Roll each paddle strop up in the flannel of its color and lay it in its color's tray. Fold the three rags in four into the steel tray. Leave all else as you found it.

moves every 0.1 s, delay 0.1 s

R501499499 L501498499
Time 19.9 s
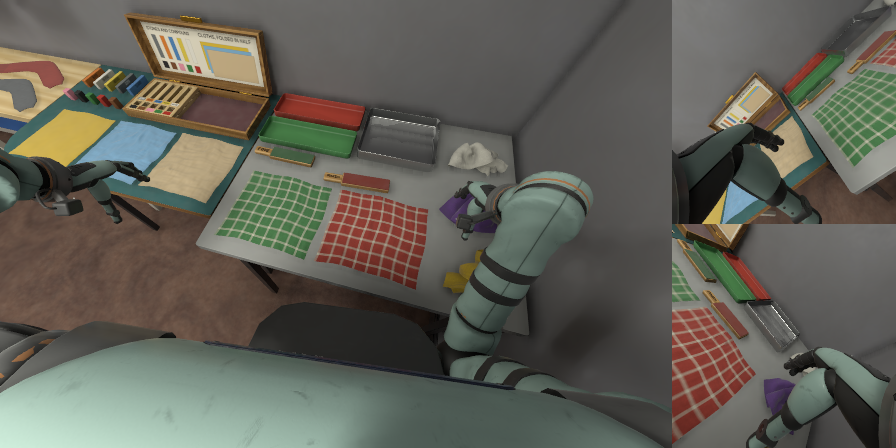C561 R566609316500600500512500599080t513490603i518589604m503590605e555620247 L399600319500600500488500401081t513510603i518411604m503411605e376580230

B501504498
B505515492
B510529485
B514541479
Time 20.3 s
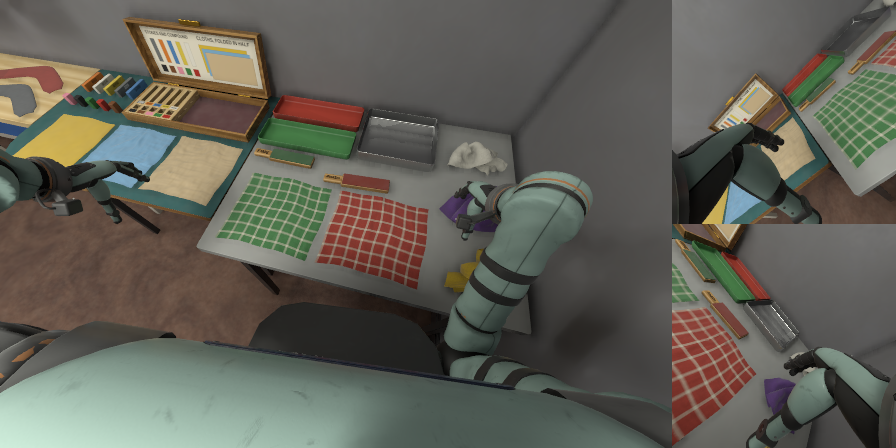C561 R566609317499600501512499599080t513490603i518589604m503590605e554620248 L398599320499600500488500401081t513510603i518411604m503411605e375580230

B517549475
B518552474
B517549475
B515542478
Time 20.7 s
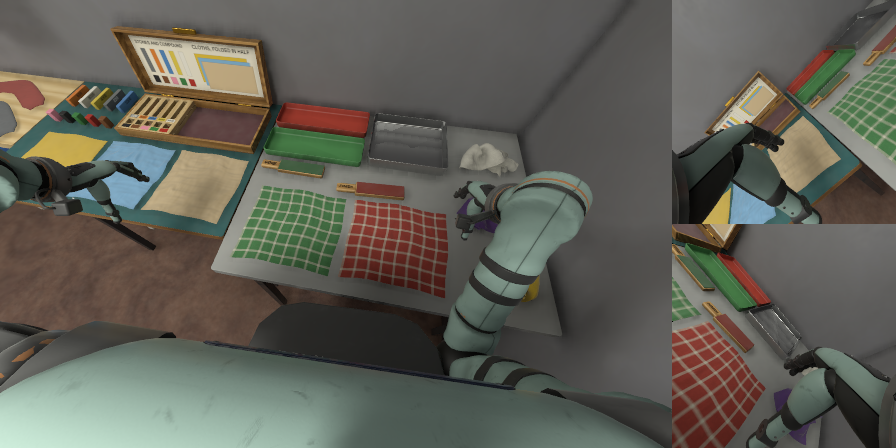C561 R567609316501600500512500599080t513490603i518589604m503590605e558620247 L399601319501600500488500401081t513510603i518411604m503411605e378580229

B511531484
B505516492
hold
hold
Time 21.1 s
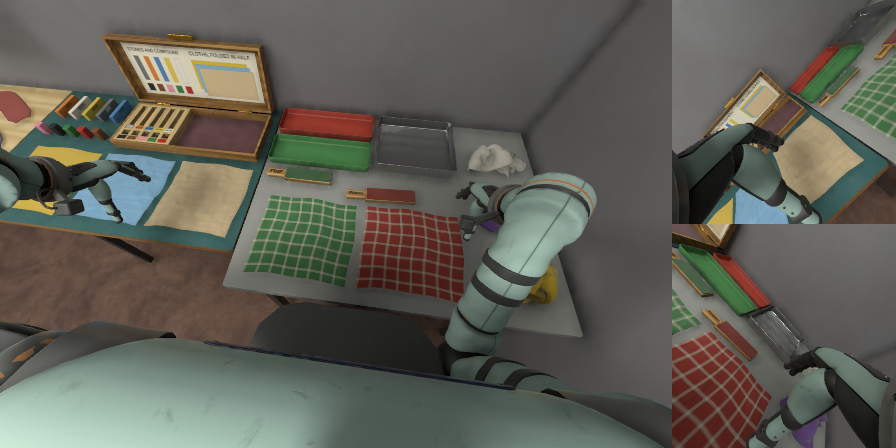C561 R568609315501600500512500599080t513490603i518589604m503590605e558620245 L400600318500600499488500401081t513510603i518411604m503411605e378579228

hold
hold
hold
hold
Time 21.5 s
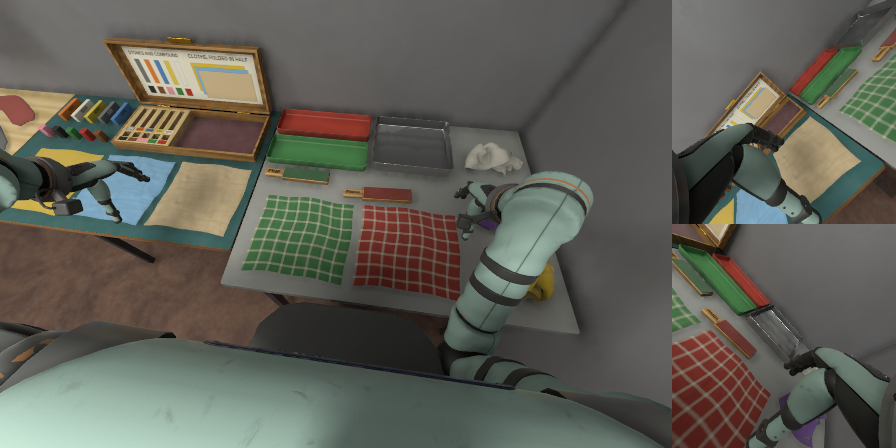C561 R566609316500600500512500599080t513490603i518589604m503590605e555620248 L399600319500600500488500401081t513510603i518411604m503411605e376580230

hold
hold
hold
hold
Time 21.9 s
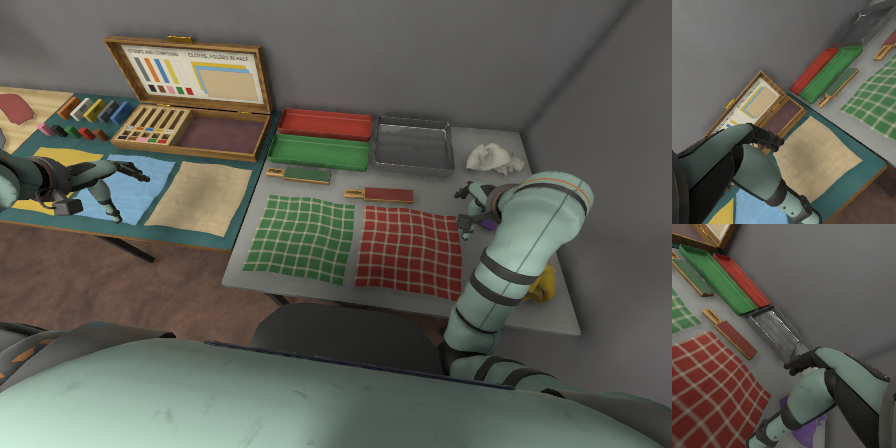C561 R567609316500600500512500599080t513490603i518589604m503590605e556620247 L399600319500600500488500401081t513510603i518411604m503411605e376579230

R498500502t500505501i500495501m500494500 L507501503t500495501i500505501m500506500
R495502505t500511501i500489501m500489500e511501499 L514504508t500489501i500511501m500511500
R493505509500499500500t500508501i500488501m500488500e521502499 L523506513t500492501i500512501m500512500
R492507511t500505500i500496500m500495500e524501500 L530508517t500495500i500504500m500505500
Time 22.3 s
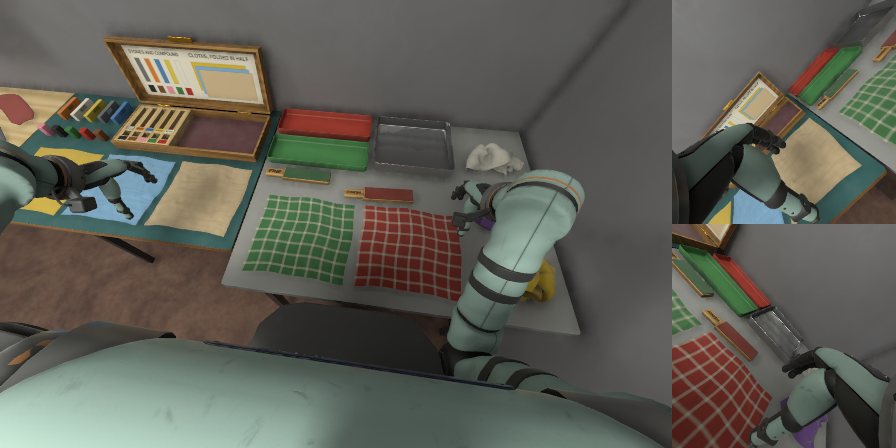C561 R564610319501600500511500599068t513498605i518578606m503580605e560621247 L405602323500600500488500401068t513502605i518422606m503420605e376580235

R492508513t500504500i500497500m500496500e525499502 L531509518t500496500i500503500m500504500
R491508513501499501500t500505500m500499500e525498503 L531509518t500496500m500501500
R491508513t500517500i500489500m500494500e524497504 L530510518t500484500i500511500m500506499
R491508513500499500500t500504500i500498500m500498500e523495507 L529511519t500496500i500501500m500502500
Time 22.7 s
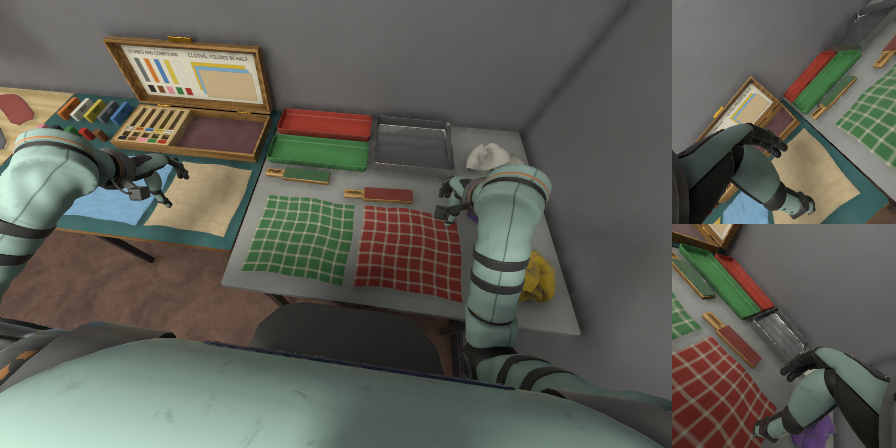C561 R560614324500600500510500599060t513503605i518576606m503577605e568620248 L416606330500600499488499401061t513497605i518424606m503423605e376582245

R490508513500499500500t500497500i500502500e523494508 L529511519t500502499m500500501
R490508513501499501500m500502500e521494509 L528511519t500506500m500498501
R491509514501499501500m500501500e513495509 L528512519t500504500m500499500
R492509514 L527512519
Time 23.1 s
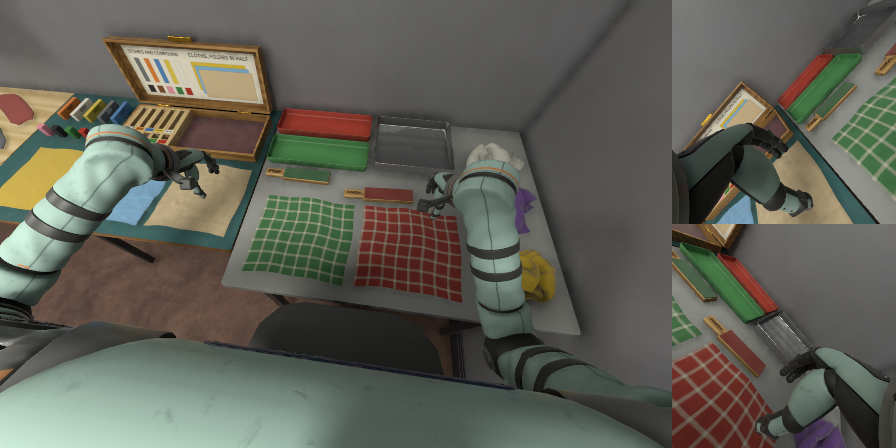C561 R556619330501600500509500600058t513504605i518575606m503575605e578618252 L429612339500600499488499401059t513496605i518425606m503424606e381587258

R491510514500499501500 L527512519
R490510515500498501500 L526513519
R490510515 L525513520501500500500
R491510515501499500500 L525513520
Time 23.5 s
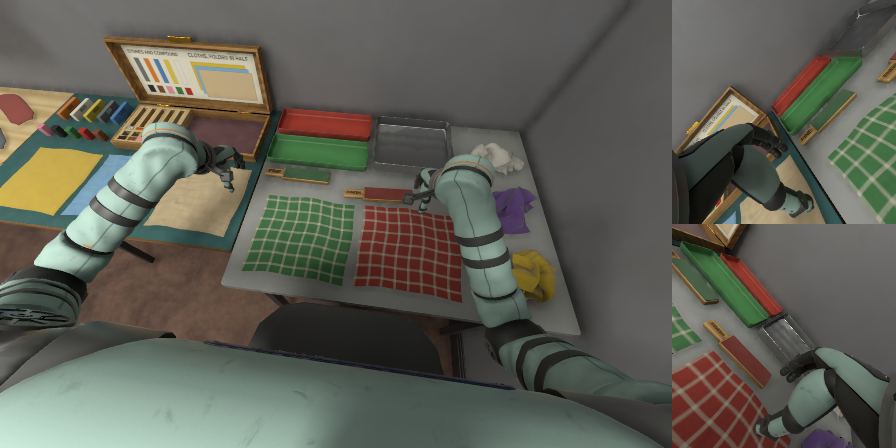C561 R550625338500600499507501600060t513503605i518575606m503575605e578616257 L442620350500600500488500401060t513497605i518425606m503424605e393595272

R491510515 L525513520
R491511515 L524513520
R490511515500499500500e504492513 L523514520
R490511516e505492514 L523514520
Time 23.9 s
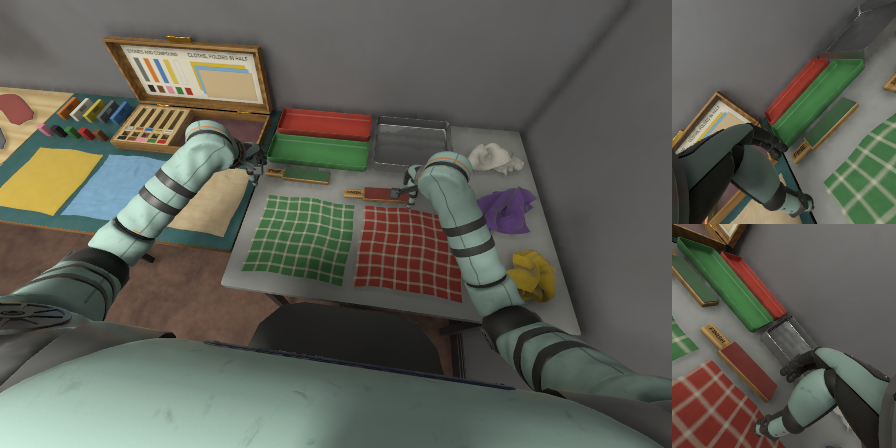C561 R546630345501600499506501600060t513503605i518575606m503575605e578614262 L452627360500600500488500401060t513497605i518425606m503424605e403599281

R491511516501499501500 L523514521
R491511517 L522515522
R491512517 L521515522
R491513517 L521516522
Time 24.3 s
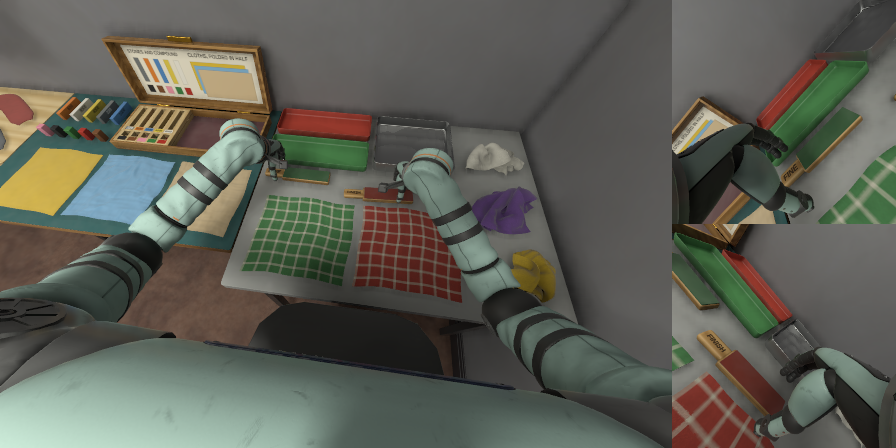C561 R541636353500600500505500600060t513503605i518575606m503575605e577611268 L462634370500600500488500401060t513497605i518425606m503424605e414600288

R490513518 L520517522
R490513518e497488518 L518517522
R493511515e503487518 L514514518
R496507510e501490513 L510509512
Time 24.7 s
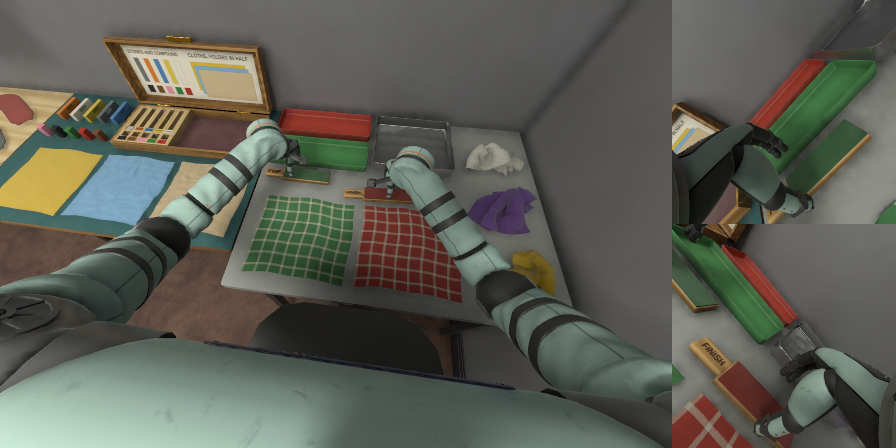C561 R537643361500600500505500600060t513503605i518575606m503575605e575606275 L470642380500600500488500401060t513497605i518425606m503424605e425599295

R498503504 L505504505
hold
hold
L500498499
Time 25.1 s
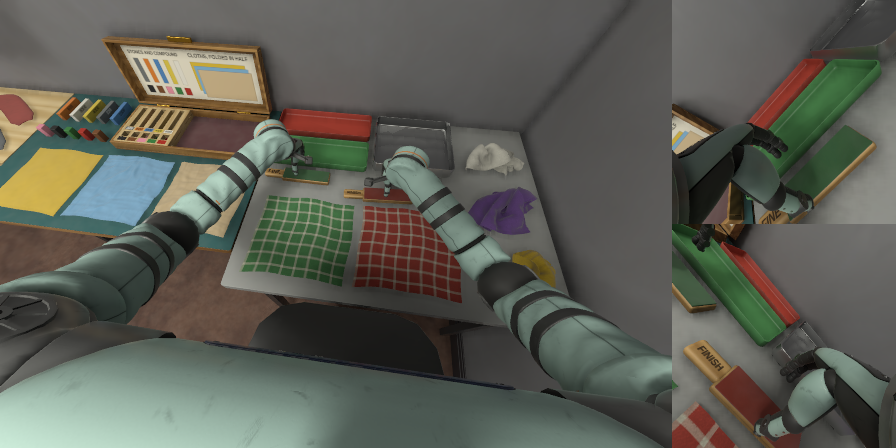C561 R537644363500600500505500600060t513503605i518575606m503575605e575605276 L471644382500600500488500401060t513497605i518425606m503424605e427599296

hold
hold
R500498499 L500498499
R500497498 L500497498
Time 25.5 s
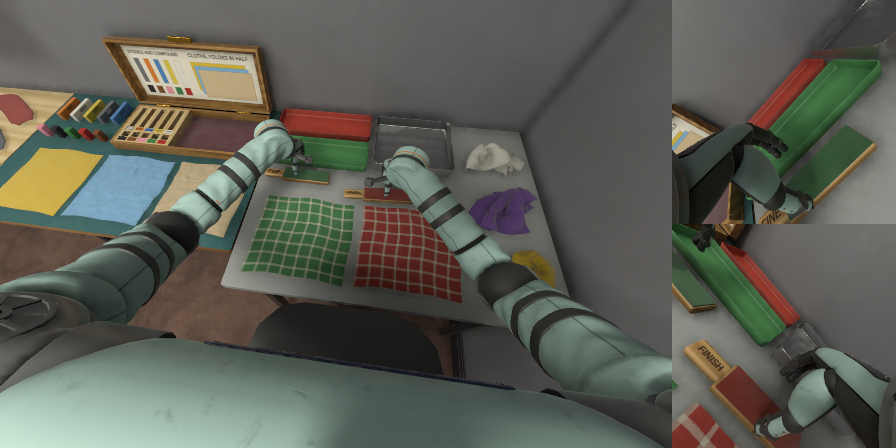C561 R537644363500600500505500600060t513503605i518575606m503575605e575605276 L471644382500600500488500401060t513497605i518425606m503424605e427598296

hold
hold
hold
R500503499 L500503499
R500507499 L500508499
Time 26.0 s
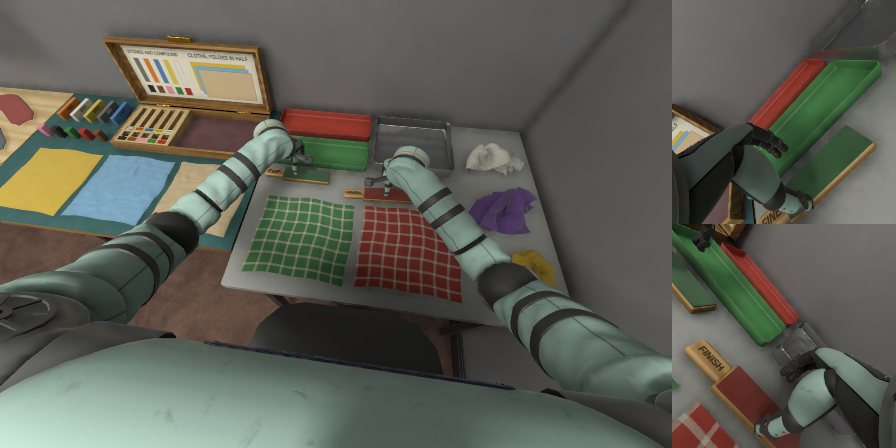C561 R537644362500600500505500600060t513503605i518575606m503575605e575605276 L471643381500600500488500401060t513497605i518425606m503424605e427598296

R500512499 L500513499
R500517499 L501516499
R500518499500500499500 L501518499
R500517498 L500518500
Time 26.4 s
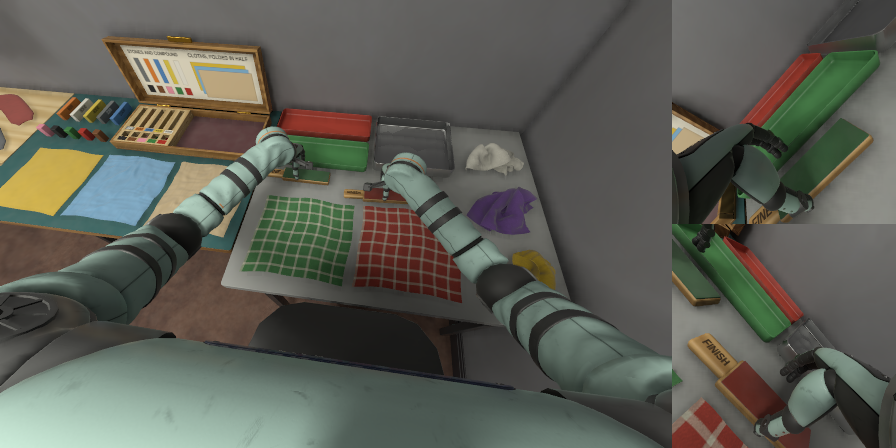C561 R536651362500600500505500600060t513503605i518575606m503575605e574606275 L471651382500600500488500401060t513497605i518425606m503424605e429600296

R500513498 L500514500
R501509499 L500511498
R501506501 L499511499
R499502502
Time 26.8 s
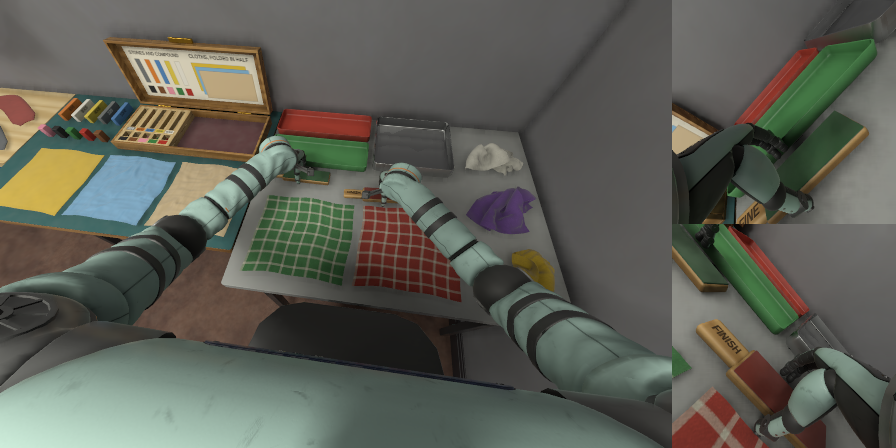C561 R536657363500600500505500600060t513503605i518575606m503575605e573606277 L471654383500600503488503401059t513497605i518425606m503425604e430601297

Lm500499501
hold
Lm501498502
Lm501497502
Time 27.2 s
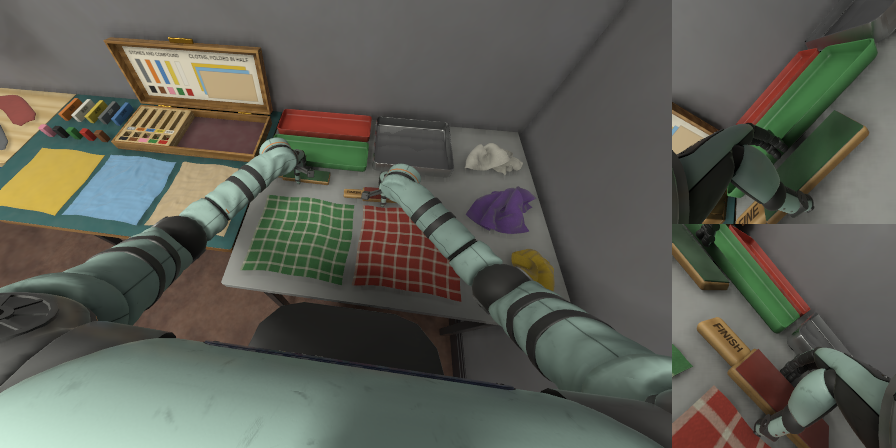C561 R536657363500600500505500600060t513503605i518575606m503575605e573606277 L471654383500600504488504401059t513497605i518425606m503426604e429601297

R500500502
R499501503
R499500503
Lm501497502
hold
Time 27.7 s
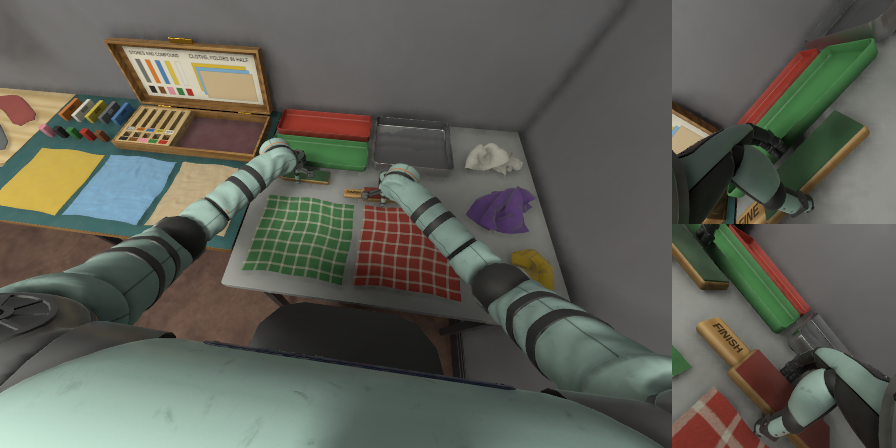C561 R536657364500600500505500600060t513503605i518575606m503575605e573606277 L471654383500600505488504401059t513497605i518425606m503426605e429601297

Lm500496502
Rt500503500i500497500m500495500 Lt500496500i500504500m500504500
hold
Rt500503500i500497500m500495500 Lt500496500m500505500
Rt500503500i500497500m500495500 Lt500496500i500504500m500505500
Rt500503500i500497500m500495500 Lt500496500i500504500
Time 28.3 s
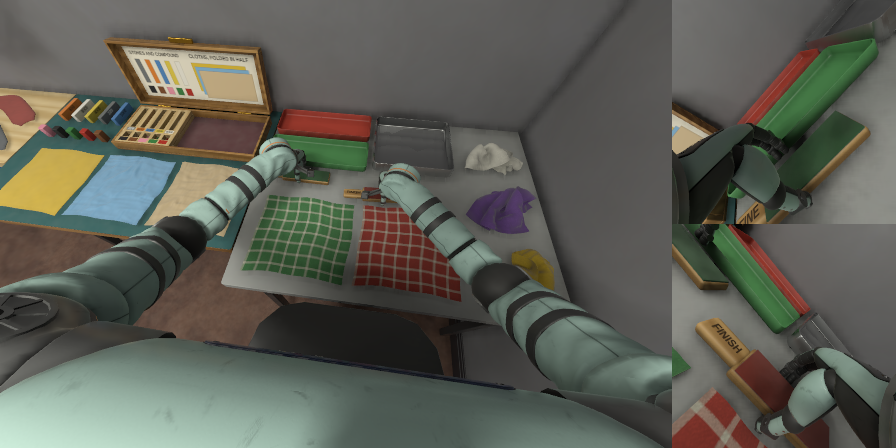C561 R536657364500600500505500600053t513506605i518572606m504570605e572606277 L471654384500600505488505401052t513493605i518429606m503428605e429601297

Rt500503500i500496500m500495500 Lt500496500i500504500
Rt500503500i500496500m500495500 Lt500501500i500505500m500505501
Rt500503500i500496500m500501500 Li500505500
Rt500499500i500495500m500501500 L499510498i500500499
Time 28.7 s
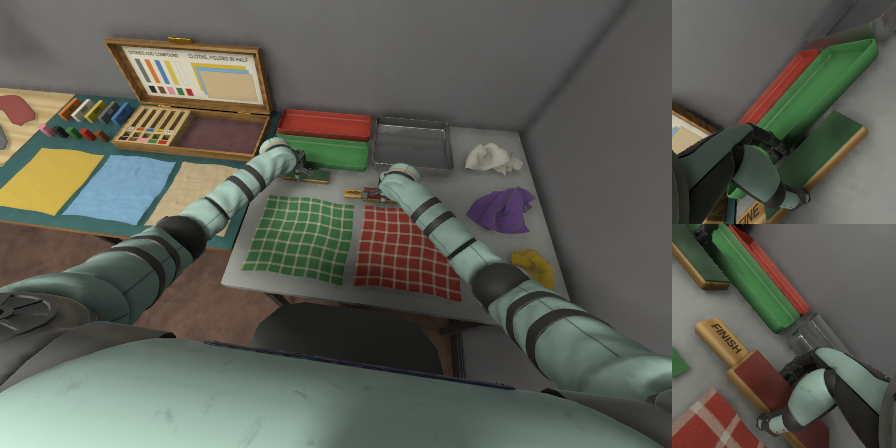C561 R536657364500600500505500600046t513508605i518568606m504565606e572606277 L471654384500600504488504401048t513491605i518433606m503429604e429601297

Ri500495500 Lt500501500i500499500
Rt500502500i500498500m500498500 Lt500493500i500505500m501502501
Rt500512499i500495499m500496499 Lt501485498i500511498m501505500
Rt501521497i500490498m500493498 Lt501478497i500515497m501507500
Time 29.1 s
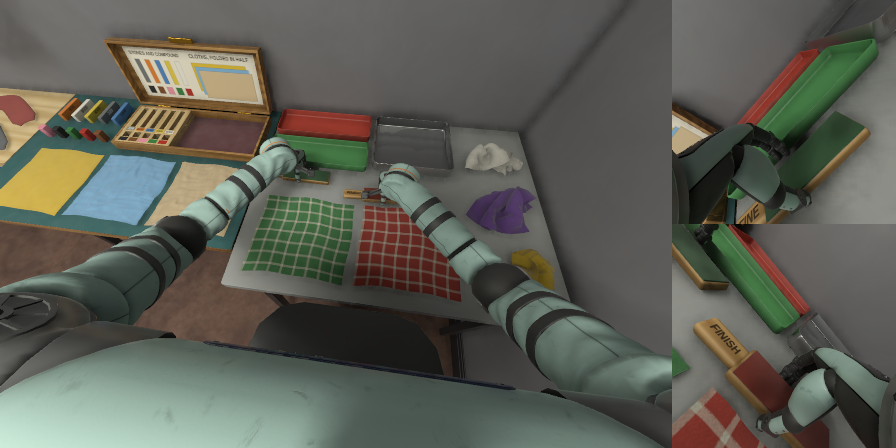C561 R536657364500600500505500600046t513507605i518565606m504566606e572606277 L471654384500600504488504401048t513492605i518434606m503429604e429601297

Rt501522496i500488497
Rt502522496i499486497m500491498 Lt501479496i499515497m500507500
Li499518497
Li499517497
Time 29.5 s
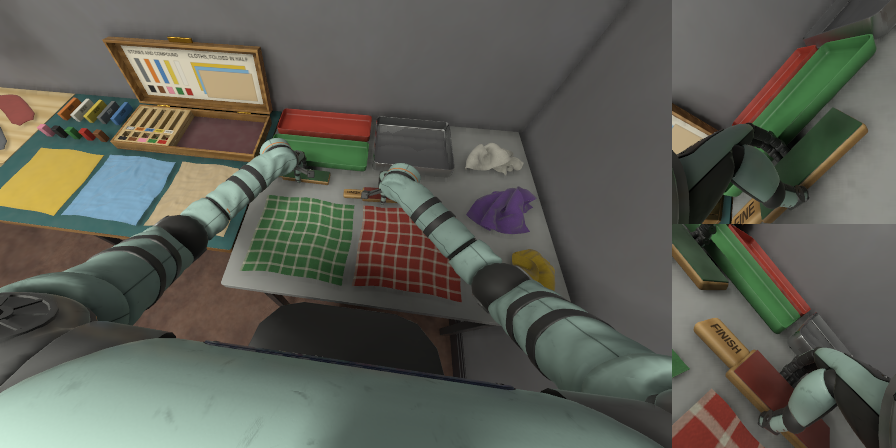C561 R536657363500600500505500600041t513510605i518564605m503565605e573606276 L471656383500600502488502401042t512488604i518435605m504433605e430600296

Ri500486497
hold
hold
hold
R500499498
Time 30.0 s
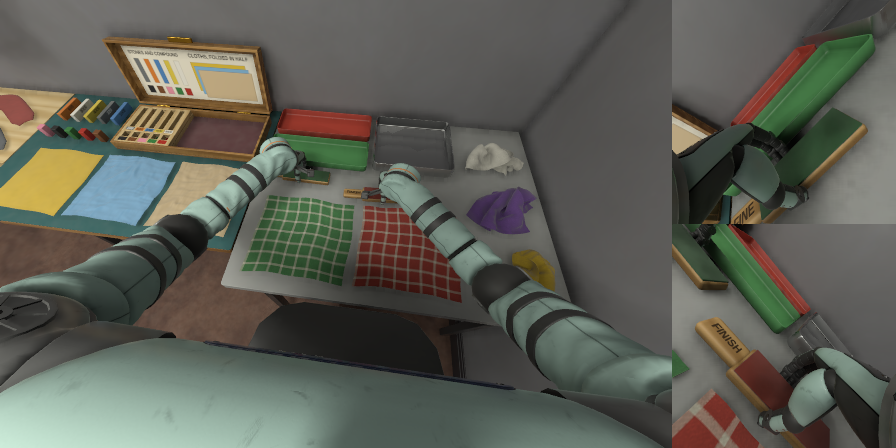C561 R536657363500600500505500600041t513510605i518564605m503564605e573606276 L471656382500600501488501401042t512488604i518435605m503433605e430600296

hold
hold
hold
R500492499 L499495497
R500485498 L499487496
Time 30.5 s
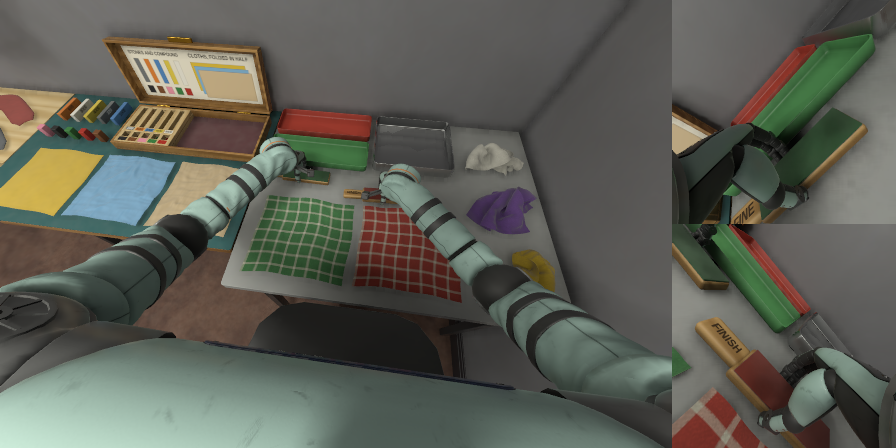C561 R536657363500600500505500600041t513510605i518564605m503564605e573606276 L471656382500600501488501401042t512488604i518435605m503433605e430600296

R501481496 L500481494
R504480493 L501479490
R507483487500501501500 L503482483t503480496
R509488482e512506489 L504487477
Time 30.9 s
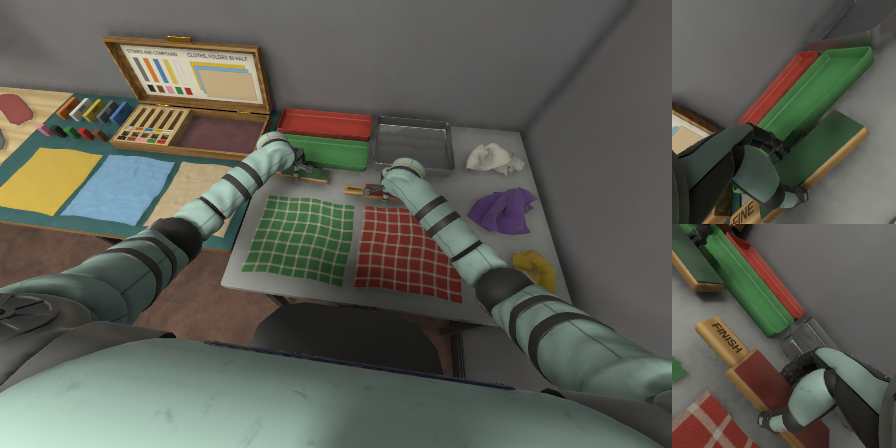C561 R537649360500600500505500600041t513510605i518564605m503564605e576608272 L471649378500600500488500401042t512488604i518435605m503433605e426602293

R511492477500501500500e514507484 L506491472
R514493474 L507493469
R515494472500501500500 L507494467
R514497472500502500500 L506496466
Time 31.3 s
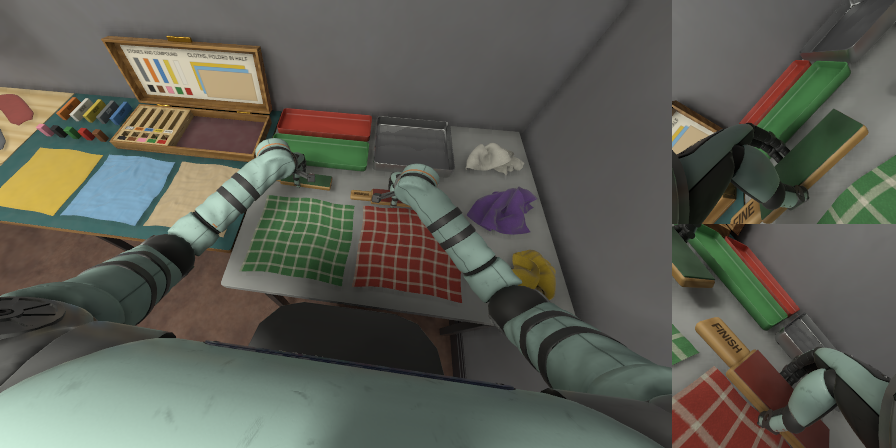C561 R542646351500600500507500600041t513510605i518564605m503564605e581611266 L474646368500600501488501401042t512488604i518435605m503433605e423606287

R514498473 L506498466
R514499474499501500500t500522496 L507500467
R514502474499501500500 L507501467e497509482
R515503474500501500500 L506502466
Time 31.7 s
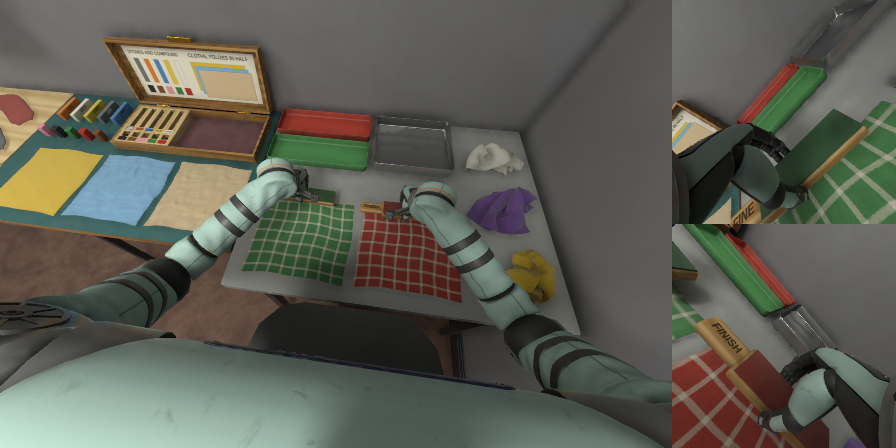C561 R548645340500600500509500600041t513510605i518564605m503564605e586614255 L476645354500600501488501401042t512488604i518435605m503433605e422611277

R515504475500502499500 L506504466
R513506477e512500479 L506506469
R509508481500501500500e510499483 L504507476
R505509486500501500500e506500487 L502508483
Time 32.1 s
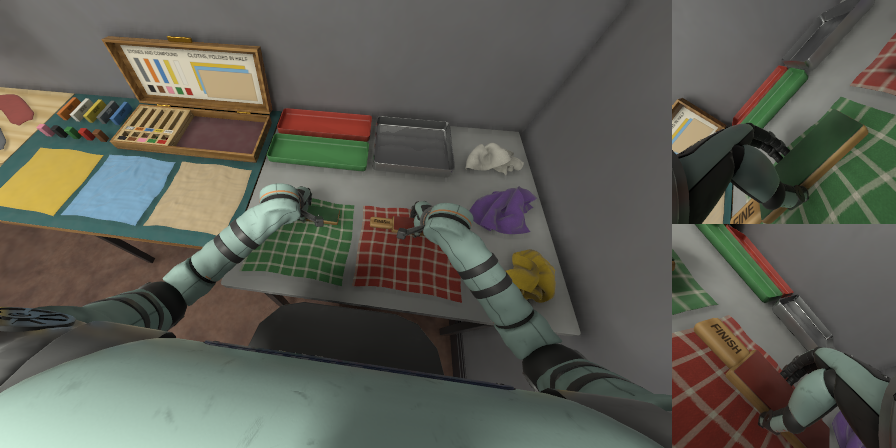C561 R555648329500600500511500599041t512510605i518564605m503564605e592615244 L479647339500600501488501401042t512488604i518435605m503433605e420615268

R502511492 L500511490
R500512496 L499512495
R500507499 L499507498
L500501499
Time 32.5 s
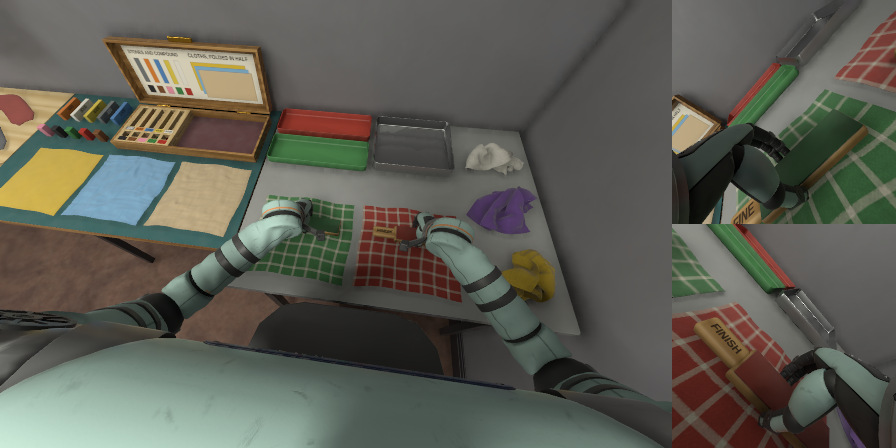C561 R556654325500600500512500599041t512510605i518564605m503564605e593616239 L480653334500600500488500401042t512488604i518435605m503433605e420616264

R500498499
hold
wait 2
R499498497 L499499497
R498499495 L498499495500499500500
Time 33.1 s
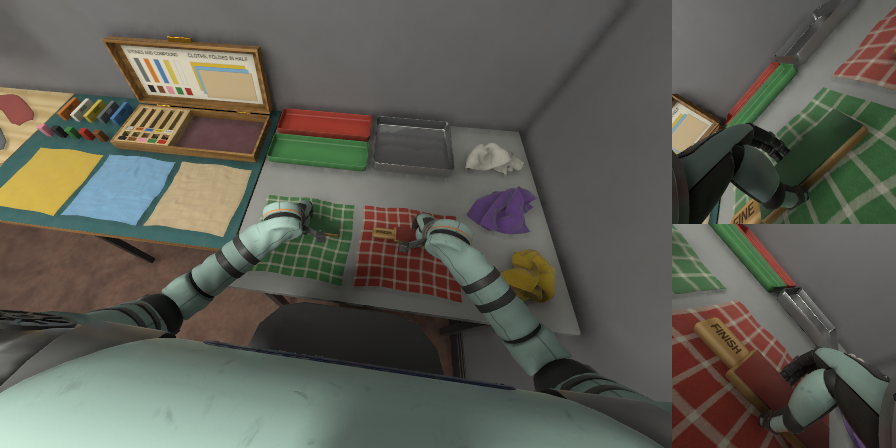C561 R556654325500600500512500599041t512510605i518564605m503564605e593616239 L480653334500600500488500401042t512488604i518435605m503433605e419616263

R497499493 L497499494
R497500493 L497500493500499500500
R497502494 L497501494
R498502496 L498502496
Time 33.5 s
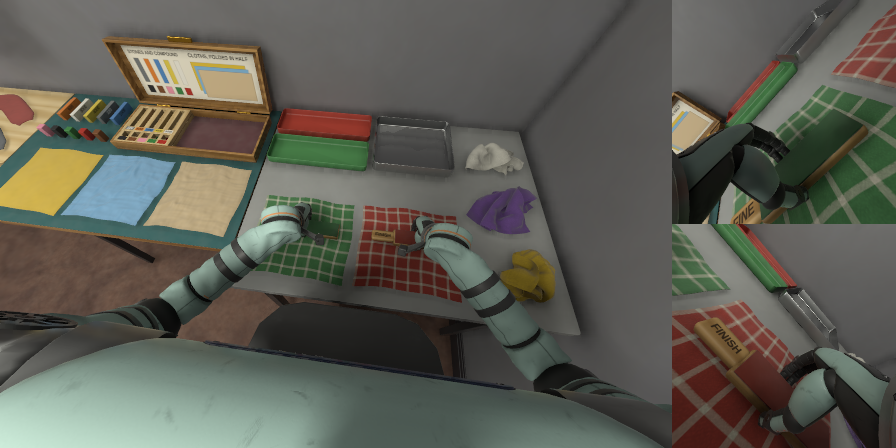C561 R555654323500600500512500599041t512510605i518564605m503564605e593616238 L479653332500600500489500401042t512488604i518435605m503433605e419617261

R499502498 L499503498
R499503499 L499503499
hold
hold
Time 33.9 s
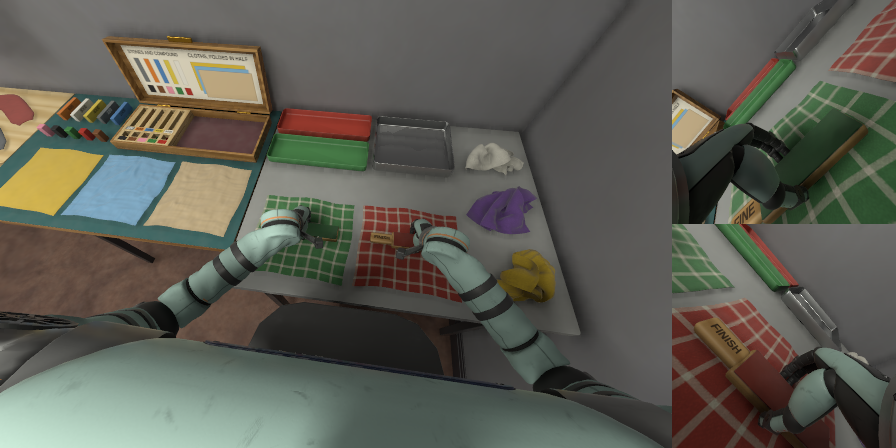C561 R555656322500600500512500599041t512510605i518564605m503564605e593616237 L478655331500600500490500401042t512488604i518435605m503433605e418617260

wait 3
Rt502522496 L499499499
hold
hold
Rt501517498i499489499m500494499 Lt502485498i499513498m500503499
Rt500506500i500496500m500498500 Lt501495500i500504500m500501500
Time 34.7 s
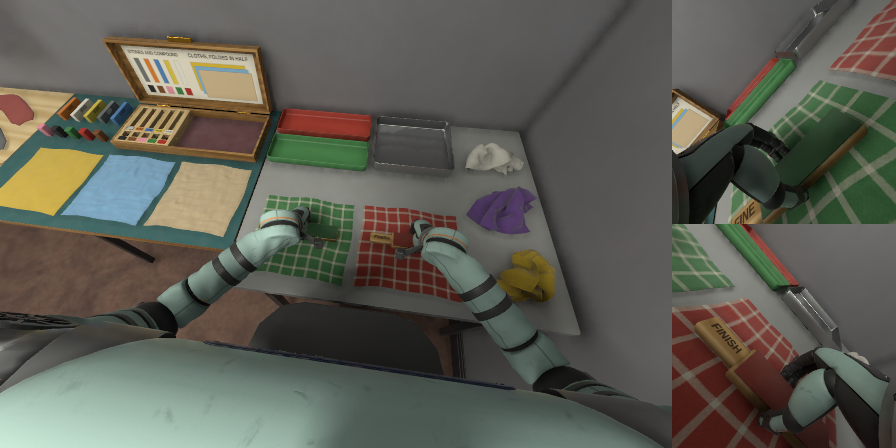C561 R555656322500600500512500599041t513510605i518564605m503564605e593616237 L478655331500600500490500401042t513488604i518435605m503433605e418617260

Rt500499500i500501500m500501500 L500499499t500501500i500499500m500499500
Rt500499500m500501500 Lt500501500i500499500m500498500
Rt500499500i500502500m500502500 Lt500501500i500498500m500498500
Rt500498500i500502500m500502500 Lt500502500i500498500m500497500
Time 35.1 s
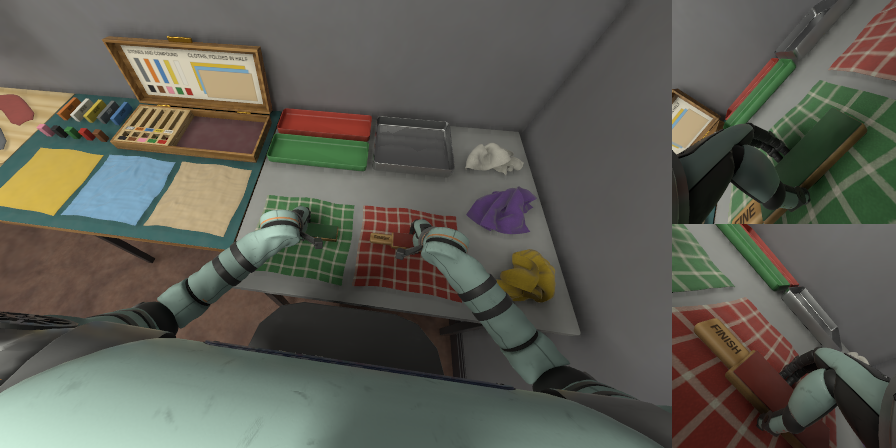C561 R555656322500600500512500599045t513508605i518566605m503566605e593616237 L478655331500600500490500401046t513491604i518433606m503432605e418617260

R500499499t500496500i500506500m500506500 Lt500504500i500495500m500496500
Rt500497500 Lt500503500m500498500
Rt500500499
Rt500501500
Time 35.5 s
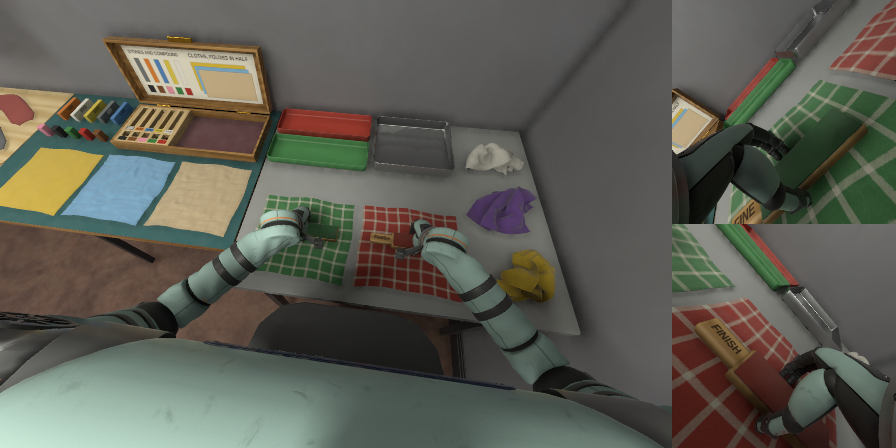C561 R555656322500600500512500599053t513505605i518571606m503571606e593616237 L478656331500600500490500401053t513494604i518429606m503428605e418617260

hold
Rt500501500 Lt500499500
hold
Lm500499501
hold
R500497499 L500497499
R501489500 L500490499
R501481500 L501483500e501499505
R503480501500501500500 L506481501500501500500
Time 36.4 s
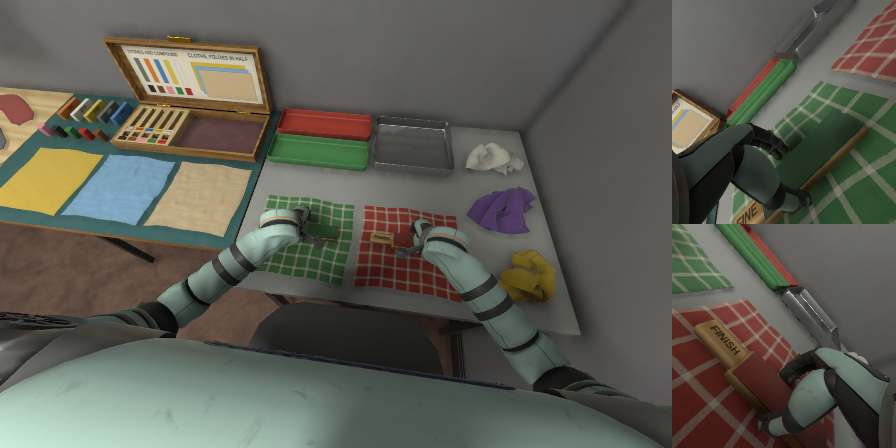C561 R555655322500600500512500599052t513507604i518572605m503572605e593616237 L478654331500600500490500401053t513493604i518428606m503427606e418617260

R507483503 L511482503
R511488506 L519486505
R515491510 L528489508
R518493512 L536492510
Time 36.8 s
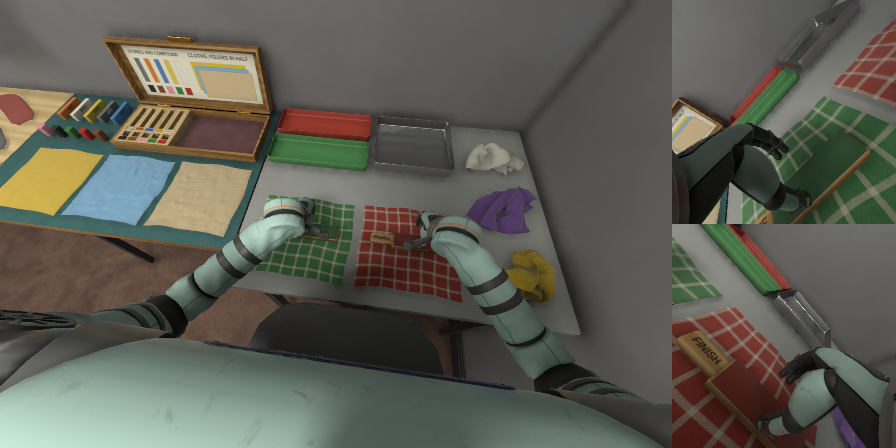C561 R559647325500600500513500599053t513507604i518572605m503572605e595615240 L485646334500600500489500401053t513493604i518428606m503427606e427618266

R519494514 L540493511e535499520
R519496514 L541494511e530493526
R518497513500500500500 L541496510e523487534
R515498512 L537498509e520485532
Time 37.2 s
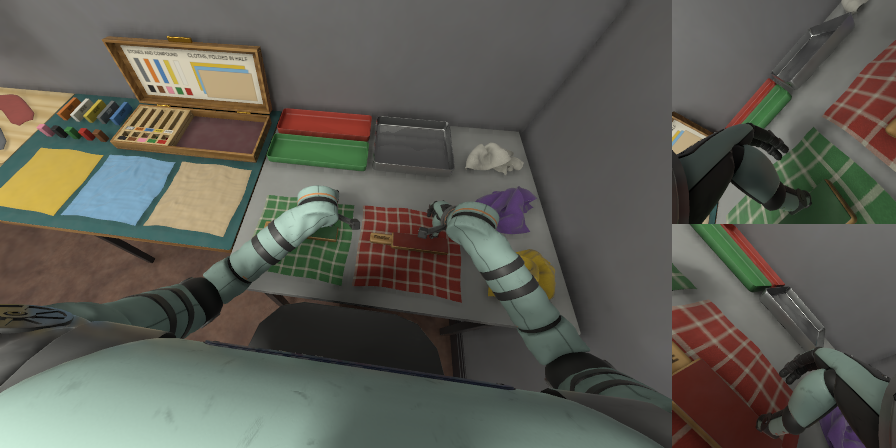C561 R567646331500600500513500599053t513507604i518572605m503572605e599612244 L502644339500600500489500401053t513493604i518428606m503427606e440615278

R513500510 L533500509e523488523
R511501510 L533503508e527490515
R511504509 L533506507e528490512
R510507508 L532509507
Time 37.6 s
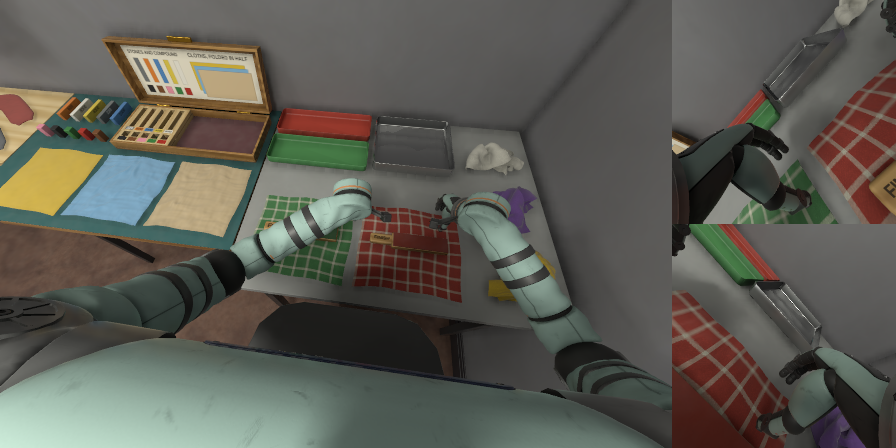C561 R572646336500600500513500599053t513507604i518572605m503572605e601610246 L516645343499600500489500401053t513493604i518428606m503427606e448611284

R508508507 L531511506
R506507506 L525510505
R504505504 L517507503
R501502501 L508503501
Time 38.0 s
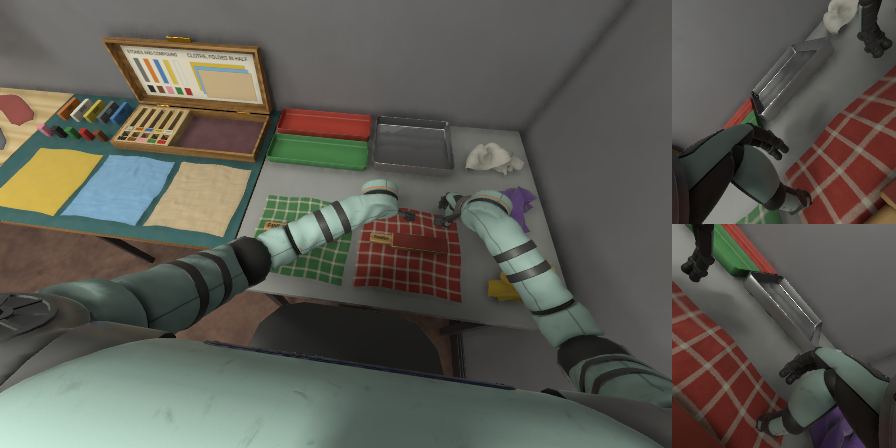C561 R576651340500600500513500599053t513507604i518572605m503572605e601609248 L531651346499600500489500401053t513493604i518428606m503427606e462605288

hold
R499498499
hold
hold
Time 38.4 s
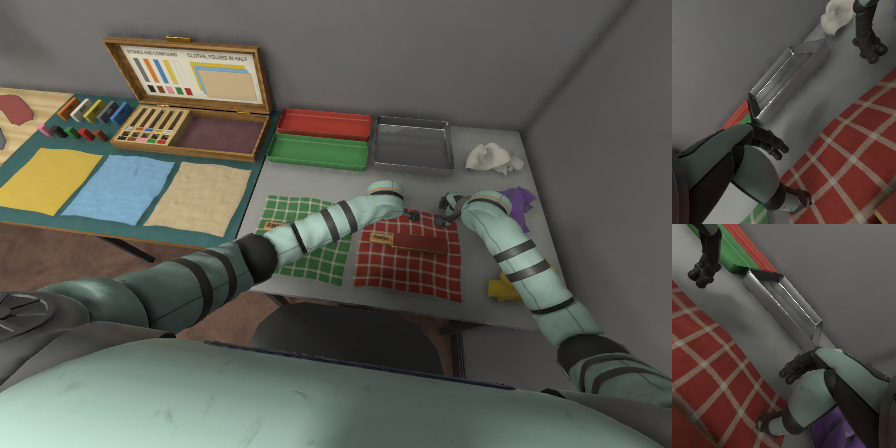C561 R577651340500600500513500599053t513507604i518572605m503572605e602609248 L532651346500600500489500401053t513493604i518428606m503427606e463605289

hold
R499500499t500506500i500495500m500494500 L499500499t500494500i500505500m500506500
R499502498t500510500i500489500m500489500 L499502499t500490500i500510500m500511500
R498504498t500505500i500497500m500498500 L499504499t500496500i500502500m500501499
R498505498t500501500i500499500m500499500 L499505499t501490499i500506499m500503499
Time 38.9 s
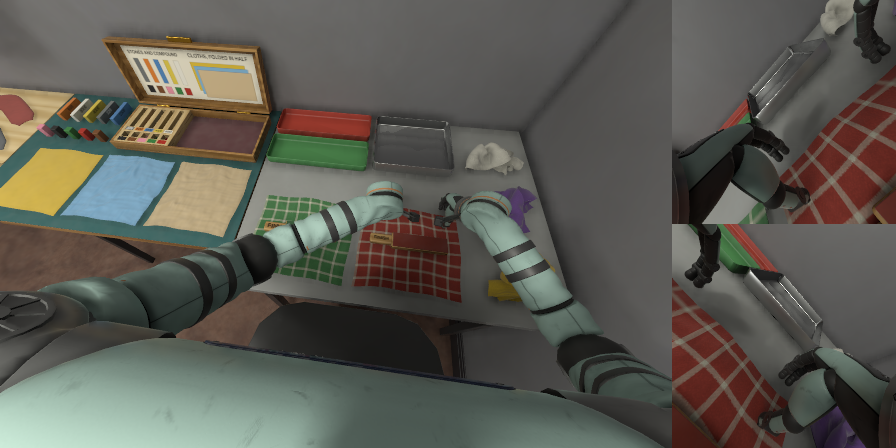C561 R577652340500600500512500599043t513511604i518567606m503567606e601609248 L532652346500600500489500401043t513488605i518432606m503433606e463605288

R499506498t500503500i500497500m500497500 L499505498t500498500i500504500m500504500
R499506498500499500500t500506499i500494499m500496499 L499505498500501500500t500497500i500504500m500503500
R498504498t500501500i500498500m500498500 L499504499t500490498i500508499m500506499
R499502498t500502500i500498500m500498500 L499503499t500499500i500502500m500501500
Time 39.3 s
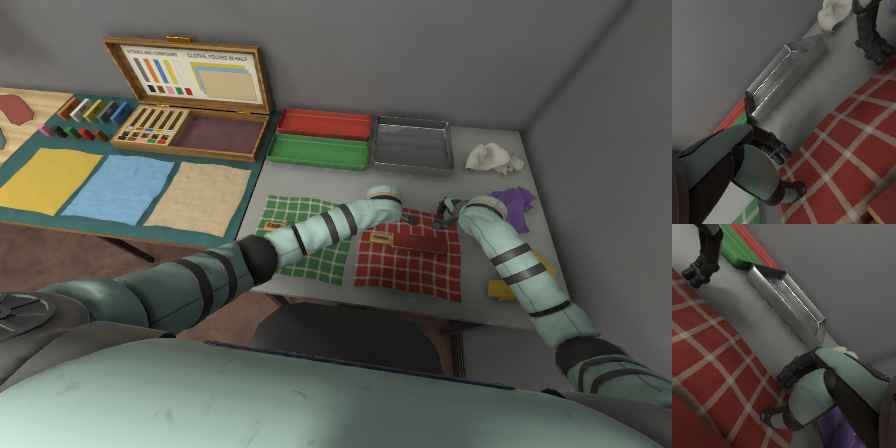C561 R577656339500600500512500599033t513517604i518562605m503563605e601610247 L532656346500600500488500401033t513483604i518438605m503437605e463605288

R499501499t500509499i500494499m500496499 Lt500502500i500499500m500501500
Rt500502500i500498500m500499500
Rt500499500i500501500
hold
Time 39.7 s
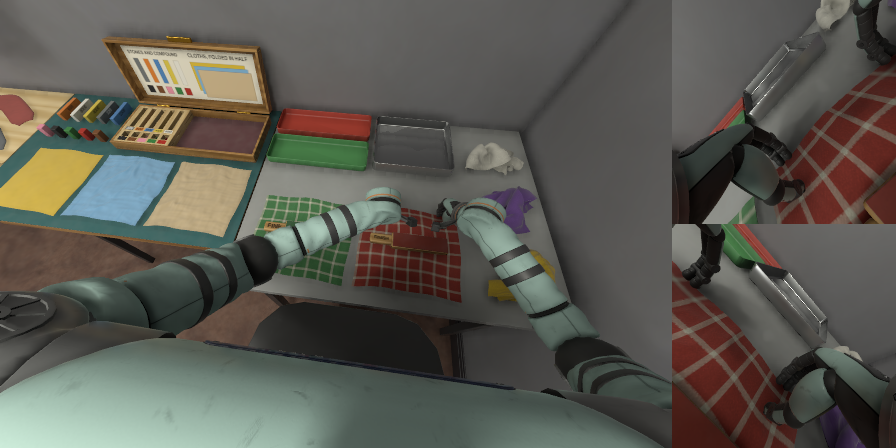C561 R577657339500600500512500599026t513521604i518559605m503561605e601610247 L532657346500600500488500401031t513482604i518439605m503439605e463605288

hold
R499498499i500501500
R498497499 L498498500
hold
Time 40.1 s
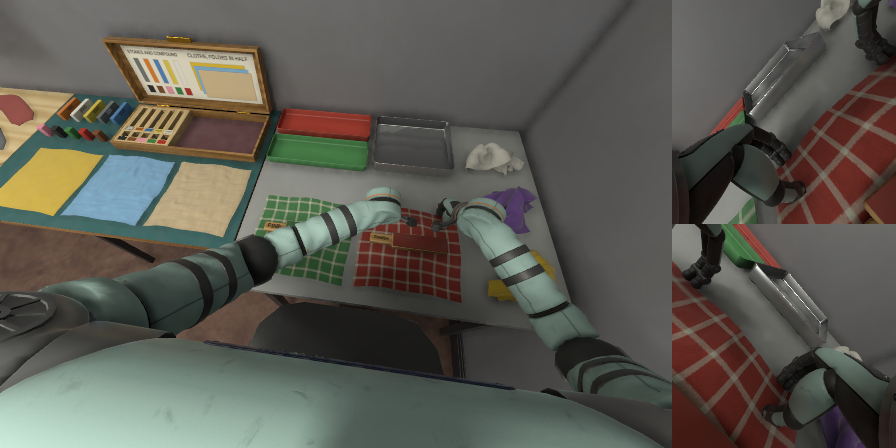C561 R576656339500600500512500599031t513518604i518561605m503562605e601610247 L532656346500600500488500401032t513483604i518438605m503439605e463605288

hold
R499498499 L499498499
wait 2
R499499499 L499499499
R499500499 L499500499
R499501499 L499500499
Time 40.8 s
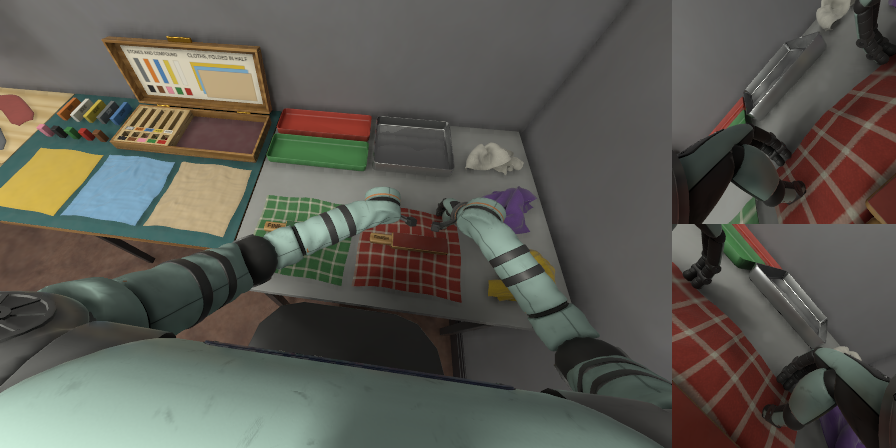C561 R576657339500600500512500599031t513518604i518561605m503562605e601610247 L532657346500600500488500401032t513483604i518438605m503439605e463605288

R499501499
R499501499 L499500499
R499501499 L499501499
R499501499 L499501499
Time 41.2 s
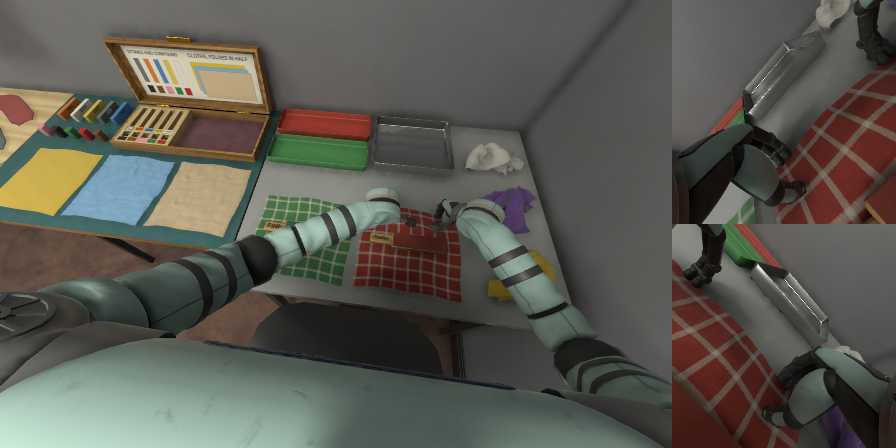C561 R576657339500600500512500599031t513518604i518561605m503561605e600610247 L532657346500600500488500401032t513483604i518438605m503439605e463605288

hold
L499501500
Rm501500500
L499501499500500500500
Lm501500501
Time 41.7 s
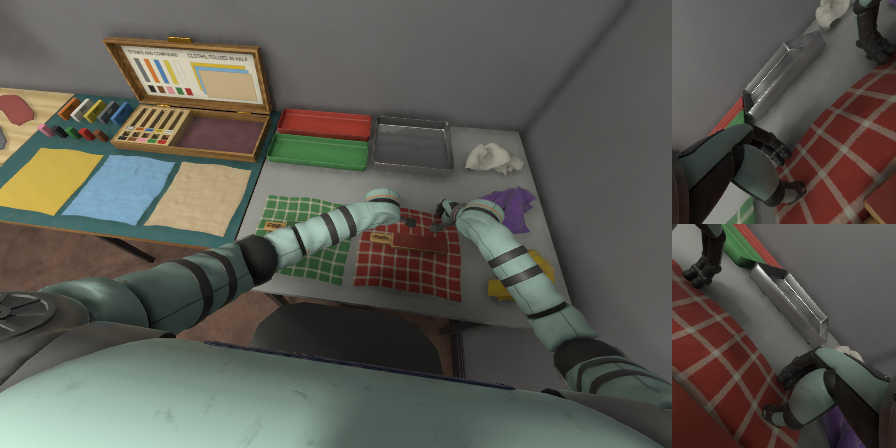C561 R576658339500600500512500599031t513518604i518561605m504561605e601610247 L532658346500600500488500401032t513483604i518438605m503439605e463605289

Rt500499501 Lt500500501
Rt500504500i500496500m500496500 Lt500496500i500504500m500504500
L499501500m500505500
Rt500505500i500496500m499496500 Lt500495500i500505500m500505500
Ri500496500m499496500 Li500504500m500505500
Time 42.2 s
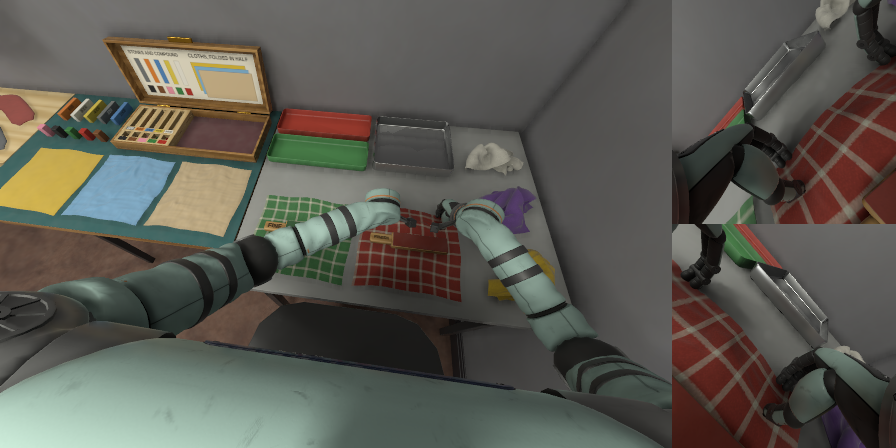C561 R576657339500600500512500599026t513520604i517559605m504558605e601610247 L532657347500600500488500401027t513481604i518441605m504443605e463605289

Rt500504500i500496500m500496500 Lt500496500i500504500m500505500
Rt500505500i500496500m500496500 Lt500495500i500505500m500505500
Rt500505500i500496500m500496500 Lt500495500i500505500m500505500
Rt500505500i500496500m500496500 L499501500t500495500i500505500m500505500
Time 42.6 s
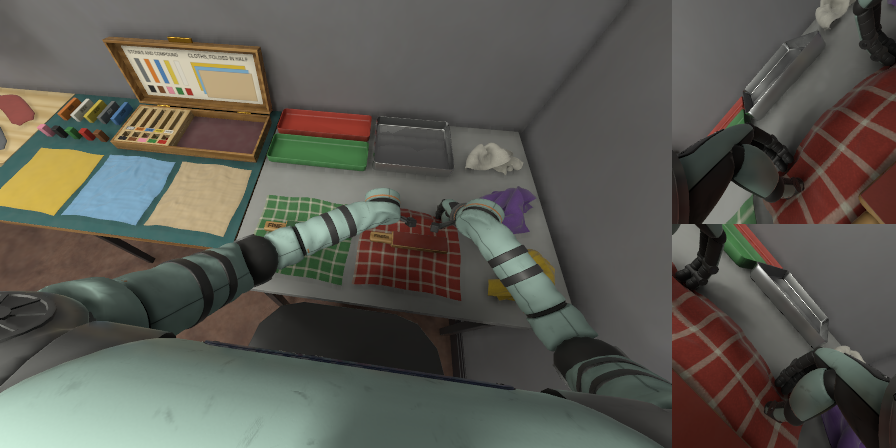C561 R576657339500600500512500599017t512523605i517554605m503553605e601610248 L532657347500600500488500401017t512477605i518447605m504449605e463605289

Rt500506500i500496500m500495500 Lt500494500i500505500m500505500
Rt500506499i500496500m500495500 Lt500494500i500505500m500505500
Rt500507499i500495500m500495500 Lt500493500i500505500m500505500
Rt500507499i500495500m500495500 L499501500t500493499i500505500m500505500
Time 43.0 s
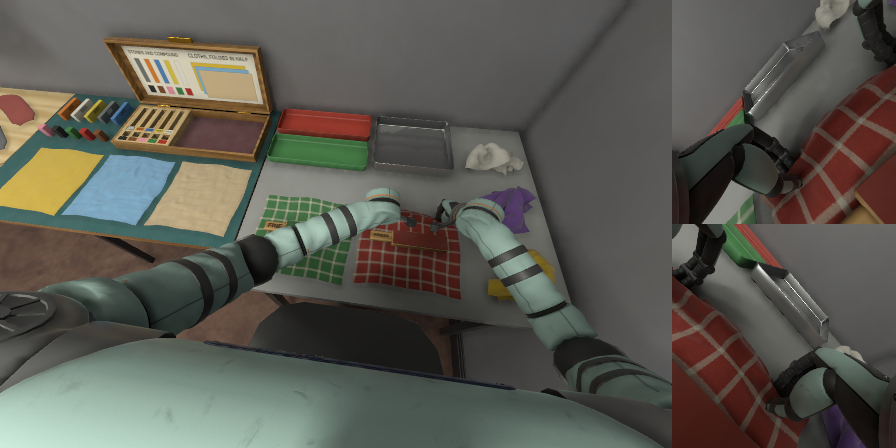C561 R576657339500600500512500599009t512527605i517549605m503548605e601610248 L532657347500600500488500401008t512474605i518452605m504455605e463605289

Ri500495500m500495500 Lt500492499i500505500m500505500
Rt500504500i500495500m500495500 Lt500493499i500506499m500505500
Rt500504500i500495500m500495500 Lt500494500i500506499m500504500
Rt500505500i500494499m500495500 Lt501494498m500502499
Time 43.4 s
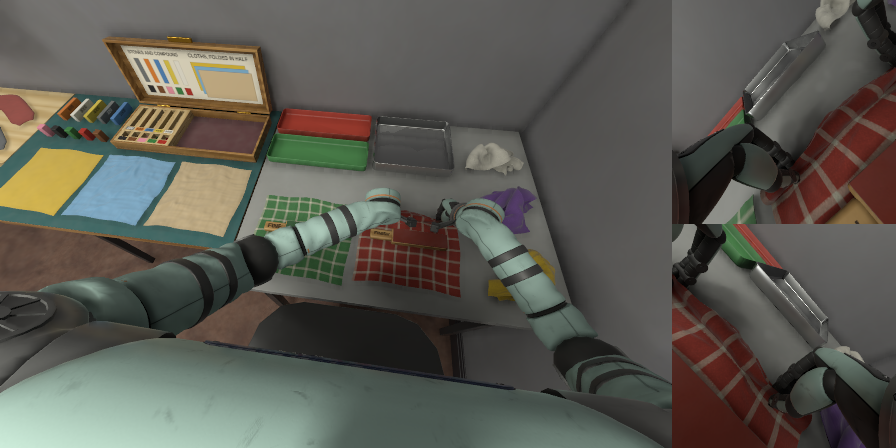C561 R576657339500600500512500599000t512531605i518544606m503542605e601610247 L532657346500600500488500401000t512469605i518457606m504460606e463605288

Rt500504500i500496499m500497500 L498501499t502482493i498512495m500506496
Rt501513496i499491497m501495498 Lt503472487i497518491m501510494
Rt503524490i498484493m501491495 Lt504469485i498520489m501510494
R500501499t504531485i497480490m501489494 Li498520490
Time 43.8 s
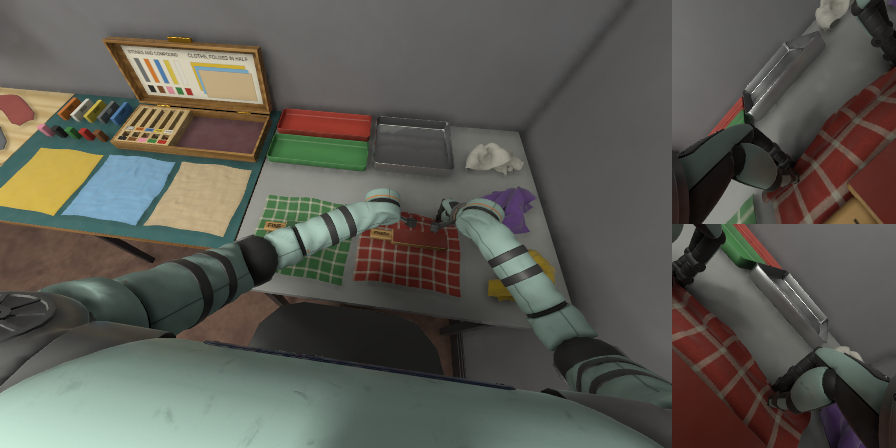C561 R576657339500600500512500599000t513532606i518542606m504541606e601610247 L532657346500600500488500401000t512467605i518458605m503462605e463605288

R500501499
hold
L499501500
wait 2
R500502499 L499502500
hold
L498501500
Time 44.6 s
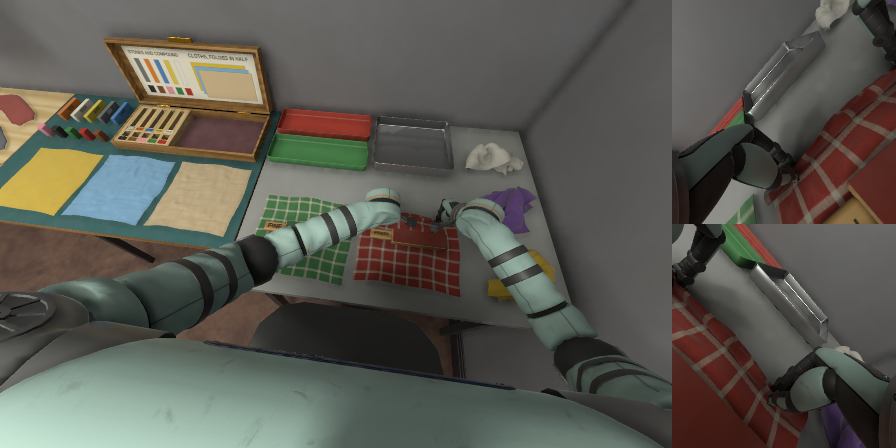C561 R576657339500600500512500599000t514532605i519542605m504539606e601610247 L532657347500600500488500401000t512467605i519459605m504461605e463605289

hold
hold
R499501499
Ri496480490
Rm500490494 L499502500
R500502499
Rt503531485
hold
hold
Rm500490494
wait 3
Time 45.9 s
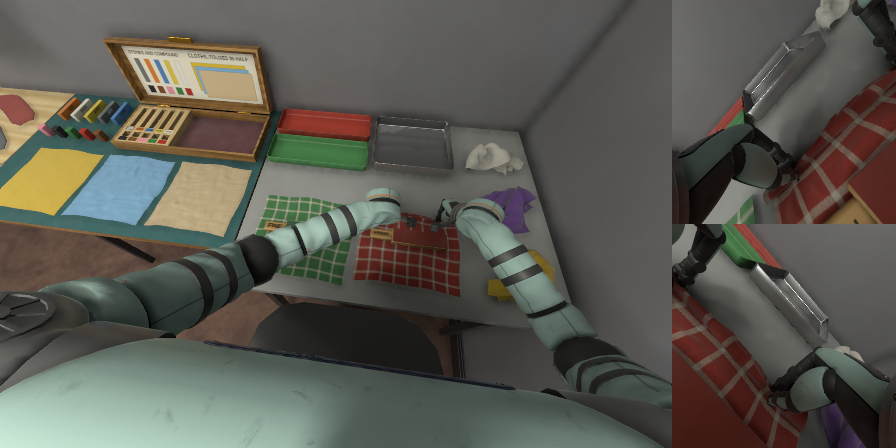C561 R576657340500600500512500599000t514532605i519542605m504539606e601610248 L532657347500600500488500401000t512468605i519459605m504461605e463605289

hold
hold
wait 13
R500499499501500500500 L498499499501500500500
R500497498502500500500 L498496498502500500500
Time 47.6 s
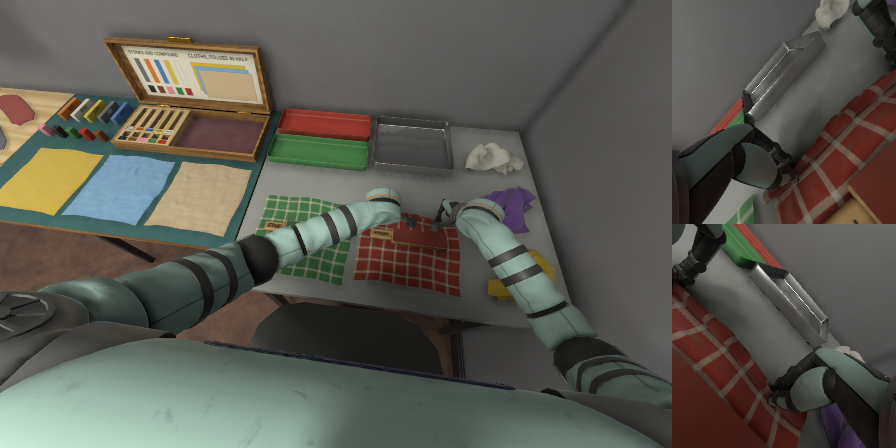C561 R576657339500600500512500599000t514532605i519542605m504538605e601610248 L532657347500600500488500401000t512467605i519459605m504461605e463605289

R499493497503500499500 L498492497504500500500
R499489495504500499500 L498489495504500499500
R499488494505500499500 L497489494504500499500
R499489494505500499500 L497490494505500499500
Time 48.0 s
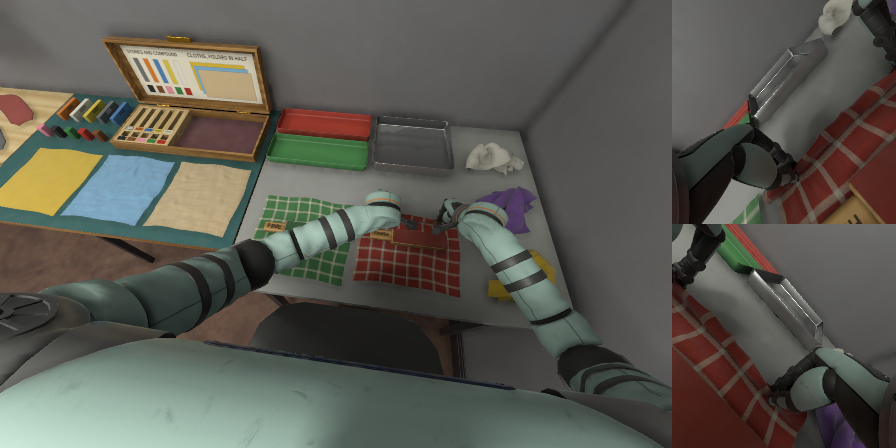C561 R576654337501600506511494599000t514532605i519542605m504538605e601611243 L532654345501600506488506401000t512468605i519459605m504461605e461607286

R499491494504500500500 L498491493505500499500
R499492494504500500500 L498492492504500500500
R498493492505500499500 L498492491504500500500
R498494491505500499500 L498492491505500499500
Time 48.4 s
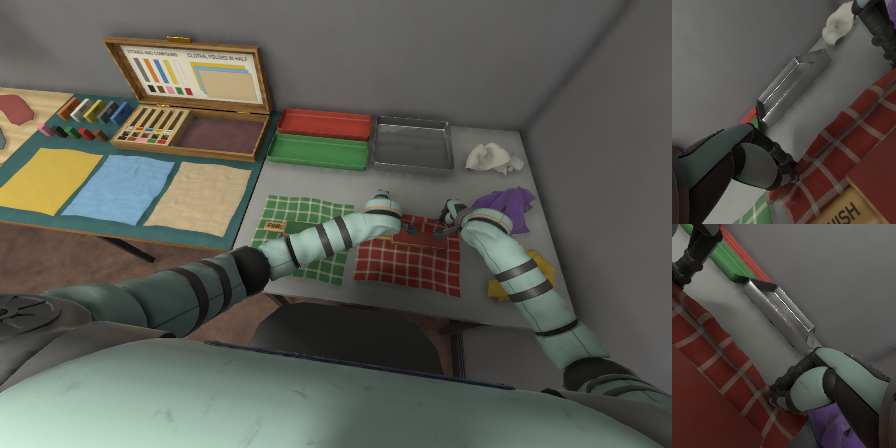C561 R576651336501599512512488599000t514532605i519542605m504538605e602611240 L531651342501599512488512402000t512468605i519460605m504461605e459609284

R498494492504500499500 L498494492504500499500
R499496494 L498496493503500500500
R499498497501500500500
hold
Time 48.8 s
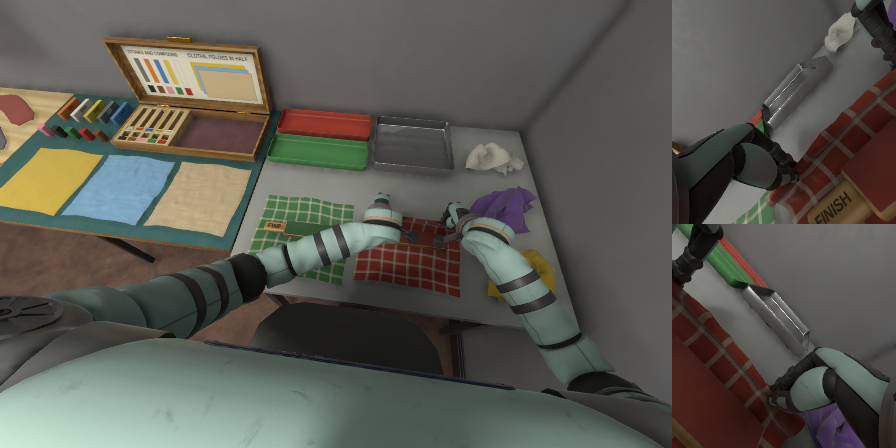C561 R576649333502599517511483598000t514532605i519542605m504538605e602612235 L531649340502598518488518402000t512468605i519460605m504461605e457611282

hold
hold
R499497497502500500500 L499497496501500500500
R499496494503500499500 L498496493503500499500
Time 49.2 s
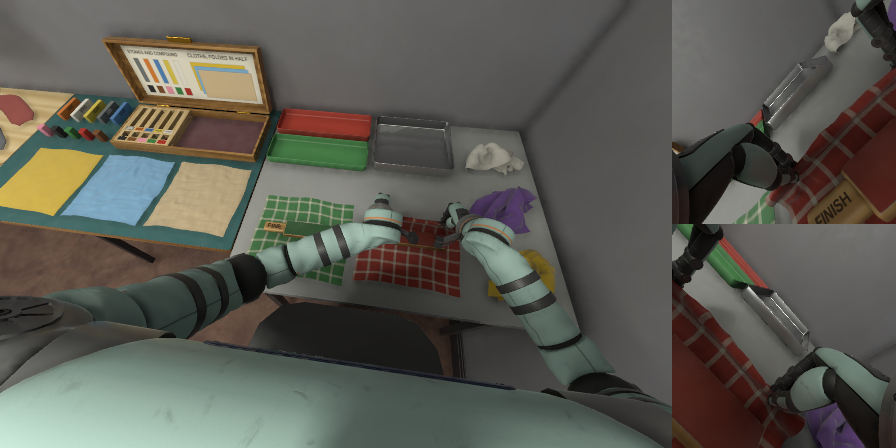C561 R576649333501598518511482598000t514532605i519542605m504538605e602611235 L531649339502598518488518402000t512468605i519460605m504461605e457611281

R498496491504501499500 L498497490504500499500
R498496490506501499500 L498497488505499499500
R498497490507500499500 L497497488506499499500e494504495
R498498489506500499500 L497498488506500499500
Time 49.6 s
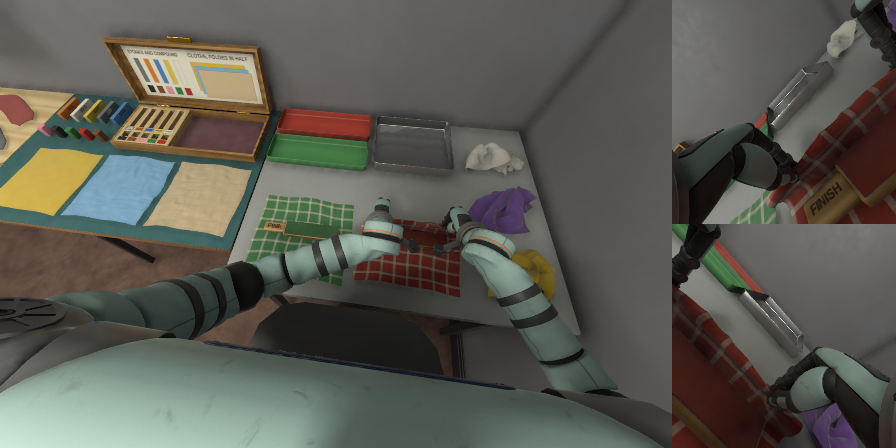C561 R575648329503596526512474596000t514532605i519542605m504538605e601613228 L531647335503597526489526404000t512468605i519460605m504461605e455614278

R498499488506500499500 L498499488506500499500
R497499488507500499500 L498500488507500499500
R497500488507500499500 L497501488507500500500
R498501489506500499500 L497502488506500500500
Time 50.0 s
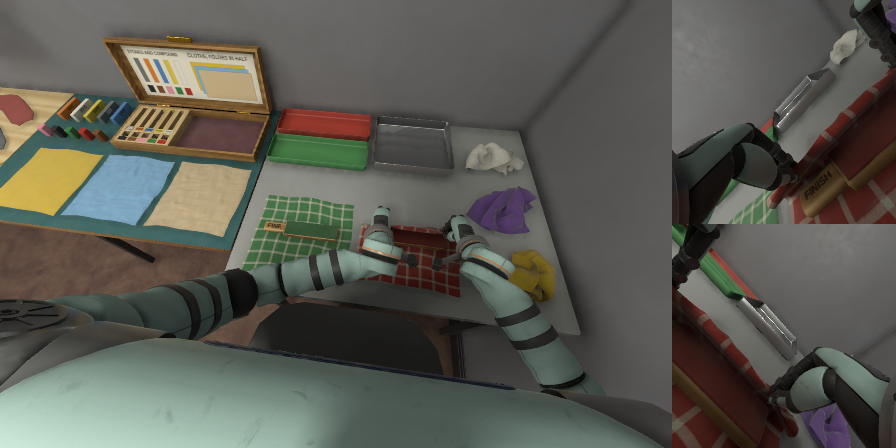C561 R575648325504594534512465593000t514532605i519542605m504538605e599613221 L530648330504594534489534407000t512468605i519460605m504461605e453615275

R498502489506500499500 L497504488506500499500
R498503488506500499500 L498504489506500499500
R498503490505500499500 L498504490505500499500
R498502492504500499500 L498502492504500499500
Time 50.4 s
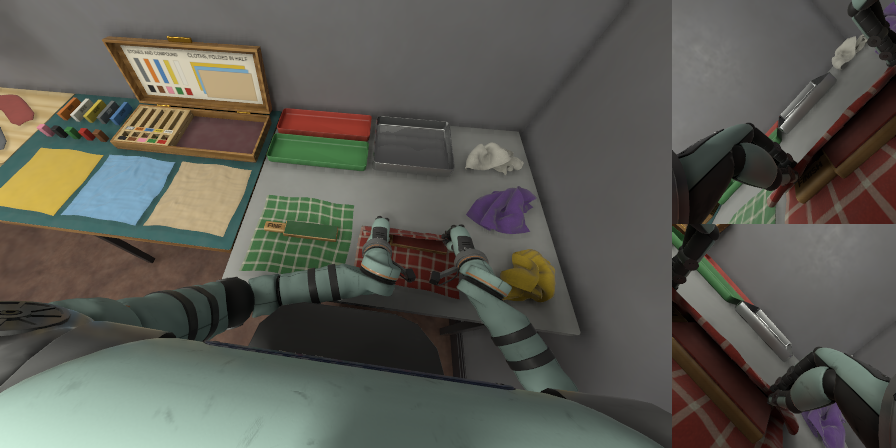C561 R574650320505590543511456589000t514532605i519542605m504538605e595614212 L530650326505590543490544411000t512468605i519460605m504461605e451617271

L499500496
hold
R499499500
hold
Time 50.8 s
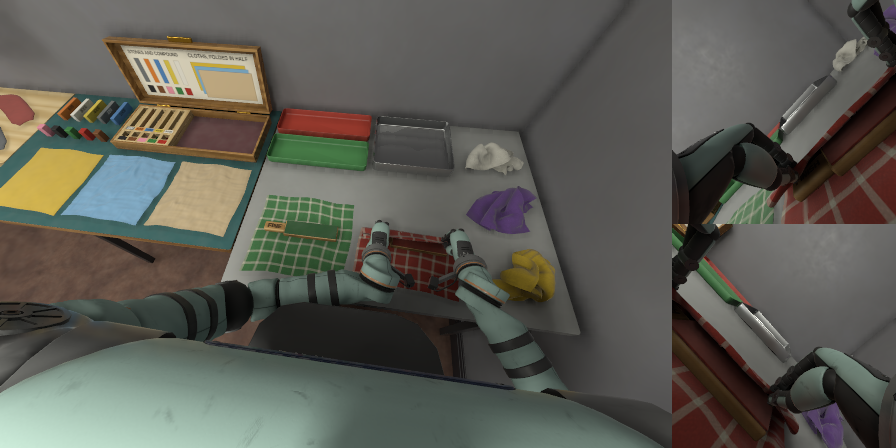C561 R574650320506589545511455588000t514532605i519542605m504538605e594614210 L530650325505589545490545411000t512468605i519460605m504461605e451618271

hold
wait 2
R499499498e504498500 L499499498
R499500497e503498499 L498501497
R499501496 L498502496
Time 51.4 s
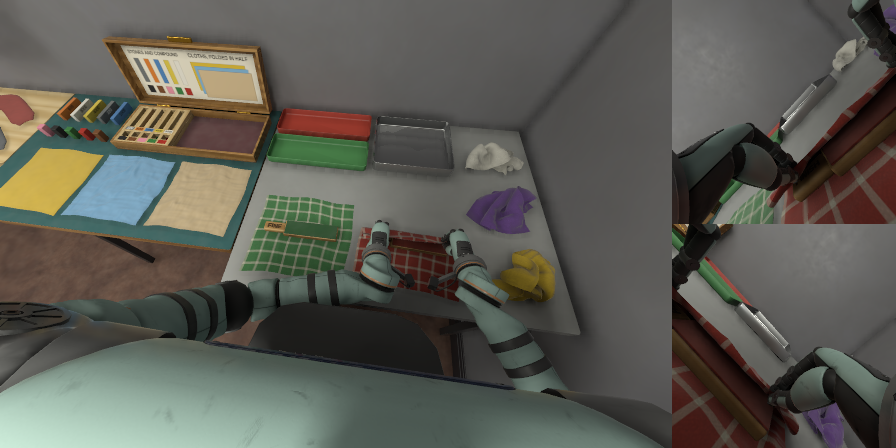C561 R574651319506589545511455588000t514532605i519542605m504538605e594614210 L530650325505589545490545411000t512468605i519460605m504461605e451618271

R499502495 L498502495
R499501496 L498501496
R499501496 L499500497
L499500498
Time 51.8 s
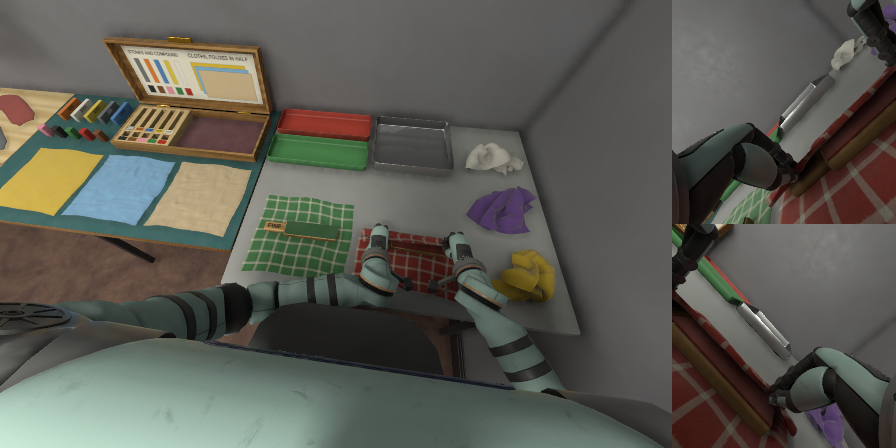C561 R574651318506589545511455588000t514533605i519542606m504537605e594614209 L529652323505589545490545411000t512468605i519460605m504461605e451618270

hold
R500501499500499500500
hold
hold
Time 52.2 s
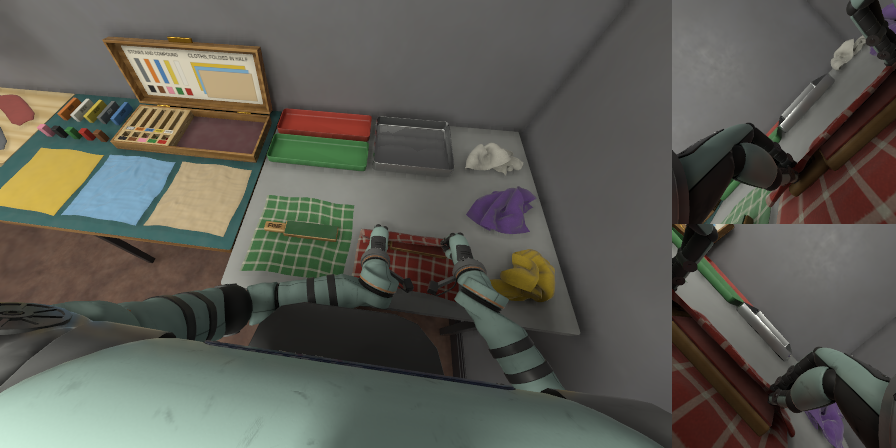C561 R574652318505589545511454588000t514533605i519543606m504537605e594613208 L529652323505589545490545411000t512468605i519460605m504461605e451618269

R499498500
hold
R500499500
hold
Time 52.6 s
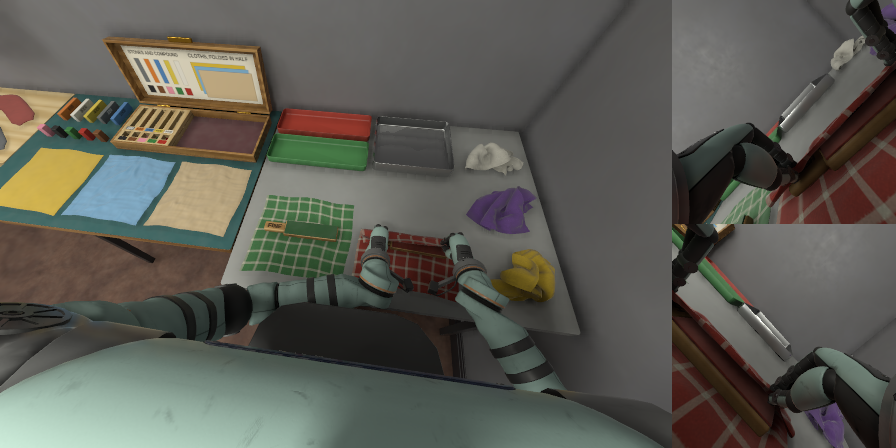C561 R574651318505589545510455588000t514533605i519543606m504537605e594613209 L529652323505589545490545411000t512468605i519460605m504461605e450618269

R499498499
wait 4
Rt502525488i497483492m500495497 Lt504474488i497514493m500507496
Rt500510495i499498498m500505499 Lt502489495i499502498m499496499
Rt499494499i499510500m500518502 Lt501505499i500487501m499489499
Rt499489499i499514500m500516501 Lt501511499i500484501m499484500
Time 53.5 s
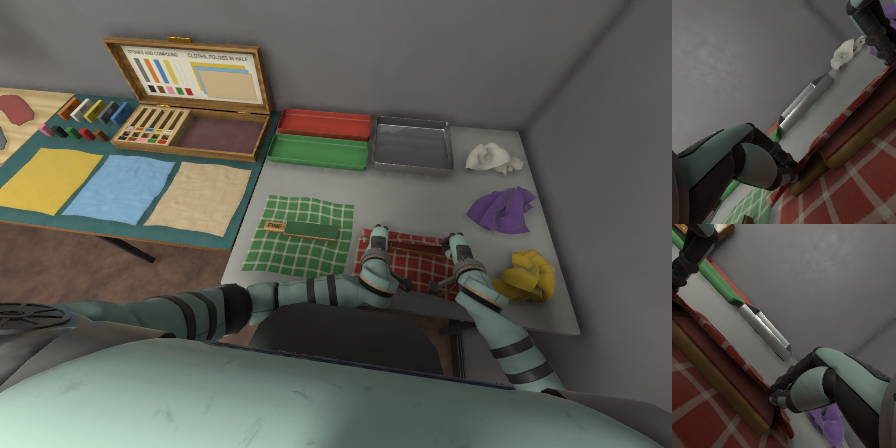C561 R573651318505589545510455588000t513534605i518544606m503540604e594613208 L529652323505589545490545411000t512467604i519458605m504458605e450618269

Rt499486500i499514499m501516500 Lt501513501i499484500m500484501
Rt500491501i500507500m501507500 Lt500509501i499492500m500491501
Rt500492501m500503500 Lt500508501i499498500m500497501
Rt500493501i500499500 Lt500508501i500501500m500501500
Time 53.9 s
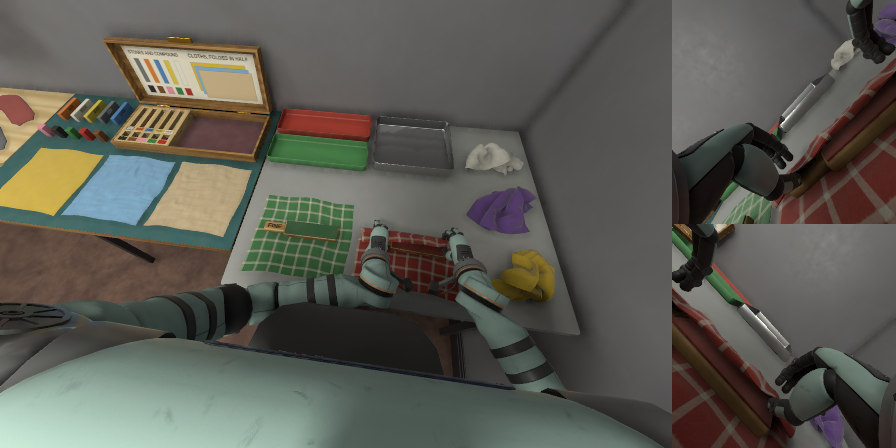C561 R574651318505589545510454588019t513526604i518558605m504557605e595613209 L529652323505589545490545411019t513474604i518442606m503442605e451618270

Rt500492501 Lt499509501m500501500
hold
Rt500492501 Lt499509501
Rt500491502 Lt500509502
Lt500510502
R500499500498500500500t500491502 L499498499499500501500
R500497499496500500500 L499495499496501501500
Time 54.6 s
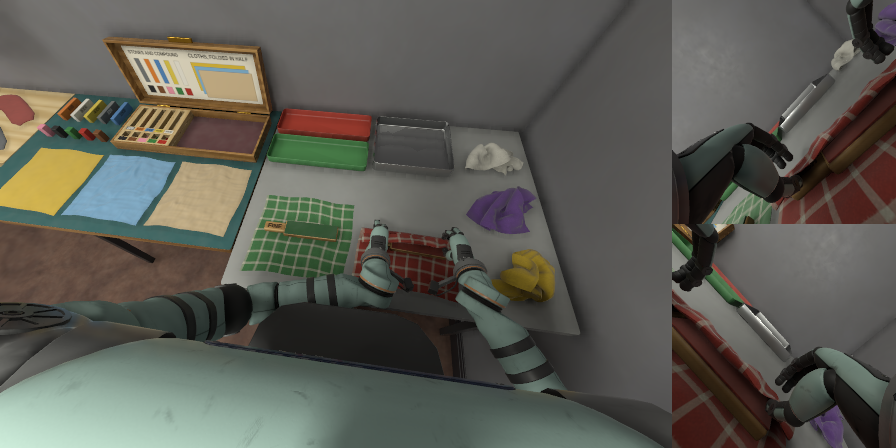C561 R574651318505589545510454588020t513524604i518557605m503557605e595613209 L529652323505589545490545411020t513476604i518443606m503443605e451618270

R500494499492501501500t500491501 L500492499492501501500t499509501
R499490500489501502500 L500489500489500501500t499500500
R499489501488500502500t499500500 L499489501488500501500t500495499
R499492501487499502500t500505499 L499492501487500502500t500494499
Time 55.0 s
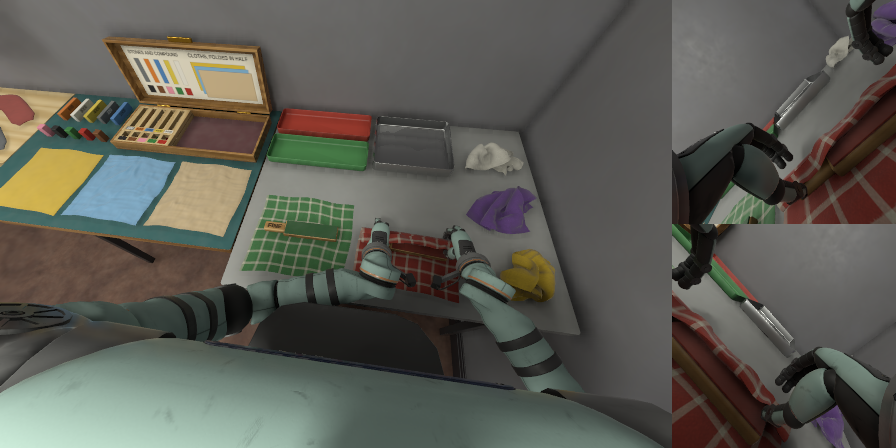C561 R574648317504594533512467594029t513515605i518557605m503557605e600612214 L529648322504595532488532406028t512484605i518443605m503443605e452618269

R499494502486500501500t500506499 L500494502487500502500
R499495504487500501500 L500495504487499502500t500497500
R500495505487500502500 L499496505487499502500e510495509
R500496506487500502500e506498526 L499496506487500502500t500499500e507493516
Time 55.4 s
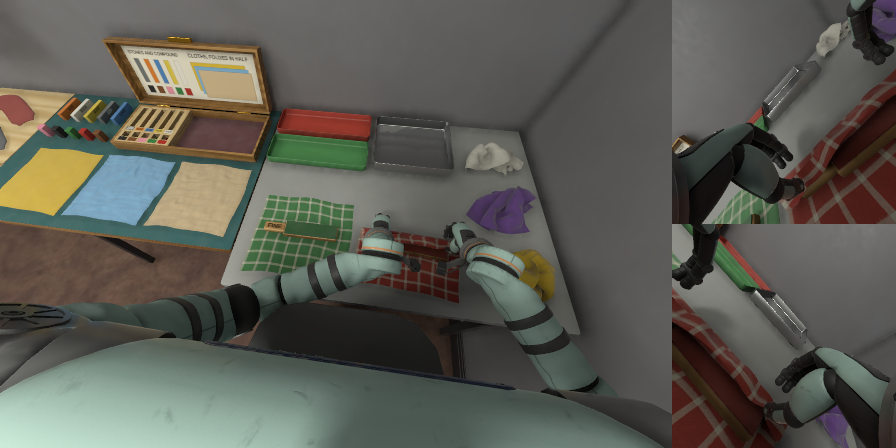C561 R574647318502599513512487598023t513521604i518557605m503557605e602611224 L529647323501599512488512401023t513479604i518443605m503443605e456617270

R499497507487500502500t500501500 L500497508487500501500e507491518
R500497508487500501500 L500497508488500501500e507490519
R500497508489500501500 L500497507489500501500e506490517
R500497506492500501500 L500497506492500501500e505492514
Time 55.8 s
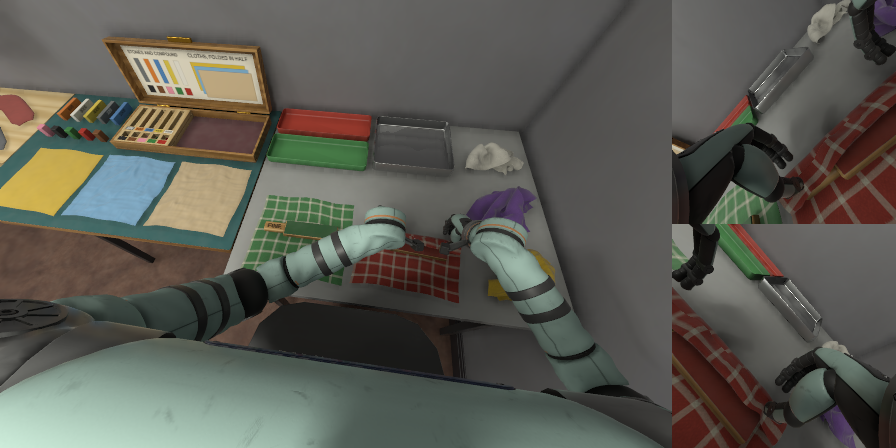C561 R574646320500600495512505599023t513521604i518557605m503557605e603611233 L529646326499600495488495401022t513478604i518443605m503443605e458614276

R500498503495500501500 L500497503495500501500e503494509
R499498500 L499498500
hold
hold
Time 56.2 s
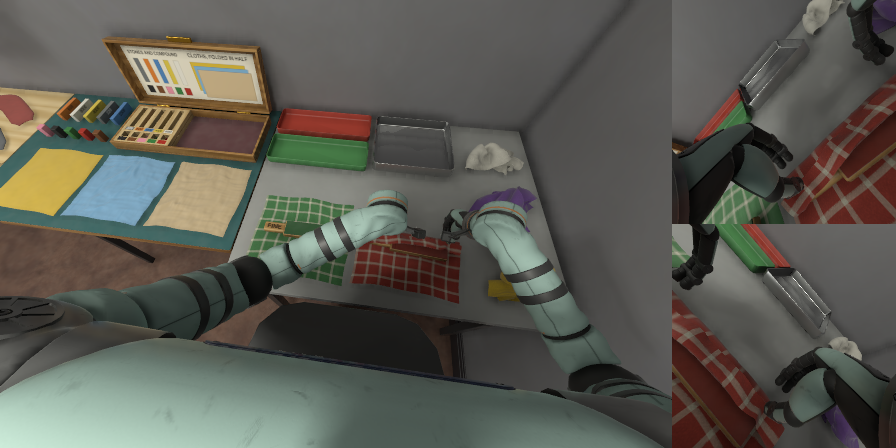C561 R574646322498599487512513598022t513522604i518557605m503557605e603610238 L530646327498599486488486402022t513478604i518443605m503443605e460611280

L499499500
R497500500498497500500 L501500500499503500500
R495501501497494500500 L503501500498506500500e497495511
R493501501496491500500 L504503500496508501500e496491517
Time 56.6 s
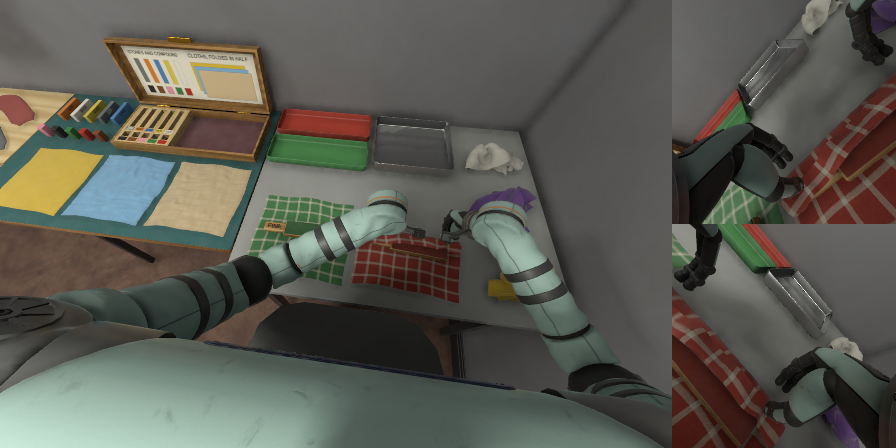C561 R574646322499599485509515598022t513522604i518557605m503557605e603610240 L530646327497599485485485402022t513478604i518443605m503443605e459610283

R491502500495489499500 L505504499495511501500e498490516
R492504499494488499500 L504504499495512501500
R494504498494488500500 L503504499495512501500
R497504497496492500500 L501506498496508500500
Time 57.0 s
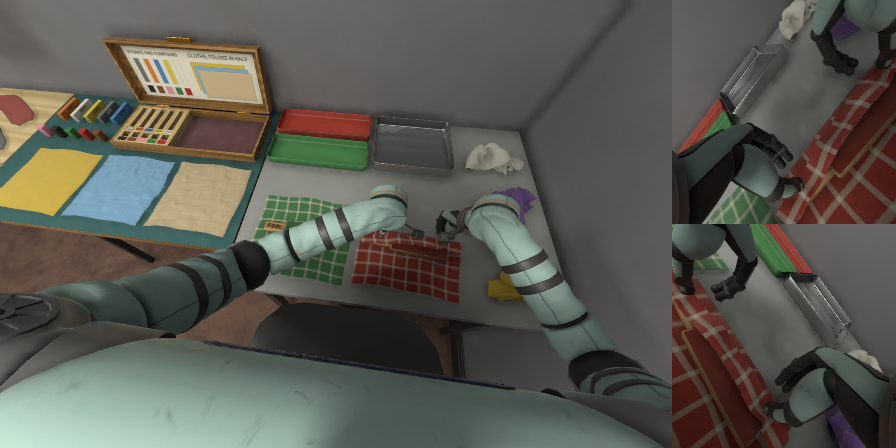C561 R571648322502597478494522597022t513522604i518557605m503557605e604609243 L532649327493598480472478407022t513478604i518443605m503443605e459607287

R498505496498496500500 L499506498498504500500
R498504494 L498504496
R498502493 L499502494
R498499493 L499500493
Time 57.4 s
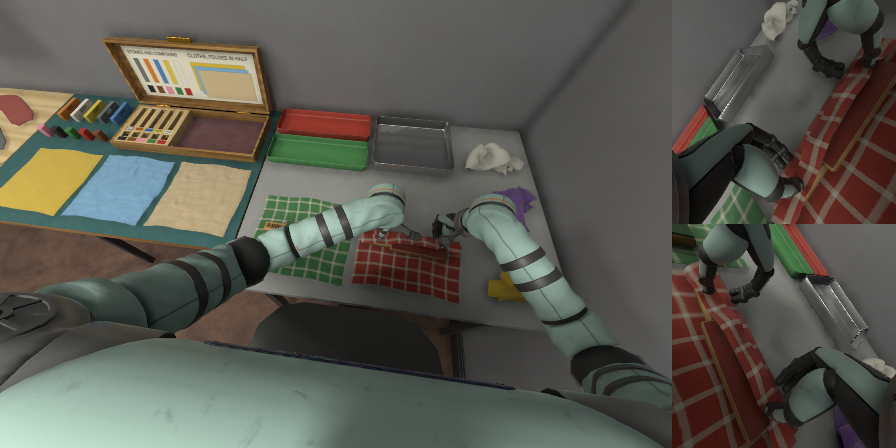C561 R570651320504596474486526596022t513522604i518557605m503557605e605608244 L532651326490597476464475410022t513478604i518443605m503443605e459607288

R498498492 L498499492
R498499491 L497499491
R498499491 L498499491
R498498491 L498499490
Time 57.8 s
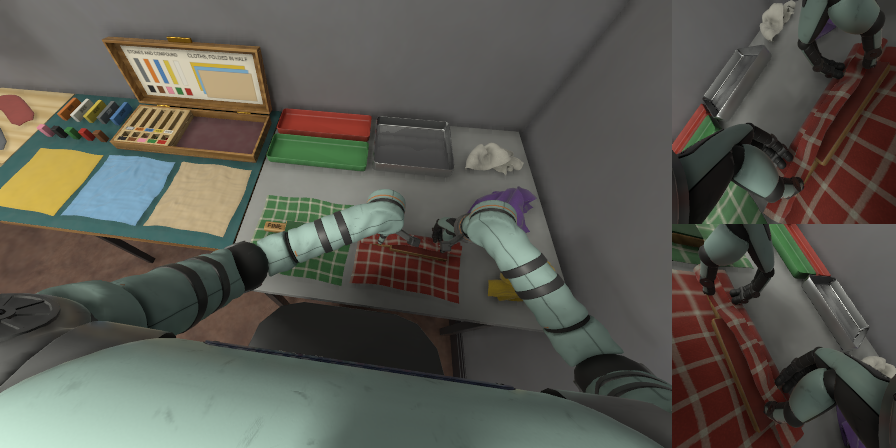C561 R570651317504597474486526596022t513522604i518557605m503557605e605608241 L532652323491597477464475410022t513478604i518443605m503443605e458608286

R498498490 L498498489
R498498491 L498498491
R499498494 L498498494
R499499496 L498499496
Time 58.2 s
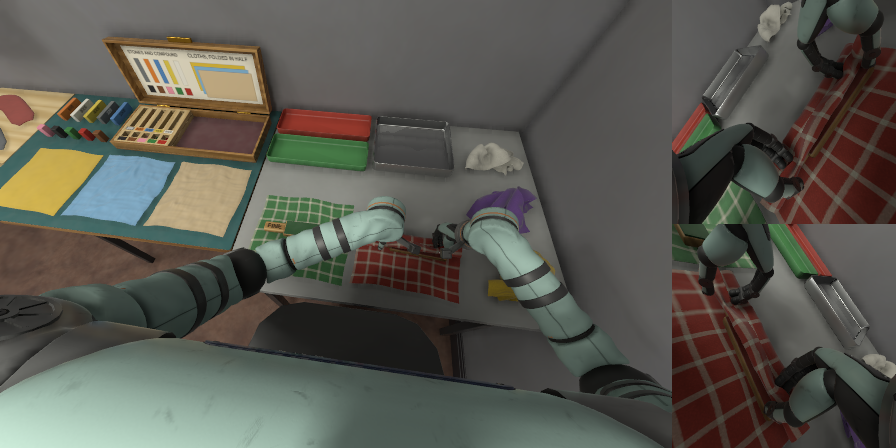C561 R569651313504597474486526596022t513522604i518557605m503557605e606609238 L532652319491597477464475410022t513478604i518443605m503443605e457610284

hold
hold
hold
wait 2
R499498497 L499499498
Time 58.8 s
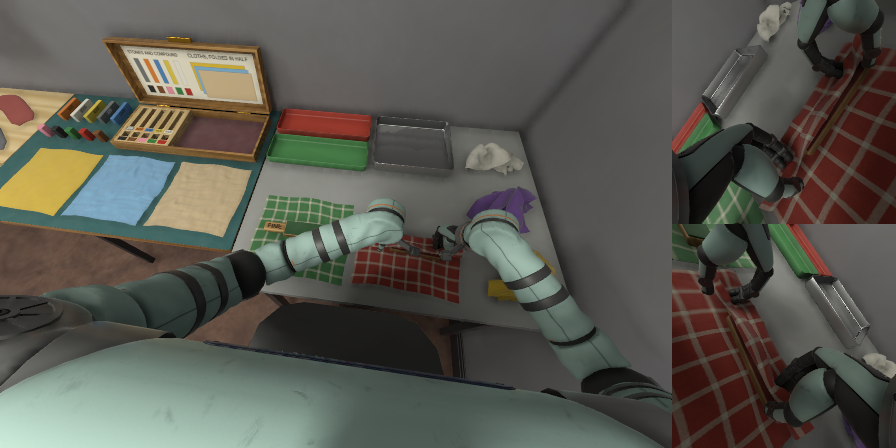C561 R569651312504597474486526596022t513522604i518557605m503557605e606609237 L532652318491597476464475410022t513478604i518443605m503443605e457610283

R499498494 L499499496
R498499492 L499498494
R497498490 L499498492
R498498489 L499499492499501500500
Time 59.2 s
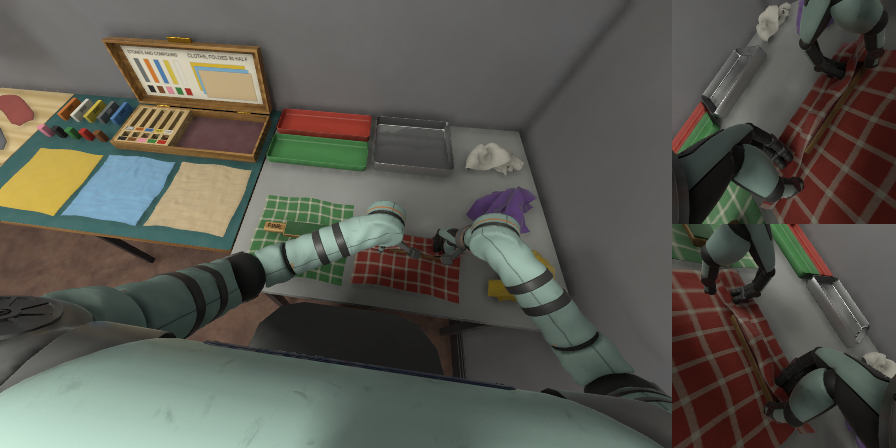C561 R569651309504597474486526596022t513522604i518557605m503557605e606609234 L531652316491597477464475410022t513478604i518443605m503443605e456611282

R498499490 L498499492
R498499491 L498499491
R498500490 L498500491e497502498
R498501491 L498501491
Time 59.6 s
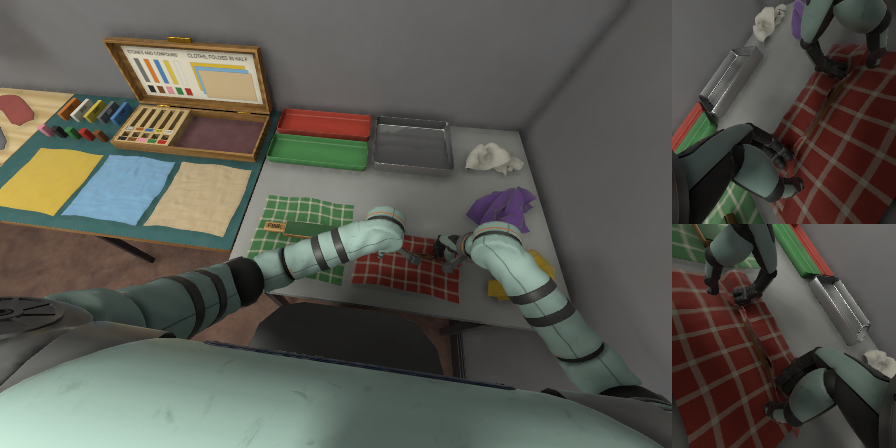C561 R568651305504597474486526596022t513522604i518557605m503557605e607609231 L531652312490597476464474411022t513478604i518443605m503443605e456612280

R498502492 L498502491
R498503491 L498502490
R498504491 L498502489
R498503492m500500501 L498502490
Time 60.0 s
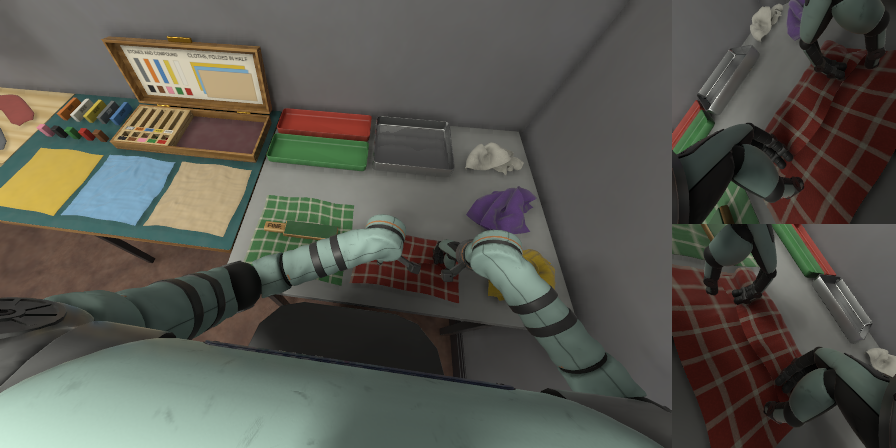C561 R568653302504597475486526596022t513522604i518557605m503556605e607609227 L531654308490597476464474411022t513478604i518443605m503443605e455614278

R498502492 L498500491
R499500492 L498497493
R500497494m500502501 L498495495
R500493495 L498491496
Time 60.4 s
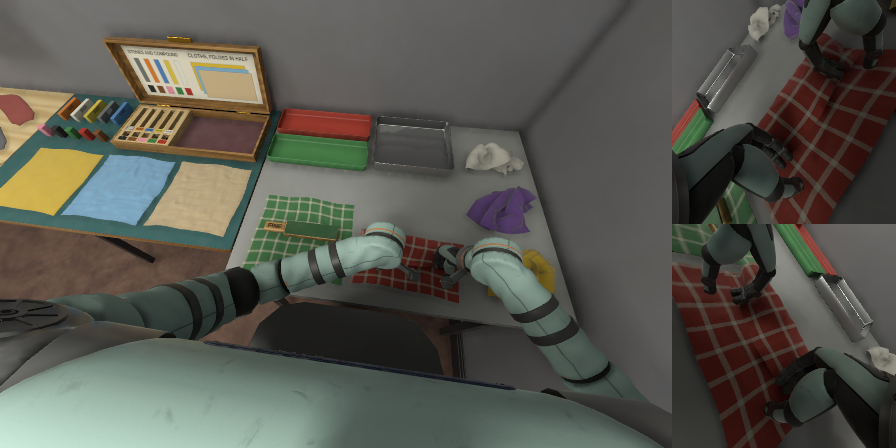C561 R568653299504597474486526596022t513522604i518557605m503556606e607608225 L530654306490597476464474411022t513478604i518443605m503443605e454615276

R499489496 L498488496
R499488497m500500499 L498489497
R500490498 L498491499
R500494499 L498494499
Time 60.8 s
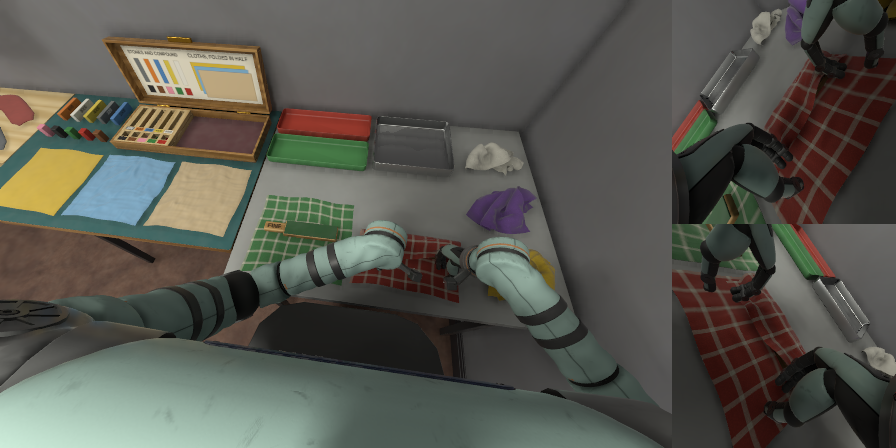C561 R568649298504597474486526596022t513522604i518557605m503557605e608607225 L530649305490597476464474411022t513478604i518443605m503443605e455615275

L499497499
hold
hold
R498499497502501501500 L497499497502500499500
R497499494505503501500 L496499494504499498500
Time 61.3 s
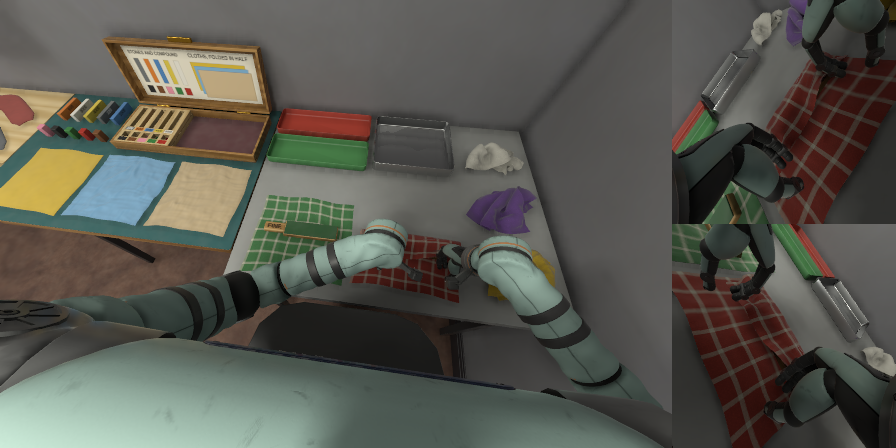C561 R568649298504597474486526596022t513522604i518557605m503557605e608607225 L530649305490597476464474411022t513478604i518443605m503443605e455615274

R496500490507505500500 L494500492507498498500
R496502488508506500500 L493502491508498497500
R496503489509506500500 L493503491509498496500e484502498
R497504490510507500500 L493504492509498497500
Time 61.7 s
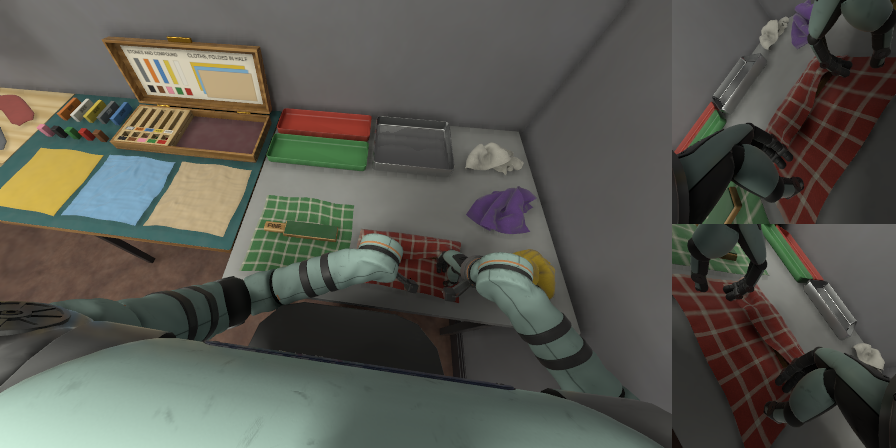C561 R567650294501599485494515599022t513522604i518557605m503557605e605608213 L527650302495599486465485407022t513478604i518443605m503443605e448617272

R497506491510507500500 L494506493508498497500
R497507492509506500500 L496506493508498497500
R497507493506504500500 L497507494506499498500
R497508494 L497509495
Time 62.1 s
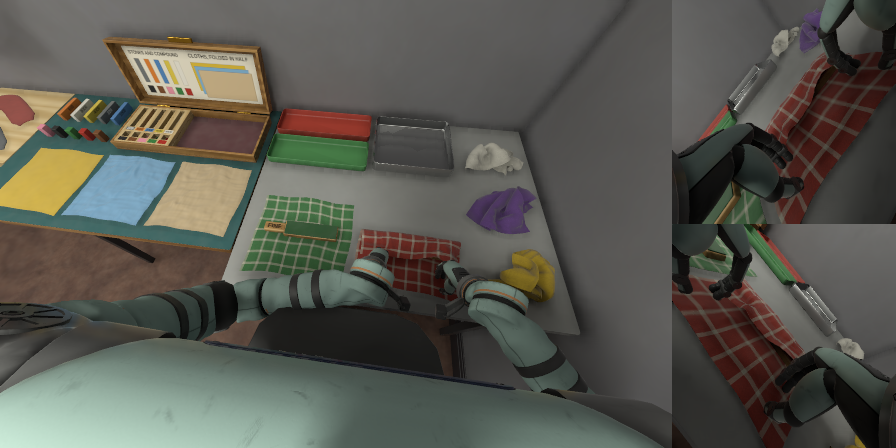C561 R566653291500600499504501600022t513522604i518557605m503557605e601608203 L526653299499600499468499405022t513478604i518443605m503443605e444618270

R498508497 L498508497
R499506499 L499506498
R499503499 L499503499
hold
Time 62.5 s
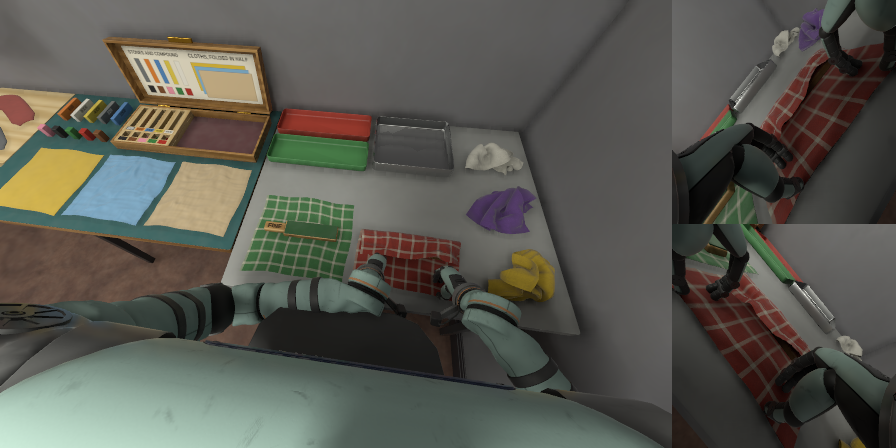C561 R565657290500600500504500600022t513522604i518557605m503557605e600608202 L525657298500600500468500405022t513478604i518443605m503443605e443618270

hold
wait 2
R500500500 L499500500
L499501500
L499501499
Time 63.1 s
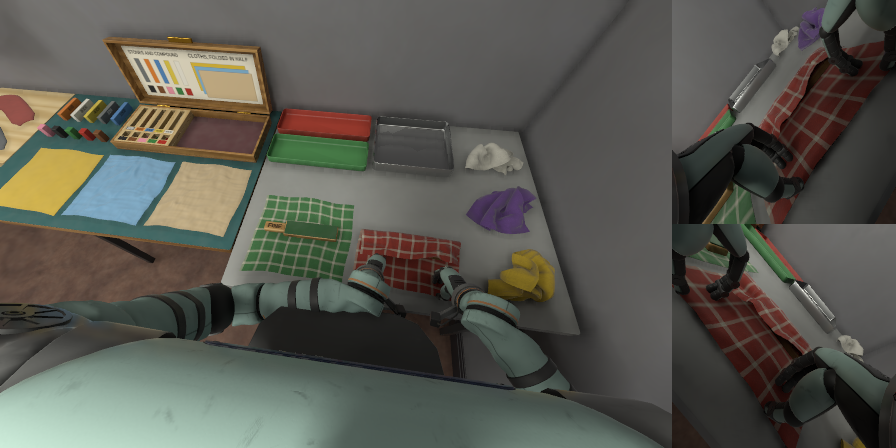C561 R566657290500600500504500600022t513522604i518557605m503557605e600608202 L525657298500600500468500405022t513478604i518443605m503443605e443618270

R499499499 L499501499
L499502499
R499499500
L499502500500500500500
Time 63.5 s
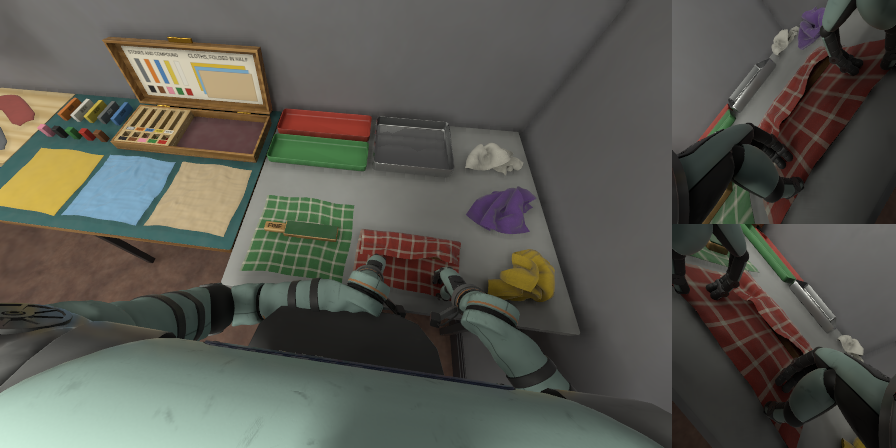C561 R566657290500600500504500600022t513522604i518557605m503557605e600608202 L525658298500600500468500405022t513478604i518443605m503443605e443618270

R499499500
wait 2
Rt500504500i500496500m500496500 Lt500496500i500505500m500505500
R499500500 L499501499
Rt500504500i500495500m500496500 Lt500495500i500506500m500505500
Rt500504500i500495500m500496500 Lt500496500i500506500m500505500
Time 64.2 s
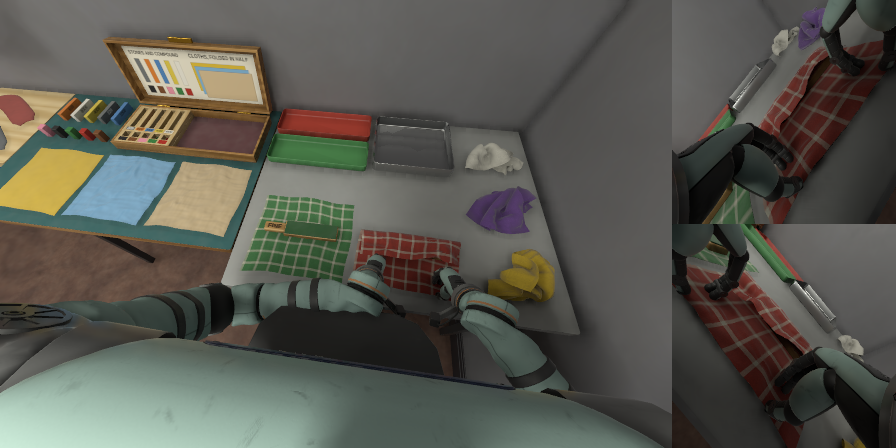C561 R565657290500600500504500600016t513525604i517554605m503553605e600608202 L525657298500600500468500405016t513475604i518447606m503447605e443618270

Ri500495500m500496500 Lt500496500i500506500m500505500
Rt500504500i500495500m500496500 Lt500496500i500506500m500505500
Rt500504500i500494500m500495500 Lt500495500i500507500m500506500
R500501499t500504500i500494500m500495500 Lt500495500i500508499m500506500
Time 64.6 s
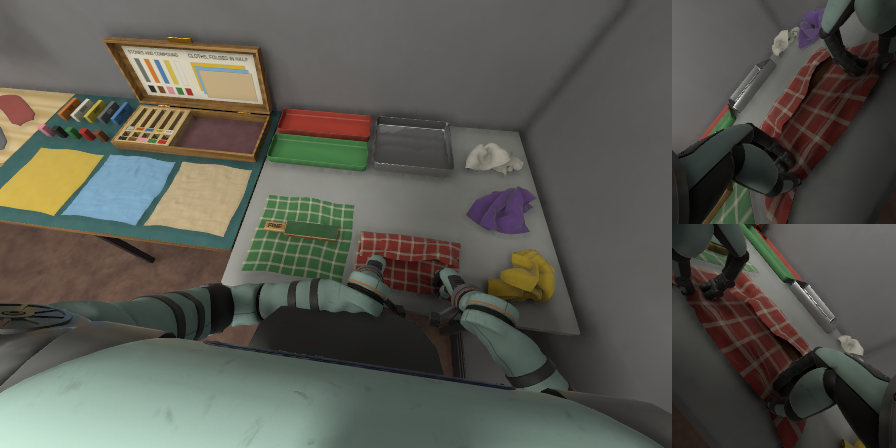C561 R565657290500600500504500600008t513529604i518549606m503549605e600608202 L525657298500600500468500405007t513472605i518452606m503453606e443618270

R500501499500500500500t500504500i500493499m500495500 Lt500494500i500502499m500506500
Rt500504500i500493499m500495500 Lt500494500i500500499m500506500
R500500499t500504500i500494498m500495500 Lt500493499i500498499
Rt500505500i500494498m500495500 Lt500492499i500498499m500503499
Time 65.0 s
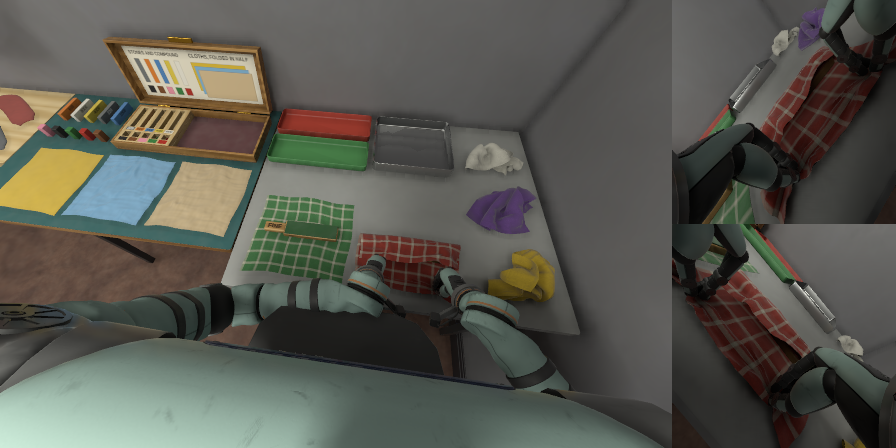C561 R565657290499600500504500600000t513532605i518544606m503543605e600608202 L525657298500600500468500405000t513468606i518457606m503459606e443618270

Rt499506500m500495500 Li500500499
R500501500i500499499m500499499 L499501500t501486495i499511496m501505497
Rt501514495i499493497m501495497 Lt502477489i498517493m501508495
R500501500t502524489i498488494m501491495 Lt503472484i497520490m501511493
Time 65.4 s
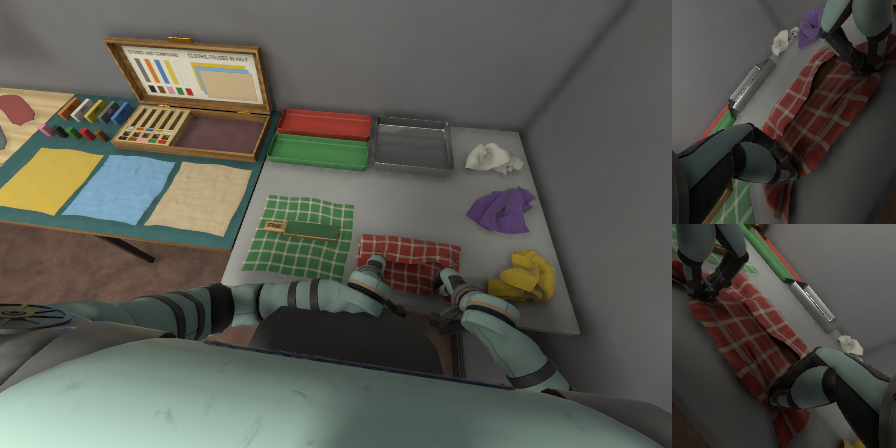C561 R566657290500600500504500600000t513533606i518540605m503541606e600608202 L525657298500600500468500405000t513465606i518457605m503460606e443618270

Rt503529485i497483492m501488494 Lt503473485m501511494
L499502500
Rm499489494 Lt505476487
Rt504530485m500488494
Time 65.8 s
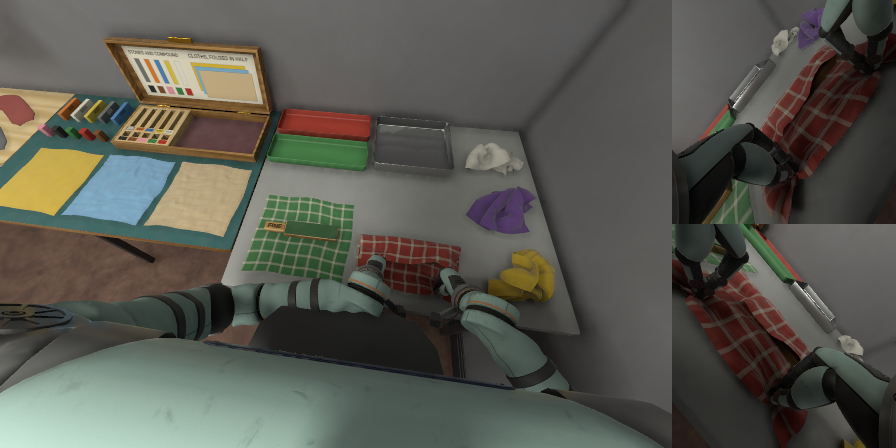C561 R565657290499600500504500600000t512534605i518538604m505540606e600608202 L525658298500600500468500405000t511461603i518462604m503460605e443618270

L499501500
hold
Ri497485492m502489494 L499502500i497515492
hold
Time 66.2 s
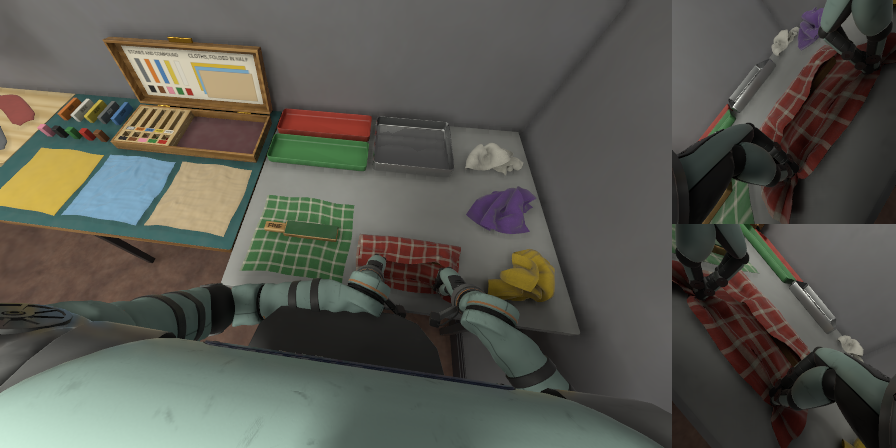C561 R565657290500600500504500600000t511535605i518537604m502539606e600608202 L526658298500600500468500405000t511460603i518462604m503461605e443618270

hold
L499501500i497516491
Lt505477488
hold
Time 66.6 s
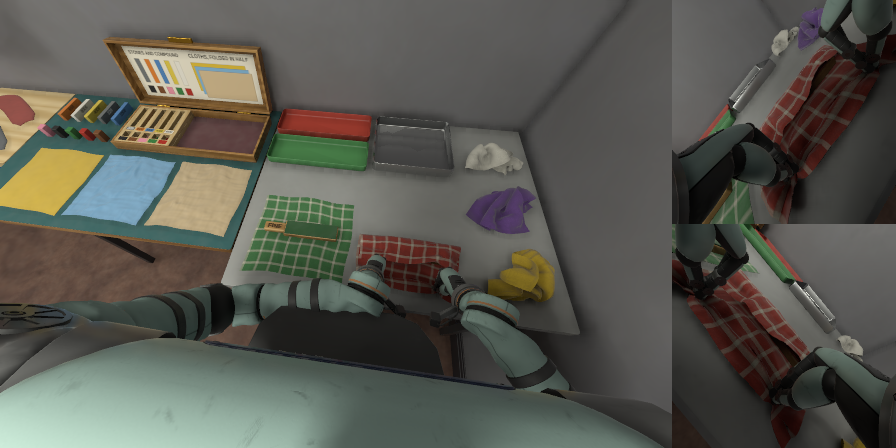C561 R565657290500600500504500600000t511536605i518536603m503540606e600608202 L525658298500600500468500405000t511460603i518462604m503461605e443618270

hold
L499502500
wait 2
L499501500
R500499501 L499499501
R500495501 L499495502
R500491502500501500500 L499490503
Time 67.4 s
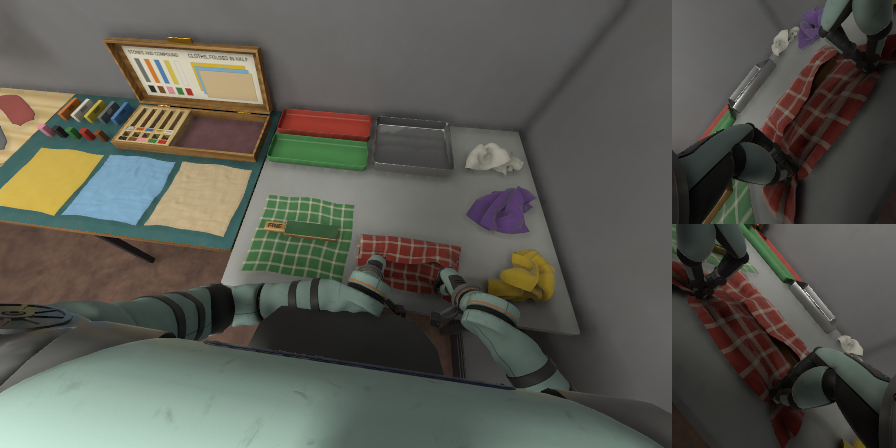C561 R565657290500600500504500600000t511537604i518536603m503540606e600608202 L525657298500600500468500405000t511460603i518462604m503461605e443618270

R501488504 L499487504
R500486505 L499486505
R500486506 L500486505500500499500
R500487507 L500487506
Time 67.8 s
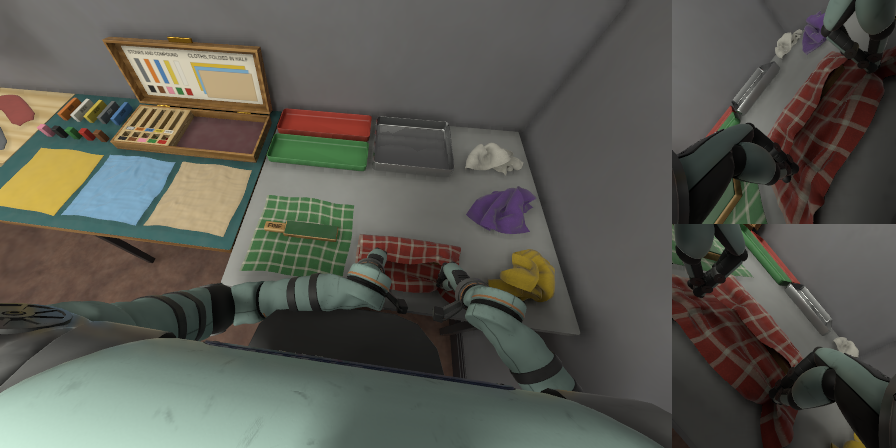C561 R566651292499600500505500600000t510537604i518536603m503540606e600609204 L525651300500600500468500405000t511458603i518462604m503463605e444618270

R501488508 L500488507t501505502i500496502m501496501
R501491508 L500491506
R500493506 L500493505t501504501
L500496503t502496498i499505498m500499499
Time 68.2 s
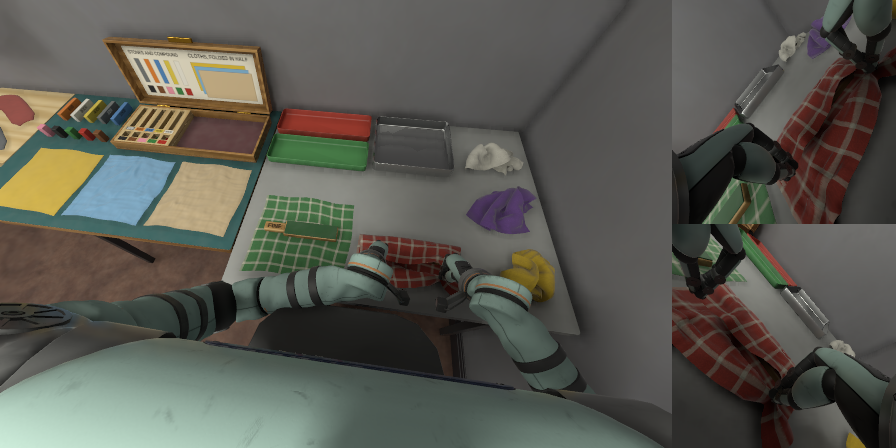C561 R566648296500600500505500600000t510537604i518536603m503540606e601610207 L526647303500600500468500405000t512460604i519456606m504461605e445618271

Lt501498499m499499500e500499504
R499498500 Lt500499499i499504499
Lt500502500i500502500m499498501
hold
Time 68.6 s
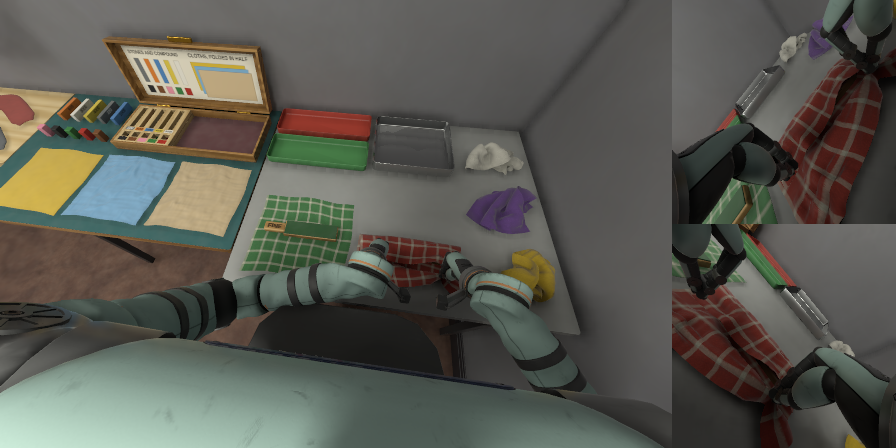C561 R566647296499600500505500600000t510537604i518536603m503540606e601610208 L526647304501600500468500405000t511459603i519457606m503461604e445618272

Lt500503500i500501500
Lm500497501
hold
Lt500501499i500502499m499498501
L499499499500499500500t499502500i501501500m499497502
L499499498500498500500t499510502i501494502m498491503
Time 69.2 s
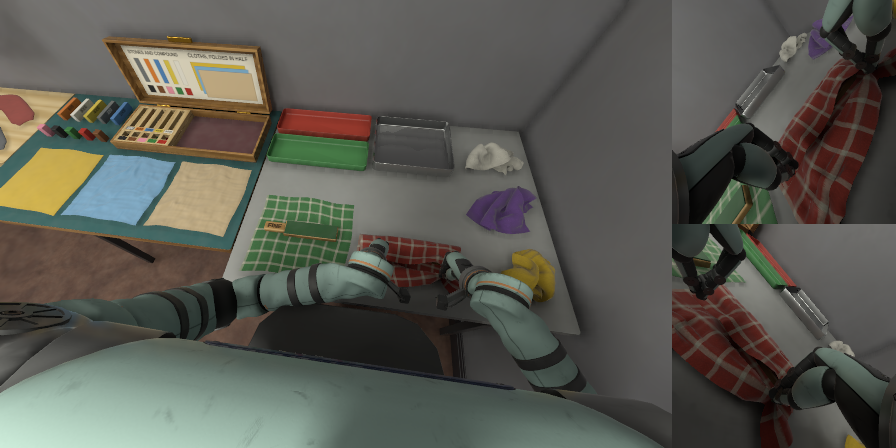C561 R566647296499600500505500600000t511537604i518536603m503540606e601610208 L526647304501600500468500405000t512460602i519457606m503461604e445618272

L499500496500497500500t499520502i501484502m499482502
Ri497486492 L498502494500496500500t499522501i500481501m499481501
L498503494500495500500i500484500m501486499
Rt502498500i500505501m500503499 L498503494500495500500t501508500i499490499
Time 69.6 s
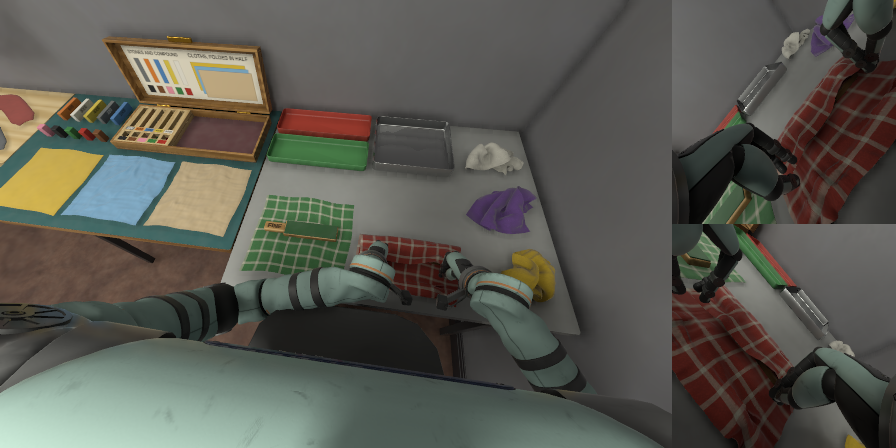C561 R566647296499600500505500600000t511539604i518537604m504539606e601610208 L526648302500600500472500404019t511476604i520445608m501445606e446618269

L498502494500495501500t501502500i499497498
Rt502499500i500503501 L499503494500495501500t501500501
Rt503515494i498490496m500495497 L499503495501496500500i499501499m501500500
Rt502509497i499494498m500497498 L498504495
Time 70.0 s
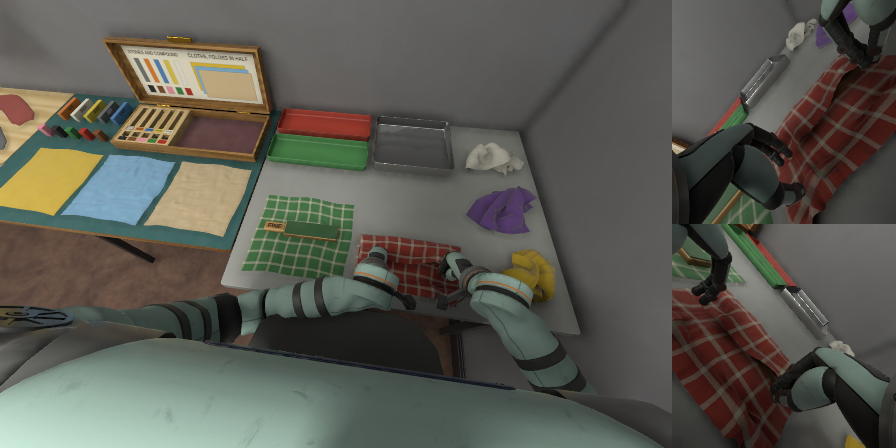C561 R566647296499600500505500600000t511538604i518542605m503542605e601610208 L525650300500600500480500402033t511484604i519438606m502438606e448620264

Rt501501499i500498499m500499499 L497504494t501499500i499501500
Rt502499500i501499500m500499500 L497504495t501499500
Rm500499500 L498504496
Rt501501499 L499505497m500501500
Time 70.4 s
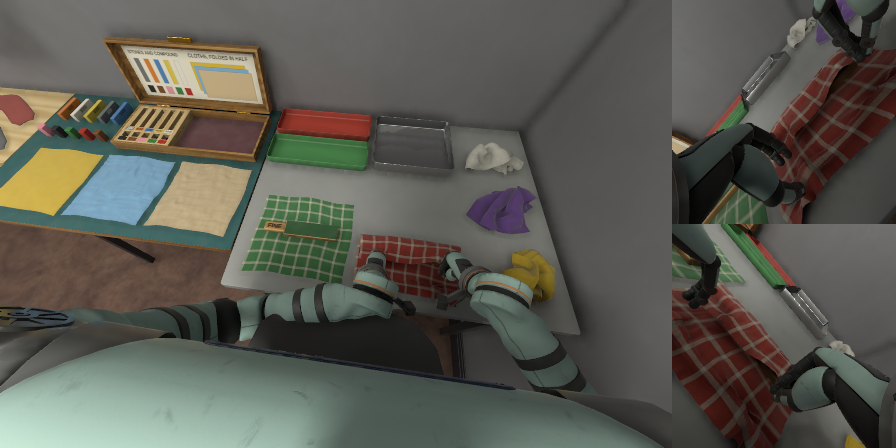C561 R566647296499600500505500600000t511538603i518542605m503542605e601610208 L525652298500600500481500402032t512483604i518438606m503438606e447620263

L499505499
Rt500500499i500499500 L499505500e498499504
Rt501501500 L499505500e499499504
Ri500499500 L499503499e499499502
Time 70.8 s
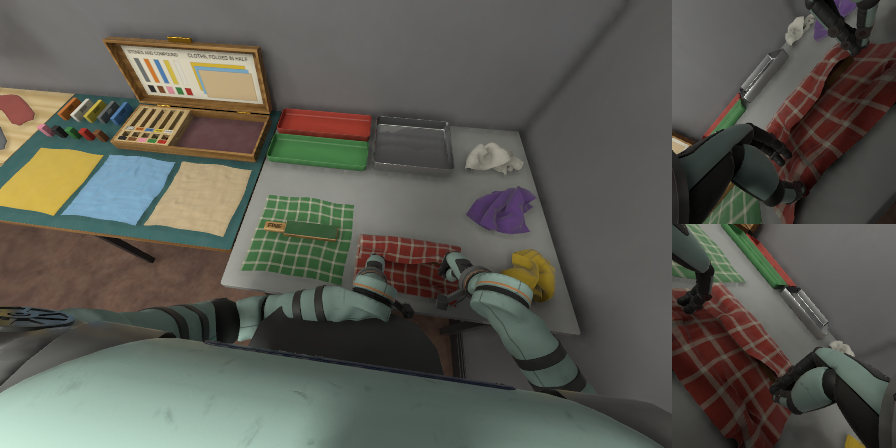C561 R566647296499600500505500600000t511538603i519542605m503542606e601610208 L524655297500600500481500402031t512483604i518439606m503439605e446620264

L499501499
hold
Rt500500499
Rt500501499
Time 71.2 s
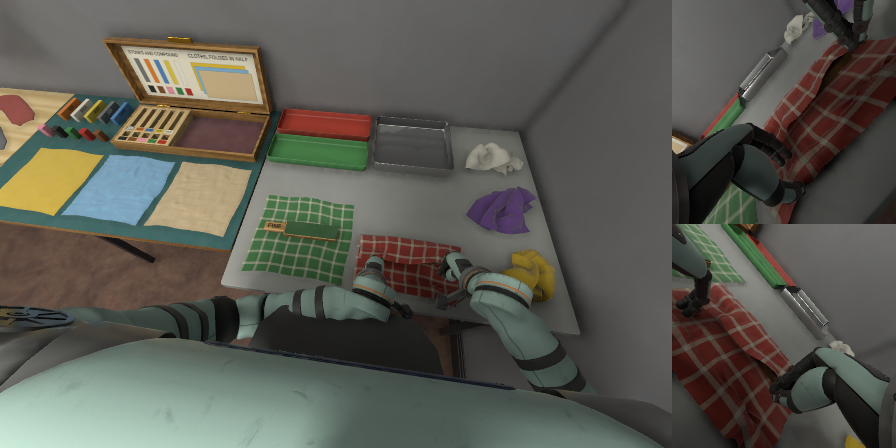C561 R566647296499600500505500600000t511538603i519542605m503542606e601610208 L524657297500600500481500402031t512483604i518439606m503439605e446620264

hold
L500499500
L500500500
L499501499
L499501499
L499501500
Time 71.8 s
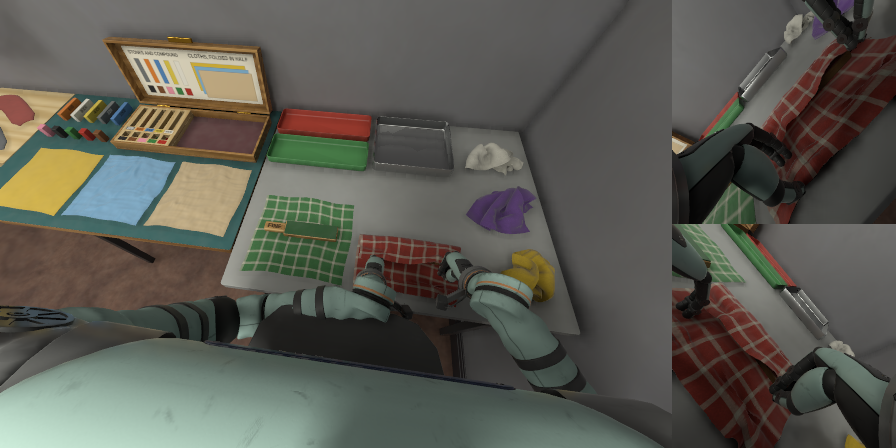C561 R566647296499600500505500600000t511538603i519542605m503542606e601610208 L525657297500600500481500402031t512483604i518439606m503439605e446620264

L499501500i500500499
hold
L499501499
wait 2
Lt501496500i500503500m500504500
Li500504500m500505500
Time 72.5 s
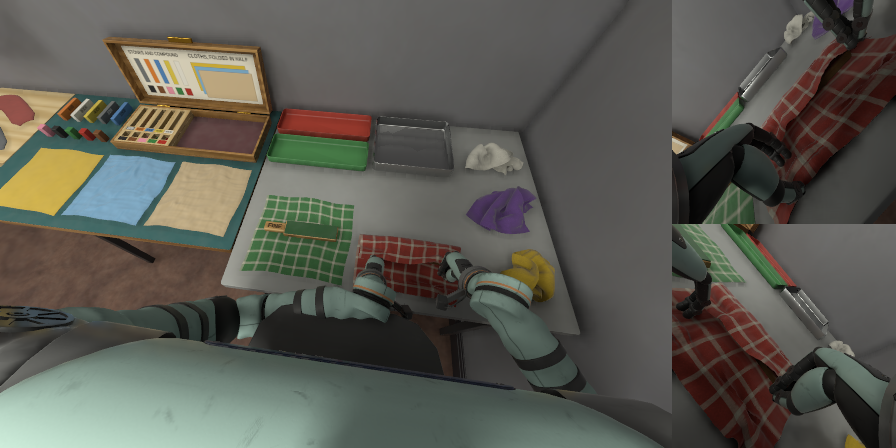C561 R566647296500600500505500600000t511538603i519542605m503542606e601610208 L525658297500600501481501402030t512482604i518439605m503440605e446620264

Lm500505500
Ri500499500 Lt500496500i500504500m500505500
L499501500m500505500
Lt500496500i500504500m500505500
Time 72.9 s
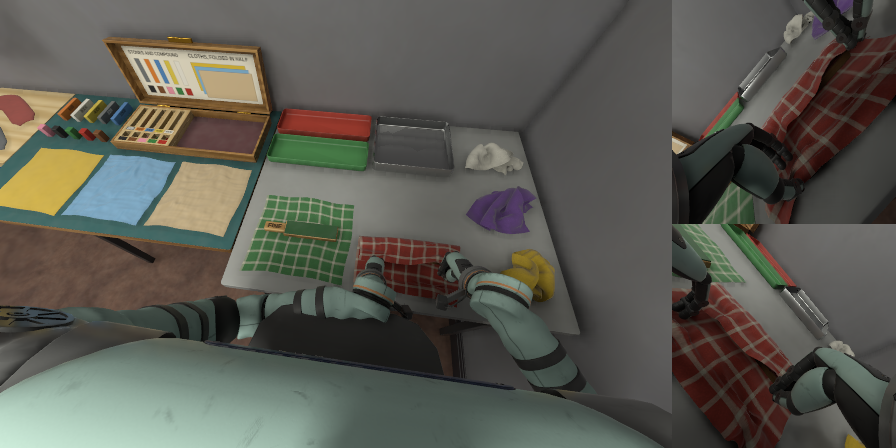C561 R566647296500600500505500600000t511538603i519542606m503542606e601610208 L525658297500600500481500402022t512479604i518443605m503445605e446620264

Lt500496500i500504500m500505500
Lt500495500i500504500m500505500
Li500504500m500505500
Lt500494500i500504500m500505500
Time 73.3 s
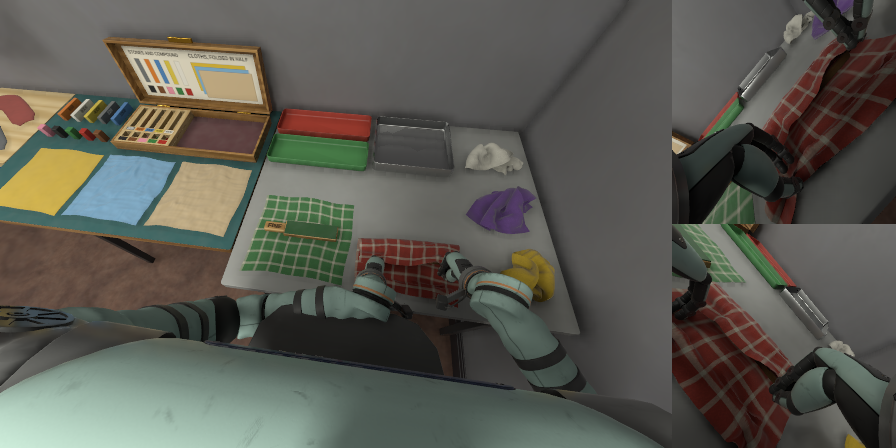C561 R566647296500600500505500600000t511538603i519541605m503542606e601610208 L525658297500600500481500402015t512477605i518448605m503451605e446620264

Lt500494500i500504500m500505500
L499501500t500493500i500504500m500505500
Lt501492499i500504500m500506499
Lt501492499i500505500m500506499
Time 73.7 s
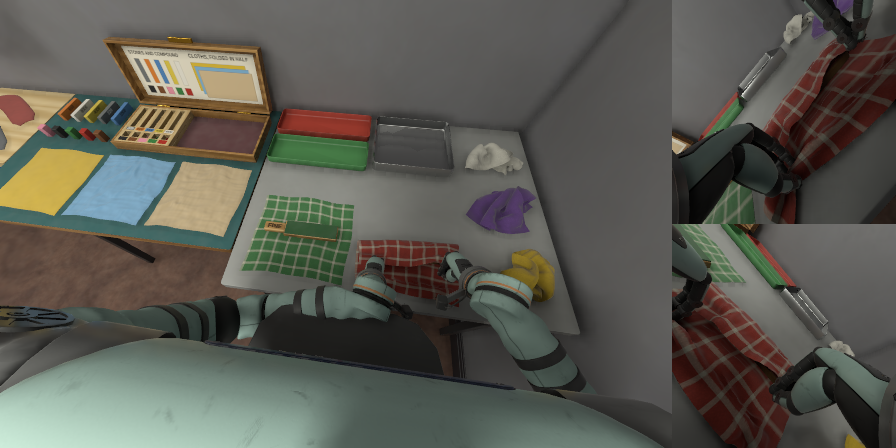C561 R566647296500600500505500600000t511538603i519541605m503542606e601610208 L525657297500600500481500402006t512473605i518453605m503456606e446620264

Lt501492499i500505500m500505500
L499500501i500505499
Lt500493500i500506499
L499501500t500496499
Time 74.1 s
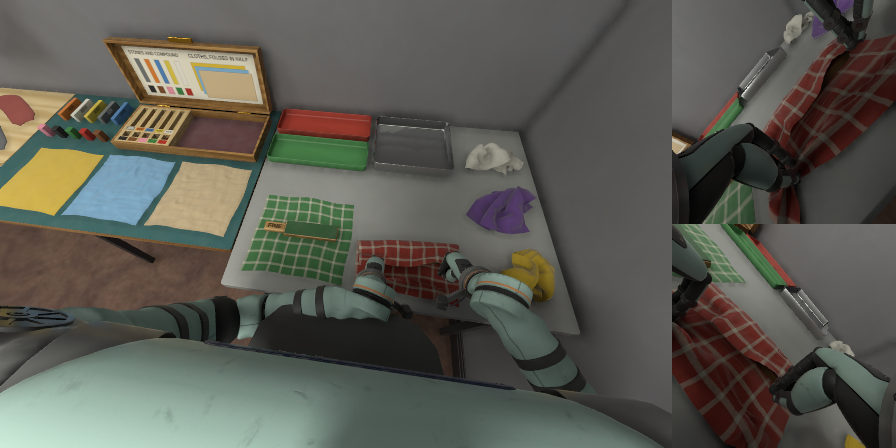C561 R566647296500600500505500600000t511538603i519541605m503542606e601610208 L525657297500600500481500402000t512470606i518457605m503461606e446620264

Lt500497499
Lt501488497i499504499m501504498
Lt501482494i498507497m501505497
Lt502476491i498511495m501507496
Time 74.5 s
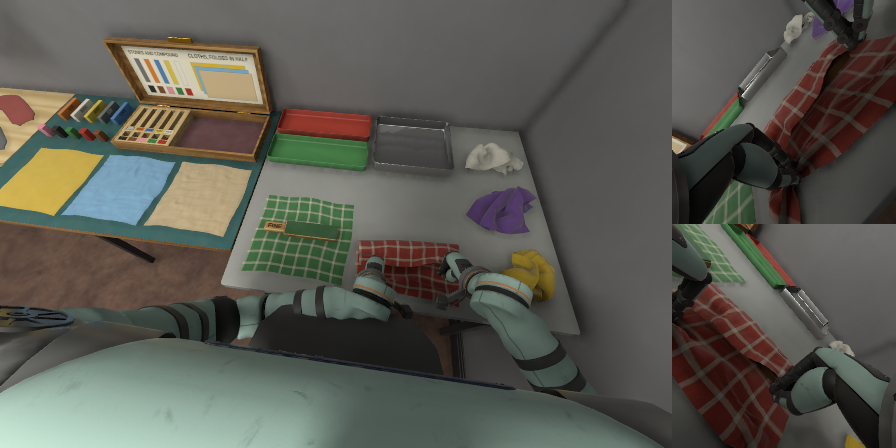C561 R566647296500600500505500600000t511538603i519541605m503542606e601610208 L525657297500600500481500402000t512469606i518459605m503461606e446620264

hold
hold
hold
Rt500501499 Li496507497
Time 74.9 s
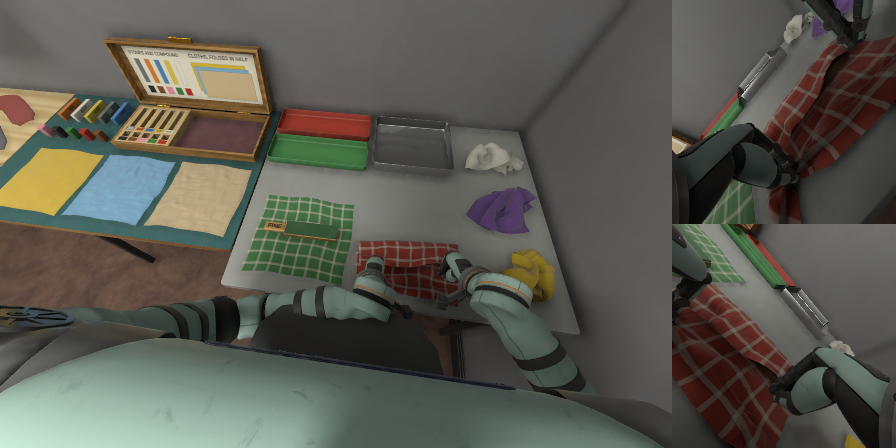C561 R566647296500600500505500600000t511537603i519541605m503542606e601610208 L525657297500600500481500402000t512468606i521462604m502461606e446620264

hold
hold
Ri501500500
hold
hold
Ri500501500m500499499
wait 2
L499497501
L499495502
L499491503
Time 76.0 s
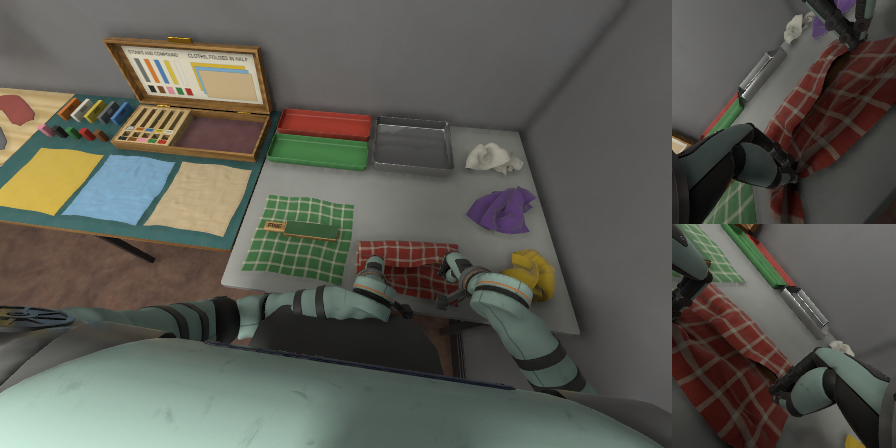C561 R566647296499600500505500600000t511537602i519540605m503541605e601610208 L525657297500600500481500402000t512468606i520461605m502461606e446620264

L499488504
L500487504499501500500
L500487505499503500500
L501487507500505499500
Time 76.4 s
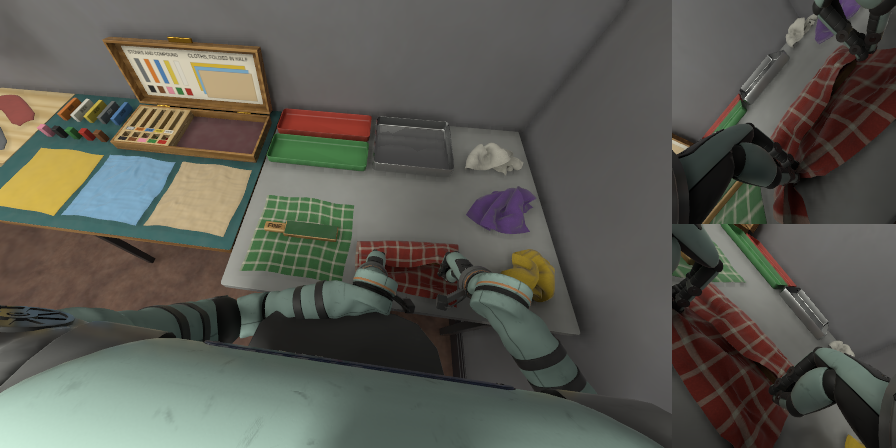C561 R566647296499600500505500600000t511537602i519540605m503541605e601610208 L525652299500600499480499402000t512468606i520461605m502461606e447620264

L501488508501506499500
L500491507501505500500
L500494504500503500500
L500496502500502500500
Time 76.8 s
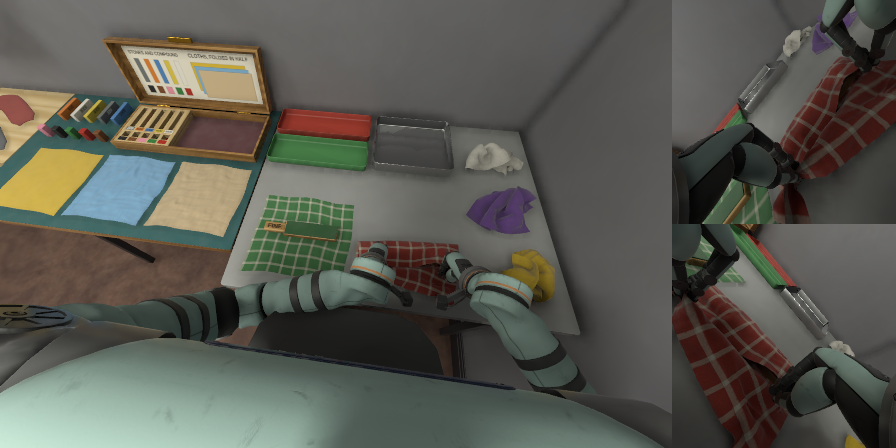C561 R566647296500600500505500600000t511537602i519540605m503541605e601610208 L525648302500600500472500404000t512468606i520461605m502461606e446619268

Rt499501500
hold
hold
R498500498500501499500t500499500i501504501m500501500 Lt503480493i496507497
R498501497t500490501i502511503m500508501 Lm502506497
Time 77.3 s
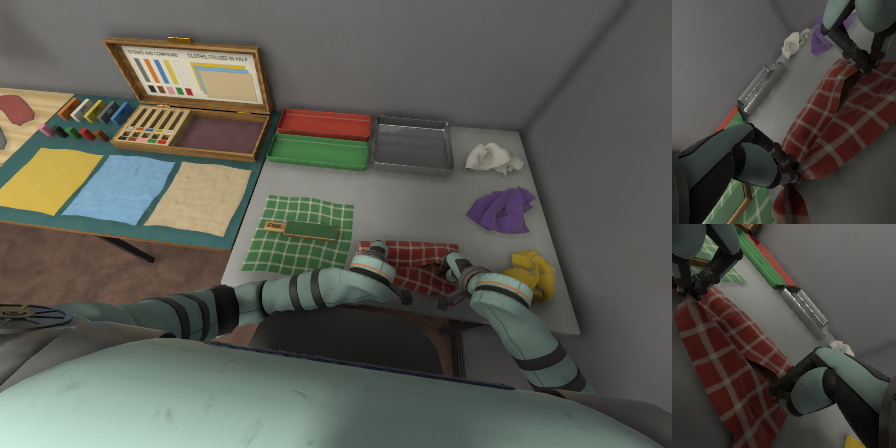C561 R566647296500600500505500600000t510537603i519540605m503542605e600610208 L526648303500600500471500404000t512468606i520461605m502461606e446619269

R497502496500502500500t499481501i501520503m500515501 Lt503481494
R496503495500503500500t500480501i501517501m501517500 Lt503482494
R496503494500503500500t501487500i499514499 Lt504483494
R497503495500503499500 Li500509496
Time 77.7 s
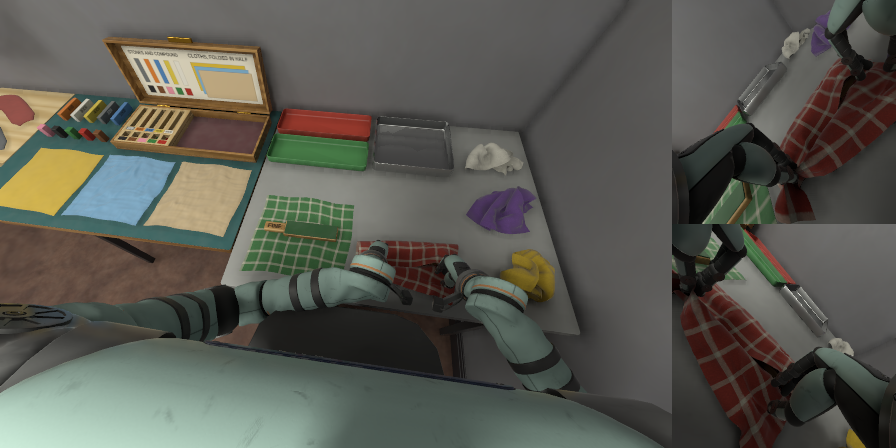C561 R565649295500600500508500600021t510522604i521555608m503555606e598611206 L526648303500600500471500404000t510467606i516458605m502458607e446619269

R498504496t501499500i498504499
R498505495500501500500i499501499
R498505495500501500500i499500499 Li500508497
R498504495 Lt503484495
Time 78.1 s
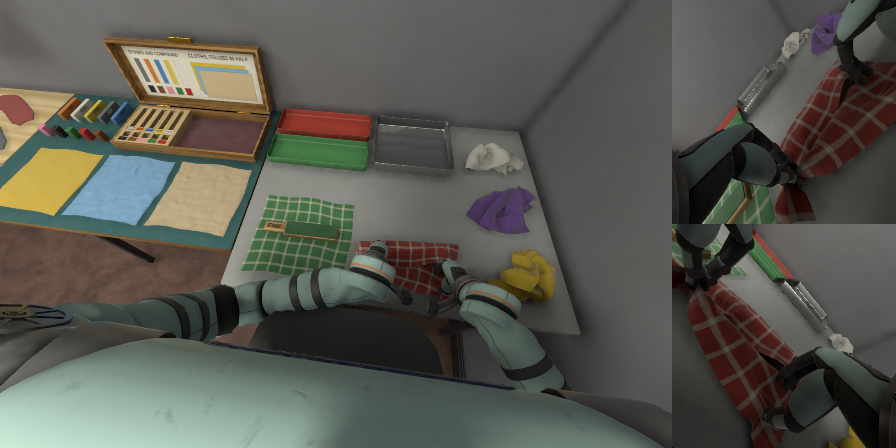C561 R565652292500600500512500599032t511516604i519562606m503561605e596611203 L526648303500600500471500404000t510467606i517459605m502459607e446619269

R498504496t501501501i499500500
R499505498i499499500
R499506499
R500505500t501501500
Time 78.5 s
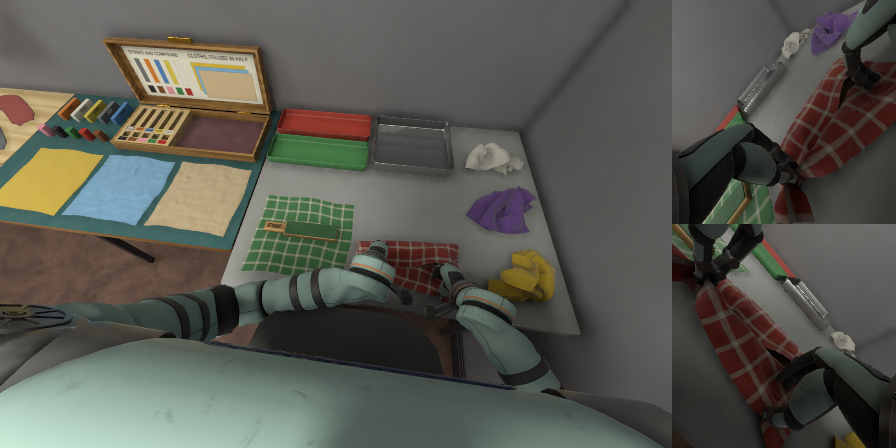C561 R565655291501600500512500599031t512517605i518562606m503561605e595611202 L526648303500600500471500404000t511467606i518459605m502458607e446619269

R500504500
R499503499
hold
hold
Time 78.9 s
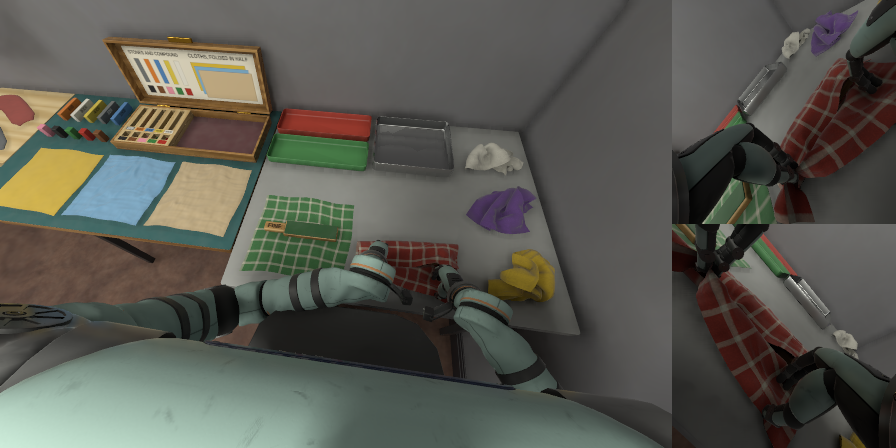C561 R564657291501600500512500599030t513518605i518561606m503561605e595611202 L526648303500600500471500404000t511467606i518459605m502458607e446619269

hold
R499499500
R499500500
hold
R500500500
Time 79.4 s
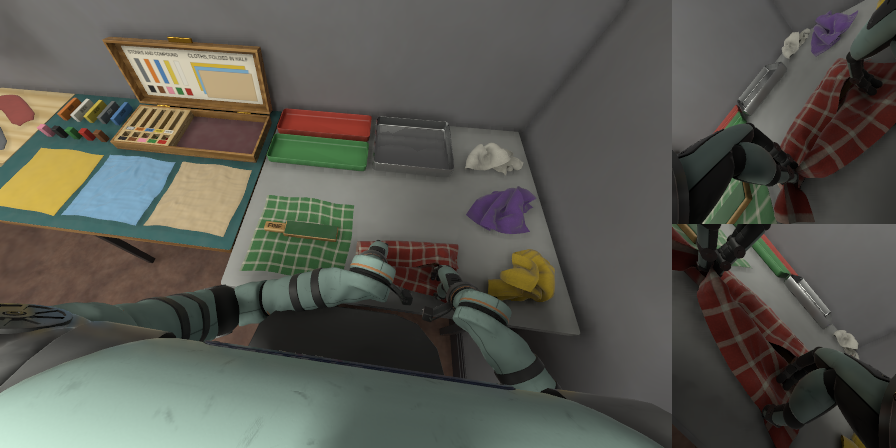C561 R564657291501600500512500599030t513518605i518561606m503561605e595611202 L526648303500600500471500404000t511467606i518459605m502458607e446619269

hold
hold
R499500499
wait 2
Rt500505500i500494500m500495500
hold
Rt500505500i500494500m500495500
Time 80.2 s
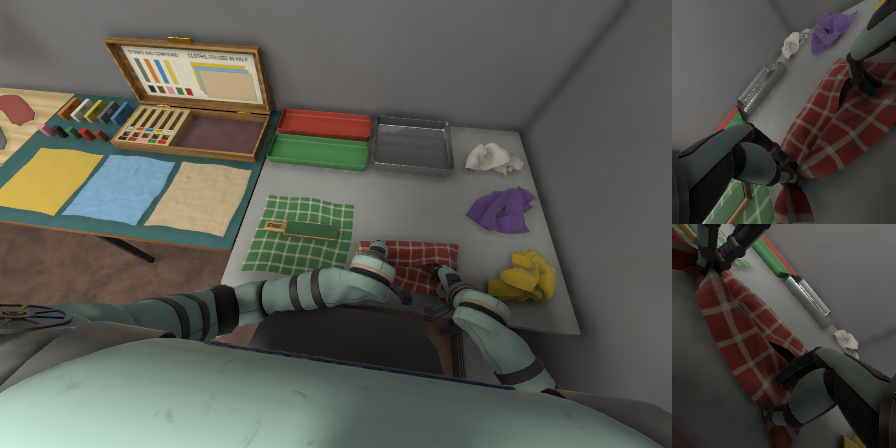C561 R564657291501600500512500599026t513520605i518559606m503558605e595611202 L526648303500600500471500404000t511467606i518459605m502458607e446619269

Rt500505500i500494500m500495500
R500501499i500494500m500495500
Rt500504500i500494500m500495500
Rt500505500i500493500m500494500
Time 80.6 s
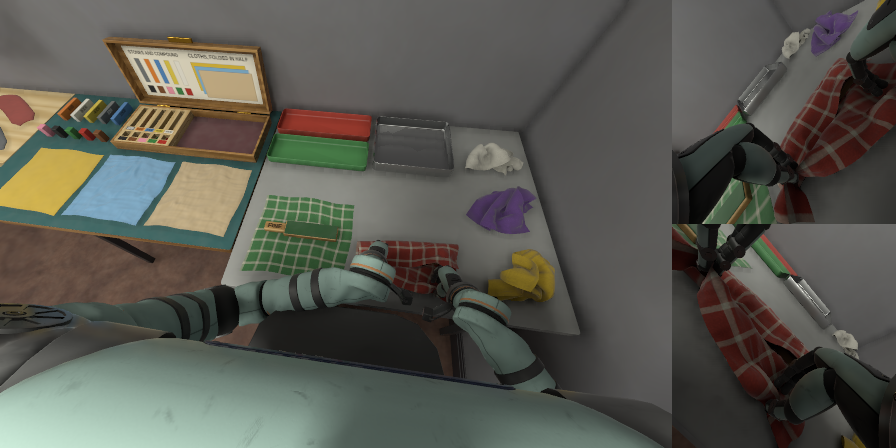C561 R565657291501600500512500599014t513525605i518552606m504552605e595611202 L526648303500600500471500404000t511467606i518459605m502458607e446619269

Rt500505500i500493500m500494500
R499501499t500505500i500493500m500494500
Rt500505500i500492499m500494500
R499500499t500505500i500492498m500494500
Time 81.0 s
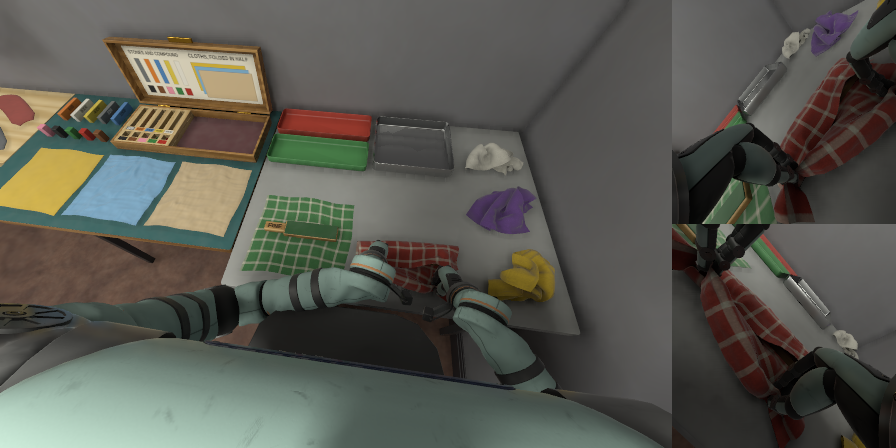C561 R565657291501600500512500599004t513530605i518546606m504546606e595611202 L526648303500600500471500404000t511467606i518459605m502458607e446619269

R500500499t500505500m500494500
Rt500504499m500498499
Rt501509497i499493497m500497498
Rt501514495i498490496m500495497
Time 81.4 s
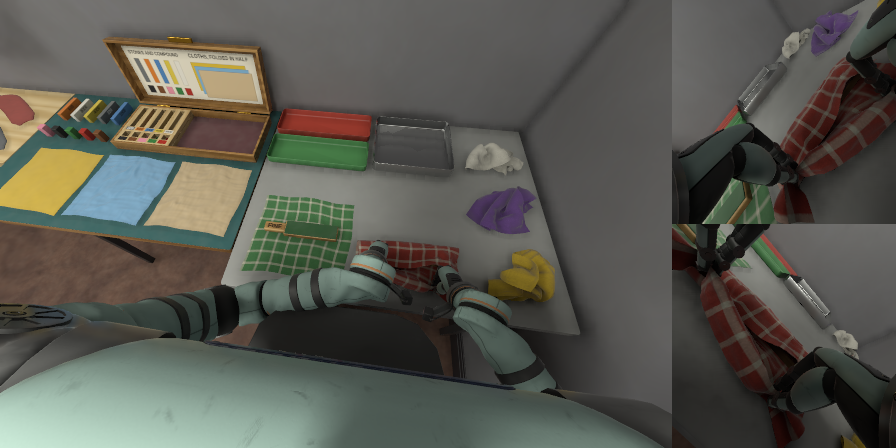C561 R565657291501600500512500599000t513531606i518542606m503542606e595611202 L526648303500600500471500404000t511467606i518459605m502458607e446619269

Rt501515494i498489495
R499501500t501515495
hold
hold
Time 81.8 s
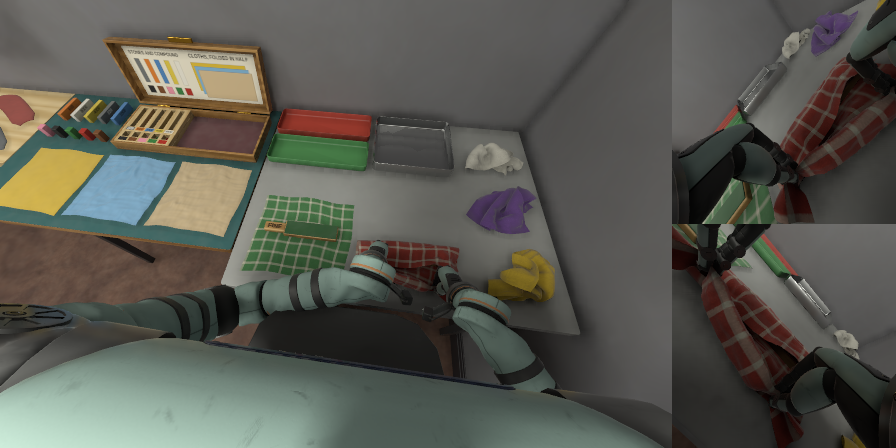C561 R564657291501600500512500599000t511531605i515542605m502541606e595611202 L526648303500600500471500404000t511467606i518459605m502458607e446619269

hold
R500500500
hold
hold
R500501499
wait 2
R500497500
R500495501
R500492502
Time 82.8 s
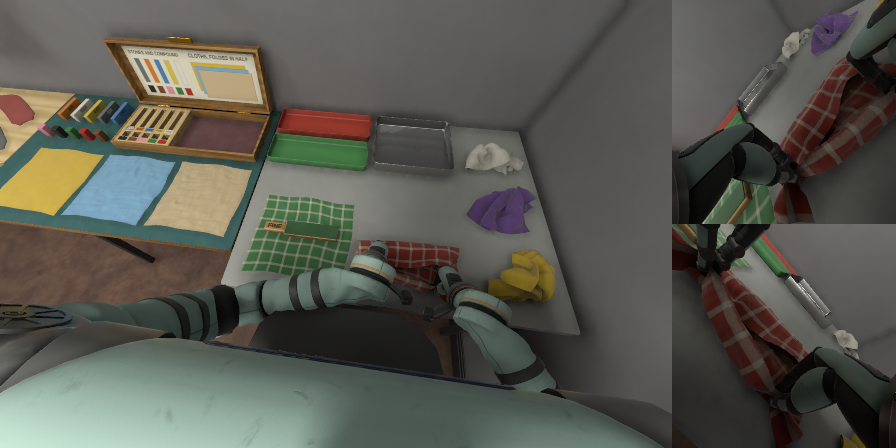C561 R565657291501600500512500599000t511532605i515543605m502541606e595611202 L526648303500600500471500404000t511467606i518459605m502458607e446619269

R500489503
R500489504
R500489505500500501500
R500489505500498501500
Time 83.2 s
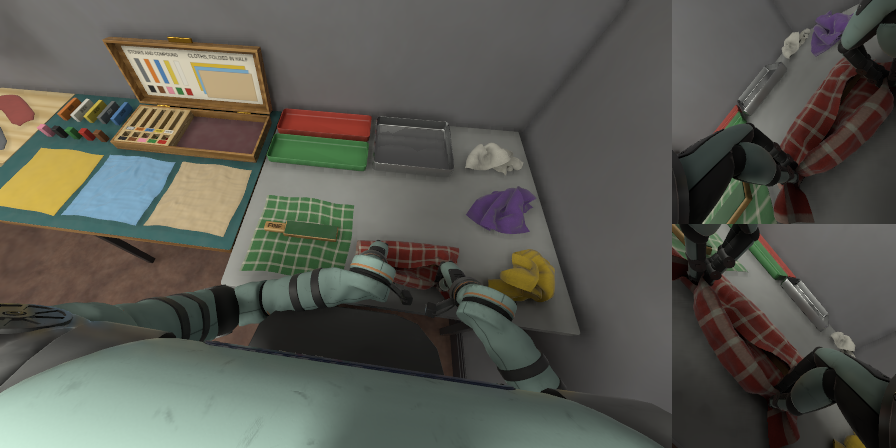C561 R565653293500600500512500599000t511532605i515543605m502541606e595611203 L526648303500600500471500404000t511467606i518459605m502458607e446619269

R500490506500497500500
R500490507500497500500
R500490508500497500500
R500493506500497499500
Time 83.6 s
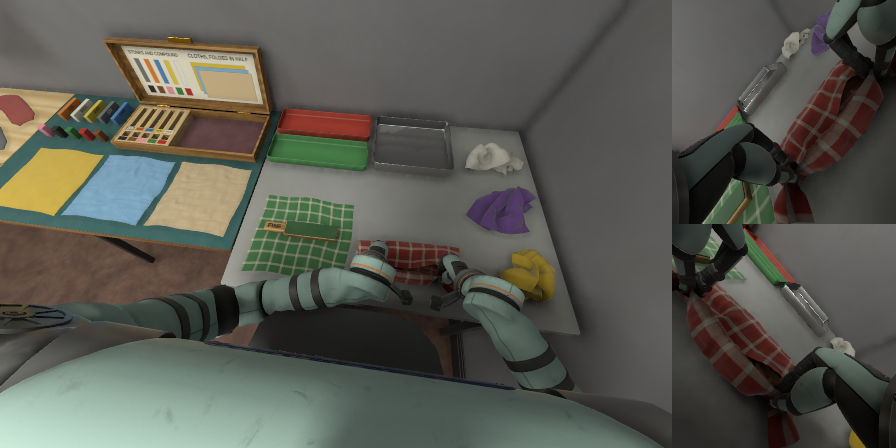C561 R565649296500600500507500600000t511532605i515543605m502541606e598611208 L526648303500600500471500404000t511467606i518459605m502458607e446619269

R500495505
R499496502500499500500
hold
hold
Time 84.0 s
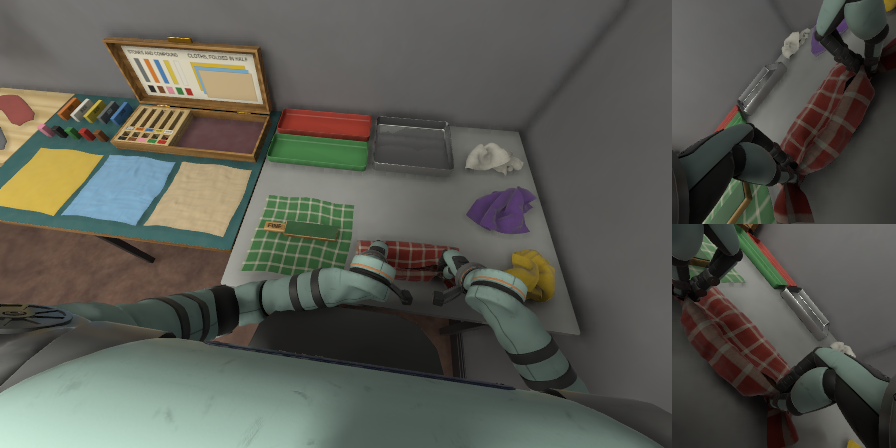C561 R565648298500600500505500600000t511532605i515543605m502541606e598611210 L526648303500600500471500404000t511467606i518459605m502458607e446619269

hold
R500499500 L499498500
R500497503499500500500 L499497502499500500500
R500495506498499500500 L500495505497500501500
R500494509496499500500 L501494509496500501500
R501494512495499500500 L501494511495500501500
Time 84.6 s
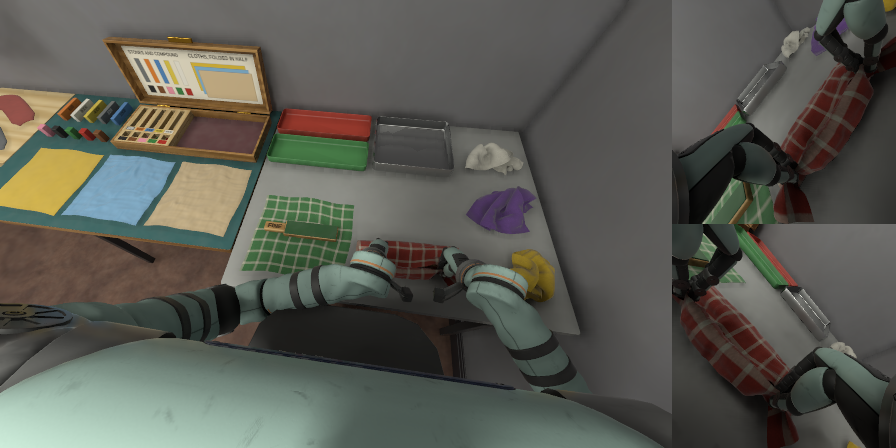C561 R566647300500600497504503600000t511532605i515543605m502541606e599612214 L526647304499600497471497404000t511467606i518459605m502458607e448618270

R501495513495499501500 L501494512495500502500
R501495513495499501500 L501495512495500502500
R501496513494498500500 L501496511495500501500
R501498513494498500500 L501498511495500501500
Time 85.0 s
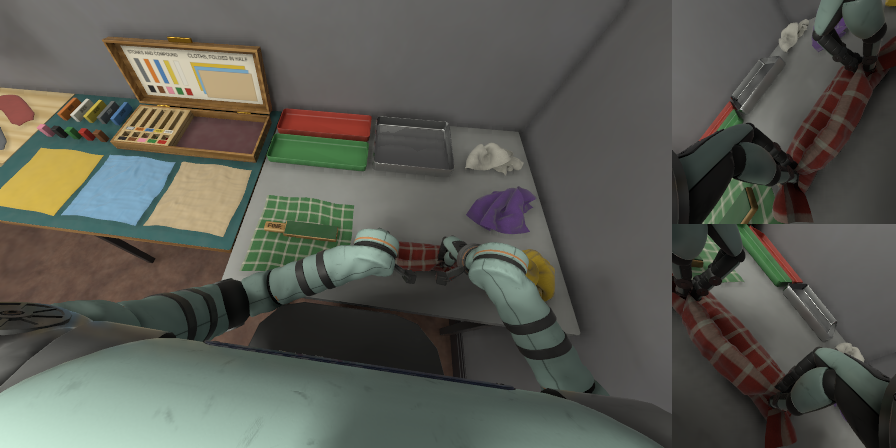C561 R566645305499599489502511599000t511532605i515543605m502541606e599614224 L527645310497599489471488405000t511467606i518459605m502458607e452617272

R501500512495499500500 L501500512495500502500
R501501512495499500500 L501502512495500502500
R501502512495498500500 L500504512495500501500e504494512
R501503513496498500500 L500504512496500501500
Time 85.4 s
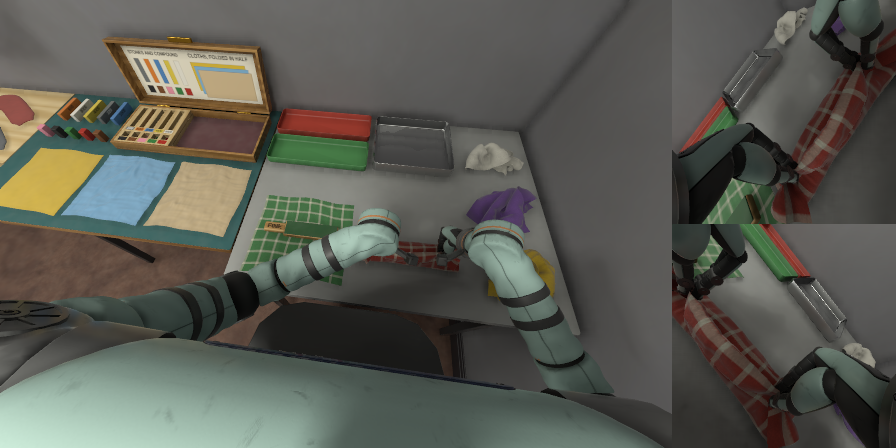C561 R567646311500598480500520598000t511532605i515543605m502541606e599614233 L527646315494598480472480406000t511467606i518459605m502458607e455614276

R501503513496499500500 L500504511497500501500
R501503511497499500500 L500504511497500501500
R501503511 L500504511
R501503511 L500504510
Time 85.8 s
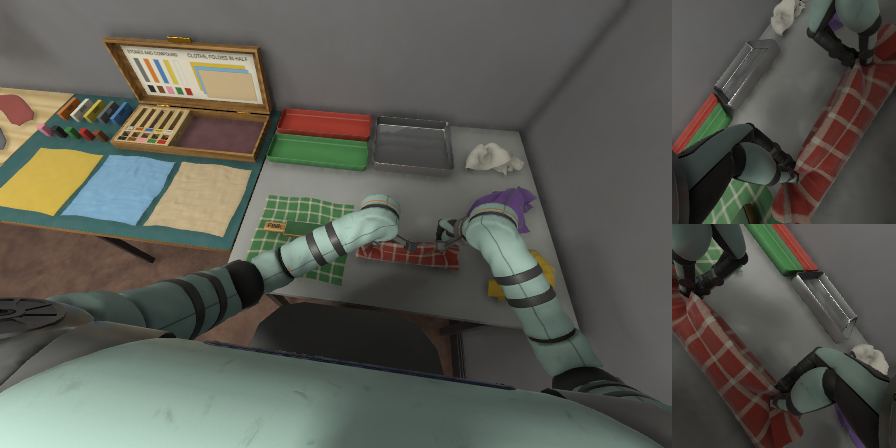C561 R568648316500597475498525597000t511532605i515543605m502541606e598613239 L527649320492597475472474408000t511467606i518459605m502458607e457612280

R501502508 L499503509
R500501505 L499502506
R500500502 L499501502
R499499500 L499499500
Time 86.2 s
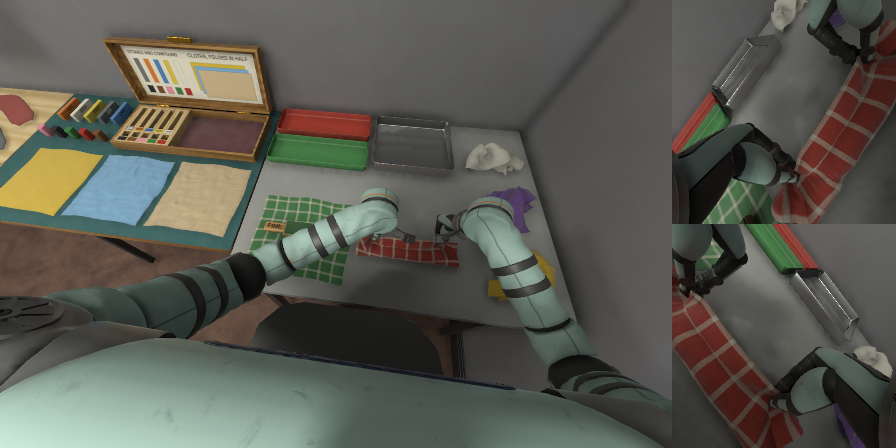C561 R569650320500597475498525597000t511532605i515543605m502541606e598613241 L528651324492597475472474408000t511467606i518459605m502458607e457611282

hold
hold
R499498498502500500500 L500498499502500499500m502507496
R499497498504500499500t502508497i502494498m501501499 L500497498504500498500t503492497i499501499m501501497
R499496497507500499500t502495499i502508500m500512500 L500497496507500497500t502505499i500489501m501487500
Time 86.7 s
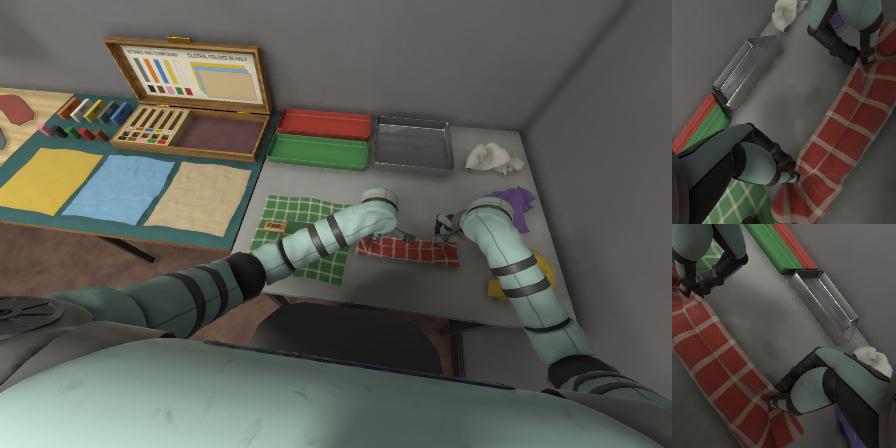C561 R569650320500597476498524597000t511532605i515543605m502541606e598613240 L528650324493597477472475407000t511467606i518459605m502458607e456611282

R499496496510500500500t501487500i502517501m500517500 L500497495510500497500t502515499i500482501m501483499
R499497495511500500500t501485500i501519500m501513500 L500497495511500497500t502517499i500481499m501486499
R499497495511500500500t500489500i501513500m501510500 L500497496511500496500t500512500i500488499m500491499
R498498495511500500500t500496500 L500498496511500496500
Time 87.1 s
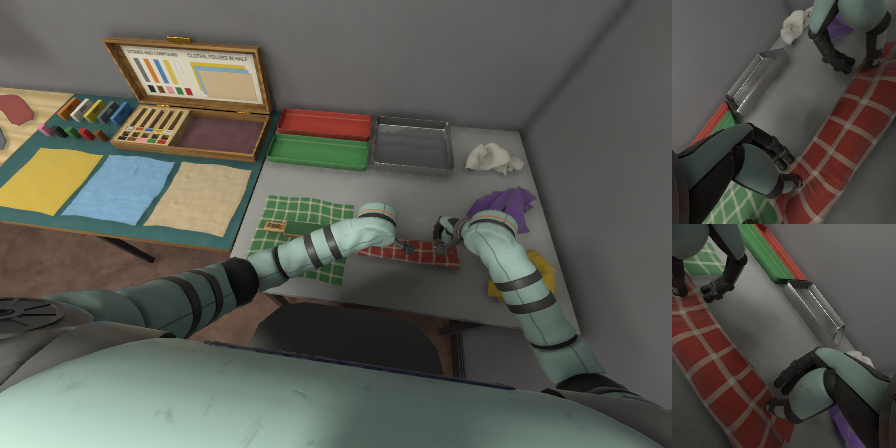C561 R569649319500599489498511599021t513522605i518556606m503556605e599613234 L529650323497599490471490405021t513478605i518444606m504444606e453613280

R498499495512500500500i500501500 L501499495511500496500t500501500e491502499
R498499495512500500500 L500500495510500497500e491501499
R498499495511500500500 L500500495510500497500
R498500496509500500500 L500500496509500497500
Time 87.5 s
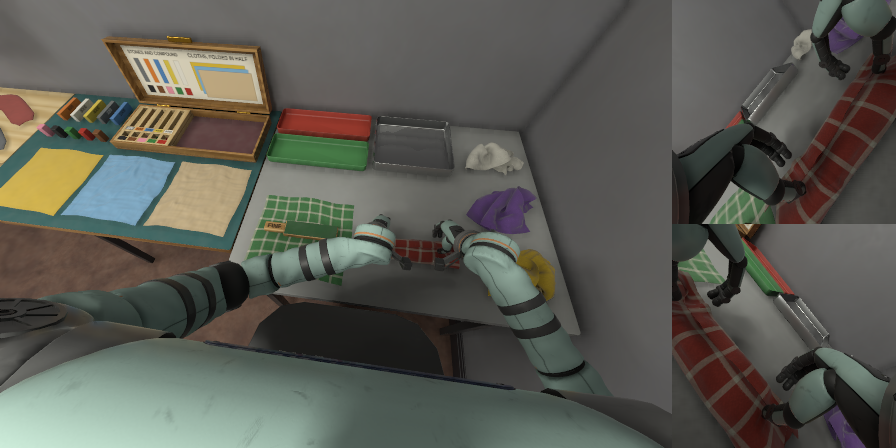C561 R568649318500600507498493600031t513518605i518561606m504561605e599614224 L529650322502600507471507404031t513482605i518439605m503439606e449614279

R498500497506500499500 L500500497506500498500
R499500498503500500500
R499499499 L499499499
hold
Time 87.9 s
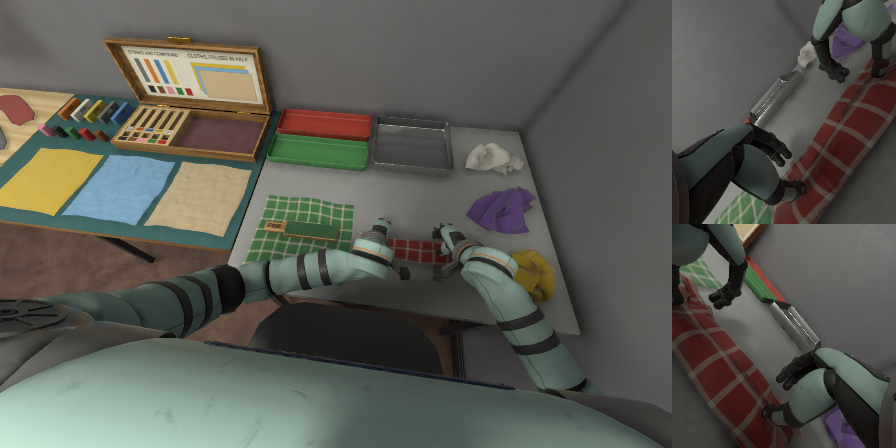C561 R568649317500599517498483599030t513518605i518561606m504561605e598613219 L530650321505599516472517406031t513482605i518439605m503439606e447615278

hold
R499501500 L499500500
R500503501 L499502501501500499500
R500502503501500500500 L499502503
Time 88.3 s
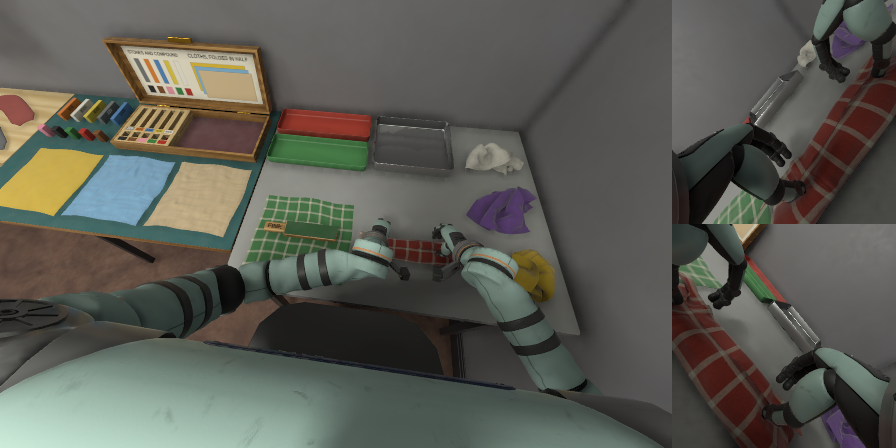C561 R568650317500599517498483599030t513518605i518561606m504561605e598614219 L530651321505599516472517406031t513482605i518439605m503439606e447615278

R500500505 L499500504
R500499507 L500499506
R500498508 L500499508
R500498509 L500498509
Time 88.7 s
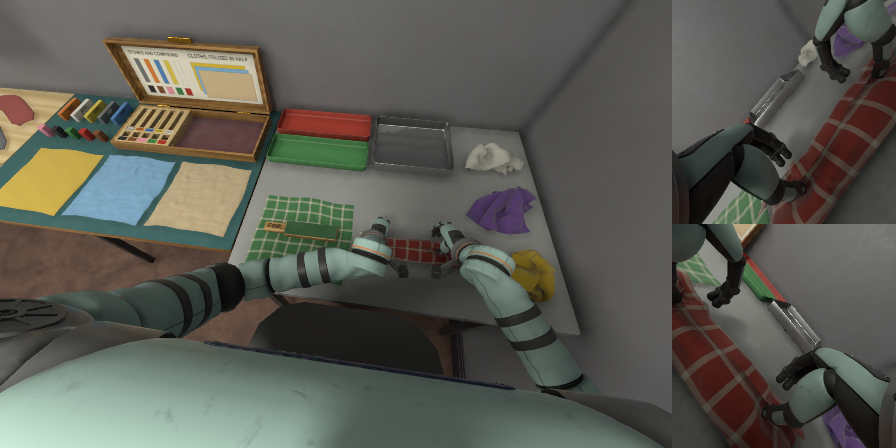C561 R568651320500598517498483598030t513518605i518561606m504561605e598614221 L530652323506598517472518406031t513482605i518439605m503439606e447614279

R501498510 L501498509
R501498510 L501498509
R500498510 L500498509
R500499509 L500500509e502495509
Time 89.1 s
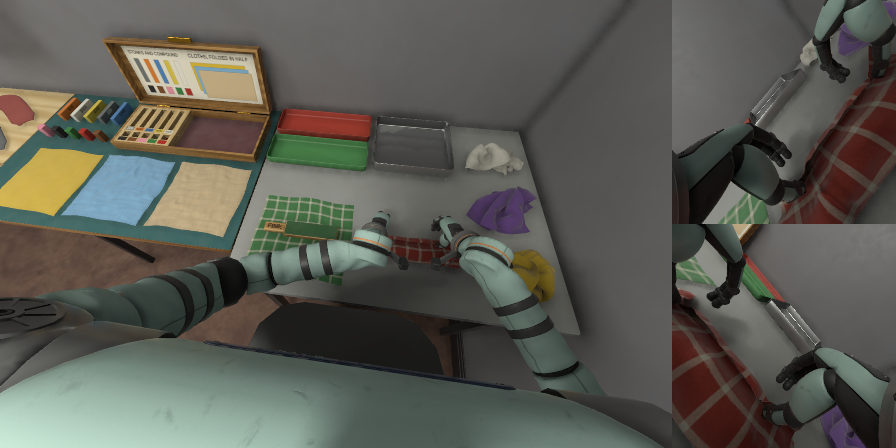C561 R569651325500598517498483598030t513518605i518561606m504561605e598614227 L530651328506598517472518406031t513482605i518439605m503439606e448613282

R500501508 L500501508
R500503508 L500502507
R500504507 L500503508
R501504507 L500503508
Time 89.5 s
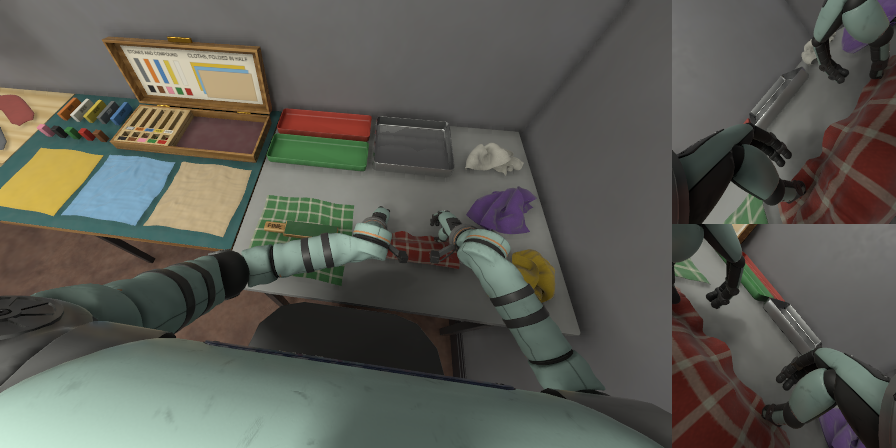C561 R569652329500598517498483598030t513518605i518561606m504561605e598614230 L531653332506598517472518406031t513482605i518439605m503439606e449611284

R501504508 L500503508
R500502506 L500501507
R500499504 L500498505
R499495503 L500495502
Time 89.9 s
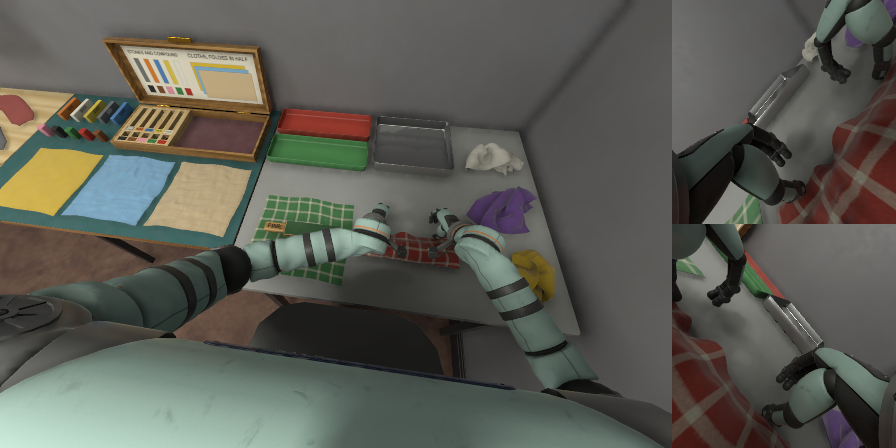C561 R570654332500598517498483598030t513518605i518561606m504561605e597614232 L531654335506598517472518406031t513482605i518439605m503439606e450610286

R499493501 L500493501
R499489500e505497504 L499489501
R500487500 L499487500
R500488500 L499488499
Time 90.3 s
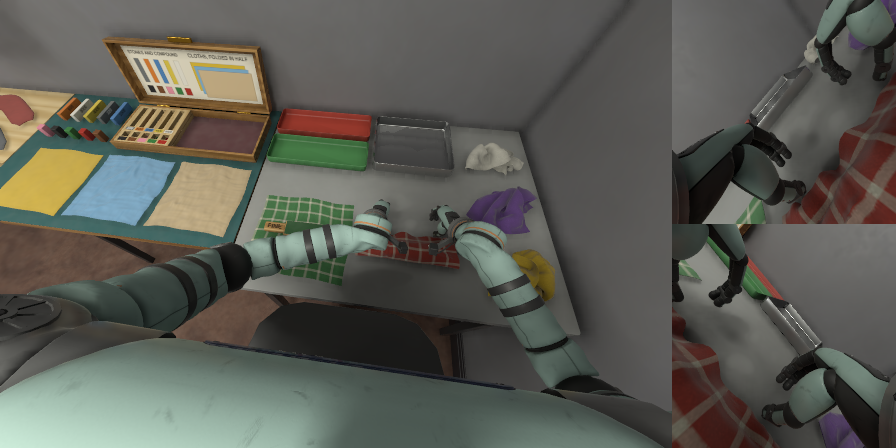C561 R570651333500598518498482598030t513518605i518561606m504561605e599613234 L531651337506598517472518406031t513482605i518439605m503439606e450609287

R499489500 L499490499
R499493500
L499497500
R499498499
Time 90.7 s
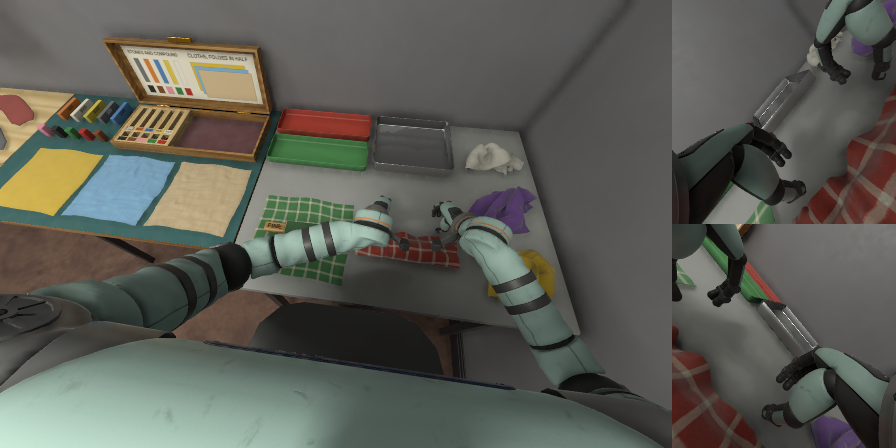C561 R570648333500598518498482598030t513518605i518561606m504561605e599613235 L531648337506598517472518406031t513482605i518439605m503439606e450609287

hold
R497498499t500499500m500501500 L498498499t500501500m500499500
R491496501499500500500 L491496501e493498503
R483494504 L483495504499499501500e486498504
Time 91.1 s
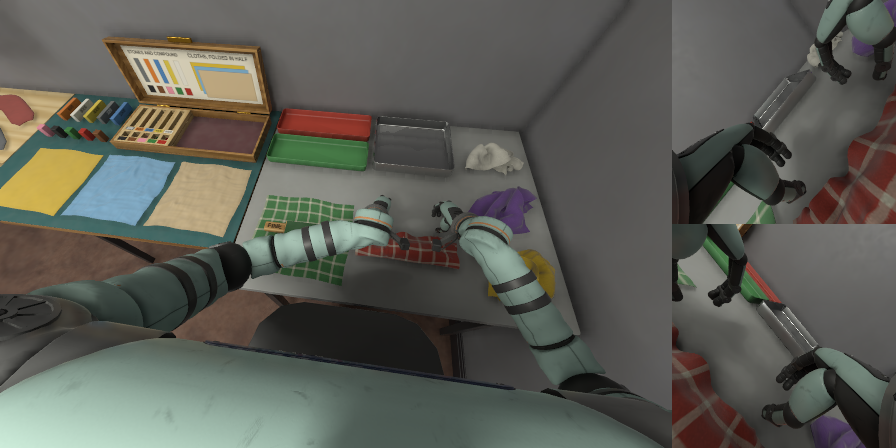C561 R570648333500598517498483598031t513518605i518561606m504561605e599613234 L531648337506598517472518406031t513482605i518439605m503439606e449609287

R473493506498501500500 L473493507498499501500e479499504
R465492507497501499500 L465492510497499501500e473499503
R462492508497501499500 L462493511497498501500e471497502
R463493508497501500500 L462494510497498501500e471495502
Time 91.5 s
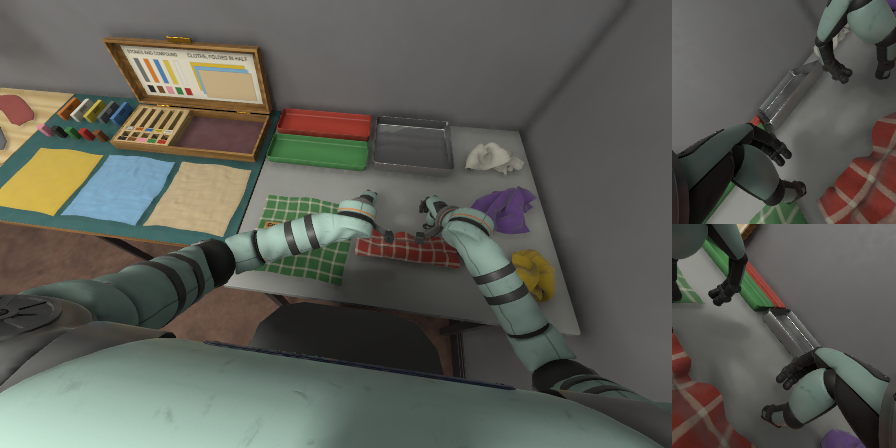C561 R557645336500599514499486599032t513517605i518561606m504562605e588617243 L518645340504599513473514405032t513483605i518439605m503438606e437608288

R464495507497501500500 L463495509497499501500
R464496507497501500500 L463496509498498501500
R464497508497501500500e481498523 L464497510498498501500
R464498508498501500500e491493528 L464498510497499502500
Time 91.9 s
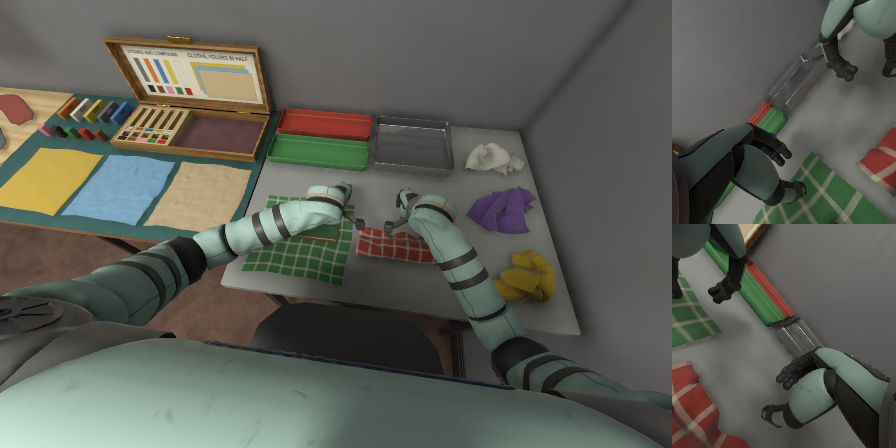C561 R543644339501600509501491600032t513517605i518561606m504562605e578619249 L504644344503599510475510404032t513483605i518439605m503438606e427607288

R465499508498501501500e493491529 L464500509497499501500
R465500508498500501500e492489529 L464501509498499501500
R465503507498500500500e491487529 L464502509498499501500
R466504507498500500500e490486529 L464505508498499501500
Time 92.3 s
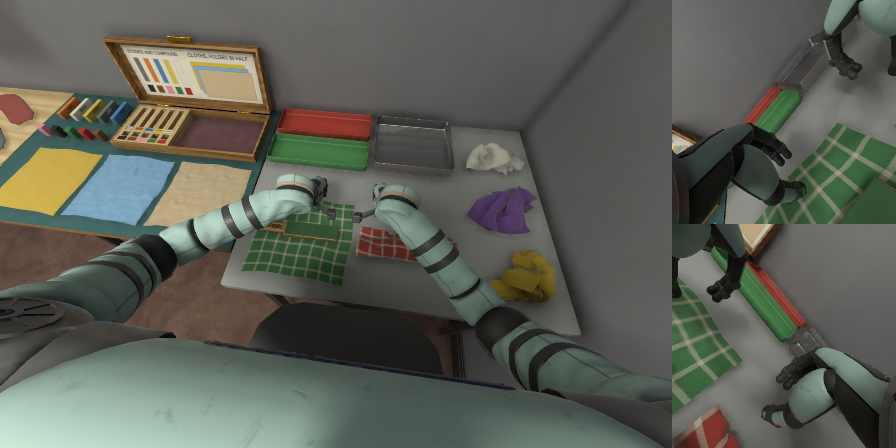C561 R525645343501600505502495600032t513517605i518561606m504562605e573613264 L485644349501600506476506403032t513483605i518439605m503438606e413601286

R466506507498500501500e486487527 L463507508498498501500
R467509508498501501500e478490521 L464508508
R467510508e472491516 L465510509498499500500
R468510507499500501500 L466511508498499500500
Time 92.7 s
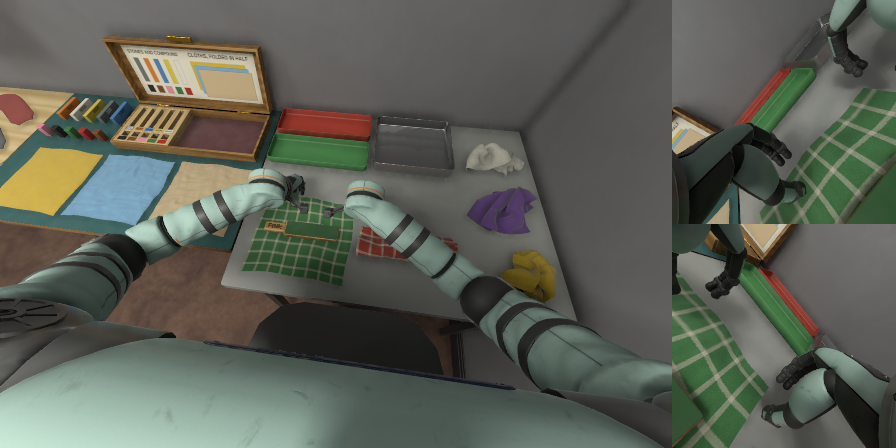C561 R512648346501600502503498600032t513517605i518561606m504562605e567609272 L471648352500600503478503402032t513483605i518439605m503438606e405597284

R474509505498500501500 L472509506499499501500
R483507503 L481506503
R492502501 L491502501
hold
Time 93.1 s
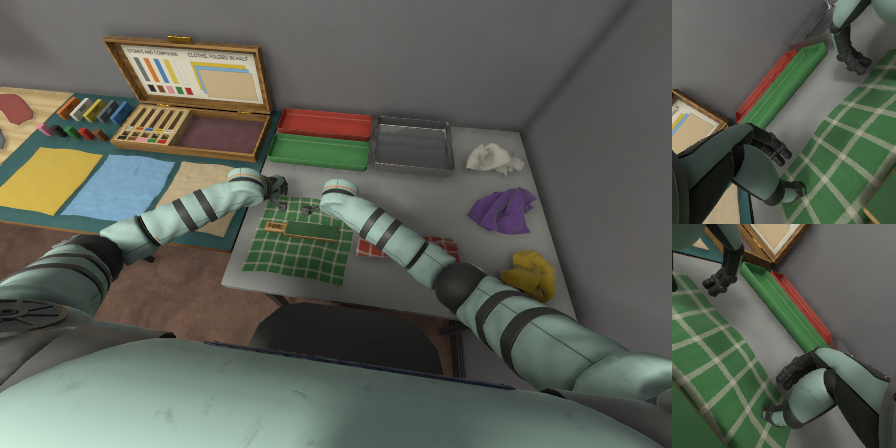C561 R500653349500600500503500600032t513517605i518561606m504562605e556606276 L459652355500600501479501402032t513483605i518439605m503438606e400594282

R501498499
hold
hold
hold
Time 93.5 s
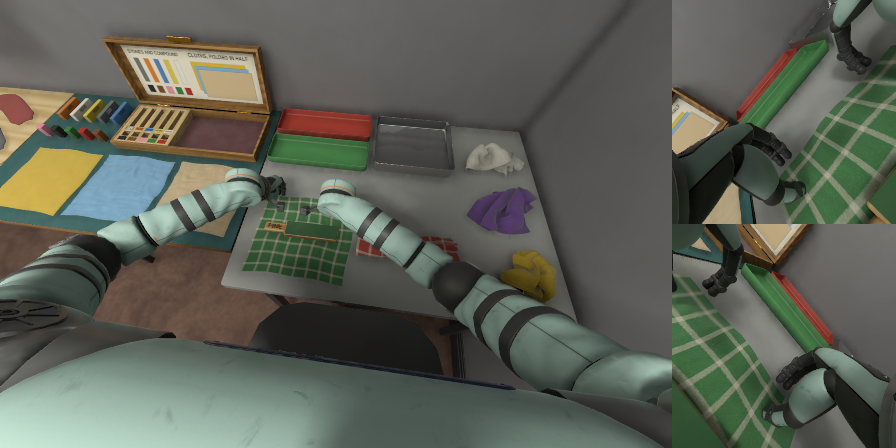C561 R499653349500600500503500600032t513517605i518561606m504562605e555606277 L458653355500600501479501402032t513483605i518439605m503438606e399594282

R501499499 L501499499
R502499499 L503499499
hold
hold
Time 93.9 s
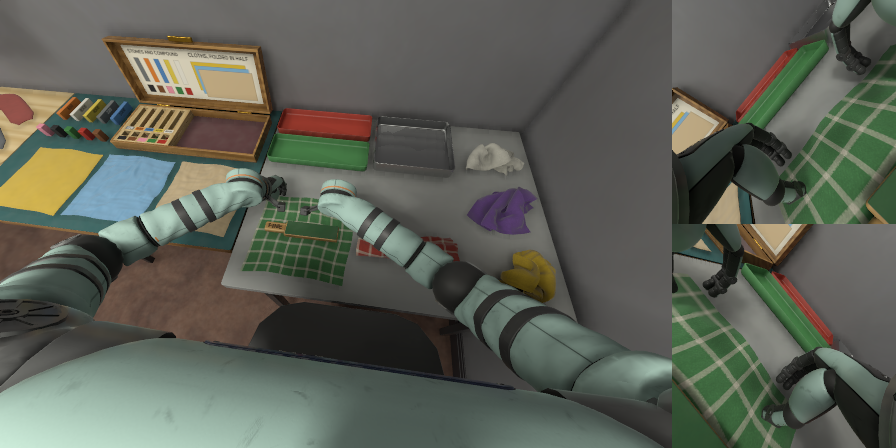C561 R499653349500600500503500600032t513517605i518561606m504562605e556606276 L458653355499600501479501402032t513483605i518439605m503438606e400594282

hold
R501500499 L500500499499500500500
R501502499 L500502499
R502504499 L501504500
R502505499 L501506500
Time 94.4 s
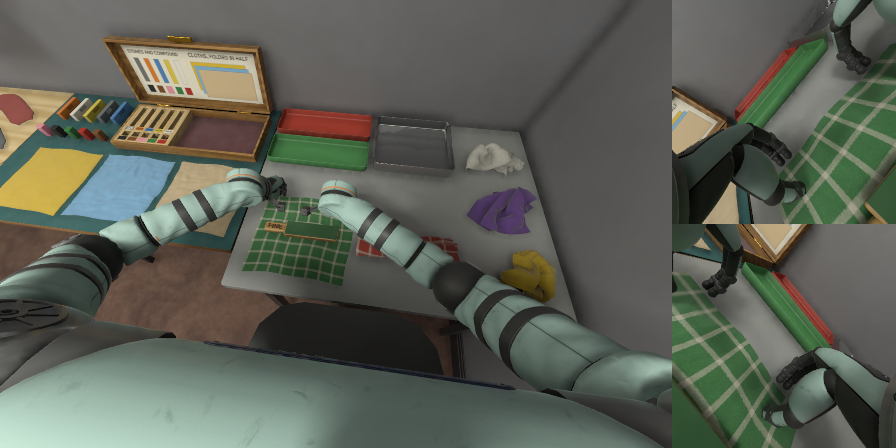C561 R500654349500600500503500600032t513517605i518561606m504562605e556606276 L458654355500600500479500402032t513483605i518439605m503438606e400594283

R501504499 L501505500500500499500
R501503499 L501503499
hold
L500499499
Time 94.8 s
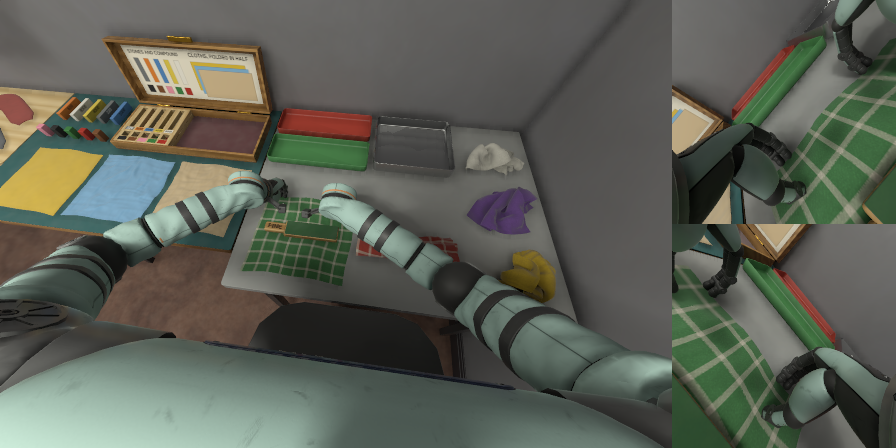C561 R500657349500600500503500600032t513517605i518561606m504562605e555606276 L458657355501600500479500402032t513483605i518439605m503438606e401595282

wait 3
R500499499 L501499499
R500500499 L501500499
hold
R501499498 L500499499
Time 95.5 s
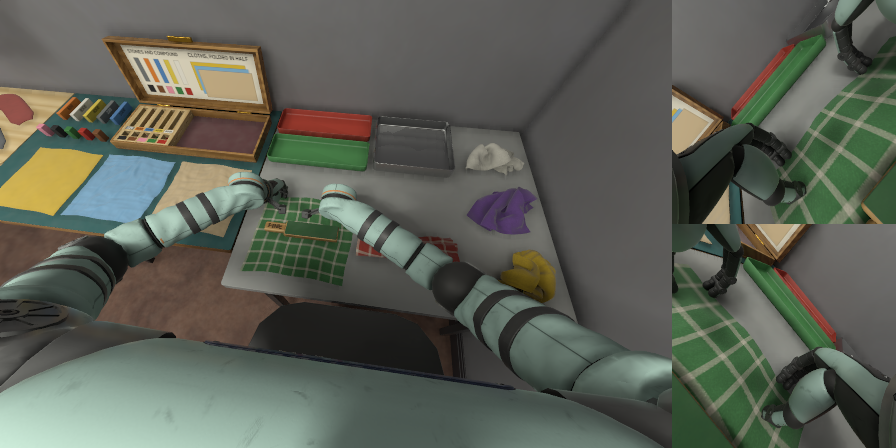C561 R500657349500600500503500600032t513517605i518561606m504562605e555606276 L458657355501600500479500402032t513483605i518439605m503438606e401596282

R501500498 L501500499
R501500499 L501500499
hold
R501500499 L501500499
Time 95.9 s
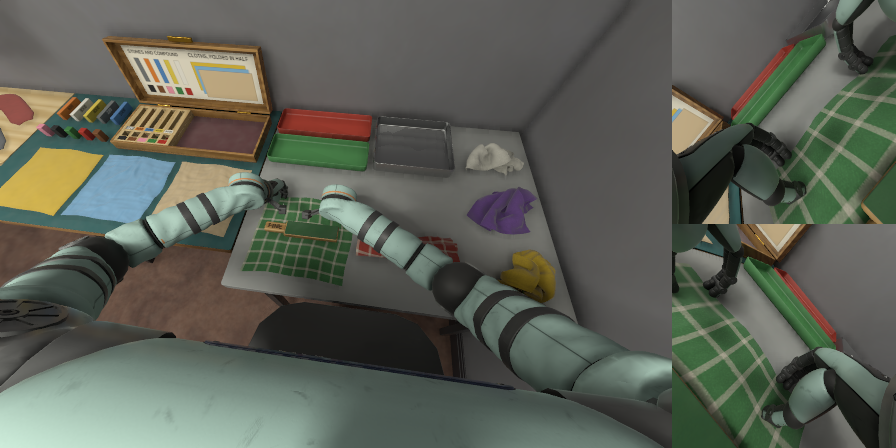C561 R500657349500600500503500600032t513517605i518561606m504562605e555606276 L458657356500600500479500402032t513483605i518439605m503439605e401596283

hold
Ri500501500 Lm501500500
Rm500499500
Ri500501499 Li500499500
Rt500504500i500497500m500497500 Lt500497500i500502500m500502500
R501501499t500506500i500495500m500495500 Lt500495500i500504500m500505500
Rm500495500 L501501499t500495500
Rt500507500i500495500m500495500 Lt500495500i500504500m500505500
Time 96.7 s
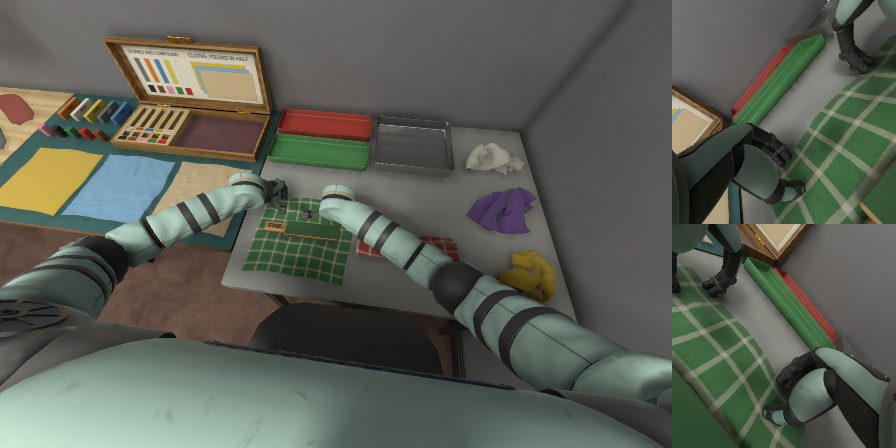C561 R500658349500600500503500600026t512519605i518558605m504558605e555606277 L458657356501600500479500402027t512481605i518441605m504442605e401596283

R501501500t500507499i500495500m500495500 L500500499t500495500i500504500m500505500
Rt500507499i500495500m500495500 Lt501494500i500504500
Rt500507499i500495500m500495500 L500501500t500494500i500505500m500505500
Ri500495500m500495500 Lt500494500i500505500m499505500
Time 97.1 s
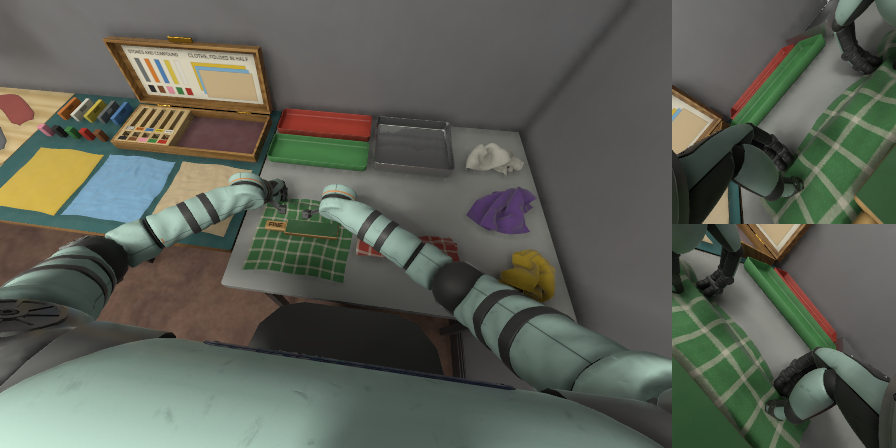C561 R500658349500600500503500600015t512525605i518553605m504552605e555606277 L458657356501600500479500402018t512477605i518446605m504447605e401596283

Rt500504500i500495500m500495500 Lt500493499i500505500m499505500
Rt500504500i500495500m500495500 Lt500492499i500505500m500505500
Rt500504500i500495500m500495500 Lt500493499i500505500m500505500
Rt500504500i500494500m500495500 Lt500494500i500505500m500505500
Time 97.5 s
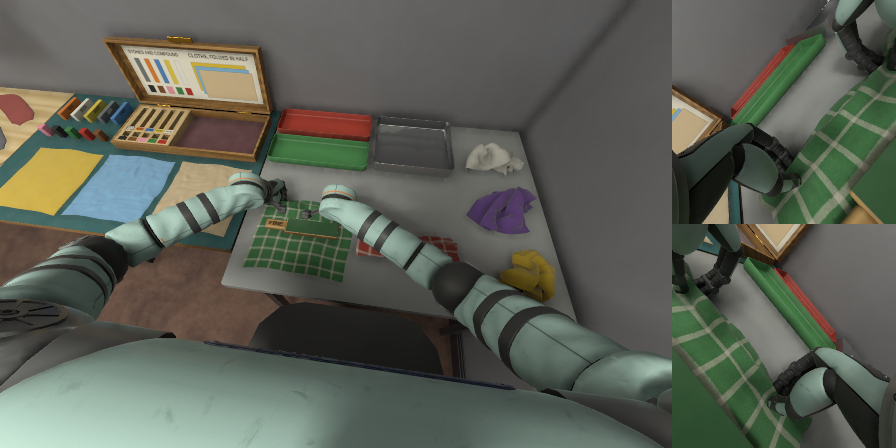C561 R500658349500600500503500600003t513530604i518546606m504546605e555606277 L458657356501600500479500402004t512470605i518452605m503454605e401596283

Rt500505500i500494499m500495500 Lt500495500i500506500m500505500
Rt500505500i500494499m500494500 Lt500495500i500506500m500505500
Lt500493500i500506499m500505500
Rt500507498i499495498m500497498 L501501499t500495499i499503499m500502499
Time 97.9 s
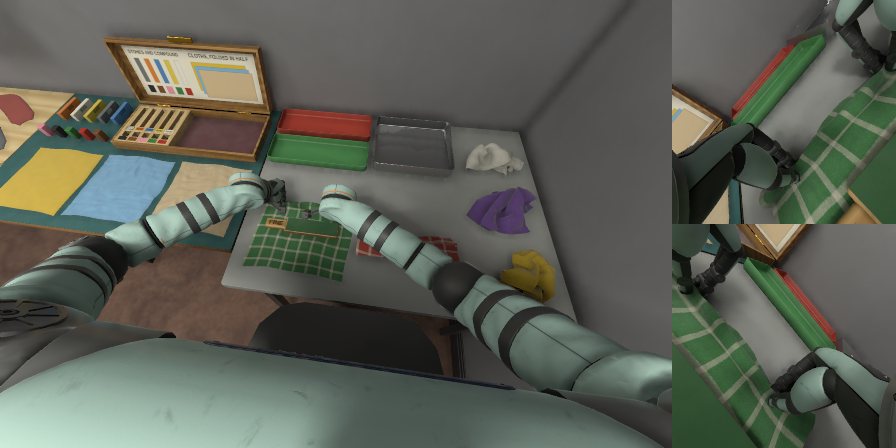C561 R500657349500600500503500600000t513531605i518543606m504542606e555606277 L458657356501600500479500402000t512469606i519456606m503458606e401596283

Rt501513496i499492497m500496498 L500501499t501490496i499507497m501504498
Rt501516494i498490496m500495497 Lt501484494i498510496m501506497
Lt502483494i499510496m501507497
hold
hold
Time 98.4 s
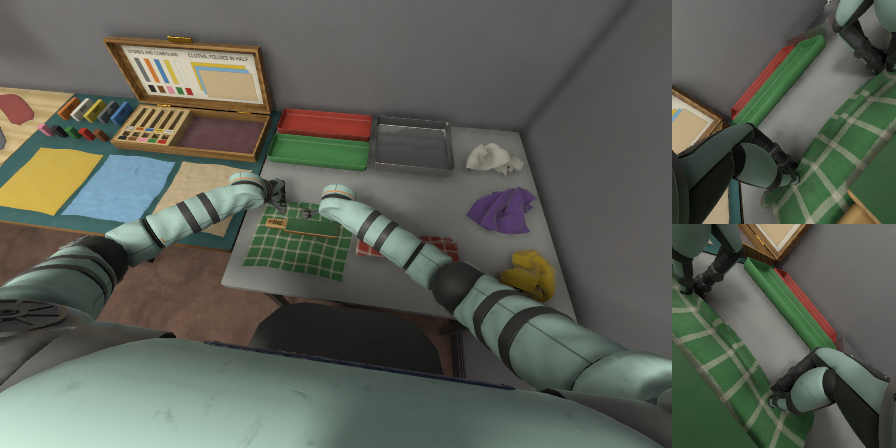C561 R499657349500600500503500600000t511532605i516542605m503540605e555606277 L458657356501600500479500402000t513469606i519459605m504459606e401596283

L500502498
hold
hold
R502502499
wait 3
R502499499 L500499498
R502495498 L500496498
R502491497 L500491497500500501500
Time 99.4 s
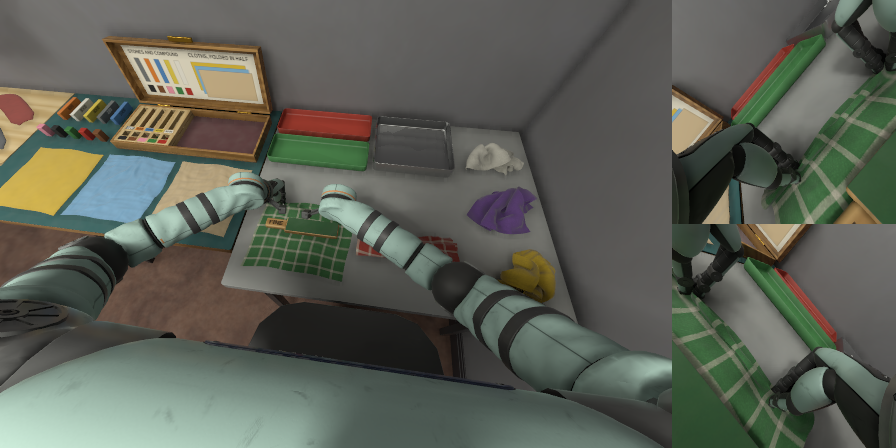C561 R500657349500600500503500600000t511532605i516542605m503540605e555606276 L458657355501600500479500402000t513469606i520460605m504459606e401596283

R502488496 L500488495t501482494
R501487494500500499500 L500487493
R500488493500499499500 L499488492
R500489492 L499489492500501500500
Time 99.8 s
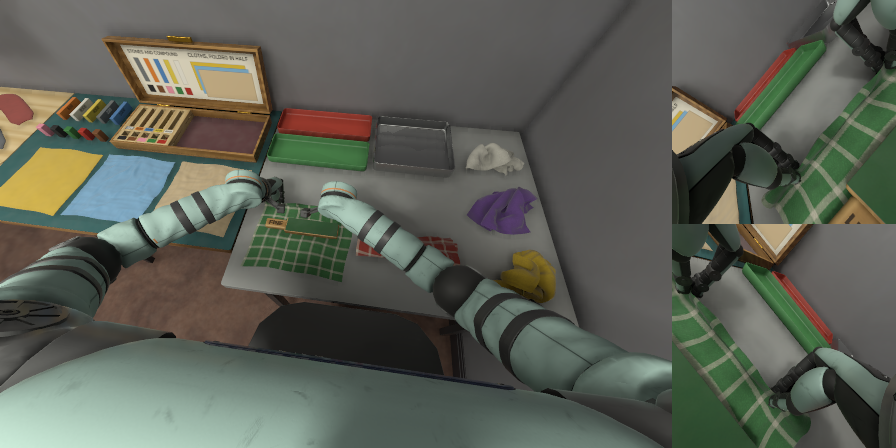C561 R500652347501600500503500600000t511532605i516542605m503540605e556607275 L458652353500600500479500402000t513469606i520460605m504459606e398594281

R501491492500498500500 L499489491500502501500
R500492491500498500500 L500491489500502501500
R500493490500498500500 L499493489499502500500
R500495489499498500500 L499494488498502500500
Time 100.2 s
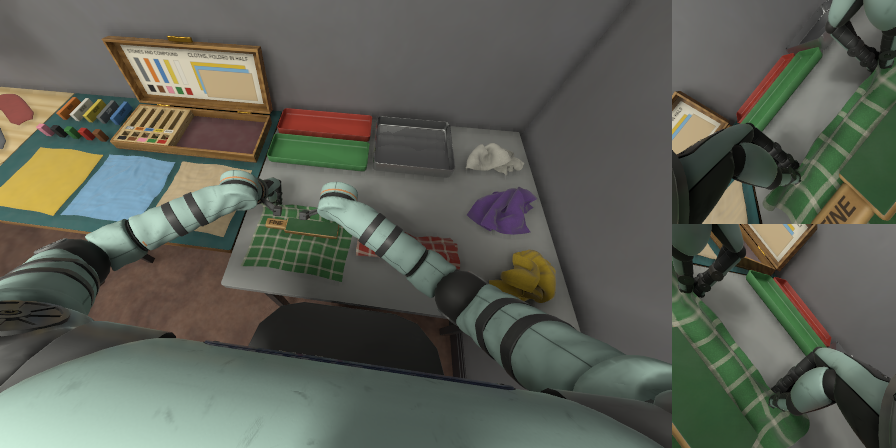C561 R499649343501600500500500600000t511532605i516542605m503540605e557609272 L457649349499600499477499403000t513469606i520460605m504459606e395592279

R499496489498498500500 L499495488498503500500
R499496489497498500500 L499496488498503501500
R499496488497497500500 L499496487497502501500
R499497488497497500500 L500497487497502501500
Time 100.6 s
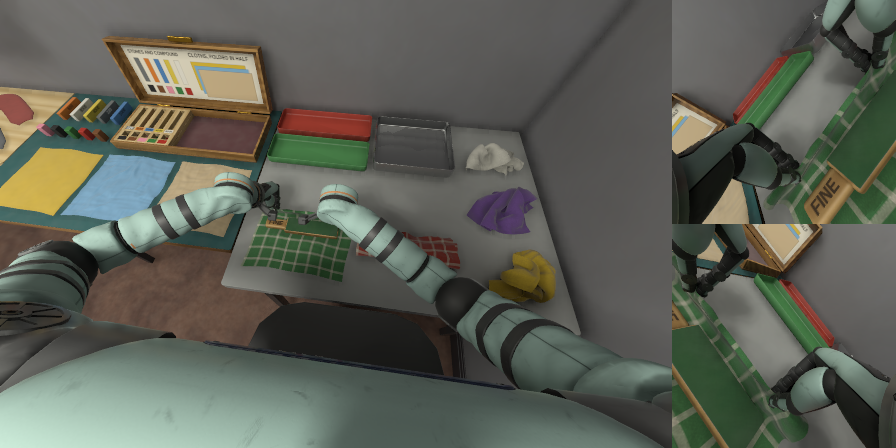C561 R498648338501600496496504600000t511532605i516542605m503540605e557611270 L457647343498600496473496404000t513469606i520460605m504459606e393591278

R500499489497498500500e502501498 L500498487497503501500
R499500489497498500500e501501499 L499500488497502501500
R499501489496498500500e499502497 L499502488496502501500
R499502488496499500500e498502496 L500504488496502501500
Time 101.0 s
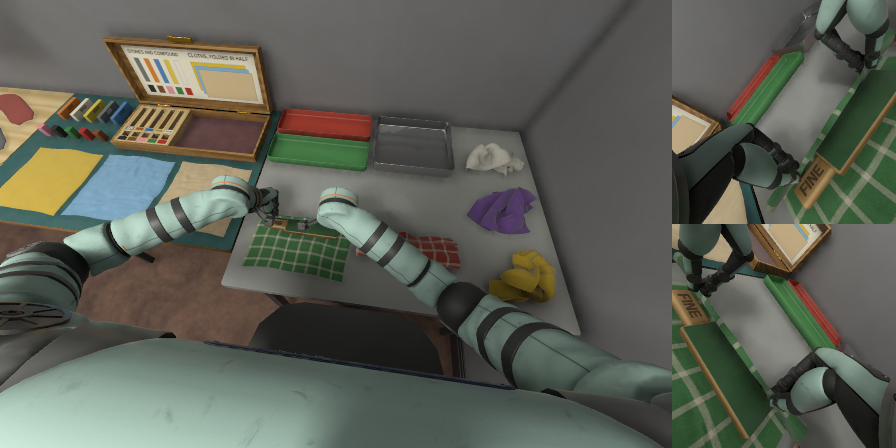C561 R498648334501600491493509599000t511532605i516542605m503540605e558612268 L456648338497600491470491405000t513469606i520460605m504459606e391590277

R499503489496499500500 L500504489496501501500
R499503491497499500500 L500504491497501501500
R500502493498499500500 L500503494498501501500
L500501496
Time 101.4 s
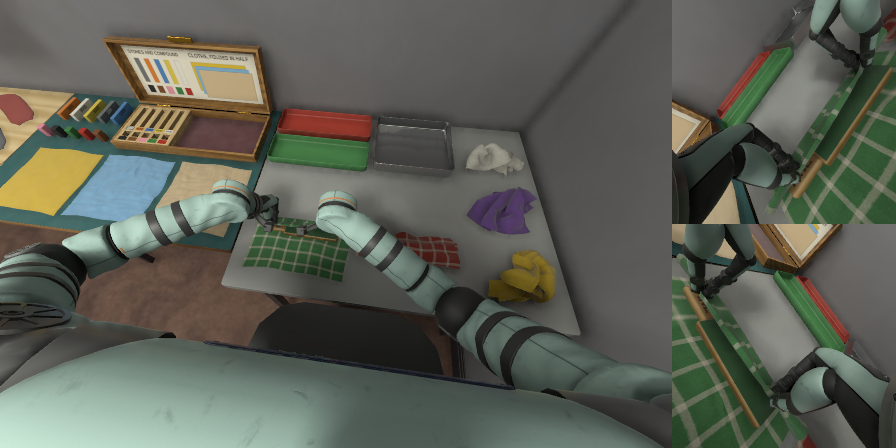C561 R497650330501599487492513599000t511532605i516542605m503540605e557613267 L456650335495599487468486406000t513469606i520460605m504459606e391590277

R501499498
hold
hold
R501499500499500500500t502515495 L501497500499501501500
R500498500497500499500t502508497i501497499m500502500 L502497501498501501500t501490496i498502499m499500498
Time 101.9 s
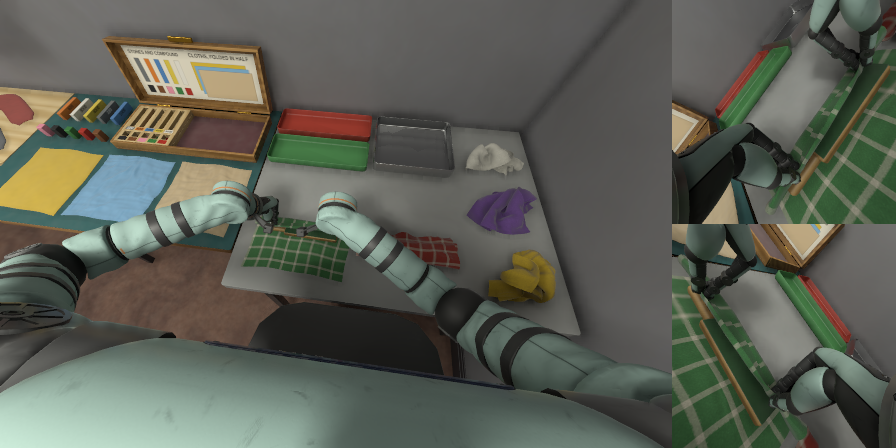C561 R497650329501599486491514599000t511532605i516542605m503540605e557613267 L456651334495599486468485406000t513469606i520460605m504459606e391589277

R500497501496500500500t501496499i502511501m500513500 L502497502497501501500t500503498i499490501m499487500
R499497502495499500500t501487499i501518500m500519500e499494510 L502497501496501502500t500512499i499481501m500482500
R499498501495499500500t501484500i500519500m501515500e500492513 L502497502496502502500t501515500i500480500m500485500
R499498501495500500500t500489500i500512499m501511500e500493511 L502498502496502501500t500511500i499486499m500490499
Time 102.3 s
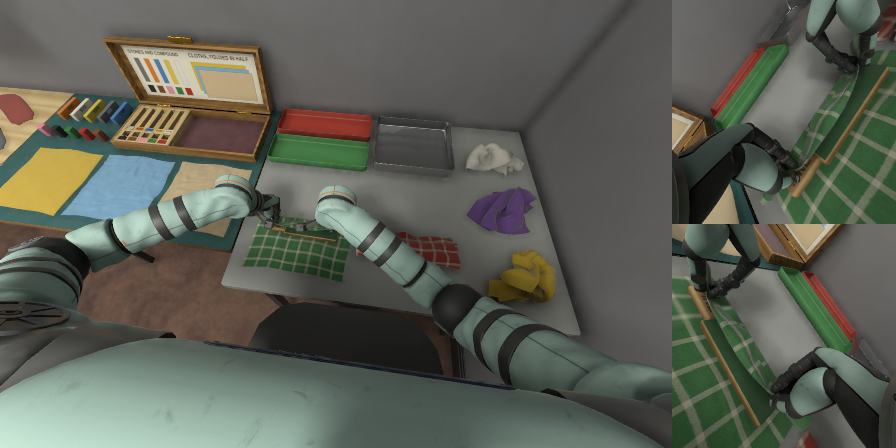C561 R497650330502598479491521597016t512525604i518553606m503554605e556610270 L457650335492598481467479408016t513475605i519448606m503446606e392588280

R499498501496500500500e500493511 L503498501496501501500i499494500
R500498501497500500500t500499500i500501500m500503500e501494509 L503499500497501501500i499499500
R500499500e502495507 L503499500
Re502496507 L503500500
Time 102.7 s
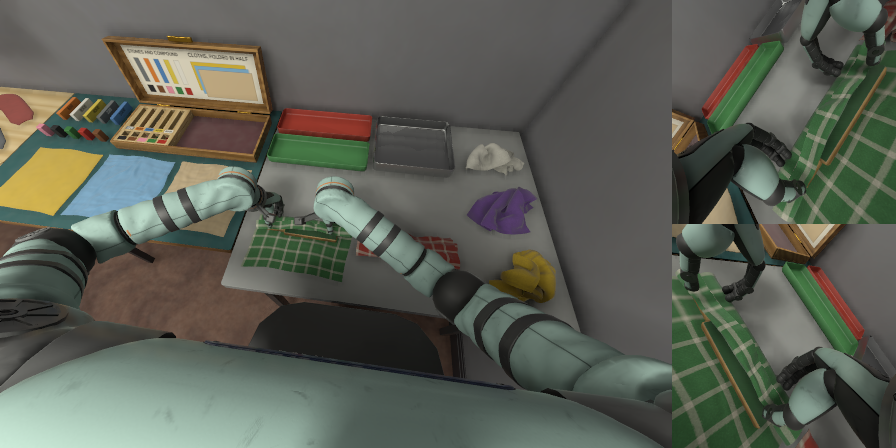C561 R496650331503597474491526596031t512518604i518561605m504561605e556608273 L457650336491597476466475410031t513482604i518439606m503439605e394588282

R500499500
L502499499
R501499499 L501499499
hold
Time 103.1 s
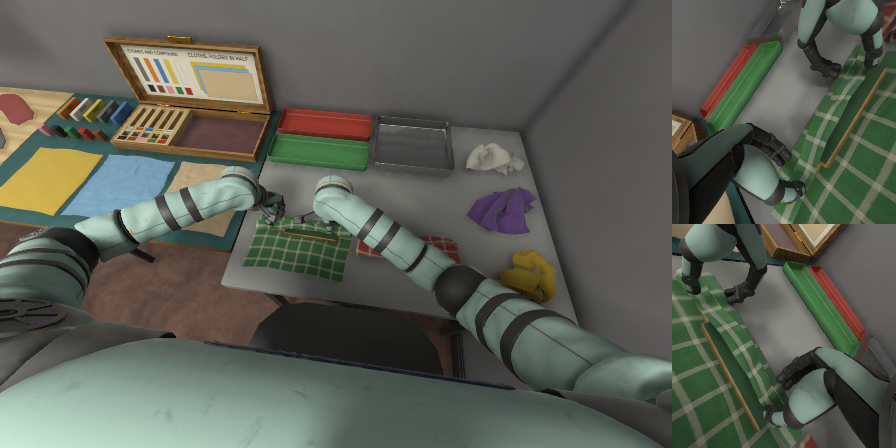C561 R496650331503597474491526596031t512518604i517561606m504561605e557607275 L458650336491597476465474410031t513483604i517439606m503439605e394588283

L501499499500500501500
hold
hold
R500500498 L500500498
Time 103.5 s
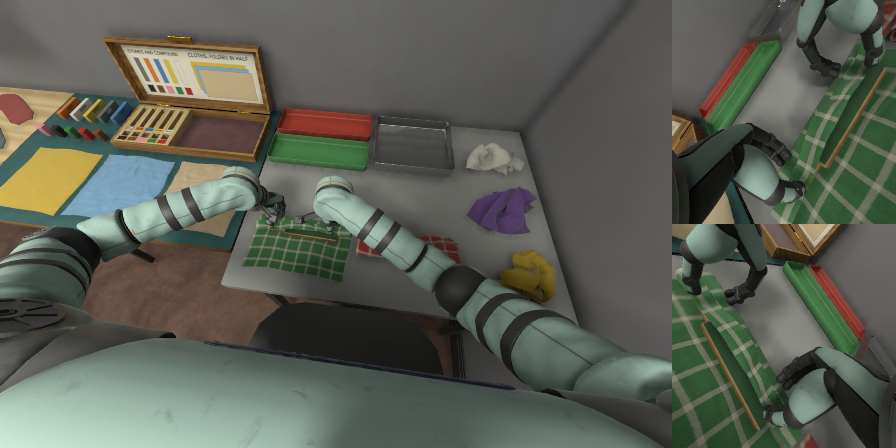C561 R496650331503597474491526596031t512518604i517561606m504561605e557607275 L458651336490597476465474410031t513483604i517439606m503439605e395589283

R499502496500501500500 L499501496
R499501493 L499501494500499499500
R500499491 L499500492
R500499490 L500498491500500500500
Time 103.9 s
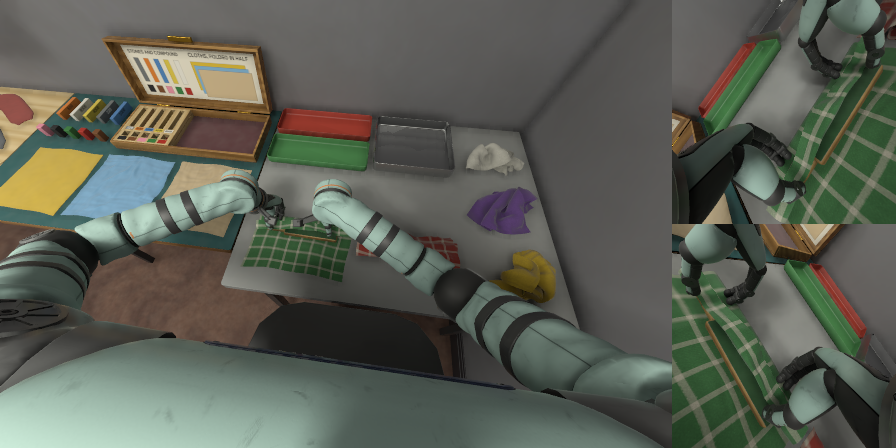C561 R495651329503596474492526596031t512518604i517561606m504561605e556608274 L457652334491597476466474410031t513483604i517439606m503439605e394589282

R500499489 L500498491
R500499488 L500499490
R499498488 L500499490
R499498488 L499498490
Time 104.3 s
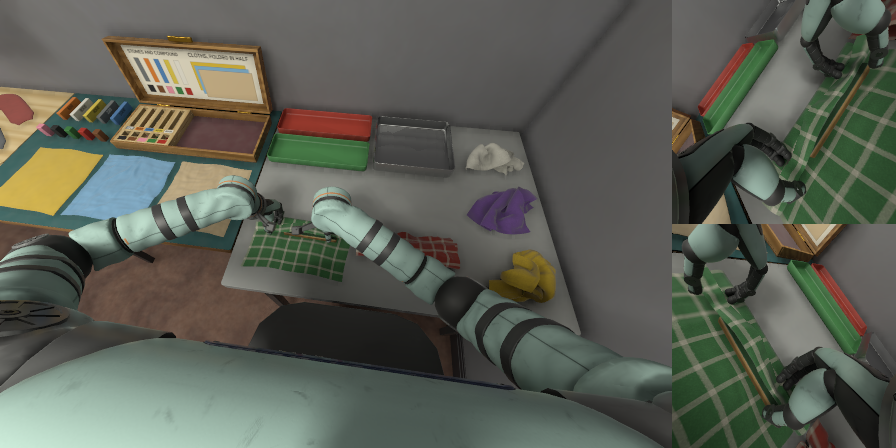C561 R495651324502597474492526596031t512518604i517561606m504561605e557611270 L457652330491597476466474410031t513483604i517439606m503439605e392589279

R499499488 L499498489
R499499488 L499499489
R499499489 L500499490
R499499490 L500499490
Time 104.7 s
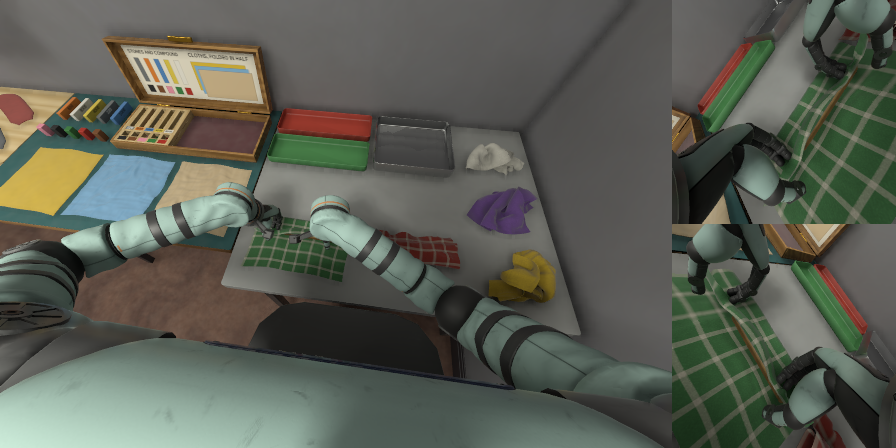C561 R494651319502597474492526596031t512518604i517561606m504561605e557613267 L457652326491597476466474410031t513483604i517439606m503439605e390589277

R500500490 L500500490
R500502490e503502497 L500502490
R500504491 L499503489
R500504491 L499503489
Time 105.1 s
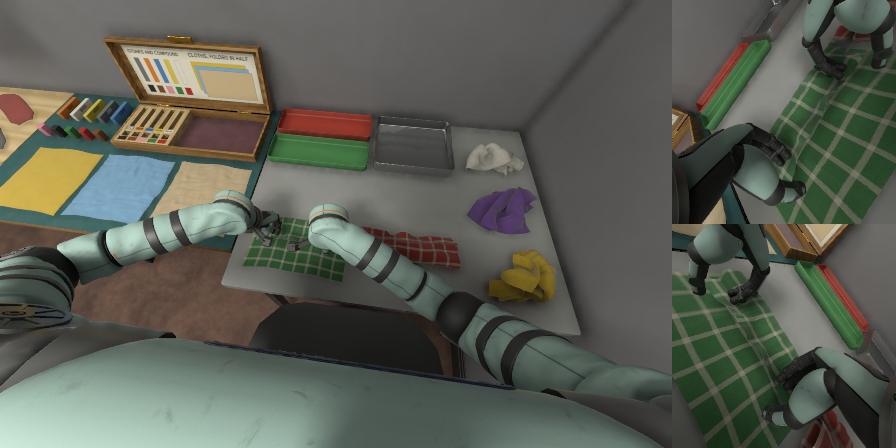C561 R494652315502597474492526596031t512518604i517561606m504561605e558614265 L456653321491597476466474410031t513483604i517439606m503439605e389589274

R499503491501500500500 L499501489
R499501491502501500500 L499499490502500500500
R500499491503502500500 L499497491503499499500
R500495491504503500500m500500501 L499493491504498498500
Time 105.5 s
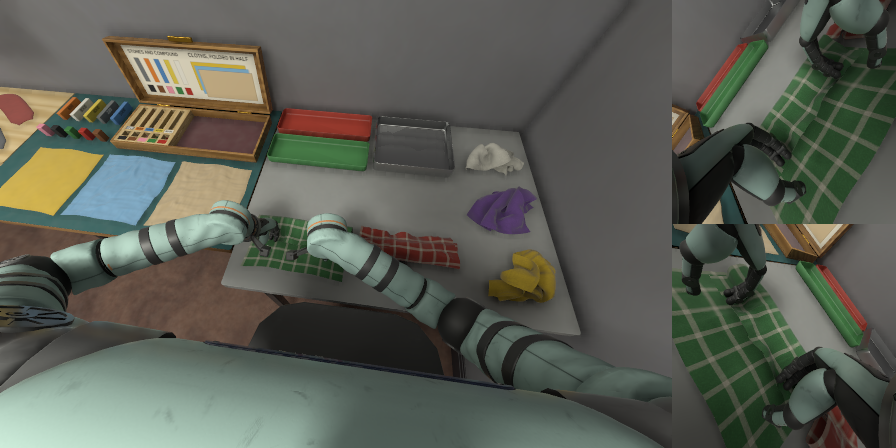C561 R493653312502597477493523597031t512518604i517561606m504561605e558615262 L455653317492597478466477409031t513483604i517439606m503439605e387589270

R500492491506503501500 L498490491506498498500
R500492491507503501500 L498491491507498498500
R500494491506504500500 L498493491506498498500
R500496491506504500500 L498496491506498498500
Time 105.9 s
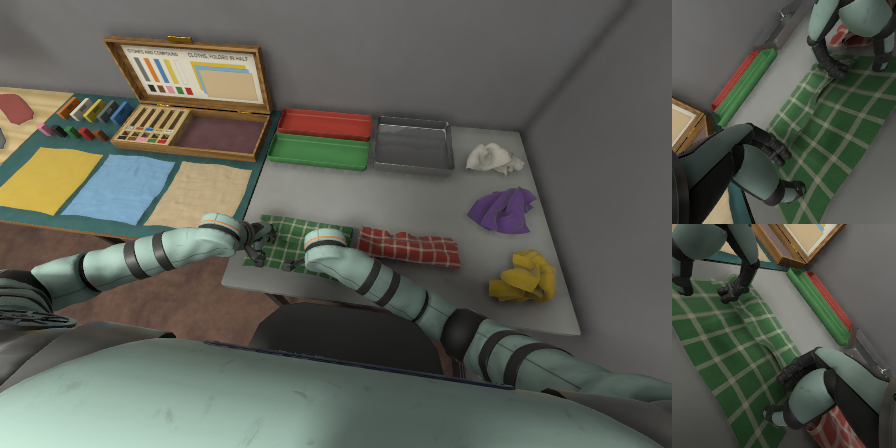C561 R493651309500599485497515599031t512518604i517561606m504561606e559617259 L454650315495599486468485406031t513483604i517439606m503439605e385589266

R499499489507503500500 L498499491506497498500
R499501489507503499500 L498501490507497498500
R500502489506503500500 L498502490507497498500e497502483
R500502490505503500500 L498502491505497499500
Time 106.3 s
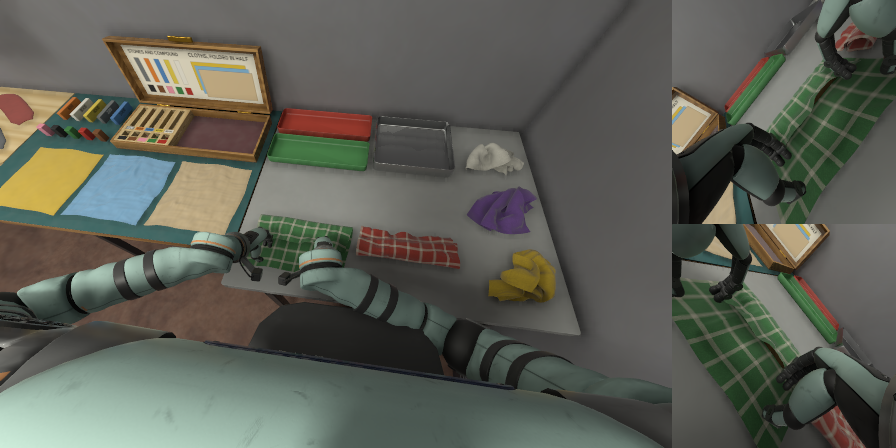C561 R493651304500600496503504600031t512518604i517561606m504561606e560619253 L453651311499600497473497404031t513483604i517439606m503439605e382590256

R500502493504502500500 L499502493503498499500
R500501496
hold
hold
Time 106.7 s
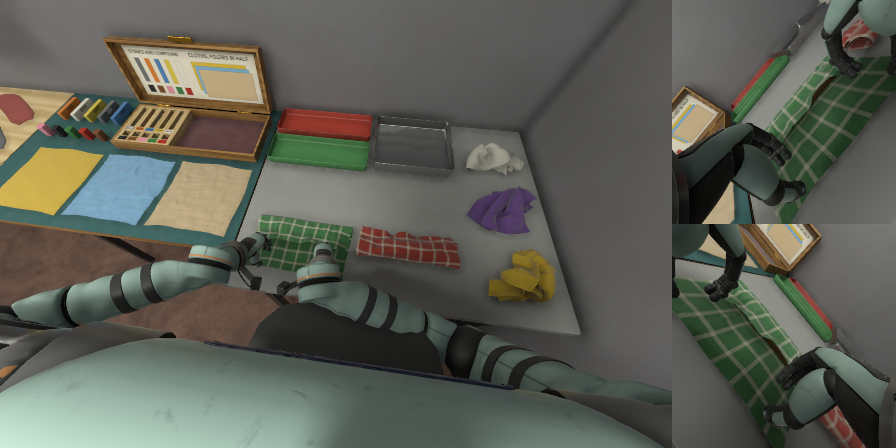C561 R492652303500600500505500600031t512518604i517561606m504561606e560619252 L453652309500600500474500403031t513483604i517439606m503439605e382590254

hold
hold
R501500499 L500500499
R501502499500501500500 L500502500
R501504500 L500504501501500501500
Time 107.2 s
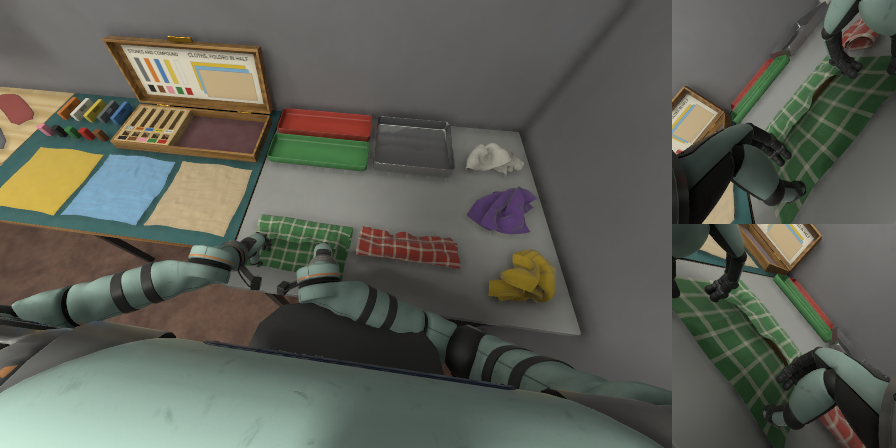C561 R492652303500600500505500600031t512518604i517561606m504561606e560619252 L453652309500600499474500403031t513483604i517439606m503439605e382590254

R501505500501501500500e501498504 L500505501
R501506500501502500500 L500506501
R501506500 L500506501
R501504500 L500505501
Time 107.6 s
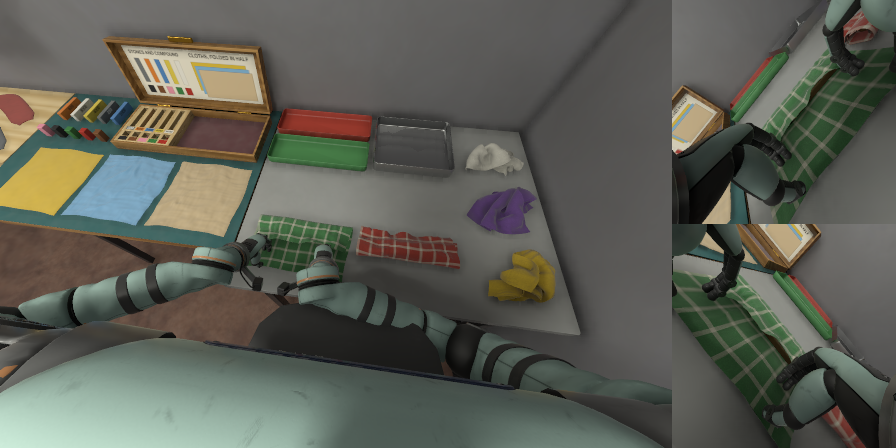C561 R492655303500600501507499600031t512518604i517561606m504561606e560619253 L452655310500600500474500403031t513483604i517439606m503439605e383592253

R501502500500501500500 L501502500
R501501499 L501500500
hold
hold
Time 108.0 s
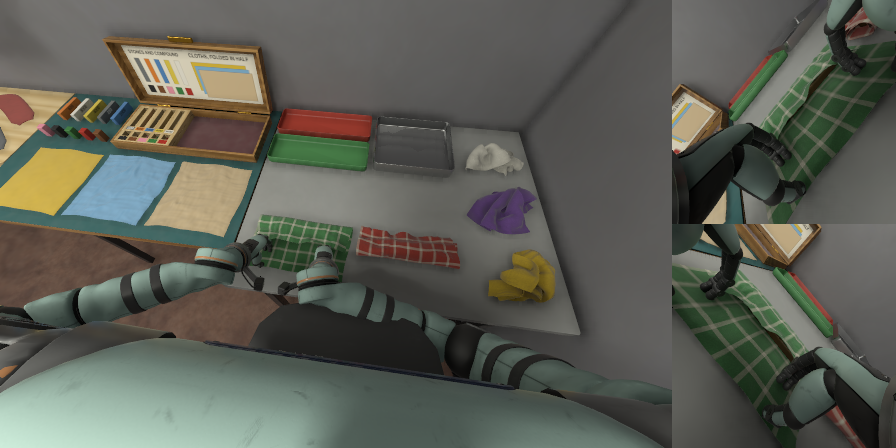C561 R493657304500600500509500600031t512518604i517561606m504561606e560619252 L452657311500600500474500403031t513483604i517439606m503439605e384592254

hold
L501499499
R501500499 L501500499
L501501499
R500500499 L500501499
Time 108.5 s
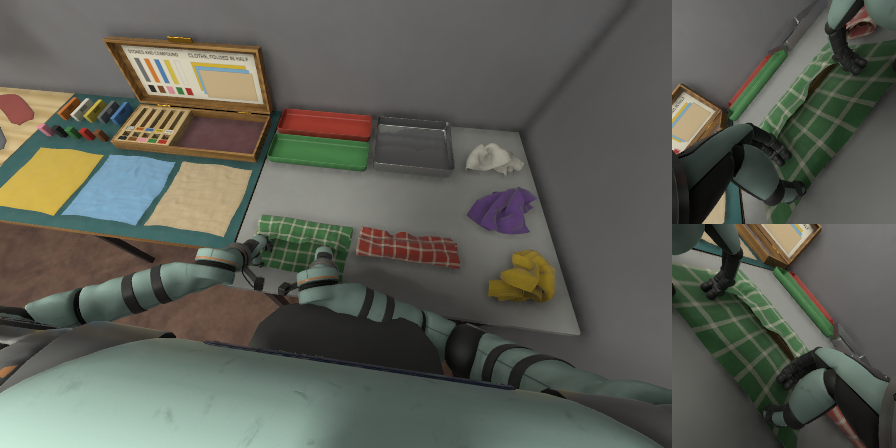C561 R493657303500600500509500600031t512518604i517561606m504561606e560619252 L452657311500600500474500403031t513483604i517439606m503439605e384592254

L500501499
R501500500m500500499
R501500500 Li501500500
hold
hold
R501500499
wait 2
Rt500503500i500496499m500498500 Lt500497500i500503500m500502500
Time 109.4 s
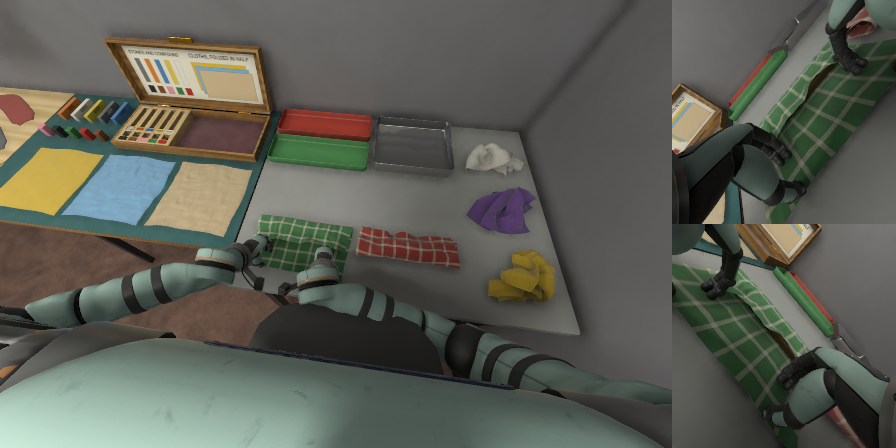C561 R492658304500600500509500600031t512518604i517561606m504561605e560619253 L452658311500600500475500403031t513482604i518439605m503439605e384593254

Rt500505500i500494500m500496500 Lt500495500i500505500m500504500
R501501500
Rt500505500i500496500m500496500 Lt500496500i500505500m500504500
Rt500504500i500494500m500496500 Lt500496500i500506500m500504500
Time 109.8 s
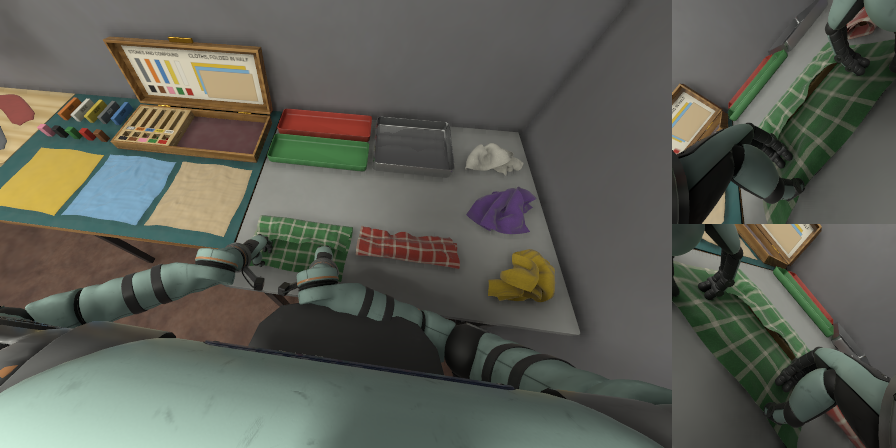C561 R492658304500600500509499600022t512522604i517556606m504557605e560619253 L452658311500600501474500403023t513479604i518443606m503443605e384593254

Rt500504500i500494500m500496500 Lt500496500i500506500m500504500
Rt500505500i500494500m500496500 Lt500496500i500506499m500504500
R500501499t500505500i500493500m500496501 Lt500496500i500507499m500504500
Rt500505500i500493499m500496500 Lt500496500i500506500m500504500
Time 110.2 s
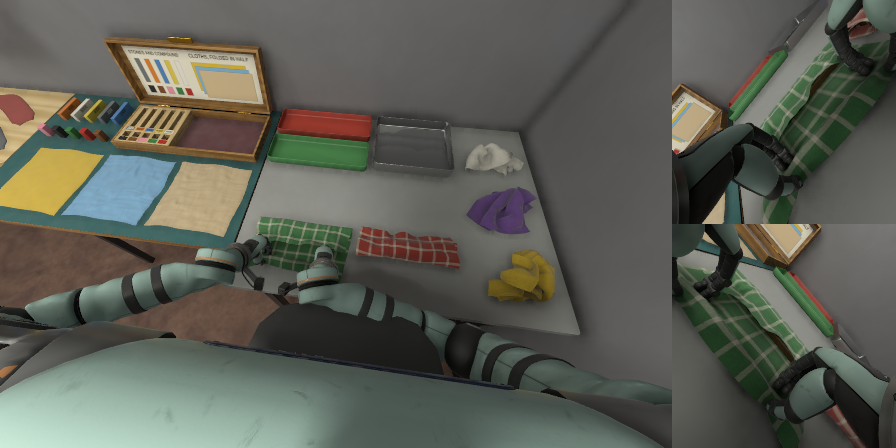C561 R492658304500600501509499600012t512526605i517550606m504552605e560619253 L452658311500600500474500403014t513475604i518449605m503448605e384593254

R501500499t500505500i500493499m500495500 Lt500496500m500504500
R501501499t500505500i500493499m500495500 Lt500495500i500505500m500504500
Rt500505500m500495500 Lt500495500i500506500m500504500
Rt500506500i500495499m500495500 L500500499t500495500i500506499m500505500
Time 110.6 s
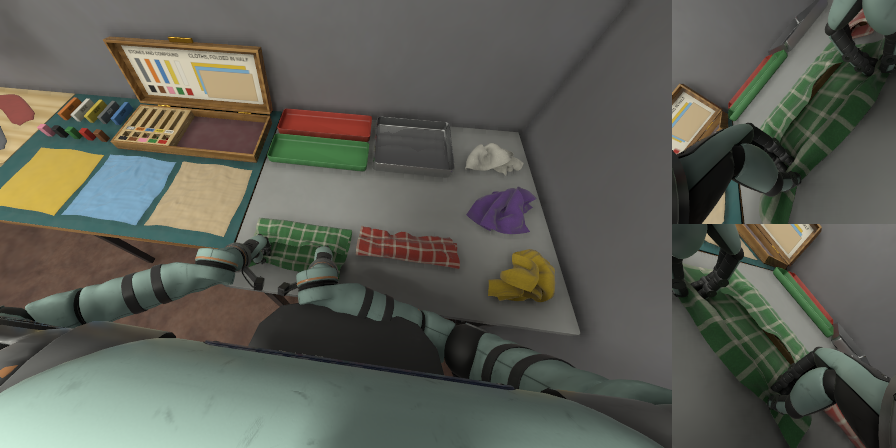C561 R492658304500600501509499600003t512530605i518544606m504547606e560619253 L452658311500600500474500403005t513471605i518454606m503452605e384592254

Rt500507500i500495499m500494500 Lt500495500i500507498m500505500
Rm500494500 L501501500t500494500i500506498m500505500
Rt501505498i500497499 Lt500496500m500505500
Rt501512497i499495498m500497498 Li499503499
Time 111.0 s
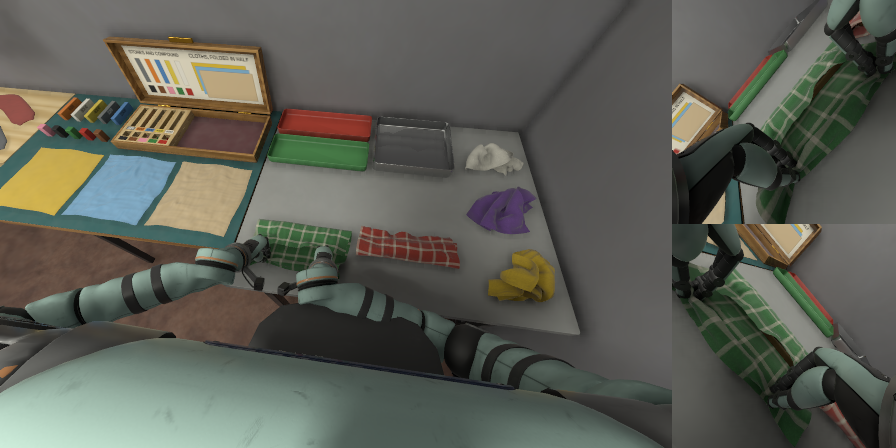C561 R492657304500600501509499600000t512531606i518541605m503542607e560619253 L452657311500600500474500403000t512468606i519457606m503458606e384593254

Rt502516495i499493497m500496497 Lt501491497i498504498
Rt502520494i499492497m500495497 Lt501486496i498507498m501504498
Rt502519494 Lt502483494i498509496m501504497
R502501500
Li499510496
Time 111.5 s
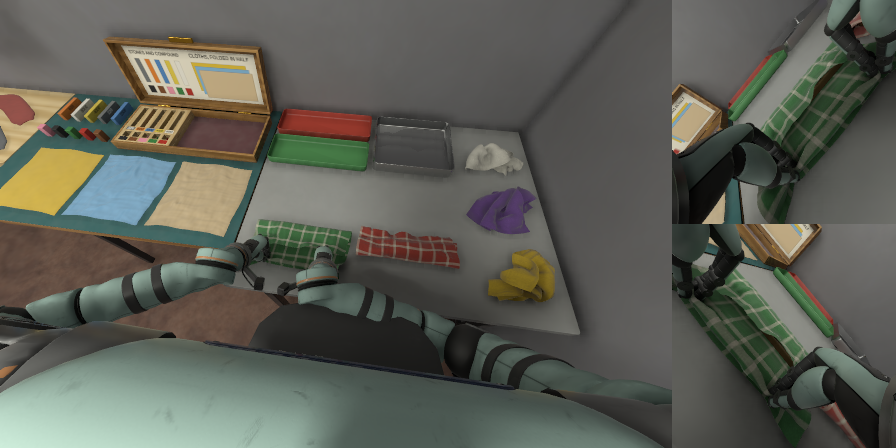C561 R492657304500600500509500600000t511532606i518540605m503542606e560619253 L452657311500600500474500403000t512467606i517457606m503458606e384593254

hold
R501502500
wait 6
R502499501 L500499500
R502496501 L500495501
R502491502i498492497 L500491503
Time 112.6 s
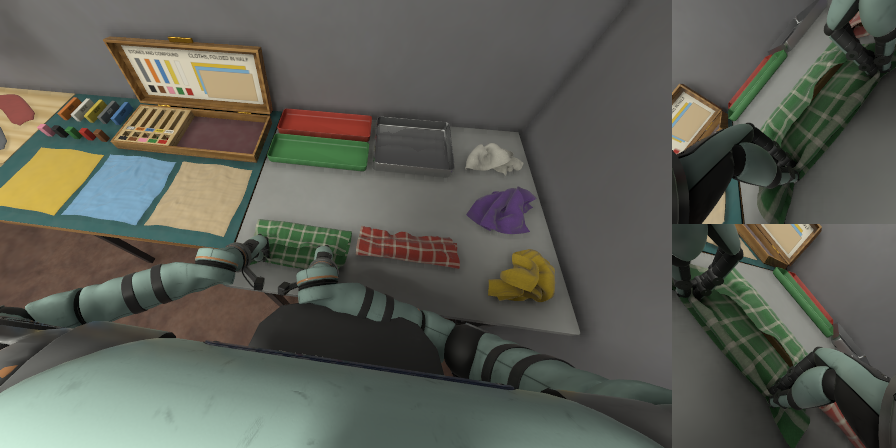C561 R492657304500600500509500600000t511532606i518540605m502542606e560619253 L452657311500600500474500403000t512467606i517457606m503458606e384592254

R502487504 L501488503
R502487504 L501487503
R502488504500499500500 L501487504
R502489506499498500500 L501488506
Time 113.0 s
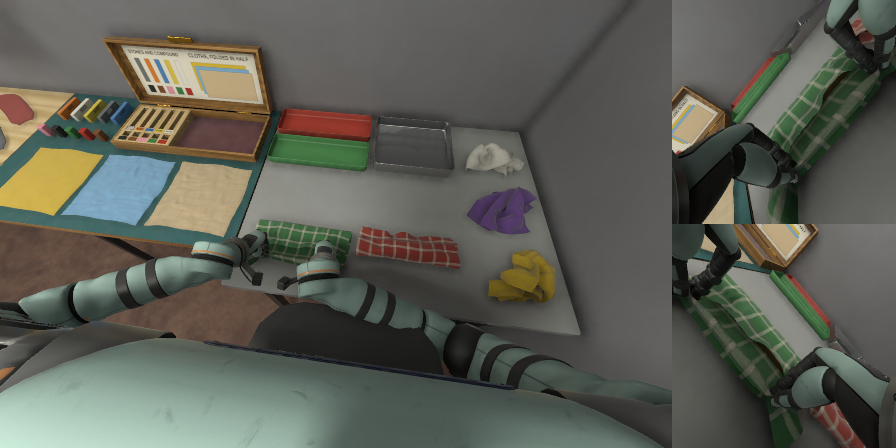C561 R493652306500600500508500600000t510533606i517541605m502542606e559619253 L452652313500600500474500403000t512467606i517457606m503458606e383591256

R502489508500498500500 L501489507
R502490509500498500500 L502490507
R502491509500498500500 L502491508
R502493509499498500500e502496511 L501492509499500500500
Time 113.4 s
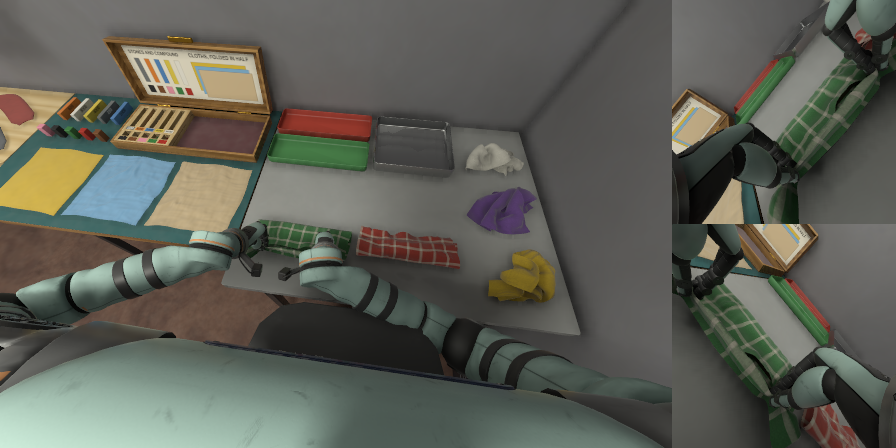C561 R493648310500600500505500600000t510533606i517541605m502542606e559618256 L453648316500600500474500403000t512467606i517457606m503458606e383589259

R502493510 L502493509498500500500
R503494511498499501500 L502494510498501500500
R503495511 L502494510498501501500
R503495512498499500500 L502495510
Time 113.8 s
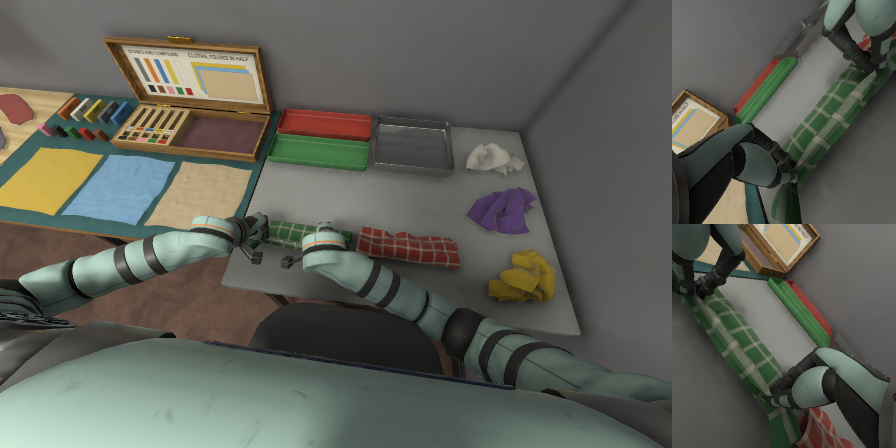C561 R494646314500600497503503600000t511533606i517541605m502542606e559617259 L453646320500600497474497404000t512467606i517457606m503458606e383588262

R502496511498498500500 L502496511499501501500
R502498511498498500500 L502497511498501500500
R503500511 L502499510498500500500
R503500511499499500500 L502501511498500501500
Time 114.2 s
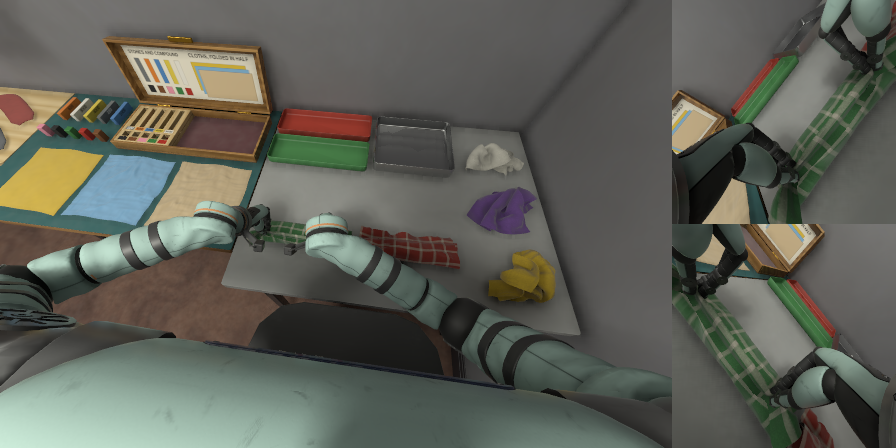C561 R494645320500600494501506600000t511533606i517541605m502542606e559615263 L454645326499600495473494404000t512467606i517457606m503458606e385588267

R503502511498498500500 L502503510498501501500
R502503511498498501500 L502504510498501501500
R502503512498499501500e503493513 L502504511
R503504511 L502504510499501500500
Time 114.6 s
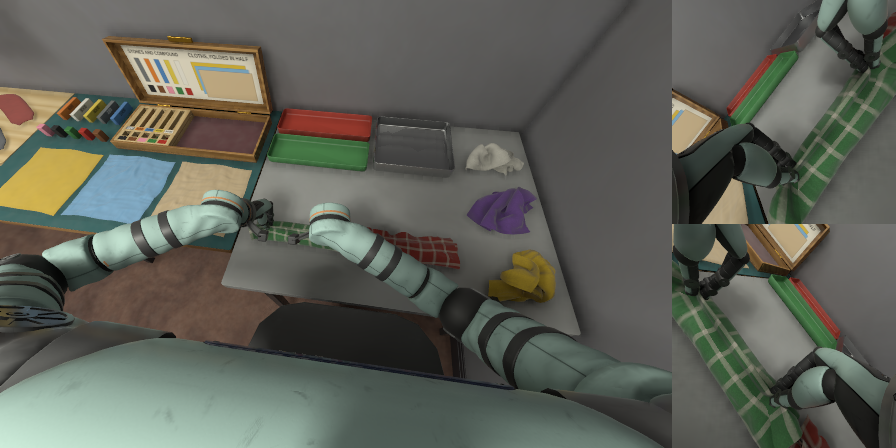C561 R495647326500600490499510599000t511533606i517541605m502542606e559612269 L455648331497600491472491404000t512467606i517457606m503458606e388589272

R503503510499499500500 L502504510499501500500
R502503510 L501503510
R503503510 L501503510
R503502507 L501503508
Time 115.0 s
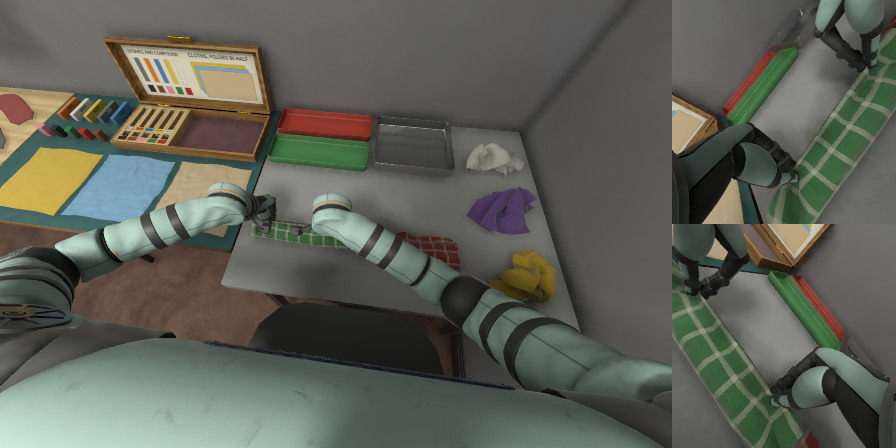C561 R496649330500599489498511599000t511533606i517541605m502542606e559610271 L455650335497599490471490405000t512467606i517457606m503458606e389589275

R502501505 L501502505
hold
L500498500
hold
hold
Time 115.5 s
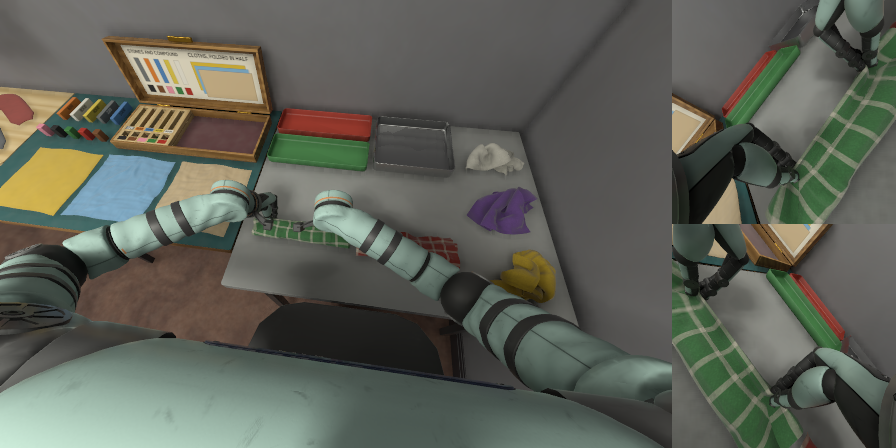C561 R496650332500599489498511599000t511533606i517541605m502542606e559609273 L455651338497599490471490405000t512467606i517457606m503458606e391590276

R501499499
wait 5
R501498498502500500500t503514495i500493497m501497498 L500498498502500500500t502487495i500508497m500503498
R501497497505500500500t502503498i501503500m501506499 L500497497504500499500t501498498i501498500m500494500
R501497495507500500500t502489499i501515501m501515500 L500497495506500499500t501511499i500486501m500487500
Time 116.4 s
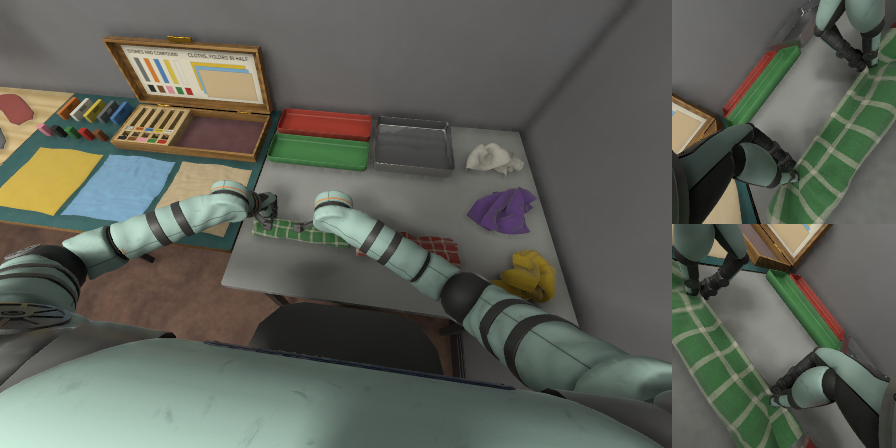C561 R496650332500600490498510599000t511533606i517542605m503542606e560609272 L455651338497600491471491405000t512467605i518457606m503458605e391590276

R501497494508500500500t502484499i500518501m501518500 L501497494508500498500t500515499i500483500m500485500e495502489
R500497495509500500500t501484499i500516499 L501497494509500497500t500515500i499485499m500486500
R500498495509500500500t500491500i500508499 L502497494509500497500t500508500i500493499
R500499494509500500500t500497500m500502500 L502499494508500498500m500496500
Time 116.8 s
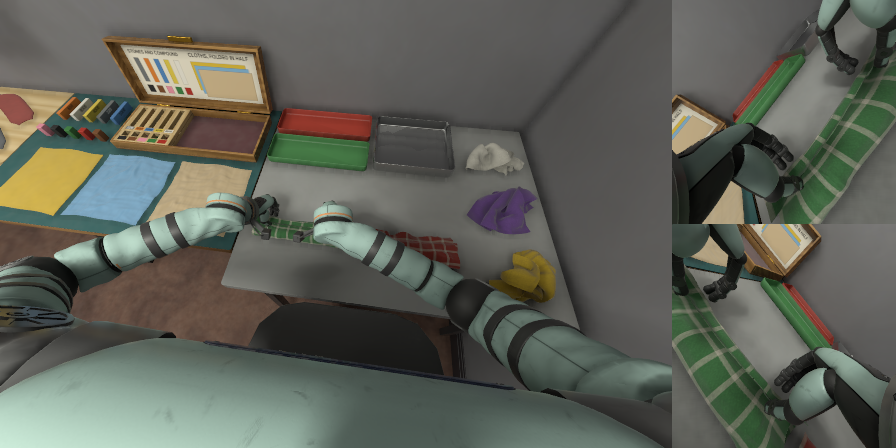C561 R496649331500600504498496600028t513519604i518559605m504560605e563612269 L455650336501600504471504404027t513481604i518440606m503441605e388592269

R499499495509500500500 L502499494508500498500
R499499496508500500500 L501499495507500498500
R500500496505500500500 L501500496505500498500
R500499498503500500500 L501499498503500499500
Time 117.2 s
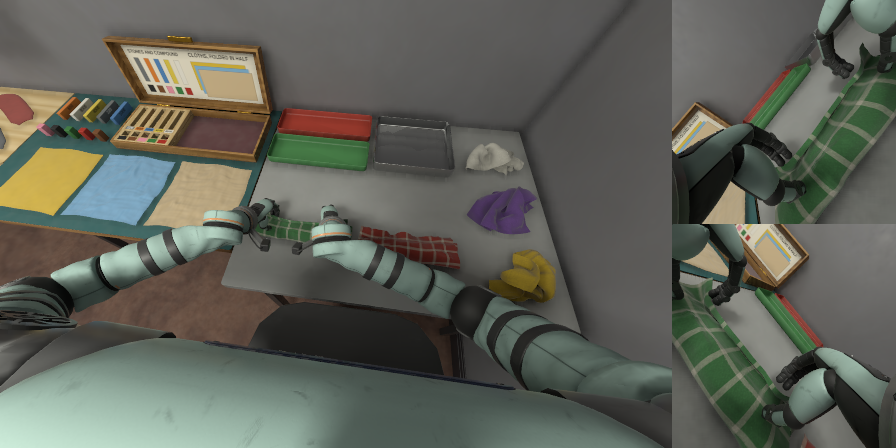C561 R496649330500599516498484599031t513518605i518561605m504561605e564613267 L456650335504599514471515405031t513482604i518439605m503439605e388594264

hold
hold
L501499499
hold
R501499499
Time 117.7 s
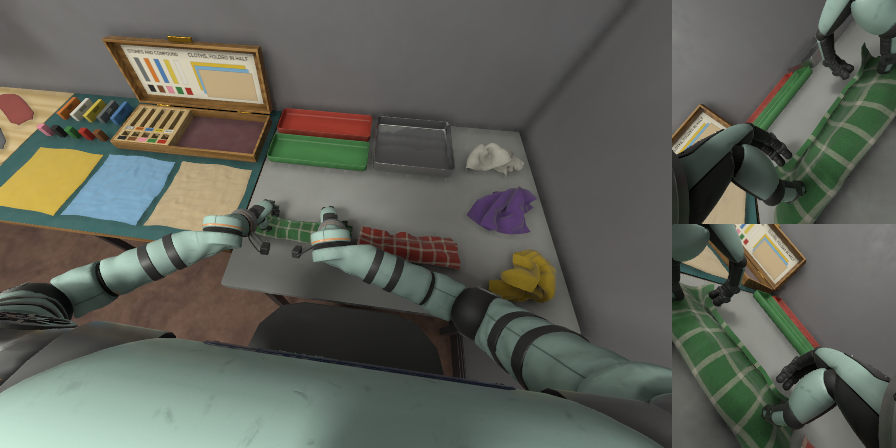C561 R495649329500598518498482598031t513518605i518561605m504561605e564613267 L456650334505598517472517406031t513482604i518439605m503439605e388595262

R501501499e501498504 L502501499
R501503500499500501500 L502503500
R501502503 L502502502
R502500505 L502500504
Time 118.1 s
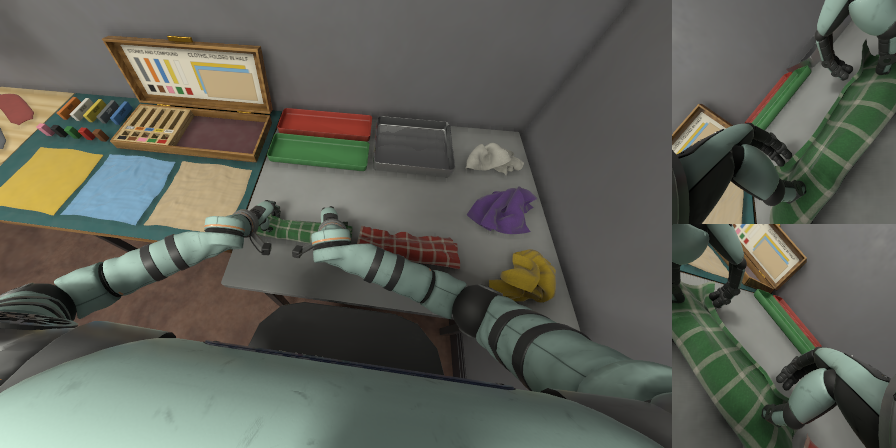C561 R495651330499599517498483598031t513518605i518561605m504561605e565612268 L456651335505598517472517406031t513483604i518439605m503439605e389596263

R502499507 L502499506
R502499508 L502499508
R502498509 L502499509
R502498510 L502498510
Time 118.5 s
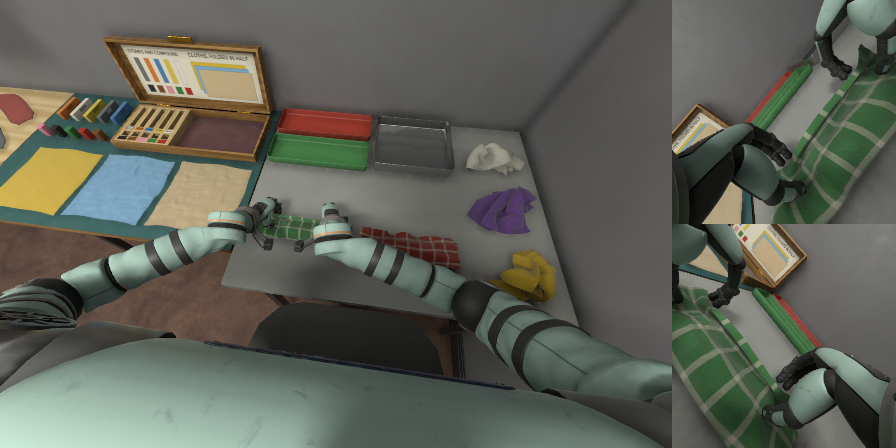C561 R496651334499599517498483599031t513518605i518561605m504561605e564611270 L457652339505598517472517406031t513483604i518439605m503439605e390596266

R502499510 L502498509
R502499510 L502498509
R502500509 L502499509
R502501508 L502501508
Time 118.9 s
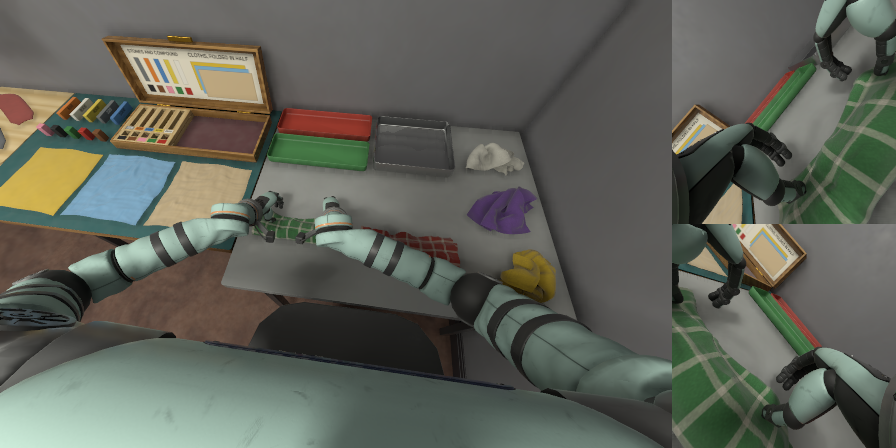C561 R496651338499599517498483599031t513518605i518561605m504561605e564609272 L457652343505598517472517406031t513483604i518439605m503439605e391596268

R502502508 L502502507
R502504507 L501503507
R502505507 L502503508
R502504508 L502502509
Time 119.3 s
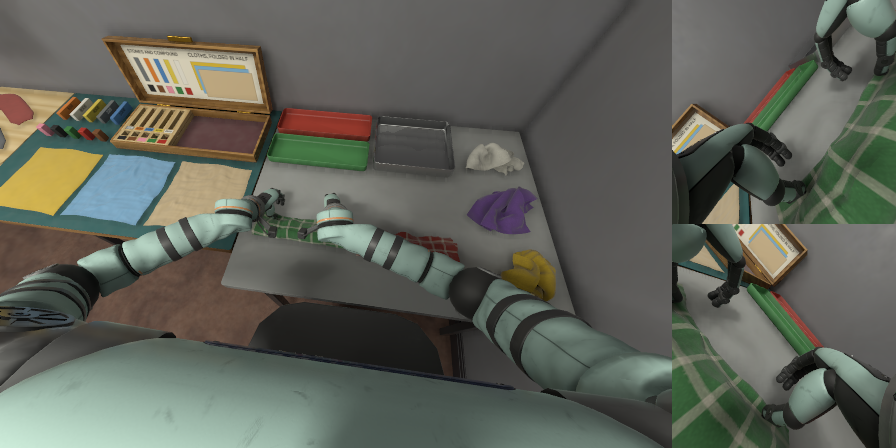C561 R497653342499599517498483599031t513518605i518561605m504561605e563608275 L458654347505599517472517406031t513483604i518439605m503439605e393596270

R502501506 L501500507
R501499503e500495505 L501498503
R501495501 L501495501
R501492501 L501492501
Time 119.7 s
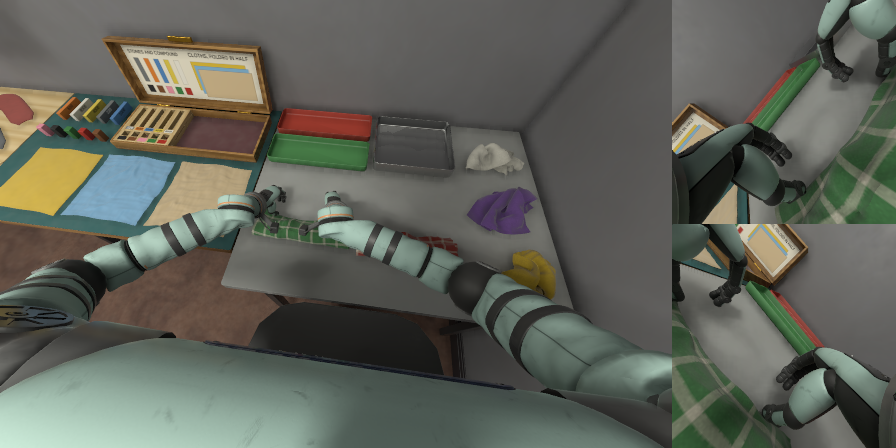C561 R497654345499599517498483599031t513518605i518561605m504561605e563606277 L458654349505598517472517406031t513483604i518439605m503439605e395597273

R501489500 L501488500e496493506
R501486500 L501486500
R501487500 L501487499
R500489499 L501489499
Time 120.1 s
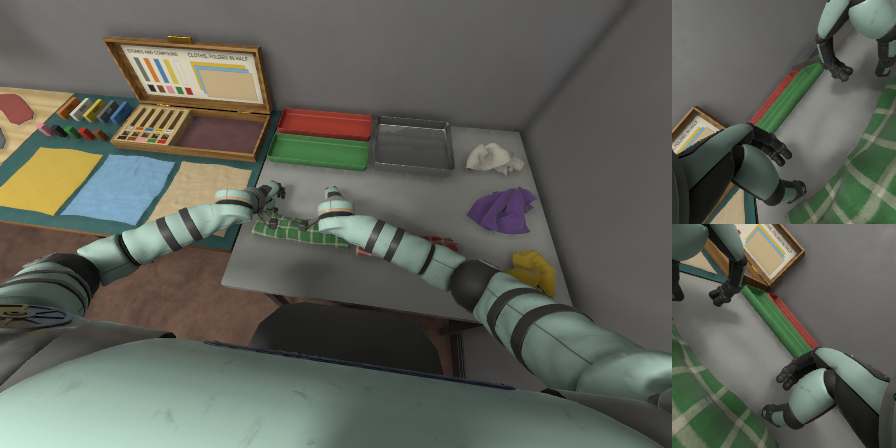C561 R497649345499599517498483599031t513518605i518561605m504561605e563606277 L458649350505598517472517406031t513483604i518439605m503439605e393594274

R501493499 L501493499
hold
hold
hold
R508495497499501500500t500498500i500502500m500502500 L501496497499498500500t500505500i500495500m500495500
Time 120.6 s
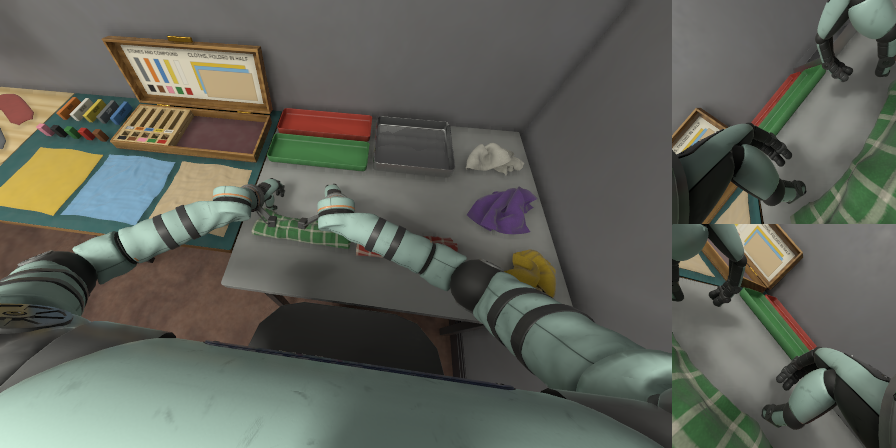C561 R497648345499599517498483599031t513518605i518561605m504561605e563606277 L458648350505598517472517406031t513483604i518439605m503439605e393593275

R516491494 L502493494499495500500t500510500i500489500m500489500
R524488490498501500500m500502500e521503494 L504491491498492500500t500515500i500485500m500485500
R531485488497502500500e525503492 L504489488497490500500t500518500i500483500m500483500
R533484488497502500500e525503490 L504489488497489501500
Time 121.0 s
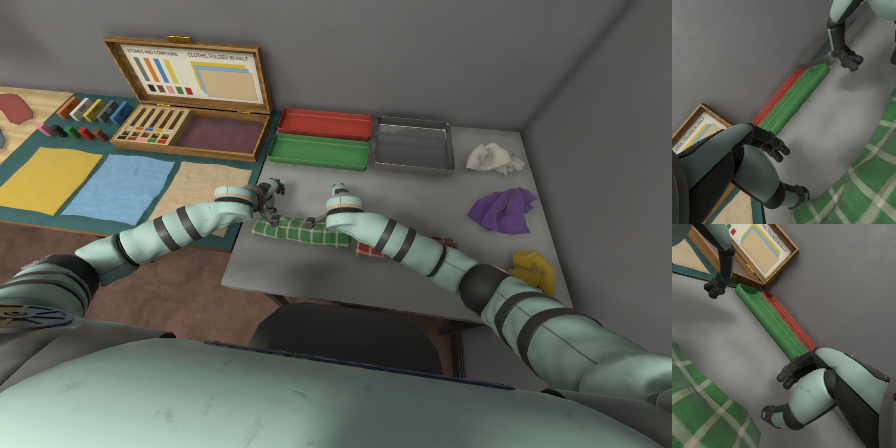C561 R504645343499599515499485599034t513516605i518563605m504563605e569607275 L459646348504599515478515404050t513491605i518429606m503429605e394595274

R533484487497502499500e524503489 L504490489497489501500
R533483487497502499500e522502488 L504492489497489500500
R532482487497502500500e521501488 L504493489497489500500
R532482486497502500500e521500488 L504495489497490501500
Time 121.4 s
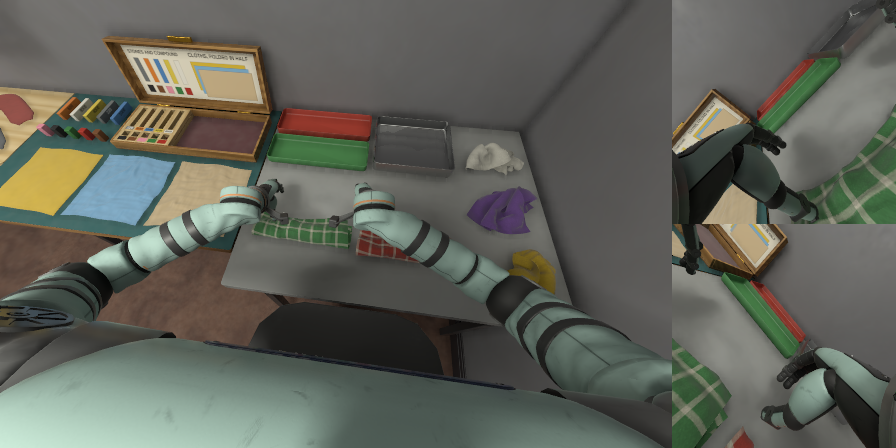C561 R518638338500599511502489599034t513516605i518563605m504563605e580608270 L460642343501599511495511401075t513505605i518418606m503417605e397599272

R532483486498502499500e520500488 L504496489498491501500
R532482486498502500500e520500487 L504497489498492500500
R532482486498502500500e519499487 L504497489498493500500
R531481486498502499500e519497488 L503497490499493500500
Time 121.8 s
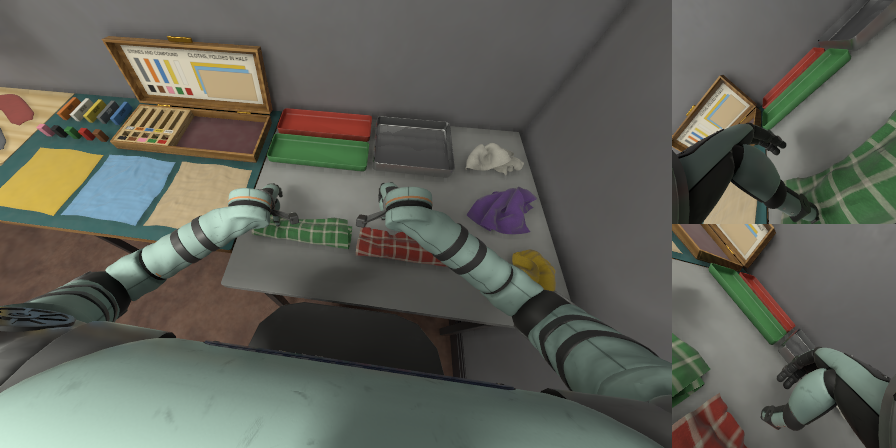C561 R532630332500600507505493600034t513516605i518563605m504563605e590608264 L461641338500600507509507401075t513505605i518418606m503417605e402604270

R530481486498502500500 L503497490499492500500
R530481485498502500500 L503498490498492500500
R530481485498502500500 L503498490498492500500
R530480485498502500500 L503497491499492500500
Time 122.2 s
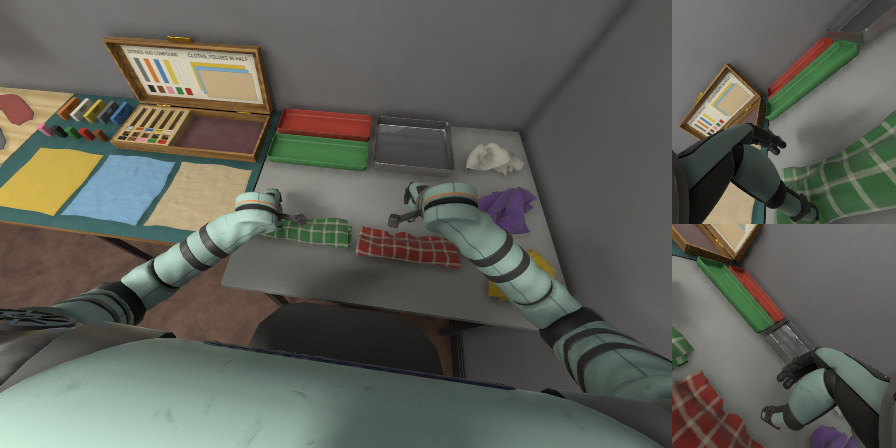C561 R547621325500600504508496600034t513516605i518563605m504563605e601607257 L463640334500600504523504403075t513505605i518418606m503417605e408610266

R530480484498502499500 L502498491499492500500
R529480484498502499500 L502498491498493500500
R527480485498502500500e520488490 L503498491498493500500
R522483488498502500500 L502499493499494500500
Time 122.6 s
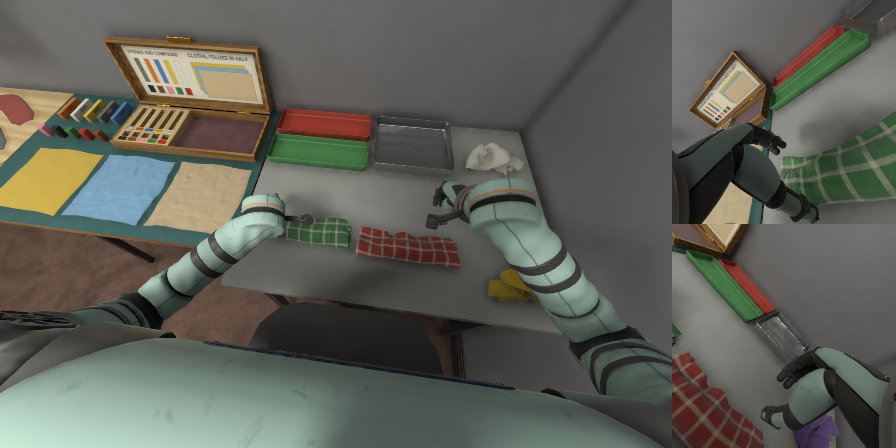C561 R559614320500600502510498599034t513516605i518563605m504563605e607604252 L464640330500600502533502405075t513505605i518418606m503417605e413614263

R516488491 L501499495499496500500
R508494495 L500499497499498500500
R502497498
hold
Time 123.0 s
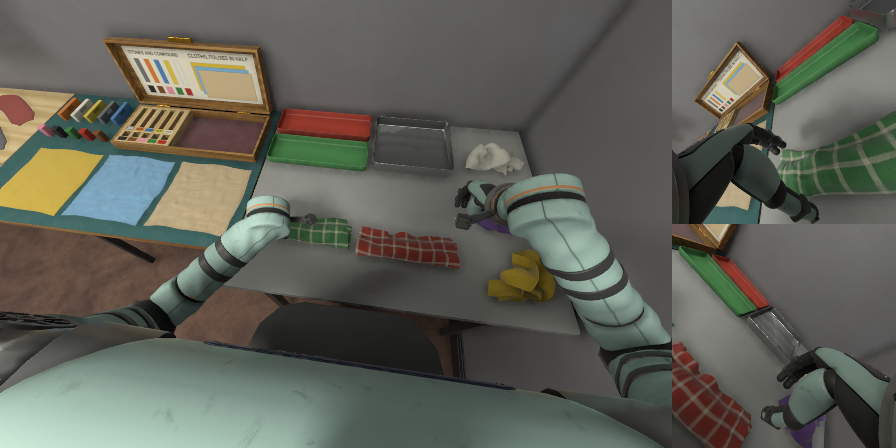C561 R566609316500600500512500599034t513516605i518563605m504563605e612600250 L464640328500600500539500408075t513505605i518418606m503417605e417616261

hold
hold
hold
R499500499 L500498499
R499503499e506498503 Le500503503
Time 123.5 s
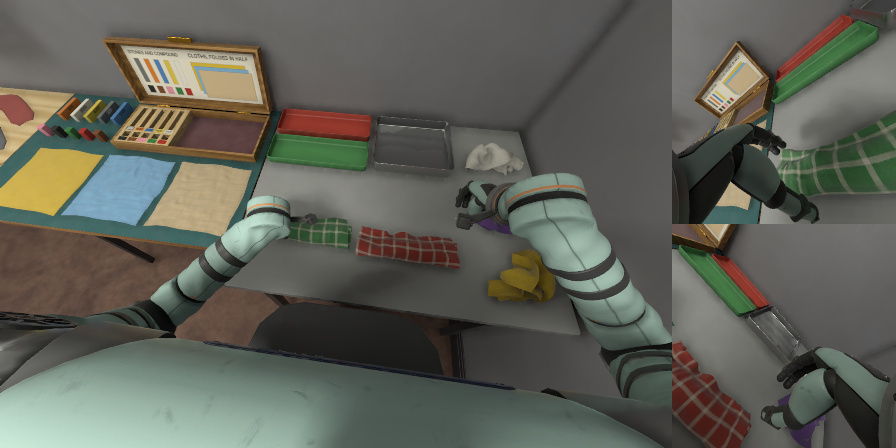C561 R566609316500600500512500599034t513516605i518563605m504563605e612600249 L464640328500600500539500408075t513505605i518418606m503417605e417616261

R500506499e511497504 L500498499e502508503
R500509499e511500505 L500498500e506514502
R500512500e510503506 L500497500e508518501
R500515500e510506506 Le511522501
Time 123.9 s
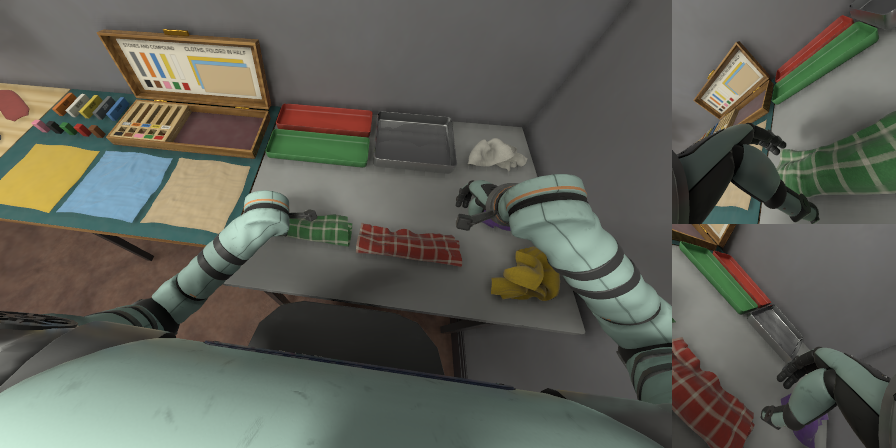C562 R566609314500600500512500599034t513516605i518563605m504563605e617595249 L464634327500600500539500408075t513505605i518418606m503417605e419617260

R500516499499500500500e510508506 Le514524501
R499517499e509509507 Le516525502
R499517499e509509506 Le518526502
R499517499e510509506 Le521526502
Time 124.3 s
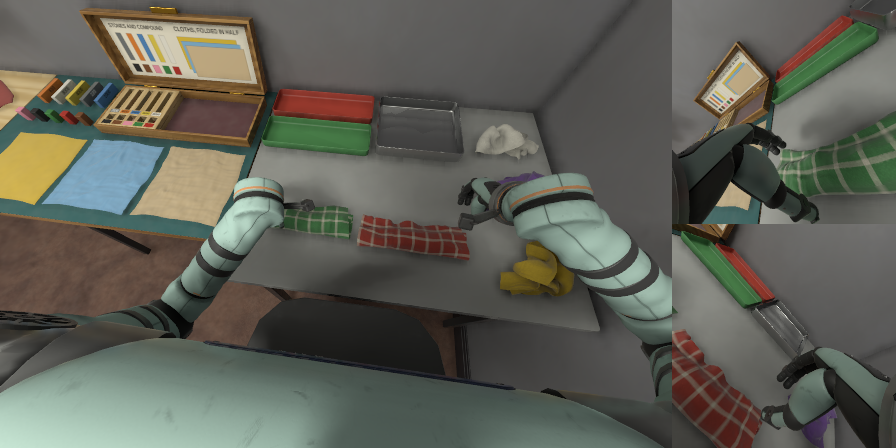C564 R565608310501600499512501599034t513516605i518563605m504563605e620590248 L464625323500600500539500408075t513505605i518418606m503417605e425618257

R499515499e500522504 Le523526503
R500515499e484543497 L500499499e523523503
R500516500e485539496 Le520519502
R500514499499500500500e494521499 L499499499e516514502
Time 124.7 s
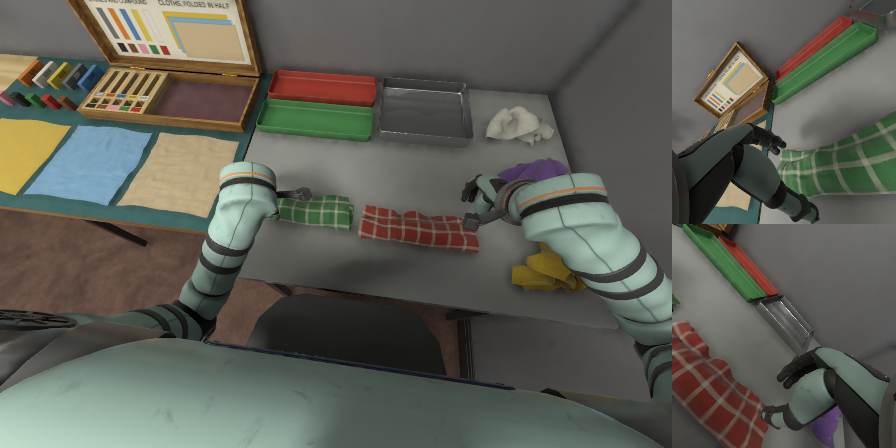C566 R565607306500600499512501599034t513516605i518563605m504563605e617595244 L463616319500600500539500408075t513505605i518418606m503417605e435620254

R499509499e499510501 Le511509501
R499504499e500505501 L500500499
hold
hold
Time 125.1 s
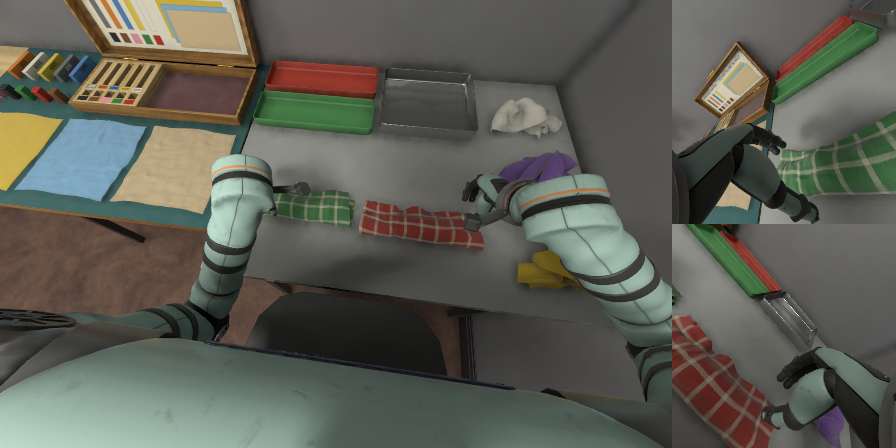C566 R565608305500600498512502599034t513516605i518563605m504563605e616595243 L463614317500600500539500408075t513505605i518418606m503417605e438620253

hold
B500500497
B500500489
B500500479
B499500469
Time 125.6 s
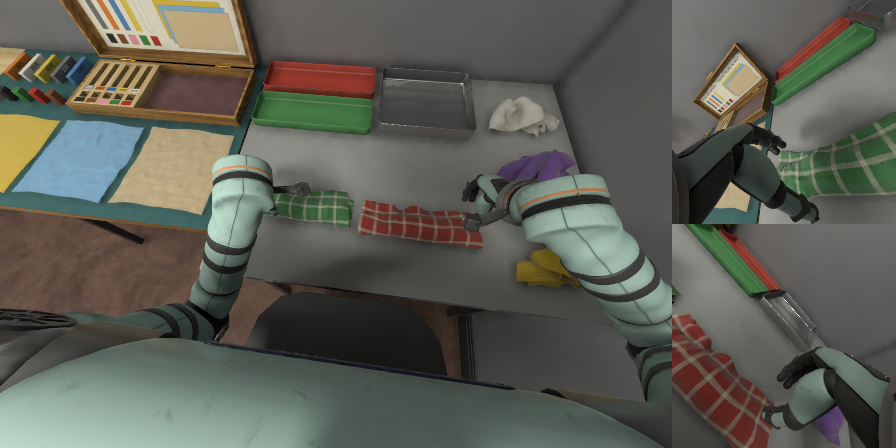C566 R565608305500600498512502599034t513516605i518563605m504563605e616595243 L463614317500600500539500408075t513505605i518418606m503417605e438620253

B499500459
B499499450
B499499442
B499500436
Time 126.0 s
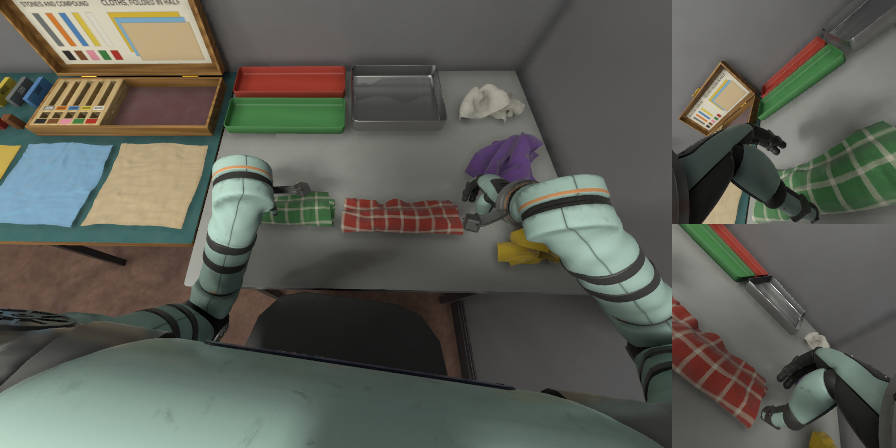C566 R565608305500600498512502599034t513516605i518563605m504563605e617595240 L463614317500600500539500408075t513505605i518418606m503417605e439620254

B499500430
B499500426
L499498499 B499500424
B499499423
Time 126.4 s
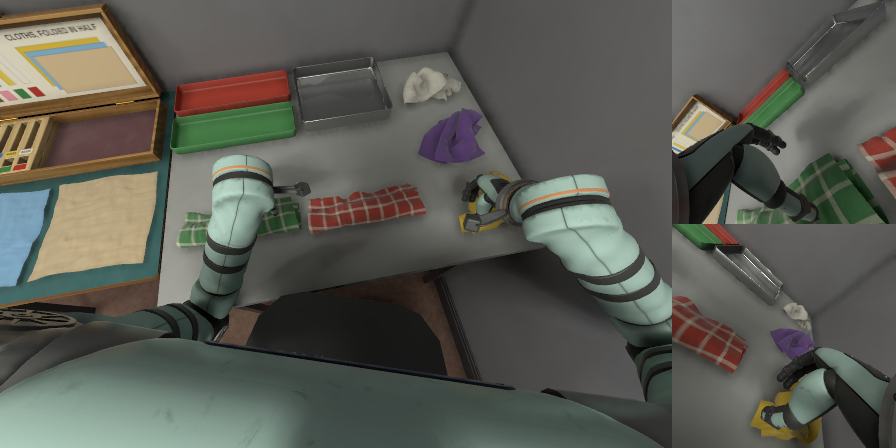C566 R565608305500600498512502599034t513516605i518563605m504563605e617595239 L463614317500600500539500408075t513505605i518418606m503417605e439620255

B498499423
B498500425
B499500429
B499499434
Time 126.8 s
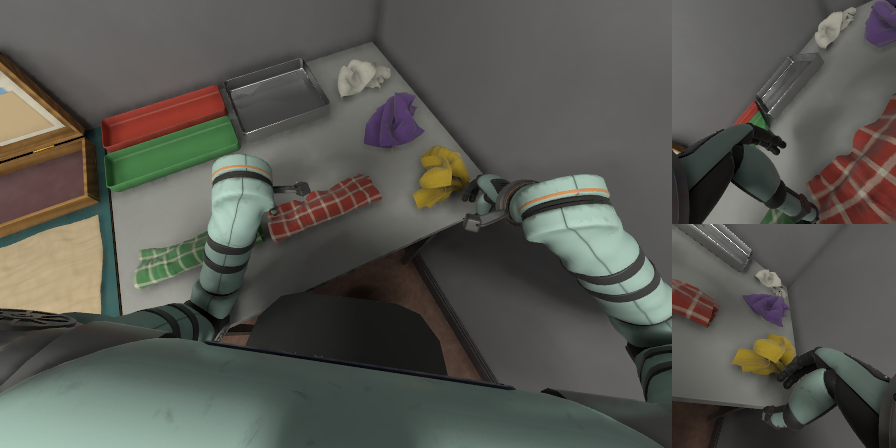C566 R565608305500600498512502599034t513516605i518563605m504563605e617595240 L463614317500600500539500408075t513505605i518418606m503417605e439620255

B499499439
B499500446
B499500455
B499500464
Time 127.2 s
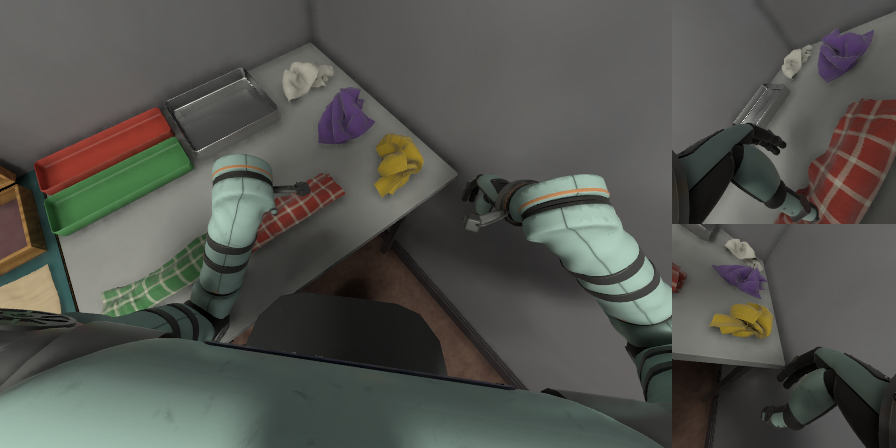C566 R565608305500600498512502599034t513516605i518563605m504563605e616595241 L463614317500600500539500408075t513505605i518418606m503417605e439620254

B500500474
B500500485
B500500494
hold
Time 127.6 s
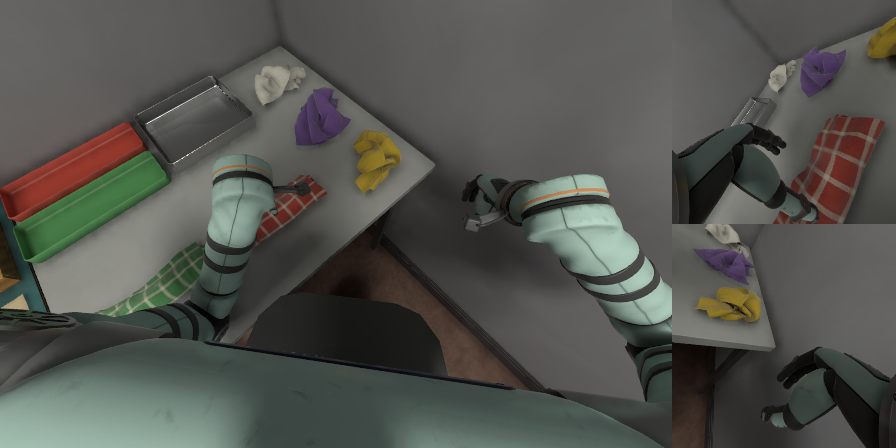C566 R565608305500600498512502599034t513516605i518563605m504563605e616595243 L463614317500600500539500408075t513505605i518418606m503417605e438620253

hold
hold
Le491498506
Le484497510
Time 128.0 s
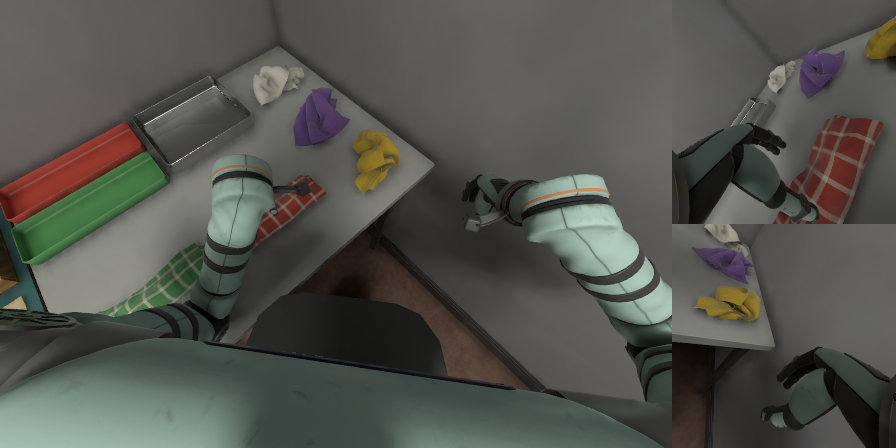C566 R565608305500600498512502599034t513516605i518563605m504563605e616595243 L463614317500600500539500408075t513505605i518418606m503417605e437620254

Le484496510
hold
hold
hold
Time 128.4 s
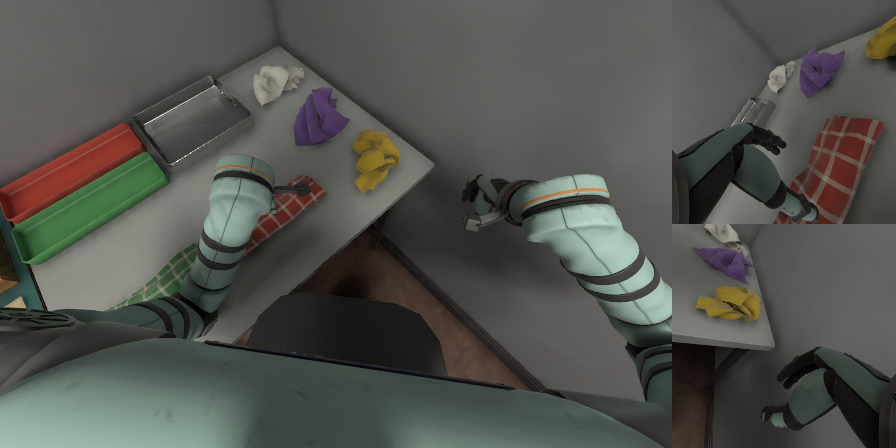C566 R565608305500600498512502599034t513516605i518563605m504563605e616595243 L463614317500600500539500408075t513505605i518418606m503417605e433619256

L500500497500497500500
L500502495501494500500
L500505493501490501500
L500508492501488501500
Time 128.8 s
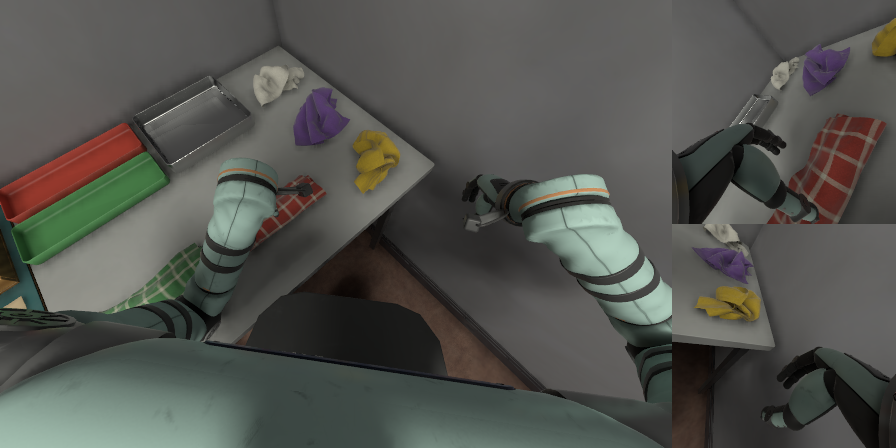C566 R565608305500600498512502599034t513516605i518563605m504563605e616595243 L463615316499600500547501412075t513505605i518418606m503417605e436620253

L501511492501487501500e511503486
L501512493501487501500e512503485
L500513495502488500500e508502487
L499515496501490500500e503502489
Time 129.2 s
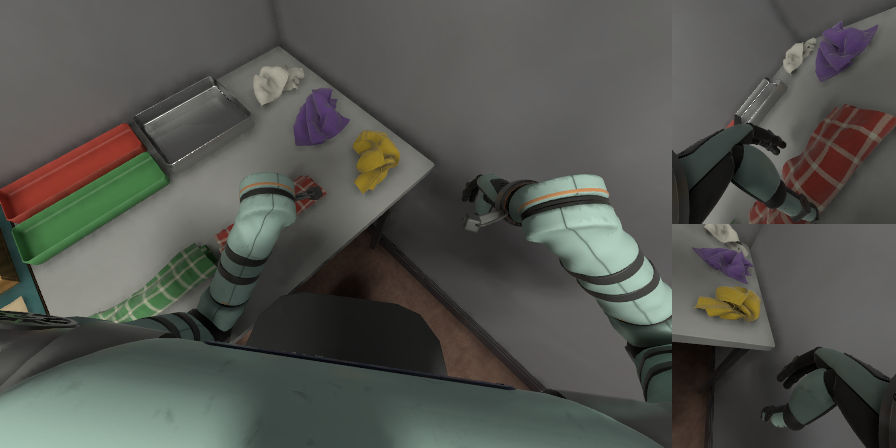C566 R565608305500600498512502599034t513516605i518563605m504563605e616595243 L464620313498600502562503421075t513505605i518418606m503417605e440621249

L499517496
L499518497500499500500
L499516498
L499512498
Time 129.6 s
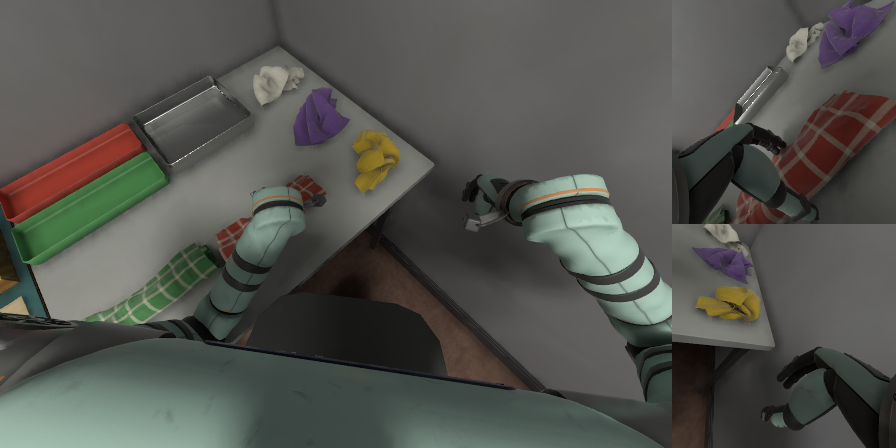C566 R565608305500600498512502599034t513516605i518563605m504563605e616595243 L463629312498600502567503426075t513505605i518418606m503417605e437621245

L499505499500500500500
hold
L499499499
hold
hold
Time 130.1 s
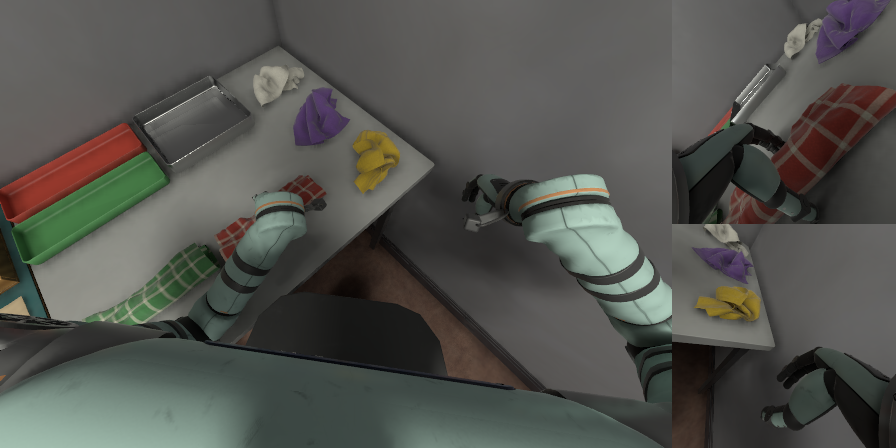C566 R565608305500600498512502599034t513516605i518563605m504563605e616595243 L463631312497600502567503426075t513505605i518418606m503417605e434621244

hold
L500499500
hold
L499498500
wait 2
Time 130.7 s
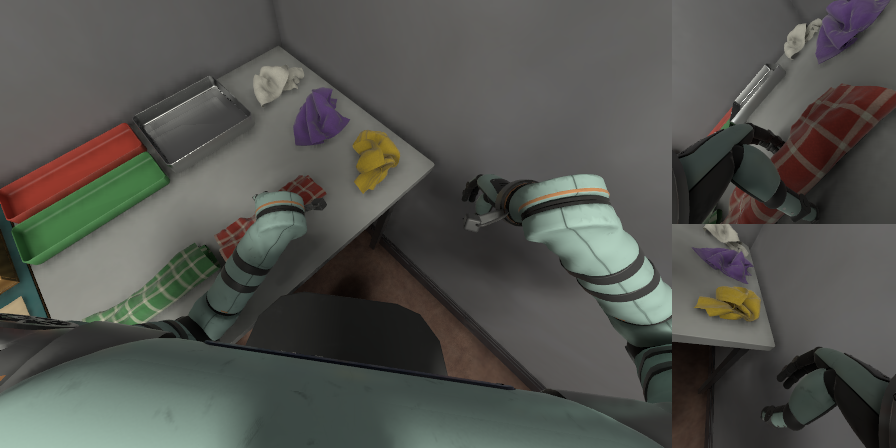C566 R565608305500600498512502599034t513516605i518563605m504563605e616595243 L463631312498600502567503426075t513505605i518418606m503417605e434621245

hold
Lt500495500i500504500m500505500
hold
Lt500496500i500504500m500505500
Lt500496500i500504500m500505500
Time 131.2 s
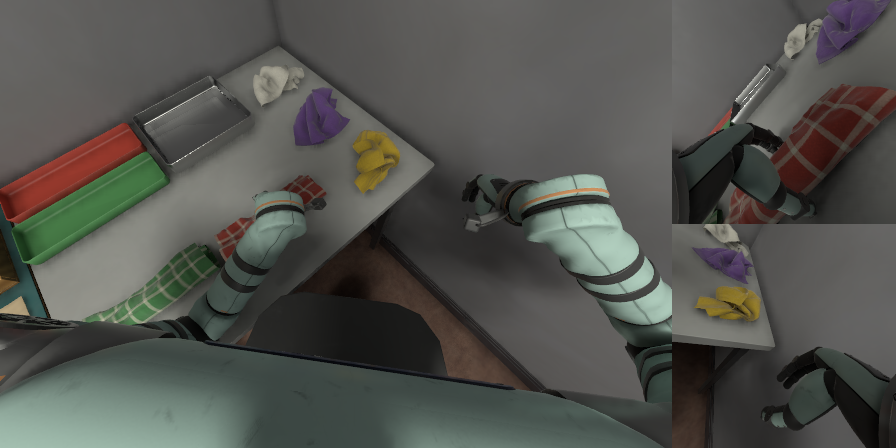C566 R565608305500600498512502599034t513516605i518563605m504563605e616595243 L463631312498600502567503426067t513500605i518421606m503421605e434621245

Lt500496500i500504500m500505500
Lt500496500i500504500m500505500
Lt500496500i500504500m500505500
Lt500496500i500504500m500505500
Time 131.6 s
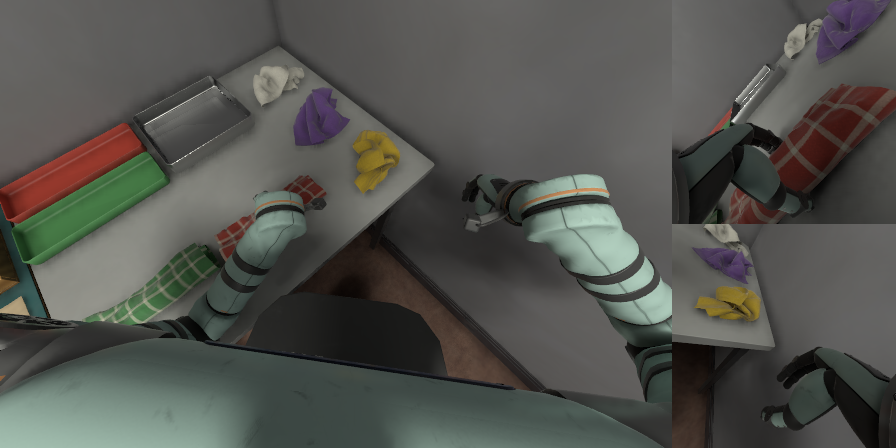C566 R565608305500600498512502599034t513516605i518563605m504563605e616595243 L463631312498600502567503426057t513496605i518426606m503427605e434621245

Lt500496500i500504500m500505500
Lt500496500i500504500m500505500
Lt500496500i500504500m500505500
Lt500496500i500504500m500506500
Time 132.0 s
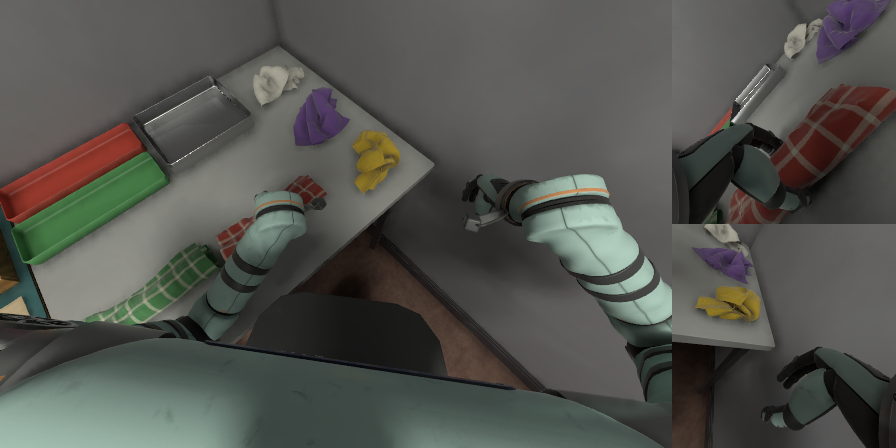C566 R565608305500600498512502599034t513516605i518563605m504563605e616595243 L463631312498600502567503426048t513492605i518431606m503432606e434621245

Li500505500
Lt499500500m500506500
Li500505500m500501499
Lt499500500i500506500
Li500506500
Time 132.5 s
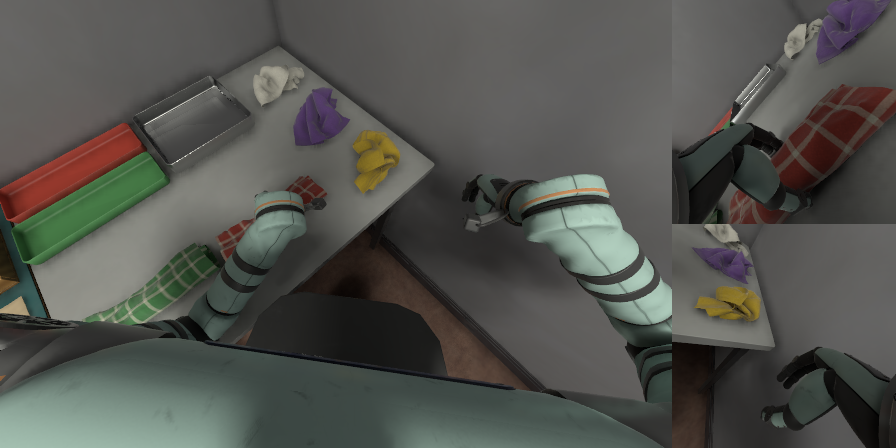C566 R565608305500600498512502599034t513516605i518563605m504563605e616595243 L463631312498600502567503426048t512495605i518434606m503435606e434621245

Li500507500
Lt501500500i500508499
Lt501495500i500506499m500502500
Lt501483499i499512497m500505499
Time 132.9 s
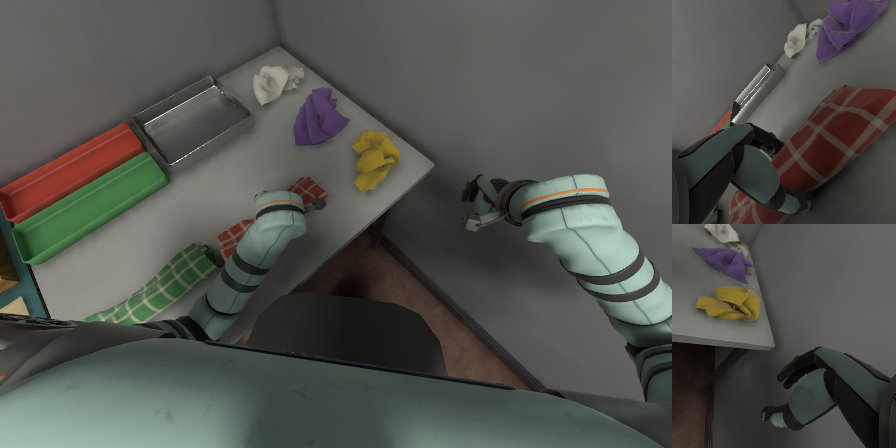C566 R565608305500600498512502599034t513516605i518563605m504563605e616595243 L463631312498600502567503426049t512497604i518437606m503435605e434621245

Lt502472497i499518495m500508498
Lt502469495i499521494m500508498
Lt503469495
Lm501508498
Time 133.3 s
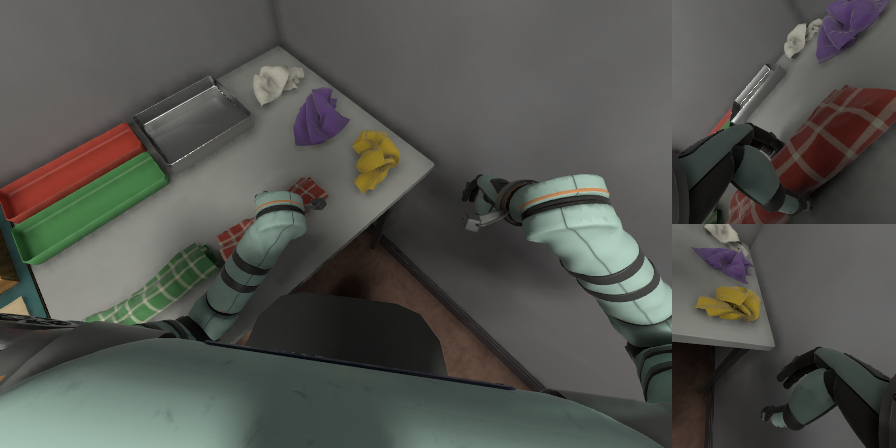C566 R565608305500600498512502599034t513516605i518563605m504563605e616595243 L463631312498600502567503426046t511496604i518437606m503437605e434621245

Lt503469495
Lm500509498
Li498522494
L500497499t503468495
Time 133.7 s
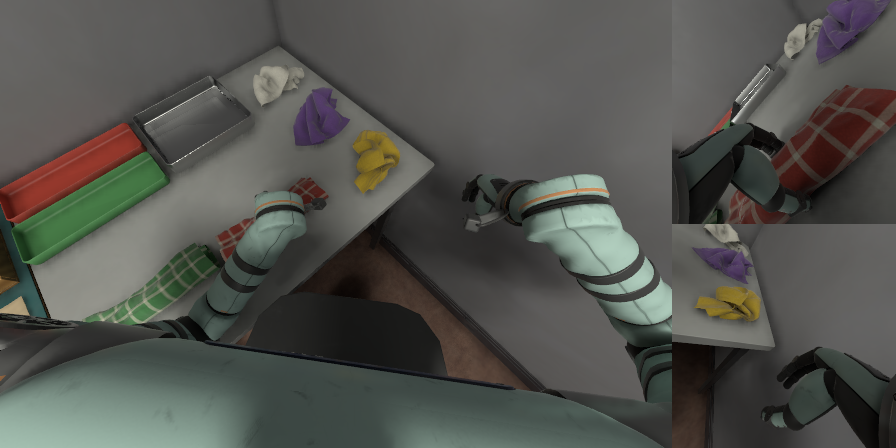C566 R565608305500600498512502599034t513516605i518563605m504563605e616595243 L463631312498600502567503426046t511496604i518437606m503437605e434621245

L499494499
L499490500
L499487500501500500500
L498485501
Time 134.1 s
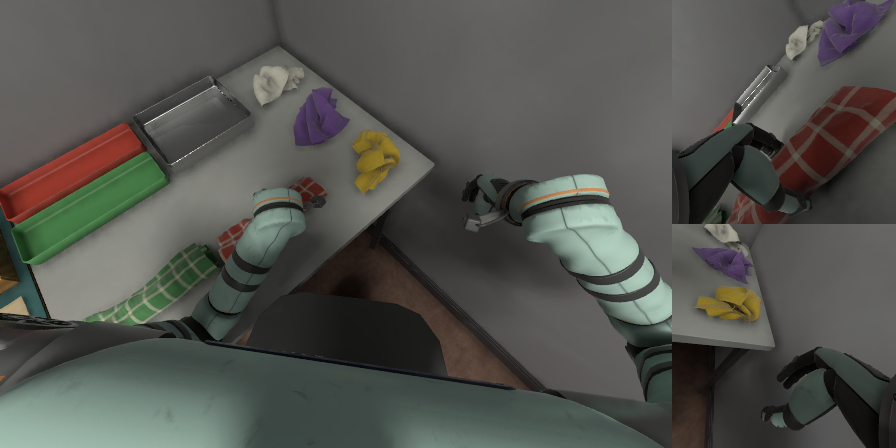C566 R565608305500600498512502599034t513516605i518563605m504563605e616595243 L463628312498600503567504426046t511496604i517437606m503437605e437621245

L496486502
L495487503
L493487505
L493489505
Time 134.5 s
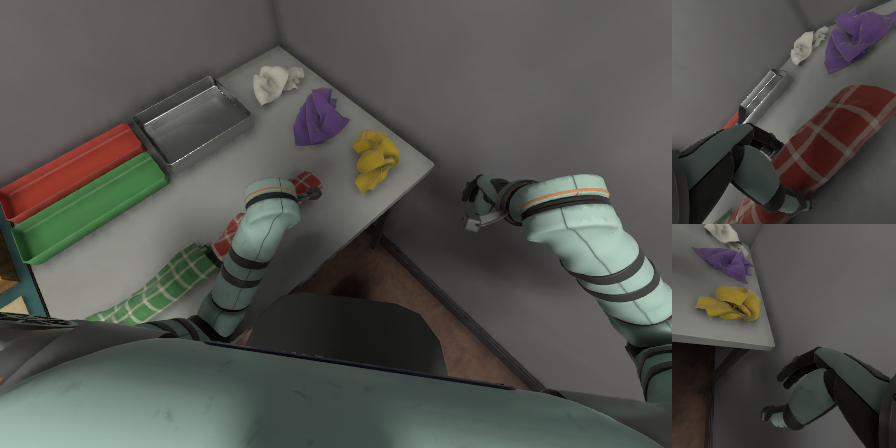C566 R565608305500600498512502599034t513516605i518563605m504563605e616595243 L461623314498600503567504426046t511496604i517437606m503437605e440621246

L493491503
L495494502
hold
hold
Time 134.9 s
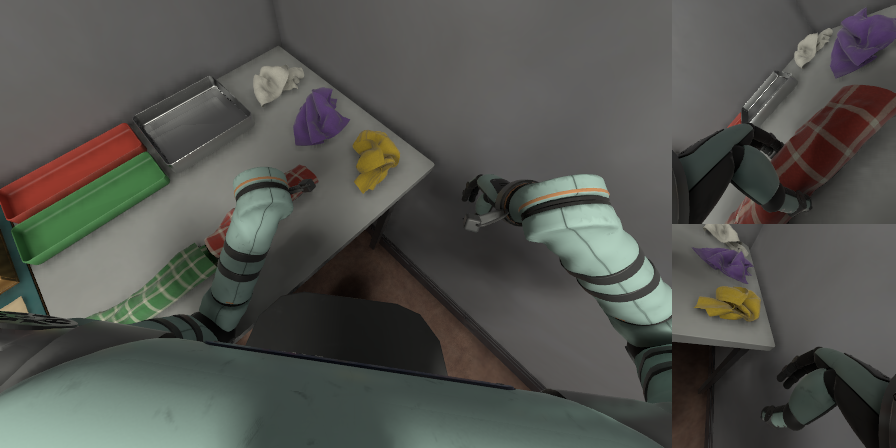C566 R565608305500600498512502599034t513516605i518563605m504563605e616595243 L459620316498600503567504426046t511496604i517437606m503437605e442621247

hold
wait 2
L492497506e492499508
L483495513e486498514
L473494519e481496517
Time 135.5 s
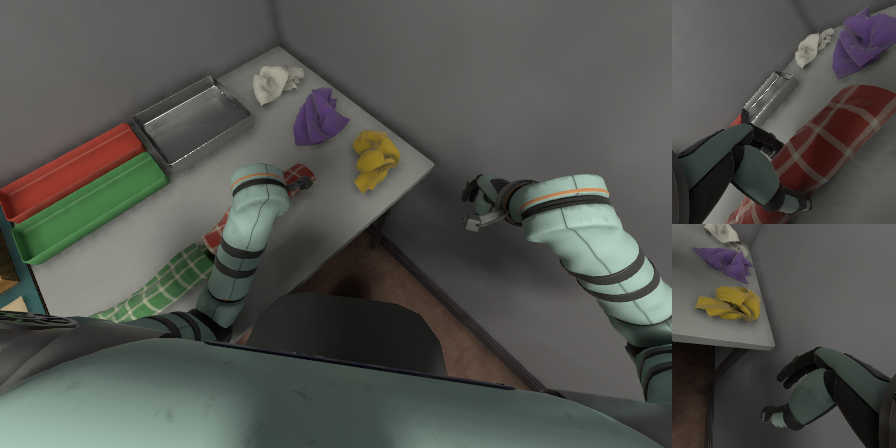C566 R565608305500600498512502599034t513516605i518563605m504563605e616595243 L457620318497600503567504426046t511496604i517437606m503437605e440621249

L466493524e476494519
L463492523e472492517
L462492520501499501500e469491514
L462493517e467490511
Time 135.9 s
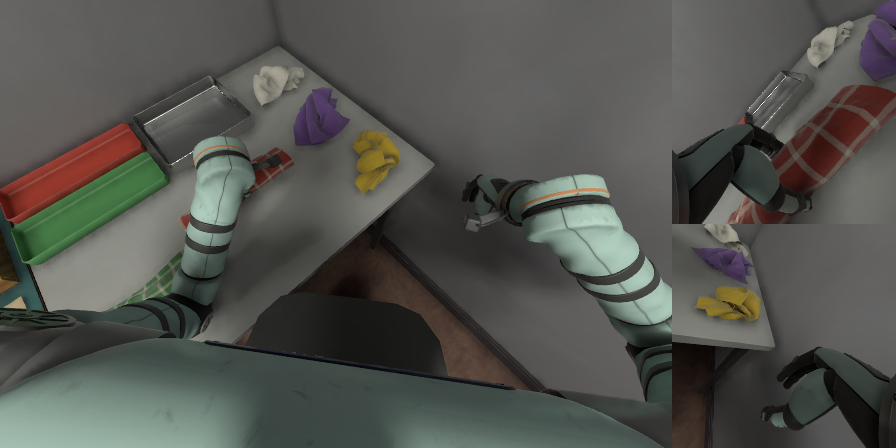C566 R565608305500600498512502599034t513516605i518563605m504563605e616595242 L442617328498600503567504426046t511496604i517437606m503437605e430619256

L464494514e467489507
L465495511e468488503
L466495508501499500500e469488500
L466495503
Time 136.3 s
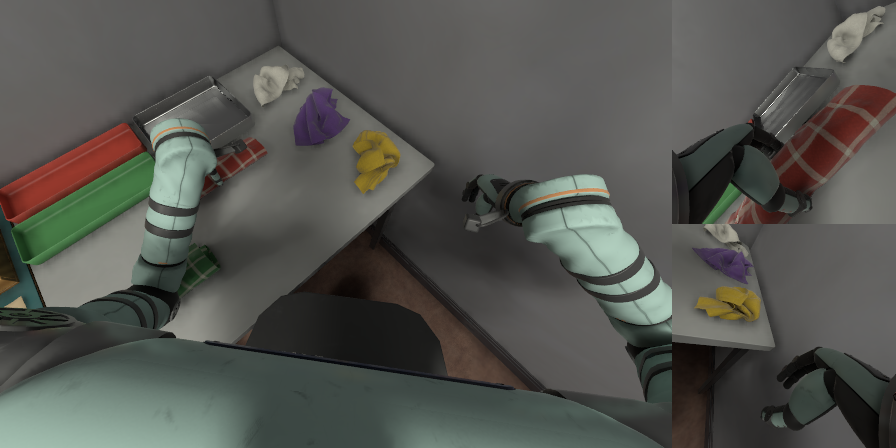C566 R565608305500600498512502599034t513516605i518563605m504563605e617595242 L426616334497600503568504427046t511496604i517437606m503437605e416614259

L466497499501500501500
L465497493
L462497488501500501500e469486477
L460497484e469484472
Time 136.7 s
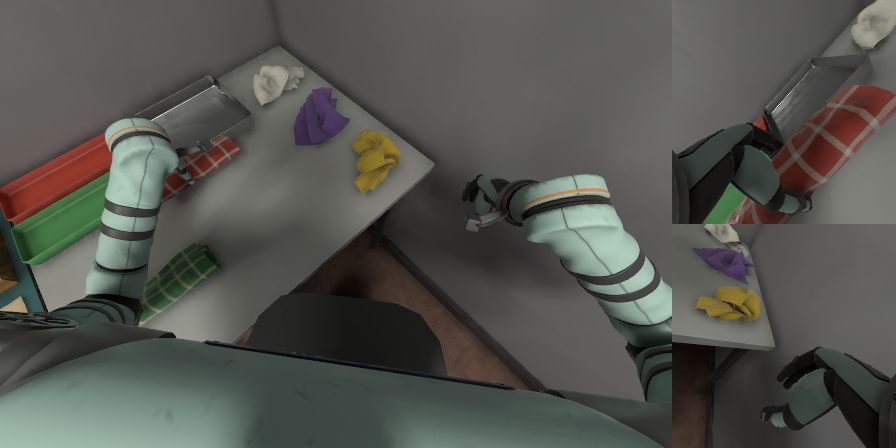C566 R565608305500600498512502599034t513516605i518563605m504563605e617595242 L410615333496600504568506427046t511496604i517437606m503437605e403608254

L459497482501500501500e473484469
L459498481e477484468
L459498481e481484468
L460498483501499501500
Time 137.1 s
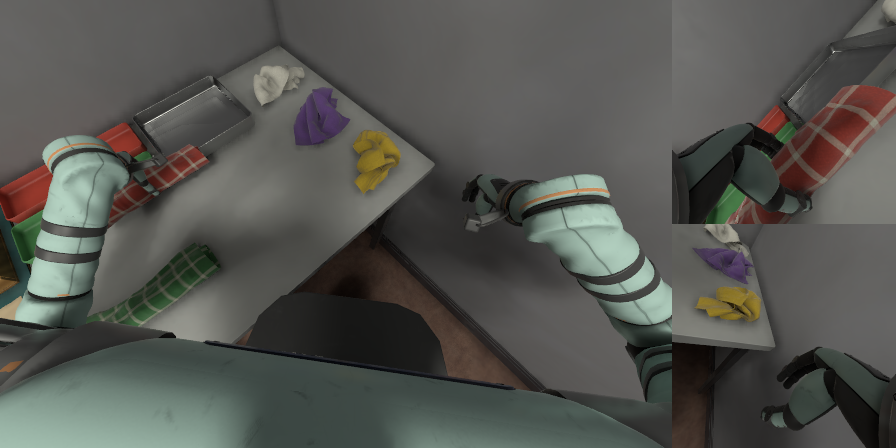C566 R565608305500600498512502599034t513516605i518563605m504563605e617595243 L392614325496600505568507427046t511496604i517437606m503437605e391601241

L460498486
L462498491
L464498496501500501500
L464499500501500502500
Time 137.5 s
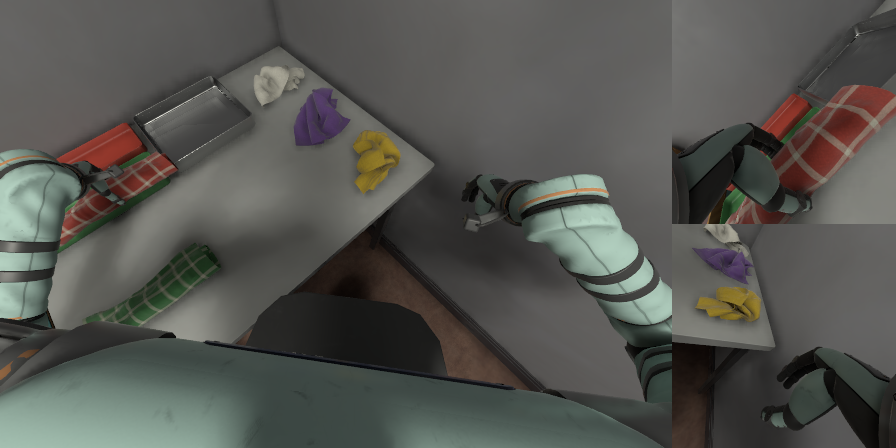C566 R565608305500600498512502599034t513516605i518563605m504563605e617595243 L372614320495600507568508427046t511496604i517437606m503437605e385594229

L462500505
L461501509501500501500
L461502513
L463503517501500502500
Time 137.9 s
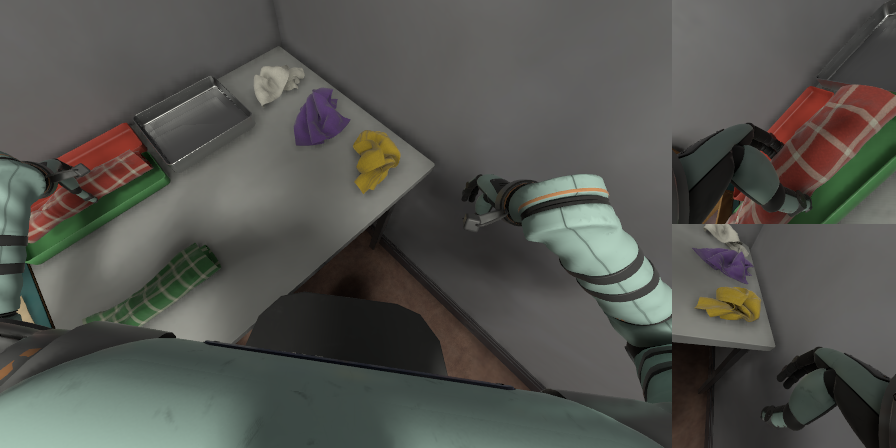C566 R565608305500600498512502599034t513516605i518563605m504563605e617595243 L357616323494600507568510427046t511496604i517437606m503438605e383591230

L465504520502500502500
L469504523
L473504525501500502500
L475506527501500502500
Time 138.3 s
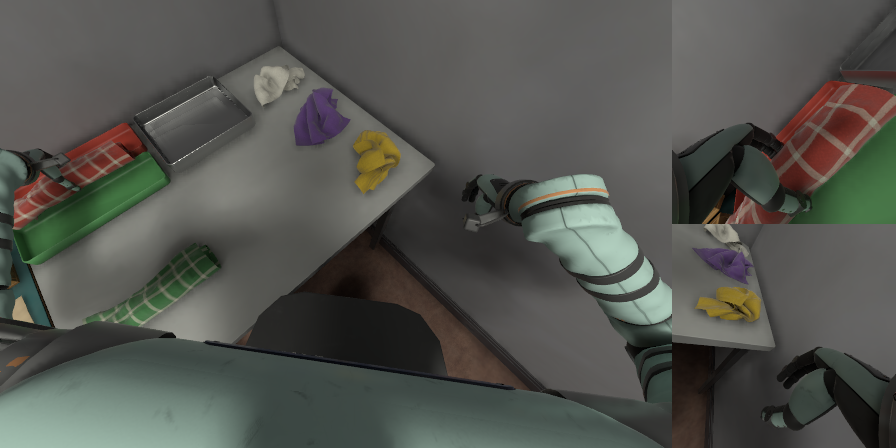C566 R565608305500600498512502599034t513516605i518563605m504563605e617595243 L341618333492599509568512427046t511496604i517437606m503438605e380588239

L476507527
L480506522501500501500
L487504516
L494500508
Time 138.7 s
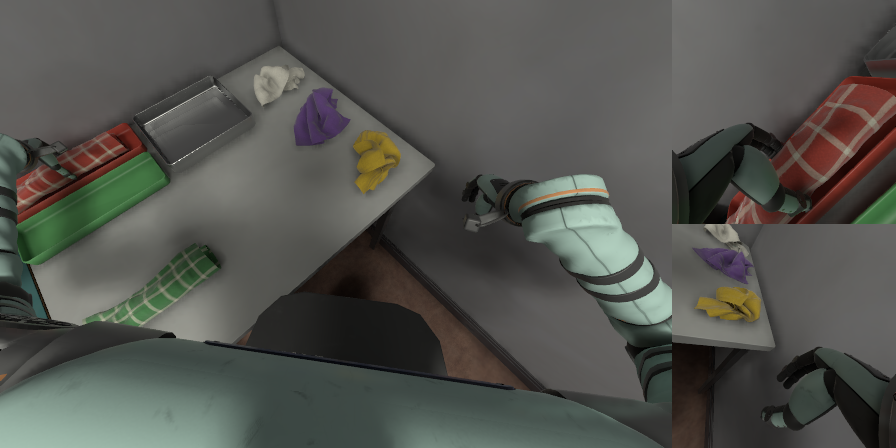C566 R565608305500600498512502599034t513516605i518563605m504563605e617595242 L331622343491599510567513427046t511496604i517437606m503438605e380585253

L500498502
hold
hold
hold
hold
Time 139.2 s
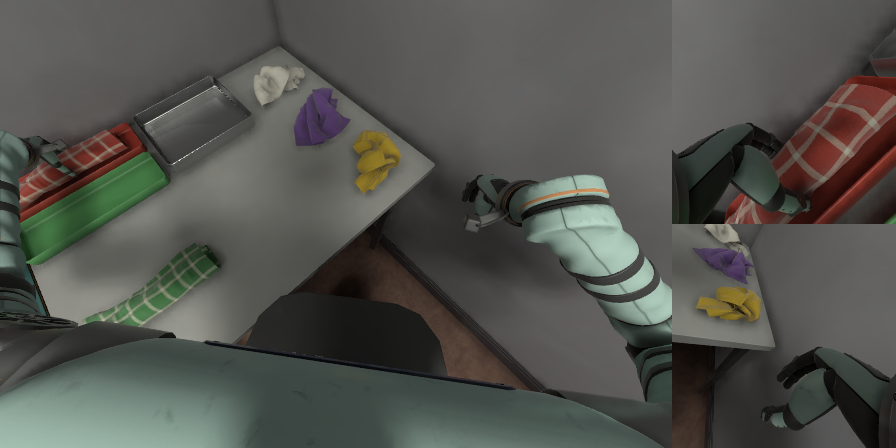C566 R565608305500600498512502599034t513516605i518563605m504563605e617595242 L330623345491599510567513427046t511496604i517437606m503438605e381585256

L502497500
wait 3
L501497499
hold
L501498500
L500499501
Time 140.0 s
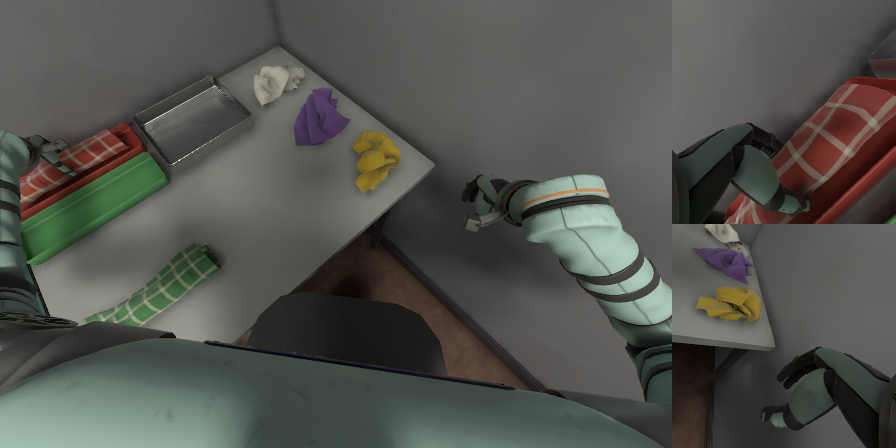C566 R565608305500600498512502599034t513516605i518563605m504563605e617595242 L330623345491599510567513427046t511496604i517437606m503438605e381585257

L500501501
L500503502
L499505503500499499500
L499506503499499499500
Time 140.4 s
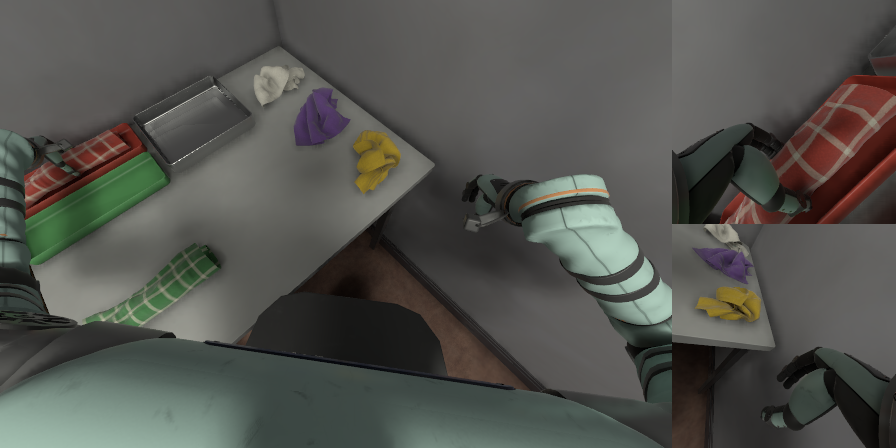C566 R565608305500600498512502599034t513516605i518563605m504563605e617595242 L330625347492599510568513428046t511496604i517437606m503438605e382585259

L499505502499500499500
L499505502
L499504502499500499500
L497503503
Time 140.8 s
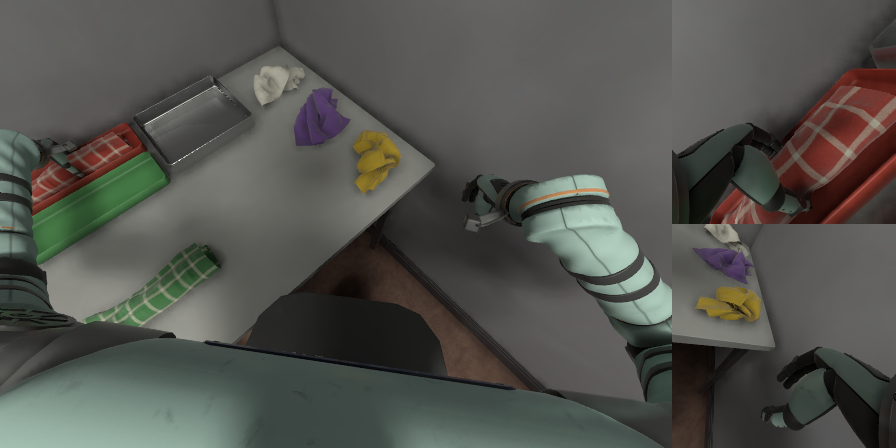C566 R565608305500600498512502599034t513516605i518563605m504563605e617595242 L329628348493599508568511428046t511496604i517437606m503438605e383585262

L496501504
L497499503499500500500
L498498502
hold
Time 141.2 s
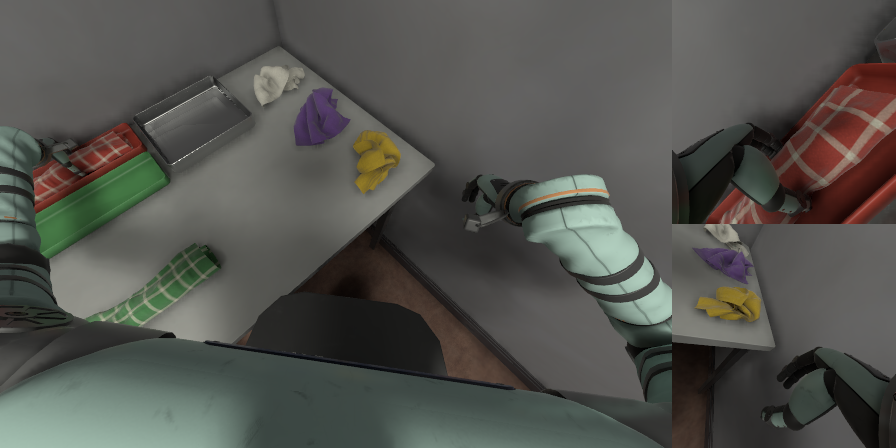C566 R565608305500600498512502599034t513516605i518563605m504563605e617595242 L327630350494600506568509427046t511496604i517437606m503438605e383583267

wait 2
Lt503470496i500520495m501507498
Lt502481498i500509498m501500499
Lt502494500i500495499m500491500
Lt501500500i500489499m500488500
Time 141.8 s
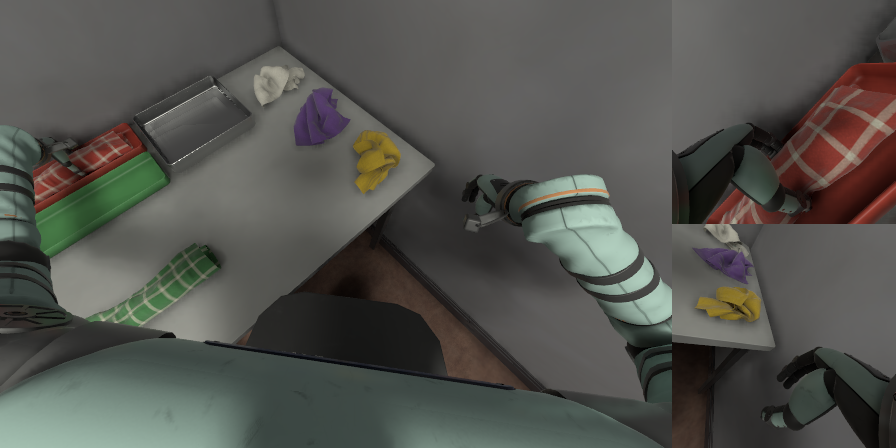C566 R565608305500600498512502599034t513516605i518563605m504563605e617595242 L327630350494600506568509427046t511495604i518436606m503436605e384583267

Lt501502500i500489499m500489500
Lm500490500
Li500498500m500492500
Lm500493500
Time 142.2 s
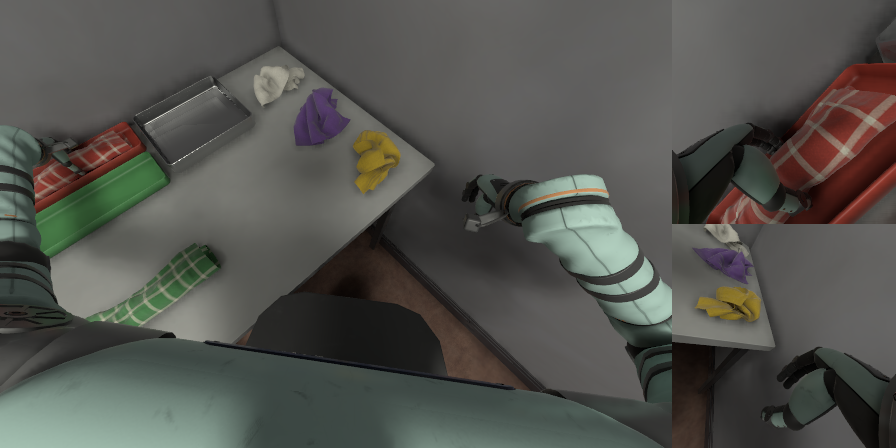C566 R565608305500600498512502599034t513516605i518563605m504563605e617595243 L327629350493600507568509427057t512495604i518425605m503427605e383583267

L500499499500500499500
hold
hold
L500495500500500500500m500497500
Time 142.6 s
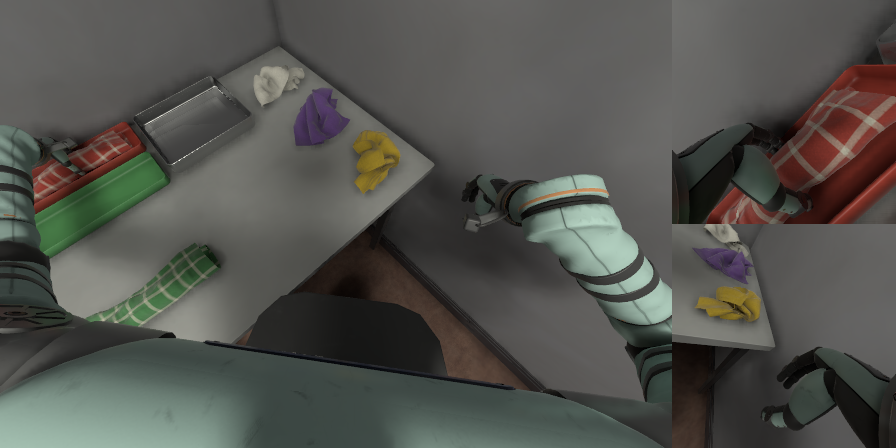C566 R565608305500600498512502599034t513516605i518563605m504563605e617595243 L327629350494600507568509427059t513496604i518425605m503423605e383583267

L500490500m500498500
L500484499500501501500
L501480498m500502500
L503479496501500501500m500503500
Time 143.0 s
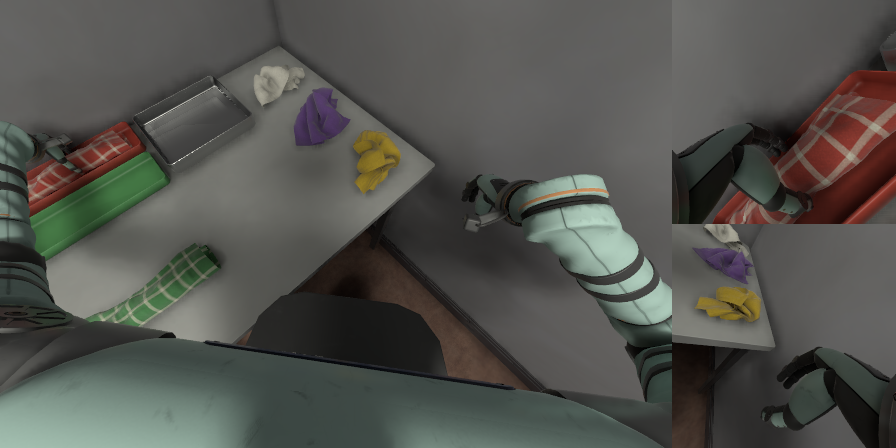C566 R565608305500600498512502599034t513516605i518563605m504563605e617595242 L327625350493600507568510427060t513496604i518425605m503421605e382581265

L505479495502500501500m500503500
L507480493502500501500m500502500
L508481491501500501500
L508485492501500501500
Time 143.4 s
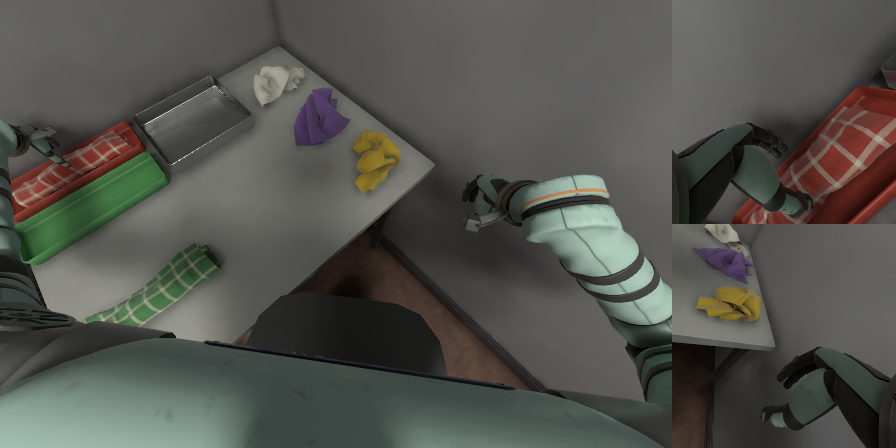C566 R565608305500600498512502599034t513516605i518563605m504563605e617595242 L329617349492599509568512427059t513496604i518425605m503424605e380582261

L507489494
L504493496
hold
hold
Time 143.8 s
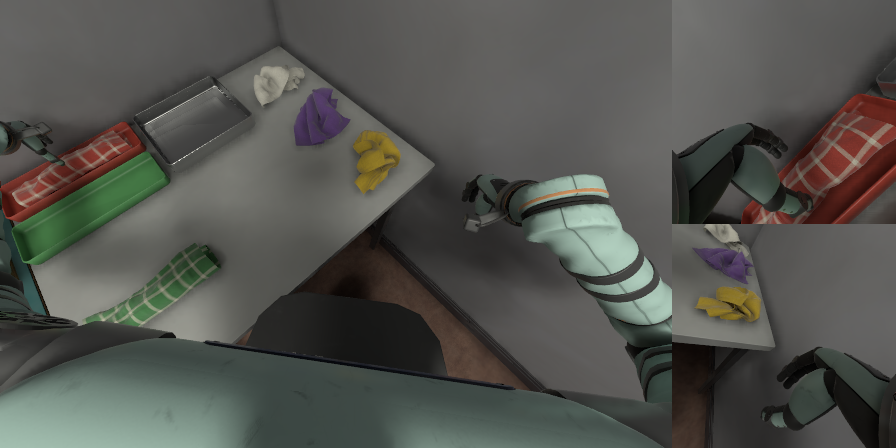C566 R565608305500600498512502599034t513516605i518563605m504563605e617595243 L331613346491599510567514427059t513496604i518425605m503425605e379582257

L506497493t500502500i500498500m500498500
L513496485t500508500i500492500m500493500
L519495476499500499500m500492500
L524494470498500498500
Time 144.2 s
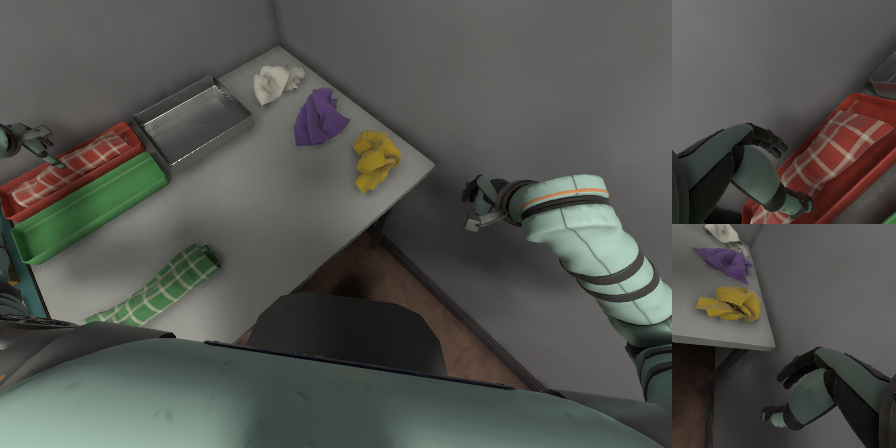C566 R565608305500600498512502599034t513516605i518563605m504563605e617595242 L335612342491599510567513427068t512501604i518420605m503421605e379584249

L526495468m500498500
L527496469498500498500
L527497470
L527498470498500498500
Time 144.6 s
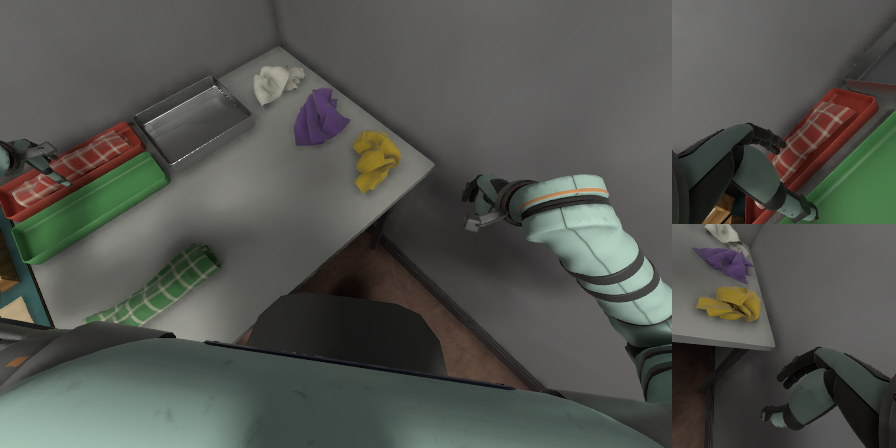C566 R565608305500600498512502599034t513516605i518563605m504563605e617595243 L345611330493599508568511427075t512504604i518417605m503417605e379586239

L528499469
L528500469498500498500
L528500469498500498500
L528501470498500498500
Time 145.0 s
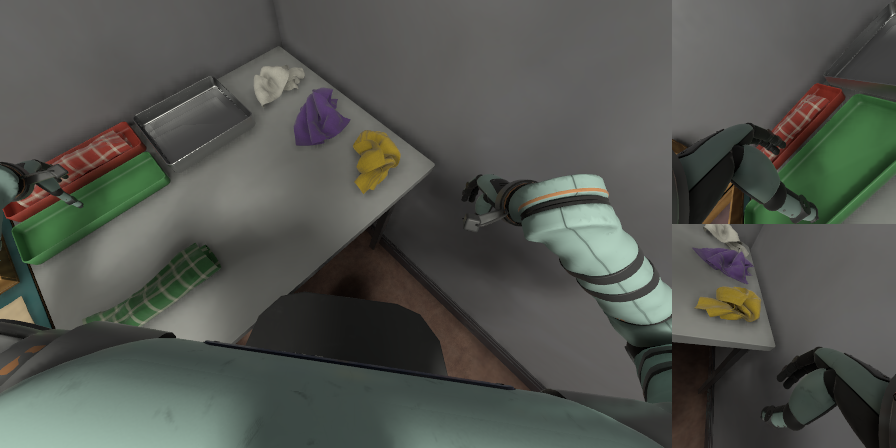C566 R565608305500600498512502599034t513516605i518563605m504563605e617595243 L359611315495600505568508427075t512504604i518417605m503417605e382589222

L528503470
L526503471498500498500
L521503476
L516502483
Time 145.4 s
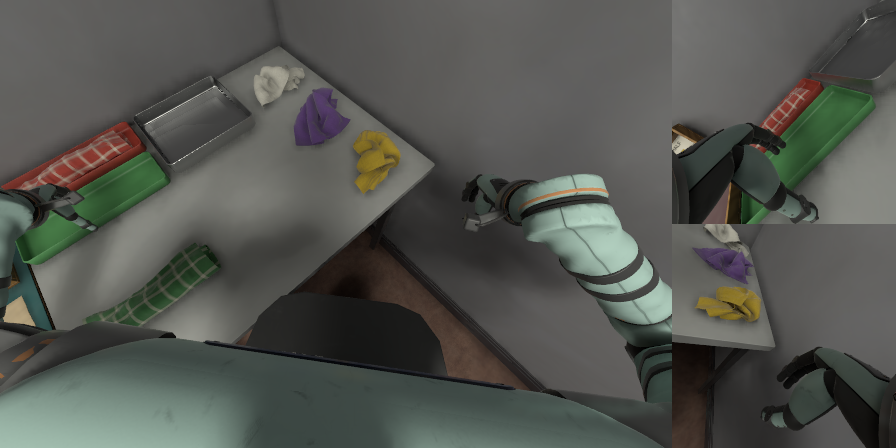C566 R565608305500600498512502599034t513516605i518563605m504563605e617595243 L370613303497600504568505427075t512504604i518417605m503417605e387590211

L509501491
hold
L500499499
L500498499
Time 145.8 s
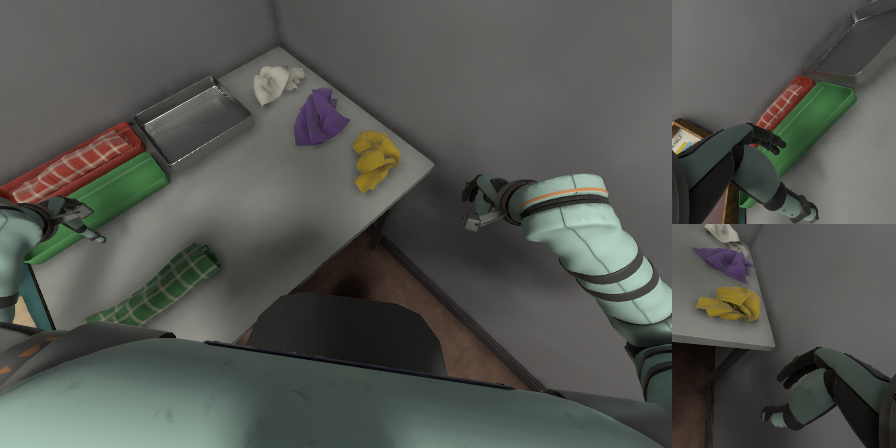C566 R565608305500600498512502599034t513516605i518563605m504563605e617595243 L373614300497600503568504427075t512504604i518417605m503417605e388590209

hold
hold
L500499498
hold
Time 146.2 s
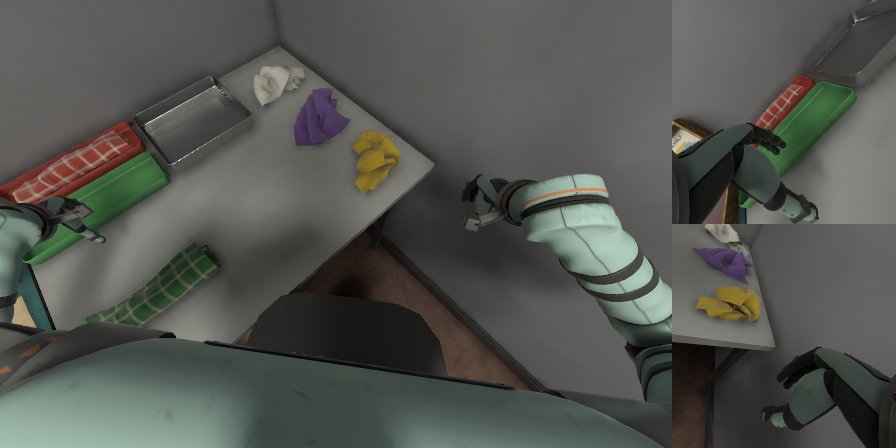C566 R565608305500600498512502599034t513516605i518563605m504563605e617595243 L373613300497600503568504427075t512504604i518417605m503417605e388590209

hold
L500498499
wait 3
L501499500
L502499502 B500500502
L502498502500501500500 B500500503
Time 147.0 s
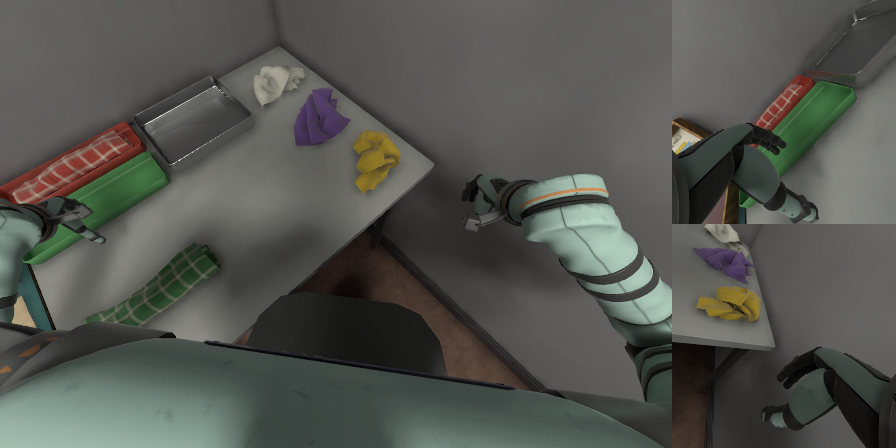C566 R565608305500600498512502599034t513516605i518563605m504563605e617595243 L373614300497600503568504427075t512504604i518417605m503417605e388590210

L503498503 B500500504
L504499504500501500500 B500500505
L504499504500502500500 B500500507
L505498505 B501500508
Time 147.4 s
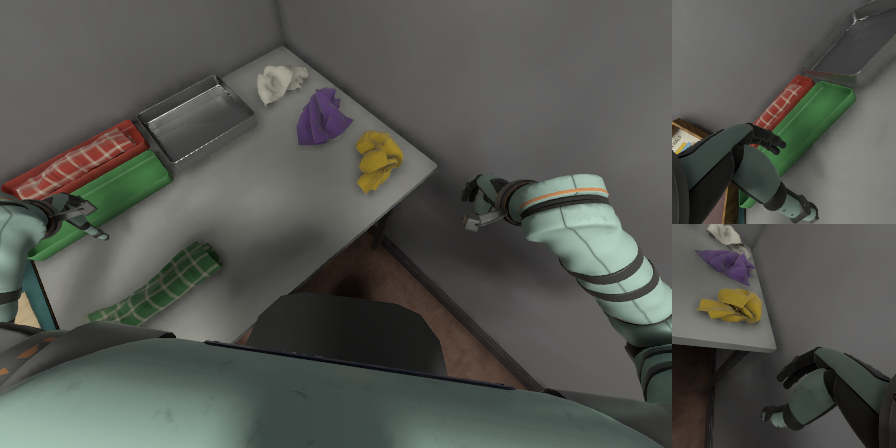C566 R565608305500600498512502599034t513516605i518563605m504563605e617595243 L375614302497600503567504426075t512504604i518417605m503417605e387590211

L506498506500501500500 B501500508
L507499508500502500500 B500501509
L507498508500503500500 B500501511
L507498508 B501500512
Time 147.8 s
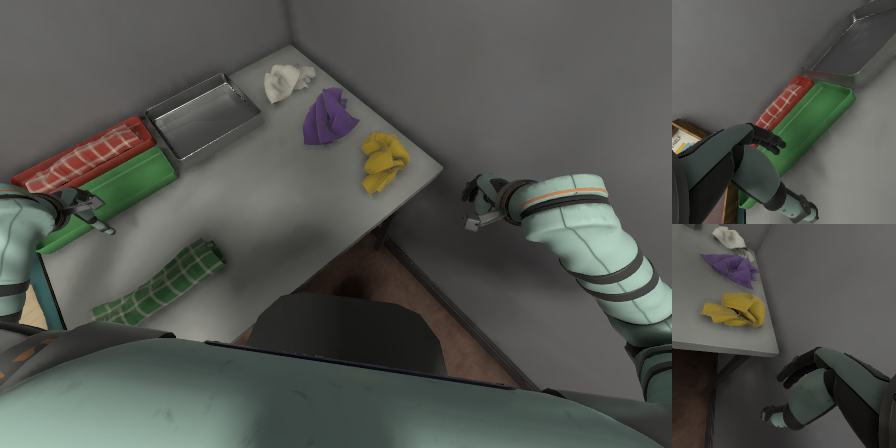C566 R565608305500600498512502599034t513516605i518563605m504563605e617595242 L377614305497600503565504424075t512504604i518417605m503417605e386591214

L508499509500502500500 B501500512
L510498510500503500500 B500500513
L510498510500503500500 B500500514
L510498510501503500500 B501500515
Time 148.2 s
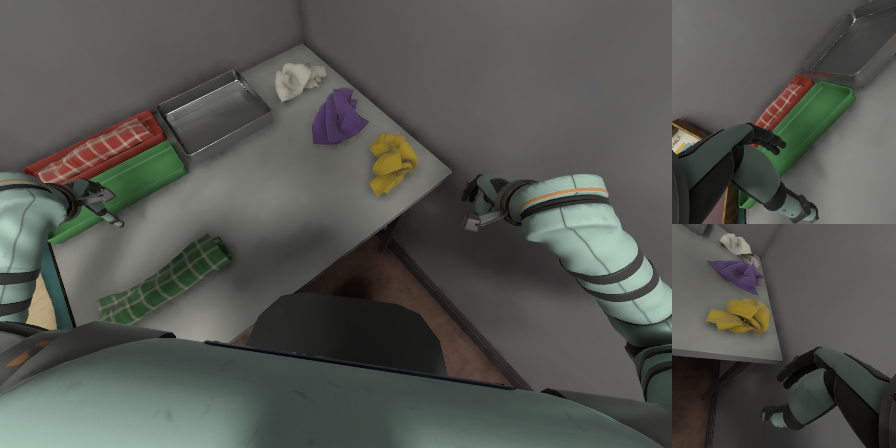C566 R565608305500600498512502599034t513516605i518563605m504563605e617595243 L381614310497600502561504421075t512504604i518417605m503417605e385592220

L512499512501504499500 B501501516
L513498513500504499500 B501501517
L512498512500504500500 B501500518
L513498513500504500500 B501500519
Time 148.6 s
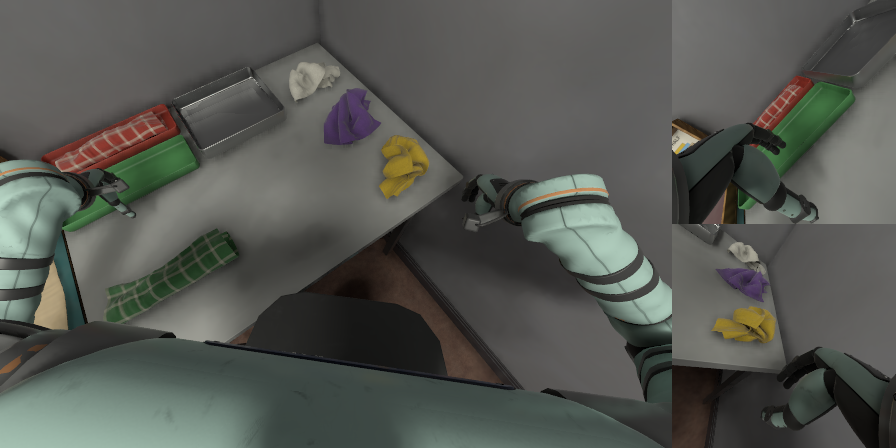C566 R565608305500600498512502599034t513516605i518563605m504563605e617595243 L387614316498600503557503418075t512504604i518417605m503417605e384592226

L515498513500504500500 B501501519
L515499513500504500500 B501501519
L515499514501504500500 B501500520
L516498514501504500500 B501500521
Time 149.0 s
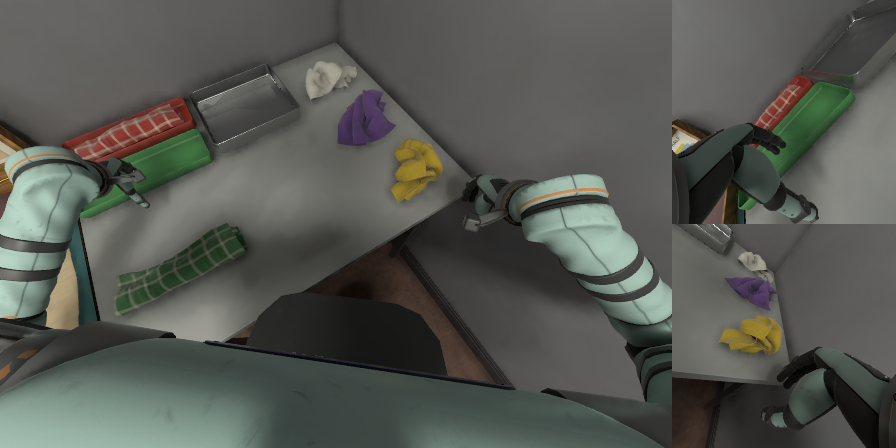C566 R565608305500600498512502599034t513516605i518563605m504563605e617595243 L393614323498600503551504414075t512504604i518417605m503417605e384593234

L518498513500504500500 B501501521
L518498513500505500500 B501501522
L518498514500505499500 B501500523
L519498514500504499500 B501500523
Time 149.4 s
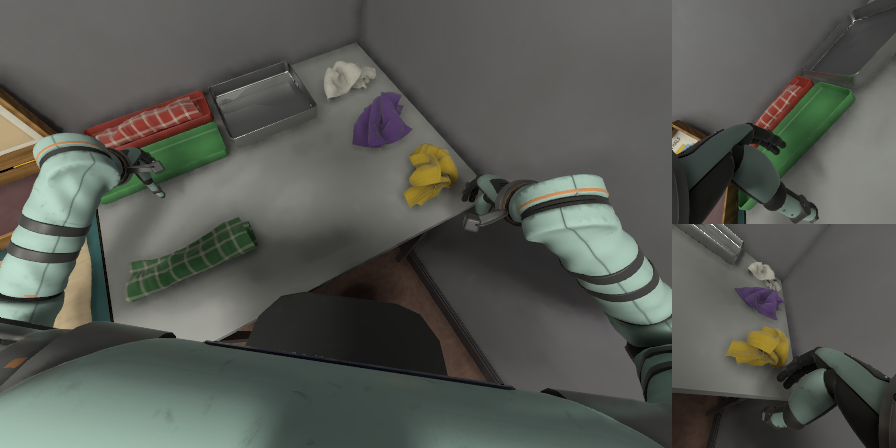C566 R565608305500600498512502599034t513516605i518563605m504563605e617595243 L401614329498600503545503411075t512504604i518417605m503417605e385594242

L520498514501505500500 B501501523
L520498514501505500500 B501501523
L520499513500505499500 B501500523
L521499513500505500500 B501500524
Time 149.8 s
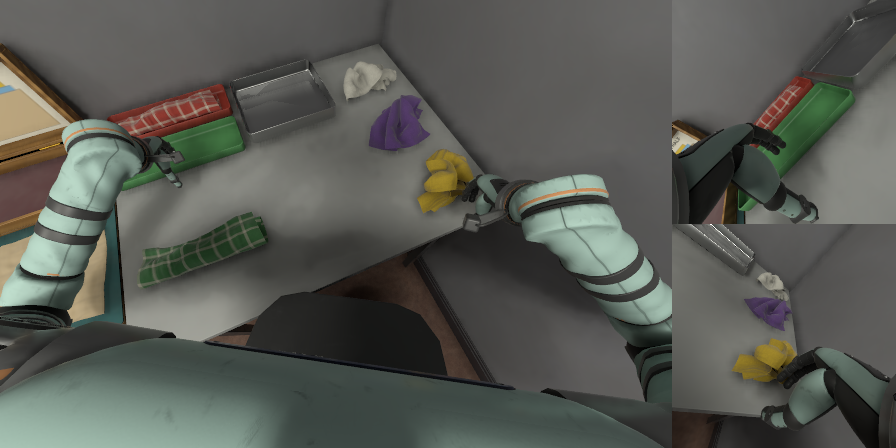C566 R565608305500600498512502599034t513516605i518563605m504563605e617595243 L410614336499600503539503408075t512504604i518417605m503417605e387596250

L522498513501505500500 B501501524
L522497512501505500500 B501501525
L521498512500505500500 B501501525
L522498512500505499500 B501500524
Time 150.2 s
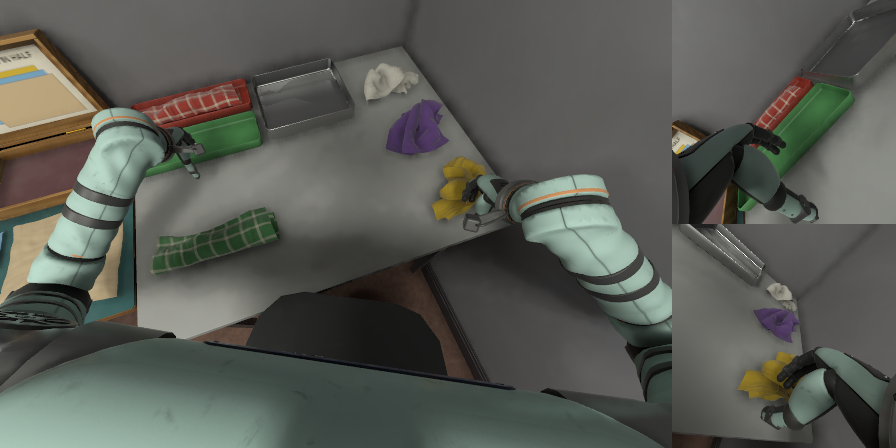C566 R565608305500600498512502599034t513516605i518563605m504563605e617595243 L419614342498600503531504405075t512504604i518417605m503417605e391597259

L523498511500505499500 B501500524
L523498510500505500500 B501501524
L523498510500505500500 B501501524
L522499510501505500500 B501500524
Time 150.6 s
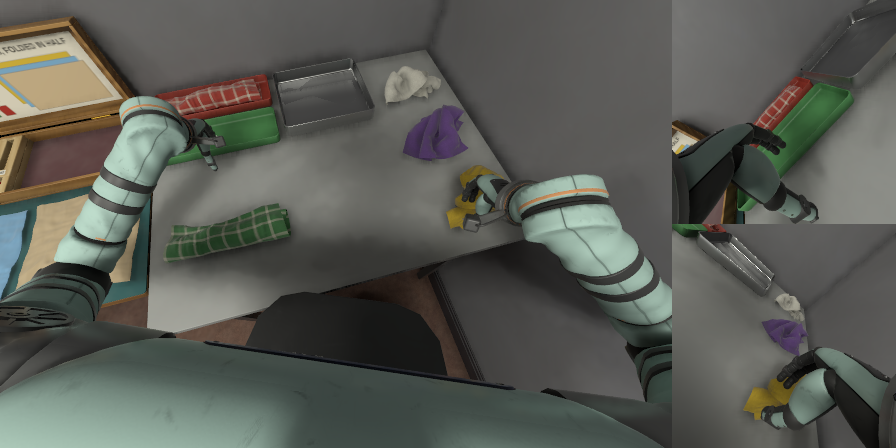C566 R565608305500600498512502599034t513516605i518563605m504563605e617595241 L428613347499600503525503403075t512504604i518417605m503417605e395598266

L522498509501505500500 B501500524
L523498508500505499500 B501501524
L523499508500505499500 B501501523
L522498508500505500500 B501501523
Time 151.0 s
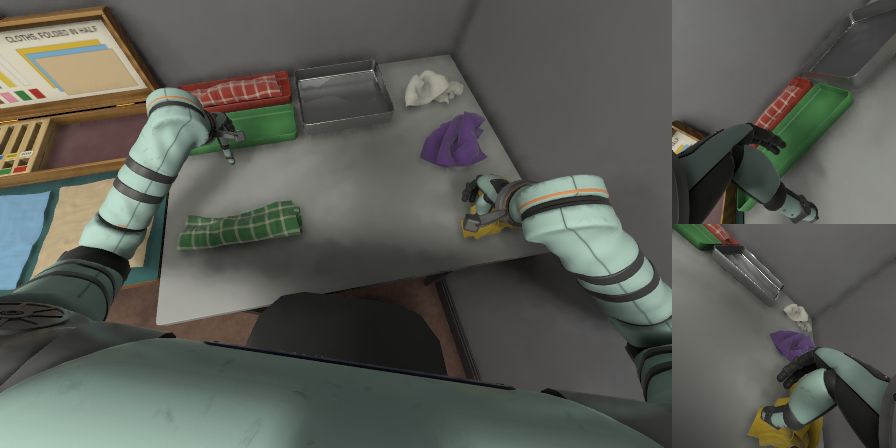C566 R565608305500600498512502599034t513516605i518563605m504563605e617595241 L438614351499600503518503402075t512504604i518417605m503417605e400599272

L522498507500505500500 B501500523
L522498506501504500500 B501500522
L522498506501504500500 B501501521
L520498505500504500500 B501501521
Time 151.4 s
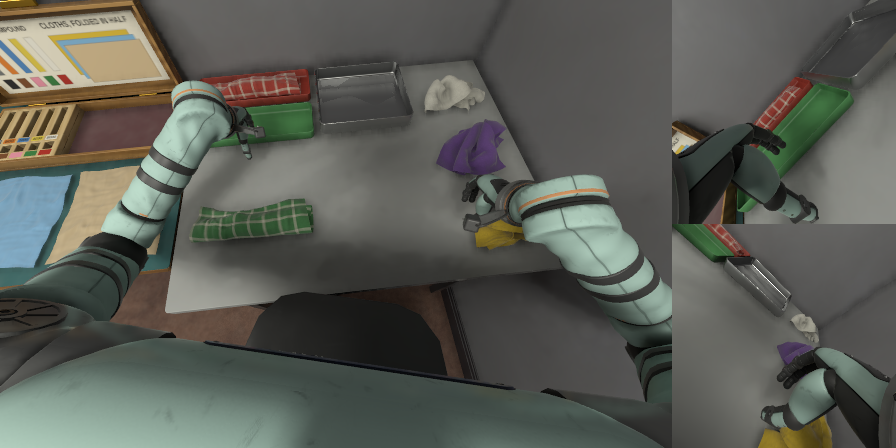C566 R565608305500600498512502599034t513516605i518563605m504563605e616595242 L449614355499600504510504401075t512504604i518417605m503417605e406599279

L520498505500504499500 B501500521
L519499505500504499500 B501500520
L520498504500504500500 B501501519
L519498503500504500500 B500501518
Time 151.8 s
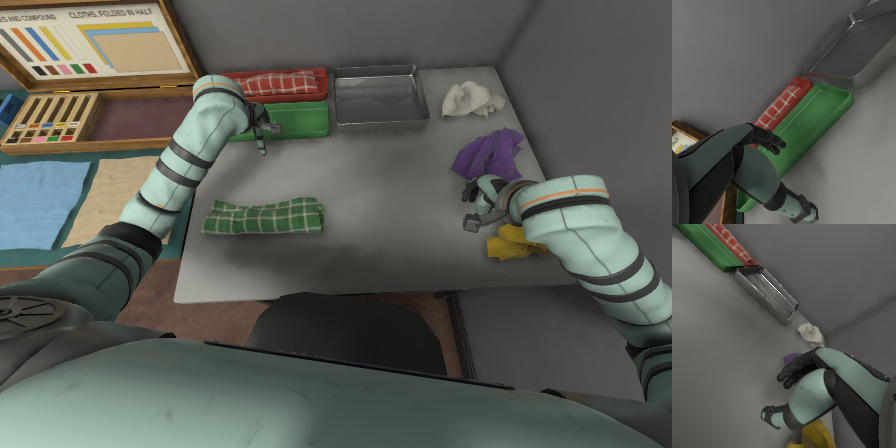C566 R565608305500600498512502599034t513516605i518563605m504563605e616595242 L459614358500600503504503400075t512504604i518417605m503417605e412599283

L517498503500504500500 B500500518
L517498502501504500500 B501500517
L517498502501503500500 B501500516
L516499502500503499500e507497508 B501500516
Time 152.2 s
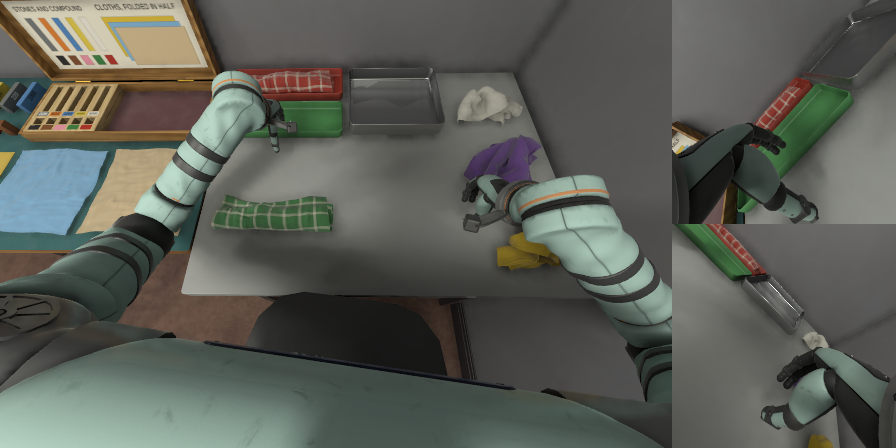C566 R565608305500600498512502599034t513516605i518563605m504563605e616595242 L467613359500600504498504400075t512504604i518417605m503417605e417599286

L514499502500503499500 B501501515
L513499501500503500500 B501501513
L512498501500503500500 B500500513
L512498500500503500500 B500500512
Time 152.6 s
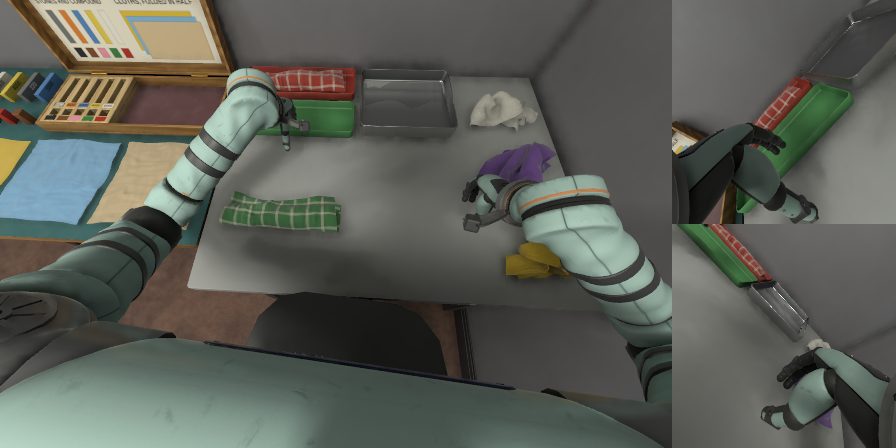C566 R565608305500600498512502599034t513516605i518563605m504563605e617595242 L473614360500600503494503400075t512504604i518417605m503417605e420598289

L512498500 B500500511
L510498500500502500500 B501500510
L508498500 B501500509
L507499501500501499500 B500500508
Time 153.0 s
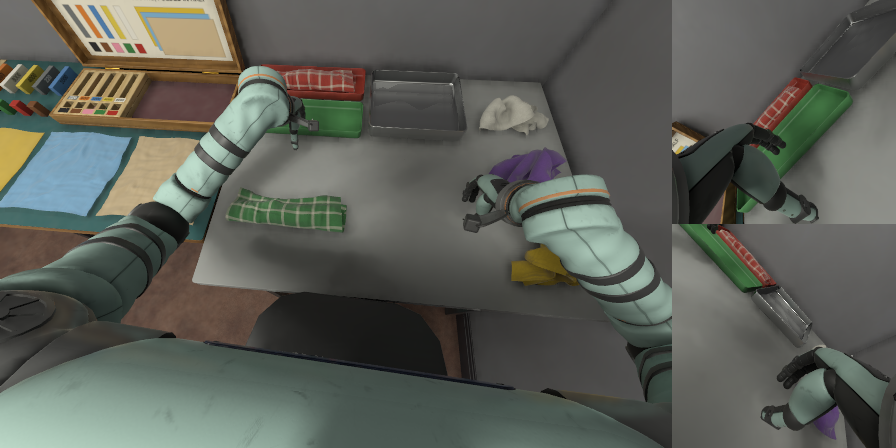C566 R565608305500600498512502599034t513516605i518563605m504563605e616595242 L477613361500600503491503401075t512504604i518417605m503417605e422598291

L506499500501502499500 B500500507
L506498499 B500501506
L505498499500501500500 B500501504
L503498499 B500500503
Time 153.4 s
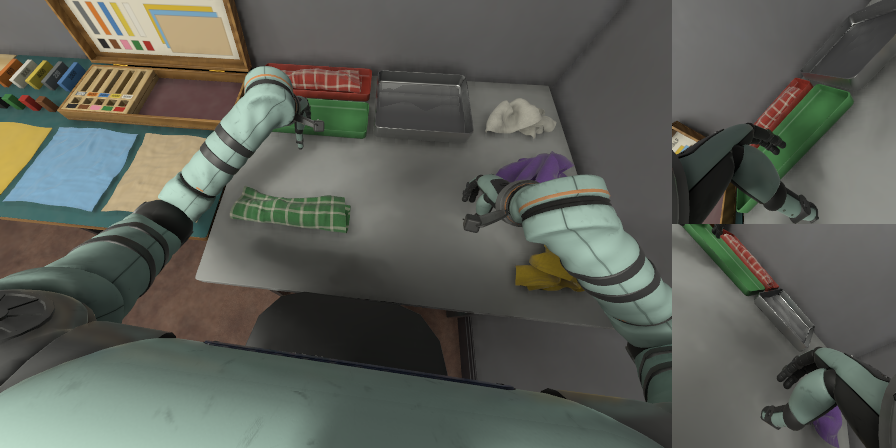C566 R565608305500600498512502599034t513516605i518563605m504563605e616595242 L480613361501600504489504401075t512504604i518417605m503417605e424598291

B501500503
L502499499
L501499500
hold
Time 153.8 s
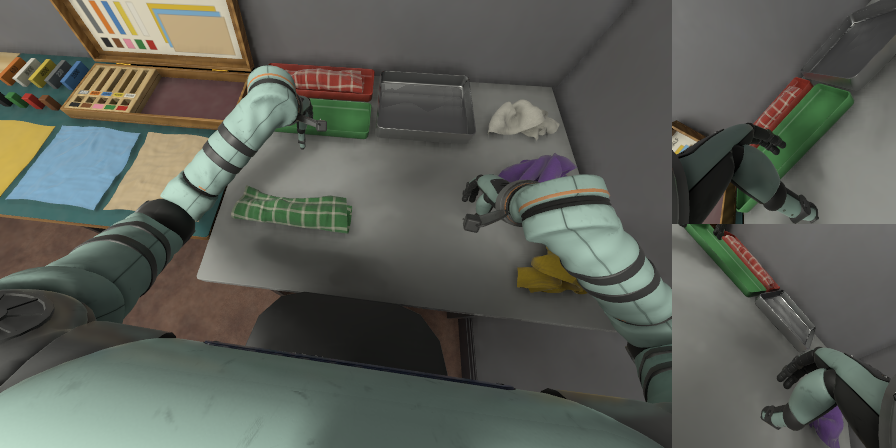C566 R565608305500600498512502599034t513516605i518563605m504563605e616595242 L481614361501600504488504401075t512504604i518417605m503417605e425597292

hold
hold
hold
L498499492
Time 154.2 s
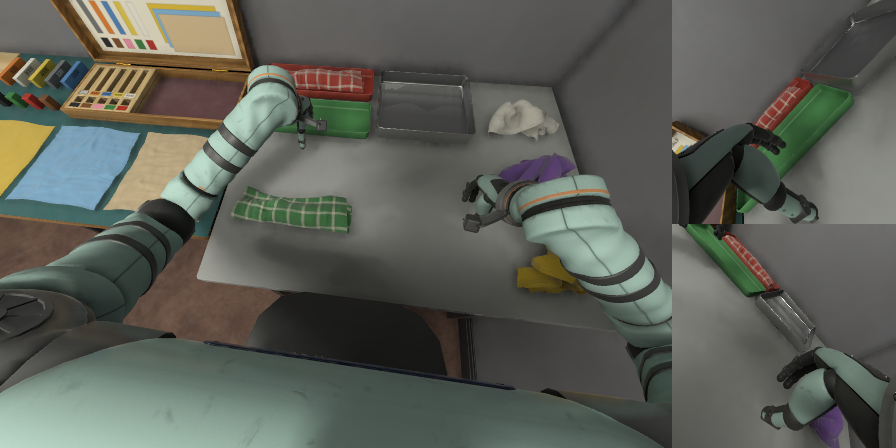C566 R565608305500600498512502599034t513516605i518563605m504563605e616595242 L481613361501600504488504401075t512504604i518417605m503417605e425597292

L497499483
L496498475
L494499469
L494501467
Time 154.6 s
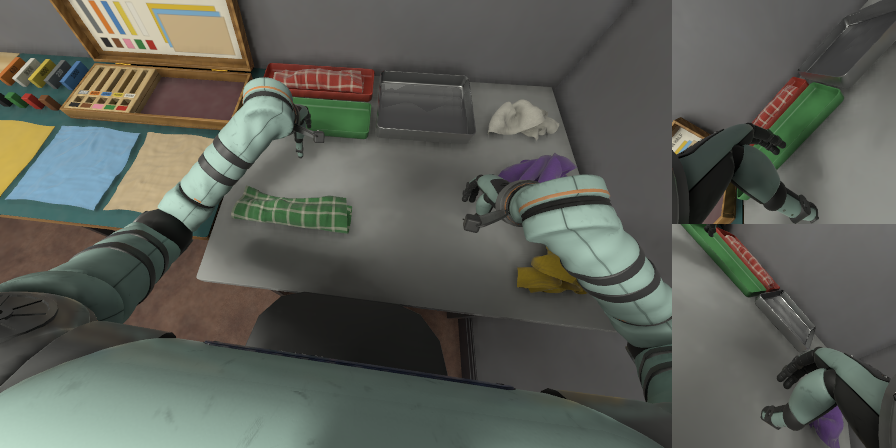C566 R565608305500600498512502599034t513516605i518563605m504563605e616595242 L480613353501600504488504401075t512504604i518417605m503417605e423600288

L494502467
L495502467
L495502468
L495503468e492508482
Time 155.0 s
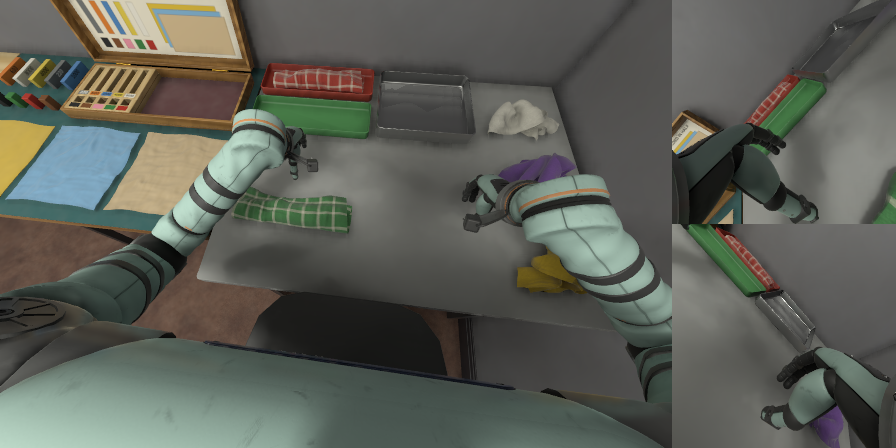C566 R565608305500600498512502599034t513516605i518563605m504563605e616595242 L478615339501600504488504401075t512504604i518417605m503417605e419606279

L495503468
L495504468
L495506467
L495510467
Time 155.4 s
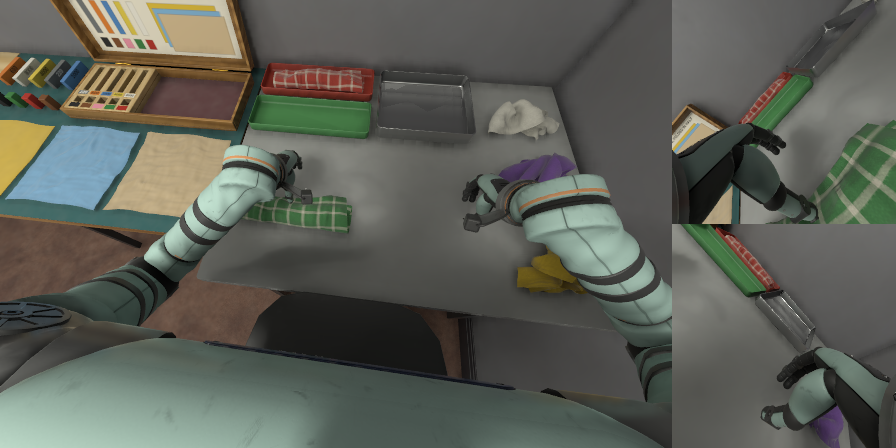C566 R565608305500600498512502599034t513516605i518563605m504563605e616595242 L475617323501600504488504401075t512504604i518417605m503417605e415611267

L496514470
L497519480
L498523491e485495491
L499522497
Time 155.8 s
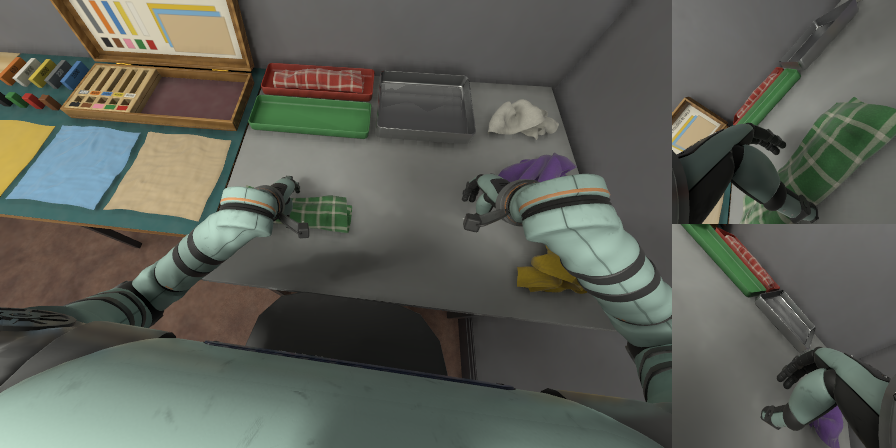C566 R565608305500600498512502599034t513516605i518563605m504563605e616595243 L474626314501600504488504401075t512504604i518417605m503417605e409611258

L500518499499501500500
L500509499
hold
hold
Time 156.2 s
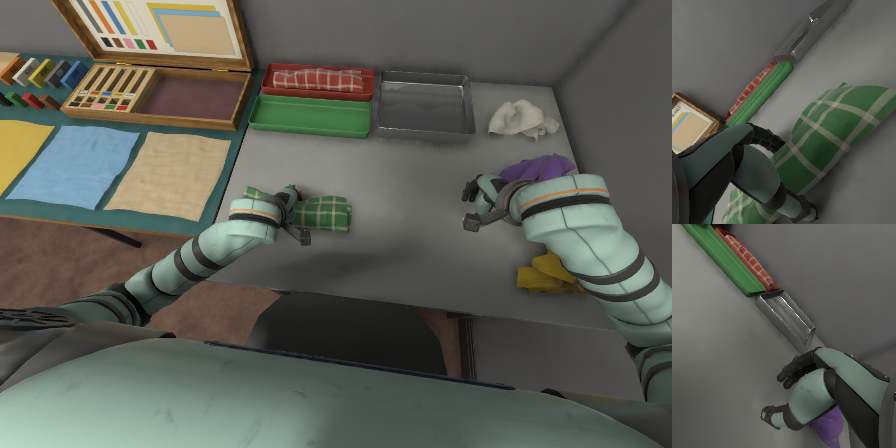C566 R565608305500600498512502599034t513516605i518563605m504563605e616595243 L474631314501600503488503401075t512504604i518417605m503417605e407610257

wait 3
L499499500
hold
L499499499
hold
hold
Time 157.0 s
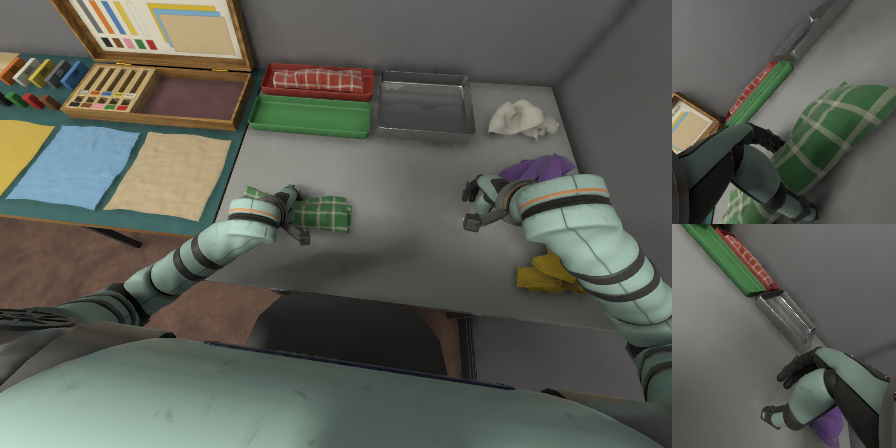C566 R565608305500600498512502599034t513516605i518563605m504563605e616595243 L474631314501600503488503401074t512504604i518417605m503417605e407610257

Lt500496500i500503500m500503500
Lt500494500i500505500m500505500
Lt500494500i500505500m500505500
Lt500494500i500505500m500505500
Lt500494500i500505500m500505500
Lt500494500i500505500m500505500
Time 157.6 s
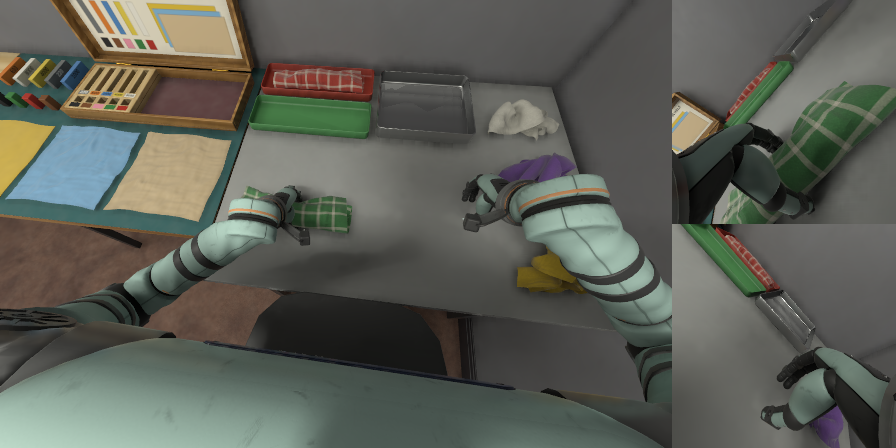C566 R565608305500600498512502599034t513516605i518563605m504563605e616595243 L474631314501600503488503401062t513497604i518423605m503423605e407610257

Lt500495500i500505500m500505500
Lt500495500i500505500m500505500
Lt500495500i500505500m500505500
Lt500495500i500505500m500505500
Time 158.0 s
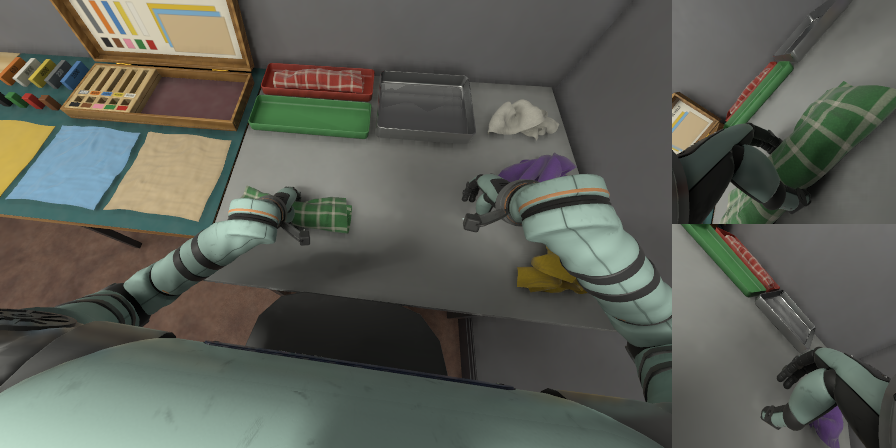C566 R565608305500600498512502599034t513516605i518563605m504563605e616595243 L474631314501600503488503401050t513491604i518429605m503429605e407610257

Li500505500m500505500
Li500505500m500505500
Lt500501500i500505500m500505500
Lt500499500i500505500m500506500
Lt500499500i500505500
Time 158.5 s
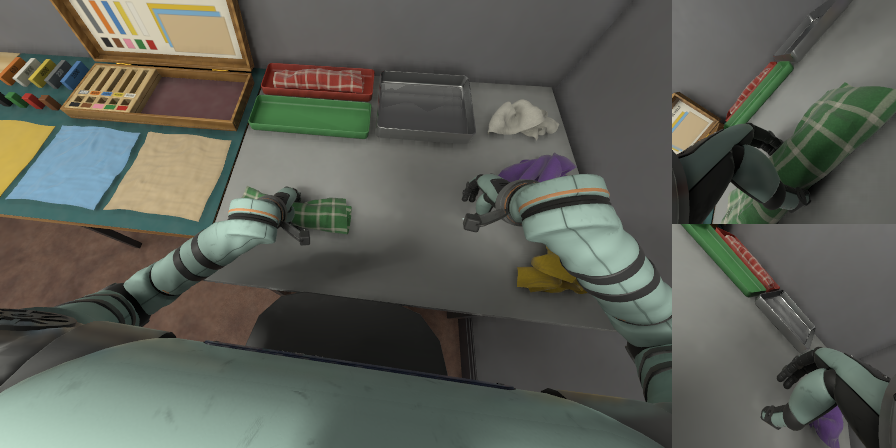C566 R565608305500600498512502599034t513516605i518563605m504563605e616595243 L474631314501600503488503401047t513493604i518433605m503433606e407610257

Lt500499500i500505500m500506499
Lt500499500i500506500m500506499
Lt500499500i500506500m500506499
Li500506499m500506499
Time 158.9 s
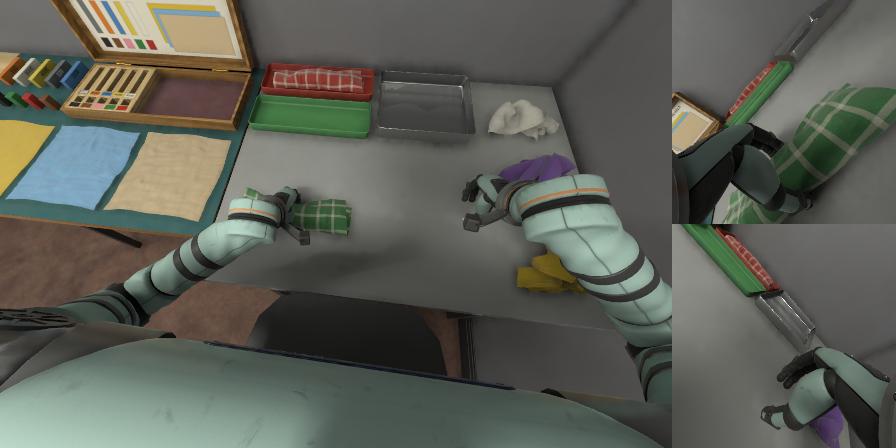C566 R565608305500600498512502599034t513516605i518563605m504563605e616595243 L474631314501600503488503401047t512496604i518436606m503436606e407610257

Lt500498500i500507499m500506499
hold
Lm500506500
Lt500497501i500501500
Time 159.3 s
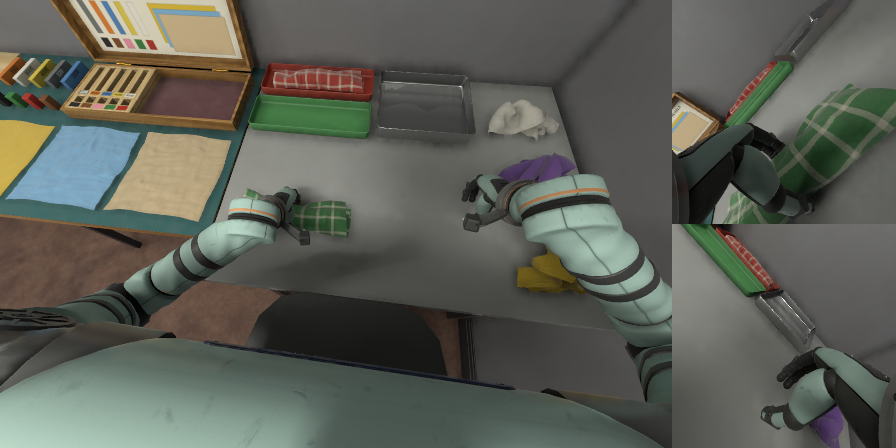C566 R565608305500600498512502599034t513516605i518563605m504563605e616595243 L474631314501600503488503401047t512498604i518439606m503439606e407610257

Lm500501499
Lt501485500i499508498m500504498
Lt502474498i499514496m500508497
Lt502467495i499519494m501511496
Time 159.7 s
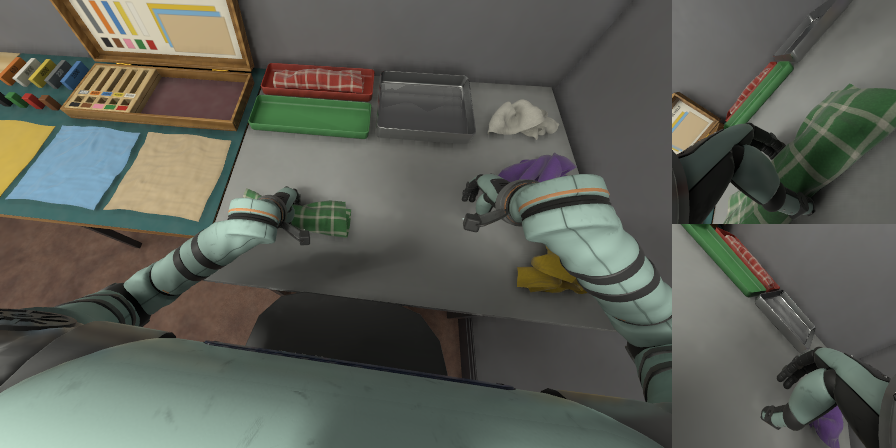C566 R565608305500600498512502599034t513516605i518563605m504563605e616595243 L474631314501600503488503401047t512499604i518439606m503439606e407610257

hold
hold
hold
L500491500501500500500
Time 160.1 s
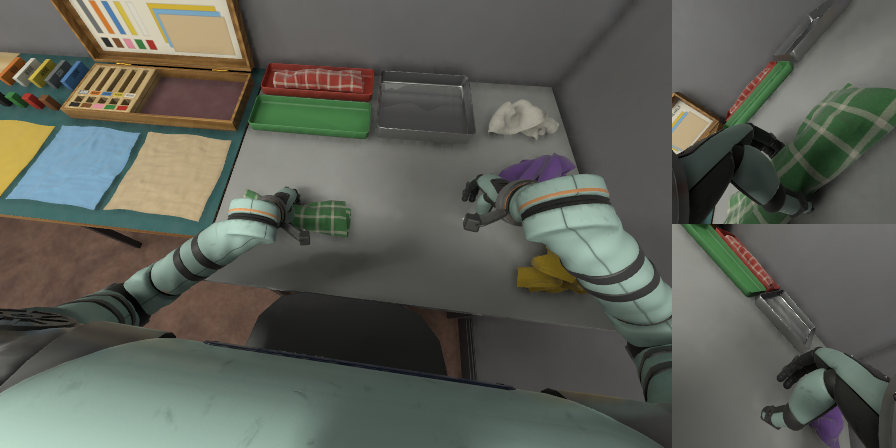C566 R565608305500600498512502599034t513516605i518563605m504563605e616595243 L474631314501600503488503401046t512498604i517439605m504439606e407610257

L501483502
L502477508
L502474515
L503475523
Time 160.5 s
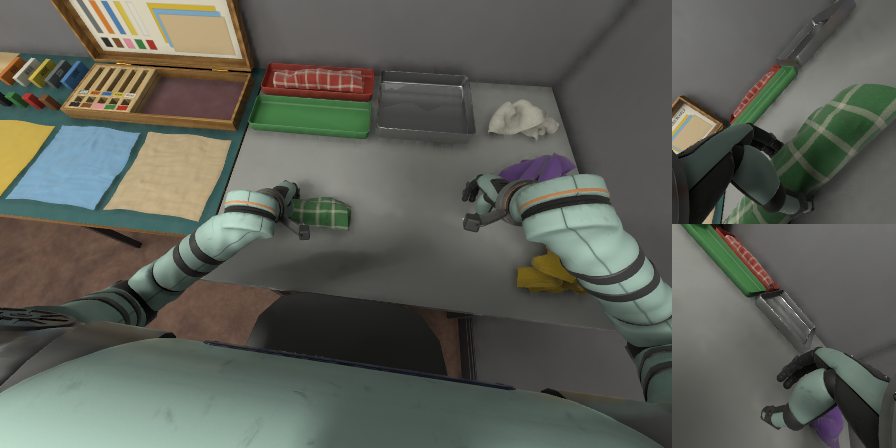C566 R565608305500600498512502599034t513516605i518563605m504563605e616595243 L475624317501600504487504401046t512498604i517439605m504439606e412611262

L503481529501499500500e512494528
L503488530
L503494530502500500500
L503497530
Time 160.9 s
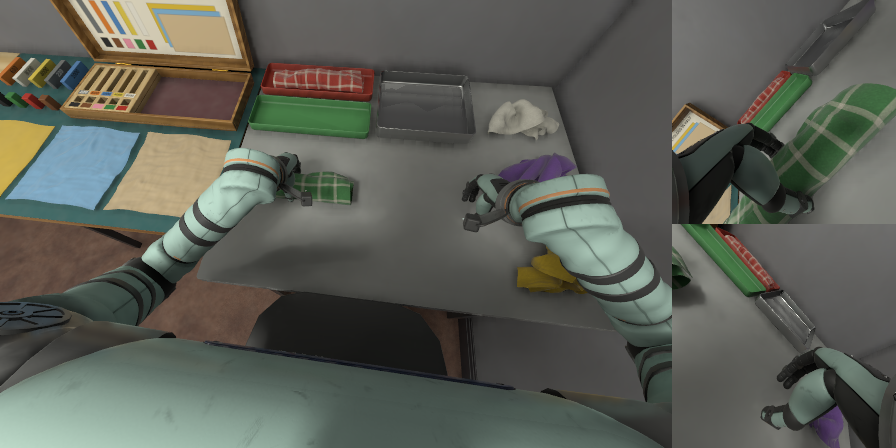C566 R565608305500600498512502599034t513516605i518563605m504563605e616595242 L476617330500600504488504401046t512498604i517439605m504439606e416608272

L503497531502499500500
L503497532503499500500
L503498532
L503498533502500499500
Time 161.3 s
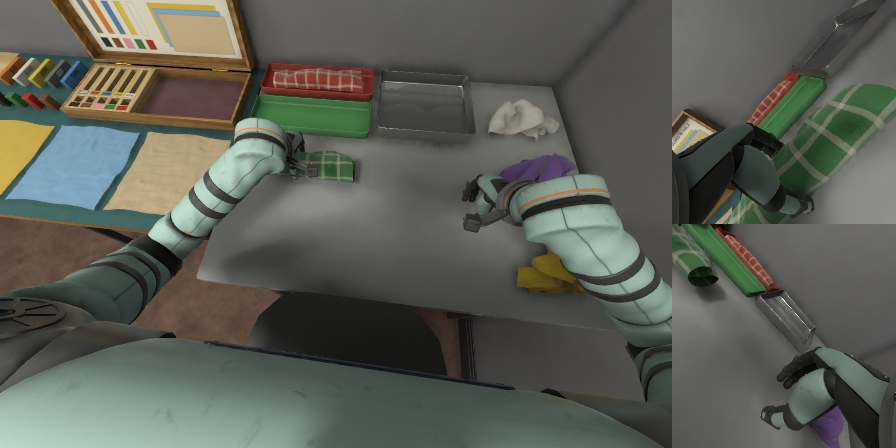C566 R565608305500600498512502599034t513516605i518563605m504563605e616595242 L477617344500600507489507401046t512498604i517439605m504439606e418604281

L503497533503500499500
L503497533e505486519
L503498532502499500500e507486519
L503499532503499500500
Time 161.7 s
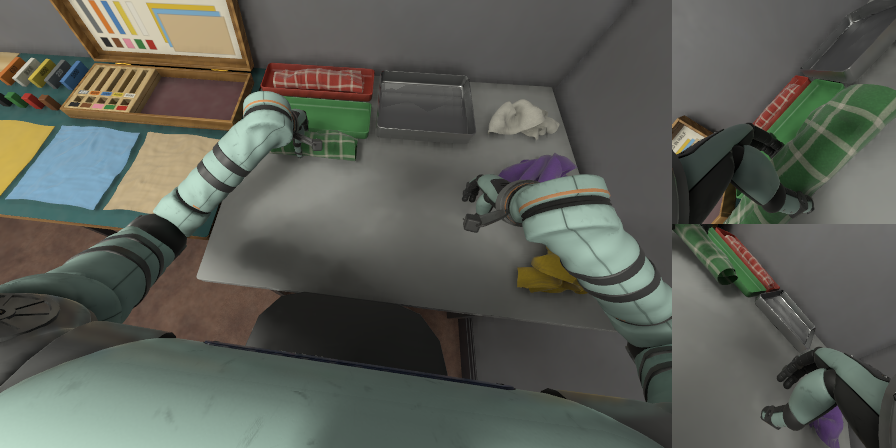C566 R565608305500600498512502599034t513516605i518563605m504563605e616595242 L479617360501600509489509401046t512498604i517439605m504439606e421598289

L504500531503500499500
L503501531503500499500
L503504531503500500500
L503507531503500500500
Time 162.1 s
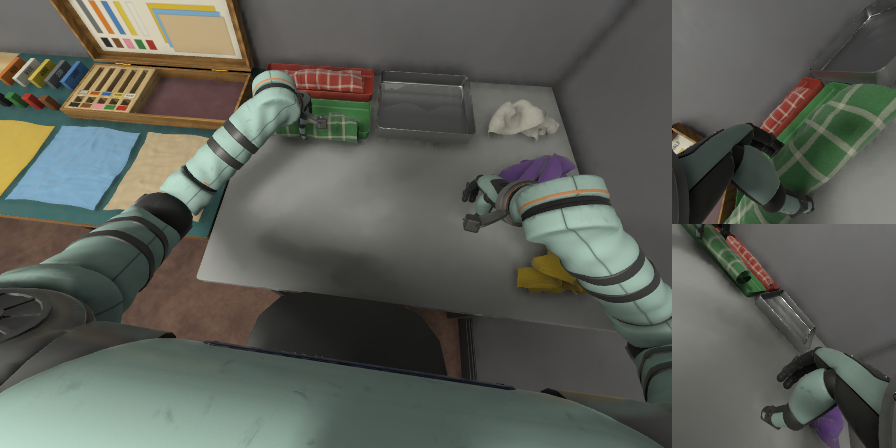C566 R565608305500600498512502599034t513516605i518563605m504563605e616595242 L480617373501599512490512401046t512498604i517439605m504439605e425595294

L503507530503500500500
L502506523
L502504516502500499500
L500501508
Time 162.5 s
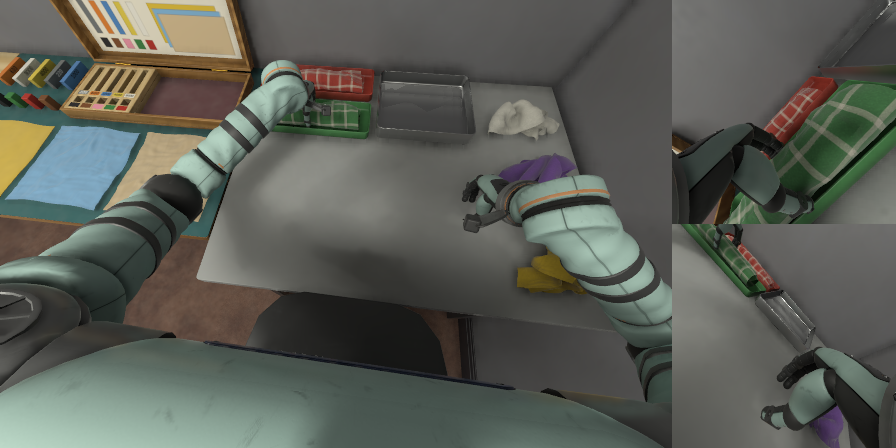C566 R565608305500600498512502599034t513516605i518563605m504563605e616595242 L482621386501599515490515402046t512498604i517439605m504439605e430590300

L499499501
hold
hold
hold
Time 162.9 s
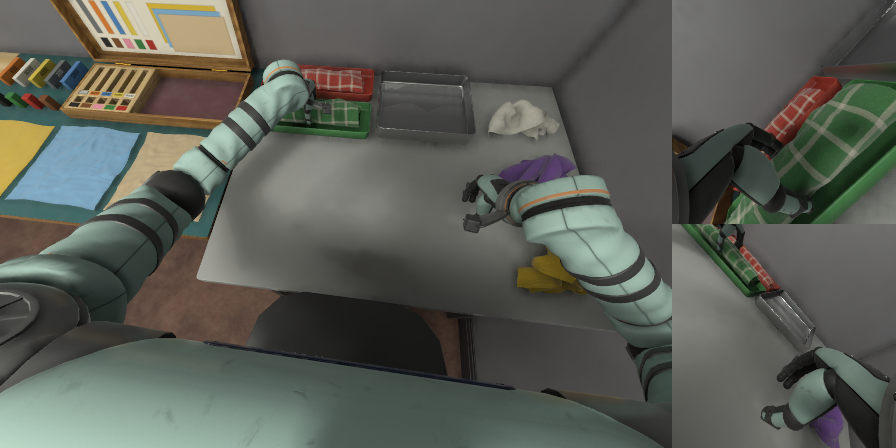C566 R565608305500600498512502599034t513516605i518563605m504563605e616595242 L482622388502599516490516402046t512498604i517439605m504439605e431589301

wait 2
L500499500
L500501502
L500502503
L500503503499501500500
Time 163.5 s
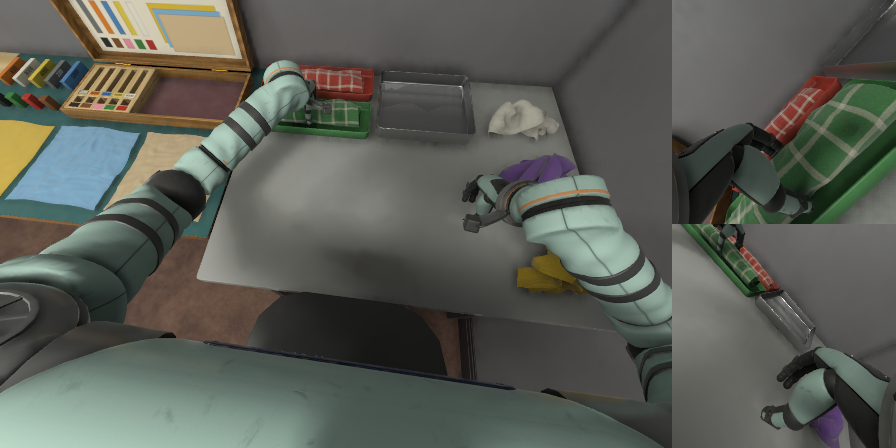C566 R565608305500600498512502599034t513516605i518563605m504563605e616595242 L482623389501599516490516402046t512498604i517439605m504439605e432589301

L500504503
L500505502499500500500
L499505501498500500500
L500505501498500500500
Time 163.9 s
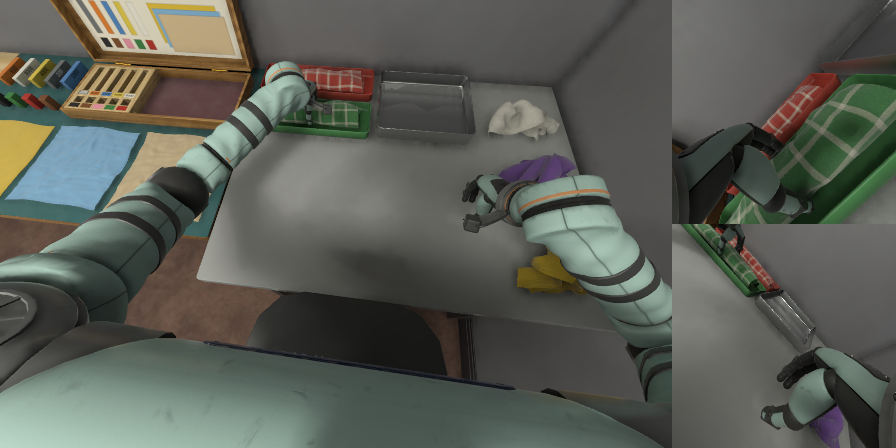C566 R565608305500600498512502599034t513516605i518563605m504563605e616595242 L482625390501599514489514402046t512498604i517439605m504439605e434588302

L500505501498500501500
L499504501498500501500
L500503502498500500500
L500502504
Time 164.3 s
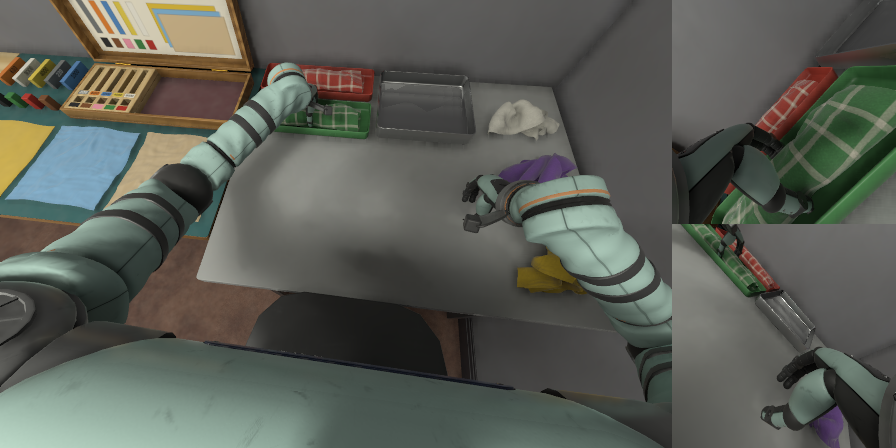C566 R565608305500600498512502599034t513516605i518563605m504563605e616595242 L482628391501599511489511401046t512498604i517439605m504439605e436587303

L500500504499500500500
L500499503
L500498502
hold
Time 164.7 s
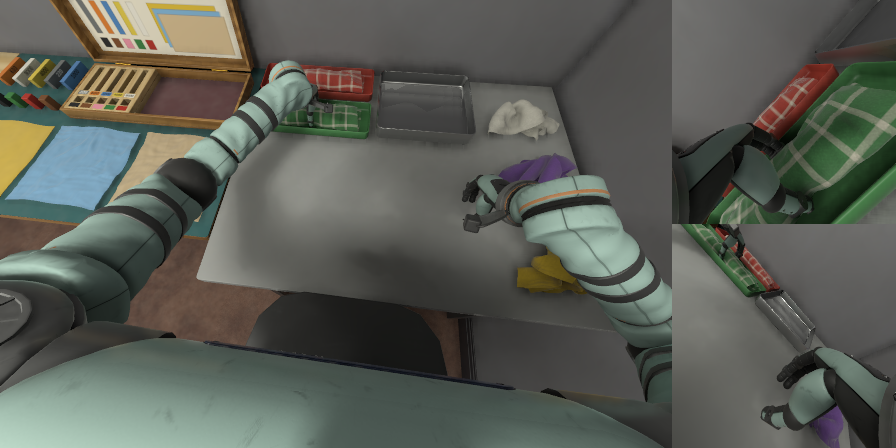C566 R565608305500600498512502599034t513516605i518563605m504563605e616595242 L482630393501600509489509401046t512498604i517439605m504439605e438586304

hold
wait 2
L499498498
hold
hold
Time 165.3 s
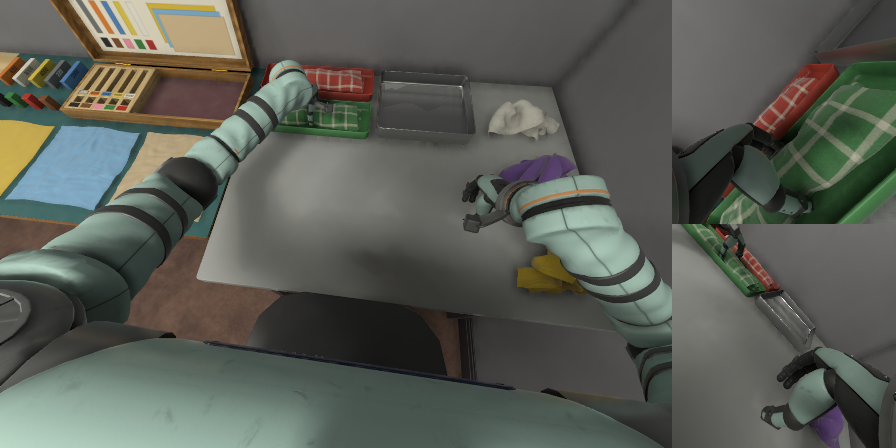C566 R565608305500600498512502599034t513516605i518563605m504563605e616595242 L482630394501600509489509401046t512498604i517439605m504439605e438586304

hold
Li500519495m500510497
Lt502476498i500511497m500504498
Lt501489500i500497500m500494500
Lt500497500i500489500m500489500
Lt500499500i500489499m500489499
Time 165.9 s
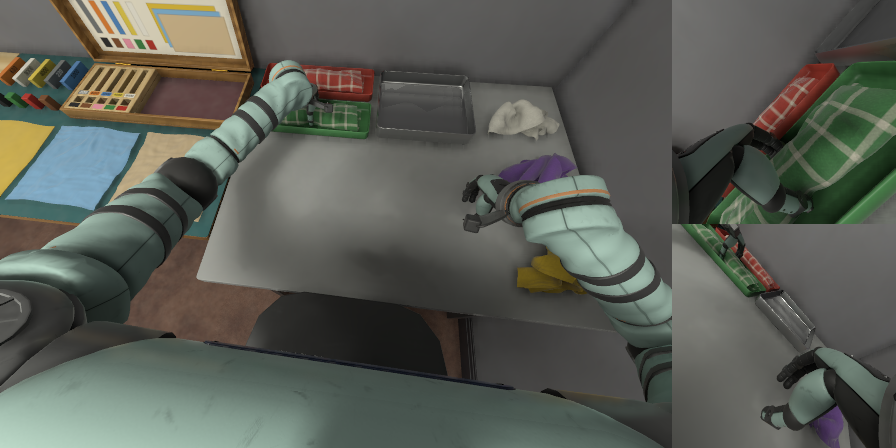C566 R565608305500600498512502599034t513516605i518563605m504563605e616595242 L482630394501600509489509401047t512496604i518437606m504436606e438586304

Li500491499
Li500496500m500495500
L499499499i499500500m500496500
Li500501500
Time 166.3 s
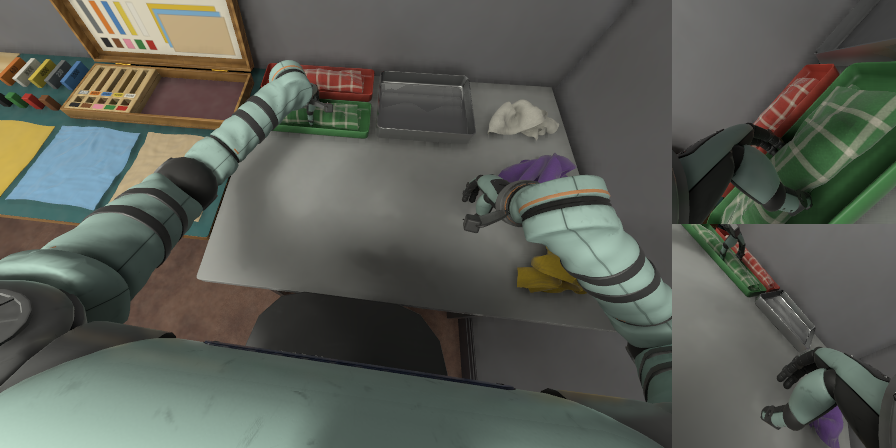C566 R565608305500600498512502599034t513516605i518563605m504563605e616595242 L482629394501600509489509401056t512495604i518426605m504426605e438586304

Li500501500m499498500
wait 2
L499494499
L499488499
L499483498m500501500
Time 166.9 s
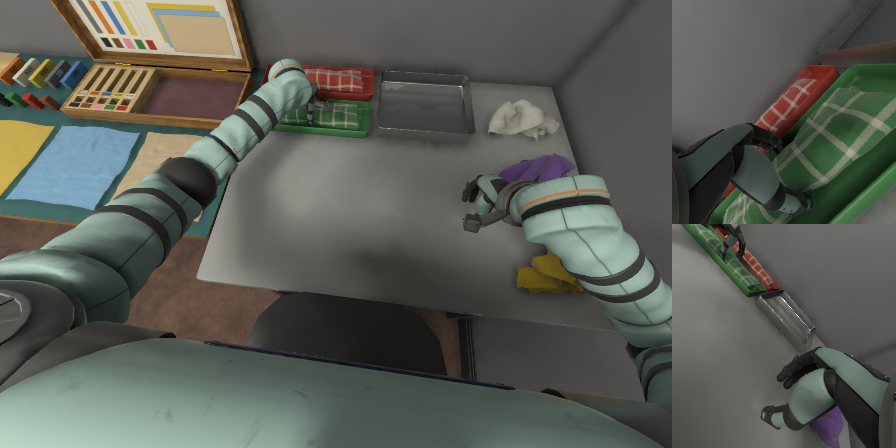C566 R565608305500600498512502599034t513516605i518563605m504563605e616595242 L482627393501600509489509401057t512495604i518426605m503425605e437585304

L500479497501500499500
L500479495502500499500e493496502
L499480493502500500500m501501500
L497480490502500500500
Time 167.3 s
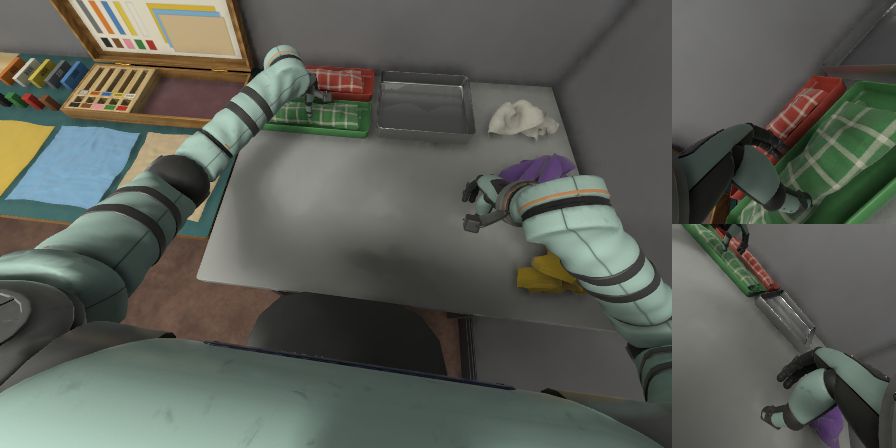C566 R565608305500600498512502599034t513516605i518563605m504563605e616595242 L482619392501599512489512401056t512495604i518426605m503426605e434584305

L498482487
L498486488501500500500
L499489490
L499494494
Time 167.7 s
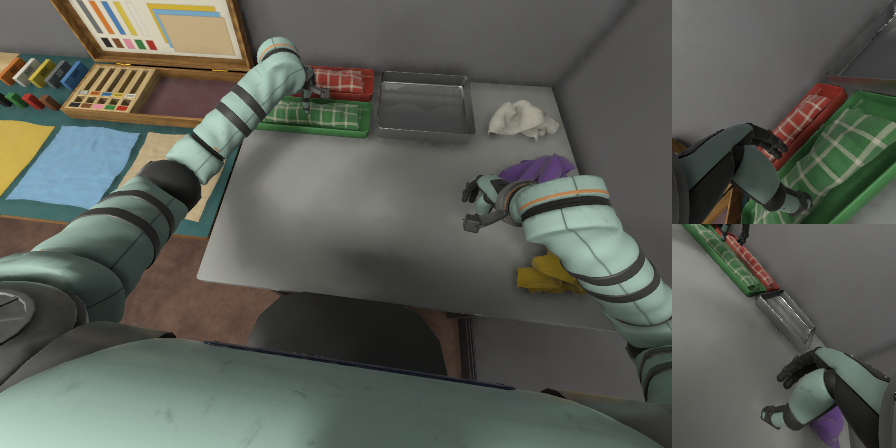C566 R565608305500600498512502599034t513516605i518563605m504563605e616595242 L482613387501599513489513401056t512495604i518426605m504426605e430586303

hold
hold
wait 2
R503500502t500506500i500495500m500495500 L498497494500503500500t500494500i500506500m500506500
R508502505 L496497489500506500500t500488500i500512500m500511500
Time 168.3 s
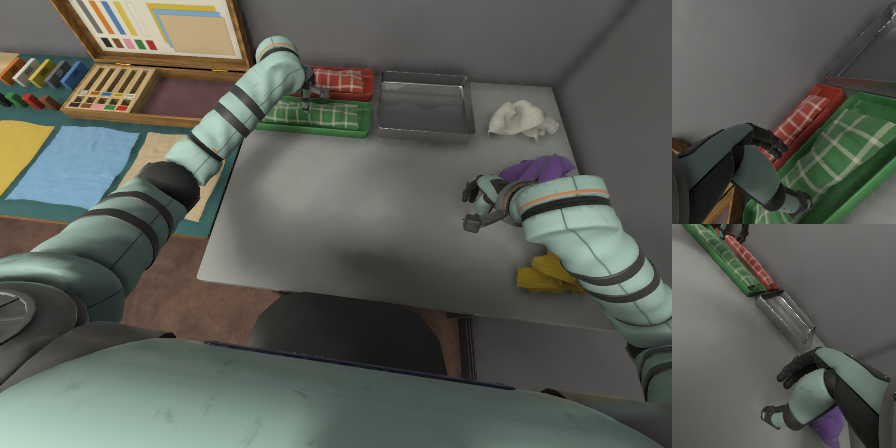C566 R565608305500600498512502599034t513516605i518563605m504563605e616595242 L482613387501599513489513401056t512495604i518426605m504426605e430586303

R512504508i500495500m500495500 L493497485499509500500t500488500i500513500m500512500
R514506510t500501500i500499500m500499500 L492497481499512500500t500489500i500511500m500512500
R515506511501500500500t500505499i500497499m500498499 L491496480499514500500t500497500i500505500m500505500
R516506511t500501500i500499500m500499500 L491497480498514501500t500497500i500503500m500504500
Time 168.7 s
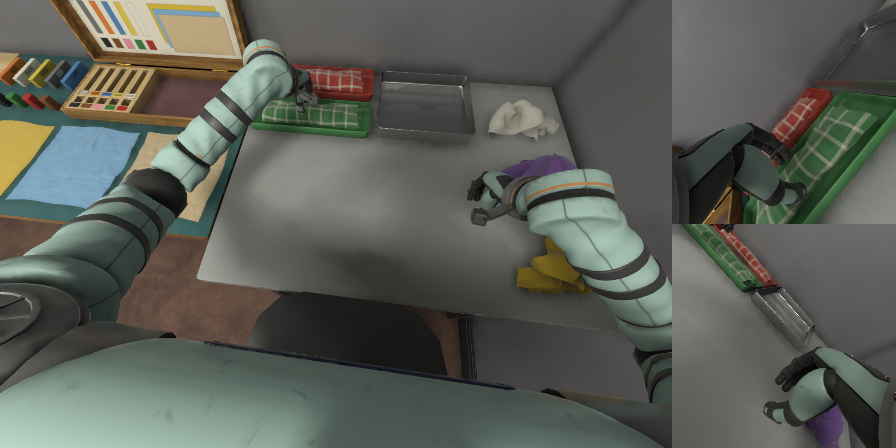C566 R571611309500600498512502599024t513521605i518558605m504558605e618595238 L479612380503599512473513404028t512482604i518441605m504441605e420588299

R515506511t500504499i500497500m500498500 L491497479498513501500t500497500i500502500
R514506510501499500500t500507498i500495499m500497499 L492497480498513500500t501495499i500504499m500502499
R514505509t500499500i500501500m499500500 L492498481498514500500t500499500i500501500m500501500
R514505509i500501501m500500501 L491498480499514501500t500494499i500503500m500502500
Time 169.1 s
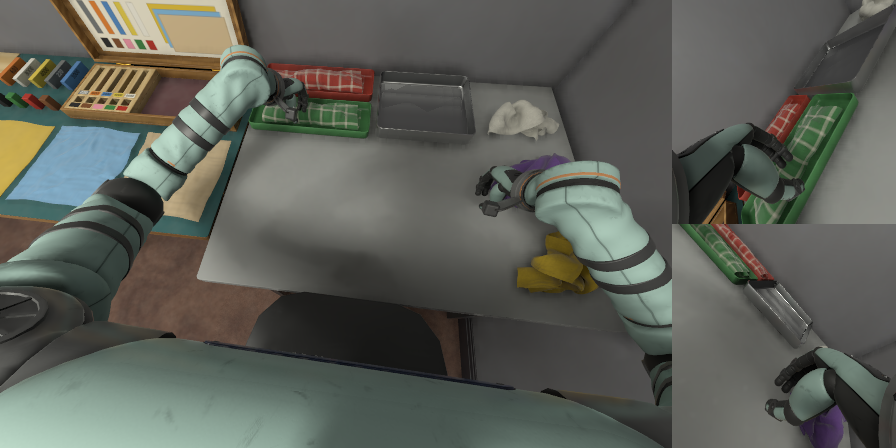C566 R578614315500600499511501599015t513527603i518554604m504555605e619594236 L476611371504599509454510412022t513478604i518445605m504443605e412587295

R513504509i500502501m500500501 L491498480499514501500t501487497i500508498m500504499
R512504509 L492498481498513500500t500501500i500499500m499500500
R511504508 L492498482498513500500t500505501
R511504508501500500500 L491499482499514501500
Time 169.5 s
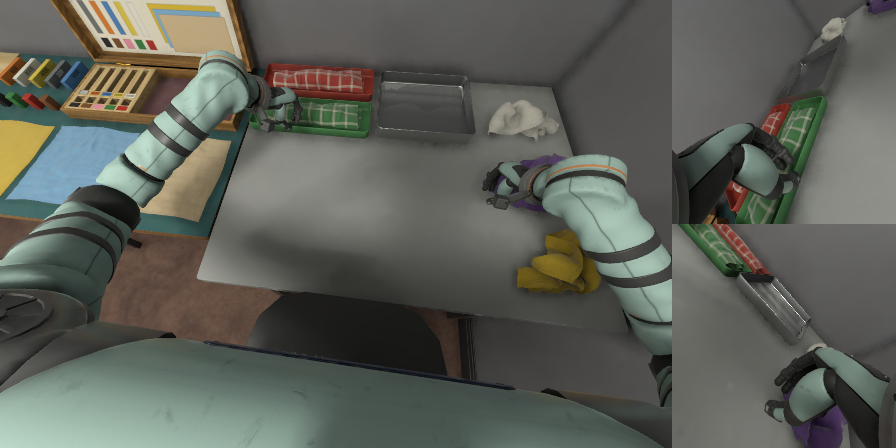C566 R583617319500600499511501599020t513523604i518556605m504556606e620593236 L472611363505600507437508423014t513473603i518447604m503445605e404586291

R511503508 L491499482499514501500
R511502507 L491499482499513501500
R510502507 L492499482499513501500
R510502507 L492500483499513501500
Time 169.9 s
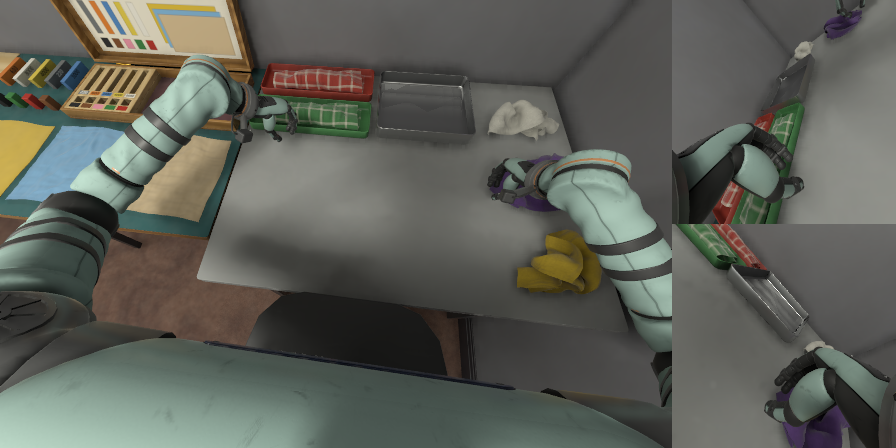C566 R588619322499600500511500599020t513523604i518556605m504555606e620593236 L469611356504600505423507436022t513478604i518444605m503444605e399584288

R510502507 L491500483499513501500
R509502506 L491500483499514501500
R509502506 L492501483499514501500
R509502506 L492500483499513501500
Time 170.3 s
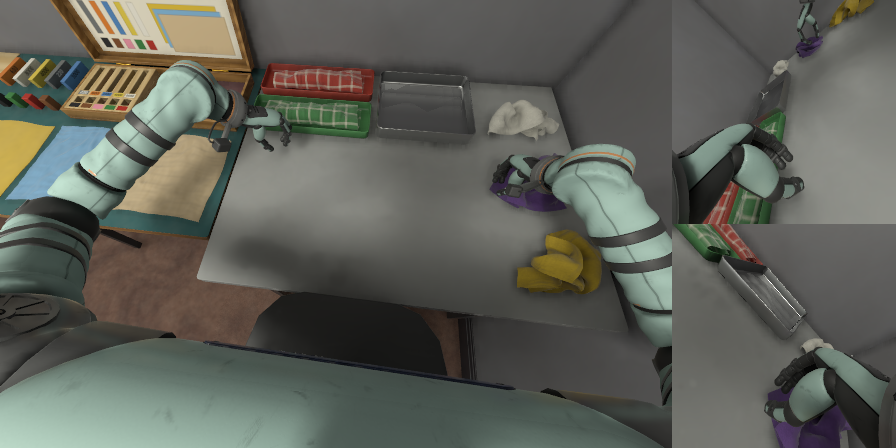C566 R592620326500600500511500599020t513523604i518556605m504555606e620592237 L465612348504600503412505453022t513478604i518444605m503444605e394583284

R508502505 L492501483499513502500
R508502505 L492501483499514502500
R508502506 L492501483499514501500
R507503506 L493501482499513501500
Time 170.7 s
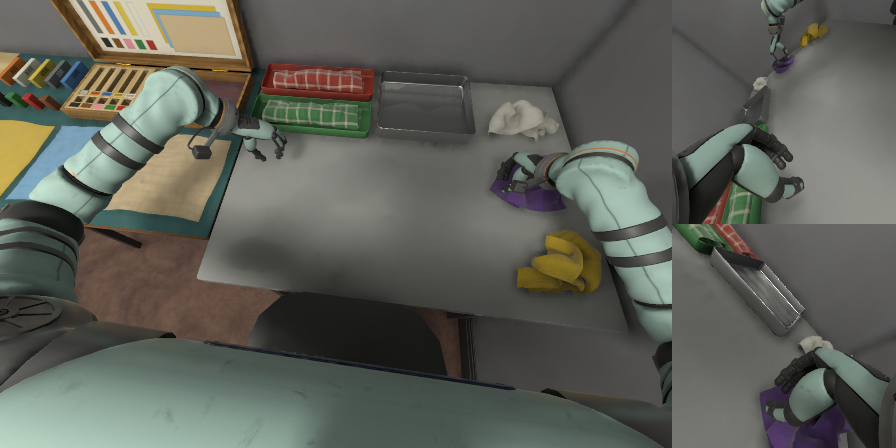C566 R596622329500600500511500599020t513523604i518556605m504555606e621592238 L462612341502600502404502473022t513478604i518444605m503444605e391581282

R506504505 L493501481499513501500
R505504504 L493501481499513501500
R505506504 L493501481500513501500
R505507504 L494502481500513500500
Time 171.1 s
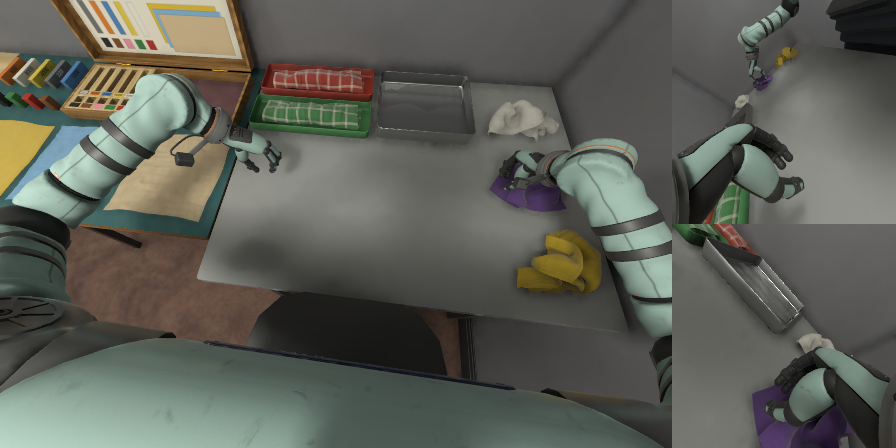C566 R599624332500600500511500599020t513523604i518556605m504555606e620592239 L458613333501600501400501493022t513478604i518444605m503444605e388579279

R503506503 L496501484499511500500
R502504501 L497501488499508500500
R501501500 L499500493
hold
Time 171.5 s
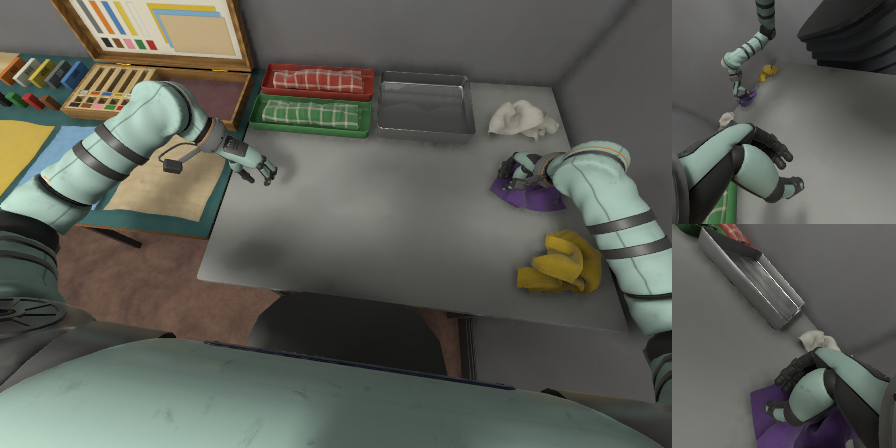C566 R601627334500600500511500599020t513523604i518556605m504555606e619593240 L457615326501600500400501510022t513478604i518444605m503444605e386579277

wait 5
L500499499
hold
hold
R500500499
R500502499
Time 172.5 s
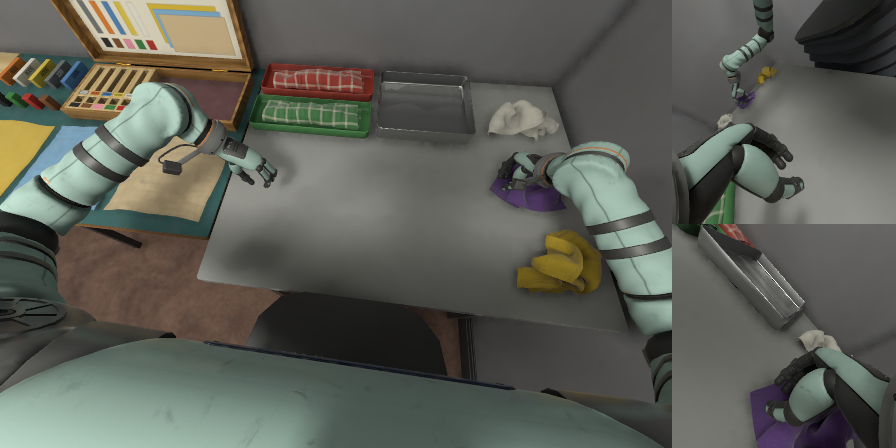C566 R601628334500600500511500599020t513523604i518556605m504555606e619593240 L457615326501600500401501510022t513478604i518444605m503444605e386579276

R501504499
R502505498
R501505498500500499500
R501505498
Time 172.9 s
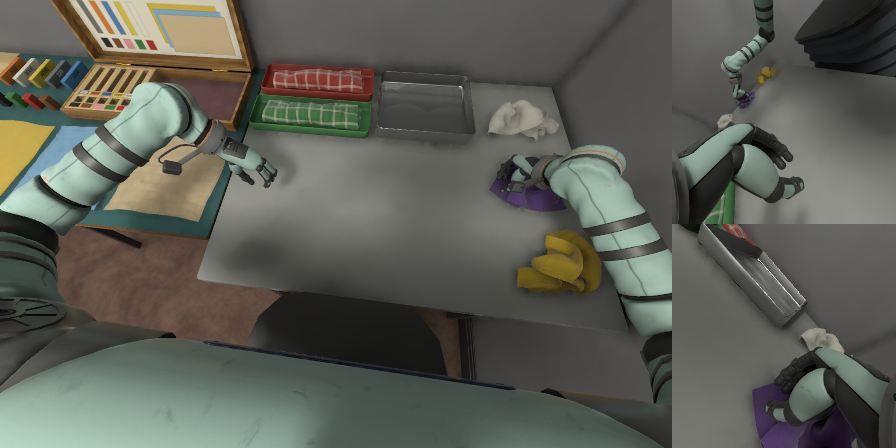C566 R601630333500600500511500599020t513523604i518556605m504555606e619594239 L457615326501600500401501510022t513478604i518444605m503444605e386579276

R501503498
R501502498
hold
hold
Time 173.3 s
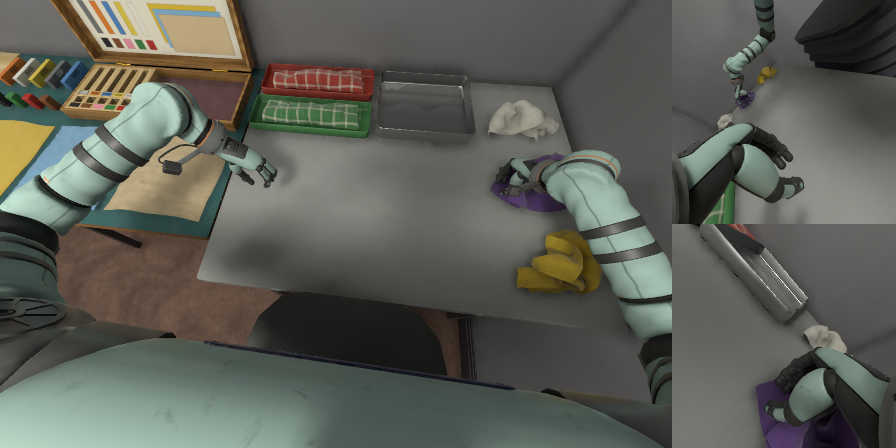C566 R602632333500600500511500599020t513523604i518556605m504555605e618594238 L457615326501600500401501510022t513478604i518444605m503444605e386579277

R499500499 L500499500
R494500499m500501500
R487499498
R479499496
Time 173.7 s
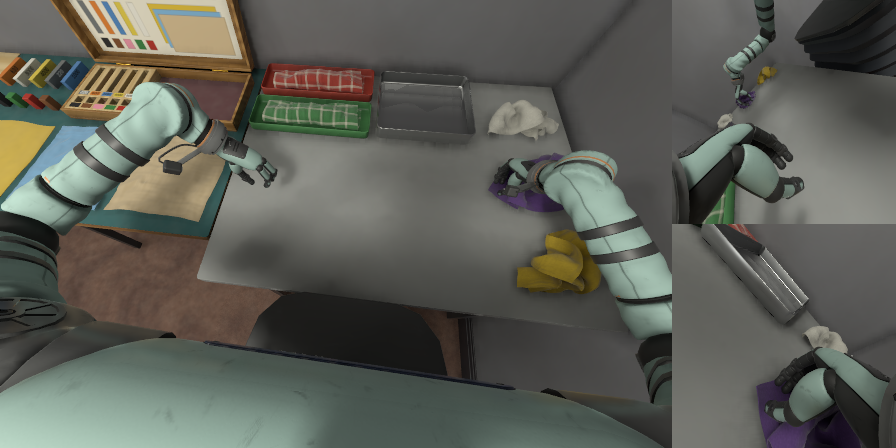C566 R599632333501600500511500599020t513523604i518556605m504556605e618595239 L457615326501600500401501510022t513478604i518444605m503444605e386579277

R473500496
R471500496
R470500495
R471500495
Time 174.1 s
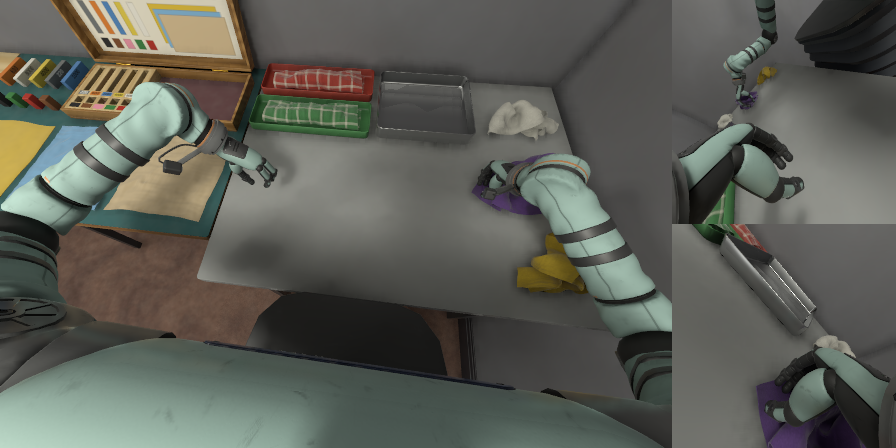C566 R589632331501600500511500599020t513523604i518556605m504556605e615598240 L457615326501600500401501510022t513478604i518444605m503444605e386579277

R471500495t500500501
R470500495
R470500496
R470501496
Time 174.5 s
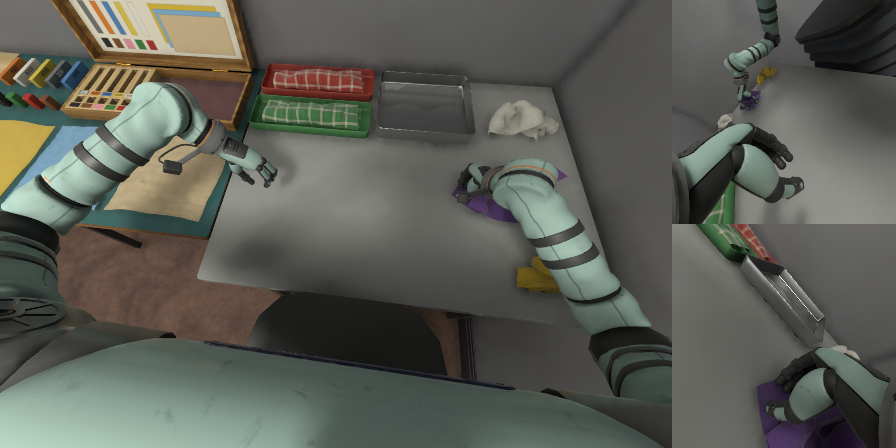C566 R576632329501600500511500599020t512523605i518556605m504556605e609603242 L457615326501600500401501510022t513478604i518444605m503444605e386579277

R471501495i499500500
R471500495t501499500
R471500495
R470501495
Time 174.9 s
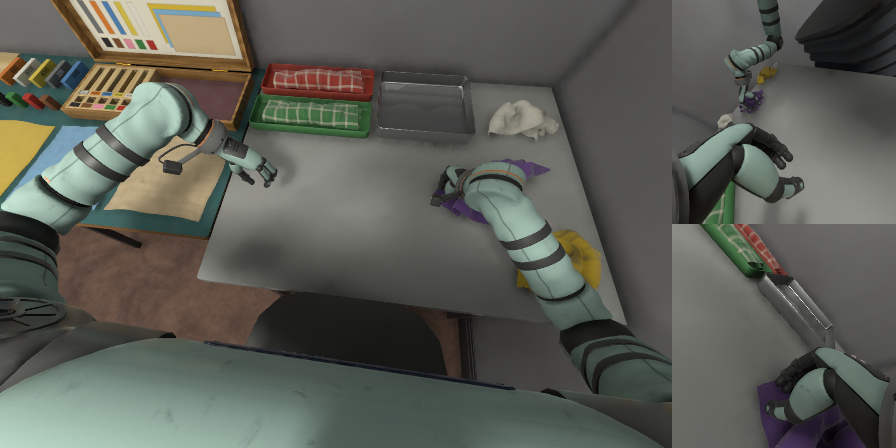C566 R562632328501600500511500599019t512524605i517556605m504556605e600608245 L457615326501600500401501510022t513478604i518444605m503444605e386579277

R470500495t502498500i501500500
R471500495
R471500496
R471500496
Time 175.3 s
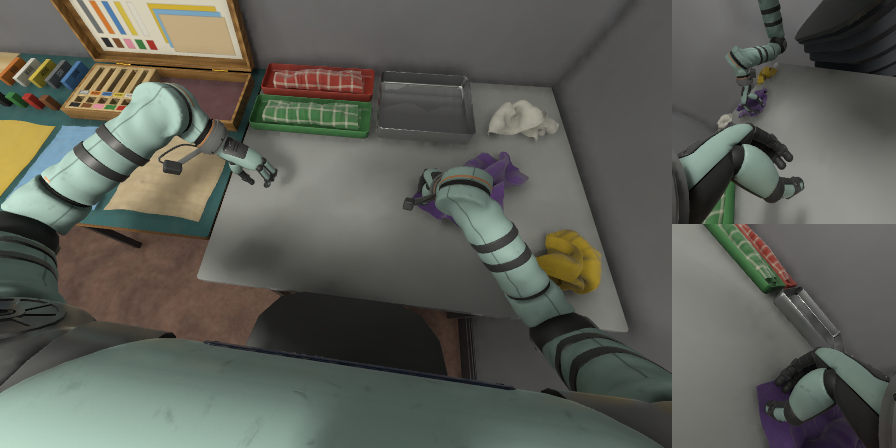C566 R549632326501600500511500599020t513522604i518555605m504556605e591612248 L457615326501600500401501510022t513478604i518444605m503444605e386579277

R470500495
R470501495500499501500m500499500
R471501495i500501500
R471500495
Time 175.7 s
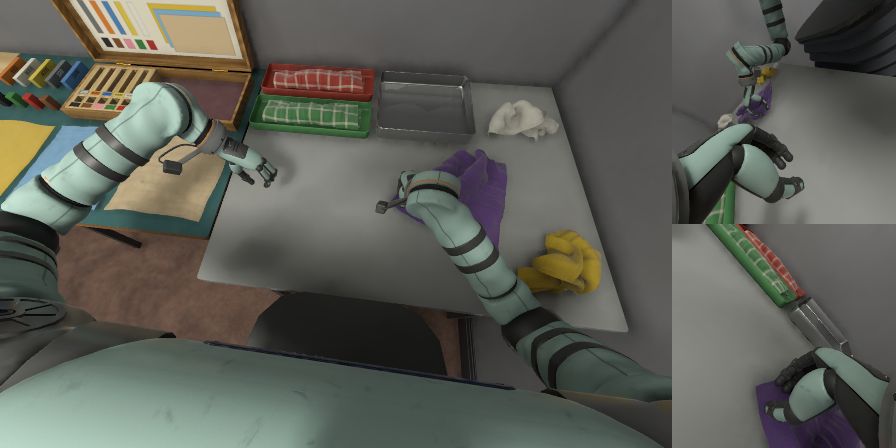C566 R538632324500600500510500599020t513523604i518555605m504555605e584614249 L457615326501600500401501510022t513478604i518444605m503444605e386579277

R471500495
R471500495t501500500m500501500
R471500495
R472501495
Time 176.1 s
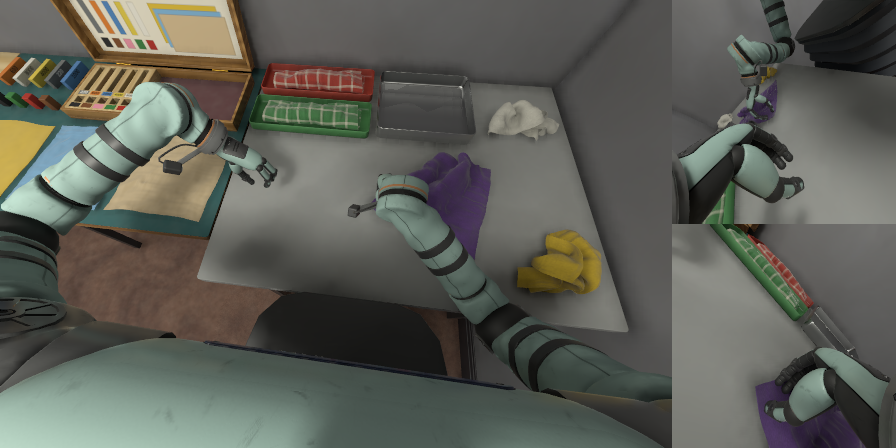C566 R523632322500600500510500599020t513523604i518556605m504556605e571616251 L457615326501600500401501510022t513478604i518444605m503444605e386579277

R471501495
R471500495
R471500496t501499501
R471500496
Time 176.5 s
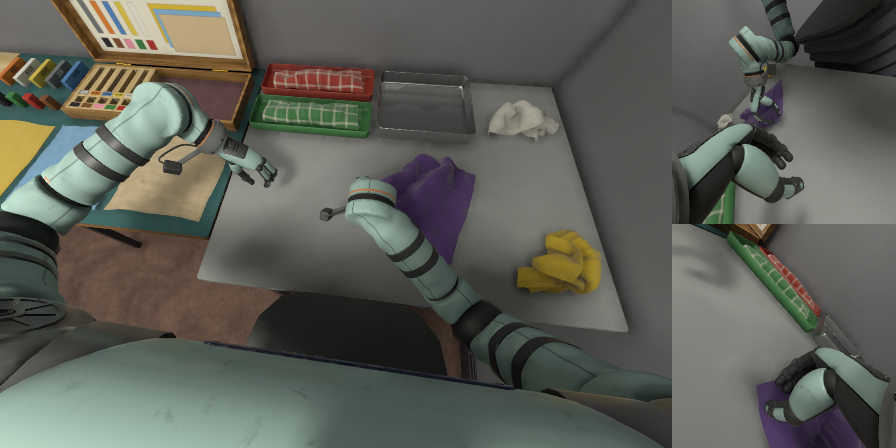C566 R512632321500600500510500599020t513523604i518556605m504556605e563617252 L457615326501600500401501510022t513478604i518444605m503444605e386579277

R472500495
R472501495
R472501495t501499500
R471500495i500500501
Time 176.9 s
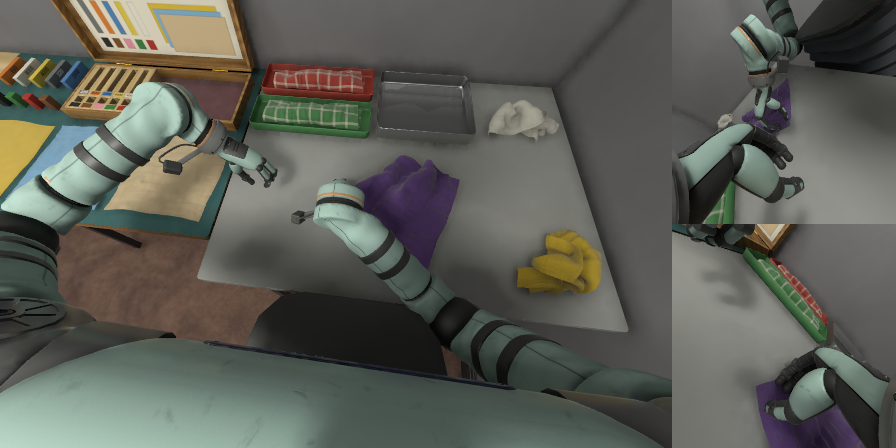C566 R498632319500600500510500599020t512523605i518556605m504556605e551615253 L457615326501600500401501510022t513478604i518444605m503444605e387579277

R473500495
R478500496e488495507
R484501497i501500500
R492501498e498497506
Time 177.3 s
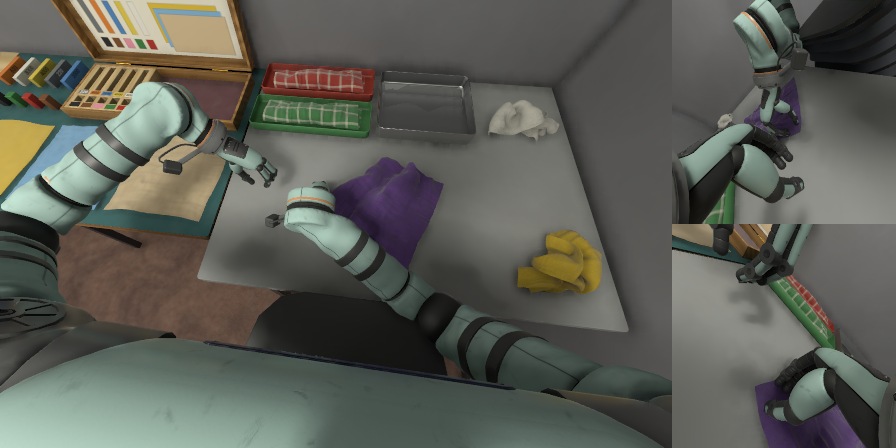C566 R488632317500600500510500599020t513523605i518555606m504556605e544613254 L457615326501600500401501510022t513478604i518444605m503444605e387579277

hold
hold
R503491498500499500500e504499505 L502499498500501501500
R506483497500497500500i500501500e508498509 L504499497500503501500
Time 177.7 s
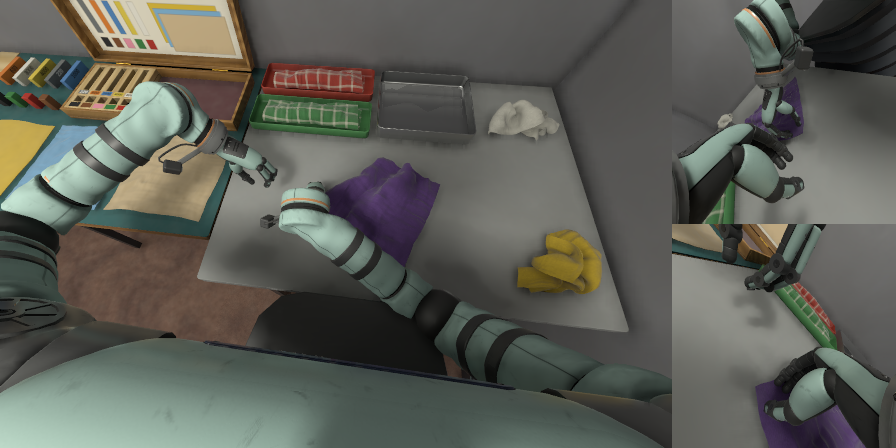C566 R488630317500600500510500600020t513523605i518556606m504556605e545613256 L457615326500600500401500511022t513478604i518444605m503444605e387579277

R511479495500494500500t499500500e513498509 L507499496500504501500
R515479493500491500500i499500500e518499509 L509499496500504500500
R517483491500489500500e525500509 L510499495501505500500
R519489489500488500500e531499509 L511500494500505500500
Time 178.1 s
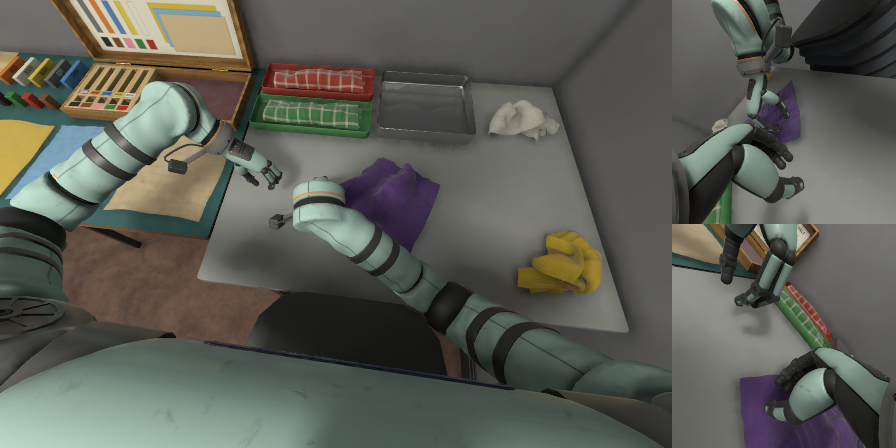C566 R493623315500600500499500600021t513523605i518556606m504556605e550612259 L460615324500600500401500517022t513478604i518444605m503444605e388579278

R521492487500487500500e532500504 L512500494500505500500
R522493486499486500500 L512500495500506500500
R523493484499486500500e526504490 L512501494500506500500
R524494483500487500500 L513502494500505500500
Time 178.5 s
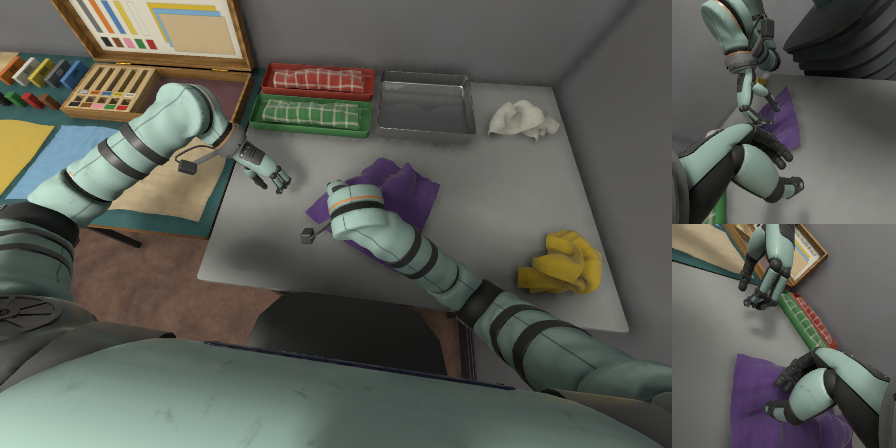C566 R502620309500600500478500598021t513523605i517556606m504556605e564613260 L465616322500600500403500525022t513478604i518444605m503444605e391581281

R524496483500487500500 L513502494500505500500e511508506
R523497483499487499500 L513502494500505500500
R522498484499487499500 L513502494500505500500
R521498485500487500500 L512502494500506500500
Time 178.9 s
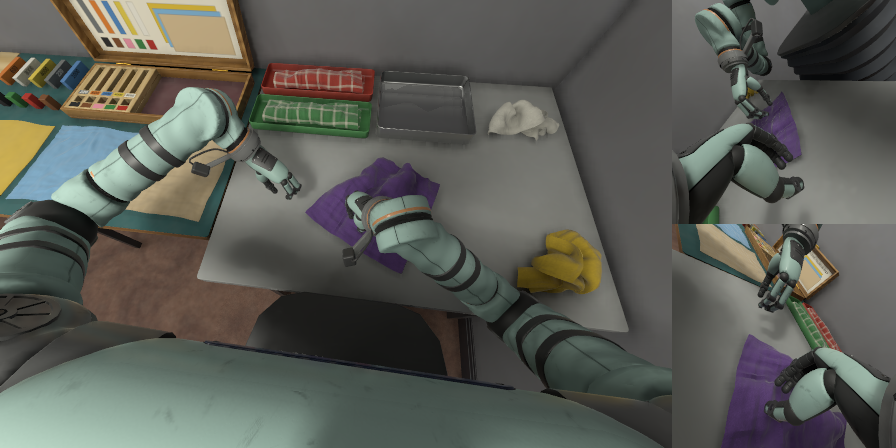C566 R513618301500600500456500590020t513523605i517556606m504556605e581613254 L471618320500600500406500534022t513478604i518444605m503444605e395584284

R519499485500487500500 L512502495500505500500
R518500485500487500500 L512503495500505500500
R518502485499487500500 L511504495501505500500
R517503485499487500500 L512503495501505500500
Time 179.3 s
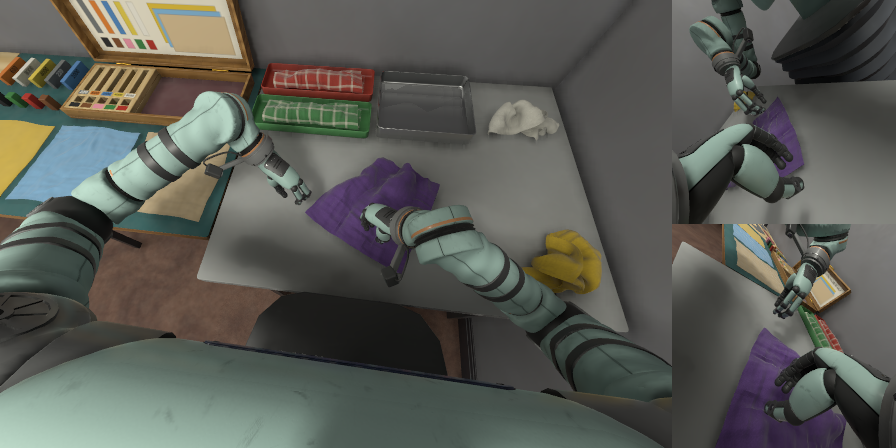C566 R520619296500600501441500581020t513523605i517556606m504556605e592610251 L475620318500600500409500540022t513478604i518444605m503444605e398585286

R517504485500487500500 L512503494500505500500
R517505484500487500500 L512504494500505500500
R515506485500487500500 L511505495500505500500
R514507486500487500500 L510505495500504500500
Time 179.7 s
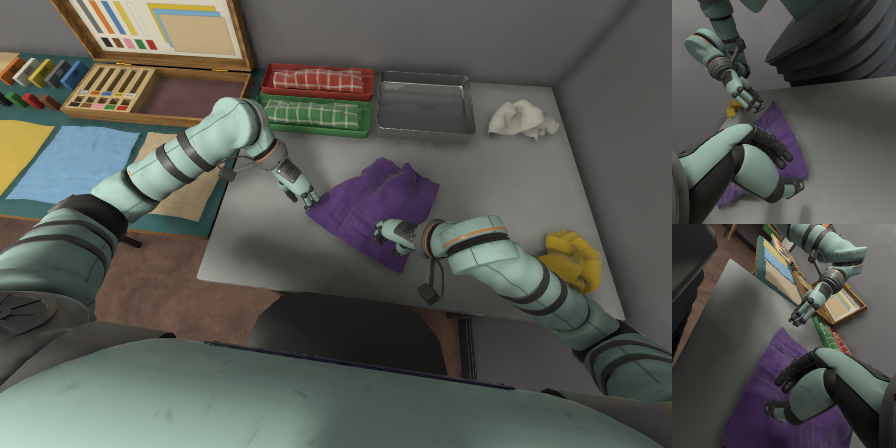C566 R528622288500600501424499565020t513523605i517556606m504556605e607604242 L481622316500600500412499548022t513478604i518444605m503444605e403588289

R512506488499490500500 L509504496500503500500
R508504491499493500500 L506503497500503500500
R504502495500496500500 L503501498
hold
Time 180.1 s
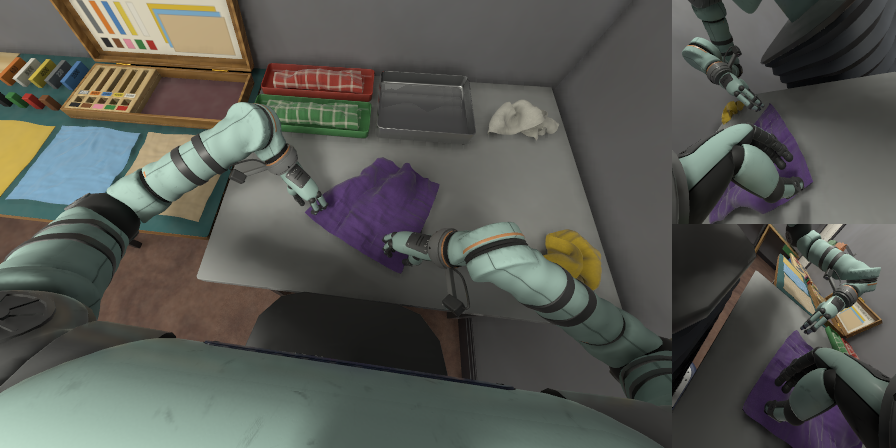C566 R532624285500600500417500556020t513523605i517556606m504556605e612601238 L484624315500600500415500552022t513478604i518444605m503444605e406589290

hold
hold
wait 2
R499500499
hold
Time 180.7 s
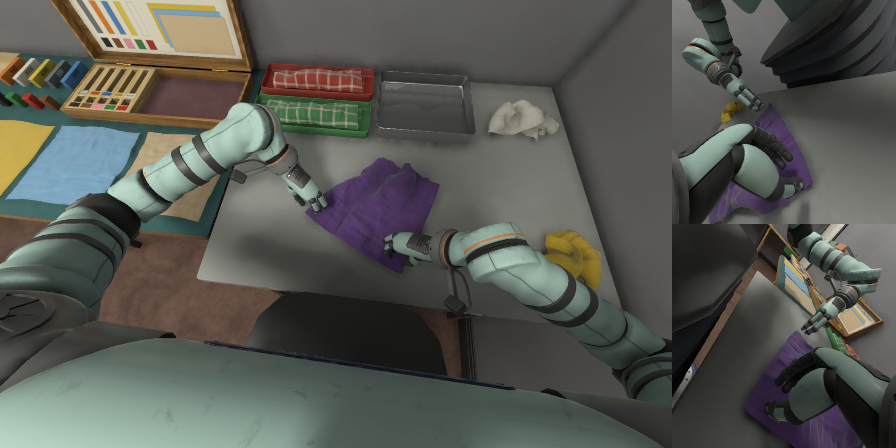C566 R532624285500600500417500556020t513523605i517556606m504556605e613600237 L484624315500600500414500552022t513478604i518444605m503444605e406589290

hold
hold
R501501499t500499500i500501500m500501500 L501501499i500499500m501499500
R501504498 L502503499500501500500
R502506498 L503506499500502500500m500499500
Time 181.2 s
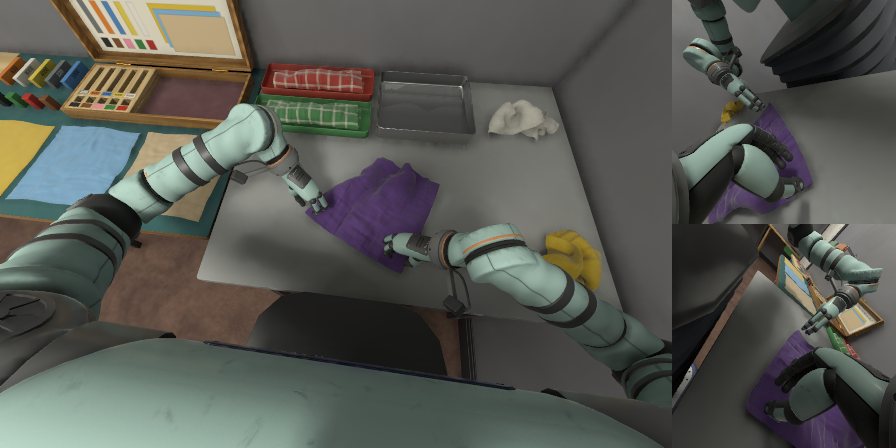C566 R532626284500600500417500556022t513522605i517556606m503557605e613601236 L484625315500600500415500552022t513478604i518443605m504443605e407589290

R502508498 L505508499
R502509499500500499500 L505509498500502500500
R502509499 L504509499
R502507498 L504507499500501499500
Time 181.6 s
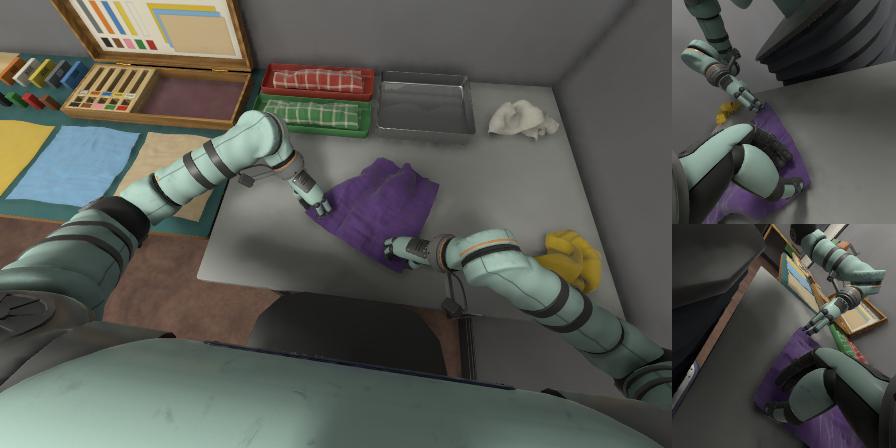C566 R533630284500600500417500556022t513522605i517557606m503557605e613601234 L486630315499600500416500555023t513478604i518443605m503443605e409592289

R502504498500499500500 L503504499
R501501499 L501501499501501500500
hold
L500499500500500500500
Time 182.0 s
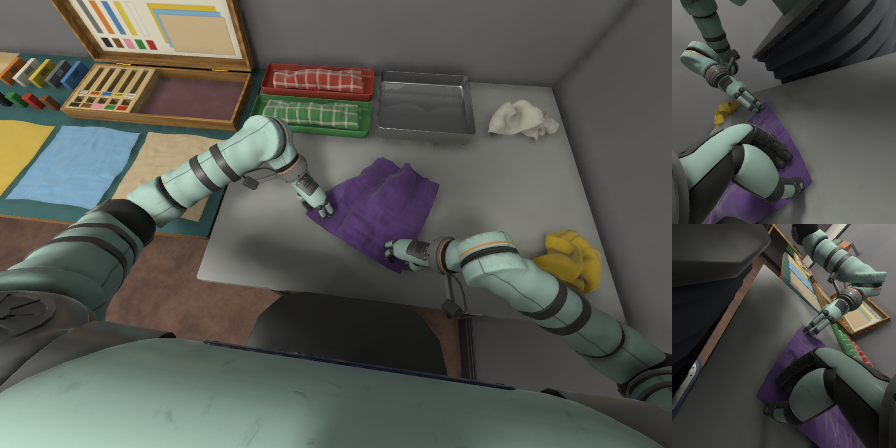C566 R534631284500600500417500555022t513522605i517557606m503557605e613601233 L487631315500600500417500556023t513478604i518443605m503443605e410593289

hold
L500498499
hold
R500500499 L500499499
L499500499
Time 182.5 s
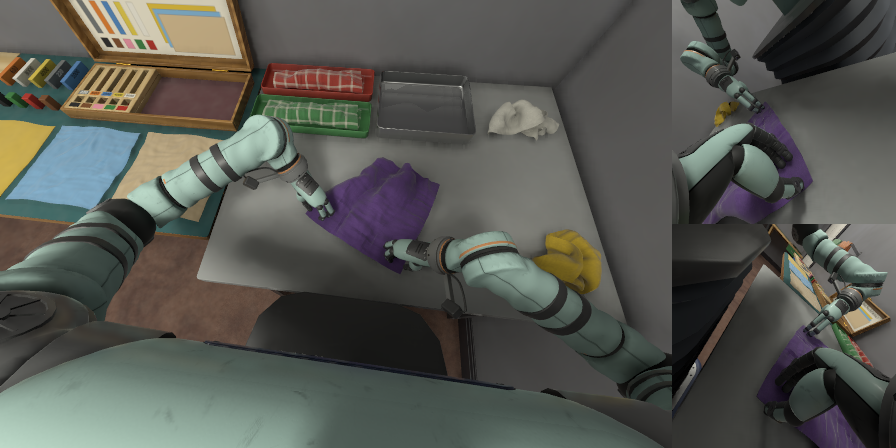C566 R534631284500600500417500555022t513522605i517557606m503557605e613601233 L487631315500600500417500555023t513478604i518443605m503443605e410593289

R499500499 L499500499
L500500499
R500500499
L500500499
hold
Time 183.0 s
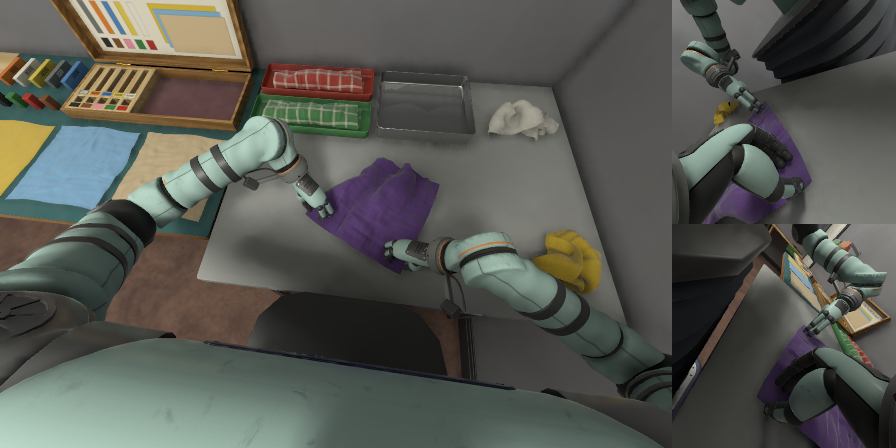C566 R534632284500600500417500555022t513522605i518557605m503557605e613601232 L487632315500600500417500555023t513478604i518443605m503443605e410593289

Ri501501500
hold
Li500500501
Rt500504500i500497500m500497500 Lt500497500i500501500m500502500
R498500500t500506500i500495500m500495500 L501500498t500495500i500504500m500504500
R497500502i500495500 L503501498i500505500m500504500
R496500502t500505500i500495500m500495500 L503501497t500496500m500505500
R496501502t500505500i500495500m500495500 L503501497t500496500i500504500m500505500
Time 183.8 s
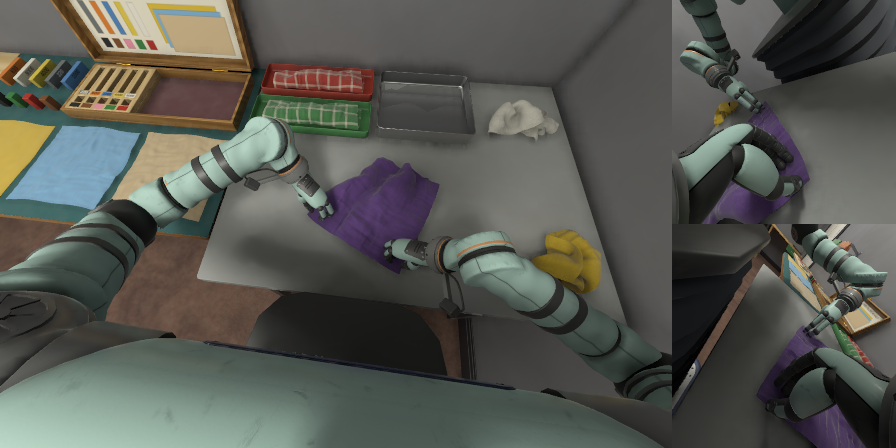C566 R533632285500600500417500555014t513526605i518553605m503553605e613602233 L488632315500600500417500555017t513475604i518447605m503446605e411593289

R496501502t500505500i500495500m500495500 L504501497t500496500i500505500m500505500
R497501502t500506500i500496500m500495500 L504501496t500495500m500505500
R497501502t500507499i500496500m500495500 L504501496t500494499i500504500m500505500
R496501502t500508499i500495500m500495500 L503501497t500494499i500504500m500505500
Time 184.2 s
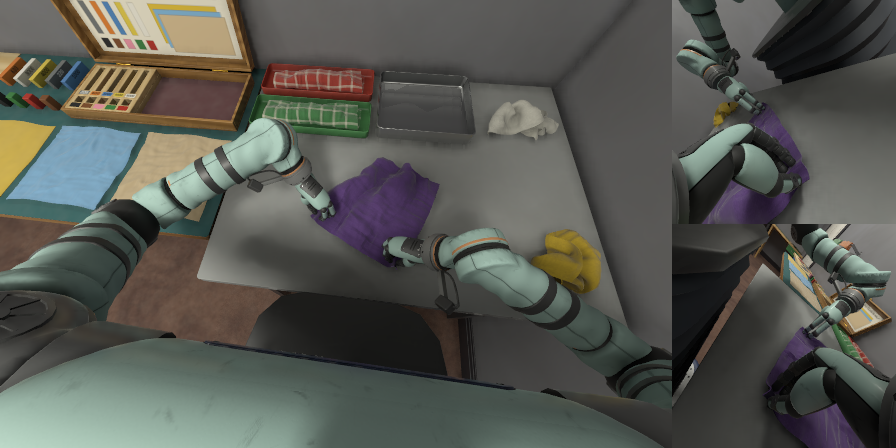C566 R531632286500600500416500555004t512530606i518546605m503546605e611603236 L490632314500600500417500555007t512472605i518453605m503453605e412594290

Rt501508499i500495500m500495500 Lt500494500i500504500m500505500
Rt501503499i500495499m500495500 Li500504500m500505500
Rt501506498i500498499m500498499 Lt500499500i500504500m500505500
R500501500t502511497i499495498m500497498 Li500505499m500506499
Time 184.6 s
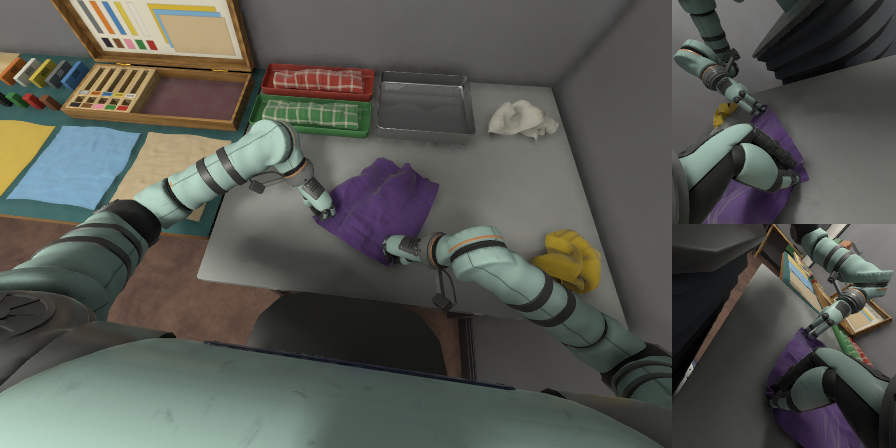C566 R531632286500600500416500555000t511530606i518542606m503542606e610603236 L490632313500600500417500556001t512470606i518456606m503457606e412594290

Rt502516495i499493497m500497498 Lt501493498i500503499m501502499
Rt503517495i499493497m500496498 Lt501487497i499504498m501503498
Lt501483495i499506497m501504497
hold
hold
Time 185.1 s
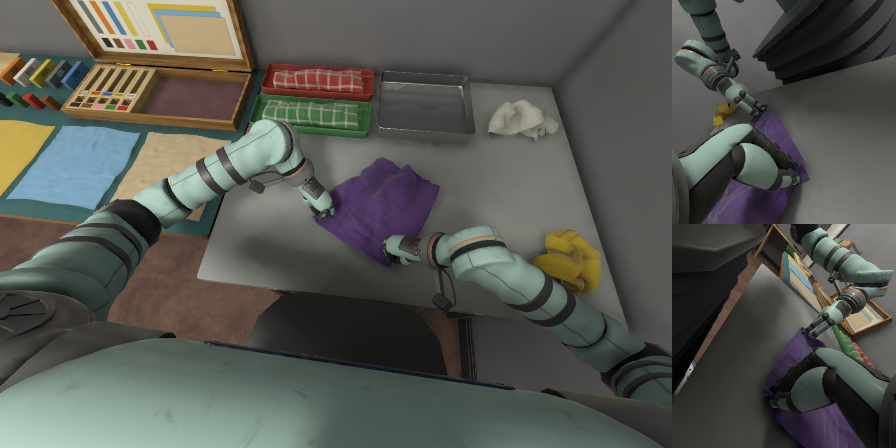C566 R531632286500600500417501555000t511531606i518541605m503541605e610603236 L490632313500600500417500556000t512470606i518459605m503458606e412594290

R500494501 L500495500500499500500
R500486502500499500500 L499488500500498500500
R500478504500498501500t503516495 L499479501500497500500
R500472506501497501500 L499473501500497500500
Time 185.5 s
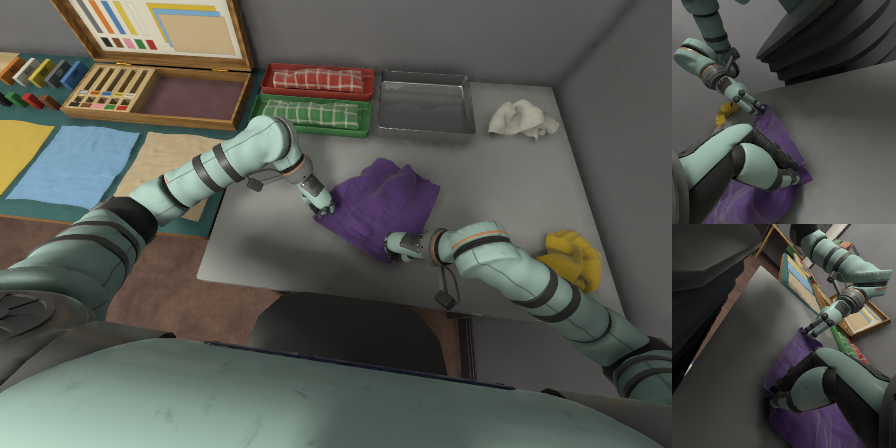C566 R531628287500600500416501554000t511532606i518541605m503540604e611602238 L490628313500600500416500554000t512470606i518459605m503458606e411592290

R501471507500496500500 L498471501500496500500
R502471509500495500500 L498471501500495500500
R502472511500494500500 L498472502500494500500
R503473512500493500500 L499473502499494500500
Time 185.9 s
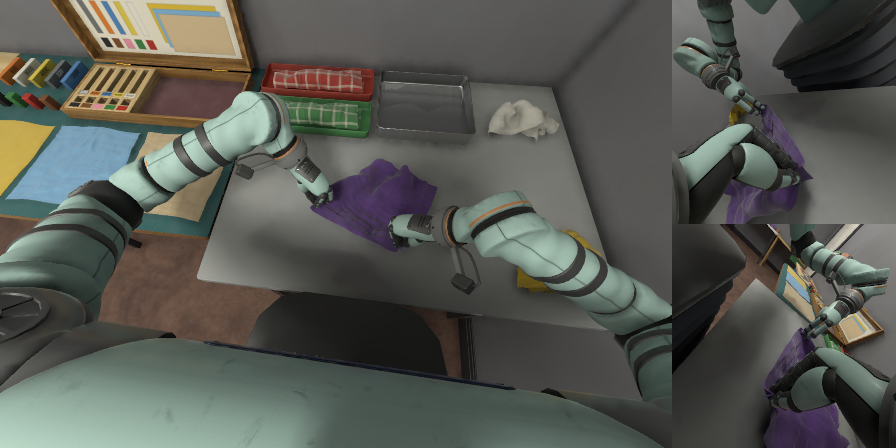C566 R532614292500600500412500547000t510532606i518541605m503540604e615593252 L489614314500600500412500547000t512470606i518459605m503458606e407584294

R504472514500493500500e504481522 L498473502499493500500e496488506
R504472514500493500500 L498472502500493500500
R503473513500493500500 L498473502500494500500
R503473512500494500500 L498473502500494499500
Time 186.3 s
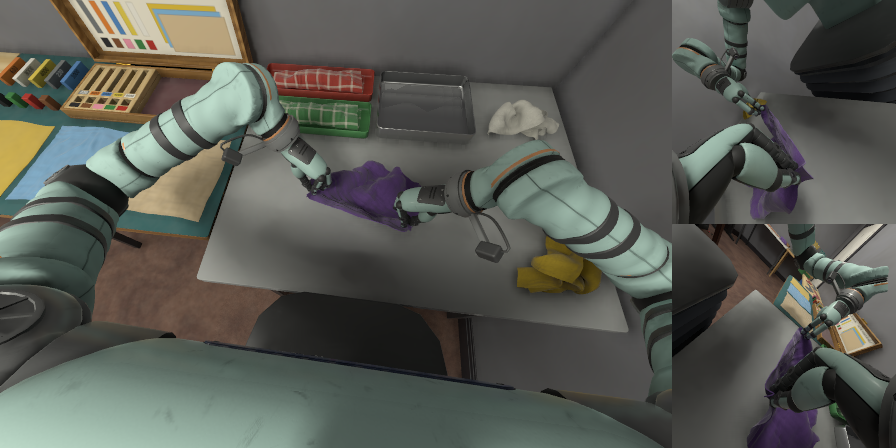C566 R533604297500600500408500538000t510532605i518541605m503539604e616586259 L489604315500600500408500538000t512470606i518459605m503458606e406580296

R503472509500494500500i498492497 L499472500500494499500
R502471507500494501500 L499472500500493500500
R501472505500494501500e500483514 L499471498500494500500
R502472504500494500500e499483514 L499471497500495500500
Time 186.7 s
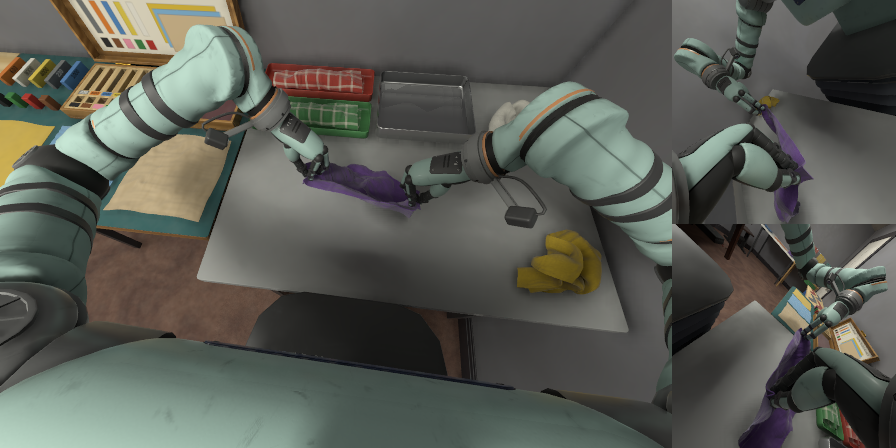C566 R534592302500600500404500530000t509533605i517542605m503540604e618576267 L488592316500600500404500529000t512470606i518459605m503458606e403572299

R501470504500494500500e499481514 L499471496500494500500
R501470503500495500500 L499470495500494500500
R501470502500495500500 L499470493500495500500
R501470502500494500500 L499470492500495500500
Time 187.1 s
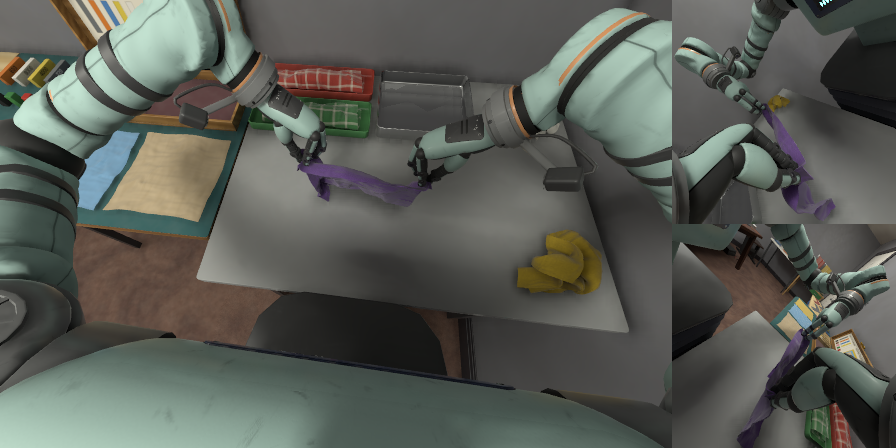C566 R535579303500600500402500521000t509533605i517542605m503540604e618567272 L488579314500600500402500521000t513470606i518459605m503458606e401563301

R500470502500494500500 L498469491500494500500e498482503
R500470501500495500500 L498470491500494500500
R500476500500496500500 L499476492499496500500
R500483500500497500500 L500483494499497500500
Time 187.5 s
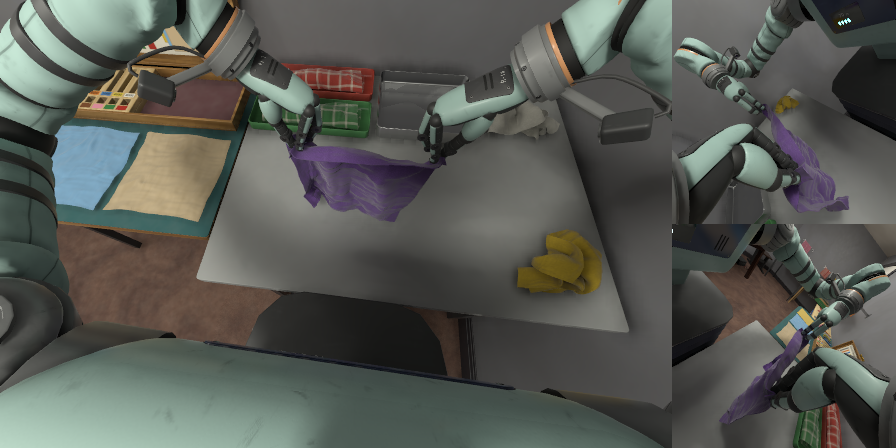C566 R535566305500600500401500513000t509533605i517542605m503540604e617557277 L487566311500600500401500512000t513470606i518459605m503458606e400553302

R500490499 L500491496
R500496499 L500496498
hold
hold
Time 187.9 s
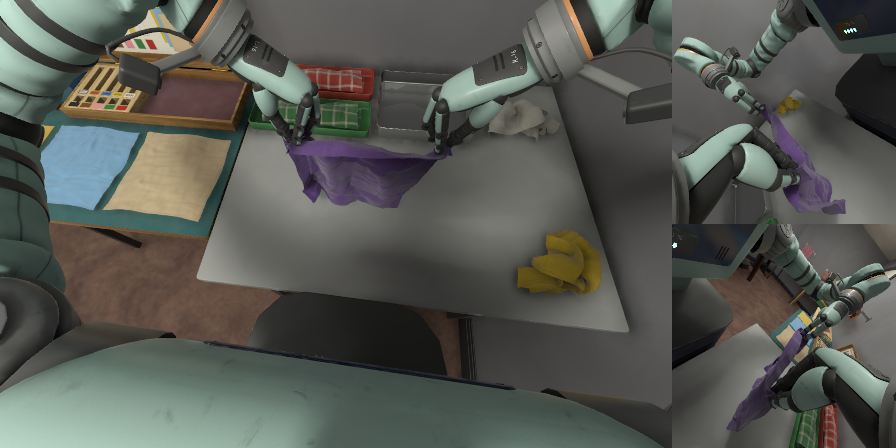C566 R535563305500600500401500511000t509533605i517542605m503540604e616553279 L487563310500600500401500510000t513470606i518459605m503458606e400549303

hold
hold
hold
hold
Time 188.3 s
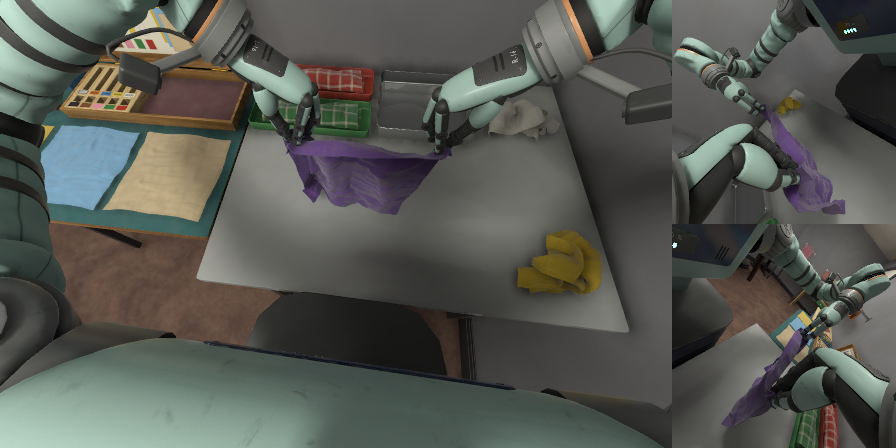C566 R535563305500600500401500511000t509533605i517542605m503540604e616553279 L487563310500600500401500510000t513470606i518459605m503458606e400549303

hold
hold
hold
hold
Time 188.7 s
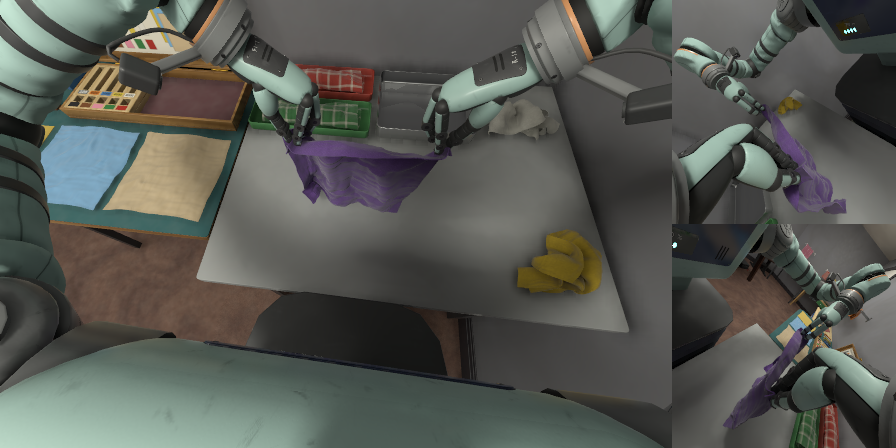C566 R535563305500600500401500511000t509533605i517542605m503540604e616553278 L487563310500600500401500510000t513470606i518459605m503458606e400550303

hold
hold
hold
hold
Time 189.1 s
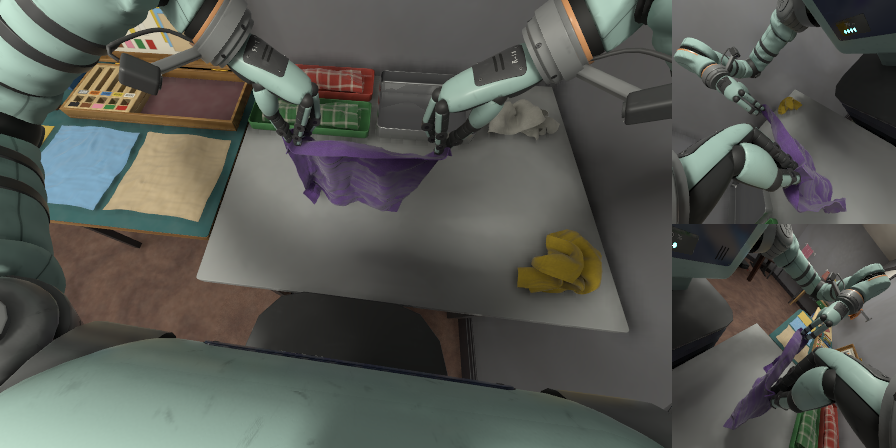C566 R535563305500600500401500511000t509533605i517542605m503540604e616553279 L487563310500600500401500510000t513470606i518459605m503458606e400550303

hold
hold
hold
hold
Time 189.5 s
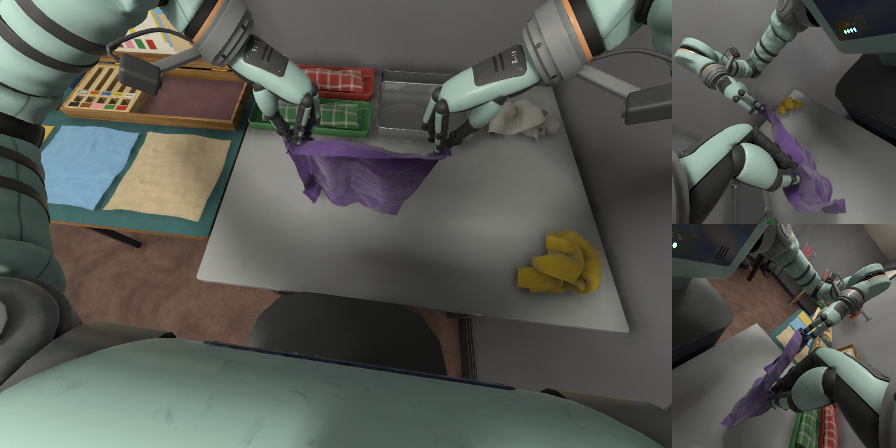C566 R535563305500600500401500511000t509533605i517542605m503540604e616553278 L487563310500600500401500510000t513470606i518459605m503458606e400550303

hold
hold
hold
hold
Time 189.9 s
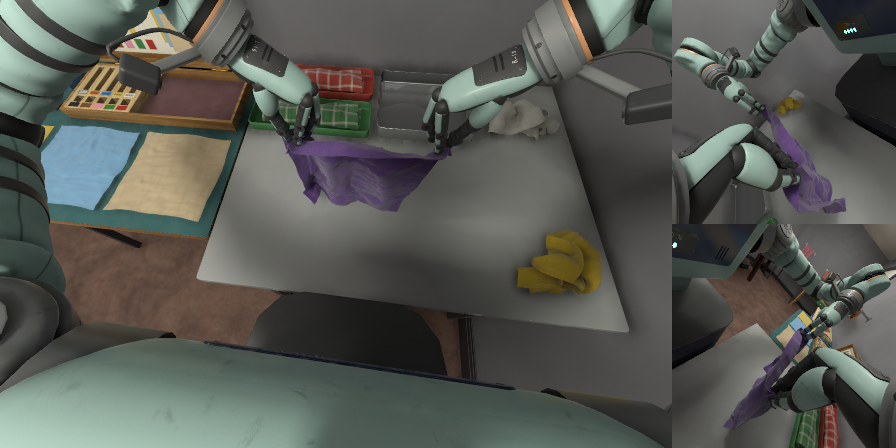C566 R535563305500600500401500511000t509533605i517542605m503540604e616553278 L487563310500600500401500510000t513470606i518459605m503458606e400550303

hold
hold
R499501490 L499500491
R499503482e503506495 L497502482
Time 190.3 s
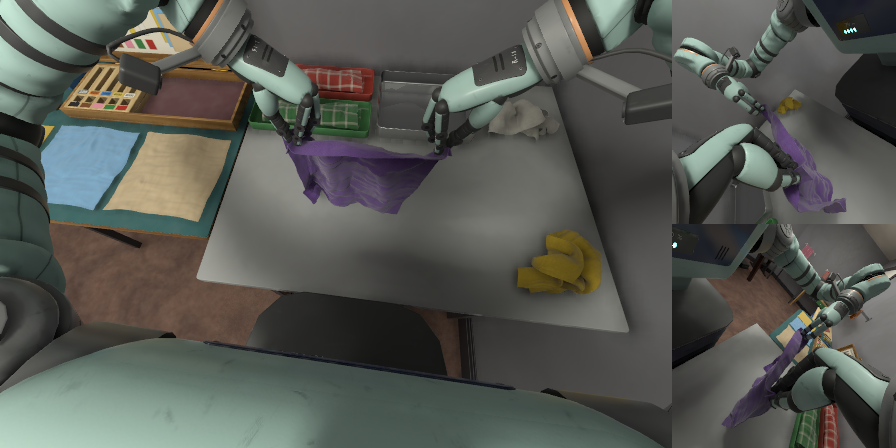C566 R535563304500600500401500511000t509533605i517542605m503540604e616553278 L487563309500600500401500510000t513470606i518459605m503458606e400549303

R498505478501499500500 L496505477
R498508477 L497507477
R499511484 L498510485500500499500
R500513494 L499512494
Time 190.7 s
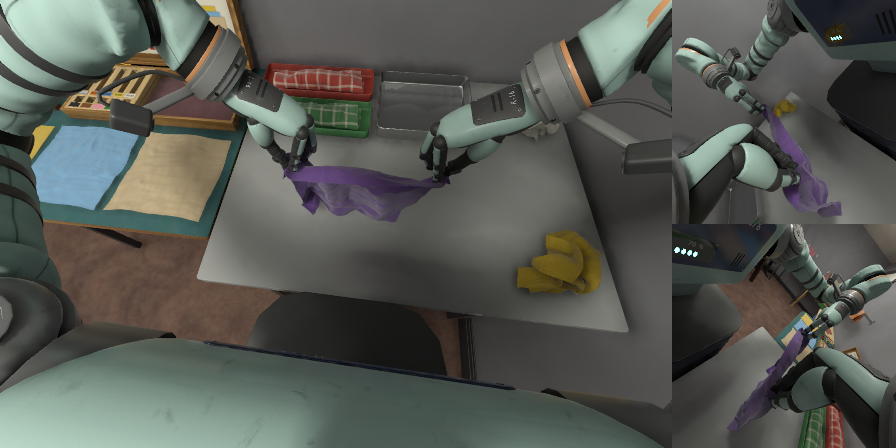C566 R534567295500600501401500510000t509533605i517542605m503540604e619556276 L486567301500600500401500510000t513470606i518458605m503458606e397550301

R500516505 L500516505500501500500
R501518514 L502518514
R502518517 L502518517
R502517517 L502517517
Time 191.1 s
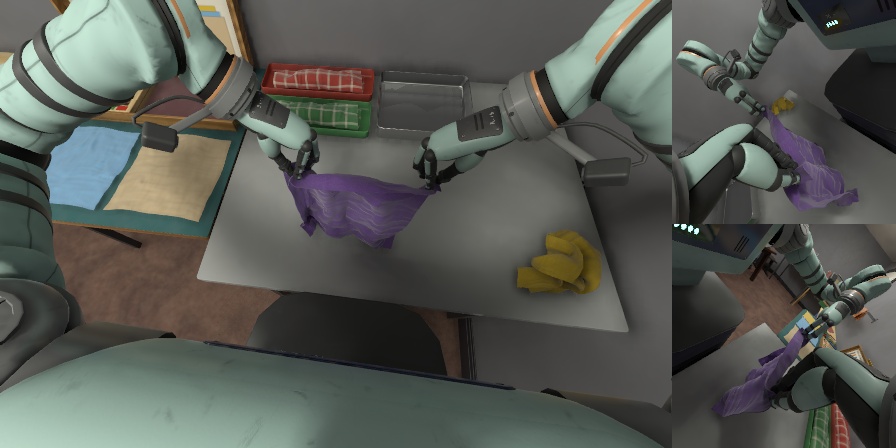C566 R535576300500600500401500510000t509533605i517542605m503540604e618563274 L486576305501600500401501511000t513470606i518458605m503458606e397558299

R502515517e493517501 L502515517
R502514518 L502514517
R502514518 L502514518e508516501
R502513519 L502513519
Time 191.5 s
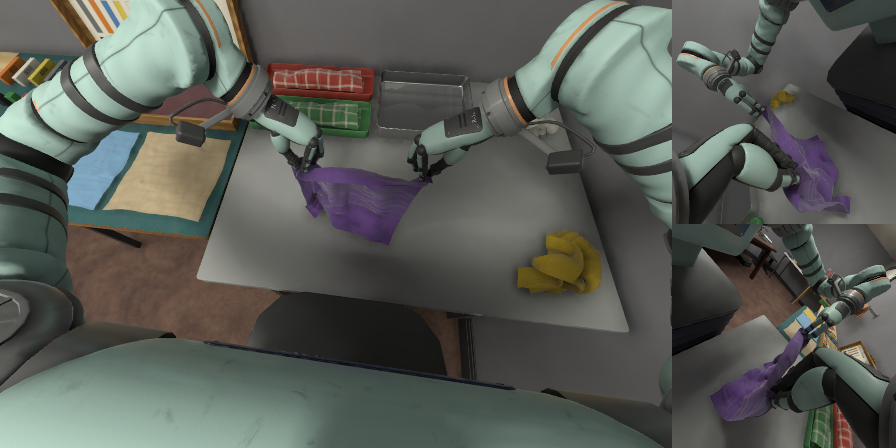C566 R536583308500600500400500510000t509533605i517542605m503540604e615570274 L487583313500600500401500511000t513470606i518458605m503458606e399564299

R502512519 L503512519
R502512519 L502513519
R502513519 L502513519
R502513518 L502513519
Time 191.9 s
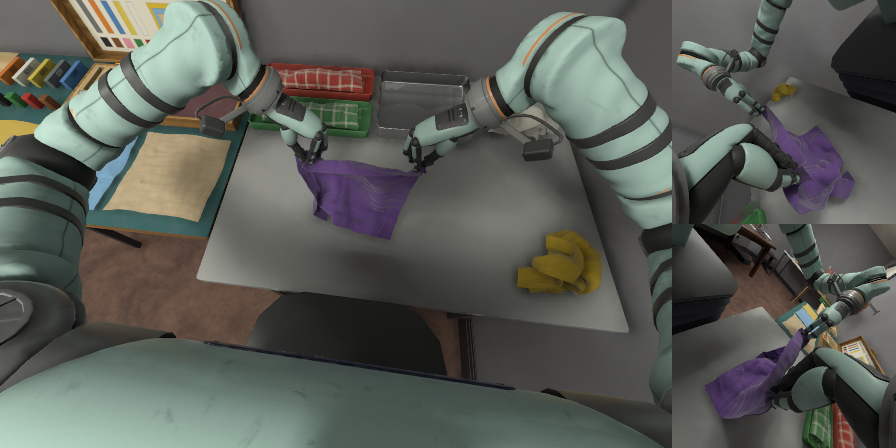C566 R536589318500600500400500510000t509533605i517542605m503540604e612573276 L488589323501600500401501511000t513470606i518458605m503458606e403569300

R502513518 L502513518
R503513518e489511504 L502513518
R502513518 L502513518
R502513518 L503513518
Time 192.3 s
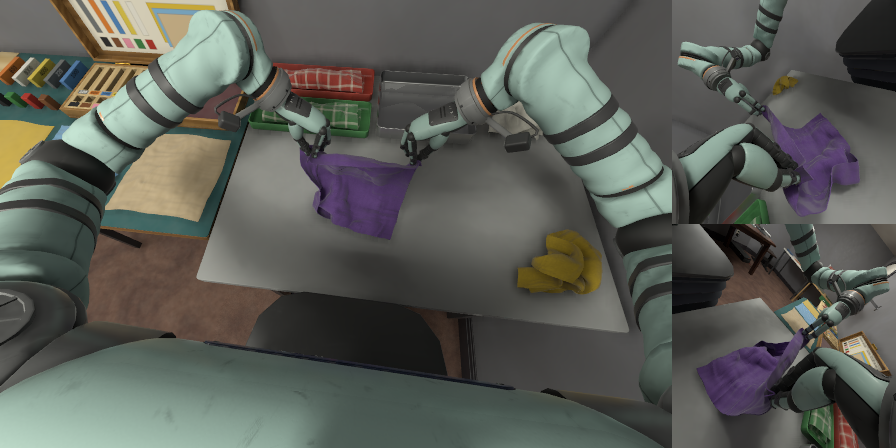C566 R537595325500600500400500510000t509533605i517542605m503540604e609577277 L489595330500600500401501511000t513470606i518458605m503458606e405571300

R502513518 L502513518
R502513517 L502512517
R502510514 L502510514
R501506510 L501507510
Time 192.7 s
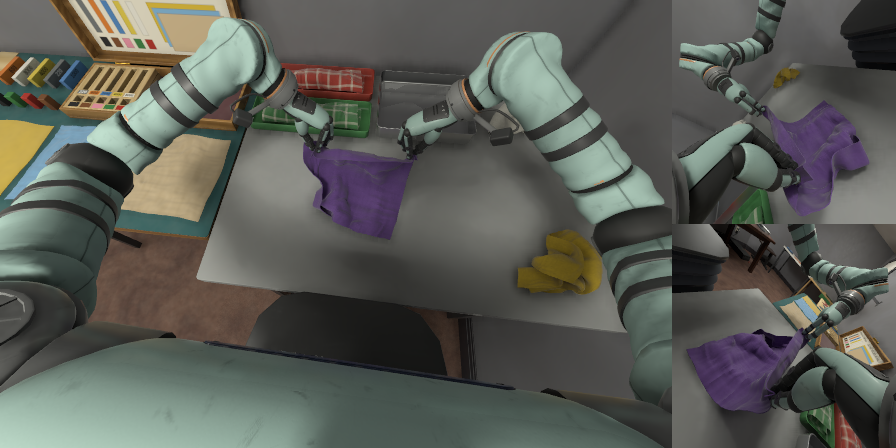C566 R538602333500600500400500510000t509533605i517542605m503540604e604579278 L490601338501600499401501511000t513470606i518458605m503458606e410574302

R500502504
L500499500
hold
R500499499
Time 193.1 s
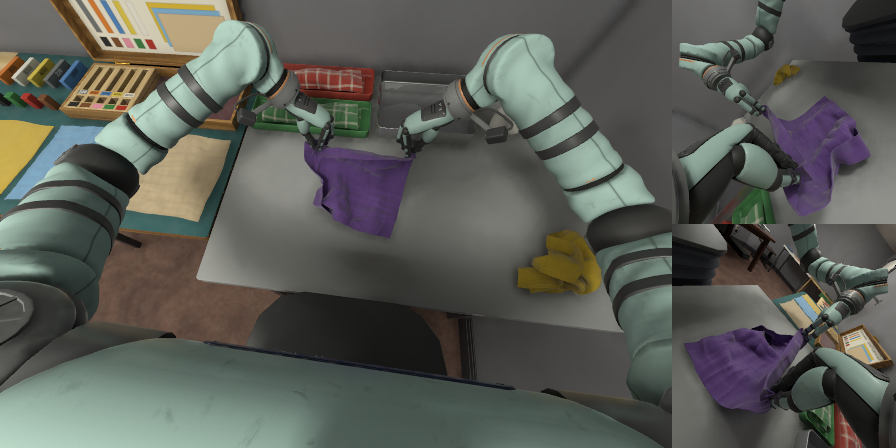C566 R538603335500600501401500510000t509533605i517542605m503540604e603580279 L490603341501600500401500511000t513470606i518458605m503458606e412575302

hold
hold
R500492502 L501492501
R501484505 L501485504
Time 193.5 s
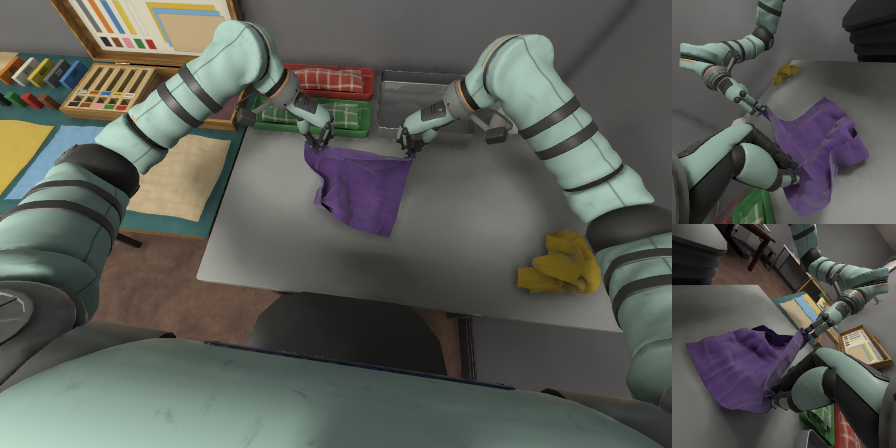C566 R538602336500600501401500510000t509533605i517542605m503540604e602579280 L491602341501600500401501511000t513470606i518458605m503458606e412574302

R502477507 L501477507
R502472509 L501471509500499500500
R501469509 L501469509
R501468508499501500500 L501468509e509483510
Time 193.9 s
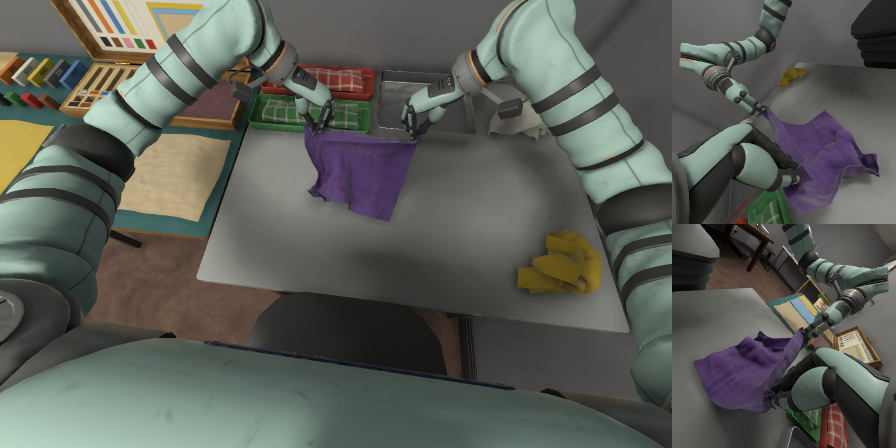C566 R539591340500600501401500510000t509533605i517542605m503540604e602571285 L491591345500600500401500510000t513470606i518458605m503458606e413567306

R501466508 L501466508501500501500
R501463508 L501464507
R501463507e493478512 L501463507
R500466505 L501466505
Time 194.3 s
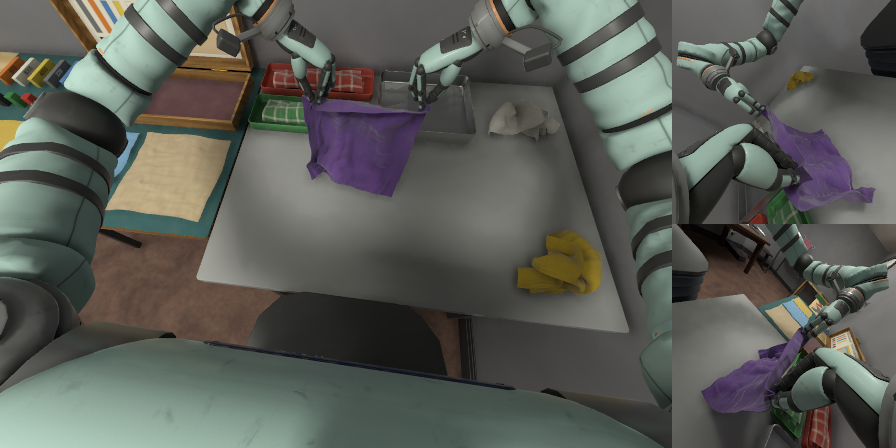C566 R540576344500600500401500511000t509533605i517542605m503540604e600561290 L491575349500600501401499510000t513470606i518458605m503458606e417557311

R500479501 L500479500
R499494494 L499494495
R498509484 L498509484
R498520475 L497520475
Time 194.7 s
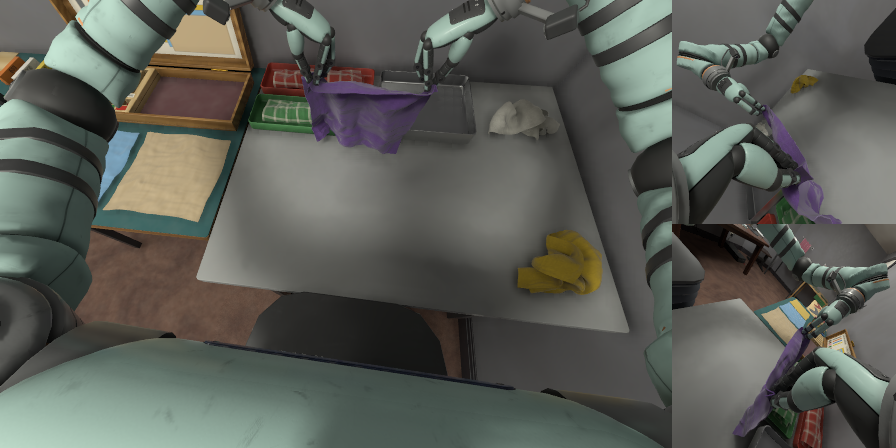C566 R539573342500600500401500511000t509533605i517542605m503540604e602559289 L491573346499600501401499510000t513470606i518458605m503458606e415556310

R497523473 L497523473
R497521475 L498522475
R498521477 L497521477
R498521478 L497521478
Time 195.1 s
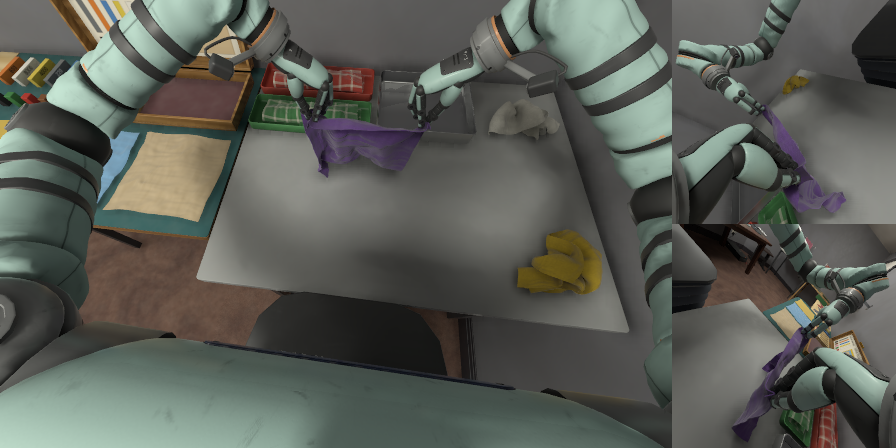C566 R538582332500600500401500511000t509533605i517542605m503540604e606566284 L490582337500600501401499510000t513470606i518458605m503458606e410562307

R497521478e504520486 L498522478499500500500
R497522478e503521486 L498522478e493520488
R498522477e504519485 L497522478
R498521478e504517484 L497521478
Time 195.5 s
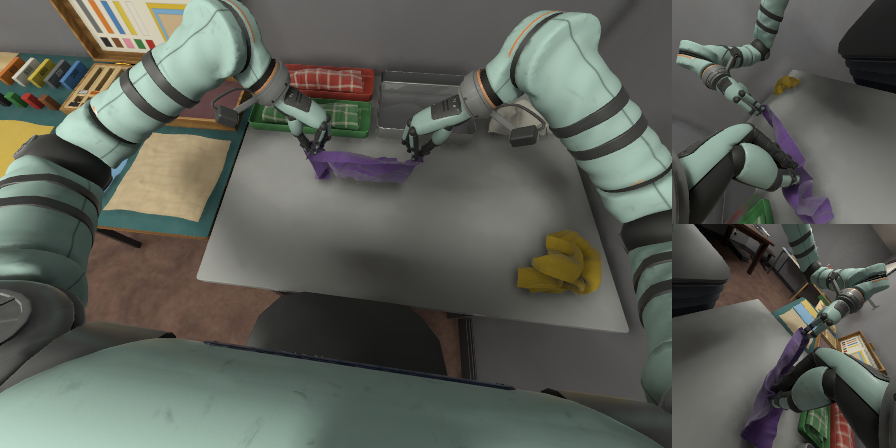C566 R537592323500600500401500511000t509533605i517542605m503540604e609575277 L489592327500600501400500510000t513470606i518458605m503458606e405569301

R498522479e503517484 L498521478
R498522478e502518483 L498522478
R498522478 L497523478
R498522479 L497522479
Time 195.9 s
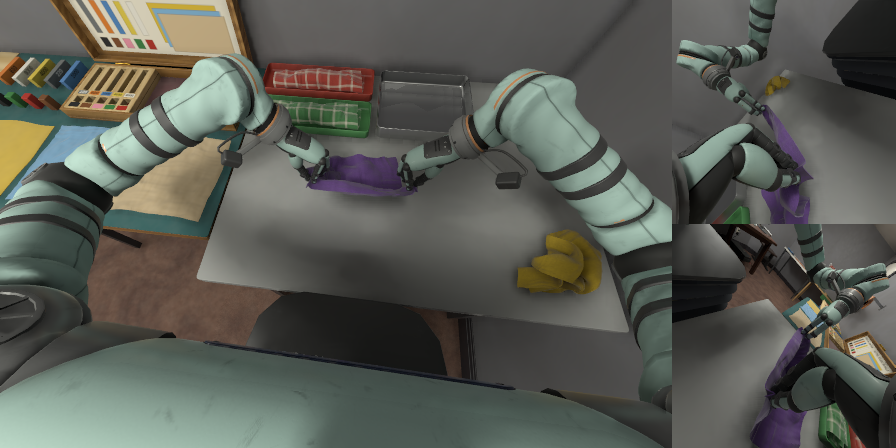C566 R536604312500600500401500511000t509533605i517542605m503540604e611585268 L488604317500600500401500510000t513470606i518458605m503458606e401579293

R497522479 L498522479
R497522479 L498522479
R498523479 L498523479
R498523479e497518479 L498523479
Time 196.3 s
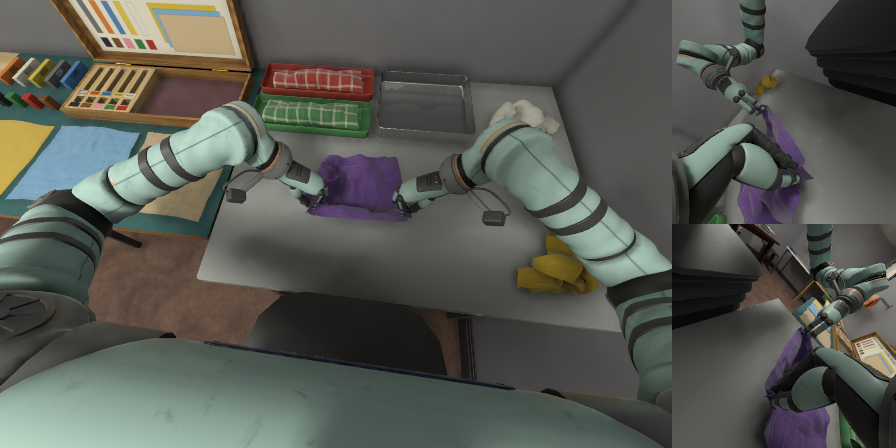C566 R535613304500600500401500511000t509533605i517542605m503540604e612590261 L487614309500600500401500510000t513470606i518458605m503458606e399584288

R498522479e496517478 L497522479
R498522479500500499500e497515478 L497522479
R497521478 L498521478
R497520478 L498520478e498516478
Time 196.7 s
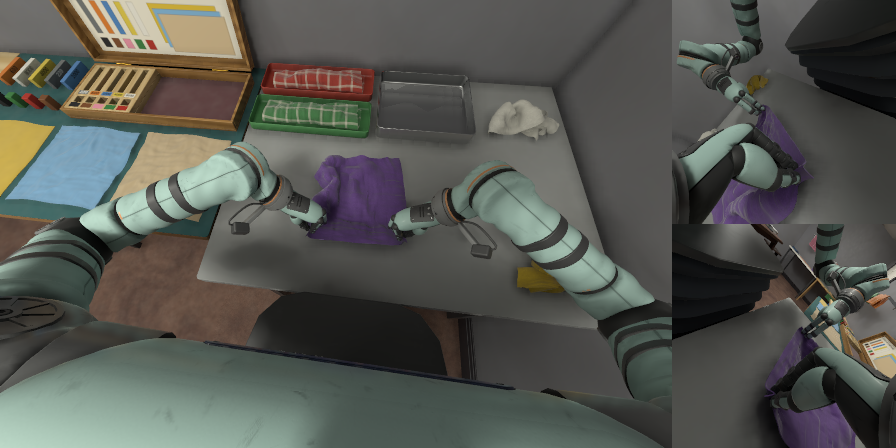C566 R534624295500600500401500511000t509533605i517542605m503540604e611597251 L486624300500600500401500510000t513470606i518458605m503458606e397590279

R498516481 L498516482
R499510486 L499510486
R499505493 L499504492
hold
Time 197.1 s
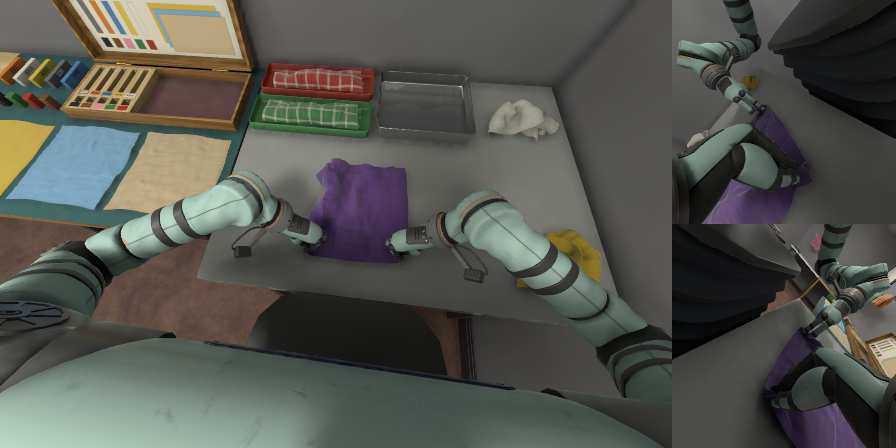C566 R533631288500600500401500511000t509533605i517542605m503539604e610602242 L486631293500600500401500510000t513470606i518458605m503458606e396596271

L500499500
L500499500
hold
R500500498 L500500499
R500502498500499501500 L500502499
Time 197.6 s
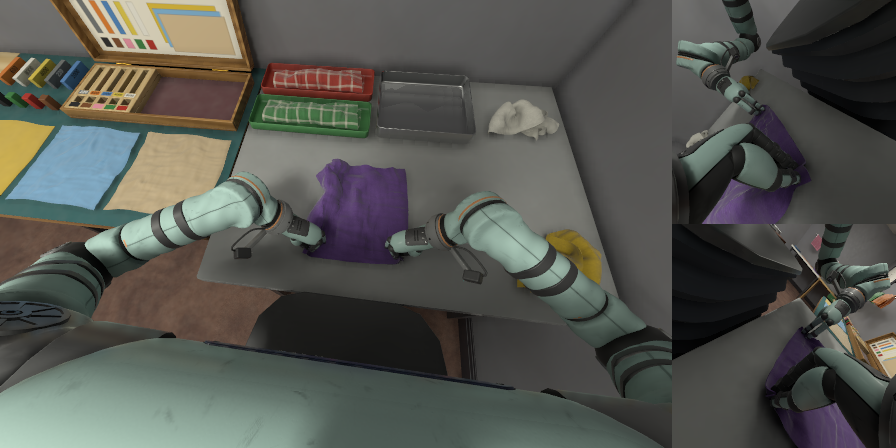C566 R533631288500600500401501511000t509533605i517542605m503539604e610602242 L486631293500600500401500510000t513470606i518458605m503458606e396596271

hold
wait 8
Rt504513496i500494497m500501500 Lt501487496i499504498m500503498
Rt504503499i501502500m500508502 Lt501496498i500496500m500496499
Rt504492500i501512501m499515502 Lt500505499i500487501m500487500
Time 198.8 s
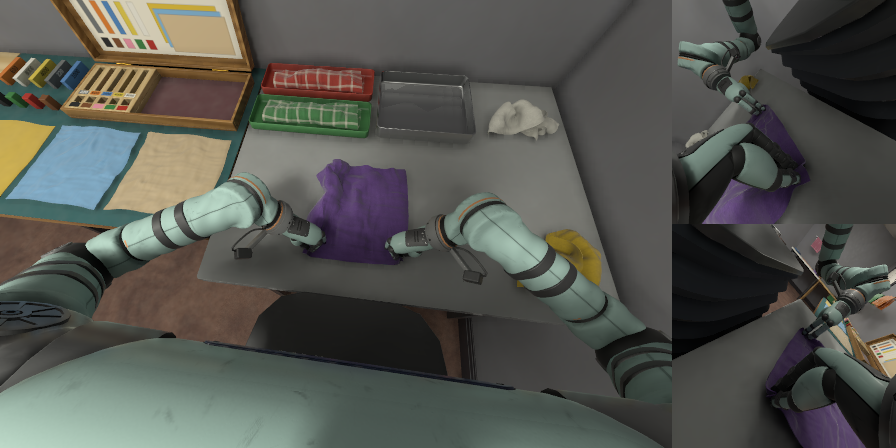C566 R533632288500600500401500510000t509533605i518542605m503540604e610602241 L486631293500600500401500510000t512470605i518458605m503456606e396596271

Rt504488499i500516501m499517502 L499500500t500509499i500484501m500487500
Rt503487499i500515499m501516501 Lt500511500i500483500m500489500
R500500500t501493499i500513497m501511500 L500499499t500507500i500486498
Ri500509498m502508500 Lt500502500i500490498
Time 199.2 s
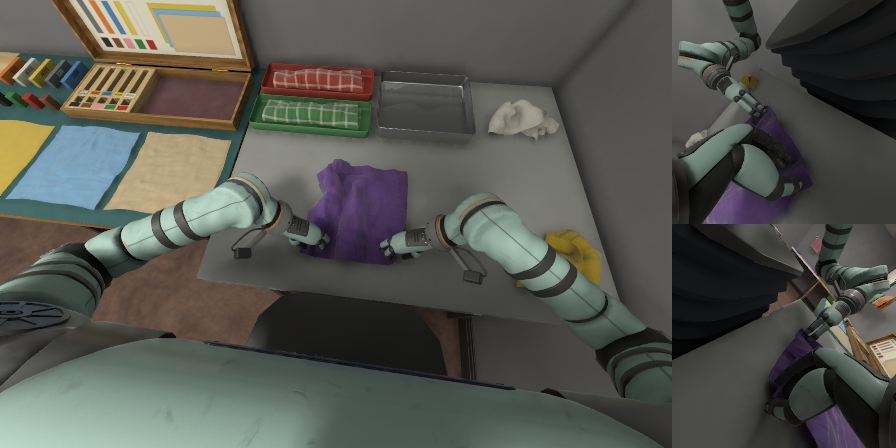C566 R534632288500600500401500510024t513521604i518558605m503558605e610602241 L485632293500600500401500510024t512479605i518442605m503443605e396596271

R500499499i500501500
R501499499i500497501 L499499500i500502501
R503500499m500501501 L497499500t500497500i500498501m500501500
R504500498 L496499499t501493499i500501501m500502500
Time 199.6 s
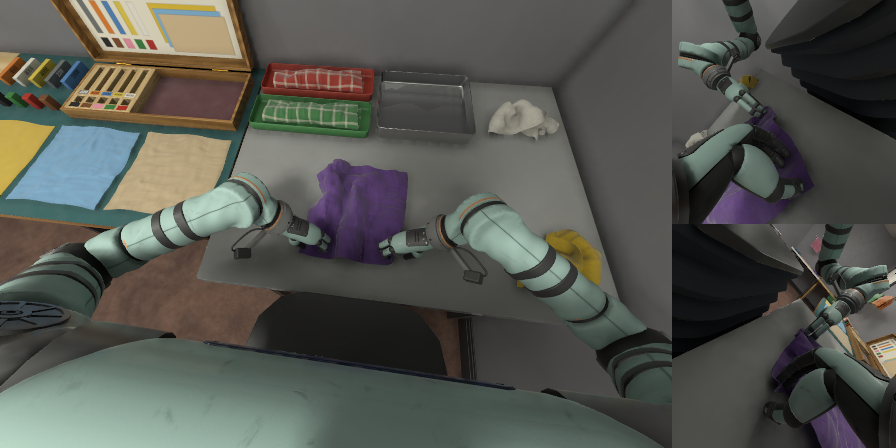C566 R534632288499600500401499510027t513521604i518559605m505562605e611602241 L485632293500600500401500510026t513478605i518438605m503442605e396596271

R504499498i500498501m499499501 L496500499t501489498i500503500m500503499
R504500499i500498501m499498501 L497500500m500503499
R504500499i500498500m499498500 L496500500m500503499
R505500499m499497500 L496500500t500499500m500502500
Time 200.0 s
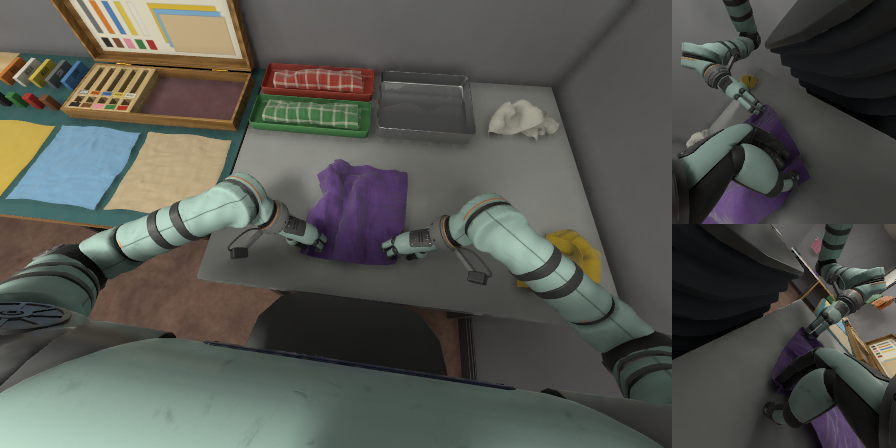C566 R536632288499600500400499510025t513521604i518558606m503560605e612601240 L483632294500600500401500510013t514468603i518440605m503446604e394595270

R505500499 L496500500500501500500t499502501
R503500499m500498501 L497500499i501500500
Ri500501500 L498500499500500500500t499502501
hold
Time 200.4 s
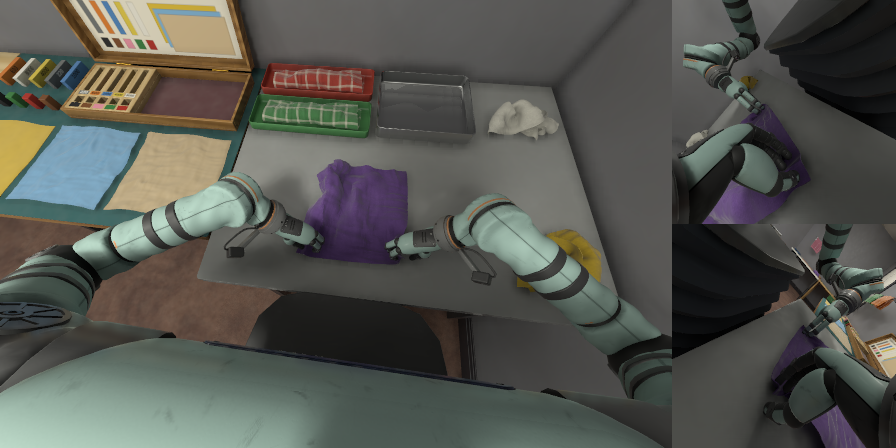C566 R537632288499600500401499510024t513521604i518557605m503558605e613600239 L482632294500600500401500511014t513470604i518440605m503447605e393594269

Rm501499500 Lt500502500
Li499500500
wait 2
R500491500 L500490501
R500482502500501499500 L500481502t500501501
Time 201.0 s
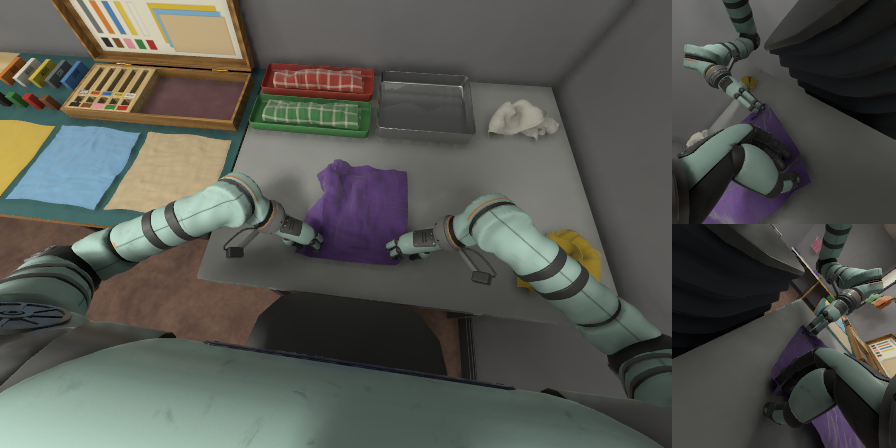C566 R537630288499600500401500510024t513521604i518558605m504557605e613600240 L482630294500600500401500511016t513471604i517440605m503447605e393593270

R500478506 L501478506t500508501i500503501m500496501
R500479511 L502478511
R501483520 L503482520i500502500
R502488529e495494523 L504487529500500501500t500502500
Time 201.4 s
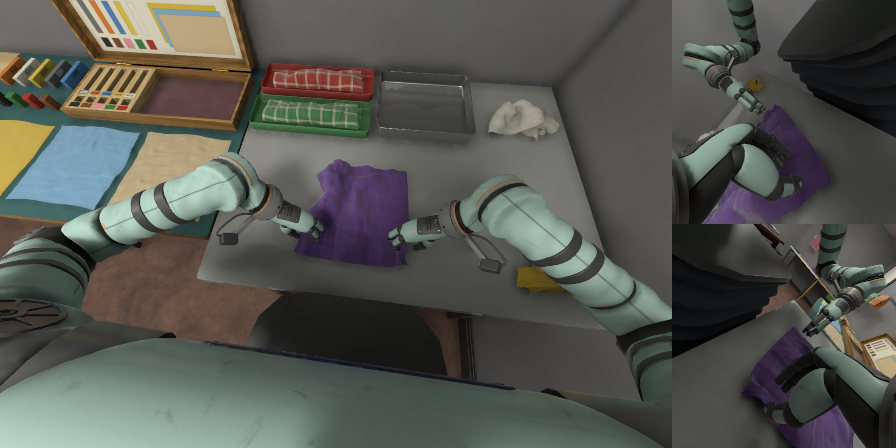C566 R537622294500600500401500511024t513521604i518558605m504557605e615595249 L483622299500600500401500511023t513478605i517442606m503443605e393588278

R503491536e491496525 L506489536m500499500
R503492540501500500500 L507491540
R503494540 L507494540e518499519
R502496539 L506496538
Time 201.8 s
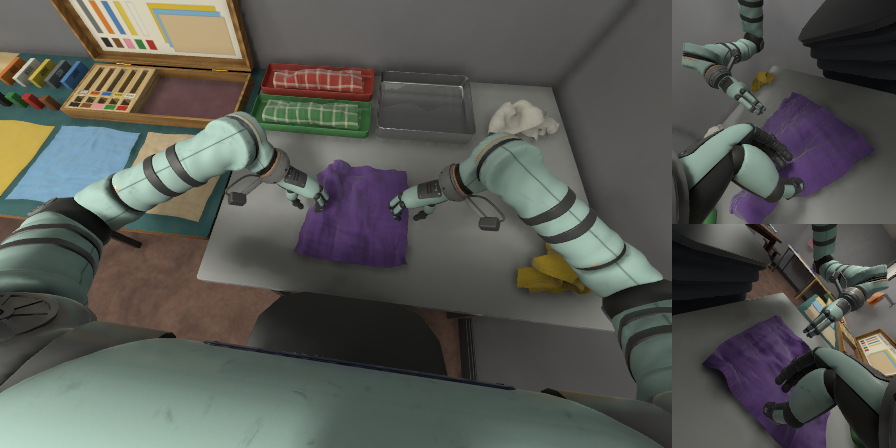C566 R538619309500600500401500511024t513521604i518558605m504557605e612593257 L485619314499600499401499511024t513479605i517442605m503443605e398585285

R502498537 L507497535
R502500536 L508498533
R501502535 L509500532
R501504534e481499520 L509501532
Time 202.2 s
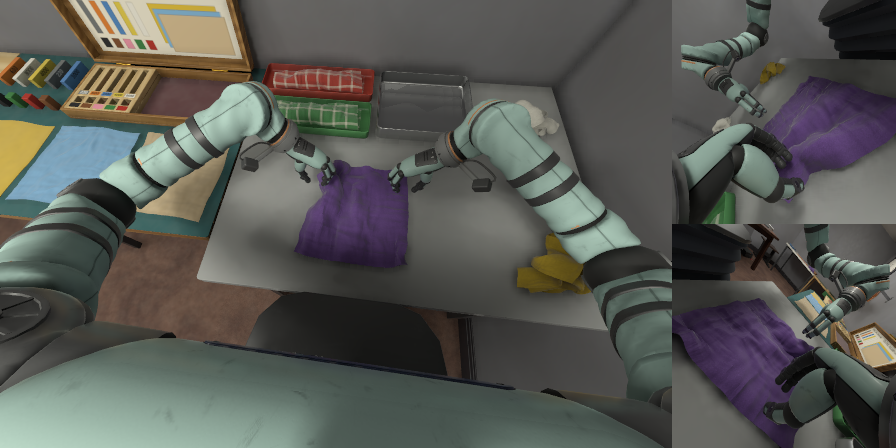C566 R539620326500600500401500511024t513521604i518558605m504557605e606590268 L488618331499600499401499511024t513479605i517442605m503442605e406584293

R501506534e478499520 L510502531
R500507533e478497520 L511503529
R500506527 L509503523
R500504518 L507502516
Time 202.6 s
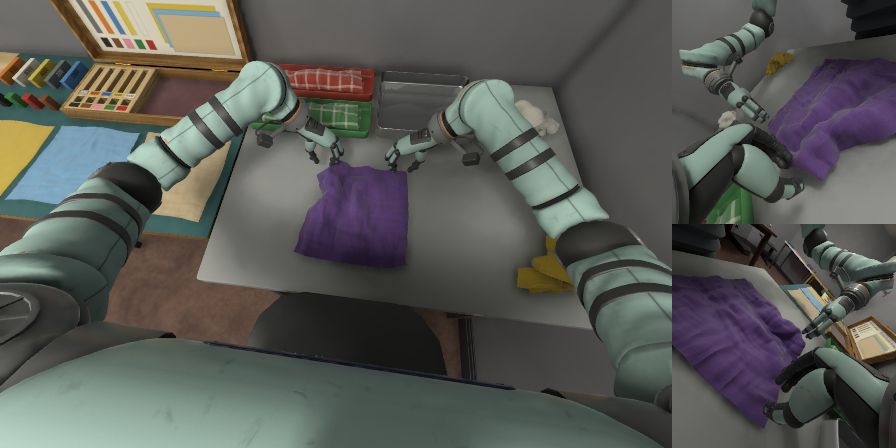C566 R539623342500600500401500511024t513521604i518558605m504557605e595588278 L493620345499600499401499511024t513479605i517442605m503442605e418583301

R500502508 L504500507
R500500501
hold
hold
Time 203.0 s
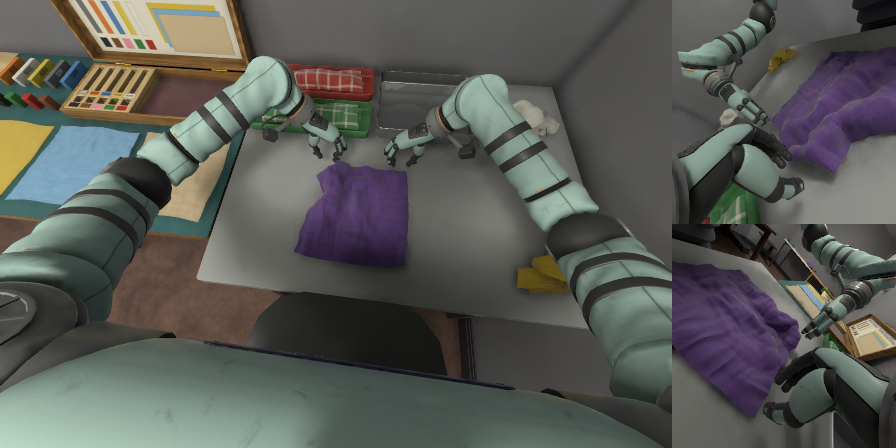C566 R539624345500600500401500511024t513521604i518558605m504557605e594588280 L494620348499600500401499511024t513479605i517442605m503442605e420583302

L500499499501497500500
L500499498501494499500
R500500499 L499499496500491499500
L499499494500489500500
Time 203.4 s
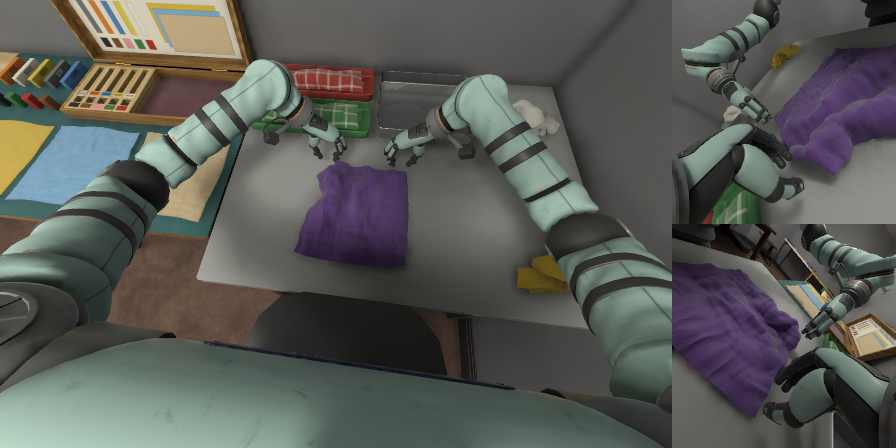C566 R539624345500600500401500511024t513521604i518558605m504557605e594588280 L494621347500600501400500502024t513479605i517442605m503442605e418584300

R500500498 L500499494500488500500
R500501498 L500500494500488499500
R500502499 L499501495500488499500
R500502499 L499501495500488500500
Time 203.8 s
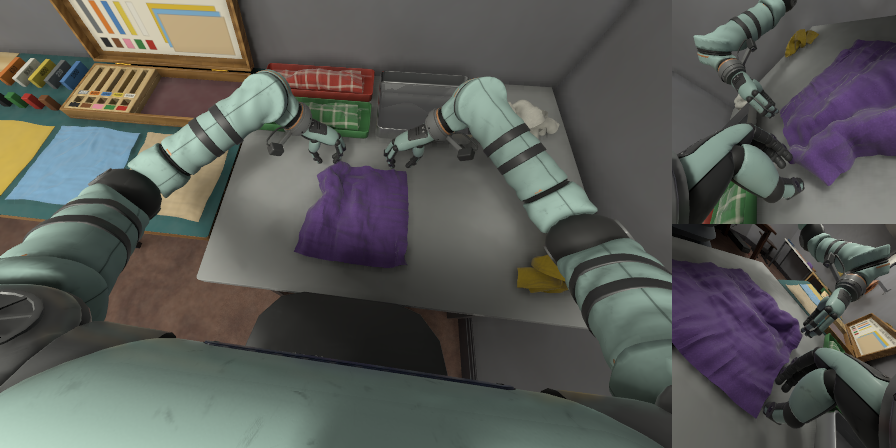C566 R539625345500600500401500511024t513521604i518558605m504557605e594588279 L494621345500600501401500486024t513479605i517442605m503442605e415585298

R500502498 L500501494500488500500
R500502498 L500501494500488500500
R500502498 L499502494500488500500
R500502498 L500503495500488500500
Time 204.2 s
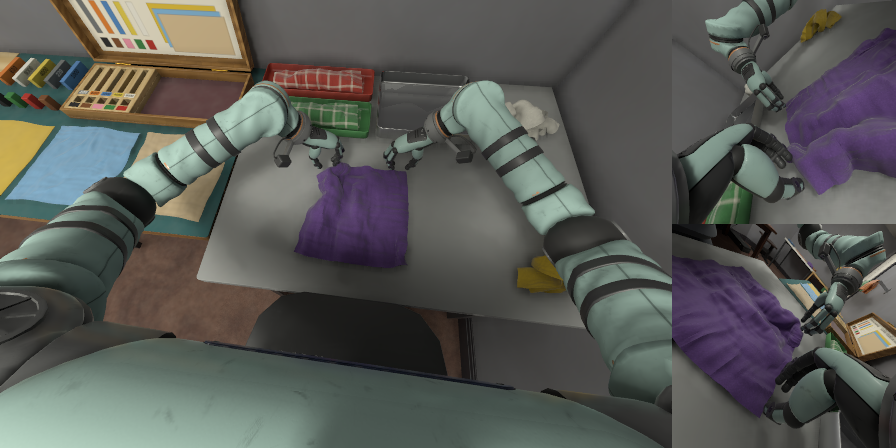C566 R539627344500600500401500511024t513521604i518558605m504557605e593589279 L494622343500600500405500467024t513479605i517442605m503442605e413587295

R499503498 L500506494500488500500e501511492
R499504498 L500507494500488500500
R500503498 L501506495500490500500
R500502499499499500500 L501504497500494500500
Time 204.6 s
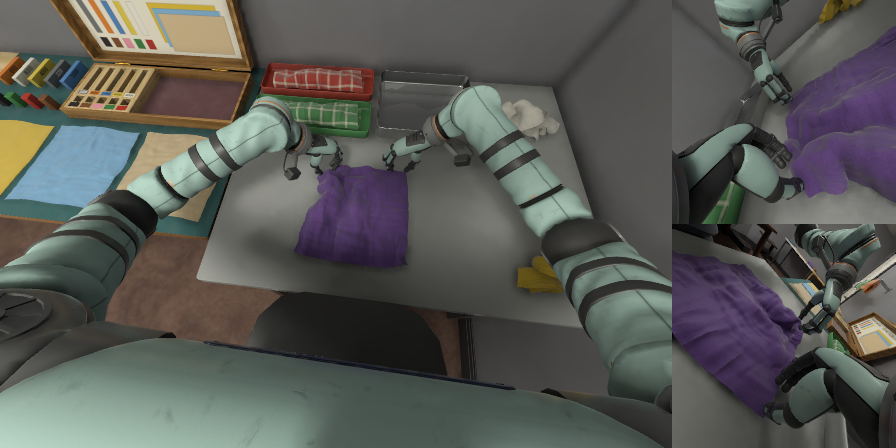C566 R539629344500600500401500511024t513521604i518558605m504557605e593590278 L494626341500600500414500449024t513479605i517442605m503442605e412591291

L500502498500497500500
hold
hold
hold
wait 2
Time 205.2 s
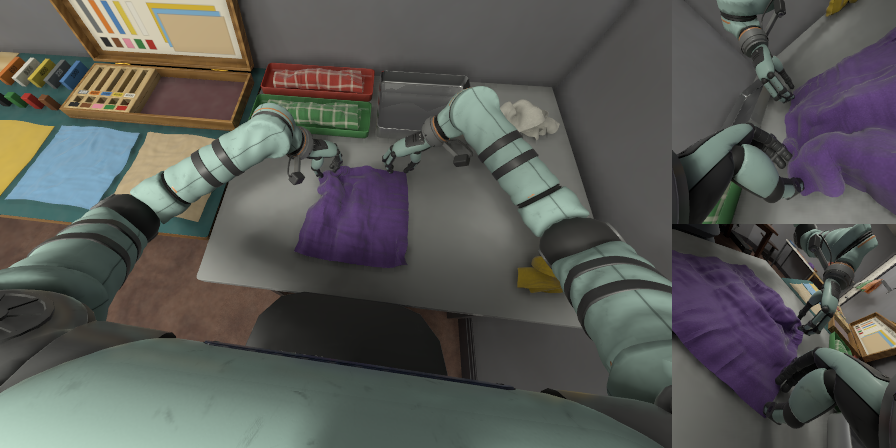C566 R539629344500600499401500510024t513521604i518558605m504557605e592590279 L494627341500600500415500447024t513479605i517442605m503442605e412592291

R500498499
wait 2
R500499498 L501501498
R500500498 L501503498
R500501498 L501506498
R500502498 L501508497
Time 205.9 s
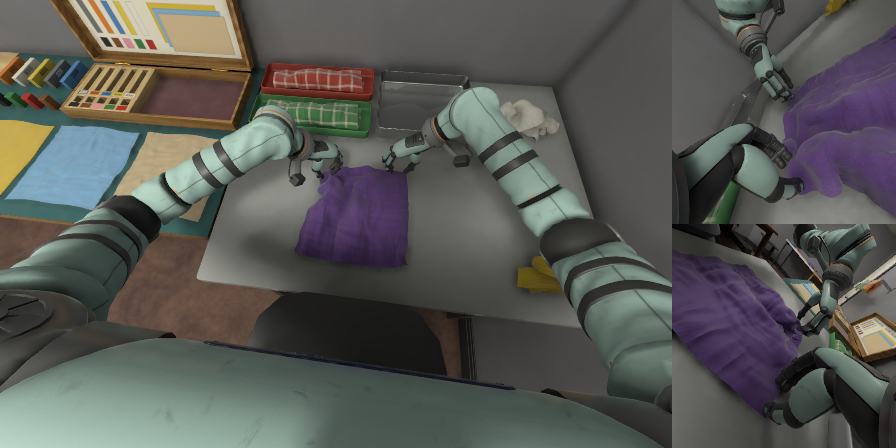C566 R539630344500600499401501510024t513521604i518558605m504557605e592590278 L494629340500600500415500447024t513479605i517442605m503442605e412593290

R500502499 L501506497
R499501499 L501504498
hold
L500500499
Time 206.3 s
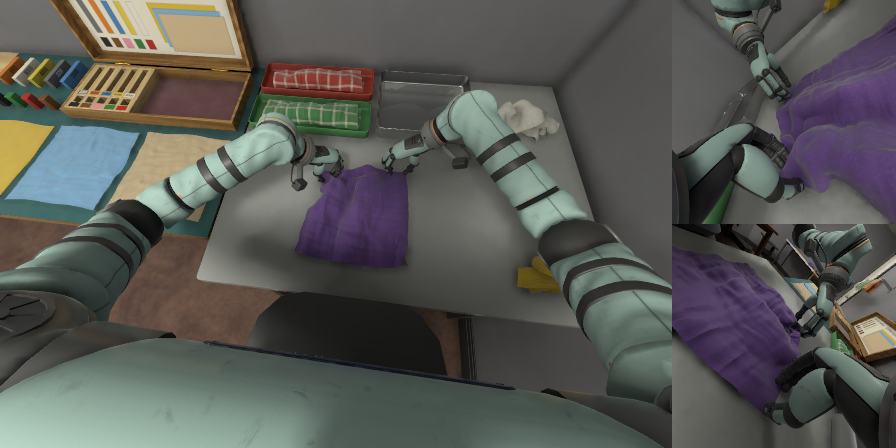C566 R539631343500600499401500510024t513521604i518558605m504557605e592591278 L495631340500600500415500447024t513479605i517442605m503442605e413594289

hold
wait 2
R500499499 L500499499
R500500499 L500500499
hold
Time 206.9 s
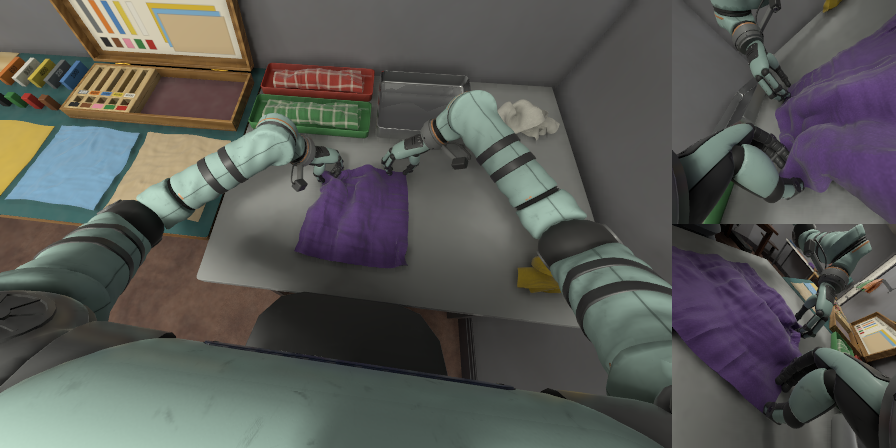C566 R539631343500600499401500510024t513521604i518558605m504557605e592591278 L495631340500600500415500447024t513479605i517442605m503442605e413594289

R500500499 L500500498
hold
Rm499501500 L500500499
Li501501500
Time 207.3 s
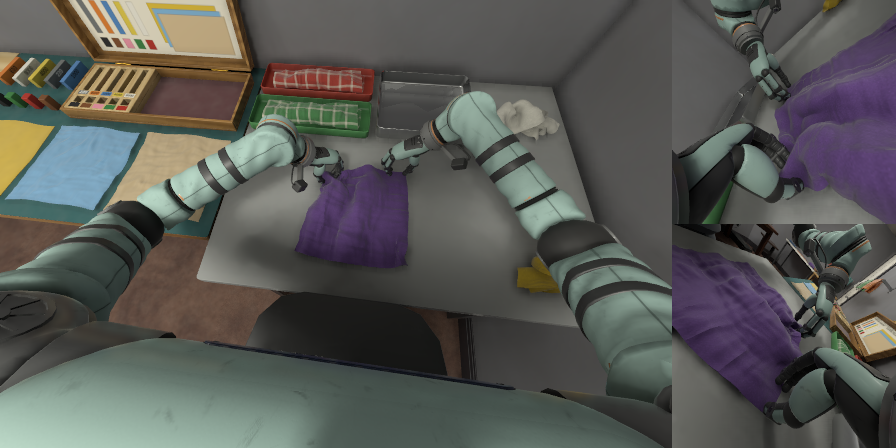C566 R539632344500600499401500510024t513521604i518558605m504557605e592591278 L495632340500600500415500447024t512478604i517442605m503443605e413594289

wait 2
Lt501501500
R500500499t499504500i500495500m500495500 Lt500495500i500505500m500505500
R498500499 L502501500
R497500499i500495500m500495500 L503501501i499505500m500505500
R497501500t500503500i500495500m500495500 L503501501t500495500i500505500m500505500
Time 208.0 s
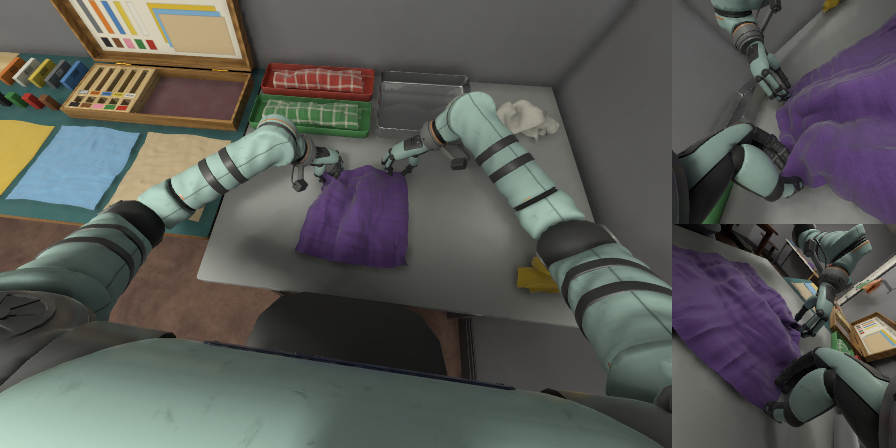C566 R538632344500600500401500510017t513524604i518554605m503553605e592591279 L495632340500600500415500447016t512476605i518447605m503447605e414595290

R497501500t500503500i500495500m500495500 L503501501t500495500i500505500m500505500
R497500500t500503500i500495500m500495500 L503501502t500495500i500505500m500505500
R497501500t500504500i500495500m500495500 L503501502t501495500i500505500m500505500
R497501500t500504500i500495500m500495500 L503502501t500494500i500505500m500505500
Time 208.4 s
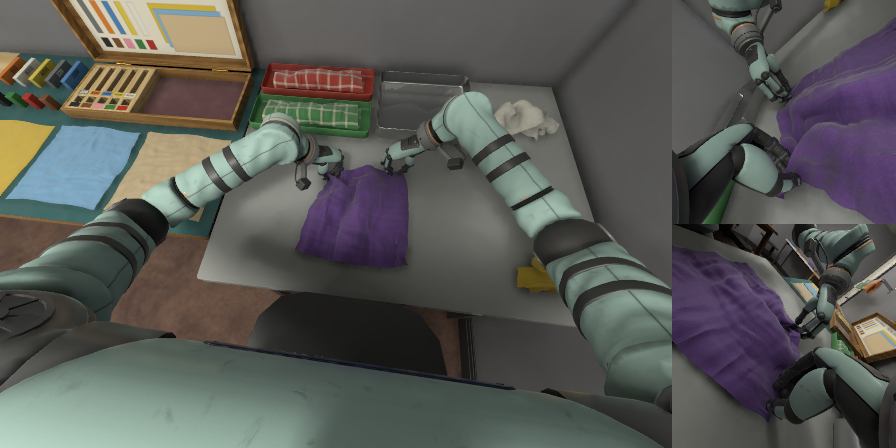C566 R536632344500600500401500510008t513526604i518547605m503547605e590591279 L497632341500600500415500447006t512471605i518453605m503453605e415594291

R498501499t500504500i500495500m500496500 L503502501t500494500i500505500m500505500
Rt500505500i500495499m500495500 Lt501498500i500505499m500506500
R500502500i500495499m500495500 L500501500t501498499i500506498m500506499
Rt501503499m500497500 Lt501491498i499504499m500502499
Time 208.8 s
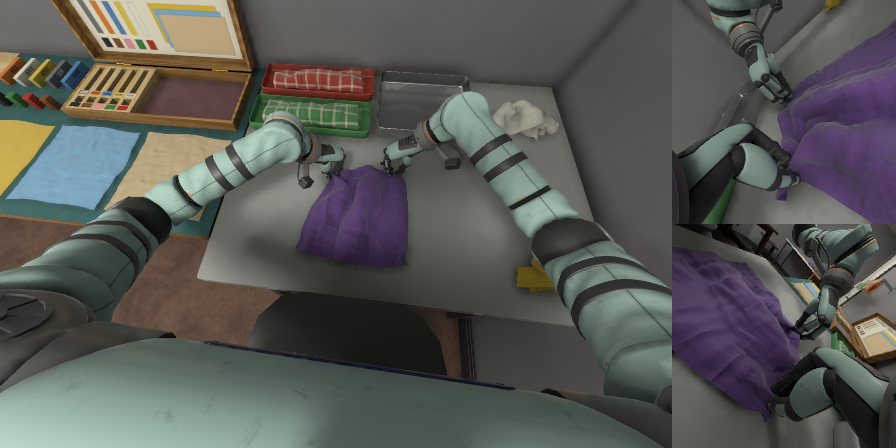C566 R536632344500600500401500510002t512527605i518543606m503542605e590591280 L498632342500600500415500447001t512471606i518457606m503458606e416594291

Rt501508498i499495498 Lt501486496i499506498m501502498
R500501499t501513496i499492497m501498498 Lt502483495i499508497m501503497
Rt501515496i499491497
hold
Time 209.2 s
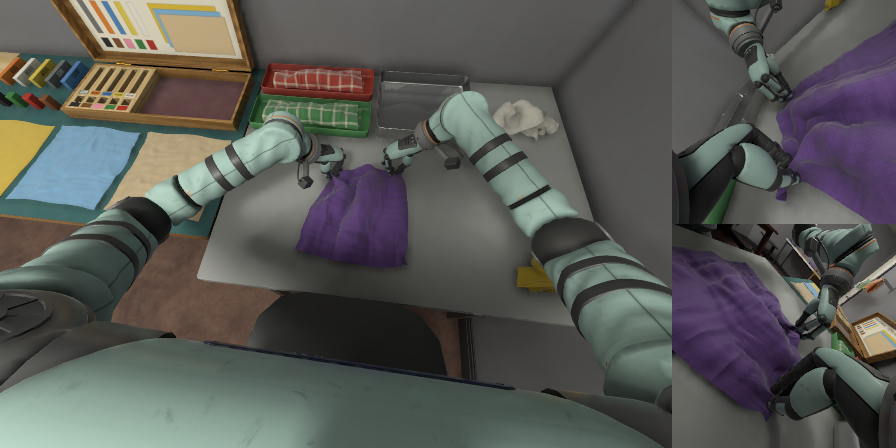C566 R536632344501600500401501510000t511530604i518542605m504539604e590591280 L497632342500600500415500447000t512470606i519457606m504457606e416594291

hold
Rm500499500
hold
Rt503512496m500498500 Lt501484495
R501499500 L500500500500501500500
R501497499 L499498500500504500500
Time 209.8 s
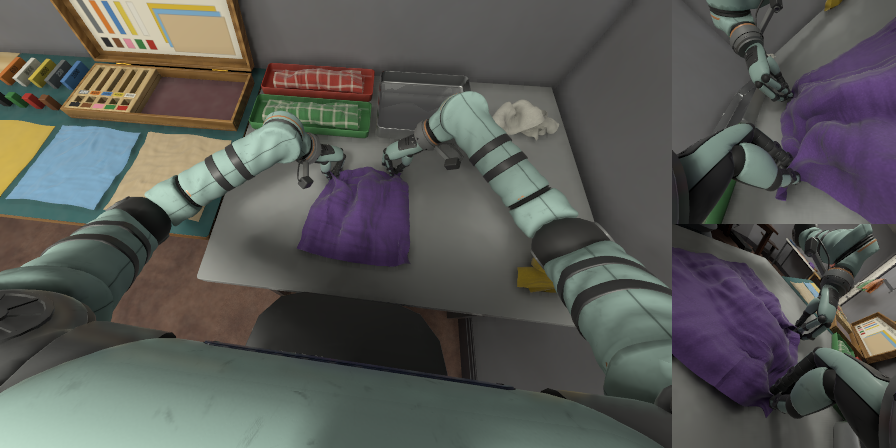C566 R536632344501600500401501510000t511531605i518541605m504537604e590591280 L497631342500600500415500448000t513470606i519457606m504456606e416594291

R501494499501501501500 L498495500501507500500
R500490498 L497491500501509500500
R500488497 L496489500500511500500
R500488497 L496489500500512500500
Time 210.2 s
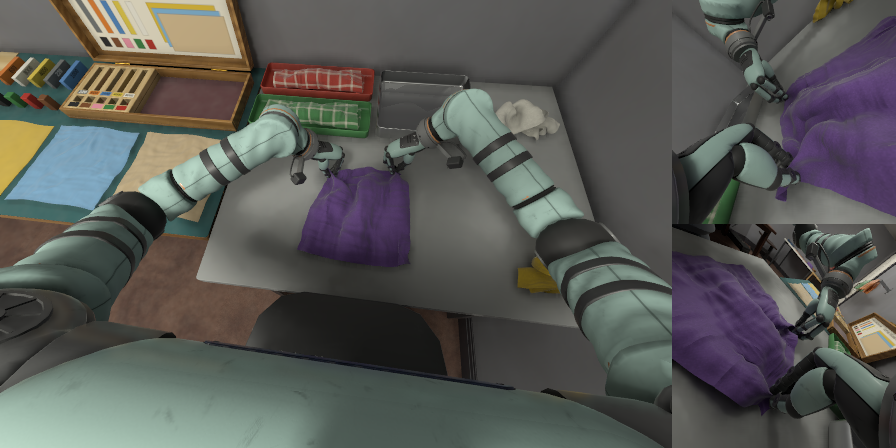C566 R536629343500600500401500511000t511531605i518541605m504537604e591591279 L496629342500600501409500458000t513469606i519457606m504456606e414592292

R500488497 L496489501500512500500
R500489497 L495489501500513500500
R500489497 L495489501500513500500
R500489497 L495489501499512500500
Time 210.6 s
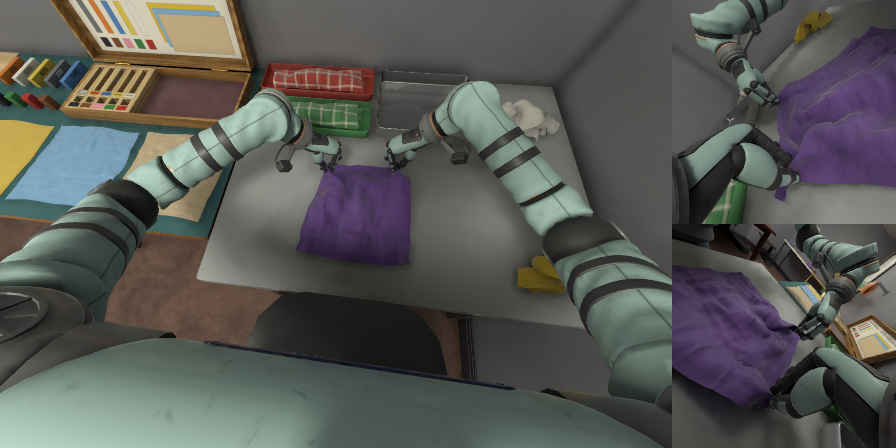C566 R536624342500600500401500511000t511531605i518541605m504537604e594589279 L494624342500600501402500478000t513469606i519457606m504456606e413587296

R499489496 L495489502499512500500
R500489495 L494489502500512500500
R500489495 L494489501500512500500
R500490495 L494489501500512500500
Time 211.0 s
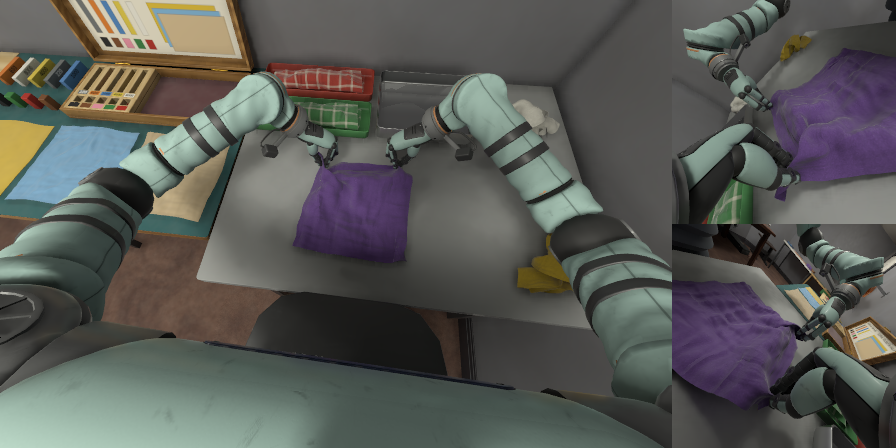C566 R536620341500600500401500511000t511531605i518541605m504537604e595587279 L492620344500600500400500497000t513469606i519457606m504456606e413583298

R499491496 L495490502500511500500
R500492497 L496492501500508500500
R500495497 L497495500500505500500
R500497498
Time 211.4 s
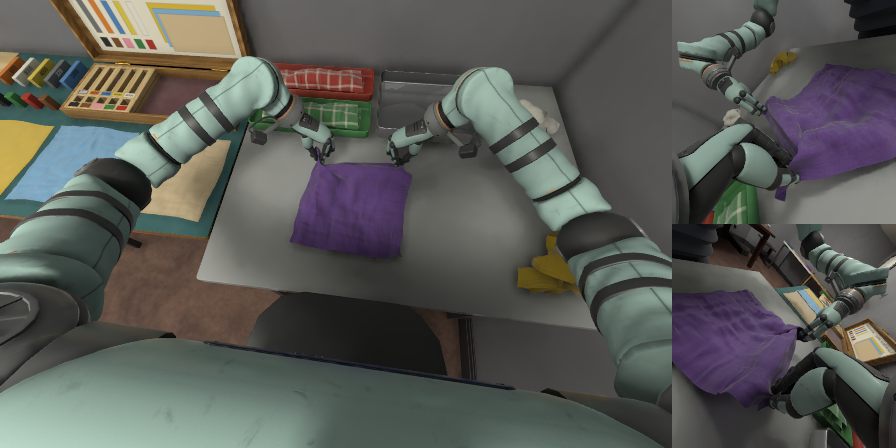C566 R535617340500600500401500511000t511531605i518541605m504537604e597586279 L490617344501600500400501510000t513469606i519456606m504456606e413580300

L499498500m500506498
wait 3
Li498510496
R500498499 L500498498
R500492498 L500492497
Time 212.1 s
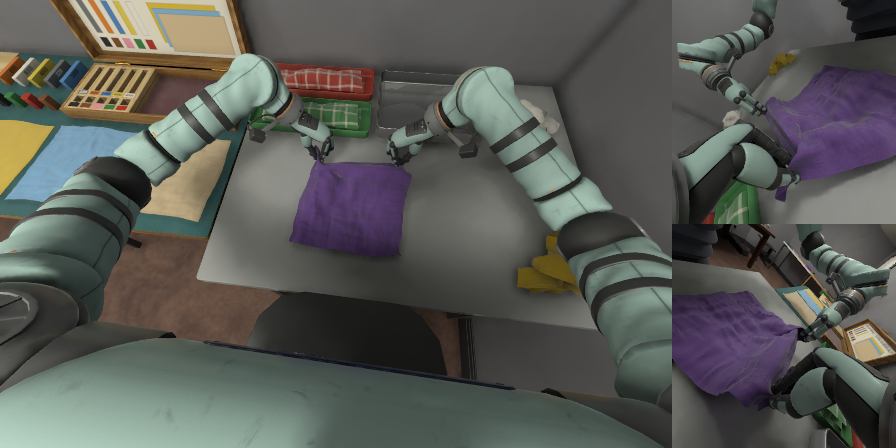C566 R535617340500600500401500511000t511531605i518541605m504537604e597586279 L490617345501600500401501510000t513469606i519456606m503457606e414580300

R500484497 L499484497
R501475496 L499475497
R501468496 L499468496500500501500
R500465497i498492497 L499464496
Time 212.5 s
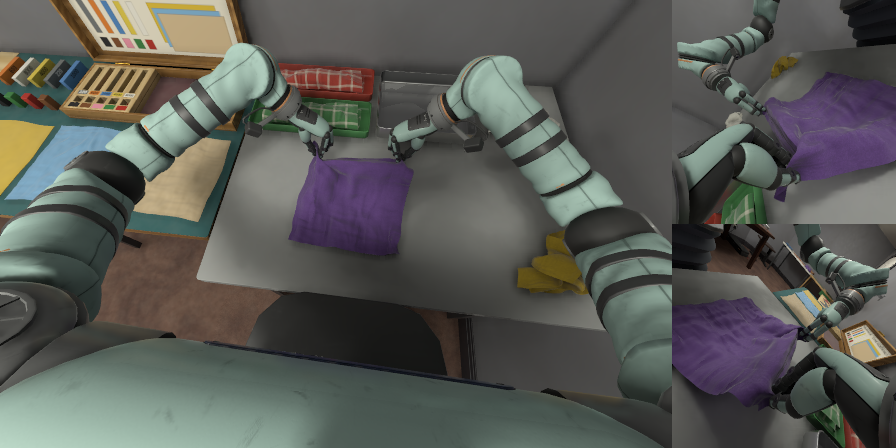C566 R536609339500600500401500511000t511531605i518541605m504537604e599581281 L490609344500600500401500510000t513469606i519456606m503457606e412575302

R500465497 L499464498
R500465498 L499465499
R501464499e500481510 L500464499
R500464500 L500464500
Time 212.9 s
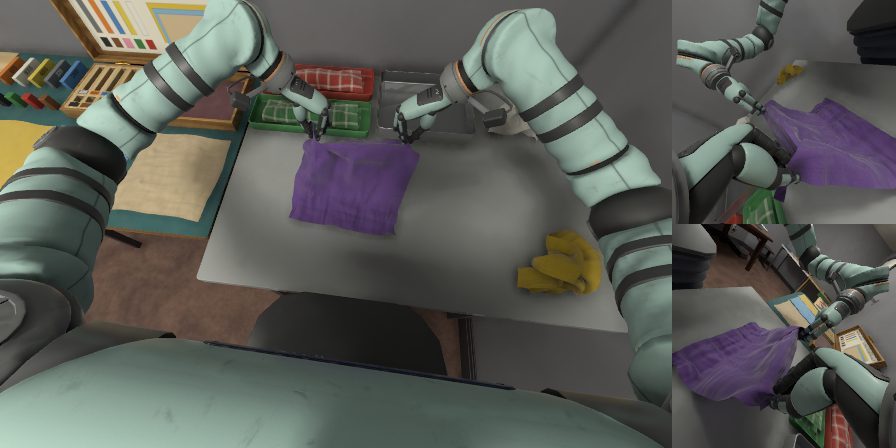C566 R535594338500600500401500511000t510531604i517542605m504538605e601572285 L489594343500600500400500510000t513469606i519456606m503457606e410565305

R500465501 L500465501
R501465503 L500465503
R501465504 L501465504500501500500
R501465506 L501465506
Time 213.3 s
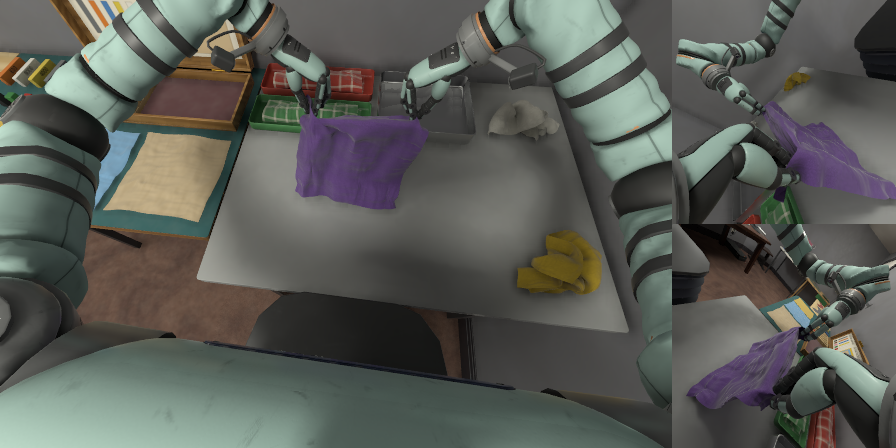C566 R536578340500600500401500511000t510531604i517542605m504538605e601562289 L489578344500600500401499510000t513469606i519456606m503456606e412556309

R501466507 L501466507
R501471505 L501472505
R501479503 L501479503
R501488502 L500488502
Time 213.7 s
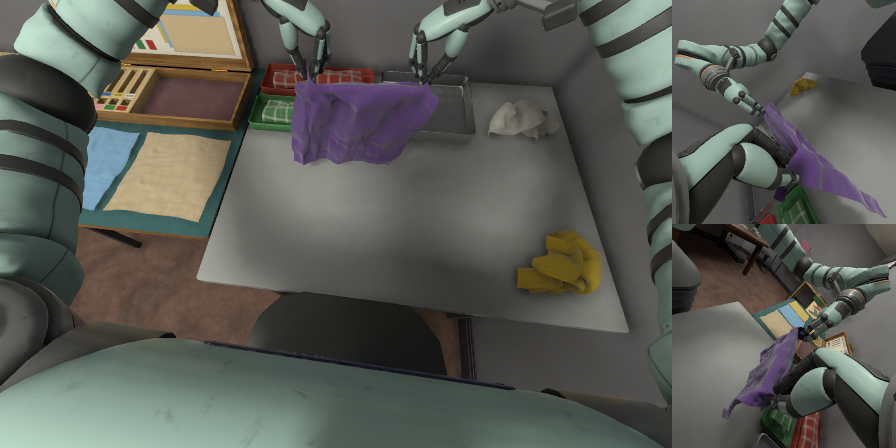C566 R536565343500600500401500511000t510531604i517542605m504538605e600553292 L490565347500600500401500511000t513469606i519456606m503456606e414548311

hold
hold
hold
hold
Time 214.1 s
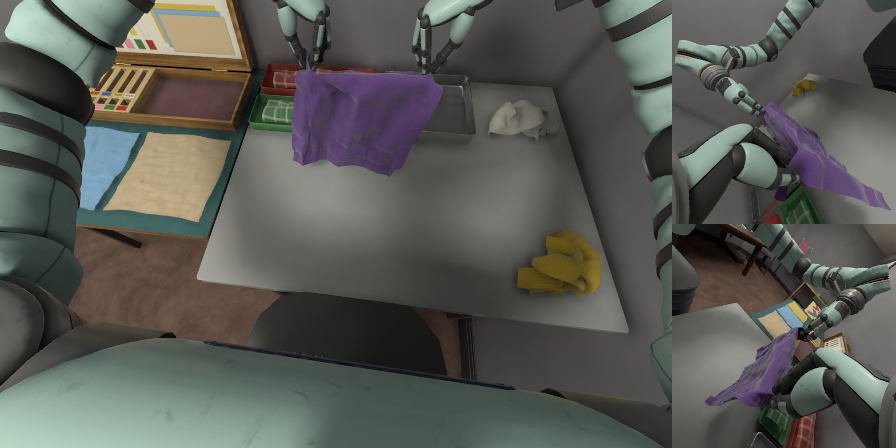C566 R536564343500600500401500511000t510531604i517542605m504538605e599552292 L490564348500600500401500511000t513469606i519456606m503456606e415547311

hold
hold
hold
hold
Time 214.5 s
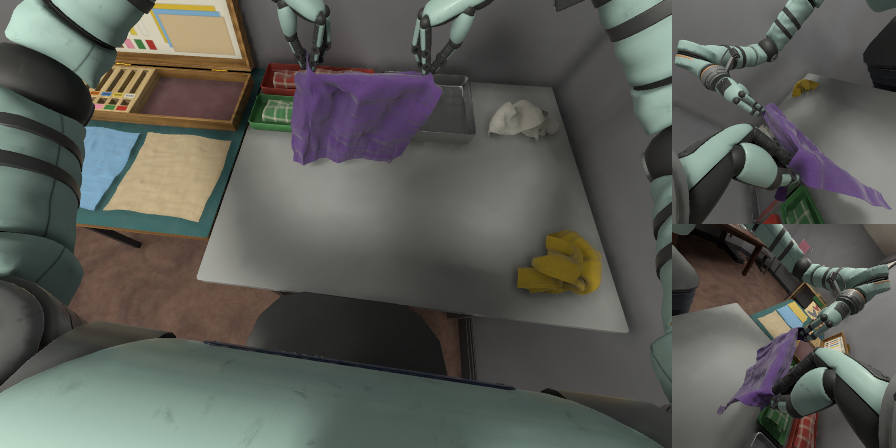C566 R536564343500600500401500511000t510531604i517542605m504538605e599552292 L490564348500600500401500511000t513469606i519456606m503456606e415547311

hold
hold
hold
hold
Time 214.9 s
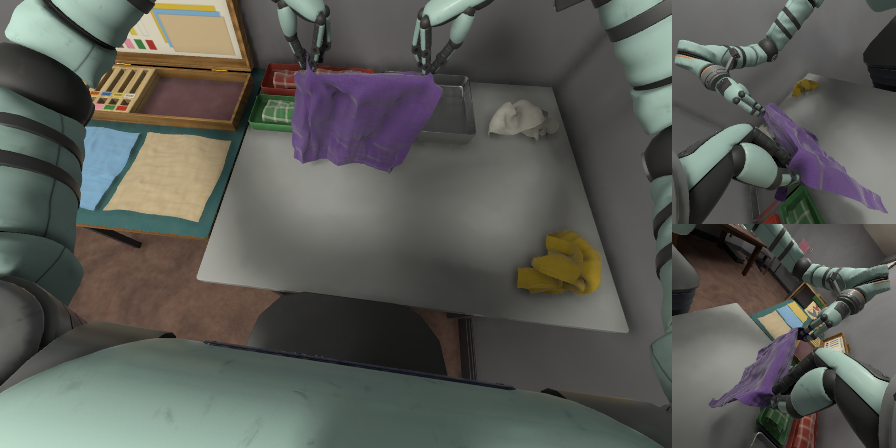C566 R536564343500600500401500511000t510531604i517542605m504538605e599552292 L490564348500600500401500511000t513469606i519456606m503456606e415547311

hold
hold
hold
hold
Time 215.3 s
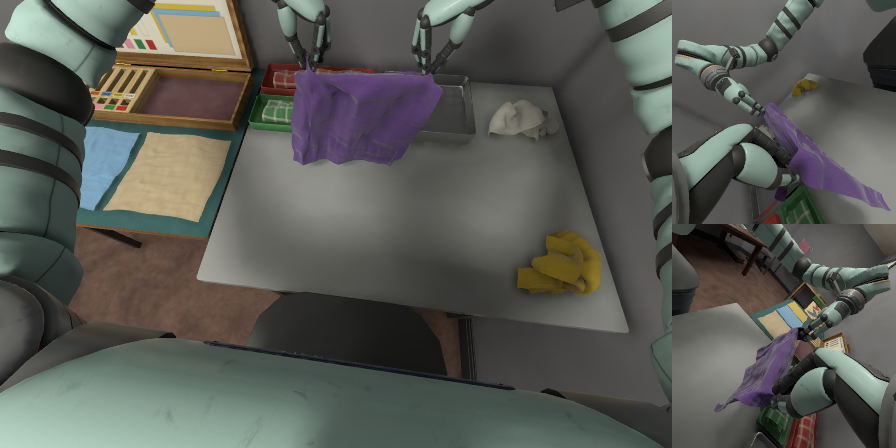C566 R536564343500600500401500511000t510531604i517542605m504538605e599552292 L490564348500600500401500511000t513469606i519456606m503456606e415547311

hold
hold
hold
hold
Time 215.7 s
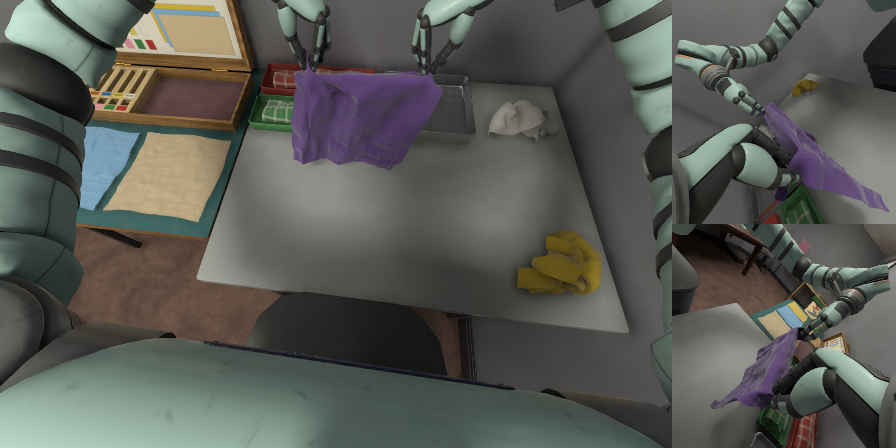C566 R536564343500600500401500511000t510531604i517542605m504538605e599552292 L490564348500600500401500511000t513469606i519456606m503456606e415547311

hold
hold
hold
hold
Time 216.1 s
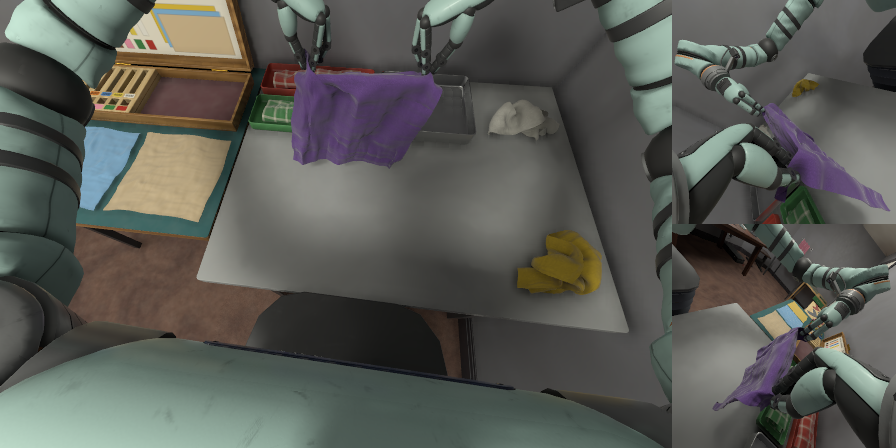C566 R536564343500600500401500511000t510531604i517542605m504538605e599552292 L490564348500600500401500511000t513469606i519456606m503456606e415547311

hold
hold
hold
hold
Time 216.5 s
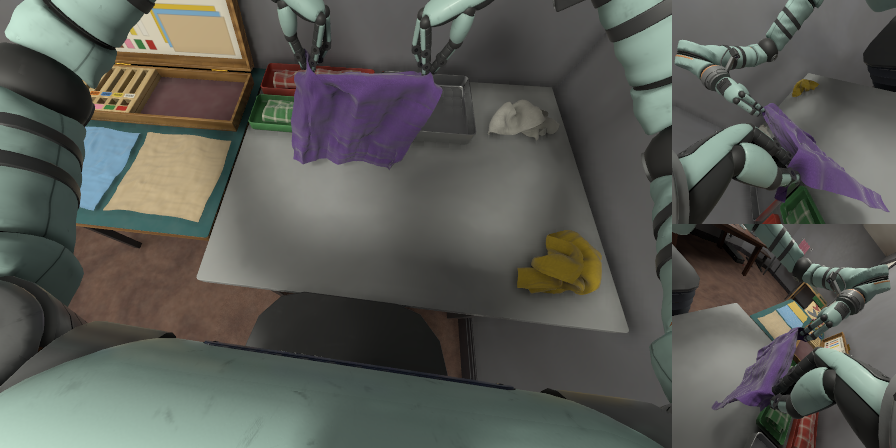C566 R536564343500600500401500511000t510531604i517542605m504538605e599552292 L490564348500600500401500511000t513469606i519456606m503456606e415547311

hold
hold
R499502494 L499502494
R499507489 L498507489
R498512483500499500500 L498511484e492514495
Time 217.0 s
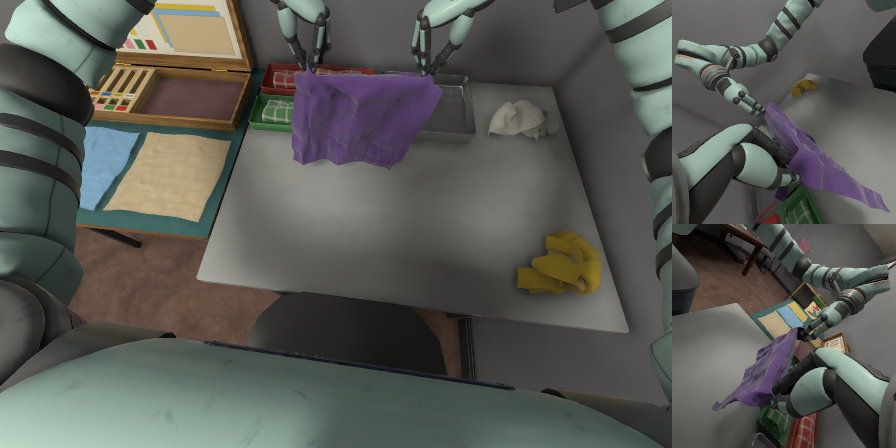C566 R536565342500600500401500511000t510531604i517542605m504538605e601554291 L490565346500600500401500511000t513469606i519456606m503456606e413548310

R498515479 L497515480
R498517478 L497517478499500500500
R498517478e506518491 L497516478
R498517478 L497516478
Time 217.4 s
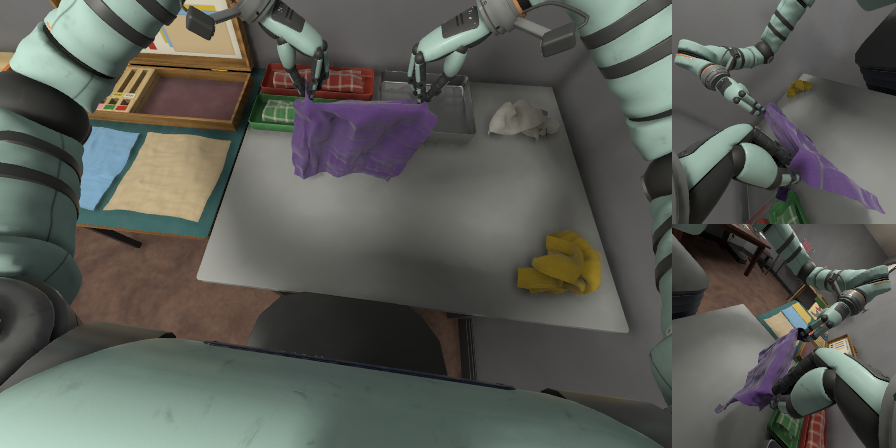C566 R535572333500600500401500510000t510531604i517542605m504538605e605561287 L489572338500600500401500511000t513469606i519456606m503456606e408555307

R498517478 L498517478500500500500
R498517478 L498517478
R498517478 L497517478
R498517478 L497517478
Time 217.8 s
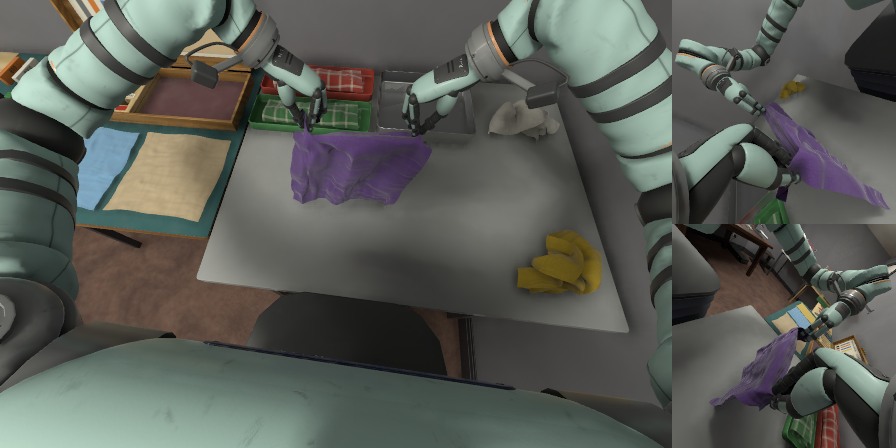C566 R534579325500600500401500510000t510531604i517542605m504538605e608566283 L488579330500600500401500510000t513469606i519456606m503456606e404559304

R498517478 L497517478
R498517478 L497517478
R498517479e503517488 L498517478
R498517479e502517487 L498517478
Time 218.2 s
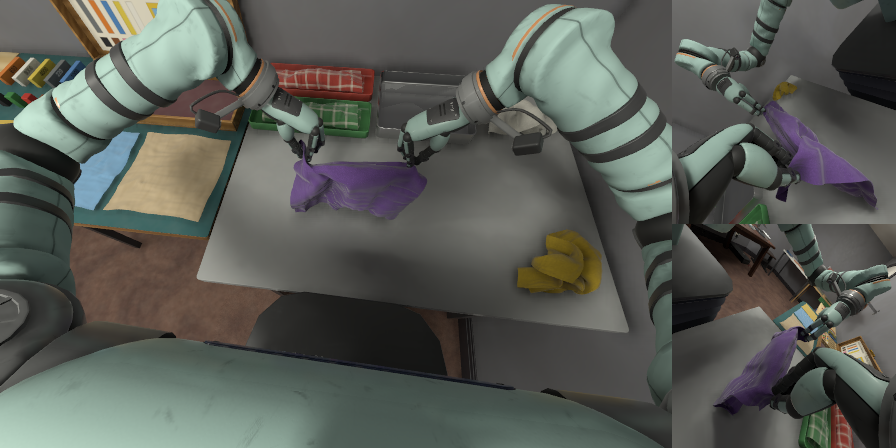C566 R533588316500600500401500510000t510531604i517542605m504538605e611572277 L487588321500600500401500510000t513469606i519456606m503456606e399564299

R498517478e503515486 L498517479
R498517478e503514486 L497517479
R498517479e502514486 L497516479
R498513483 L498512483
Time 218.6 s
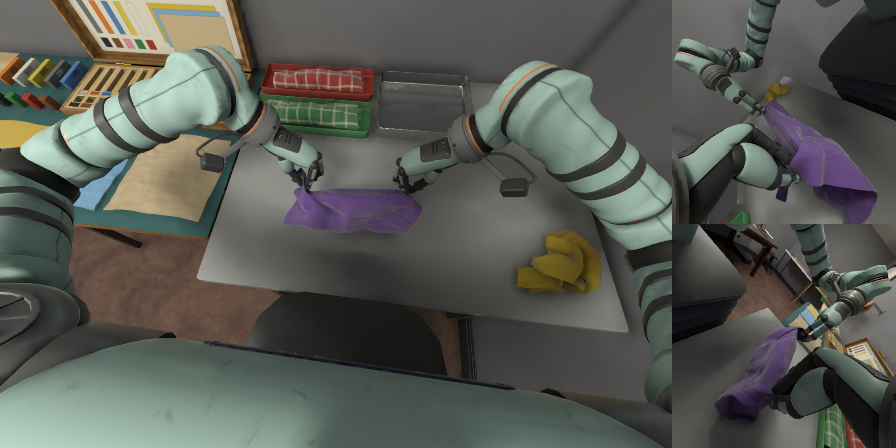C566 R532596306500600500401500510000t510531604i517542605m504538605e612579271 L486596311500600500401500510000t513469606i519456606m503456606e396569294

R499509488 L499509487
R500504493 L499504493
L499500498
R500499499
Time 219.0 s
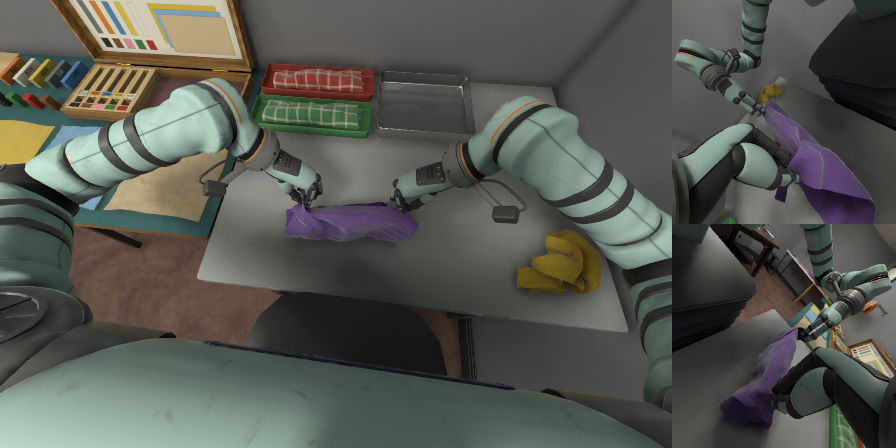C566 R531601301500600500401500510000t510531604i517542605m504538605e613583267 L485601306500600500401500510000t513469606i519456606m503456606e394572291

hold
hold
R499502503500499500500 L498502500500499500500
R497506508500497499500 L496506502500497500500
R494510512500495499500 L494510504500495500500e496510491
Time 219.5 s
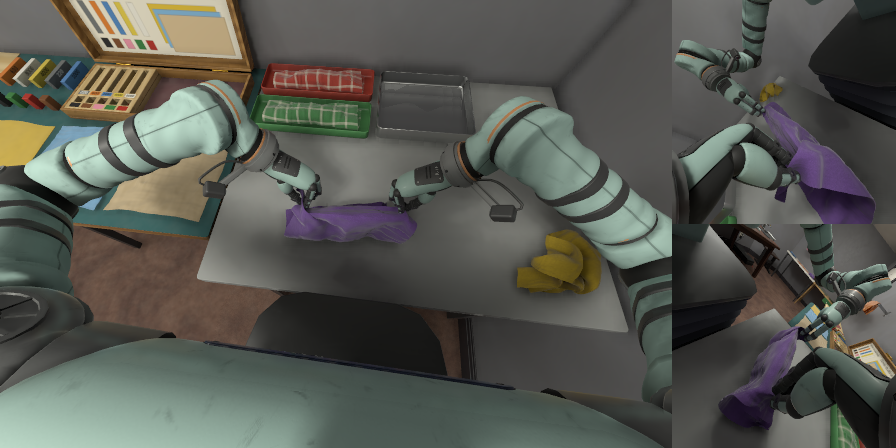C566 R531602303500600500400500509000t510531604i517542605m504538605e613583267 L485602306500600500400500509000t513469606i519456606m503456606e394573291

R493512516500494500500 L492513506500494500500
R494514516500494500500 L492515506500494500500
R495516514501494500500 L494516505501494500500
R495518512501495500500 L495517503501494500500
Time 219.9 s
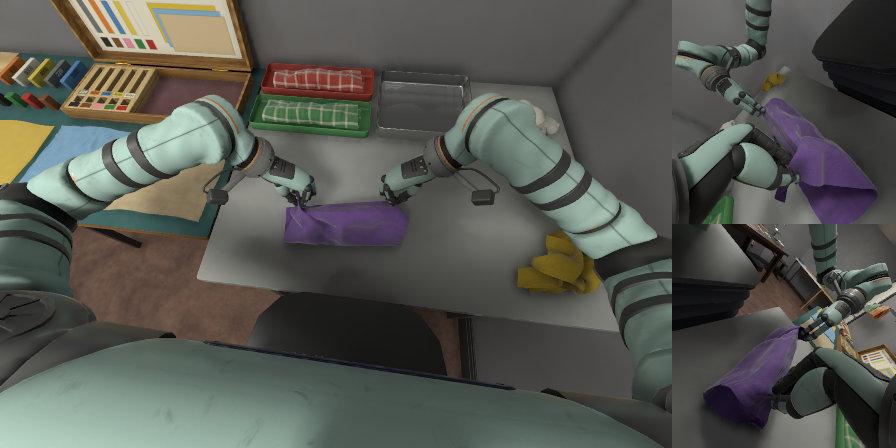C566 R528608309500600499400500500000t510531604i517542605m504538605e607586271 L482608309500600499400500500000t513469606i519456606m503456606e392576286

R495519511501496500500 L495518503500495500500
R496519510501496500500e486512501 L496519503500496500500
R497519509500496499500e486511501 L497520503500496500500
R498516507500497499500 L498516501500497500500
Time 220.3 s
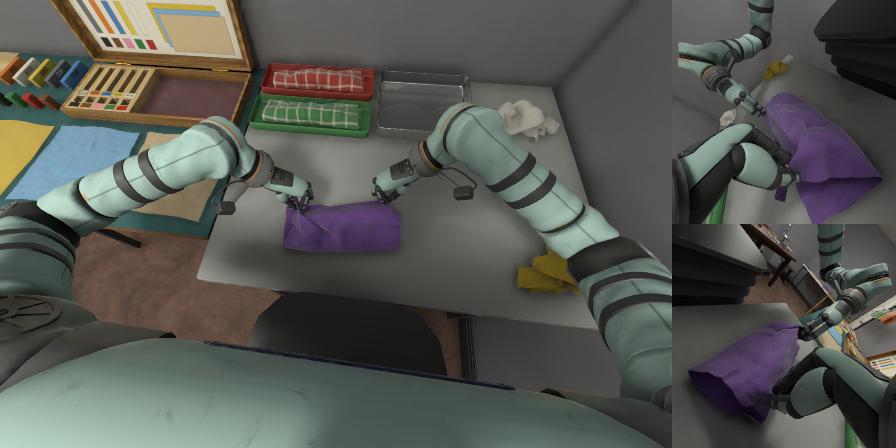C566 R526618315500600500400500493000t510531604i517542605m504538605e602591272 L480617311500600500400500493000t513469606i519456606m503456606e391581281

R499511504501498500500 L498511500501498500500
R500505501 L499505500
hold
hold
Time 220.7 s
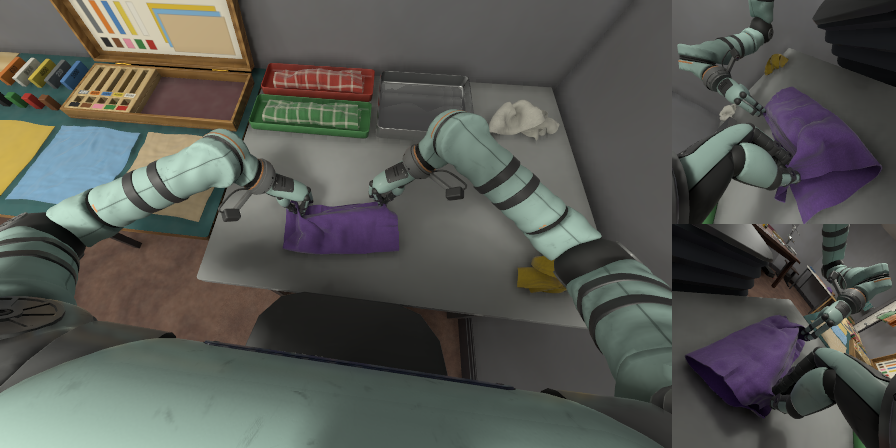C566 R525622317500600500400500490000t510531604i517542605m504538605e598593272 L479622312501600500401501490000t513469606i519456606m503456606e391584278

hold
R500503500500499500500 L500503499
R500508500 L500508500500500501500
R501512500 L500512500
R501515501 L501515500
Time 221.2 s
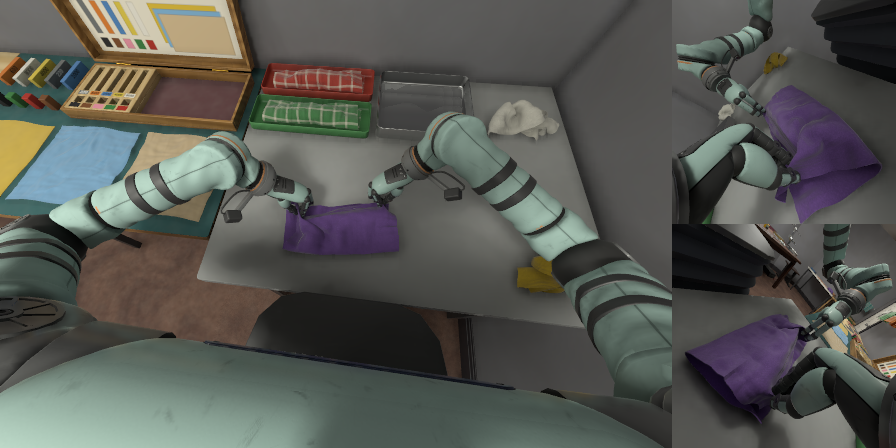C566 R525624317500600500401500489000t510531604i517542605m504538605e598594271 L479624312500600500401500490000t513469606i519456606m503456606e392585278

R501513501 L501514500
R501509500 L500509500
L500504500
R500500499
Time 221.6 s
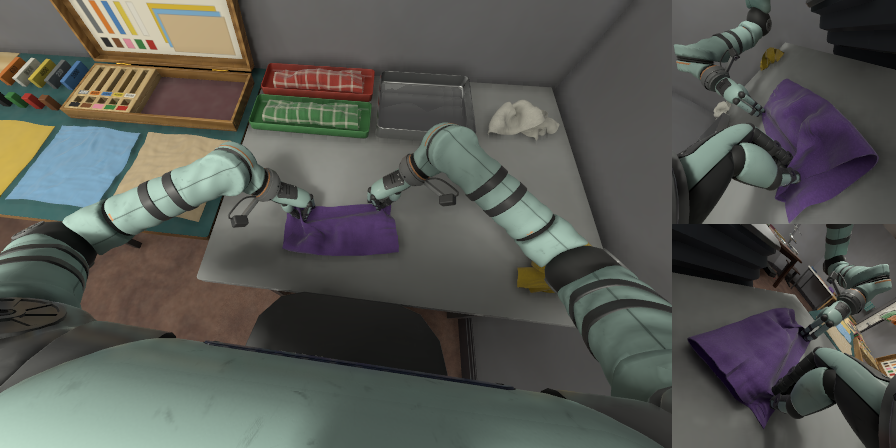C566 R525631317500600500401500489000t510531604i517542605m504538605e596597270 L479631312500600500401500490000t513469606i519456606m503456606e393589276

hold
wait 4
L500499499
L500500499
hold
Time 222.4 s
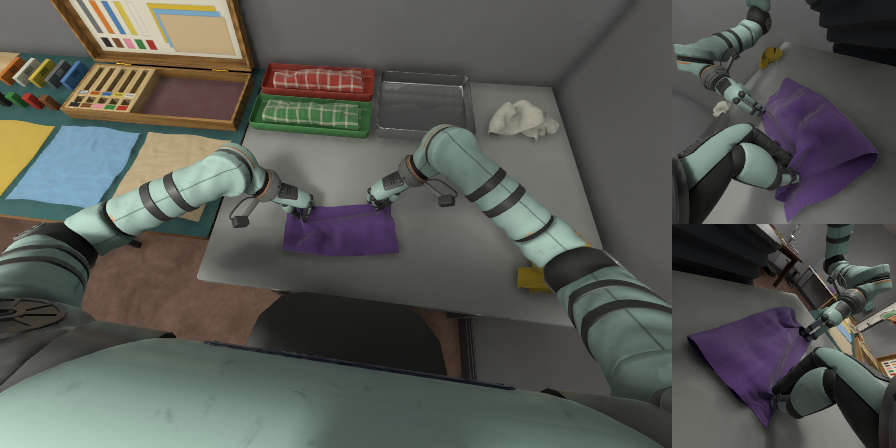C566 R525631318500600500401500489000t510531604i517542605m504538605e596597270 L479631313500600500401500490000t513469606i519456606m503457606e393589276

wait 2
Rt504508497i501495498m500502499 Lt501489496i498506498m500502498
Rt503499500i501506501m499513502 Lt500500498i499495500m500493499
Rt503491500i501511500m499515501 Lt500509499i499488499m500486499
Rt502489500i500518501m500515500 Lt500512500i499484500m500486500
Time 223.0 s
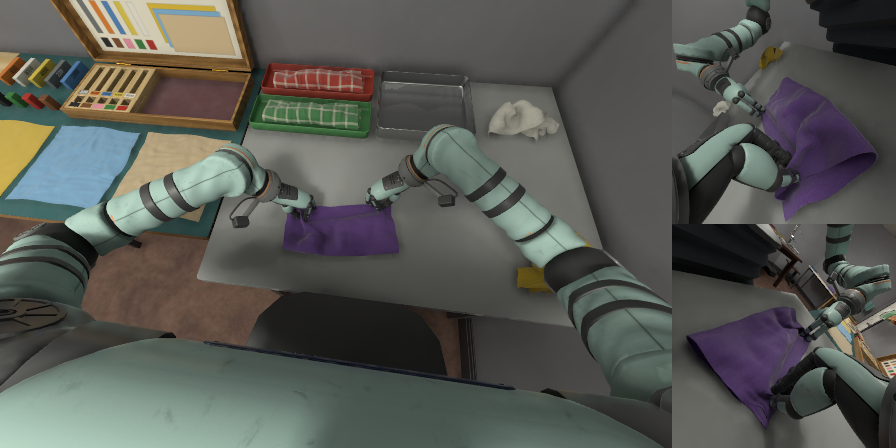C566 R525631318500600500401500489005t512529604i518545606m503548606e596597270 L479631313500600500401500490007t513470604i518452606m503450605e393589276

Rt501490500m500511499 Lt500511500i499488499
Rt500495500i500509499 Lt500505500i500495500
hold
hold
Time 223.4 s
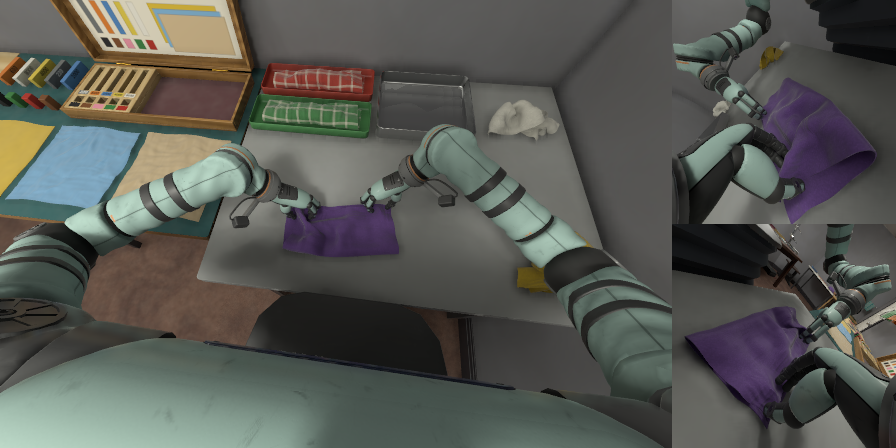C566 R525631317500600500401500489026t513520604i518559605m503559605e596597270 L479631313500600500401500490027t513480605i518441606m503441606e393589276

hold
L500499499
R502498499 L499500499
R504499499 L497499499
R504499499 L496499498
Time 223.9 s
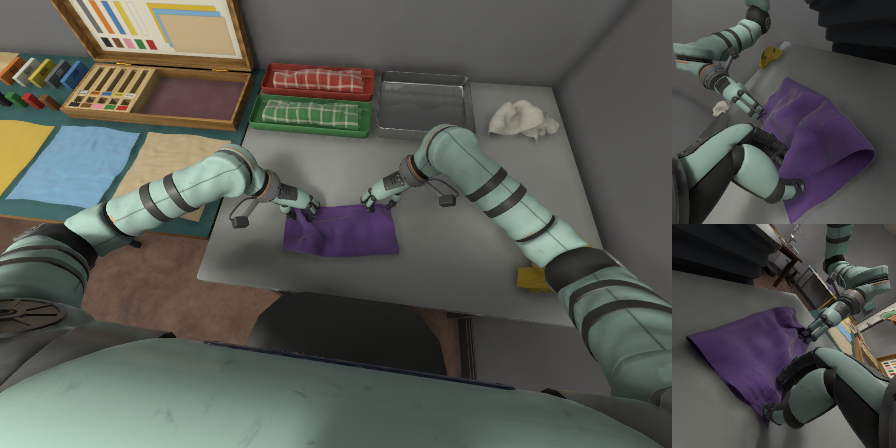C566 R526631317500600500401500489027t513520604i518559605m503559605e597597269 L479631313500600500401500490027t513480605i518441606m503441606e392588276

R504499500 L496500498
R504499500 L496499499
R505499500 L496499499
R505499500 L496500499m501500500
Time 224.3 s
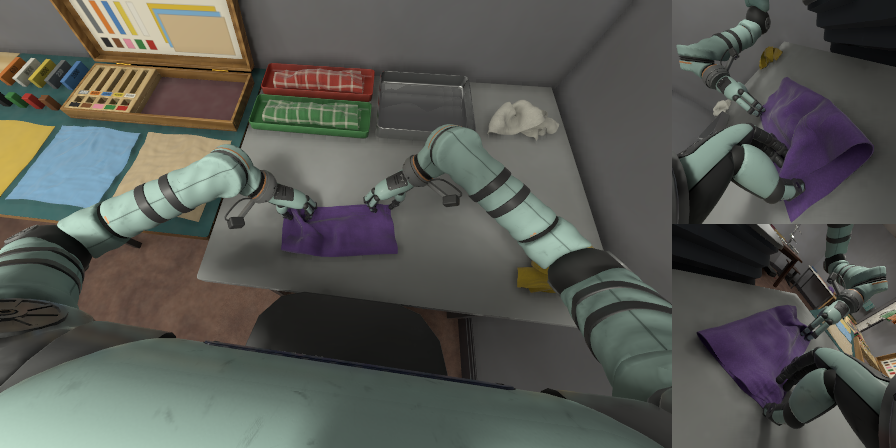C566 R528631318500600500401500489027t513520604i518559605m503559605e598596269 L477631312500600500401500490027t513480605i518441606m503441606e391588275

R504500499 L496500499
R503500499 L497500499i500501499
Lm500501499
L499499499
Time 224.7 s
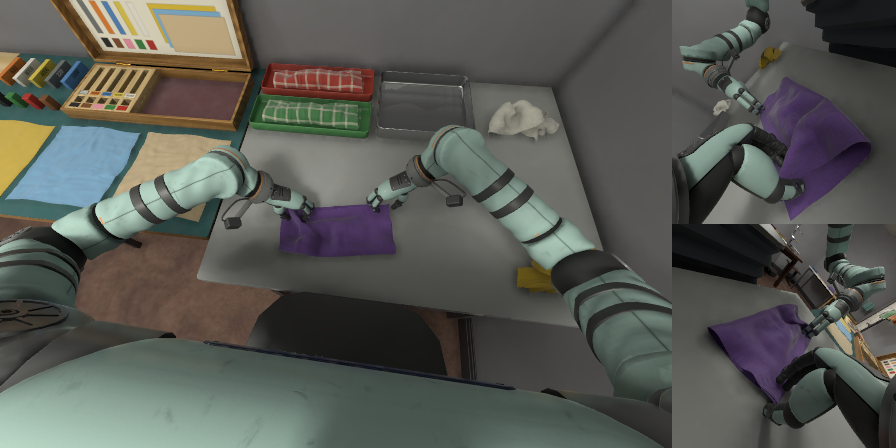C566 R529631318500600500401500489027t513520604i518559605m503559605e598596269 L476632312500600500401500490027t513480605i518441605m504441605e390587274

R500499499
L500499499
Li499501500m500500501
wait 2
R501492499 L500493499
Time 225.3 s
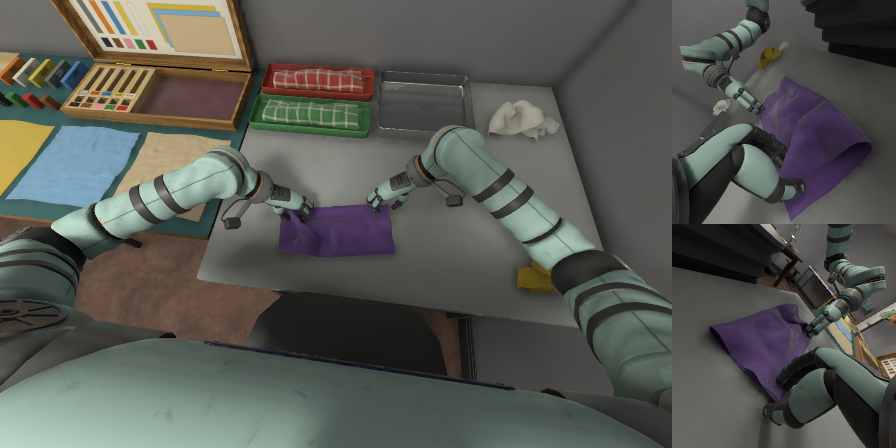C566 R529631318500600500401500489027t513520604i518559605m503559605e598596268 L475632312500600500401500490026t513480605i517442605m504442605e390587274

R502485499 L499486499
R502480499 L497480500i501499501
R501477499500501501500 L495476500
R499478497500502501500 L492475500
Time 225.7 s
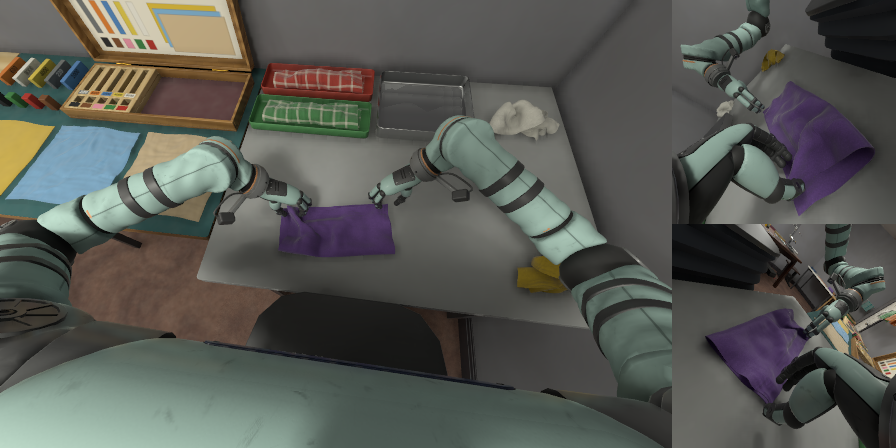C566 R530625318500600500401500490027t513520604i518559605m503559605e600594270 L474625312500600500401500490026t513480605i517441605m504441606e389584275

R497480495500502500500 L488476500
R495482494500502500500 L483478501
R493484494500502500500 L480480502499500500500
R492488494500502500500 L482484501
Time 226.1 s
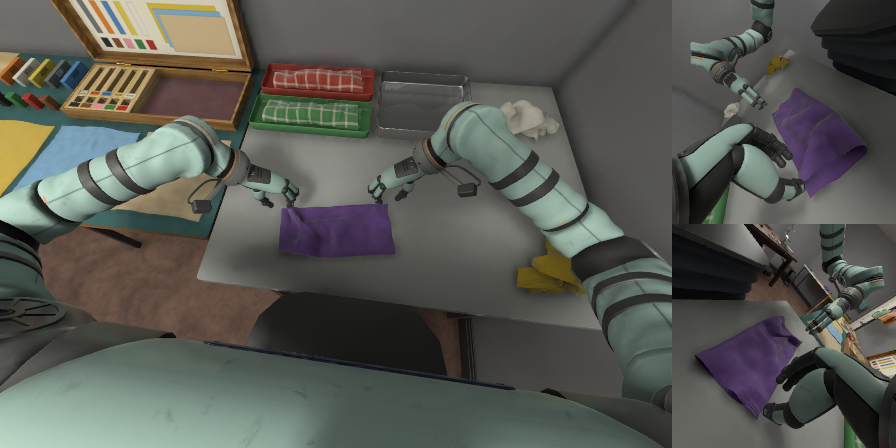C566 R528616316500600500400500493027t513520604i518559605m503559605e603589272 L467614313500600500401500490027t513480605i518441606m504441606e382573275

R494492495 L486489501
R497495497 L493494501
hold
L500499499
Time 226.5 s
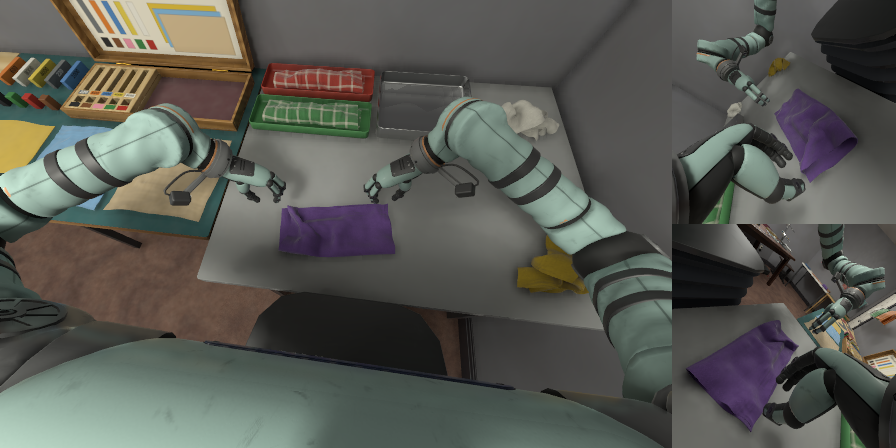C566 R526614315500600500400500494027t513520604i518559605m503559605e603589273 L463612314500600499401500490027t513480605i518441606m504442606e380569273

hold
R499499498t500497500i500503500m500503500
R494499496t500495500i500505500m500505500
R487499494t500495500
R479501492e486509504
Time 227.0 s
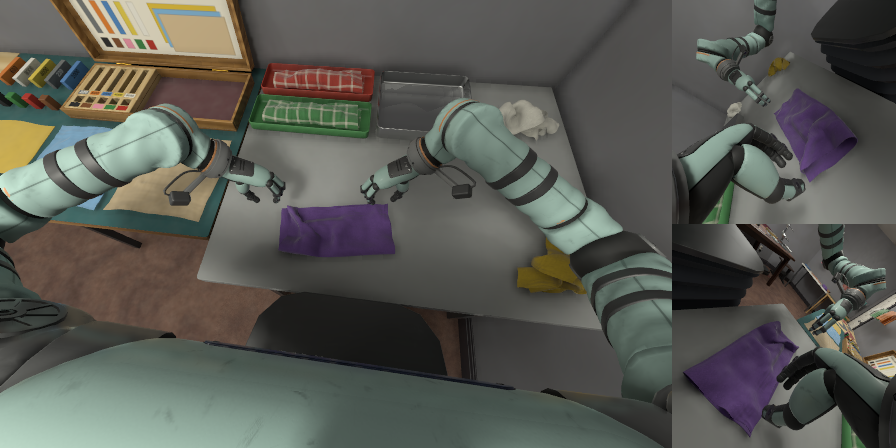C566 R523614313500600500400500494035t513516604i518563605m503563605e601589274 L463612314500600499401500490027t513480605i518441606m504442606e380569273

R474503490
R474504489
R476505489
R478507490
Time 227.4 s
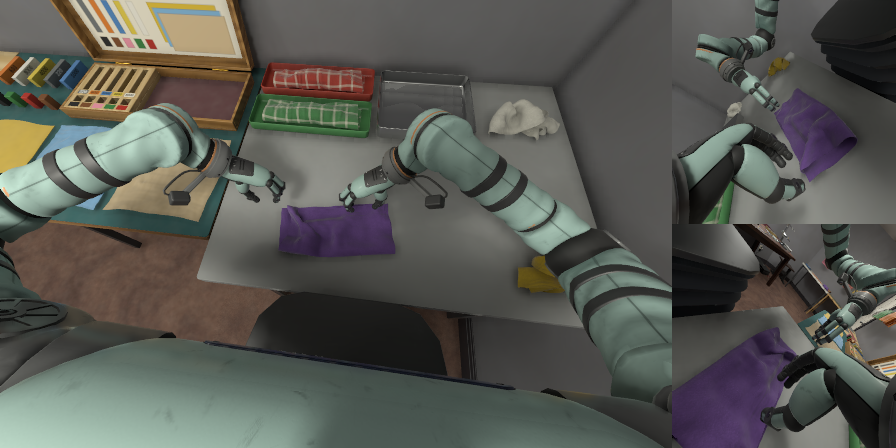C566 R511617309500600500400500494037t513514604i518564605m503564605e593593276 L463612313500600499401500490027t513480605i518441606m504442606e380569273

R480509491
R481511491 L501498499
R482512492
R485517493e485514491
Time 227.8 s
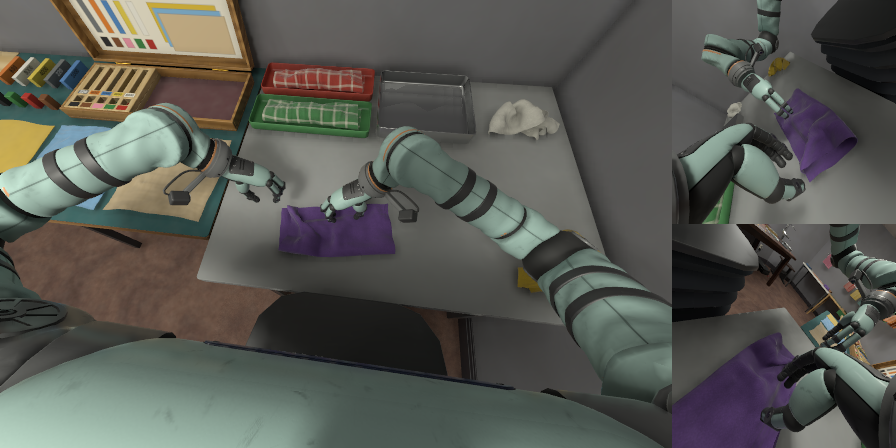C566 R502622305500600500400500494037t513514604i518564605m503564605e587597276 L463612314500600499401500490027t513480605i518441606m504442606e380569273

R490520494
R495518496
R499514498
R501507499
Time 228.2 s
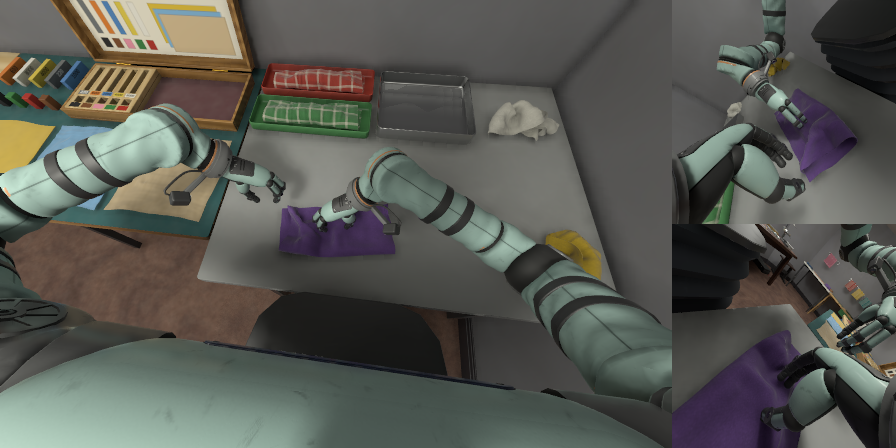C566 R499631304500600500400500494037t513514604i518564605m503564605e583602272 L463612314500600499401500490027t513480605i518441606m504442606e380569273

hold
hold
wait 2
R501500499
hold
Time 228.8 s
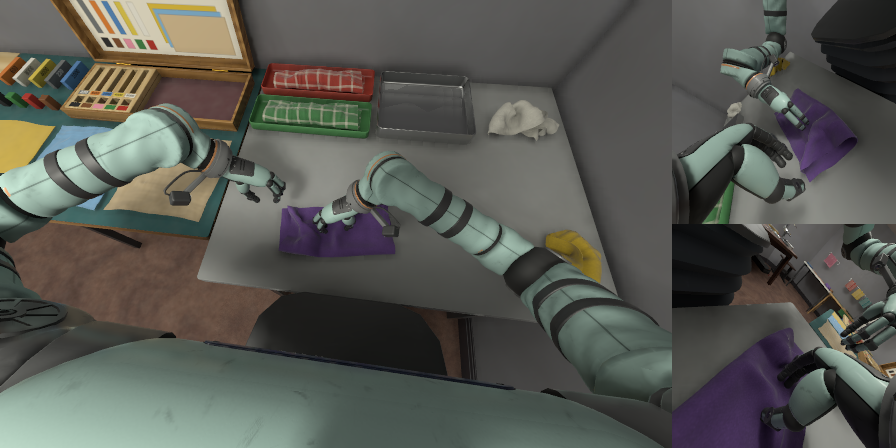C566 R499631304500600500400500494037t513514604i518564605m503564605e583602271 L463612314500600499401500490027t513480605i518441606m504442606e380569273

hold
R500500499
hold
hold
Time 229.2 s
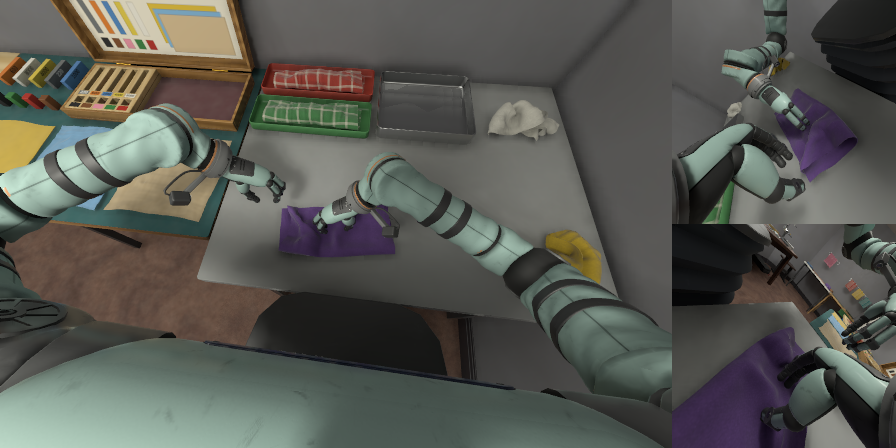C566 R499632304500600500400500494037t513514604i518564605m503564605e583602271 L463612314500600499401500490027t513480605i518441606m504442606e380569273

hold
Rt500506500i500496500m500496500
R501500499
R501501499i500496500m500496500
Rt500505500i500496500m500496500
Ri500496500m500496500
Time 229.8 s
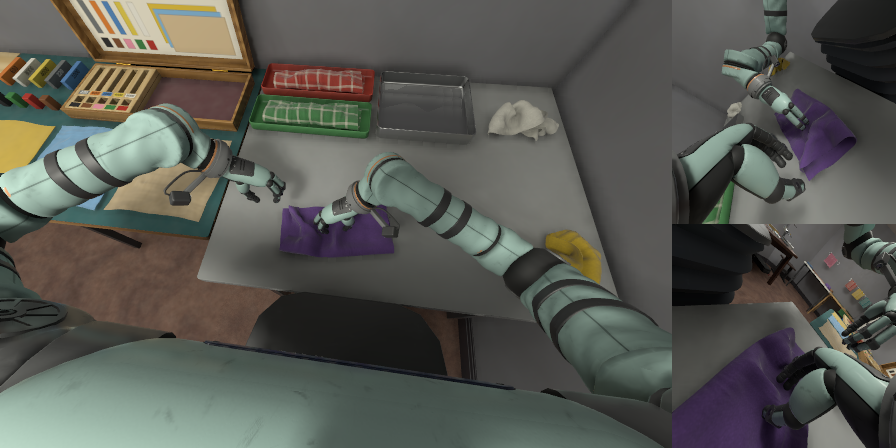C566 R499632304500600500400500494030t512518605i518560605m503560605e583602271 L463612314500600499401500490027t513480605i518441606m504442606e380569273

Rt500505500i500496500m500496500
Rt500505500i500496500m500496500
Rt500506499i500496500m500496500
Rt500506499i500496500m500496500
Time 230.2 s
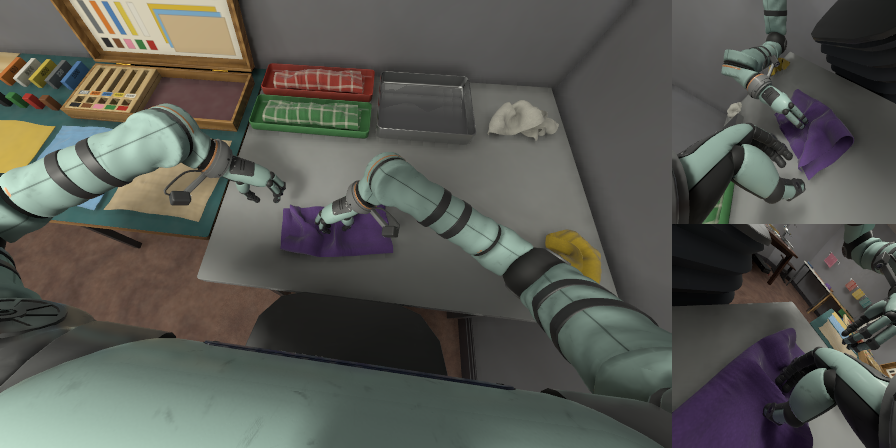C566 R499632304500600500400500494023t512520605i518556605m503556605e583602271 L463612314500600499401500490027t513480605i518441606m504442606e380569273

Rt500506500i500495500m500496500
Ri500495500m500496500
Rt500504500i500495500m500495500
Rt500506500i500495500m500495500
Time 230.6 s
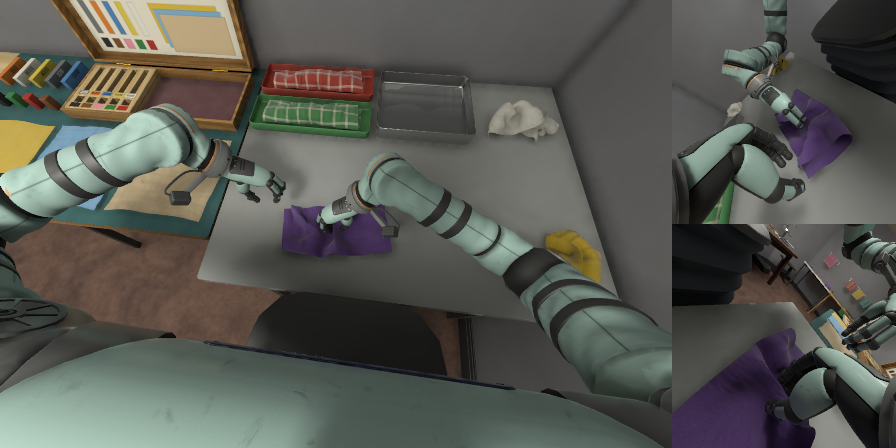C566 R499632304500600500400500494015t512524605i518552605m503552605e583602271 L463612314500600499401500490027t513480605i518441606m504442606e380569273

Rt501507499i500495500m500495500
Rt501507499i500494500m500495500
R501501499t501507499i500494500m500495500
Ri500493499m500495500
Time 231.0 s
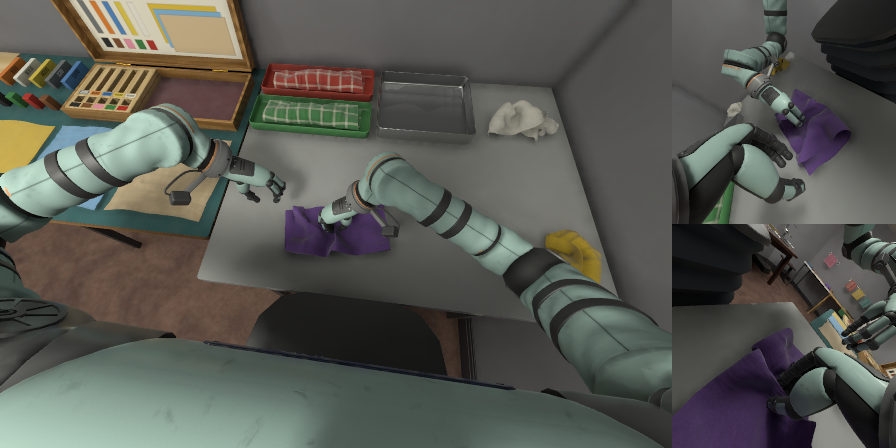C566 R499632304500600500400500494005t512528605i518547606m503547605e583602271 L463612314500600499401500490027t513480605i518441606m504442606e380569273

Rt500506500i500493498m500494500
Rt500502499m500494499
R501501499500501500500t500505499i499496499m500498499
Rt501510497i499493497m500497498
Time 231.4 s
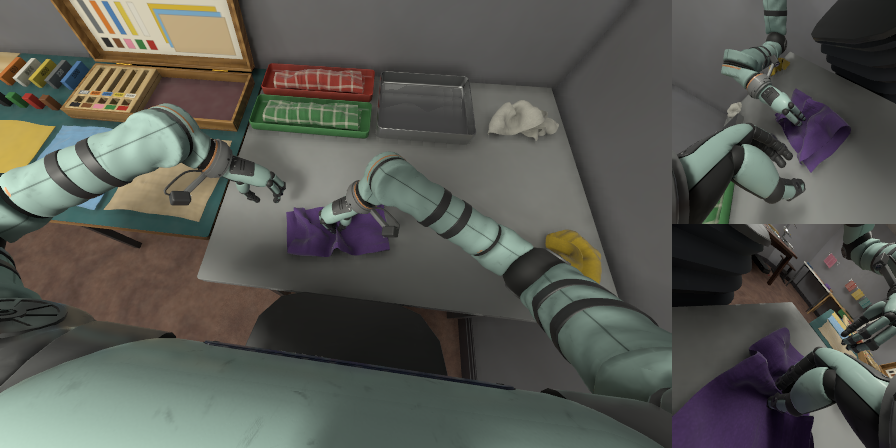C566 R499632304500600500400500494001t512529606i518543606m503542606e583602271 L463612314500600499401500490027t513480605i518441606m504442606e380569273

Rt501515496i499491497m501496498
Rt502516495i499491496m501495498
hold
R501502499t501516495i498490496
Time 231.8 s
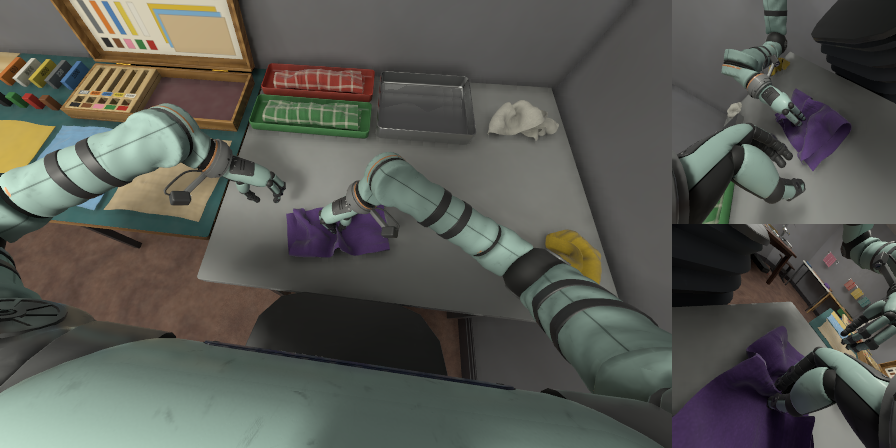C566 R499632304500600500400500495000t513529605i519542605m504542606e583602271 L463612314500600499401500490027t513480605i518441606m504442606e380569273

R501501499
hold
hold
hold
hold
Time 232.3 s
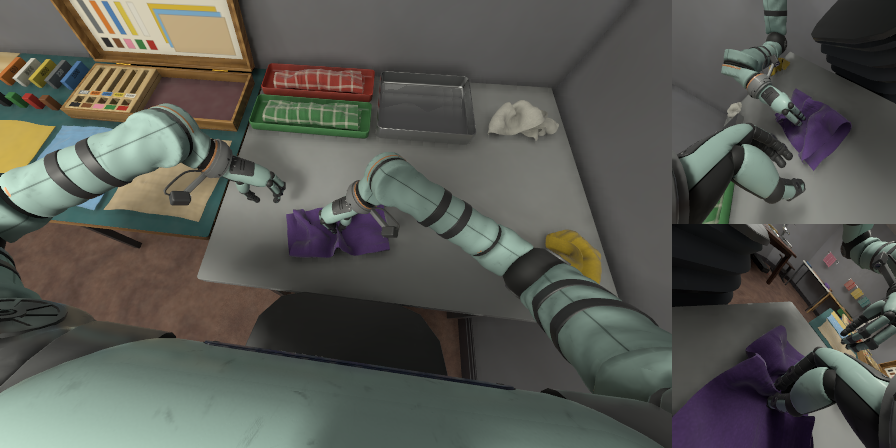C566 R499632304500600500400500495000t513529606i519541605m504542606e583602271 L463612314500600499401500490027t513480605i518441606m504442606e380569273

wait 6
R501497499
R501494499
R501490499
R501485499m500494497
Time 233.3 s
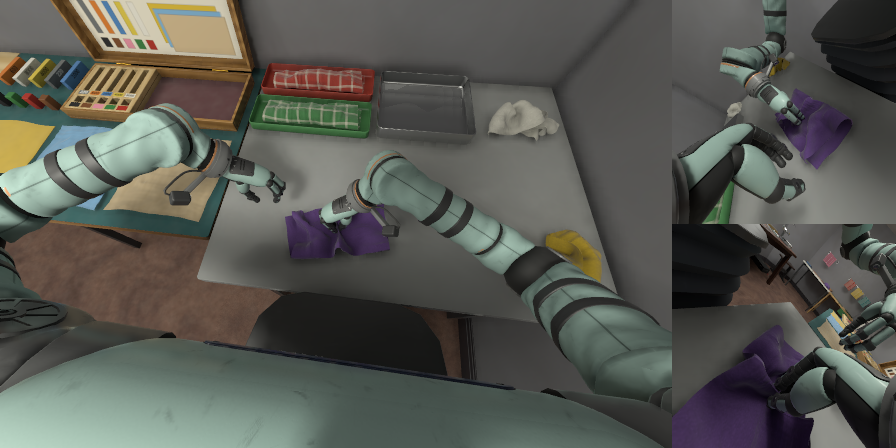C566 R499629304500600500400500495000t513529606i519541605m504543606e584601272 L463612314500600499401500490027t513480605i518441606m504442606e380569273

R502483499
R502484499
R501487499
R501491500
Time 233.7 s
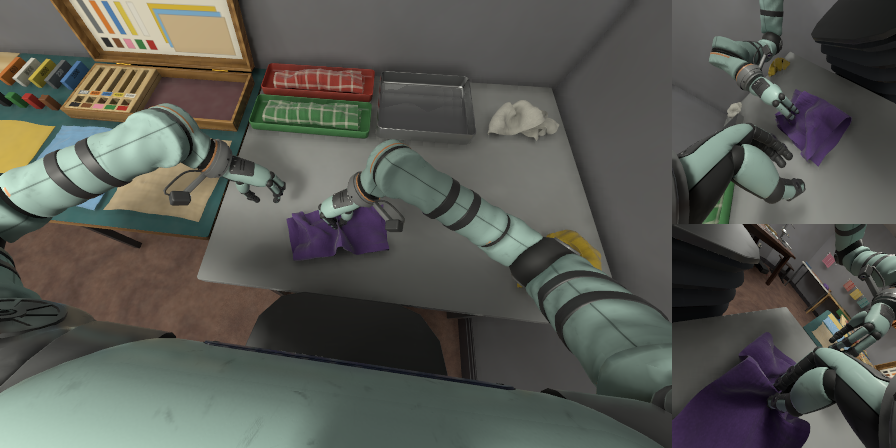C566 R500624304500600500400500495000t513529606i519541605m503543606e585599274 L463612314500600499401500490027t513480605i518441606m504442606e380569273

R501494499
hold
hold
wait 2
R501496500
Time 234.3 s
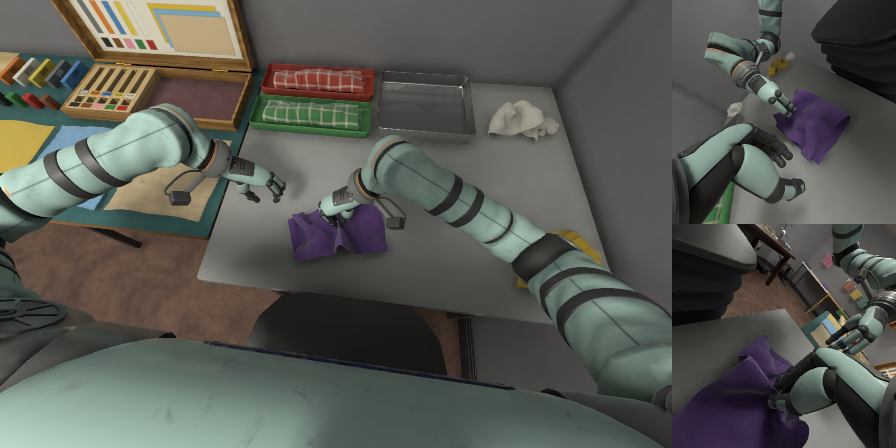C566 R500622304500600500400500495000t513529606i519541605m503543606e585598276 L463612314500600499401500490027t513480605i518441606m504442606e380569273

R501492500500501500500
R502487501500502500500
R503484501500503500500
R503483501500503500500
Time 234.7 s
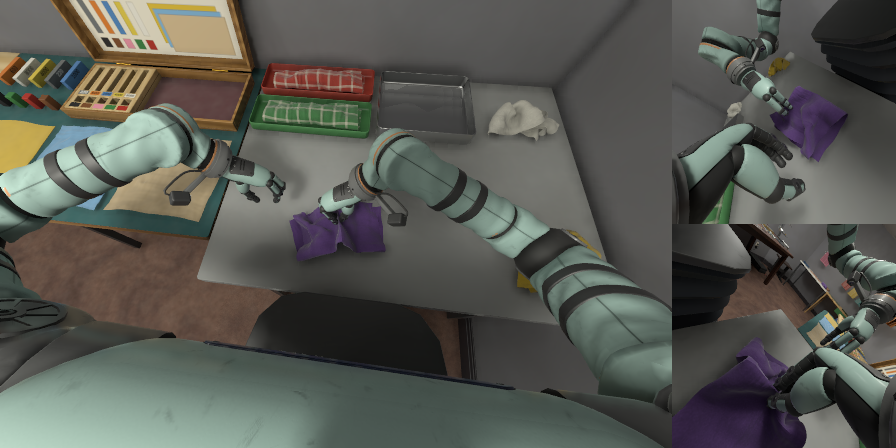C566 R500617305500600500400500498000t513529606i519541605m503543606e586595278 L463612314500600499401500490027t513480605i518441606m504442606e380569273

R503484501500502500500e501494505
R503487501500502500500
R502490500
R501494499
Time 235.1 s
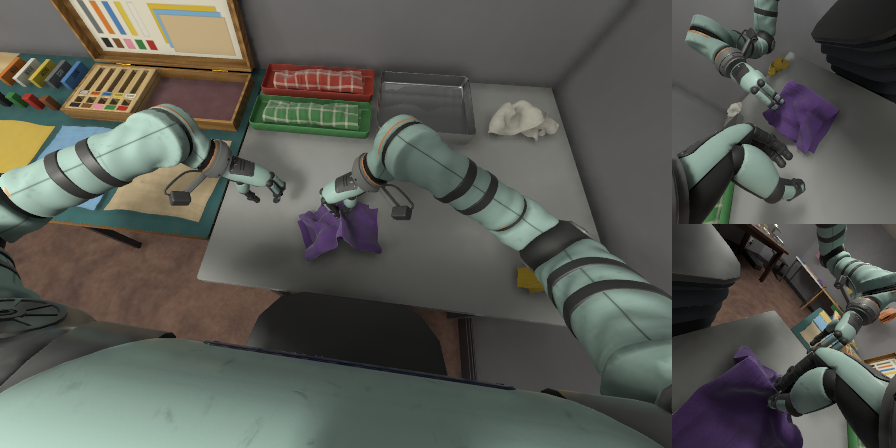C566 R501612306500600500400500501000t513529606i519541605m503543606e587593280 L463612314500600499401500490027t513480605i518441606m504442606e380569273

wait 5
R501499499
hold
hold
R502489500500503500500
R504478502500506500500
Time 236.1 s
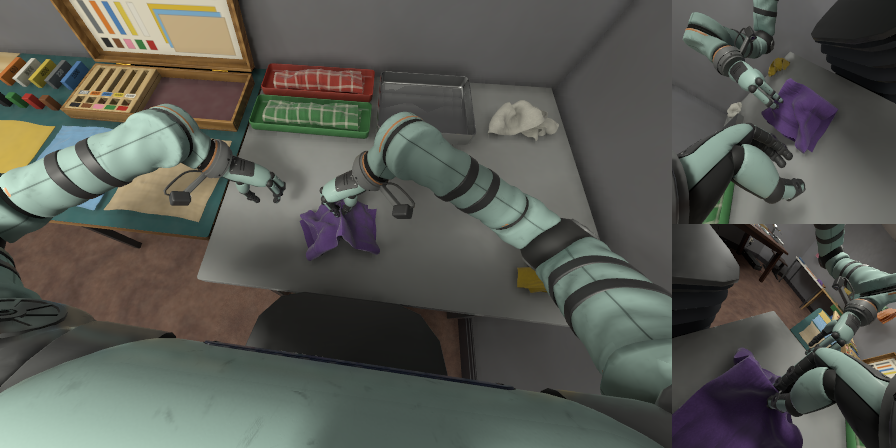C566 R501612306500600500400500501000t513529606i519541605m503543606e587592280 L463612314500600499401500490027t513480605i518441606m504442606e380569273

R505469504500509501500
R507464506500511501500
R509471507501512501500e507485508
R509481508501513502500e506494501
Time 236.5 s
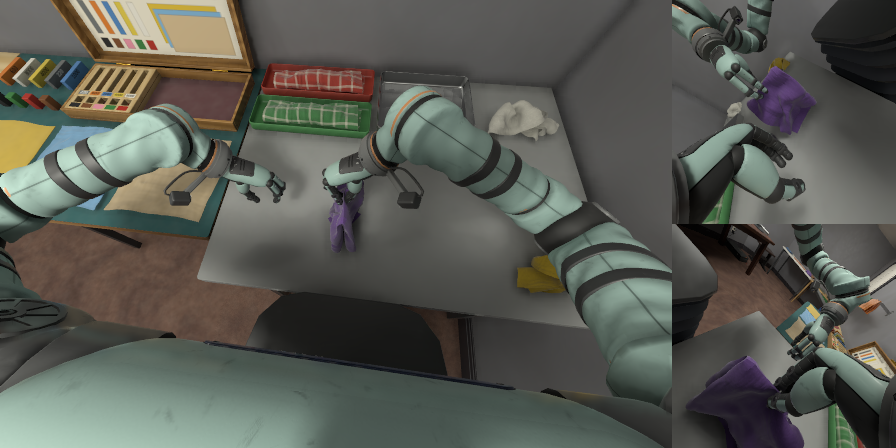C566 R503600308499600500401499514000t513529606i519541605m503543606e590585285 L463612314500600499401500490027t513480605i518441606m504442606e380569273

R511488510502514503500
R513492511503514504500
R514493512503515504500
R515494513503515504500
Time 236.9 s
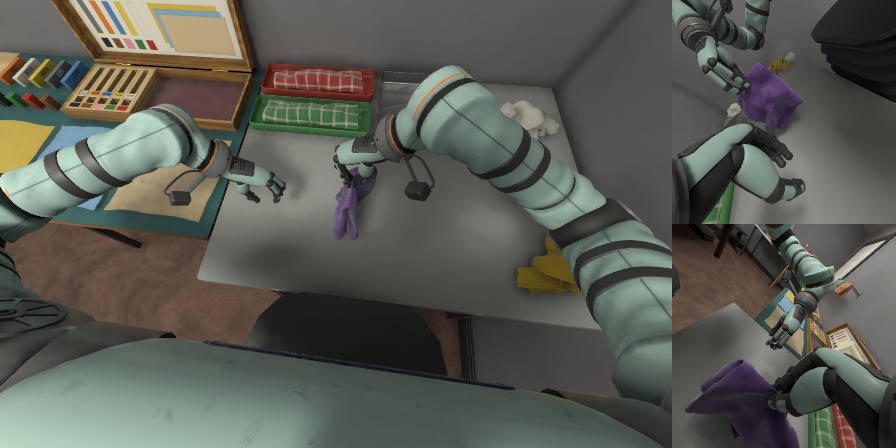C566 R508594313495600503406495534000t512529606i519541605m503543606e594583284 L463612314500600499401500490027t513480605i518441606m504442606e380569273

R516495514503514504500
R517496515503515504500
R518495515503515504500e507509488
R519496515503515504500e506510488
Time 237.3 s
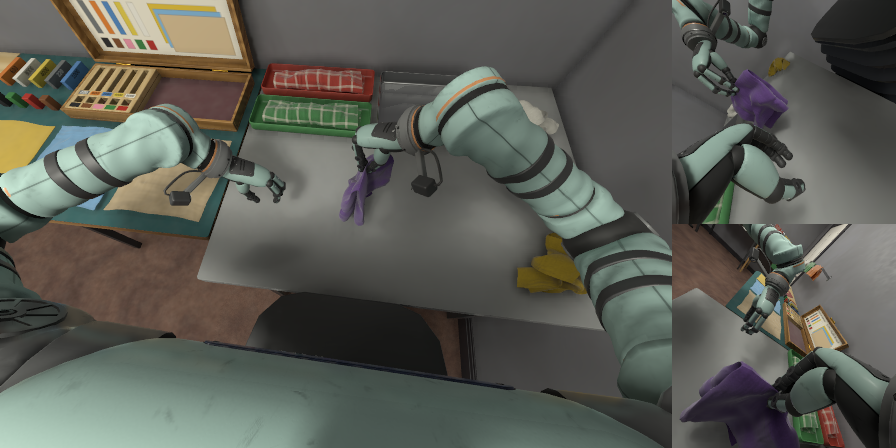C566 R514592320491599509417487555000t512529606i519541605m503543606e598585280 L463612314500600499401500490027t513480605i518441606m504442606e380569273

R518497515503515504500
R518497515504515504500
R518498515504515504500
R517499515503514504500
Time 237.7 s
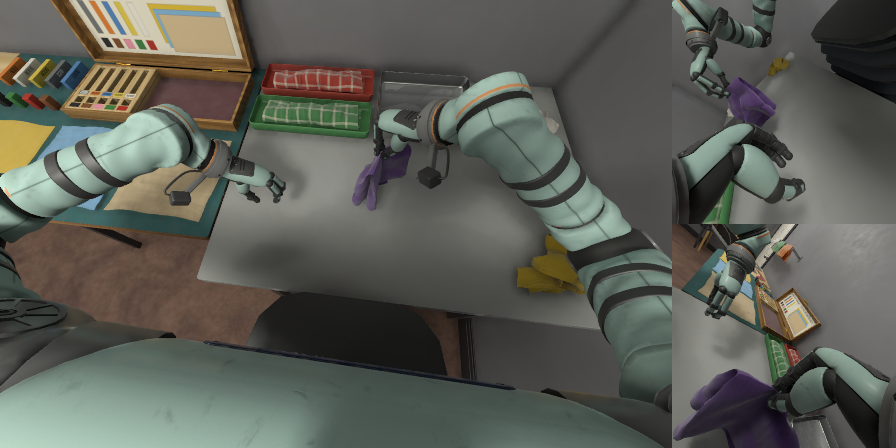C566 R522591328487598516433479571000t512529606i519541605m503543606e601588275 L463612314500600499401500490027t513480605i518441606m504442606e380569273

R516498514505514503500
R516499513506514503500
R516499513507514502500
R516499513508514501500
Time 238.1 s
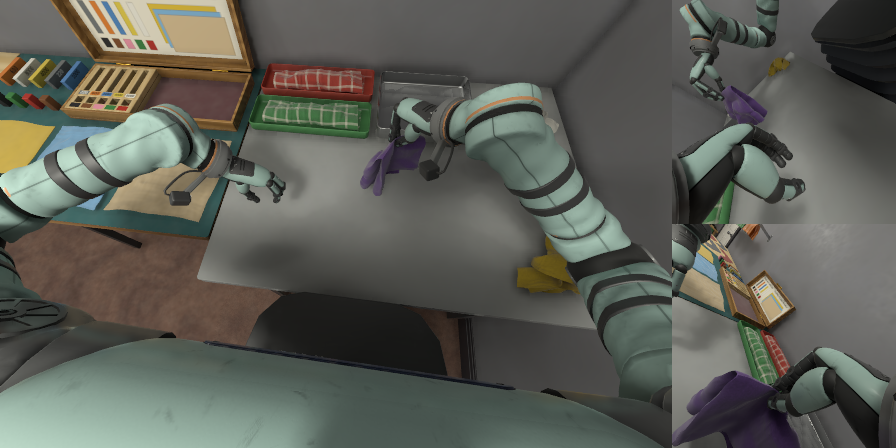C566 R530591336486595527454470583000t512529606i519541605m503543606e602593270 L463612314500600499401500490027t513480605i518441606m504442606e380569273

R515499513509514501500
R515499512508514501500
R515500512508514502500
R515500513509513502500
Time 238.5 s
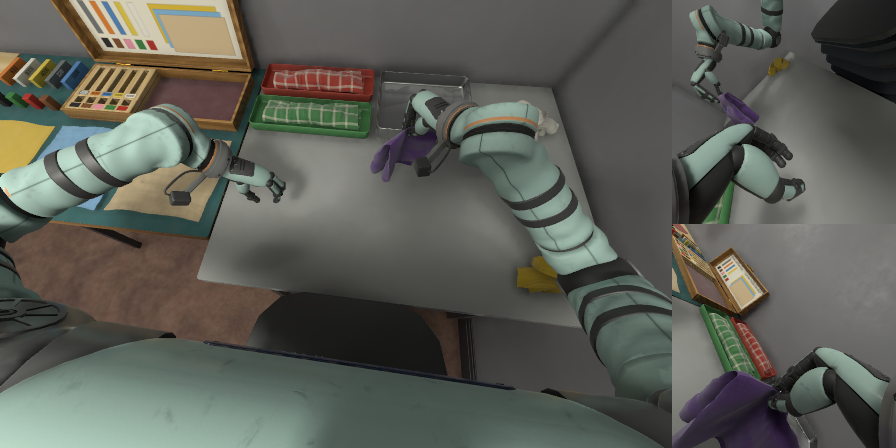C566 R537591343491591541473459587000t512529606i519541605m503543606e599598266 L463612314500600499401500490027t513480605i518441606m504442606e380569273

R516500513508513501500
R516499513508514501500
R515500513508514501500
R515500513508513501500
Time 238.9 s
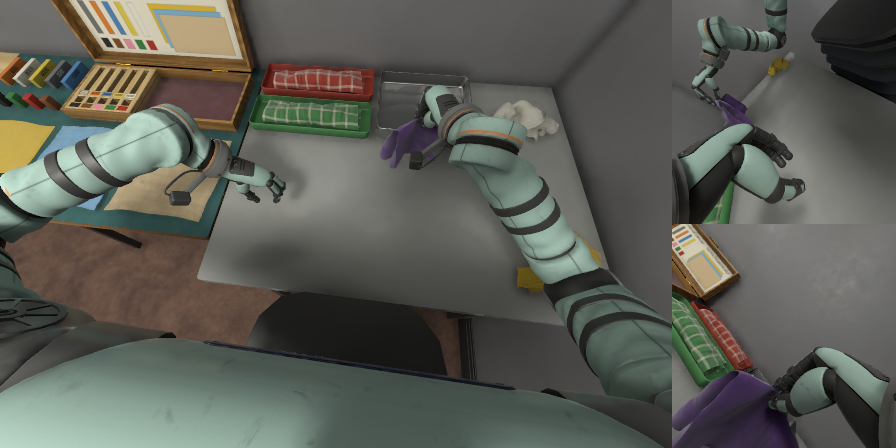C566 R543591349498586551490449585000t512529606i519541605m503543606e597601264 L463612314500600499401500490027t513480605i518441606m504442606e380569273

R516501513508514501500
R515501512508513501500
R512500509507511501500
R508500506505508501500
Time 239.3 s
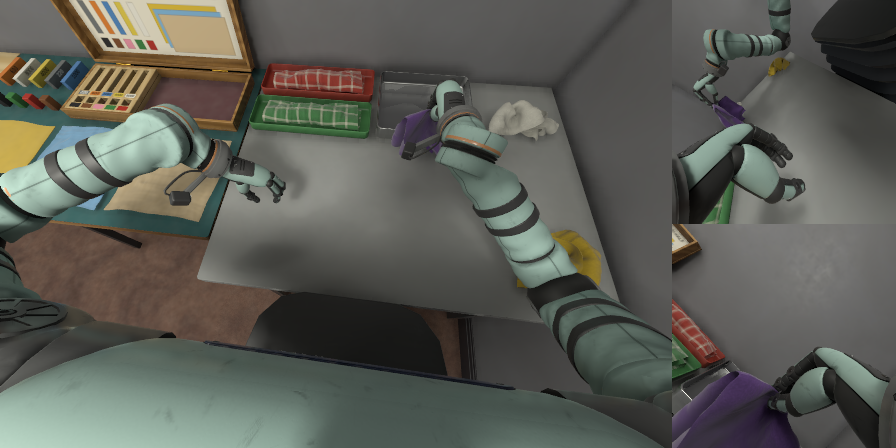C566 R550592355507579560508439579000t512529606i519541605m503543606e592604262 L463612314500600499401500490027t513480605i518441606m504442606e380569273

R504500503
R502499500501501500500
R501498499
hold
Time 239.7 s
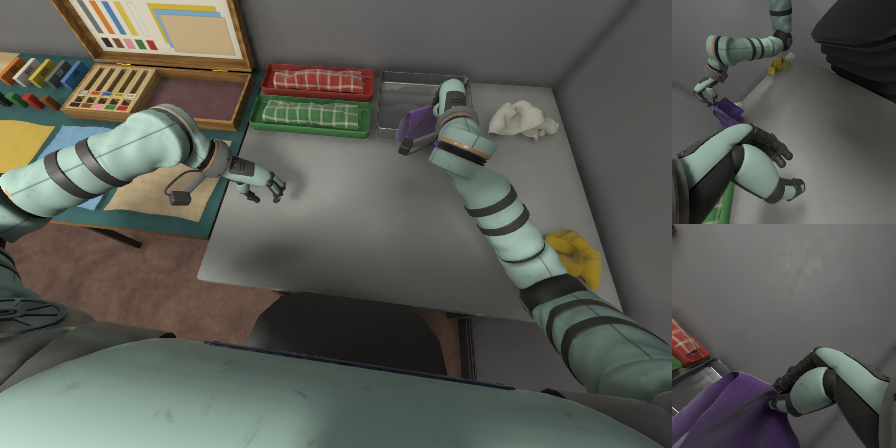C566 R553592358511577563514436575000t512529606i519541605m503543606e590606262 L463612314500600499401500490027t513480605i518441606m504442606e380569273

hold
hold
hold
hold
hold
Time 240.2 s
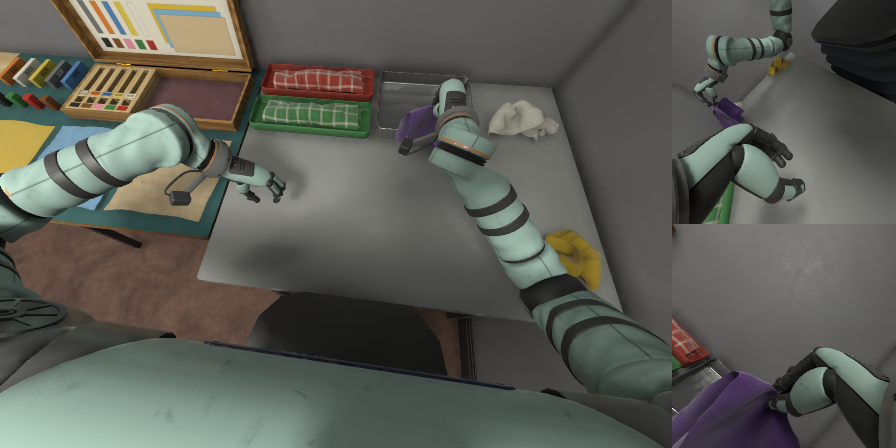C566 R552592358511577563514436575000t512529606i519541605m503543606e590606262 L463612314500600499401500490027t513480605i518441606m504442606e380569273

hold
hold
R502498499
R504498498500501500500 B500500502
R505499497 B500501504
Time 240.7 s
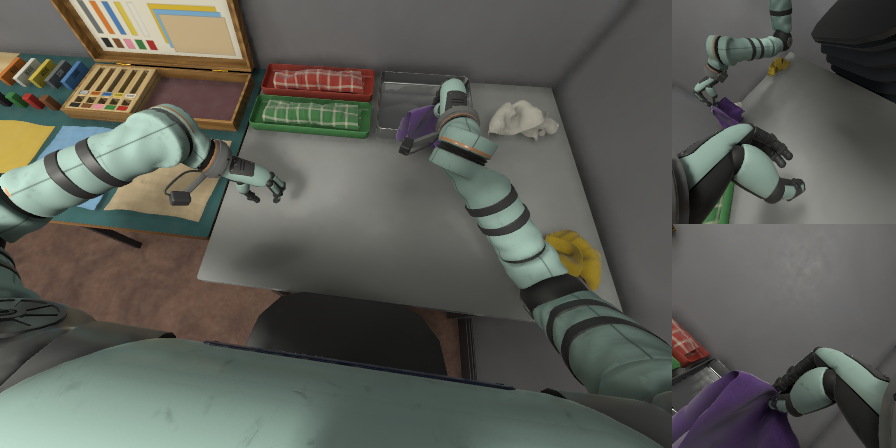C566 R553592357512577563514436575000t512529606i519541605m503543606e590606262 L463612314500600499401500490027t513480605i518441606m504442606e380569273

R507499497500501500500 B499501506
R509499497500502500500 B499501508
R510498495500502500500 B500501510
R513498495500502500500 B500501512
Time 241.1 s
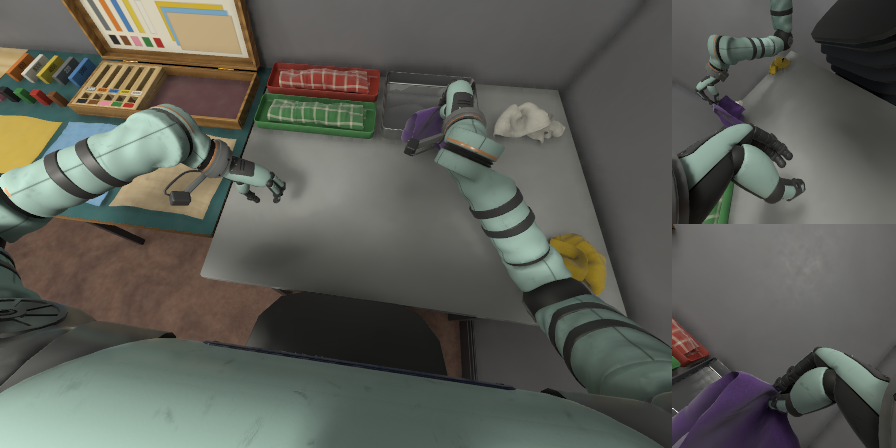C566 R556592357513577563516436575000t512529606i519541605m503543606e591606260 L463612314500600499401500490027t513480605i518441606m504442606e380569274

R515499495500503500500 B499501513
R516499493501503500500e509499494 B499502515
R518498492501503500500 B499502516
R519498492500504500500 B498502517
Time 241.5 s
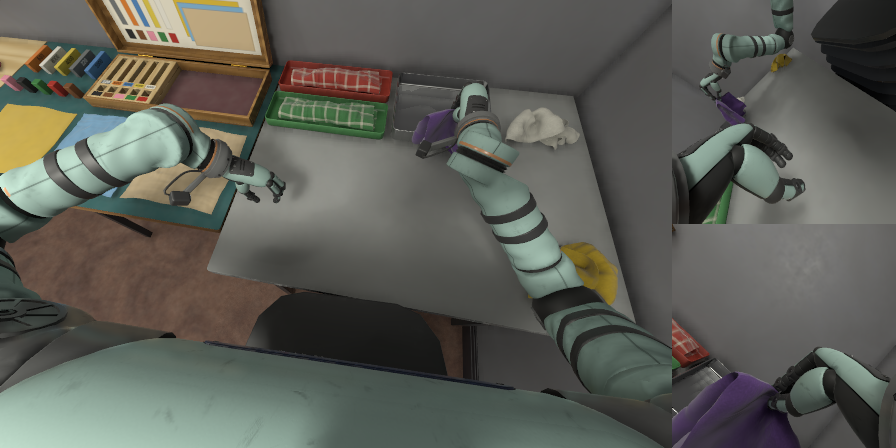C566 R563592354515576563519435574000t512529606i519541605m503543606e594606257 L463612314500600499401500490027t513480605i518441606m504442606e380569274

R520498492500504500500 B498502519
R520498490500504500500 B499502520
R522499490500505500500 B499503521
R523499490500505500500e511498488 B498503522
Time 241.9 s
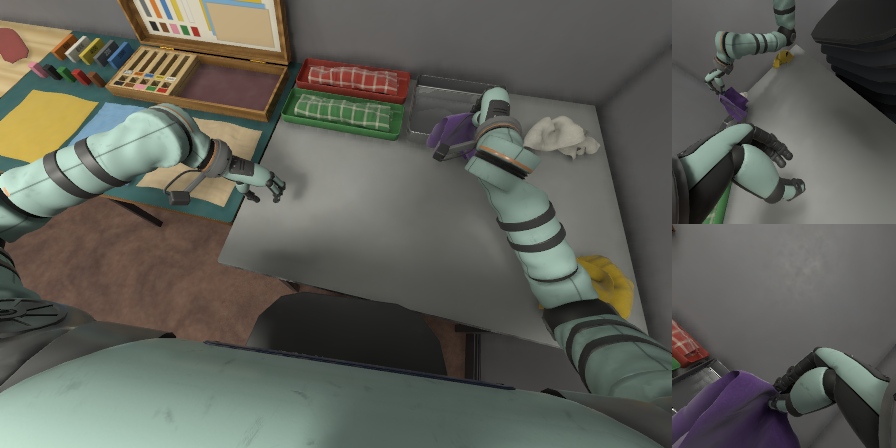C566 R572592351519577562523436573000t512529606i519541605m503543606e598606253 L463612314500600499401500490027t513480605i518441606m504442606e380569274

R522499489500504500500 B498503522
R523498487500505500500 B499503523
R524499486500505500500 B499502523
R524499487500505499500 B498502523
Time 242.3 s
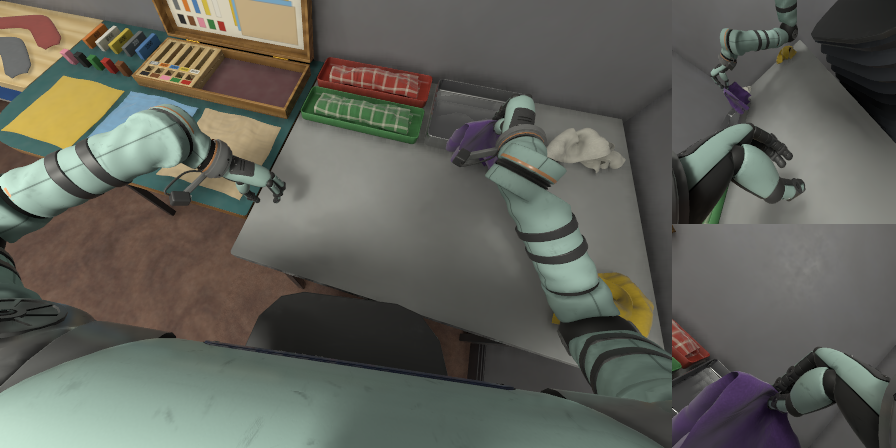C566 R584592345524577560529436571000t512529606i519541605m503543606e603606246 L463612314500600499401500490027t513480605i518441606m504442606e380569273

R524499487500505499500 B498503523
R523498486500505500500e510497486 B498503524
R522498486500505500500 B499503524
R521499486500505500500 B499503522
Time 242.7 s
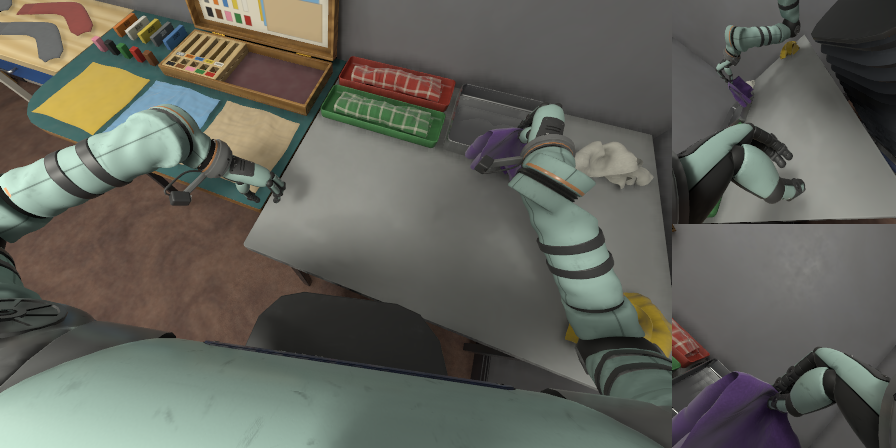C566 R594592340528577558534436569000t512529606i519541605m503543606e607605239 L463612314500600500401500490027t513480605i518441606m504442606e380569273

R521499486500504500500 B498502521
R520499486500504500500 B498502521
R519498485500505500500 B499502521
R517498486500504500500e507496487 B499502520
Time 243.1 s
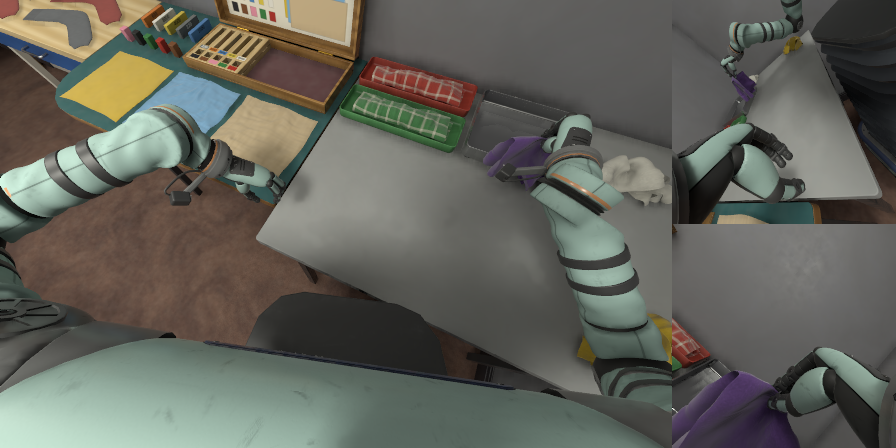C566 R602593335531577556538436567000t512529606i519541605m503543606e609605233 L463612314500600499401500490027t513480605i518441606m504442606e380569274

R516499488500504500500 B499502518
R515499488500504500500 B499503516
R514499488500503499500 B499502515
R512498489500503499500 B499502514
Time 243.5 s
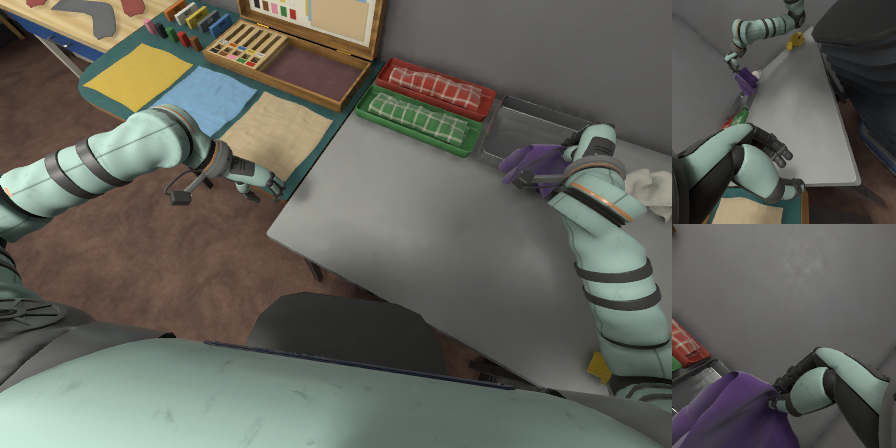C566 R609593329534577554542436564000t512529606i519541605m503543606e611603227 L463612314500600499401500490027t513480605i518441606m504442606e380569274

R510498491500503500500 B499501513
R509499492 B499501511
R508499493500502500500 B499501509
R506499494 B499501507
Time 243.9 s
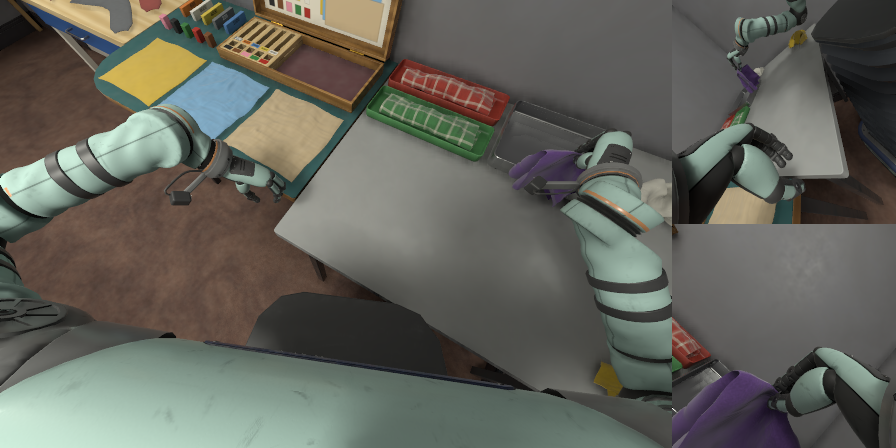C566 R614593325537577553544436563000t512529606i519541605m503543606e612603223 L463612314500600499401500490027t513480605i518441606m504442606e379569273

R504498495 B500501505
R502498497 B500501503
R501499499
hold
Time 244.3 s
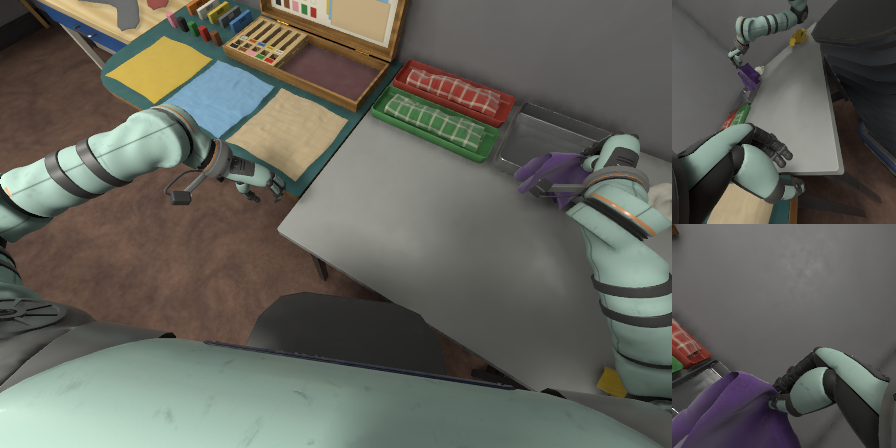C566 R616593324537577552544436563000t512529606i519541605m503543606e613602221 L463612314500600499401500490027t513480605i518441606m504442606e380569273

hold
hold
hold
hold
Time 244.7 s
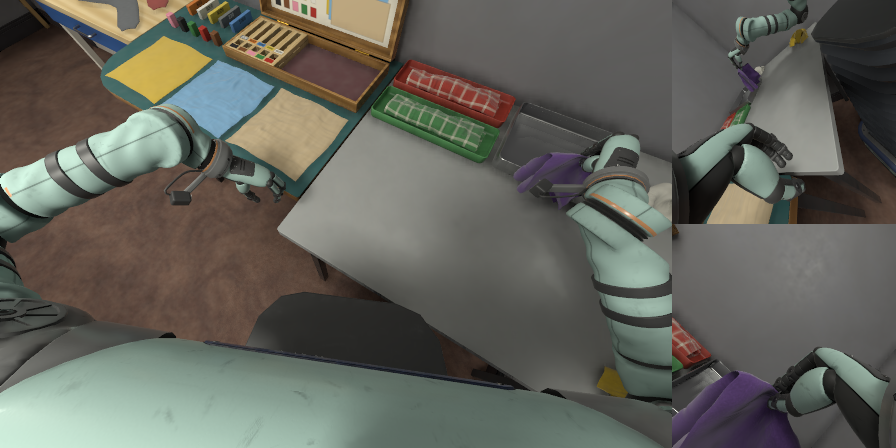C566 R616593324537577552544436563000t512529606i519541605m503543606e612602221 L463612314500600499401500490027t513480605i518441606m504442606e380569273

hold
R501498505499500501500
R502499513497499502500
R503500520495498503500
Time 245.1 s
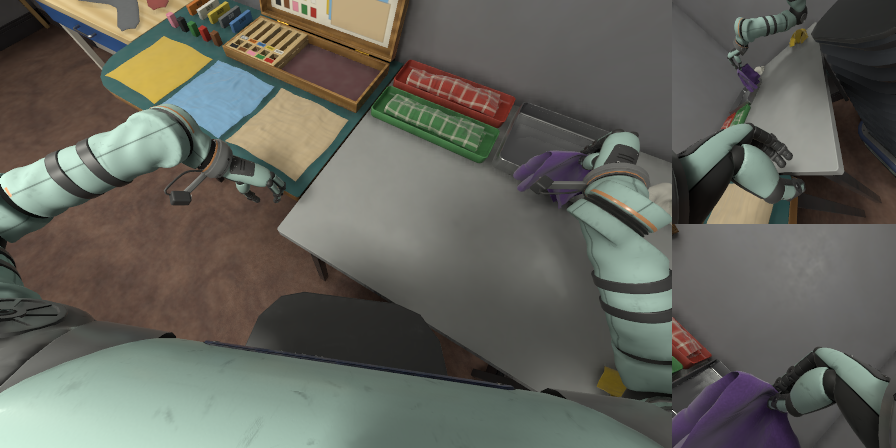C566 R616592326536578552545437564000t512529606i519541605m503543606e613602223 L463612314500600499401500490027t513480605i518441606m504442606e380569274

R504501525494498504500
R505502526494498504500
R506502525494498504500e505490527
R506503524494498505500e505489525
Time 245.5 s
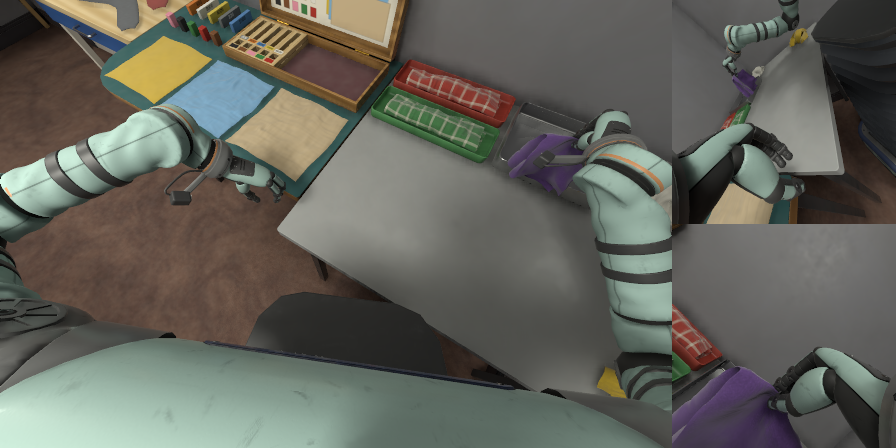C566 R618595339529585544546447571000t512529606i519541605m503543606e614599237 L463612314500600499401500490027t513480605i518441606m504442606e380569273

R507504522494498505500e503490524
R508505521494498504500e502491521
R508506520495498504500e501491520
R508508518495499504500e500492519
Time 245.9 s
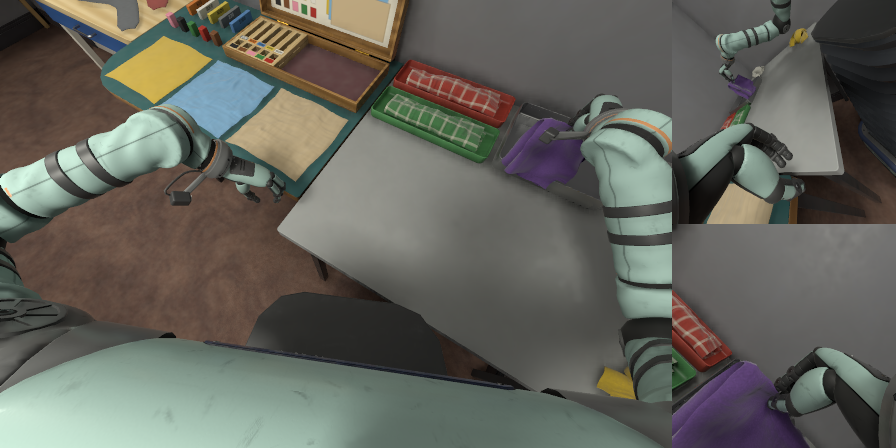C566 R621598349522591536547458577000t512529606i519541605m503543606e615595247 L463612314500600499401500490027t513480605i518441606m504442606e380569273

R509510517495500503500e499493518
R509513517496500503500
R509515516496500503500
R508518515496500503500
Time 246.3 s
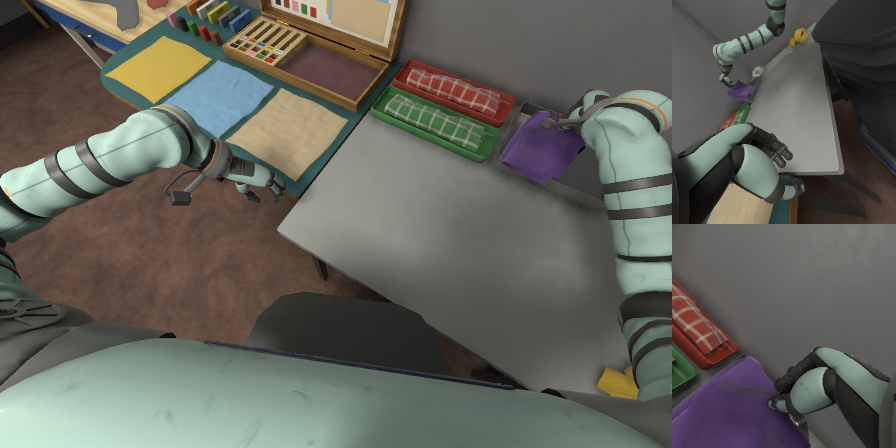C566 R625605357518594529549466580000t512529606i519541605m503543606e614592254 L463612314500600499401500490027t513480605i518441606m504442606e379569273

R508519514496500502500
R506516511496500502500
R504510507
R502504503499500501500
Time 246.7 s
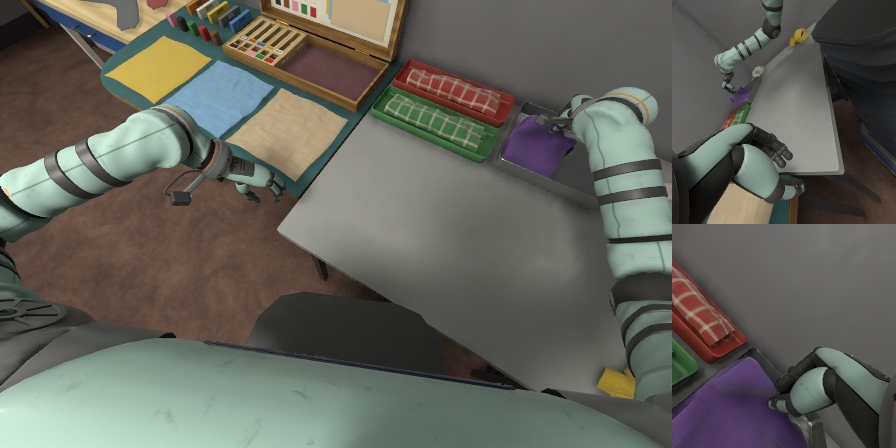C566 R628612362515596524550472582000t512529606i519541605m503542606e613591258 L463612314500600499401500490027t513480605i518441606m504442606e379569273

hold
R500499498
hold
hold
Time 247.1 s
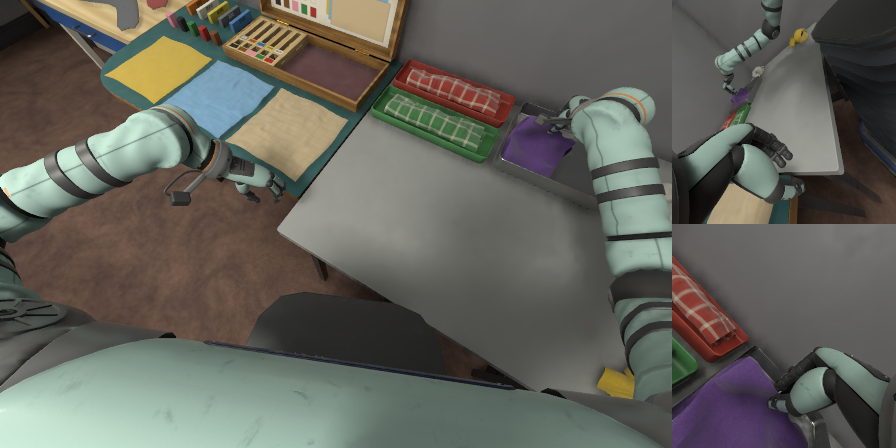C566 R628613362514596523550473582000t512529606i519541605m503542606e612591259 L463612314500600499401500490027t513480605i518441606m504442606e379569273

hold
R501500500
R502502502
R502502502
R501502502
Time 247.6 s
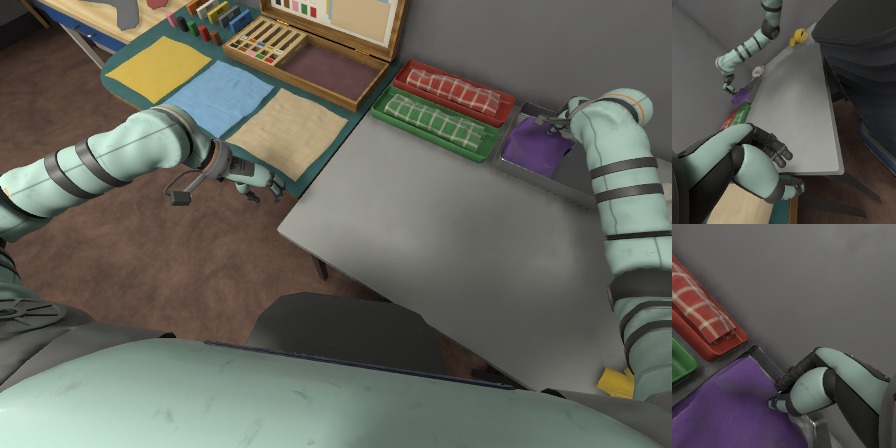C566 R629614363514596523550473582000t512529606i519541605m503542606e612590260 L463612314500600499401500490027t513480605i518441606m504442606e379569273

R502503502499500501500
R502502502
R502502502
R502503501
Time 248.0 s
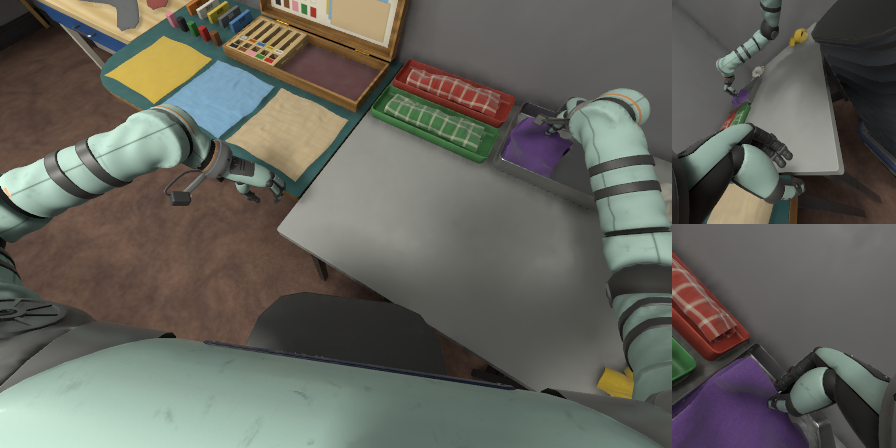C566 R630616364513597522551474582000t512529606i519541605m503542606e612590261 L463612314500600499401500490027t513480605i518441606m504442606e379569273

R502502501499500500500
R502502502
R502503502
R502503501500500501500
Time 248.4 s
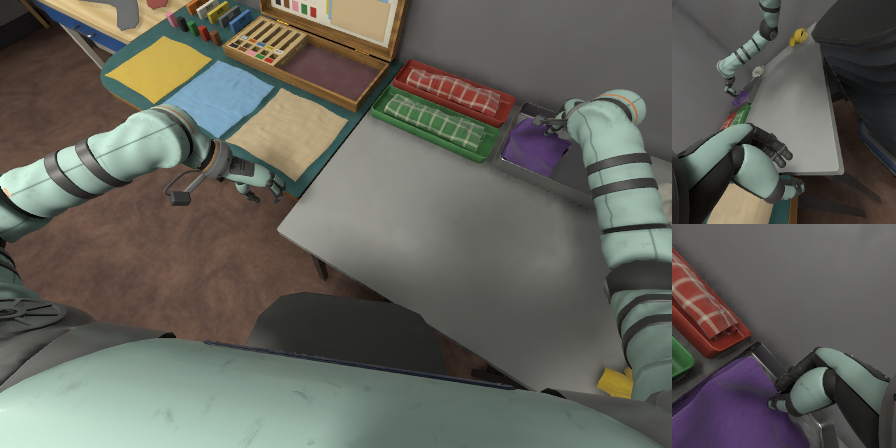C566 R631618365513597521551475583000t512529606i519541605m503542606e611590263 L463612314500600499401500490027t513480605i518441606m504442606e379569273

R501502501
R502502502499500500500
R502503502
R501503501
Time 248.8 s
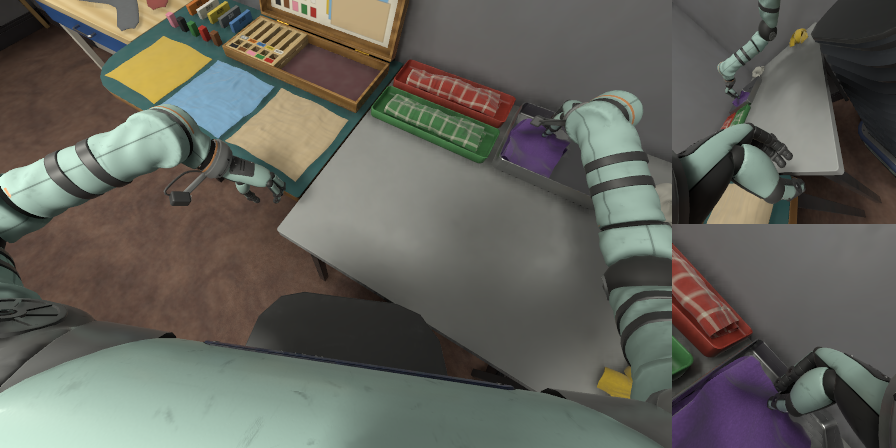C566 R632620367513597520551476583000t512529606i519541605m503542606e610589264 L463612314500600499401500490027t513480605i518441606m504442606e379569273

R502503501
R502503501500499501500
R502503501
R502502501499500500500
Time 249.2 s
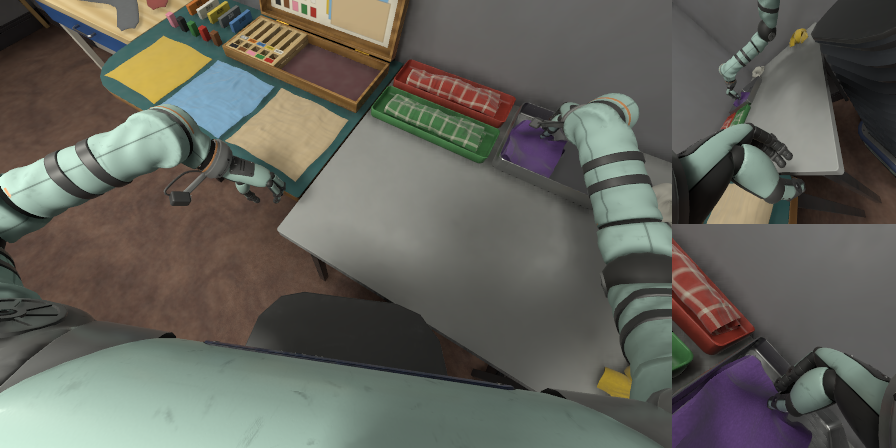C566 R632622367512597520550477583000t512529606i519541605m503542606e610589265 L463612314500600499401500490027t513480605i518441606m504442606e379569273

R501503502
R501503501
R501503501
R501503501
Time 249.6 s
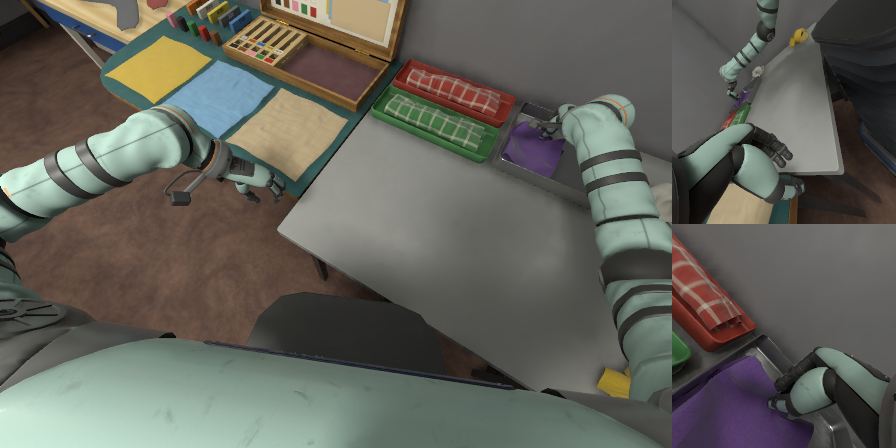C566 R633624369512597519550478583000t512529606i519541605m503542606e609588267 L463612314500600499401500490027t513480605i518441606m504442606e379569273

R502503501
R502503501500500501500
R501503501
R501504501
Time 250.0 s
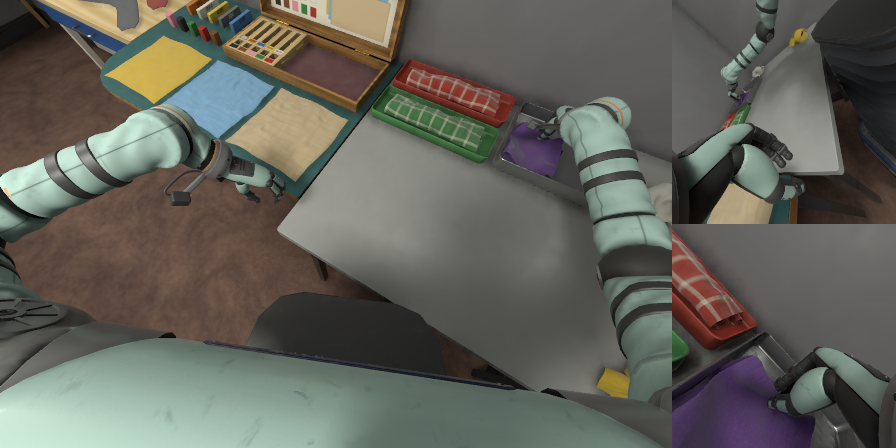C566 R634626369511598519551478583000t512529606i519541605m503542606e609588268 L463612314500600499401500490027t513480605i518441606m504442606e379569273

R501504500499500500500
R501503500
R501501500
hold
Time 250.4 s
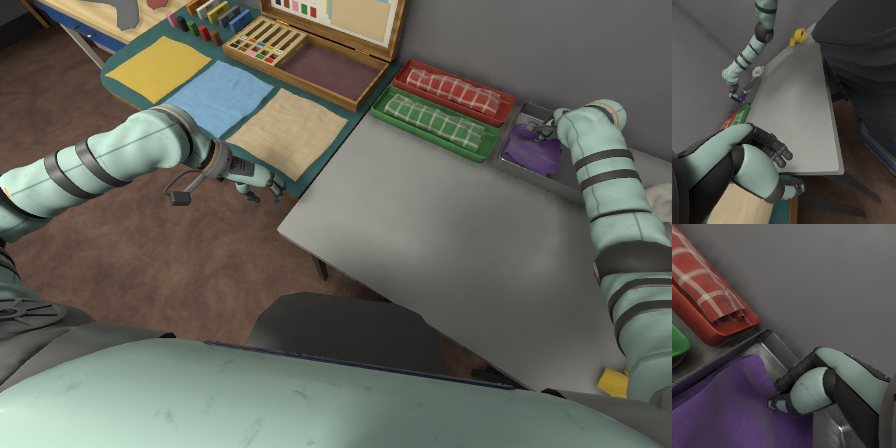C566 R635629370511598518551479584000t512529606i519541605m503542606e608587269 L463612314500600499401500490027t513480605i518441606m504442606e379569273

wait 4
R499498499
hold
hold
hold
R500498500
Rt502512496i498496498m500499498
R501498501t501501498i499507500m500507499
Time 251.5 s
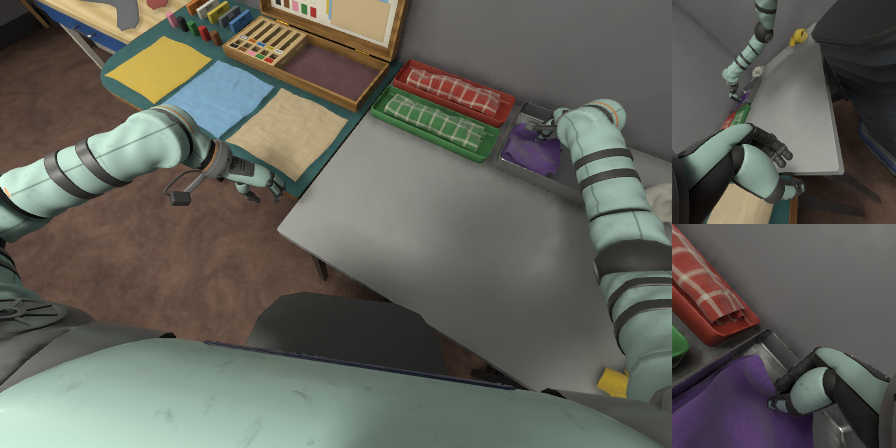C566 R635628370511598518551479584000t512529606i519541605m503543606e608587269 L463612314500600499401500490027t513480605i518441606m504442606e379569273

R502498501t501493499i499515501m500513500
R501498501t501491500i499516500m500514500
R501498501t500491500m500509500
R501498500t500496500
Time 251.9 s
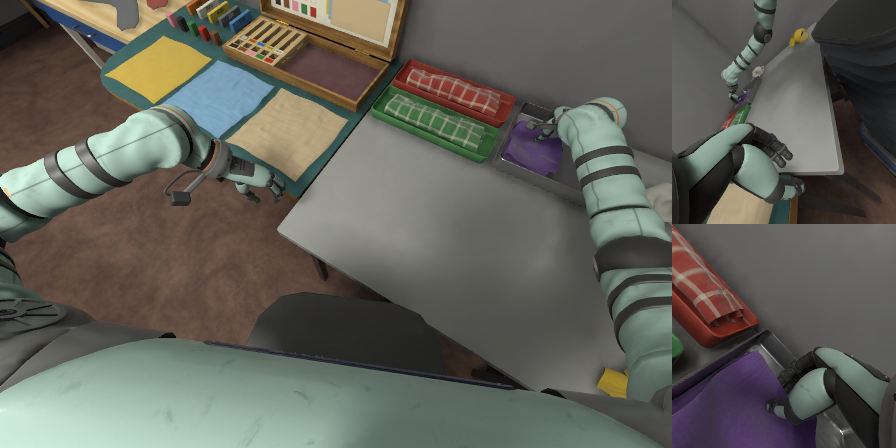C566 R635628371511598518551479584019t513523605i518555606m503556606e607586270 L463612314500600499401500490027t513480605i518441606m504442606e379569273

R501497500i500501500
hold
hold
hold
R499492498501500499500
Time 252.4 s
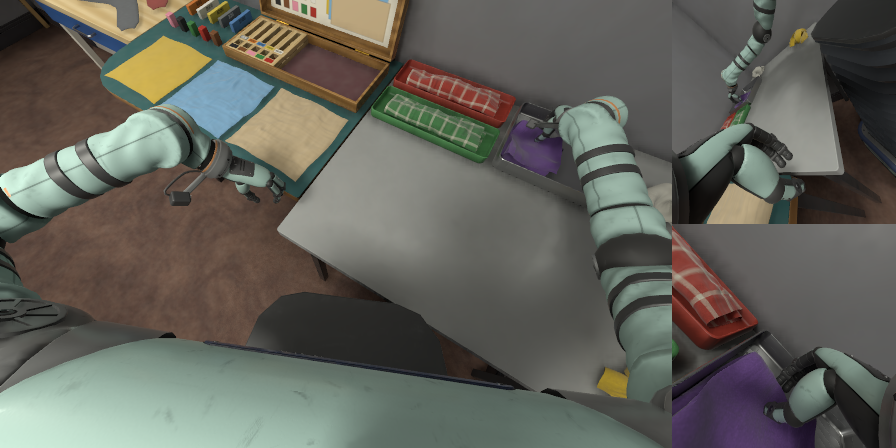C566 R636628372511598518551479584024t513521605i517557606m503558605e607586271 L463612314500600499401500490027t513480605i518441606m504442606e379569273

R498485497
R498478496502500499500
R498474495502501499500
R498476493501503499500
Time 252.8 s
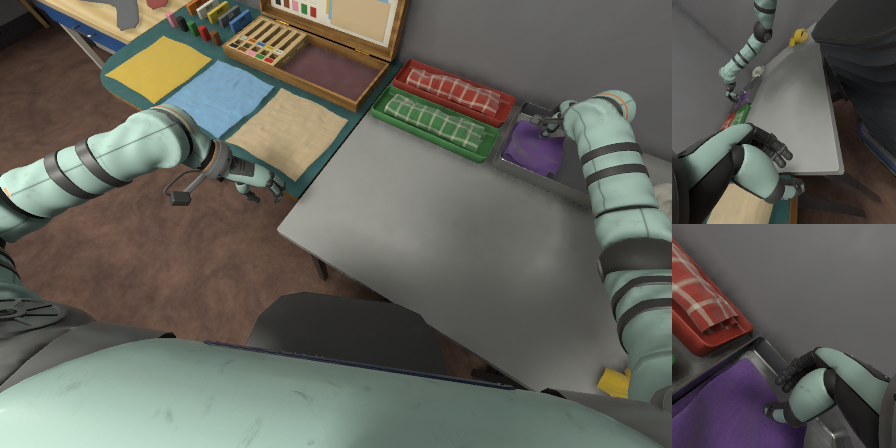C566 R635621371512597520551476583024t513521605i517557606m503558605e609586268 L463612314500600499401500490027t513480605i518441606m504442606e379569273

R500478491501504500500
R504480487500505500500
R507482483500505500500e509498490
R509483480500505500500
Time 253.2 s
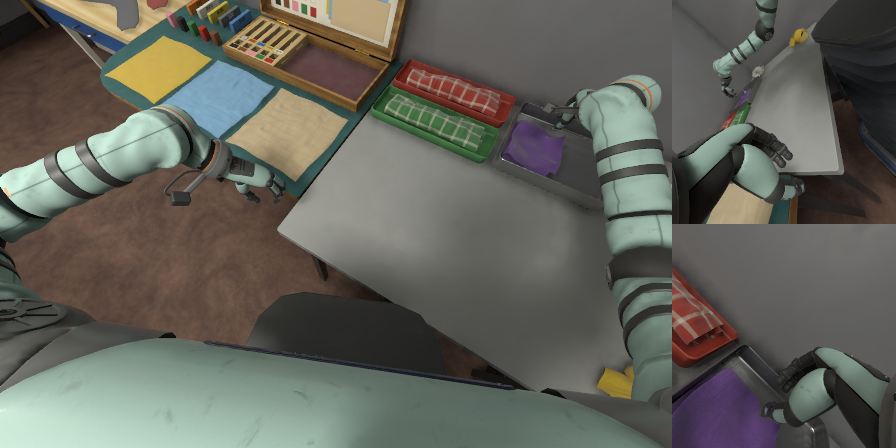C566 R636612366514597520556476579024t513521605i517557606m503558605e612586264 L463612314500600499401500490027t513480605i518441606m504442606e379569273

R513485476500505500500
R515487473500505500500
R517488472500505500500
R514492476500504500500
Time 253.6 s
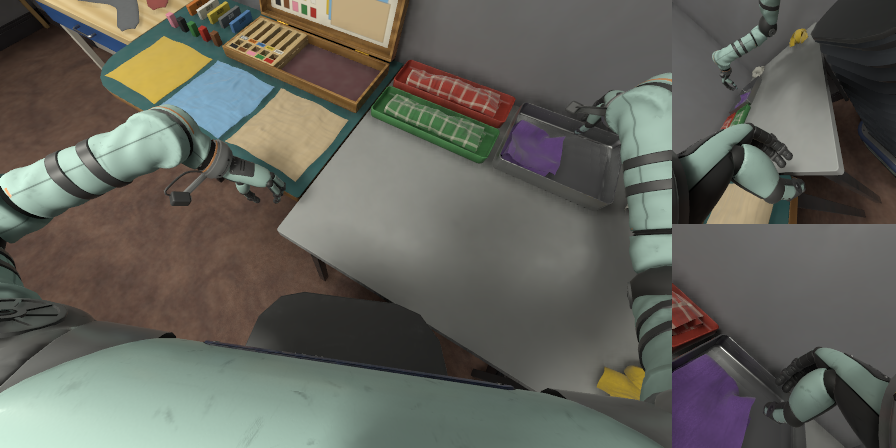C566 R642606356516597519562475575024t513521605i517557606m503558605e617587256 L463612314500600499401500490027t513480605i518441606m504442606e379569273

R511495482499503500500
R505497490
hold
R500498499
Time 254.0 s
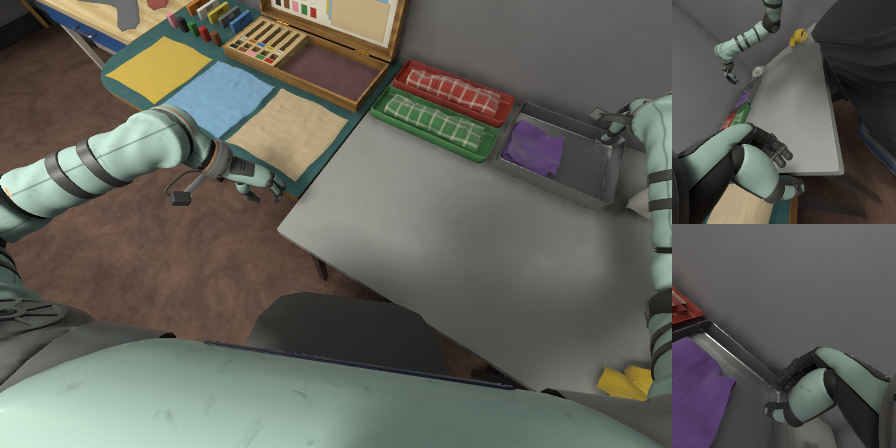C566 R646605350516597518564476573024t513521605i517557606m503558605e619587253 L463612314500600499401500490027t513480605i518441606m504442606e379569273

hold
R500499500
R497501503500498500500
R494504506499496501500
R493508510498494501500
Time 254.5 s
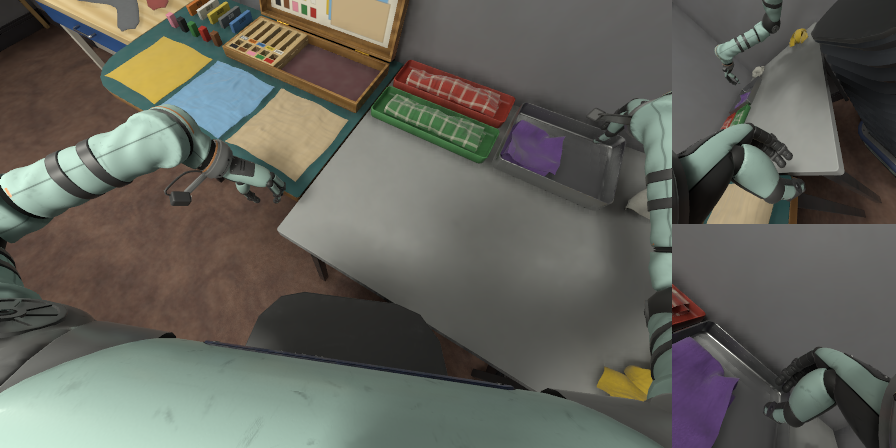C566 R645606351515597518562477575024t513521605i517557606m503558605e619587254 L463612314500600499401500490027t513480605i518441606m504442606e379569273

R492512513498492502500
R493513514498491502500
R496515512498491502500
R499515511498495502500
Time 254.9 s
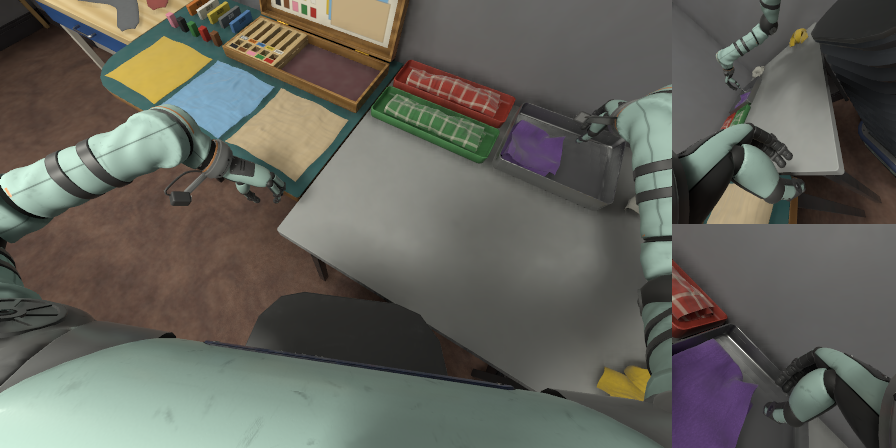C566 R642613357510598515553482583024t513521605i517557606m503558605e617586258 L463612314500600499401500490027t513480605i518441606m504442606e379569273

R500516510499498501500
R502517510
R503518509499500500500
R503518508
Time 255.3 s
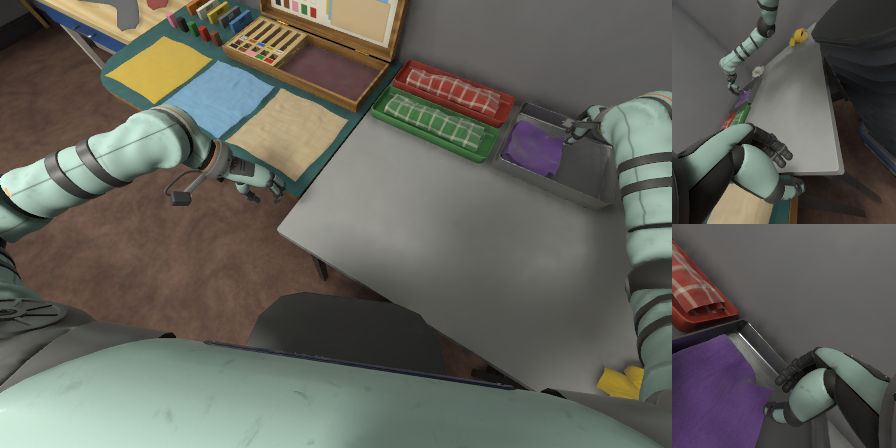C566 R643622362509599514551484584024t513521605i517557606m503558605e614586264 L463612314500600499401500490027t513480605i518441606m504442606e379569273

R504517507
R503514504
R502509502
hold
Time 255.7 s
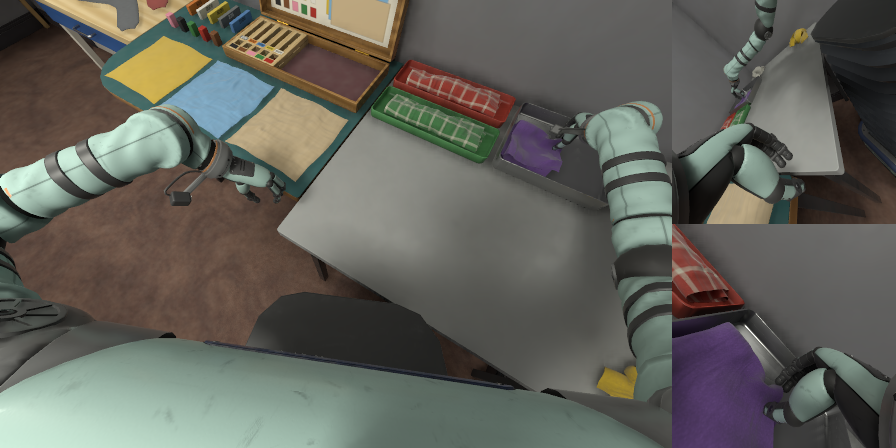C566 R645628365509599513551484584024t513521605i517557606m503558605e611585267 L463612314500600499401500490027t513480605i518441606m504442606e379569273

R500500499
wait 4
R499499499
hold
R500499499
R500499499
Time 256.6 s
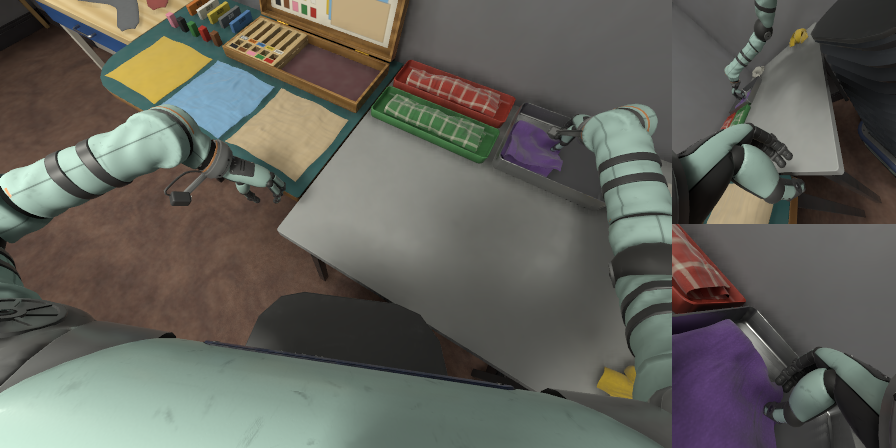C566 R645629365509599513551484584024t513521605i517557606m503558605e611585268 L463612314500600499401500490027t513480605i518441606m504442606e379569273

hold
R500499499
hold
R499499499
Rt500501500
R500499499
hold
R500497499
R499492498
R499487497501500500500
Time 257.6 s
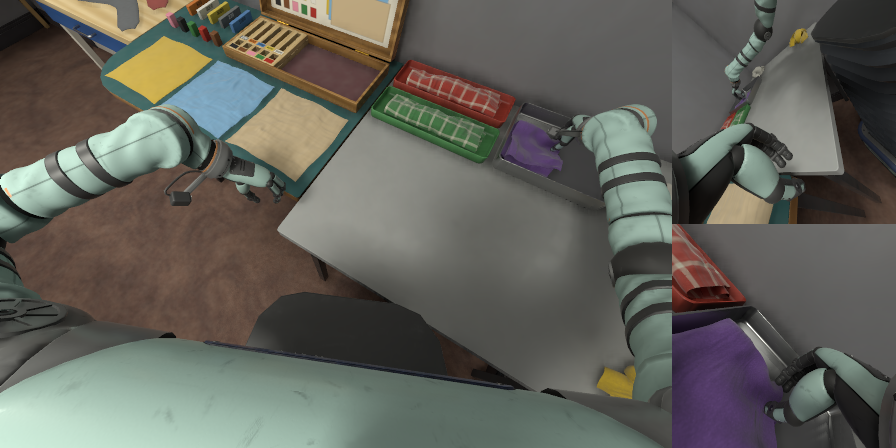C566 R645629365509599513551484584023t513522605i517557606m503558605e611585267 L463612314500600499401500490027t513480605i518441606m504442606e379569273

R499480496502500500500t500499500
R499475494503500499500
R499474492502502499500
R499477489502505499500
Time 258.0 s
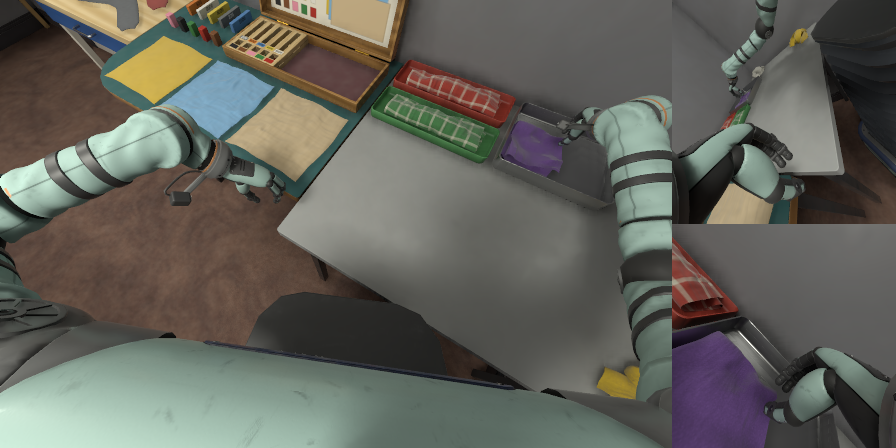C566 R644620363510598516552481583024t513521605i517557606m503558605e614585263 L463612314500600499401500490027t513480605i518441606m504442606e379569273

R500478486502506499500
R502479483501506499500
R503480480501507499500
R504482479502507499500
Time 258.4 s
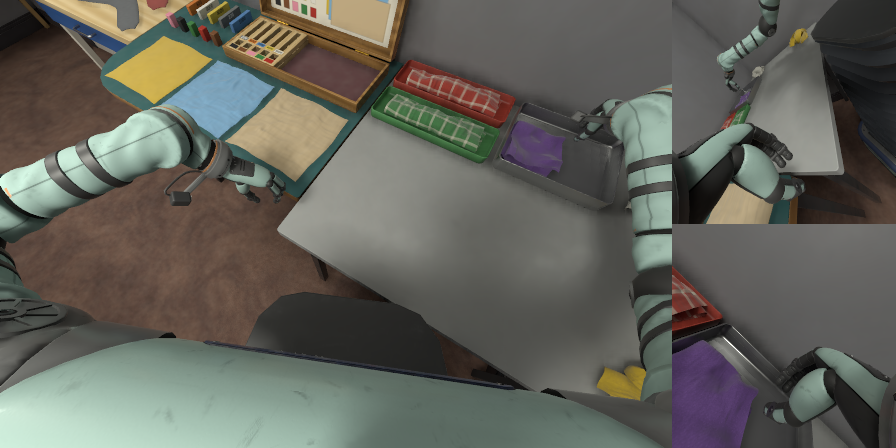C566 R645612358512598518558478579024t513521605i517557606m503558605e616586259 L463612314500600499401500490027t513480605i518441606m504442606e379569273

R504486481501505499500
R502491485500504499500
R501495491
hold
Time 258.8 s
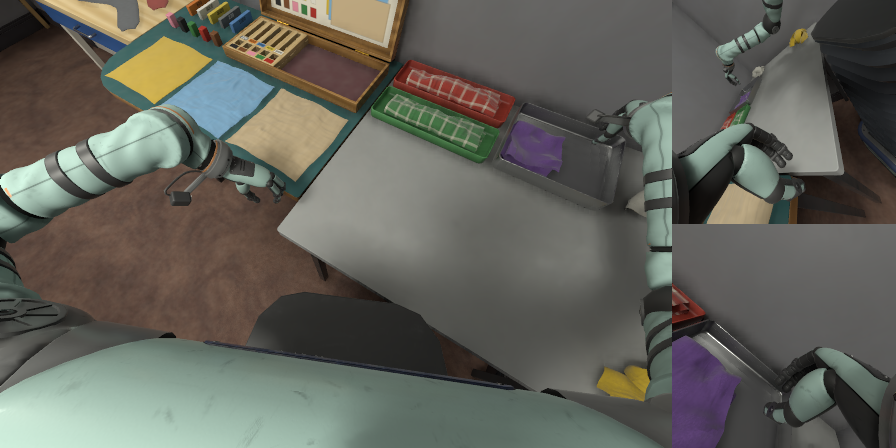C566 R646606350515597518564476573024t513521605i517557606m503558605e618588253 L463612314500600499401500490027t513480605i518441606m504442606e379569273

hold
hold
R503498495
R508499490499499501500
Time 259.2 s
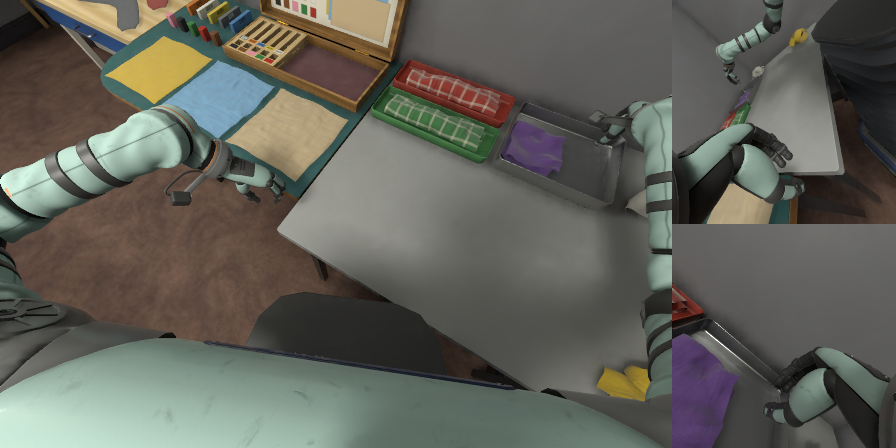C566 R647606349516597518564476573024t513521605i517557606m503558605e619588252 L463612314500600499401500490027t513480605i518441606m504442606e379569273

R513499484498498502500
R517499479498498502500
R518499478498498502500
R519499478498498502500
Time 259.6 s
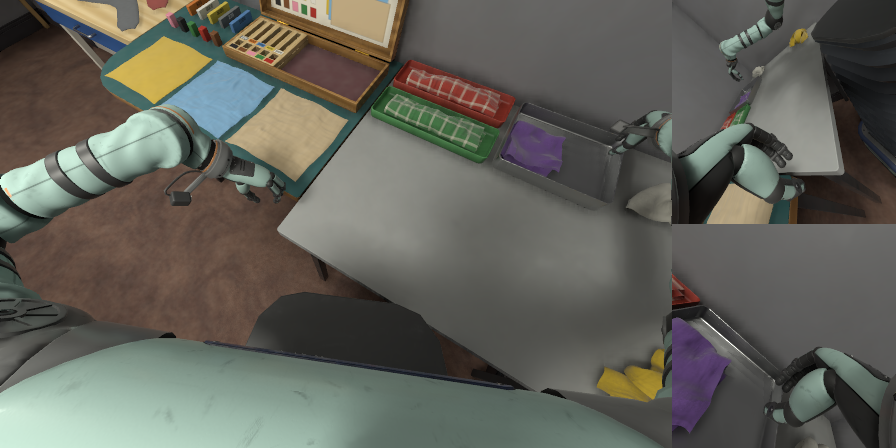C566 R654607341512598515563480576024t513521605i517557606m503558605e623586245 L463612314500600499401500490027t513480605i518441606m504442606e379569273

R519499478497498502500
R518499479497499502500
R518499479497499502500
R518499478497498502500
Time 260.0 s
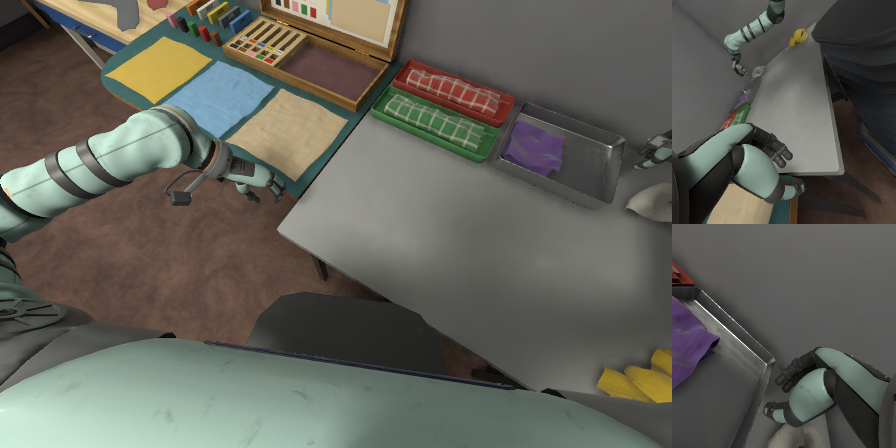C566 R662607332509599511561486578024t513521605i517557606m503558605e626583238 L463612314500600499401500490027t513480605i518441606m504442606e379569273

R518499478498498502500
R517499479498498502500
R514499483498499501500
R510499488498499501500
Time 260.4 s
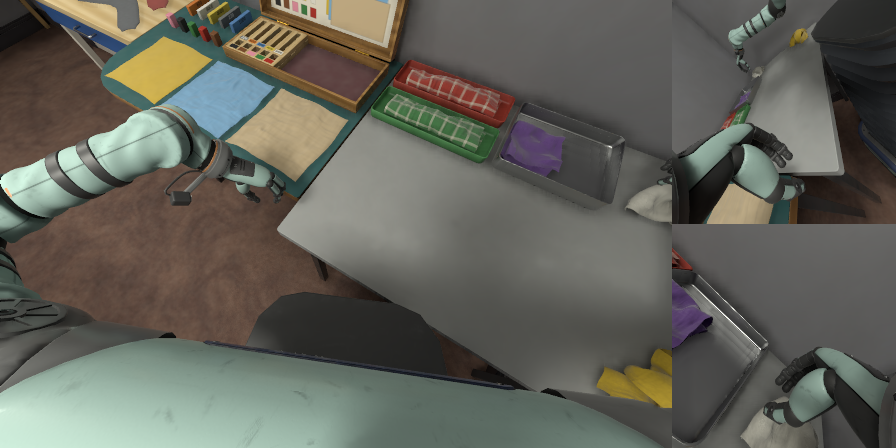C566 R669607324506599509559490580024t513521605i517557606m503558605e628581234 L463612314500600499401500490027t513480605i518441606m504442606e379569273

R504499493
hold
hold
R502502499499502500500
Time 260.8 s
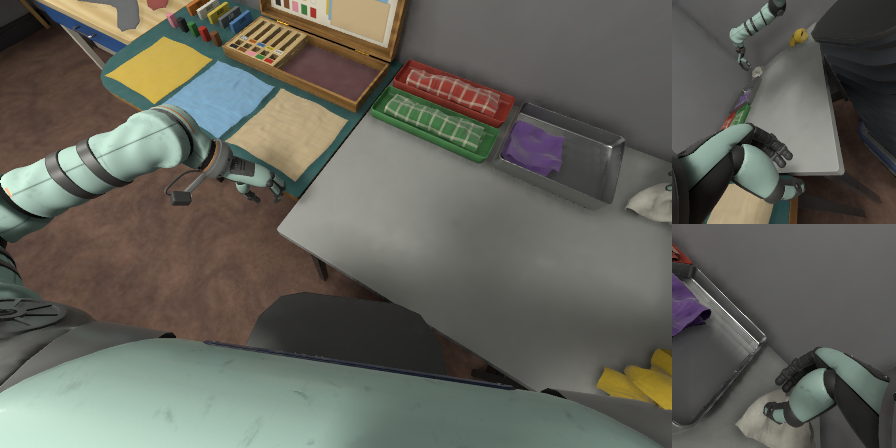C566 R671608322505600507559491580024t513521605i517557606m503558605e629580232 L463612314500600499401500490027t513480605i518441606m504442606e379569273

R506507498499504501500
R508512497498505502500
R509516497497507503500
R509518497496508503500
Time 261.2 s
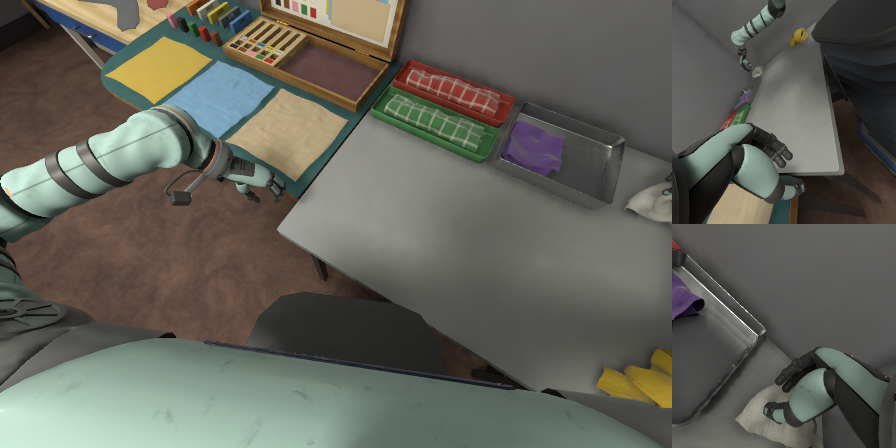C566 R674612321503600504564495577024t513521605i517557606m503558605e629580234 L463612314500600499401500490027t513480605i518441606m504442606e379569273

R507519498497507502500
R504519499498505501500
R503520499499504500500
R502520499
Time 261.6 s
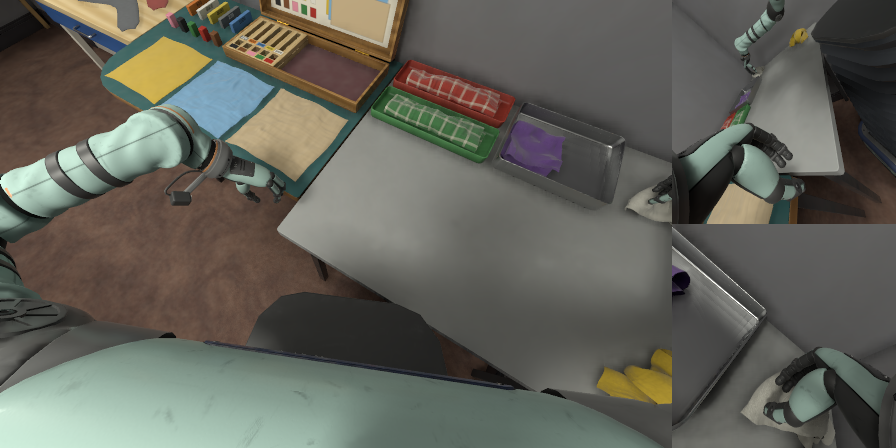C566 R677622320500600500571500570024t513521605i517557606m503558605e627582238 L463612314500600499401500490027t513480605i518441606m504442606e379569273

R500519499500501499500
R500515499
R499510499
R499505499
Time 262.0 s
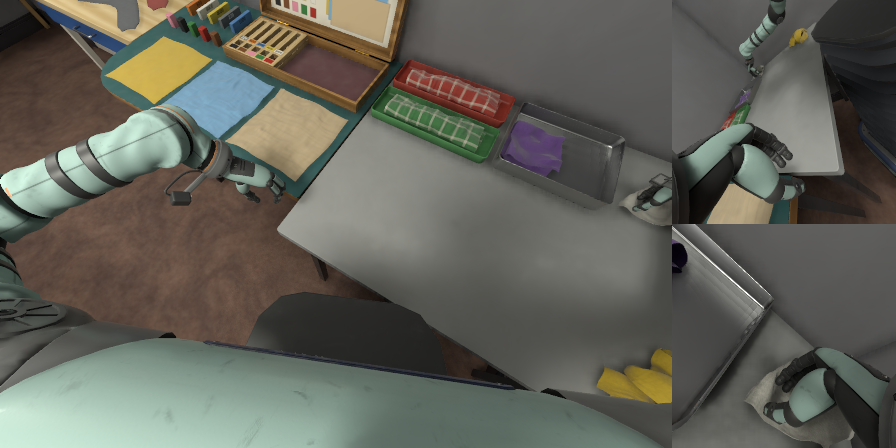C566 R678631320500600500572500569024t513521605i517557606m503558605e625585240 L463612314500600499401500490027t513480605i518441606m504442606e379569273

hold
hold
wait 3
R499499499
R499500499
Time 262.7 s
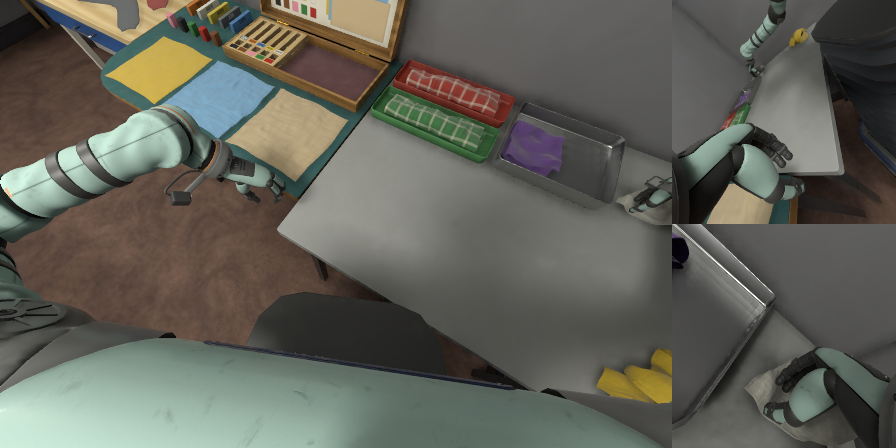C566 R678631320501600500572500569024t513521605i517557606m503558605e625585240 L463612314500600499401500490027t513480605i518441606m504442606e379569273

R499500499
R499500499
R500501499
Ri501500500
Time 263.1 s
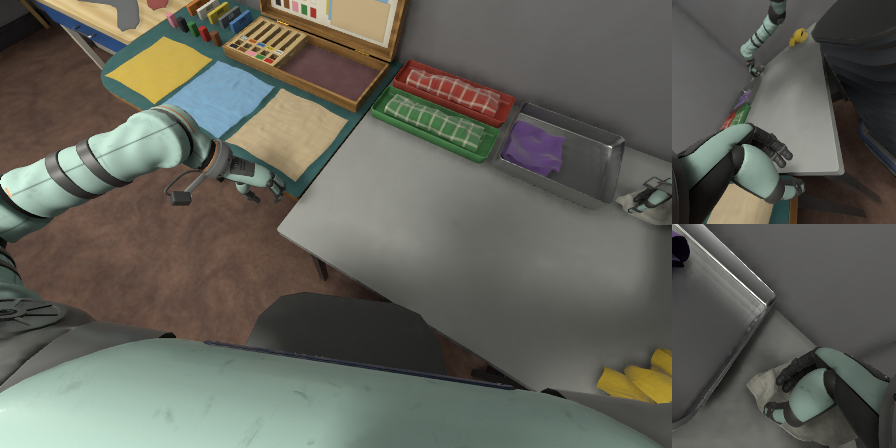C566 R678632320501600500572500569024t513521605i517557606m503558605e625586240 L463612314500600499401500490027t513480605i518441606m504442606e379569273

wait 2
Rt500504500i500496500m500496500
R500500500t500505500i500495500m500494500
R501501501t500505500i500494500
R502501502t500505500i500494500m500494500
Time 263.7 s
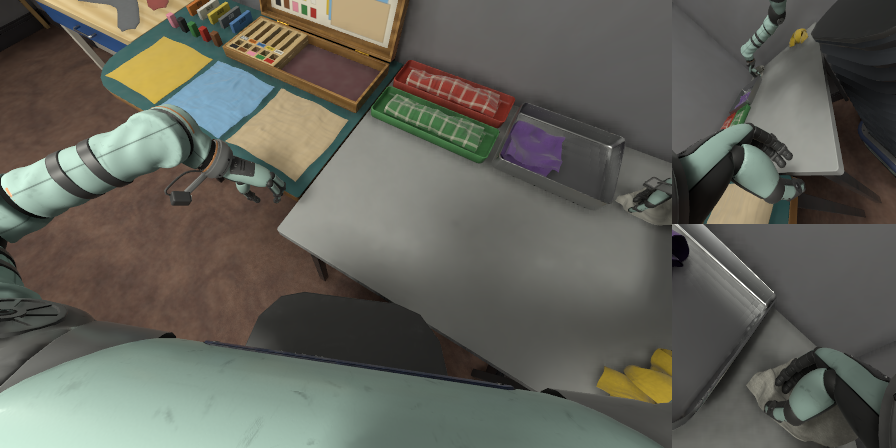C566 R678632321501600500572499569017t513524605i518554606m503553606e625585241 L463612314500600499401500490027t513480605i518441606m504442606e380569273

R502501501500501501500t500505500i500494500m500494500
R502501501t500505500i500494500m500494500
R502500501500500500500t500505500i500494500m500494500
R502501501t500505500i500494500m500494500
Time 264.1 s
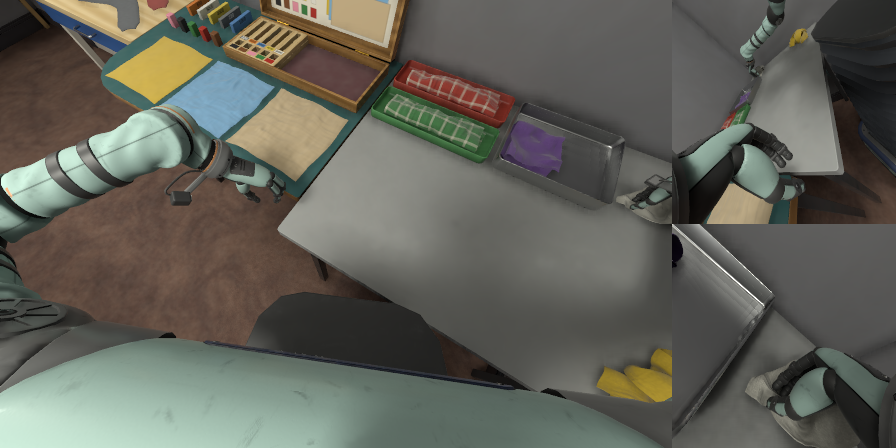C566 R679632322500600500573500569005t513529605i518547606m503547606e625585242 L463612314500600499401500490027t513480605i518441606m504442606e380569273

R502501501t500505500i500494499m500494500
Rt500507499i500494498m500494499
R500502500t500508498i499495498m500497498
Rt501513496i499492497m501496498
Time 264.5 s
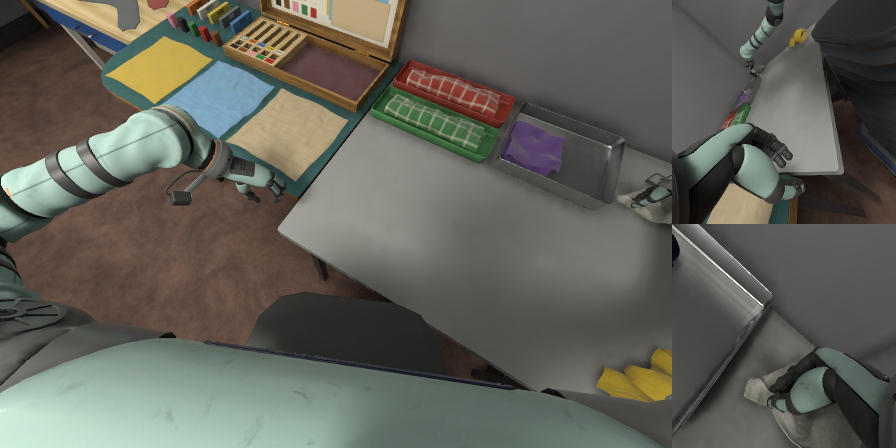C566 R680632323501600500573500569000t512530606i518543606m503541606e625584244 L463612314500600499401500490027t513480605i518441606m504442606e380569274

Rt502516494i498490496m501495497
hold
hold
Rt502516495
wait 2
R500495498
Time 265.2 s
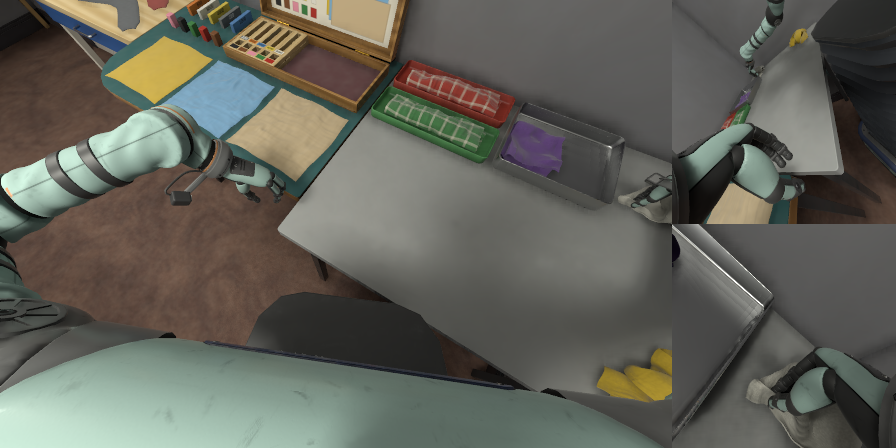C566 R680632323500600500573500569000t512530605i516542605m503541606e625584244 L463612314500600499401500490027t513480605i518441606m504442606e380569274

R499490497
R498482496
R497475495
R496473494500498500500
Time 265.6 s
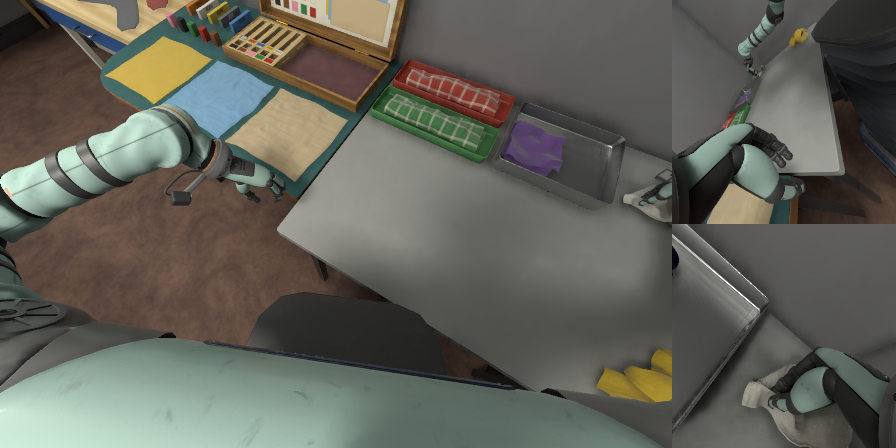C566 R679625321500600500573500569000t512531605i516542605m503541606e626583240 L463612314500600499401500490027t513480605i518441606m504442606e379569273

R496473495500497500500
R495474496500496501500
R494474496500495501500
R492475496500495500500
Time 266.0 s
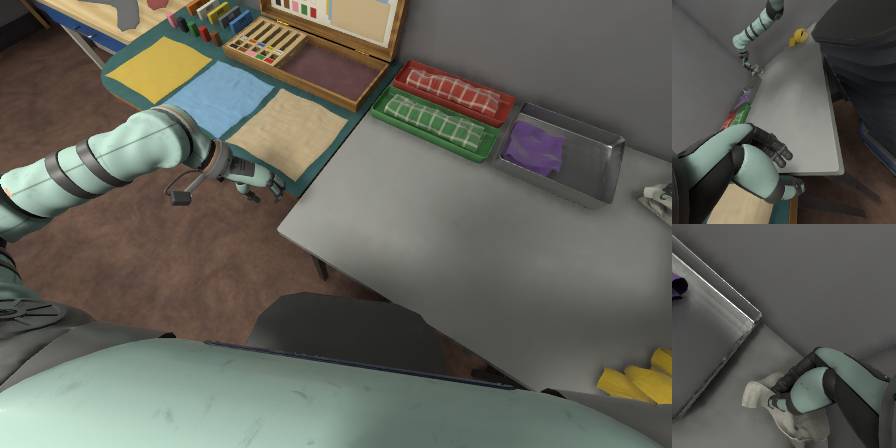C566 R677614319500600500568500573000t512531605i516542605m503541606e628580237 L463612314500600499401500490027t513480605i518441606m504442606e379569273

R492475496500495500500
R493479497500496500500
R495485498500497500500
R497491498
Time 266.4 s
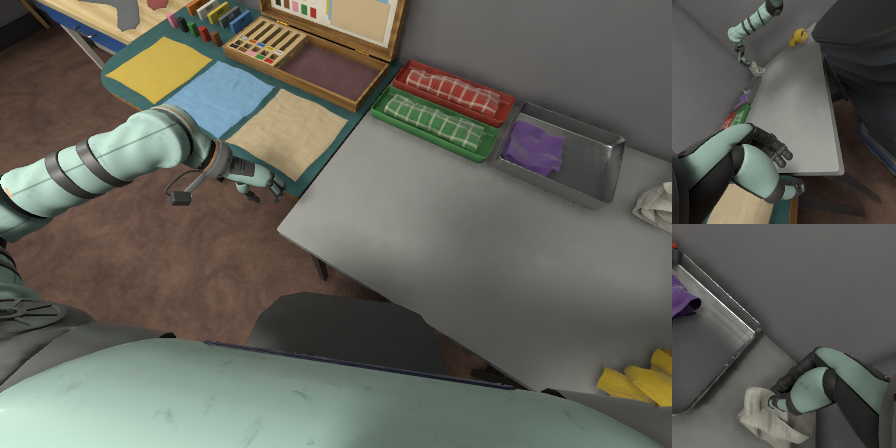C566 R674606318500600500564500577000t512531605i516542605m503541606e630577234 L463612314500600499401500490027t513480605i518441606m504442606e379569273

hold
hold
hold
hold
R497488496500499500500
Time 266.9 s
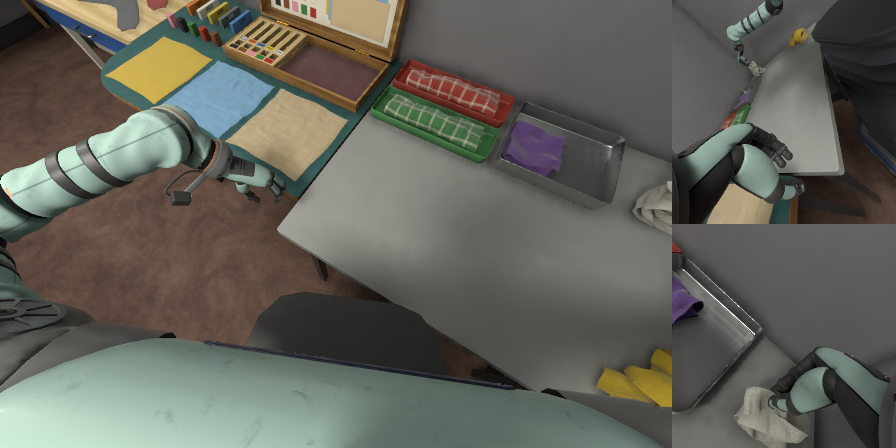C566 R674605318500600500563500577000t512531605i516542605m503541606e630576234 L463612314500600499401500490027t513480605i518441606m504442606e379569273

R494476491500497500500
R491465486500495500500
R489457483500494501500
R487455483500494501500
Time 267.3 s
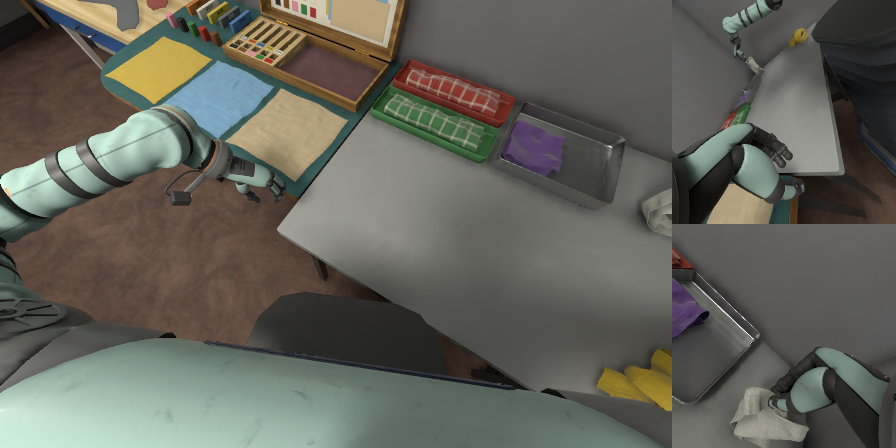C566 R671591313500600500558500581000t512531605i516542605m503541606e633570228 L463612314500600499401500490027t513480605i518441606m504442606e379569273

R486457484500494500500
R486459484500493500500
R486460485500493501500
R486463485500494501500e503485493
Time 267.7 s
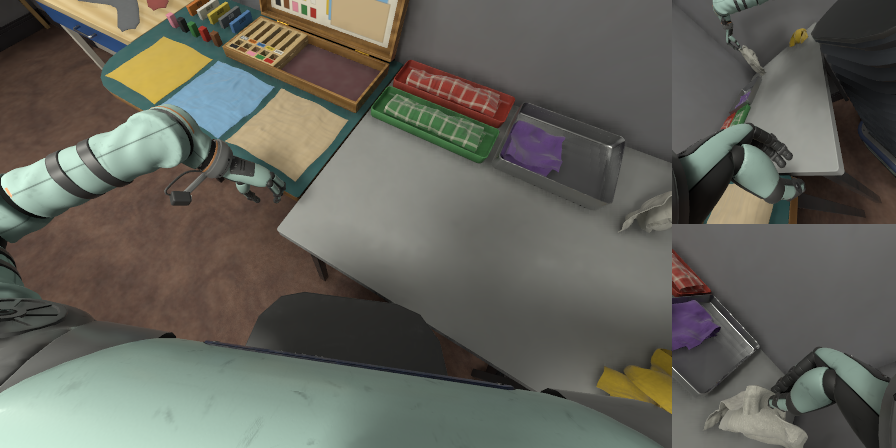C566 R666576307500600500551500586000t512531605i516542605m503541606e635564223 L463612314500600499401500490027t513480605i518441606m504442606e379569273

R486465486500493501500e502487494
R482466488499490500500e502486495
R478467490499488500500
R472468494500487501500
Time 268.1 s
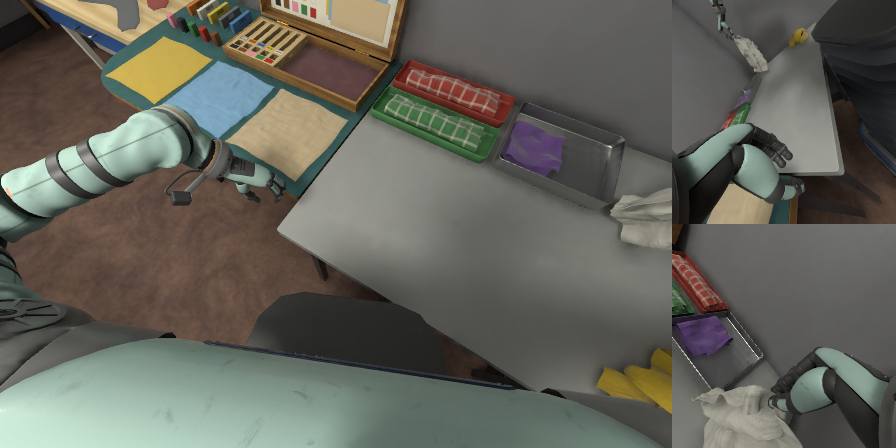C566 R659561302500600500539500592000t512531605i516542605m503541606e636557220 L463612314500600499401500490027t513480605i518441606m504442606e379569274

R465468497500486501500
R459469500500486500500
R456471504500486500500
R455474507500486501500
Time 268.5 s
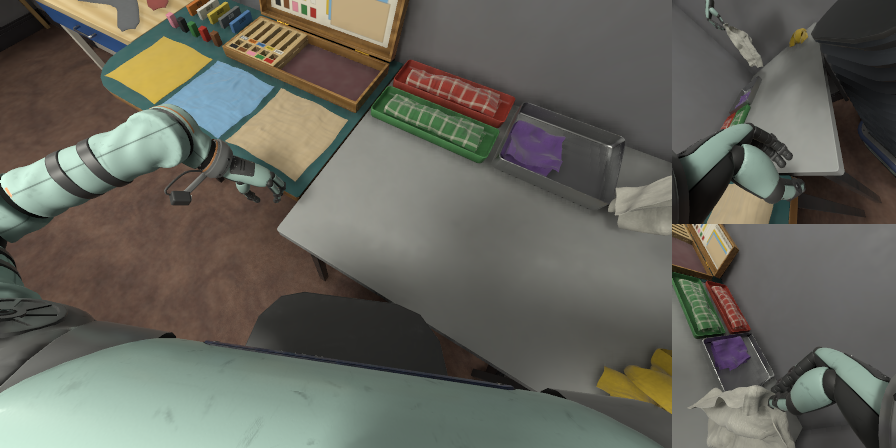C566 R643548301500600500519500598000t512531605i516542605m503541606e637549219 L463612314500600499401500490027t513480605i518441606m504442606e379569274

R455478510500486501500
R457484513501486501500
R459489514501486501500
R461492516500486501500
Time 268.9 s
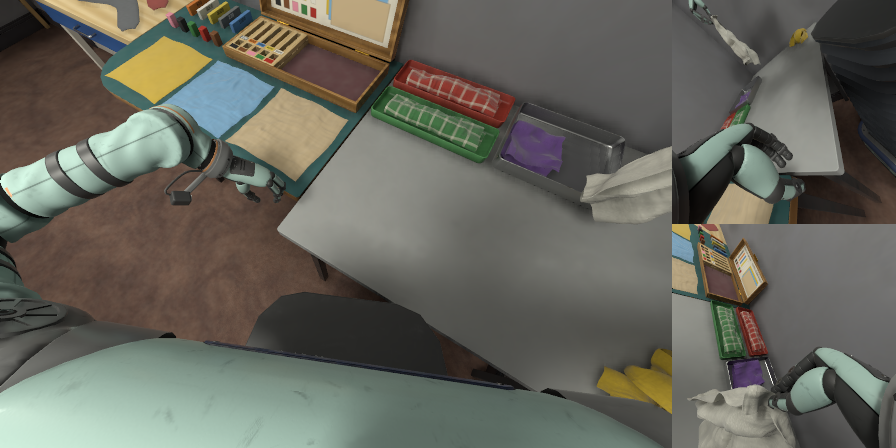C566 R624540306500600500497500600000t512531605i516542605m503541606e637537222 L463612314500600499401500490027t513480605i518441606m504442606e379569273

R463495517500487500500
R463497518501487501500
R463497518501487501500
R464496519502488501500
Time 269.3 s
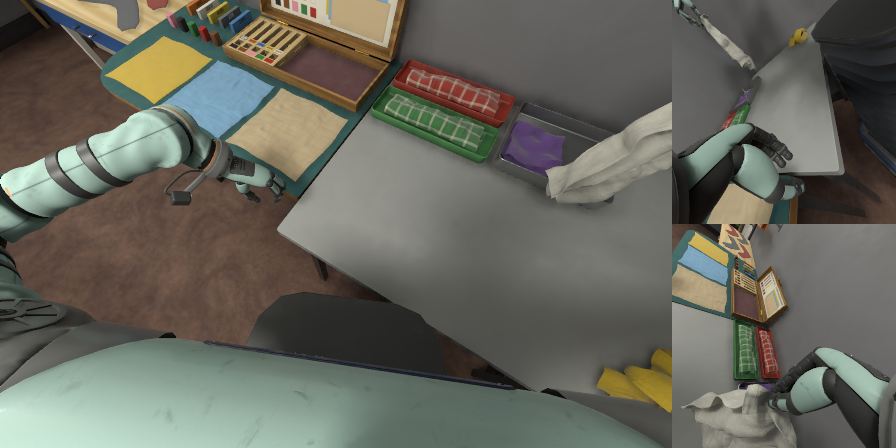C566 R605539315500600499475501597000t512531605i516542605m503541606e630513225 L463612314499600499401499490027t513480605i518441606m504442606e379569273

R463496520502488501500
R462497522501487500500
R462498523501487500500e480480529
R461498523501487501500e486493532
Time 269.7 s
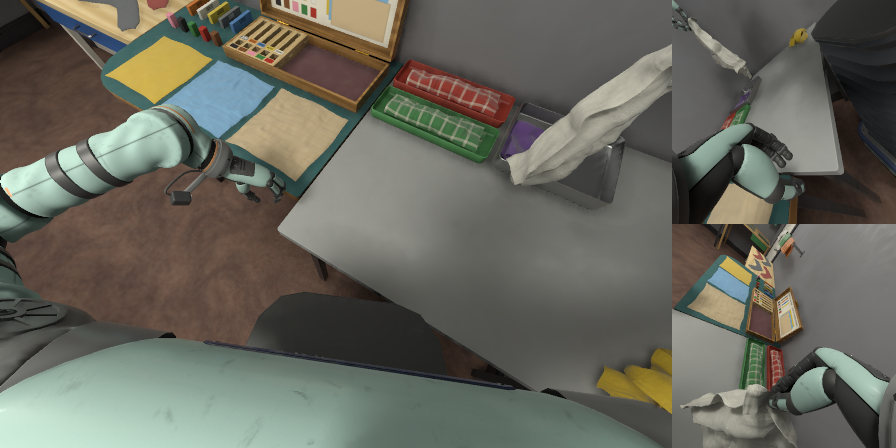C566 R588538325501600499457501590000t512531605i516542605m503541606e618497234 L463612314500600499401500490027t513480605i518441606m504442606e380569274

R461498523501487501500e487498534
R460498524501488501500e487502536
R460497523502488501500e486504536
R467498519502490501500e488506531
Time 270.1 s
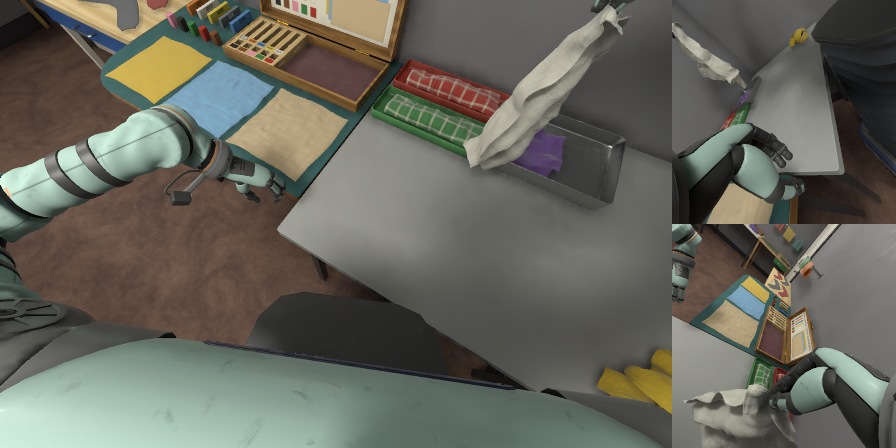C566 R570538335500600499440501580000t512531605i516542605m503541606e611496249 L463612314500600499401500490027t513480605i518441606m504442606e380569273

R477498514501493501500e491506523
R489498507
hold
R501498498501500501500
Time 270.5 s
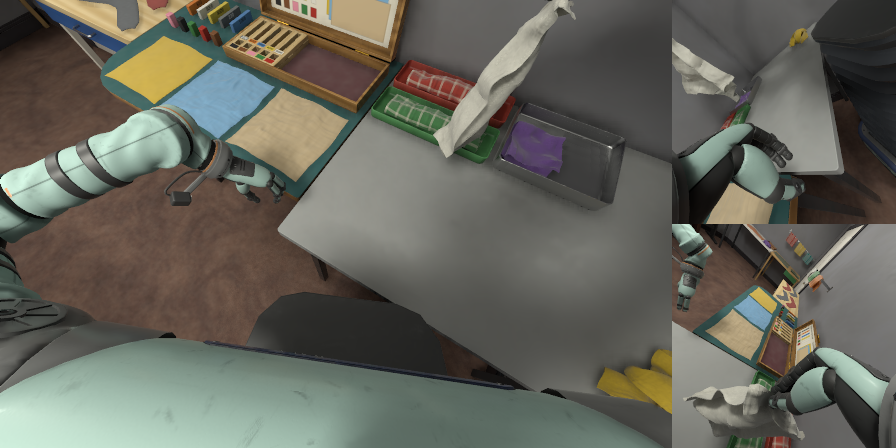C566 R564538339500600500435500576000t512531605i516542605m503541606e609498255 L463612314500600499401500490027t513480605i518441606m504442606e380569273

hold
hold
R500499500
R496499501500499500500 B500499497
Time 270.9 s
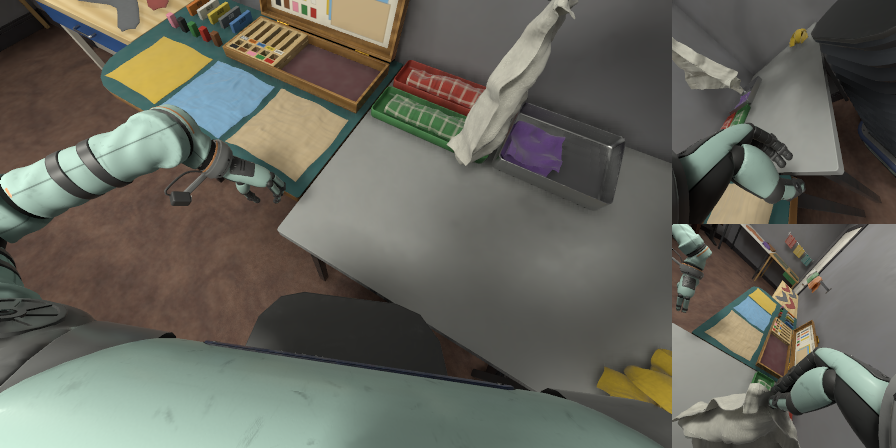C566 R564538339499600500435499576000t512531605i516542605m503541606e609498255 L463612314500600499401500490027t513480605i518441606m504442606e380569273

R492498502500498500500 B500499493
R490498502500498500500 B501498489
R489499502500498500500e496504510 B501498489
R493499502e500507509 B500498492
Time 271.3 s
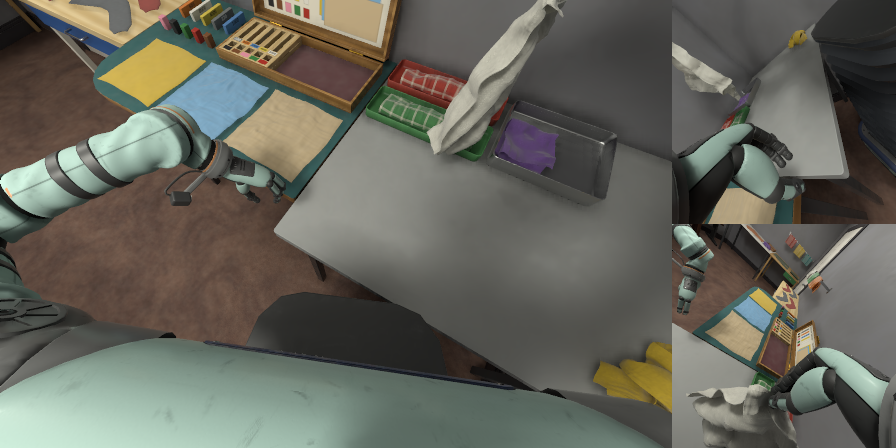C566 R559538341499600500433500574000t512531605i516542605m503541606e607498258 L463612314500600499401500490027t513480605i518441606m504442606e380569273

Re500505505
hold
hold
hold
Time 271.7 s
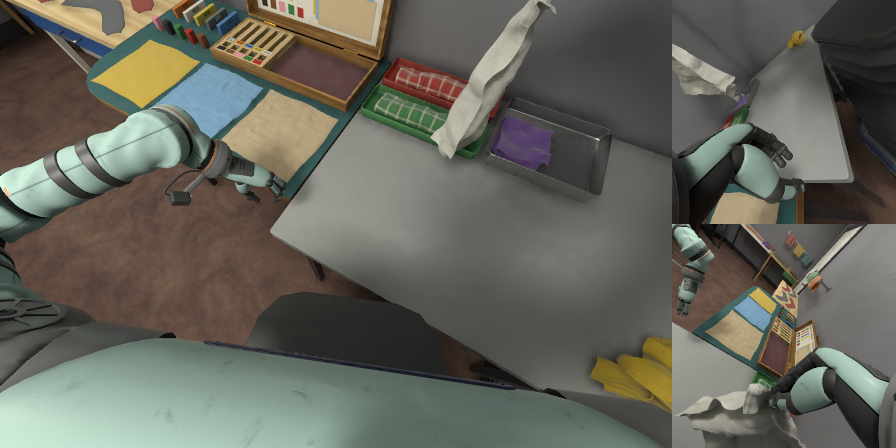C566 R559538341499600500433500574000t512531605i516542605m503541606e607499259 L463612314500600499401500490027t513480605i518441606m504442606e379569273

hold
hold
hold
hold
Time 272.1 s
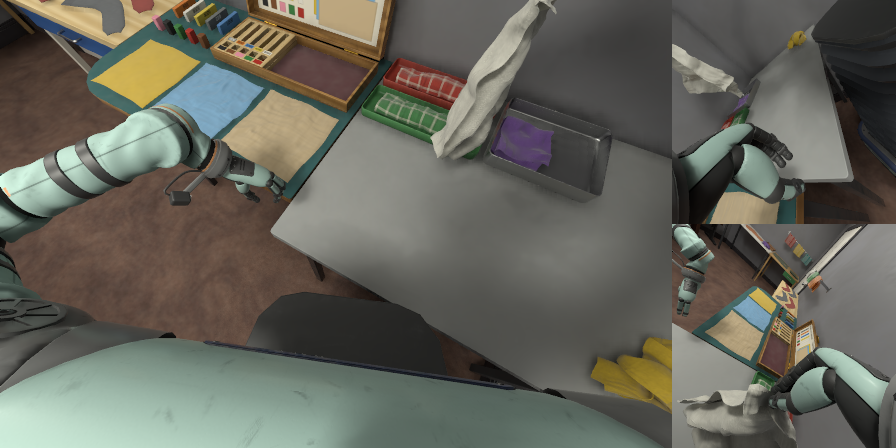C566 R559538341499600500433500574000t512531605i516542605m503541606e607499259 L463612314500600499401500490027t513480605i518441606m504442606e380569273

hold
hold
hold
hold
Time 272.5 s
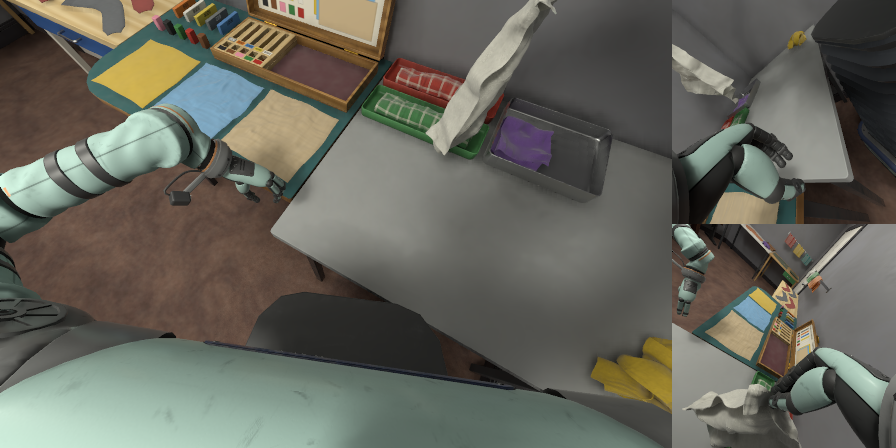C566 R559538341499600500433500574000t512531605i516542605m503541606e607499259 L463612314500600499401500490027t513480605i518441606m504442606e380569273

hold
hold
hold
hold
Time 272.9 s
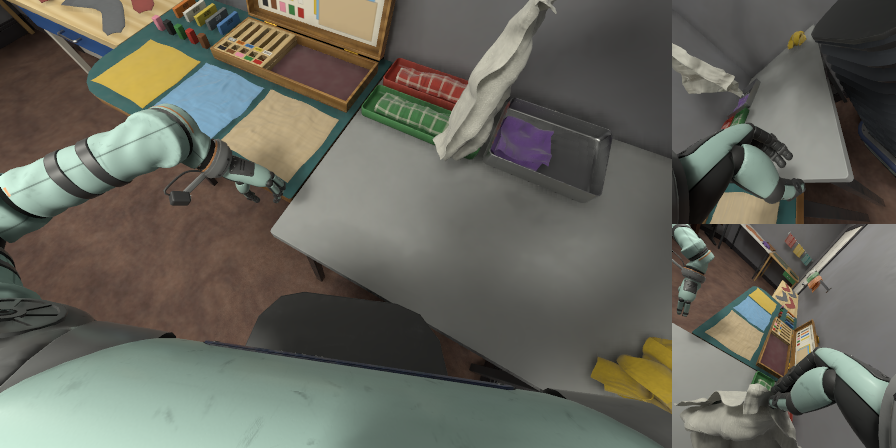C566 R559538341499600500433500574000t512531605i516542605m503541606e607499259 L463612314500600499401500490027t513480605i518441606m504442606e380569273

hold
hold
hold
hold
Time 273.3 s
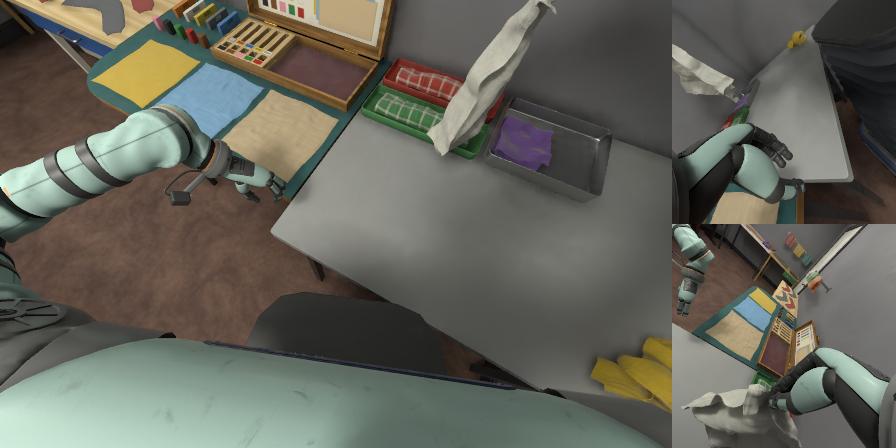C566 R559538341499600500433500574000t512531605i516542605m503541606e607499259 L463612314500600499401500490027t513480605i518441606m504442606e380569273

hold
hold
hold
hold
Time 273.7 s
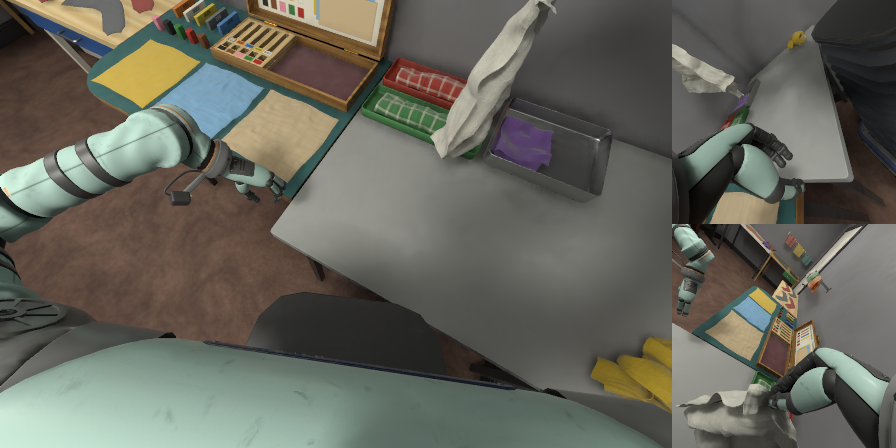C566 R559538341499600500433500574000t512531605i516542605m503541606e607499259 L463612314500600499401500490027t513480605i518441606m504442606e380569273

hold
hold
hold
hold
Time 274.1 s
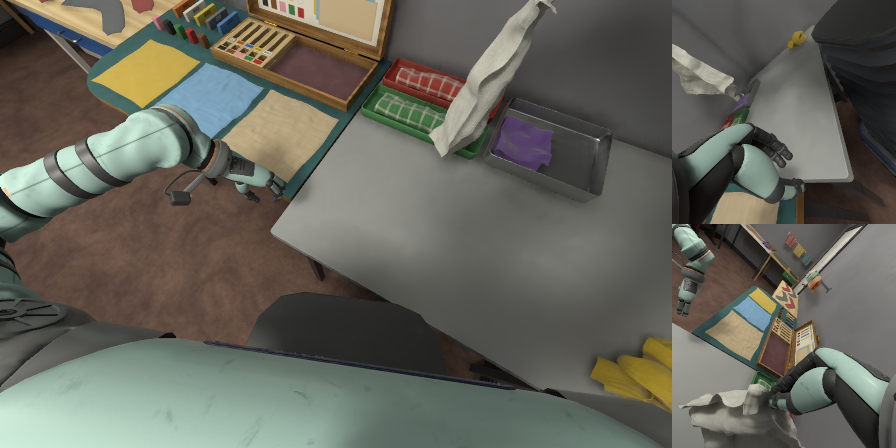C566 R559538341499600500433500574000t512531605i516542605m503541606e607499259 L463612314500600499401500490027t513480605i518441606m504442606e380569273

hold
hold
hold
hold
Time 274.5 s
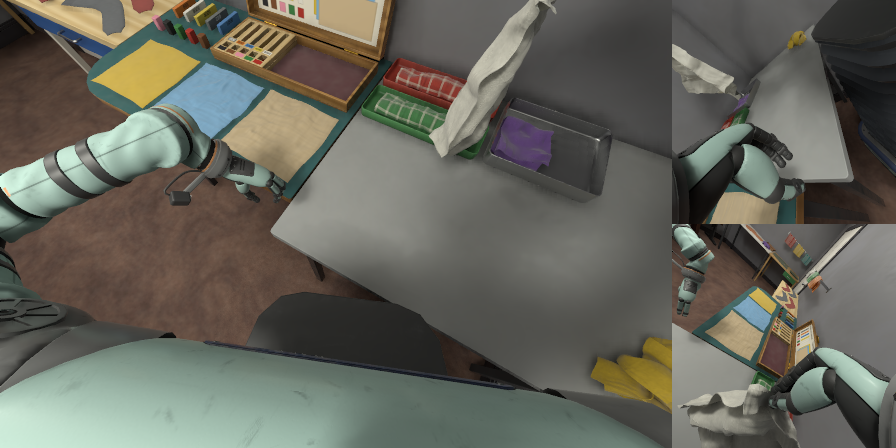C566 R559538341499600500433500574000t512531605i516542605m503541606e607499259 L463612314500600499401500490027t513480605i518441606m504442606e380569273

hold
hold
hold
hold
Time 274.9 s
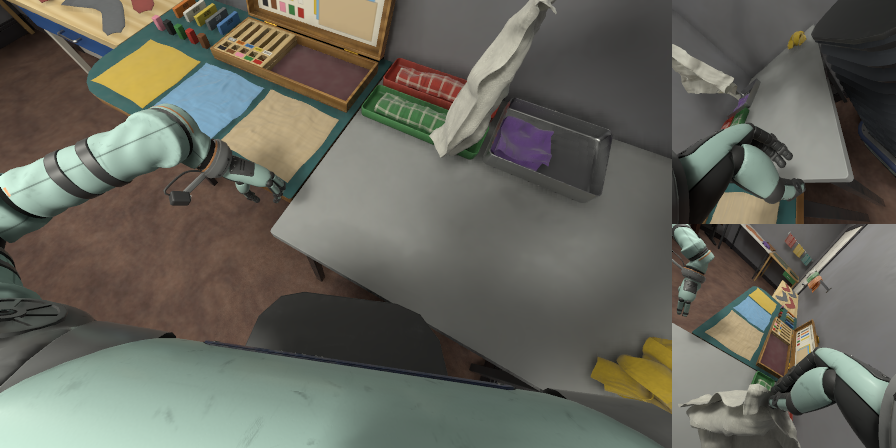C566 R559538341499600500433500574000t512531605i516542605m503541606e607499259 L463612314500600499401500490027t513480605i518441606m504442606e380569273

hold
hold
hold
hold
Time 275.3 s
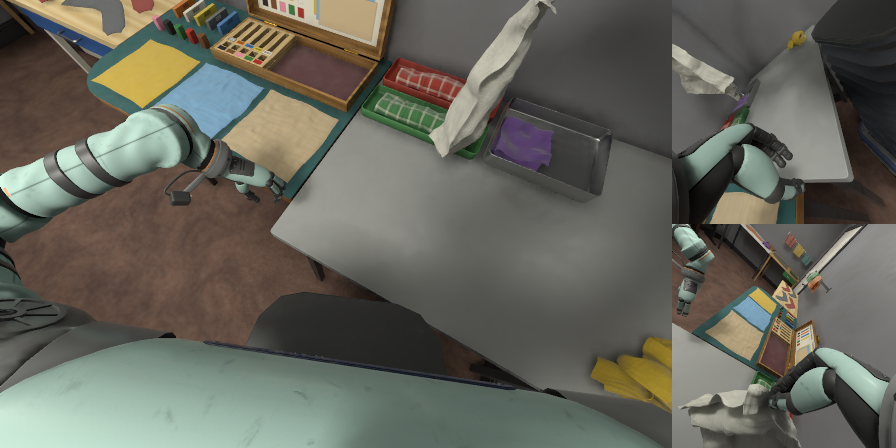C566 R559538341499600500433500574000t512531605i516542605m503541606e607499259 L463612314500600499401500490027t513480605i518441606m504442606e380569273

hold
hold
hold
hold
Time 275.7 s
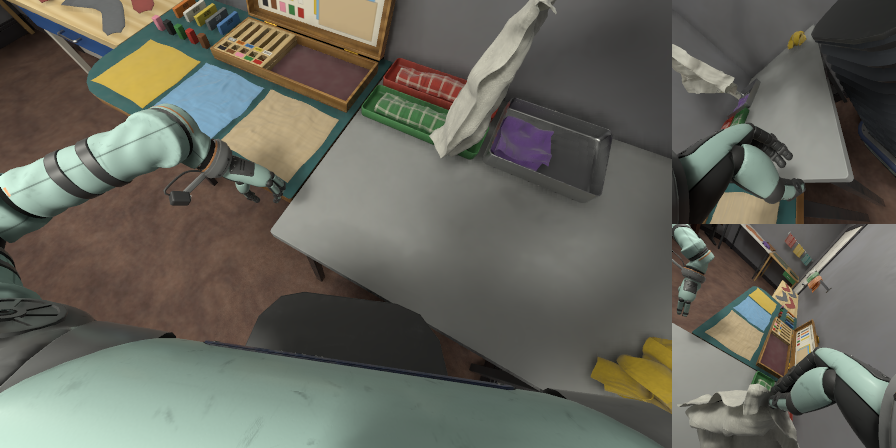C566 R559538341499600500433500574000t512531605i516542605m503541606e607499259 L463612314500600499401500490027t513480605i518441606m504442606e380569273

hold
hold
hold
hold
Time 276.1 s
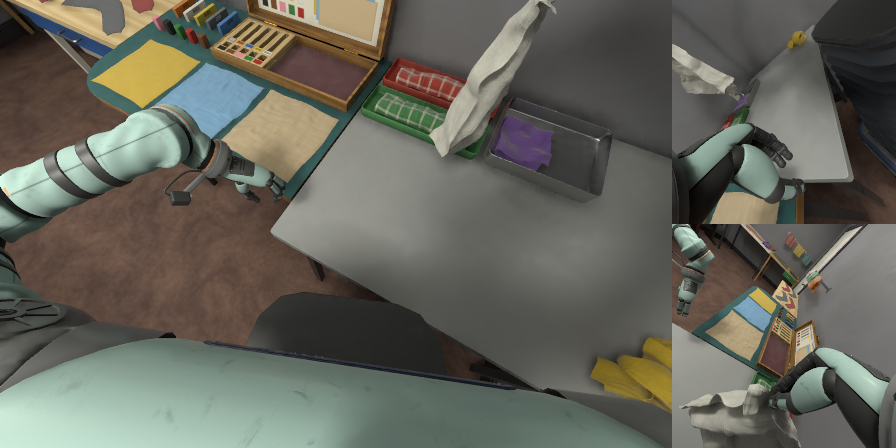C566 R559538341499600500433500574000t512531605i516542605m503541606e607499259 L463612314500600499401500490027t513480605i518441606m504442606e380569273

hold
hold
hold
hold
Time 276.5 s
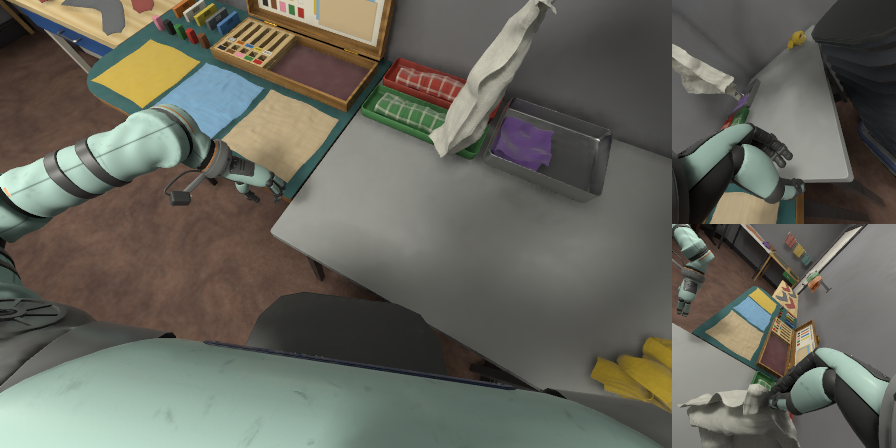C566 R559538341499600500433500574000t512531605i516542605m503541606e607499259 L463612314500600499401500490027t513480605i518441606m504442606e380569273

hold
hold
hold
hold
R502498498500501500500
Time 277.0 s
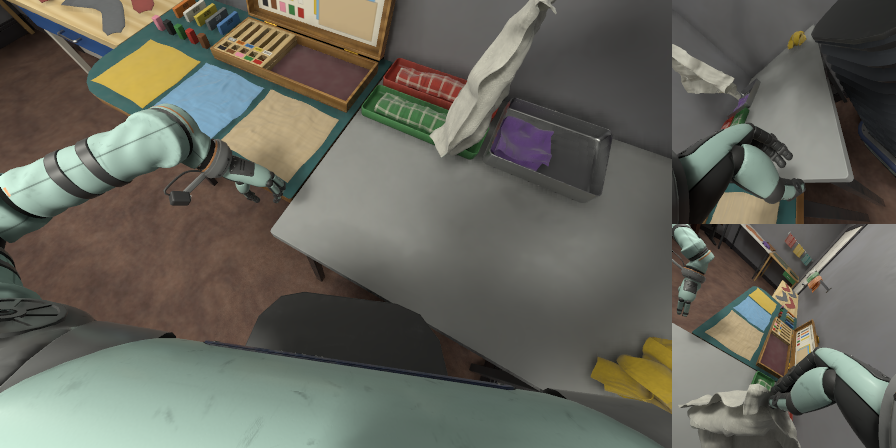C566 R559538341499600500433500574000t512531605i516542605m503541606e607499259 L463612314500600499401500490027t513480605i518441606m504442606e380569273

R508495496500503500500
R518491494500505500500
R528488491501508500500
R535486487501512500500
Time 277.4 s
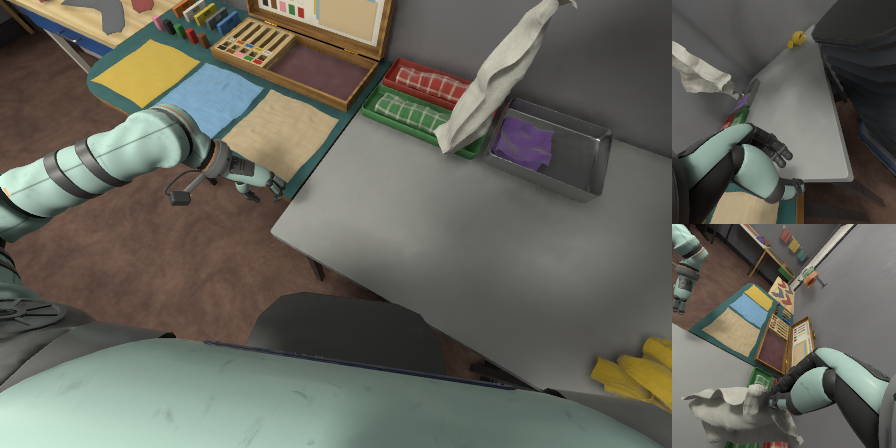C566 R564535339499600500437499578000t512531605i516542605m503541606e609499256 L463612314500600499401500490027t513480605i518441606m504442606e380569273

R540485484500514500500e512497475
R545485481500516500500e512497472
R548486478500518500500e515501470
R549488476500520500500e516506470
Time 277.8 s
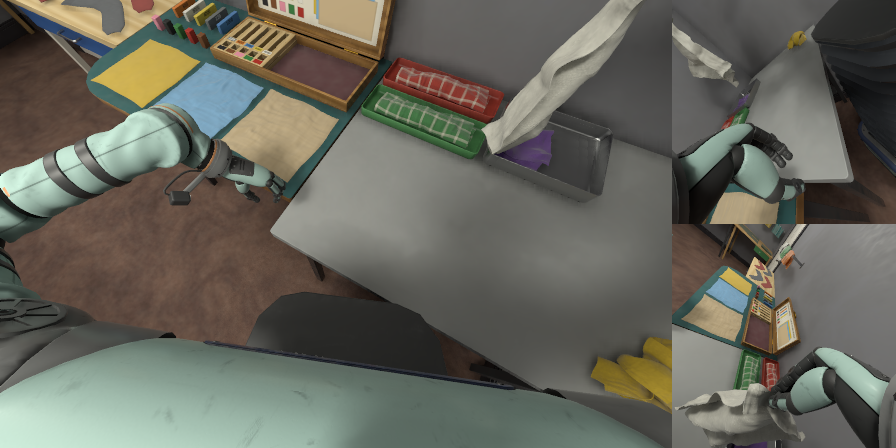C566 R586529331498600501460498592000t512531605i516542605m503541606e618499241 L463612314500600499401500490027t513480605i518441606m504442606e380569273

R549491474500520499500e516510470
R548496473500520499500e517515472
R545501474500521499500e517519475
R540506475500520499500e518526480
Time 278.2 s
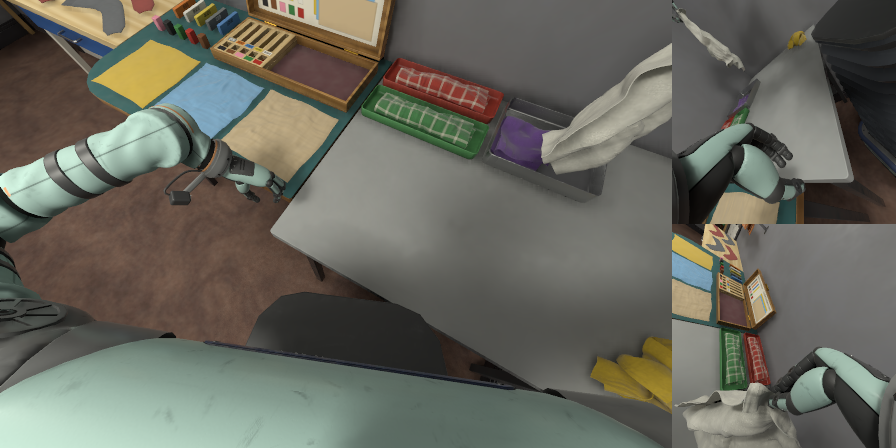C566 R604527322499600502486497599000t512531605i516542605m503541606e624504231 L463612314500600499401500490027t513480605i518441606m504442606e379569273

R534512478500519499500e519534487
R529517482500518499500e520544496
R522522487499517499500e519554510
R512526495499515499500e513549516
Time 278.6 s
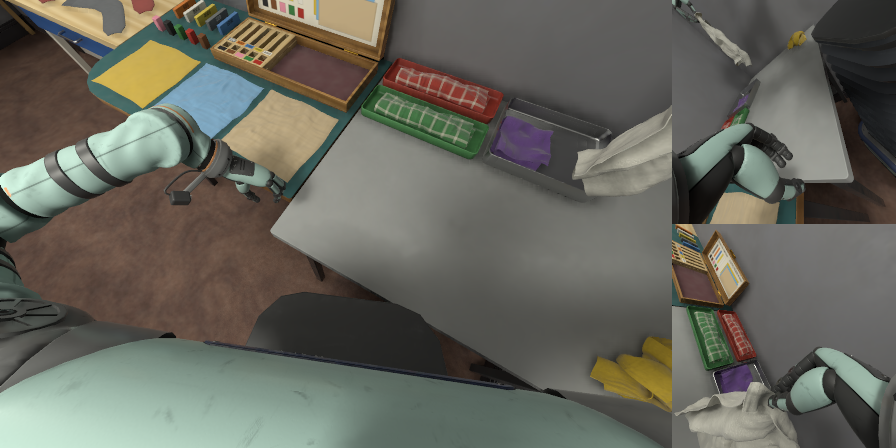C566 R619534314499600503514497599000t512531605i516542605m503541606e633520225 L463612314500600499401500490027t513480605i518441606m504442606e379569274

R503522500500511499500e503514500
R497516502500508499500e497484488
R491513504500506499500e497484496
R488513508501505499500e499496508
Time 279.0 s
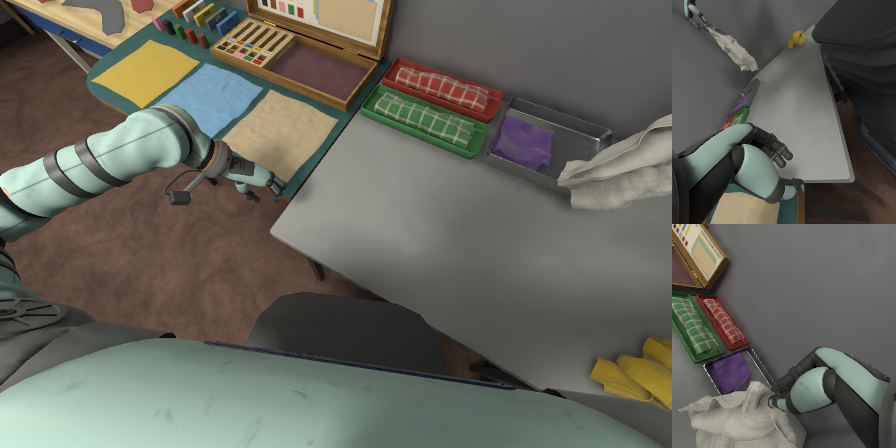C566 R620544314501600503530497595000t512531605i516542605m503541606e636530226 L463612314500600499401500490027t513480605i518441606m504442606e379569273

R487512511501504500500e501505514
R486509511500503501500e501508519
R484507512500502500500e501512524
R479505513501502500500e500515529
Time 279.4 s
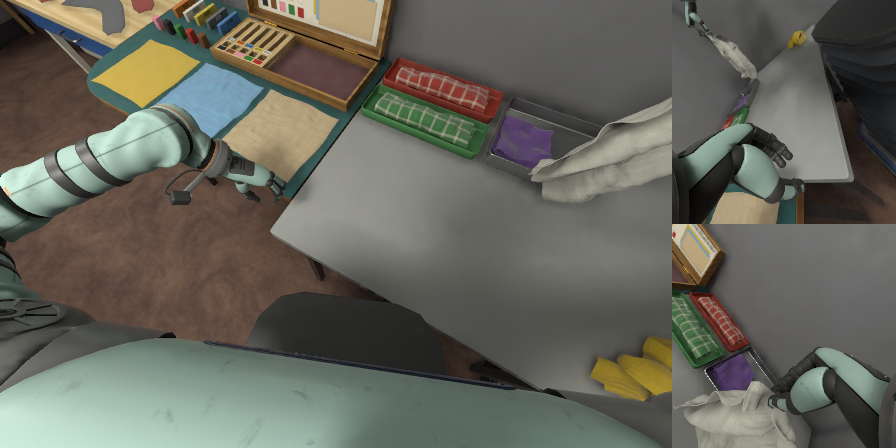C566 R613549320501600503536496593000t512531605i516542605m503541606e636531234 L463612314500600499401499490027t513480605i518441606m504442606e379569273

R475503513e498515532
R473501514e496512533
R472498515501500500500e493507534
R472496514e491503533
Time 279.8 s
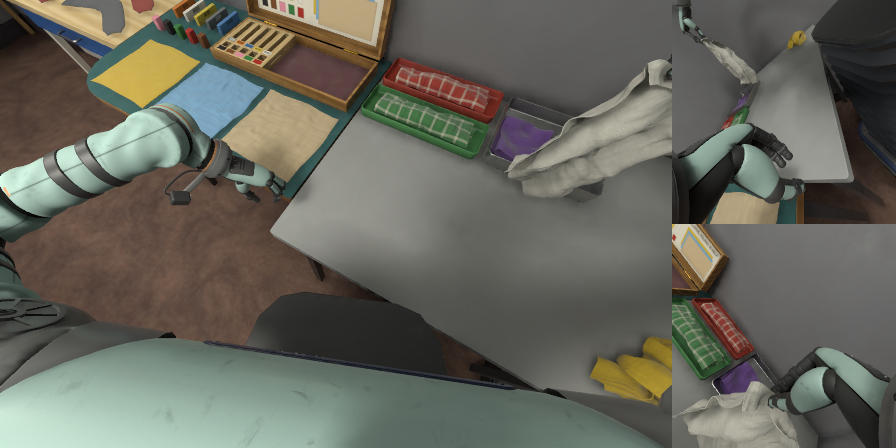C566 R603551326501600504537496593000t512531605i516542605m503541606e635536244 L463612314500600500401500490027t513480605i518441606m504442606e379569273

R474495511e491500528
R478494508e492498522
R482494506
R486495504501499500500
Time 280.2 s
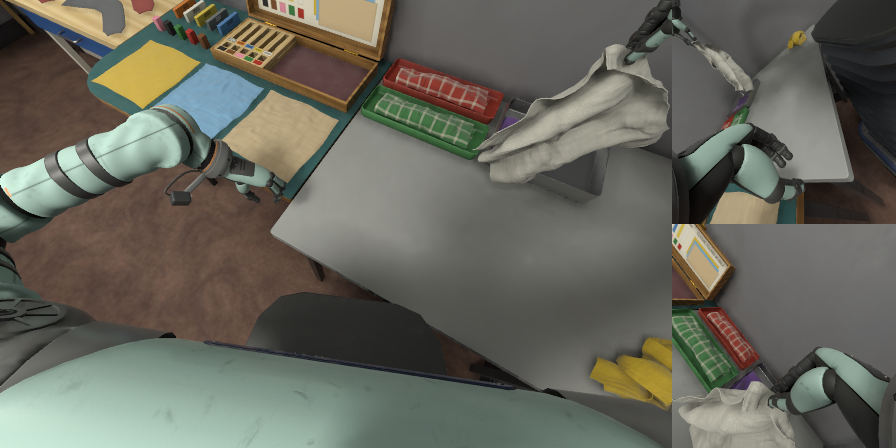C566 R592549332502600504537495593000t512531605i516542605m503541606e630535258 L463612314500600499401500490027t513480605i518441606m504442606e380569273

R492496502
R497497500
R499498499
hold
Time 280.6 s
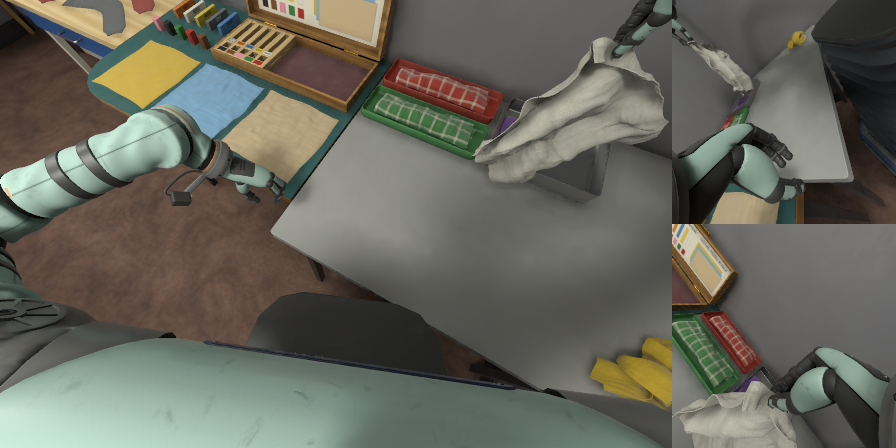C566 R589549333502600505536495593000t512531605i516542605m503541606e629535260 L463612314500600499401500490027t513480605i518441606m504442606e380569273

hold
hold
hold
hold
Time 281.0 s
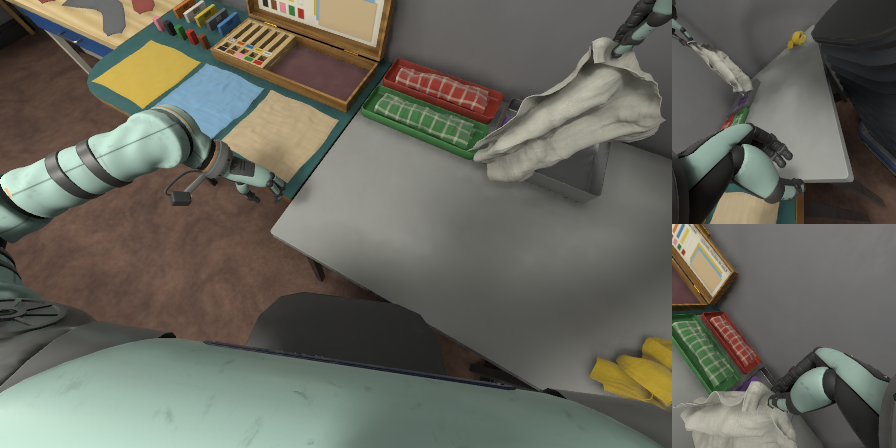C566 R589549333502600505536495593000t512531605i516542605m503541606e629535260 L463612314500600499401500490027t513480605i518441606m504442606e380569273

hold
hold
hold
hold
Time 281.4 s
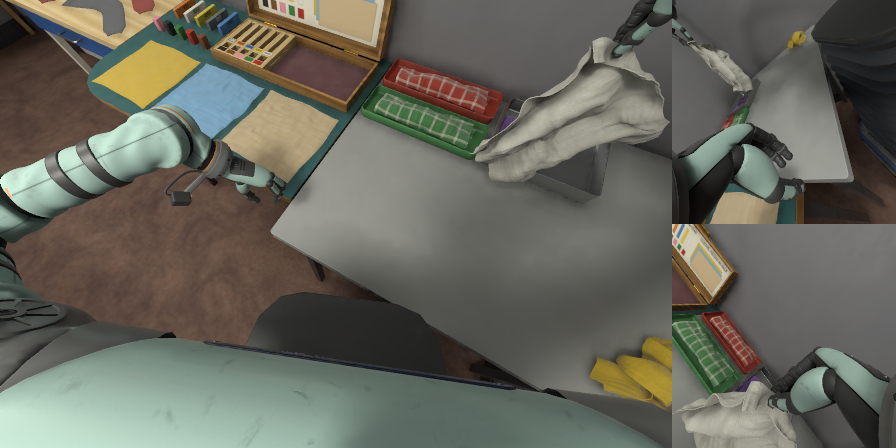C566 R589549333502600505536495593000t512531605i516542605m503541606e629535260 L463612314500600499401500490027t513480605i518441606m504442606e380569273

hold
hold
hold
hold
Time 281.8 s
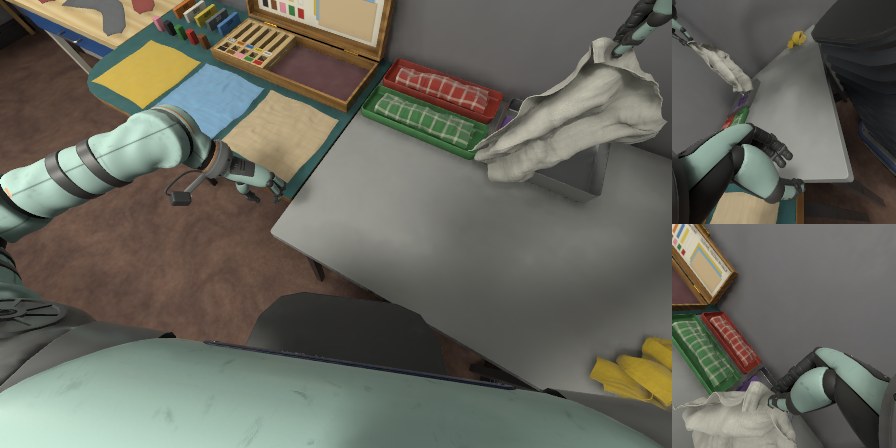C566 R589549333502600505536495593000t512531605i516542605m503541606e629535260 L463612314500600499401500490027t513480605i518441606m504442606e380569273

hold
hold
L505496500499496499500t500503500i500498500m500497500
L511493502498492499500
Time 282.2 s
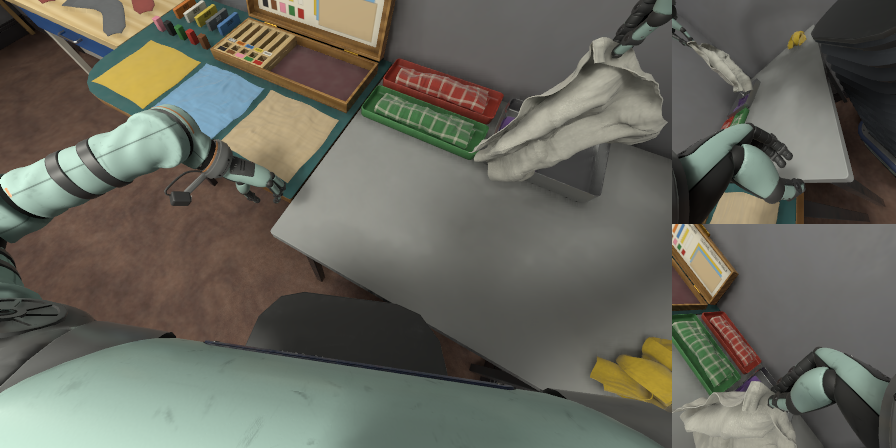C566 R589549333502600505536495593000t512531605i516542605m503541606e630535260 L464612314500600499401500487027t513481605i518441606m504441606e380569274

L516491504498489498500
L521489505497485497500t500501500
L523488505496484498500
L524488504496484498500
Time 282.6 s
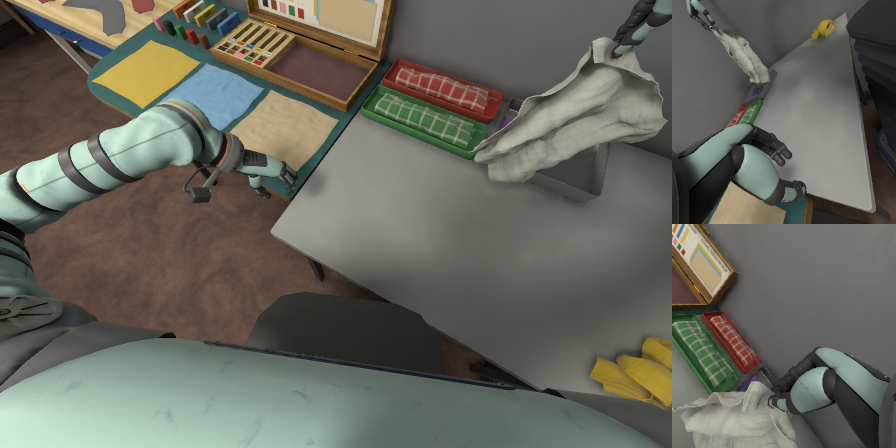C566 R589549333502600505536495593000t512531605i516542605m503541606e629535260 L473608316504600494406502467032t513483605i518439606m504439606e384571280

L524489504497483497500
L524489504497483497500
L524490504497483497500
L524490504496483497500
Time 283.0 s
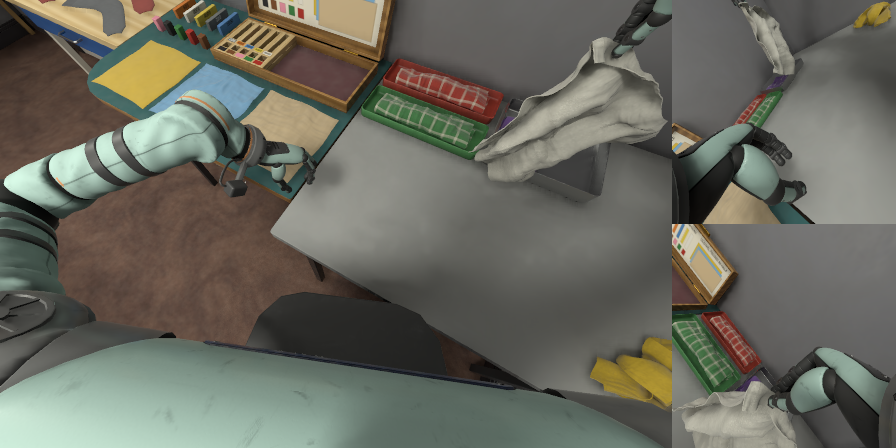C566 R589549332502600505536495593000t512531605i516542605m503541606e629535260 L482604318509599491416503446032t513483605i518439606m504439606e389573285

L525491504496484497500
L526492504497484497500
L526492504497483497500
L526493503496483497500
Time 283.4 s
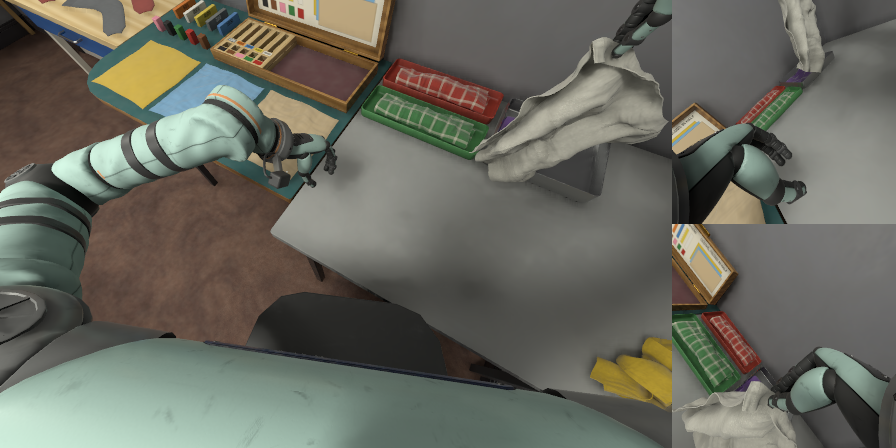C566 R589549332502600505536495593000t512531605i516542605m503541606e629535260 L494601321516598488432502427032t513483605i518439606m504439606e399575294

L526494503496483497500e530509516
L526494503497484496500
L526494503498484495500
L526495502499484493500
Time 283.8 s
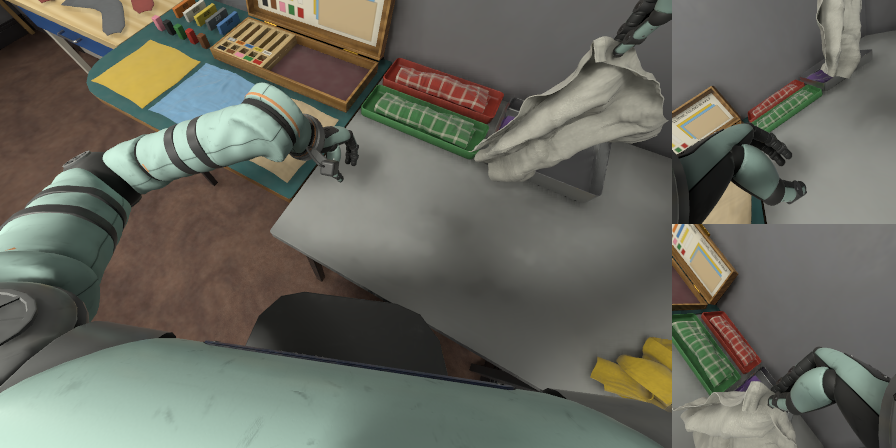C566 R589548332502600505536495593000t512531605i516542605m503541606e629535260 L508598323525596488456501410032t513483605i518439606m504439606e415579302

L527496502500484493500
L527496502501484493500
L527495502500485492500
L528496501500485492500
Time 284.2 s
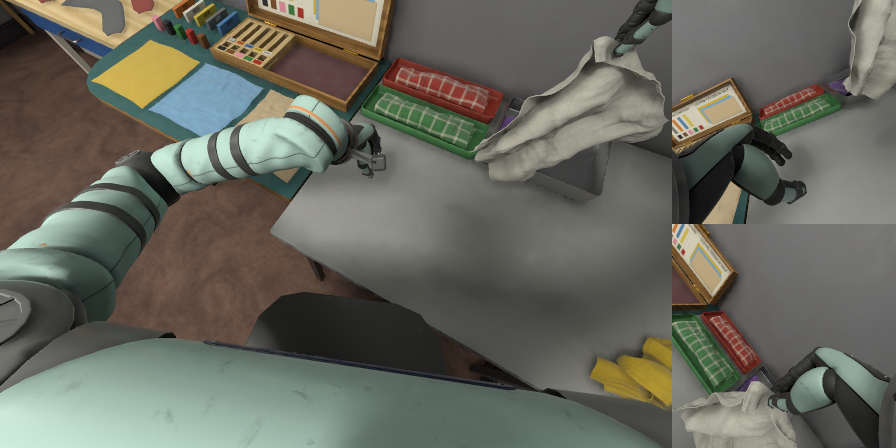C566 R589548332502600505536495593000t512531605i516542605m503541606e629535260 L519597324536593495476504403032t513483605i518439606m504439606e425582304

L529496501500484493500
L529496501500484493500
L529497501500484493500
L529497501500484493500
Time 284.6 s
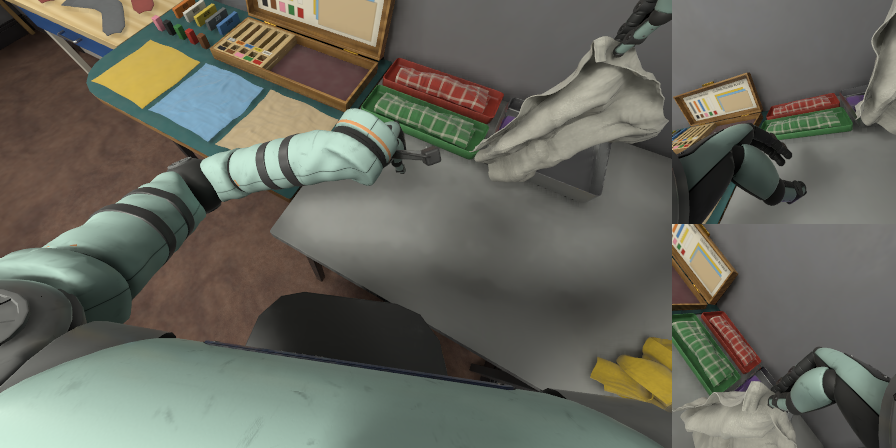C566 R589548332502600505536495593000t512531605i516542605m503541606e629535260 L534596326547588505504504400032t513483605i518439606m504439606e446587304

L530497501501485493500
L530497500501485492500
L530498500500484492500e538500489
L530499500500485493500e537497490
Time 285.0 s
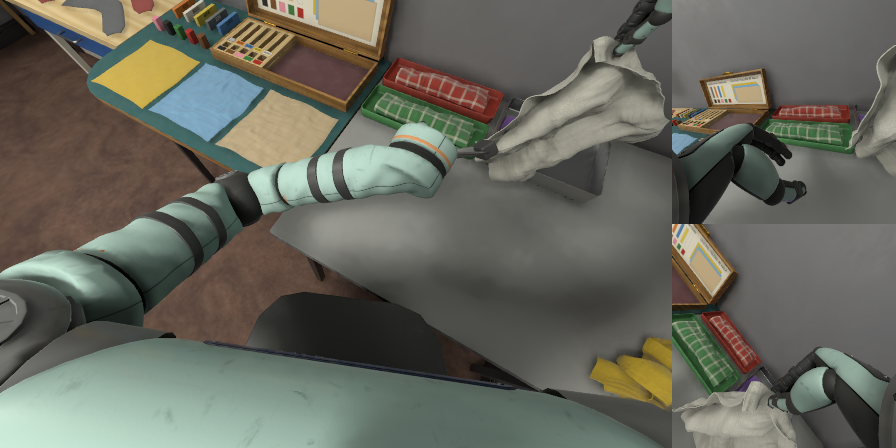C566 R589548332502600505536495593000t512531605i516542605m503541606e629535260 L547595327553583516525503403032t513483605i518439606m504439606e459589300

L525499500500488495500e530495491
L517498500500491496500e520492496
L507498500e509493501
L500498500501499499500
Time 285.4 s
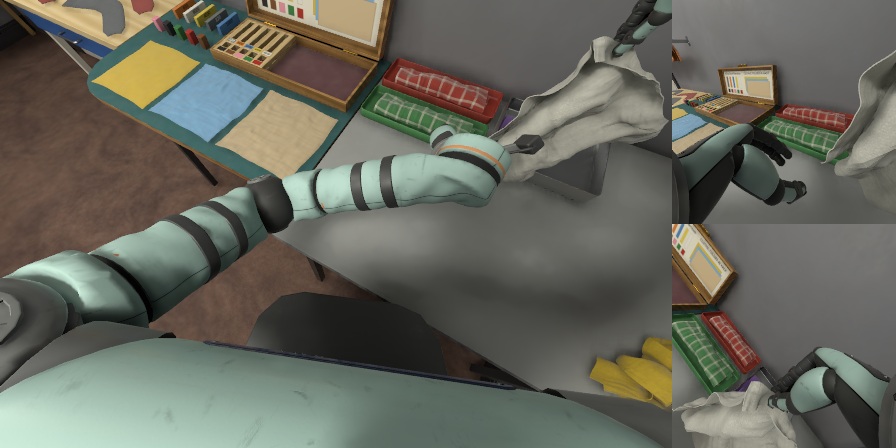C566 R589549332501600505536495593000t512531605i516542605m503541606e629535260 L557595328555579525541500409032t513483605i518439606m504439606e472587296

hold
L499498499
hold
hold
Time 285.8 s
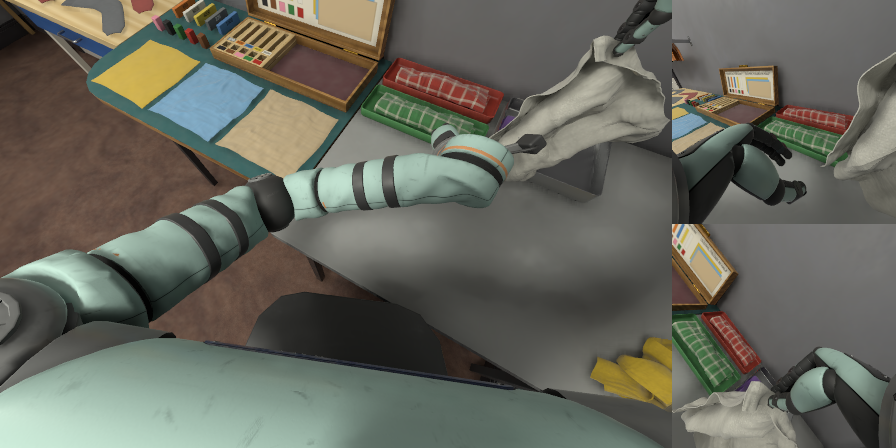C566 R589548332501600505536495593000t512531605i516542605m503541606e629535260 L557595328556579526542500409032t513483605i518439606m504439606e473587297

hold
hold
hold
hold
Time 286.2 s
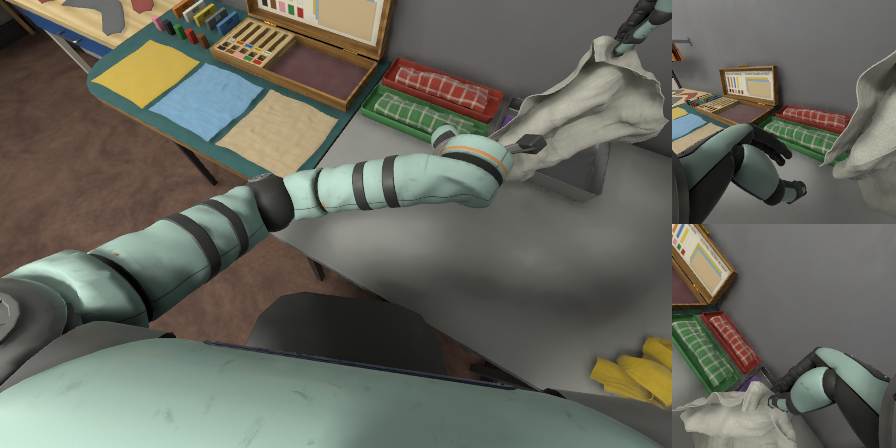C566 R589548332501600505536495593000t512531605i516542605m503541606e629535260 L557595328556579526541500409032t513483605i518439606m504439606e473587297

hold
hold
L502499501e501494504
L506499504e503488507
L510500506e506482510
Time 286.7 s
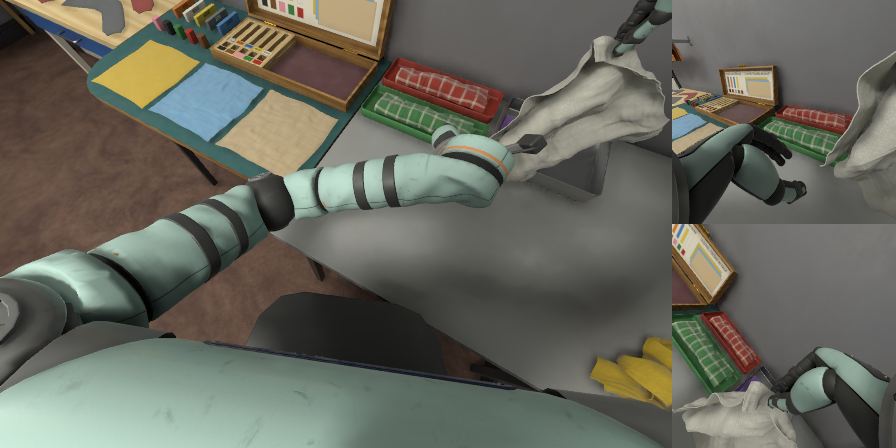C566 R589548332501600505536495593000t512531605i516542605m503541606e629535260 L558595329556579526541500409032t513483605i518439606m504439606e473584298

L513500508e508477511
L514500509e509475510
L514499508e510476508
L511499506e509481505
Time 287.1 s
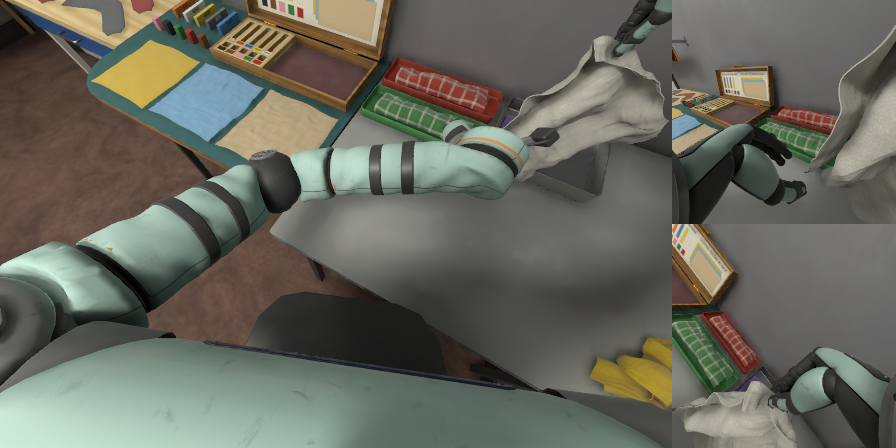C566 R589548332501600505536495593000t512531605i516542605m503541606e629535260 L564596332556579526542500409032t513483605i518439606m504439606e476577301

L507499505e506486503
Le503492502
hold
L499498499
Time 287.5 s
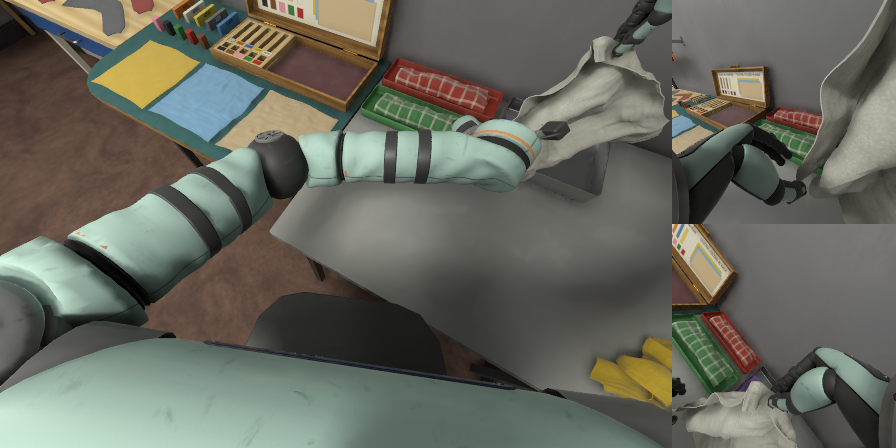C566 R589548332501600505536495593000t512531605i516542605m503541606e629535260 L567596335556579526541500409032t513483605i518439606m504439606e479571303

hold
hold
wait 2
L500499501
L501499503e502492503
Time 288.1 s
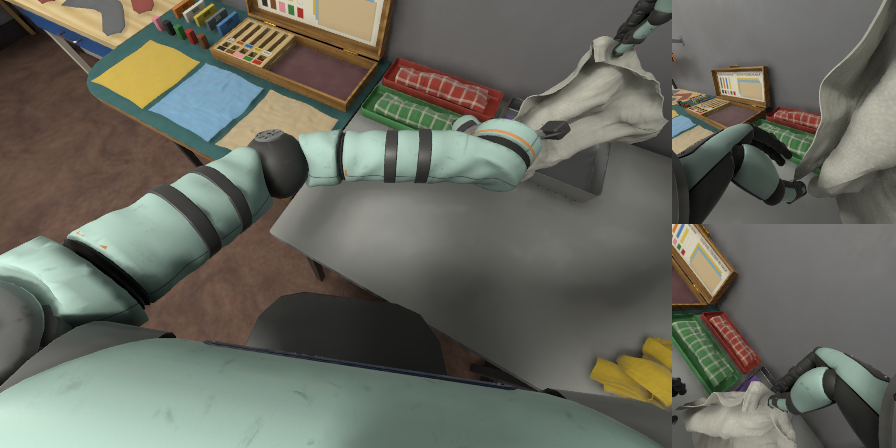C566 R589548332501600505536495593000t512531605i516542605m503541606e629535260 L568596335556579526541500409032t513483605i518439606m504439606e479570303

L502499505e503488504
L503499507e504488502
L503499506e504489501
L501499503e503491502
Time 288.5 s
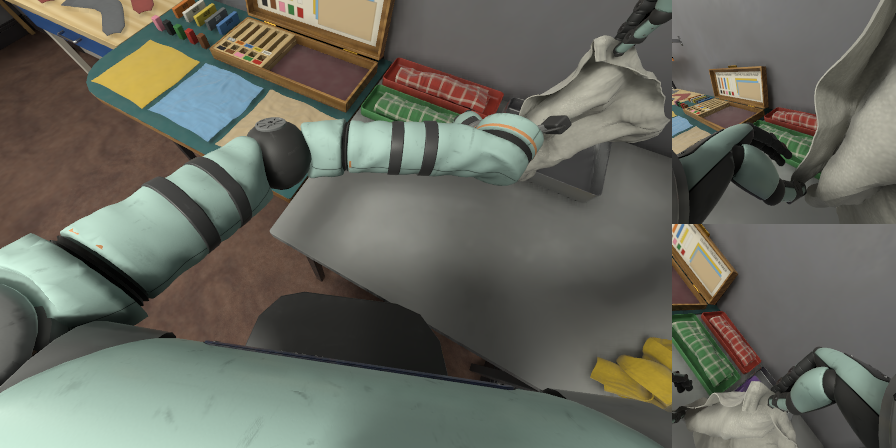C566 R589548332501600505536495593000t512531605i516542605m503541606e629535260 L570597338556579526541500409032t513483605i518439606m504439606e480566304

L500498501e502494501
hold
hold
hold
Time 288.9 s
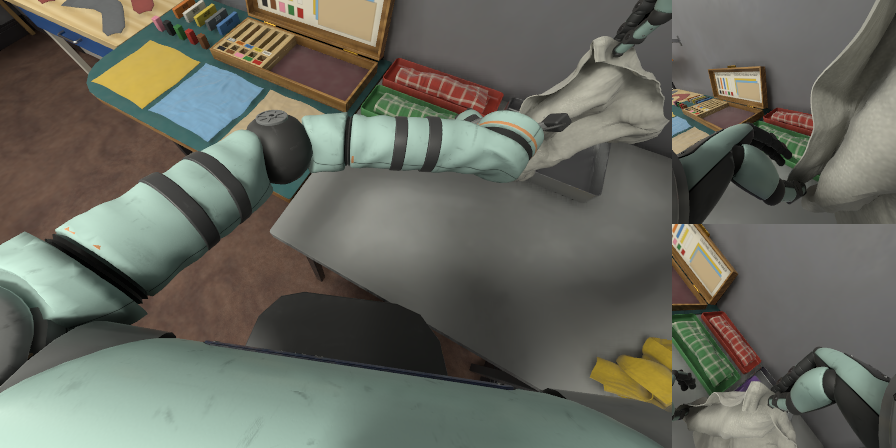C566 R589548332501600505536495593000t512531605i516542605m503541606e629535260 L570597339556579526541500409032t513483605i518439606m504439606e481564305

hold
L498498499
hold
L498498499
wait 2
Lt500494500i500507500m500506500
hold
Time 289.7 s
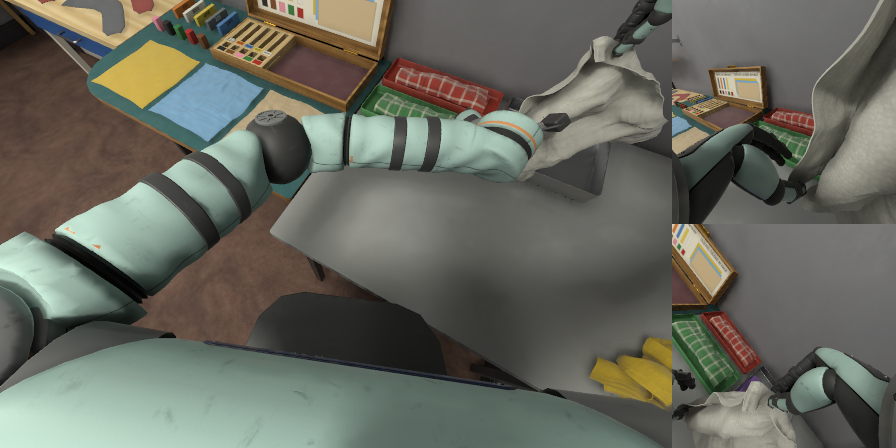C566 R589548332501600505536495593000t512531605i516542605m503541606e629535260 L570597339556579526541500409031t513483605i518439606m504439606e480564305

Lt500494500i500508500m500506500
Lt500495500i500508500m500506500
Lt500496500i500507500m500506500
Lt500495500i500508499m500506500
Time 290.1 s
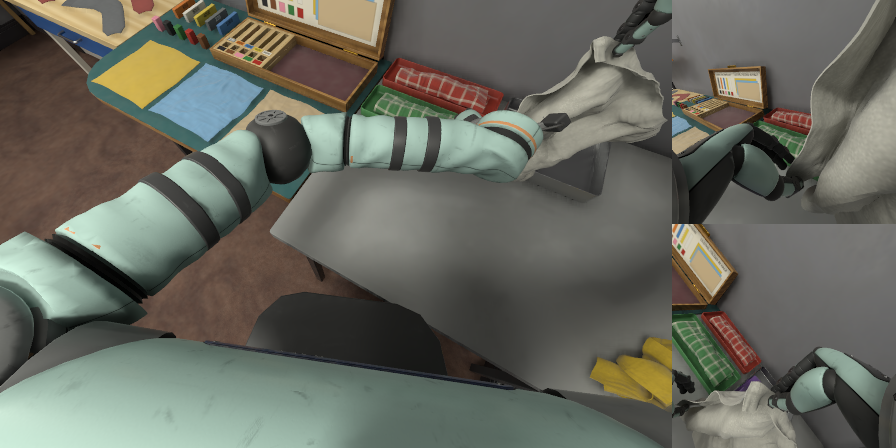C566 R589548332501600505536495593000t512531605i516542605m503541606e629535260 L570597339556579526541500409017t513476605i518448606m504446606e481564305

Lt500495500i500508499m500506500
Lt500495500i500507499m500506500
Lt500495500i500506499m500506500
Lt500494500i500505499m500506500
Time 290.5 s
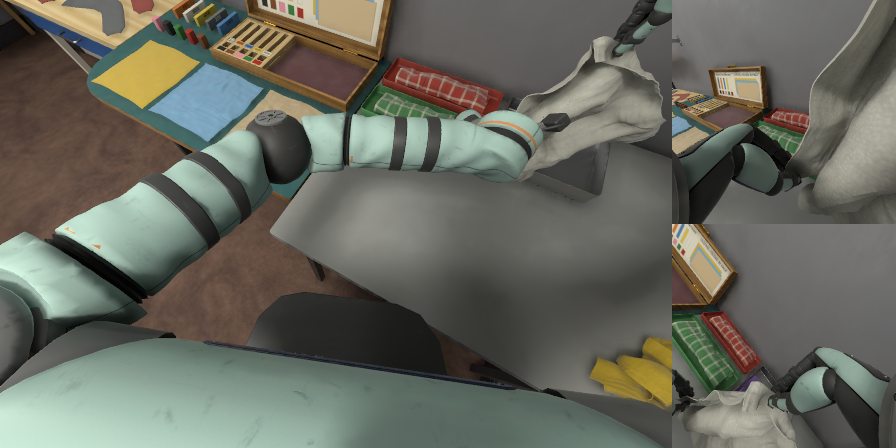C566 R589548332501600505536495593000t512531605i516542605m503541606e629535260 L570597339556579526541500409002t513470605i518458606m504454606e481564305

Lt500493499m500506499
Lt500495499i499503499m500503499
Lt500491497i498506498m500503498
Lt501487495i498509496m500504497
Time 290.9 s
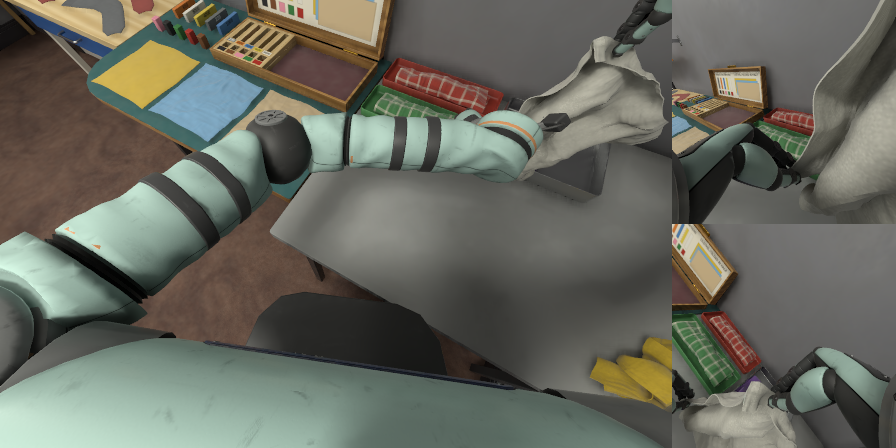C566 R589548332501600505536495593000t512531605i516542605m503541606e629535260 L570597339556579526541500409000t513470606i519457606m504458606e481564305

Lt501484495i498511496m500505498
Lm500504498
hold
Lt502485495
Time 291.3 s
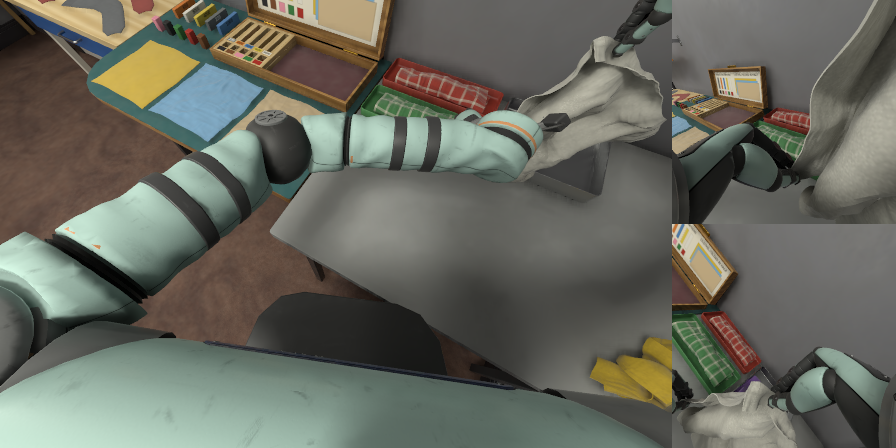C566 R589548332501600505536495593000t512531605i516542605m503541606e629535260 L570597339556579526541500409000t512469605i516457606m503459605e481564305

hold
hold
hold
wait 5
R497498497500497499500 L493496497500502501500
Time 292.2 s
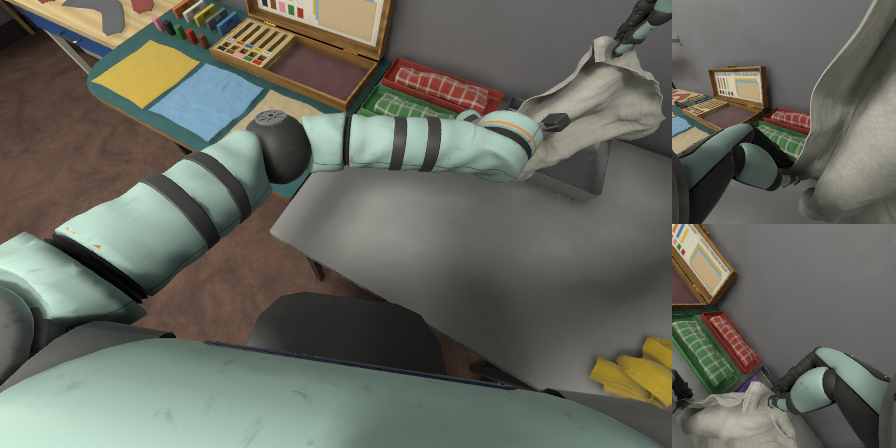C566 R589548332501600505536495593000t512531605i516542605m503541606e629535260 L570597339556579526541500409000t512469605i516457606m503459605e481564305

R495498495500494499500 L487495495500504503500
R493499492499490500500 L482493494500506505500
R492499490499487500500 L478491493500508506500
R492499489499486500500 L476490492500509507500
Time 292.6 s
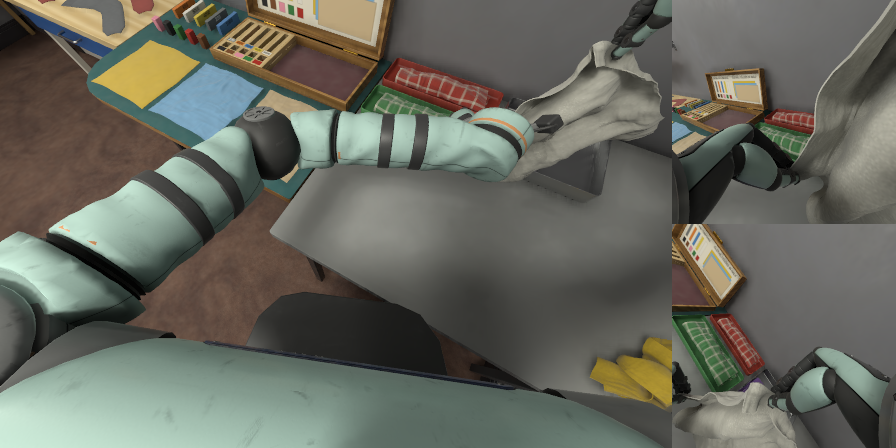C566 R588549330502600505528495596000t512531605i516542605m503541606e630536258 L565595337554581523536502407000t512469605i516457606m503459605e475565307

R492500489499486500500 L476489492500509507500e478493511
R492500489500486500500 L477489492500509507500e478491510
R492500489500486500500 L477488492501509507500e479492509
R492500489499486500500 L476487492500509507500e479492508
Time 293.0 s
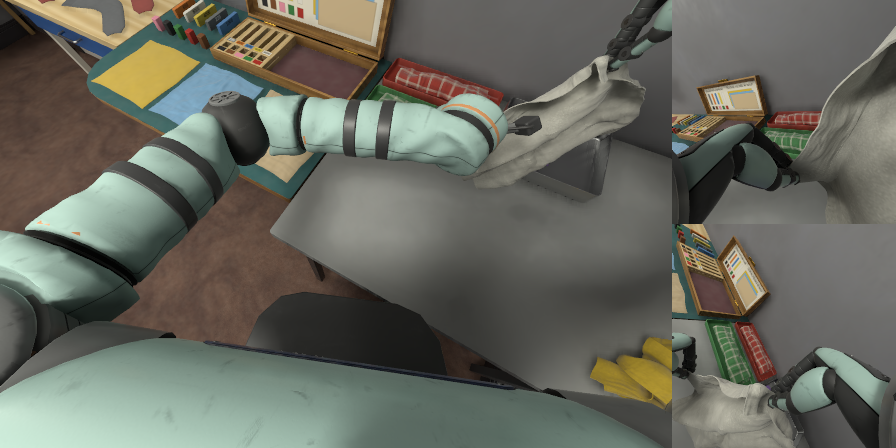C566 R585549326501600504506496600000t512531605i516542605m503541606e632538254 L555591334548586516522505403000t512469605i516457606m503459605e465562312

R492501490499486500500 L476486492500509507500e479491507
R492502490499486499500 L476485491500509507500e480489506
R492502489499486499500 L476485491500509507500e480488506
R492502489499486500500 L478485491500509507500
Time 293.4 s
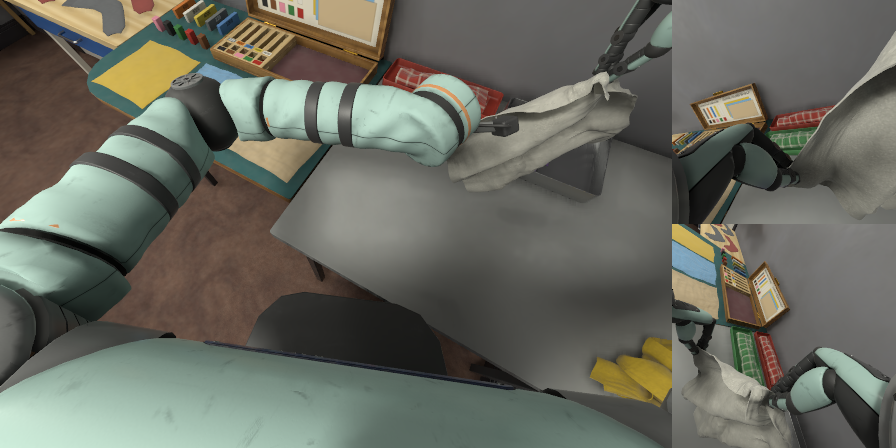C566 R581551321501600503481497598000t512531605i516542605m503541606e633542251 L543585330539591510506508400000t512469606i516457606m503459605e453557316

R492503489499486500500 L479484491500509507500
R492503490500486500500 L480483491500509507500
R492503490500486500500 L481483491500509507500
R492504489499486500500 L481483490500508507500
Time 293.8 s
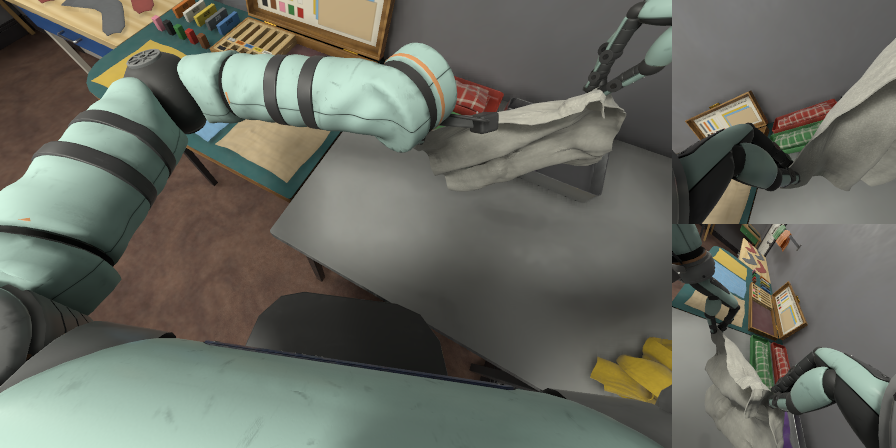C566 R578553317500600503460497592000t512531605i516542605m503541606e633546249 L534579326531595505491508401000t512469606i516457606m503459605e446551317

R492505489499486500500 L482483490500508507500
R492505489499487499500 L484484490500509507500
R491505490499486499500 L485484489500509507500
R491505490499486500500e498514504 L486485489500509507500
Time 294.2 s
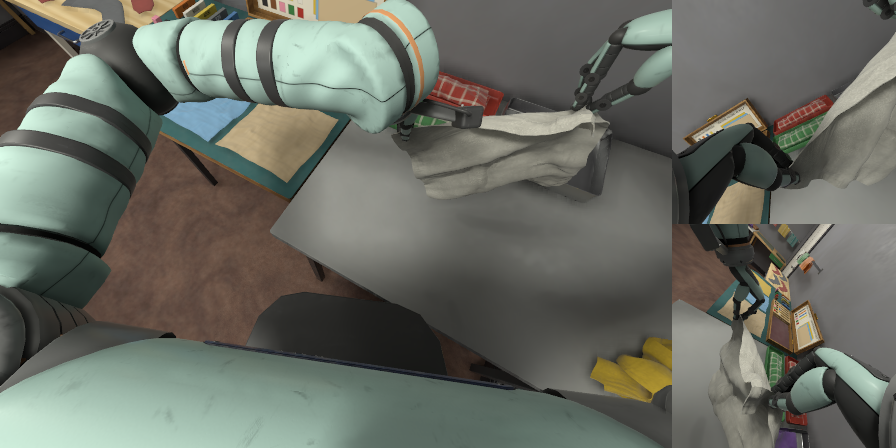C566 R575555312500600502442499581000t512531605i516542605m503541606e633550249 L526572321521598502477507403000t512469606i516457606m503459605e440543318

R492506489499486500500e497515504 L488486489500509507500
R493506489499486499500 L489487489500509507500
R492506490499486500500 L489487489500509507500
R492507490499486500500 L490488488500509507500
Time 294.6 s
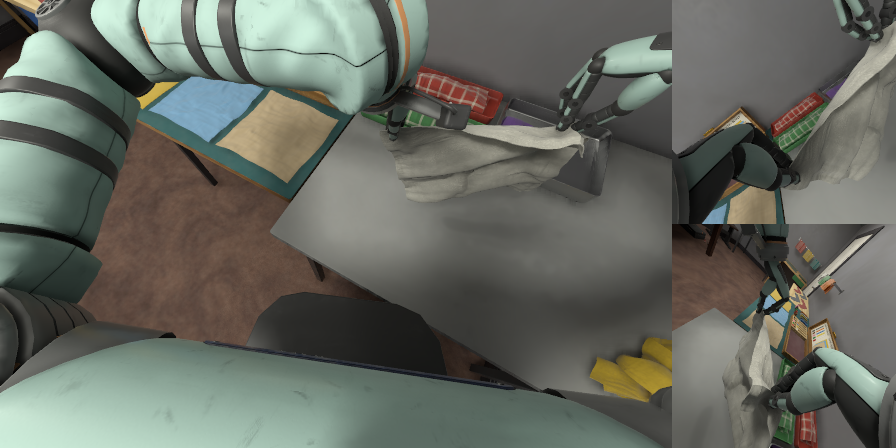C566 R572559308500600501425500566000t512531605i516542605m503541606e632555250 L521567317510599500463504407000t512469606i516457606m503459605e437538318

R492507490500487499500 L491489489500508506500
R493506491500489500500 L493492491500507505500
R495504493499492500500 L495494493500505504500
hold
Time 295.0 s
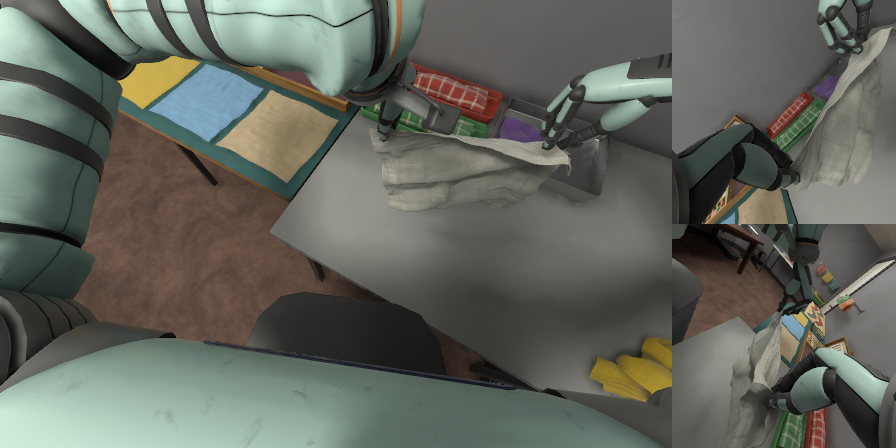C566 R569562304500600500414500551000t512531605i516542605m503541606e632559251 L518563313502600500452500412000t512469606i516457606m503459605e437533317

R499499499500499500500 L498498498500501501500
hold
hold
hold
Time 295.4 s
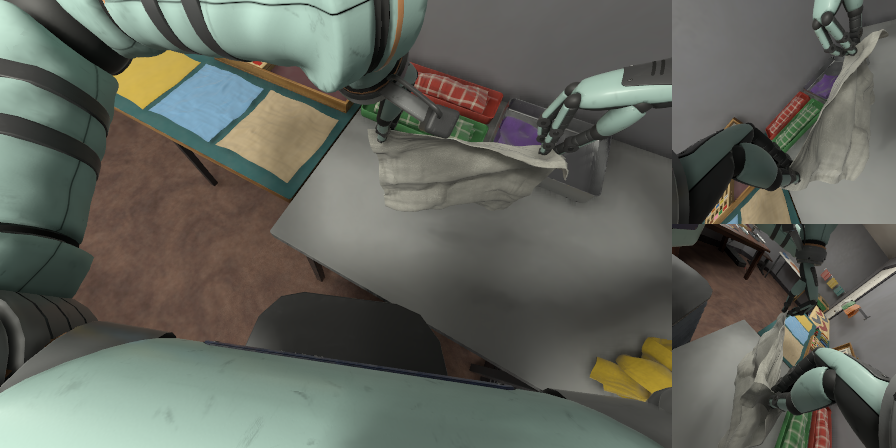C566 R569563304500600500413500550000t512531605i516542605m503541606e632559251 L517563312500600500451500413000t512469606i516457606m503459605e437533317

hold
hold
hold
hold
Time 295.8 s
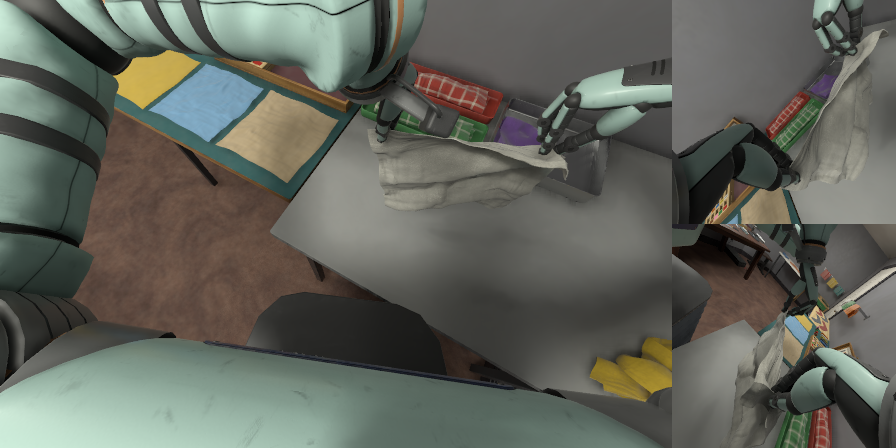C566 R569563304500600500413500550000t512531605i516542605m503541606e632559251 L517563312500600500451500413000t512469606i516457606m503459605e437533317

hold
hold
hold
hold
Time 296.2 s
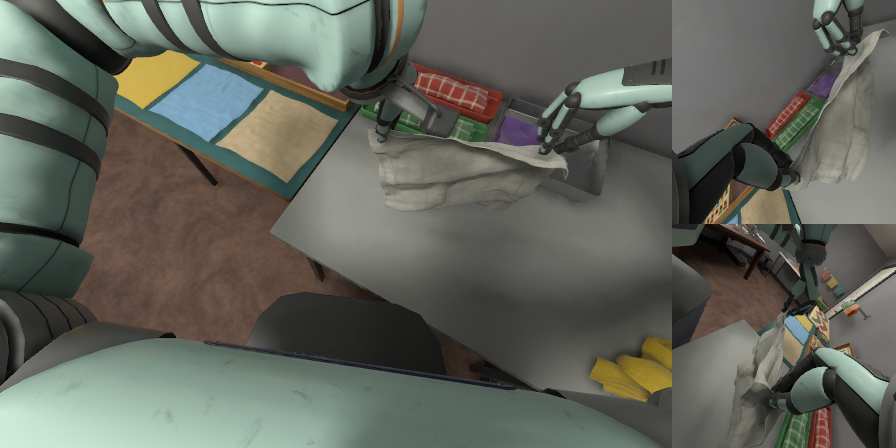C566 R569563304500600500413500550000t512531605i516542605m503541606e632559251 L517563312500600500451500413000t512469606i516457606m503459605e437533317

hold
hold
R499499498 L499499499
R499504498 L499504499e502510501
R499511499 L499511499
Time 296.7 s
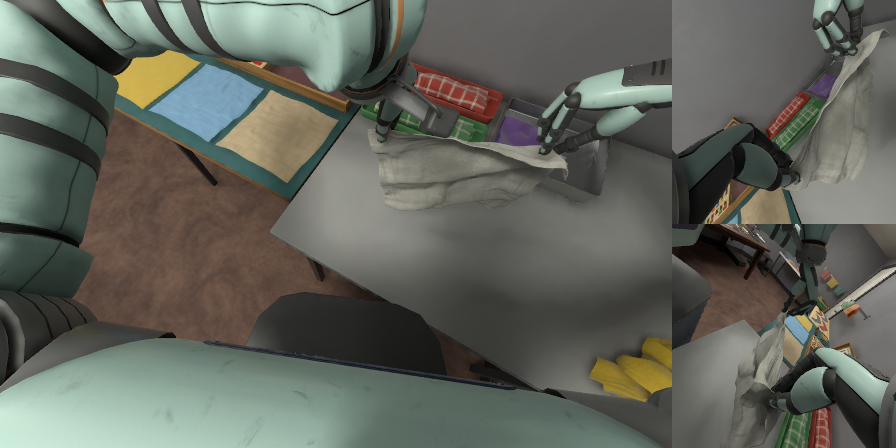C566 R569563304500600500413500550000t512531605i516542605m503541606e632559251 L517563312500600500451500413000t512469606i516457606m503459605e437533317

R499517500e496518499 L499517500
R499520500e495521498 L499521502
R500520503500499499500e495519499 L499520505501499499500
R500518507500498499500 L500517509
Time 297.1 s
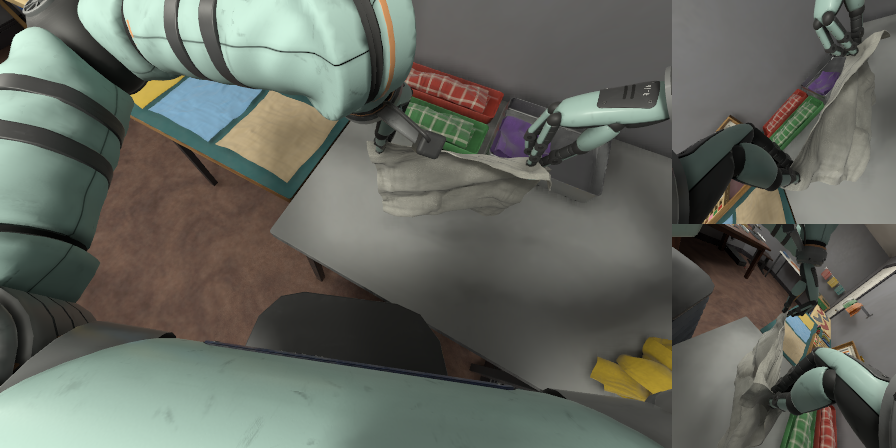C566 R569570304500600500413500550000t512531605i516542605m503541606e631566249 L518570313500600500451500413000t512469606i516457606m503459605e437540318

R501516514500498500500 L501516515500498500500
R502515520500498500500 L501515519
R502514521501497499500 L501515520500498500500
R501515519501497499500 L501516519500497500500
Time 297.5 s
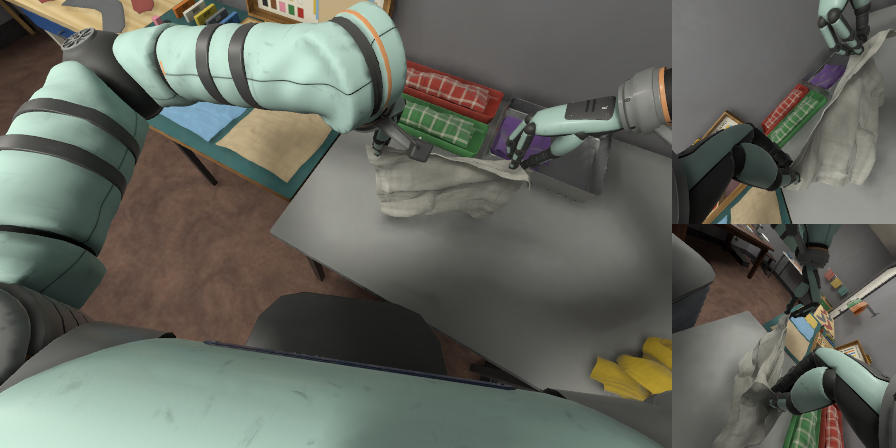C566 R570579312500600499411500546000t512531605i516542605m503541606e626573253 L519579320500600500453500411000t512469606i516457606m503459605e436551317

R501515518500497500500e488515512 L501515518501497500500
R502515517500497500500e487515512 L501515518501498499500
R501515516501497499500 L501516517500498499500
R501515517501497499500 L501516517500497500500
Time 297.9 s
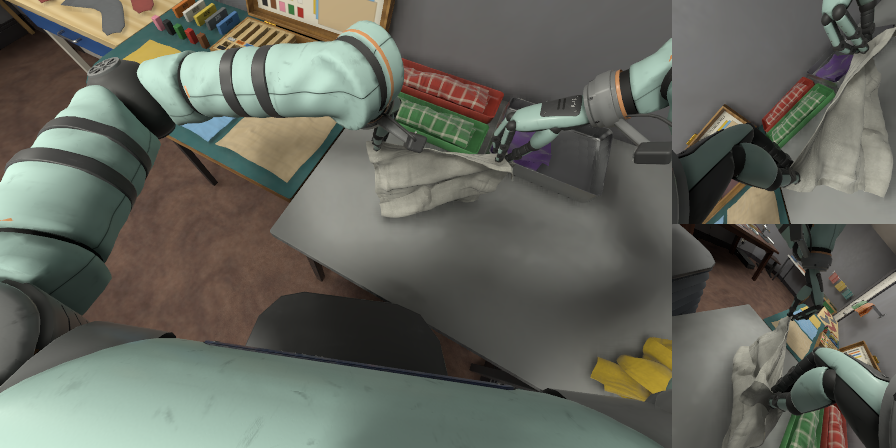C566 R571586319500600499409500542000t512531605i516542606m503541606e622578256 L519586328500600500457500410000t512469606i516457606m503459605e436556316

R502516517500497500500 L501516517501497500500
R502516516500496500500 L501516516501497500500
R501516515501496500500 L501516516
R501516515501497499500 L501516515500498499500
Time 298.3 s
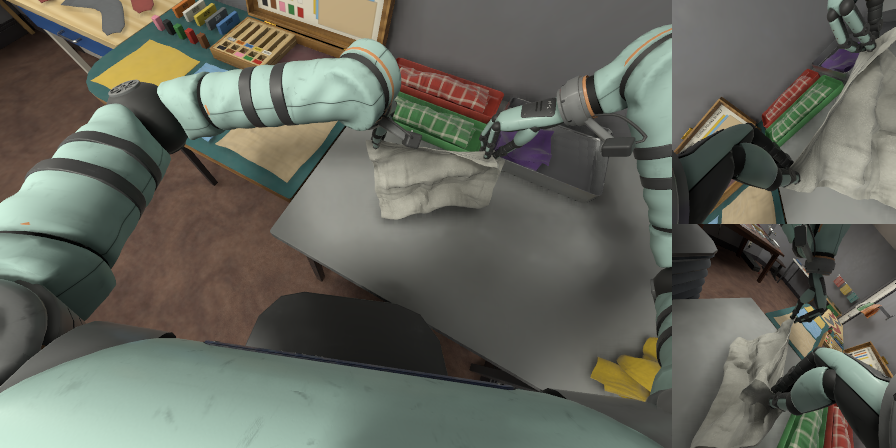C566 R572595328500600499407500536000t512531605i516542606m503541606e616583261 L521595337500600500461500408000t512469606i516457606m503459605e437563315

R501513512501498499500 L501513512500498499500
R500508508501498500500 L500508508501498500500
R499503503 L499503503501499500500
R499500500500500499500
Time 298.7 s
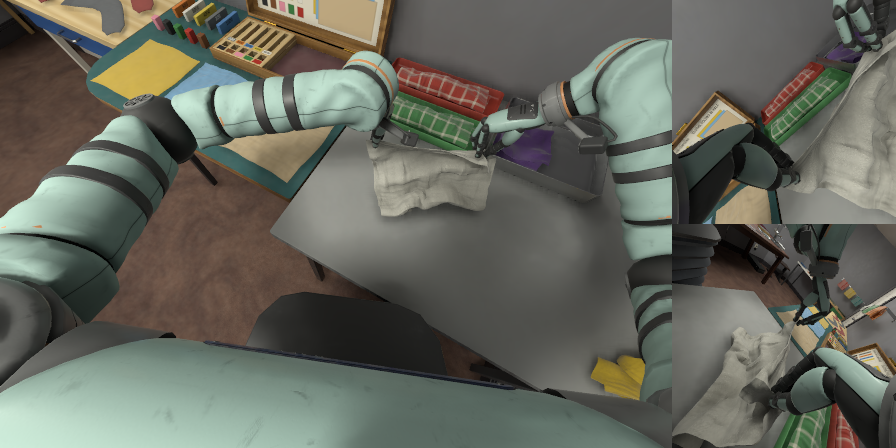C566 R573601333500600500406500533000t512531605i516542606m503541606e614585264 L521601342500600500464500407000t512469606i516457606m503459605e438566314

hold
hold
hold
R499492500500501500500e498499504 L499492500
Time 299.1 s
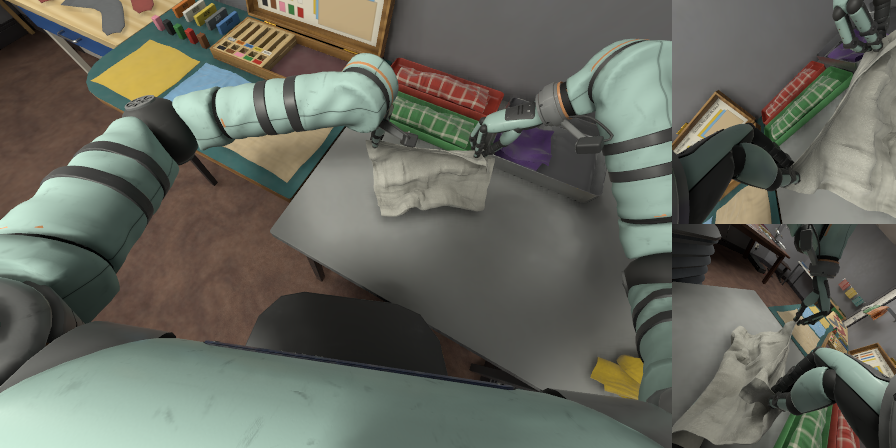C566 R573601333501600500406501533000t512531605i516542606m503541606e614585264 L521601342500600500464500407000t512469606i516457606m503459605e438566314

R499485501e499495506 L498485501
R498477502501502500500 L497479502500501500500
R498472502501503500500 L497473503500502500500
R498471502500503500500 L497470503500502500500
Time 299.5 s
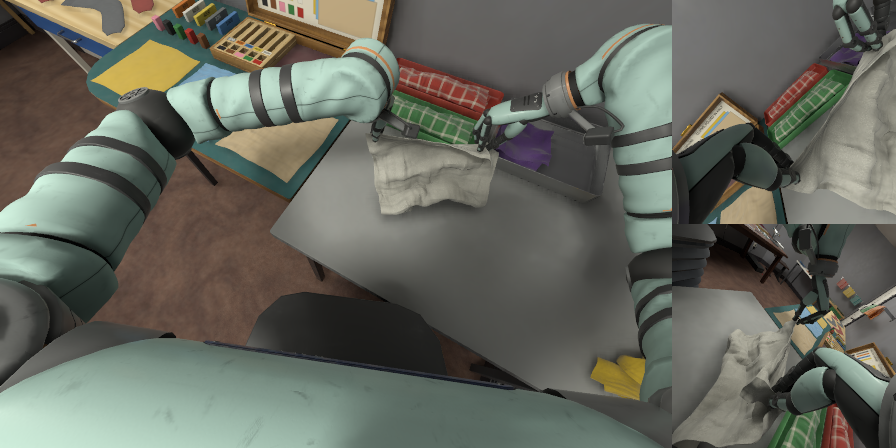C566 R572595334500600500406500535000t512531605i516542606m503541606e614582266 L521596343500600500463500407000t512469606i516457606m503459605e438563315

R498470503500503501500 L497471503500502500500
R498470503500503501500 L497471503
R498470503500503500500e500483511 L497470503500502500500
R498470503500503500500e499484511 L497470503500503500500e501488502
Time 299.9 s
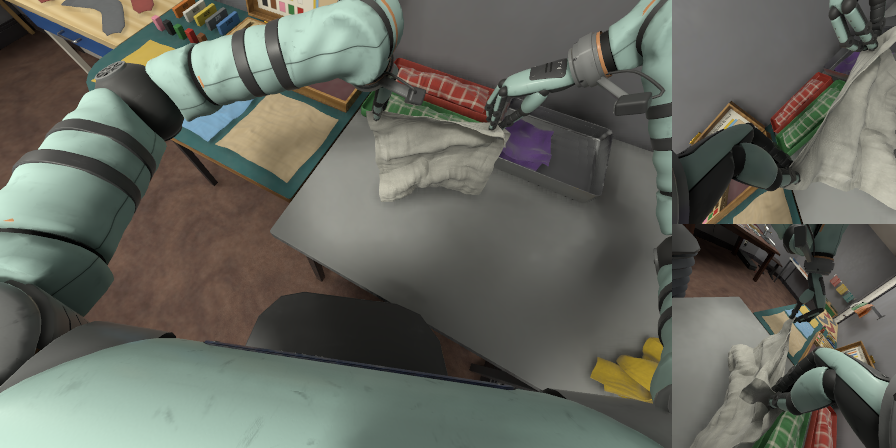C566 R572583336500600500408500540000t512531605i516542606m503541606e617574269 L520583345500600500461500408000t512469606i516457606m503459605e437555316

R498470503500503500500 L497471503500503500500
R497470503500503500500 L497471503500503500500
R498471502501503500500 L497471503500503500500
R498476501 L498476502
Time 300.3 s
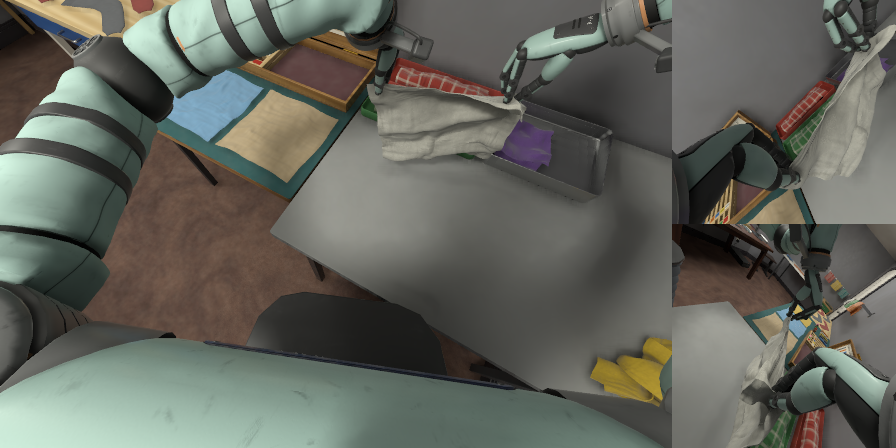C566 R571570337500600500410500544000t512531605i516542606m503541606e617565273 L519571346500600500456500410000t512469606i516457606m503459605e438548317

R498483501500501500500 L498482501500502500500
R499491500 L498490500
hold
R499498499
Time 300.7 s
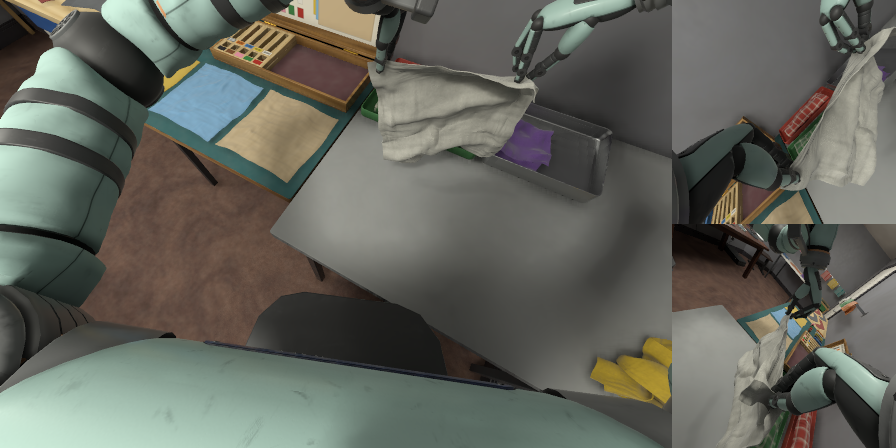C566 R571563338500600500411500546000t512531605i516542606m503541606e617560275 L519563347500600500454500411000t512469606i516457606m503459605e438543317

hold
hold
hold
hold
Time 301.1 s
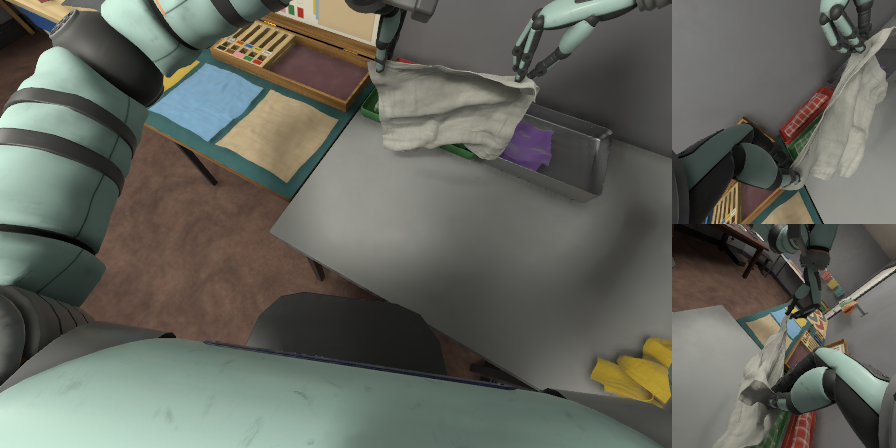C566 R571563338500600500411500546000t512531605i516542606m503541606e617560275 L519563347500600500454500411000t512469606i516457606m503459605e438543317

hold
hold
hold
hold
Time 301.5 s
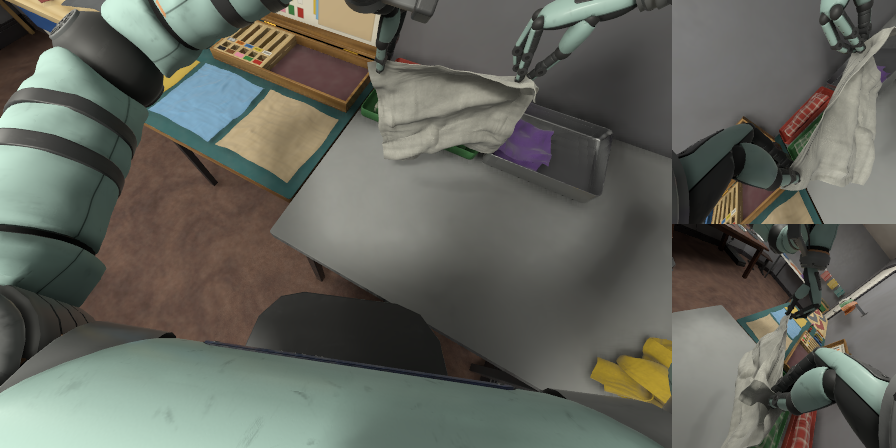C566 R571563338500600500411500546000t512531605i516542606m503541606e617560275 L519563347500600500454500411000t512469606i516457606m503459605e438544317

hold
hold
hold
hold
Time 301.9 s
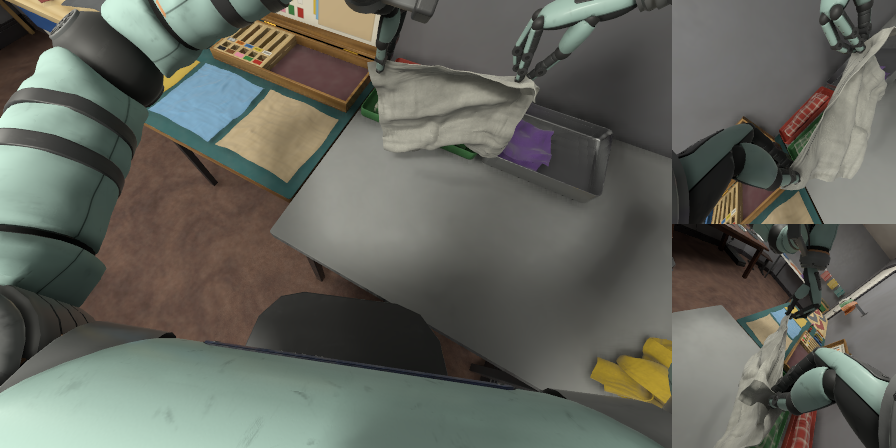C566 R571563338500600500411500546000t512531605i516542606m503541606e617560275 L519563347500600500454500411000t512469606i516457606m503459605e438544317

hold
hold
hold
hold
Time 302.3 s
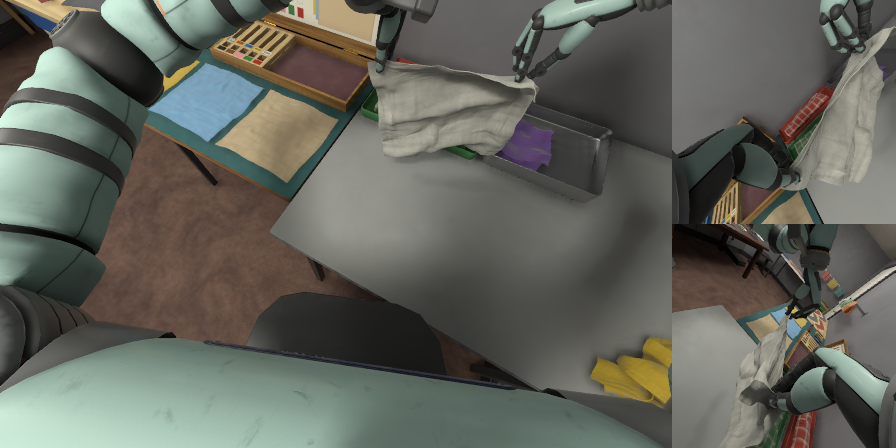C566 R571563338500600500411500546000t512531605i516542606m503541606e617560275 L519563347500600500454500411000t512469606i516457606m503459605e438544317

hold
hold
hold
hold
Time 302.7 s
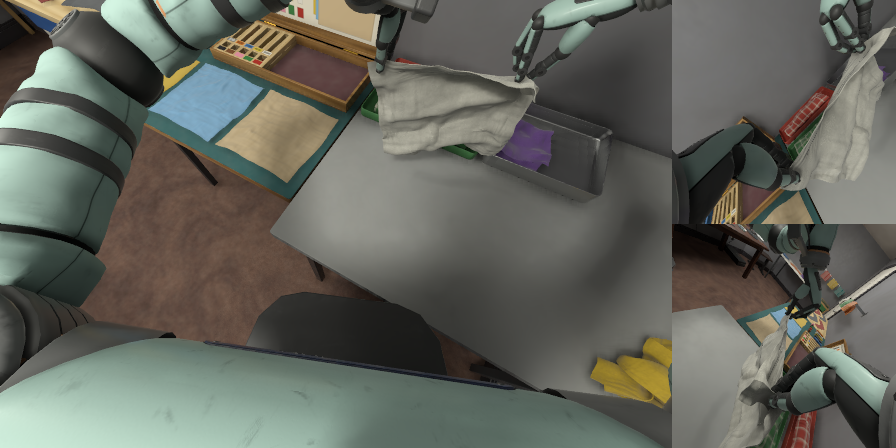C566 R571563338500600500411500546000t512531605i516542606m503541606e617560275 L519563347500600500454500411000t512469606i516457606m503459605e438544317

hold
R499503496499500500500 L499503495
R499508493498500501500 L498508492
R498513490497500502500 L498513489
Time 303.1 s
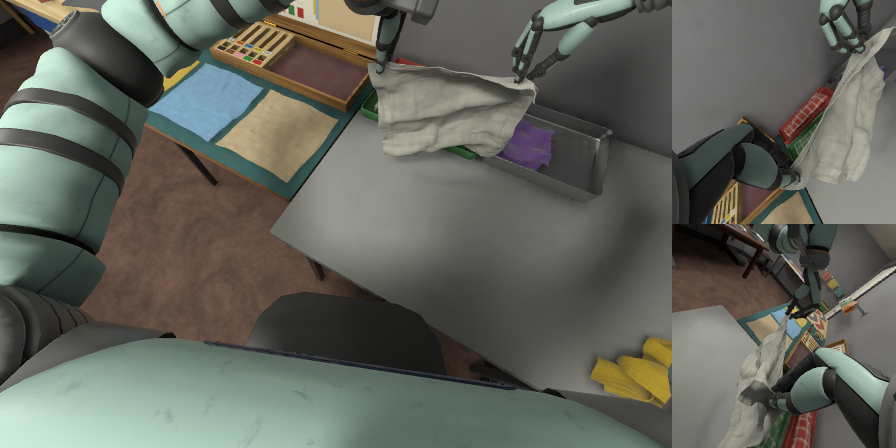C566 R571564337499600499411500546000t512531605i516542606m503541606e618561274 L519565346500600500454500411000t512469606i516457606m503459605e437545317

R497516488495500502500 L498516486
R497517486494500502500e501514493 L497517484
R497517485495500502500 L497517483500499499500
R497516484495500503500 L497516483
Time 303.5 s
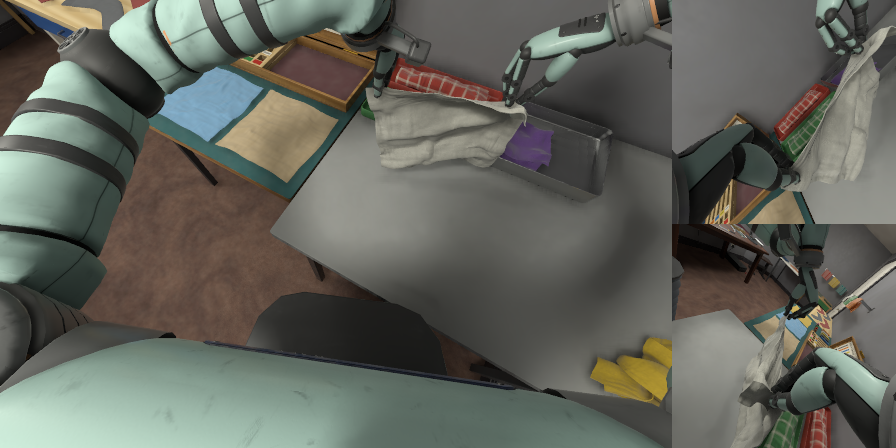C566 R570572332496600492411500546000t512531605i516542606m503541606e619567270 L518572340500600500454500411000t512469606i516457606m503459605e435549317

R497515483494500503500 L497515482500499500500
R498515482493500503500 L497515481
R498514481493500503500 L496514480500499500500
R497513481494500503500 L496513480
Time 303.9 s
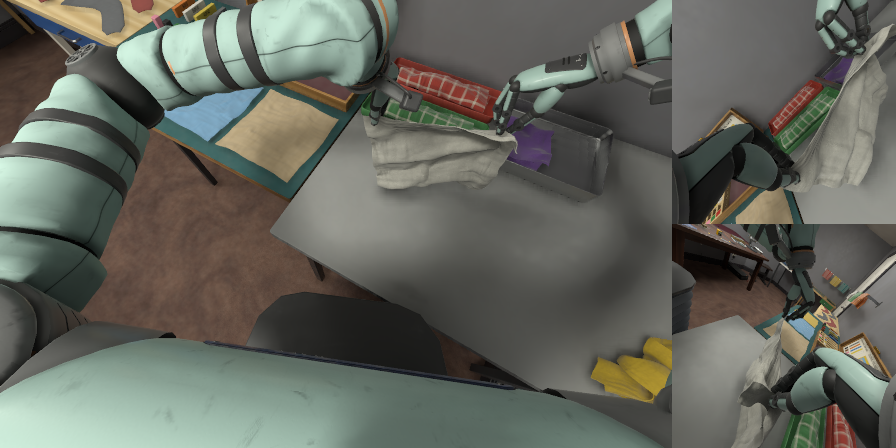C566 R569579325492598484411500546000t512531605i516542606m503541606e621570265 L518579333501600500455501411000t512469606i516457606m503459605e434552316

R497514481494500503500 L497514480500499500500e500511498
R497514481494500504500 L497514480e501511498
R497514481494500504500 L497514480500499500500e501509498
R497515481493500503500 L497515480e502509498
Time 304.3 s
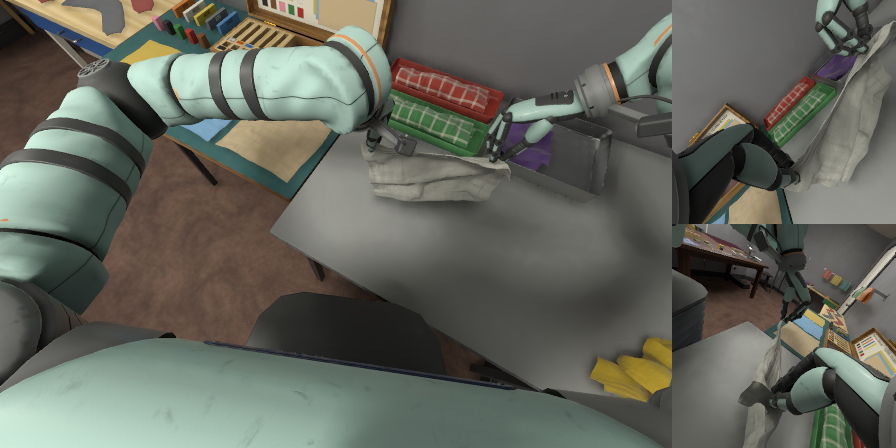C566 R568587316486595474412499547000t512531605i516542606m503541606e623575257 L517587324501600501457501410000t512469606i516457606m503459605e433556316

R497515482493500503500 L496515481499499501500e502509499
R497515482494500503500 L496515482499498501500
R497514482494500503500 L497514481
R497514482494499503500e498511488 L497514481500499500500
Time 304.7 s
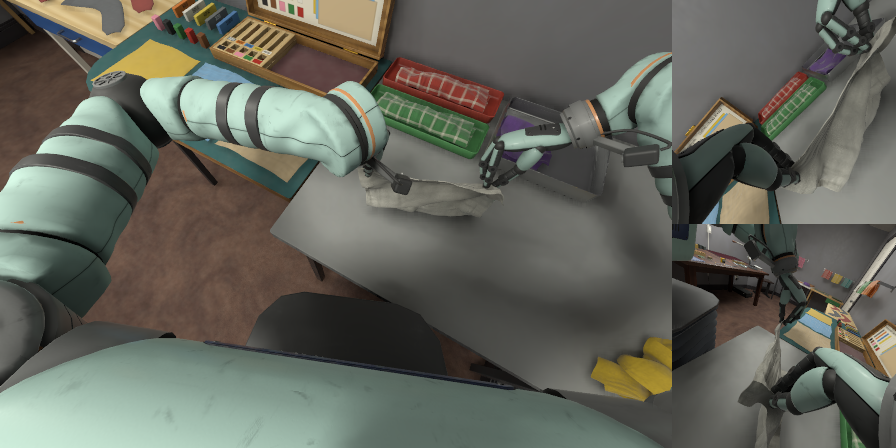C566 R567594307481592465412500547000t512531605i516542606m503541606e624579251 L516594316500600500459500409000t512469606i516457606m503459605e435560315

R497515483494499503500 L497514482
R498512486495500503500 L497511485500499500500
R498508490496500502500 L498508489
R499503494 L498504494
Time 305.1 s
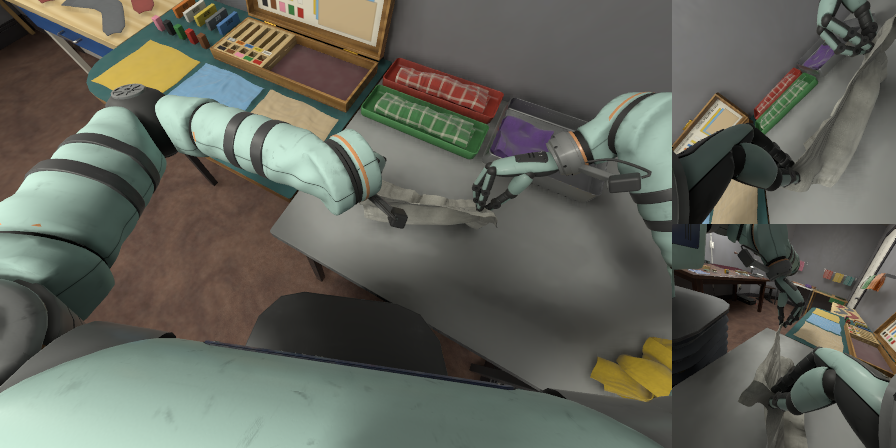C566 R566600301477587457411500546000t512531605i516542606m503541606e624583246 L515600309500600500460500408000t512469606i516457606m503459605e436563315

R499500498
L499498499
hold
hold
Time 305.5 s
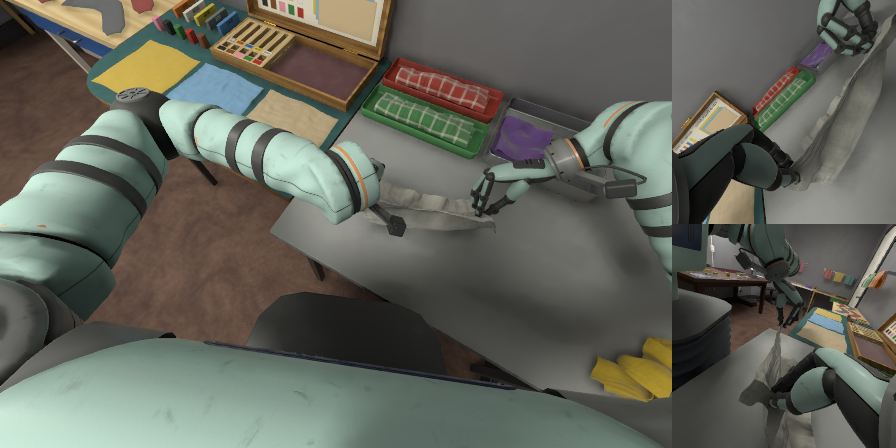C566 R566601300477587456411500546000t512531605i516542606m503541606e624583246 L515601308500600500460500408000t512469606i516457606m503459605e436563315

hold
R502500502 L502500504
R505502506499501500500 L504502509
R507504511499502500500 L507504513
R509506513499502500500 L509506516500501499500
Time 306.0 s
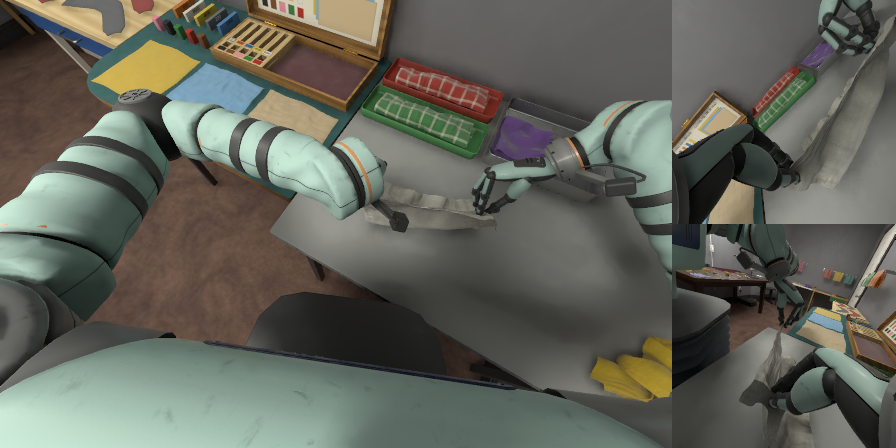C566 R568602302476586455412500547000t512531605i516542606m503541606e624583247 L516602311500600500460500408000t512469606i516457606m503459605e437565314

R510508513499502501500 L510508517
R509509513499502501500 L510510517500501500500
R508510512499502500500 L509510516501502500500
R508510511500502500500 L508510515
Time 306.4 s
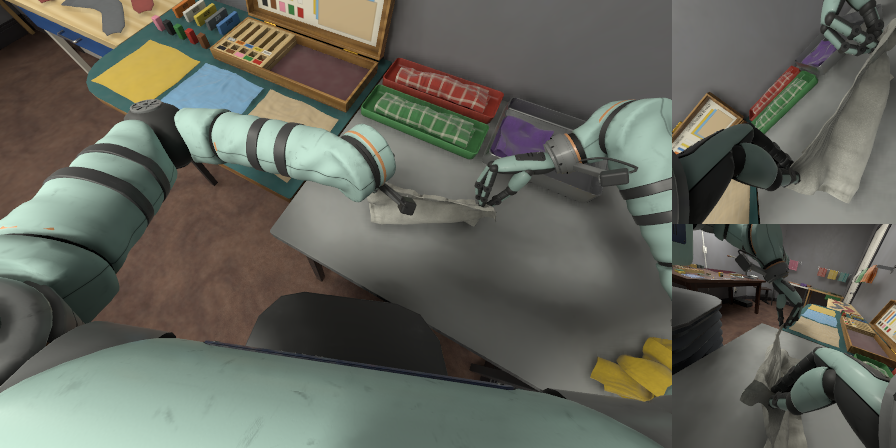C566 R572606308474585454413500550000t512531605i516542606m503541606e622584249 L521606318500600499459500409000t512469606i516457606m503459605e438567313

R508511511499502500500 L508511514
R507512510499502500500 L508512514
R507514509499502500500e491508507 L507514513500499500500
R507515509499502501500 L507515512
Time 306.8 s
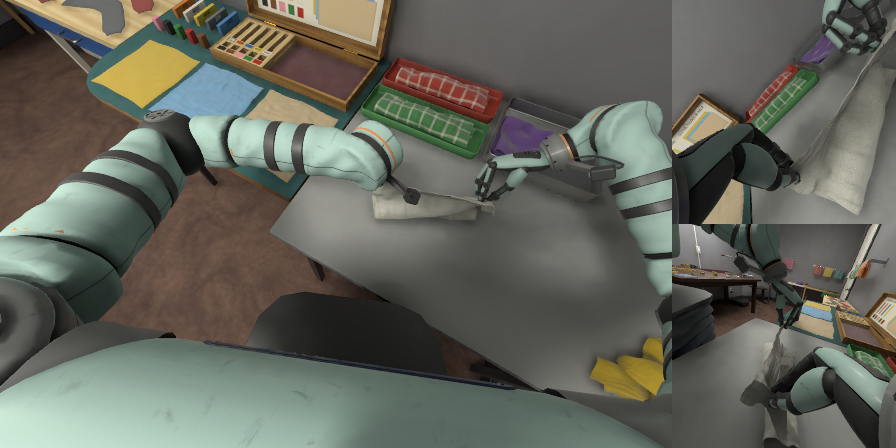C566 R576612314472584454415500552000t512531605i516542606m503541606e619587253 L525612326500600500458500409000t512469606i516457606m503459605e441571312

R506516508499502501500 L506516511
R505517507499502500500 L505516511500499499500
R503514506499501500500 L504513508
R502509504499501500500 L503509505
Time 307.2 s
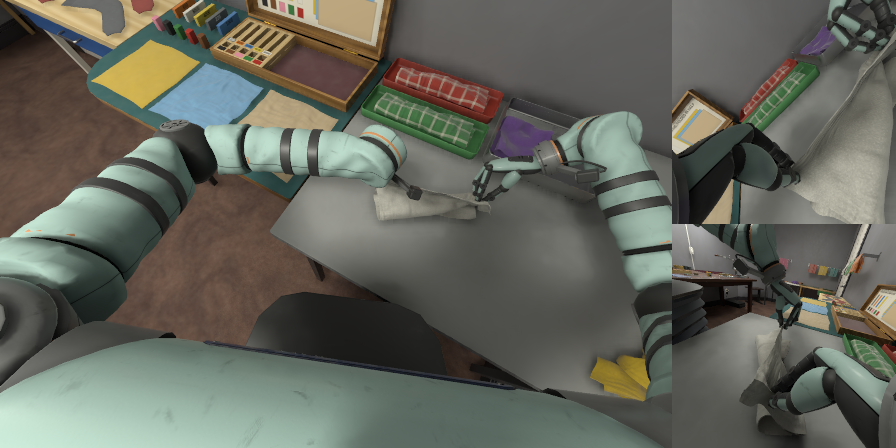C566 R579621318469582452416500555000t512531605i516542606m503541606e616589255 L528620331500600499460499409000t512469606i516457606m503459605e444575311

R501504501 L501505502
hold
hold
hold
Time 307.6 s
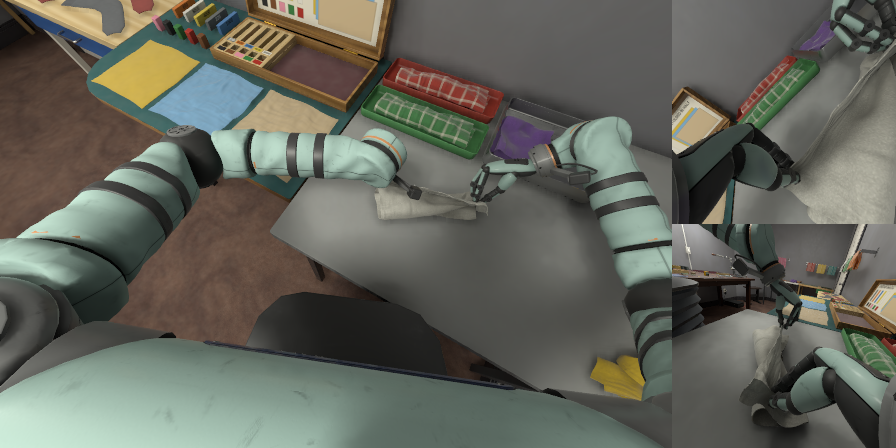C566 R579623318468582452417500555000t512531605i516542606m503541606e615590256 L529623333500600500460500409000t512469606i516457606m503459605e444576310

R498492498 L498492497
R498486497501500500500 L498486495
R497480494502499499500 L497480493
R496476491502499499500 L496476490
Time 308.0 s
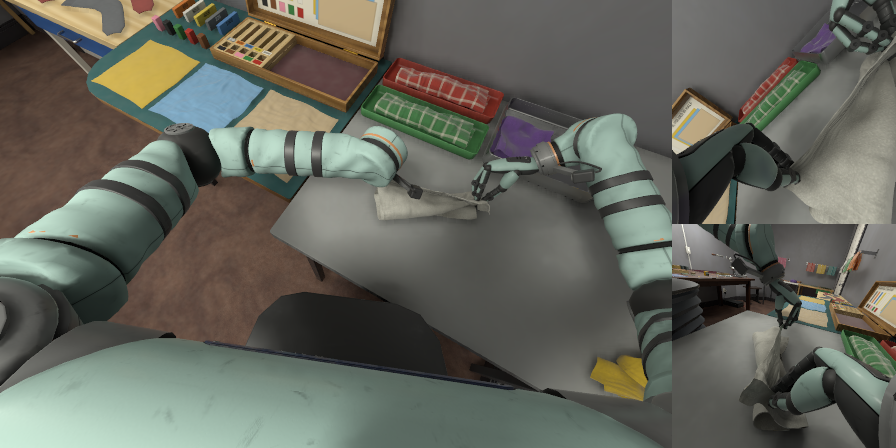C566 R579619318469583453417500555000t512531605i516542606m503541606e617588254 L529619331500600500460500409000t512469606i516457606m503459605e444574311

R496476490502499499500 L495477488501501500500
R496480489 L495480487
R496484487501499500500 L495484486
R496488486502499499500 L496488485
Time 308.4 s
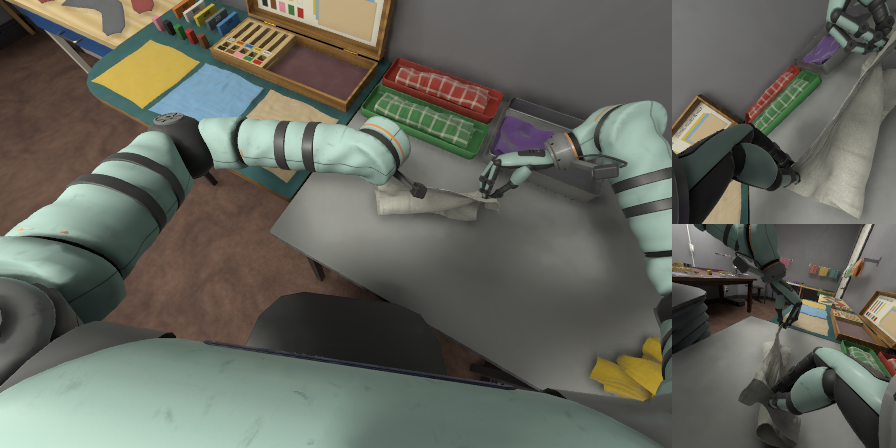C566 R578611314471584455416500554000t512531605i516542606m503541606e621585252 L527611327501600501459501409000t512469606i516457606m503459605e442571312

R495491483502499499500e504502488 L495491482500501501500
R495493481502499499500e503503485 L494493479500502501500
R495494478502499499500e504501483 L494495477499503500500
R494494476502499499500 L494495475
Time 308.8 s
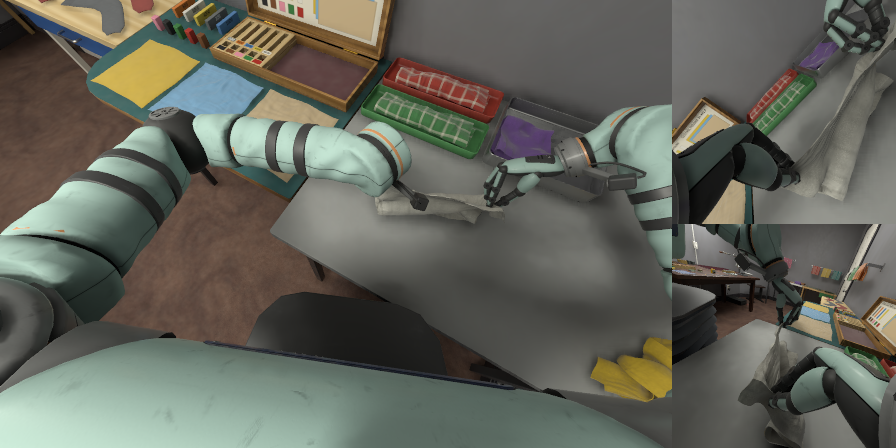C566 R576607306473587458415500553000t512531605i516542606m503541606e624585243 L525607318500600501457501410000t512469606i516457606m503459605e442570313

R494496477502500498500 L494496476500502500500
R495497478502500498500 L495498477500503500500
R495500479502499499500 L495501479500503500500
R495503481503499499500 L496503480500504500500
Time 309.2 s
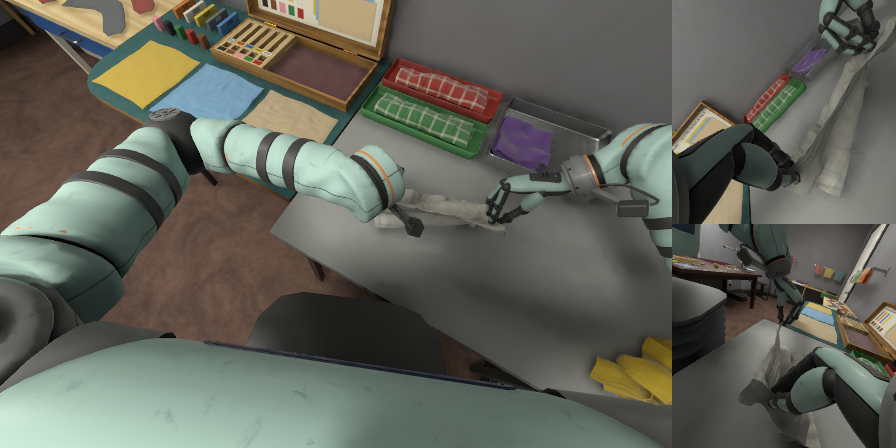C566 R574606297475588460415500553000t512531605i516542606m503541606e626585236 L524606309500600501454501411000t512469606i516457606m503459605e442570313

R496507482503500498500 L496507481500505501500
R496511482503500498500e495511481 L496512482500506500500
R496515482503500498500e492514480 L496516483499506500500
R496517483503500498500e491513480 L496517484499505500500
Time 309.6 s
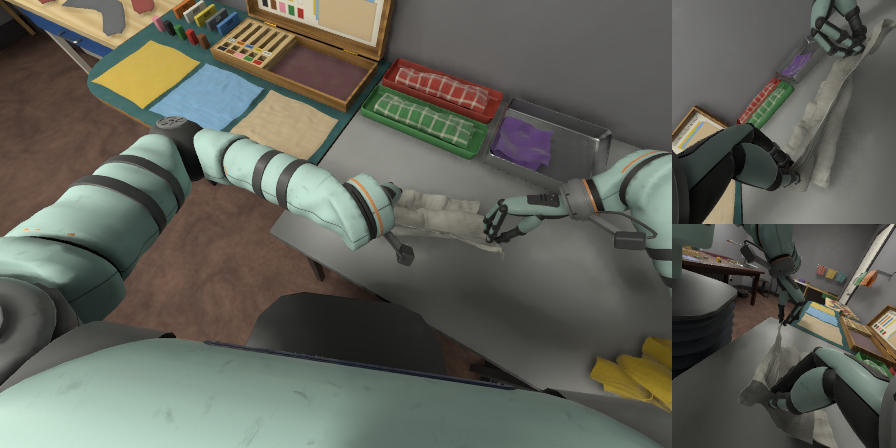C566 R573611288478591465415499553000t512531605i516542606m503541606e624589225 L522611300500600501446501416000t512469606i516457606m503459605e441575311

R496515487502499498500e492511484 L497515487500504500500
R497511491 L497512491
R498506495501500499500 L498506496500501500500
hold
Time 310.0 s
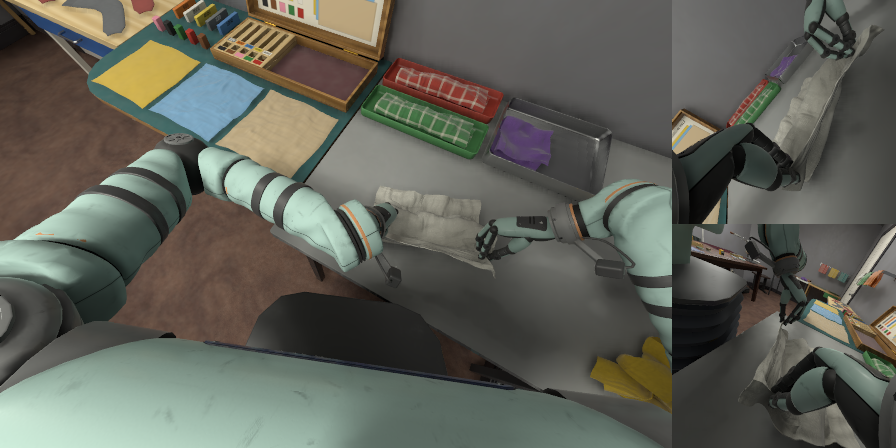C566 R572617284480593468415500552000t512531605i516542606m503541606e621593219 L521618295500600500443500418000t512469606i516457606m503459605e440579309

R499498499500500500500
hold
R499499499 L499499499
R499502497502498499500 L499501497500503500500
R498505495505497497500 L498503495500505500500
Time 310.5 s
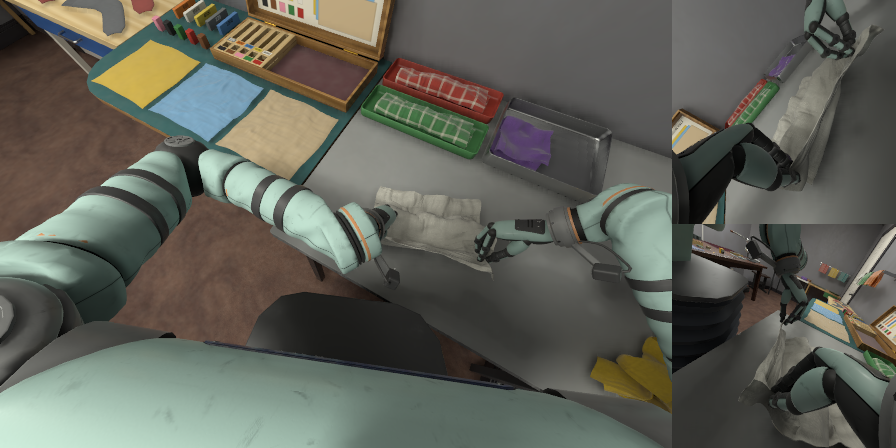C566 R572618283480593468415500552000t512531605i516542606m503541606e621593219 L521618295500600500442500418000t512469606i516457606m503459605e440579309

R497508493508496496500 L498506493500507500500
R497511490510494495500 L498509492500510500500
R497512489511493494500 L497510492500511500500
R496513490511493494500 L497510491500511499500
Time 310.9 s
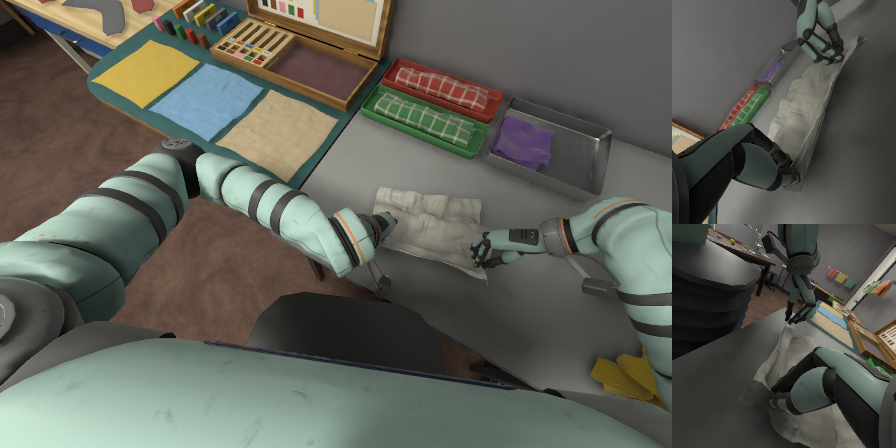C566 R571622281487597478411499546000t512531605i516542606m503541606e617596214 L521621293500600500433500426000t513469606i516457606m503459605e438580308

R496513490511493494500 L498509491500511499500
R497512490511493494500e479514481 L498509492500510500500e495497501
R498510492508495495500 L498507493500508500500
R498507494506496497500 L498504495500506500500
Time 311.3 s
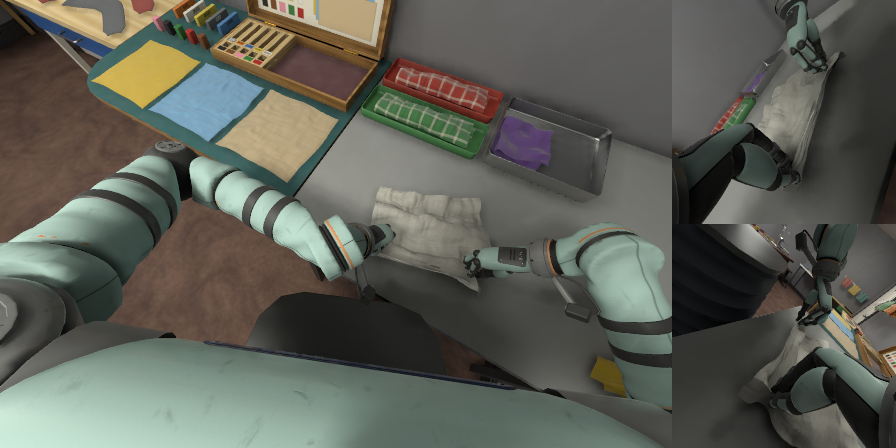C566 R571629277498600496407500536000t512531605i516543606m503541606e608603204 L520626289500600501421500439000t513469606i516457606m503459605e435580308

R499503497503498498500 L499502497
L499500499500501500500
hold
R499498499
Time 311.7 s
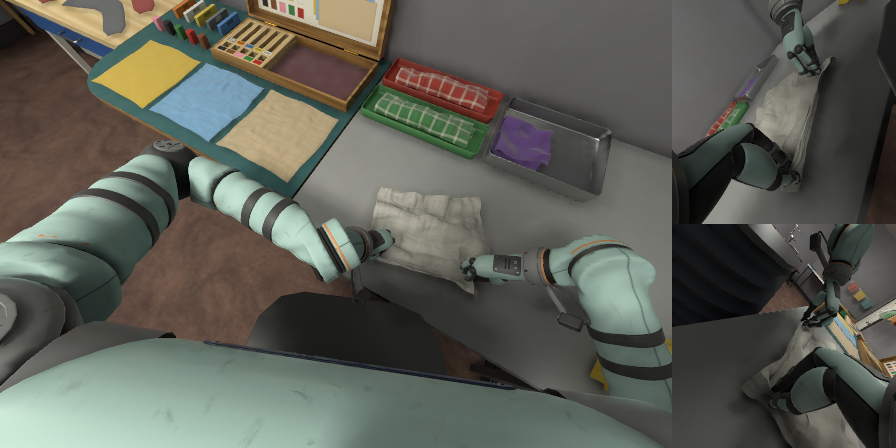C566 R570631276500600500406500533000t512531605i516543606m503541605e606603202 L520628288500600500419500442000t513469606i516457606m503459605e434580308

hold
R499499499
hold
R500499499
R500499499
hold
R499499499
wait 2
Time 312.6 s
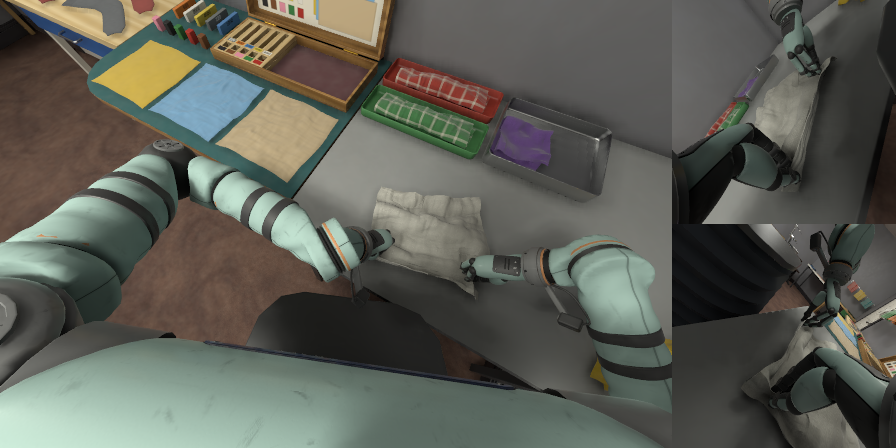C566 R570631276500600499406500533000t512531605i516543606m503541605e606603202 L520628288500600500419500442000t513469606i516457606m503459605e434580308

Rt502515495
Rt502509497i501496498m500501499
Rt501498499i501507500m500510500
Rt501491499i501515501m500515500
Rt500489499i500514499m500514500
Rt500491500
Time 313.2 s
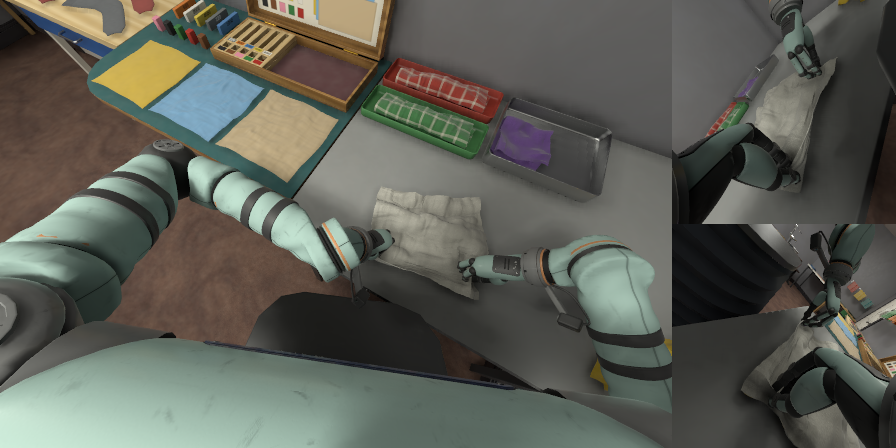C566 R570631276500600499406501533007t513529605i518549606m503549605e606603202 L520628288500600500419500442000t513469606i516457606m503459605e434580308

Rt500496500i500503499m500503500
hold
hold
R501499499
R502499498
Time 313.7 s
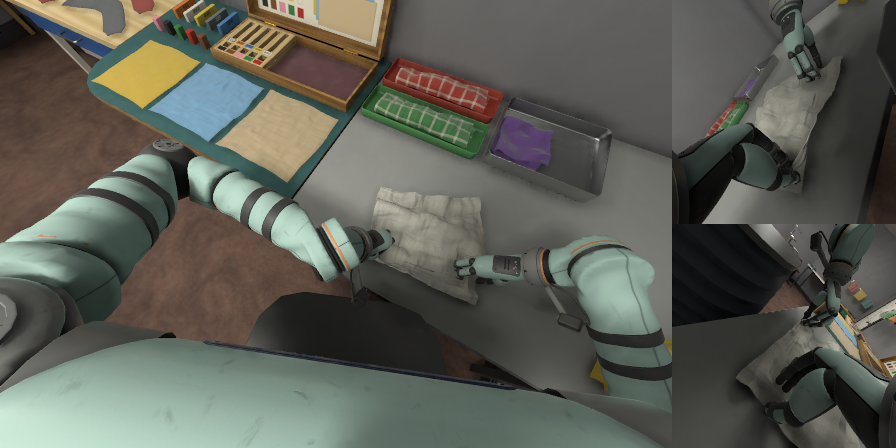C566 R570631276500600499406501533024t513521604i518558605m503557605e606603202 L520628288500600500419500442000t513469606i516457606m503459605e434580308

R503499498
R503499498
R503499498
R503499498
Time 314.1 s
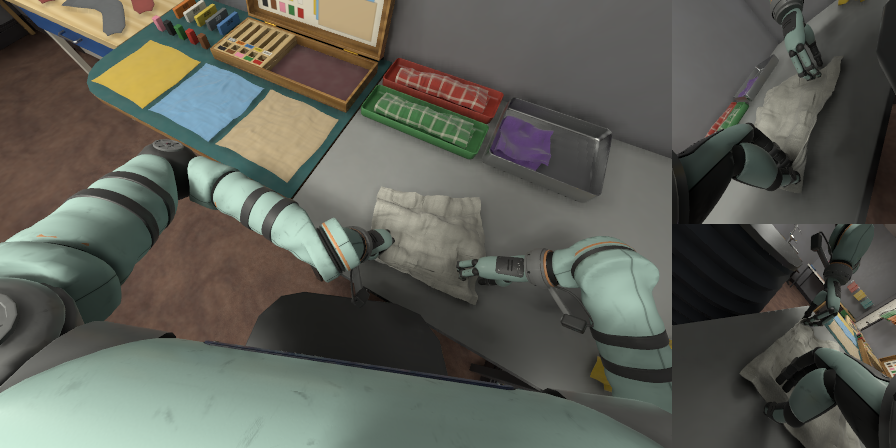C566 R572631276500600499406500533024t513521604i518558605m503557605e607603201 L520628288500600500419500442000t513469606i516457606m503459605e434580308

R503499498
R502499498
R501499498
R500500499
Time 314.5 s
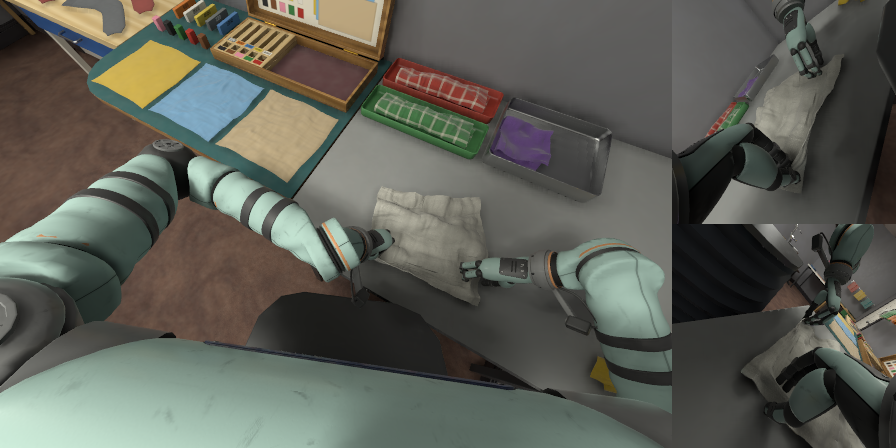C566 R573632275500600499406500533024t513521604i518558605m503557605e607602200 L520628288500600500419500442000t513469606i516457606m503459605e434580308

hold
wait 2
L499498500t501486495i500511496
L499497500t501492496i501504498m500498499
L500497499t500502498i502493500m500489500
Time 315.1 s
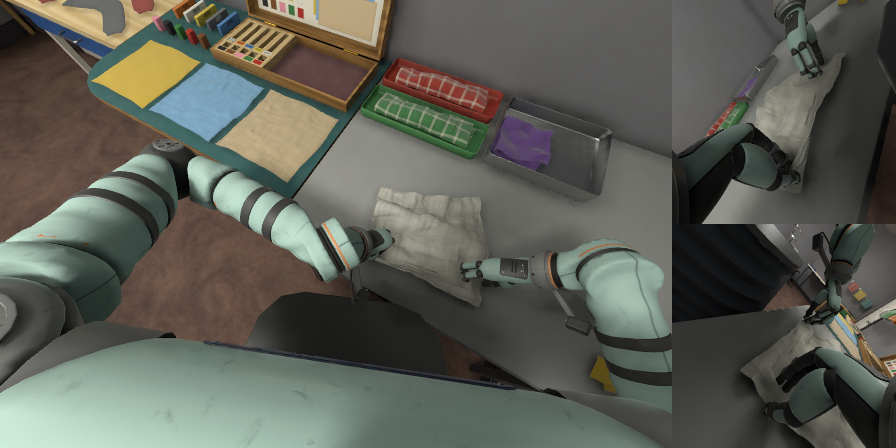C566 R574632275500600499406500533024t513521604i518558605m503557605e607602200 L520628288500600500419500442000t513469606i516457606m503459605e434580308

Lt500508499i502485500m500487500
Rm500501500 Lt500510500i501483501m501486501
Li500489499
Lt500504500i500496499m500496500
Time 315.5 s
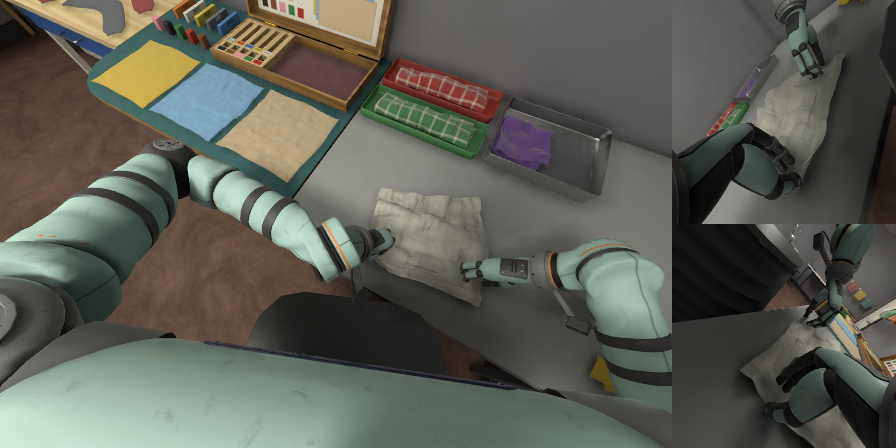C566 R574632275500600499406500533024t513521604i518558605m503557605e607602200 L520627288500600500419500442017t513475604i518446606m503447605e434580308

R499496499 L498496499t500501500i500500499
R499489499 L498487499500503500500
R499482499 L498478500499505500500
R499476499 L496473501499507500500
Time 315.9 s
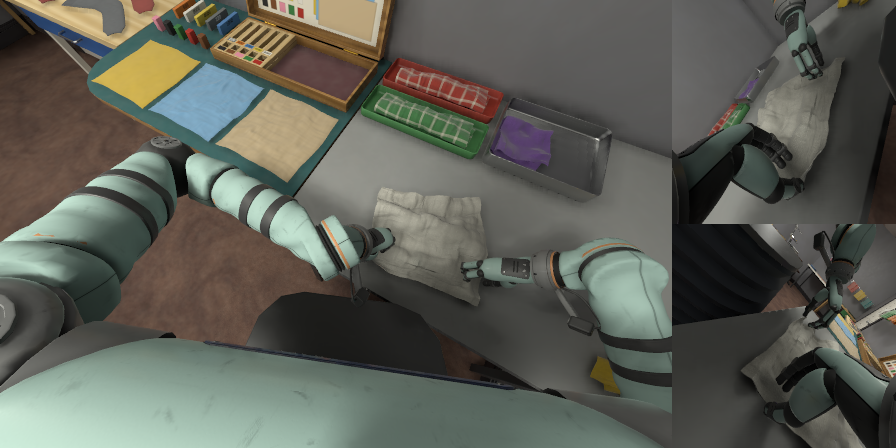C566 R574629275500600499406501533024t513521604i518558605m503558605e610600201 L520624288500600500417500444024t513479604i518442605m503443605e434576310

R499474501e515489508 L496473503500510500500
R500478506501498501500m500499500e513492514 L497482509500512500500
R501483513501497501500e513494521 L499491516500513500500
R503486523500497500500e513495531 L503495526500513500500
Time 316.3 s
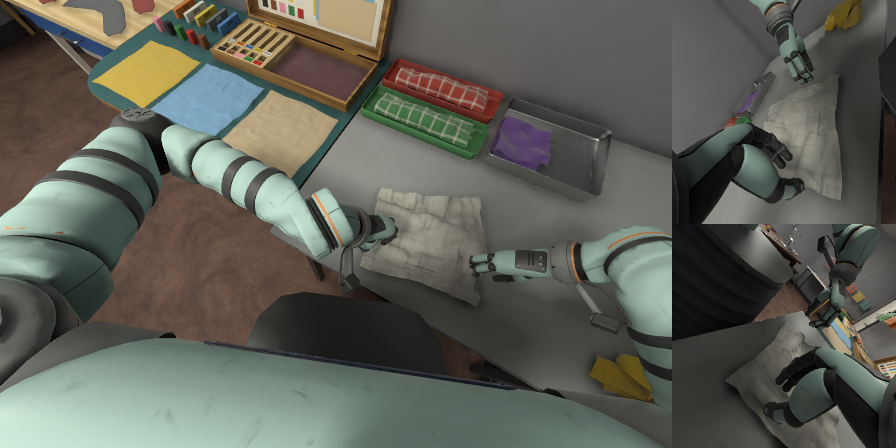C566 R574619277500600500405500532024t513521604i518558605m503558605e616596207 L519615292500600500409500458024t513479604i518442605m503443605e429566313

R504488531500497500500e512495538 L506496534500513500500
R504490535500497500500e509496541 L509497538500514499500
R505492537501497500500 L510498539500514499500
R505494537501497500500 L510498536500513500500
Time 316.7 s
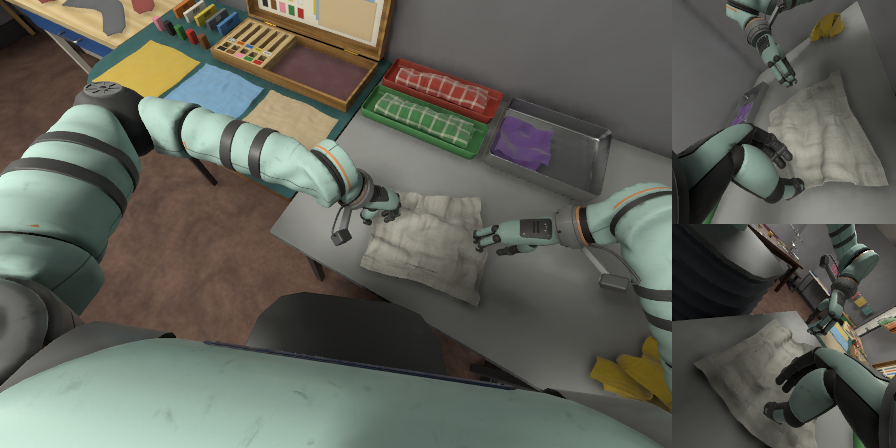C566 R576615291500600500404500527024t513521604i518558605m503557605e620594225 L522614307500600499402500478024t513479604i518442605m503443605e428558315

R504496535501497500500 L510499531500513500500
R505500534501497500500e494501534 L510501527501513499500
R505504533501496500500e491503533 L510504524501513499500
R505507533501496500500e489503532 L510508522501513500500
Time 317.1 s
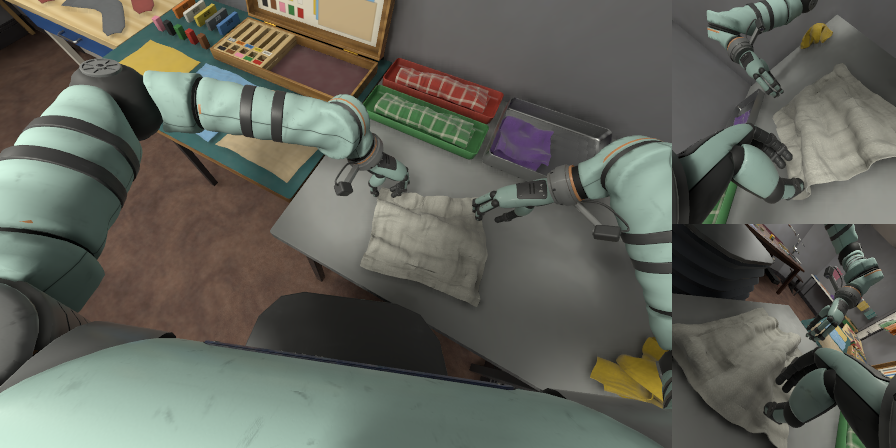C566 R578615306500600500403500523024t513521604i518558605m503557605e620593236 L527614320500600499400500496024t513479604i518442605m503443605e432555316

R506510532501496500500 L509510520501512500500
R504509525501497500500 L507509515501510500500
R502507517501498499500 L504506509501507499500
R501503508 L501503503
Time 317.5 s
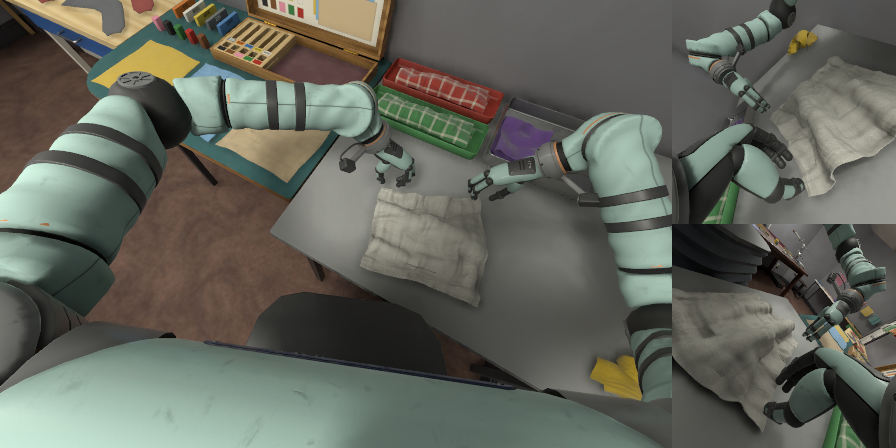C566 R581619319499600500401499517024t513521604i518558605m503557605e615593249 L531619328500600499401500514024t513479604i518442605m503443605e439559315

R499499501
L499498499500500500500
R499498499500500500500
hold
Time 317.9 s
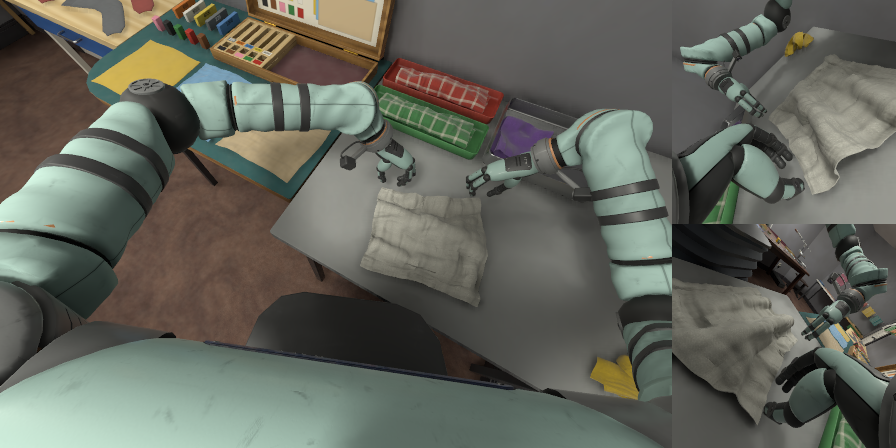C566 R581620322500600501401500516024t513521604i518558605m503557605e614593251 L532620330500600499401500516024t513479604i518442605m503443605e441561315

R499499499
hold
hold
R499500499 L499500498
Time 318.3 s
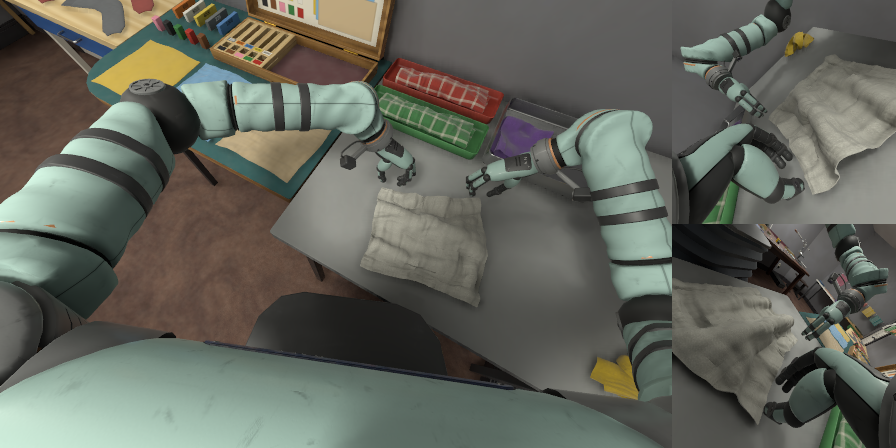C566 R581620322499600501401499516024t513521604i518558605m503557605e614593251 L532620330500600499401500516024t513479604i518442605m503443605e441561315

R500503500500499500500 L500504497501502500500
R500508501500498499500 L501509495501504500500
R499512502500497499500 L501513495500504500500
R499513501500497500500 L500515495500504500500
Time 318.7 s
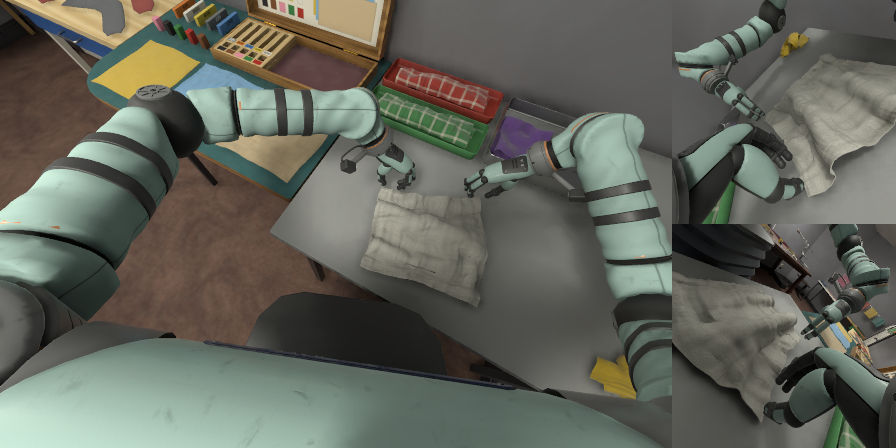C566 R581625322500600500401500513024t513521604i518558605m503557605e613595252 L532624328500600500402500521024t513479604i518442605m503443605e442564315

R499514500500498500500 L500515497500504500500
R499513499500498499500 L500513498
R499510499 L499510498500501500500
R499505499500499500500e494505502 L499506498
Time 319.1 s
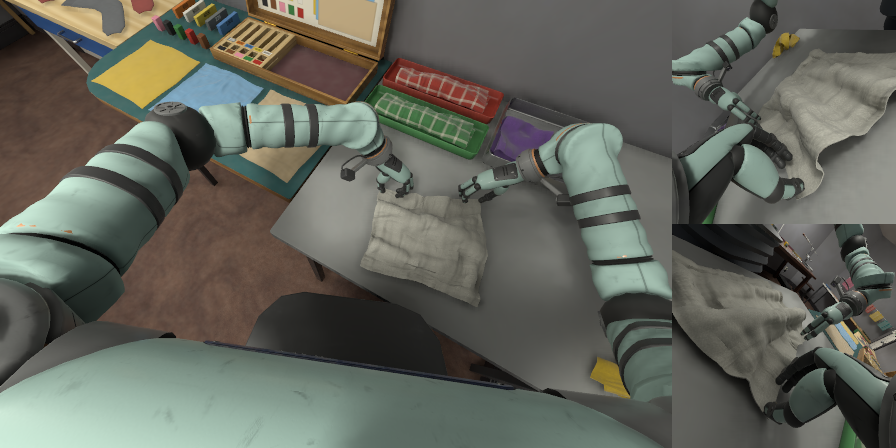C566 R581630323500600500401500510024t513521604i518558605m503557605e611596252 L533630328500600500403500524024t513479604i518442605m503443605e444568313

hold
hold
hold
R499499499
R499500499 L499500499
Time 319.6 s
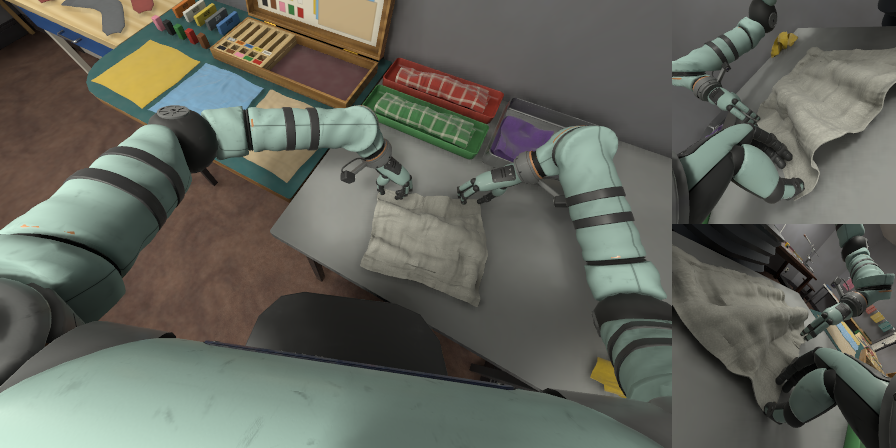C566 R581631323500600500400500510024t513521604i518558605m503557605e610598252 L533631328500600500403500525024t513479604i518442605m503443605e444569313

hold
R499499499
R499499499 L499499499
R499500499 L499500499
hold
Rm500501500
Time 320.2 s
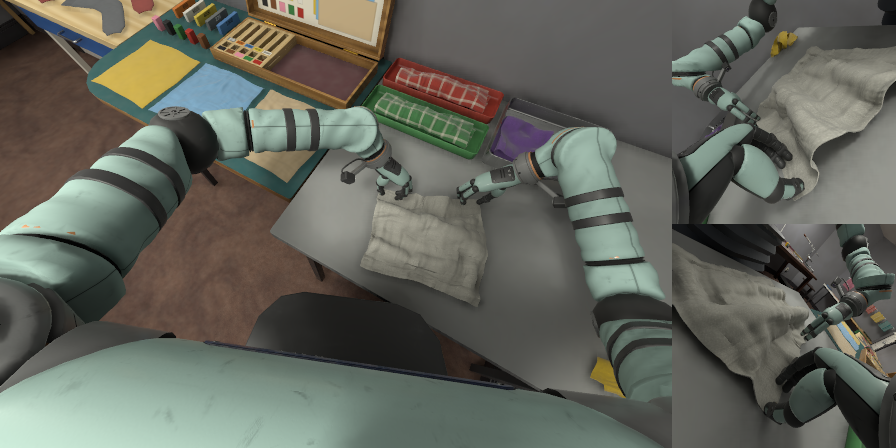C566 R581632323500600500400500510024t513521604i518558605m503557605e609598252 L533632328500600500403500525024t513479604i518442605m503443605e444570313

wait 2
Rt500503500i500498500m500497500 Lt500496500i500502500m500503500
R498500500t500505500i500496500m500496500 L501500499t500495500i500503500m500504500
R496500500m500496500 L502501499t500495500i500503500m500504500
R495500500t500505500i500496500m500496500 L502501498t500495500i500503500m500504500
R496500500t500504500i500496500m500496500 L503501498t500495500i500504500m500504500
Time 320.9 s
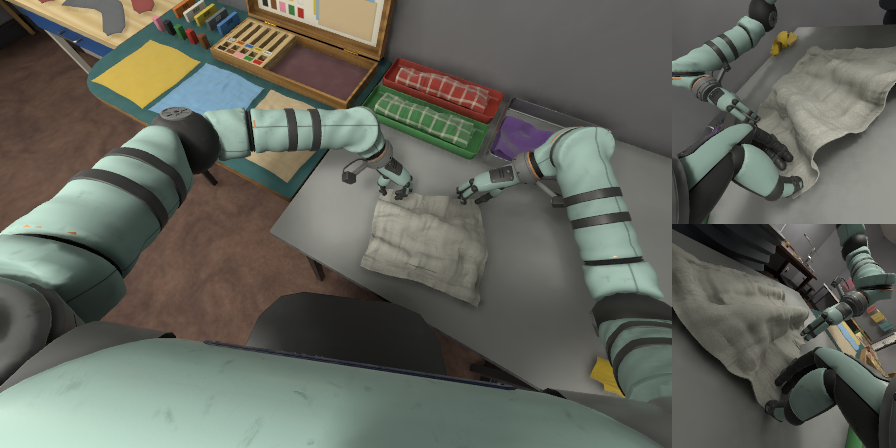C566 R581632323500600500400500510017t512524604i518554605m503553605e609598252 L534632328500600500403500525017t512476605i518445605m503447605e445570313

R496501500t500504500m500496500 L503501499t500495500m500504501
R495501500t500505500i500496500m500496500 L503501499t500494499i500504500m500504500
R495501499t501505500m500496501 L503501498t500494500i500504501m500505500
R496501499t501506499i500496500m500496500 L502501498t501495500i500504500m500505500
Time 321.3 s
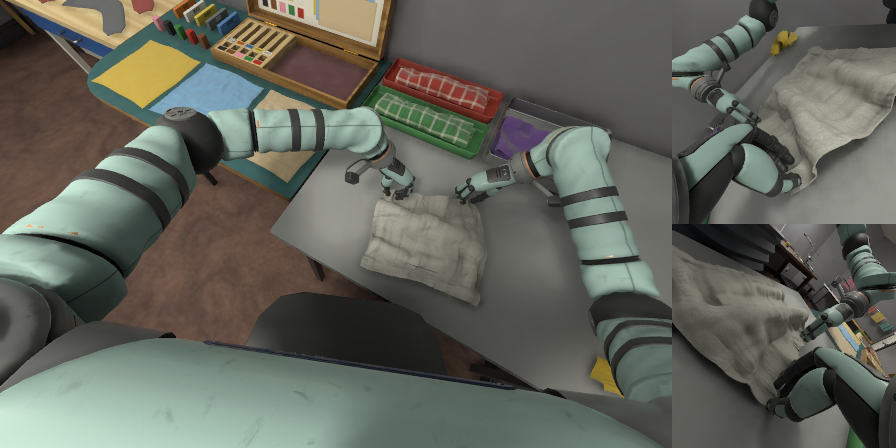C566 R579632323500600500400500510009t512528605i518549605m503549605e609598253 L535632327500600500403500525008t512471605i518450605m503452605e447570313

Rt501507499i500496500m500495500 L501501499t501495500i500505500m500505500
R498501500t501506500m500495500 Lt501494500i500506500m500505500
Ri500496500m500495500 Lt500494500m500505500
Rt500501500i500495500m500494500 L499501499t500499499i500507498m500506499
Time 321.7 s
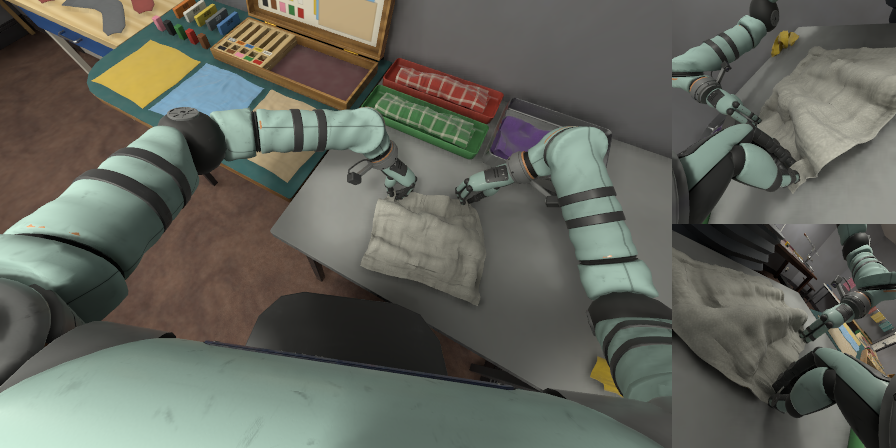C566 R578632323500600500400500510001t512531605i518546605m503544606e609598253 L536632327500600500403500525000t512468605i518455606m503457606e447570313

Lt500494498i499505499m500503499
Rt500505499m500498499 Lt501488497i499507498m501503498
Rt501512497i499496498m501498498 Lt502484495i499509496m501504497
Rt501516495i499494497m501496497 Lt502484495
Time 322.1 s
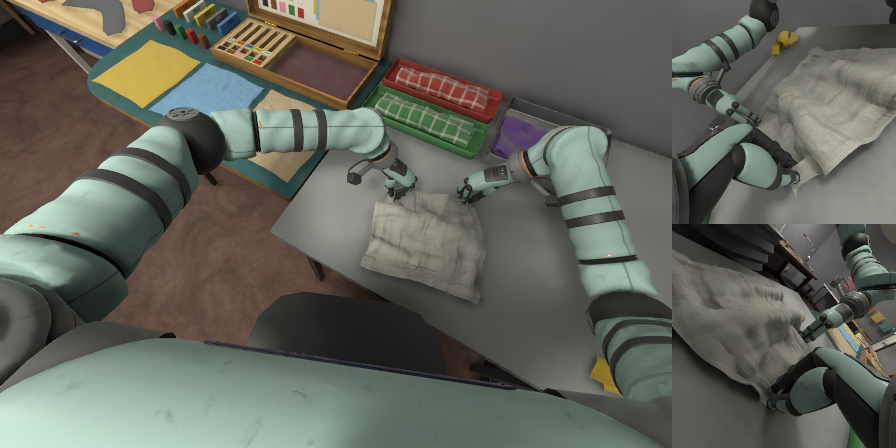C566 R578632323500600500400500510001t512529606i518544606m503541606e609598253 L536632327500600500403500525000t512468606i518456606m503458606e447570313

Rt502518495i499492497
L500501499t501485495
hold
R500500499t502515495m500494497 L499499500
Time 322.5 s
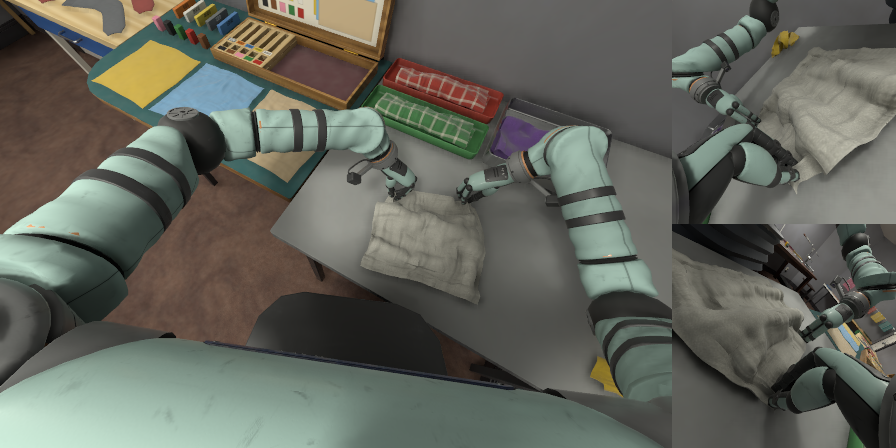C566 R578632323500600500400500510000t512532606i518544606m504542606e609598253 L536632327500600500403500525000t513467605i519456606m503458606e447570313

R500496498t502515495m500493497 L499495500501499500500
R501491497500501500500 L499490501501498500500
R501484496500502500500 L498483501500496500500
R501479496 L497479501500496500500
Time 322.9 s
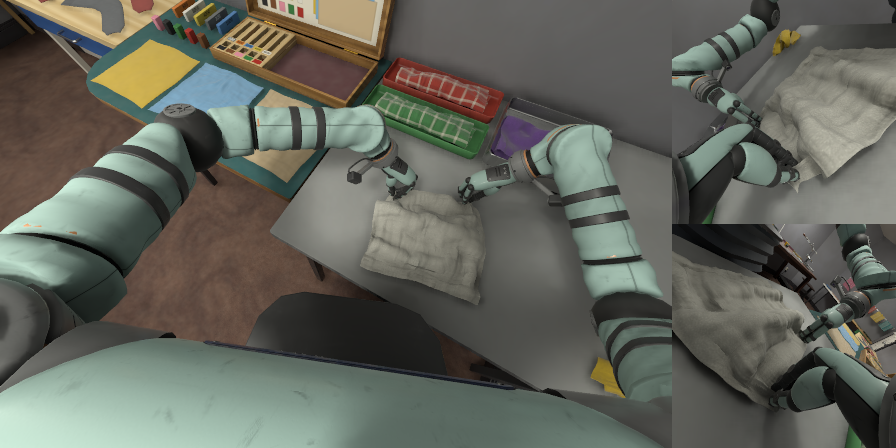C566 R578630322500600500401500510000t512533606i518545606m503542607e609598252 L535630327500600501403500523000t513466605i519456606m503458606e446568313

R501478497500501500500 L496479501500497500500
R501479498500502500500 L497479501500497500500
R501479499500502500500 L497479501
R501480500 L498481500500498500500
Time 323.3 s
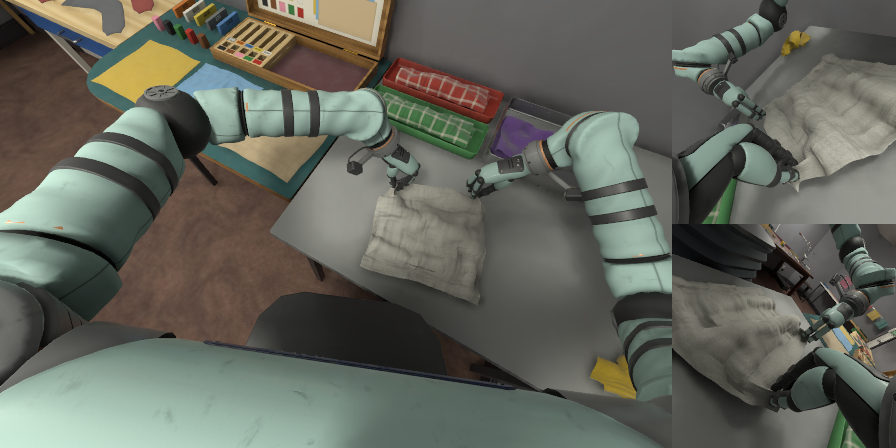C566 R580620322500600500401500514000t512533606i518545606m503542607e615592252 L535620328500600501402499517000t513466605i519456606m503458606e443561315

R501484500500501500500 L498485500
R500490500 L498489500500499500500
hold
R499497499
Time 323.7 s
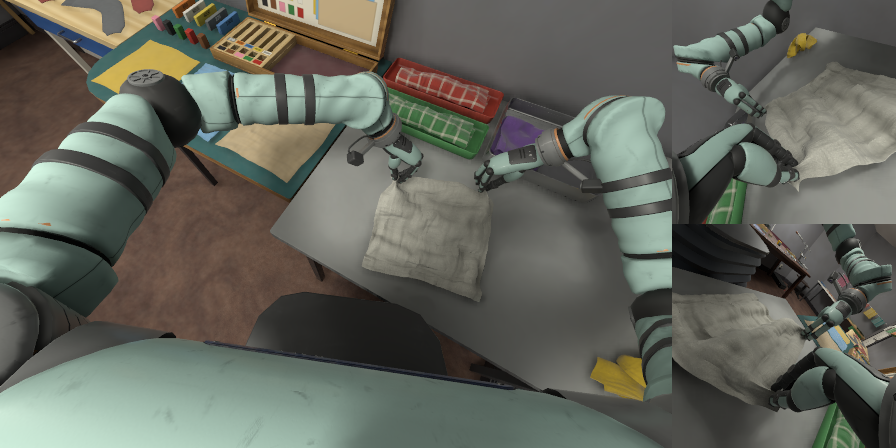C566 R580615322500600500401500515000t512533606i518545606m503542607e616590253 L534615329500600501401499515000t513466605i519456606m503458606e442558316

hold
hold
hold
R499491500e498499504 L497491500
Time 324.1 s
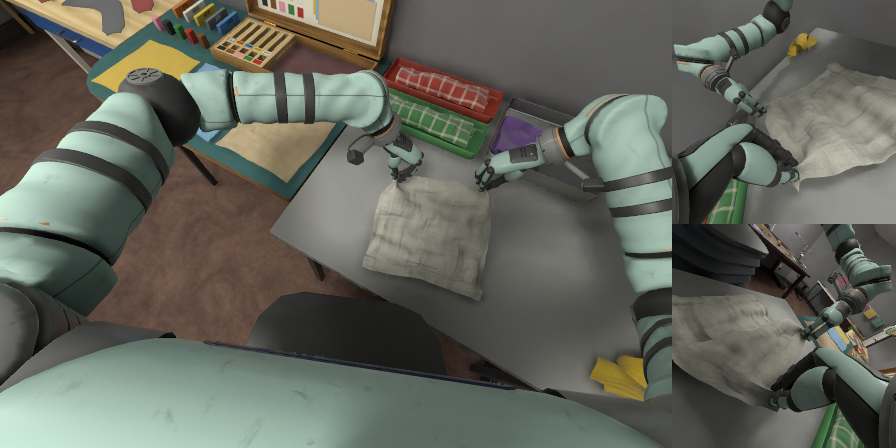C566 R580615322500600500401500515000t512533606i518545606m503542607e617590253 L534615329499600500401499515000t513466605i519456606m503458606e442558316

R498483501500501500500 L495482502500500499500
R497474503 L493474504
R496467504 L492468505
R496465505 L492465507
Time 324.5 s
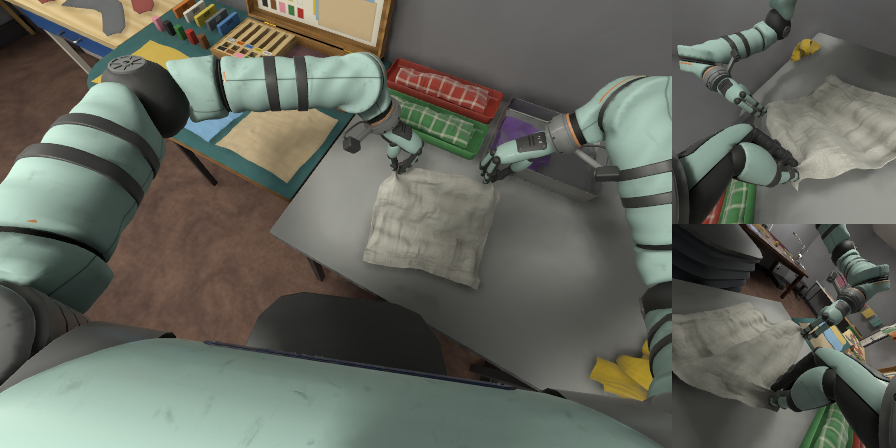C566 R579606323500600500401500516000t512533606i518545606m503542607e618587255 L532606330500600501401500515000t513466605i519456606m503457606e440555317

R496465506500501500500i499490496 L492465507499501500500
R496465506e503481516 L492466508
R496465507e501481517 L493466508
R496465508e500479517 L492466509
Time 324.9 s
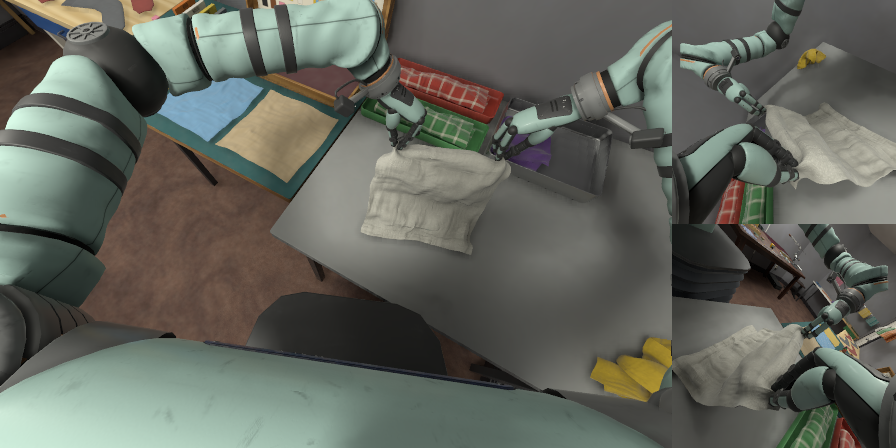C566 R577589327500600500401500517000t512533606i517546606m503542607e621575263 L529589334500600500401500516000t512466605i519456606m503457606e437544317

R496465509 L493465510
R495465510 L493466511
R495466511 L493466512e502482499
R495466512 L494466512e504481499
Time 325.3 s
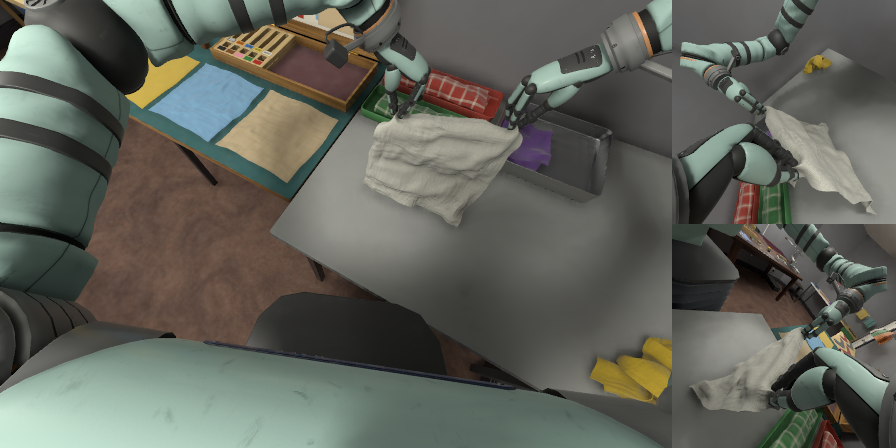C566 R576575331500600500401500517000t512533606i517547607m503542607e620564270 L527575340501600500401501516000t512466605i519456606m503457606e437536317

R495467513 L494468512
R496473511 L495474511
R497480508 L496481508
R498489504 L498490503
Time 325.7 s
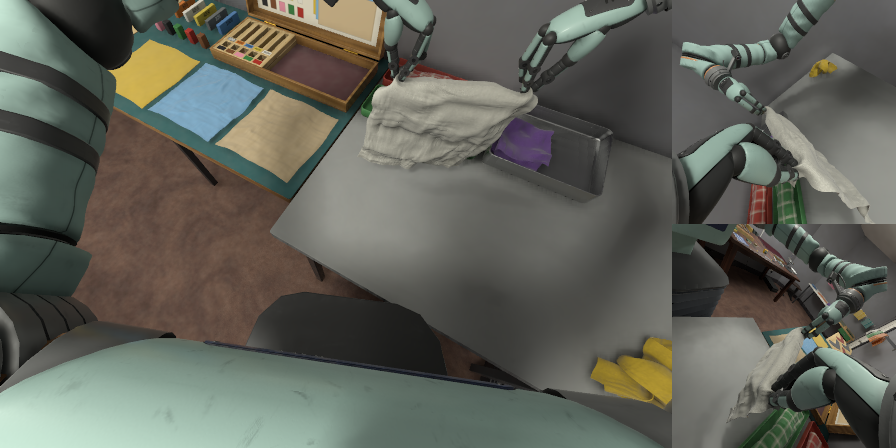C566 R574563336500600500401500517000t512533606i517547607m503542607e618555276 L525563344500600499401501516000t512466605i519456606m503457606e439530317

hold
hold
hold
hold
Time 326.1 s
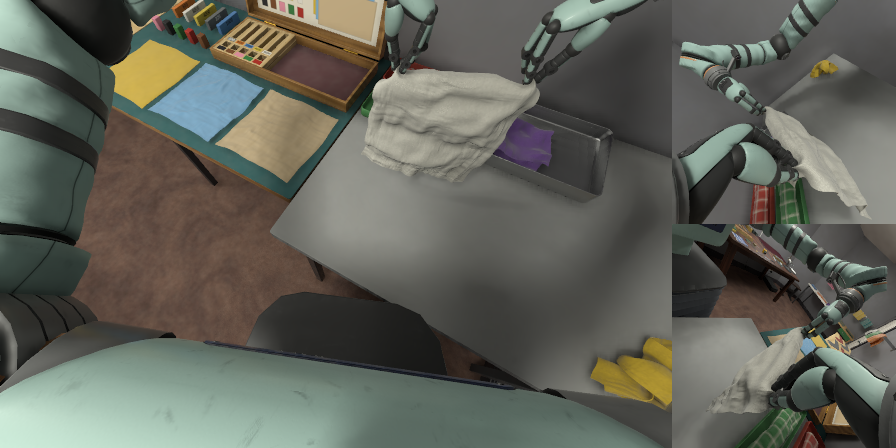C566 R574562337500600500401500517000t512533606i517547607m503542607e617555277 L525562345500600500401501516000t512466605i519456606m503457606e439530317

hold
hold
hold
hold
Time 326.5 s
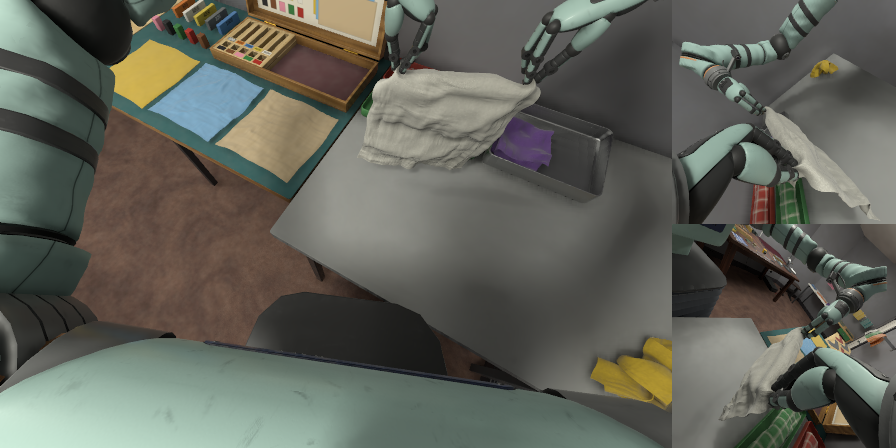C566 R574562337500600500401500517000t512533606i517547607m503542607e617555277 L525562345500600500401501516000t512466605i519456606m503457606e439530317

hold
hold
hold
hold
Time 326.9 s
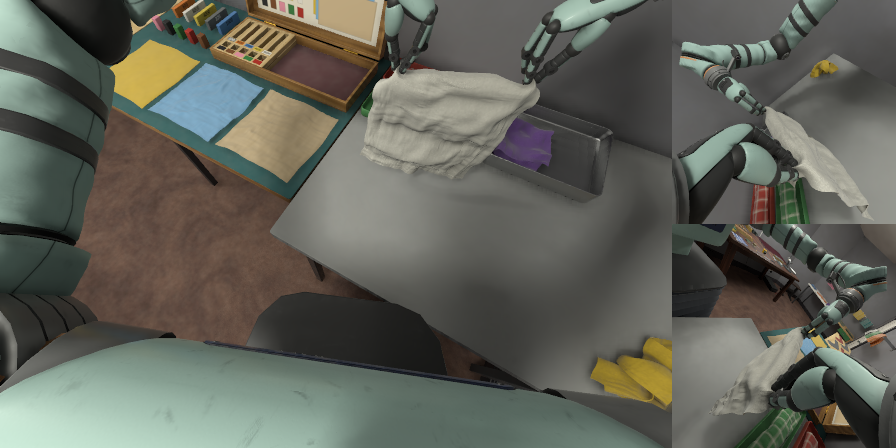C566 R574562337500600500401500517000t512533606i517547607m503542607e617555277 L525562345500600500401501516000t512466605i519456606m503457606e439530317

hold
hold
hold
hold
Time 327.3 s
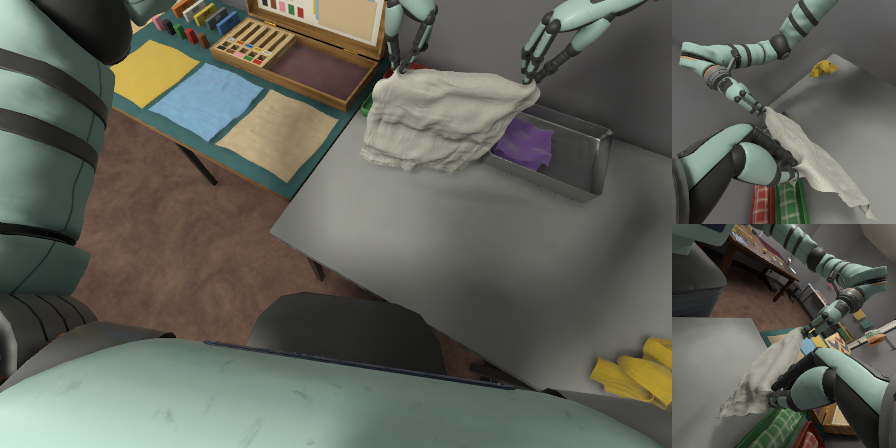C566 R574562337500600500401500517000t512533606i517547607m503542607e617555277 L525562345500600500401501516000t512466605i519456606m503457606e439530317

hold
hold
hold
hold
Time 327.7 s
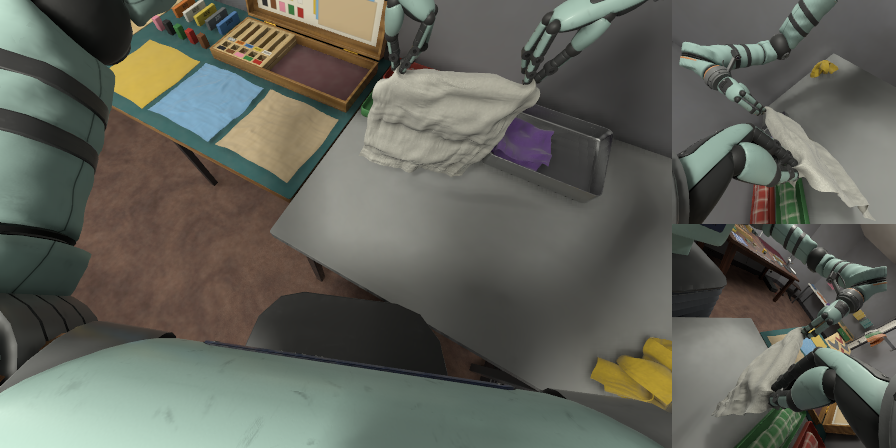C566 R574562337500600500401500517000t512533606i517547607m503542607e617555277 L525562345500600500401501516000t512466605i519456606m503457606e439530317

hold
hold
hold
R500505497 L498505497
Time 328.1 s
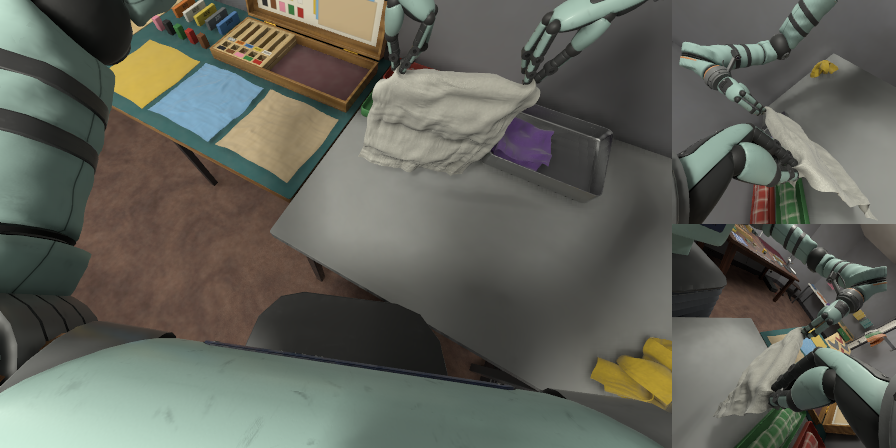C566 R574562337500600500401500517000t512533606i517547607m503542607e617555277 L525562345500600500401501516000t512466605i519456606m503457606e439530317

R499512494 L498512495
R499517491 L498518492
R499521489e502521491 L498522489501500500500
R499522486 L497522487
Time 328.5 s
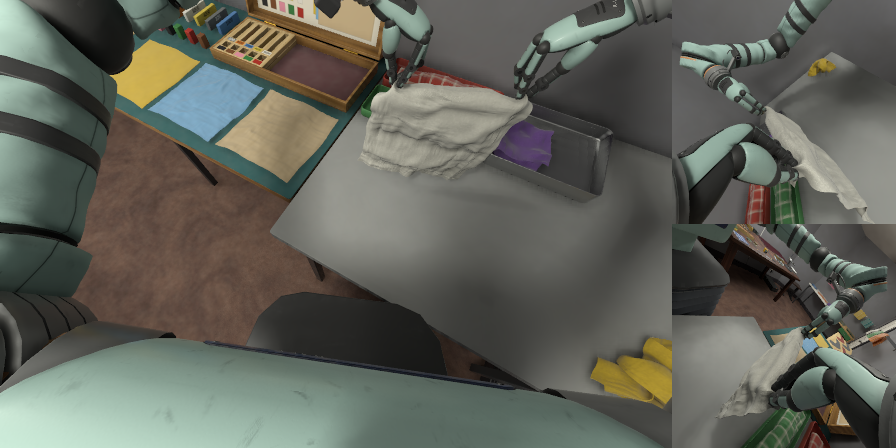C566 R574570334500600500401500517000t512533606i517547607m503542607e619561273 L525570342500600500401500516000t512466605i519456606m503457606e437534317

R498520484 L496520485
R498516481 L496518482
R497515478 L496516479
R497514476 L496514476e492503499
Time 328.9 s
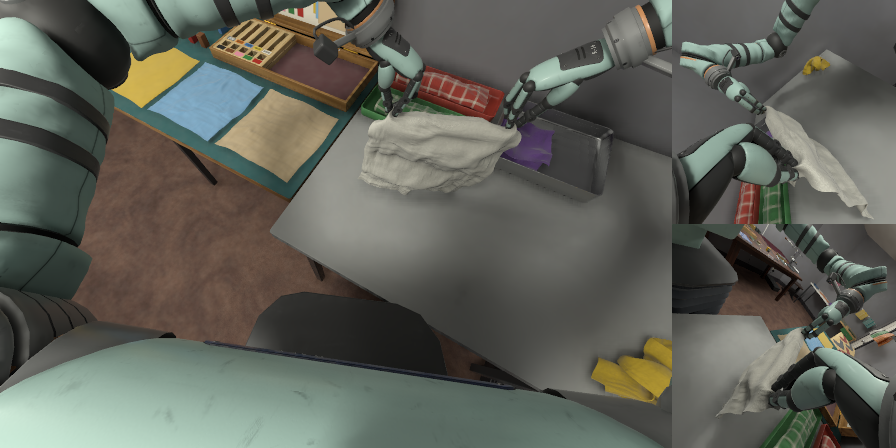C566 R573577327500600500401500517000t512533606i517547607m503542607e621566268 L524577335501600500401500516000t512466605i519456606m503457606e433537317

R497513476 L496513475
R497513476 L495514476
R497515477500500500500 L495515477
R497515478e501516482 L496516477
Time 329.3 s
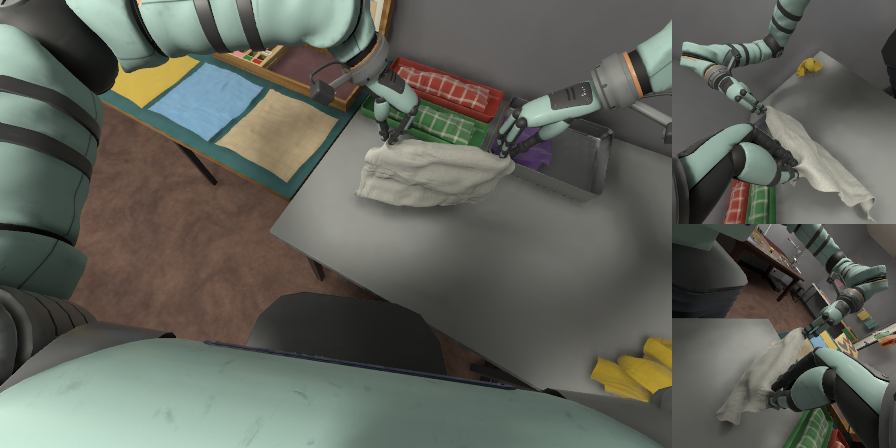C566 R572583317500600500401500517000t512533606i517547607m503541607e624571259 L523583326501600501401500516000t512466605i519456606m503457606e429538316

R497515478 L496516478
R497517479 L496517478
R497518479 L496518479
R497518480 L496518480
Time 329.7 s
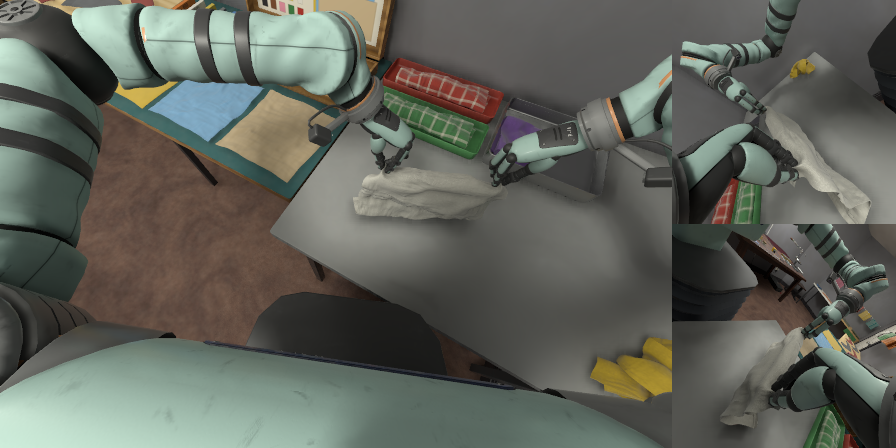C566 R571591308500600501401500517000t512533606i517547607m503541607e625577251 L522591317500600501401500516000t512466605i519456606m503457606e427541316

R498518481 L496519480
R498518481 L496519481
R498518482e495516482 L496519482
R498516486 L497516485
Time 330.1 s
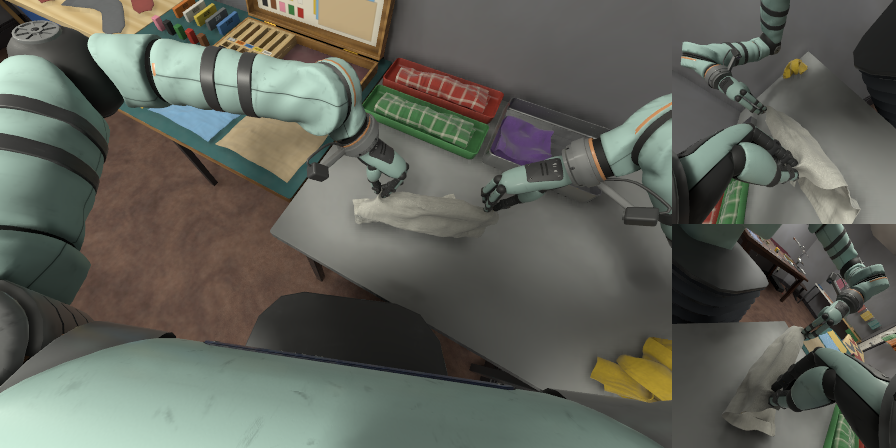C566 R570600299500600500401500517000t512533606i517547607m503541607e625585240 L521600308500600500401500516000t512466605i519456606m503457606e426546315

R499511490 L498511489
R499506494 L498506494
L498502497
hold
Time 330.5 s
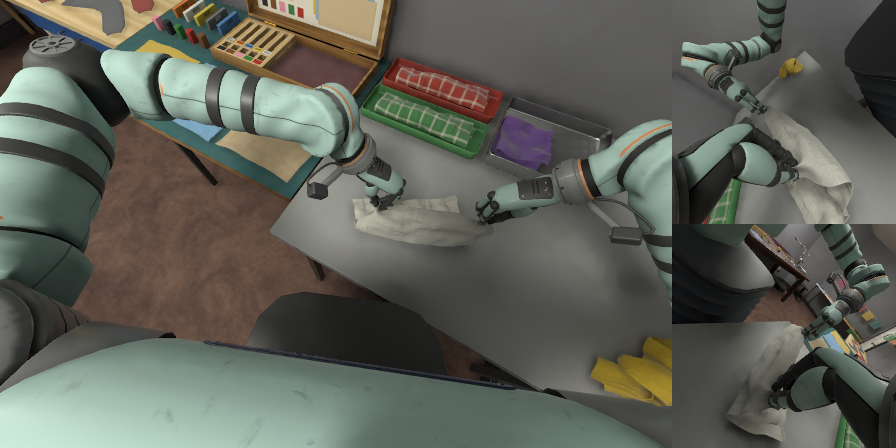C566 R569603297500600500401500517000t512533606i517547607m503541607e624587237 L520603306500600500401500516000t512466605i519456606m503457606e426548315

R500499499
hold
R500499500
R499501504500499499500 L498502501
R498504508500498499500 L497505504500499500500
R498507514500497500500 L496507508500497501500
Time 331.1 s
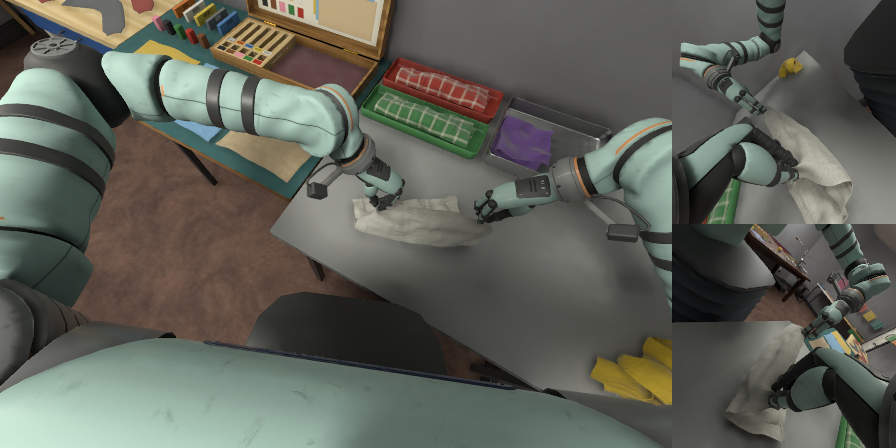C566 R569605299500600500401500515000t512533606i517547607m503541607e623588239 L520605307500600500401500516000t512466605i519456606m503457606e425549315

R497509518500496500500 L495510510500496501500
R497510519500495499500 L495512510500496500500
R497511518500495499500 L495512510500495500500
R497512517501496500500e486510516 L495512510500495500500
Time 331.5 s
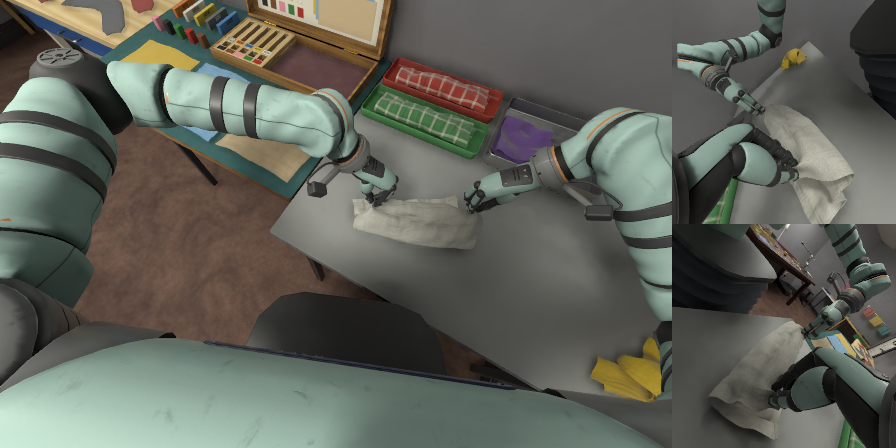C566 R568609307500600499400500508000t512533606i517547607m503541607e619590246 L519610311499600500400499509000t512466605i519456606m503457606e424552314

R497513517501496500500 L495513509500496500500
R496514516500497499500 L495514508500496500500
R496515515500498499500 L495516507500496500500
R497516514501498500500 L495517507500496500500
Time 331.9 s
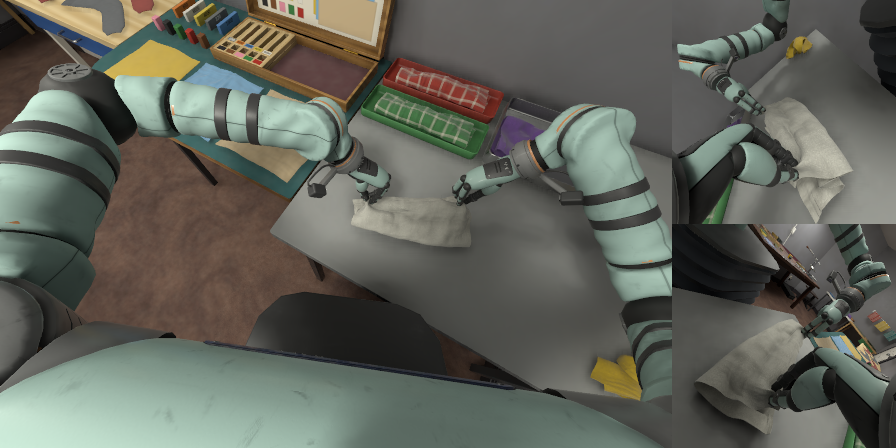C566 R567615314500600499400500504000t512533606i517547607m503541607e615592251 L517615315500600500400500504000t512466605i519456606m503457606e423555314

R497516513501497500500 L496517507500496500500
R498513510 L497514505500497500500
R499510507501499499500 L497510502501498500500
R499505503 L498505500
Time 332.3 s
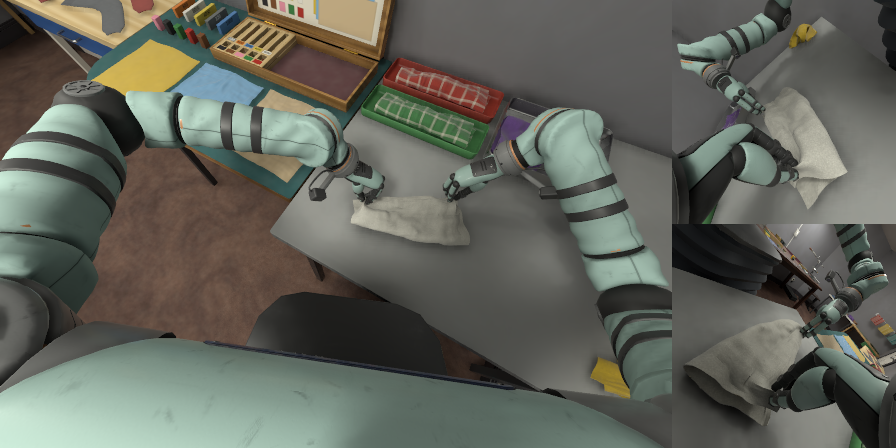C566 R565622319500600500400500501000t512533606i517547607m503541607e610595255 L516622318499600499400499499000t512466605i519456606m503457606e422559312

hold
hold
R501492500 L500492500
R503483501 L501483502
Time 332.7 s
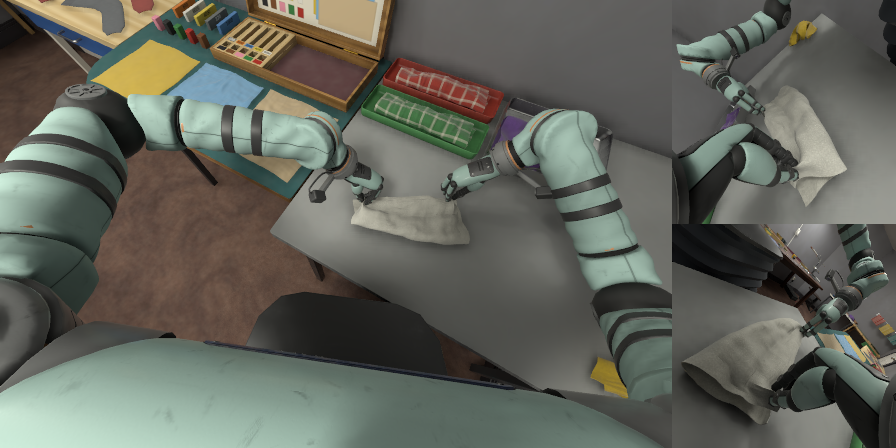C566 R565622320500600500400500501000t512533606i517547607m503541607e609596256 L516622319499600500400499498000t512466605i519456606m503457606e422560312

R504474501500501500500e506488508 L503474504500501500500
R505468502500502500500e508485510 L504468506499502500500
R506466504500502500500e510481511 L504465508
R506466505500502499500e509479512 L505466509500502499500
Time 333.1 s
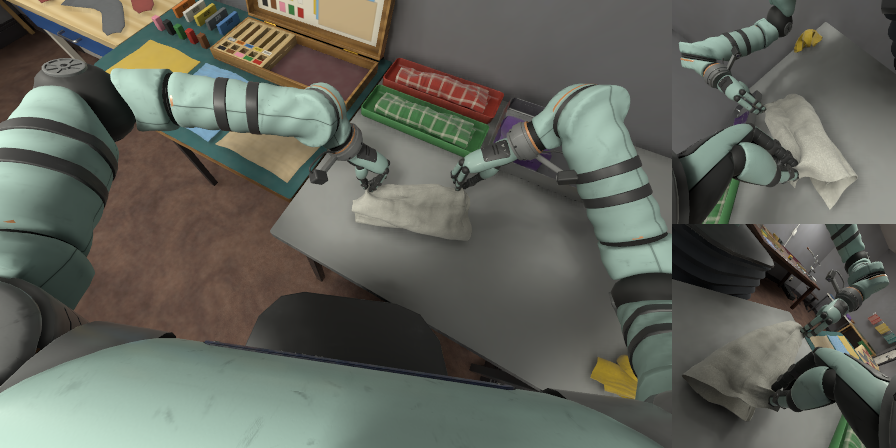C566 R567609322500600500400500503000t512533606i517547607m503541607e614588260 L518609322500600499400500500000t512466605i519456606m503457606e423551314

R506466506500502499500 L506467510
R507467506500502500500 L506467511500501500500
R508469506500503500500 L507468512500501500500
R508469507500503500500 L508469513
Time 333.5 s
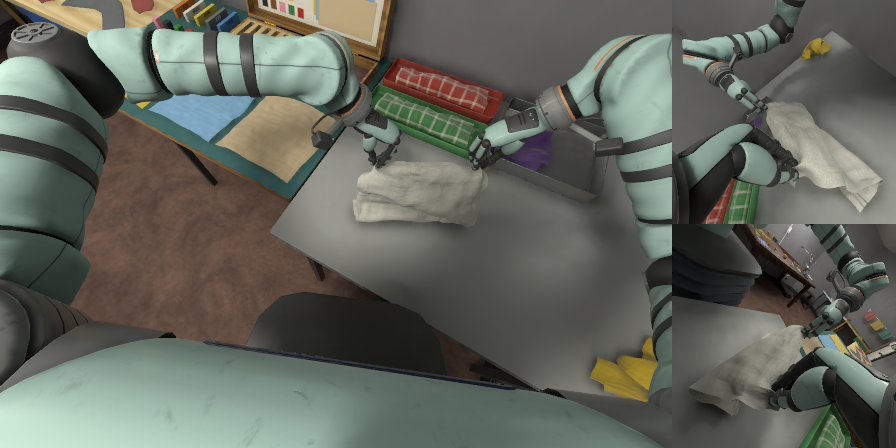C566 R570595325501600500400501507000t512533606i517547607m503541607e618579264 L521595328500600500400500502000t512466605i519456606m503457606e426544316

R509469509500504500500 L508470515
R510470510500505500500 L508470517
R510470510500505500500e501483511 L510471518
R511471511500505500500 L510471519500499500500
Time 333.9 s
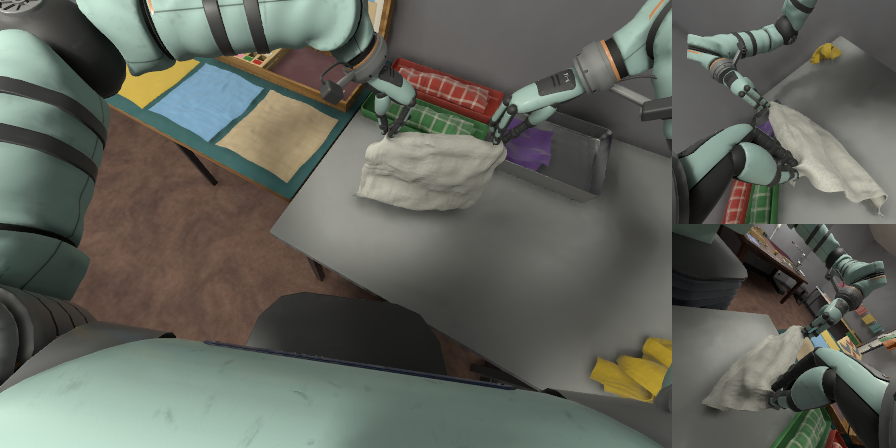C566 R574582329500600500401500514000t512533606i517547607m503541607e620569268 L525582336500600499400500502000t512466605i519456606m503457606e432538317

R511473513500505500500 L511473520
R511473514501506499500 L511474520501499500500
R510475516501506499500 L511476522501498500500
R509478517500506500500 L510479523501497500500
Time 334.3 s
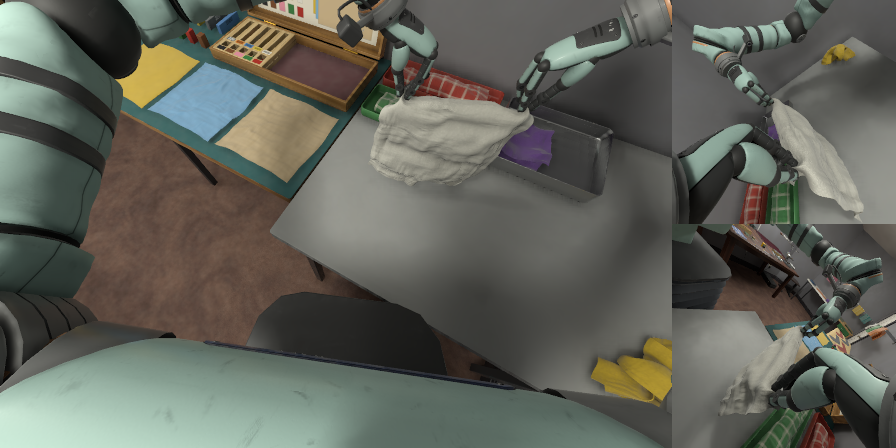C566 R579572335500600500402500521000t512533606i517547607m503541607e620563271 L530572344500600499400500501000t512465605i519456606m503457606e438534317

R507483515500506500500 L507484520
R505489511500504499500 L505489515500498500500
R502494505500502499500 L501494507
L499497501501499500500
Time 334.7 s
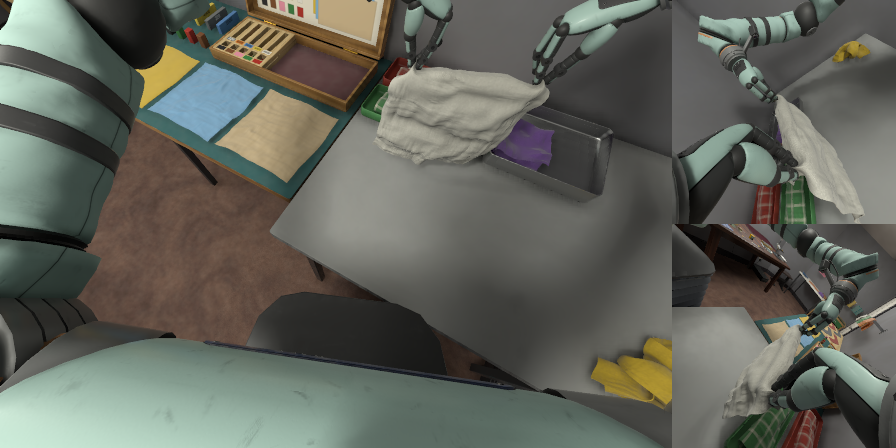C566 R581566341500600499404501528000t513533606i517547607m503541607e618556275 L533566352500600499400500498000t512465605i519456606m503457606e447531317

hold
hold
hold
R500505497 L499505497
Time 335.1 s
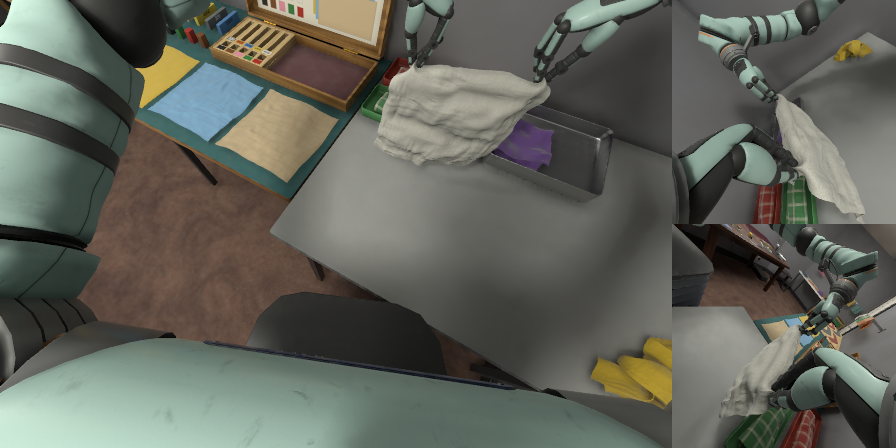C566 R582565341501600500404501528000t513533606i517547607m503541607e618556276 L533565352500600499400500497000t512465605i519456606m503457606e447531317

R500511493501500500500 L499512493500501500500
R500516488 L498517489501502500500e495507501
R499520484 L497520485501503500500
R498520482 L497521482500503500500
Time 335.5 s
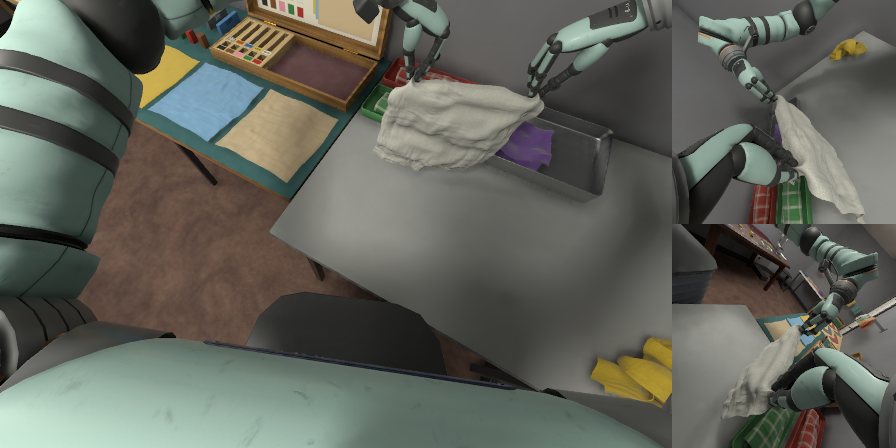C566 R582571338500600501404500528000t513533606i517547607m503541607e619560272 L533571349500600500400500499000t512465605i519456606m503457606e446533317

R498520481e504520485 L497521481500504500500
R498519480500499500500 L496520480500504500500
R497518479500498500500 L496519478500504500500
R497517478 L496518477500505500500
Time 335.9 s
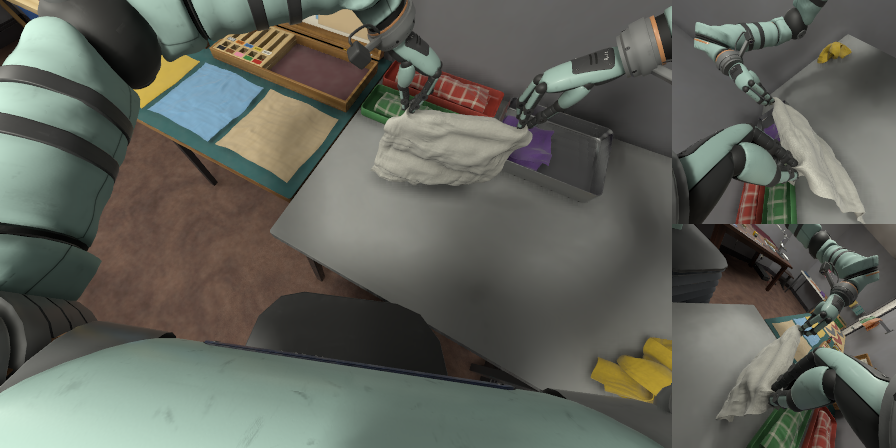C566 R581581329500600501404500527000t513533606i517547607m503541607e623569263 L532581339500600500400500506000t512465605i519456606m503457606e441538317

R497517477499498500500 L495518478500505500500
R497518478 L495518478500504500500
R497519479500499500500 L496519478500504501500
R497519479500498500500 L496519479500504501500
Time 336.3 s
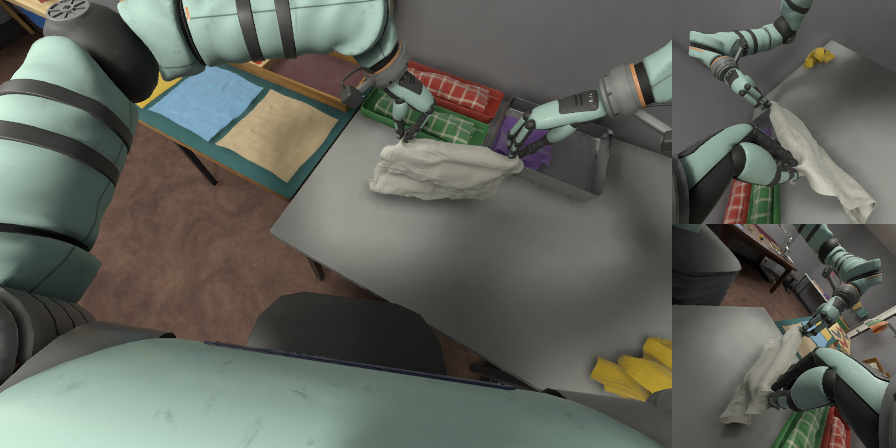C566 R580589320500600501403500525000t513533606i517547607m503541607e625575254 L531589330500600501401500513000t512465605i519456606m503457606e438542317

R497519479e498517482 L496519479500504500500
R497519479 L496520479500504500500
R497519479500499500500 L496520479499503500500
R497519479500498500500 L496519478499503500500
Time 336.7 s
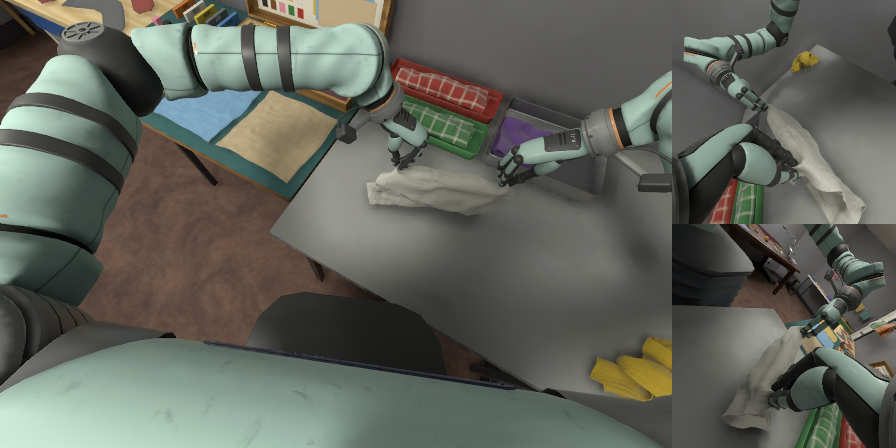C566 R578598311500600501403499523000t513533606i517547607m503541607e625582245 L530598322500600500402500518000t512465605i519456606m503457606e436548317

R497519479 L496519478500504500500
R497518479499499499500 L496519479e498509499
R497519479 L496519478
R497519479e493516479 L496519478
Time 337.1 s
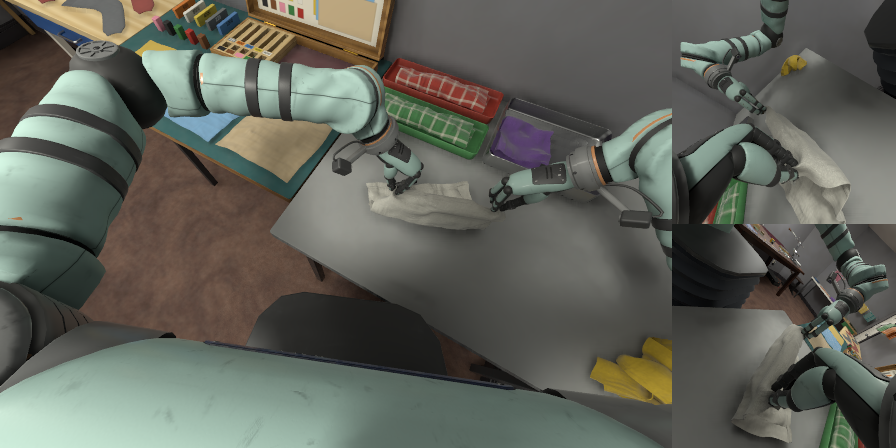C566 R577606303500600501402500522000t513533606i517547607m503541607e624586238 L529606314500600501402500521000t512465605i519456606m503457606e435551317

R497519479500500500500 L496520479
R497519479 L496519479
R498518479 L496519478
R497517478 L496518477
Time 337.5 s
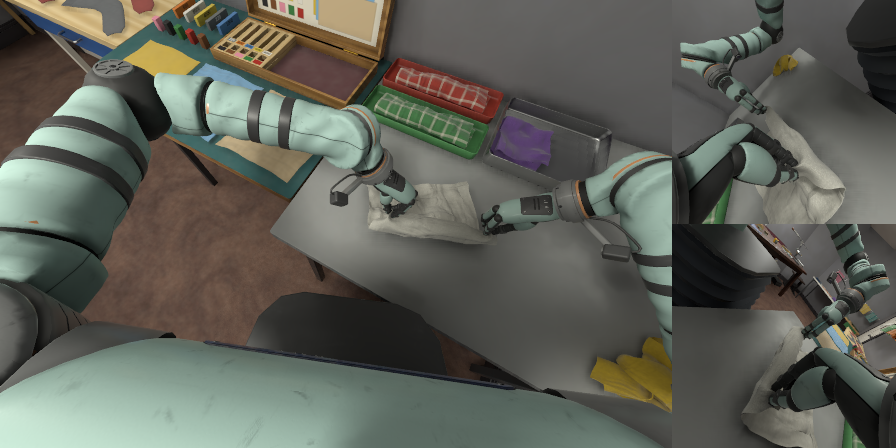C566 R576614295500600501402500522000t513533606i517547607m503541607e621592228 L528614306500600501402500521000t512465605i519456606m503457606e434555316

R497516477 L496516476
R497515476 L496515475
R497514476e489509475 L496514475
R497514476e487509474 L496514475
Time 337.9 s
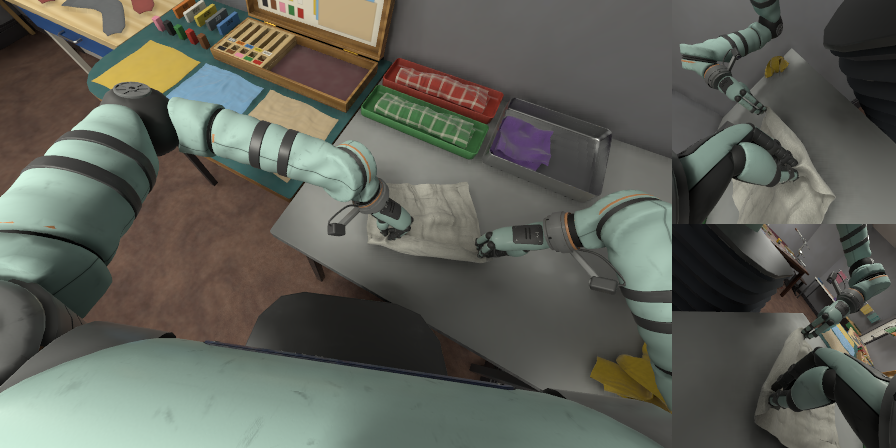C566 R575623284500600501402499522000t513533606i517547607m503541607e617597214 L527622295500600501402500521000t512465605i519456606m503457606e434563315

R497513476e488506474 L496513475
R497510479 L496510479
R498506485 L497507484
R499502492 L498503490
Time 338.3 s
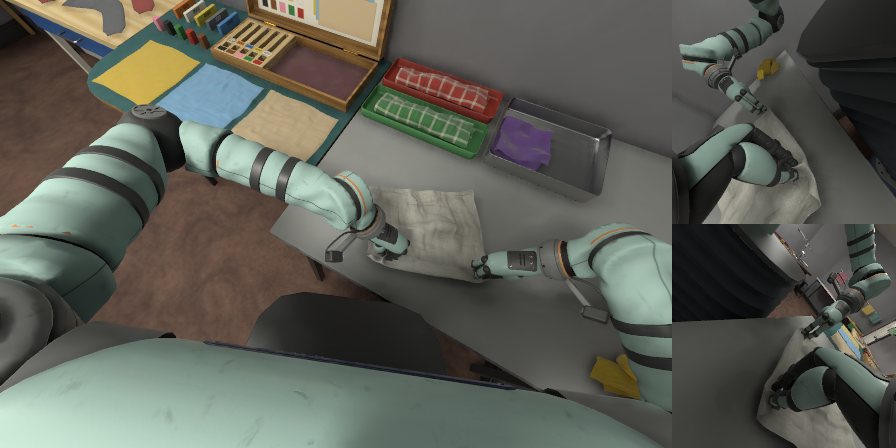C566 R574627276500600501402500522000t513533606i517547607m503541607e613599204 L526627287500600501402500521000t512465605i519456606m503457606e435569313

hold
R500500499
hold
hold
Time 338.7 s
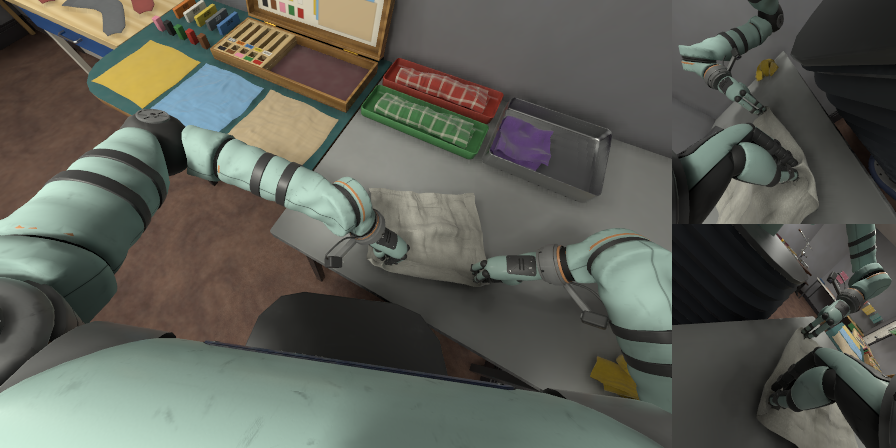C566 R574628275500600501402500522000t513533606i517547607m503541607e612599203 L526628286500600500402500521000t512465605i519456606m503457606e435570312

R499497496 L498498495
R499496492 L498496492
R499494488 L497495488500501500500
R499493486499500499500 L497494486
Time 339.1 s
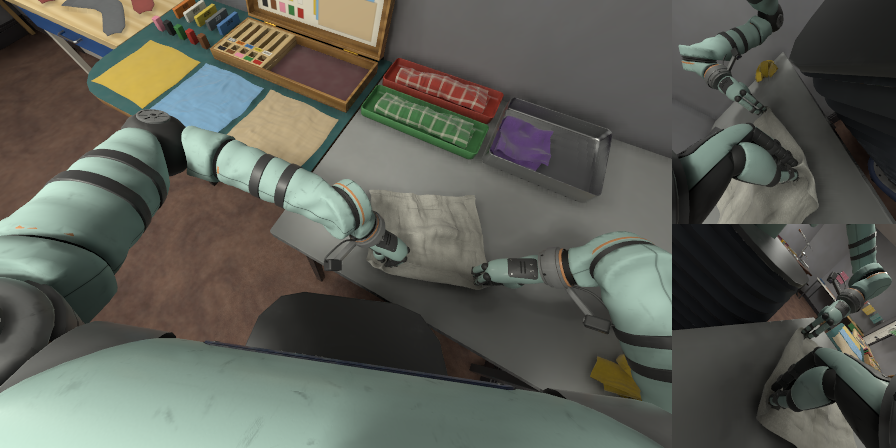C566 R574626272500600501402500522000t513533606i517547607m503541607e613597201 L525626283500600500402500522000t512465605i519456606m503457606e435570312

R499494488 L497494487
R499495491 L498495490
L498497494
hold
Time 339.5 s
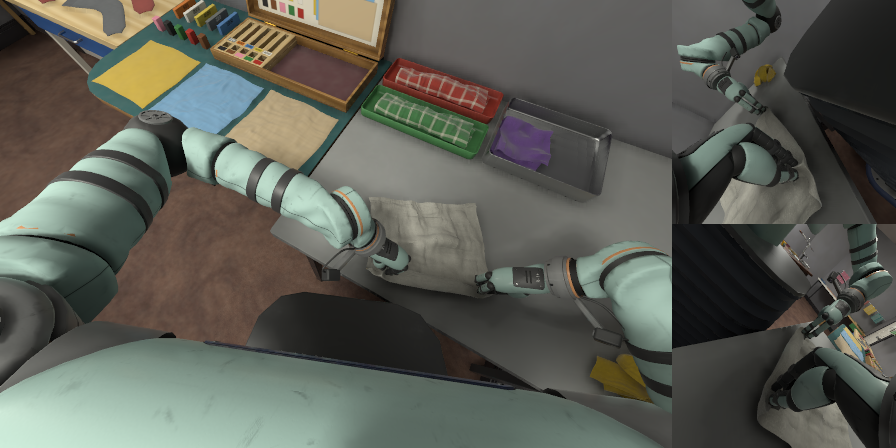C566 R573625269500600500402500522000t513533606i517547607m503541607e613595198 L525625280500600500402500522000t512465605i519456606m503457606e435570313

hold
R500499498
R500499497t501508497i500494498m500500498 L498500497t501493497i498504498m500501498
R500499496t500496499i500504499m500510500 L498500495t501506499i499494500m500492499
R500500495t500488499i500511499m500514500e496502496 L498499494t501514500i499487500m500485500
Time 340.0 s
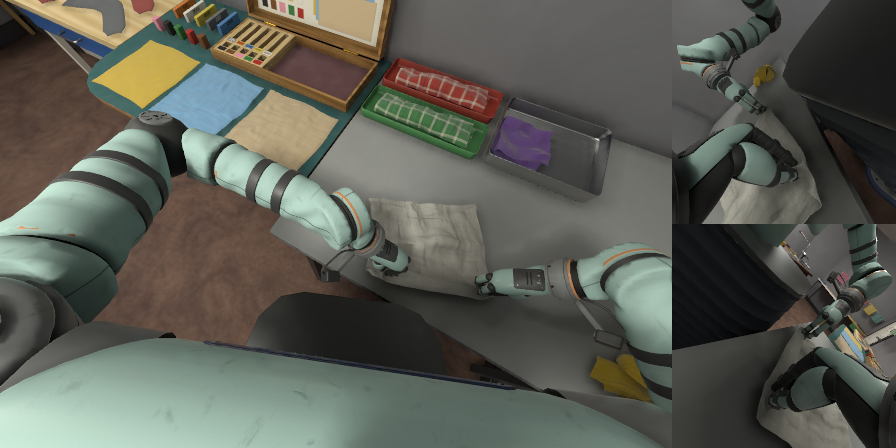C566 R573625268500600500402500522000t513533605i518548607m503543606e613595197 L525625279500600500402500522000t512465605i519455606m503456606e435570312

R500500494t500486499i500512498m501514499 L498499494t501516500i499486500m501486500
R499499495t500490499i500509499m500510499 L498500495499500500500t500511500i499490499
R499499496t500495500 L498500495i500496500m500497500
R499499496500499500500t500499500i500501500m500502500 L498499495t500501500
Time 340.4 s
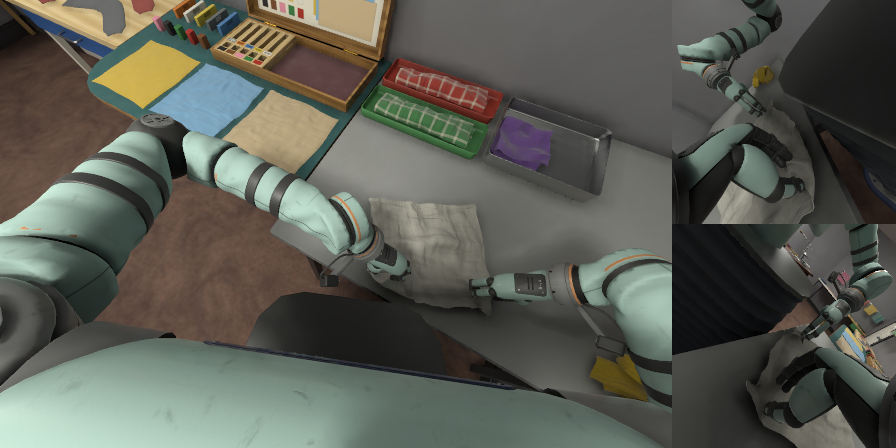C566 R574625266500600500402501522025t513520604i518559605m503558605e612595195 L524625277500600500402500522026t513480605i518441605m504441605e435571312

R499499496
R500499497 L499499497i500501500
hold
hold
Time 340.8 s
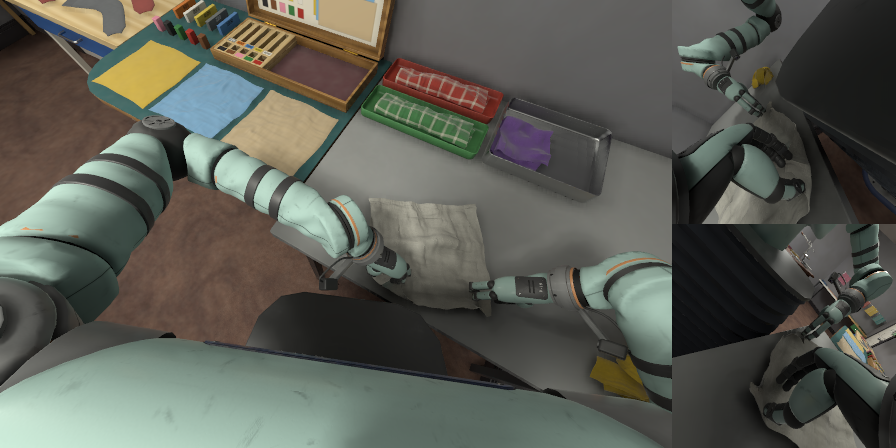C566 R574625265500600500402500521027t513520604i518559605m503559605e612595194 L524625276500600499402500522027t513480605i518441606m503441606e435572312

hold
hold
hold
L499499500
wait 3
Re511489500
Re522476501
R499498499e525470503
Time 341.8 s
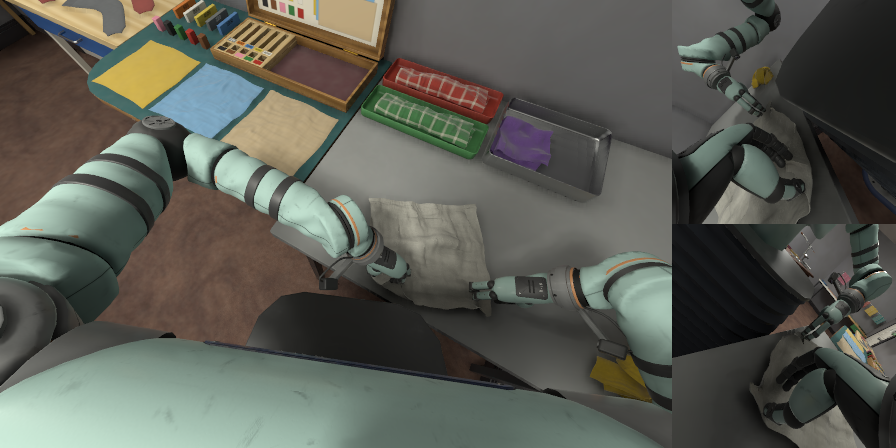C566 R574625265501600500402501521027t513520604i518559605m503559605e617590194 L524626276500600499402500522027t513480605i518441606m503441606e435572312

Re526467505
R499496498t500499500i500501500m500501500e522469506 L499496499t500501500i500499500m500499500
R500488498e514478503 L498488499
R500479497 L497480499
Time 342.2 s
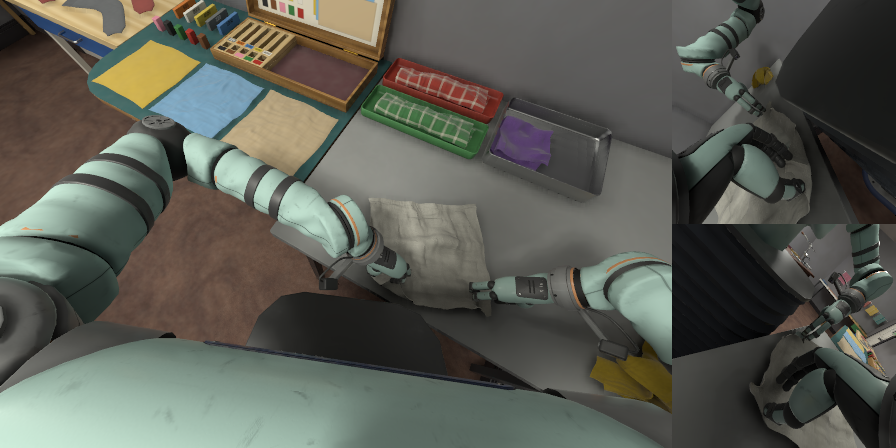C566 R574624265501600499402501521027t513520604i518560605m503560605e625577196 L524624276500600499402500522027t513481605i518441606m503441606e435570312

R500474496t500499500 L496474499
R501475496501502500500 L495474499500498500500
R501483498500506501500e510469498 L495483501500494500500
R501491500500510501500e522423514 L495490503500490500500
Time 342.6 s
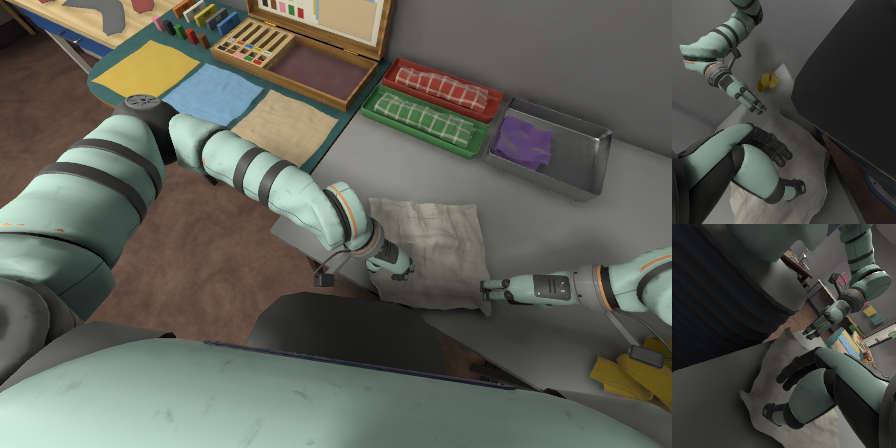C566 R574615264501600500403501522028t513519604i518560605m503560605e628571195 L523615276500600500402500521029t513481605i518440606m503440606e435565314

R502495502500511500500e521399529 L494494504500488500500
R501496504501511499500e508422530 L494495505500487499500
R500496506501512500500e500457519 L494495507500487499500
R502496506501512501500e498479508 L494495507501487500500
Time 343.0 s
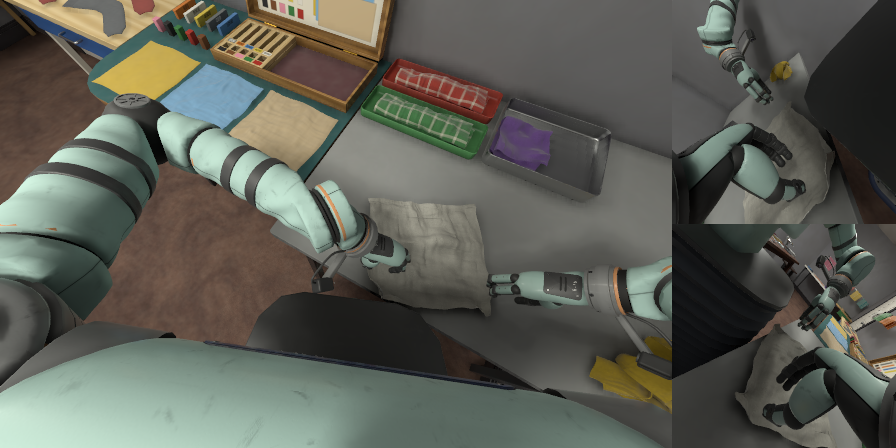C566 R575613265501600500408501540029t513519604i518560605m503560605e634533206 L520612278501600499400501501029t513481605i518440606m503440606e431565314

R504496506501512500500 L494495508501488500500
R505497508500512500500 L494496509500488500500
R505497510500512500500e500505500 L494497510500487500500
R505497511500513500500e501508496 L493497513500487500500
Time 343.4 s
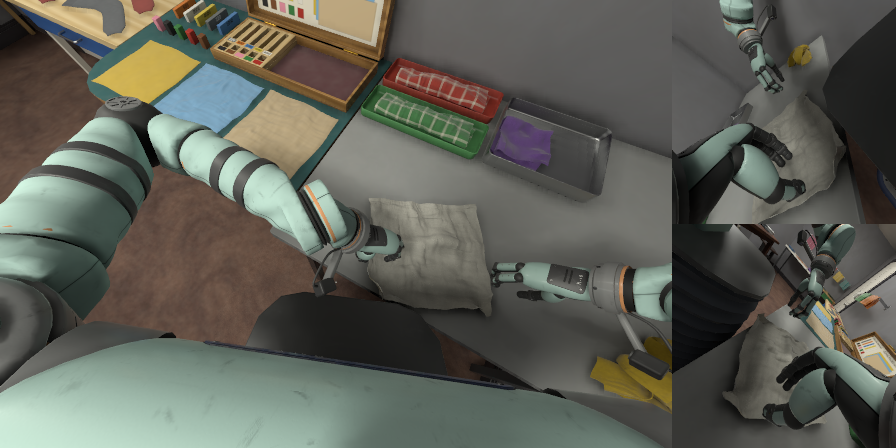C566 R577612268500600500416500554029t513519604i518560605m503560605e634531207 L518611282500600500401500484029t513481605i518440606m503440606e429565313

R506497513501513500500e501509497 L493497514500487500500
R507497514501512500500e501507501 L493497515501487500500
R508497515500512500500e501503507 L492498516501487500500
R508498516500512500500e502499510 L492498517500487500500
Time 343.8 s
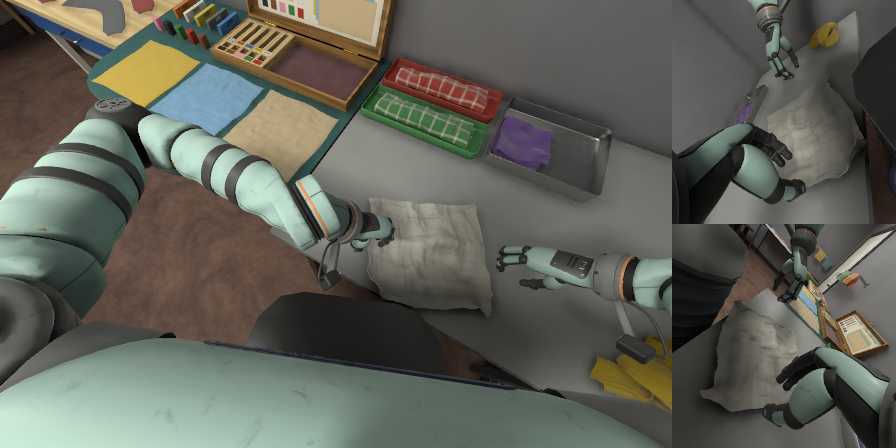C566 R580611274499600500428499570029t513519604i518560605m503560605e634534206 L516610289501600500407500464029t513481605i518440606m503440606e426565313

R508498518501512499500 L492498519500487500500
R509498517501511499500 L493498519501488500500
R507498514500509500500 L494498514500491500500
R504497509500506500500 L496499509500494500500
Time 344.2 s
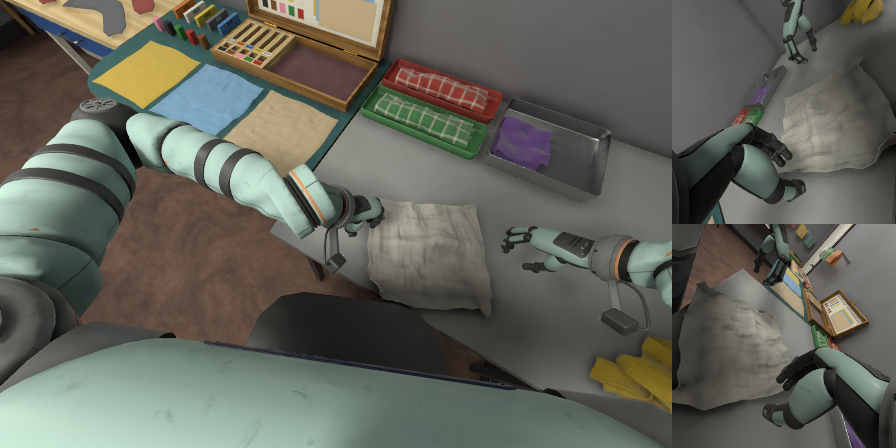C566 R584611283500600500442500581029t513519604i518560605m503560605e635534210 L513610297501600500416501446029t513481605i518440606m503440606e423565312

R502497504 L498499504
R500498500
hold
hold
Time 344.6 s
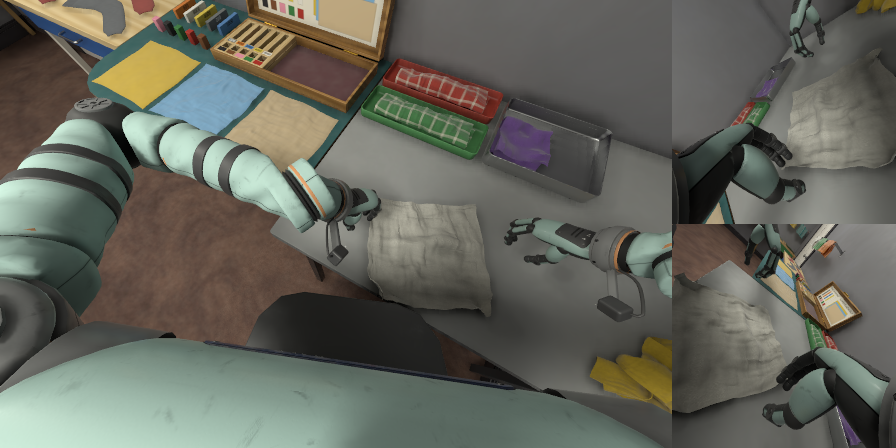C566 R586611285500600500446500584029t513519604i518560605m503560605e635533213 L512610300501600500419500442029t513481605i518440606m503440606e422564312

hold
hold
R498499499
hold
hold
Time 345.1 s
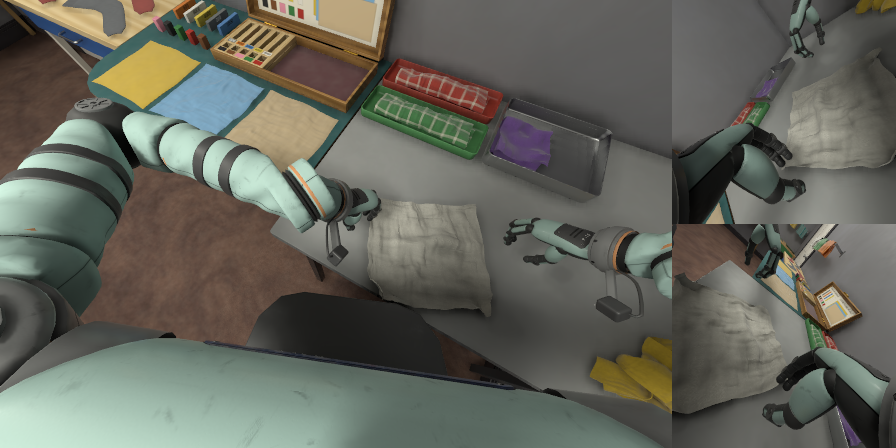C566 R585611285500600500446500584029t513519604i518560605m503560605e635533213 L512610300501600500419500442029t513481605i518440606m503440606e422564312

hold
Re501511495
Re502529485
Re500543482
Re497548481
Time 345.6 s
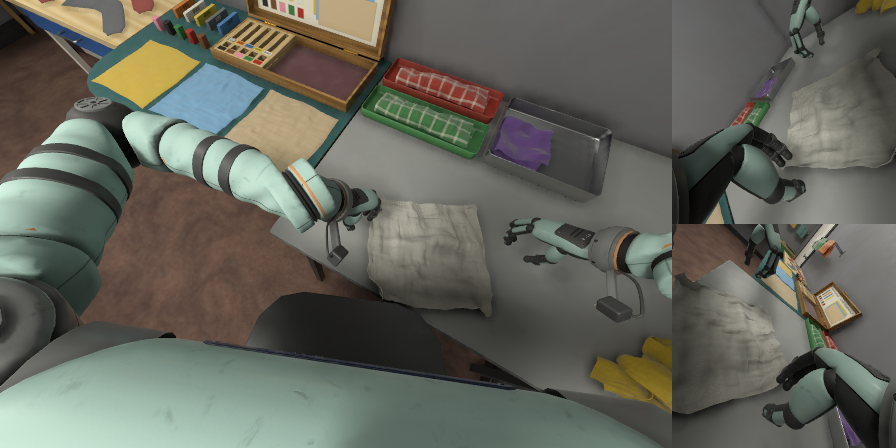C566 R585611285500600500446500584029t513519604i518560605m503560605e636544207 L512610300501600500419500442029t513481605i518440606m503440606e422564311

Re493552483
Re489554485
R499498499500501500500e483556490
Re480554494
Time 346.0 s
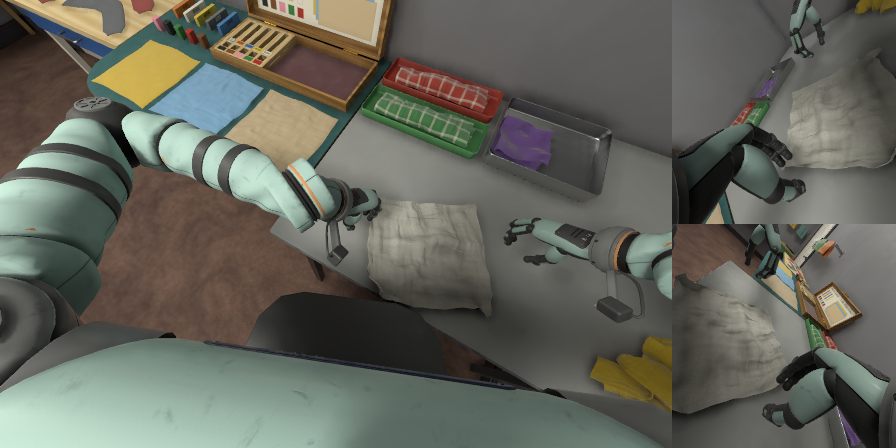C566 R585611285500600501446499584029t513519604i518560605m503560605e630568200 L512610300501600500419500442029t513481605i518440606m503440606e422564312

Re477552498
Re481537501
R499499499
hold
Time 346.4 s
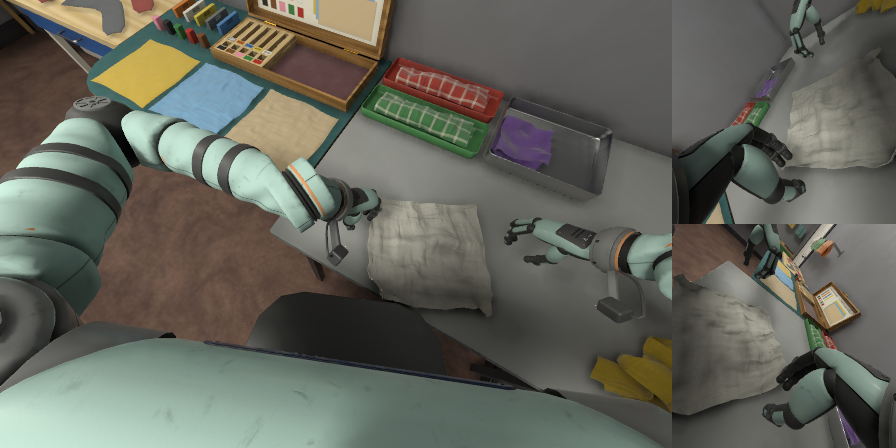C566 R585611285499600501447499585029t513519604i518560605m503560605e623583199 L512610300501600500419500442029t513481605i518440606m503440606e422564312

hold
hold
L499499500
R498498501 L498499501 B499499500
R498498503 L497498502 B497498500
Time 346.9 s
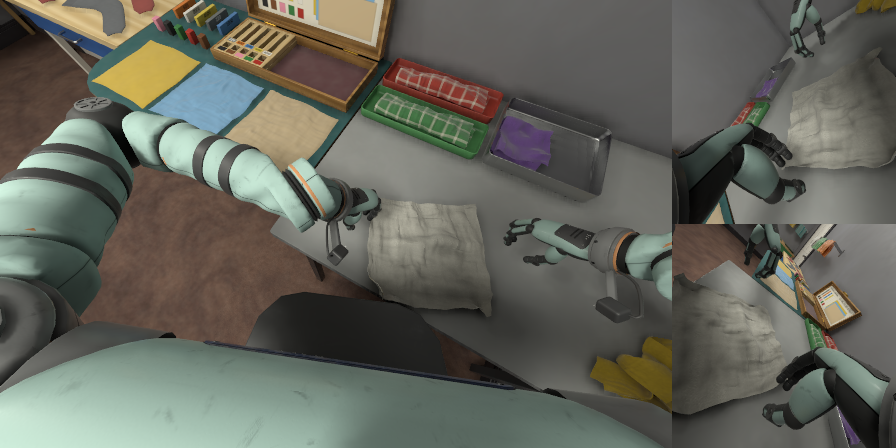C566 R585611285500600500447499585029t513519604i518560605m503560605e623584200 L512610300500600500419500442029t513481605i518440606m503440606e422564312

R498498504 L498498503 B495498500
R497498504 L498498505 B494497500
R496499506 L496498506 B493496500
R496499508 L496499508 B492496500
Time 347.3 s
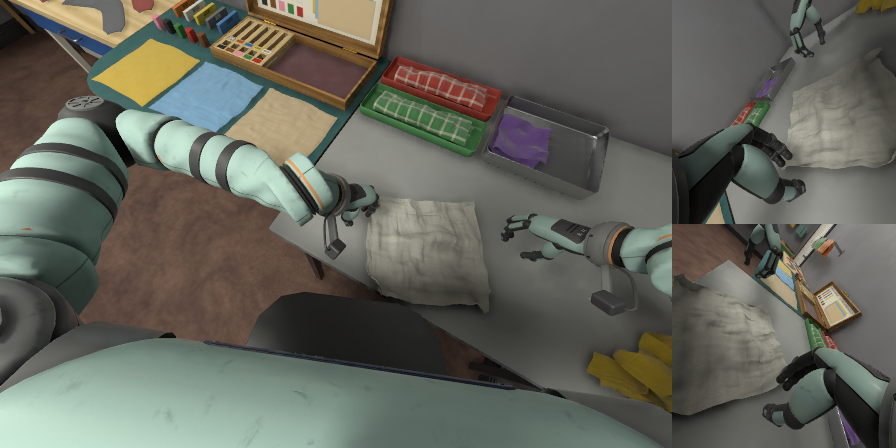C566 R584611288500600500447500585029t513519604i518560605m503560605e624584204 L511610303501600500419500442029t513481605i518440606m503440606e420563311

R496499509e501505515 L496499510 B490495500
R495498511e501505516 L495499511 B489494500
R495497511e502503517 L495498511 B489494500
R495498512e502502518 L494498512 B488494500
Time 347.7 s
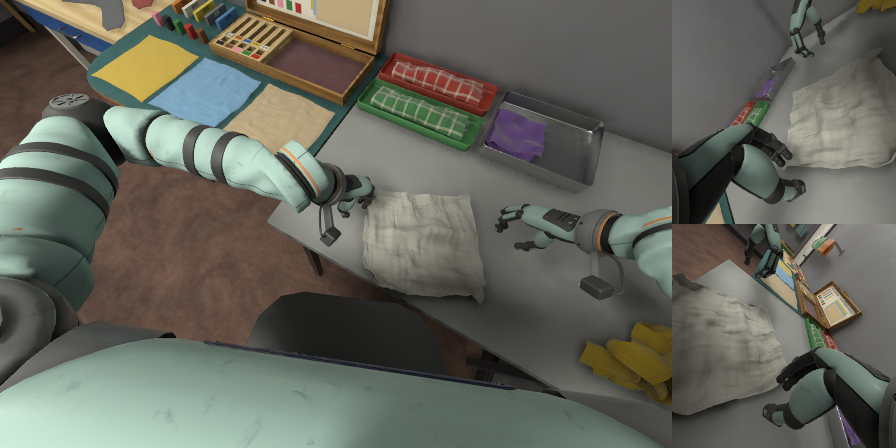C566 R582611293500600500447500585029t513519604i518560605m503560605e625585210 L509610308500600500419500442029t513481605i518440606m503440606e416562310

R494499513e501503519 L494499513 B487493500
R493498513e500503519 L494499513 B486493500
R494498514e500504519 L494499513 B486493501
R494498514e499504520 L493498514 B486492501
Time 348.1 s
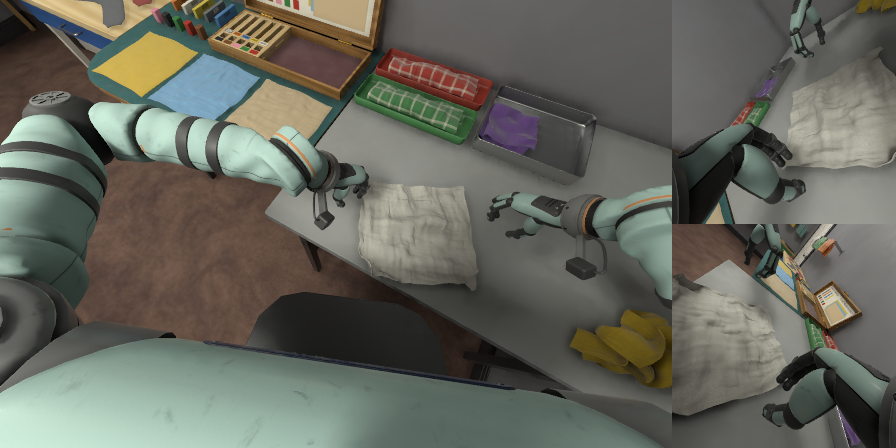C566 R580611300500600500447500585029t513519604i518560605m503560605e625586218 L506610314500600500419500442029t513481605i518440606m503440606e413560309

R493498514 L493498514 B486492500
R494498514 L495499514 B486493500
R494498513 L494499514 B486493500
R494498513 L493499513 B487493500
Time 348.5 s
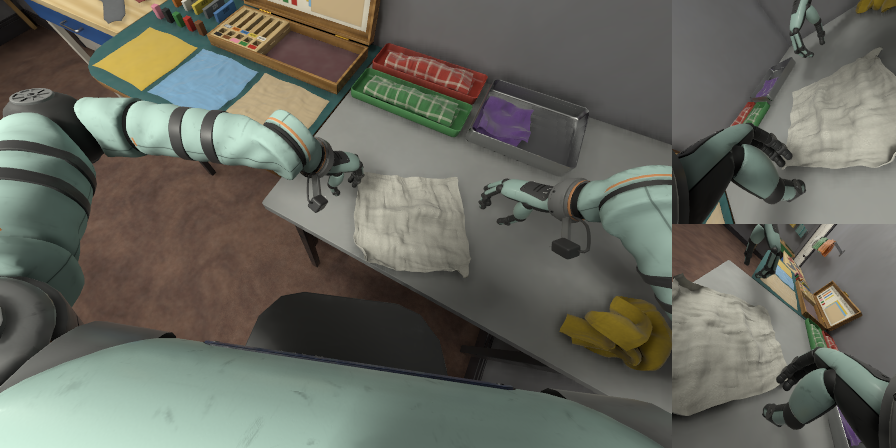C566 R577611306500600500447500585029t513519604i518560605m503560605e625587226 L504610321500600500419500442029t513481605i518440606m503440606e410558308

R494498512 L494498512 B488493500
R495499512 L495498512 B488494500
R495499511 L496499511 B489494500
R495498510 L495499510 B490495500
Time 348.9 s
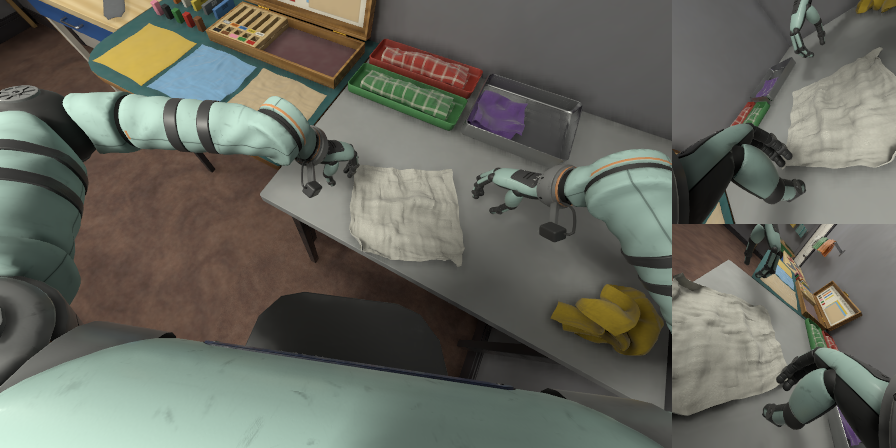C566 R575611311500600500447500585029t513519604i518560605m503560605e624588232 L502610326500600500419500442029t513481605i518440606m503440606e409557308

R496498509 L496498509 B491495500
R496498507 L496498507 B492496500
R497498506500500500500 L497499505 B493497500
R498498505 L497499505 B495497500
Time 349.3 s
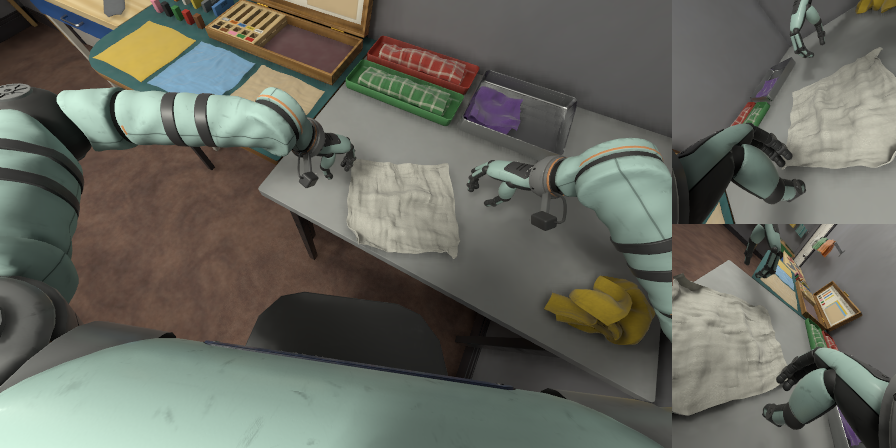C566 R574611316500600500447500585029t513519604i518560605m503560605e623589237 L500610330501600500419500442029t513481605i518440606m503440606e408556307

R498499502e496504504 L497499503 B497498500
R499499501 L499499502 B498499500
hold
hold
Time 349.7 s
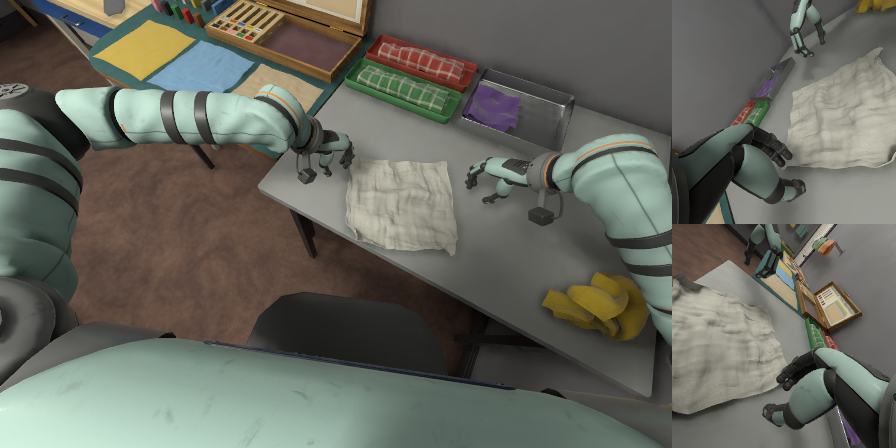C566 R574611316500600500447500585029t513519604i518560605m503560605e622590238 L500610331501600500419500442029t513481605i518440606m503440606e408556307

Rt500499500 Lt500499500m500501500
R498499500500502500500 L501499498500497500500t500502500i500498500m500498500
R497499501500504500500 L503499497500494500500
R496499501500507500500 L505499495500491500500
R495500502500509500500 L506500494500488500500
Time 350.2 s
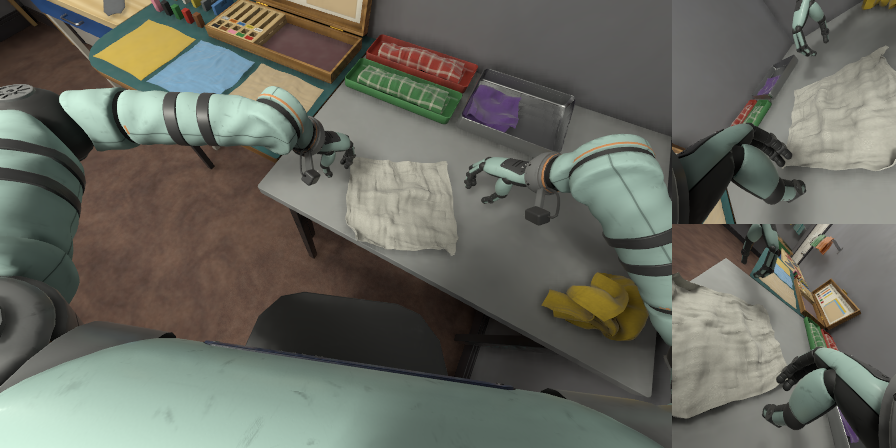C566 R573611317500600500451500587029t513518604i518560605m503560605e622590238 L501610331500600500422500437031t513482605i518439606m503439606e410557308

R494501502500509500500 L506502494500486500500
R494502502500509500500 L506503494501486500500
R495503502501510500500 L506504495501487500500
R495504502501510499500 L506505495500487500500
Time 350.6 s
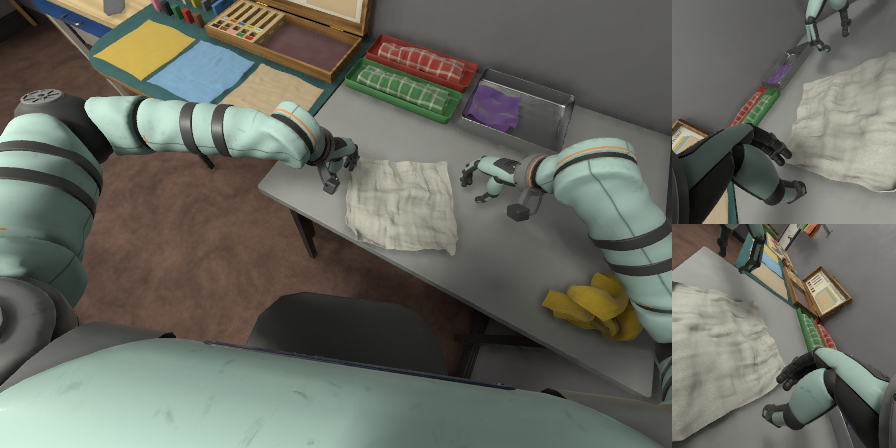C566 R571612318500600500462500592029t513518604i518560605m503560605e620592240 L504611329500600500435500424032t513483605i518438606m503438606e414560309

R495505502500509500500 L505506495500487500500
R495506502500509500500 L504507495500487500500
R496506501500510500500 L504508495500486500500
R496507501500510500500 L504508495500486500500
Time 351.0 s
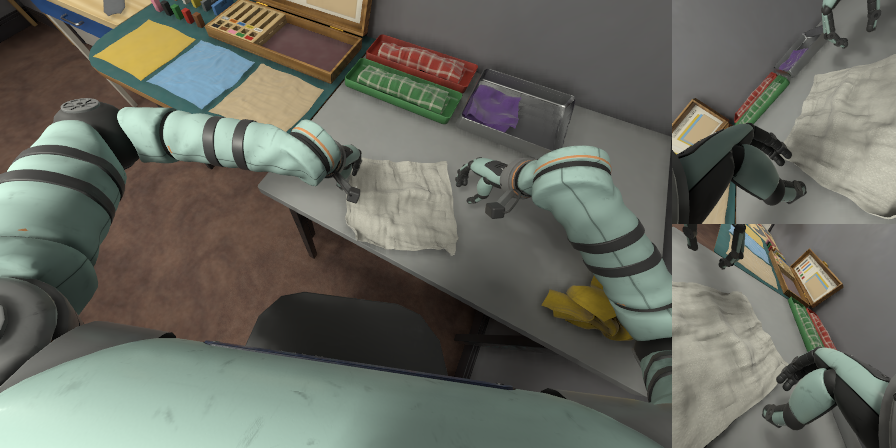C566 R569616319500600500478500598029t513518604i518560605m503560605e616596241 L506615327500600500455500411032t513483605i518438606m503438606e422566311

R496508501500509500500 L504509495500487500500
R496508501500509500500 L503510496500487500500
R496510501500509499500e487512500 L503511496500488500500
R497512501500508499500e487513498 L503512495501489500500
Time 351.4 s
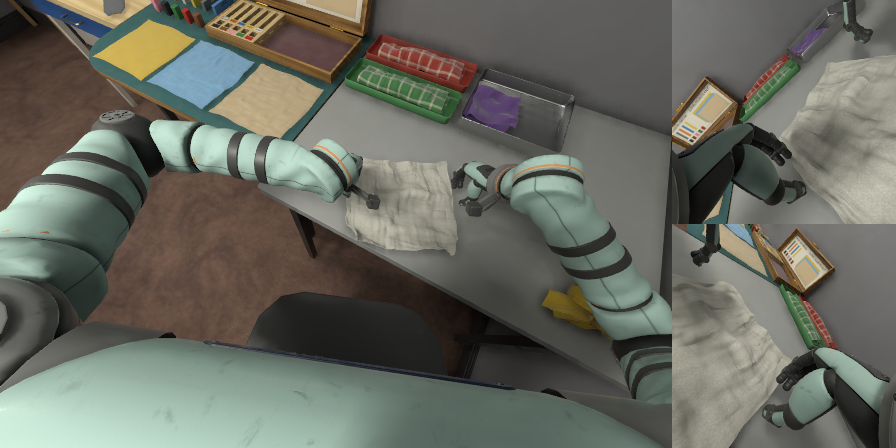C566 R567619320500600500491500600029t513518604i518560605m503560605e613599241 L508619325501600500472500404032t513483605i518438606m503438606e426570311

R497516500500507500500 L502516496501491501500
R497520499500507500500 L502520497500492500500
R498518500501506500500 L501518497500494500500
R498513500501504500500 L500513497500496500500e506507498
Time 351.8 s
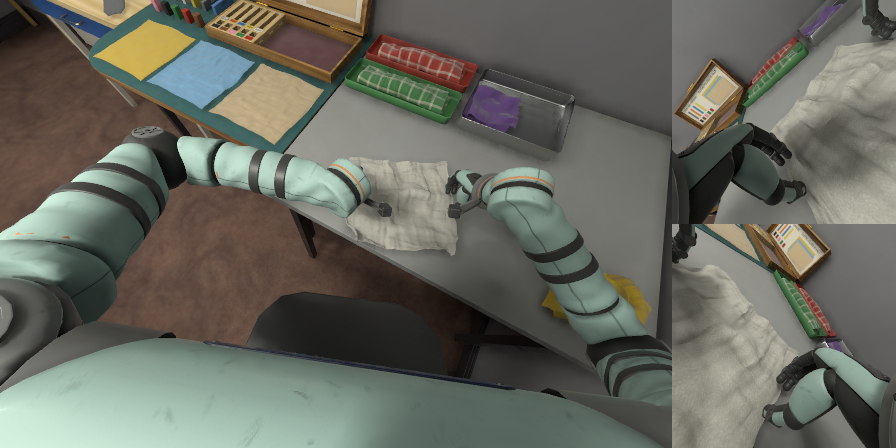C566 R566628321500600500504500600029t513518604i518560605m503560605e606605239 L510628324500600500488500401032t513483605i518438606m503438606e433577309

R499506499 L500507498
hold
hold
L499498499
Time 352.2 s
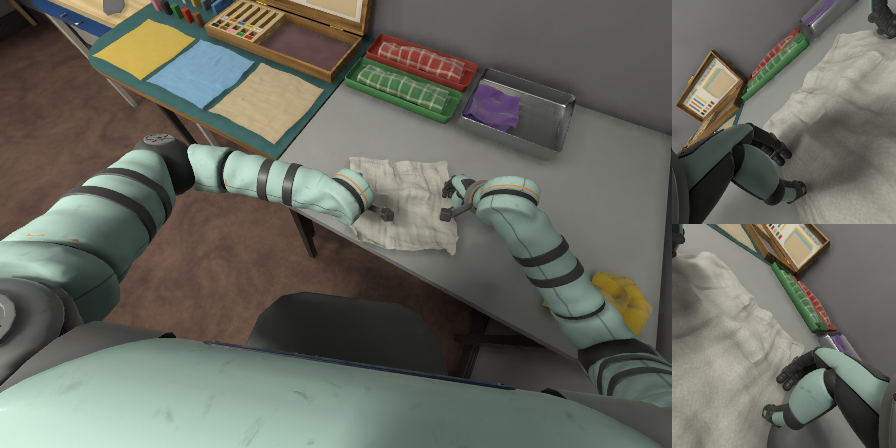C566 R566631321500600500506500600029t513518604i518560605m503560605e606606238 L510631323500600500490500401032t513483605i518438606m503438606e433578308

hold
hold
R500499499
R500499500
R500498500
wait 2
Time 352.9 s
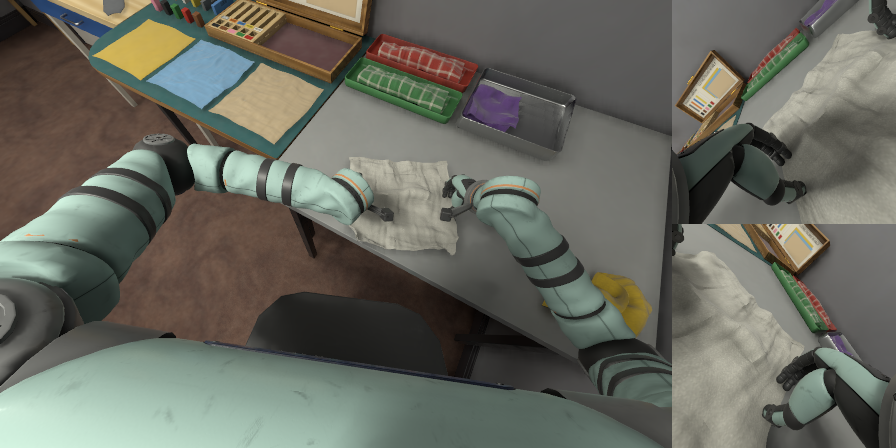C566 R566631321500600500506500600029t513518604i518560605m503560605e606606238 L510631323500600500490500401032t513483605i518438606m503438606e433578308

hold
R499499499 L499499499
R499500499 L499500499
R500500499 L499501499
R500500499 L500501499
R499500499 L500501499
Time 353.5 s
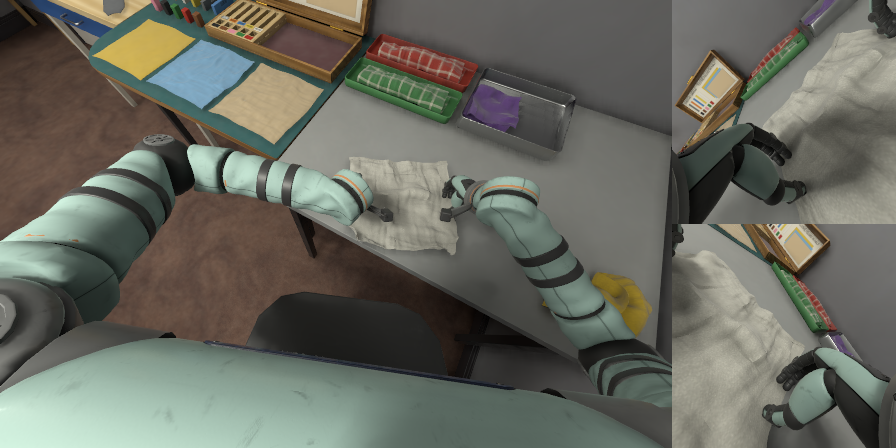C566 R566631321500600500506500600029t513518604i518560605m503560605e606606238 L510632323500600500490500401032t513483605i518438606m503438606e433578308

R499500499
L499501499
hold
Li500500499
Rm500501500
hold
R499500500t500504500i500496500m500495500 Lt500494500i500504500m500505500
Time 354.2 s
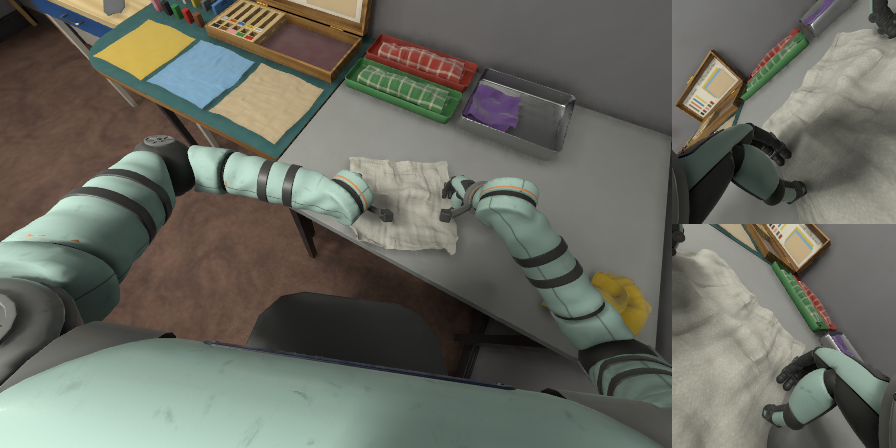C566 R566632321500600500506500600029t513518604i518560605m503561605e606606238 L510632324500600500490500401032t513483605i518439605m503438605e433578308

Rm500496500
Rm500495500 Lm500505500
Rt500504500i500497500m500495500 L500501500t500494500i500504501m500505500
R500501500t500504500i500497500 Lm500505500
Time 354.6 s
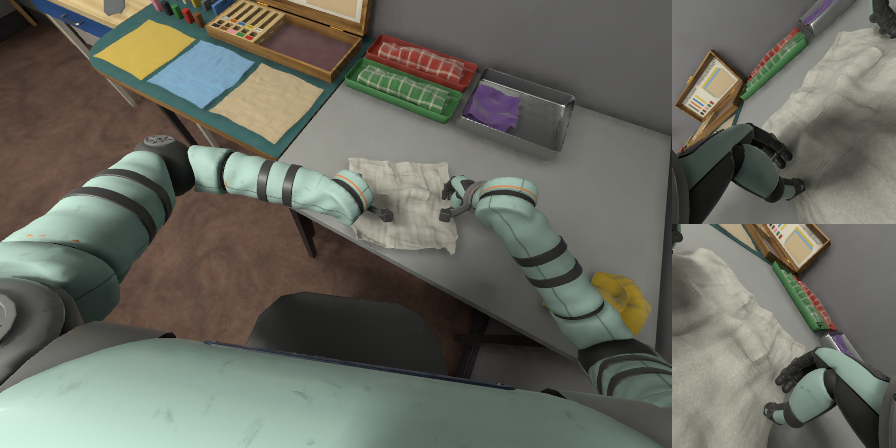C566 R566632321500600500506500600022t512521604i518556605m503555605e606606238 L510632324500600500490500401023t512479605i518443605m503444605e433578309

Rt500504500i500497500m500495500 Lt500494500i500505500m500505500
Rt500504500i500496500m500495500 Lt500494500i500507500m500505500
Rt500505500m500495500 Lt500493500i500507500m500505500
Ri500496500m500495500 Lt500493500i500507500m500506500
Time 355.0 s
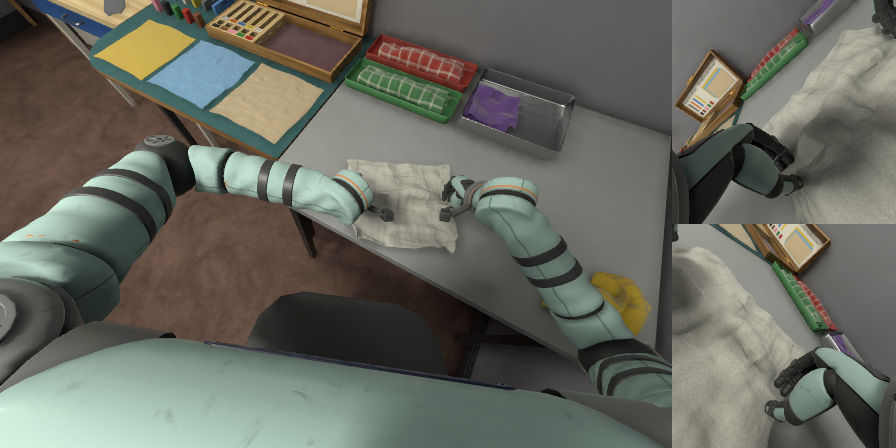C566 R566632321500600500506500600014t512524605i518552605m503549605e606606239 L510632324500600500490500401013t512474605i518449606m503449606e433578309

Rt500505500i500496500m500495500 L499501500t501495499i500507499m500506499
R500500500t500506500i500496500m500495500 Lt501498499i500508499m500506499
Ri500496500m500495500 Li500507499m500506500
R500501499t500506500i500496501m500494500 Lt500499499i500506498m500505500
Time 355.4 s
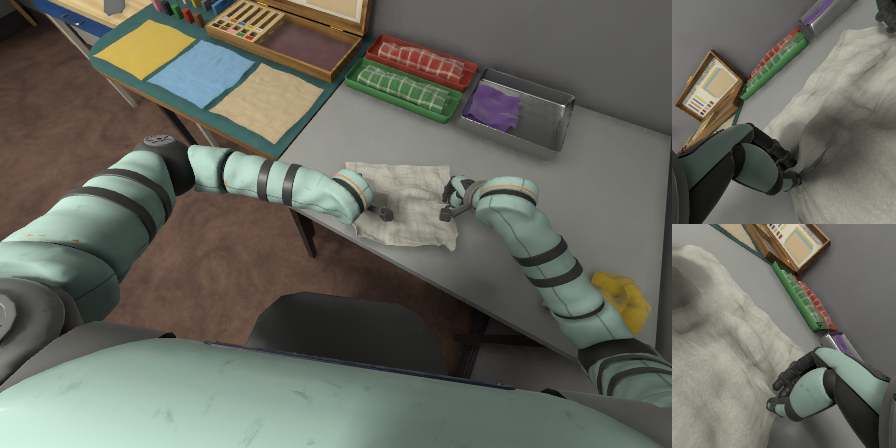C566 R566632321500600500506500600006t512528605i518548605m503545606e606606239 L510632324500600500490500401004t513472605i518456606m503455605e433578309

R500501499t500506500i500496500m500494500 Li500505498m500505500
Rt500506500i500494499 Lt500495499i499502499m500500499
Ri500493498m500499499 Lt501491498i499504499m500500499
Rt501502499m500499499 Lt501487496i499506497m501501498
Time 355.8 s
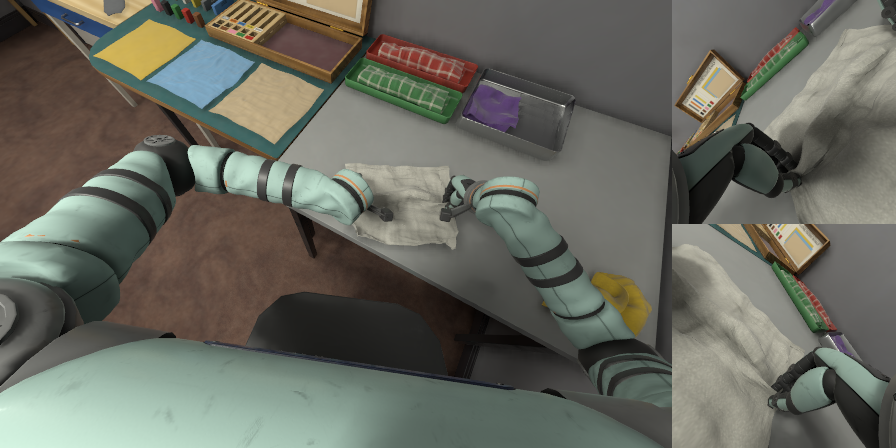C566 R567632321500600501506499600000t512531606i518543606m503541606e606606238 L510632324500600500490500401001t513472605i518458605m503459605e433578309

R500501499t501505499i500497499m500497499 Lt501487496i499507497
Rt501510497i499496498m500495498 Li499507497m500503499
Rt501514496i499494498m501494498 Lm500503499
Rt501516495i499492497m501494497 L500501499
hold
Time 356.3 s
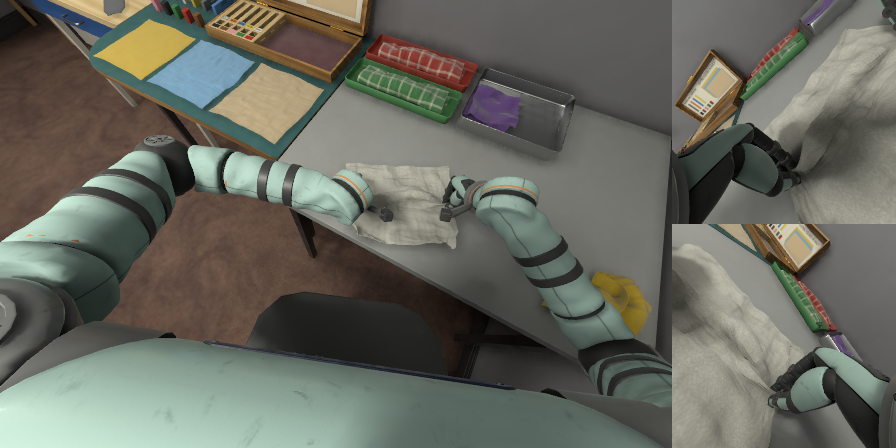C566 R566632321500600500506500600000t512532606i518543606m503541606e606606238 L510632324500600500490500401000t513471604i518459605m503458605e433578309

hold
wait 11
R500496500 L500496500
R500489500 L499489500
R501481499t501516495 L499481501
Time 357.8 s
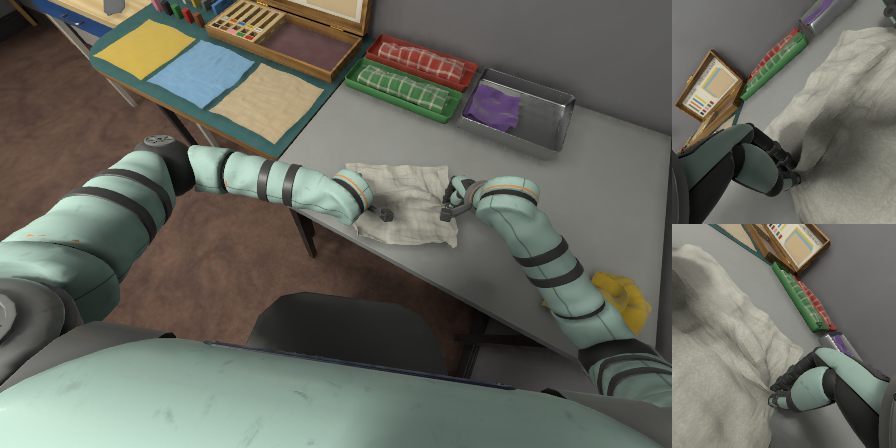C566 R566630321500600500506500600000t512532606i518543606m503541606e606606239 L510631324500600500490500401000t513471604i518459605m504458605e433577309

R500476498 L499476501
R499474499499500500500i499492497 L499473500500501500500
R500473500m501493497 L499473501
R500474500 L499474502500501500500
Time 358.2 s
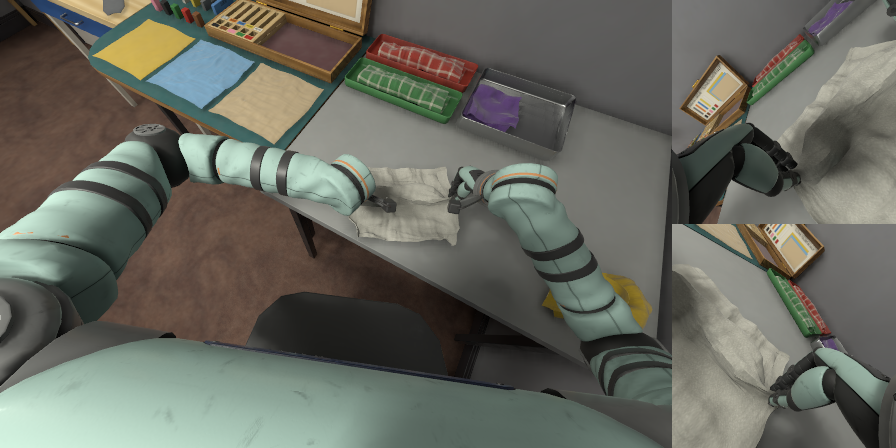C566 R567620321500600500506500600000t512533606i518543606m503541606e607604243 L510620324500600500489500401000t513471604i518459605m504458605e432572311

R500474500 L500474502500502500500
R500473500t501516494 L500473502500502500500
R500473500 L499473502
R499474500 L500474502500502500500
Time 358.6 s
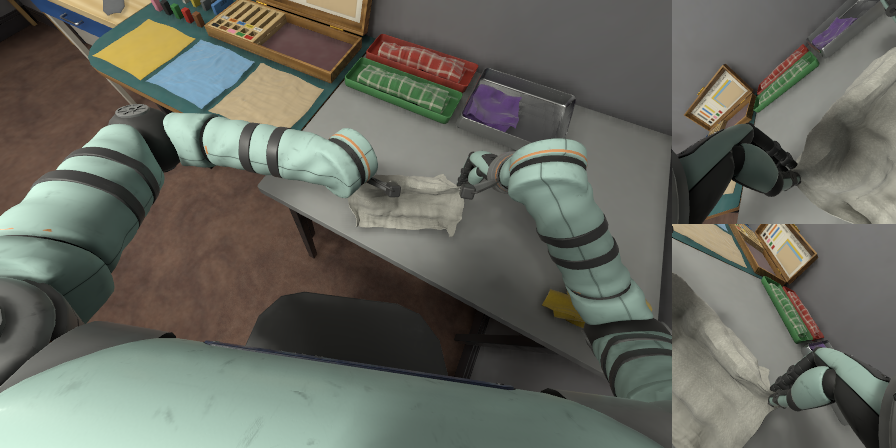C566 R567609321500600500506500600000t513533606i518543606m503541607e608600249 L510609326500600500487500401000t513471604i518459605m504458605e432565313

R499474500 L500475502
R499478500 L499479502500501501500
R499484499 L500484501500501500500
R499491499 L500491500
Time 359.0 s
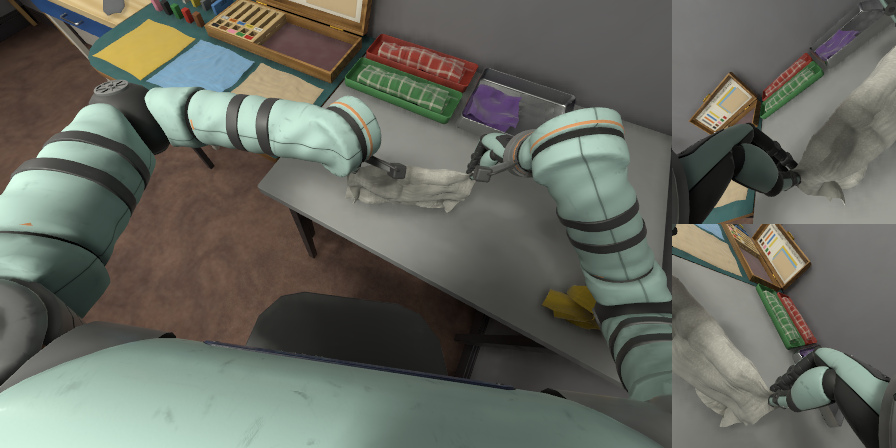C566 R567599321500600500506500600000t513532606i518543606m503540607e611595255 L510600327500600500484500401000t513471604i518459605m504458605e432559315

hold
hold
hold
hold
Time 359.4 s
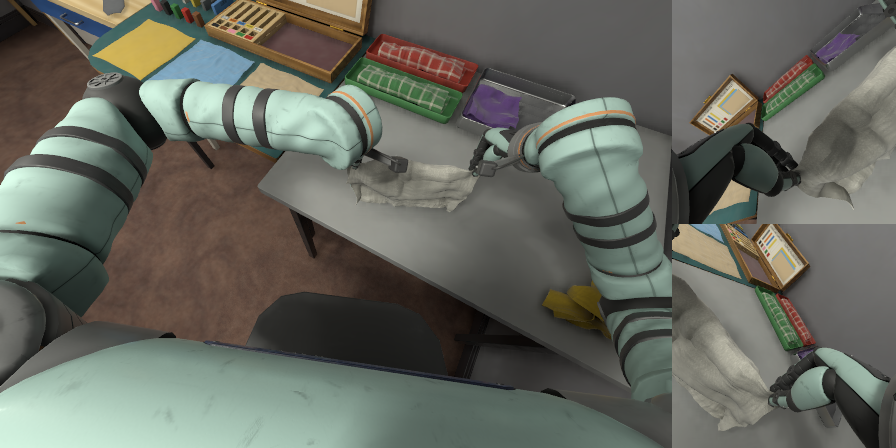C566 R567598322500600499506501600000t513532606i518543606m503540607e611594256 L510598327500600500484500401000t513471604i518459605m504458605e432559315

R499499499
hold
R499499499
hold
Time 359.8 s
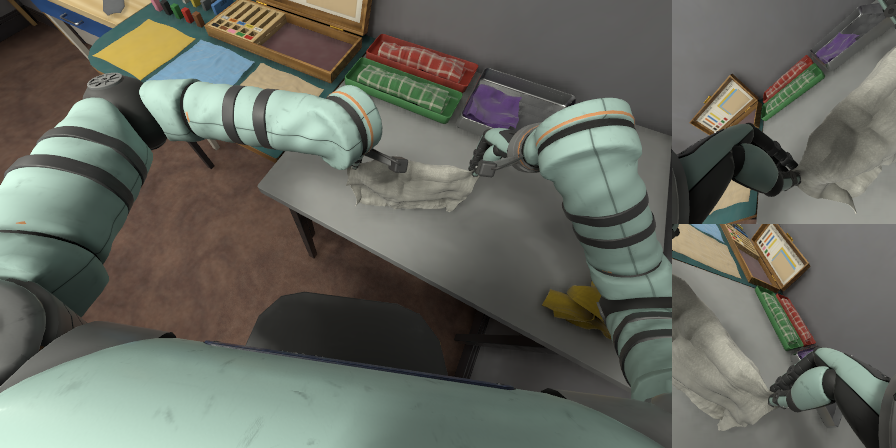C566 R567598322500600499506501600000t513532606i518543606m503540607e611595256 L510598327500600500484500401000t513471604i518459605m504458605e432559315

hold
hold
hold
hold
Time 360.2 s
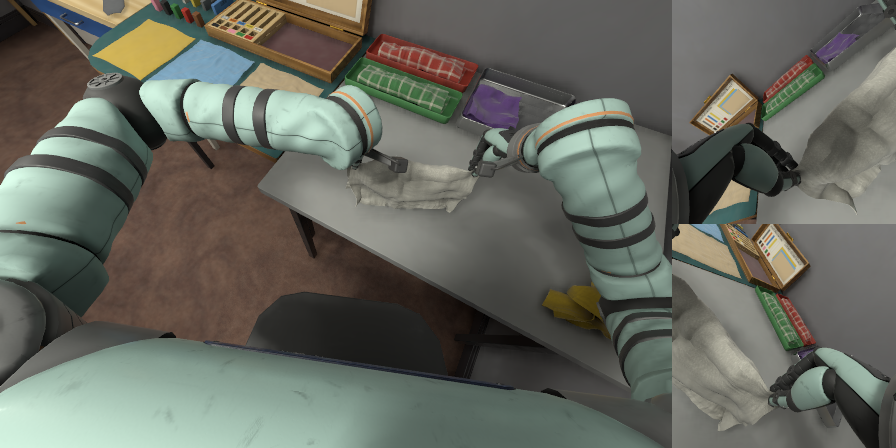C566 R567599322500600499506501600000t513532606i518543606m503540607e611595256 L510598327500600500484500401000t513471604i518459605m504458605e432559315

hold
hold
hold
hold
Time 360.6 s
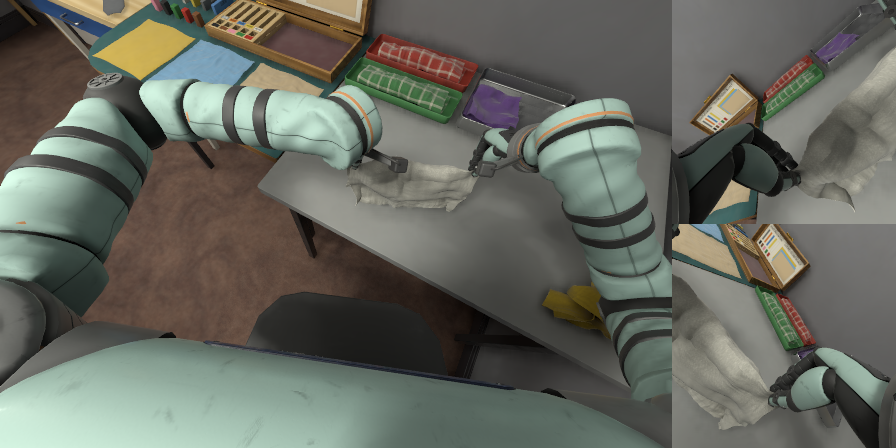C566 R567599322500600499506501600000t513532606i518543606m503540607e611595256 L510598327500600500484500401000t513471604i518459605m504458605e432559315

hold
hold
hold
hold
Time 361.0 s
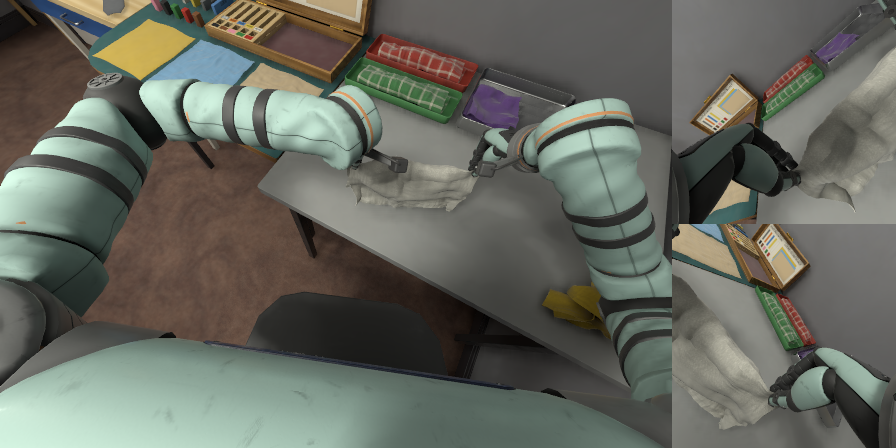C566 R567599322500600499506501600000t513532606i518543606m503540607e611595256 L510598327500600500484500401000t513471604i518459605m504458605e432559315

hold
hold
hold
hold
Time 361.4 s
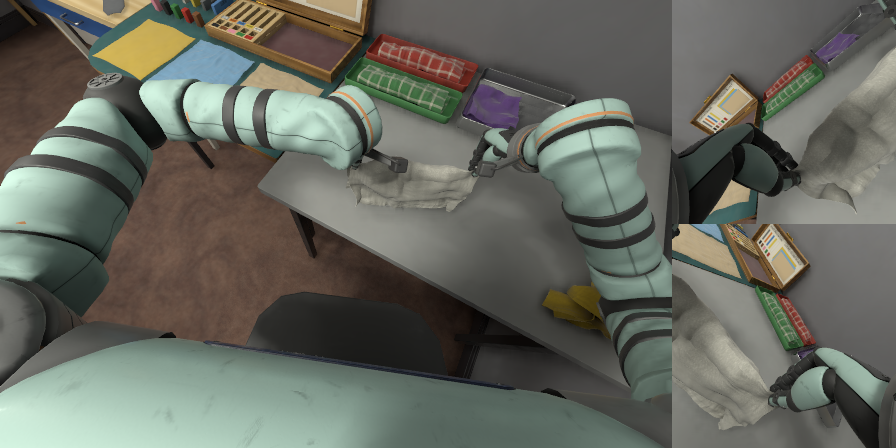C566 R567599322500600499506501600000t513532606i518543606m503540607e611595256 L510598327500600500484500401000t513471604i518459605m504458605e432559315

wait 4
R500502502 L500502502
R501506507 L500506507
R501509512 L501509512501501500500
R501512515501500500500 L501512515
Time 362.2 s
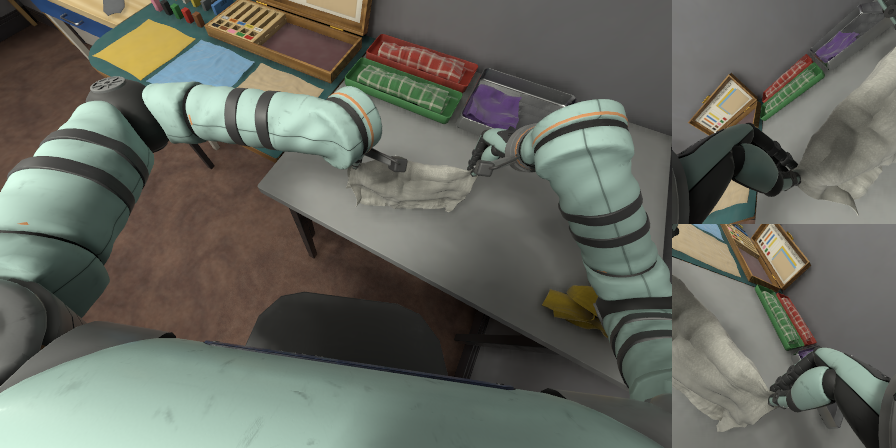C566 R567601324500600499506501600000t513532606i518543606m503540607e609596256 L510601330500600500484500401000t513471604i518459605m504458605e432561314

R501513516e489509500 L501514517
R501513516 L501514517
R502513515 L501514516
R502514515 L501514515
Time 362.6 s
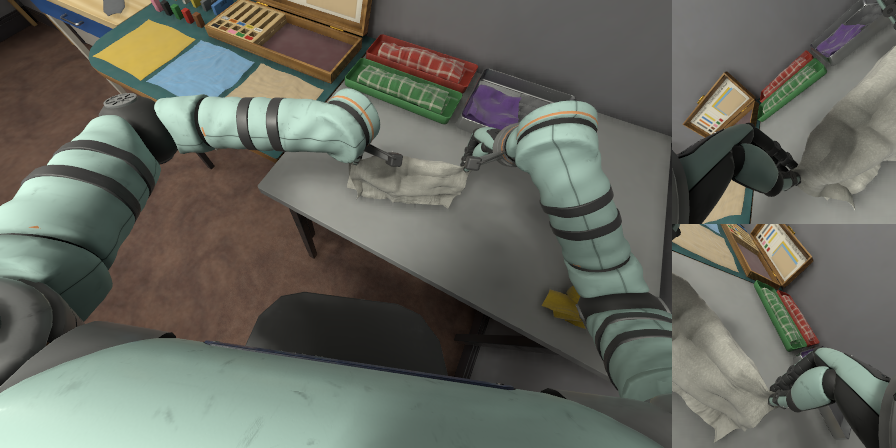C566 R568607331500600500506500600000t513532606i518543606m503540607e606599256 L511607336500600500483500401000t513471604i518459605m504458605e432565313

R502514516 L501514515
R501514516 L502514515
R501514515 L502515516
R502514516 L501515516
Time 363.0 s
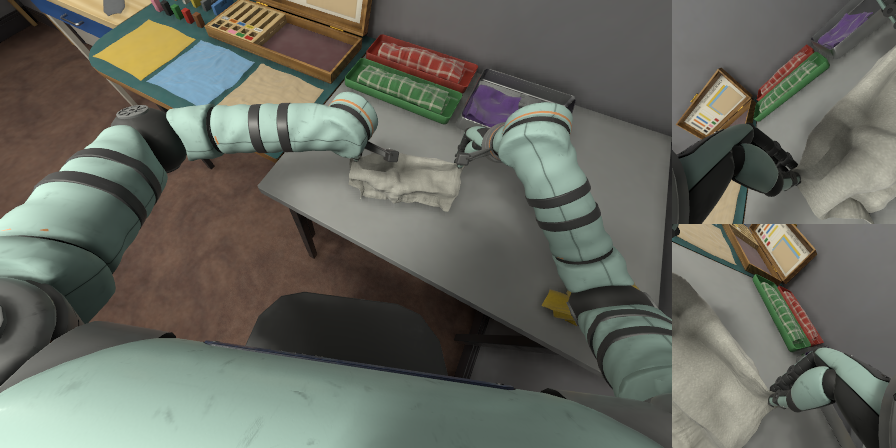C566 R569614338500600500506500600000t513532606i518543606m503540607e604600257 L512614344500600500483500401000t513471604i518459605m504458605e433569312

R502514516 L501513516
R501513516 L501512517
R501512517 L502512517
R502512517 L502512517
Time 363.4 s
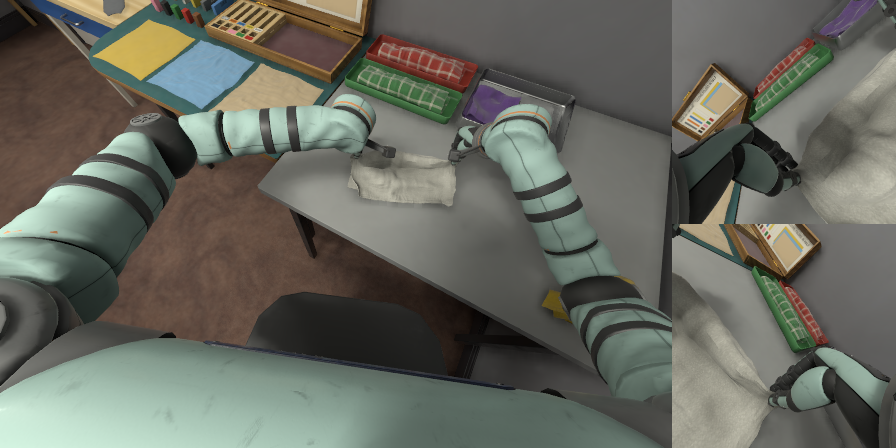C566 R570621346500600500506500600000t513532606i518543606m503540607e601600260 L513621352500600500483500401000t513471604i518459605m504458605e435571311

R502511518 L501512517
R502511517 L502511517
R501508514 L501508514
R501505509 L501505510
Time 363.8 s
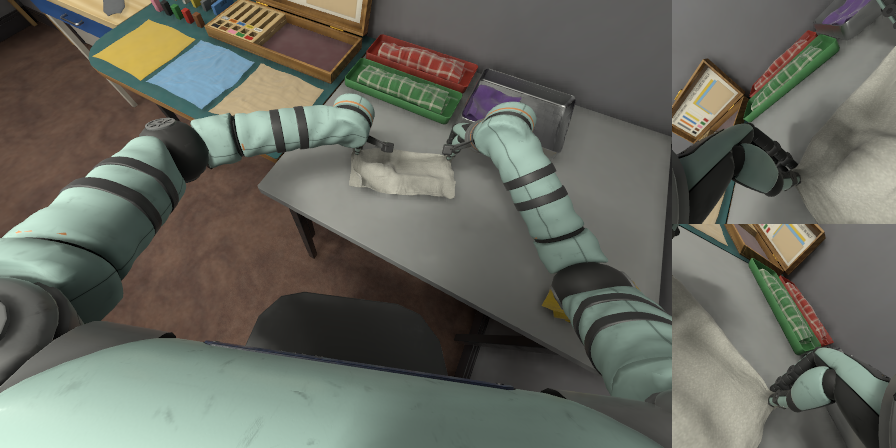C566 R571627354500600500506500600000t513532606i518543606m503540607e599599264 L514627360500600500483500401000t513471604i518459605m504458605e440573311

R500501504 L500502504
L499499500
hold
hold
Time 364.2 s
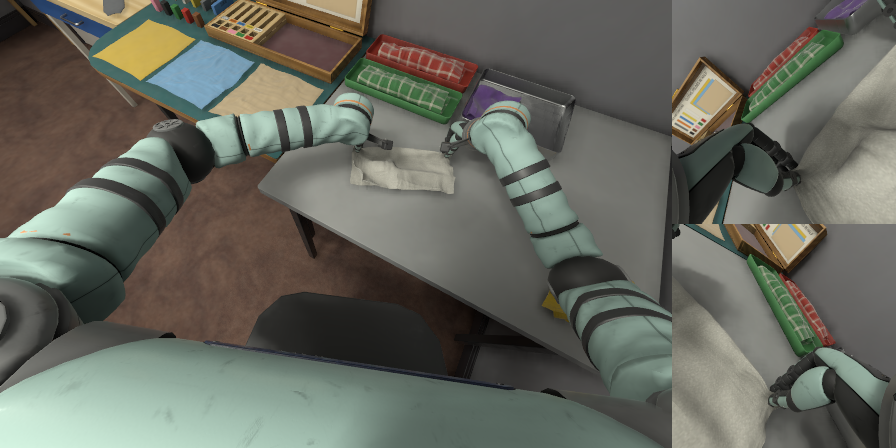C566 R571629357500600500506500600000t513532606i518543606m503540607e598598266 L514629363500600500483500401000t513471604i518459605m504458605e441574311

hold
L500499500t501492498i499502499m500499500
L500499501t500499499i499494500m500492500e504496502
L500499502499500500500t500504500i500486501m500488500
Lt500506500i500488500m500489500
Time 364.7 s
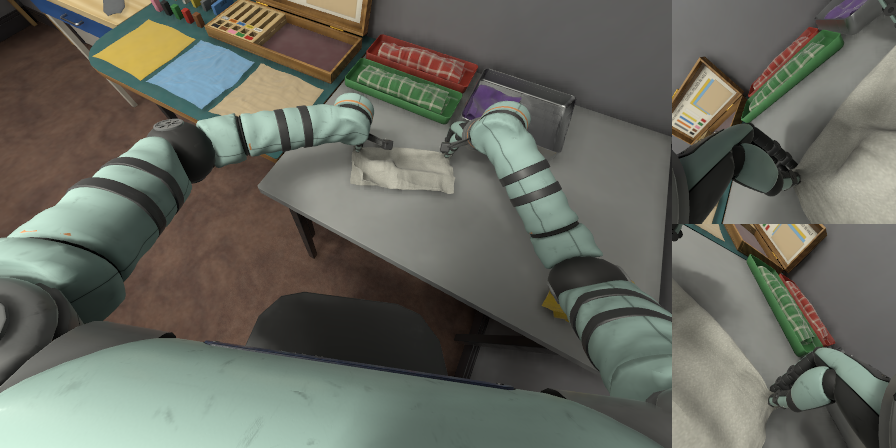C566 R571629357500600500506500600000t513532606i518543606m503540607e598598266 L514629363500600500483500401003t513470604i518455605m504454605e442572311

L499499500
Lm500498500
Lt500501500
hold
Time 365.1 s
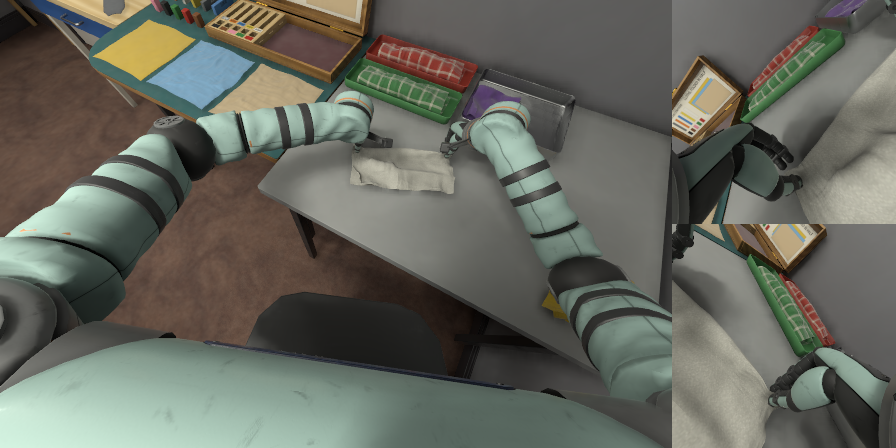C566 R571629357500600500506500600000t513532606i518543606m503540607e598598266 L514629364500600500483500401018t513476604i518445605m504445605e442572311

Li500501500
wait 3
L500492499
L500485498500499500500
L499481497501498500500
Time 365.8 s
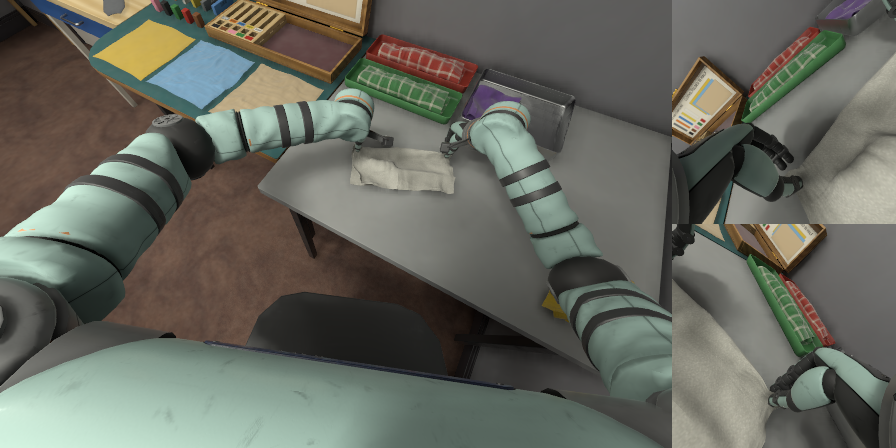C566 R571629357500600500506500600000t513532606i518543606m503540607e598598266 L514627364500600500484500401018t513476604i518446605m504446605e442571312

L500479497501497500500
L501485495500496500500
L503494492500494500500
L506498485500493500500
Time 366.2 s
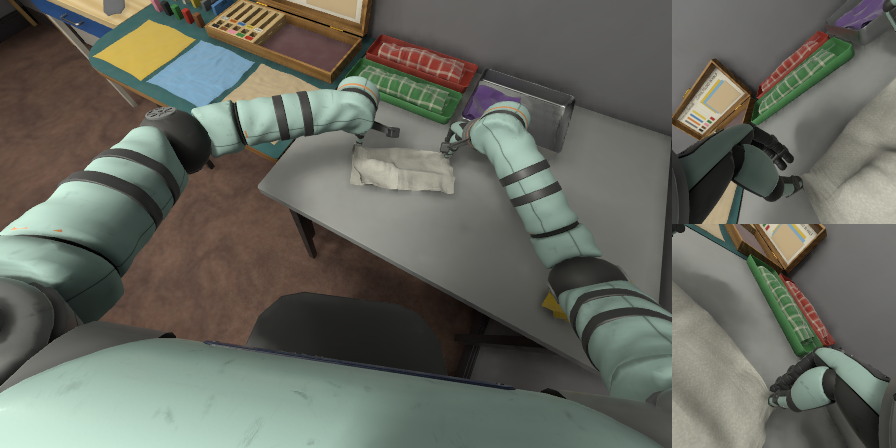C566 R571629357500600500506500600000t513532606i518543606m503540607e598598266 L515621362500600500489500401018t513476604i518446605m504446605e441569313

L508498480500492500500
L511498477500492500500
L512499476500492500500
L510499475500493500500
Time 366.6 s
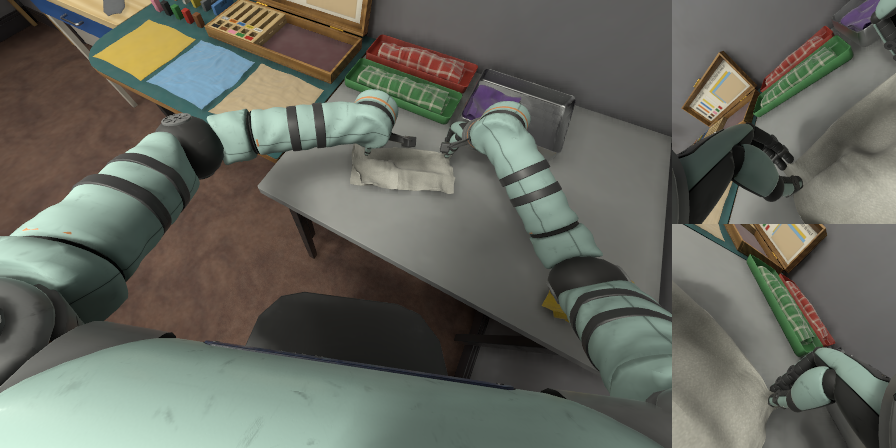C566 R571629357500600500506500600000t513532606i518543606m503540607e598598266 L519621354500600500501500400018t513476604i518446605m504446605e445572312

L508499477500492500500e513504498
L507504479500491500500
L505509482500491500500
L500513485500492500500
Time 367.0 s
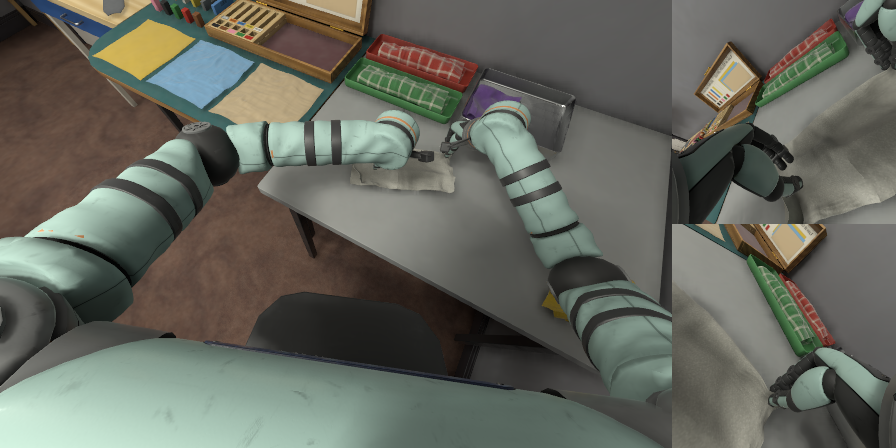C566 R571629357500600500506500600000t513532606i518543606m503540607e598598266 L523623343500600501516501401018t513476604i518446605m504446605e452576310

L497516489500494500500
L495514494
L494510497
hold
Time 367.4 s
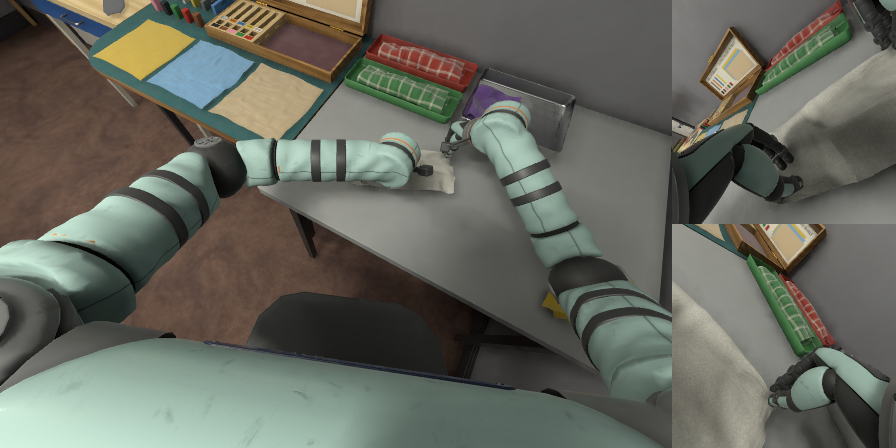C566 R571629357500600500506500600000t513532606i518543606m503540607e597598266 L522629340500600501521501402018t513476604i518446605m504446605e453579308

L498500499
hold
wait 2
L498498499
L496498498500499500500
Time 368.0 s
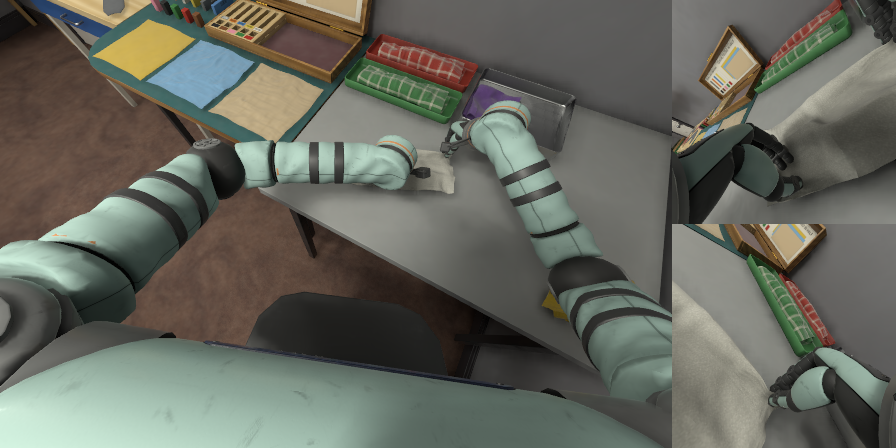C566 R571629357500600500506500600000t513532606i518543606m503540607e598598266 L521630340500600501521500402018t513476604i518446605m504446605e452580308

L494499498
L494499498
L494498498
L493498498
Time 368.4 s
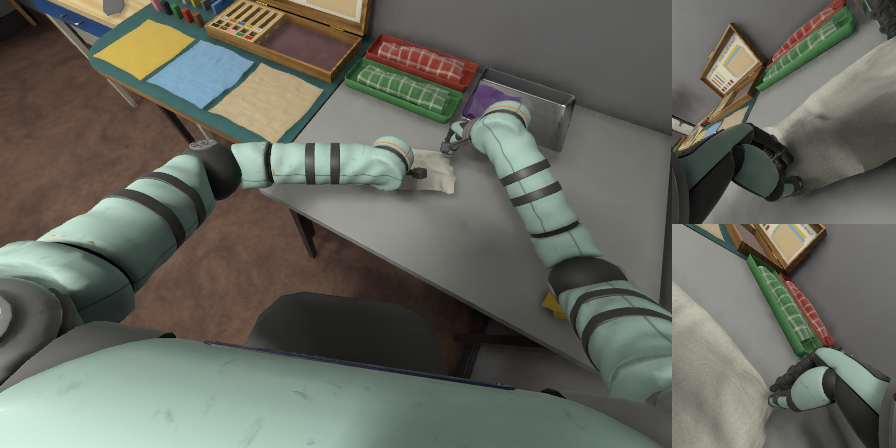C566 R571629357500600500506500600000t513532606i518543606m503540607e598598266 L519630340500600500522500402018t513476604i518446605m504446605e450580308

L494499498499500500500
L494499498
L494499498
L494499498
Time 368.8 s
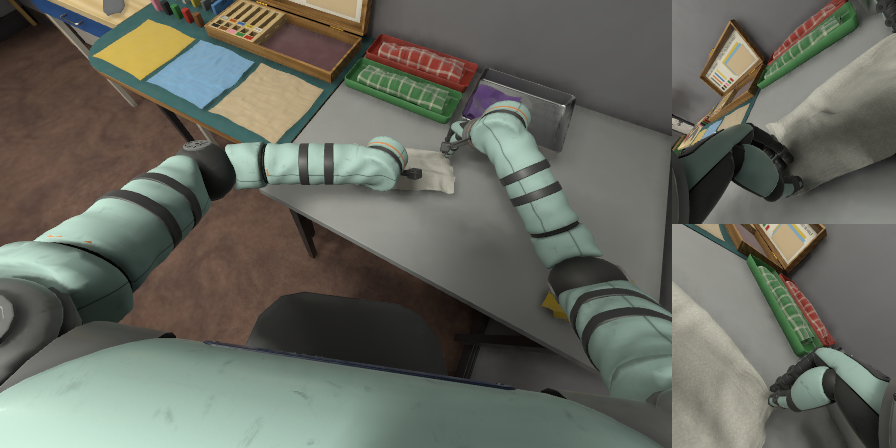C566 R571629357500600500506500600000t513532606i518543606m503540607e598598266 L517630339500600500522500402018t513476604i518446605m504446605e448581308

L494499497
L494499497
L494499497
L494499498
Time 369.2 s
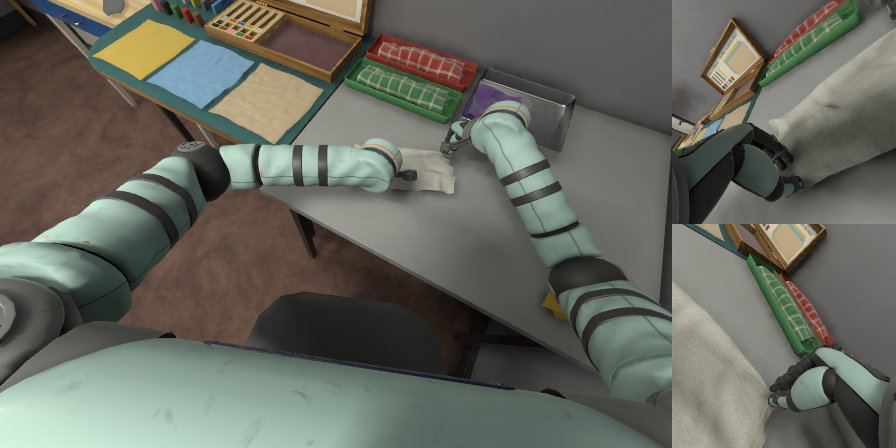C566 R571629357500600500506500600000t513532606i518543606m503540607e598598266 L514631338500600500522500402018t513476604i518446605m504446605e445581307

L494499498
L494498497e496497501
L494498497
L495499498
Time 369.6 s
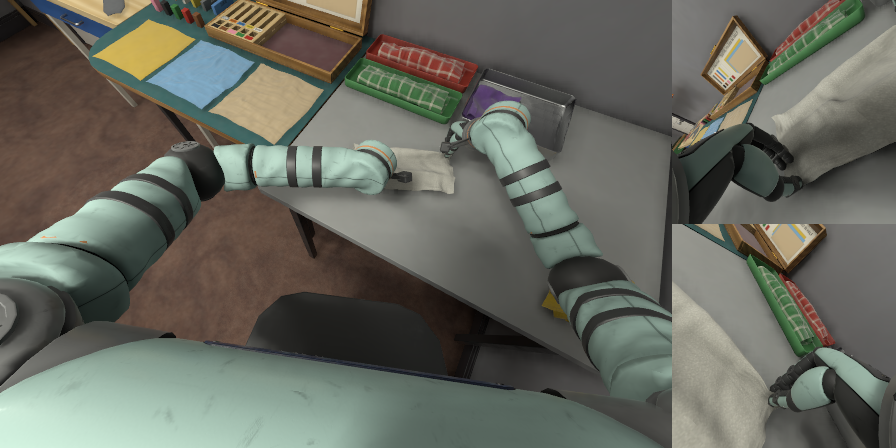C566 R571629357500600500506500600000t513532606i518543606m503540607e598598266 L512631338500600500522500402018t513476604i518446605m504446605e442581308

L495500498
hold
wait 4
L499499499
L499500499
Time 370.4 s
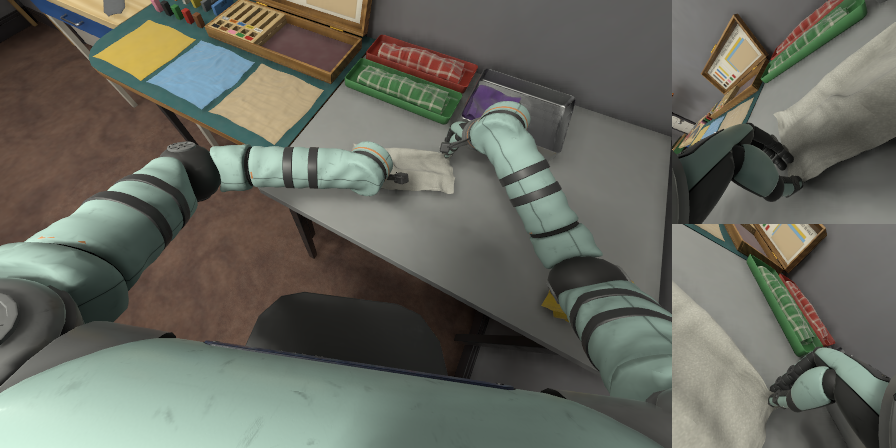C566 R571629357500600500506500600000t513532606i518543606m503540607e598598266 L511631338500600500522499402018t513476604i518446605m504446605e441581307

L499500499500500501500
L499500499
hold
Li500499500
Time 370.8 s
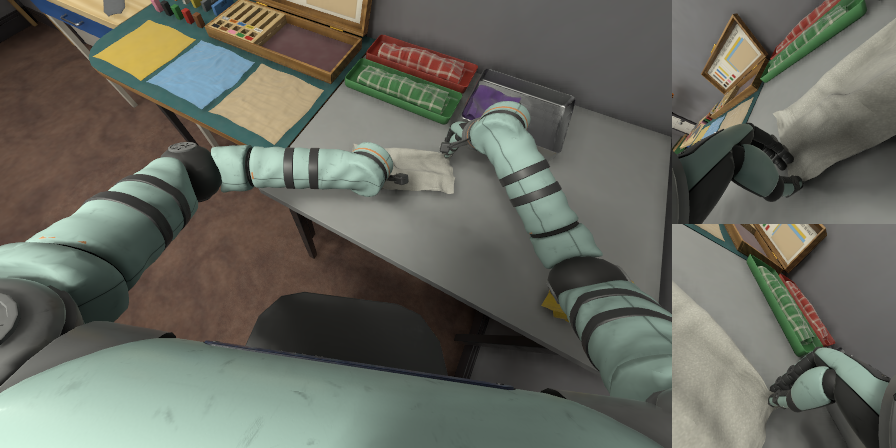C566 R571629357500600500506500600000t513532606i518543606m503540607e598598266 L511632338499600500522500402018t513476604i518446605m504446605e442581307

L498500499
hold
hold
L499499499
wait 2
Rt501514495i499494497m500496497 L499498499i500499501
R499499500t501504497i499502499m500504498 L499497499
Rt500494499i499511500m500513499 L498496499501501500500
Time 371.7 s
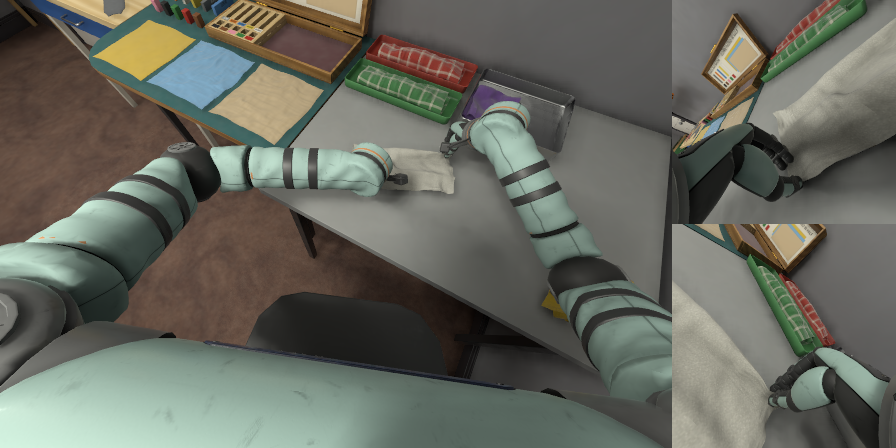C566 R571629357500600500506500600000t513533605i518544605m503542606e597598266 L510632337499600499522500402018t513476604i518445606m504446605e441581307

R500499500500500499500t500489499i500514500m500513500 L498495498
R500499500t500488500i500512500m500512500 L498494498500501499500
R499498501t500493500i500505500 L498493499i500501499
R499498501m500503500 L499494499500501500500
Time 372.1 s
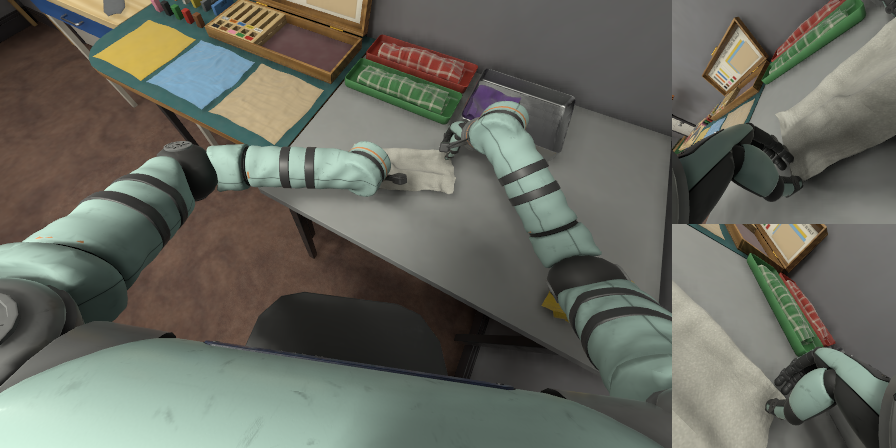C566 R571629358500600500506500600020t513523604i518557605m503555605e597598266 L510630337500600500520500402019t513476604i518445606m504446605e440581307

R500499500 L499494499
R500499500 L498493499500501500500
L499494499
R499498500 L499495499
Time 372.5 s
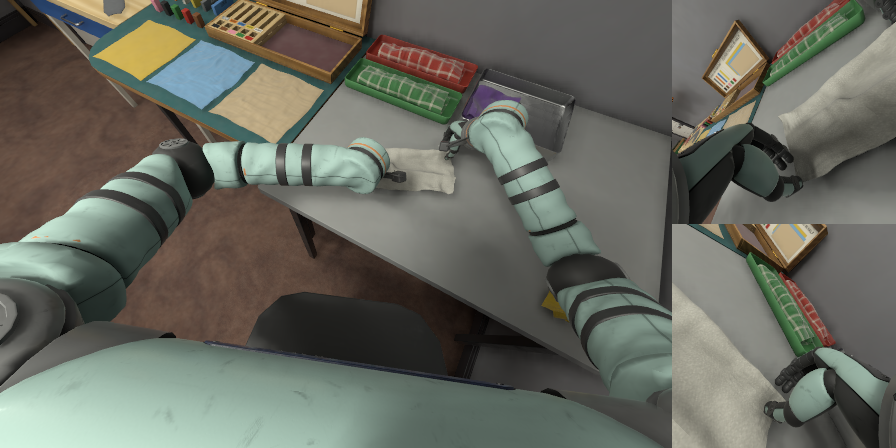C566 R571629358501600500506500600022t513522604i518557605m503557606e597598267 L510628337500600500519500402018t513476604i518446605m504446605e439580308

L499496499
L499497499500501500500
hold
hold
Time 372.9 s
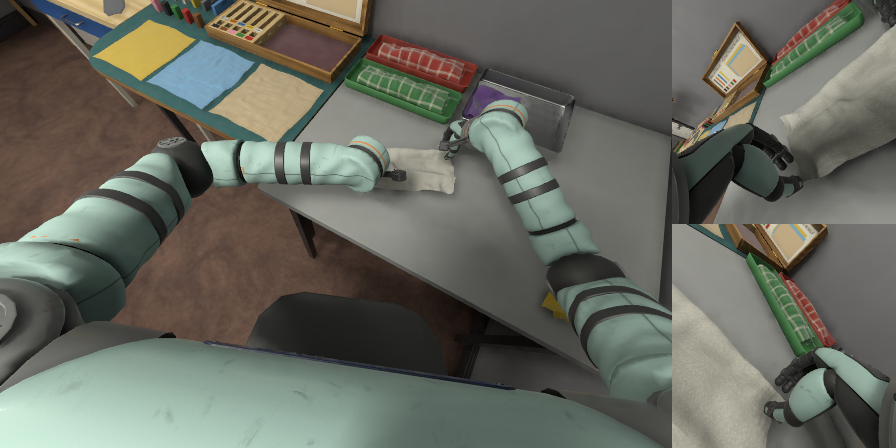C566 R571629359501600500506500600022t513522604i518557605m503557606e597598267 L509627337500600500518500402018t513476604i518446605m504446605e439579308

R500492499500498500500t500498500i500503500m500502500 L498496499
R500484498500496500500t500492500i500508500m500508500 L497494499501502499500
R500478498500493500500t500493500 L496491498501503499500
R500476498500491500500 L494490498500503500500
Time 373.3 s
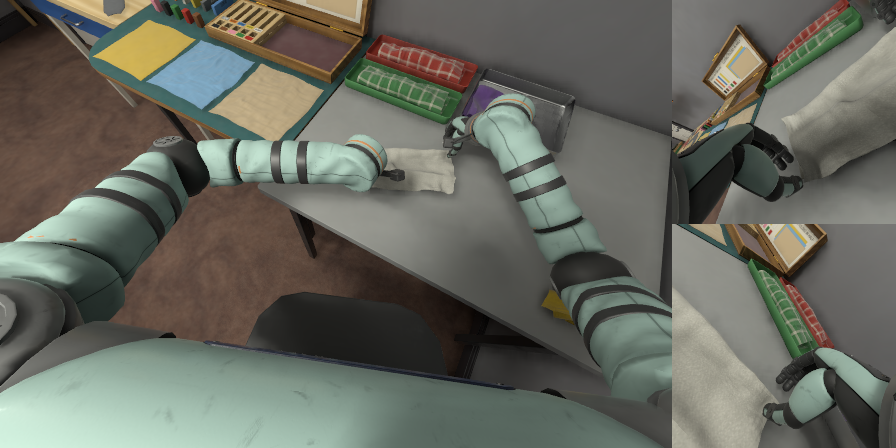C566 R572624358500600500500500600034t513516604i518563605m503563606e599596268 L508625337501600501516501401018t513476604i518446605m504446605e437579308

R498481497500489500500 L494489498500504500500
R497488496500486501500 L494489499500504500500
R494491496500484501500 L494490499500503500500
R492492496500484500500 L493490498500503500500
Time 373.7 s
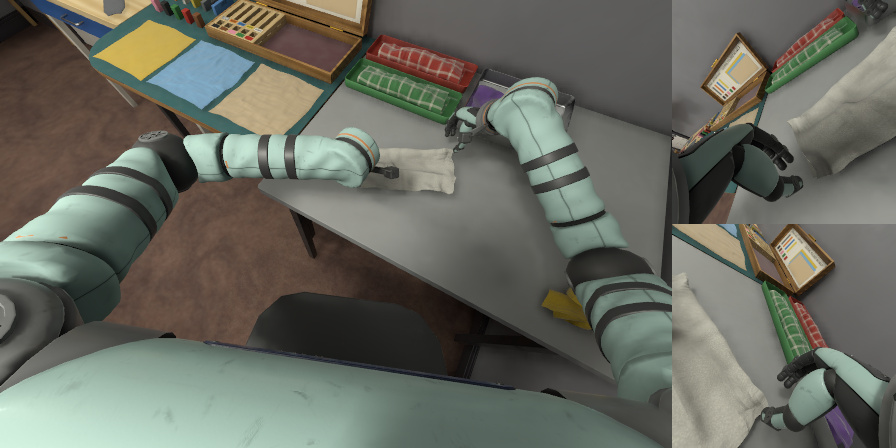C566 R571619357500600500483500598037t513515604i518564605m503565606e602593268 L506621337501600501511501401018t513476604i518446605m504446605e434577309

R490493495500484500500 L493490498500504500500
R489493494500484500500 L493490499500504500500
R487494493500485500500 L493490498500504500500
R487495492500485500500 L493491498500503500500
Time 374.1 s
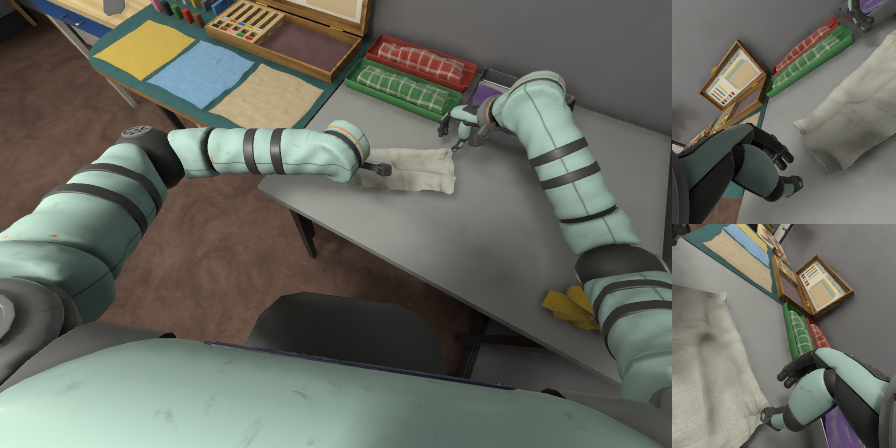C566 R566616355500600500456500590037t513515604i518564605m503565606e604591269 L503617336501600501504501400018t513476604i518446605m504446605e429574309

R487496493500484500500 L493491498500503500500
R486496493500484500500 L492491499500503501500
R486497493500484500500 L492491499500503500500e491491501
R487497494500484500500 L492491498500503500500e490492501
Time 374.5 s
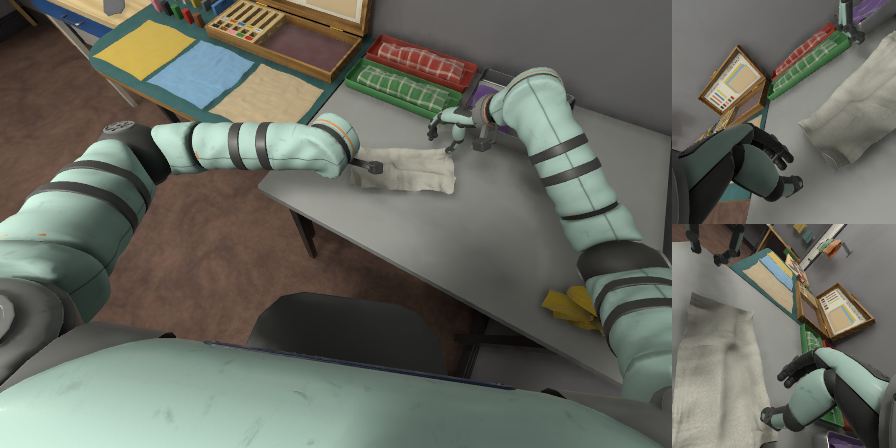C566 R560615352501600501435500576037t513515604i518564605m503565606e604590270 L500614336501600501499501400018t513476604i518446605m504446605e424571309

R487498494499484501500 L492491498500504500500
R488499494499484500500 L491492498500503500500
R488498495500485500500 L491492498500503500500
R488499495500485500500 L491492498500503500500
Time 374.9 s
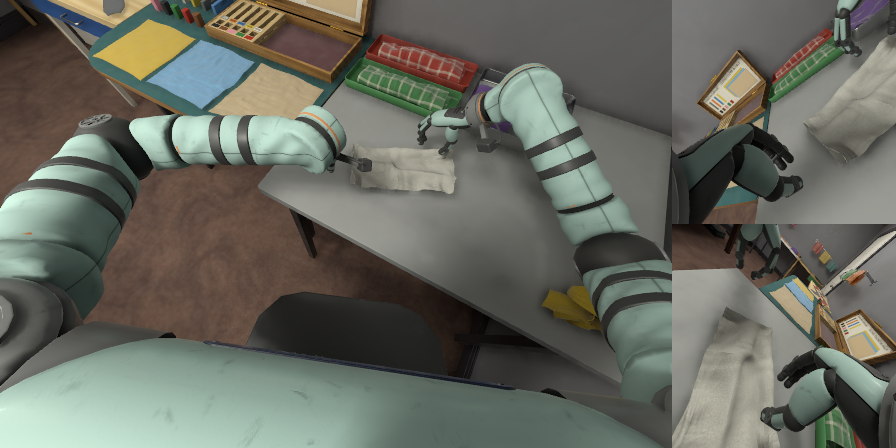C566 R555615350500600500420500561037t513515604i518564605m503565606e603589272 L497611335500600501495501400018t513476604i518446605m504446605e421569309

R488500495500484500500 L491492498500503500500
R488500495500484500500 L491492498500503500500
R488500495500484500500 L491492498500504500500
R488501495500484500500 L491492498500504500500
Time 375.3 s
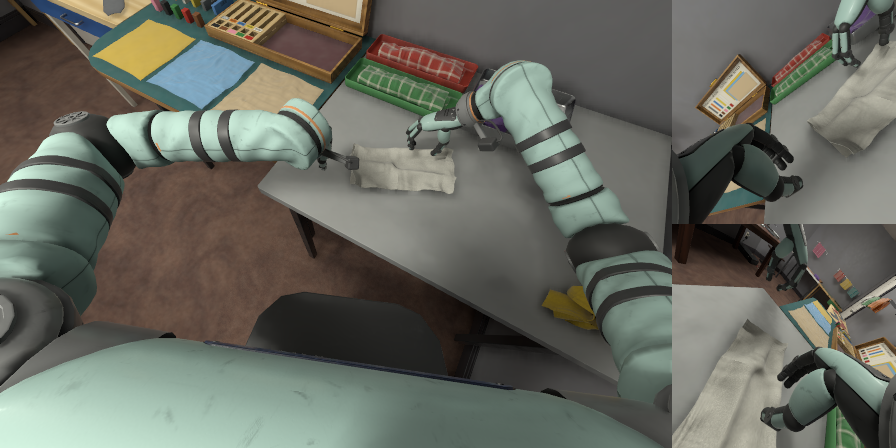C566 R550615348500600500408500540037t513515604i518564605m503565606e600588275 L493608335501600501490501401018t513476604i518446605m504446605e416567308

R487501496500485500500 L490493498500503500500
R488502496500485500500 L490493498500502500500
R491501496500488500500 L493494498500502500500
R493501496500491500500 L495496498500502501500
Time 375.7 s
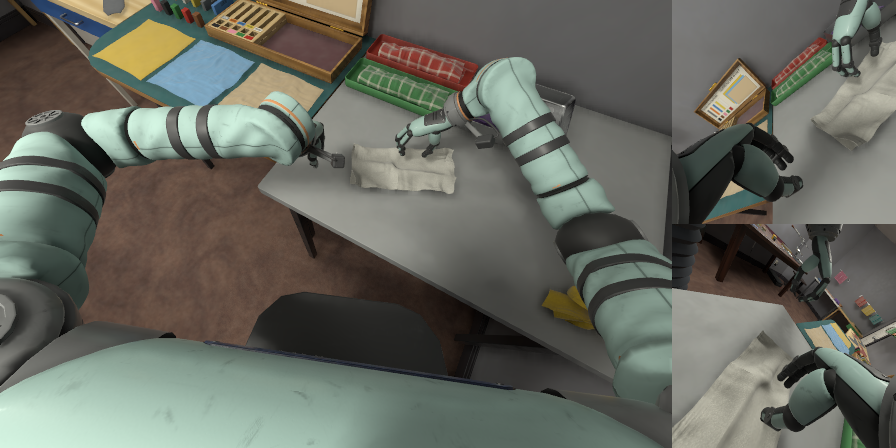C566 R545617346500600500401500515037t513515604i518564605m503565606e596586280 L489605334501600501485501401018t513476604i518446605m504446605e410564306

R496500498 L497497498
R499498499500499500500
hold
hold
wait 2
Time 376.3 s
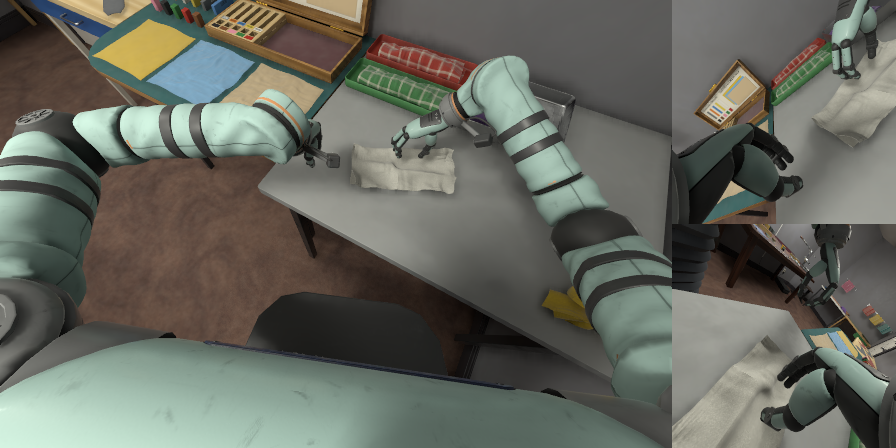C566 R543617346500600500401500511037t513515604i518564605m503565606e595586280 L488605334500600501484501401018t513476604i518446605m504446605e409564305

hold
L501499499
R501498499
hold
L500498498
hold
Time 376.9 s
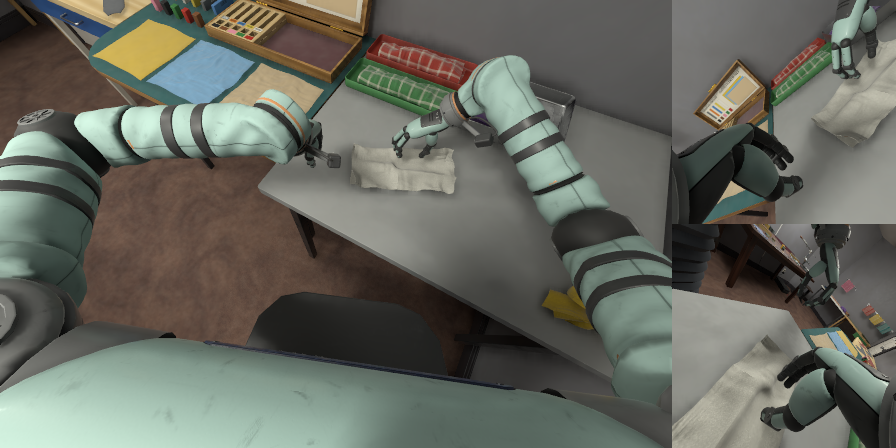C566 R544617346500600500401500511037t513515604i518564605m503565606e595586280 L488605334500600501484501401018t513476604i518446605m504446605e409564306

R499500499
R499503500
R498506501
R498508502500499500500
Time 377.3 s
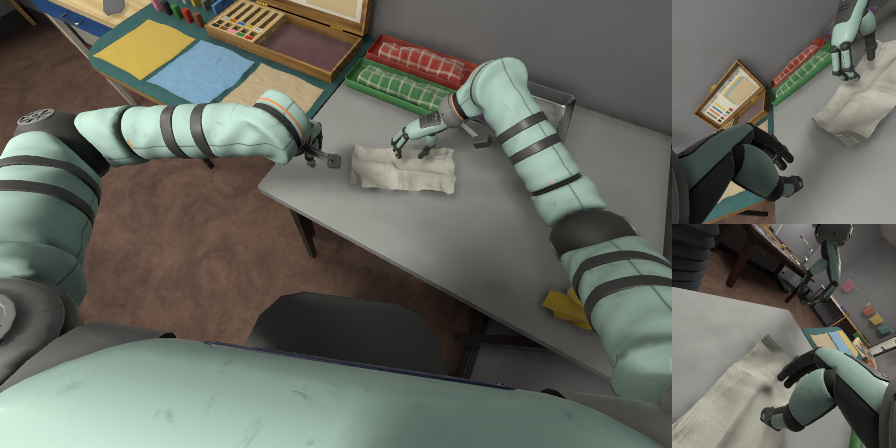C566 R543619347500600500401500511037t513515604i518564605m503565606e594587281 L488605334500600501484501401018t513476604i518446605m504446605e409564306

R497510502e489505502
R497511501
R499511500500500500500
R499511500
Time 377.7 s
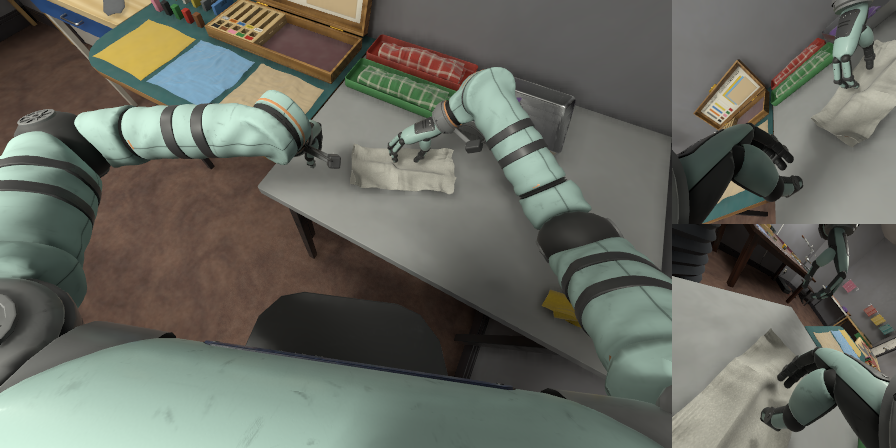C566 R542625348500600500401500510037t513515604i518564605m503565606e591589281 L488605334500600501484501401018t513476604i518446605m504446605e409564306

R500511500
R500511499
R499509499
R500507499
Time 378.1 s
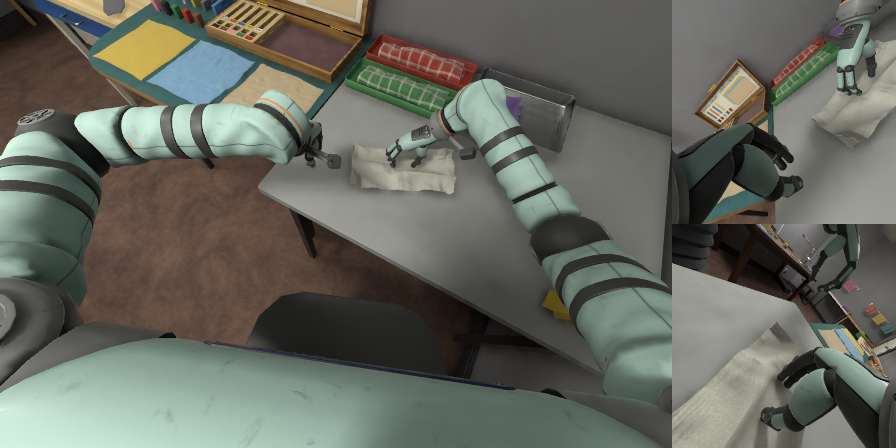C566 R542629348500600500401500510037t513515604i518564605m503565606e589590280 L488605334500600501484501401018t513476604i518446605m504446605e409564306

R500504499
hold
hold
R500498499500499500500
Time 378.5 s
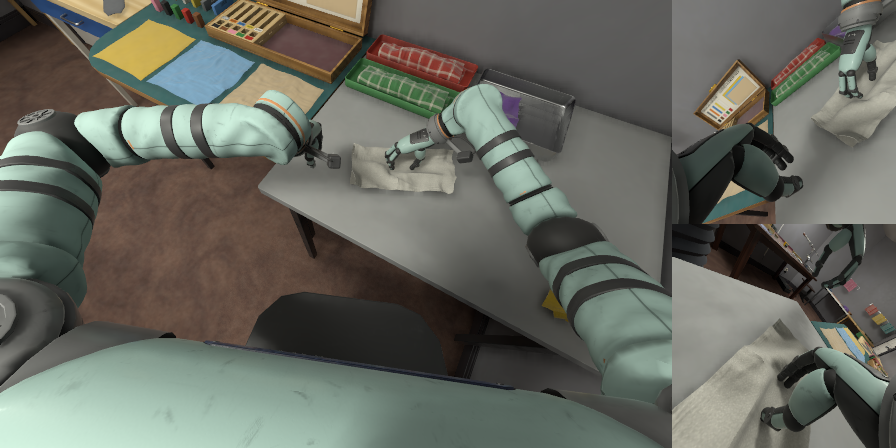C566 R542631348500600500401500510037t513515604i518564605m503565606e588591280 L488605334500600501484501401018t513476604i518446605m504446605e409564306

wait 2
R500499499
hold
R500500498
hold
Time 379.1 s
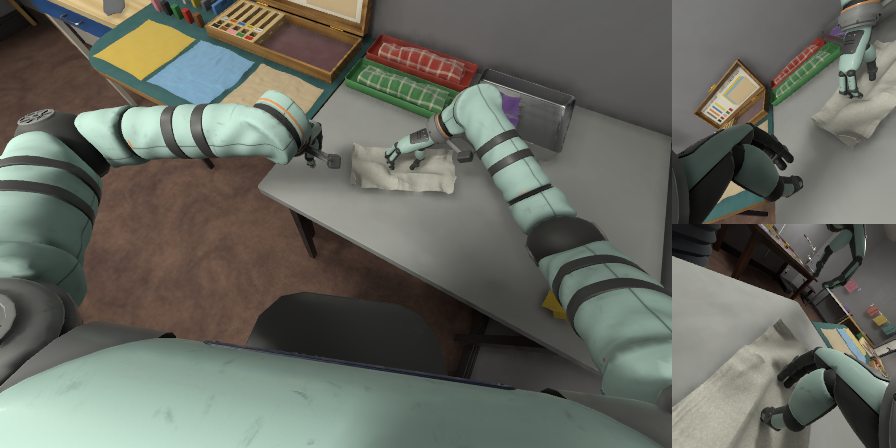C566 R542632348500600500400500509037t513515604i518564605m503565606e588591280 L488605334500600501484501401018t513476604i518446605m504446605e409564306

R500500499
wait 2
Rm501500500
hold
Rt500499500
hold
Rt500505500i500495500m500495500
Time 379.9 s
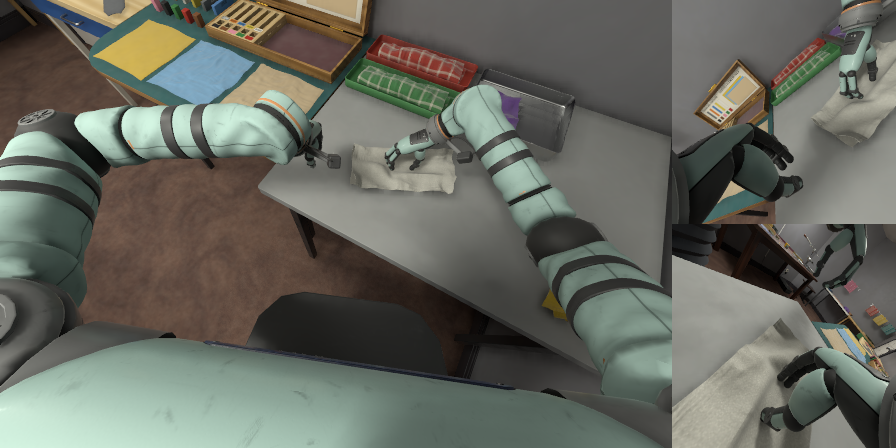C566 R542632348500600500400500509038t513514604i518564605m504565605e588591280 L488605334500600501484501401018t513476604i518446605m504446605e409564306

R500500499
Ri500495500m500495500
Rt500504500i500495500m500495500
Rt500504500i500495500m500495500
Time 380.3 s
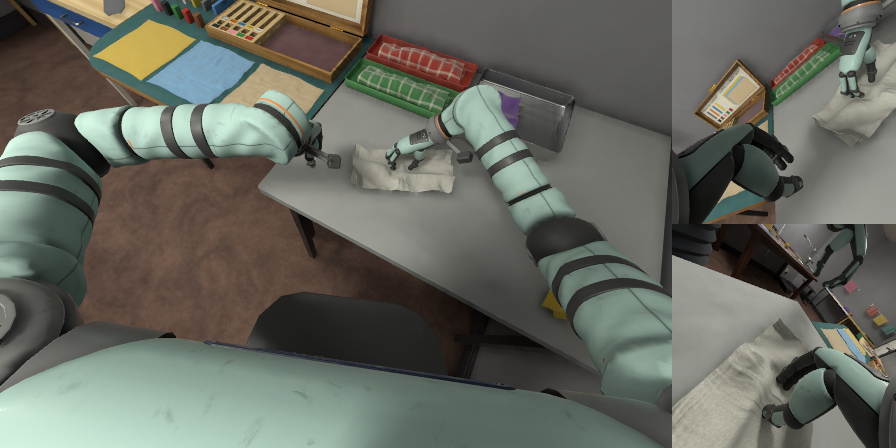C566 R542632348500600500400500509028t513518604i518559605m504559605e588591280 L488605334500600501484501401018t513476604i518446605m504446605e409564306

Rt500504500i500494500m500495500
Rt500505500i500494500m500495500
Rt500505500i500494500m500495500
Rt500505500i500494500m500495500
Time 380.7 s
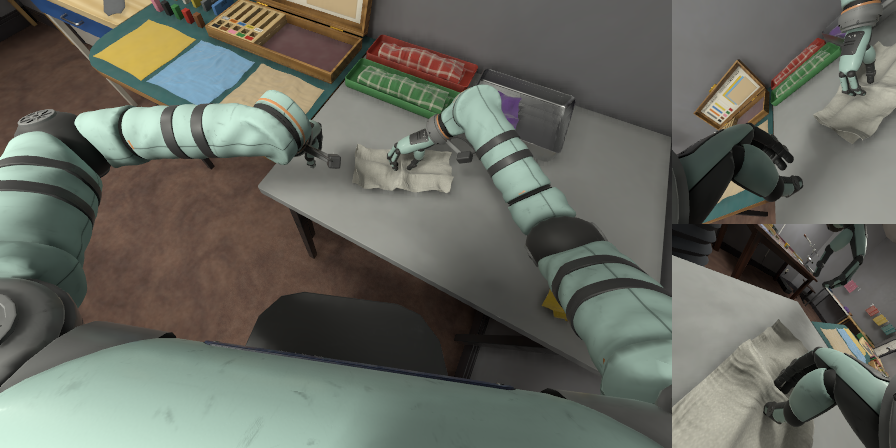C566 R542632348500600500400500509018t513522605i518553606m504553605e588591280 L488605334500600501484501401018t513476604i518446605m504446605e409564306

Rt500505500i500493500m500495500
Rt500505500i500493500m500495500
Rt500506500i500493500m500495500
Rt500506500i500492499m500495500
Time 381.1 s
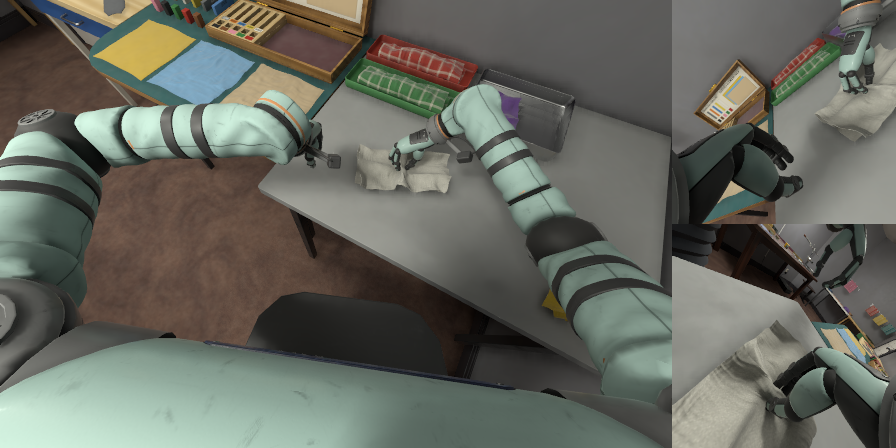C566 R542632348500600500400500509009t513526605i518547606m504548606e588591280 L488605334500600501484501401018t513476604i518446605m504446605e410564306

Rt500507500i500492498m500494500
Rt500504499m500494499
R501500499i499497499m500493499
Rt501509498i499495499m500498499
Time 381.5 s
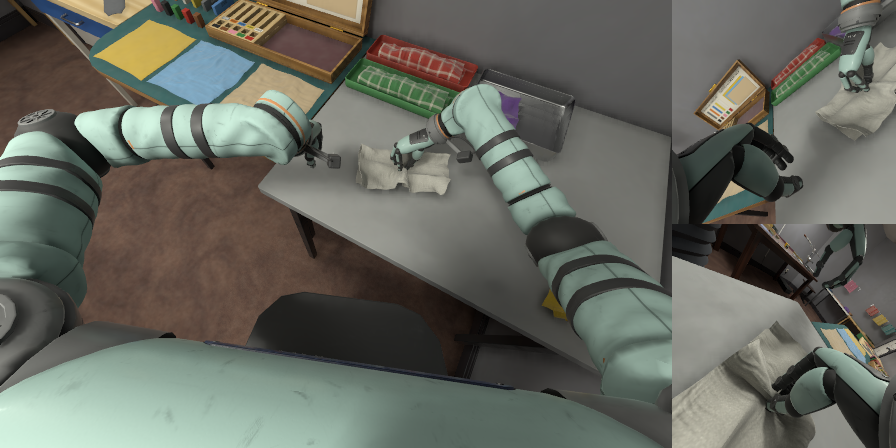C566 R542632348500600500400500509005t512526606i519543606m504544606e588591280 L488605334500600501484501401018t513476604i518446605m504446605e410564306

Rt501514496i499493497m500498498
Rt502518495i499490496m500497497
Rt502518495
R500501498
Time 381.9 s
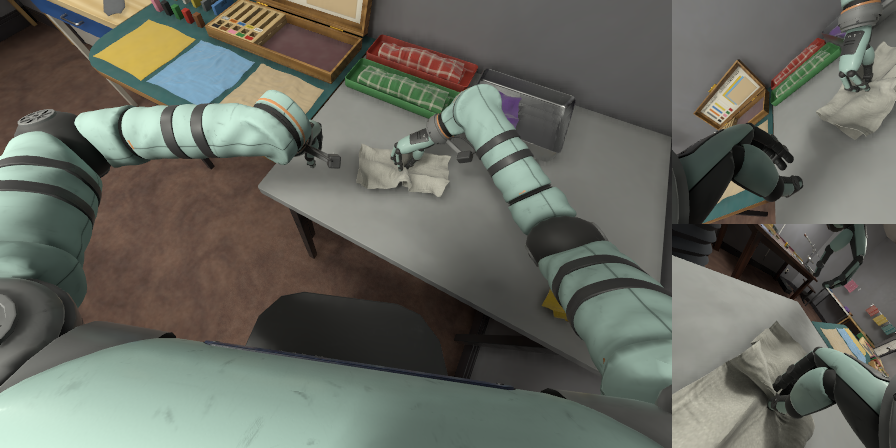C566 R542632348500600500400500509001t511529605i520542606m504543605e588591280 L488605334500600501484501401018t513476604i518446605m504446605e409564306

hold
R500500499m500495498
hold
R500501499t502516495i497490496
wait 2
Rt503517495
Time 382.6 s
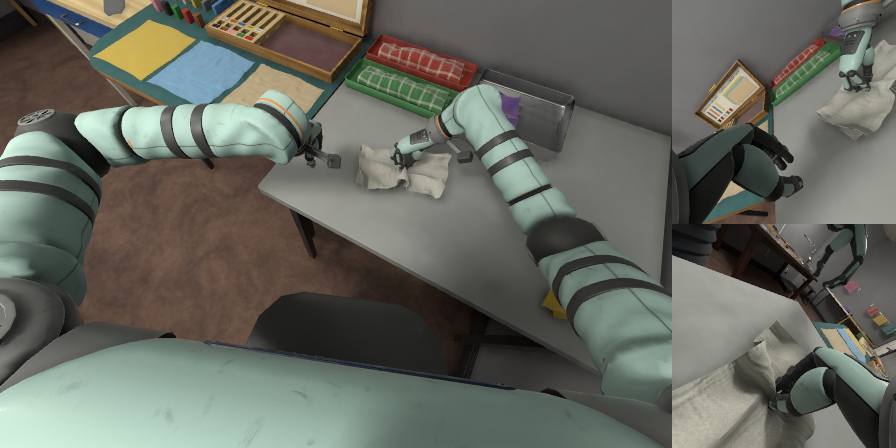C566 R542632348500600500400500509001t511529606i519542605m503543605e588591280 L488605334500600501484501401018t513476604i518446605m504446605e409564306

R500502499
hold
R500501499
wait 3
R500497499
R500495499
R500491499
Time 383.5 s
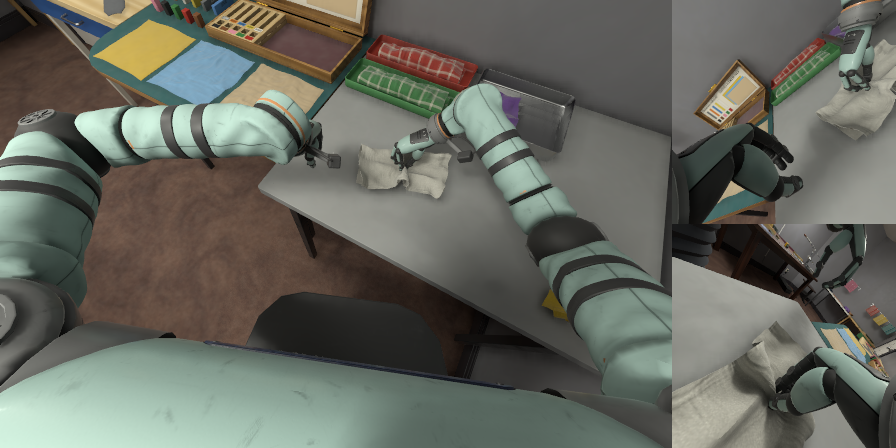C566 R542631348500600500400500509001t511530606i519542605m503544606e589591280 L488605334500600501484501401018t513476604i518446605m504446605e409564306

R501486499 L500498499
R501484499500501500500
R500484498
R500485498500502500500
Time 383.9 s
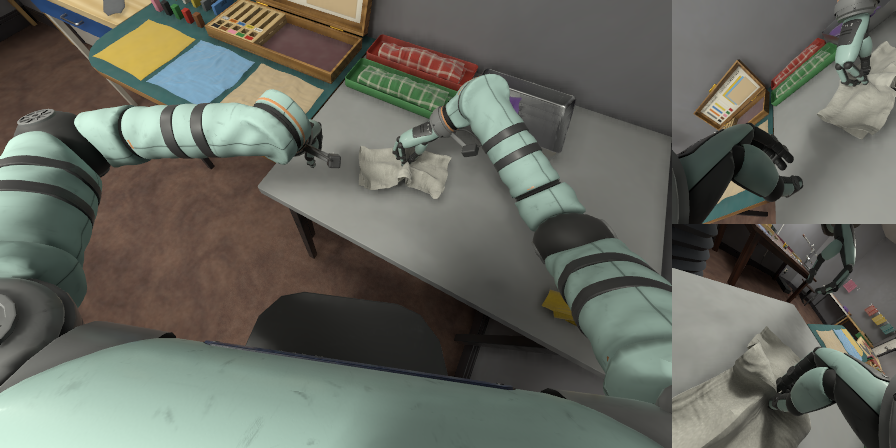C566 R542626348500600500401500510000t511530606i519541605m503544606e590590281 L488605334500600501484501401018t513476604i518446605m504446605e409564306

R501485499500503500500
R501485500500504500500
R501485500500504500500
R502485499500503500500
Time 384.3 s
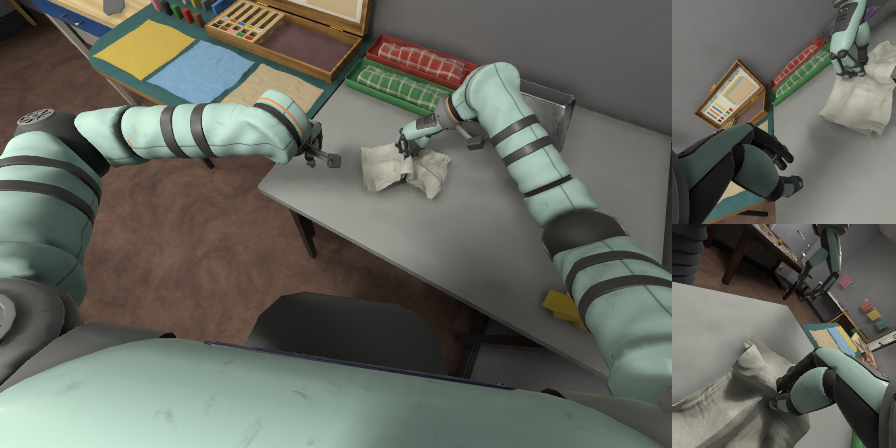C566 R543619348500600500401500516000t511530606i519541605m503544606e593587281 L488605334500600501484501401018t513476604i518446605m504446605e409564306

R502486499500503500500
R501488499500503501500
R501491499
R501495499500501500500
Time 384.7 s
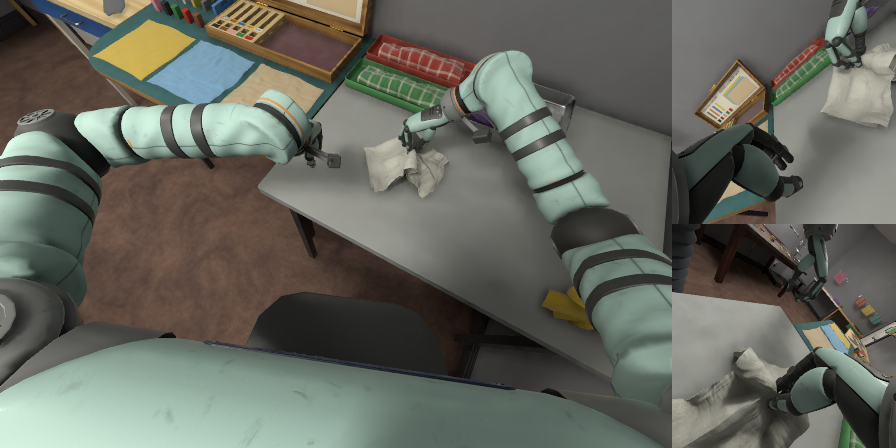C566 R544614348500600500402500520000t511530606i519541605m503544606e595585281 L488605334500600501484501401018t513476604i518446605m504446605e409564306

hold
hold
R501492499500503500500
R502485499500506500500
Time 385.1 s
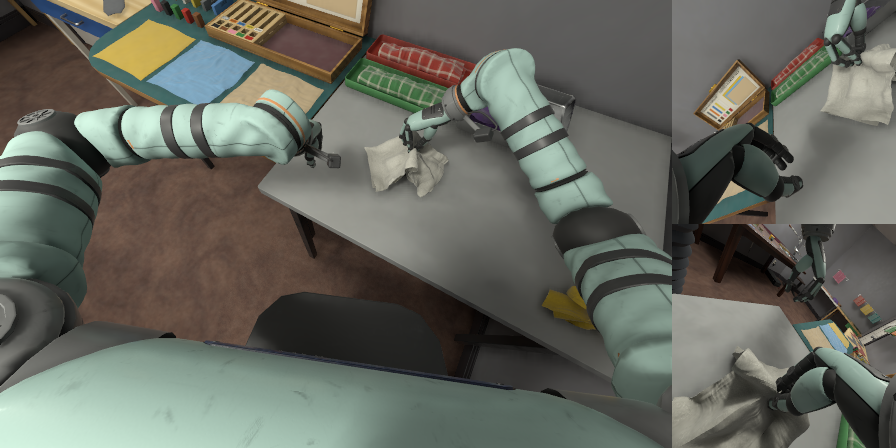C566 R544614348500600500402500521000t511530606i519541605m503544606e595585281 L488605334500600501484501401018t513476604i518446605m504446605e409564306

R504479499500508500500
R506475499500510500500
R506476499500511500500
R507479500500512500500
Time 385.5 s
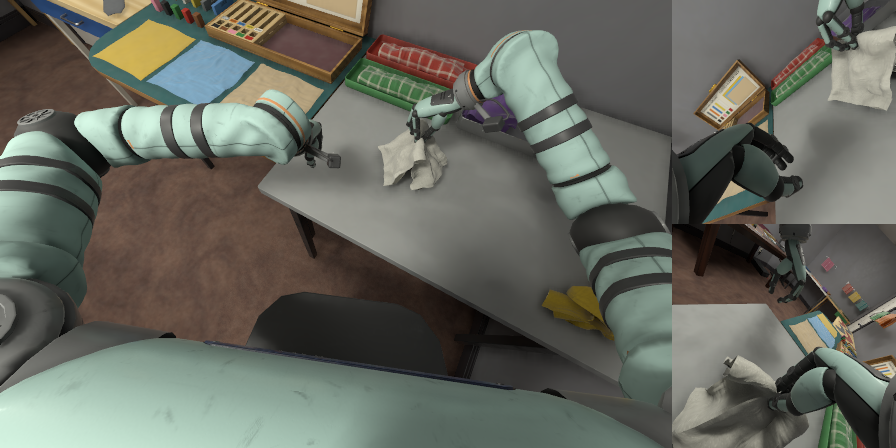C566 R546604348500600500407500536000t511529606i518541605m503544606e600581281 L488605334500600501484501401018t513476604i518446605m504446605e409564306

R507483500501514500500
R508486499501516500500e507499495
R509488499500516500500
R509489499500516500500
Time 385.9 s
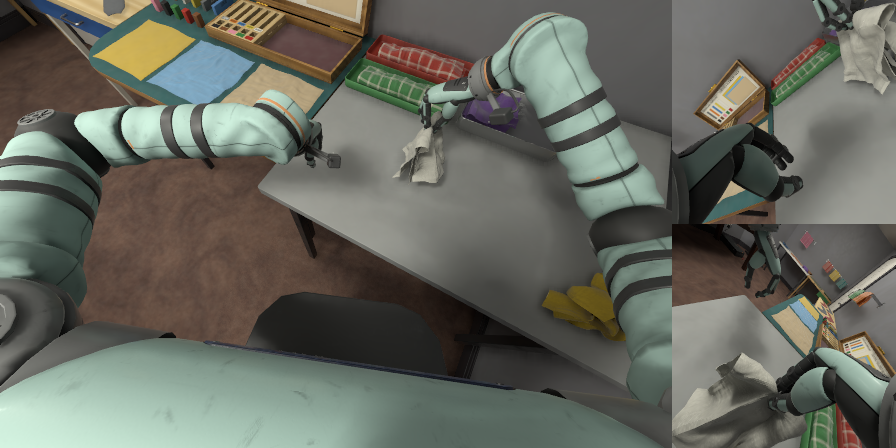C566 R549598349500600500416500554000t511529606i518541605m503544606e603580279 L488605334500600501484501401018t513476604i518446605m504446605e409564306

R509491499500517500500
R510491499500517500500
R510492499500516500500
R511493499500516500500
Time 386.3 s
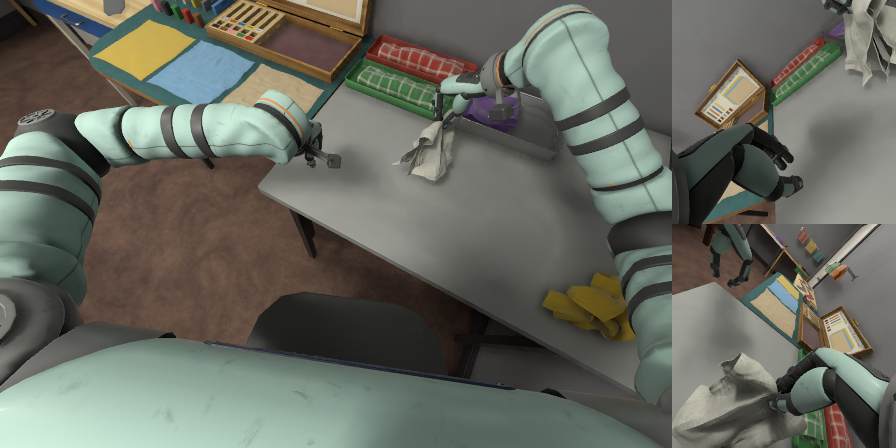C566 R554594349500600500435500576000t511529606i518541605m503544606e608578276 L488605334500600501484501401018t513476604i518446605m504446605e409564306

R511494499500516500500
R511495499500517500500
R511496499500517499500
R511497499500516499500e502501498
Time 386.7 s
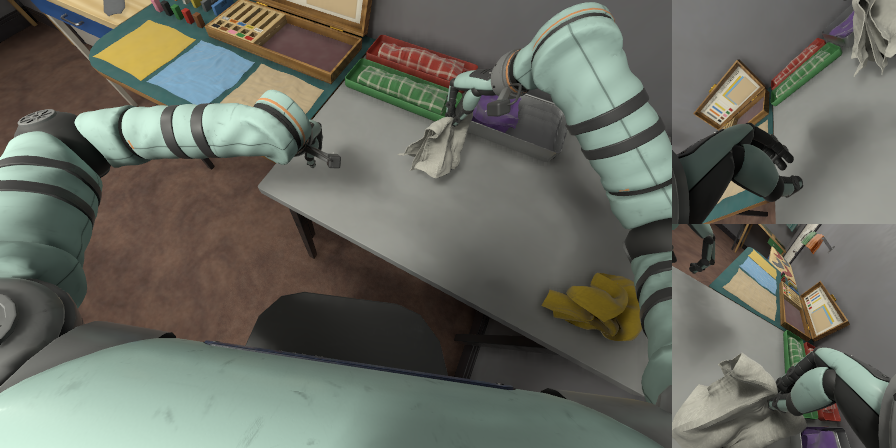C566 R559593349500600500454500589000t510529606i518541605m503544606e611577274 L488605334500600501484501401018t513476604i518446605m504446605e409564306

R511497499501516500500
R511498499501517500500i498491496
R511498499500517500500
R512498499500516500500m501494497
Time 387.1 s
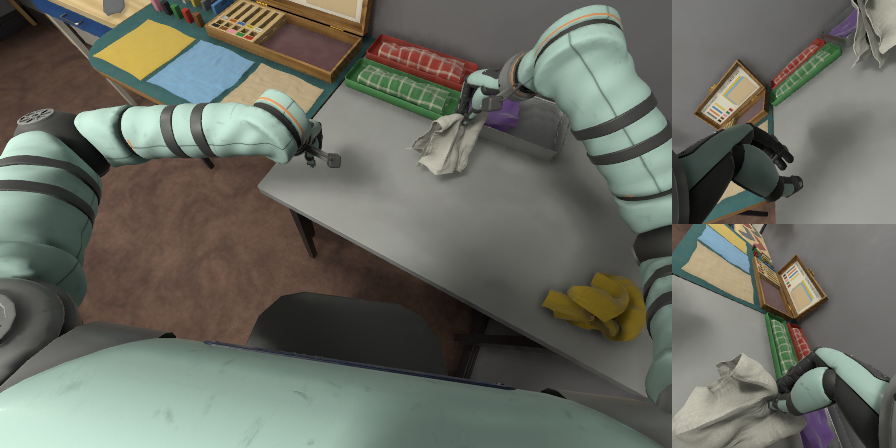C566 R564592349500600500481500598001t510530606i517541605m503544606e613576273 L488605334500600501484501401018t513476604i518446605m504446605e409564306

R512498499500516500500
R512498499500516500500
R512498499500516499500
R513498498500517499500
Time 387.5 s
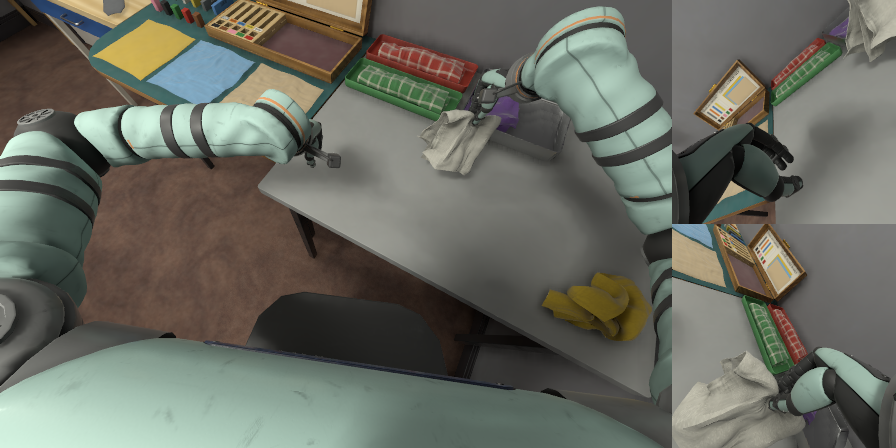C566 R570592349500600500503500600001t510530606i517541605m504544606e614575272 L488605334500600501484501401018t513476604i518446605m504446605e409564306

R513498499500517500500
R512498499500516500500
R510498499500513500500
R507498499500509500500
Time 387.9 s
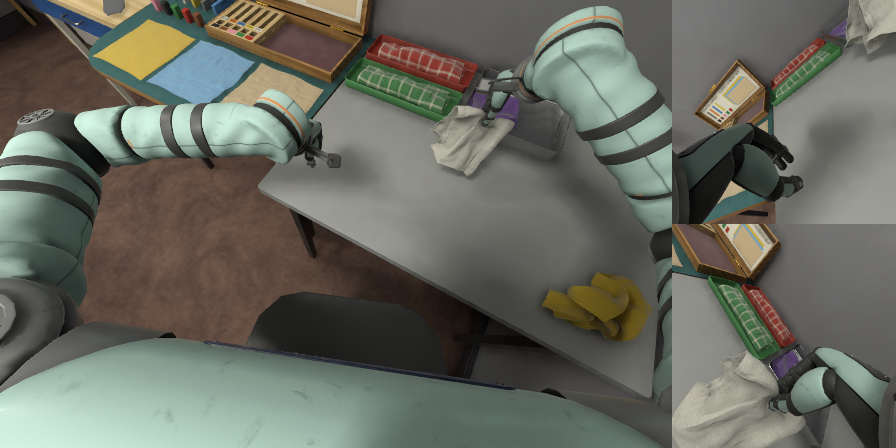C566 R576592349500600500530500595001t510530606i517541605m504544606e615573273 L488605334500600501484501401018t513476604i518446605m504446605e409564306

R503498499
R501498499
hold
hold
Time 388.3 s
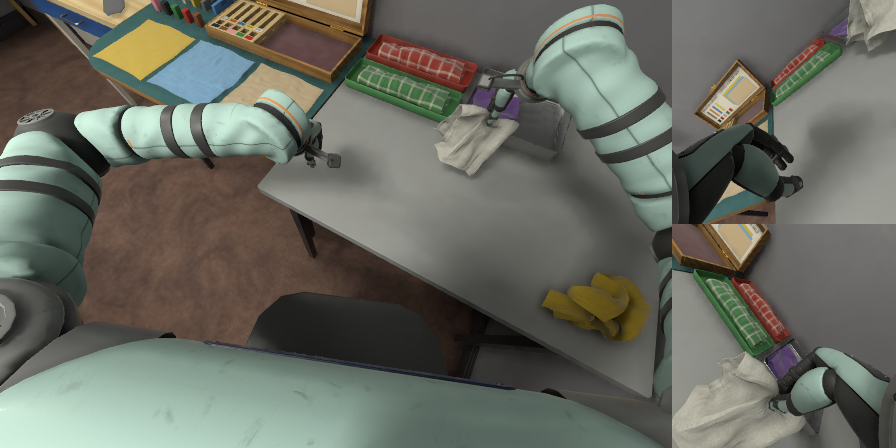C566 R577592349500600500533500594001t510530606i517541605m504544606e615572273 L488605334500600501484501401018t513476604i518446605m504446605e409564306

hold
hold
hold
R505498499501502500500
R512498499501503499500
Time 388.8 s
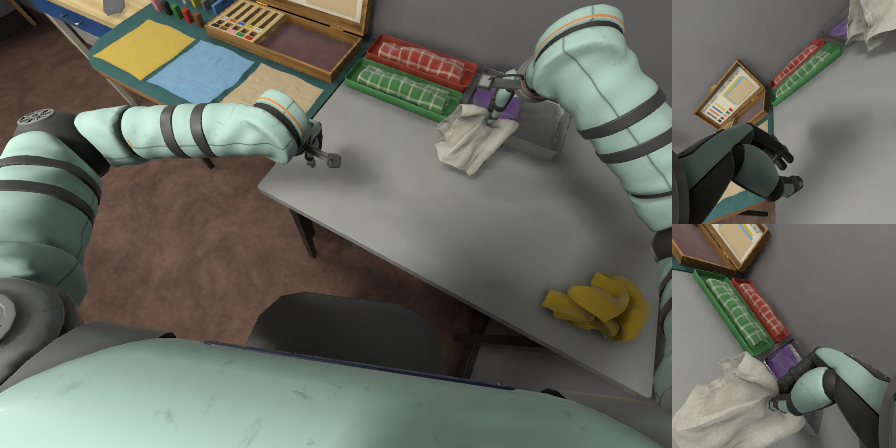C566 R578592349500600500534499594001t510530606i517541605m504544606e615572272 L488605334500600501484501401018t513476604i518446605m504446605e409564306

R519499498502503499500
R525499498503504499500
R527499498503505499500
R527499498502505499500
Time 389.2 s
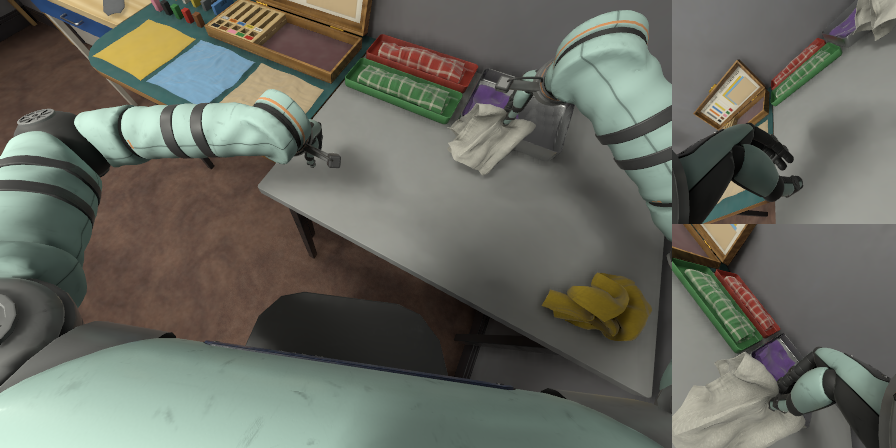C566 R588592349502600504540496592001t510530606i517541605m504544606e619572267 L488605334500600501484501401018t513476604i518446605m504446605e409564306

R527500498502505499500
R526500498503505498500
R526500498503504498500
R526500497503503498500
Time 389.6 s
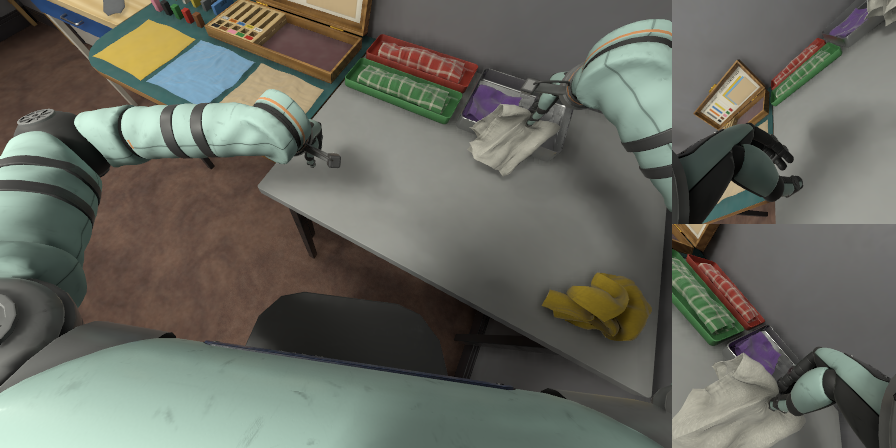C566 R600593349504600507546492588001t509530606i517541605m504544606e623571262 L488605334500600501484501401018t513476604i518446605m504446605e409564306

R526501497503502498500
R526502497503502498500
R520502497503502499500
R514500497502502499500
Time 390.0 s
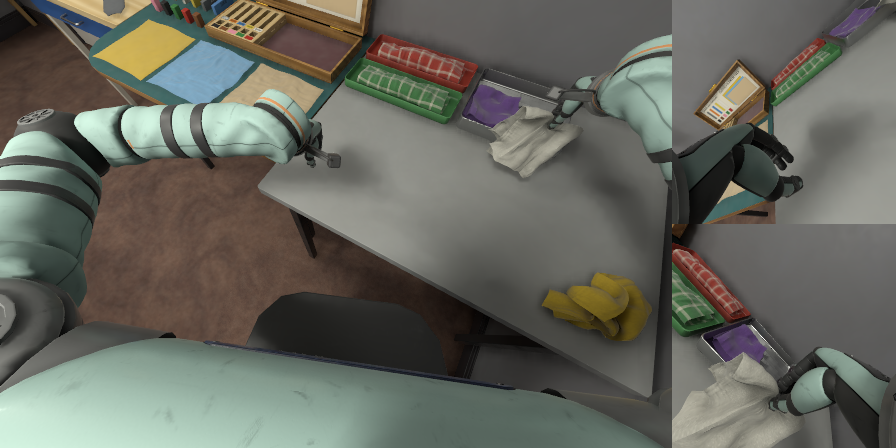C566 R611594348506599512549487586001t509530606i517541605m504545606e626571256 L488605334500600501484501401018t513476604i518446605m504446605e409564306

R507499498
hold
hold
hold
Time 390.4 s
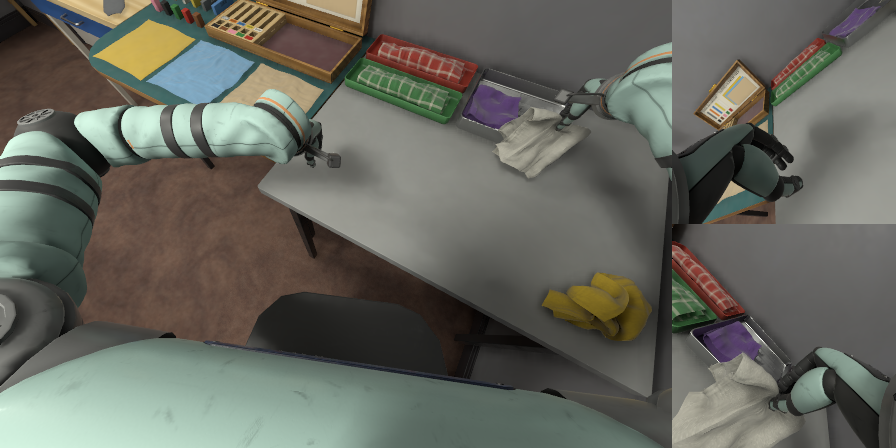C566 R614595348507599512549486586001t509530606i517541605m504545606e627571255 L488605334500600501484501401018t513476604i518446605m504446605e409564306

hold
R498498499
hold
hold
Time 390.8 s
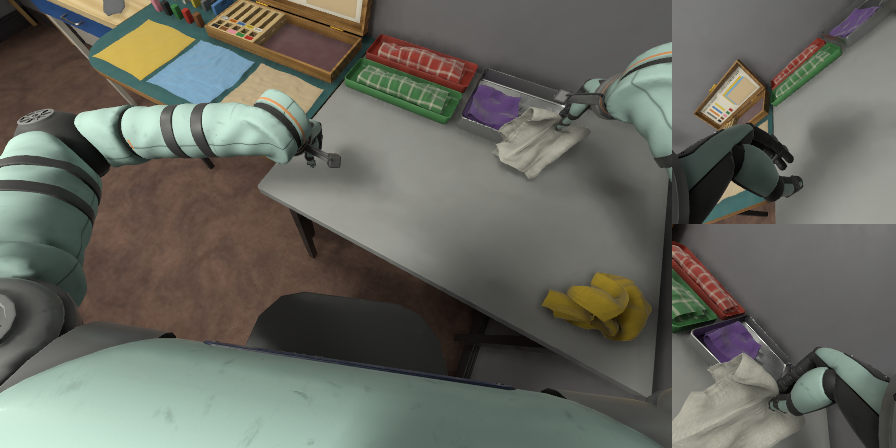C566 R613595348507599512549486586001t509530606i517541605m504545606e627571255 L488605334500600501484501401018t513476604i518446605m504446605e409564306

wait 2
R499498498
R500498497 B501501500
R501498495 B503502500
R501498494 B505502501
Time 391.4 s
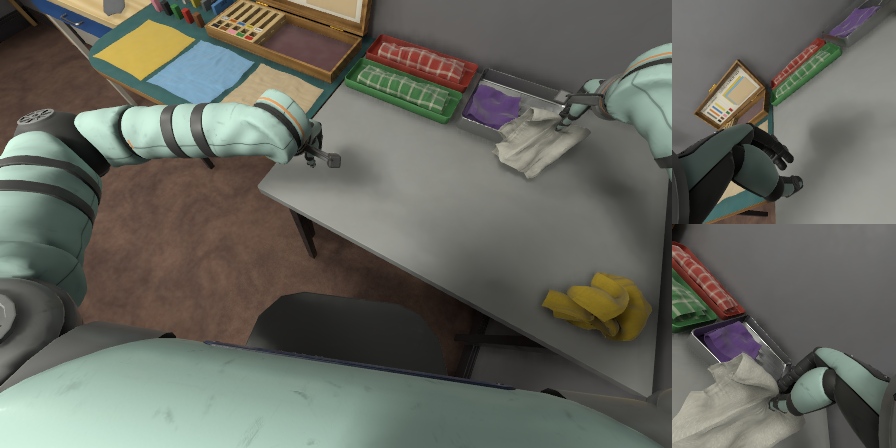C566 R613595348507599512549486586001t509530606i517541605m504545606e627571255 L488605334500600501484501401018t513476604i518446605m504446605e409564306

R501499493 B506503501
R503499492 B508504501
R504498489 B509505501
R504497488e503501490 B510505501
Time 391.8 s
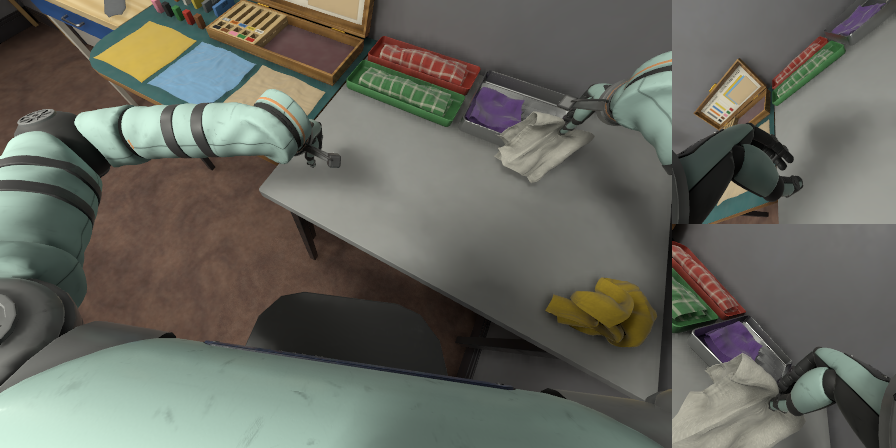C566 R615595345507599512549486586001t509530606i517541605m504545606e628570252 L488605334500600501484501401018t513476604i518446605m504446605e409564306

R504498487 B510506501
R505498486 B511506501
R505498484 B513507501
R505498484500501500500 B513507502
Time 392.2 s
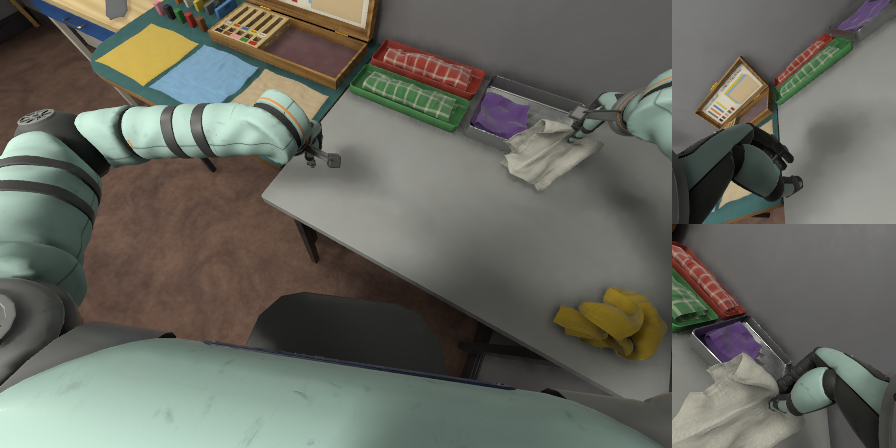C566 R618595338507599512549486586001t509530606i517541605m504545606e631569245 L488605334500600501484501401018t513476604i518446605m504446605e409564307

R506498485 B513507502
R506498483 B514507501
R506498482 B514508501
R506499483 B514508502
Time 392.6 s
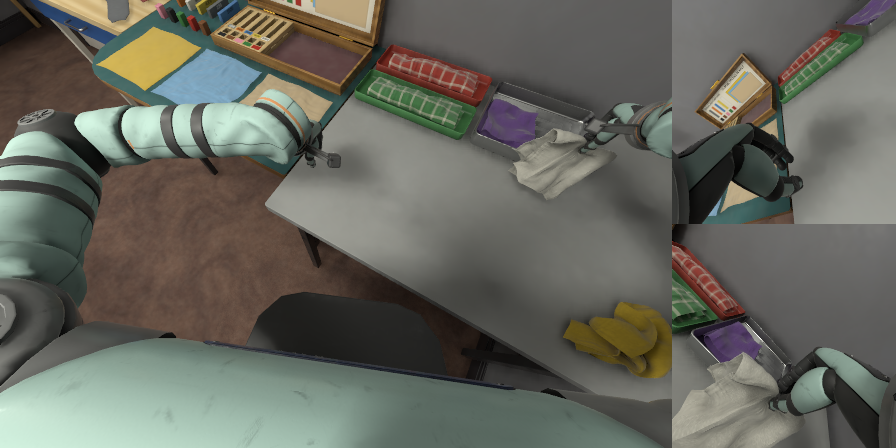C566 R620595332507599512550486585001t509530606i517541605m504545606e633567238 L488605334500600501484501401018t513476604i518446605m504446605e409564306

R506498484 B514507502
R506498484 B514507501
R506499484500501500500 B513507501
R505498484 B512507502
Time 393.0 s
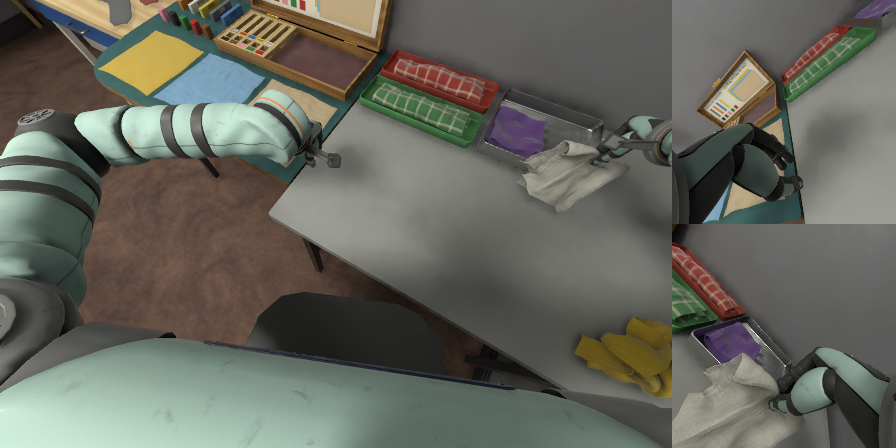C566 R624595324507599512550486585001t509530606i517541605m504545606e635562229 L488605334500600501484501401018t513476604i518446605m504446605e409564306

R504497485 B512506502
R504497487 B511506501
R504499489 B509505501
R503499489 B508505501
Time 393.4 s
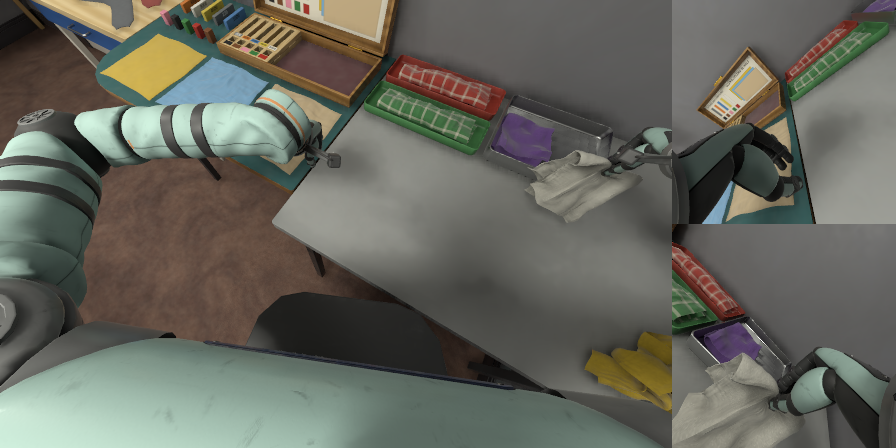C566 R626595319507599512551486585001t509530606i517541605m504545606e636560223 L488605334500600501484501401018t513476604i518446605m504446605e409564306

R503498490 B507504500
R502498492 B506503500
R501498494 B505502501
R501498496 B503502501
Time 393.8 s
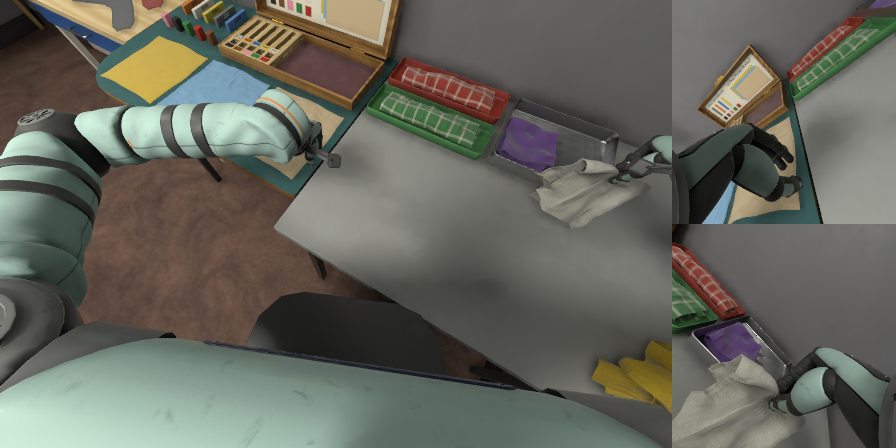C566 R627595315507599512551486585001t509530606i517541605m504545606e636559219 L488605334500600501484501401018t513476604i518446605m504446605e409564306

hold
hold
hold
hold
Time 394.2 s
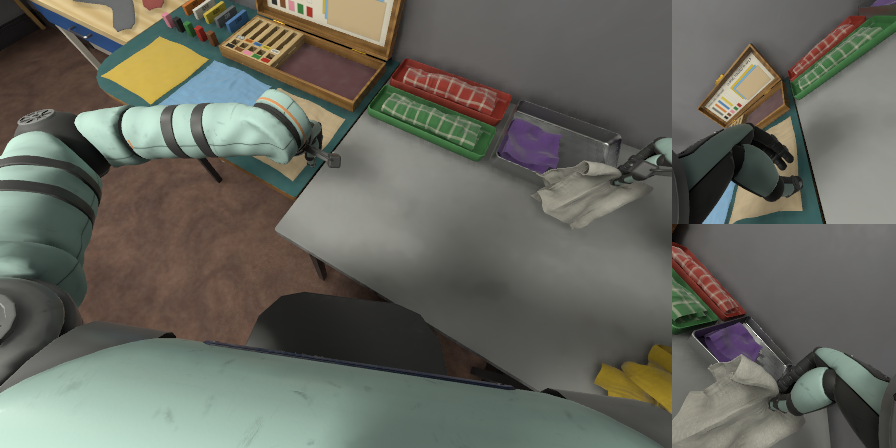C566 R628595315507599512551486585001t509530606i517541605m504545606e636559218 L488605334500600501484501401018t513476604i518446605m504446605e409564306

R500499499
hold
hold
hold
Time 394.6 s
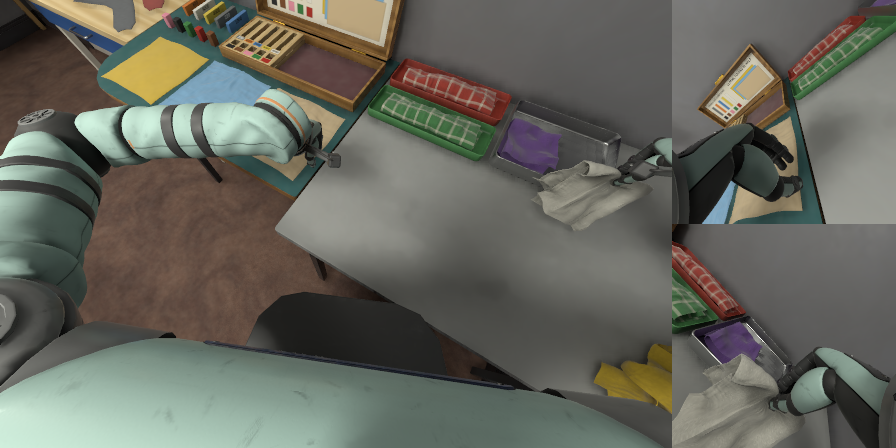C566 R628595315507599512551486585001t509530606i517541605m504545606e636559218 L488605335500600501484501401018t513476604i518446605m504446605e409564306

hold
hold
hold
hold
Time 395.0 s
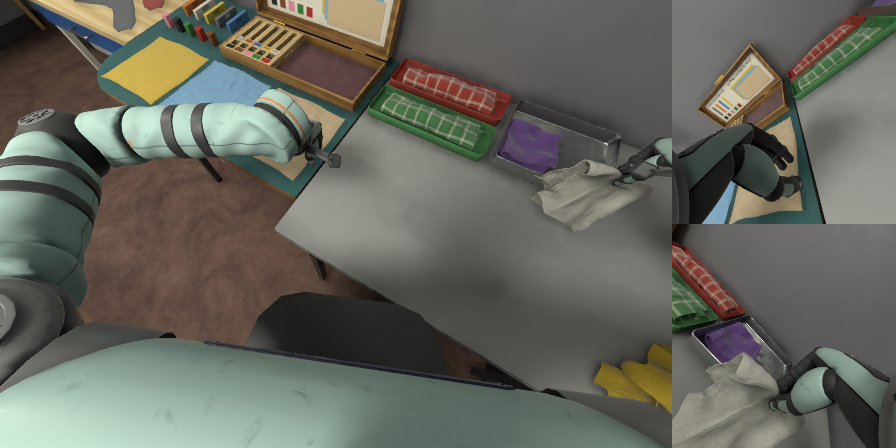C566 R628595315507599512551486585001t509530606i517541605m504545606e636559218 L488605335500600501484501401018t513476604i518446605m504446605e409564306

hold
hold
hold
hold
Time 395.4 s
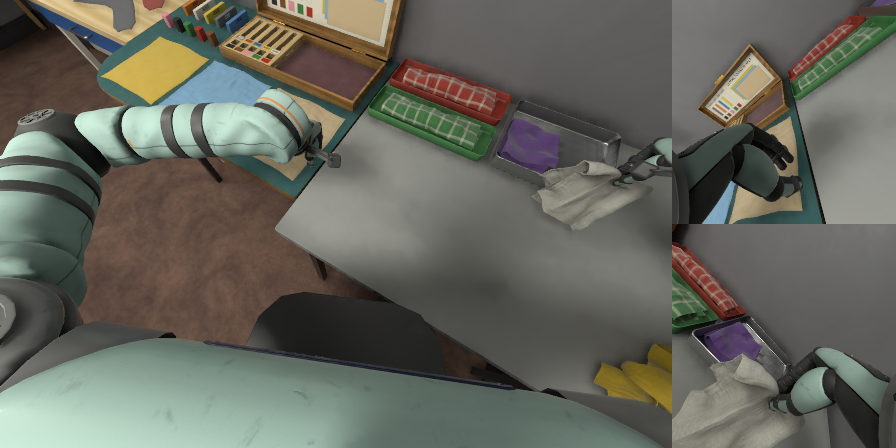C566 R628595315507599512551486585001t509530606i517541605m504545606e636559218 L488605335500600501484501401018t513476604i518446605m504446605e409564306

hold
hold
hold
hold
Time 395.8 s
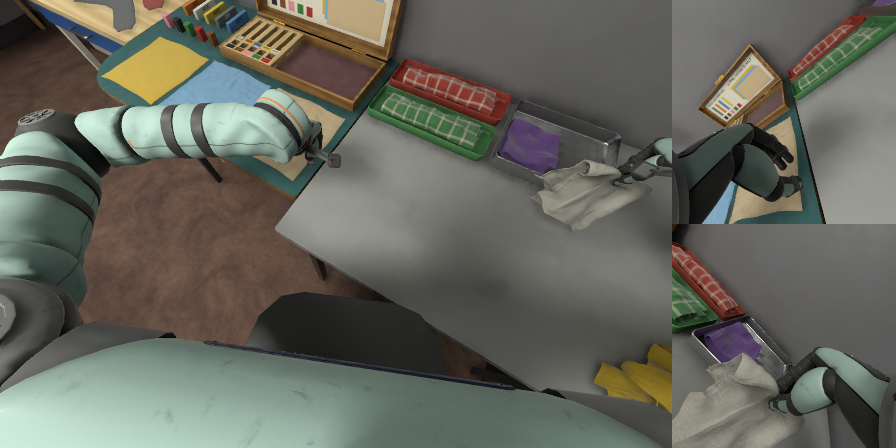C566 R628595315507599512551486585001t509530606i517541605m504545606e636559218 L488605335500600501484501401018t513476604i518446605m504446605e409564306

hold
hold
hold
R502499503501500499500
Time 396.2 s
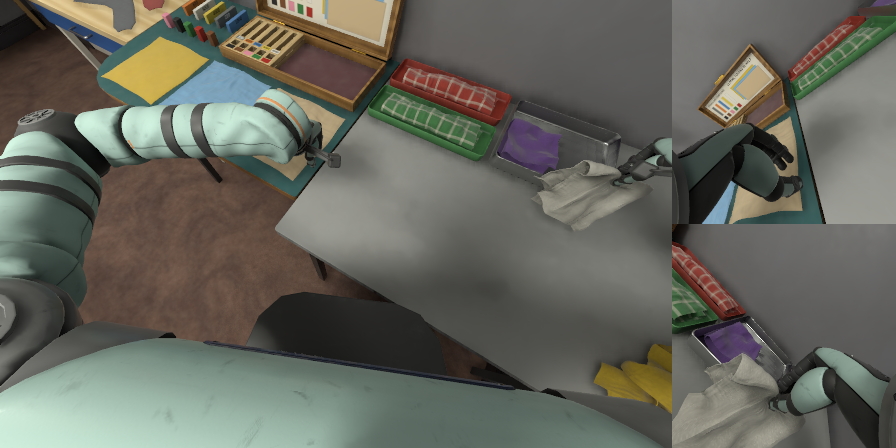C566 R628595315507599512551486585001t509530606i517541605m504545606e636559218 L488605335500600501484501401018t513476604i518446605m504446605e409564306

R505500507503500498500
R509501511504500497500
R512503513505500497500
R512504515506500497500
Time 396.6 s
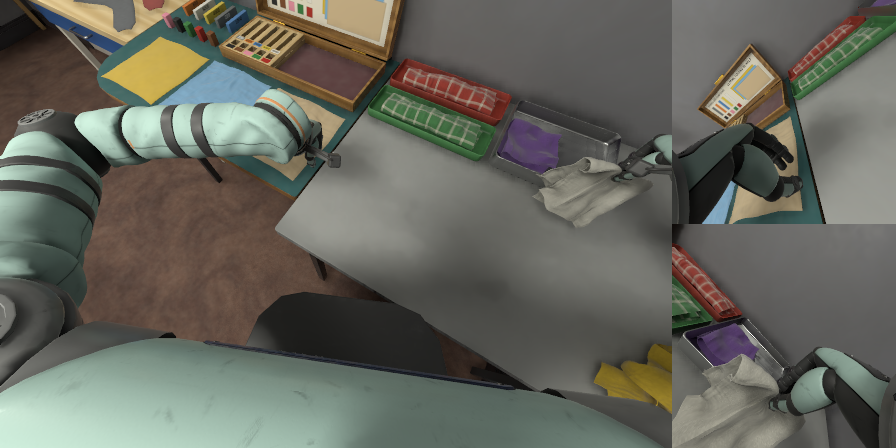C566 R630596318510598516550482585001t509530606i517541605m504545606e636561220 L488605335500600501484501401018t513476604i518446605m504446605e409564306

R512504515506500496500
R511504515506500496500
R511505515506500496500
R510505515506500496500
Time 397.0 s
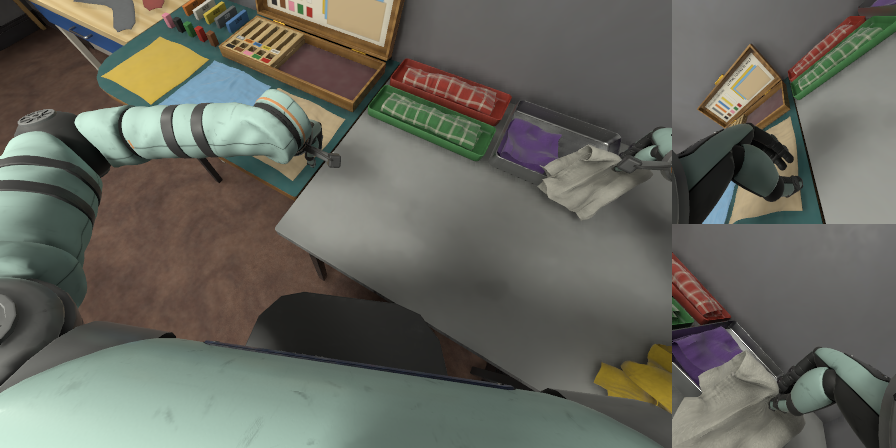C566 R637599327515596525549471582001t509530606i517541605m504545606e634569224 L488605335500600501484501401018t513476604i518446605m504446605e409564306

R510506516505500497500
R510506516
R509507516500500500500
R509507516499500501500
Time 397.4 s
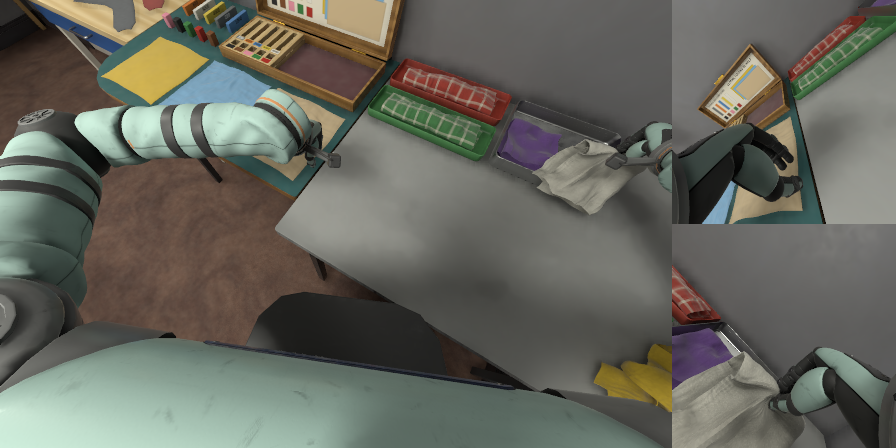C566 R642602334518594529548466581001t509530606i517541605m504545606e632574229 L488605335500600501484501401018t513476604i518446605m504446605e409564306

R509508516498500501500
R509509516498500501500
R509509515498500501500
R508510515498500501500
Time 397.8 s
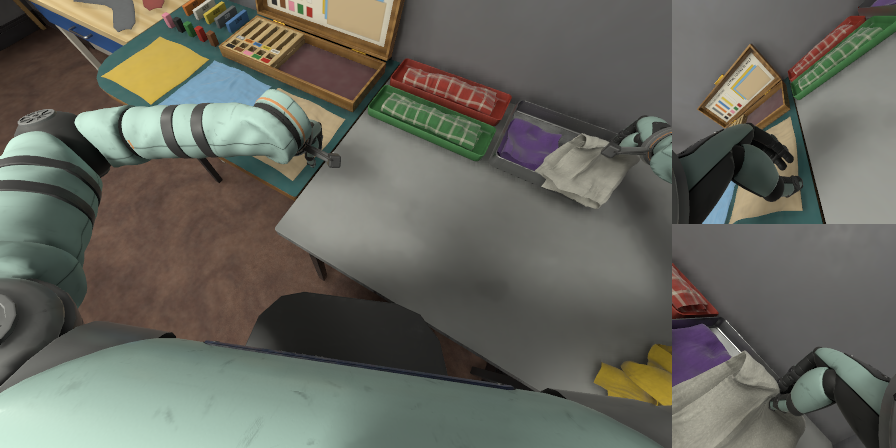C566 R646607341516595527548469582001t509530606i517541605m504545606e631575236 L488605334500600501484501401018t513476604i518446605m504446605e409564306

R508510514498500501500
R508511514498500501500
R508512513498501501500
R507513513498501502500
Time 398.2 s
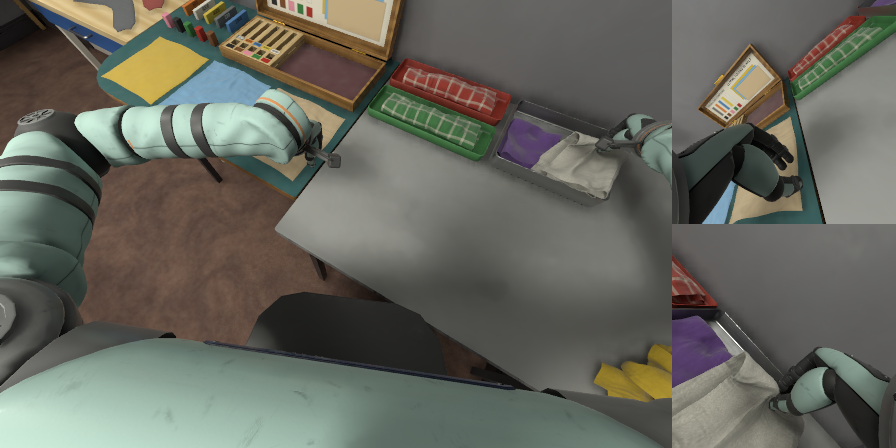C566 R651613349514596523549473583001t509530606i517541605m504545606e627577246 L488605334500600501484501401018t513476604i518446605m504446605e409564306

R507513512498500502500
R505511509
R503507505499500500500
R500503502
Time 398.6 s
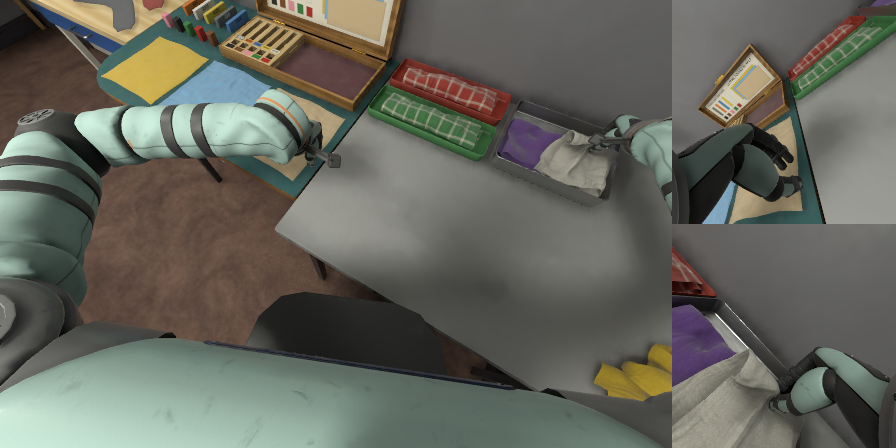C566 R654619354512597520550477583001t509530606i517541605m504545606e624578253 L488605334500600501484501401018t513476604i518446605m504446605e409564306

R499498500
hold
hold
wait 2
R499499500
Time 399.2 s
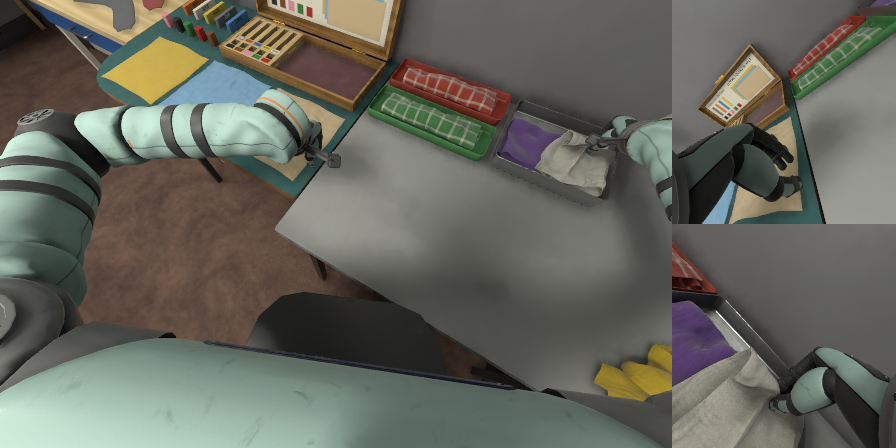C566 R654620354512597520550477584001t509530606i517541605m504545606e624578253 L488605334500600501484501401018t513476604i518446605m504446605e409564306

R500500500
R501501501
R500502501
R500503501
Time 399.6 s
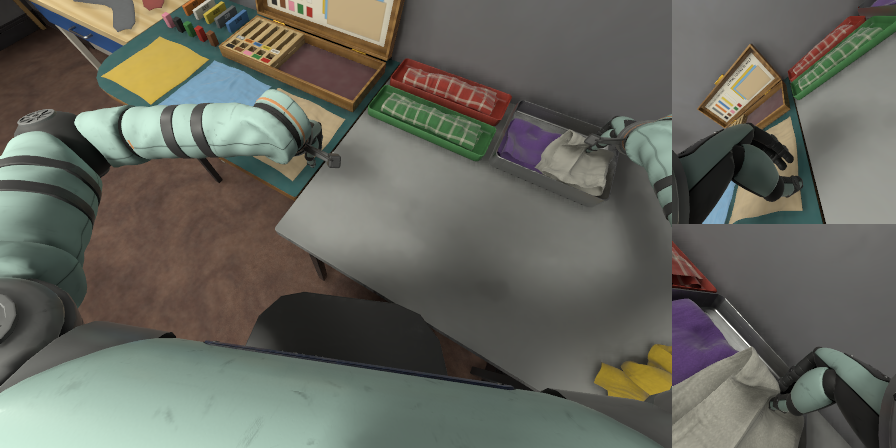C566 R655621355512597520550477584001t509530606i517541605m504545606e624578254 L488605334500600501484501401018t513476604i518446605m504446605e409564306

R501503502
R501502502
R500502502
R500502502500500500500
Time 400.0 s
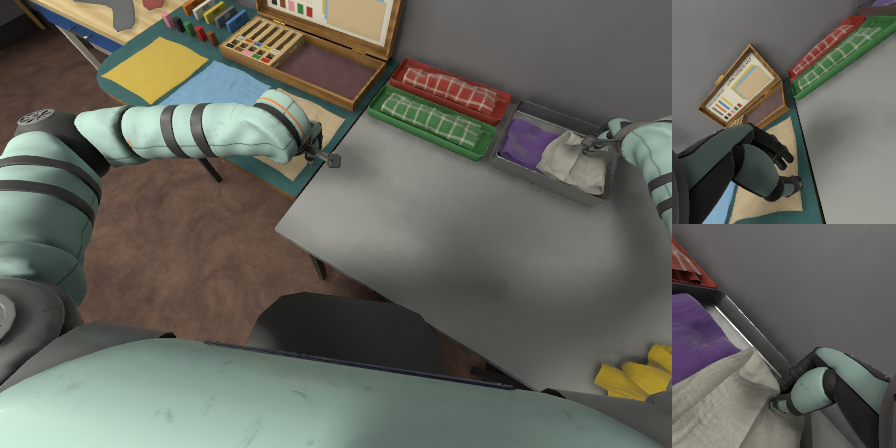C566 R655624356512597520550477584001t509530606i517541605m504545606e622579256 L488605334500600501484501401018t513476604i518446605m504446605e409564306

R501502501
R501503501
R500503502
R500502502
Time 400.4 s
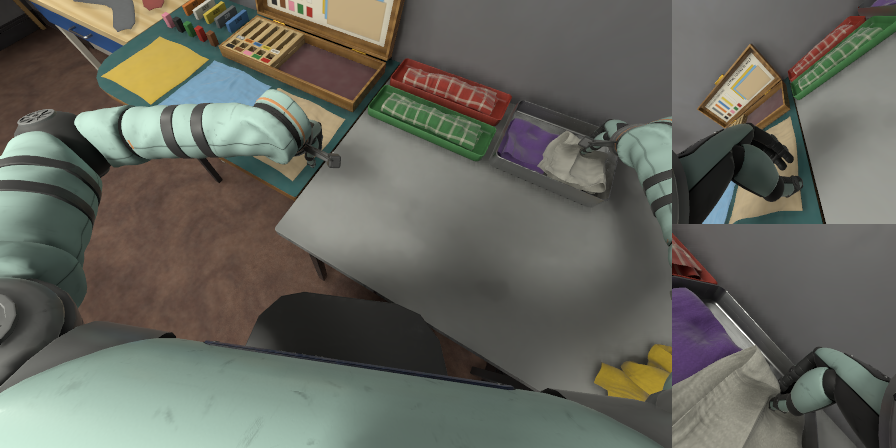C566 R656626358512597519550477584001t509530606i517541605m504545606e621579258 L488605334500600501484501401018t513476604i518446605m504446605e409564306

R501502502
R501502501
R500501501
R499499500500500500500
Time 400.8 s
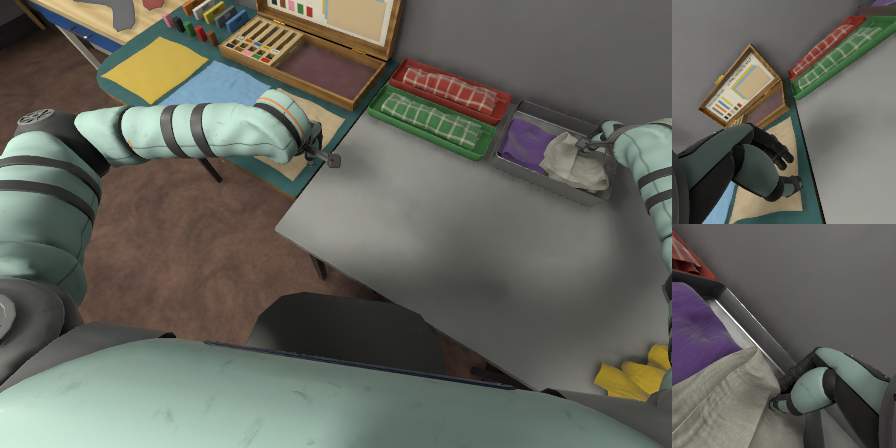C566 R657627359512597519550477584001t509530606i517541605m504545606e620579260 L488605334500600501484501401018t513476604i518446605m504446605e409564306

hold
R499498499
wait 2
Rt504512496i500496498m500497498
R499498500t503501498i501507500m500506499
R500498501t503493499i501515500m500512499
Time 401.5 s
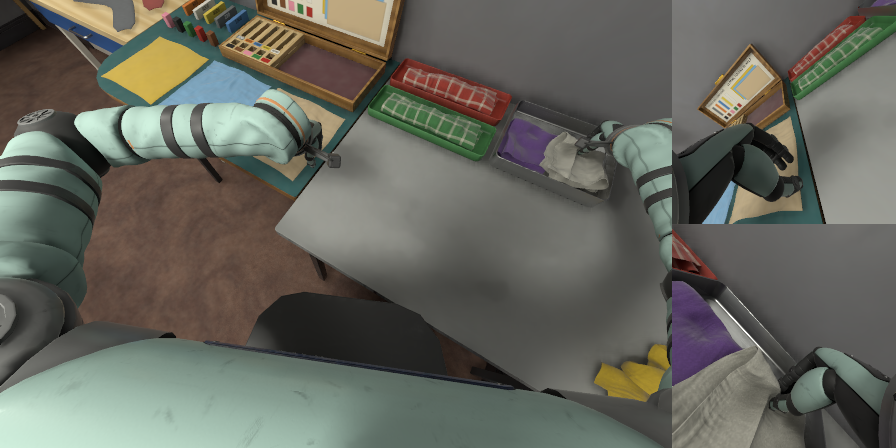C566 R657628359512597519550478584001t510530605i517542605m504545606e620579260 L488605334500600501484501401018t513476604i518446605m504446605e409564306

R500498501t503490499i501516500m500512499
R500498501t502490500i500511500
Rt500495500i500504500m500503500
R499497501t500499500
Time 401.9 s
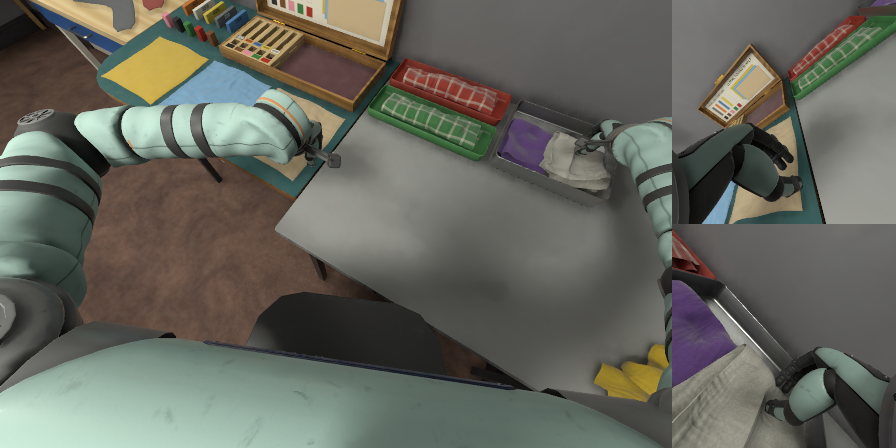C566 R657628360511597519550478584022t513522604i518557605m504557605e619579262 L488605334500600501484501401018t513476604i518446605m504446605e409564306

hold
hold
hold
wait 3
R499493499
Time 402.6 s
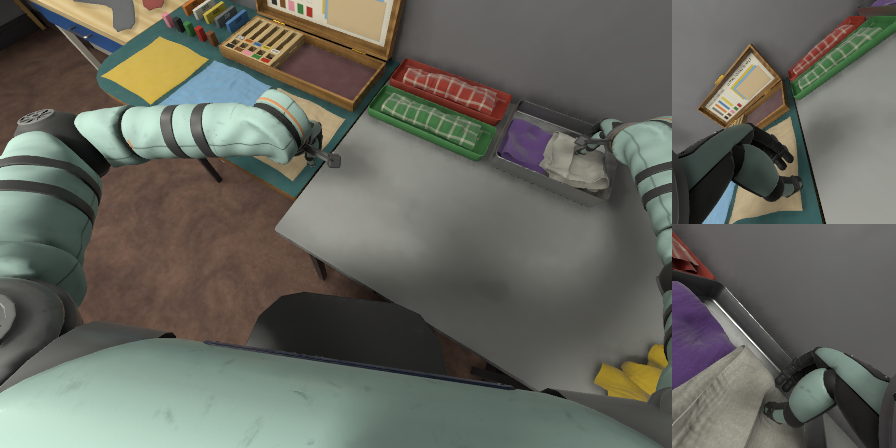C566 R657628360511597519550477584024t513521604i518558605m504558605e619579262 L488605334500600501484501401018t513476604i518446605m504446605e409564306

R499488499
R499483499
R499480499
R500479498
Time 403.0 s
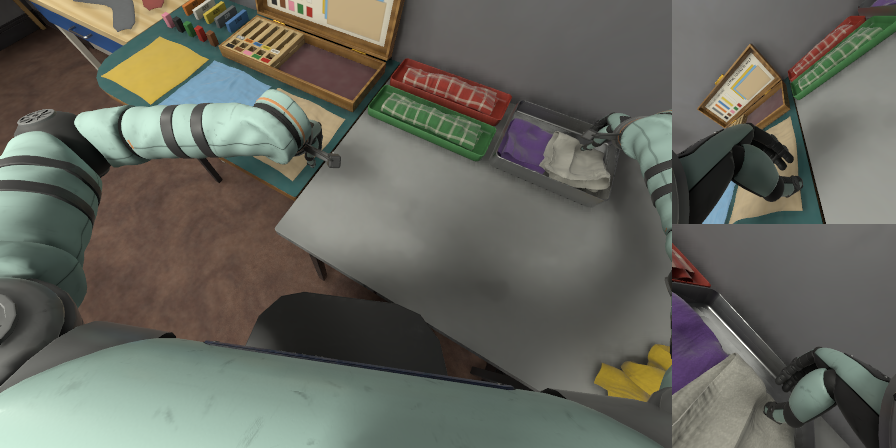C566 R657622360512597519550477584024t513521604i518558605m504558605e620577261 L488605334500600501484501401018t513476604i518446605m504446605e409564306

R500478497
R499479495
R500480492
R501481488
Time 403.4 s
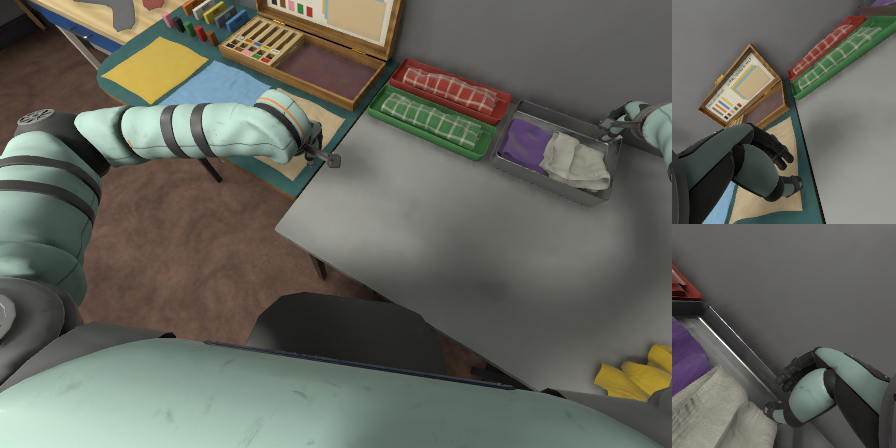C566 R658613359512597519550477584024t513521604i518558605m504558605e624574258 L488605334500600501484501401018t513476604i518446605m504446605e409564306

R501482486
R500486488
R500490490
R500493494
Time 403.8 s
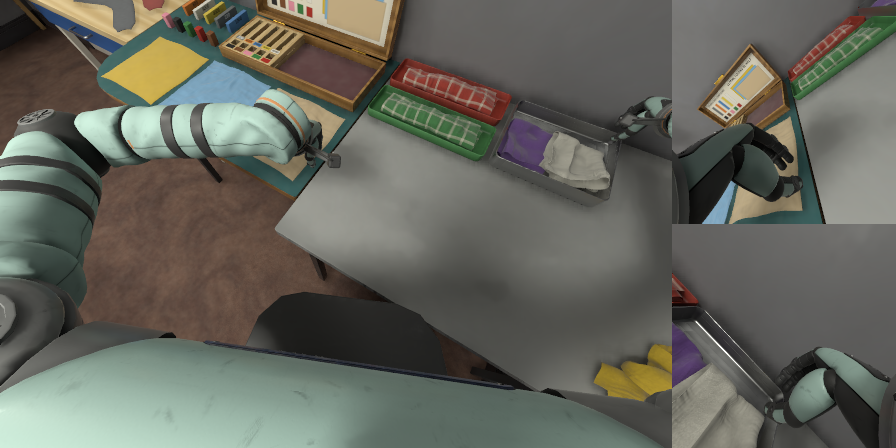C566 R658608354512597519550477584024t513521604i518558605m504558605e626573254 L488605334500600501484501401018t513476604i518446605m504446605e409564306

hold
hold
R499499497499500500500t500497500i500503500m500503500
R499499494498500501500t500491500i500509500m500509500
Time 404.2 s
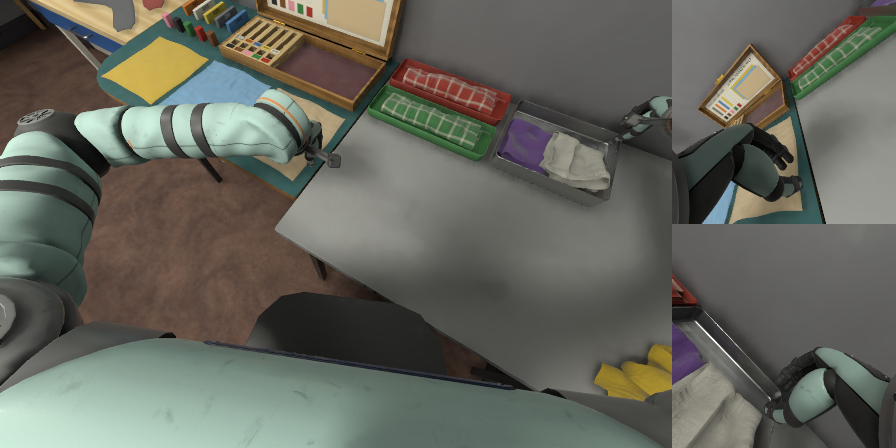C566 R659607353511598519550478584025t513521604i518558605m504558605e627572252 L488605334500600501484501401018t513476604i518446605m504446605e409564306

R499499491497500502500t500486500i500514500m500514500
R500500490496500502500t500483500i500517500m500517500
R500501490496500502500t500482500i500517500m500517500
R500502490496500503500t500486500i500512500m500513500
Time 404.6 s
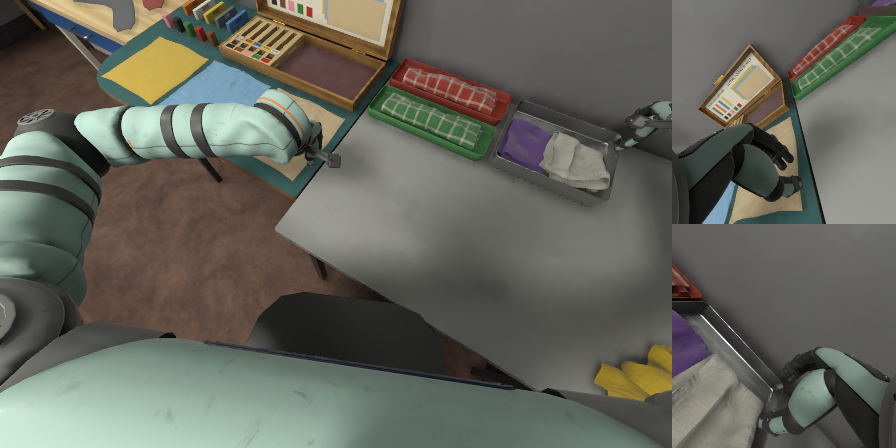C566 R659608350509599514551483585056t513506604i518574605m503574605e628571251 L488605334500600501484501401018t513476604i518446605m504446605e409564306

R500503491496500503500i500507500
R500503492496500502500
R500503493496500502500
R500503494496500502500
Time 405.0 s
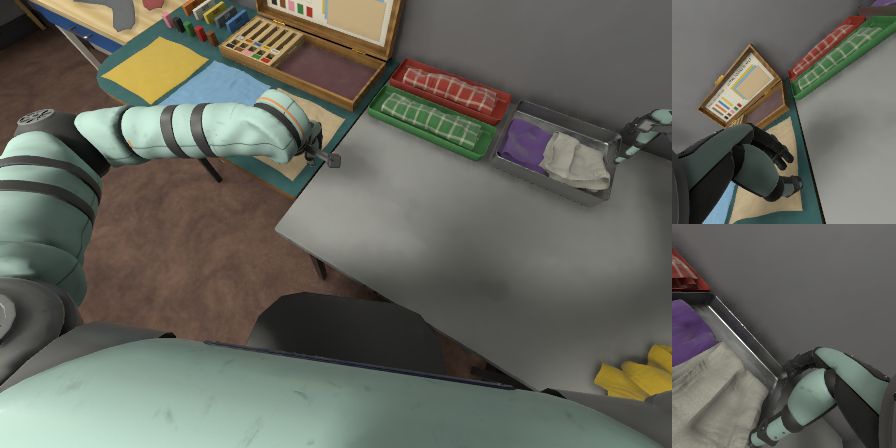C566 R659610346505600508551491585077t513494604i518584605m503584605e629570250 L488605334500600501484501401018t513476604i518446605m504446605e409564306

R499504496497500502500
R499505496498500501500
R500506496498500501500
R499506496
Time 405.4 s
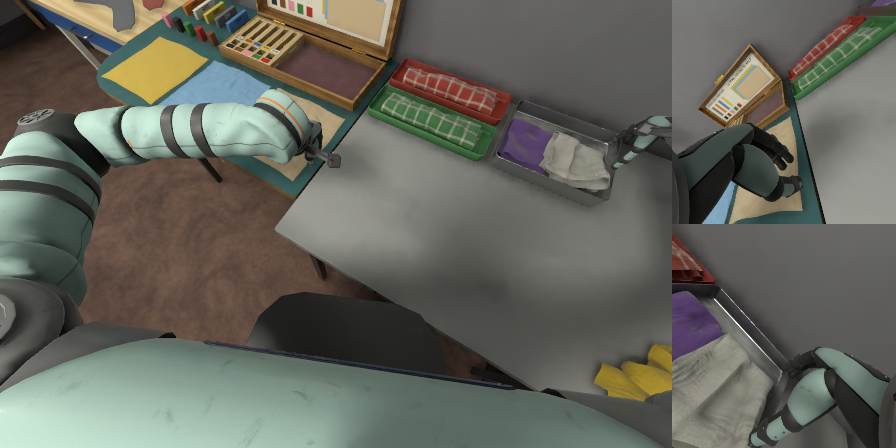C566 R660614344502600503551496586077t513494604i518584606m503584605e628571251 L488605334500600501484501401018t513476604i518446605m504446605e409564306

R499507497499500501500
R499507498
R499506499499500500500
R499504498
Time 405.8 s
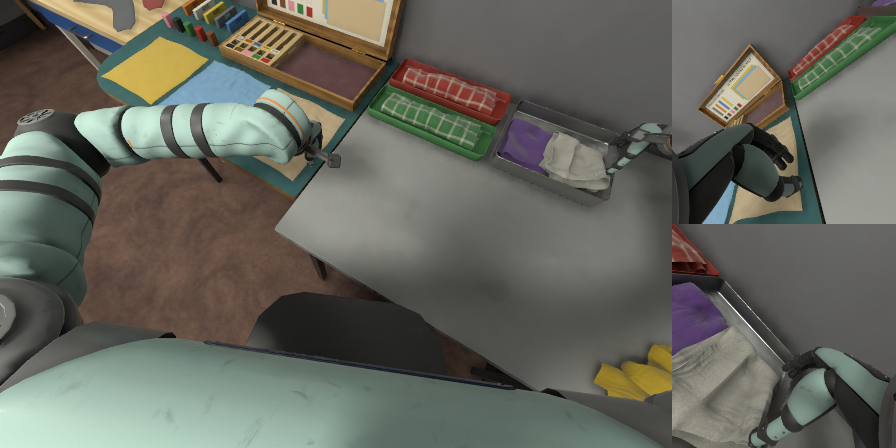C566 R660618343501600501551498586077t513494604i518584606m503584605e628572251 L488605334500600501484501401018t513476604i518446605m504446605e409564306

hold
R499498499
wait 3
R499500499
R499501499
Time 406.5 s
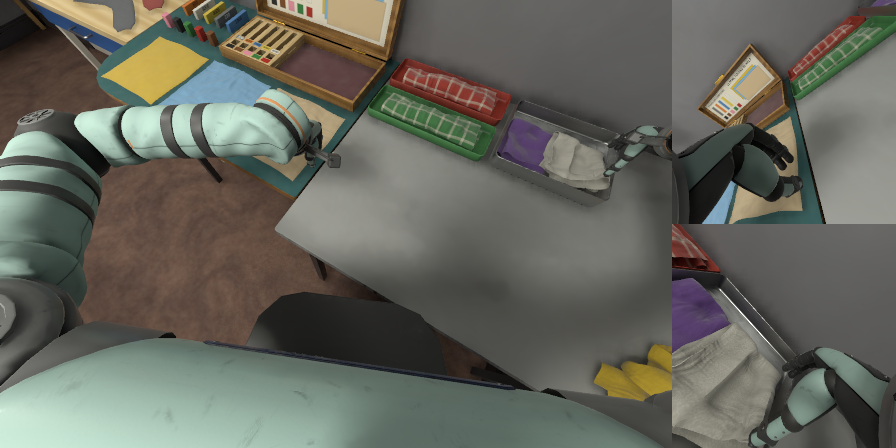C566 R660619343501600501551498586077t513494604i518584606m503584605e627573251 L488605334500600501484501401018t513476604i518446605m504446605e409564306

R499502499
R498503499
R498504499
R499504499
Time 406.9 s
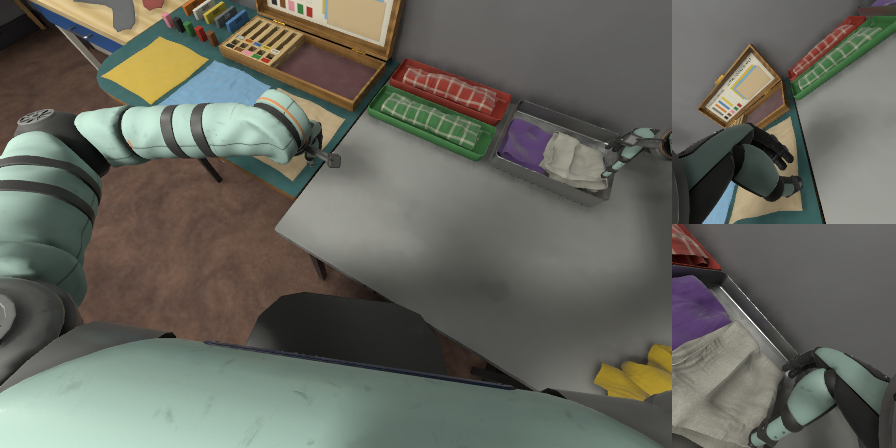C566 R659621343501600501551498586077t513494604i518584606m503584605e627573251 L488605334500600501484501401018t513476604i518446605m504446605e409564306

R499503499
R499503499
R499504499
R499503499
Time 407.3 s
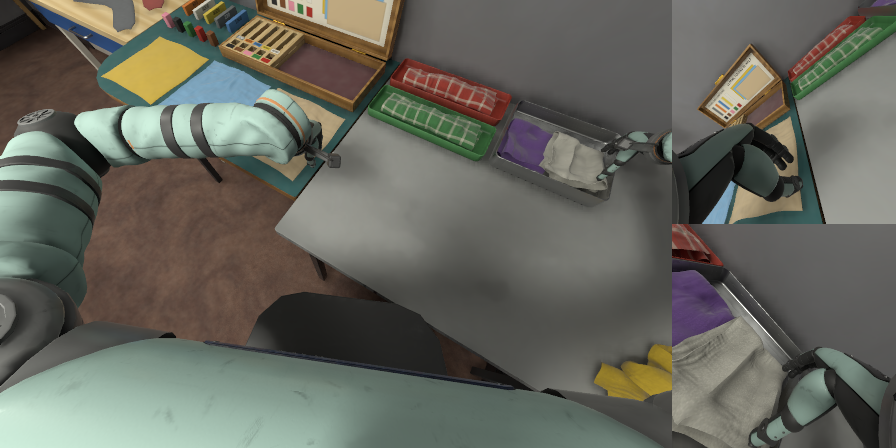C566 R660623343501600501551498586077t513494604i518584606m503584605e626575252 L488605334500600501484501401018t513476604i518446605m504446605e409564306

R499503499
R499504499
R498504499
R498503499
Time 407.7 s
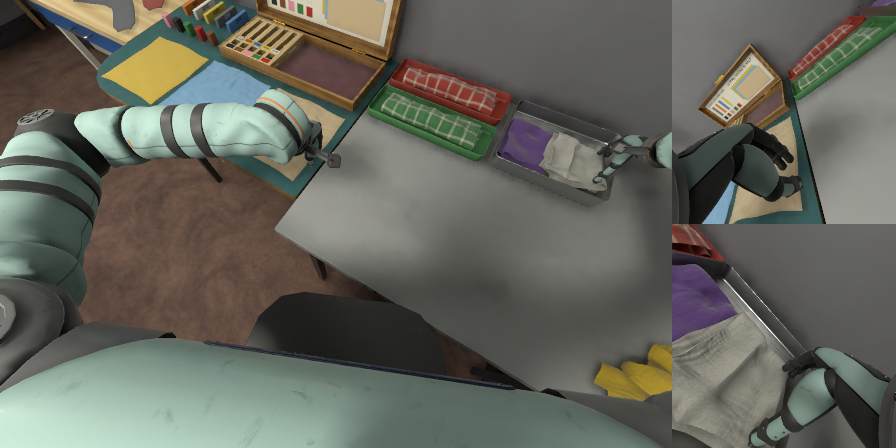C566 R660626343501600501551498586077t513494604i518584606m503584605e626576252 L488605334500600501484501401018t513476604i518446605m504446605e409564306

R499503499
R499503499
R499503499
R499503498500500501500
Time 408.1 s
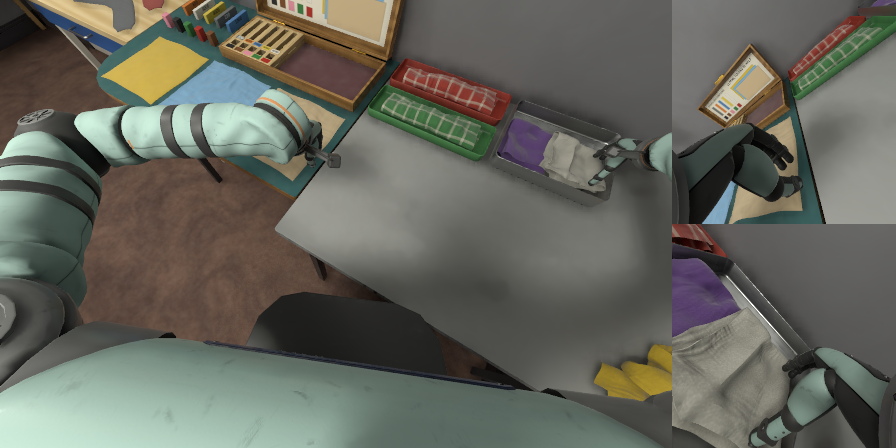C566 R659628343501600501551498586077t513494604i518584606m503584605e625577252 L488605334500600501484501401018t513476604i518446605m504446605e409564306

R499503498
R499503499
hold
R498500499
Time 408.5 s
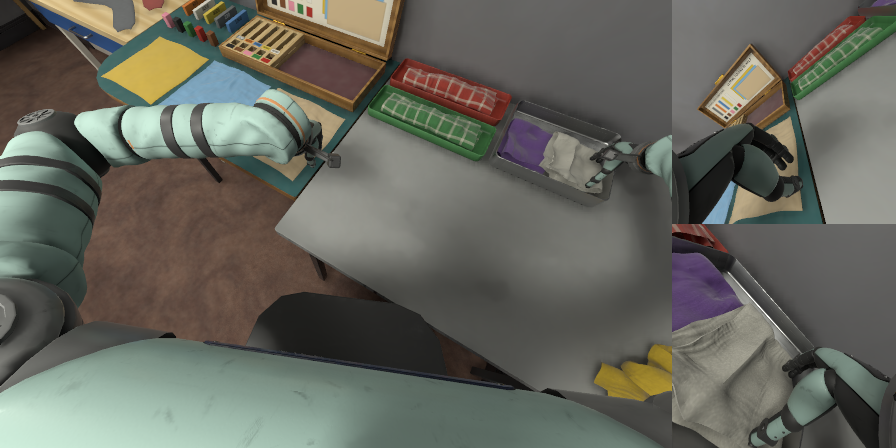C566 R660630343500600501551499586077t513494604i518584606m503584605e625577252 L488605334500600501484501401018t513476604i518446605m504446605e409564306

hold
R499499499
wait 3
R499494499
R499489500
R500483500501500499500
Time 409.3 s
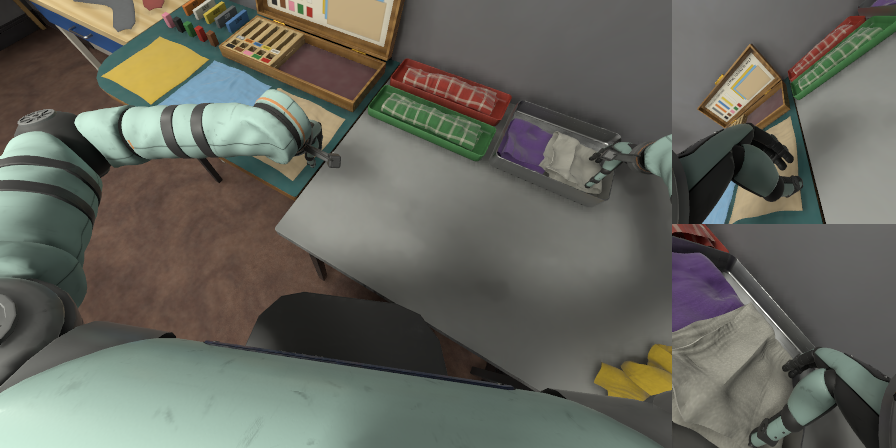C566 R659630343500600501551499586077t512494604i518584606m503585605e625577252 L488605334500600501484501401018t513476604i518446605m504446605e409564306

R500478499
R499477498e506489499
R499478499
R499478499
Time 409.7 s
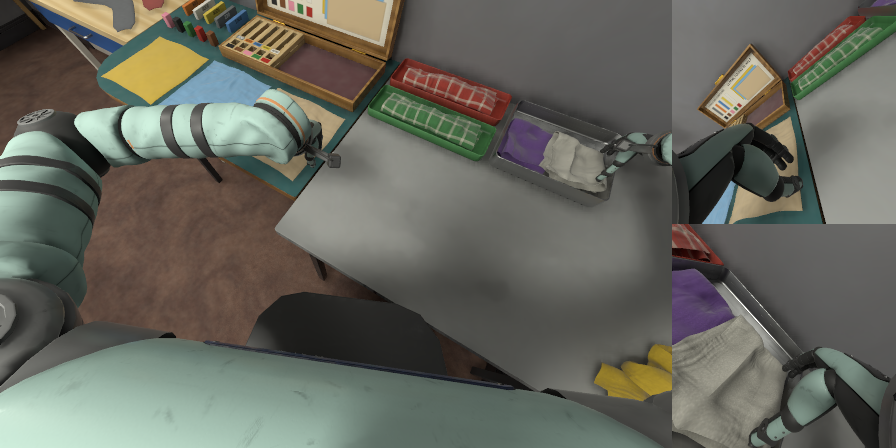C566 R660622343501600502551498586077t513494604i518584606m503585605e627573251 L488605334500600501484501401018t513476604i518446605m504446605e409564306

R498478497
R495479494
R494480491
R495484491
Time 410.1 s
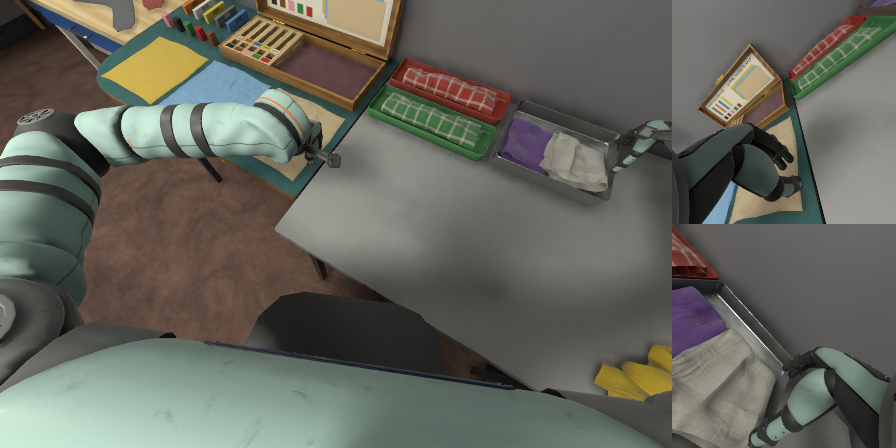C566 R659613342501600502551498586077t513494604i518584606m503585605e629569249 L488605334500600501484501401018t513476604i518446605m504446605e409564306

R496488493
R497493497
R498497499
hold
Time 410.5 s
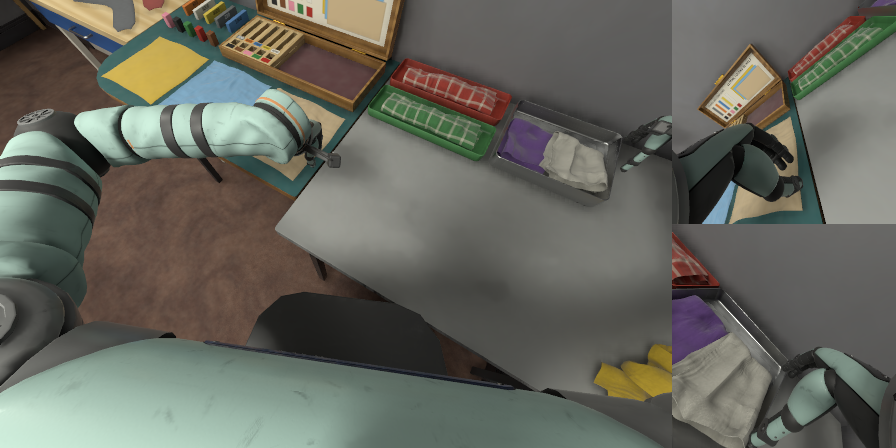C566 R658609340501600502551498586077t513494604i518584606m503585605e631567246 L488605334500600501484501401018t513476604i518446605m504446605e409564306

hold
B499500499
B491503489
B478508473
B465512457
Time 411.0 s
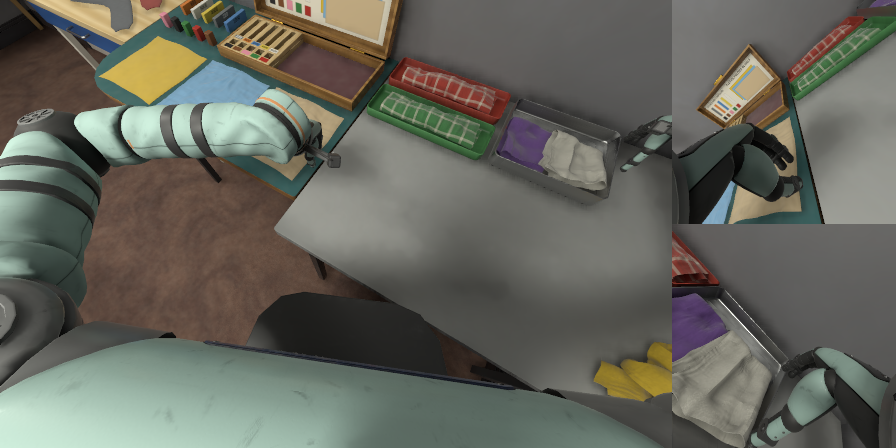C567 R657610339501600501551499586077t513494604i518584606m503585605e630566239 L488605333500600500484500401018t513476604i518446605m504446605e409564303

B456515446
B453517442
B458515448
B468511460
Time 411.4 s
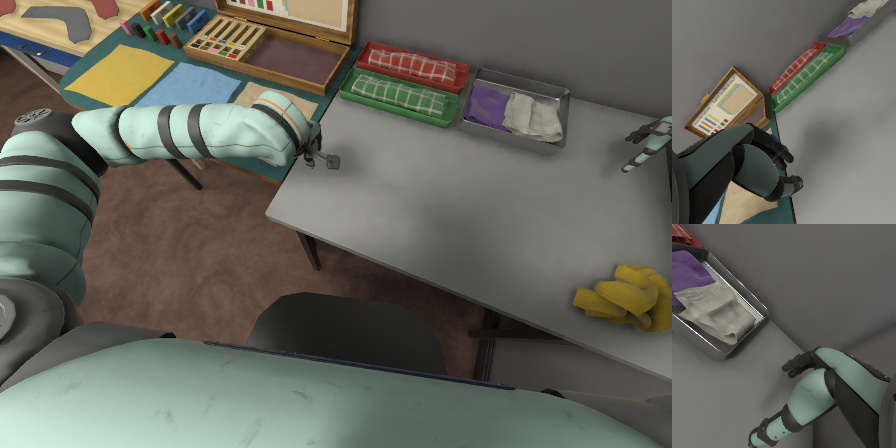C566 R657608340501600502551497586077t513494604i518584606m503585605e631567243 L488604334500600501484501401018t513476604i518446605m504446605e409564307

B482506478
hold
hold
hold
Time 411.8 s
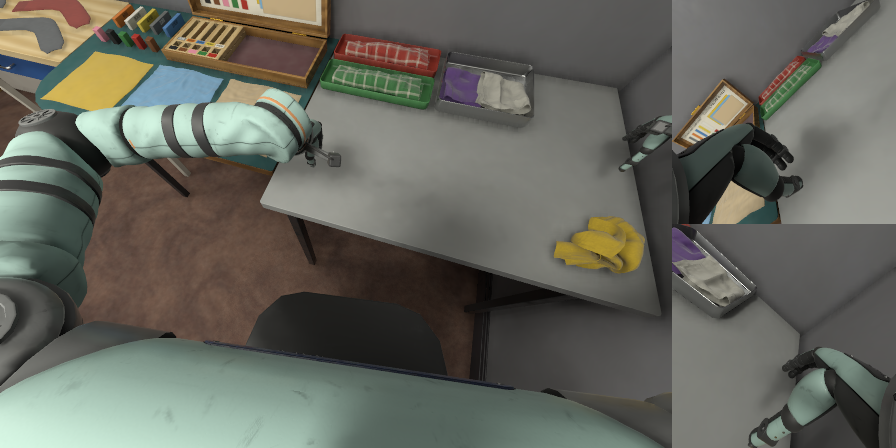C566 R658608341501600502551498586077t513494604i518584606m503585605e632567248 L488605335500600501484501401018t513476604i518446605m504446605e410564308

hold
hold
hold
hold
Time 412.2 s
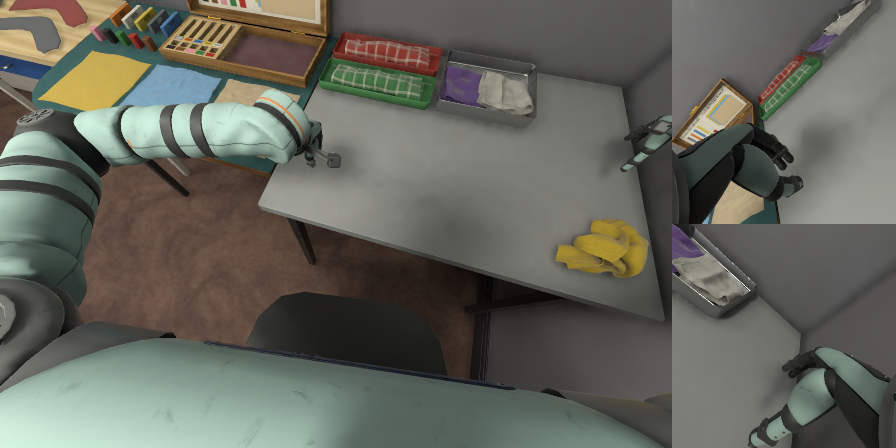C566 R657608340501600502551498586077t513494604i518584606m503585605e631567246 L488604334500600501484501401018t513476604i518446605m504446605e409564306

hold
hold
hold
R495497493500499500500t500506500i500495500m500495500
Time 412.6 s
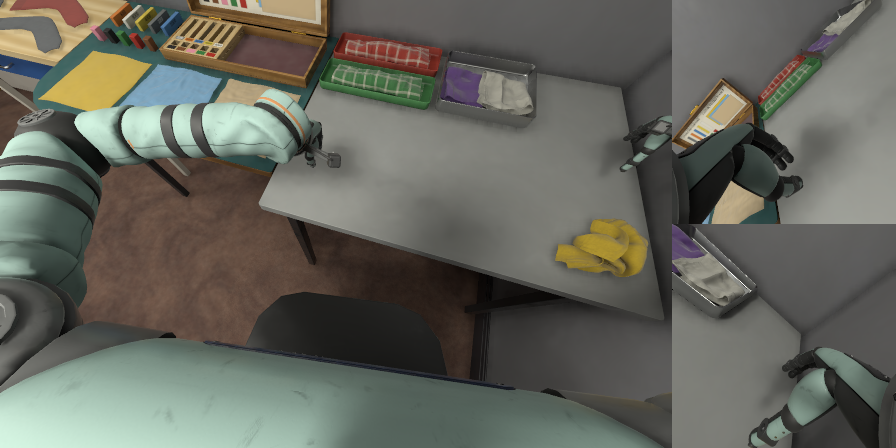C566 R657609340501600502551498586077t513494604i518584606m503585605e631567245 L488605334500600501484501401018t513476604i518446605m504446605e409564306

R491497487500498500500t500512500i500489500m500489500
R488498482500497500500t500512500i500489500m500488500
R486498478500497500500t500511500i500490500m500488500
R485499476499497500500t500512500i500490500m500488500
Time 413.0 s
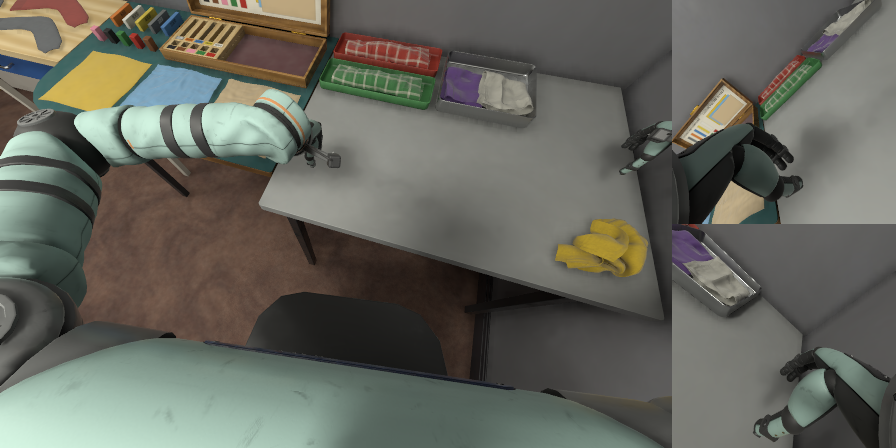C566 R654609334501600502548498588055t513506605i518573606m503573605e634565237 L488605334500600501484501401018t513476604i518446605m504446605e409564306

R484499476499496501500t500512500i500489500m500488500
R484499476500496501500t500511500i500489500m500489500
R484499476500496500500t500502499i500498499m500498499
R484499476499496500500t501507499i500495499m500497499
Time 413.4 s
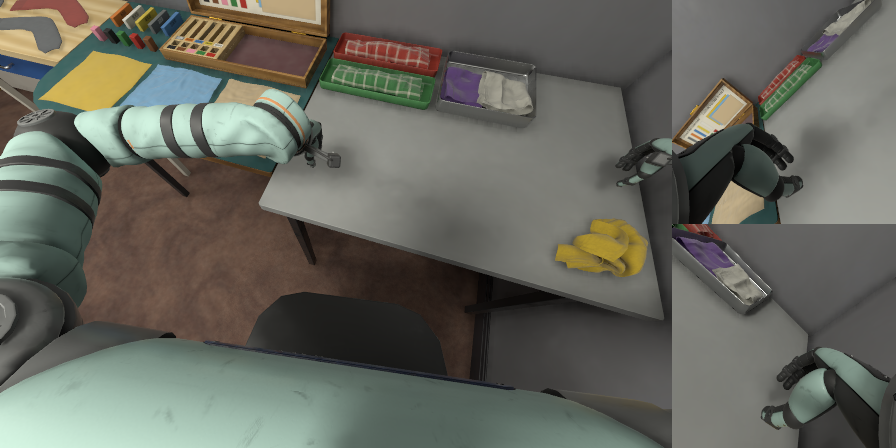C566 R647609323501600501543498590028t513519605i518560606m503559605e636560226 L488605334500600501484501401018t513476604i518446605m504446605e409564306

R484499476499496501500t500503500i500497500m500498500
R484500477499496501500t500501500i500497500m500499500
R484500477499497500500t500499500m500499500
R484501477500497500500t500502500i500498500
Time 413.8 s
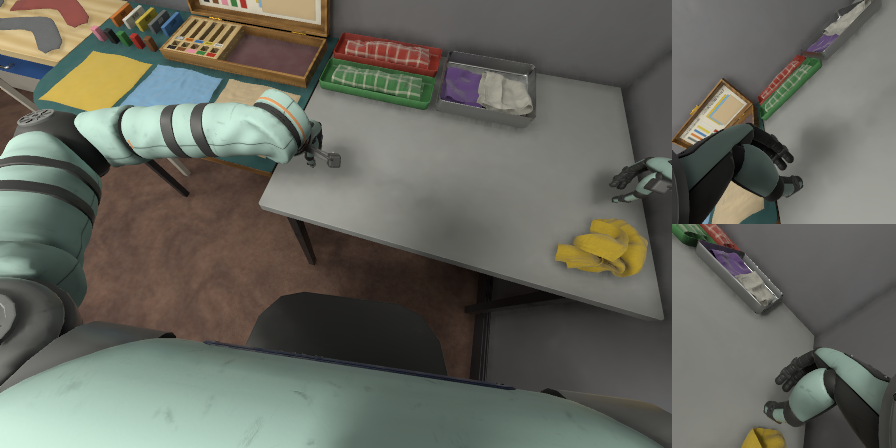C566 R641610314500600500538499592023t513522604i518558605m504558605e636555219 L488605334500600501484501401018t513476604i518446605m504446605e409564306

R483502477500497501500t500507499i500496499m500498500
R483504476500497500500t500501500i500499500m500500501
R483504476500497500500t500498500i500501500m500500501
R484504477499497500500
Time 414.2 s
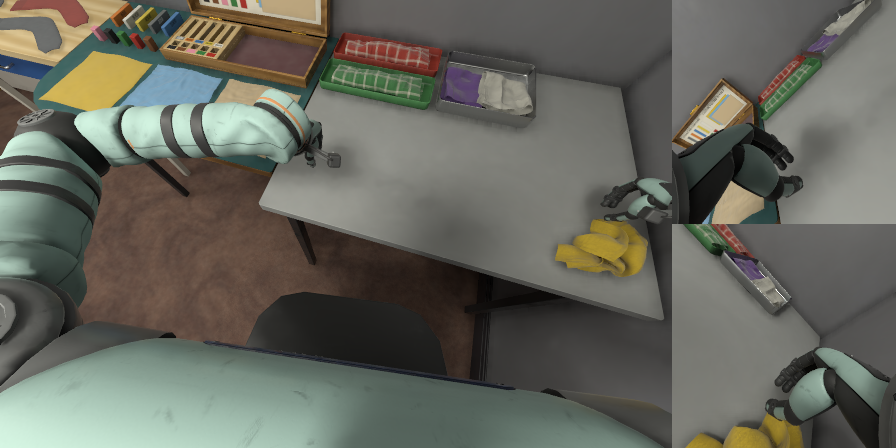C566 R633612303501600501533499594019t513524604i518555605m504557605e635553207 L488605335500600501484501401018t513476604i518446605m504446605e409564306

R485505478499497500500
R487504482500497500500
R490502487m500500499
R495500493
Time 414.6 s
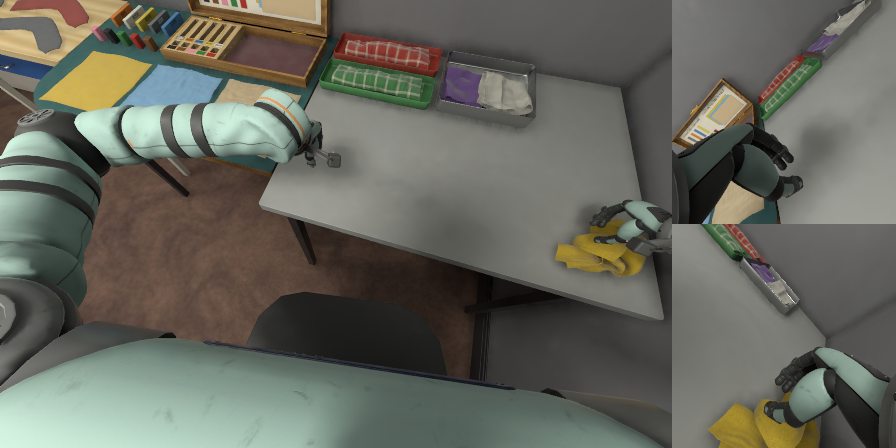C566 R628614295501600500530499596023t513522604i518557605m504558606e634555201 L488605335500600501484501401018t513476604i518446605m504446605e409564306

R498499498
hold
hold
R498502497500501500500t500502500i500498500m500498500
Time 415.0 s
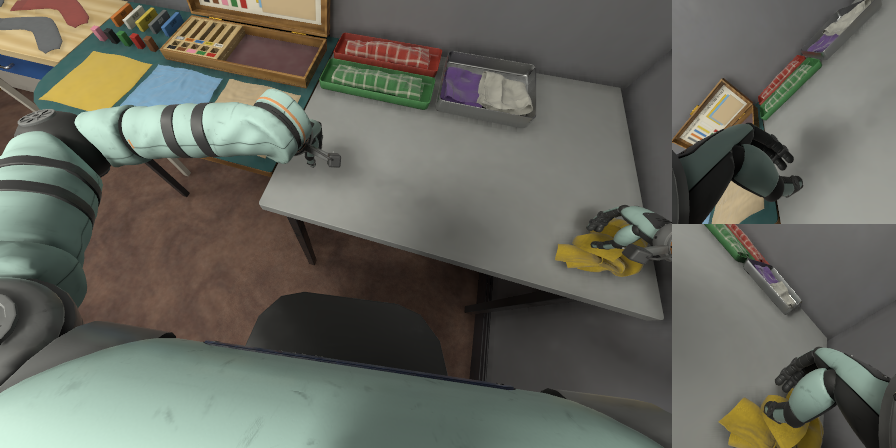C566 R627615294500600500529500596023t513522604i518557605m504557605e633555199 L488605335500600501484501401018t513476604i518446605m504446605e409564306

R496505495500503500500i500499500m500499500
R494509494500505501500t500506499i500496499m500498500
R493513493500506501500t500499500i499500500m500501500
R494514494500507500500t500503500i500498500m500499500
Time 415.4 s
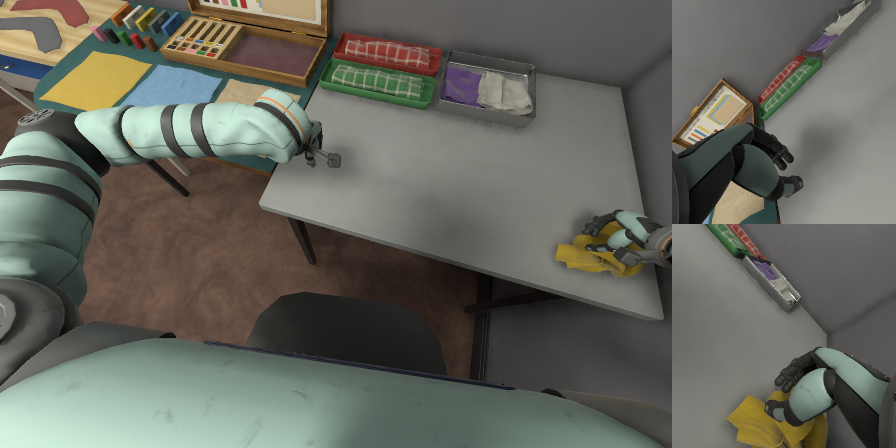C566 R625619292500600500535500594017t513525604i518554605m504556605e632560198 L488605335500600501484501401018t513476604i518446605m504446605e409564306

R495514495500507500500t500499501i500501501
R496515496500505500500t500502500i500499500
R497515497500503500500t500499500i500501500
R498512497500502500500
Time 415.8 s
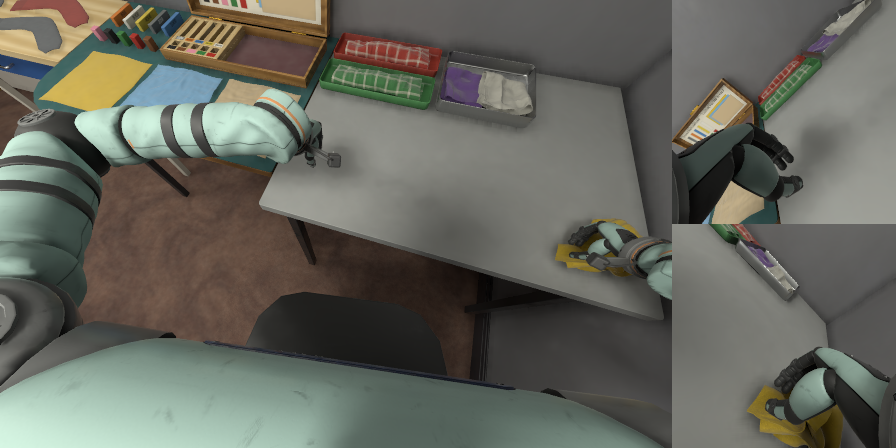C566 R623626290499600500543500590017t513525604i518554605m504555605e630567197 L488605335500600501484501401018t513476604i518446605m504446605e409564306

R498508498500502500500
R499503499
hold
hold
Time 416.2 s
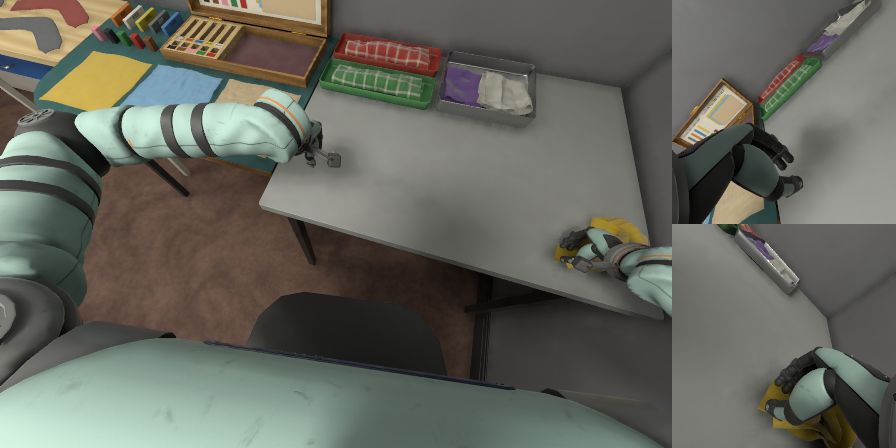C566 R623629290499600500545500589018t513524604i518555605m504555605e629570197 L488605335500600501484501401018t513476604i518446605m504446605e409564306

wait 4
R499500499
R499501499
R499501499500500499500
R499502498
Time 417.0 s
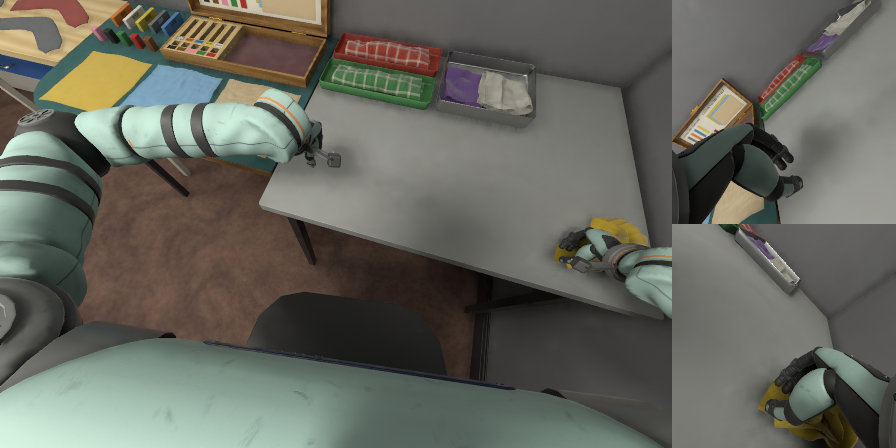C566 R623630290500600500545500589018t513524604i518555605m504555605e629570197 L488605335500600501484501401018t513476604i518446605m504446605e409564306

R499501499
R499500499
hold
R499499499
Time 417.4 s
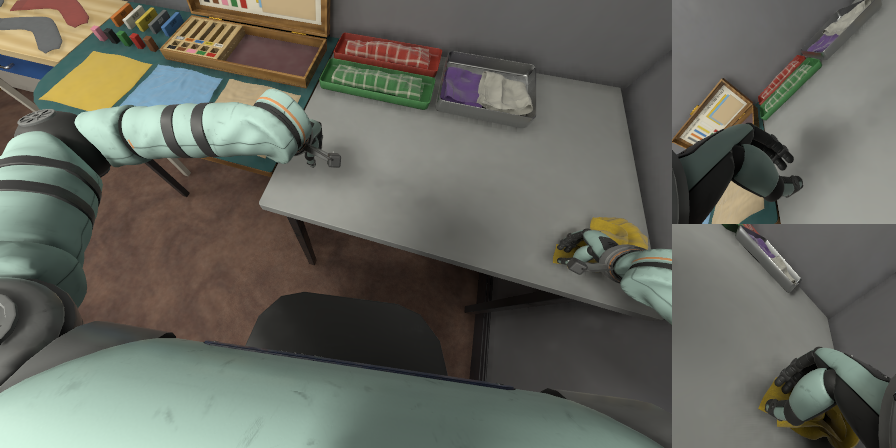C566 R623631289500600500545500589018t513524604i518555605m504555605e628571197 L488605335500600501484501401018t513476604i518446605m504446605e409564306

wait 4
R500499499
Rm500500501
R499500499
hold
hold
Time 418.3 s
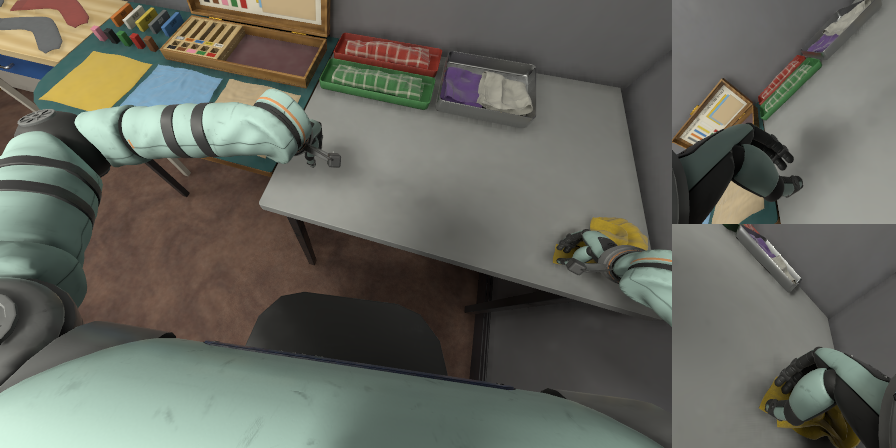C566 R623632289500600500545500589018t513524604i518555605m504555605e628571197 L488605335500600501484501401018t513476604i518446605m504446605e409564306

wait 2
R499500499
R499500500t500503500i500497500m500496500
R500500500t500504500i500496500m500495500
R500500501i500496500m500495500
R500500501t500503500i500496500m500495500
R501500501t500503500i500496500m500495500
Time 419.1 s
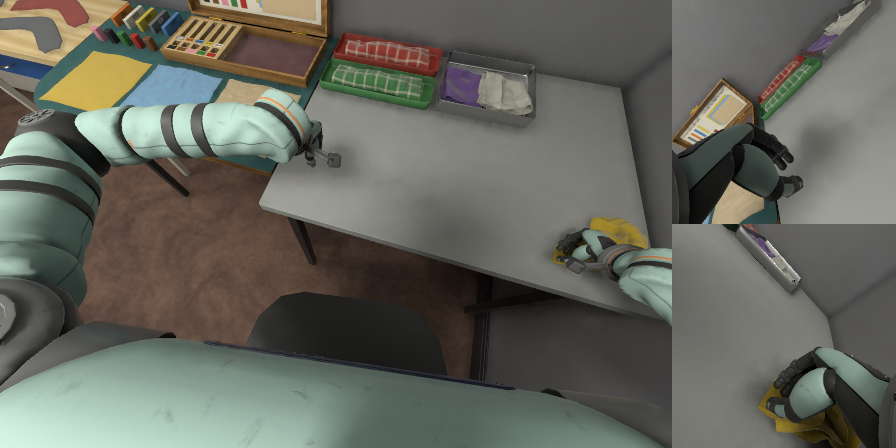C566 R623632290500600500545500590009t513528604i518550605m504549605e628572198 L488605335500600501484501401018t513476604i518446605m504446605e409564306

R501501501t500503500i500496500m500496500
R500501501t500504500i500496500m500496500
R500501501t500504500i500496500m500496500
Rt500505500i500496500m500496501
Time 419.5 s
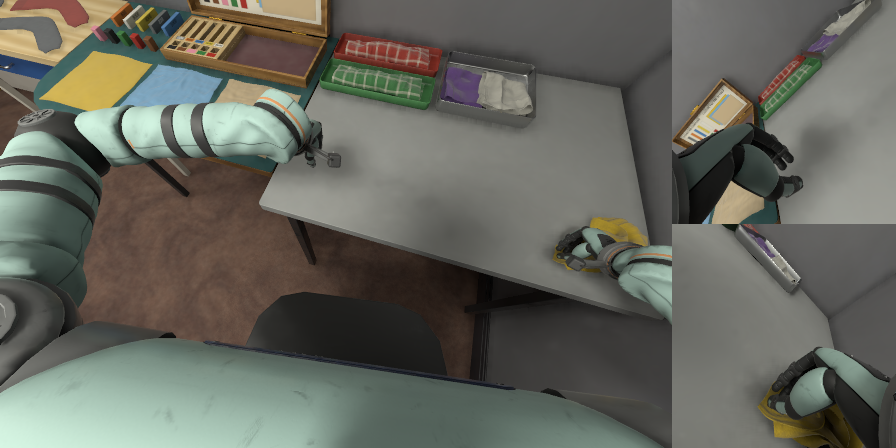C566 R624632291500600500545500590002t513530605i518545605m504544605e629572199 L488605335500600501484501401018t513476604i518446605m504446605e409564306

R500501500t500506500i500495500m500496501
Rt500507499i500495499m500496500
Rt500505499i500494498m500497500
Rt500507498i500497499m500499500
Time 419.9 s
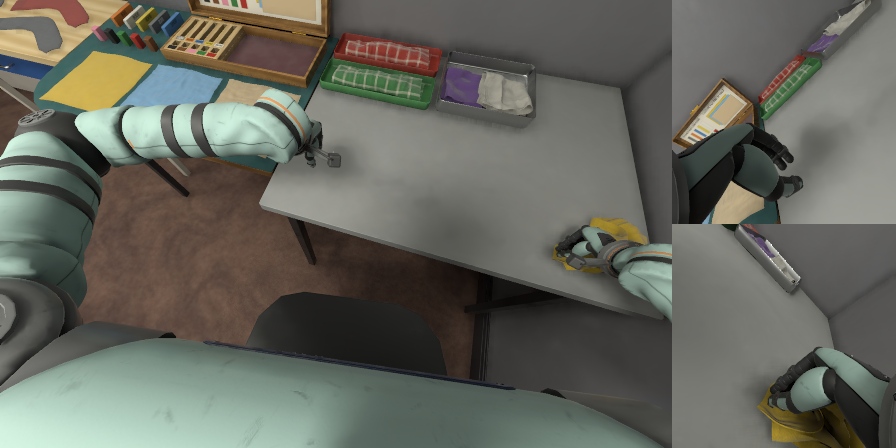C566 R624632292500600500545500590000t512532605i518541605m504539605e629572199 L488605335500600501484501401018t513476604i518446605m504446605e410564306

Rt501511497i499496499m500499499
Rt501514495i499494497m500498498
hold
hold
Ri499493498
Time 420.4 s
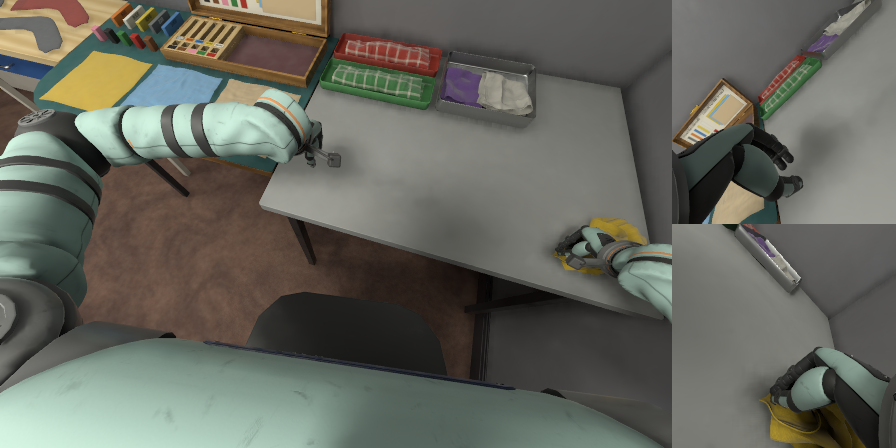C566 R624632292500600500545500590000t511536604i518541605m503538604e629572199 L488605335500600501484501401018t513476604i518446605m504446605e409564306

hold
R500498499
R500497499
R500495499
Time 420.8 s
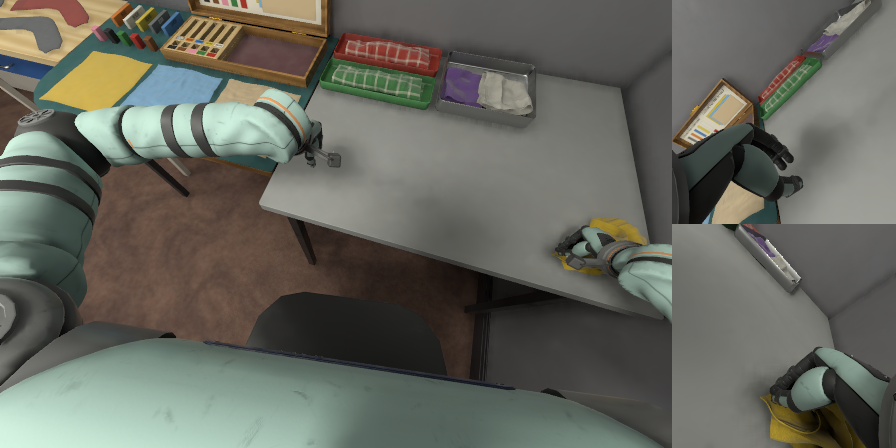C566 R624632291500600500545500590000t511537604i518542605m503538604e629572199 L488605335500600501484501401018t513476604i518446605m504446605e409564306

R499491499500501500500
R499489499
R499488499
R499488499
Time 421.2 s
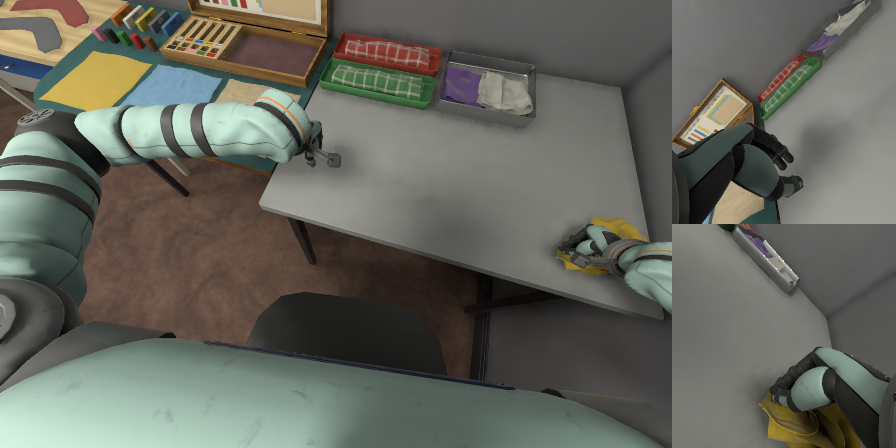C566 R624629291500600500545500589000t512537604i518542605m503538604e630569199 L488605335500600501484501401018t513476604i518446605m504446605e409564306

R498489500
R498489500500499500500
R498489501t501506498i499495498m500501500
R497489501500499500500t501502499i500497499m500502501
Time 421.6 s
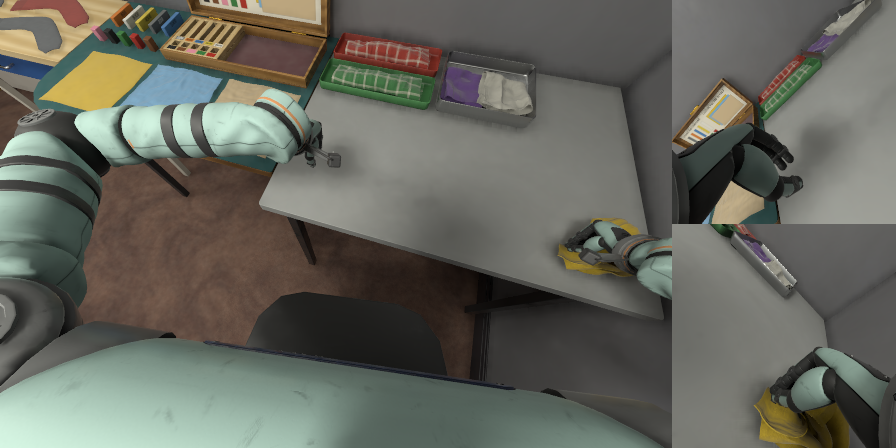C566 R624625291500600500545500589000t512537604i518542605m503538604e630567199 L488605335500600501484501401018t513476604i518446605m504446605e409564306

R496489502i500498500m500502501
R496489502500499500500
R495489503t500502499
R496490503501499500500
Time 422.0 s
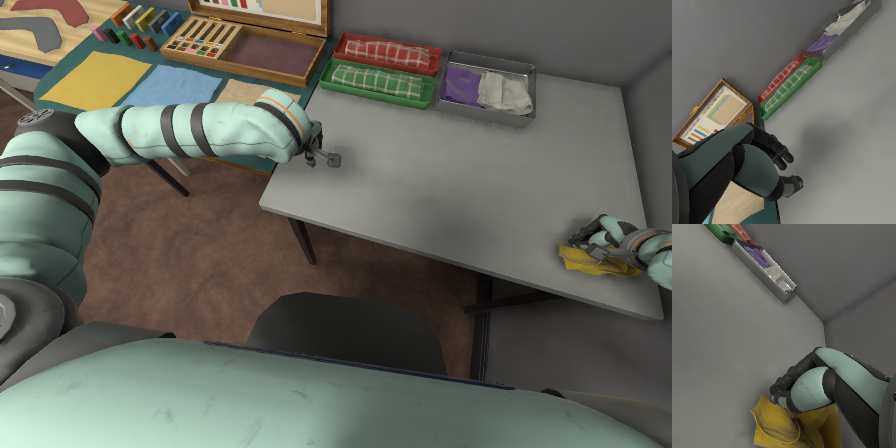C566 R622620293500600499544501590000t512535604i518542605m503540605e632564201 L488605335500600501484501401018t513476604i518446605m504446605e409564306

R497492502
R497494501500499500500
Rt500504499
hold
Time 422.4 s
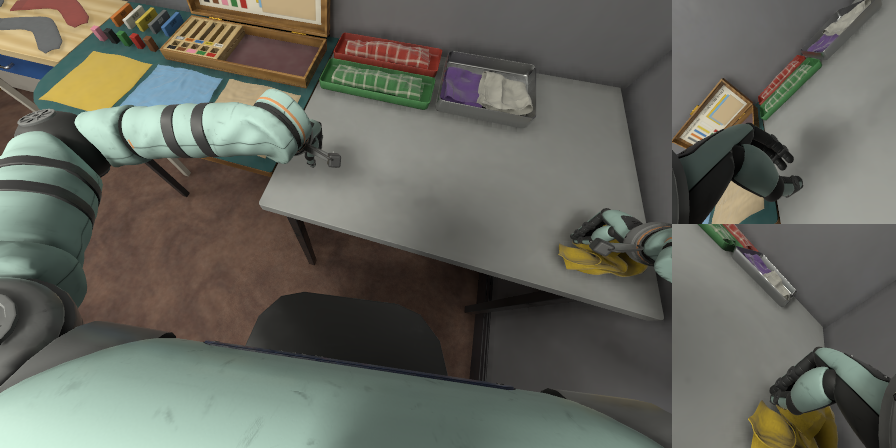C566 R621618294500600500542500591000t512535604i518541605m503540605e632563202 L488605335500600501484501401018t513476604i518446605m504446605e409564306

R499498499t500503499
Ri500499500
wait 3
R499498498500503500500t500500499i500501500m500502500
R499498497500506500500t500492500i501510502m500510501
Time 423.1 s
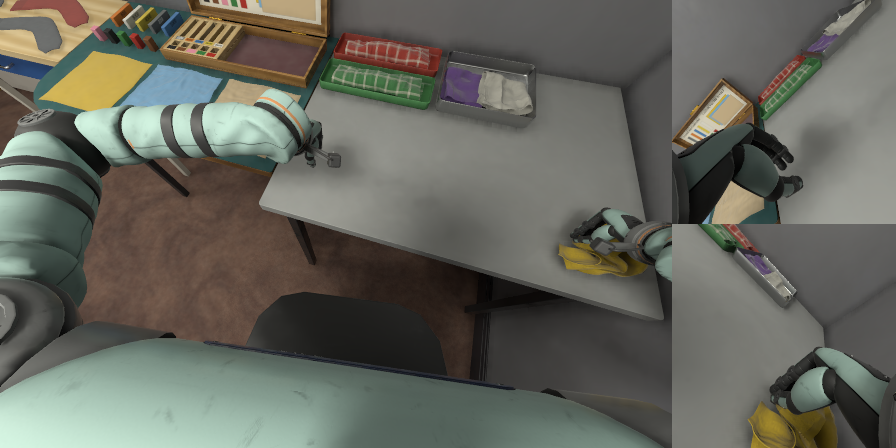C566 R621618294500600500543500590000t512536604i519543606m503540605e632563202 L488605335500600501484501401018t513476604i518446605m504446605e409564306

R499499495500508500500t500483500i501516501m500516501
R498499494500510500500t500483501i500517500m500517501
R498499494500512499500m500512500
R498500495500512499500i499505499
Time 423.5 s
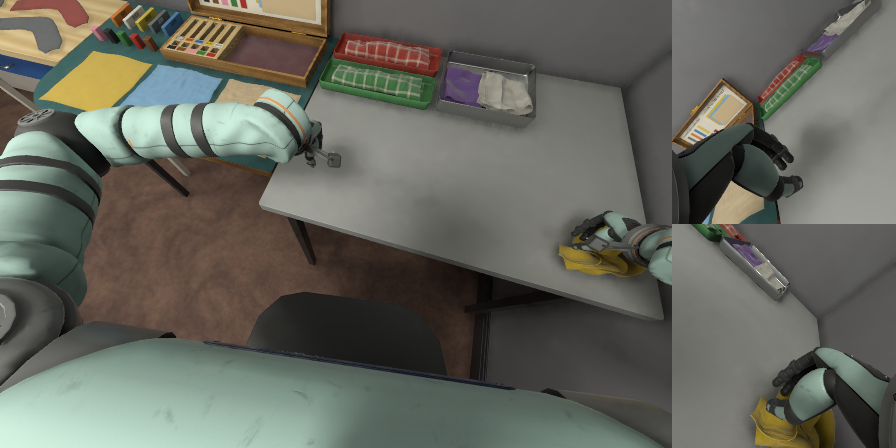C566 R621618292499600500553500585020t512522604i519556607m503555606e632564202 L488605335500600501484501401018t513476604i518446605m504446605e409564306

R498501495500511500500
R499501495500511500500
R499501495500512500500t501501500
R499501496500512500500
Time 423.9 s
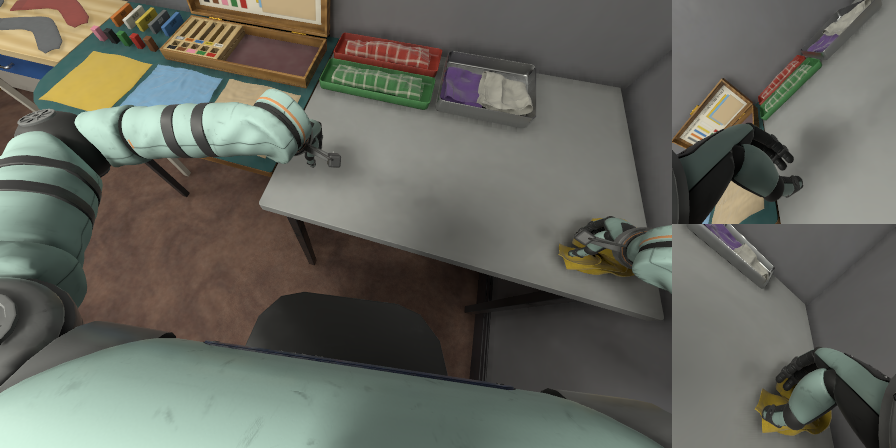C566 R621619290500600500567500574031t512517605i518561606m503561605e631568203 L488605335500600501484501401018t513476604i518446605m504446605e409564306

R499502496500511500500
R499502496500510500500
R498503496500508500500
R498505497500507499500
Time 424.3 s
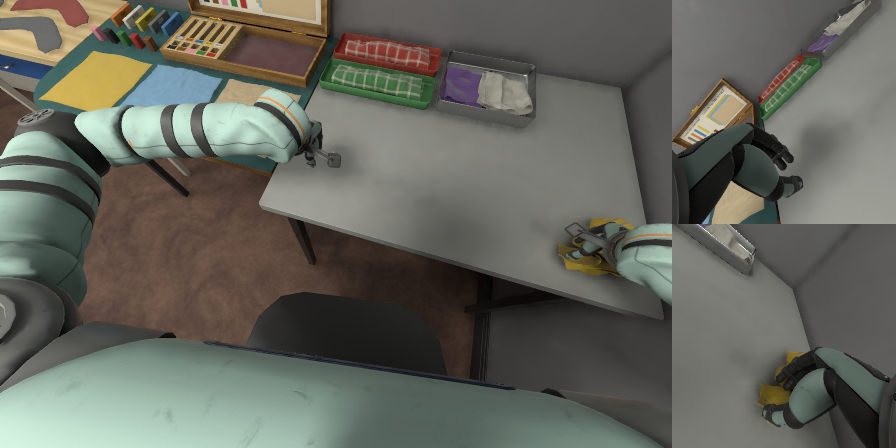C566 R621621289500600500580500560030t513518605i518561606m503561605e630572205 L488605335500600501484501401018t513476604i518446605m504446605e409564306

R499507497500507499500
R500507497500507500500
R500507497500506500500
R499507498500505500500
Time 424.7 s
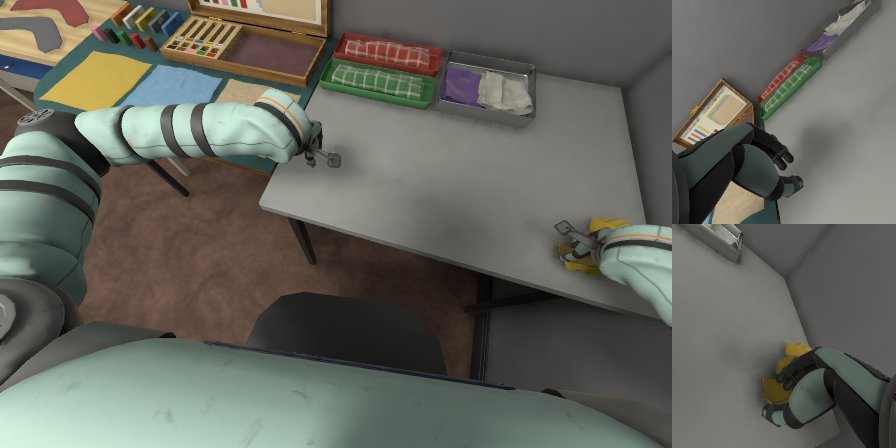C566 R621624288500600500585500552030t513518605i518561606m503561605e629576206 L488605335500600501484501401018t513476604i518446605m504446605e409564306

R499507499500503500500
R499506499
R499506499
R499506499
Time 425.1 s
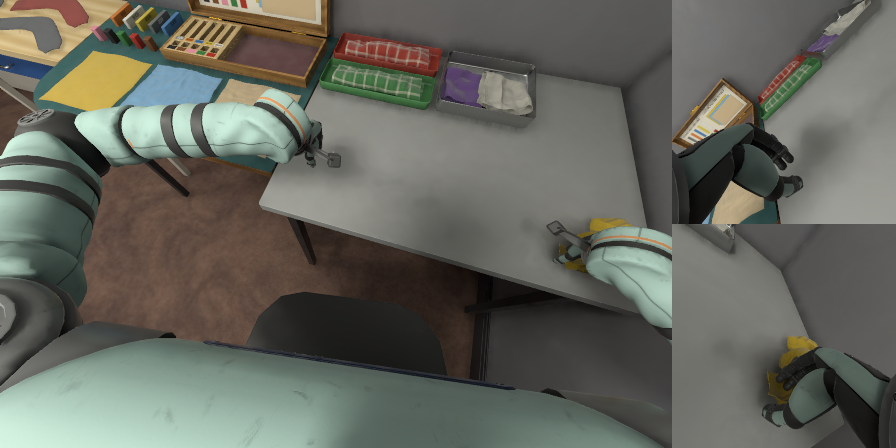C566 R620628287500600500588500548030t513518605i518561606m503561605e628579206 L488605335500600501484501401018t513476604i518446605m504446605e409564306

R500505499
R500503499
hold
hold
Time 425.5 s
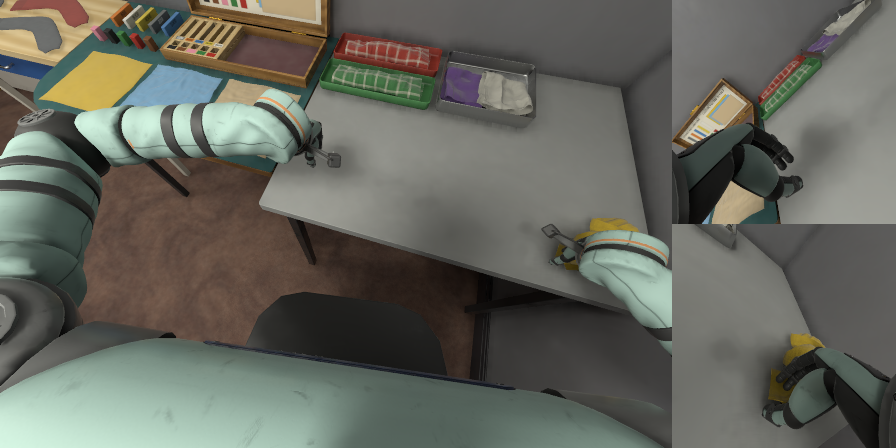C566 R621630287500600500588500548030t513518605i518561606m503561605e627580206 L488605335500600501484501401018t513476604i518446605m504446605e409564306

hold
R499499500
R499500500500501500500
R499500499
R499500499
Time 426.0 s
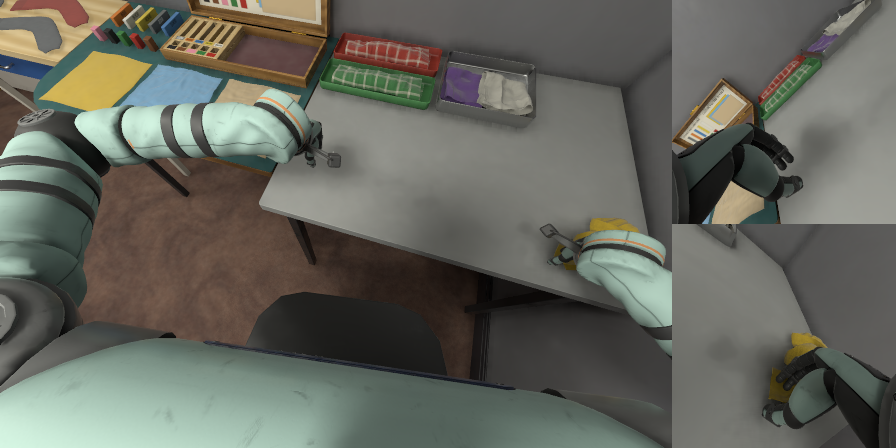C566 R620631288500600500588500547030t513518605i518561606m503561605e627581206 L488605335500600501484501401018t513476604i518446605m504446605e409564306

hold
R500499499
hold
R499499500
hold
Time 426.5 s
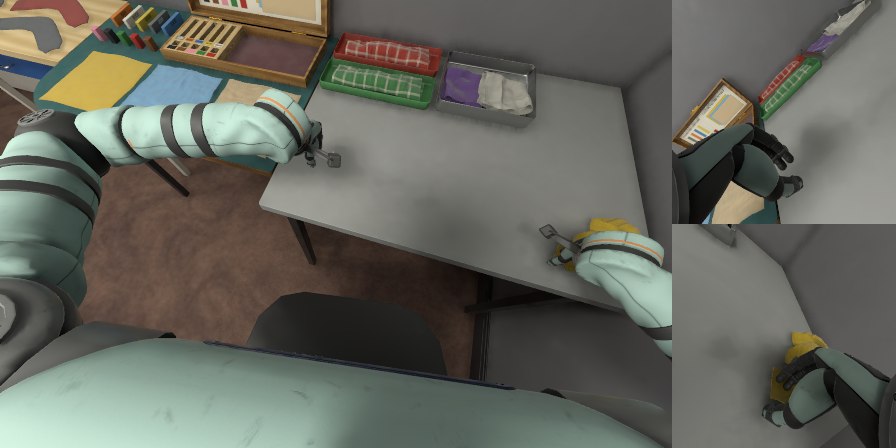C566 R620632288500600500588500547030t513518605i518561606m503561605e627581207 L488605335500600501484501401018t513476604i518446605m504446605e409564306

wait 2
R500499499
Rm501500500
R499499499
R499500499i499500500
hold
Ri499499499
hold
Rm499500500
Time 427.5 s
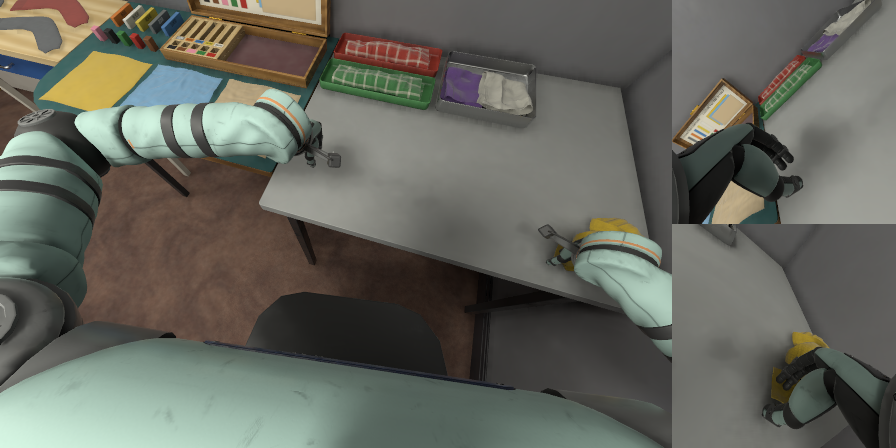C566 R621632288500600500588500547029t513518605i517560605m504560605e627581207 L488605335500600501484501401018t513476604i518446605m504446605e409564306

hold
Rt500503500i500498500m500497500
R501499500t500505500i501497500m500496500
R502499501t500505500m500496500
R502499501t500505500i500497501m500496501
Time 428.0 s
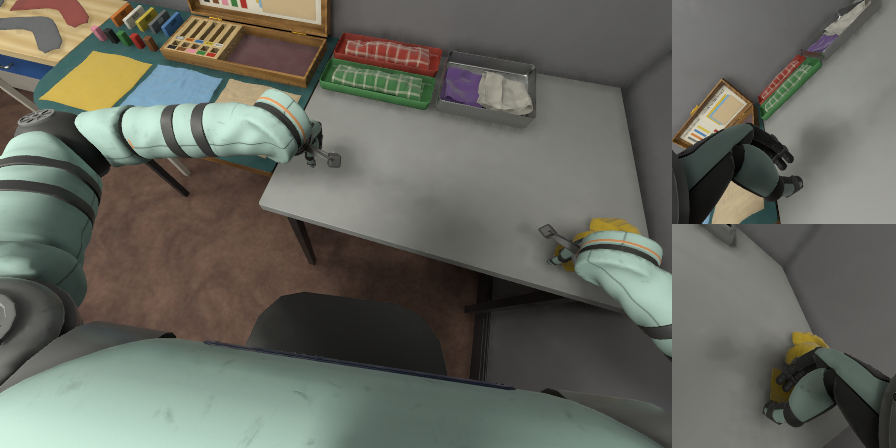C566 R621632288500600500588500547023t513522605i518558605m504557605e627581207 L488605335500600501484501401018t513476604i518446605m504446605e409564306

R503499501t500504500i500497501m500496501
R503499501t500504500i500496500m500496500
R503500501t500504500i500495500m500495500
R503500501t500505500i500495500m500495500
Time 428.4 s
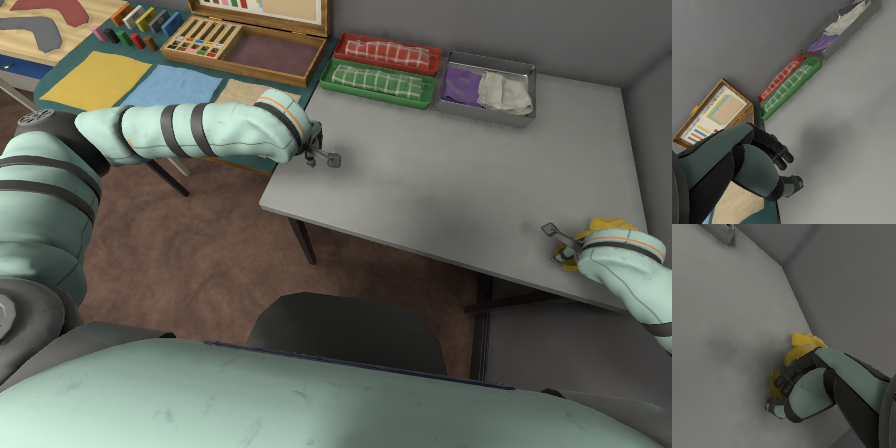C566 R623632289500600500588500547012t513527605i518552605m504551605e627581207 L488605335500600501484501401018t513476604i518446605m504446605e409564306

R502500501t500505500i500496500m500496500
R501500500t500506500i500496500m500496500
Rt500506499i500496500m500496500
Rt500507499i500496500m500496500
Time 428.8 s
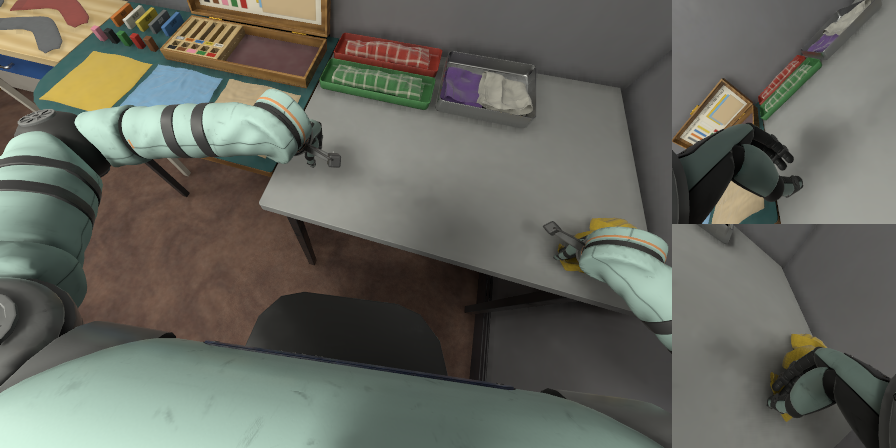C566 R623632289500600500588500547003t513530605i518547605m504546605e627580207 L488605335500600501484501401018t513476604i518446605m504446605e409564306

R500501499t500507499i500495500m500495500
Rt500502499i500494499m500495500
Ri500493499m500495500
Rt500504499
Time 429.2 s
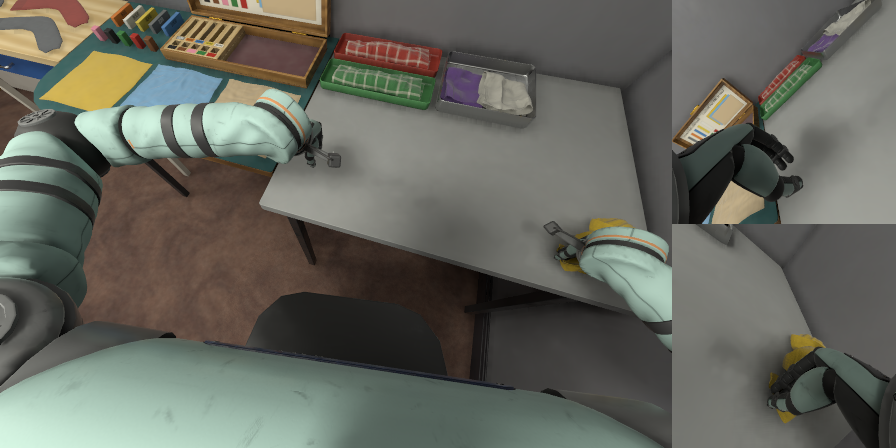C566 R624632289500600500588500547000t513530605i518542605m503542606e628580208 L488605335500600501484501401018t513476604i518446605m504446605e410564306

Rt500509498m500499499
Rt501514496i499496498m500498498
Rt501518495i499495498m500496498
hold
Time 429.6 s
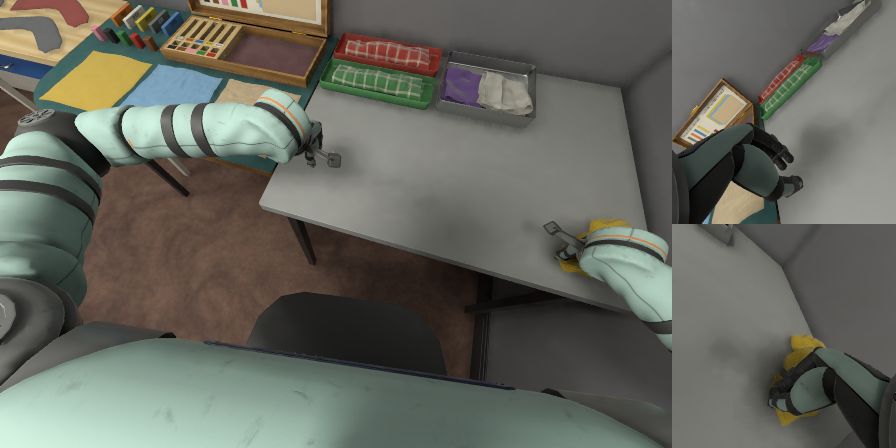C566 R623632289500600500588500547000t512532605i517537604m503541605e627580207 L488605335500600501484501401018t513476604i518446605m504446605e409564306

hold
hold
R500498499t502516495m501495498
hold
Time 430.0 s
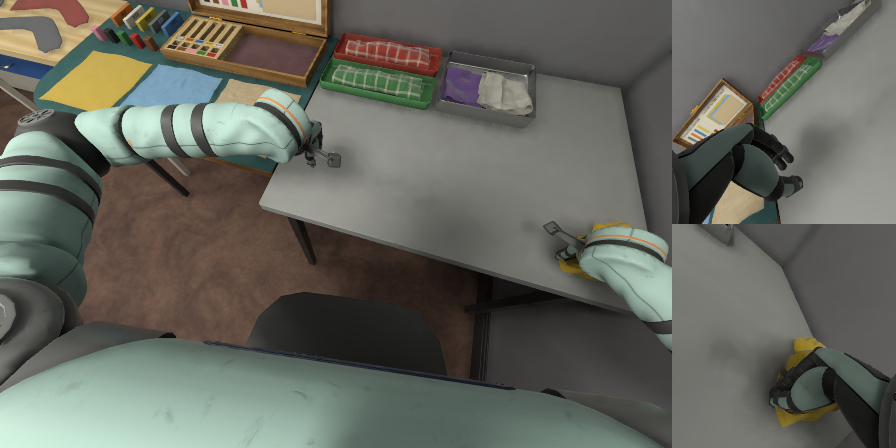C566 R624632289500600500588500547000t511533605i517538604m503541605e628580207 L488605335500600501484501401018t513476604i518446605m504446605e409564306

R499497499i500495498
R498493499
R498491499
R498490499501499500500t502515495m501494498
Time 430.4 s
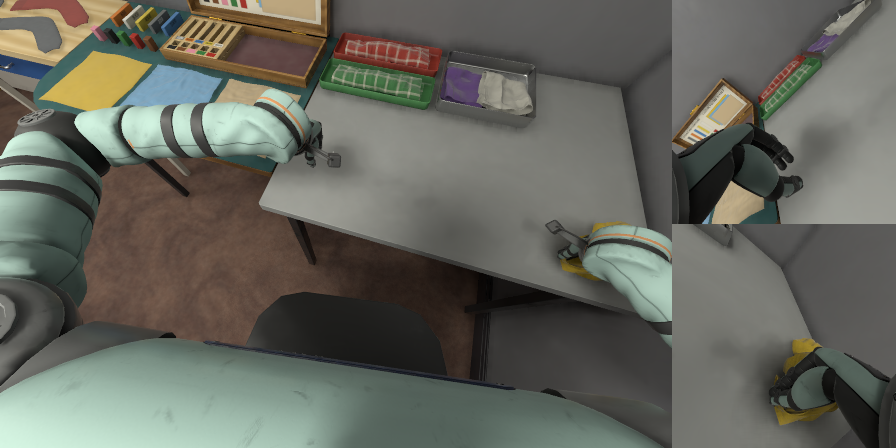C566 R623630289500600500588500547000t511534605i518538604m503542606e627580207 L488605335500600501484501401018t513476604i518446605m504446605e409564306

R498489499
R498489500500498500500m501493497
R498490500t502515495
R498490500500498500500
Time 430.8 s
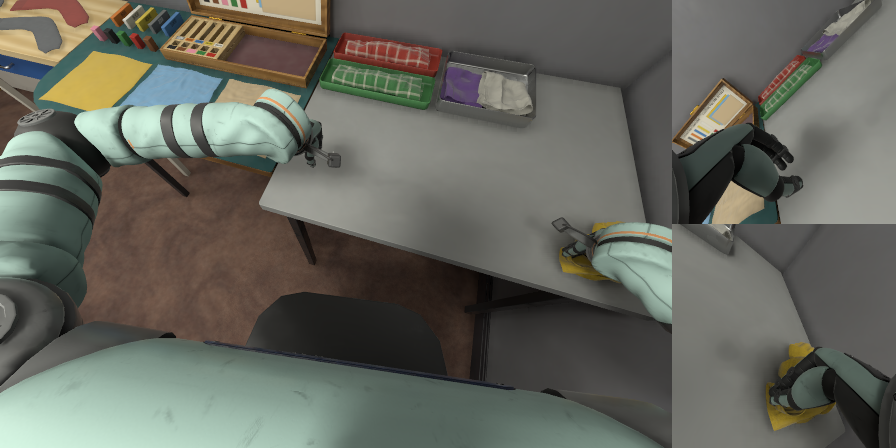C566 R622626289500600500587500549000t512534605i518538604m503542606e629578207 L488605335500600501484501401018t513476604i518446605m504446605e409564306

R497490500500498500500
R497492500500498500500
R498494500
R499496499
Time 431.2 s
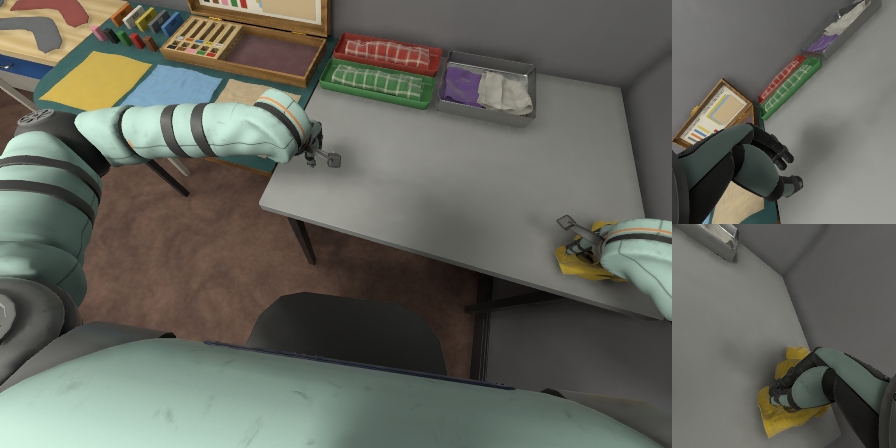C566 R622623290500600500586500551000t512534605i518538604m503542606e629576207 L488605335500600501484501401018t513476604i518446605m504446605e409564306

hold
hold
R499495500500499500500
R499490501500498500500
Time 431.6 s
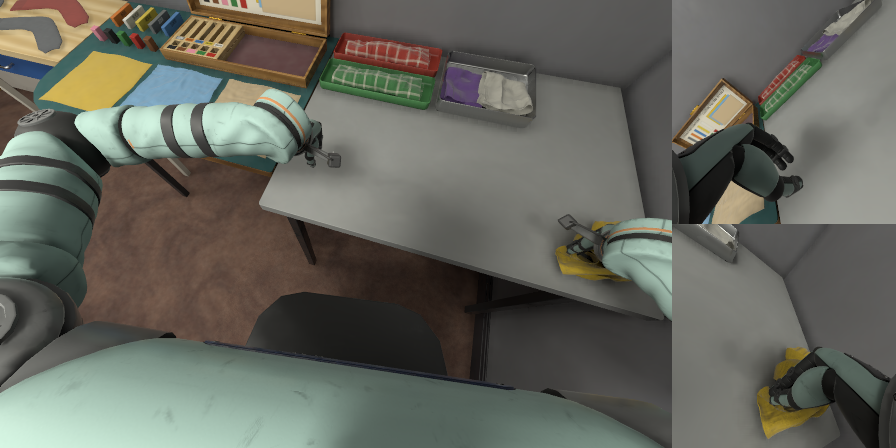C566 R622622290500600500585500552000t512534605i518538604m503542606e630575207 L488605335500600501484501401018t513476604i518446605m504446605e409564306

R500486502500498500500
R500483503500497500500
R500482503500497499500
R500482503500497499500
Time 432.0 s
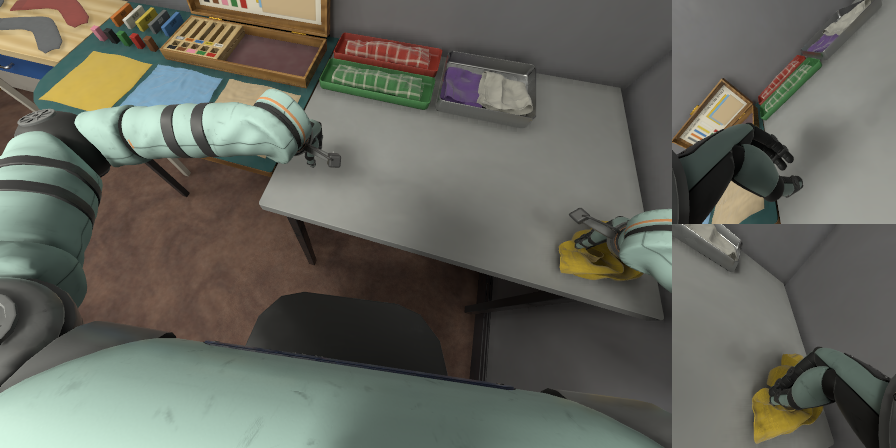C566 R622616291500600500583500555000t512534605i518538604m503542606e631572208 L488605335500600501484501401018t513476604i518446605m504446605e409564306

R500482504500496500500
R499482504500497500500
R499483504500497500500
R500483505501497500500
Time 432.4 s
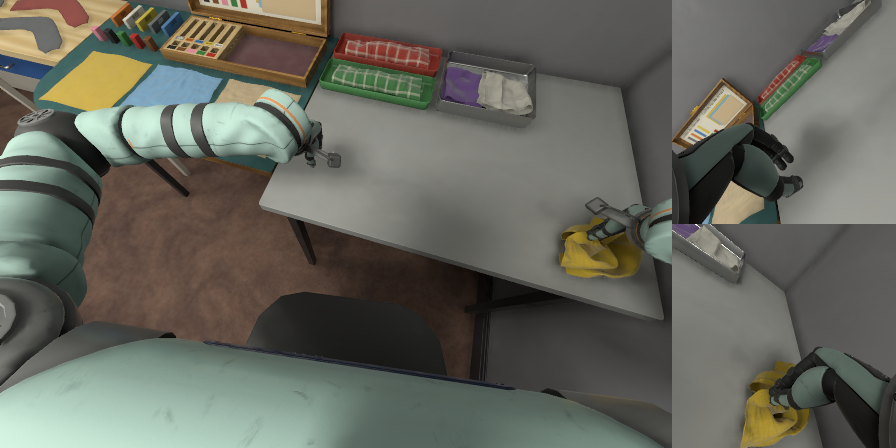C566 R622609293500600500580500560000t512534605i518538604m503542606e633567210 L488605335500600501484501401018t513476604i518446605m504446605e409564306

R500483505500496500500
R500483505500496500500
R499483506500496500500
R499484506500495500500
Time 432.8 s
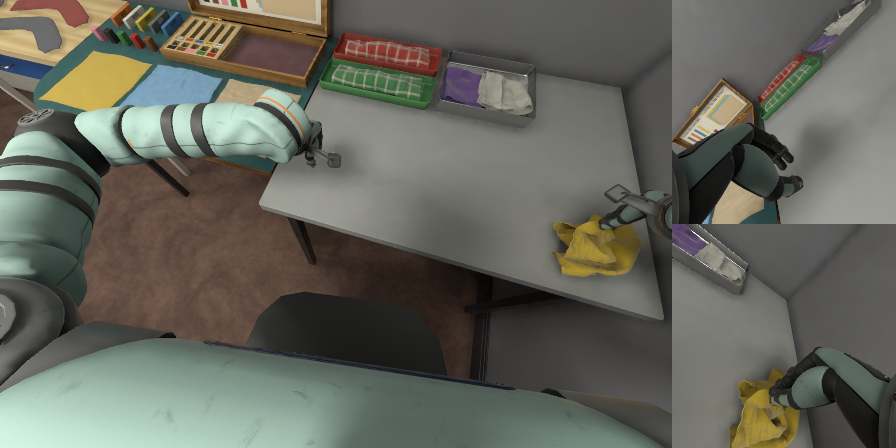C566 R622603296500600500577500564000t512534605i518538604m503542606e634564211 L488605335500600501484501401018t513476604i518446605m504446605e409564306

R499484506500495500500
R499484506500495500500
R498484507501495500500
R498484508501495500500
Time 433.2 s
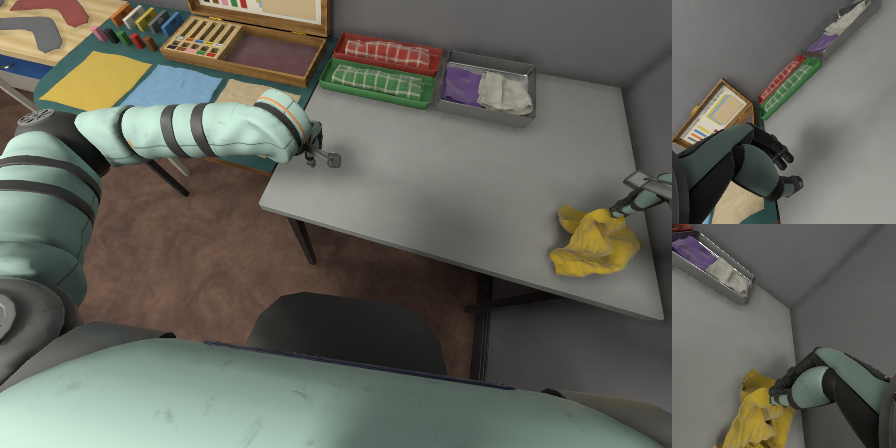C566 R622596299500600500572500570000t512535605i518538604m503542606e635561214 L488605335500600501484501401018t513476604i518446605m504446605e409564306

R498484508500495500500
R498484508500495500500
R497484508500495500500
R497485508500495500500
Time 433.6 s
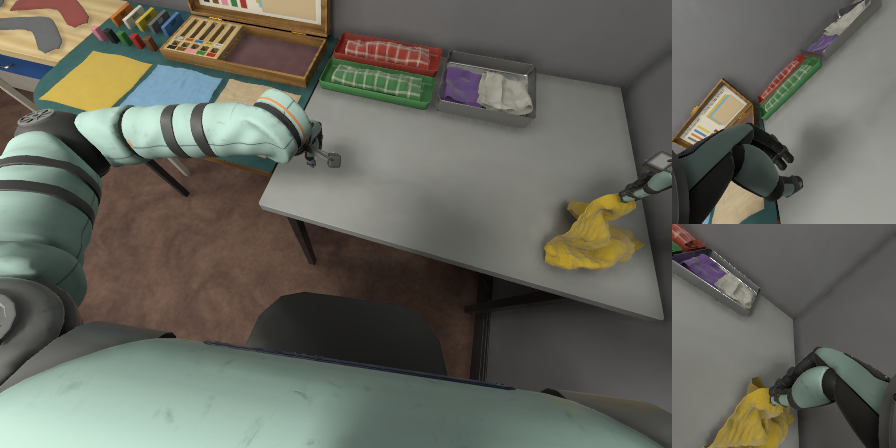C566 R622590303500600500566500575000t512535605i519538604m503542606e636558217 L488605335500600501484501401018t513476604i518446605m504446605e409564306

R497485509500495500500
R497485510501495500500
R496485510501495500500
R496485510500495500500
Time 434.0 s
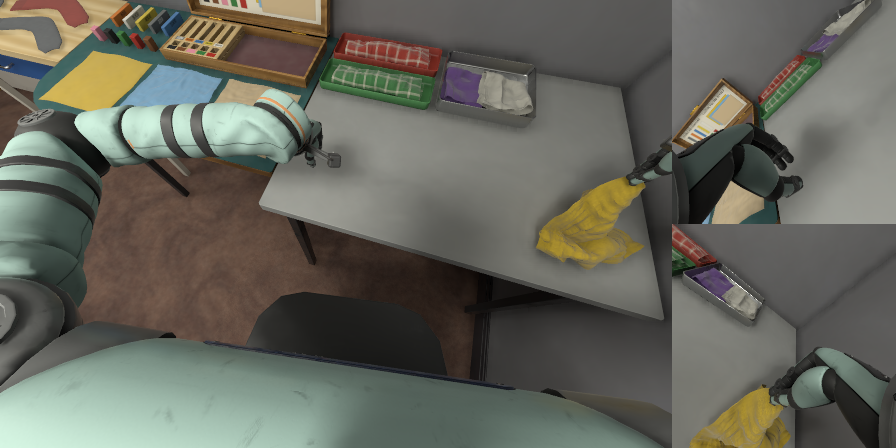C566 R620583308500600500559500580000t512535605i519538604m503542606e637553222 L488605335500600501484501401018t513476604i518446605m504446605e409564306

R496485511500495499500
R496487510500495500500
R497489508500496500500e500499510
R498491506501497500500
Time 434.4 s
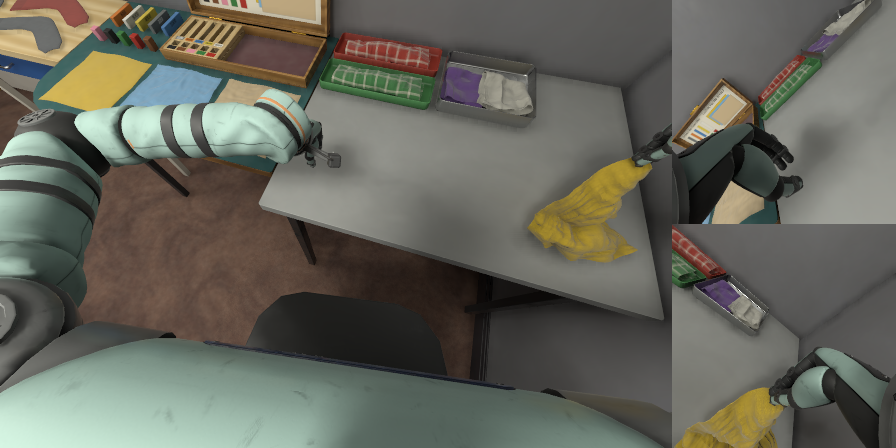C566 R619578313500600500553500584000t512535605i519538604m503542606e637550227 L488605335500600501484501401018t513476604i518446605m504446605e409564306

hold
hold
hold
hold
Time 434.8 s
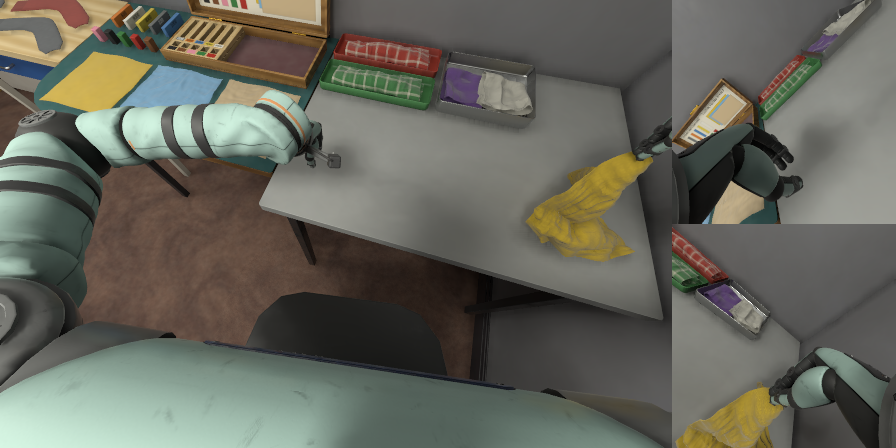C566 R619577314500600501552500585000t512535605i519538604m503542606e637550227 L488605335500600501484501401018t513476604i518446605m504446605e409564306

hold
hold
hold
hold
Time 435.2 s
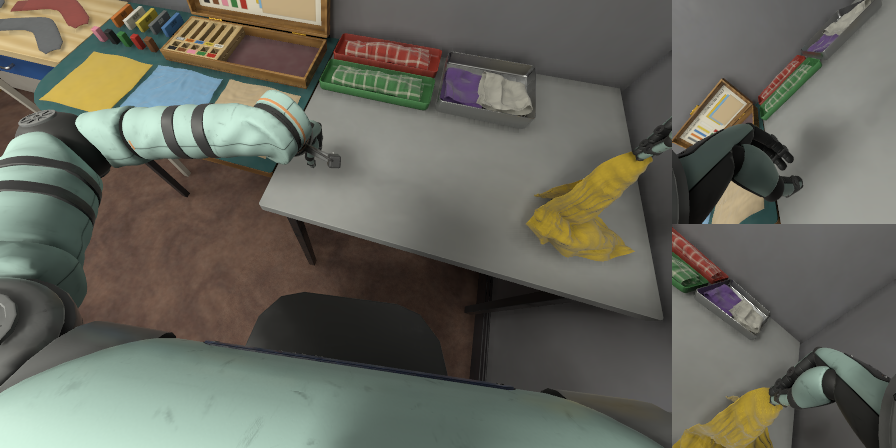C566 R619577314500600501552499585000t512535605i519538604m503542606e637551227 L488605335500600501484501401018t513476604i518446605m504446605e409564306

R498496503500499500500
R496494508500497500500
R495493512500495500500
R494492515500494500500i498494497
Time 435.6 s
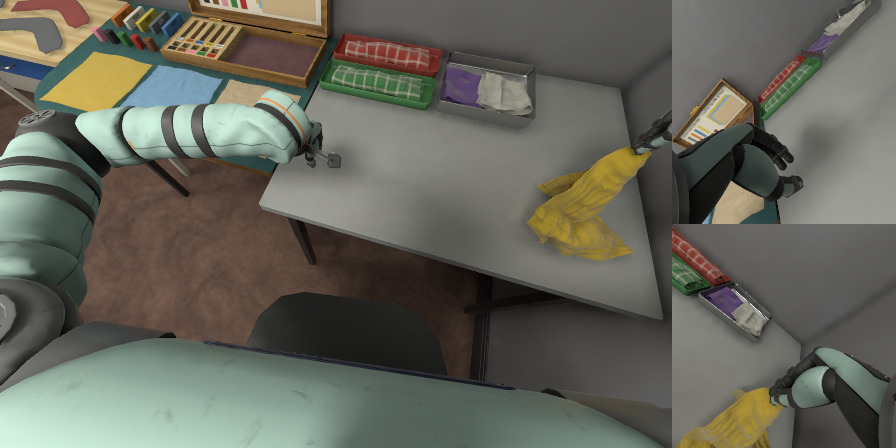C566 R618576317500600500550500587000t512535605i519538604m503542606e637550229 L488605335500600501484501401018t513476604i518446605m504446605e409564306

R493490516500494500500
R492489516500494500500
R492489515500494500500
R492489514500493500500
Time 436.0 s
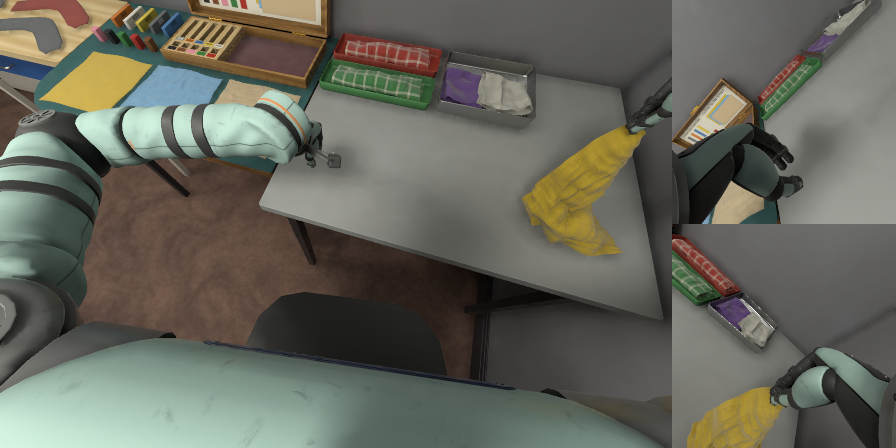C566 R615573324500600500541500591000t511535605i517539604m503542606e636550237 L488605335500600501484501401018t513476604i518446605m504446605e409564306

R491489514500493500500
R491488513501494500500
R490488512501494500500
R490488511500494500500
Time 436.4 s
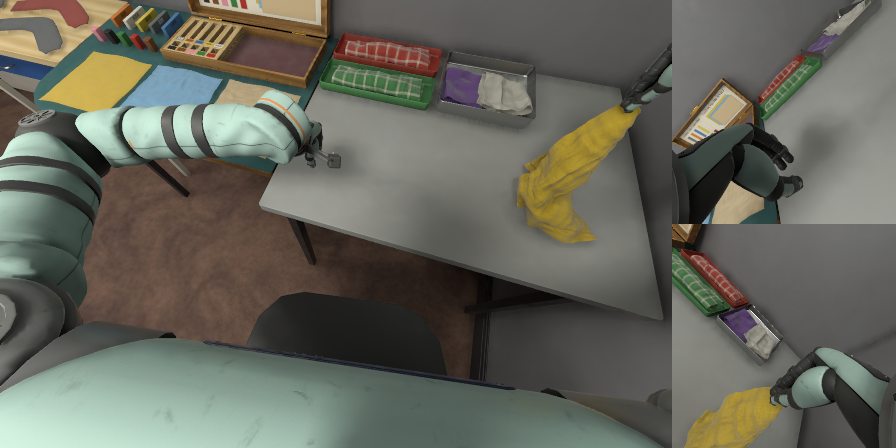C566 R612568331500600500532500595000t511535605i517539604m503542606e635551245 L488605335500600501484501401018t513476604i518446605m504446605e409564306

R490487510500494500500e494504519
R489486510501494500500
R489485510501494500500
R489485510500494500500
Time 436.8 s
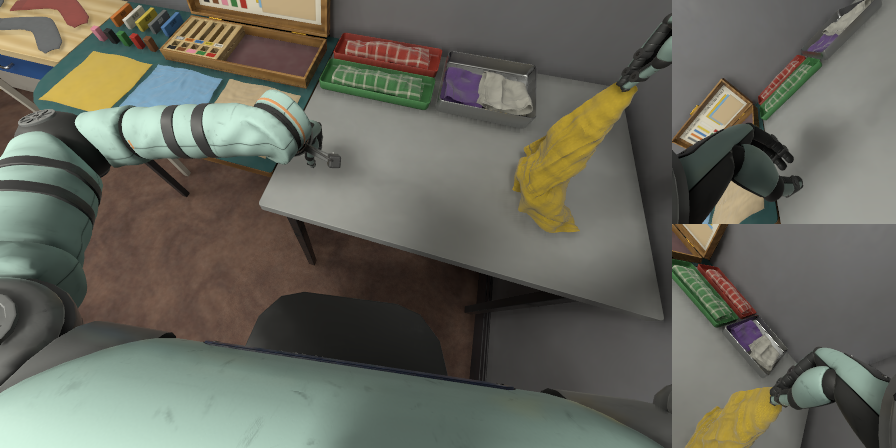C566 R608563336500600500523500597000t511535605i517539604m503542606e632552252 L488605334500600501484501401018t513476604i518446605m504446605e409564306

R488485510500495500500
R488485510501495500500
R488485509501494500500
R488485508500494500500
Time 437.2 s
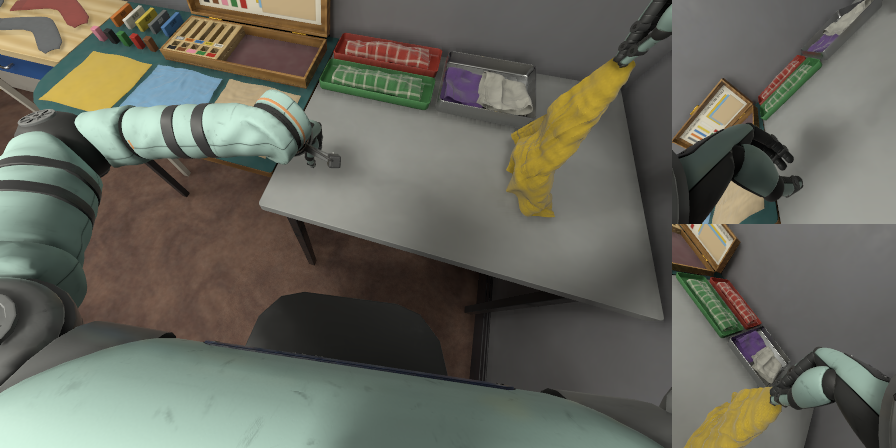C566 R602556341500600500513500599000t511535605i517539604m503542606e629549261 L488605334500600501484501401018t513476604i518446605m504446605e409564306

R487485508500494500500
R487485507501494500500
R486486507501494500500
R486486507500494500500
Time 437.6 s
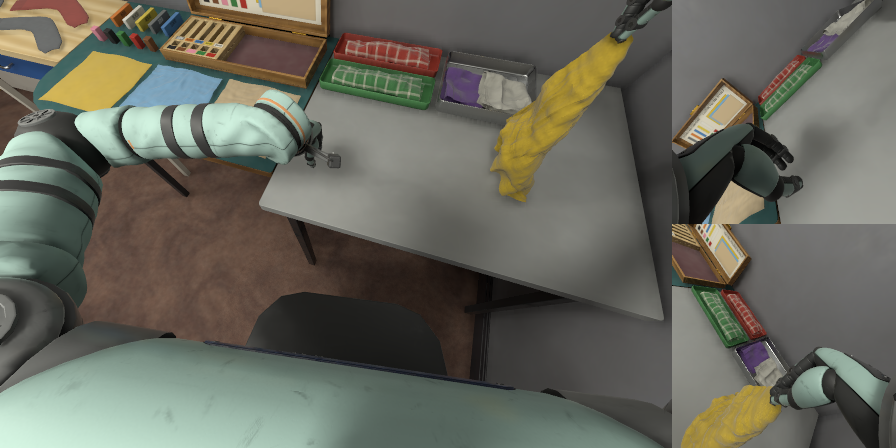C566 R597551345500600500504500600000t511535605i517539604m503542606e625547267 L488605334500600501484501401018t513476604i518446605m504446605e409564306

R486486506500494500500
R485486506501494500500
R485487506501493500500
R485487506500493500500e488498516
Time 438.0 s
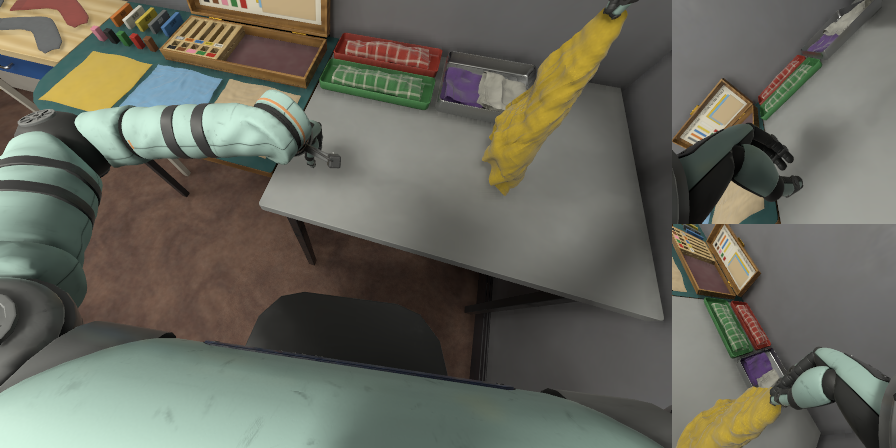C566 R590545349500600500494500600000t511535605i517539604m503542606e622544273 L488605334500600501484501401018t513476604i518446605m504446605e409564306

R485487506500493500500e487497517
R485487506500493500500e488496515
R484487505500493500500
R484488504501494500500
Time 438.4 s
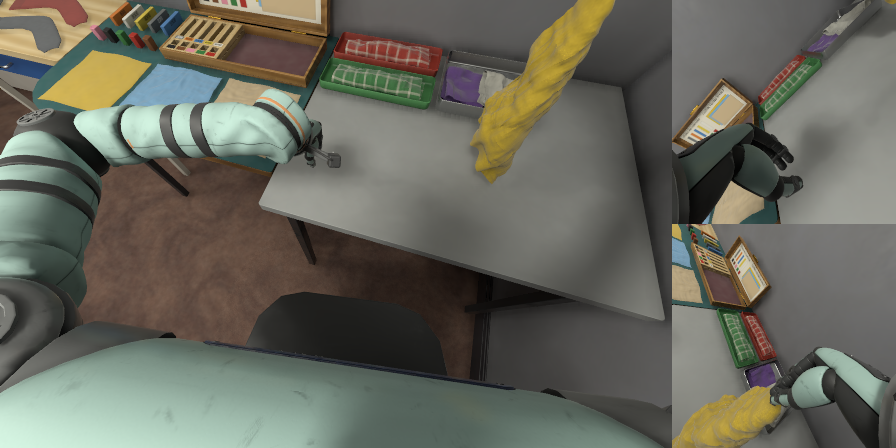C566 R584540351500600499483500599000t511535605i517539604m503542606e617542279 L488604334500600501484501401018t513476604i518446605m504446605e409564306

R487490503501495500500
R491492502500496500500
R495495500
hold
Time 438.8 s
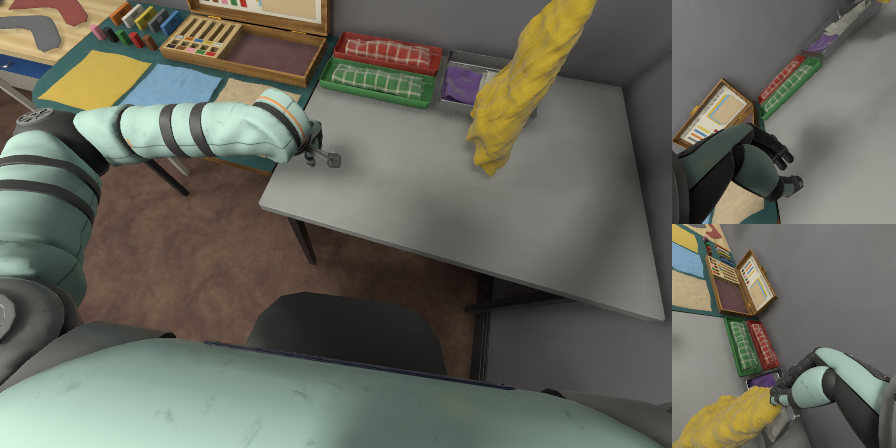C566 R580537353500600500478500597000t511535605i517539604m503542606e614540282 L488604334500600501484501401018t513476604i518446605m504446605e409564306

hold
hold
hold
hold
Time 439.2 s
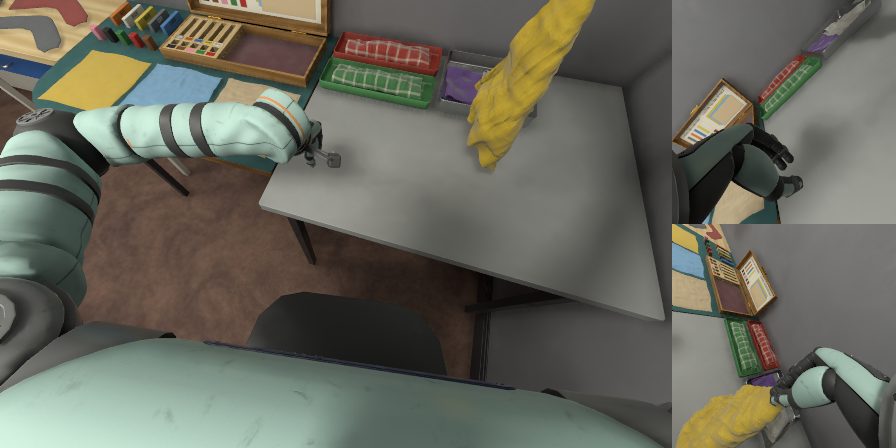C566 R580537353500600500478500597000t511535605i517539604m503542606e614540282 L488604334500600501484501401018t513476604i518446605m504446605e409564306

R500498499
hold
hold
R500499498
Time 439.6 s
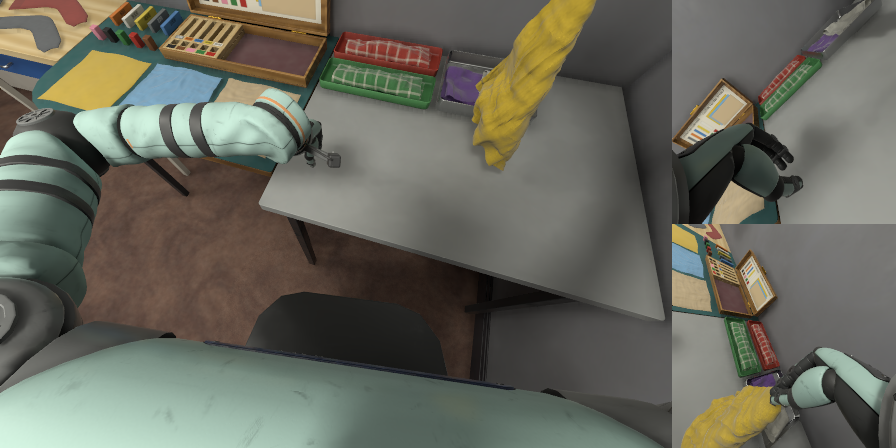C566 R580537353500600500478500597000t511535605i517539604m503542606e614540282 L488604334500600501484501401018t513476604i518446605m504446605e409564306

hold
hold
hold
hold
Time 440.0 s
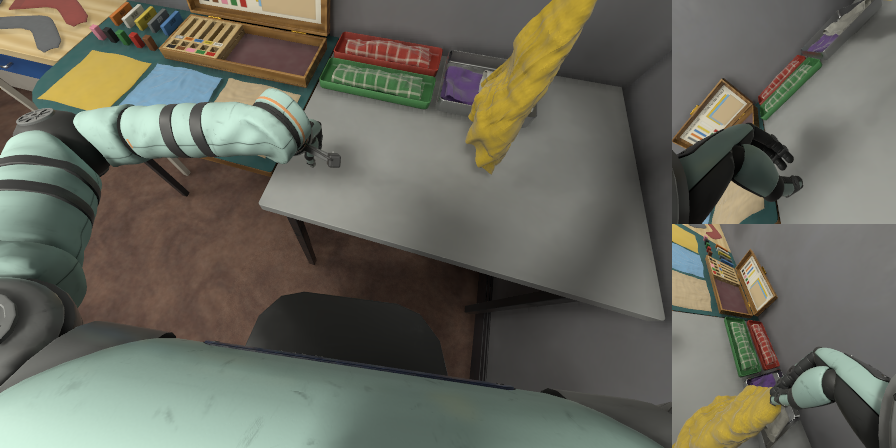C566 R580537353500600500478500597000t511535605i517539604m503542606e614540282 L488604334500600501484501401018t513476604i518446605m504446605e409564306

hold
hold
hold
hold
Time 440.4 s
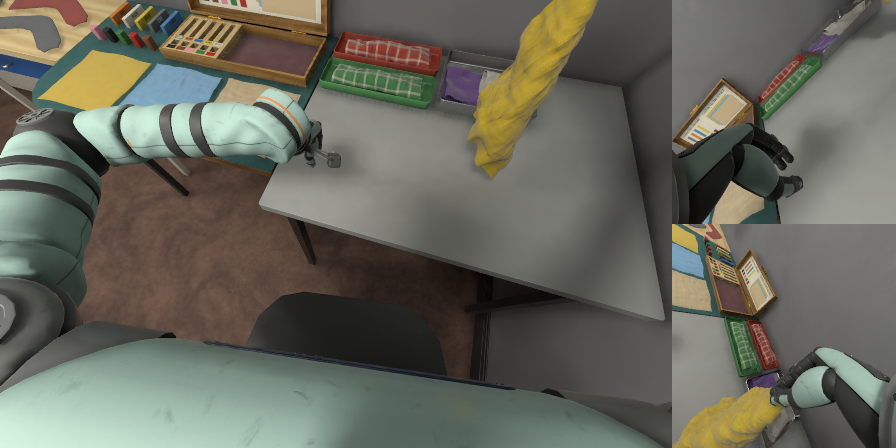C566 R580537353500600500478500597000t511535605i517539604m503542606e614540282 L488604334500600501484501401018t513476604i518446605m504446605e409564306

hold
hold
hold
hold
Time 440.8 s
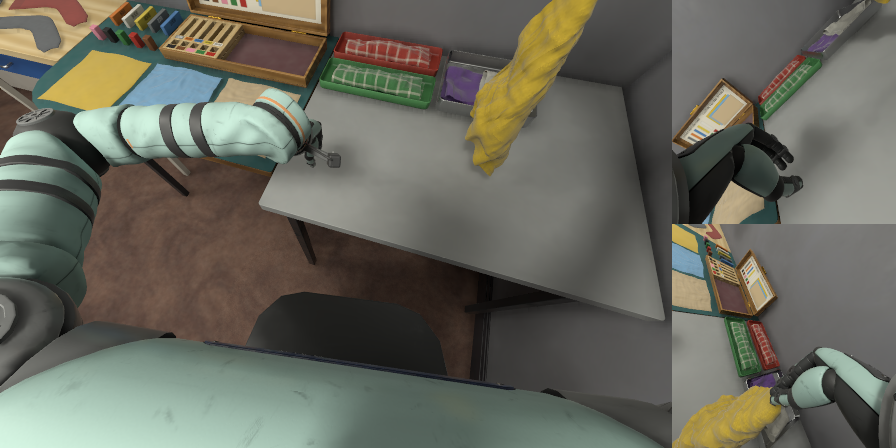C566 R580537353500600500478500597000t511535605i517539604m503542606e614540282 L488604334500600501484501401018t513476604i518446605m504446605e409564306

hold
hold
hold
hold
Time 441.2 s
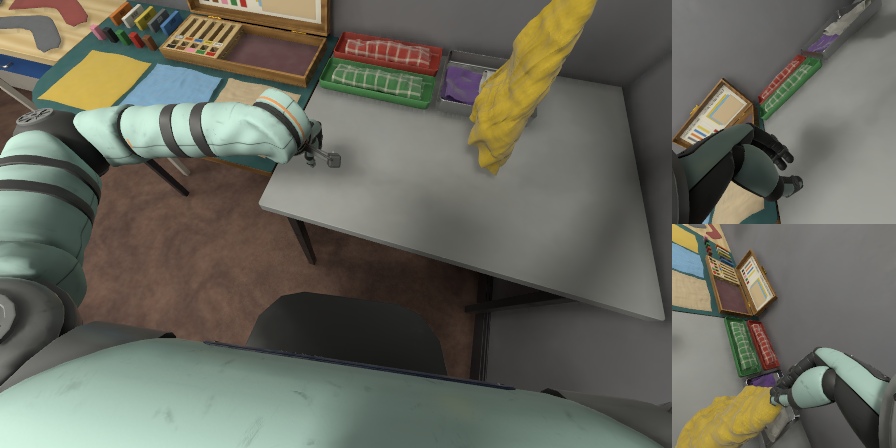C566 R580537353500600500478500597000t511535605i517539604m503542606e614540282 L488604334500600501484501401018t513476604i518446605m504446605e409564306

hold
hold
hold
hold
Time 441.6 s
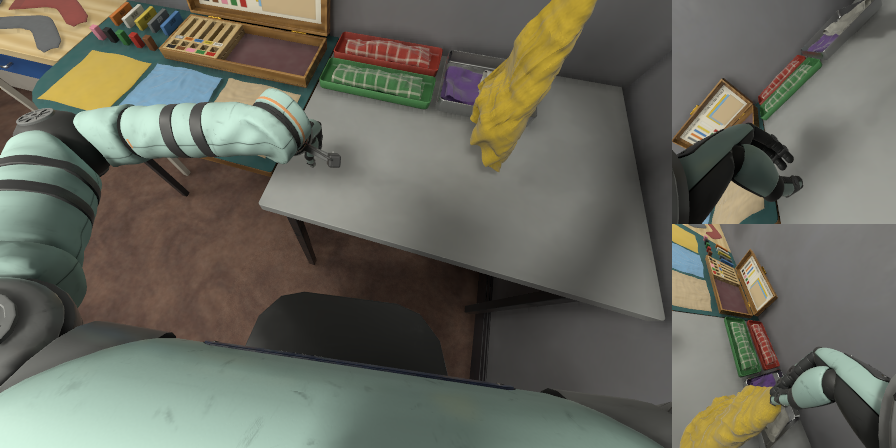C566 R580537353500600500478500597000t511535605i517539604m503542606e614540282 L488604334500600501484501401018t513476604i518446605m504446605e409564306

hold
hold
hold
hold
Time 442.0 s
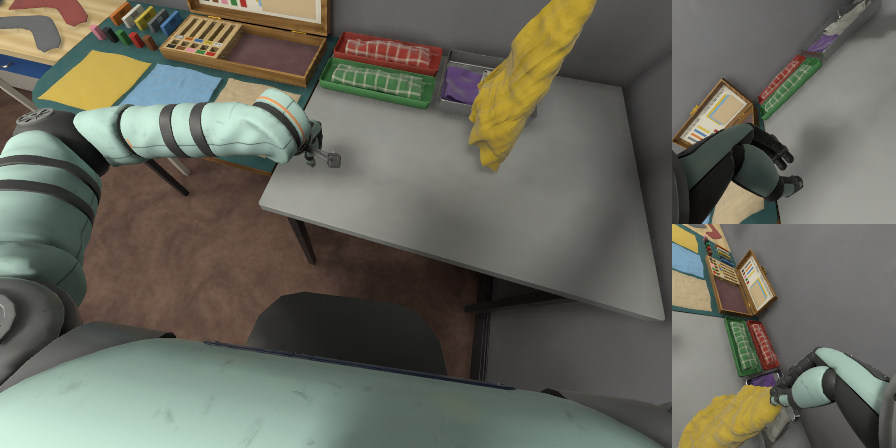C566 R580537353500600500478500597000t511535605i517539604m503542606e614540282 L488604334500600501484501401018t513476604i518446605m504446605e409564306

hold
hold
hold
hold
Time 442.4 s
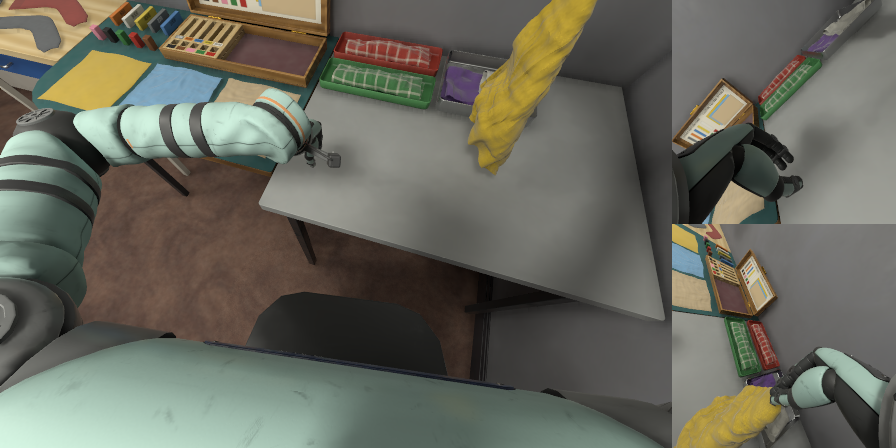C566 R580537353500600500478500597000t511535605i517539604m503542606e614540282 L488604334500600501484501401018t513476604i518446605m504446605e409564306

hold
hold
hold
hold
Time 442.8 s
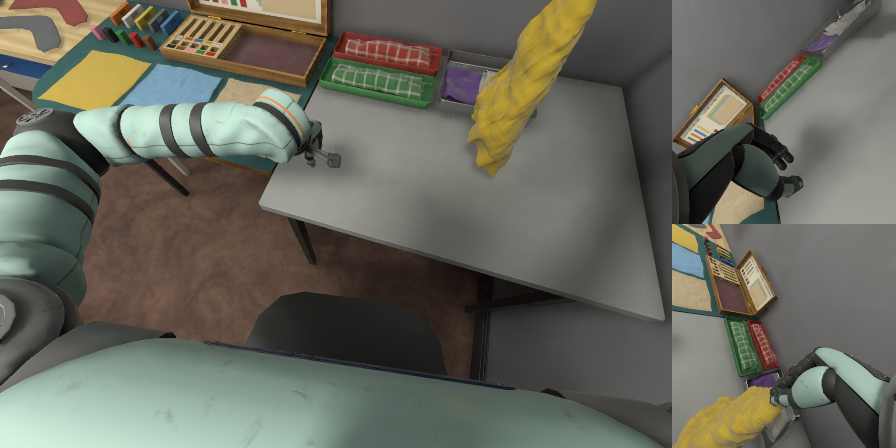C566 R580537353500600500478500597000t511535605i517539604m503542606e614540282 L488604334500600501484501401018t513476604i518446605m504446605e409564306

hold
hold
hold
hold
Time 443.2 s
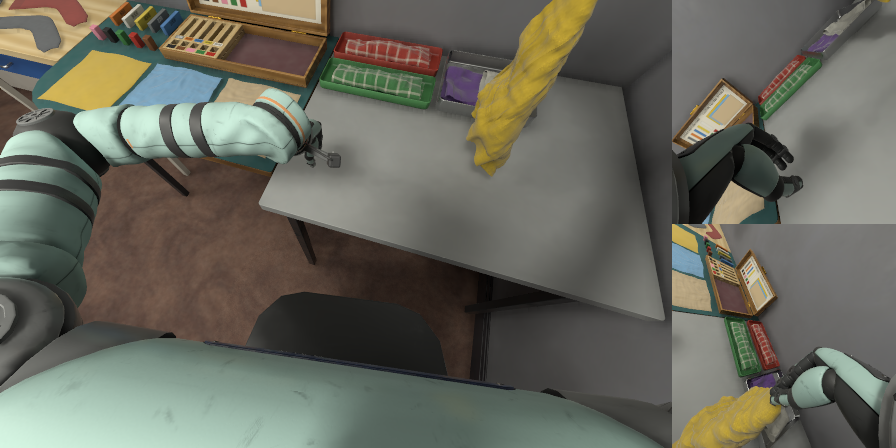C566 R580537353500600500478500597000t511535605i517539604m503542606e614540282 L488604334500600501484501401018t513476604i518446605m504446605e409564306

hold
R496498502501499500500
R492498506503499500500
R487498510504499501500
R484499513505499501500
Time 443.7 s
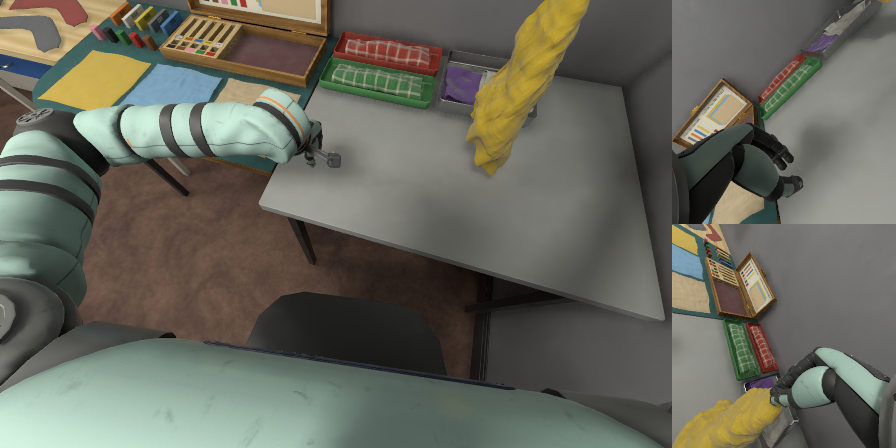C566 R577537356499600503476497597000t511535605i517539604m503542606e612541284 L488604334500600501484501401018t513476604i518446605m504446605e409564306

R484499514506499501500
R484499514507499502500
R484500513507498502500
R484500513506498501500
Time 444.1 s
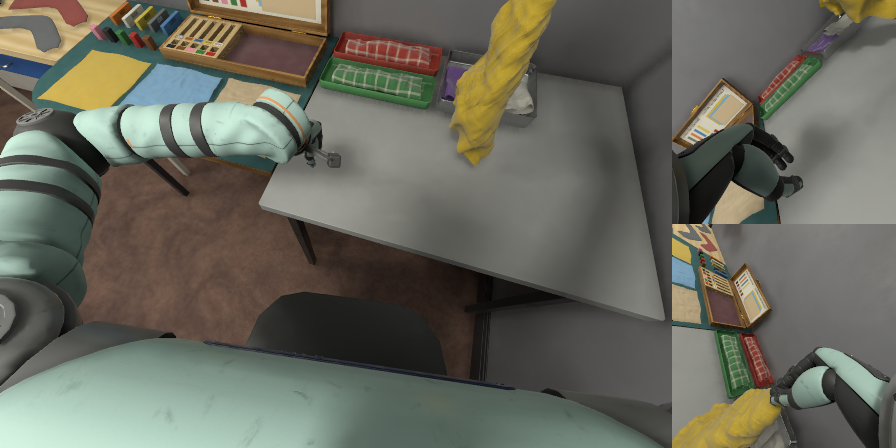C566 R570537363496599513475487596000t511535605i517539604m503542606e607544288 L488604334500600501484501401018t513476604i518446605m504446605e409564306

R484500513506499501500
R483500513506499501500e485510509
R483501513506499502500
R484500513506499502500
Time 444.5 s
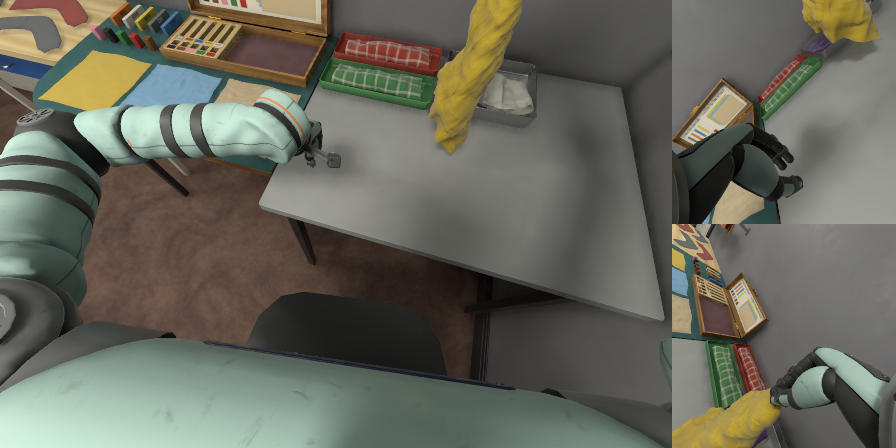C566 R563538369495598520473479594000t511535605i517539604m503542606e603547291 L488605334500600501484501401018t513476604i518446605m504446605e409564306

R484501513506498501500
R484502513506498501500
R485503513506499502500
R484503513506499502500
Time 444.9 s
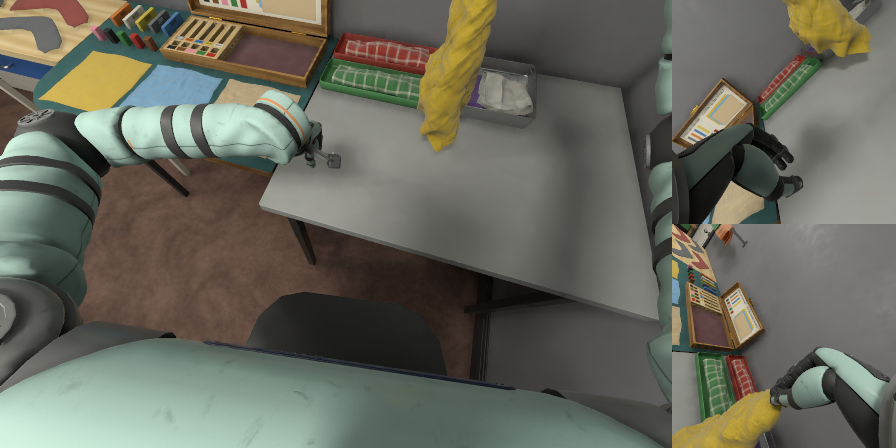C566 R556540377491595529472470591000t511535605i517539604m503542606e596551294 L488605334500600501484501401018t513476604i518446605m504446605e409564306

R484504513506498502500
R485505512506498502500
R485505512506499502500
R485505512506499502500
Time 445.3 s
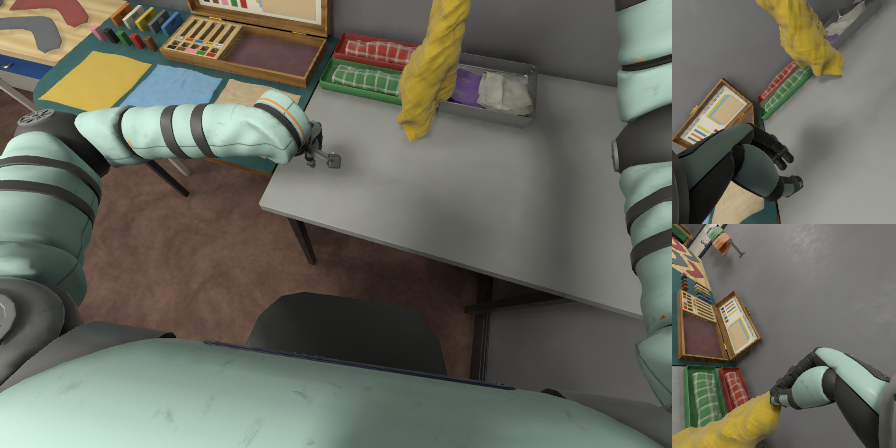C566 R549542383488593536471462588000t511535605i517539604m503542606e593553296 L488605334500600501484501401018t513476604i518446605m504446605e409564306

R488505510505499501500
R491503506503499501500
R495500502
R499499499501500500500
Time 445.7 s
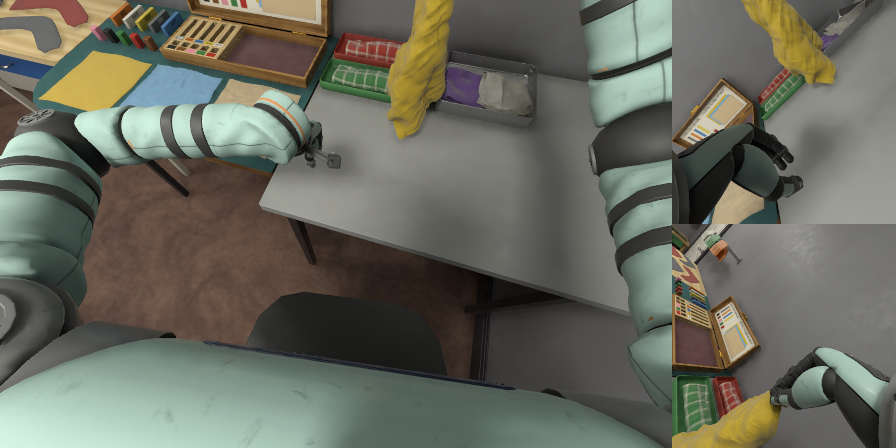C566 R544544387486590541470457585000t511535605i517539604m503542606e589556297 L488605334500600501484501401018t513476604i518446605m504446605e409564305

hold
hold
hold
hold
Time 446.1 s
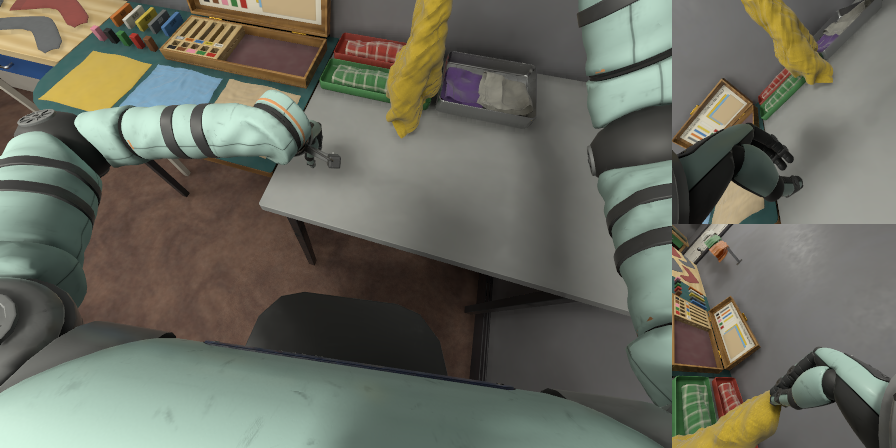C566 R544545387486590541470456585000t511535605i517539604m503542606e589556297 L488605334500600501484501401018t513476604i518446605m504446605e409564306

hold
hold
hold
hold
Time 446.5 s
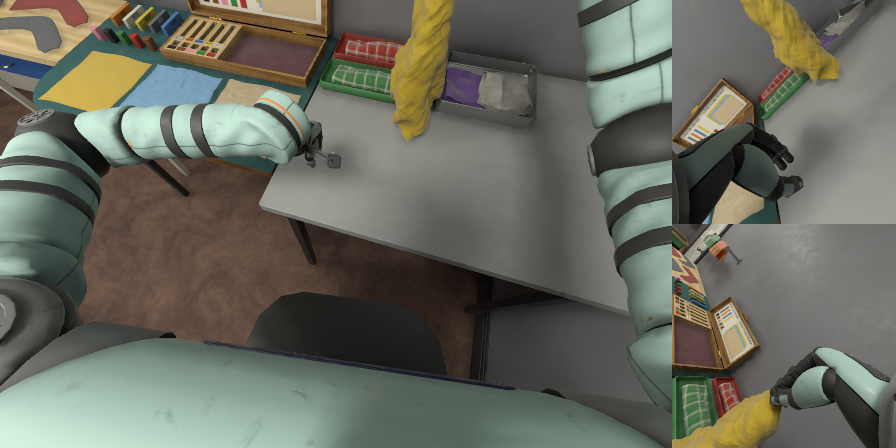C566 R544545387486590541470456585000t511535605i517539604m503542606e589556297 L488605334500600501484501401018t513476604i518446605m504446605e409564306

hold
hold
hold
hold
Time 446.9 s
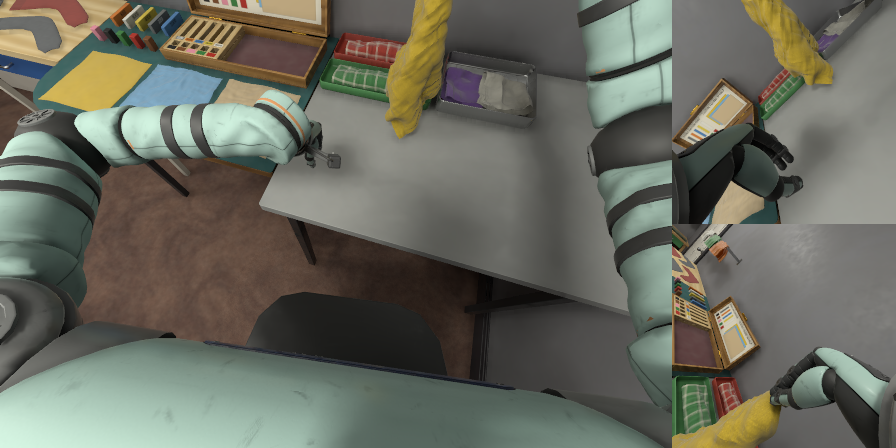C566 R544545387486590541470456585000t511535605i517539604m503542606e589556297 L488605334500600501484501401018t513476604i518446605m504446605e409564306

hold
hold
hold
hold
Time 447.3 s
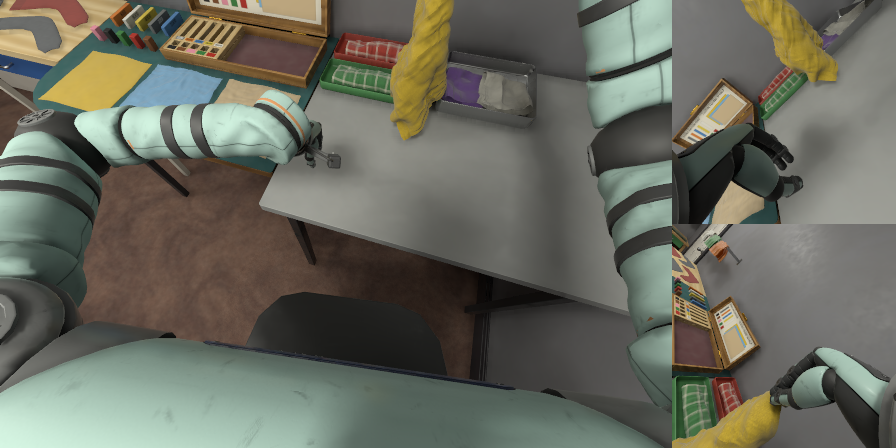C566 R544545387486590541470456585000t511535605i517539604m503542606e589556297 L488605334500600501484501401018t513476604i518446605m504446605e409564306

hold
hold
hold
hold
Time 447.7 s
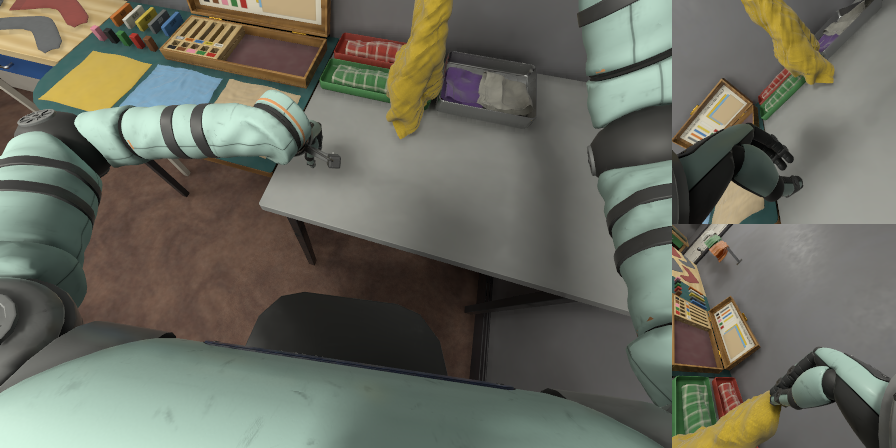C566 R544545387486590541470456585000t511535605i517539604m503542606e589556297 L488605334500600501484501401018t513476604i518446605m504446605e409564306

hold
hold
hold
hold
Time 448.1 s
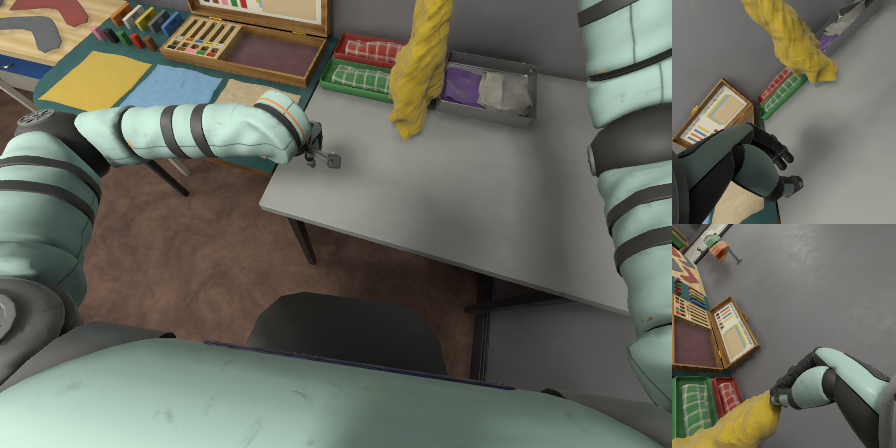C566 R544545387486590541470456585000t511535605i517539604m503542606e589556297 L488605334500600501484501401018t513476604i518446605m504446605e409564306

R501497495499498500500
R503497491498495499500
R506496486498493498500
R508496482497491498500
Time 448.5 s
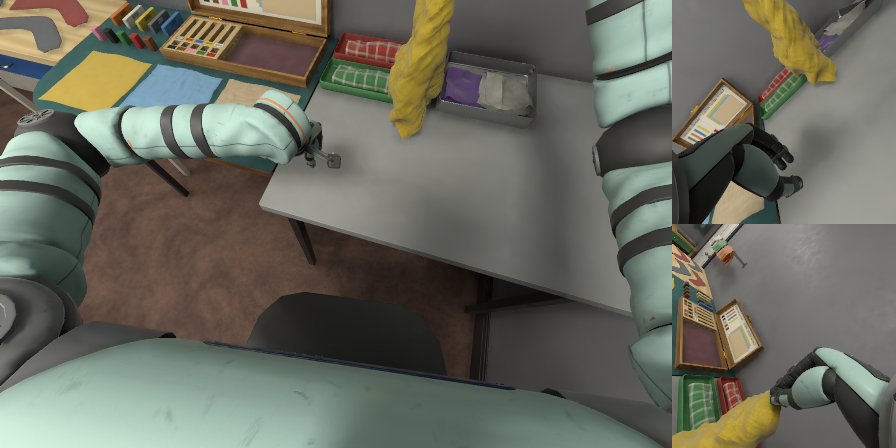C566 R546544384485591538464459584000t511535605i517539604m503542606e591556296 L488605334500600501484501401018t513476604i518446605m504446605e409564305

R508496481496490498500
R507496482496490498500
R506496483496490498500
R506496483495490498500
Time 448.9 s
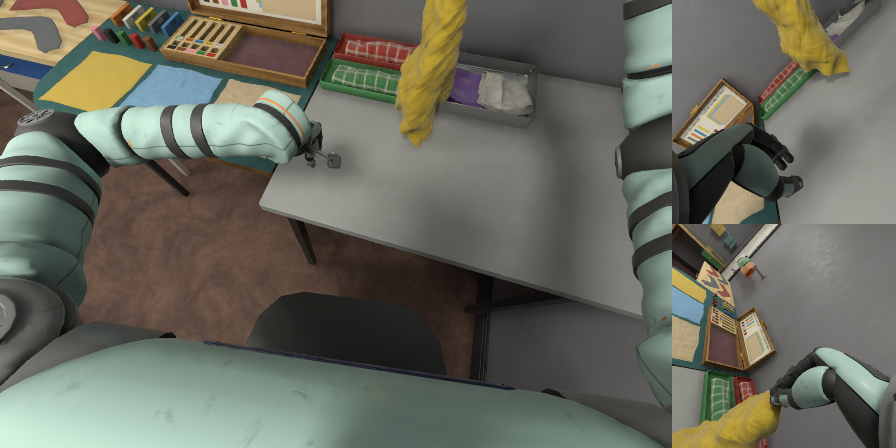C566 R549543376483594531450465579000t511535605i517539604m503542606e596555294 L488605334500600501484501401018t513476604i518446605m504446605e409564306

R506496482495490497500
R506496483496490497500
R505497484496490498500
R505497484496490498500
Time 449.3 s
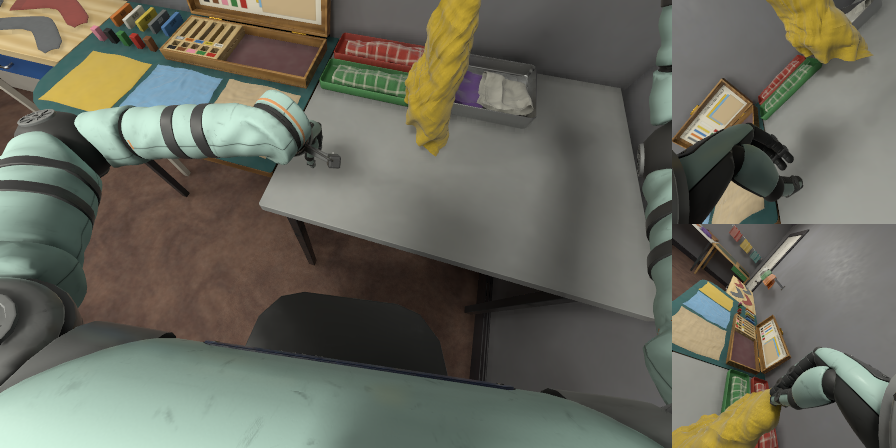C566 R552542369482596522437472573000t511535605i517539604m503542607e599552292 L488605334500600501484501401018t513476604i518446605m504446605e409564306

R504498484497490498500
R504498484497490498500
R504498484498490497500
R504498484498489497500
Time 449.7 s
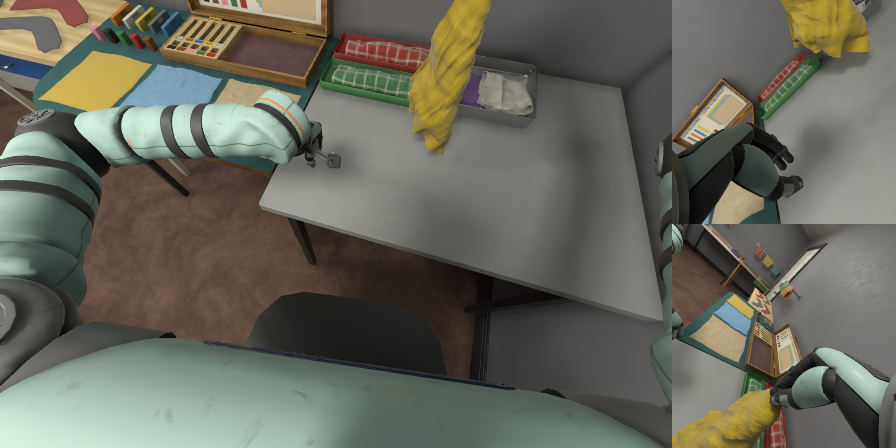C566 R554542362483597515426477563000t511535605i517539604m503542607e602551291 L488605334500600501484501401018t513476604i518446605m504446605e409564306

R504498484498489497500
R503498485499490497500
R502498485499490497500
R503499485498490497500
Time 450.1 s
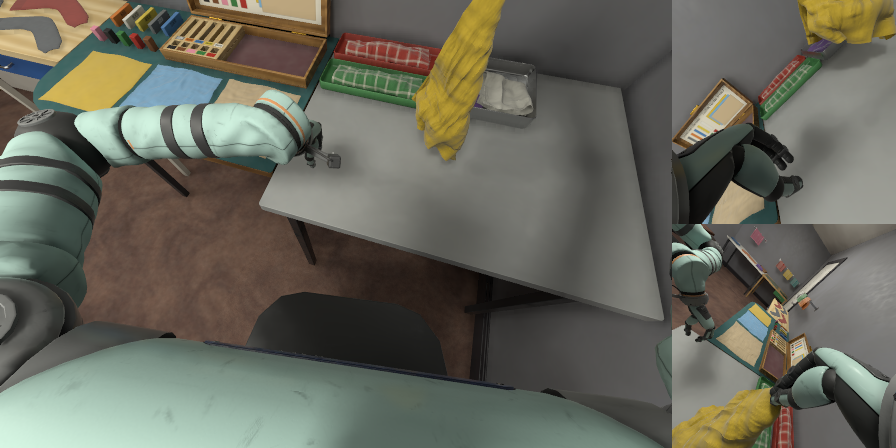C566 R555542355486598511415482550000t511535605i517539604m503542607e604550290 L488605334500600501484501401018t513476604i518446605m504446605e409564306

R503499485498490497500
R502498485498489498500
R502498486498489498500
R502498486498490497500
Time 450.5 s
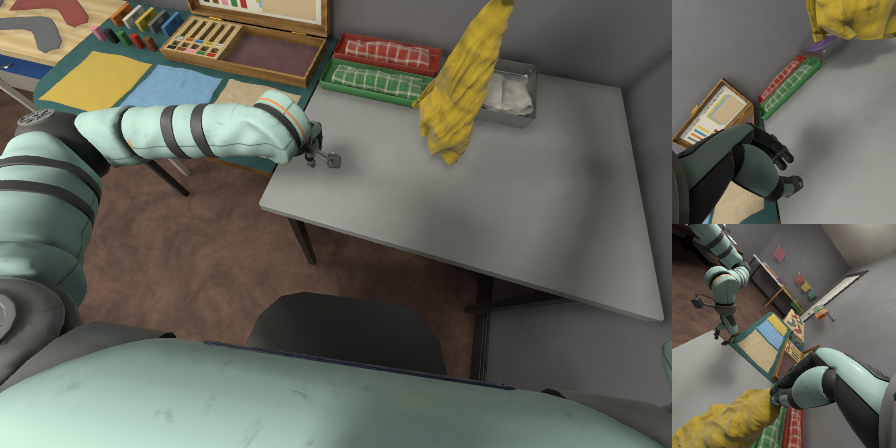C566 R557542349488599506408487536000t511535605i517539604m503542607e606548289 L488605334500600501484501401018t513476604i518446605m504446605e409564306

R502498486499490497500e500496501
R501498486499489497500e498498502
R501499487498489497500
R500499487498490497500
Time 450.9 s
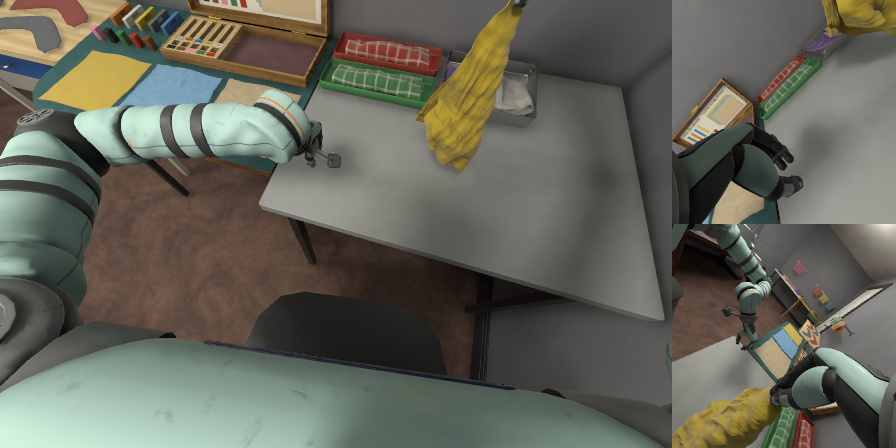C566 R558542343492600503402492521000t511535605i517539604m503542607e606546288 L488605334500600501484501401018t513476604i518446605m504446605e409564306

R500498489499492498500
R500498492499494498500
R500498495
hold
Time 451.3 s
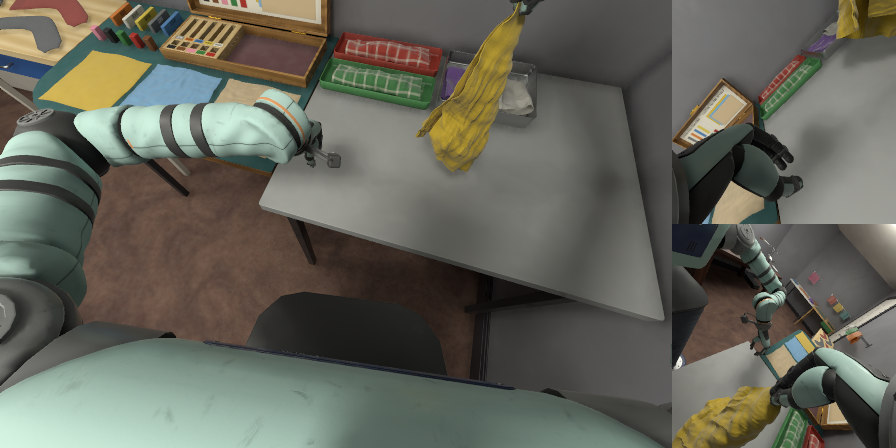C566 R558542340495600500401495512000t511535605i517539604m503542607e607544288 L488605334500600501484501401018t513476604i518446605m504446605e409564306

hold
hold
hold
hold
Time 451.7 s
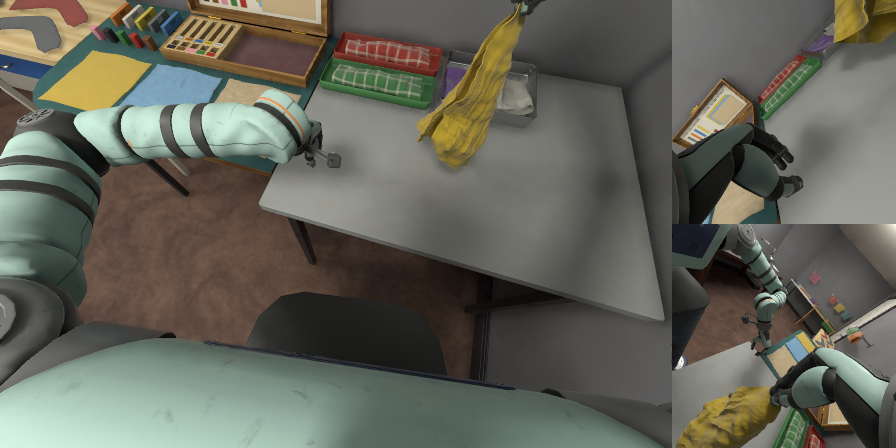C566 R558542340495600500401495512000t511535605i517539604m503542607e607544288 L488605334500600501484501401018t513476604i518446605m504446605e409564306

hold
hold
hold
hold
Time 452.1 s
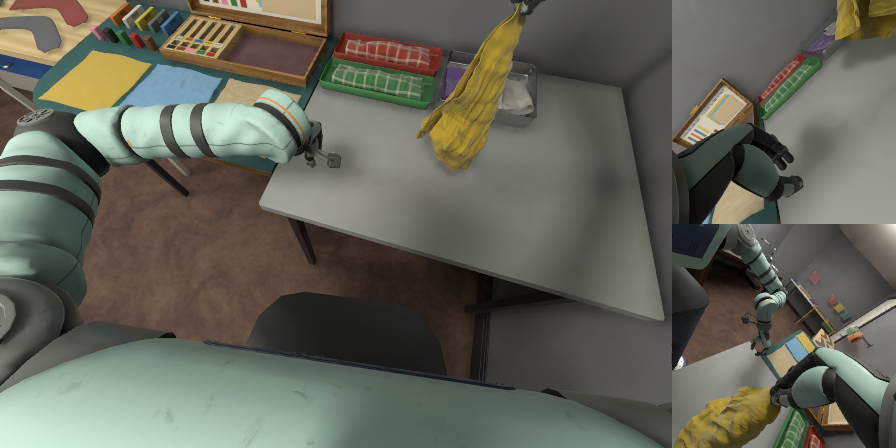C566 R558542340495600500401495512000t511535605i517539604m503542607e607544288 L488605334500600501484501401018t513476604i518446605m504446605e409564306

hold
hold
hold
hold
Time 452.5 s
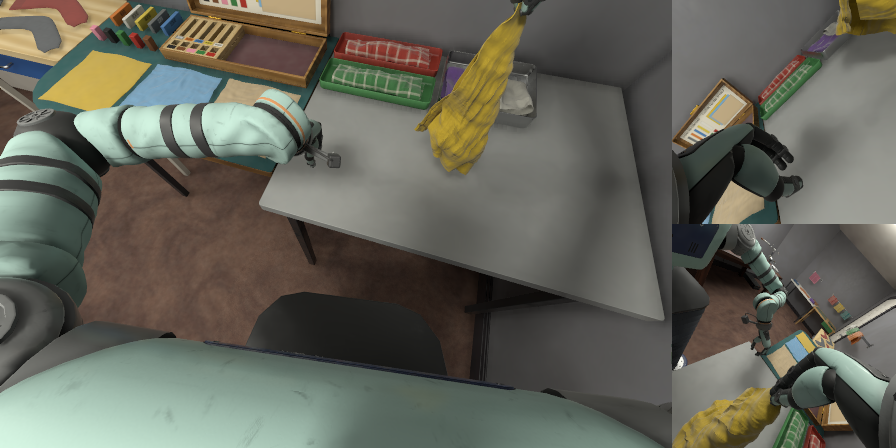C566 R558542340495600500401495512000t511535605i517539604m503542607e607544288 L488605334500600501484501401018t513476604i518446605m504446605e409564306

hold
hold
hold
hold
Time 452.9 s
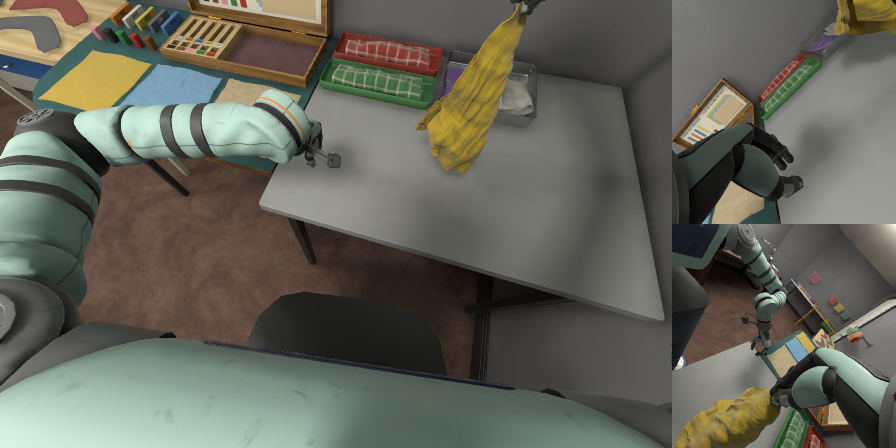C566 R558542340495600500401495512000t511535605i517539604m503542607e607544288 L488605334500600501484501401018t513476604i518446605m504446605e409564306

hold
hold
hold
hold
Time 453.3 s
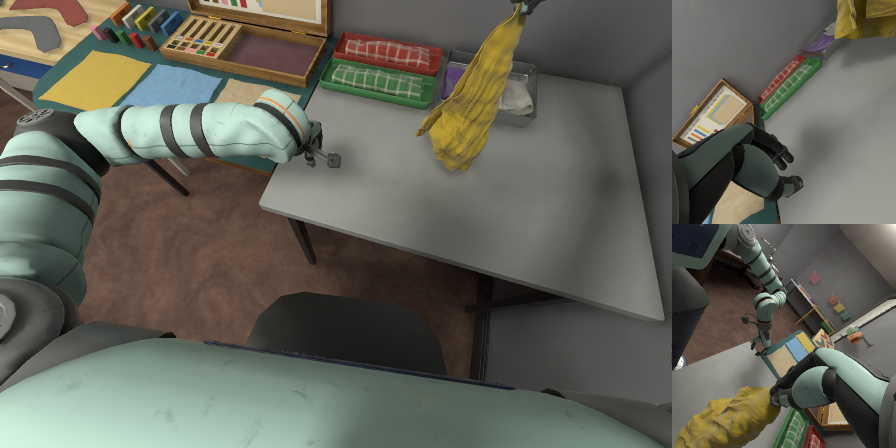C566 R558542340495600500401495512000t511535605i517539604m503542607e607544288 L488605334500600501484501401018t513476604i518446605m504446605e409564306

hold
hold
hold
Lt500501500i500498500m500499500
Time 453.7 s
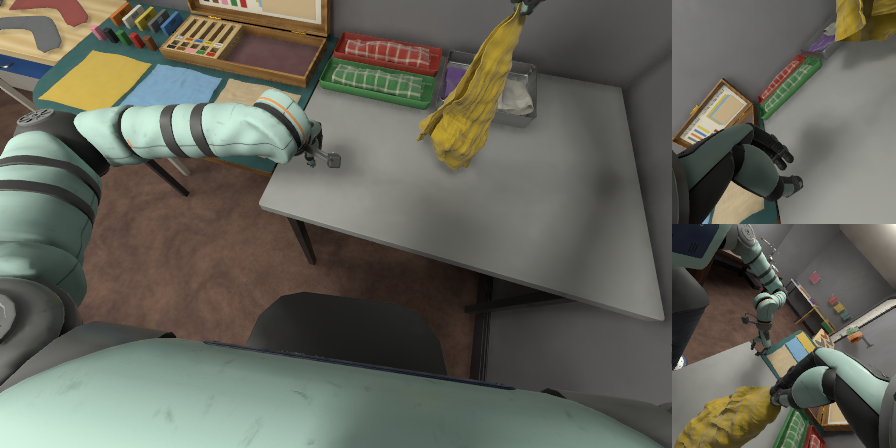C566 R558542340495600500401495512000t511535605i517539604m503542607e607544288 L488605334500600501484501401018t513476604i518446605m504446605e409564306

L502498499500499498500t500507500i500493500m500493500
L504497500500497495500
L507496501501495491500t500505500
L509495502501494489500
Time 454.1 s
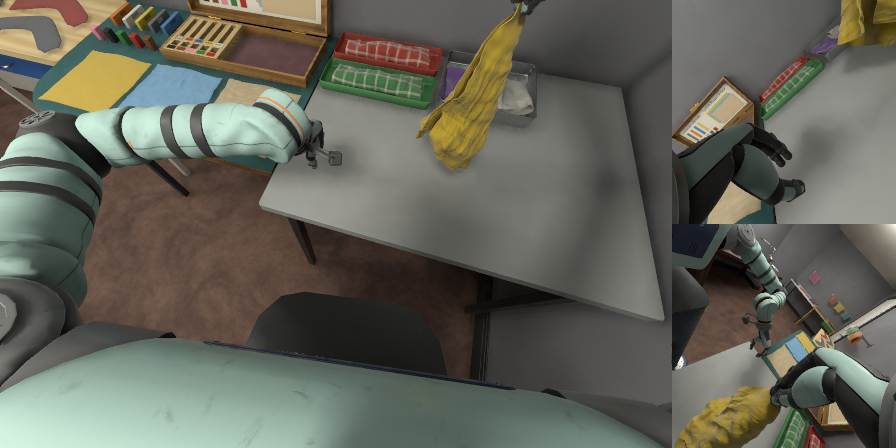C566 R558542340495600500401495512000t511535605i517539604m503542607e607544288 L490604335508600501488502401031t512482604i518440605m504439605e409565305

L509495501501494489500
L509495501501494489500
L510495501501493489500
L510495501501493488500
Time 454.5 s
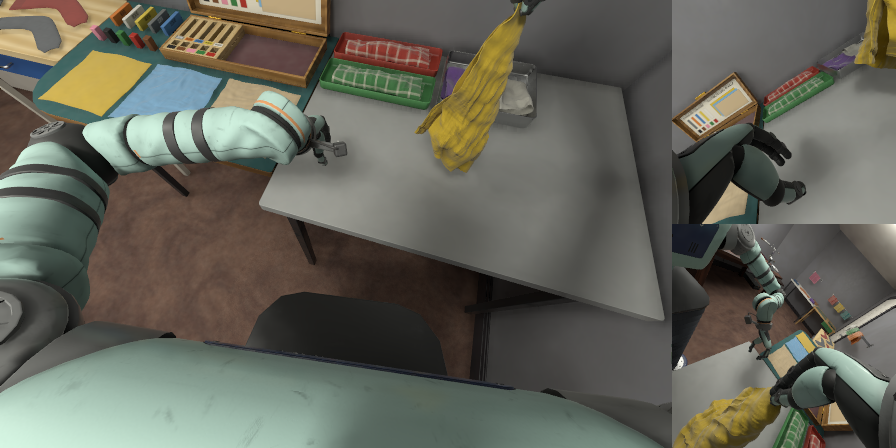C566 R558542340495600500401495512000t511535605i517539604m503542607e607544288 L495602336524597504499504400032t512483604i518439605m504439605e410569304

L509495502501494488500
L509496501501494489500
L510496501501493489500
L510495501501493488500
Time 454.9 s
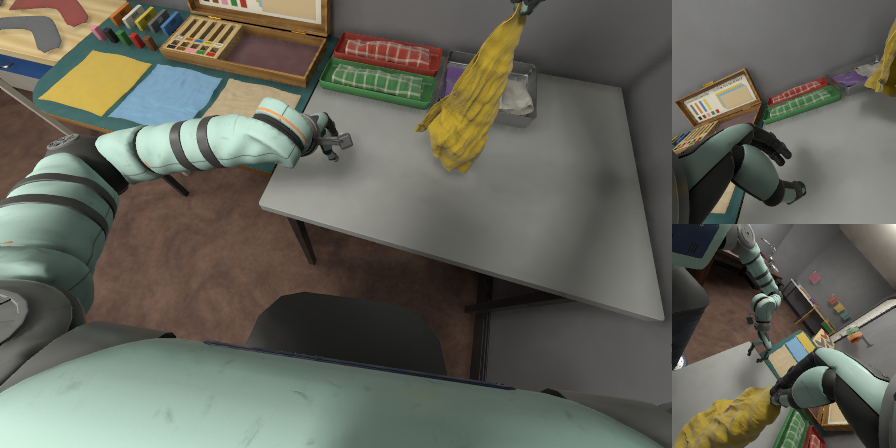C566 R558542340495600500401495512000t511535605i517539604m503542607e607544288 L499601337538592508508505400032t512483604i518439605m504439605e411572303

L510496501501494488500
L510496501501494489500
L510496501501494489500
L509495501501494489500
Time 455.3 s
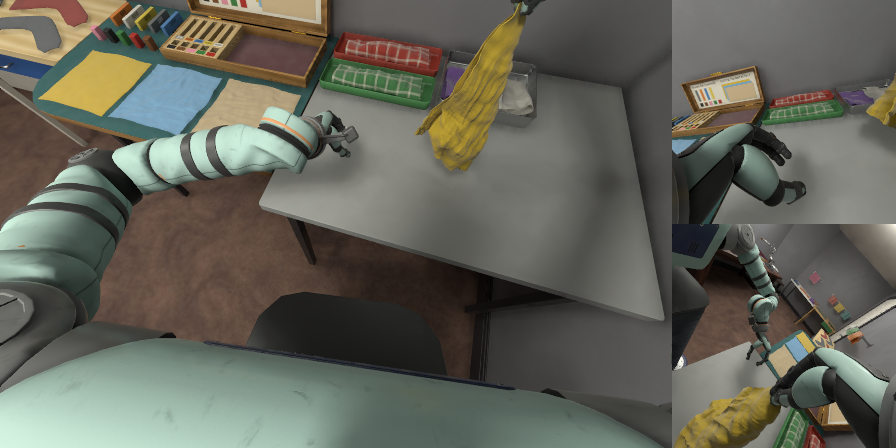C566 R558542340495600500401495512000t511535605i517539604m503542607e607544288 L505599338553584513519504402032t512483604i518439605m504439605e413578302

L509496501501493489500
L509496501501493489500
L508496500501495491500e506508497
L506497500501497493500e504504499
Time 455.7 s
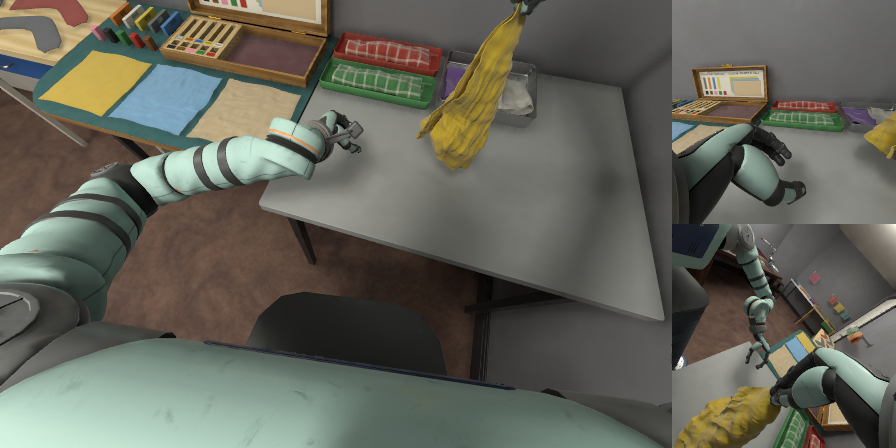C566 R558542340495600500401495512000t511535605i517539604m503542607e607544288 L509598339564574520529501404032t512483604i518439605m504439605e416584299

hold
L500498499500499499500
hold
hold
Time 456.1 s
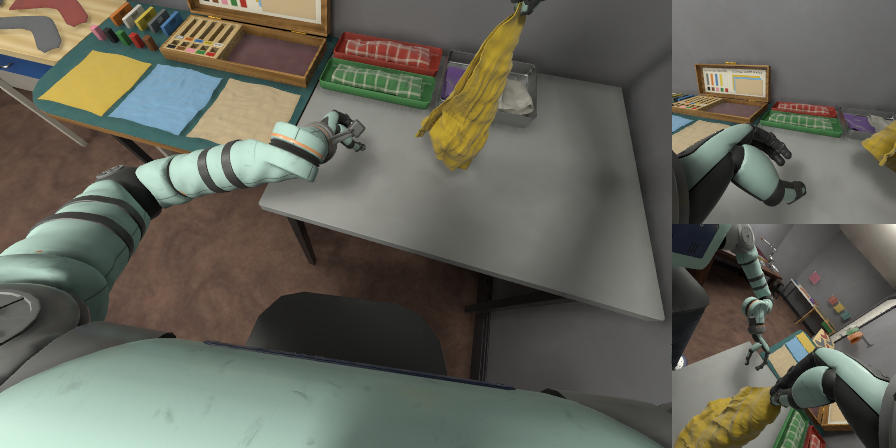C566 R558542340495600500401495512000t511535605i517539604m503542607e607544288 L511597340567571522531500405032t512483604i518439605m504439605e417585299

hold
hold
hold
hold
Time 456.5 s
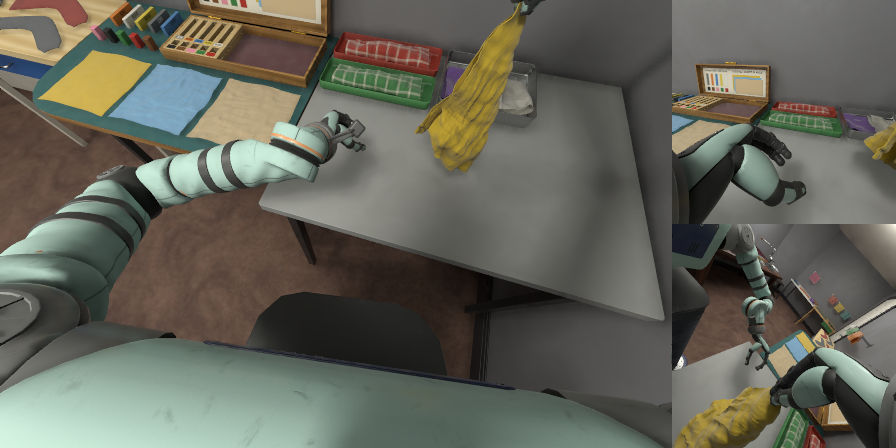C566 R558542340495600500401495512000t511535605i517539604m503542607e607544288 L510597340567571522531500405032t512483604i518439605m504439605e417585299

hold
hold
L502497498501499499500t500499500m500501500
L505494497501496499500t500495500i500504500m500505500
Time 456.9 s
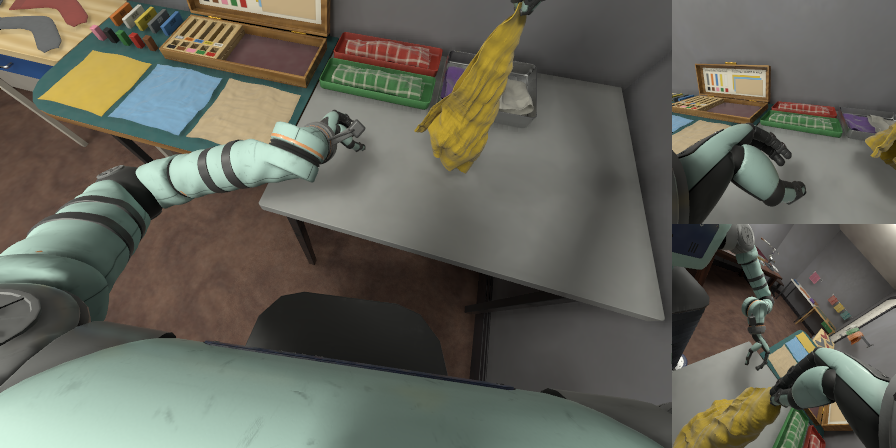C566 R558542340495600500401495512000t511535605i517539604m503542607e607544288 L511597340567571522532500405032t512483604i518439605m504439605e417585299

L508492496501494499500e520513498
L511491496501493498500t500499500i500500501m500499500e527521493
L512491496501492498500t501495499i500502500m500501500e531524490
L512491496501491498500t500499500e534523488
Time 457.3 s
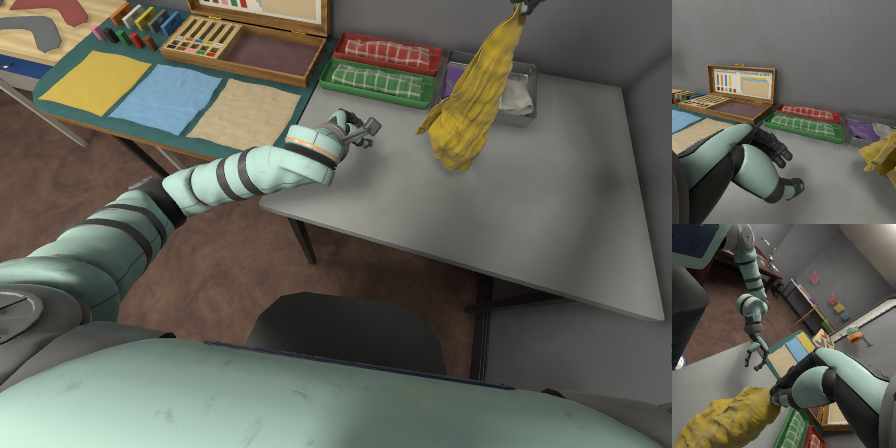C566 R558542340495600500401495512000t511535605i517539604m503542607e607544288 L515594339566569529540500408025t512479604i518441606m504441605e425591298

L512491497501491498500t500498500e533518489
L512492497502492498500t500494499i500505499m500503499e530514490
L512493497502492498500t500501500i500500501m500501500e529511491
L512494498501492498500i500499500e529509491
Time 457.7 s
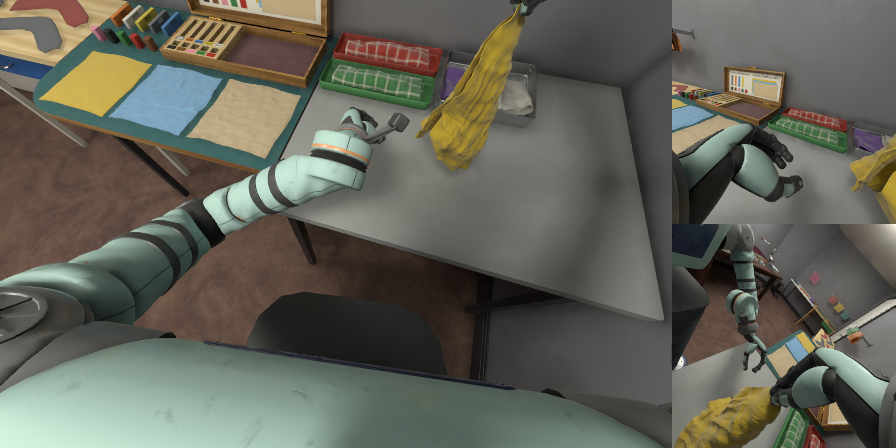C566 R558542340495600500401495512000t511535605i517539604m503542607e607544288 L521591338563566540553500415017t513475604i518445605m504444605e443601292

L512495498501492498500m500499501e526505493
L512496497502492498500i500499500
L513496498502492498500
L513496500502493498500
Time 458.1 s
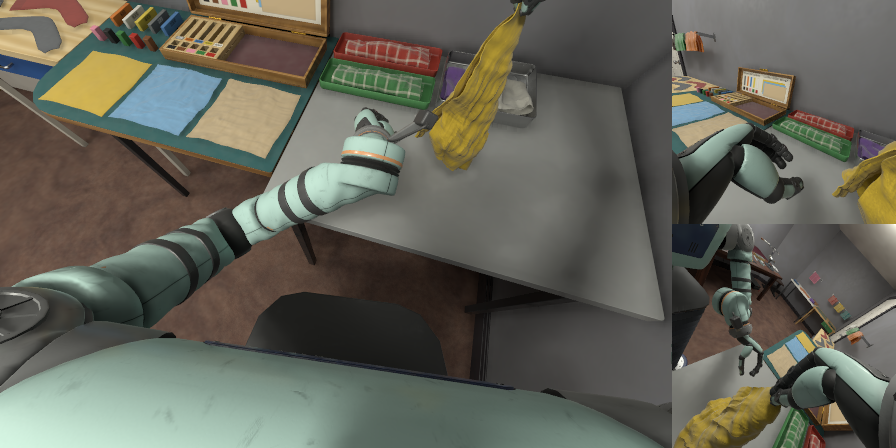C566 R558542340495600500401495512000t511535605i517539604m503542607e607544288 L526589338560564548562500422022t513478604i518443605m504443606e451602289

L513496501503493497500
L513497502503493497500
L513497502502493498500
L513497503502493498500
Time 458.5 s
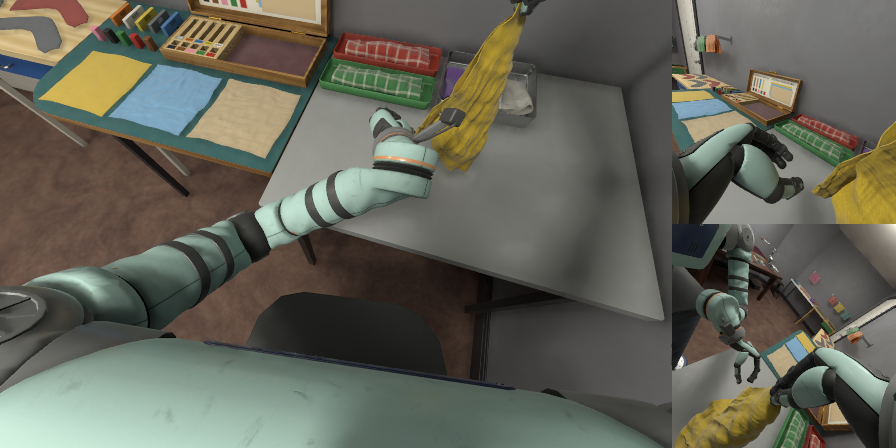C566 R558542340495600500401495512000t511535605i517539604m503542607e606544288 L533588340556560557571500430022t513478604i518443605m504443606e463601287

L511498502502495498500e512493503
L508498501501497499500
L503498501501498499500
hold
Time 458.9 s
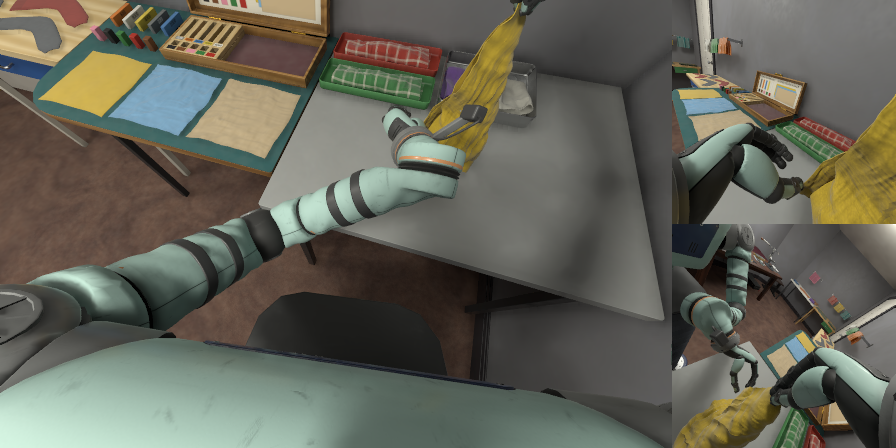C566 R558542340495600500401495512000t511535605i517539604m503542607e606544288 L537588341553558562575500434022t513478604i518443605m504443606e467599287

hold
hold
hold
L498498499
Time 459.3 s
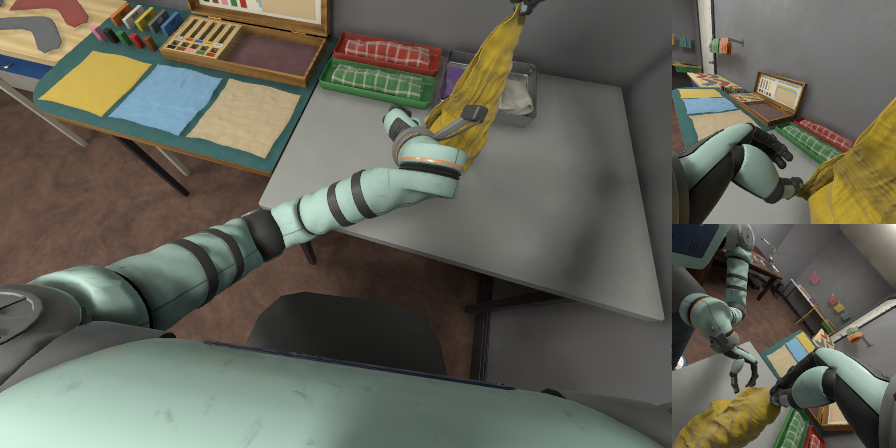C566 R558542340495600500401495512000t511535605i517539604m503542607e606544288 L537588341554557562575500434022t513478604i518443605m504443606e467599287

L497498500
hold
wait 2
L499499499m500499500
L500500499t500503501i500498500m500497500
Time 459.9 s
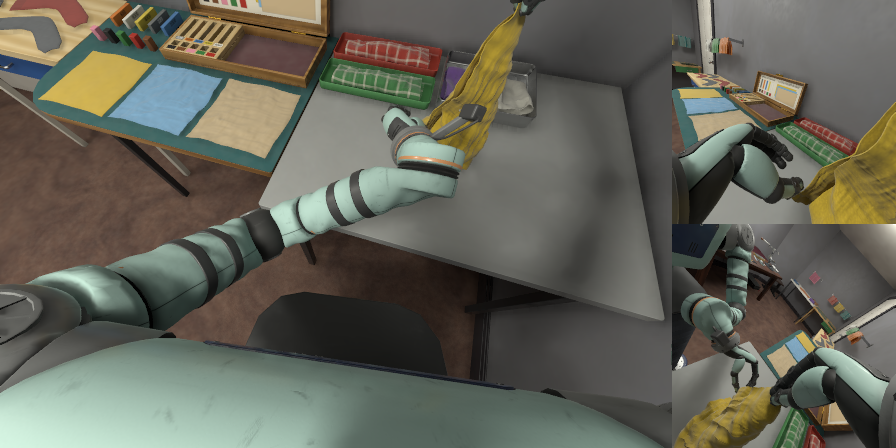C566 R558542340495600500401495512000t511535605i517539604m503542607e606544288 L536588341554557562575500434022t513478604i518443605m504443606e467599287

L502500500
L503501501t500502500i500498500
L504502502500501500500
L504502502
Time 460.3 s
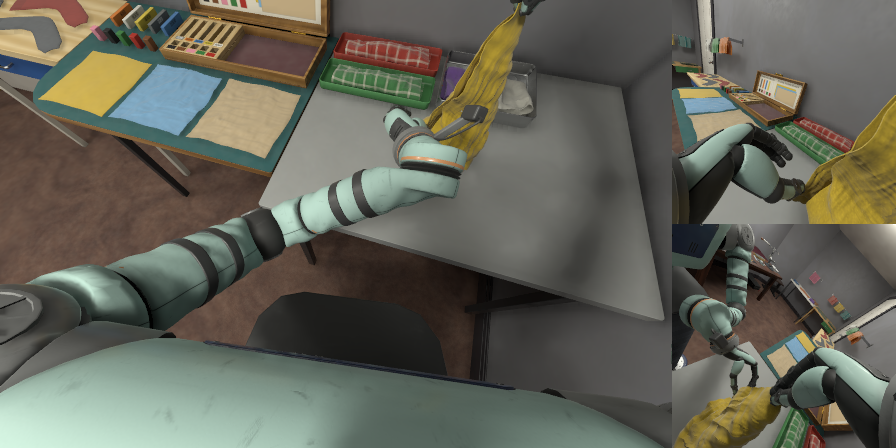C566 R558542340495600500401495512000t511535605i517539604m503542607e606544288 L538589342554557562575500434027t512481605i518441605m503440606e467599288

L504502502
L504502503
L503502503
L503502503
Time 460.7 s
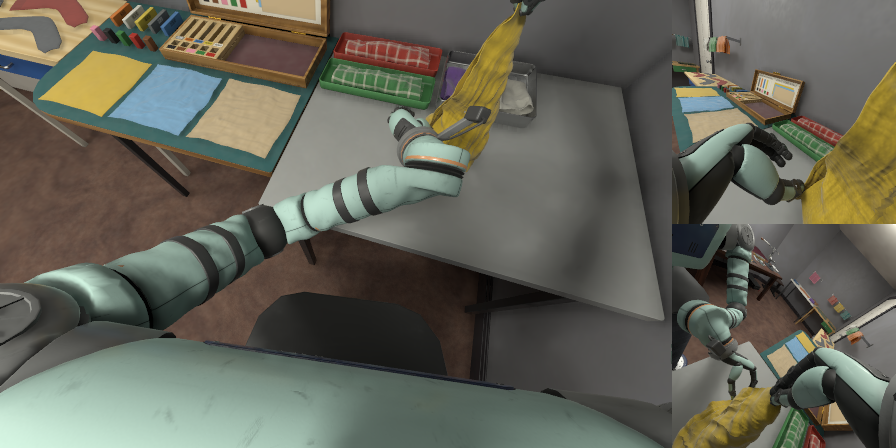C566 R558542340495600500401495512000t511535605i517539604m503542607e606544288 L540591344554557562575500434028t512481604i518441605m503440606e468598289

L503502503
L502502503
L502502503
L502503504
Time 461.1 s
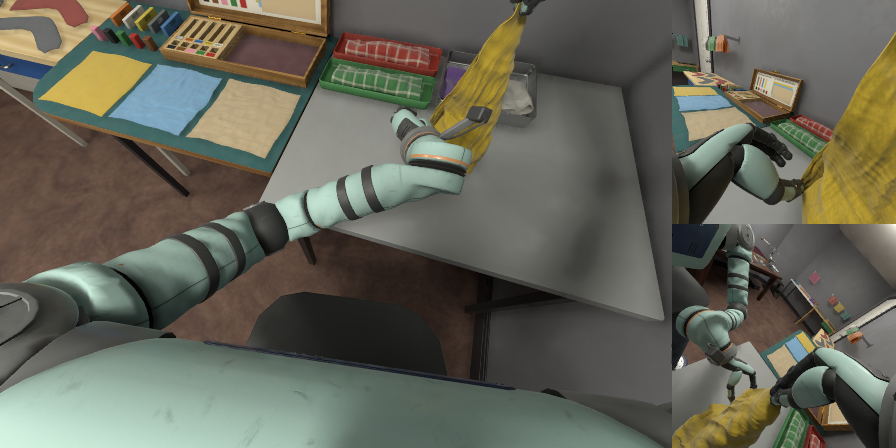C566 R558542340495600500401495512000t511535605i517539604m503542607e606544288 L542592345554557562575500434028t512481604i518441605m503440606e469596290

L502503504
L501502503
L500500502
hold
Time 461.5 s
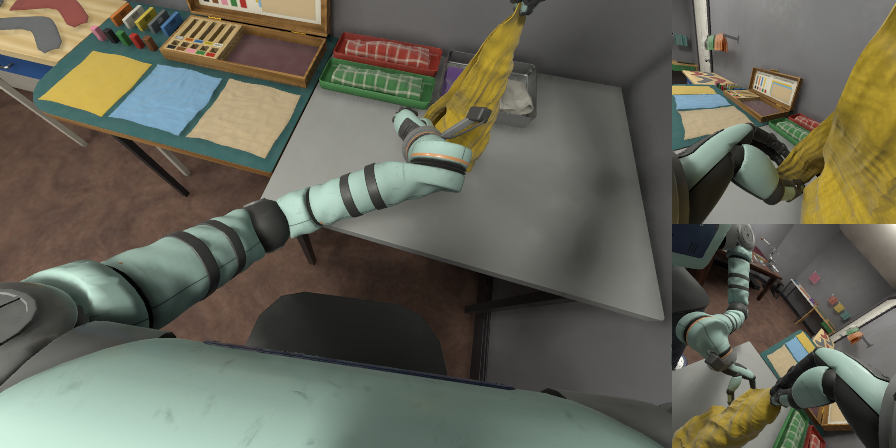C566 R558542340495600500401495512000t511535605i517539604m503542607e606544288 L543594347554557562575500434028t512481604i518441605m503440606e469596290

L499499499
L499499499
hold
hold
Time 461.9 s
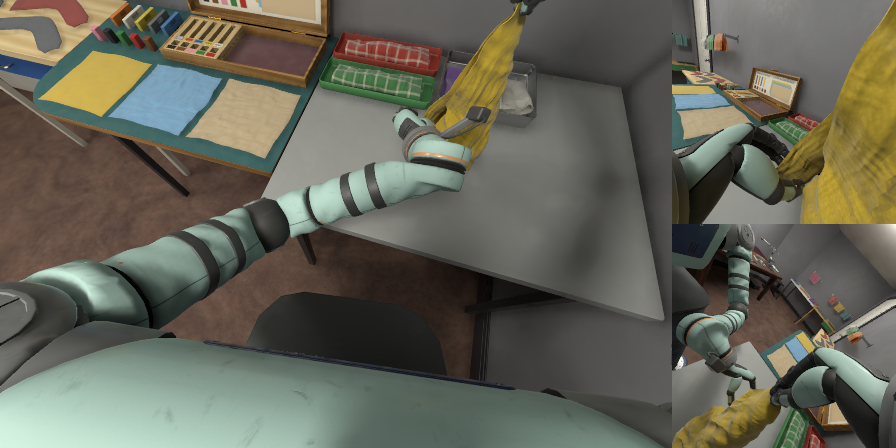C566 R558542340495600500401495512000t511535605i517539604m503542607e606544288 L543594348554557562575500434028t512481604i518441605m503440606e469596290

hold
hold
hold
Lt500498500i500503500m500503500
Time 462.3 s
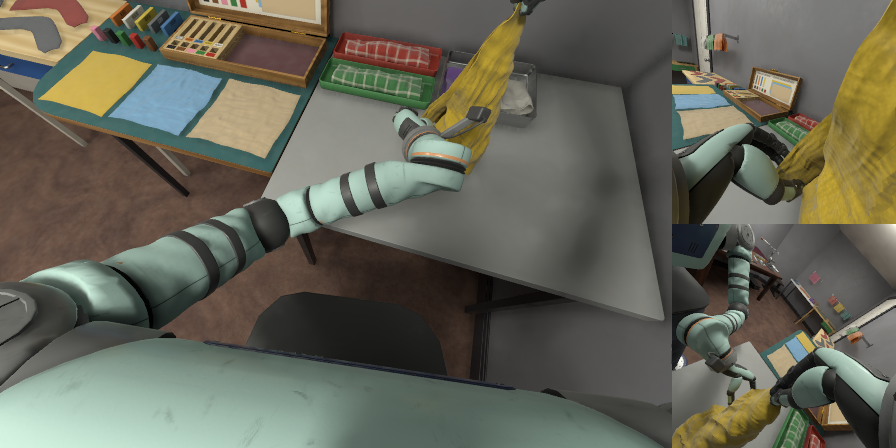C566 R558542340495600500401495512000t511535605i517539604m503542607e606544288 L543594348554557562575500434028t512481604i518441605m503440606e469596290

Lt500495500i500506500m500506500
hold
Lt500495500i500506500m500506500
Lt500496500i500506500m500506500
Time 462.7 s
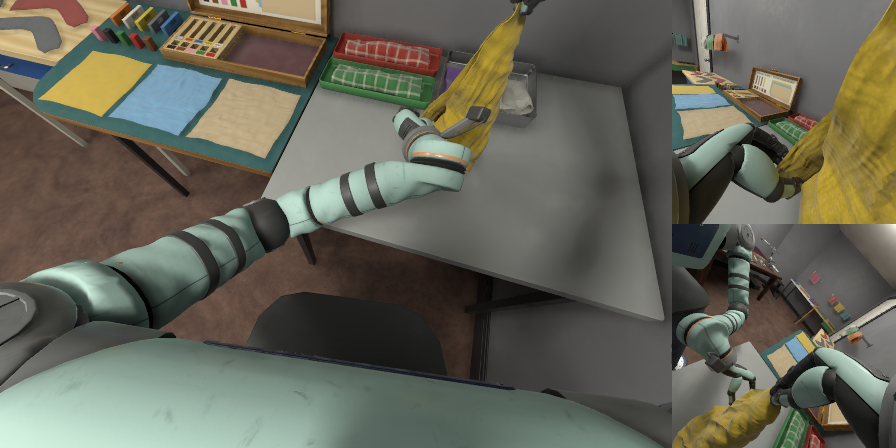C566 R558542340495600500401495512000t511535605i517539604m503542607e606544288 L543594348554557562575500434018t513476604i518446606m504446606e469596290

Lt500496500i500506500m500506500
Lt500496500i500506499m500506499
Lt500496500i500506499m500506499
Lt500496500i500506500m500506500
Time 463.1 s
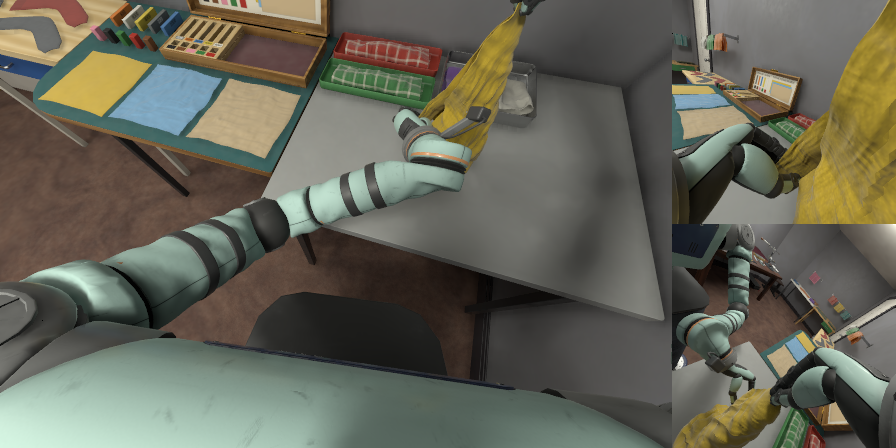C566 R558542340495600500401495512000t511535605i517539604m503542607e606544288 L543594348554557562575500434008t513472604i518453605m504452606e469596290

Lt500496500m500505500
Lt500495500i500505499m500505500
Lt500495500i500505498m500505500
Lt500493499
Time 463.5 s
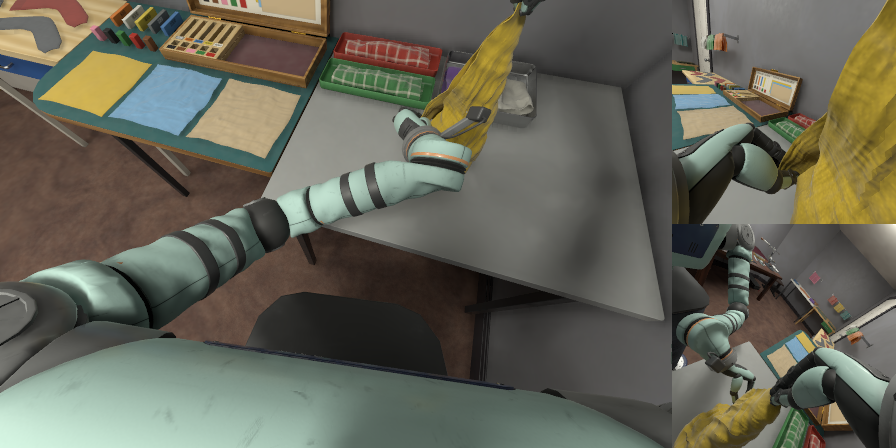C566 R558542340495600500401495512000t511535605i517539604m503542607e606544288 L543594348554557562575500434000t513470605i518457606m503458606e469596290

Lt500494498i499504499m500502499
Lt501489497i498507498m500503498
Lt501485495i498510496m501505497
hold
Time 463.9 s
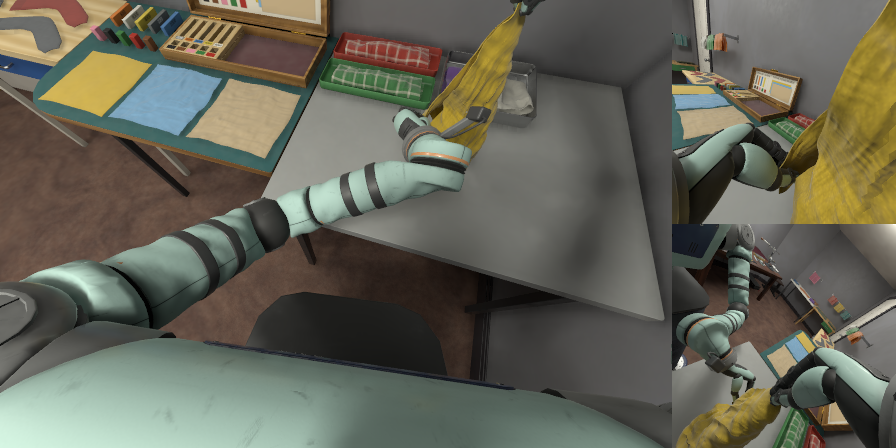C566 R558542340495600500401495512000t511535605i517539604m503542607e606544288 L543594348554557562575500434000t512469606i518458605m503460606e469596290

Li499510496
hold
hold
hold
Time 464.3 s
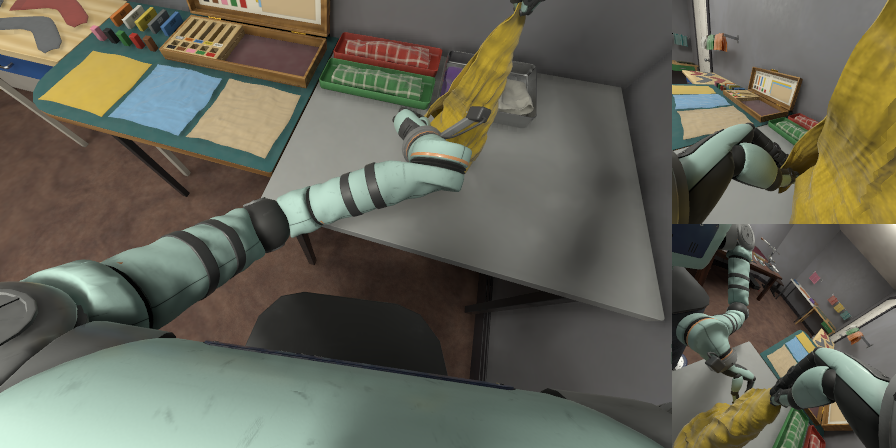C566 R558542340495600500401495512000t511535605i517539604m503542607e606544288 L543594348554557562575500434000t512470606i518459605m504461606e469596290

hold
hold
hold
hold
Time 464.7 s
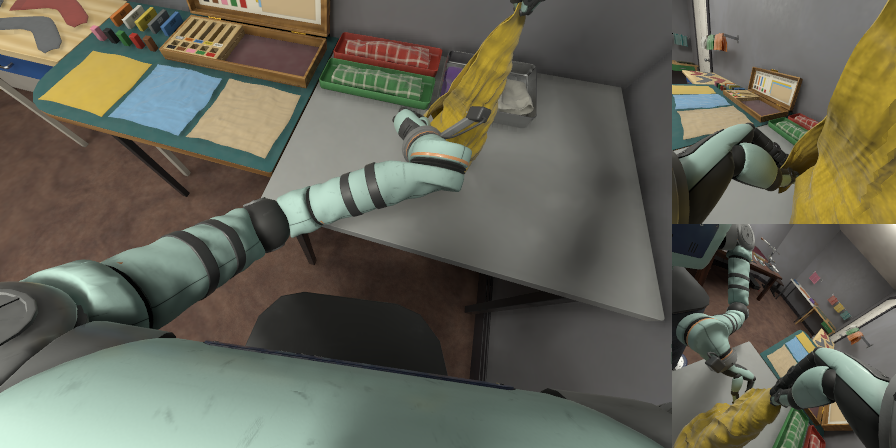C566 R558542340495600500401495512000t511535605i517539604m503542607e606544288 L543594348554557562575500434000t512470606i518459605m504461606e469596290

hold
hold
hold
hold
hold
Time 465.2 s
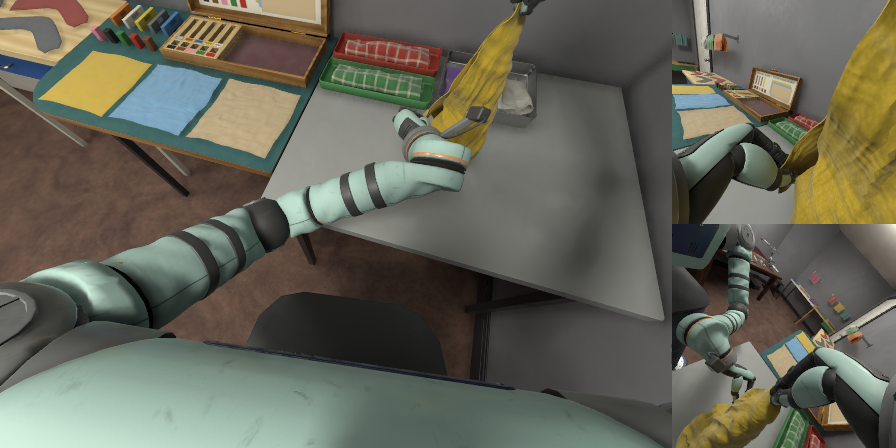C566 R558542340495600500401495512000t511535605i517539604m503542607e606544288 L543594348554557562575500434000t512470606i518459605m504461606e469596290

L495496500499502500500
L491494501498505501500
L487491502498507503500
R498499498 L485489502497508504500
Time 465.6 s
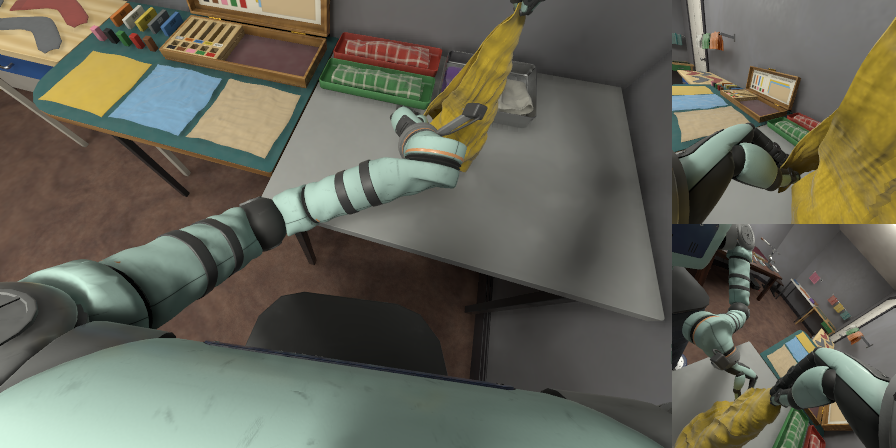C566 R558542340495600500401495512000t511535605i517539604m503542607e606544288 L541594348556559559572500431000t512470606i518459605m504461606e467596291

R498499497 L484489501497508504500
R499498497501500499500 L483489501497508503500
R499498497 L484489501497509503500
R499499497500500499500 L484489500497509504500
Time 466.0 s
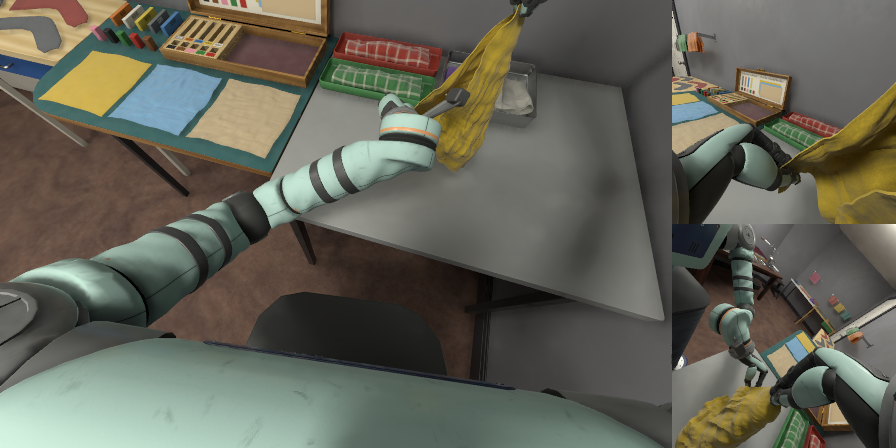C566 R558542339495600501401495512000t511535605i517539604m503542607e607544288 L535589349559565548563500423000t512470606i518459605m504461606e459596294

R499499496 L484488499497509504500
R498498496 L485488498497508504500e486494508
R498498496 L486489497497508505500
R499499495 L486488497497508506500
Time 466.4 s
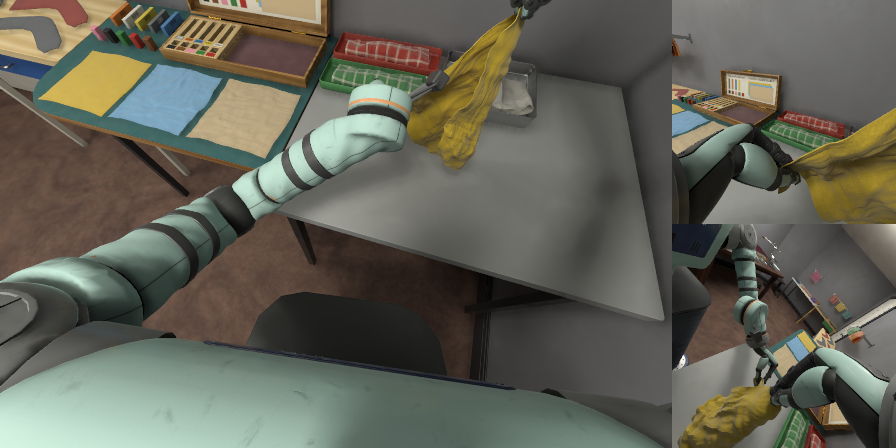C566 R558542338496600501401496512000t511535605i517539604m503542607e608544287 L528585348561571536551500414000t512470606i518459605m504461606e451594298

R499500495 L486488496497508506500
R499500494 L486488494497508506500
R499501493 L486488494498508506500
R498501493 L486488493498508506500
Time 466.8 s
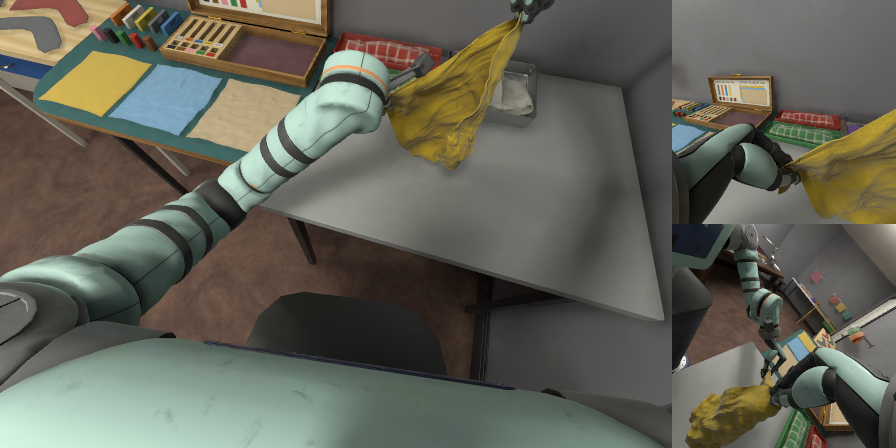C566 R558543336496600501401496512000t511535605i517539604m503542607e609546286 L522580346557578525539500408000t512470606i518459605m504461606e449593299

R498501493 L487488492497509507500
R499502493 L487488492497509507500e495493506
R499503493 L488488492498508507500
R499503493 L488489492498507507500
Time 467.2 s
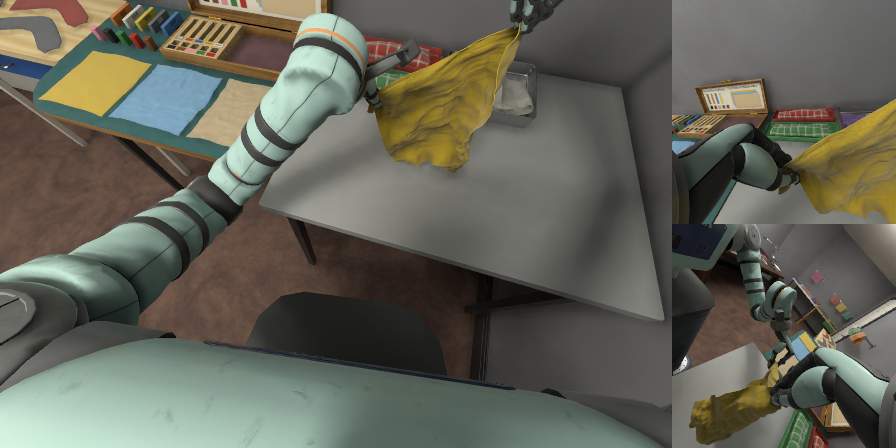C566 R558544334496600501401496512000t511535605i517539604m503542607e610547285 L517576343553584515528500404000t512470606i518459605m504461606e447591300

R499504492 L488489491499507507500
R499506492 L488488490499508507500e490486510
R499508492 L489487490499508508500e482477516
R498509492 L489487490499508508500e478471518
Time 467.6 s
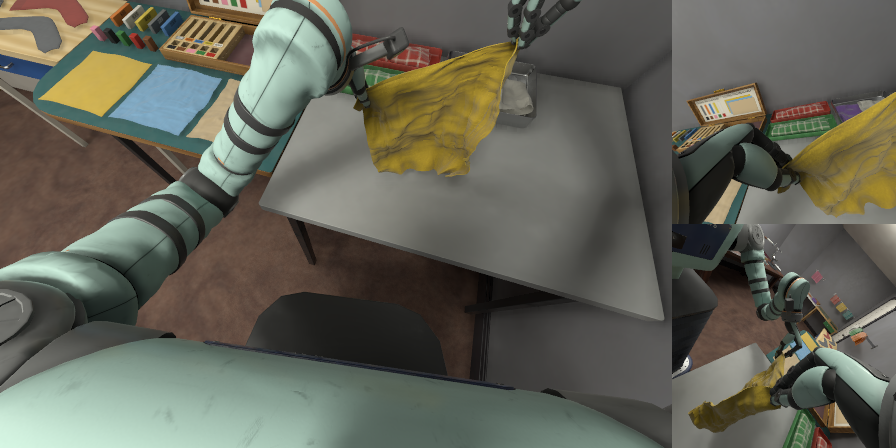C566 R558547331496600501401496512000t511535605i517539604m503542607e613550282 L511572339543590507515501401000t512470606i518459605m504461606e443584305

R498509492 L490487490498508508500e478468517
R499510492 L492487490498508508500e480466515
R499510491 L494487490499508508500e482466513
R499511491 L494486490500508508500e486467510
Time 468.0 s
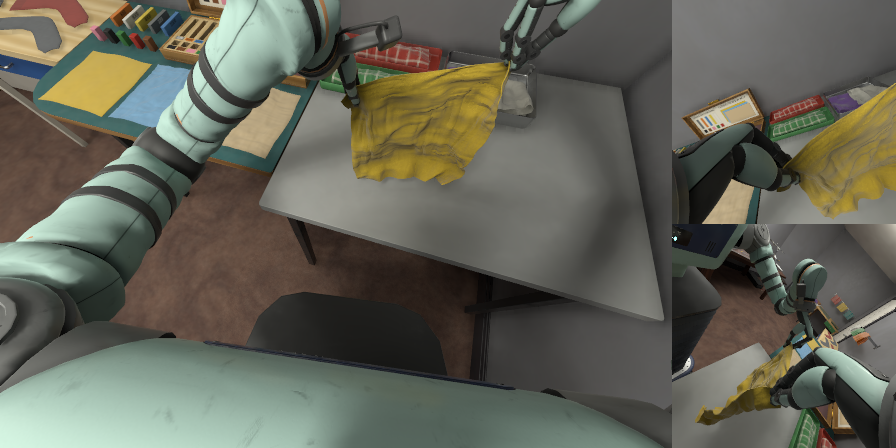C566 R558552328496600501401496512000t511535605i517539604m503542607e614554280 L507568335533594502504500400000t512470606i518459605m504461606e436573311

R499512492 L495485490500508507500e488467508
R499512492 L496486491500508507500e491469506
R499510493 L497488493500506506500e495476504
R499507495 L498490495500504504500e497484502
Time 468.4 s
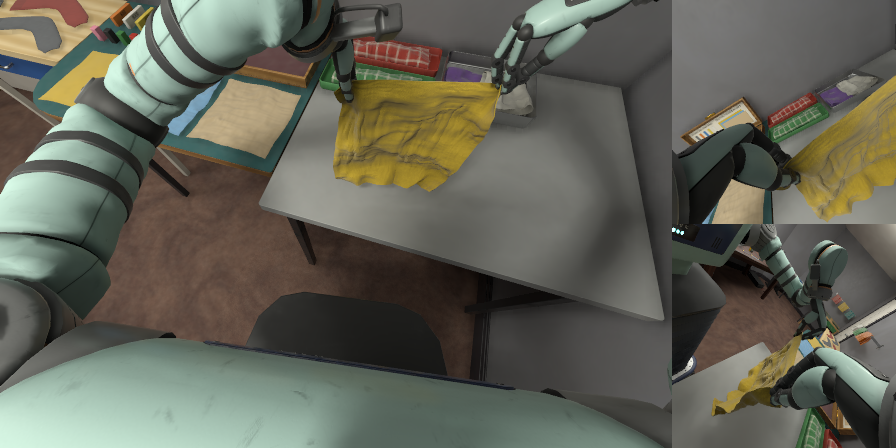C566 R557558324496600501401496512000t511535605i517539604m503542607e616560277 L505562331520598498491500400000t512470606i518459605m504461605e429554315

R499503497 L498495497500503502500e499493501
R500500498
L499498499
hold
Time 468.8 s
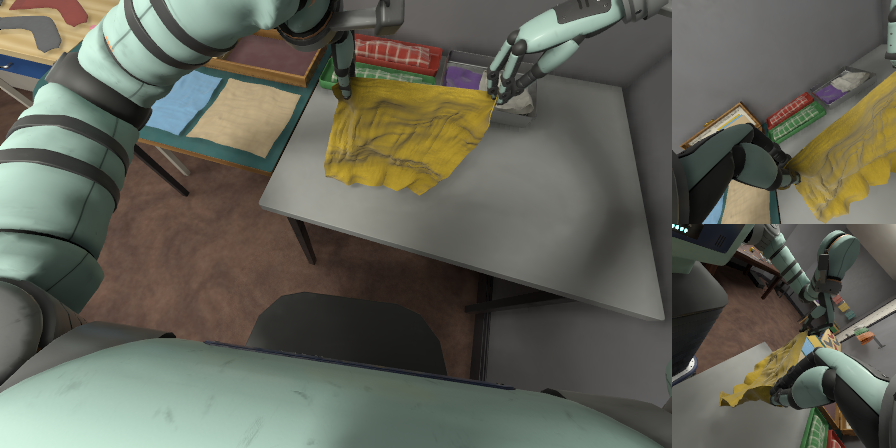C566 R557560323496600501401496512000t511535605i517539604m503543607e616560276 L505560330517598498487500401000t512470606i518459605m504461605e429552315

hold
hold
hold
hold
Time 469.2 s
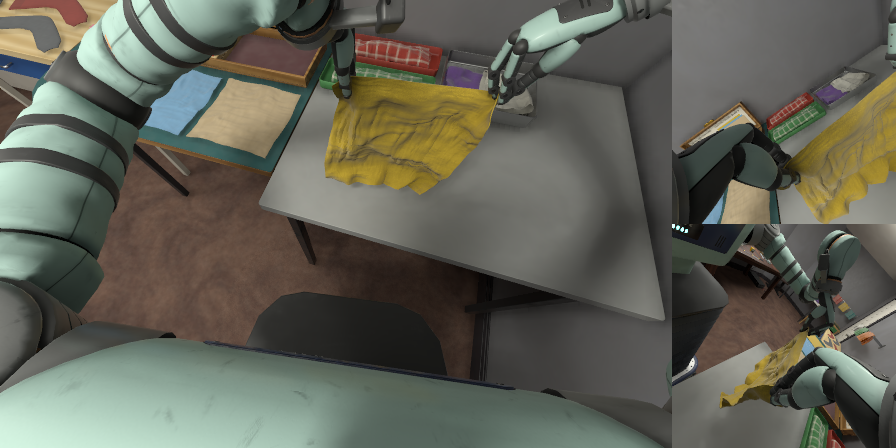C566 R557560323496600501401496512000t511535605i517539604m503543607e616560276 L505560330518598498488500401000t512470606i518459605m504461605e429552315

hold
hold
hold
hold
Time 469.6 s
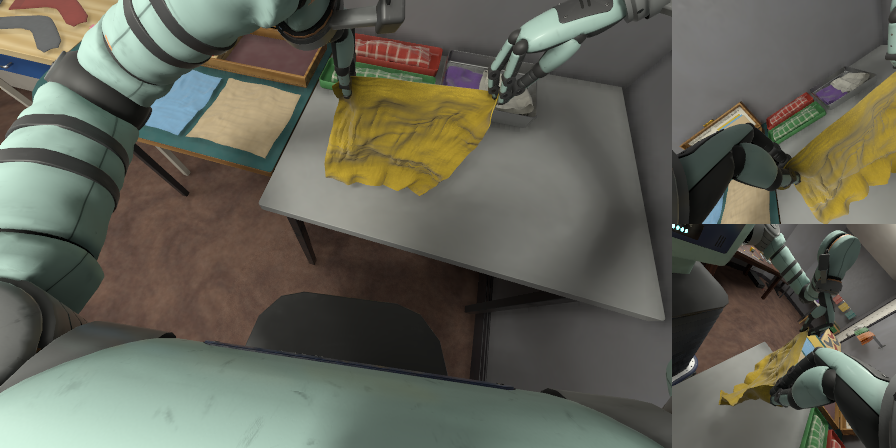C566 R557560323496600501401496512000t511535605i517539604m503543607e616560276 L505560330518598498488500401000t512470606i518459605m504461605e429552315

hold
hold
hold
hold
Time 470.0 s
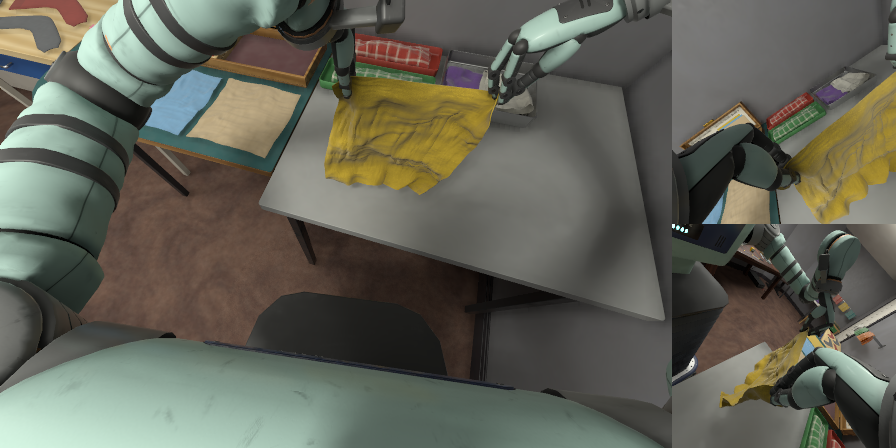C566 R557560323496600501401496512000t511535605i517539604m503543607e616560276 L505560330518598498488500401000t512470606i518459605m504461605e429552315

hold
hold
hold
hold
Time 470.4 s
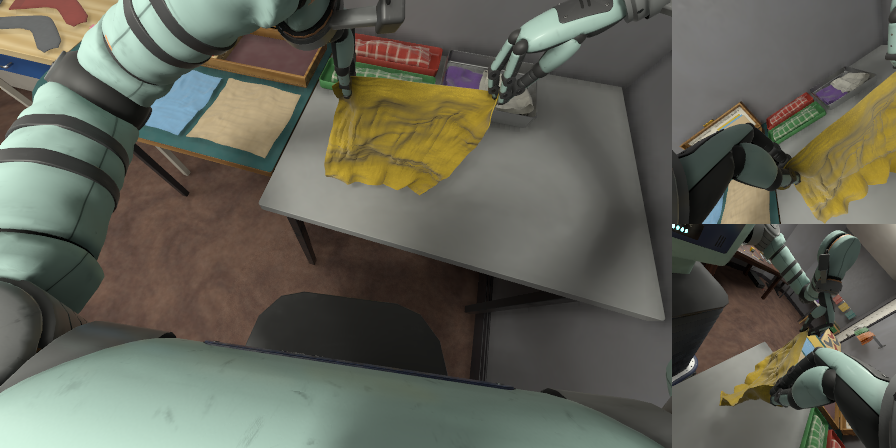C566 R557560323496600501401496512000t511535605i517539604m503543607e616560276 L505560330518598498488500401000t512470606i518459605m504461605e429552315

hold
R499502495500500499500 L498502495500500501500
R498506491 L498506490e496496499
R498511488500500498500 L498510487500500502500e495494499
R498514487 L498513487500500503500e497498499
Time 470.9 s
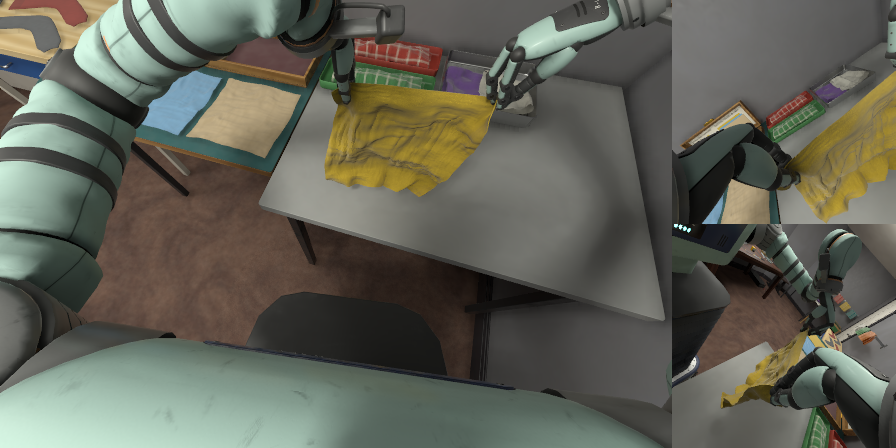C566 R557562321497600501401497512000t511535605i517539604m503543607e618563274 L504562327516599498488500401000t512470606i518459605m504461605e427550315

R498515491499500498500 L499515490501500503500
R499516496499500498500 L499515494501499502500
R500517501e496515499 L499516500500499502500
R500517505500500499500e493516500 L500517505500500503500
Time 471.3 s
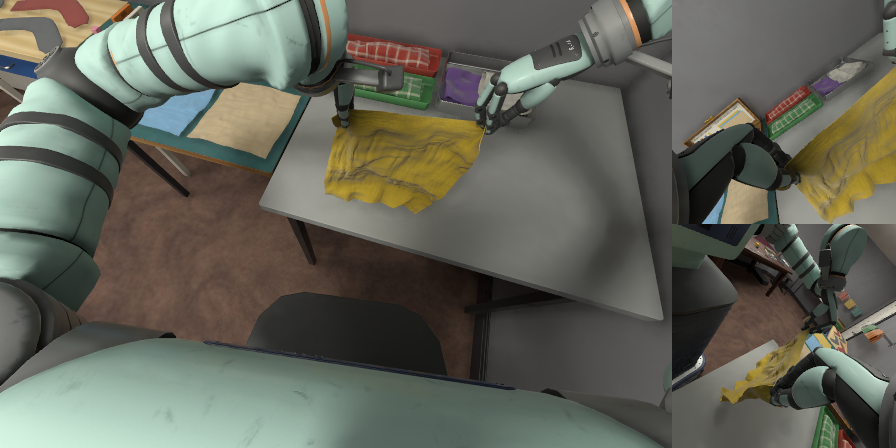C566 R557570318500600500401500512000t511535605i517539604m503543607e617568272 L504570324512599499489500401000t512470606i518459605m504461605e427552315

R500515508e493513501 L501516508500500503500
R501514510e493511502 L501514510500500503500
R501513512e492510504 L501512512
R501510514e491508506 L501510514501500502500
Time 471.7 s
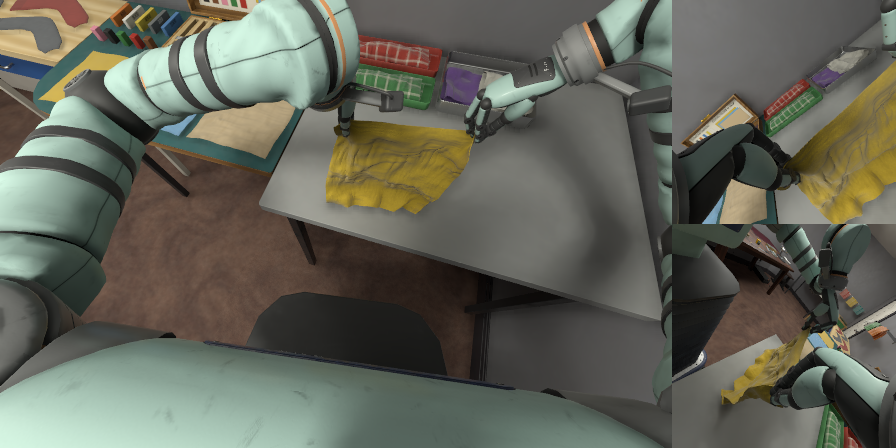C566 R557577322500600500401500512000t511535605i517539604m503543607e615572272 L505577328508600498489499401000t512470606i518459605m504461605e429558314

R502510515 L501510515501500503500
R501510515 L501510515501500502500
R501510514 L502510514501500501500
R501511513 L501511513501500501500e506519495
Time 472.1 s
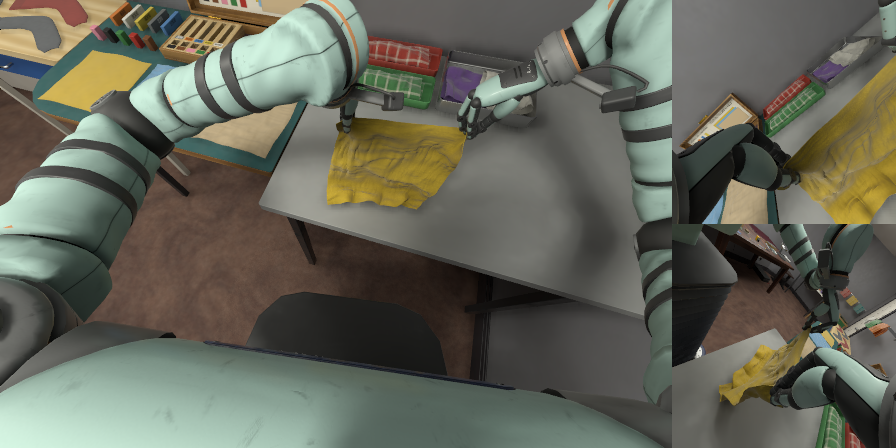C566 R558582329500600500401500512000t511535605i517539604m503543607e611575275 L505582335504600499489499401000t512470606i518459605m504461605e431564313

R502511513 L501512513501501501500
R502512514 L501512513501500501500
R501512513 L501511513501500502500
R501512512 L501512513
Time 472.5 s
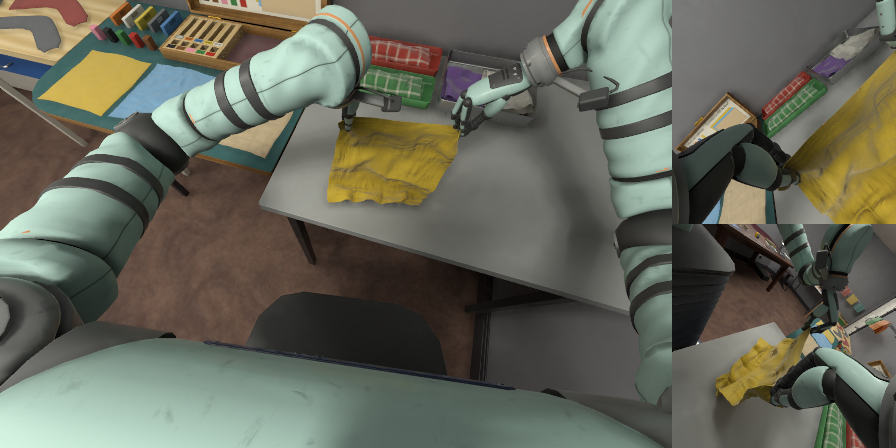C566 R559588335500600500401500512000t511535605i517539604m503543607e608577277 L506588341502600500488500401000t512470606i518459605m504461605e433571311

R502512513 L501513512
R501513513 L501512512500500500500
R501513512 L501512512
R501512511e486506506 L501513512
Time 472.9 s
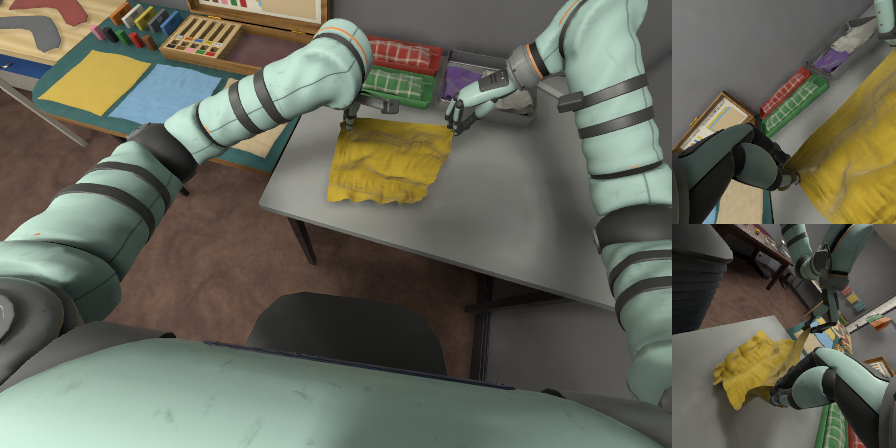C566 R560595342500600500401500511000t511535605i517539604m503543607e602580279 L507595348500600499488499401000t512470606i518459605m504461605e435575310

R501512511 L501513512501500500500
R501513511 L501512511
R501510509 L500510508
R500506506 L500507505
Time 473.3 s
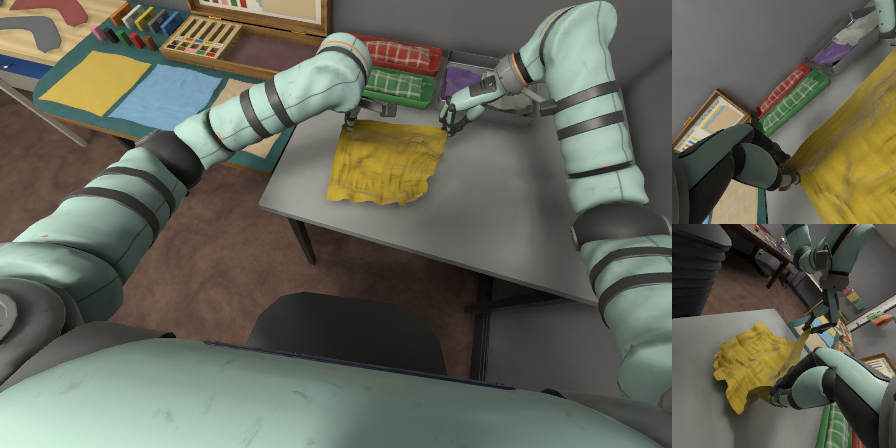C566 R560602348500600500401500512000t511535605i517539604m503543607e598582282 L508602354500600500488500401000t512470606i518459605m504461605e436577309

R500502502 L500502502
L499499500
hold
hold
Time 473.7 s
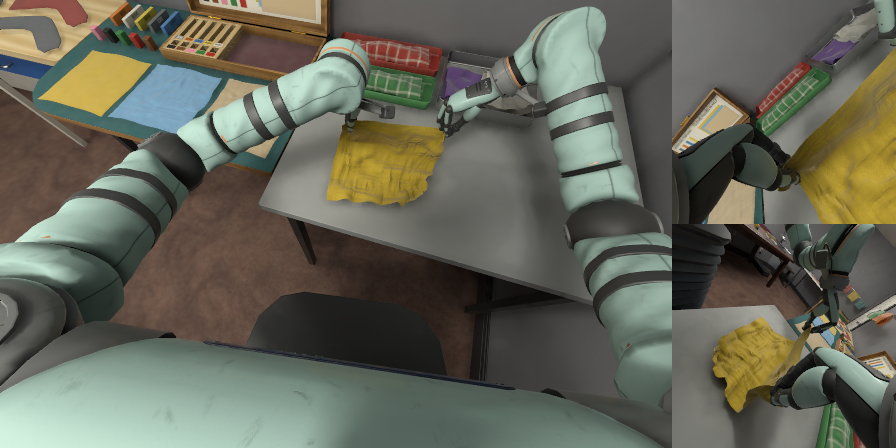C566 R561603349500600500401500512000t511535605i517539604m503543607e597582282 L508603355500600500488500401000t512470606i518459605m504461605e436577309

R499500496500499500500 L499500496
R498502493500498500500 L498501493
R497503490500496500500 L497503490
R497504488500495500500 L497504488
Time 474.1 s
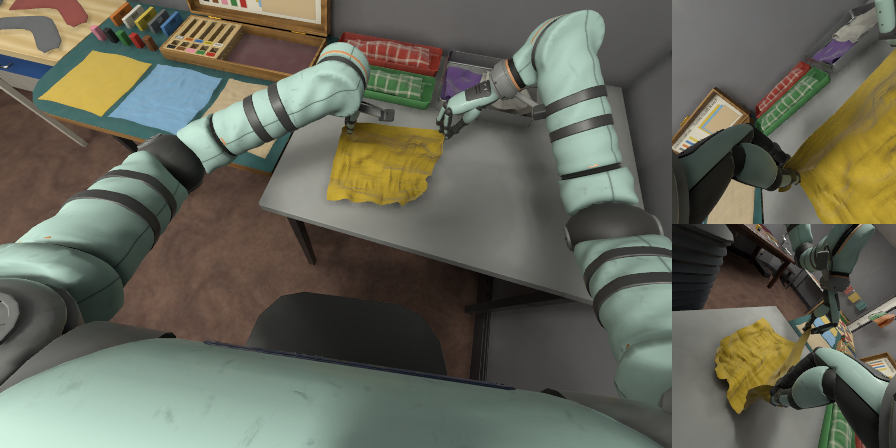C566 R560604347500600500400500509000t511535605i517539604m503543607e598583280 L508604354500600500488500401000t512470606i518459605m504461605e435579308

R497505487500495500500 L496504487
R497505487500495500500 L496505486
R496505486500495500500 L497505486
R496504486499494500500 L497505486
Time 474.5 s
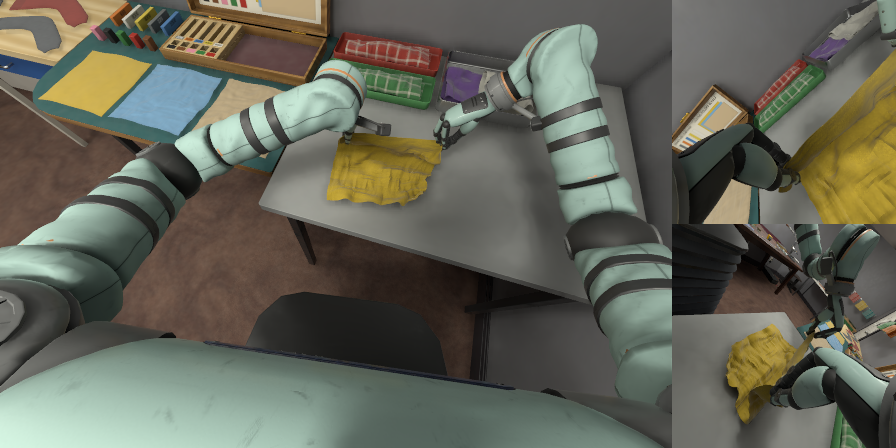C566 R559607342500600500400500501000t511535605i517539604m503543607e599586277 L506607348500600500488500401000t512470606i518459605m504461605e433582306

R497504486499493500500 L496505486
R497505487500493500500 L496505487
R496505487500493500500 L497505487
R496505487500494500500 L497505487
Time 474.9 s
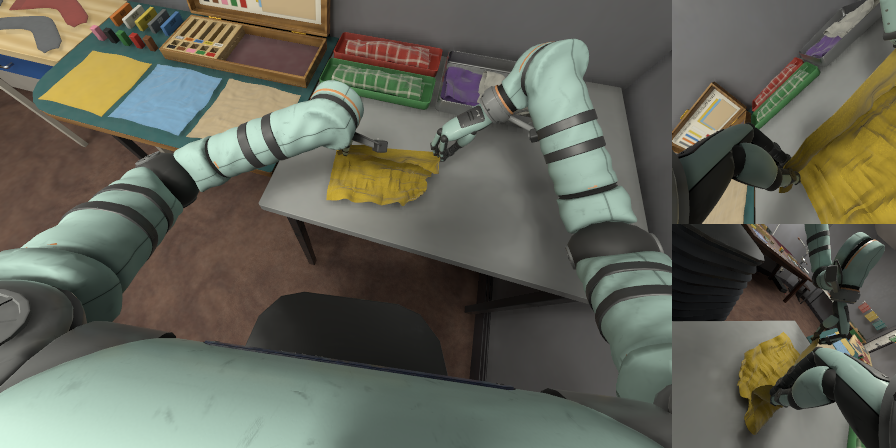C566 R558610337500600500400500492000t511535605i517539604m503543607e600587276 L505610343500600500488500401000t512470606i518459605m504461605e431584304

R497506487500494500500 L496506487
R497507488500494500500e497507496 L497506487
R497507489500494500500e496507496 L497507489
R497508489500494500500 L497508489
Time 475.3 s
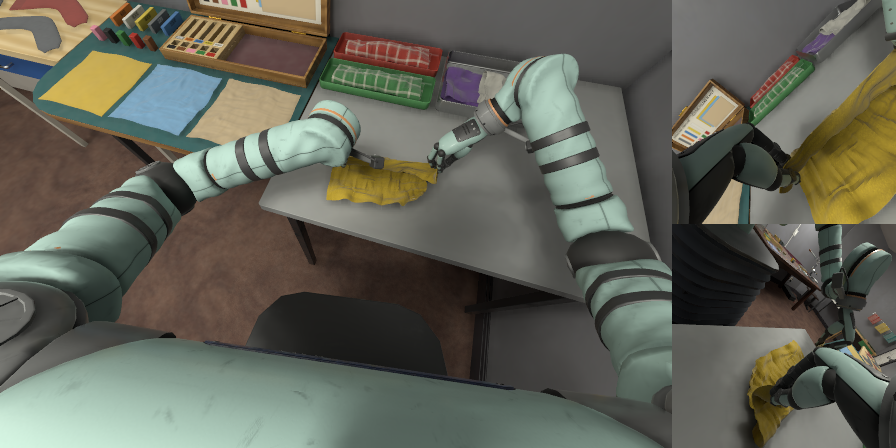C566 R556613331500600500402500482000t511535605i517539604m503543607e600591272 L504613337500600500488500401000t512470606i518459605m504461605e429587302

R497509489500494500500 L497509489
R497509490499494500500 L497509490
R497507492499495500500 L498507492
R498505494500497500500 L498505494
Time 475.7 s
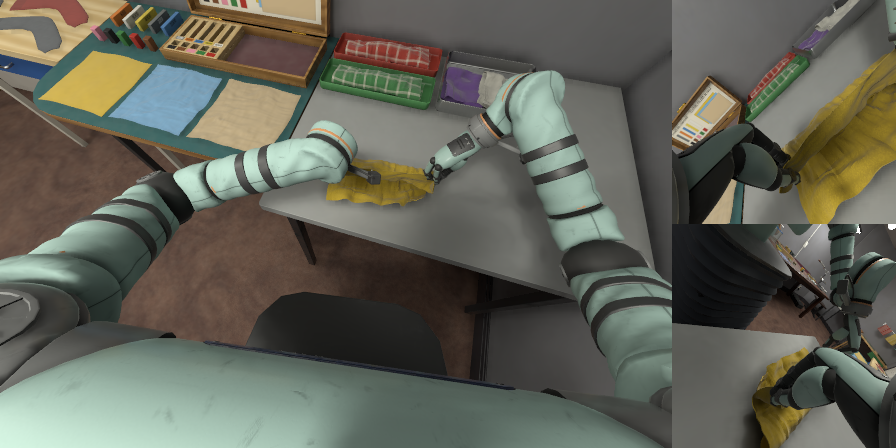C566 R556618327500600500404500474000t511535605i517539604m503543607e600593271 L503617334500600500488500401000t512470606i518459605m504461605e428590300

hold
hold
hold
L500499499
L500498499
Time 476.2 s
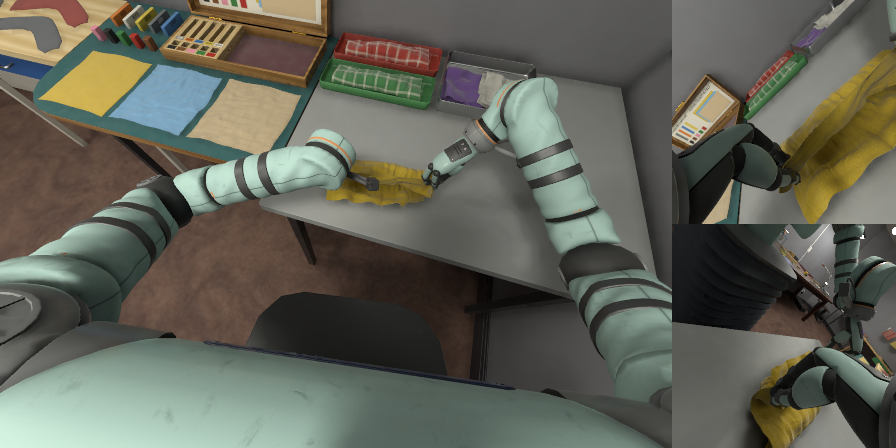C566 R555619326500600500404500471000t511535605i517539604m503543607e600593270 L503619332500600500488500401000t512470606i518459605m504461605e427591299

R500495501 L500496501
R500490504501502500500 L500494503
R500486507501505500500 L500492505
R500483509500506500500 L500490507
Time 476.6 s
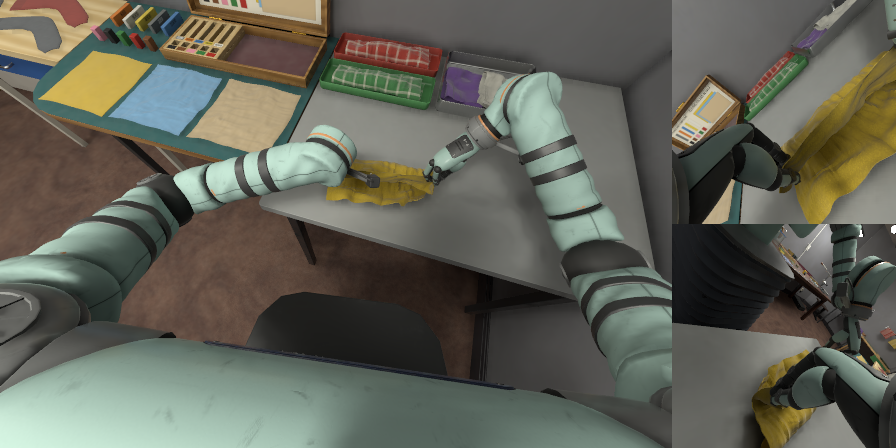C566 R555617328500600500404500473000t511535605i517539604m503543607e600592271 L503618333500600500488500401000t512470606i518459605m504461605e427590299

R501483510500507500500 L500489508
R501485511500507500500 L501490509
R501488512500506500500 L501491509
R501490512501506500500 L501491509
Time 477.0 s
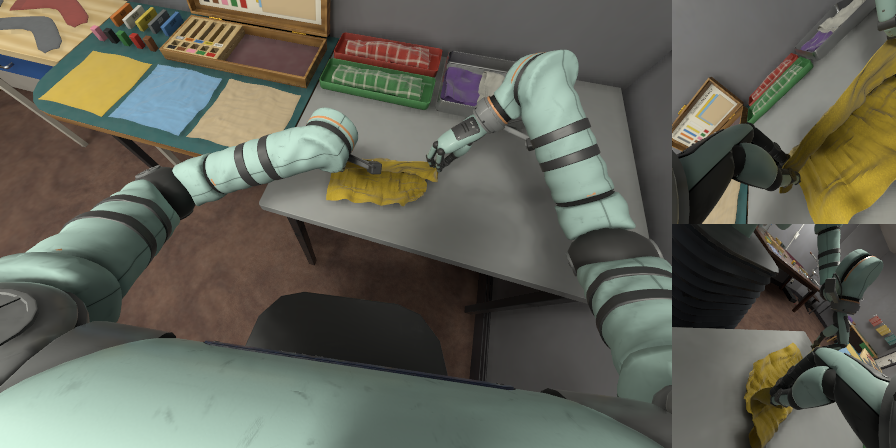C566 R556610334500600500401500484000t511535605i517539604m503543607e600588275 L503614338500600500488500401000t512470606i518459605m504461605e429587302

R501493513501507499500e492498508 L501491510
R501496513500507499500 L501492511
R501497514500506500500 L500493512
R502498516501506500500 L501493512
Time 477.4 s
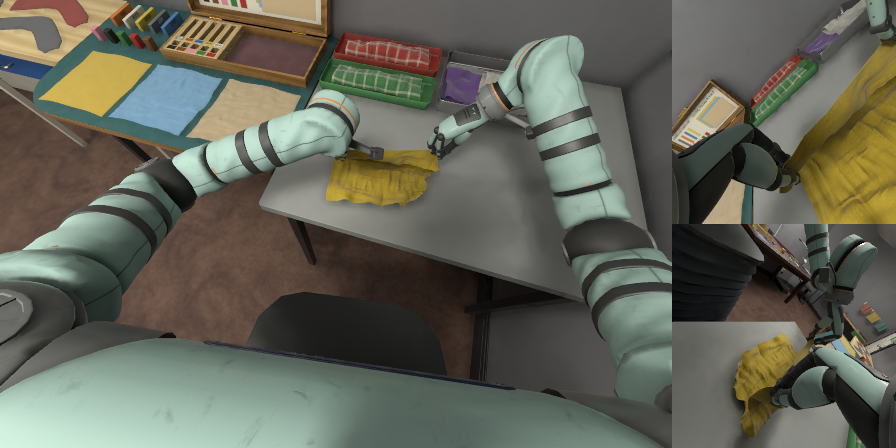C566 R557608340500600500400500494000t511535605i517539604m503543607e598587278 L504611344500600500488500401000t512470606i518459605m504461605e430585304

R501498516501506500500 L501494513
R501498516500506500500 L501494514
R502498516500507500500 L501495513
R502498516501507500500 L501496512
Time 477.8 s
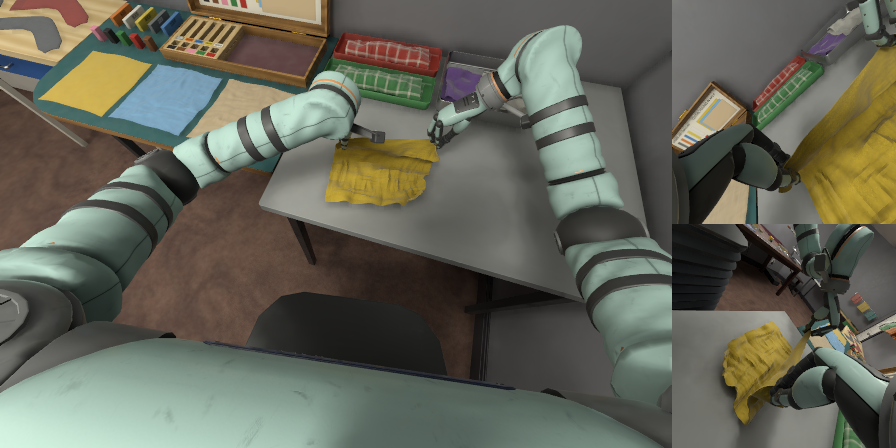C566 R557608348500600500400500504000t511535605i517539604m503543607e595584282 L505609350500600500488500401000t512470606i518459605m504461605e432582306

R501500514501505500500 L501497512
R501502513501504499500 L501499511
R501507512501504499500 L501501510
R500510511500504500500 L500501510
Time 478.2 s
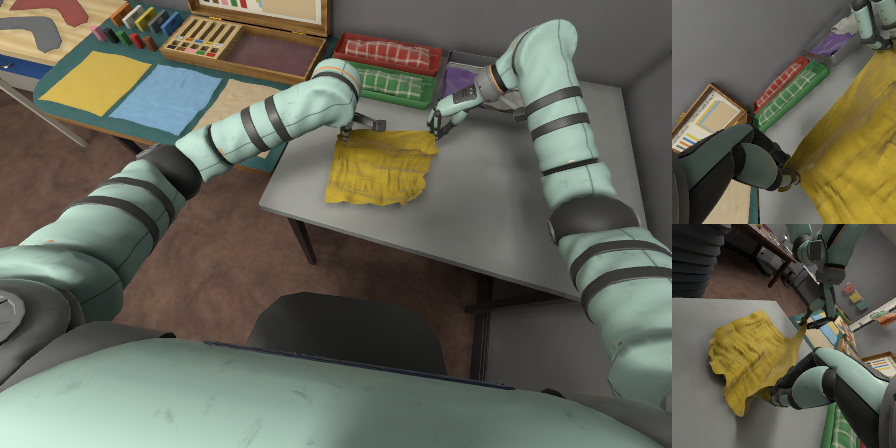C566 R558610355500600500401500511000t511535605i517539604m503543607e591583285 L506609355500600500488500401000t512470606i518459605m504461605e434581307

R500509508500503500500 L500501508
R501507505501502499500 L500501505
hold
R500499499 L499499499
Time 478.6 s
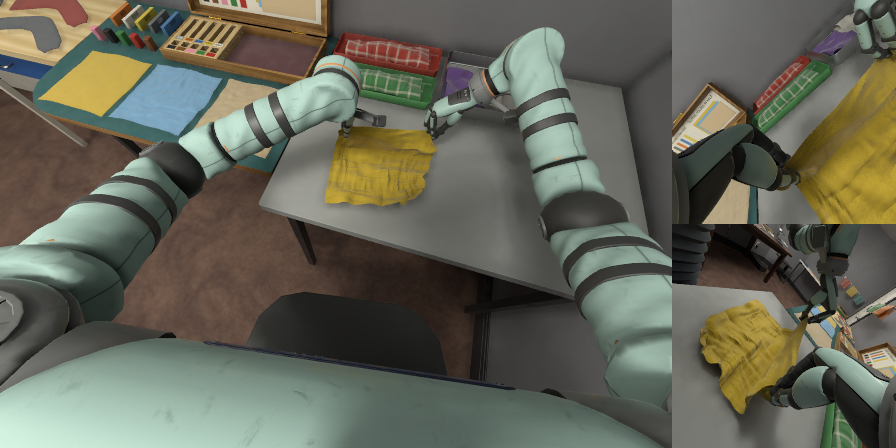C566 R558614358500600500401500514000t511535605i517539604m503543607e589583286 L506610358500600500488500401000t512470606i518459605m504461605e435580307

hold
hold
R499499496500500500500 L498499496
R499500493500499500500 L497500493
R498500489500497500500 L497500490
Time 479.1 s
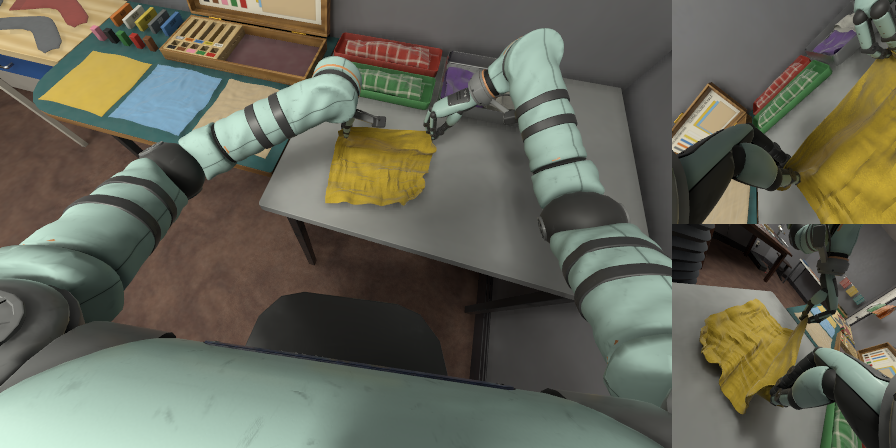C566 R558614357500600501401500514000t511535605i517539604m503543607e589583285 L506611358500600500488500401000t512470606i518459605m504461605e434580307

R497500486500497500500 L496501487
R497501485499497501500 L496502486
R497501484499496501500 L496502486e493502498
R497501484500496500500e501508494 L497503486
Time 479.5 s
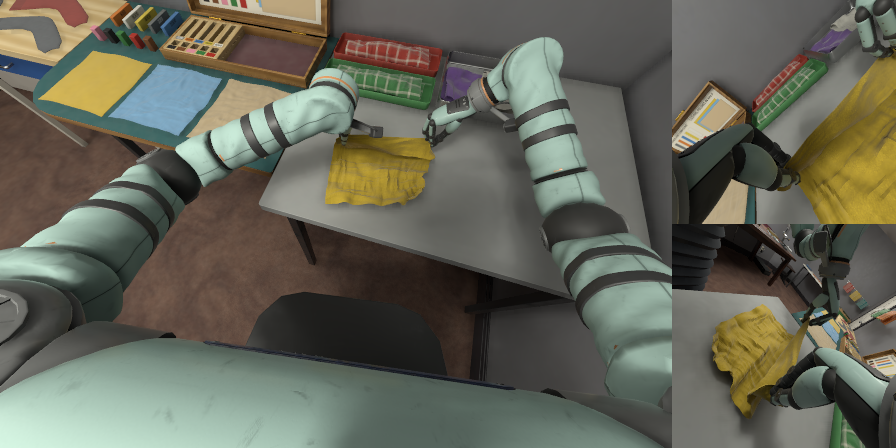C566 R557615351500600500400500509000t511535605i517539604m503543607e592587282 L504612352500600500488500401000t512470606i518459605m504461605e431583305

R497501485500496500500e500508494 L497503486
R498501485499495500500 L496503486
R498501485499495500500 L496503486
R497501485500494500500 L497503486
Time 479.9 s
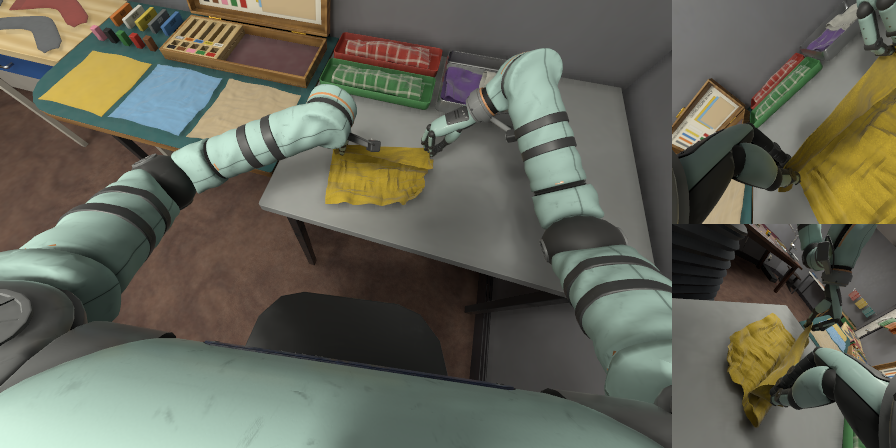C566 R556616346500600500400500503000t511535605i517539604m503543607e593589279 L503614347500600500488500401000t512470606i518459605m504461605e429584304

R497501485500494500500 L497503486
R497501485500494500500 L497504487
R497502485500494500500 L497504487
R497502486500495500500 L498503487
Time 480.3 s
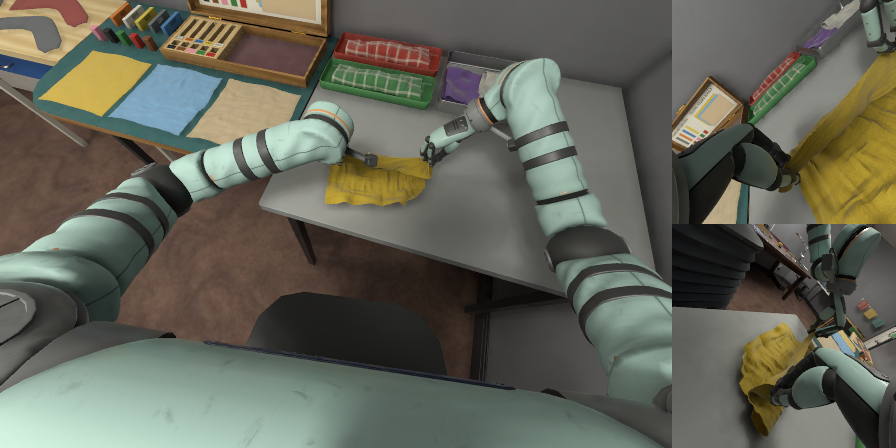C566 R555617339500600500400500493000t511535605i517539604m503543607e595592275 L502616341500600500488500401000t512470606i518459605m504461605e427588301

R497502486500494500500 L498504488
R498502485500493500500 L498504488
R498502485499493500500 L497504489
R497503486499493500500 L497505489
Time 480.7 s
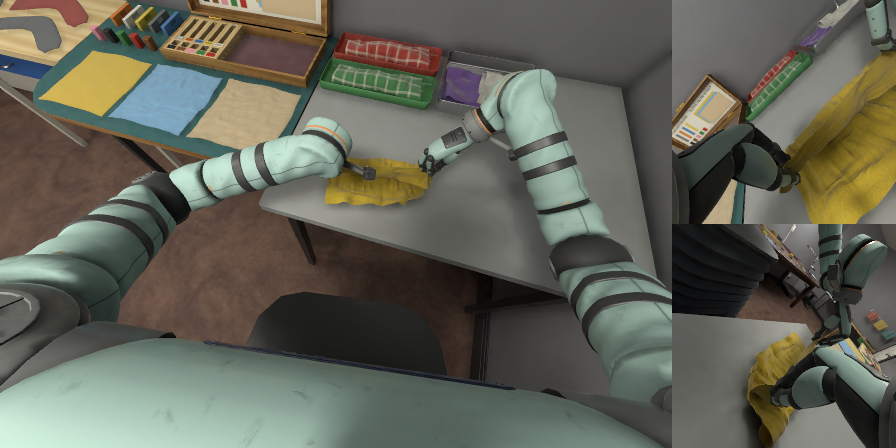C566 R554619333500600500401500485000t511535605i517539604m503543607e597593273 L501618336500600500488500401000t512470606i518459605m504461605e426590299

R497504486500493500500 L498505489
R497503486500493500500 L498504490
R498503486500493500500 L498504490
R498503489500494500500e498504497 L498504493
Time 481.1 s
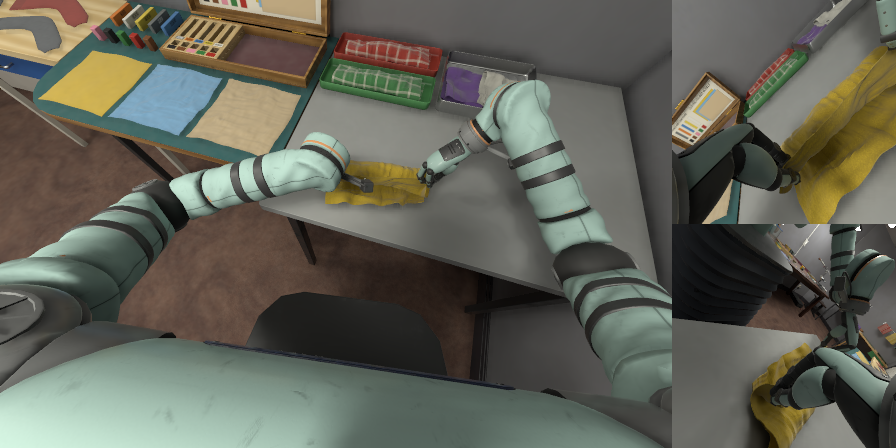C566 R553621327500600500404500473000t511535605i517539604m503543607e599595270 L500621331500600500488500401000t512470606i518459605m504461605e425593296

R498502492500496500500 L499502495
L499500497
R499499498499499500500
hold
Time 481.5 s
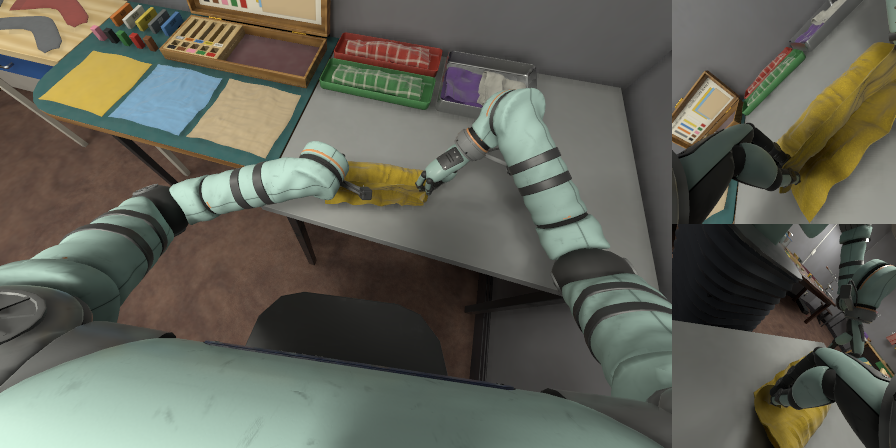C566 R552622324500600500405500468000t511535605i517539604m503543607e598596269 L500623330500600500488500401000t512470606i518459605m504461605e424593296

R500499499500500500500
hold
R499499497500498500500 L499500497
R499501495500494500500 L499502495
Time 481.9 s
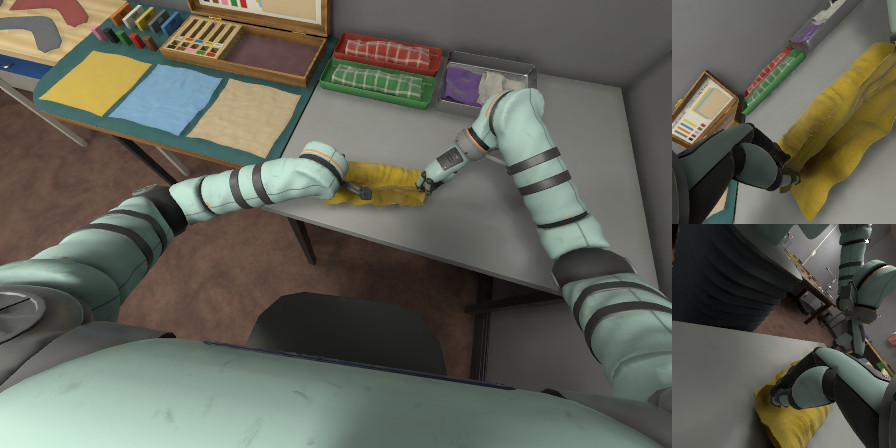C566 R552623324500600499406500467000t511535605i517539604m503543607e598596269 L500623330500600500488500401000t512470606i518459605m504461605e424593295

R499503493501491500500 L499503494
R498504492501489500500 L498504493
R498505492500488500500 L498505494
R498505494500488500500 L498506495
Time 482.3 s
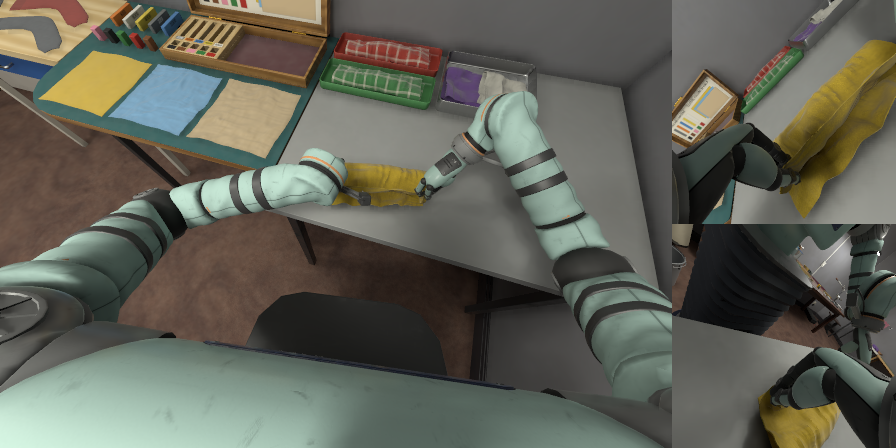C566 R552625321500600500411500454000t510535605i517539604m503543607e598595269 L499625327500600500488500401000t512470606i518459605m504461605e423595294

R498505495500487500500 L498506495
R498505496500488500500 L499505496
R499505496500490500500 L499504498
R499503497500493500500 L499503498
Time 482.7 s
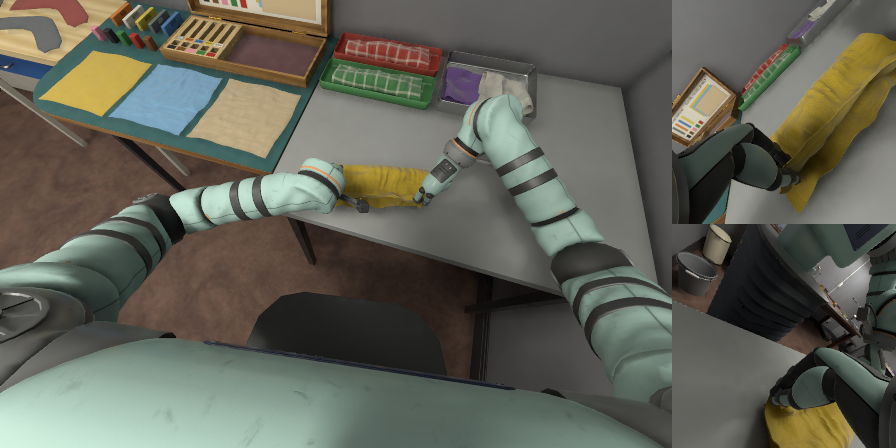C566 R551628319499600500421500438000t510535605i517539604m503543607e597594271 L499628326500600500488500401000t512470606i518459605m504461605e423596292

R499500499
R500499500501499499500
hold
R500498499500500500500
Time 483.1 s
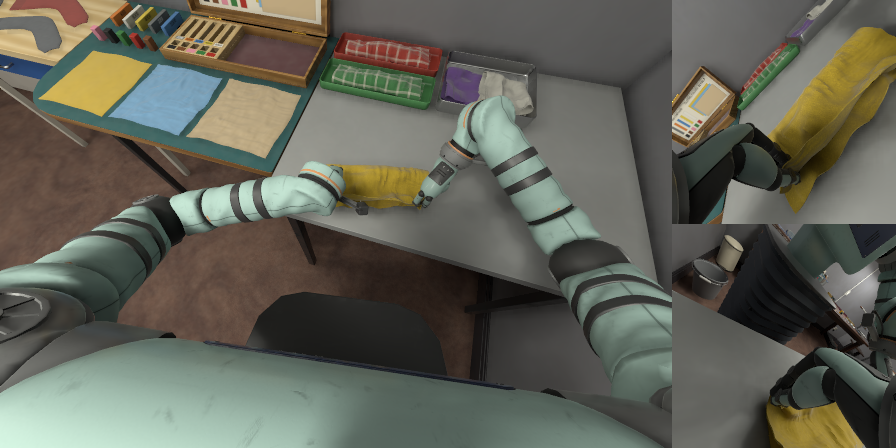C566 R551629319500600500424500434000t510535605i517539604m503543607e597594272 L499629326500600500488500401000t512470606i518459605m504461605e422596292

L500499499
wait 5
R499499499
hold
hold
hold
Rt503509497i500498499m500497497 Lt501489496i500504498m499499499
Rt503498499i501508501m500505498 Lt501499498i500494500m499491500
Rt502490500i501514502m500512500 Lt500505499i500487501m500489499
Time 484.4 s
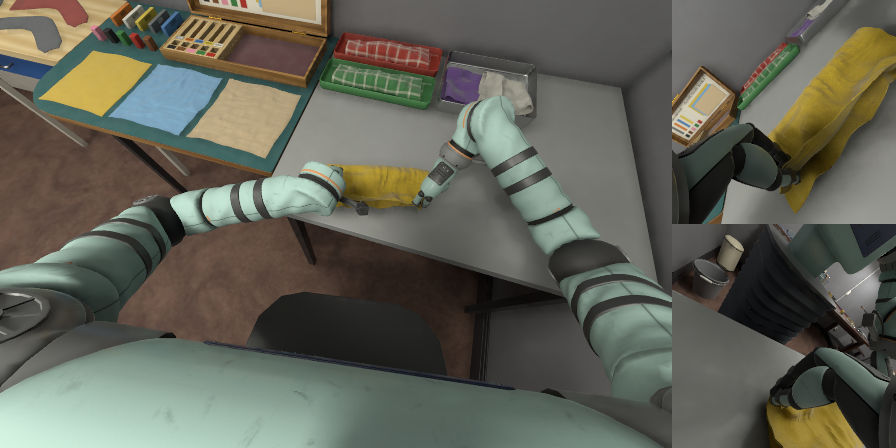C566 R551629319500600500424500434000t511535605i517540605m503544607e597594272 L499629326500600500488500401000t512470605i518459605m504460605e423596292

Rt502488500i500512501m501511499 Lt500507499i500486500m500486500
Ri500509500 Lt500507500m500491500
Rt500496499m500502499 Li500497499
Ri500502500 Lt500501500
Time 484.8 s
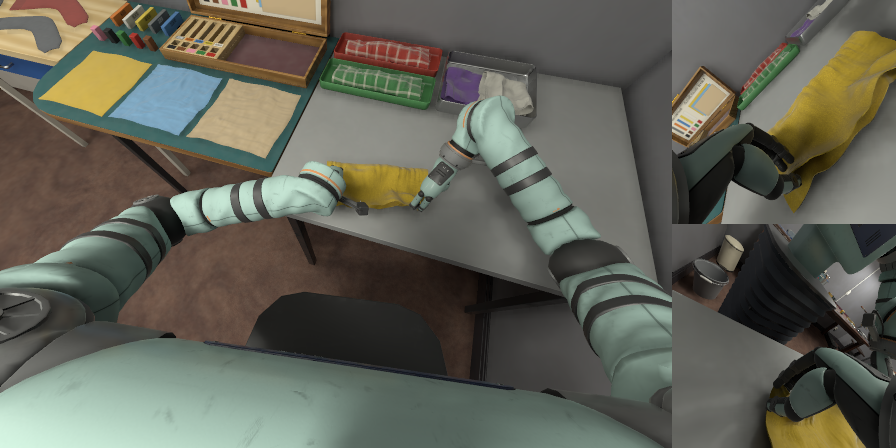C566 R551629319500600500424500434015t513525605i518553606m504554605e597594272 L499629326500600500488500401016t512475604i518446606m504447605e423596292

Li500501500
hold
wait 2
R500498497 L500499498
R500499496 L499499496
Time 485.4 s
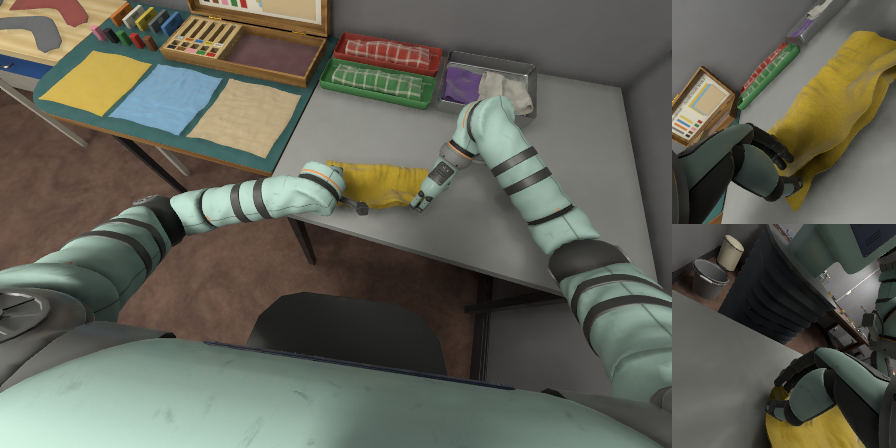C566 R551629319500600500424500434018t513524604i518555606m503555605e597594271 L499629326500600500488500401018t512476604i518446605m503445605e423596292

R501499495 L498499495
R501499494e499504496 L497499494
R501499493 L498499493
R501499493 L498500493
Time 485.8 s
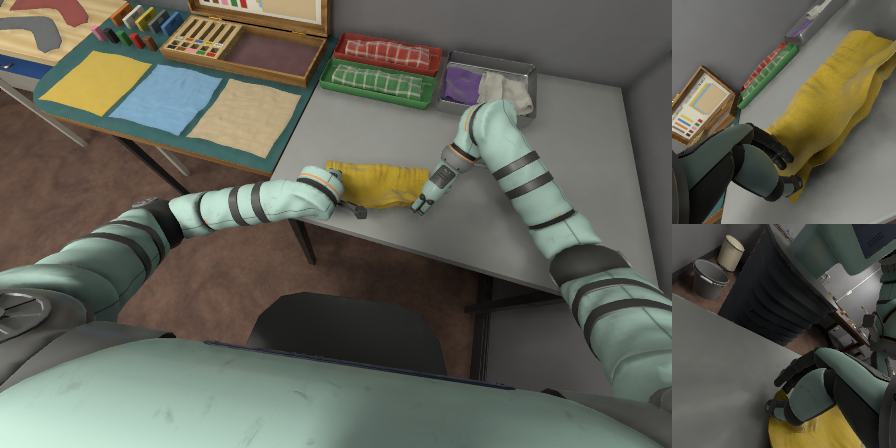C566 R552629317500600500425500434018t513524604i518555606m503555605e597595270 L498629324500600500488500401018t512476604i518446605m503445605e422597291

R501500493 L497500493e496499500
R501500493 L497499493
R501499493 L498499493
R501499494 L498500494
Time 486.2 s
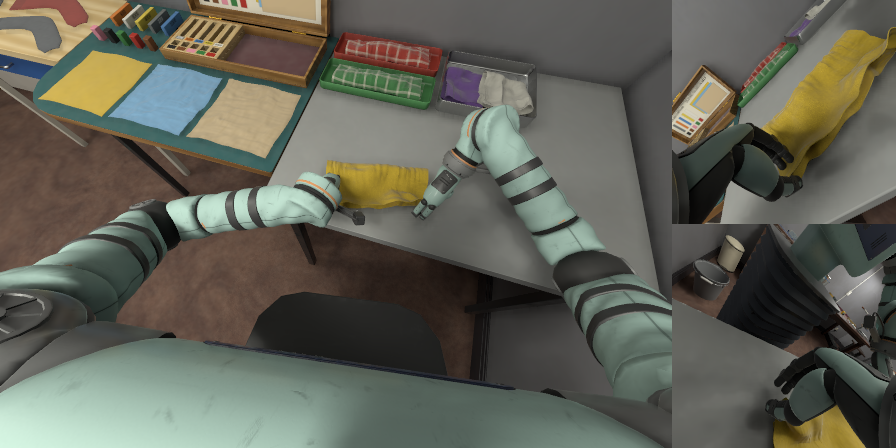C566 R552629314500600500424500434018t513524604i518555606m503555605e599596267 L497630321500600500488500401018t512476604i518446605m503445605e420597290

R501499495 L498500495
R500499496500499500500 L498499495
hold
hold
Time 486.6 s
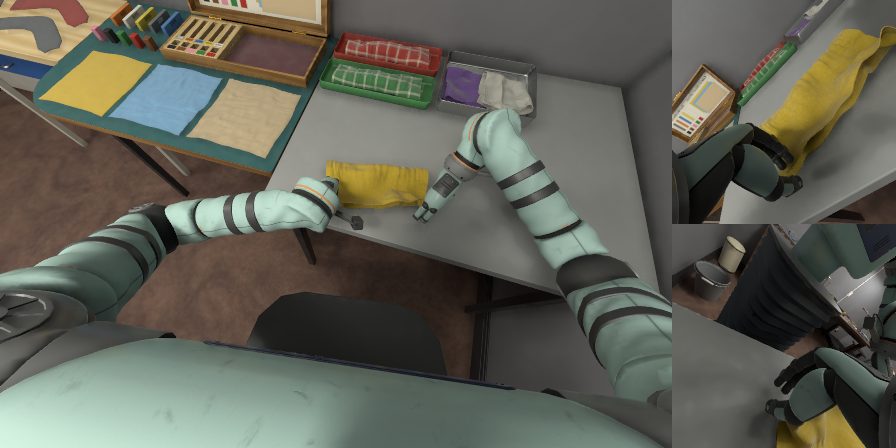C566 R553629312500600500425500434018t513524604i518555606m503555605e600597266 L497630319500600500488500401018t512476604i518446605m503445605e420598289

hold
R501494498500503500500 L500493499
R501488498500506500500 L499487499
R502483499500508500500 L497481499
R502480499500510500500 L496477499
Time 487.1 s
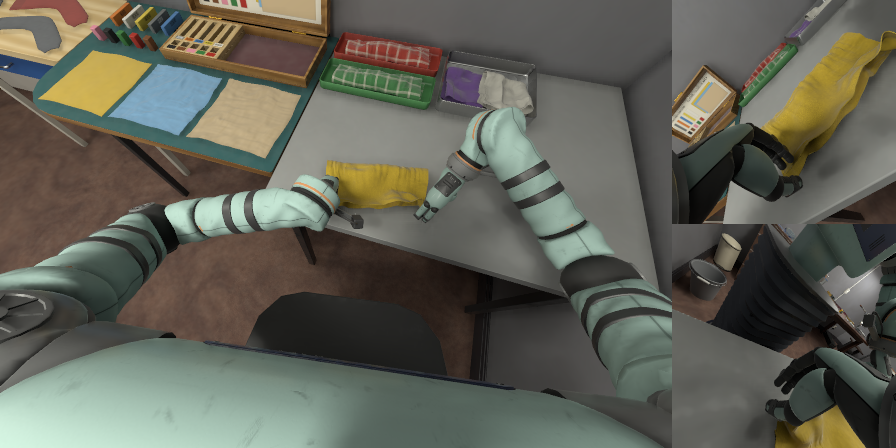C566 R553627312500600500422500437018t513524604i518555606m503555605e601596266 L496627319500600500488500401018t512476604i518446605m503445605e420598289

R501482499499512500500 L495478500
R500485501499513500500 L494479502e497492507
R499487503500514500500 L493481504
R499487504500515500500e500502497 L491482506
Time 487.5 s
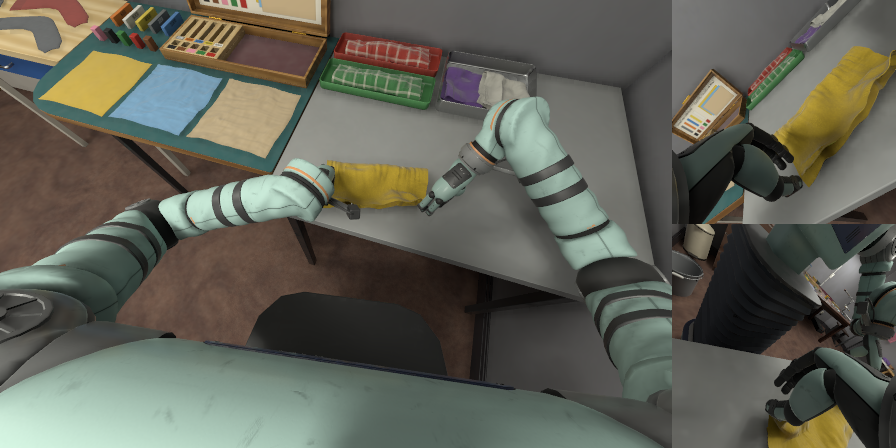C566 R554619313500600500411500454018t513524604i518555606m503555605e605594264 L494617320500600500488500401018t512476604i518446605m503445605e419595292

R499488506500515500500e498503499 L490483508
R498489509500514500500 L490483510
R498490512500514500500 L488484513
R497491513501515500500 L487485516
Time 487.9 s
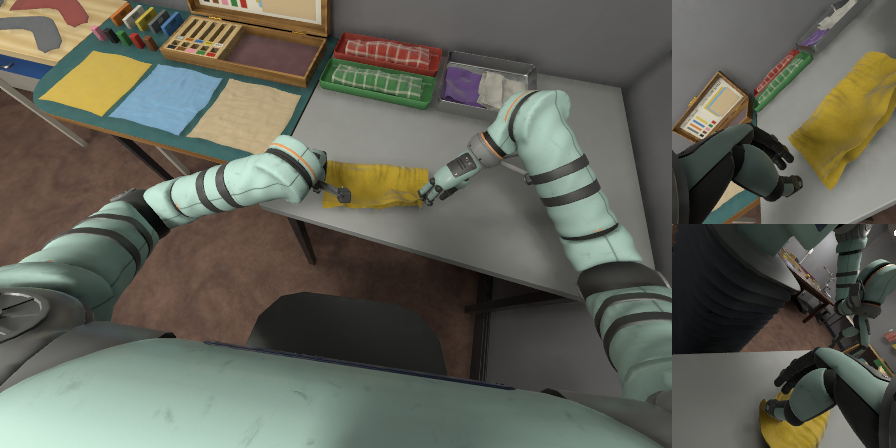C566 R553615316500600499403500476018t513524604i518555606m503555605e605594264 L490610324500600500488500401018t512476604i518446605m503445605e416591294

R496493514501515500500 L486487517
R495494515500514500500 L486489517
R496496513500511500500 L488492515
R497497510501508500500 L491494512
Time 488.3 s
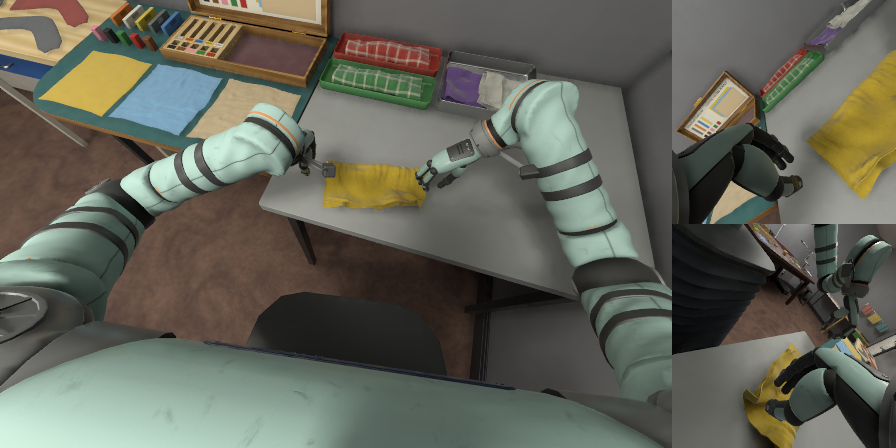C566 R551612323500600499400500498018t513524604i518555606m503555605e603594266 L484605332500600500488500401018t512476604i518446605m503445605e411586295

R498498505501504500500 L496496505
hold
L500498499
hold
R499498499t500497500i500503499m500503500
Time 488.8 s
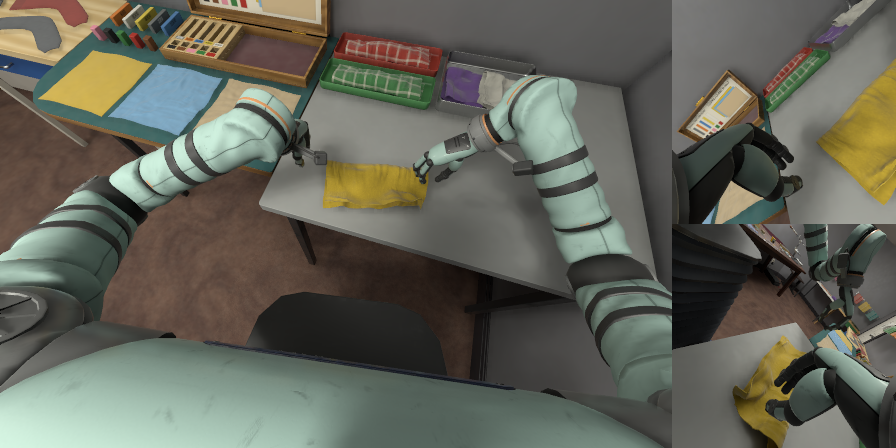C566 R551612325500600500400500503018t513524604i518555606m503555605e602594267 L482604334500600500488500401018t512476604i518446605m503445605e410585295

R495498500500501500500t500491500i500509499m500509500e494503503
R490499502t500490500i500509500m500509500e490503505
R486500504e488502508
R482500505m500503500
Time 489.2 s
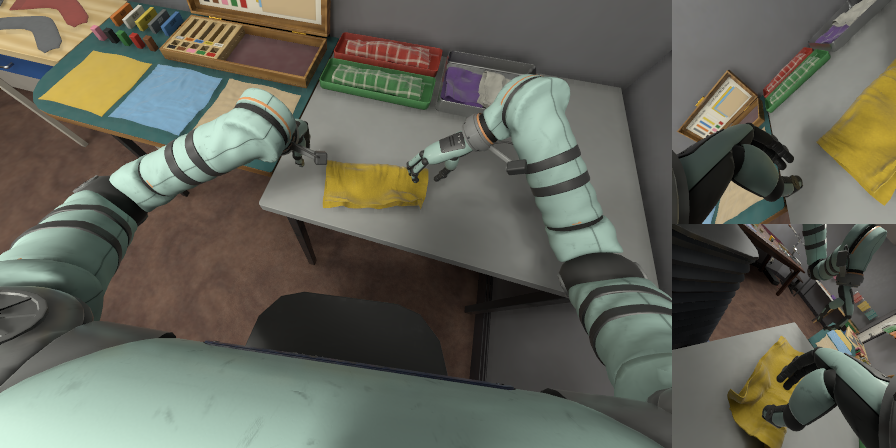C566 R547613327500600500400500504035t512515604i518563605m503563605e599596268 L482605335500600500488500401018t512476604i518446605m503445605e410585295

R481502505i500501500
R481502505500501500500
R482502504
R483503504501501500500
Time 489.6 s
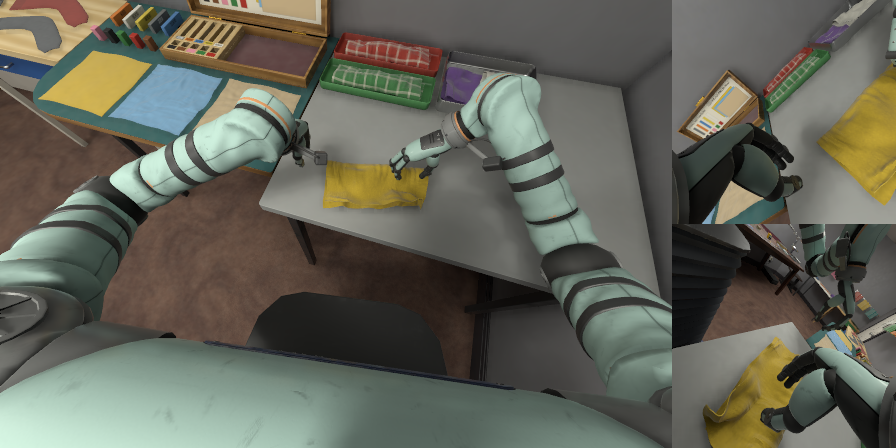C566 R539614329500600499400500505038t512514604i518564605m503565605e594596272 L482605334500600500488500401018t512476604i518446605m503445605e410585295

R484504504
R485505504
R485505503e484505504
R485505503500501500500
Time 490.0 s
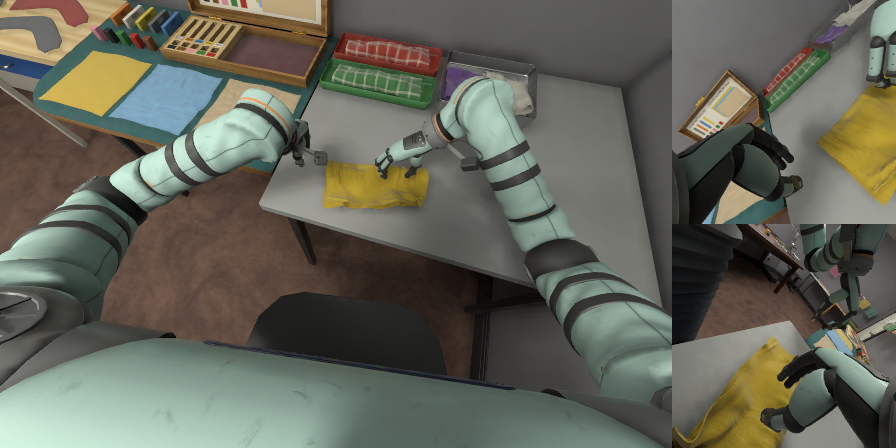C566 R533616331500600500400500505038t512514604i518564605m503565605e589597273 L482605334500600500488500401018t512476604i518446605m503445605e410585295

R486508504
R486511504
R488514502501500500500 L500499499
R492515501
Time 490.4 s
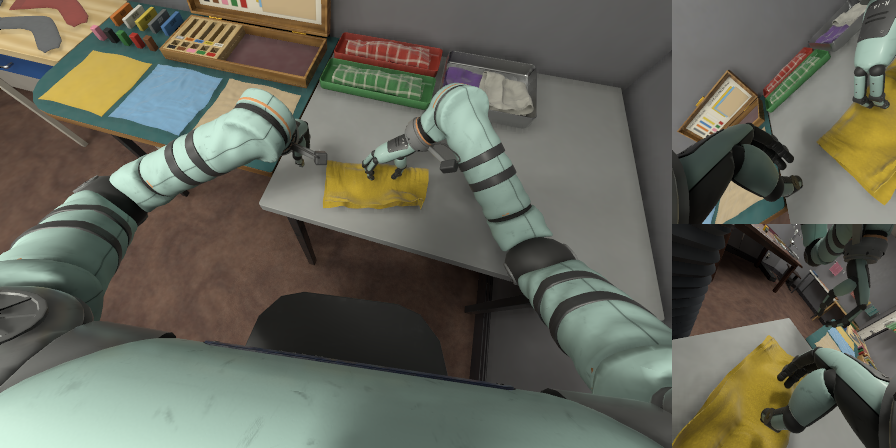C566 R526622333500600500400500506038t512514604i518564605m503565605e582600274 L482605334500600500488500401018t512476604i518446605m503445605e410585295

R496515500
R498515499
R500513499
R501510499
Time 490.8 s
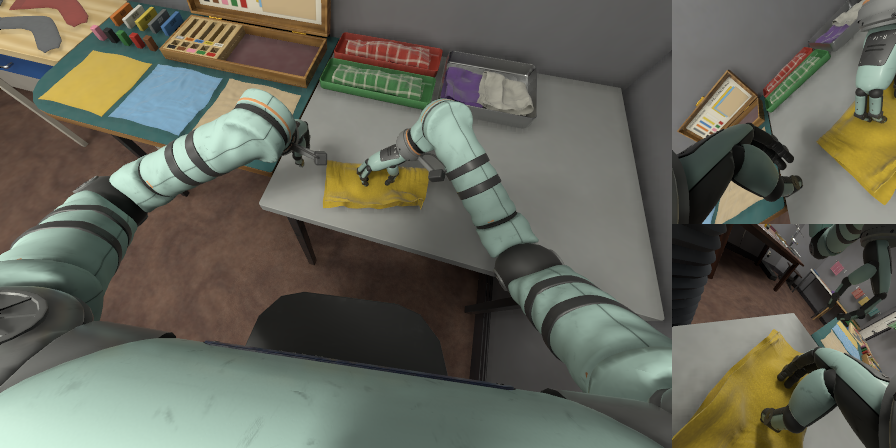C566 R524629334500600500400500506038t512514604i518564605m503565605e580602273 L482605334500600500488500401018t512476604i518446605m503445605e410585295

hold
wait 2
R500499499
hold
R500500499
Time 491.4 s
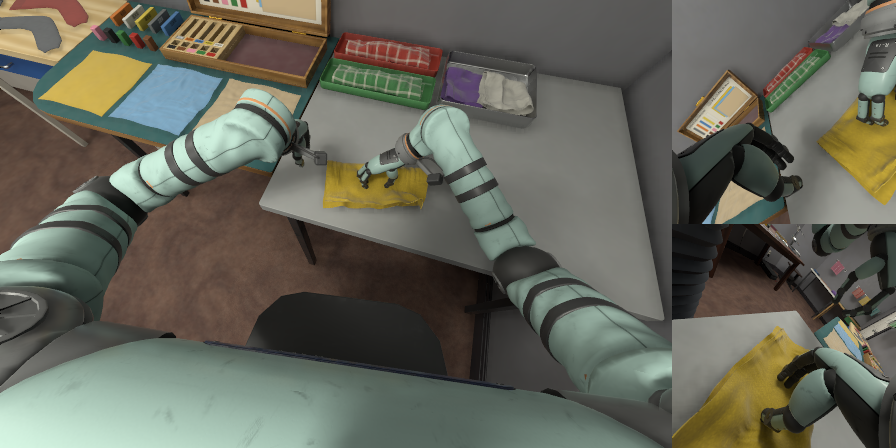C566 R524631334500600500400500506038t512514604i518564605m503565605e579603272 L482605335500600500488500401018t512476604i518446605m503445605e410585295

R500500499
R500500499
R500500499
R500500499
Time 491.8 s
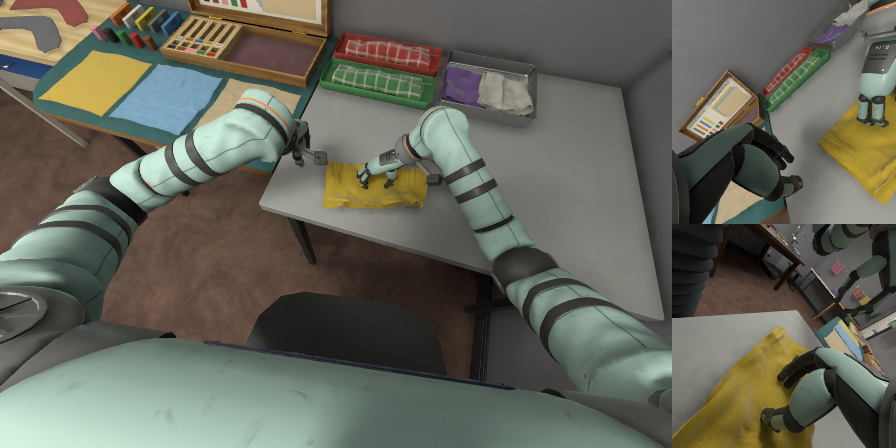C566 R524632334500600500400500506038t512514604i518564605m503565605e579603271 L482605335500600500488500401018t512476604i518446605m503445605e410585295

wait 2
Rt500503500i500498500m500498500
R501500499t500505500i500495500m500495500
hold
R501501499t500504500i500495500m500495500
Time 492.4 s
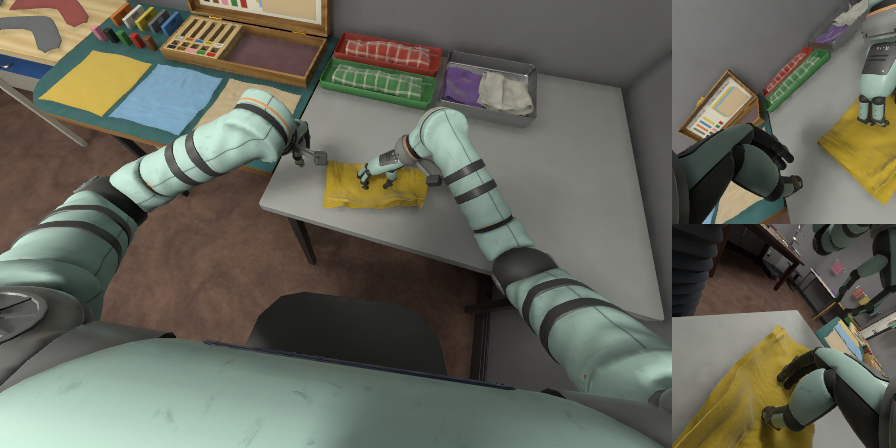C566 R524632334500600500400500506032t512517604i518562605m503562605e579603271 L482605335500600500488500401018t512476604i518446605m503445605e410585295

Rt500503500i500495500m500495500
Rt500503500i500495500
Rt500503500i500495500m500495500
Rt500504500i500495500m500495500
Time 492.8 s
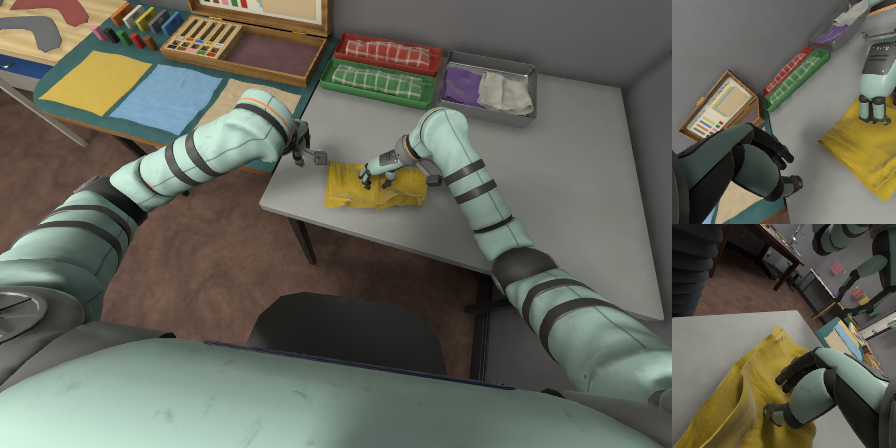C566 R524632334500600500400500506024t512520604i518557605m503557605e579603272 L482605335500600500488500401018t512476604i518446605m503445605e411586295

Ri500495500m500495500
Rt500504500i500495500m500495500
Rt500504500i500495500m500495500
Rt500504500i500495500m500495500
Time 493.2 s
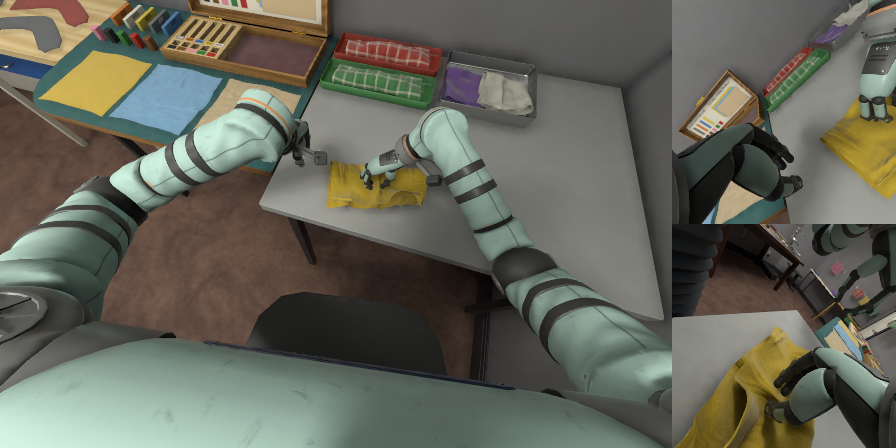C566 R524632334500600500400500506016t513523604i518552605m503551605e579603272 L482605335500600500488500401018t512476604i518446605m503445605e411586295

Rt500504500i500494500m500495500
Rt500505500i500494500m500495500
R501502499t500505500i500494500m500494500
Rt500506500i500493499m500494500
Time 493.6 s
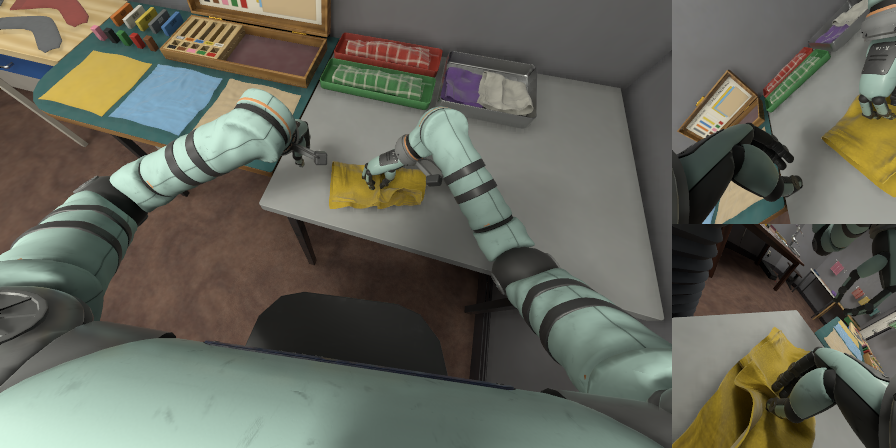C566 R524632334500600500400500506006t512527605i518545606m503545606e579603272 L482605335500600500488500401018t512476604i518446605m503445605e411586295

R501501499t500506499i500493498m500494499
Rt500504499i500497499m500497499
Rt501509498i499495498m501497498
Rt501513496i499493497m501496498
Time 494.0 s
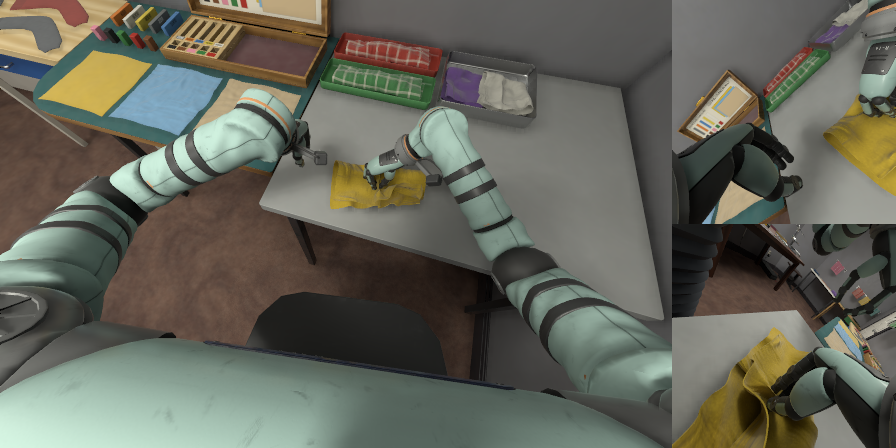C566 R524632334500600500400500506002t512527605i518542605m503542606e579603272 L482605335500600500488500401018t512476604i518446605m503445605e411586295

Rt501515496i499491497m501495498
hold
R500502499
hold
R501501499
Rt501515495i498491496m500495497
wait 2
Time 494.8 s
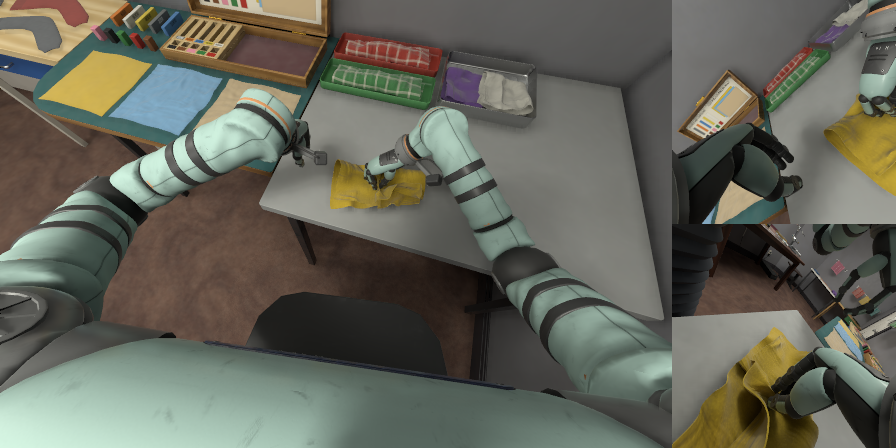C566 R524632334500600500400500506000t513529605i518541605m504542606e579603272 L482605335500600500488500401018t512476604i518446605m503445605e410586295

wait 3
R500502499
hold
hold
R500498499
R500497499
R500495500
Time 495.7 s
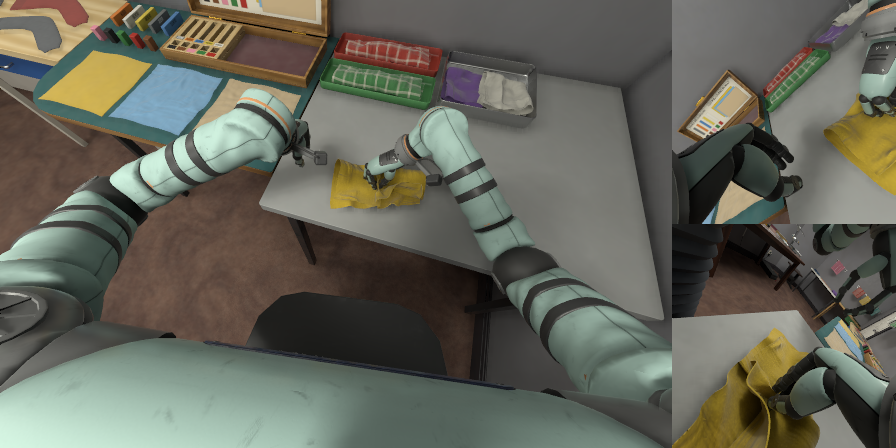C566 R524631334501600500400501506000t512529605i517541605m504542605e579603272 L482605335500600500488500401018t512476604i518446605m503445605e410585295

R500490499
R501486498
R501485499
R500485500
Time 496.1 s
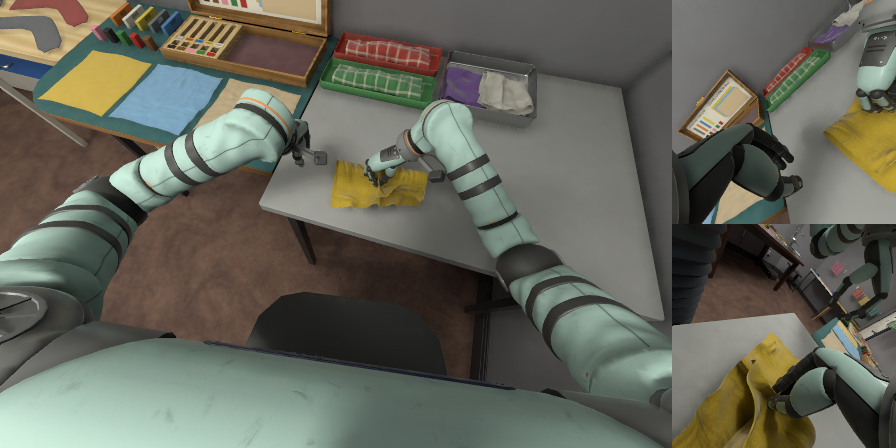C566 R525627334501600500400501506000t512529605i517541605m504542605e581601273 L482605335500600500488500401018t512476604i518446605m503445605e410585295

R500485499499502501500
R501485499499503501500
R502485500500503500500
R502485500500503500500
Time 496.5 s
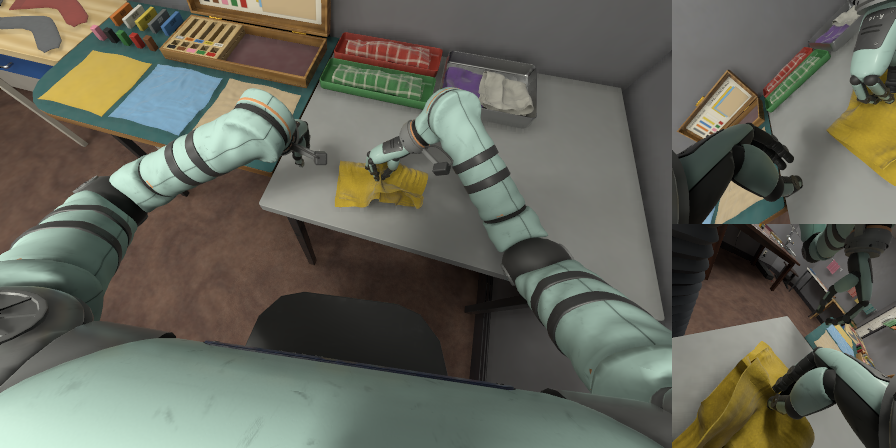C566 R525621334500600499400500509000t512529605i517541605m504542605e582600274 L482605334500600500488500401018t512476604i518446605m503445605e410585295

R502485500500503500500
R502485500500503500500
R502488500500503500500
R501492500e498500501
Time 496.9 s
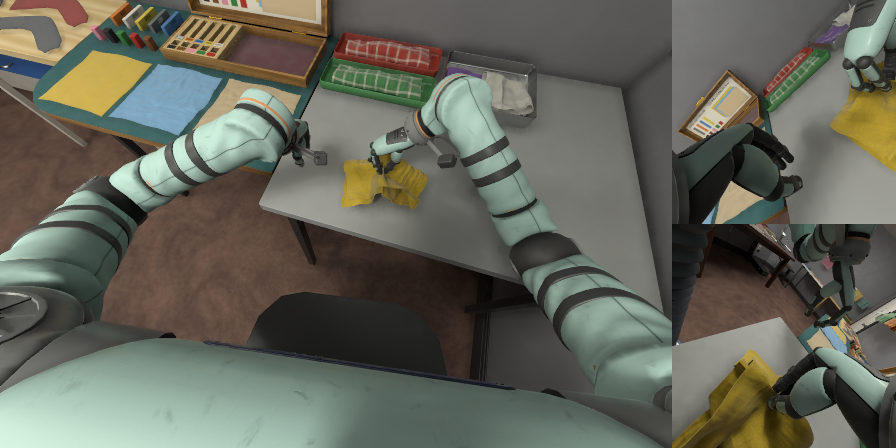C566 R525615334500600500401500514000t512529605i517541605m504542605e584597276 L482605334500600500488500401018t512476604i518446605m503445605e410585295

R500495499500501500500e497501500
hold
hold
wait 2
R502492500500502500500
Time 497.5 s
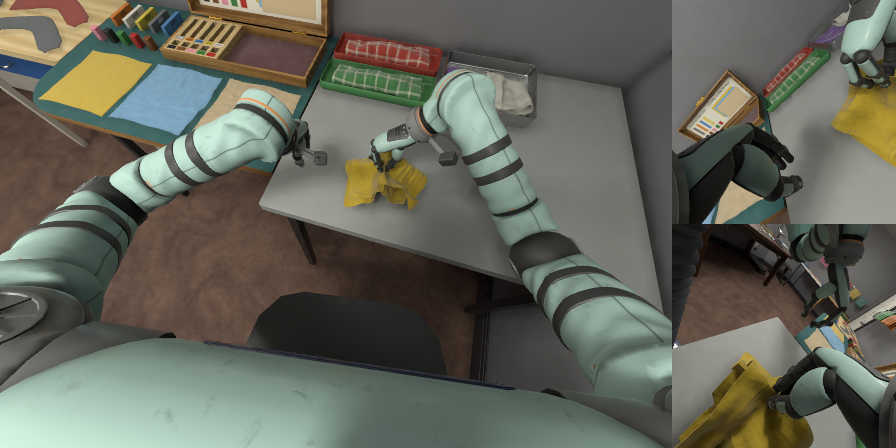C566 R526614334500600500401500515000t512529605i517541605m504542605e584597276 L482605335500600500488500401018t512476604i518446605m503445605e410585295

R503484501501504500500
R504477502501506500500
R506472503500508500500
R509474503500509500500
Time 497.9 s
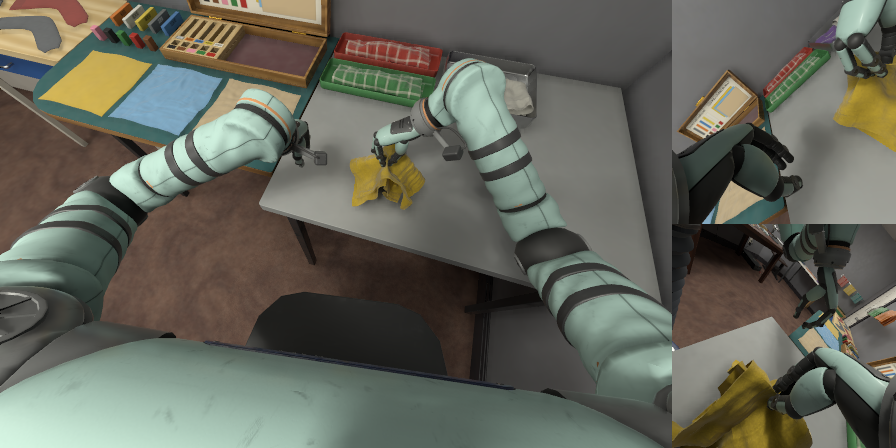C566 R527607335500600500403500523000t512529605i517541605m504542605e587593279 L482605334500600500488500401018t512476604i518446605m503445605e410585295

R510478504500509501500
R510483505500512501500e505495502
R512486506500515500500e505497500
R514488507500516500500
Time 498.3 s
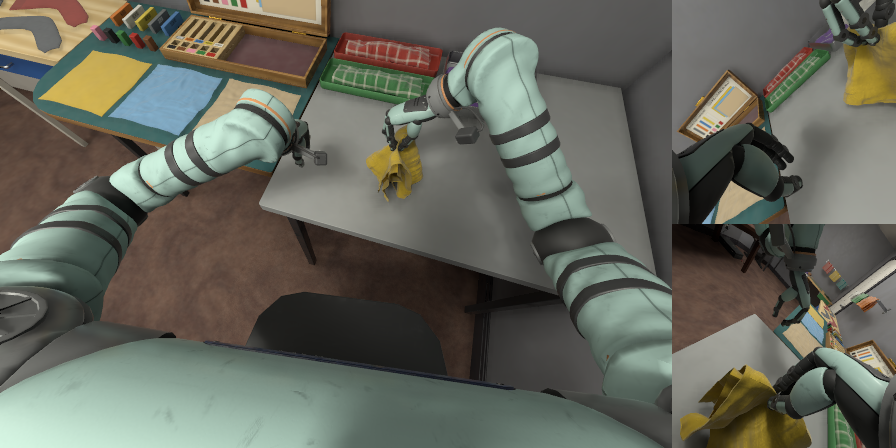C566 R531599337500600500407500536000t512529605i517541605m504542605e590590280 L482605334500600500488500401018t512476604i518446605m503445605e410585295

R516489508501517500500 L500498499
R518491509501517500500
R519491510500516500500
R521492510500516500500
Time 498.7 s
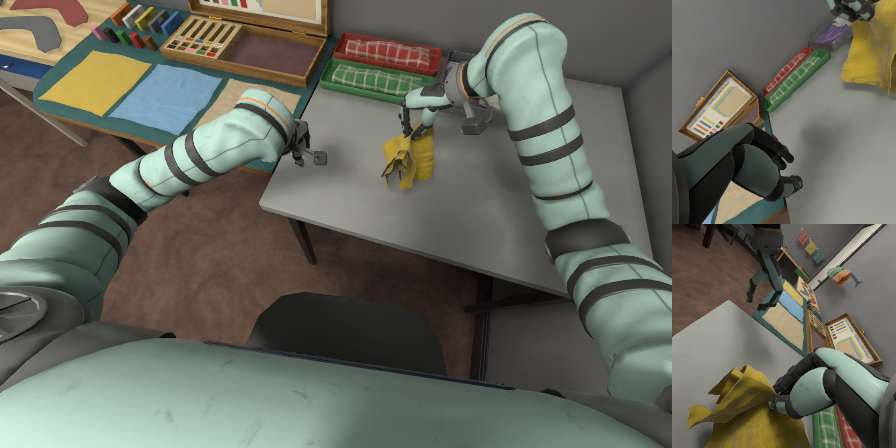C566 R539594342500600501421499561000t512529605i517541605m504542605e595588279 L482605335500600500488500401018t512476604i518446605m503445605e410585295

R521493510500517500500e505498499
R521494511500517500500
R521495511500516500500
R521496511501516500500
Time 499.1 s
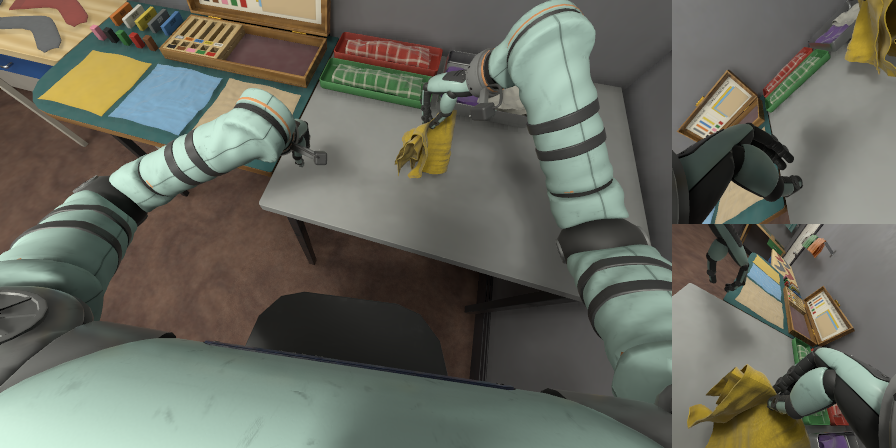C566 R547592347499600500437499578000t512529605i517541605m504542605e597587278 L482605334500600500488500401018t512476604i518446605m503445605e410585295

R520497511501517499500
R520497511501517499500
R521497511502516500500
R521498511502517500500
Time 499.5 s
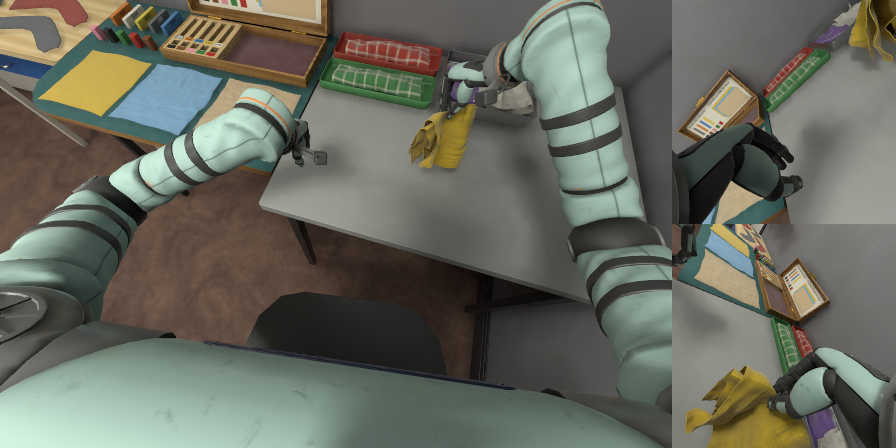C566 R556591352500600501459499591000t512529605i517541605m504542605e600585278 L482604334500600500488500401018t512476604i518446605m503445605e410585295

R521498512502517500500e498501500
R522498512502516500500
R522498512502516500500
R523498513502517500500
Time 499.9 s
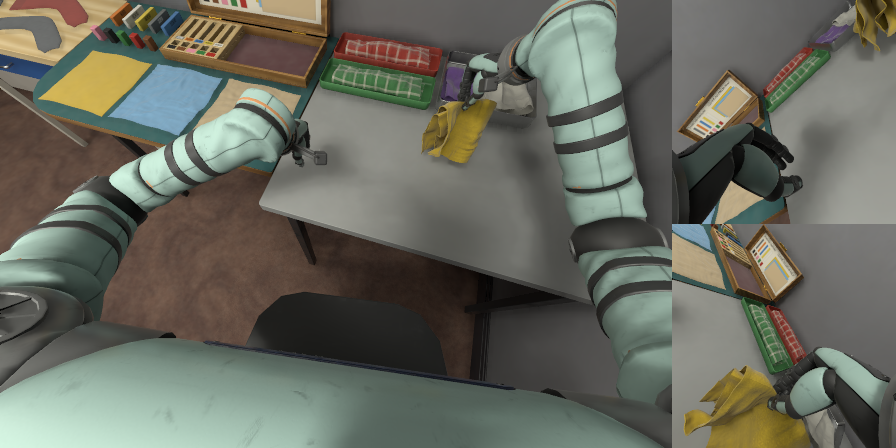C566 R566591359499600504483496599000t512529605i517541605m504542605e600585278 L482605335500600500488500401018t512476604i518446605m503445605e410585295

R523498513502517500500
R523498514502517500500
R522498513501516500500
R518498510501513499500
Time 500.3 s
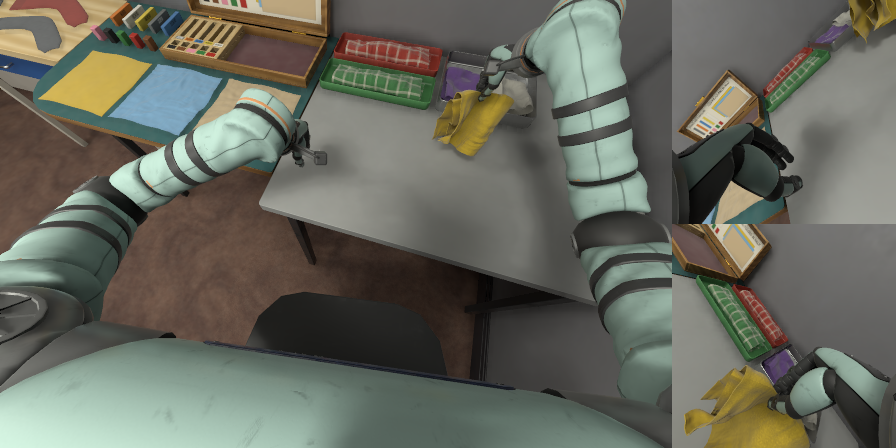C566 R577591365500600506509494599000t512529605i517541605m504542605e600583279 L482605334500600500488500401018t512476604i518446605m503445605e410585295

R513498507501509499500
R507498503501505500500
hold
hold
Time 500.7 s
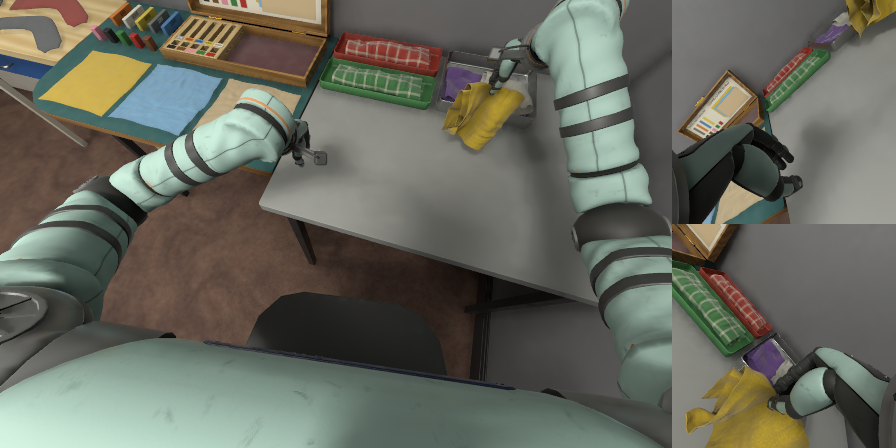C566 R583591369501600507524493597000t512529605i517541605m504542605e599582281 L482605334500600500488500401018t512476604i518446605m503445605e410585295

hold
hold
hold
hold
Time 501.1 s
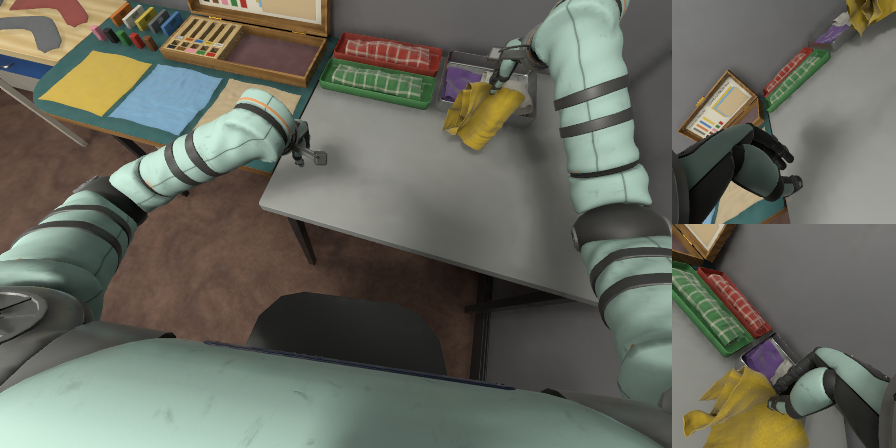C566 R583591369501600507524493597000t512529605i517541605m504542605e599582281 L482605334500600500488500401018t512476604i518446605m503445605e410585295

hold
hold
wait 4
R500498498
R501498496 B501500502
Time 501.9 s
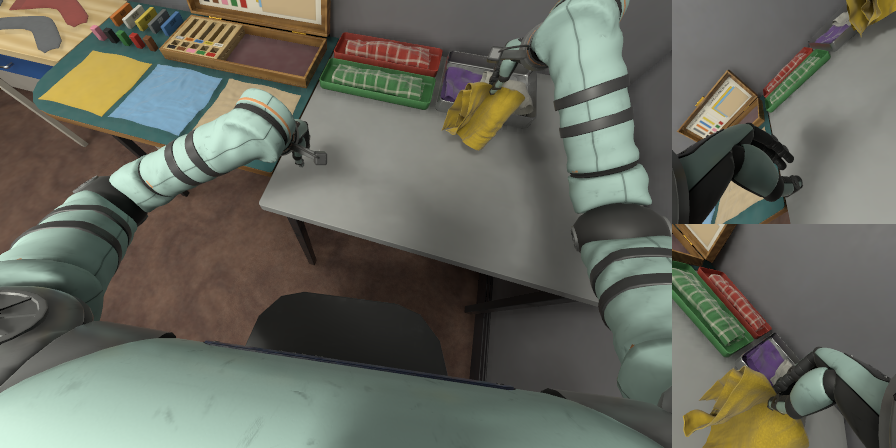C566 R583591369501600507524493597000t512529605i517541605m504542605e599582281 L482605334500600500488500401018t512476604i518446605m503445605e410585295

R503498493500501500500 B503499504
R504499491 B505498506
R506500489500502500500 B507498508
R508499486500502500500 B509498510
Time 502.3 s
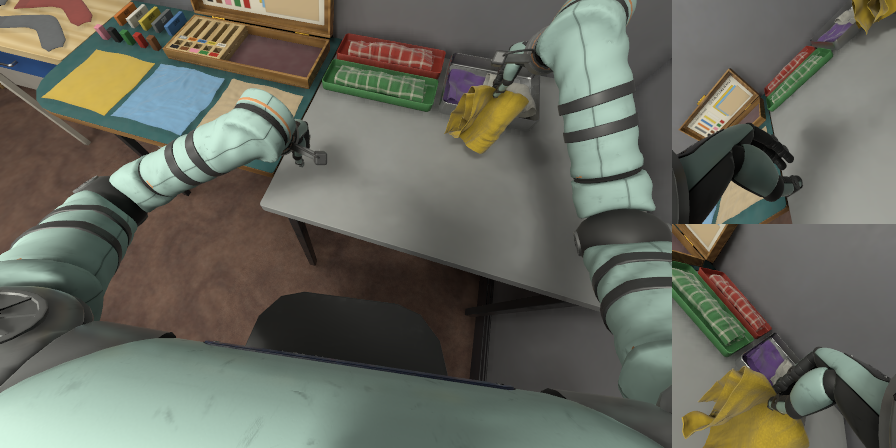C566 R584591366501600507525493597000t512529605i517541605m504542605e601583279 L482605335500600500488500401018t512476604i518446605m503445605e410585295

R508498483500502500500 B510497512
R508498480500503500500 B511497514
R510498478500503500500 B512497515
R510498476499503500500 B513496516
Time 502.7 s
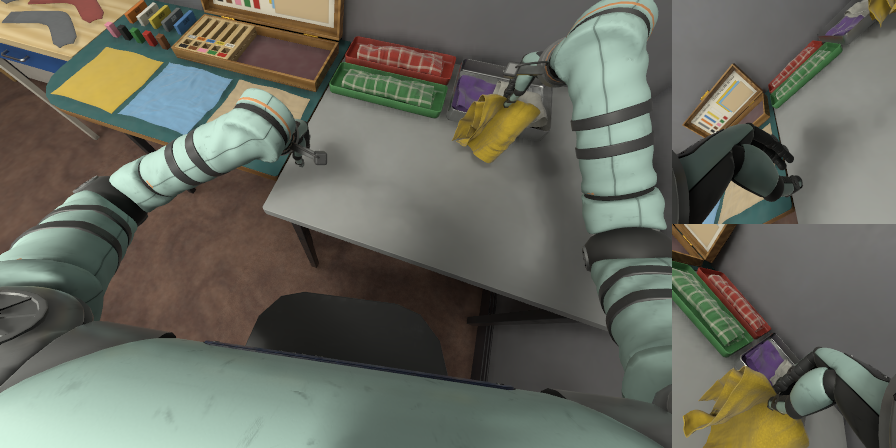C566 R589591357501600508529492595000t512529605i517541605m504542605e605586272 L482605335500600500488500401018t512476604i518446605m503445605e410585295

R510499475499504500500 B514496517
R511499474500504500500 B515496518
R510499474500504500500 B515496519
R510498473499504500500 B515496519
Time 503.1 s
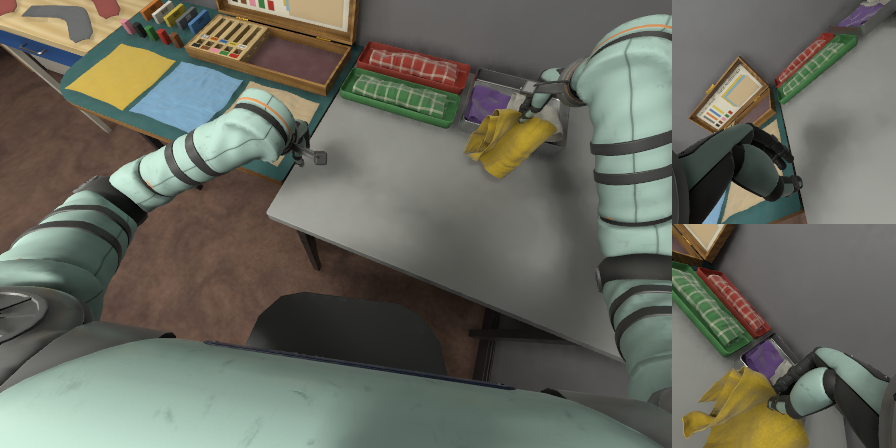C566 R594591346502600508535492593000t512529605i517541605m504542605e610590264 L482605335500600500488500401018t512476604i518446605m503445605e410585295

R509498472499503500500 B515496518
R509498473500503499500 B515496518
R508498474500504500500 B515496518
R507499475499504500500 B514496517
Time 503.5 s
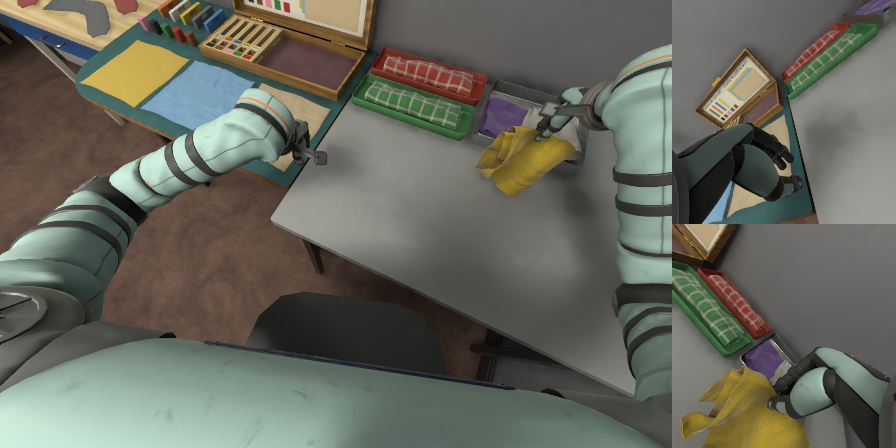C566 R598591334502600508540492591000t512529605i517541605m504542605e614592255 L482605335500600500488500401018t512476604i518446605m503445605e410585295

R507499476499503500500 B513497516
R506498478500503500500e504504485 B512497515
R504497480500503500500 B510497513
R503498482499502500500 B509497512
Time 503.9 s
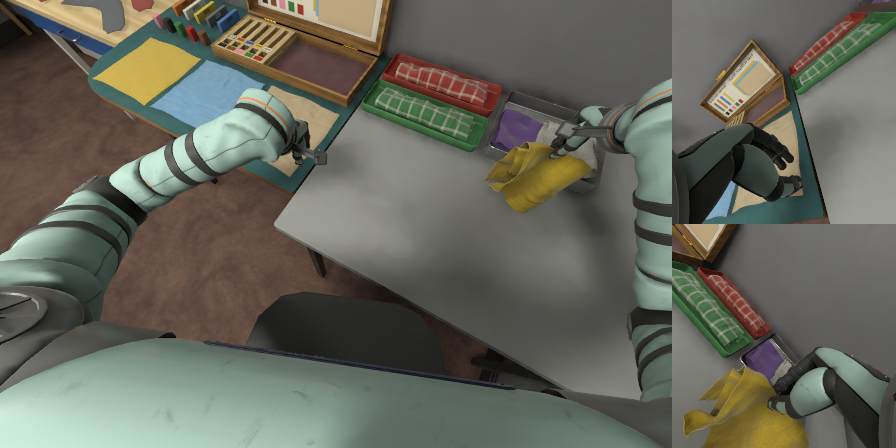C566 R601591326503600507544492590000t512529605i517541605m504542605e616592247 L482605334500600500488500401018t512476604i518446605m503445605e410585295

R503498484499502500500 B508498510
R503498488 B507498508
R501498492500501500500 B505499505
R501499494 B503499503
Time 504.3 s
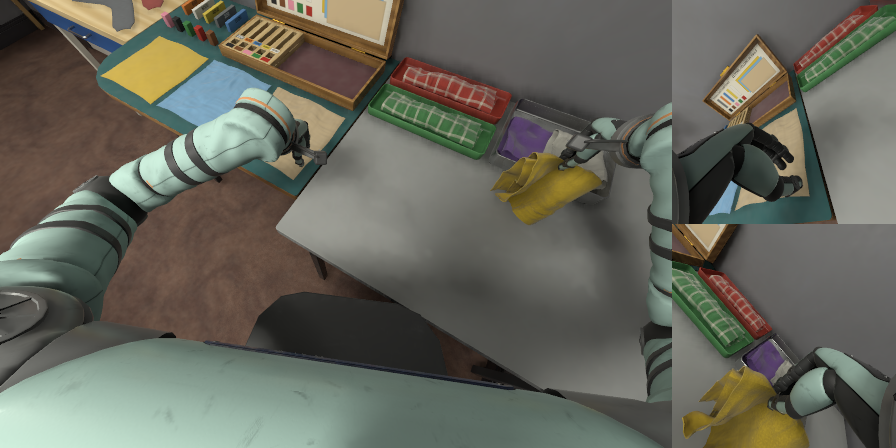C566 R602591320503600506546493589000t512529605i517541605m504542605e618592243 L482605335500600500488500401018t512476604i518446605m503445605e410585295

R500498496
hold
hold
hold
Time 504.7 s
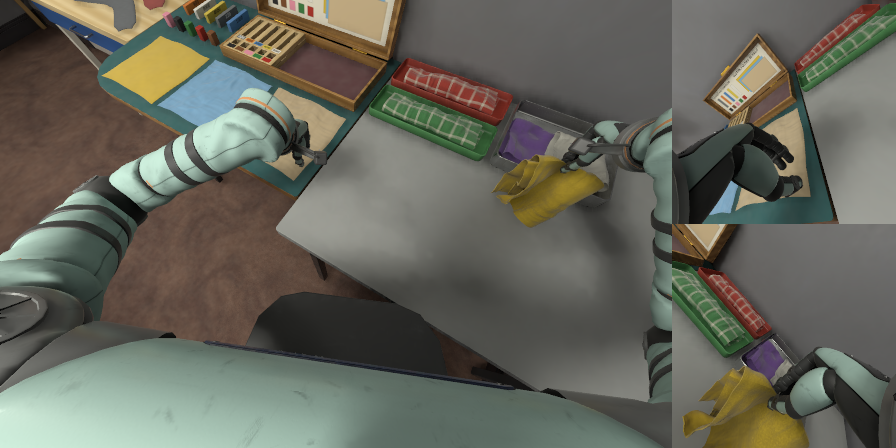C566 R603591319503600507546493588000t512529605i517541605m504542605e619592243 L482604335500600500488500401018t512476604i518446605m503445605e410585296

hold
hold
hold
hold
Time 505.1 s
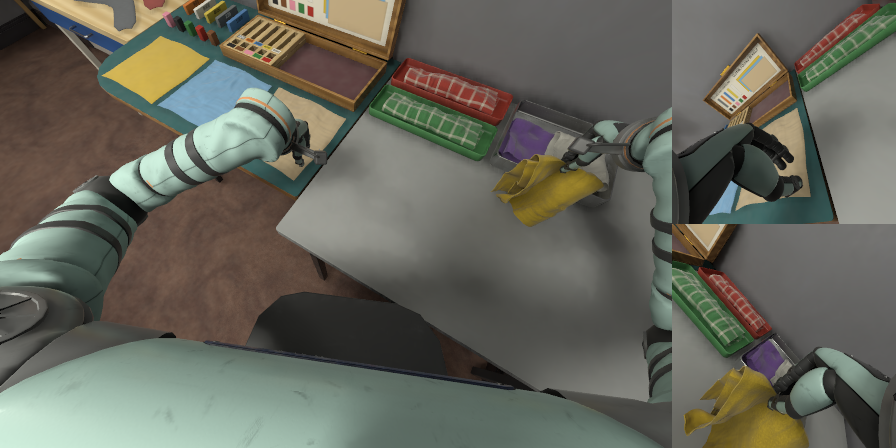C566 R603591319503600506546493588000t512529605i517541605m504542605e619592242 L482605335500600500488500401018t512476604i518446605m503445605e410585295

hold
hold
hold
hold
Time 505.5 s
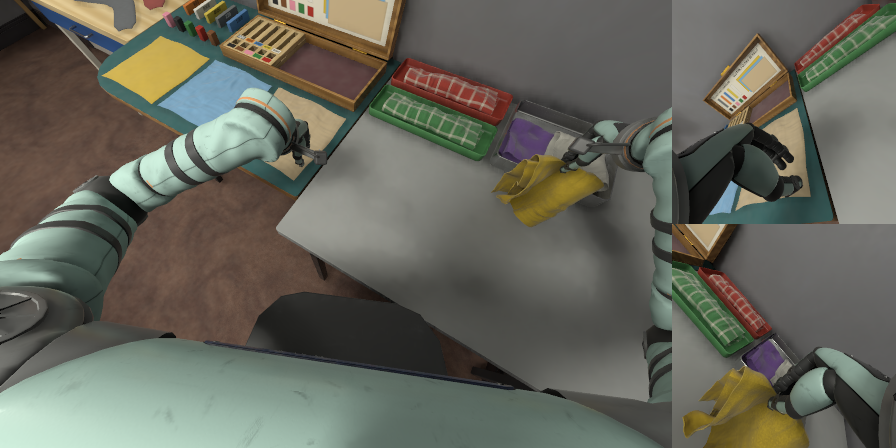C566 R603591319503600506546493588000t512529605i517541605m504542605e619592242 L482605335500600500488500401018t512476604i518446605m503445605e410585295

hold
R501502501
R503506503499501500500
R506510506498502501500
R508513509497502501500
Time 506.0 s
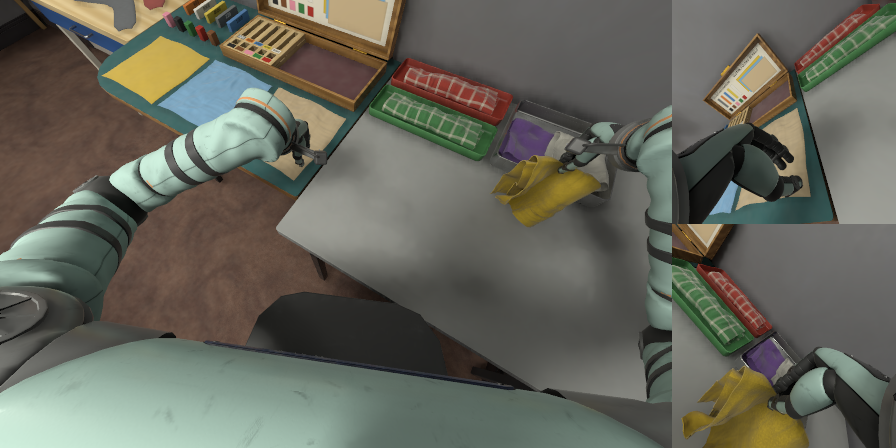C566 R604594321502600505548495588000t512529605i517541605m504542605e618594243 L482605335500600500488500401018t512476604i518446605m503445605e410585295

R508513511497502501500
R507511511498503501500
R508508511499502501500
R508505512499501501500
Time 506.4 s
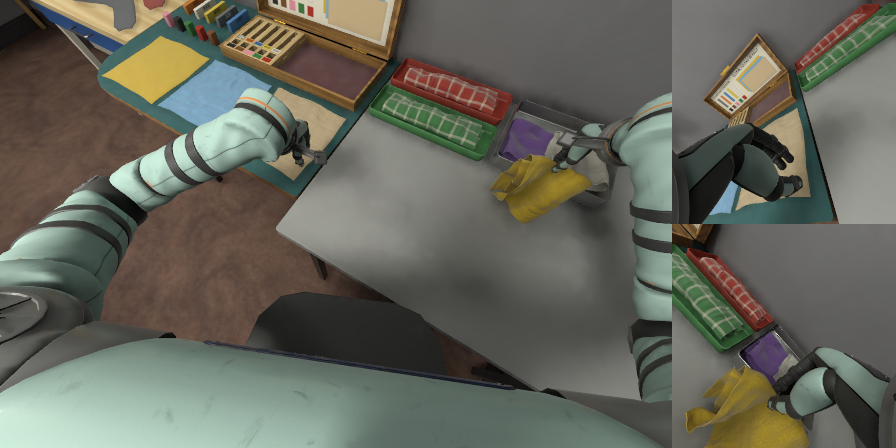C566 R608600326500600501551499586000t512529605i517541605m504542605e616594245 L482605335500600500488500401018t512476604i518446605m503445605e410585295

R508503514
R509502515
R509501515
R509501515
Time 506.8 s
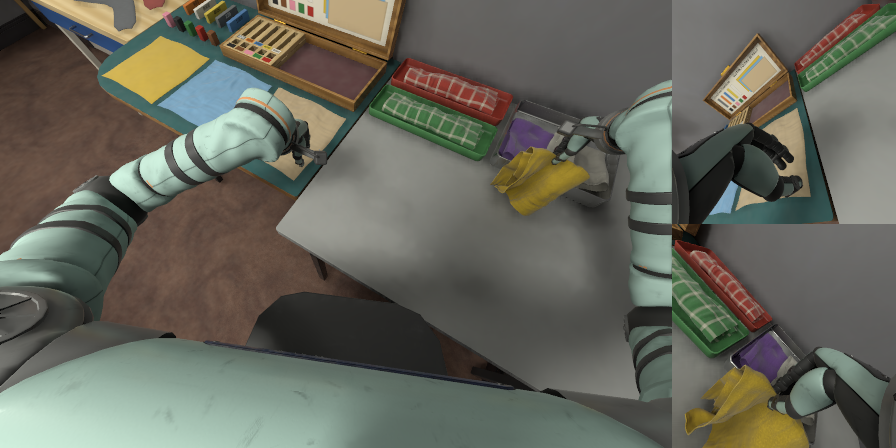C566 R612601332500600500551500586000t512529605i517541605m504542605e616593248 L482605335500600500488500401018t512476604i518446605m503445605e410585295

R510501516
R510501516
R509501515
R509502515501500499500
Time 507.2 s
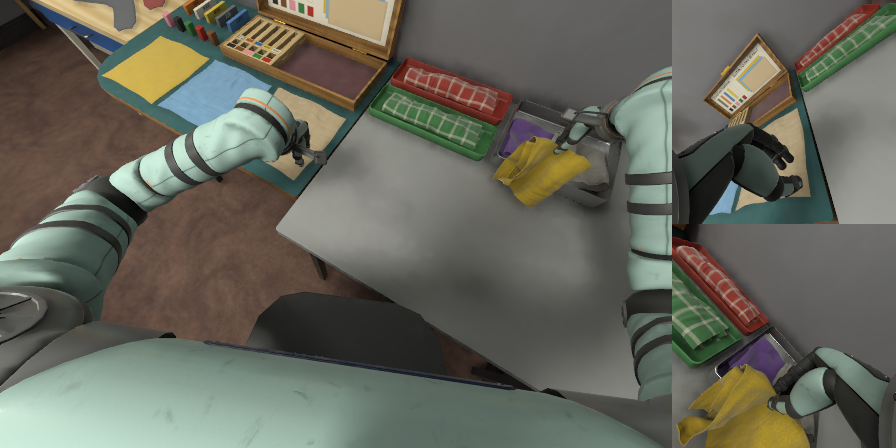C566 R616603340500600500551500586000t512529605i517541605m504542605e615591253 L482605335500600500488500401018t512476604i518446605m503445605e410585295

R508503515
R508504514502500499500
R508505514503500498500
R509506514
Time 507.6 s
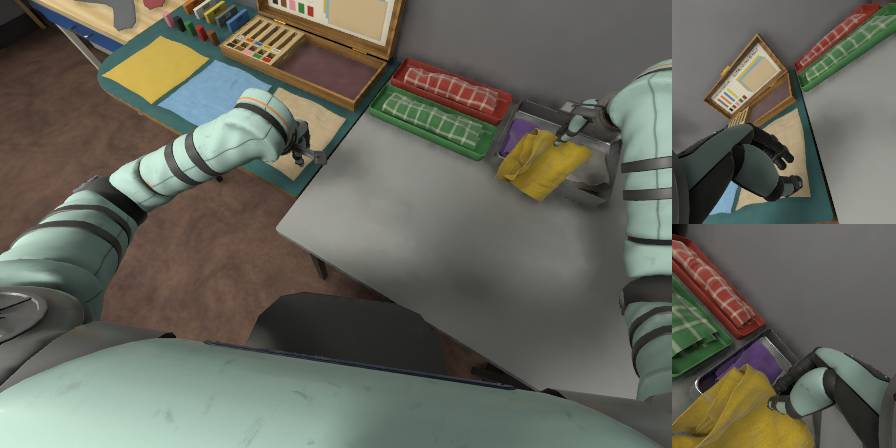C566 R621606348502600502551498586000t512529605i517541605m504542605e614590258 L482605335500600500488500401018t512476604i518446605m503445605e410585295

R509505514502500499500
R508506513503500499500
R508507513503500498500
R508507513503500498500
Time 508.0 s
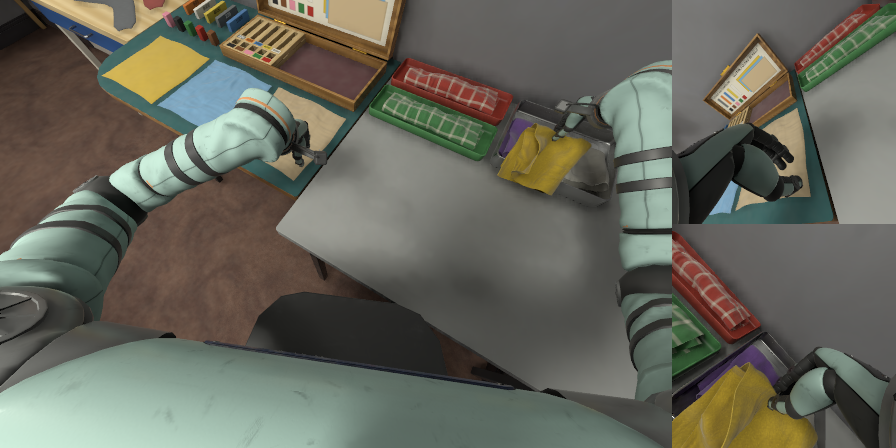C566 R625609354503600505551495586000t512529605i517541605m504542605e613589260 L482605335500600500488500401018t512476604i518446605m503445605e410585295

R508507513504500498500
R507507512504500498500
R505506509503500498500
R503504506
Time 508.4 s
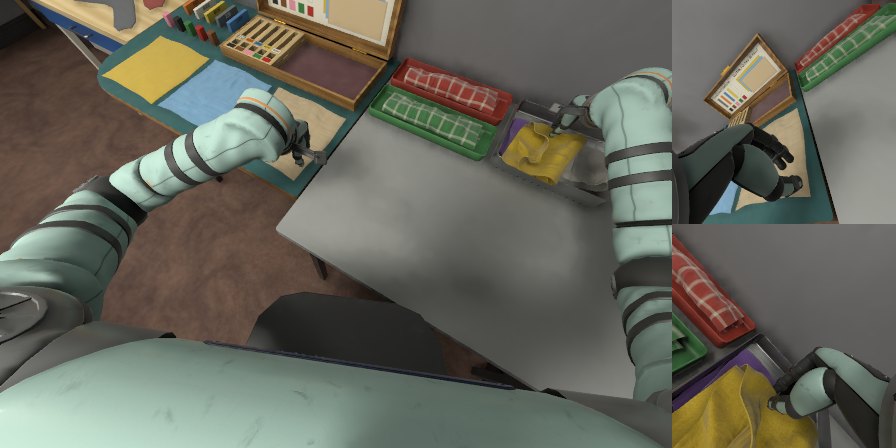C566 R629613361506599510551489585000t512529605i517541605m504542605e612588263 L482605334500600500488500401018t512476604i518446605m503445605e410585295

R501501503
hold
hold
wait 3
R499497499
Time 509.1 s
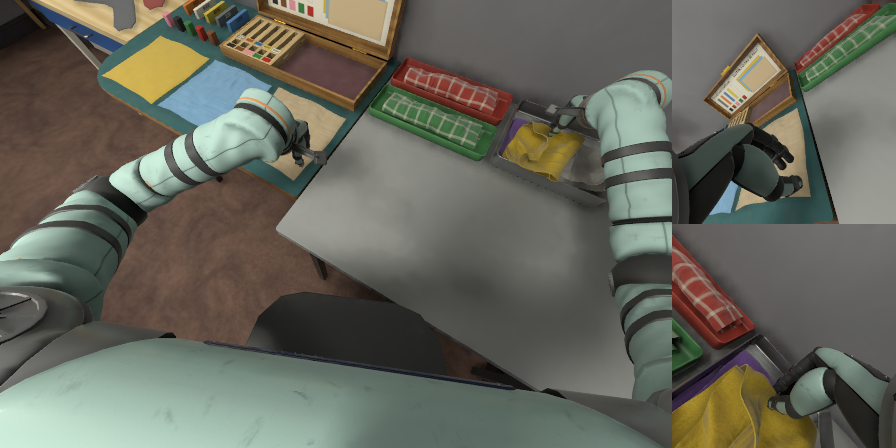C566 R629614362506599510551488585000t512529605i517541605m504542605e611588264 L482605334500600500488500401018t512476604i518446605m503445605e410585295

hold
hold
hold
R500499500
R501500501501500499500
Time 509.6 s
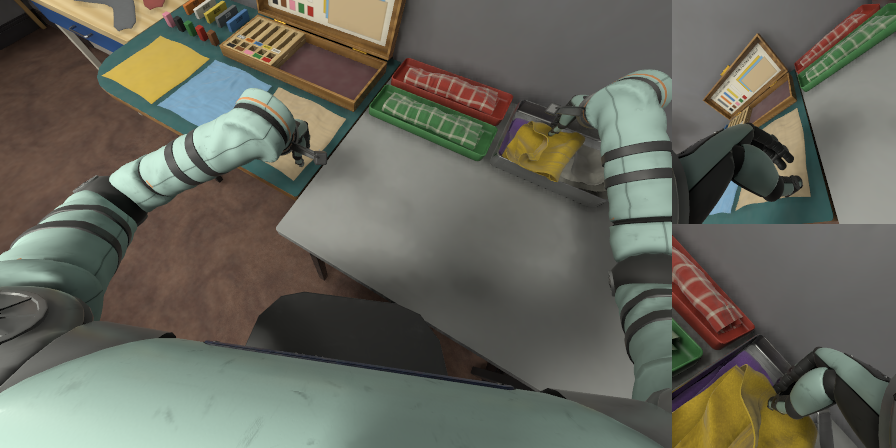C566 R629614362506599510551488585000t512529605i517541605m504542605e611588264 L482605334500600500488500401018t512476604i518446605m503445605e410585295

R501501502
R502502503501500499500
R502501503
R501501502502501499500
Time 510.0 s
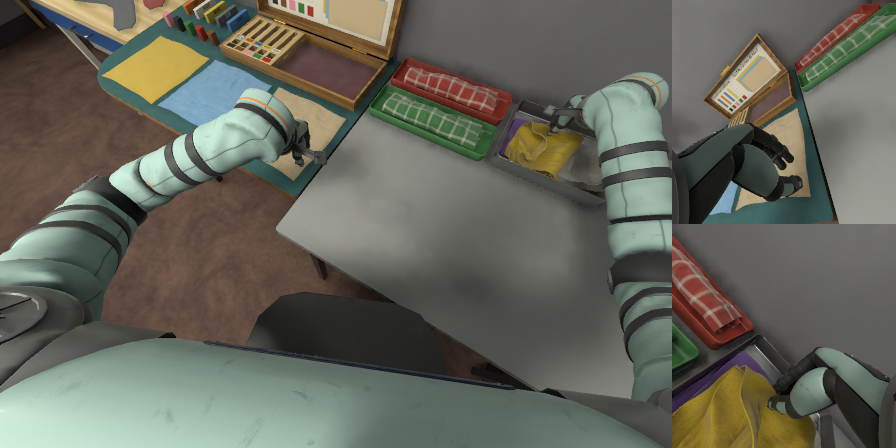C566 R630615363507599511550487585000t512529605i517541605m504542605e611587265 L482605334500600500488500401018t512476604i518446605m503445605e410585295

R502501502
R502502502
R501501502501500499500
R502501502
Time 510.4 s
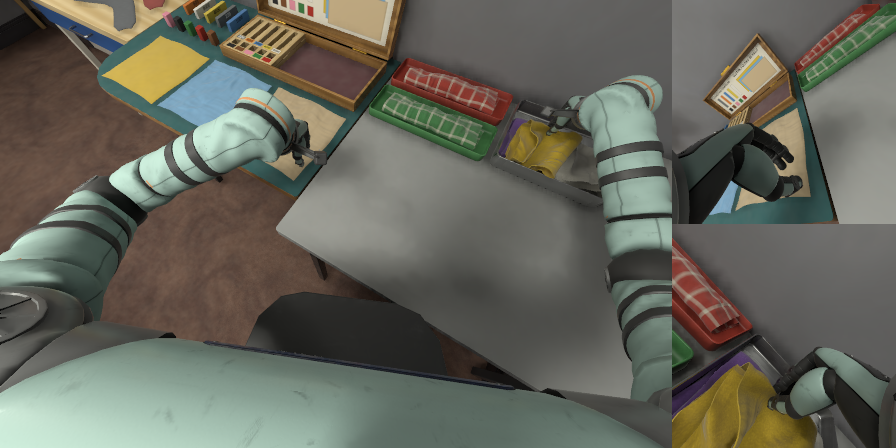C566 R631617365508599513551485585000t512529605i517541605m504542605e610587266 L482605334500600500488500401018t512476604i518446605m503445605e410585295

R502501503501500499500
R501501503502500499500
R501501503
R502501502
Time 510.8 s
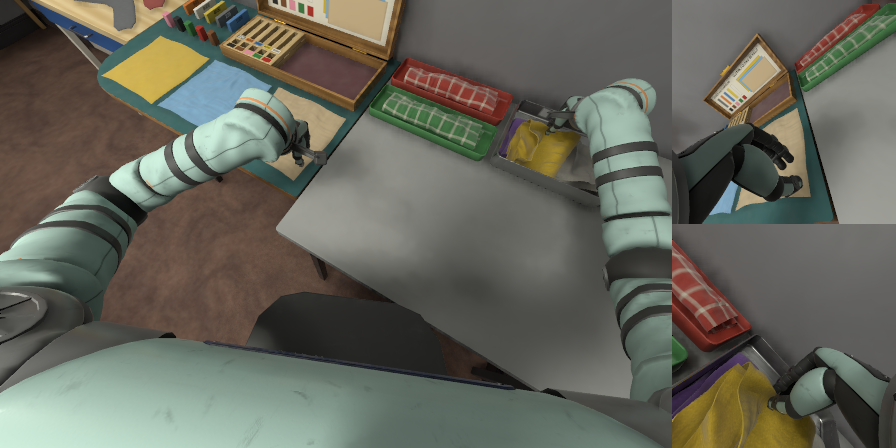C566 R632618367509598515551482584000t512529605i517541605m504542605e610587267 L482605334500600500488500401018t512476604i518446605m503445605e410585295

R502501502501500500500
R502501503501500499500
R501501503502500499500
R501502502
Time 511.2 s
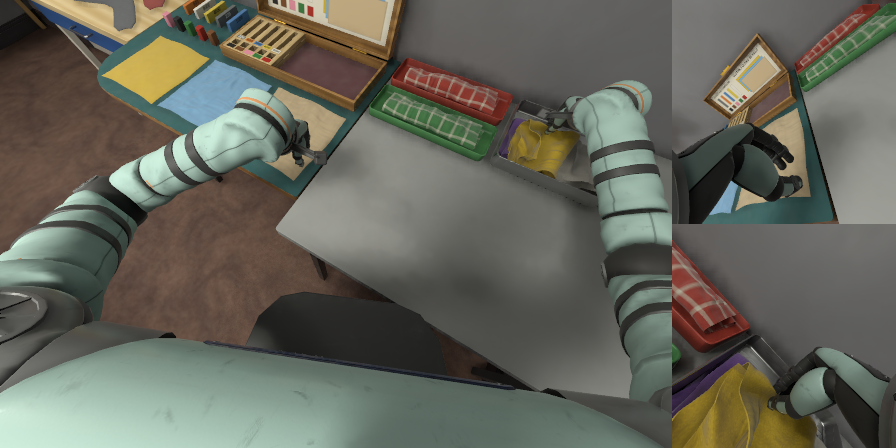C566 R633619368510598516551481584000t512529605i517541605m504542605e609587268 L482605334500600500488500401018t512476604i518446605m503445605e410585295

R501502502
R501501503501500499500
R502501503
R502501503501500499500
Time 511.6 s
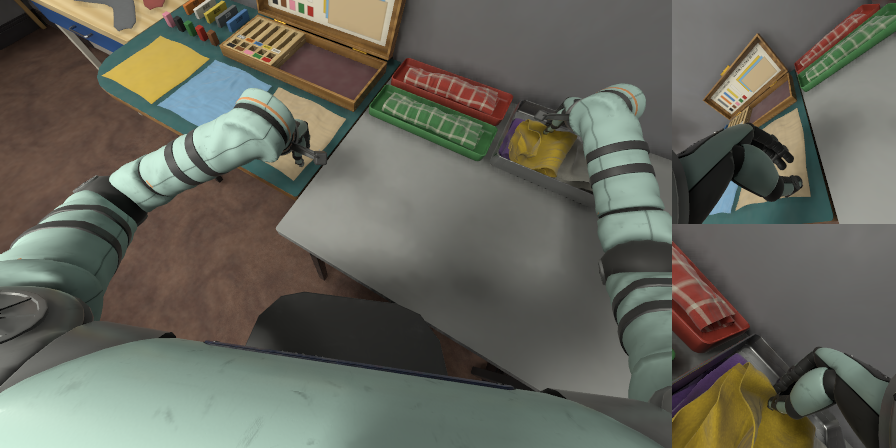C566 R635621370511598518551479584000t512529605i517541605m504542605e608586269 L482605334500600500488500401018t512476604i518446605m503445605e410585295

R501501503
R501500502501500499500
R502500502
R502501502501500500500
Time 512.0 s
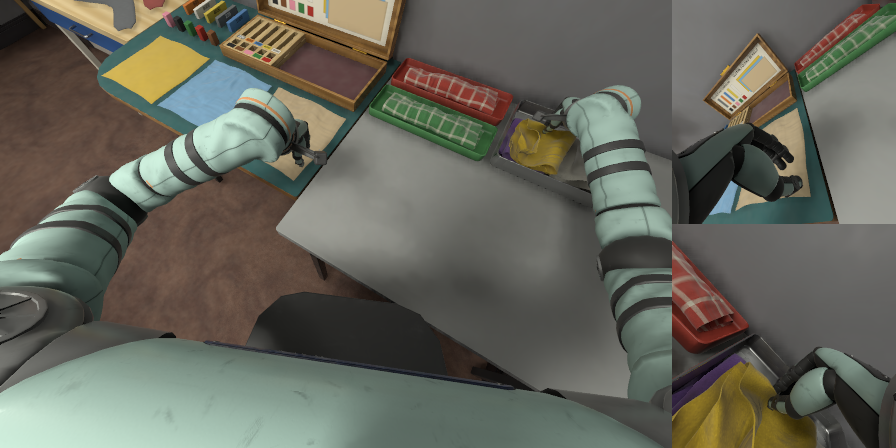C566 R636623372512598519550478583000t512529605i517541605m504542605e608586270 L482605334500600500488500401018t512476604i518446605m503445605e410585295

hold
R499498500
hold
hold
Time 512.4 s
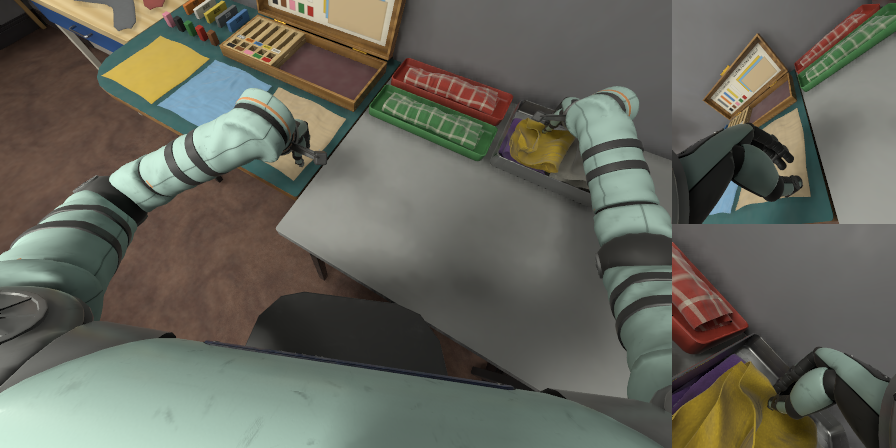C566 R636623372512597519550477583000t512529605i517541605m504542605e607585271 L482605334500600500488500401018t512476604i518446605m503445605e410585295

R500498499m500495498
R500499499t502509497i500497499m500499499
R500500500t501500499i501508501m500509500
R500500500t501492500i500516501m500513500
R500500500t501490500i500517500m500516500
R500500500500499500500t500491500i500512499m500510500
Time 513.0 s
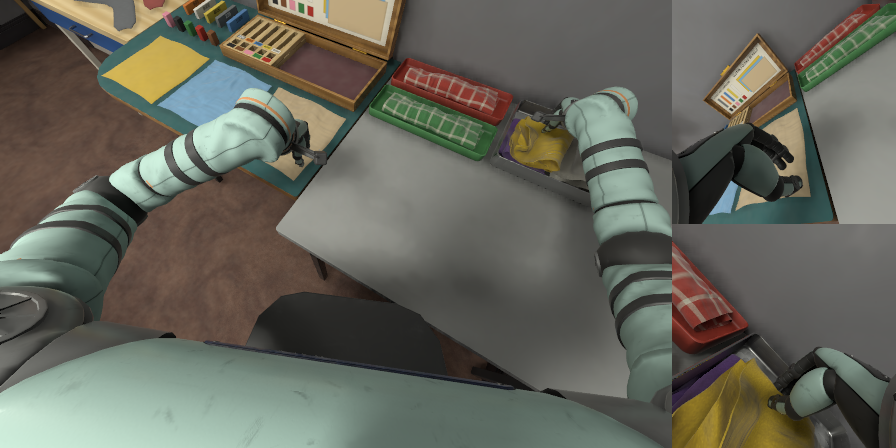C566 R636624373512597519551477583013t513526605i518551606m503551605e607585272 L482605334500600500488500401018t512476604i518446605m503445605e410585295

R500500499t500496500i500505499
R500499499
R500499499
hold
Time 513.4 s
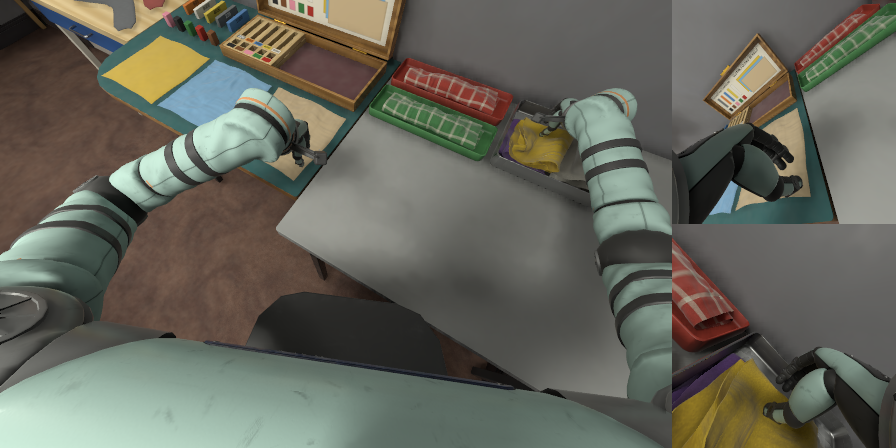C566 R637624373511597519550478584026t513520605i518559605m503559605e607585272 L482605334500600500488500401018t512476604i518446605m503445605e410585295

hold
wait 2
R499497499
R499493499
R499488499
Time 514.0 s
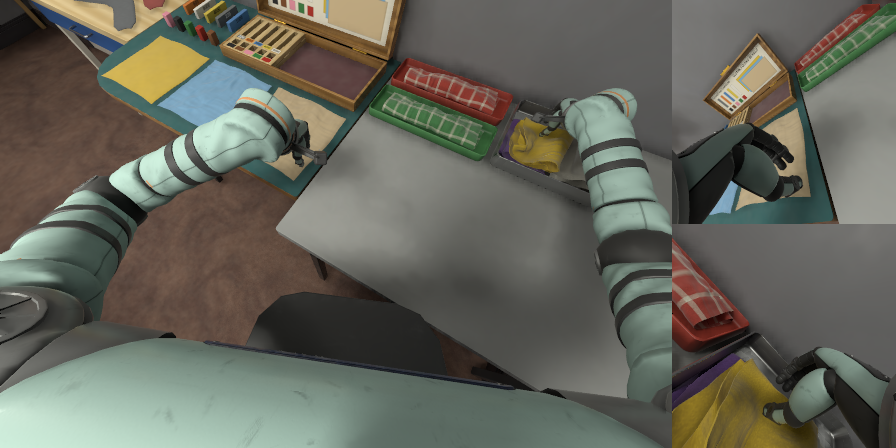C566 R637624373511597519550478584026t513520605i518559605m503559605e607585272 L482605334500600500488500401018t512476604i518446605m503445605e410585295

R500484498
R500480498
R500479498499501501500
R500480498
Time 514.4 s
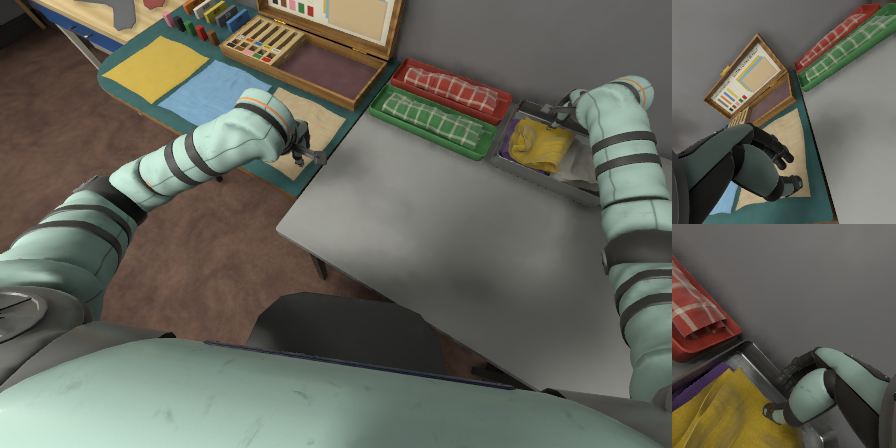C566 R637617373511598519550478584026t513520605i518559605m503559605e608584272 L482605334500600500488500401018t512476604i518446605m503445605e410585295

R501482496498500501500
R501482493498500501500
R501483490498500501500
R501484487498500501500
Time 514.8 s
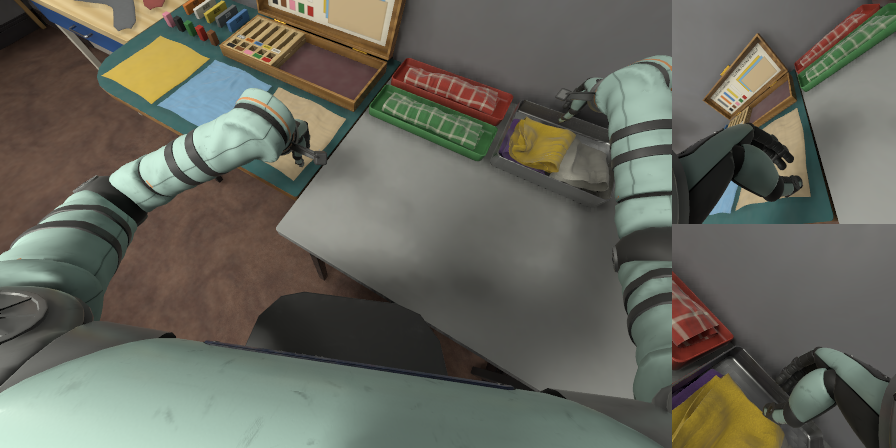C566 R637609370510598516551481584026t513520605i518559605m503559605e611581271 L482605334500600500488500401018t512476604i518446605m503445605e410585295

R501484484498500501500
R501485483498500501500
R501489485498500501500
R501492489498500501500
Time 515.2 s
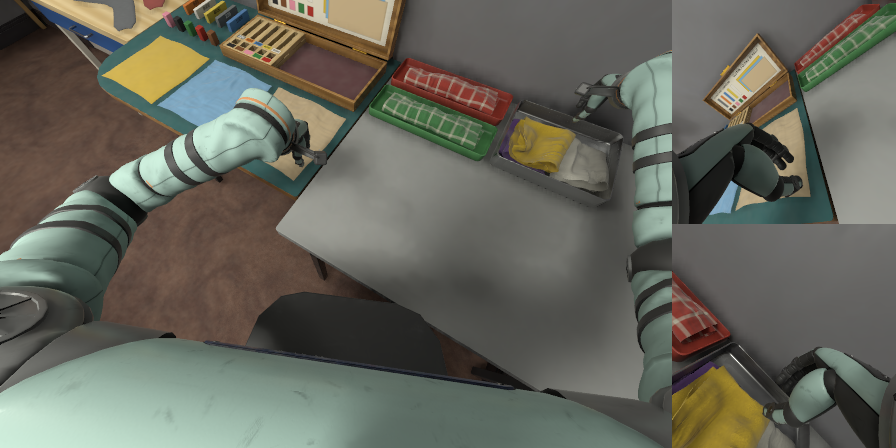C566 R638604364508599513551485585026t513520605i518559605m503559605e614582267 L482605334500600500488500401018t512476604i518446605m503445605e410585295

R500495494
hold
hold
R497500497500500501500t500497500i500502500m500503500
R495503496499500501500t500492500i500508500m500508500
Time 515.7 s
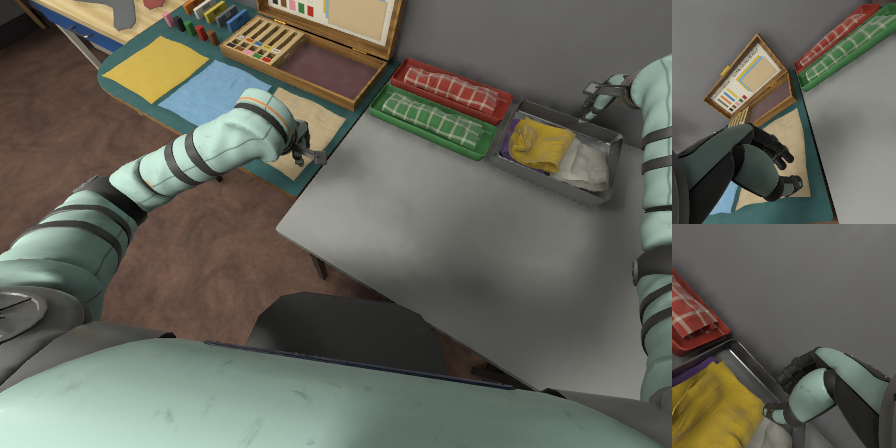C566 R638603362507599512551486585026t513520605i518559605m503559605e615582265 L482605334500600500488500401018t512476604i518446605m503445605e410585295

R493506495498500501500t500492500i500508500m500508500
R491508493497500502500t500494500m500506500
R490509493497500502500
R491510494497500502500
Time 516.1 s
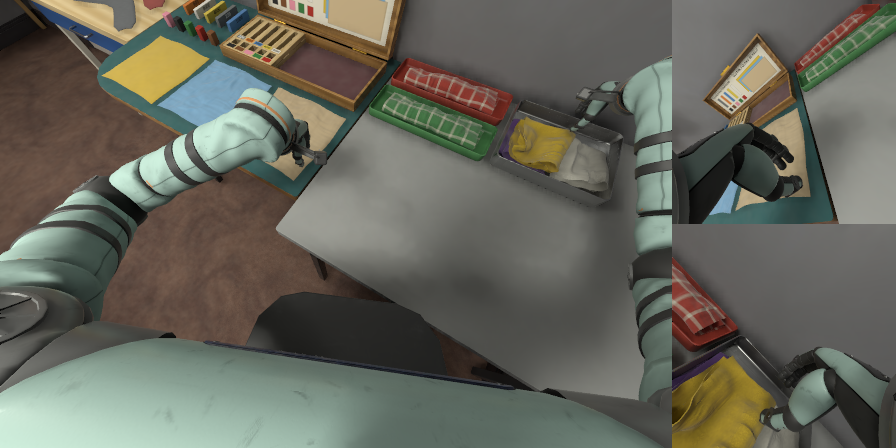C566 R636606360505599509551489585042t513512605i518567605m503567605e614584265 L482605334500600500488500401018t512476604i518446605m503445605e410585295

R492510495497500502500
R493510496497500502500
R493511497498500502500
R493511498498500502500
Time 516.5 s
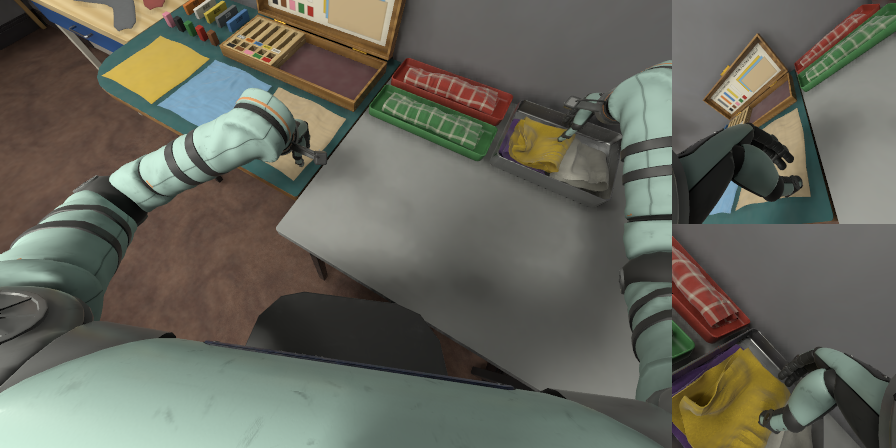C566 R632612358502600504552495585043t513511605i518567605m503568605e613586264 L482605334500600500488500401018t512476604i518446605m503445605e410585295

R494511498
R495511498499499500500
R495512498498499500500
R495512499499500501500
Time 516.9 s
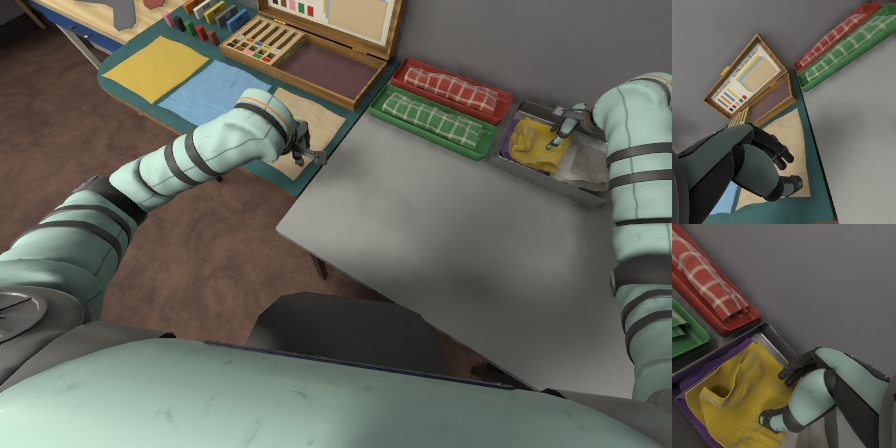C566 R630618358501600502551498586044t513511605i518567605m503568605e611588264 L482605334500600500488500401018t512476604i518446605m503445605e410585295

R496509499
R497506499499500500500
R498503499
hold
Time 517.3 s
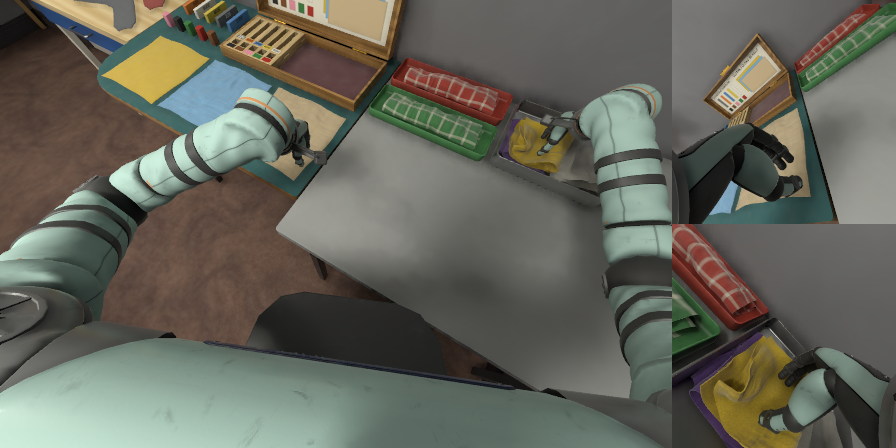C566 R628623358500600500551500586044t513511605i518567605m503568605e610589264 L482605334500600500488500401018t512476604i518446605m503445605e410585295

hold
hold
R499498500
R497498501
R495498501
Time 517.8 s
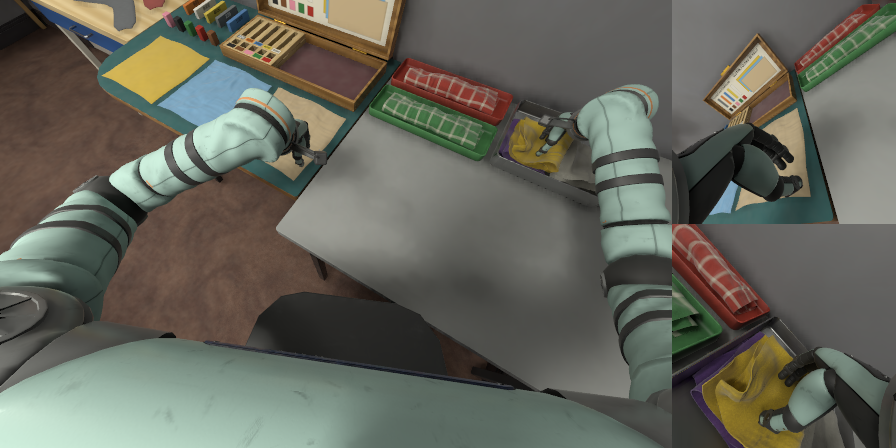C566 R628623358500600500551500586044t513511605i518567605m503568605e610589264 L482605334500600500488500401018t512476604i518446605m503445605e410585295

R495499501
R495499502
R495499502
R495499502
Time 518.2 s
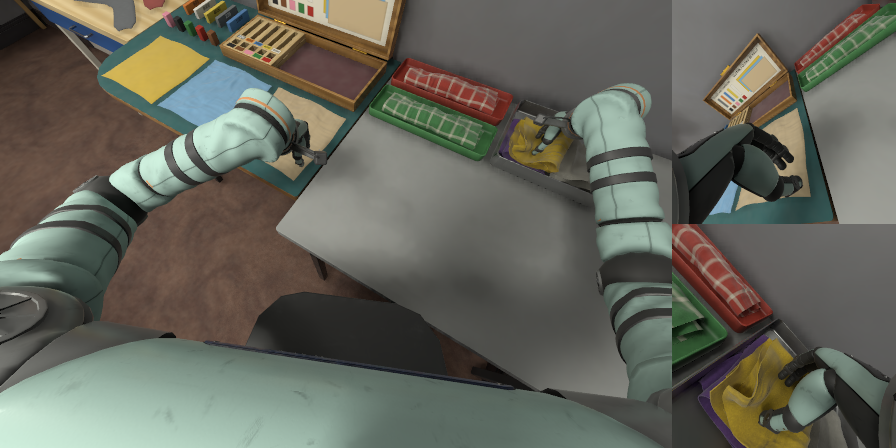C566 R626624359500600500551500586044t513511605i518567605m503568605e609589265 L482605334500600500488500401018t512476604i518446605m503445605e410585295

R494499502
R494499501
R495499501
R495499502500501500500
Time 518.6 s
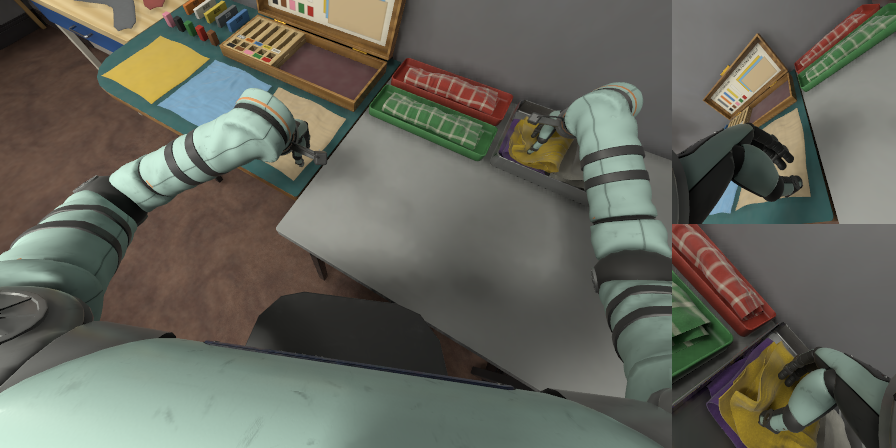C566 R624624360500600500551500586044t513511605i518567605m503568605e608590266 L482605334500600500488500401018t512476604i518446605m503445605e410585295

R495499502
R494499501
R494499501
R495499502
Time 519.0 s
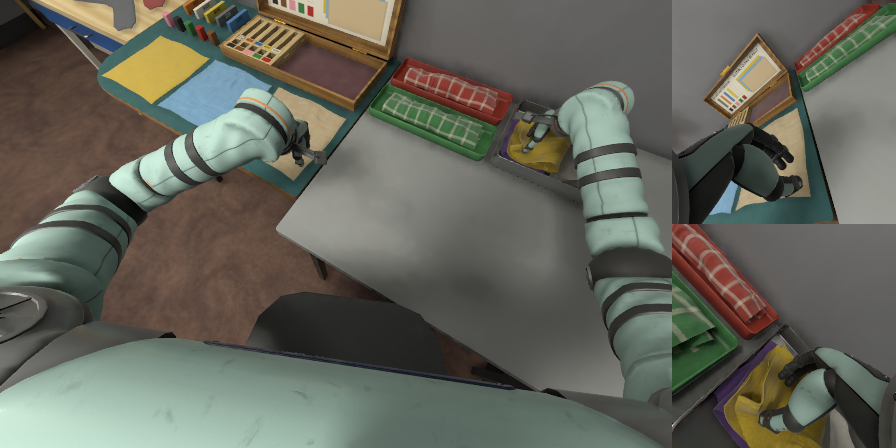C566 R622624361500600500552500585044t513511605i518567605m503568605e607590267 L482605334500600500488500401018t512476604i518446605m503445605e410585295

R495499502
R494499501
R494499501
R494499501
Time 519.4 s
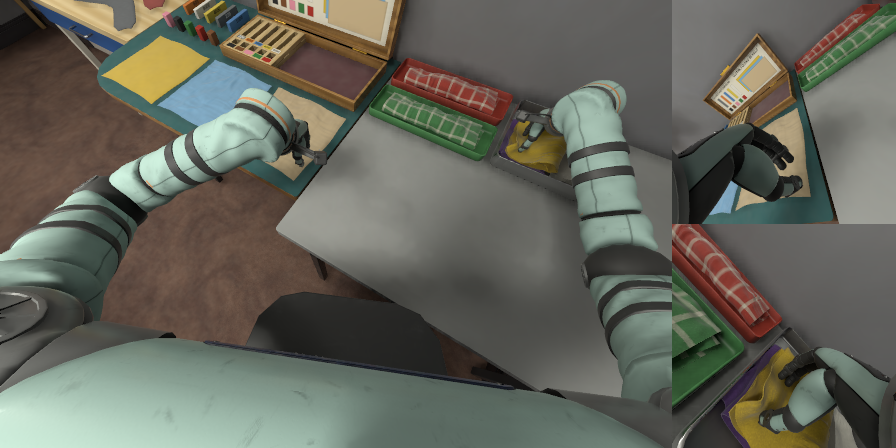C566 R619625363500600500552500585044t513511605i518567605m503568605e605590268 L482605334500600500488500401018t512476604i518446605m503445605e410585295

R495500501
R495500502
R495500501
R496501500
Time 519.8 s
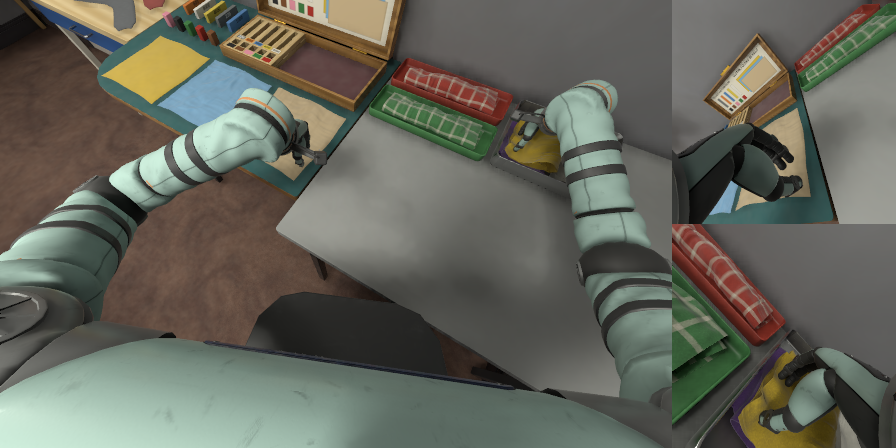C566 R617626364500600500552500585044t513511605i518567605m503568605e604591269 L482605334500600500488500401018t512476604i518446605m503445605e410585295

R498503500
R499504500
R499504499
R499503499
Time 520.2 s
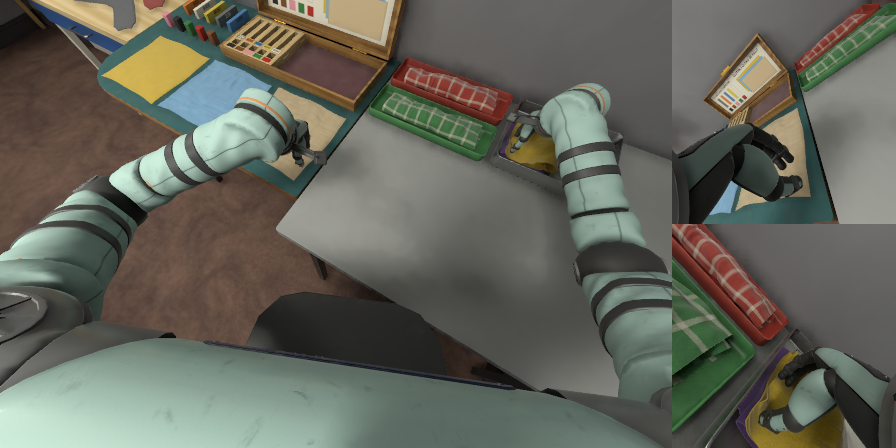C566 R617628364500600500552500585044t513511605i518567605m503568605e603591270 L482605334500600500488500401018t512476604i518446605m503445605e410585295

R499503499
hold
R499500499
hold
hold
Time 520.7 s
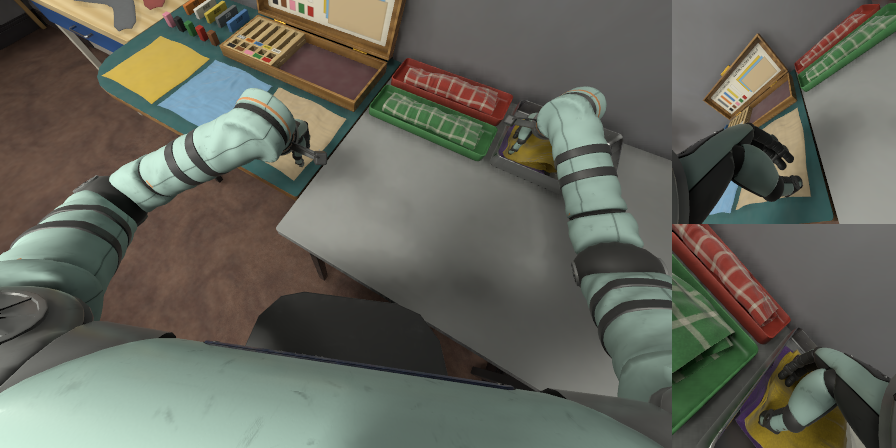C566 R617629364500600500552500585044t513511605i518568605m503568605e603591270 L482605335500600500488500401018t512476604i518446605m503445605e410585295

R500495499
R500490499
R499484499
R499479498
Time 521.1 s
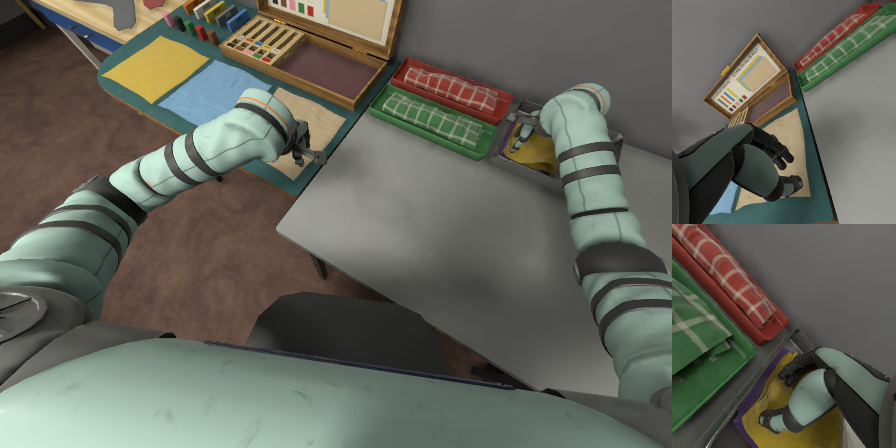C566 R617626364500600500552500585044t513511605i518568605m503568605e603591270 L482605334500600500488500401018t512476604i518446605m503445605e410585295

R500478498500499500500
R500479499e505492503
R500480498
R502481497
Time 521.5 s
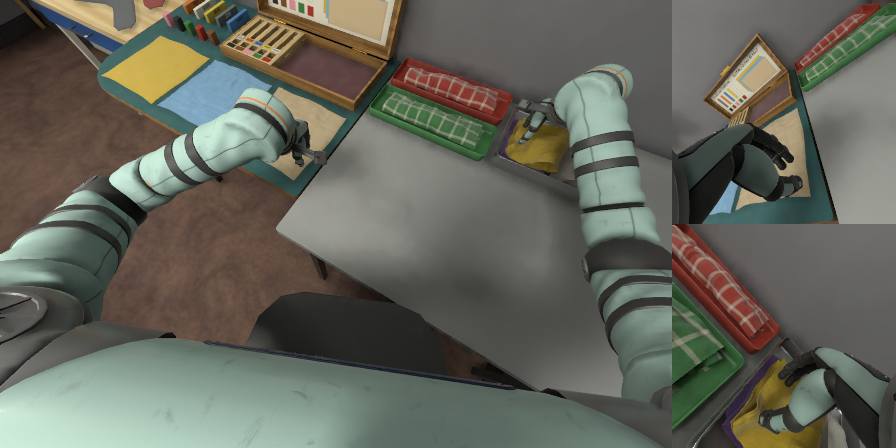C566 R617617363500600500551500586044t513511605i518568605m503568605e606588270 L482604334500600500488500401018t512476604i518446605m503445605e410585295

R504482495
R506482492
R508483489
R510485488
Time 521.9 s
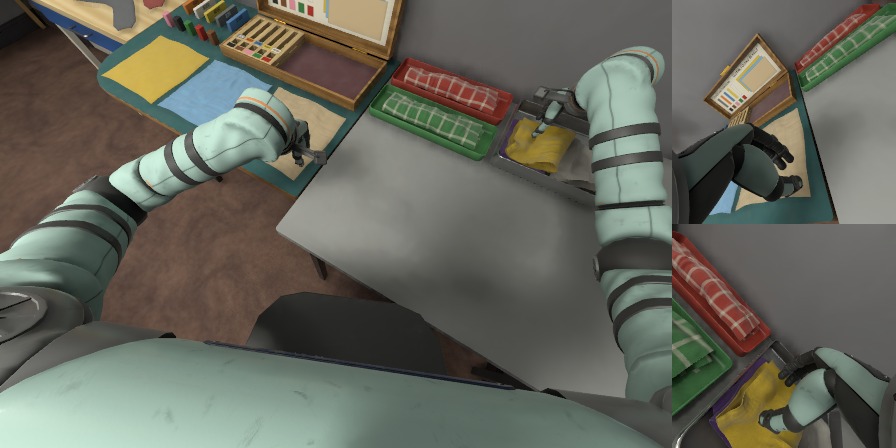C566 R619610361500600500551500586044t513511605i518568605m503568605e607587270 L482604334500600500488500401018t512476604i518446605m503445605e410585295

R509487490
R506490492
hold
hold
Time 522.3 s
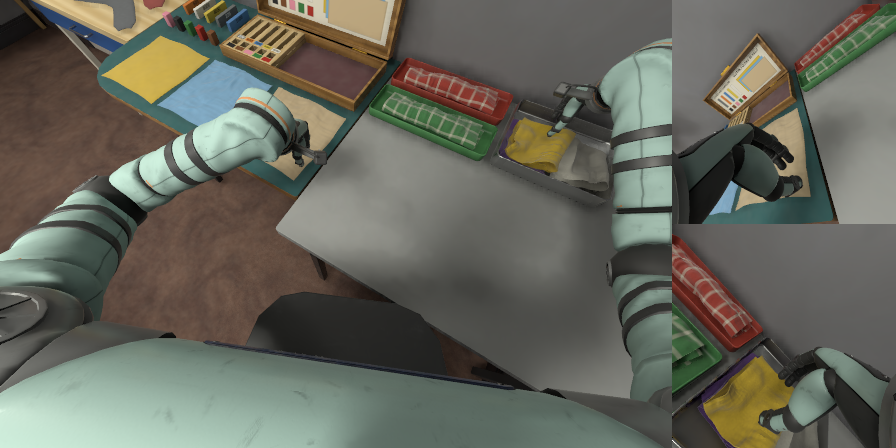C566 R623606358500600500551500586044t513511605i518568605m503568605e610586267 L482604334500600500488500401018t512476604i518446605m503445605e410585295

R499498499
hold
R500498498
R500496493
R500493487
R500491480
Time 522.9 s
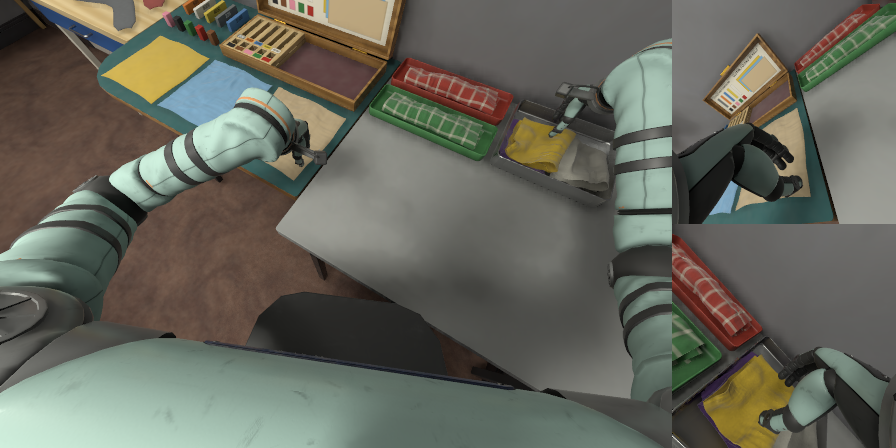C566 R623606356500600500551500586044t513511605i518568605m503568605e611586266 L482604334500600500488500401018t512476604i518446605m503445605e410585295

R501490475
R502491473
R502492472500501500500
R502494472
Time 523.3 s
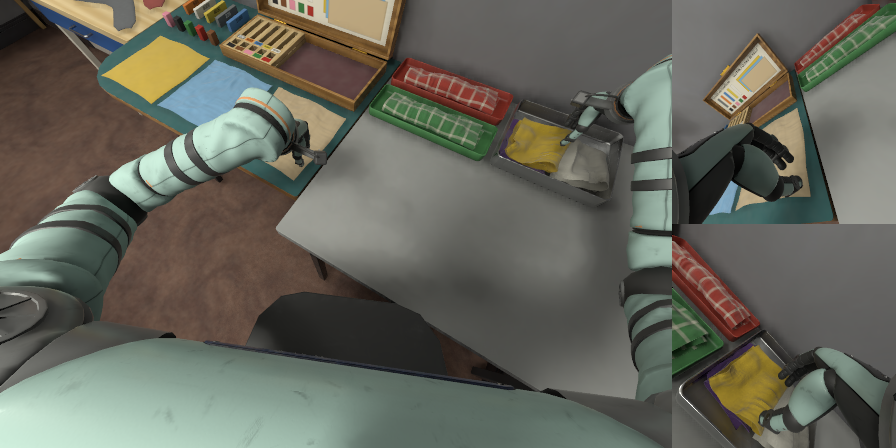C566 R624602347500600500551500586044t513511605i518568605m503568605e614589258 L482604334500600500488500401018t512476604i518446605m503445605e410585295

R502496473
R503497472
R503497472
R503497472
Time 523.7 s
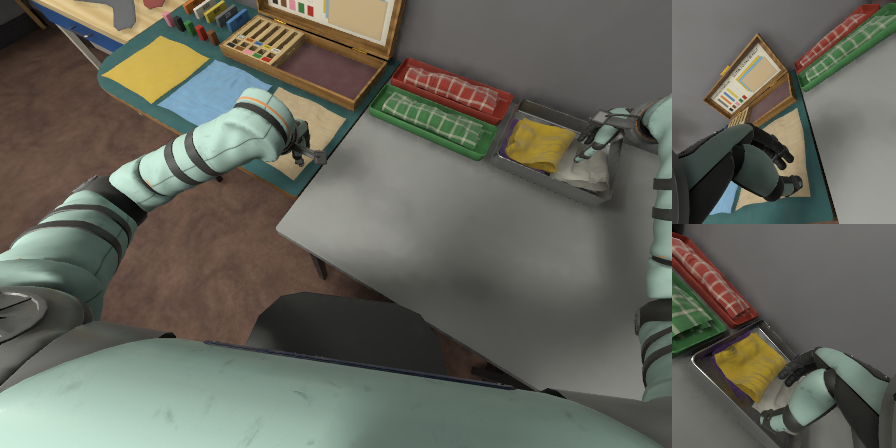C566 R625601333500600501552499586044t513511605i518568605m503568605e619591245 L482604335500600500488500401018t512476604i518446605m503445605e410585295

R503498473
R503498478
R502498484
R501498492
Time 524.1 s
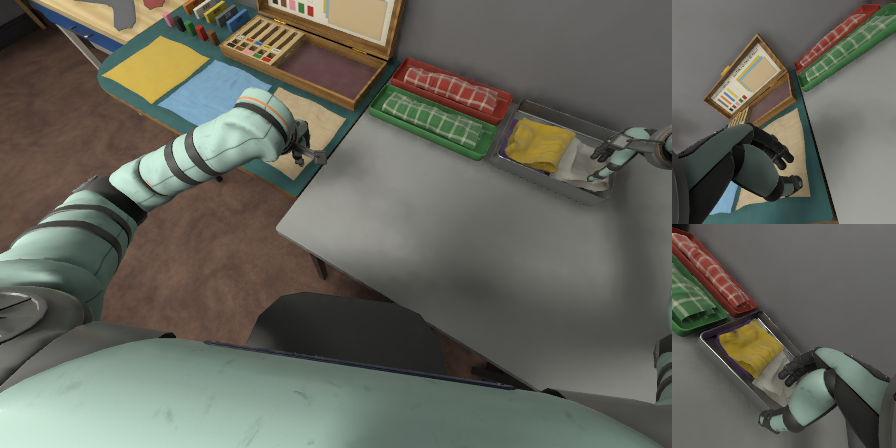C566 R627601323500600501552500586044t513511605i518568605m503568605e620592238 L482604335500600500488500401018t512476604i518446605m503445605e410585296

hold
R499499499
hold
Rt500497500i500502500m500502500
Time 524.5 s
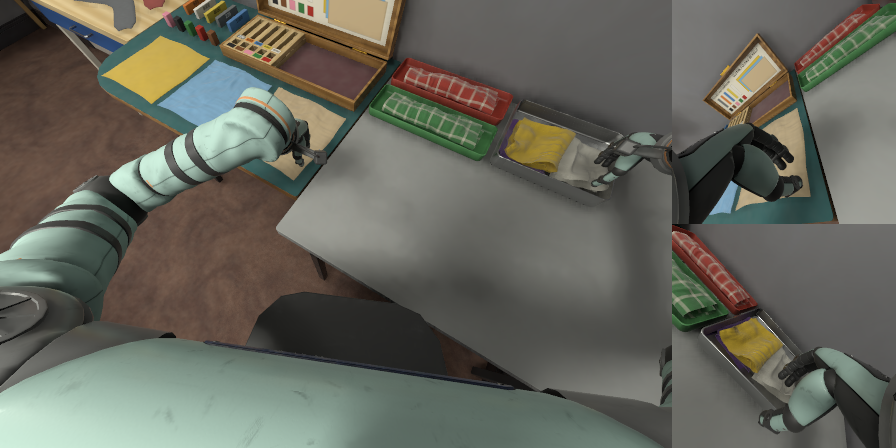C566 R627601321500600500552500586044t513511605i518568605m503568605e621592236 L482604335500600500488500401018t512476604i518446605m503445605e410585295

R495495496t500492500i500508500m500508500
R491492492t500487500i500513500m500513500
R487489488t500484499i500516500m500516500
R483486486t500485499m500515500
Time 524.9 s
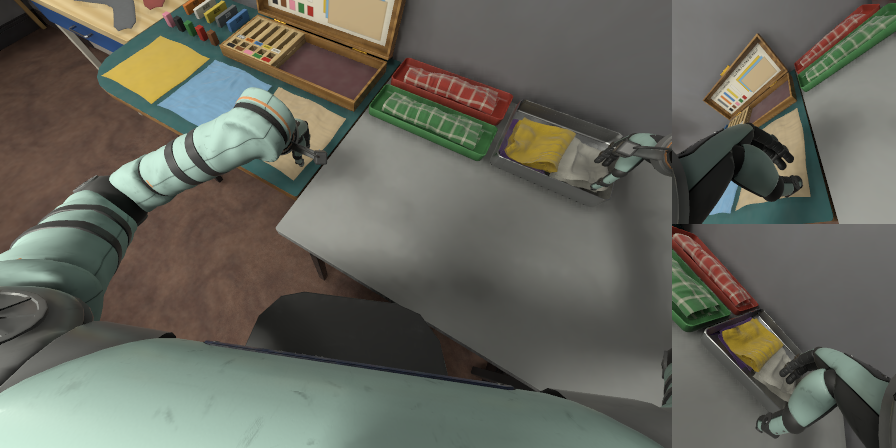C566 R625599319500600500552500586063t512502605i518578605m503578606e621591234 L482604335500600500488500401018t512476604i518446605m503445605e410585295

R481485484i500508499
R481486485t500495499
R485489488
R490491491499499500500
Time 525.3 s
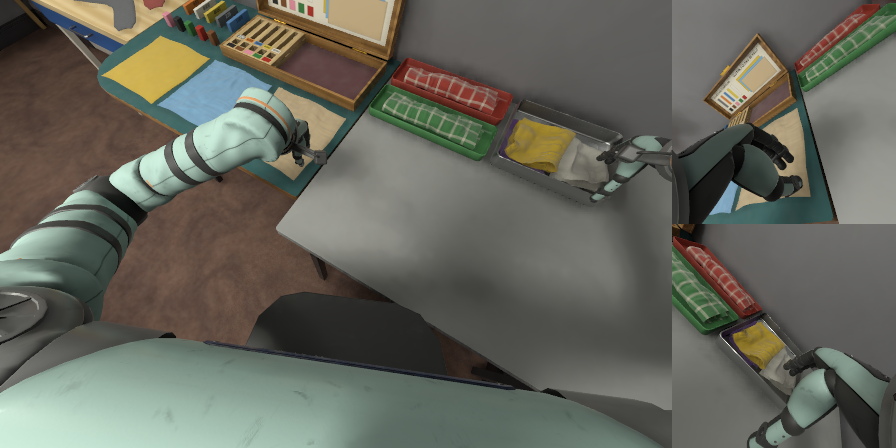C566 R617593313500600500552499586080t512490603i518588605m503590606e624588232 L482604335500600500488500401018t512476604i518446605m503445605e410585296

R494495495
hold
R499498499
hold
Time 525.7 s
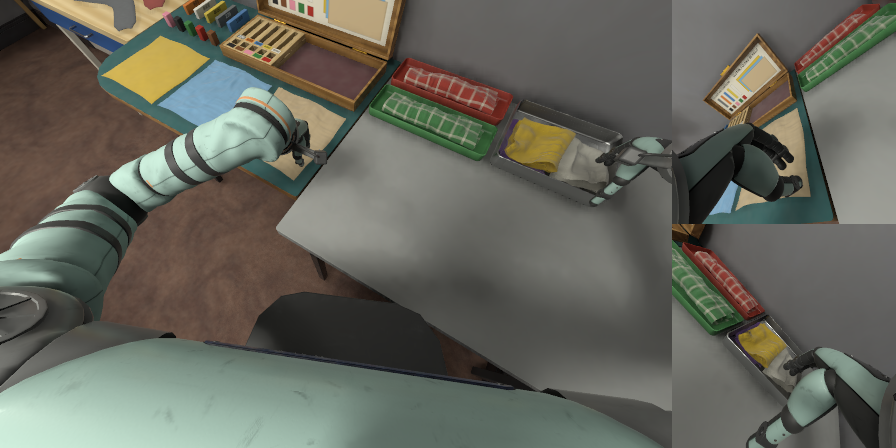C566 R615592311500600500551500586080t512489603i518588605m503590606e625587232 L482604335500600500488500401018t512476604i518446605m503445605e410585295

hold
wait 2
L499484499t500505500i500495500m500496500
L499472499t500510500i500490500m500490500
L499480498t500515500i500485500m500485500
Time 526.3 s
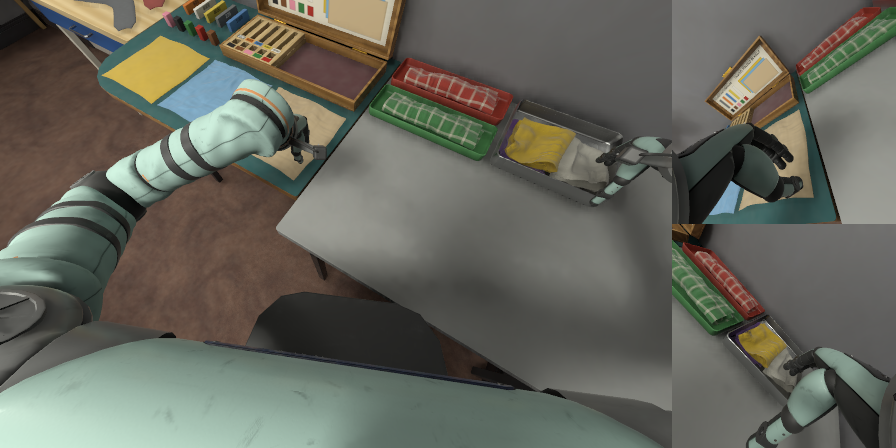C566 R615592311500600499551500586080t512489603i518588605m503590606e625587232 L482599335500600500488500401026t512480604i518441605m503441605e410582298

L500492498t500517500i500483500m500483500
Lt500518500i500482500m500483500
Lt501517500i500482499m500483500
Lt501515499m500485500
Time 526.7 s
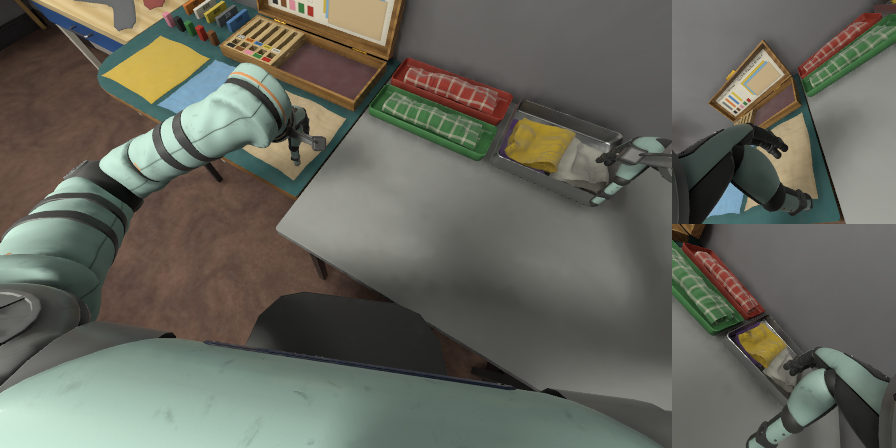C566 R615592311500600499551500586080t512489603i518588605m503590606e625587232 L482597334500600500488500401064t512498605i518422606m503422605e411580299

Li500492499m500491500
hold
hold
hold
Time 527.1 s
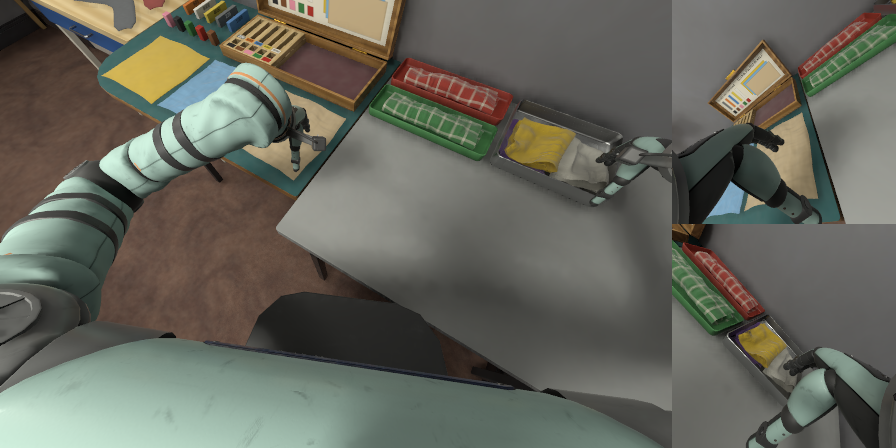C566 R615592311500600499551500586080t512489603i518588605m503590606e625587232 L482597334500600500488500401081t513510603i518412605m503411605e411580299

hold
hold
hold
hold
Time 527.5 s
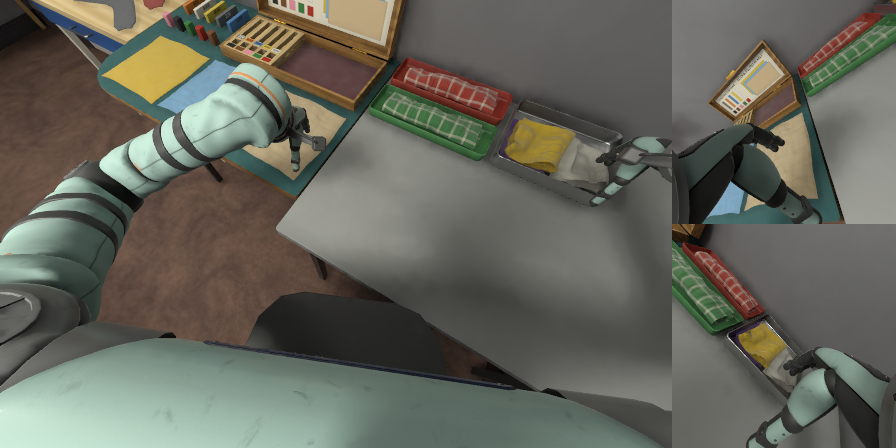C566 R615592311500600499551500586080t512489603i518588605m503590606e625587232 L482597334500600500488500401081t513510603i518412605m503411605e411581299

hold
hold
hold
hold
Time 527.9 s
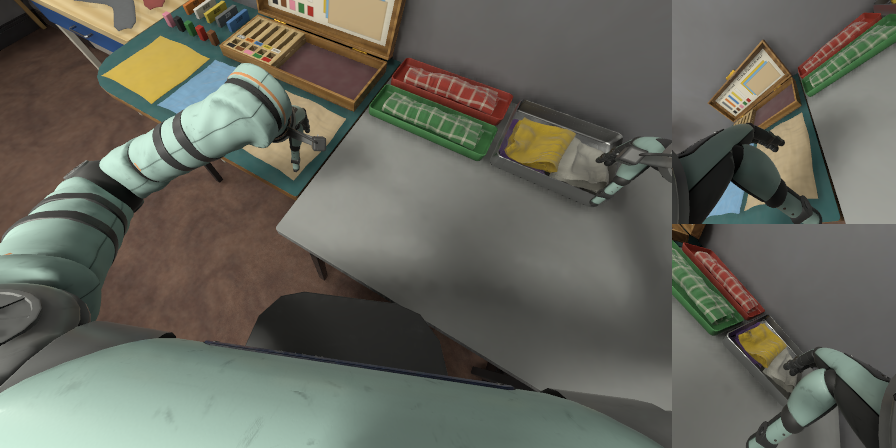C566 R615592311500600499551500586080t512489603i518588605m503590606e625587232 L482597334500600500488500401081t513510603i518412605m503411605e411581299

done
